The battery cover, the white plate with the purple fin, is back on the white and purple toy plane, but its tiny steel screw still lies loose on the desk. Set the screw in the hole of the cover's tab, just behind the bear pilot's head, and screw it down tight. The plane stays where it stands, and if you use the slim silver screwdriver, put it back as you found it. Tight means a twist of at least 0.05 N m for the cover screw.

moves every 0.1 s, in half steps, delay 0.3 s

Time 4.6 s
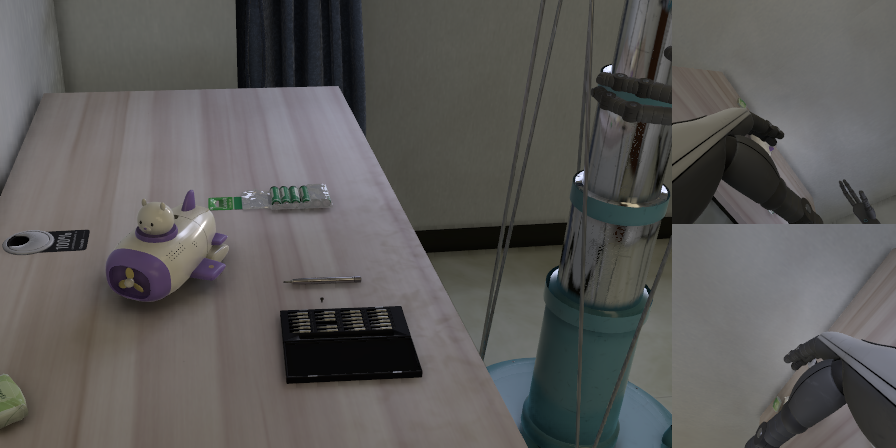C528 R500551546481490402407532515096t515488623i521606624m504606625e576506623 L584561467439486578580486559096t515512623i521394624m504394625e677517467

hold
R499500497
R501504487501498498500
R501512466504494498500
R502518444507492495500
R503522421510488494500
R505524402515484495500
R505526386519482495500
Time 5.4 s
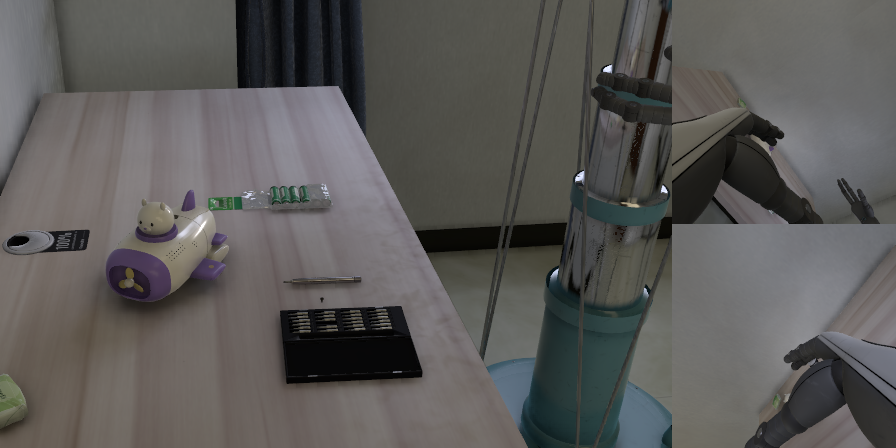C528 R501552542482491402407533514096t515488623i521606624m504606625e575507622 L584561467439486578580486559096t515512623i521394624m504394625e677517467

R509524374524478495500
R513520367527476497500
R514514366531476499500
R515510368534476501500e454534423
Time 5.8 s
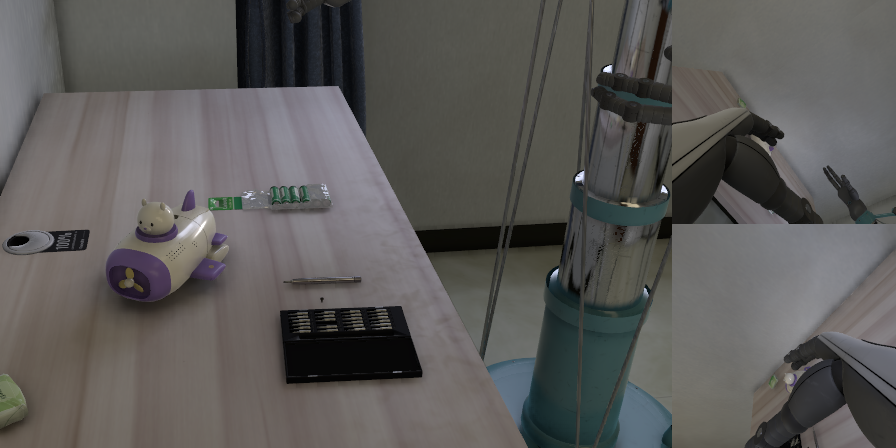C528 R502558522493502400407536507096t515488623i521606624m504606625e570514613 L584561467439486578580486559096t515512623i521394624m504394625e677517467

R515502377537476503500
R512496390543476506500
R511488400543478509500
R505480413545480514500e444506416
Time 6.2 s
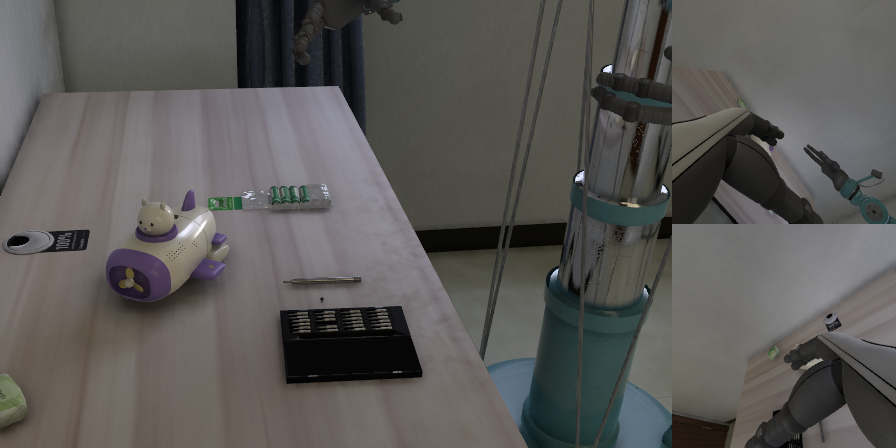C528 R506562493511523403407536498096t515488623i521606624m504606625e562522598 L584561467439486578580486559096t515512623i521394624m504394625e677517467

R500470427544484516500e443498417
R494462441545488518500e444490420
R489454455542490519500e449486423
R486448469539494520500e454482428
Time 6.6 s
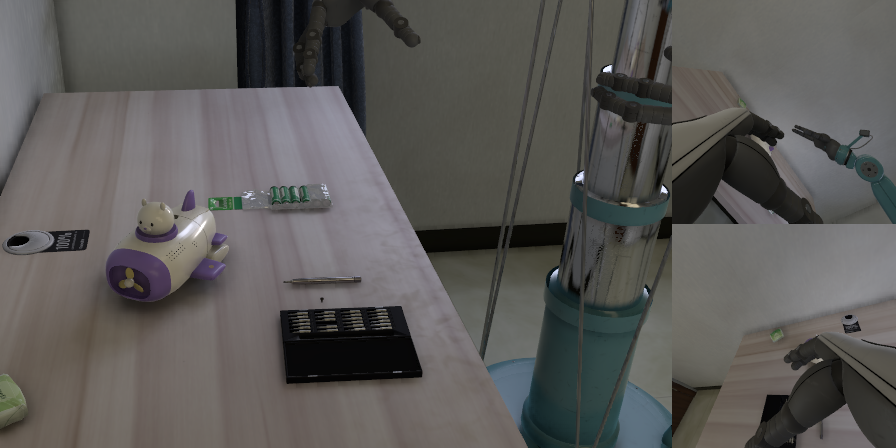C528 R508561472522552418405531494096t515488623i521606624m504606625e550526580 L584561467439486578580486559096t515512623i521394624m504394625e677517467

R485446478538498519500e458478432
R483444486535502520500e461474439
R482446495529502519500e466474446
R484448500525504517500e472476456
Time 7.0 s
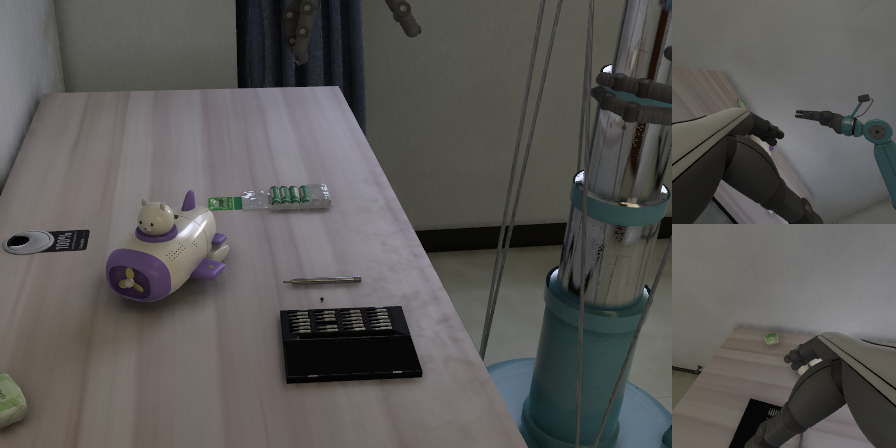C528 R506552463518577439402519495096t515488623i521606624m504606625e540523564 L584561467439486578580486559096t515512623i521394624m504394625e677517467

R487456502521504512500e477478464
R490464501516504509500e482482471
R492474502510504506500e489488480
R496486502507502504500e493492489
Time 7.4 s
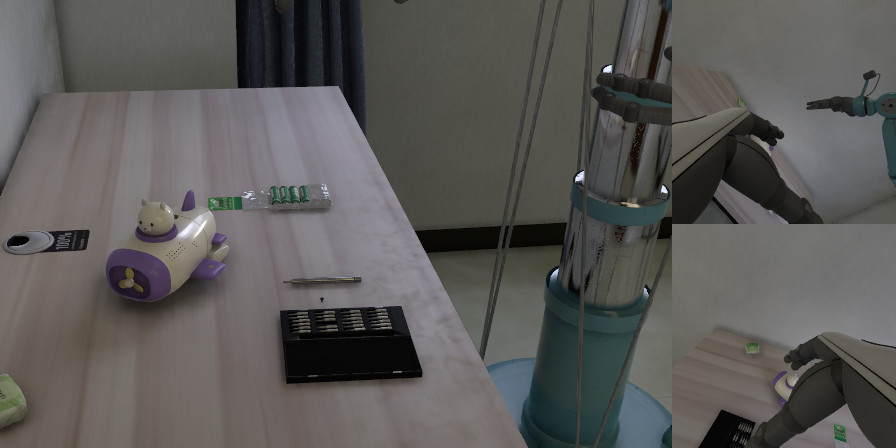C528 R502541462505591458400505499096t515488623i521606624m504606625e532518552 L584561467439486578580486559096t515512623i521394624m504394625e677517467

R500494500
hold
hold
hold
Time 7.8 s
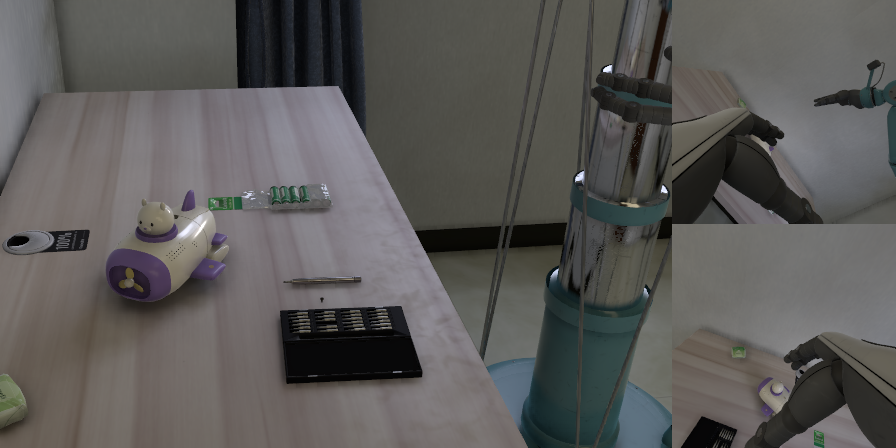C528 R500535462500594466400500502096t515488623i521606624m504606625e529515548 L584561467439486578580486559096t515512623i521394624m504394625e677517467

Ri499500500m500493500
Ri497500500m500467494
Ri495500500m501444473
Ri495500500m502448457
Rm502471460
hold
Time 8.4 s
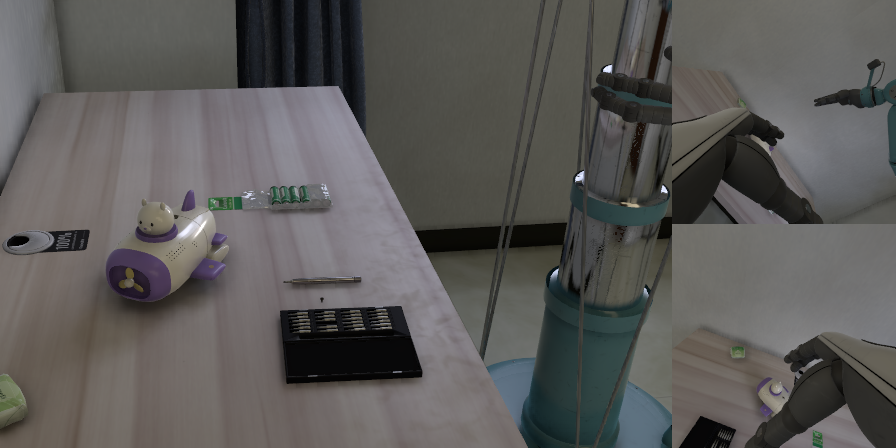C528 R500535462499594466400500502096t515488623i520606624m504595625e529514547 L584561467439486578580486559096t515512623i521394624m504394625e677517467

Rm500498491
Rm500500494
hold
hold
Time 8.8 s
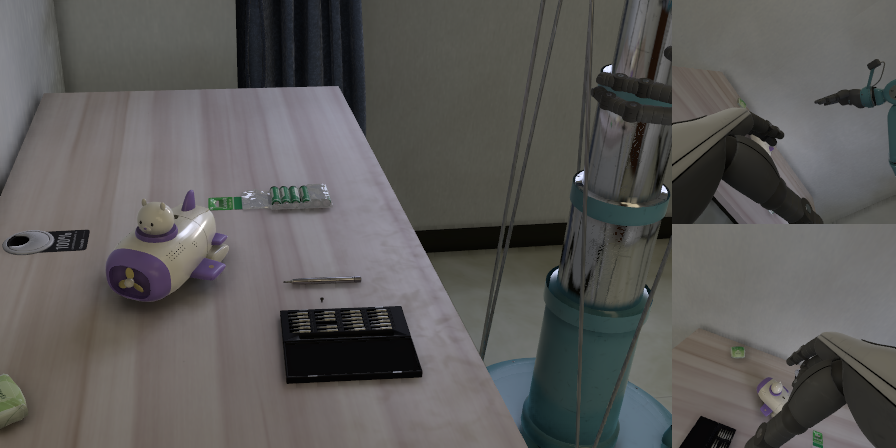C528 R500535462499594466400500502072t515488623i515605624m506544580e529514547 L584561467439486578580486559096t515512623i521394624m504394625e677517467

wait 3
R500502500 L500502500
R500506500e510512499 L500506500e501506498
R500514500e518524496 L500514500e502514497
R500524500e518532496 L500522500e502522497
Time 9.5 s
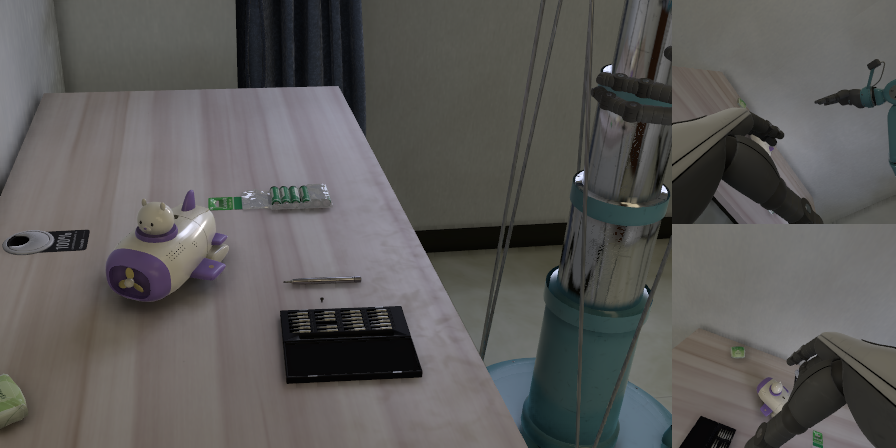C528 R500535462499594466400500502072t515488623i515605624m506544574e529514547 L584561467439486578580486559096t515512623i521394624m504394625e677517467

R500530500e518538496 L500530500e500530496
R500538500e518546496 L500538500e500536496
R500546500e518550496 L500546500e498542496
R500552500e519552499 L500552500e491546500
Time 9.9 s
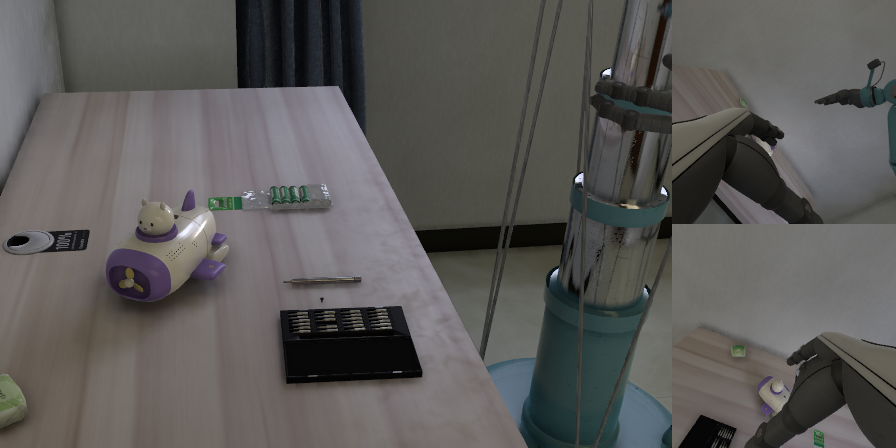C528 R500538462500594466400500502072t515488623i515605624m506544574e532519547 L584564467440486578580486559096t515512623i521394624m504394625e677519467

R500550500e517550498 L500550500e494544499
R500546500e514548496 L500546500e497542498
R500542500e511546497 L500542500e499542497
R501542498e511546497 L500542500e499540497
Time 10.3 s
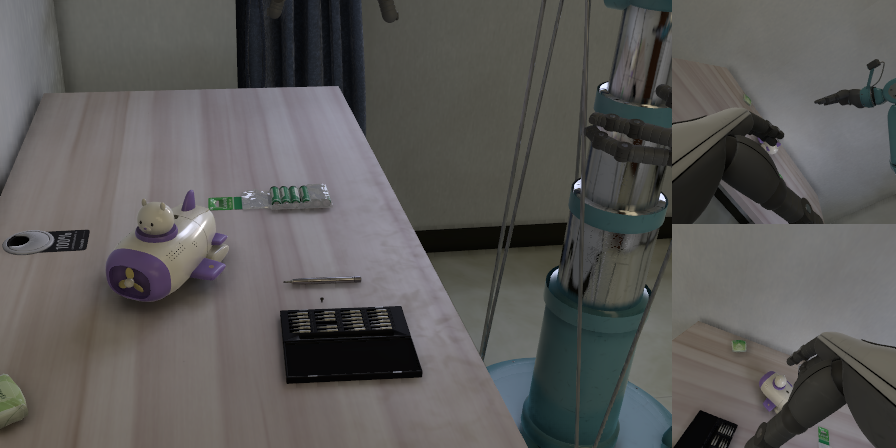C528 R500548462500594466400500502072t515488623i515605624m506544574e536529546 L584574467440486578580486559096t515512623i521394624m504394625e676528466

R500540500e509546496 L500540500e503540495
R500542500e509546496 L501540498e503542495
R500544500e509546496 L500542500e501542498
R500542500e508546498 L500542500e499542497
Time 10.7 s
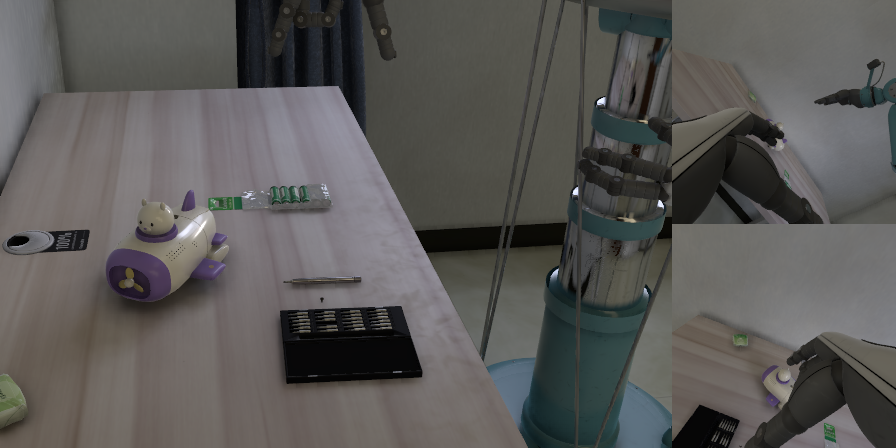C528 R500557462500594466400500502072t515488623i515605624m506544574e539539545 L584583467439486578580486559096t515512623i521394624m504394625e675537466

R500538500e506544497 L500540500e502540497
R500538500e507544495 L500540500e503540495
R500542500e509546496 L500542500e500542496
R500544500e509546496 L500542500e502542497
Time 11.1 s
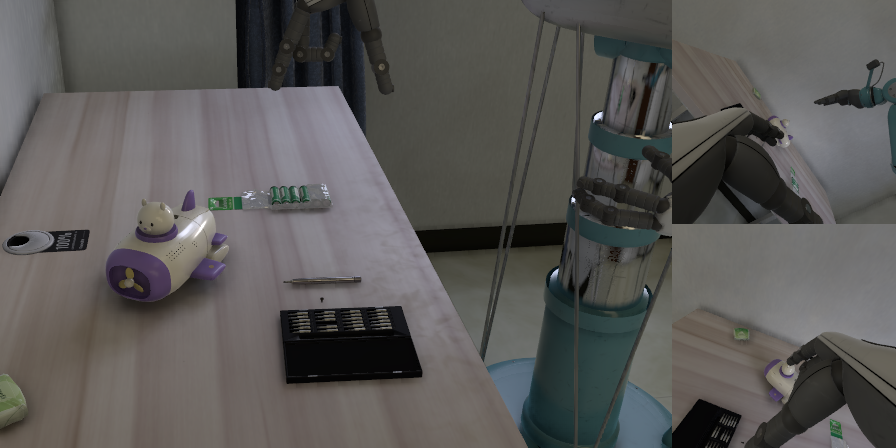C528 R500567462500594466400500502072t515488623i515605624m506544574e540549545 L584592467440486578580486559096t515512623i521394624m504394625e675546465

R500542500e507546495 L500540500e503540495
R500542500e507546495 L500542500e500542496
R500542500e507546495 L500542500e503542495
R500542500e507546495 L500542500e503542495
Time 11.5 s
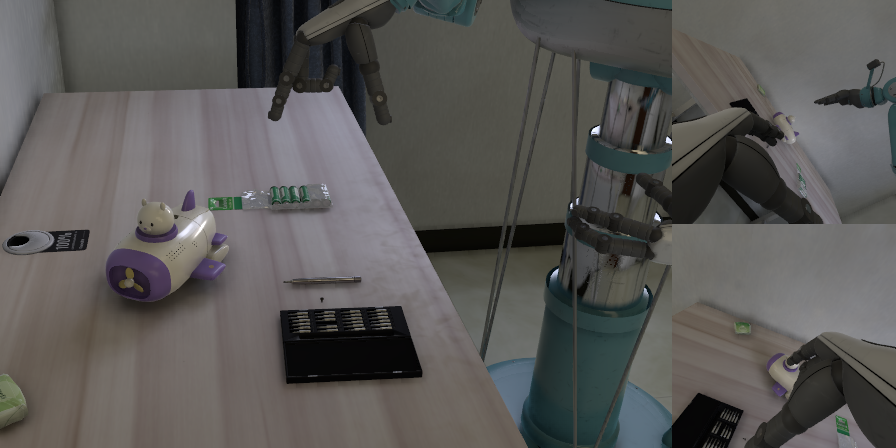C528 R500575462500594466400500502072t515488623i515605624m506544574e542559544 L584601467440486578580486559096t515512623i521394624m504394625e676555464

R500544500e509546496 L500544500e500542496
R500540500e507546495 L500540500e503540495
R500540500e508546493 L500540500e504540493
R500542500e510546494 L500542500e501542494
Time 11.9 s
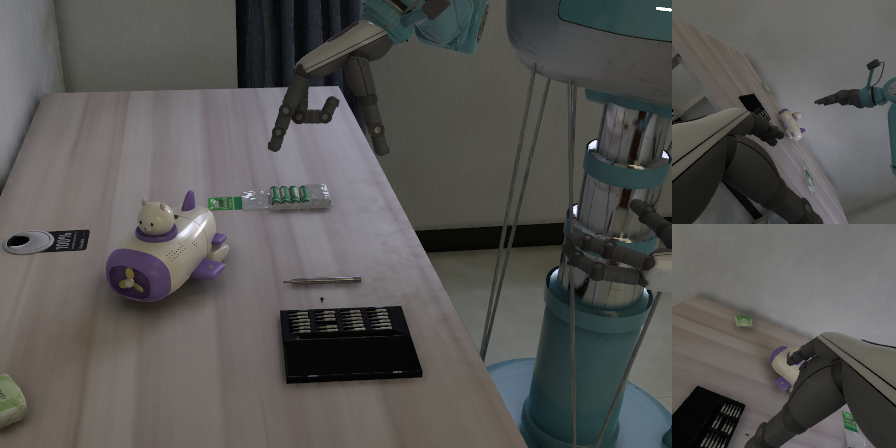C528 R500584462500594466400500502072t515488623i515605624m506544574e544569543 L584610467439486578580486559096t515512623i521394624m504394625e676564463

R500542500e510546494 L500542500e501542494
R500540500e508546493 L500540500e503540495
R500542500e510546494 L500542500e501542494
R500542500e513546494 L500542500e501542494
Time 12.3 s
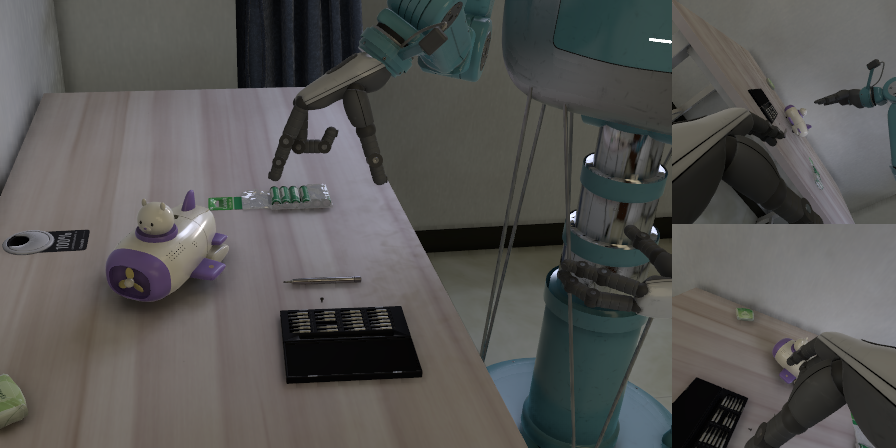C528 R500593462500594466400500502072t515488623i515605624m506544574e546578542 L584619467440486578580486559096t515512623i521394624m504394625e676572462

R500542500e514546492 L500542500e502540492
R500538500e515546490 L500540500e503540490
R500532500e514544487 L500534500e509538489
R500524500e514538487 L498524499e510532490
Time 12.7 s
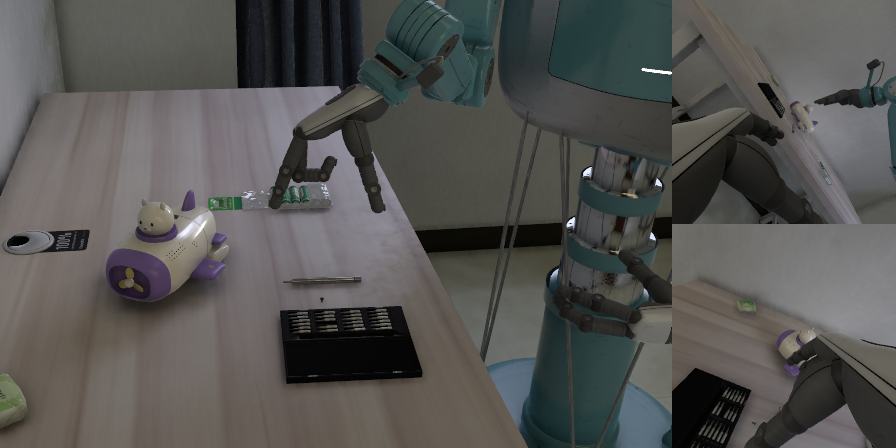C528 R500601462500594466400500502072t515488623i515605624m506544574e548588541 L584627467439486578580486559096t515512623i521394624m504394625e677581460

R500516500e516524488 L499516497e507520492
Re518508492
hold
hold
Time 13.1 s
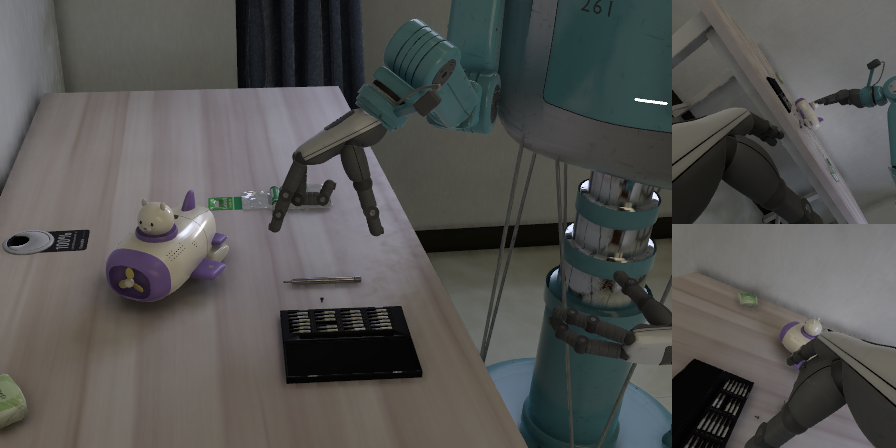C528 R500609462500594466400500502072t515488623i515605624m506544574e551598538 L584635467439486578580486559096t515512623i521394624m504394625e678589458

hold
hold
hold
hold
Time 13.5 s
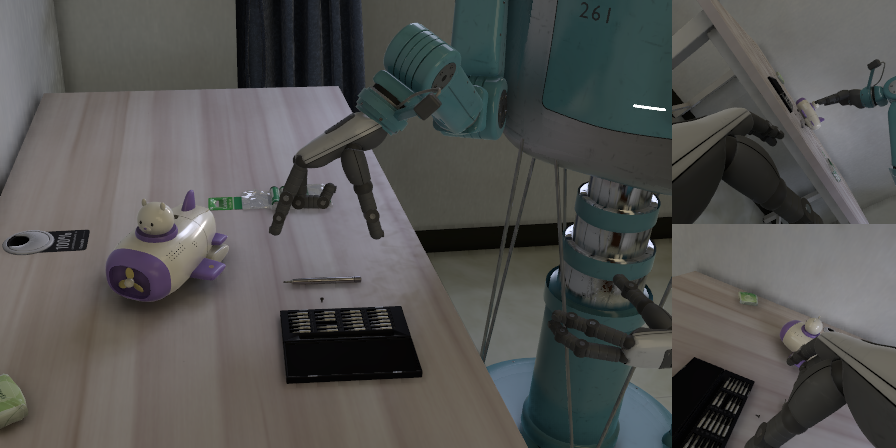C528 R500610462500594466400500502072t515488623i515605624m506544574e553599537 L584636467439486578580486559096t515512623i521394624m504394625e678590458

hold
hold
R500500500
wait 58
R500508500t500502501i500494502 L490494494486494501500
R500518500t500507502i500487502e489506515 L476488489471488502500
R499522502t500512501i500484498e483506522 L471486486466486504500
R499522502t500512501i500488496e484506521 L471488486465486505500
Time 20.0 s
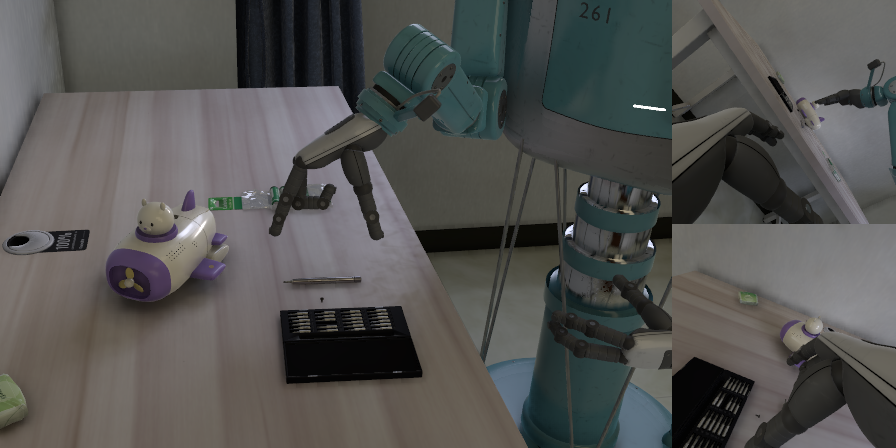C528 R500610462499594466400500502072t515488623i515605624m506544574e553599537 L584636467439486578580486559096t515512623i521394624m504394625e678590458

R500522500498498499500t500510500i500491489e486504520 L473488487465484505500
R499522502i500489484e485504519 L473488487466484504500
R499522502500498500500i501489487e486504517 L473486487466486504500
R501522503t500500497i501490493e486504517 L471488486466486504500
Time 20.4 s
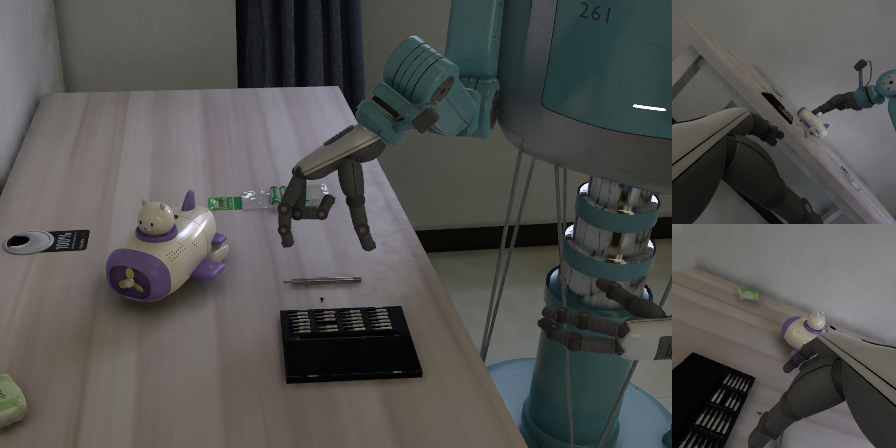C528 R500614462499594466400500502054t515497624i515588623m506544574e551599540 L579634464432502574574503567096t515512623i521394624m504394625e680590459

R502522501t500504493i501490498e486502517 L471488486466484504500
R499522502t501510486i502489500e484500516 L472488489466484504500
R500522500500498500500t501511484i502489500e485502514 L472488489466486504500
R499522502t501510487i501495500e485502514 L472490489466486504500
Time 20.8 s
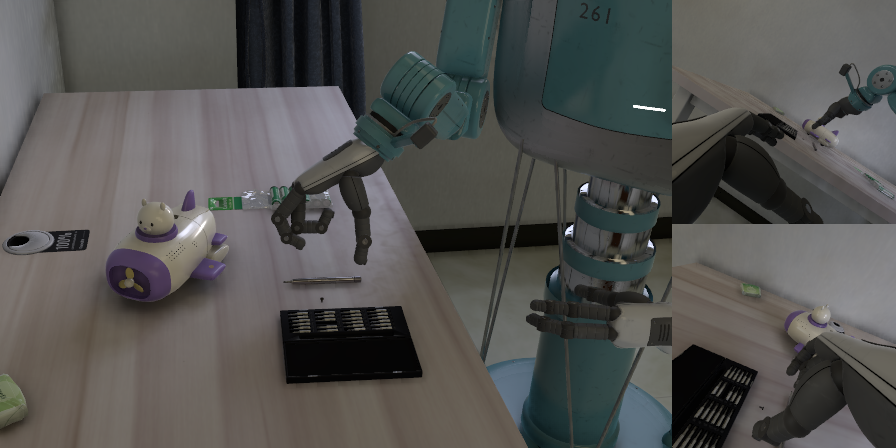C528 R500619463500594466400500501041t515504625i516575608m506544574e548600544 L572632461425518563566523572096t515512623i521394624m504394625e680592463

R500520500t500509494i500496500e485500514 L470488488468486505500
R499520502t501509498e485498514 L472488489468484505500
R499522502500498500500t501511500e486500513 L471490490465484505500
R499520502t501511500e486500513 L471490490465486505500
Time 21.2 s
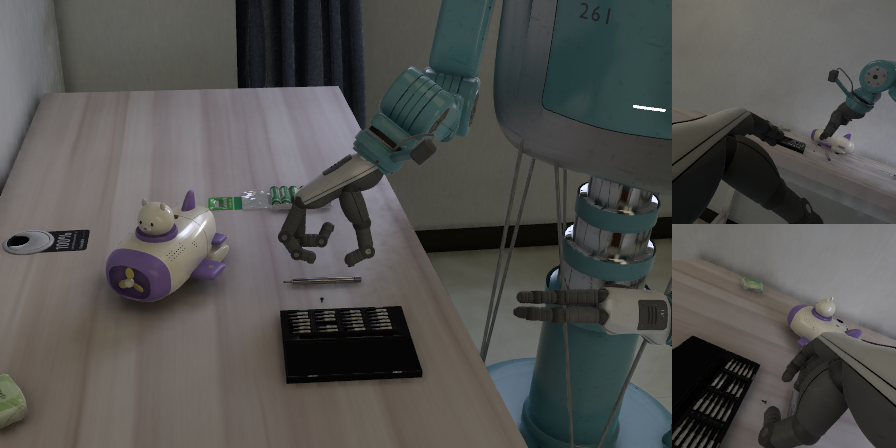C528 R500624463500594466400500500022t516516609i518563608m506544574e544601547 L566630457418530549557543570096t515512623i521394624m504394625e678595469

R500512500t500502499i501496498e491500508 L472490489466486504500
Rt501509495i503487493m500500498 L474490490469486503500
Rt500501500i499500500m500500501 L483494493480490503500
Rt500502501i498504502m500500501
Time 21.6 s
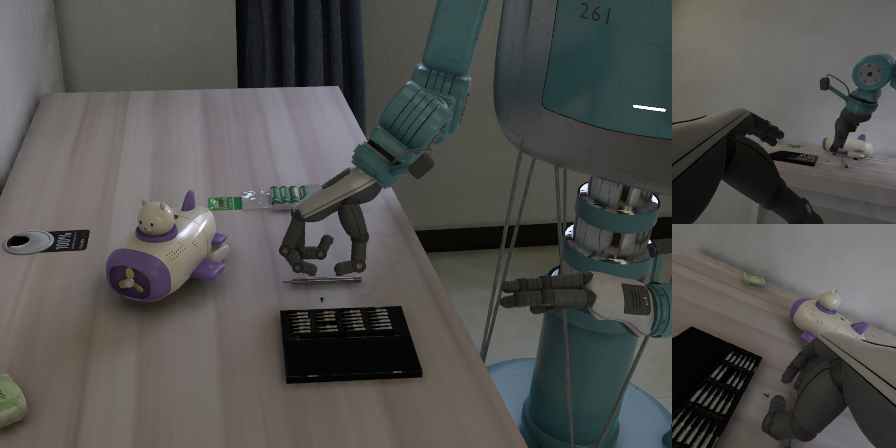C528 R500628463500594466400500499009t517528607i518562608m506544574e541600550 L559628454412537531548562562096t515512623i521394624m504394625e673599477

Rt500499502
Ri499503501
Ri500501500
hold
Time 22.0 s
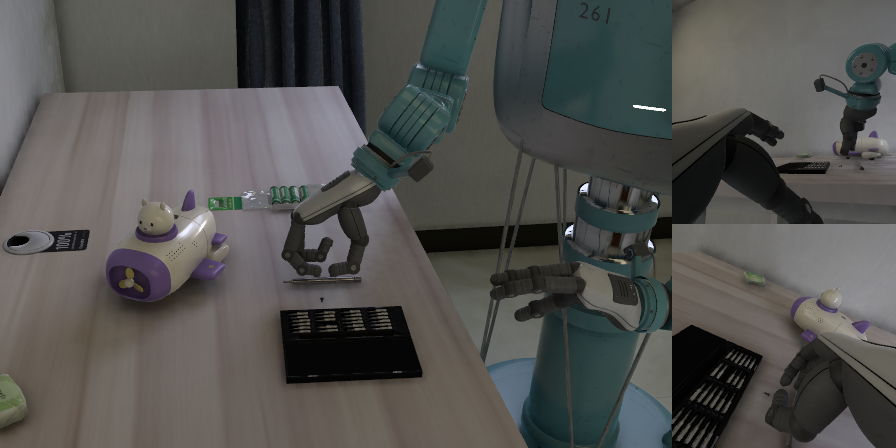C528 R500629463500594466400500499002t518533605i519556606m506544574e541600550 L556627452410539518543572555096t515512623i521394624m504394625e669600481

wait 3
R502510501
R503520502e491500511
R503522502e483498513
R500518500e483498509
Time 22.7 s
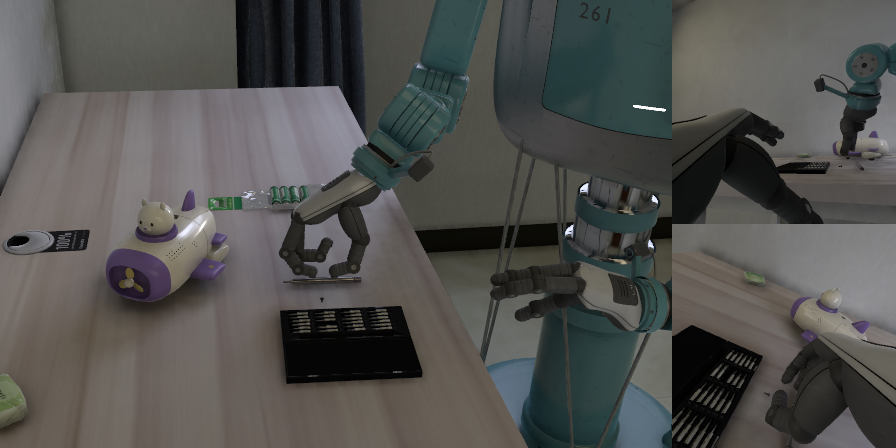C528 R500629463500594466400500499005t518533606i518561608m506544575e541600550 L556627452410539519542572555096t515512623i521394624m504394625e669600481

R500516500e486498508
R500514500e487498506
R500512500e485496506
R500510500e485496505
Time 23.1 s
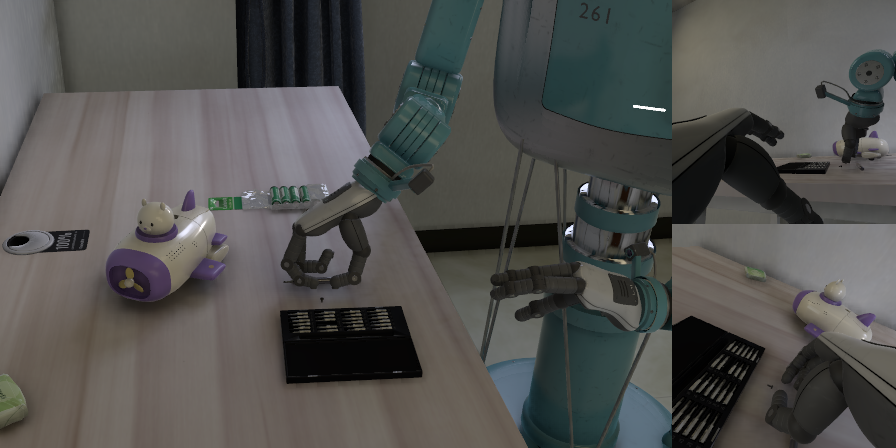C528 R500633464500594466400500499005t518533606i518561608m506544575e538600552 L556627452410539519542572555096t515512623i521394624m504394625e669600481

R500506500e491498504
hold
hold
R500506500
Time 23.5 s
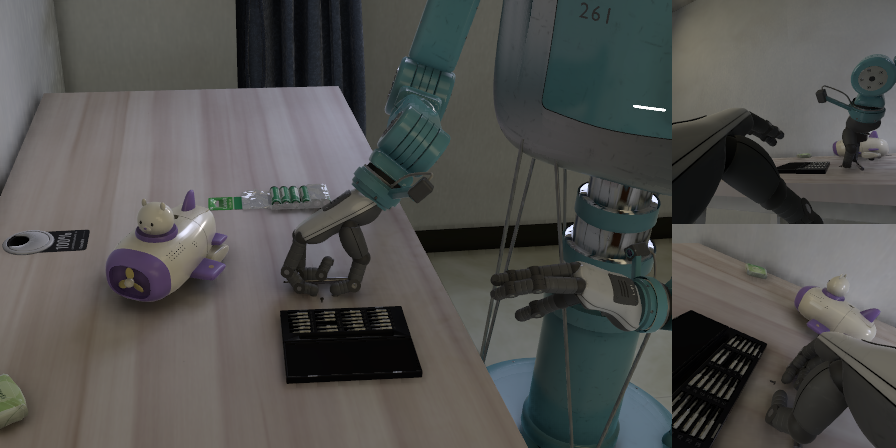C528 R500635463500594466400500499005t518533606i518561608m506544575e535599553 L556627452410539519542572555096t515512623i521394624m504394625e669600481

R500510500
R500512500500500500500
hold
hold
R496506500496500500500i499500501
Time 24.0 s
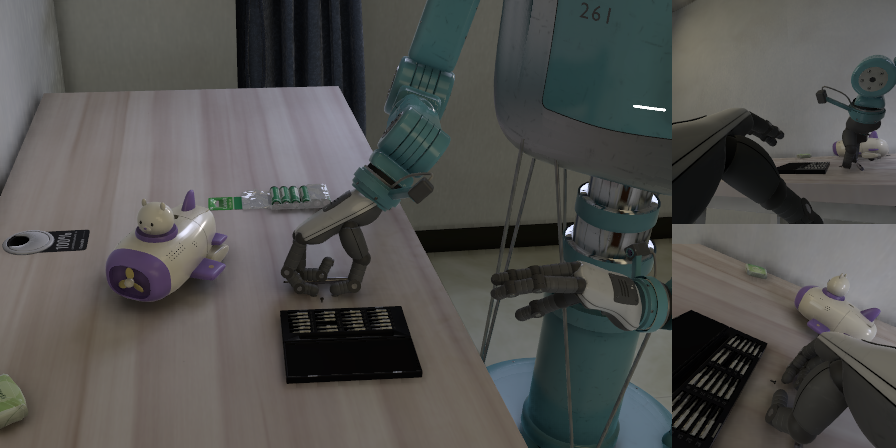C528 R500636463500594465400500499004t518533606i518561607m506544575e535599553 L556627452410539519542572555096t515512623i521394624m504394625e669600481

R492500498491502500500t499500501
R491498495484504500500t499500502
R495496493479504500500
R499498490477504501500
R500502488478504502500
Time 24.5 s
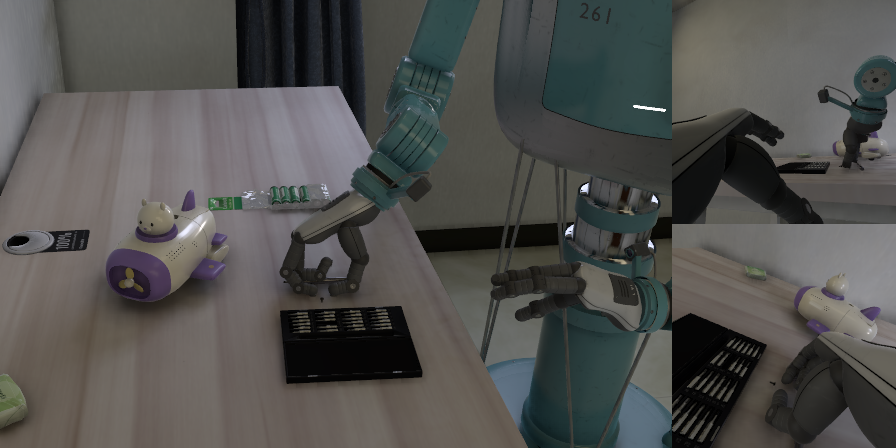C528 R500635463500593462400500500004t518533606i518560608m506544575e535599554 L556627452410539519542572555096t515512623i521394624m504394625e669601481

R499502493486502501500t500500499
R499500497496500500500
Rt501500499
hold
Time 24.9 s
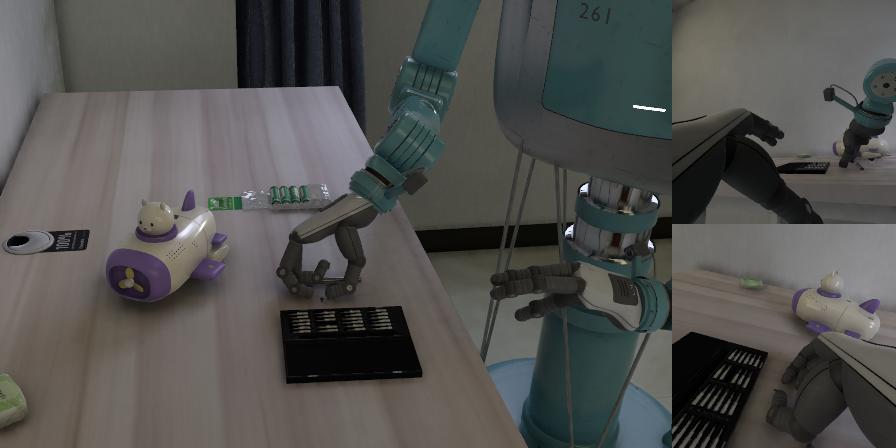C528 R499635461498586449400500503004t517533607i518561608m506544575e537600557 L556627452410539519542572555096t515512623i521394624m504394625e669601481

hold
hold
R502502501
hold
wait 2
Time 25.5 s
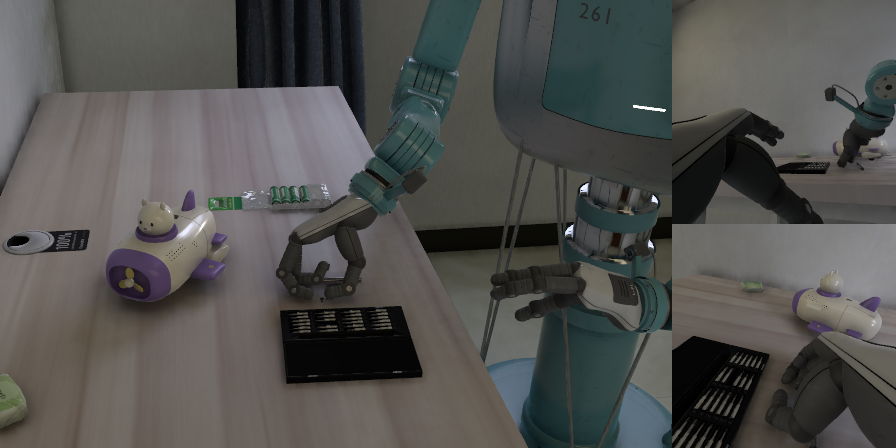C528 R499635460499585447400500503004t518533606i518561608m506544575e537600557 L556627452410539519542572555096t515512623i521394624m504394625e669600481

R500504500
R500508500
hold
Rt499500500
Ri500501500
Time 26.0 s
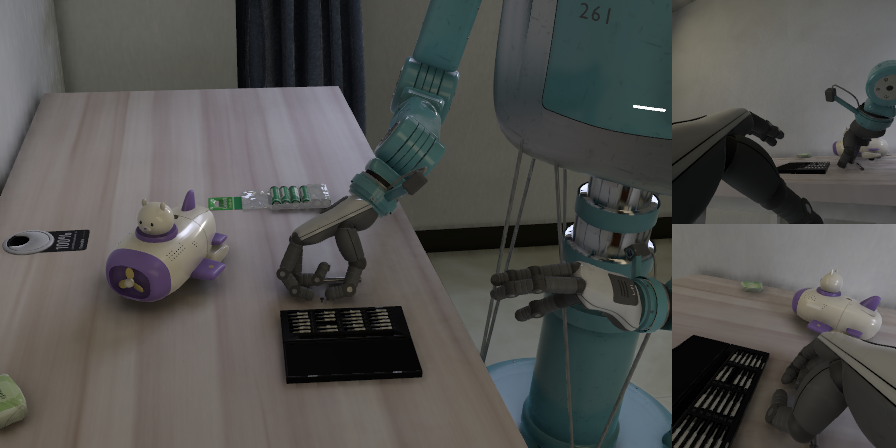C528 R499635460498585447400500503004t518533606i518561608m506544575e537600558 L556627452410539519542572555096t515512623i521394624m504394625e669600481

hold
hold
Rt499504501i500496501
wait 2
Ri501495500
Ri501495500
Rt500502500i501495500
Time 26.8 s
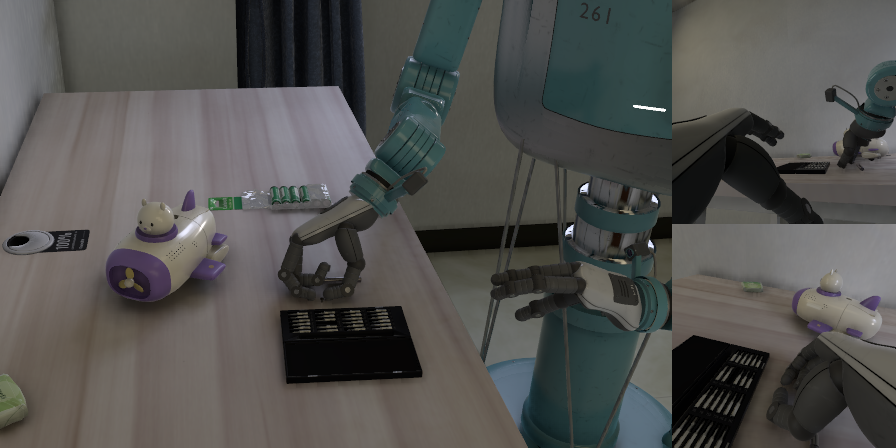C528 R499635460498584446400500503000t518536606i518558608m506544574e538600558 L556627452410539519542572555096t515512623i521394624m504394625e669600481

Ri500496500
Rt499503500
Rt499500499i500499499m500500499
Rt500502498i501497498m500500497
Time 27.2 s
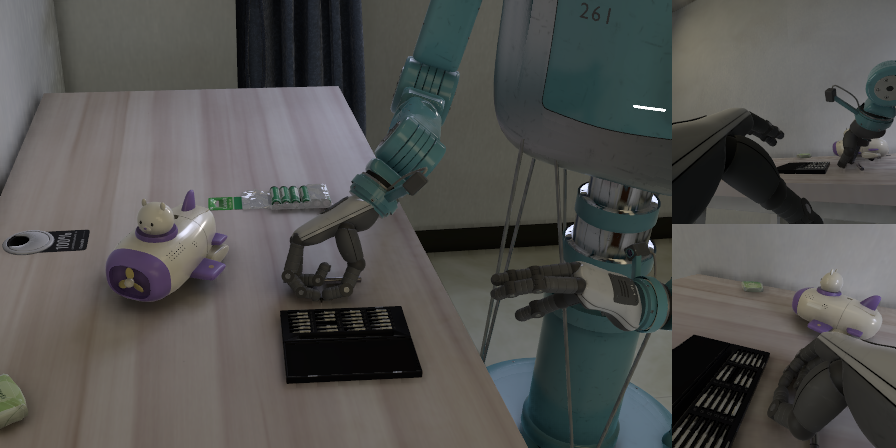C528 R499635460499584447400500503000t518538606i519553608m506544574e538600558 L556627452410539519542572555096t515512623i521394624m504394625e669600481

hold
Rt500503499m500500497
Rm500500497
hold
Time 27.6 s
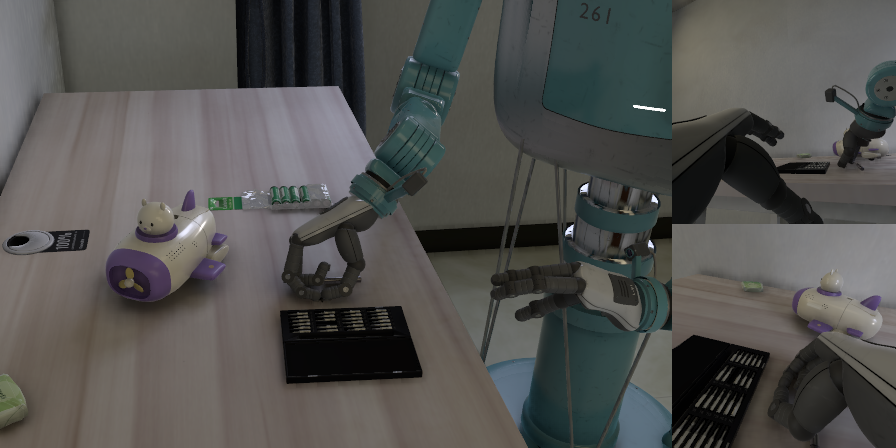C528 R499635460498585447400500503000t518538606i520552608m506544573e538600558 L556627452410539519542572555096t515512623i521394624m504394625e669600481

Rm500500497
R500502500
R500498500i500497498m500500497
R500494500
R500488500m500500497
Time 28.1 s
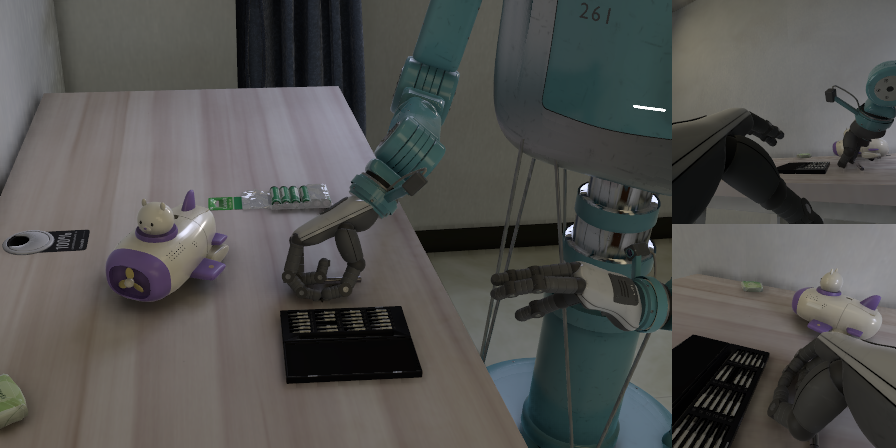C528 R499635460498585447400500503000t519538606i520552608m506544568e538600558 L556627452410539519542572555096t515512623i521394624m504394625e669600481

R500488500t499501499i500498499m500500499
R500490500m500500501
R500492500
Rm500500502
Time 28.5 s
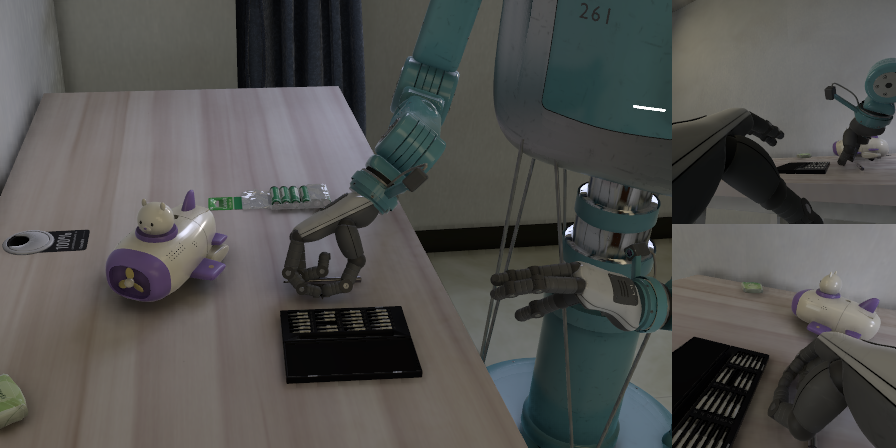C528 R499634460499585447400500503000t518538606i519552608m506544565e538600557 L556627452410539519542572555096t515512623i521394624m504394625e669601481

hold
hold
R498500495512498500500
R500498488525496500500e480490463
R502496485530494501500e467484453
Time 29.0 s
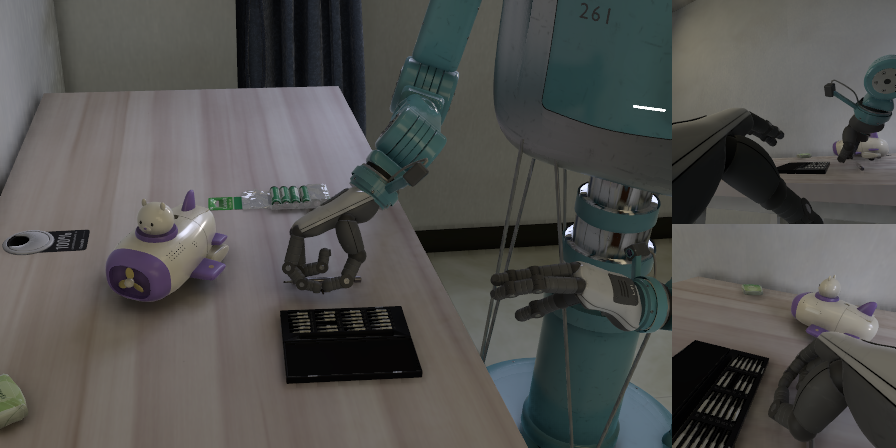C528 R499632460499585447400500503000t518538606i519552608m506544567e537600557 L556627452410539519542572555096t515512623i521394624m504394625e669600481

R501498487531496502500e462480453
R500498488530496501500e470480451
R501498487530494501500e474478448
R502498485531494499500e472476447
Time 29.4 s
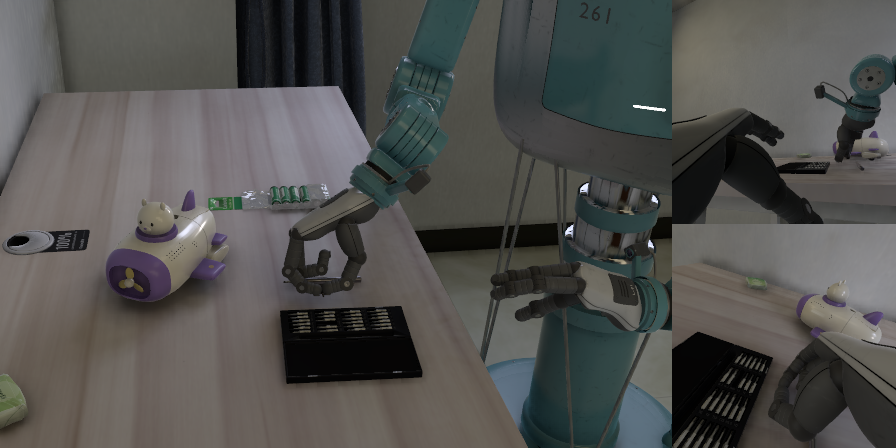C528 R499632459499591459400499500000t518538606i519552608m506544567e534598551 L556627452410539519542572555096t515512623i521394624m504394625e669600481

R501498487531496499500e480474445
R501498487530496501500
R502498488529496502500
R502502492518496501500
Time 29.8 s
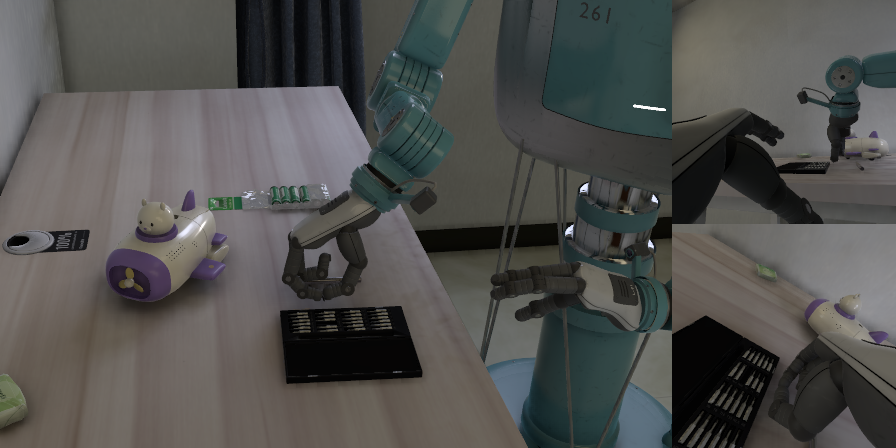C528 R499632457500598480400499496000t518538606i519552608m506544567e527594540 L556627452410539519542572555096t515512623i521394624m504394625e669600481

R500504496
L499500502
hold
hold
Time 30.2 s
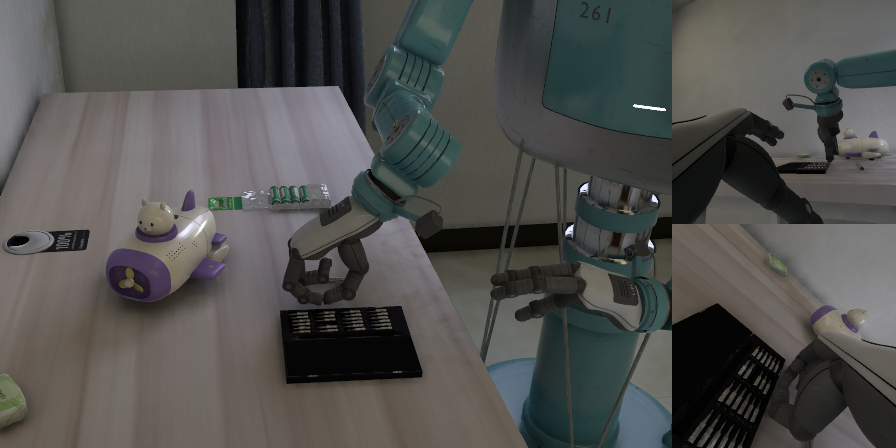C528 R500632455499600499400499493000t518538606i519552608m506544567e527589531 L556627452410539519542572555096t515512623i521394624m504394625e669600481

R499502502
hold
hold
R497482514507480504500
R493468528511458509500
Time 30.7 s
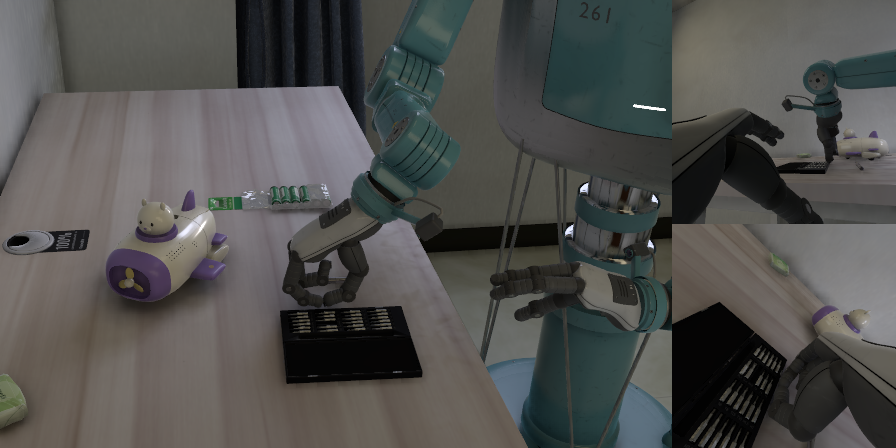C528 R500633455500600499400500493000t518538606i519552608m506544567e527590531 L556627452410539519542572555096t515512623i521394624m504394625e669600481

R489472540512448511500 L500500500
R486484545512448511500
R483494546513448510500e449490574
R482496547513448510500e446482575
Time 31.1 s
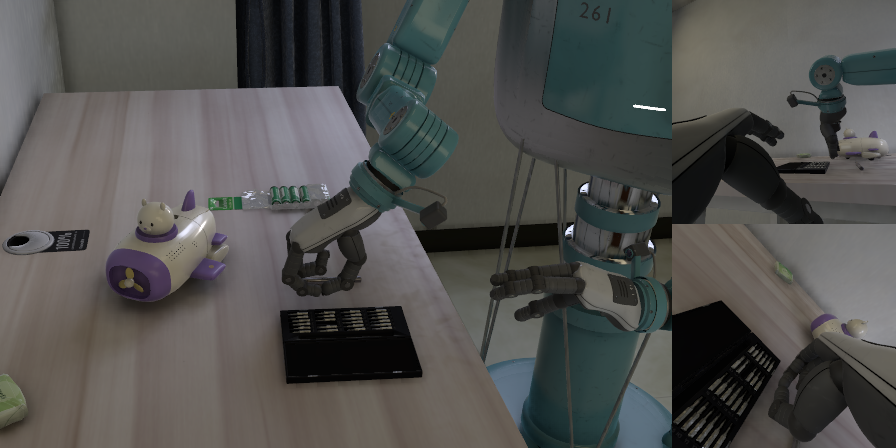C528 R499629458496600503402497479000t518538606i519552608m506544567e523590536 L556627452410539519542572555096t515512623i521394624m504394625e669600481

R481498549510450510500
R480498551510450510500
R480500551513448510500
R481502549513448510500
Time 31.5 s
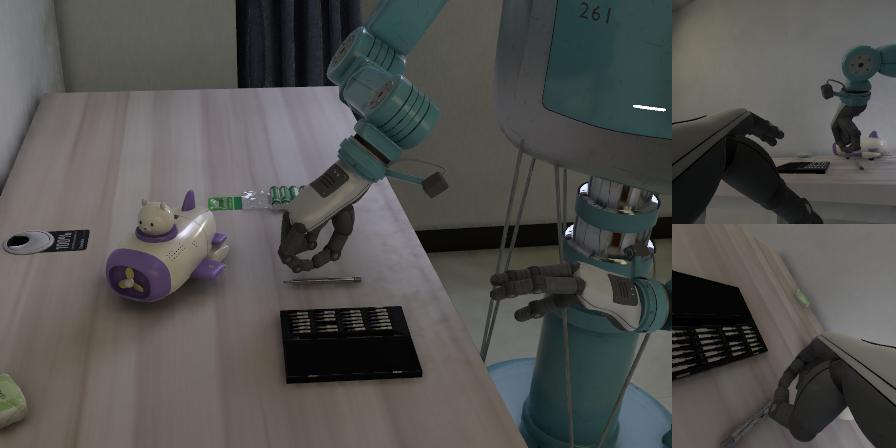C528 R495627468486599509418493443000t518538606i519552608m506544567e513588551 L556627452410539519542572555096t515512623i521394624m504394625e669600481

R482504547512450511500
R483508546512450511500
R486522536511448509500
R491536525511452509500
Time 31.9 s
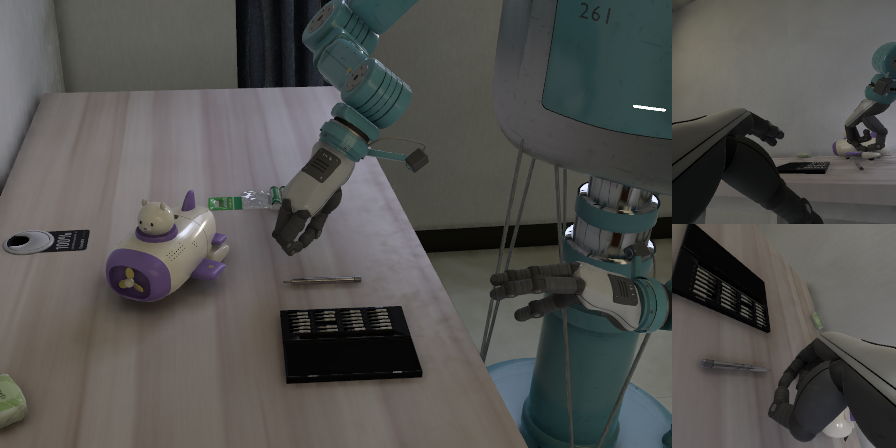C528 R490627479474596509447494416000t518538606i519552608m506544567e503581568 L556627452410539519542572555096t515512623i521394624m504394625e669600481

R495532513506470506500
R497516505
R499506502
hold
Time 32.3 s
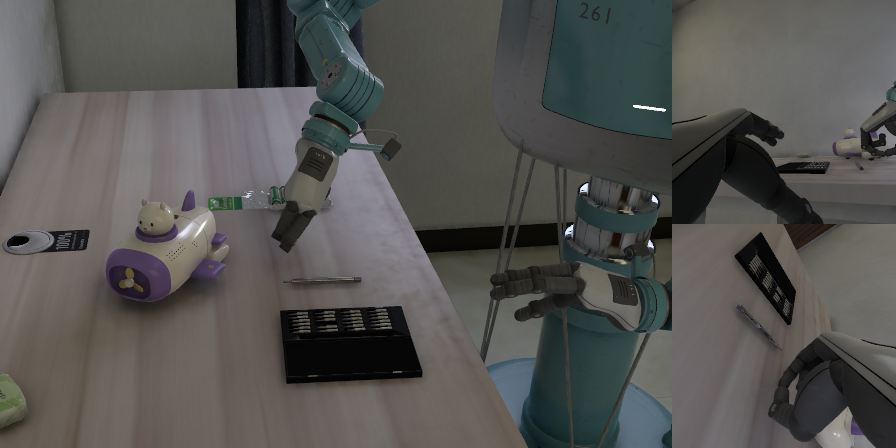C528 R487631487464593506481499402000t518538606i519552608m506544567e498572578 L556627452410539519542572555096t515512623i521394624m504394625e669600481

hold
hold
R498500499495510488500
R498500499489520475500
R497500501487524470500
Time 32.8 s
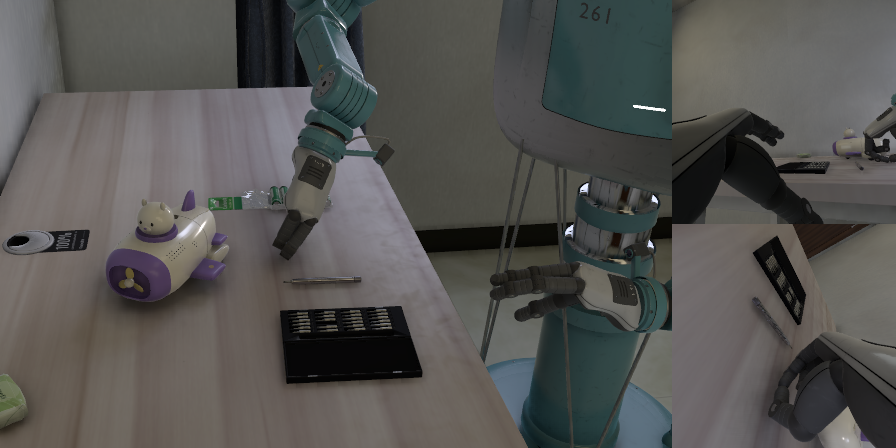C528 R487633487463593505486499401000t518538606i519552608m506544567e497571579 L556627452410539519542572555096t515512623i521394624m504394625e669600481

R496502502487524470500e496490511
R498502503487524470500
R496502502486524469500
R498502503486524469500
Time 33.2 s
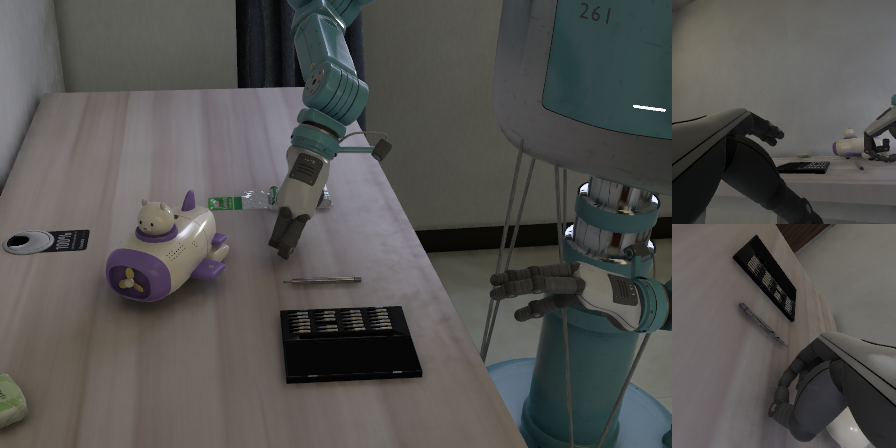C528 R487633487477597502474496403000t518538606i519552608m506544567e498571580 L556627452410539519542572555096t515512623i521394624m504394625e669600481

R496502502486524469500
R499502502487524470500
R498504503487524470500
R498502503486524472500
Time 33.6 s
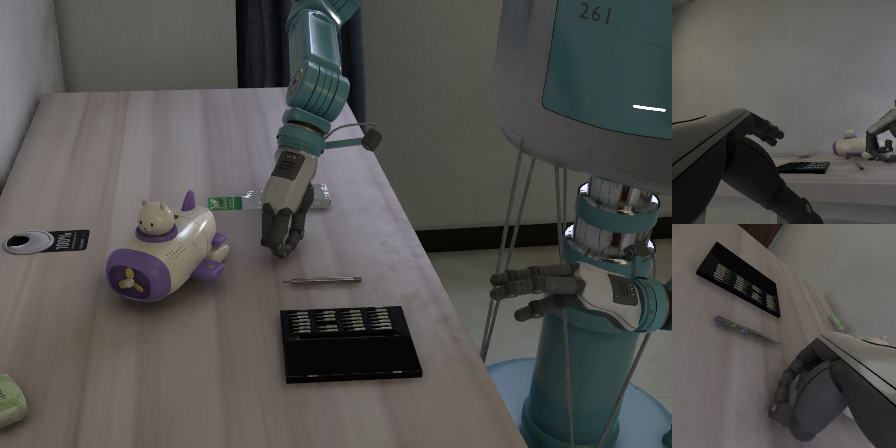C528 R487634488499600494456494410000t518538606i519552608m506544567e497570583 L556627452410539519542572555096t515512623i521394624m504394625e669600481

R499502502486522472500
R500504500492514482500
R500506500
R500504500
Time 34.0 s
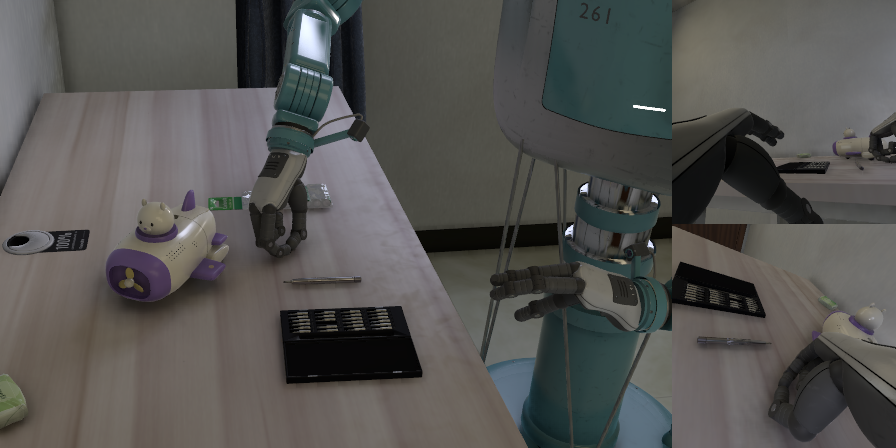C528 R488634488519597483440498420000t518538606i519552608m506544567e498570586 L556627452410539519542572555096t515512623i521394624m504394625e669600481

hold
R500502500
hold
Rt501501500
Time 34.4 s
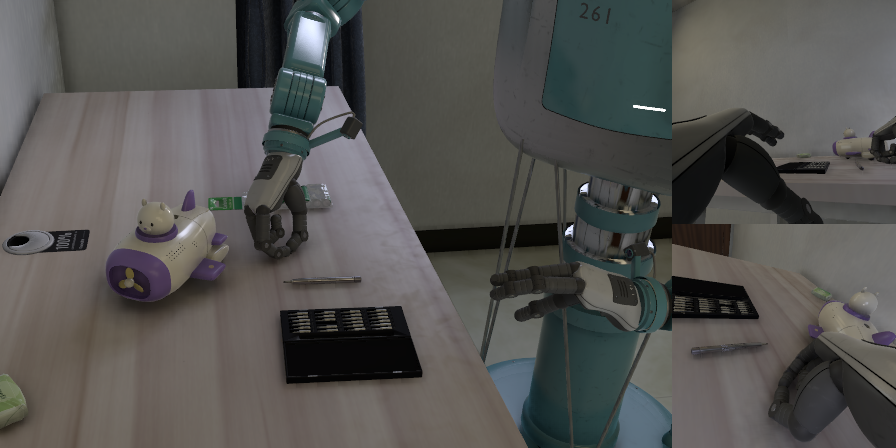C528 R488635487526594478435500424000t518538606i519552608m506544567e499570587 L556627452410539519542572555096t515512623i521394624m504394625e669600481

Rt500501500i500499500
Rt500499500i500501500
Rt500498500i500502500
Rt500497500i500503500
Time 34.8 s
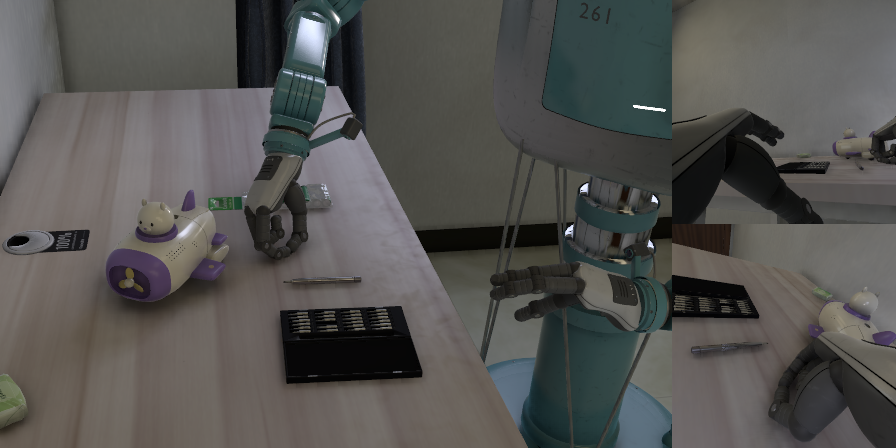C528 R488635488526594478435500424000t518538606i519552608m506544567e499570587 L556627452410539519542572555096t515512623i521394624m504394625e669600481

Rt500497500i500503500
Rt500495500i499507500m500500501
Rt500497500i499507500m500500502
Rt500499501i499505500m500501503
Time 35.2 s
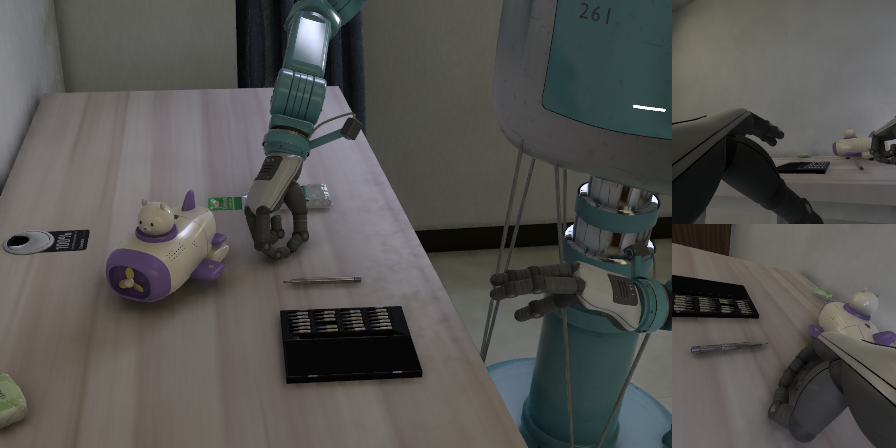C528 R488635487526594478435500424000t518536606i519554608m506544567e499570587 L556627452410539519542572555096t515512623i521394624m504394625e669601481

Rm500501503
Rm500500502
Rm500500502
Rm500500502
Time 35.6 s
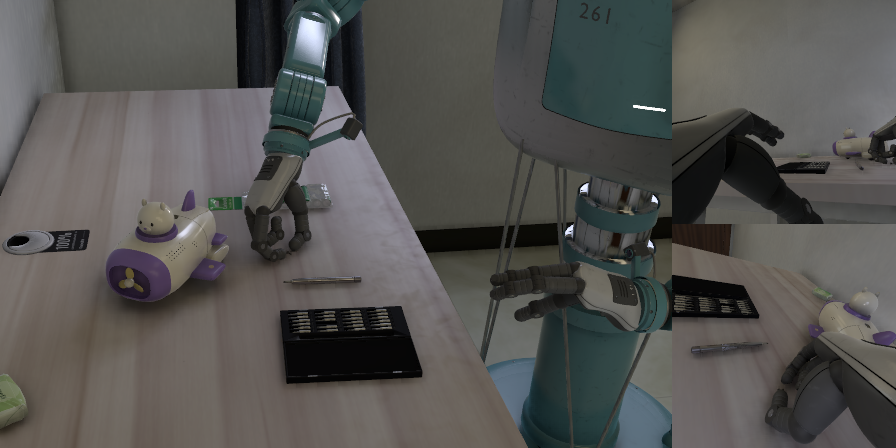C528 R488635487526594478435500424005t518533606i518561608m506544569e499570587 L556627452410539519542572555096t515512623i521394624m504394625e669600481

Ri500499500m500500502
hold
R500500500498498499500m500500501
R497500501498490496500m500500501
R497500501497482494500
R497500501495480493500
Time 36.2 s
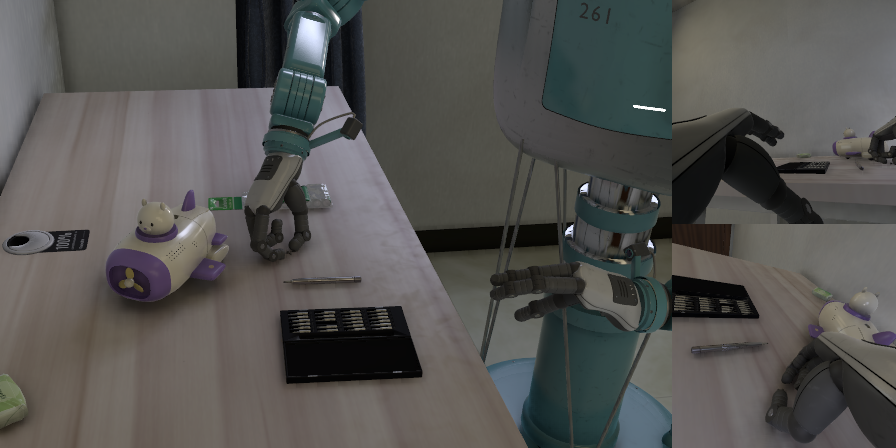C528 R488635487526594478435500424005t518533606i518561608m506544573e499570587 L556627452410539519542572555096t515512623i521394624m504394625e669600481

R495500502495478493500
R495500502495478493500
R495498502495480493500
R497500501496488495500
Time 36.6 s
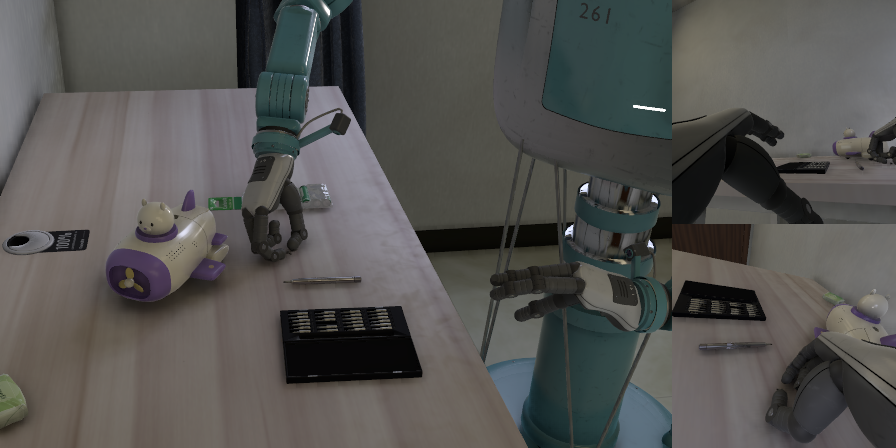C528 R488635488533592479445500416004t518533606i518561608m506544574e496566586 L556627452410539519542572555096t515512623i521394624m504394625e669600481

hold
hold
hold
hold
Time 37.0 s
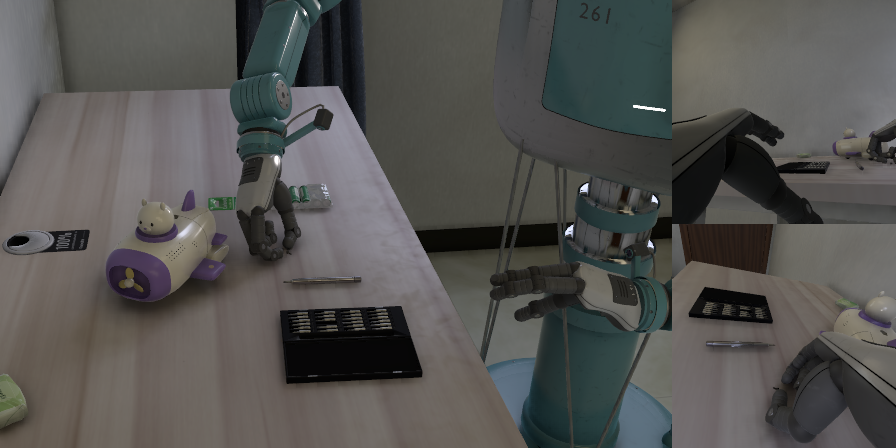C528 R487635488539590480455499410004t518533607i518561608m506544574e493563584 L556627452410539519542572555096t515512623i521394624m504394625e669600481

R501502498t500504500i501496500
Rt500502499i500498499
Rt500502499i500497499m500500497
Rt500502499i500498499
Rm500500497
Rm500500497
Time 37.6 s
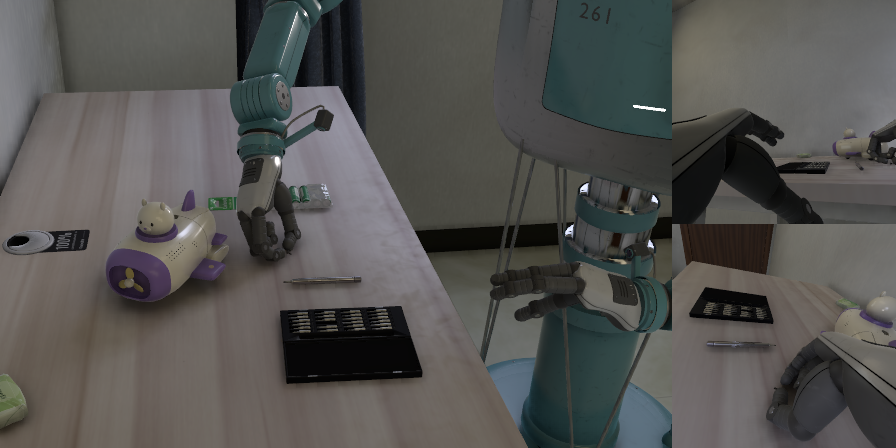C528 R487635488539590480455499410000t518536606i518558607m506544573e493563583 L556627452410539519542572555096t515512623i521394624m504394625e669600481

Ri500499500m500500497
Rt500500501i500500501m500499504
Rt500499500
Rt500501500i500498500m500500502
Rm500500497
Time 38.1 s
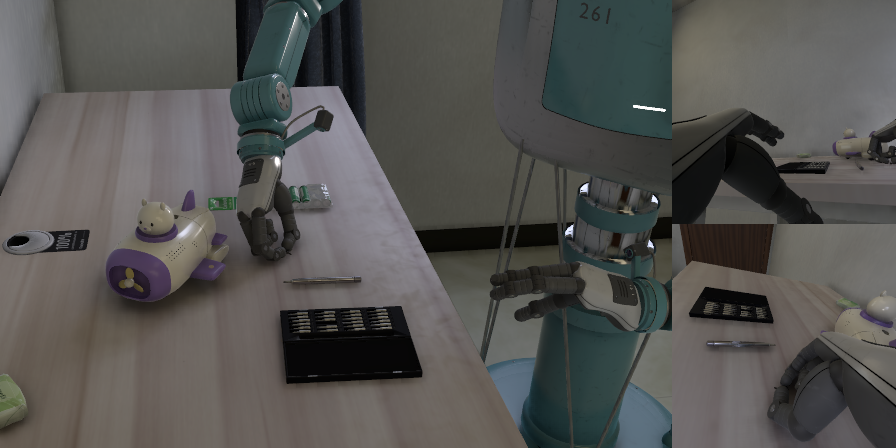C528 R487635488539590480455499411000t518537605i519556607m506544569e493563583 L556627452410539519542572555096t515512623i521394624m504394625e669600481

Rm500500497
Rm500500497
hold
Rt499503501i500496501m500500505
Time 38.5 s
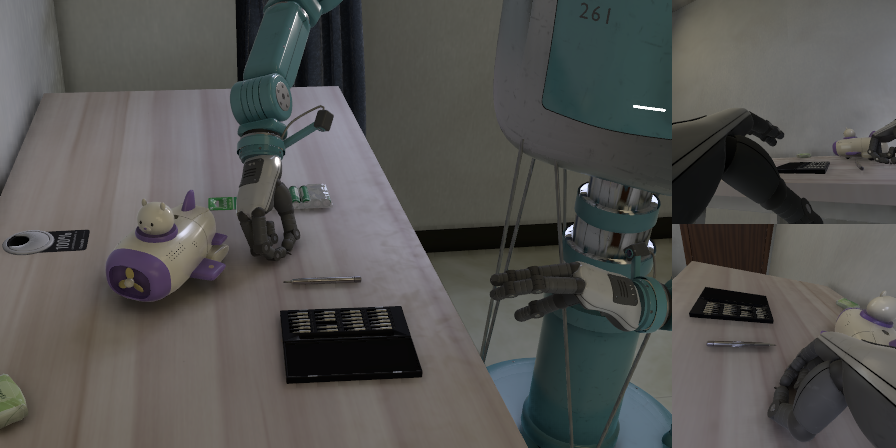C528 R487635488539590480455499411000t518538606i519555607m506543571e493563583 L556627452410539519542572555096t515512623i521394624m504394625e669600481

hold
Rt499504501
Rt500500499i500499499m500501501
Rm500501498
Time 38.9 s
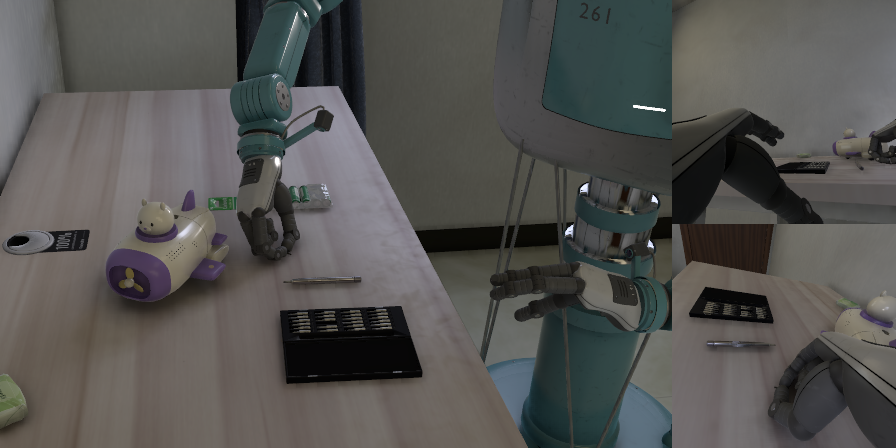C528 R487635488539590480455499411000t518539606i519554607m507543570e493563583 L556627452410539519542572555096t515512623i521394624m504394625e669600481

R502502501m500500497
R502498501t500502500i500498499
R500494500t500502500m500500498
R498492499
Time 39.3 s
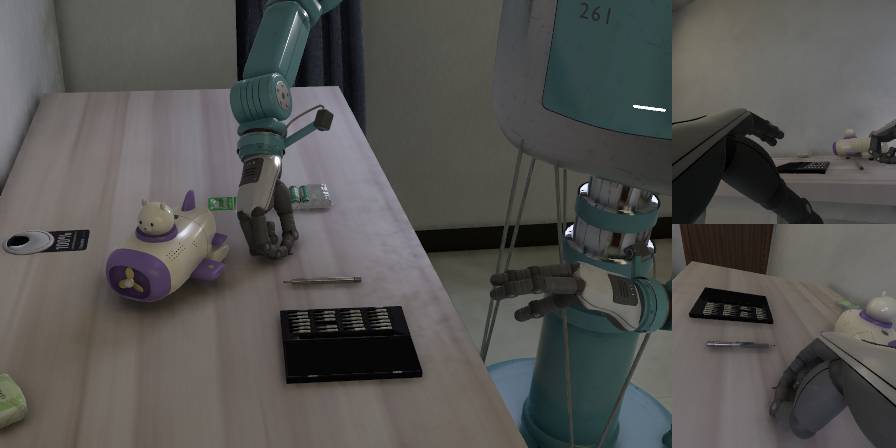C528 R487635488539590480455499411000t518540606i519552608m507544574e493563583 L556627452410539519542572555096t515512623i521394624m504394625e669601481

R500492500
R500496500
hold
hold
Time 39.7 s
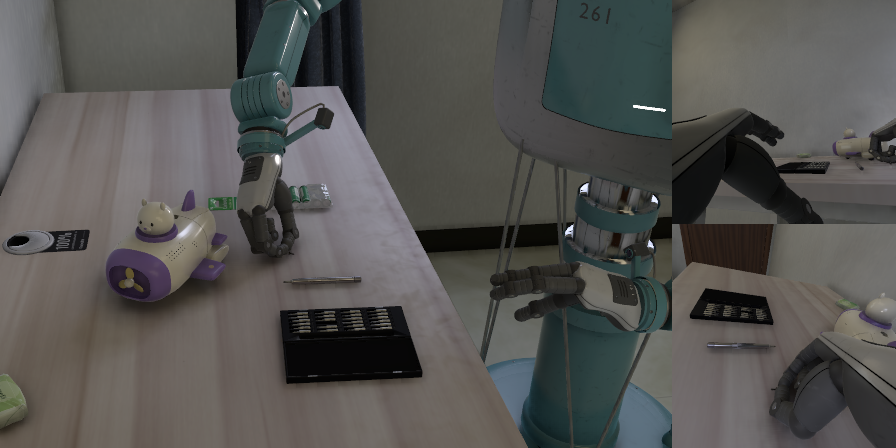C528 R487635488539590480455499411000t518540606i519552608m507544571e493563584 L556627452410539519542572555096t515512623i521394624m504394625e669601481

hold
hold
hold
hold
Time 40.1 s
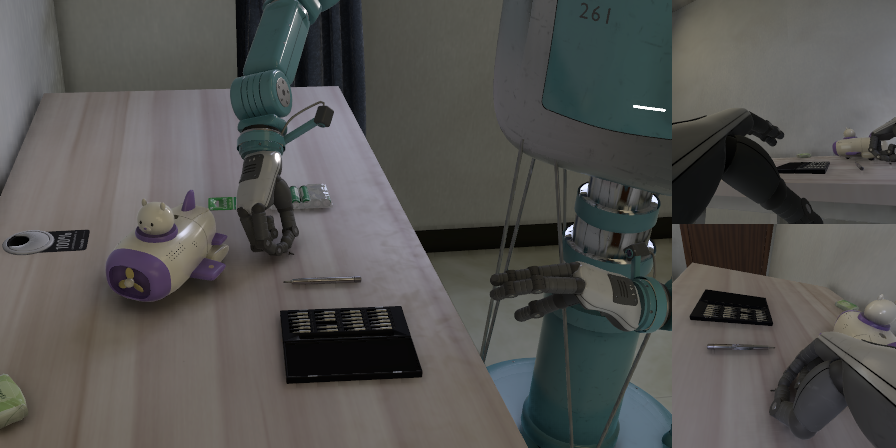C528 R487634488539590480455499411000t518540606i519552608m507544571e493563584 L556627452410539519542572555096t515512623i521394624m504394625e669600481

R500500500500490500500i500499499
R501500498500480500500t500498500i500503500m500500501
R501500498500476500500t500495500i499507500m499500502
R502500497500476500500t500494500i499507500m499499503
R504500498501476498500t500496500m500500502
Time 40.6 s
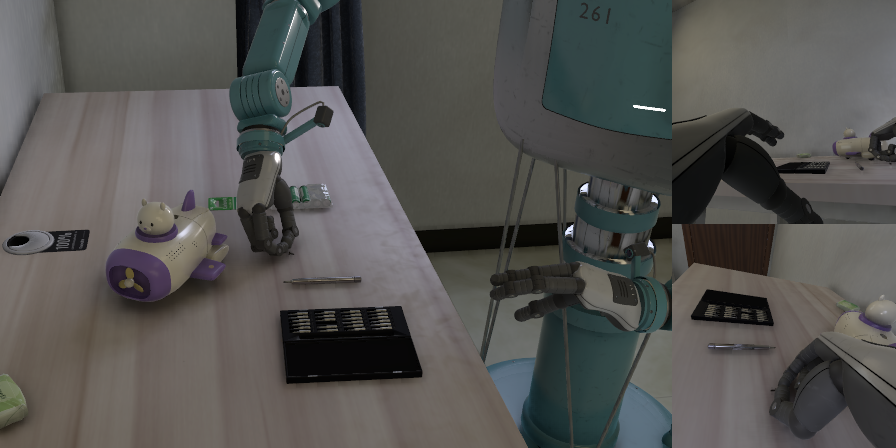C528 R487634488539590481458499409000t518540606i519552608m507544571e493563583 L556627452410539519542572555096t515512623i521394624m504394625e669600481

R502498497501476498500m500500502
R502498497500476500500
R501500498500476500500
R501504498
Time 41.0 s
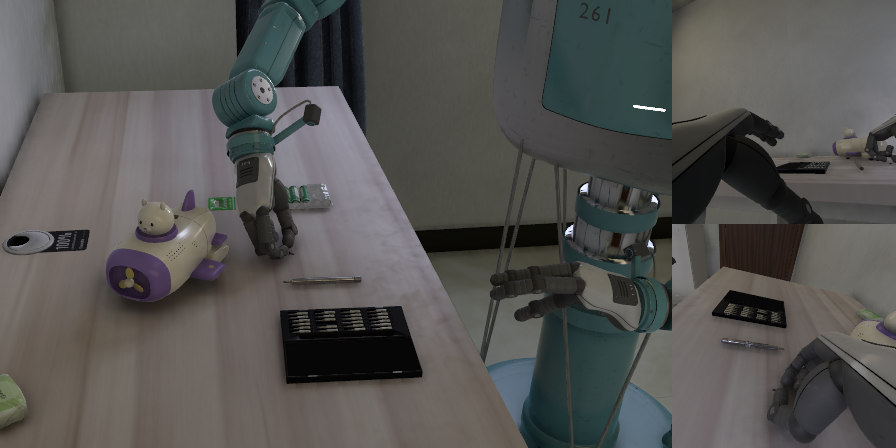C528 R488634488542590489474500403001t517535606i518559608m506543573e493565580 L556627452410539519542572555096t515512623i521394624m504394625e669600481

R500506500502496501500
R502508501
R500506500500500500500
hold
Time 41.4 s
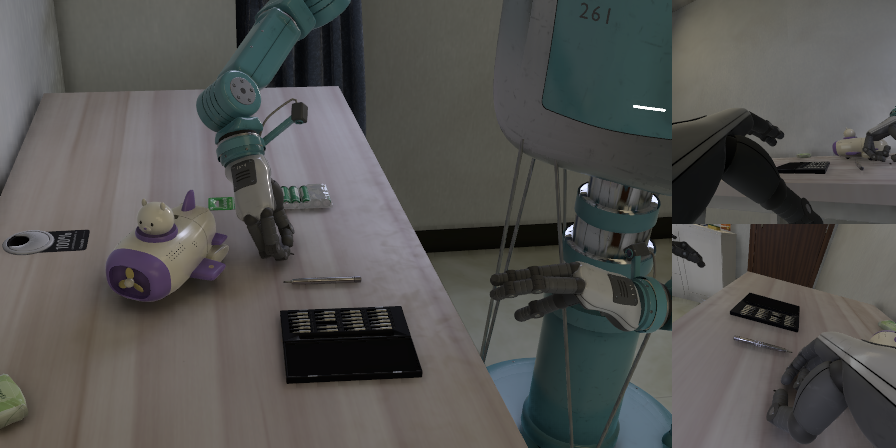C528 R488634487544590495489500401002t517534606i518560608m506543574e493567575 L556627452410539519542572555096t515512623i521394624m504394625e669600481

hold
hold
R500500500500490500500t500501500i500499500
R500498500500480500500t500502499i500499499m500500498
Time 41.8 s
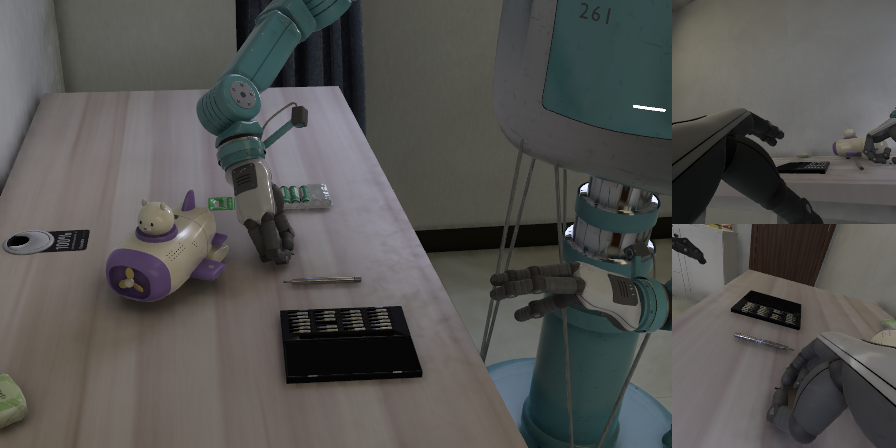C528 R488635487544590496490500401002t517534606i518560608m506543574e494568575 L556627452410539519542572555096t515512623i521394624m504394625e669601481

R500498500500478500500t500501500i500499500m500500499
R500500500500482500500t500501500m500500499
R500502500500490500500i500499500m500500498
R500500500500496500500
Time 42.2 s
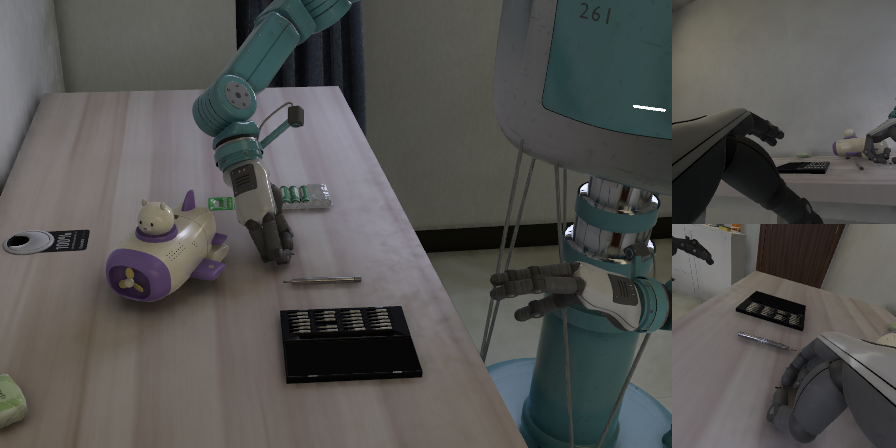C528 R488635488544590499497500400001t518535606i518559608m506543574e494568573 L556627452410539519542572555096t515512623i521394624m504394625e669600481

R500500500m500500498
hold
Rm500500503
Ri500499500m500500502
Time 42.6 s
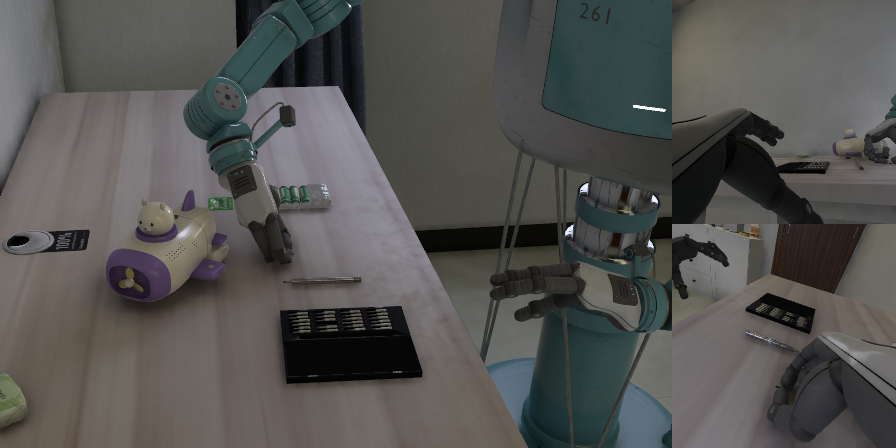C528 R488635488544590502505500400000t518536606i518558608m506544572e494569570 L556627452410539519542572555096t515512623i521394624m504394625e669600481

Rm500500501
Rm500500498
Rt500501500i500498500m500500501
Rt500504500i501495500m500500502
hold
Rt500504500i501495500
Rt500503500i500497500
Rt500500499i500498499m500500499
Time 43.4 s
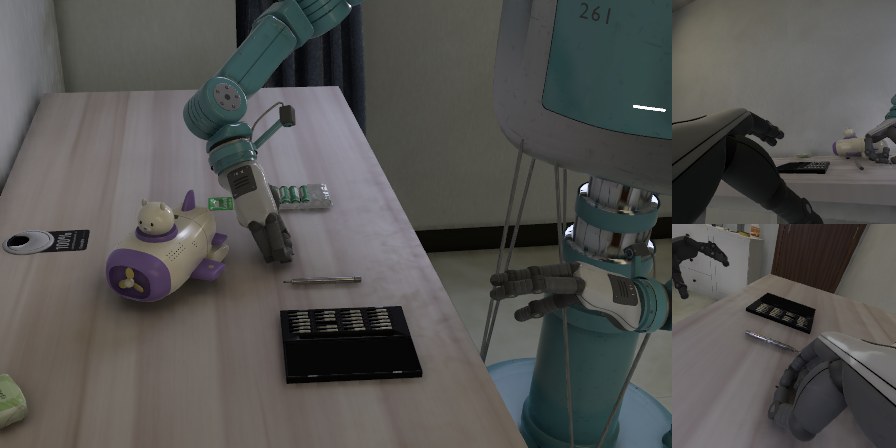C528 R488635488544590502505500400000t518538606i519554608m506543574e494569570 L556627452410539519542572555096t515512623i521394624m504394625e669600481

Rt500501499i500498499m500500497
Rt500502499i500497499
Ri500498499m500500497
Rm500500497
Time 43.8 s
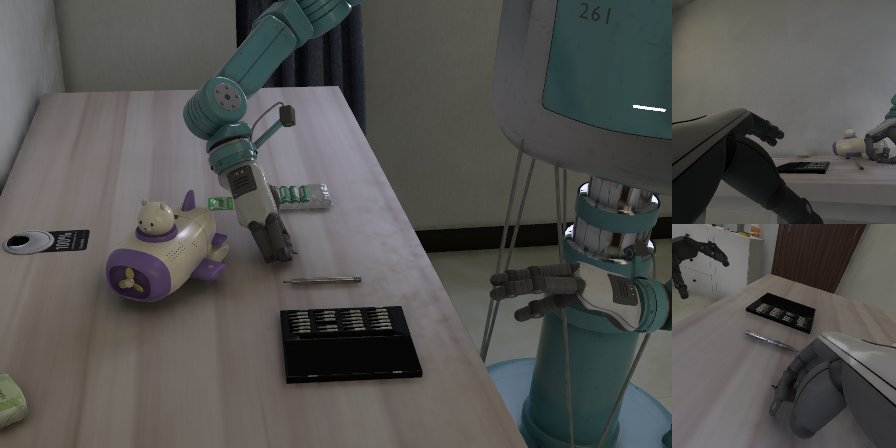C528 R488635488544590502505500400000t517540606i519552608m506543574e494569570 L556627452410539519542572555096t515512623i521394624m504394625e669600481

Ri500498499
hold
hold
hold
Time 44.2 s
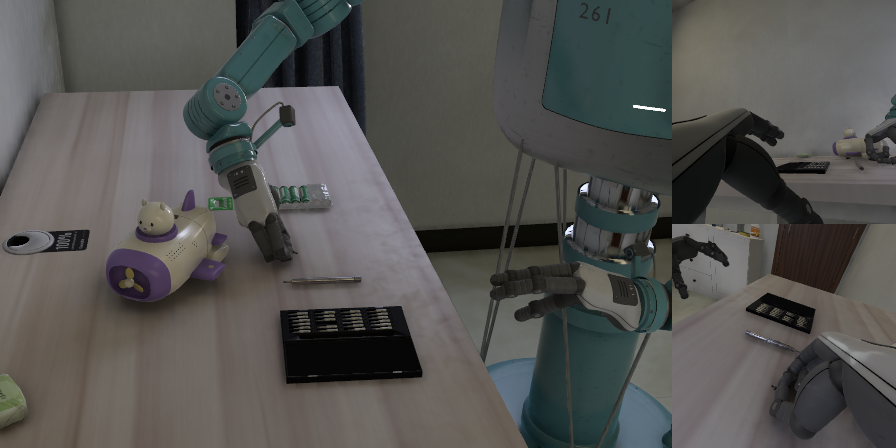C528 R488635488544590502505500400000t517540606i519551608m507543570e494569570 L556627452410539519542572555096t515512623i521394624m504394625e669600481

hold
hold
hold
R500498500t500501499i500499499
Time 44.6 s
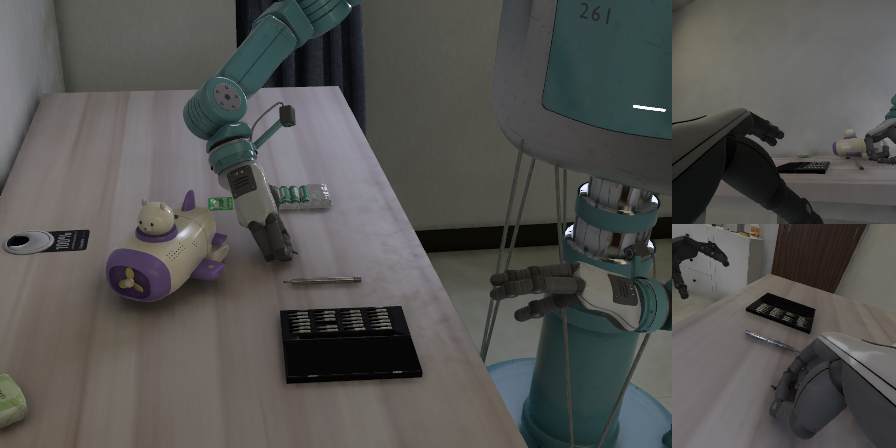C528 R488635488544590502505500400000t517540606i519551608m507543569e494569570 L556627452410539519542572555096t515512623i521394624m504394625e669600481

Rt501499499i500503499m500500502
Rt500496500i499506500m500500505
R502500501500508500500i499506500
R503500502500518500500m500500502
R507500504500520500500m500500501
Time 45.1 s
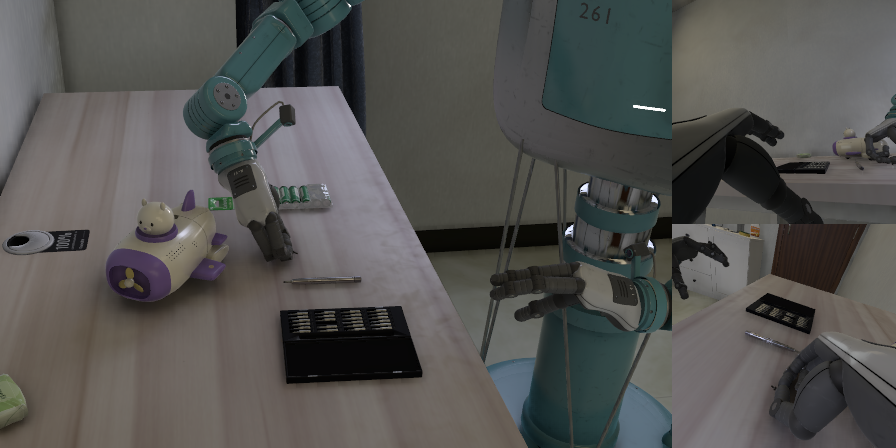C528 R488635488544590502505500400000t518539606i519553607m507543570e493569570 L556627452410539519542572555096t515512623i521394624m504394625e669600481

R507500504500520500500
R505500503500522500500
R504500505500520500500
R503500502500512500500
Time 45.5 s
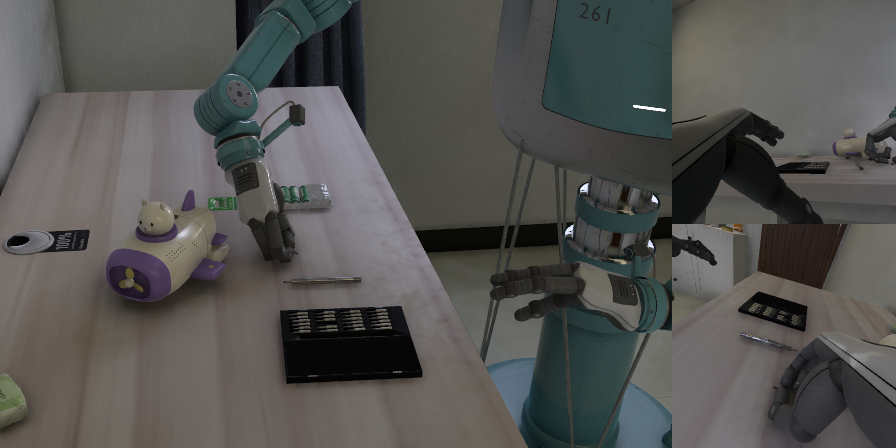C528 R489635488544590497494500400000t517536606i518558608m507543574e494568574 L556627452410539519542572555096t515512623i521394624m504394625e669600481

R500502500
hold
hold
hold
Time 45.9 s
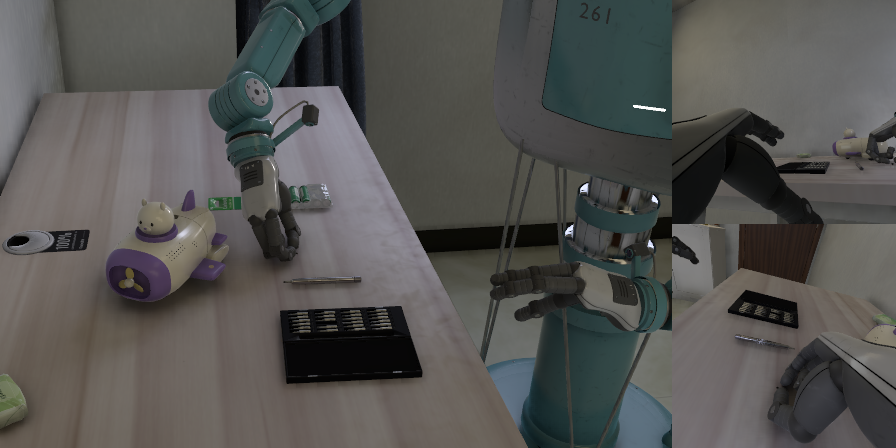C528 R490635488543590492482500402000t517536606i518558608m507543574e494566579 L556627452410539519542572555096t515512623i521394624m504394625e669600481

Rt500501500i500499500
Rt500502499i500498499m500500498
Rt500501500i500499500m499500500
Rt500502499i500498499m500500499
Rm500500498
Rm500500497
Rt500500501i500500501m500500502
Rt501500500i500499500m500500502
Rm500501500
Rt500500501i500500501m500501501
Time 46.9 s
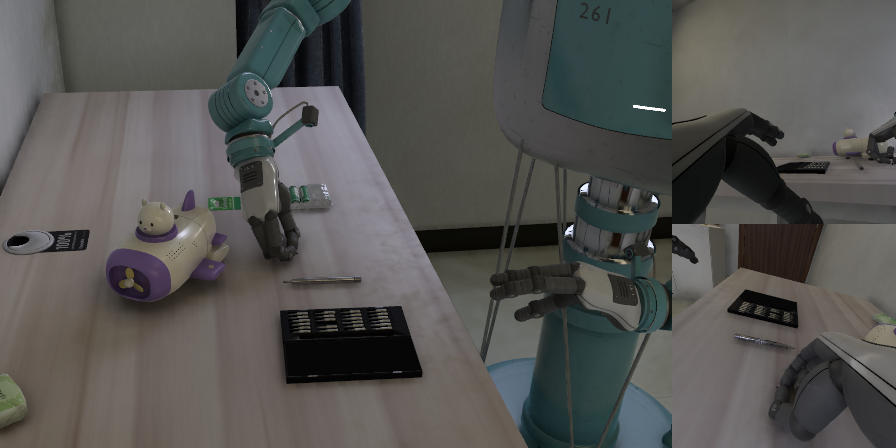C528 R490635488543590493482500402000t517538605i519556607m506543572e494567579 L556627452410539519542572555096t515512623i521394624m504394625e669600481

Ri500501501
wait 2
Rt500505500i501495500
hold
Rt500501499i500499499
Rt500502498i500498498m500500499
Rm500500497
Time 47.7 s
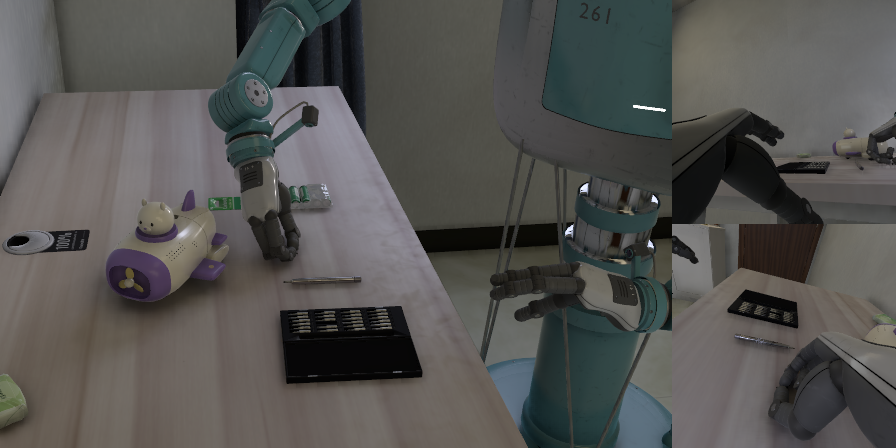C528 R490635488543590493482500402000t518539607i519555608m507544574e494567579 L556627452410539519542572555096t515512623i521394624m504394625e669600481

Rt500503499i500497499
Rm500500497
Rm500500497
Ri501497498
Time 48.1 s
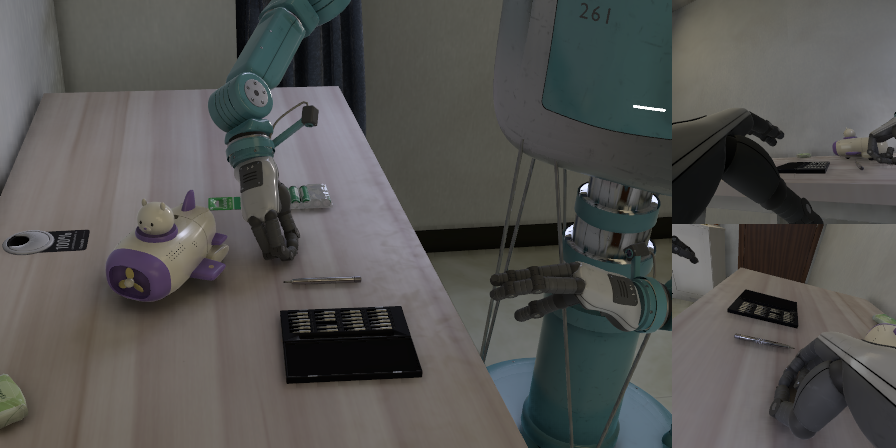C528 R490635488543590493482500402000t517540607i519554608m507544573e494567579 L556627452410539519542572555096t515512623i521394624m504394625e669601481

R500500500
R500496500
R500494500
R500492500
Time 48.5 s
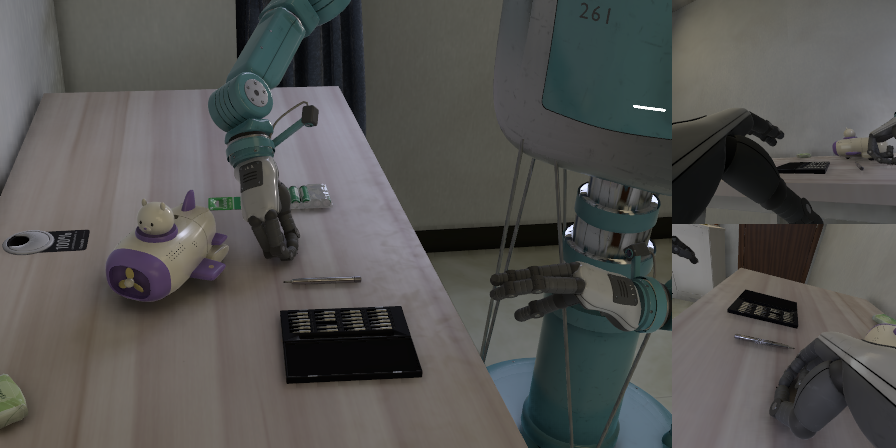C528 R490635488543590493482500402000t517540607i519554609m507544569e494567579 L556627452410539519542572555096t515512623i521394624m504394625e669600481

hold
hold
hold
hold
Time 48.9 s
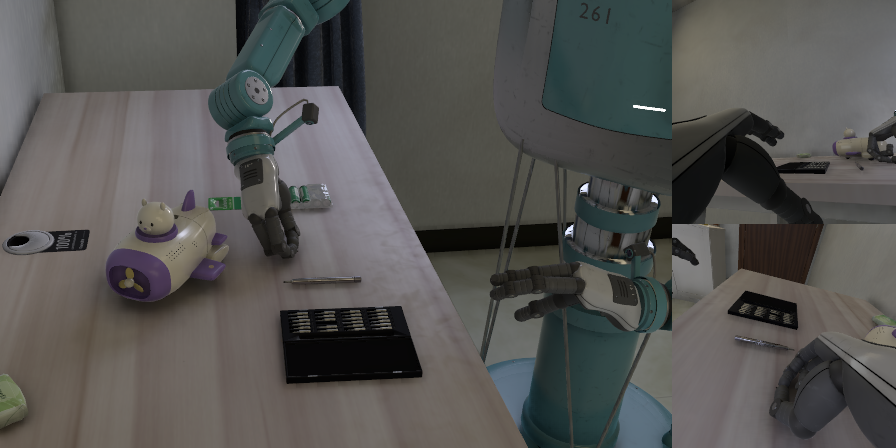C528 R490634488543590493482500402000t517540607i519554608m507544569e493566579 L556627452410539519542572555096t515512623i521394624m504394625e669601481

R502498501505500524500
R504498500509500549500e481462512
R507494499510500556500
R507496499508500555500
R503498499510500556500
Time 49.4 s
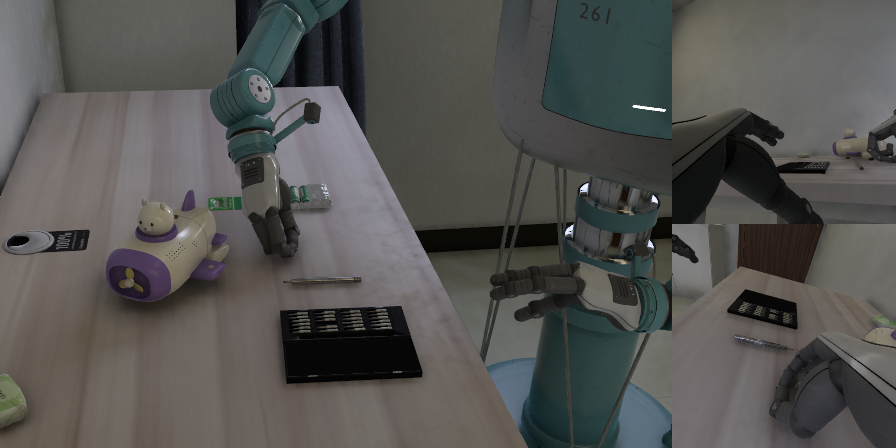C528 R490634488537593494482501402000t517540607i519554608m507544569e493565580 L556627452410539519543572555096t515512623i521394624m504394625e669601481

R504498498510500559500
R502496497509500561500
R501498498509500561500
R503498499511500561500
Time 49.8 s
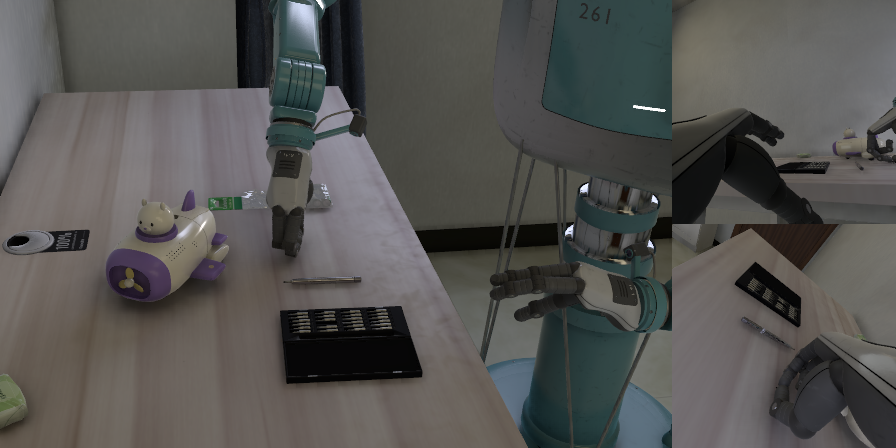C528 R490634489497600501483501402000t517540607i519554608m507544569e492563581 L556627452410539519542572555096t515512623i521394624m504394625e669601481

R504500498511500561500
R504500498512500560500
R503500499510500559500
R503500499507500541500
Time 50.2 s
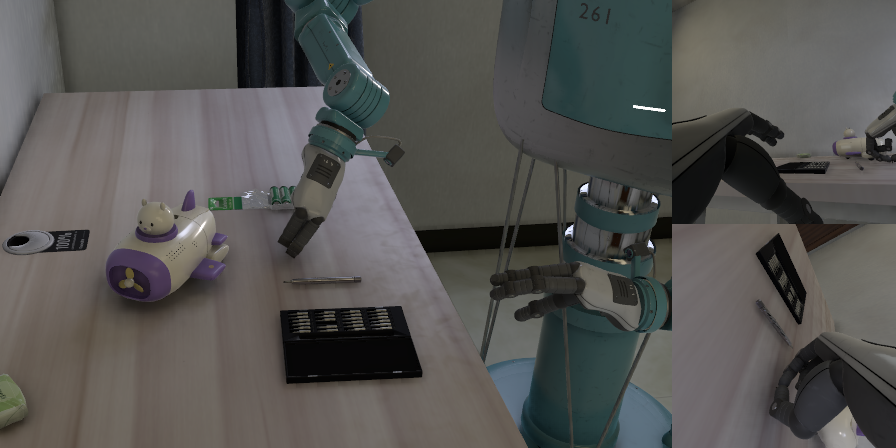C528 R489633489455589508482500402000t517540607i519554608m507544569e497572578 L556627452410539519542572555096t515512623i521394624m504394625e669601481

R503502499
hold
Rt501504498i500498499
hold
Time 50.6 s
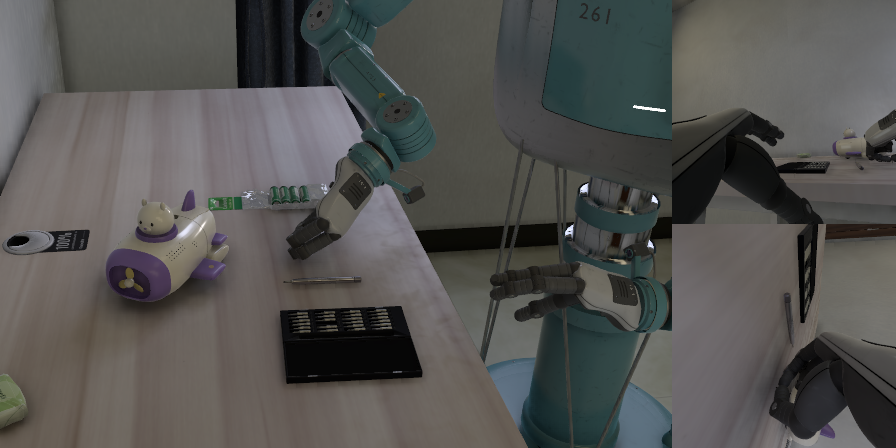C528 R489632489425565514482500402000t517540607i519554608m507544569e504581572 L556627452410539519542572555096t515512623i521394624m504394625e669601481

hold
R500502500
R500504500
R500506500
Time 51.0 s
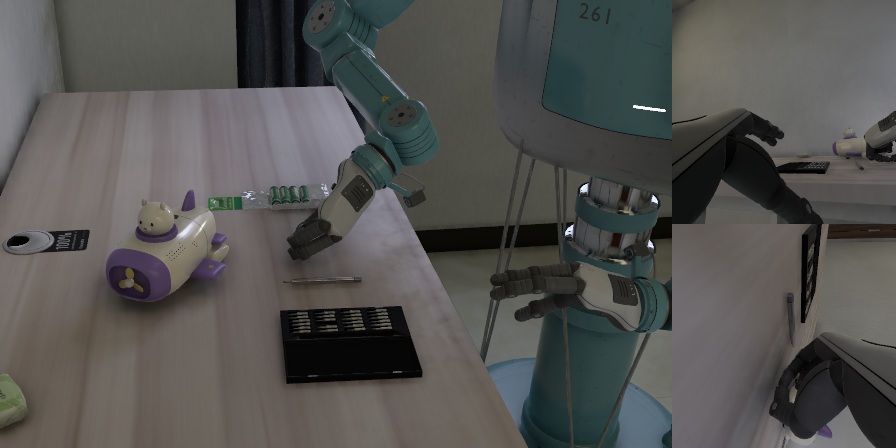C528 R489632489425564514482500402000t518540607i519554608m507544569e504581572 L556627452410539519542572555096t515512623i521394624m504394625e669601481

hold
R500502500
hold
hold
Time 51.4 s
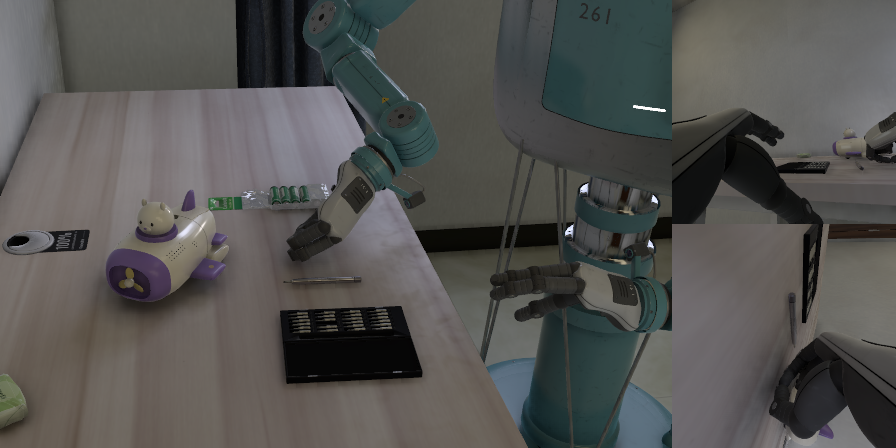C528 R488633489425564514482500402000t518540607i519554609m507544569e504582572 L556627452410539519542572555096t515512623i521394624m504394625e669601481

R500500500504500500500
R500500500507500499500
R498502499507500499500
hold
R500500500500500500500
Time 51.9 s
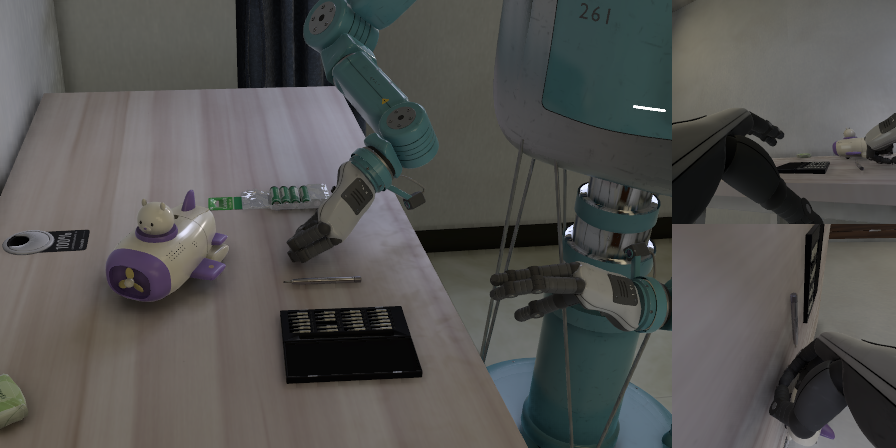C528 R489633489425564514482500402000t518540607i519554609m507544569e504582572 L556627452410539519542572555096t515512623i521394624m504394625e669601481

hold
hold
Rt500502498
Rt500501500i500499500
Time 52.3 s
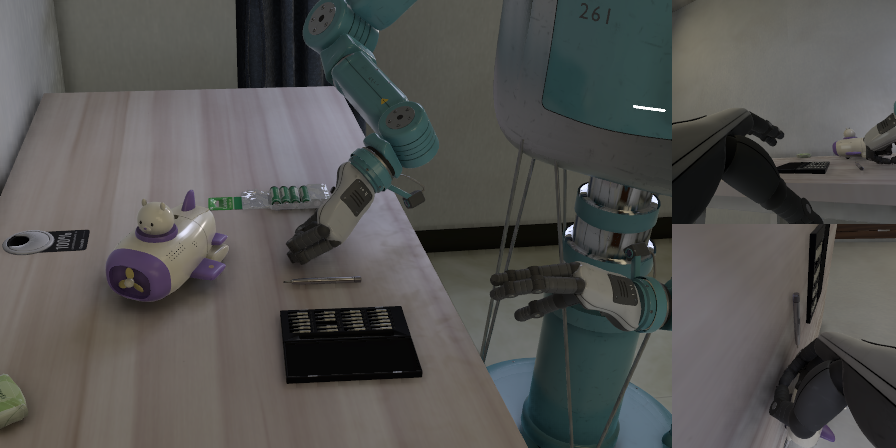C528 R488633489425564516482504402000t518540607i519554609m507544569e504582571 L556627452410539519542572555096t515512623i521394624m504394625e669601481

Rt500499500i500501500
Rt500498500i500502500
Rt500497500i500503500
Rt500496500i499504500m500500502
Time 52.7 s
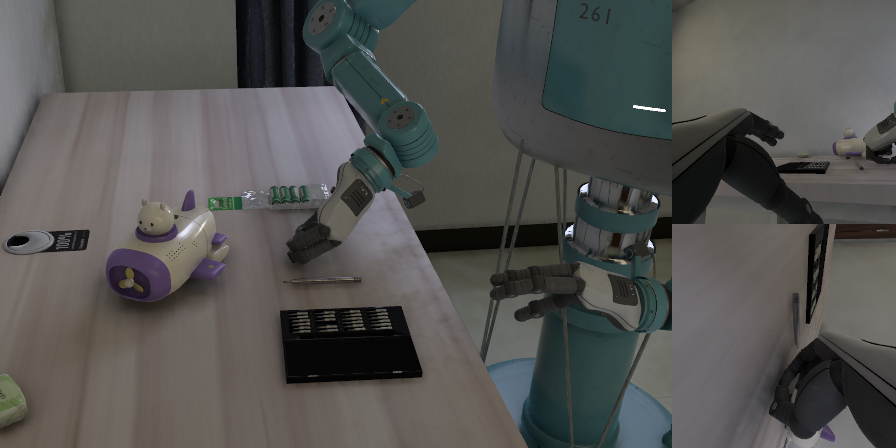C528 R488633489425564516482504402000t518540607i519554609m507544569e504582571 L556627452410539519542572555096t515512623i521394624m504394625e669601481

Rm500500504
Rm500499504
Rt500499499i500500499m500499503
Rm500500502
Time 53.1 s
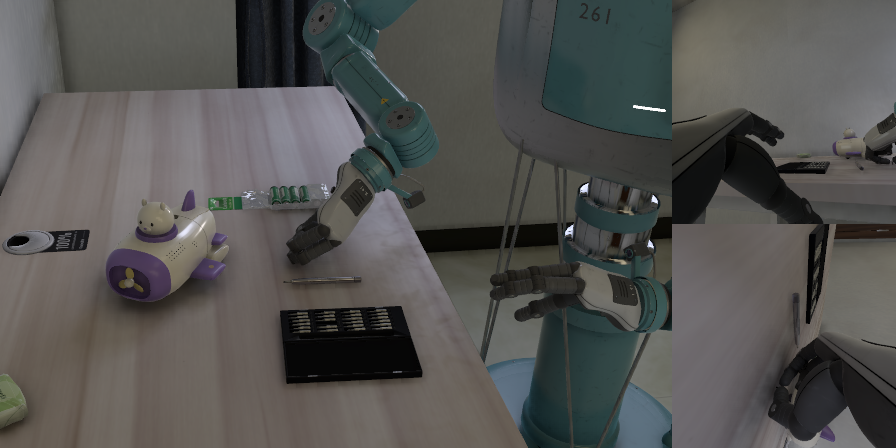C528 R488633489425564516482504402000t517537607i519557609m507544569e504582571 L556627452410539519542572555096t515512623i521394624m504394625e669601481

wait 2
R497500501496500479500t500498500i500502500e483480509
R497498501491500458500
R496496500489500450500
R496498500489502450500
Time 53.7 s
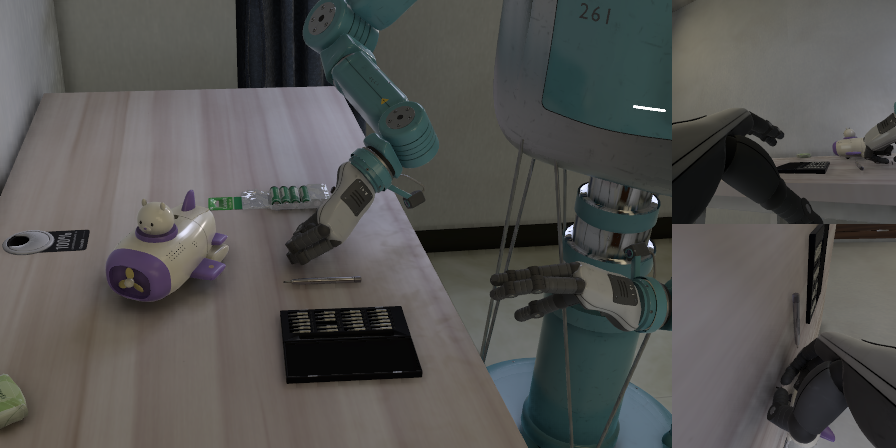C528 R488633489425564516482504402001t517535606i518559608m507544574e504582571 L556627452410539519542572555096t515512623i521394624m504394625e669601481

R495496502489502450500
R496498502487500449500
R496498502487500449500
R495498502490502448500
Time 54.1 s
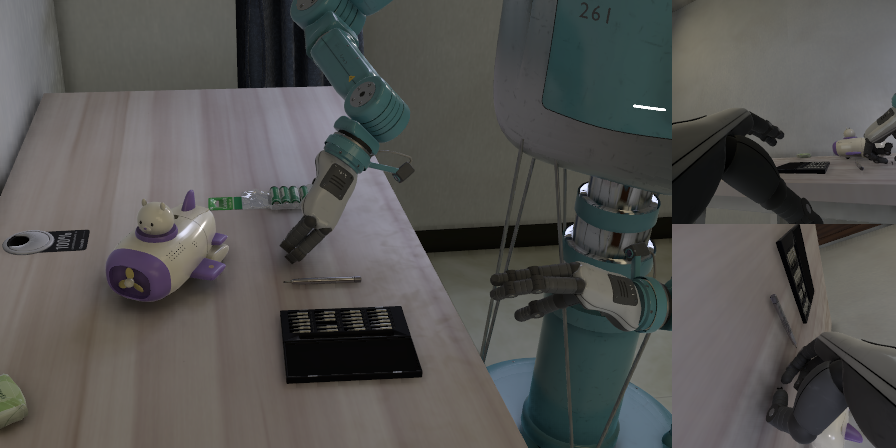C528 R489634489446583512483503401004t517534606i518560608m507544574e499574576 L556627452410539519542572555096t515512623i521394624m504394625e669600481

R496500500490502448500
R496500500490502453500
R497500501492500470500
hold
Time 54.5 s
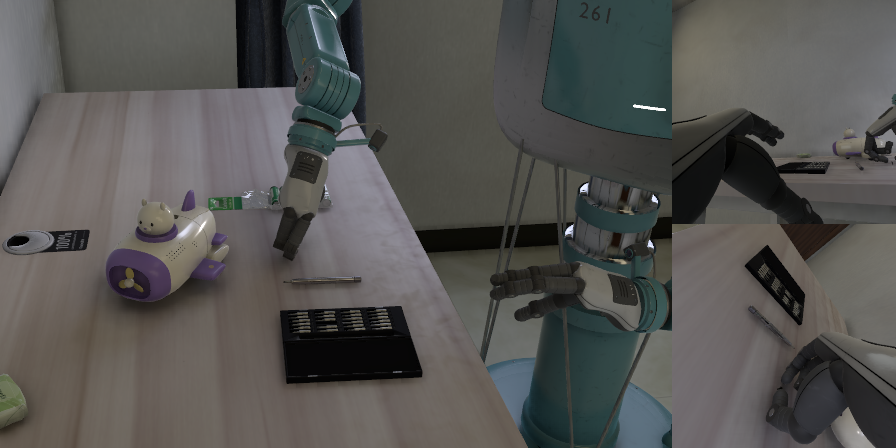C528 R489634489484599504483501401004t517534606i518560608m507544574e494566580 L556627452410539519542572555096t515512623i521394624m504394625e669600481

hold
hold
hold
R500502500t500505500i500495500
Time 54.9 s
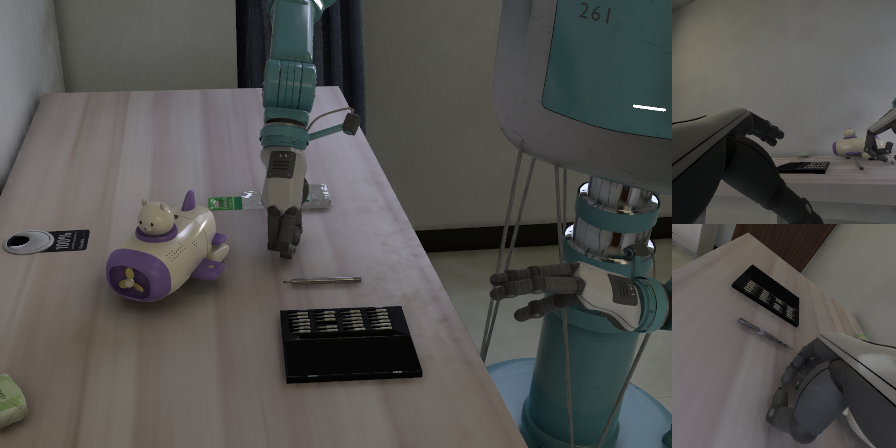C528 R489634488506600499483500402004t517534606i518560608m507544574e492562581 L556627452410539519542572555096t515512623i521394624m504394625e669600481

Rt500502499i500498499m500500499
R500502500t500501500i500498500m500500501
Rt500498500m500500501
Rt501500500i500498500m500500499
Rt500503500i500498500m499500500
Rt500501500i500498499m500500499
Ri500499500m500500501
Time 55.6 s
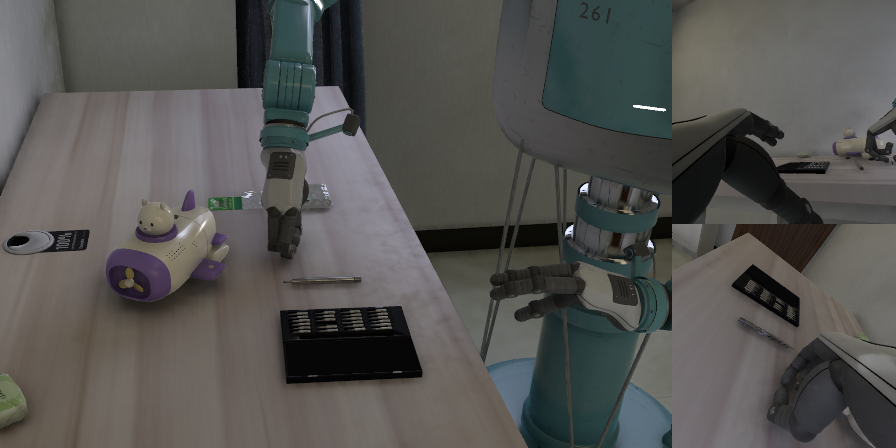C528 R489634488507600499483500401001t517535606i518558608m507544574e492562581 L556627452410539519542572555096t515512623i521394624m504394625e669600481

hold
Rt500501500i500498500m500500498
Ri500500501m500500501
Ri500499500m499500500
Rt500501499i500498499m500500499
Rt500501501i500501500m500500501
Rt500501501i500501500m500500501
hold
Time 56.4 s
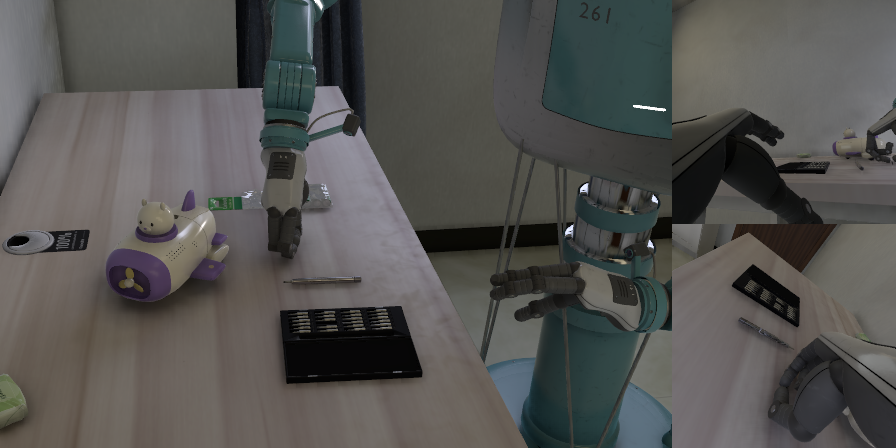C528 R489634488507600499483500401000t518537606i519556608m506543574e492562581 L556627452410539519542572555096t515512623i521394624m504394625e669600481

Rt500502500i500497500
Rt500505500i500495500
hold
Rt500502499i500499499m500500499
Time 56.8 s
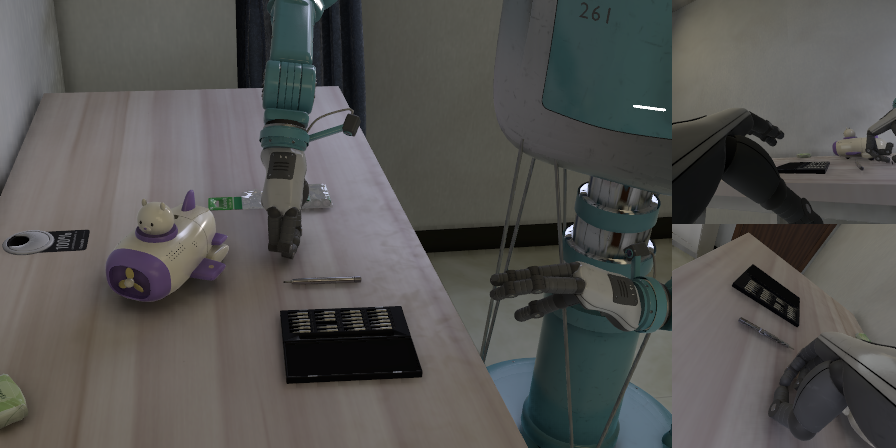C528 R489634488507600499483500401000t518538607i519556608m506543574e492562581 L556627452410539519542572555096t515512623i521394624m504394625e669600481

Ri500498498m500500497
hold
Rt500503498m500500497
Rm500500497
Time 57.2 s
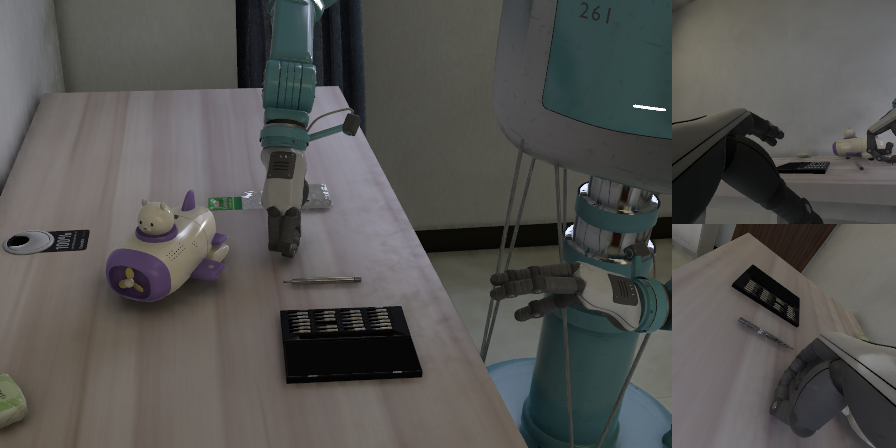C528 R489634488507600499483500401000t517541607i519554608m506543574e492562581 L556627452410539519542572555096t515512623i521394624m504394625e669600481

hold
Rt500502499i500498499
Rt500501500i500499500m500500501
Rt500499500i500501500
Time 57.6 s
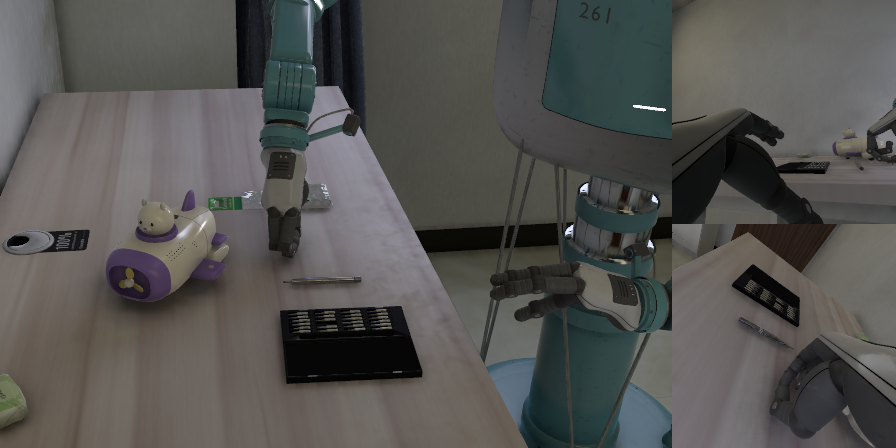C528 R489634488507600499483500401000t517540607i519553608m506543570e492562581 L556627452410539519542572555096t515512623i521394624m504394625e669600481

Rt500498500i500502500
Rt500497500i500503500
Rm500500502
hold
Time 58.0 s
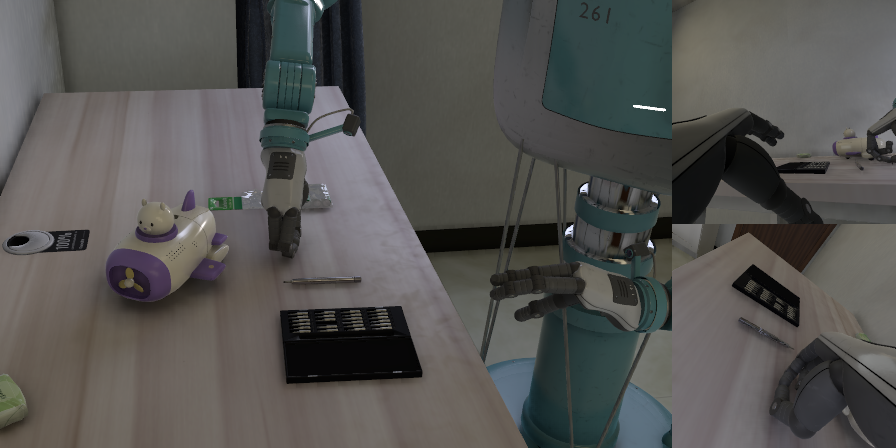C528 R489634488507600499483500401000t517540607i519554608m506543570e492562581 L556627452410539519542572555096t515512623i521394624m504394625e669600481

Ri499501500m500500502
Rm500500502
Ri500501500m500500502
hold
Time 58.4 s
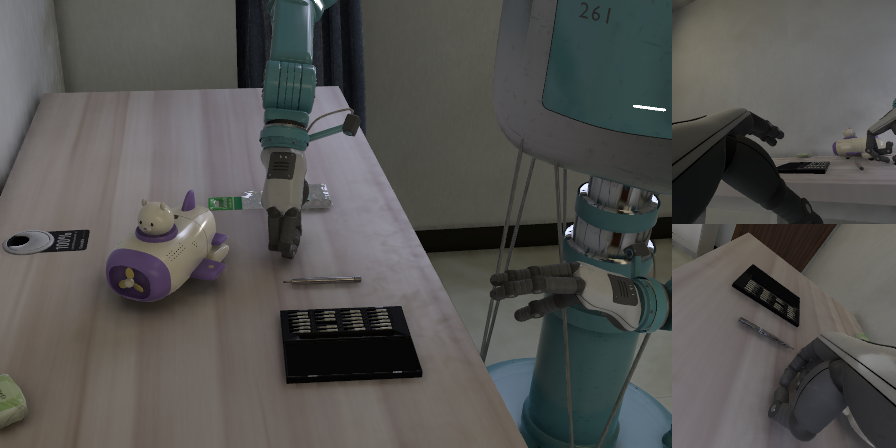C528 R489634488507600499483500401000t517537607i519556608m506543572e492562581 L556627452410539519542572555096t515512623i521394624m504394625e669600481

hold
hold
hold
hold
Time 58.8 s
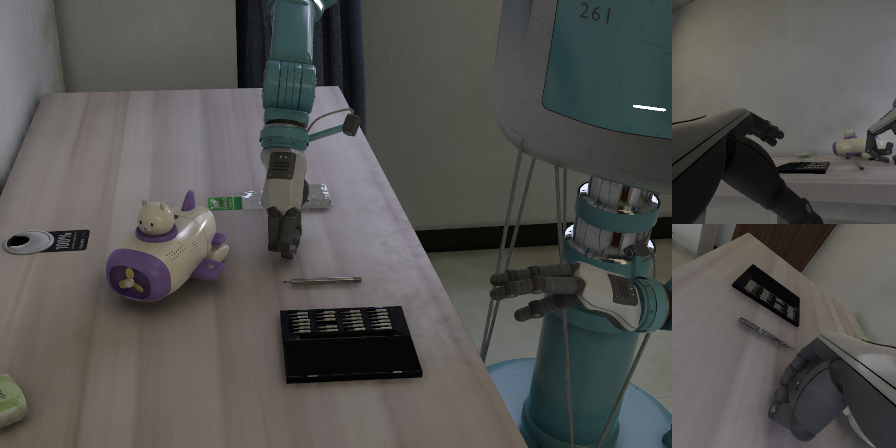C528 R489634488507600499483500401000t517537607i519558608m506543574e492562581 L556627452410539519542572555096t515512623i521394624m504394625e669600481

hold
hold
hold
R500498500
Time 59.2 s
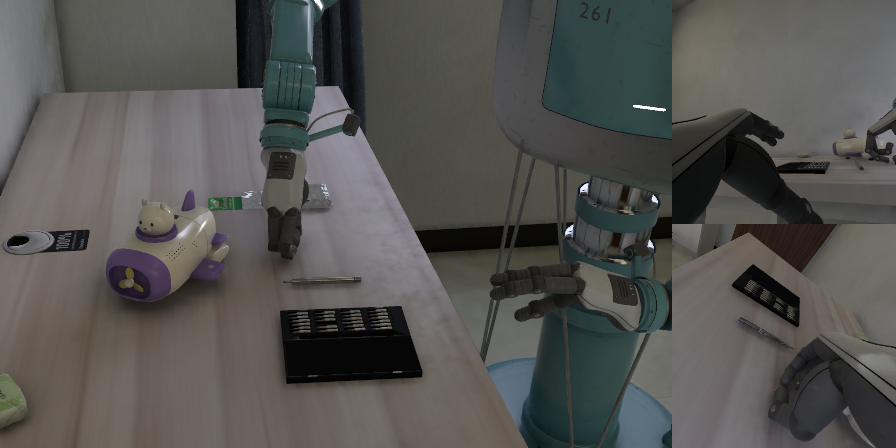C528 R489634488507600499483500401000t517537607i519558608m506543574e492562581 L556627452410539519542572555096t515512623i521394624m504394625e669600481

hold
hold
hold
R499502502497506485500t500498500i499501500
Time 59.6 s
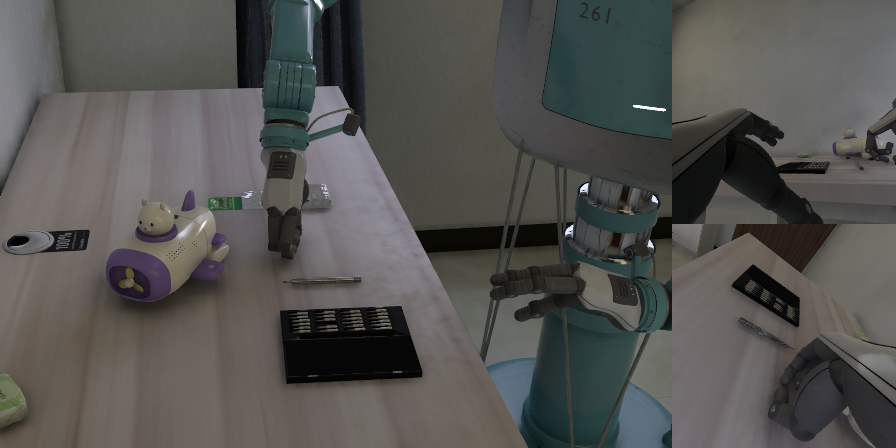C528 R489634488507600499483500401000t517537607i519558608m506543574e492562581 L556627452410539519542572555096t515512623i521394624m504394625e669600481

R497502505495510472500
R495502509494510467500
R496502507492510466500
R496502507491512467500
R497502505492512470500
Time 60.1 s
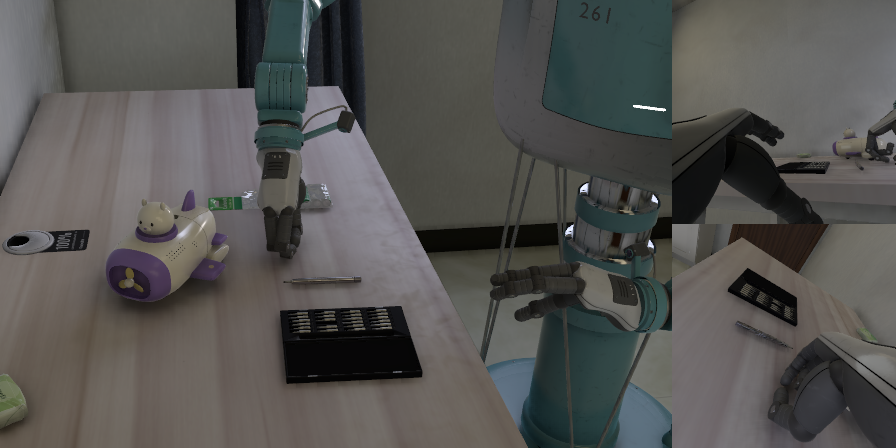C528 R489634489517599496479500402000t517536607i518558608m506543574e492561581 L556627452410539519542572555096t515512623i521394624m504394625e669600481

R498504503495508481500
R502506501498502492500
R500506500
Re497496498
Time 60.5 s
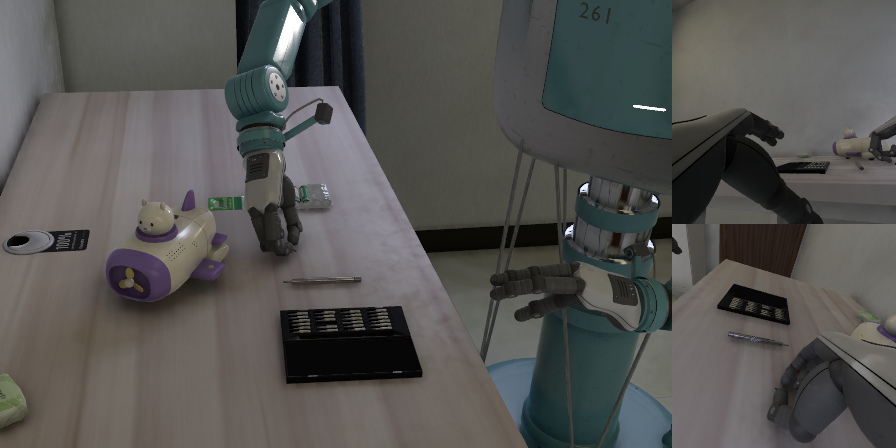C528 R489634490538592488471500404001t517535607i518559608m506543574e492561583 L556627452410539519542572555096t515512623i521394624m504394625e669600481

hold
hold
hold
Rt500502499i500498499
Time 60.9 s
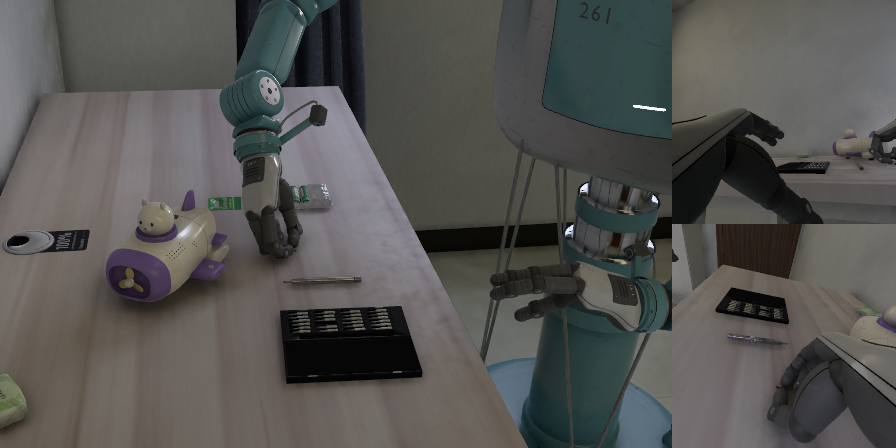C528 R489635490542590487470500404001t517535607i518559608m506543574e492562582 L556627452410539519542572555096t515512623i521394624m504394625e669600481

R503502499i501497499m500500498
Rt500501499i500499499m499500500
Rt500501499i500499499m500500499
Rm500500498
Ri500499500m500500497
Rm500500497
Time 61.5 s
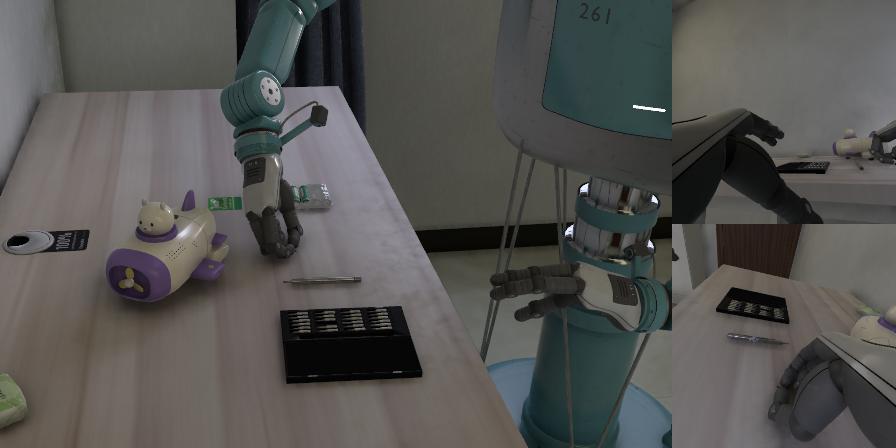C528 R490635490542590487470500404000t517537606i519557607m506543573e492562582 L556627452410539519542572555096t515512623i521394624m504394625e669601481

Rm500500497
Rt500499501i500501501m500499503
Rt500503502i500496501m500500505
Rt500503501
Rt500504501i500495500
Rt500500499i500499499
Rt500502498i500498498m500500499
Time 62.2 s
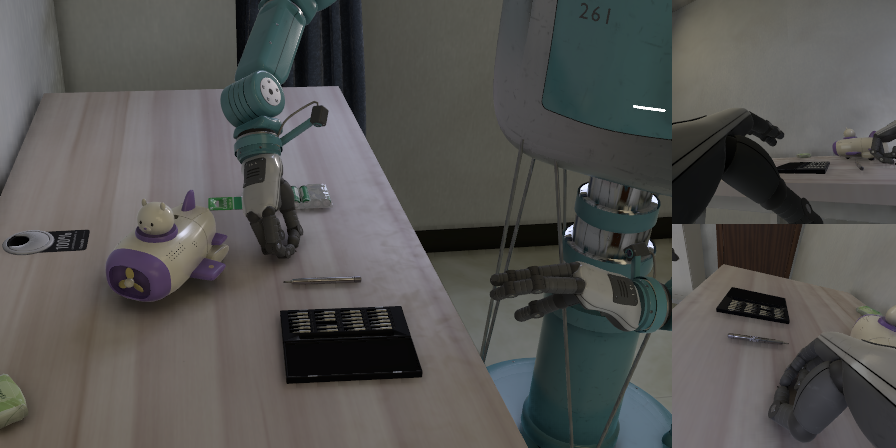C528 R490635490542590487470500404000t517538606i519556608m506543572e492562582 L556627452410539519542572555096t515512623i521394624m504394625e669601481

Rm500500497
Ri500497499
Rm500500497
hold
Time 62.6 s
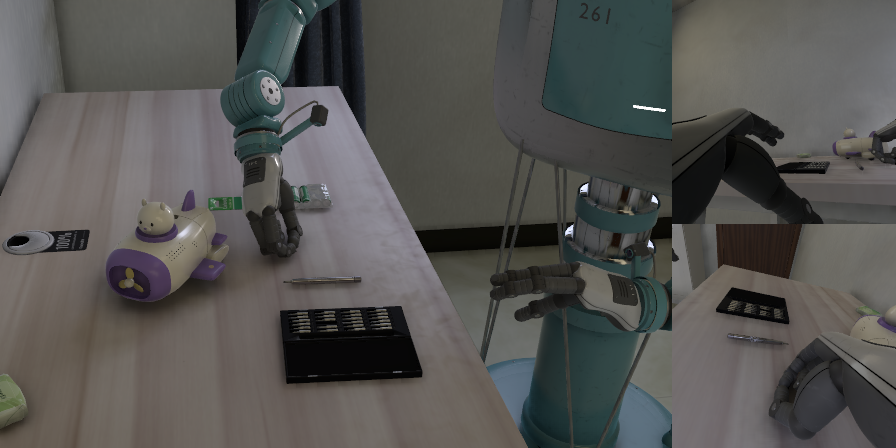C528 R490635490542590487470500404000t518539606i519554608m506543574e492562582 L556627452410539519542572555096t515512623i521394624m504394625e669601481

Rm500500497
hold
hold
Rt500501499i500499499m500500501
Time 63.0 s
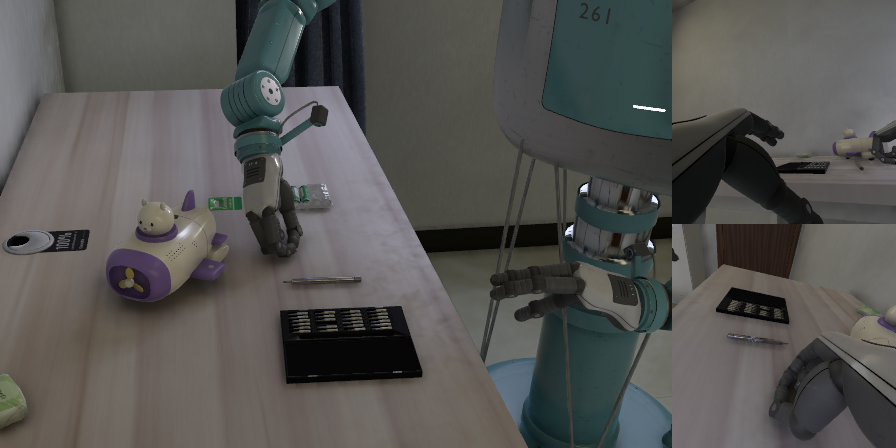C528 R490635490542590487470500404000t517539606i519553608m507543570e492562582 L556627452410539519542572555096t515512623i521394624m504394625e669601481

R500500500t500501500i500499500
Rt500499500i500501500
Rt500498500i500502500
Rt500497500i500503500
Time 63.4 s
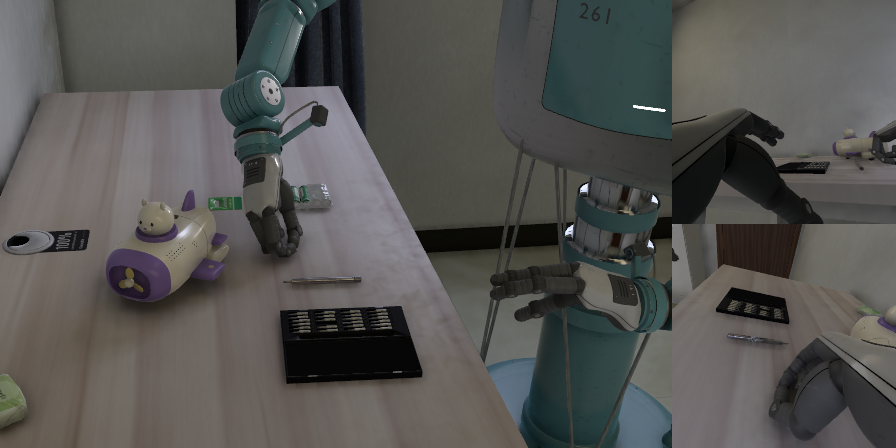C528 R490635490542590487470500404000t517538606i519553608m507543569e492562582 L556627452410539519542572555096t515512623i521394624m504394625e669601481

hold
hold
hold
R500500500500506500500
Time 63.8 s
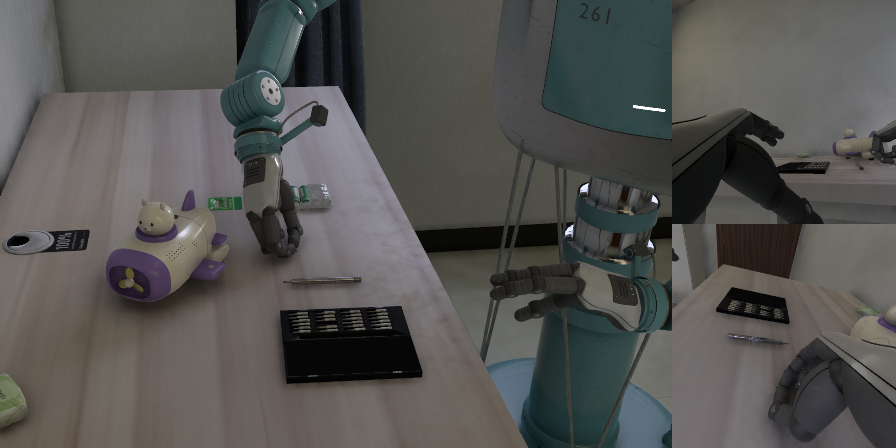C528 R490635490542590487470500404000t517537606i519555608m507543570e492562582 L556627452410539519542572555096t515512623i521394624m504394625e669601481

R500500500500516500500
R501500503500520500500i499501500m500500501
R501500503500518500500t500501500m500500502
R500500500500514500500i500501500
Rm500500502
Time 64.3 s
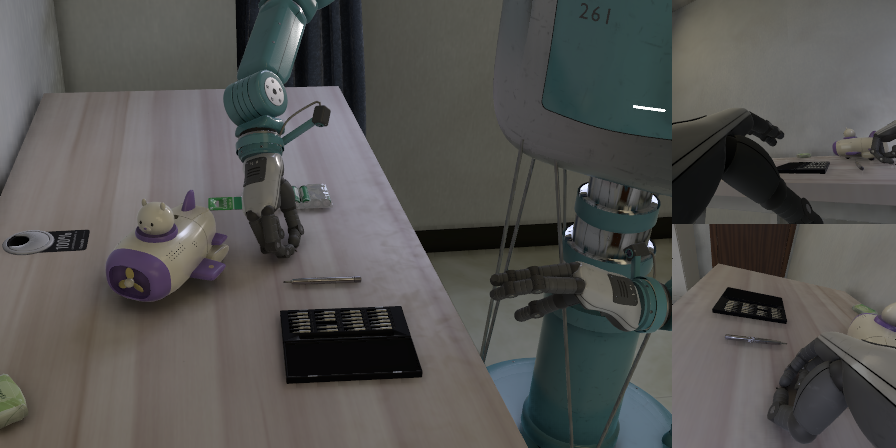C528 R490635490541590485465500406000t517536606i519556608m507543570e492561583 L556627452410539519542572555096t515512623i521394624m504394625e669601481

Rt500501500m500500502
hold
hold
hold
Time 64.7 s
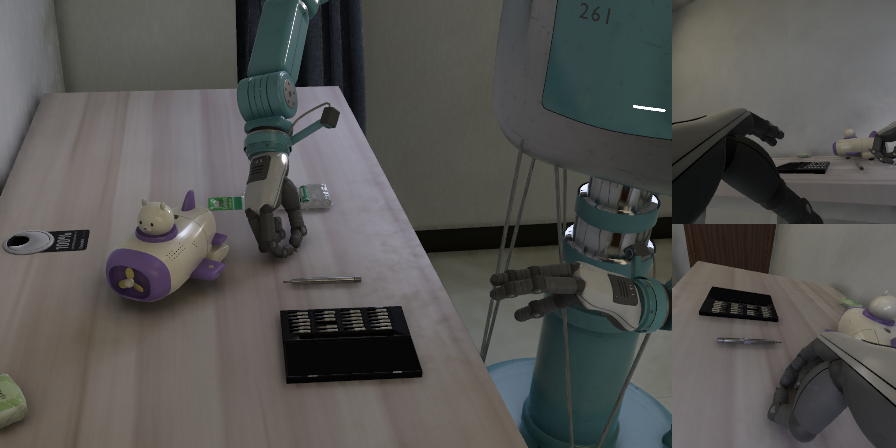C528 R490635490539590481456500410000t517536606i518557608m507543571e492560584 L556627452410539519542572555096t515512623i521394624m504394625e669601481

Rt500504500i500494499m500500501
hold
Rt500504500
Rt500500499i500499499
R500502500t500501498i500498498m500500499
Rm500500497
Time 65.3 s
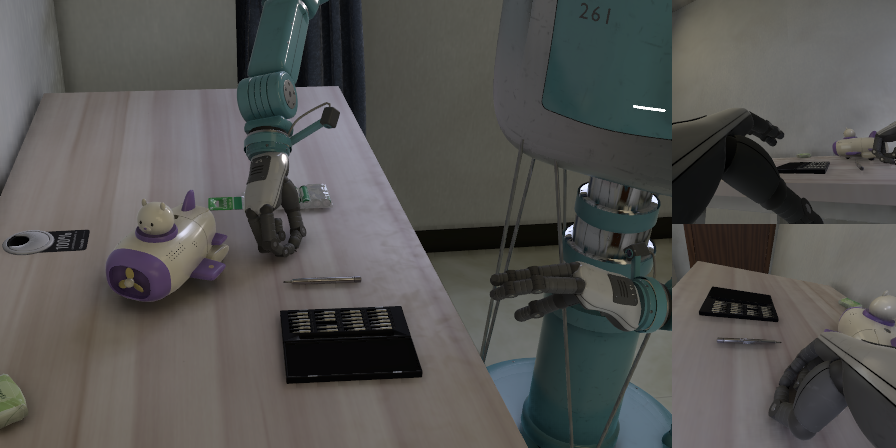C528 R490635490539590481456500410000t517539606i519555608m507543573e492560584 L556627452410539519542572555096t515512623i521394624m504394625e669601481

Rt501502499
Rm500500497
Rm500500497
hold
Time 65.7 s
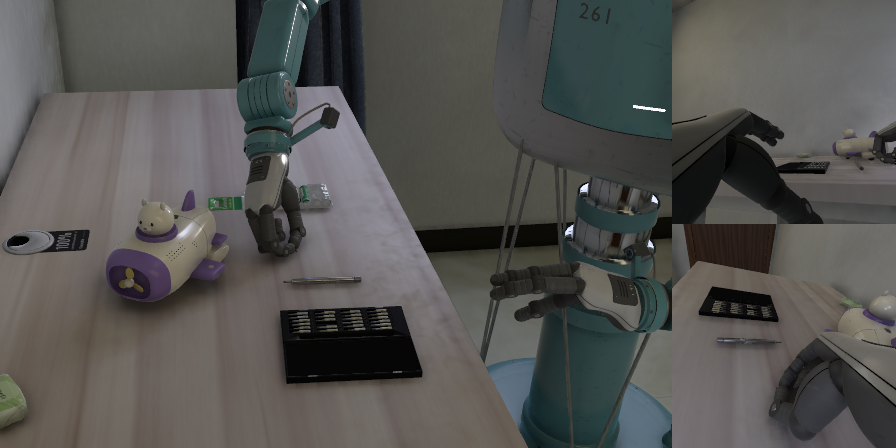C528 R490635490539590481456500410000t517539606i519553608m507543573e492560584 L556627452410539519542572555096t515512623i521394624m504394625e669601481

hold
R500496500
R500494500501500503500
R503494499506496517500
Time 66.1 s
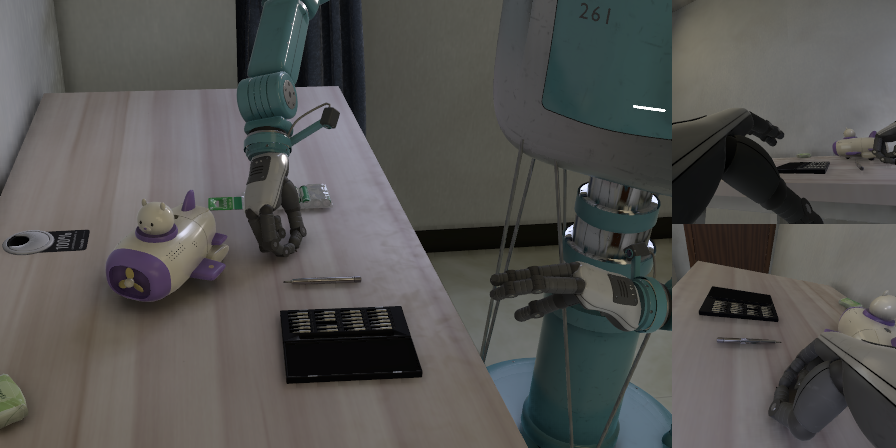C528 R490635490539590481456500410000t518539606i519553608m507543569e492560584 L556627452410539519542572555096t515512623i521394624m504394625e669601481

R503496499512492532500
R504496498513492542500
R504498498515492547500
R502498497515492550500
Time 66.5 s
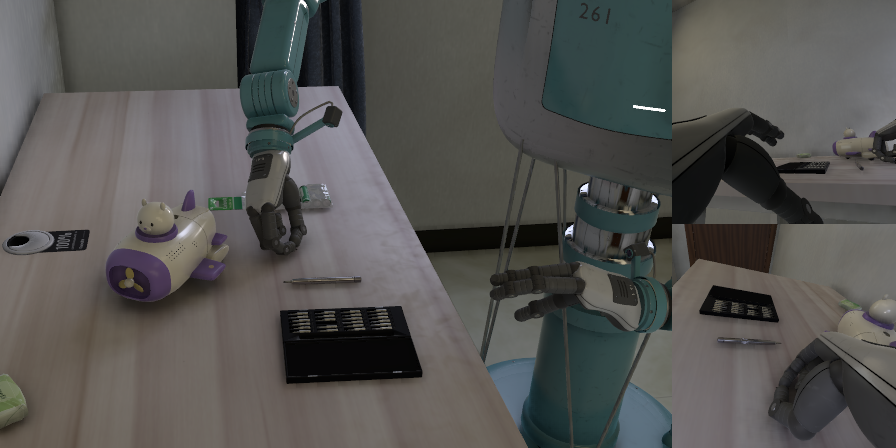C528 R490635490535592483457499410000t518539606i519553608m507543569e492559585 L556627452410539519542572555096t515512623i521394624m504394625e669601481

R500496496517492551500
R502496497517492551500
R502496497517490551500
R504498498515490550500
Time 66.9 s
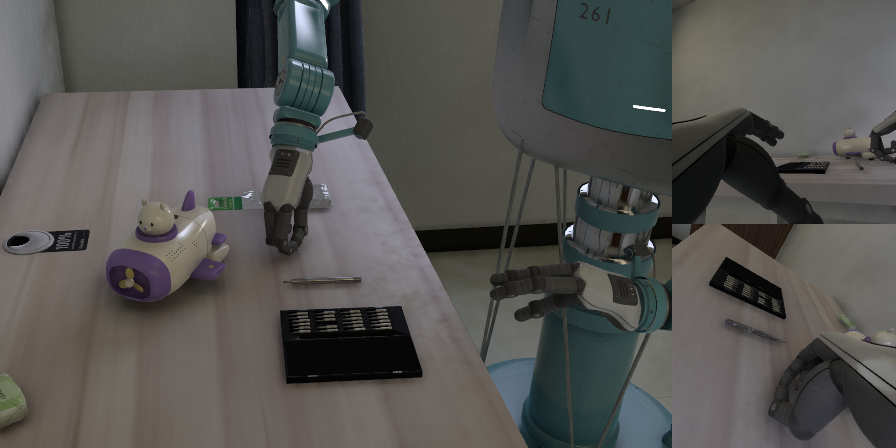C528 R489634490504600495464496407000t518539606i519553608m507543569e493563584 L556627452410539519542572555096t515512623i521394624m504394625e669601481

R504500498515490550500
R504500498517492551500e517532470
R504500498517492551500
R502500497517490551500
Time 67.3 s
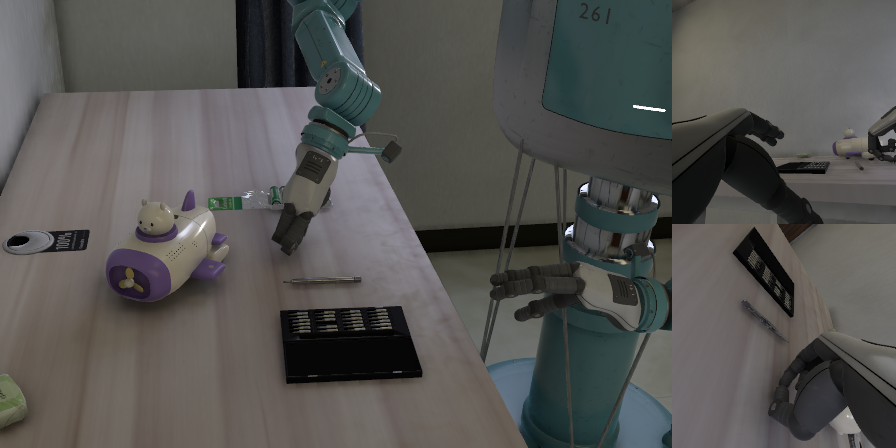C528 R488633490467594505472496404000t518539606i519553608m507543569e497570580 L556627452410539519542572555096t515512623i521394624m504394625e669601481

R504500498517490551500
R504500498512494536500
R503504499505498516500
hold
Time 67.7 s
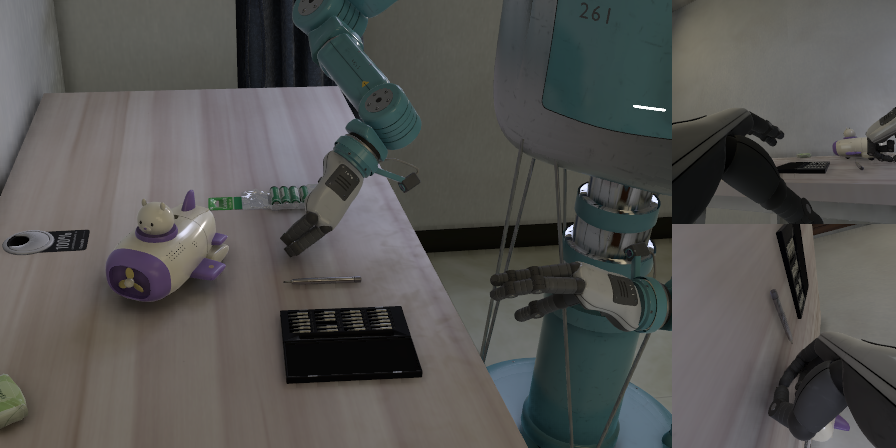C528 R488633489435575513479498402000t518539606i519553608m507543569e501577574 L556627452410539519542572555096t515512623i521394624m504394625e669600481

R500504500
R500502500500500500500
hold
R500500500
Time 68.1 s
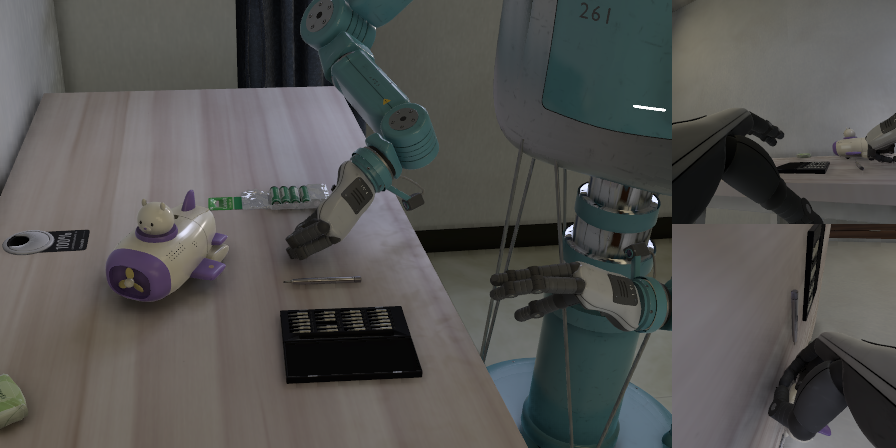C528 R488632489423562514482500402000t518539606i519553608m507543569e503580571 L556627452410539519542572555096t515512623i521394624m504394625e669600481

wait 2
R498500499505500498500
R499502497513500498500
R499502497513500498500
R500502500
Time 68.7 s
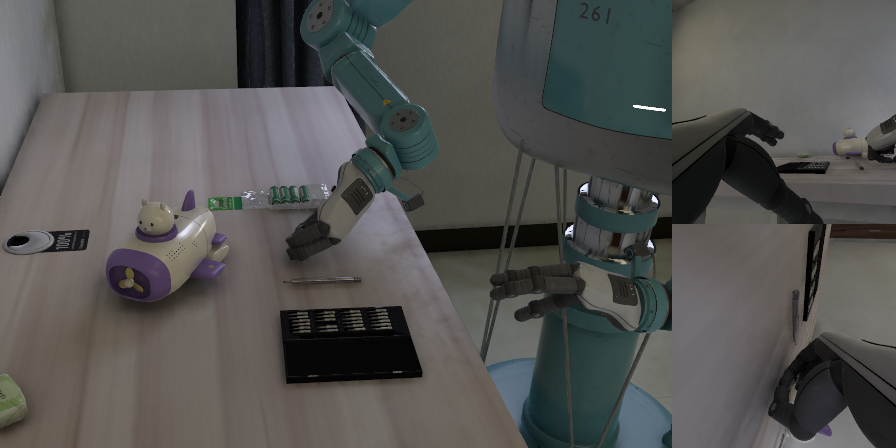C528 R488633489423562514482500402000t518539606i519553608m507543569e503581571 L556627452410539519542572555096t515512623i521394624m504394625e669600481

hold
hold
hold
R500502500
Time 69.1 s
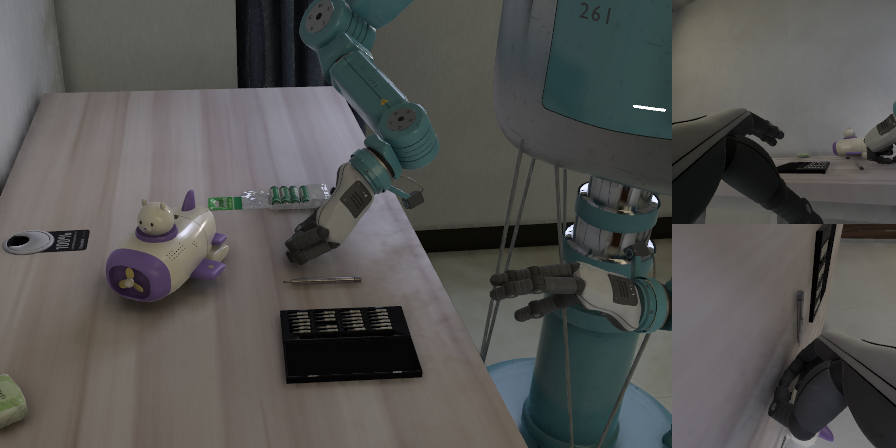C528 R488633489423562518482507402000t518539606i519553608m507543569e503581569 L556627452410539519542572555096t515512623i521394624m504394625e669600481

hold
hold
hold
hold
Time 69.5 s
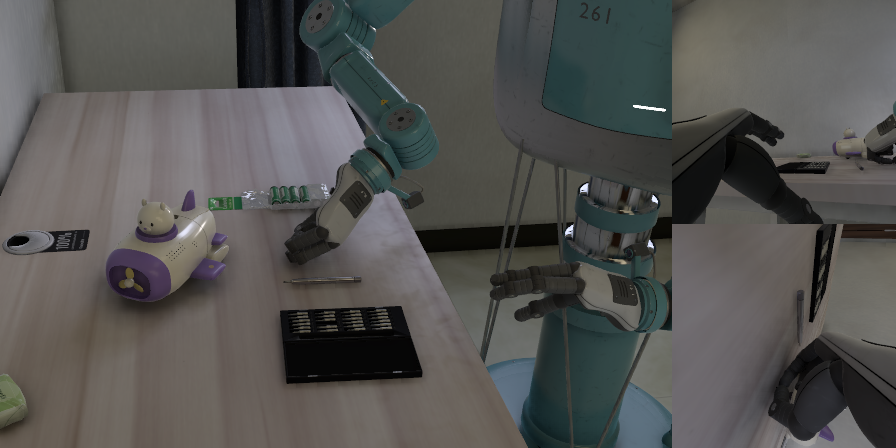C528 R488633489423562518482507402000t518539606i519553608m507543569e503581569 L556627452410539519542572555096t515512623i521394624m504394625e669600481

Rt500501499i500499500
Rt500500499i500499500
Rt500499500i500501500
R500500500t500498500i500502500
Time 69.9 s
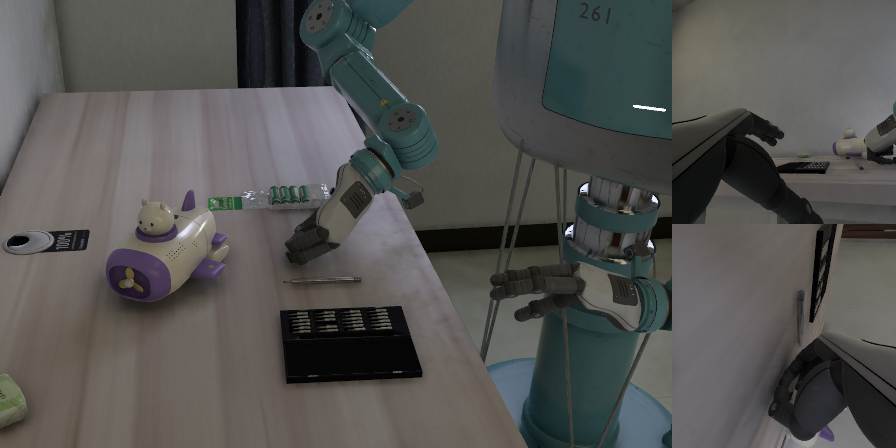C528 R488633489423562518482507402000t518539606i519553608m507543569e503581569 L556627452410539519542572555096t515512623i521394624m504394625e669600481

Rt500497501i499503500
Rt500498500i499504500m500500502
hold
Rm499500504
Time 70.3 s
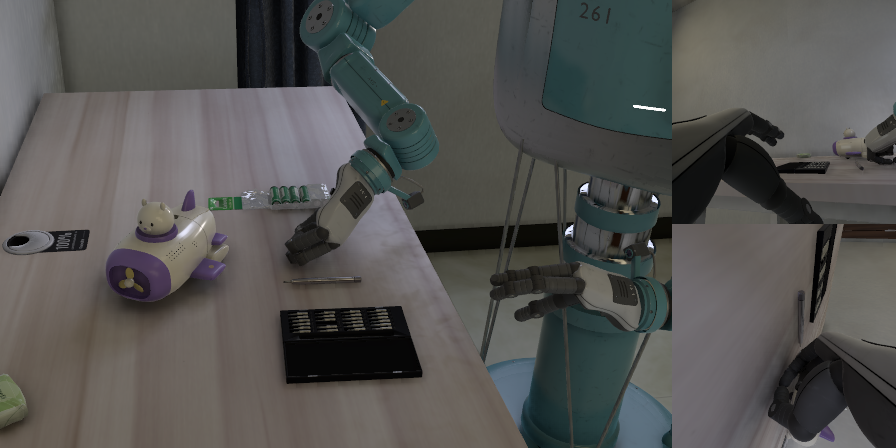C528 R488633489424562518482507402000t518538606i519554608m507543568e503581569 L556627452410539519542572555096t515512623i521394624m504394625e669600481

Ri500501500m499500502
Rm500500502
Rm500500502
hold
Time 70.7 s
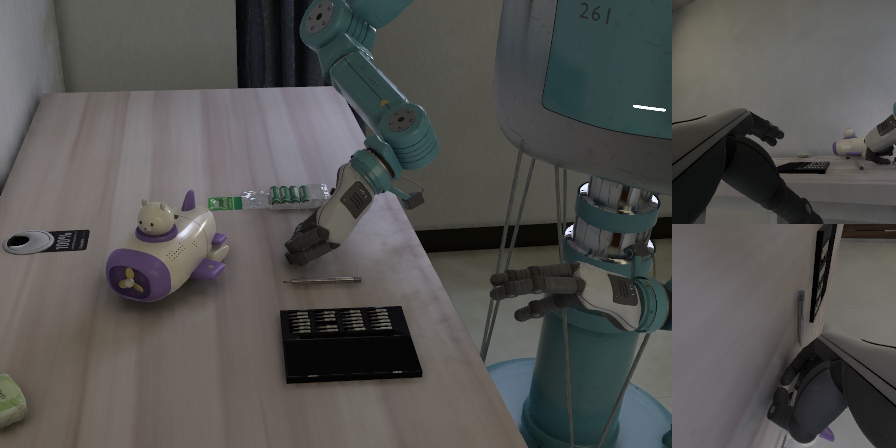C528 R488633489423562518482507402000t518536606i518558608m507543571e503581569 L556627452410539519542572555096t515512623i521394624m504394625e669600481

hold
Rt500497500i500502500m500501501
hold
hold
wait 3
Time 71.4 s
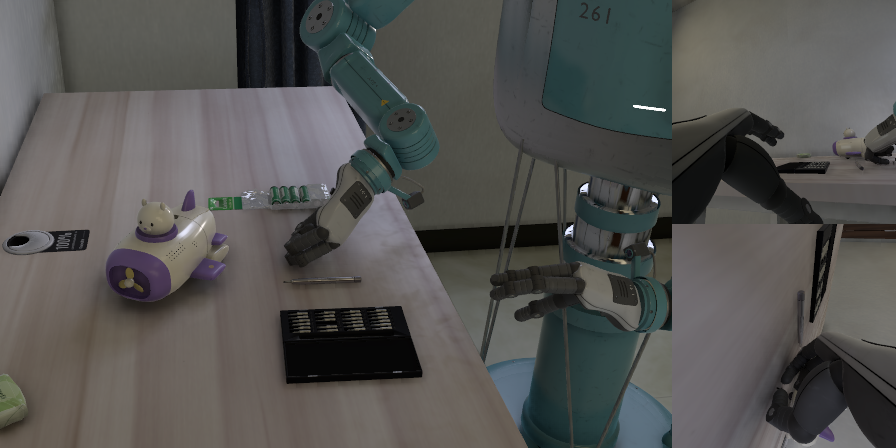C528 R488633489423562518482507402004t518533606i518560608m506544574e503581569 L556627452410539519542572555096t515512623i521394624m504394625e669600481

R497498501496500482500
R497498501492502466500
R497496501490502457500
R497496501490502457500e472462525
R495496502490502457500
R495498502488502456500
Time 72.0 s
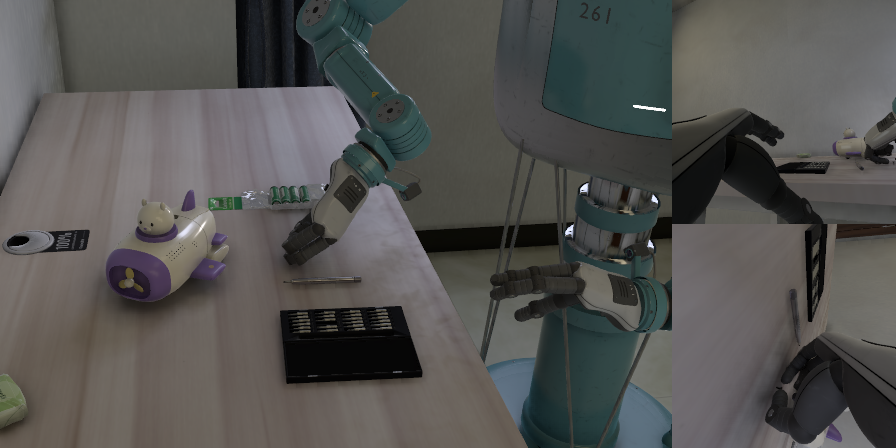C528 R488633489432571517482507402004t518533606i518560608m506544574e501578571 L556627452410539519542572555096t515512623i521394624m504394625e669600481

R496498502488502456500
R496498502490500457500
R497500501490500457500
R496500500488502456500
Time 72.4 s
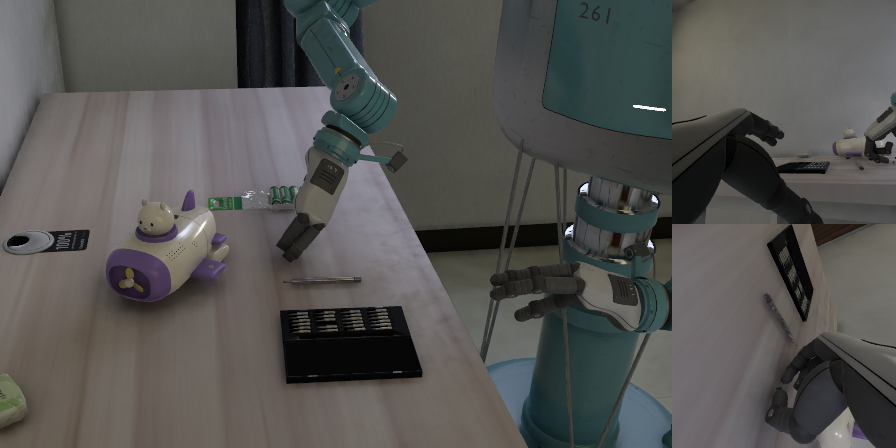C528 R488633489454588512483505402004t518533606i518560608m506544574e496571576 L556627452410539519542572555096t515512623i521394624m504394625e669600481

R496500502490502457500
R496498502490502460500
R497500501493502475500
hold
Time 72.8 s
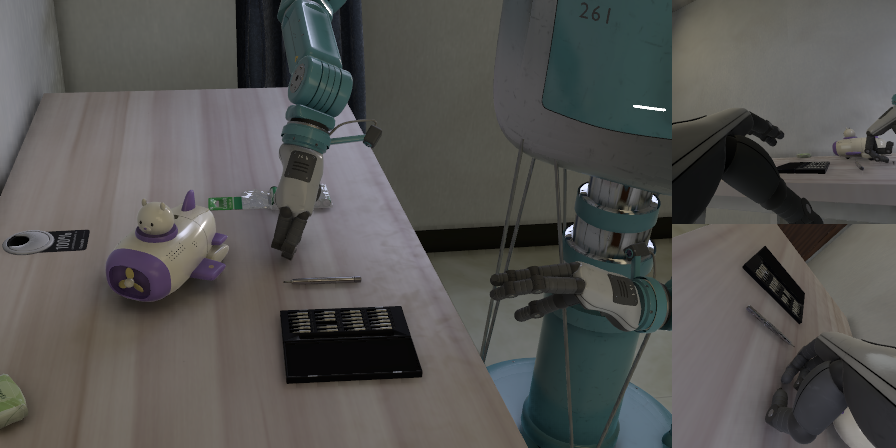C528 R489634489488599504483502401004t518533606i518560608m506544574e493564580 L556627452410539519542572555096t515512623i521394624m504394625e669600481

R503502499499500497500
hold
R500500500
hold
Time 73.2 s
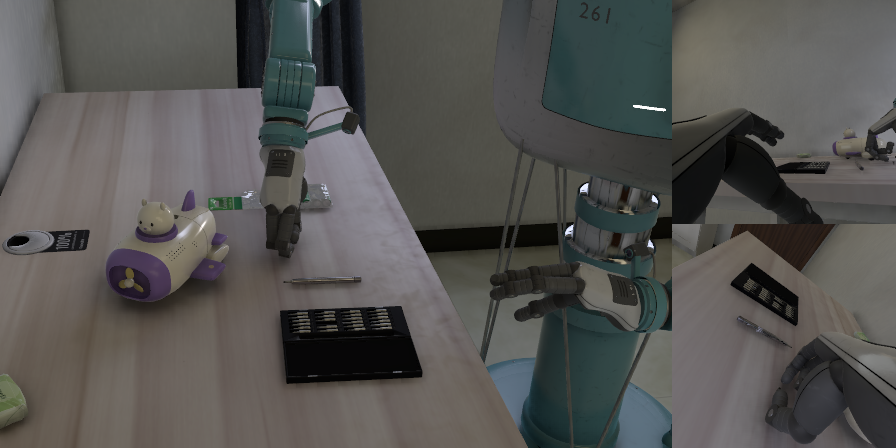C528 R489634489506600499482500402004t518533606i518560608m506544574e491561581 L556627452410539519542572555096t515512623i521394624m504394625e669600481

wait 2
Rt500503500i500499500
Rt500502500i500498499m500500499
Ri500498500m500499500
Rt500499500i500499500m500499500
Rt500501499i500498499m500500498
Rt500501500i499500500m500501500
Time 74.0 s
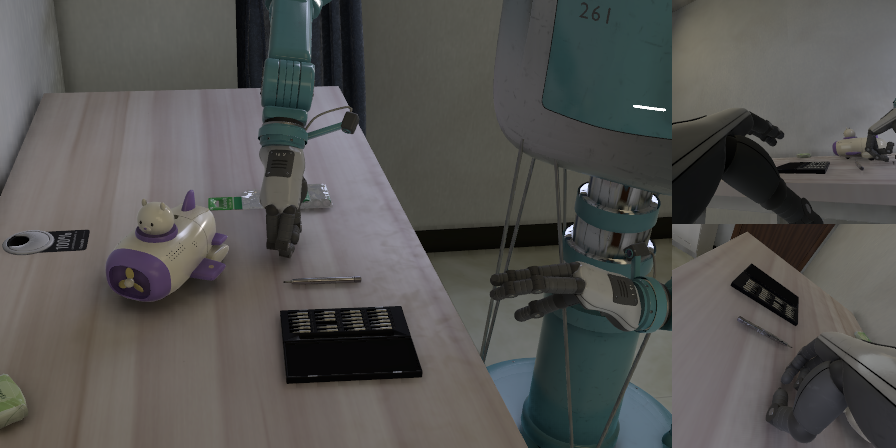C528 R489634489507600499482500402002t518535606i518559607m506544574e491561581 L556627452410539519542572555096t515512623i521394624m504394625e669600481

Ri500498499m500501499
Ri500499501m500500502
Ri500499500m500500501
Rt500501500i500499500m500500498
Rt500499500m500500501
Rt500501499i500498499m500500499
Rm500500498
Rt500500501i500499500m500500501
Rt500501500i500499500m499500500
Rm500500499
R501502498t500501500i500501500m500500501
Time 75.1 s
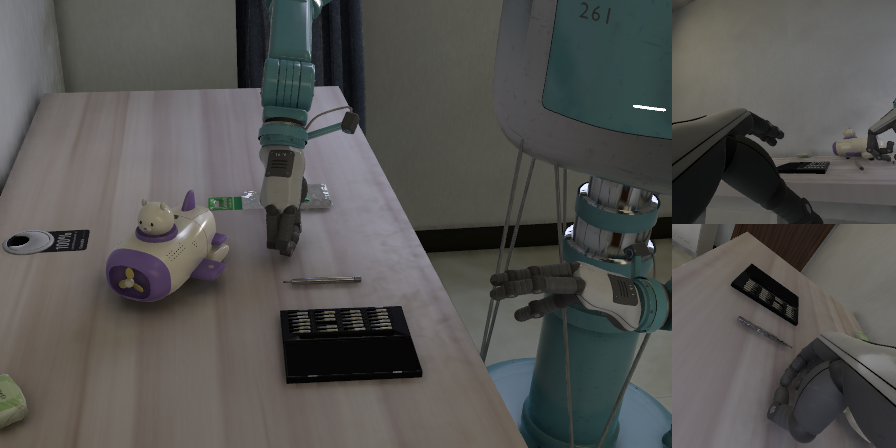C528 R489634489507600499482500402000t518536605i519556607m507544572e491561581 L556627452410539519542572555096t515512623i521394624m504394625e669600481

R499502497i500501501m500500502
hold
hold
hold
Ri500499499
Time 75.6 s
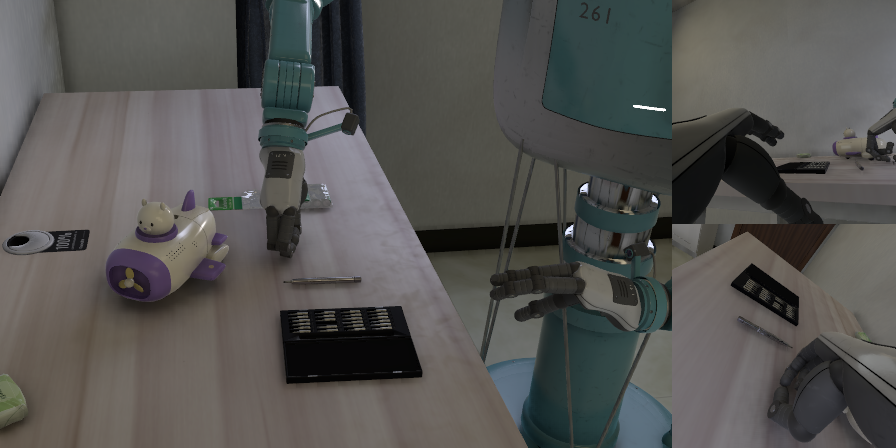C528 R489634489507600499482500402000t518537606i519557608m506543574e491561581 L556627452410539519542572555096t515512623i521394624m504394625e669600481

Rt500502500i500497499m500500498
Rt499500500i500499499m500501500
Rt500501499i500498499m500500498
Rt500500501i500501500m500500501
hold
Rt500500501i500501501
hold
R502502501
R501502503
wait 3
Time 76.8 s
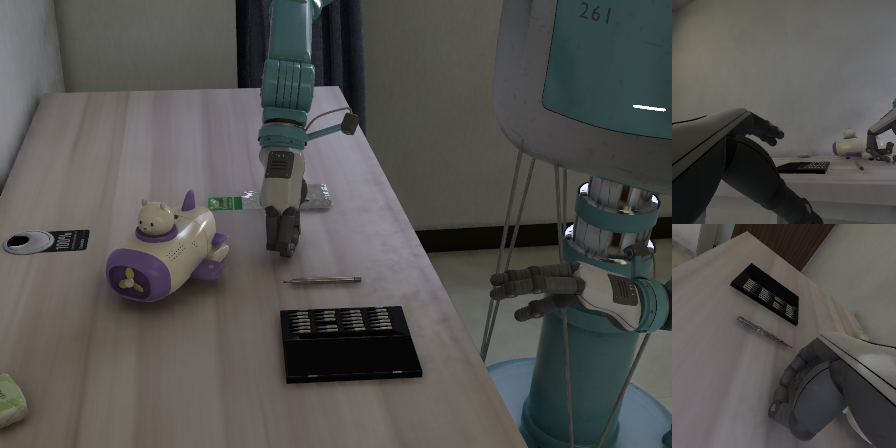C528 R489634489507600499482500402000t518538607i519556608m506543574e491561581 L556627452410539519542572555096t515512623i521394624m504394625e669600481

R500498500
hold
hold
hold
hold
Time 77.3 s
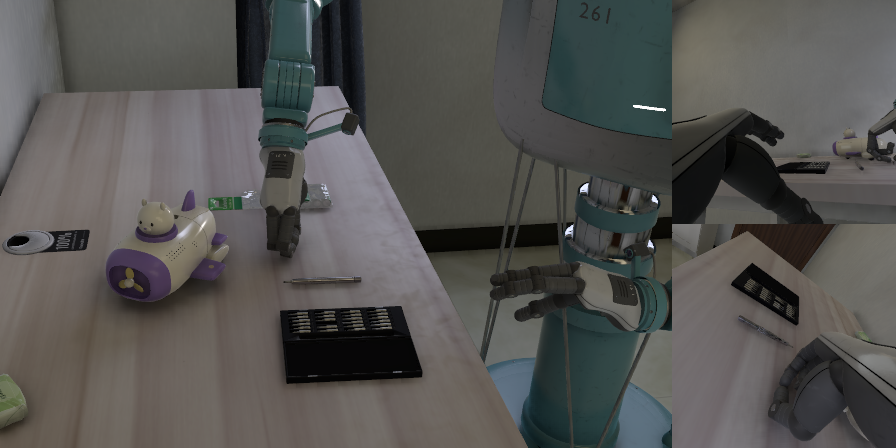C528 R489634489507600499482500402000t518538607i519556608m506543574e491561581 L556627452410539519542572555096t515512623i521394624m504394625e669600481

Rt500505500i500495500
hold
Rt500505500
Rt500502498i500497498m500500499
Rt501502498i501497498m500500497
hold
Rt500503499m500500497
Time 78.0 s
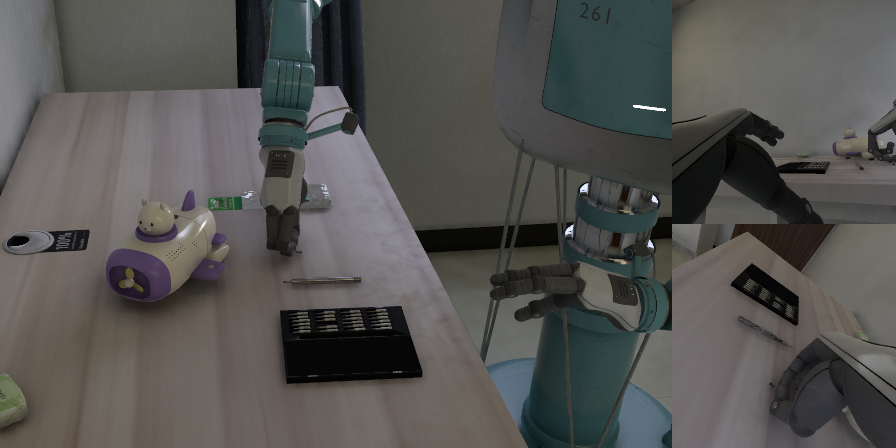C528 R489634489507600499482500402000t518541607i519553609m506543574e491561581 L556627452410539519542572555096t515512623i521394624m504394625e669600481

Rm500500497
hold
hold
R500498500t500501499i500498499
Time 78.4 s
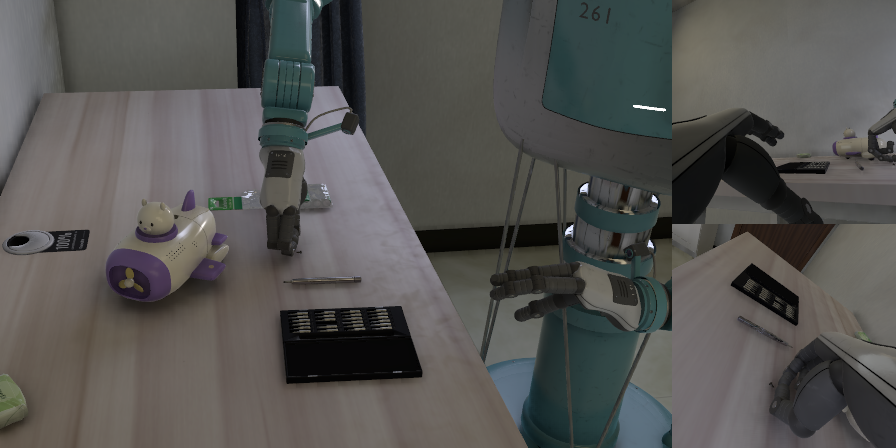C528 R489634489507600499482500402000t518541606i519552608m506543571e491561581 L556627452410539519542572555096t515512623i521394624m504394625e669600481

R500496500t500497499i499502499m500500502
Rt500493500i499507500
Rt500492501i499508500m500500502
Rt500494500m500500502
Rm500500502
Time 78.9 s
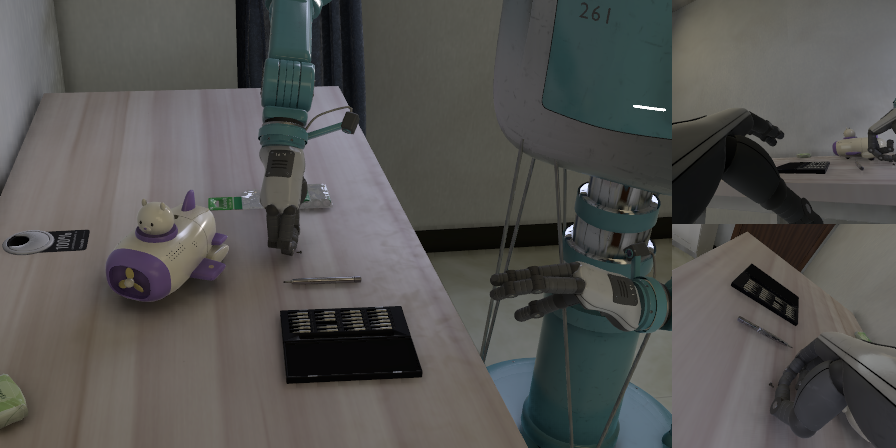C528 R489633489507600499482500402000t517541606i519553608m506543569e491561581 L556627452410539519542572555096t515512623i521394624m504394625e669600481

R503500499501500503500m500500502
R507502499504502514500m500500502
R510504499508506527500m500500502
R511502497508508534500
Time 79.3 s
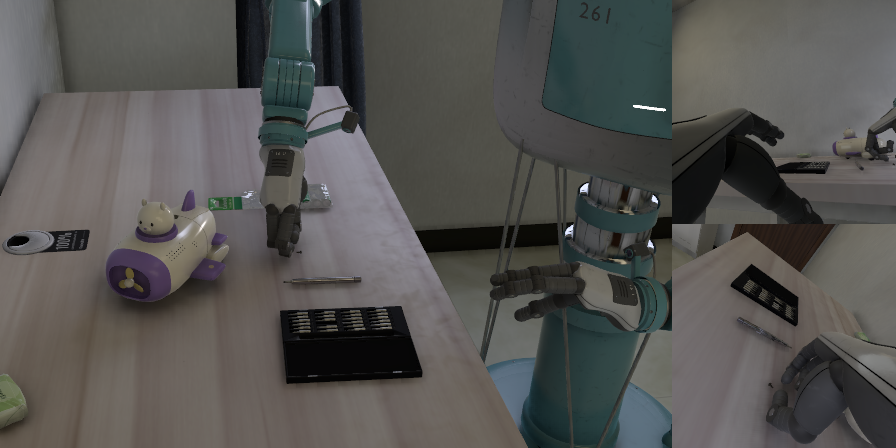C528 R489633489507600499482500402004t517533606i518561608m506543572e491561581 L556627452410539519542572555096t515512623i521394624m504394625e669600481

R511500497507508536500
R511502497507506536500
R511502497510506535500
R511504497508506534500e517534475
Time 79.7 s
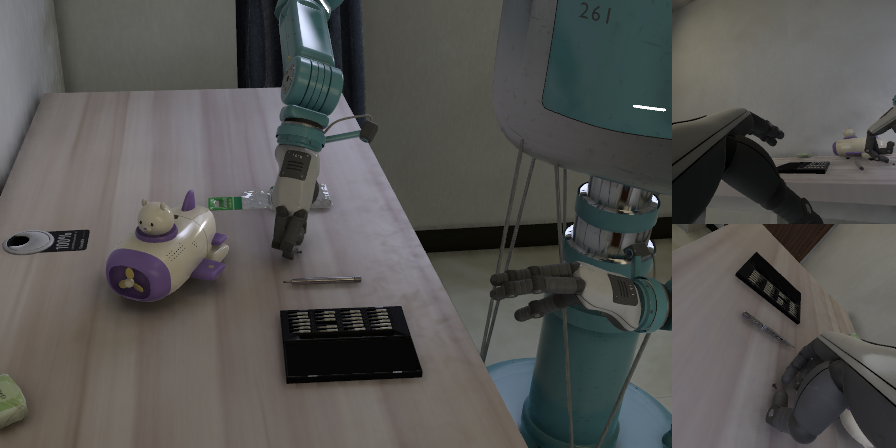C528 R490634489490599503479501402004t517533606i518561608m506543574e493565581 L556627452410539519542572555096t515512623i521394624m504394625e669600481

R508506498507506532500
R505504498505504519500
hold
R500500500
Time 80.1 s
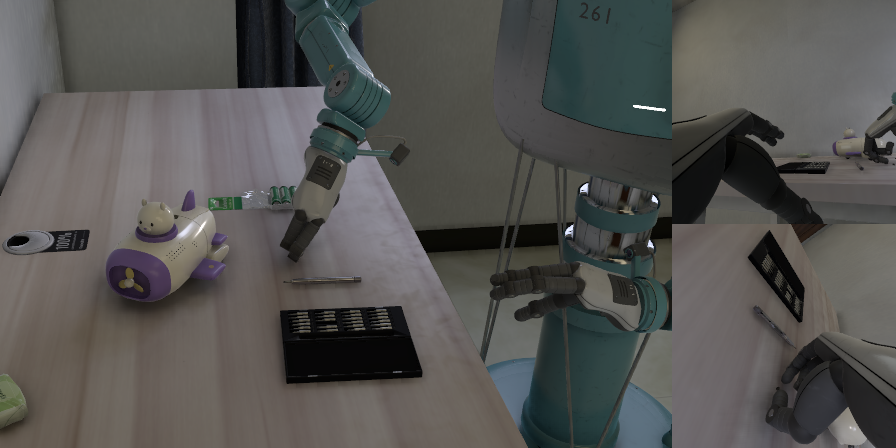C528 R491634489466593510474501404004t517533606i518561608m506543574e497572577 L556627452410539519542572555096t515512623i521394624m504394625e669601481

hold
hold
R498500499497500489500t500502501i500498500
R497500501493500480500t500502500i500498499m500500499
R497500501494500485500i500498499m500500497
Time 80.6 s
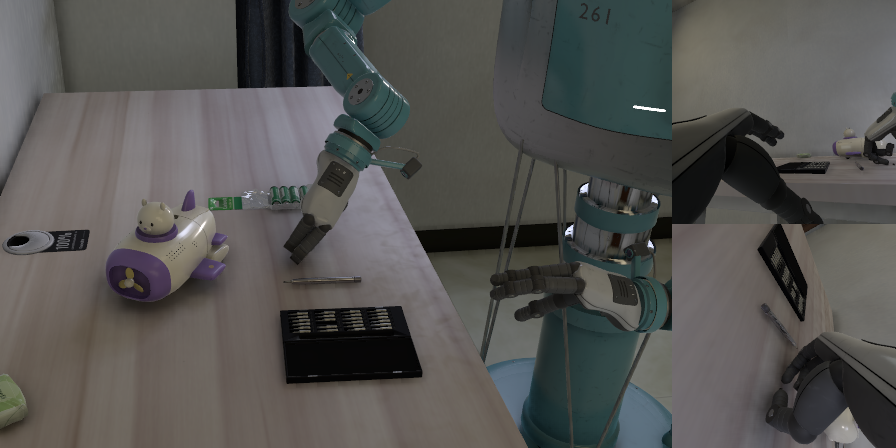C528 R492634489458590513472501404004t517533606i518561608m506543574e499575575 L556627452410539519542572555096t515512623i521394624m504394625e669601481

Ri500498499
Ri500498500m500500501
Rt500499500i500500501
Rt500501500i500499500m500501500
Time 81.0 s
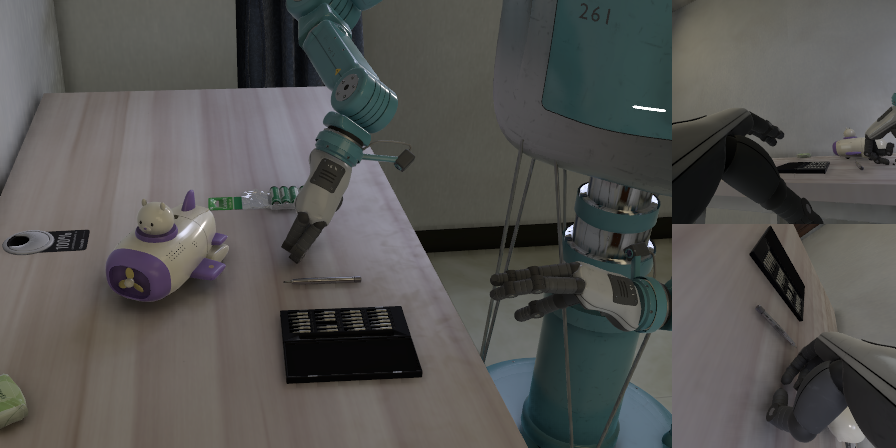C528 R491634489466593510472500404002t517534606i518560608m507543573e497573577 L556627452410539519542572555096t515512623i521394624m504394625e669601481

Rt500499500i500500501m500501501
Rt500502499i500498499m500500499
Rt500501500i500499500m500500502
Ri500498499m500500501
Rt500501500m500500499
Rt500501500i500500501m500500501
Ri500499500m499500500
R500502500i500498499m500500498
Ri500501500m500500501
Ri500501500
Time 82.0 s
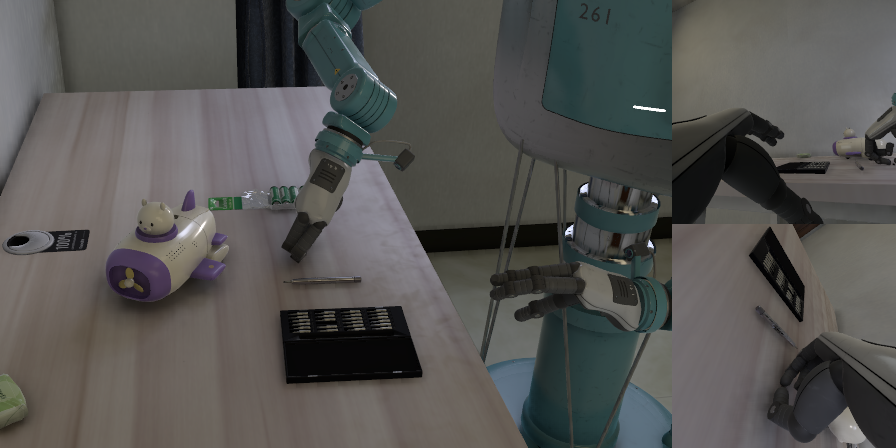C528 R492635488467594510472500404000t518536606i519557608m507543573e497573577 L556627452410539519542572555096t515512623i521394624m504394625e669601481

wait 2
Rt500504501i500496501
hold
Rt500504500i500495500
Rt500502500i500499500
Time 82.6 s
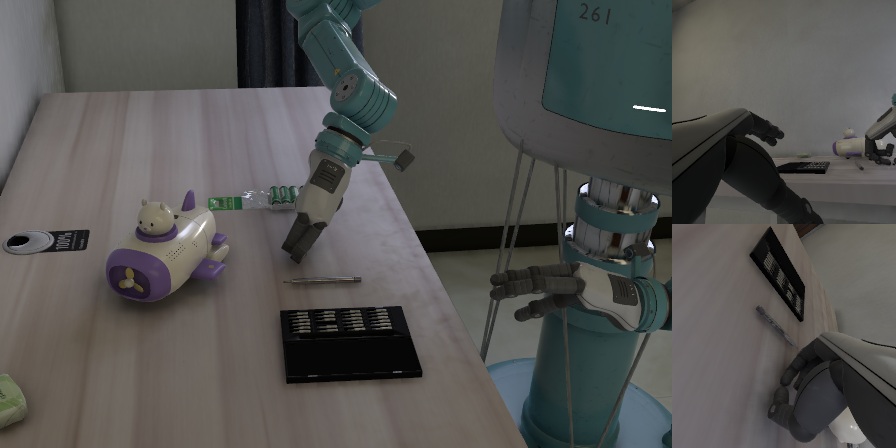C528 R492635488467594510472500404000t518537606i519557607m507543574e497573577 L556627452410539519542572555096t515512623i521394624m504394625e669601481

Rt500502498i500498498m500500498
Rm500500497
Ri501497498m500500497
Rm500500497
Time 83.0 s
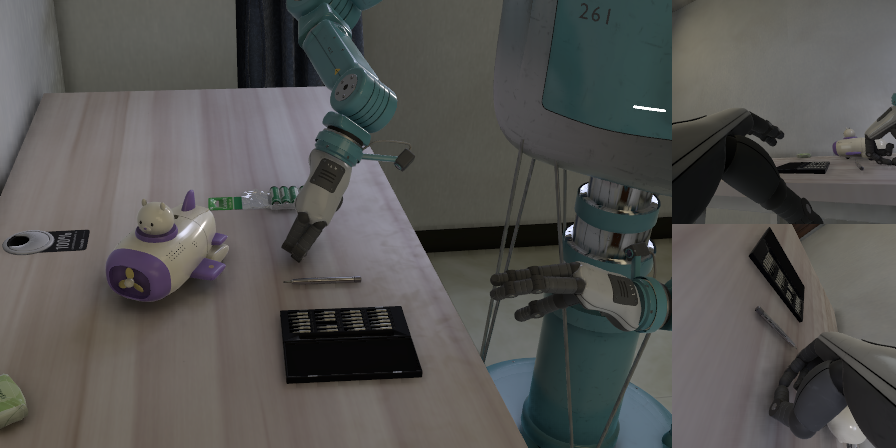C528 R492634488467594510472500404000t517539607i519554608m507543574e497573577 L556627452410539519542572555096t515512623i521394624m504394625e669601481

hold
R500500500i500498500m500500497
R500496500
R500492500
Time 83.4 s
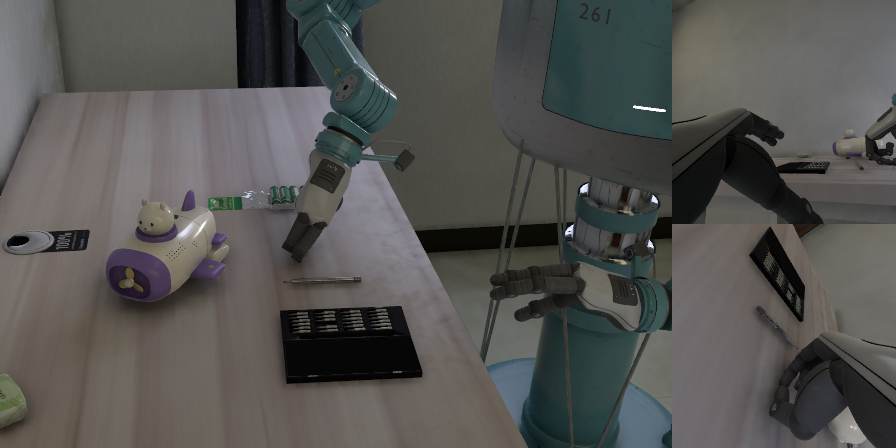C528 R492635488467594510472500404000t517539607i519554607m507543571e497573577 L556627452410539519542572555096t515512623i521394624m504394625e669601481

R500490500i500498499
R500492500
hold
R498498499
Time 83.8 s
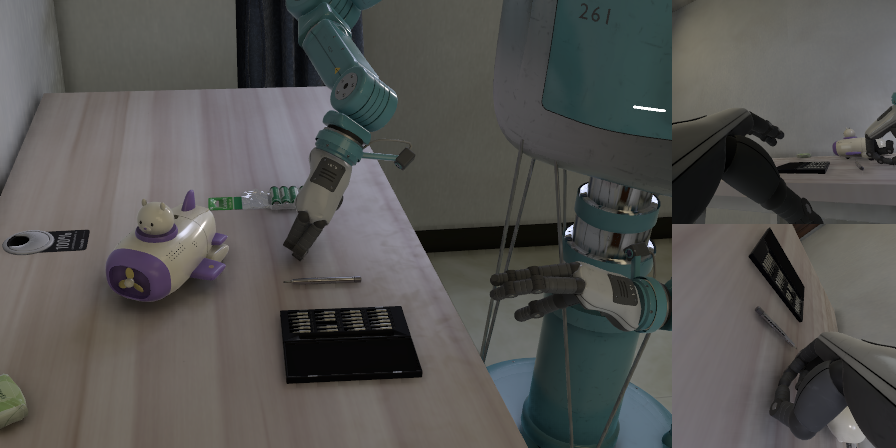C528 R492634489467594510472500404000t517540606i519553608m507543568e497572577 L556627452410539519542572555096t515512623i521394624m504394625e669601481

hold
hold
hold
hold
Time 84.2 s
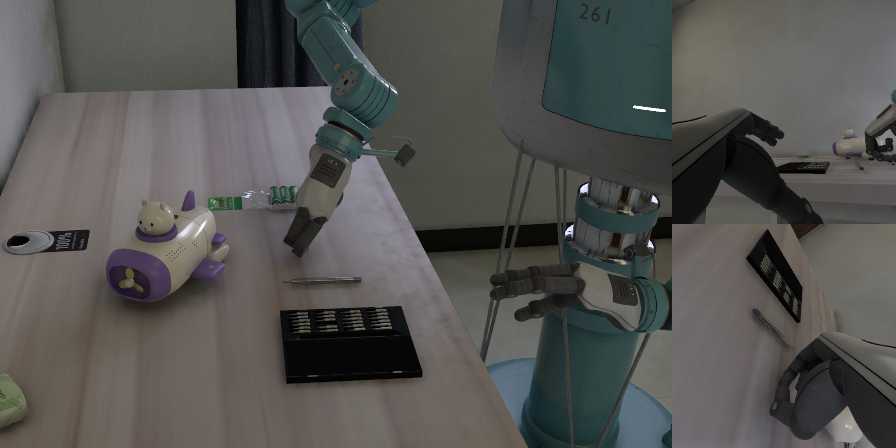C528 R492633489467594510472500404000t517540606i519552607m507543568e497572577 L556627452410539519542572555096t515512623i521394624m504394625e669601481

hold
hold
hold
hold
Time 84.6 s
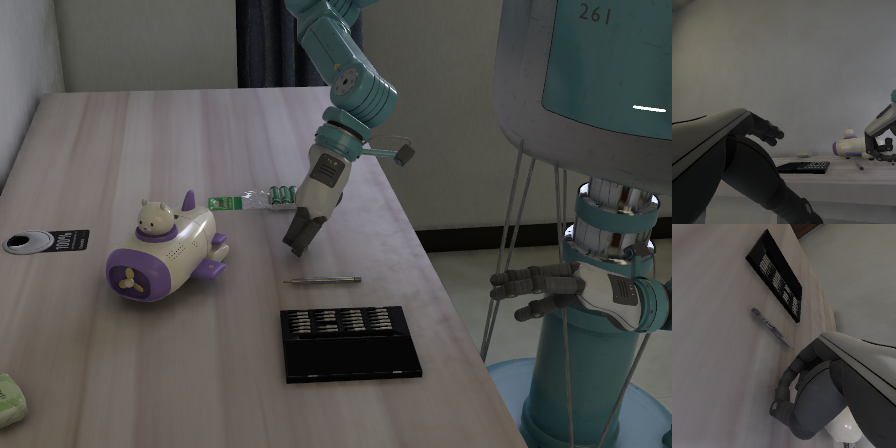C528 R492633488467594510472500404000t517540606i519552607m507543568e497572577 L556627452410539519542572555096t515512623i521394624m504394625e669601481

R496500502495500481500
R493500505489500462500i500499500m500500501
R489500507487500454500t501500500i500502500m500500502
R490498506487500458500t500498500i499503500m499501504
R492498502490500473500
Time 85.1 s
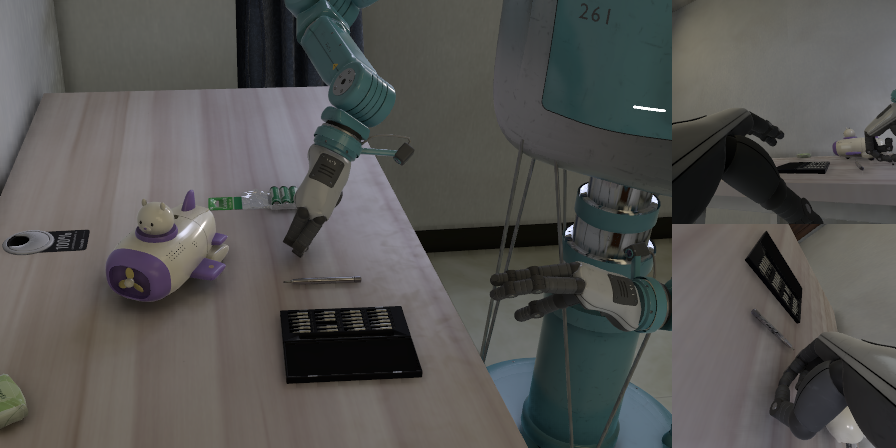C528 R492633489471595509472500404000t517540606i519552607m507543568e496571578 L556627452410539519542572555096t515512623i521394624m504394625e669601481

Rm500500502
R500500500499500497500i500501500m500500502
hold
Rm500500502
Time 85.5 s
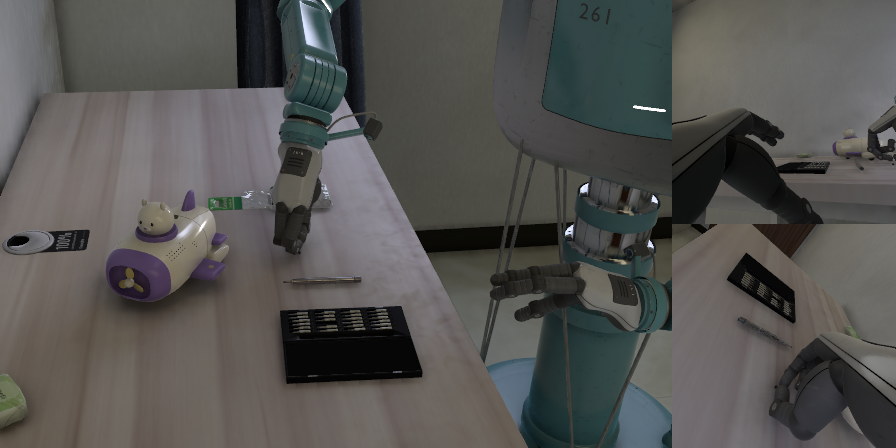C528 R491633489499600500472500404000t518539606i519555608m506544572e493564582 L556627452410539519542572555096t515512623i521394624m504394625e669601481

hold
hold
R502500501500524500500
R502500501500546500500
R504500500500554500500
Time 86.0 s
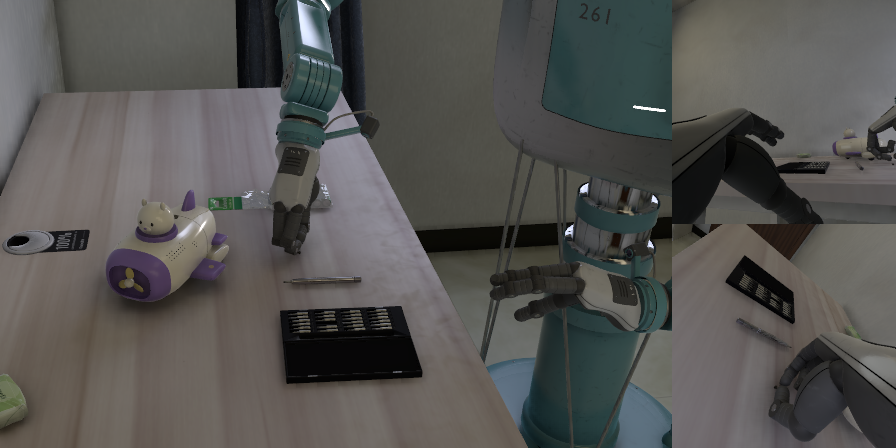C528 R491633489500600500472500404000t517538606i519556608m506544574e493564582 L556627452410539519542572555096t515512623i521394624m504394625e669601481

R503500499500556500500e522538485
R503500499500556500500
R503500499502556501500
R504500500502554501500
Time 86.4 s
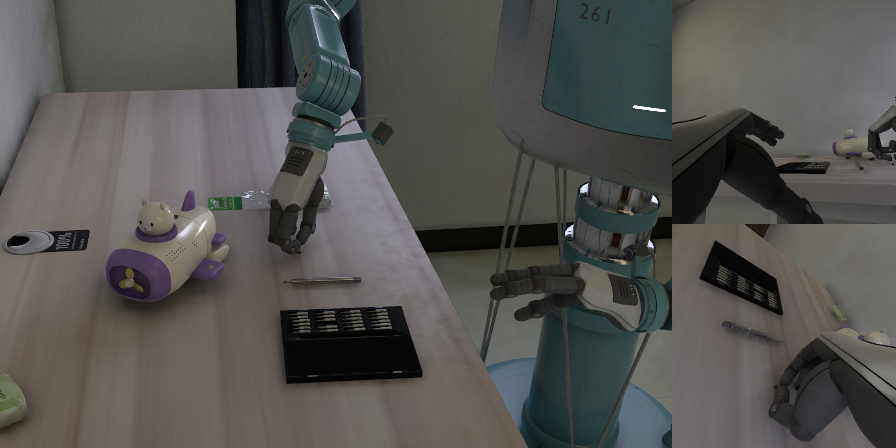C528 R491633489500600500448500414000t517538606i519556608m506544574e496569582 L556627452410539519542572555096t515512623i521394624m504394625e669601481

R503500502500554500500
R503502502500556500500
R504502500502556501500
R504500498502554501500e528530451
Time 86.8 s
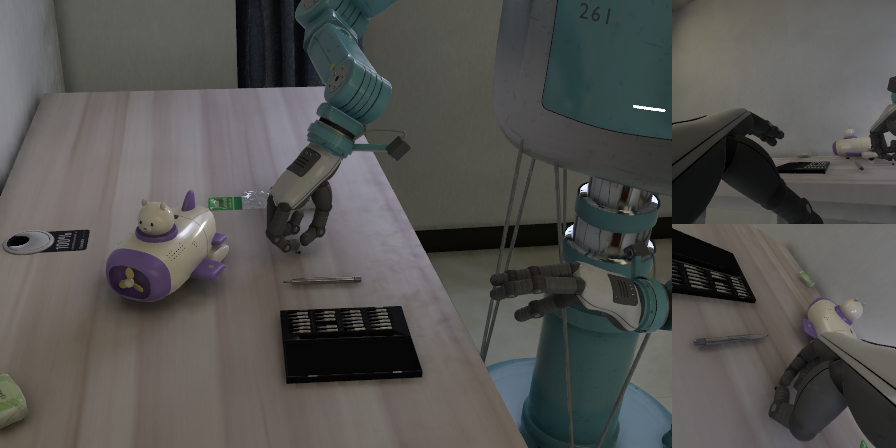C528 R492633489500600500418500443000t517538606i519556608m506544574e502578577 L556627452410539519542572555096t515512623i521394624m504394625e669601481

R504500500502554501500
R504500500502554501500
R504500500500550500500
R503500499500532500500
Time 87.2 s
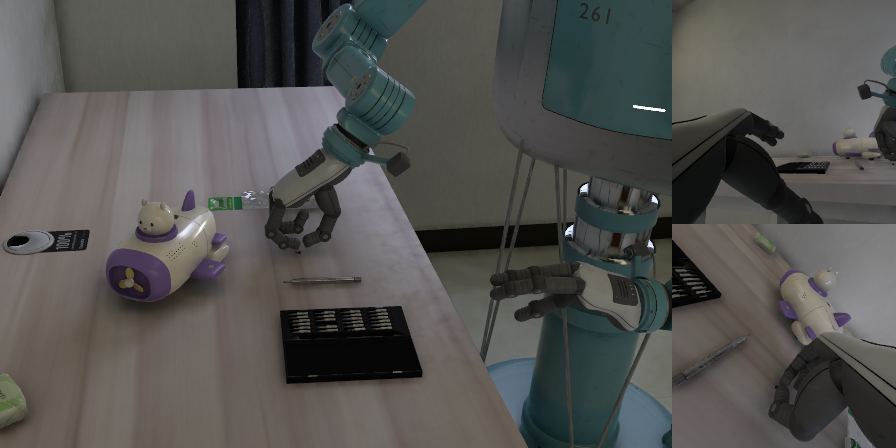C528 R492633490501600500403501475000t517538606i519556608m506544574e509586568 L556627452410539519542572555096t515512623i521394624m504394625e669601481

hold
hold
hold
hold
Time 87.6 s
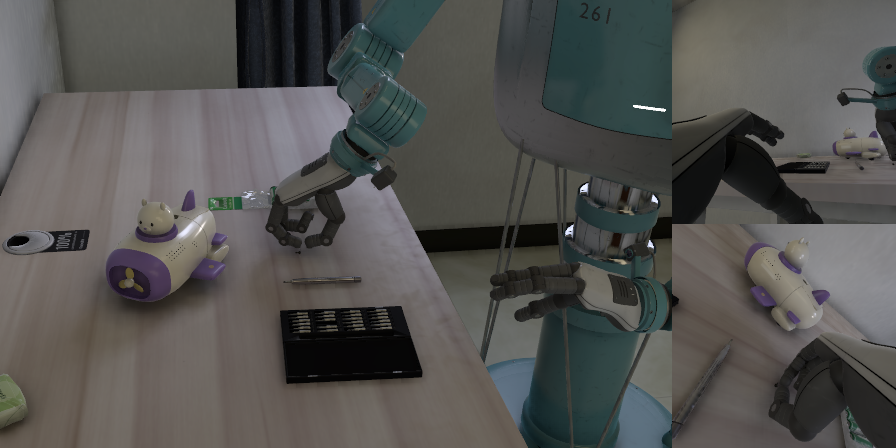C528 R493633490501600500401501514000t517538606i519556608m506544574e514590559 L556627452410539519542572555096t515512623i521394624m504394625e669600481

R496500500488478493500
R493500501477456484500
R494500503472444480500e461462593
R495500502471444479500
R496500500469444478500
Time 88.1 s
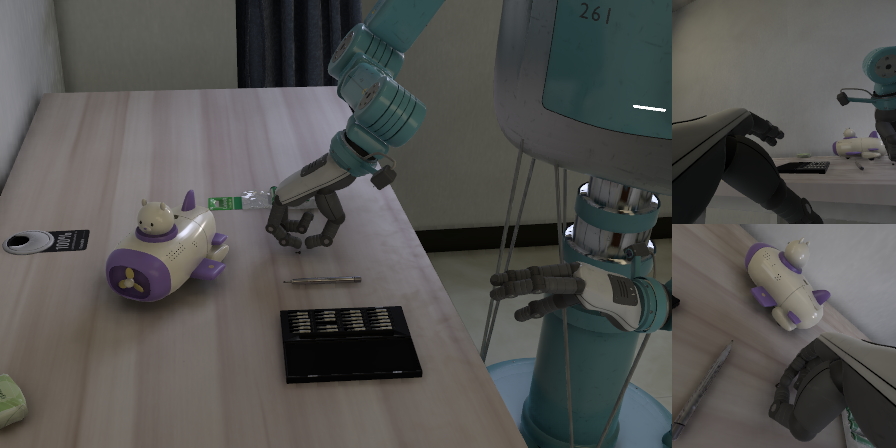C528 R493633489502600497400503509000t517538606i519556608m506544574e514590562 L556627452410539519542572555096t515512623i521394624m504394625e669600481

R496498500469444478500
R496498500471444479500
R495500497471446479500
R495500497472450480500
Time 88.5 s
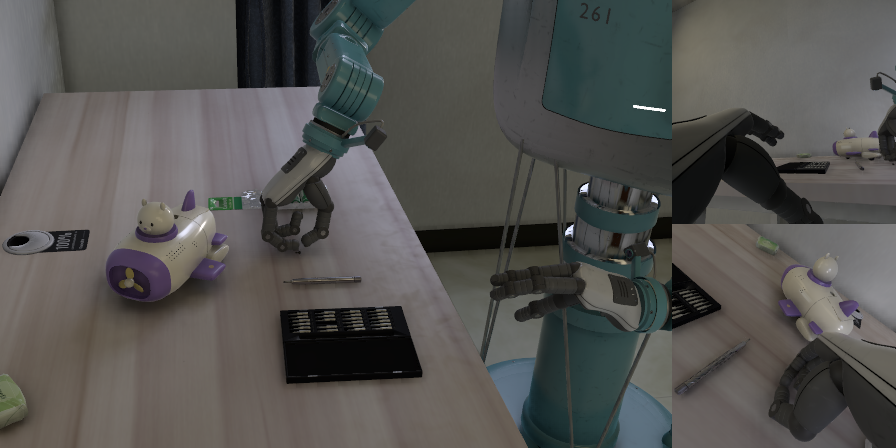C528 R493633489522596482407515467000t517538606i519556608m506544574e506581580 L556627452410539519542572555096t515512623i521394624m504394625e669601481

R494498499475456483500
R491500500477460484500
R491500500478462485500
R493498496478460485500e513534473
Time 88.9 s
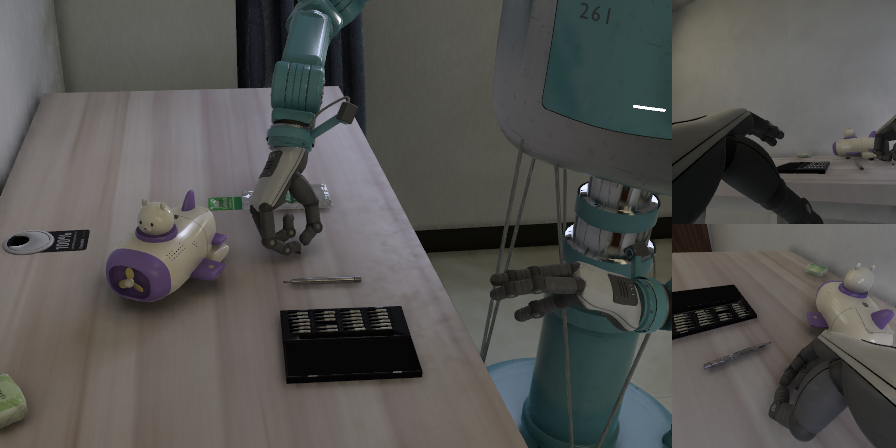C528 R493633488545586476430517431000t517538606i519556608m506544574e499570587 L556627452410539519542572555096t515512623i521394624m504394625e669601481

R497500494476456482500e524554454
R498502495472450480500
R500496496477460484500
R501496498488480493500
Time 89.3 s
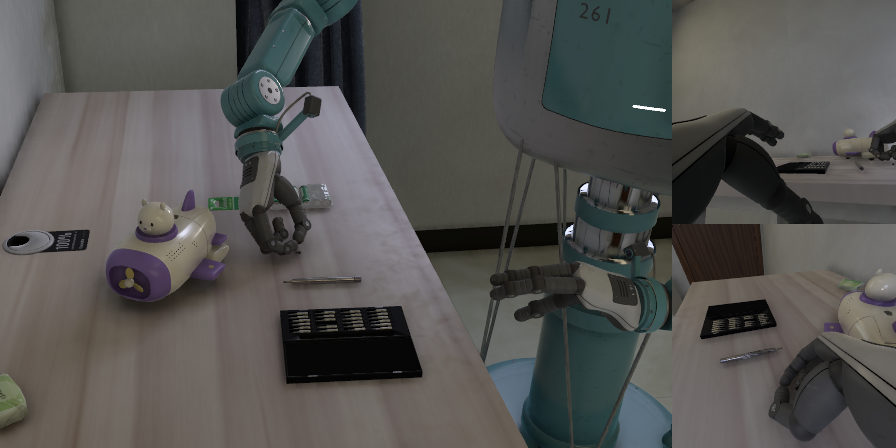C528 R492632488560577478454511412000t517538606i519556608m506544574e498570583 L556627452410539519542572555096t515512623i521394624m504394625e669601481

hold
hold
hold
R502500501507502525500t500496500i499504500
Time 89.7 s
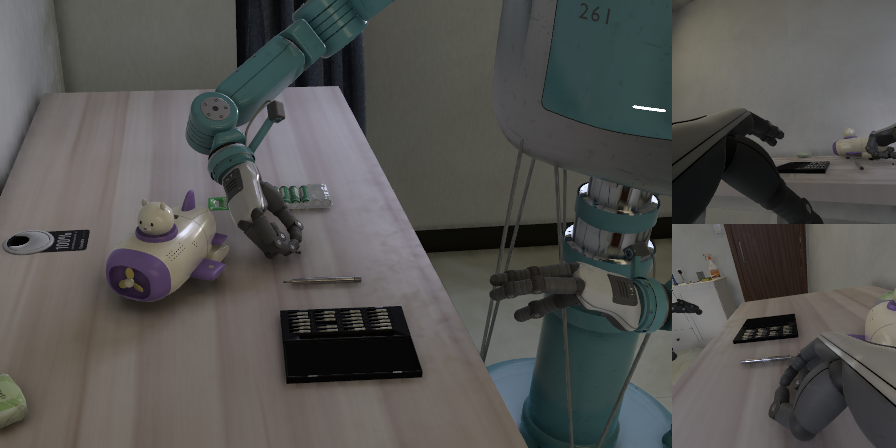C528 R492631487573567485480500402000t517538606i519556608m506544574e500577572 L556627452410539519543572555096t515512623i521394624m504394625e669601481

R503500502513502546500t500495500i499505500
R506498501514502556500
R504498500514502556500t500498501
R504498500514502556500
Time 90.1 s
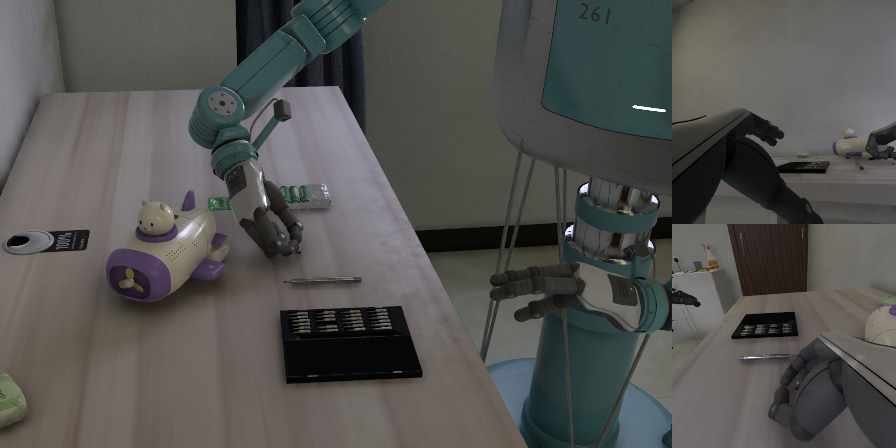C528 R492632488564575487479501402000t517536606i518558608m506544574e500576574 L556627452410539519542572555096t515512623i521394624m504394625e669601481

R504498500513504558500
R507500499511504557500
R505502498513504558500
R503502499513504558500
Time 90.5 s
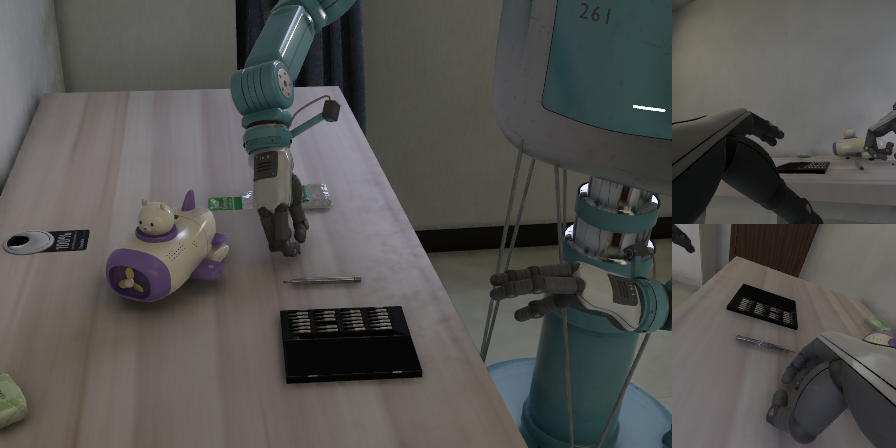C528 R492633488528596496477503403004t517534607i518561608m506544574e496568582 L556627452410539519542572555096t515512623i521394624m504394625e669601481

R501502498513504558500
R503506499514504556500
R504510498513504554500
R503508499508502534500
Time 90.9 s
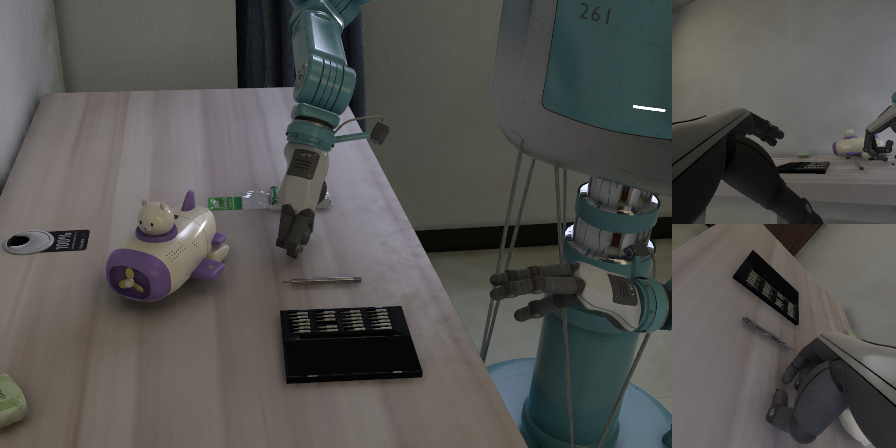C528 R491633488492600504474501403004t517534607i518561608m506544574e498571582 L556627452410539519542572555096t515512623i521394624m504394625e669601481

hold
hold
hold
hold
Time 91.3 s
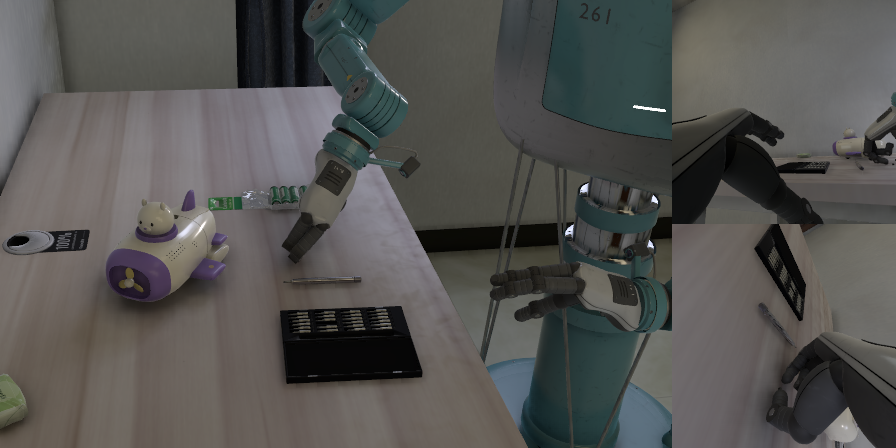C528 R491634489459590512471500404004t517534607i518561608m506544574e504580577 L556627452410539519542572555096t515512623i521394624m504394625e669601481

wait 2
R498502499t500501500
Rt500503499i500498499m500500498
Rt500503500i500498500m499500500
Rt500501500i500499500m500499500
Rt500500499i500499499m500500499
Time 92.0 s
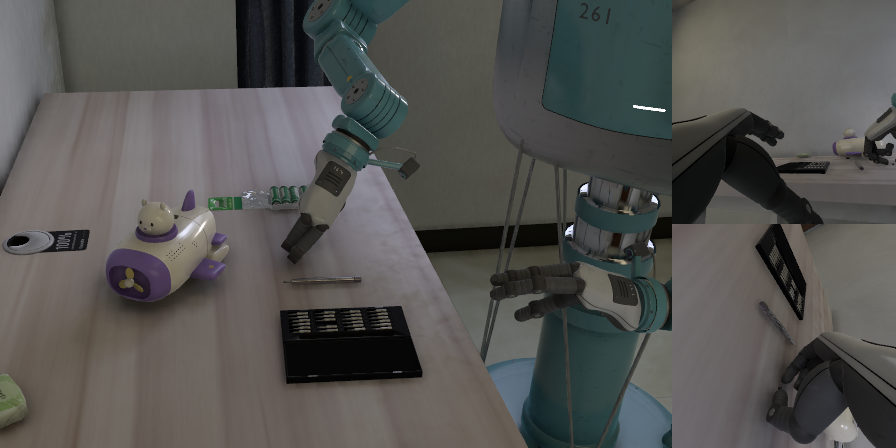C528 R491634489458590512472500404004t517534607i518561608m506544574e504580577 L556627452410539519542572555096t515512623i521394624m504394625e669601481

Rt500500499i500499499m500500497
Rm500500497
Rm500500497
Rt500500501i500499501m500500503
Ri500500501m500500503
Rt500501500i500499500m500500501
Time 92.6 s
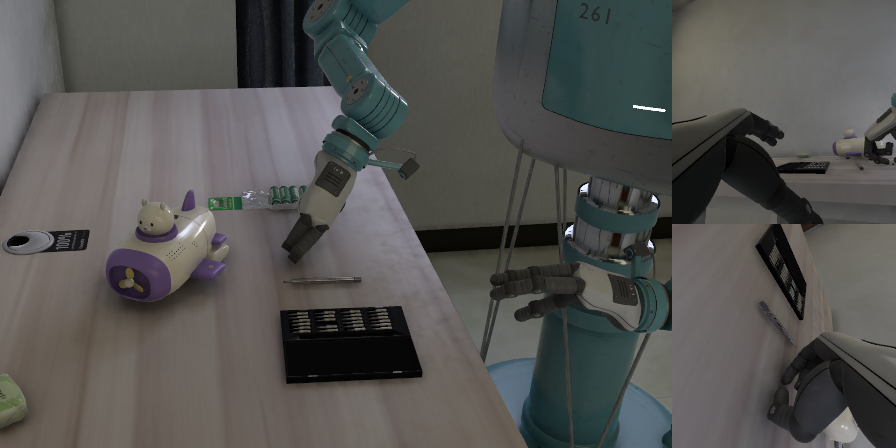C528 R491634489458590512472500404000t517536605i518559607m506543571e504580577 L556627452410539519542572555096t515512623i521394624m504394625e669601481

Rt500499500i500499500m500500501
Rt500501499i500498499m500500499
Rt500503501i500496501m500500502
Ri500496501
Rt500503501i500496501
Rt500504500i500496500
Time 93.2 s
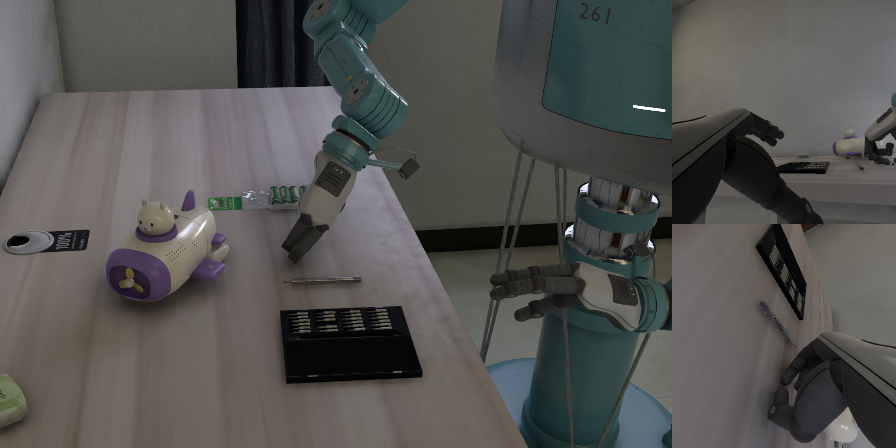C528 R491634489458590512472500404000t517536606i518557607m506543573e504580577 L556627452410539519542572555096t515512623i521394624m504394625e669601481

Rt500504499
Rt500501498i500498498
Rt501501498i501497498m500500498
Rm500500497
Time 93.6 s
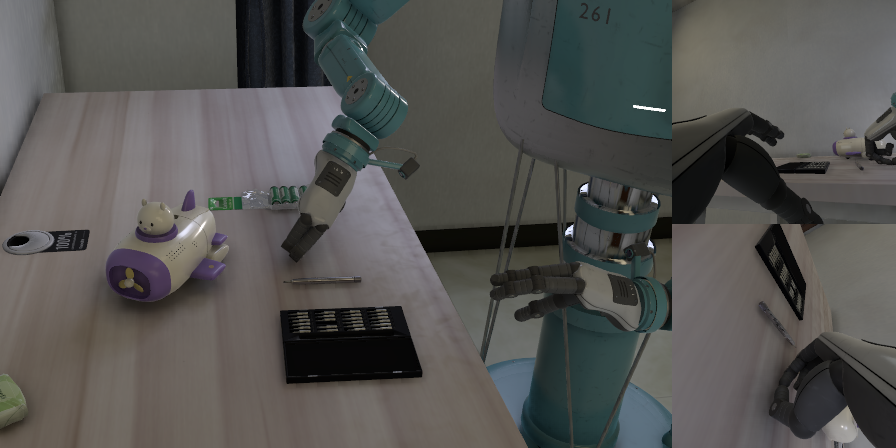C528 R491634488458590512472500404000t517540607i519554609m506543574e504580577 L556627452410539519542572555096t515512623i521394624m504394625e669601481

Rt501503499m500500497
Rm500500497
hold
R500500500
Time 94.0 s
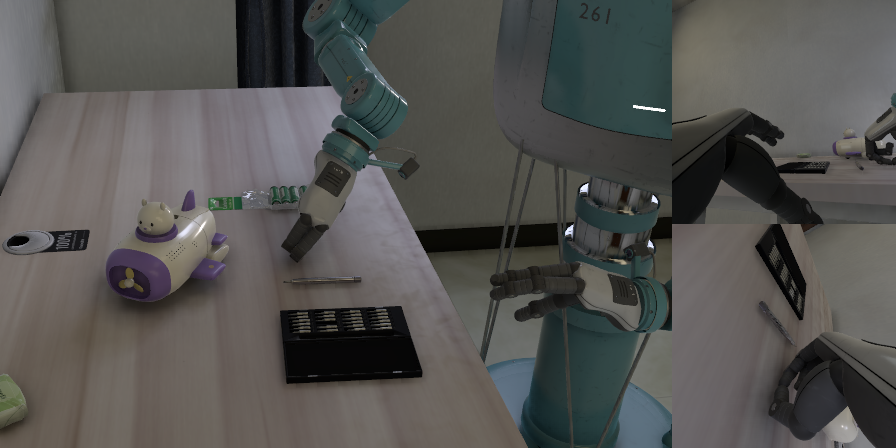C528 R491634489458590512472500404000t518539607i519553608m506543572e504580577 L556627452410539519542572555096t515512623i521394624m504394625e669601481

R500498500m500501498
R500494500
R500492500
R500492500
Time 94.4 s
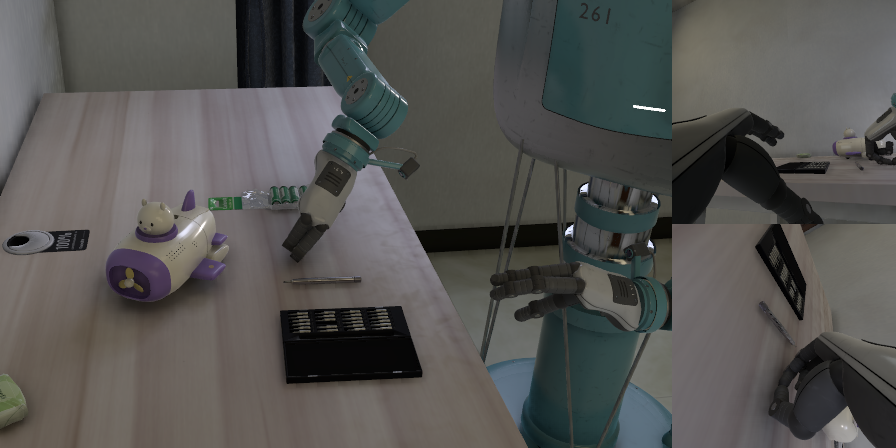C528 R491634489458590512472500404000t518539607i519553608m506543570e504580577 L556627452410539519542572555096t515512623i521394624m504394625e669601481

R500494500
hold
hold
hold
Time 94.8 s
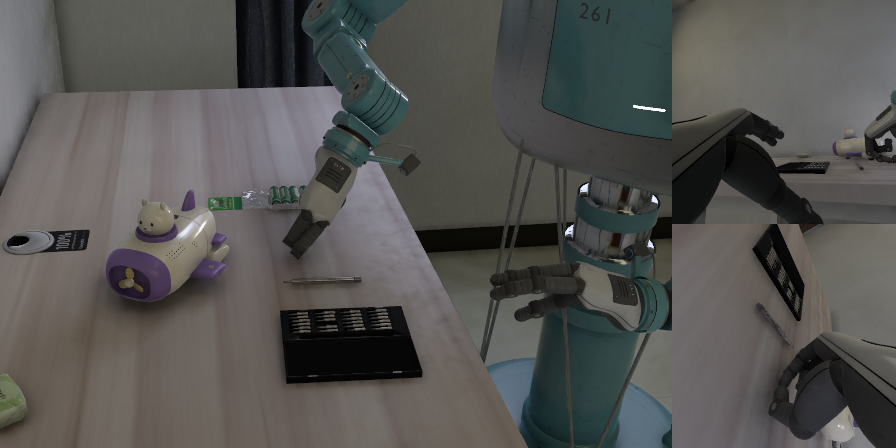C528 R491633489458590512472500404000t518539607i519553608m506544568e504580577 L556627452410539519542572555096t515512623i521394624m504394625e669601481

R498498499496498482500
R496498500491498463500
R495498502489498455500
R496500502490498453500
R496498500490496453500
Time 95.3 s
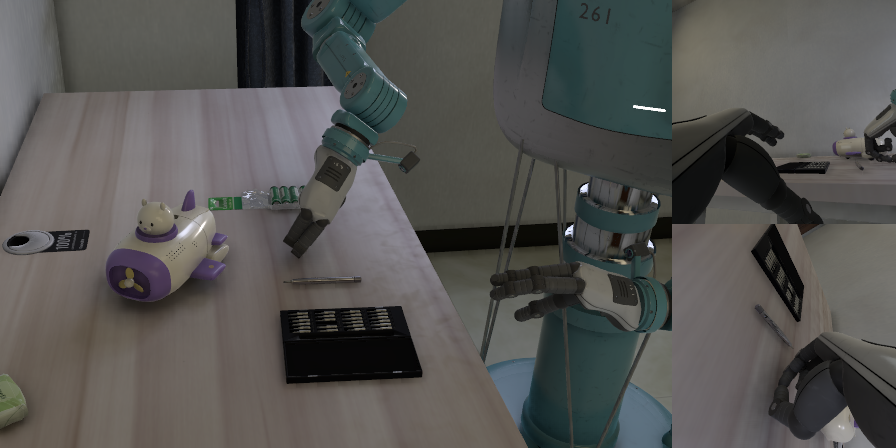C528 R491633488462592511472501404000t518539607i519553608m506544568e503578578 L556627452410539519542572555096t515512623i521394624m504394625e669601481

R496498500490496453500
R496500500490498453500
R497502501490498453500
R496502500489498455500
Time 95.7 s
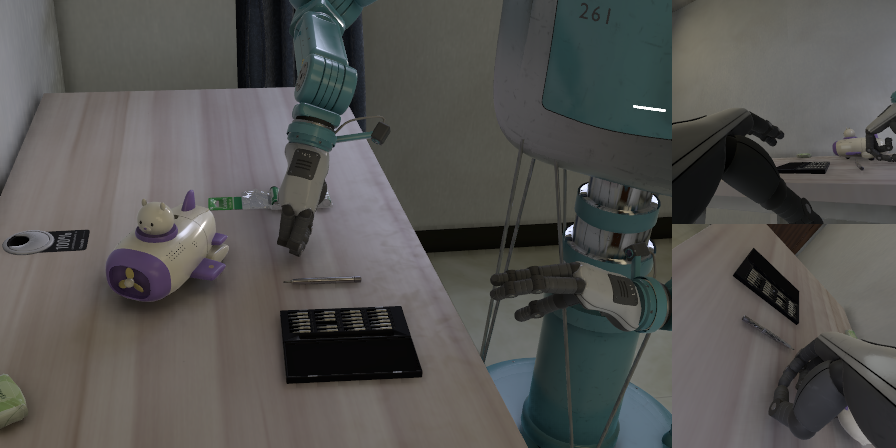C528 R491633488495600504475502403000t518539607i519553608m506544568e498571582 L556627452410539519542572555096t515512623i521394624m504394625e669601481

R495502502489498455500
R497502501490498453500
R498502499490498453500
R498502499490498453500
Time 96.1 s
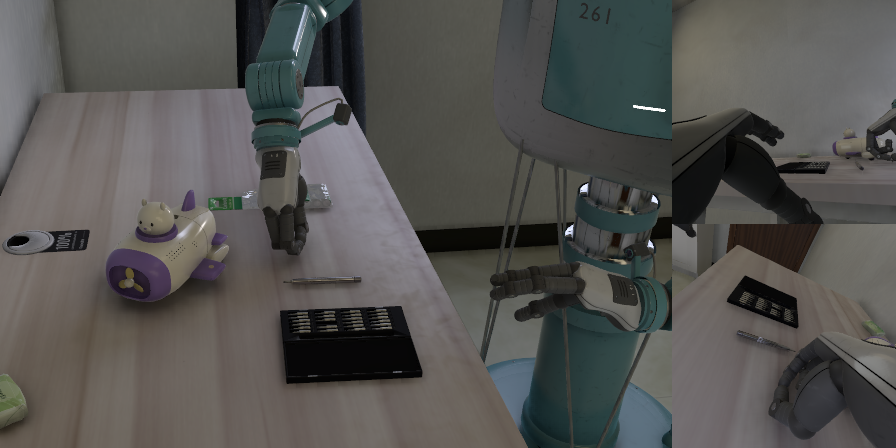C528 R492633488528596497477503403000t518539607i519553608m506544568e495567582 L556627452410539519542572555096t515512623i521394624m504394625e669601481

R498504499490498453500
R498506499489498455500
R498508499489498459500
R500506500494498474500
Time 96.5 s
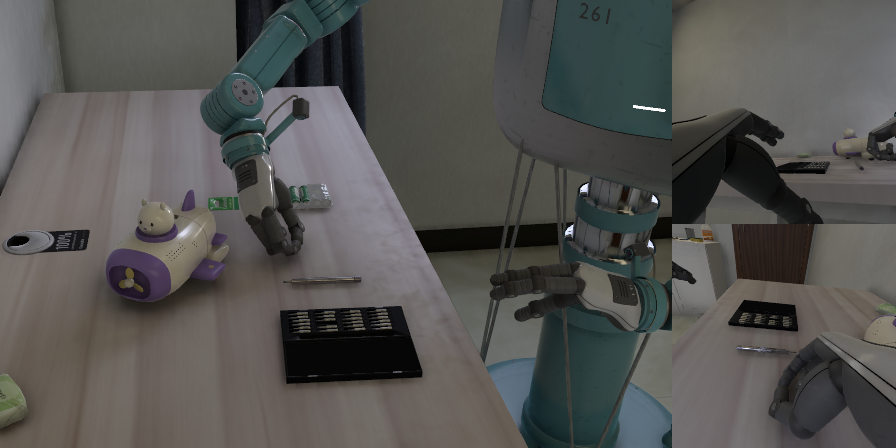C528 R492633488559580491480503402000t518539607i519553608m506544568e497572577 L556627452410539519542572555096t515512623i521394624m504394625e669601481

hold
hold
hold
hold
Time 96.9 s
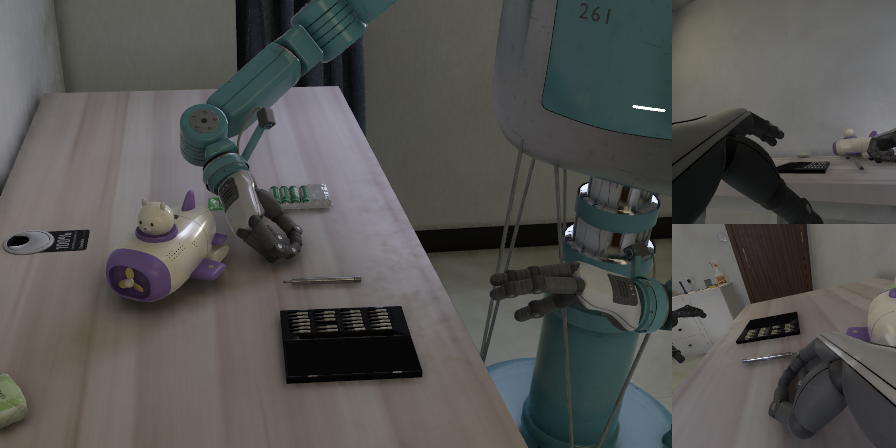C528 R492633488579560487482502402000t518539607i519553608m506544568e500578567 L556627452410539519543572555096t515512623i521394624m504394625e669601481

R499504502
R499506502
hold
R501502498
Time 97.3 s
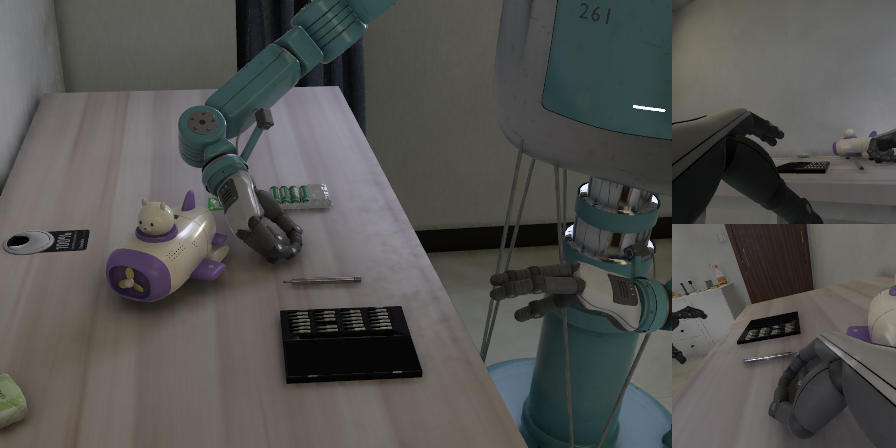C528 R492633488579560487482502402000t518539607i519553608m506544568e500578567 L556627452410539519542572555096t515512623i521394624m504394625e669601481

R501502498
R500502500
hold
hold
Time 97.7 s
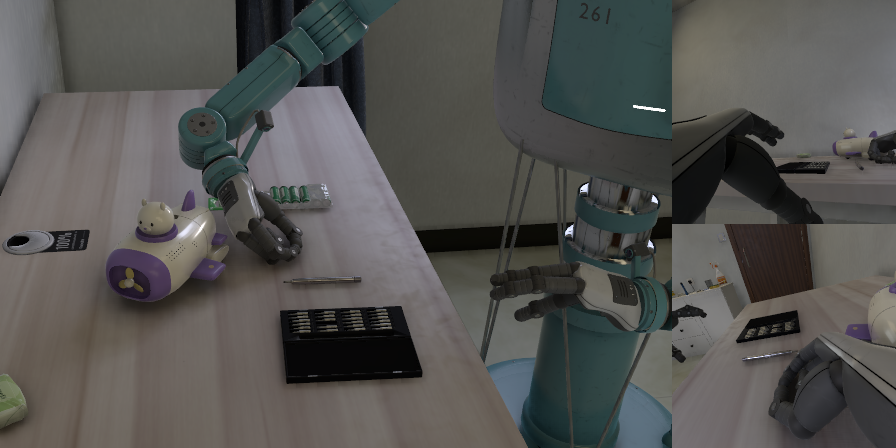C528 R492634488579560487482502402000t518539607i519553608m506544568e500578566 L556627452410539519542572555096t515512623i521394624m504394625e669601481

hold
hold
R500502500
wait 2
Rt500501499i500499500
Rt500501500i500499500
Rt500499500i500501500
Rt500498500i500502500
Rt500497500i500503500
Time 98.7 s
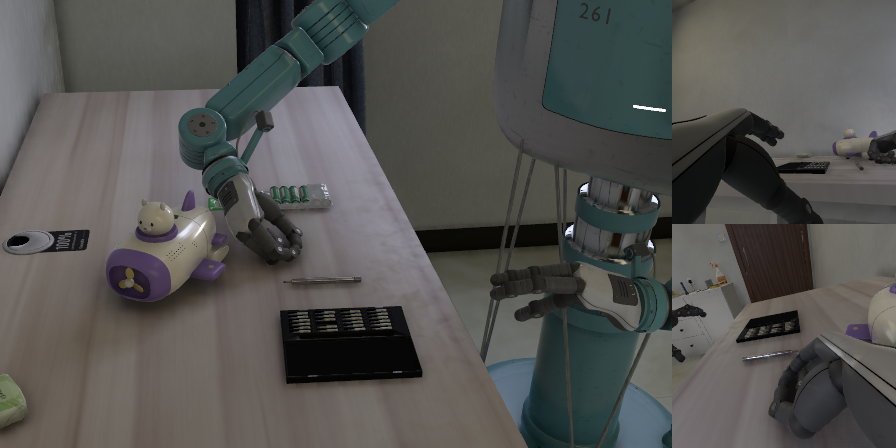C528 R492634488579560487482502402000t518539607i519553608m506544568e500578566 L556627452410539519542572555096t515512623i521394624m504394625e669601481

Rt500496500i500504500
hold
Rt500499500
hold
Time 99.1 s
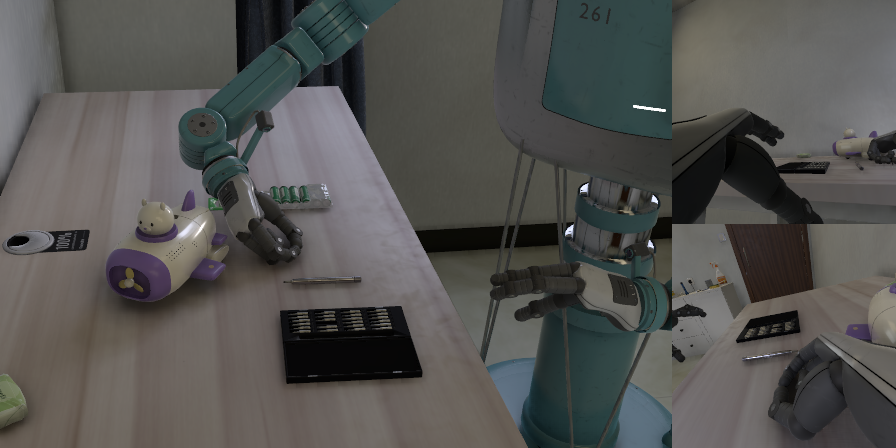C528 R492634488579560487482502402000t518537607i519555609m506544568e500578566 L556627452410539519542572555096t515512623i521394624m504394625e669601481

hold
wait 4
R500500500504500518500t500498500i499503500m500500502
R500498500507500536500m500499504
R502494501507500545500i499502499m500499505
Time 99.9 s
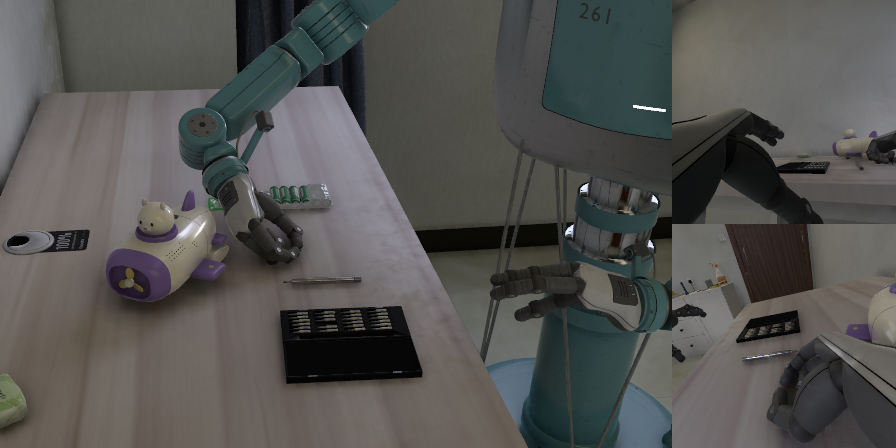C528 R492634488579560487482502402001t518535607i519558608m506544568e500578566 L556627452410539519542572555096t515512623i521394624m504394625e669601481

R504494500507500545500t500499499m500500504
R504494500507500545500
R503496499508500546500
R503496499508498546500m500500501
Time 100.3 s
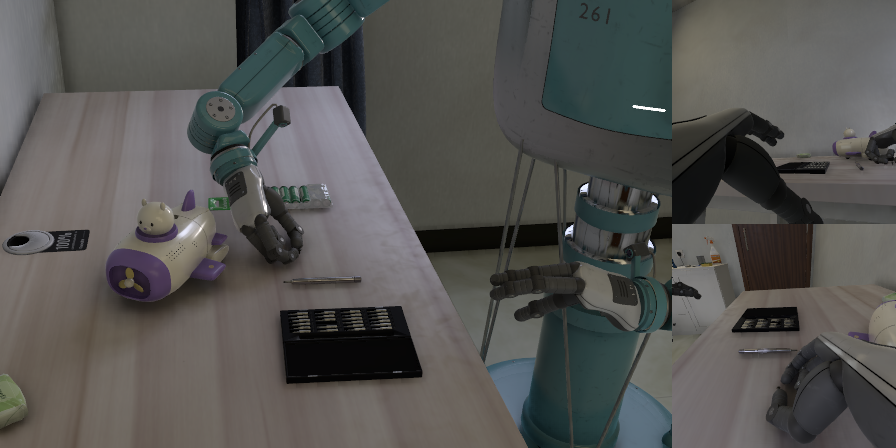C528 R492634488564576490482502402003t518534607i518561608m506543572e498575574 L556627452410539519542572555096t515512623i521394624m504394625e669601481

R504496498507498545500
R505496498507500545500
R503496499506500542500
R500498500505500528500
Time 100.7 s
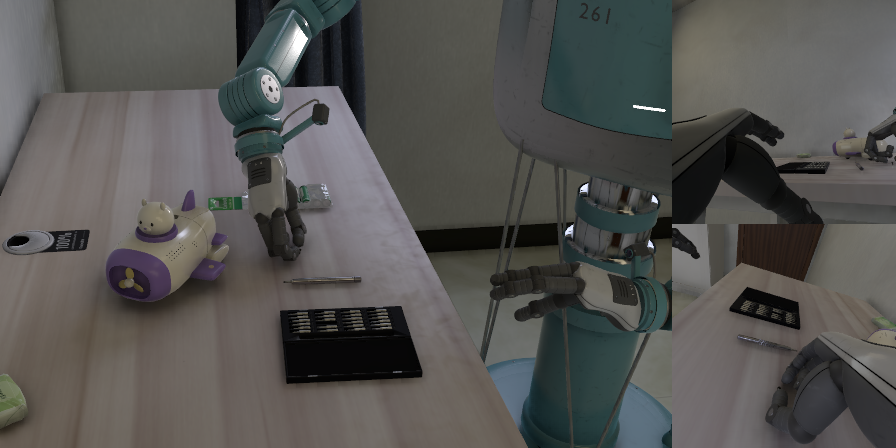C528 R491634488535594495482501402004t518533606i518561608m506544574e495568580 L556627452410539519542572555096t515512623i521394624m504394625e669601481

hold
hold
hold
hold
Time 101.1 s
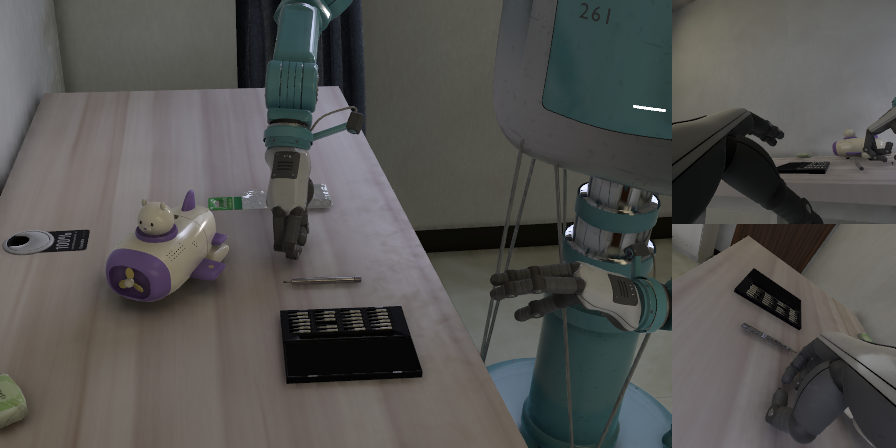C528 R491633488508600499482500402004t518533606i518561608m506543574e495567582 L556627452410539519542572555096t515512623i521394624m504394625e669601481

R500502500t500501500
R500504500t500502499i500498499m500500499
R502504501t500502500i500498500m500500501
Rt500501500i500499500m500501500
Rt500501500i500499500m500500498
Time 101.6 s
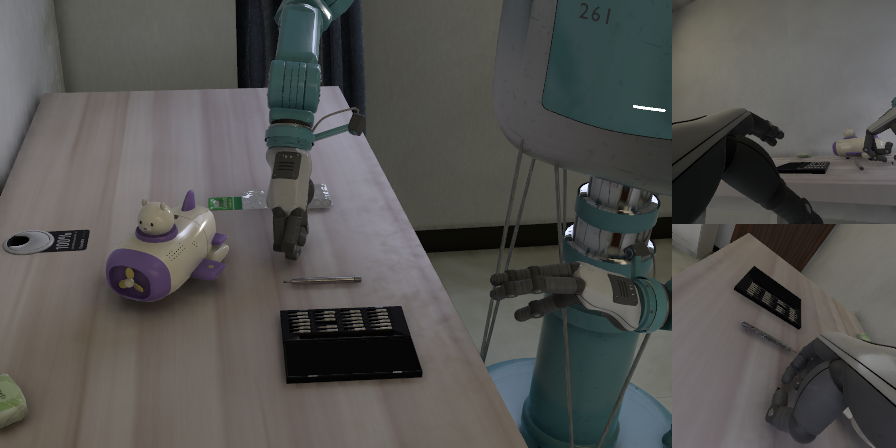C528 R491634488507600499482500402004t518534606i518561608m506543574e495567582 L556627452410539519542572555096t515512623i521394624m504394625e669601481

Rt500500501i500498501m499500500
Rt500499500i500499500m500500501
Rt500501499i500498499m500500499
Rt500499500i500499500m500500501
Rt500501499i500498499m500500499
Rt500501500m500500498
Rt500501501i500499500m500500501
Rt500501500i500499500m500500501
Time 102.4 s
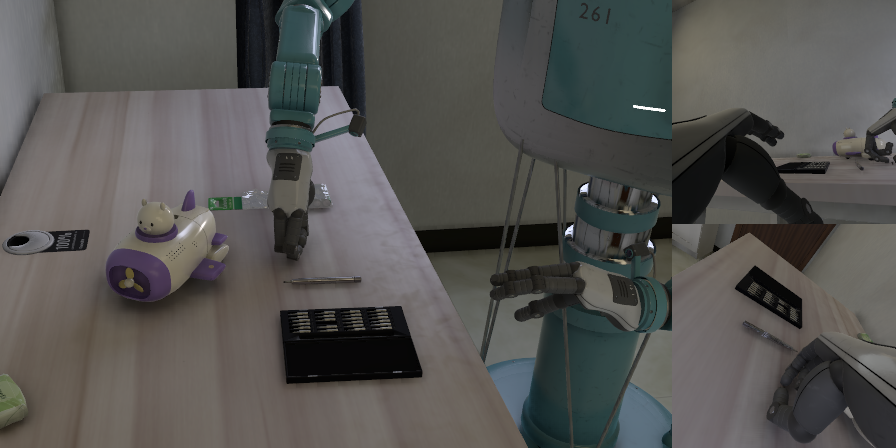C528 R491634488507600499482500402000t518535605i518558607m506543573e495567582 L556627452410539519542572555096t515512623i521394624m504394625e669601481

R498500499i500499500m500500499
Rt500501500i500500501m500501501
hold
Rm500500502
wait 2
R501500498
hold
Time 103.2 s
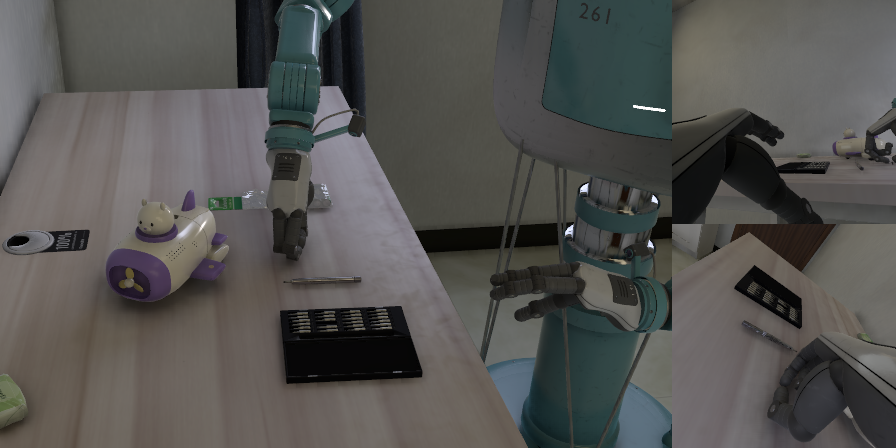C528 R491634488507600499482500402000t518537606i519557608m506543574e495567582 L556627452410539519542572555096t515512623i521394624m504394625e669601481

hold
hold
hold
R502500501
R501500503
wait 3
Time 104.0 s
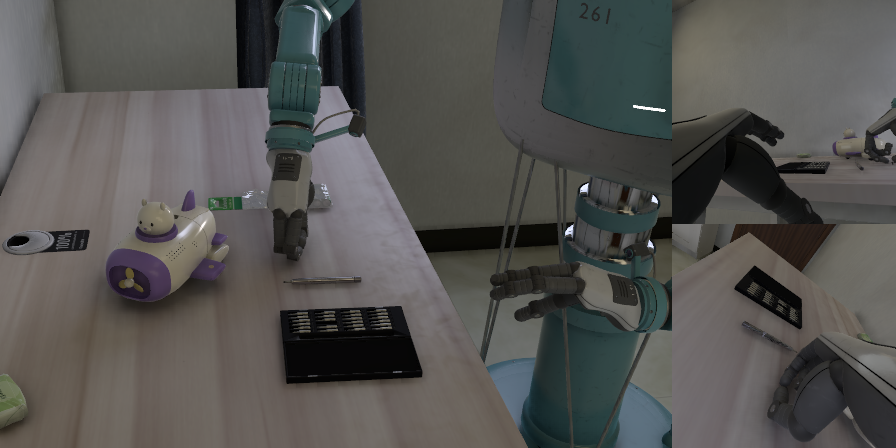C528 R491634488507600499482500402000t518537606i519557608m506543574e495568582 L556627452410539519542572555096t515512623i521394624m504394625e669601481

Rt500504500i501494499
hold
hold
Rt500499500i500499500
Rt500500499i500499499m500500499
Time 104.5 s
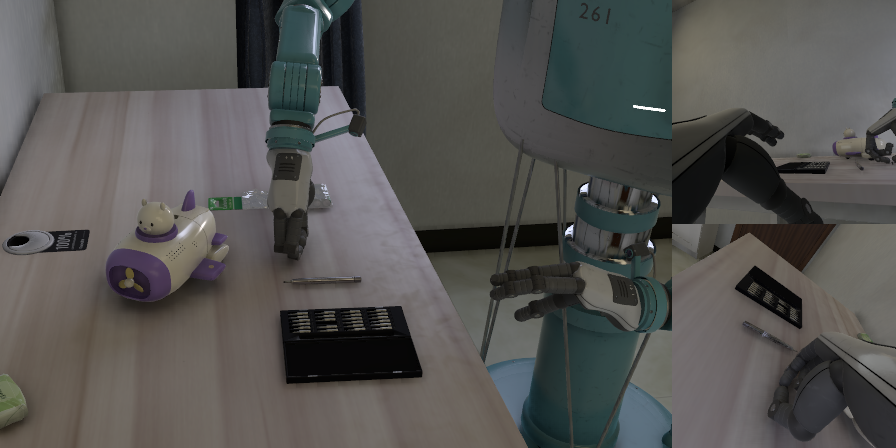C528 R491634488507600499482500402000t518539606i519554608m506543574e495567582 L556627452410539519542572555096t515512623i521394624m504394625e669601481

Rt500501499m500500498
Ri500498499m500500497
hold
Rm500500498
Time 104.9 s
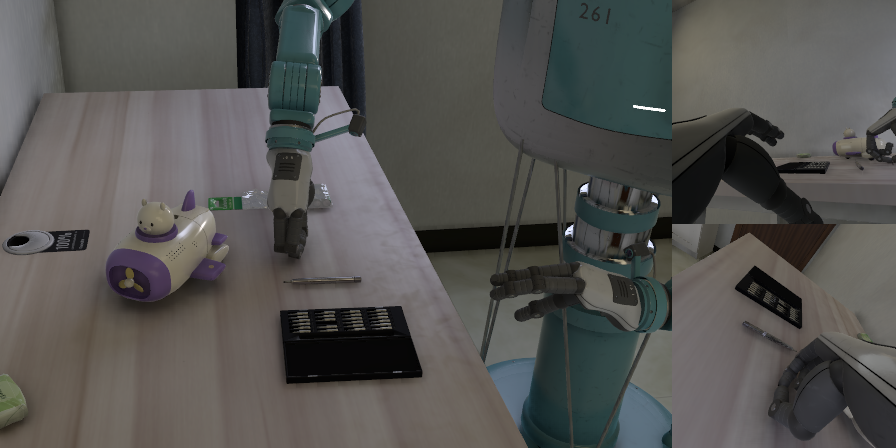C528 R491634488507600499482500402000t518538606i519553608m506543574e495567582 L556627452410539519542572555096t515512623i521394624m504394625e669601481

hold
hold
hold
R500498500
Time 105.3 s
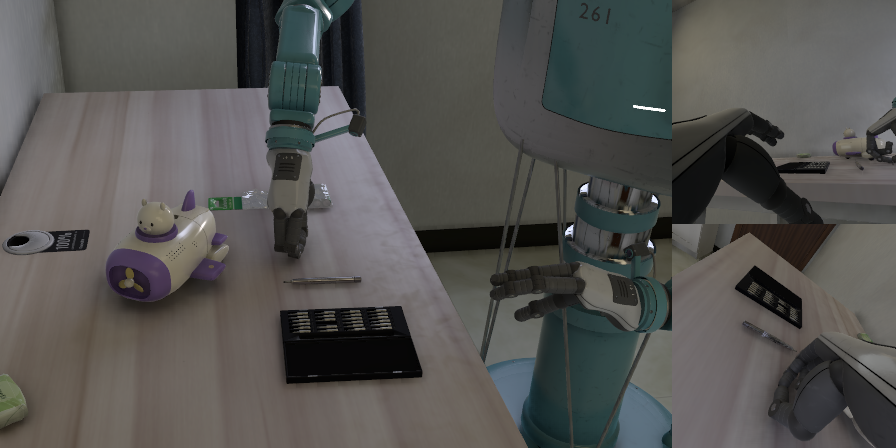C528 R491634488507600499482500402000t518538606i519552608m506543571e495567582 L556627452410539519542572555096t515512623i521394624m504394625e669601481

R500496500
R500496500
hold
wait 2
R500500500501524498500
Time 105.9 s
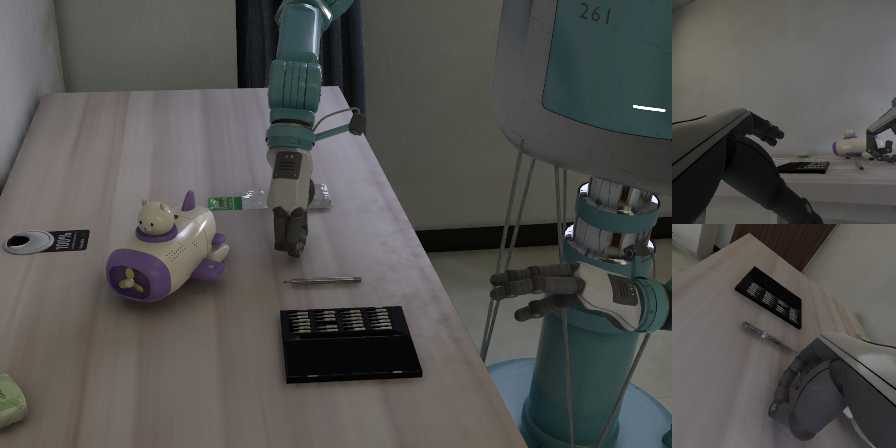C528 R491634488507600499482500402000t518538606i519552608m507543571e495567582 L556627452410539519542572555096t515512623i521394624m504394625e669601481

R499500502502548497500
R501500503502558497500
R500498500502560497500
R500498500502560497500
R502500501504560498500
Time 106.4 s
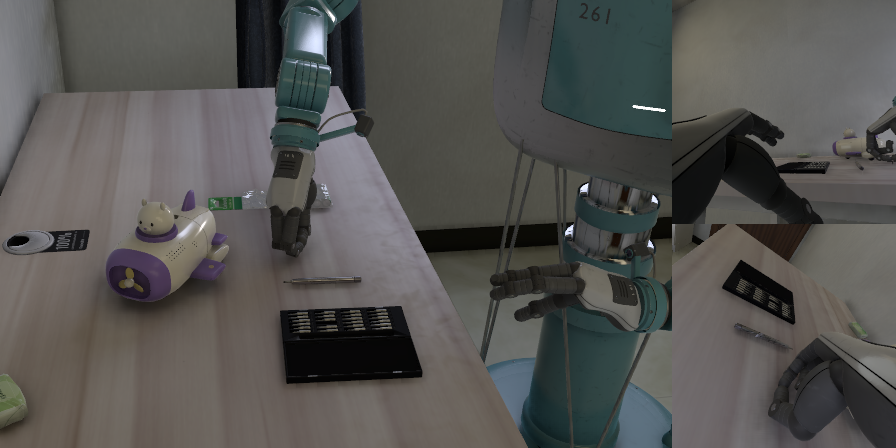C528 R491634488508600499466502406000t518538606i519552608m507543571e497570583 L556627452410539519542572555096t515512623i521394624m504394625e669601481

R501500503504560498500
R500500500504560498500
R500500500504558498500
R502500501502558497500
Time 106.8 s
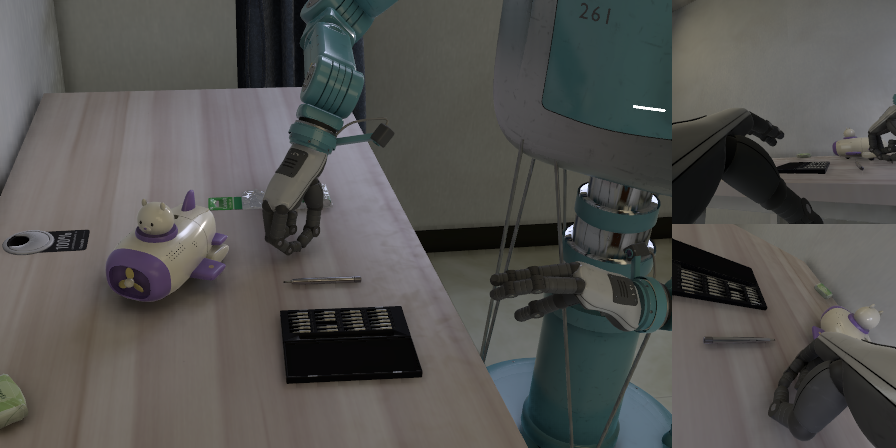C528 R491633488510599497429505430000t518538606i519552608m507543571e504579581 L556627452410539519542572555096t515512623i521394624m504394625e669601481

R502500501502558497500
R500500500504560498500
R501498498504560498500e528522447
R502500501504554498500
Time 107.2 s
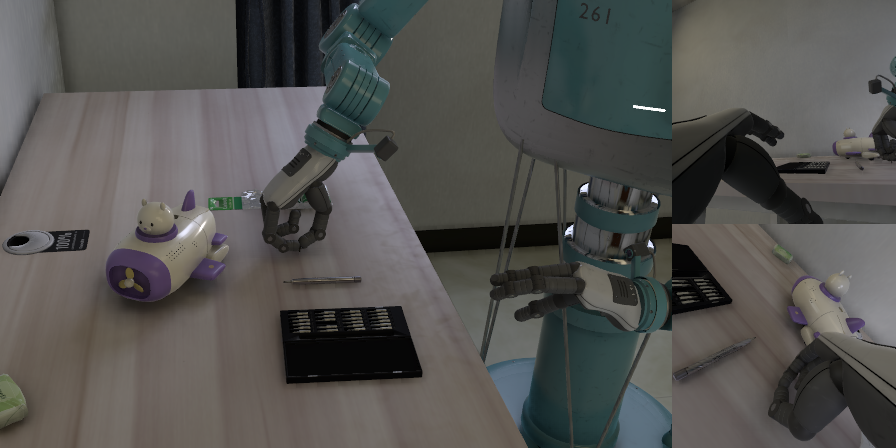C528 R491633489510599494406508467000t518538606i519552608m507543570e512587574 L556627452410539519542572555096t515512623i521394624m504394625e669601481

R502500501504532498500
R502500501501512498500
hold
hold
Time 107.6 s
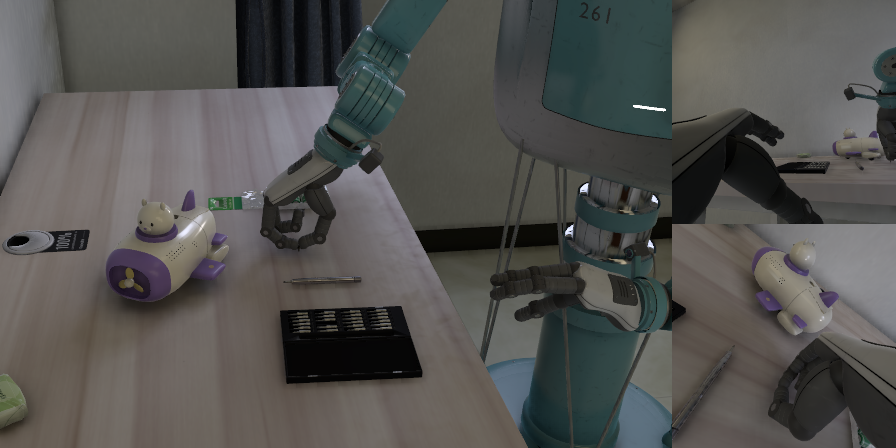C528 R491633489509599491401510509000t518538606i519552608m507543570e518592563 L556627452410539519542572555096t515512623i521394624m504394625e669600481

hold
R501502503493500501500
R502502505487500502500
R500500504489500503500
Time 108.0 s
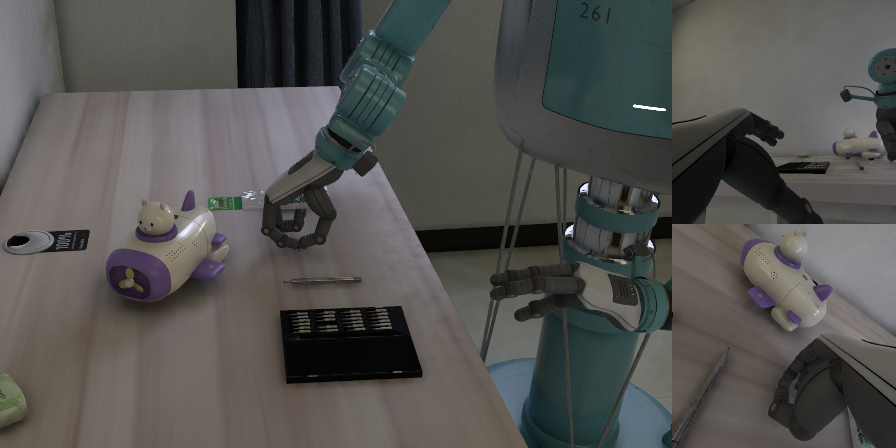C528 R492633489510599491402511515000t518538606i519552608m507543570e519593562 L556627452410539519542572555096t515512623i521394624m504394625e669600481

hold
hold
hold
hold
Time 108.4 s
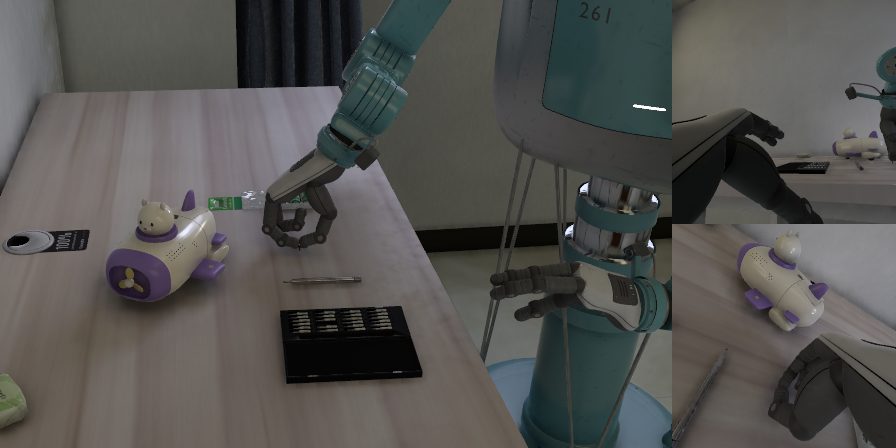C528 R492633489508598485402511514000t518538606i519552608m507543570e520593565 L556627452410539519542572555096t515512623i521394624m504394625e669600481

Ri500499500
Rt501500500i500499500
Rt500499500i500501500
Rt500498500i500502500
Rt500497500i500504500
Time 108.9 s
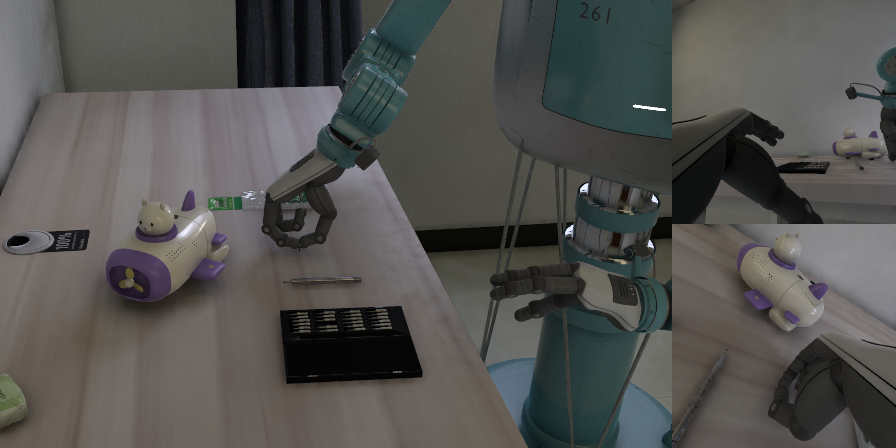C528 R492633489508598485402511514000t518538606i519552608m507543570e520593566 L556627452410539519542572555096t515512623i521394624m504394625e669600481

Rt500496500i499507500m500500502
Rt500498500
Rm500500502
Rm500500502
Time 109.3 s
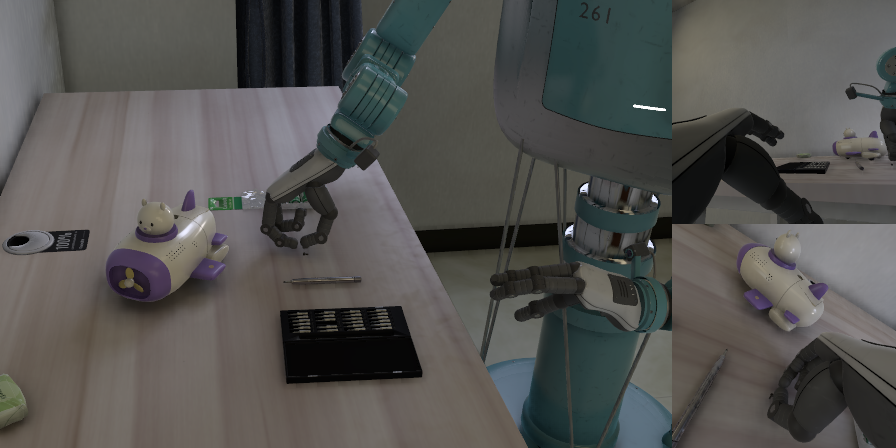C528 R492633489508598485402511514000t518536607i519555608m506543570e520593566 L556627452410539519542572555096t515512623i521394624m504394625e669600481

hold
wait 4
R501500498494478499500t500499500i500501500
R501500498489456496500
R502500501486448497500
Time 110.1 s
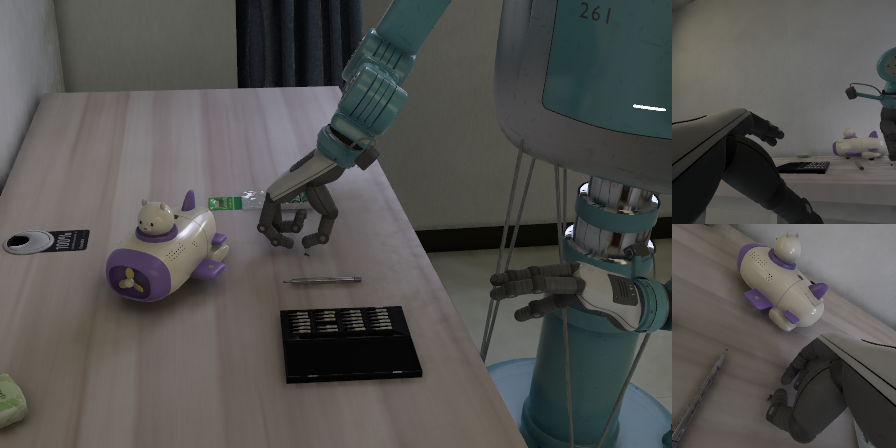C528 R492633489508598485402511514002t518534607i518560608m507543574e520593566 L556627452410539519542572555096t515512623i521394624m504394625e669600481

R501500498486446497500
R501500498486446497500e463462553
R501500498486446497500
R501500498486446497500
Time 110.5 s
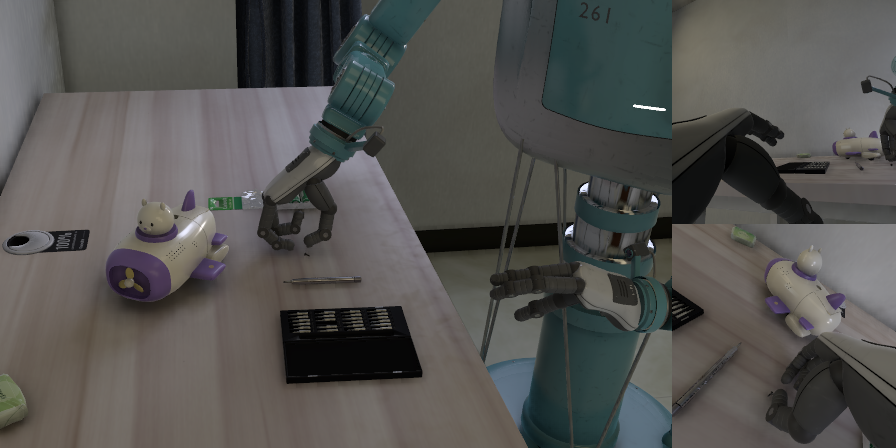C528 R492633489516597481402512483004t518534606i518561608m507543574e516590574 L556627452410539519542572555096t515512623i521394624m504394625e669600481

R502500497486446497500
R502502497487446495500
R500500496487446495500
R499500497486448497500
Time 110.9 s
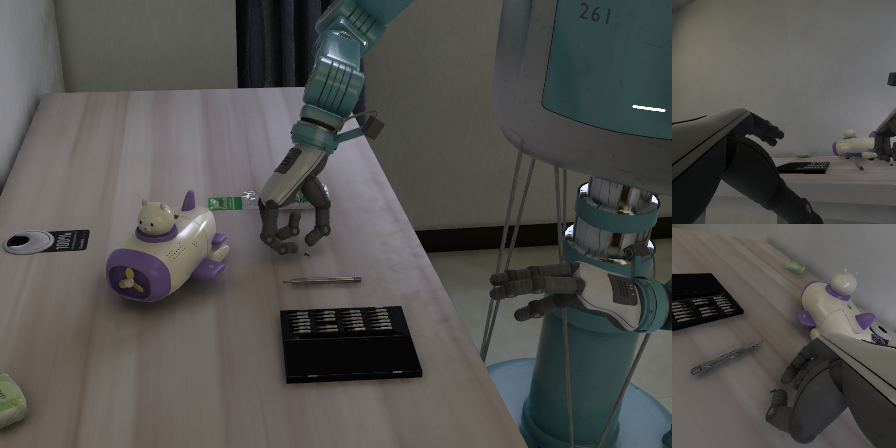C528 R493633488524595480415511449004t518534606i518561608m507543574e509582584 L556627452410539519542572555096t515512623i521394624m504394625e669601481

R501502498486448497500
R499506497487448495500
R500508496487452495500
R500506496490470497500
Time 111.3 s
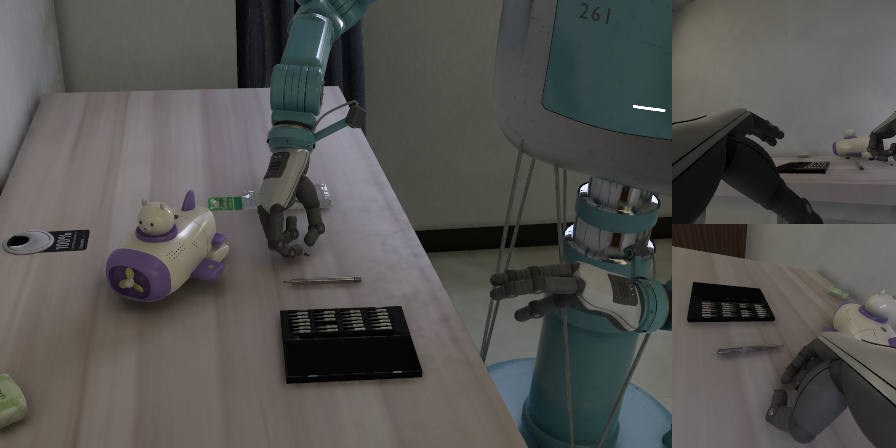C528 R494633488536592483445506417004t518534606i518561608m507543574e501573587 L556627452410539519542572555096t515512623i521394624m504394625e669601481

R503502499496488500500
R502500501
R502502501
hold
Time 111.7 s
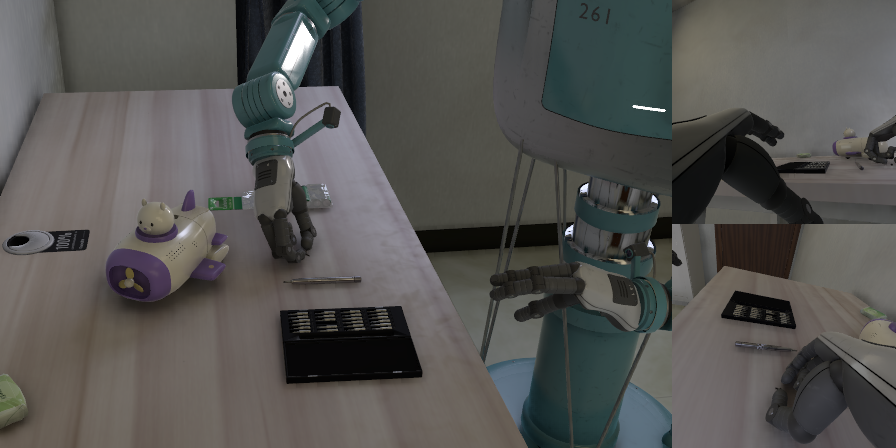C528 R494635487542590487470500405004t518534606i518561608m507543574e497569583 L556627452410539519542572555096t515512623i521394624m504394625e669601481

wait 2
R500502500t500501500i500499500
R498502499t500502499i500498499m500500499
Rt500502500i500498500m500500501
Rt500501499i500499499m499500500
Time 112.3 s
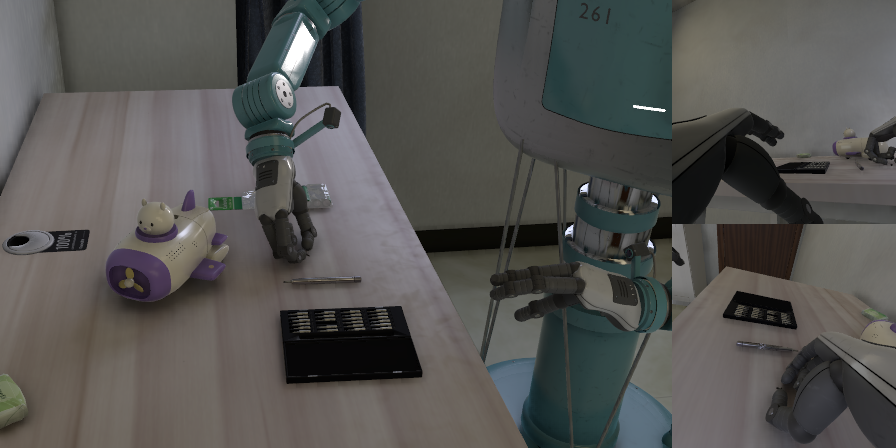C528 R494635487542590487470500405004t518534606i518561608m507543574e497570583 L556627452410539519542572555096t515512623i521394624m504394625e669601481

Rm500500499
Rm500500497
Ri500499500
hold
Rm500500499
Rt500499501m500500503
Rt500501500m500500502
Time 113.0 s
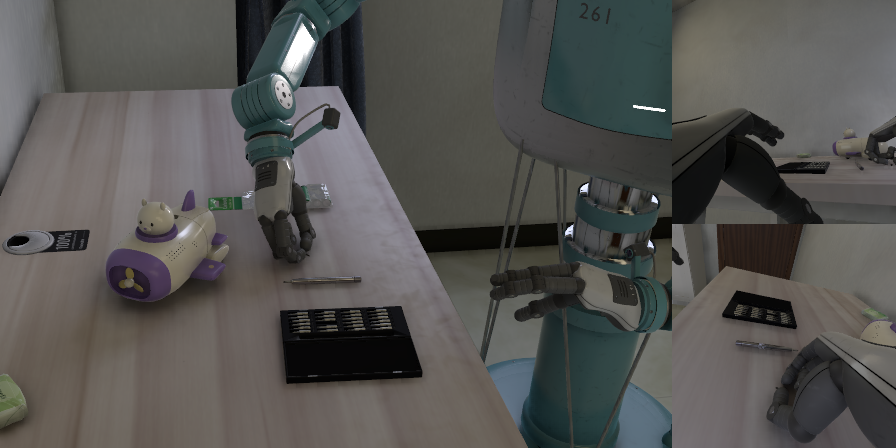C528 R494635487542590487470500405000t518535605i518558607m506543571e497570583 L556627452410539519542572555096t515512623i521394624m504394625e669601481

Rm500500501
Rt500500501m500500501
Rt500501500i500499500m500501500
Rm500500499
R500502500m500500498
Rm500500498
Rt500499500m500500502
Rt499500500m500500501
Rt499500500
Rt500501500i500499500m500500498
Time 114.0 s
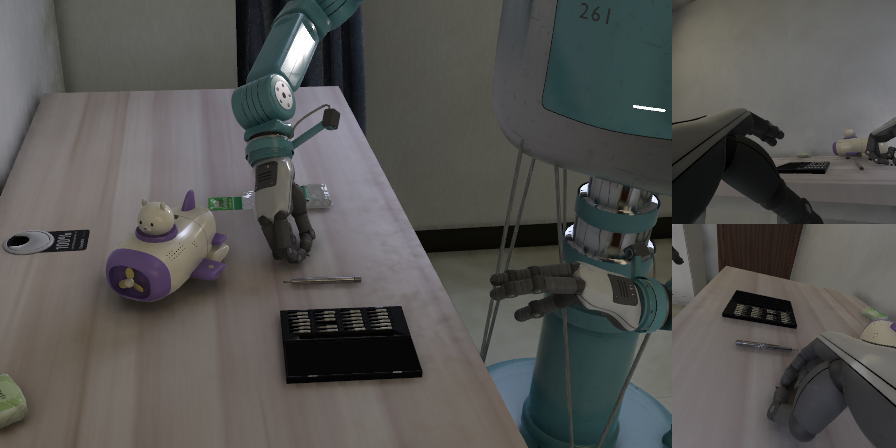C528 R494635487542590487470500405000t518536606i518557607m507543572e497570583 L556627452410539519542572555096t515512623i521394624m504394625e669601481

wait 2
Rt500503501i500496501m500500503
Rt500503501
Rt500504500i501495500
Rt500504500
Rt500500499i500498499
Rm500500498
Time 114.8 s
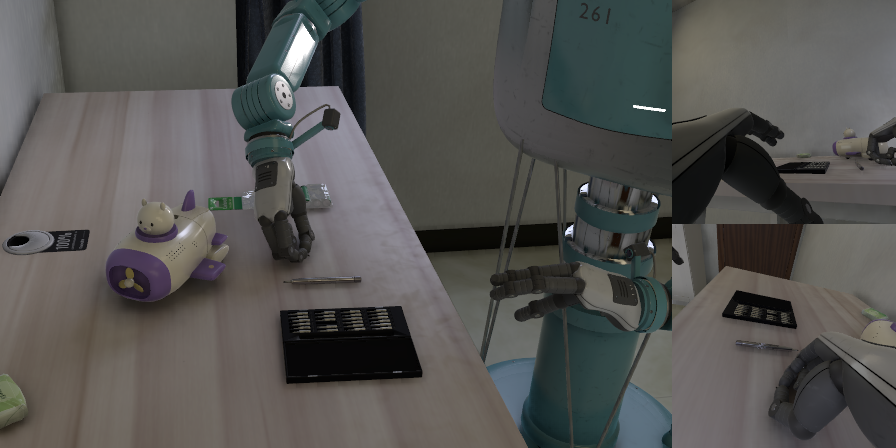C528 R494635487542590487470500405000t518539607i519554608m507543573e497570583 L556627452410539519542572555096t515512623i521394624m504394625e669601481

Ri500498498
Rt500502499m500500497
hold
hold
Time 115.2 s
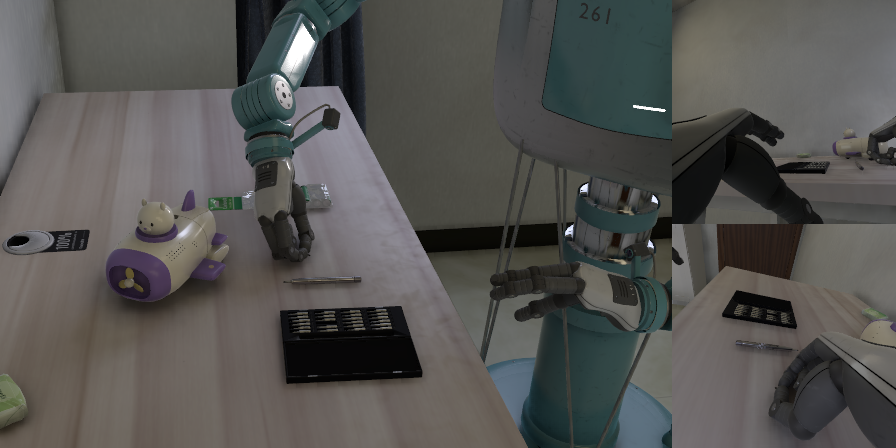C528 R494635487542590487470500405000t518538606i519553608m507543573e497570583 L556627452410539519542572555096t515512623i521394624m504394625e669601481

R500498500
R500496500
R500494500
R500494500
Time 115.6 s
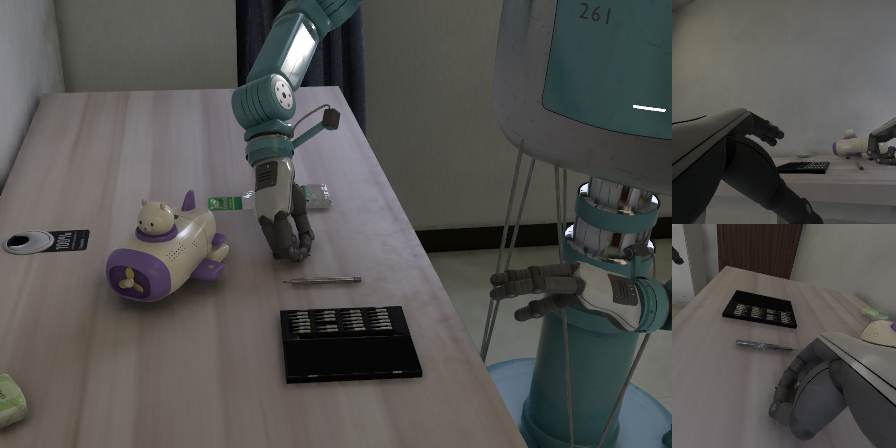C528 R494635487542590487470500405000t518539606i519553608m507543571e497570583 L556627452410539519542572555096t515512623i521394624m504394625e669601481

R498494499
R498494499
R500494500
hold
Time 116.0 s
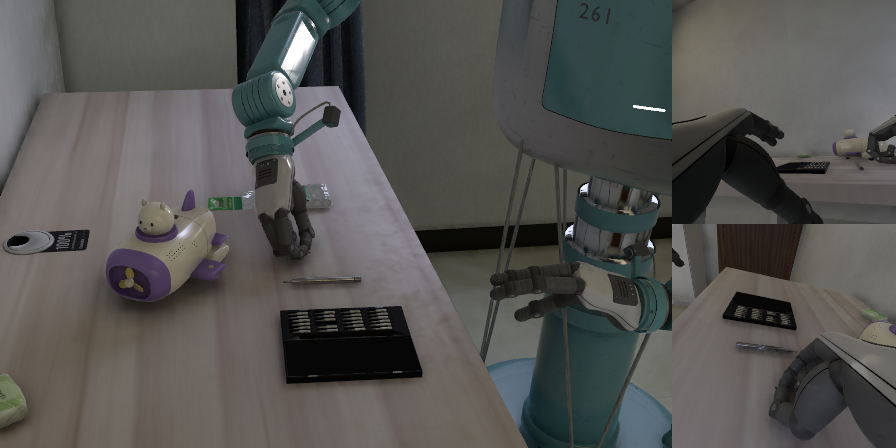C528 R494634487542590487470500405000t518539606i519553608m507543571e497569583 L556627452410539519542572555096t515512623i521394624m504394625e669601481

hold
hold
R502500501506498522500
R502498501510498543500
R500494500511496550500
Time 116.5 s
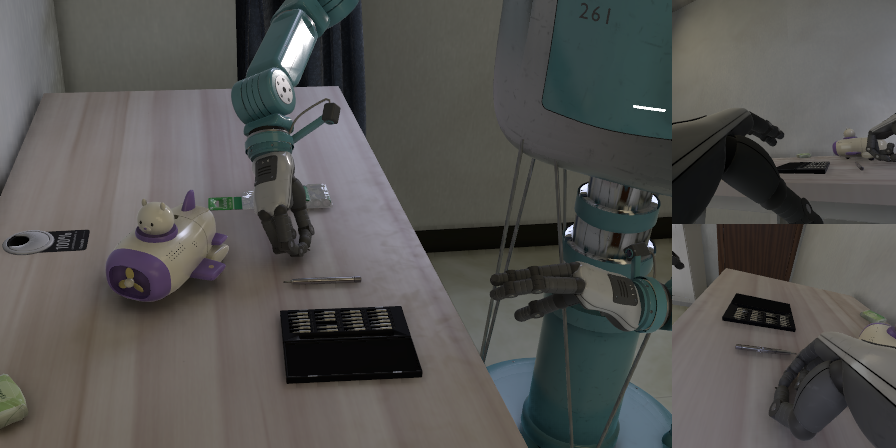C528 R494633487542590487470500405000t517539606i519553608m507543571e497569583 L556627452410539519542572555096t515512623i521394624m504394625e669601481

R500496500512496553500
R500498500512496553500
R501496498511498554500
R500498500511498554500
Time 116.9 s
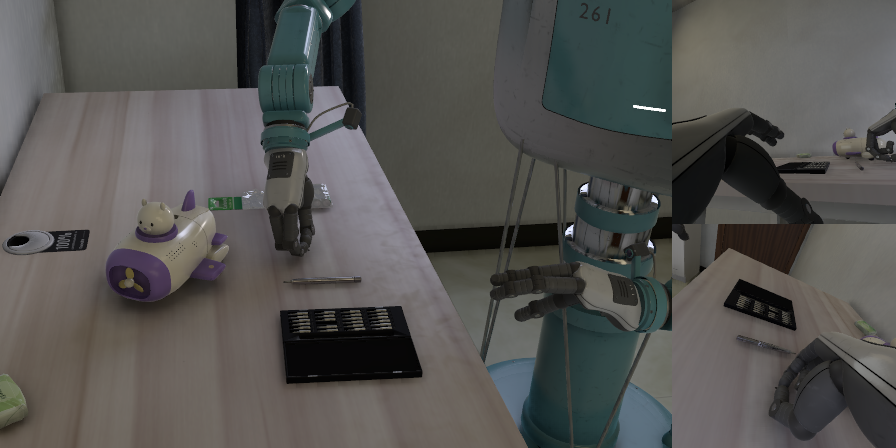C528 R493633488519598493472499404000t517539606i519553608m507543571e496568584 L556627452410539519542572555096t515512623i521394624m504394625e669601481

R500498500512496553500
R500498500513496554500
R501500498513498554500
R501500498512498553500
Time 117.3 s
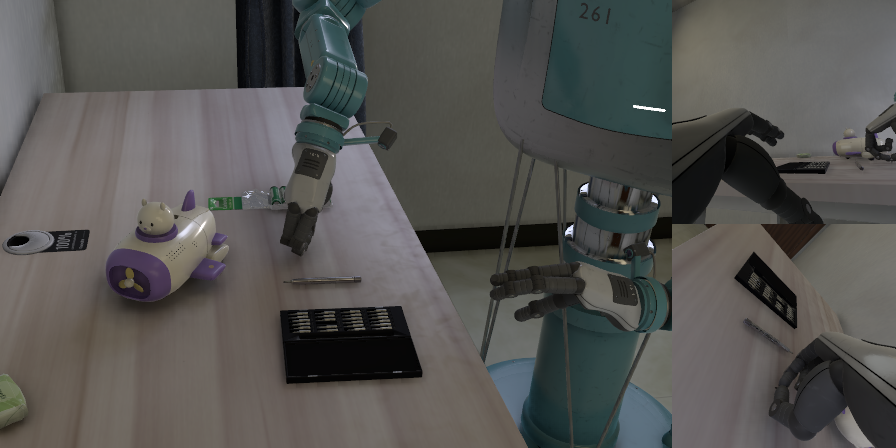C528 R492633488480598501475496403000t517539606i519553608m507543571e500574582 L556627452410539519542572555096t515512623i521394624m504394625e669601481

R500502500512496553500
R500502500512496553500
R503502499511496550500
R503500499507498532500
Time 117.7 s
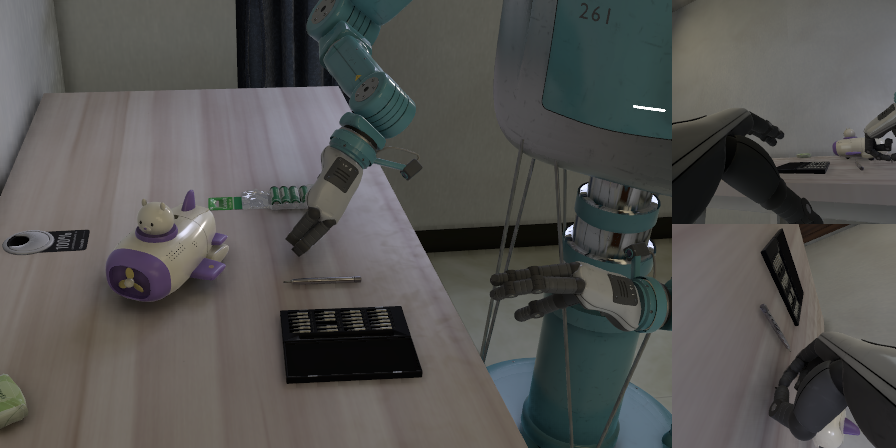C528 R491632488445583509478496402000t517539606i519553608m507543571e506582578 L556627452410539519542572555096t515512623i521394624m504394625e669601481

R500500500502500513500
hold
R500500500
hold
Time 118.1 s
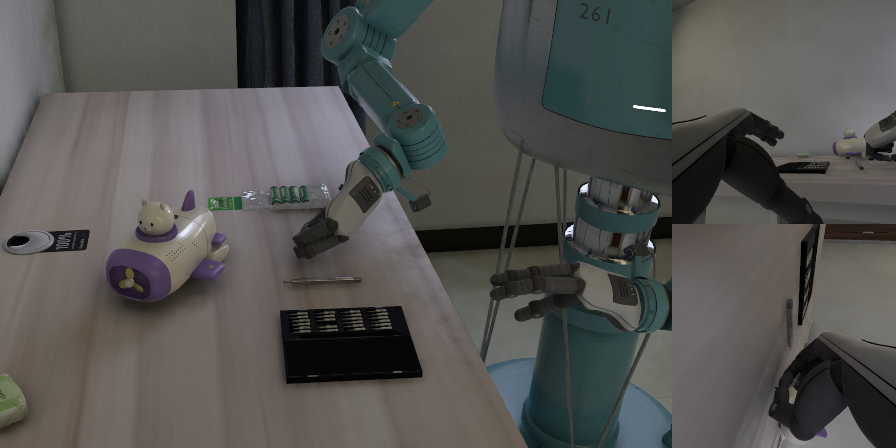C528 R490631488421560513482497402000t517539606i519553608m507543571e512587574 L556627452410539519542572555096t515512623i521394624m504394625e669601481

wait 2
Rt500501500i500499500
Rt500499500i500501500
Rt500498500i500502500
Rt500497500i500503500
Rt500495500i499506500m500500501
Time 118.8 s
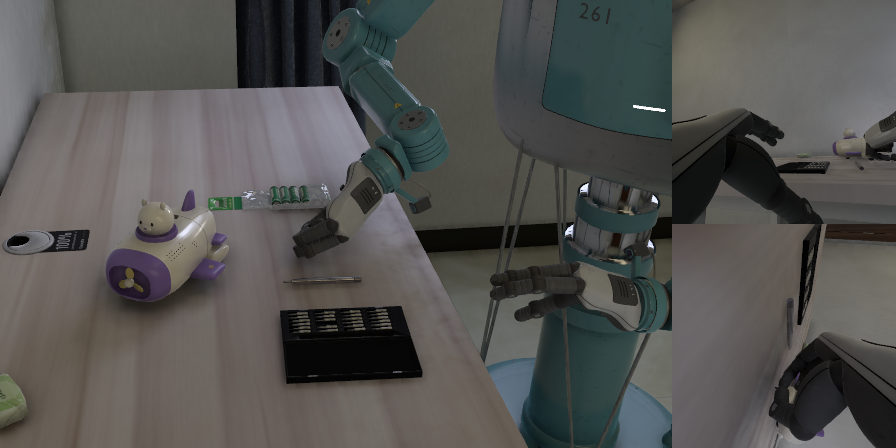C528 R490631488421560513482497402000t517539606i519553608m507543571e512587574 L556627452410539519542572555096t515512623i521394624m504394625e669601481

Rt500497500m500500502
hold
Rm499500502
hold
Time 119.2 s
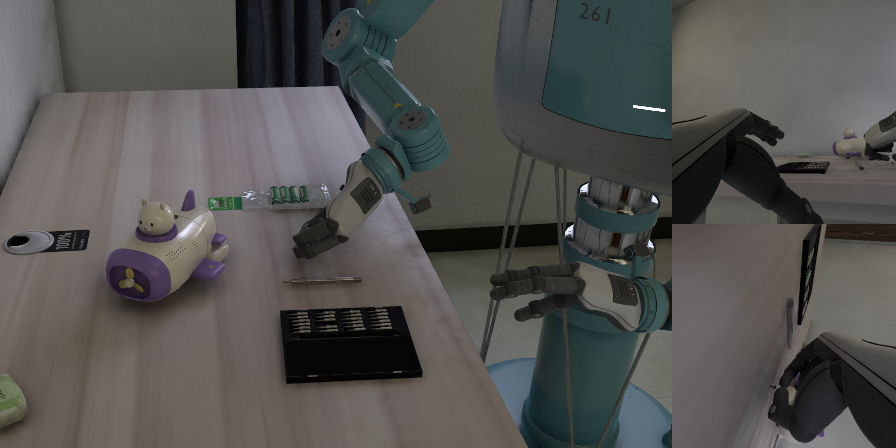C528 R490631488421560513482497402000t517537607i519555608m507543571e512587574 L556627452410539519542572555096t515512623i521394624m504394625e669601481

hold
Rm500500501
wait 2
R500504500t500501499i500499499
R500508500i500498499m500501499
R500508500t501500500i500499500m500501500
R500506500t500501500i500499500m500500499
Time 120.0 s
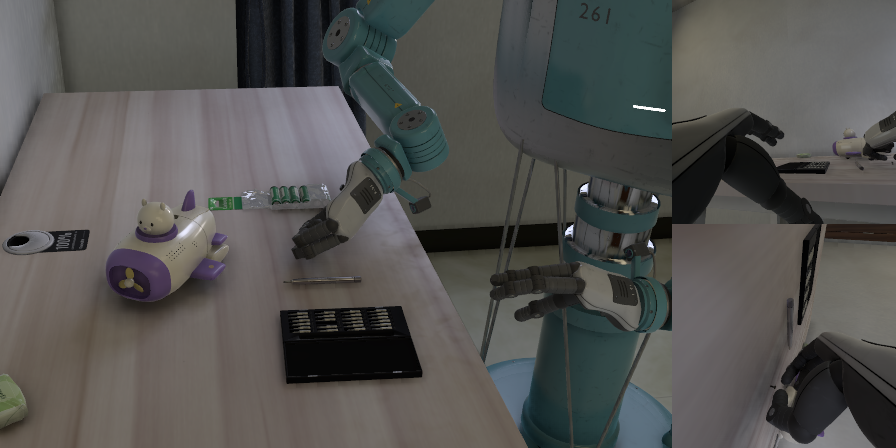C528 R490631488421560513482497402003t517534607i518560608m506543574e512587574 L556627452410539519542572555096t515512623i521394624m504394625e669601481

Rm500500498
hold
Rm500500498
Rt500501500i500499500m500500503
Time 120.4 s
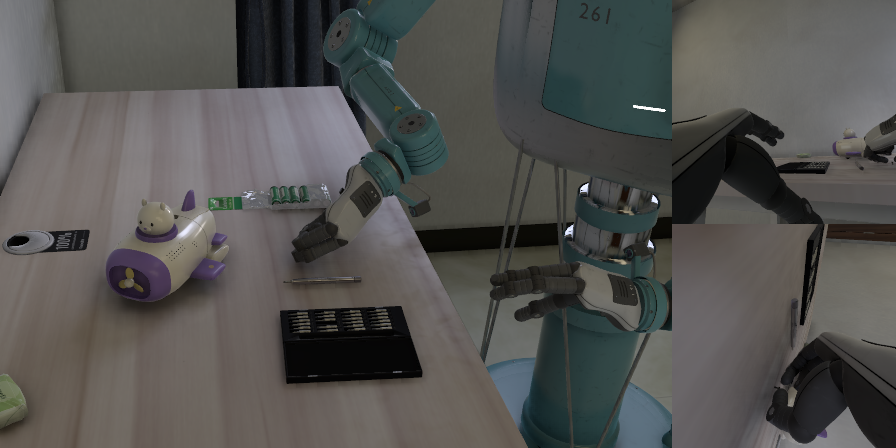C528 R490633488421560513482497402002t518534606i518559608m506544573e512588574 L556627452410539519542572555096t515512623i521394624m504394625e669601481

Rm500500502
Rm500500501
Ri500499500m500500498
Rt500499500m500500501
Rt500501500m500501500
Ri500499500m500500499
hold
Rt500499500m500500502
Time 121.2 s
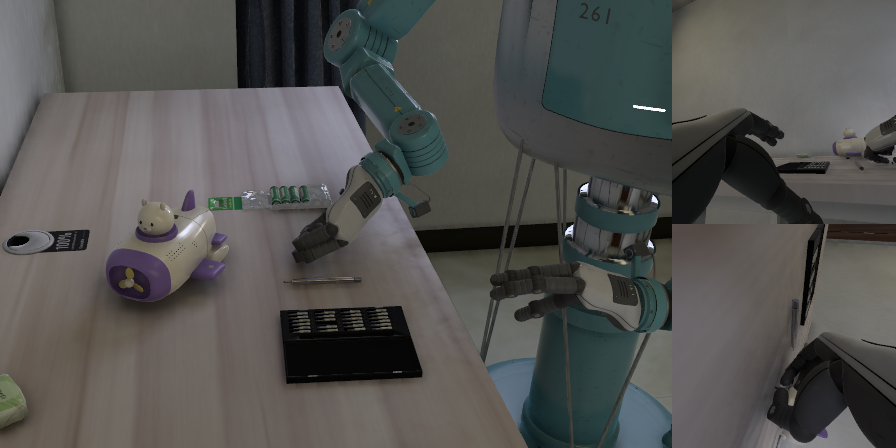C528 R490633488421560513482497402000t518536606i518557608m506543573e512588574 L556627452410539519542572555096t515512623i521394624m504394625e669601481

R500502500t500501500m500500502
Rm500500502
Rt500501500
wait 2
Rt500504500i501495500
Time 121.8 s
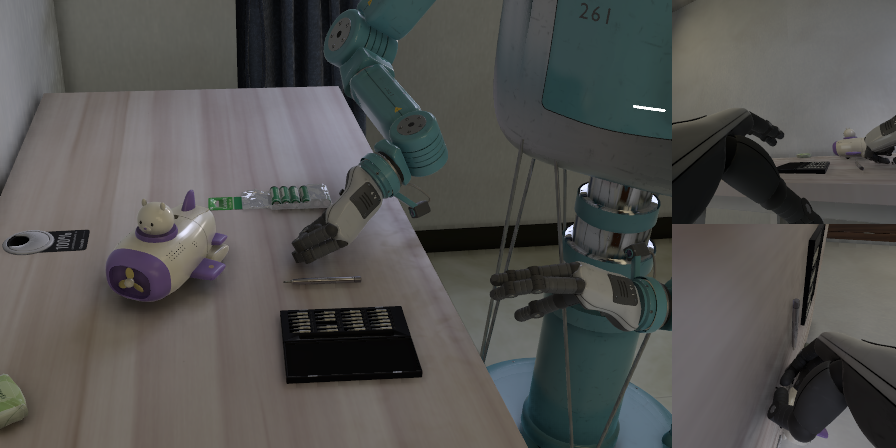C528 R490633488421560513482497402000t518537606i518557608m507543574e513588574 L556627452410539519542572555096t515512623i521394624m504394625e669601481

hold
Rt500504500i501495500
Rt500500499i500499499
R500500500m500500499
Ri500499498m500500498
Rt500502499i500498499m500500497
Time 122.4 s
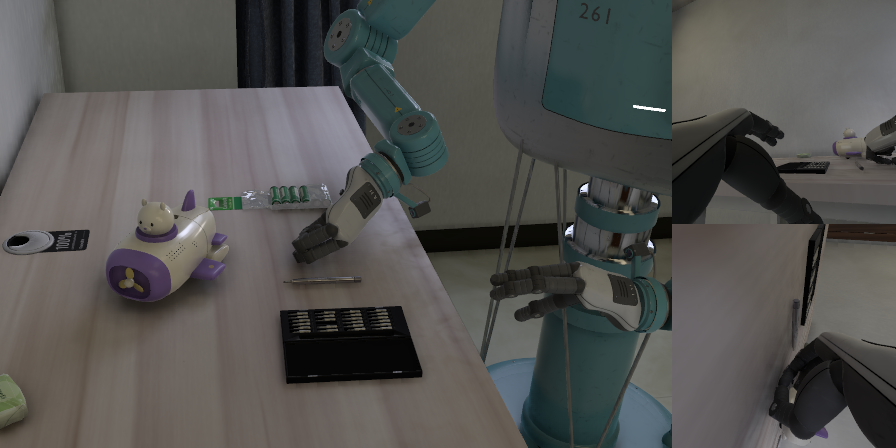C528 R490633488421560513482497402000t518539607i519554609m506543574e513588574 L556627452410539519542572555096t515512623i521394624m504394625e669601481

hold
hold
R500498500
R500496500
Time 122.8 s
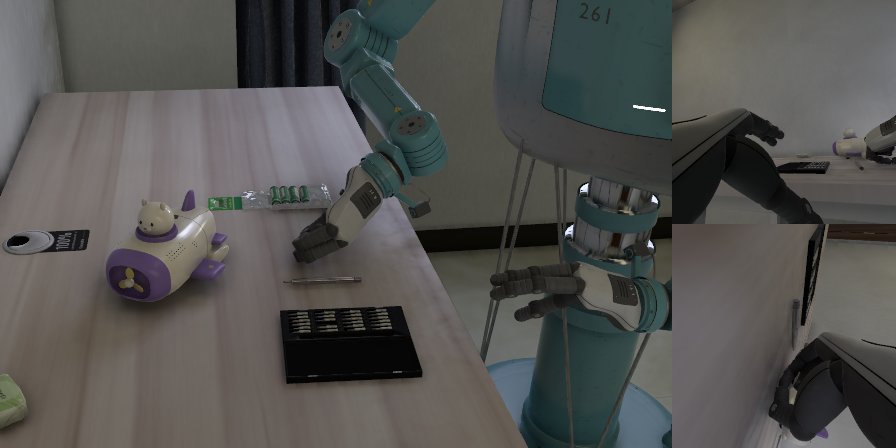C528 R490633488421560513482497402000t517538606i519553608m507543572e513588574 L556627452410539519542572555096t515512623i521394624m504394625e669601481

R500492500
R500490500
hold
hold
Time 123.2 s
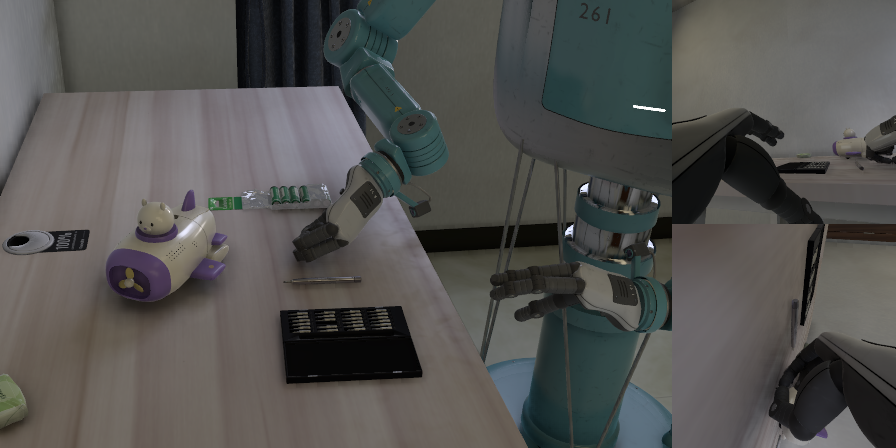C528 R490632488421560513482497402000t517539606i519553608m507543571e512588574 L556627452410539519542572555096t515512623i521394624m504394625e669601481

hold
R498500499496502475500e482484508
R497498501489502450500
R498496499486504439500
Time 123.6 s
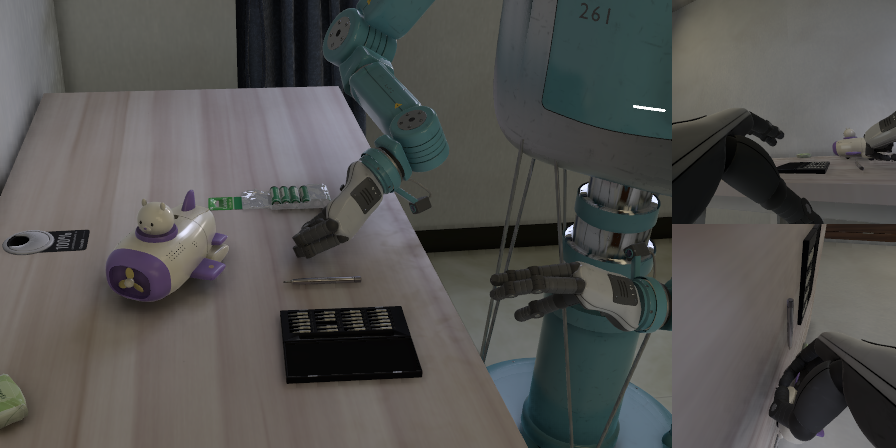C528 R490631488421560513482497402000t517539606i519553608m507543571e512587574 L556627452410539519542572555096t515512623i521394624m504394625e669601481

R500500500486504439500
R498500499486504439500
R497500501486504439500
R497500501485504437500
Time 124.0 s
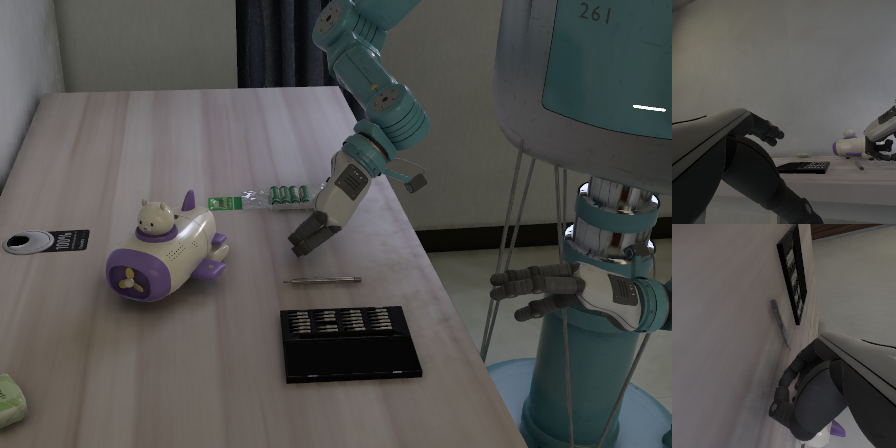C528 R490632488437577510480496402000t517539606i519553608m507543571e507583578 L556627452410539519542572555096t515512623i521394624m504394625e669600481

R498502499485504437500e466454515
R500504500486502439500
R500504500486502439500
R500504500487504438500
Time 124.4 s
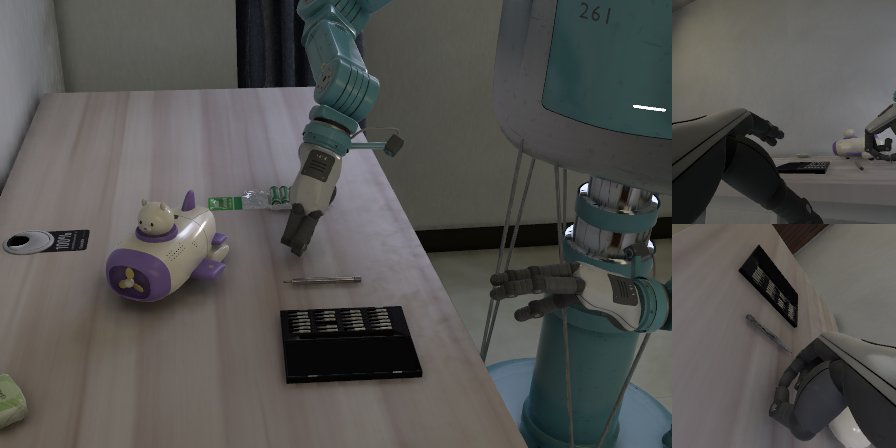C528 R492633488482598501475497403000t517539606i519553608m507543571e501574582 L556627452410539519542572555096t515512623i521394624m504394625e669600481

R498502499487506442500
R498502499491504463500
hold
hold
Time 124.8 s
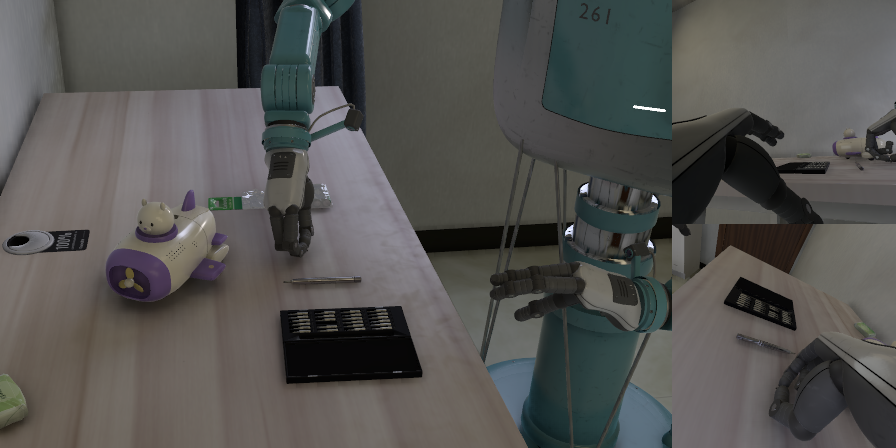C528 R493633487526596492472499404000t517539606i519553608m507543571e495567583 L556627452410539519542572555096t515512623i521394624m504394625e669601481

R504500500499500497500
hold
R500500500500500500500
hold
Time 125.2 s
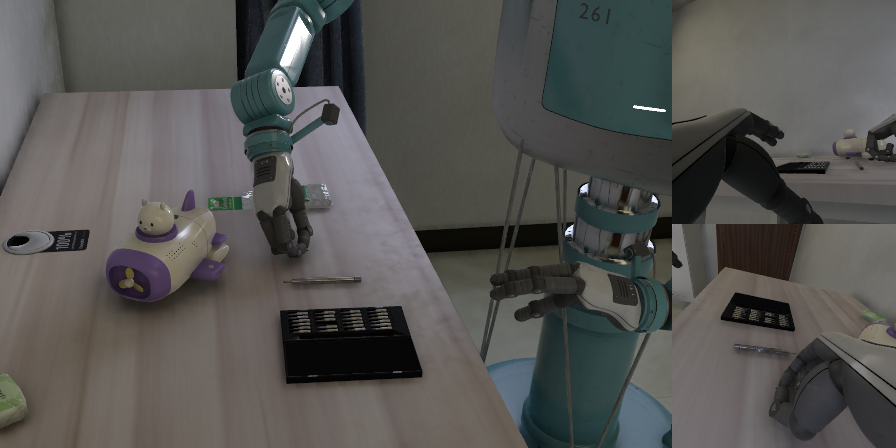C528 R493633487541590487470500405000t517539606i519553608m507543571e495567582 L556627452410539519542572555096t515512623i521394624m504394625e669601481

hold
R501498503505498524500
R502498504510498547500
R503494499510498559500
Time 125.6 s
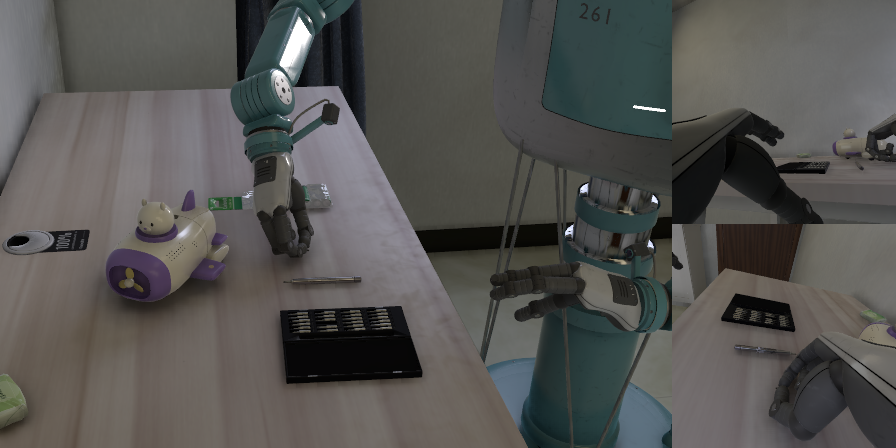C528 R494633487542590487470500405000t517539606i519553608m507543571e495567582 L556627452410539519542572555096t515512623i521394624m504394625e669601481

R501496498512498560500
R498496499511498561500
R498496499511498561500
R500498500511498561500
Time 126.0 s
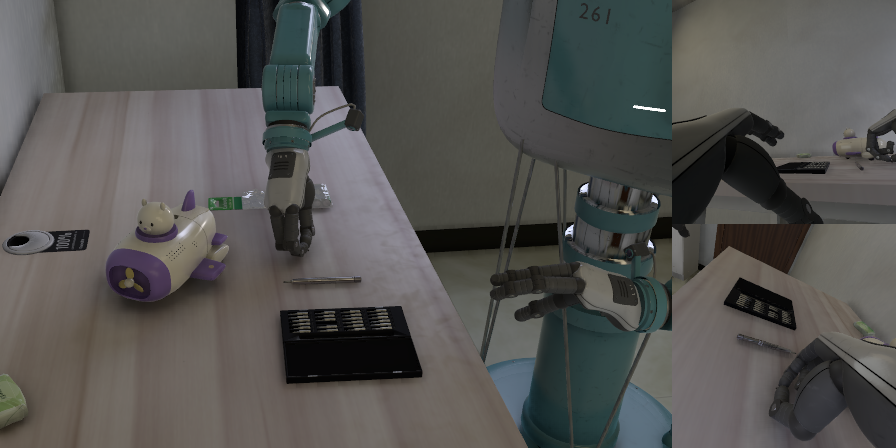C528 R493633487516598493472498404000t517539606i519553608m507543571e495566584 L556627452410539519542572555096t515512623i521394624m504394625e669601481

R500500500513498562500
R502500501513498562500
R502500501513496562500
R502500501513496562500
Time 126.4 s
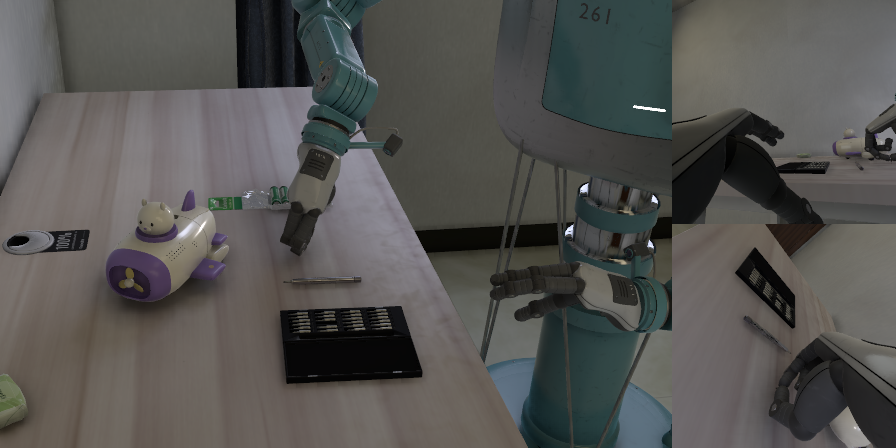C528 R492632488478598500475494403000t517539606i519553608m507543571e500574582 L556627452410539519542572555096t515512623i521394624m504394625e669601481

R501500498510498559500
R501500498506498538500
R500500500503500515500
hold
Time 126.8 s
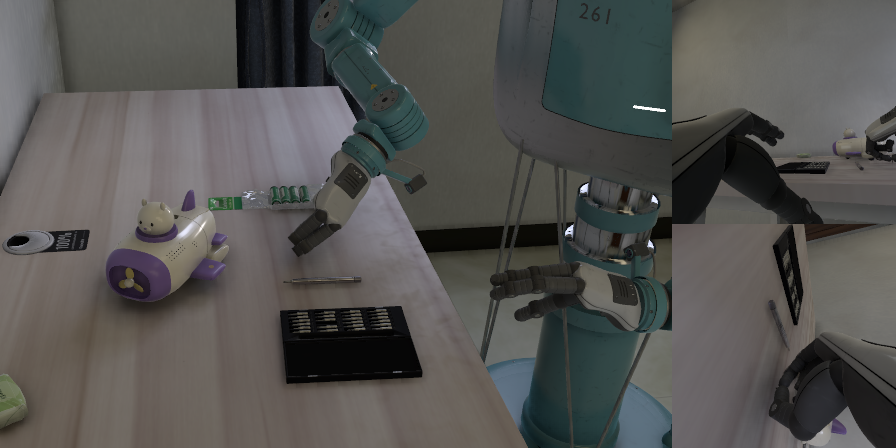C528 R490632488437578507480493402000t517539606i519553608m507543571e508583577 L556627452410539519542572555096t515512623i521394624m504394625e669601481

hold
hold
Rt500501500i500499500
R500500500t500501500i500499500
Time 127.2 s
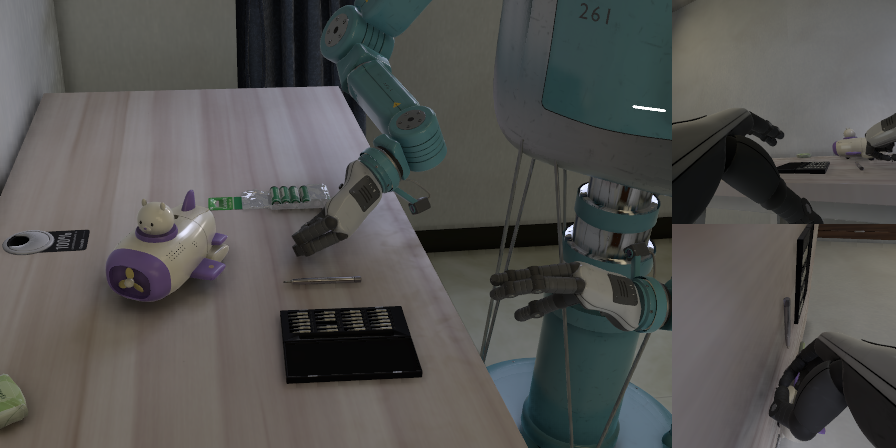C528 R490631488421561510482492402000t517539606i519553608m507543571e511587575 L556627452410539519542572555096t515512623i521394624m504394625e669601481

Rt500499500i500501500
Rt500498500i500502500
Rt500497500i500503500
Rt500496500i499506500m500500501
Rm500500502
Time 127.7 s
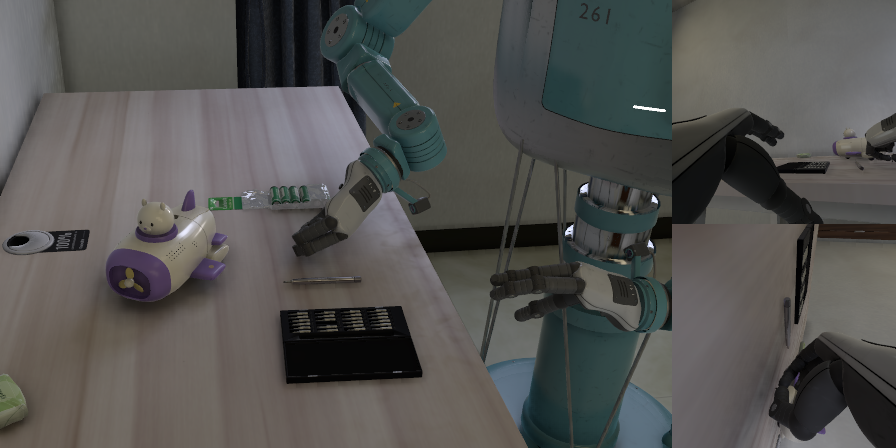C528 R490631488421561510482492402000t517538607i519553608m507543571e511587575 L556627452410539519542572555096t515512623i521394624m504394625e669601481

hold
Rm500500502
hold
hold
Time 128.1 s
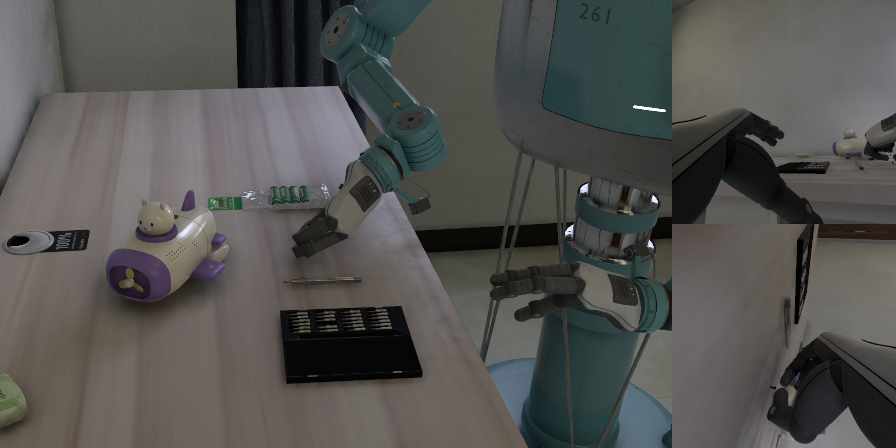C528 R490631488421561510482492402001t517535606i518559608m507543572e511587575 L556627452410539519542572555096t515512623i521394624m504394625e669601481

Rm500500501
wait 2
R500504500t500501500i500499500
R500506500t500502499i500498499m500500499
R500508500t500502500i500497500m499500500
R500506500t500501499i500498499
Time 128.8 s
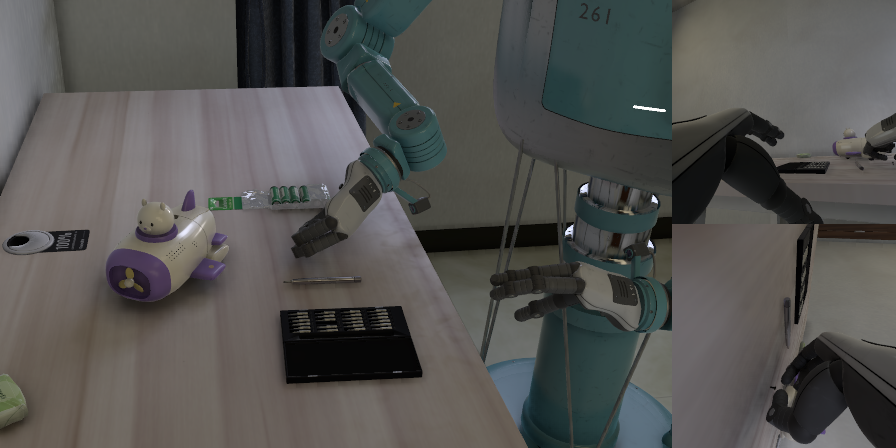C528 R490631488421561510482492402003t517534606i518560608m507543574e511587575 L556627452410539519542572555096t515512623i521394624m504394625e669601481

R500504500m500500499
Rt500499500m500501501
Ri500499500m500501499
Rm500500498
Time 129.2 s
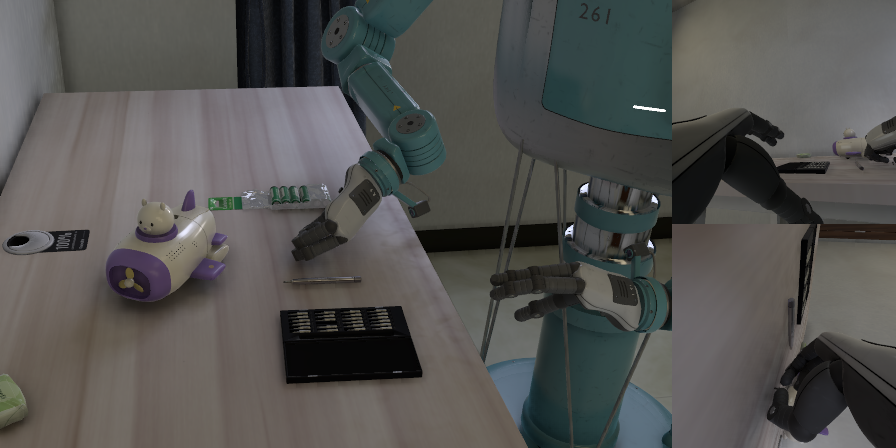C528 R490633488421561510482492402000t517536606i518558608m506543574e512587575 L556627452410539519542572555096t515512623i521394624m504394625e669601481

Rt501500500
Rt500501500m500500502
Rt500502500m500500501
Rm500500499
Rm500500501
Ri500499500m500500501
Rm500501500
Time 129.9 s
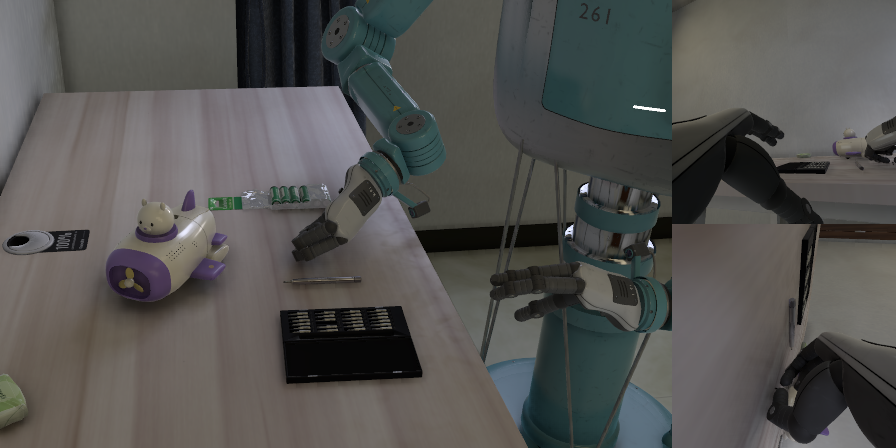C528 R490633488422561510482492402000t518535606i519557607m506543573e512587575 L556627452410539519542572555096t515512623i521394624m504394625e669601481

Ri500501500m500500501
Ri500501500m500500501
hold
hold
R501500503
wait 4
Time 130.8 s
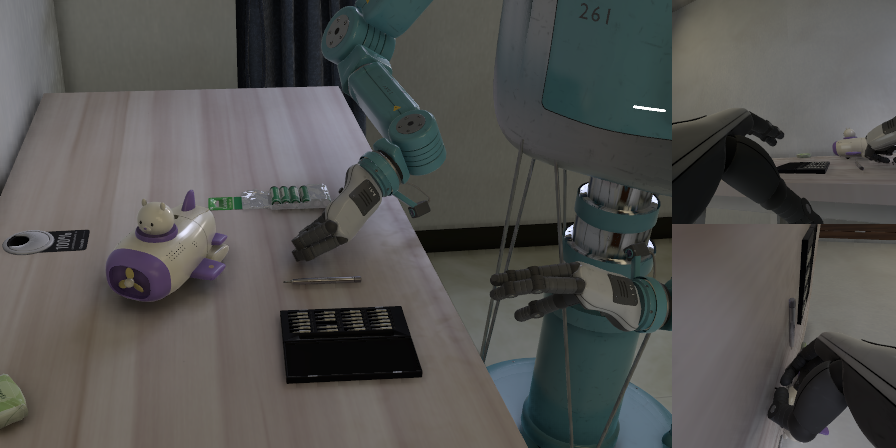C528 R490633488422561510482492402000t518537606i519557608m506543574e512587575 L556627452410539519542572555096t515512623i521394624m504394625e669601481

Rt500504500i500495500
hold
Rt500504500
Rt500503500i500497500
R500502500t500500499i500498499m500500499
Rm500500498
hold
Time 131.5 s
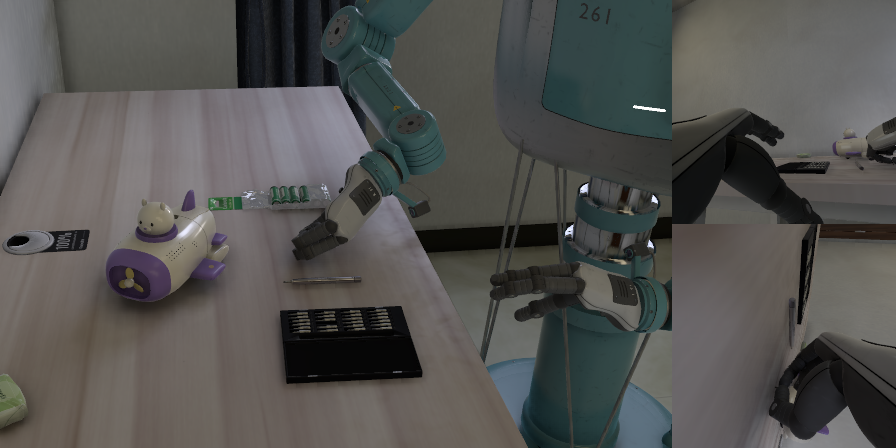C528 R490633489421561510482492402000t517539606i519554608m506543574e512587575 L556627452410539519542572555096t515512623i521394624m504394625e669601481

Rt501501499m500500498
hold
R500498500
R500496500
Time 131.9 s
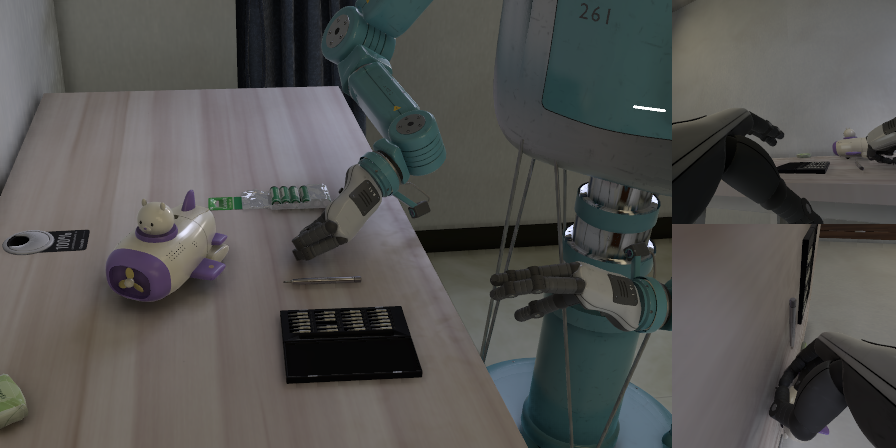C528 R490633489421561510482492402000t517539606i519553608m506543572e512587575 L556627452410539519542572555096t515512623i521394624m504394625e669601481

R500494500
R500492500
R498492499
hold
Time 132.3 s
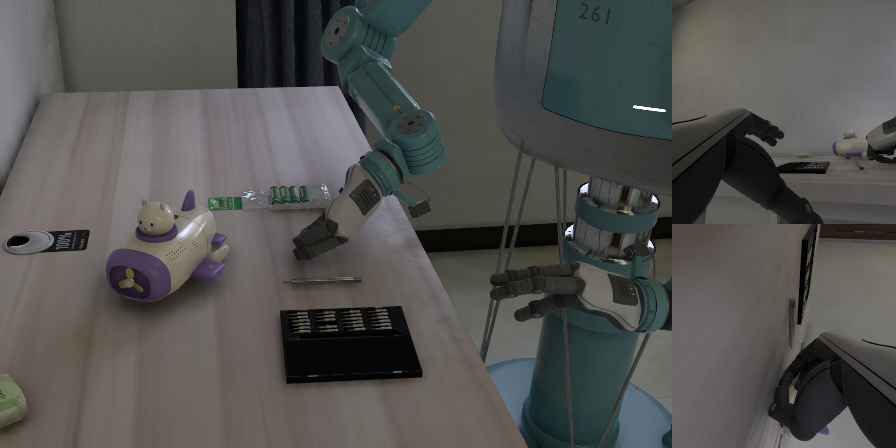C528 R490633489422561510482492402000t518539606i519553608m507543571e512587576 L556627452410539519542572555096t515512623i521394624m504394625e669601481

hold
hold
Re490492497
Re473480487
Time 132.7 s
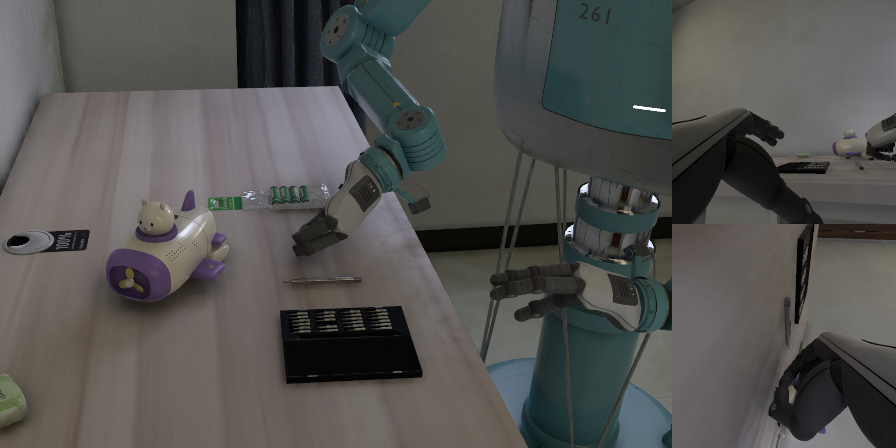C528 R490631488422561510482492402000t518539606i519553608m507543571e511587576 L556627452410539519542572555096t515512623i521394624m504394625e669601481

R500500500e459470479
Re458468474
Re462468474
Re465468473
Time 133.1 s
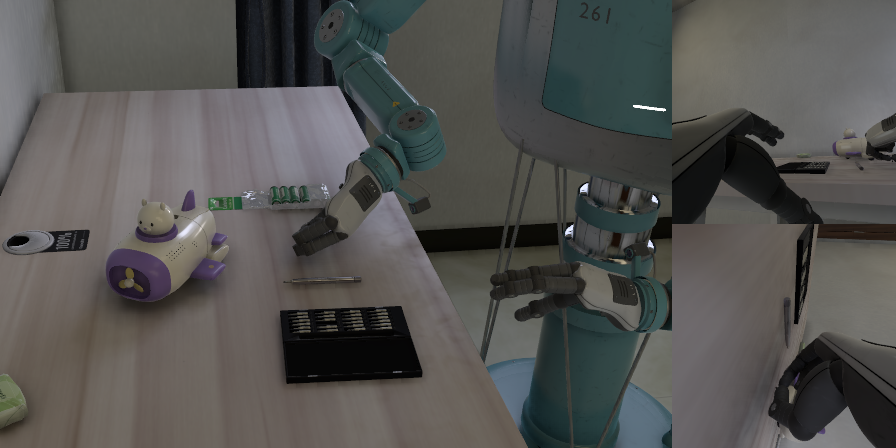C528 R490631488421561510482492402000t518539606i519553608m507543571e509585574 L556627452410539519542572555096t515512623i521394624m504394625e669600481

Re467468470
Re469468469
R500492500500498500500e472466473 L500496500
R496456500500488500500e466452499 L498482496
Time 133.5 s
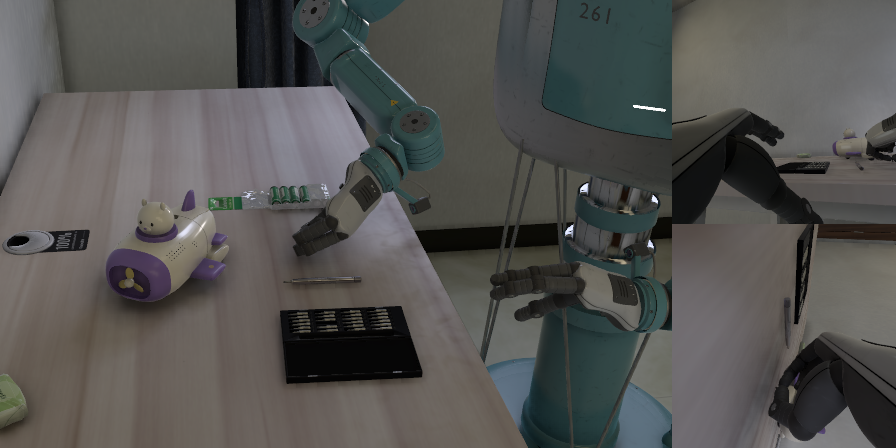C528 R490631489421561510482492402000t518539606i519553608m507543571e500578569 L556627452410539519542572555096t515512623i521394624m504394625e669600481

R489418499502478501500e461438528 L494466494
R485402498503472499500e463428546 L492456493500502500500
R479402497500470500500e468422553 L492454493
R471418495500466500500 L493454492
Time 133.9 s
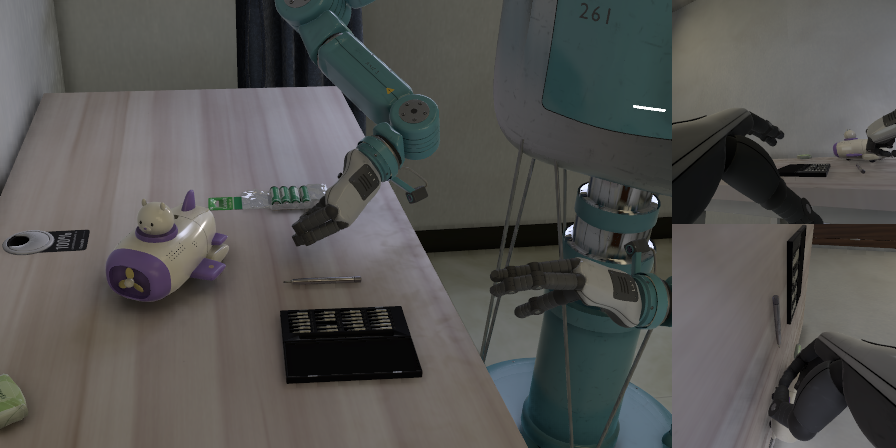C528 R489625488421561505488492401000t518539606i519553608m507543571e494570565 L555624452410539519543572555096t515512623i521394624m504394625e670600481

R465438494500464500500 L490456490500502500500
R459456491500462500500 L486458485
R458468490500462500500 L481462480500504500500
R455478490500462500500 L477470476
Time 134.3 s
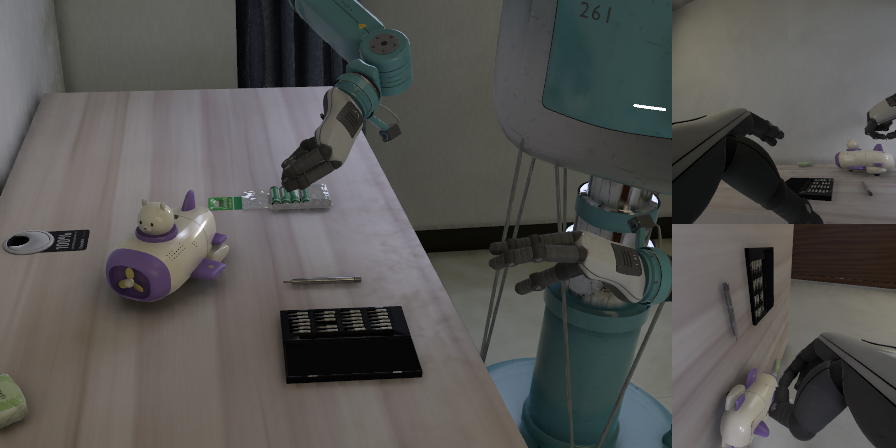C528 R484606487422561487511493401000t518539606i519553608m507543571e487554575 L554615450410539520543572555096t515512623i521394624m504394625e672599477

R453486489500462500500 L473478471500504500500
R451492488502462501500 L469488469500504500500
R453494489502462501500 L469494466498506499500
R456496489501462498500 L468498468500506500500
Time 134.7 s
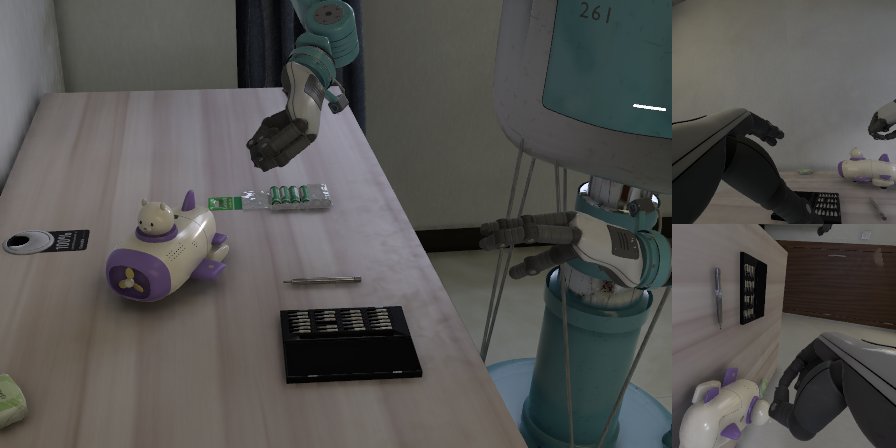C528 R476600484427561469535493406000t518539606i519553608m507543571e486542586 L550608446411539521544571554096t515512623i521394624m504394625e671597469

R456496489499464497500 L469498469500504500500
R455498486498464499500 L469500469500504500500
R454500488499464502500e487484463 L469502466498506499500
R456504489502462501500 L469502466501506498500
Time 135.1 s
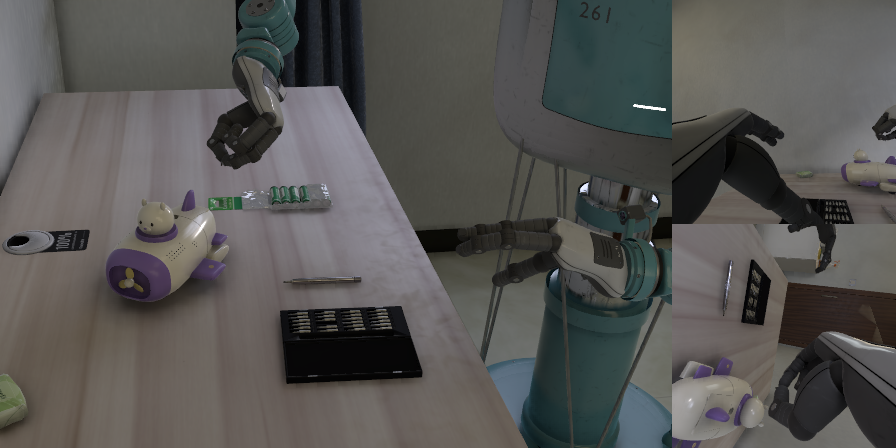C528 R466599481440561448562494421000t518539606i519553608m507543571e486537588 L543606439412540525547571552096t515512623i521394624m504394625e664595460

R458514492503462499500 L468502468501504498500
R465528492503462499500 L478500478
R477546496502462501500
R489542499500474500500
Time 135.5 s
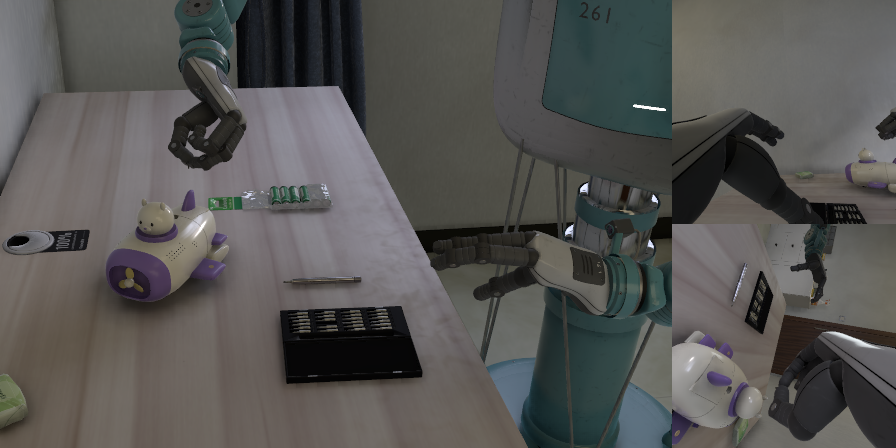C528 R456599478456561434581495441000t518539606i519553608m507543571e483533580 L536606432413540529549571550096t515512623i521394624m504394625e656592453

R496526500
R498514499
R500510500
hold
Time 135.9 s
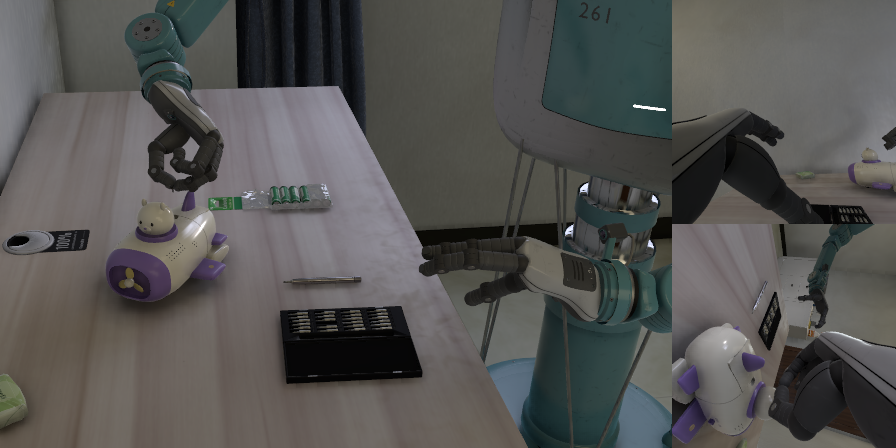C528 R453606477471561426591495460000t518539606i519553608m507543571e482539566 L534606430413540529550571550096t515512623i521394624m504394625e652590451

hold
hold
R500502500
R499506497
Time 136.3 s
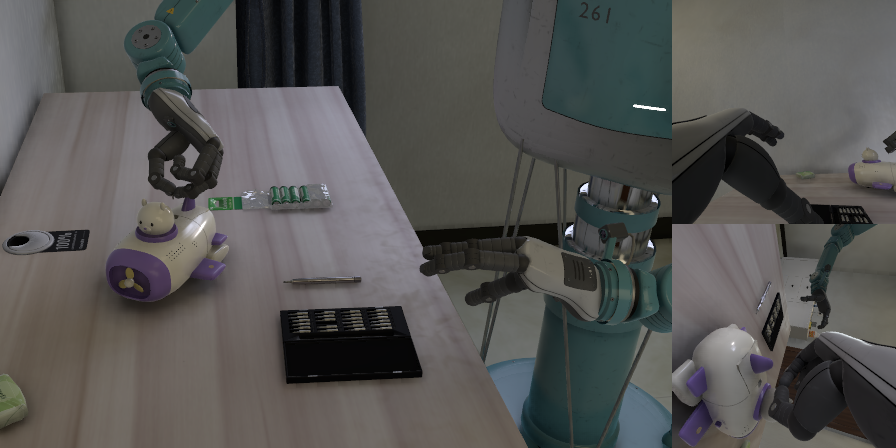C528 R453609477471561426592495460000t518539606i519553608m507543571e482541565 L534606430413540529550571550096t515512623i521394624m504394625e652590451

R500508496
R500508496
R501508498
R501508498
R499508497
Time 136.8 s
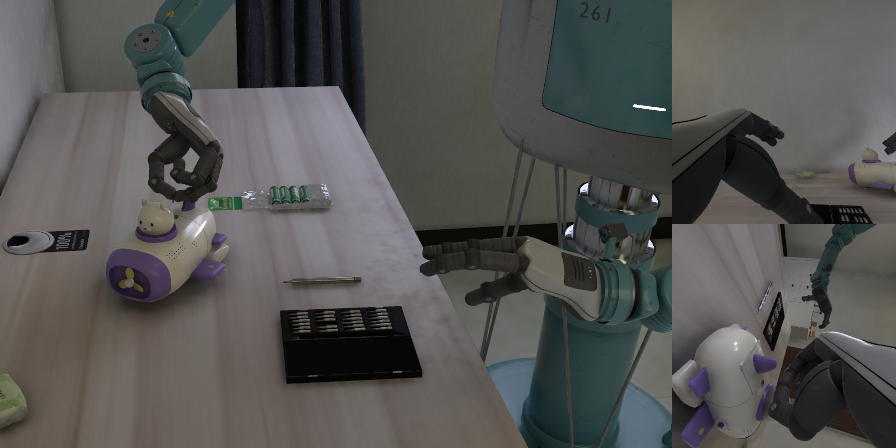C528 R453610476471561426592495460000t518539606i519553608m507543571e482541564 L534606430413540529550571550096t515512623i521394624m504394625e652590451

R500506496
R500506496
R502508497
hold
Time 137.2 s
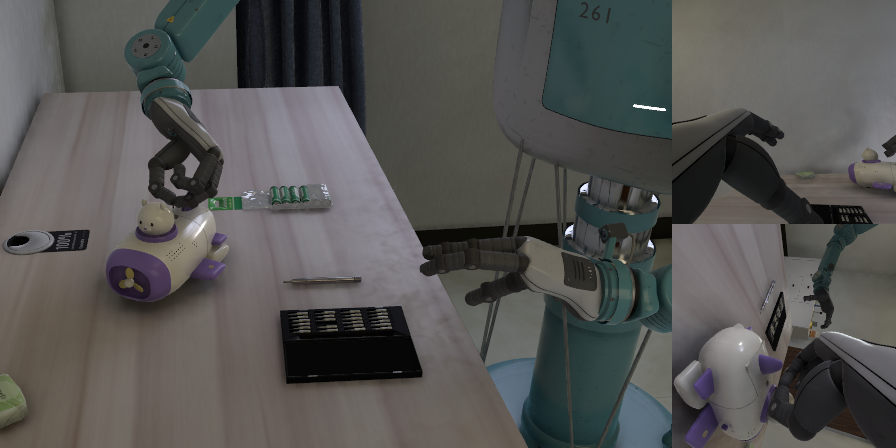C528 R453612476471561426592495460000t518539606i519553608m507543571e482542563 L534606430413540529550571550096t515512623i521394624m504394625e652590451

hold
hold
hold
hold
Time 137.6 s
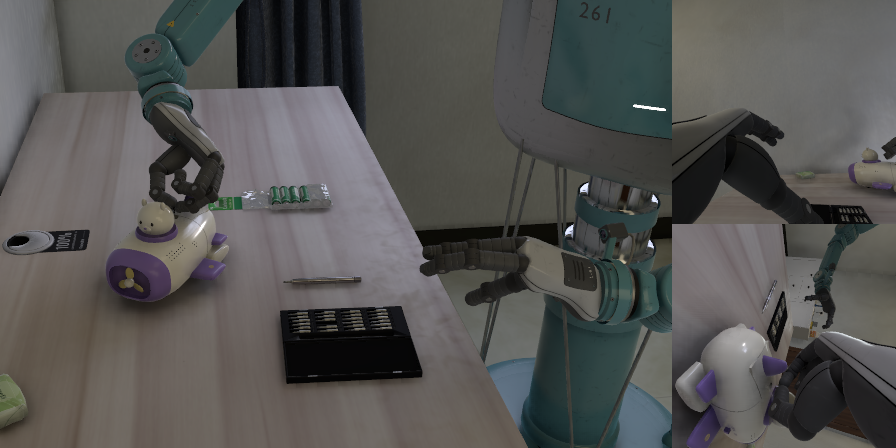C528 R453613475471561426592495460000t518539606i519553608m507543571e482543562 L534606430413540529550571550096t515512623i521394624m504394625e652590451

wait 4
R498500499
hold
R500500500
hold
hold
hold
R500504500
R500506500
R500508500
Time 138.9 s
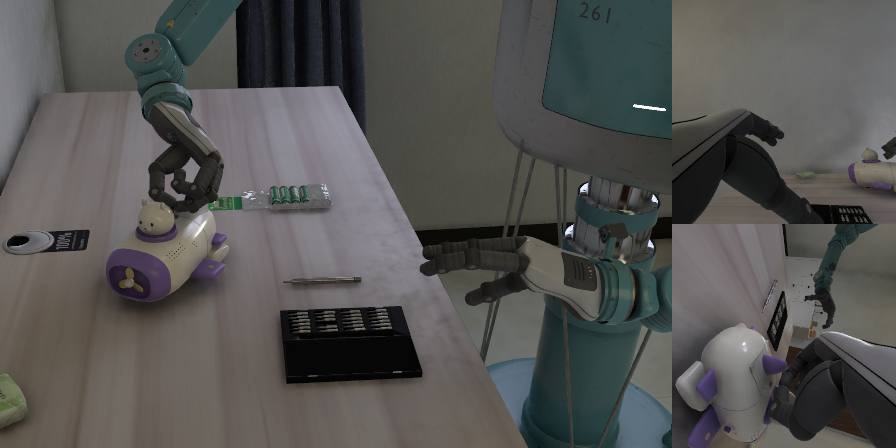C528 R453613475471561426592495460000t518539606i519553608m507543571e482543562 L534606430413540529550571550096t515512623i521394624m504394625e652590451

R500508500
hold
R501502498
hold
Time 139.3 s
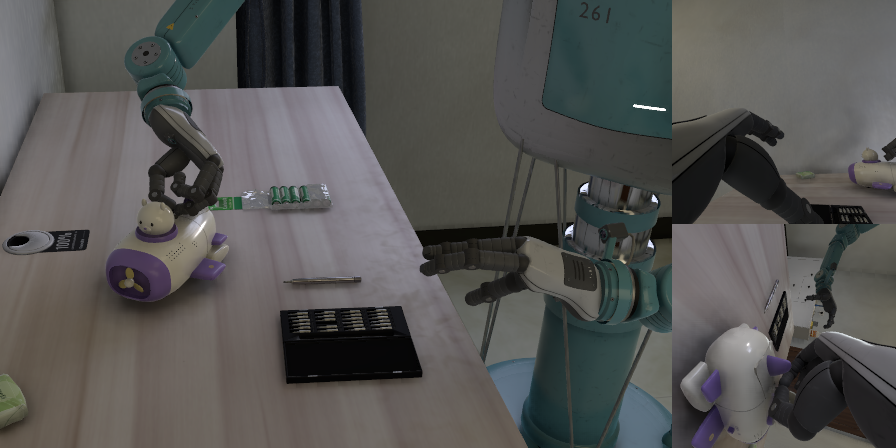C528 R453614475471561426591495460000t518539606i519553608m507543571e482544562 L534606430413540529550571550096t515512623i521394624m504394625e652590451

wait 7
R500502500
hold
hold
hold
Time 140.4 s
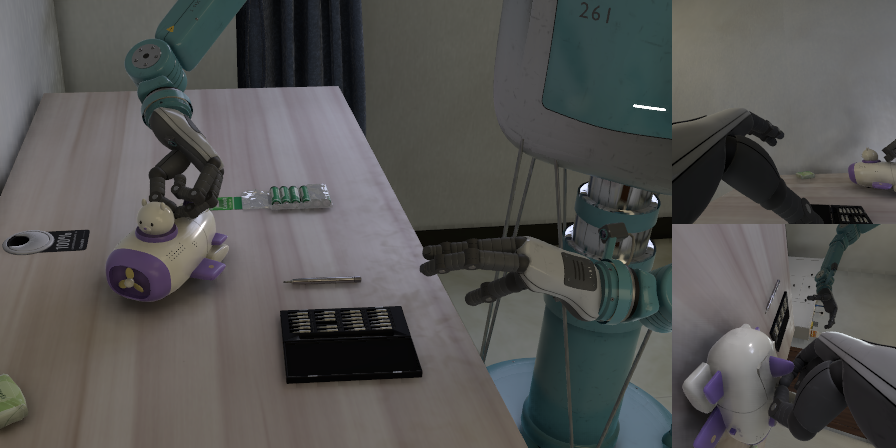C528 R453615475471561426591495460000t518539606i519553608m507543571e482545561 L534606430413540529550571550096t515512623i521394624m504394625e652590451

hold
Rt500501500
Rt499500500i500499500
Rt500499500i500501500
Rt500498500i500502500
Rt501497500i500503500
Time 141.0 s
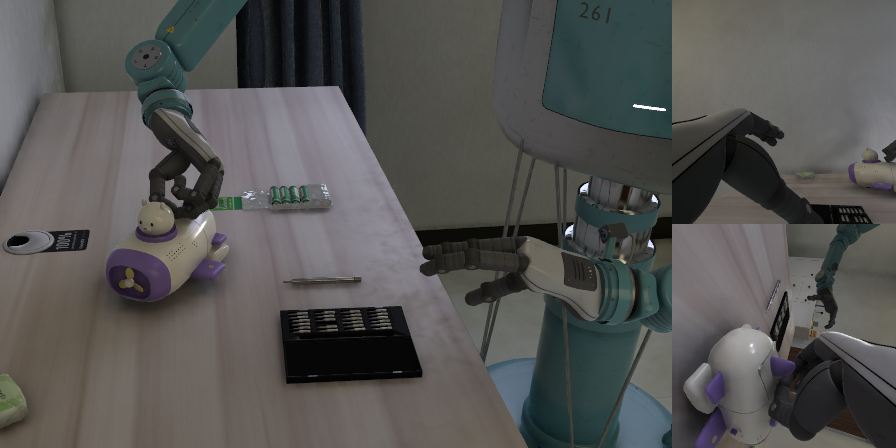C528 R453615475471561426591495460000t518538606i519553608m507543571e483545561 L534606430413540529550571550096t515512623i521394624m504394625e652590451

Rt500496500i499506500m500500502
hold
hold
hold
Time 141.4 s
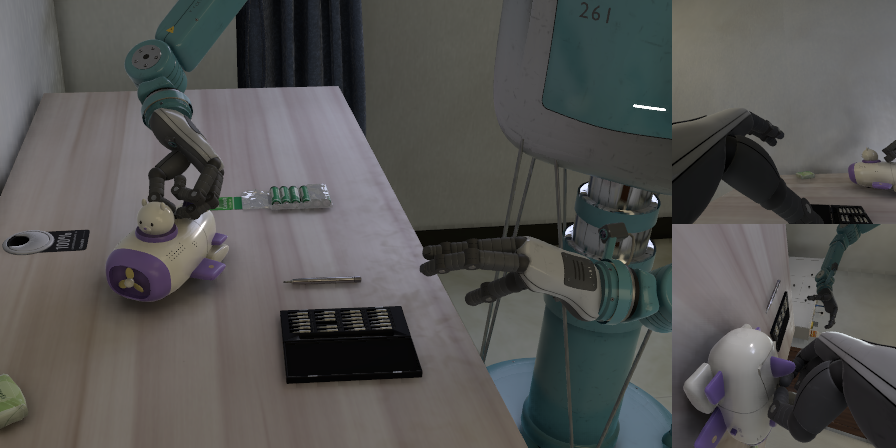C528 R453615475471561426591495460000t518536606i519555608m507543571e483545561 L534606430413540529550571550096t515512623i521394624m504394625e652590451

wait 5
R500496500
R500490500
R500484500
R500480500m500500501
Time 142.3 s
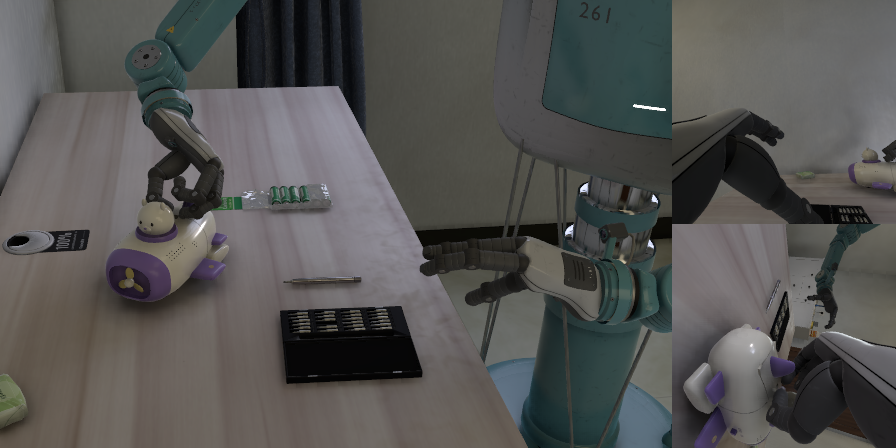C528 R453615475471561426591495460003t518534606i518560608m507543573e482545561 L534606430413540529550571550096t515512623i521394624m504394625e652590451

R500472500
R500468500
R502478501
hold
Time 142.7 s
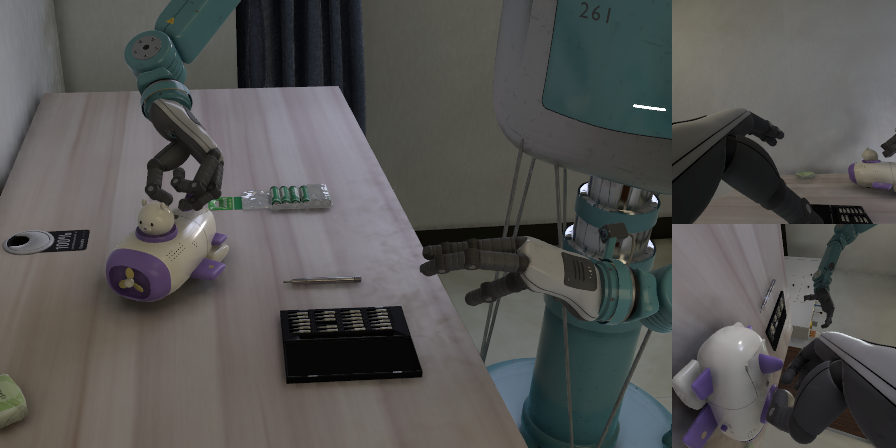C528 R453611475471561426591495460003t518534606i518560608m507543573e482543563 L534606430413540529550571550096t515512623i521394624m504394625e652590451

R500500500
hold
hold
R504488500502524501500t500497500i500503500
R509476500504548500500t500495501i499505500
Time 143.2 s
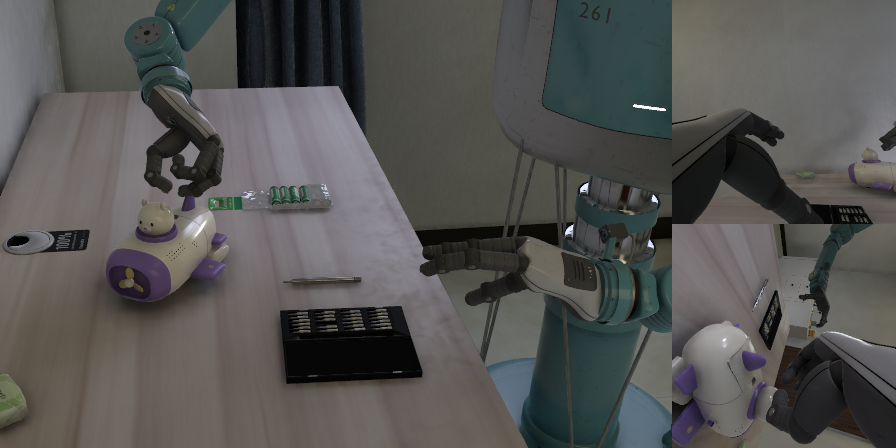C528 R453607475471561426591495460003t518534606i518560608m507543574e482540565 L534606430413540529550571550096t515512623i521394624m504394625e652590451

R512468502504558500500t500496500
R512470502504558500500
R510474499504558498500
R508476498504558498500
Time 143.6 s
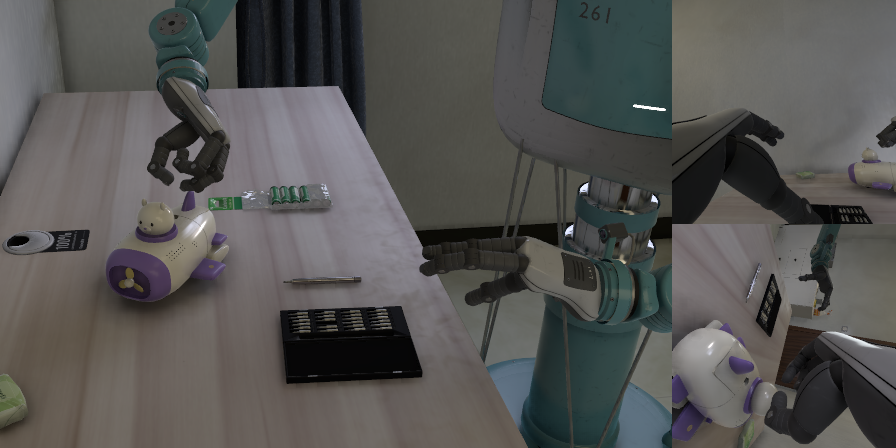C528 R453605475459562433583496445007t518531606i518562608m507543574e482537571 L534606430413540529550571550096t515512623i521394624m504394625e652590451

R508478498503558495500e498490492
R506480497502558492500
R505486496503558490500
R504486493501558489500
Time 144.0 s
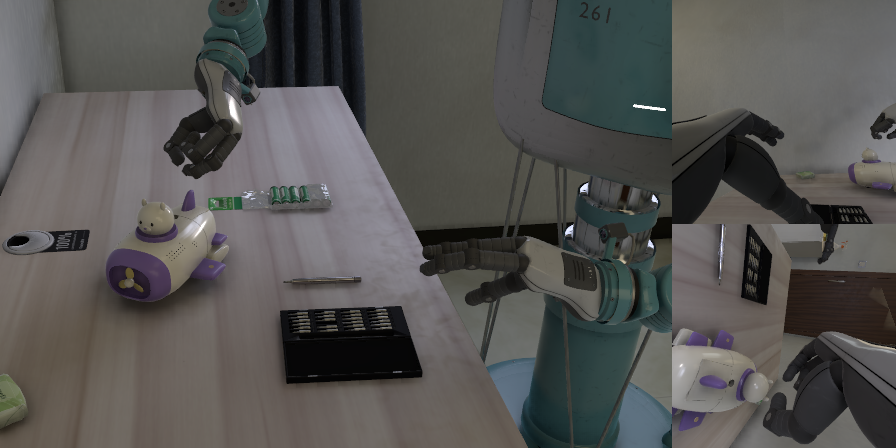C528 R455598476434565462548497412010t518529606i517565608m507543574e482531577 L534606430413540529550571550096t515512623i521394624m504394625e652590451

R503488495501556487500
R501490494499556486500e495496449
R499492493497556485500e497494441
R499492493495556484500
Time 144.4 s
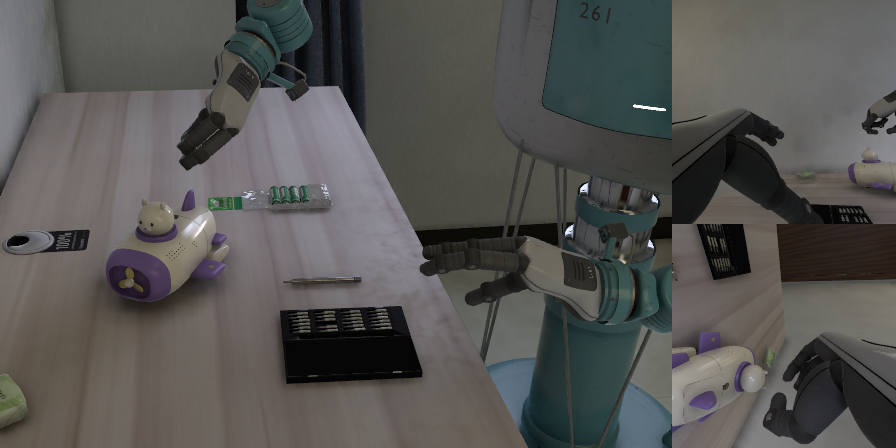C528 R456596476430571492507496400010t518529606i517565608m507543574e481531571 L534606430413540529550571550096t515512623i521394624m504394625e652591451

R497492494494556483500
R496494495492554482500
R493494496489552480500
R491494500486552480500
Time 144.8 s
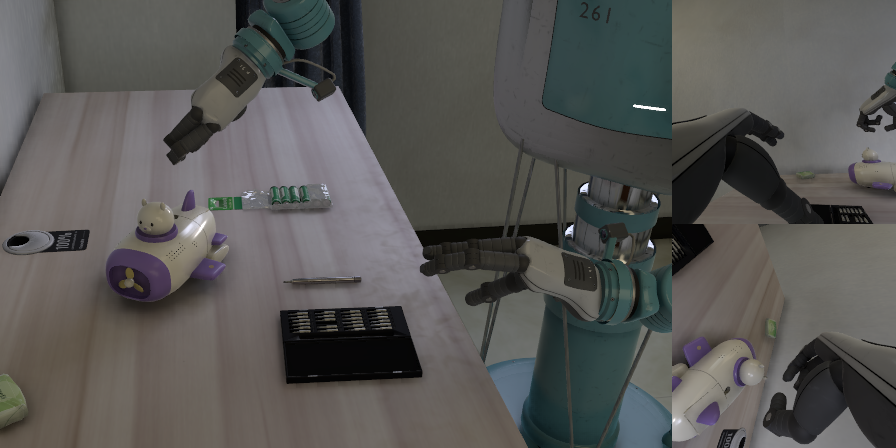C528 R457594476439578514471495404010t518529606i517565608m507543574e480530560 L534606430413540529550571550096t515512623i521394624m504394625e652590451

R489496503482550478500e502498480 L500500500
R485496505478548478500e500498496
R482496508472546480500e499502506
R480498511468544480500e498504520
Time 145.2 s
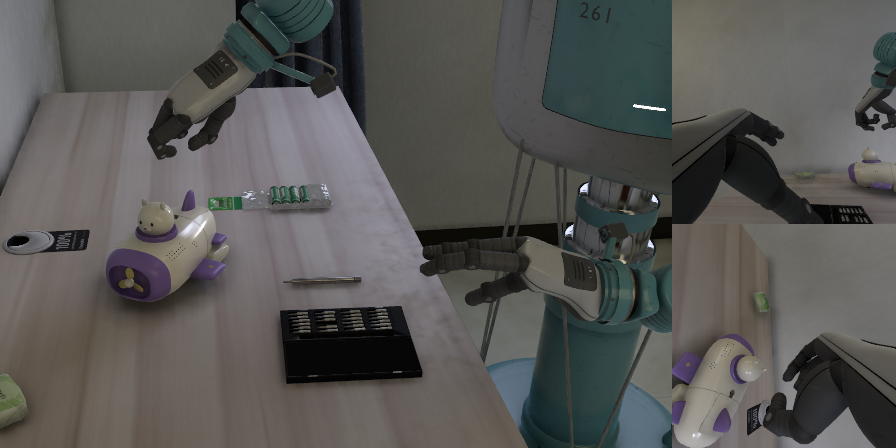C528 R456593476463589528432495427010t518529606i517565608m507543574e481531552 L534606430413540529550571550096t515512623i521394624m504394625e652590451

R479498513465542480500
R479498513465540480500
R478500515464540482500
R480500514466538483500
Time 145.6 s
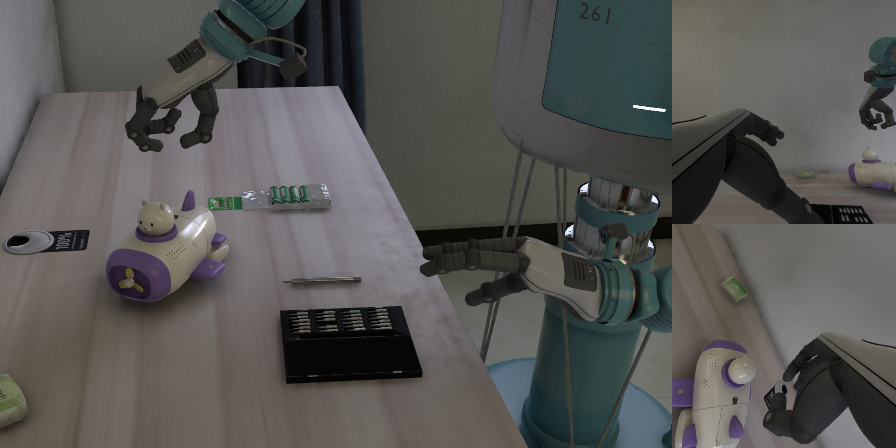C528 R453593477486598516411495455010t518529606i517565608m507543574e481532552 L534606430413540529550571550096t515512623i521394624m504394625e653591451

R488500509476524489500
hold
hold
hold
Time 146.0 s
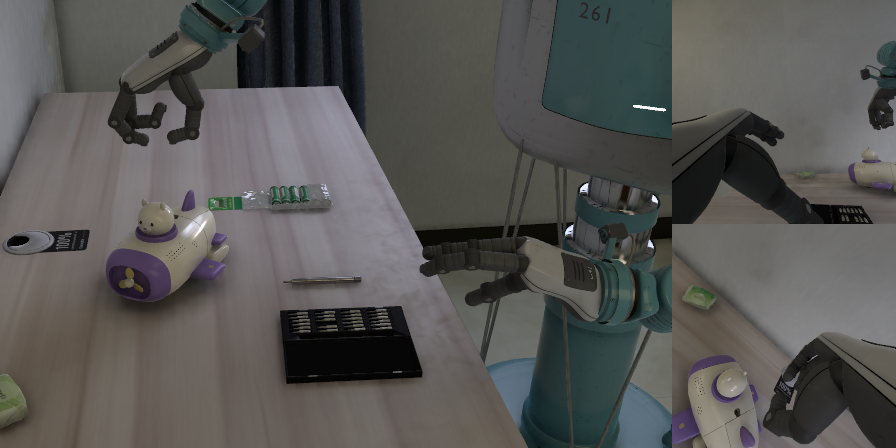C528 R450593479500600495402499480010t518529606i517565608m507543574e481533559 L534606430413540529550571550096t515512623i521394624m504394625e652591451

hold
Re498482495
Re498466492
Re499462490
Re500464488
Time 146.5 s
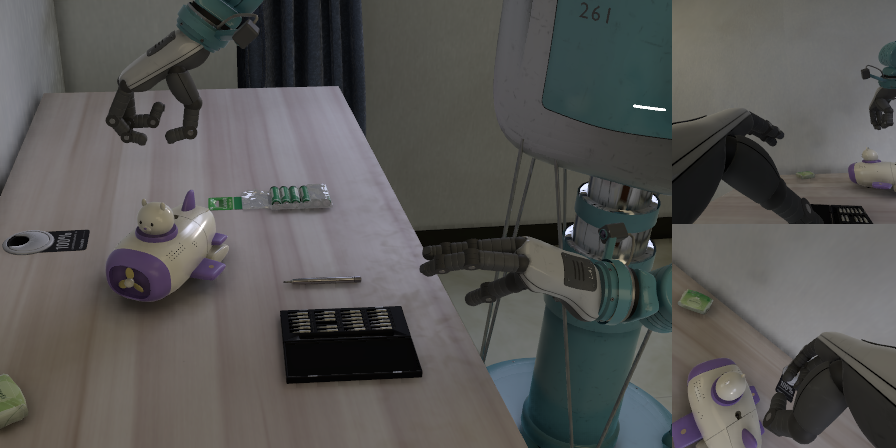C528 R449593479501600491401500484010t518529606i517565608m507543574e481534560 L534606430413540529550571550096t515512623i521394624m504394625e652591451

Re501464487
Re501466489
Re503462486
Re504462484
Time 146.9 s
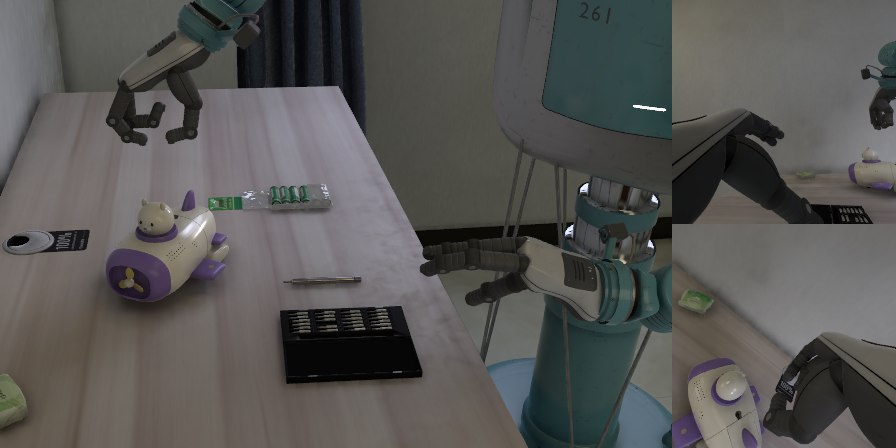C528 R449593479501600491401500483010t518529606i517565608m507543574e480526559 L534606430413540529550571550096t515512623i521394624m504394625e652591451

R504498500500502500500e506458481
R527502497503518499500e507472467
R553504491504534498500e508488454
R566506489504542498500e510496441
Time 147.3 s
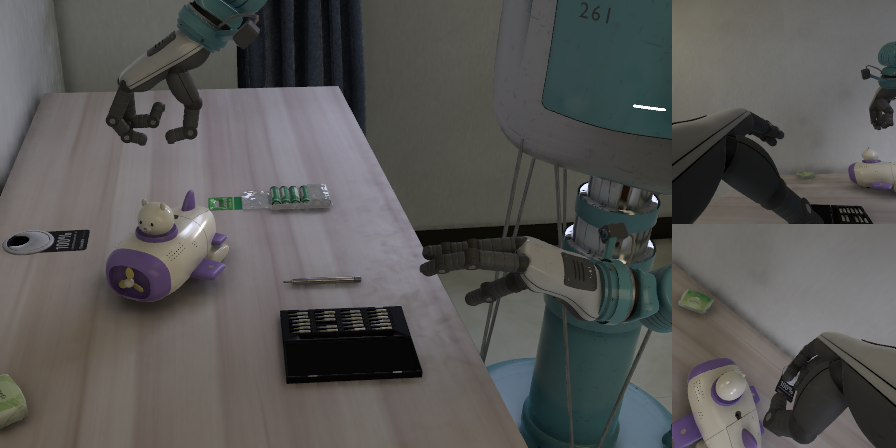C528 R449593479501600491401500483010t518529606i517565608m507543574e481518556 L534606430413540529550571550096t515512623i521394624m504394625e652590451

R568506490503544499500e513496441
R568506490503544499500e516502435
R569506488504542498500e519504435
R567506487504542498500e521504438
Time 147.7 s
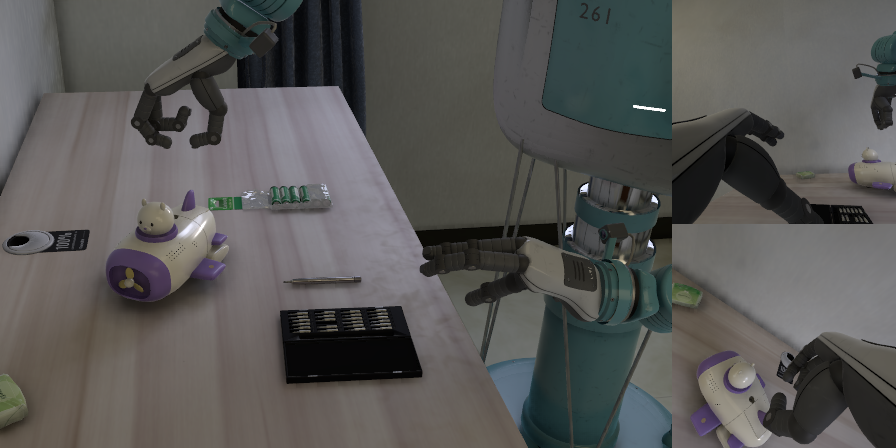C528 R458594478501600493400501504010t518529606i517565608m507543574e483514547 L534606430413540529550571550096t515512623i521394624m504394625e652591451

R566508489504544498500e522510441
R566508489504544498500e525514440
R566510489503544499500e527512444
R566510489503542499500e528516447
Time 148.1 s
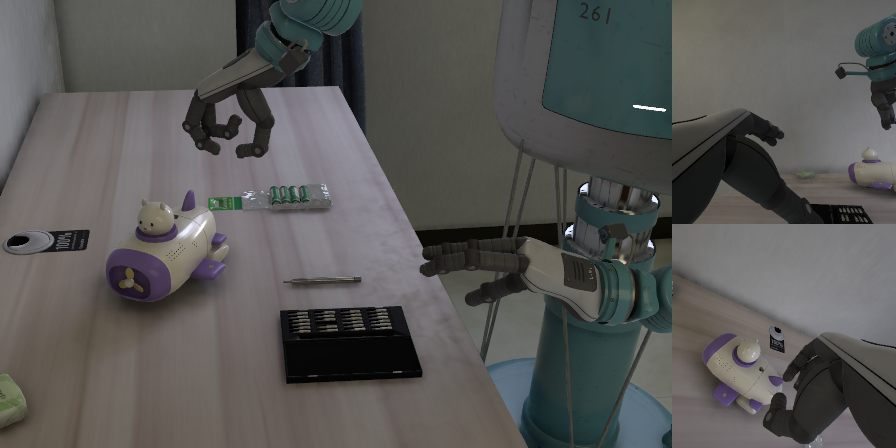C528 R473595476499600495406501535010t518529606i517565608m507543574e487515534 L534606430413540529550571550096t515512623i521394624m504394625e652590451

R566512489504542498500e529520450
R566516489504544498500
R564520488503542499500
R552528493503532499500e537500454
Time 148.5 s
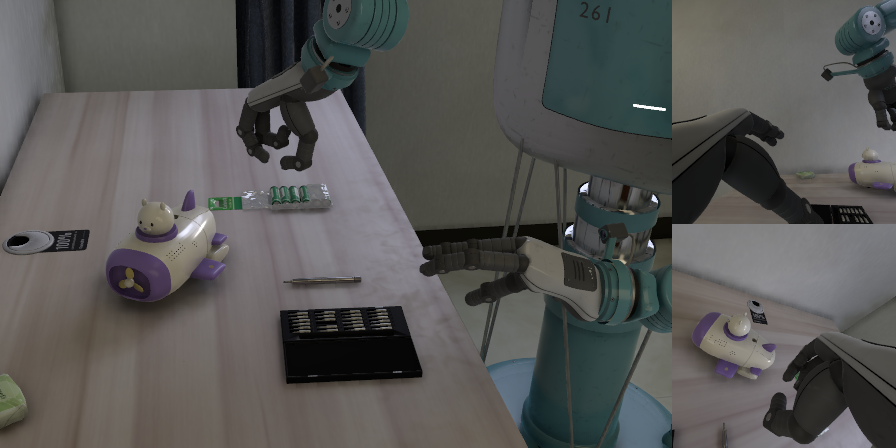C528 R487597474499600497422501563010t518529606i517565608m507543574e492517522 L534606430413540529550571550096t515512623i521394624m504394625e652590451

R541536496504522498500e562456439
R528534495501520498500e575442437
R519542495500518500500e558478455
R511566497498510499500e532530468
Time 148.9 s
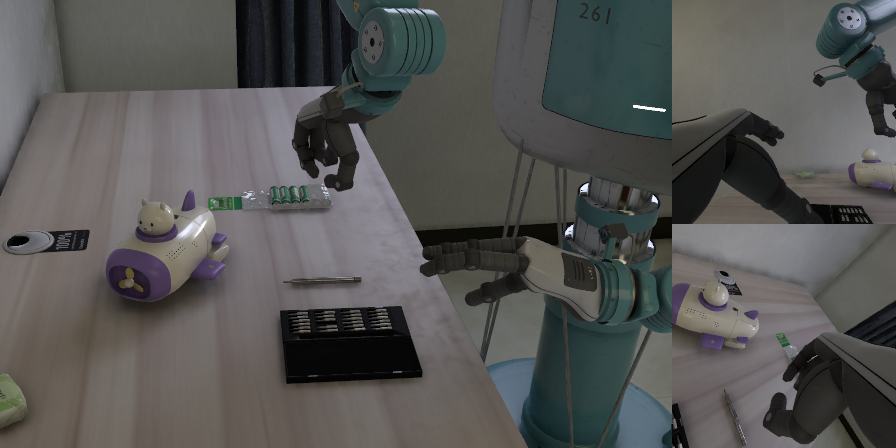C528 R500602472499600500444500583010t518529606i517565608m507543574e499521512 L534606430413540529550571550096t515512623i521394624m504394625e653591451

R505576498500504500500e519550479
R503546499500502500500
hold
hold
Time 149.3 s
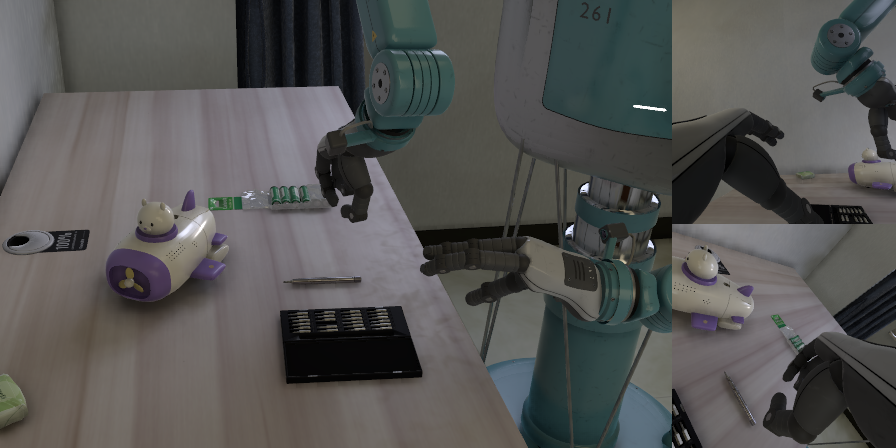C528 R505610471500600500454500589010t518529606i517565608m507543574e511517501 L534606430413540529550571550096t515512623i521394624m504394625e652591451

hold
R497518501
R497536501
R497544501e497544501
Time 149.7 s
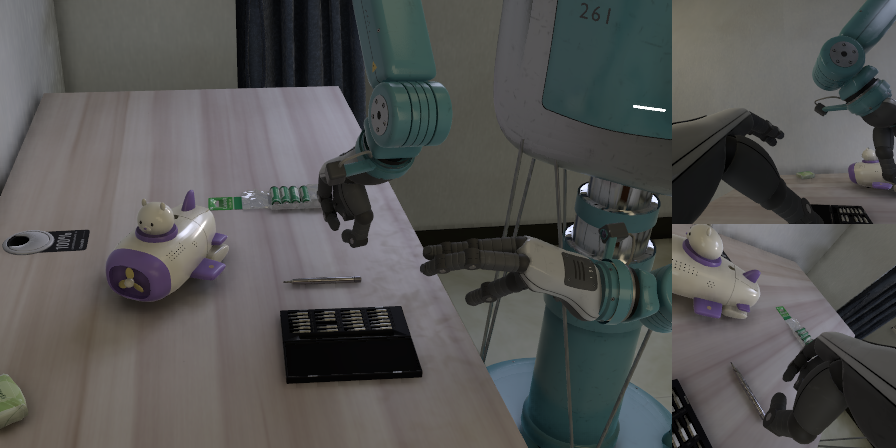C528 R506618471500600500455500589010t518529606i517565608m507543574e512522500 L534606430413540529550571550096t515512623i521394624m504394625e653591451

R497544501e495546504
R497544501e497548505
R497542501e499546506
R500534500e499538506
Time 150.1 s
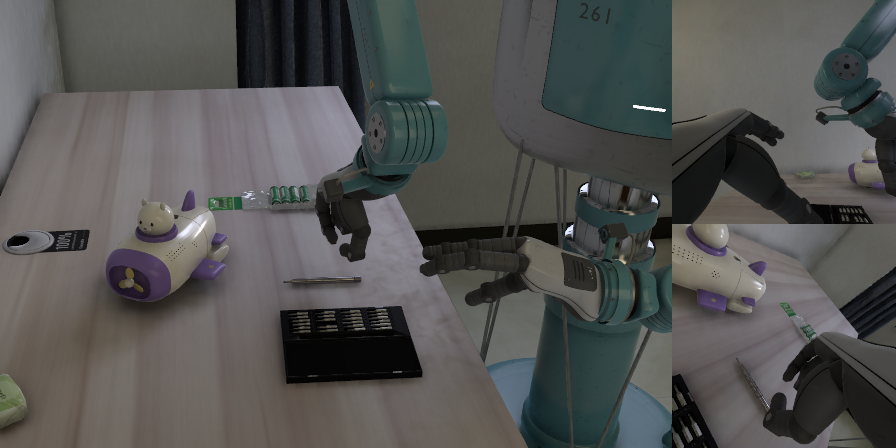C528 R505624471500600500455500589010t518529606i517565608m507543574e512527500 L534606430413540529550571550096t515512623i521394624m504394625e653591451

R500526500e500530504
R500518500e500522504
R500514500e500516504
Re498508503
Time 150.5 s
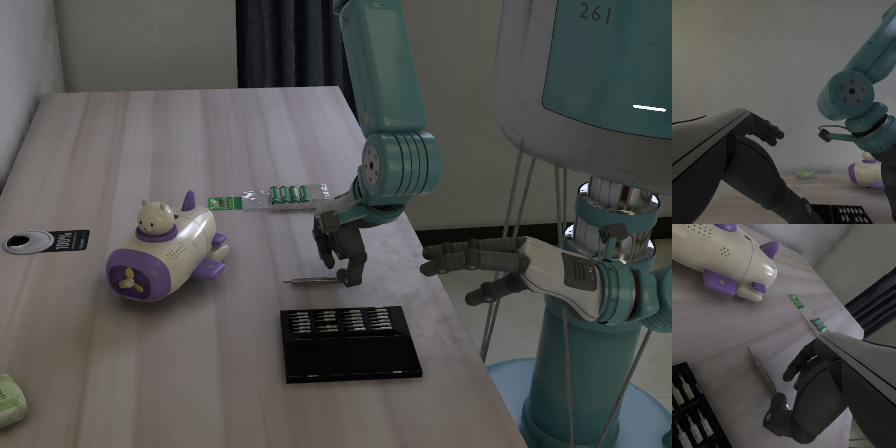C528 R505633471500600500455500589010t518529606i517565608m507543574e512537501 L534606430413540529550571550096t515512623i521394624m504394625e652591451

hold
hold
hold
Rt500505500i501495500
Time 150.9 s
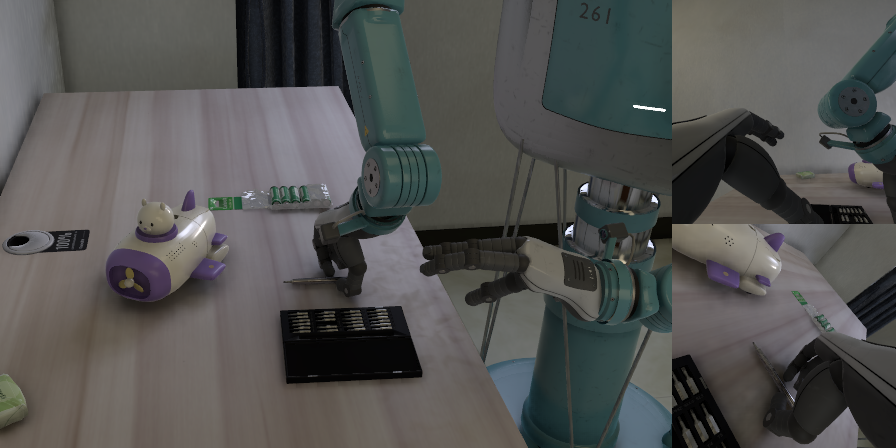C528 R505635471500600500455500589010t518529606i518565608m507543574e512541501 L534606430413540529550571550096t515512623i521394624m504394625e653591451

hold
hold
Ri500495500
Rt500501500
Rt500501500i500496500
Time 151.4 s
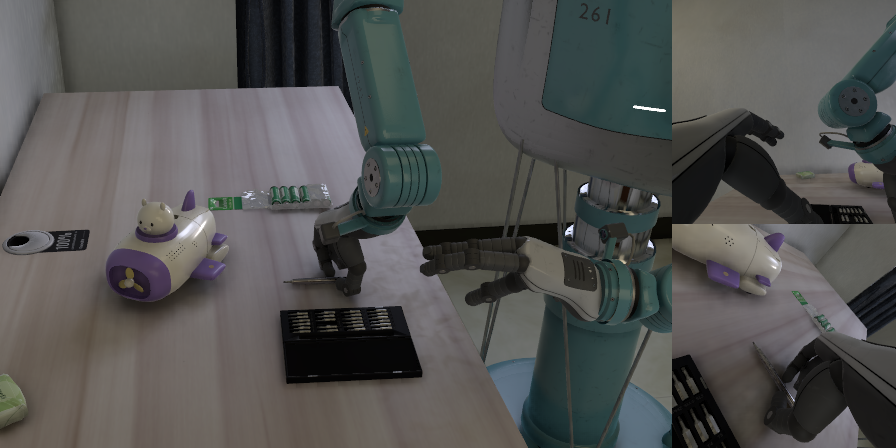C528 R505635471500600500455500589005t518532606i518561608m507543574e512541501 L534606430413540529550571550096t515512623i521394624m504394625e653591451

Rt500502500i501496500
Rt500503500i500500501
Rt500500499i500499499
Rt500503497i500496497m500500498
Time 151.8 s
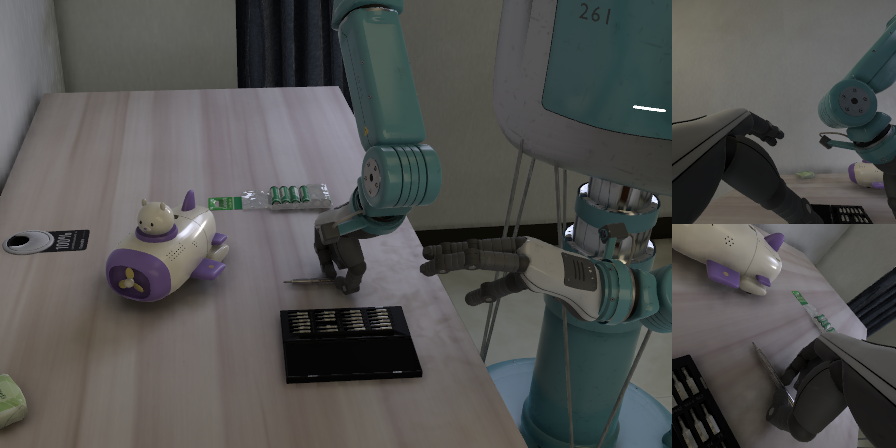C528 R505635471500600500455500589000t518535606i518557608m507543574e512541501 L534606430413540529550571550096t515512623i521394624m504394625e653591451

Rt501506496i501493496m500500497
Rt501507496m500500497
Rt501507497i501493497m500500497
Rm500500497
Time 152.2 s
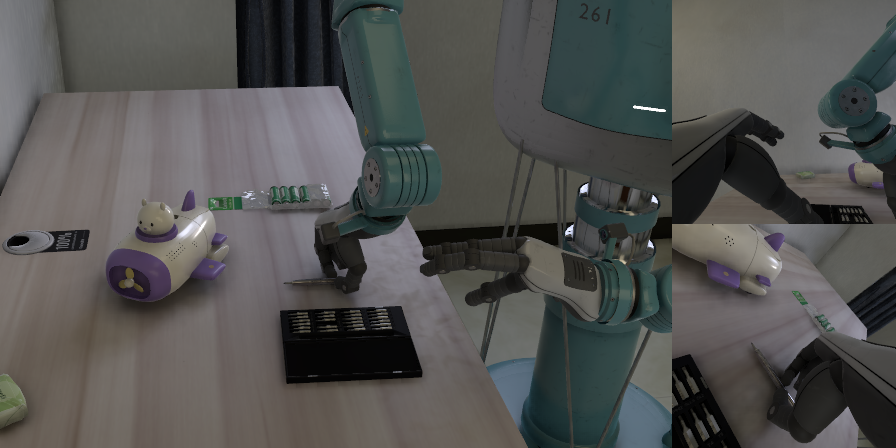C528 R505635471500600500455500589000t518535606i519556607m507543573e512541501 L534606430413540529550571550096t515512623i521394624m504394625e653591451

Rt501508497m500500497
Rm500500497
Rm500500497
R500498500
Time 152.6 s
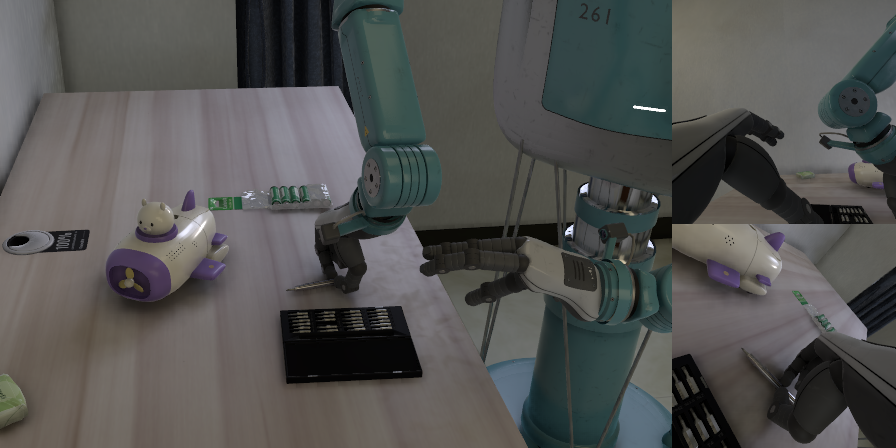C528 R505635471500600500455500589000t518536605i519554607m507543569e512541501 L534606430413540529550571550096t515512623i521394624m504394625e653591451

R500492500m500500497
R500484500
R500478500e500472496
R500472500m500501499e505462491
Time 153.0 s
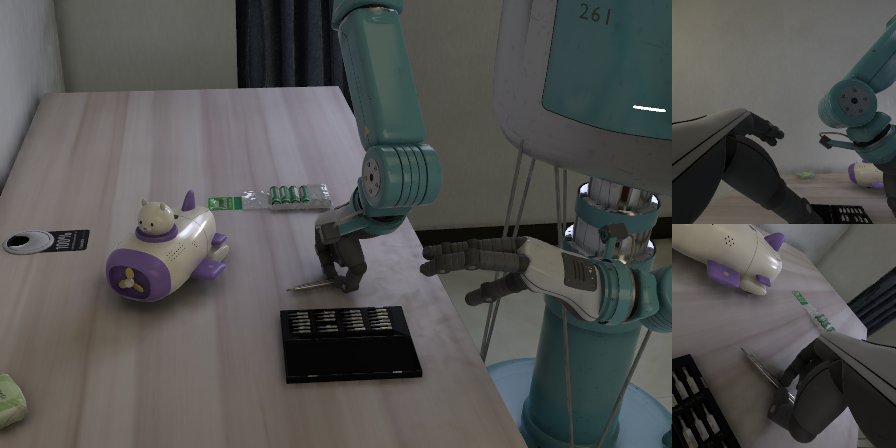C528 R505635471500600500455500589000t518536606i519554607m507543566e512541501 L534606430413540529550571550096t515512623i521394624m504394625e653591451

R500468500e504460493
R499474502e499470497
R500486500e499486497
R500496500
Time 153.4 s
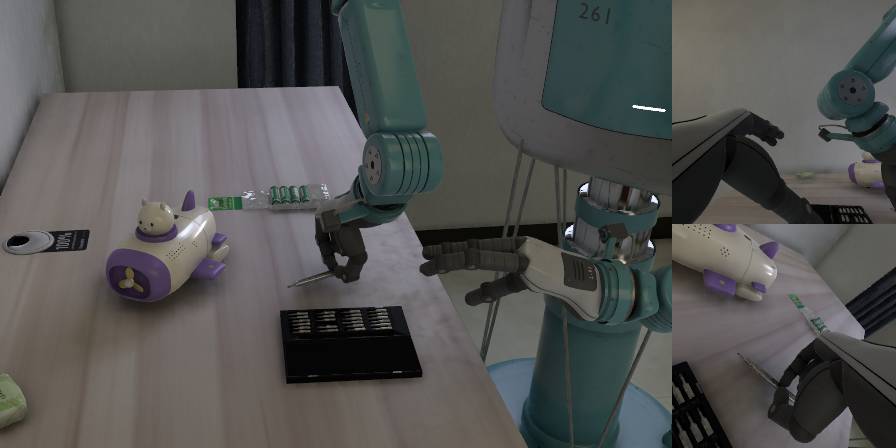C528 R505631471500600500455500589000t518537606i519554607m507544564e512535501 L534606430413540529550571550096t515512623i521394624m504394625e652591451

hold
hold
R498458499501498498500t502512493i503489493
R497416498504496498500t503518489i504484489
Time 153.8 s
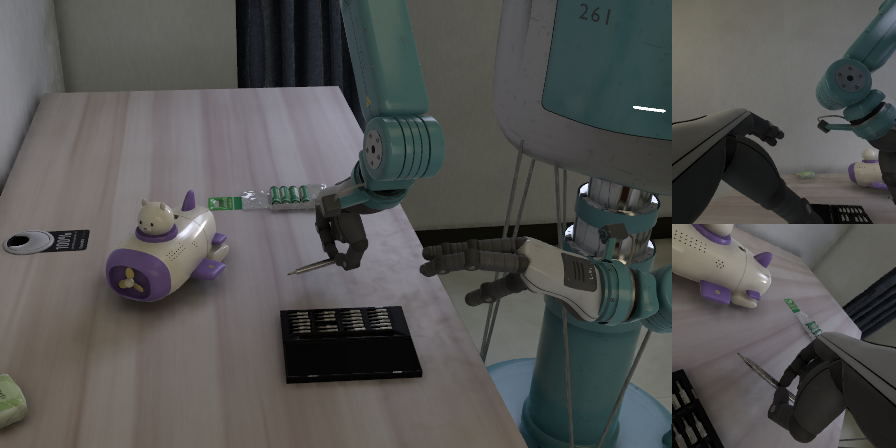C528 R505627471500600500455500589000t518537606i519554607m507544563e512531500 L534606430413540529550571550096t515512623i521394624m504394625e653591451

R488404498514488492500e481454517
R480418498526478487500t503519488i504483488m500501500e485486514
R471438498533472482500e492514507
R470454497534470480500e505520496
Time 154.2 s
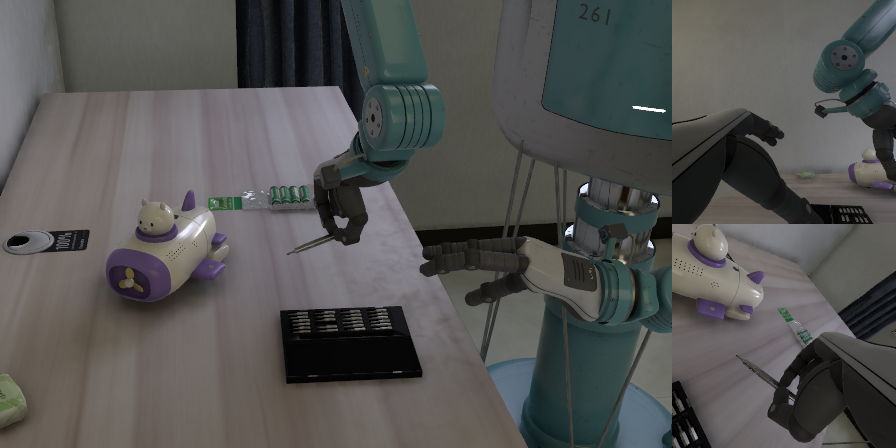C528 R504616471501600502452499588000t518537606i519554607m507544563e510525502 L534606430413540529550571550096t515512623i521394624m504394625e653591451

R471464498536468481500
R473468499536468481500
R471474498534468480500
R471476498534468480500
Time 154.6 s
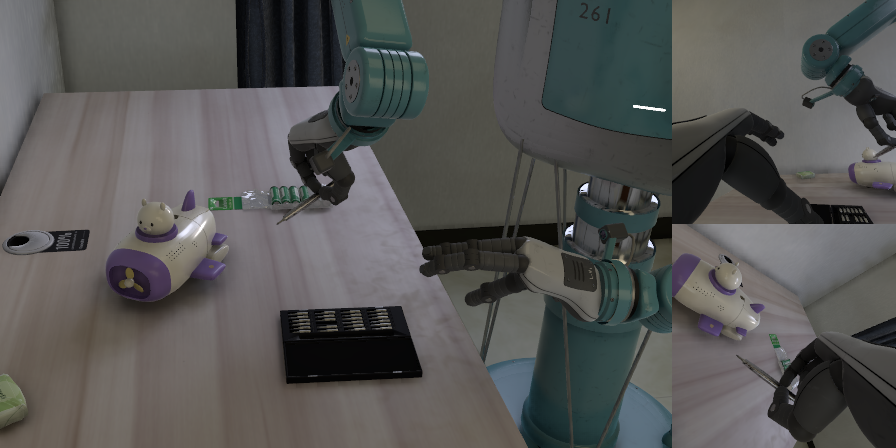C528 R499603471511596526435487575000t518537606i519554607m507545563e508525503 L534606430413540529550571550096t515512623i521394624m504394625e652591451

R473478499533468482500
R474480497533468482500
R474480497535468483500
R473480499535466483500
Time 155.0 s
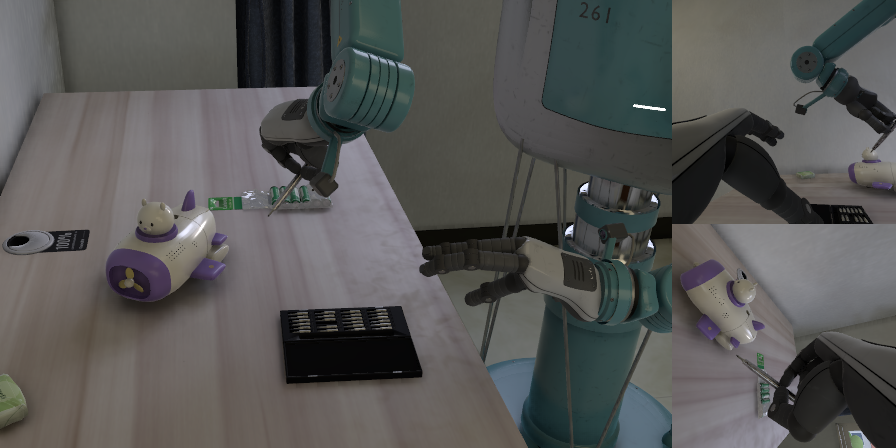C528 R493597472515584553417481553000t518537606i519554607m507545563e514529499 L534606430413540529550571550096t515512623i521394624m504394625e652590451

R473480499534464485500
R472482500533464487500
R472484500532462488500
R471484502529460489500e474488509
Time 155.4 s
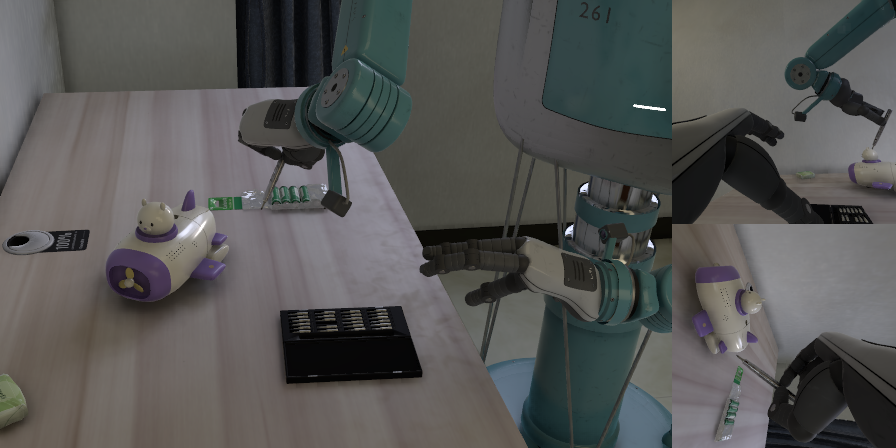C528 R487592473509566575405483527000t518537606i519554607m507545563e521534495 L534606430413540529550571550096t515512623i521394624m504394625e652590451

R470484504528460491500e462484518
R470484504527458492500e461480519
R471486502525458496500e467472522
R470486504523456497500e461470524
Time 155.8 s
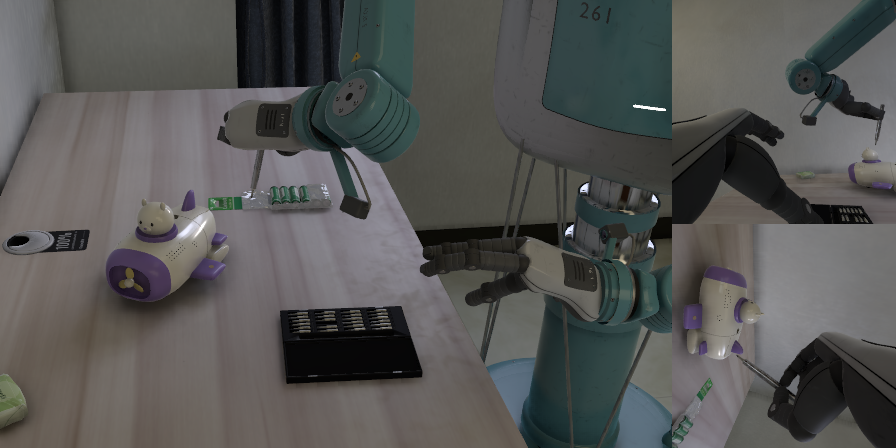C528 R480587473491547588401488496000t518537606i519554607m507545563e520534495 L534606430413540529550571550096t515512623i521394624m504394625e652591451

R469490506520454497500e455472530
R468490507519454499500e453472538
R468490507515454502500e454474541
R467492509511452504500
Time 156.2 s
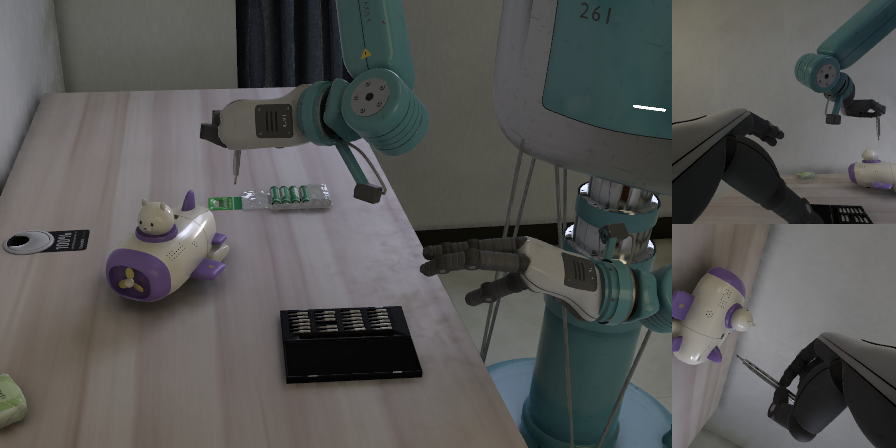C528 R472583474463531588407495463000t518537606i519554607m507545563e512529500 L534606430413540529550571550096t515512623i521394624m504394625e652591451

R467494509509452505500
R468496512510452503500e462470547
R471496511510452503500e455484559
R471498511509452505500e451492571
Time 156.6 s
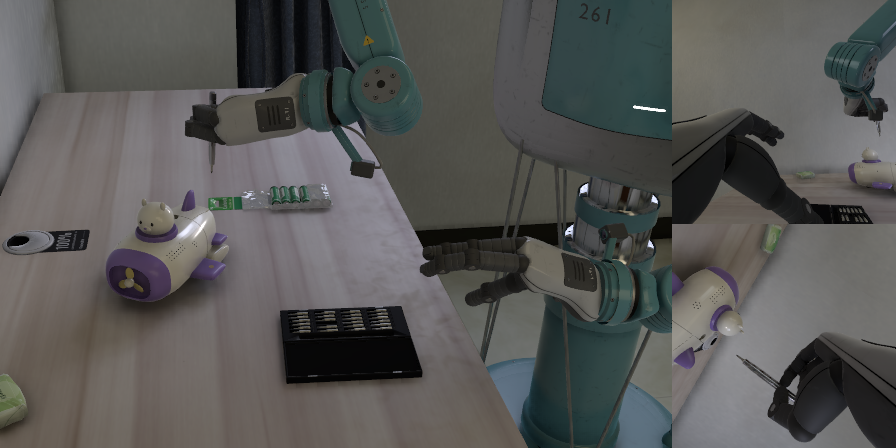C528 R464581475434521572426499433000t518537606i519554607m507545563e502523508 L534606430413540529550571550096t515512623i521394624m504394625e653591451

R471500511507452504500e451498578
R472502509507450504500e452502588
R477504508505450503500e457510593
R482508508503450502500e463516598
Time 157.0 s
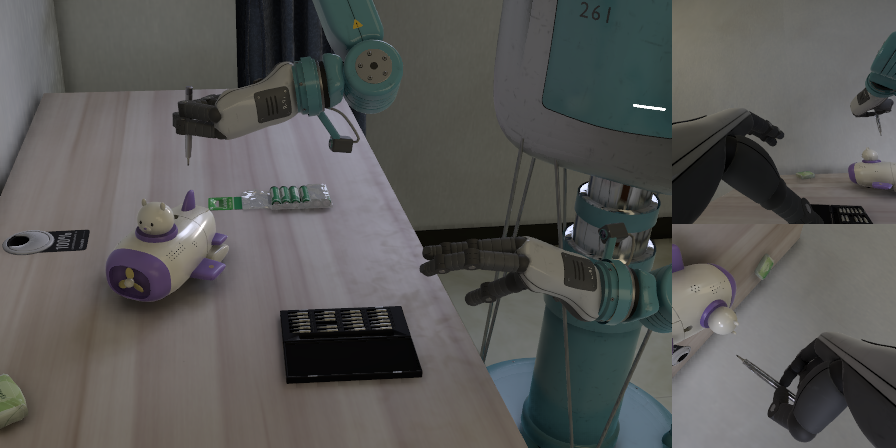C528 R457580476412515545455502411000t518537606i519554607m507545563e493519520 L534606430413540529550571550096t515512623i521394624m504394625e652590451

R487516506502450504500e470522598
R494524506501450503500e477526597
R498540503500454500500e486542582
R498550503500460500500e493546565
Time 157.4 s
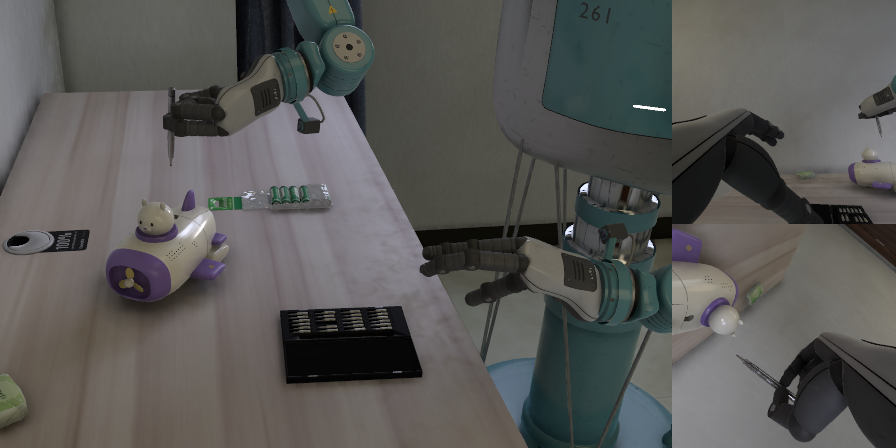C528 R452581476401513511489505401000t518537606i519554607m507545563e484520540 L534606430413540529550571550096t515512623i521394624m504394625e652591451

R496542502500476500500e498536536
R499524502e500524516
R501508498
R500504500
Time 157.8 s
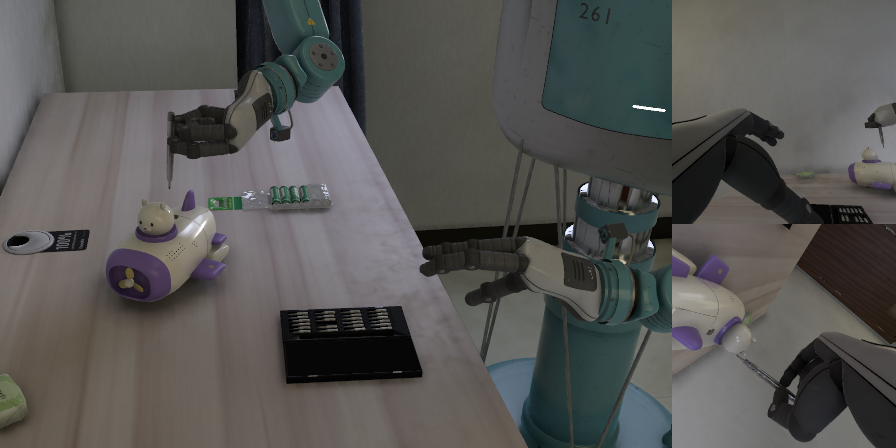C528 R452590476403512481520506402000t518537606i519554607m507545563e480528557 L534606430413540529550571550096t515512623i521394624m504394625e653591451

hold
hold
hold
R496520495502524492500e503526474
R495538493504546484500e509548452
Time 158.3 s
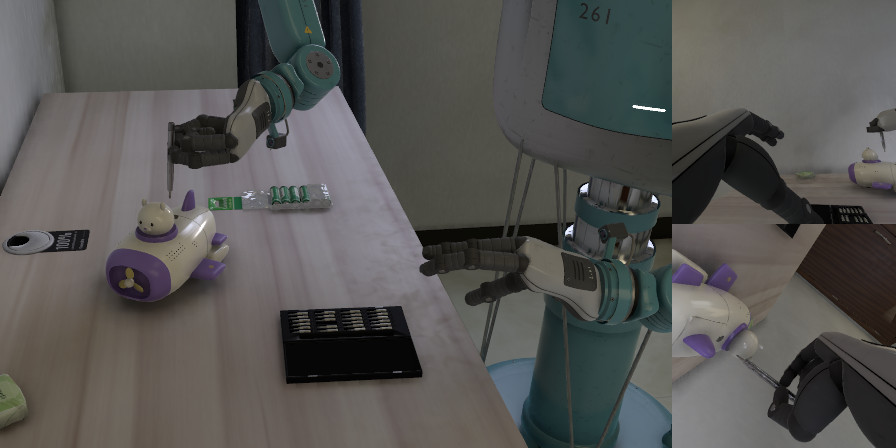C528 R452592476403512479522505403000t518537606i519554607m507545563e480531559 L534606430413540529550571550096t515512623i521394624m504394625e653591451

R501532494503536486500e508540461
R503512499501514494500
hold
hold
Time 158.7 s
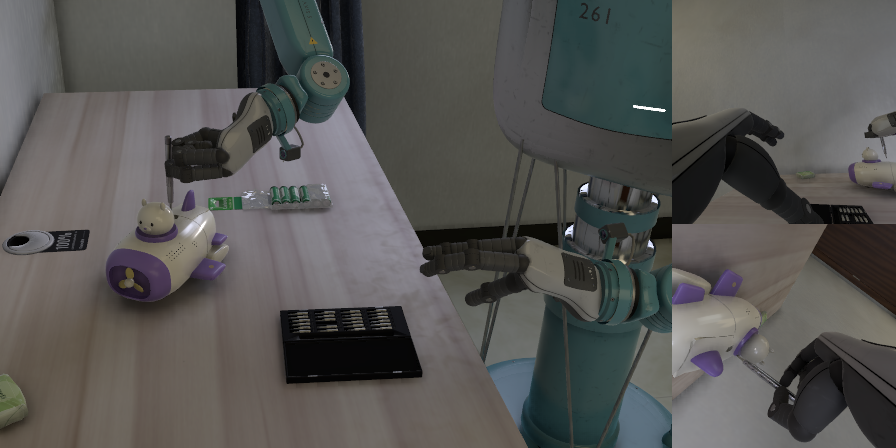C528 R451597476402519499502506400000t518537606i519554607m507545563e481536554 L534606430413540529550571550096t515512623i521394624m504394625e653591451

hold
hold
R499500502499476502500e498504545
R499500502497450501500e497506586
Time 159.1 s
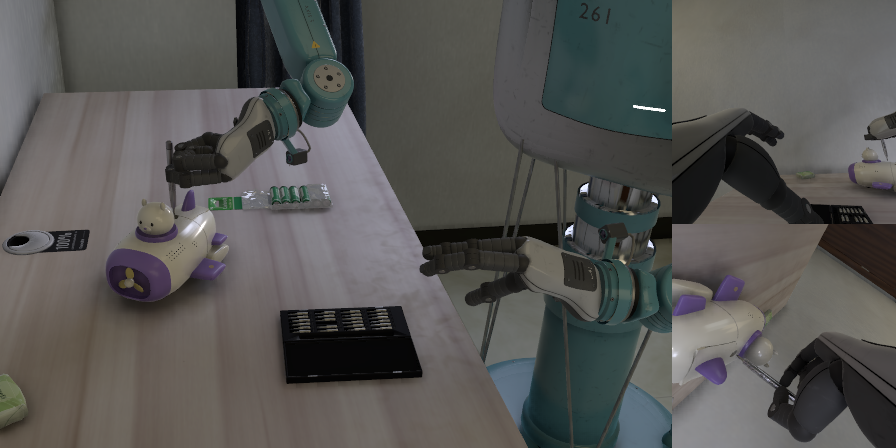C528 R451598476402520502500507400000t518537606i519554607m507545563e482538552 L534606430413540529550571550096t515512623i521394624m504394625e653591451

R499500506498440499500
R500500504500438500500
R501500503499442502500
R500502504500448500500
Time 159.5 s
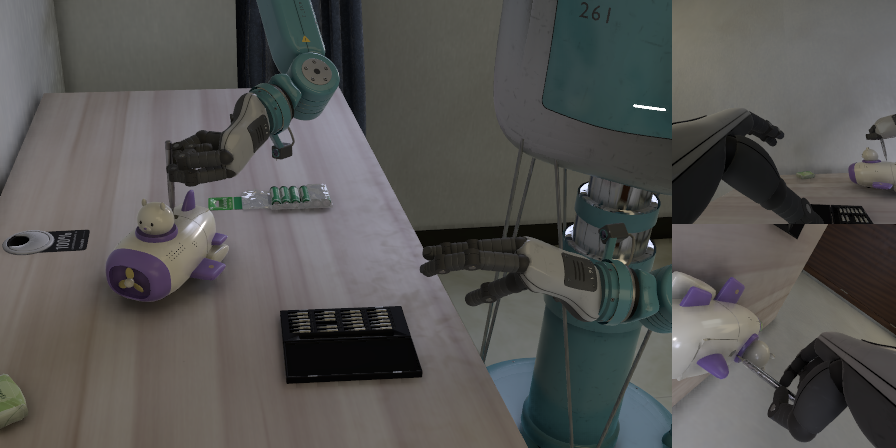C528 R451598475404520480522505403000t518537606i519554607m507545563e481539561 L534606430413540529550571550096t515512623i521394624m504394625e652590451

R499502506500454500500
R497502505502456501500
R498502503502458501500
R496500502500454500500
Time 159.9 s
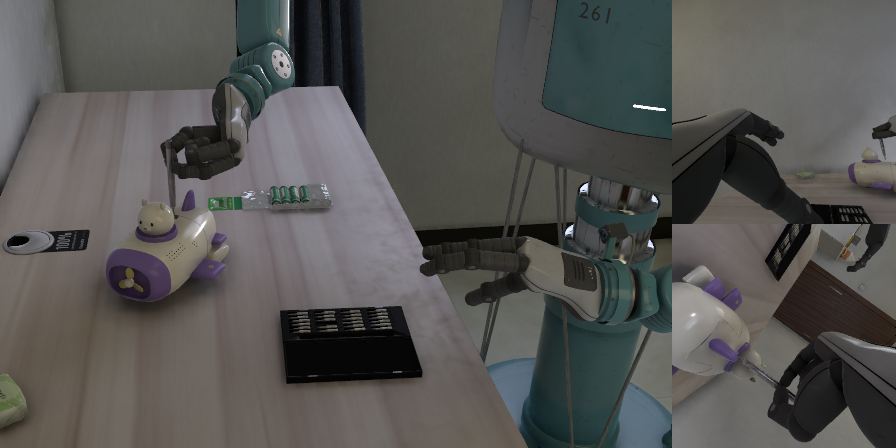C528 R452597475420519444558505419000t518537606i519554607m507545563e482537574 L534606430413540529550571550096t515512623i521394624m504394625e652591451

R499500502498446499500
R500502500500440500500
R499504502502438501500
R501502503503452499500
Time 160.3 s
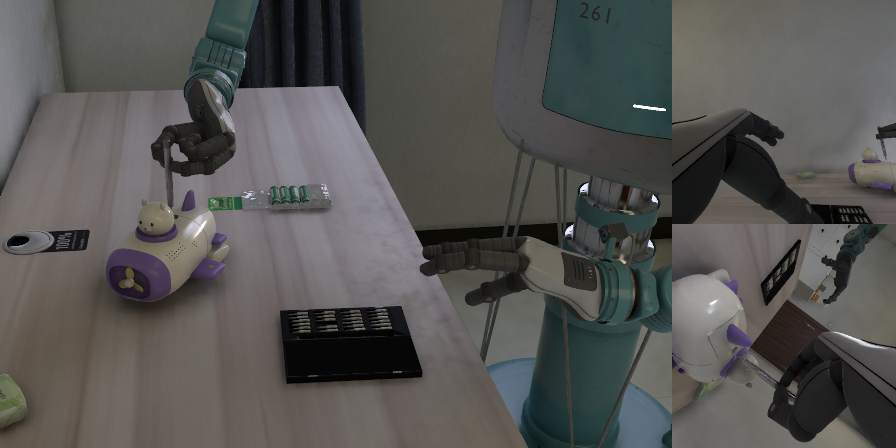C528 R452597475442518421581505442000t518537606i519554607m507545563e482536574 L534606430413540529550571550096t515512623i521394624m504394625e652591451

R502500501501476498500
hold
hold
hold
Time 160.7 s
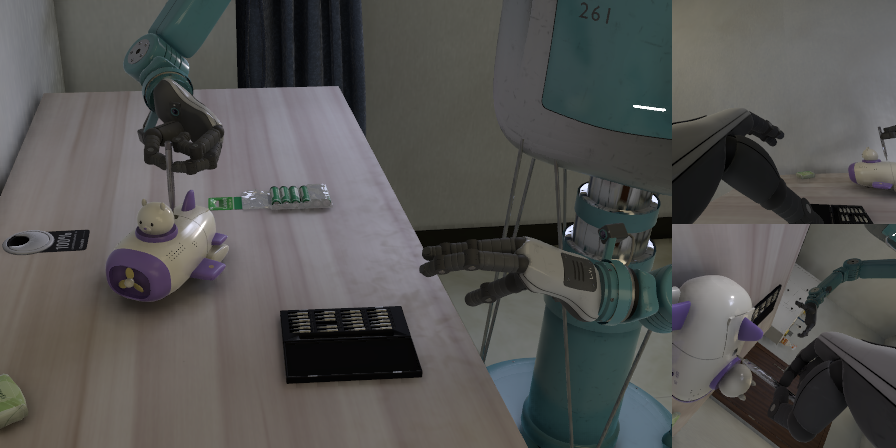C528 R453598474476520405597506476000t518537606i519554607m507545563e481537560 L534606430413540529550571550096t515512623i521394624m504394625e652591451

hold
R499500502
hold
R499502502
hold
Rt502518489i504482487m500500499
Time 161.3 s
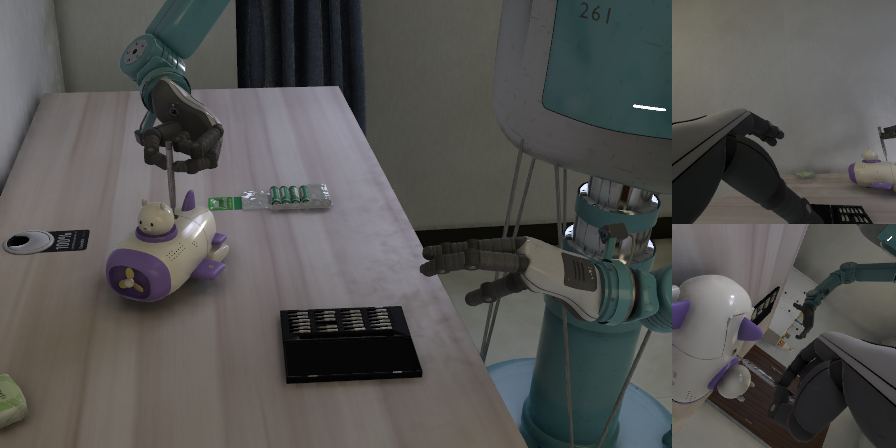C528 R453598474476519405597505477000t518537606i519554607m507545563e481538559 L534606430413540529550571550096t515512623i521394624m504394625e652591451

hold
hold
R502498501
hold
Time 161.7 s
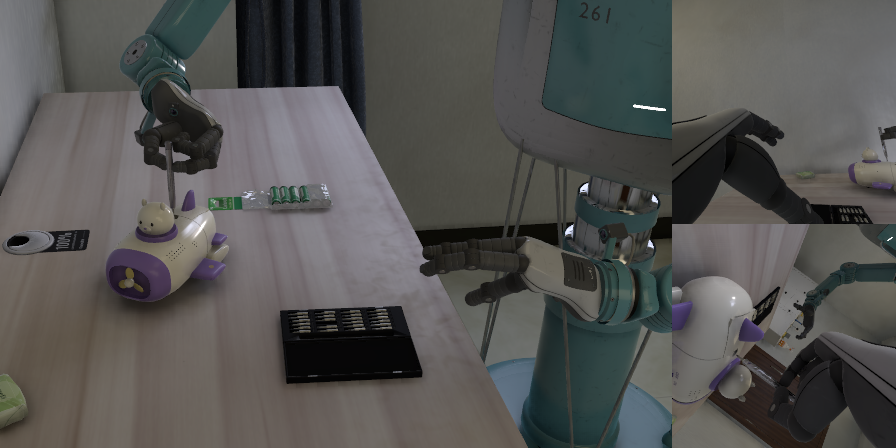C528 R453598475476519405597505477000t518537606i519554607m507545563e481538559 L534606430413540529550571550096t515512623i521394624m504394625e652591451

hold
hold
hold
R501500498
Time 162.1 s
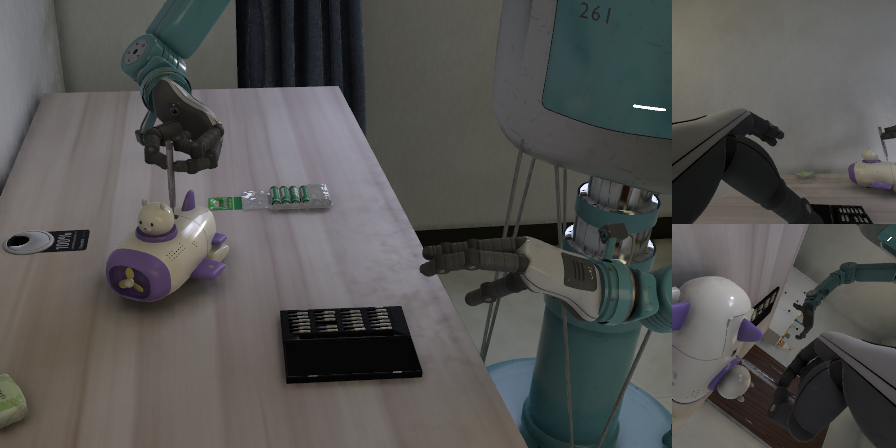C528 R453598475476519405597505477000t518537606i519554608m507545562e481538559 L534606430413540529550571550096t515512623i521394624m504394625e652591451

hold
R503500499
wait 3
R498500499
R497500501
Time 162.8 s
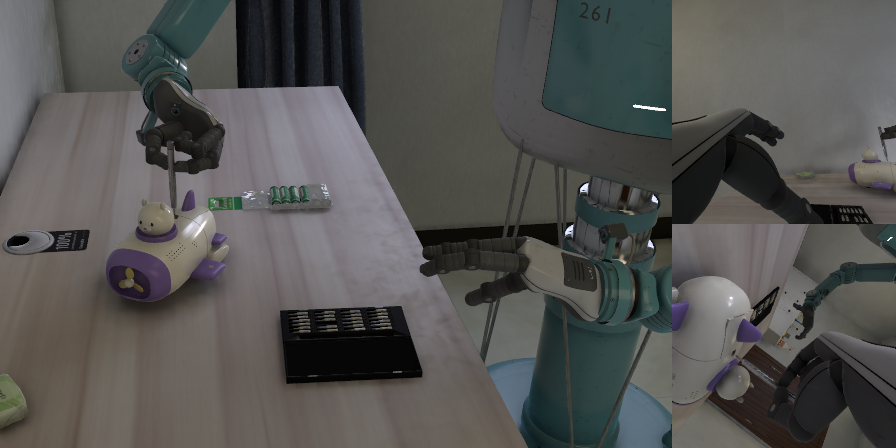C528 R454598475476519405597505477000t518537606i519554608m507545562e481538559 L534606430413540529550571550096t515512623i521394624m504394625e652591451

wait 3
R500504500
R500506500
R501508498
R501506498
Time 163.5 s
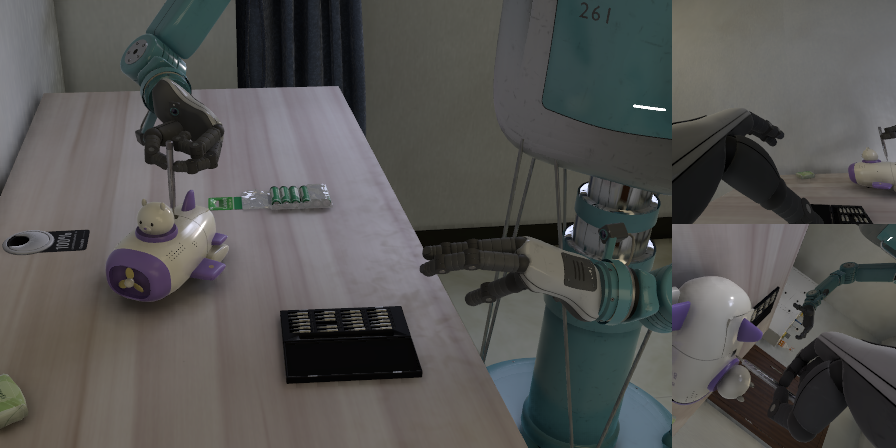C528 R453598475476519405597505477000t518537606i519554608m507545562e481538559 L534606430413540529550571550096t515512623i521394624m504394625e652591451

R500506500
hold
R502506501
hold
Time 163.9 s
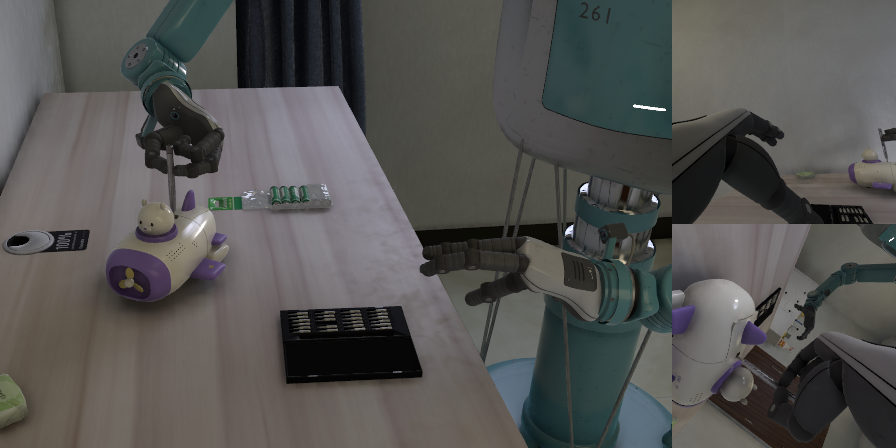C528 R453599474476519405597505477000t518537606i519554608m507545562e481539558 L534606430413540529550571550096t515512623i521394624m504394625e652591451

hold
R499506502
hold
hold
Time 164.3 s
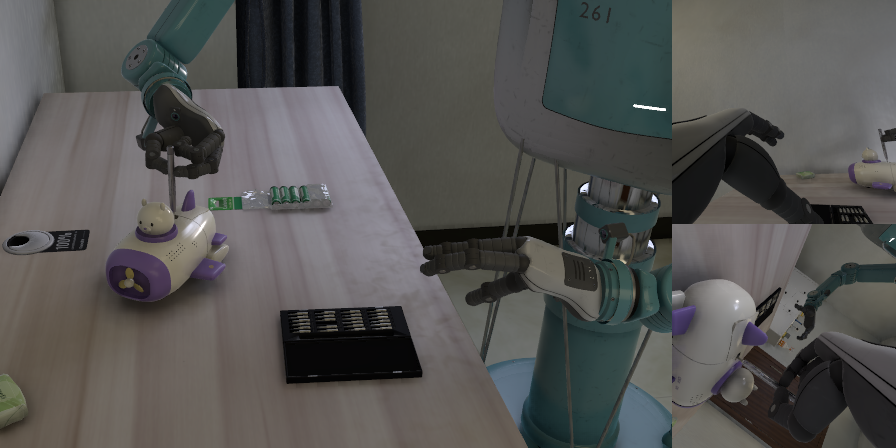C528 R454599474476519405597505477000t518537606i519554608m507545562e481539558 L534606430413540529550571550096t515512623i521394624m504394625e652590451

R500506500502518501500
R501506498500536500500
R504506500500544500500
R503506499500546500500
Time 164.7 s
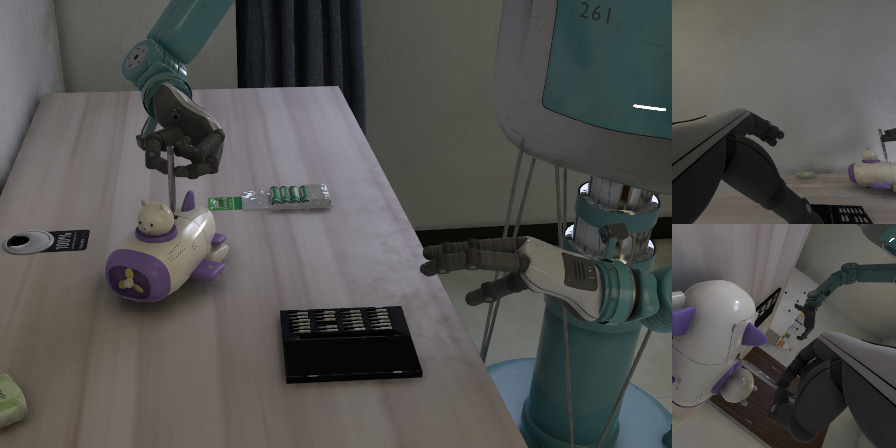C528 R454599474476519405597505477000t518537606i519554608m507545562e481539558 L534606430413540529550571550096t515512623i521394624m504394625e652591451

R503506499502546501500
R502506501502546501500
R504506500501544498500
R503506499501544498500
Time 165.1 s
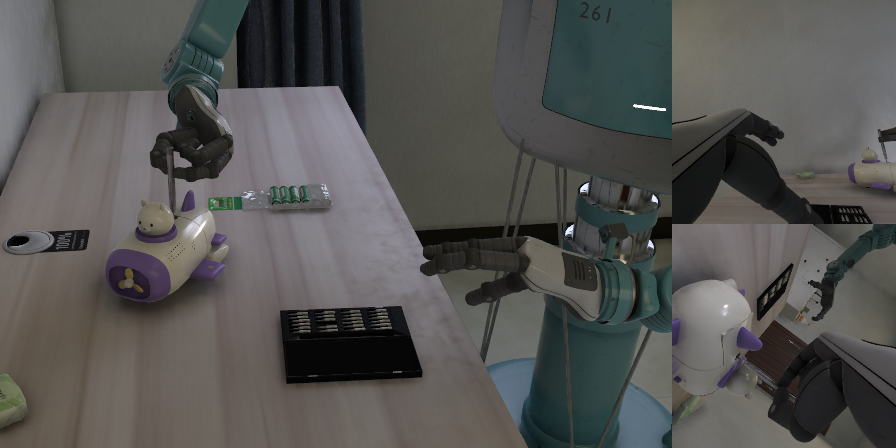C528 R453599474450518415586505450000t518537606i519554608m507545562e481537570 L534606430413540529550571550096t515512623i521394624m504394625e652591451

R504506498500544500500e507530511
R504506498500544500500
R503506499503544499500
R501506498503546499500
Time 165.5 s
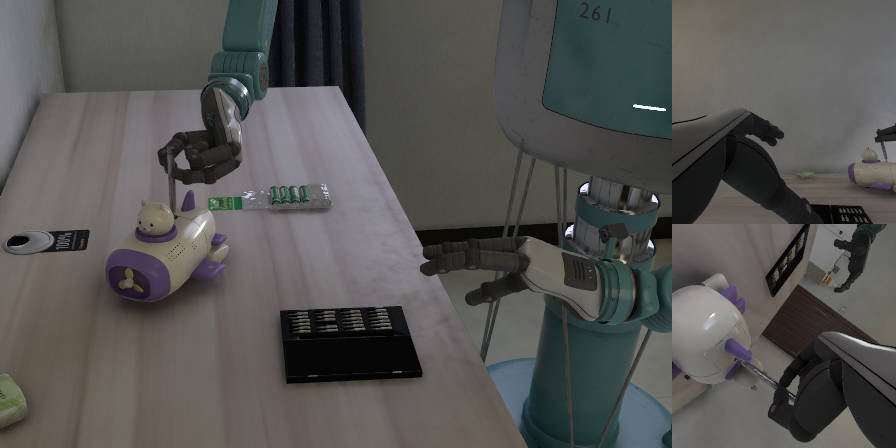C528 R452599474425518436565505425000t518537606i519554608m507545562e483541577 L534606430413540529550571550096t515512623i521394624m504394625e652591451

R502506497503546499500
R502504497500546500500
R501504498500546500500
R501506498501546498500e505522438
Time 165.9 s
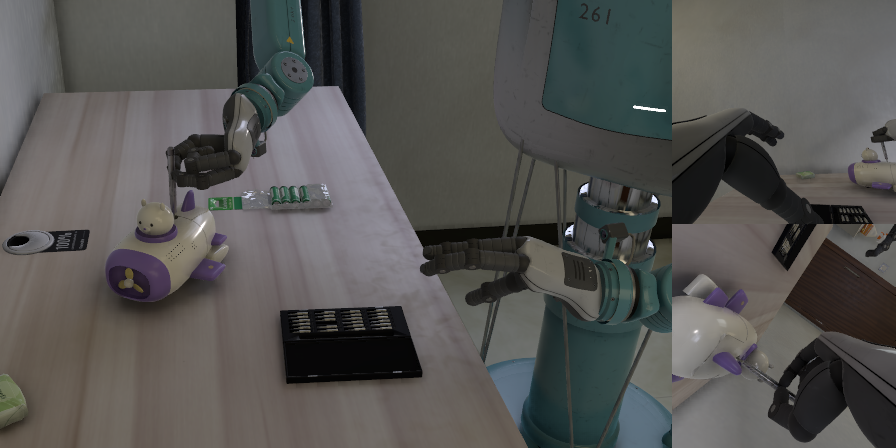C528 R452600475409519464538505408000t518537606i519554608m507545562e483545573 L534606430413540529550571550096t515512623i521394624m504394625e653591451

R502506497501546498500
R500506496500546500500
R499506497500546500500
R499506497501546498500
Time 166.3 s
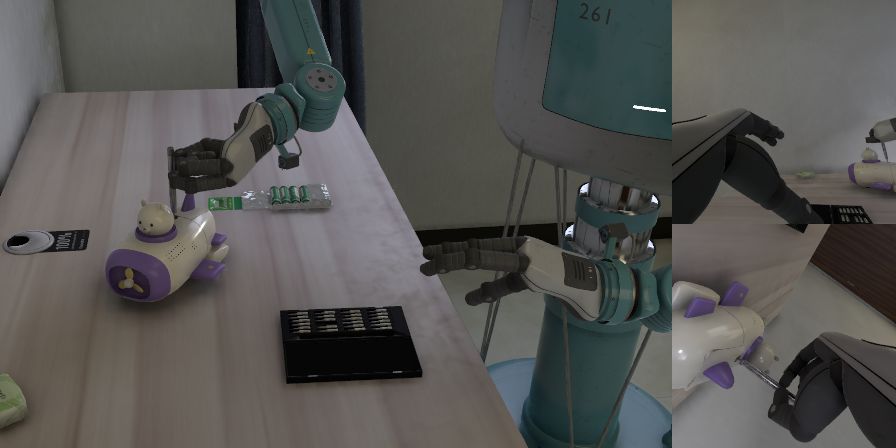C528 R452600476402519495506505400000t517537607i519553607m507545562e484549562 L534606430413540529550571550096t515512623i521394624m504394625e653591451

R500506496501546498500
R500506496500544500500e526518430
R499506497500544500500
R499504497500546500500
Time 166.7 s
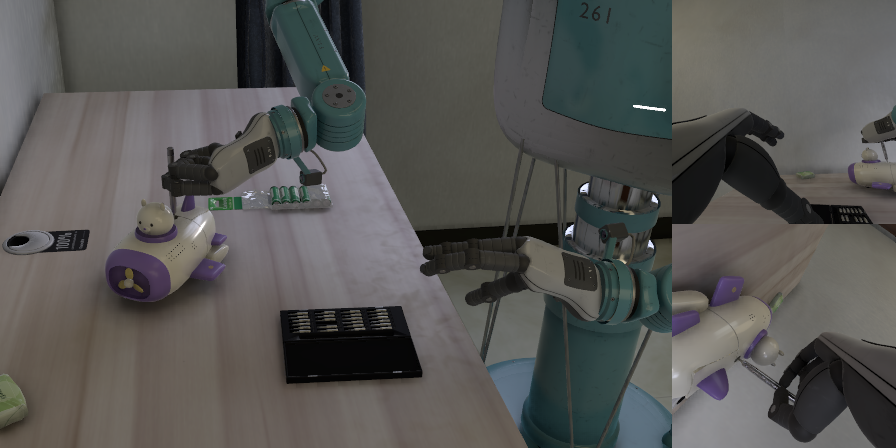C528 R452600476405519523477505403000t517537607i519553607m507545562e487555549 L534606430413540529550571550096t515512623i521394624m504394625e652591451

R499504497500546500500
R499504497500546500500
R497504498501546498500
R497504498501542498500t504519488
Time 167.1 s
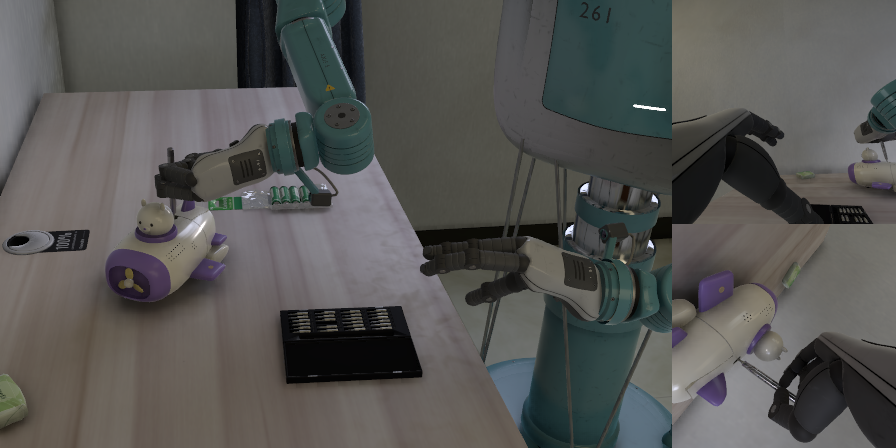C528 R452600477419519556444505417000t517537607i519553608m507545562e493559534 L534606430413540529550571550096t515512623i521394624m504394625e652591451

R500504500500526500500
hold
hold
hold
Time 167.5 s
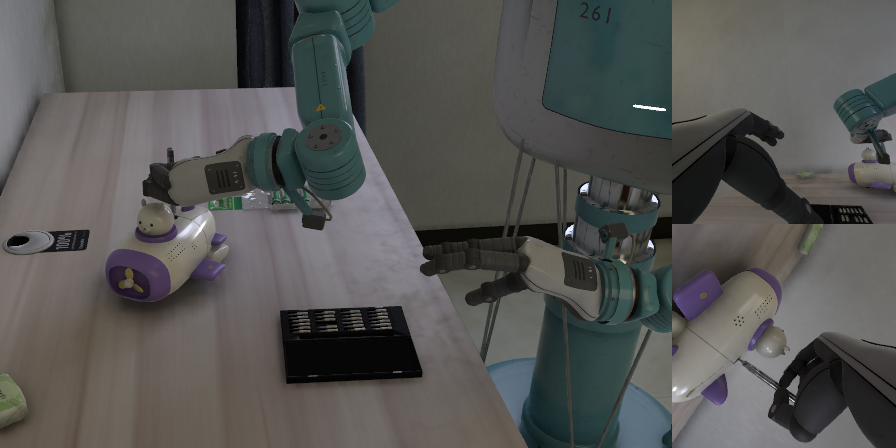C528 R452600477442519579420506440000t517537607i519553608m507545562e503561520 L534606430413540529550571550096t515512623i521394624m504394625e652591451

hold
R500496500501490498500
R500486500501478498500
R502486501500456500500
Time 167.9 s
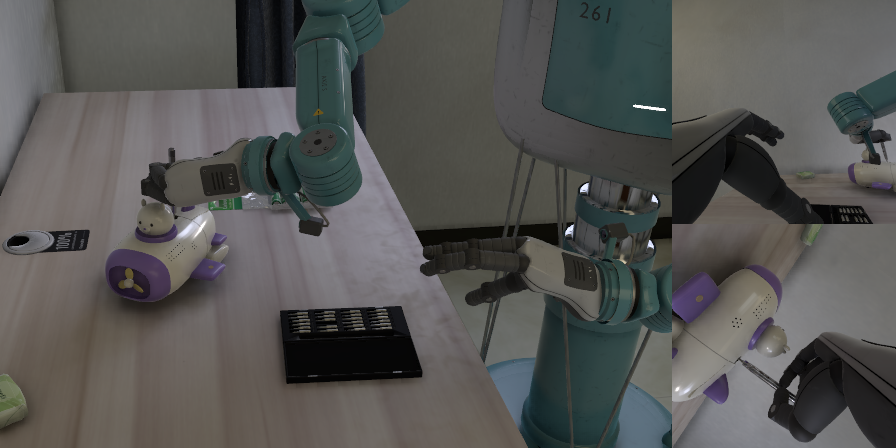C528 R452600477445519581418505443000t517537607i519554608m507545562e504561518 L534606430413540529550571550096t515512623i521394624m504394625e652591451

R502492504499436502500e433480598
R503500506500424500500e434472612
R503502506500420500500
R503500506500420500500
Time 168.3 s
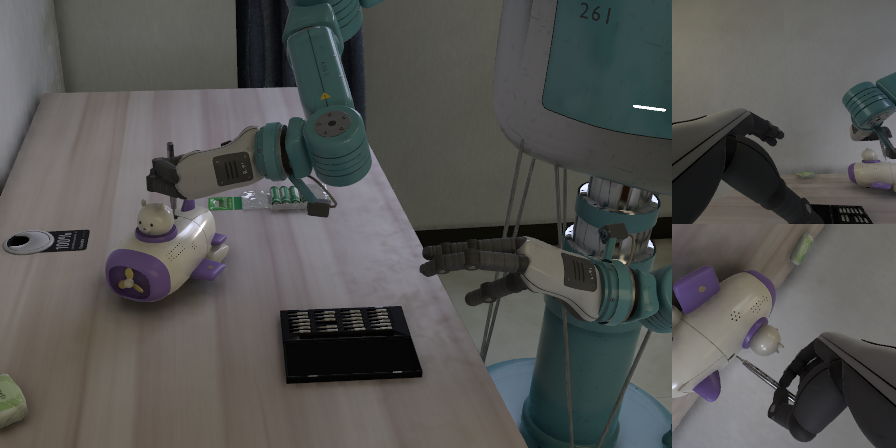C528 R452598476427519566434506425000t518537607i519554608m507545562e497560526 L534606430413540529550571550096t515512623i521394624m504394625e652591451

R502500505500420500500
R500498504500420500500e480452615
R499498506500420500500
R501500507500428500500
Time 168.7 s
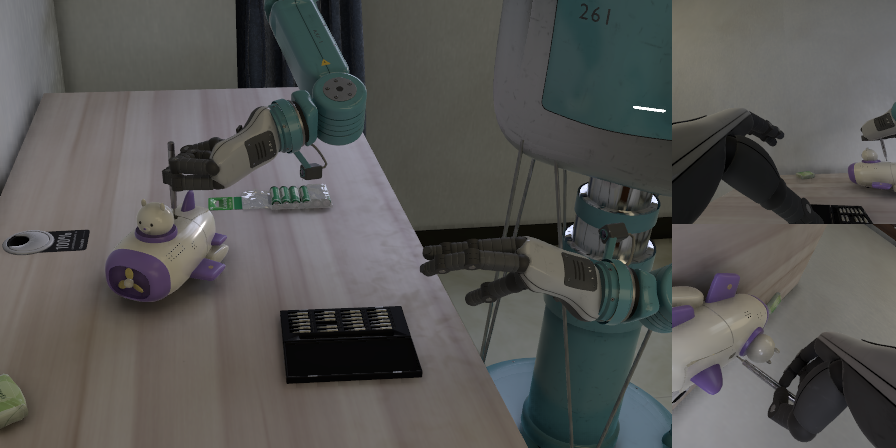C528 R452598476403519515486506401000t518537607i519554608m507545562e486553551 L534606430413540529550571550096t515512623i521394624m504394625e653591451

R499502506500440500500
R498502503500446500500
R495502504500452500500e504488530
R494502506503458499500
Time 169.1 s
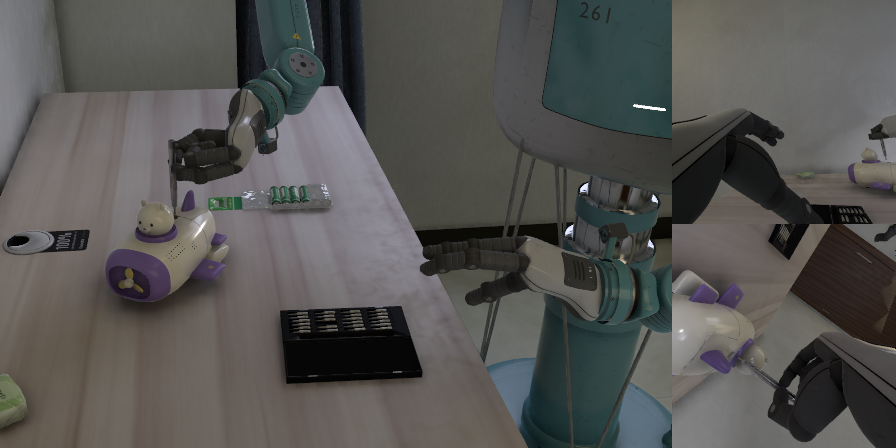C528 R453597475409518463538505408000t518537607i519554608m507545562e483545573 L534606430413540529550571550096t515512623i521394624m504394625e652590451

R495502504502462501500e495478497
R496502502500464500500
R497498501498456499500e487474465
R496500502500444500500
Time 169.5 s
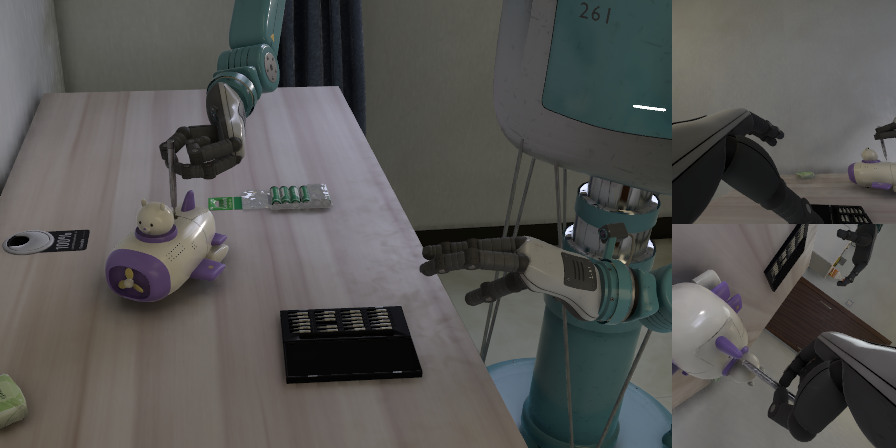C528 R452598475426519435566506425000t518537607i519554608m507545562e484542580 L534606430413540529550571550096t515512623i521394624m504394625e652591451

R499500502503440499500
R502504501504460498500
R502502501
hold
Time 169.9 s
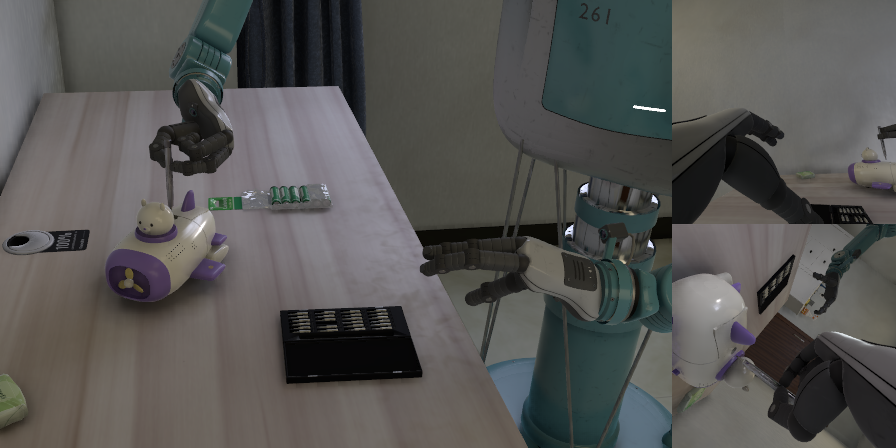C528 R452598475453518414588506453000t518537607i519554608m507545562e482537573 L534606430413540529550571550096t515512623i521394624m504394625e653591451

hold
hold
hold
R498500499
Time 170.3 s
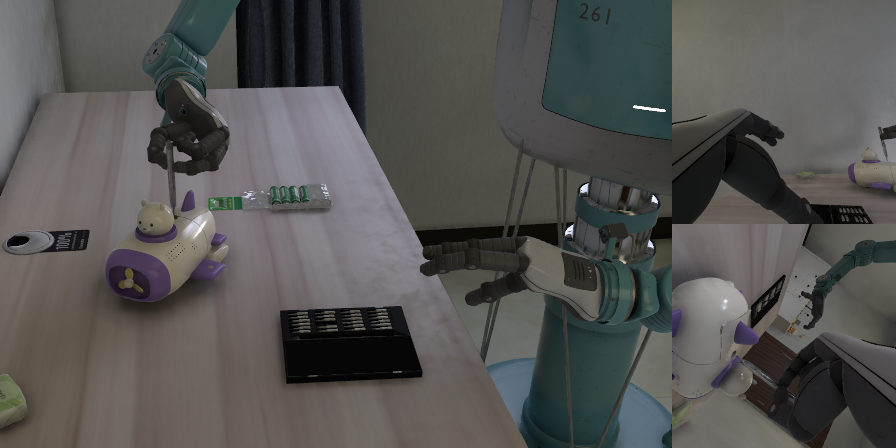C528 R453598475464519409593505464000t518537607i519554608m507545562e481537567 L534606430413540529550571550096t515512623i521394624m504394625e653591451

hold
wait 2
R502504501
R502506501
R500508500
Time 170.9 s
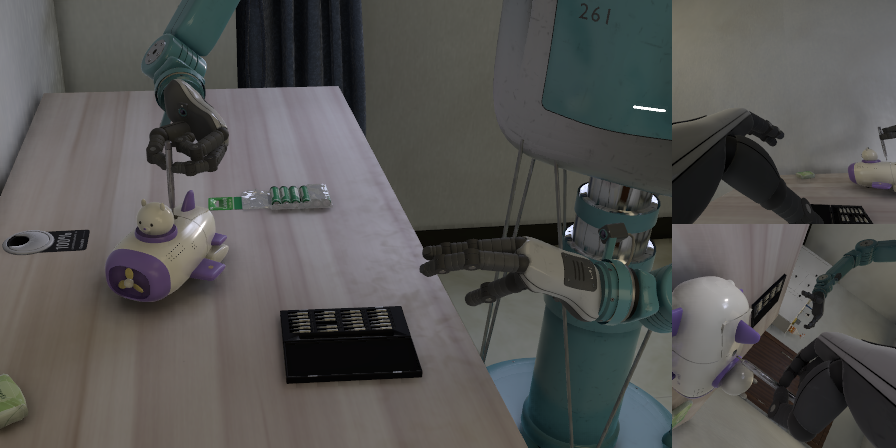C528 R453598474463519409593505464000t518537607i519554608m507545562e481537567 L534606430413540529550571550096t515512623i521394624m504394625e653591451

R500506500
R500506500
R500508500500504500500
R499506497499524502500
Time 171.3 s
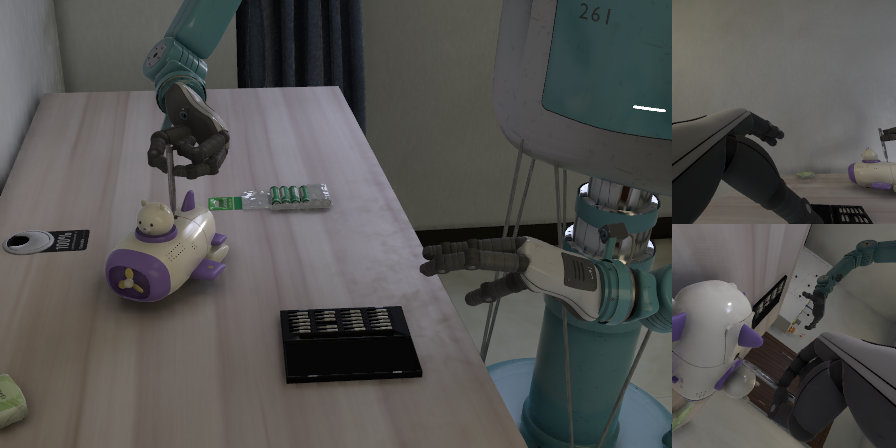C528 R453599475463519409593505464000t518537607i519554608m507545562e481538567 L534606430413540529550571550096t515512623i521394624m504394625e653591451

R502504497500544500500
R504504498500552500500
R504504498500552500500
R504504500501548498500e515536538
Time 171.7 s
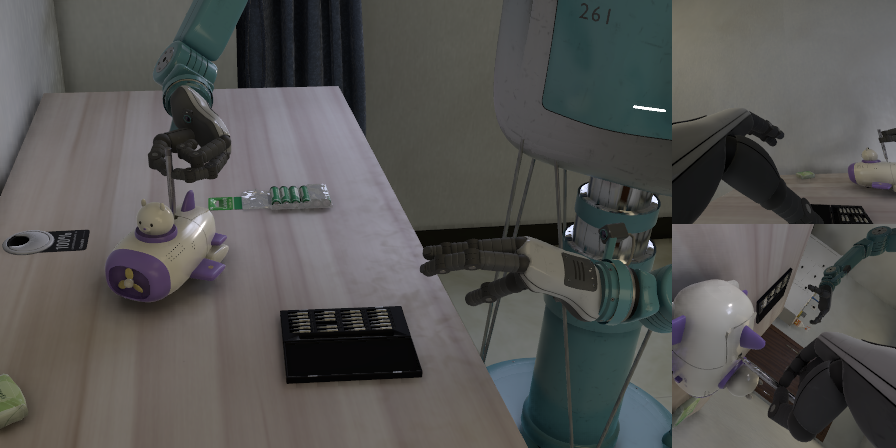C528 R453600474457518412590506457000t518537606i519554608m507545562e481538568 L534606430413540529550571550096t515512623i521394624m504394625e653591451

R504504500503542499500
R504504500500540500500e511532509
R505504496500544500500
R502504497501550498500
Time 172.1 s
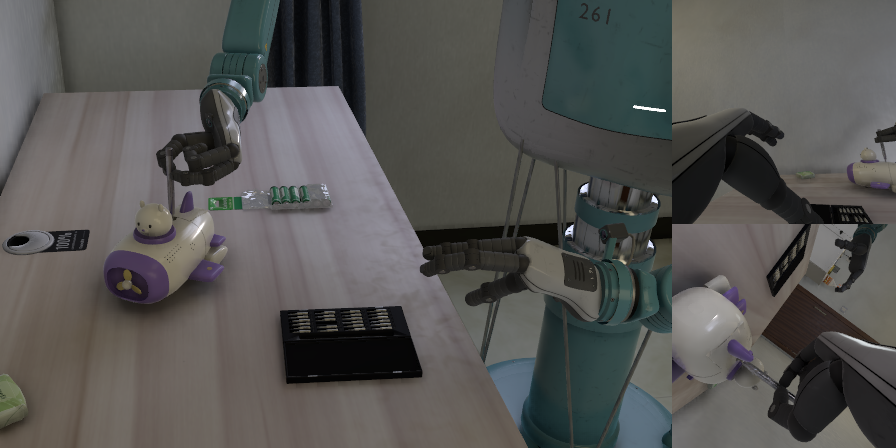C528 R452600474428518433568505427000t518537607i519554608m507545562e484543578 L534606430413540529550571550096t515512623i521394624m504394625e653591451

R500504496503554499500
R500506496503556499500
R502506497500556500500
R502506497500558500500
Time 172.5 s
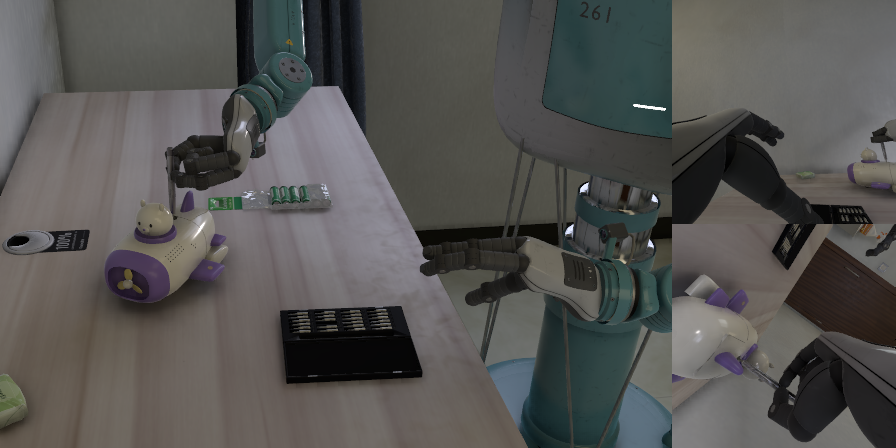C528 R452600475409519464538505407000t518537607i519554608m507545562e485548576 L534606430413540529550571550096t515512623i521394624m504394625e652590451

R499506497501558498500
R499506497501558498500e516534415
R499506497500558500500
R500506496502554501500
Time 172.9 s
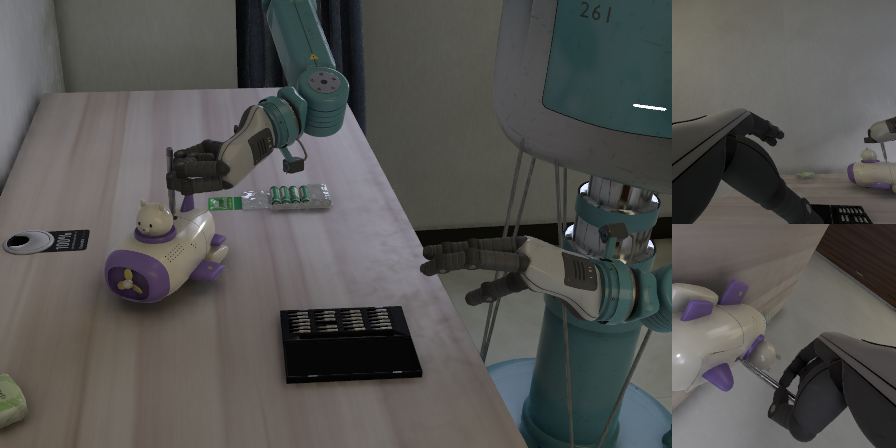C528 R451600475402519503498505400000t518537607i519554608m507545562e486555564 L534606430413540529550571550096t515512623i521394624m504394625e652590451

R501506498503536499500
R503506499500516500500
hold
hold
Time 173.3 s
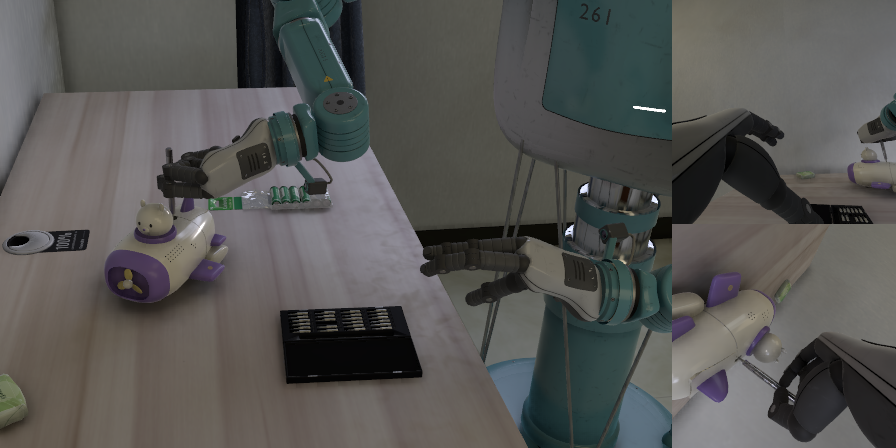C528 R451600476409519537463505407000t518537607i519554608m507545562e490562547 L534606430413540529550571550096t515512623i521394624m504394625e653591451

R502496501501490498500
R501488503501478498500
R500486504499458502500
R500492504499440502500
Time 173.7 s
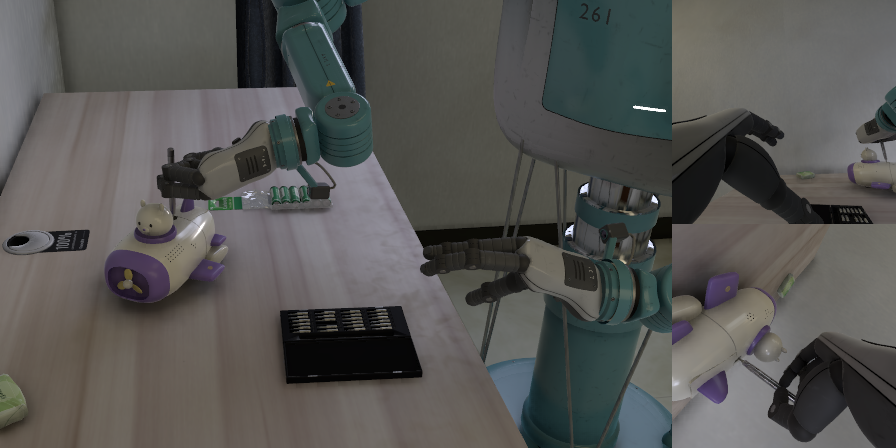C528 R452600476411519542458506409000t518537607i519554608m507545562e492563544 L534606430413540529550571550096t515512623i521394624m504394625e653591451

R502498505500432500500e476452599
R502500505500430500500
R500500504498428499500
R500500504498430499500
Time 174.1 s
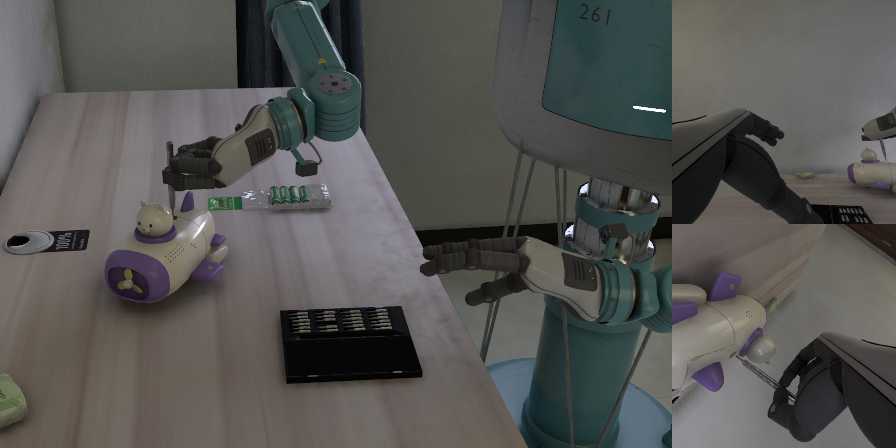C528 R451598476402519510491506401000t518537607i519554608m507545562e487558557 L534606430413540529550571550096t515512623i521394624m504394625e653591451

R499502506500442500500
R500502504502456501500
R498500503500464500500
R496498502500466500500e499486513
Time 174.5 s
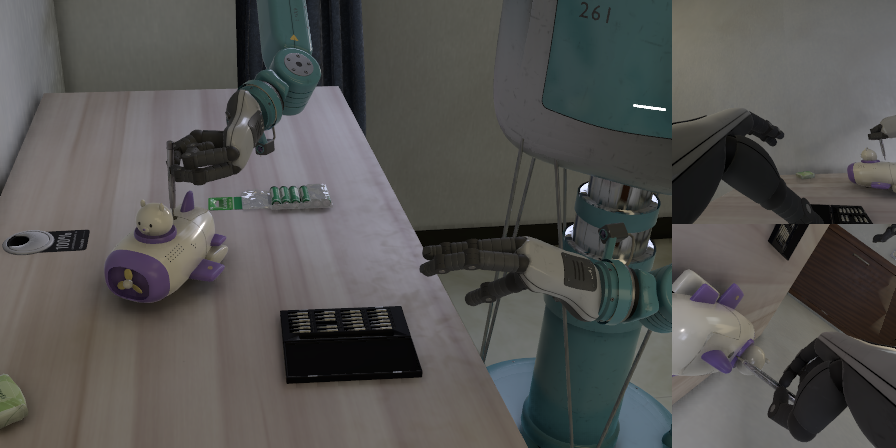C528 R452598474408519467535505406000t518537607i519554608m507545562e485549575 L534606430413540529550571550096t515512623i521394624m504394625e652590451

R496502502500466500500
R497500501500466500500e492478491
R499502502501466498500
R499498502500466500500
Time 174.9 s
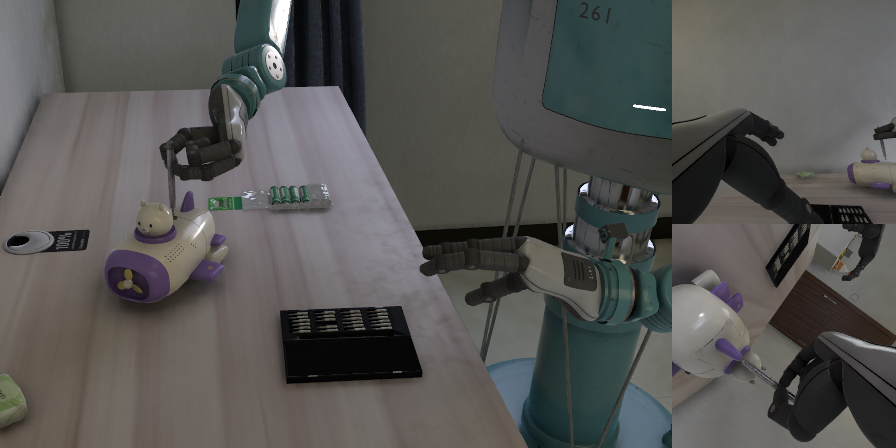C528 R452598474423518439563505422000t518537607i519554608m507545562e485546581 L534606430413540529550571550096t515512623i521394624m504394625e652591451

R499502502500456500500e487474458
R497502501500442500500
R499500502503452499500
R503504502504478498500
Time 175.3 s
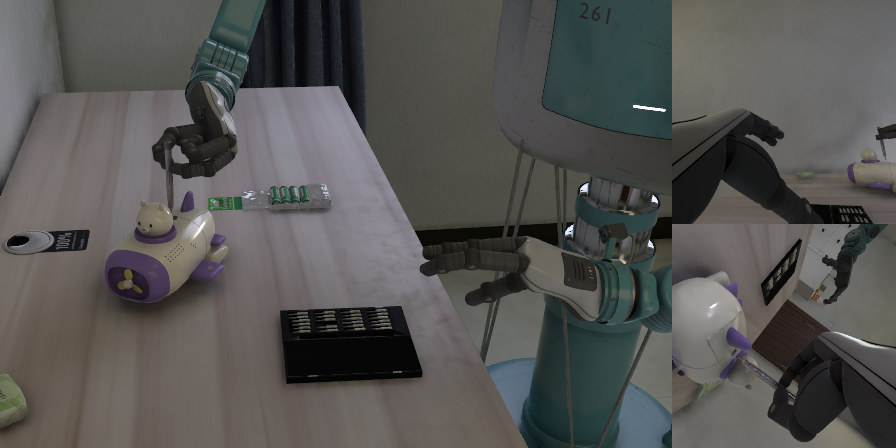C528 R452598474440518422580506440000t518537607i519554608m507545562e484542578 L534606430413540529550571550096t515512623i521394624m504394625e653591451

hold
R500500500500500500500
hold
hold
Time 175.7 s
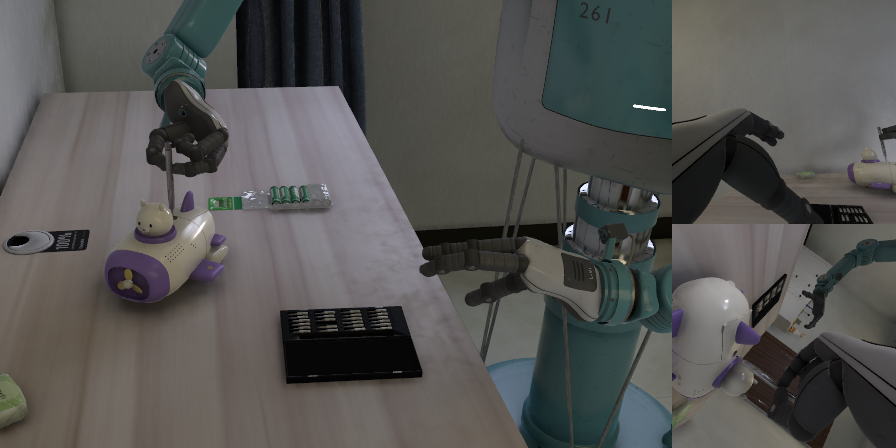C528 R453598474463519409593506464000t518537607i519554608m507545562e482539568 L534606430413540529550571550096t515512623i521394624m504394625e652590451

R503502499 L500500500
R503504499
R500506500t504519487i504483488
R500506500
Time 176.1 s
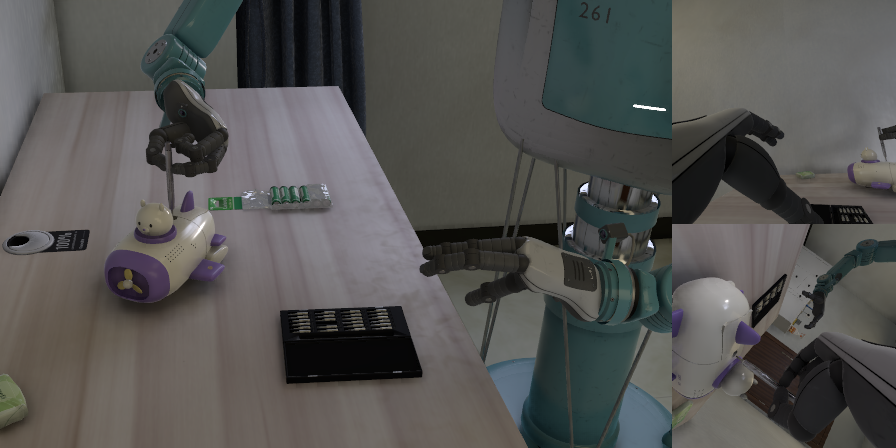C528 R453598474463519409593506464000t518537607i519554608m507545562e482539568 L534606430413540529550571550096t515512623i521394624m504394625e652590451

R500508500
R500508500500504500500
R499504497500522500500
R502500497497544501500
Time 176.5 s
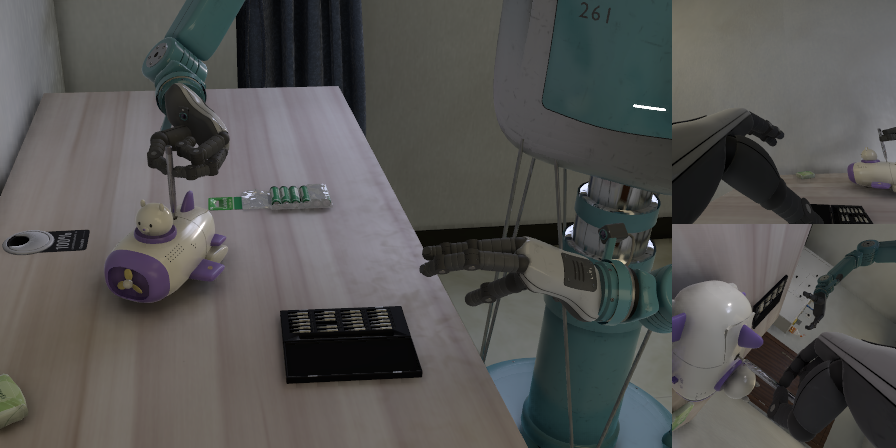C528 R453599474463519409593506464000t518537607i519554608m507545562e482540568 L534606430413540529550571550096t515512623i521394624m504394625e652590451

R504500498499552502500
R503500499500552500500
R503500499501546498500
R503502499500538500500e514536524
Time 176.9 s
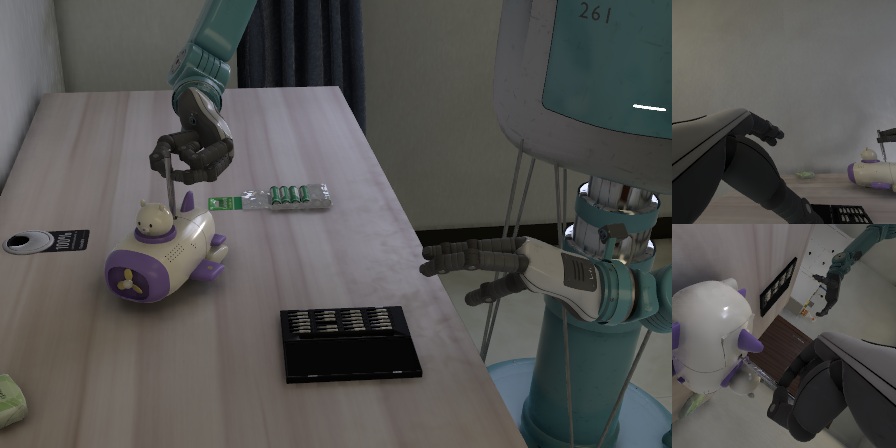C528 R453600474449518416586505449000t518537607i519554608m507545562e482541573 L534606430413540529550571550096t515512623i521394624m504394625e652590451

R502500497500534500500
R502500497500540500500
R500498496499546502500
R498504499502552501500
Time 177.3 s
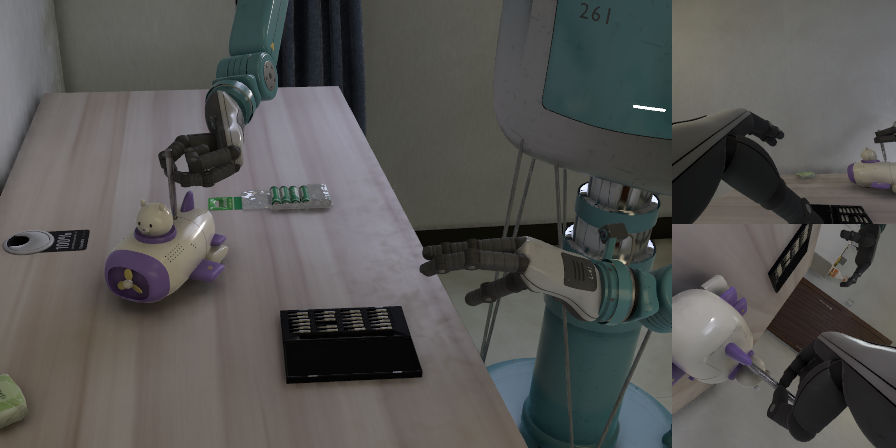C528 R452600474422519440562505422000t518537607i519553608m507545562e485546580 L534606430413540529550571550096t515512623i521394624m504394625e652591451

R497502498503556499500
R499502497503556499500
R500502496502556501500
R498502496502556501500
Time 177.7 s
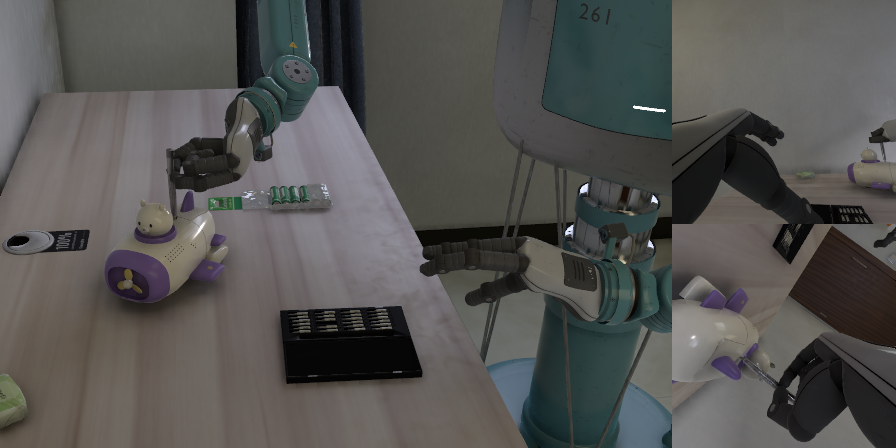C528 R452600474407519470532505405000t518537607i519553608m507545562e486551576 L534606430413540529550571550096t515512623i521394624m504394625e653591451

R498500496500556500500
R498498496499556502500
R498500496499556502500
R499500497500544500500
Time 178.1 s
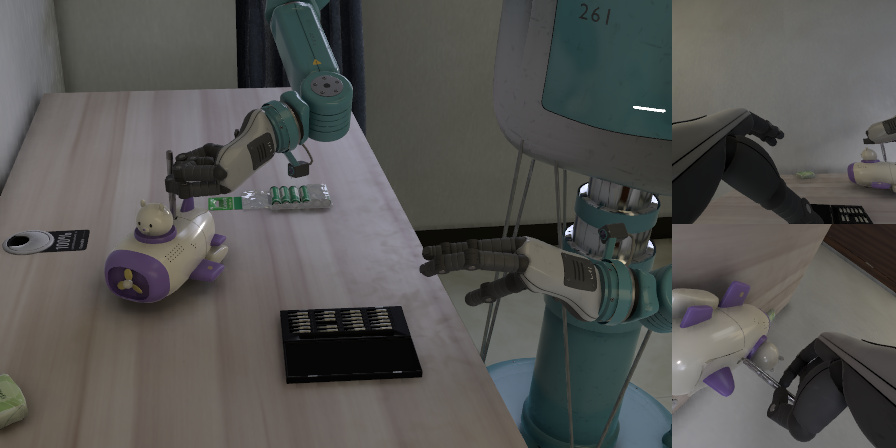C528 R451601475402519510491506401000t518537607i519554608m507545562e487559562 L534606430413540529550571550096t515512623i521394624m504394625e653591451

R499498497500522500500
hold
hold
R500500500
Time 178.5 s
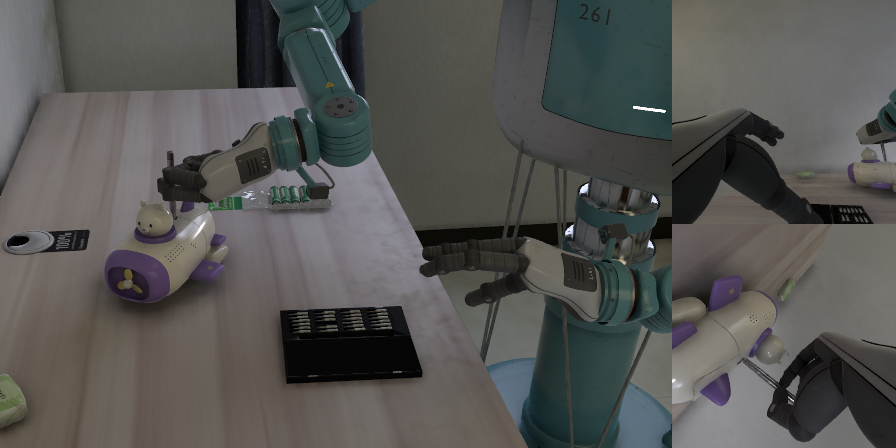C528 R452601476411519542458506409000t518537607i519554608m507545562e493566546 L534606430413540529550571550096t515512623i521394624m504394625e653591451

R500494500500496500500
R501484503500486500500
R501482503500468500500
R501490503500448500500
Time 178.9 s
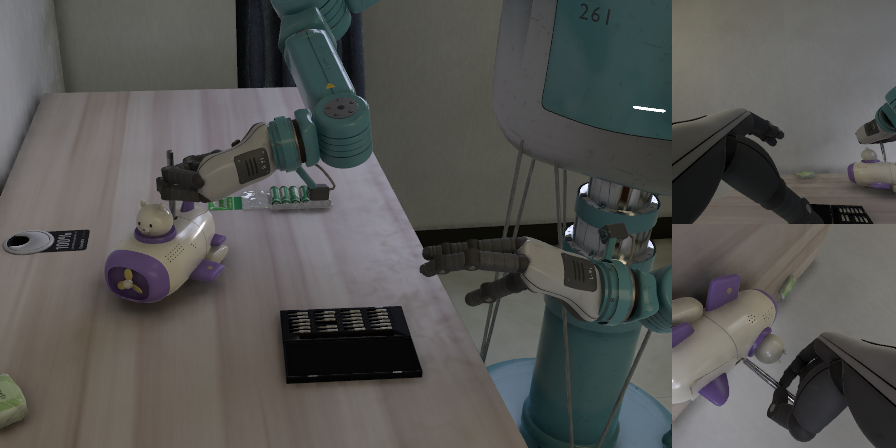C528 R451600476412519543458506410000t518537607i519554608m507545562e493566545 L534606430413540529550571550096t515512623i521394624m504394625e653591451

R502498505500434500500
R502500505500430500500
R502500505498430499500e484446592
R502502505498428499500
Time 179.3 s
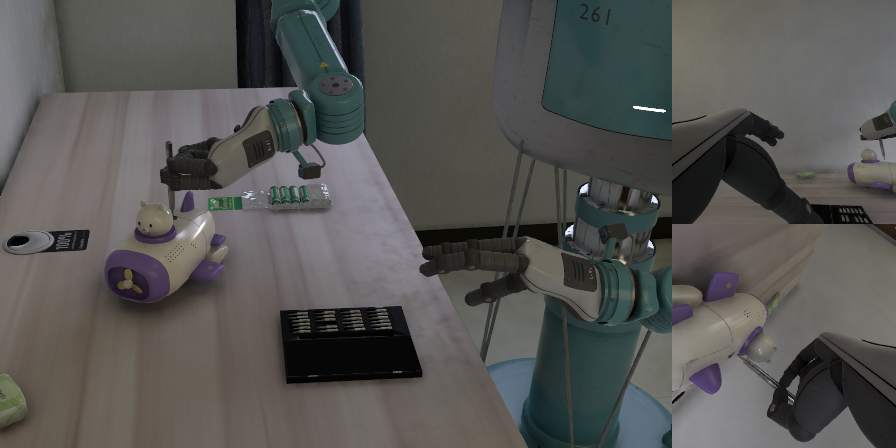C528 R451598475403519516485506401000t518537607i519554608m507545562e489562555 L534606430413540529550571550096t515512623i521394624m504394625e652591451

R501502507500436500500
R499504506502452501500
R499500502500464500500
R499500502500468500500
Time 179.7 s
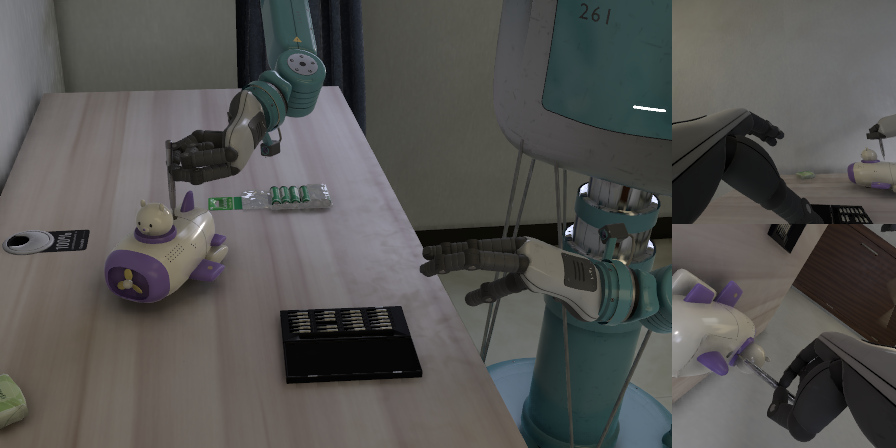C528 R452597474408518467535505406000t518537607i519554608m507545562e486552575 L534606430413540529550571550096t515512623i521394624m504394625e652591451

R498500503500468500500e500488512
R498500503500470500500
R497500501500470500500
R499502502501470498500e488472484
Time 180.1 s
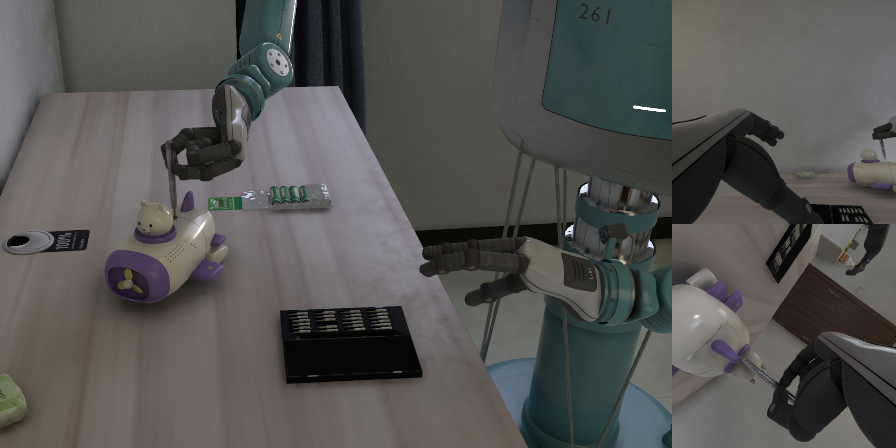C528 R452598474420518443559505419000t518537607i519554608m507545562e486549582 L534606430413540529550571550096t515512623i521394624m504394625e652591451

R499500502501470498500
R499498502500464500500e486472469
R499502502500448500500
R499502502501446498500
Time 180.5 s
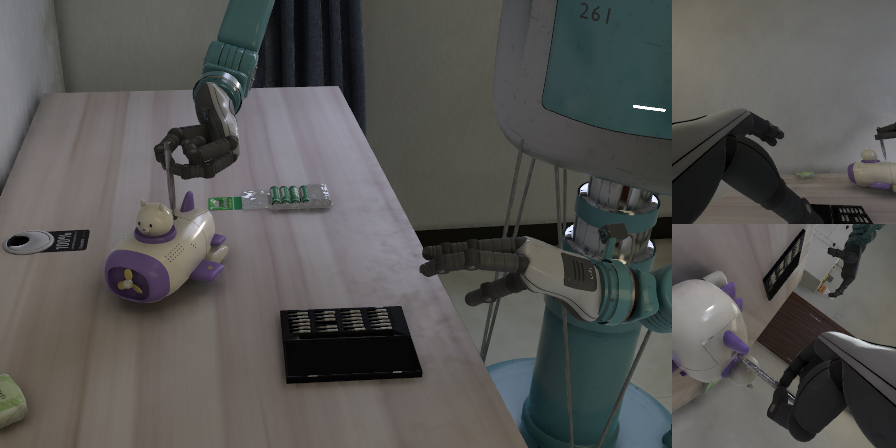C528 R452598474434519427575506434000t518537607i519554608m507545562e485545581 L534606430413540529550571550096t515512623i521394624m504394625e652591451

R501504503503466499500e494494458
hold
hold
hold
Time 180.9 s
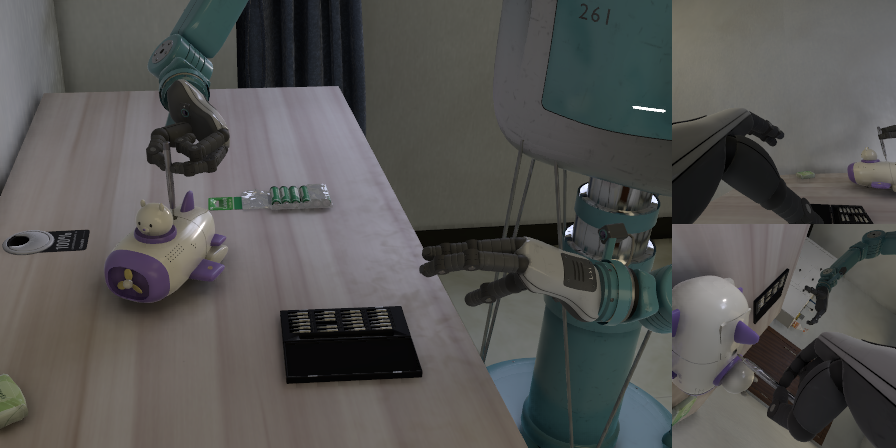C528 R453598474462519410592506462000t518537607i519554608m507545562e482541572 L534606430413540529550571550096t515512623i521394624m504394625e653591451

hold
hold
R500500500501500503500
R500500500500500504500
R500500500500500504500
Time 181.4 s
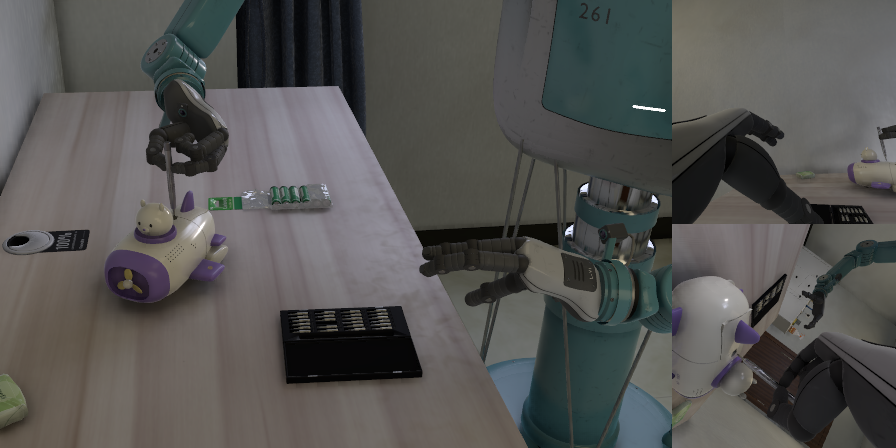C528 R453598474463519409593506464000t518537607i519554608m507545562e482540569 L534606430413540529550571550096t515512623i521394624m504394625e652591451

hold
hold
R500504500
R500506500
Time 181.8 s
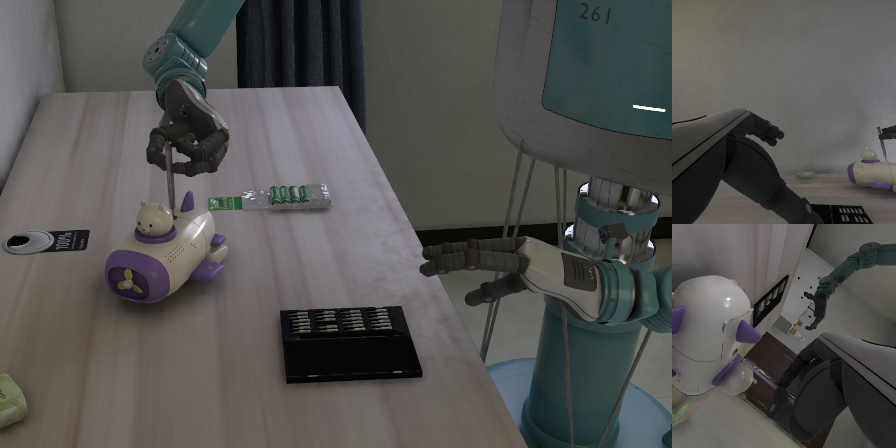C528 R453598474463518409593508464000t518537607i519554608m507545562e482540570 L534606430413540529550571550096t515512623i521394624m504394625e652591451

R500508500
R500508500
R500508500
R498506499500504500500
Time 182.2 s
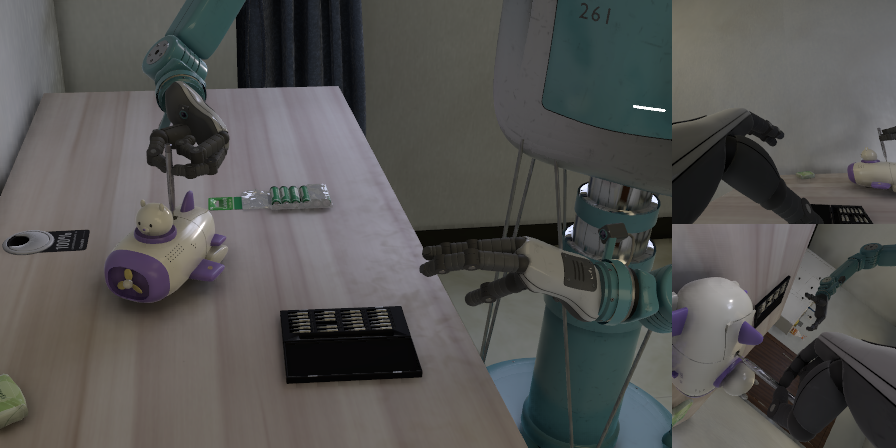C528 R453599474463518409593508464000t518537607i519554608m507545562e482541569 L534606430413540529550571550096t515512623i521394624m504394625e652591451

R501504498500524500500
R501504498498544499500
R503504499500552500500
R503504499500550500500
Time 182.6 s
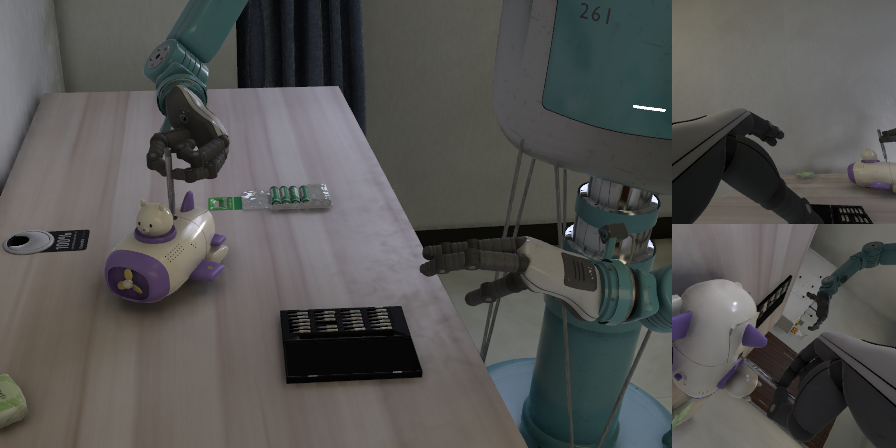C528 R453600474460517410592508461000t518537607i519554608m507545562e482541569 L534606430413540529550571550096t515512623i521394624m504394625e652591451

R504504500502544501500
R504504500502536501500
R505504498500532500500
R504502498500536500500
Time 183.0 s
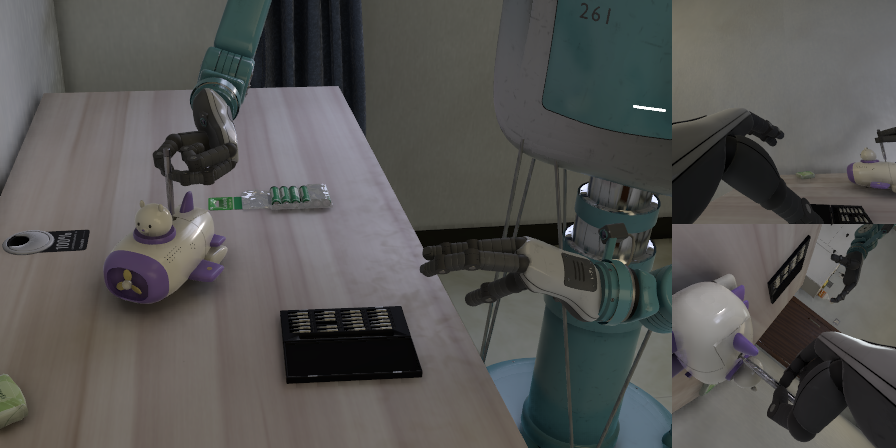C528 R452600474431517430572508431000t518537607i519554608m507545562e484544578 L534606430413540529550571550096t515512623i521394624m504394625e652591451

R502504497501542498500e504524484
R500504496501548498500
R502504497500554500500
R501506498502556501500
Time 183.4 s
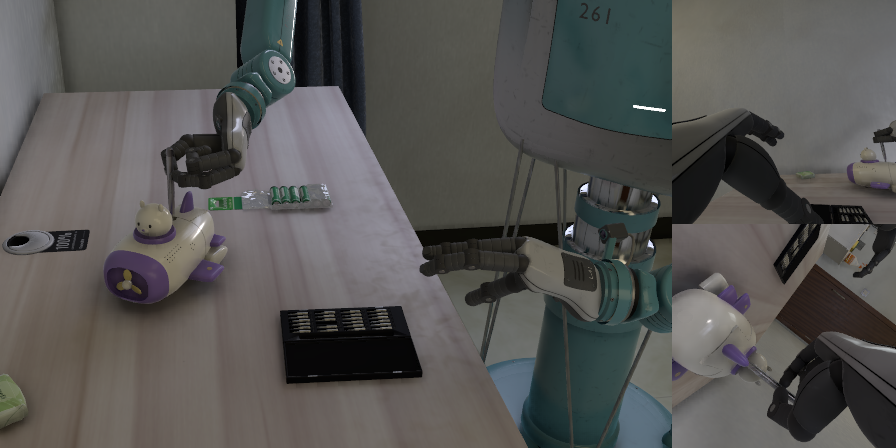C528 R452600474415517450552508415000t518537607i519554608m507545562e486549580 L534606430413540529550571550096t515512623i521394624m504394625e652591451

R501506498503556499500
R499506497501556498500
R500506496500558500500
R500506496500558500500e522538413
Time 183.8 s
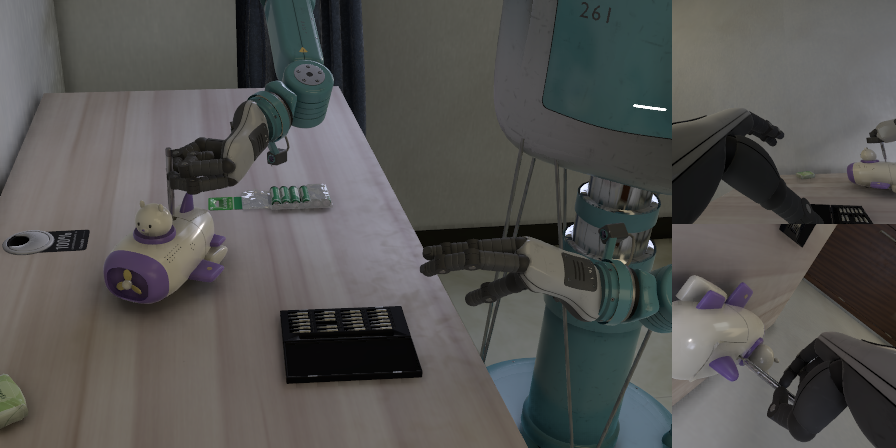C528 R451600475403517481521508402000t518537607i519554608m507545562e487555572 L534606430413540529550571550096t515512623i521394624m504394625e652590451

R498506496500556500500
R498506496500552500500
R501506498500532500500
hold
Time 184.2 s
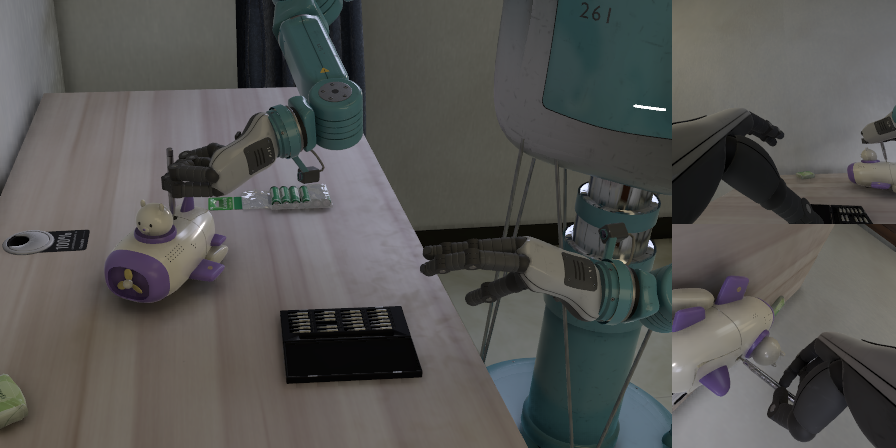C528 R451600476405518526475508403000t518537607i519553608m507545562e490564556 L534606430413540529550571550096t515512623i521394624m504394625e652591451

hold
hold
R499496502500492500500
R499486502500478500500
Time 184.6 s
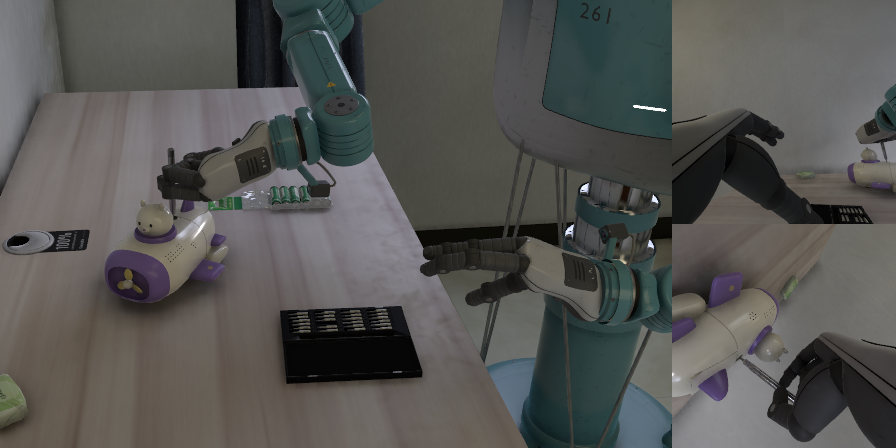C528 R452600476412518543458509410000t518537607i519553608m507545562e494567545 L534606430413540529550571550096t515512623i521394624m504394625e652591451

R498486503499458502500
R500492504497440501500
R502496505497432501500
R502498505500430500500e478442596
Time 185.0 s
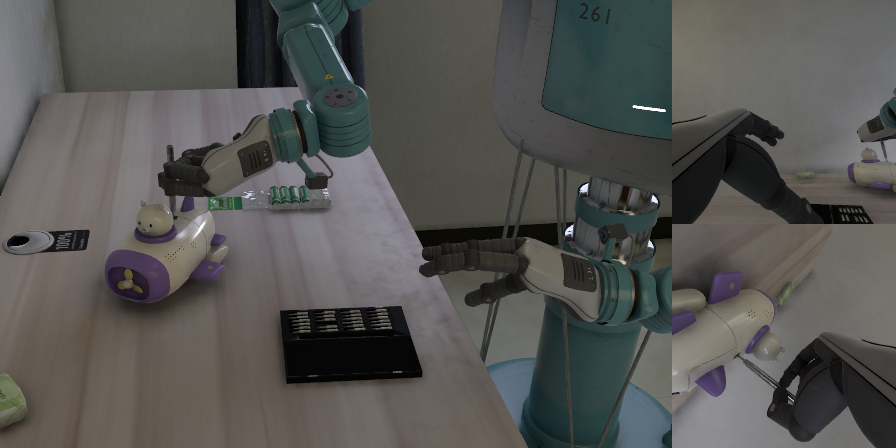C528 R451598476407518533468509406000t519537607i519553608m507545562e492566549 L534606430413540529550571550096t515512623i521394624m504394625e652591451

R500498504500428500500
R500498504498430499500
R499502506500444500500
R498502503500460500500
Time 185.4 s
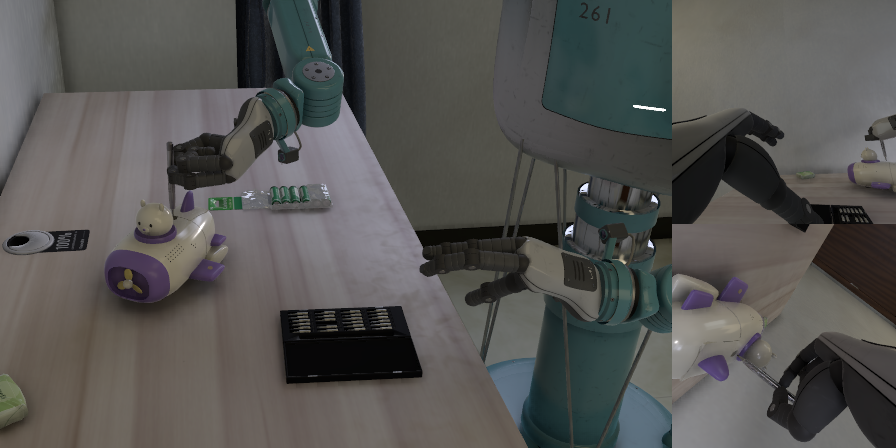C528 R452598475403517486516508402000t519537607i519553608m507545562e487557569 L534606430413540529550571550096t515512623i521394624m504394625e652591451

R499500502500468500500
R499498502500470500500
R496500502500470500500
R496502502500472500500
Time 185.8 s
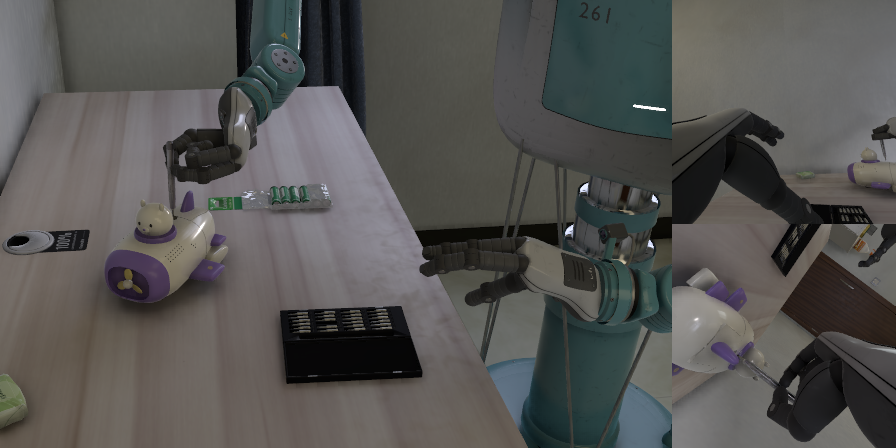C528 R452598475413517453548508413000t519537607i519553608m507545562e487550581 L534606430413540529550571550096t515512623i521394624m504394625e652590451

R499502502500474500500
R500498500500474500500e485468482
R499500502500472500500
R499500502500470500500
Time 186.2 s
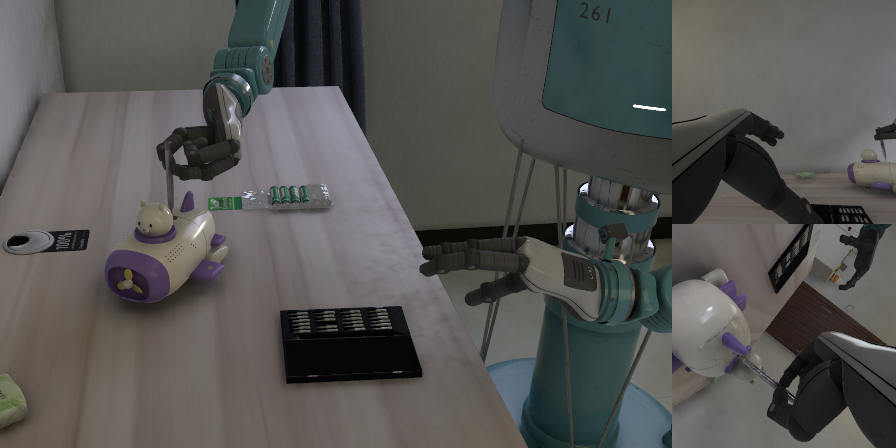C528 R452598474427517434567508427000t519537607i519553608m507545562e487549583 L534606430413540529550571550096t515512623i521394624m504394625e652590451

R499500502500456500500
R499500502501444498500e484482436
R499504502503458499500
R500500500
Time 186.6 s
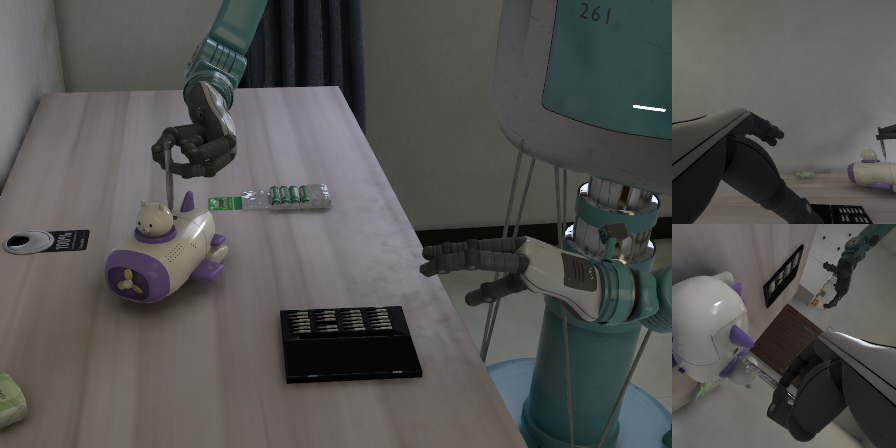C528 R452598474442516420582508443000t519537607i519553608m507545562e484544579 L534606430413540529550571550096t515512623i521394624m504394625e652591451

hold
hold
hold
hold
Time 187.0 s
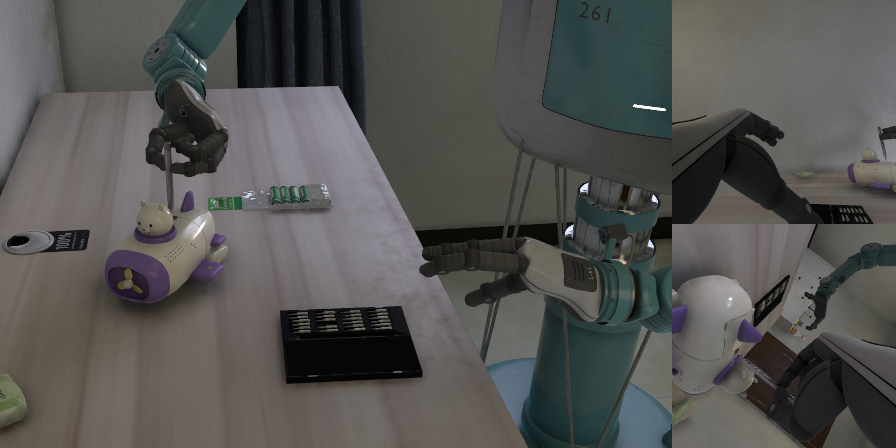C528 R453598474463517409593509464000t519537607i519553608m507545562e482541570 L534606430413540529550571550096t515512623i521394624m504394625e652590451

R500504500501502498500
R500508500500506496500
R500508500500506496500e497494494
R499506502
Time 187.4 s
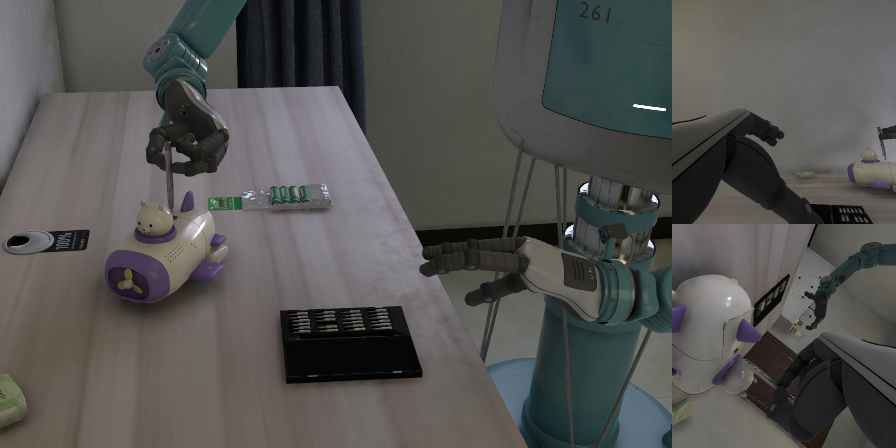C528 R453598474462517409593508463000t519537607i519553608m507545562e482541570 L534606430413540529550571550096t515512623i521394624m504394625e652590451

R498502499
R500500500501500498500
hold
hold
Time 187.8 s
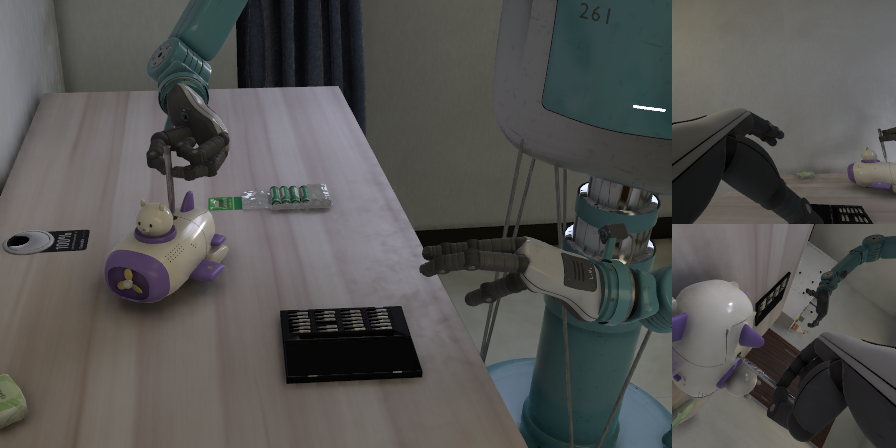C528 R453599474460519410592506461000t519537607i519553608m507545562e482541570 L534606430413540529550571550096t515512623i521394624m504394625e652591451

hold
R497500501
hold
hold
hold
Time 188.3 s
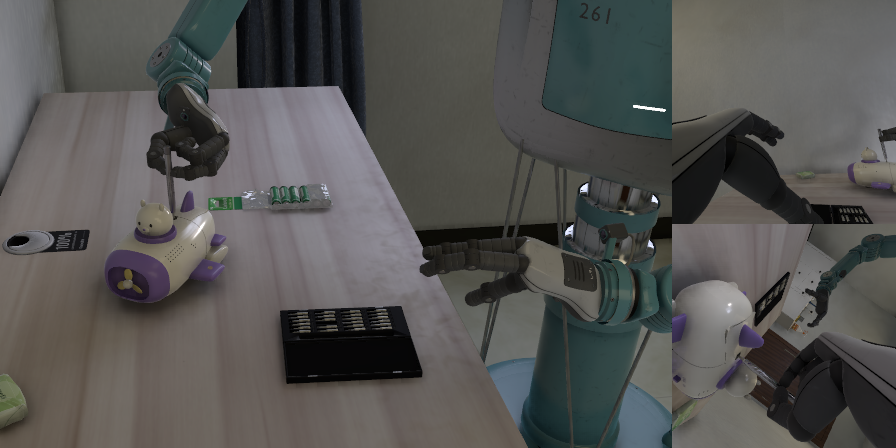C528 R453599474460519410592506461000t519537607i519553608m507545562e482541570 L534606430413540529550571550096t515512623i521394624m504394625e652591451

hold
hold
R501500498
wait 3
R500504500
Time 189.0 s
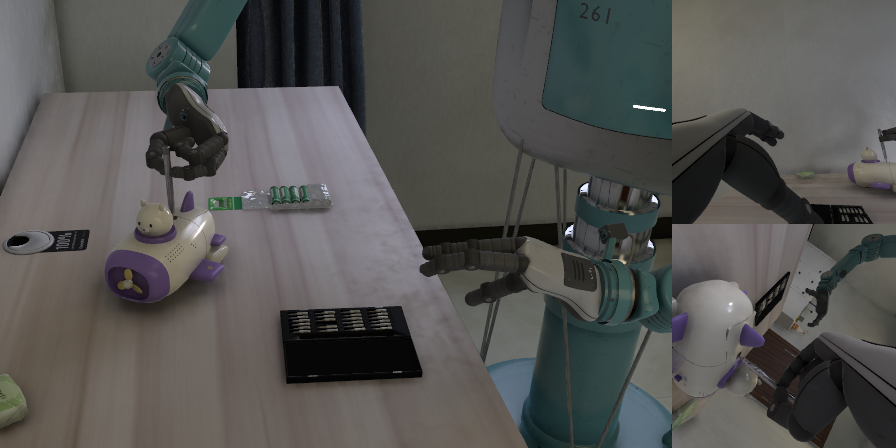C528 R453599474460519410592506461000t519537607i519553608m507545562e482541569 L534606430413540529550571550096t515512623i521394624m504394625e652591451

R500506500500502500500
R500504500500512500500
R502506501500524500500
R502506501500528500500
R502506501500530500500
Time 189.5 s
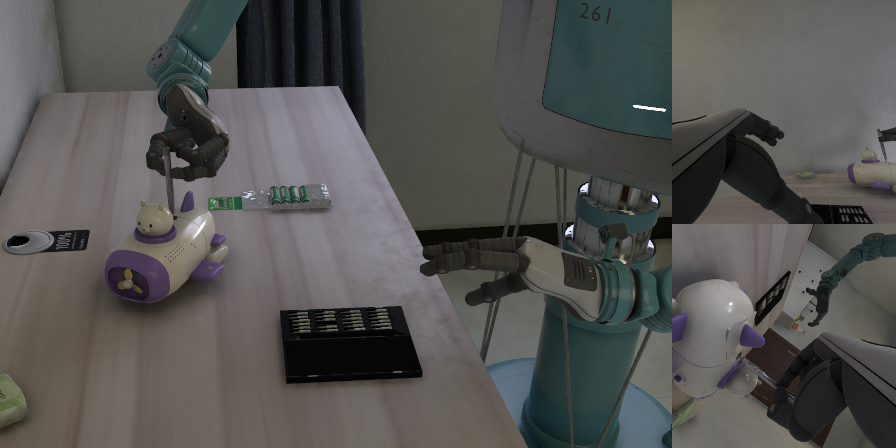C528 R453600474459519411591506459000t518537607i519553608m507545562e482541569 L534606430413540529550571550096t515512623i521394624m504394625e652591451

R503506499500536500500
R503506499502540501500
R503506499502540501500e517540530
R503504499500536500500
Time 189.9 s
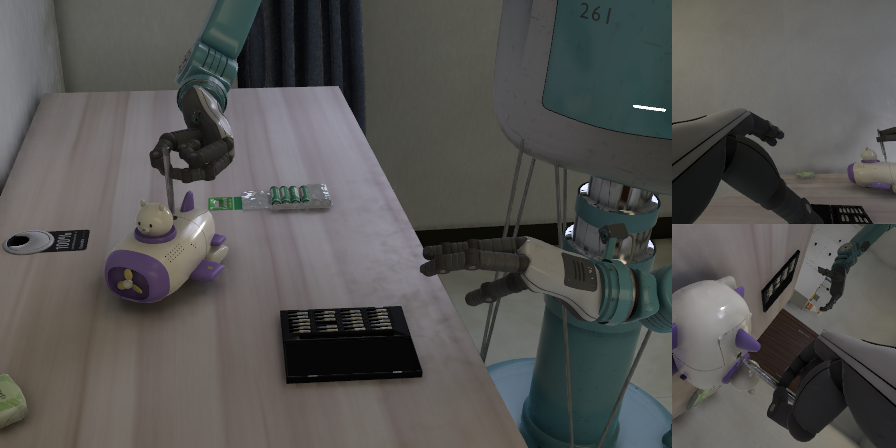C528 R452599474441518421580505441000t518537607i519553608m507545562e483541575 L534606430413540529550571550096t515512623i521394624m504394625e652591451

R504504500501534498500e515536513
R504504498500534500500
R504504498500542500500
R502506497500552500500
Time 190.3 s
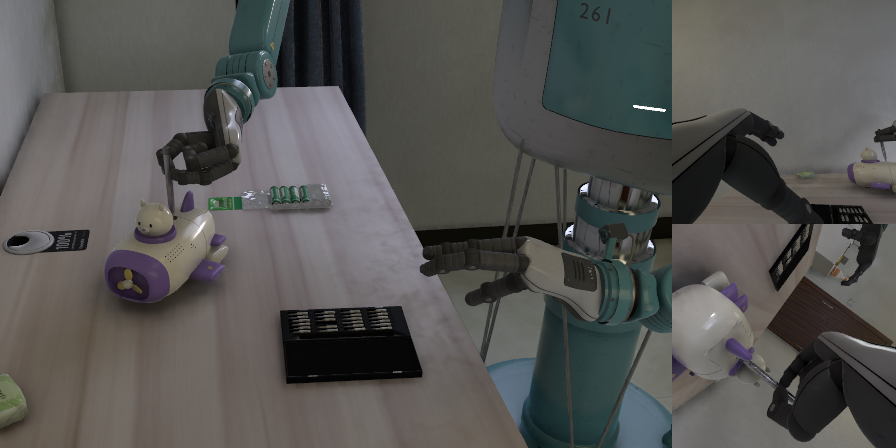C528 R452599474422518441561505421000t519537607i519553608m507545562e486548581 L534606430413540529550571550096t515512623i521394624m504394625e652591451

R502506497503554499500
R502506497503554499500
R502508497501556498500
R502508497500556500500
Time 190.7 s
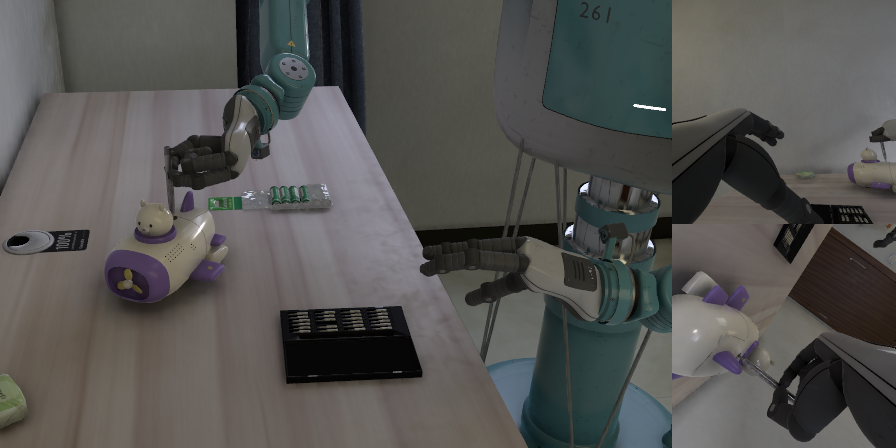C528 R451599475408518464537505407000t518537607i519553608m507545562e487553578 L534606430413540529550571550096t515512623i521394624m504394625e652590451

R501508498500554500500e517540422
R499508497500554500500
R499508497501556498500
R501508498501550498500
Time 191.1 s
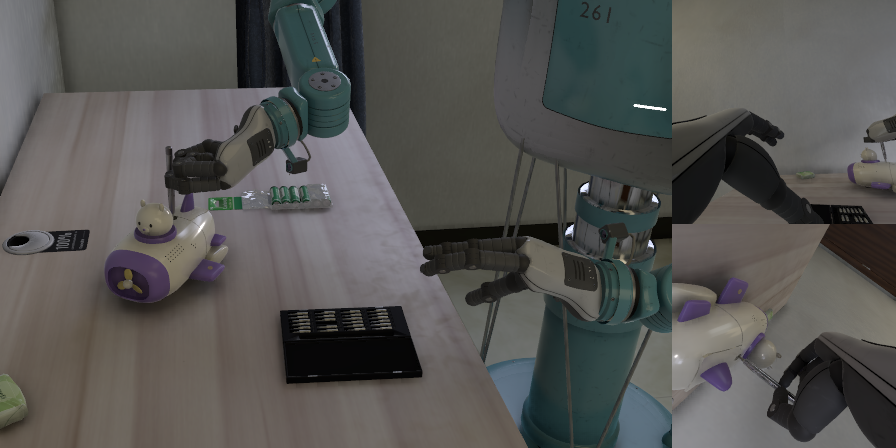C528 R451600476402519508493506400000t518537607i519554608m507545562e489561565 L534606430413540529550571550096t515512623i521394624m504394625e652590451

R501508498500528500500
hold
R499508502500502500500
hold
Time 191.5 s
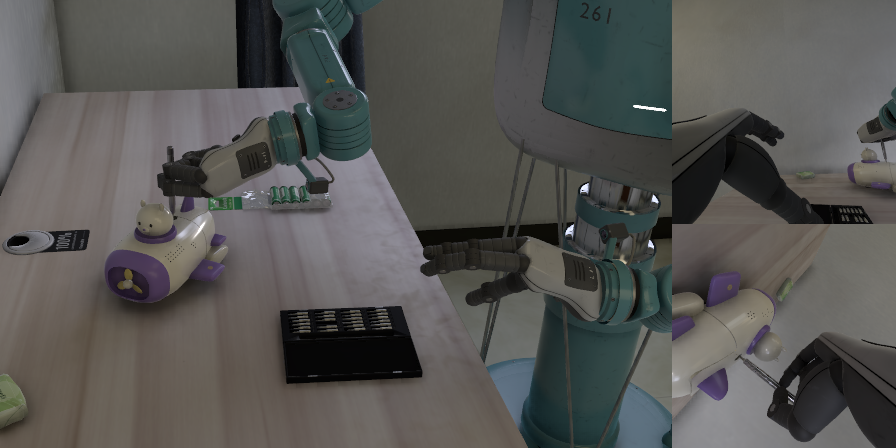C528 R452600476411519542459506409000t518537607i519554608m507545562e494568548 L534606430413540529550571550096t515512623i521394624m504394625e652591451

R500506500
R500496500
R500490500500494500500t502519486
R499488502499482502500
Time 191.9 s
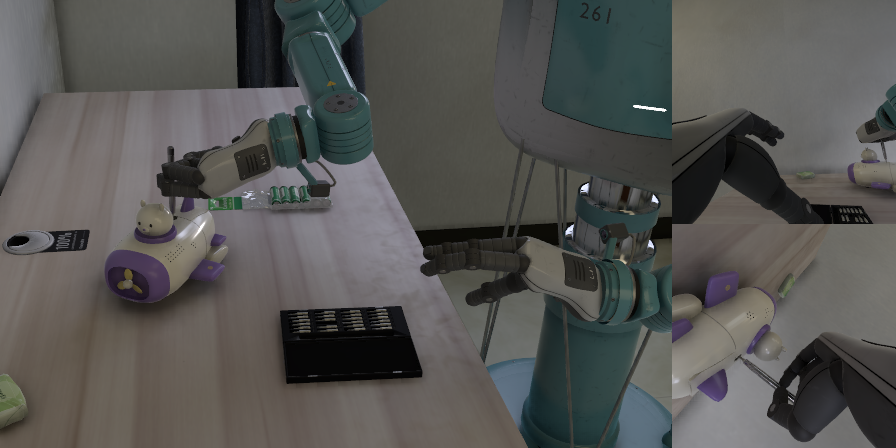C528 R452600476412519543457506410000t518537607i519554608m507545562e495568546 L534606430413540529550571550096t515512623i521394624m504394625e652591451

R500494504499464502500
R500498504500442500500
R500498504500428500500e467444608
R501500507499422502500
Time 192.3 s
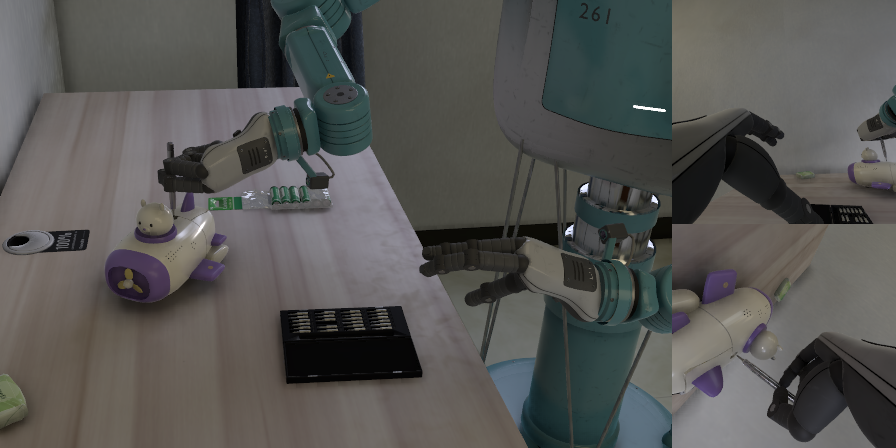C528 R452598476408519535466506406000t518537607i519554608m507545562e493567549 L534606430413540529550571550096t515512623i521394624m504394625e652591451

R499500506498422499500
R500500504501432498500
R500500504500444500500
R501500503500450500500
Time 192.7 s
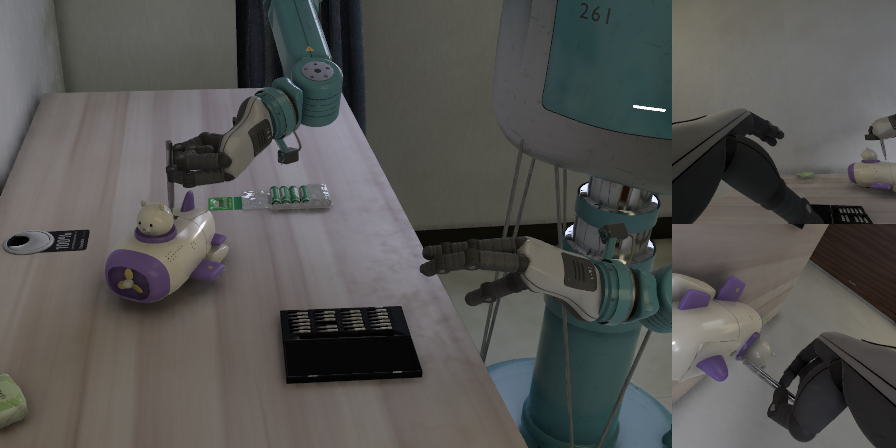C528 R451598475403518485516506402000t518537607i519554608m507545562e487558569 L534606430413540529550571550096t515512623i521394624m504394625e652591451

R498500503500460500500
R498502503500470500500
R497502501500474500500
R497500501500474500500
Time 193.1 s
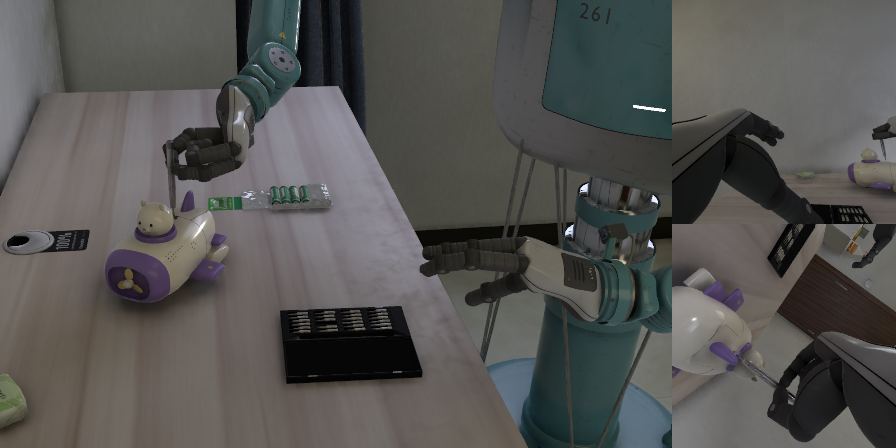C528 R452598475417519448554506416000t518537607i519554608m507545562e487551582 L534606430413540529550571550096t515512623i521394624m504394625e652591451

R499500502500474500500e484464484
R502500501500474500500
R497498501500464500500
R499500502500450500500
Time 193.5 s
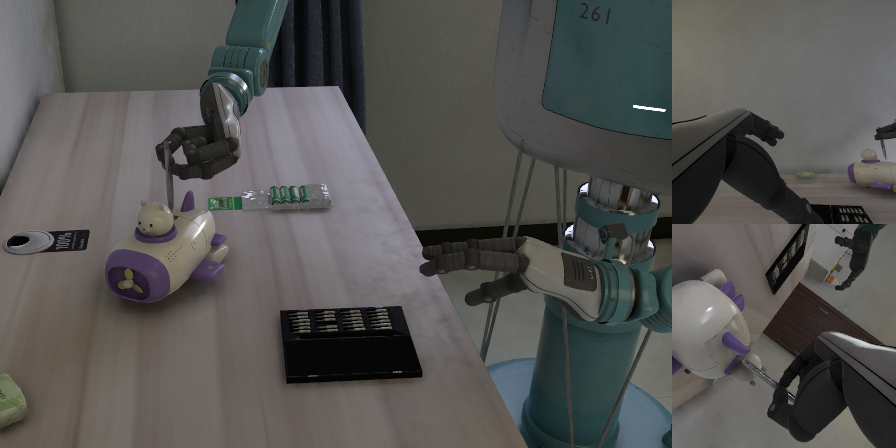C528 R452598475428518433569506428000t518537607i519554608m507545562e487550584 L534606430413540529550571550096t515512623i521394624m504394625e652591451

R499502502501448498500e484480443
R502504501504466498500
R502500501
hold
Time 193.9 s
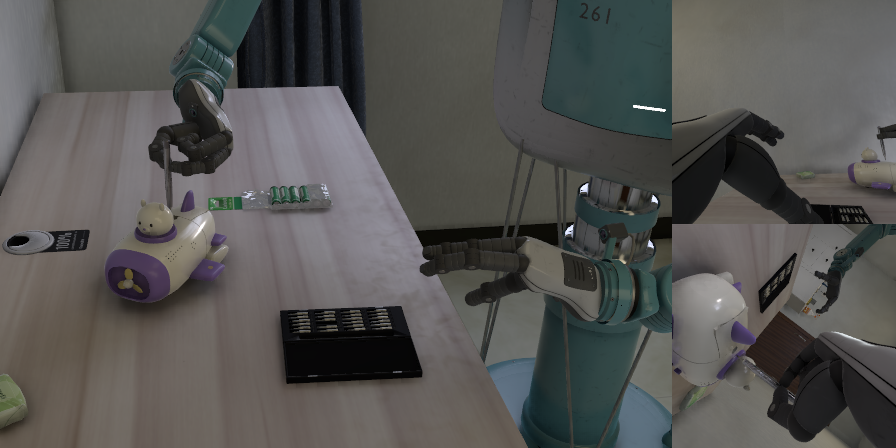C528 R452598474451518415587506451000t518537607i519554608m507545562e484543578 L534606430413540529550571550096t515512623i521394624m504394625e652591451

R500500500500500500500
hold
hold
R499506502500484500500e496500470
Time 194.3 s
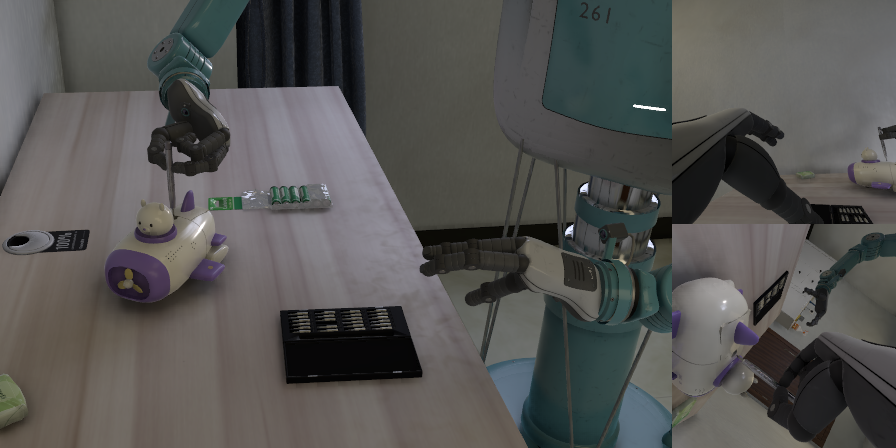C528 R453598474460519410592506460000t518537607i519554608m507545562e483542572 L534606430413540529550571550096t515512623i521394624m504394625e652591451

R496508502501470498500
R496506500501472498500e497504441
R498504499501482498500
R500500500500492500500
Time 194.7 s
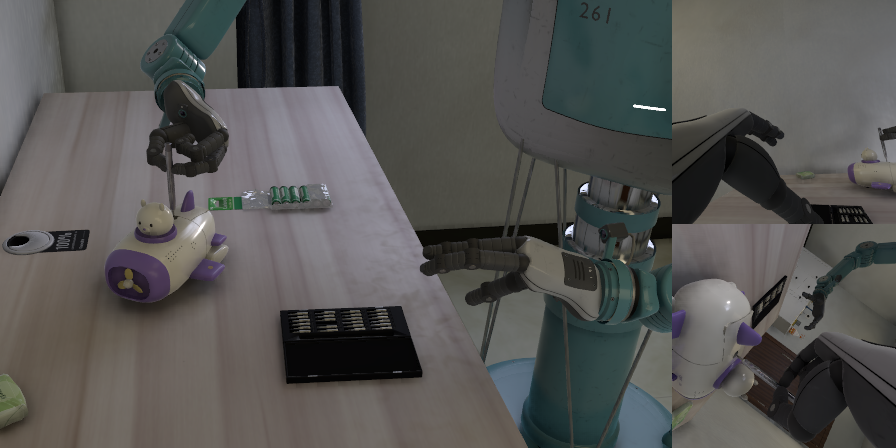C528 R453599475467519408594506468000t518537607i519554608m507545562e482542570 L534606430413540529550571550096t515512623i521394624m504394625e652591451

hold
hold
hold
hold
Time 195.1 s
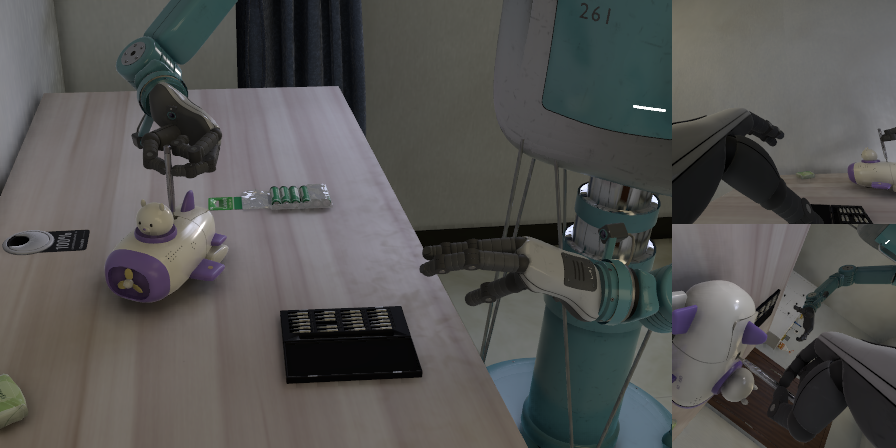C528 R453599474478520405598505479000t518537607i519554608m507545562e482543561 L534606430413540529550571550096t515512623i521394624m504394625e652591451

R499500497
hold
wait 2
R501500503
hold
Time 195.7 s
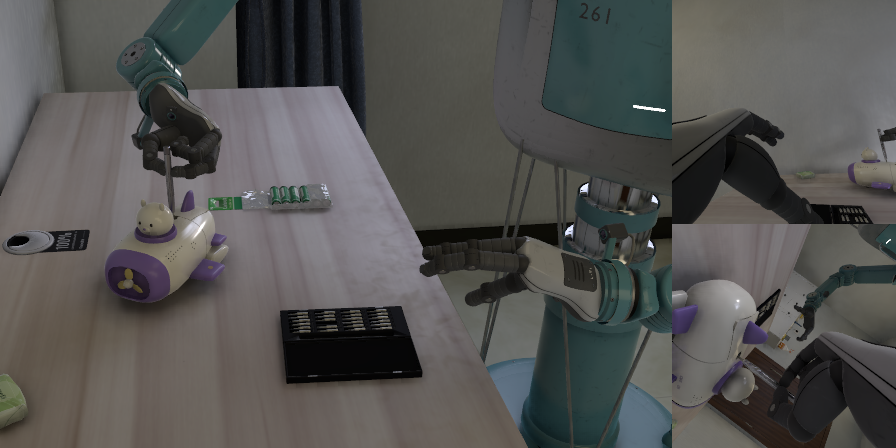C528 R453599474478520405598505479000t518537607i519554608m507545562e482543561 L534606430413540529550571550096t515512623i521394624m504394625e652591451

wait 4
R501500498
hold
hold
hold
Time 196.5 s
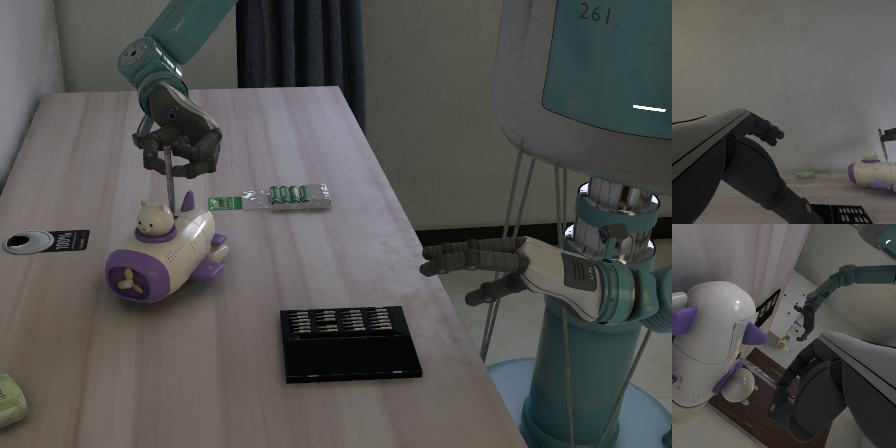C528 R453599474478520405598505478000t518537607i519554608m507545562e482543561 L534606430413540529550571550096t515512623i521394624m504394625e652591451

hold
R502502501500502500500
R502502501500514500500
R503502499500526500500
R502502501500532500500
R503504499500532500500
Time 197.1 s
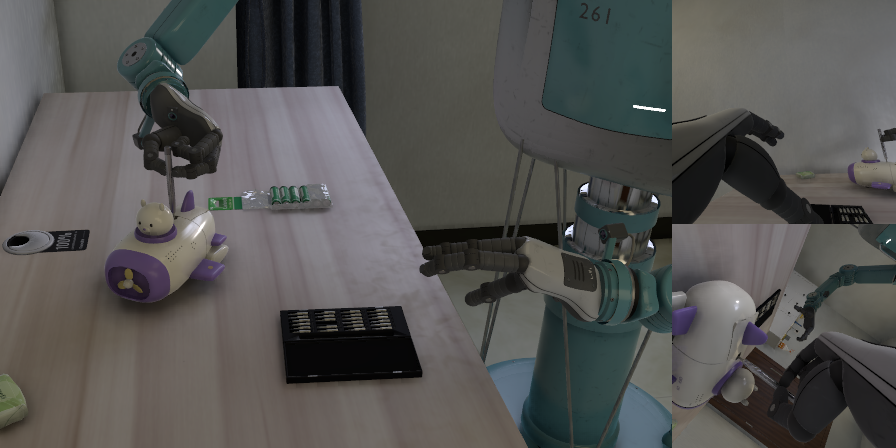C528 R453600474477520405597505478000t518537607i519554608m507545562e482543561 L534606430413540529550571550096t515512623i521394624m504394625e652591451

R503504499500532500500
R503504499500534500500
R501504498500540500500
R501504498500546500500
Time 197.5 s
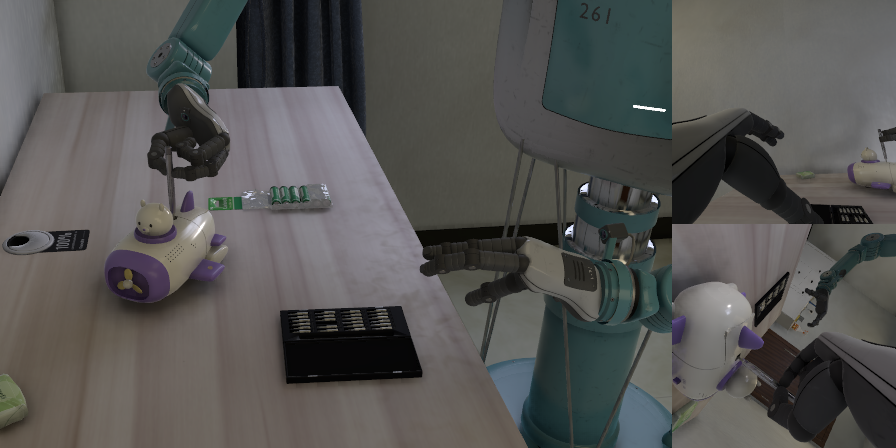C528 R453600474460520410592505461000t518537607i519554608m507545562e482540570 L534606430413540529550571550096t515512623i521394624m504394625e652591451

R503504499500544500500
R503502499500536500500
R501502498500534500500
R500502496498538499500
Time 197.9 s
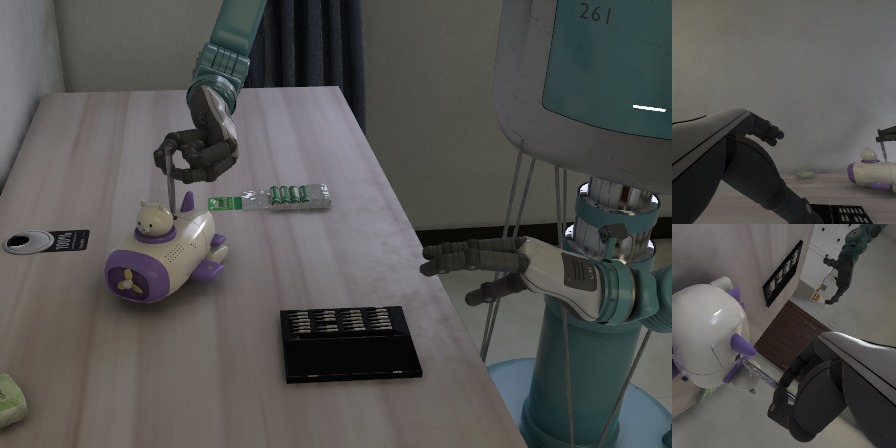C528 R452600474434519427575505434000t518537607i519554608m507545562e484543578 L534606430413540529550571550096t515512623i521394624m504394625e652591451

R500502496500544500500
R499504497502550501500
R498504499502554501500
R499502497500556500500
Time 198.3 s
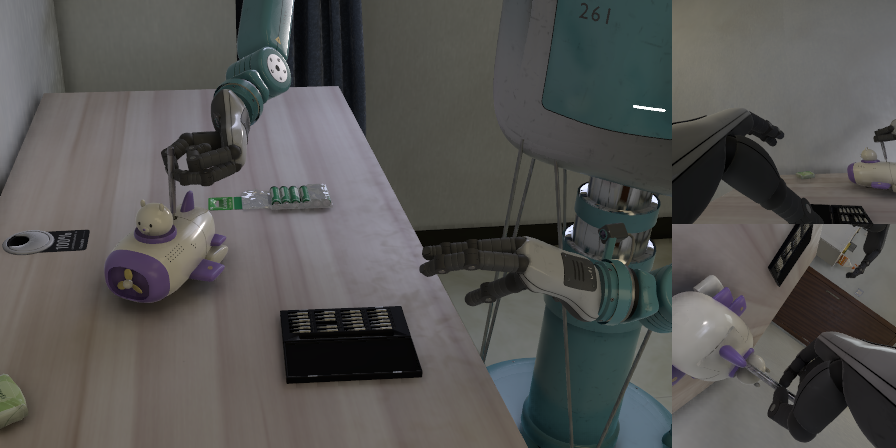C528 R452600474417520447554504416000t518537607i519554608m507545562e485547580 L534606430413540529550571550096t515512623i521394624m504394625e652591451

R498502496500556500500
R498502496500556500500
R498500496500556500500
R499500497502556501500
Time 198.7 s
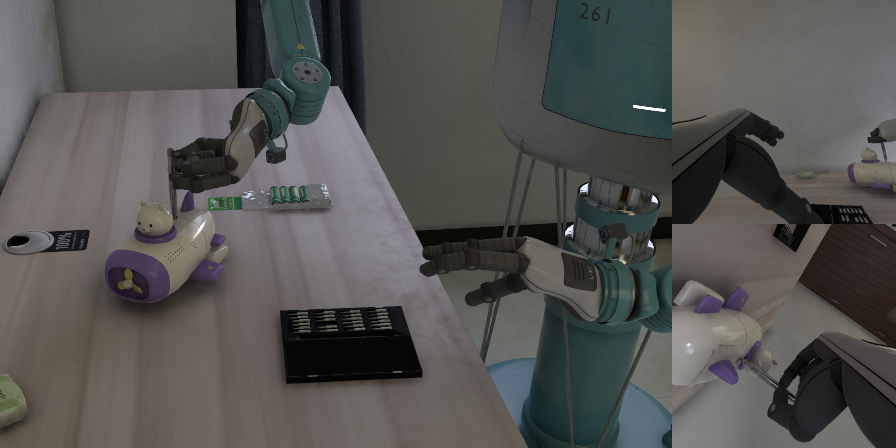C528 R452600475404520482520505402000t518537607i519554608m507545562e485553571 L534606430413540529550571550096t515512623i521394624m504394625e652591451

R499500497502556501500
R499500497500550500500
R499498497500528500500
R500498500
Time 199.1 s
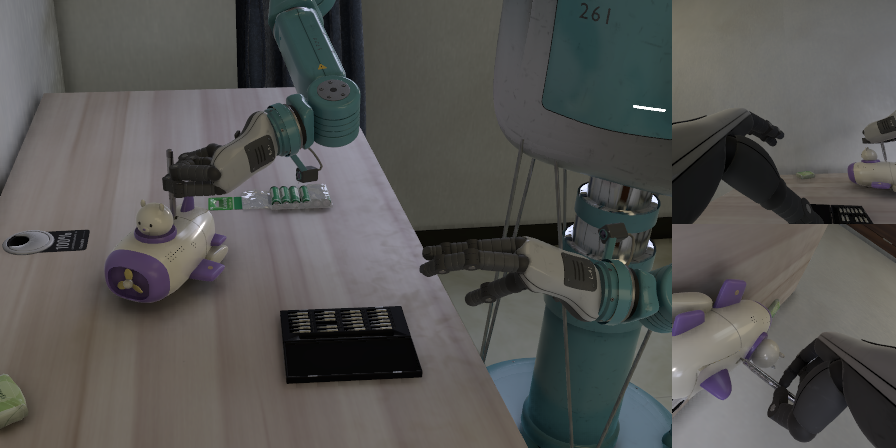C528 R451600476404520522479505402000t518537607i519554608m507545562e489561555 L534606430413540529550571550096t515512623i521394624m504394625e652591451

hold
hold
R500492500
R500484500500498500500
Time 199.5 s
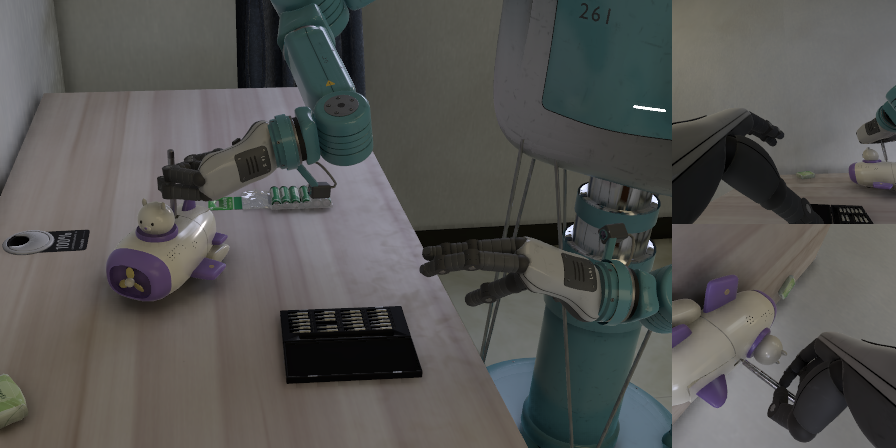C528 R452600476412520543457506410000t518537607i519554608m507545562e493565545 L534606430413540529550571550096t515512623i521394624m504394625e652591451

R500486500500482500500
R501494503500460500500
R501500507500438500500
R501500507498422499500e471444617
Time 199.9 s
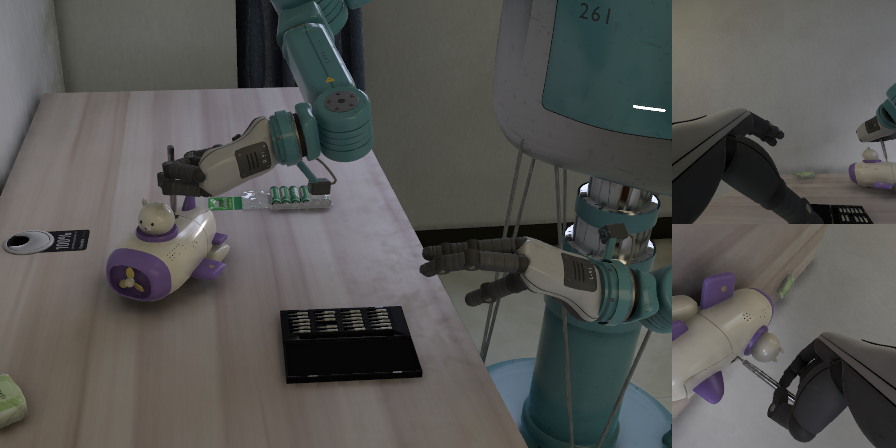C528 R452599476412520542458506409000t518537607i519554608m507545562e492564546 L534606430413540529550571550096t515512623i521394624m504394625e652591451

R502500508498412499500
R502500508500414500500
R501504510502434501500
R499504506501456498500
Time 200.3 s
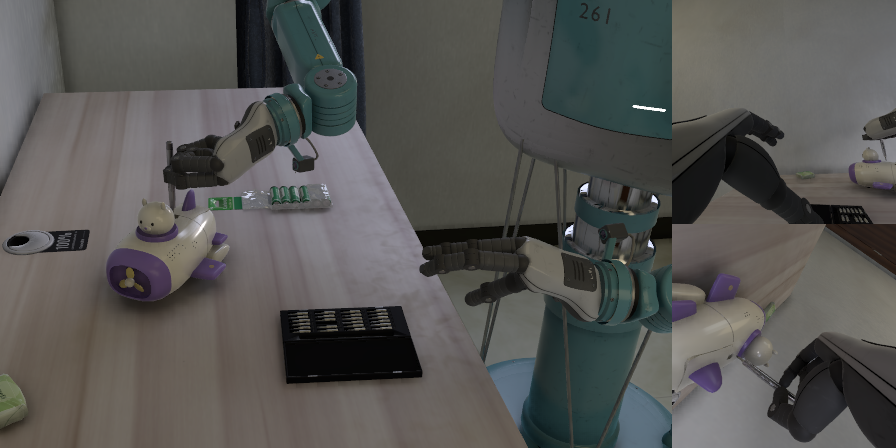C528 R451598476403520511490506401000t518537607i519554608m507545562e487557563 L534606430413540529550571550096t515512623i521394624m504394625e652591451

R499502502501466498500
R499498502500470500500
R498498503500472500500e501492514
R498500503500472500500
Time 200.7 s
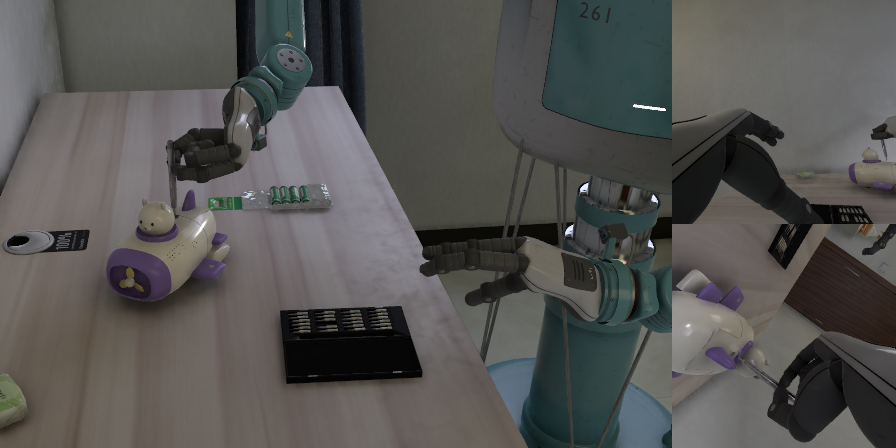C528 R452598475412520457545505411000t518537606i519554608m507545562e486549580 L534606430413540529550571550096t515512623i521394624m504394625e652590451

R498502503500470500500
R498500503500470500500e491476488
R499500502500470500500
R500500500500468500500
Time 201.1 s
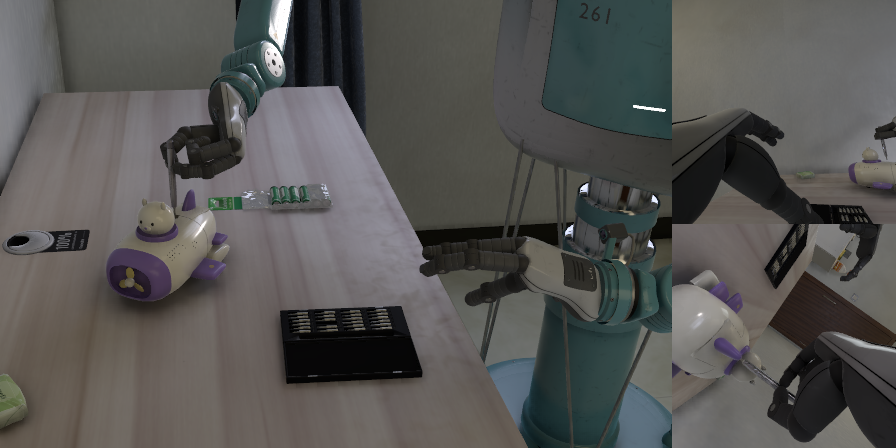C528 R452598475423520439563505422000t518537606i519554608m507545562e486547583 L534606430413540529550571550096t515512623i521394624m504394625e652591451

R502502501501468498500e488480472
R499500502501464498500
R499500502500452500500
R498502503500442500500e489498418
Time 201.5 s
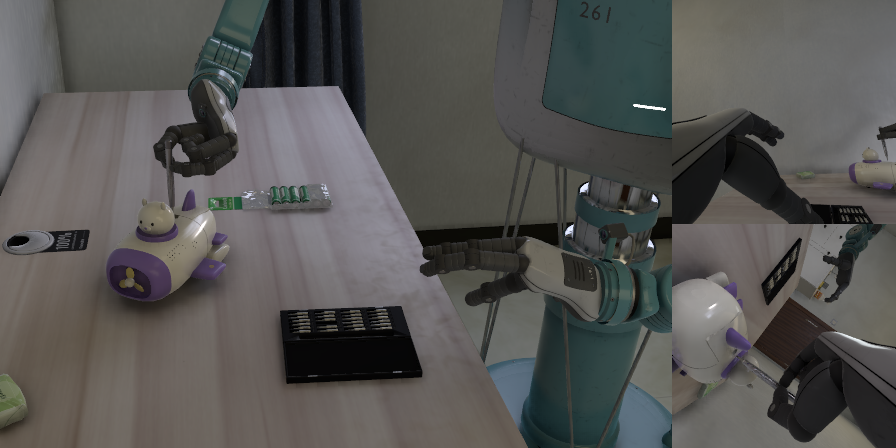C528 R452598475436520426576506436000t518537606i519554608m507545562e484542580 L534606430413540529550571550096t515512623i521394624m504394625e652590451

R498502503501450498500
R498498499500474500500
R503500499
hold
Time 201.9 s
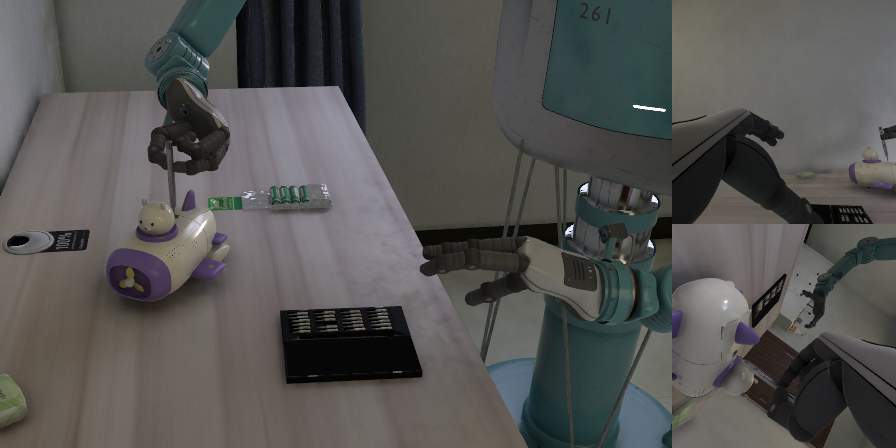C528 R453598475467520408594505468000t518537606i519554608m507545562e482540568 L534606430413540529550571550096t515512623i521394624m504394625e652591451

hold
hold
R501500498500524500500
R502500497500548500500
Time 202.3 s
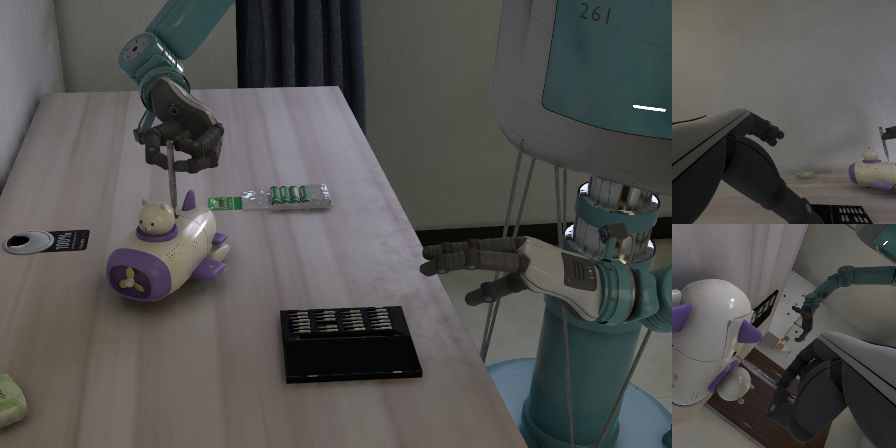C528 R454598475478520405598506479000t518537606i519554608m507545562e482541563 L534606430413540529550571550096t515512623i521394624m504394625e652591451

R503498499500558500500
R503498499500556500500
R503500499500548500500
R503502499500540500500
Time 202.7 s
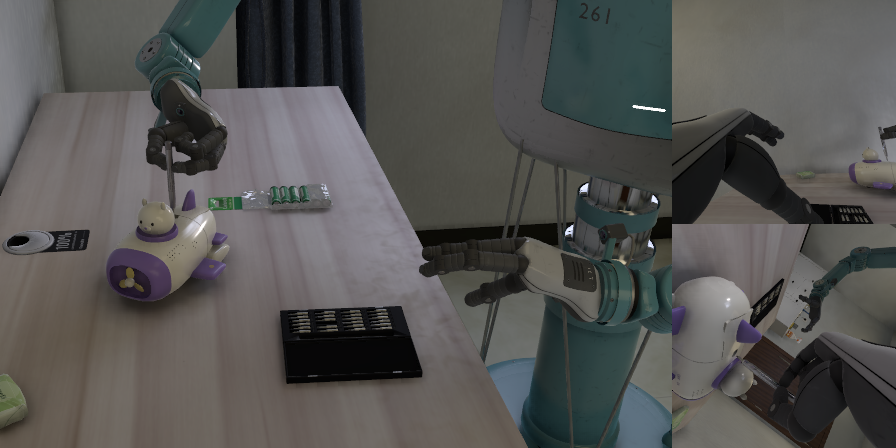C528 R453598475462520410593505463000t518537606i519554608m507545562e482539570 L534606430413540529550571550096t515512623i521394624m504394625e652591451

R503500499500536500500e512530523
R504500498500532500500
R501500498500530500500e509528508
R499498497500532500500
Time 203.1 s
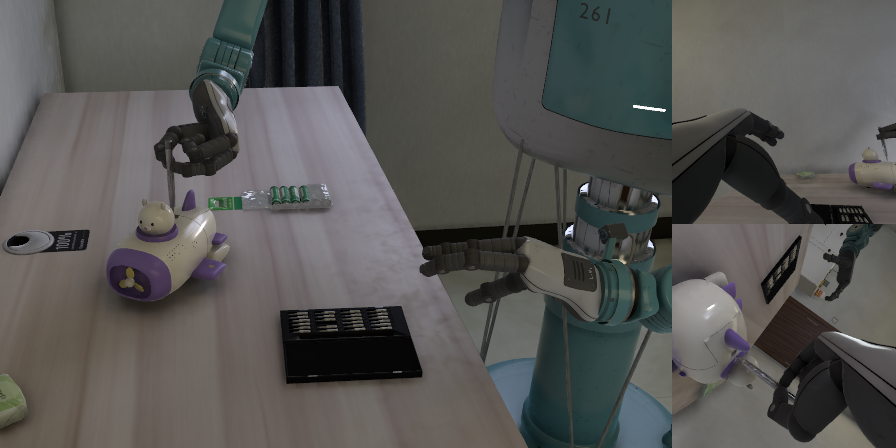C528 R452598475433520429573505432000t518537606i519554608m507545562e484542580 L534606430413540529550571550096t515512623i521394624m504394625e652591451

R499500497500534500500
R499500497500542500500
R499502497502548501500
R500504500502534501500
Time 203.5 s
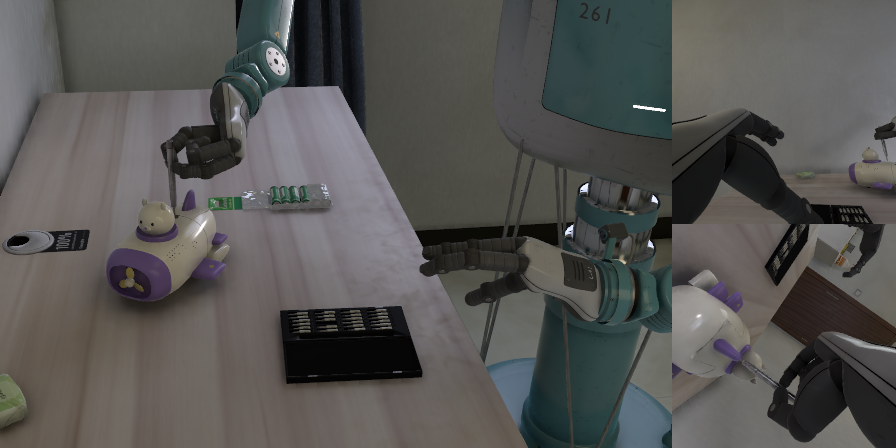C528 R452598475418520446556505417000t518537606i519554608m507545562e486547582 L534606430413540529550571550096t515512623i521394624m504394625e652591451

R500502500502514501500
R499500502
hold
hold
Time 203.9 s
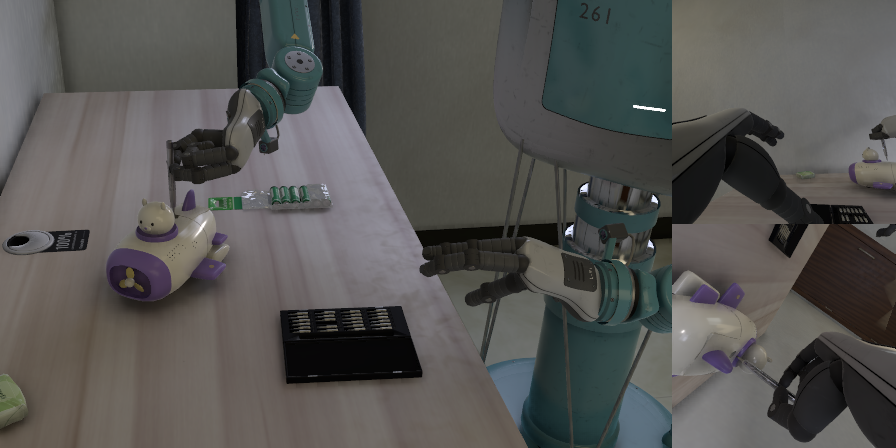C528 R452598476406520472530505405000t518537606i519554608m507545562e486551576 L534606430413540529550571550096t515512623i521394624m504394625e652591451

R500504500501500498500
R500508500
R500508500
hold
hold
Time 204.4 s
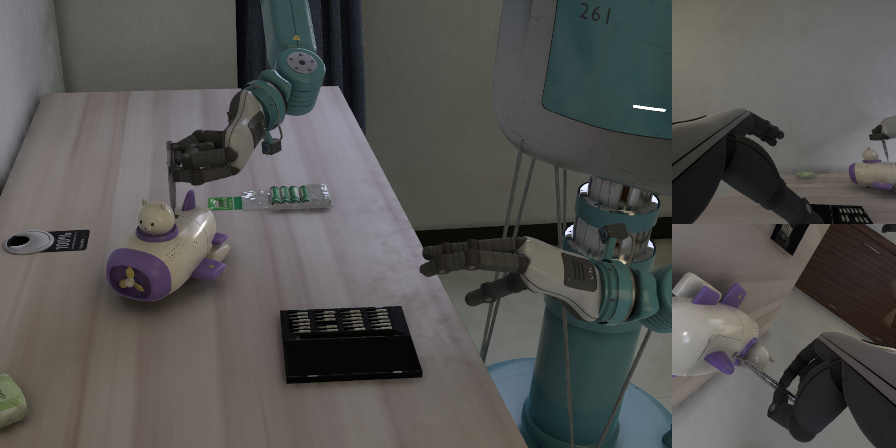C528 R452598476406521473529506404000t518537606i519554608m507545562e486551575 L534606430413540529550571550096t515512623i521394624m504394625e652591451

hold
hold
hold
R501500498
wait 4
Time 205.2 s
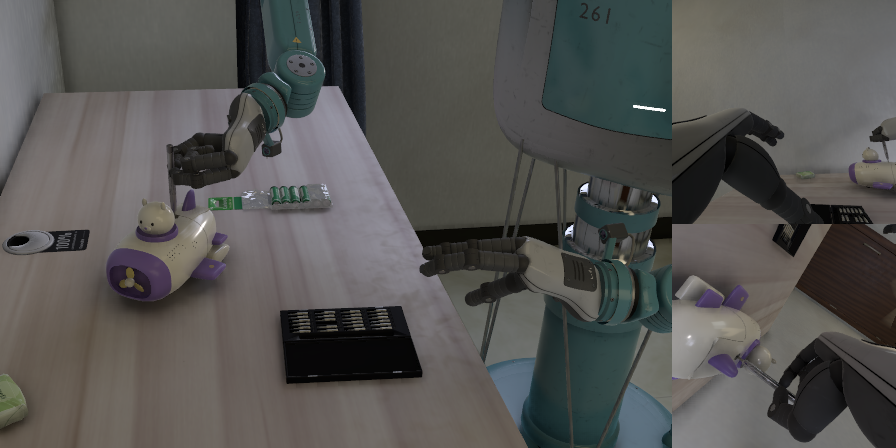C528 R452599476406521473529506404000t518537606i519554608m507545562e486551575 L534606430413540529550571550096t515512623i521394624m504394625e652591451

hold
hold
hold
hold
R499500502
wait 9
R500502500
R500504500
hold
R502504501
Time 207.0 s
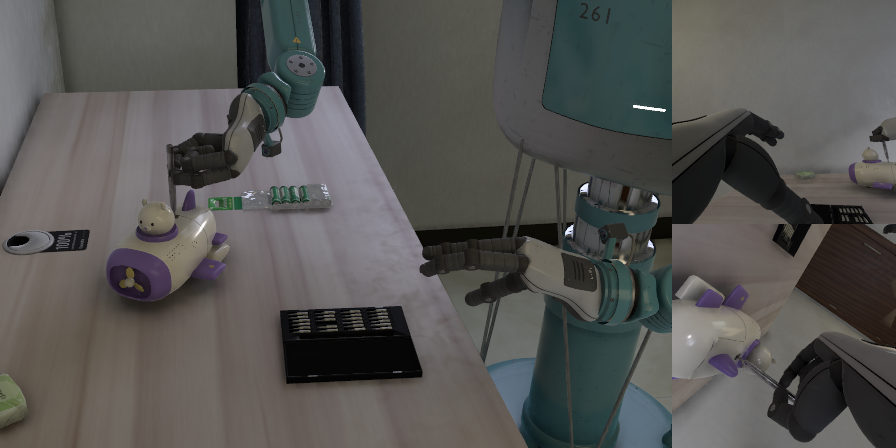C528 R452599476406521473529506404000t518537606i519554608m507545562e486551575 L534606430413540529550571550096t515512623i521394624m504394625e652591451

hold
hold
hold
R499502497501524498500
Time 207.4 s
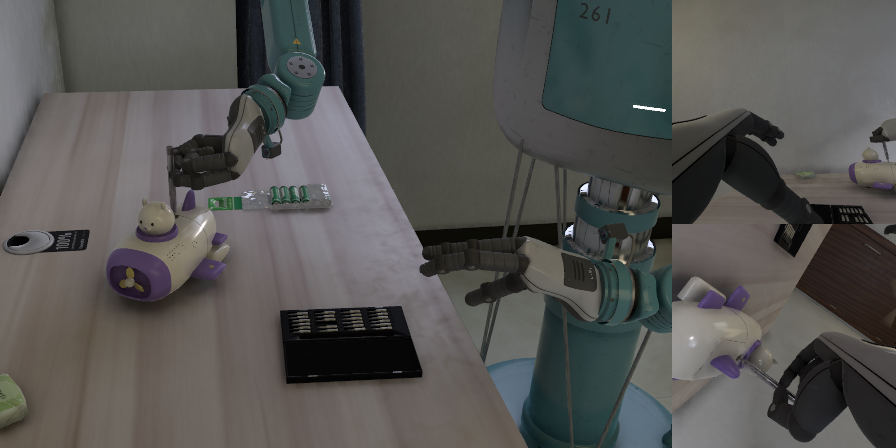C528 R452600476406521473529506404000t518537606i519554608m507545562e486552575 L534606430413540529550571550096t515512623i521394624m504394625e652591451

R498502495500548500500
R499502493502558501500e508538422
R500502496500560500500
R500502496500560500500
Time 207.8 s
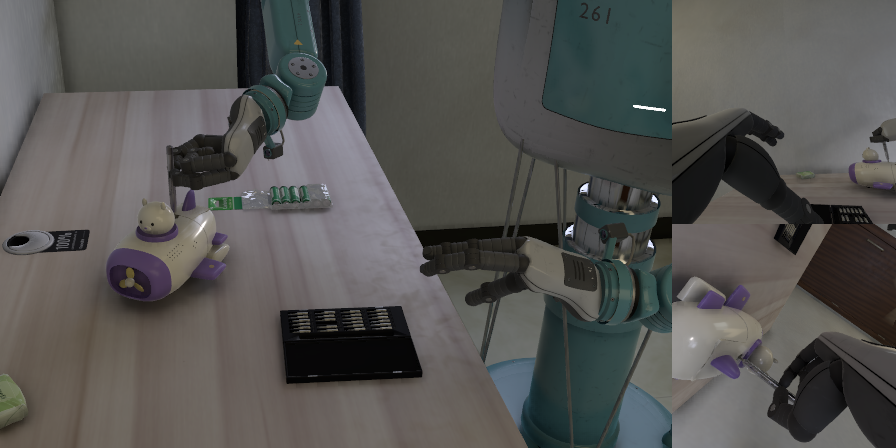C528 R452600476405521479523505403000t518537607i519554608m507545562e486553573 L534606430413540529550571550096t515512623i521394624m504394625e652591451

R500504496500560500500
R498504495501560498500
R498504496501560498500
R498504496500560500500e541514404
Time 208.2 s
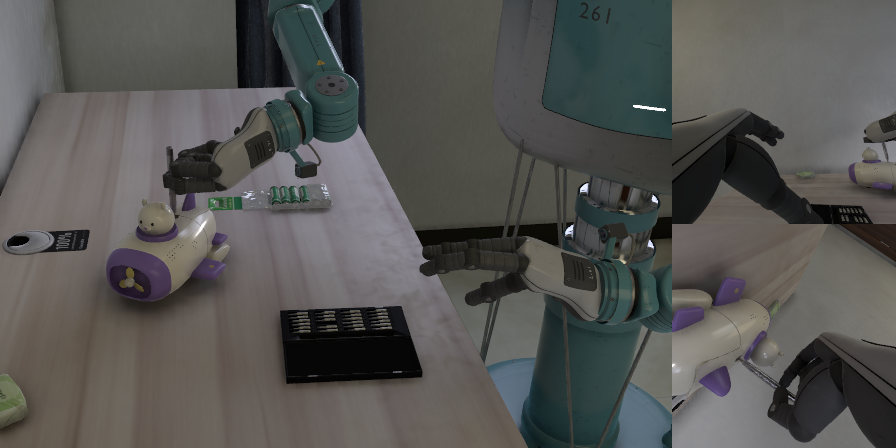C528 R451600477404521520481505402000t518537606i519554608m507545562e489561557 L534606430413540529550571550096t515512623i521394624m504394625e652591451

R498504496500560500500
R498504496500558500500
R498504496500554500500
R498504499500536500500
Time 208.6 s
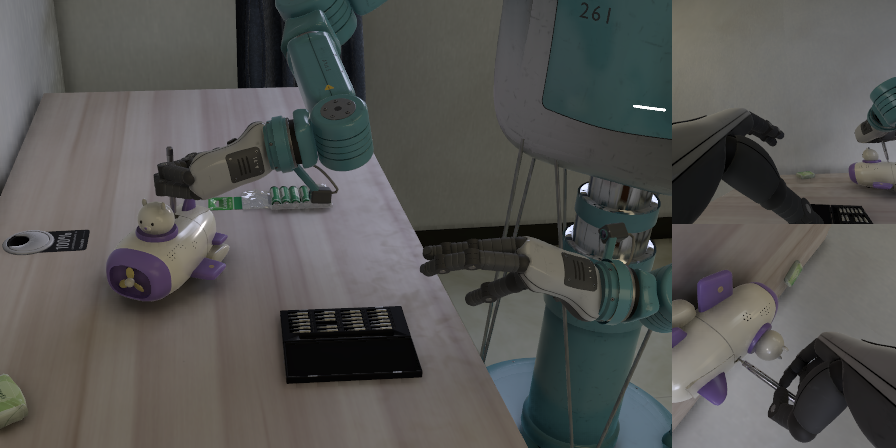C528 R451600477422521559441506419000t518537607i519554608m507545562e496566537 L534606430413540529550571550096t515512623i521394624m504394625e652591451

R500504500
hold
hold
R500494500
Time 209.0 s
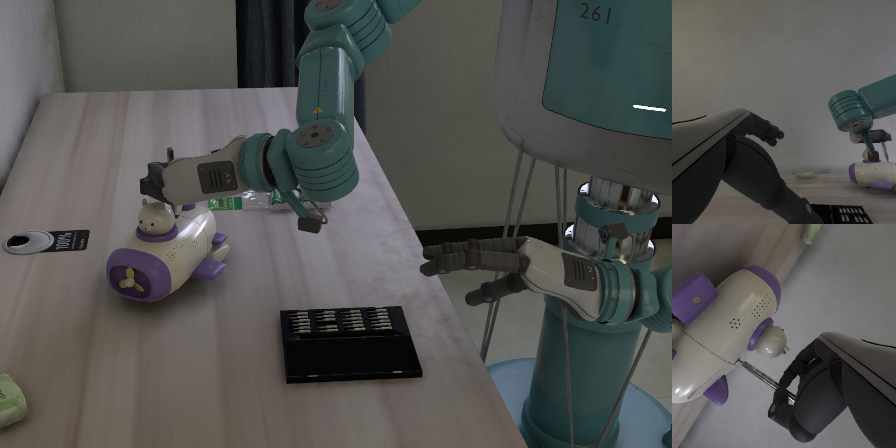C528 R452600478448521583416506446000t518537607i519554608m507545562e506565519 L534606430413540529550571550096t515512623i521394624m504394625e652591451

R500486500500496500500
R499486502500480500500
R501494503500462500500
R502500504500442500500
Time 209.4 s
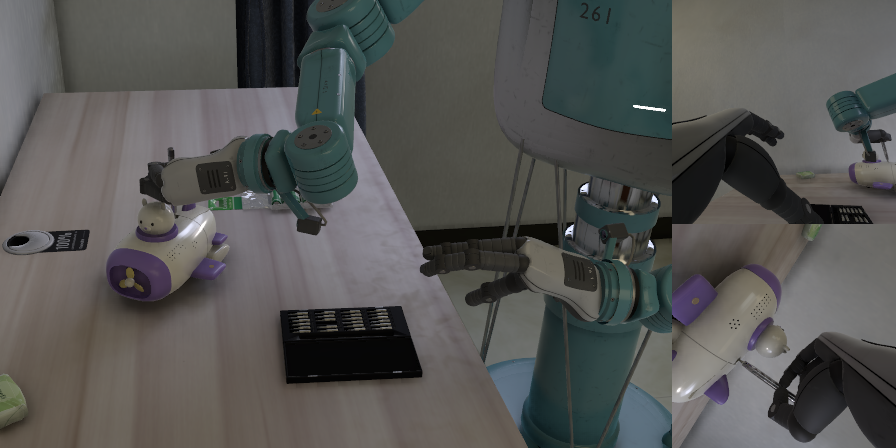C528 R452600478448521583416506446000t518537607i519554608m507545562e507565519 L534606430413540529550571550096t515512623i521394624m504394625e652591451

R502500504500426500500e437488619
R503500506502420501500
R502500508500418500500
R503500506500418500500
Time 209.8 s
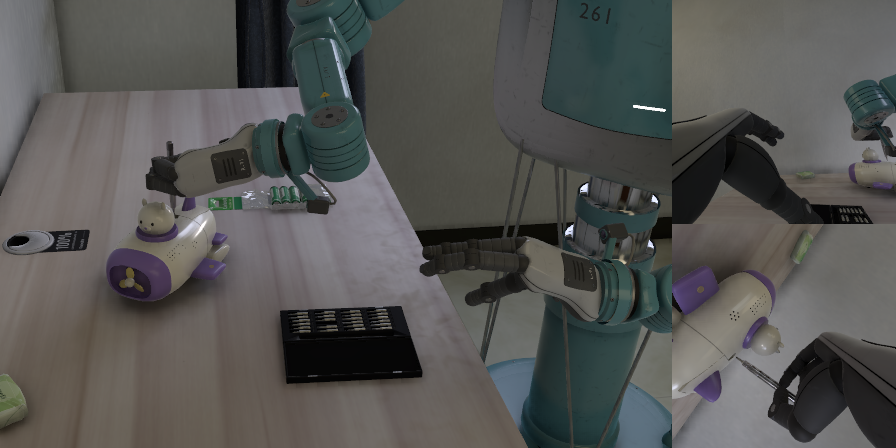C528 R452598477428521566433506426000t518537607i519554608m507545562e498566532 L534606430413540529550571550096t515512623i521394624m504394625e652591451

R502500505500418500500
R502500505500418500500
R499500506498420499500
R499502506500438500500
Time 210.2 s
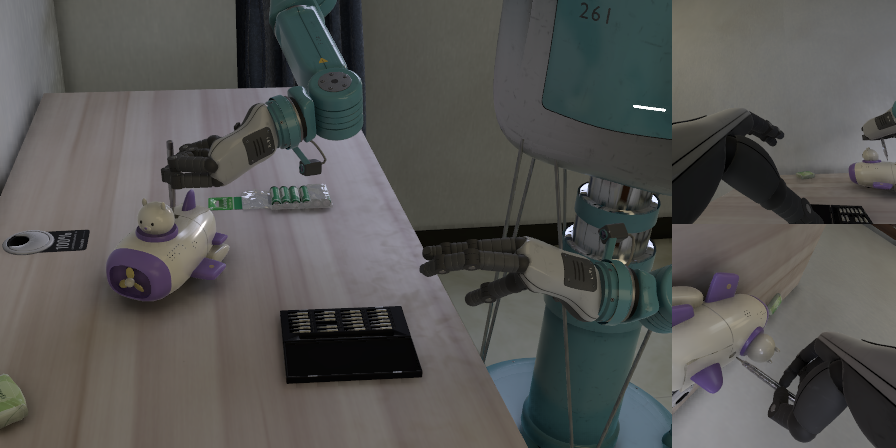C528 R451598476403521515486506401000t518537607i519554608m507545562e488559559 L534606430413540529550571550096t515512623i521394624m504394625e652591451

R497504505503458499500
R496500502500468500500
R496500502500472500500
R498500503500472500500
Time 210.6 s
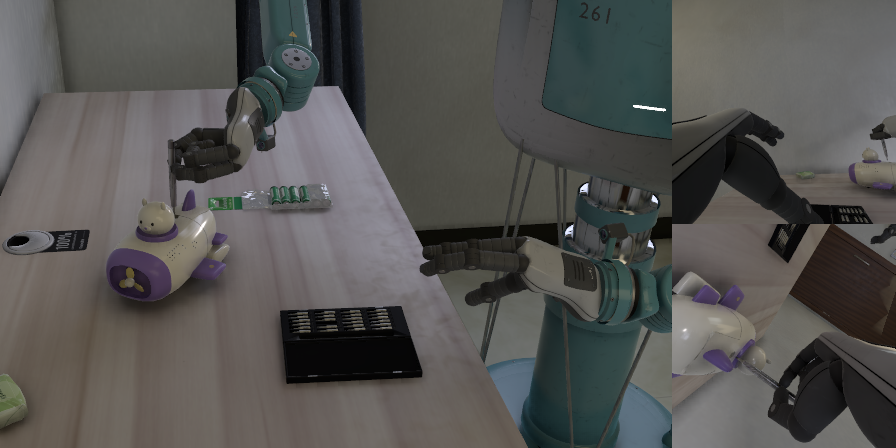C528 R452598476409521463539506408000t518537607i519554608m507545562e486550579 L534606430413540529550571550096t515512623i521394624m504394625e652591451

R497500501500472500500e501492507
R496500502500474500500
R497500501500474500500
R500500500500474500500
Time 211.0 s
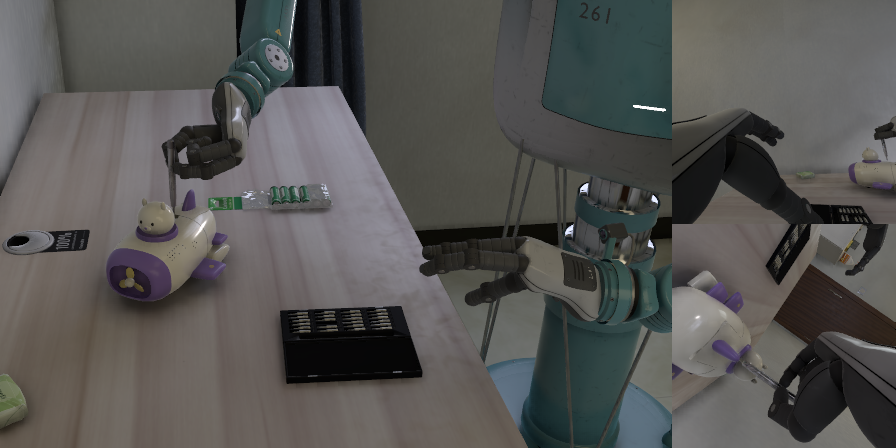C528 R452598475420521444558506419000t518537607i519554608m507545562e487549583 L534606430413540529550571550096t515512623i521394624m504394625e652591451

R502500501500472500500e488472481
R502500501501472498500
R500500500501474498500
R500502500501484498500
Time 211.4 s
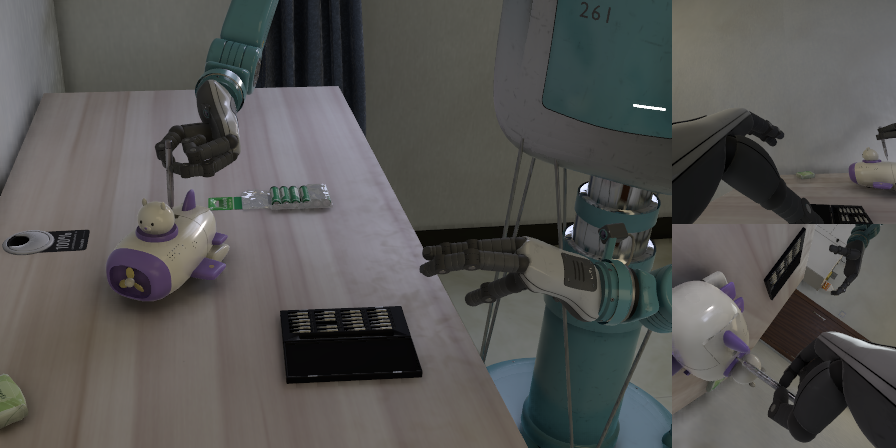C528 R452598475432520430573506431000t518537607i519554608m507545562e486545582 L534606430413540529550571550096t515512623i521394624m504394625e652590451

hold
R502500501
hold
hold
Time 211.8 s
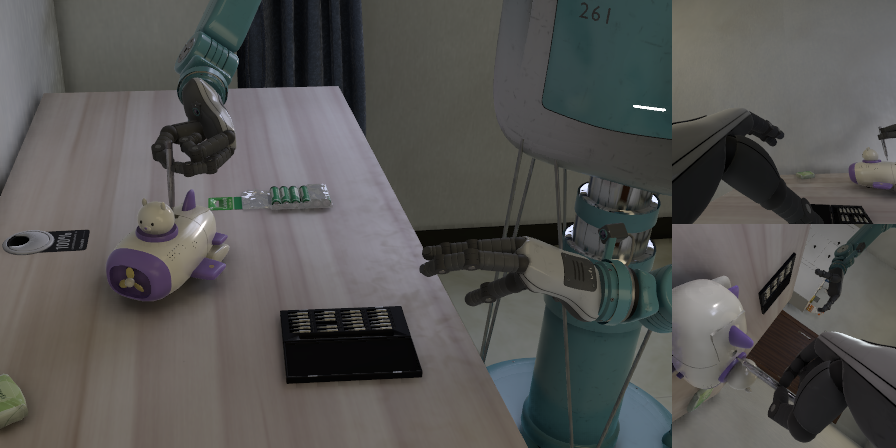C528 R453598475445521419583506445000t518537607i519554608m507545562e484541578 L534606430413540529550571550096t515512623i521394624m504394625e652591451

hold
hold
R501500498501500498500
hold
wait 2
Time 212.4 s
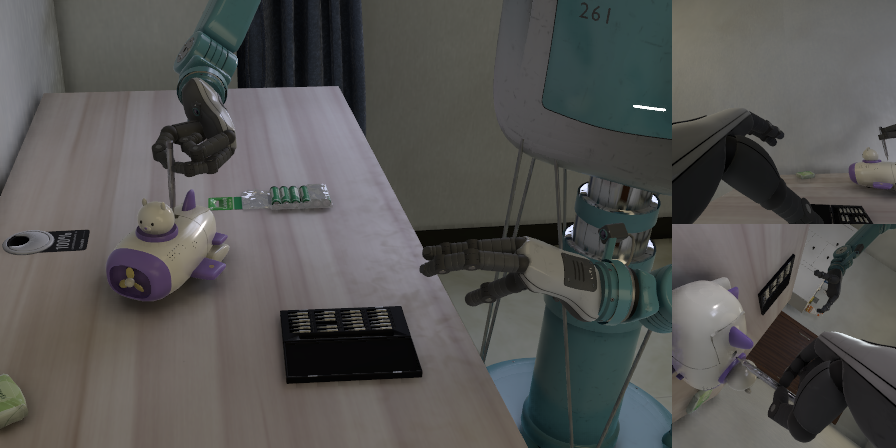C528 R453598475445522419583506445000t518537607i519554608m507545562e484541578 L534606430413540529550571550096t515512623i521394624m504394625e652591451

R500502500
R500506500
R500508500
R500506500
R499506502
hold
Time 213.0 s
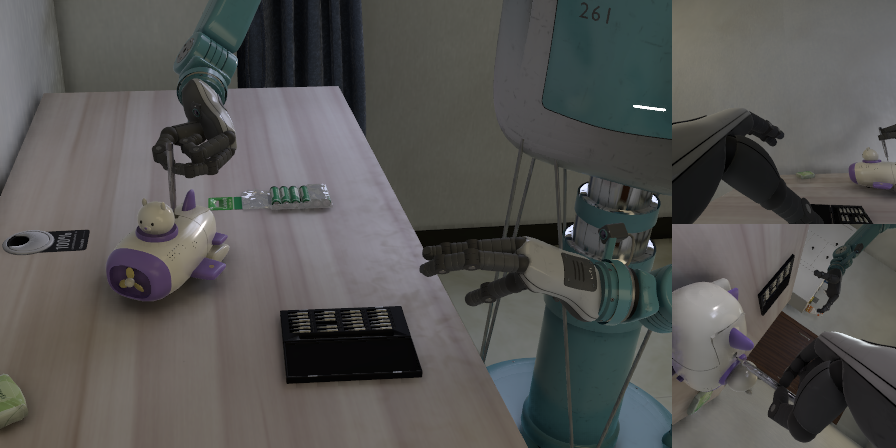C528 R453599475445522419583505445000t518537607i519554608m507545562e484541578 L534606430413540529550571550096t515512623i521394624m504394625e652591451

R500504500
R500502500500504500500
R501502498500518500500
R501500498500532500500
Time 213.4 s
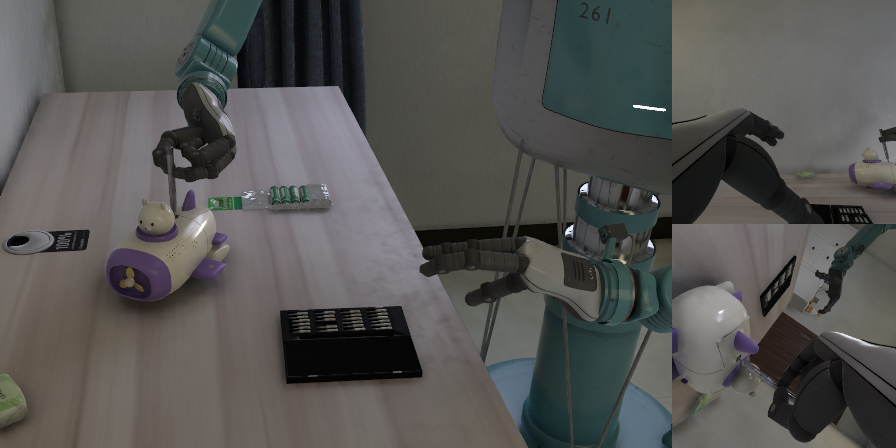C528 R453600475445522419583505445000t518537607i519554608m507545562e484542577 L534606430413540529550571550096t515512623i521394624m504394625e652591451

R502500497500538500500
R503502499500534500500
R503502499500530500500
R501500498500528500500
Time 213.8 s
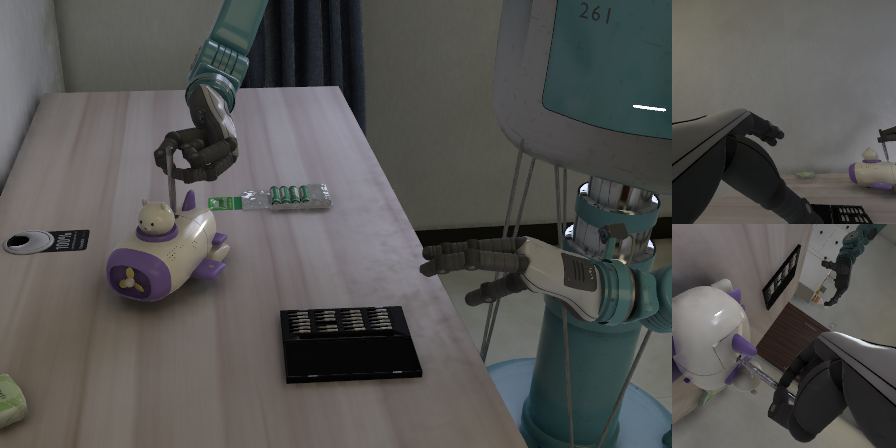C528 R453600475438522424578505438000t518537606i519554608m507545562e485544580 L534606430413540529550571550096t515512623i521394624m504394625e652591451

R501500498500528500500
R500500496499536502500
R500500496500548500500
R500502496502556501500
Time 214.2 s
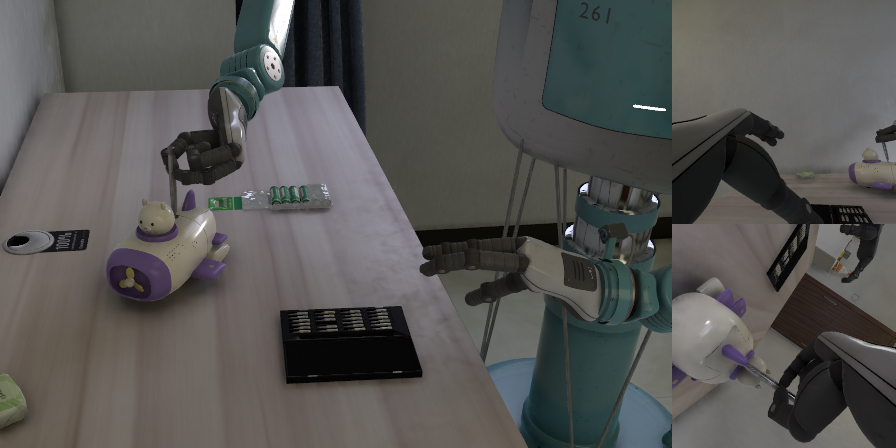C528 R452600475421522443559505419000t518537607i519554608m507545562e487550583 L534606430413540529550571550096t515512623i521394624m504394625e652591451

R500504496502560501500
R500504496500562500500t502519487i504483487
R500502496501562498500
R498504496501562498500
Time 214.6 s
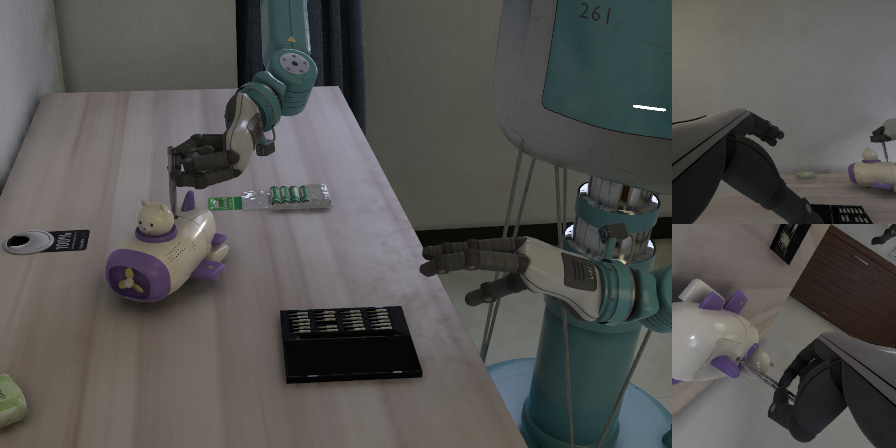C528 R452600475407522471531505405000t518537607i519554608m507545562e487553577 L534606430413540529550571550096t515512623i521394624m504394625e652591451

R496504495500562500500
R498504496500560500500
R498504496500560500500
R496504495499562502500
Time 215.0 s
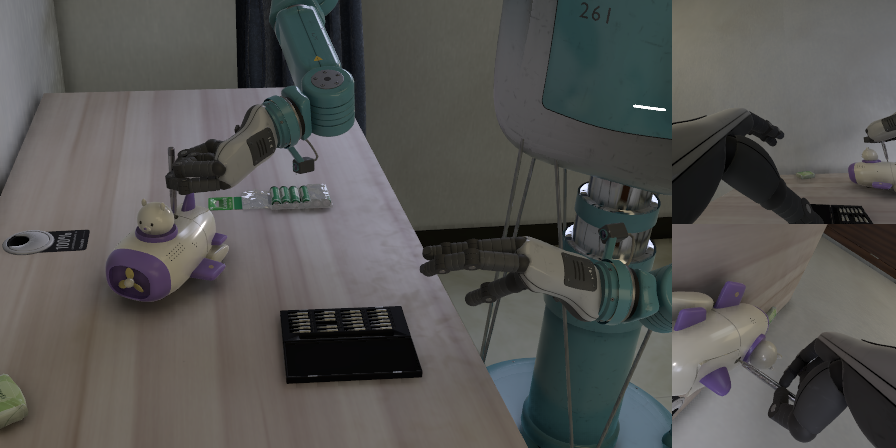C528 R452600476404523514487506401000t518537607i519554608m507545562e490563561 L534606430413540529550571550096t515512623i521394624m504394625e652591451

R496504495499562502500
R496504495500562500500
R495504497500562500500
R498504499499546502500
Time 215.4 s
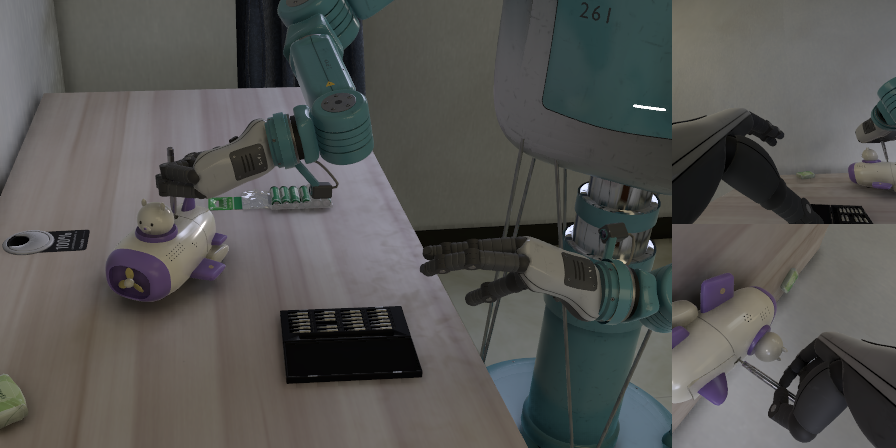C528 R452600477419522554446506416000t518537607i519554608m507545562e497570541 L534606430413540529550571550096t515512623i521394624m504394625e652591451

hold
hold
R497502501500500500500
hold
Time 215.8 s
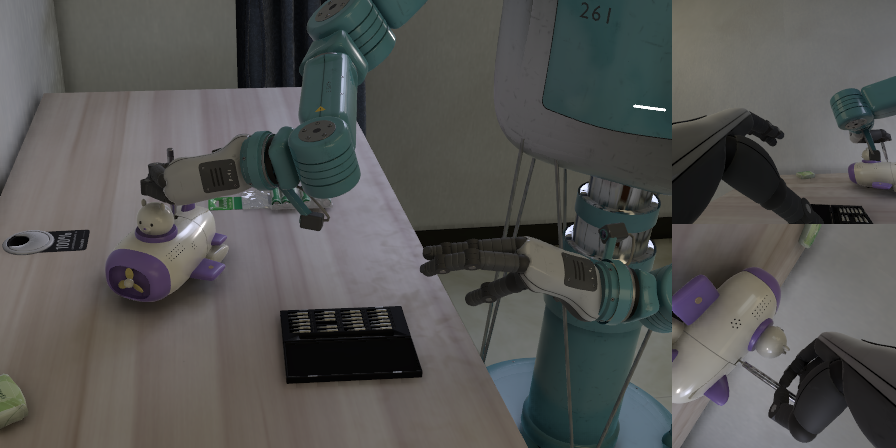C528 R452600477447522582417506444000t517537607i519554608m507545562e508568520 L534606430413540529550571550096t515512623i521394624m504394625e652591451

hold
R497496501
R497488501
R498484499499488502500e477496524
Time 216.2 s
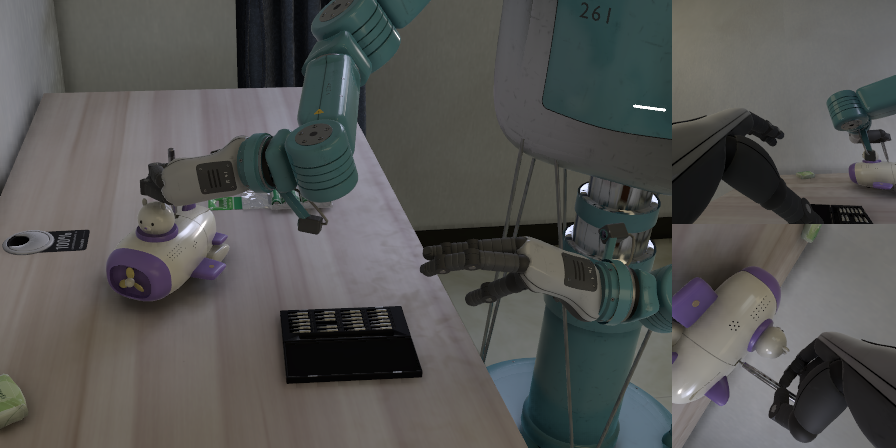C528 R452600477448522583416506446000t517537607i519554608m507545562e509568519 L534606430413540529550571550096t515512623i521394624m504394625e652591451

R500490500499470502500
R502498505499448502500
R503500506499432502500
R504498505502422501500
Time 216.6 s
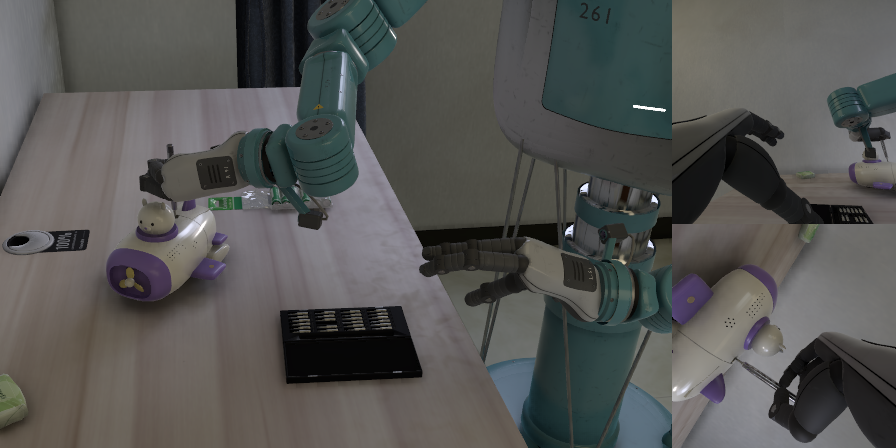C528 R452598477446522581418506443000t517537607i519554608m507545562e506568521 L534606430413540529550571550096t515512623i521394624m504394625e652591451

R504500505502418501500
R503500506500418500500e452452629
R501500507500418500500
R501498507500418500500
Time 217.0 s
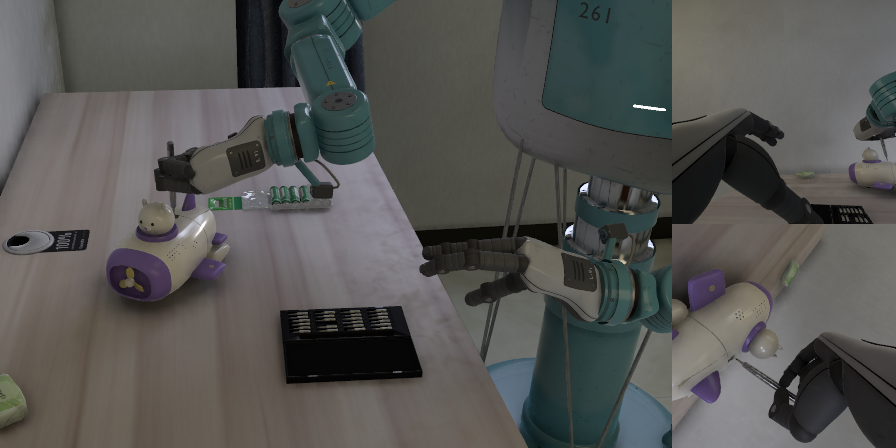C528 R452598477415522548452506412000t517537607i519554608m507545562e495569544 L534606430413540529550571550096t515512623i521394624m504394625e652590451

R502498505500418500500
R499500506500432500500
R499504506500454500500
R498502503500470500500
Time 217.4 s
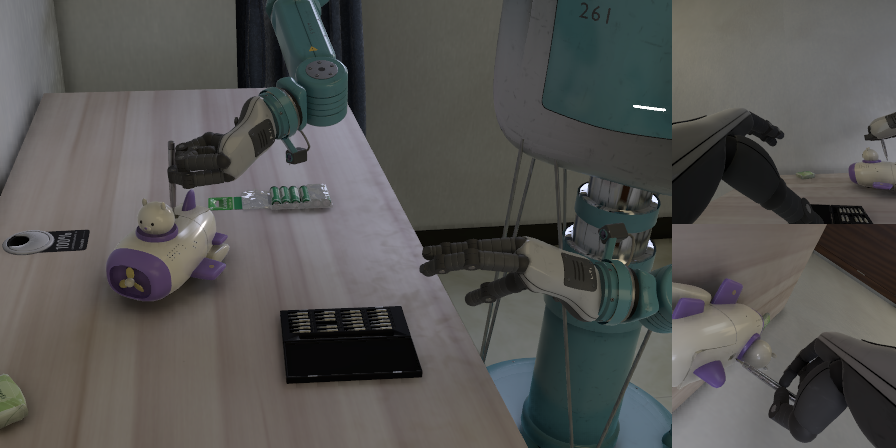C528 R452598476403522492510506401000t517537607i519554608m507545562e487558570 L534606430413540529550571550096t515512623i521394624m504394625e652591451

R497500501500474500500
R497498501500476500500
R499500502500476500500
R499500502500476500500
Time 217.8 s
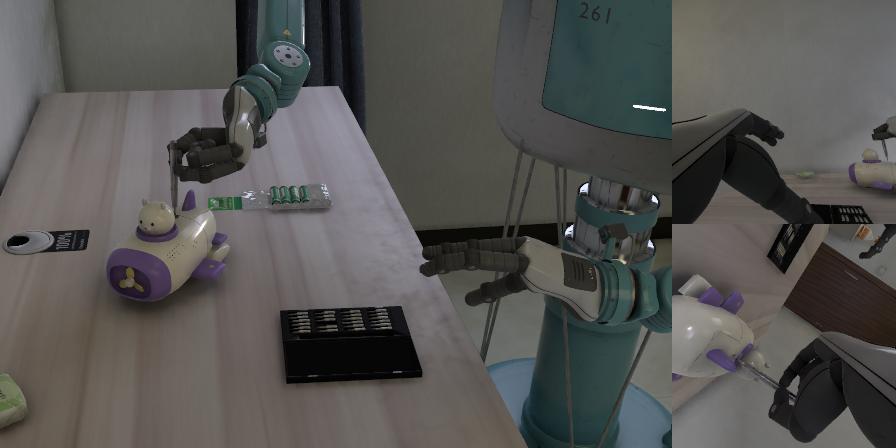C528 R453598475413522456546506411000t517537607i519554608m507545562e487551582 L534606430413540529550571550096t515512623i521394624m504394625e652591451

R496500502500478500500e500496504
R499500502502480501500
R500500500500480500500
R499500502500480500500
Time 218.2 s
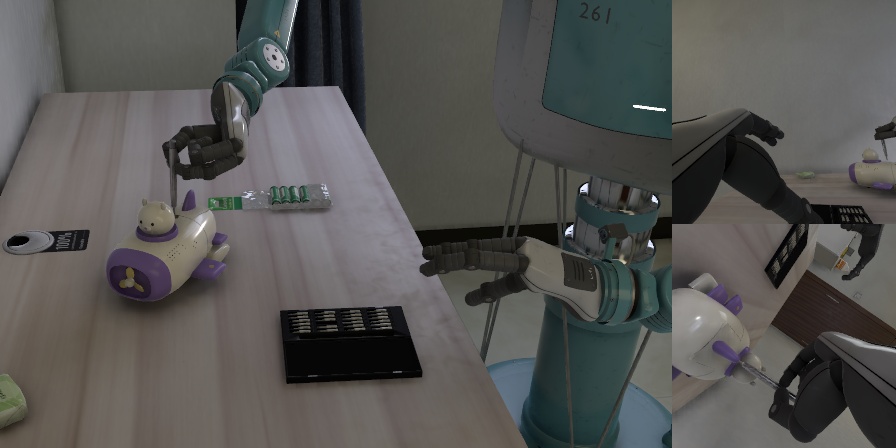C528 R453598475422521441561506421000t517537607i519554608m507545562e488552585 L534606430413540529550571550096t515512623i521394624m504394625e652591451

R499500502500480500500
R502500501500480500500
R502500501501478498500
R500500500501478498500
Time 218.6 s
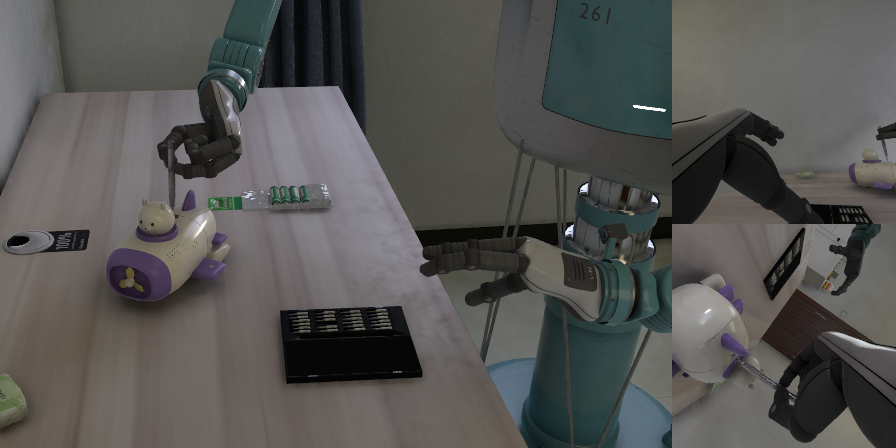C528 R453598475431521431572507431000t517537607i519554608m507545562e486547583 L534606430413540529550571550096t515512623i521394624m504394625e652591451

R500502500501484498500
hold
hold
hold
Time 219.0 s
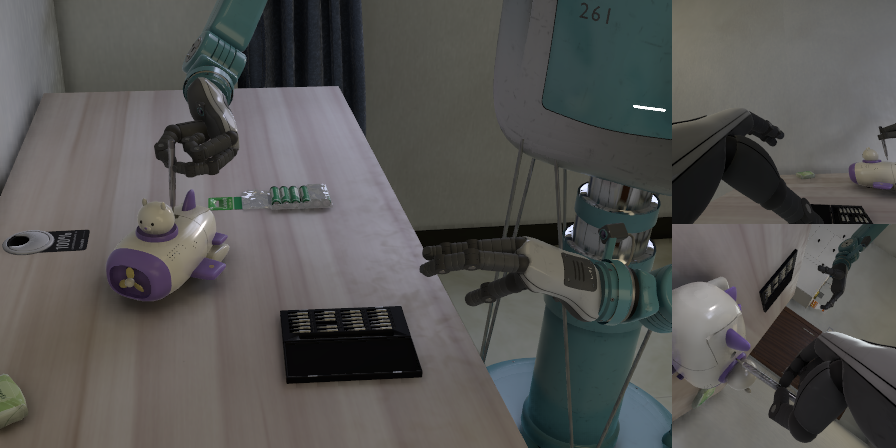C528 R453598475443522421582507443000t517537607i519554608m507545562e484543580 L534606430413540529550571550096t515512623i521394624m504394625e652591451

R497498501501500498500
R496498502500500496500
R497498501500500496500
hold
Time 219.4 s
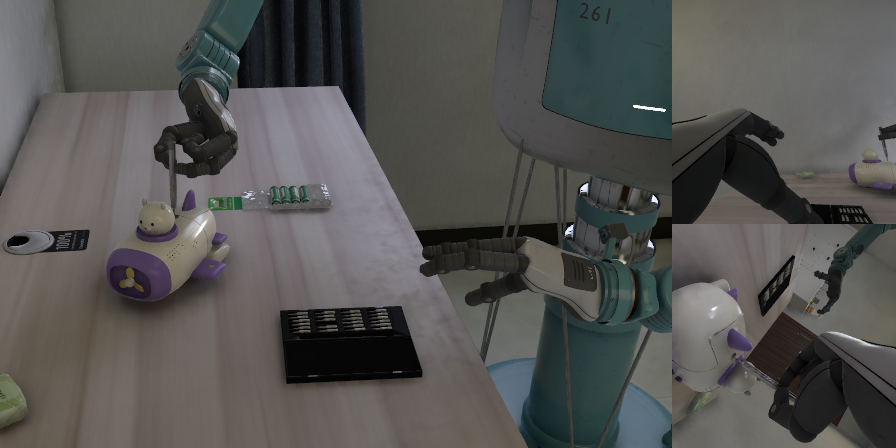C528 R453598475445522419583506445000t517537607i519554608m507545562e484543579 L534606430413540529550571550096t515512623i521394624m504394625e652591451

hold
Rt504519487
hold
hold
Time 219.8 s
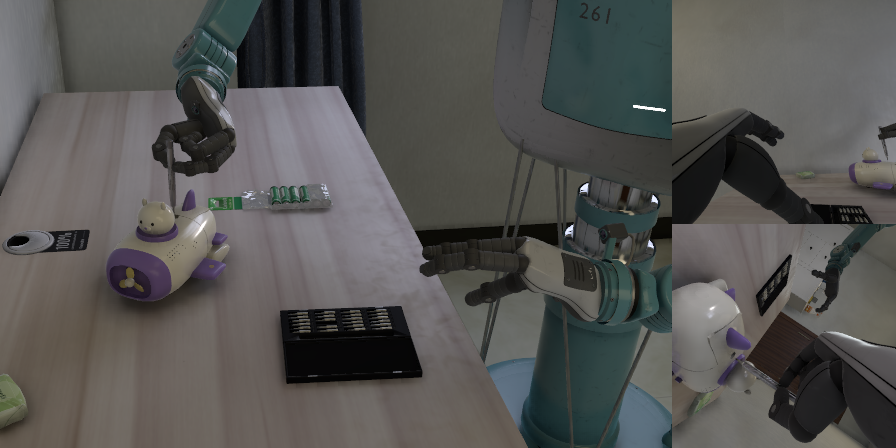C528 R453598475446524419584505445000t517537607i519554608m507545562e484542579 L534606430413540529550571550096t515512623i521394624m504394625e652591451

R500506500
R500508500
R500508500
R500506500
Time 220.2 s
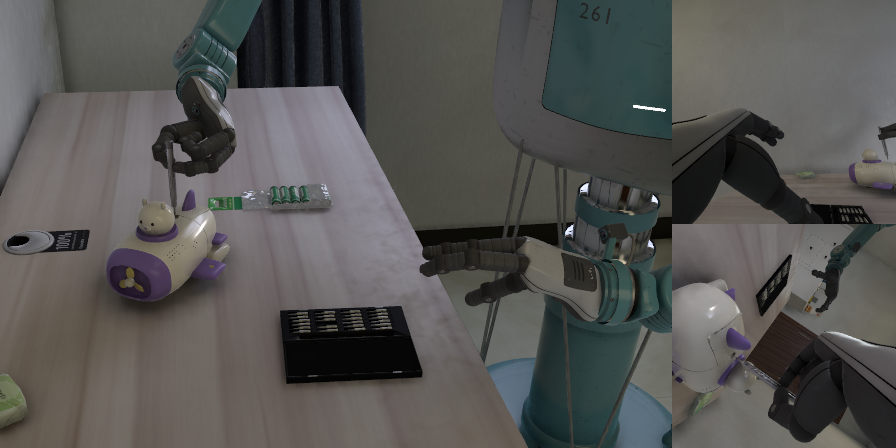C528 R453598475446524419584505445000t517537607i519554608m507545562e484542579 L534606430413540529550571550096t515512623i521394624m504394625e652591451

R500506500
R500506500
hold
R502506501500504500500
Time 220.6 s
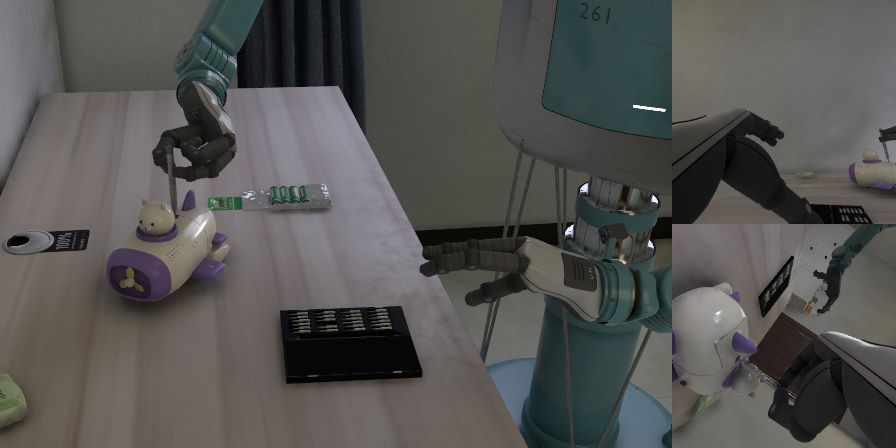C528 R453600475446524419584504445000t517537607i519554608m507545562e484543579 L534606430413540529550571550096t515512623i521394624m504394625e652591451

R501506498500518500500
R501504498500532500500
R503504499500538500500
R503506499500532500500
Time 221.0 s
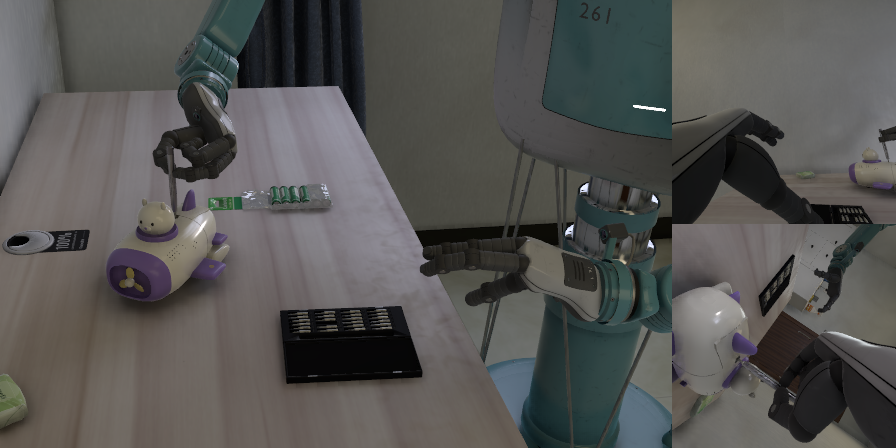C528 R453600475444523421582504443000t517537607i519554608m507545562e484544579 L534606430413540529550571550096t515512623i521394624m504394625e652591451

R503506499501524498500
R502506501501520498500
R504504500500520500500
R504504500500520500500
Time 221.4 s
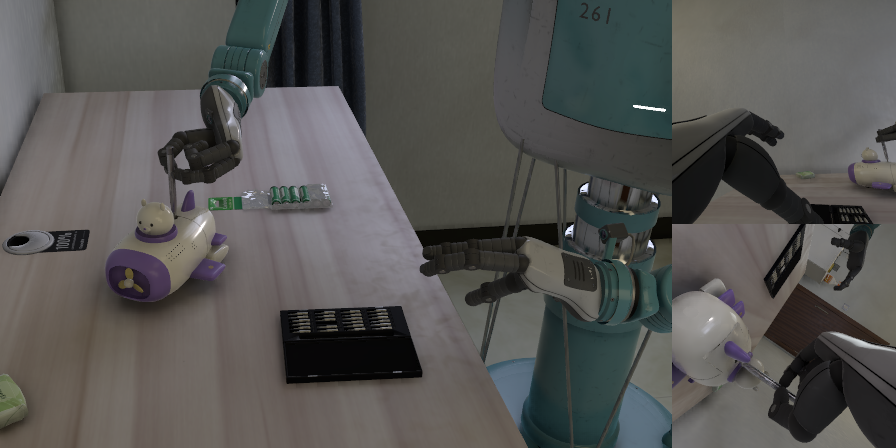C528 R452600475426523436566504425000t517537607i519554608m507545562e487550583 L534606430413540529550571550096t515512623i521394624m504394625e652591451

R502504497500524500500
R500504496500538500500
R503506495501552498500
R502506497503560499500
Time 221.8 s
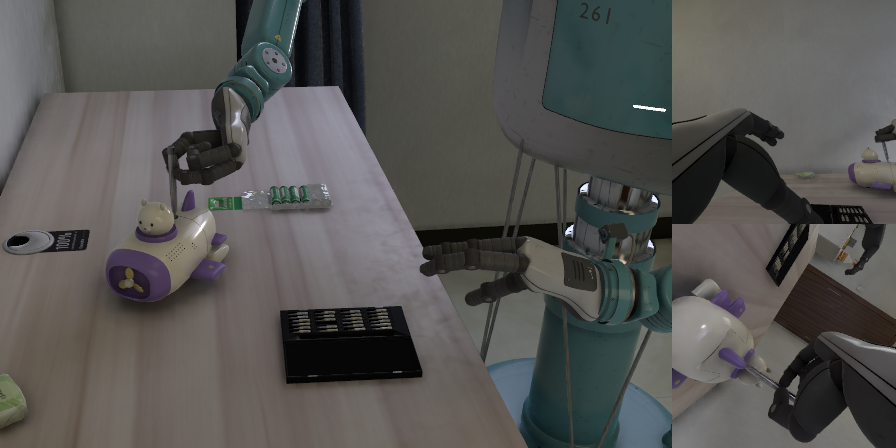C528 R452600475418523448554504416000t517537607i519554608m507545562e489554584 L534606430413540529550571550096t515512623i521394624m504394625e652591451

R502506497503562499500
R500506496501562498500
R500508496501560498500
R500508496500560500500
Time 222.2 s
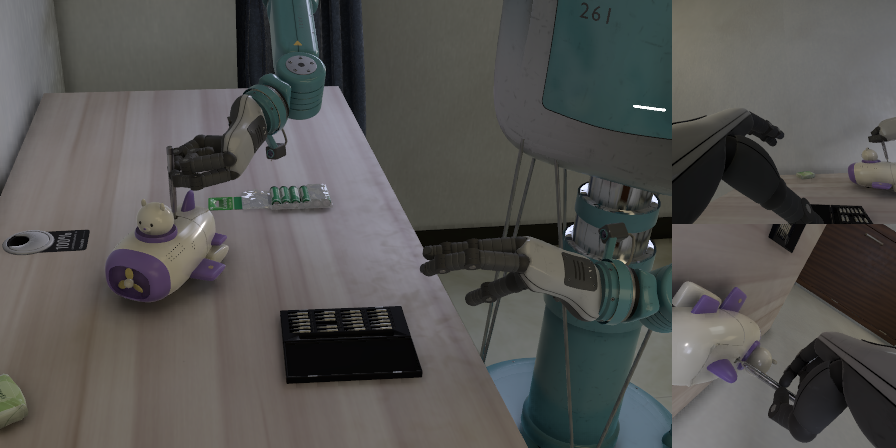C528 R452600476404523482520504402000t517537606i519554608m507545562e488558577 L534606430413540529550571550096t515512623i521394624m504394625e652591451

R500508496500562500500
R498508495500562500500
R498508495501562498500
R498508496501562498500
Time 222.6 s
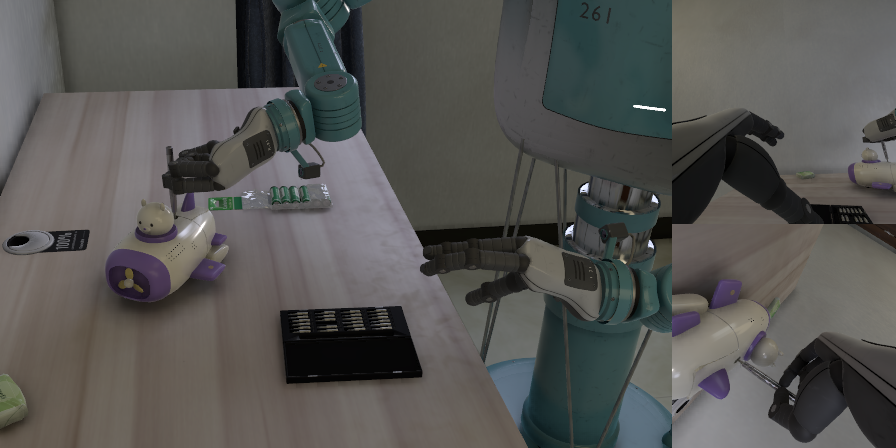C528 R451600476406524524476504403000t517537606i519554608m507545562e493568560 L534606430413540529550571550096t515512623i521394624m504394625e652591451

R498508496500560500500
R496508495500560500500
R498508496500556500500
R500508500500534500500 L498500499500502500500
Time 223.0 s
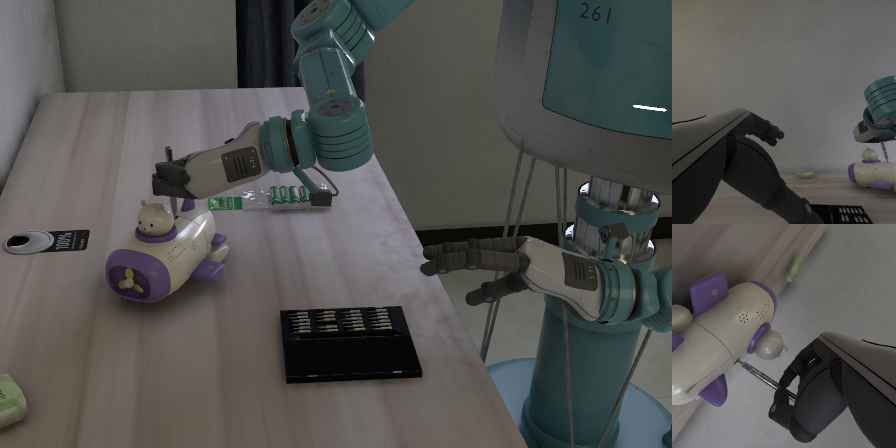C528 R451600477426524562437505423000t517537606i519554608m507545562e501574539 L534606430413540529550571550096t515512623i521394624m504394625e652591451

hold
hold
hold
R500496500
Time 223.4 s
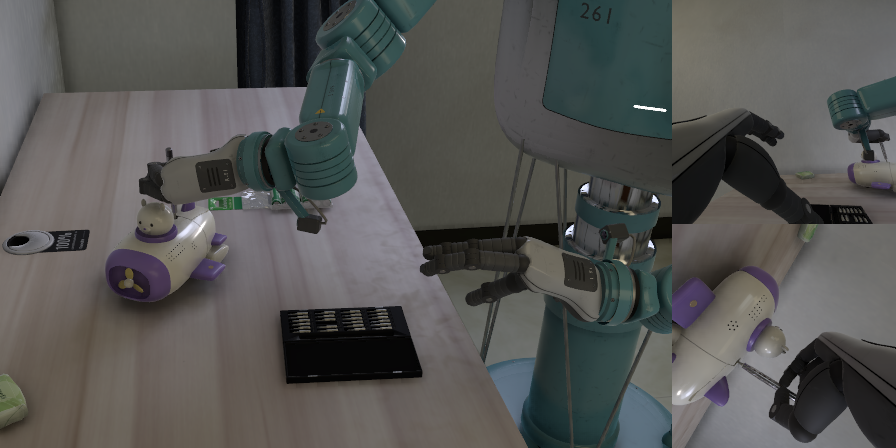C528 R452600477448524582416505446000t517537606i519554608m507545562e510570520 L534606430413540529550571550096t515512623i521394624m504394625e652590451

R500488500500498500500
R499488502499482502500e474504538
R501492503499460502500
R502498504502440501500
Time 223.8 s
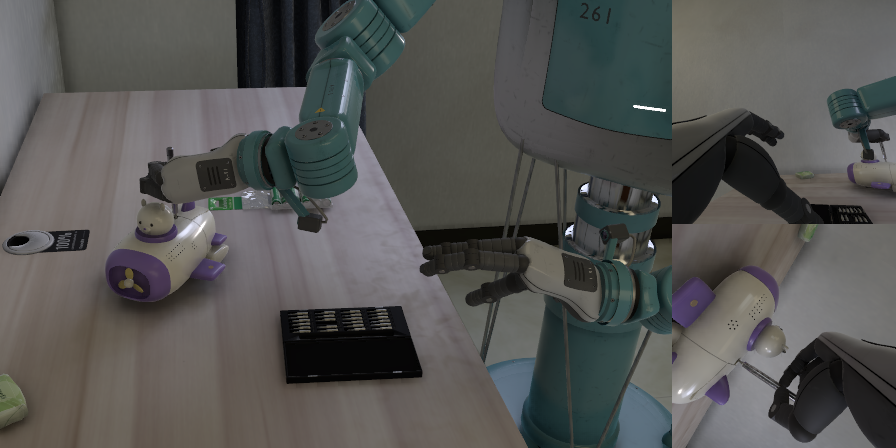C528 R452600477448524582416505446000t518537606i519554608m507545562e510570520 L534606430413540530550571549096t515512623i521394624m504394625e652590450

R502500504500426500500
R504500505500420500500
R505500507499418502500
R503500506499418502500e454446630
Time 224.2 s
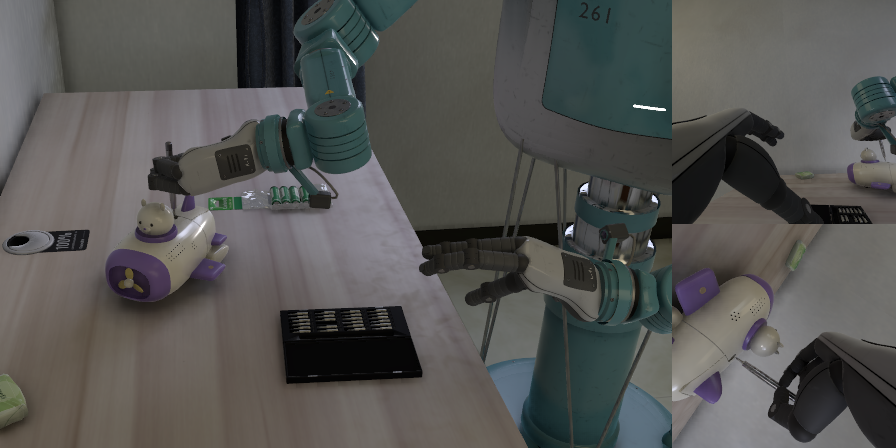C528 R452598477429524566433505426000t518537606i519554608m507545562e502573534 L534606430413540530550571549096t515512623i521394624m504394625e652590450

R502500505500418500500
R499498506500418500500
R499498506498422499500
R499500506501444498500
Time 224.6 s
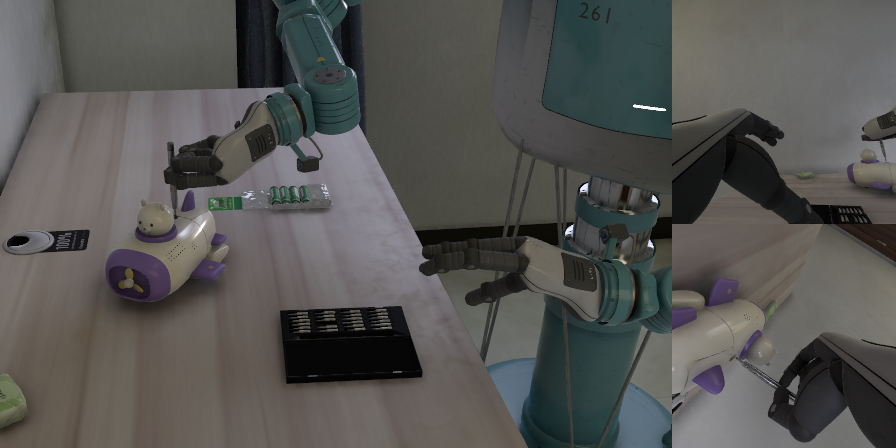C528 R452598476403523507494504400000t518537606i519554608m507545562e492567563 L534606430413540530550571549096t515512623i521394624m504394625e652590450

R498502503501468498500
R497500501500480500500
R497500501500482500500t504519488
R497500501500484500500
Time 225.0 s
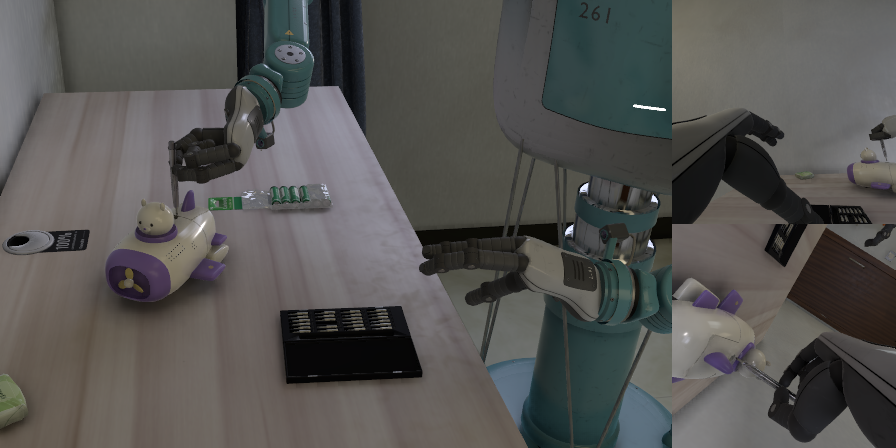C528 R452598475410524462540505408000t518537606i519554608m507545562e488555581 L534606430413540530550571549096t515512623i521394624m504394625e652590450

R499500502500484500500
R500498500499484502500
R502498497498482499500e515526513
R509496489498480499500
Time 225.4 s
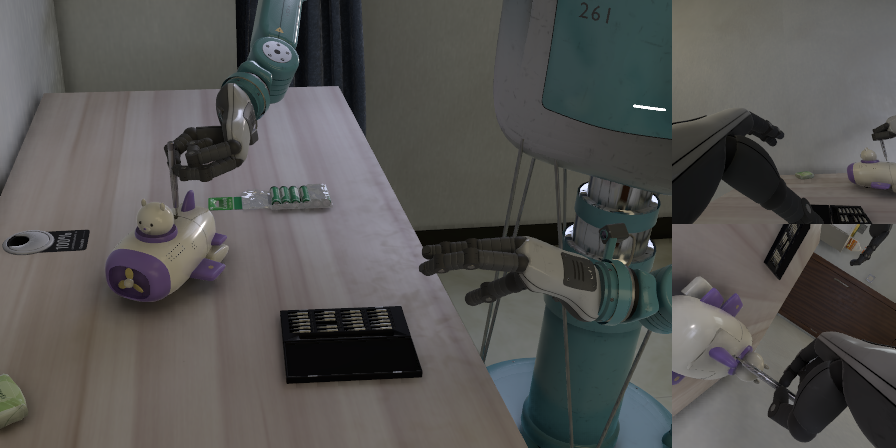C528 R453598475416524451551504414000t518537606i519554608m507545562e489554584 L534606430413540530550571549096t515512623i521394624m504394625e652590450

R501500498500484500500
R494502506502484501500e572610502
R489506515502482501500e570600489
R491504511500478500500
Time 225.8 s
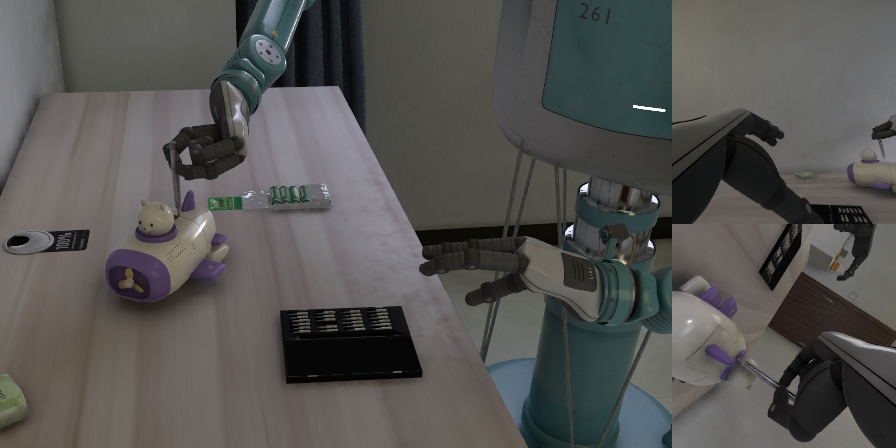C528 R454597473424524440563504422000t518537606i519554608m507545562e492559586 L534606430413540530550571549096t515512623i521394624m504394625e652590450

R496498502499476502500
R497496501499476502500e493502484
R497496501500476500500
R497496501500480500500
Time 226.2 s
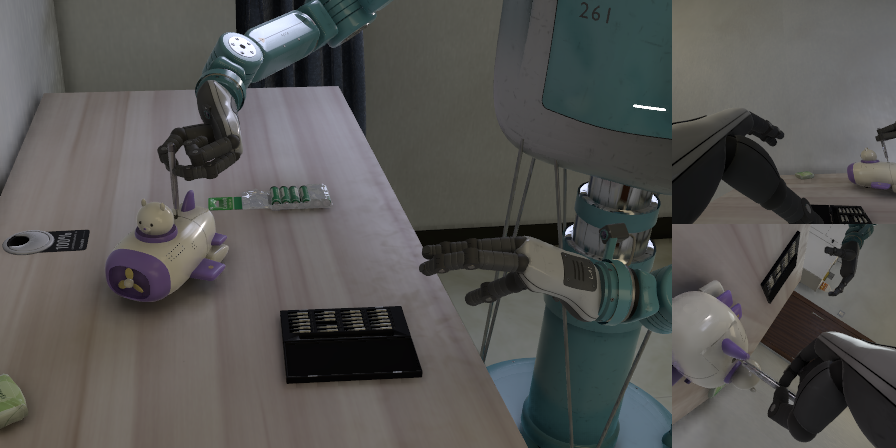C528 R453599475433525430573504432000t518537606i519554608m507545562e504577585 L534606430413540530550571549096t515512623i521394624m504394625e652590450

R500498500500488500500
hold
hold
R498500499497500501500
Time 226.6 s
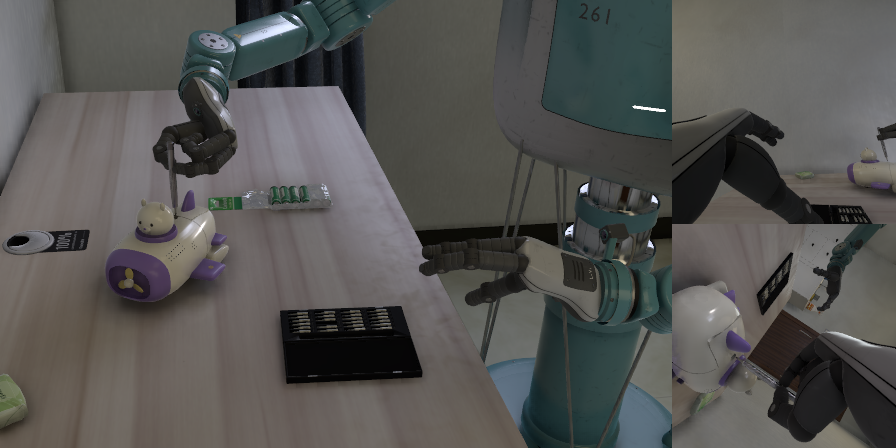C528 R453598475445524420583505444000t518537606i519554608m507545562e502577582 L534606430413540530550571549096t515512623i521394624m504394625e652590450

R498498499496500502500
R498500499496500502500
hold
hold
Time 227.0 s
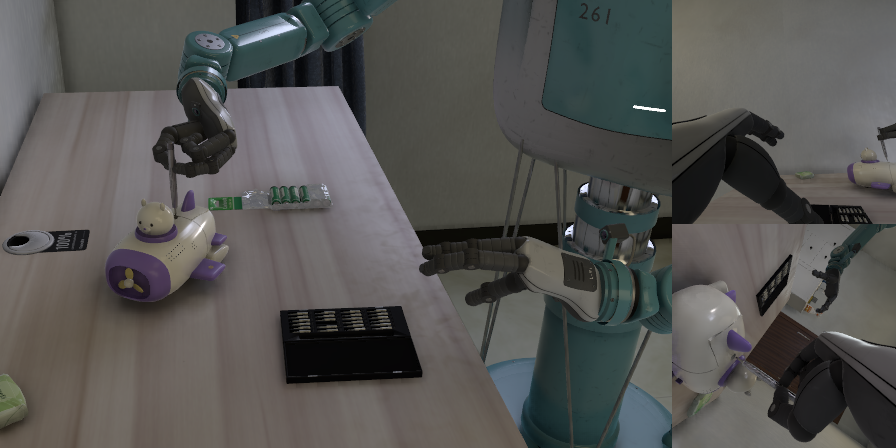C528 R453598475446523419584504445000t518537606i519554608m507545562e502577581 L534606430413540530550571549096t515512623i521394624m504394625e652590450

hold
R500502500
R498506499
R498506499
R500506500
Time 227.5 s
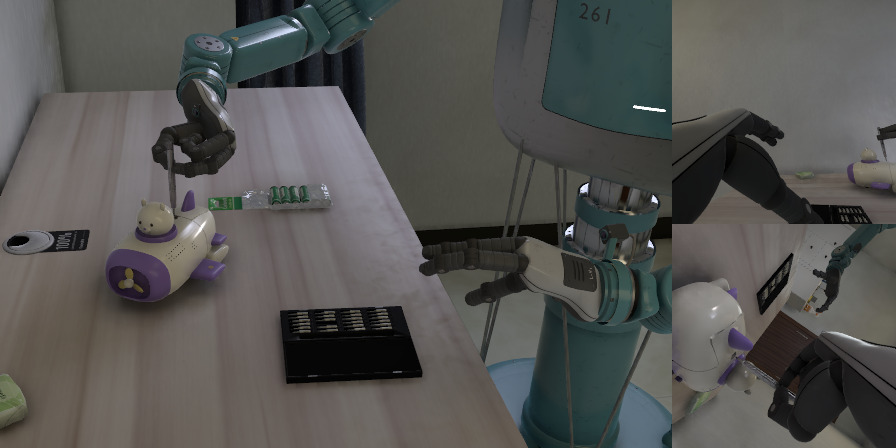C528 R453598475446521419584504445000t518537606i519554608m507545562e503578580 L534606430413540530550571549096t515512623i521394624m504394625e652590450

R500506500
Rt504518489i504483486
R500502500
hold
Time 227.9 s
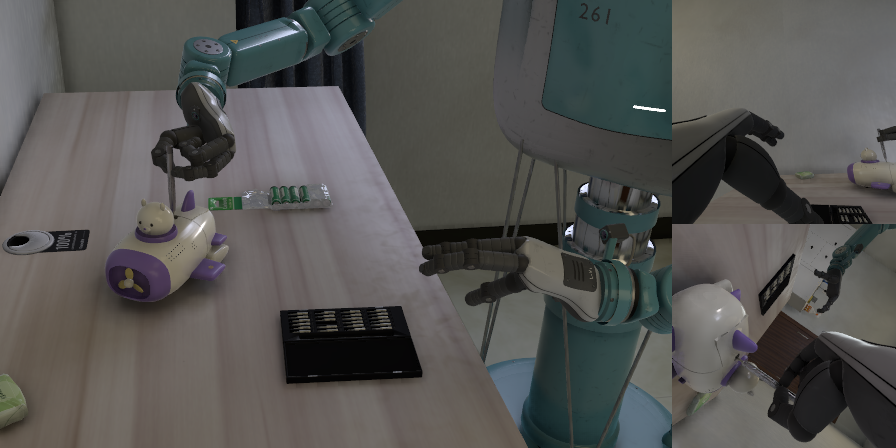C528 R453600475446521419583505445000t518537606i519554608m507545562e503578580 L534606430413540530550571549096t515512623i521394624m504394625e652590450

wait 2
R500502500
R502504501500504500500
R501504498500522500500
R502504497503540499500
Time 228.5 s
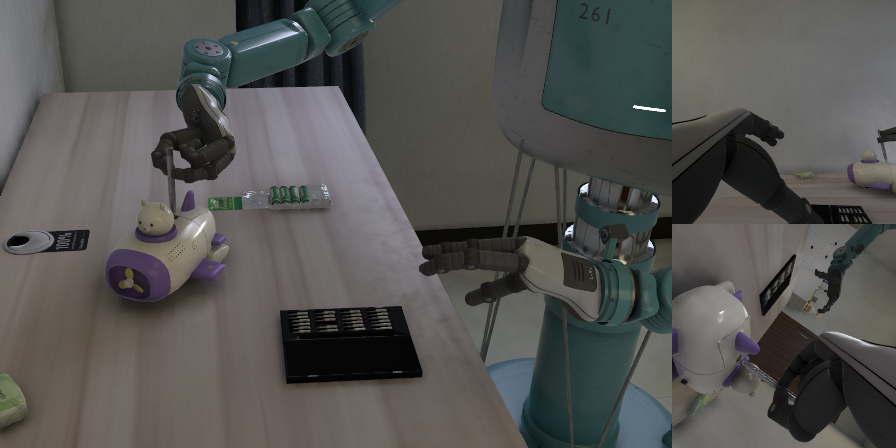C528 R453600475446521419583504445000t518537606i519554608m507545562e504579580 L534606430413540530550571549096t515512623i521394624m504394625e652590450

R504504498501538498500
R503504499498526499500
R503502495500518500500
R503502495500516500500
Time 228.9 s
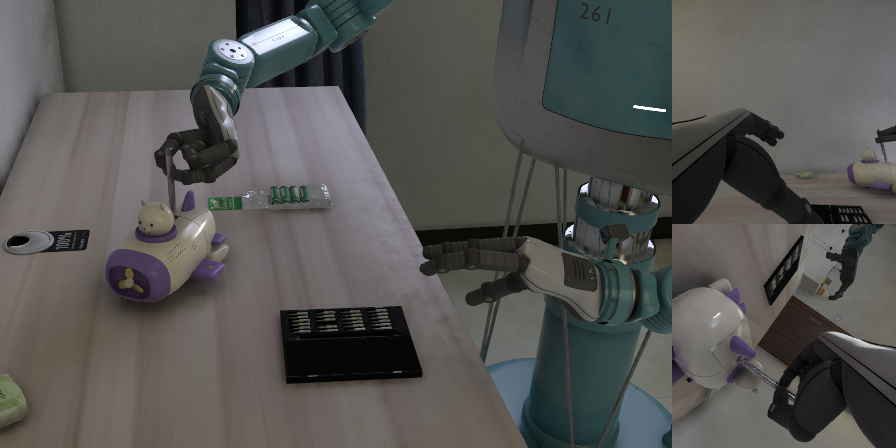C528 R452600475432522431572505431000t518537606i519554608m507545562e504578583 L534606430413540530550571549096t515512623i521394624m504394625e652590450

R509498489497514501500e445426499
R509500492498514499500e442416488
R497502505500524500500e454426483
R495504509500536500500
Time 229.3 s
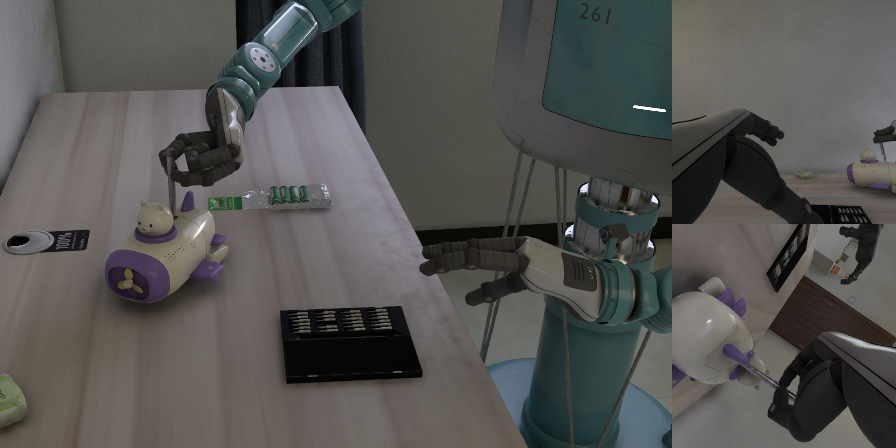C528 R452600474423522440563505422000t518537606i519554608m507545562e499571586 L534606430413540530550571549096t515512623i521394624m504394625e652590450

R497504505501546498500
R501506498501552498500
R500504496501554498500
R500502496501554498500
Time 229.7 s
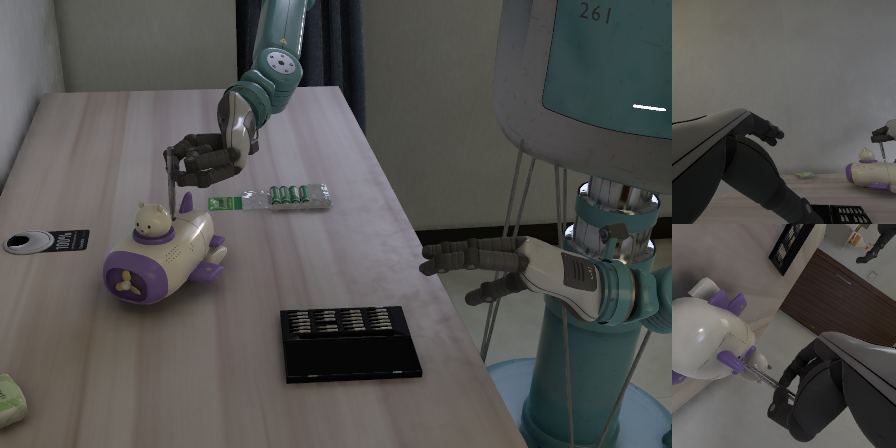C528 R452600475412521458544504410000t518537606i519554608m507545562e490557583 L534606430413540530550571549096t515512623i521394624m504394625e652590450

R499500497500556500500e514544430
R499500497500556500500
R500500496500556500500
R498500496500556500500
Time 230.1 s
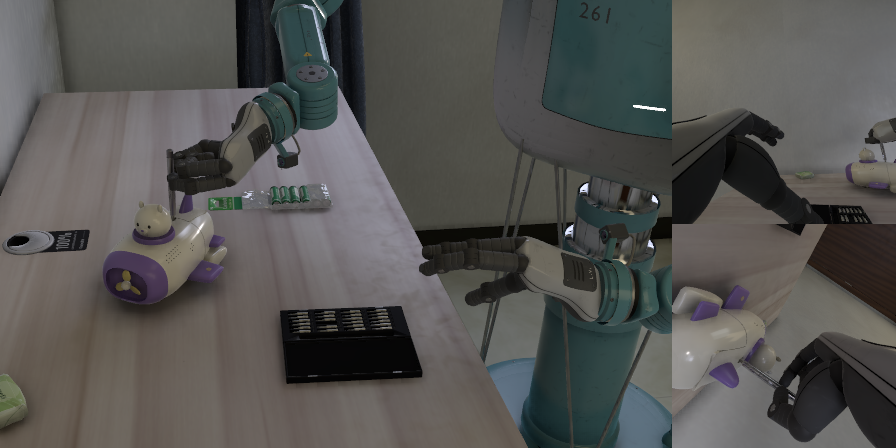C528 R451601476403522495506504400000t518537606i519554608m507545562e491564573 L534606430413540530550571549096t515512623i521394624m504394625e652590450

R498500496500556500500
R498500496500554500500
R498500496500554500500
R498500496499556502500
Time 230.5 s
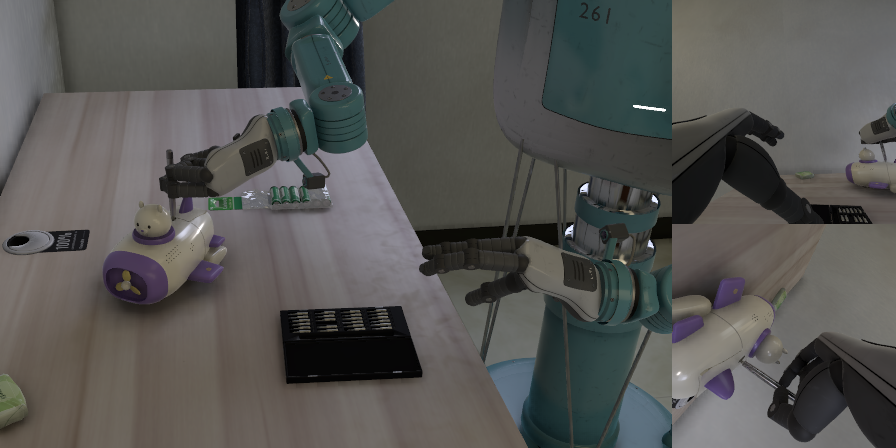C528 R451601476409522534466504406000t518537606i519554608m507545562e496573556 L534606430413540530550571549096t515512623i521394624m504394625e652590450

R498500496500556500500
R496500495500554500500
R497500498500548500500
R498500499500528500500
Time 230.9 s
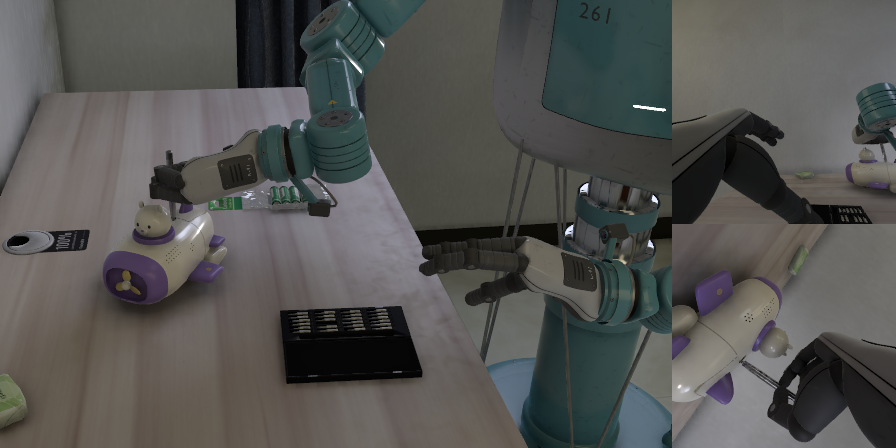C528 R452601477430522568431504427000t518537606i519554608m507545562e505576536 L534606430413540530550571549096t515512623i521394624m504394625e652590450

R499500502
R498500503500500500500
hold
R498498499
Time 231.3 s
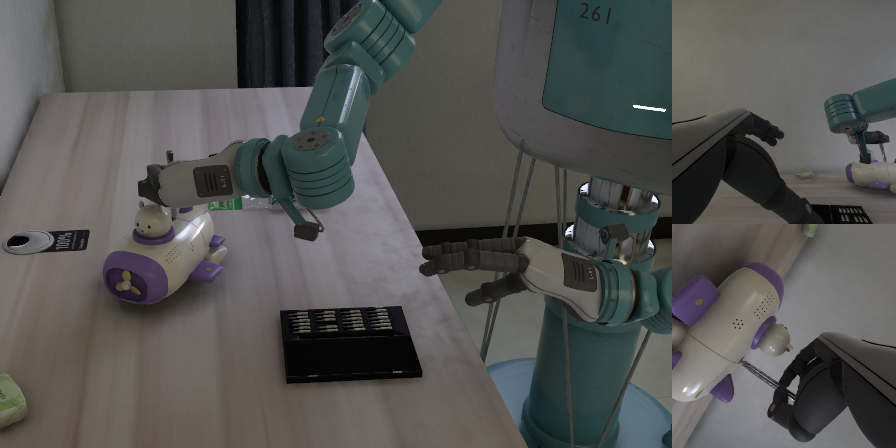C528 R452601477451522584414504449000t518537606i519554608m507545562e513570517 L534606430413540530550571550096t515512623i521394624m504394625e652590450

R500490500
R499482502500496500500
R499486502500480500500t504518490i505482485e470512545
R501496503500460500500e457524579
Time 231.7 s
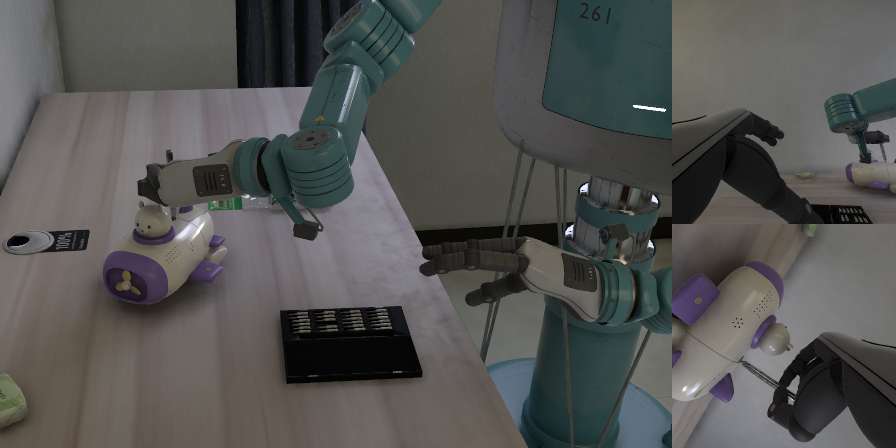C528 R452600477451522584414505449000t518537606i519554608m507545562e513570517 L534606430413540530550571549096t515512623i521394624m504394625e652590450

R501502503500440500500
R502500504500426500500
R505500503500420500500
R502500504500418500500
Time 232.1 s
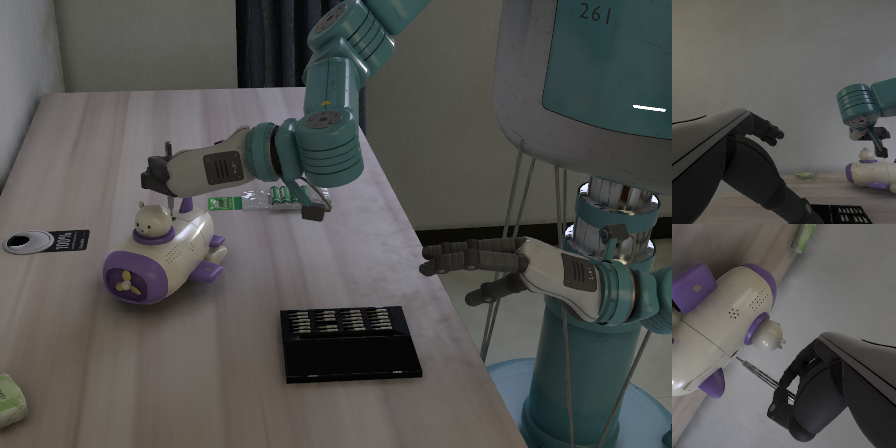C528 R451598477435522572427504432000t518537606i519554608m507545562e507573526 L534606430413540530550571549096t515512623i521394624m504394625e652590450

R501500503499416502500e449448634
R501500503497416501500
R500500504498416499500
R500500504499420497500
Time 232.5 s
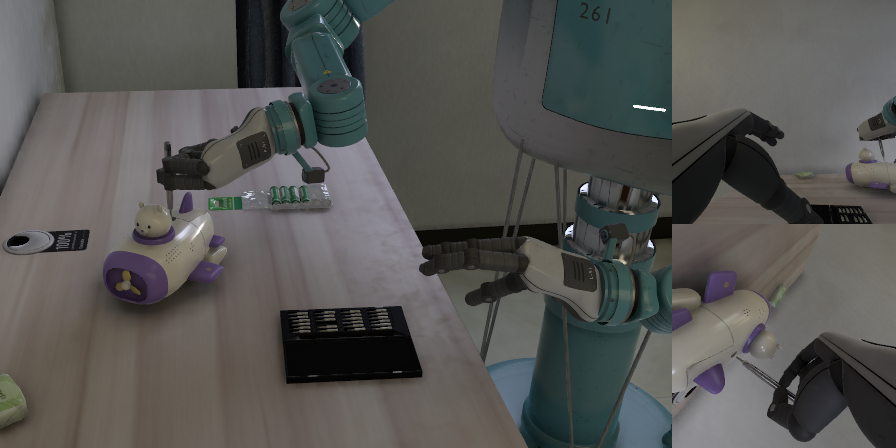C528 R451598476405522524476504403000t518537606i519554608m507545562e496573555 L534606430413540530550571549096t515512623i521394624m504394625e652590450

R498500503501440498500
R496502502500464500500
R497500501500478500500
R498500499500480500500
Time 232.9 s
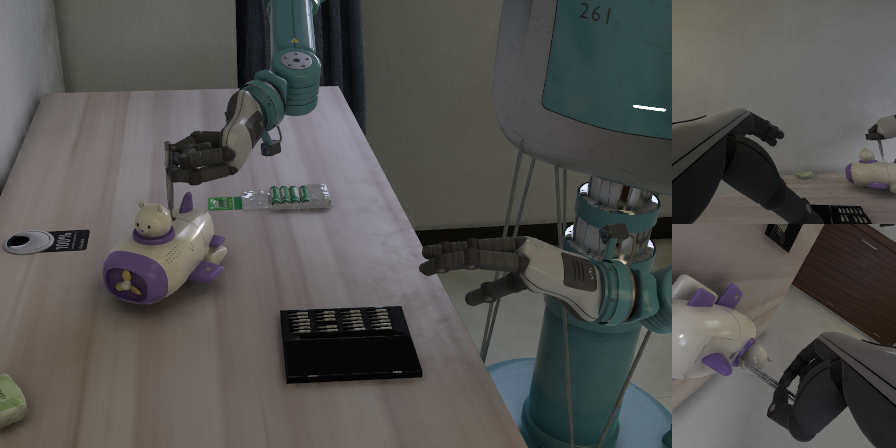C528 R451598475408522468533503406000t518537606i519554608m507545562e490559578 L534606430413540530550571549096t515512623i521394624m504394625e652590450

R497498501500480500500
R500500500500480500500
R503498495498478499500e525542512
R503498495498478499500
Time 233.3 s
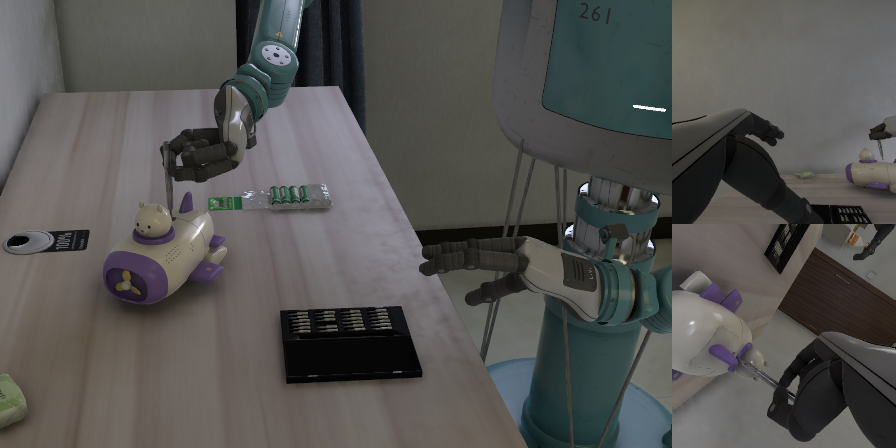C528 R451598474415522452550503413000t518537606i519554608m507545562e490556583 L534606430413540530550571549096t515512623i521394624m504394625e652590450

R495504504502478501500e564598502
R489506512502474501500
R492500507500466500500
R496496502500462500500e499508474
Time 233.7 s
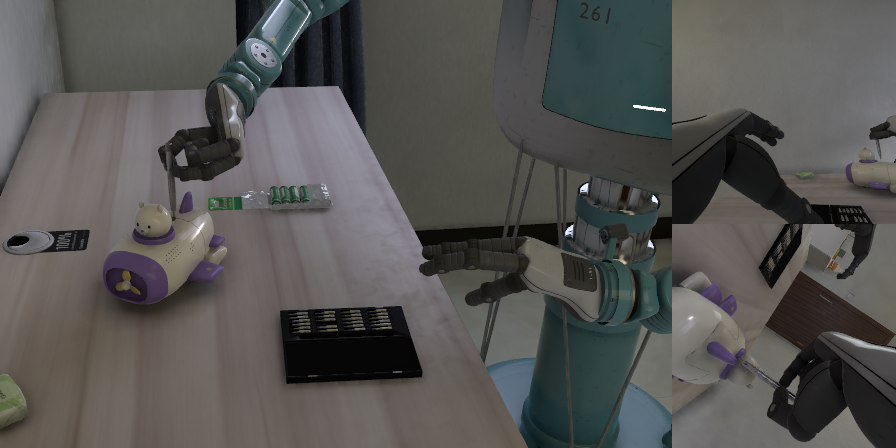C528 R452598473424523439563503423000t518537606i519554608m507545562e496566586 L534606430413540530550571549096t515512623i521394624m504394625e652590450

R498494499497466501500e482488476
R500496500497480501500
hold
R501500498
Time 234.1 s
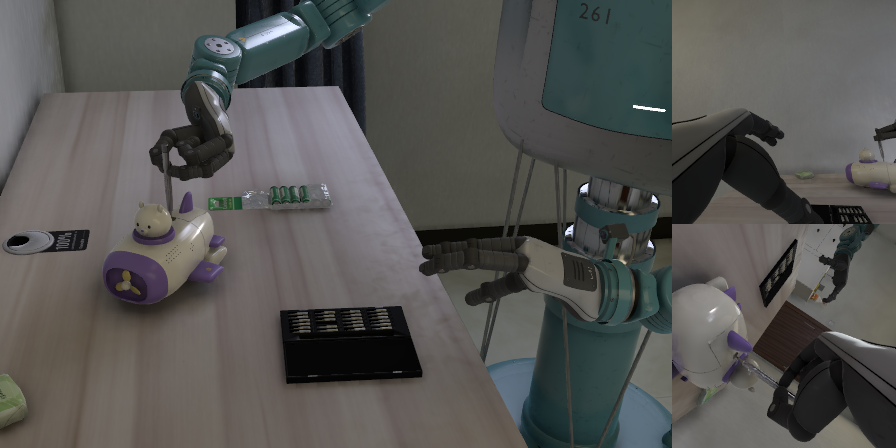C528 R452598474441523422580503440000t518537606i519554608m507545562e502576582 L534606430413540530550571549096t515512623i521394624m504394625e652590450

hold
hold
hold
R500494500
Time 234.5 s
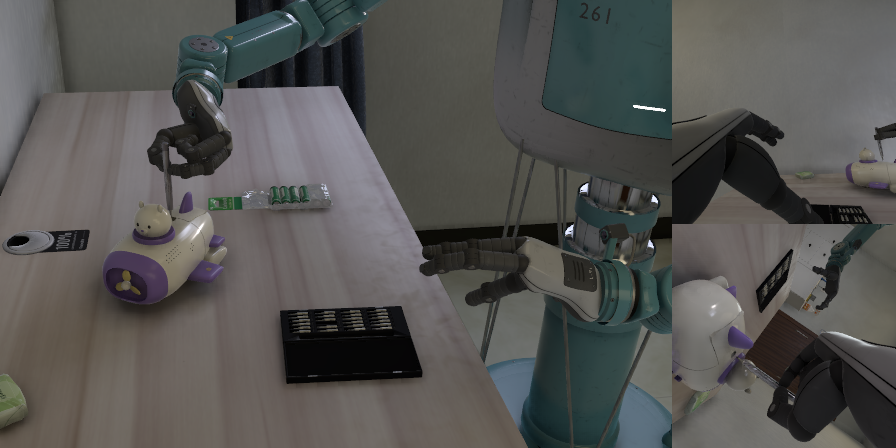C528 R452598473446522419583503445000t518537606i519554608m507545562e500575580 L534606430413540530550571549096t515512623i521394624m504394625e652590450

R500490500500504500500
R501492498503522499500
R501498498503540499500
R504498498502540501500
R506496494499530502500
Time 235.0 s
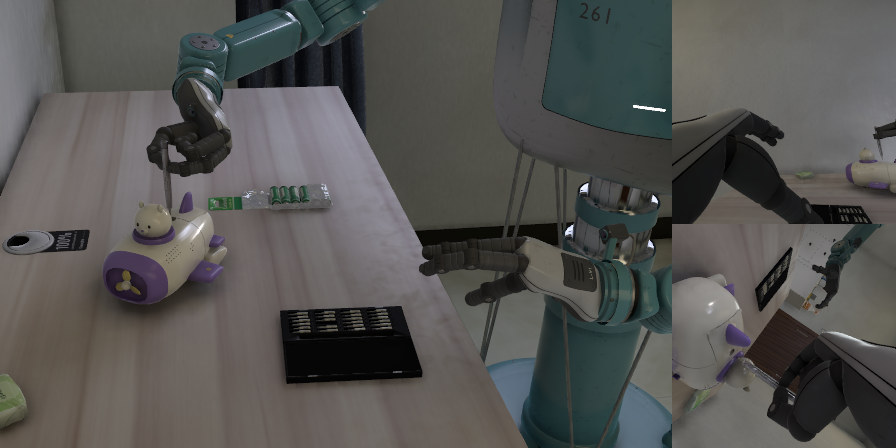C528 R452597473445522419583503445000t518537606i519554608m507545562e500574580 L534606430413540530550571549096t515512623i521394624m504394625e652590450

R506494494497524501500
R505498496499522502500e452422491
R497498501500532500500
R496504502503546499500
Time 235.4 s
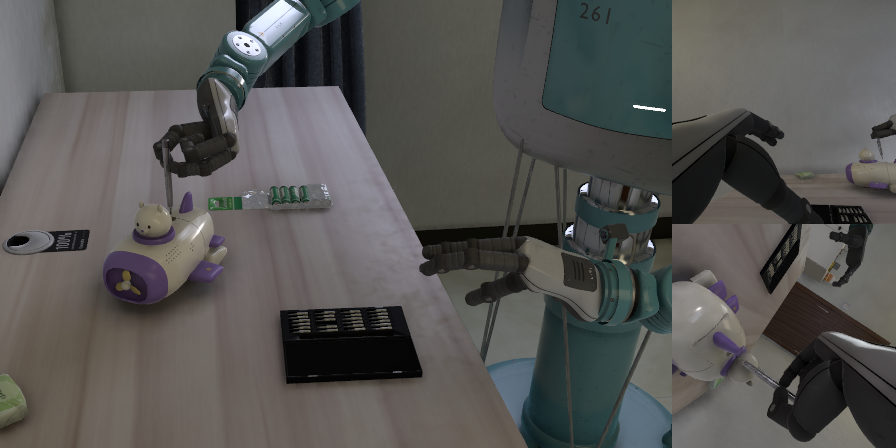C528 R452597473426523437566504425000t518537606i519554608m507545562e497567586 L534606430413540530550571549096t515512623i521394624m504394625e652590450

R499506502504552500500
R503508499504554500500
R502504497502554501500
R500502496502554501500
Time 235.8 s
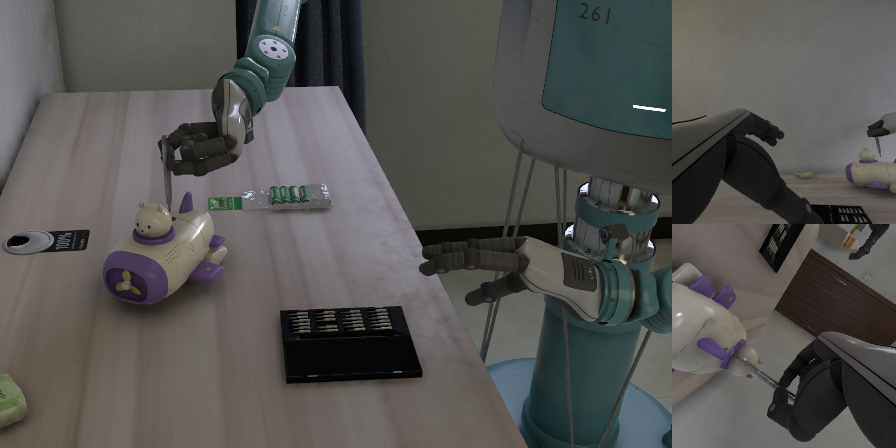C528 R451596473413522456546503411000t518537606i519554608m507545562e488555582 L534606430413540530550571549096t515512623i521394624m504394625e652590450

R499500497502542501500
hold
hold
hold
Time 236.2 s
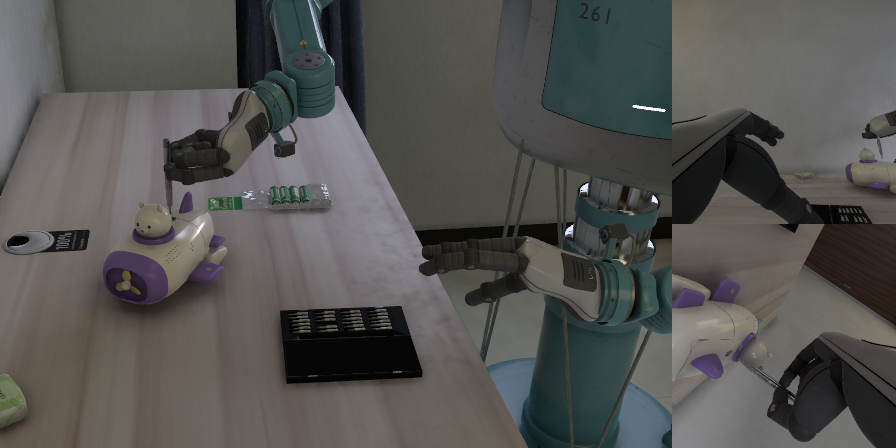C528 R451597474403522493508506400000t518537606i519554608m507545562e489562570 L534606430413540530550571549096t515512623i521394624m504394625e652590450

hold
R501500498e492486493
Re482468487
Re479458484
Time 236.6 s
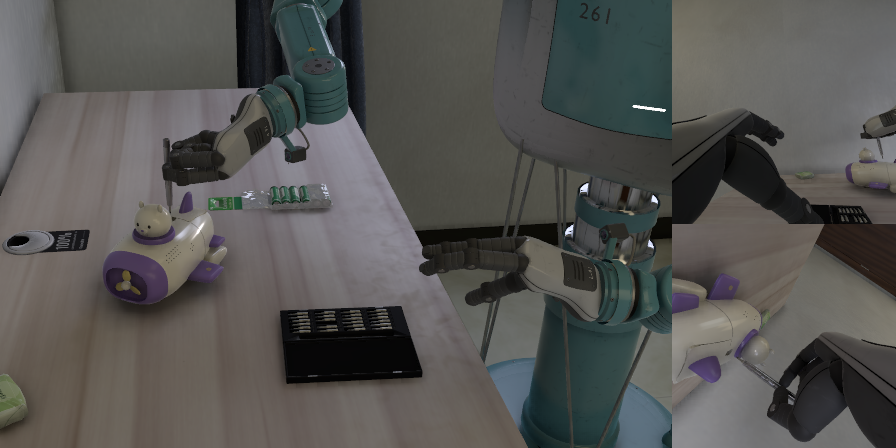C528 R451597474402522502500506400000t518537606i519554608m507545562e490564567 L534606430413540530550571549096t515512623i521394624m504394625e652590450

Re480458482
Re481458480
Re484460479
R500500500501500498500e487460479
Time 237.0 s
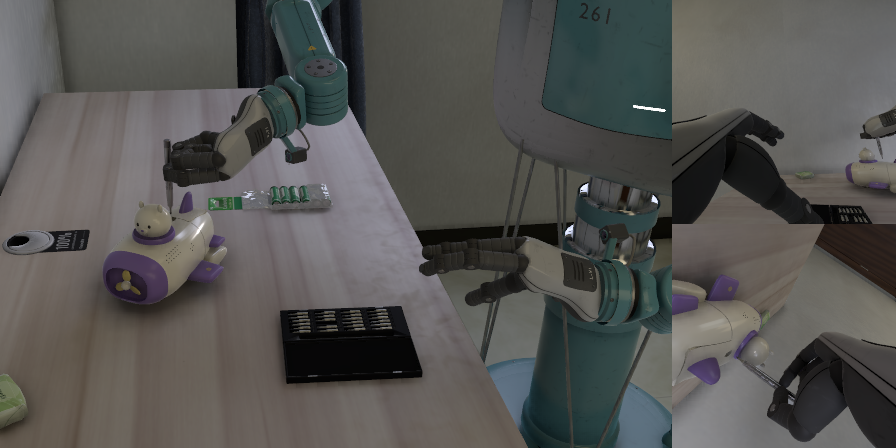C528 R451597474402522502500506400000t518537606i519554608m507545562e487559565 L534606430413540530550571549096t515512623i521394624m504394625e652590450

Re488460477
Rt503517491i505482484e490460473
Re491460472
Re493458468
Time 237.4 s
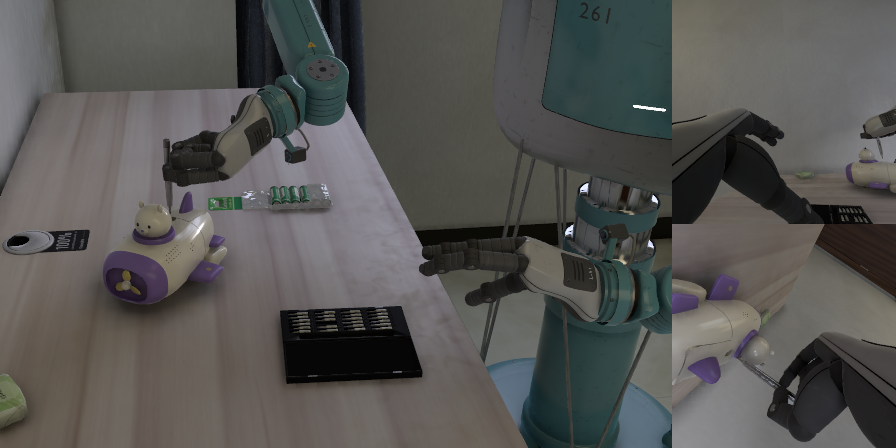C528 R451597474402522502500506400000t518537606i519554608m507545562e484550561 L534606430413540530550571549096t515512623i521394624m504394625e652590450

Re495458468
Re497458464 L500500500
Re500456459
Re503456458
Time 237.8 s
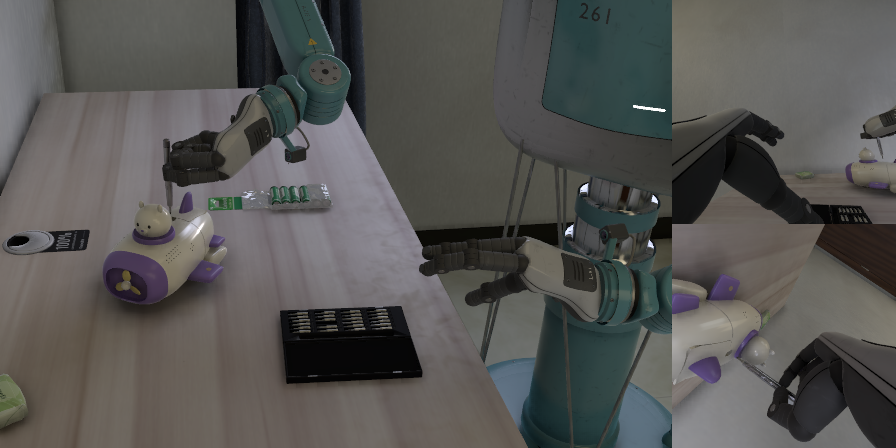C528 R451597474402522502500506400000t518537606i519554608m507545562e482541555 L534606430413540530550571549096t515512623i521394624m504394625e652590450

Re507456456
Re507464463
hold
hold
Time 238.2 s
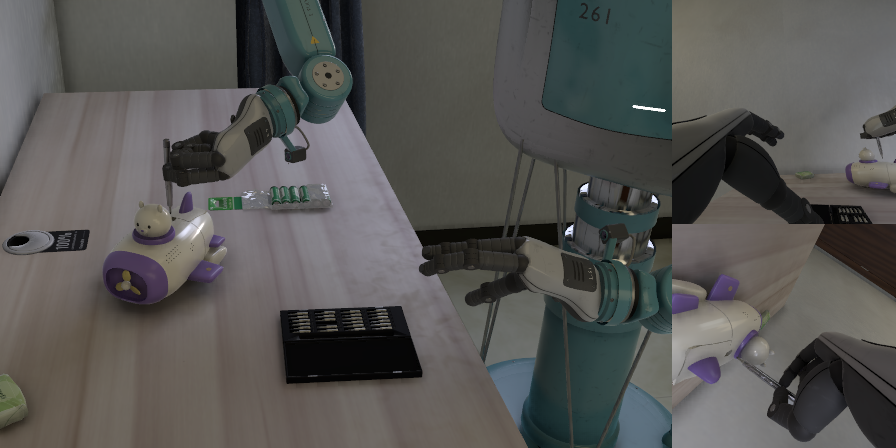C528 R451597474402522501500506400000t518537606i519554608m507545562e482532547 L534606430413540530550571549096t515512623i521394624m504394625e652590450

R500500500500502500500
hold
R500500500500500500500
R499502502500478500500e491506541
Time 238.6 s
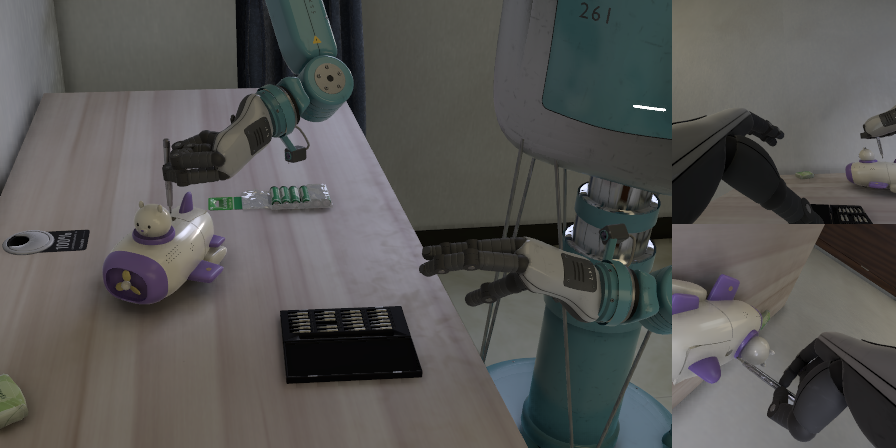C528 R451597474402522502500506400000t518537606i519554608m507545562e483527542 L534606430413540530550571549096t515512623i521394624m504394625e652590450

R501502503498448499500e482514605
R501502507498432499500e486524630
R501502507498434499500e497526618
R499502506500438500500e506526595
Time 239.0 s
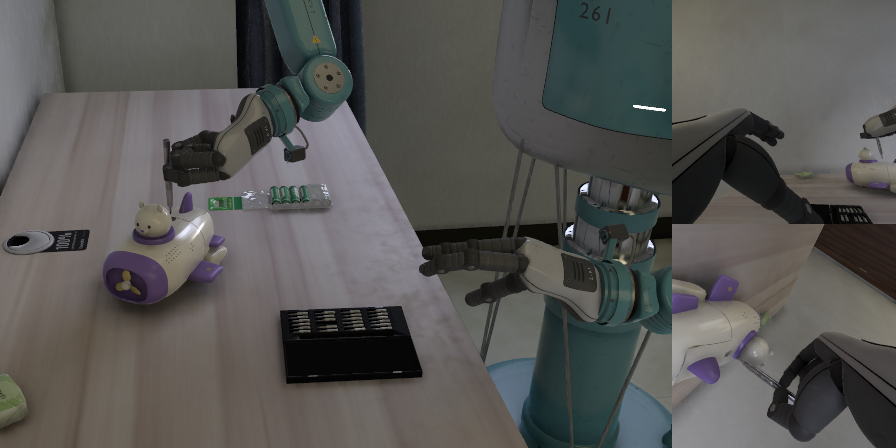C528 R451597474402522500501506400000t518537606i519554608m507545562e482528545 L534606430413540530550571549096t515512623i521394624m504394625e652590450

R498502508500444500500
R497504510502452501500
R496504507502458501500
R496504502500456500500
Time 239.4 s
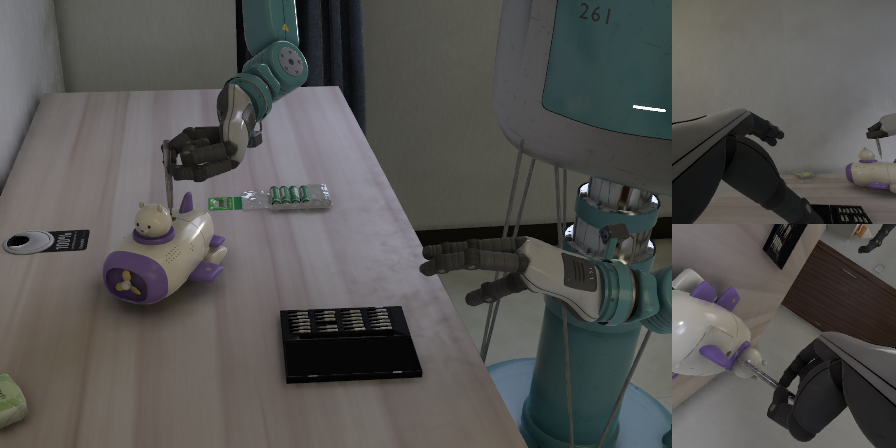C528 R452597473412522458544505410000t518537606i519554608m507545562e481533569 L534606430413540530550571549096t515512623i521394624m504394625e652590450

R496502502498446499500
R498504503500436500500e494500441
R502506504503450499500
R503506502504476498500
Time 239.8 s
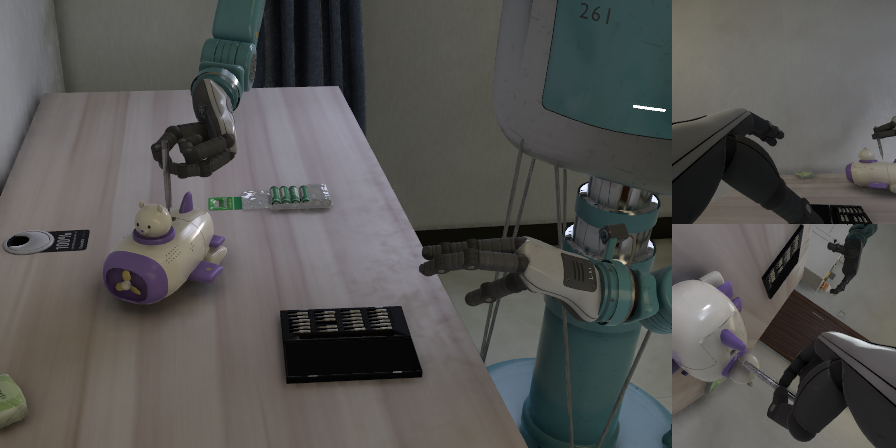C528 R451597473434522428575505434000t518537606i519554608m507545562e481533572 L534606430413540530550571549096t515512623i521394624m504394625e652590450

hold
hold
R500502500e501508507
R502506501e501512510
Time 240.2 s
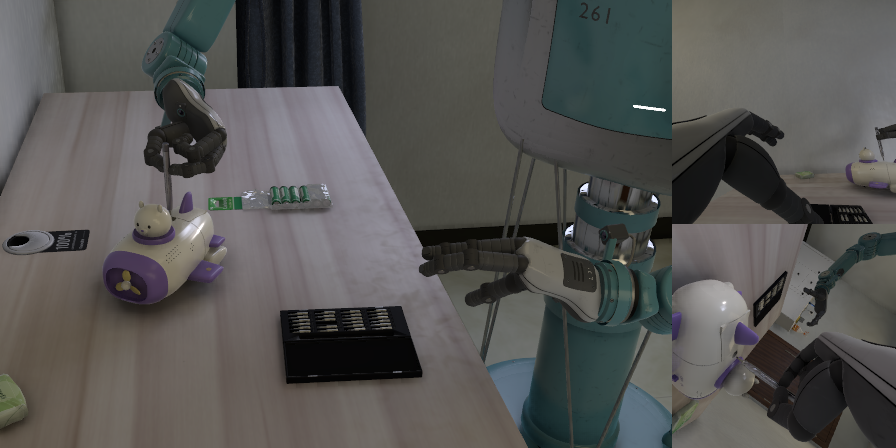C528 R452598473461522411592505461000t518537606i519554608m507545562e481533563 L534606430413540530550571549096t515512623i521394624m504394625e652590450

R502508501e502510505
R501506498e501508503
R500504500e501508503
R499504502e501508503
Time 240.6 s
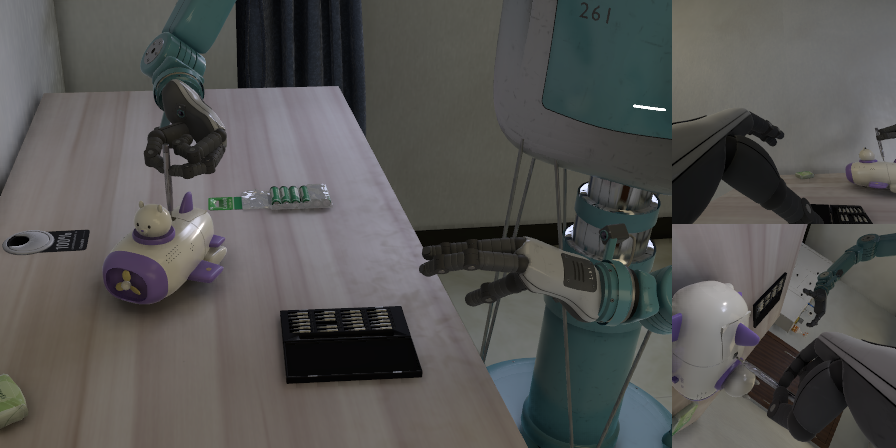C528 R452599473462523410592505462000t518537606i519554608m507545562e481535564 L534606430413540530550571549096t515512623i521394624m504394625e652590450

Re501506503
hold
R500504500
hold
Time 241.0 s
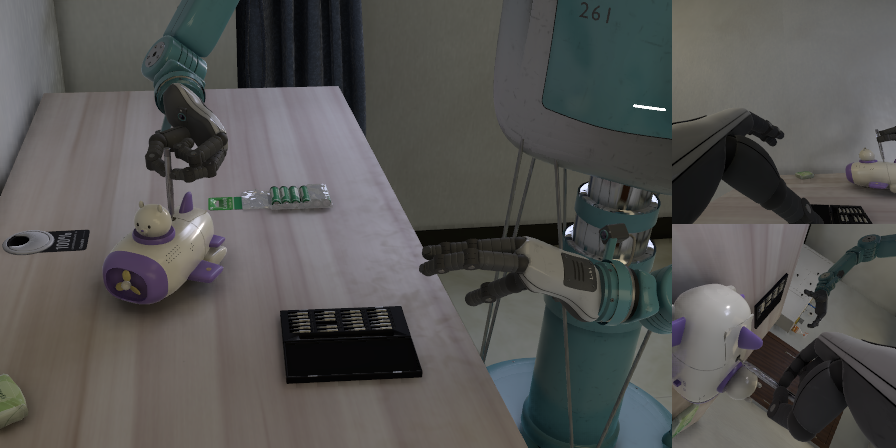C528 R453600473462523410592505462000t518537606i519554608m507545562e481536564 L534606430413540530550571549096t515512623i521394624m504394625e652590450

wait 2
R500500500
R499498502
hold
R500500500
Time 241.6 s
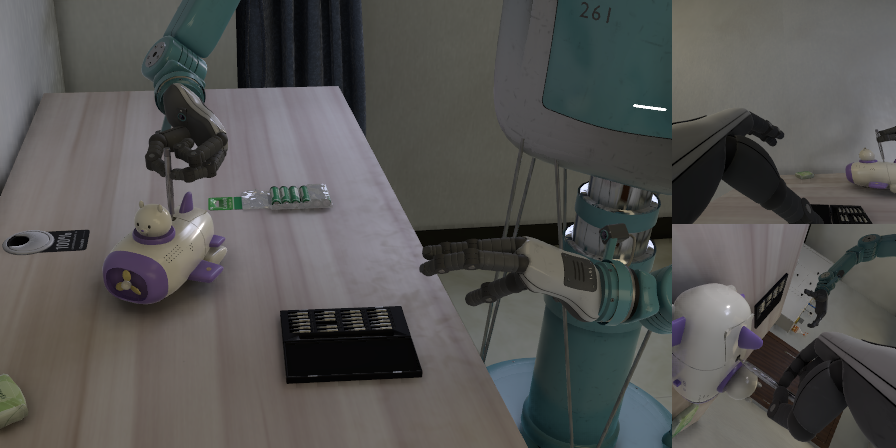C528 R453600473462523410592505462000t518537606i519554608m507545562e481537565 L534606430413540530550571549096t515512623i521394624m504394625e652590450

R501502498
R501504498
hold
hold
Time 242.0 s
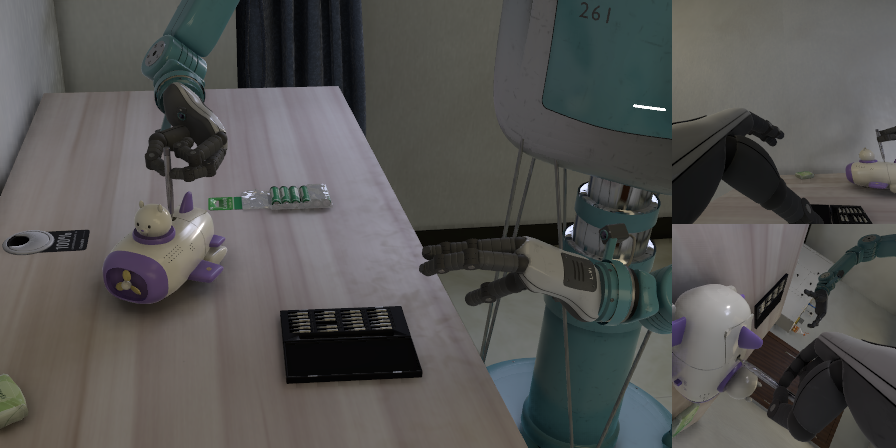C528 R453600474462523410592505462000t518537606i519554608m507545562e481536565 L534606430413540530550571549096t515512623i521394624m504394625e652590450

hold
R499502502
R500504500500502500500
R500504500500516500500
R501504498500530500500
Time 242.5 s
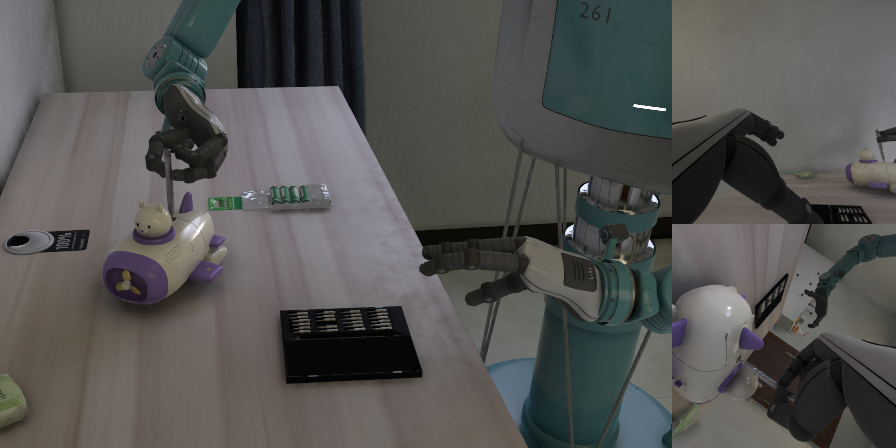C528 R453600473462523410592505462000t518537606i519554608m507545562e481537565 L534606430413540530550571549096t515512623i521394624m504394625e652590450

R503502499500536500500
R503504499500538500500
R503504499500538500500
R503502499500538500500
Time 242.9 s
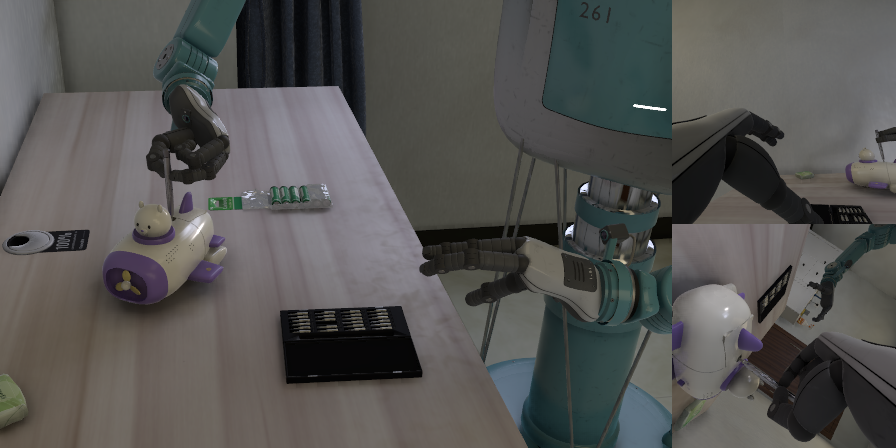C528 R452600473452522415588505452000t518537606i519554608m507545562e481537568 L534606430413540530550571549096t515512623i521394624m504394625e652590450

R503502499500538500500i505482483
R504502498500538500500
R504502498500538500500
R504504498500538500500
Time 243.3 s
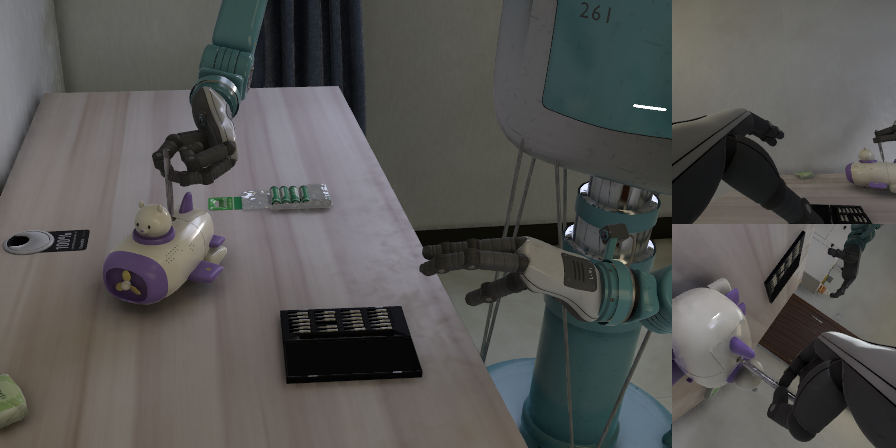C528 R452600474431522431571505430000t518537606i519554608m507545562e483540576 L534606430413540530550571549096t515512623i521394624m504394625e652590450

R502504497500538500500
R501504498501538498500e495506460
R501504498501538498500
R499504497502538501500
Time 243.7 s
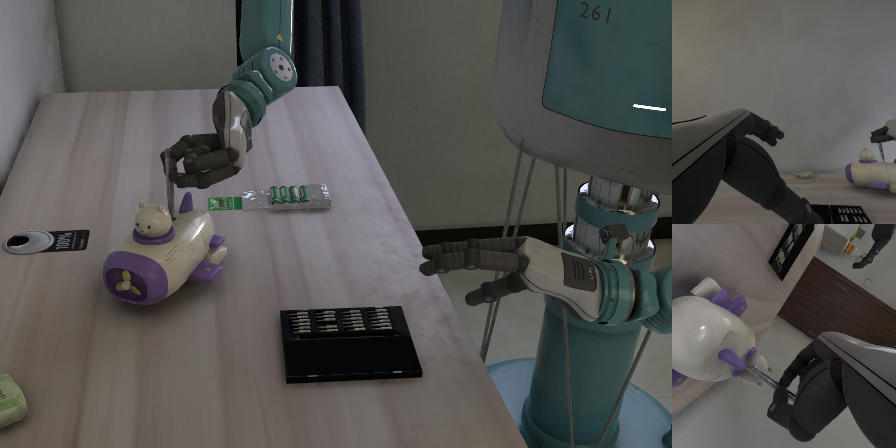C528 R452600474416522450552504415000t518537606i519554608m507545562e483543575 L534606430413540530550571549096t515512623i521394624m504394625e652590450

R499506497500538500500
R501506498500540500500
R501506498500540500500
R499506497500538500500
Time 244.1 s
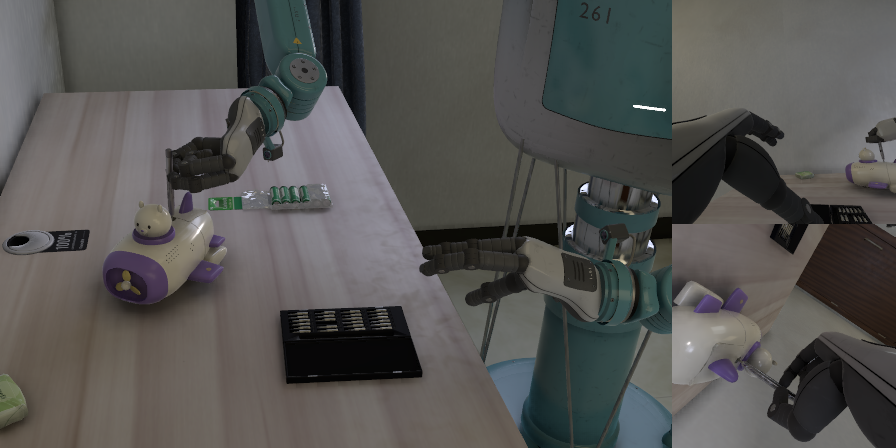C528 R451600474405522478524505403000t518537606i519554608m507545562e483545567 L534606430413540530550571549096t515512623i521394624m504394625e652590450

R499506497500538500500
R499506497500540500500e513518441
R499506497500540500500
R498506496500538500500
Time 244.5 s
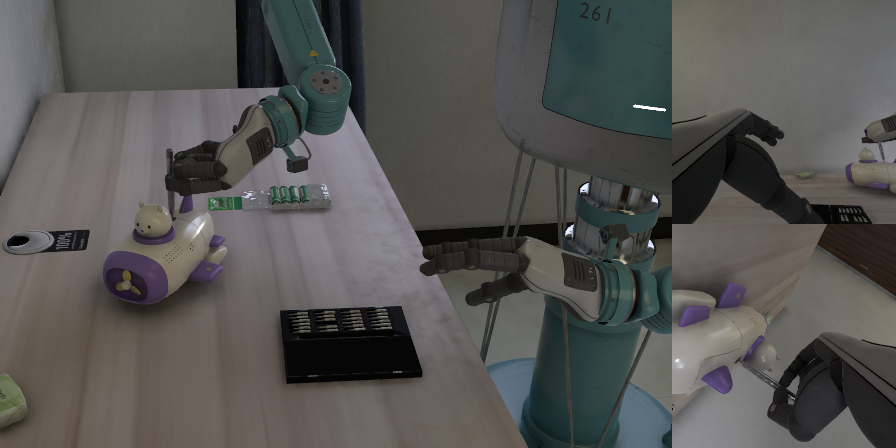C528 R451600475403522505496505400000t518537606i519554608m507545562e484549557 L534606430413540530550571549096t515512623i521394624m504394625e652590450

R498506496498538499500
R498506499498536499500
R500506500500524500500
hold
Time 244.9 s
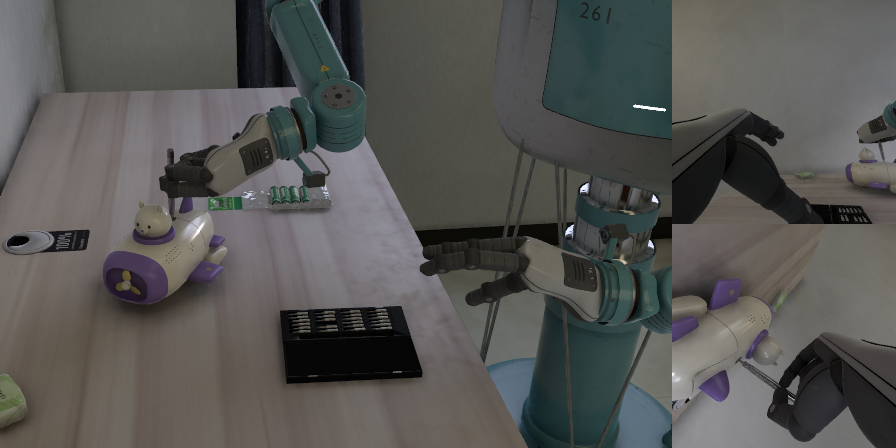C528 R451600475408522532469505405000t518537607i519553607m507545562e487553545 L534606430413540530550571549096t515512623i521394624m504394625e652590450

hold
hold
hold
R498496499
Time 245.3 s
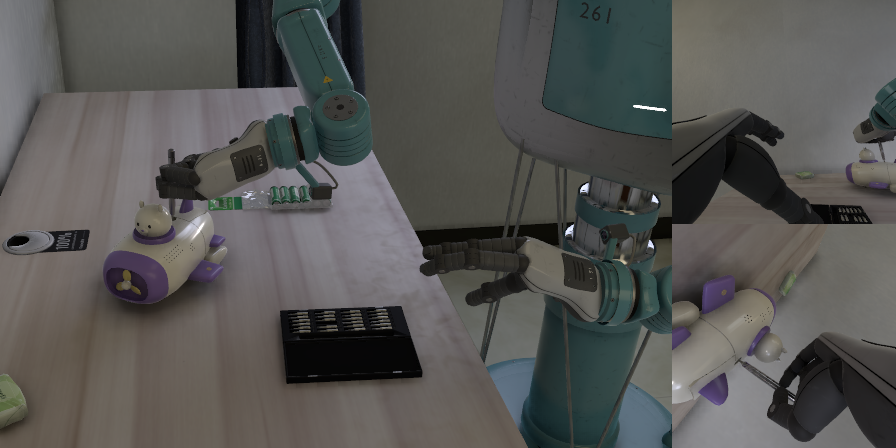C528 R452600476415523547453506412000t518537607i519553607m507545562e490556538 L534606430413540530550571549096t515512623i521394624m504394625e652590450

R498486499499498502500
R498484499499482502500
R499490502499460502500e473472556
R499496506497440501500
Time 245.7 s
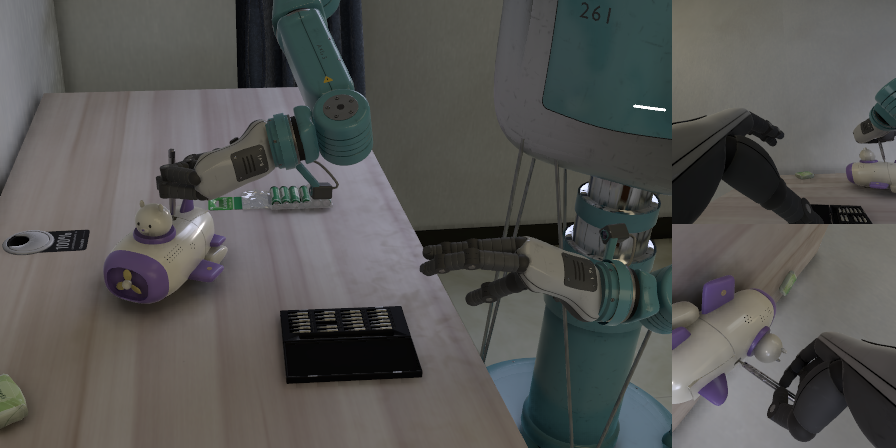C528 R452600476415523547453506412000t518537607i519553607m507545562e490556538 L534606430413540530550571549096t515512623i521394624m504394625e652590450

R501500507498426499500
R502500505500420500500
R502498505500420500500
R499500506500428500500
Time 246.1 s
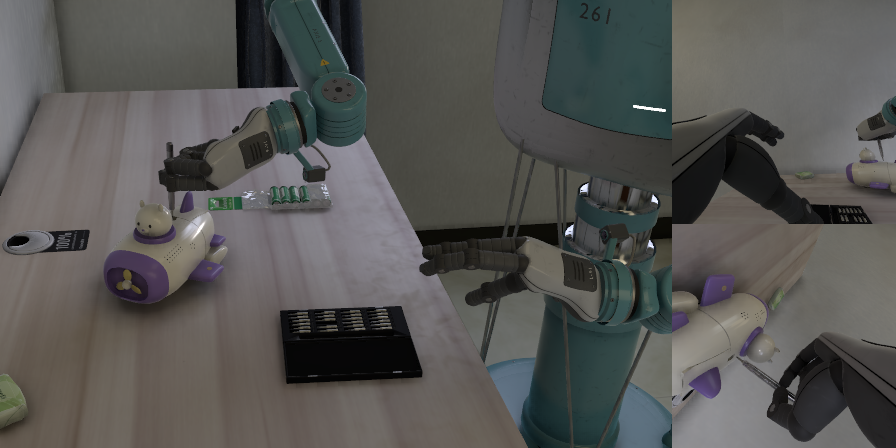C528 R451598475405522523477505403000t518537607i519553607m507545562e485551549 L534606430413540530550571549096t515512623i521394624m504394625e652590450

R499500506500438500500e503476564
R500500504500444500500
R497500505500454500500
R496504507500462500500e503494515
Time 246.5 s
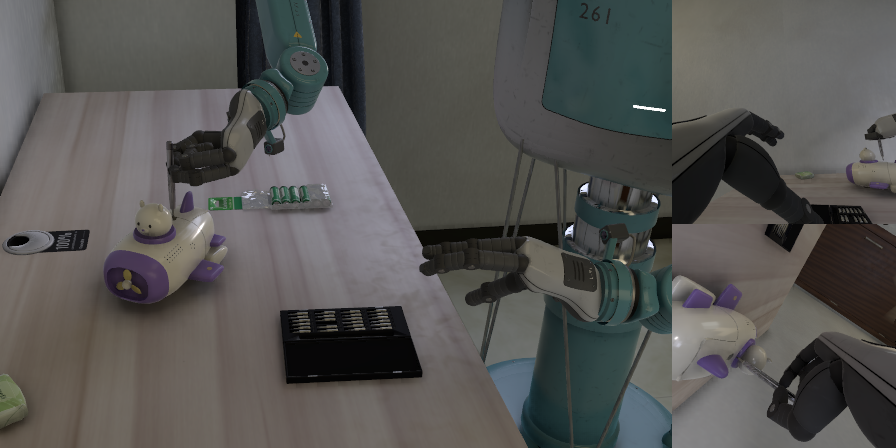C528 R452598474407522470532505405000t518537607i519553607m507545562e483544571 L534606430413540530550571549096t515512623i521394624m504394625e652590450

R496502502500466500500
R497500501500468500500
R497500501500464500500
R498498499500454500500
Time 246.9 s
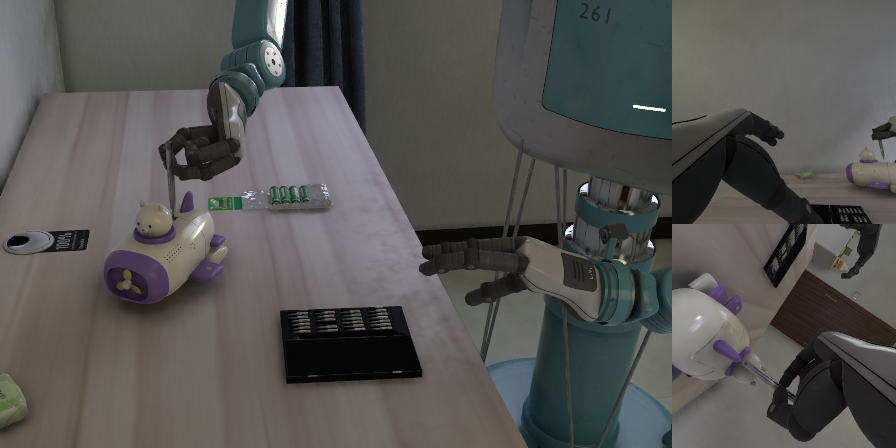C528 R452598474423522440562505422000t518537607i519553607m507545562e484541579 L534606430413540530550571549096t515512623i521394624m504394625e652590450

R500500500500444500500
R501502503501450498500
R502504504504472498500
hold
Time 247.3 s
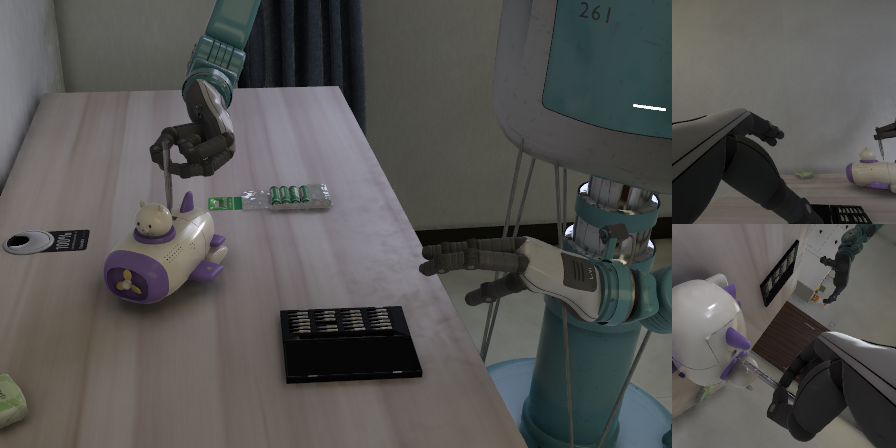C528 R452598474442521421581505442000t518537607i519553607m507545562e482538575 L534606430413540530550571549096t515512623i521394624m504394625e652590450

R500498500500500500500
hold
R500500500
hold
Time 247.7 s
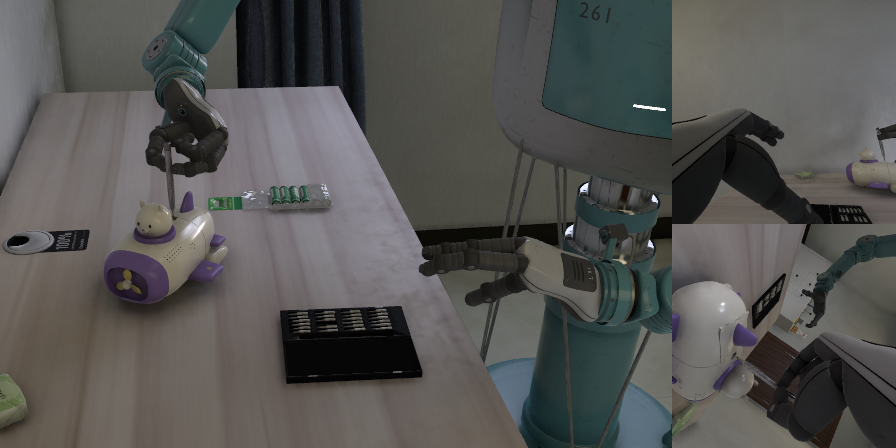C528 R453598474462523410593505462000t518537607i519553607m507545562e481537568 L534606430413540530550571549096t515512623i521394624m504394625e652590450

R500502500
R498506499
R500508500
R500508500
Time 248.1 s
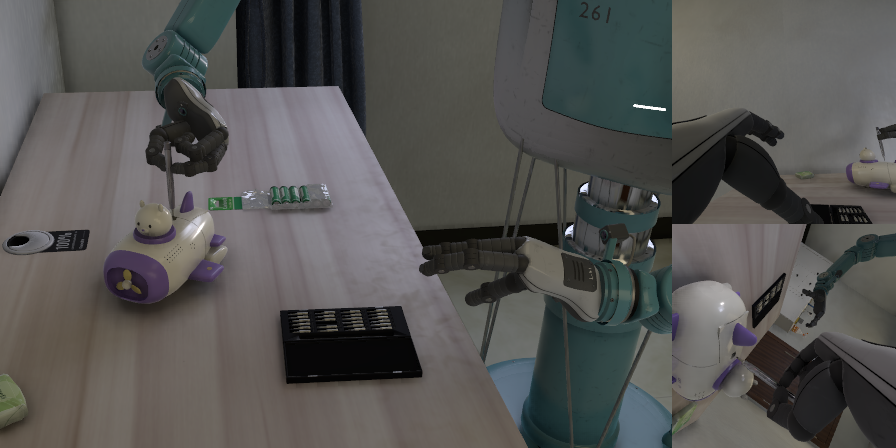C528 R453598474462523410592505462000t518537607i519553607m507545562e481537568 L534606430413540530550571549096t515512623i521394624m504394625e652590450

R500506500
R500504500
R500504500
hold
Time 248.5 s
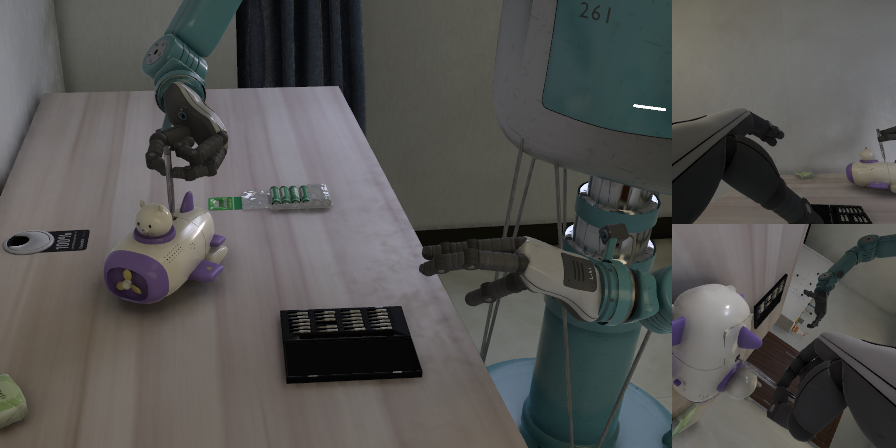C528 R453600474462523410592505462000t518537607i519553607m507545562e481538567 L534606430413540530550571549096t515512623i521394624m504394625e652590450

hold
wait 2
R500504500500502500500
R503504499500516500500
R503504499500530500500
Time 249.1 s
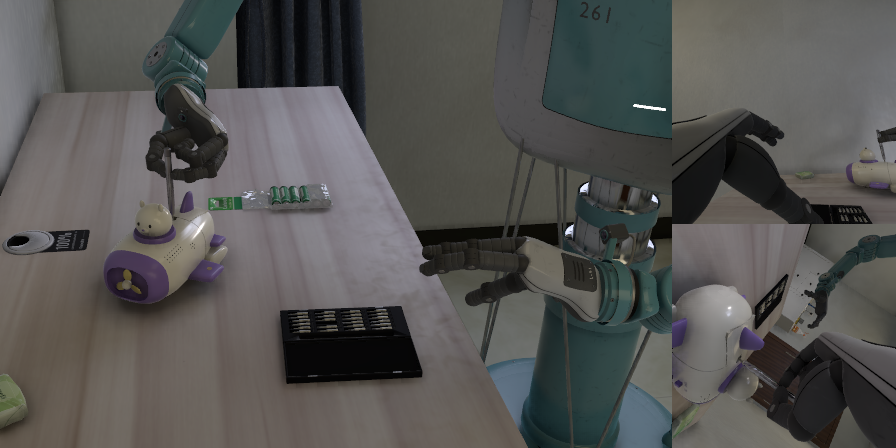C528 R453600474462523410592505462000t518537607i519553607m507545562e481539567 L534606430413540530550571549096t515512623i521394624m504394625e652590450

R503504499500538500500
R503504499500538500500
R503504499500538500500
R503504499500538500500
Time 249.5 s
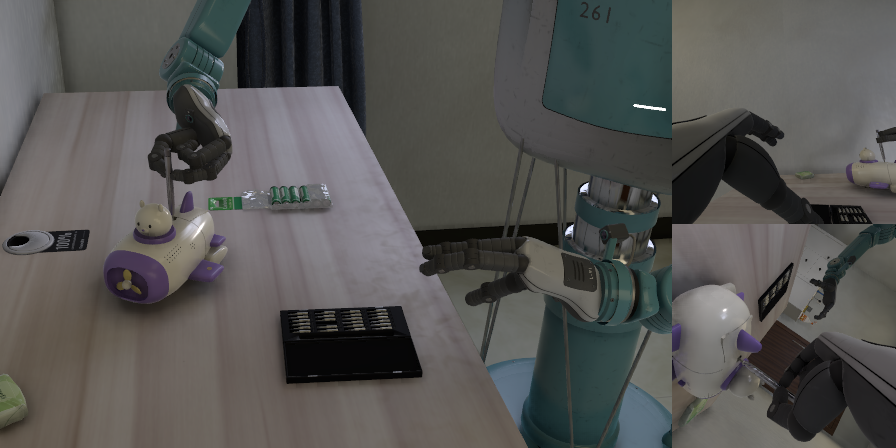C528 R452600474449522417586505449000t518537607i519553607m507545562e482538571 L534606430413540530550571549096t515512623i521394624m504394625e652590450

R505504498500538500500
R505502498501536498500
R505502498501536498500
R504504498500538500500
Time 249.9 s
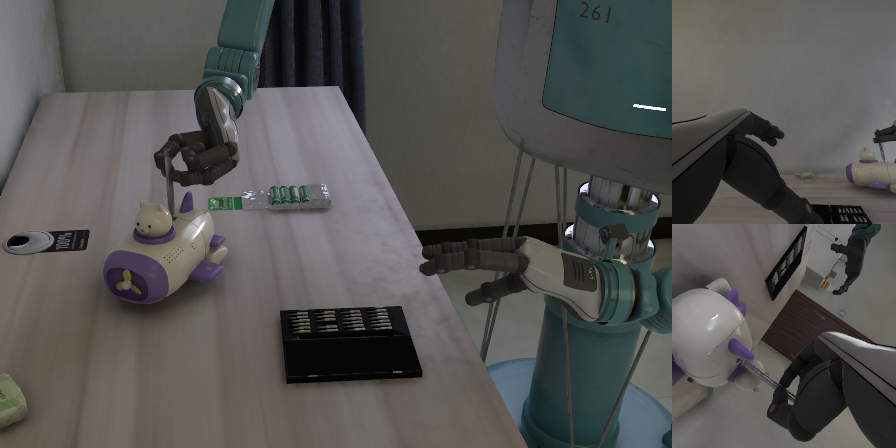C528 R452600474428522434569505427000t518537607i519553607m507545562e484542578 L534606430413540530550571549096t515512623i521394624m504394625e652590450

R502504497500538500500
R502504497501538498500
R502506497501538498500
R502506497500538500500
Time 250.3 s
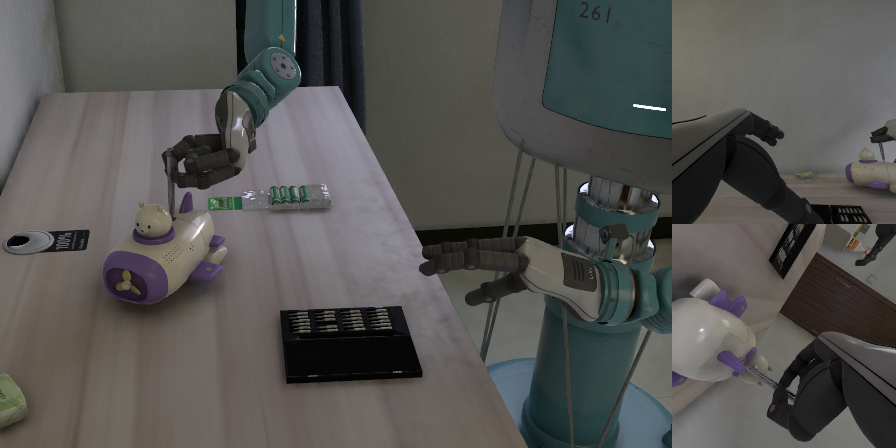C528 R452600474413522455547505412000t518537607i519553607m507545562e485546577 L534606430413540530550571549096t515512623i521394624m504394625e652590450

R504506498500538500500
R501506498500540500500
R501506498501540498500
R502506497501538498500
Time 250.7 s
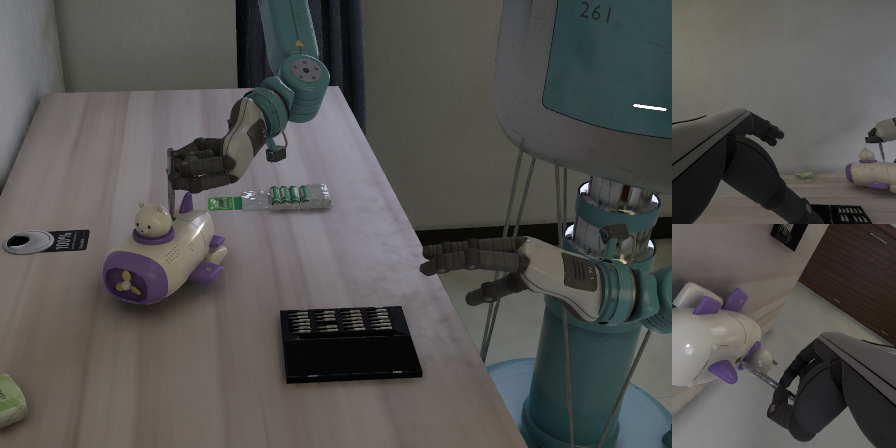C528 R452600474405522477524505403000t518537607i519553607m507545562e484549570 L534606430413540530550571549096t515512623i521394624m504394625e652590450

R502506497500538500500
R499506497500538500500t502518490i504482485
R499506497498538499500
R499506497498538499500
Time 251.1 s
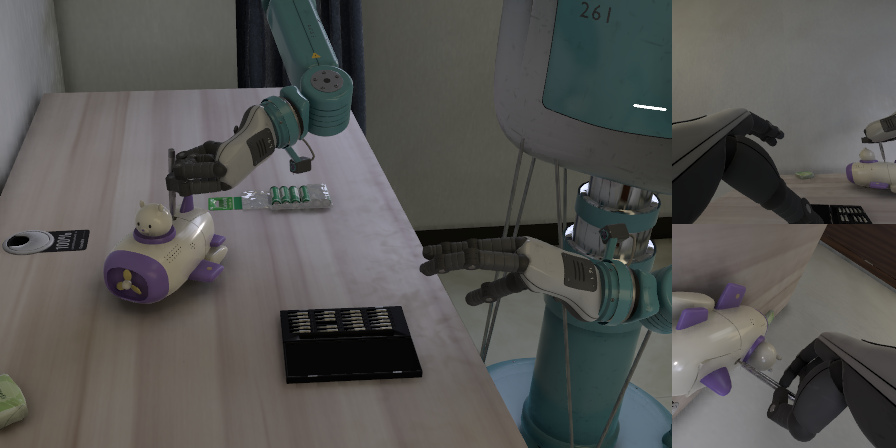C528 R452600475403522508493506400000t518537607i519553607m507545562e485554560 L534606430413540530550571549096t515512623i521394624m504394625e652590451

R499506497500540500500
R499506497500538500500
R499506497500524500500
hold
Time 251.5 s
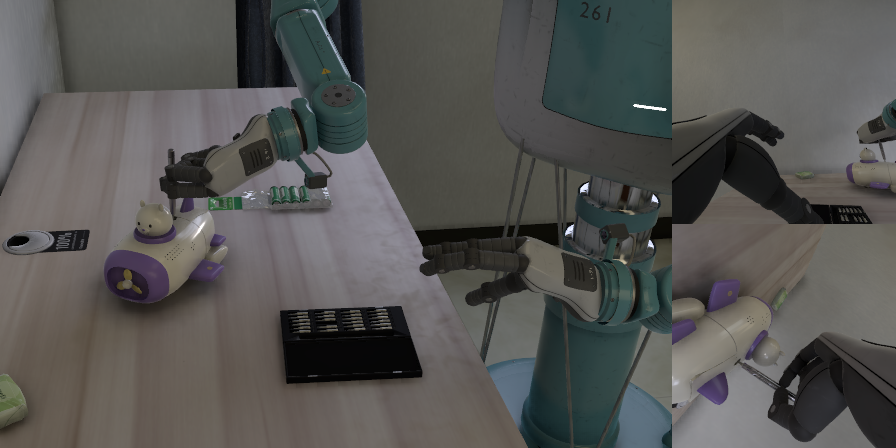C528 R452600475408523531469505405000t518537607i519553607m507545562e489559549 L534606430413540530550571549096t515512623i521394624m504394625e652590450

hold
hold
R500504500
hold
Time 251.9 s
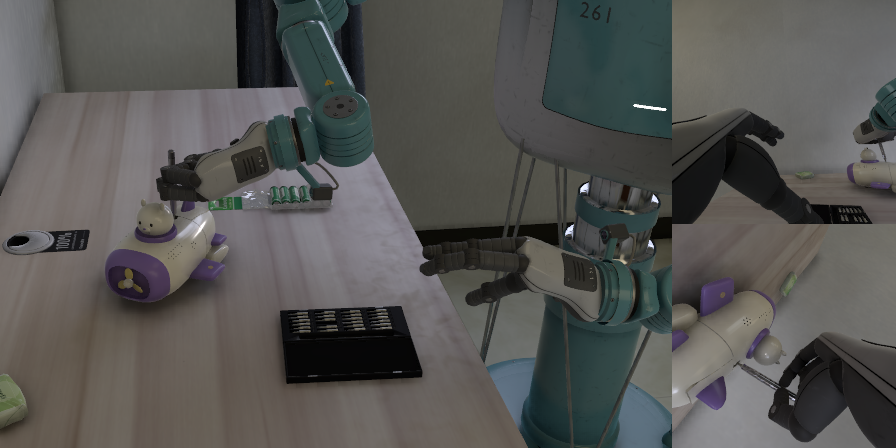C528 R452600476415522547453506412000t517537607i519553607m507545562e492562541 L534606430413540530550571549096t515512623i521394624m504394625e652590450

R500494500
R500484500
R500484500497484501500
R501492503497462501500e473476556
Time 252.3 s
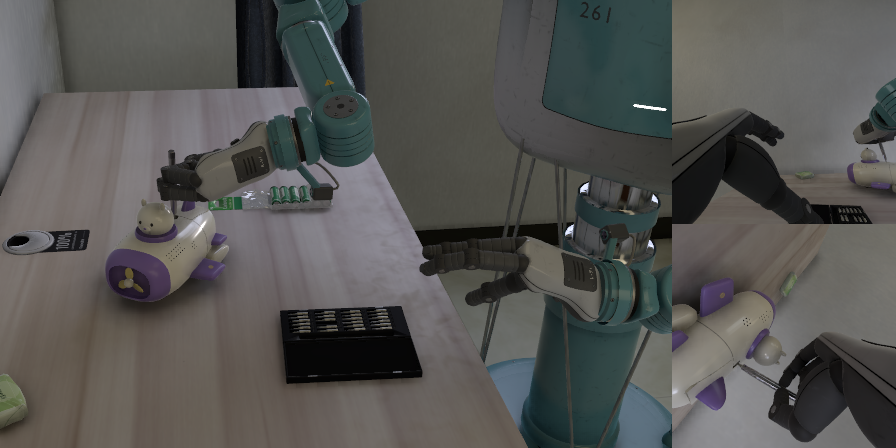C528 R452600476415522547453506412000t517537607i519553607m507545562e492562541 L534606430413540530550571549096t515512623i521394624m504394625e652590450

R499498506499442502500
R499498506500428500500
R501498507500420500500
R501498510500418500500
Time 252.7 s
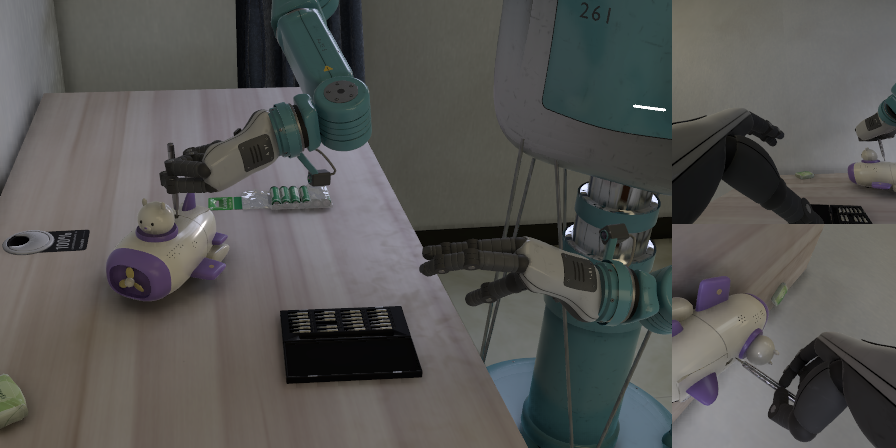C528 R452598475407523530470505405000t517537607i519553607m507545562e489559547 L534606430413540530550571549096t515512623i521394624m504394625e652590450

R500500509500428500500
R499502506500438500500
R500500504500444500500
R499500506502454501500
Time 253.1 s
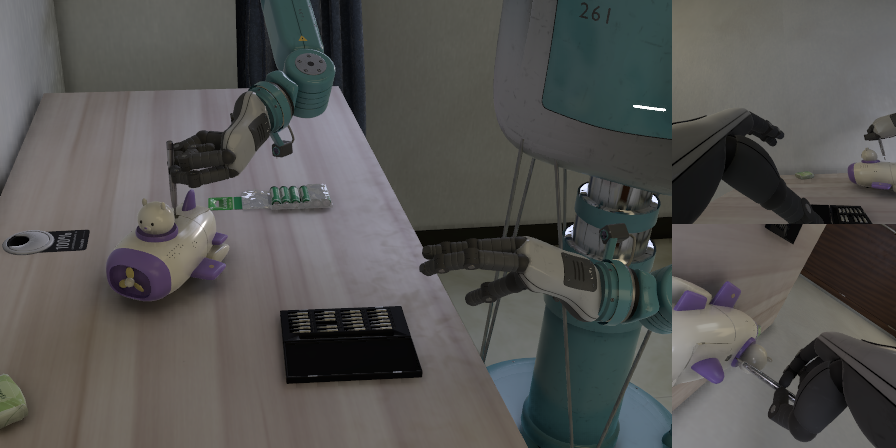C528 R452598475405522476525506403000t517537607i519553607m507545562e484550570 L534606430413540530550571549096t515512623i521394624m504394625e652590450

R497502505502466501500t504518489
R496502502502472501500e499492506
R496500502502474501500
R497500501500474500500
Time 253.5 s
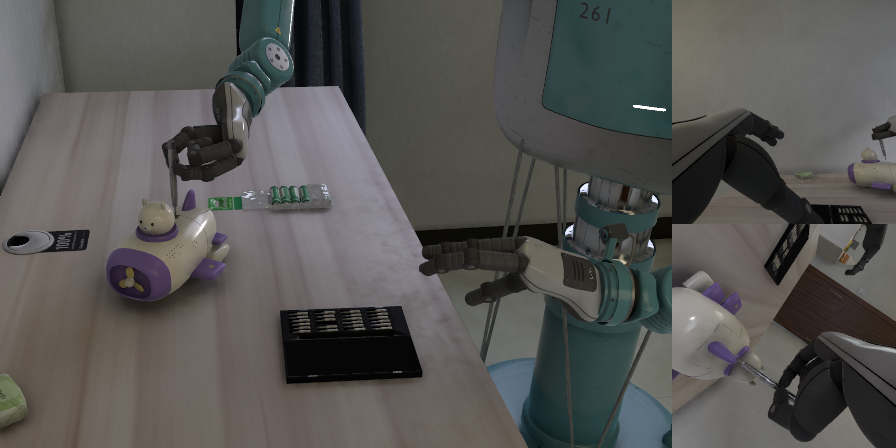C528 R453598474420522444559506419000t517537607i519553607m507545562e485546581 L534606430413540530550571549096t515512623i521394624m504394625e652590450

R500500500501472498500e491472483
R500500500501462498500
R499500502500450500500
R500504504503446499500e488482445
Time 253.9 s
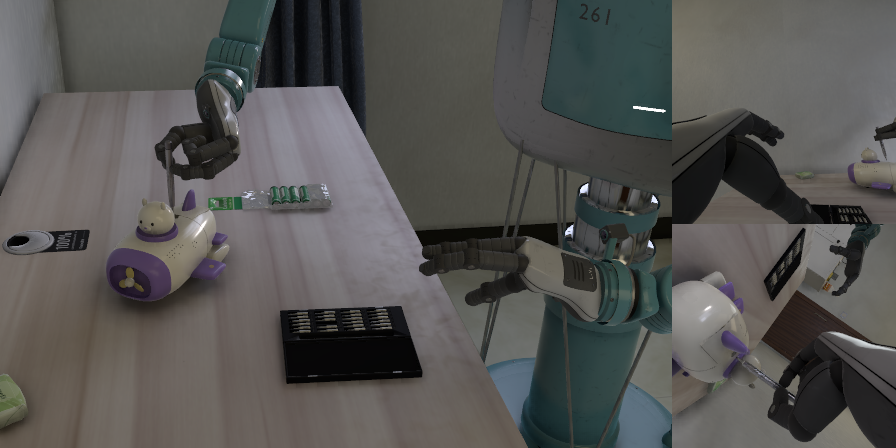C528 R452598474432522430573507432000t518537607i519553607m507545562e485544581 L534606430413540530550571549096t515512623i521394624m504394625e652591450

R501502503504464498500
R502500501
hold
hold
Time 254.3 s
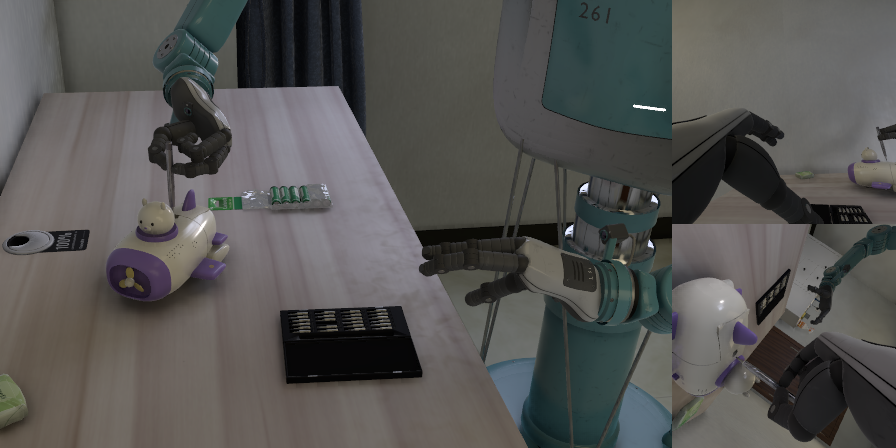C528 R453598474459523412591507460000t518537607i519553607m507545562e482539573 L534606430413540530550571549096t515512623i521394624m504394625e652590450

hold
R499500502494500499500
R500500504489500499500
R500500504
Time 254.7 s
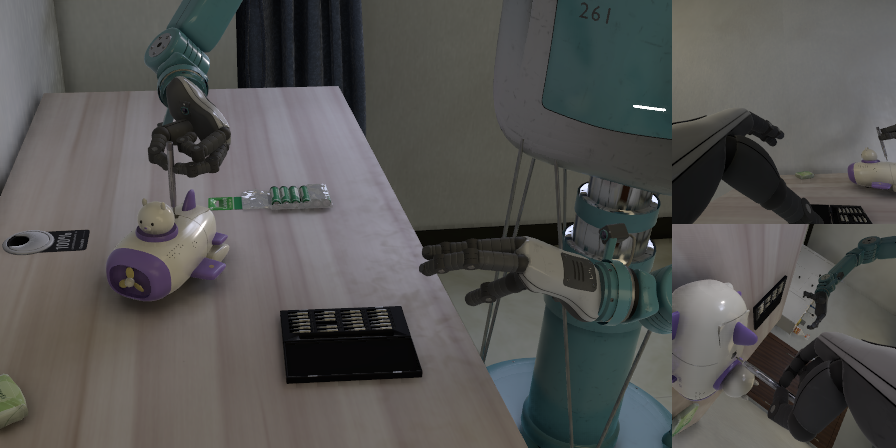C528 R453598474462524411592507462000t518537607i519553607m507545562e482538570 L534606430413540530550571549096t515512623i521394624m504394625e652590450

Ri504483486
R500500500498500499500
hold
hold
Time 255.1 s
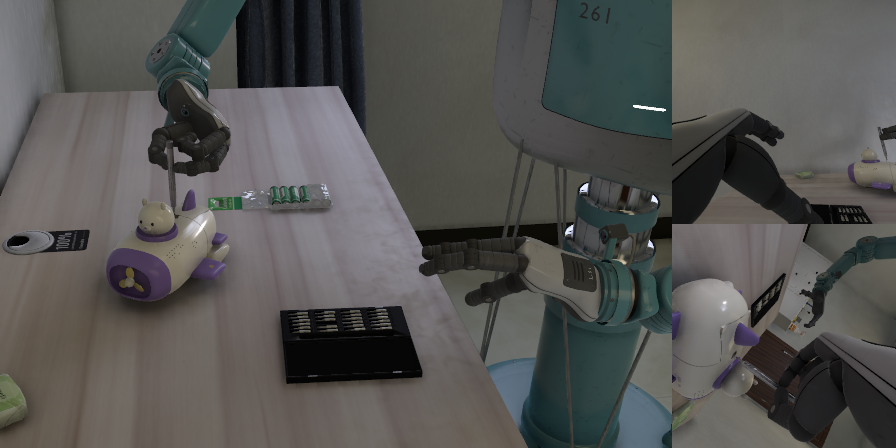C528 R453598475462520410592505462000t518537607i519553607m507545562e482540571 L534606430413540530550571549096t515512623i521394624m504394625e652590450

hold
R500500500502500504500
R501500498506500506500
hold
R500500500
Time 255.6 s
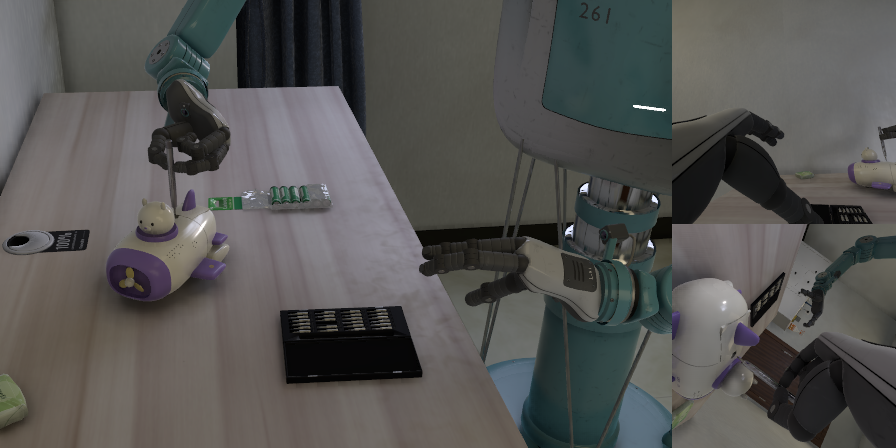C528 R453598475462519410592504462000t518537607i519553607m507545562e482540570 L534606430413540530550571549096t515512623i521394624m504394625e652590450

hold
hold
hold
R500504500
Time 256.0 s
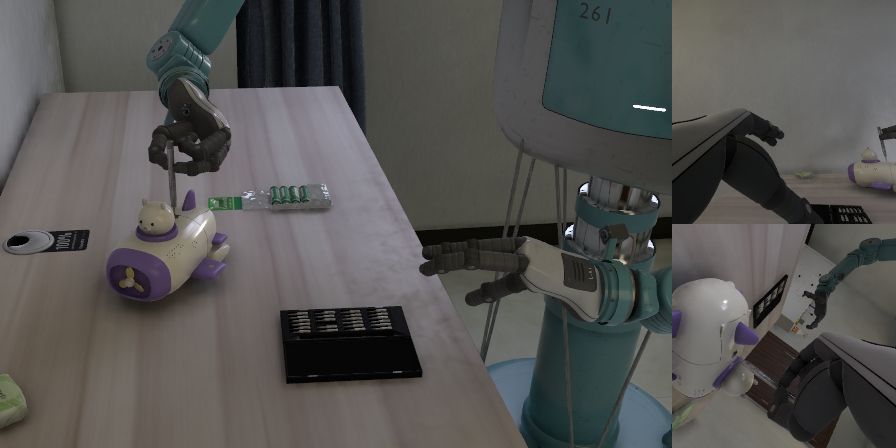C528 R453598475461521410592507462000t518537607i519553607m507545562e482539571 L534606430413540530550571549096t515512623i521394624m504394625e652590450

R500506500
R500508500
R500506500
R502506501
R502504501
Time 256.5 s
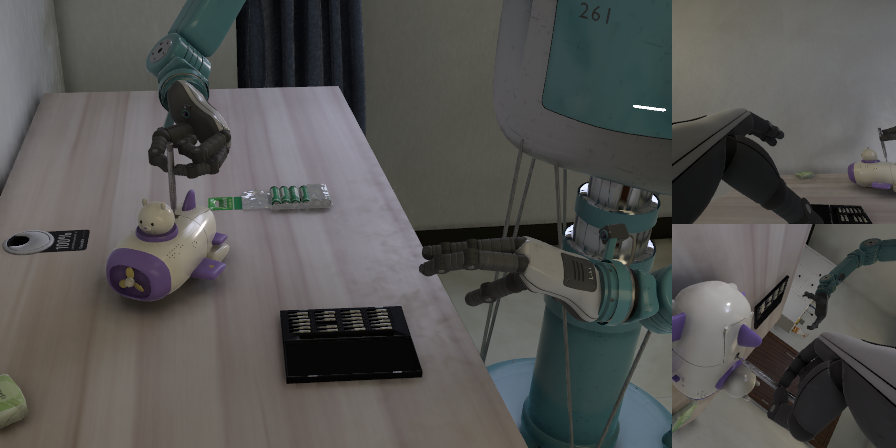C528 R453599475461521410592507462000t518537607i519553607m507545562e482540570 L534606430413540530550571549096t515512623i521394624m504394625e652590450

hold
R500502500
hold
hold
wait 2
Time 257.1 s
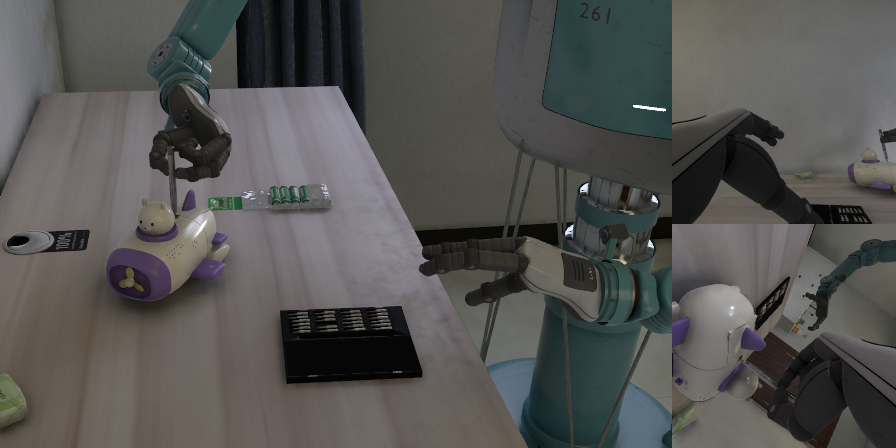C528 R453600475461521410592507462000t518537607i519553607m507545562e482540570 L534606430413540530550571549096t515512623i521394624m504394625e652590450

R500504500500502500500
R501504498500516500500
R501504498500530500500
R503504499500538500500
R503504499500538500500
R503504499500538500500
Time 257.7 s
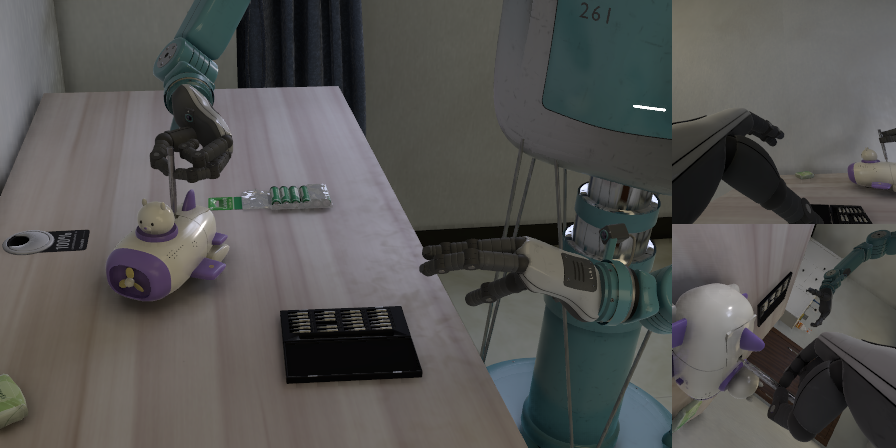C528 R453600475455520413589507455000t518537607i519553607m507545562e482540571 L534606430413540530550571549096t515512623i521394624m504394625e652590450

R501504498500538500500
R503504499501536498500
R503504499501534498500e511530513
R504502498500534500500
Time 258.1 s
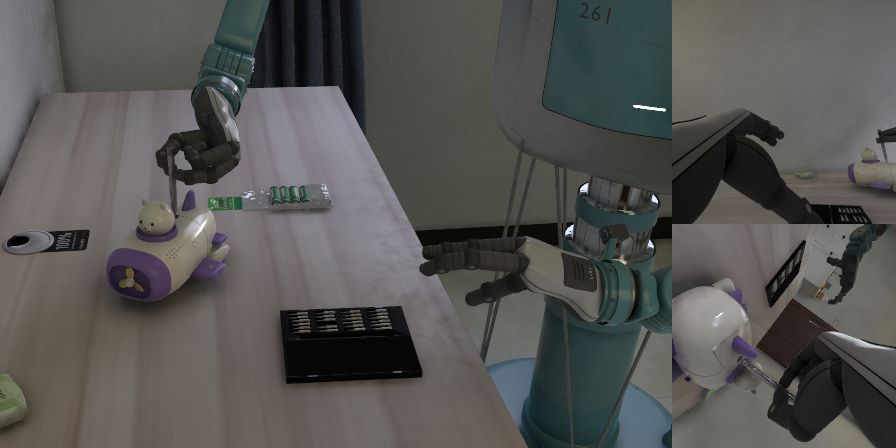C528 R453600475435520427576507435000t518537607i519553607m507545562e484543579 L534606430413540530550571549096t515512623i521394624m504394625e652590450

R504504498500536500500
R502504497502538501500
R501504498503540499500
R501504498501540498500t504519488i504483487
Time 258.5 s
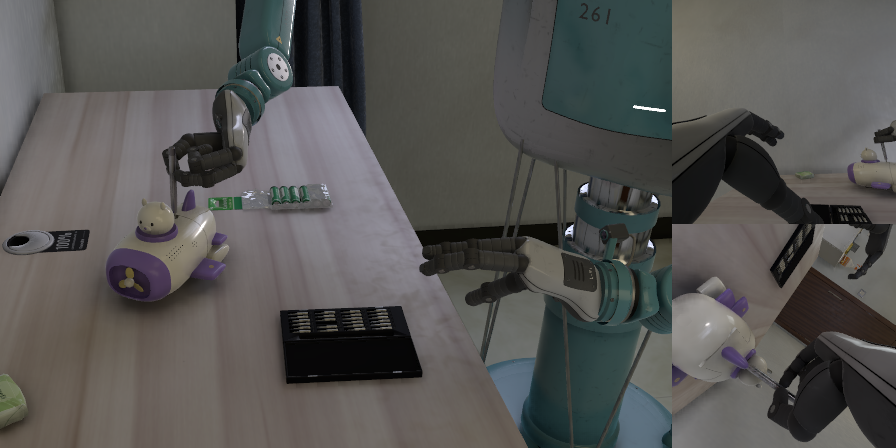C528 R453600475417520448554506416000t518537607i519553607m507545562e486548581 L534606430413540530550571549096t515512623i521394624m504394625e652590450

R501506498500538500500
R500506496500538500500
R500506496501538498500
R499506497501538498500
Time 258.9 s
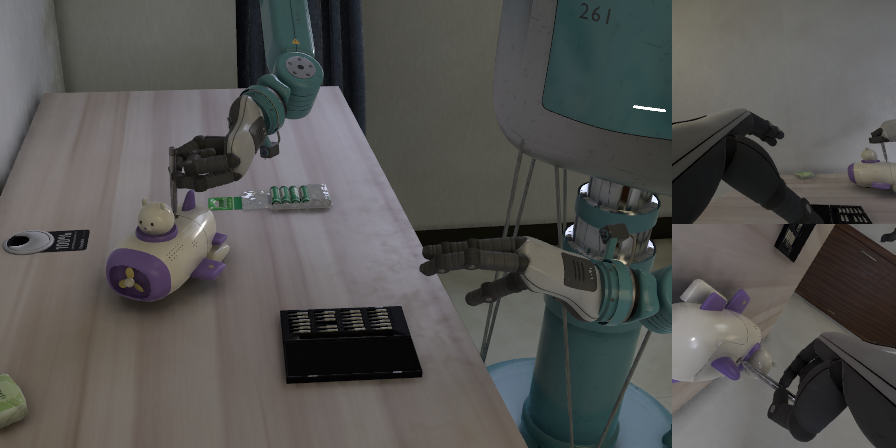C528 R452600476406521473529507404000t518537607i519553607m507545562e486551575 L534606430413540530550571549096t515512623i521394624m504394625e652590450

R499506497500540500500
R499506497500540500500
R499506497500538500500
R499506497500538500500
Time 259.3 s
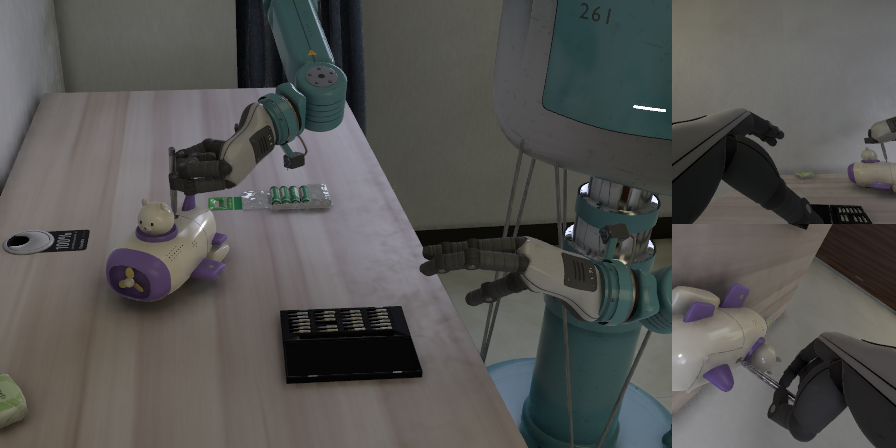C528 R452600476402521500502507400000t518537607i519553607m507545562e486557566 L534606430413540530550571549096t515512623i521394624m504394625e652590450

R499506497500538500500
R499506497500540500500e522518437
R498506496500538500500
R499506497500528500500
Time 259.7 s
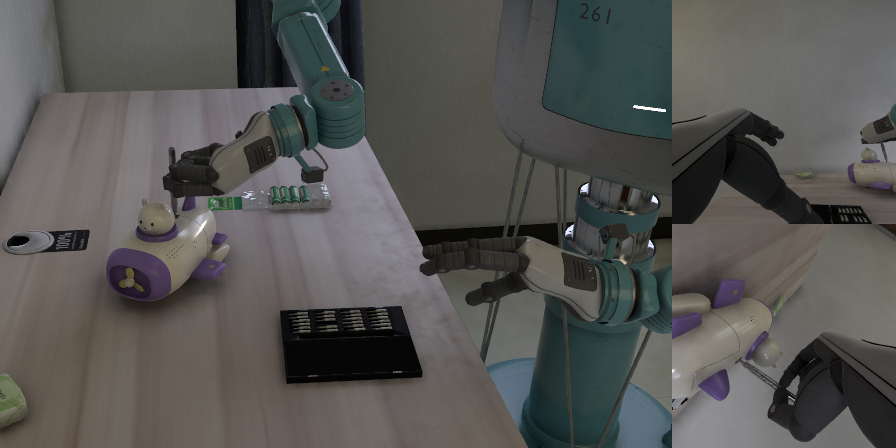C528 R452600476406521527474507404000t518537607i519553608m507545562e489562555 L534606430413540530550571549096t515512623i521394624m504394625e652590450

hold
hold
hold
R500496500
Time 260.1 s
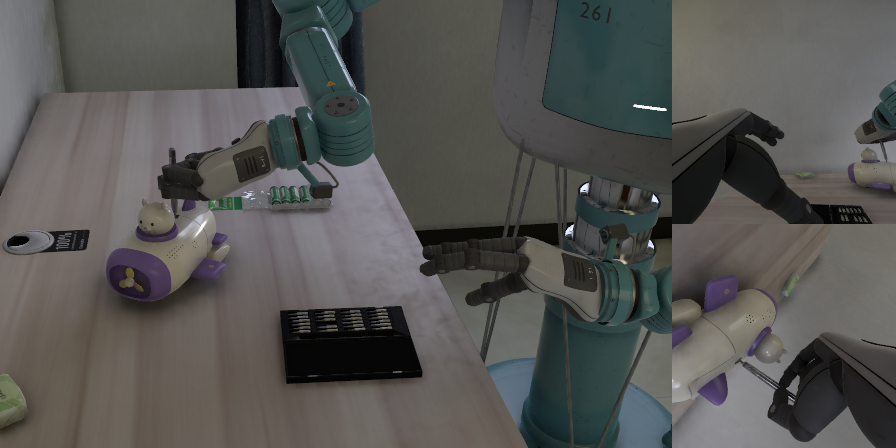C528 R452600477414520548453508412000t518537607i519553608m507545562e494565543 L534606430413540530550571549096t515512623i521394624m504394625e652590450

R499486502498498499500
R499486502497482501500
R501492503499460502500
R500498504500440500500
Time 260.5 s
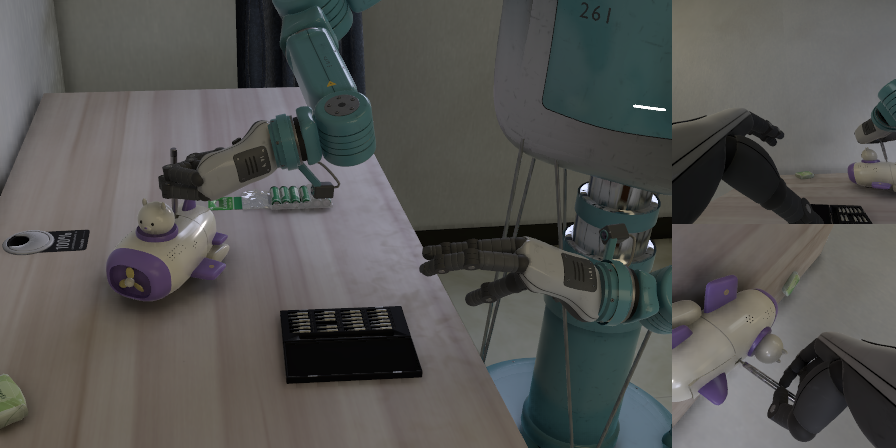C528 R452600477415521548453508412000t518537607i519553608m507545562e494566543 L534606430413540530550571549096t515512623i521394624m504394625e652590450

R499500506500426500500
R501500507500420500500e474440614
R502498508500420500500
R502498505498428499500
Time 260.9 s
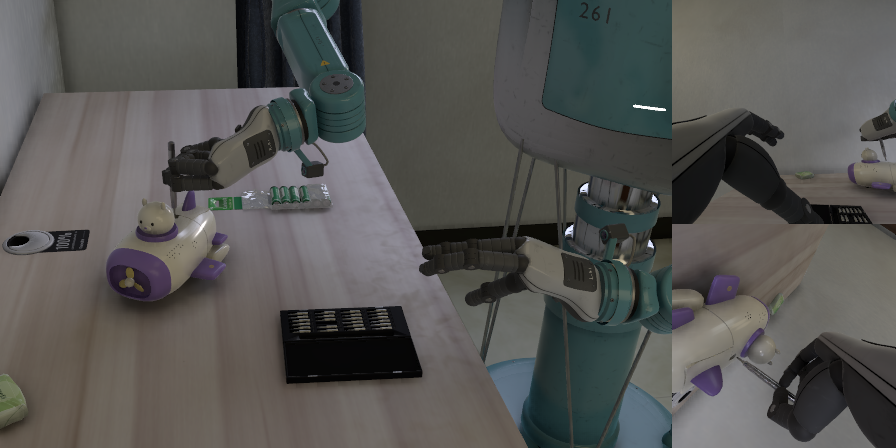C528 R452598476404521517484507402000t518537607i519553608m507545562e489562555 L534606430413540530550571549096t515512623i521394624m504394625e652590450

R500500504498440499500
R498500503500446500500
R498502503500456500500
R497502505502468501500
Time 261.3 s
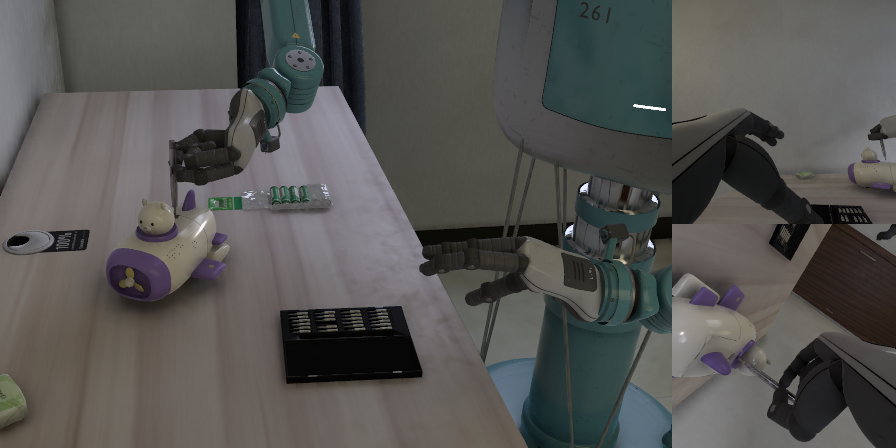C528 R453598475409521465537506407000t518537607i519553608m507545562e486551576 L534606430413540530550571549096t515512623i521394624m504394625e652590450

R498500503502474501500
R496500502500474500500
R499502502500474500500
R500500500500474500500e486468480
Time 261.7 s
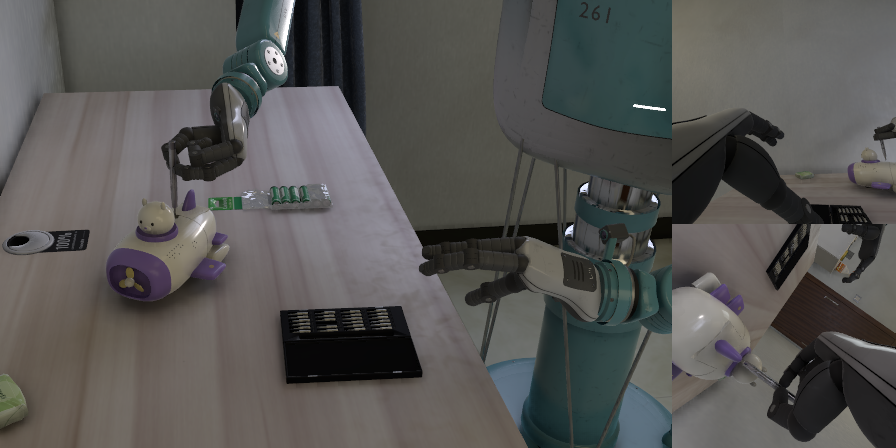C528 R453598475422520440562507422000t518537607i519553608m507545562e487549583 L534606430413540530550571549096t515512623i521394624m504394625e652590450

R500498500498466499500
R497498501498452499500
R500504504501444498500e484478443
R501504503504460498500
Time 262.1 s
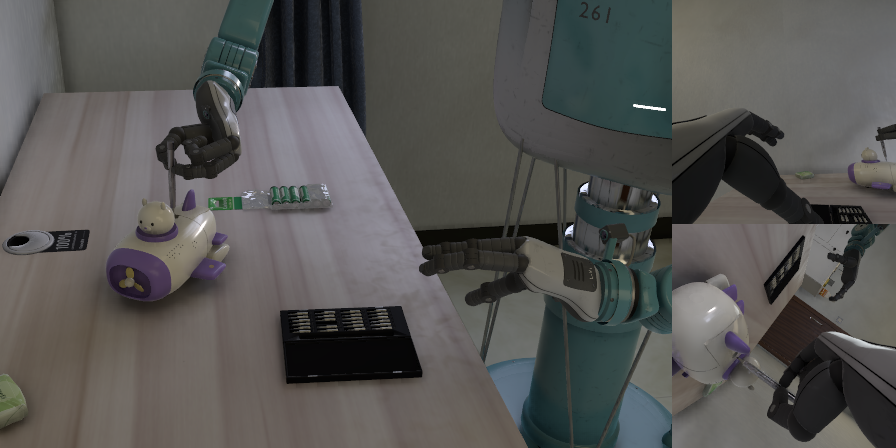C528 R453598475435520427576507435000t518537607i519553608m507545562e485544582 L534606430413540530550571549096t515512623i521394624m504394625e652590450

R500500500503484499500
hold
hold
R500500500500500500500
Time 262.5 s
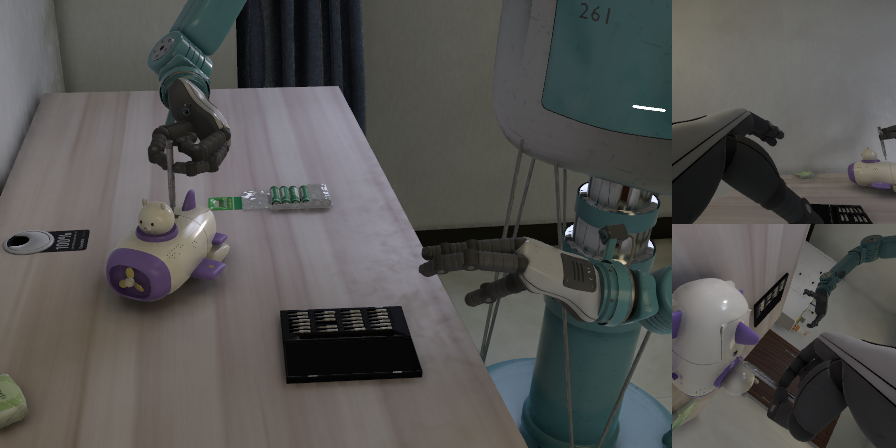C528 R453598475461521410592507462000t518537607i519553608m507545562e482540572 L534606430413540530550571550096t515512623i521394624m504394625e652590450

hold
hold
R500504500
R500508500
R502508501e498496492
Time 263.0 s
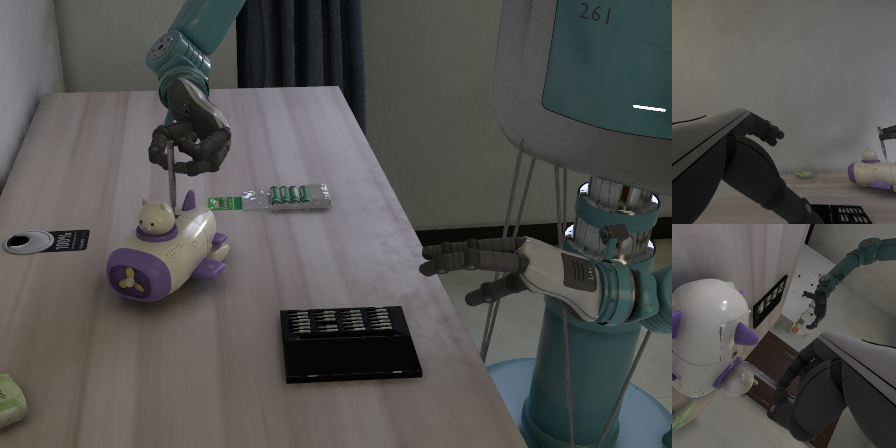C528 R453598475462521410592507462000t518537607i519553608m507545562e482540571 L534606430413540530550571549096t515512623i521394624m504394625e652590450

R501506503
R500504500
R500506500
hold
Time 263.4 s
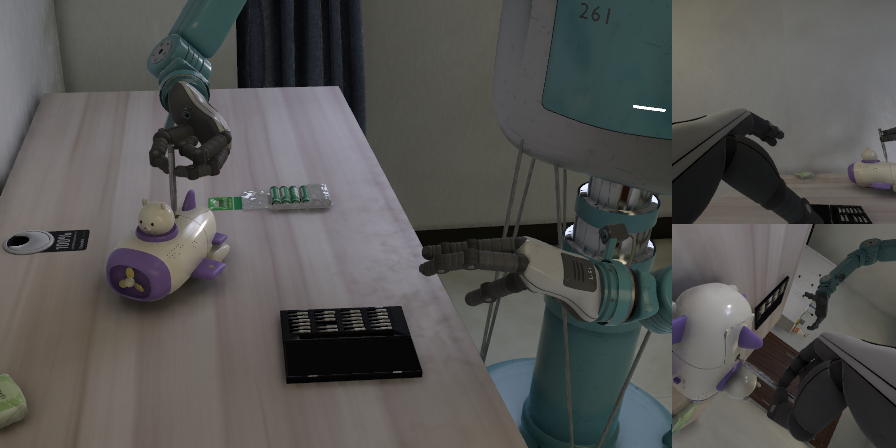C528 R454600475461521410592507462000t518537607i519553608m507545562e482540571 L534606430413540530550571549096t515512623i521394624m504394625e652590450

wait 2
R500504500
R502506501500502500500
R503508499500516500500
R503508499500530500500
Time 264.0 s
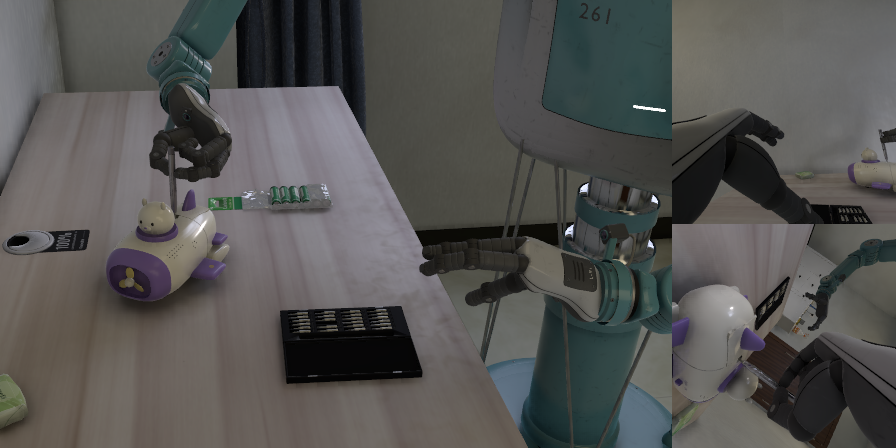C528 R454600475461521410592507462000t518537607i519553608m507545562e482540570 L534606430413540530550571549096t515512623i521394624m504394625e652590450

R503508502500536500500
R502508501500538500500
R503508499501540498500
R503508499503538499500
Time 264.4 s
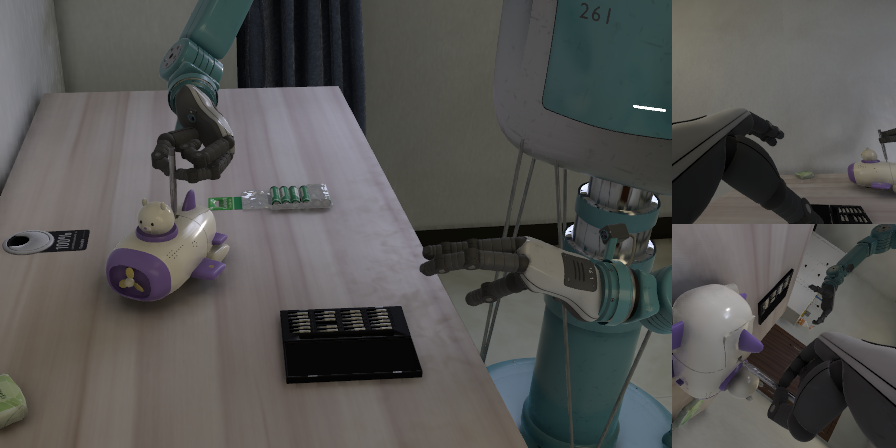C528 R453600475452520415588507452000t518537607i519553608m507545562e482540574 L534606430413540530550571549096t515512623i521394624m504394625e652590450

R504508500503536499500
R503508499500536500500
R504508498500536500500e507526499
R503508499501538498500
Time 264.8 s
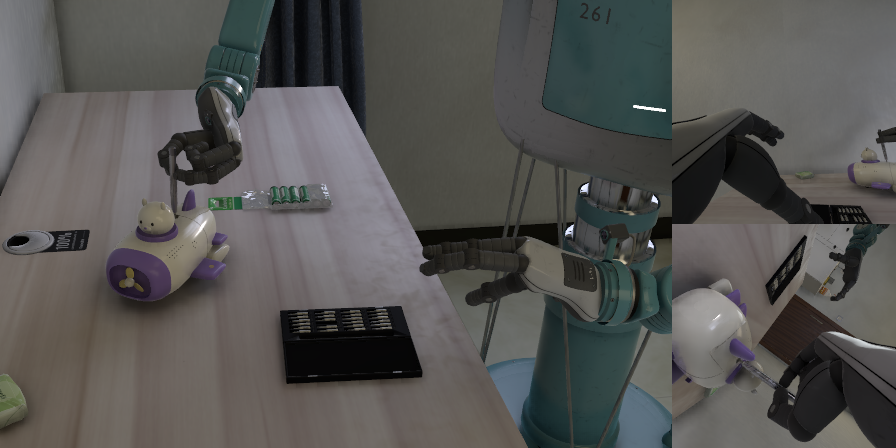C528 R453600475430520431571507430000t518537607i519553607m507545562e485544580 L534606430413540530550571549096t515512623i521394624m504394625e652590450

R501508498501538498500
R501510498503538499500
R502510497503538499500
R502510497501540498500
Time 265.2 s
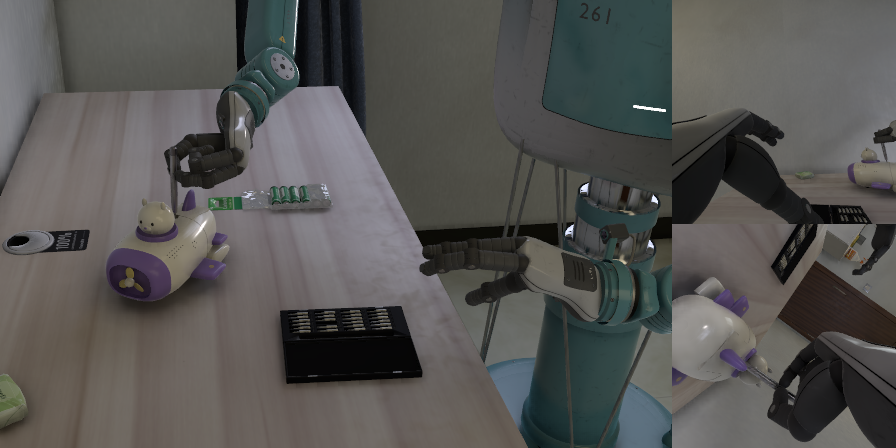C528 R453600475415520452550506414000t518537607i519553607m507545562e486549580 L534606430413540530550571549096t515512623i521394624m504394625e652590450

R501510498501540498500
R501510498501540498500
R499510497501538498500
R499510497500538500500
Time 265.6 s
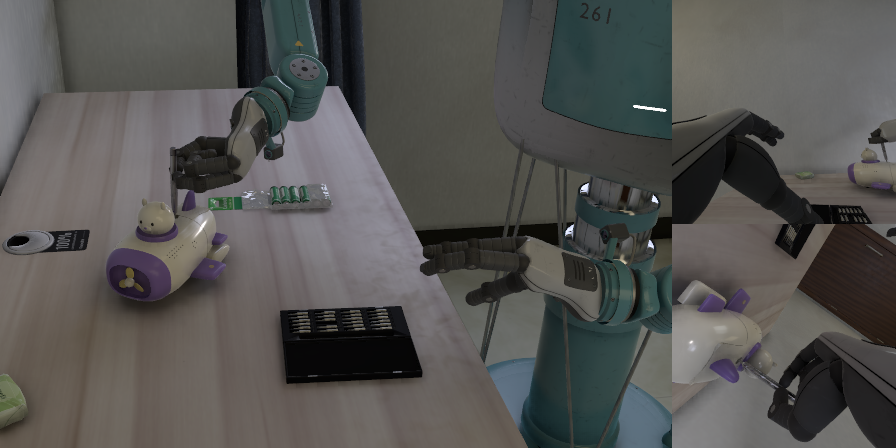C528 R452600475405520477525507403000t518537607i519553607m507545562e486552573 L534606430413540530550571549096t515512623i521394624m504394625e652590450

R499510497500540500500
R502510497501540498500e514524439
R499508497503540499500t505520487i504484488
R498508496503540499500
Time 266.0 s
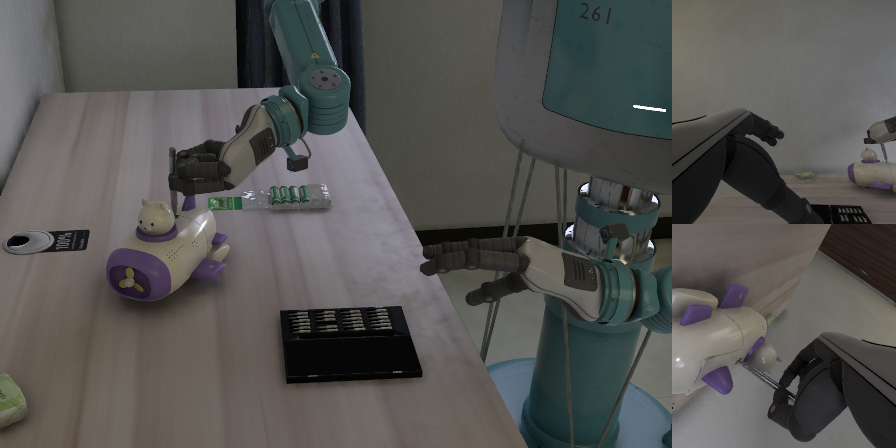C528 R452600476402520504498506400000t518537607i519553607m507545562e487558563 L534606430413540530550571549096t515512623i521394624m504394625e652590450

R498508496500540500500
R499508497500538500500
R500508500501526498500
hold
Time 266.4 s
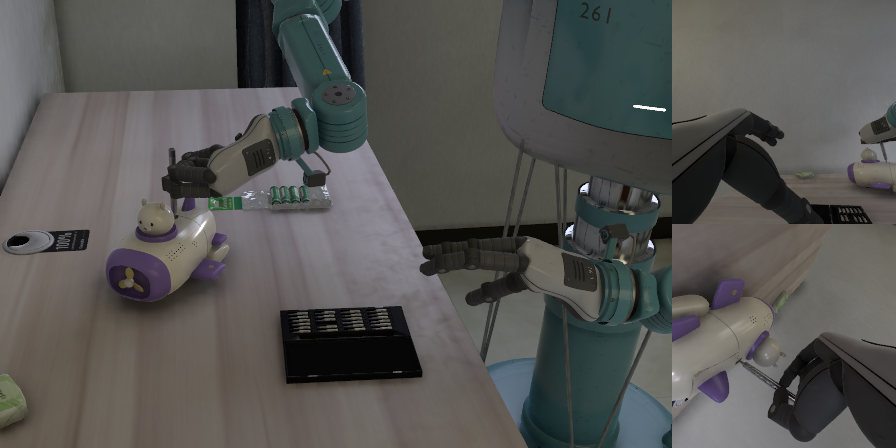C528 R452600476406520528473507404000t518537607i519553607m507545562e490563551 L534606430413540530550571549096t515512623i521394624m504394625e652590450

hold
R500496500
R500486500500498500500
R499484502500482500500
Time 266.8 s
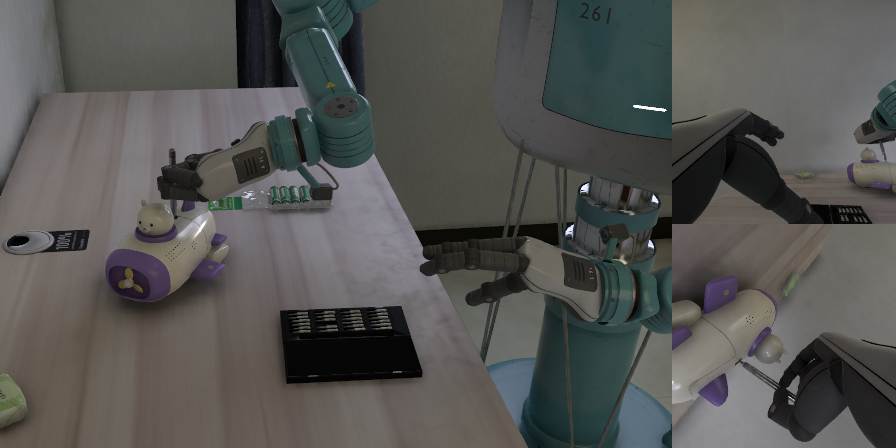C528 R452600476414521547453507412000t518537607i519553608m507545562e494565542 L534606430413540530550571549096t515512623i521394624m504394625e652590450

R502492505500462500500
R501500507500440500500
R502500505498426499500e467450610
R502500505498420499500
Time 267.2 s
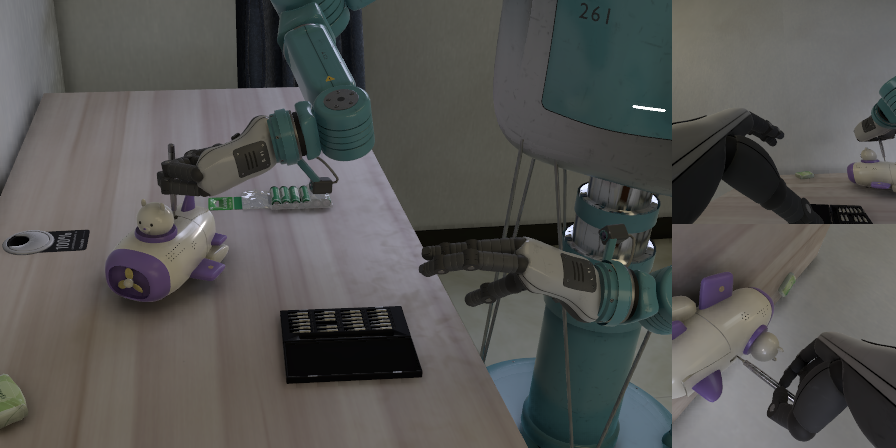C528 R452598476412521543458507410000t519537607i519554608m507545562e492564545 L534606430413540530550571549096t515512623i521394624m504394625e652590450

R501498507500420500500
R501502507500430500500
R499502506501440498500
R498500503501446498500
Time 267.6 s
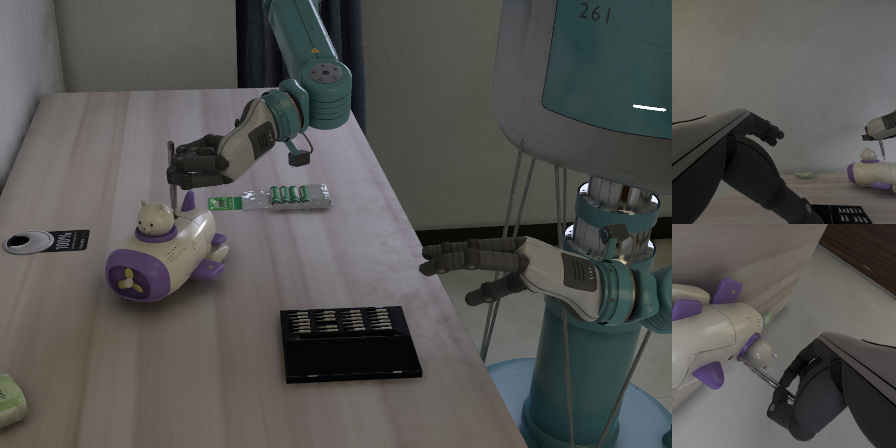C528 R452598475402521496506506400000t519537607i519554608m507545562e486555566 L534606430413540530550571549096t515512623i521394624m504394625e652590450

R500500504500456500500
R497502505500468500500
R496502502500474500500
R497502501500476500500
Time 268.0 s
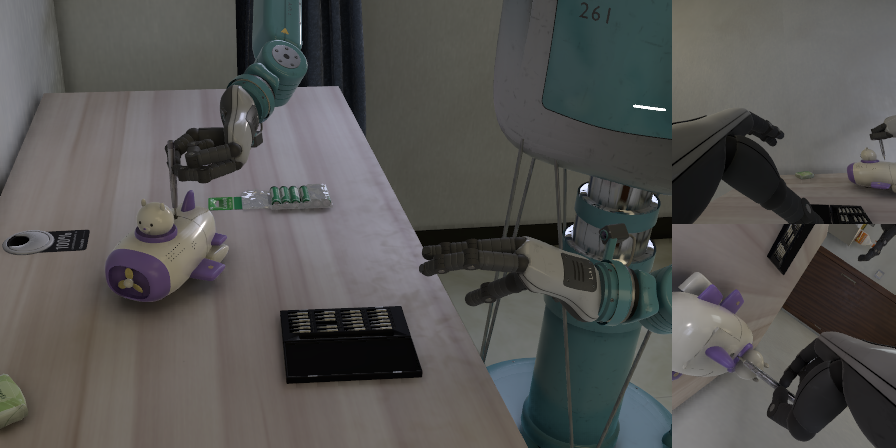C528 R453598474415521452550506414000t519537607i519554608m507545562e486548581 L534606430413540530550571549096t515512623i521394624m504394625e652590450

R499500502500476500500
R500498500500476500500e485466482
R500500500501470498500
R499500502499458497500
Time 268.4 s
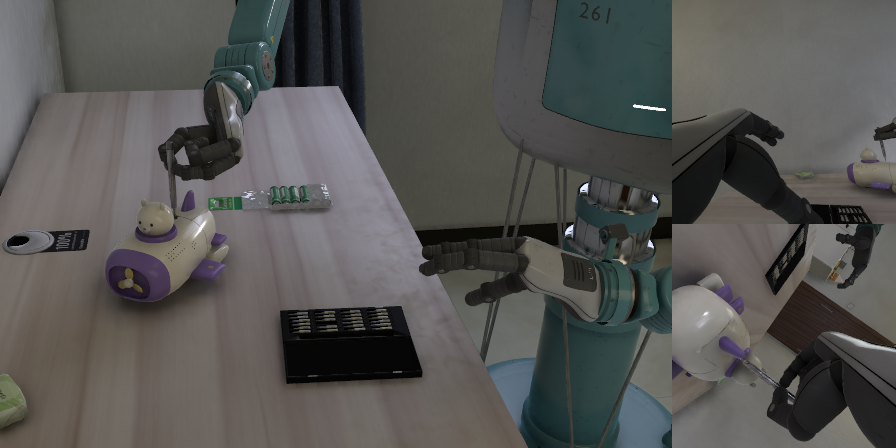C528 R452598475427521436567507426000t519537607i519554608m507545562e487548583 L534606430413540530550571549096t515512623i521394624m504394625e652590450

R499502502501448498500e483478444
R500504504503454499500
R501502503503474499500
R502502501
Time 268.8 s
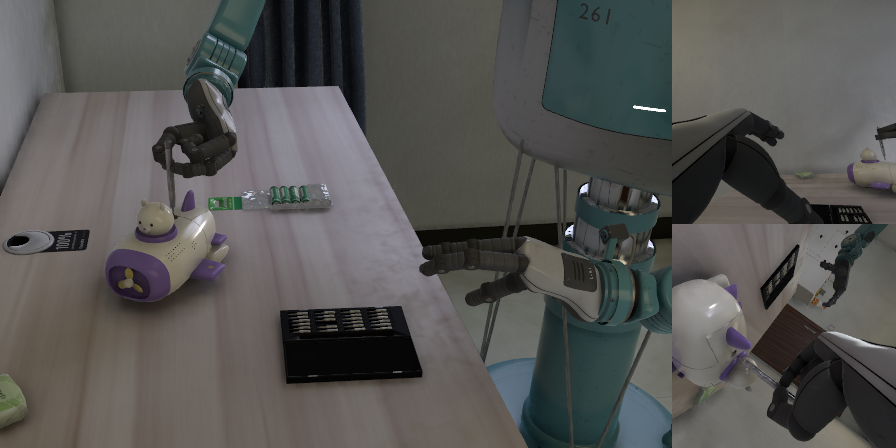C528 R453598474443521420582506443000t519537607i519554608m507545562e484542578 L534606430413540530550571549096t515512623i521394624m504394625e652590450

hold
hold
R500500500499500502500
R500500500499500506500e499494497
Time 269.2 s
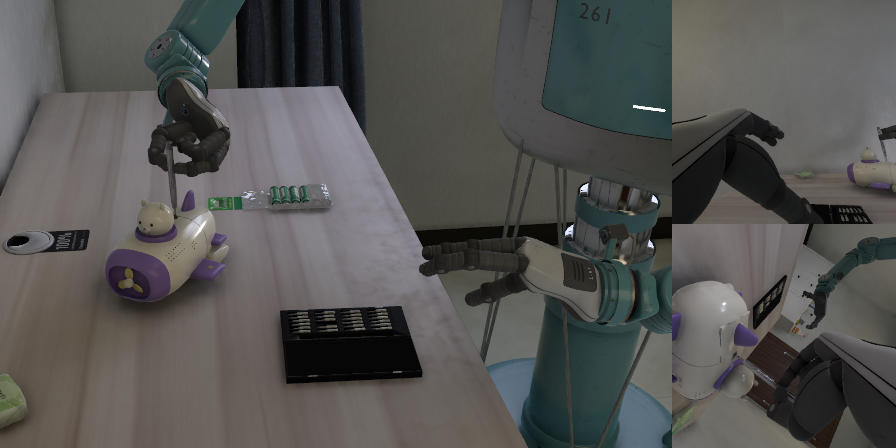C528 R453598475462522410592506462000t519537607i519554608m507545562e482540571 L534606430413540530550571549096t515512623i521394624m504394625e652590450

Re499492497
hold
hold
R500500500
hold
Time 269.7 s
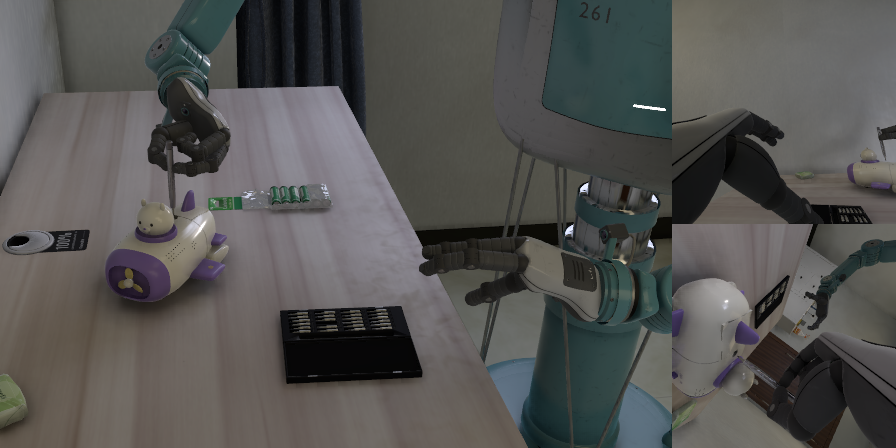C528 R453598474461521410592509462000t519537607i519554608m507545562e482539571 L534606430413540530550571549096t515512623i521394624m504394625e652590450

hold
R500504500
R499506502
R500506500
R500506500
R500506500
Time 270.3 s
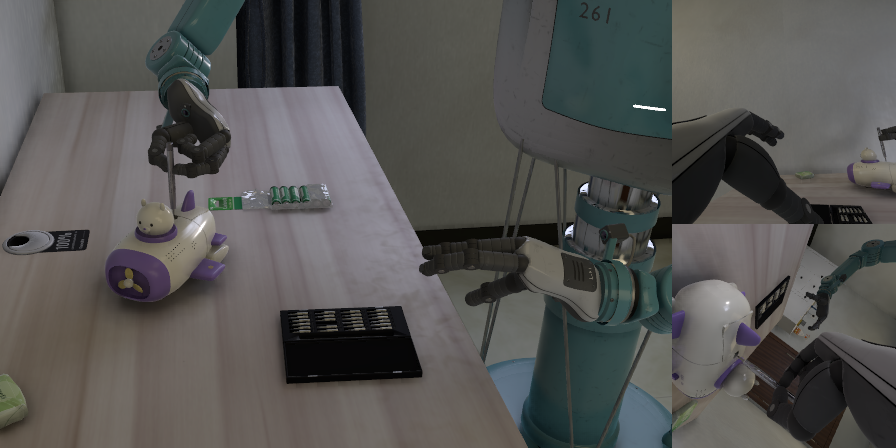C528 R453599475461521410592509462000t519537607i519554608m507545562e482539571 L534606430413540530550571549096t515512623i521394624m504394625e652590450

R500506500
hold
hold
hold
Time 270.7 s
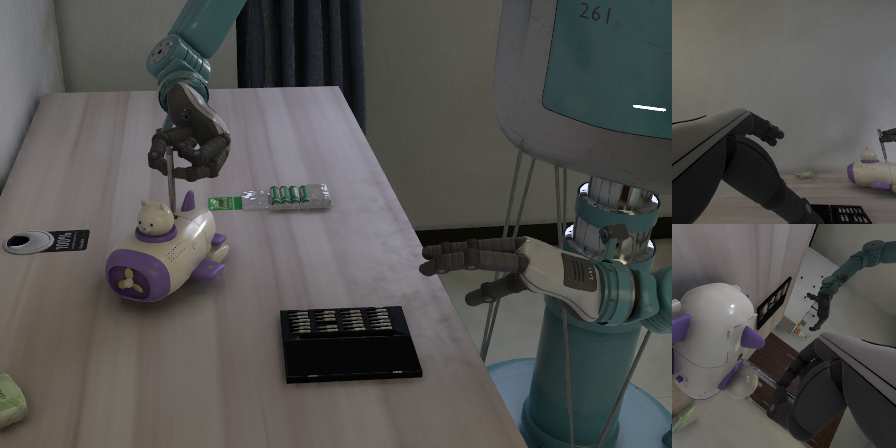C528 R453600475461521410592509462000t519537607i519554608m507545562e482540570 L534606430413540530550571549096t515512623i521394624m504394625e652590450

R502504501
R502506501500504500500
R502506501500516500500
R503508499500530500500
R503508499500536500500
R504508500501538498500
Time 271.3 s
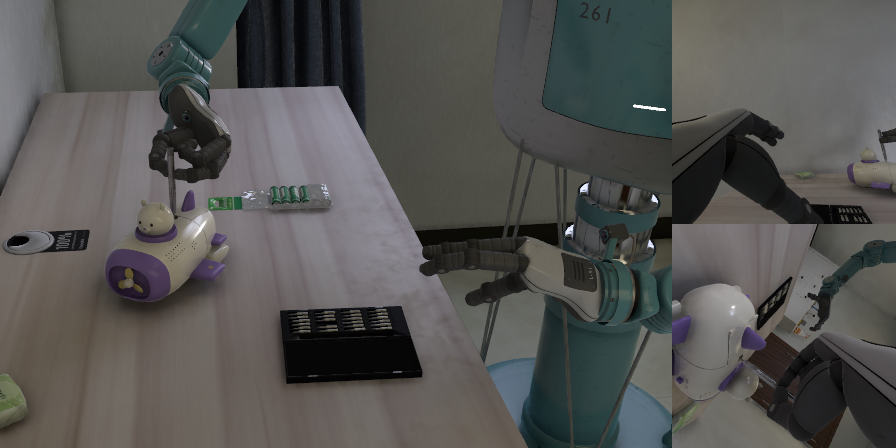C528 R453600475461520410592509462000t519537607i519554608m507545562e482540570 L534606430413540530550571549096t515512623i521394624m504394625e652590450

R503508499501540498500
R502508501500538500500
R504508500500536500500
R504508500501534498500
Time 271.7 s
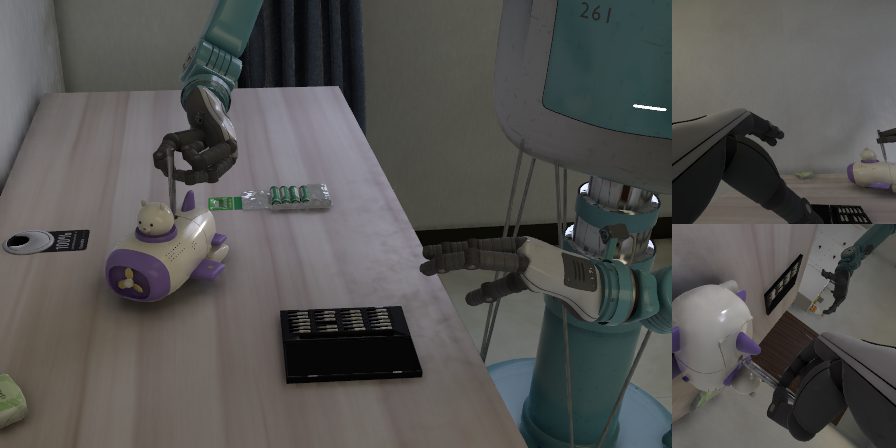C528 R453600474440520422580508441000t518537607i519553608m507545562e483542577 L534606430413540530550571549096t515512623i521394624m504394625e652590450

R504508498501534498500e507526499
R504508498501536498500e504522489
R504508498501538498500
R503508499503538499500
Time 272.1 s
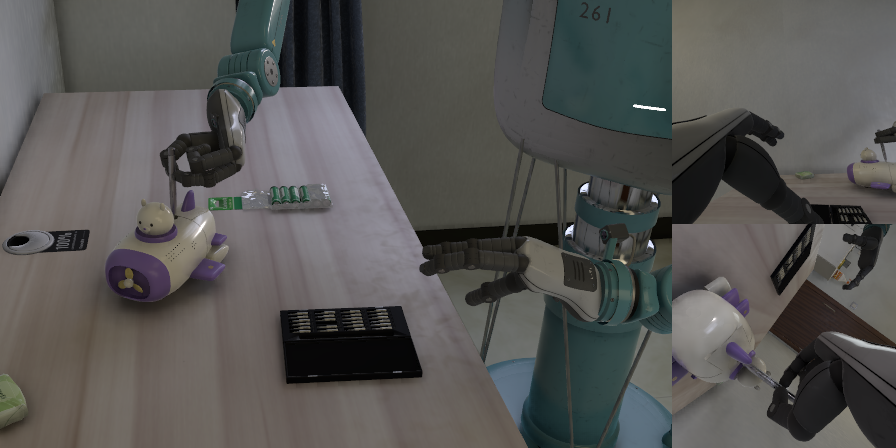C528 R453600475422520441562508422000t518537607i519553608m507545562e486547581 L534606430413540530550571549096t515512623i521394624m504394625e652590450

R502510497503540499500
R502510497501540498500
R502510497501538498500
R501510498501538498500
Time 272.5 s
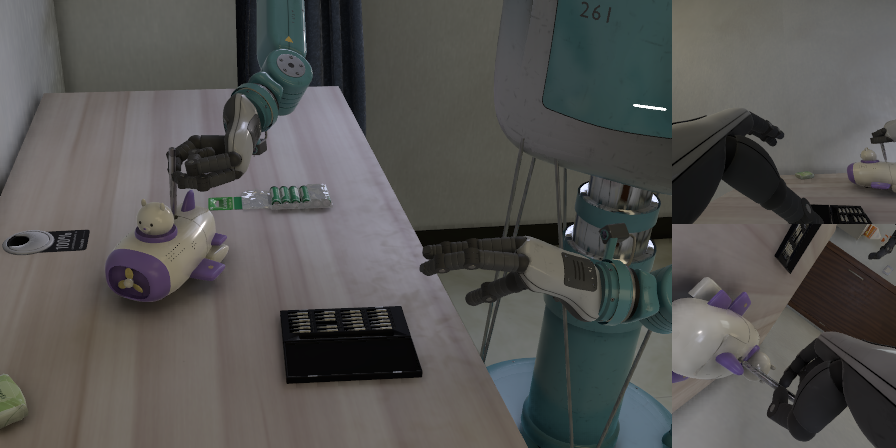C528 R452600475409520463539508408000t518537607i519553608m507545562e486551577 L534606430413540530550571549096t515512623i521394624m504394625e652590450

R501508498501540498500
R501508498500540500500
R499510497500540500500e510526441
R499510497501540498500
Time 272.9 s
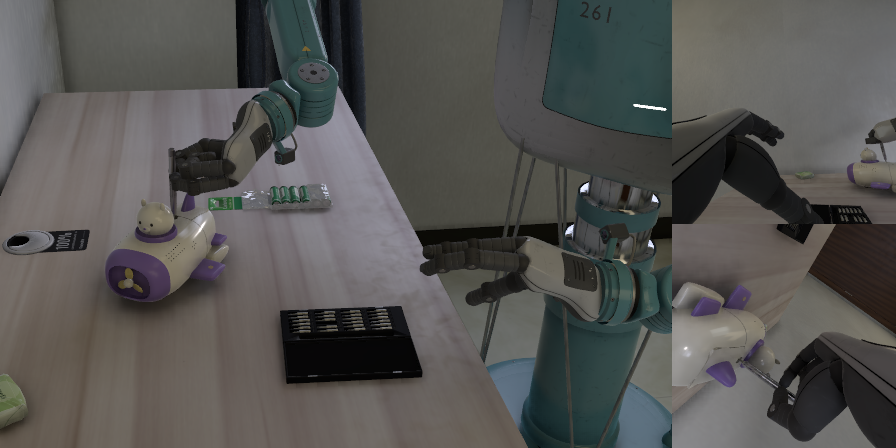C528 R452600475403520490512508401000t518537607i519553608m507545562e487556569 L534606430413540530550571549096t515512623i521394624m504394625e652590451

R500508496501538498500
R499508497501538498500
R499508497500540500500
R500508496500538500500
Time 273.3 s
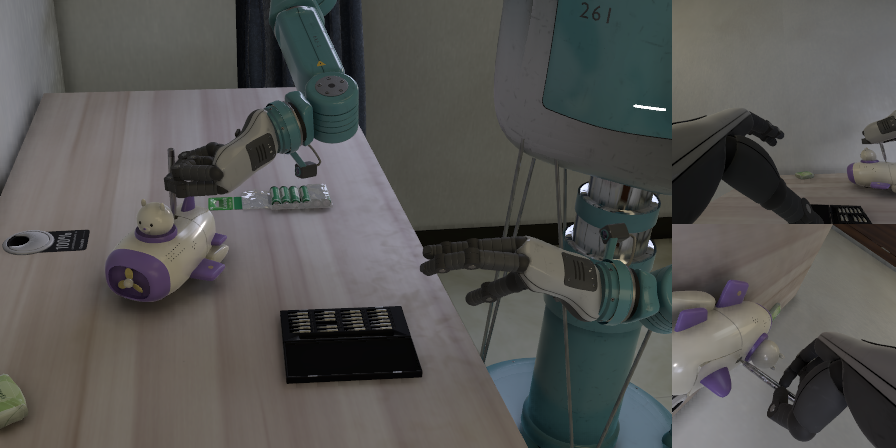C528 R452600476404520517484508402000t518537607i519553608m507545562e489561557 L534606430413540530550571549096t515512623i521394624m504394625e652590450

R499508497501528498500
R500508500
hold
hold
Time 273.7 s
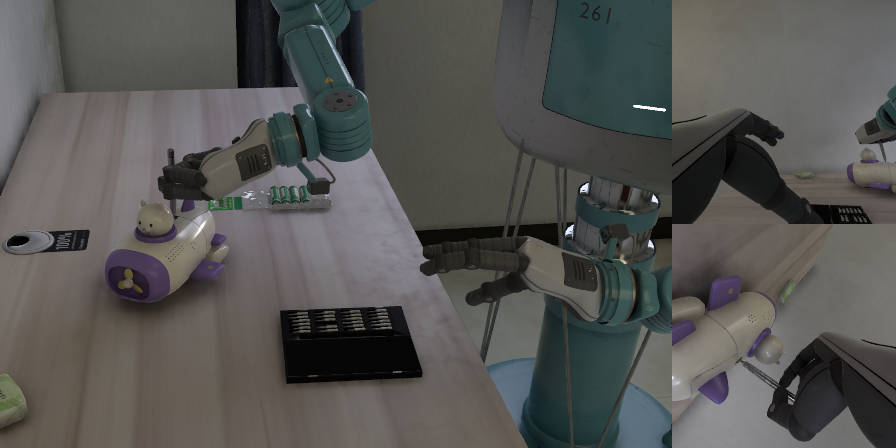C528 R452600476412520543458508410000t518537607i519554608m507545562e493566545 L534606430413540530550571549096t515512623i521394624m504394625e652590450

R502496501
R502486501502498501500
R499484502500482500500
R501492503500462500500
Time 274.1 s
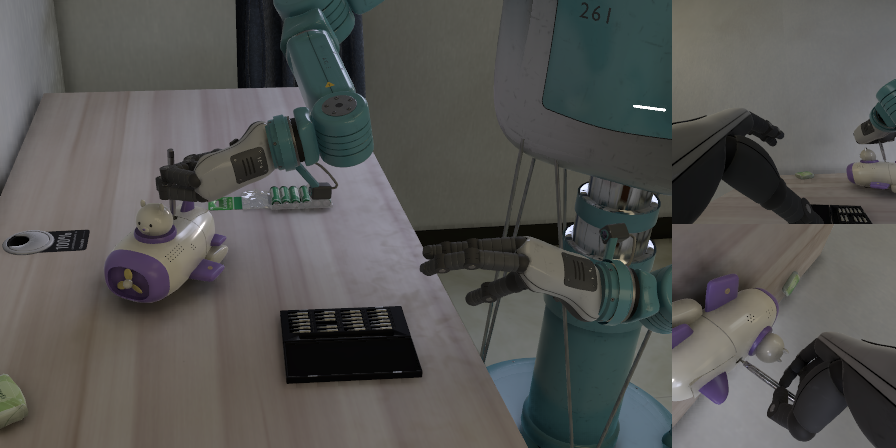C528 R452600476415521548453508412000t518537607i519554608m507545562e494566543 L534606430413540530550571549096t515512623i521394624m504394625e652590450

R502500505500440500500
R502500505500426500500e465450611
R501500507500420500500
R501500507500420500500
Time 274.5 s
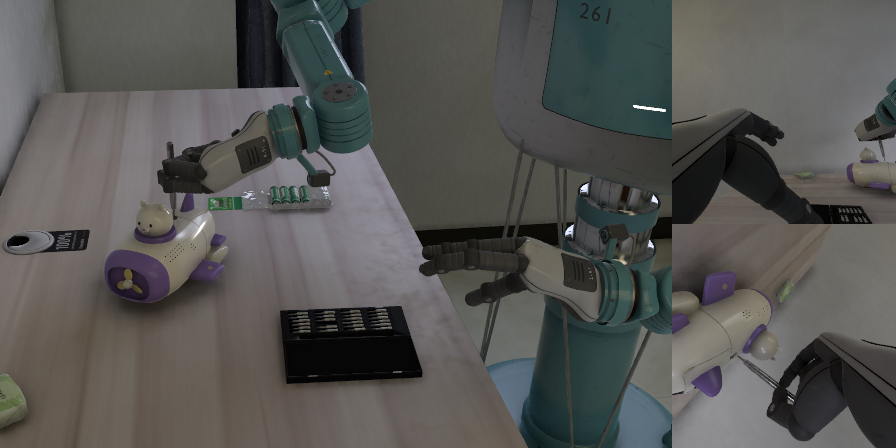C528 R452598476409521536465509407000t519537607i519554608m507545562e491564549 L534606430413540530550571549096t515512623i521394624m504394625e652590450

R502500505500428500500
R500500504498438499500t503519487
R498500503498446499500
R497502505501458498500
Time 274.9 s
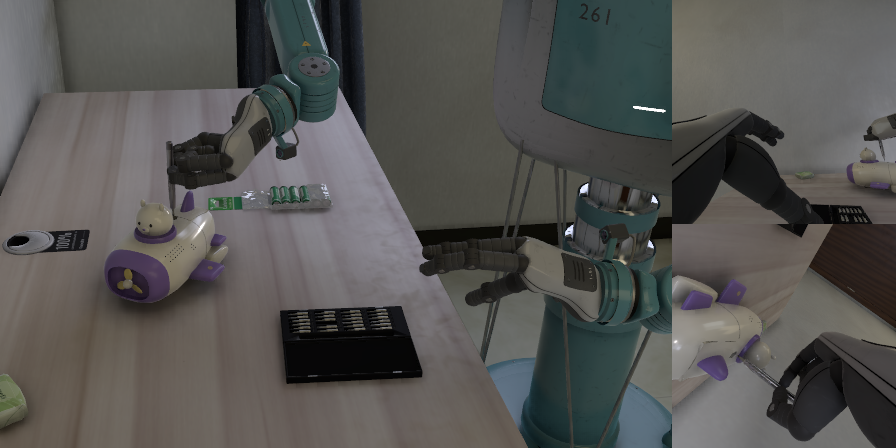C528 R452598475403520489513508401000t519537607i519554608m507545562e486554572 L534606430413540530550571549096t515512623i521394624m504394625e652591450

R498502503502470501500
R497500501502476501500
R497500501500478500500
R496500502500478500500
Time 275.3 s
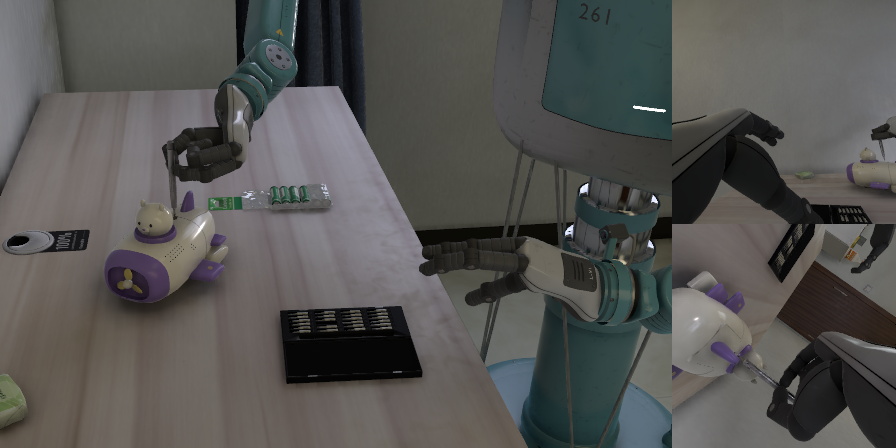C528 R452598474418520446556508418000t519537607i519554608m507545562e487549582 L534606430413540530550571549096t515512623i521394624m504394625e652591450

R499500502500476500500
R500500500500474500500
R500500500498462499500
R499500502498448499500
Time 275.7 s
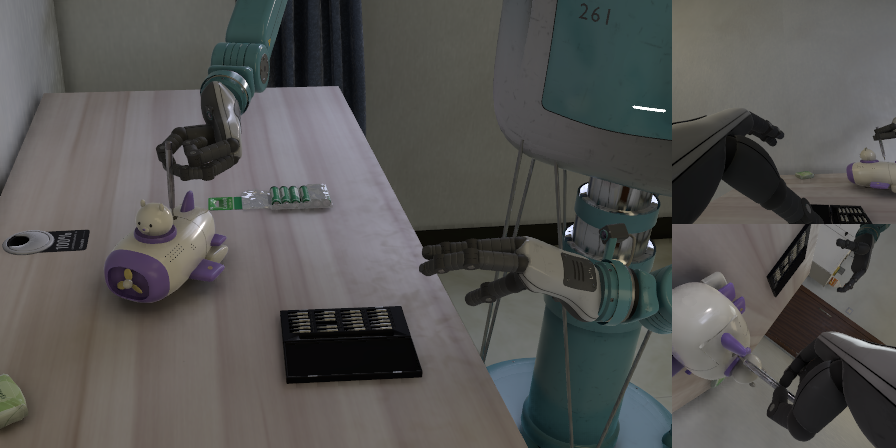C528 R452598474428520433569509428000t519537607i519554608m507545562e487548583 L534606430413540530550571549096t515512623i521394624m504394625e652591450

R498502503503448499500e483478440
R501504503504468498500
hold
hold
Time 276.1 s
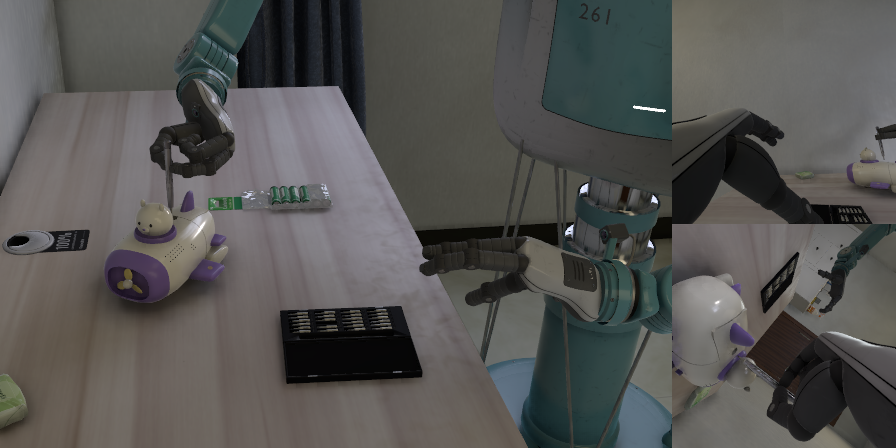C528 R452598474449519416586508449000t519537607i519554608m507545562e484543577 L534606430413540530550571549096t515512623i521394624m504394625e652591450

hold
hold
R500504500
R500508500
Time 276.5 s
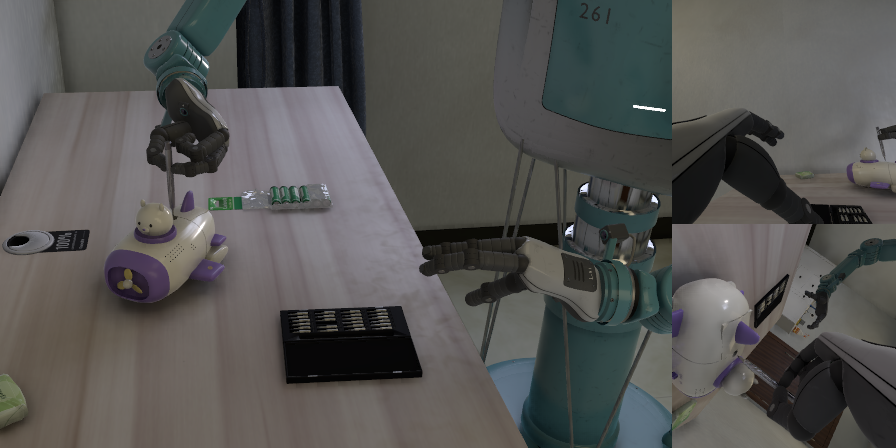C528 R453598474461521410592508462000t519537607i519554608m507545562e482541571 L534606430413540530550571549096t515512623i521394624m504394625e652590450

R500508500
R500508500e499496493
R500506500e497494489
R501504498e498494492
hold
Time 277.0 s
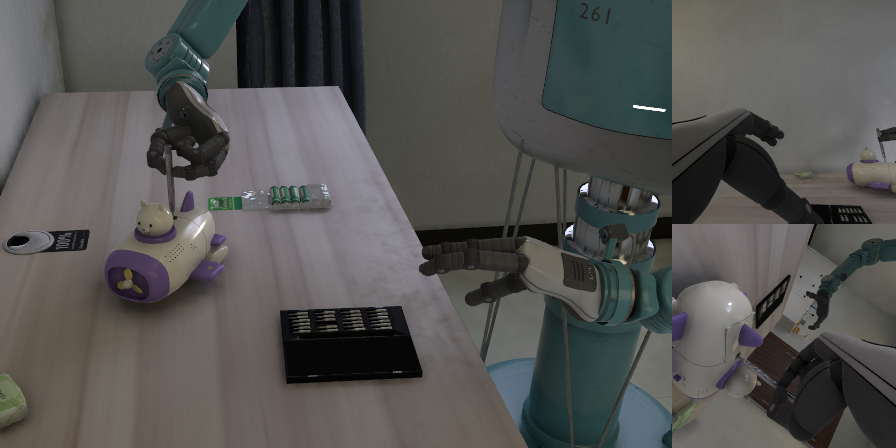C528 R453599474461521410592508462000t519537607i519554608m507545562e482542571 L534606430413540530550571549096t515512623i521394624m504394625e652590450

hold
hold
R499504502
R502506501500502500500
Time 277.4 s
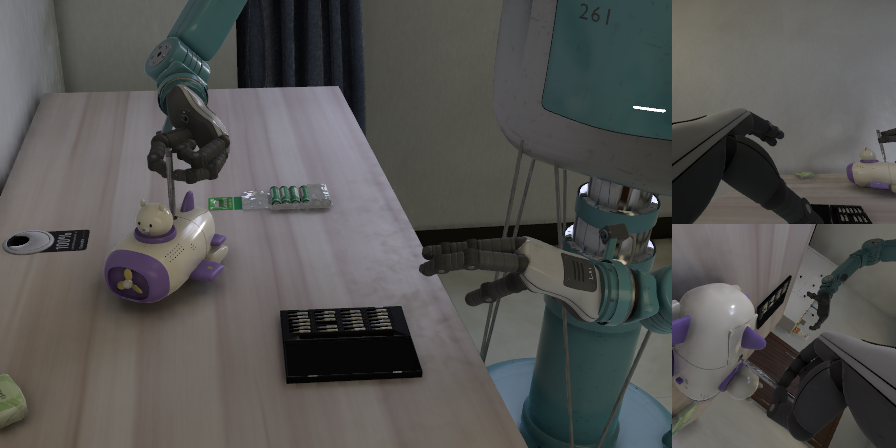C528 R453600474461521410592508462000t519537607i519554608m507545562e482541569 L534606430413540530550571549096t515512623i521394624m504394625e652591450

R502508501500516500500
R502508501500530500500
R503508499502538501500
R503508499502538501500
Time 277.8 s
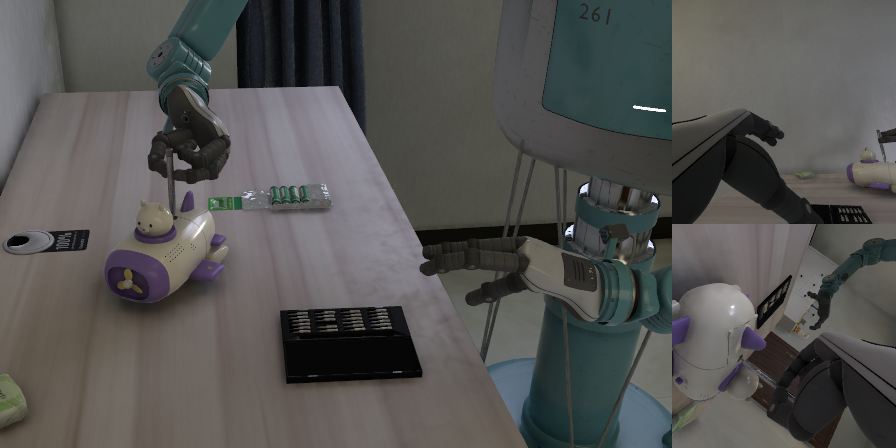C528 R453600474459520411591508460000t519537607i519554608m507545562e482541569 L534606430413540530550571549096t515512623i521394624m504394625e652591450

R502508501500538500500
R502508501500538500500
R504508500501536498500t502519487
R504508500501532498500e514534512
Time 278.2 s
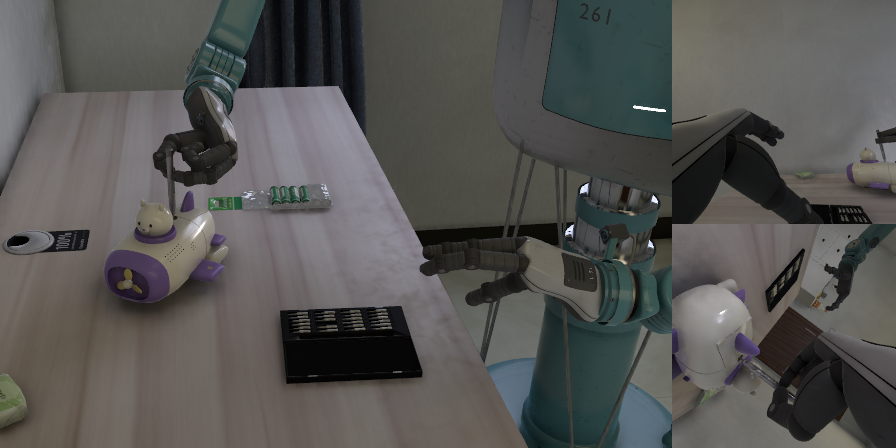C528 R453600474440520422580509440000t519537607i519554608m507545562e483542577 L534606430413540530550571549096t515512623i521394624m504394625e652591450

R504508498501532498500e511530501
R504508498501536498500
R503508499503538499500
R501508498502538501500
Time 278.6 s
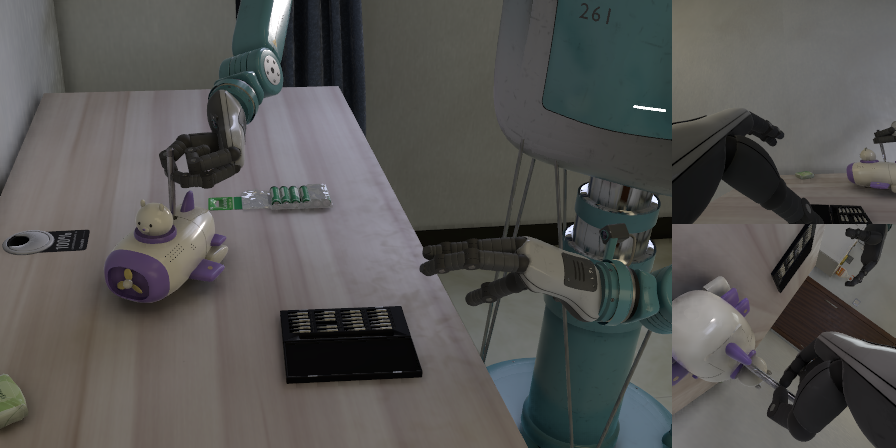C528 R452600474421520443560508420000t518537607i519554608m507545562e486548581 L534606430413540530550571549096t515512623i521394624m504394625e652590450

R501510498502538501500
R501510498501540498500
R501510498501540498500
R501510498501538498500
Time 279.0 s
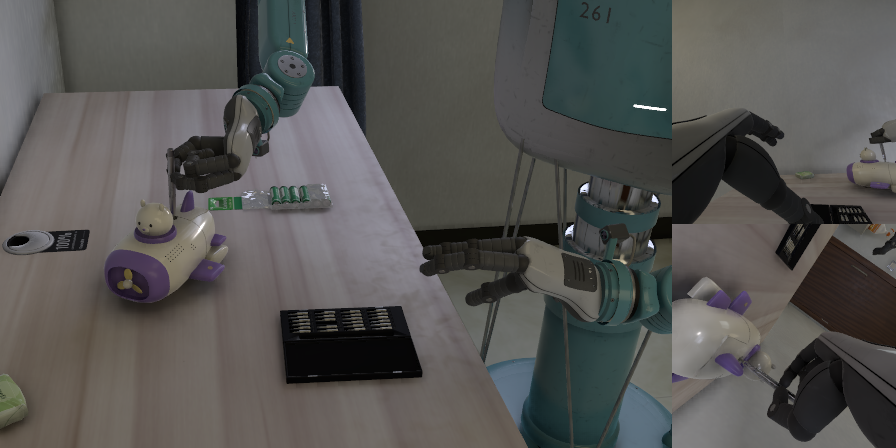C528 R452600475409520463539508408000t518537607i519554608m507545562e486551577 L534606430413540530550571549096t515512623i521394624m504394625e652590450

R501510498501538498500
R499510497501540498500
R499510497503540499500
R499510497503538499500
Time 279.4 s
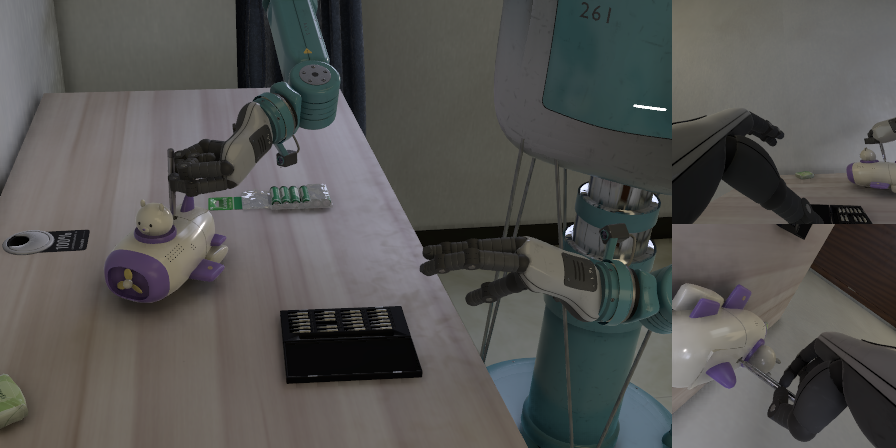C528 R452600475402520492509508401000t518537607i519554608m507545562e487557569 L534606430413540530550571549096t515512623i521394624m504394625e652590450

R499508497500538500500
R498508499500540500500e517520438
R499508497501540498500
R499508497501538498500
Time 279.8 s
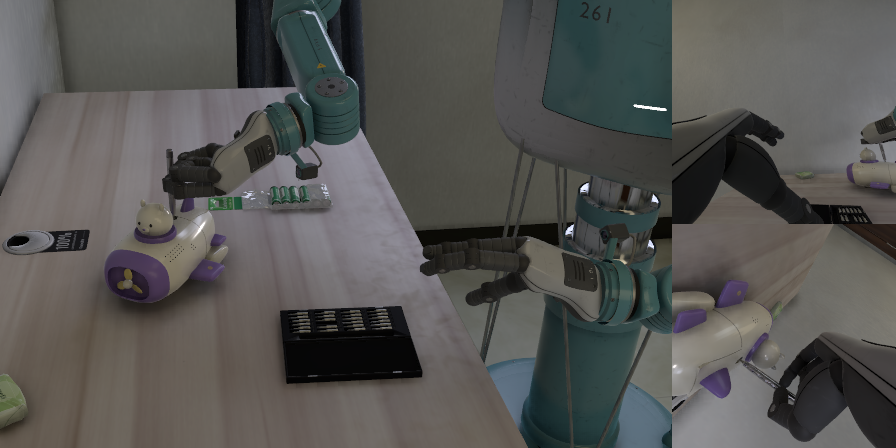C528 R451600475404520520482508402000t518537607i519554608m507545562e489563558 L534606430413540530550571549096t515512623i521394624m504394625e652590450

R500508500500530500500
hold
hold
R500506500
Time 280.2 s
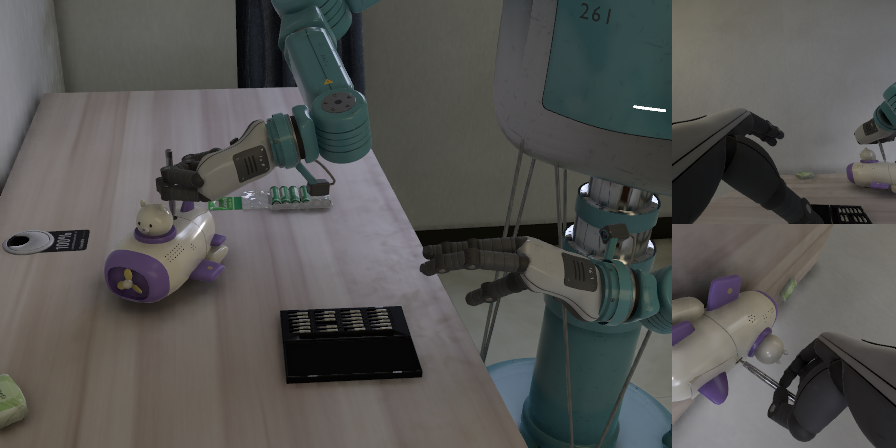C528 R451600476413520545456508411000t518537607i519554608m507545562e493566545 L534606430413540530550571549096t515512623i521394624m504394625e652590450

R500496500
R500486500501498498500
R500484500500482500500
R501490503500462500500
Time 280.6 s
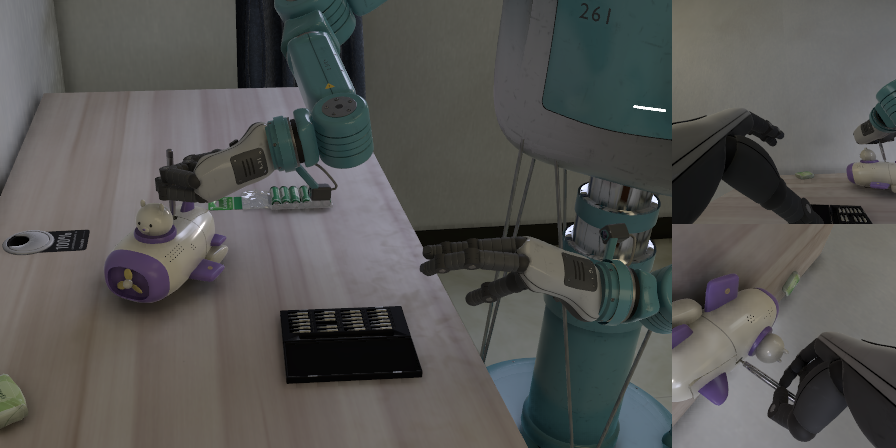C528 R452600476415520548453508412000t518537607i519554608m507545562e495567543 L534606430413540530550571549096t515512623i521394624m504394625e652590450

R502498505500440500500
R501500507500426500500
R502502508500420500500e473440616
R501500507500420500500
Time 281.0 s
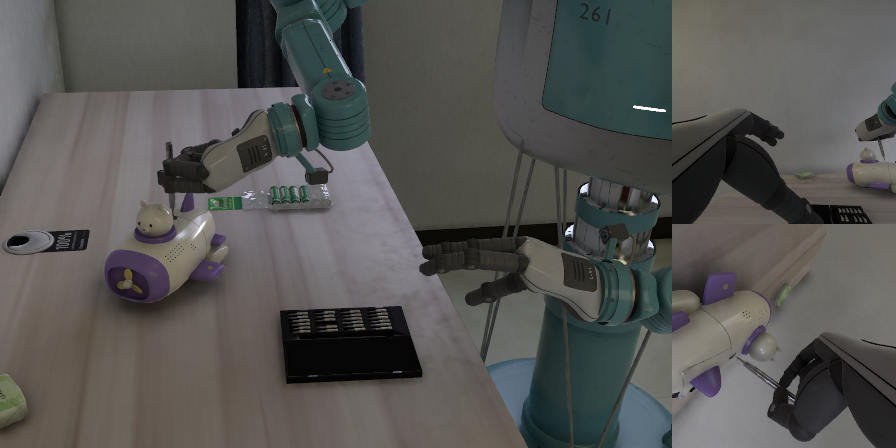C528 R451598475409521536465508407000t518537607i519554608m507545562e492565549 L534606430413540530550571549096t515512623i521394624m504394625e652590450

R502500505500428500500
R502502505500438500500
R498500503498446499500
R497502505501458498500
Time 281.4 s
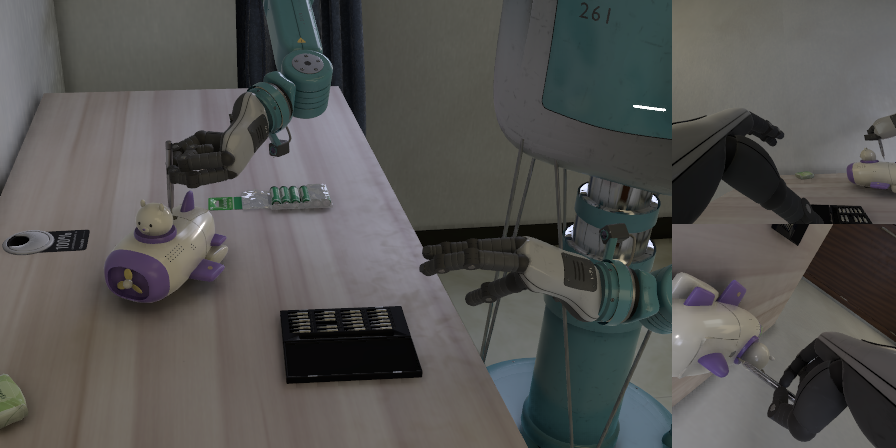C528 R452598475405520476526508404000t518537607i519554608m507545562e486554572 L534606430413540530550571549096t515512623i521394624m504394625e652590450

R498502503503470499500
R499502502500476500500
R497502501500478500500
R497500501500480500500
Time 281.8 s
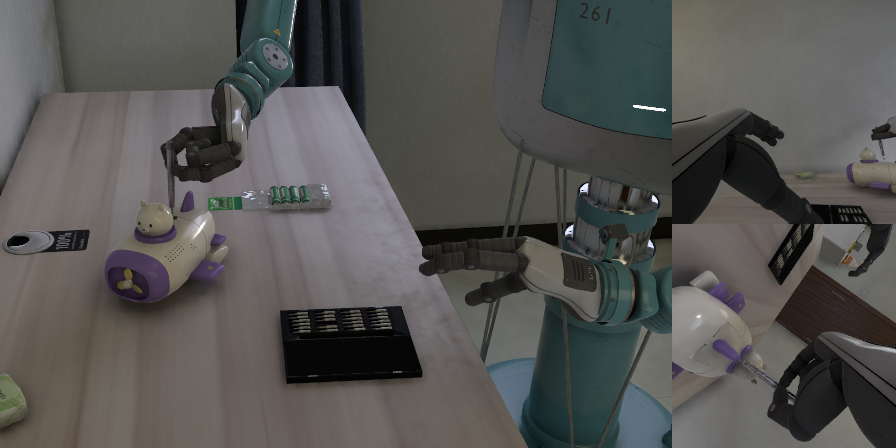C528 R452598474420521444558508419000t518537607i519554608m507545562e487550582 L534606430413540530550571549096t515512623i521394624m504394625e652590450

R500498500500478500500
R502500501500478500500
R499500502498468499500
R497500501498452499500
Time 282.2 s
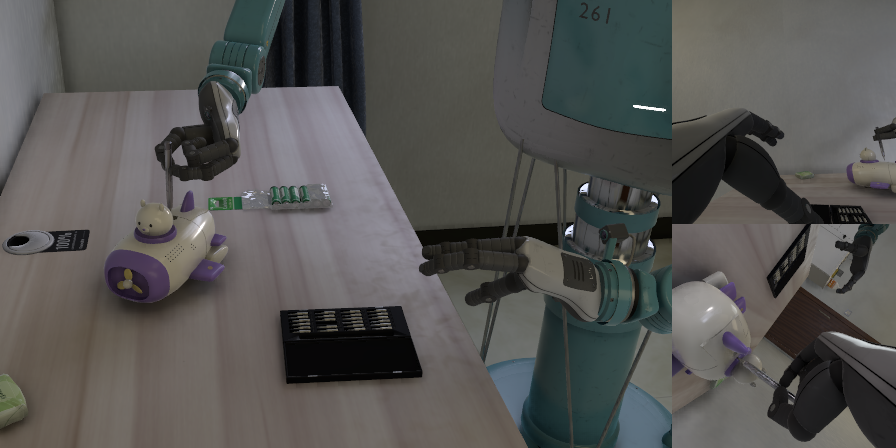C528 R452598474429520432570509429000t518537607i519554608m507545562e487549583 L534606430413540530550571549096t515512623i521394624m504394625e652590450

R498502503501444498500e484478443
R501504503503462499500
R502500501502484501500
hold
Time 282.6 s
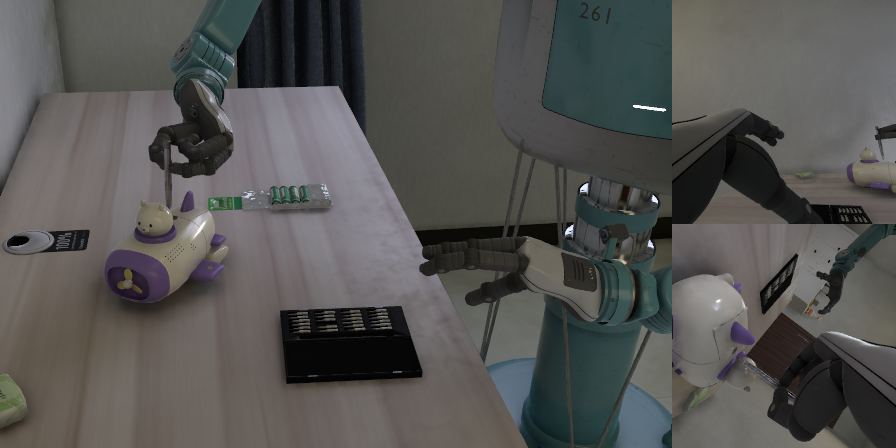C528 R452598474451519415587508451000t518537607i519554608m507545562e484543578 L534606430413540530550571549096t515512623i521394624m504394625e652590450

R500500500
hold
hold
R500500500500500496500
R499500502501500494500
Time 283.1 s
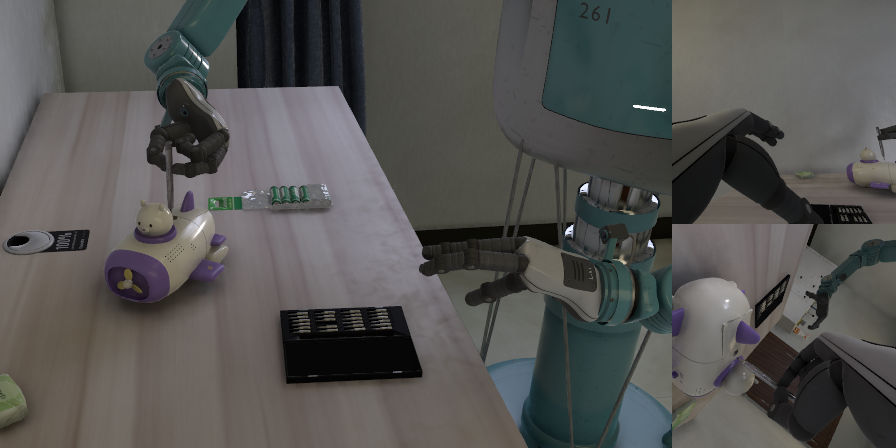C528 R453598474461520410592509462000t518537607i519554608m507545562e482542572 L534606430413540530550571549096t515512623i521394624m504394625e652590450

hold
hold
hold
R500504500e498494492
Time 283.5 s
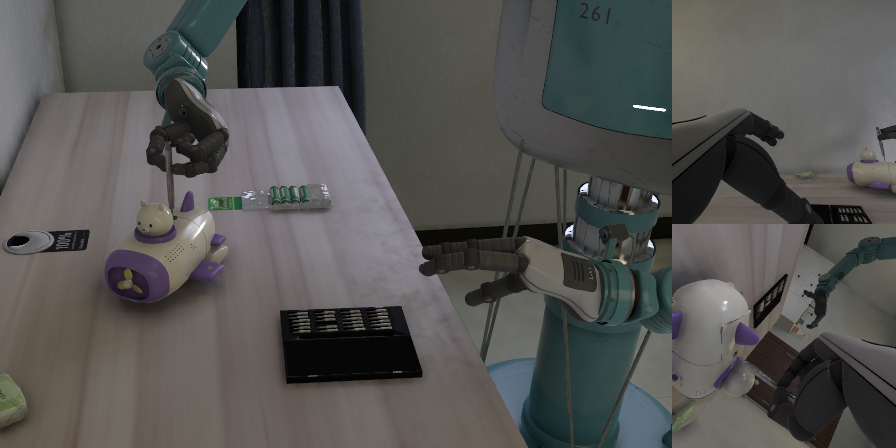C528 R453598474462522410592506462000t518537607i519554608m507545562e482542571 L534606430413540530550571549096t515512623i521394624m504394625e652590450

R500508500e497494489
R500508500e498498492
R500508500e499500493
R500506500e499498493
hold
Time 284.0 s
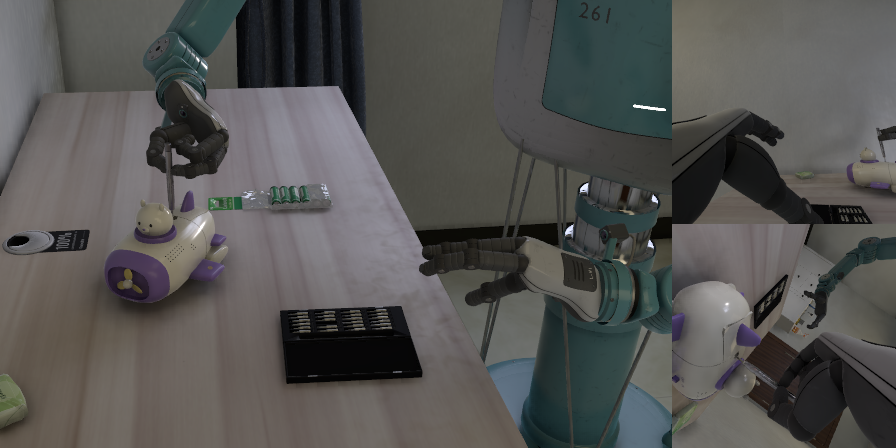C528 R453599474462522410592506462000t518537607i519554608m507545562e482541570 L534606430413540530550571549096t515512623i521394624m504394625e652590450

R500504500
R500504500501500498500
hold
hold
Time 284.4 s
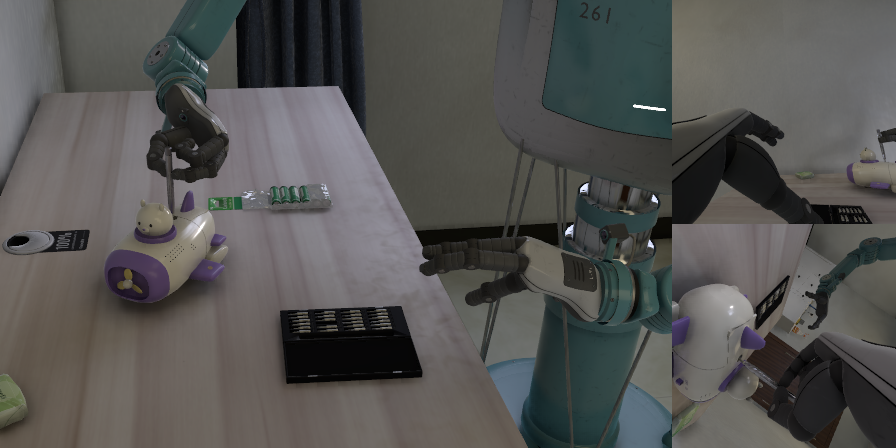C528 R453600474462522410592506462000t518537607i519554608m507545562e482541569 L534606430413540530550571549096t515512623i521394624m504394625e652590450

R502500501
hold
hold
hold
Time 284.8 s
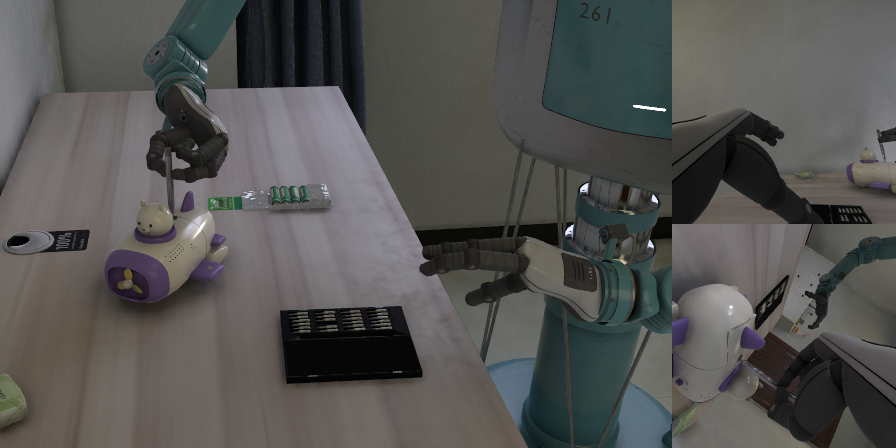C528 R453600474462522410592506462000t518537607i519554608m507545562e482541569 L534606430413540530550571549096t515512623i521394624m504394625e652590450

R500502500
hold
R500502500
hold
hold
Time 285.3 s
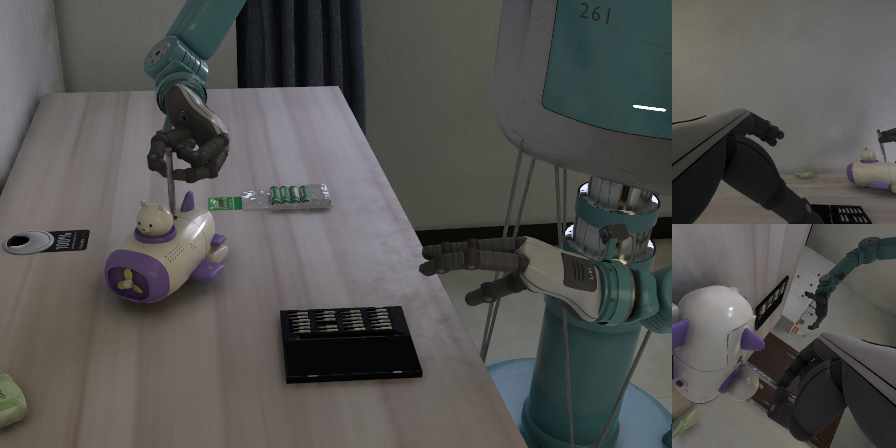C528 R453600474462522410592506462000t518537607i519554608m507545562e482541569 L534606430413540530550571549096t515512623i521394624m504394625e652590450

R500504500
R500506500500504500500
R502508501500516500500
R502508501500530500500
R502508501500538500500
R502508501500538500500
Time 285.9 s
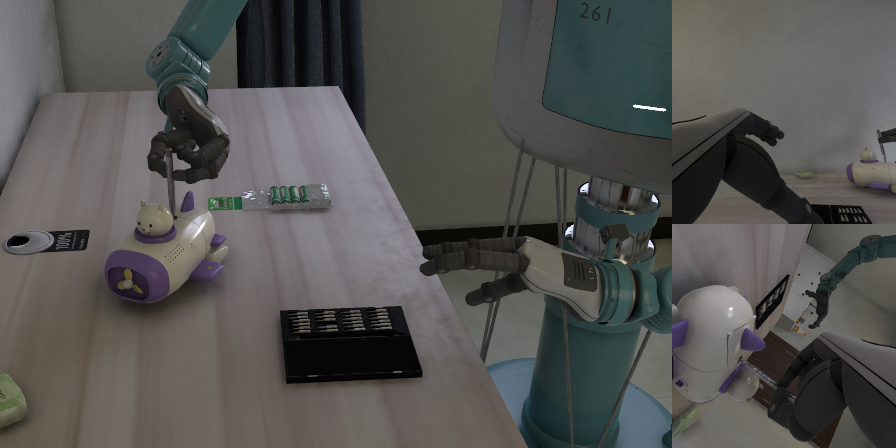C528 R453600474460522411592506460000t518537607i519554608m507545562e482541569 L534606430413540530550571549096t515512623i521394624m504394625e652590450

R503508499500538500500
R503508499500538500500
R504508500503536499500
R504508500503534499500
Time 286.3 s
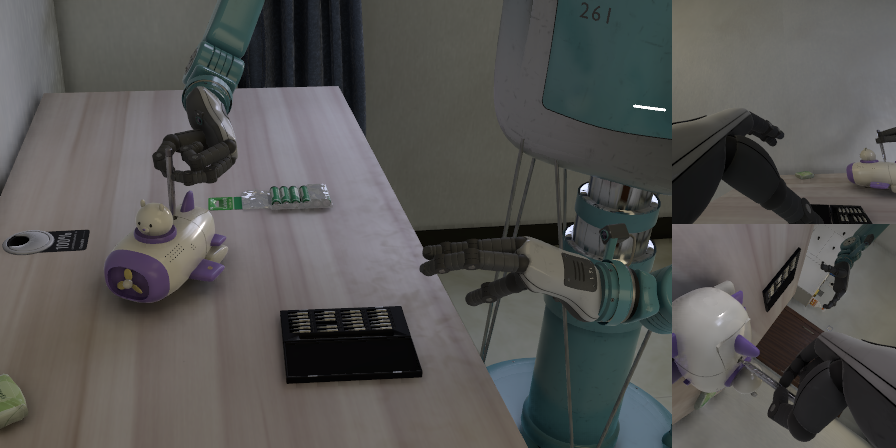C528 R452600474438521424578505438000t518537607i519554608m507545562e483542577 L534606430413540530550571549096t515512623i521394624m504394625e652590450

R504508498501534498500e510528503
R504508498501536498500
R503508499501538498500
R501510498503540499500
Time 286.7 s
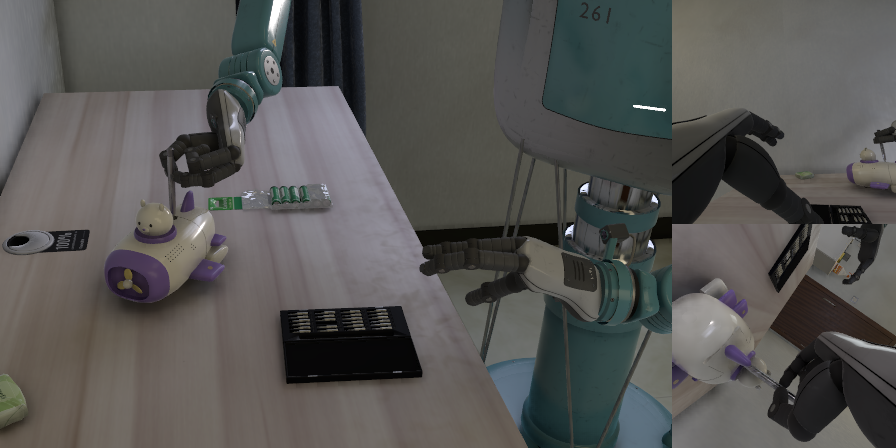C528 R452600475421521443559505420000t518537607i519554608m507545562e486547581 L534606430413540530550571549096t515512623i521394624m504394625e652590450

R501510498503540499500
R501510498501538498500
R501510498500538500500
R501510498501540498500t503520486i504484489
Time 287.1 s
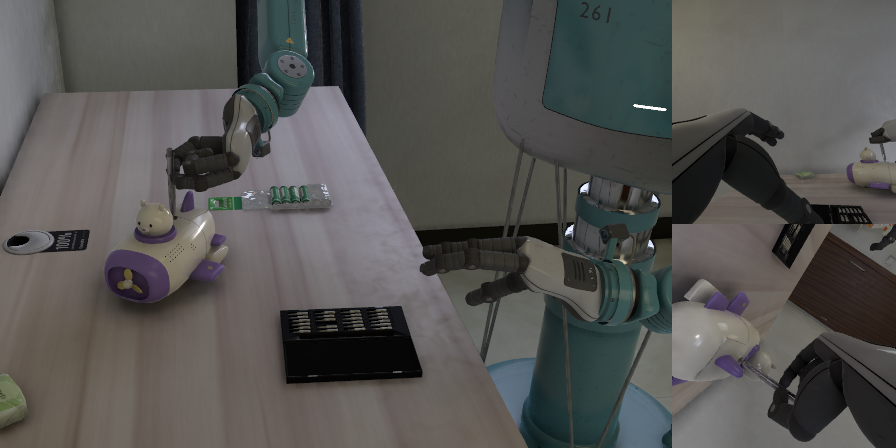C528 R452600475408522467535505407000t518537607i519554608m507545562e486551577 L534606430413540530550571549096t515512623i521394624m504394625e652590450

R501510498501540498500
R501510498503540499500
R501510498503538499500
R499510497501538498500e513524441
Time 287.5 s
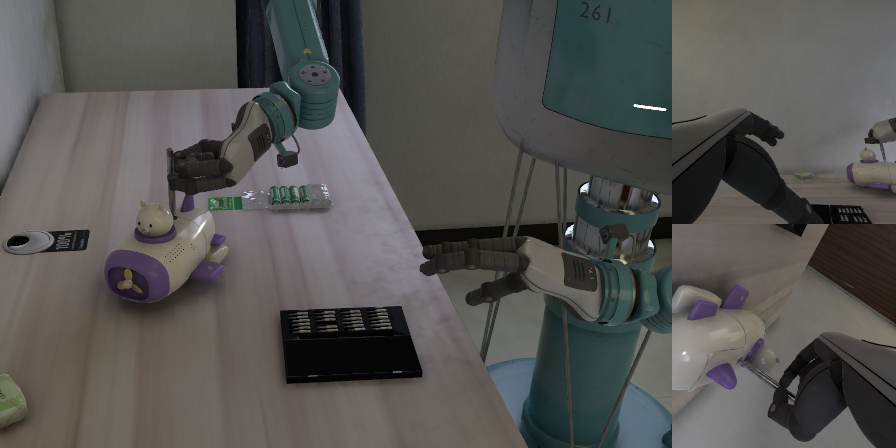C528 R452600475403522493508505400000t518537607i519554608m507545562e487556569 L534606430413540530550571549096t515512623i521394624m504394625e652590450

R499510497500540500500
R499508497500540500500
R499508497501538498500
R499508497501538498500
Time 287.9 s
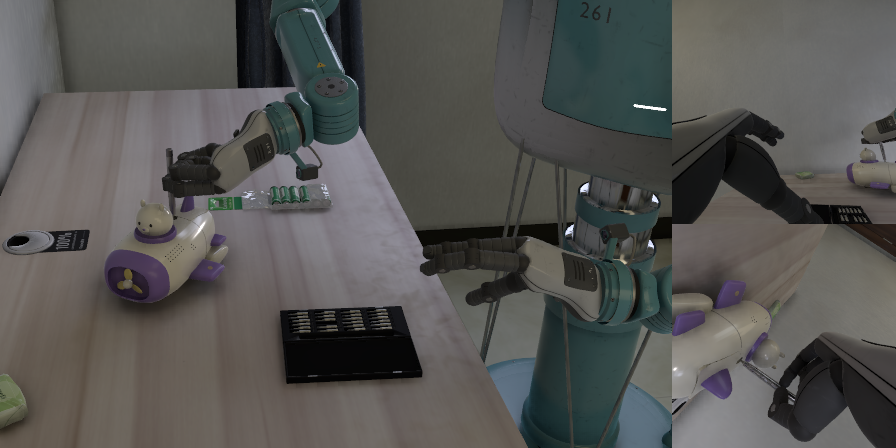C528 R451601476404522520481505402000t518537607i519554608m507545562e489562558 L534606430413540530550571549096t515512623i521394624m504394625e652590450

R501508498501528498500
hold
R500508500500504500500
hold
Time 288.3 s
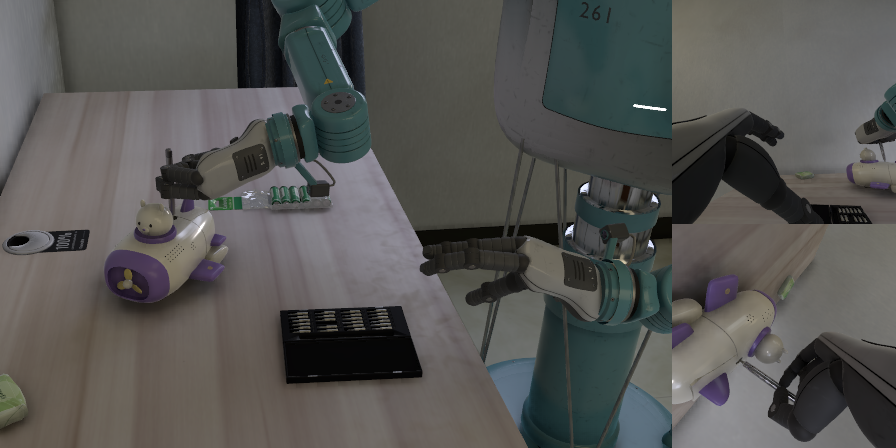C528 R451601476413522545455505411000t518537607i519554608m507545562e493566546 L534606430413540530550571549096t515512623i521394624m504394625e652590450

hold
R502496501
R502486501503496499500
R499484502500480500500
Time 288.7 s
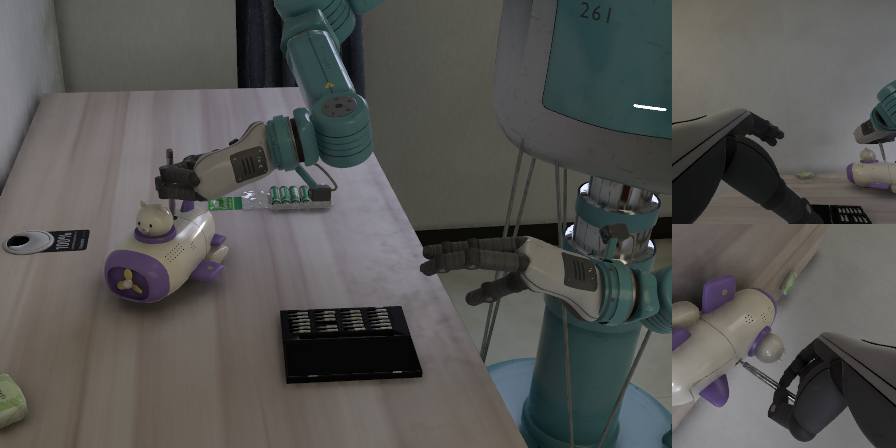C528 R451601476415522547452505412000t518537607i519554608m507545562e494567543 L534606430413540530550571549096t515512623i521394624m504394625e652590450

R501490503500462500500
R502498505500442500500e467464591
R500500504500426500500
R501500507499420502500
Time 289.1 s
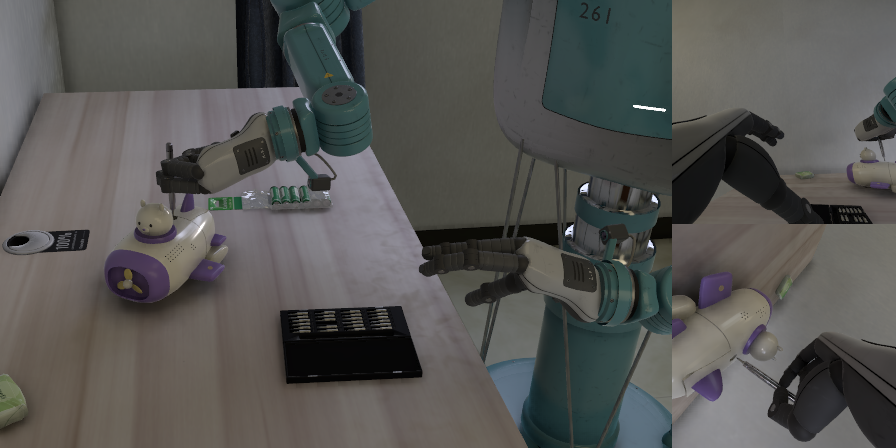C528 R452598476411522539462506408000t518537607i519554608m507545562e493565546 L534606430413540530550571549096t515512623i521394624m504394625e652590450

R502500508500420500500
R502502505500430500500
R500502504498440499500
R498500503498446499500
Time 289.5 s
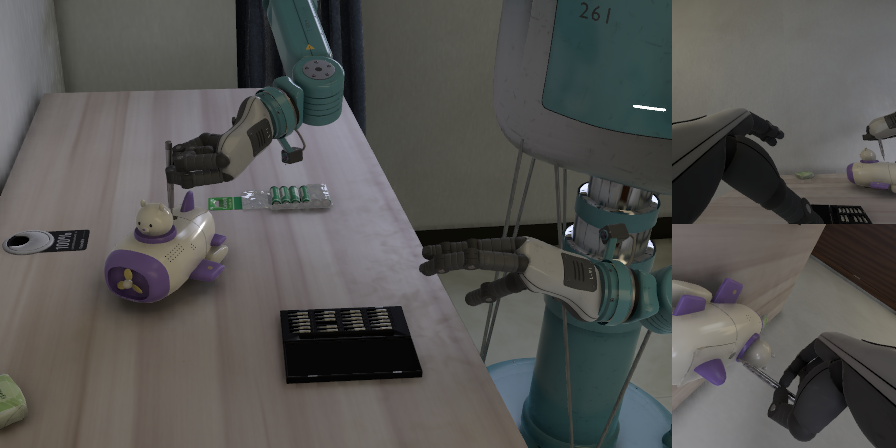C528 R452598475403521489513506401000t518537607i519554608m507545562e487556567 L534606430413540530550571549096t515512623i521394624m504394625e652590450

R498500503501458498500
R498502503503470499500
R499502502502476501500e501498507
R496502502500476500500
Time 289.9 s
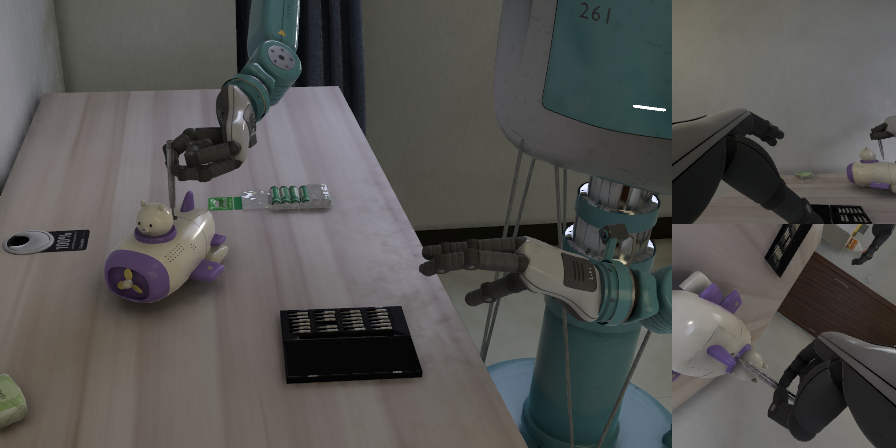C528 R452598474417521449553505415000t518537607i519554608m507545562e487550581 L534606430413540530550571549096t515512623i521394624m504394625e652590450

R497498501500476500500
R500498500500476500500
R500500500500474500500
R499500502498462499500
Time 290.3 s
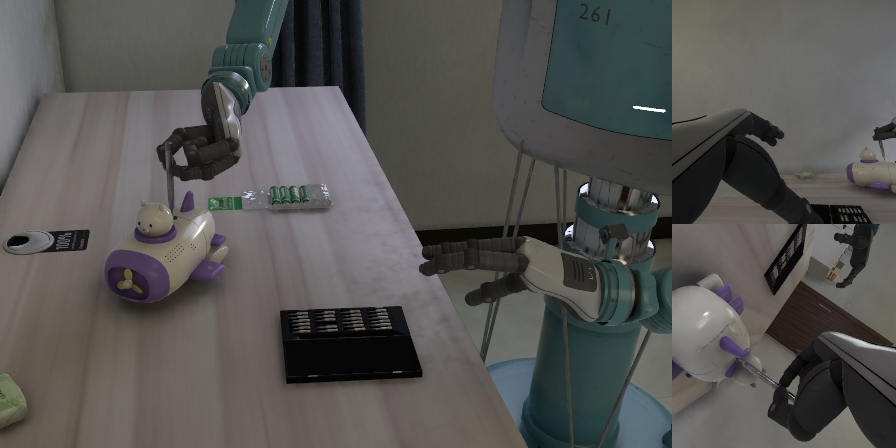C528 R452598474427522435568506427000t518537607i519554608m507545562e487549583 L534606430413540530550571549096t515512623i521394624m504394625e652591450

R499502502498448499500
R501504503503448499500e485484441
R501502503503468499500
R500498500
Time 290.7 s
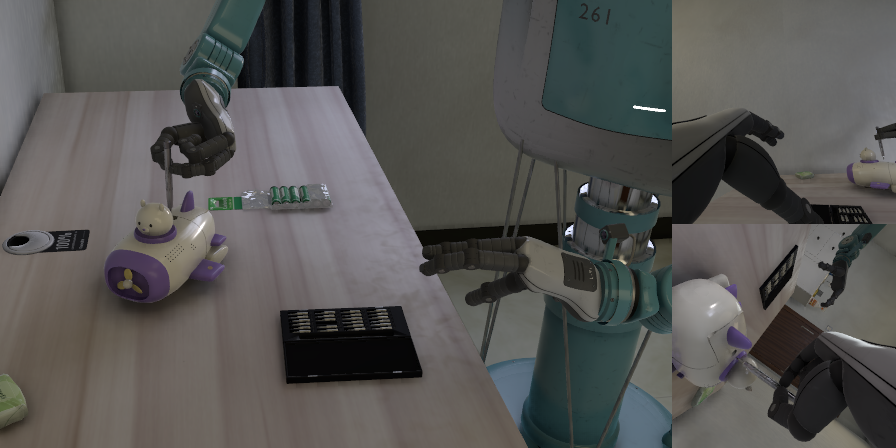C528 R452598474445521419583505445000t518537607i519554608m507545562e484543579 L534606430413540530550571549096t515512623i521394624m504394625e652590450

R502502501
hold
hold
R502504501
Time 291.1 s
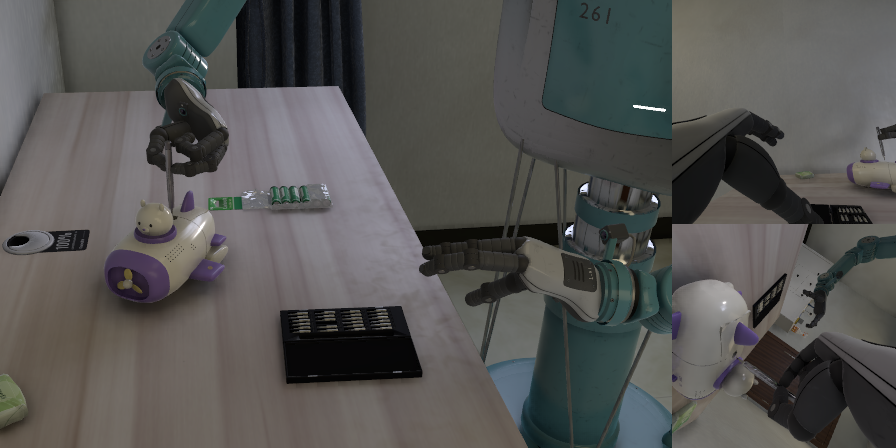C528 R453598474462522410592506462000t518537607i519554608m507545562e482541571 L534606430413540530550571549096t515512623i521394624m504394625e652590450

R502508501
R500508500e499494493
R500508500
R500506500
R500506500
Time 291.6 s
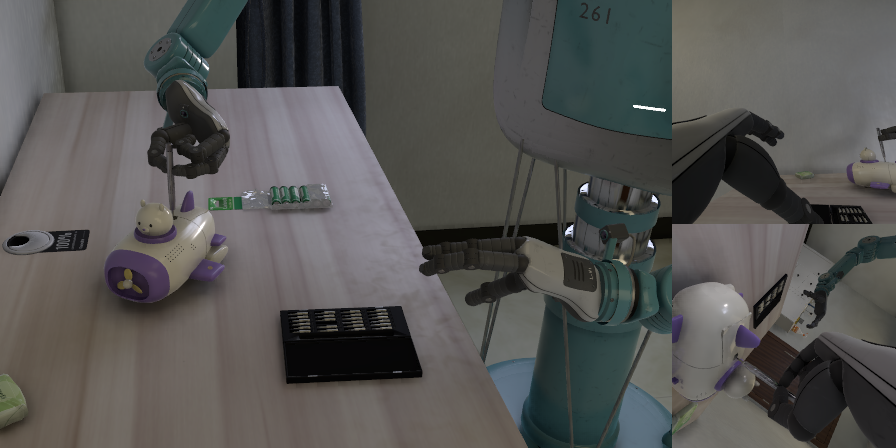C528 R453599474462522410592506462000t518537607i519554608m507545562e482542571 L534606430413540530550571549096t515512623i521394624m504394625e652590450

hold
hold
hold
R500500500
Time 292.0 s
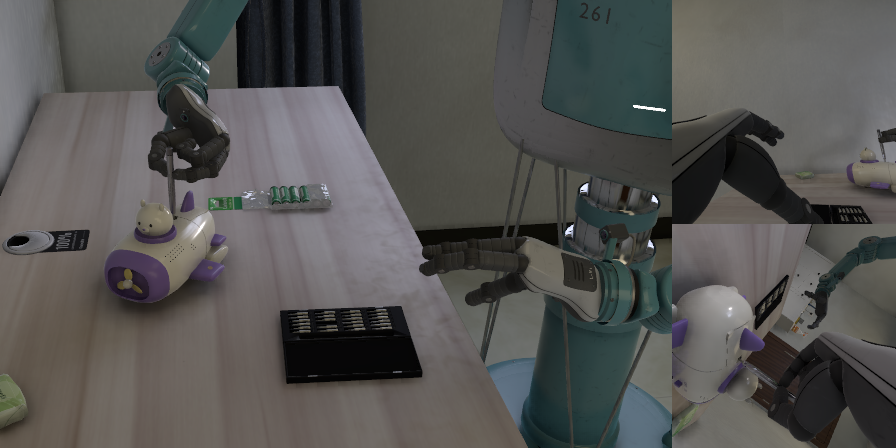C528 R453600474462522410592506462000t518537607i519554608m507545562e482541570 L534606430413540530550571549096t515512623i521394624m504394625e652590450

R502498501
hold
R500502500
hold
R500504500
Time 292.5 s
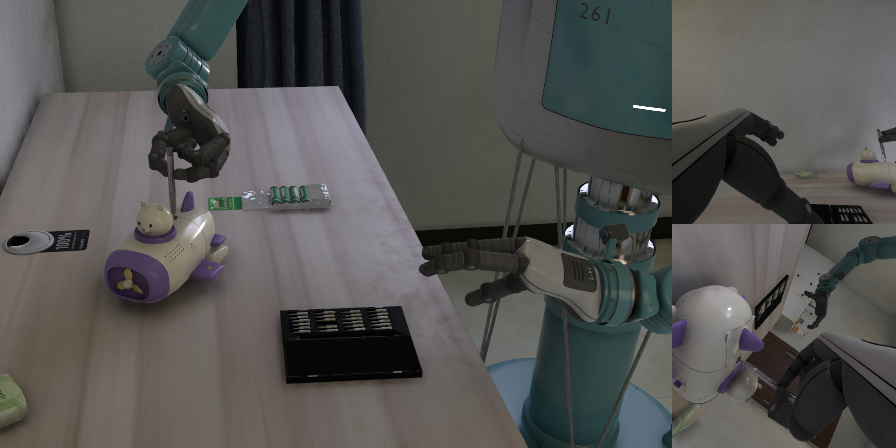C528 R453600474462522410592506462000t518537607i519554608m507545562e482541570 L534606430413540530550571549096t515512623i521394624m504394625e652590450

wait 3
R497500501
R497498501
hold
R500500500
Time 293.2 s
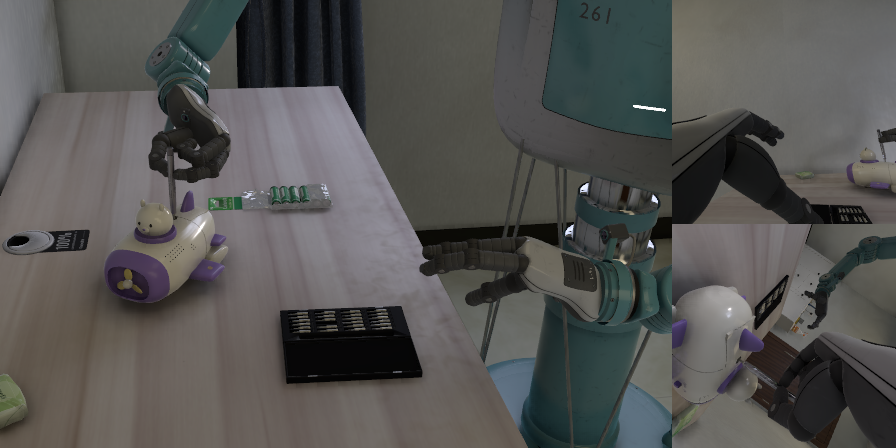C528 R453600474462522410592506462000t518537607i519554608m507545562e482541570 L534606430413540530550571549096t515512623i521394624m504394625e652590450

R500504500
hold
hold
hold
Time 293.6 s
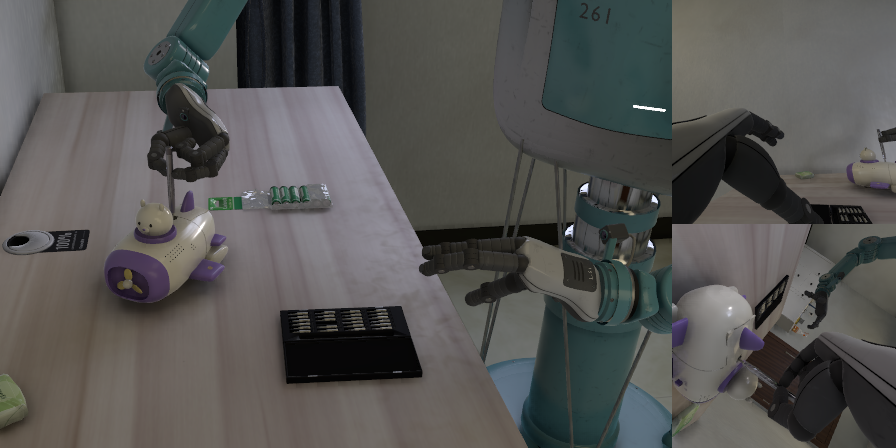C528 R453600474462522410592506462000t518537607i519554608m507545562e482541570 L534606430413540530550571549096t515512623i521394624m504394625e652590450

hold
R500504500
R502506501500502500500
R503506499500516500500
R503508499500530500500
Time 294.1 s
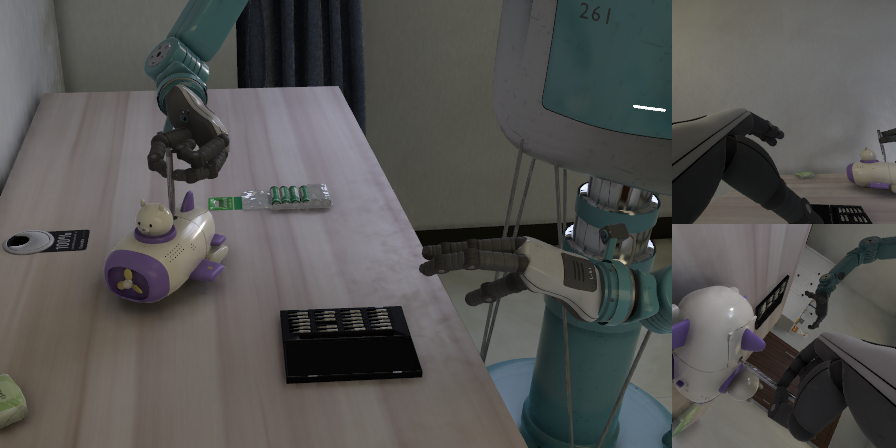C528 R453600474462522410592506462000t518537607i519554608m507545562e482542570 L534606430413540530550571549096t515512623i521394624m504394625e652590450

R504508500500536500500
R503508502503538499500
R502508501503540499500
R503508499500538500500
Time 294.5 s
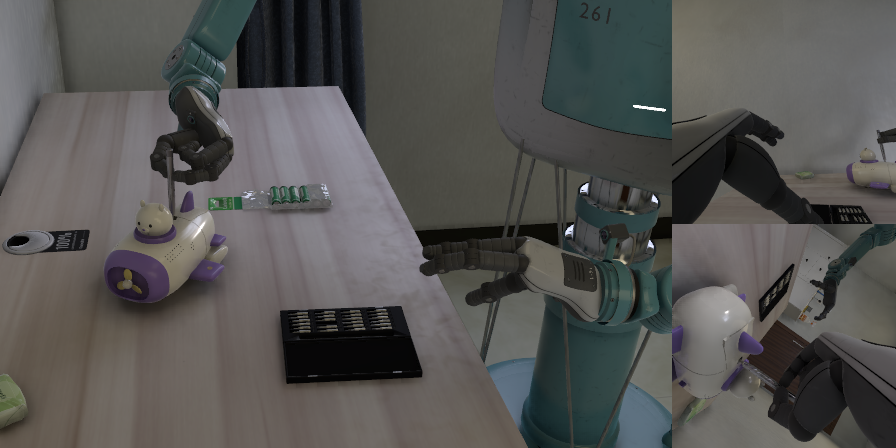C528 R453601474452521415588505452000t518537607i519554608m507545562e483542573 L534606430413540530550571549096t515512623i521394624m504394625e652590450

R504508500500536500500
R503508499501532498500
R504508498501532498500
R504508498501536498500
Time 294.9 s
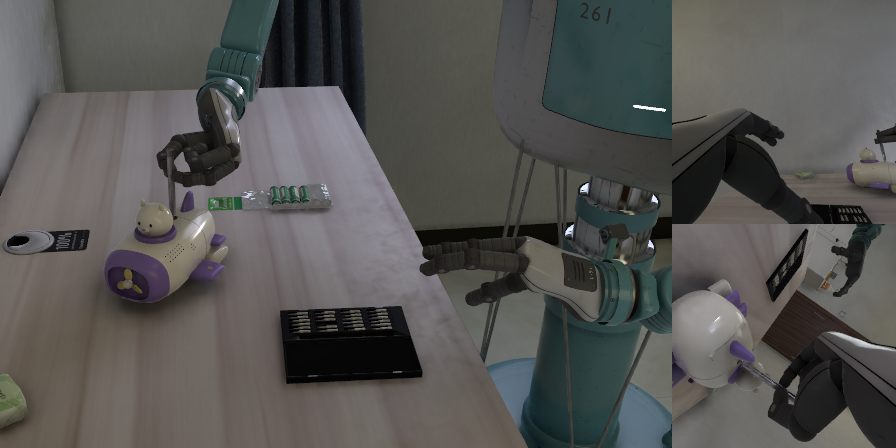C528 R452601474428521433569505428000t518537607i519554608m507545562e485545580 L534606430413540530550571549096t515512623i521394624m504394625e652590450

R503508499503538499500
R501508498503540499500
R502508497501540498500
R501510498501540498500
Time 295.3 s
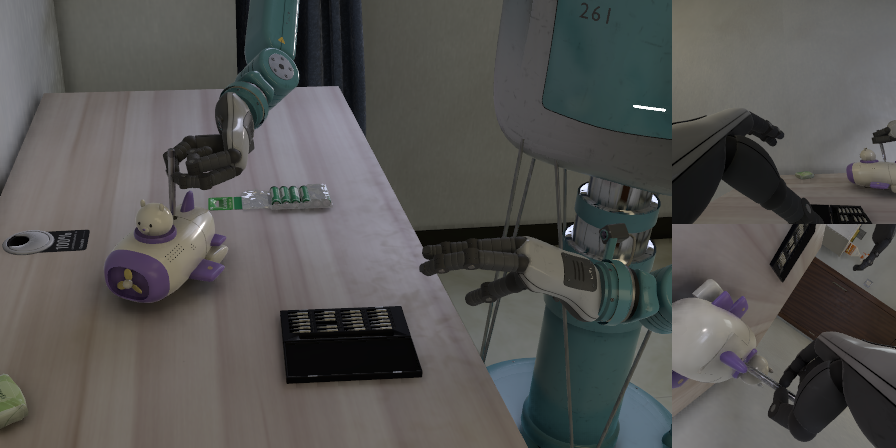C528 R452601475416521450552505415000t518537607i519554608m507545562e486550580 L534606430413540530550571549096t515512623i521394624m504394625e652590450

R501510498501538498500
R501510498501538498500
R501510498503540499500
R501510498503540499500
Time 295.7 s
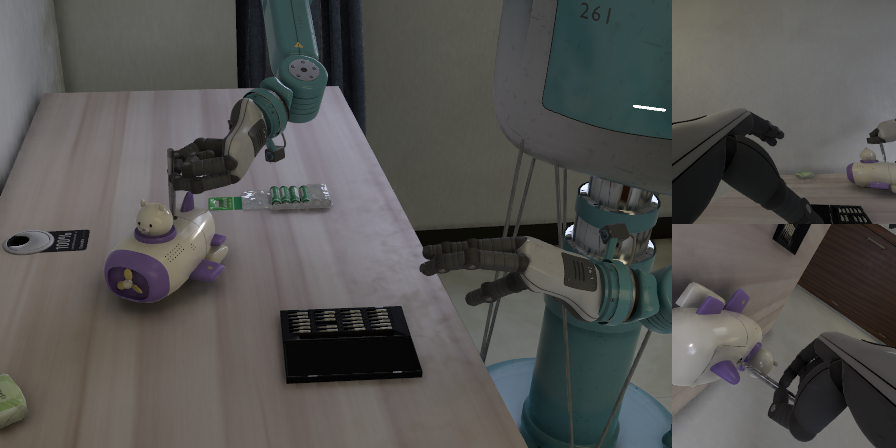C528 R452601475405522476526505404000t518537607i519554608m507545562e486553574 L534606430413540530550571549096t515512623i521394624m504394625e652590450

R501510498500540500500
R499510497500540500500
R499508497501538498500
R499508497501538498500
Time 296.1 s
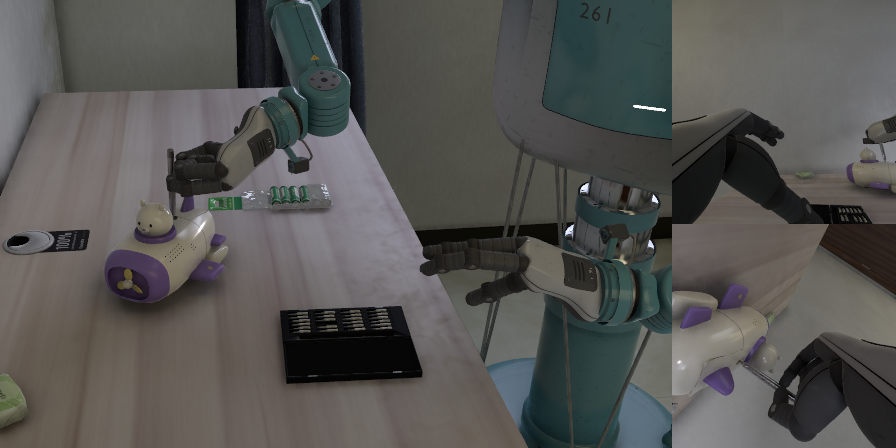C528 R452601475402522503499506400000t518537607i519554608m507545562e488559564 L534606430413540530550571549096t515512623i521394624m504394625e652590450

R499508497501540498500
R500508496501540498500
R501508498500530500500
hold
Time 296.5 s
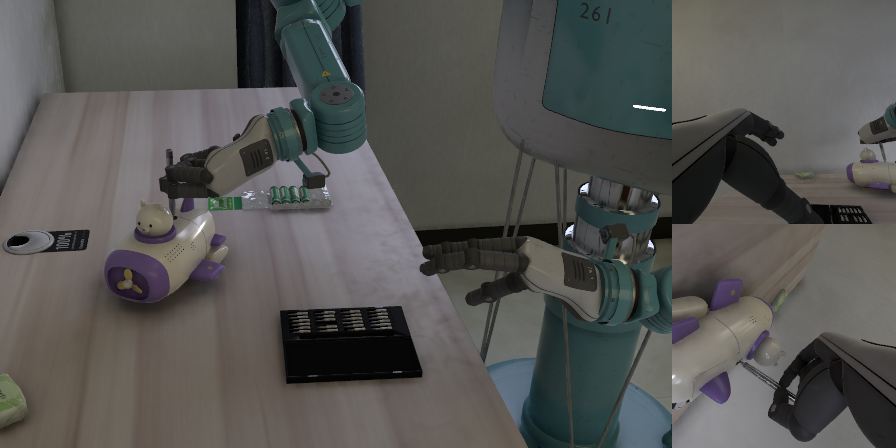C528 R451601476408522532468505405000t518537607i519554608m507545562e491565553 L534606430413540530550571549096t515512623i521394624m504394625e652590450

hold
hold
R500506500
R500496500
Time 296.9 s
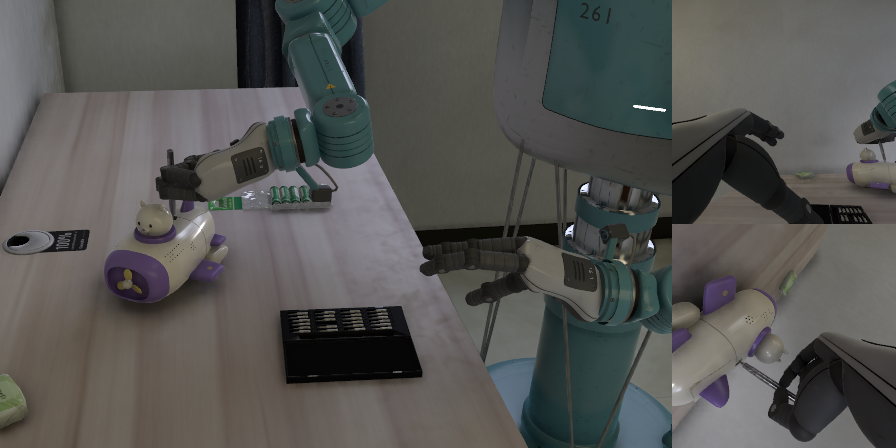C528 R452601476415522547453505412000t518537607i519554608m507545562e495568543 L534606430413540530550571549096t515512623i521394624m504394625e652590450

R500484500501498498500
R500484500500482500500e480480530
R501492503500460500500
R501500507500440500500
R501500507500426500500
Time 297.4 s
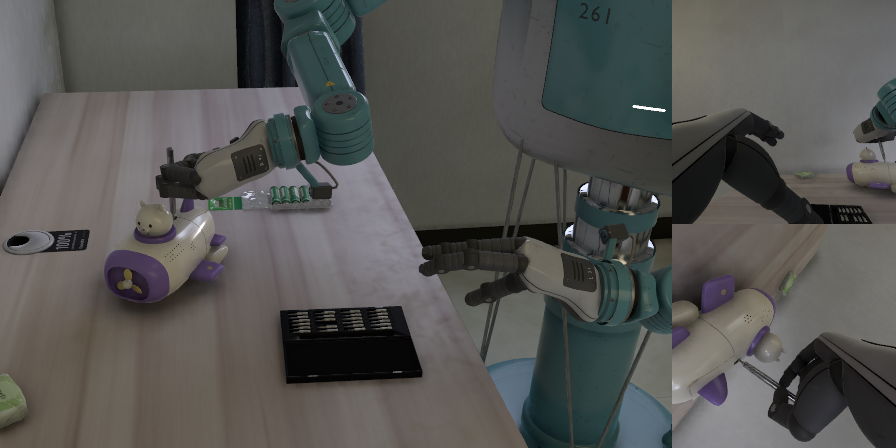C528 R452599476414522547453506412000t518537607i519554608m507545562e494567544 L534606430413540530550571549096t515512623i521394624m504394625e652590450

R503500506500420500500
R503500506500420500500
R501502507501430498500
R499502506501442498500
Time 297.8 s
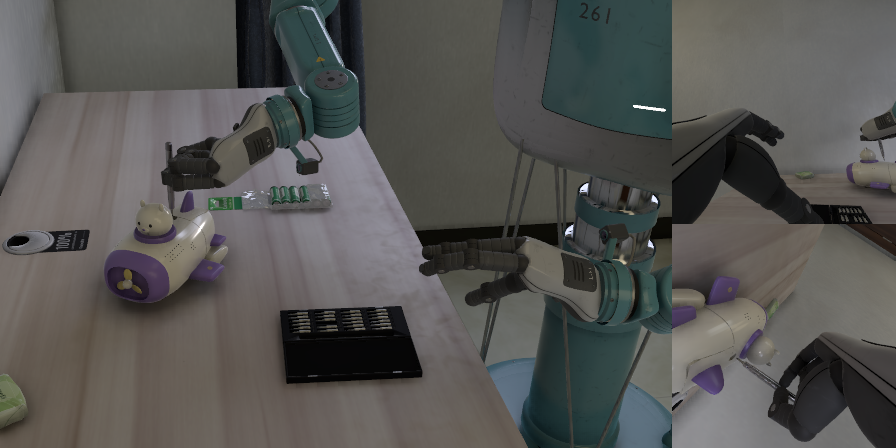C528 R451598475403522510491505401000t518537607i519554608m507545562e488560562 L534606430413540530550571549096t515512623i521394624m504394625e652590450

R498500503498448499500
R498500503500458500500
R498502503503470499500
R499500502500476500500e502500508
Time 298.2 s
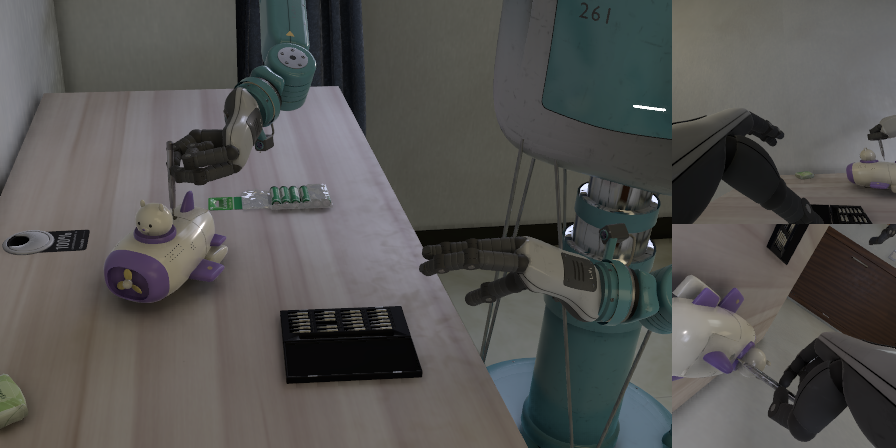C528 R452598474411522461541505409000t518537607i519554608m507545562e486551579 L534606430413540530550571549096t515512623i521394624m504394625e652590450

R499500502500478500500
R497500501500480500500
R499502502500480500500
R500500500500478500500
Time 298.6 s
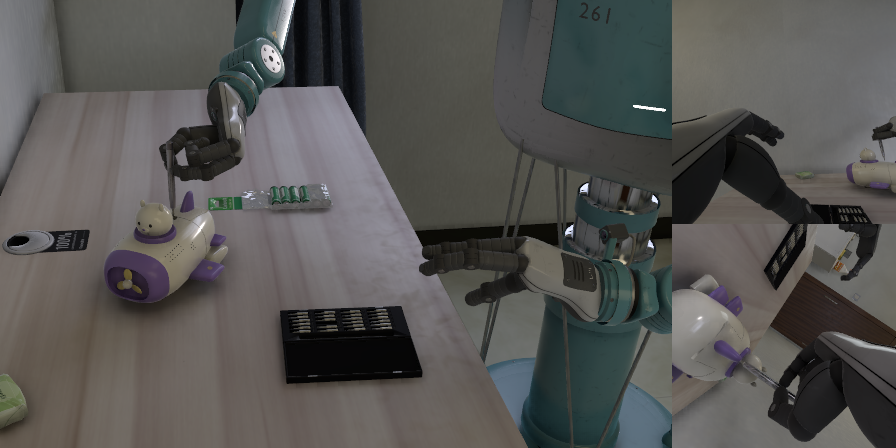C528 R452598474423523440562505422000t518537607i519554608m507545562e488550584 L534606430413540530550571549096t515512623i521394624m504394625e652590450

R500498500501472498500
R497498501499458497500
R498502503499444497500
R500504504503452499500e488488447
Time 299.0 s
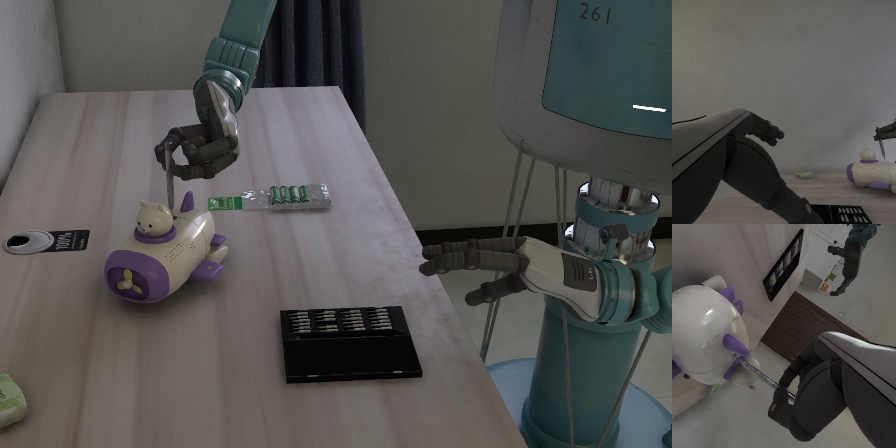C528 R452598474433522429573506432000t518537607i519554608m507545562e485546582 L534606430413540530550571549096t515512623i521394624m504394625e652590450

hold
hold
hold
hold
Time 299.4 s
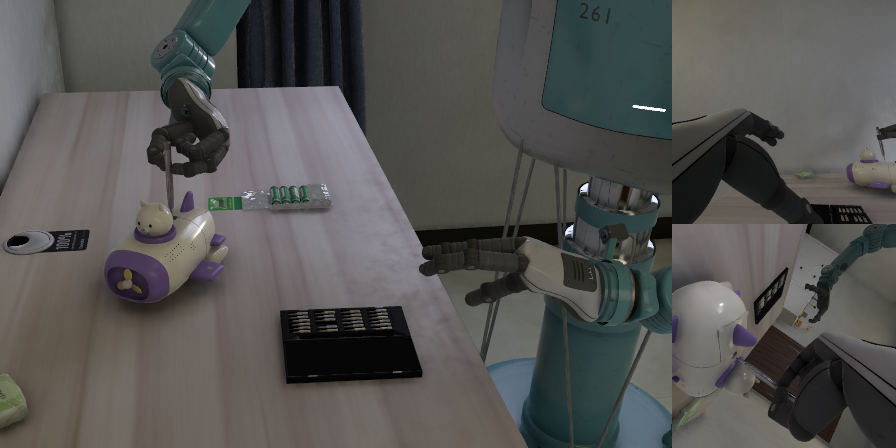C528 R453598474460523411592505460000t518537607i519554608m507545562e483542573 L534606430413540530550571549096t515512623i521394624m504394625e652590450

R500506500
R500510500
R500510500e497498489
R500508500
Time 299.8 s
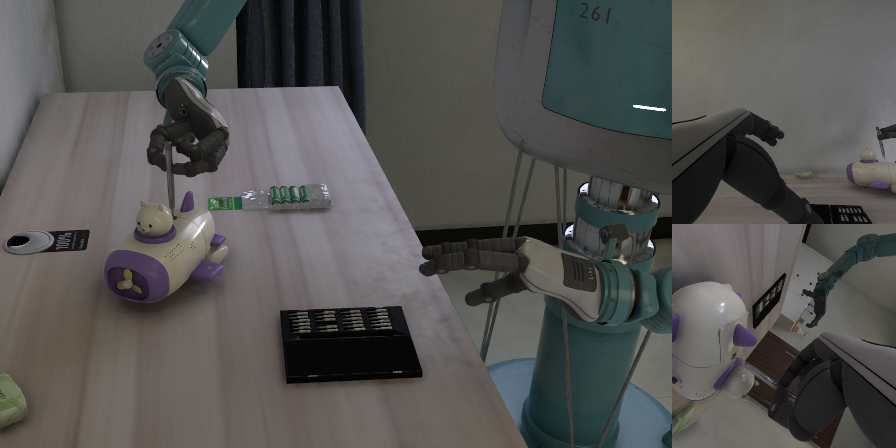C528 R453598474462523411592505462000t518537607i519554608m507545562e482541572 L534606430413540530550571549096t515512623i521394624m504394625e652590450

R501504498
R500504500
hold
R500502500
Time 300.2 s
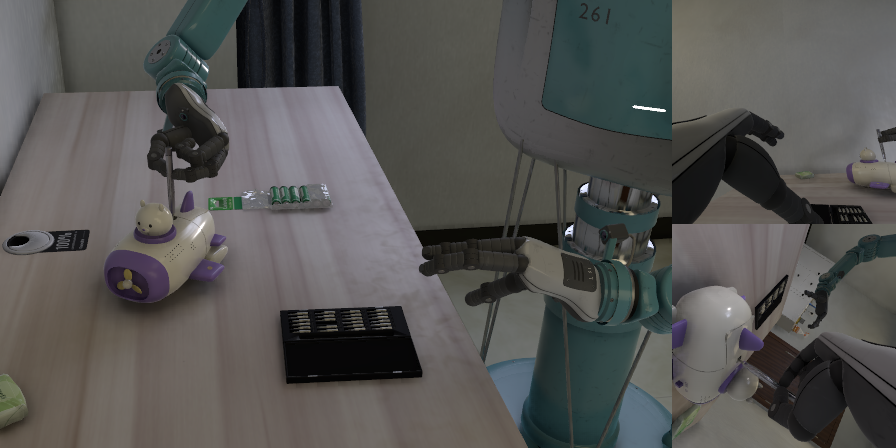C528 R453600474461523411592505462000t518537607i519554608m507545562e482541570 L534606430413540530550571549096t515512623i521394624m504394625e652590450

hold
hold
R502504501e498496492
R502506501500502500500e498494495
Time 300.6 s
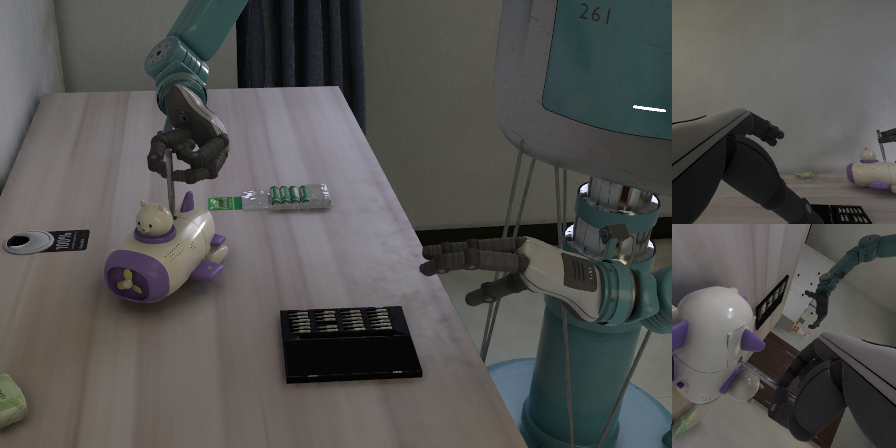C528 R453601474461523411592505462000t518537607i519554608m507545562e482542570 L534606430413540530550571549096t515512623i521394624m504394625e652590450

R500508500500514500500e500494509
R502508501500530500500
R503508499500538500500
R502508501501538498500
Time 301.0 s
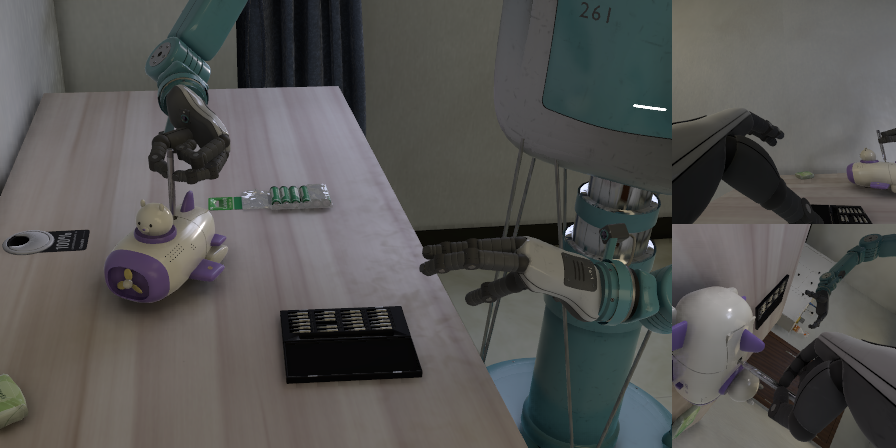C528 R453601474461523411592505461000t518537607i519554608m507545562e482541569 L534606430413540530550571549096t515512623i521394624m504394625e652590450

R502508501501538498500
R503510499500538500500
R504510500502536501500
R504508500503534499500
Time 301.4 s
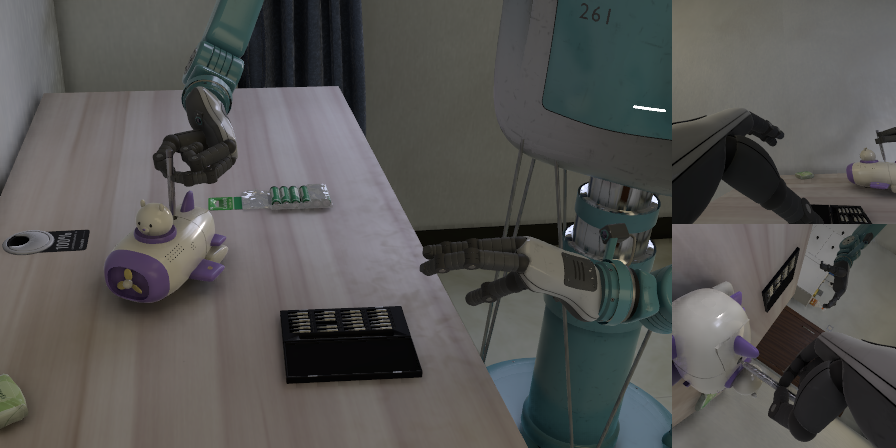C528 R452601474438522424578505438000t518538607i519554608m507545562e483541576 L534606430413540530550571549096t515512623i521394624m504394625e652590450

R503508499501534498500
R504508498501536498500
R504510498501538498500
R501510498503538499500
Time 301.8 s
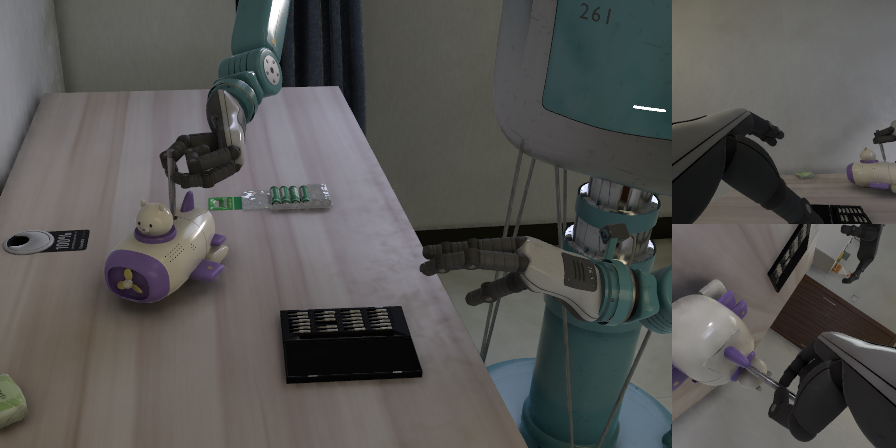C528 R452601474421522443559505420000t517538607i519554608m507545562e485547580 L534606430413540530550571549096t515512623i521394624m504394625e652590450

R501510498503538499500
R501510498501540498500
R501510498501540498500
R501510498503538499500
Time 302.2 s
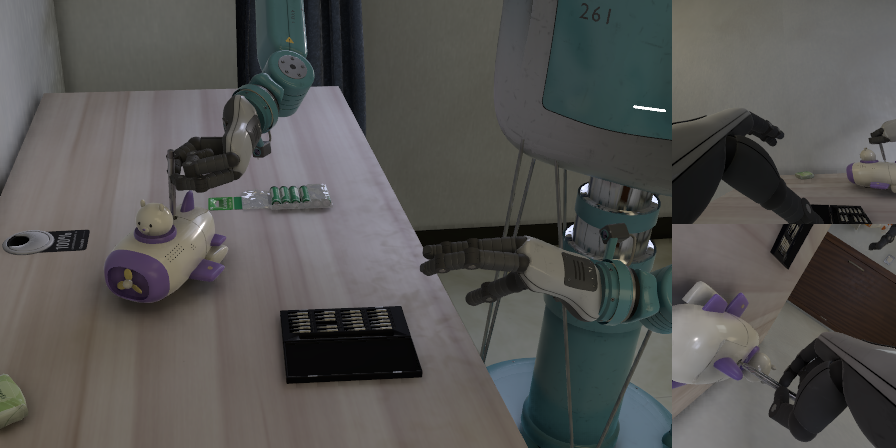C528 R452601475409523466536505407000t517538606i519554609m507545562e485549576 L534606430413540530550571549096t515512623i521394624m504394625e652590450

R500510500502538501500
R498510499500540500500
R499510497501540498500
R499510497501540498500
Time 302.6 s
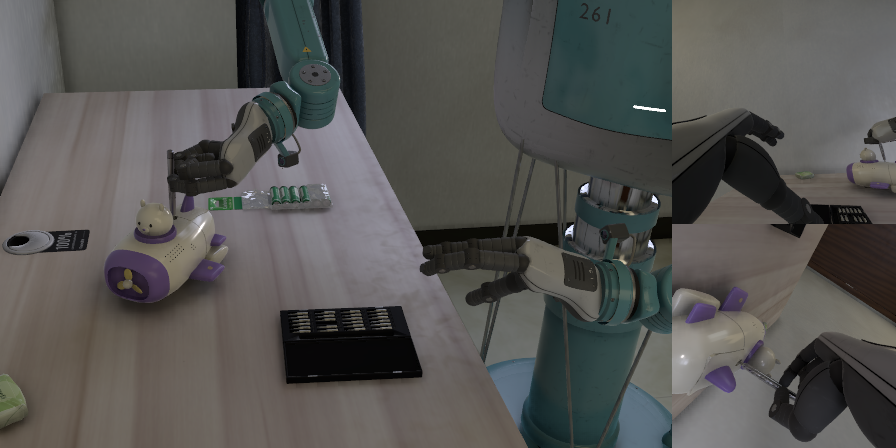C528 R452601475403523493509505401000t517538606i519554609m507545562e485554568 L534606430413540530550571549096t515512623i521394624m504394625e652590450

R498510499501538498500
R499508497501538498500
R499508497500540500500
R499508497500540500500
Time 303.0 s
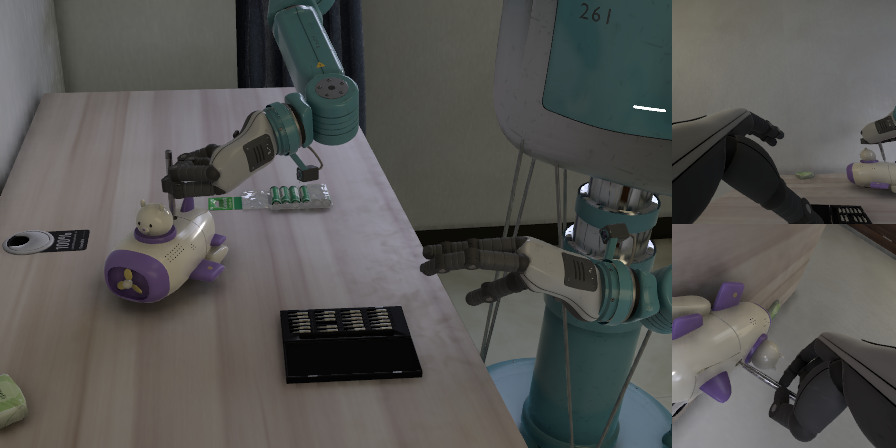C528 R451601475405523520481505402000t517538606i519554609m507545562e488560557 L534606430413540530550571549096t515512623i521394624m504394625e652590450

R500508500501528498500
hold
hold
R500494500
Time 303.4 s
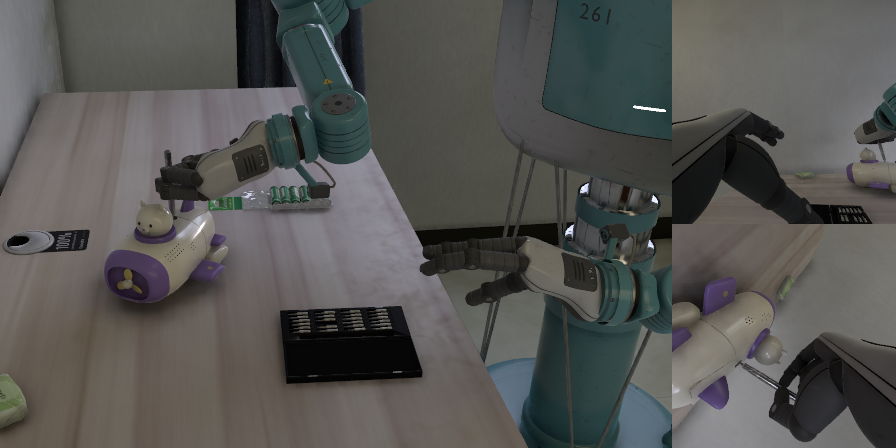C528 R451601476414523545455505411000t517538606i519554609m507545562e492564545 L534606430413540530550571549096t515512623i521394624m504394625e652591450

R500484500502498501500
R500482500499482502500
R502492504500462500500
R501500507500440500500e468462592
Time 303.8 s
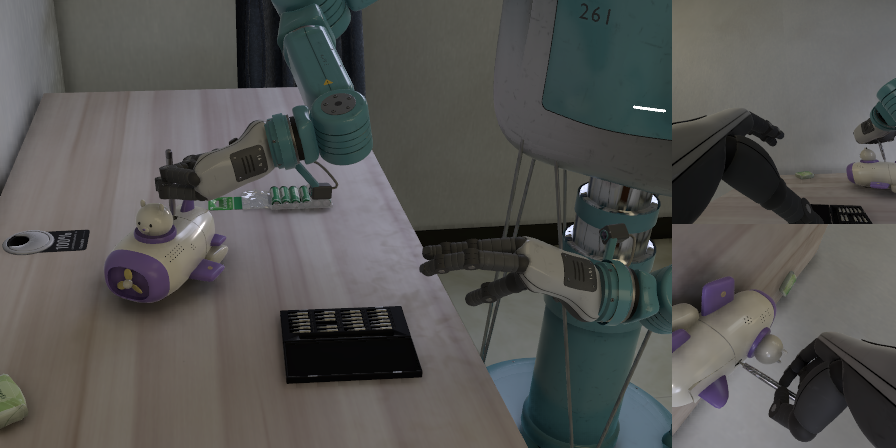C528 R451600476415524547453505412000t517538606i519554609m507545562e493565543 L534606430413540530550571549096t515512623i521394624m504394625e652591450

R501502507500426500500
R501498507500420500500
R503500506500420500500
R502500505500430500500
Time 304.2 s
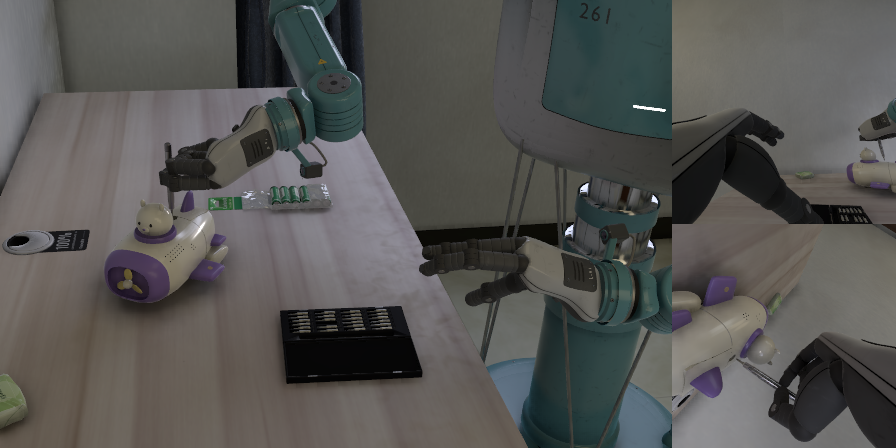C528 R451598475404523517484505401000t518538606i519554609m507545562e488560554 L534606430413540530550571549096t515512623i521394624m504394625e652590450

R502502505500440500500t504519487i504483487
R500500504498446499500
R497500505501458498500
R495502504503468499500
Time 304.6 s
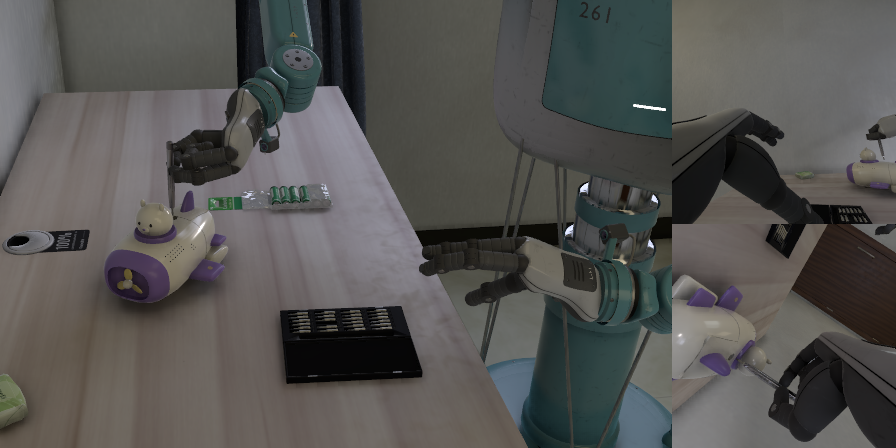C528 R452598474409522465536505407000t518538606i519554609m507545562e485550575 L534606430413540530550571549096t515512623i521394624m504394625e652590450

R497502501500474500500
R498502503500476500500
R499500502500476500500
R499498502500476500500e485468482
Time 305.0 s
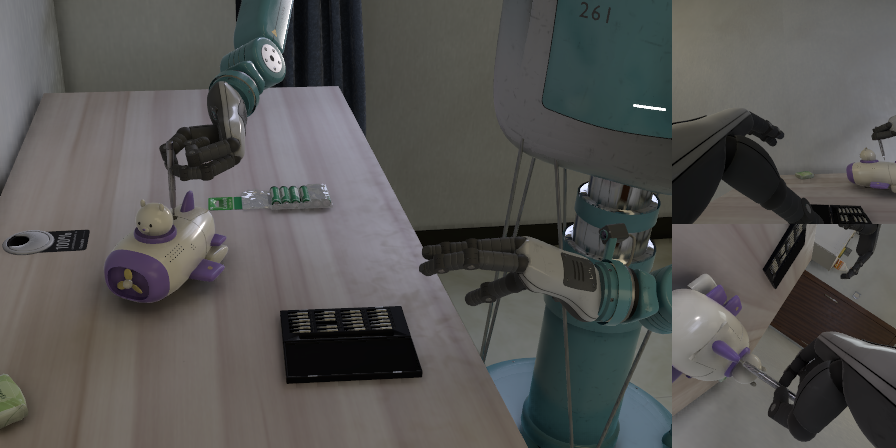C528 R452598474423523441562505422000t518538606i519554608m507545562e487548583 L534606430413540530550571549096t515512623i521394624m504394625e652590450

R500500500500470500500
R497500501498458499500
R499502502501444498500e483476440
R500502504503452499500
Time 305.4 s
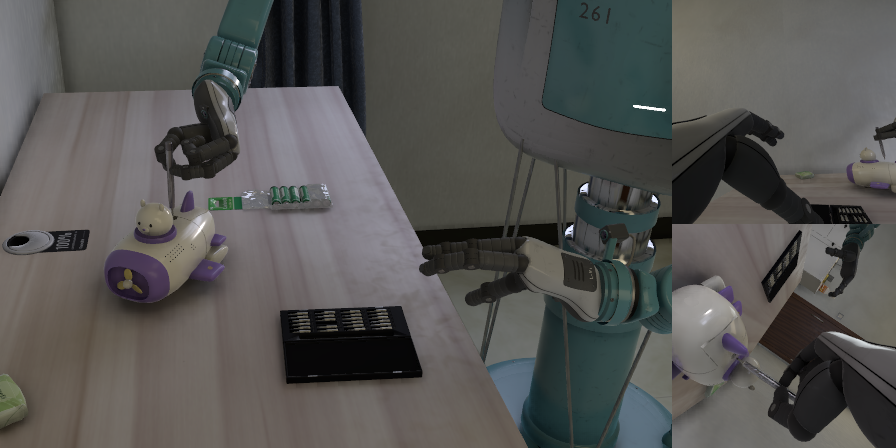C528 R452598474434523428575505434000t518538606i519554608m507545562e485545581 L534606430413540530550571549096t515512623i521394624m504394625e652590450

R501500503503476499500
hold
hold
hold
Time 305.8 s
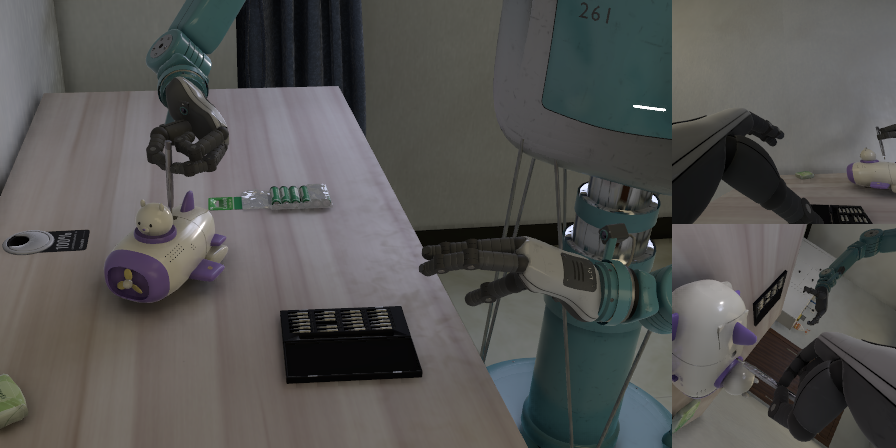C528 R453598474459523412591505459000t518538606i519554609m507545562e482540572 L534606430413540530550571549096t515512623i521394624m504394625e652590450

R501506498e498496492
R501510498e498496487
R499508497e498500487
R500508500e499500493
R500506500
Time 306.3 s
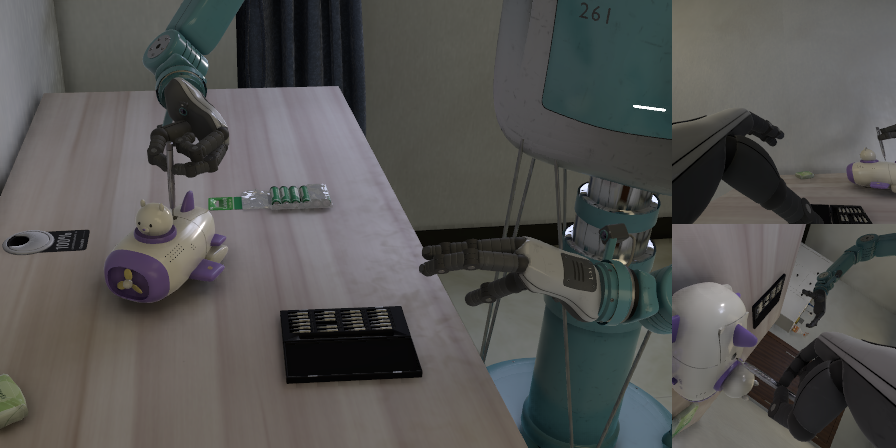C528 R453598474462524411592505462000t518538606i519554609m507545562e482540570 L534606430413540530550571549096t515512623i521394624m504394625e652590450

R500506500
hold
hold
hold
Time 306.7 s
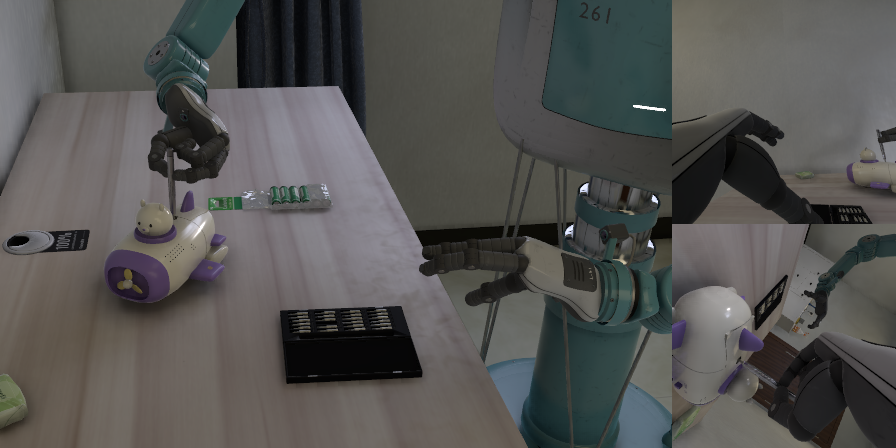C528 R453600474462524411592505462000t518538606i519554609m507545562e482540568 L534606430413540530550571549096t515512623i521394624m504394625e652590450

R502504501
R502506501500502500500
R502508501500516500500
R502508501500530500500
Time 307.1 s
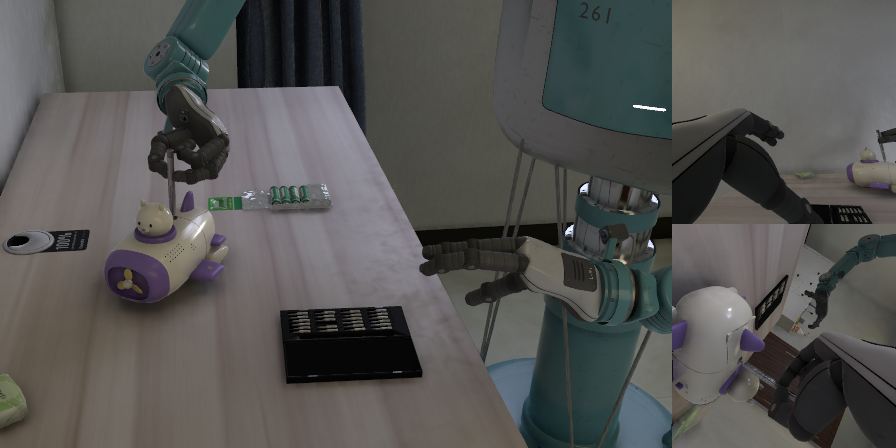C528 R453601474462523411592505462000t518538606i519554609m507545562e482540568 L534606430413540530550571549096t515512623i521394624m504394625e652590450

R502508501500536500500t504518488i504482486
R500508500500538500500
R502508501500538500500
R502508501503538499500
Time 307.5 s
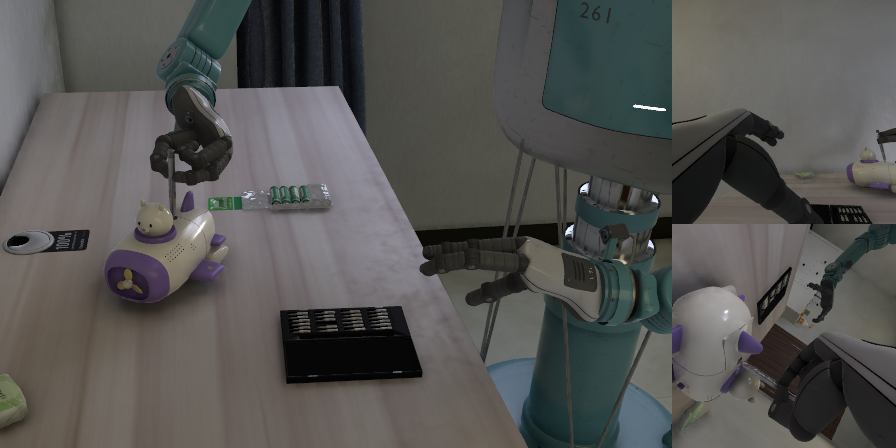C528 R453601474452523415588505452000t518538606i519554609m507545562e482540572 L534606430413540530550571549096t515512623i521394624m504394625e652590450

R502510501503536499500
R503510499501534498500e513534514
R504508498501534498500e508530502
R504508498501536498500
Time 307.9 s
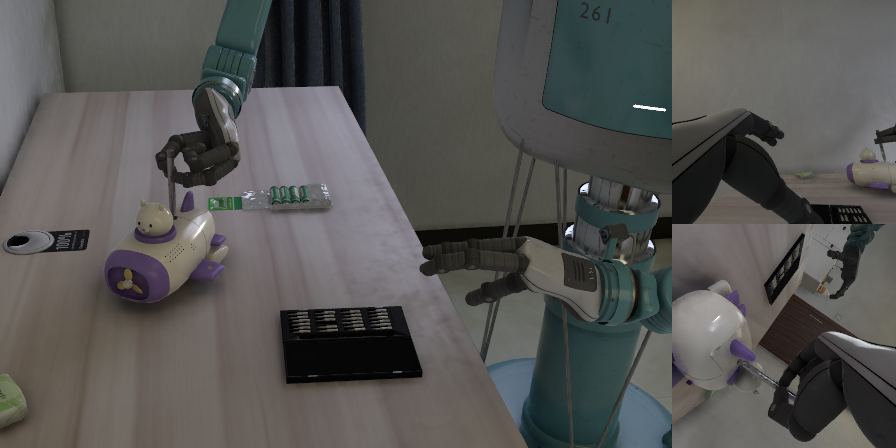C528 R452601474431522431571505430000t518538606i519554608m507545562e484543579 L534606430413540530550571549096t515512623i521394624m504394625e652590450

R501510498501538498500
R501510498503540499500
R503510499503540499500
R501510498501540498500
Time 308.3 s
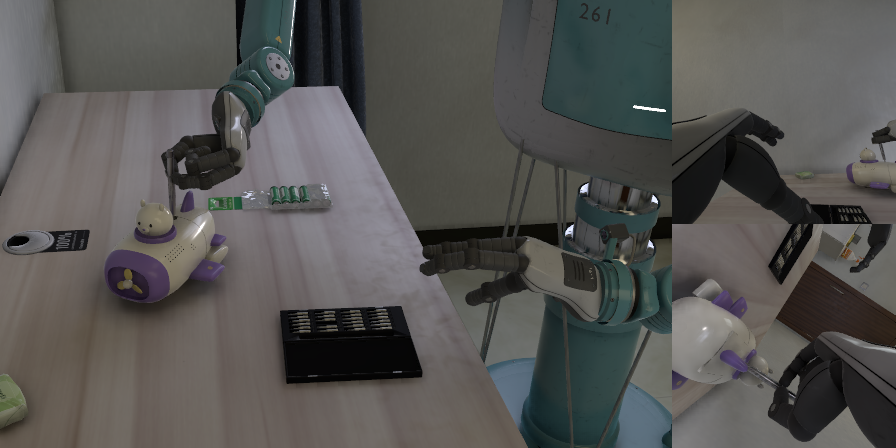C528 R452601474416523451552504414000t518537606i519554608m507545562e486549579 L534606430413540530550571549096t515512623i521394624m504394625e652591450

R501510498501538498500
R501510498501538498500
R501510498500540500500
R499510497502540501500
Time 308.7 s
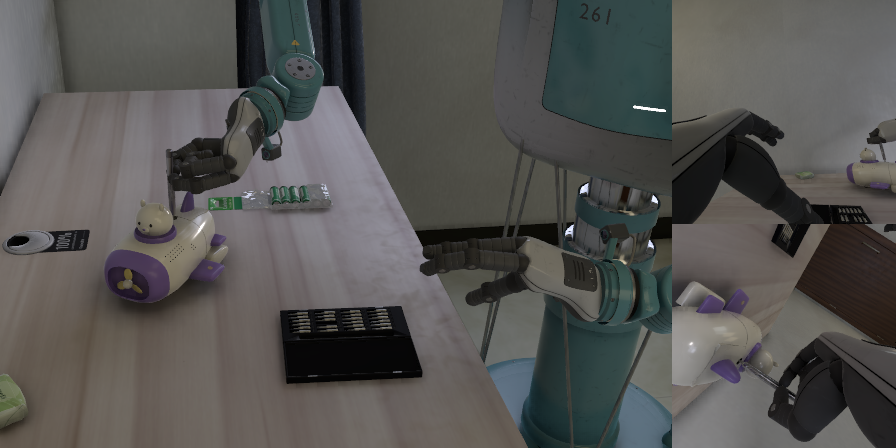C528 R452601475406523473529505404000t518537606i519554608m507545562e485552573 L534606430413540530550571549096t515512623i521394624m504394625e652590450

R499510497501540498500
R498510499501540498500e513522441
R500510500501538498500
R499510497501538498500
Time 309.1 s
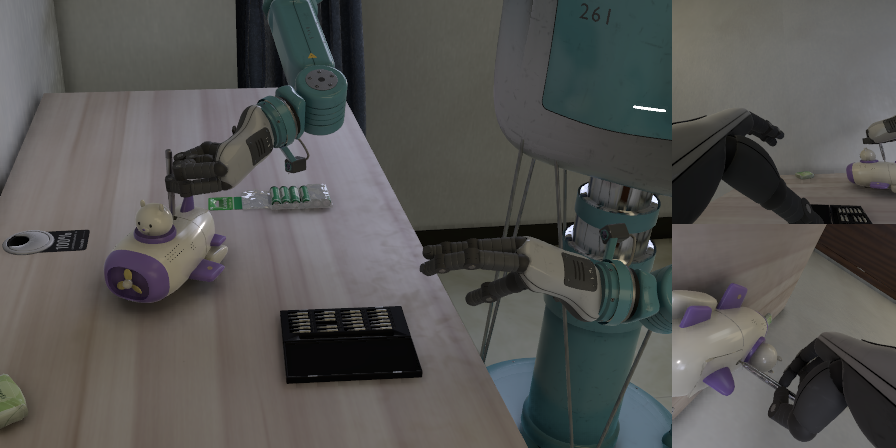C528 R451601475403522503498505400000t518537606i519554608m507545562e487558563 L534606430413540530550571549096t515512623i521394624m504394625e652591450

R499508497500540500500
R499508497500540500500
R499508497501528498500
R500508500
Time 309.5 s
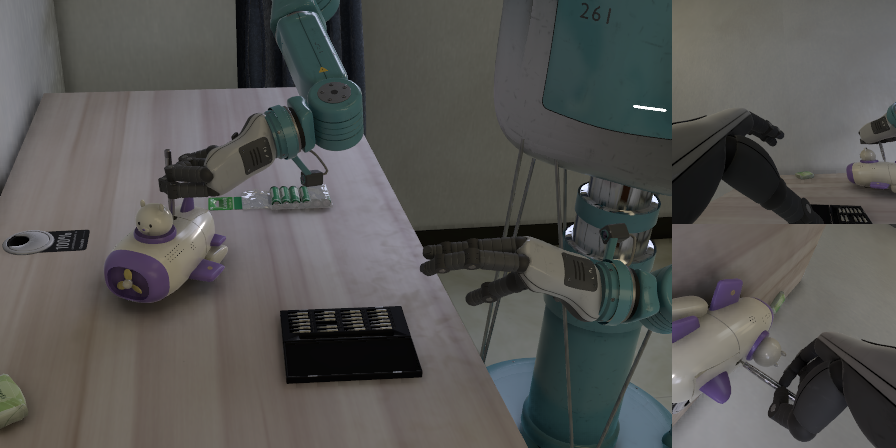C528 R451601476407523530471505404000t518537606i519554608m507545562e490562551 L534606430413540530550571549096t515512623i521394624m504394625e652590450

hold
hold
R502496501
R502484501500498500500
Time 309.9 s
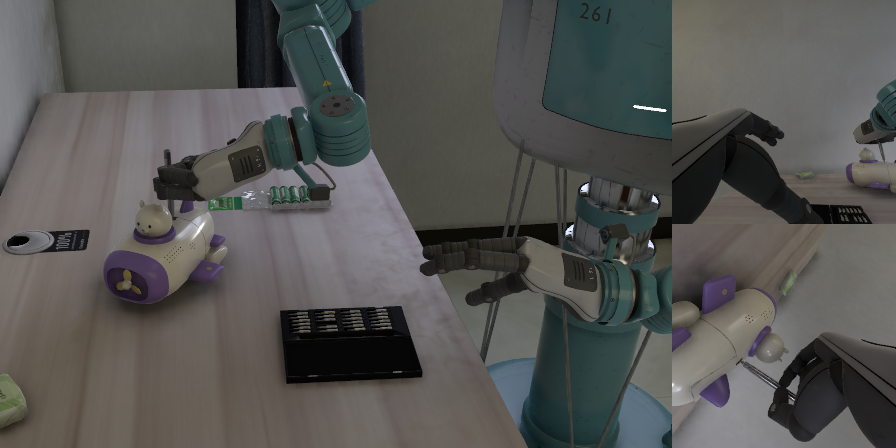C528 R451601476415523547453505412000t518537606i519554608m507545562e493565542 L534606430413540530550571549096t515512623i521394624m504394625e652590450

R500484500500482500500
R501492503500462500500
R502498505499440502500e468464592
R502500505499426502500
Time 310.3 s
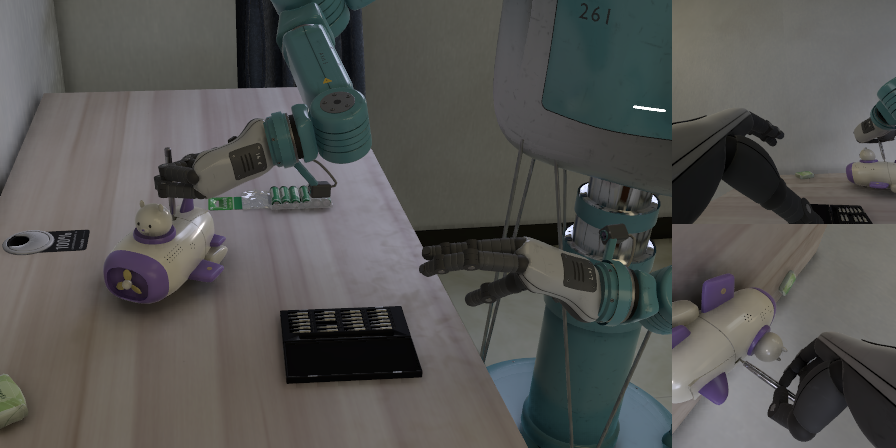C528 R451599476415523546453505412000t518537607i519554608m507545562e493564543 L534606430413540530550571549096t515512623i521394624m504394625e652590450

R502500505498420499500
R501502507498420499500
R501500507498430499500
R502502505500442500500
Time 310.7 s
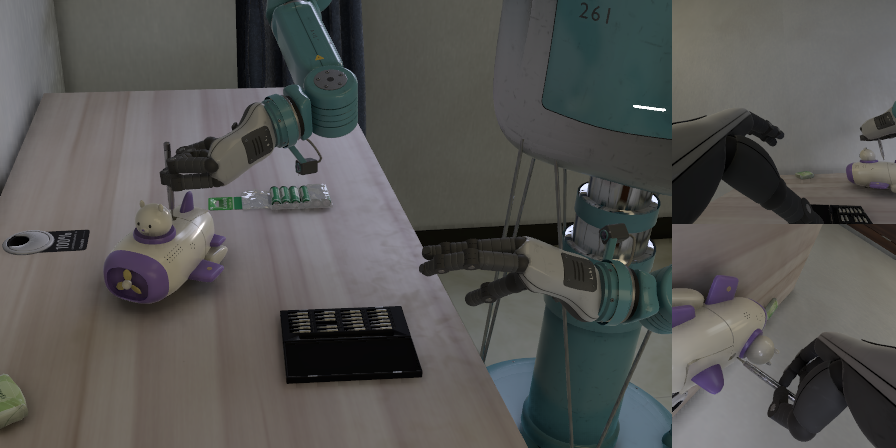C528 R451598475404523517484505401000t518537606i519554608m507545562e487557560 L534606430413540530550571549096t515512623i521394624m504394625e652590450

R499500502500450500500
R496500502500458500500
R498500503500468500500
R498502503500474500500
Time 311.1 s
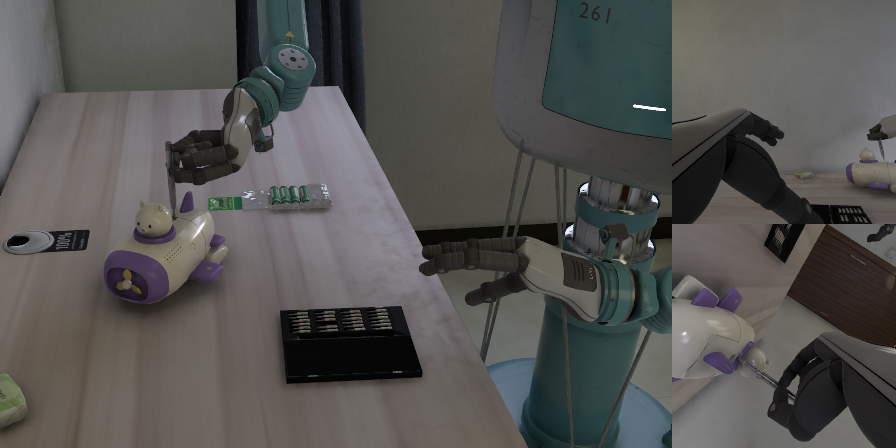C528 R452598474409523465536503407000t518537606i519554608m507545562e486549578 L534606430413540530550571549096t515512623i521394624m504394625e652590450

R497500501500476500500
R497500501500474500500
R500500500498474499500e486468480
R500500500498470499500
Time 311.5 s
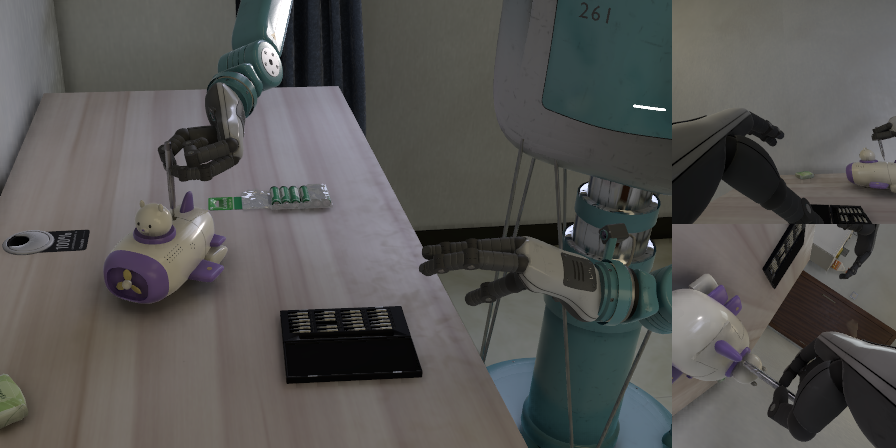C528 R452598474424523440563504422000t518537606i519554608m507545562e487549583 L534606430413540530550571549096t515512623i521394624m504394625e652590450

R499498502498458499500
R499502502501444498500e483476440
R501504503503452499500
R499500502503474499500
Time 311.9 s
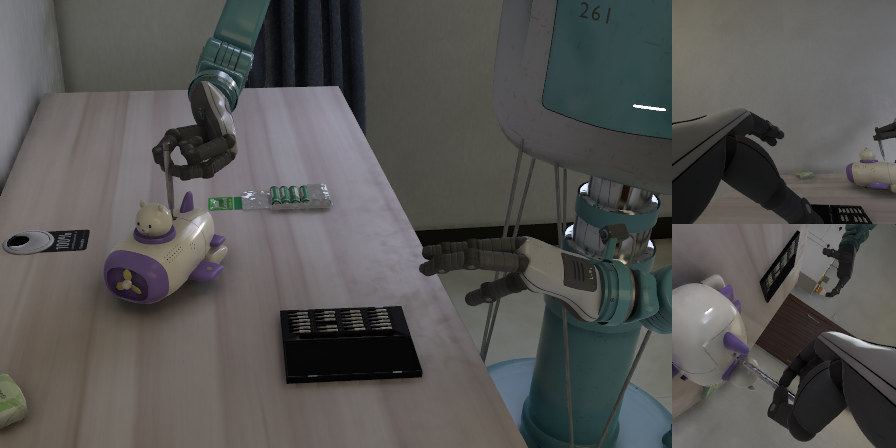C528 R452598474437522426576503436000t518537606i519554608m507545562e484544579 L534606430413540530550571549096t515512623i521394624m504394625e652590450

hold
hold
hold
hold
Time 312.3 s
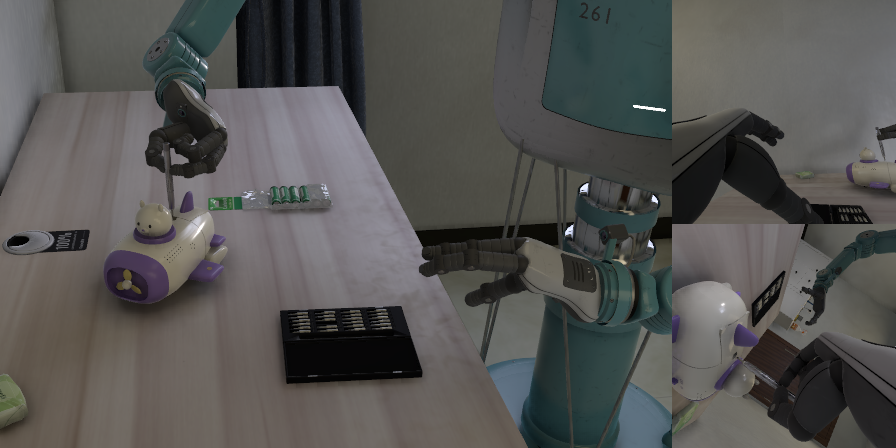C528 R453598474462523410592503462000t518537606i519554608m507545562e482541570 L534606430413540530550571550096t515512623i521394624m504394625e652590450

hold
R500504500
R501508498
R501510498
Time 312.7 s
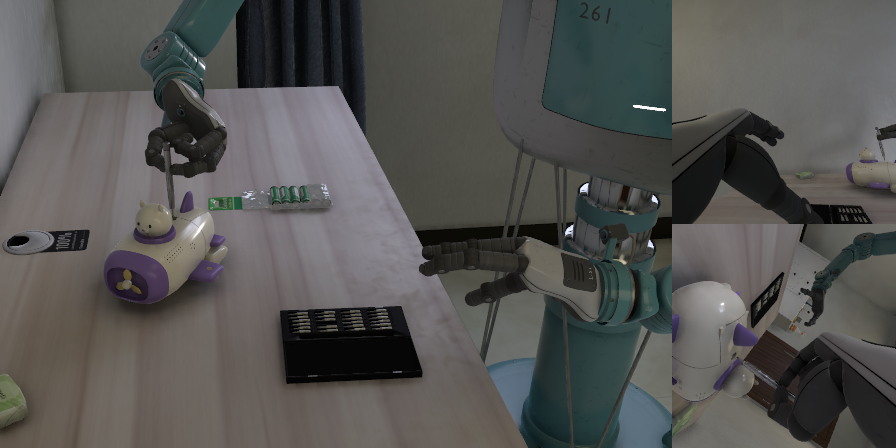C528 R453598474463523410593503462000t518537606i519554608m507545562e482541570 L534606430413540530550571549096t515512623i521394624m504394625e652590450

R500508500
R500506500
R500506500
hold
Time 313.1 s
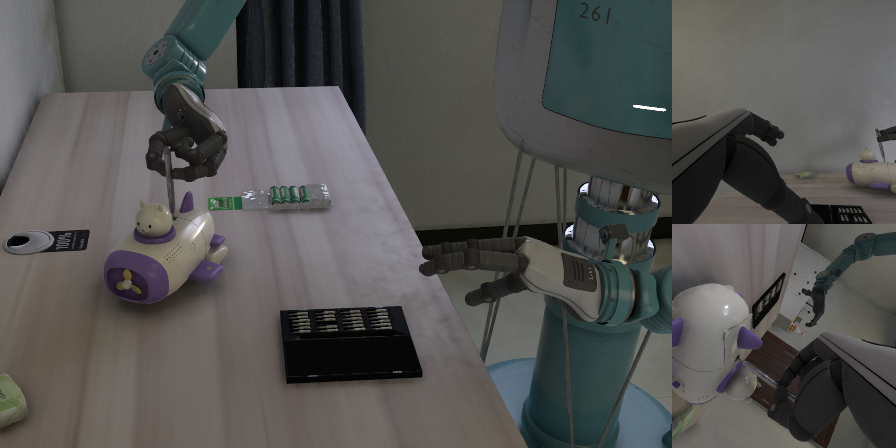C528 R453600474463523410593503462000t518537606i519554608m507545562e482541569 L534606430413540530550571549096t515512623i521394624m504394625e652590450

hold
R500504500500500500500
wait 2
R500500500
R498498499
R498500499
Rt503518489i504482485
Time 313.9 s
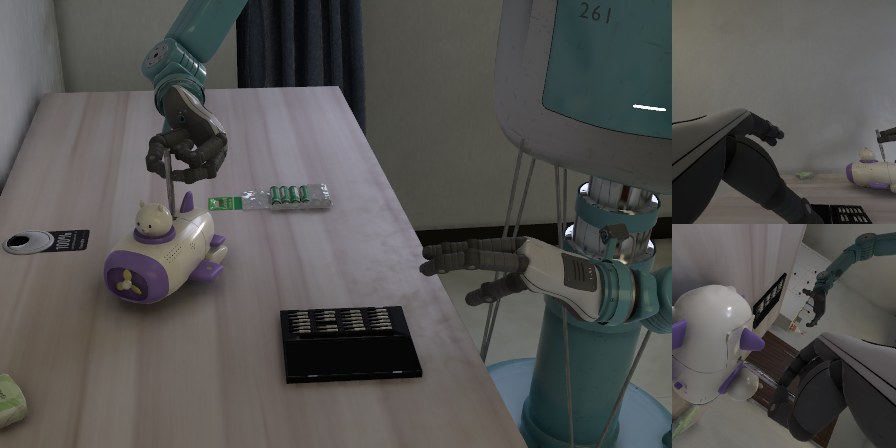C528 R453600474462523410592503462000t518537606i519554608m507545562e482542568 L534606430413540530550571549096t515512623i521394624m504394625e652590450

R500502500
R500502500
R500502500
hold
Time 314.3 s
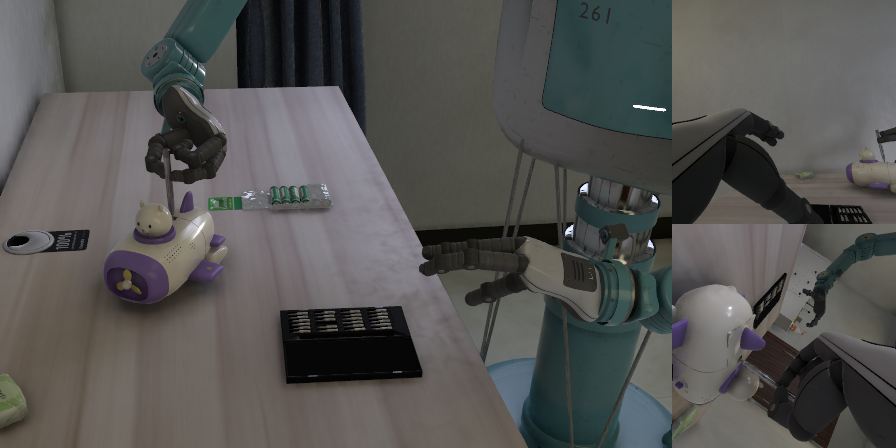C528 R452600474462523410592503462000t518537606i519554608m507545562e482542568 L534606430413540530550571549096t515512623i521394624m504394625e652590450

hold
R502504501
R502506501500502500500
R502508501500516500500
R502508501500530500500
R503508502500538500500
R503508502500538500500
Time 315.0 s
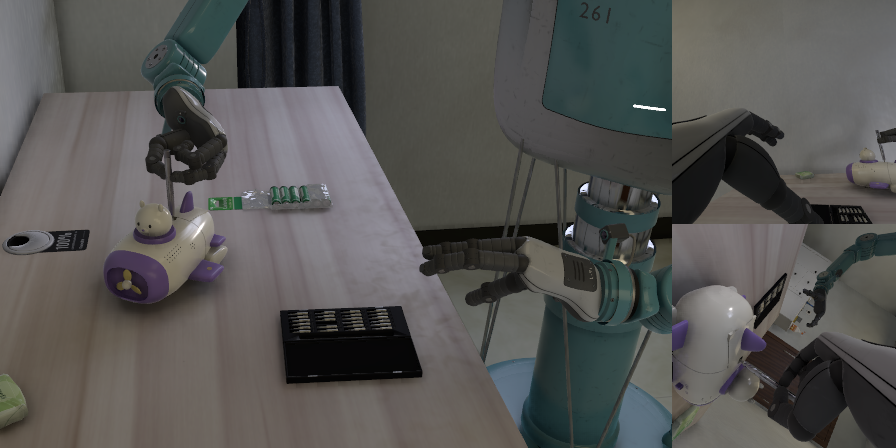C528 R453601474462522410592503462000t518537607i519554608m507545562e482542568 L534606430413540530550571549096t515512623i521394624m504394625e652590450

R502508501500538500500
R502508501501538498500
R503508502503536499500
R504508500503534499500
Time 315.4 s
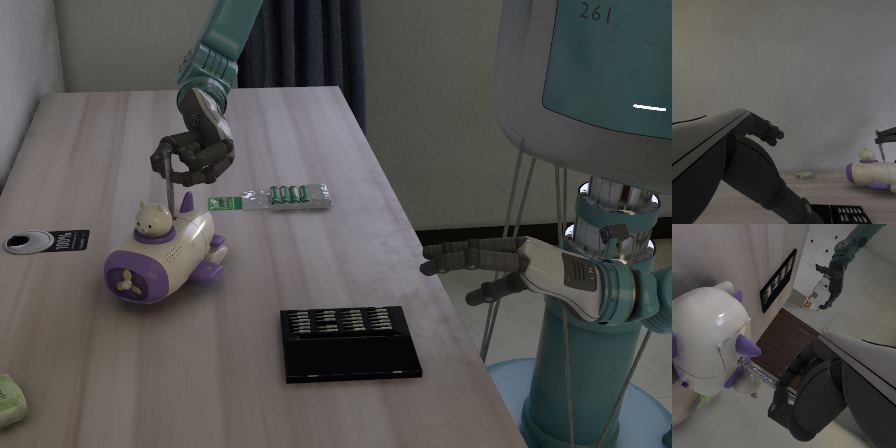C528 R452601474441521422580503440000t518537607i519554608m507545562e484543576 L534606430413540530550571549096t515512623i521394624m504394625e652590450

R505508498500534500500
R504508498500536500500
R503508499501538498500
R503508499503538499500
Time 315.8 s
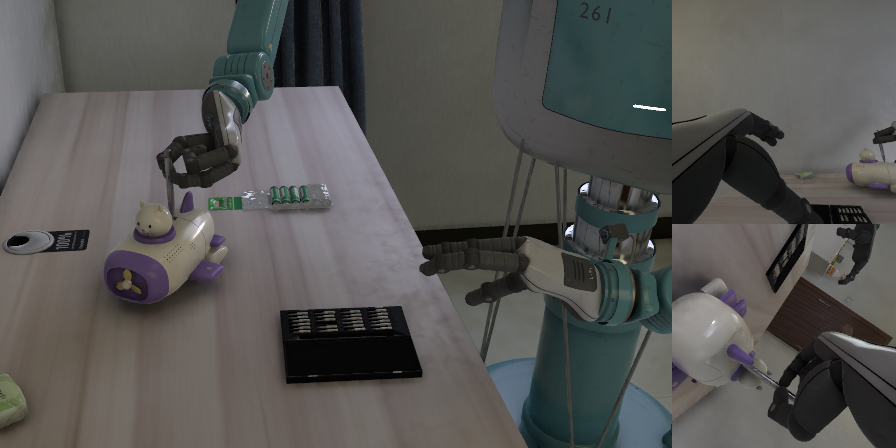C528 R452601474423522440562503421000t518537607i519554608m507545562e486549581 L534606430413540530550571549096t515512623i521394624m504394625e652590450

R503510499503540499500
R501510498501540498500
R501510498501538498500
R501510498501538498500
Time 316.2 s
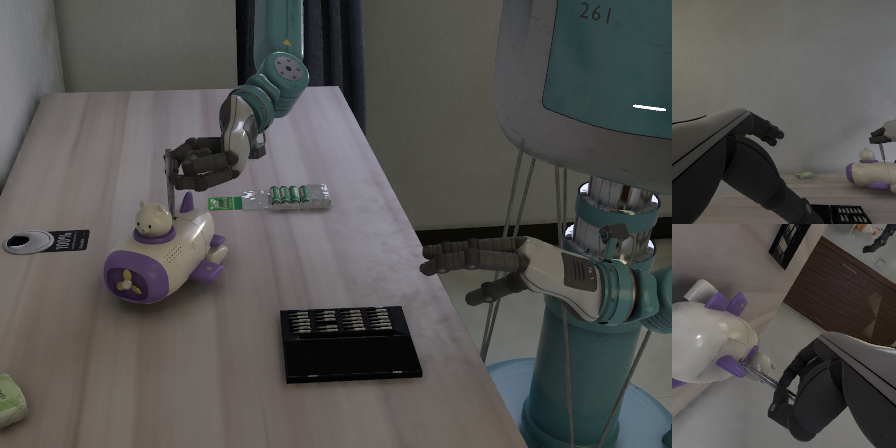C528 R451601475410522462539502408000t518537607i519554608m507545562e486552577 L534606430413540530550571549096t515512623i521394624m504394625e652590450

R501510498501538498500
R501510498503540499500
R501510498502540501500
R501510498500538500500
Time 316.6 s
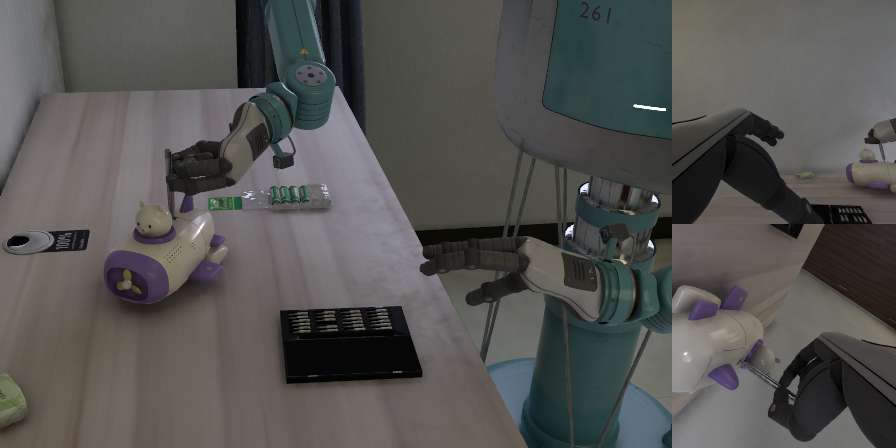C528 R451601475403522489512502401000t518537607i519554608m507545562e487557569 L534606430413540530550571549096t515512623i521394624m504394625e652590450

R501508498501538498500
R501508498501540498500
R499508497501540498500
R499508497500538500500e522514437
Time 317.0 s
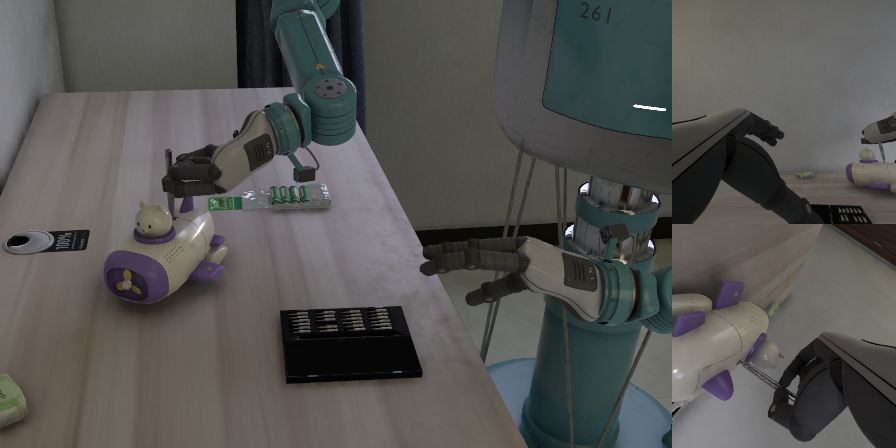C528 R451601475404522516484502401000t518537607i519554608m507545562e490563559 L534606430413540530550571549096t515512623i521394624m504394625e652590450

R501508498500528500500
hold
hold
hold
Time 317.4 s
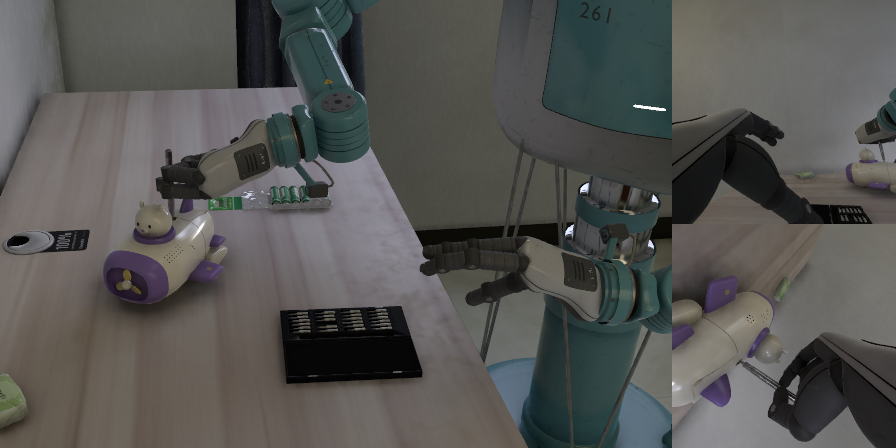C528 R451601476412522542458502409000t518537607i519554608m507545562e494567546 L534606430413540530550571549096t515512623i521394624m504394625e652590450

R499496502
R499484502501498498500
R499482502500482500500
R501492503502462501500
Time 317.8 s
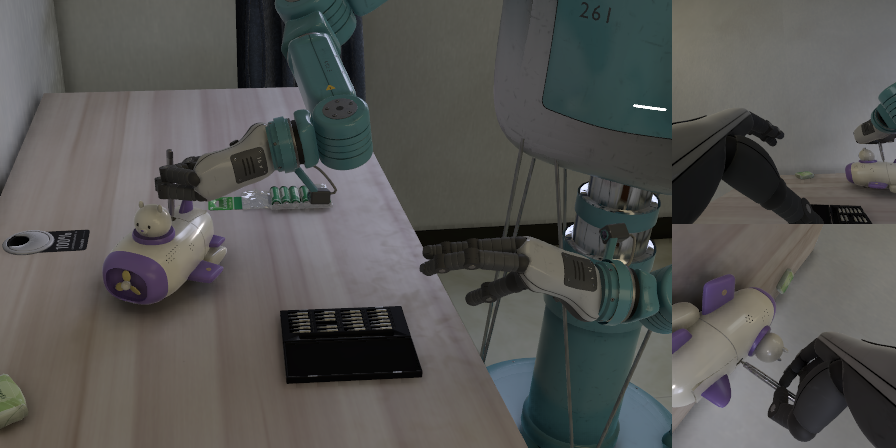C528 R451601476414522546453502412000t518537607i519554608m507545562e495567543 L534606430413540530550571549096t515512623i521394624m504394625e652590450

R500500504502440501500
R500500504500426500500
R502500505500420500500
R502500505499420502500
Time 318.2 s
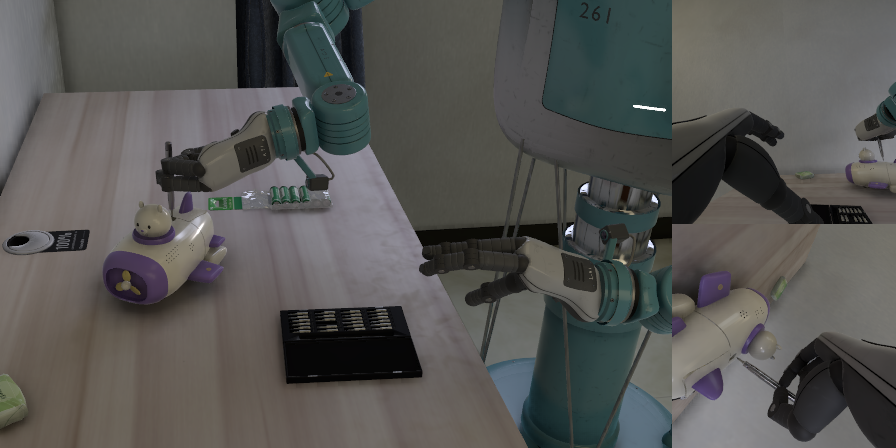C528 R451598476409522534465503406000t518537607i519554608m507545562e492565550 L534606430413540530550571549096t515512623i521394624m504394625e652590450

R502502505502430501500
R500502504502442501500
R499500502500450500500
R499500502500458500500
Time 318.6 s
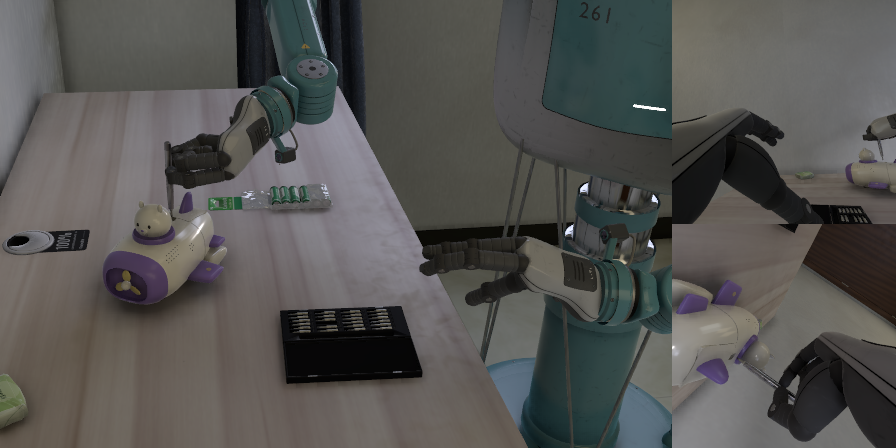C528 R451598474404521481520503402000t518537607i519554608m507545562e487555573 L534606430413540530550571549096t515512623i521394624m504394625e652590450

R498502503502468501500
R498502503502474501500e499492506
R497500501500476500500
R498498499500476500500
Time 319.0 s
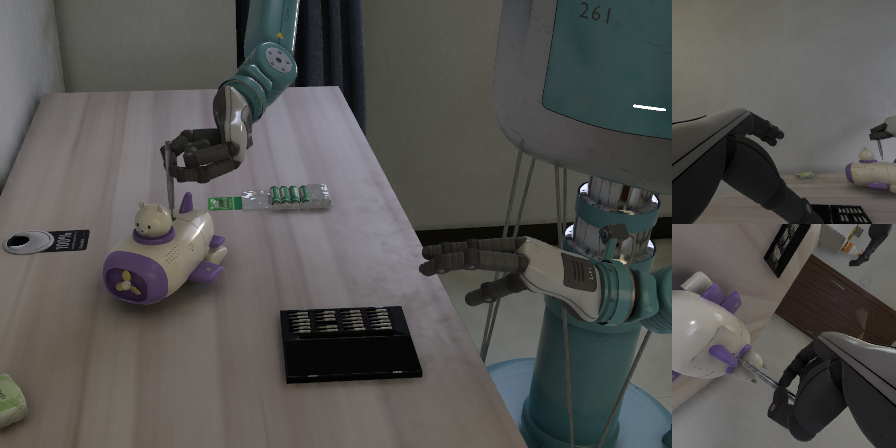C528 R452598474418521447555503416000t518537607i519554608m507545562e487551582 L534606430413540530550571549096t515512623i521394624m504394625e652590450

R500500500500476500500
R500500500500474500500
R499500502500460500500
R499502502500446500500
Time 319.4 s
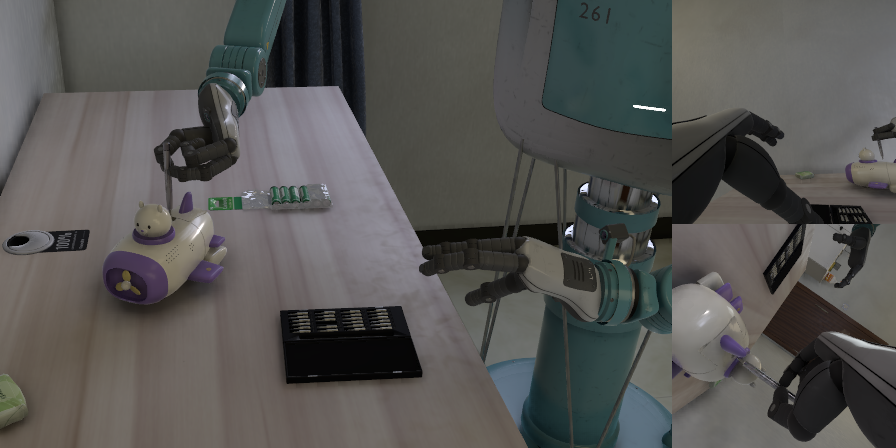C528 R452598473429521433569505428000t518537607i519554608m507545562e486548582 L534606430413540530550571549096t515512623i521394624m504394625e652590450

R499504502503448499500e486484439
R502502501503470499500
hold
hold
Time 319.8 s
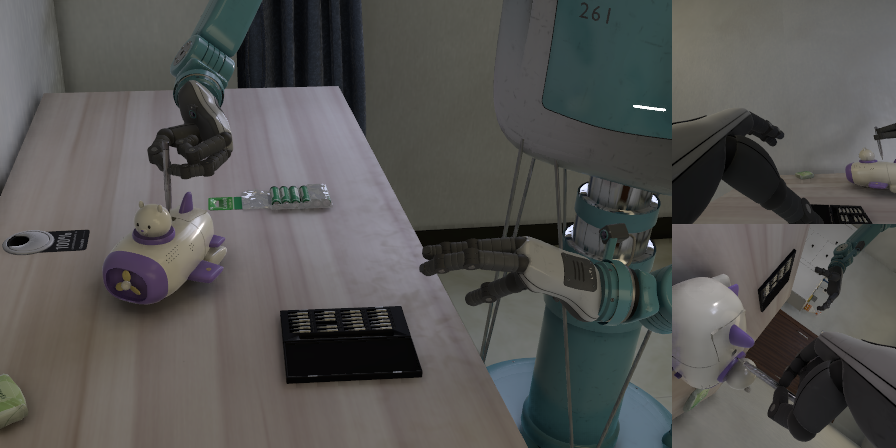C528 R452598473450520416586505450000t518537607i519554608m507545562e483543575 L534606430413540530550571549096t515512623i521394624m504394625e652590450

hold
R500506500
R499510502
R500510500e497498489
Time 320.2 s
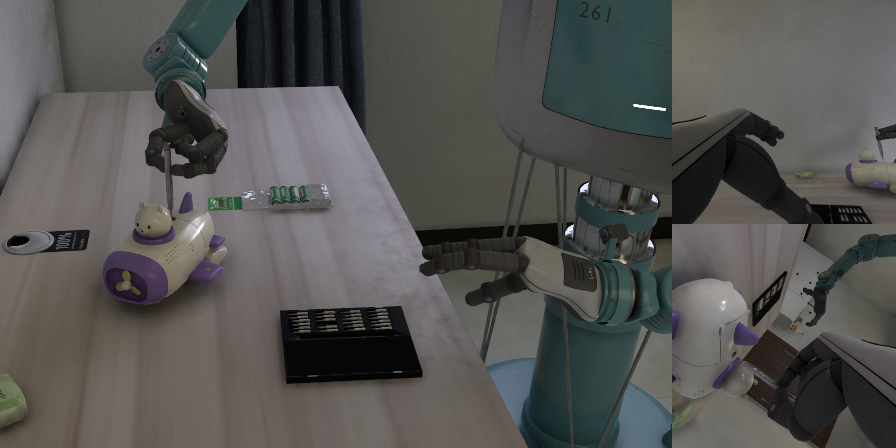C528 R453598473462521410592505462000t518537607i519554608m507545562e482542570 L534606430413540530550571549096t515512623i521394624m504394625e652590450

R500510500
R500506500
R500504500
hold
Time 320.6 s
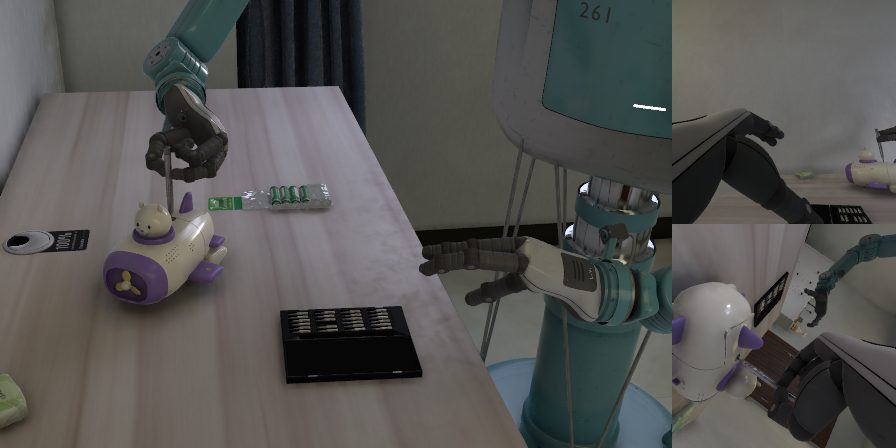C528 R453600473462521410592505462000t518537607i519554608m507545562e482542569 L534606430413540530550571549096t515512623i521394624m504394625e652590450

hold
hold
hold
R501502503
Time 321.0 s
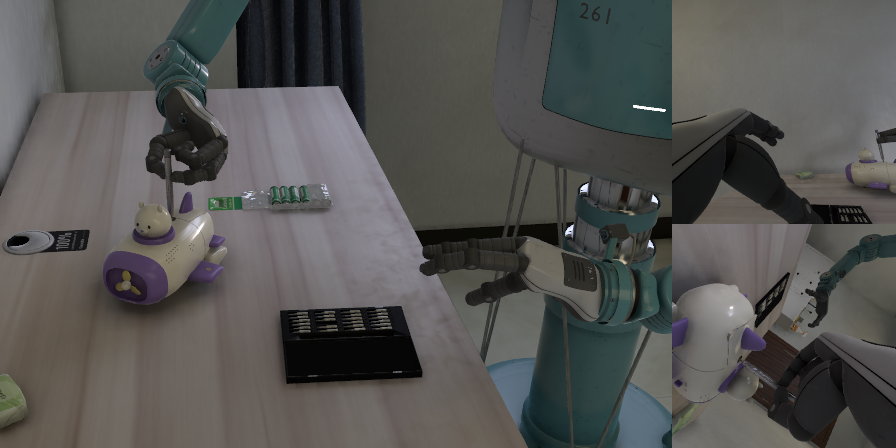C528 R453600473461521410592505462000t518537607i519554608m507545562e482542569 L534606430413540530550571549096t515512623i521394624m504394625e652590450

R501500503
hold
R500502500
R500504500
hold
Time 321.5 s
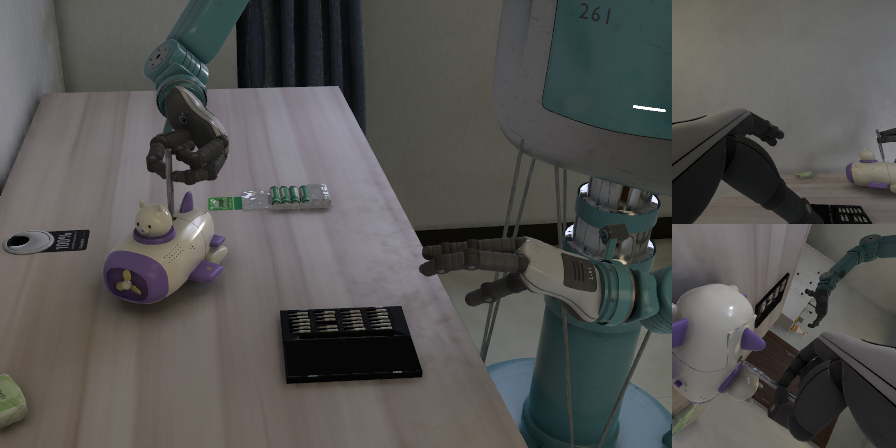C528 R453600473461521410592505462000t518537607i519554608m507545562e482542569 L534606430413540530550571549096t515512623i521394624m504394625e652590450

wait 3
R499502502
R499500502
hold
R500502500
R500504500
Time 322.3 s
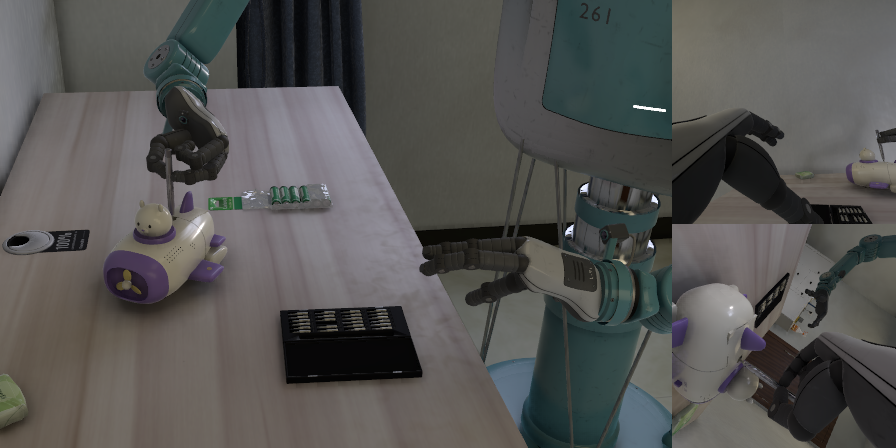C528 R453600473461521410592505462000t518537607i519554608m507545562e482542569 L534606430413540530550571549096t515512623i521394624m504394625e652590450

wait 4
R499502502
R501500503
hold
R500502500
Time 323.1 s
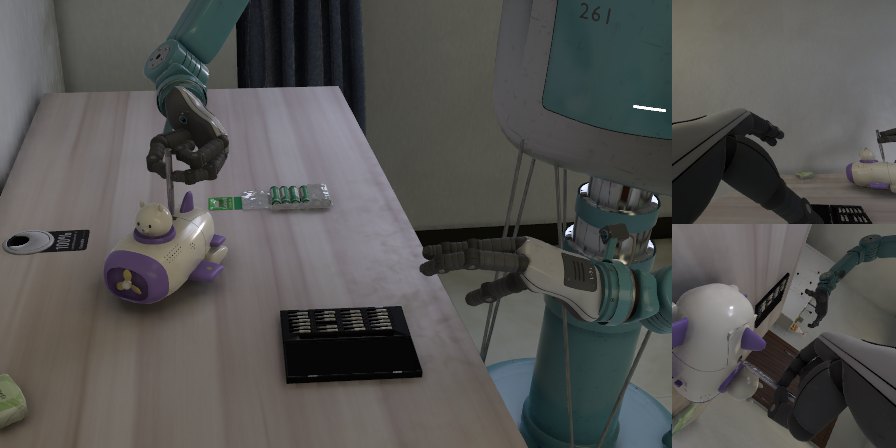C528 R453600474461521410592505462000t518537607i519554608m507545562e482542569 L534606430413540530550571549096t515512623i521394624m504394625e652590450

R500504500
hold
R500506500
hold
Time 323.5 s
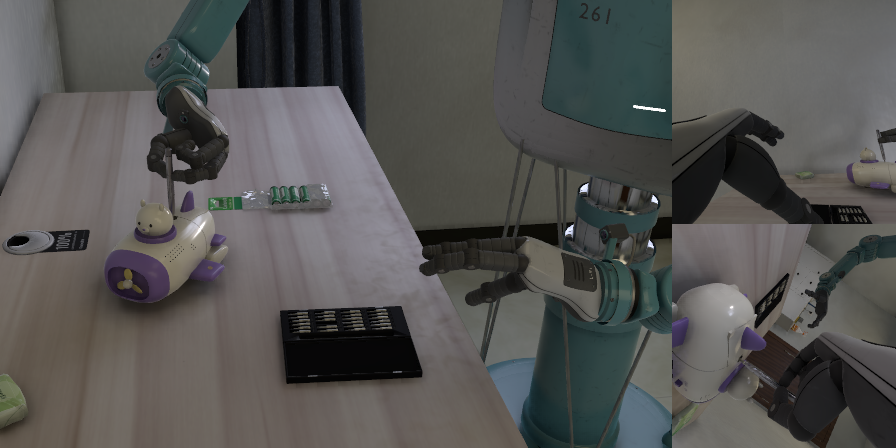C528 R453600474461521410592505462000t518537607i519554608m507545562e482542569 L534606430413540530550571549096t515512623i521394624m504394625e652590450

hold
hold
R502502501
R501500503
hold
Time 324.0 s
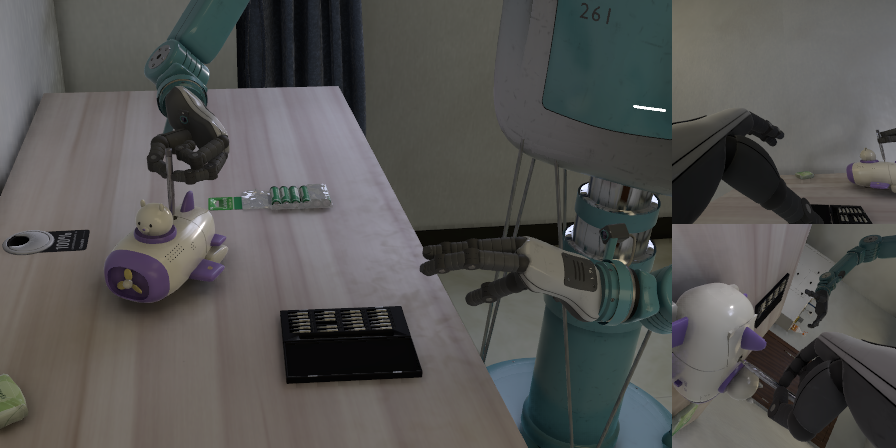C528 R453600474461521410592505462000t518537607i519554608m507545562e482542569 L534606430413540530550571549096t515512623i521394624m504394625e652590450

R500502500
R500504500
hold
hold
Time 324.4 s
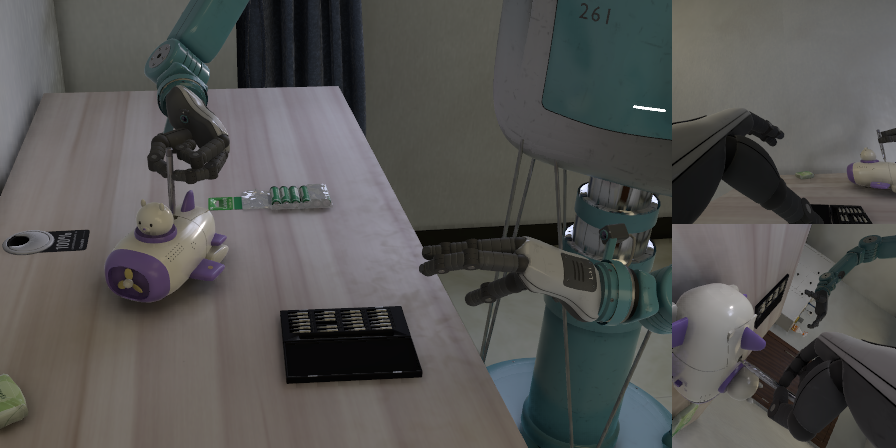C528 R453600474461521410592505462000t518537607i519554608m507545562e482542570 L534606430413540530550571549096t515512623i521394624m504394625e652590450

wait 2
R500500500
R500494500
R500490500
R499488502
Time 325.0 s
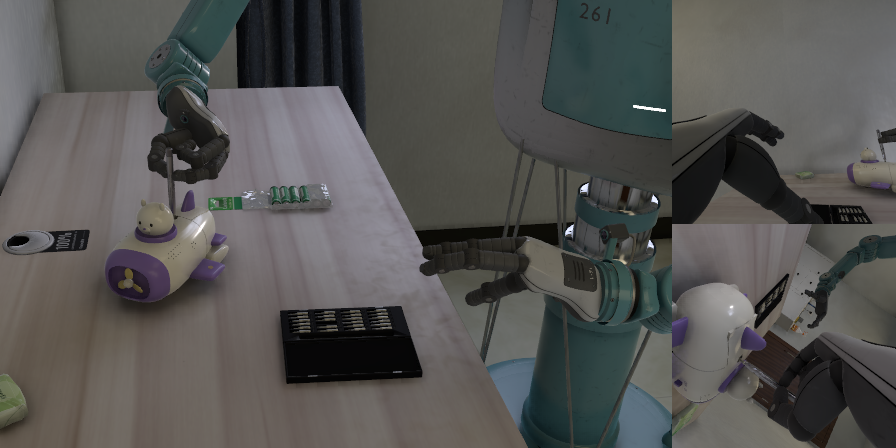C528 R453600474461521410592505462000t518537607i519554608m507545562e482542570 L534606430413540530550571549096t515512623i521394624m504394625e652590450

hold
hold
hold
R502502501
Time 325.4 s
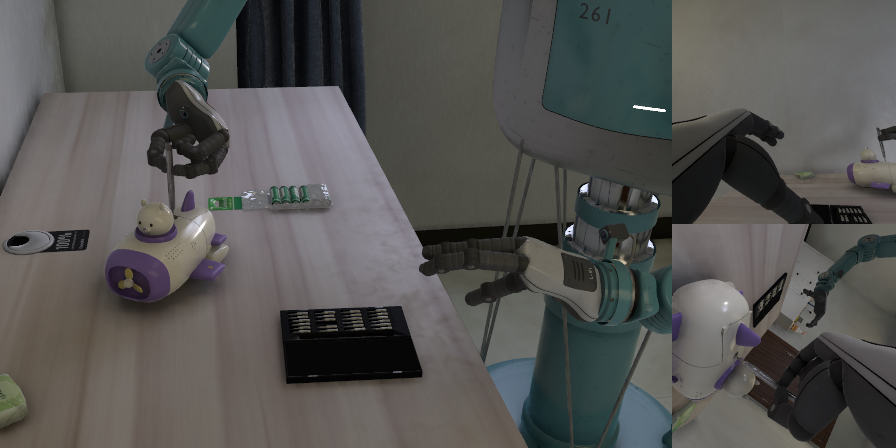C528 R453599474461521410592505462000t518537607i519554608m507545562e482541571 L534606430413540530550571549096t515512623i521394624m504394625e652590450

R500506500
R500508500
R500506500
R500504500
R500504500
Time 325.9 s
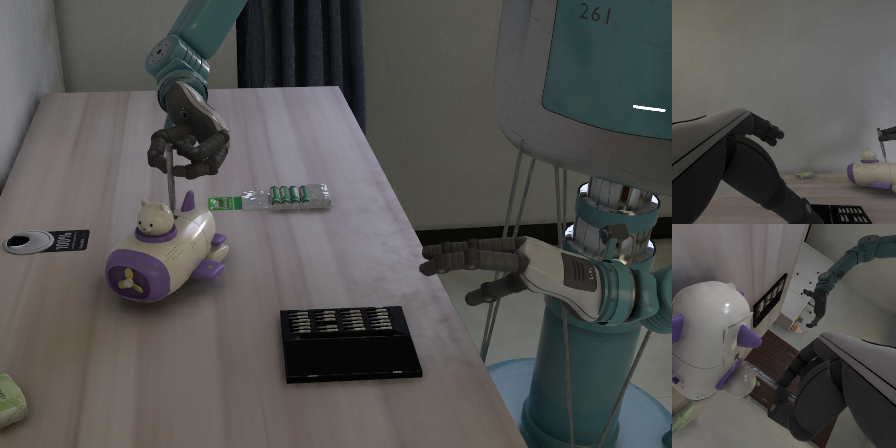C528 R453599474461521410592505462000t518537607i519554608m507545562e482541571 L534606430413540530550571549096t515512623i521394624m504394625e652590450

R500504500
R500504500
hold
hold
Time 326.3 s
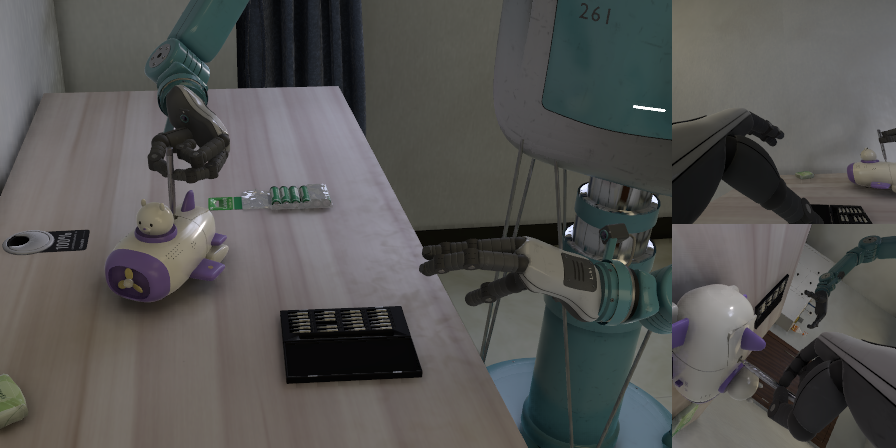C528 R453600474461521410592505462000t518537607i519554608m507545562e482542570 L534606430413540530550571549096t515512623i521394624m504394625e652590450

hold
R500504500
R502506501500502500500
R502508501500514500500
R502508501500530500500
R503508502500538500500
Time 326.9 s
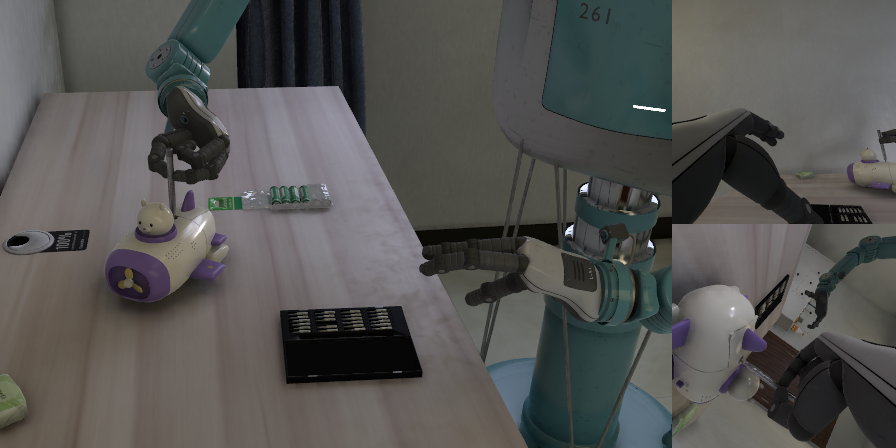C528 R453601474461521410592505462000t518537607i519554608m507545562e482542570 L534606430413540530550571549096t515512623i521394624m504394625e652590450

R503508502503538499500
R503508499503538499500
R503508499500538500500
R504508500500536500500
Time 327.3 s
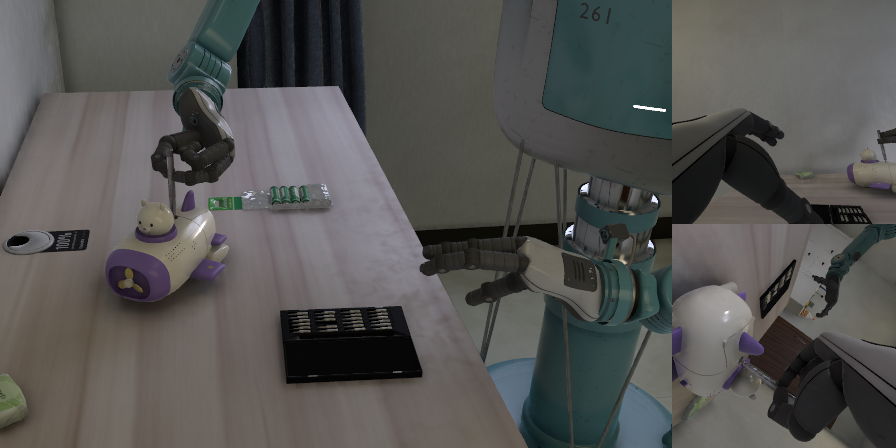C528 R453601475446520418584505446000t518537607i519554608m507545562e483543575 L534606430413540530550571549096t515512623i521394624m504394625e652590450

R504508500501536498500
R504508498501536498500
R504508498501536498500
R503508499503538499500
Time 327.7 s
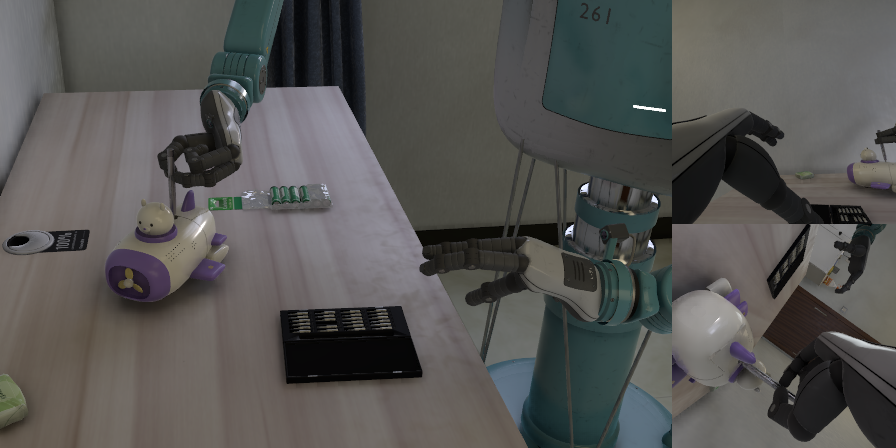C528 R452601475426520436566505425000t518537607i519554608m507545562e486547581 L534606430413540530550571549096t515512623i521394624m504394625e652590450

R501510498503540499500
R502510497501540498500
R504510498501538498500
R503510499501538498500
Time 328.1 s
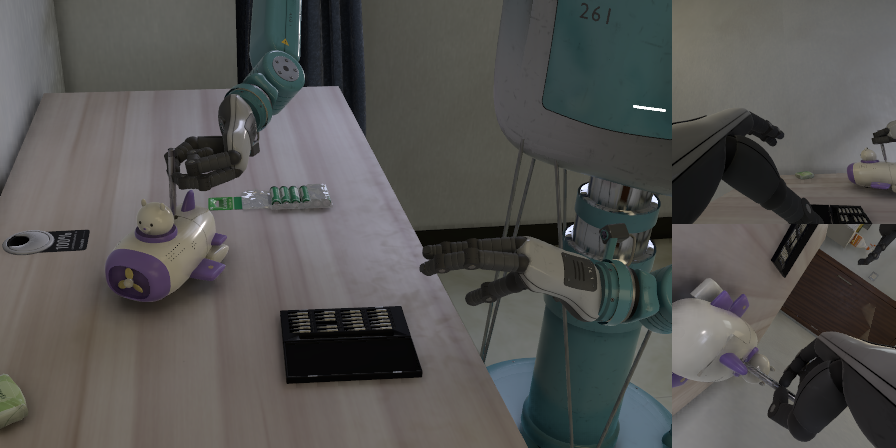C528 R452601475414520454548504412000t518537607i519554608m507545562e486551579 L534606430413540530550571549096t515512623i521394624m504394625e652590450

R501510498503540499500
R499510497501540498500t505518489
R499510497501538498500
R501510498501538498500
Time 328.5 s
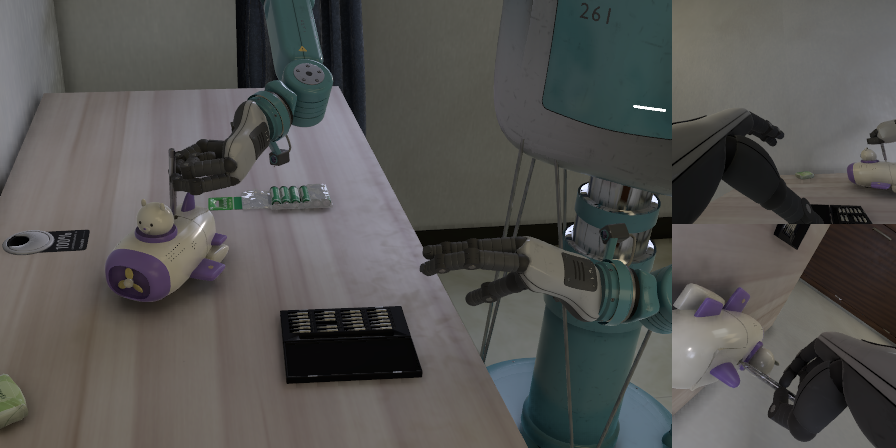C528 R452601475404521483518504402000t518537607i519554608m507545562e487555572 L534606430413540530550571549096t515512623i521394624m504394625e652590450

R501510498500540500500
R502508497502540501500
R499508497501540498500
R499508497501538498500
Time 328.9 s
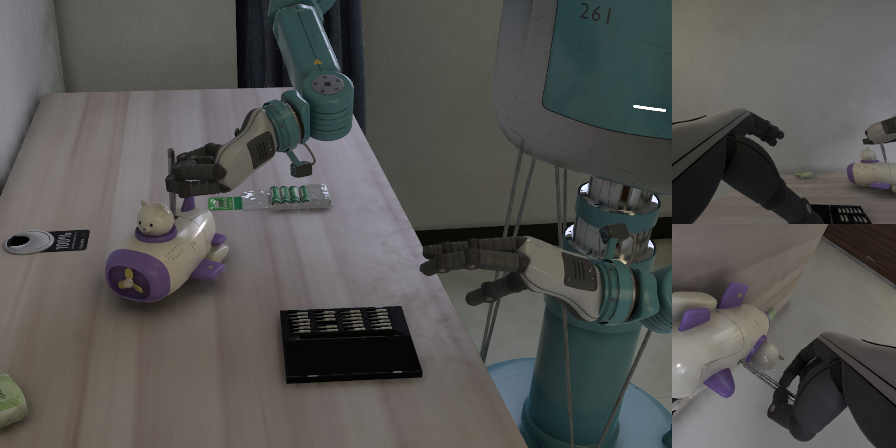C528 R452601476402521507494505400000t518537607i519553608m507545562e489561561 L534606430413540530550571549096t515512623i521394624m504394625e652590450

R499508497501538498500e522514437
R501508498500526500500
R501508498500512500500
hold
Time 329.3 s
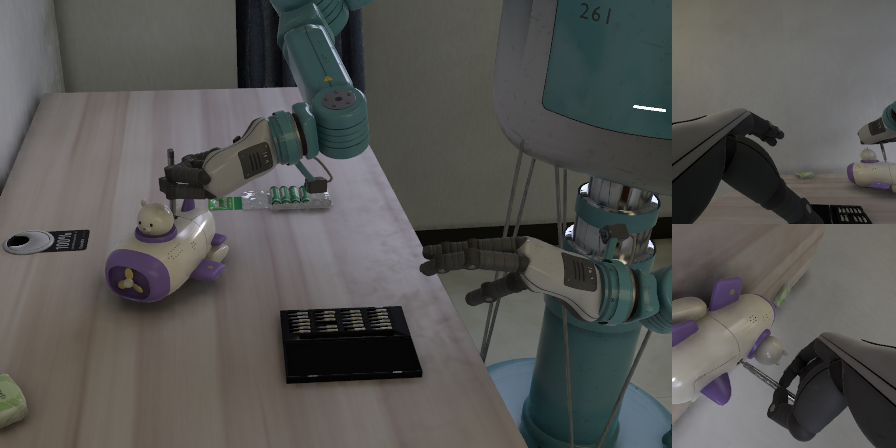C528 R451601476408521534466505406000t518537607i519553608m507545562e493567549 L534606430413540530550571549096t515512623i521394624m504394625e652590450

hold
hold
R502494501
R502484501501496498500
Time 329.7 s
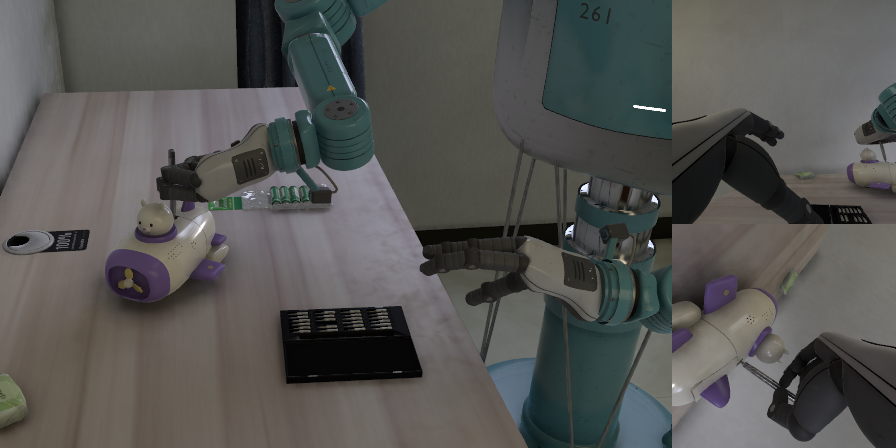C528 R452601476414521548452505412000t518537607i519553608m507545562e495568543 L534606430413540530550571549096t515512623i521394624m504394625e652590450

R499484502500480500500
R501492503500462500500
R500498504500442500500
R500500504500426500500
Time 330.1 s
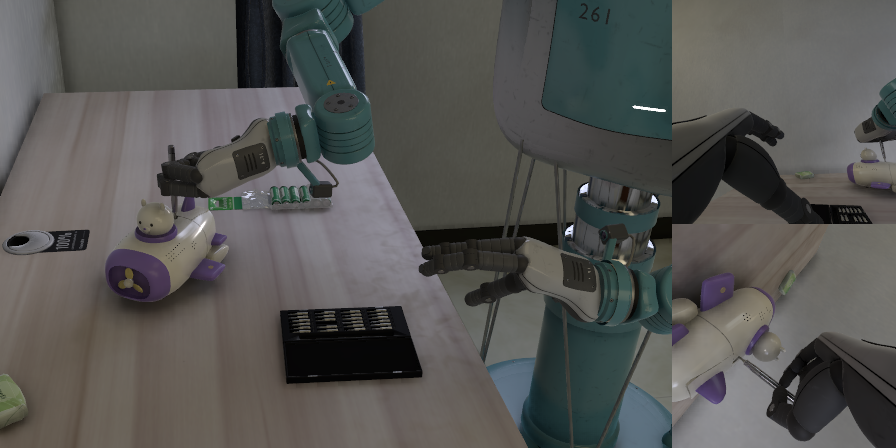C528 R452599476413521545455505411000t519537607i519553608m507545562e494567544 L534606430413540530550571549096t515512623i521394624m504394625e652590450

R501500507499418502500
R502500508500420500500
R502500505501432498500e492448576
R500502504500442500500
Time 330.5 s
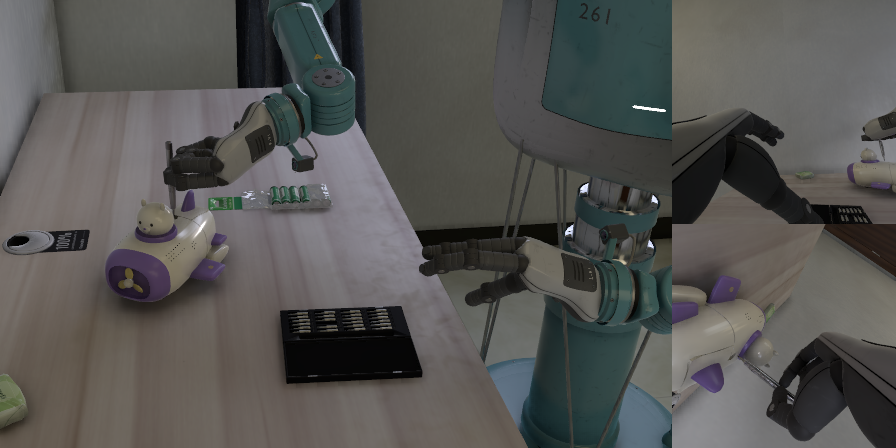C528 R451598475402521502499505400000t519537607i519553608m507545562e488561562 L534606430413540530550571549096t515512623i521394624m504394625e652590450

R498500503498448499500
R498502503500456500500
R498502503500468500500
R499502502500474500500
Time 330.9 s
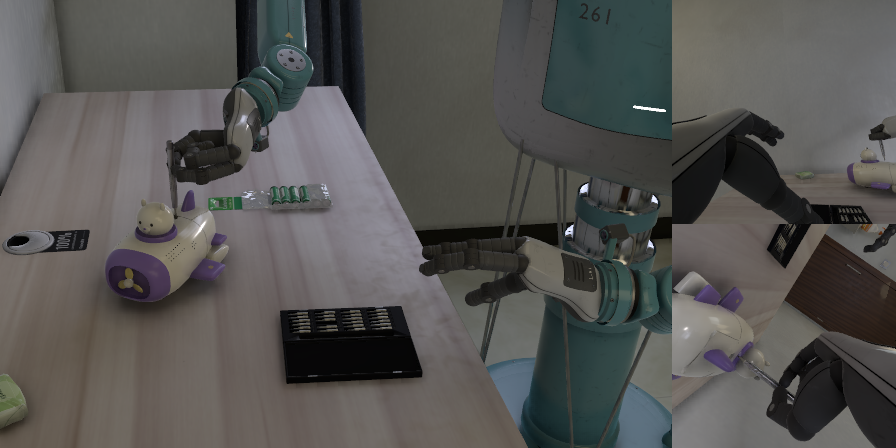C528 R452598475410520461541505409000t519537607i519553608m507545562e486551579 L534606430413540530550571549096t515512623i521394624m504394625e652590450

R497500501500476500500
R497500501500476500500
R499500502500474500500
R500500500500470500500e484464475
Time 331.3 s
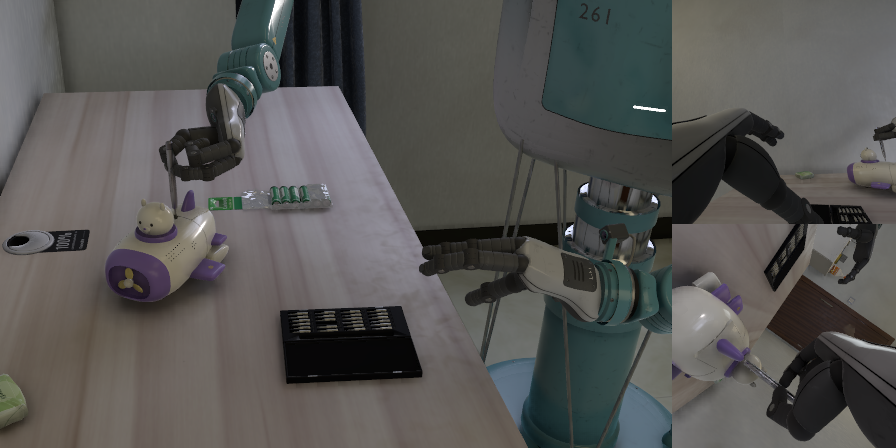C528 R452598475425520437565505424000t519537607i519553608m507545562e487550584 L534606430413540530550571549096t515512623i521394624m504394625e652590450

R499500502500458500500
R499500502501444498500e482474442
R501504503504452498500
R499502502503476499500
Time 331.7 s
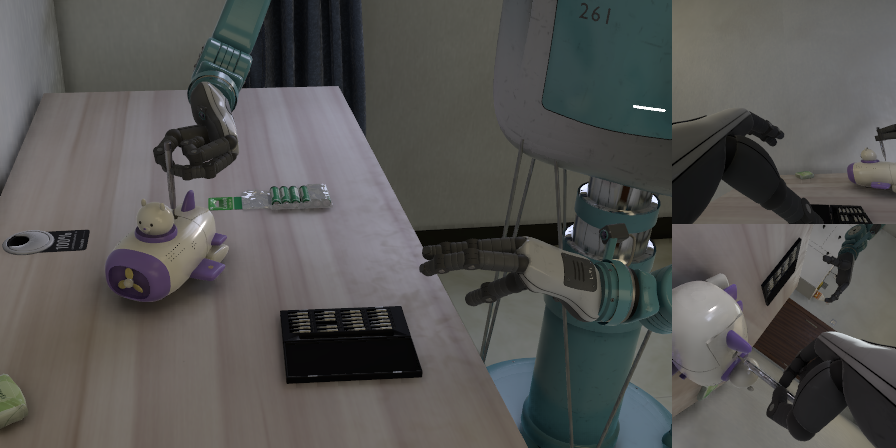C528 R452598474439520423579505439000t519537607i519553608m507545562e485545580 L534606430413540530550571549096t515512623i521394624m504394625e652590450

R502502501
hold
hold
R500504500498500503500
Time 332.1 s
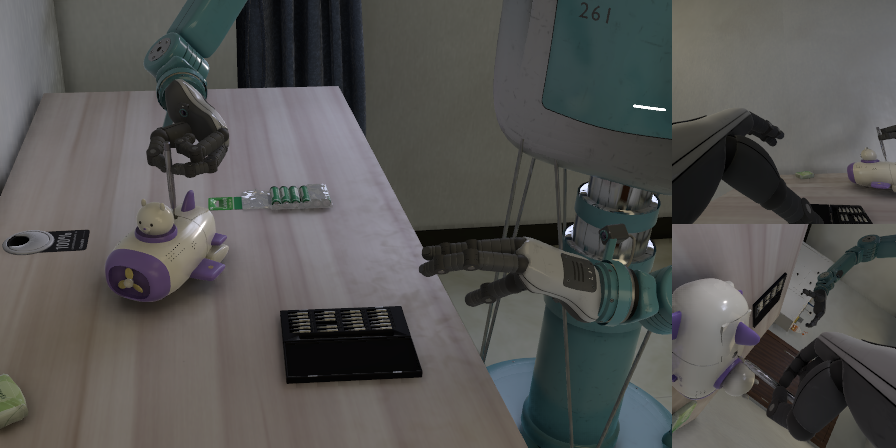C528 R453598474462521410592505462000t519537607i519553608m507545562e482541571 L534606430413540530550571549096t515512623i521394624m504394625e652590450

R501508503498500508500e498498495
R502508501e496496491
R501504498e496498491
R500504500
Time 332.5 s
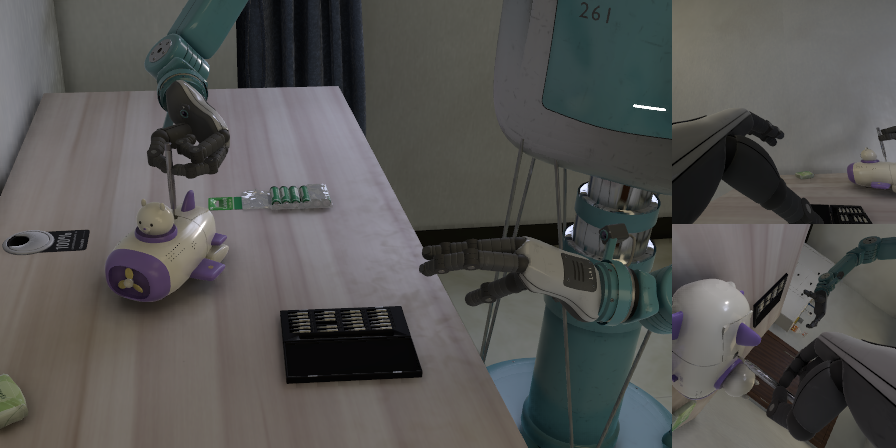C528 R453599474461520410592506462000t519537607i519553608m507545562e482542571 L534606430413540530550571549096t515512623i521394624m504394625e652590450

R500504500
hold
R500504500
Rt503519488i504483486
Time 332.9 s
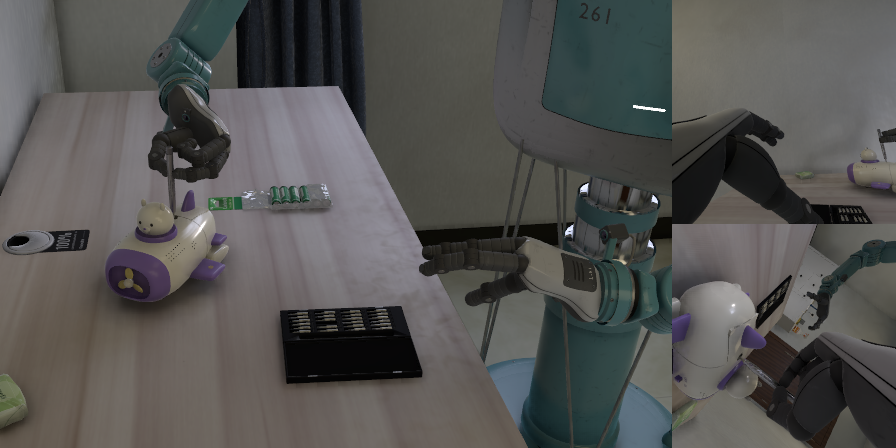C528 R453600474461519410592508462000t519537607i519553608m507545562e482541570 L534606430413540530550571549096t515512623i521394624m504394625e652590450

hold
hold
R500504500
R502506501500502500500
R502508501500514500500
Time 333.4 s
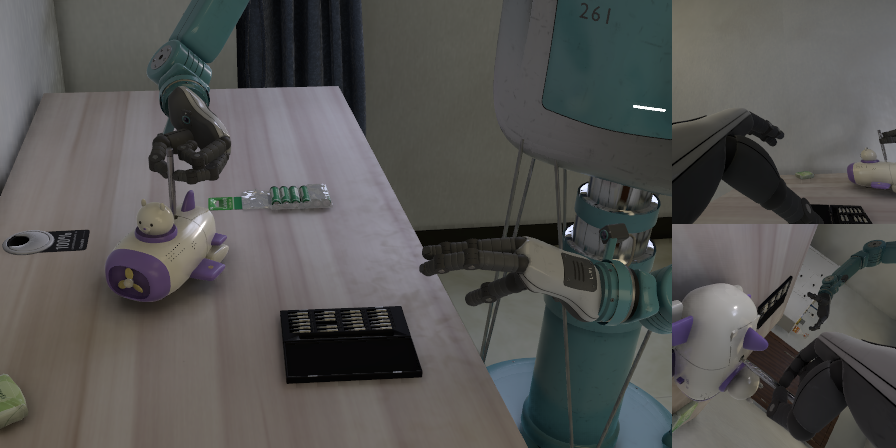C528 R453601475461519410592508462000t519537607i519553608m507545562e482541570 L534606430413540530550571549096t515512623i521394624m504394625e652590450

R502508501500530500500
R503508499500538500500
R504508500500538500500
R504508500500538500500
R503508499501538498500
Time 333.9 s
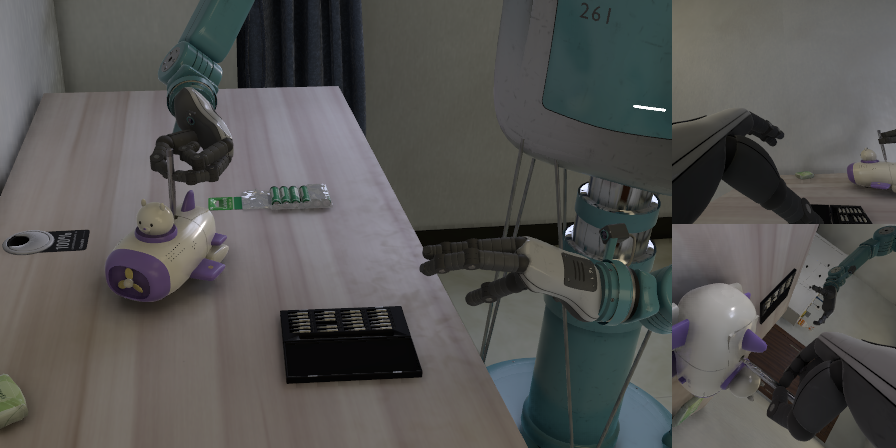C528 R453601475452518414587508452000t519537607i519553607m507545562e483541573 L534606430413540530550571549096t515512623i521394624m504394625e652590450

R503508499501538498500
R504508500501536498500e514534512
R505508498500536500500e509530500
R504508498500538500500e503522486
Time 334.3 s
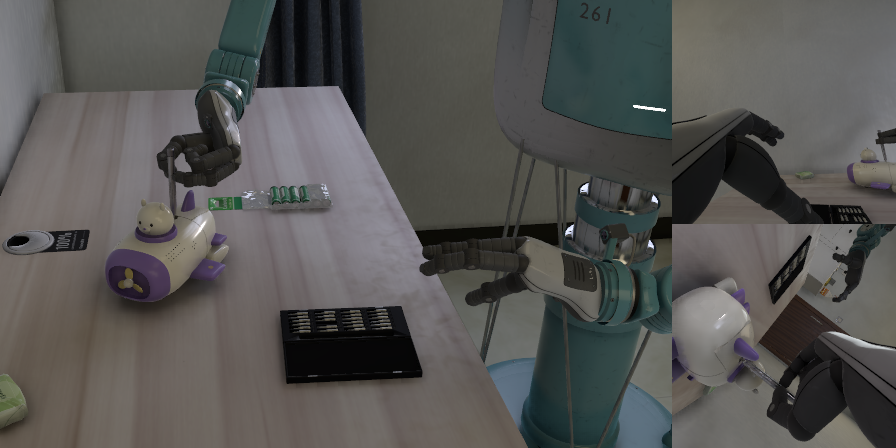C528 R453601475430518431571507430000t519537607i519553607m507545562e485545580 L534606430413540530550571549096t515512623i521394624m504394625e652590450

R502508497503538499500
R504510498503538499500
R503510499501540498500
R501510498501540498500
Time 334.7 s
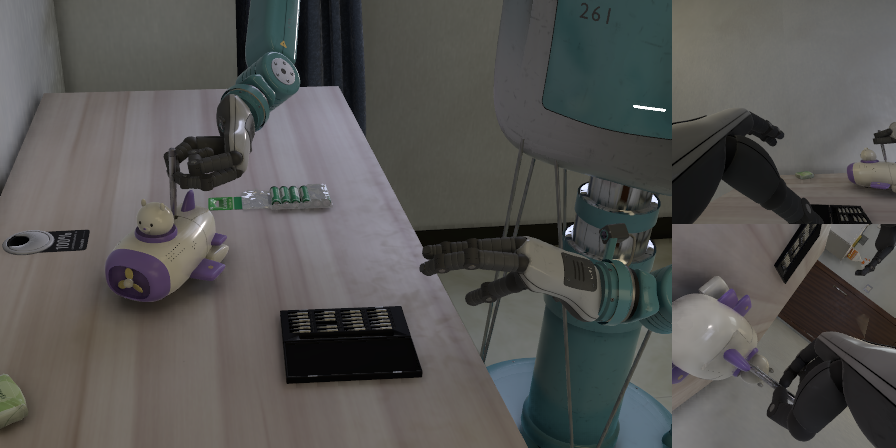C528 R452601475414517452550507414000t519537607i519553607m507545562e486550580 L534606430413540530550571549096t515512623i521394624m504394625e652590450

R502510497501538498500
R502510497501538498500
R499510497501540498500
R499510497501540498500
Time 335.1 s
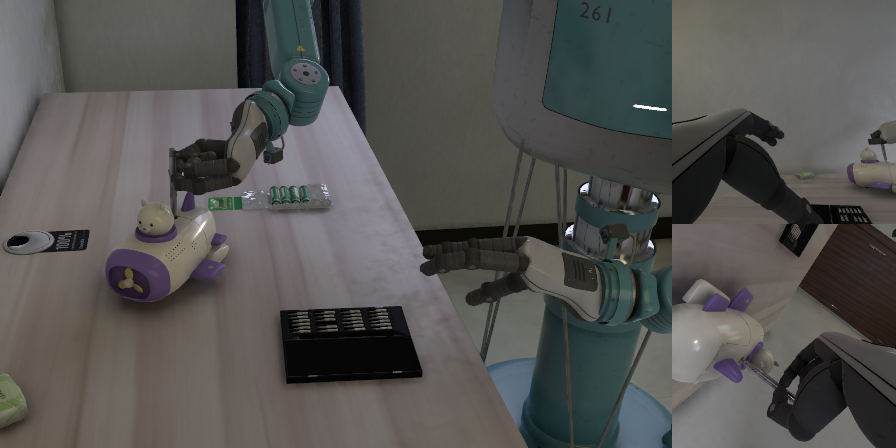C528 R452601476404518478524507403000t519537607i519553607m507545562e487555573 L534606430413540530550571549096t515512623i521394624m504394625e652590450

R501508498503538499500
R501508498503538499500e514524439
R499508497500540500500
R498508496500540500500
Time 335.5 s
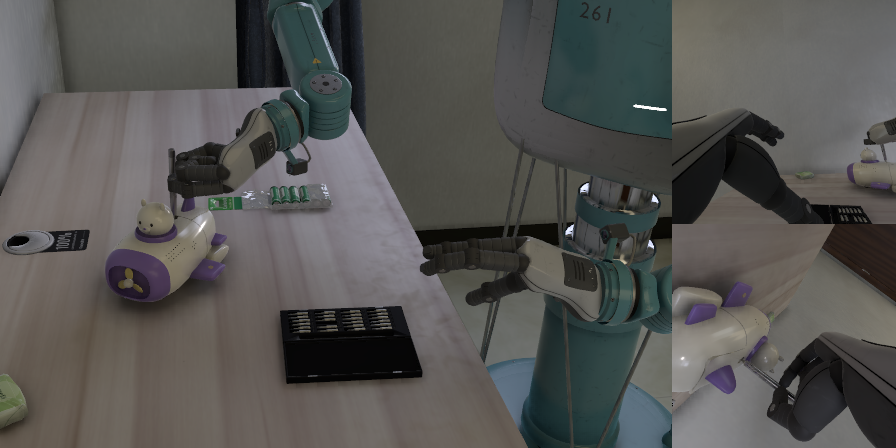C528 R452601476402518505496507400000t518537607i519553607m507545562e488561563 L534606430413540530550571549096t515512623i521394624m504394625e652590450

R499508497500538500500
R499508497501536498500
R499508497501526498500
hold
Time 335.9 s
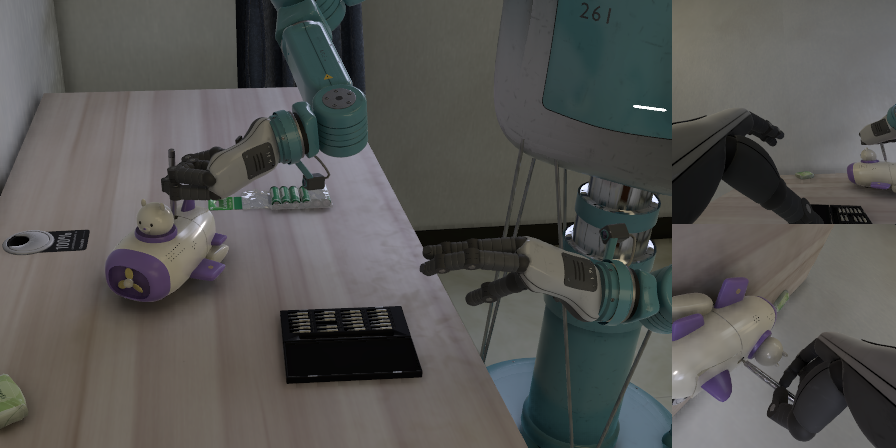C528 R452601476407518532469508405000t518537607i519553607m507545562e492565551 L534606430413540530550571549096t515512623i521394624m504394625e652590450

hold
R502494501
R502484501500496500500
R499482502499480502500
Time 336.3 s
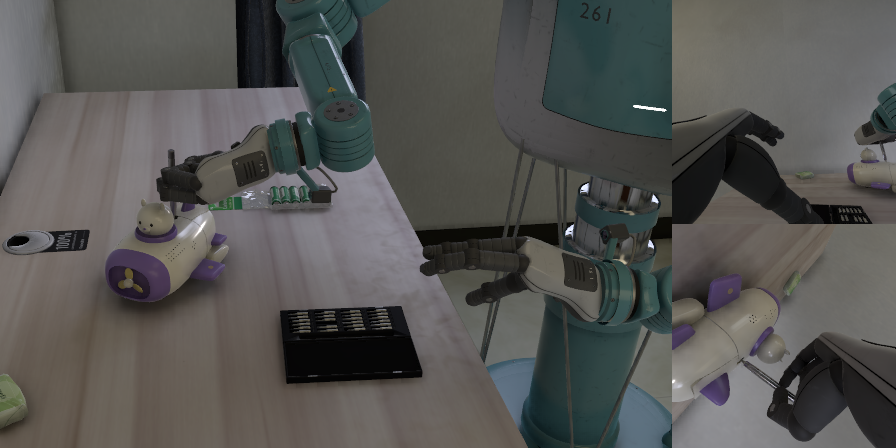C528 R452601476414518548452508412000t518537607i519553607m507545562e495568543 L534606430413540530550571549096t515512623i521394624m504394625e652590450

R500490504500462500500
R502498505500442500500
R502500505500426500500e466448609
R502500505500418500500
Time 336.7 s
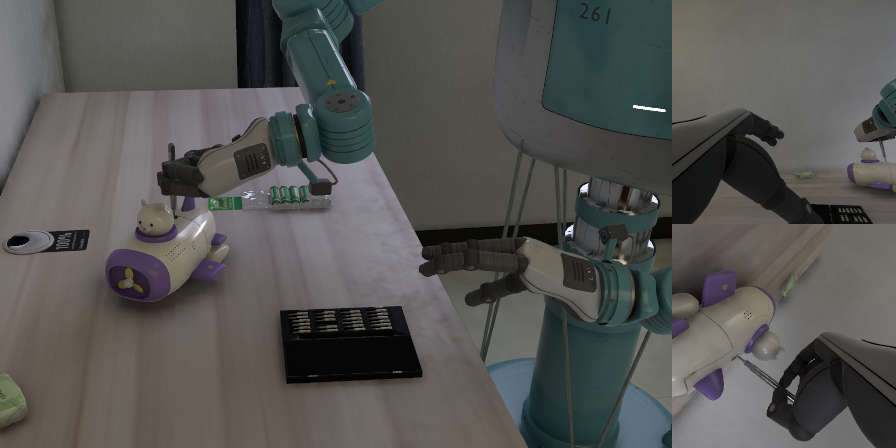C528 R452598476411518543458508410000t519537607i519553607m507545562e493567546 L534606430413540530550571549096t515512623i521394624m504394625e652590450

R501500507500420500500
R502502505500430500500t502519487i504483487
R500502504500440500500
R498500503498446499500
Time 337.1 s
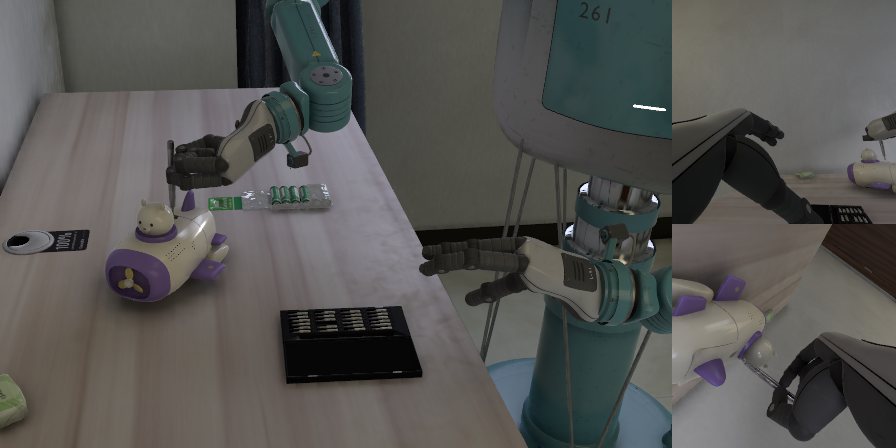C528 R452598475402518495506508400000t519537607i519553607m507545562e487557567 L534606430413540530550571549096t515512623i521394624m504394625e652590450

R497502505501456498500
R498502503503466499500
R499500502500472500500e499492506
R499502502500474500500
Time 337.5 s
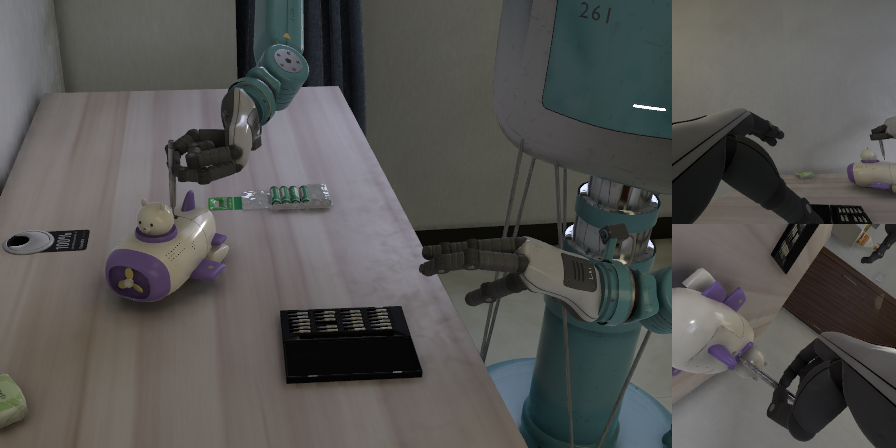C528 R452598474414518452550507414000t519537607i519553607m507545562e487550581 L534606430413540530550571549096t515512623i521394624m504394625e652590450

R497500501500474500500
R499500502500472500500
R499498502500462500500e482466467
R499500502500450500500
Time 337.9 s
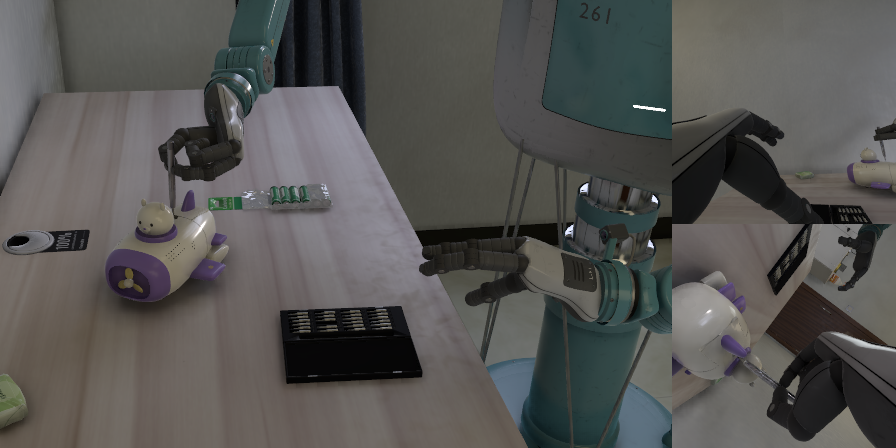C528 R453598475427518434568508427000t519537607i519553607m507545562e487548583 L534606430413540530550571549096t515512623i521394624m504394625e652590450

R498502503501446498500e485480441
R501506503503464499500
hold
hold
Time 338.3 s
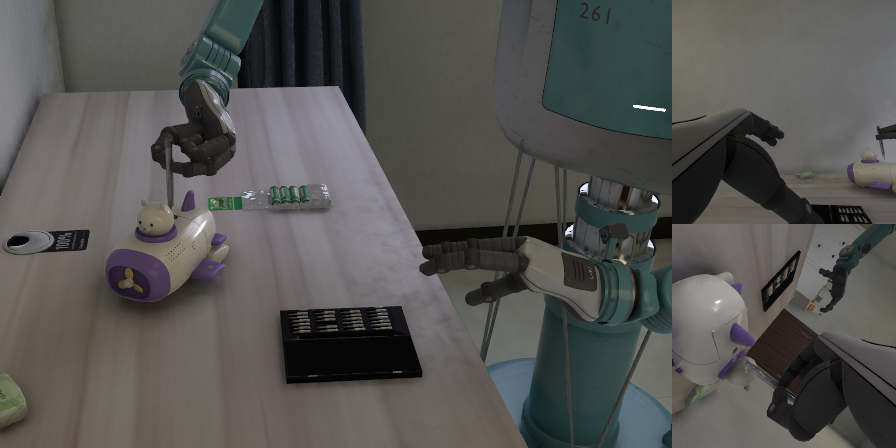C528 R452598474447517417585508448000t519537607i519553607m507545562e483542577 L534606430413540530550571549096t515512623i521394624m504394625e652590450

hold
hold
R500504500502500497500
R500506500504500498500
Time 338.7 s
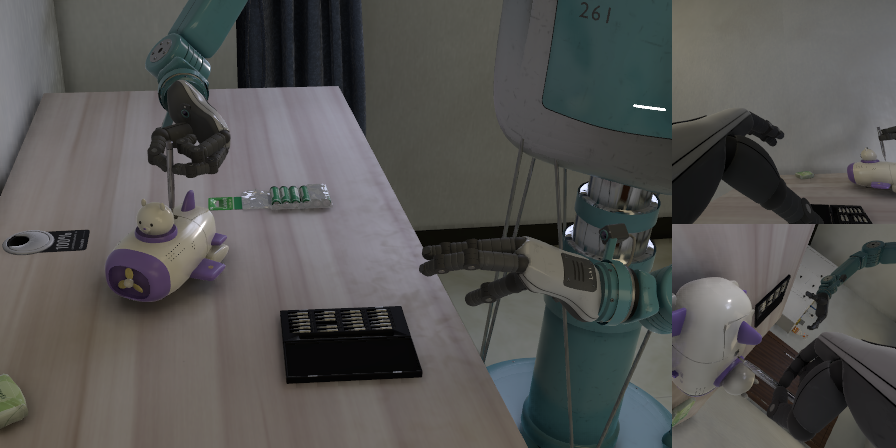C528 R453598474461518410592509462000t519537607i519553607m507545562e482541571 L534606430413540530550571549096t515512623i521394624m504394625e652590450

R500506500e498492492
R500506500e498492492
R500506500
R500506500
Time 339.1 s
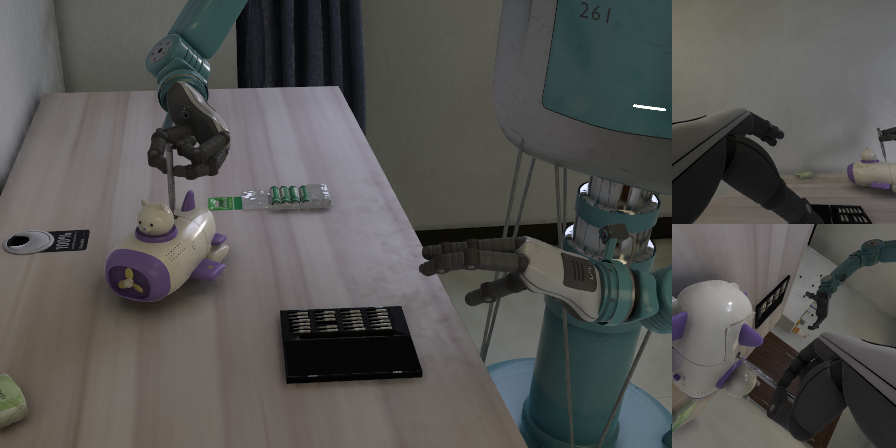C528 R453599474461520410592508462000t519537607i519553607m507545562e482541571 L534606430413540530550571549096t515512623i521394624m504394625e652590450

R500504500
R500504500
hold
hold
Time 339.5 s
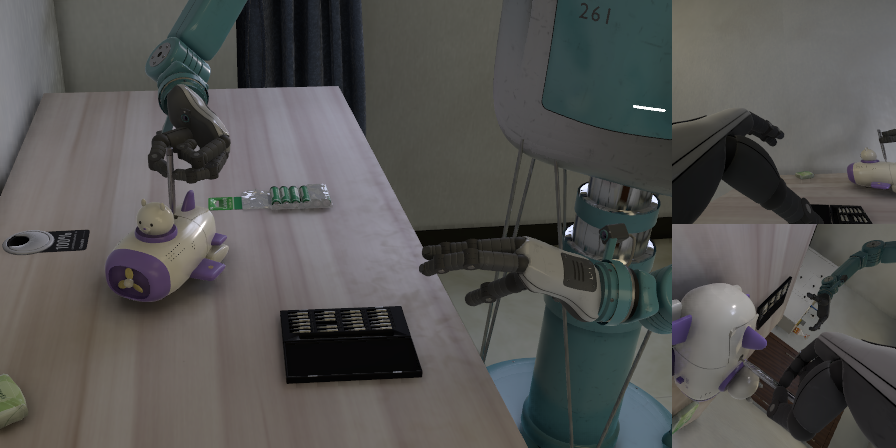C528 R453600474461520410592508462000t519537607i519553607m507545562e482540569 L534606430413540530550571549096t515512623i521394624m504394625e652590450

hold
R502504501
R502506501500504500500
R502506501500516500500
R502508501500530500500
R504508500501536498500
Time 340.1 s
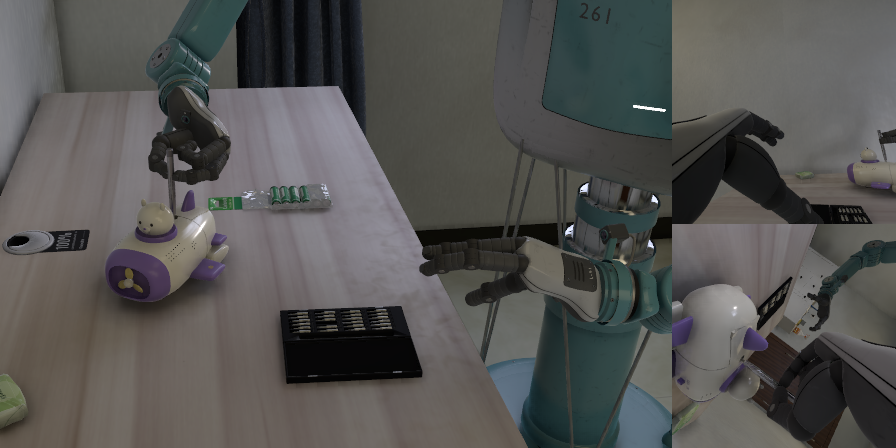C528 R453601474461520410592508462000t519537607i519554607m507545562e482541569 L534606430413540530550571549096t515512623i521394624m504394625e652590450

R504508500501538498500
R503508499500538500500
R502508501502538501500
R504508500503536499500
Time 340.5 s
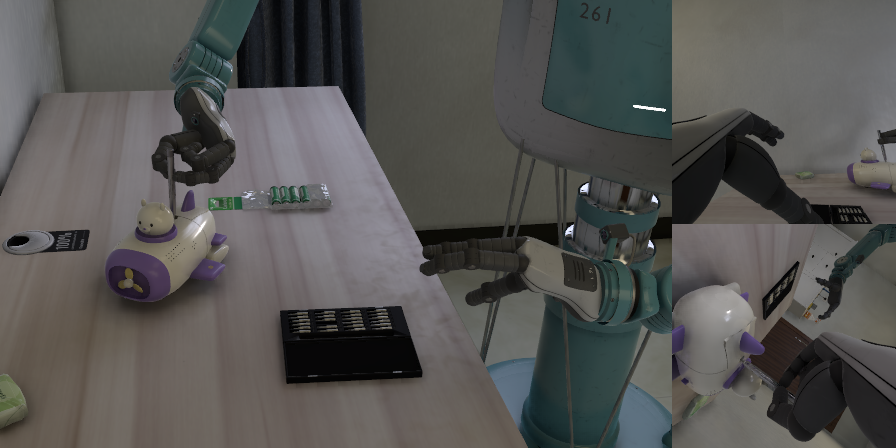C528 R453601474448520417586508449000t519537607i519554608m507545562e483541575 L534606430413540530550571549096t515512623i521394624m504394625e652590450

R504508500501534498500e514534512
R504508498500534500500e509528500
R504508498500536500500e502520488
R504508498503538499500
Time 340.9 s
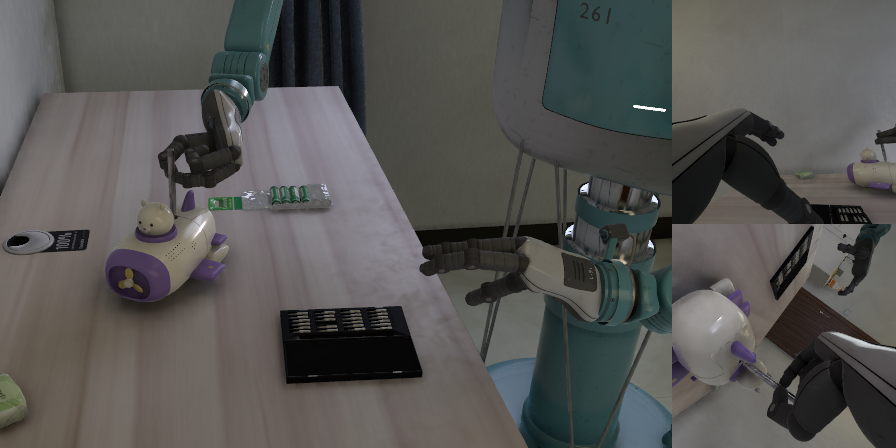C528 R453601475426520436566508425000t518537607i519554608m507545562e485546581 L534606430413540530550571549096t515512623i521394624m504394625e652590450

R504508498503538499500
R501508498501538498500
R501508498501538498500
R502508497501540498500
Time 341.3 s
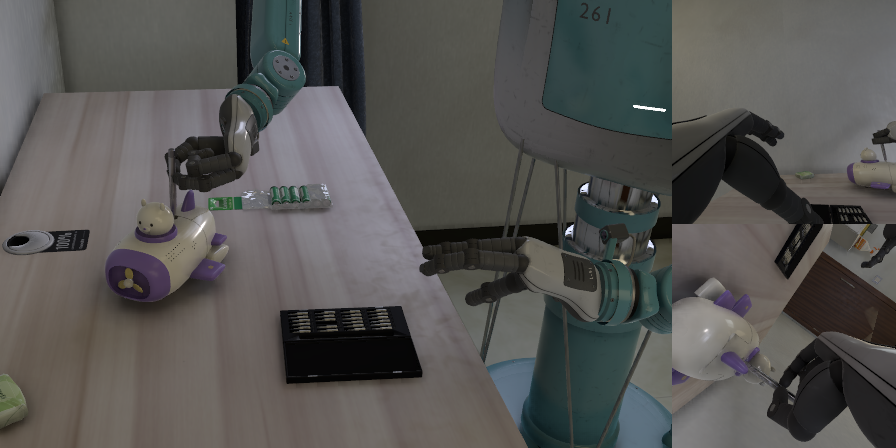C528 R452601475412520457545507411000t518537607i519554608m507545562e486550579 L534606430413540530550571549096t515512623i521394624m504394625e652590450

R502510497503540499500
R501510498503538499500
R501508498500538500500
R501508498500540500500
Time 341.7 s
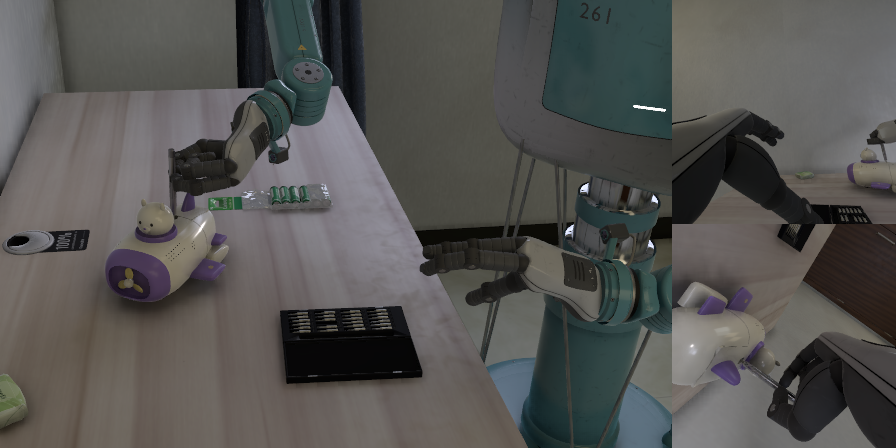C528 R452601475404520483519507402000t518537607i519554608m507545562e486555571 L534606430413540530550571549096t515512623i521394624m504394625e652590450

R501508498501540498500e514526439
R499508497501540498500e517522438
R499508497501538498500e519522437
R499508497501538498500
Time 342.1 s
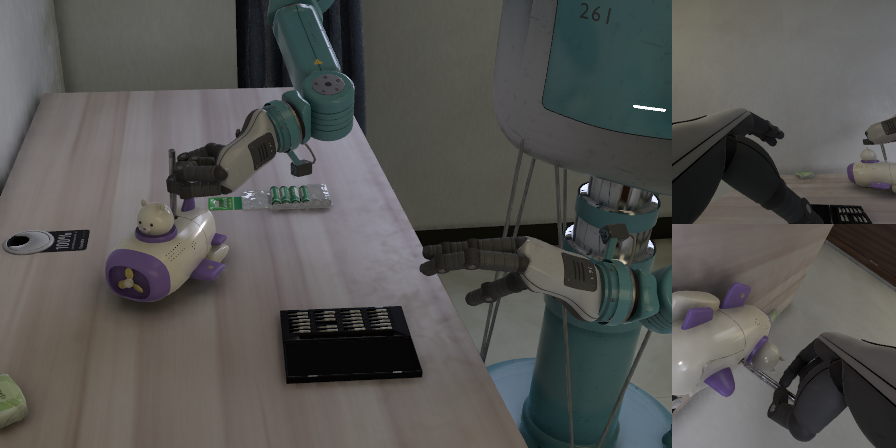C528 R452601476403520510491507401000t518537607i519554608m507545562e488561561 L534606430413540530550571549096t515512623i521394624m504394625e652590450

R499506497500538500500
R501506498500528500500
hold
R500506500501504498500
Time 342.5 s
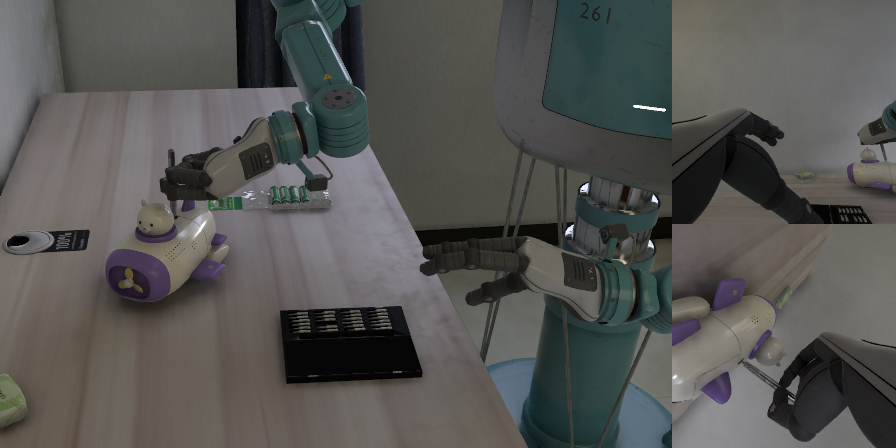C528 R452601476408521533467508406000t518537607i519554608m507545562e492565548 L534606430413540530550571549096t515512623i521394624m504394625e652590450

hold
hold
R502498501
R502484501
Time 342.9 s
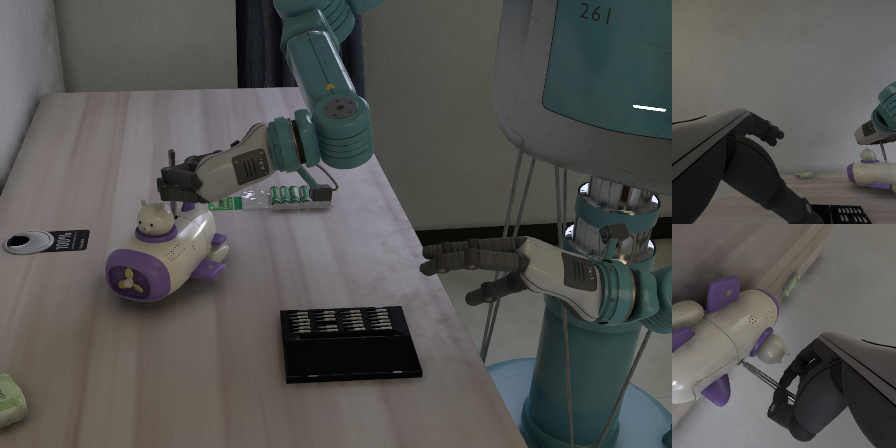C528 R452601476415521548453508412000t518537607i519554608m507545562e494567543 L534606430413540530550571549096t515512623i521394624m504394625e652590450

R500482500500486500500
R501488503500466500500
R502498505500446500500
R502500505499430502500
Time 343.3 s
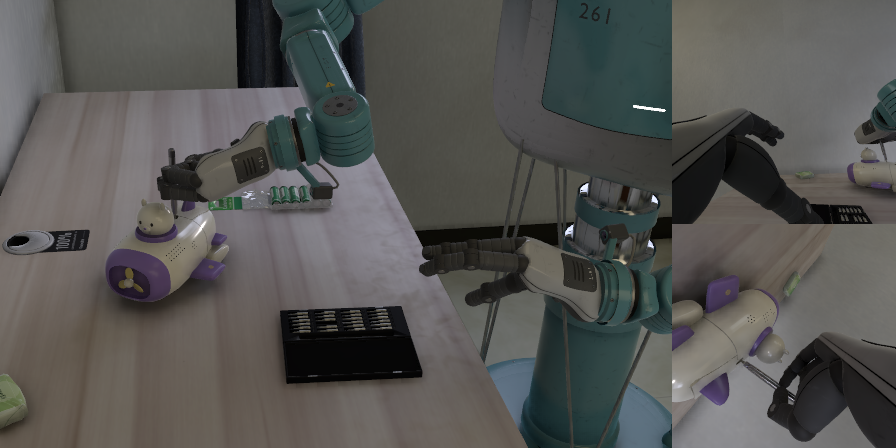C528 R452600476415521548453508412000t518537607i519554608m507545562e494566543 L534606430413540530550571549096t515512623i521394624m504394625e652590450

R502500505499422502500e471442612
R501500507500418500500
R501500507500426500500
R502502505500438500500
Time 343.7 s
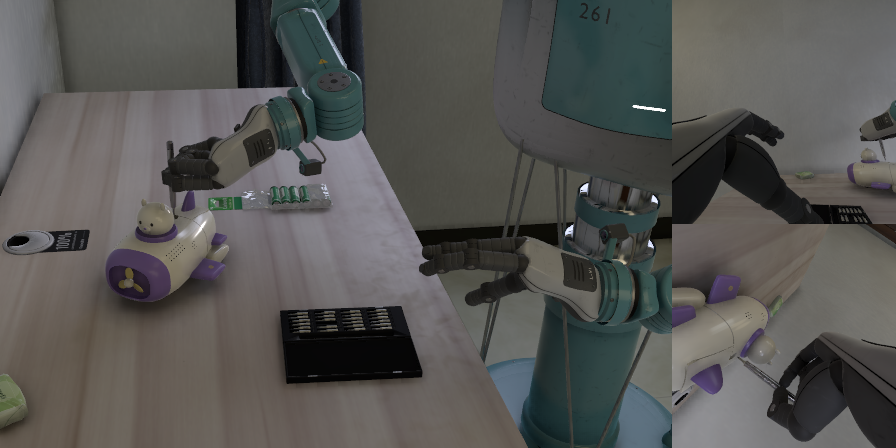C528 R452598476403521514487508401000t518537607i519554608m507545562e488561559 L534606430413540530550571549096t515512623i521394624m504394625e652590450

R501500503500444500500
R498500503501452498500
R497502505501466498500
R498502503500474500500
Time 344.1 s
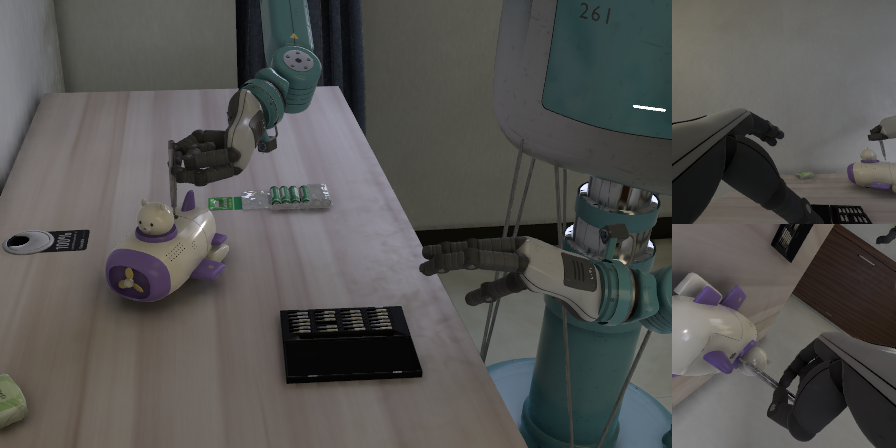C528 R452598475409520464538507408000t518537607i519554608m507545562e486550578 L534606430413540530550571549096t515512623i521394624m504394625e652590450

R497500501500476500500
R497500501502476501500
R499500502500476500500
R500500500500476500500
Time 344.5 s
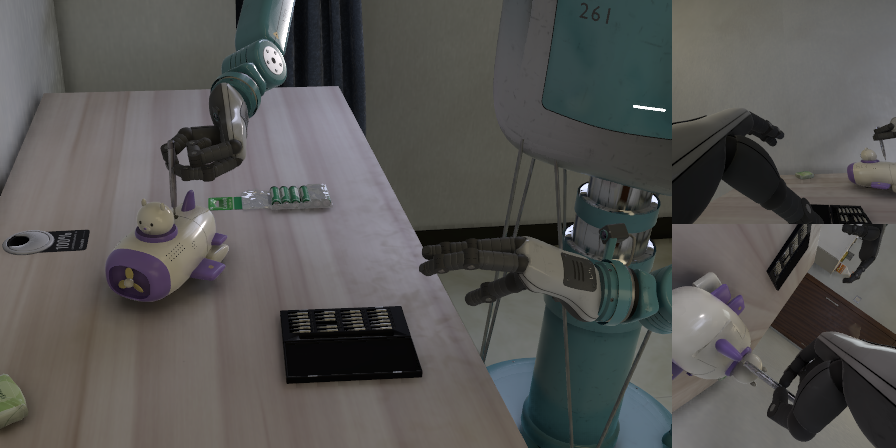C528 R453598475423520440562507422000t518537607i519554608m507545562e487549584 L534606430413540530550571549096t515512623i521394624m504394625e652590450

R500500500500466500500e485466471
R499500502498452499500
R498502503501446498500e483478440
R501506503503464499500
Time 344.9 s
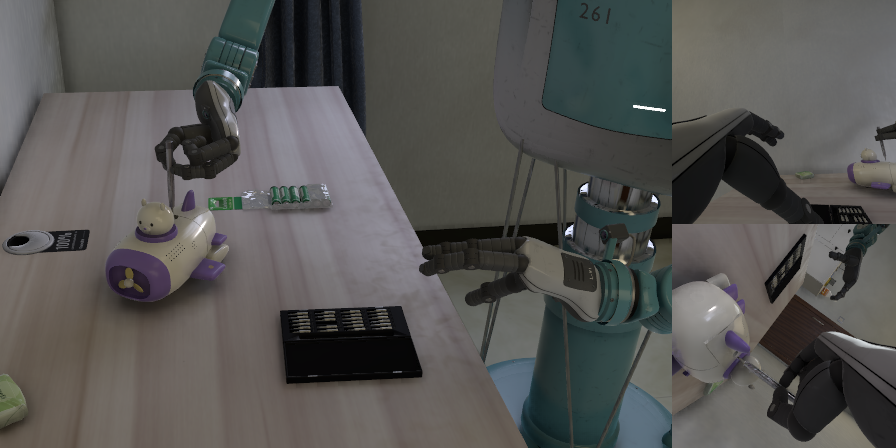C528 R452598475434520428575508434000t518537607i519554608m507545562e485545582 L534606430413540530550571549096t515512623i521394624m504394625e652590450

R500500500503486499500
hold
R500500500500500500500
Rt502519487i504483488
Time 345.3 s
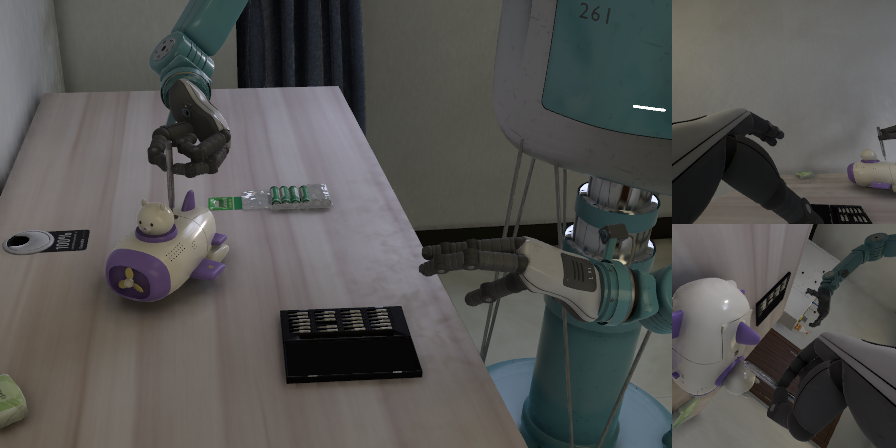C528 R453598474460520411592508461000t518537607i519554608m507545562e482540572 L534606430413540530550571549096t515512623i521394624m504394625e652590450

hold
hold
R501504503
R498508503499500497500
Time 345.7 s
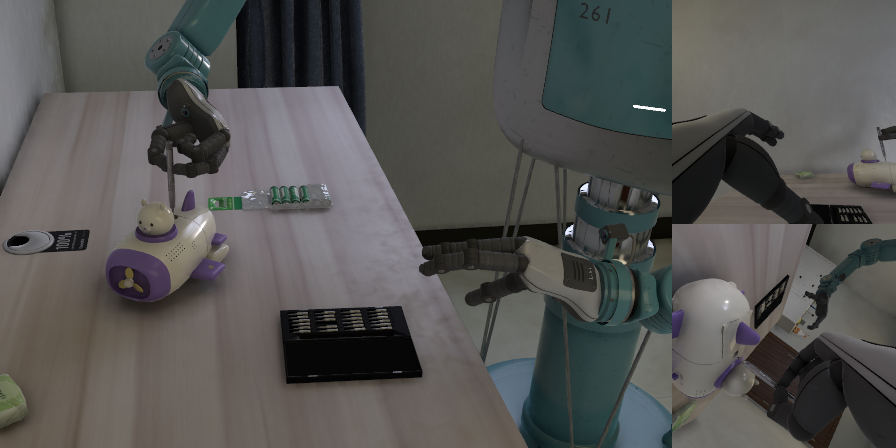C528 R453598474461521410592508462000t518537607i519554608m507545562e482540571 L534606430413540530550571549096t515512623i521394624m504394625e652590450

R499508502e499500490
R500506500e499496490
R500504500e498498495
R500504500e499500497
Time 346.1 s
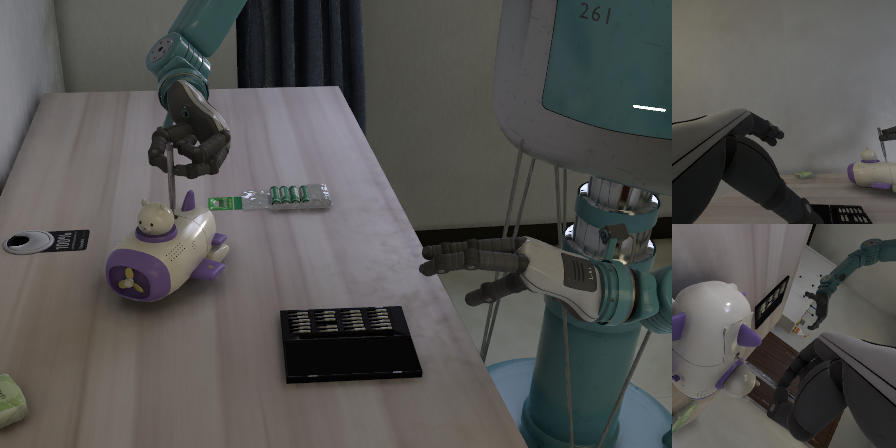C528 R453599475461521410592507462000t518537607i519554608m507545562e482541571 L534606430413540530550571549096t515512623i521394624m504394625e652590450

R500504500
R501504498
hold
R500502500
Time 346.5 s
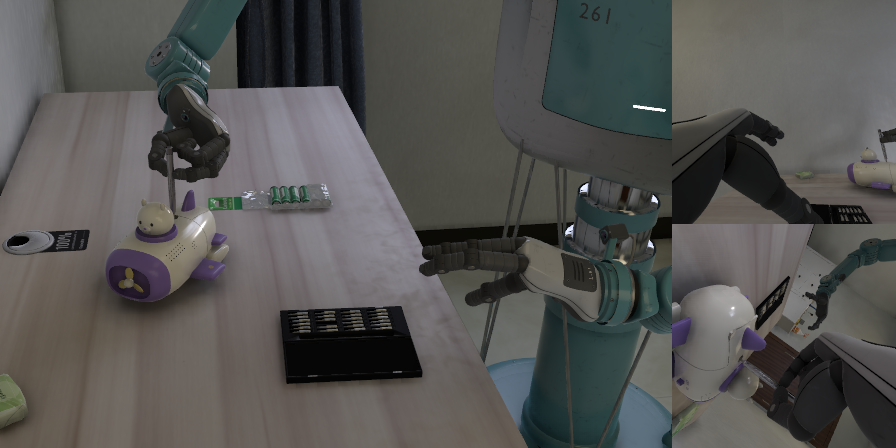C528 R453600475462521410592507462000t518537607i519554608m507545562e482541570 L534606430413540530550571549096t515512623i521394624m504394625e652590450

hold
hold
R502504501
R502506501500502500500
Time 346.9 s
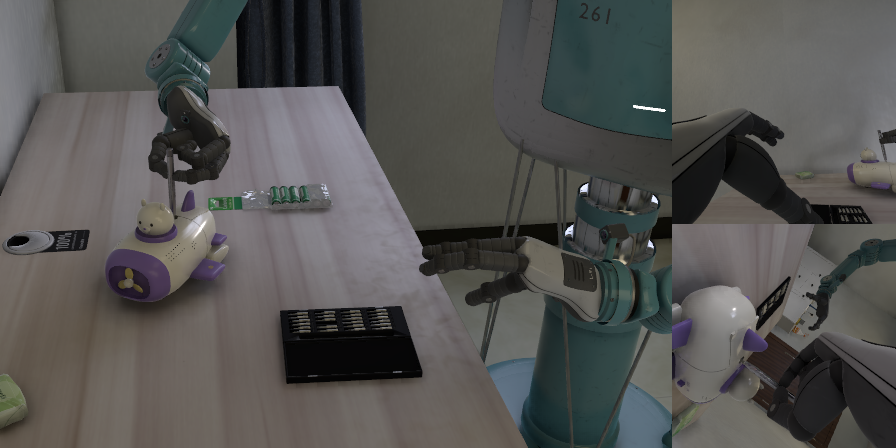C528 R453601475462521410592507462000t518537607i519554608m507545562e482541569 L534606430413540530550571549096t515512623i521394624m504394625e652590450

R502508501500516500500
R502508501500530500500
R502508501500538500500
R502508501500538500500
R503508499501538498500
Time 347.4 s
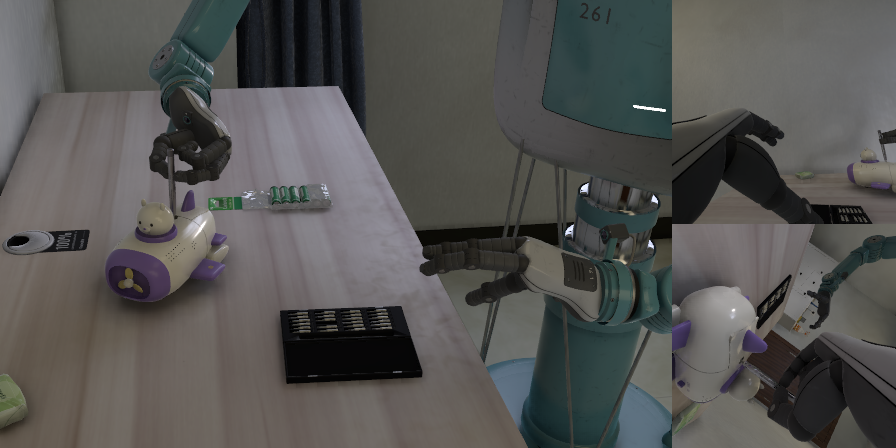C528 R453601475458520412590507458000t518537607i519554608m507545562e482541571 L534606430413540530550571549096t515512623i521394624m504394625e652590450

R503508499501538498500
R504508500503538499500
R504508500502536501500e513534514
R505508498500534500500e509530500
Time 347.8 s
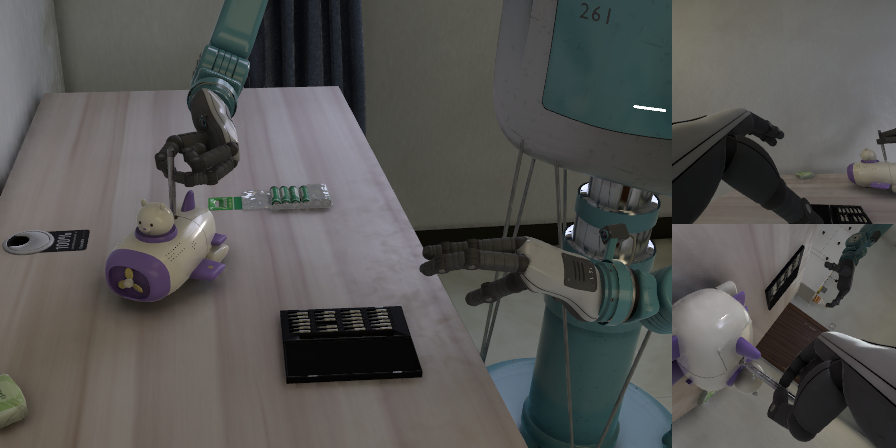C528 R453601475435520426576506435000t518537607i519554608m507545562e484543578 L534606430413540530550571549096t515512623i521394624m504394625e652590450

R504508498501536498500
R502508497501538498500
R501508498503540499500
R503508499503540499500
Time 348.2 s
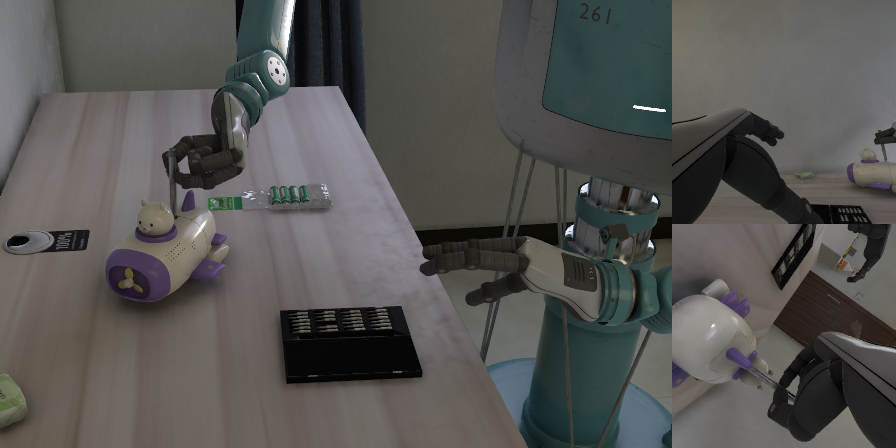C528 R453601475418520446556506418000t518537607i519554608m507545562e486549581 L534606430413540530550571549096t515512623i521394624m504394625e652590450

R501510498501538498500
R501510498501538498500
R501510498501540498500
R500508496501540498500
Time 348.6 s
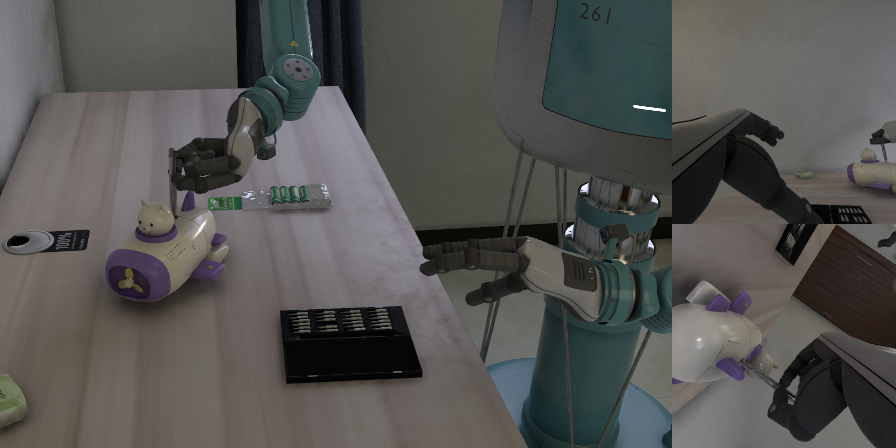C528 R452601476407520470531506405000t518537607i519554608m507545562e486552575 L534606430413540530550571549096t515512623i521394624m504394625e652590450

R499508497502540501500
R499508497502538501500
R499508497501538498500
R499508497501540498500e517522438
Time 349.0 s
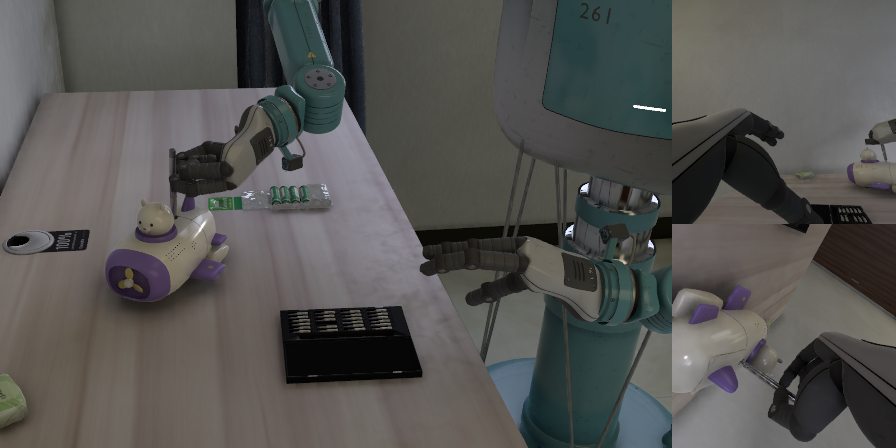C528 R452601476402521497504506400000t517537607i519554608m507545562e487558566 L534606430413540530550571549096t515512623i521394624m504394625e652590450

R499508497500540500500
R499508497500538500500
R499506497501538498500
R499506497501526498500
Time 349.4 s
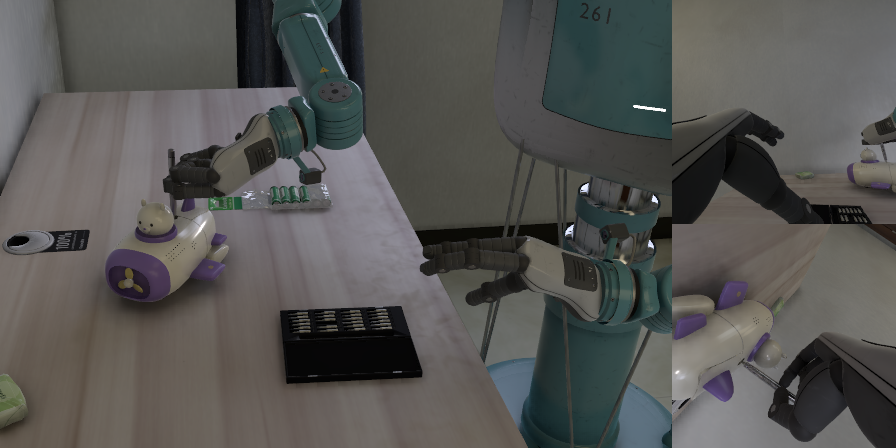C528 R452601476405521524477506403000t517537607i519554608m507545562e490563555 L534606430413540530550571549096t515512623i521394624m504394625e652590450

R501506498500512500500
hold
hold
R500494500
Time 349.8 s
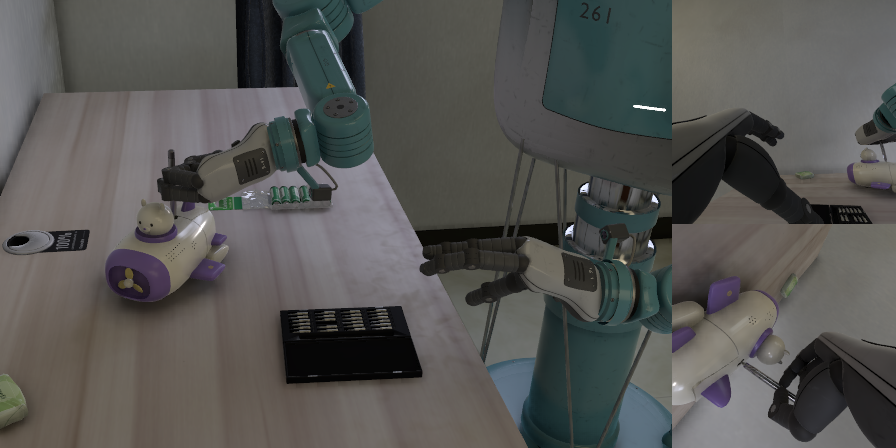C528 R452601476414521546454506412000t517537607i519554608m507545562e494567544 L534606430413540530550571549096t515512623i521394624m504394625e652590450

R500482500501496498500
R499480502500480500500
R501490503500462500500
R502500505500442500500
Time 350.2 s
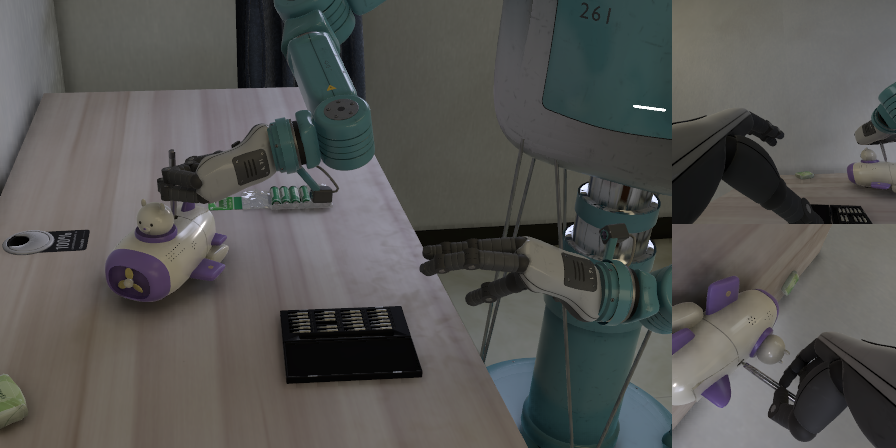C528 R452601477415521548453506412000t518537607i519554608m507545562e494567543 L534606430413540530550571549096t515512623i521394624m504394625e652590450

R501500507499426502500e467450610
R502500508500420500500
R501500507500420500500
R502502505500430500500
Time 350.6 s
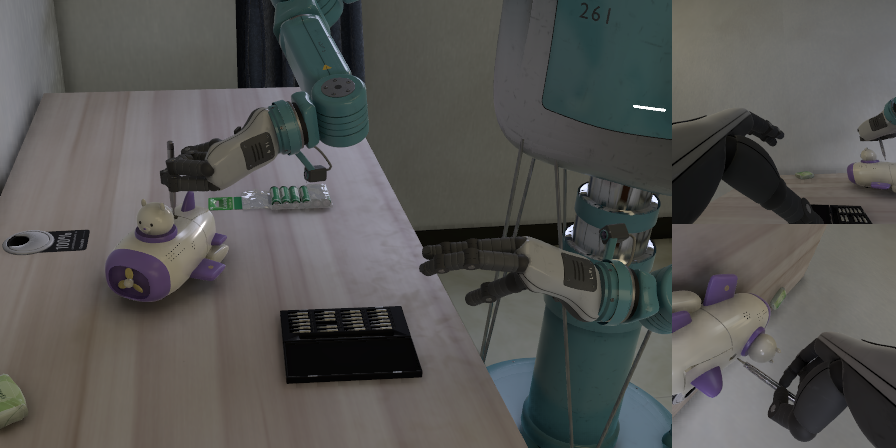C528 R452598476405521524477506403000t518537607i519554608m507545562e489563555 L534606430413540530550571549096t515512623i521394624m504394625e652590450

R500502504500440500500
R498500503500446500500
R499502506501456498500
R497502505501468498500
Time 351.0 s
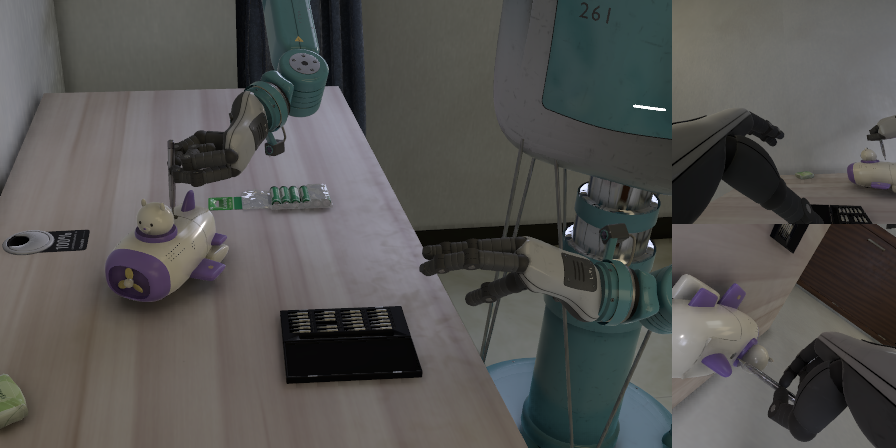C528 R452598475407520470532506405000t518537607i519554608m507545562e486551576 L534606430413540530550571549096t515512623i521394624m504394625e652590450

R497502501500474500500
R497502501502476501500
R499500502500474500500
R499498502500474500500e485466482
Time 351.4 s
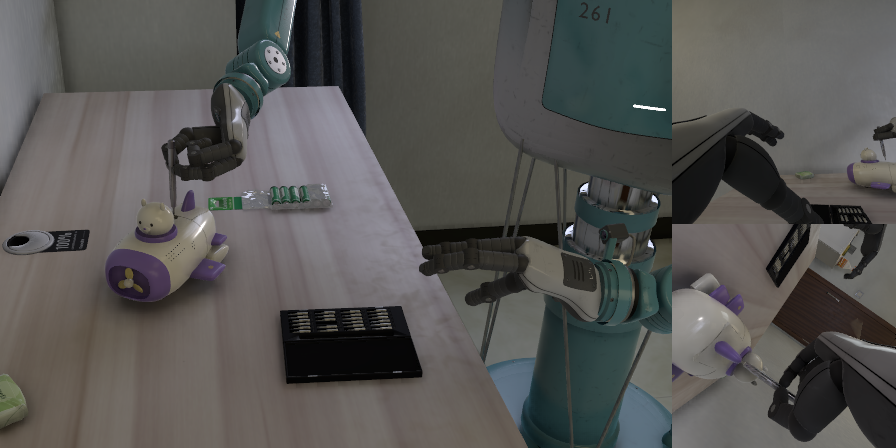C528 R453598475421521442560506420000t518537607i519554608m507545562e487549583 L534606430413540530550571549096t515512623i521394624m504394625e652590450

R500500500500466500500
R497500501498454499500
R501502503501444498500e484478443
R500504504503458499500t503519486
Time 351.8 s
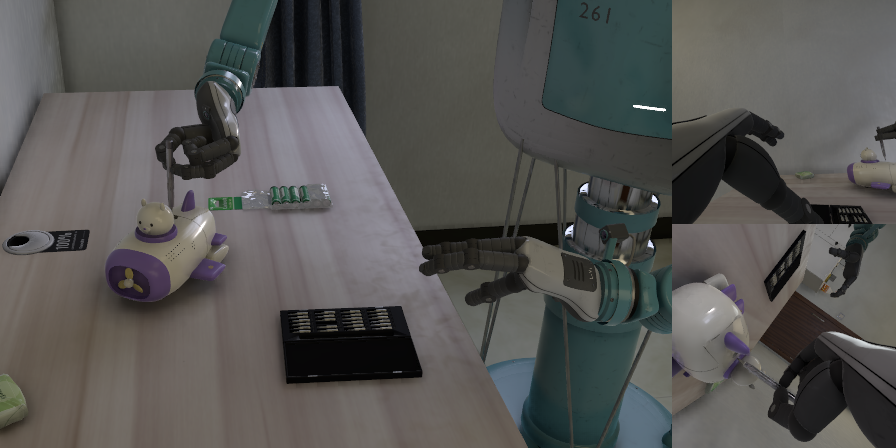C528 R452598475433521429574507433000t518537607i519554608m507545562e485545582 L534606430413540530550571549096t515512623i521394624m504394625e652590450

R499500502503482499500
hold
R503500499500500500500
hold
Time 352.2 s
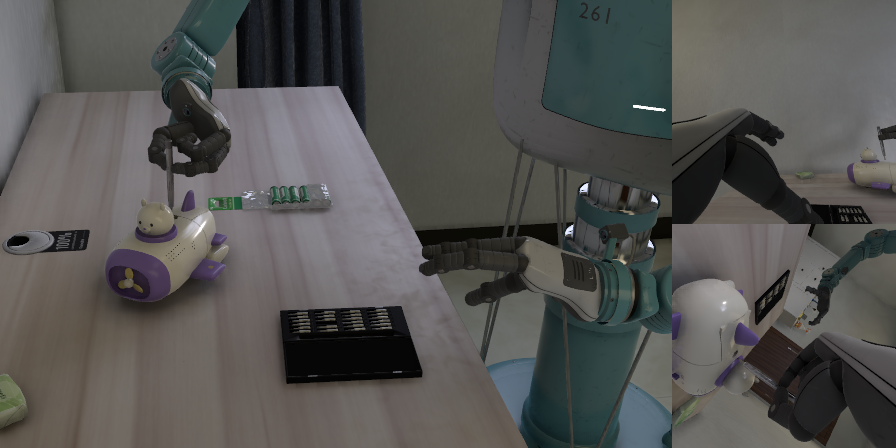C528 R453598475460520411591507460000t518537607i519554608m507545562e482541572 L534606430413540530550571549096t515512623i521394624m504394625e652590450

R500500500
hold
R500502500
R499508497503500499500e499492490
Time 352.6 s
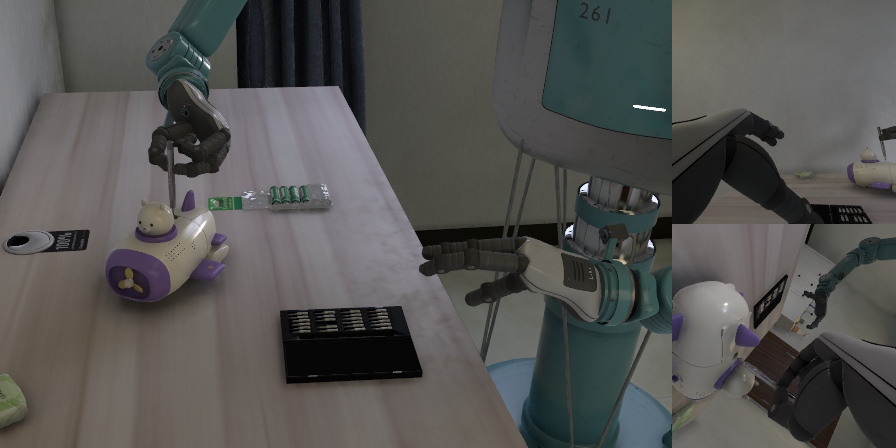C528 R453599475461521410592507462000t518537607i519554608m507545562e482541572 L534606430413540530550571549096t515512623i521394624m504394625e652590450

R499510497504500498500e498492487
R501506498e497494489
R502506501
R500504500
R500506500
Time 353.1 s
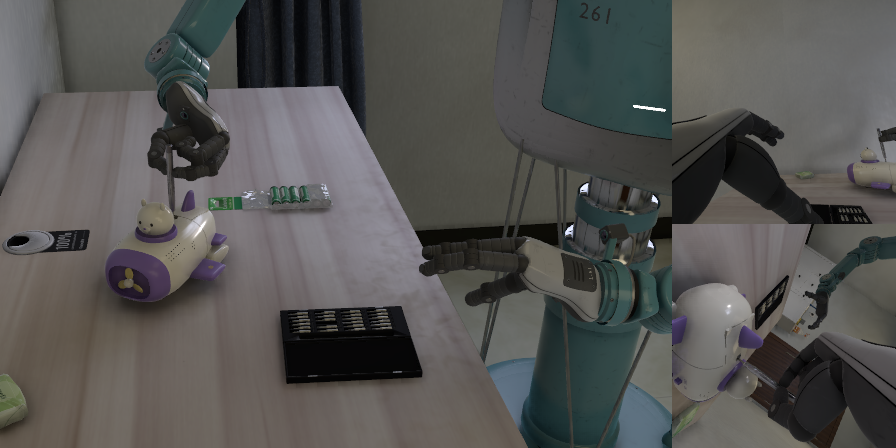C528 R453600474462523411592506462000t518537607i519554608m507545562e482540570 L534606430413540530550571549096t515512623i521394624m504394625e652590450

R500504500
hold
R500502500
hold
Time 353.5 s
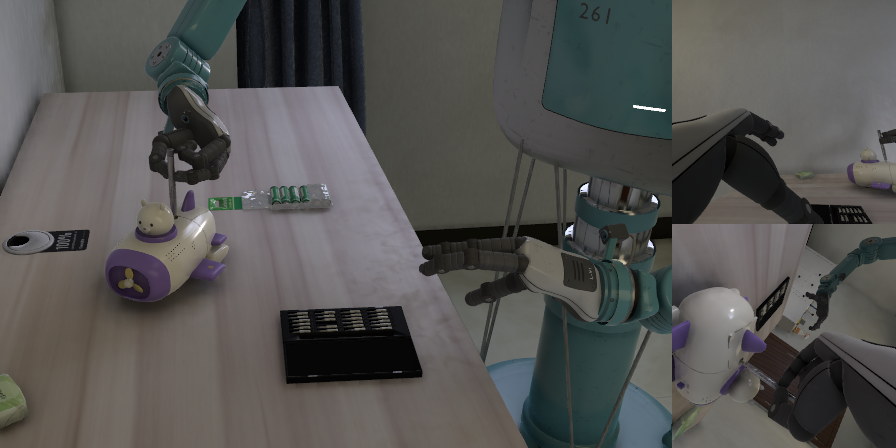C528 R453601474462523411592506462000t518537607i519554608m507545562e482540569 L534606430413540530550571549096t515512623i521394624m504394625e652590450

hold
R499504502
R501506503500502500500
R502508501500516500500
R503508499500530500500
R504508500500536500500
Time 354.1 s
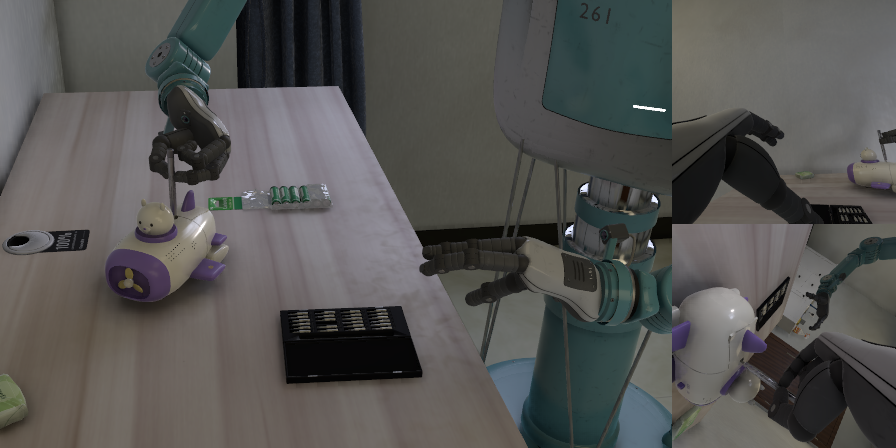C528 R453601475462523411592506462000t518537607i519554608m507545562e482540569 L534606430413540530550571549096t515512623i521394624m504394625e652590450

R502508501502538501500
R502508501503540499500
R503510502501538498500
R504510500500534500500
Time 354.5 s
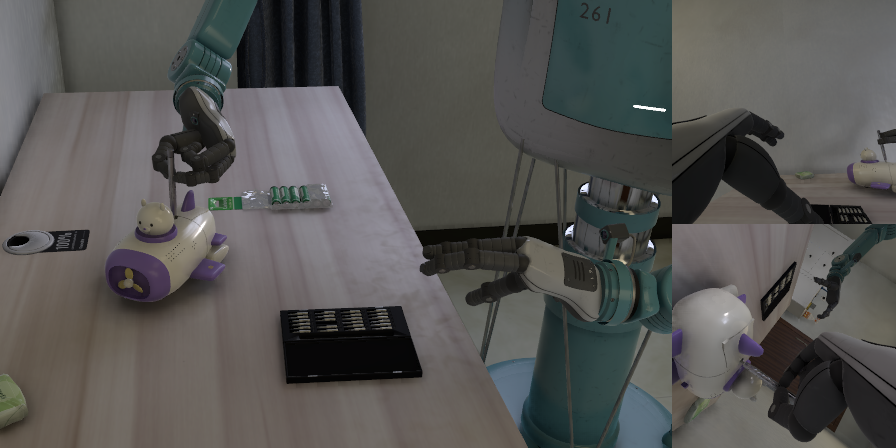C528 R453601474449522417586506449000t518537607i519554608m507545562e483541575 L534606430413540530550571549096t515512623i521394624m504394625e652590450

R504508500502532501500
R503508499501534498500e510528503
R504508498501536498500e505524491
R504510498503538499500
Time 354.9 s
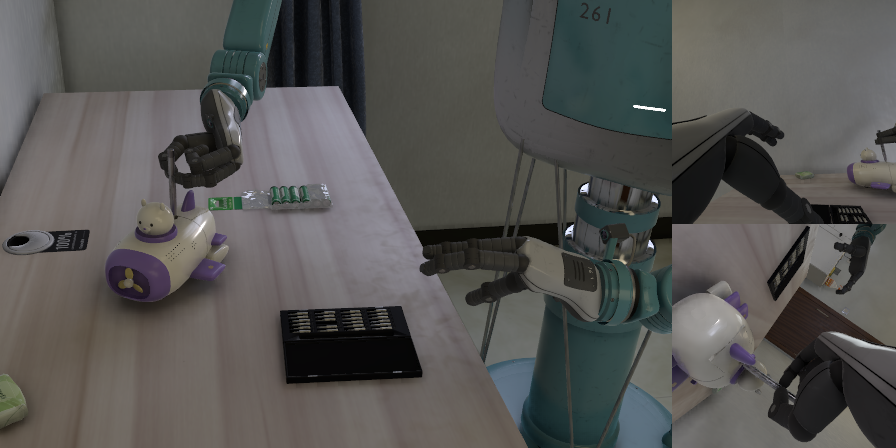C528 R453601475426522436567506426000t518537607i519554608m507545562e485546580 L534606430413540530550571549096t515512623i521394624m504394625e652590450

R501510498503538499500
R503510499501538498500
R503510499501540498500
R501510498503540499500
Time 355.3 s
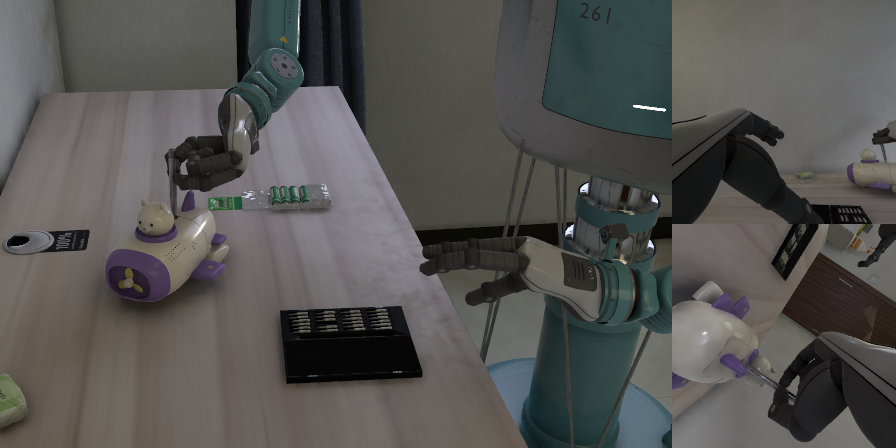C528 R452601475413522457546506411000t518537607i519554608m507545562e486550579 L534606430413540530550571549096t515512623i521394624m504394625e652590450

R501510498503540499500
R501510498501538498500
R501510498501538498500
R501510498501540498500
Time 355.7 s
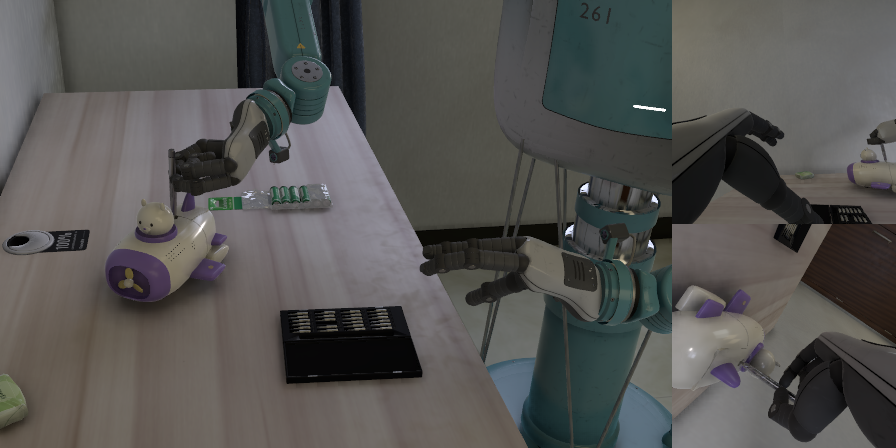C528 R452601475404522482519506402000t517537607i519554608m507545562e486554571 L534606430413540530550571549096t515512623i521394624m504394625e652590450

R501510498502540501500
R501510498502538501500e516524440
R499510497501538498500
R499508497501540498500
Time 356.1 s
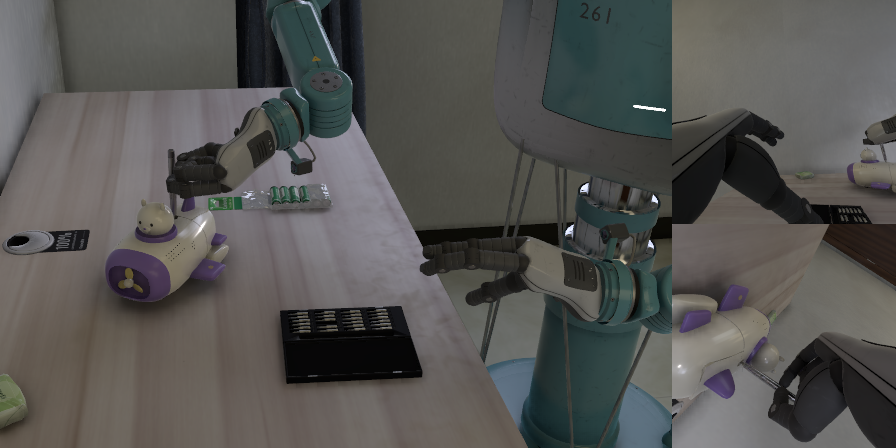C528 R452601476403523509492506401000t517537607i519554608m507545562e488560561 L534606430413540530550571549096t515512623i521394624m504394625e652590450

R499508497501540498500
R501508498501530498500
hold
hold
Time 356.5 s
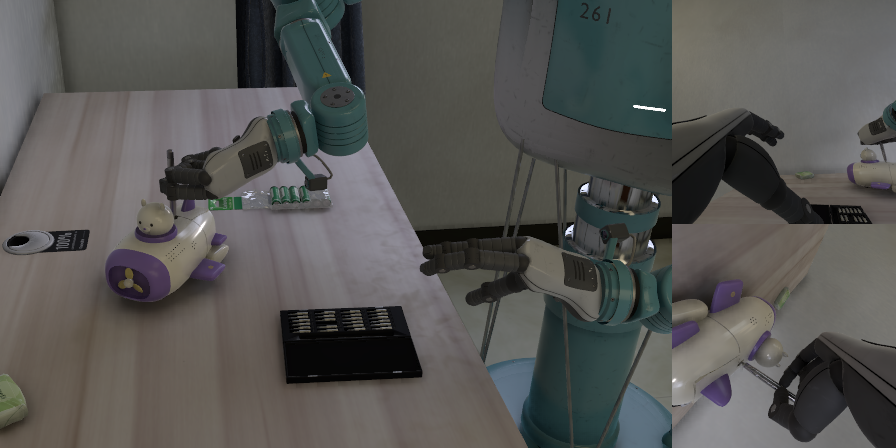C528 R452601476409523536465506407000t517537607i519554608m507545562e491564549 L534606430413540530550571549096t515512623i521394624m504394625e652590450

hold
R502506501
R502494501i504484489
R499482502500498500500
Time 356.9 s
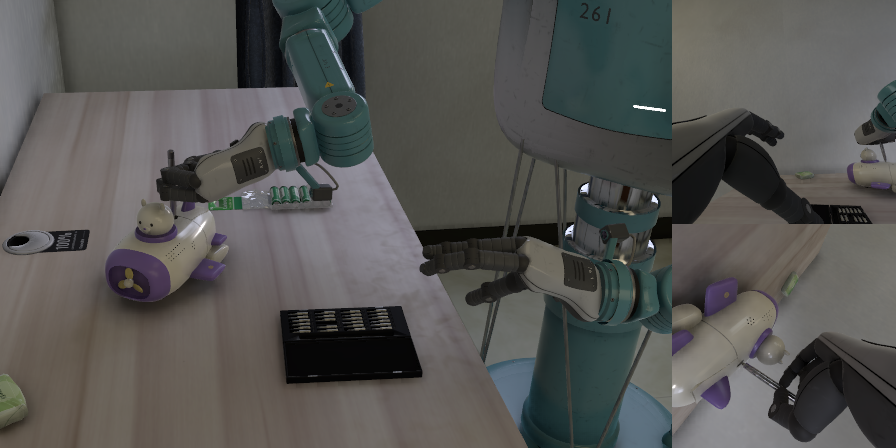C528 R452601476415523547453506412000t517537607i519554608m507545562e494566543 L534606430413540530550571549096t515512623i521394624m504394625e652590450

R499482502500482500500
R501492503500462500500
R502500505500440500500e467464591
R502500505500426500500
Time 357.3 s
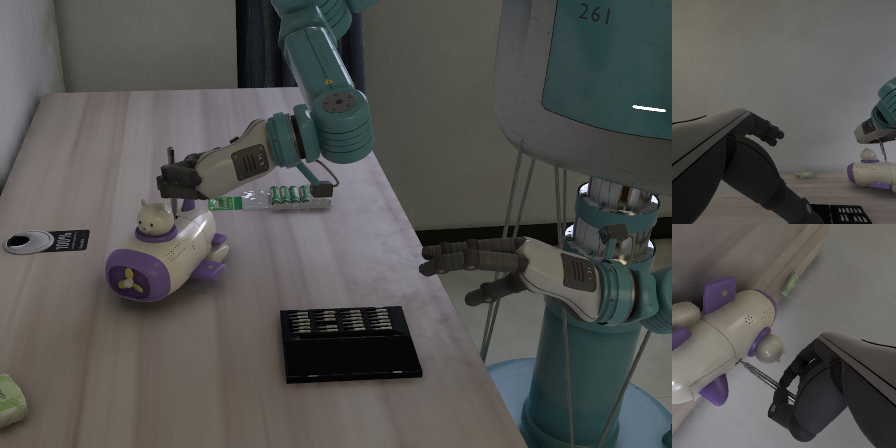C528 R452600476415523547453507412000t518537607i519554608m507545562e493565544 L534606430413540530550571549096t515512623i521394624m504394625e652590450

R503500506500420500500
R502500508500420500500
R501500507500428500500
R500502504500440500500
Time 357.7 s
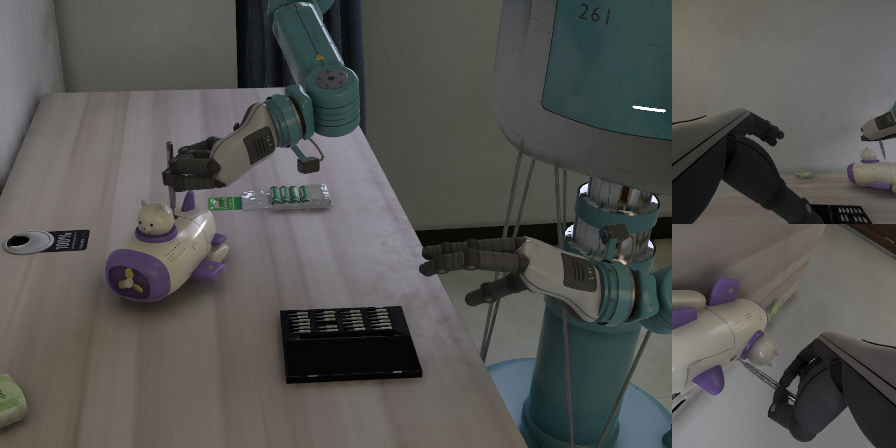C528 R451598476403523510491506401000t518537607i519554608m507545562e487559561 L534606430413540530550571549096t515512623i521394624m504394625e652590450

R498500503498446499500
R498500503500456500500
R499502506502470501500
R499502502500476500500e502498508
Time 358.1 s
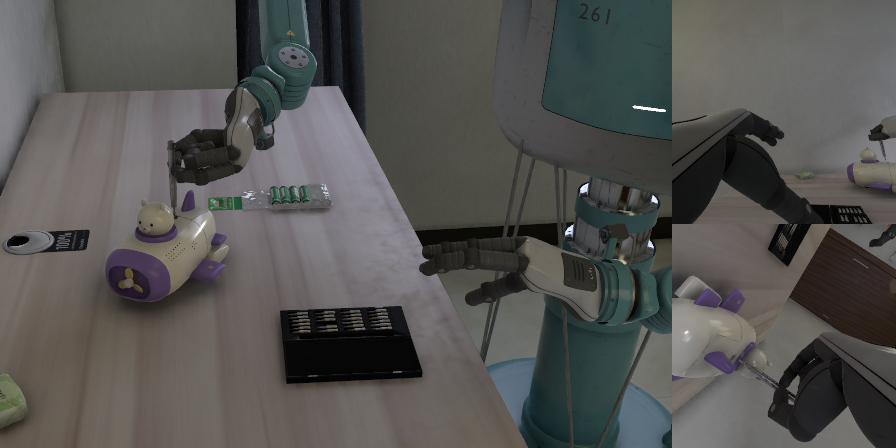C528 R452598475411522461541506409000t518537607i519554608m507545562e486550579 L534606430413540530550571549096t515512623i521394624m504394625e652590450

R497500501500478500500
R497500501500478500500
R499500502500478500500
R500500500500476500500
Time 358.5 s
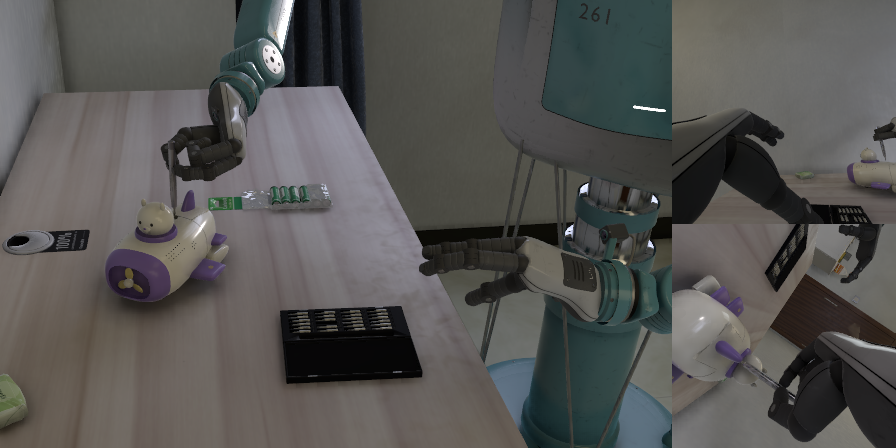C528 R453598475424522439563506423000t518537607i519554608m507545562e487549584 L534606430413540530550571549096t515512623i521394624m504394625e652590450

R500500500500464500500
R499500502501448498500
R500502504501446498500e483482440
R501504503503466499500
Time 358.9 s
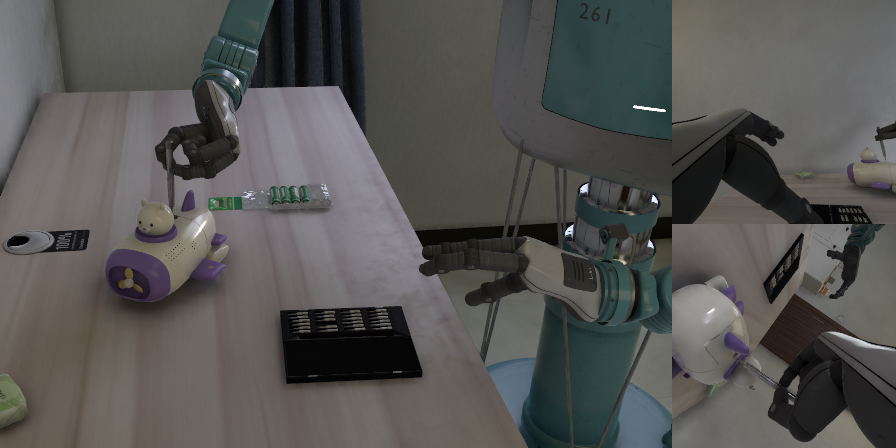C528 R452598475434522428575507434000t518537607i519554608m507545562e485545582 L534606430413540530550571549096t515512623i521394624m504394625e652590450

hold
R502502501501498498500
hold
R500500500
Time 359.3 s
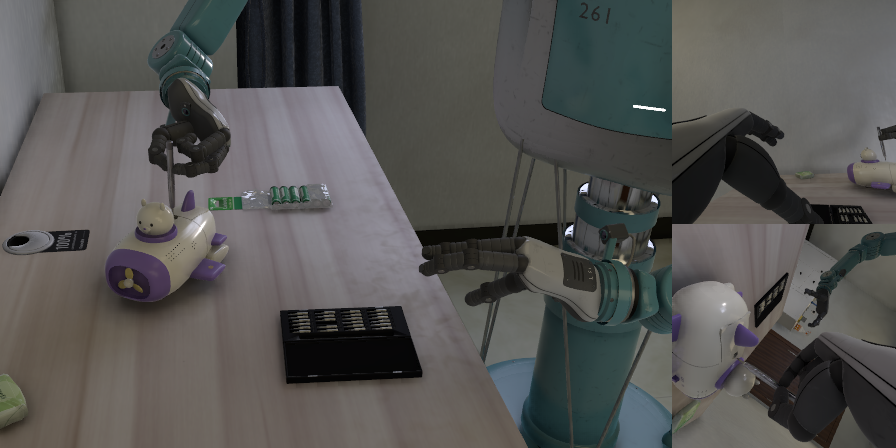C528 R453599475461523411592507461000t518537607i519554608m507545562e482541572 L534606430413540530550571549096t515512623i521394624m504394625e652590450

hold
R500500500
R498506499
R497508501499500497500
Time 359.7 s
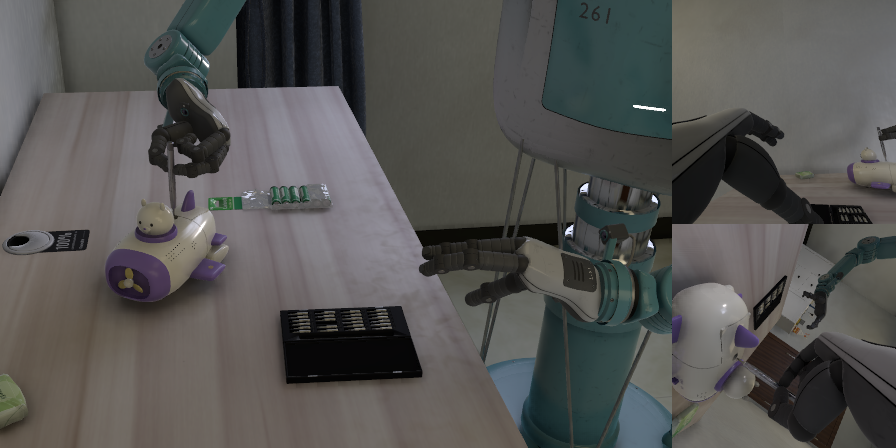C528 R453599475462523411592506462000t518537607i519554608m507545562e482541572 L534606430413540530550571549096t515512623i521394624m504394625e652590450

R499508502
R500506500e497498489
R500506500e497494489
Re498494492
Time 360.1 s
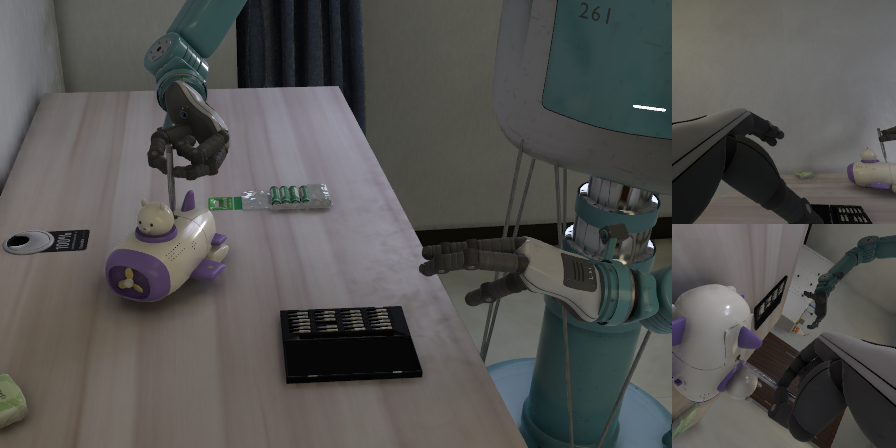C528 R453600475462523411592505462000t518537607i519554608m507545562e482541571 L534606430413540530550571549096t515512623i521394624m504394625e652590450

R500504500
R500504500
hold
hold
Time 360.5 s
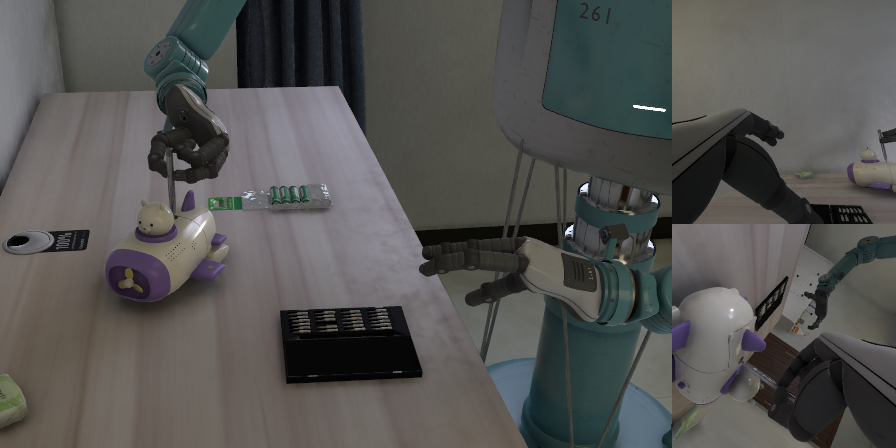C528 R453601475462523410592505462000t518537607i519554608m507545562e482541569 L534606430413540530550571549096t515512623i521394624m504394625e652590450

hold
R502504501t504522483i505481485
R502506501500502500500t505525480i506478482
R502508501500516500500t505526479i506478481
R503508499500530500500
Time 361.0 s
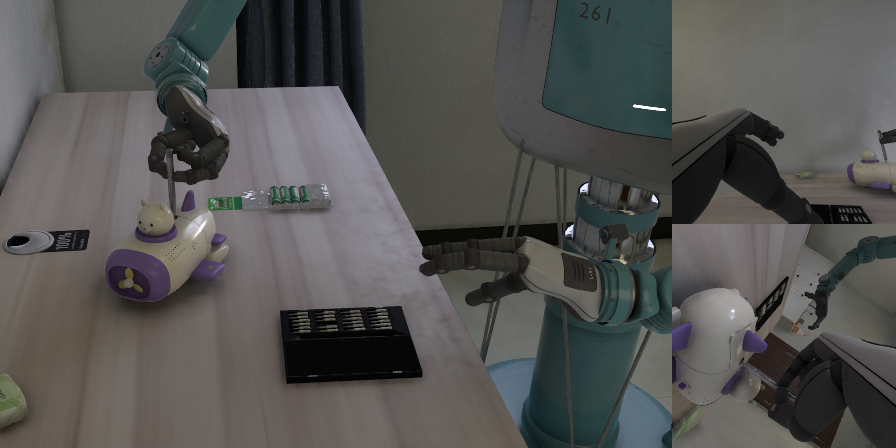C528 R453601475462523410592505462000t518537607i519554608m507545562e482541569 L534606430413540530550571549096t515512623i521394624m504394625e652590450

R504508500500538500500i506477481
R503508502500538500500
R502508501501538498500
R503508499501538498500
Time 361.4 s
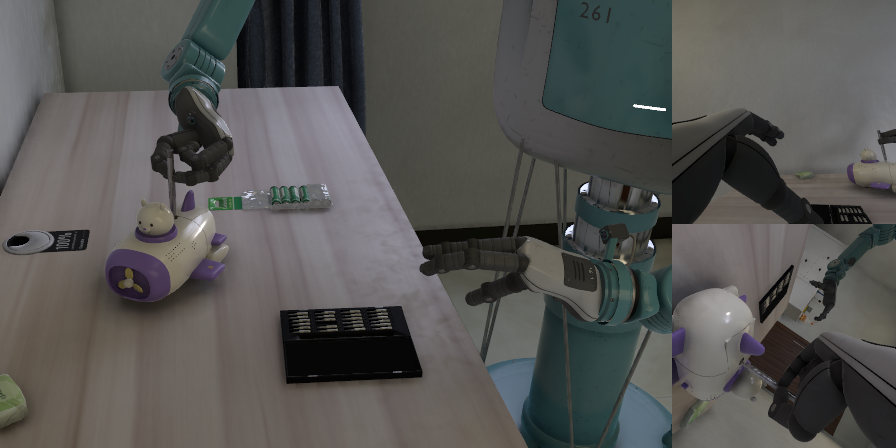C528 R453601475449522417586505449000t518538607i519554608m507545562e482541573 L534606430413540530550571549096t515512623i521394624m504394625e652590450

R504508500503536499500
R504508500503534499500
R505508498500534500500
R504508498500536500500
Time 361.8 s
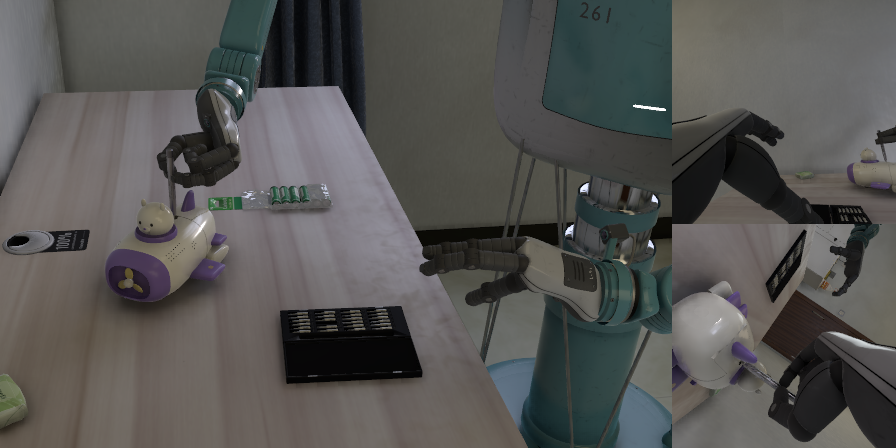C528 R452601475429522434569505428000t518538607i519554608m507545562e485544580 L534606430413540530550571549096t515512623i521394624m504394625e652590450

R503508499501538498500
R503510499501540498500
R502510497501540498500
R501510498503538499500
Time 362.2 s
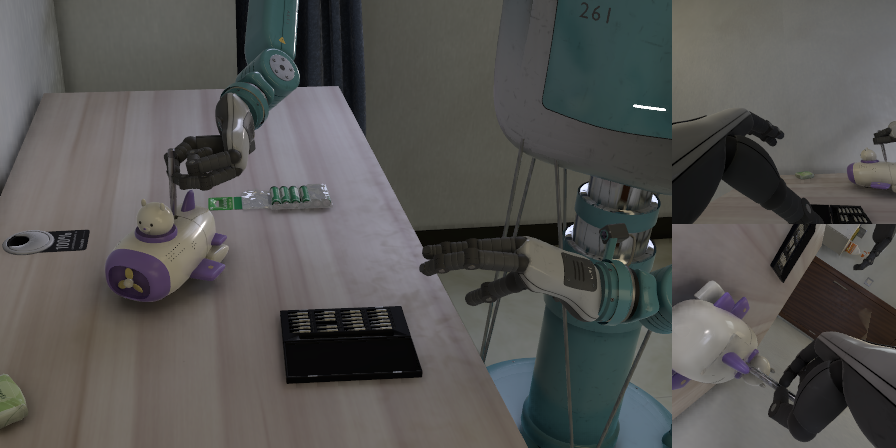C528 R452601475414522454548504413000t518538607i519554608m507545562e486549580 L534606430413540530550571549096t515512623i521394624m504394625e652590450

R501510498503538499500
R501510498501540498500
R501510498501540498500
R501510498501540498500
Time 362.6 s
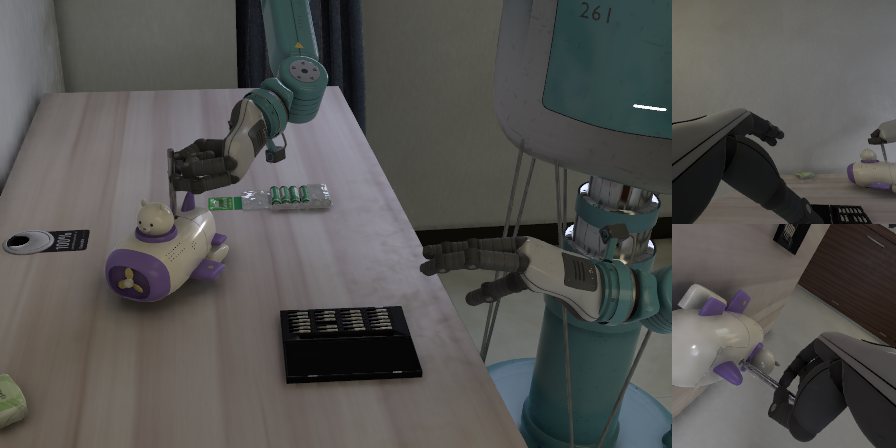C528 R452601476405522479523505403000t518538607i519554608m507545562e486552573 L534606430413540530550571549096t515512623i521394624m504394625e652590450

R501510498501538498500
R501510498501538498500
R501510498501540498500
R499510497501540498500
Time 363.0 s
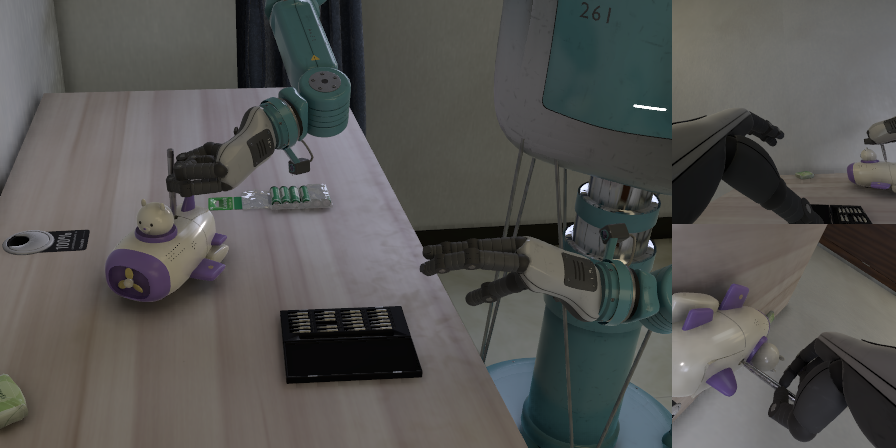C528 R452601476403523506494504400000t518538607i519554608m507545562e487558564 L534606430413540530550571549096t515512623i521394624m504394625e652590450

R500508496503538499500
R499508497502538501500
R501508498500528500500
hold
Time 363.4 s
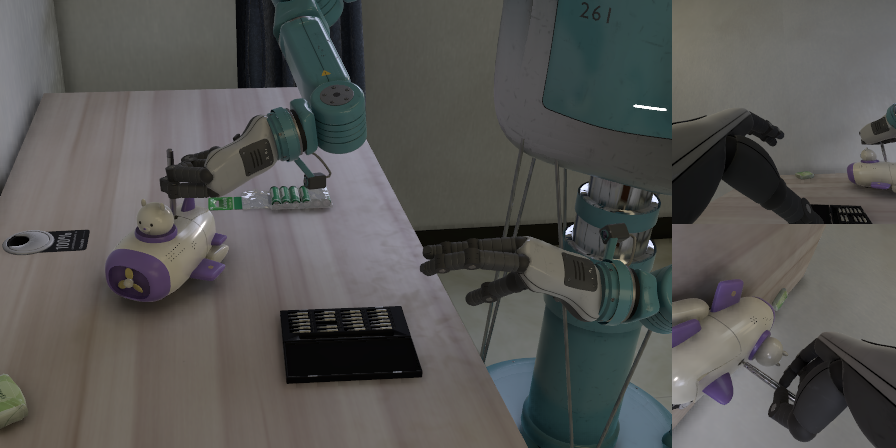C528 R451601477408523533467505406000t518538607i519554608m507545562e490563552 L534606430413540530550571549096t515512623i521394624m504394625e652590450

R500508500501504498500
R500508500
hold
R502498501
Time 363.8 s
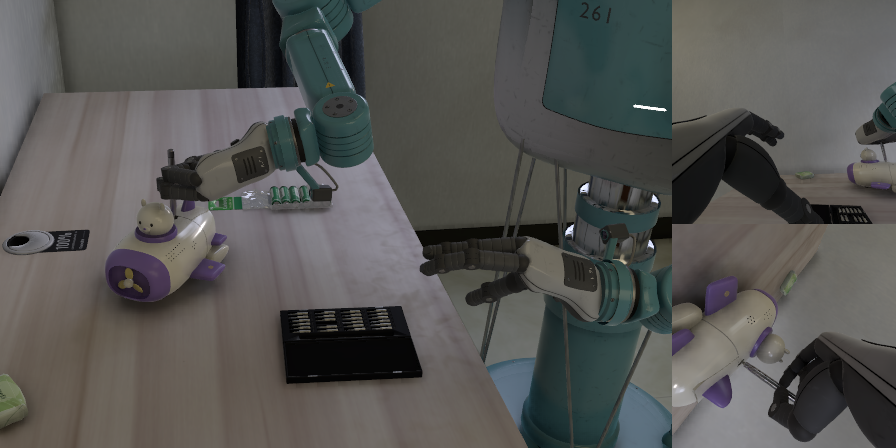C528 R452601477415523547453504412000t518538607i519554608m507545562e494566544 L534606430413540530550571549096t515512623i521394624m504394625e652590450

R502486501
R500482500500486500500e483482522
R502488501500466500500
R500496504500446500500
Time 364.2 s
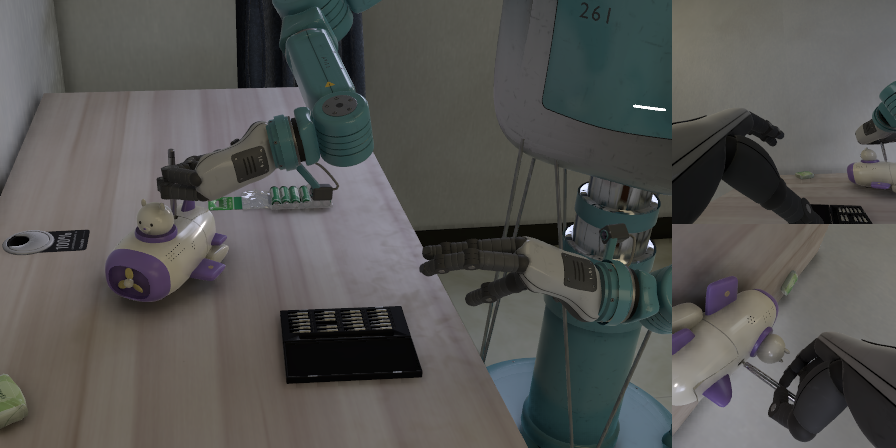C528 R452601477415523547453505412000t518538607i519554608m507545562e494566544 L534606430413540530550571549096t515512623i521394624m504394625e652590450

R499500506500430500500
R501500507500422500500
R503500506498418499500
R502500505498426499500
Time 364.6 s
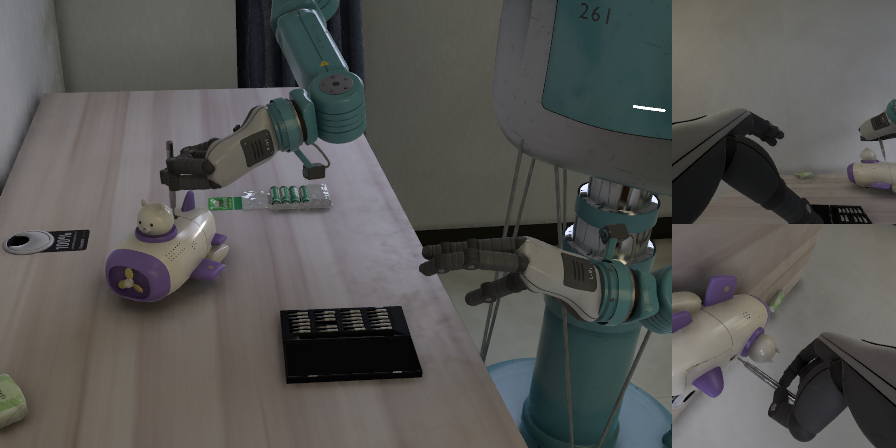C528 R452598476407523527473505404000t518538607i519554608m507545562e489562554 L534606430413540530550571549096t515512623i521394624m504394625e652590450

R501502507500438500500
R498500503500446500500
R498500503500454500500
R498502503502464501500
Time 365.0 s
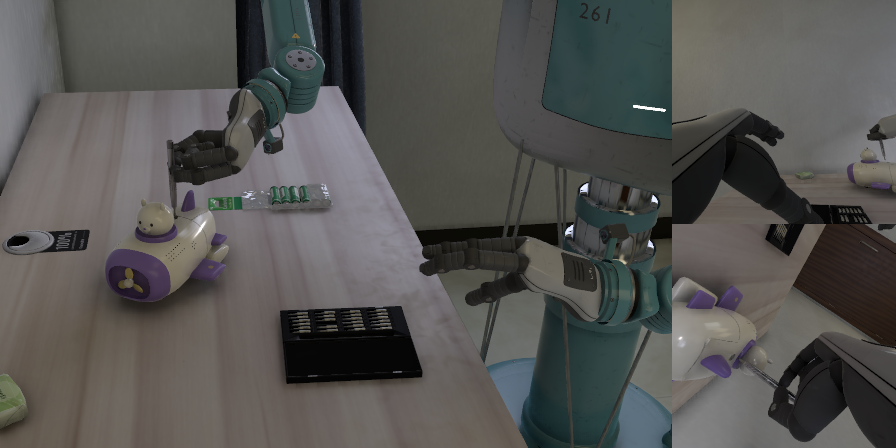C528 R452598475408523468534504406000t518538607i519554608m507545562e486551576 L534606430413540530550571549096t515512623i521394624m504394625e652590450

R499504502502472501500e502496508
R499502502500476500500
R497498501500476500500
R499500502500476500500
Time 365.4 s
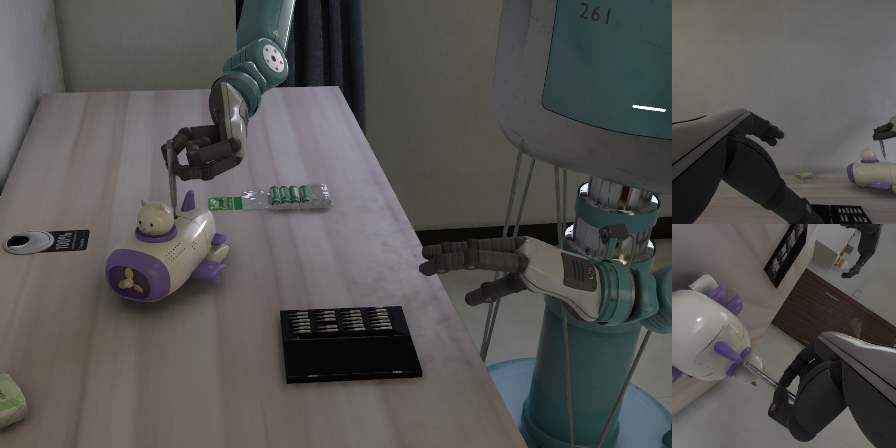C528 R452598475422523442561505421000t518538607i519554608m507545562e487549583 L534606430413540530550571549096t515512623i521394624m504394625e652590450

R500500500501474498500
R500500500499462497500
R499502502498448499500e480472445
R500504504503446499500
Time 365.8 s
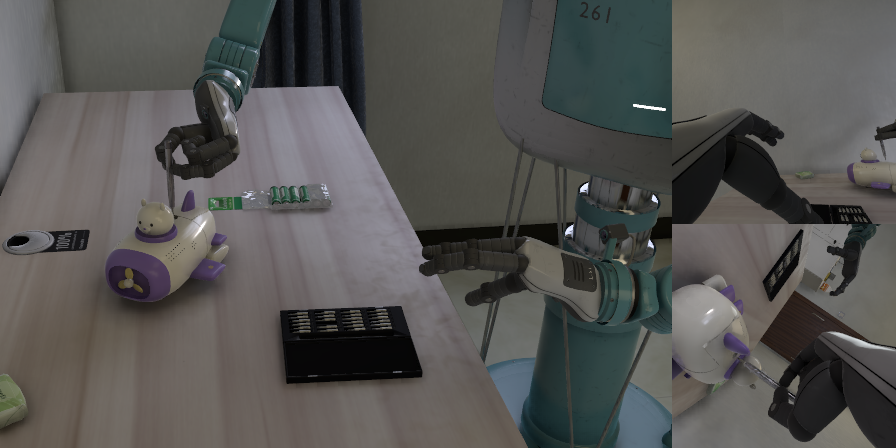C528 R452598475433522429573505432000t518538607i519554608m507545562e486545582 L534606430413540530550571549096t515512623i521394624m504394625e652590450

R499500502503468499500
hold
R502500501
R500500500500500500500
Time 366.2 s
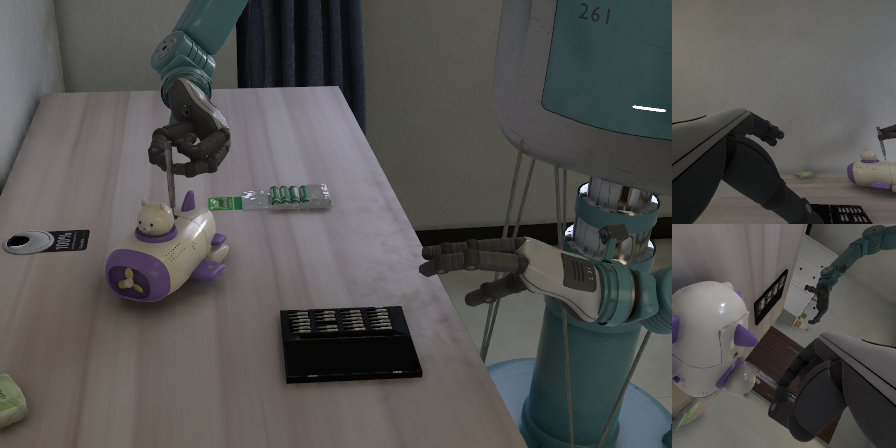C528 R453599475460523411592505460000t518538607i519554608m507545562e482540573 L534606430413540530550571549096t515512623i521394624m504394625e652590450

hold
hold
R500504500499500502500e498498492
R500510500e499498490
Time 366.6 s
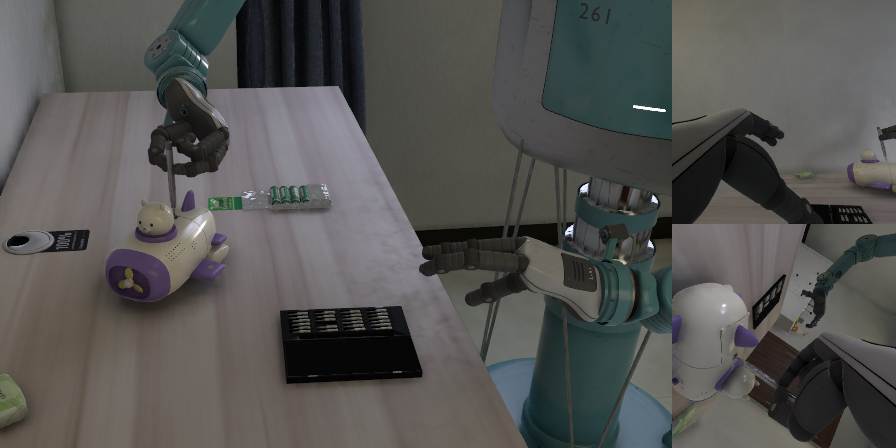C528 R453599475462523411592505462000t518538607i519554608m507545562e482540571 L534606430413540530550571549096t515512623i521394624m504394625e652590450

R500510500499500502500e499500490
R500508500e499500493
hold
R500504500
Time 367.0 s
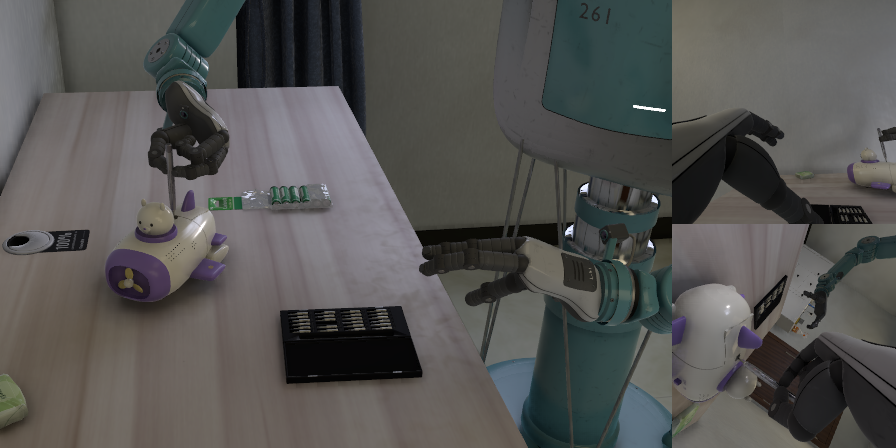C528 R453600475462523410592505462000t518538607i519554608m507545562e482540570 L534606430413540530550571549096t515512623i521394624m504394625e652590450

R500504500
R500504500
hold
hold
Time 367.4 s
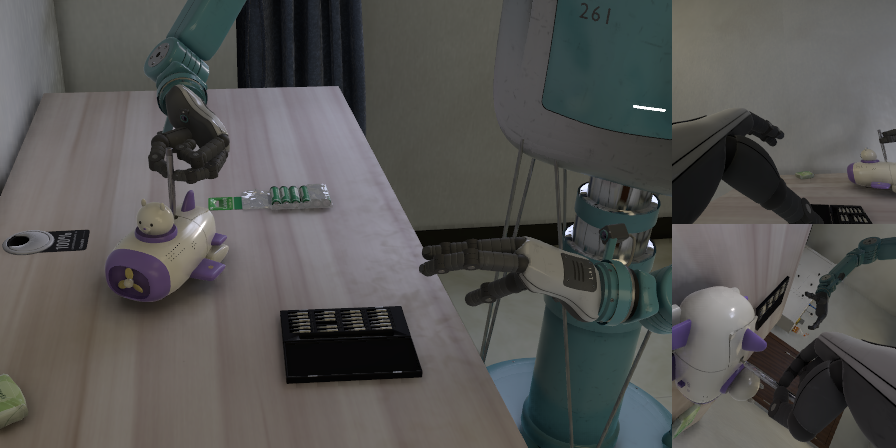C528 R453601475462522410592506462000t518538607i519554608m507545562e482540569 L534606430413540530550571549096t515512623i521394624m504394625e652590450

hold
R502504501
R502506501500502500500
R502508501500516500500
R502508501500530500500
R503508502500536500500
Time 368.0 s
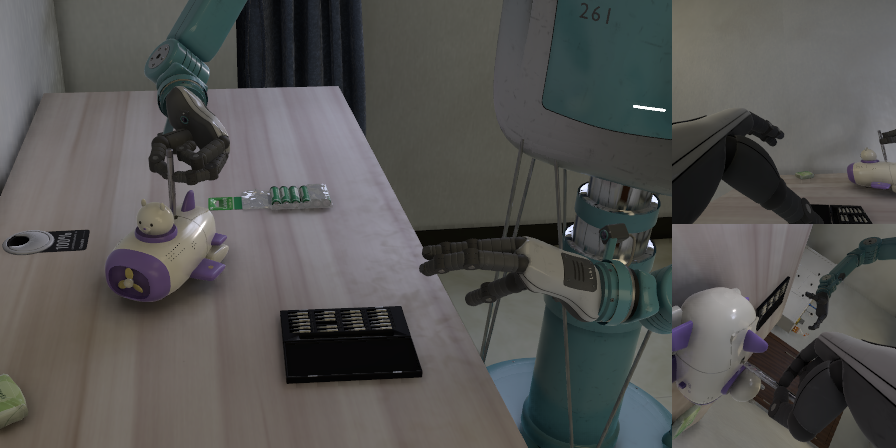C528 R453601475462522410592506462000t518538607i519554608m507545562e482541569 L534606430413540530550571549096t515512623i521394624m504394625e652590450

R503508499500538500500
R503508499500540500500
R503508502503538499500
R503508502503536499500
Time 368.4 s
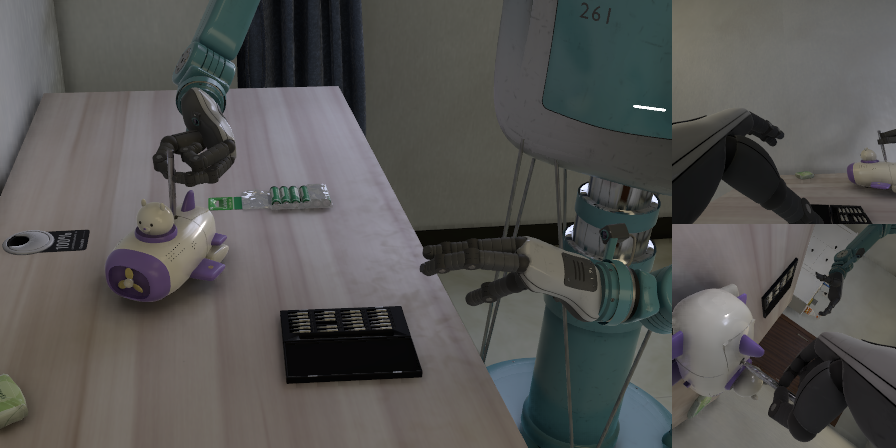C528 R453601475444521420582505443000t518538607i519554608m507545562e483541574 L534606430413540530550571549096t515512623i521394624m504394625e652590450

R503508499501534498500e513534514
R504508498500536500500
R504508498500538500500
R503508499503538499500
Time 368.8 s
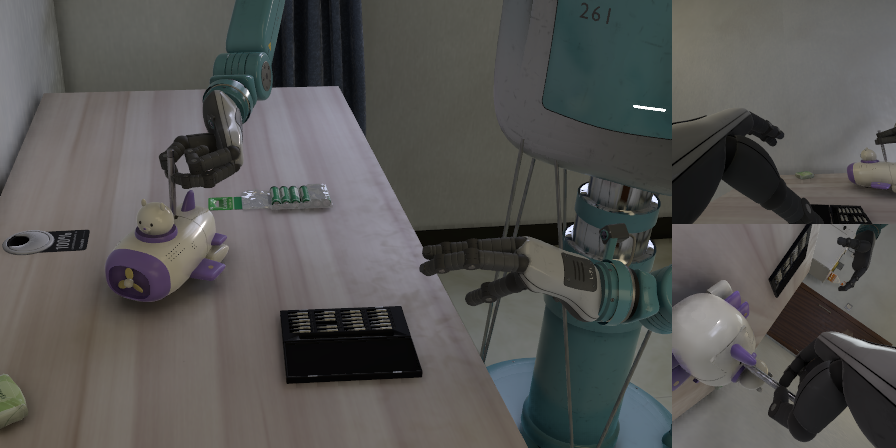C528 R452601475424521438564505423000t518538607i519554608m507545562e485545580 L534606430413540530550571549096t515512623i521394624m504394625e652590450

R503508499503538499500
R501510498501538498500
R501510498501538498500
R503510499501540498500
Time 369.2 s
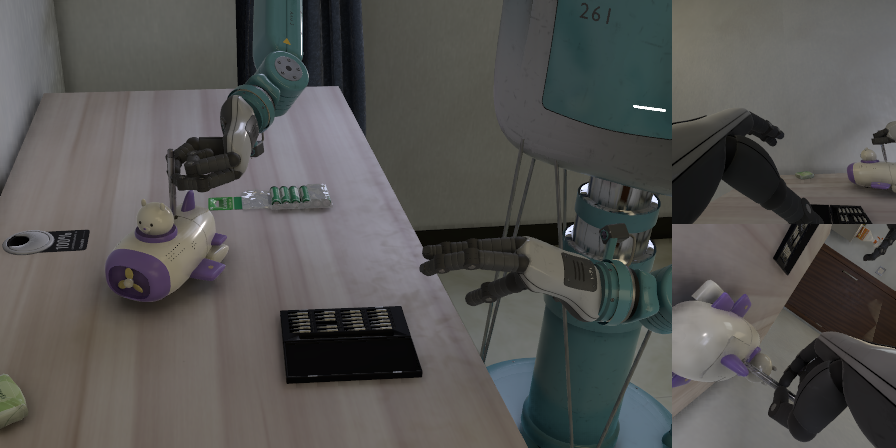C528 R452601475411521461541505409000t518538607i519554608m507545562e486550579 L534606430413540530550571549096t515512623i521394624m504394625e652590450

R501510498503540499500
R501510498503538499500
R501510498501538498500
R501510498501540498500
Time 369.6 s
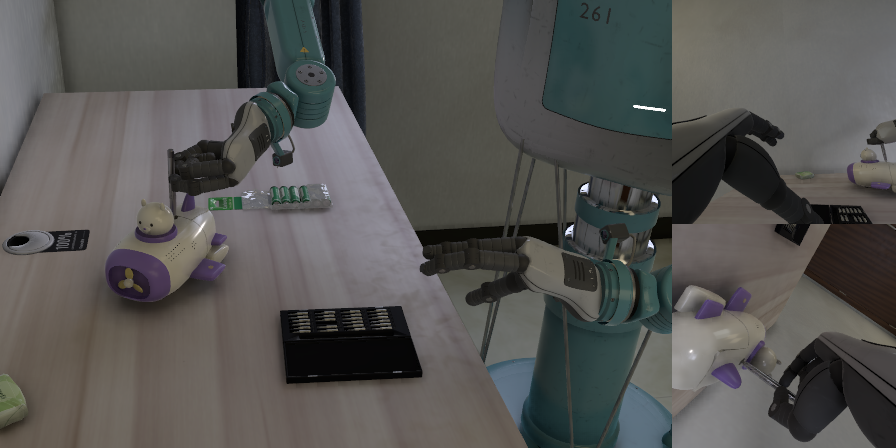C528 R452601476403521487514505401000t518538607i519554608m507545562e486554571 L534606430413540530550571549096t515512623i521394624m504394625e652590450

R499510497501540498500e513524441
R499510497501538498500
R499508497502538501500
R499508497502538501500
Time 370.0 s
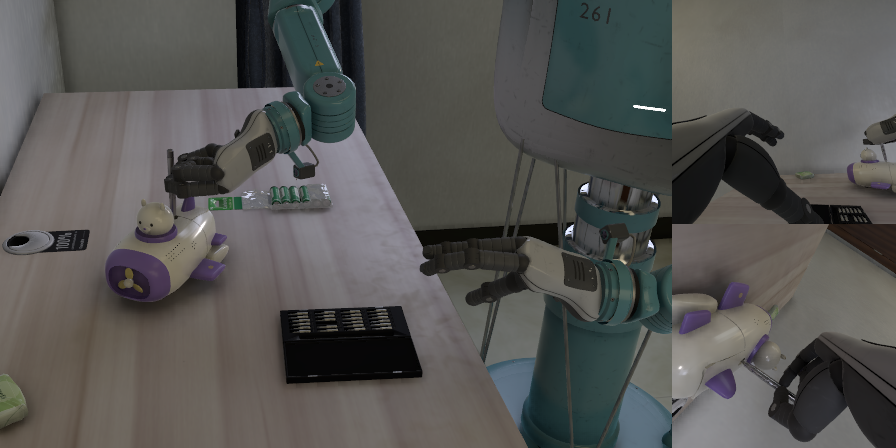C528 R452601476403522514486505401000t518538607i519554608m507545562e488560561 L534606430413540530550571549096t515512623i521394624m504394625e652590450

R499508497501538498500
R501508498501526498500
R502508501500512500500
hold
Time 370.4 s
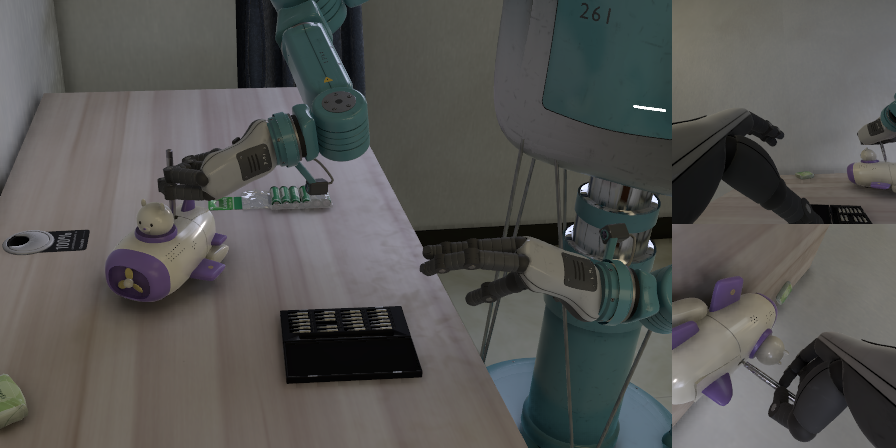C528 R451601477409521537463505407000t518538607i519554608m507545562e492565548 L534606430413540530550571549096t515512623i521394624m504394625e652590450

hold
R500494500
R500482500501498498500
R500482500500482500500
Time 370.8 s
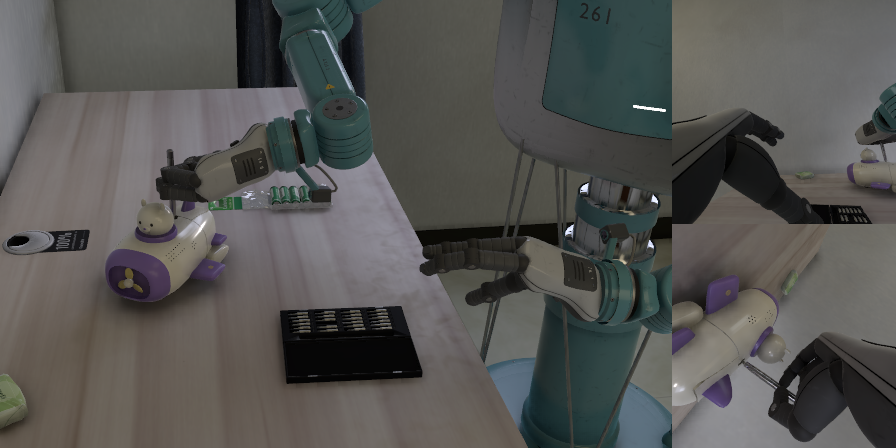C528 R452601477415522547453505412000t518538607i519554608m507545562e494566543 L534606430413540530550571549096t515512623i521394624m504394625e652590450

R502492504500460500500
R502500505500440500500e467462591
R501500507500426500500
R501500507500420500500
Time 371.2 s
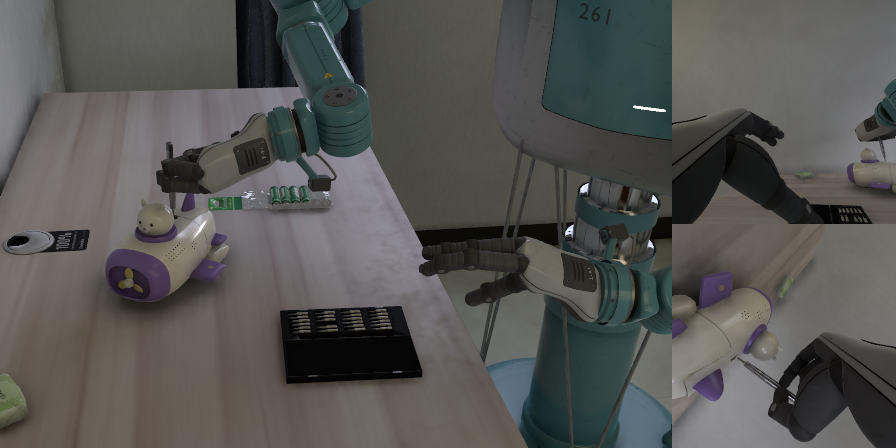C528 R452599476411522539461506408000t518538607i519554608m507545562e492565546 L534606430413540530550571549096t515512623i521394624m504394625e652590450

R501500507500420500500
R502500505500430500500
R500502504500440500500
R498502503500446500500
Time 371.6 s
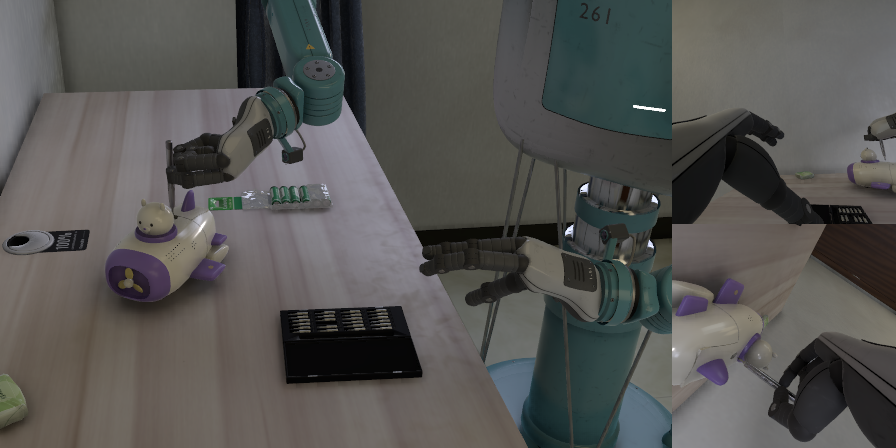C528 R451598476402522495506505400000t518538607i519554608m507545562e486555567 L534606430413540530550571549096t515512623i521394624m504394625e652590450

R498502503500456500500
R498502503501468498500
R498500503500474500500
R496500502502476501500
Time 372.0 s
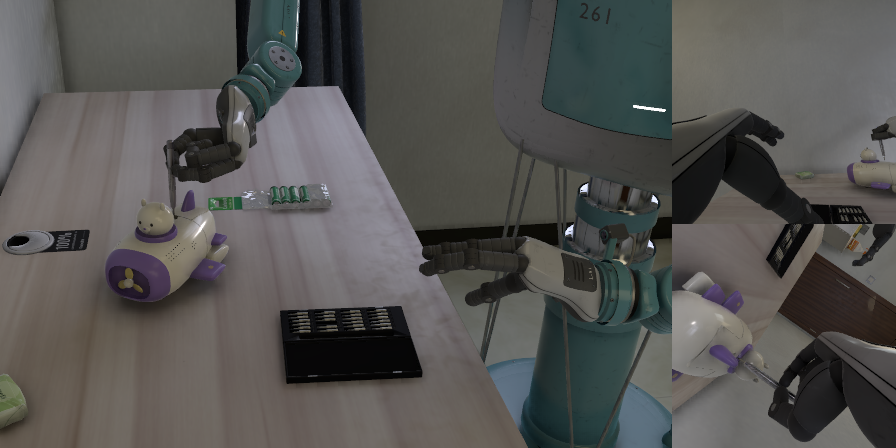C528 R452598475415521452550505413000t518538607i519554608m507545562e486549581 L534606430413540530550571549096t515512623i521394624m504394625e652590450

R499500502500476500500
R500500500500474500500e486468480
R500500500500468500500
R497498501500456500500
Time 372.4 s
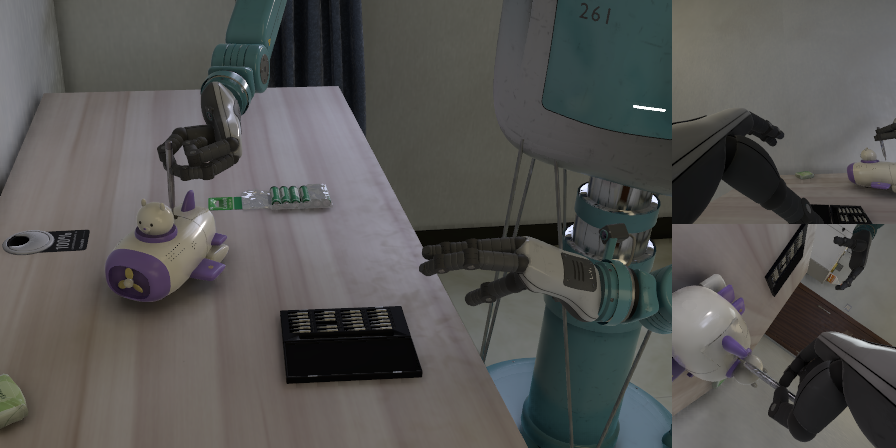C528 R452599475427522436567506426000t518538607i519554608m507545562e487548583 L534606430413540530550571549096t515512623i521394624m504394625e652590450

R499502502501444498500e483478440
R501504503504456498500
R502502501503478499500
hold
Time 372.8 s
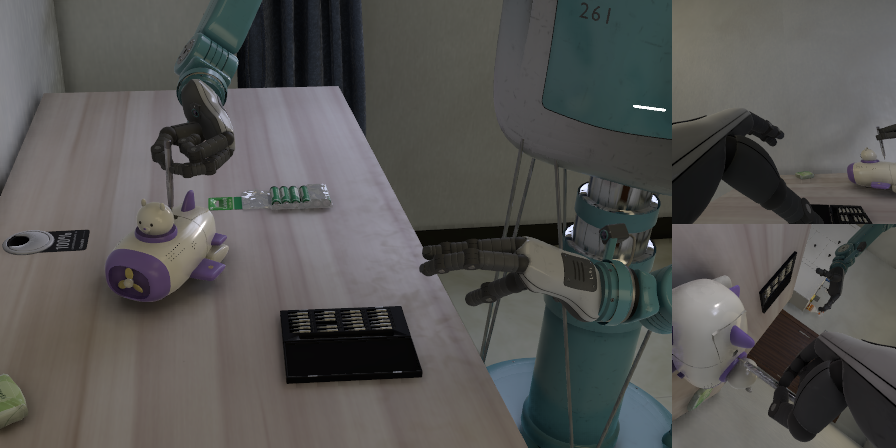C528 R452598475448521417586506448000t518538607i519554608m507545562e484542578 L534606430413540530550571549096t515512623i521394624m504394625e652590450

R500500500
R500500500
hold
hold
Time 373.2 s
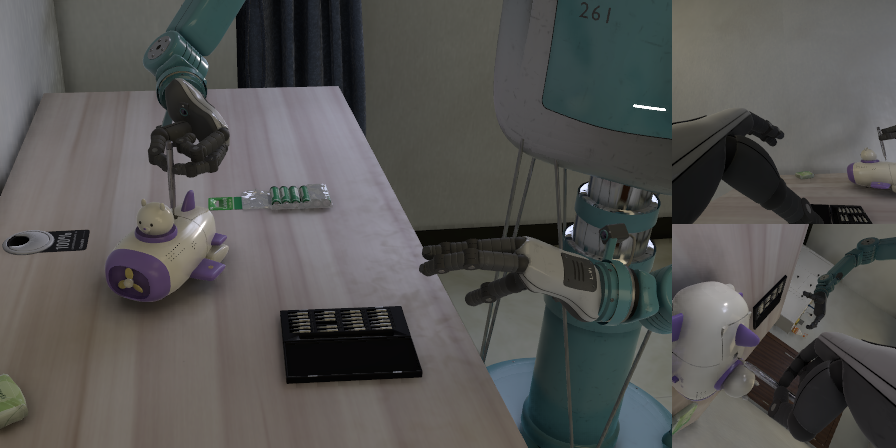C528 R453599475462522410593506463000t518538607i519554608m507545562e482540571 L534606430413540530550571549096t515512623i521394624m504394625e652590450

R500504500t505525480i506477480
R500508500e498498492
R500508500e497496489
R499506497e499498490
R500506500e499500493
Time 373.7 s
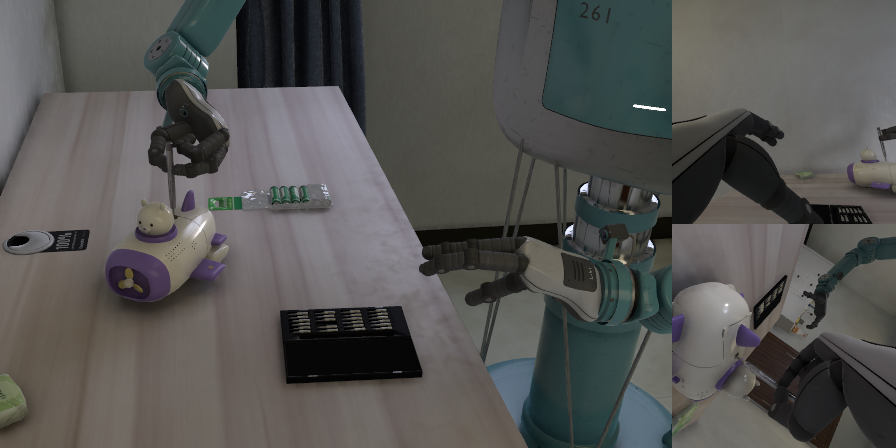C528 R453599475462522410592506462000t518538607i519554608m507545562e482541571 L534606430413540530550571549096t515512623i521394624m504394625e652590450

hold
R500504500
R501504498
hold
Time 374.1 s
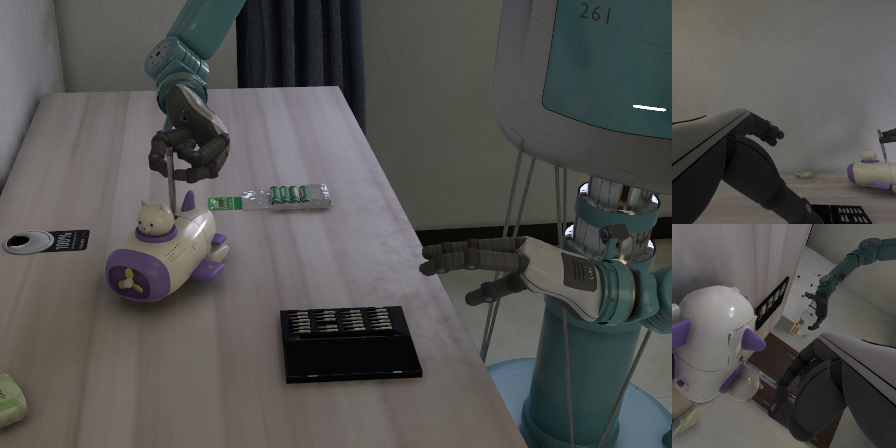C528 R453601475462522410592506462000t518538607i519554608m507545562e482540569 L534606430413540530550571549096t515512623i521394624m504394625e652590450

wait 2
R502504501
R502506501500504500500
R502508501500516500500
R502508501500530500500
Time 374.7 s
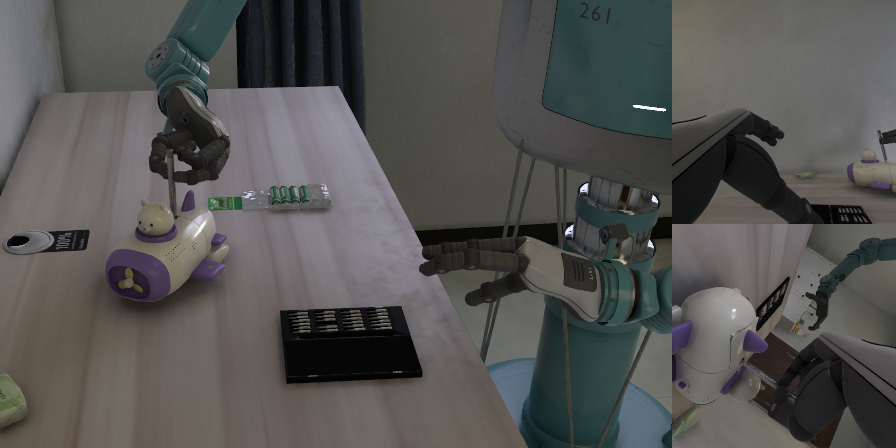C528 R453601475462522410592506462000t518538607i519554608m507545562e482540569 L534606430413540530550571549096t515512623i521394624m504394625e652590450

R503508502500536500500
R503508502500538500500
R502508501501540498500
R502508501501538498500
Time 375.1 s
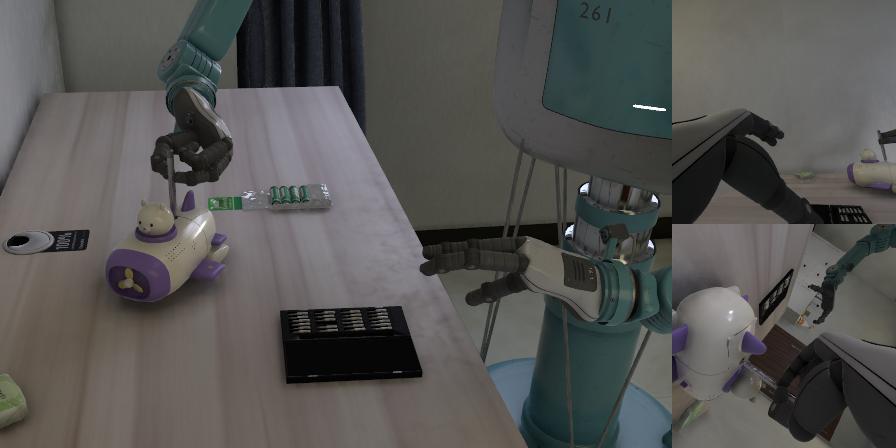C528 R453601475452521415588506452000t518538607i519554608m507545562e482540572 L534606430413540530550571549096t515512623i521394624m504394625e652590450

R504508500501536498500
R504508500501536498500e513534514
R504508498501536498500
R504508498502536501500
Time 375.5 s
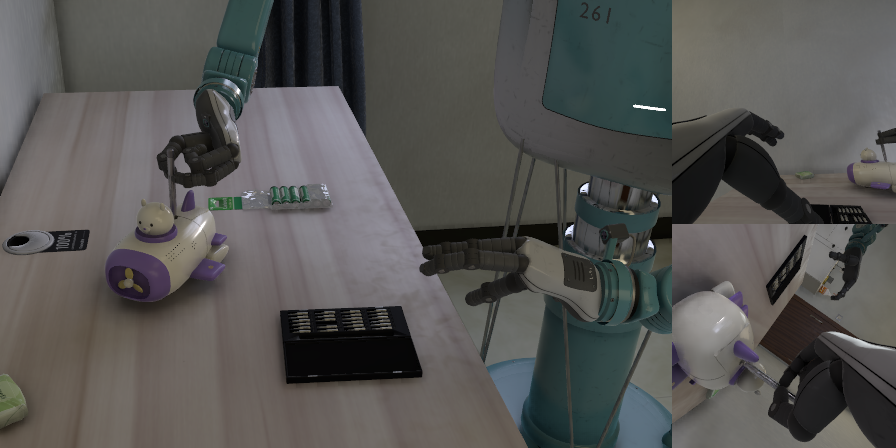C528 R453601475431521431571505430000t518538607i519554608m507545562e484544579 L534606430413540530550571549096t515512623i521394624m504394625e652590450

R504510498503538499500
R503510499501540498500
R503510499501540498500
R501510498501538498500
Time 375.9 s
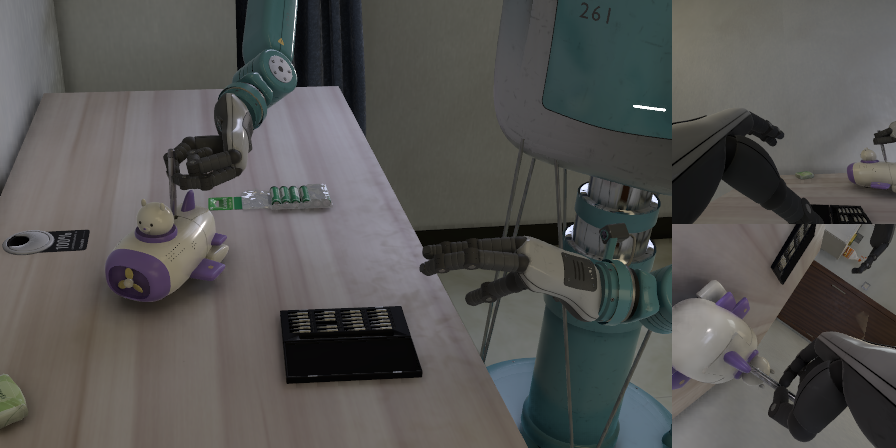C528 R452601475417521449553505416000t518538607i519554608m507545562e486549580 L534606430413540530550571549096t515512623i521394624m504394625e652590450

R501510498503538499500
R501510498503540499500
R501510498501540498500
R501510498501538498500
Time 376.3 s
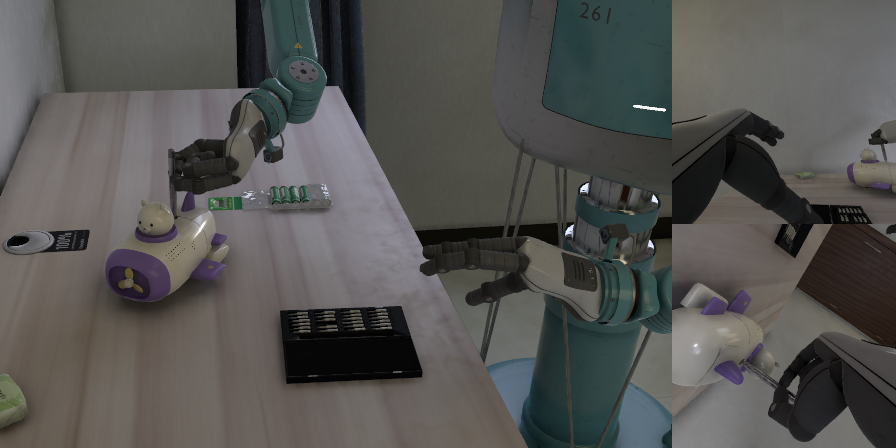C528 R452601476405521477525505403000t518538607i519554608m507545562e486553573 L534606430413540530550571549096t515512623i521394624m504394625e652590450

R501510498501538498500
R501510498501540498500
R501510498501540498500e517524438
R499510497500540500500e518520436
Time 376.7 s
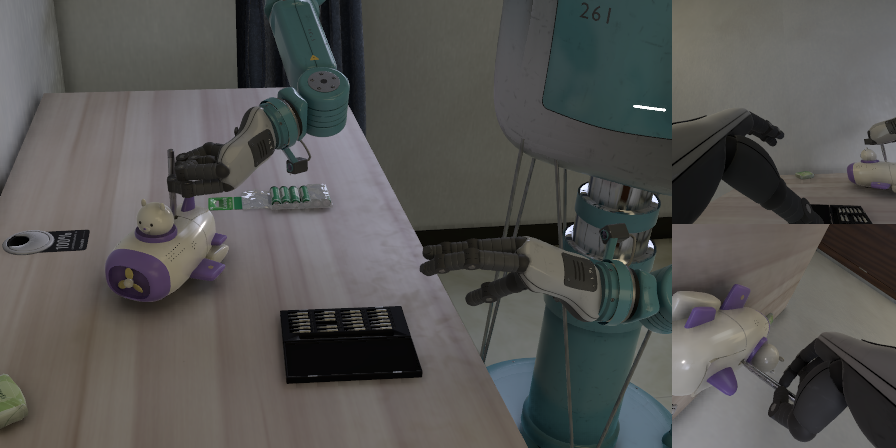C528 R452601476402522504498505400000t518538607i519554608m507545562e487558564 L534606430413540530550571549096t515512623i521394624m504394625e652590450

R499508497502538501500
R499508497501538498500
R500508500501526498500
hold
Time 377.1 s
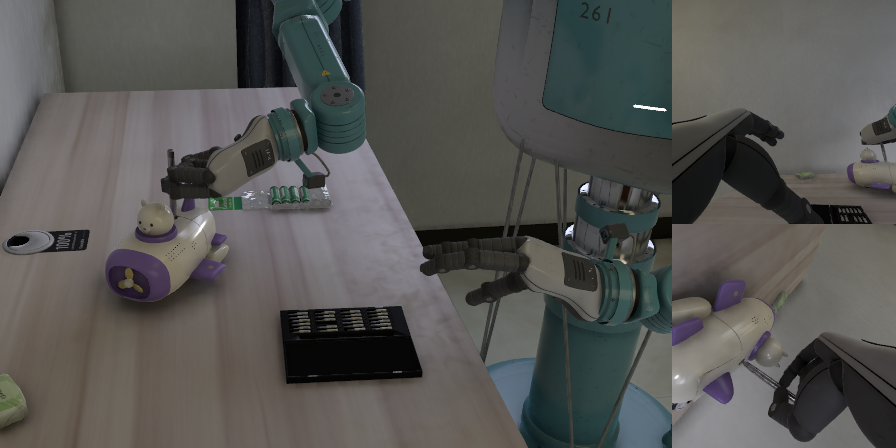C528 R452601476406522527473505404000t518538607i519554608m507545562e490563551 L534606430413540530550571549096t515512623i521394624m504394625e652590450

hold
R500494500
R500482500501498498500
R499480502500482500500
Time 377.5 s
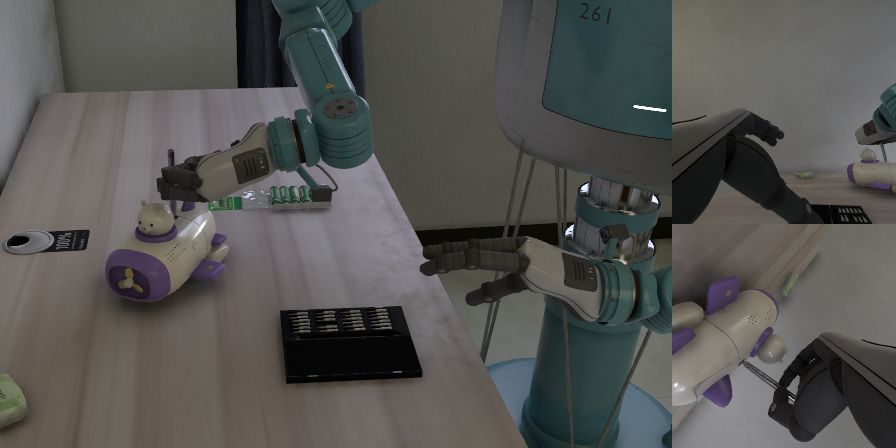C528 R452601477414522547453505412000t518538607i519554608m507545562e493566543 L534606430413540530550571549096t515512623i521394624m504394625e652590450

R501492503500462500500
R502500505500442500500
R502500505499426502500
R501500507500420500500
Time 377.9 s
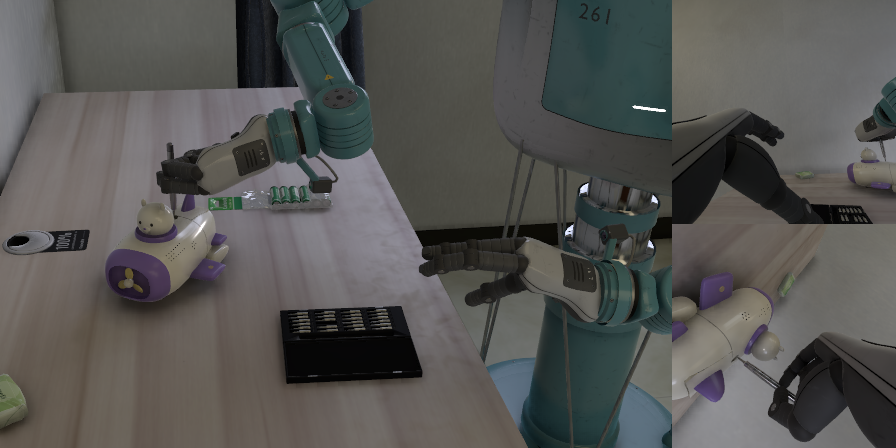C528 R452599477412522542458506409000t518538607i519554608m507545562e492564546 L534606430413540530550571549096t515512623i521394624m504394625e652590450

R501500507500420500500e486440602
R502502505500430500500
R502502505500440500500
R498500503500446500500
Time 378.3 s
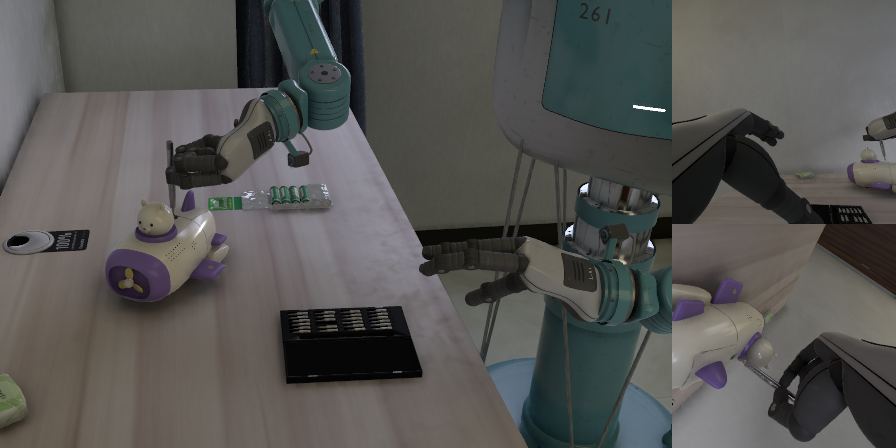C528 R452598476402522495506506400000t518538607i519554608m507545562e486556567 L534606430413540530550571549096t515512623i521394624m504394625e652590450

R497502505501456498500
R497502505501468498500
R498502503500474500500
R497500501500476500500
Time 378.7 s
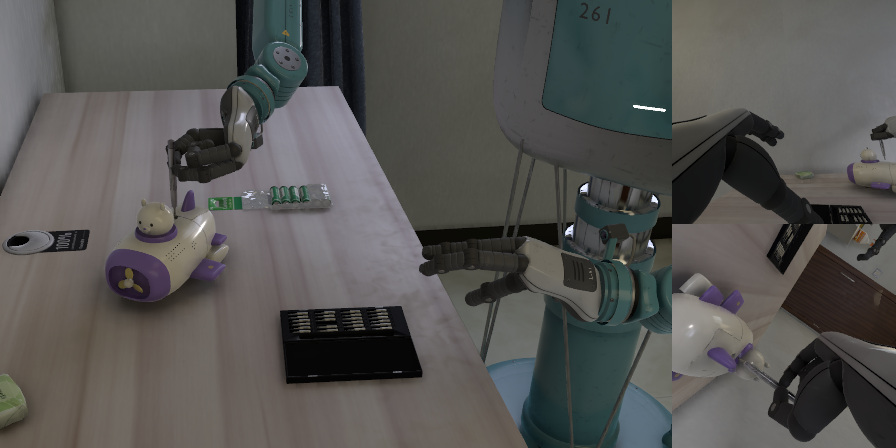C528 R452598475415521452550505414000t518538607i519554608m507545562e486549581 L534606430413540530550571549096t515512623i521394624m504394625e652590450

R497500501500474500500
R500500500500474500500e486468480
R500500500500466500500
R498498499500454500500
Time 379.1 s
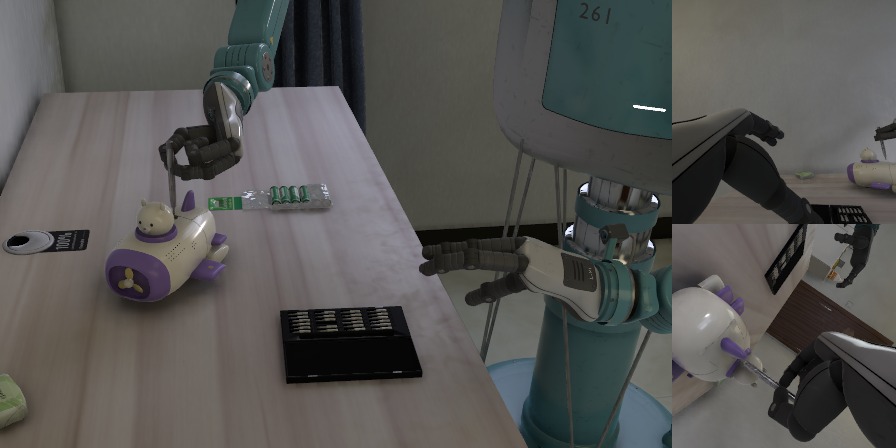C528 R452598475427522435567506426000t518538607i519554608m507545562e487548583 L534606430413540530550571549096t515512623i521394624m504394625e652590450

R499504502501444498500e485480441
R501504503503458499500
R501500503503482499500
hold
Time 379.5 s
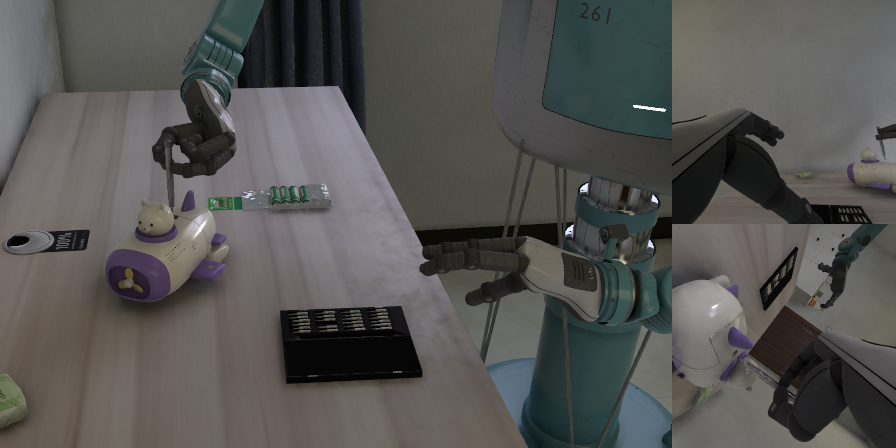C528 R452598475445521419583506445000t518538607i519554608m507545562e484542578 L534606430413540530550571549096t515512623i521394624m504394625e652590450

hold
hold
R501506498
R498510499e498500487
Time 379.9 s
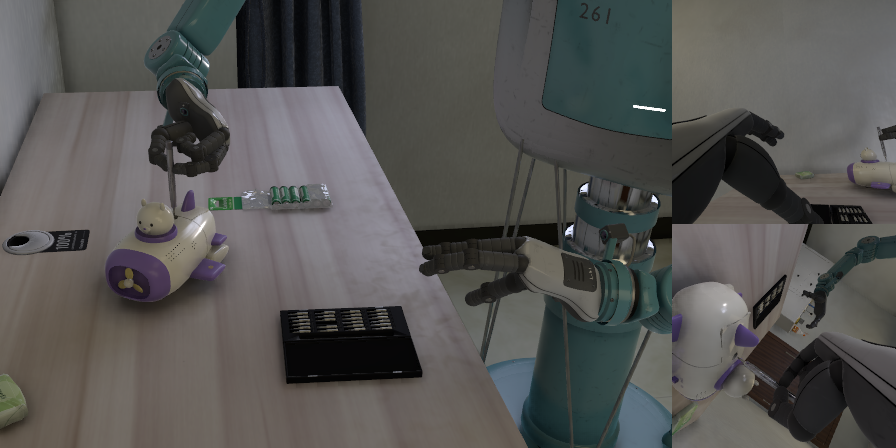C528 R453598475462522410592506462000t518538607i519554608m507545562e482540571 L534606430413540530550571549096t515512623i521394624m504394625e652590450

R498510499e497496485
R500506500
R500504500
R500504500
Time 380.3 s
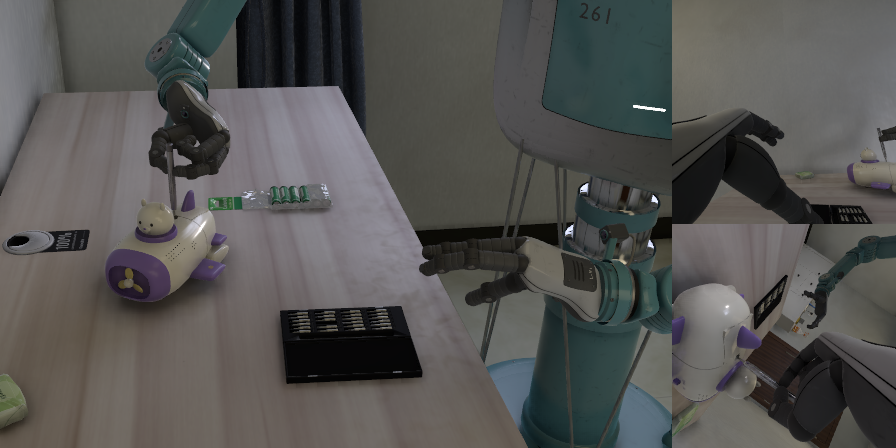C528 R453600475461522410592506462000t518538607i519554608m507545562e482540570 L534606430413540530550571549096t515512623i521394624m504394625e652590450

R500504500
R500504500
hold
hold
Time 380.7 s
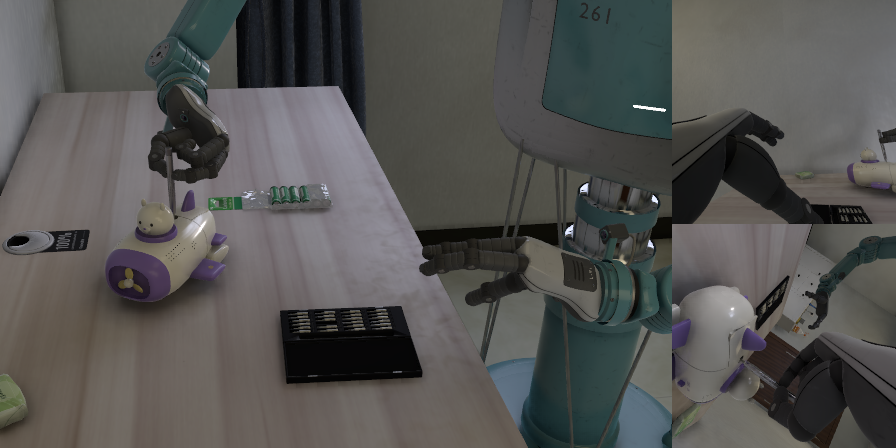C528 R453601475461522410592506462000t518538607i519554608m507545562e482540569 L534606430413540530550571549096t515512623i521394624m504394625e652590450

R502502501
hold
hold
hold
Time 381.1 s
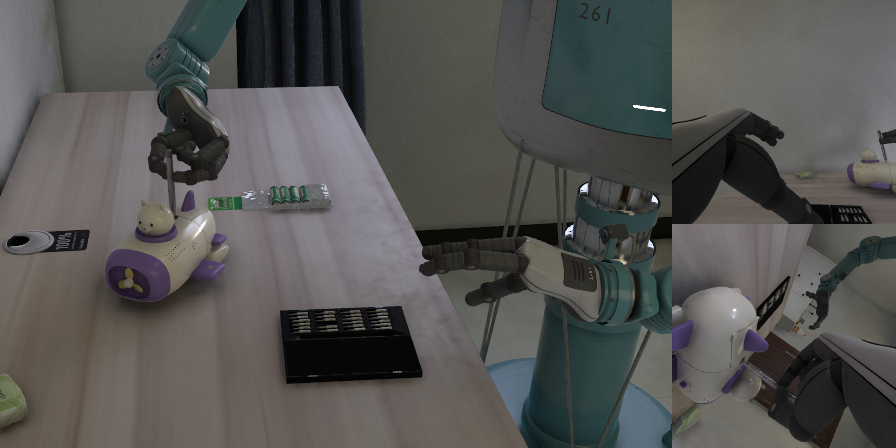C528 R453601475461522410592506462000t518538607i519554608m507545562e482541569 L534606430413540530550571549096t515512623i521394624m504394625e652590450

R500504500
R500506500500502500500
R502508501500514500500
R503508502500530500500
R503508502500538500500
R503508499500538500500
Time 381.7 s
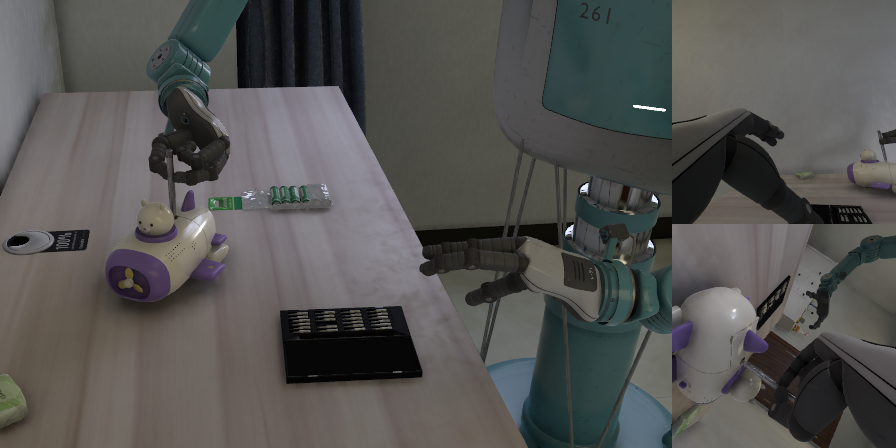C528 R453601475460522411592506460000t518538607i519554608m507545562e482541569 L534606430413540530550571549096t515512623i521394624m504394625e652590450

R503508499500538500500
R502508501501538498500
R502508501501538498500
R503508499501536498500
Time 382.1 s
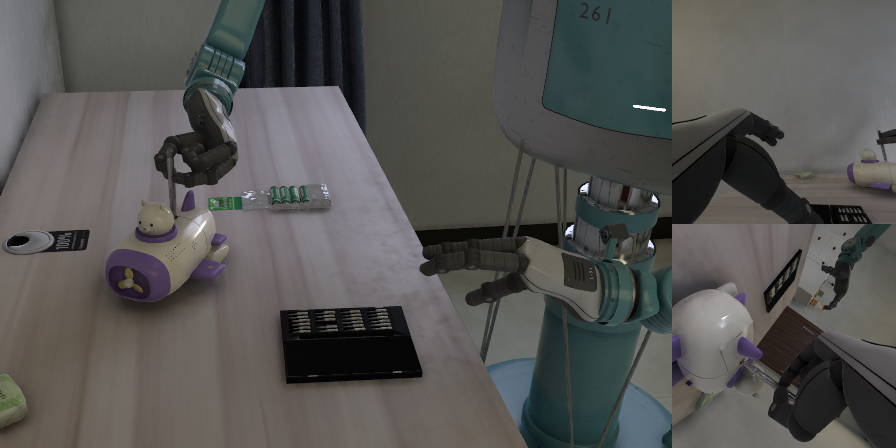C528 R453601475438521424578505438000t518538607i519554608m507545562e483542576 L534606430413540530550571549096t515512623i521394624m504394625e652590450

R505508498503534499500e508528502
R504508498503536499500
R504508498501538498500
R503510499501540498500
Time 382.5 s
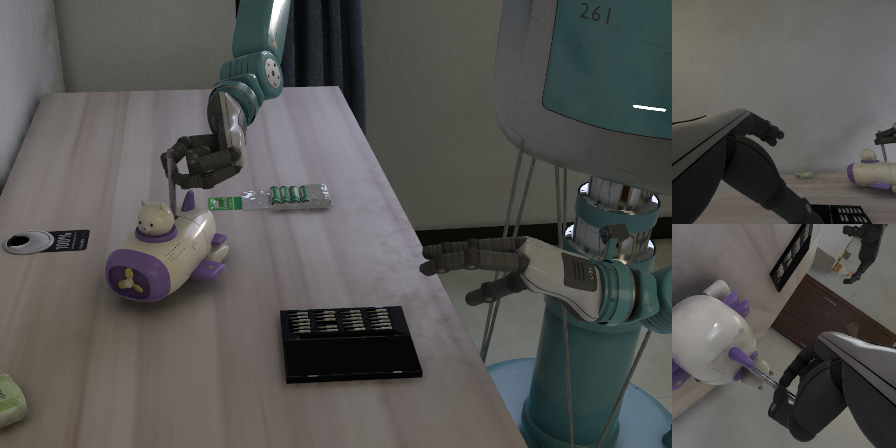C528 R452601475420521443559505419000t518538607i519554608m507545562e485547580 L534606430413540530550571549096t515512623i521394624m504394625e652590450

R501510498501540498500
R501510498503538499500
R501510498503538499500
R501510498501540498500
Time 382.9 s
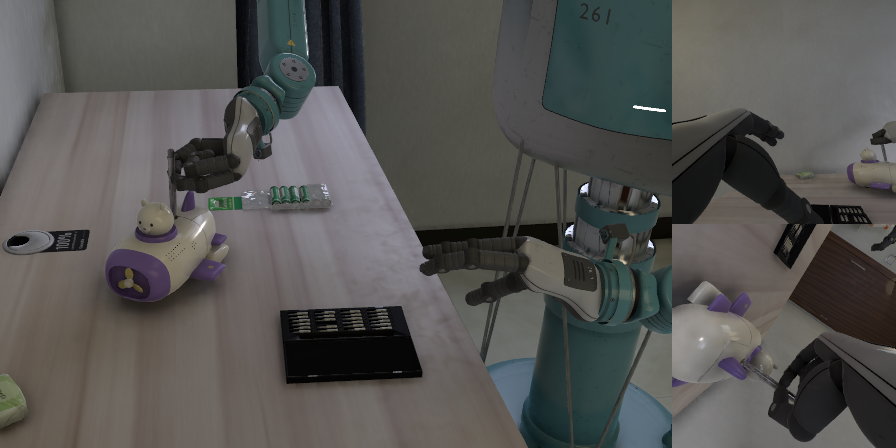C528 R452601476408521467535505406000t518538607i519554608m507545562e486551577 L534606430413540530550571549096t515512623i521394624m504394625e652590450

R501510498501540498500
R501510498501540498500
R501510498501538498500e512524442
R501510498503538499500e513522441
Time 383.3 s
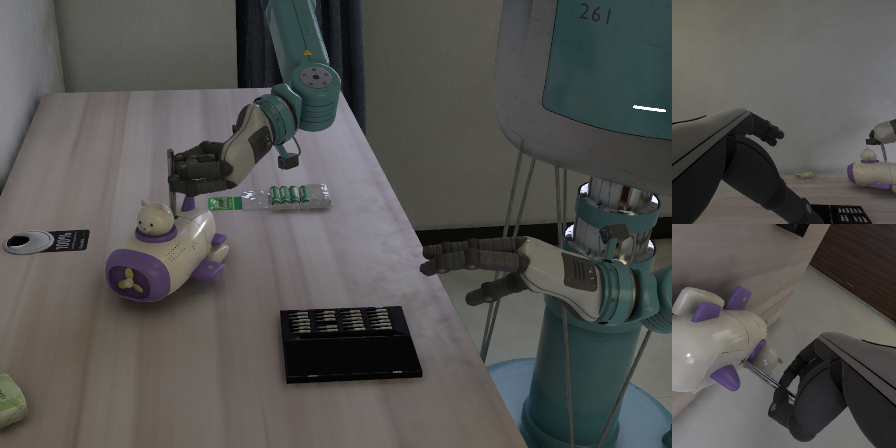C528 R452601476403522494508505400000t518538607i519554608m507545562e486556569 L534606430413540530550571549096t515512623i521394624m504394625e652590450

R501510498502540501500
R499508497500540500500
R499508497501540498500
R499508497501538498500
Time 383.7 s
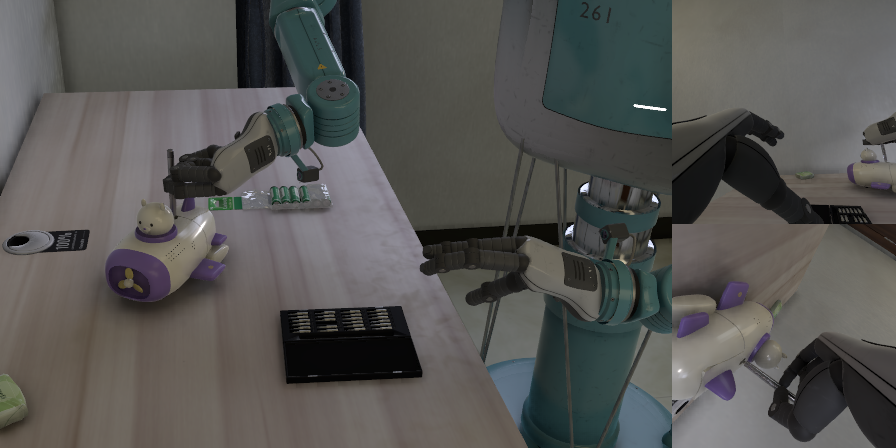C528 R452601477405522520480505402000t518538607i519554608m507545562e488560558 L534606430413540530550571549096t515512623i521394624m504394625e652590450

R501508498501526498500
hold
hold
hold
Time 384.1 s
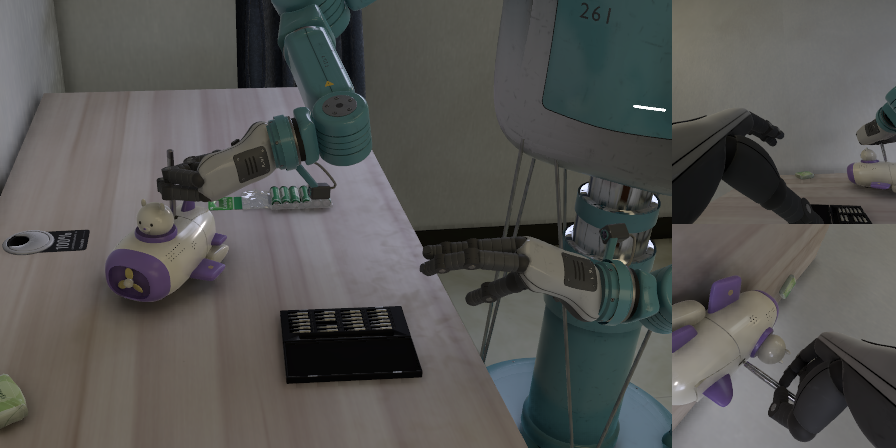C528 R452601477414522545455505411000t518538607i519554608m507545562e493565545 L534606430413540530550571549096t515512623i521394624m504394625e652590450

R500494500
R500482500500498500500
R500480500500482500500
R501490503500462500500
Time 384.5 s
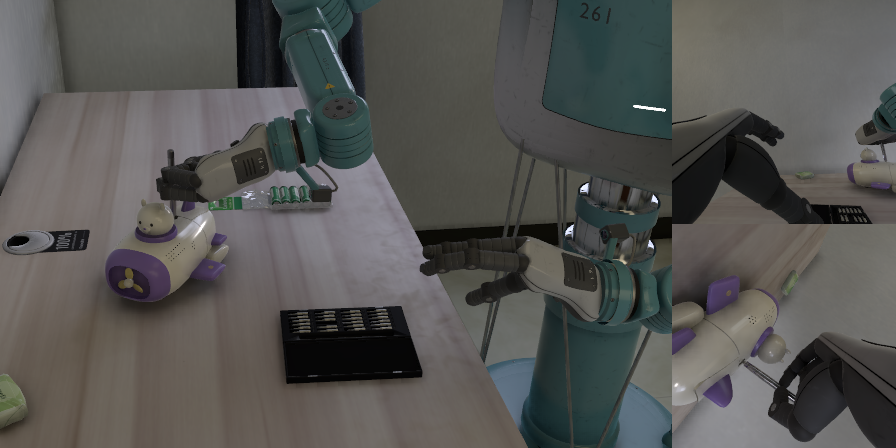C528 R452601477415522547453506412000t518538607i519554608m507545562e494566543 L534606430413540530550571549096t515512623i521394624m504394625e652590450

R502500505500440500500e467462591
R502502505500426500500
R501500507500420500500t504525481i506477479
R501498507500420500500
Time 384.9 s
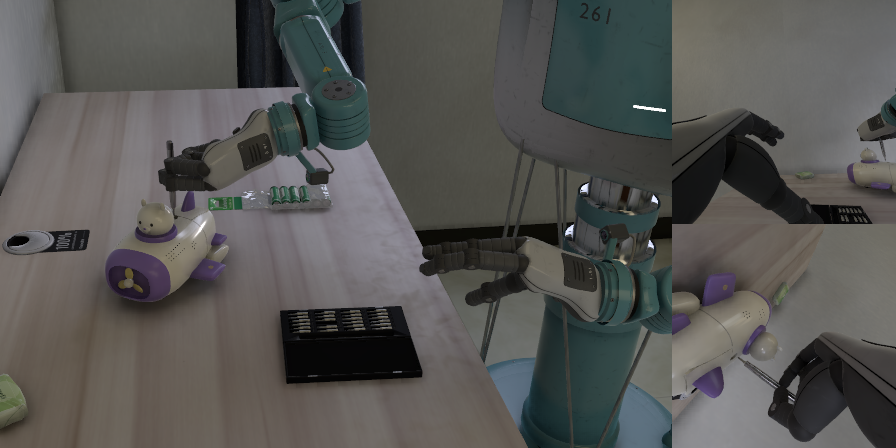C528 R452598476407522530471506405000t518538607i519554608m507545562e491563550 L534606430413540530550571549096t515512623i521394624m504394625e652590450

R502500505500430500500
R500502504500440500500
R498500503500448500500
R498502503500456500500
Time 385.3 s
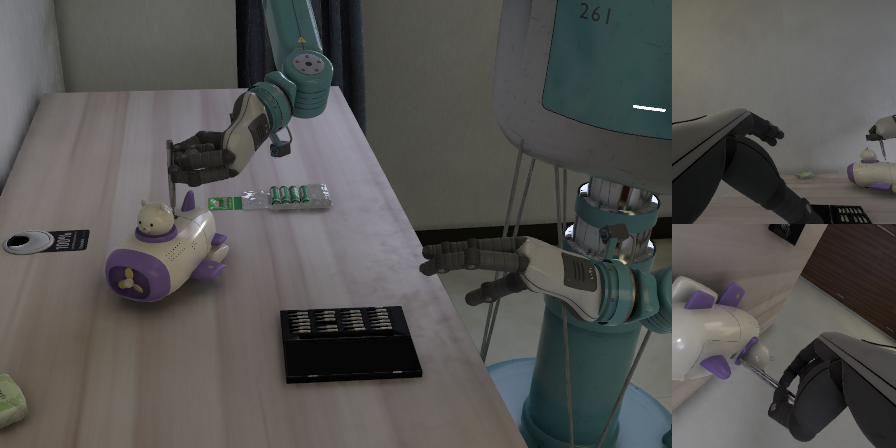C528 R452598476405522475526506404000t518538607i519554608m507545562e486552572 L534606430413540530550571549096t515512623i521394624m504394625e652590450

R498502503500466500500
R496502502501474498500
R496500502500476500500e493482496
R499500502500474500500
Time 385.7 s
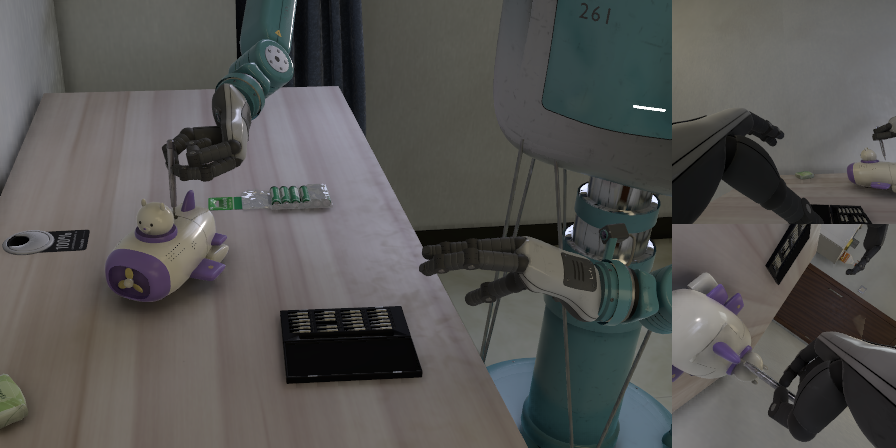C528 R452598475420521444558505419000t518538607i519554608m507545562e486549582 L534606430413540530550571549096t515512623i521394624m504394625e652590450

R500500500500474500500
R500500500500466500500e486470472
R500500500500454500500
R499500502501446498500e483478440
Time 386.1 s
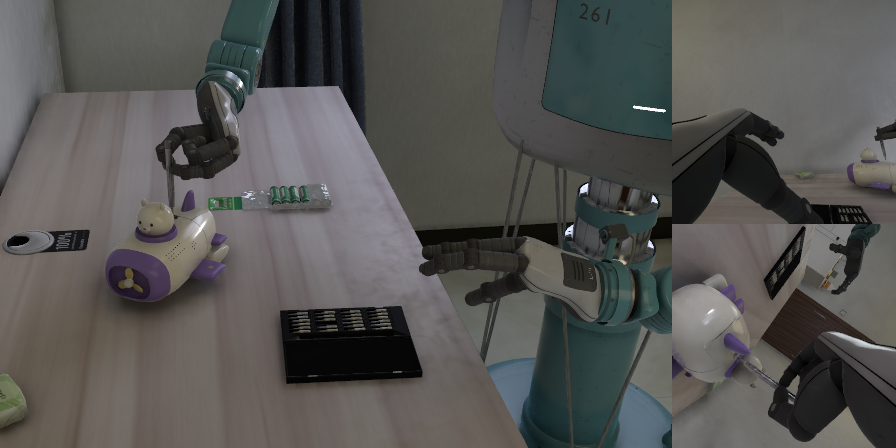C528 R452598475431521430572506431000t518538607i519554608m507545562e486546582 L534606430413540530550571549096t515512623i521394624m504394625e652590450

R501506503504458498500
R500500500503480499500
R502500501
hold
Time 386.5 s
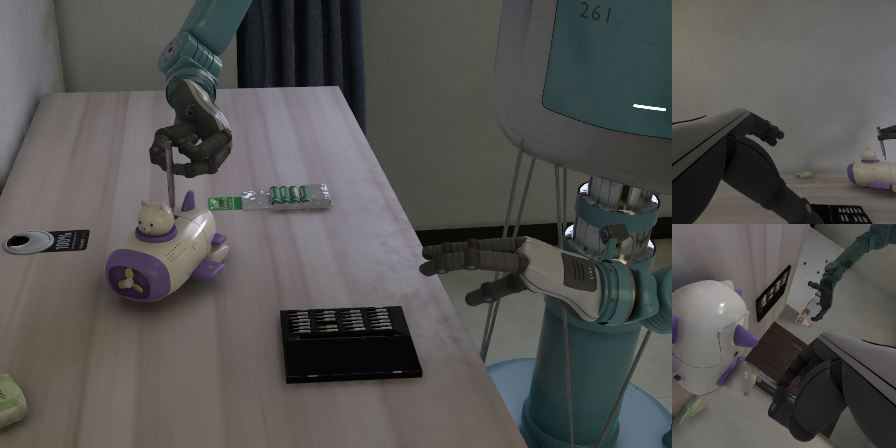C528 R453598475458521412590506458000t518538607i519554608m507545562e483540574 L534606430413540530550571549096t515512623i521394624m504394625e652590450

hold
hold
R500506500
R500510500
R501510498
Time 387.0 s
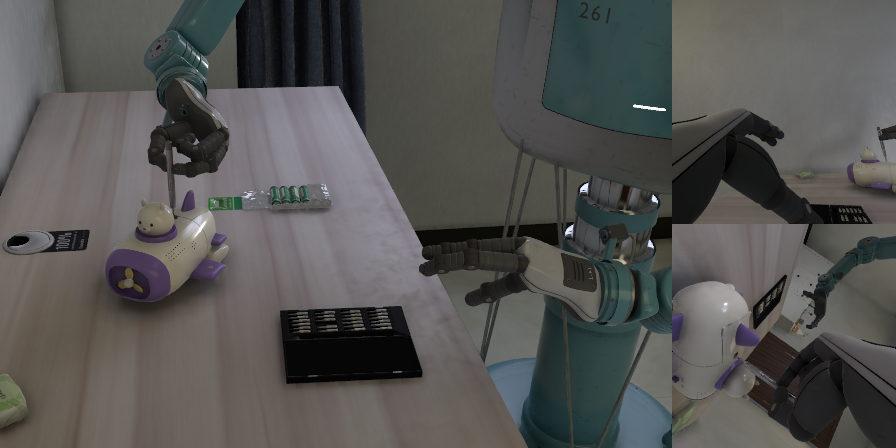C528 R453599475462522410592506462000t518538607i519554608m507545562e482540571 L534606430413540530550571549096t515512623i521394624m504394625e652590450

R501506498
R500506500
hold
R500504500
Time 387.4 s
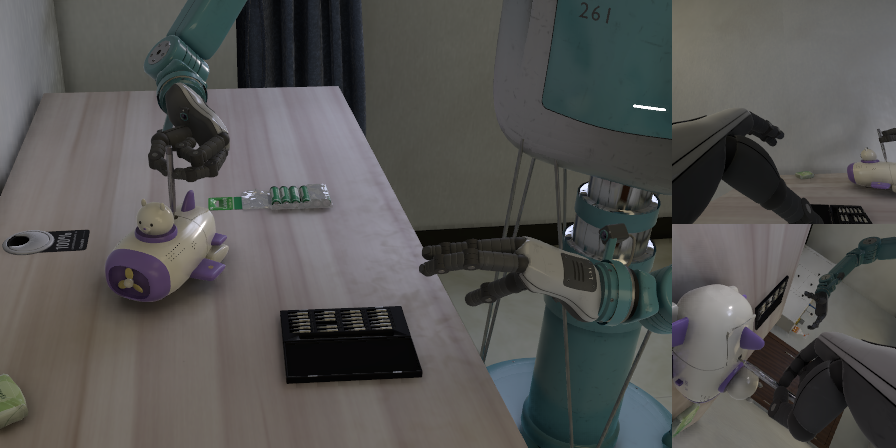C528 R453600475462522410592506462000t518538607i519554608m507545562e482541570 L534606430413540530550571549096t515512623i521394624m504394625e652590450

R500504500
hold
hold
hold
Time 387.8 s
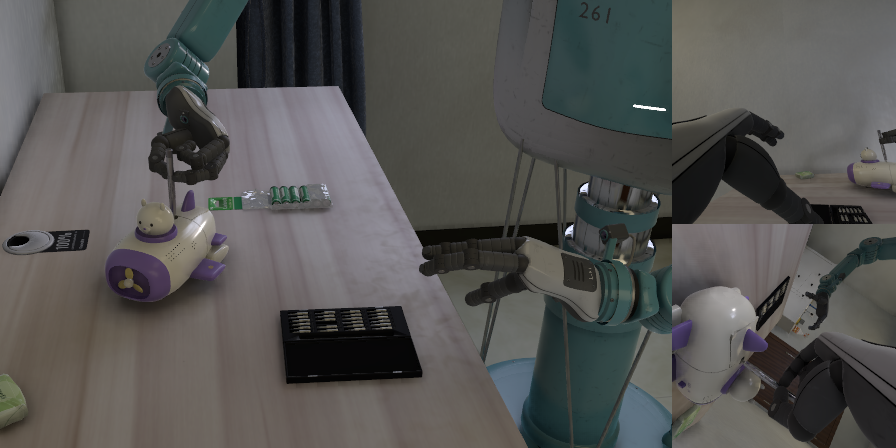C528 R453601475462522410592506462000t518538607i519554608m507545562e482541570 L534606430413540530550571549096t515512623i521394624m504394625e652590450

R502504501
R502506501500502500500
R502508501500516500500
R502508501500530500500
R503508502500538500500
R502508501500538500500
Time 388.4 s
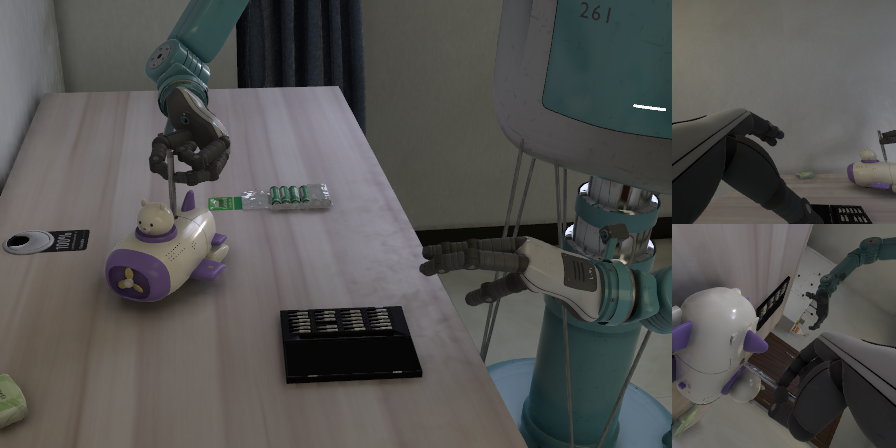C528 R453601475461522410592506462000t518538607i519554608m507545562e482542570 L534606430413540530550571549096t515512623i521394624m504394625e652590450

R503508499501538498500
R503508499501538498500
R504508500501536498500
R504508500502534501500
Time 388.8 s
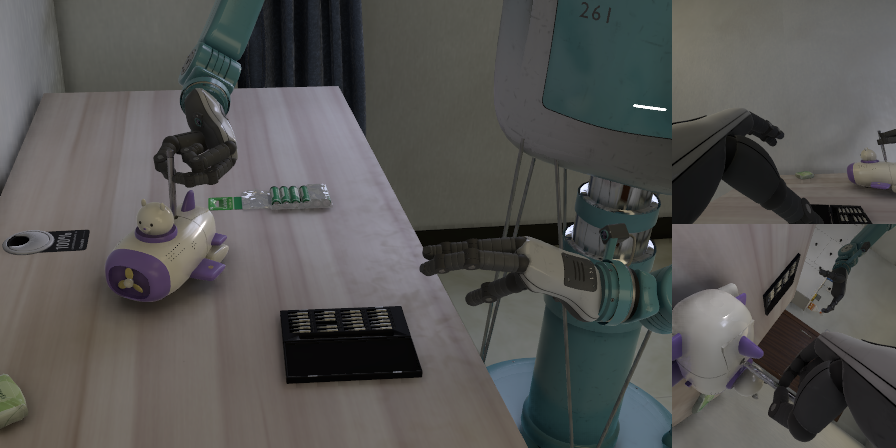C528 R453601475443521420582506443000t518538607i519554608m507545562e484543577 L534606430413540530550571549096t515512623i521394624m504394625e652590450

R504508498500534500500e510530503
R504508498501536498500
R503508499501538498500
R501510498503540499500
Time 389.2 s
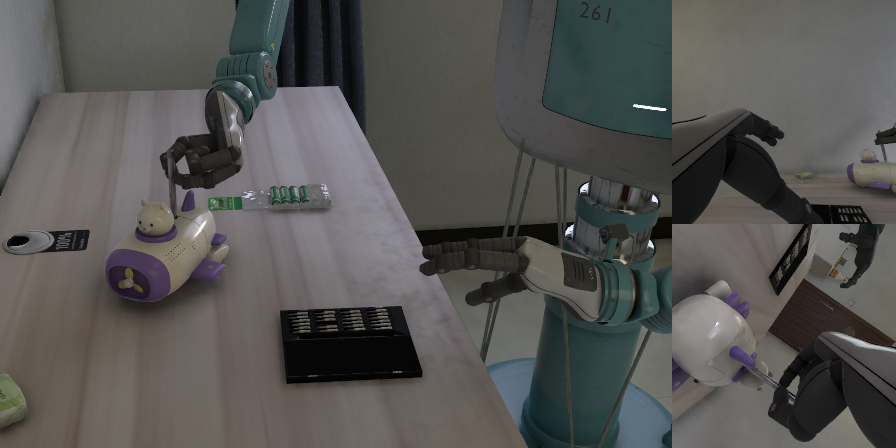C528 R452601475423521440562505422000t518538607i519554608m507545562e486548581 L534606430413540530550571549096t515512623i521394624m504394625e652590450

R501510498503540499500
R503510499501540498500
R503510499501538498500
R501510498501538498500
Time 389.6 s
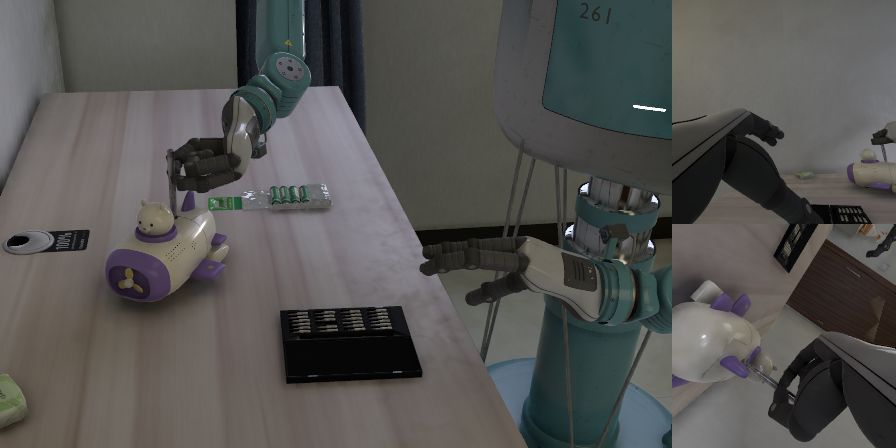C528 R452601475409521463539505408000t518538607i519554608m507545562e486552578 L534606430413540530550571549096t515512623i521394624m504394625e652590450

R501510498501540498500
R501510498503540499500
R502510497503538499500
R499510497501538498500
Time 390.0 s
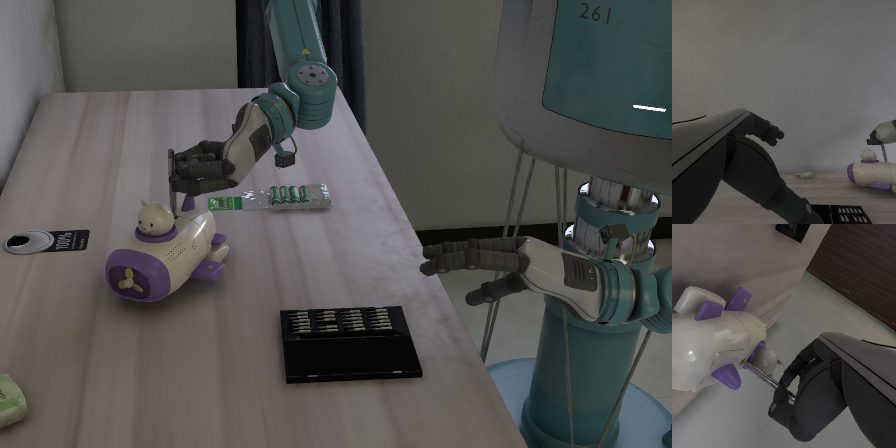C528 R452601476403521489512505401000t518538607i519554608m507545562e487557570 L534606430413540530550571549096t515512623i521394624m504394625e652590450

R499510497501540498500
R499510497501540498500e519522437
R499508497500540500500e520518436
R499508497500538500500
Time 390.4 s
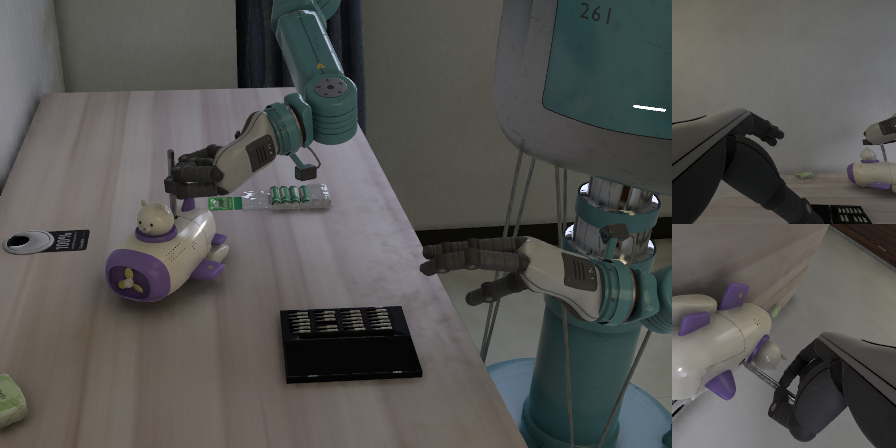C528 R451601476404522516484505401000t518538607i519554608m507545562e490563559 L534606430413540530550571549096t515512623i521394624m504394625e652590450

R501508498501528498500
hold
hold
hold
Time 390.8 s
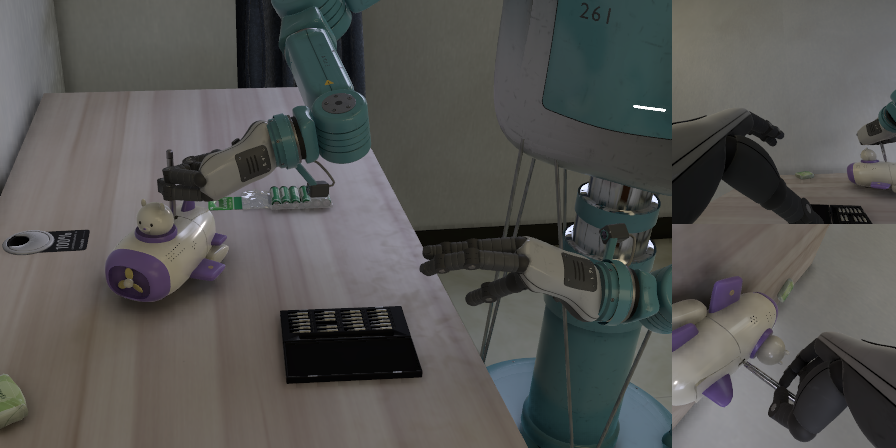C528 R451601477412522543458505410000t518538607i519554608m507545562e494567546 L534606430413540530550571549096t515512623i521394624m504394625e652590450

hold
R502494501
R502482501500498500500
R500480500499482502500
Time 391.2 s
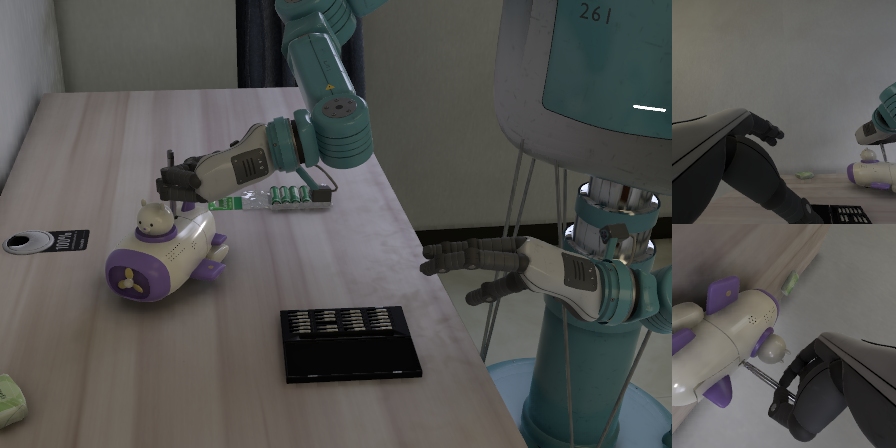C528 R452601477415522547453506412000t518538607i519554608m507545562e495568544 L534606430413540530550571549096t515512623i521394624m504394625e652590450

R501490503500460500500
R499500506500440500500
R500500504500426500500
R502500505500420500500
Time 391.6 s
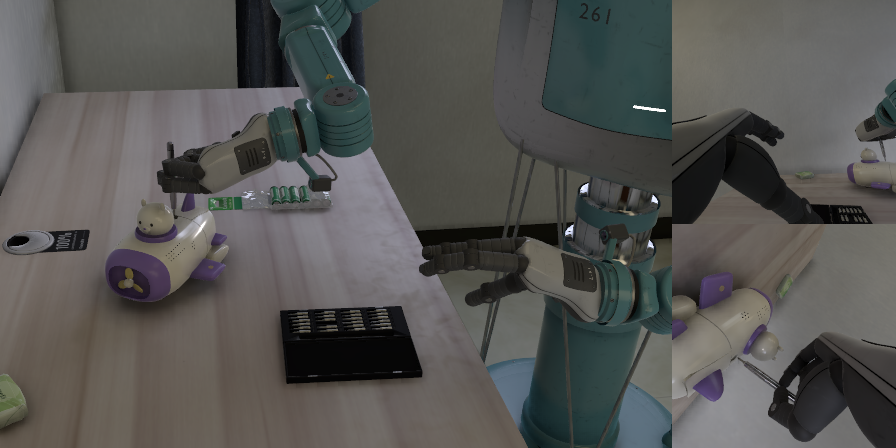C528 R452599476411522539461506408000t518538607i519554608m507545562e493567547 L534606430413540530550571549096t515512623i521394624m504394625e652590450

R502500505500420500500e482436600
R501502507500430500500
R500502504500442500500
R500500504500448500500
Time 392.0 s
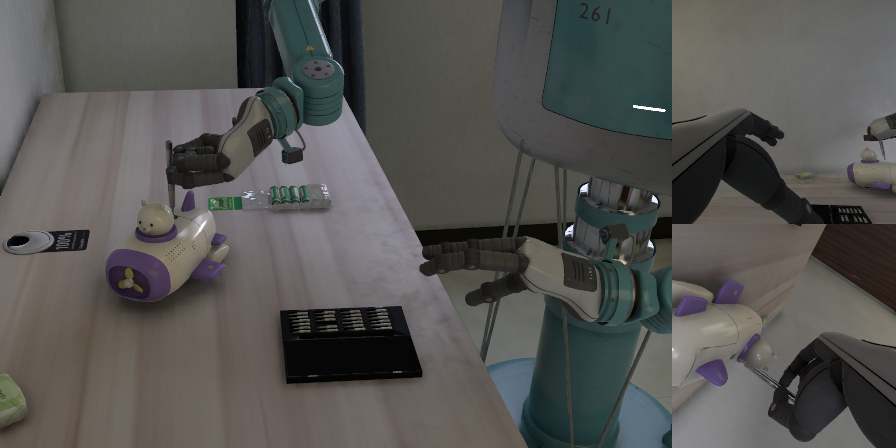C528 R452598475403521488513505401000t518538607i519554608m507545562e487558568 L534606430413540530550571549096t515512623i521394624m504394625e652590450

R498500503501456498500
R498502503501468498500
R499502502500476500500
R499500502500478500500
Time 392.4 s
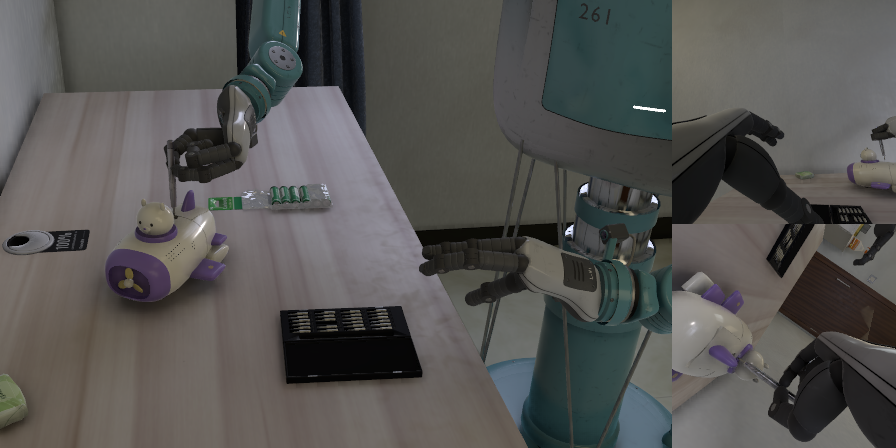C528 R452598475416521449553505415000t518538607i519554608m507545562e487550581 L534606430413540530550571549096t515512623i521394624m504394625e652590450

R497500501500478500500
R497500501500478500500
R500500500500476500500
R500498500500466500500
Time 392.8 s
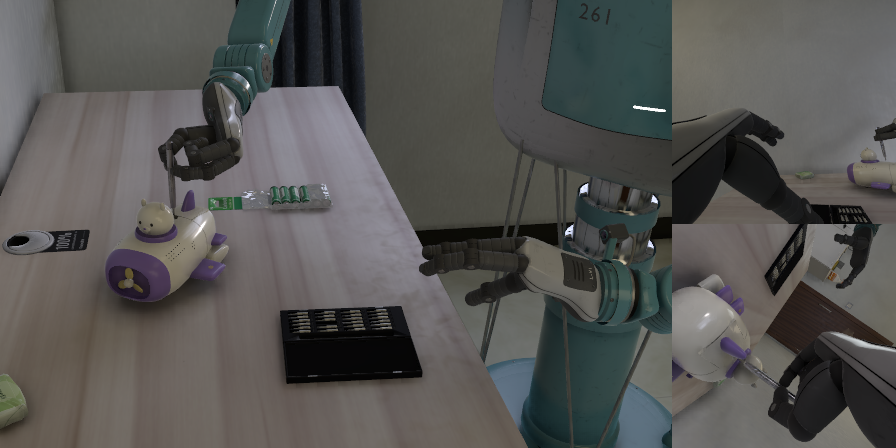C528 R452598475427522435567506426000t518538607i519554608m507545562e487550584 L534606430413540530550571549096t515512623i521394624m504394625e652590450

R500500500498452499500
R499502502501444498500e485482441
R501504503503462499500
R501500503503486499500
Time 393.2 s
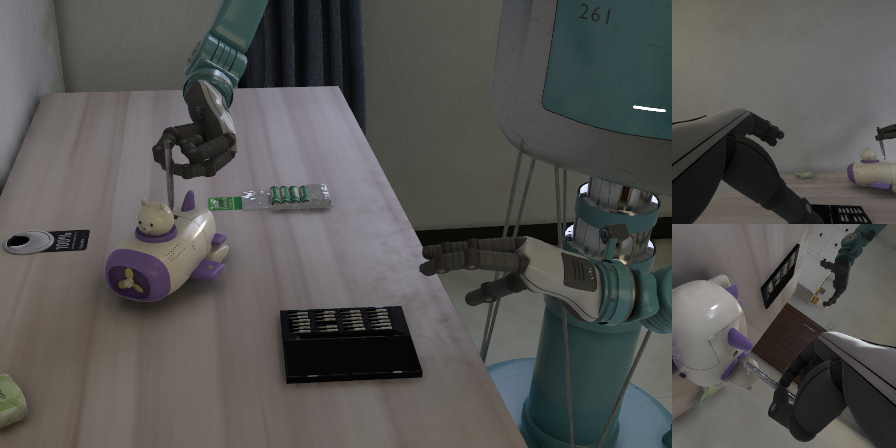C528 R452598474443521421582506443000t518538607i519554608m507545562e485544580 L534606430413540530550571549096t515512623i521394624m504394625e652590450

hold
hold
hold
R500506500
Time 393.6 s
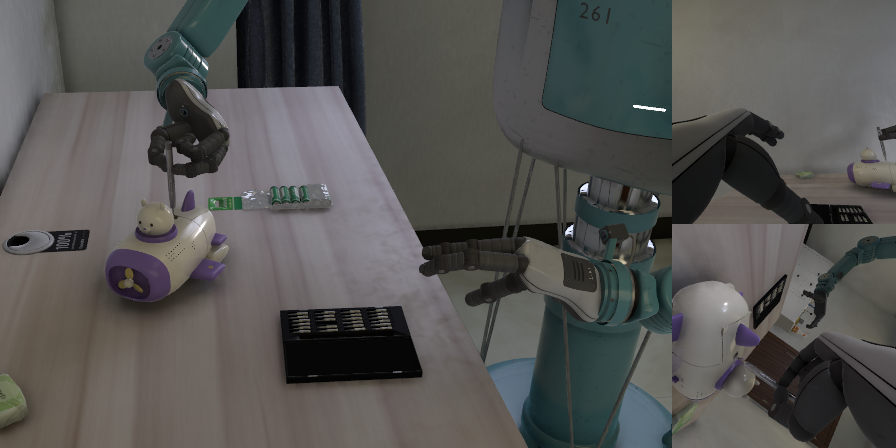C528 R453599475462522410592506462000t518538607i519554608m507545562e483542572 L534606430413540530550571549096t515512623i521394624m504394625e652590450

R500510500e499500490
R500510500e496496486
R500506500
R500506500
hold
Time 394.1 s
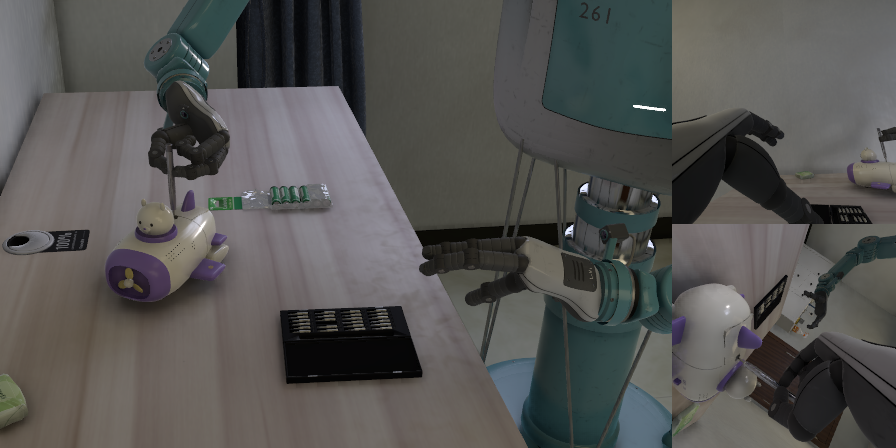C528 R453600475462522410592506462000t518538607i519554608m507545562e483542571 L534606430413540530550571549096t515512623i521394624m504394625e652590450

R500504500
R501504498e498496492
Re498494492
R500502500
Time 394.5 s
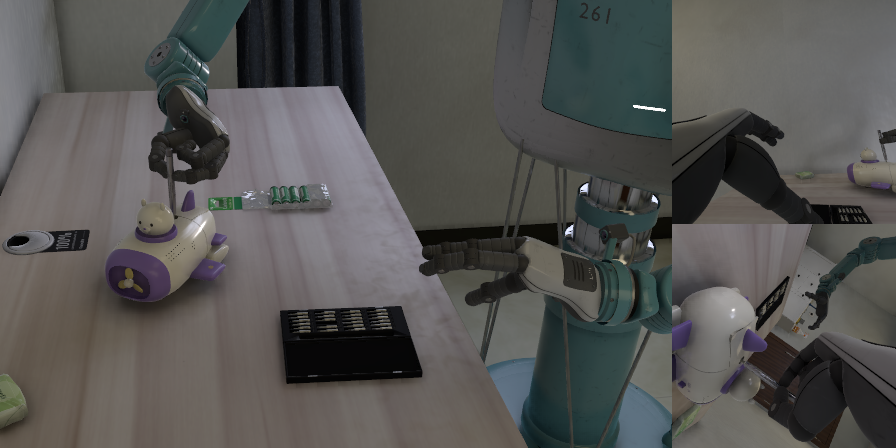C528 R453601475462522410592506462000t518538607i519554608m507545562e482542570 L534606430413540530550571549096t515512623i521394624m504394625e652590450

hold
hold
hold
hold
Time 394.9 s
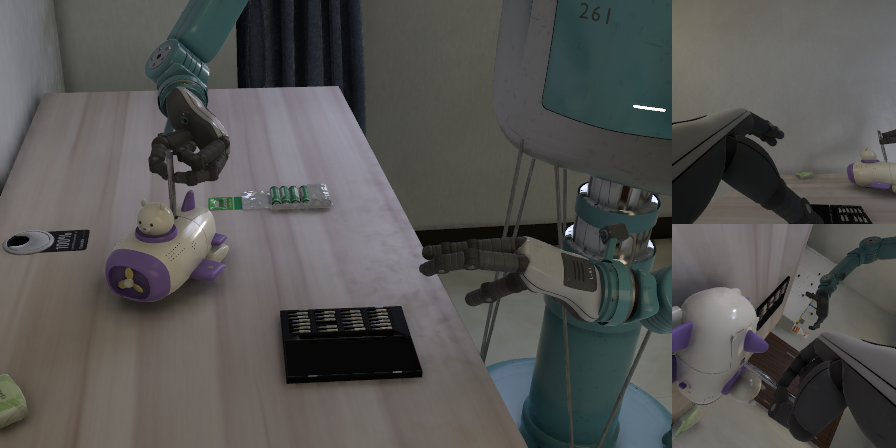C528 R453601475462522410592506462000t518538607i519554608m507545562e482541569 L534606430413540530550571549096t515512623i521394624m504394625e652590450

R499504502
R502506501500502500500
R502508501500516500500
R502508501500530500500
R503508502500536500500
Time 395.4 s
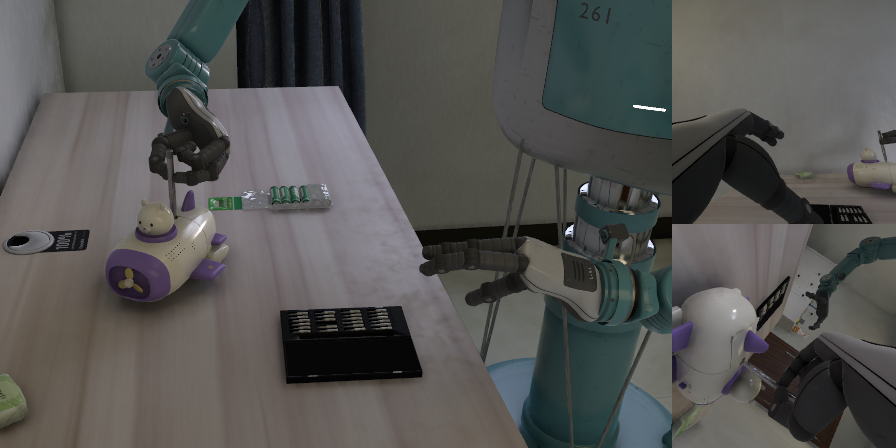C528 R453601475462522410592506462000t518538607i519554608m507545562e482541569 L534606430413540530550571549096t515512623i521394624m504394625e652590450

R502508501500538500500
R503508499500540500500
R503508499500538500500
R504508500503536499500
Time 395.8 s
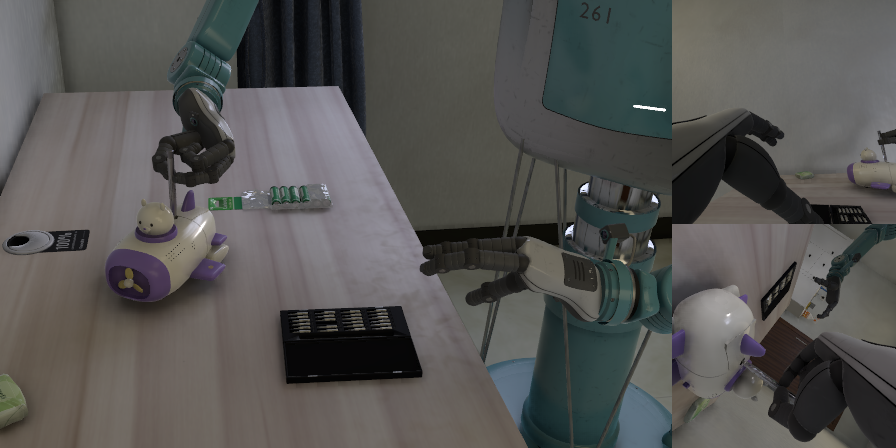C528 R453601475449521417586505449000t518538607i519554608m507545562e483542575 L534606430413540530550571549096t515512623i521394624m504394625e652590450

R503508499503534499500e514534515
R503508499501534498500e510530503
R503508499501536498500e503520490
R504510498501538498500
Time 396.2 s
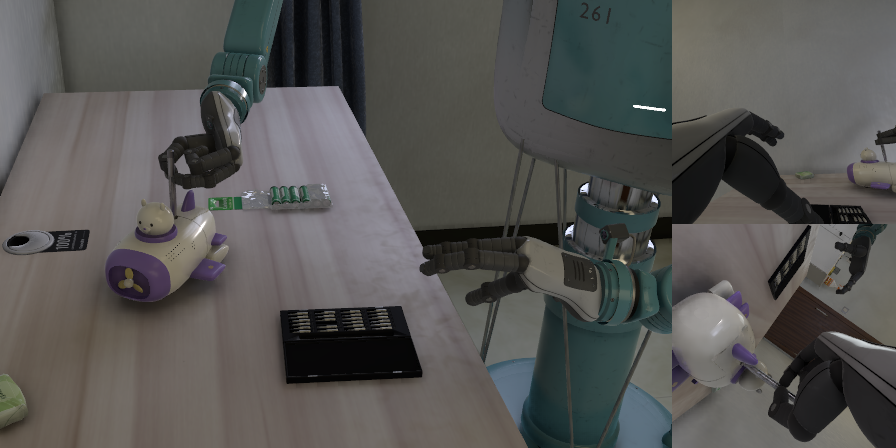C528 R452601475426521436566505425000t518538607i519554608m507545562e485547581 L534606430413540530550571549096t515512623i521394624m504394625e652590450

R503510499503538499500
R501510498503538499500
R501510498501538498500
R501510498501540498500
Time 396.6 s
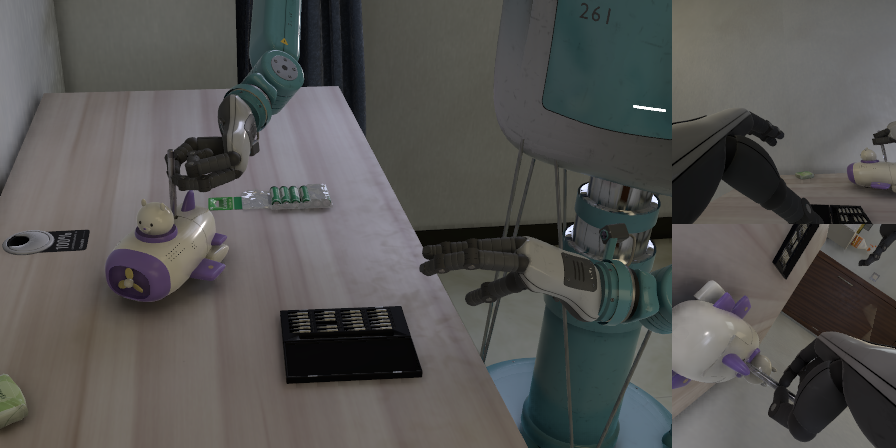C528 R452601475412521457545505411000t518538607i519554608m507545562e486551579 L534606430413540530550571549096t515512623i521394624m504394625e652590450

R501510498501540498500
R501510498502538501500
R501510498502538501500
R499510497501540498500
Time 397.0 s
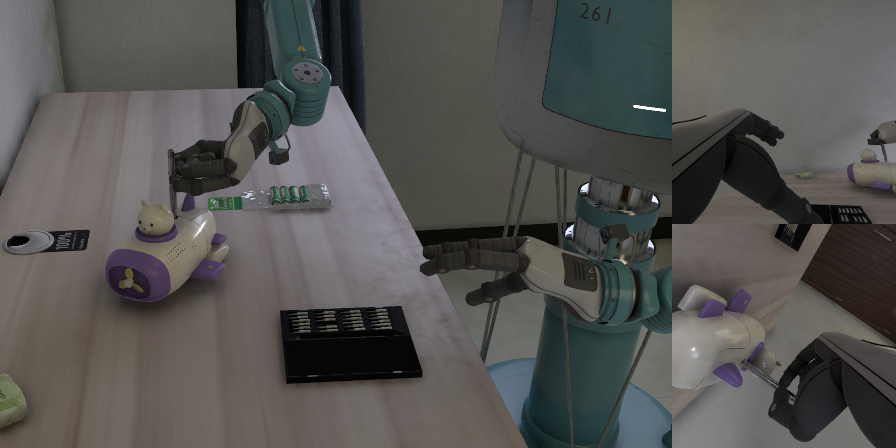C528 R452601476404522483519505402000t518538607i519554608m507545562e487556572 L534606430413540530550571549096t515512623i521394624m504394625e652590450

R499510497501540498500e515526442
R499510497501538498500e516522440
R499510497501538498500
R499510497501540498500
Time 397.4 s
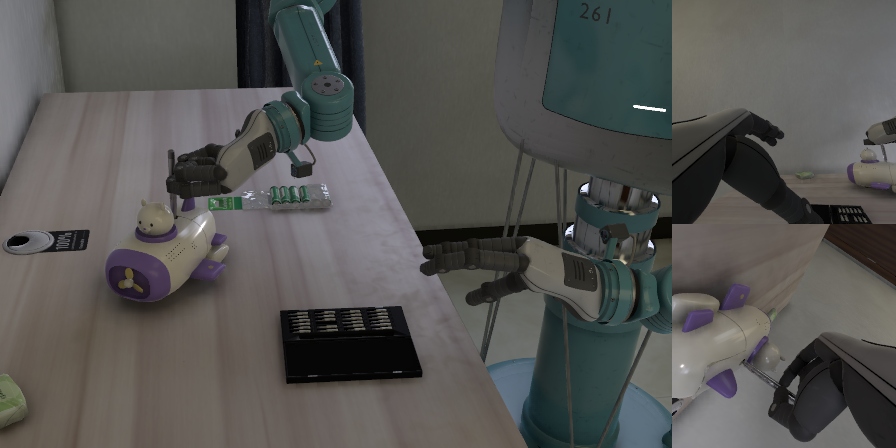C528 R452601476403521510491505401000t518538607i519554608m507545562e489562562 L534606430413540530550571549096t515512623i521394624m504394625e652590450

R499508497500538500500
R501508498500528500500
hold
hold
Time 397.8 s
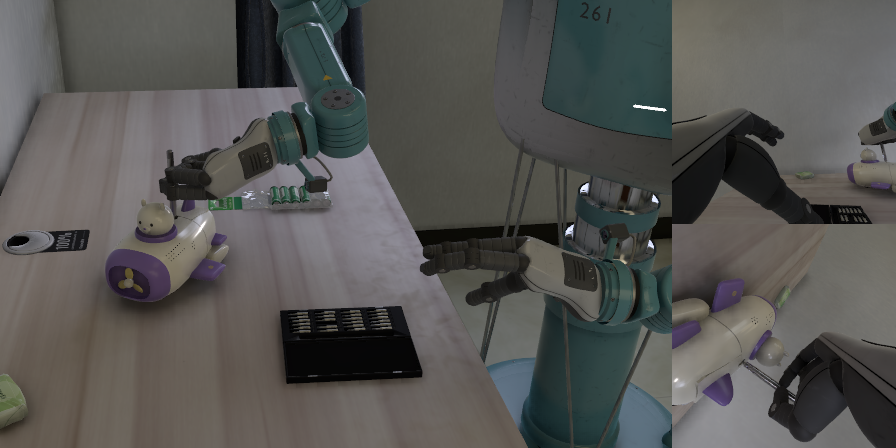C528 R451601477409522536464505407000t518538607i519554608m507545562e492566549 L534606430413540530550571549096t515512623i521394624m504394625e652590450

hold
R500494500
R500482500501498498500
R499480502500482500500
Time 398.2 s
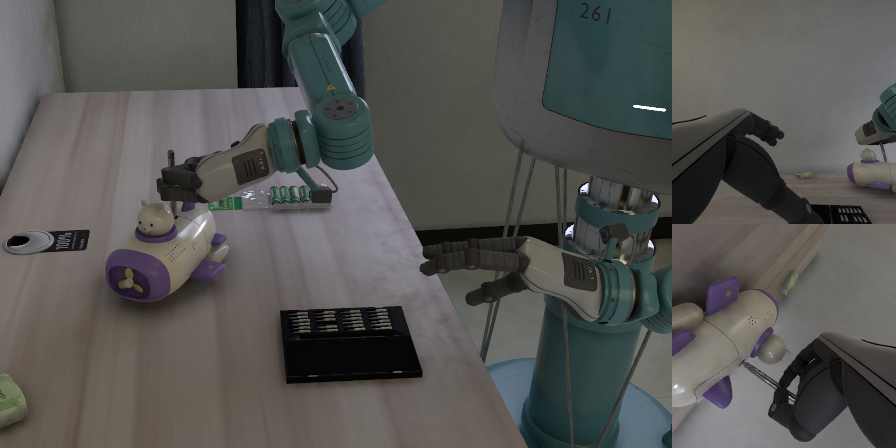C528 R452601477415522547453505412000t518538607i519554608m507545562e495568544 L534606430413540530550571549096t515512623i521394624m504394625e652590450

R501490503500462500500
R501498507500440500500
R499500506500426500500e466448612
R502500505500420500500
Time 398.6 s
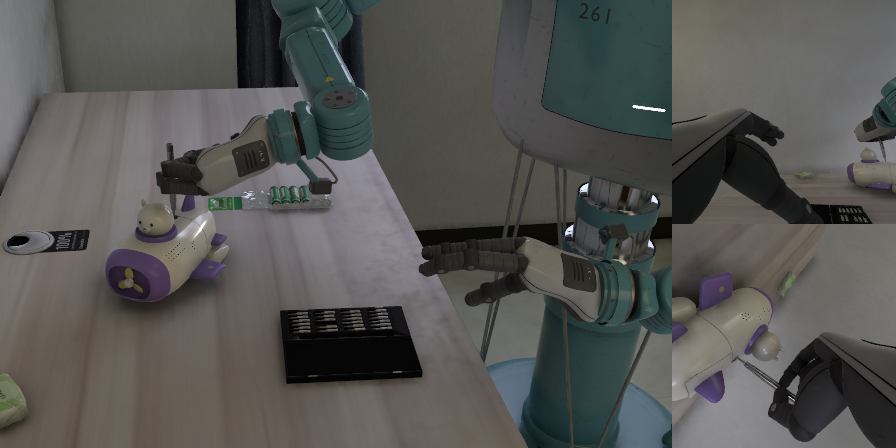C528 R452599476412522543458506410000t518538607i519554608m507545562e493566547 L534606430413540530550571549096t515512623i521394624m504394625e652590450

R502500505500420500500
R502502505500430500500
R499502506500440500500
R498500503498446499500
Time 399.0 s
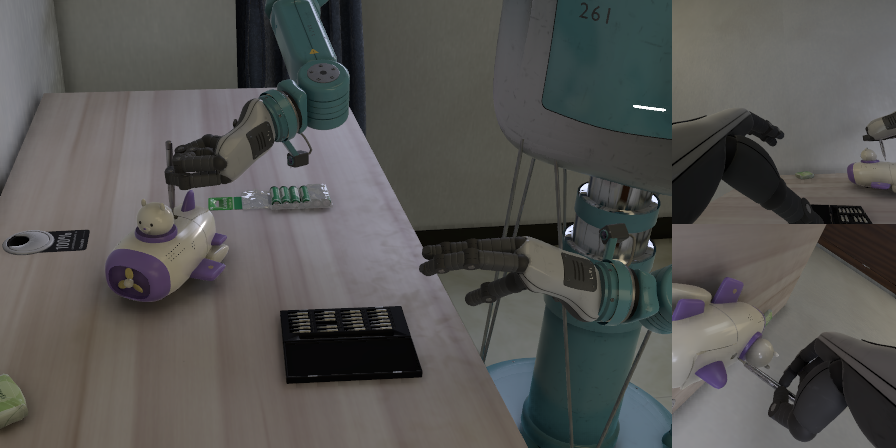C528 R451598476402522496506506400000t518538607i519554608m507545562e487557568 L534606430413540530550571549096t515512623i521394624m504394625e652590450

R498500503501458498500
R498502503503470499500
R499500502500476500500
R498502503500478500500
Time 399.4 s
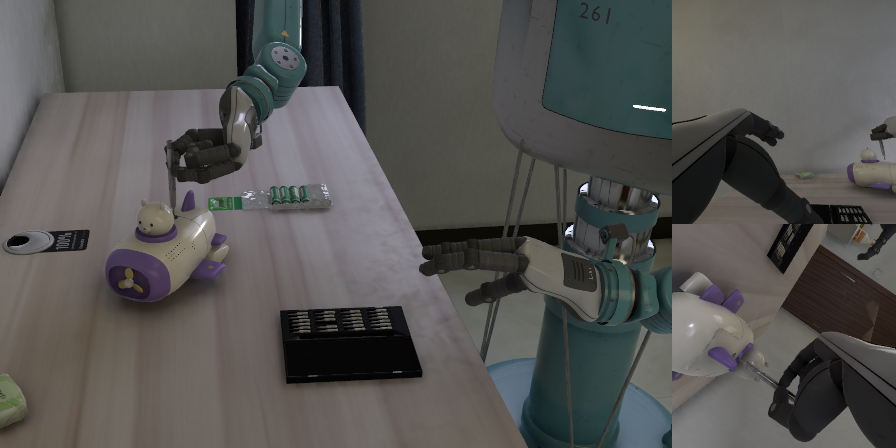C528 R452598475415521452550505413000t518538607i519554608m507545562e487550582 L534606430413540530550571549096t515512623i521394624m504394625e652590450

R497500501500478500500
R498498499500476500500
R500500500500474500500
R499500502498462499500
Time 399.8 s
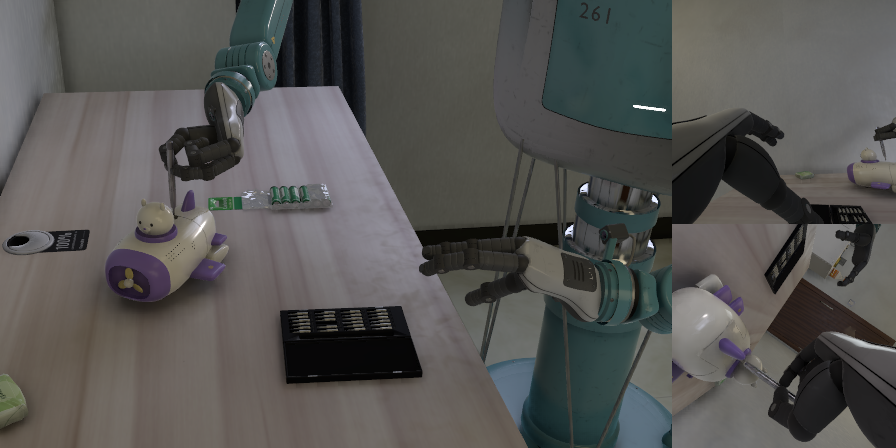C528 R452599475426522437566506425000t518538607i519554608m507545562e487550584 L534606430413540530550571549096t515512623i521394624m504394625e652590450

R499500502498448499500
R501502503503446499500e483482440
R502504501503466499500
R500500500
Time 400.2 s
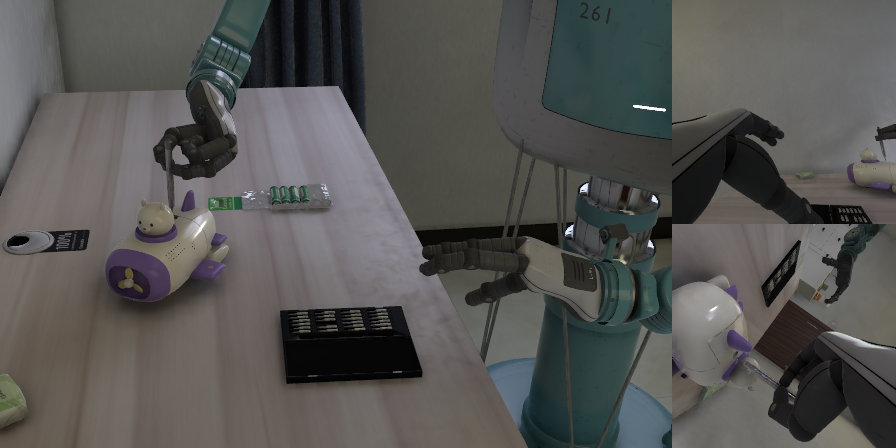C528 R452598475440521422580505440000t518538607i519554608m507545562e485544580 L534606430413540530550571549096t515512623i521394624m504394625e652590450

hold
hold
hold
R502506501
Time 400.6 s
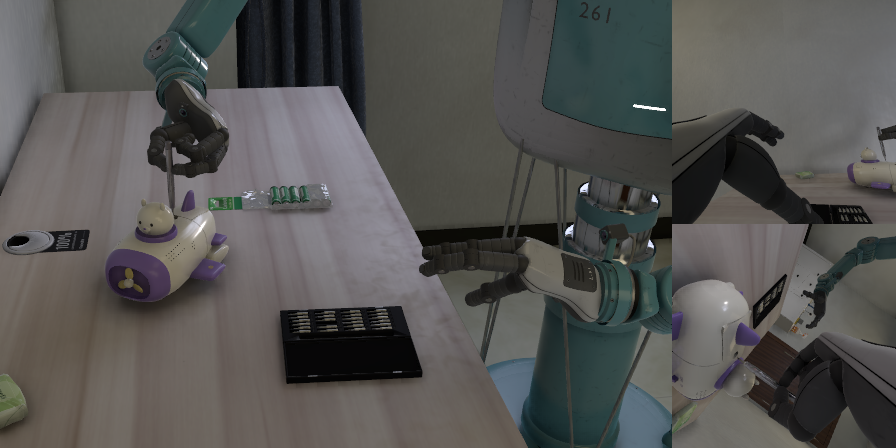C528 R453599474462522410592506462000t518538607i519554608m507545562e483542572 L534606430413540530550571549096t515512623i521394624m504394625e652590450

R502510501
R500510500e499496493
R500506500e498492492
R500504500e498494492
R500504500
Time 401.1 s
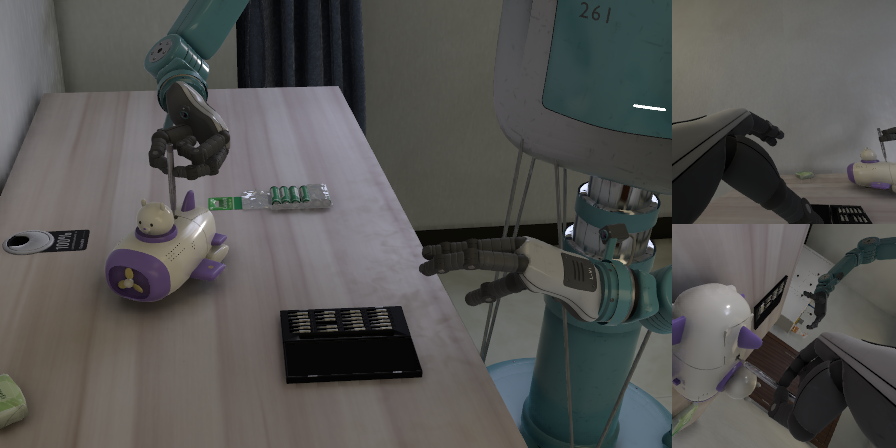C528 R453600475462522410592506462000t518538607i519554608m507545562e483543571 L534606430413540530550571549096t515512623i521394624m504394625e652590450

R500504500
R500506500
hold
R500502500
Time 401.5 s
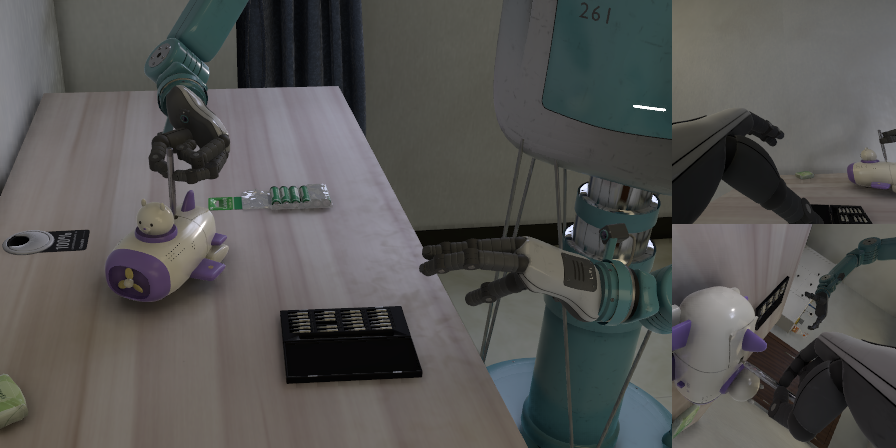C528 R453601475462522410592506462000t518538607i519554608m507545562e482542570 L534606430413540530550571549096t515512623i521394624m504394625e652590450

hold
hold
R500504500
R502506501500504500500
R502508501500516500500
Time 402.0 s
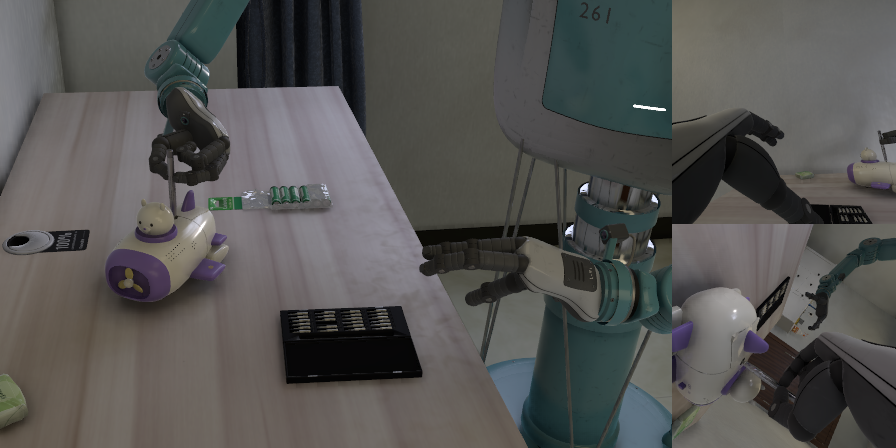C528 R453601475462522410592506462000t518538607i519554608m507545562e482542569 L534606430413540530550571549096t515512623i521394624m504394625e652590450

R502508501500530500500
R504508500500536500500
R504508500503538499500
R503508499503538499500
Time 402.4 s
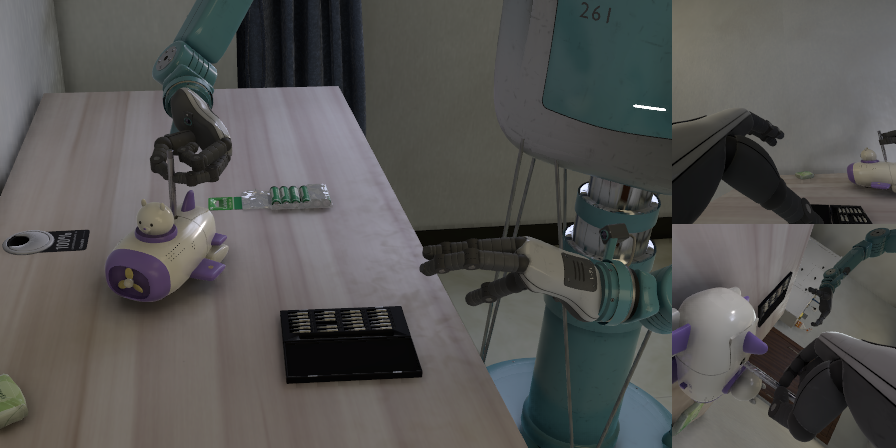C528 R453601475455521413589505455000t518538607i519554608m507545562e482542571 L534606430413540530550571549096t515512623i521394624m504394625e652590450

R503508499500538500500
R504510500500536500500
R504508500501534498500
R504508498501534498500
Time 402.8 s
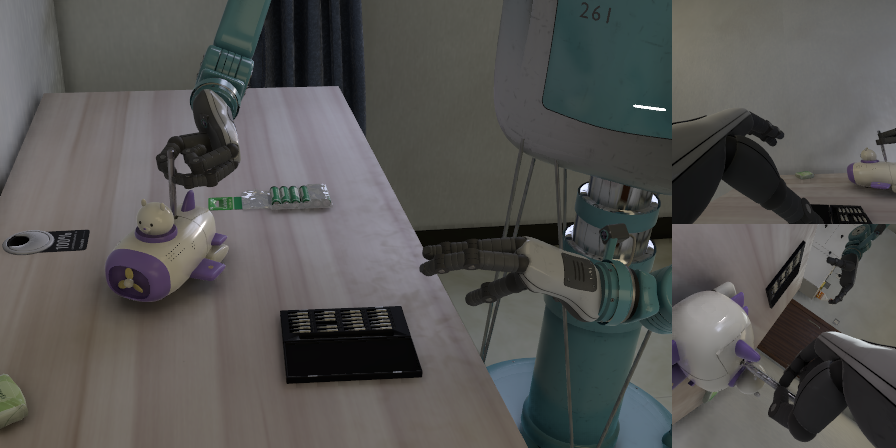C528 R453601475433521429574506432000t518538607i519554608m507545562e484544579 L534606430413540530550571549096t515512623i521394624m504394625e652590450

R504508498501536498500
R503508499501538498500
R501510498503540499500
R502510497503540499500
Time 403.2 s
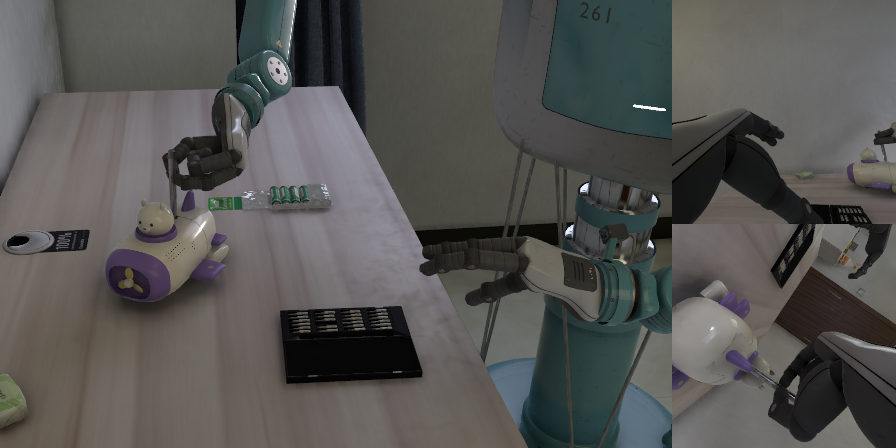C528 R452601475417521448554505416000t518538607i519554608m507545562e486549581 L534606430413540530550571549096t515512623i521394624m504394625e652590450

R504510498501540498500
R501510498501538498500
R501510498501538498500
R501510498501540498500
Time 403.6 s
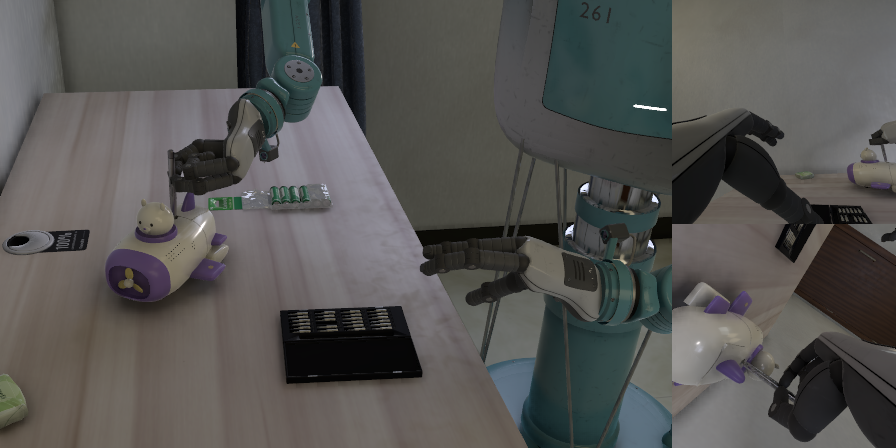C528 R452601475406521473529506404000t518538607i519554608m507545562e486553576 L534606430413540530550571549096t515512623i521394624m504394625e652590450

R501510498501540498500
R502510497501538498500
R501510498501538498500
R501510498500540500500
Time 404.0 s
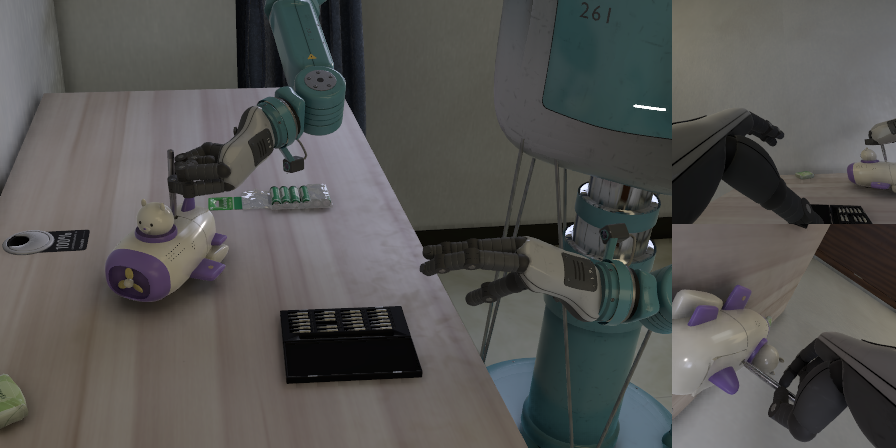C528 R452601476402522500501505400000t518538607i519554608m507545562e487558567 L534606430413540530550571549096t515512623i521394624m504394625e652590450

R500510496500540500500e519522435
R500508496501540498500
R500508496501538498500
R501508498501528498500
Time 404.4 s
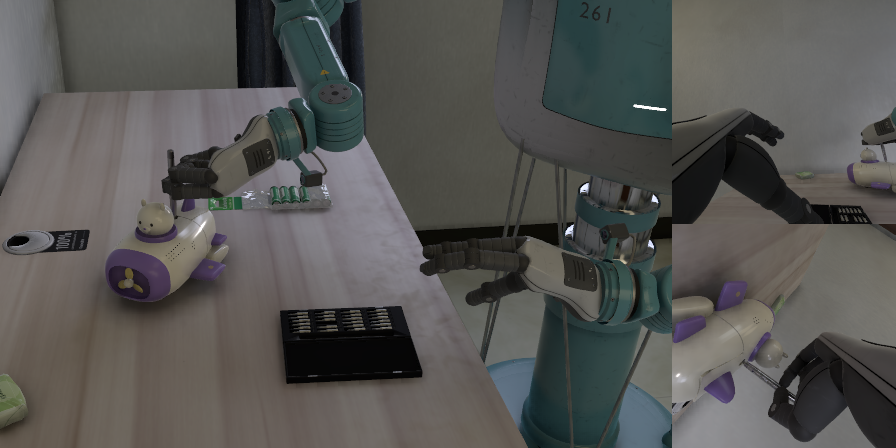C528 R452601476406521526474505404000t518537607i519554608m507545562e490564556 L534606430413540530550571549096t515512623i521394624m504394625e652590450

hold
hold
hold
hold
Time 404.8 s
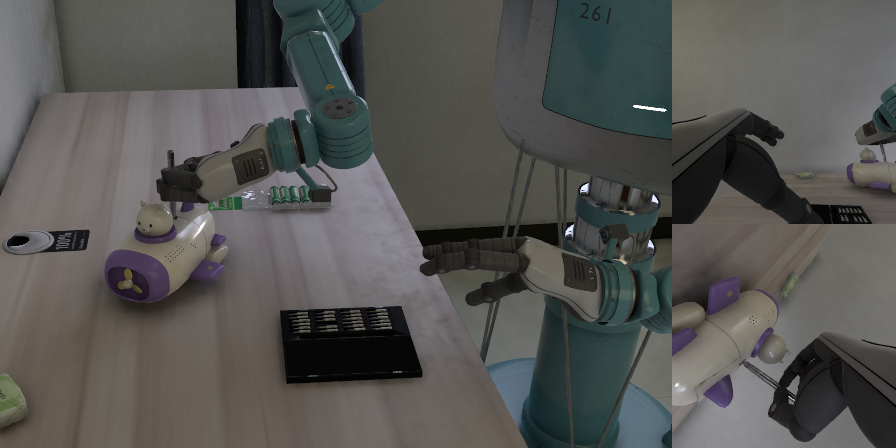C528 R452601477414522547453505412000t518538607i519554608m507545562e494567544 L534606430413540530550571549096t515512623i521394624m504394625e652590450

R500494500
R500482500501498498500
R500480500500482500500
R501490503499462502500
R501498507500440500500
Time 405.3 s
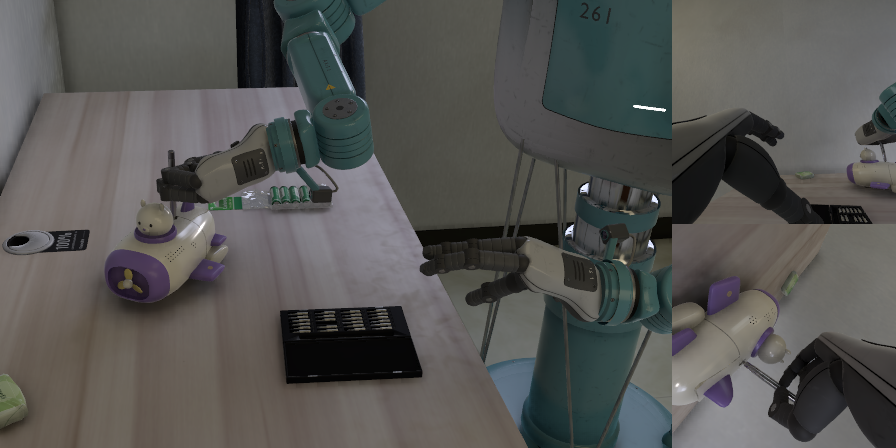C528 R452601477415522547453506412000t518538607i519554608m507545562e494567544 L534606430413540530550571549096t515512623i521394624m504394625e652590450

R502500505500426500500
R502500505500420500500
R502500505500420500500e484438601
R502502505500430500500
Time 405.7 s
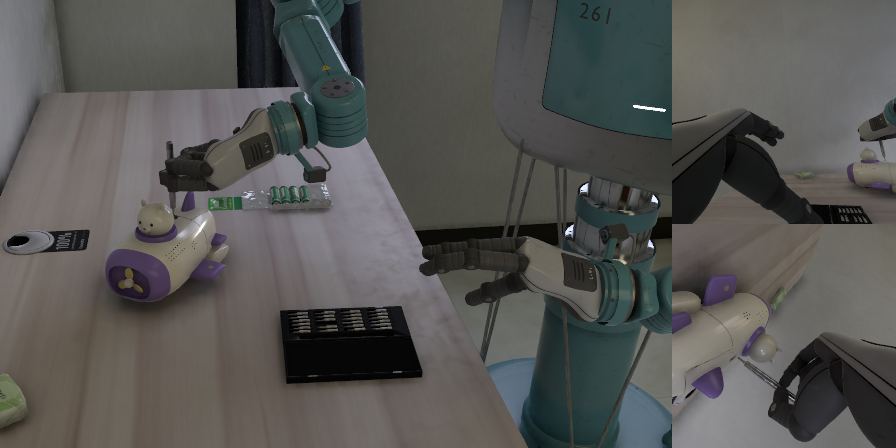C528 R451599476407522530471506405000t518538607i519554608m507545562e490563556 L534606430413540530550571549096t515512623i521394624m504394625e652590450

R500502504500440500500
R500502504500446500500
R498500503501458498500
R498502503501470498500
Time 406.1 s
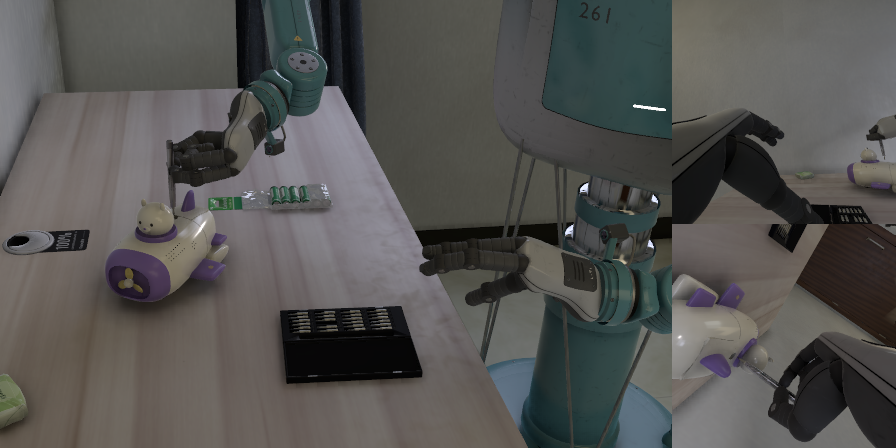C528 R452598475407521470531506405000t518538607i519554608m507545562e486552576 L534606430413540530550571549096t515512623i521394624m504394625e652590450

R497500501500474500500
R496500502500476500500
R497500501500478500500
R500500500500476500500
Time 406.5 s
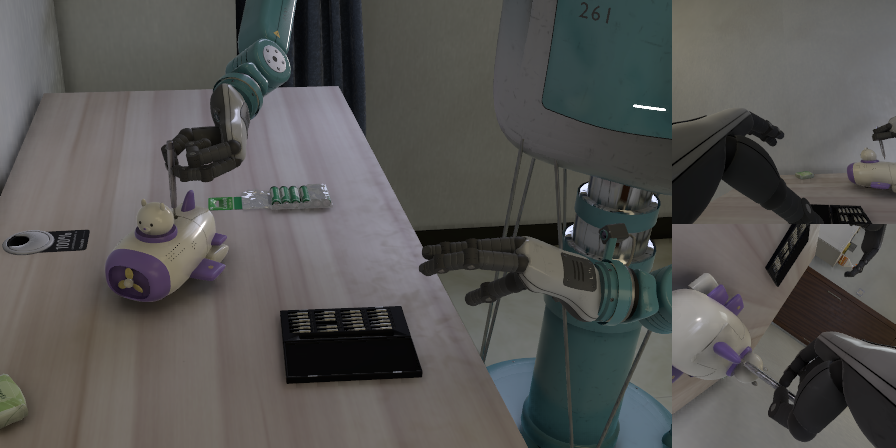C528 R452598475421522443559505420000t518538607i519554608m507545562e487550583 L534606430413540530550571549096t515512623i521394624m504394625e652590450

R500500500500474500500
R499500502498462499500
R499500502498446499500
R499502502503446499500e485482441
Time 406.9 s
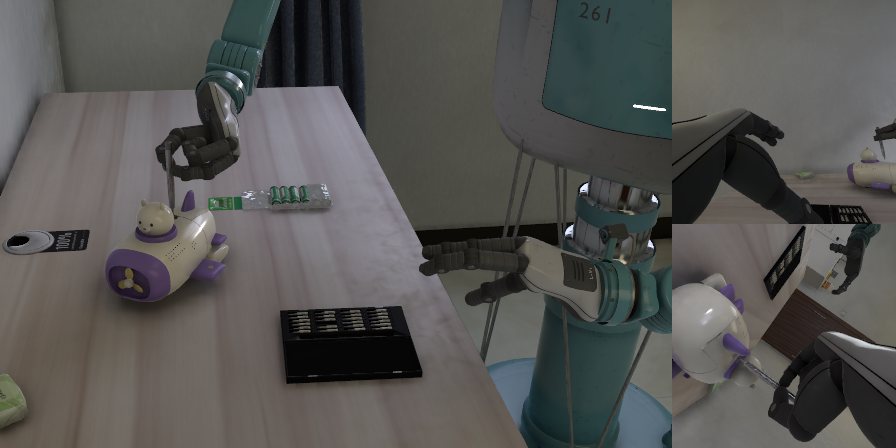C528 R452598474432521430572506431000t518538607i519554608m507545562e486546582 L534606430413540530550571549096t515512623i521394624m504394625e652590450

R502504501504470500500
hold
R502500501
hold
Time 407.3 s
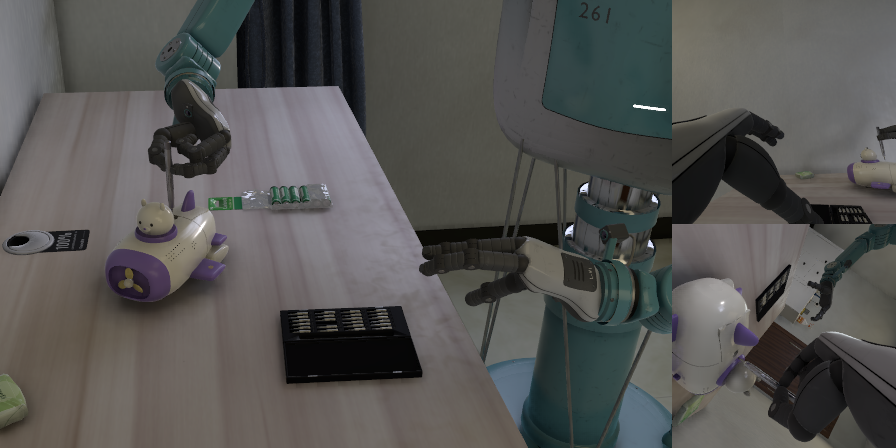C528 R453599474458521412591506458000t518538607i519554608m507545562e483542573 L534606430413540530550571549096t515512623i521394624m504394625e652590450

hold
hold
R501506503
R501512503501500503500
R502510501e498496492
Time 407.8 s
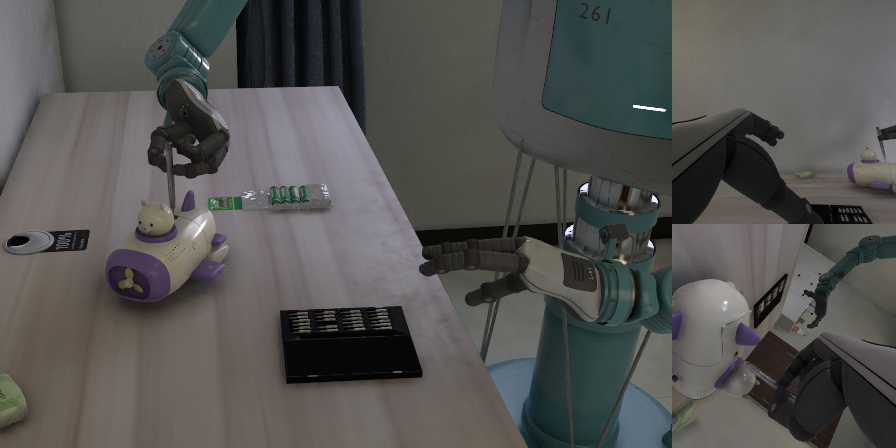C528 R453599474461522410592506462000t518538607i519554608m507545562e482542572 L534606430413540530550571549096t515512623i521394624m504394625e652590450

R500506500e497494489
R500504500e498496492
R500506500e498498492
R501504498
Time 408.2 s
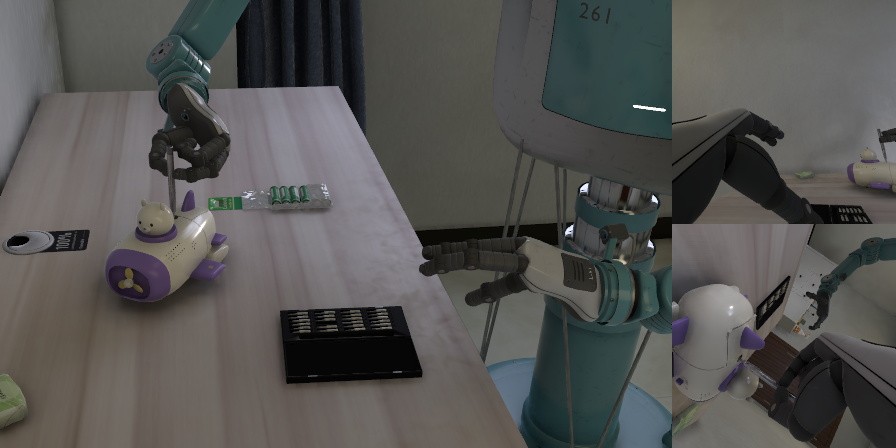C528 R453600475461522410592507462000t518538607i519554608m507545562e482542571 L534606430413540530550571549096t515512623i521394624m504394625e652590450

R501504498
hold
hold
hold
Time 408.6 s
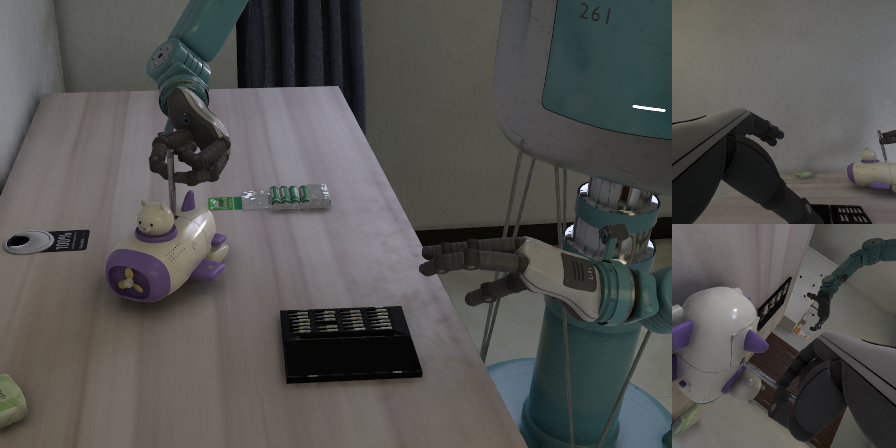C528 R453601474461522410592507462000t518538607i519554608m507545562e482541569 L534606430413540530550571549096t515512623i521394624m504394625e652590450

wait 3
R499504502
R501506503500502500500
R502508501500516500500
R502508501500530500500
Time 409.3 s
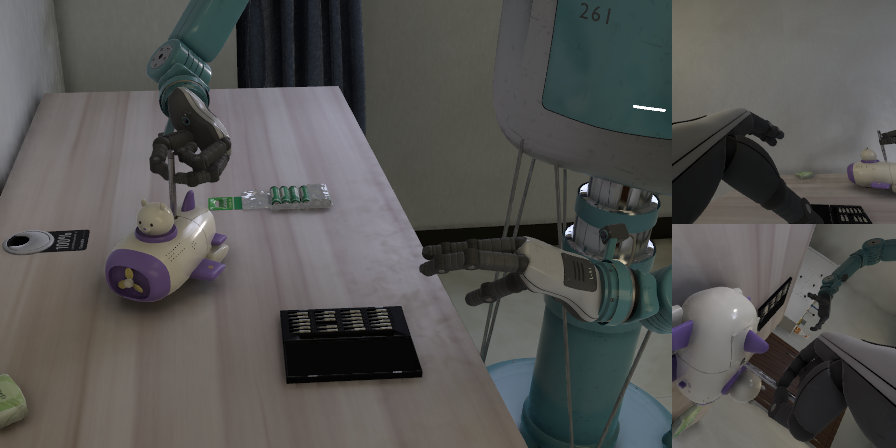C528 R453601474461522410592507462000t518538607i519554608m507545562e482541569 L534606430413540530550571549096t515512623i521394624m504394625e652590450

R503508499501536498500
R503508499501538498500
R502508501500538500500
R503508502500538500500
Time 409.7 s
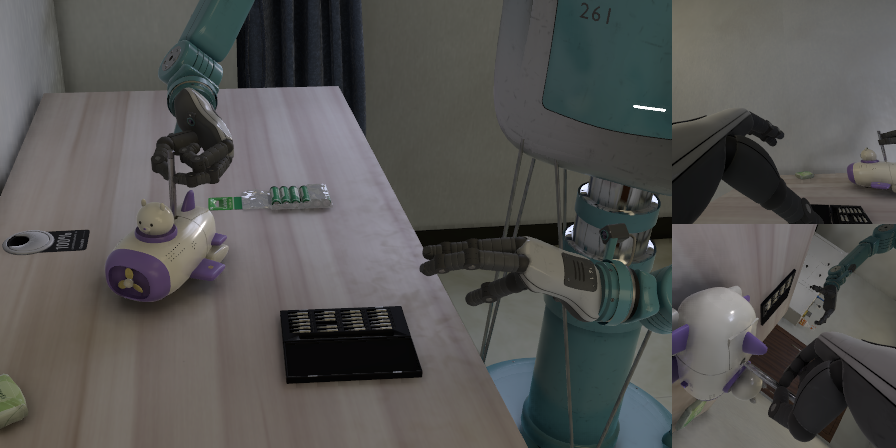C528 R453601474451521415587507452000t518538607i519554608m507545562e483541573 L534606430413540530550571549096t515512623i521394624m504394625e652590450

R504508500501536498500
R503508499501534498500
R504508498501534498500
R504508498501536498500
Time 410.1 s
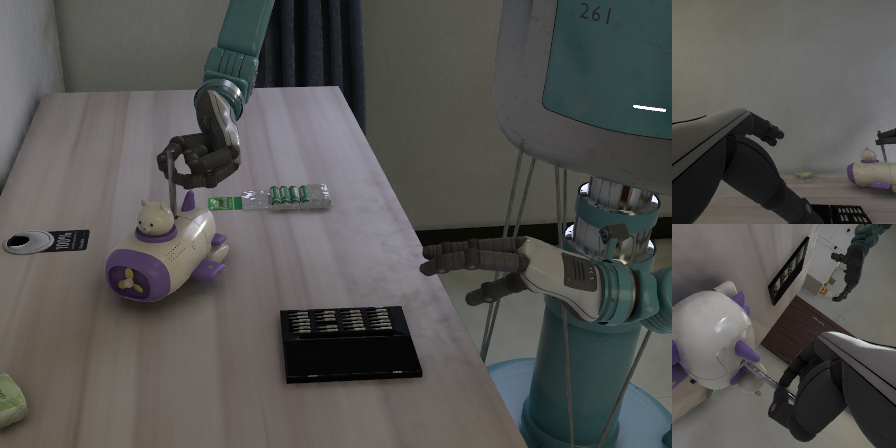C528 R453601475430521431571507430000t518538607i519554608m507545562e485545580 L534606430413540530550571549096t515512623i521394624m504394625e652590450

R504510498503538499500
R503510499503538499500
R503510499503538499500
R501510498501540498500
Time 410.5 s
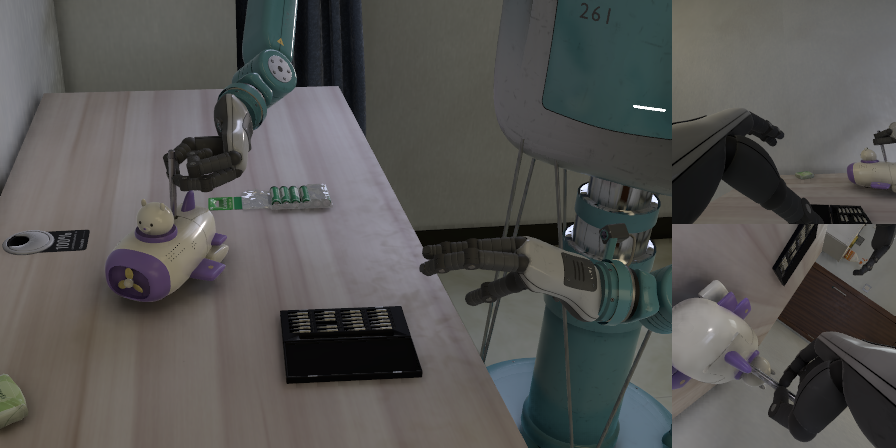C528 R452601475415521451551506414000t518538607i519554608m507545562e486549580 L534606430413540530550571549096t515512623i521394624m504394625e652590450

R501510498501540498500
R501510498501540498500
R501510498501538498500
R501510498501538498500
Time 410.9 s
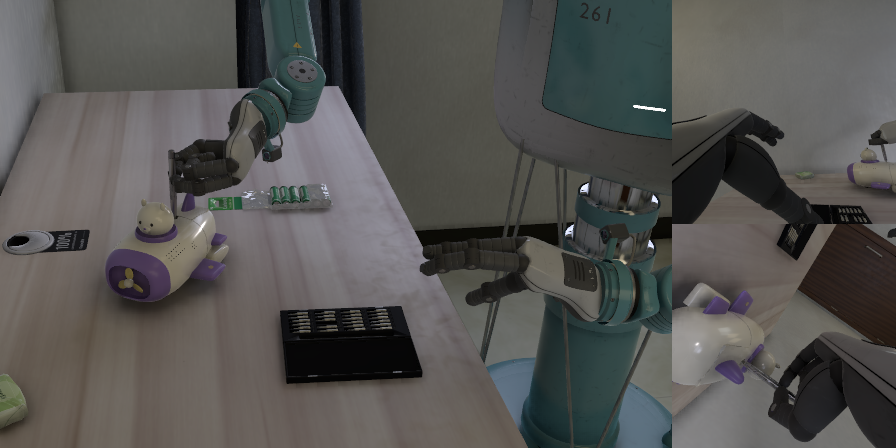C528 R452601475405521476526507404000t518538607i519554608m507545562e486553573 L534606430413540530550571549096t515512623i521394624m504394625e652590450

R501510498501540498500
R501510498500540500500
R501510498500540500500
R501510498501540498500
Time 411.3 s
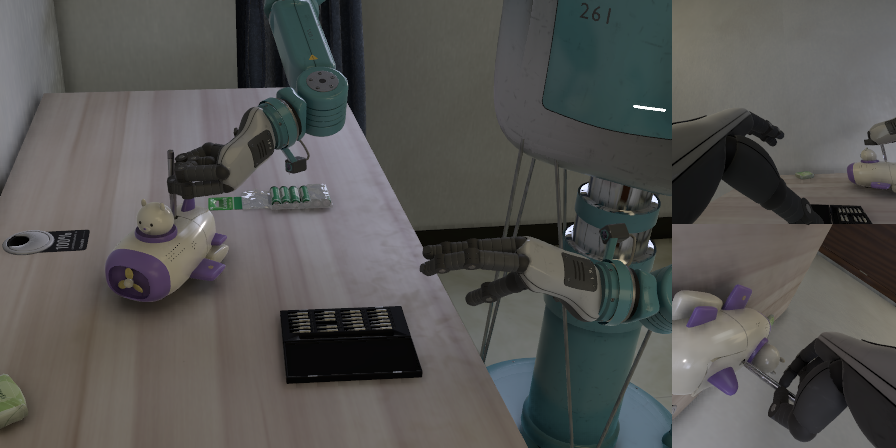C528 R452601476402522503498507400000t518537607i519554608m507545562e487558564 L534606430413540530550571549096t515512623i521394624m504394625e652590450

R500508496501540498500
R500508496501538498500
R501508498501528498500
hold
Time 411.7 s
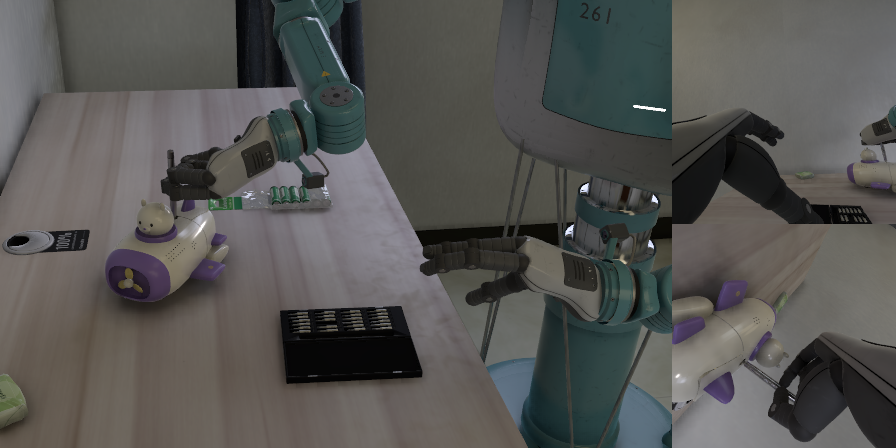C528 R451601476407521530470506405000t518537607i519554608m507545562e491564552 L534606430413540530550571549096t515512623i521394624m504394625e652590450

hold
hold
hold
R502494501
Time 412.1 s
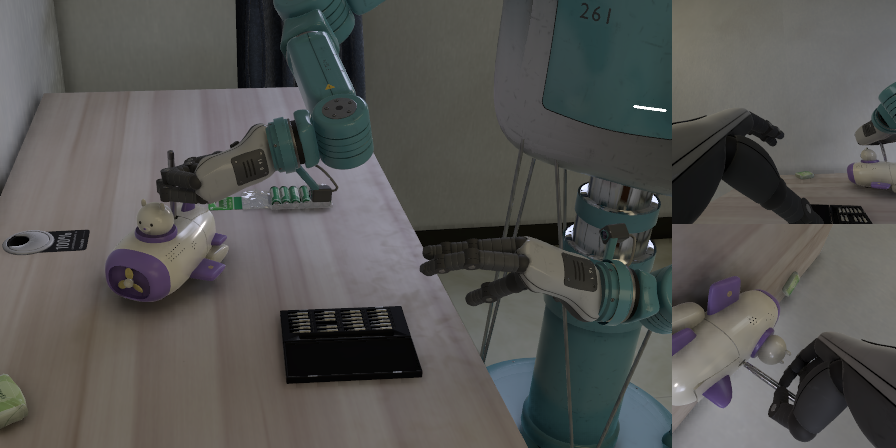C528 R452601477415522548453507412000t518538607i519554608m507545562e494567543 L534606430413540530550571549096t515512623i521394624m504394625e652590450

R502482501501496498500
R500480500500482500500
R502490501500462500500
R502498505500440500500
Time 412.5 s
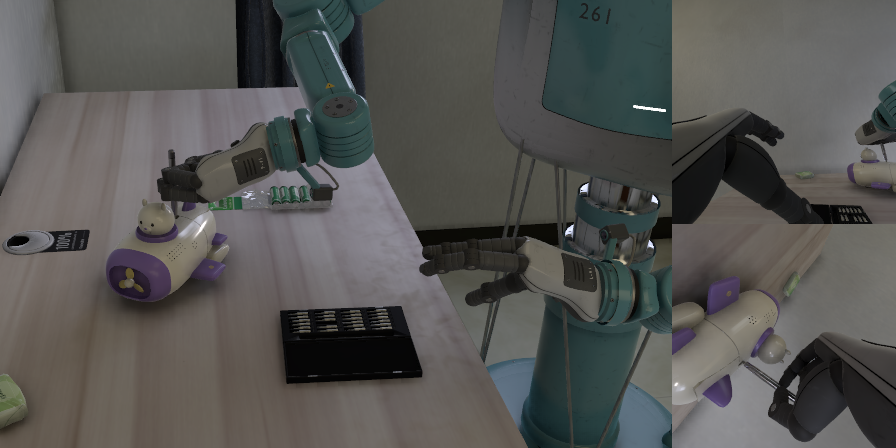C528 R452601477415522547453507412000t518538607i519554608m507545562e494567543 L534606430413540530550571549096t515512623i521394624m504394625e652590450

R501500507499426502500e467448610
R501500507499420502500
R502500505500420500500
R502502505501430498500
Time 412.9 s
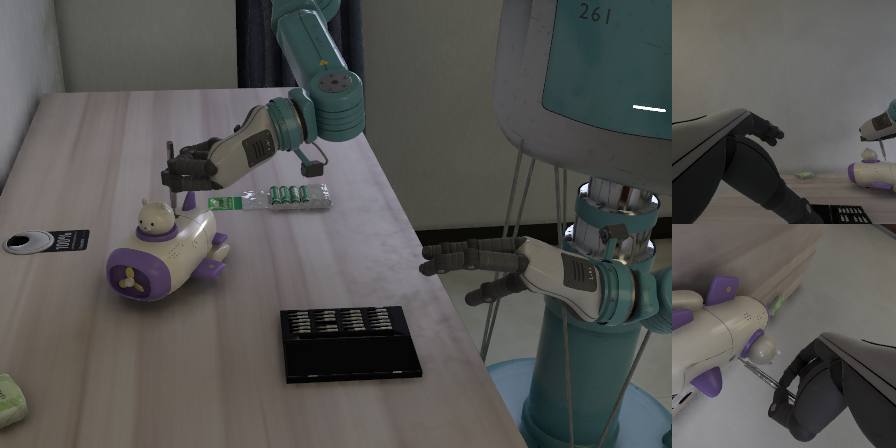C528 R452598476404522517484507402000t518538607i519554608m507545562e489563555 L534606430413540530550571549096t515512623i521394624m504394625e652590450

R499502506501440498500
R498500503498446499500
R500502504500456500500
R498502503502468501500
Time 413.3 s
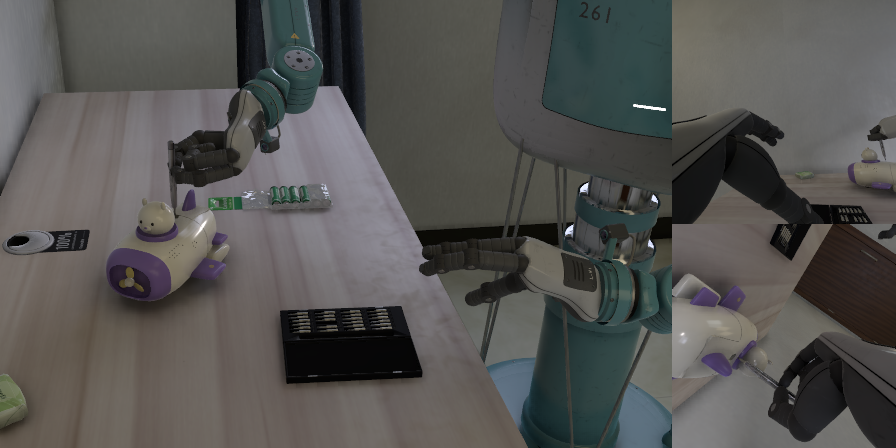C528 R452598475409521466537507407000t518538607i519554608m507545562e486551576 L534606430413540530550571549096t515512623i521394624m504394625e652590450

R496500502500476500500
R496500502500478500500
R499500502500478500500
R500500500500476500500
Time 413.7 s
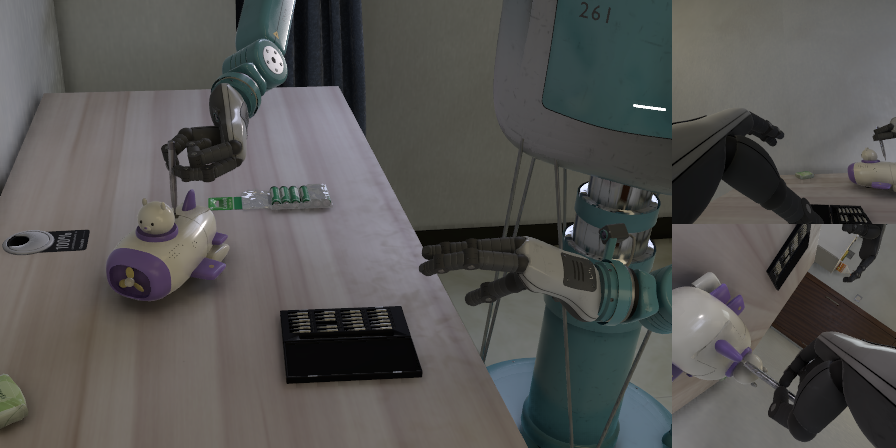C528 R453598475422521441562507422000t518538607i519554608m507545562e487549583 L534606430413540530550571549096t515512623i521394624m504394625e652590450

R500500500500472500500
R499500502500460500500
R499502502501448498500
R499502502503450499500e484482443
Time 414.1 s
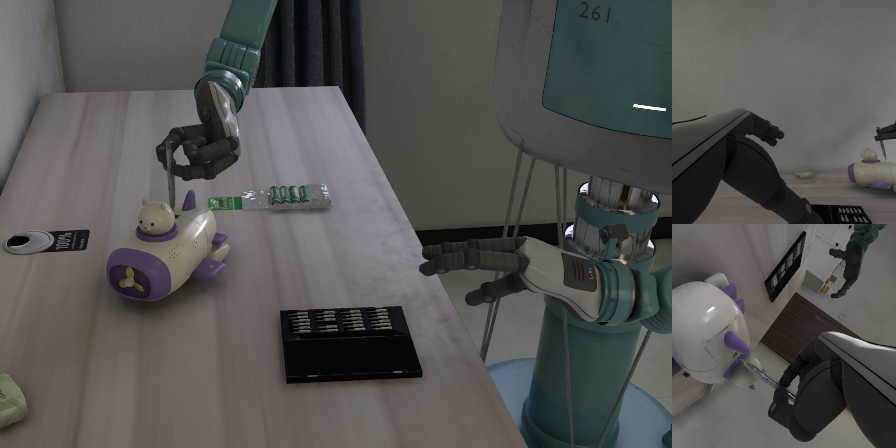C528 R452598475433521429574507433000t518538607i519554608m507545562e486546582 L534606430413540530550571549096t515512623i521394624m504394625e652590450

R501502503503470499500
hold
hold
hold
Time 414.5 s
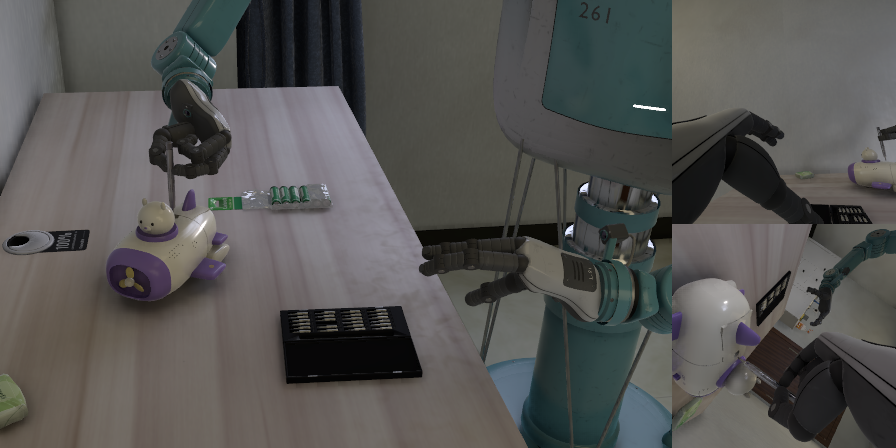C528 R453599474460521411592508461000t518538607i519554608m507545562e483542574 L534606430413540530550571549096t515512623i521394624m504394625e652590450

hold
R502506501
R501512503
R501512503
R500506500e498496492
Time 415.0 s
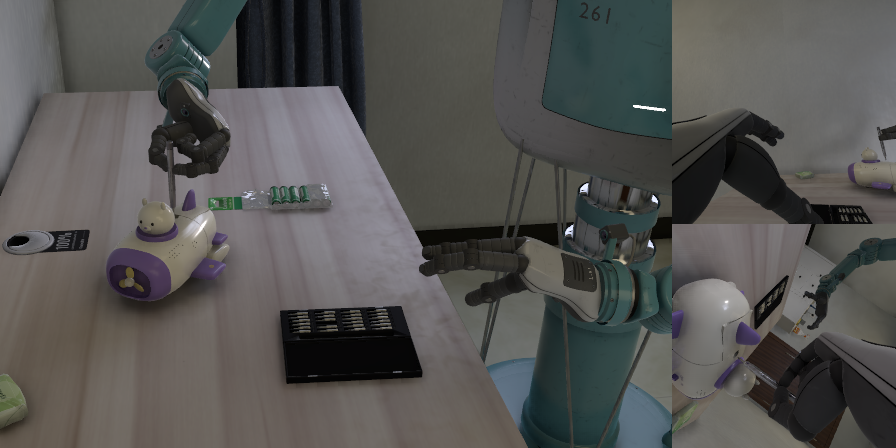C528 R453599475461522410592507462000t518538607i519554608m507545562e482541572 L534606430413540530550571549096t515512623i521394624m504394625e652590450

R500504500e497492489
Re498496492
R500504500
R500504500
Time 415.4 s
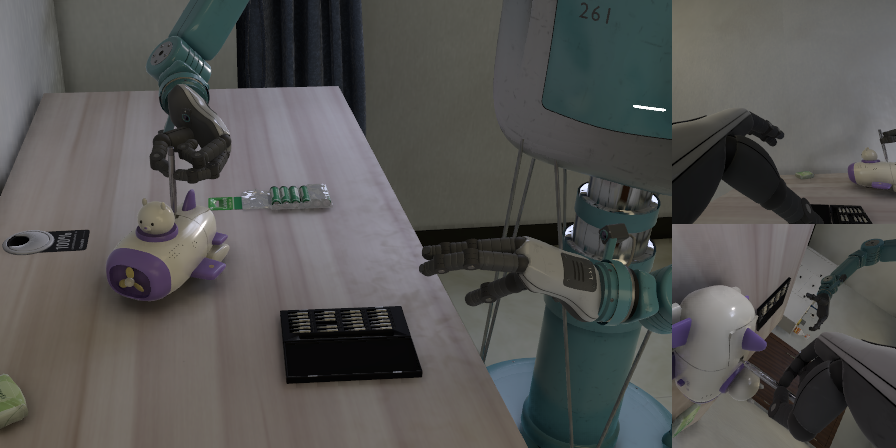C528 R453601475461522410592507462000t518538607i519554608m507545562e482541571 L534606430413540530550571549096t515512623i521394624m504394625e652590450

R500504500
hold
hold
hold
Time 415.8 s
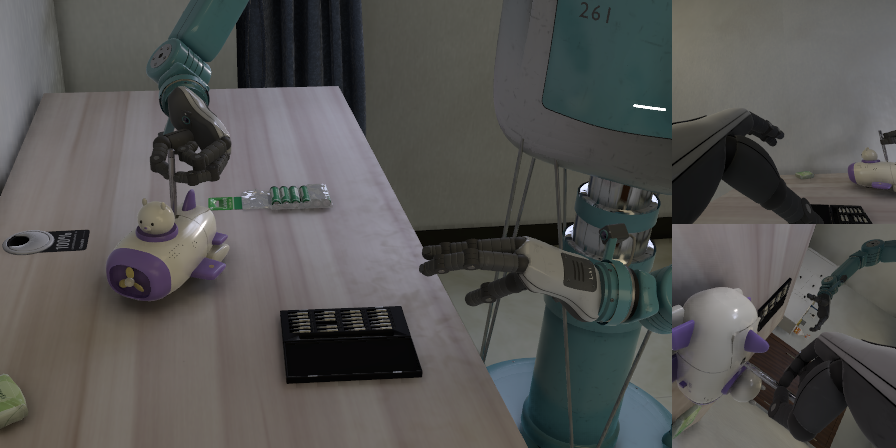C528 R453601475461522410592507462000t518538607i519554608m507545562e482541570 L534606430413540530550571549096t515512623i521394624m504394625e652590450

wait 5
R500504500
R502506501500502500500
R502508501500516500500
R502508501500530500500
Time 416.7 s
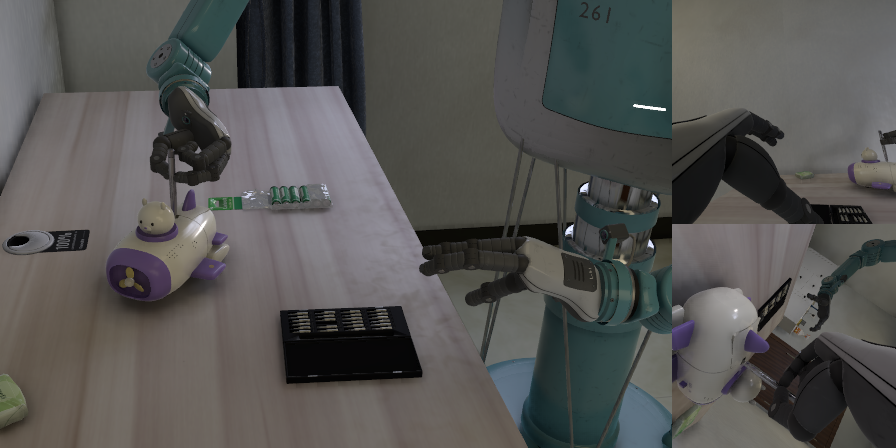C528 R453601475461522410592507462000t518538607i519554608m507545562e482541570 L534606430413540530550571549096t515512623i521394624m504394625e652590450

R504508500500536500500
R504508500500538500500
R503508499501538498500
R502508501501538498500
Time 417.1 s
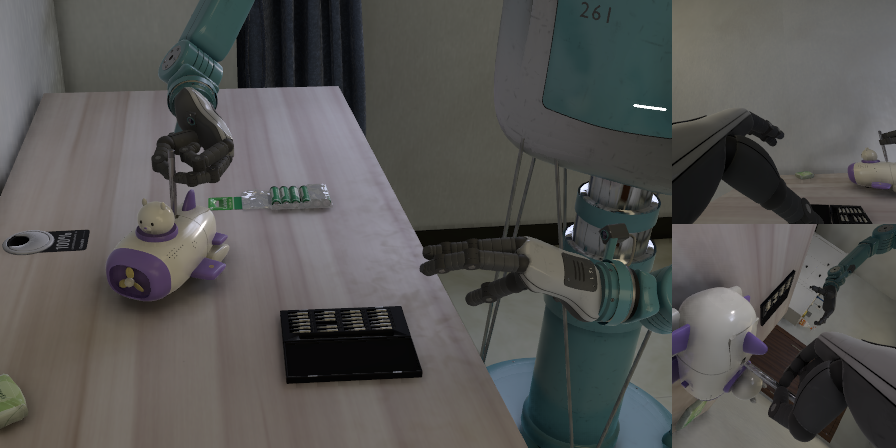C528 R453601475454521414589507455000t518538607i519554608m507545562e483541573 L534606430413540530550571549096t515512623i521394624m504394625e652590450

R504508500501536498500
R504508500500534500500
R504508498500536500500
R504508498501538498500
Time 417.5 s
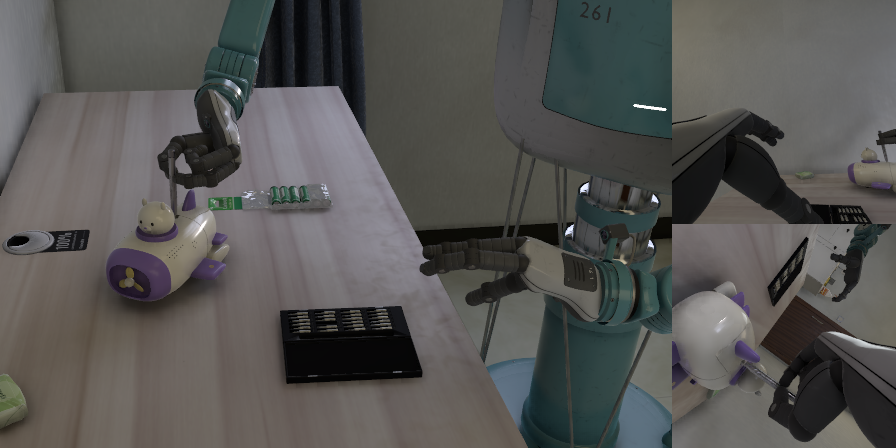C528 R453601475430521431571507430000t518538607i519554608m507545562e485545580 L534606430413540530550571549096t515512623i521394624m504394625e652590450

R504508498503538499500
R502510497503538499500
R502510497501538498500t506525481i506477480
R503510499501540498500
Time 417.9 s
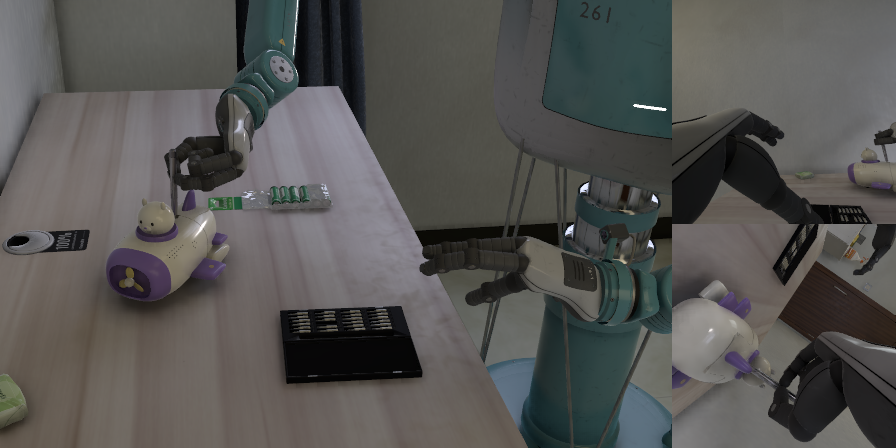C528 R452601476415521452550506414000t518538607i519554608m507545562e486549580 L534606430413540530550571549096t515512623i521394624m504394625e652590450

R503510499501540498500
R501510498501538498500
R499510497501538498500
R501510498501540498500
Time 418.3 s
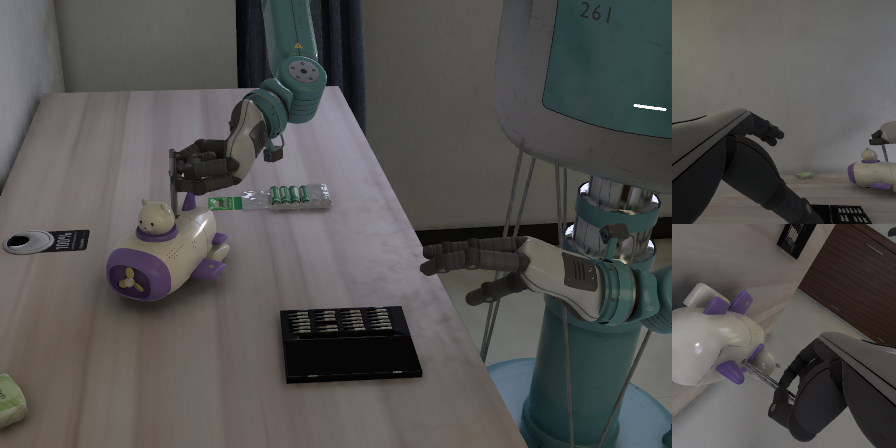C528 R452601476405521477525507403000t518537607i519554608m507545562e486553573 L534606430413540530550571549096t515512623i521394624m504394625e652590450

R502510497501540498500
R502510497501540498500
R501510498501540498500e515524437
R499510497501540498500
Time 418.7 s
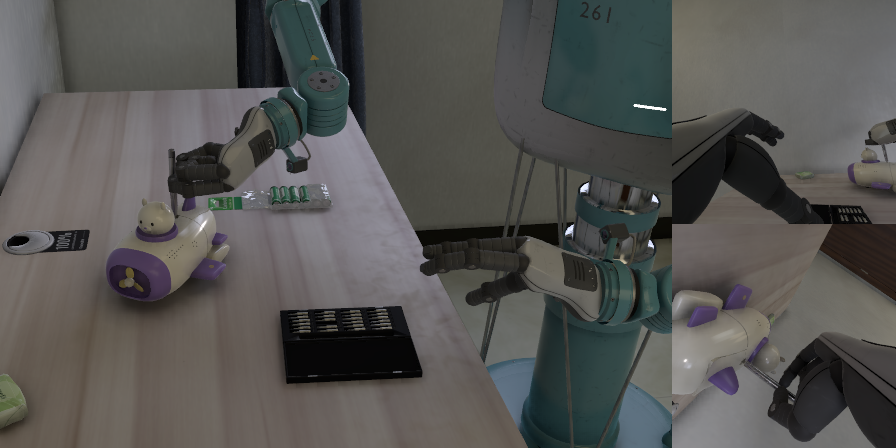C528 R452601477402521504497506400000t518537607i519554608m507545562e488559564 L534606430413540530550571549096t515512623i521394624m504394625e652590450

R500510496503538499500
R500508496500538500500
R501508498500526500500
R503508499501512498500
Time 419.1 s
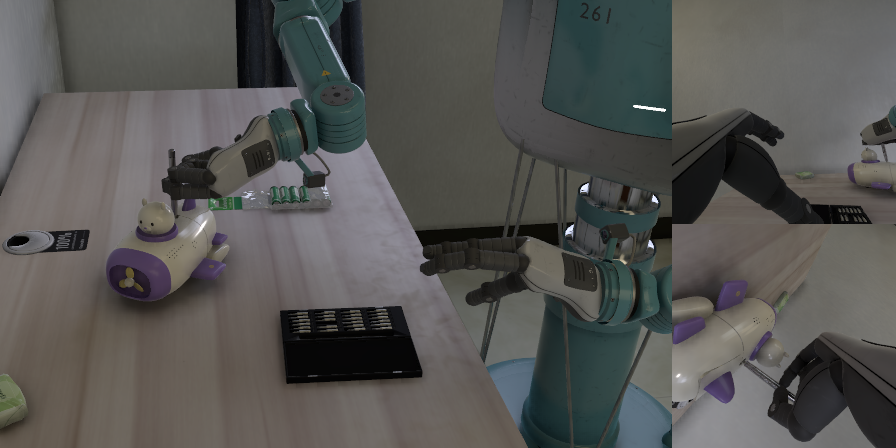C528 R452601477407522531470507405000t518537607i519554608m507545562e491564552 L534606430413540530550571549096t515512623i521394624m504394625e652590450

R502508501
hold
hold
hold
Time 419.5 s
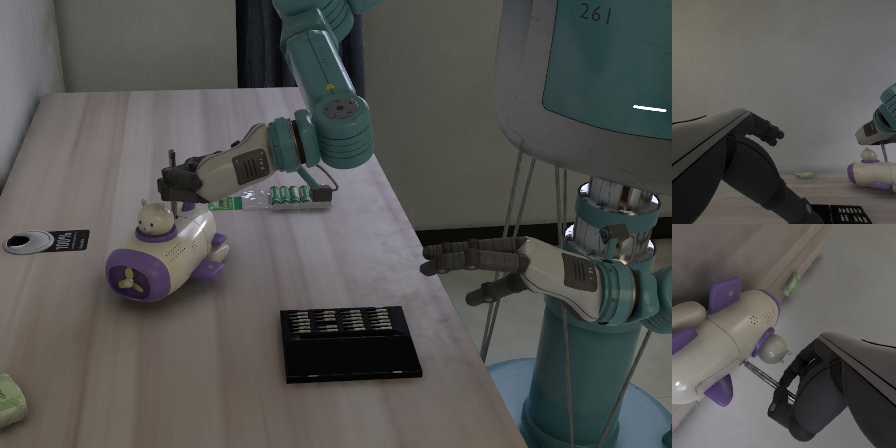C528 R452601477415521548453507412000t518538607i519554608m507545562e494566543 L534606430413540530550571549096t515512623i521394624m504394625e652590450

hold
R500494500
R500482500500496500500
R500480500500480500500
R502490504500462500500
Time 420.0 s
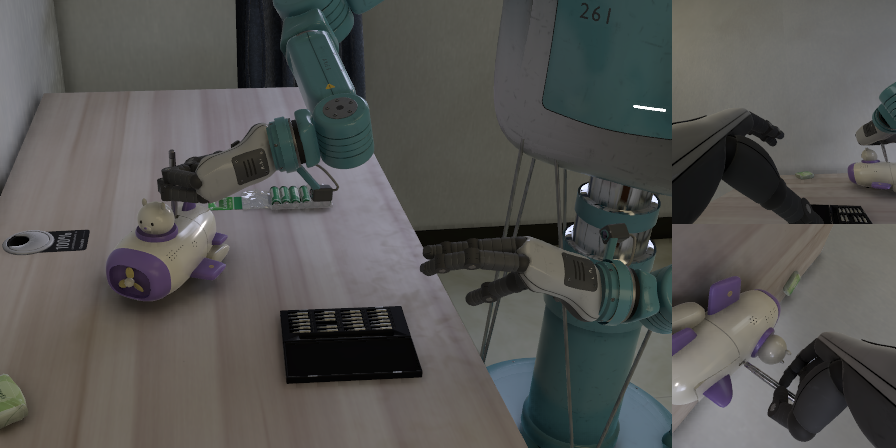C528 R452601477415522548452507412000t518538607i519554608m507545562e494566543 L534606430413540530550571549096t515512623i521394624m504394625e652590450

R502498505500442500500
R502500505500426500500e467448610
R501500507500418500500
R501500507498420499500
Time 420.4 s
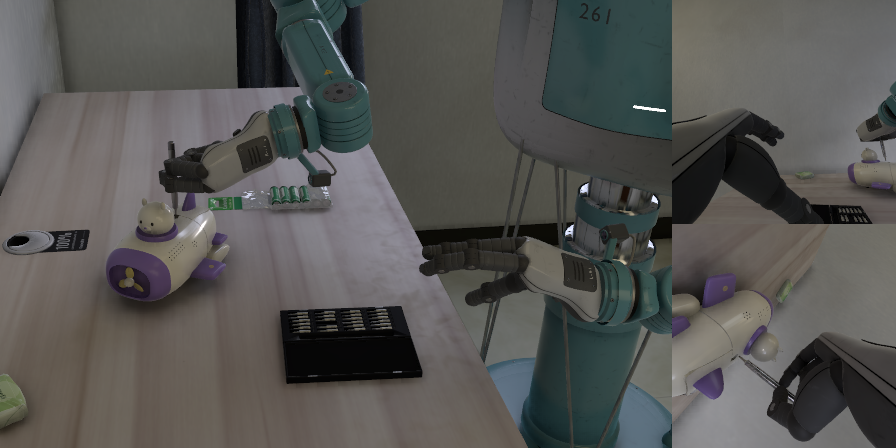C528 R452599477409522535466507406000t519537607i519554608m507545562e491564550 L534606430413540530550571549096t515512623i521394624m504394625e652590450

R502500505498430499500
R500502504500440500500
R498500503500446500500
R498502503500456500500
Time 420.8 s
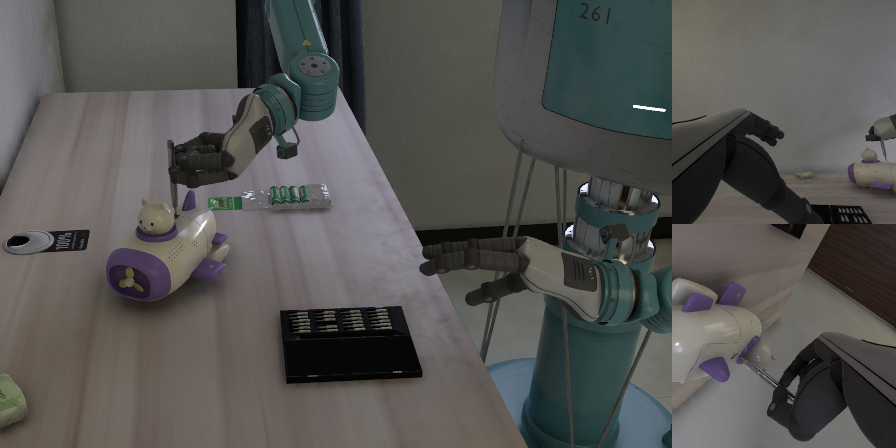C528 R452598476404521482520507402000t519537607i519554608m507545562e486553573 L534606430413540530550571549096t515512623i521394624m504394625e652590450

R497502505502468501500
R498500503502474501500
R497500501500476500500
R499502502500476500500
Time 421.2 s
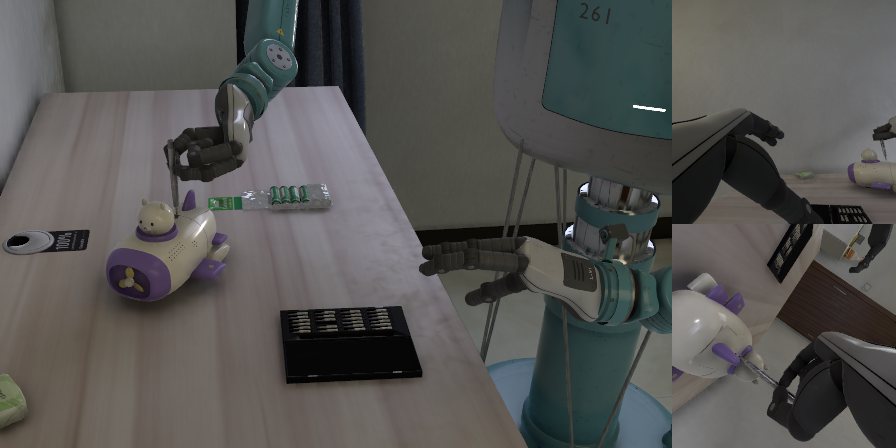C528 R453598475418521446556506418000t519537607i519554608m507545562e487549583 L534606430413540530550571549096t515512623i521394624m504394625e652590450

R500500500500476500500e486468480
R500500500498470499500
R500498500498458499500
R499502502501448498500e482478446
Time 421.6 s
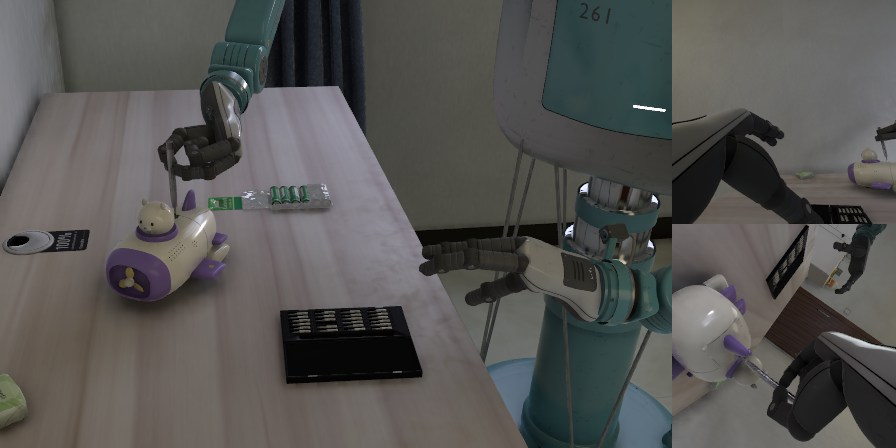C528 R452599475428521434568507428000t519537607i519554608m507545562e486547583 L534606430413540530550571549096t515512623i521394624m504394625e652590450

R498502503503454499500
R501502503503474499500
hold
hold
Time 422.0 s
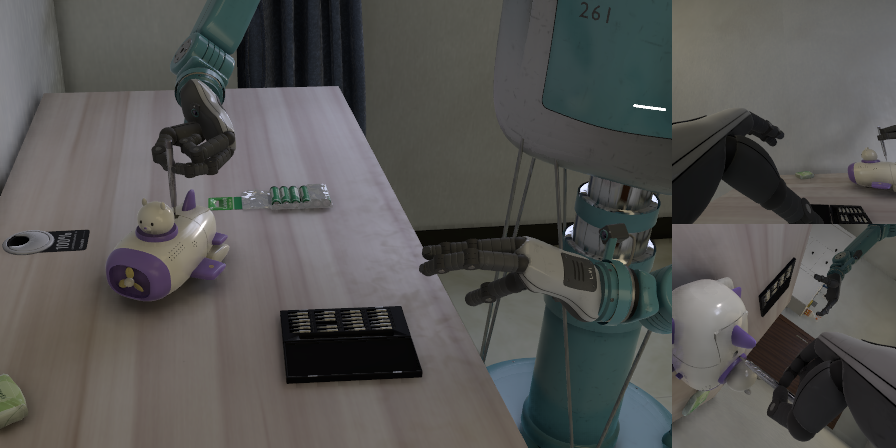C528 R453598475452520415587507452000t519537607i519554608m507545562e483541576 L534606430413540530550571549096t515512623i521394624m504394625e652590450

hold
R498502499499500502500
R498502499497500505500e500494496
R500506500e498496492
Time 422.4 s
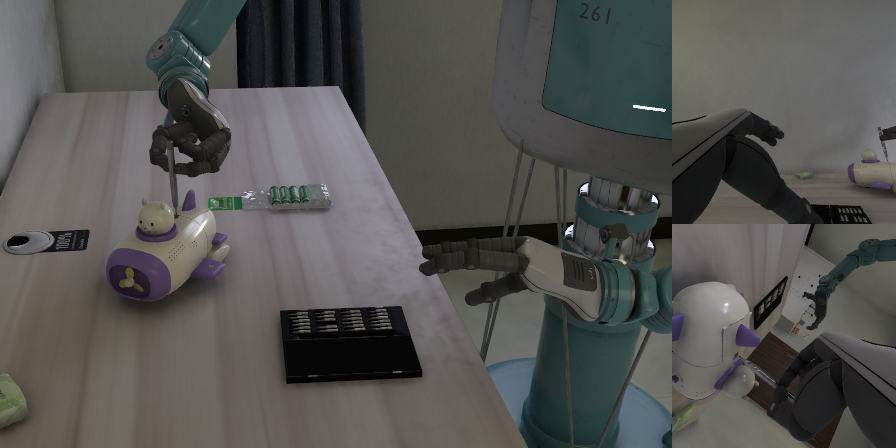C528 R453599475462522410592507462000t519537607i519554608m507545562e482541572 L534606430413540530550571549096t515512623i521394624m504394625e652590450

R500508500e499500493
R500508500e500502496
R500506500
hold
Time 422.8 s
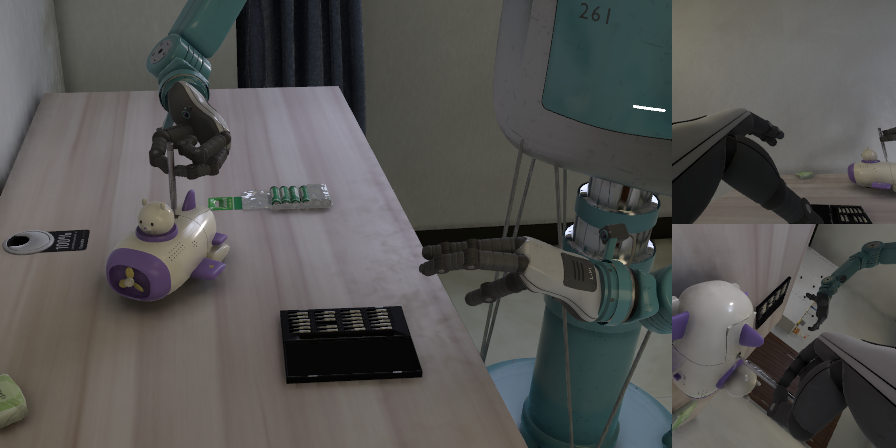C528 R453600475461520410592509462000t519537607i519554608m507545562e482540571 L534606430413540530550571549096t515512623i521394624m504394625e652590450

R500504500
R500504500
R500504500
hold
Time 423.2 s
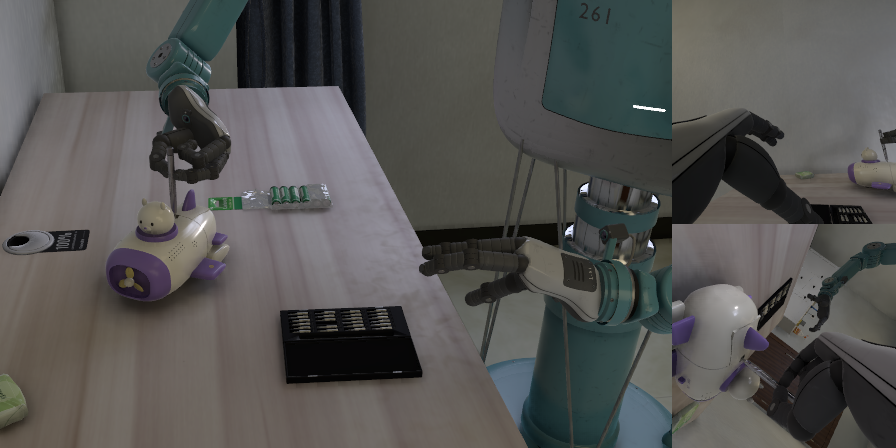C528 R453601475461520410592509462000t519537607i519554608m507545562e482541570 L534606430413540530550571549096t515512623i521394624m504394625e652590450

hold
R500502500
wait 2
R500504500
R502506501
R502508501
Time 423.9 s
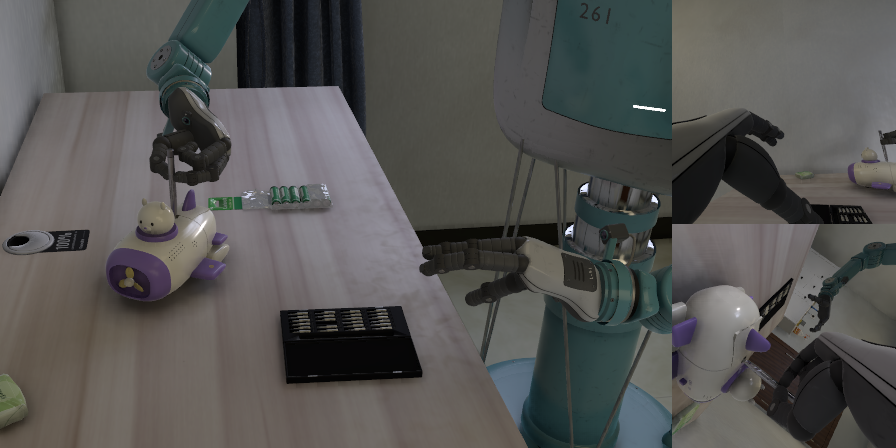C528 R453601475461520410592509462000t519537607i519554608m507545562e482541570 L534606430413540530550571549096t515512623i521394624m504394625e652590450

R501510503
R501514503
Rt504525481
R502516504
hold
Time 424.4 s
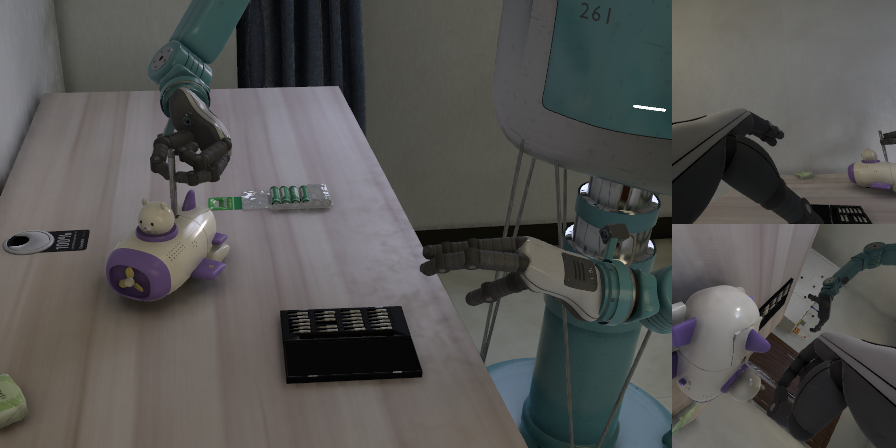C528 R453601475461519410592509462000t519537607i519554608m507545562e482541569 L534606430413540530550571549096t515512623i521394624m504394625e652590450

hold
hold
hold
hold
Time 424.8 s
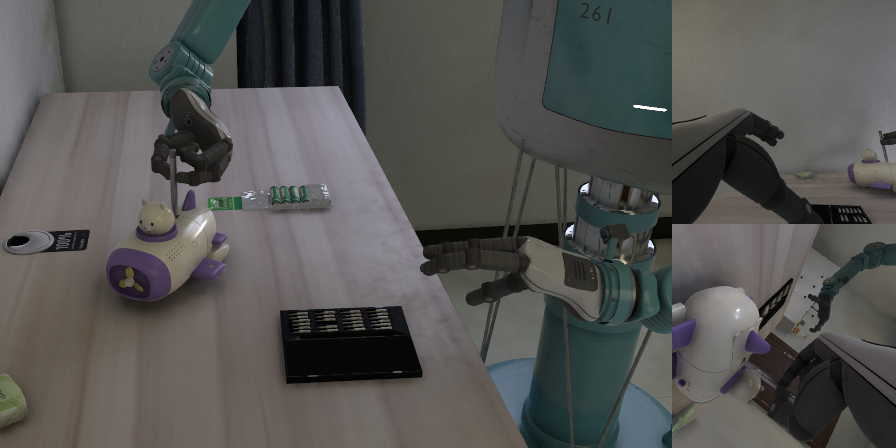C528 R454601475461519410592509462000t518537607i519554608m507545562e482542569 L534606430413540530550571549096t515512623i521394624m504394625e652590450

R499514502501510498500
R502516501501522498500
R503516502502526501500
R502516504502526501500
R501516503501526498500
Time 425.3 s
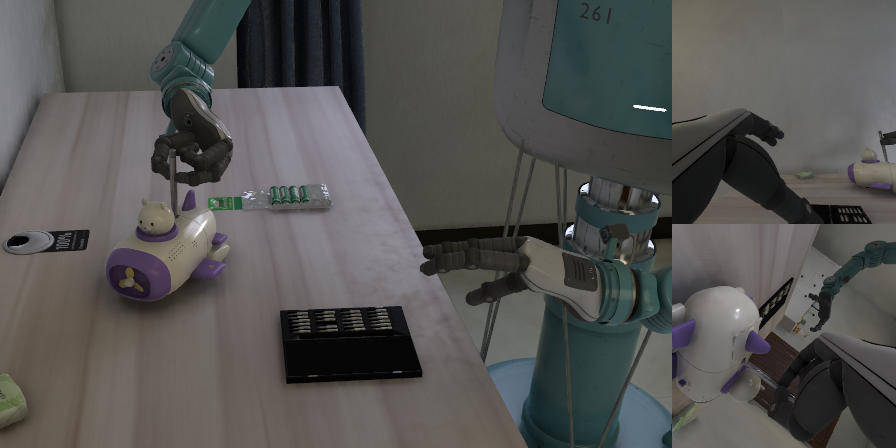C528 R454601475459519411591508460000t518537607i519554608m507545562e482541570 L534606430413540530550571549096t515512623i521394624m504394625e652590450

R501516503501526498500
R502516501503526499500
R502516501503526499500
R502516501503524499500
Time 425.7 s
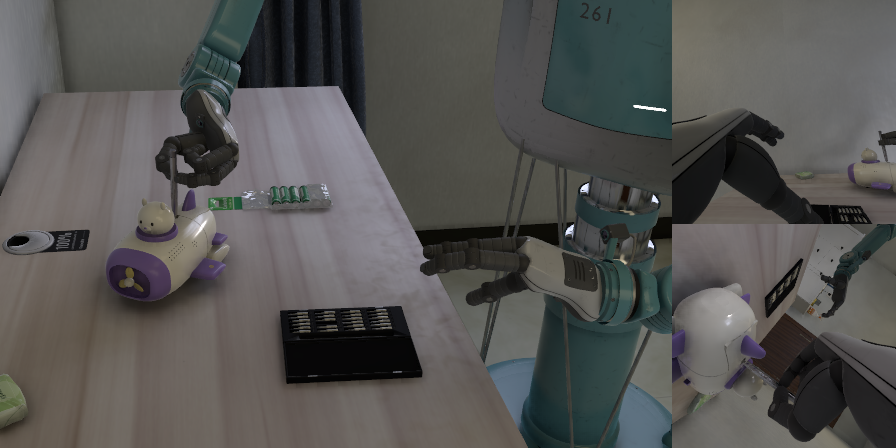C528 R453601475443518420582508443000t518537607i519554608m507545562e483542576 L534606430413540530550571549096t515512623i521394624m504394625e652590450

R502516501503524499500
R502516501501526498500
R503516499501526498500
R503516499501526498500
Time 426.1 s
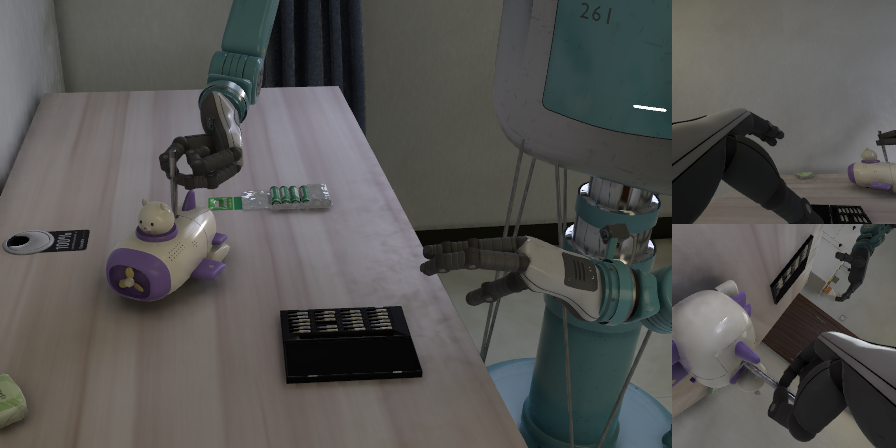C528 R453601475429518432570508429000t518537607i519554608m507545562e485545580 L534606430413540530550571549096t515512623i521394624m504394625e652590450

R503516499503524499500
R503516499503524499500
R503518499501526498500
R503518499501526498500
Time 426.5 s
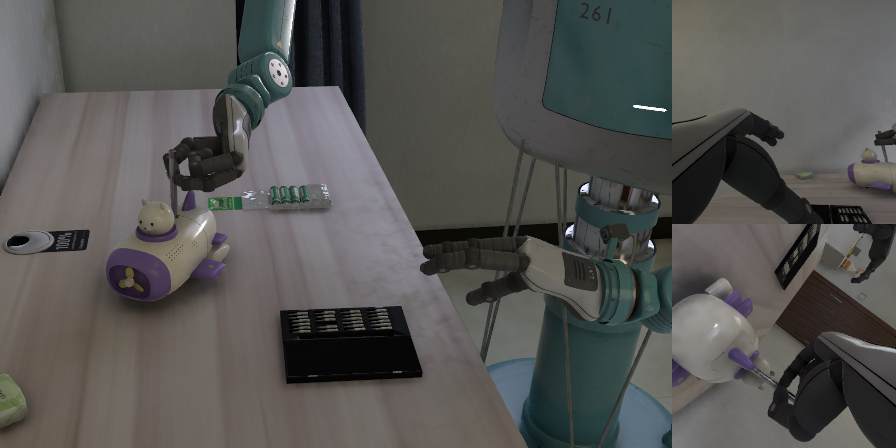C528 R452601475418518446556508417000t518537607i519554608m507545562e486548580 L534606430413540530550571549096t515512623i521394624m504394625e652590450

R502516501503526499500
R502516501503526499500
R500516500501526498500
R500516500501526498500
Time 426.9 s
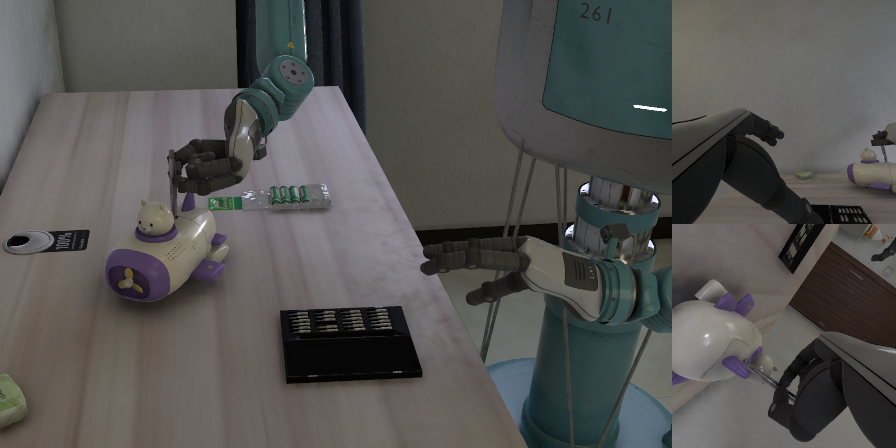C528 R452602475409518462540508409000t518537607i519554608m507545562e486550576 L534606430413540530550571549096t515512623i521394624m504394625e652590450

R502518501501526498500e501514466
R502518501502526497500e502514464
R501518498504526498500
R501518498503526499500
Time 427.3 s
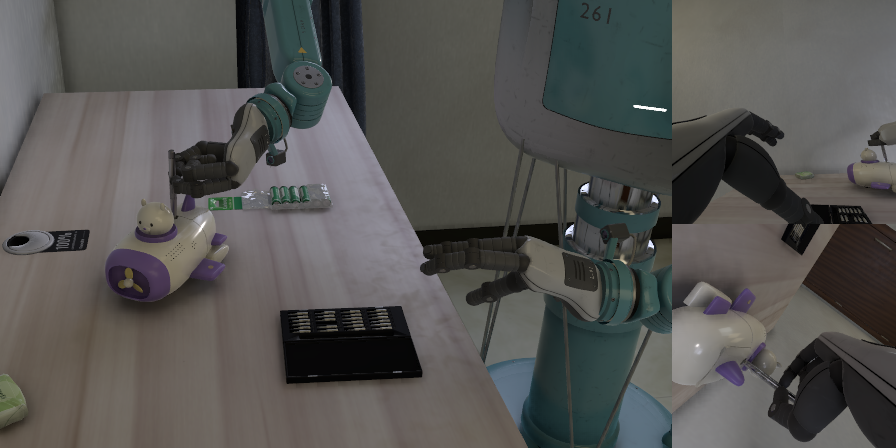C528 R452602476404518480522508403000t518537607i519554608m507545562e486553571 L534606430413540530550571549096t515512623i521394624m504394625e652590450

R502518501501526498500
R502518501501526498500
R500516500501526498500
R500514500501526498500
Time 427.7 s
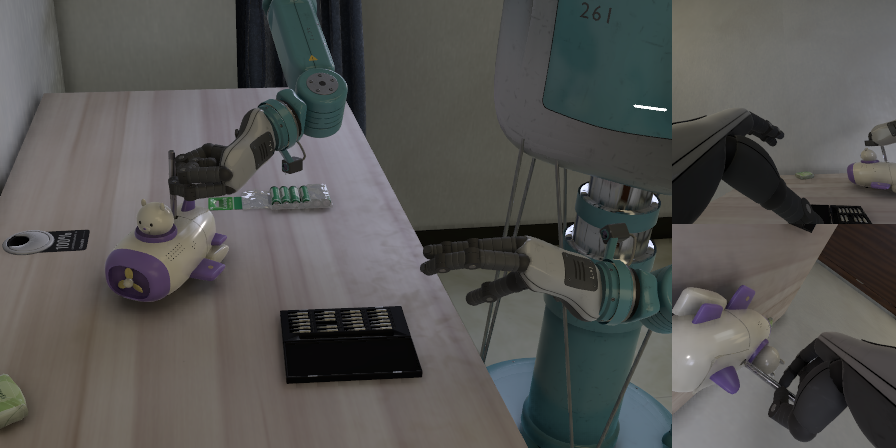C528 R452602476402519498504508400000t518538607i519554608m507545562e486556564 L534606430413540530550571549096t515512623i521394624m504394625e652590450

R498508499500526500500
R498508499500526500500
R498508499500526500500
R498508499501526498500
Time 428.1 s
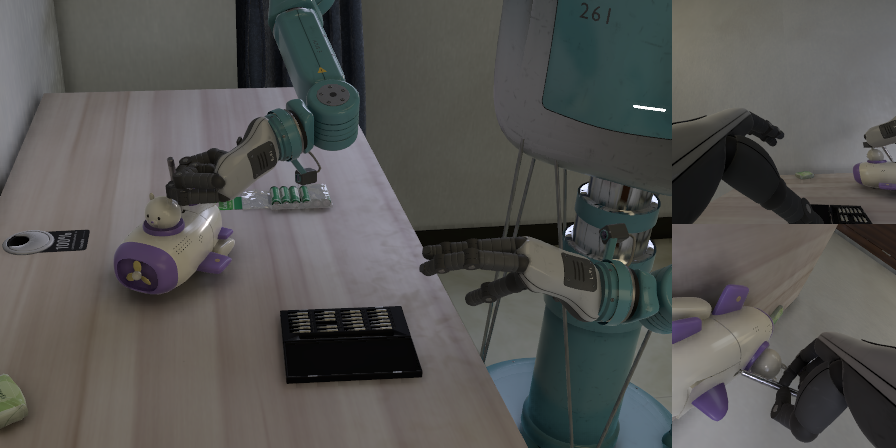C528 R452603476403519516486508401000t515538606i519553607m507545562e488560557 L534606430413540530550571549096t515512623i521394624m504394625e652590450

R499508497503526499500
R499508497502526501500
R499506497500524500500
R501506498498516499500
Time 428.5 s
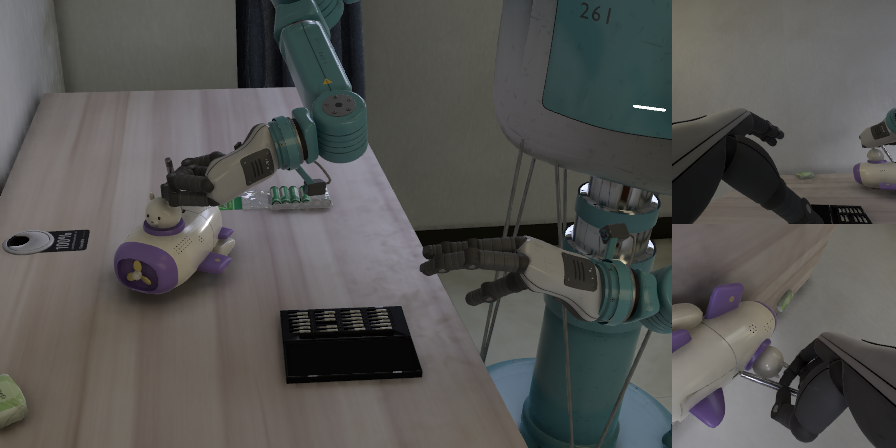C528 R451603476408520533468508406000t515538606i519553607m507545562e491564549 L534606430413540530550571549096t515512623i521394624m504394625e652590450

hold
R502504501
hold
hold
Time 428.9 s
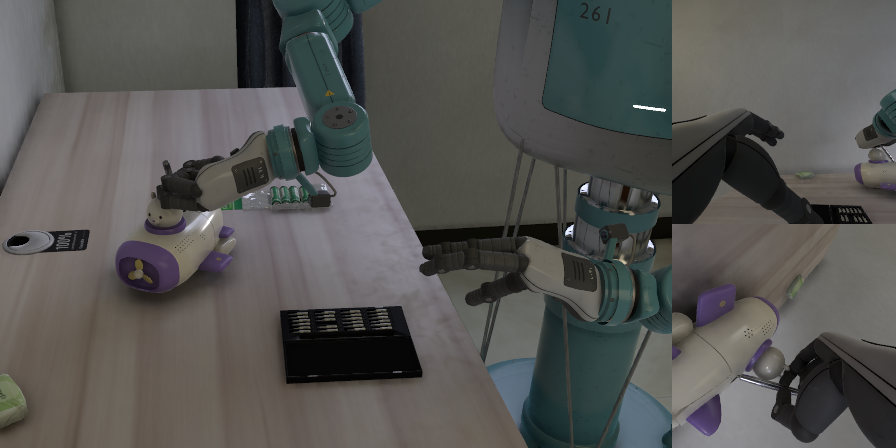C528 R451603477414519548453509412000t515538606i519553607m507545562e494566542 L534606430413540530550571549096t515512623i521394624m504394625e652590450

R500502500
R500498500
R501496498
R501494498500500500500
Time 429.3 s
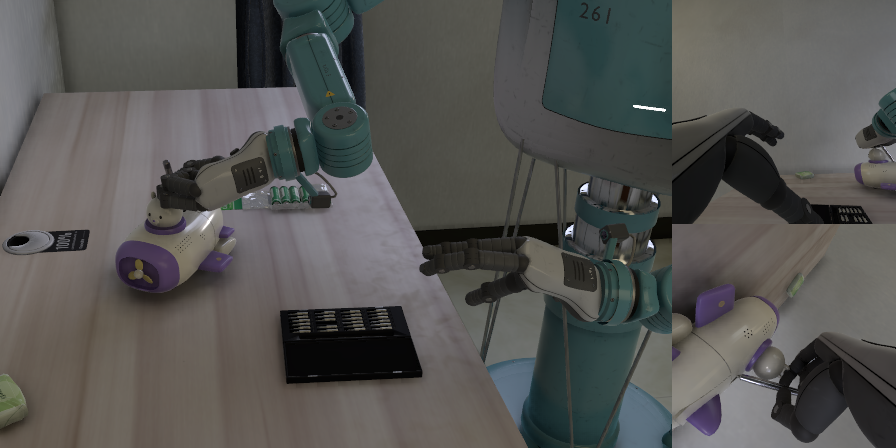C528 R451603477414519548453508412000t515538606i519553607m507545562e494566542 L534606430413540530550571549096t515512623i521394624m504394625e652590450

R501492498e495490497
R500490500
R499490502
R499490502
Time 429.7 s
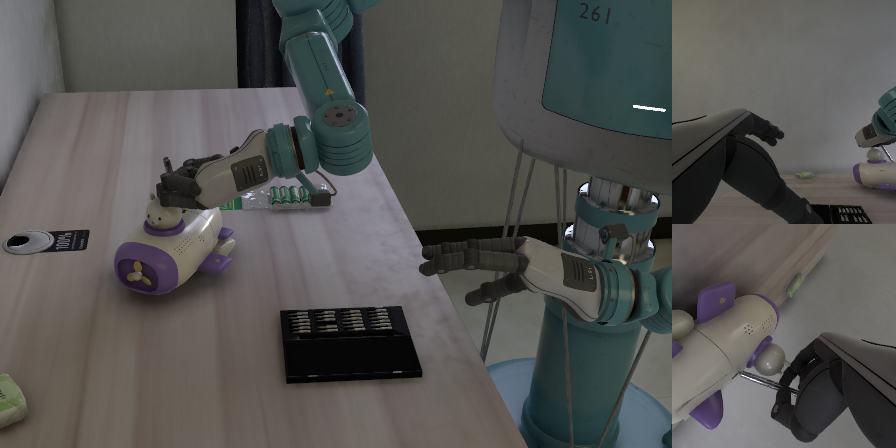C528 R451603477414519548453509412000t515539606i519553607m507545562e494566542 L534606430413540530550571549096t515512623i521394624m504394625e652590450

R500488500
R501488498
R501488498
R500488500
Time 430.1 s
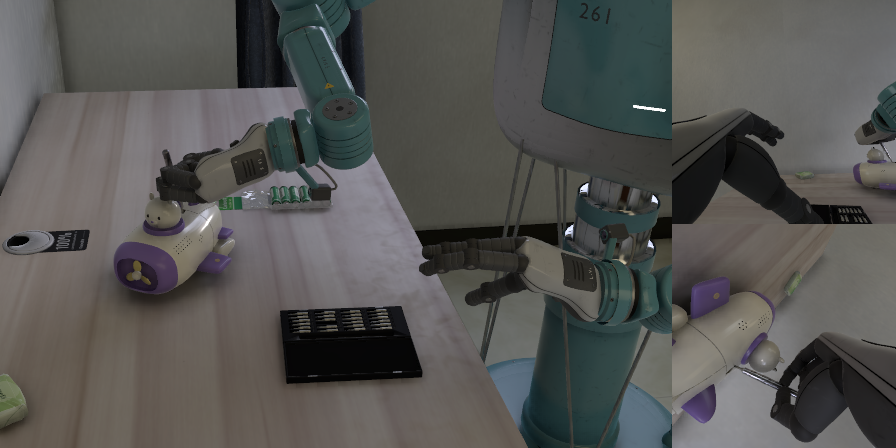C528 R451600477414519548453509412000t516539606i519553607m507545562e493564542 L534606430413540530550571549096t515512623i521394624m504394625e652590450

R500488500
R500490500
hold
R499498502t508524482i506478481
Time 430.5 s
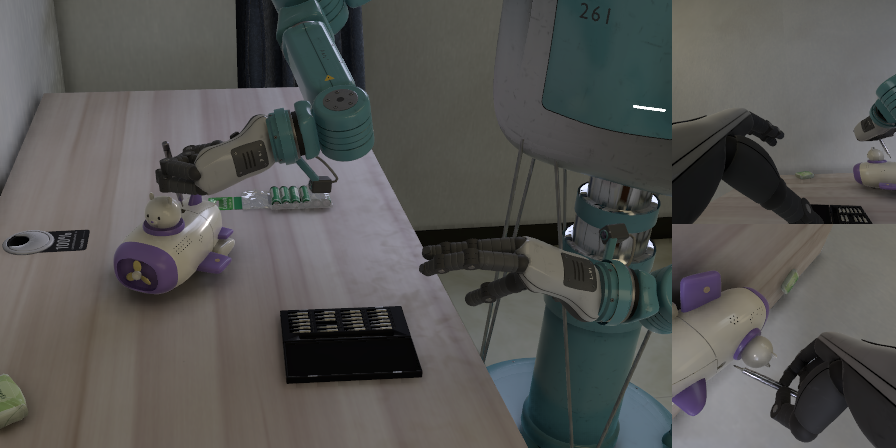C528 R452598477414519548453509412000t516539606i519553607m507545562e492563542 L534606430413540530550571549096t515512623i521394624m504394625e652590450

hold
R500500500
hold
hold
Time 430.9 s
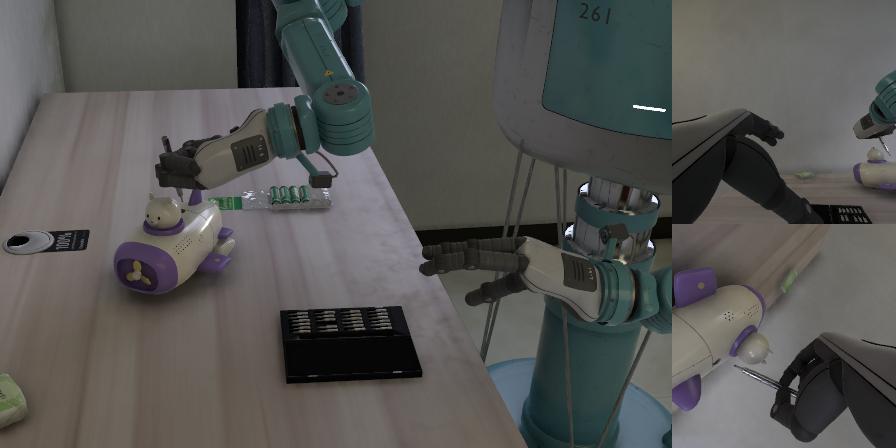C528 R452596477414519548453509412000t516539606i519553607m507545562e492563542 L534606430413540530550571549096t515512623i521394624m504394625e652590450

R502498508
R505496515500498500500
R506498515500482500500
R504502509500464500500
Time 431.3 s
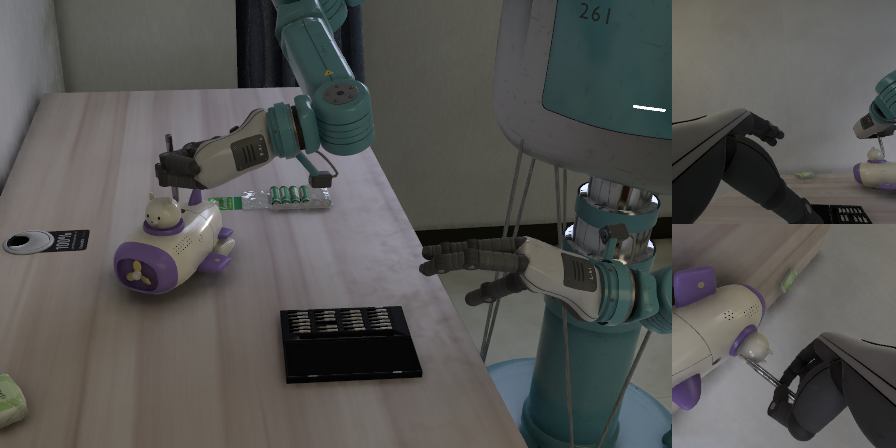C528 R452596477414519548453509412000t519539605i519553607m507545562e492563542 L534606430413540530550571549096t515512623i521394624m504394625e652590450

R503504511500456500500
R503502511500456500500
R504502509500456500500
R502504508500456500500t505524484
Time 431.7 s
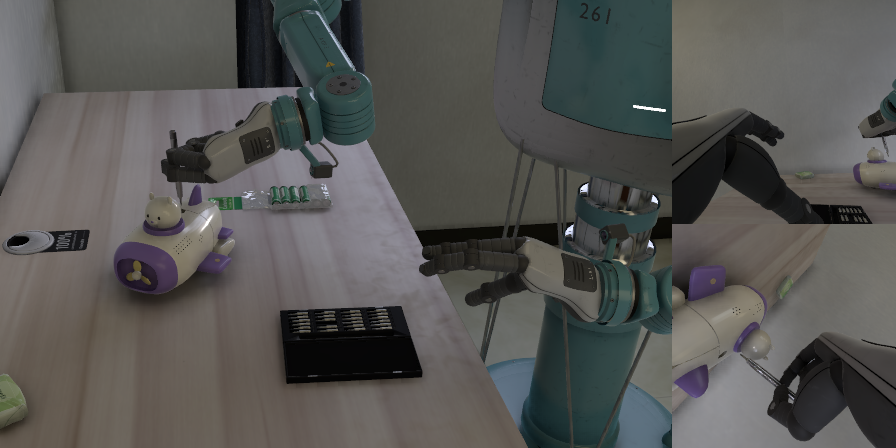C528 R452596479409519536465509407000t519539605i519553607m507545562e489561550 L534606430413540530550571549096t515512623i521394624m504394625e652590450

R501504510500456500500
R501502510500458500500
R503502506500472500500
Re497486510
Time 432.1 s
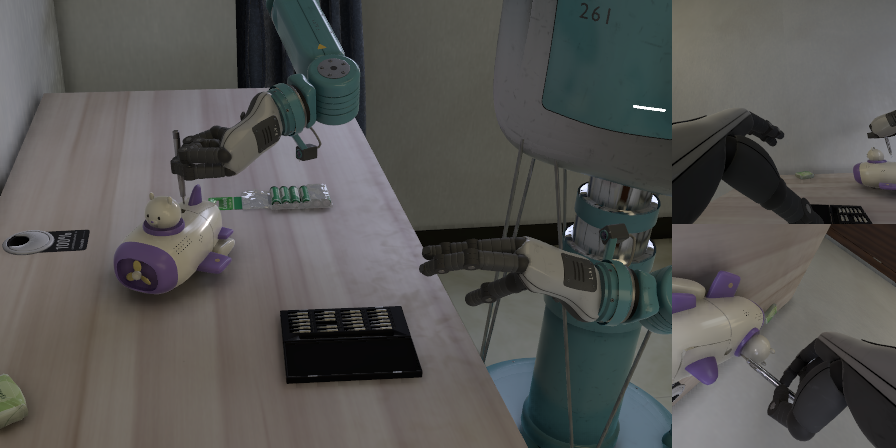C528 R453596479402519505496509400000t519539606i519553607m507545562e486555566 L534606430413540530550571549096t515512623i521394624m504394625e652590450

hold
hold
hold
hold
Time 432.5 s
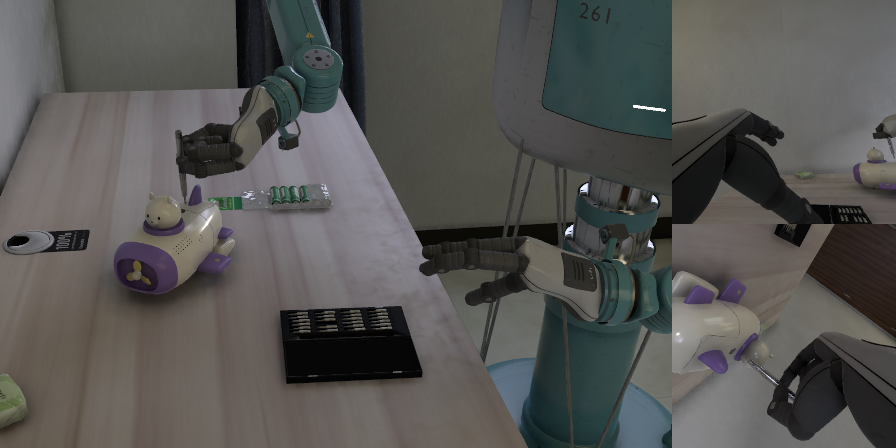C528 R453597480403519485517509402000t519539606i519553607m507545562e485551574 L534606430413540530550571549096t515512623i521394624m504394625e652590450

R497500501498470499500
R496500502494440499500
R495504509496440500500
R498506508498454499500
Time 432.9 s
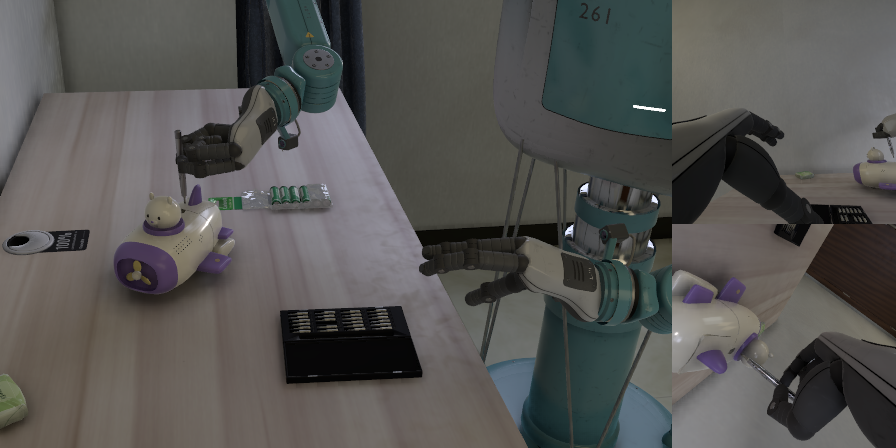C528 R453597479403519483519508402000t519539606i519553607m507545562e485550574 L534606430413540530550571549096t515512623i521394624m504394625e652590450

R496504502498464499500
R495502504500468500500e500486509
R495504504500466500500
R496502502497464501500e490478485
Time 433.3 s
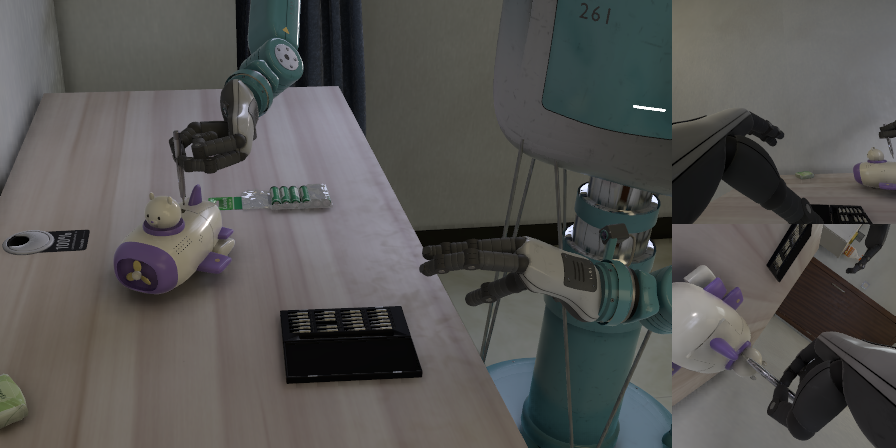C528 R453597479417518447555505417000t519539606i519553607m507545562e486546584 L534606430413540530550571549096t515512623i521394624m504394625e652590450

R499504502497462498500
R497502501497460498500
R499506502498456499500e487492458
R496504502498450499500
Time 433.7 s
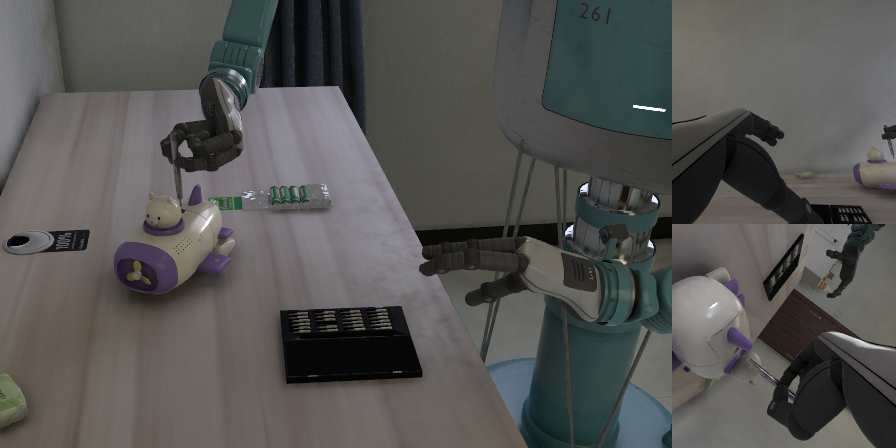C528 R453598479430517430571505430000t519539606i519553607m507545562e485543584 L534606430413540530550571549096t515512623i521394624m504394625e652590450

R495504502497442498500t504523484i506478480
R496504502498452499500
R500502500500476500500
hold
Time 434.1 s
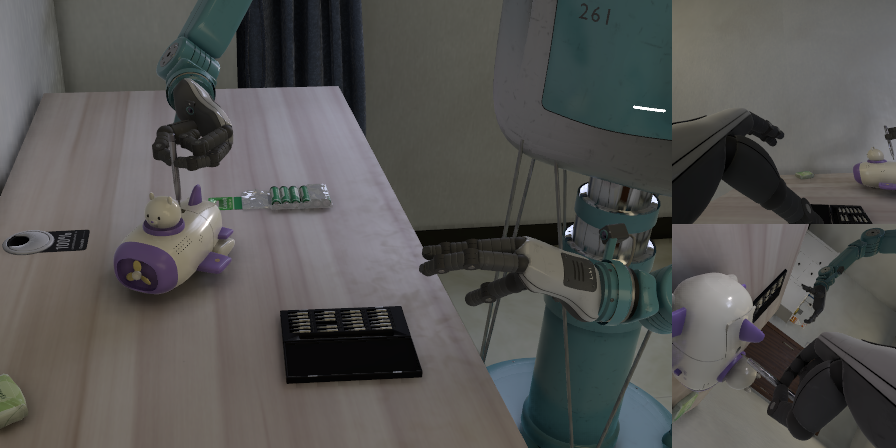C528 R453598479456516411590503456000t519539606i519553607m507545562e483541575 L534606430413540530550571549096t515512623i521394624m504394625e652591450

hold
hold
hold
hold
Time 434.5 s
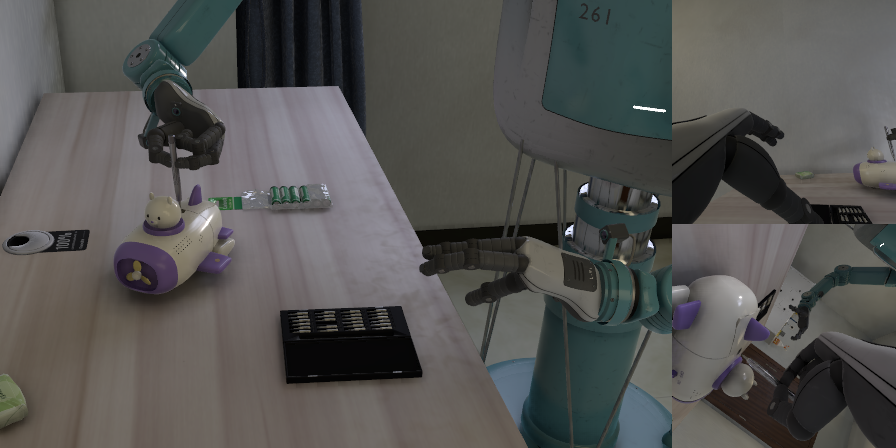C528 R453599479477516404597502477000t519539606i519553607m507545562e482544566 L534606430413540530550571549096t515512623i521394624m504394625e652590450

R503500499501500503500
R505502496
R505506496
R502508497
R500508500
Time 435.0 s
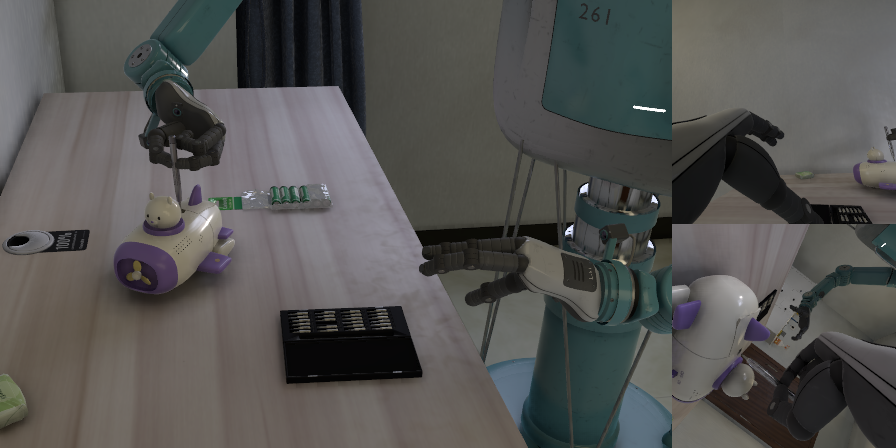C528 R454599479477515404597503477000t519539606i519553607m507545562e482544566 L534606430413540530550571549096t515512623i521394624m504394625e652590450

R499506502
R500506500
R500504500
R500504500
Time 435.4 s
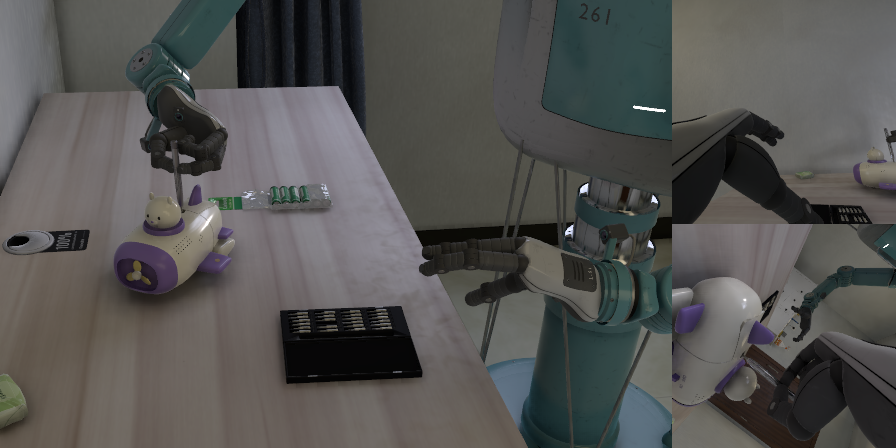C528 R454600478477515404597504477000t519539606i519553607m507545562e482544565 L534606430413540530550571549096t515512623i521394624m504394625e652590450

R500504500
hold
hold
Ri506477479
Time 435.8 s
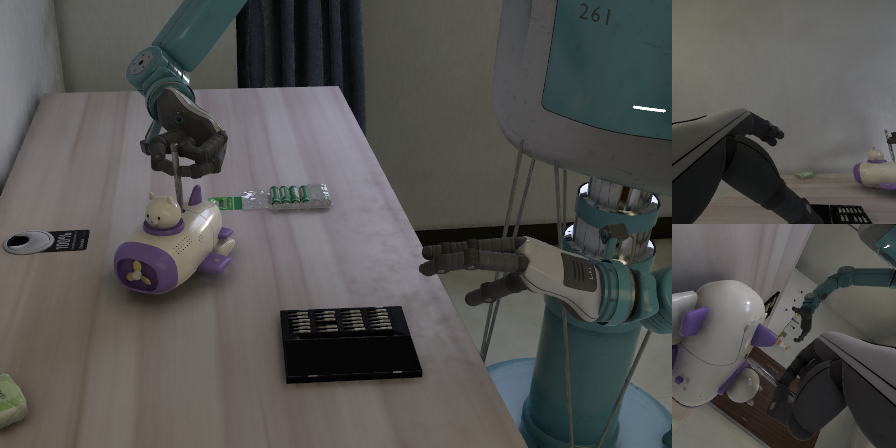C528 R454601478477515404597504477000t519539606i519553607m507545562e483545565 L534606430413540530550571549096t515512623i521394624m504394625e652590450

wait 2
R500504500
R499506502
R501508503
R501510503
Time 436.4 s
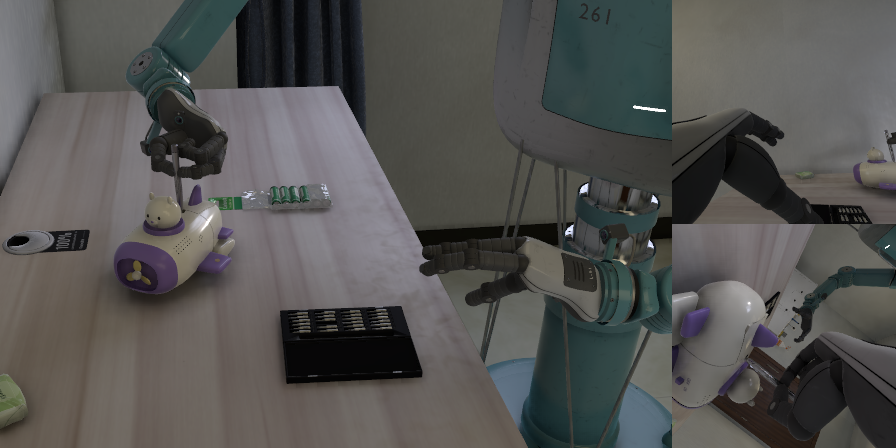C528 R454601478477515404597504477000t519539606i519553607m507545562e483545565 L534606430413540530550571549096t515512623i521394624m504394625e652590450

R501512503
R501514503502500501500
hold
hold
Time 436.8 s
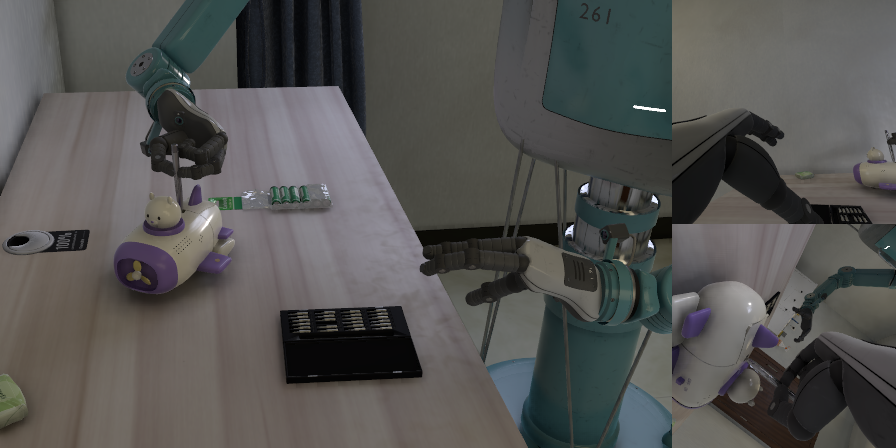C528 R454602479477515404597504477000t519539606i519553607m507545562e483546564 L534606430413540530550571549096t515512623i521394624m504394625e652590450

hold
Rt504523485
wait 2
R501514503
R501516503
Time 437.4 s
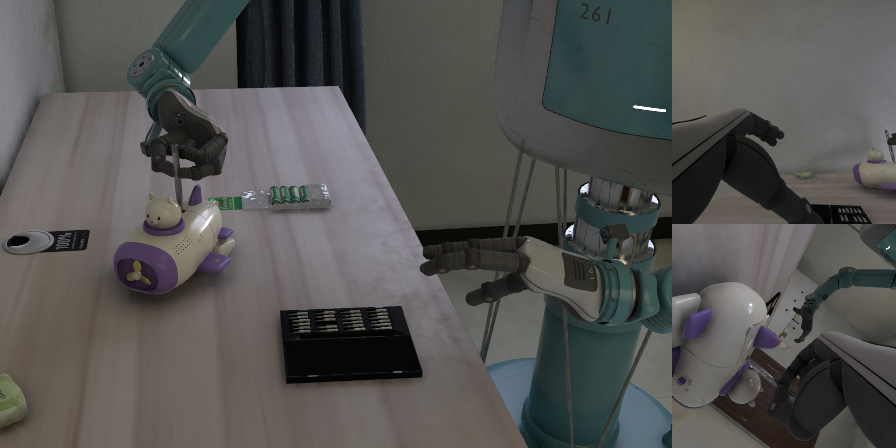C528 R454602479477515404597504477000t519539606i519553608m507545562e483546564 L534606430413540530550571549096t515512623i521394624m504394625e652590450

R501520503
R500520504
R500520504
Rt504524482i506478481
hold
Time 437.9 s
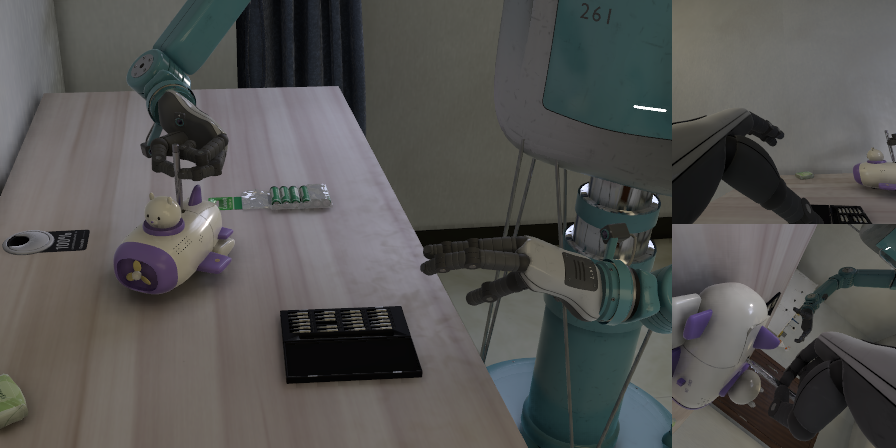C528 R454602479477515404597504477000t518539606i519553608m507545562e483546564 L534606430413540530550571549096t515512623i521394624m504394625e652590450

hold
hold
hold
hold
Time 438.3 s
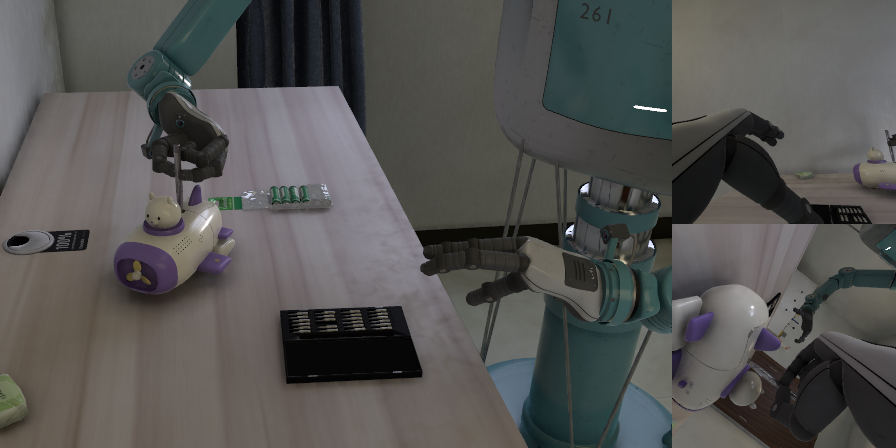C528 R454603479477515404597504477000t516539605i519554608m507545562e483547564 L534606430413540530550571549096t515512623i521394624m504394625e652590450

hold
R498516503502508501500
R500516504502516501500
R500516504502520501500
R500516504502520501500
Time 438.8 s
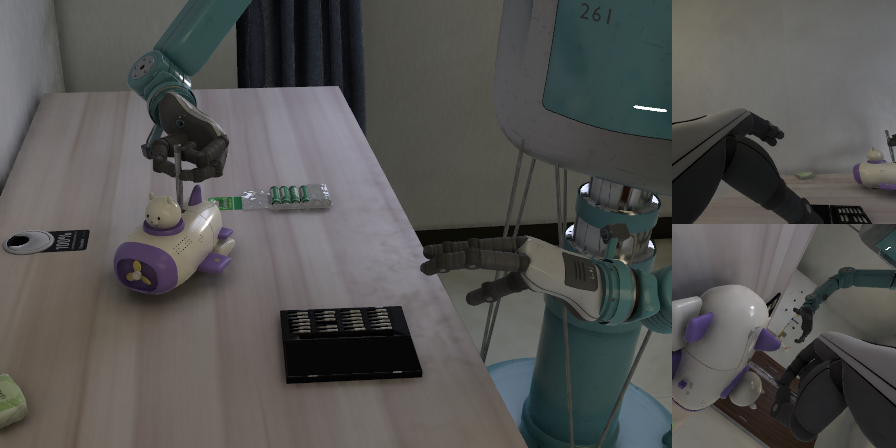C528 R454603479477515404597504477000t516539605i519554608m507545562e483547564 L534606430413540530550571549096t515512623i521394624m504394625e652590450

R500516504502520501500
R500516504502518501500
hold
R497516505503504499500
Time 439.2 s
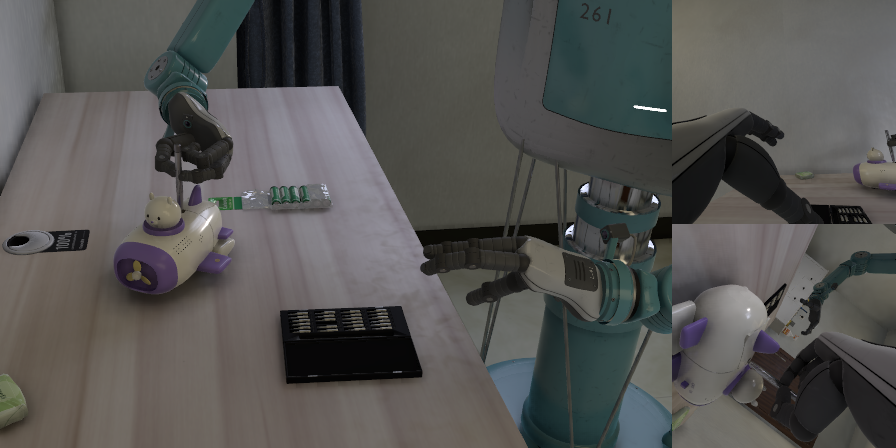C528 R454603479465514408594504465000t516539605i519554608m507545562e483545570 L534606430413540530550571549096t515512623i521394624m504394625e652590450

hold
hold
hold
hold
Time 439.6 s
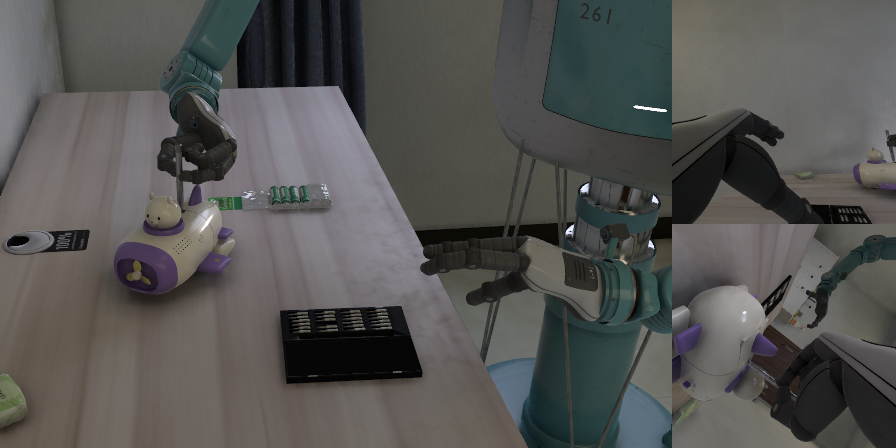C528 R454603479457514411590504458000t516539605i519554608m507545562e483544573 L534606430413540530550571549096t515512623i521394624m504394625e652590450

hold
R498516503502508501500
R498516503502516501500
R500516504502520501500
R500516504502520501500
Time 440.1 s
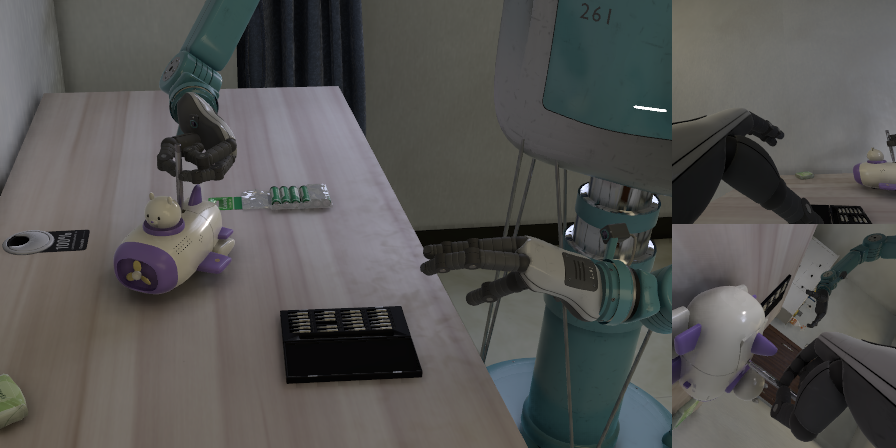C528 R454603479457514411590503457000t516539605i519554608m507545562e483544573 L534606430413540530550571549096t515512623i521394624m504394625e652590450

R500514504504520500500
R499516506504518500500
hold
R497516505503504499500
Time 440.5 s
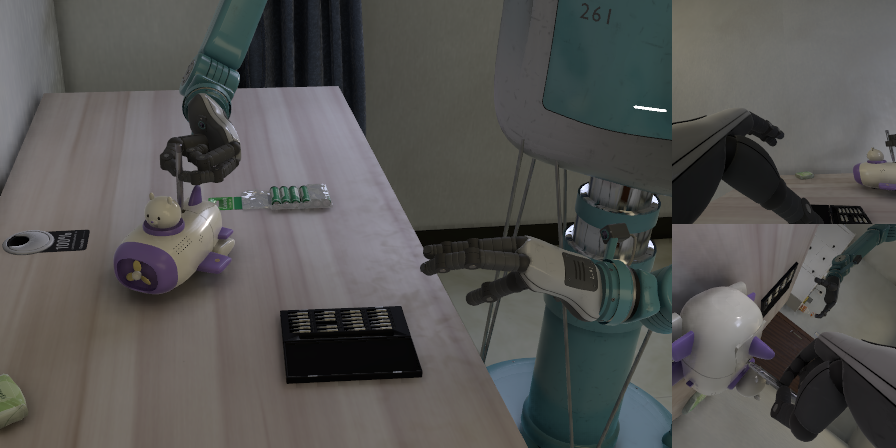C528 R454603479445514418583503445000t516539605i519554608m507545562e484544577 L534606430413540530550571549096t515512623i521394624m504394625e652590450

hold
hold
hold
hold
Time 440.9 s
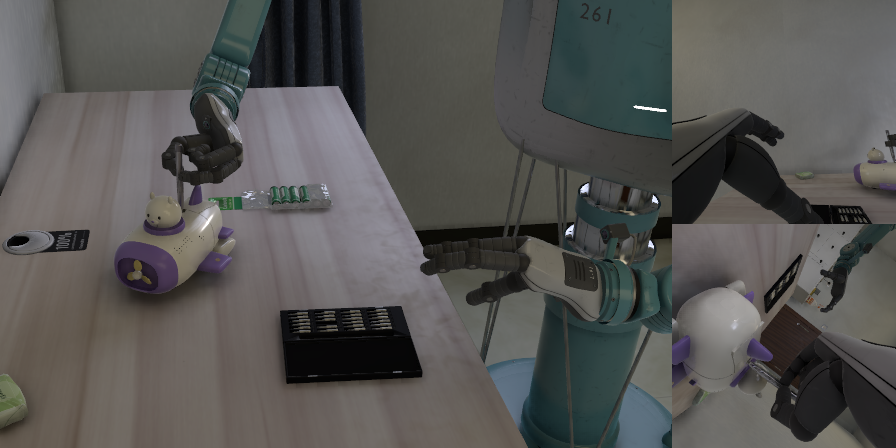C528 R454603479440515421580503440000t516539605i519554608m507545562e484544579 L534606430413540530550571549096t515512623i521394624m504394625e652590450

hold
hold
hold
R500516504502508501500
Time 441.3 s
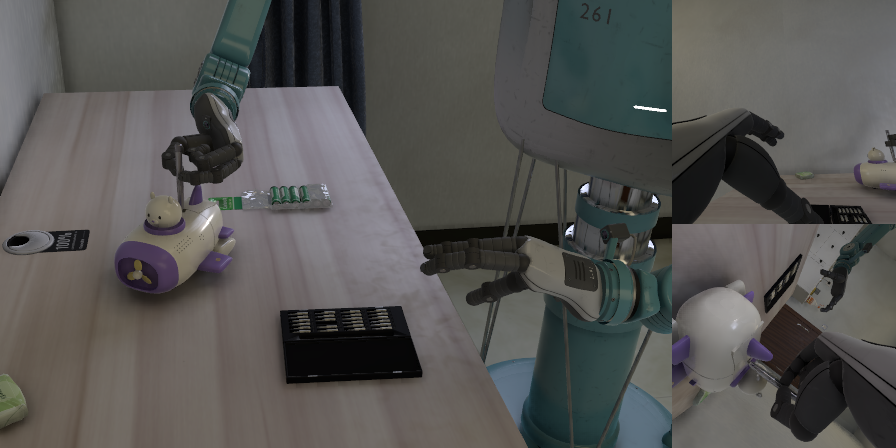C528 R454603479440515421580503440000t516539605i519554608m507545562e484544579 L534606430413540530550571549096t515512623i521394624m504394625e652590450

R499516506499516502500
R501516507496520502500
R501516507497520501500
R500514504500520500500
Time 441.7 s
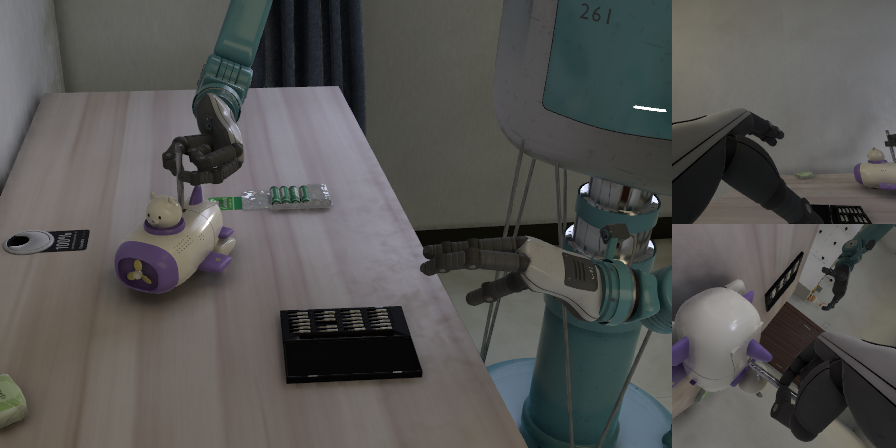C528 R454603479437514423578503437000t516539605i519554608m507545562e485544580 L534606430413540530550571549096t515512623i521394624m504394625e652590450

R500516504502518501500
R500516504503512499500
hold
hold
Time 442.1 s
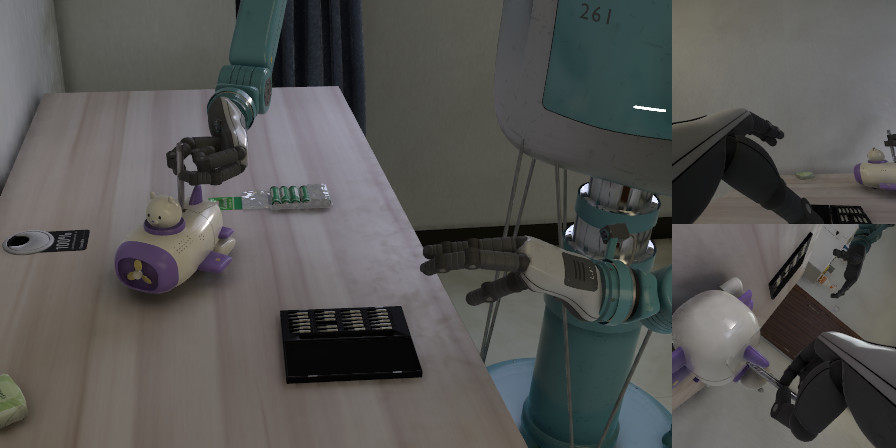C528 R454602480427512433568502427000t516539605i519554608m507545562e486546582 L534606430413540530550571549096t515512623i521394624m504394625e652590450

Rt507523482
hold
hold
hold
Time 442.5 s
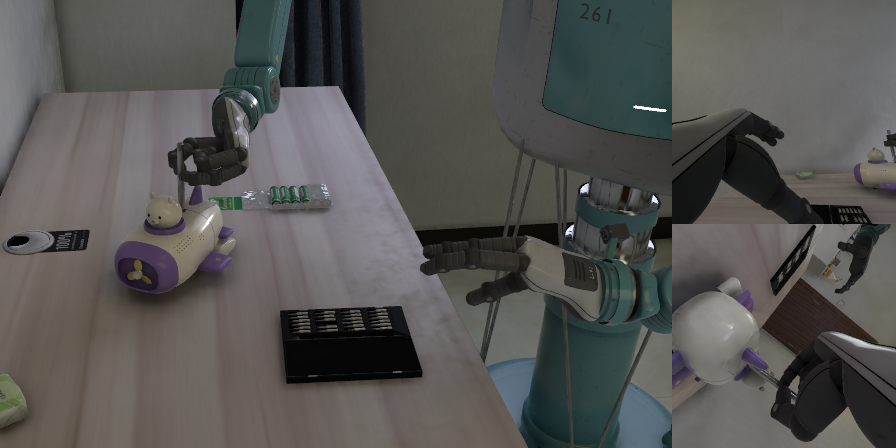C528 R454603480425512435565501424000t516539605i519554608m507545562e486547582 L534606430413540530550571549096t515512623i521394624m504394625e652590450

hold
R499514502502508501500
R501516503503516499500
R502514501503518499500
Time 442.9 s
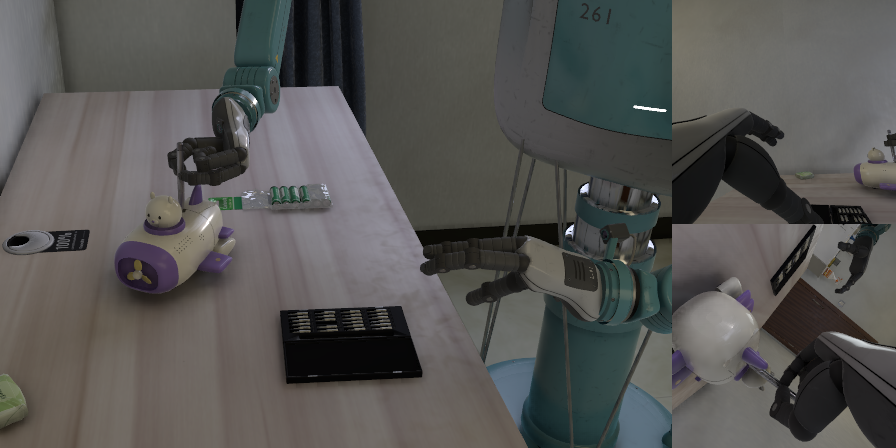C528 R453602480425512435565501424000t517539605i519554608m507545562e486547582 L534606430413540530550571549096t515512623i521394624m504394625e652590450

R501516503503520499500
R501514503503520499500
R502516504503518499500
R502516504503510499500
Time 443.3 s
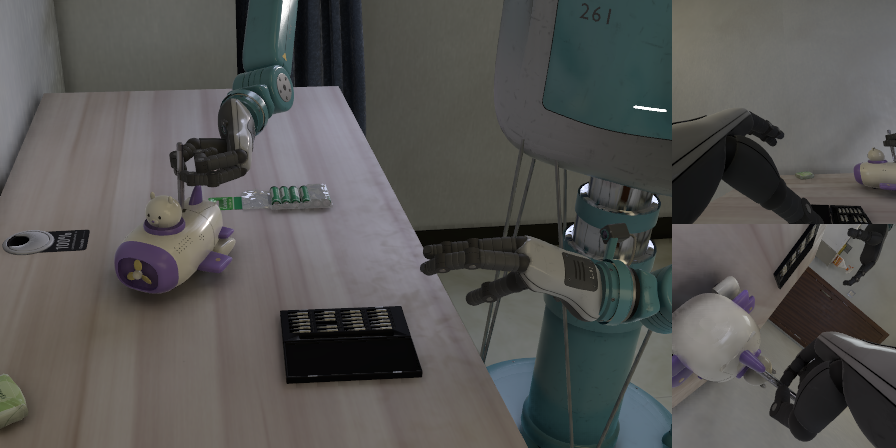C528 R453602480418512444557502418000t517539605i519554608m507545562e486548582 L534606430413540530550571549096t515512623i521394624m504394625e652590450

R501516503503504499500
hold
hold
R501516503
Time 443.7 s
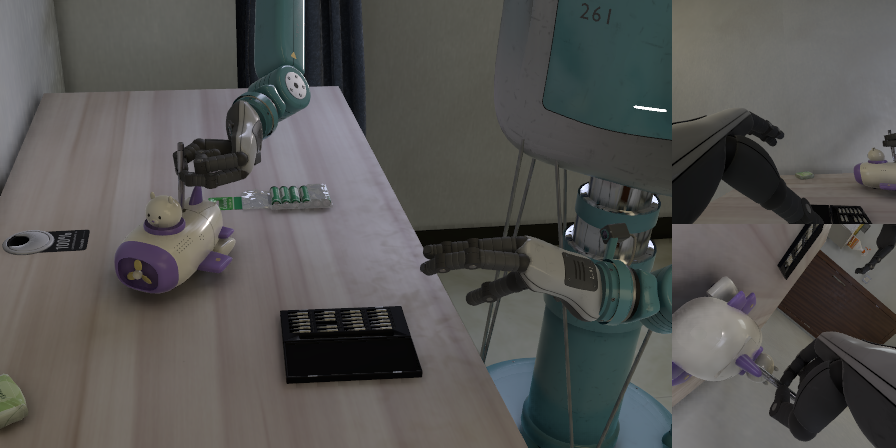C528 R453602481413512452548502412000t517539605i519554608m507545562e487550581 L534606430413540530550571549096t515512623i521394624m504394625e652590450

hold
hold
R502516501503508499500
R502516501503516499500e499506486
R502516501503518499500
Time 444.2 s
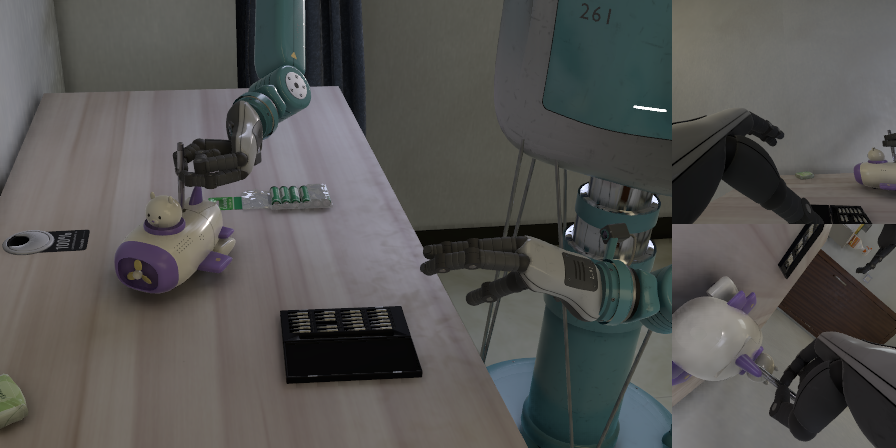C528 R453602481413511453548502412000t517539605i519554608m507545562e487550581 L534606430413540530550571549096t515512623i521394624m504394625e652590450

R502516501503518499500
R503516502504520498500
R503516502502518497500
R503516502501512498500
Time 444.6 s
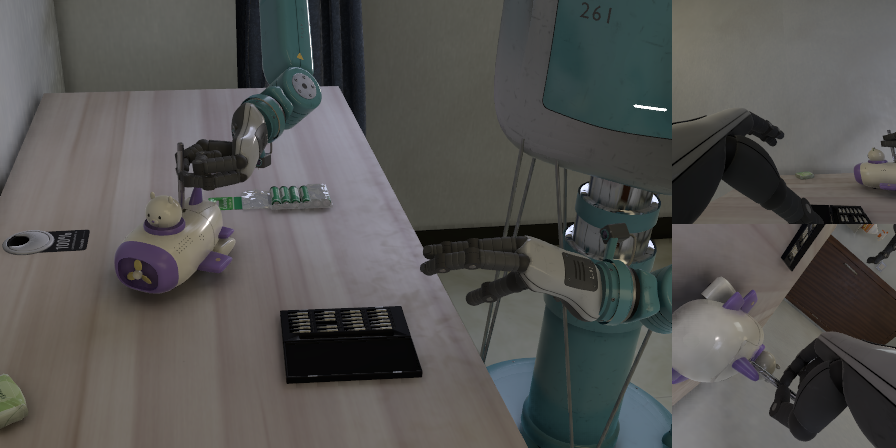C528 R453602481408511462538502408000t517539605i519554608m507545562e486550579 L534606430413540530550571549096t515512623i521394624m504394625e652590450

R501516503503504499500
R501516503
hold
hold
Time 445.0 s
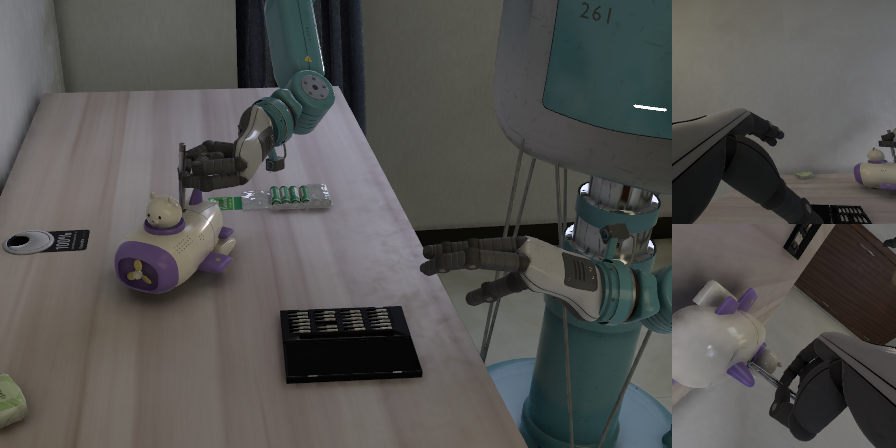C528 R453602481405512472528502404000t517539605i519554608m507545562e486553577 L534606430413540530550571549096t515512623i521394624m504394625e652590450

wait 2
R502516504501508498500
R502516504500516500500
R503516502498518499500
R503516502498520499500
R503516502501520498500
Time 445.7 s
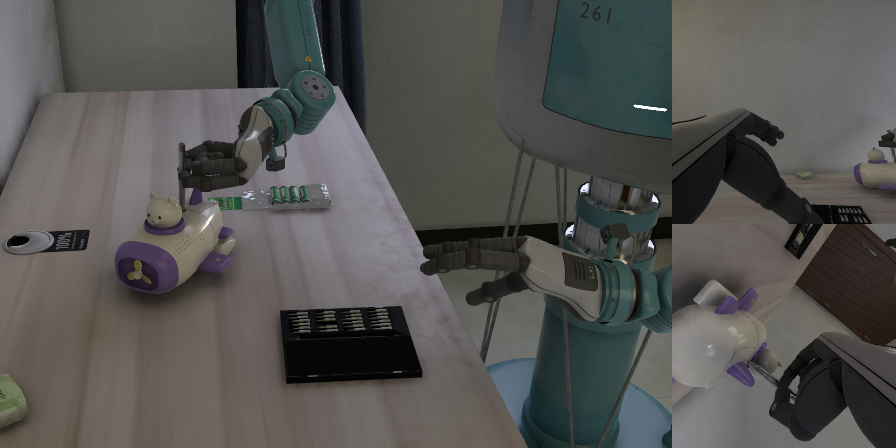C528 R453602481404512474527502404000t517539605i519554608m507545562e486553576 L534606430413540530550571549096t515512623i521394624m504394625e652590450

R502516501501518498500
hold
hold
R502516504504502498500
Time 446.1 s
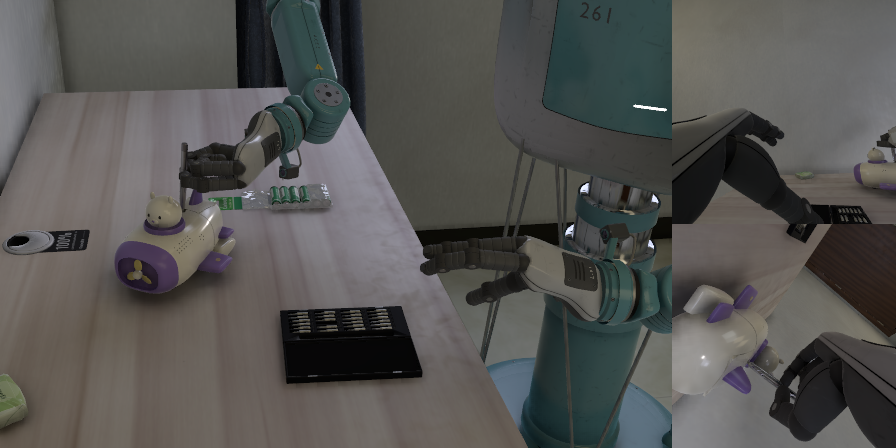C528 R454602482401511487513500401000t517539605i519554608m507545562e487557572 L534606430413540530550571549096t515512623i521394624m504394625e652590450

hold
hold
R501516503501500498500
hold
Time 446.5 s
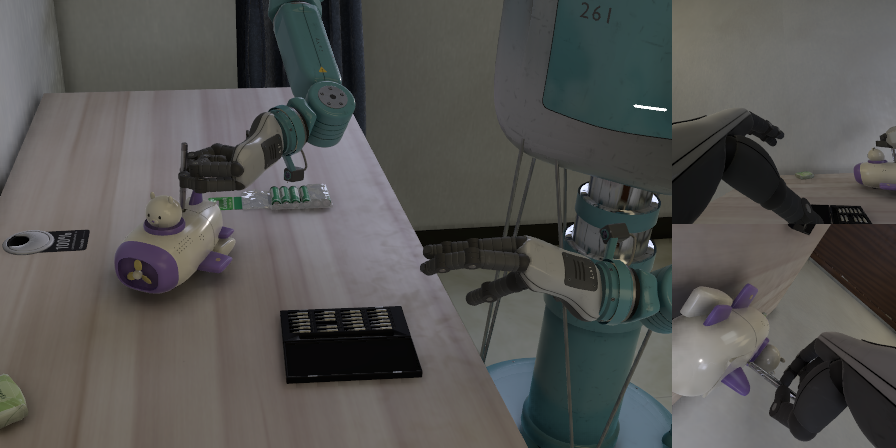C528 R454602482401511492508500400000t517539606i519554608m507545562e487558570 L534606430413540530550571549096t515512623i521394624m504394625e652590450

hold
R502516501501508498500
R502516501501516498500
R503516499504518498500
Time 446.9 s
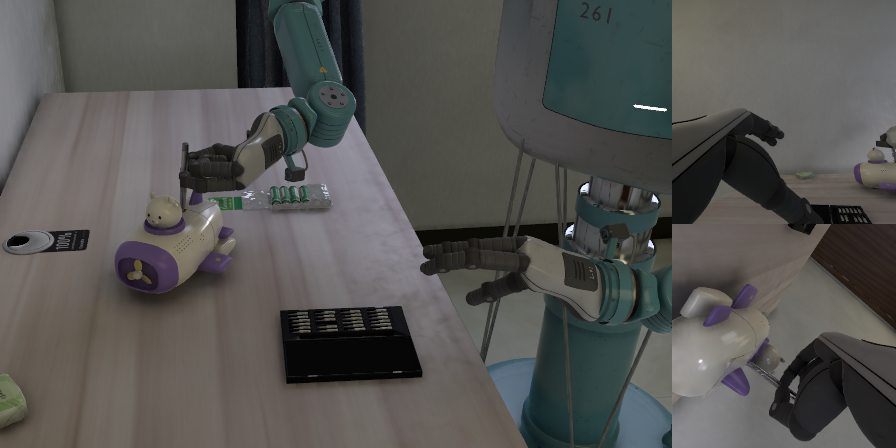C528 R454602482401511492508500400000t517539606i519554608m507545562e487558570 L534606430413540530550571549096t515512623i521394624m504394625e652590450

R503516499504518498500
hold
hold
hold
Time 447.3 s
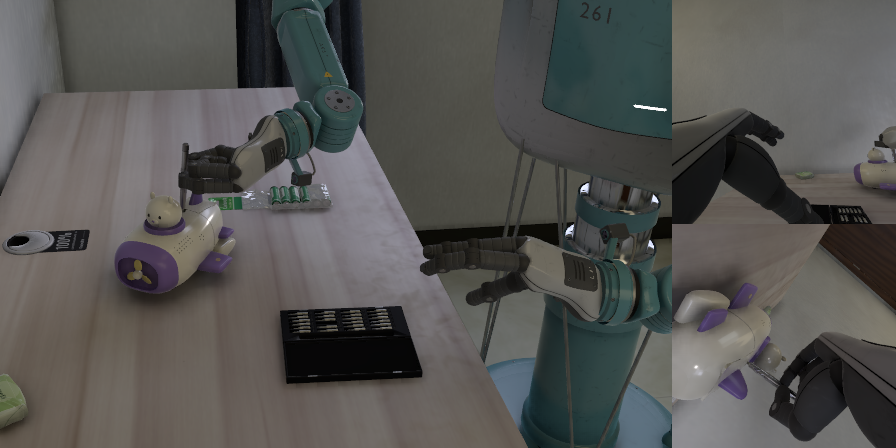C528 R454602482401511502498500400000t517539606i519554608m507545562e488560567 L534606430413540530550571549096t515512623i521394624m504394625e652590450

hold
hold
hold
R503516502501510498500
R503516502501518498500e506512473
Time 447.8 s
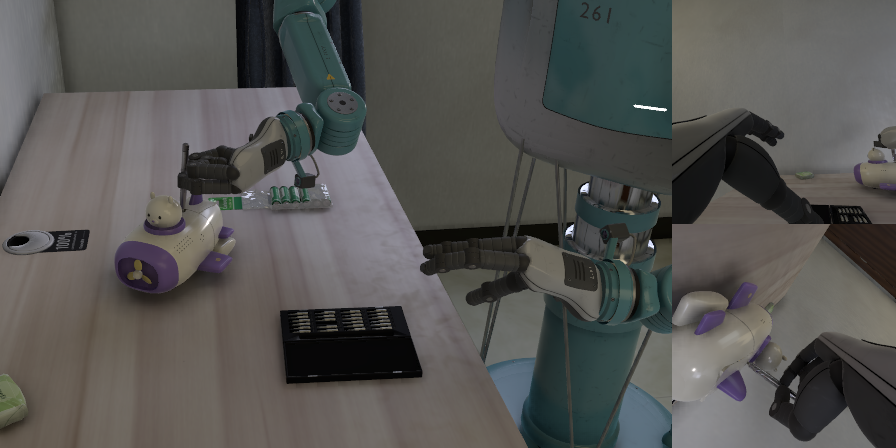C528 R454603482401511505495500400000t517539606i519554608m507545562e489561565 L534606430413540530550571549096t515512623i521394624m504394625e652590450

R503516499501520498500
R502516501501518498500
hold
R502516504502504497500
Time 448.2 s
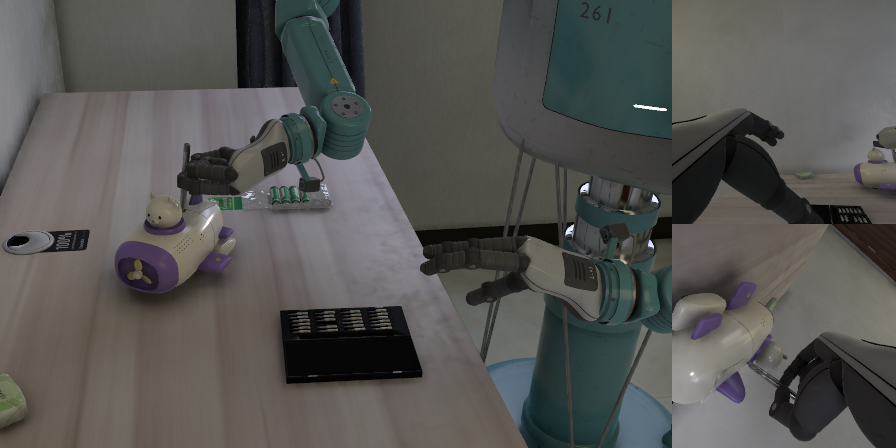C528 R454603482401511513487499401000t517539606i519554608m507545562e489562563 L534606430413540530550571549096t515512623i521394624m504394625e652590450

hold
hold
R502516501
hold
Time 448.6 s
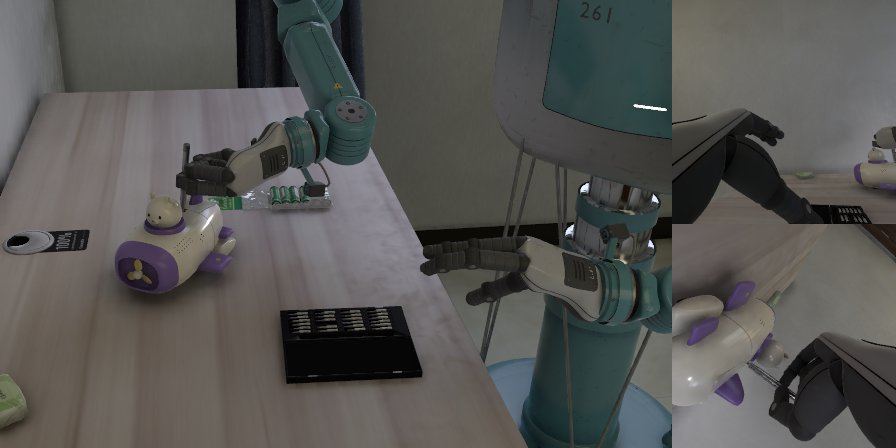C528 R454603482402511519481499402000t518539606i519554608m507545562e490564559 L534606430413540530550571549096t515512623i521394624m504394625e652590450

R499512502
R499510502
R500506500
R500504500
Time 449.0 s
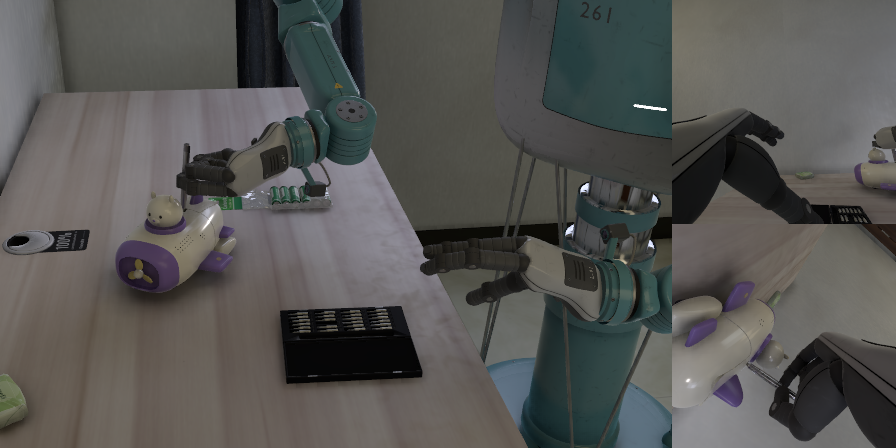C528 R455603482403511519480499402000t518539606i519554608m507545562e490564559 L534606430413540530550571549096t515512623i521394624m504394625e652590450

R500500500
R500498500
R500496500
R500494500
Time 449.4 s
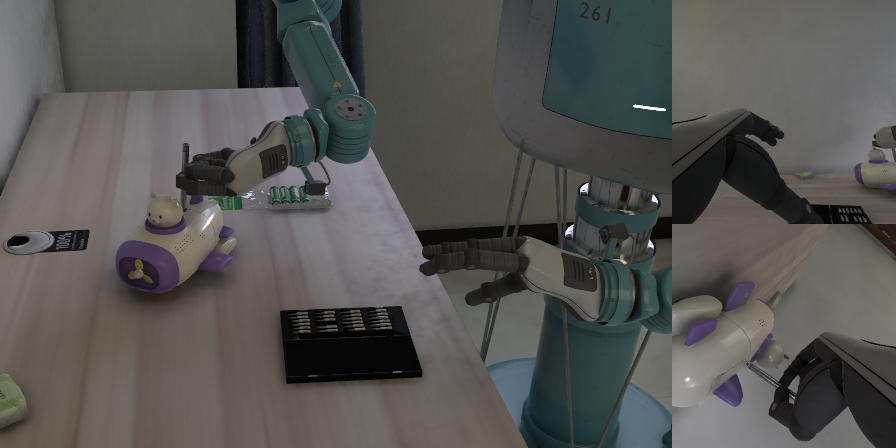C528 R454603482403512519481499402000t518539606i519554608m507545562e490564560 L534606430413540530550571549096t515512623i521394624m504394625e652590450

R500492500
R500492500
R500492500
R500490500
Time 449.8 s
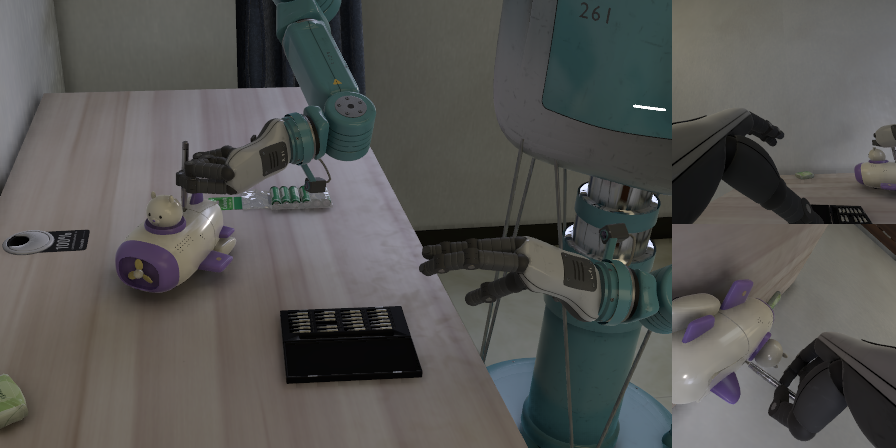C528 R454602482403512519480500402000t518539606i519554608m507545562e490563560 L534606430413540530550571549096t515512623i521394624m504394625e652590450

R500490500
R500490500
hold
hold
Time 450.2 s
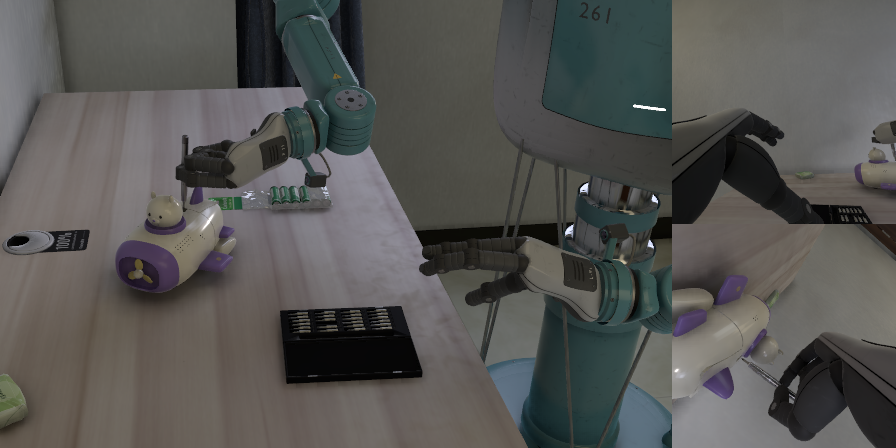C528 R454600482403512519480500402000t518539606i519554608m507545562e489563560 L534606430413540530550571549096t515512623i521394624m504394625e652590450

hold
R496500502500470500500
R495500504501440498500
R495500509502426497500
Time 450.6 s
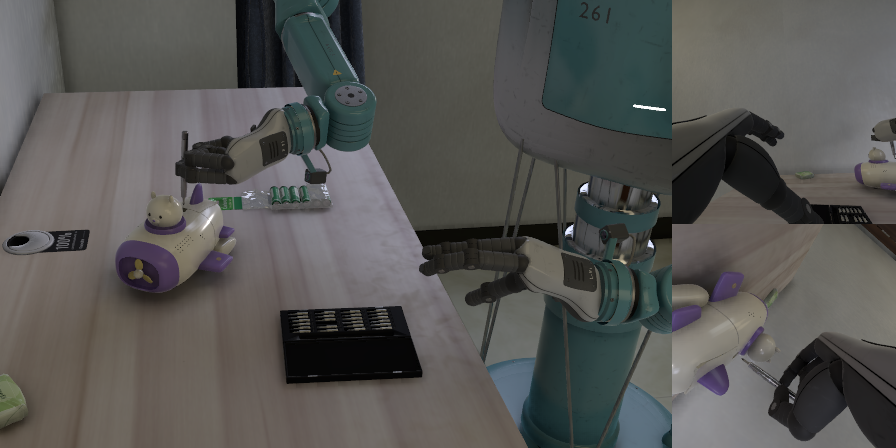C528 R454599482403512519480500402000t518539606i519554608m507545562e489562560 L534606430413540530550571549096t515512623i521394624m504394625e652590450

R496500507502424497500
R497502505502434497500
R496504507504444498500
R497502505503450499500e499468527
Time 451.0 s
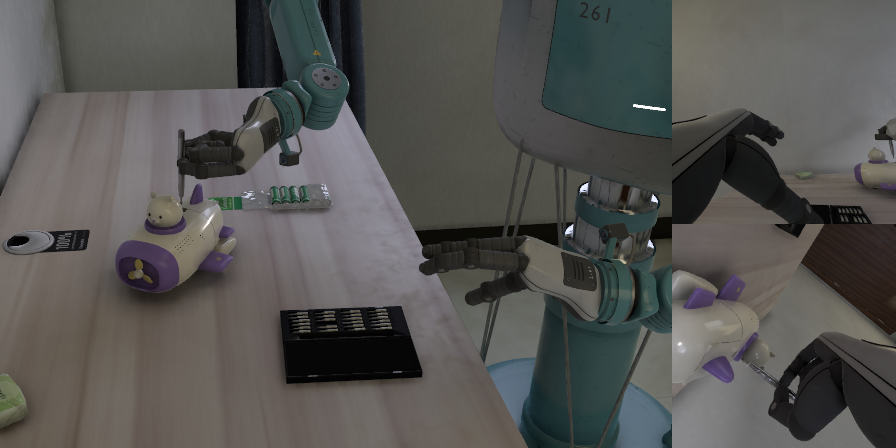C528 R454598481403513479521500402000t518539606i519554608m507545562e487554574 L534606430413540530550571549096t515512623i521394624m504394625e652590450

R495502504501452498500
R494502503502454497500e494476499
R495504502504456498500
R496500500501450498500e484476463
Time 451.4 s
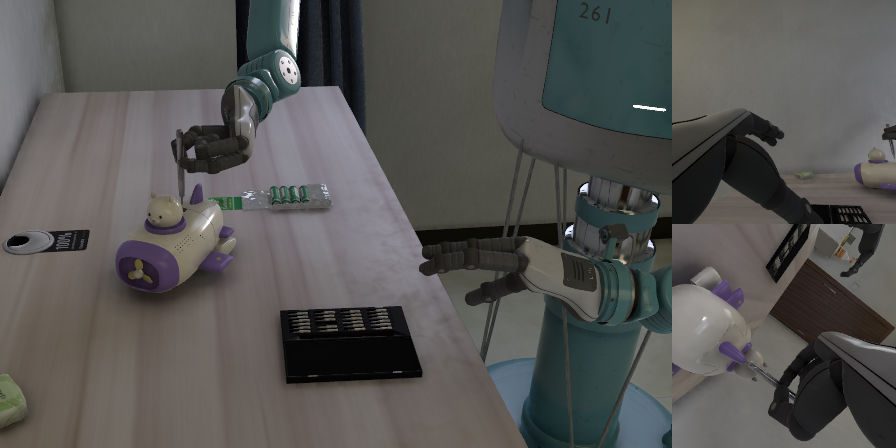C528 R454598481419514442558501419000t518539606i519554608m507545562e486546584 L534606430413540530550571549096t515512623i521394624m504394625e652590450

R496502500502436497500t504524482i506477479
R496500500503432495500
R497504501505440496500
R498502499504448498500
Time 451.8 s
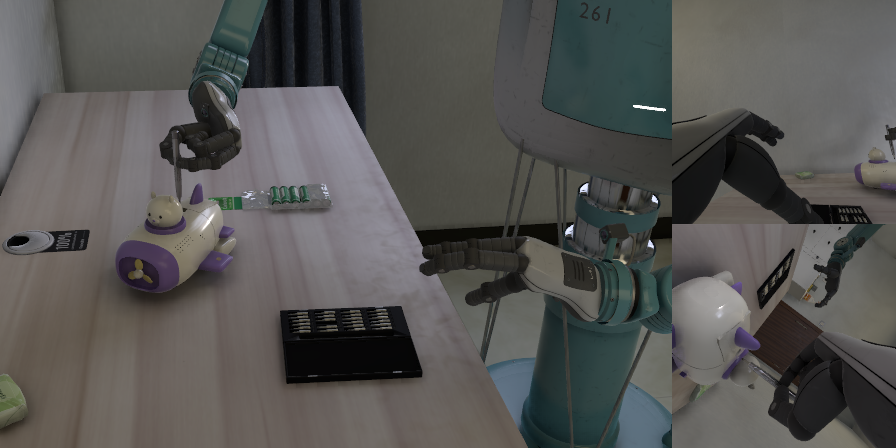C528 R453598480445515418583501444000t518539606i519554608m507545562e484541581 L534606430413540530550571549096t515512623i521394624m504394625e652590450

R499500497501460498500
R501502498501478498500
hold
hold
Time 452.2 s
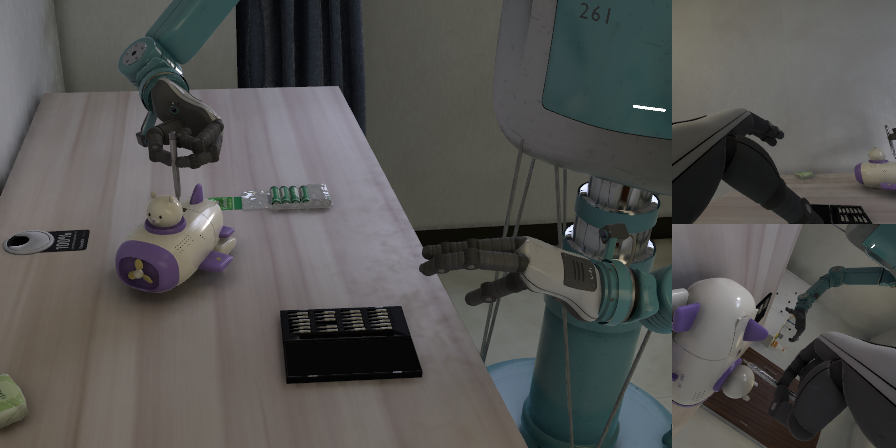C528 R453599480484519403599500484000t518539606i519554608m507545562e482544564 L534606430413540530550571549096t515512623i521394624m504394625e652590450

hold
hold
hold
R503500499497502501500
R504502500495502502500
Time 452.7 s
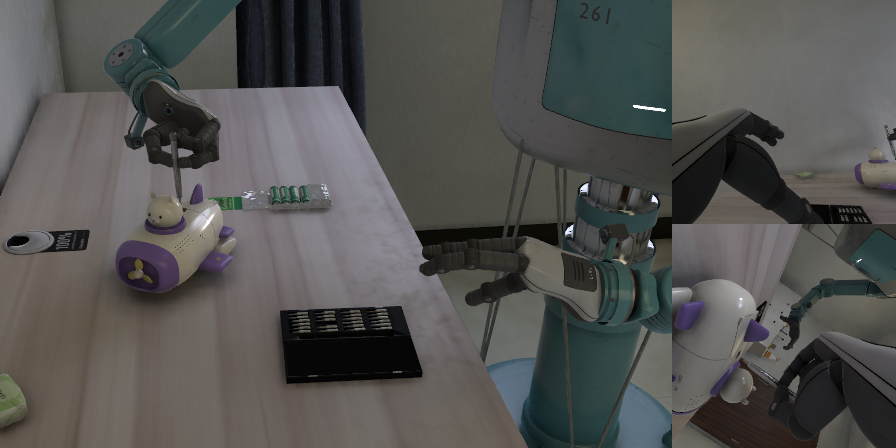C528 R454599480490519402599499489000t518539606i519554608m507545562e483547558 L534606430413540530550571549096t515512623i521394624m504394625e652590450

R504508500
R502514501
R500514500
R500508500
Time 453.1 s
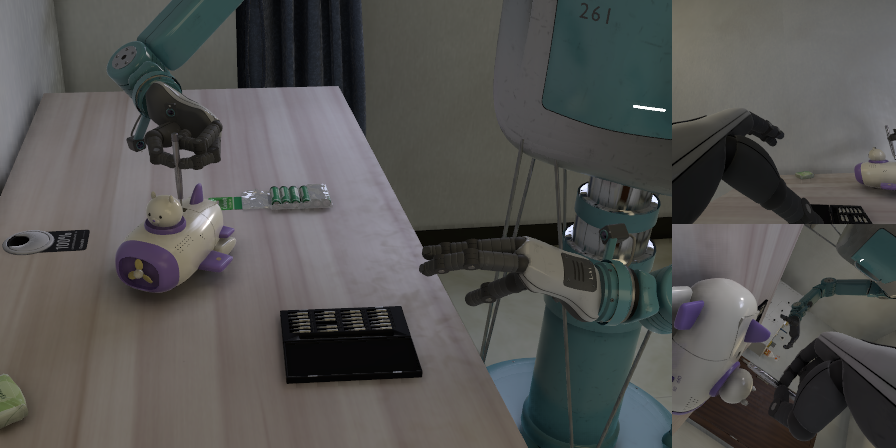C528 R454599480489517402599500488000t518539606i519554608m507545562e483547559 L534606430413540530550571549096t515512623i521394624m504394625e652590450

R501504498
R500504500
R500506500
hold
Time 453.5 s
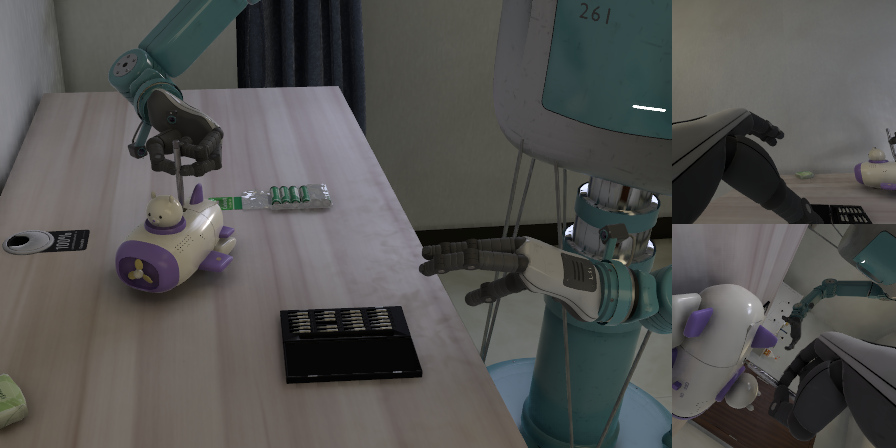C528 R455602480489517402599500488000t518539606i519554608m507545562e484549557 L534606430413540530550571549096t515512623i521394624m504394625e652590450

R500502500
hold
hold
hold
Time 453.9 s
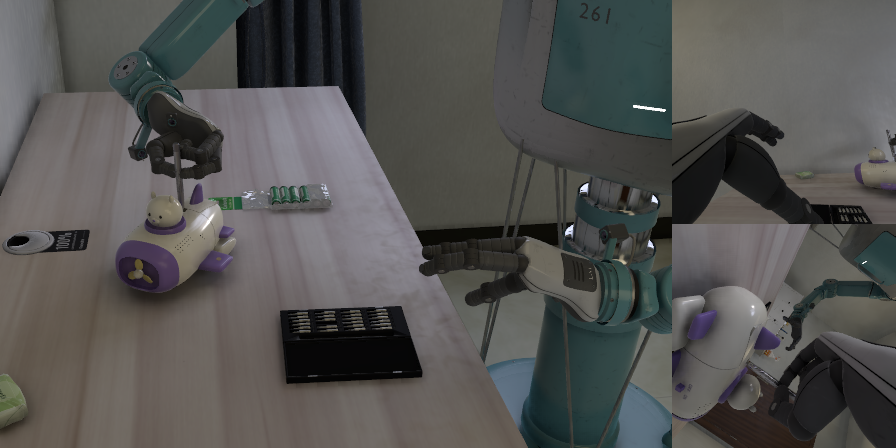C528 R455602480489517402599500488000t518539606i519554608m507545562e484550557 L534606430413540530550571549096t515512623i521394624m504394625e652590450

R500504500
R501506503
R501508503
R501510503
R501512503
R501514503
hold
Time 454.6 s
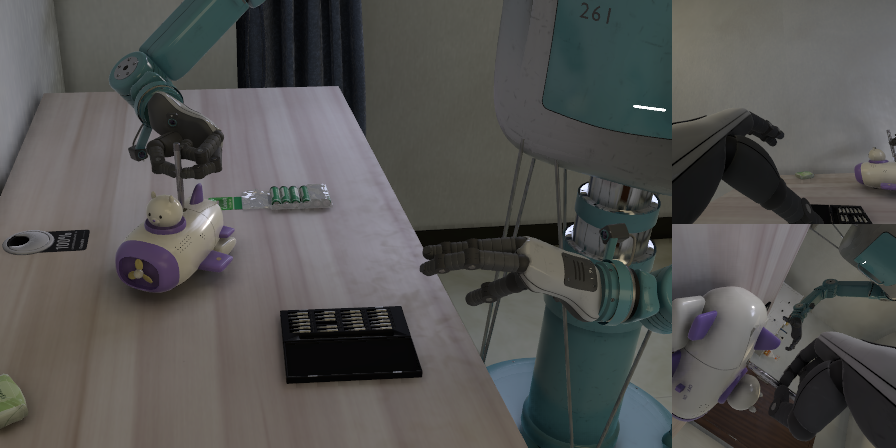C528 R455603480489516402599500488000t518539606i519554608m507545562e484550556 L534606430413540530550571549096t515512623i521394624m504394625e652590450

hold
hold
R501514503503508499500
R502514501503518499500
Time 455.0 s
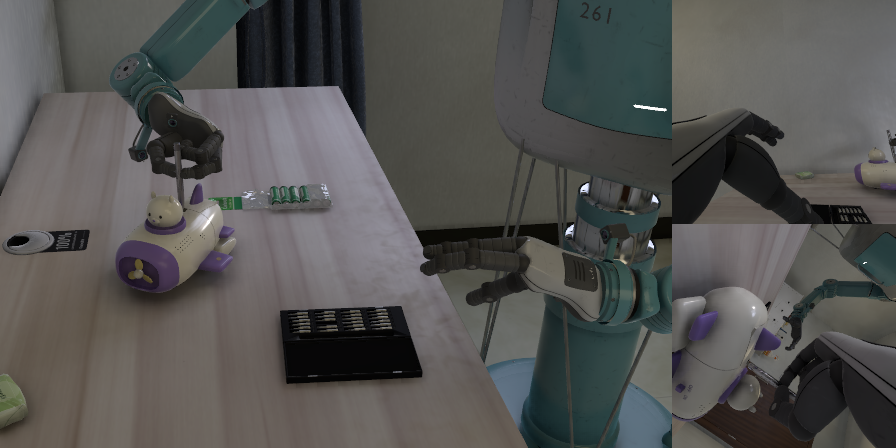C528 R455603480489516402599500488000t518539606i519554608m507545562e484551556 L534606430413540530550571549096t515512623i521394624m504394625e652590450

R501514503503524499500
R502514504503522499500
R502514504503514499500
R501514503
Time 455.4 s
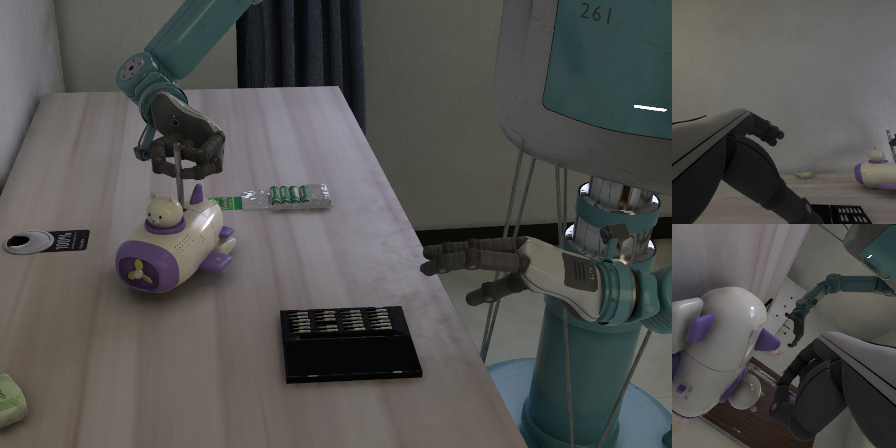C528 R454603480483516403598499482000t518539606i519554608m507545562e483548560 L534606430413540530550571549096t515512623i521394624m504394625e652590450

hold
hold
R501514503502510501500
R503514502502520501500
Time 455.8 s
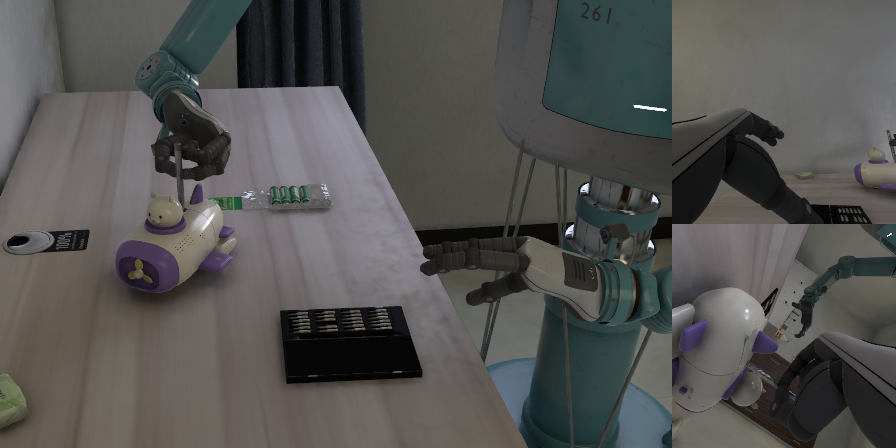C528 R454603480472517405596499472000t517539606i519554608m507545562e483545567 L534606430413540530550571549096t515512623i521394624m504394625e652590450

R502514504503524499500
R501514503503522499500
R501514503503514499500
hold
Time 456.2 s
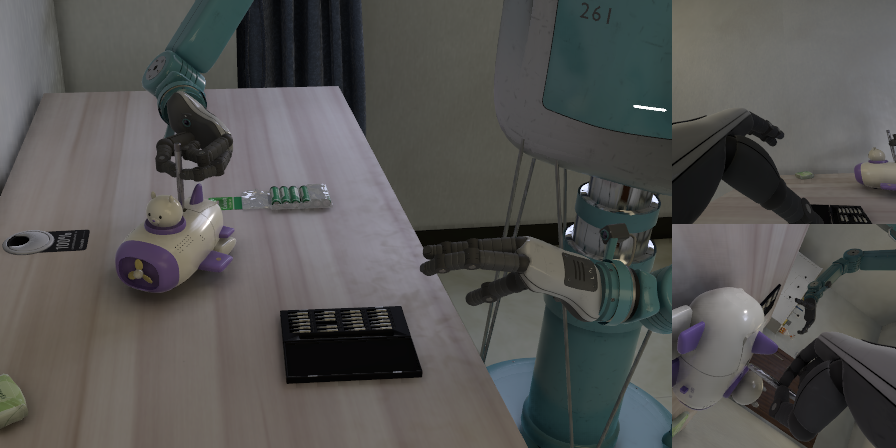C528 R454603480466516407594499465000t517539606i519554608m507545562e483544570 L534606430413540530550571549096t515512623i521394624m504394625e652590450

hold
hold
hold
R500510504500502500500
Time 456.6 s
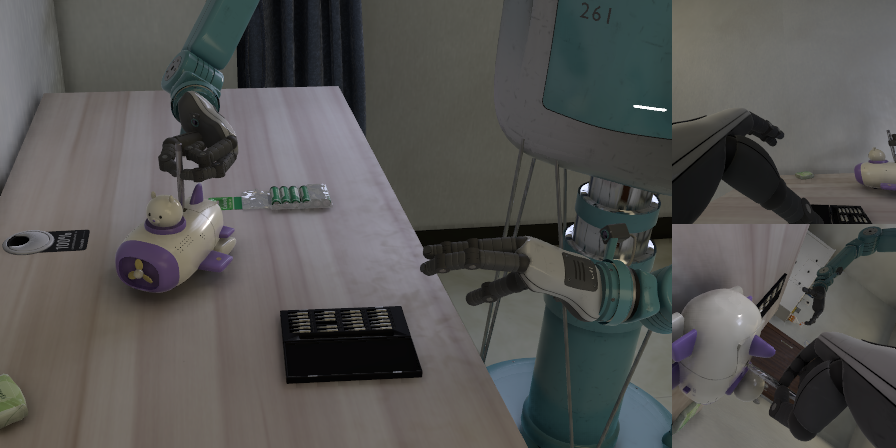C528 R454603480457517411590499456000t517539606i519554608m507545562e483543574 L534606430413540530550571549096t515512623i521394624m504394625e652590450

R498506503497502501500
R499504502
R500500500500498500500
R497500501500486500500
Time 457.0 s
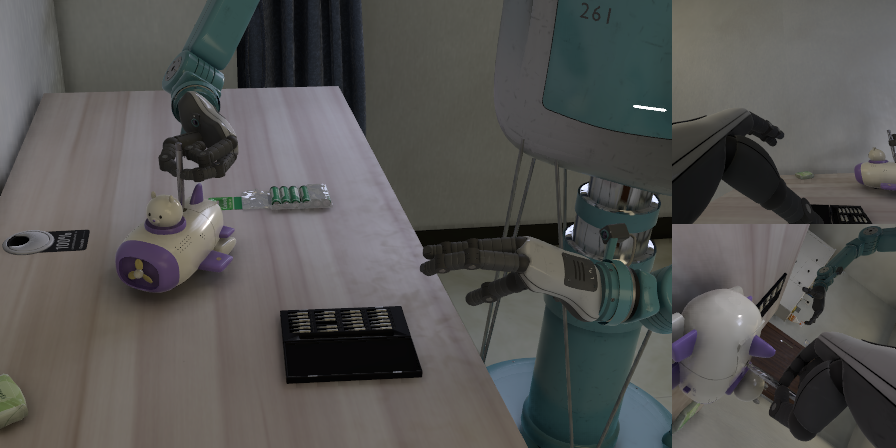C528 R454603480457517411590499456000t517539606i519554608m507545562e483543574 L534606430413540530550571549096t515512623i521394624m504394625e652590450

R496500500500474500500
R497500498500468500500
R498500499500468500500
R496500500499468502500
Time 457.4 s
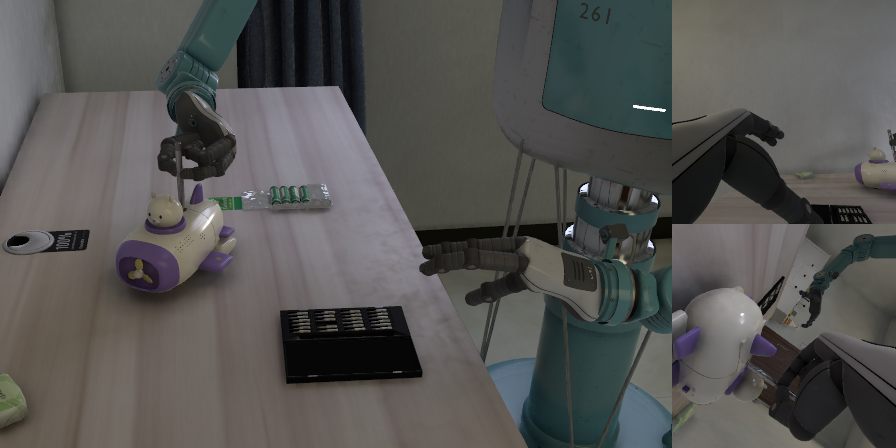C528 R454603480463516409592499462000t518539606i519554608m507545562e483544573 L534606430413540530550571549096t515512623i521394624m504394625e652590450

R496502500500470500500
R500504500500480500500
R500504500
R501508503e503500490
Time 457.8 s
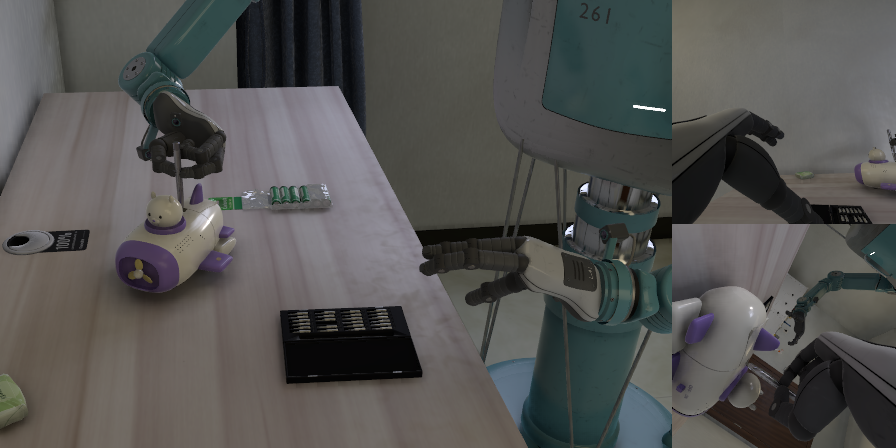C528 R454602480485515402599499485000t518539606i519554608m507545562e483548561 L534606430413540530550571549096t515512623i521394624m504394625e652590450

R499510502
R499512502
R501514503
R500518504
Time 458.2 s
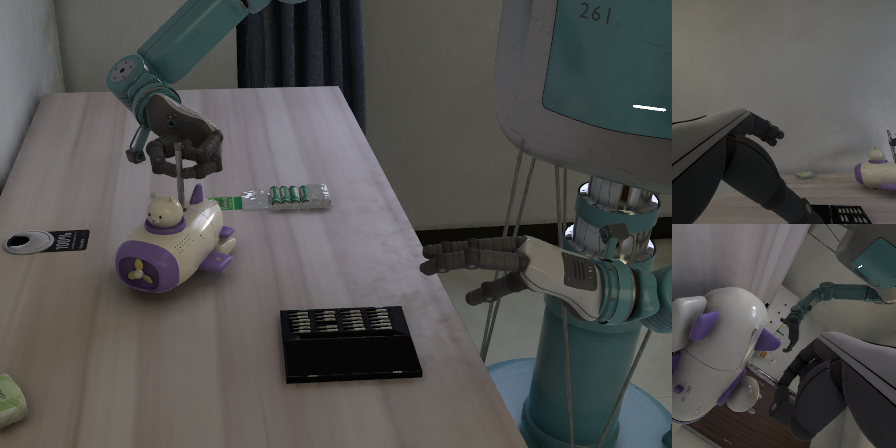C528 R455603480492515402600499491000t518539606i519554608m507545562e485552554 L534606430413540530550571549096t515512623i521394624m504394625e652590450

hold
R501520503
hold
R501518503
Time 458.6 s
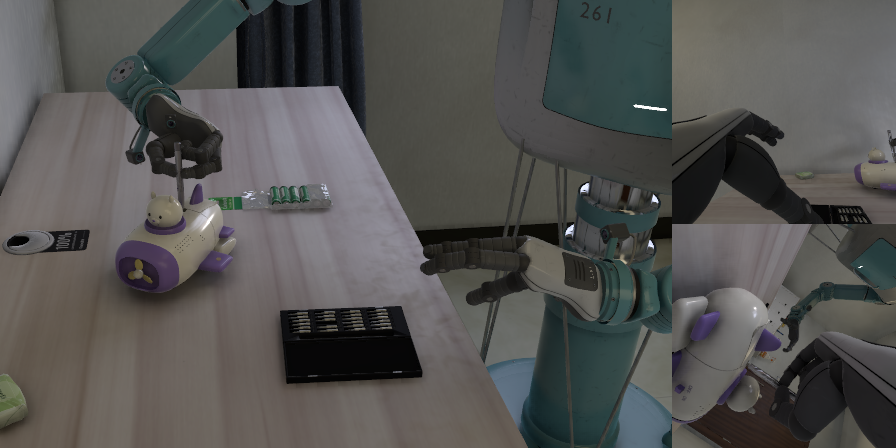C528 R455603480491514401600499491000t517539606i519554608m507545562e485553553 L534606430413540530550571549096t515512623i521394624m504394625e652590450

hold
hold
R499518502504512500500
R499516502507520499500t505524481i506477480
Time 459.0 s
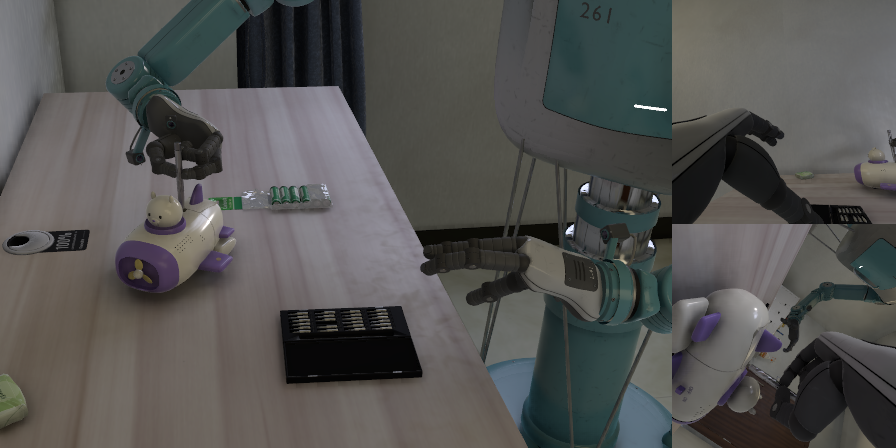C528 R455603480491514401600499491000t517539606i519554608m507545562e486553552 L534606430413540530550571549096t515512623i521394624m504394625e652590450

R501516503507524499500
R502516501504524500500
R501516503504516500500
hold
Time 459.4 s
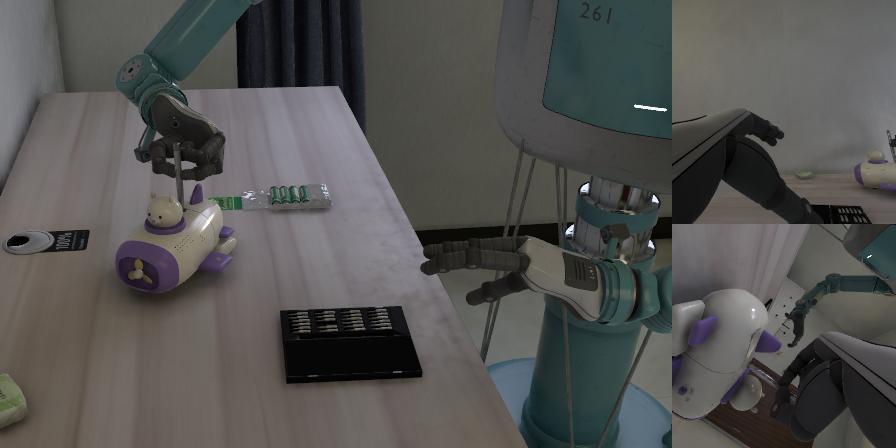C528 R455603480485516402599499484000t516539606i519554608m507545562e484549557 L534606430413540530550571549096t515512623i521394624m504394625e652590450

hold
hold
hold
hold
R500514504502512501500
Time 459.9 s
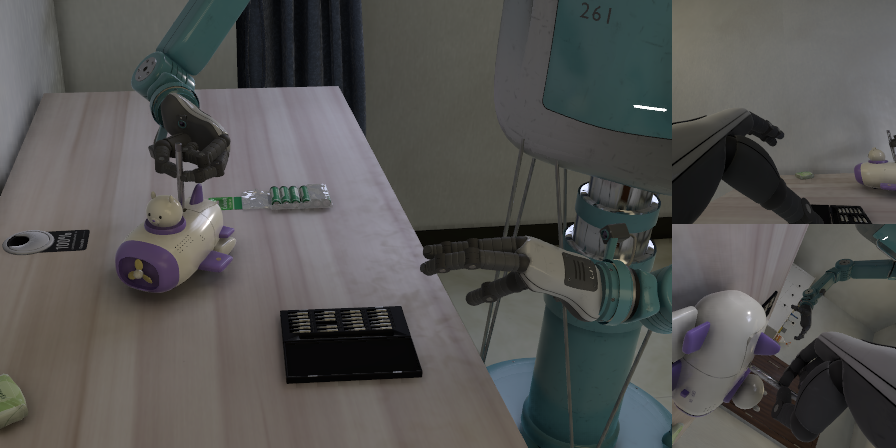C528 R455603480475518405597499474000t515539606i519554608m507545562e483545564 L534606430413540530550571549096t515512623i521394624m504394625e652590450

R500514504502520501500
R500514504503524499500
R498514503503524499500
R498514503504516500500
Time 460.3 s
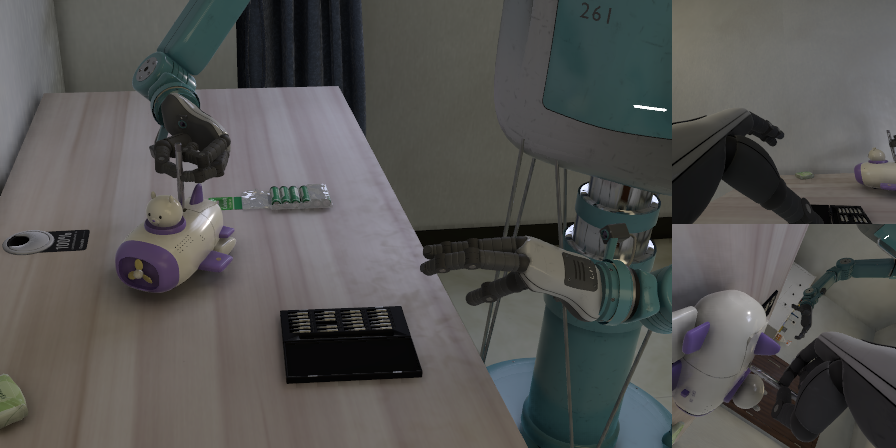C528 R455603480474518405596499473000t515539606i519554608m507545562e482544565 L534606430413540530550571549096t515512623i521394624m504394625e652590450

hold
hold
R497514505502502501500
hold
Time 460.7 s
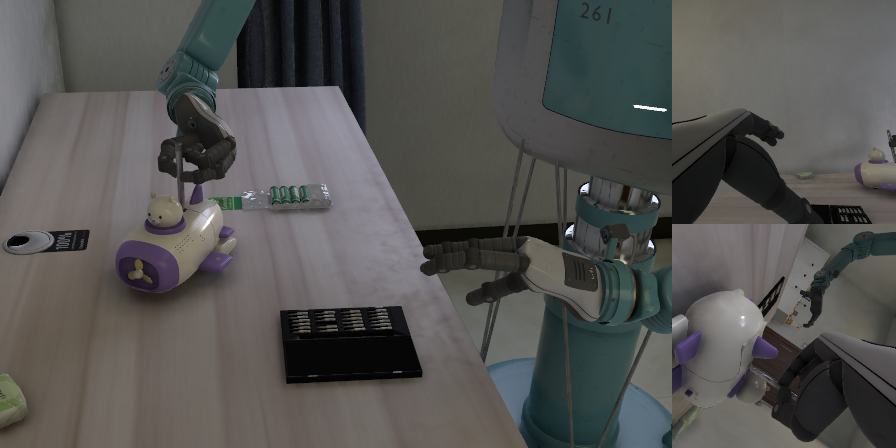C528 R454604480460518410591498459000t515539606i519554608m507545562e483542571 L534606430413540530550571549096t515512623i521394624m504394625e652590450

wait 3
R498510503
R498508503
R497506501
R497504501
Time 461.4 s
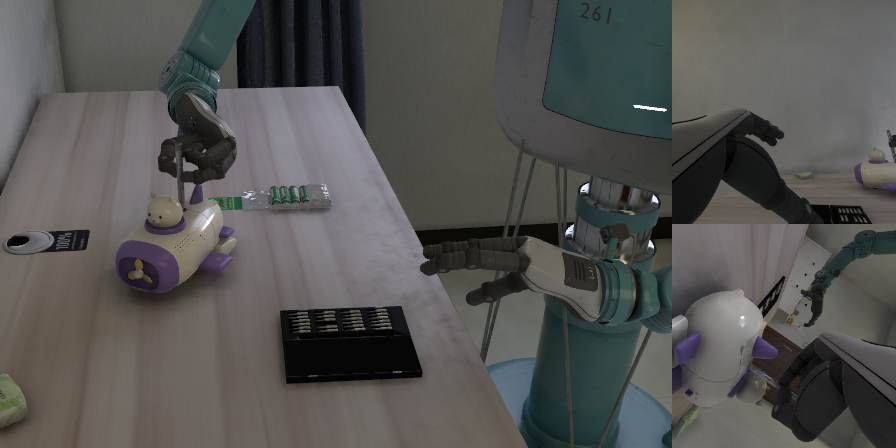C528 R454604480459519411591498458000t515539606i519554608m507545562e483542571 L534606430413540530550571549096t515512623i521394624m504394625e652590450

R499504502502492501500
R498504503500482500500
R496504502500478500500
R497504501502480501500
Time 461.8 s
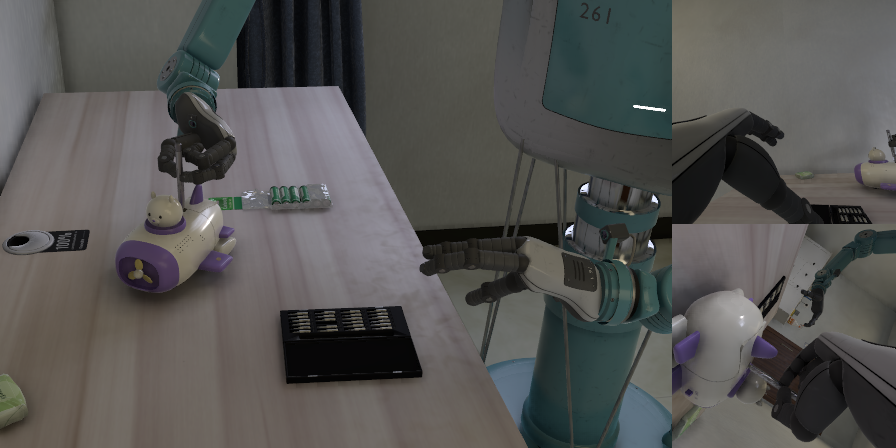C528 R454603480459519411591499458000t515539606i519554608m507545562e483542572 L534606430413540530550571549096t515512623i521394624m504394625e652590450

R497504501502488501500
hold
hold
hold
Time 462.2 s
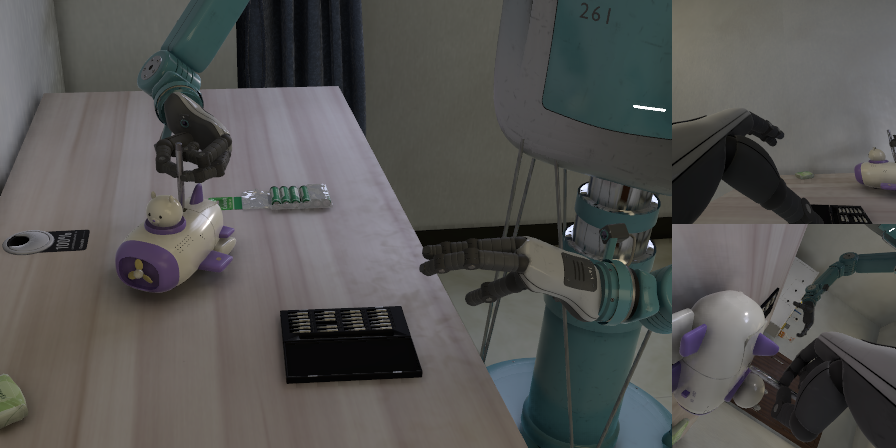C528 R455603480473519406596499472000t515539606i519554608m507545562e482544566 L534606430413540530550571549096t515512623i521394624m504394625e652590450

hold
Rt508526478i507474476
Rt508527477
Ri507474475
hold
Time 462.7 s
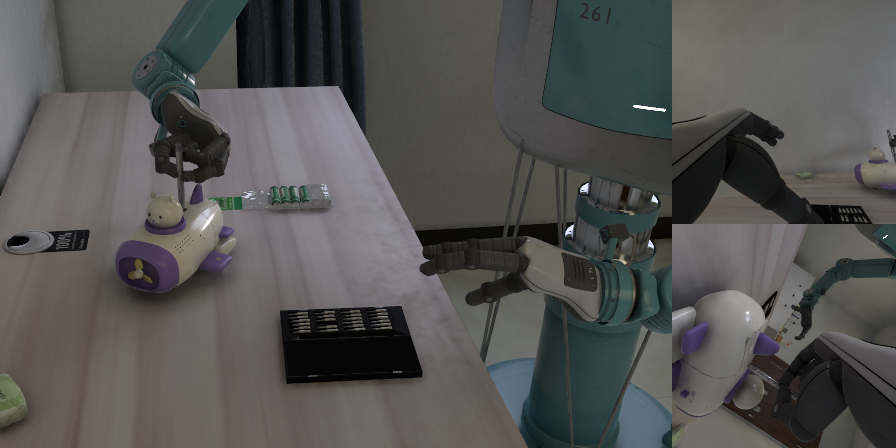C528 R455603480475519405596499474000t515539606i519554608m507545562e482544564 L534606430413540530550571549096t515512623i521394624m504394625e652590450

R499504502
hold
hold
hold
hold
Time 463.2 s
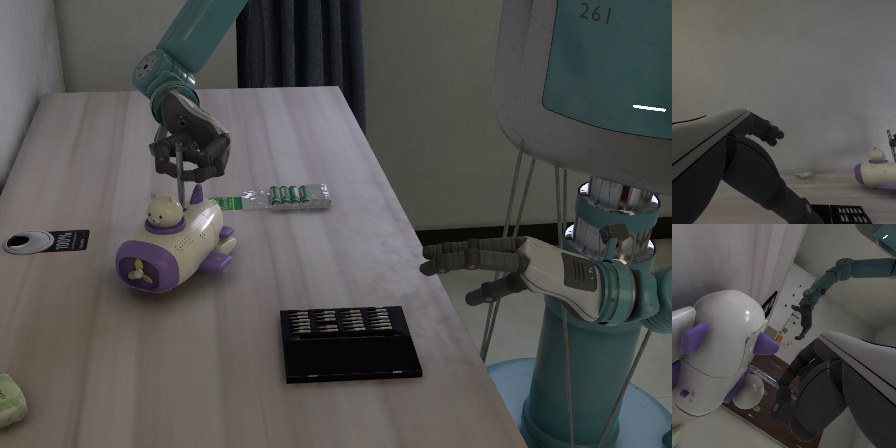C528 R455603480474519405596499474000t516539606i519554608m507545562e482544564 L534606430413540530550571549096t515512623i521394624m504394625e652590450

R499508502
R498510503
R498512503
R498516503
R498518503
R499520506
R499520506
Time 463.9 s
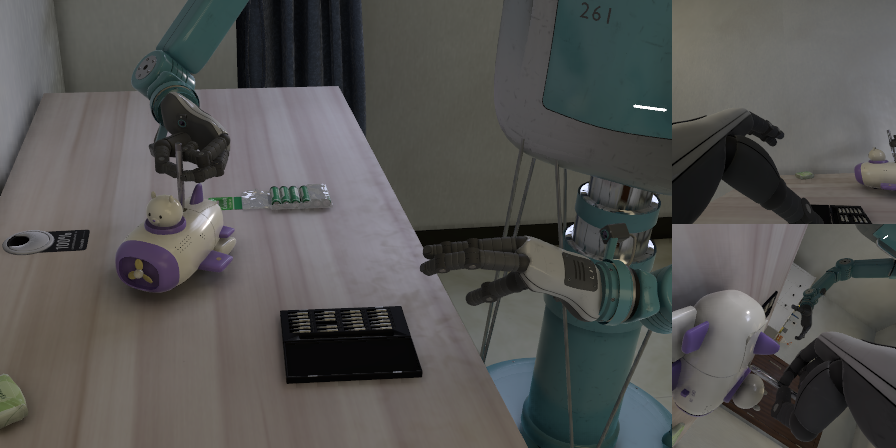C528 R454603480474519405596499474000t516540606i519554608m507545562e482544564 L534606430413540530550571549096t515512623i521394624m504394625e652590450

R499520506
R497520505
hold
hold
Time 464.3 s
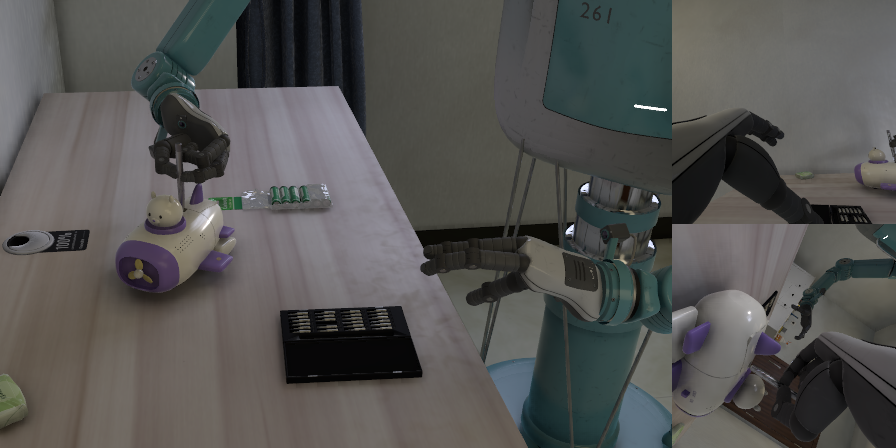C528 R454604480475518405597498474000t515540606i519554608m507545562e483545564 L534606430413540530550571549096t515512623i521394624m504394625e652590450

R499520506
hold
hold
hold
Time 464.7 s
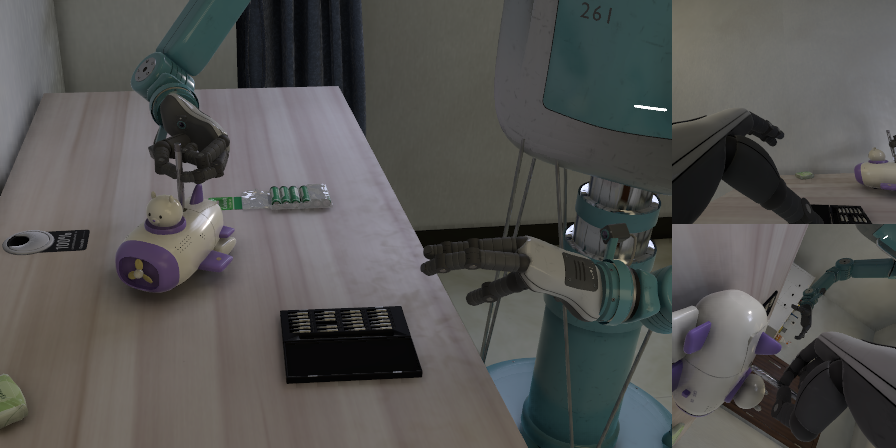C528 R454604480475518405597498474000t515540605i519554608m507545562e483545563 L534606430413540530550571549096t515512623i521394624m504394625e652590450

hold
R499520506502510501500
R499520506502518501500
R501520507502522501500
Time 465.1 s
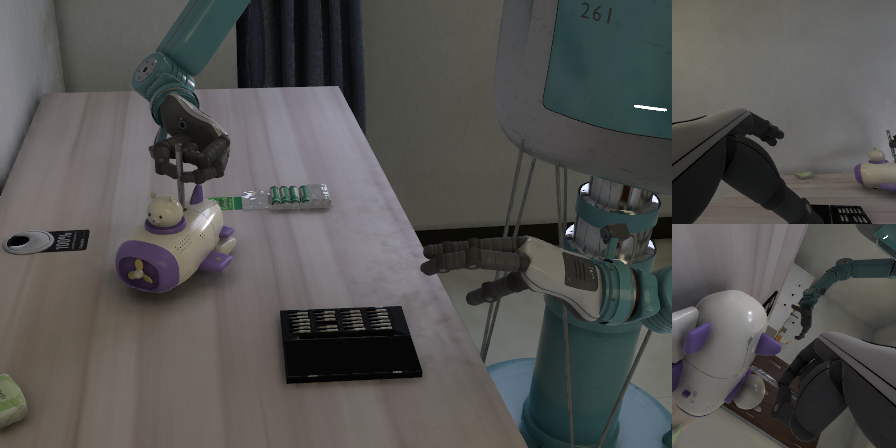C528 R454604480475518405597498474000t515540605i519554608m507545562e483545564 L534606430413540530550571549096t515512623i521394624m504394625e652590450

R501520507502522501500
hold
R498520508
hold
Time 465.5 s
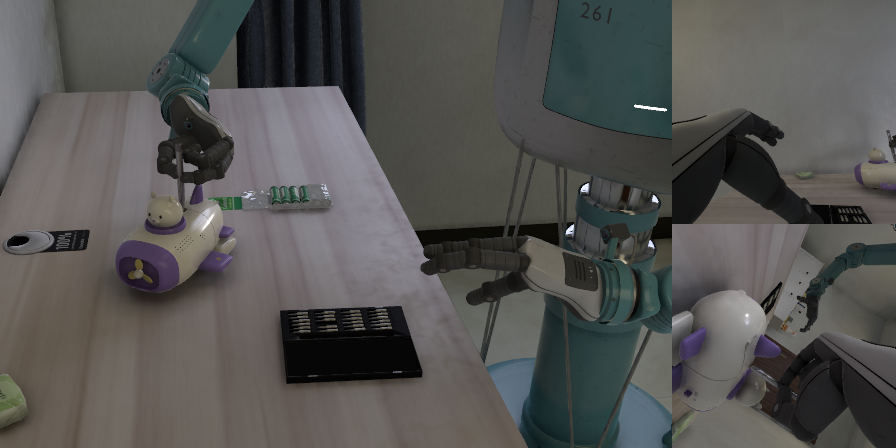C528 R454604480464517408593498463000t515540605i519554608m507545562e483544568 L534606430413540530550571549096t515512623i521394624m504394625e652590450

hold
hold
R499520506503512502500
R499520506502520501500
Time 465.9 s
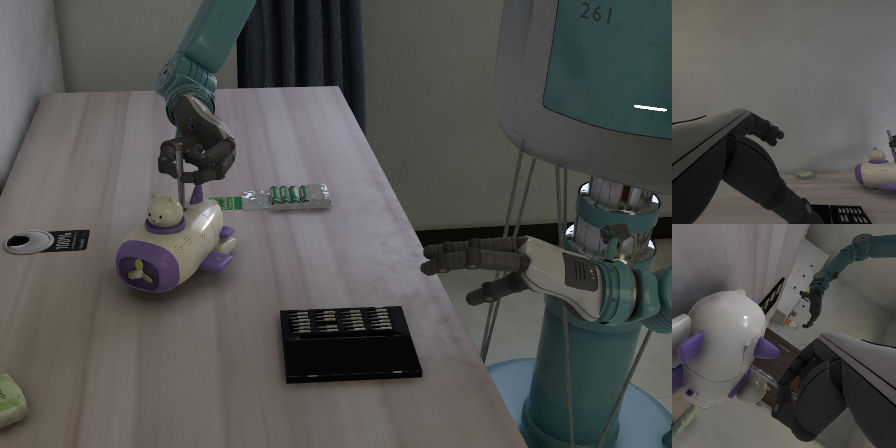C528 R454604480461517410592498460000t515540605i519554608m507545562e483543570 L534606430413540530550571549096t515512623i521394624m504394625e652590450

R501520507502522501500
R498520508503522502500
R498520508504516500500
hold
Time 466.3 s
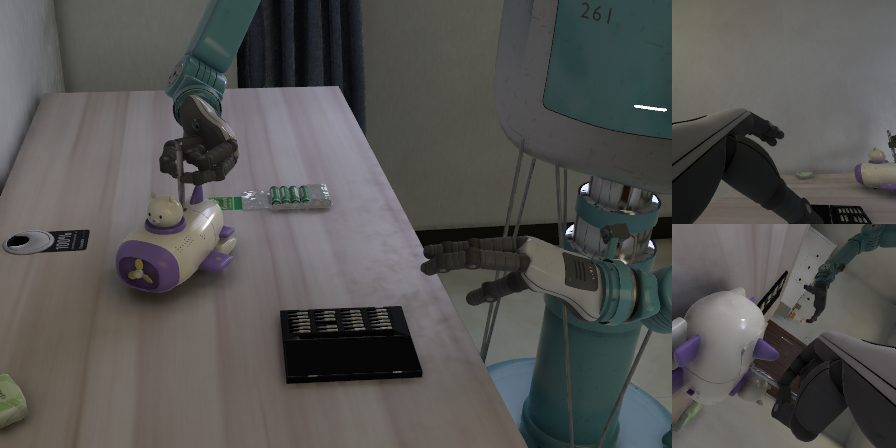C528 R454604480453516413588498452000t515540605i519554608m507545562e483543573 L534606430413540530550571549096t515512623i521394624m504394625e652590450

hold
hold
hold
hold
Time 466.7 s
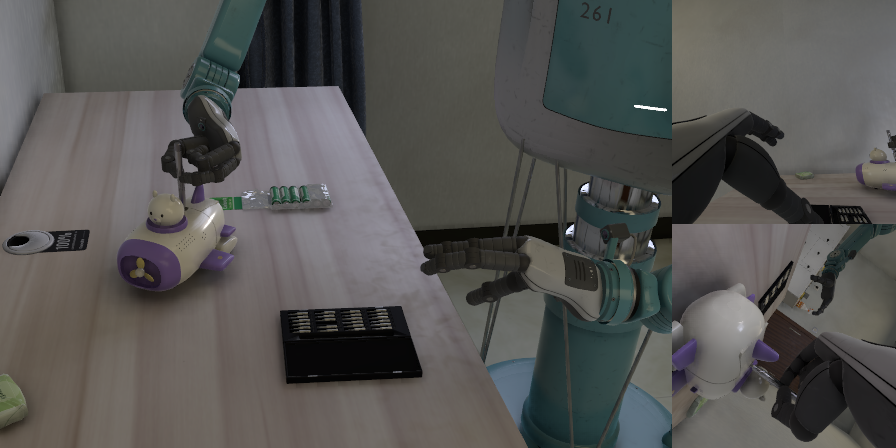C528 R454604480446516417584498445000t515540606i519554608m507545562e483543576 L534606430413540530550571549096t515512623i521394624m504394625e652590450

hold
hold
hold
hold
hold
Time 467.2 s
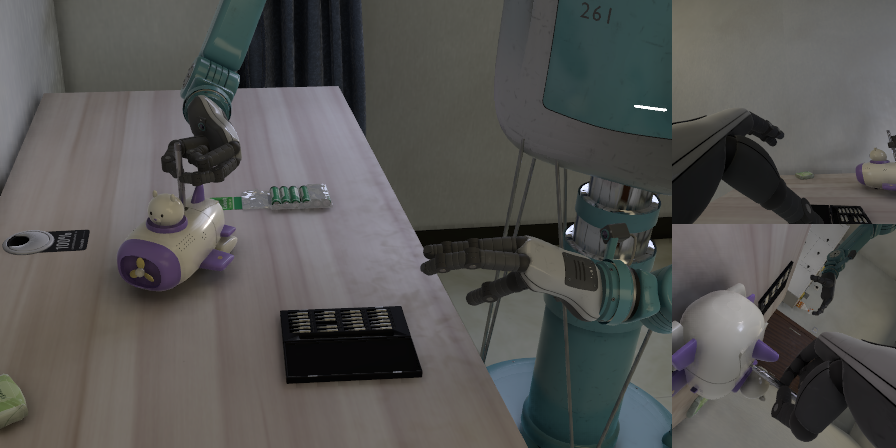C528 R454604480446516417584498445000t515540606i519554608m507545562e483543576 L534606430413540530550571549096t515512623i521394624m504394625e652590450

hold
R499518506499500502500
R500518509496502502500
R500518509496502502500
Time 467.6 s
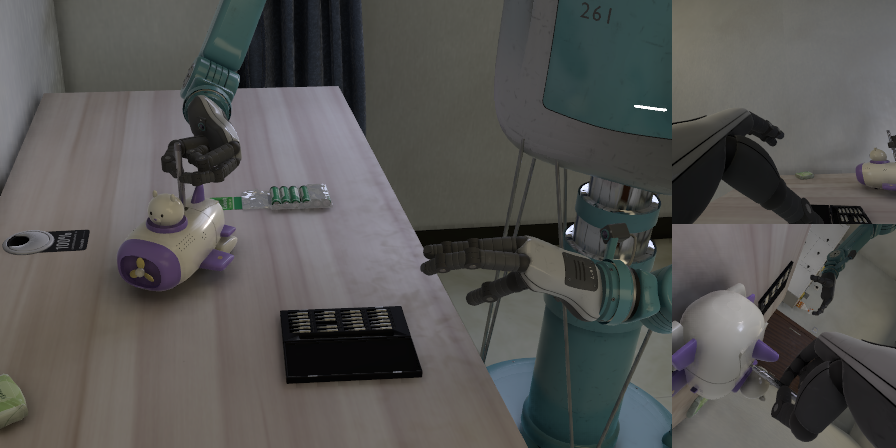C528 R454604480446516417584498445000t515540606i519554608m507545562e483543576 L534606430413540530550571549096t515512623i521394624m504394625e652590450

R500516509496502502500
R500516504498510503500
R500516504501516503500
R500516504503520499500
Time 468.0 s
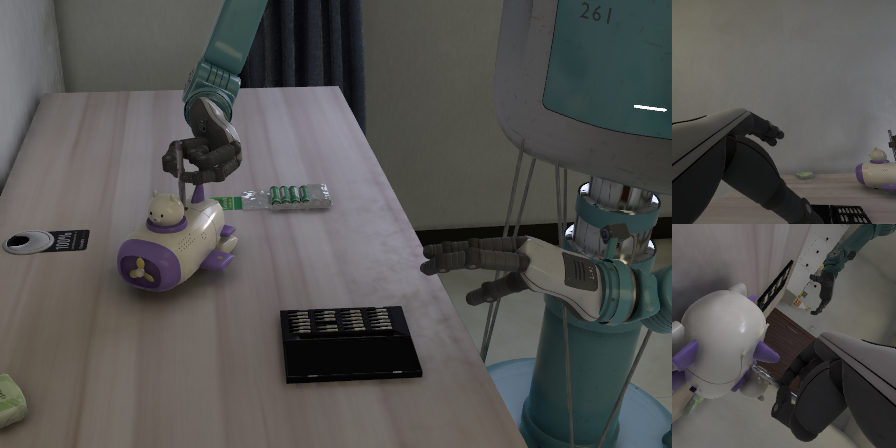C528 R454604481446513417584497446000t515540606i519554608m507545562e484544576 L534606430413540530550571549096t515512623i521394624m504394625e652590450

R500516504503520499500
hold
R500516504504506500500
hold
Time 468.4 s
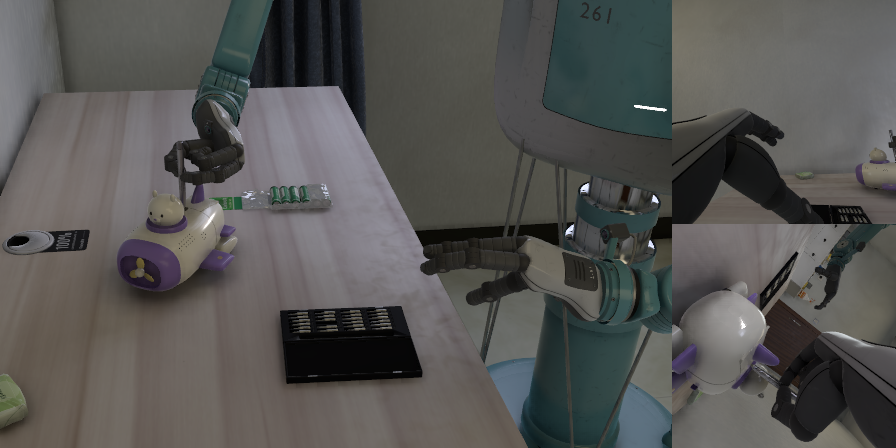C528 R454604481439510421579496438000t516540606i519554608m507545562e484545578 L534606430413540530550571549096t515512623i521394624m504394625e652590450

hold
R499516506
hold
R499516506502500501500
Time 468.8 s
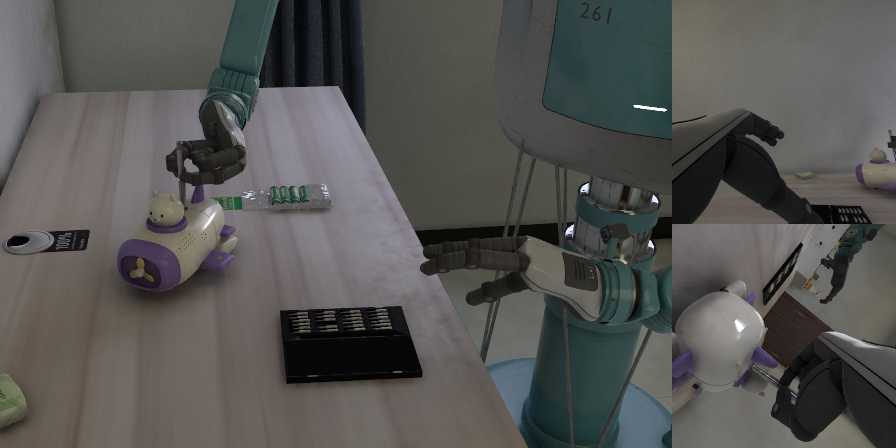C528 R454604481435511425575497434000t516540606i519554608m507545562e485545579 L534606430413540530550571549096t515512623i521394624m504394625e652590450

R499516506502502501500
R500514504502510501500
R500514504503516499500
R501514503503520499500
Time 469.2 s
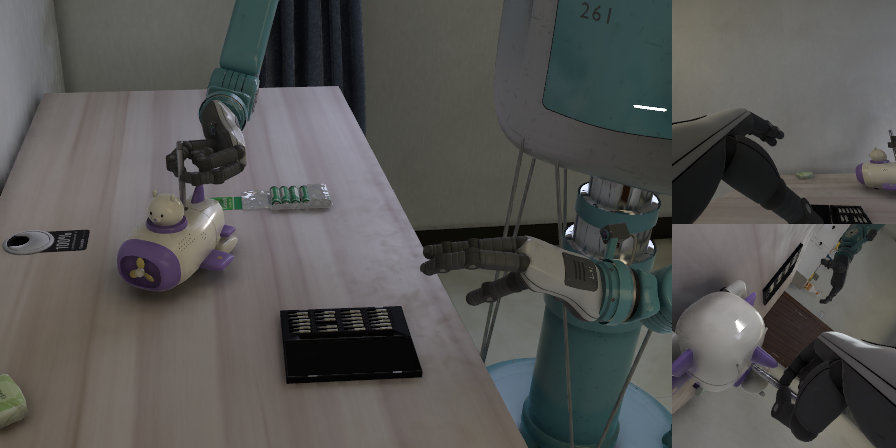C528 R454604481435510425575496434000t516540606i519554608m507545562e485545579 L534606430413540530550571549096t515512623i521394624m504394625e652590450

R502514504503518499500
R502514504503512499500
hold
hold
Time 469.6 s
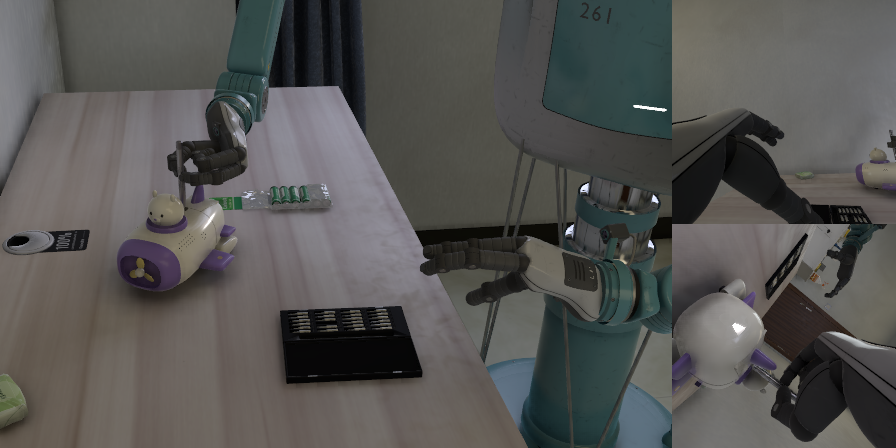C528 R454604481428509431569496428000t516539606i519554608m507545562e485546580 L534606430413540530550571549096t515512623i521394624m504394625e652590450

hold
hold
R501514503504502500500
R501512503504508500500
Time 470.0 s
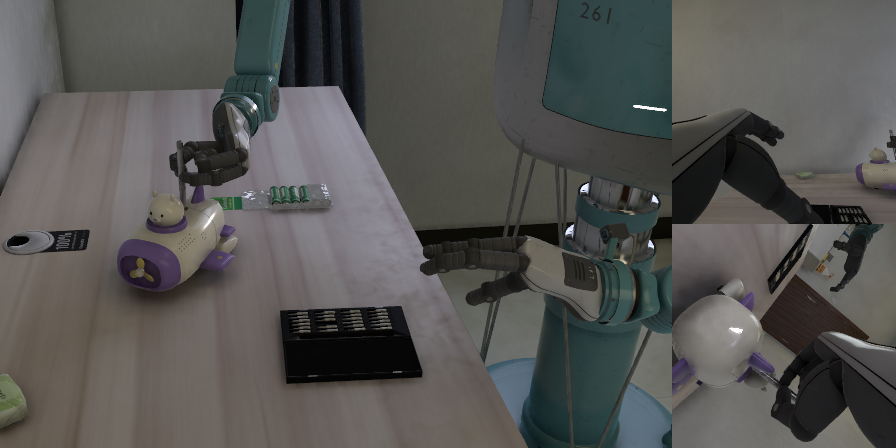C528 R454604482425509434565496425000t516539606i519554608m507545562e485547580 L534606430413540530550571549096t515512623i521394624m504394625e652590450

R501512503504516498500
R502512501503520499500
R503514502503518499500
R502514504503512499500
R502514504
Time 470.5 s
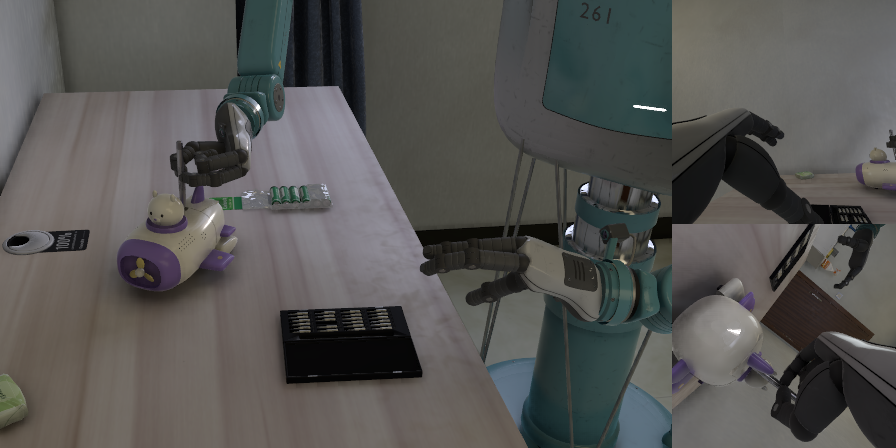C528 R453604482422510439561496421000t516539606i519554608m507545562e486547581 L534606430413540530550571549096t515512623i521394624m504394625e652590450

hold
hold
R501512503
R501510503
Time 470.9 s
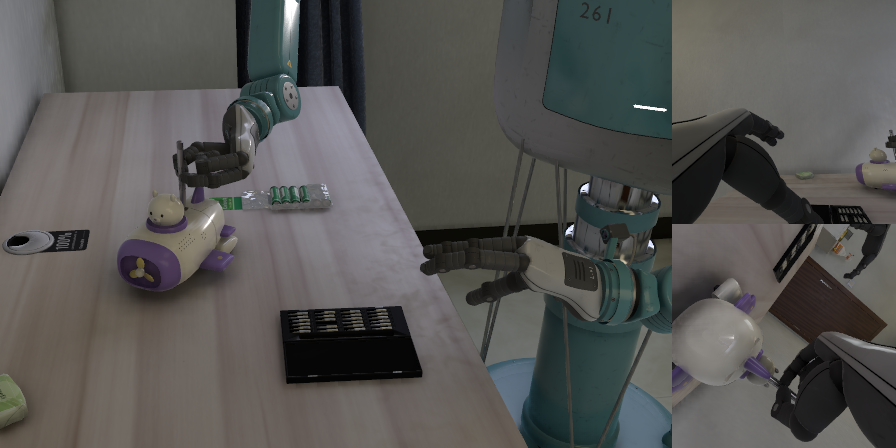C528 R453604482416510446554496416000t516539606i519554608m507545562e486548580 L534606430413540530550571549096t515512623i521394624m504394625e652590450

R502508501
R502506501
R500506500
R499506497
R500506496
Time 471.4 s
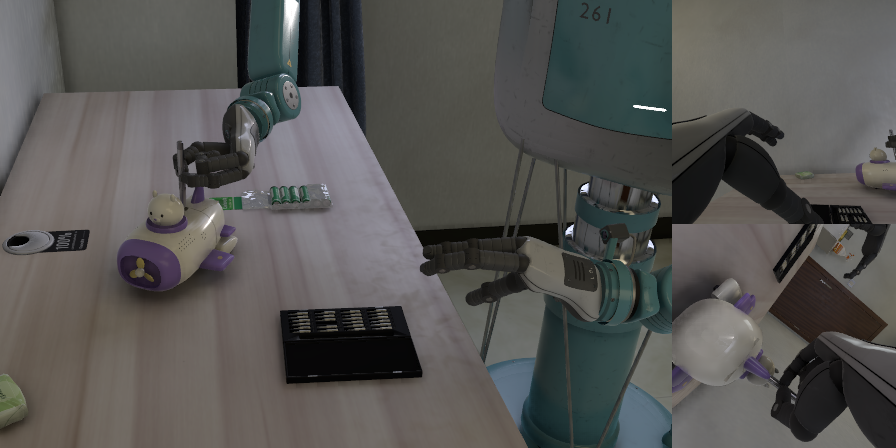C528 R453604482416510446554496416000t516539606i519554608m507545562e486548580 L534606430413540530550571549096t515512623i521394624m504394625e652590450

R498506495
R498506495
R499506493
hold
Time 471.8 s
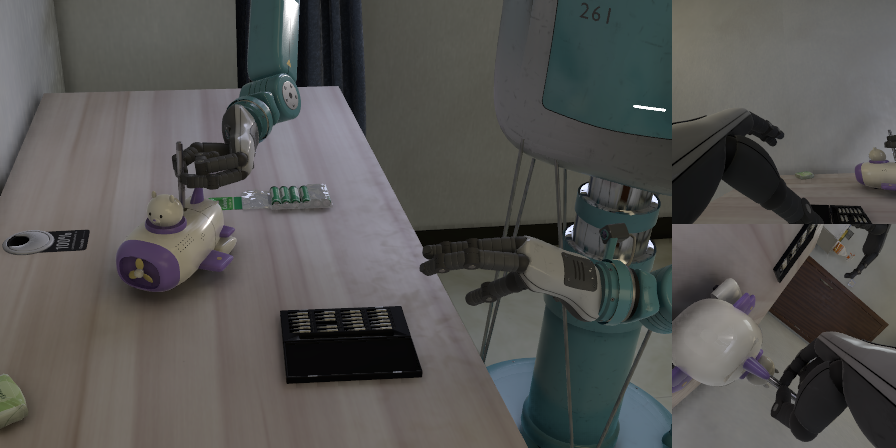C528 R453604481416510446554497416000t516539606i519554608m507545562e486548580 L534606430413540530550571549096t515512623i521394624m504394625e652590450

hold
hold
hold
hold
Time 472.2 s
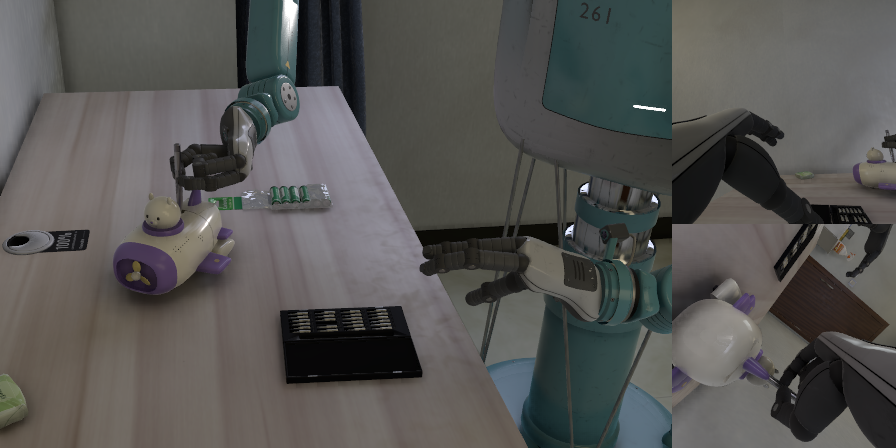C528 R453604480416510446554497416000t516539606i519554608m507545562e486549579 L534606430413540530550571549096t515512623i521394624m504394625e652590450

hold
hold
R499506497
R498506495
R498506495
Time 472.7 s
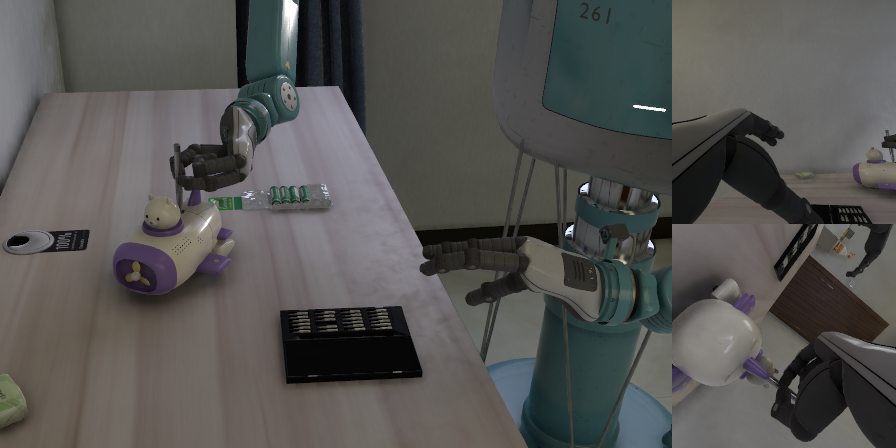C528 R453604480416510446554497416000t516539606i519554608m507545562e486549579 L534606430413540530550571549096t515512623i521394624m504394625e652590450

R498506495
R498506495
R500506496
R501506498
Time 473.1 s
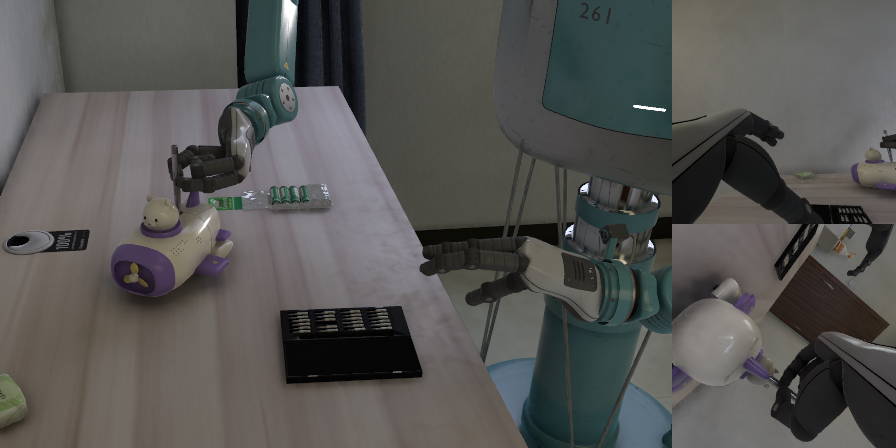C528 R452604479416510446554497416000t516539606i519554608m507545562e486549578 L534606430413540530550571549096t515512623i521394624m504394625e652590450

R501506498
hold
hold
hold
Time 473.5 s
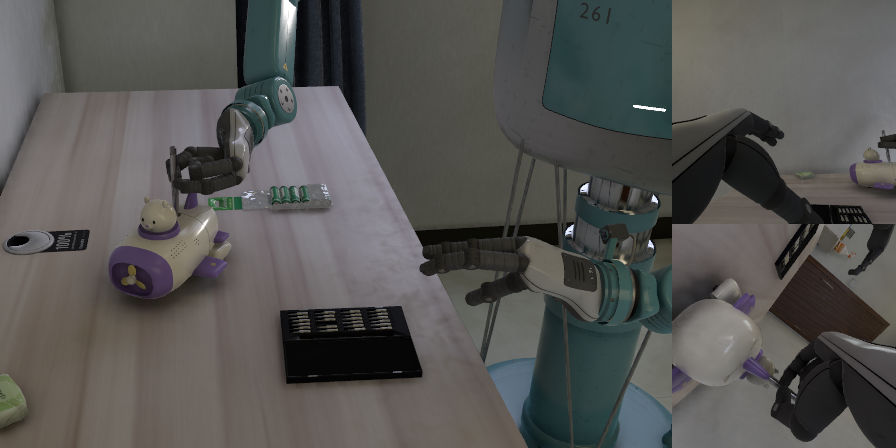C528 R452604478416510446554497416000t516539606i519554608m507545562e486549577 L534606430413540530550571549096t515512623i521394624m504394625e652590450

hold
R501502503
R501498503
R502490501
R502482501
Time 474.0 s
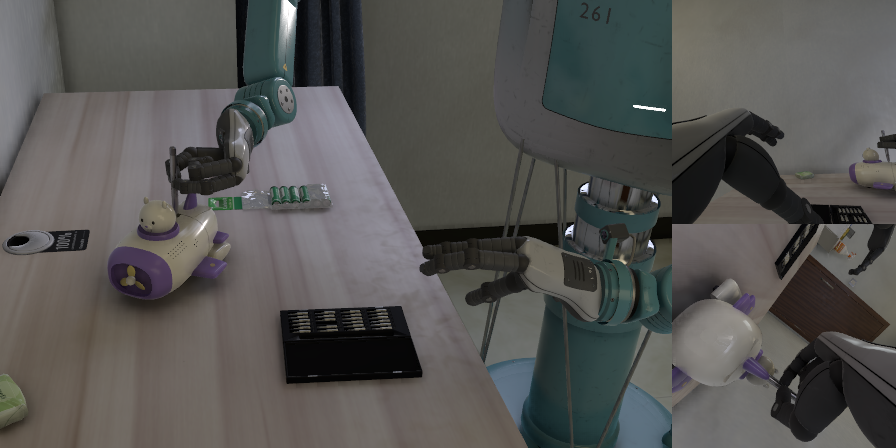C528 R452604477416510446554497416000t516539606i519554608m507545562e485550577 L534606430413540530550571549096t515512623i521394624m504394625e652590450

R500476500
R501474498500502500500t506527476
R503480495502514504500
R504488493506528506500
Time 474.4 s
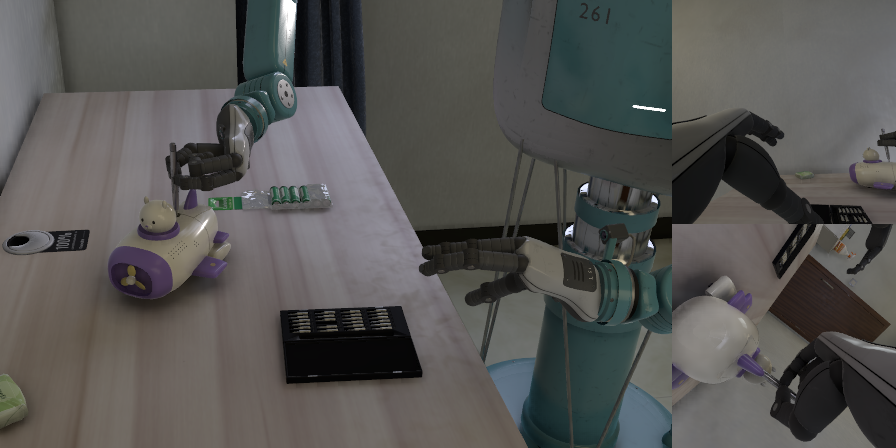C528 R452602478416511446554497416000t516539606i519554608m507545562e485548578 L534606430413540530550571549096t515512623i521394624m504394625e652590450

R505494491508534507500e495506472
R503494490509536508500
R503494490509538508500
R504496493510534506500
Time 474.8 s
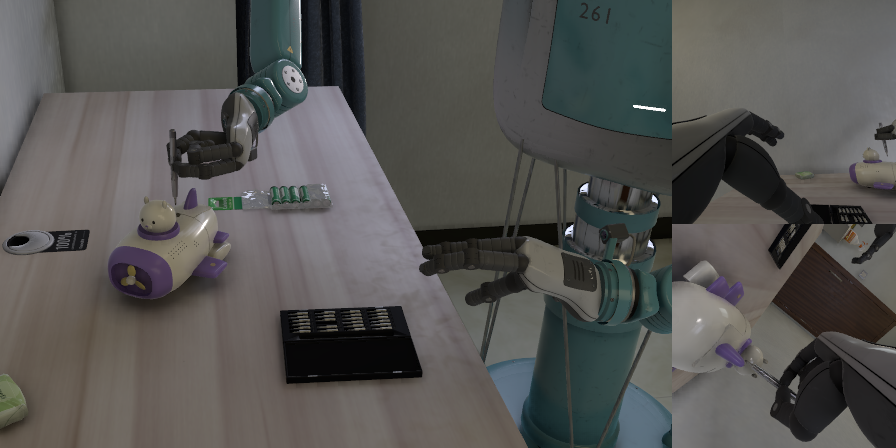C528 R452598477411510455545500411000t516539606i519554608m507545562e485548578 L534606430413540530550571549096t515512623i521394624m504394625e652590450

R502498497507522504500
hold
hold
hold
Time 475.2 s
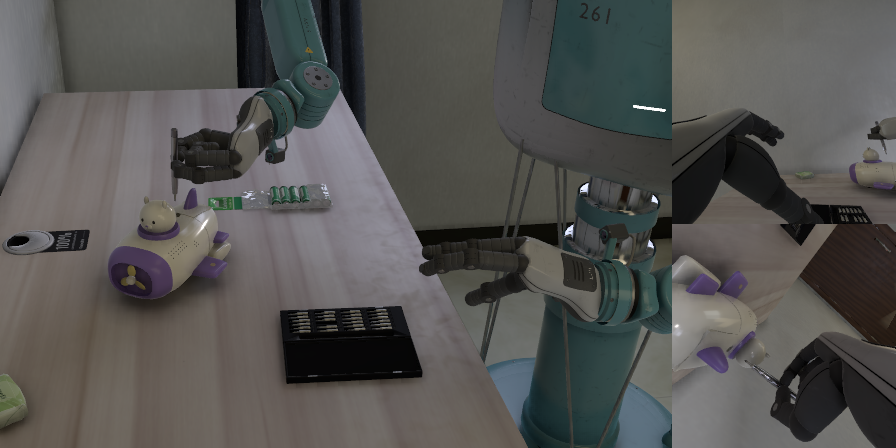C528 R453596476402507480520508402000t516539606i519555608m507545562e485551570 L534606430413540530550571549096t515512623i521394624m504394625e652590450

hold
Re495488493
R500500500e492480486
Re493478484
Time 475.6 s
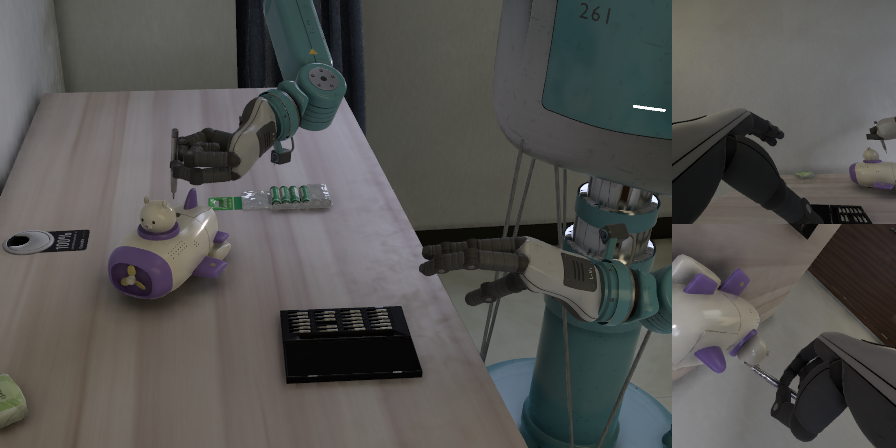C528 R453596476401507484516509402000t516540606i519555608m507545562e485551568 L534606430413540530550571549096t515512623i521394624m504394625e652590450

Re494478483
R500490500498504499500e494478483
R498462499497518498500e494480483
R498440499493532496500e496486475
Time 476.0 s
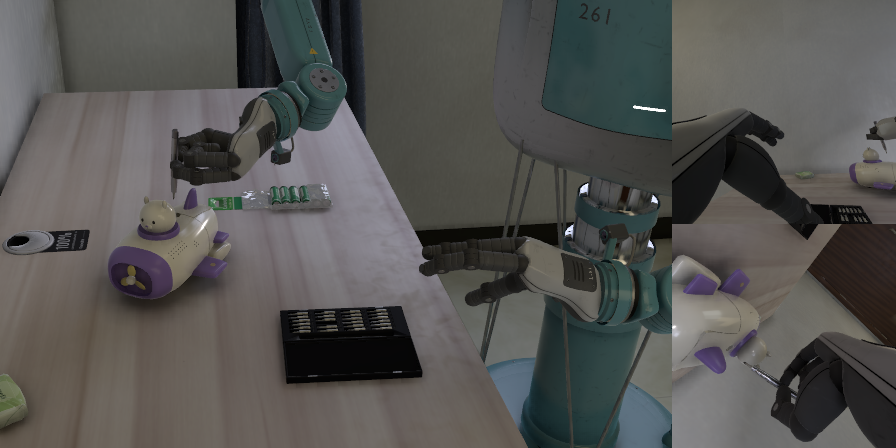C528 R453596476402507484517509402000t516540606i519555608m507545562e483548566 L534606430413540530550571549096t515512623i521394624m504394625e652590450

R498448499491544495500e500500456
R499468502490552494500e506512437
R503480499487554495500
R507484495483554493500
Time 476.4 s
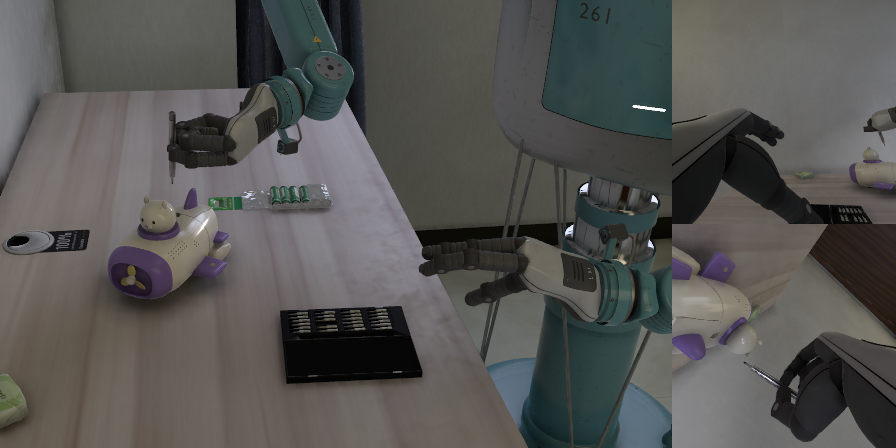C528 R452591476401507492508507401000t516540606i519555608m507545562e482544562 L534606430413540530550571549096t515512623i521394624m504394625e652590450

R513490494481552489500
R517492491479552488500
R521494491479550488500
R522496490480548486500t506526477i507472474e529508433
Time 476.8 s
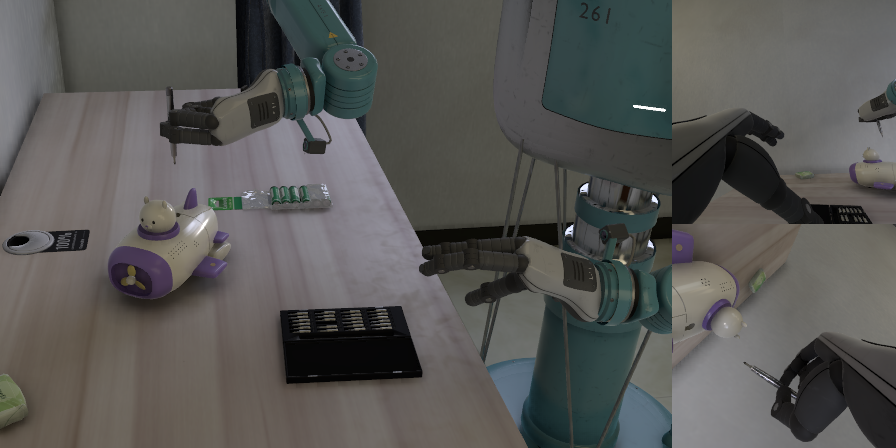C528 R453584478406514532467497406000t516540606i519555608m507545562e484547548 L534606430413540530550571549096t515512623i521394624m504394625e652590450

R522500490480540486500e521484438
R520500489483532490500e512430433
R516498493484532491500e514404430
R516492495479540488500e523418435
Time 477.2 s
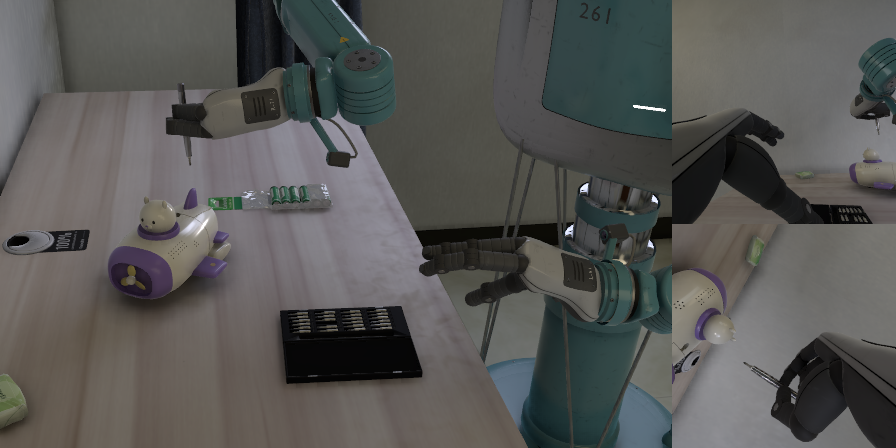C528 R458583477426530561434489425000t516540605i519555608m507545562e490551533 L534606430413540530550571549096t515512623i521394624m504394625e652590450

R523498492474546485500e531448442
R528500491472548484500e531466453
R530502492471548486500e528476463
R529504493471546486500e523482472
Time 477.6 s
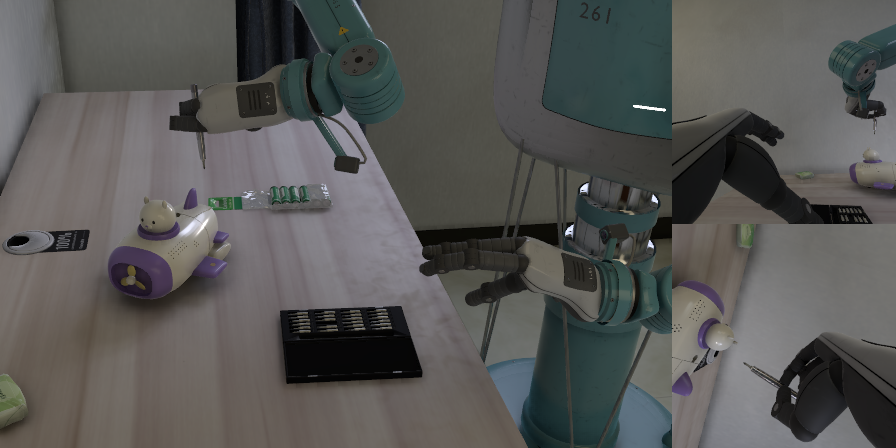C528 R462583476446543572417486447000t516540605i519555608m507545562e494536519 L534606430413540530550571549096t515512623i521394624m504394625e652590450

R529508493470546488500e519488479
R531510494468544491500e511490488
R532512495465544492500e504486498
R534514496464544495500e498484503
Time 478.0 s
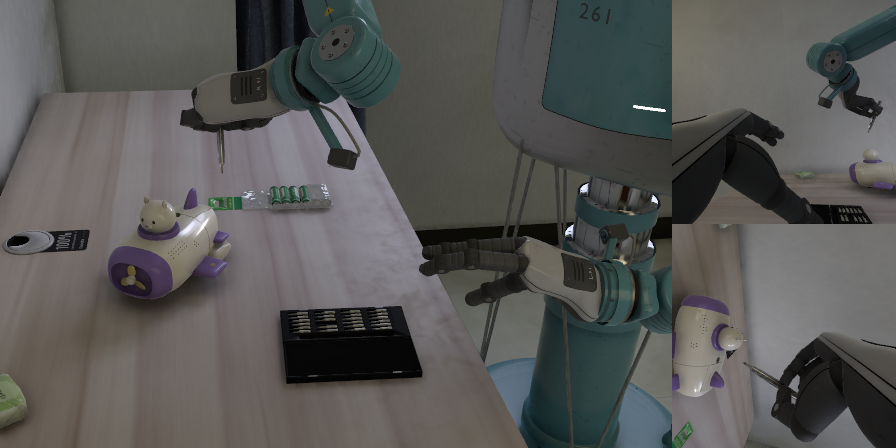C528 R470585474478563575402487482000t516540605i519555608m507545562e500530511 L534606430413540530550571549096t515512623i521394624m504394625e652590450

R533516498464544498500e493482508
R535520499463542500500e487478515
R535522499462540502500e482480520
R537526500463540504500e478492527
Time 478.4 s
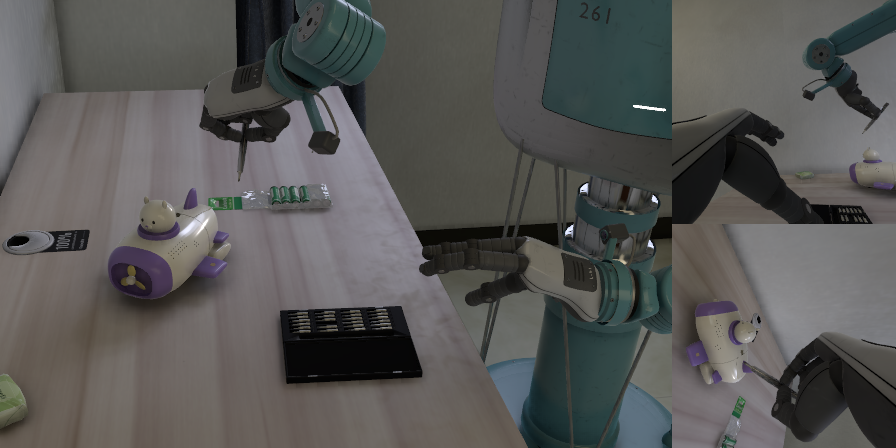C528 R477587473502579562401492513000t516540605i519555608m507545562e501527509 L534606430413540530550571549096t515512623i521394624m504394625e652590450

R537530503461540508500e473504531
R539532504460540510500e472508533
R540534502462540511500e478510531
R540540502464542512500
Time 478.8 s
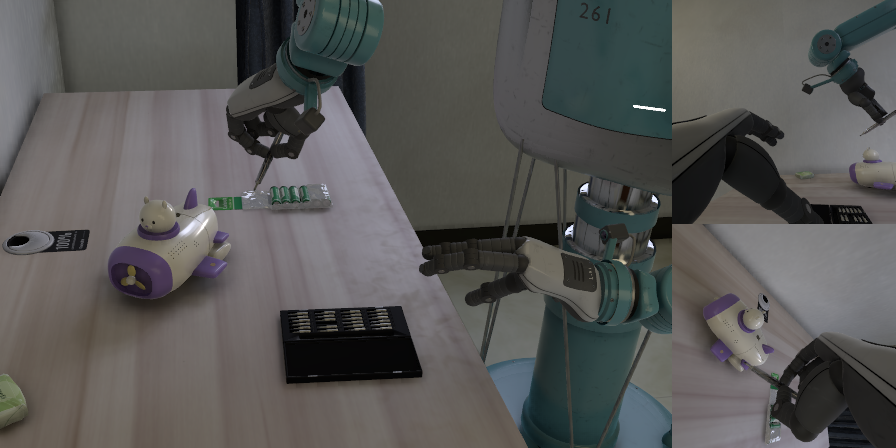C528 R486593471517593532411500547000t516540605i519555608m507545562e498524513 L534606430413540530550571549096t515512623i521394624m504394625e652590450

R536542502465540513500
R529536502472532509500
R527530497481522505500e492562518
R521528496486518504500e498622531
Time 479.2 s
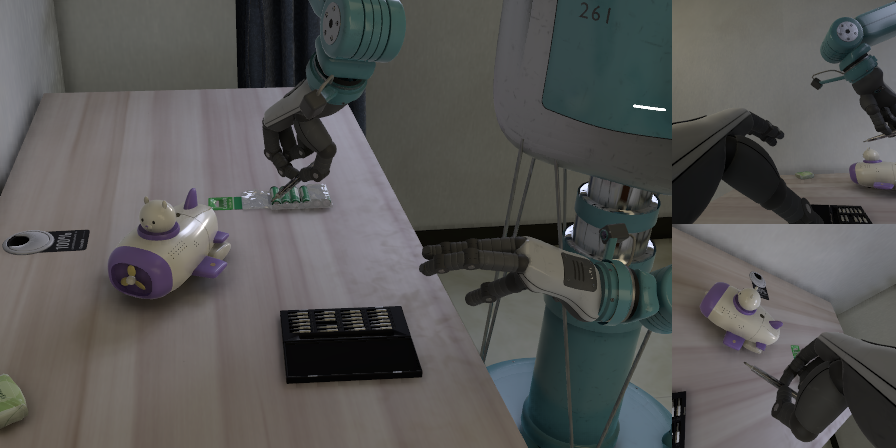C528 R494601471514599499428510569000t515540605i519555608m507545562e493526520 L534606430413540530550571549096t515512623i521394624m504394625e652590450

R514528499485520505500e517656539
R504542505487528506500e536648534
R500540504494524503500e533594519
R499522502
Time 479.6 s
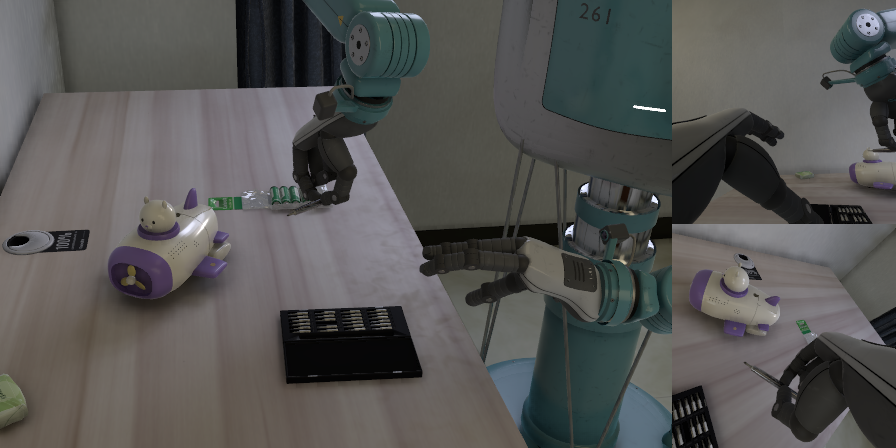C528 R500608469507598481441519579000t515540605i519555608m507545562e491541524 L534606430413540530550571549096t515512623i521394624m504394625e652590450

hold
hold
R500500500
hold
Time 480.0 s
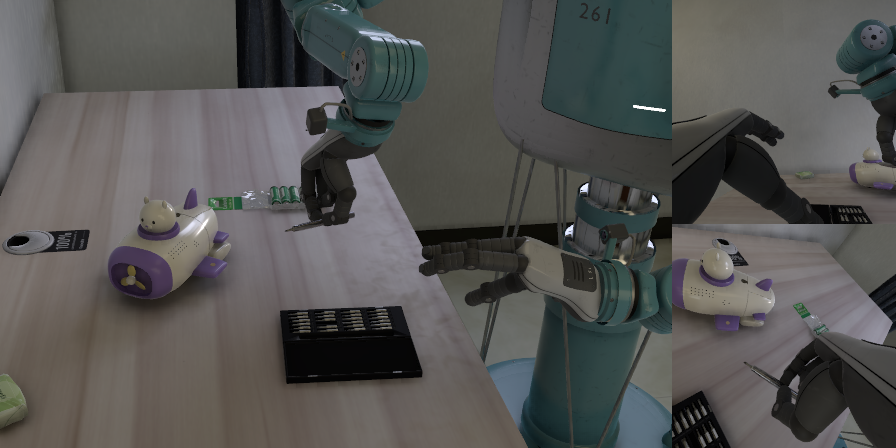C528 R500614470501597475453523585000t515540605i519555608m507545562e497561529 L534606430413540530550571549096t515512623i521394624m504394625e652590450

hold
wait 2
R505526503494508499500e514536515
R509550505487514499500e531568527
R505560503491522500500e543572517
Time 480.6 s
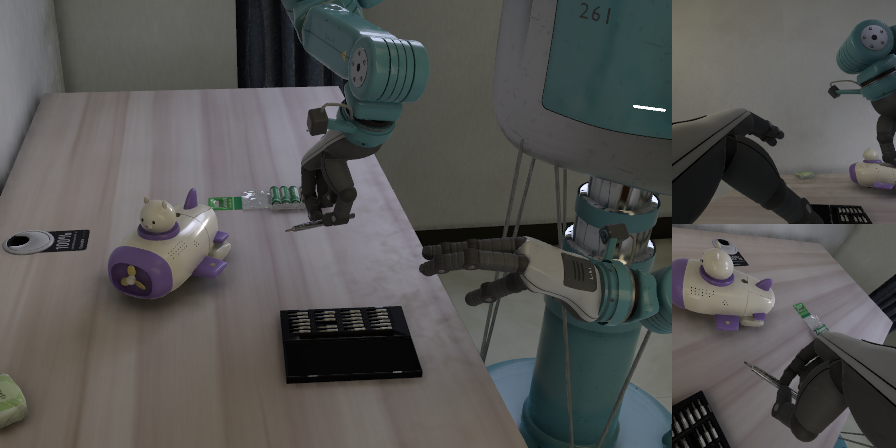C528 R500614470501597475453523585000t515540605i519555608m507545562e497561529 L534606430413540530550571549096t515512623i521394624m504394625e652590450

R501556498496526500500e549560503
R501552498500526500500t506526478i507472473e549548495
R501544498500522500500e543538492
R501530498499516502500e533526494
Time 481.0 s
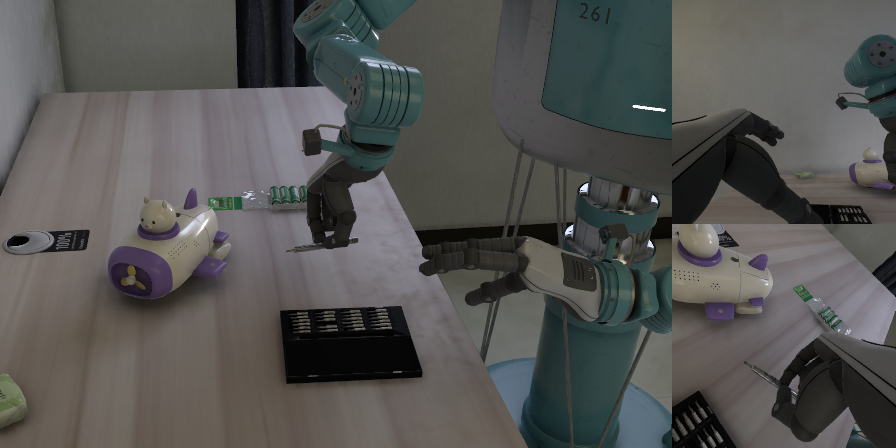C528 R501624470499595469464528589000t515540605i519555608m507545562e502571532 L534606430413540530550571549096t515512623i521394624m504394625e652590450

R503520499499512502500e524518495
R502510501e513508498
Re505504498
hold
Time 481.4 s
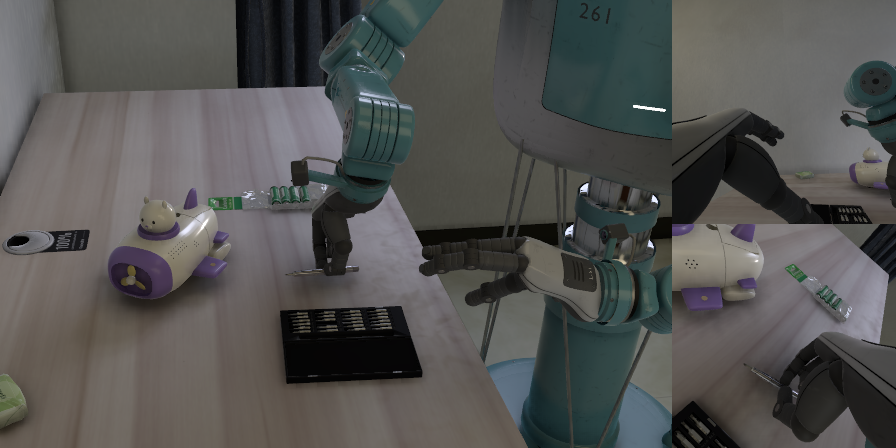C528 R501632470495595470476528593000t514540605i519555608m507545562e511580531 L534606430413540530550571549096t515512623i521394624m504394625e652590450

hold
hold
R500504500
R500508500
R502510501
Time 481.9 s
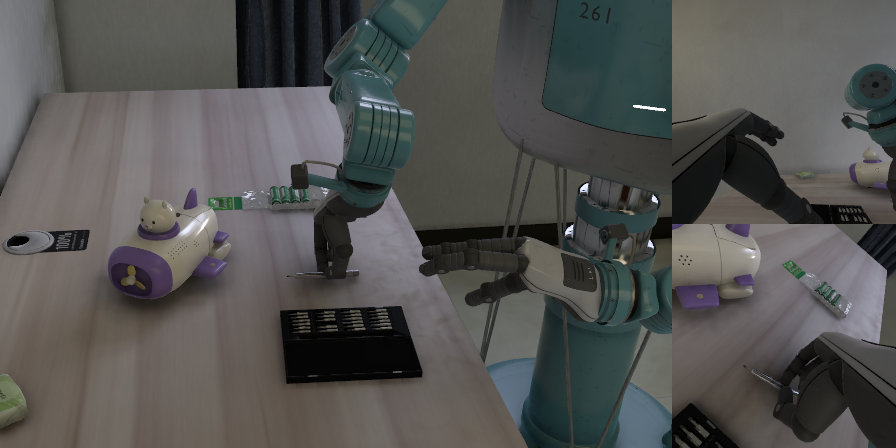C528 R501633470493595470479528594000t514540605i519555608m507545562e513581531 L534606430413540530550571549096t515512623i521394624m504394625e652590450

R502508501
hold
R500510500
hold
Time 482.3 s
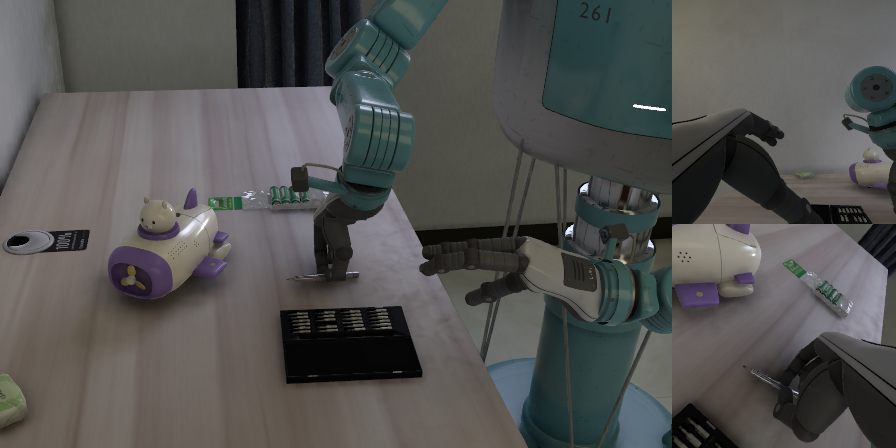C528 R501634470493595470479528594000t514540605i519555608m507545562e513581531 L534606430413540530550571549096t515512623i521394624m504394625e652590450

R500510500500500500500
hold
hold
R500506500t504514491i503484489
R500504500t499500500i500499500
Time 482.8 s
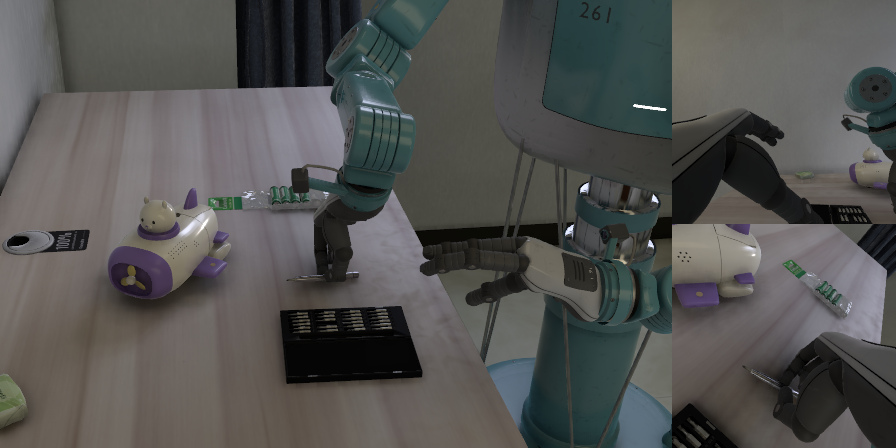C528 R501634470493595470479527594000t514540605i519554608m507545562e514581530 L534606430413540530550571549096t515512623i521394624m504394625e652590450

R500500500t500499500i500501500
Rt501499500i500502500
R500498500t501499499i500502499
Rt501498499i500503499
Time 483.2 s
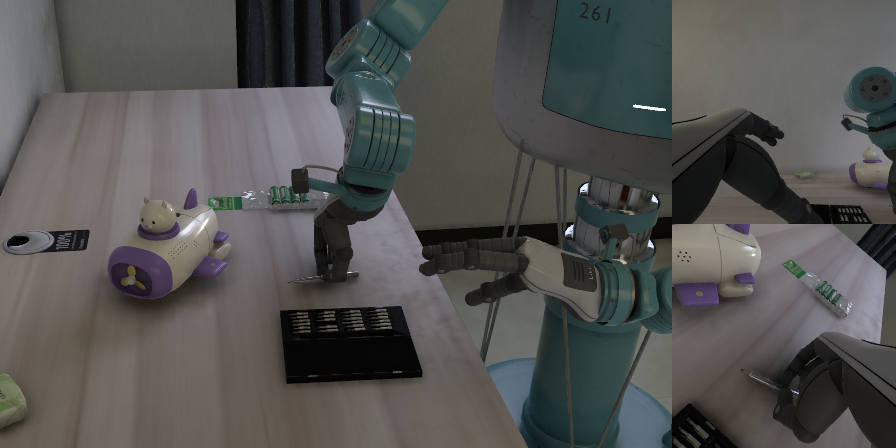C528 R501634470493595471479527594000t513538606i519555609m507545562e514581530 L534606430413540530550571549096t515512623i521394624m504394625e652590450

R500498500t501491501i499508499m500499504
Rt502490502i498509500m500498507
Rm500499508
Rt502497500m499499507
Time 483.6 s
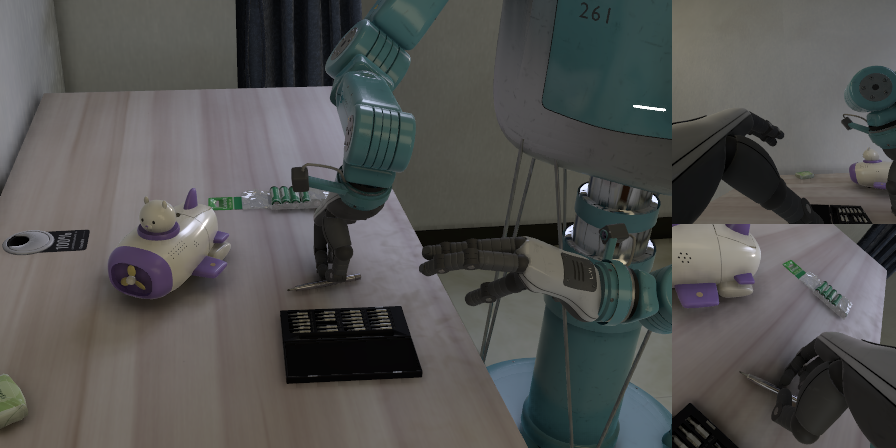C528 R501634470493595470479528594000t514537605i519558608m507545562e514581530 L534606430413540530550571549096t515512623i521394624m504394625e652590450

Ri500501500m499500505
hold
Rt501500500
Rm500500501
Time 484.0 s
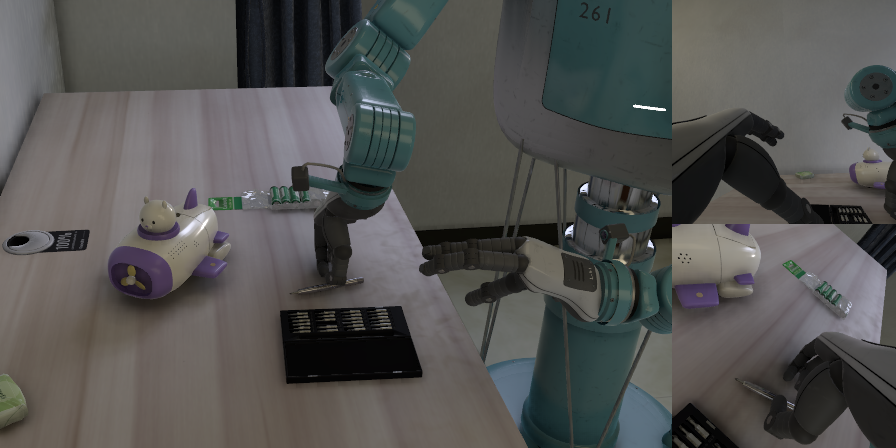C528 R501634470493595470479528594012t516528607i517566608m506543571e513581530 L534606430413540530550571549096t515512623i521394624m504394625e652590450

R500500500
hold
hold
hold
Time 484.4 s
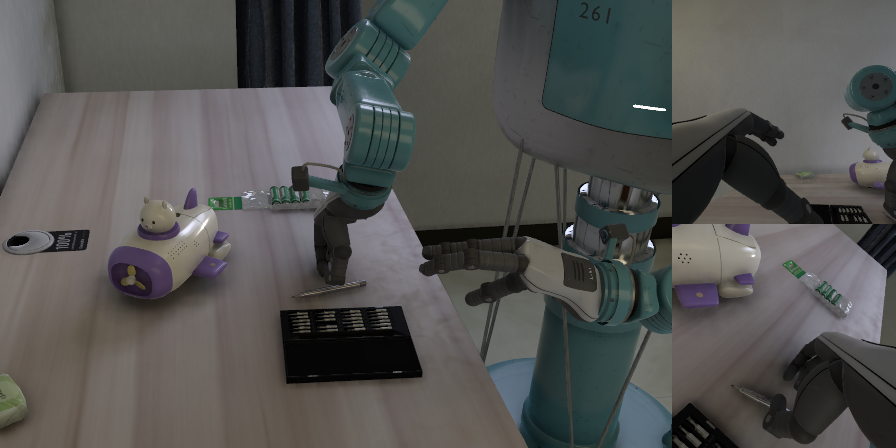C528 R501634470493595470479528594012t517528606i517566608m506543574e513581530 L534606430413540530550571549096t515512623i521394624m504394625e652590450

hold
hold
hold
hold
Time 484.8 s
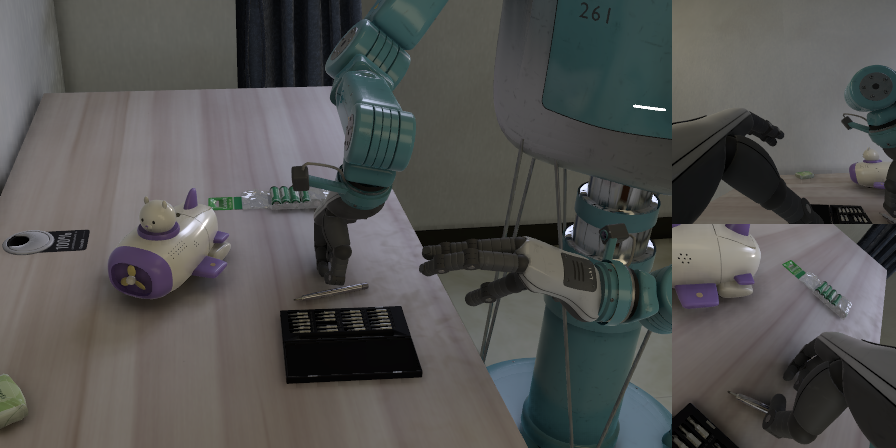C528 R501634470493595470479528594012t517528606i517566608m506543574e513581530 L534606430413540530550571549096t515512623i521394624m504394625e652590450

hold
hold
hold
hold
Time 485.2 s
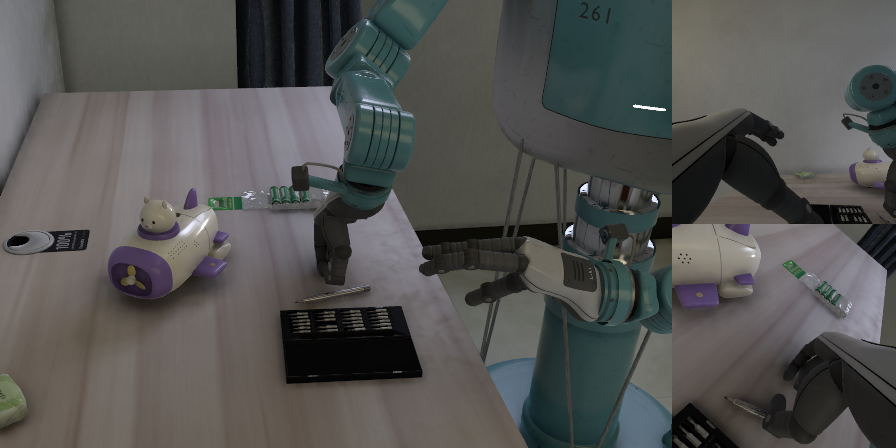C528 R501634470493595470479528594012t517528606i517566608m506543574e513581530 L534606430413540530550571549096t515512623i521394624m504394625e652590450

hold
hold
hold
hold
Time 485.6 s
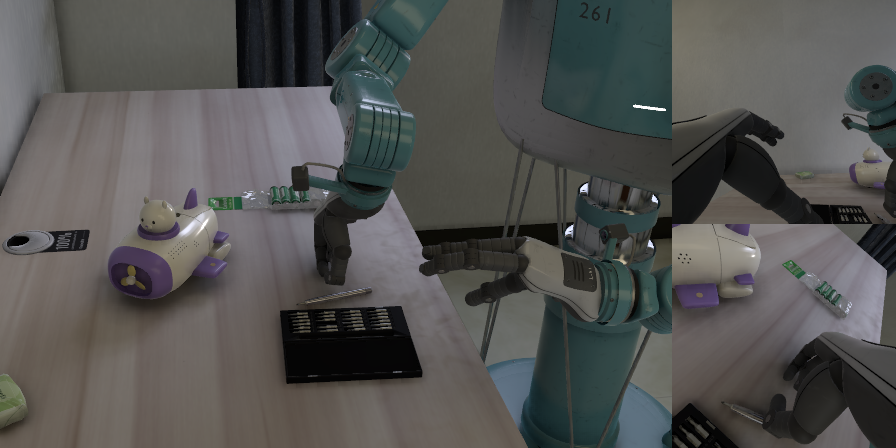C528 R501634470493595470479528594012t517528606i517566608m506543574e513581530 L534606430413540530550571549096t515512623i521394624m504394625e652590450

hold
hold
hold
R500494500502490492500t500501500i500498500
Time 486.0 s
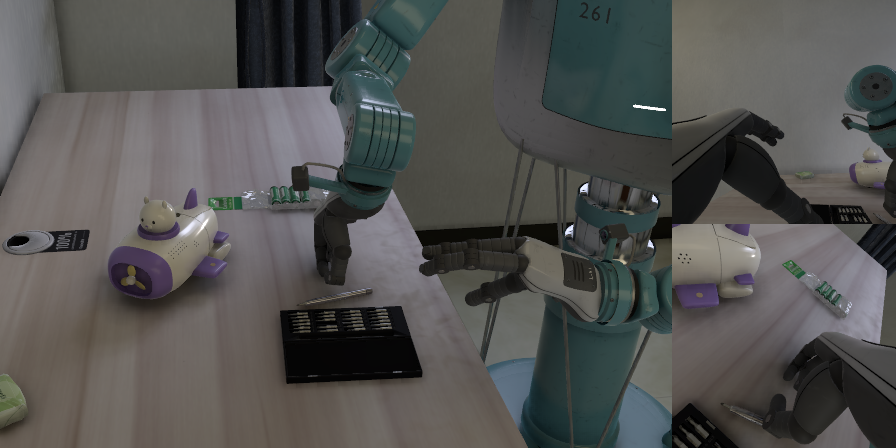C528 R501634470493595470479528594012t517528606i517566608m506543574e513581530 L534606430413540530550571549096t515512623i521394624m504394625e652590450

R498488499505478487500t500503499i500497499
R501482494509476484500t500501500i500498500e475470488
R506482485514478483500t500504499i500497499m500501500e474458469
R511488476520484486500t500499500i500500501e489452446
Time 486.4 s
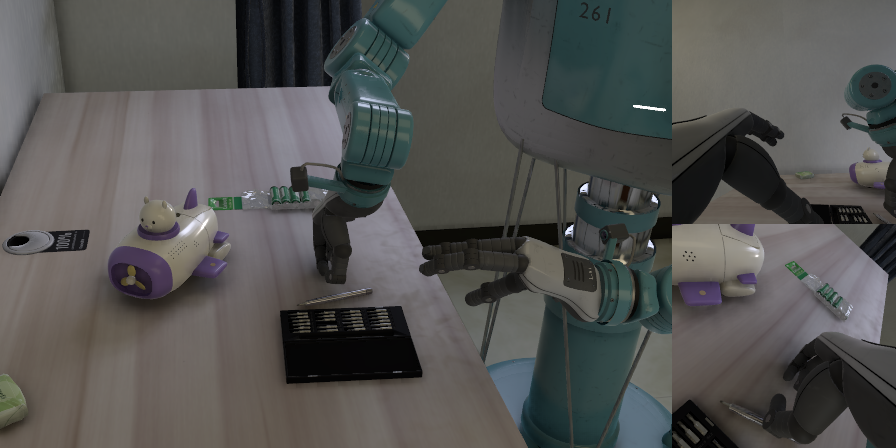C528 R502633470498596471475528593011t517528606i517565608m506543574e513581530 L534606430413540530550571549096t515512623i521394624m504394625e652590450

R517496470526488491500t500499500i500501500e513454429
R518500469525494500500i500501500m500500501e535460423
R517502470522498506500e547468430
R513506482515500506500
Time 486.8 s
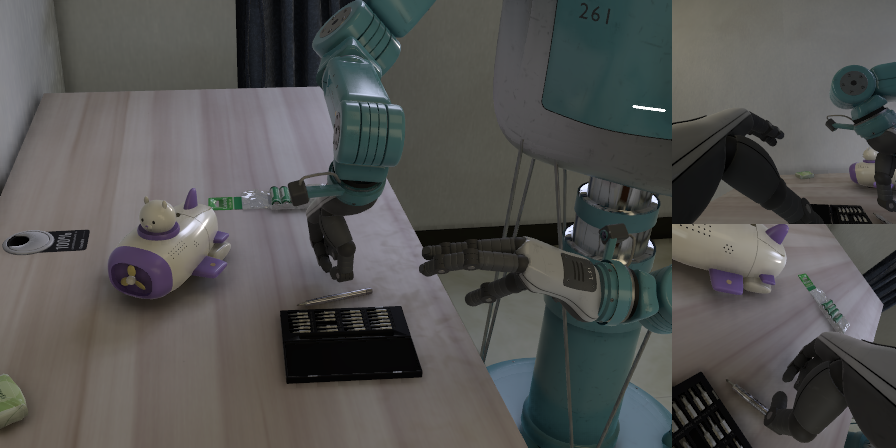C528 R504630467511598483464520591009t517530606i518564608m506544573e509573524 L534606430413540530550571549096t515512623i521394624m504394625e652590450

R507510492510500506500
R501508498
hold
hold
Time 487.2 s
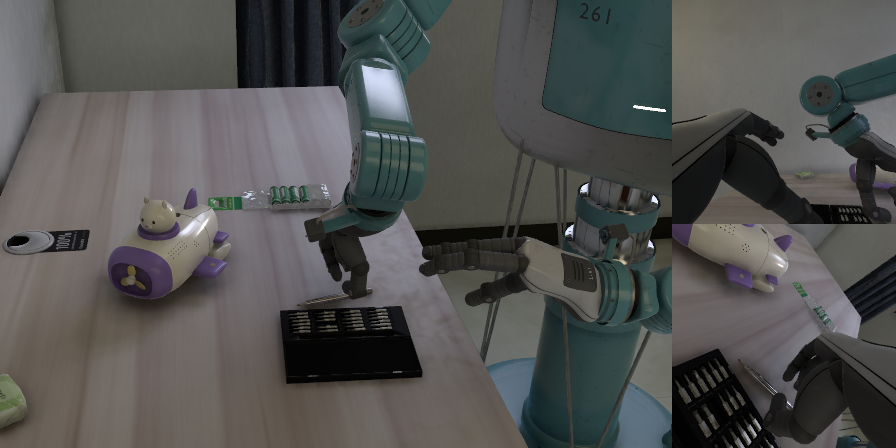C528 R507631462509600498462505592010t517529606i518565608m506543574e517566510 L534606430413540530550571549096t515512623i521394624m504394625e652590450

hold
R501508503
R501514507
R501516507
R501512503
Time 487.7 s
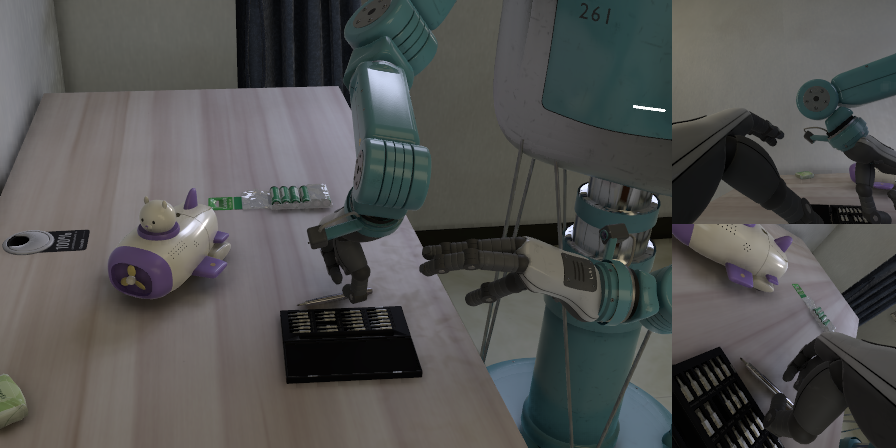C528 R507632462508600499462504592010t517529606i518565608m506543574e519566508 L534606430413540530550571549096t515512623i521394624m504394625e652590450

R500508500
hold
R500502500
hold
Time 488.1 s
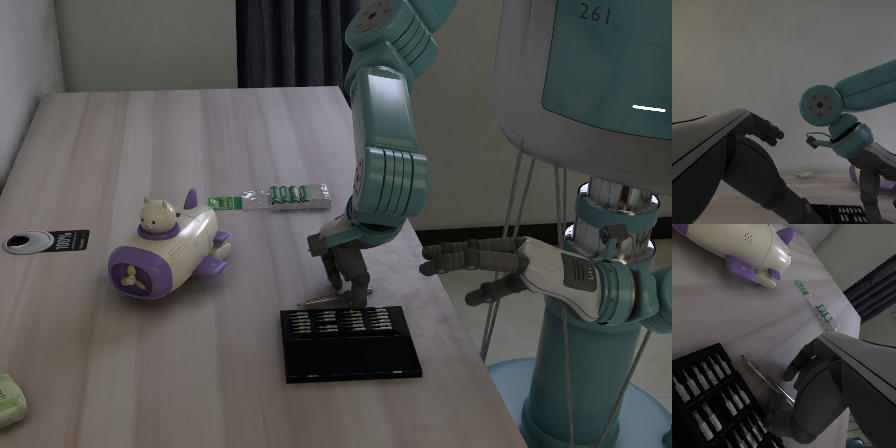C528 R507635463508600499462504593010t517529606i518565608m506543574e520567509 L534606430413540530550571549096t515512623i521394624m504394625e652590450

hold
hold
Rt501500501
hold
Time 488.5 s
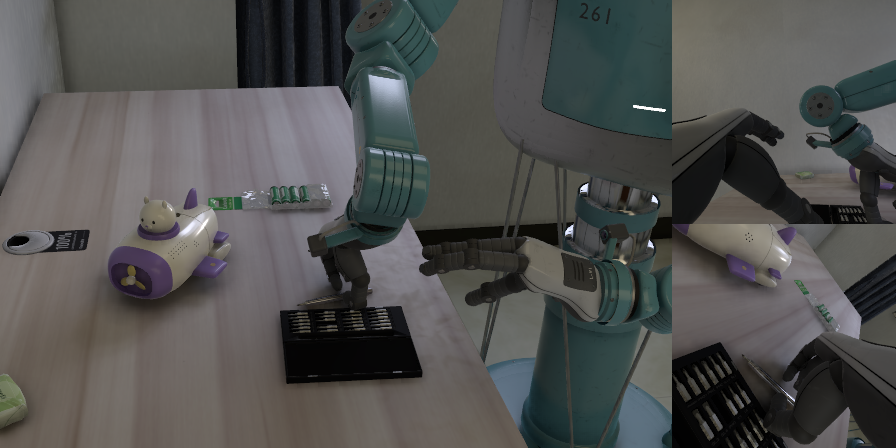C528 R507635463508600499462504592010t517529606i518565608m506543574e520567509 L534606430413540530550571549096t515512623i521394624m504394625e652590450

hold
Rt500505500i500495500
hold
hold
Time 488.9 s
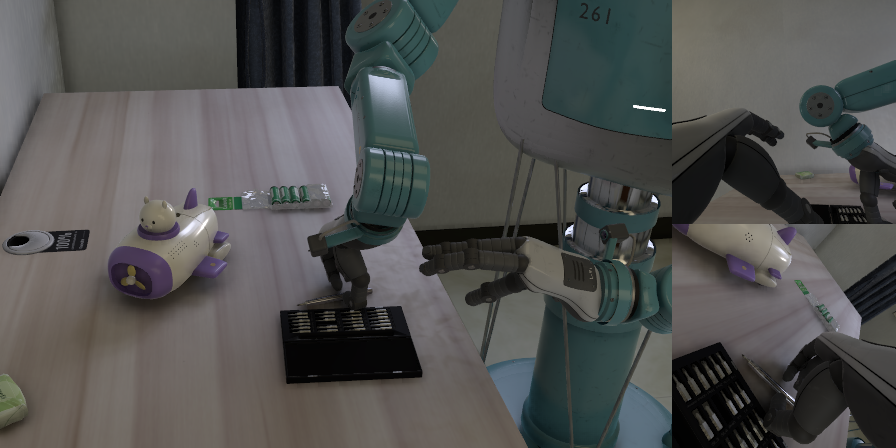C528 R507635463508600499462504592010t517529607i518565608m506543574e520567509 L534606430413540530550571549096t515512623i521394624m504394625e652590450

R500502500i500495500
Rt500502500i500495500
Ri501495500
Rt501503500i501495500
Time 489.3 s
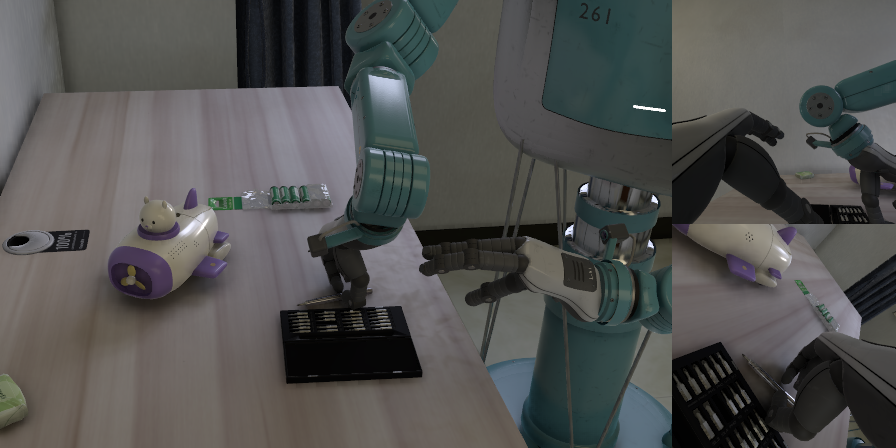C528 R507635463508600499462504592004t517533607i518560608m506543574e520567509 L534606430413540530550571549096t515512623i521394624m504394625e652590450

Ri501495500
Rt500503500i500496500
Rt500500499i500499499m500500499
Rt500502497i500497497m500500497
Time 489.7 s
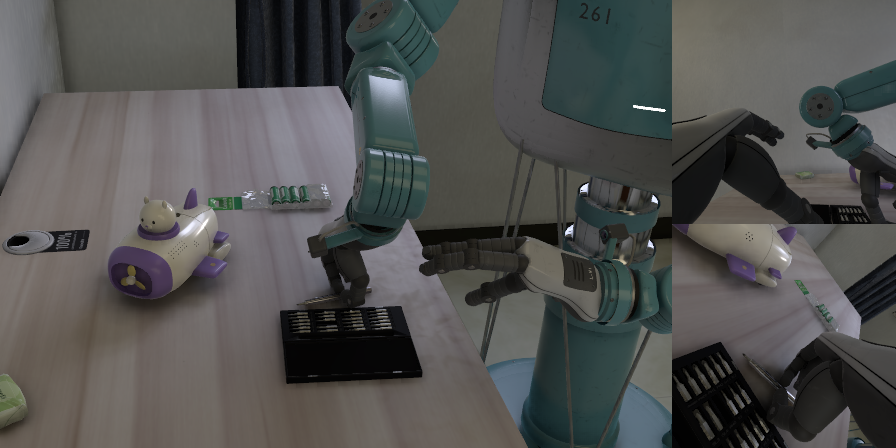C528 R507635463508600499462504593000t517535607i519555608m506543574e520567508 L534606430413540530550571549096t515512623i521394624m504394625e652590450

Rt501503497
Rt501505498i501495498m500500497
Rm500500497
Rm500500497
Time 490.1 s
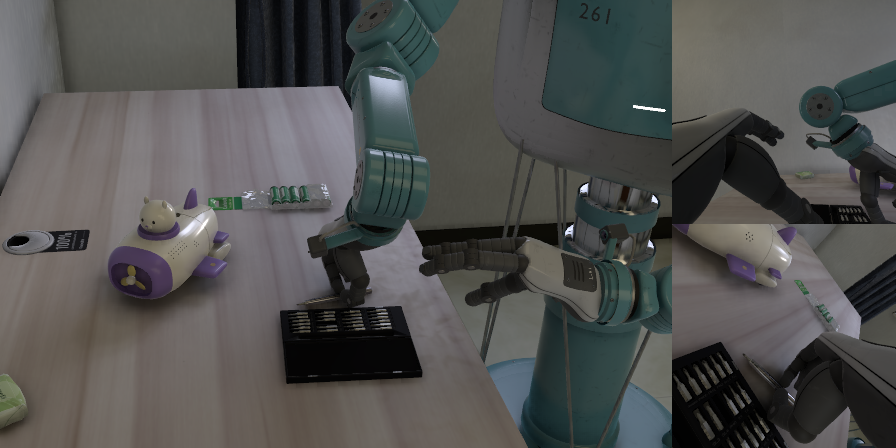C528 R507635463508600499462504593000t517535606i519554608m506544572e520567508 L534606430413540530550571549096t515512623i521394624m504394625e652590450

Rm500500497
hold
Rm500500497
hold
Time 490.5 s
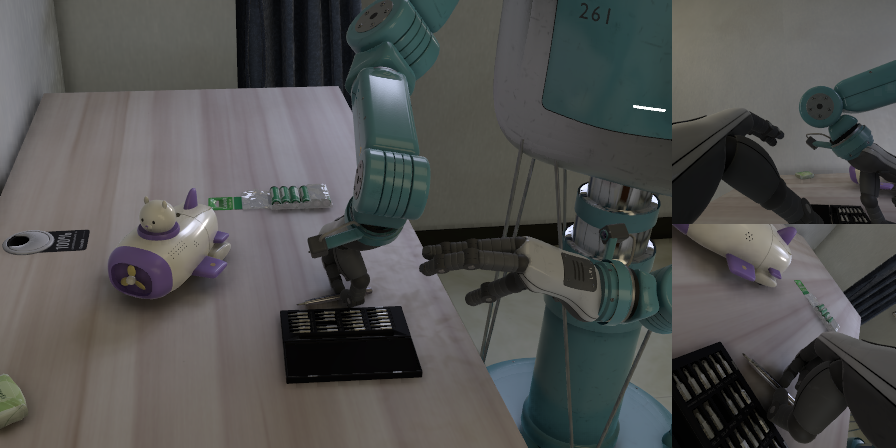C528 R507635463508600499462504593000t518535607i519553608m506544569e520567508 L534606430413540530550571549096t515512623i521394624m504394625e652590450

Rm500500497
hold
R500500500m500501498
R500498500
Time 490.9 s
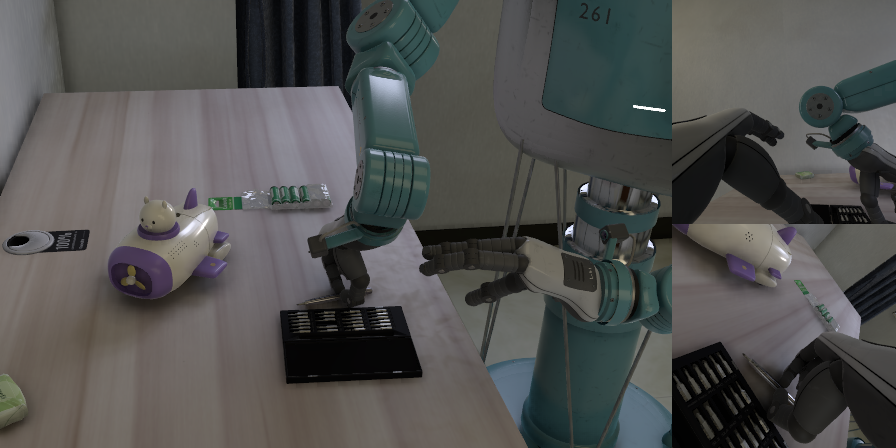C528 R507635463508600499462504593000t518535607i519553608m506544565e520567508 L534606430413540530550571549096t515512623i521394624m504394625e652590450

R497496505500504500500
R495494513500510500500
R493496521500518500500
R491500525500522500500
R490502526500522500500e480502519
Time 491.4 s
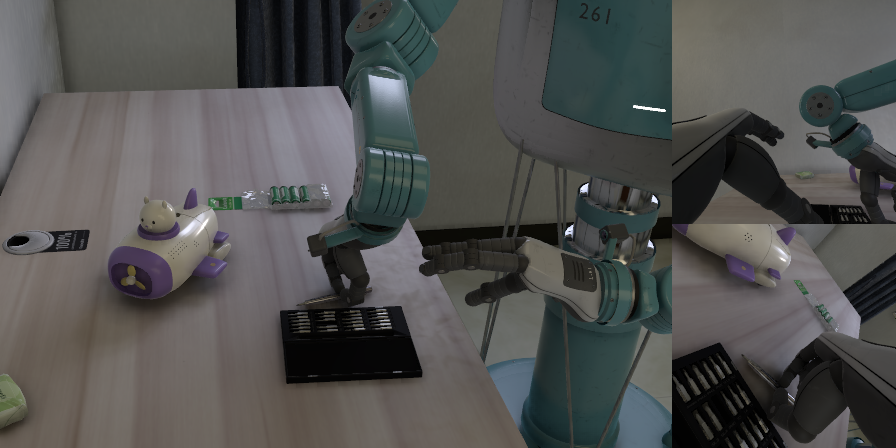C528 R507635463508600499463504593000t518535607i519553608m506545564e519567509 L534606430413540530550571549096t515512623i521394624m504394625e652590450

R491502525501520498500e478496518
R492500518501518498500e481498512
R494502510500512500500e491502508
R497504505500506500500
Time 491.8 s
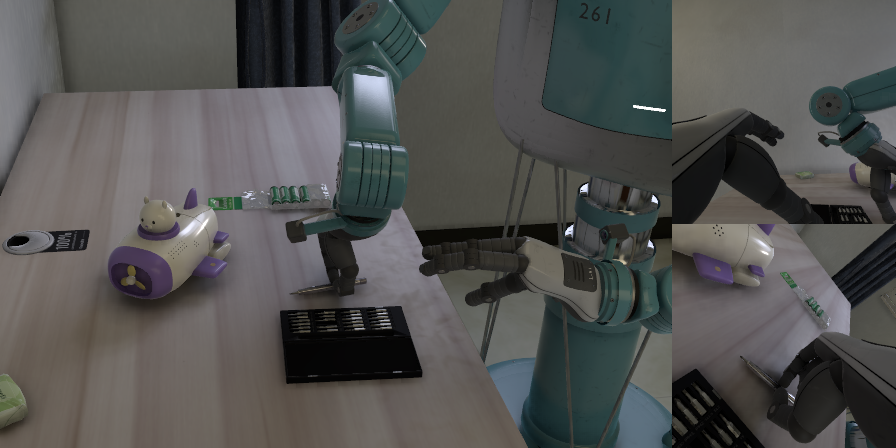C528 R505634468507600498477504597000t518536607i519553608m506545564e516569513 L534606430413540530550571549096t515512623i521394624m504394625e652590450

R501504503
R502504501
R500502500
hold
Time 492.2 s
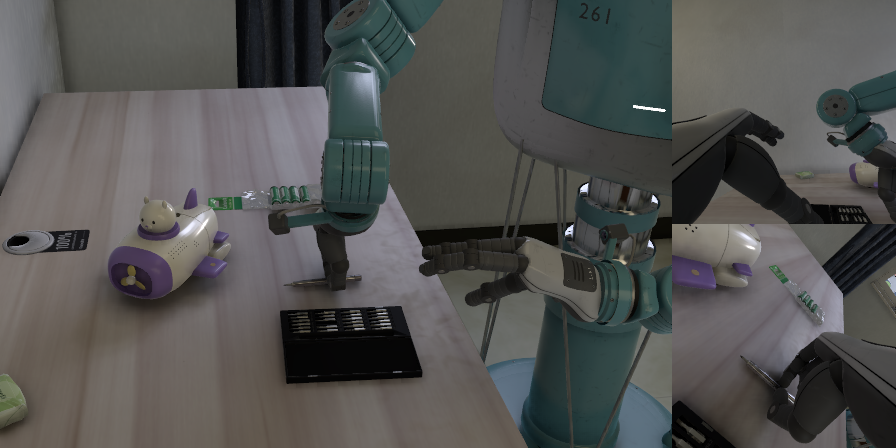C528 R504635471507600497486504599000t518536607i519553608m506545564e513569515 L534606430413540530550571549096t515512623i521394624m504394625e652590450

hold
Rt500503499i501496498m500500499
Rt500501500i500499500m500500499
Rt500499500i500501500m500500501
Rt500498500i500502500m500500501
Rt500498500i500503500
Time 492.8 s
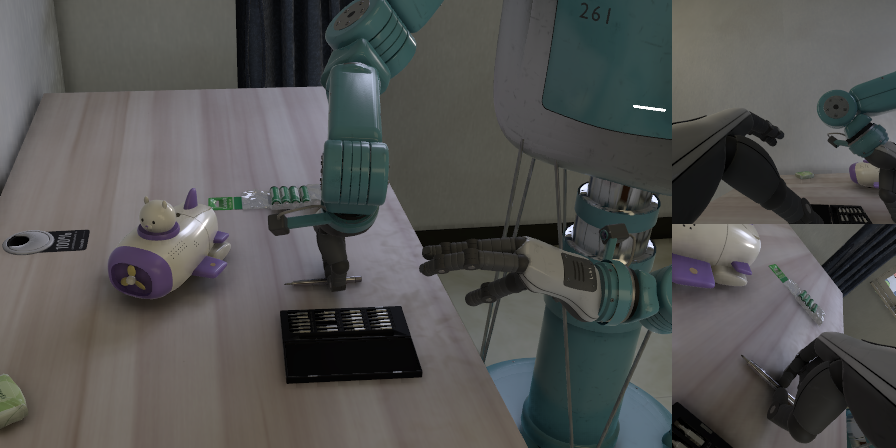C528 R504635471508600497486504599000t518536607i519553608m506545563e513569515 L534606430413540530550571549096t515512623i521394624m504394625e652590450

Rt500497500i499503500
Rt500494501i498509500m500499502
Rt500496500i498510500m500499505
Rt500499500i498510500m500499507
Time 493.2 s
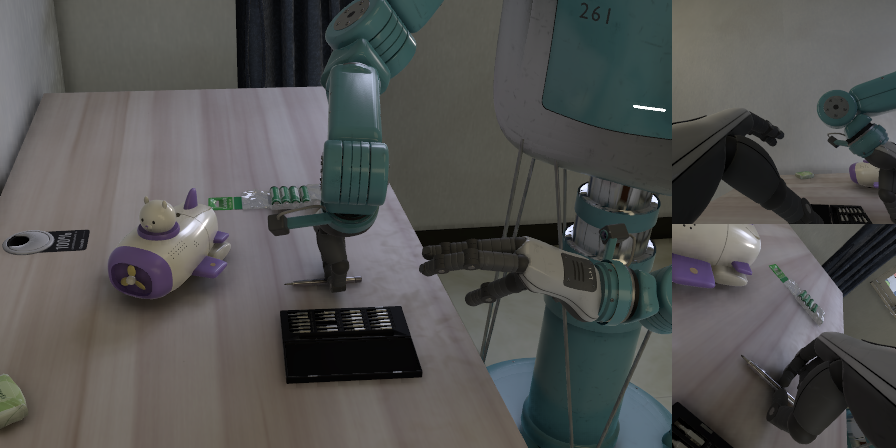C528 R504635471508600497486504599001t517534607i519555608m506545564e513569515 L534606430413540530550571549096t515512623i521394624m504394625e652590450

Ri499506500m500500506
Rm500500505
hold
Ri500499500m500500502
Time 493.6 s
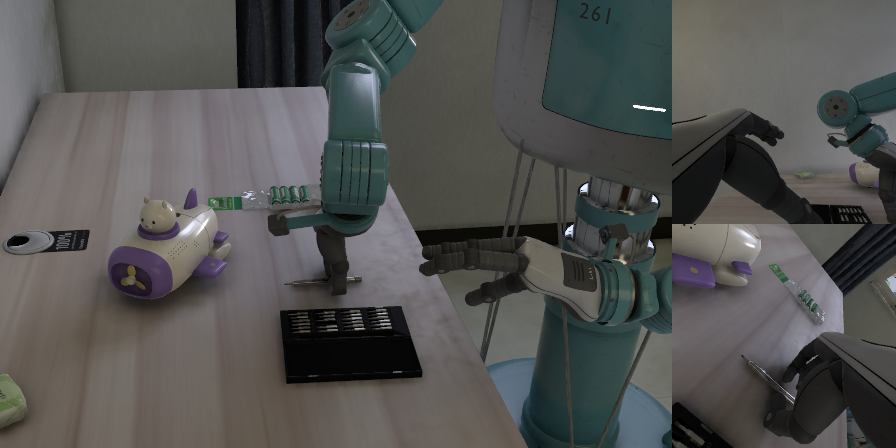C528 R504635471508600497486504599009t517529607i518563608m506544567e513569515 L534606430413540530550571549096t515512623i521394624m504394625e652590450

hold
Ri500498500m500500501
Ri500498500
Ri500498500
Ri500498500
Ri500498500
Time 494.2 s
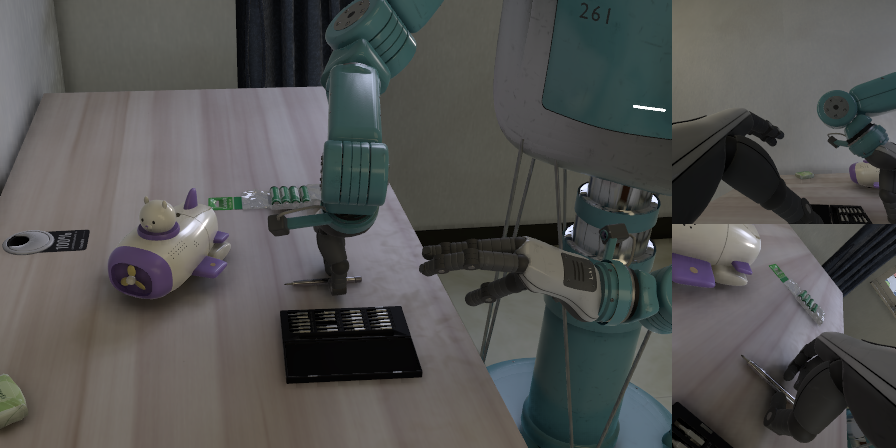C528 R504635471508600497486504599009t517530607i517565607m506543574e513569515 L534606430413540530550571549096t515512623i521394624m504394625e652590450

R500498500t499495499i499503500
R499494497501498498500t500493499i499507500
R499488497500498496500t499494500
R499482497498494495500t500497500i500503500e482484504
R498472499498490492500e469472510
R500456504498482492500e456462516
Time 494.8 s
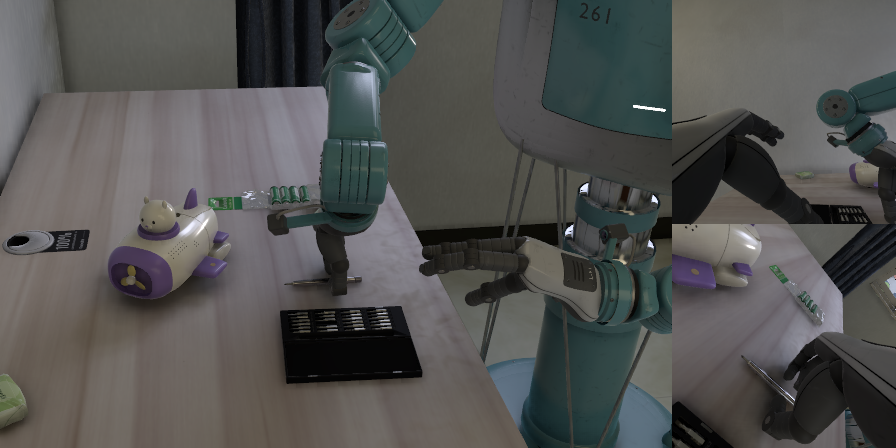C528 R504634471509600498485504599015t517526606i517568608m506543574e513569515 L534606430413540530550571549096t515512623i521394624m504394625e652590450

R503438511497474494500e446454522
R507422516494470494500e439442530
R512412523491468495500e440434533
R519412531493468496500e445432536
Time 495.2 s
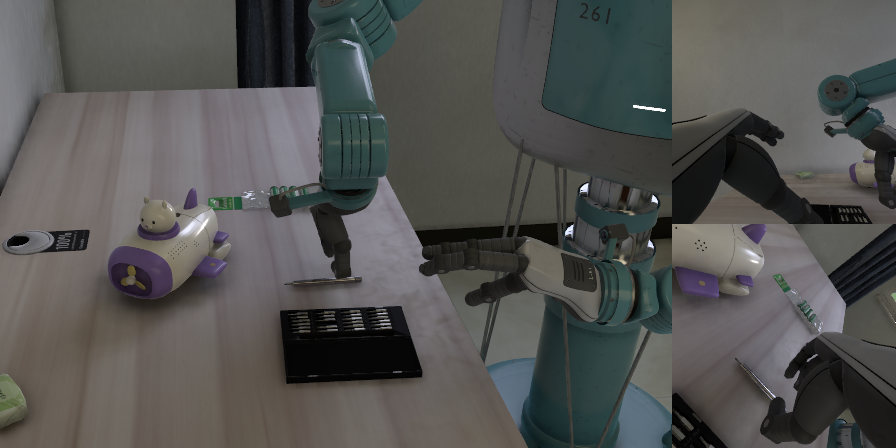C528 R504627471514599497476507597018t517524606i517570608m506543574e507563516 L534606430413540530550571549096t515512623i521394624m504394625e652590450

R524418539494468494500e454438536
R528428544493466492500e461448540
R531438550493466492500e468460544
R536454555494468494500e475474541
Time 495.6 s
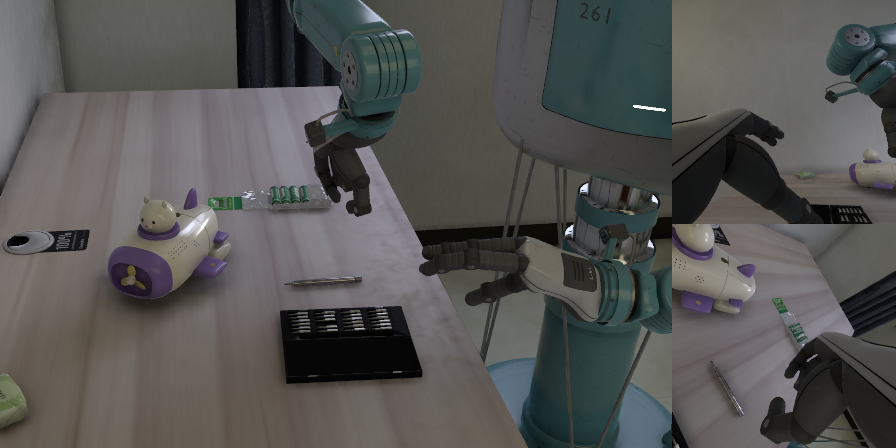C528 R507609477517598495454513588018t517524606i517570608m506543574e495550523 L534606430413540530550571549096t515512623i521394624m504394625e652590450

R534468549494470494500e482484536
R523484529498482496500
hold
hold
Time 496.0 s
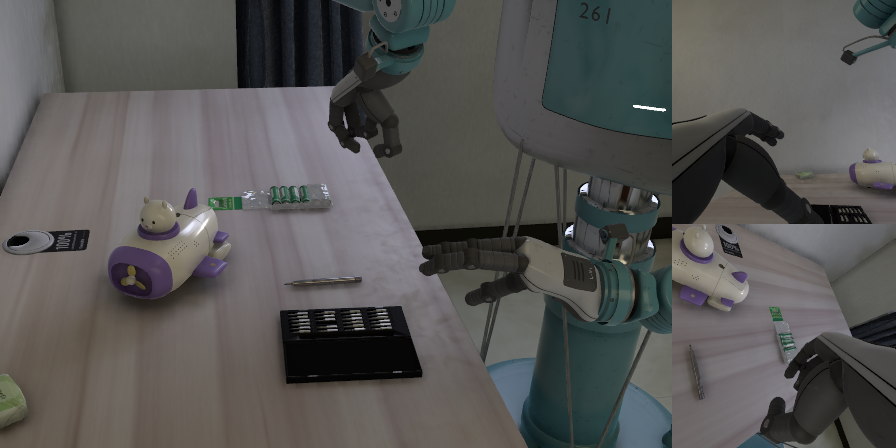C528 R515597488523597494435520573018t517524606i517570608m506543574e488541533 L534606430413540530550571549096t515512623i521394624m504394625e652590450

hold
hold
hold
R500500500
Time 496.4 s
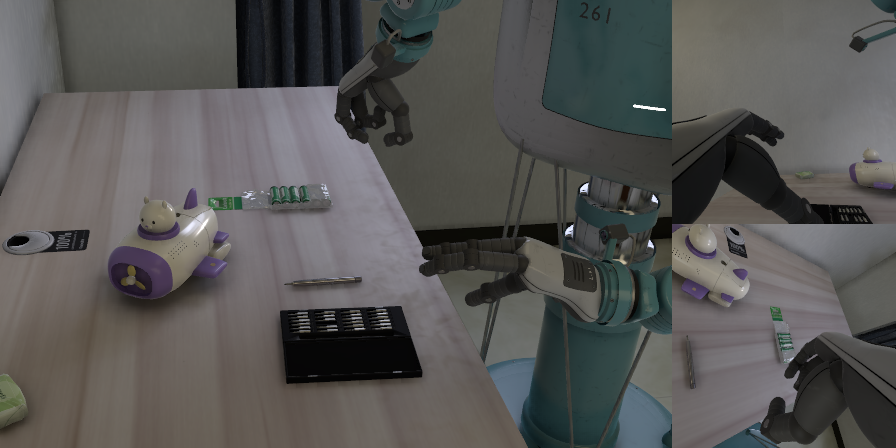C528 R516595490524597495431521570018t517524606i517570608m506543574e486540535 L534606430413540530550571549096t515512623i521394624m504394625e652590450

hold
hold
hold
hold
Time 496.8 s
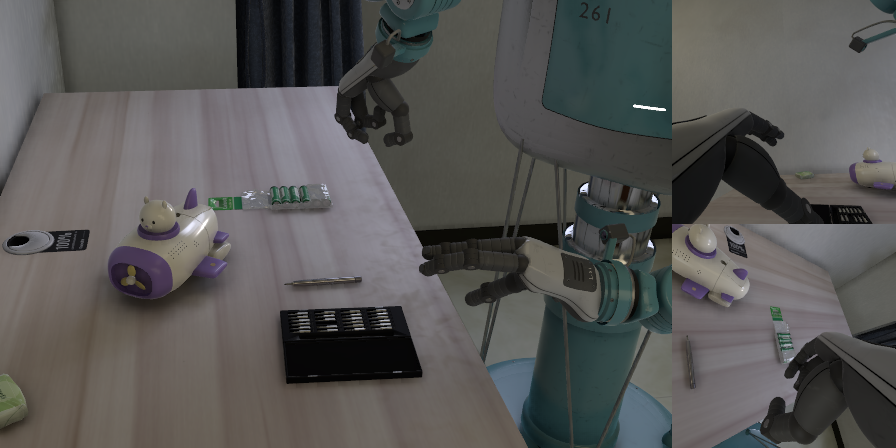C528 R516595490524597495432521570018t517524606i517570608m506543574e486541535 L534606430413540530550571549096t515512623i521394624m504394625e652590450

hold
hold
hold
hold
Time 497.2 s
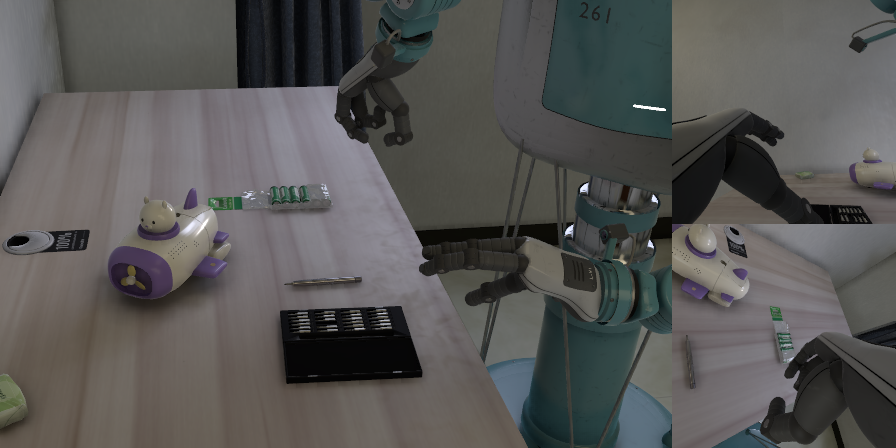C528 R516595490524597495432521570018t517524606i517570608m506543574e486541535 L534606430413540530550571549096t515512623i521394624m504394625e652590450

done
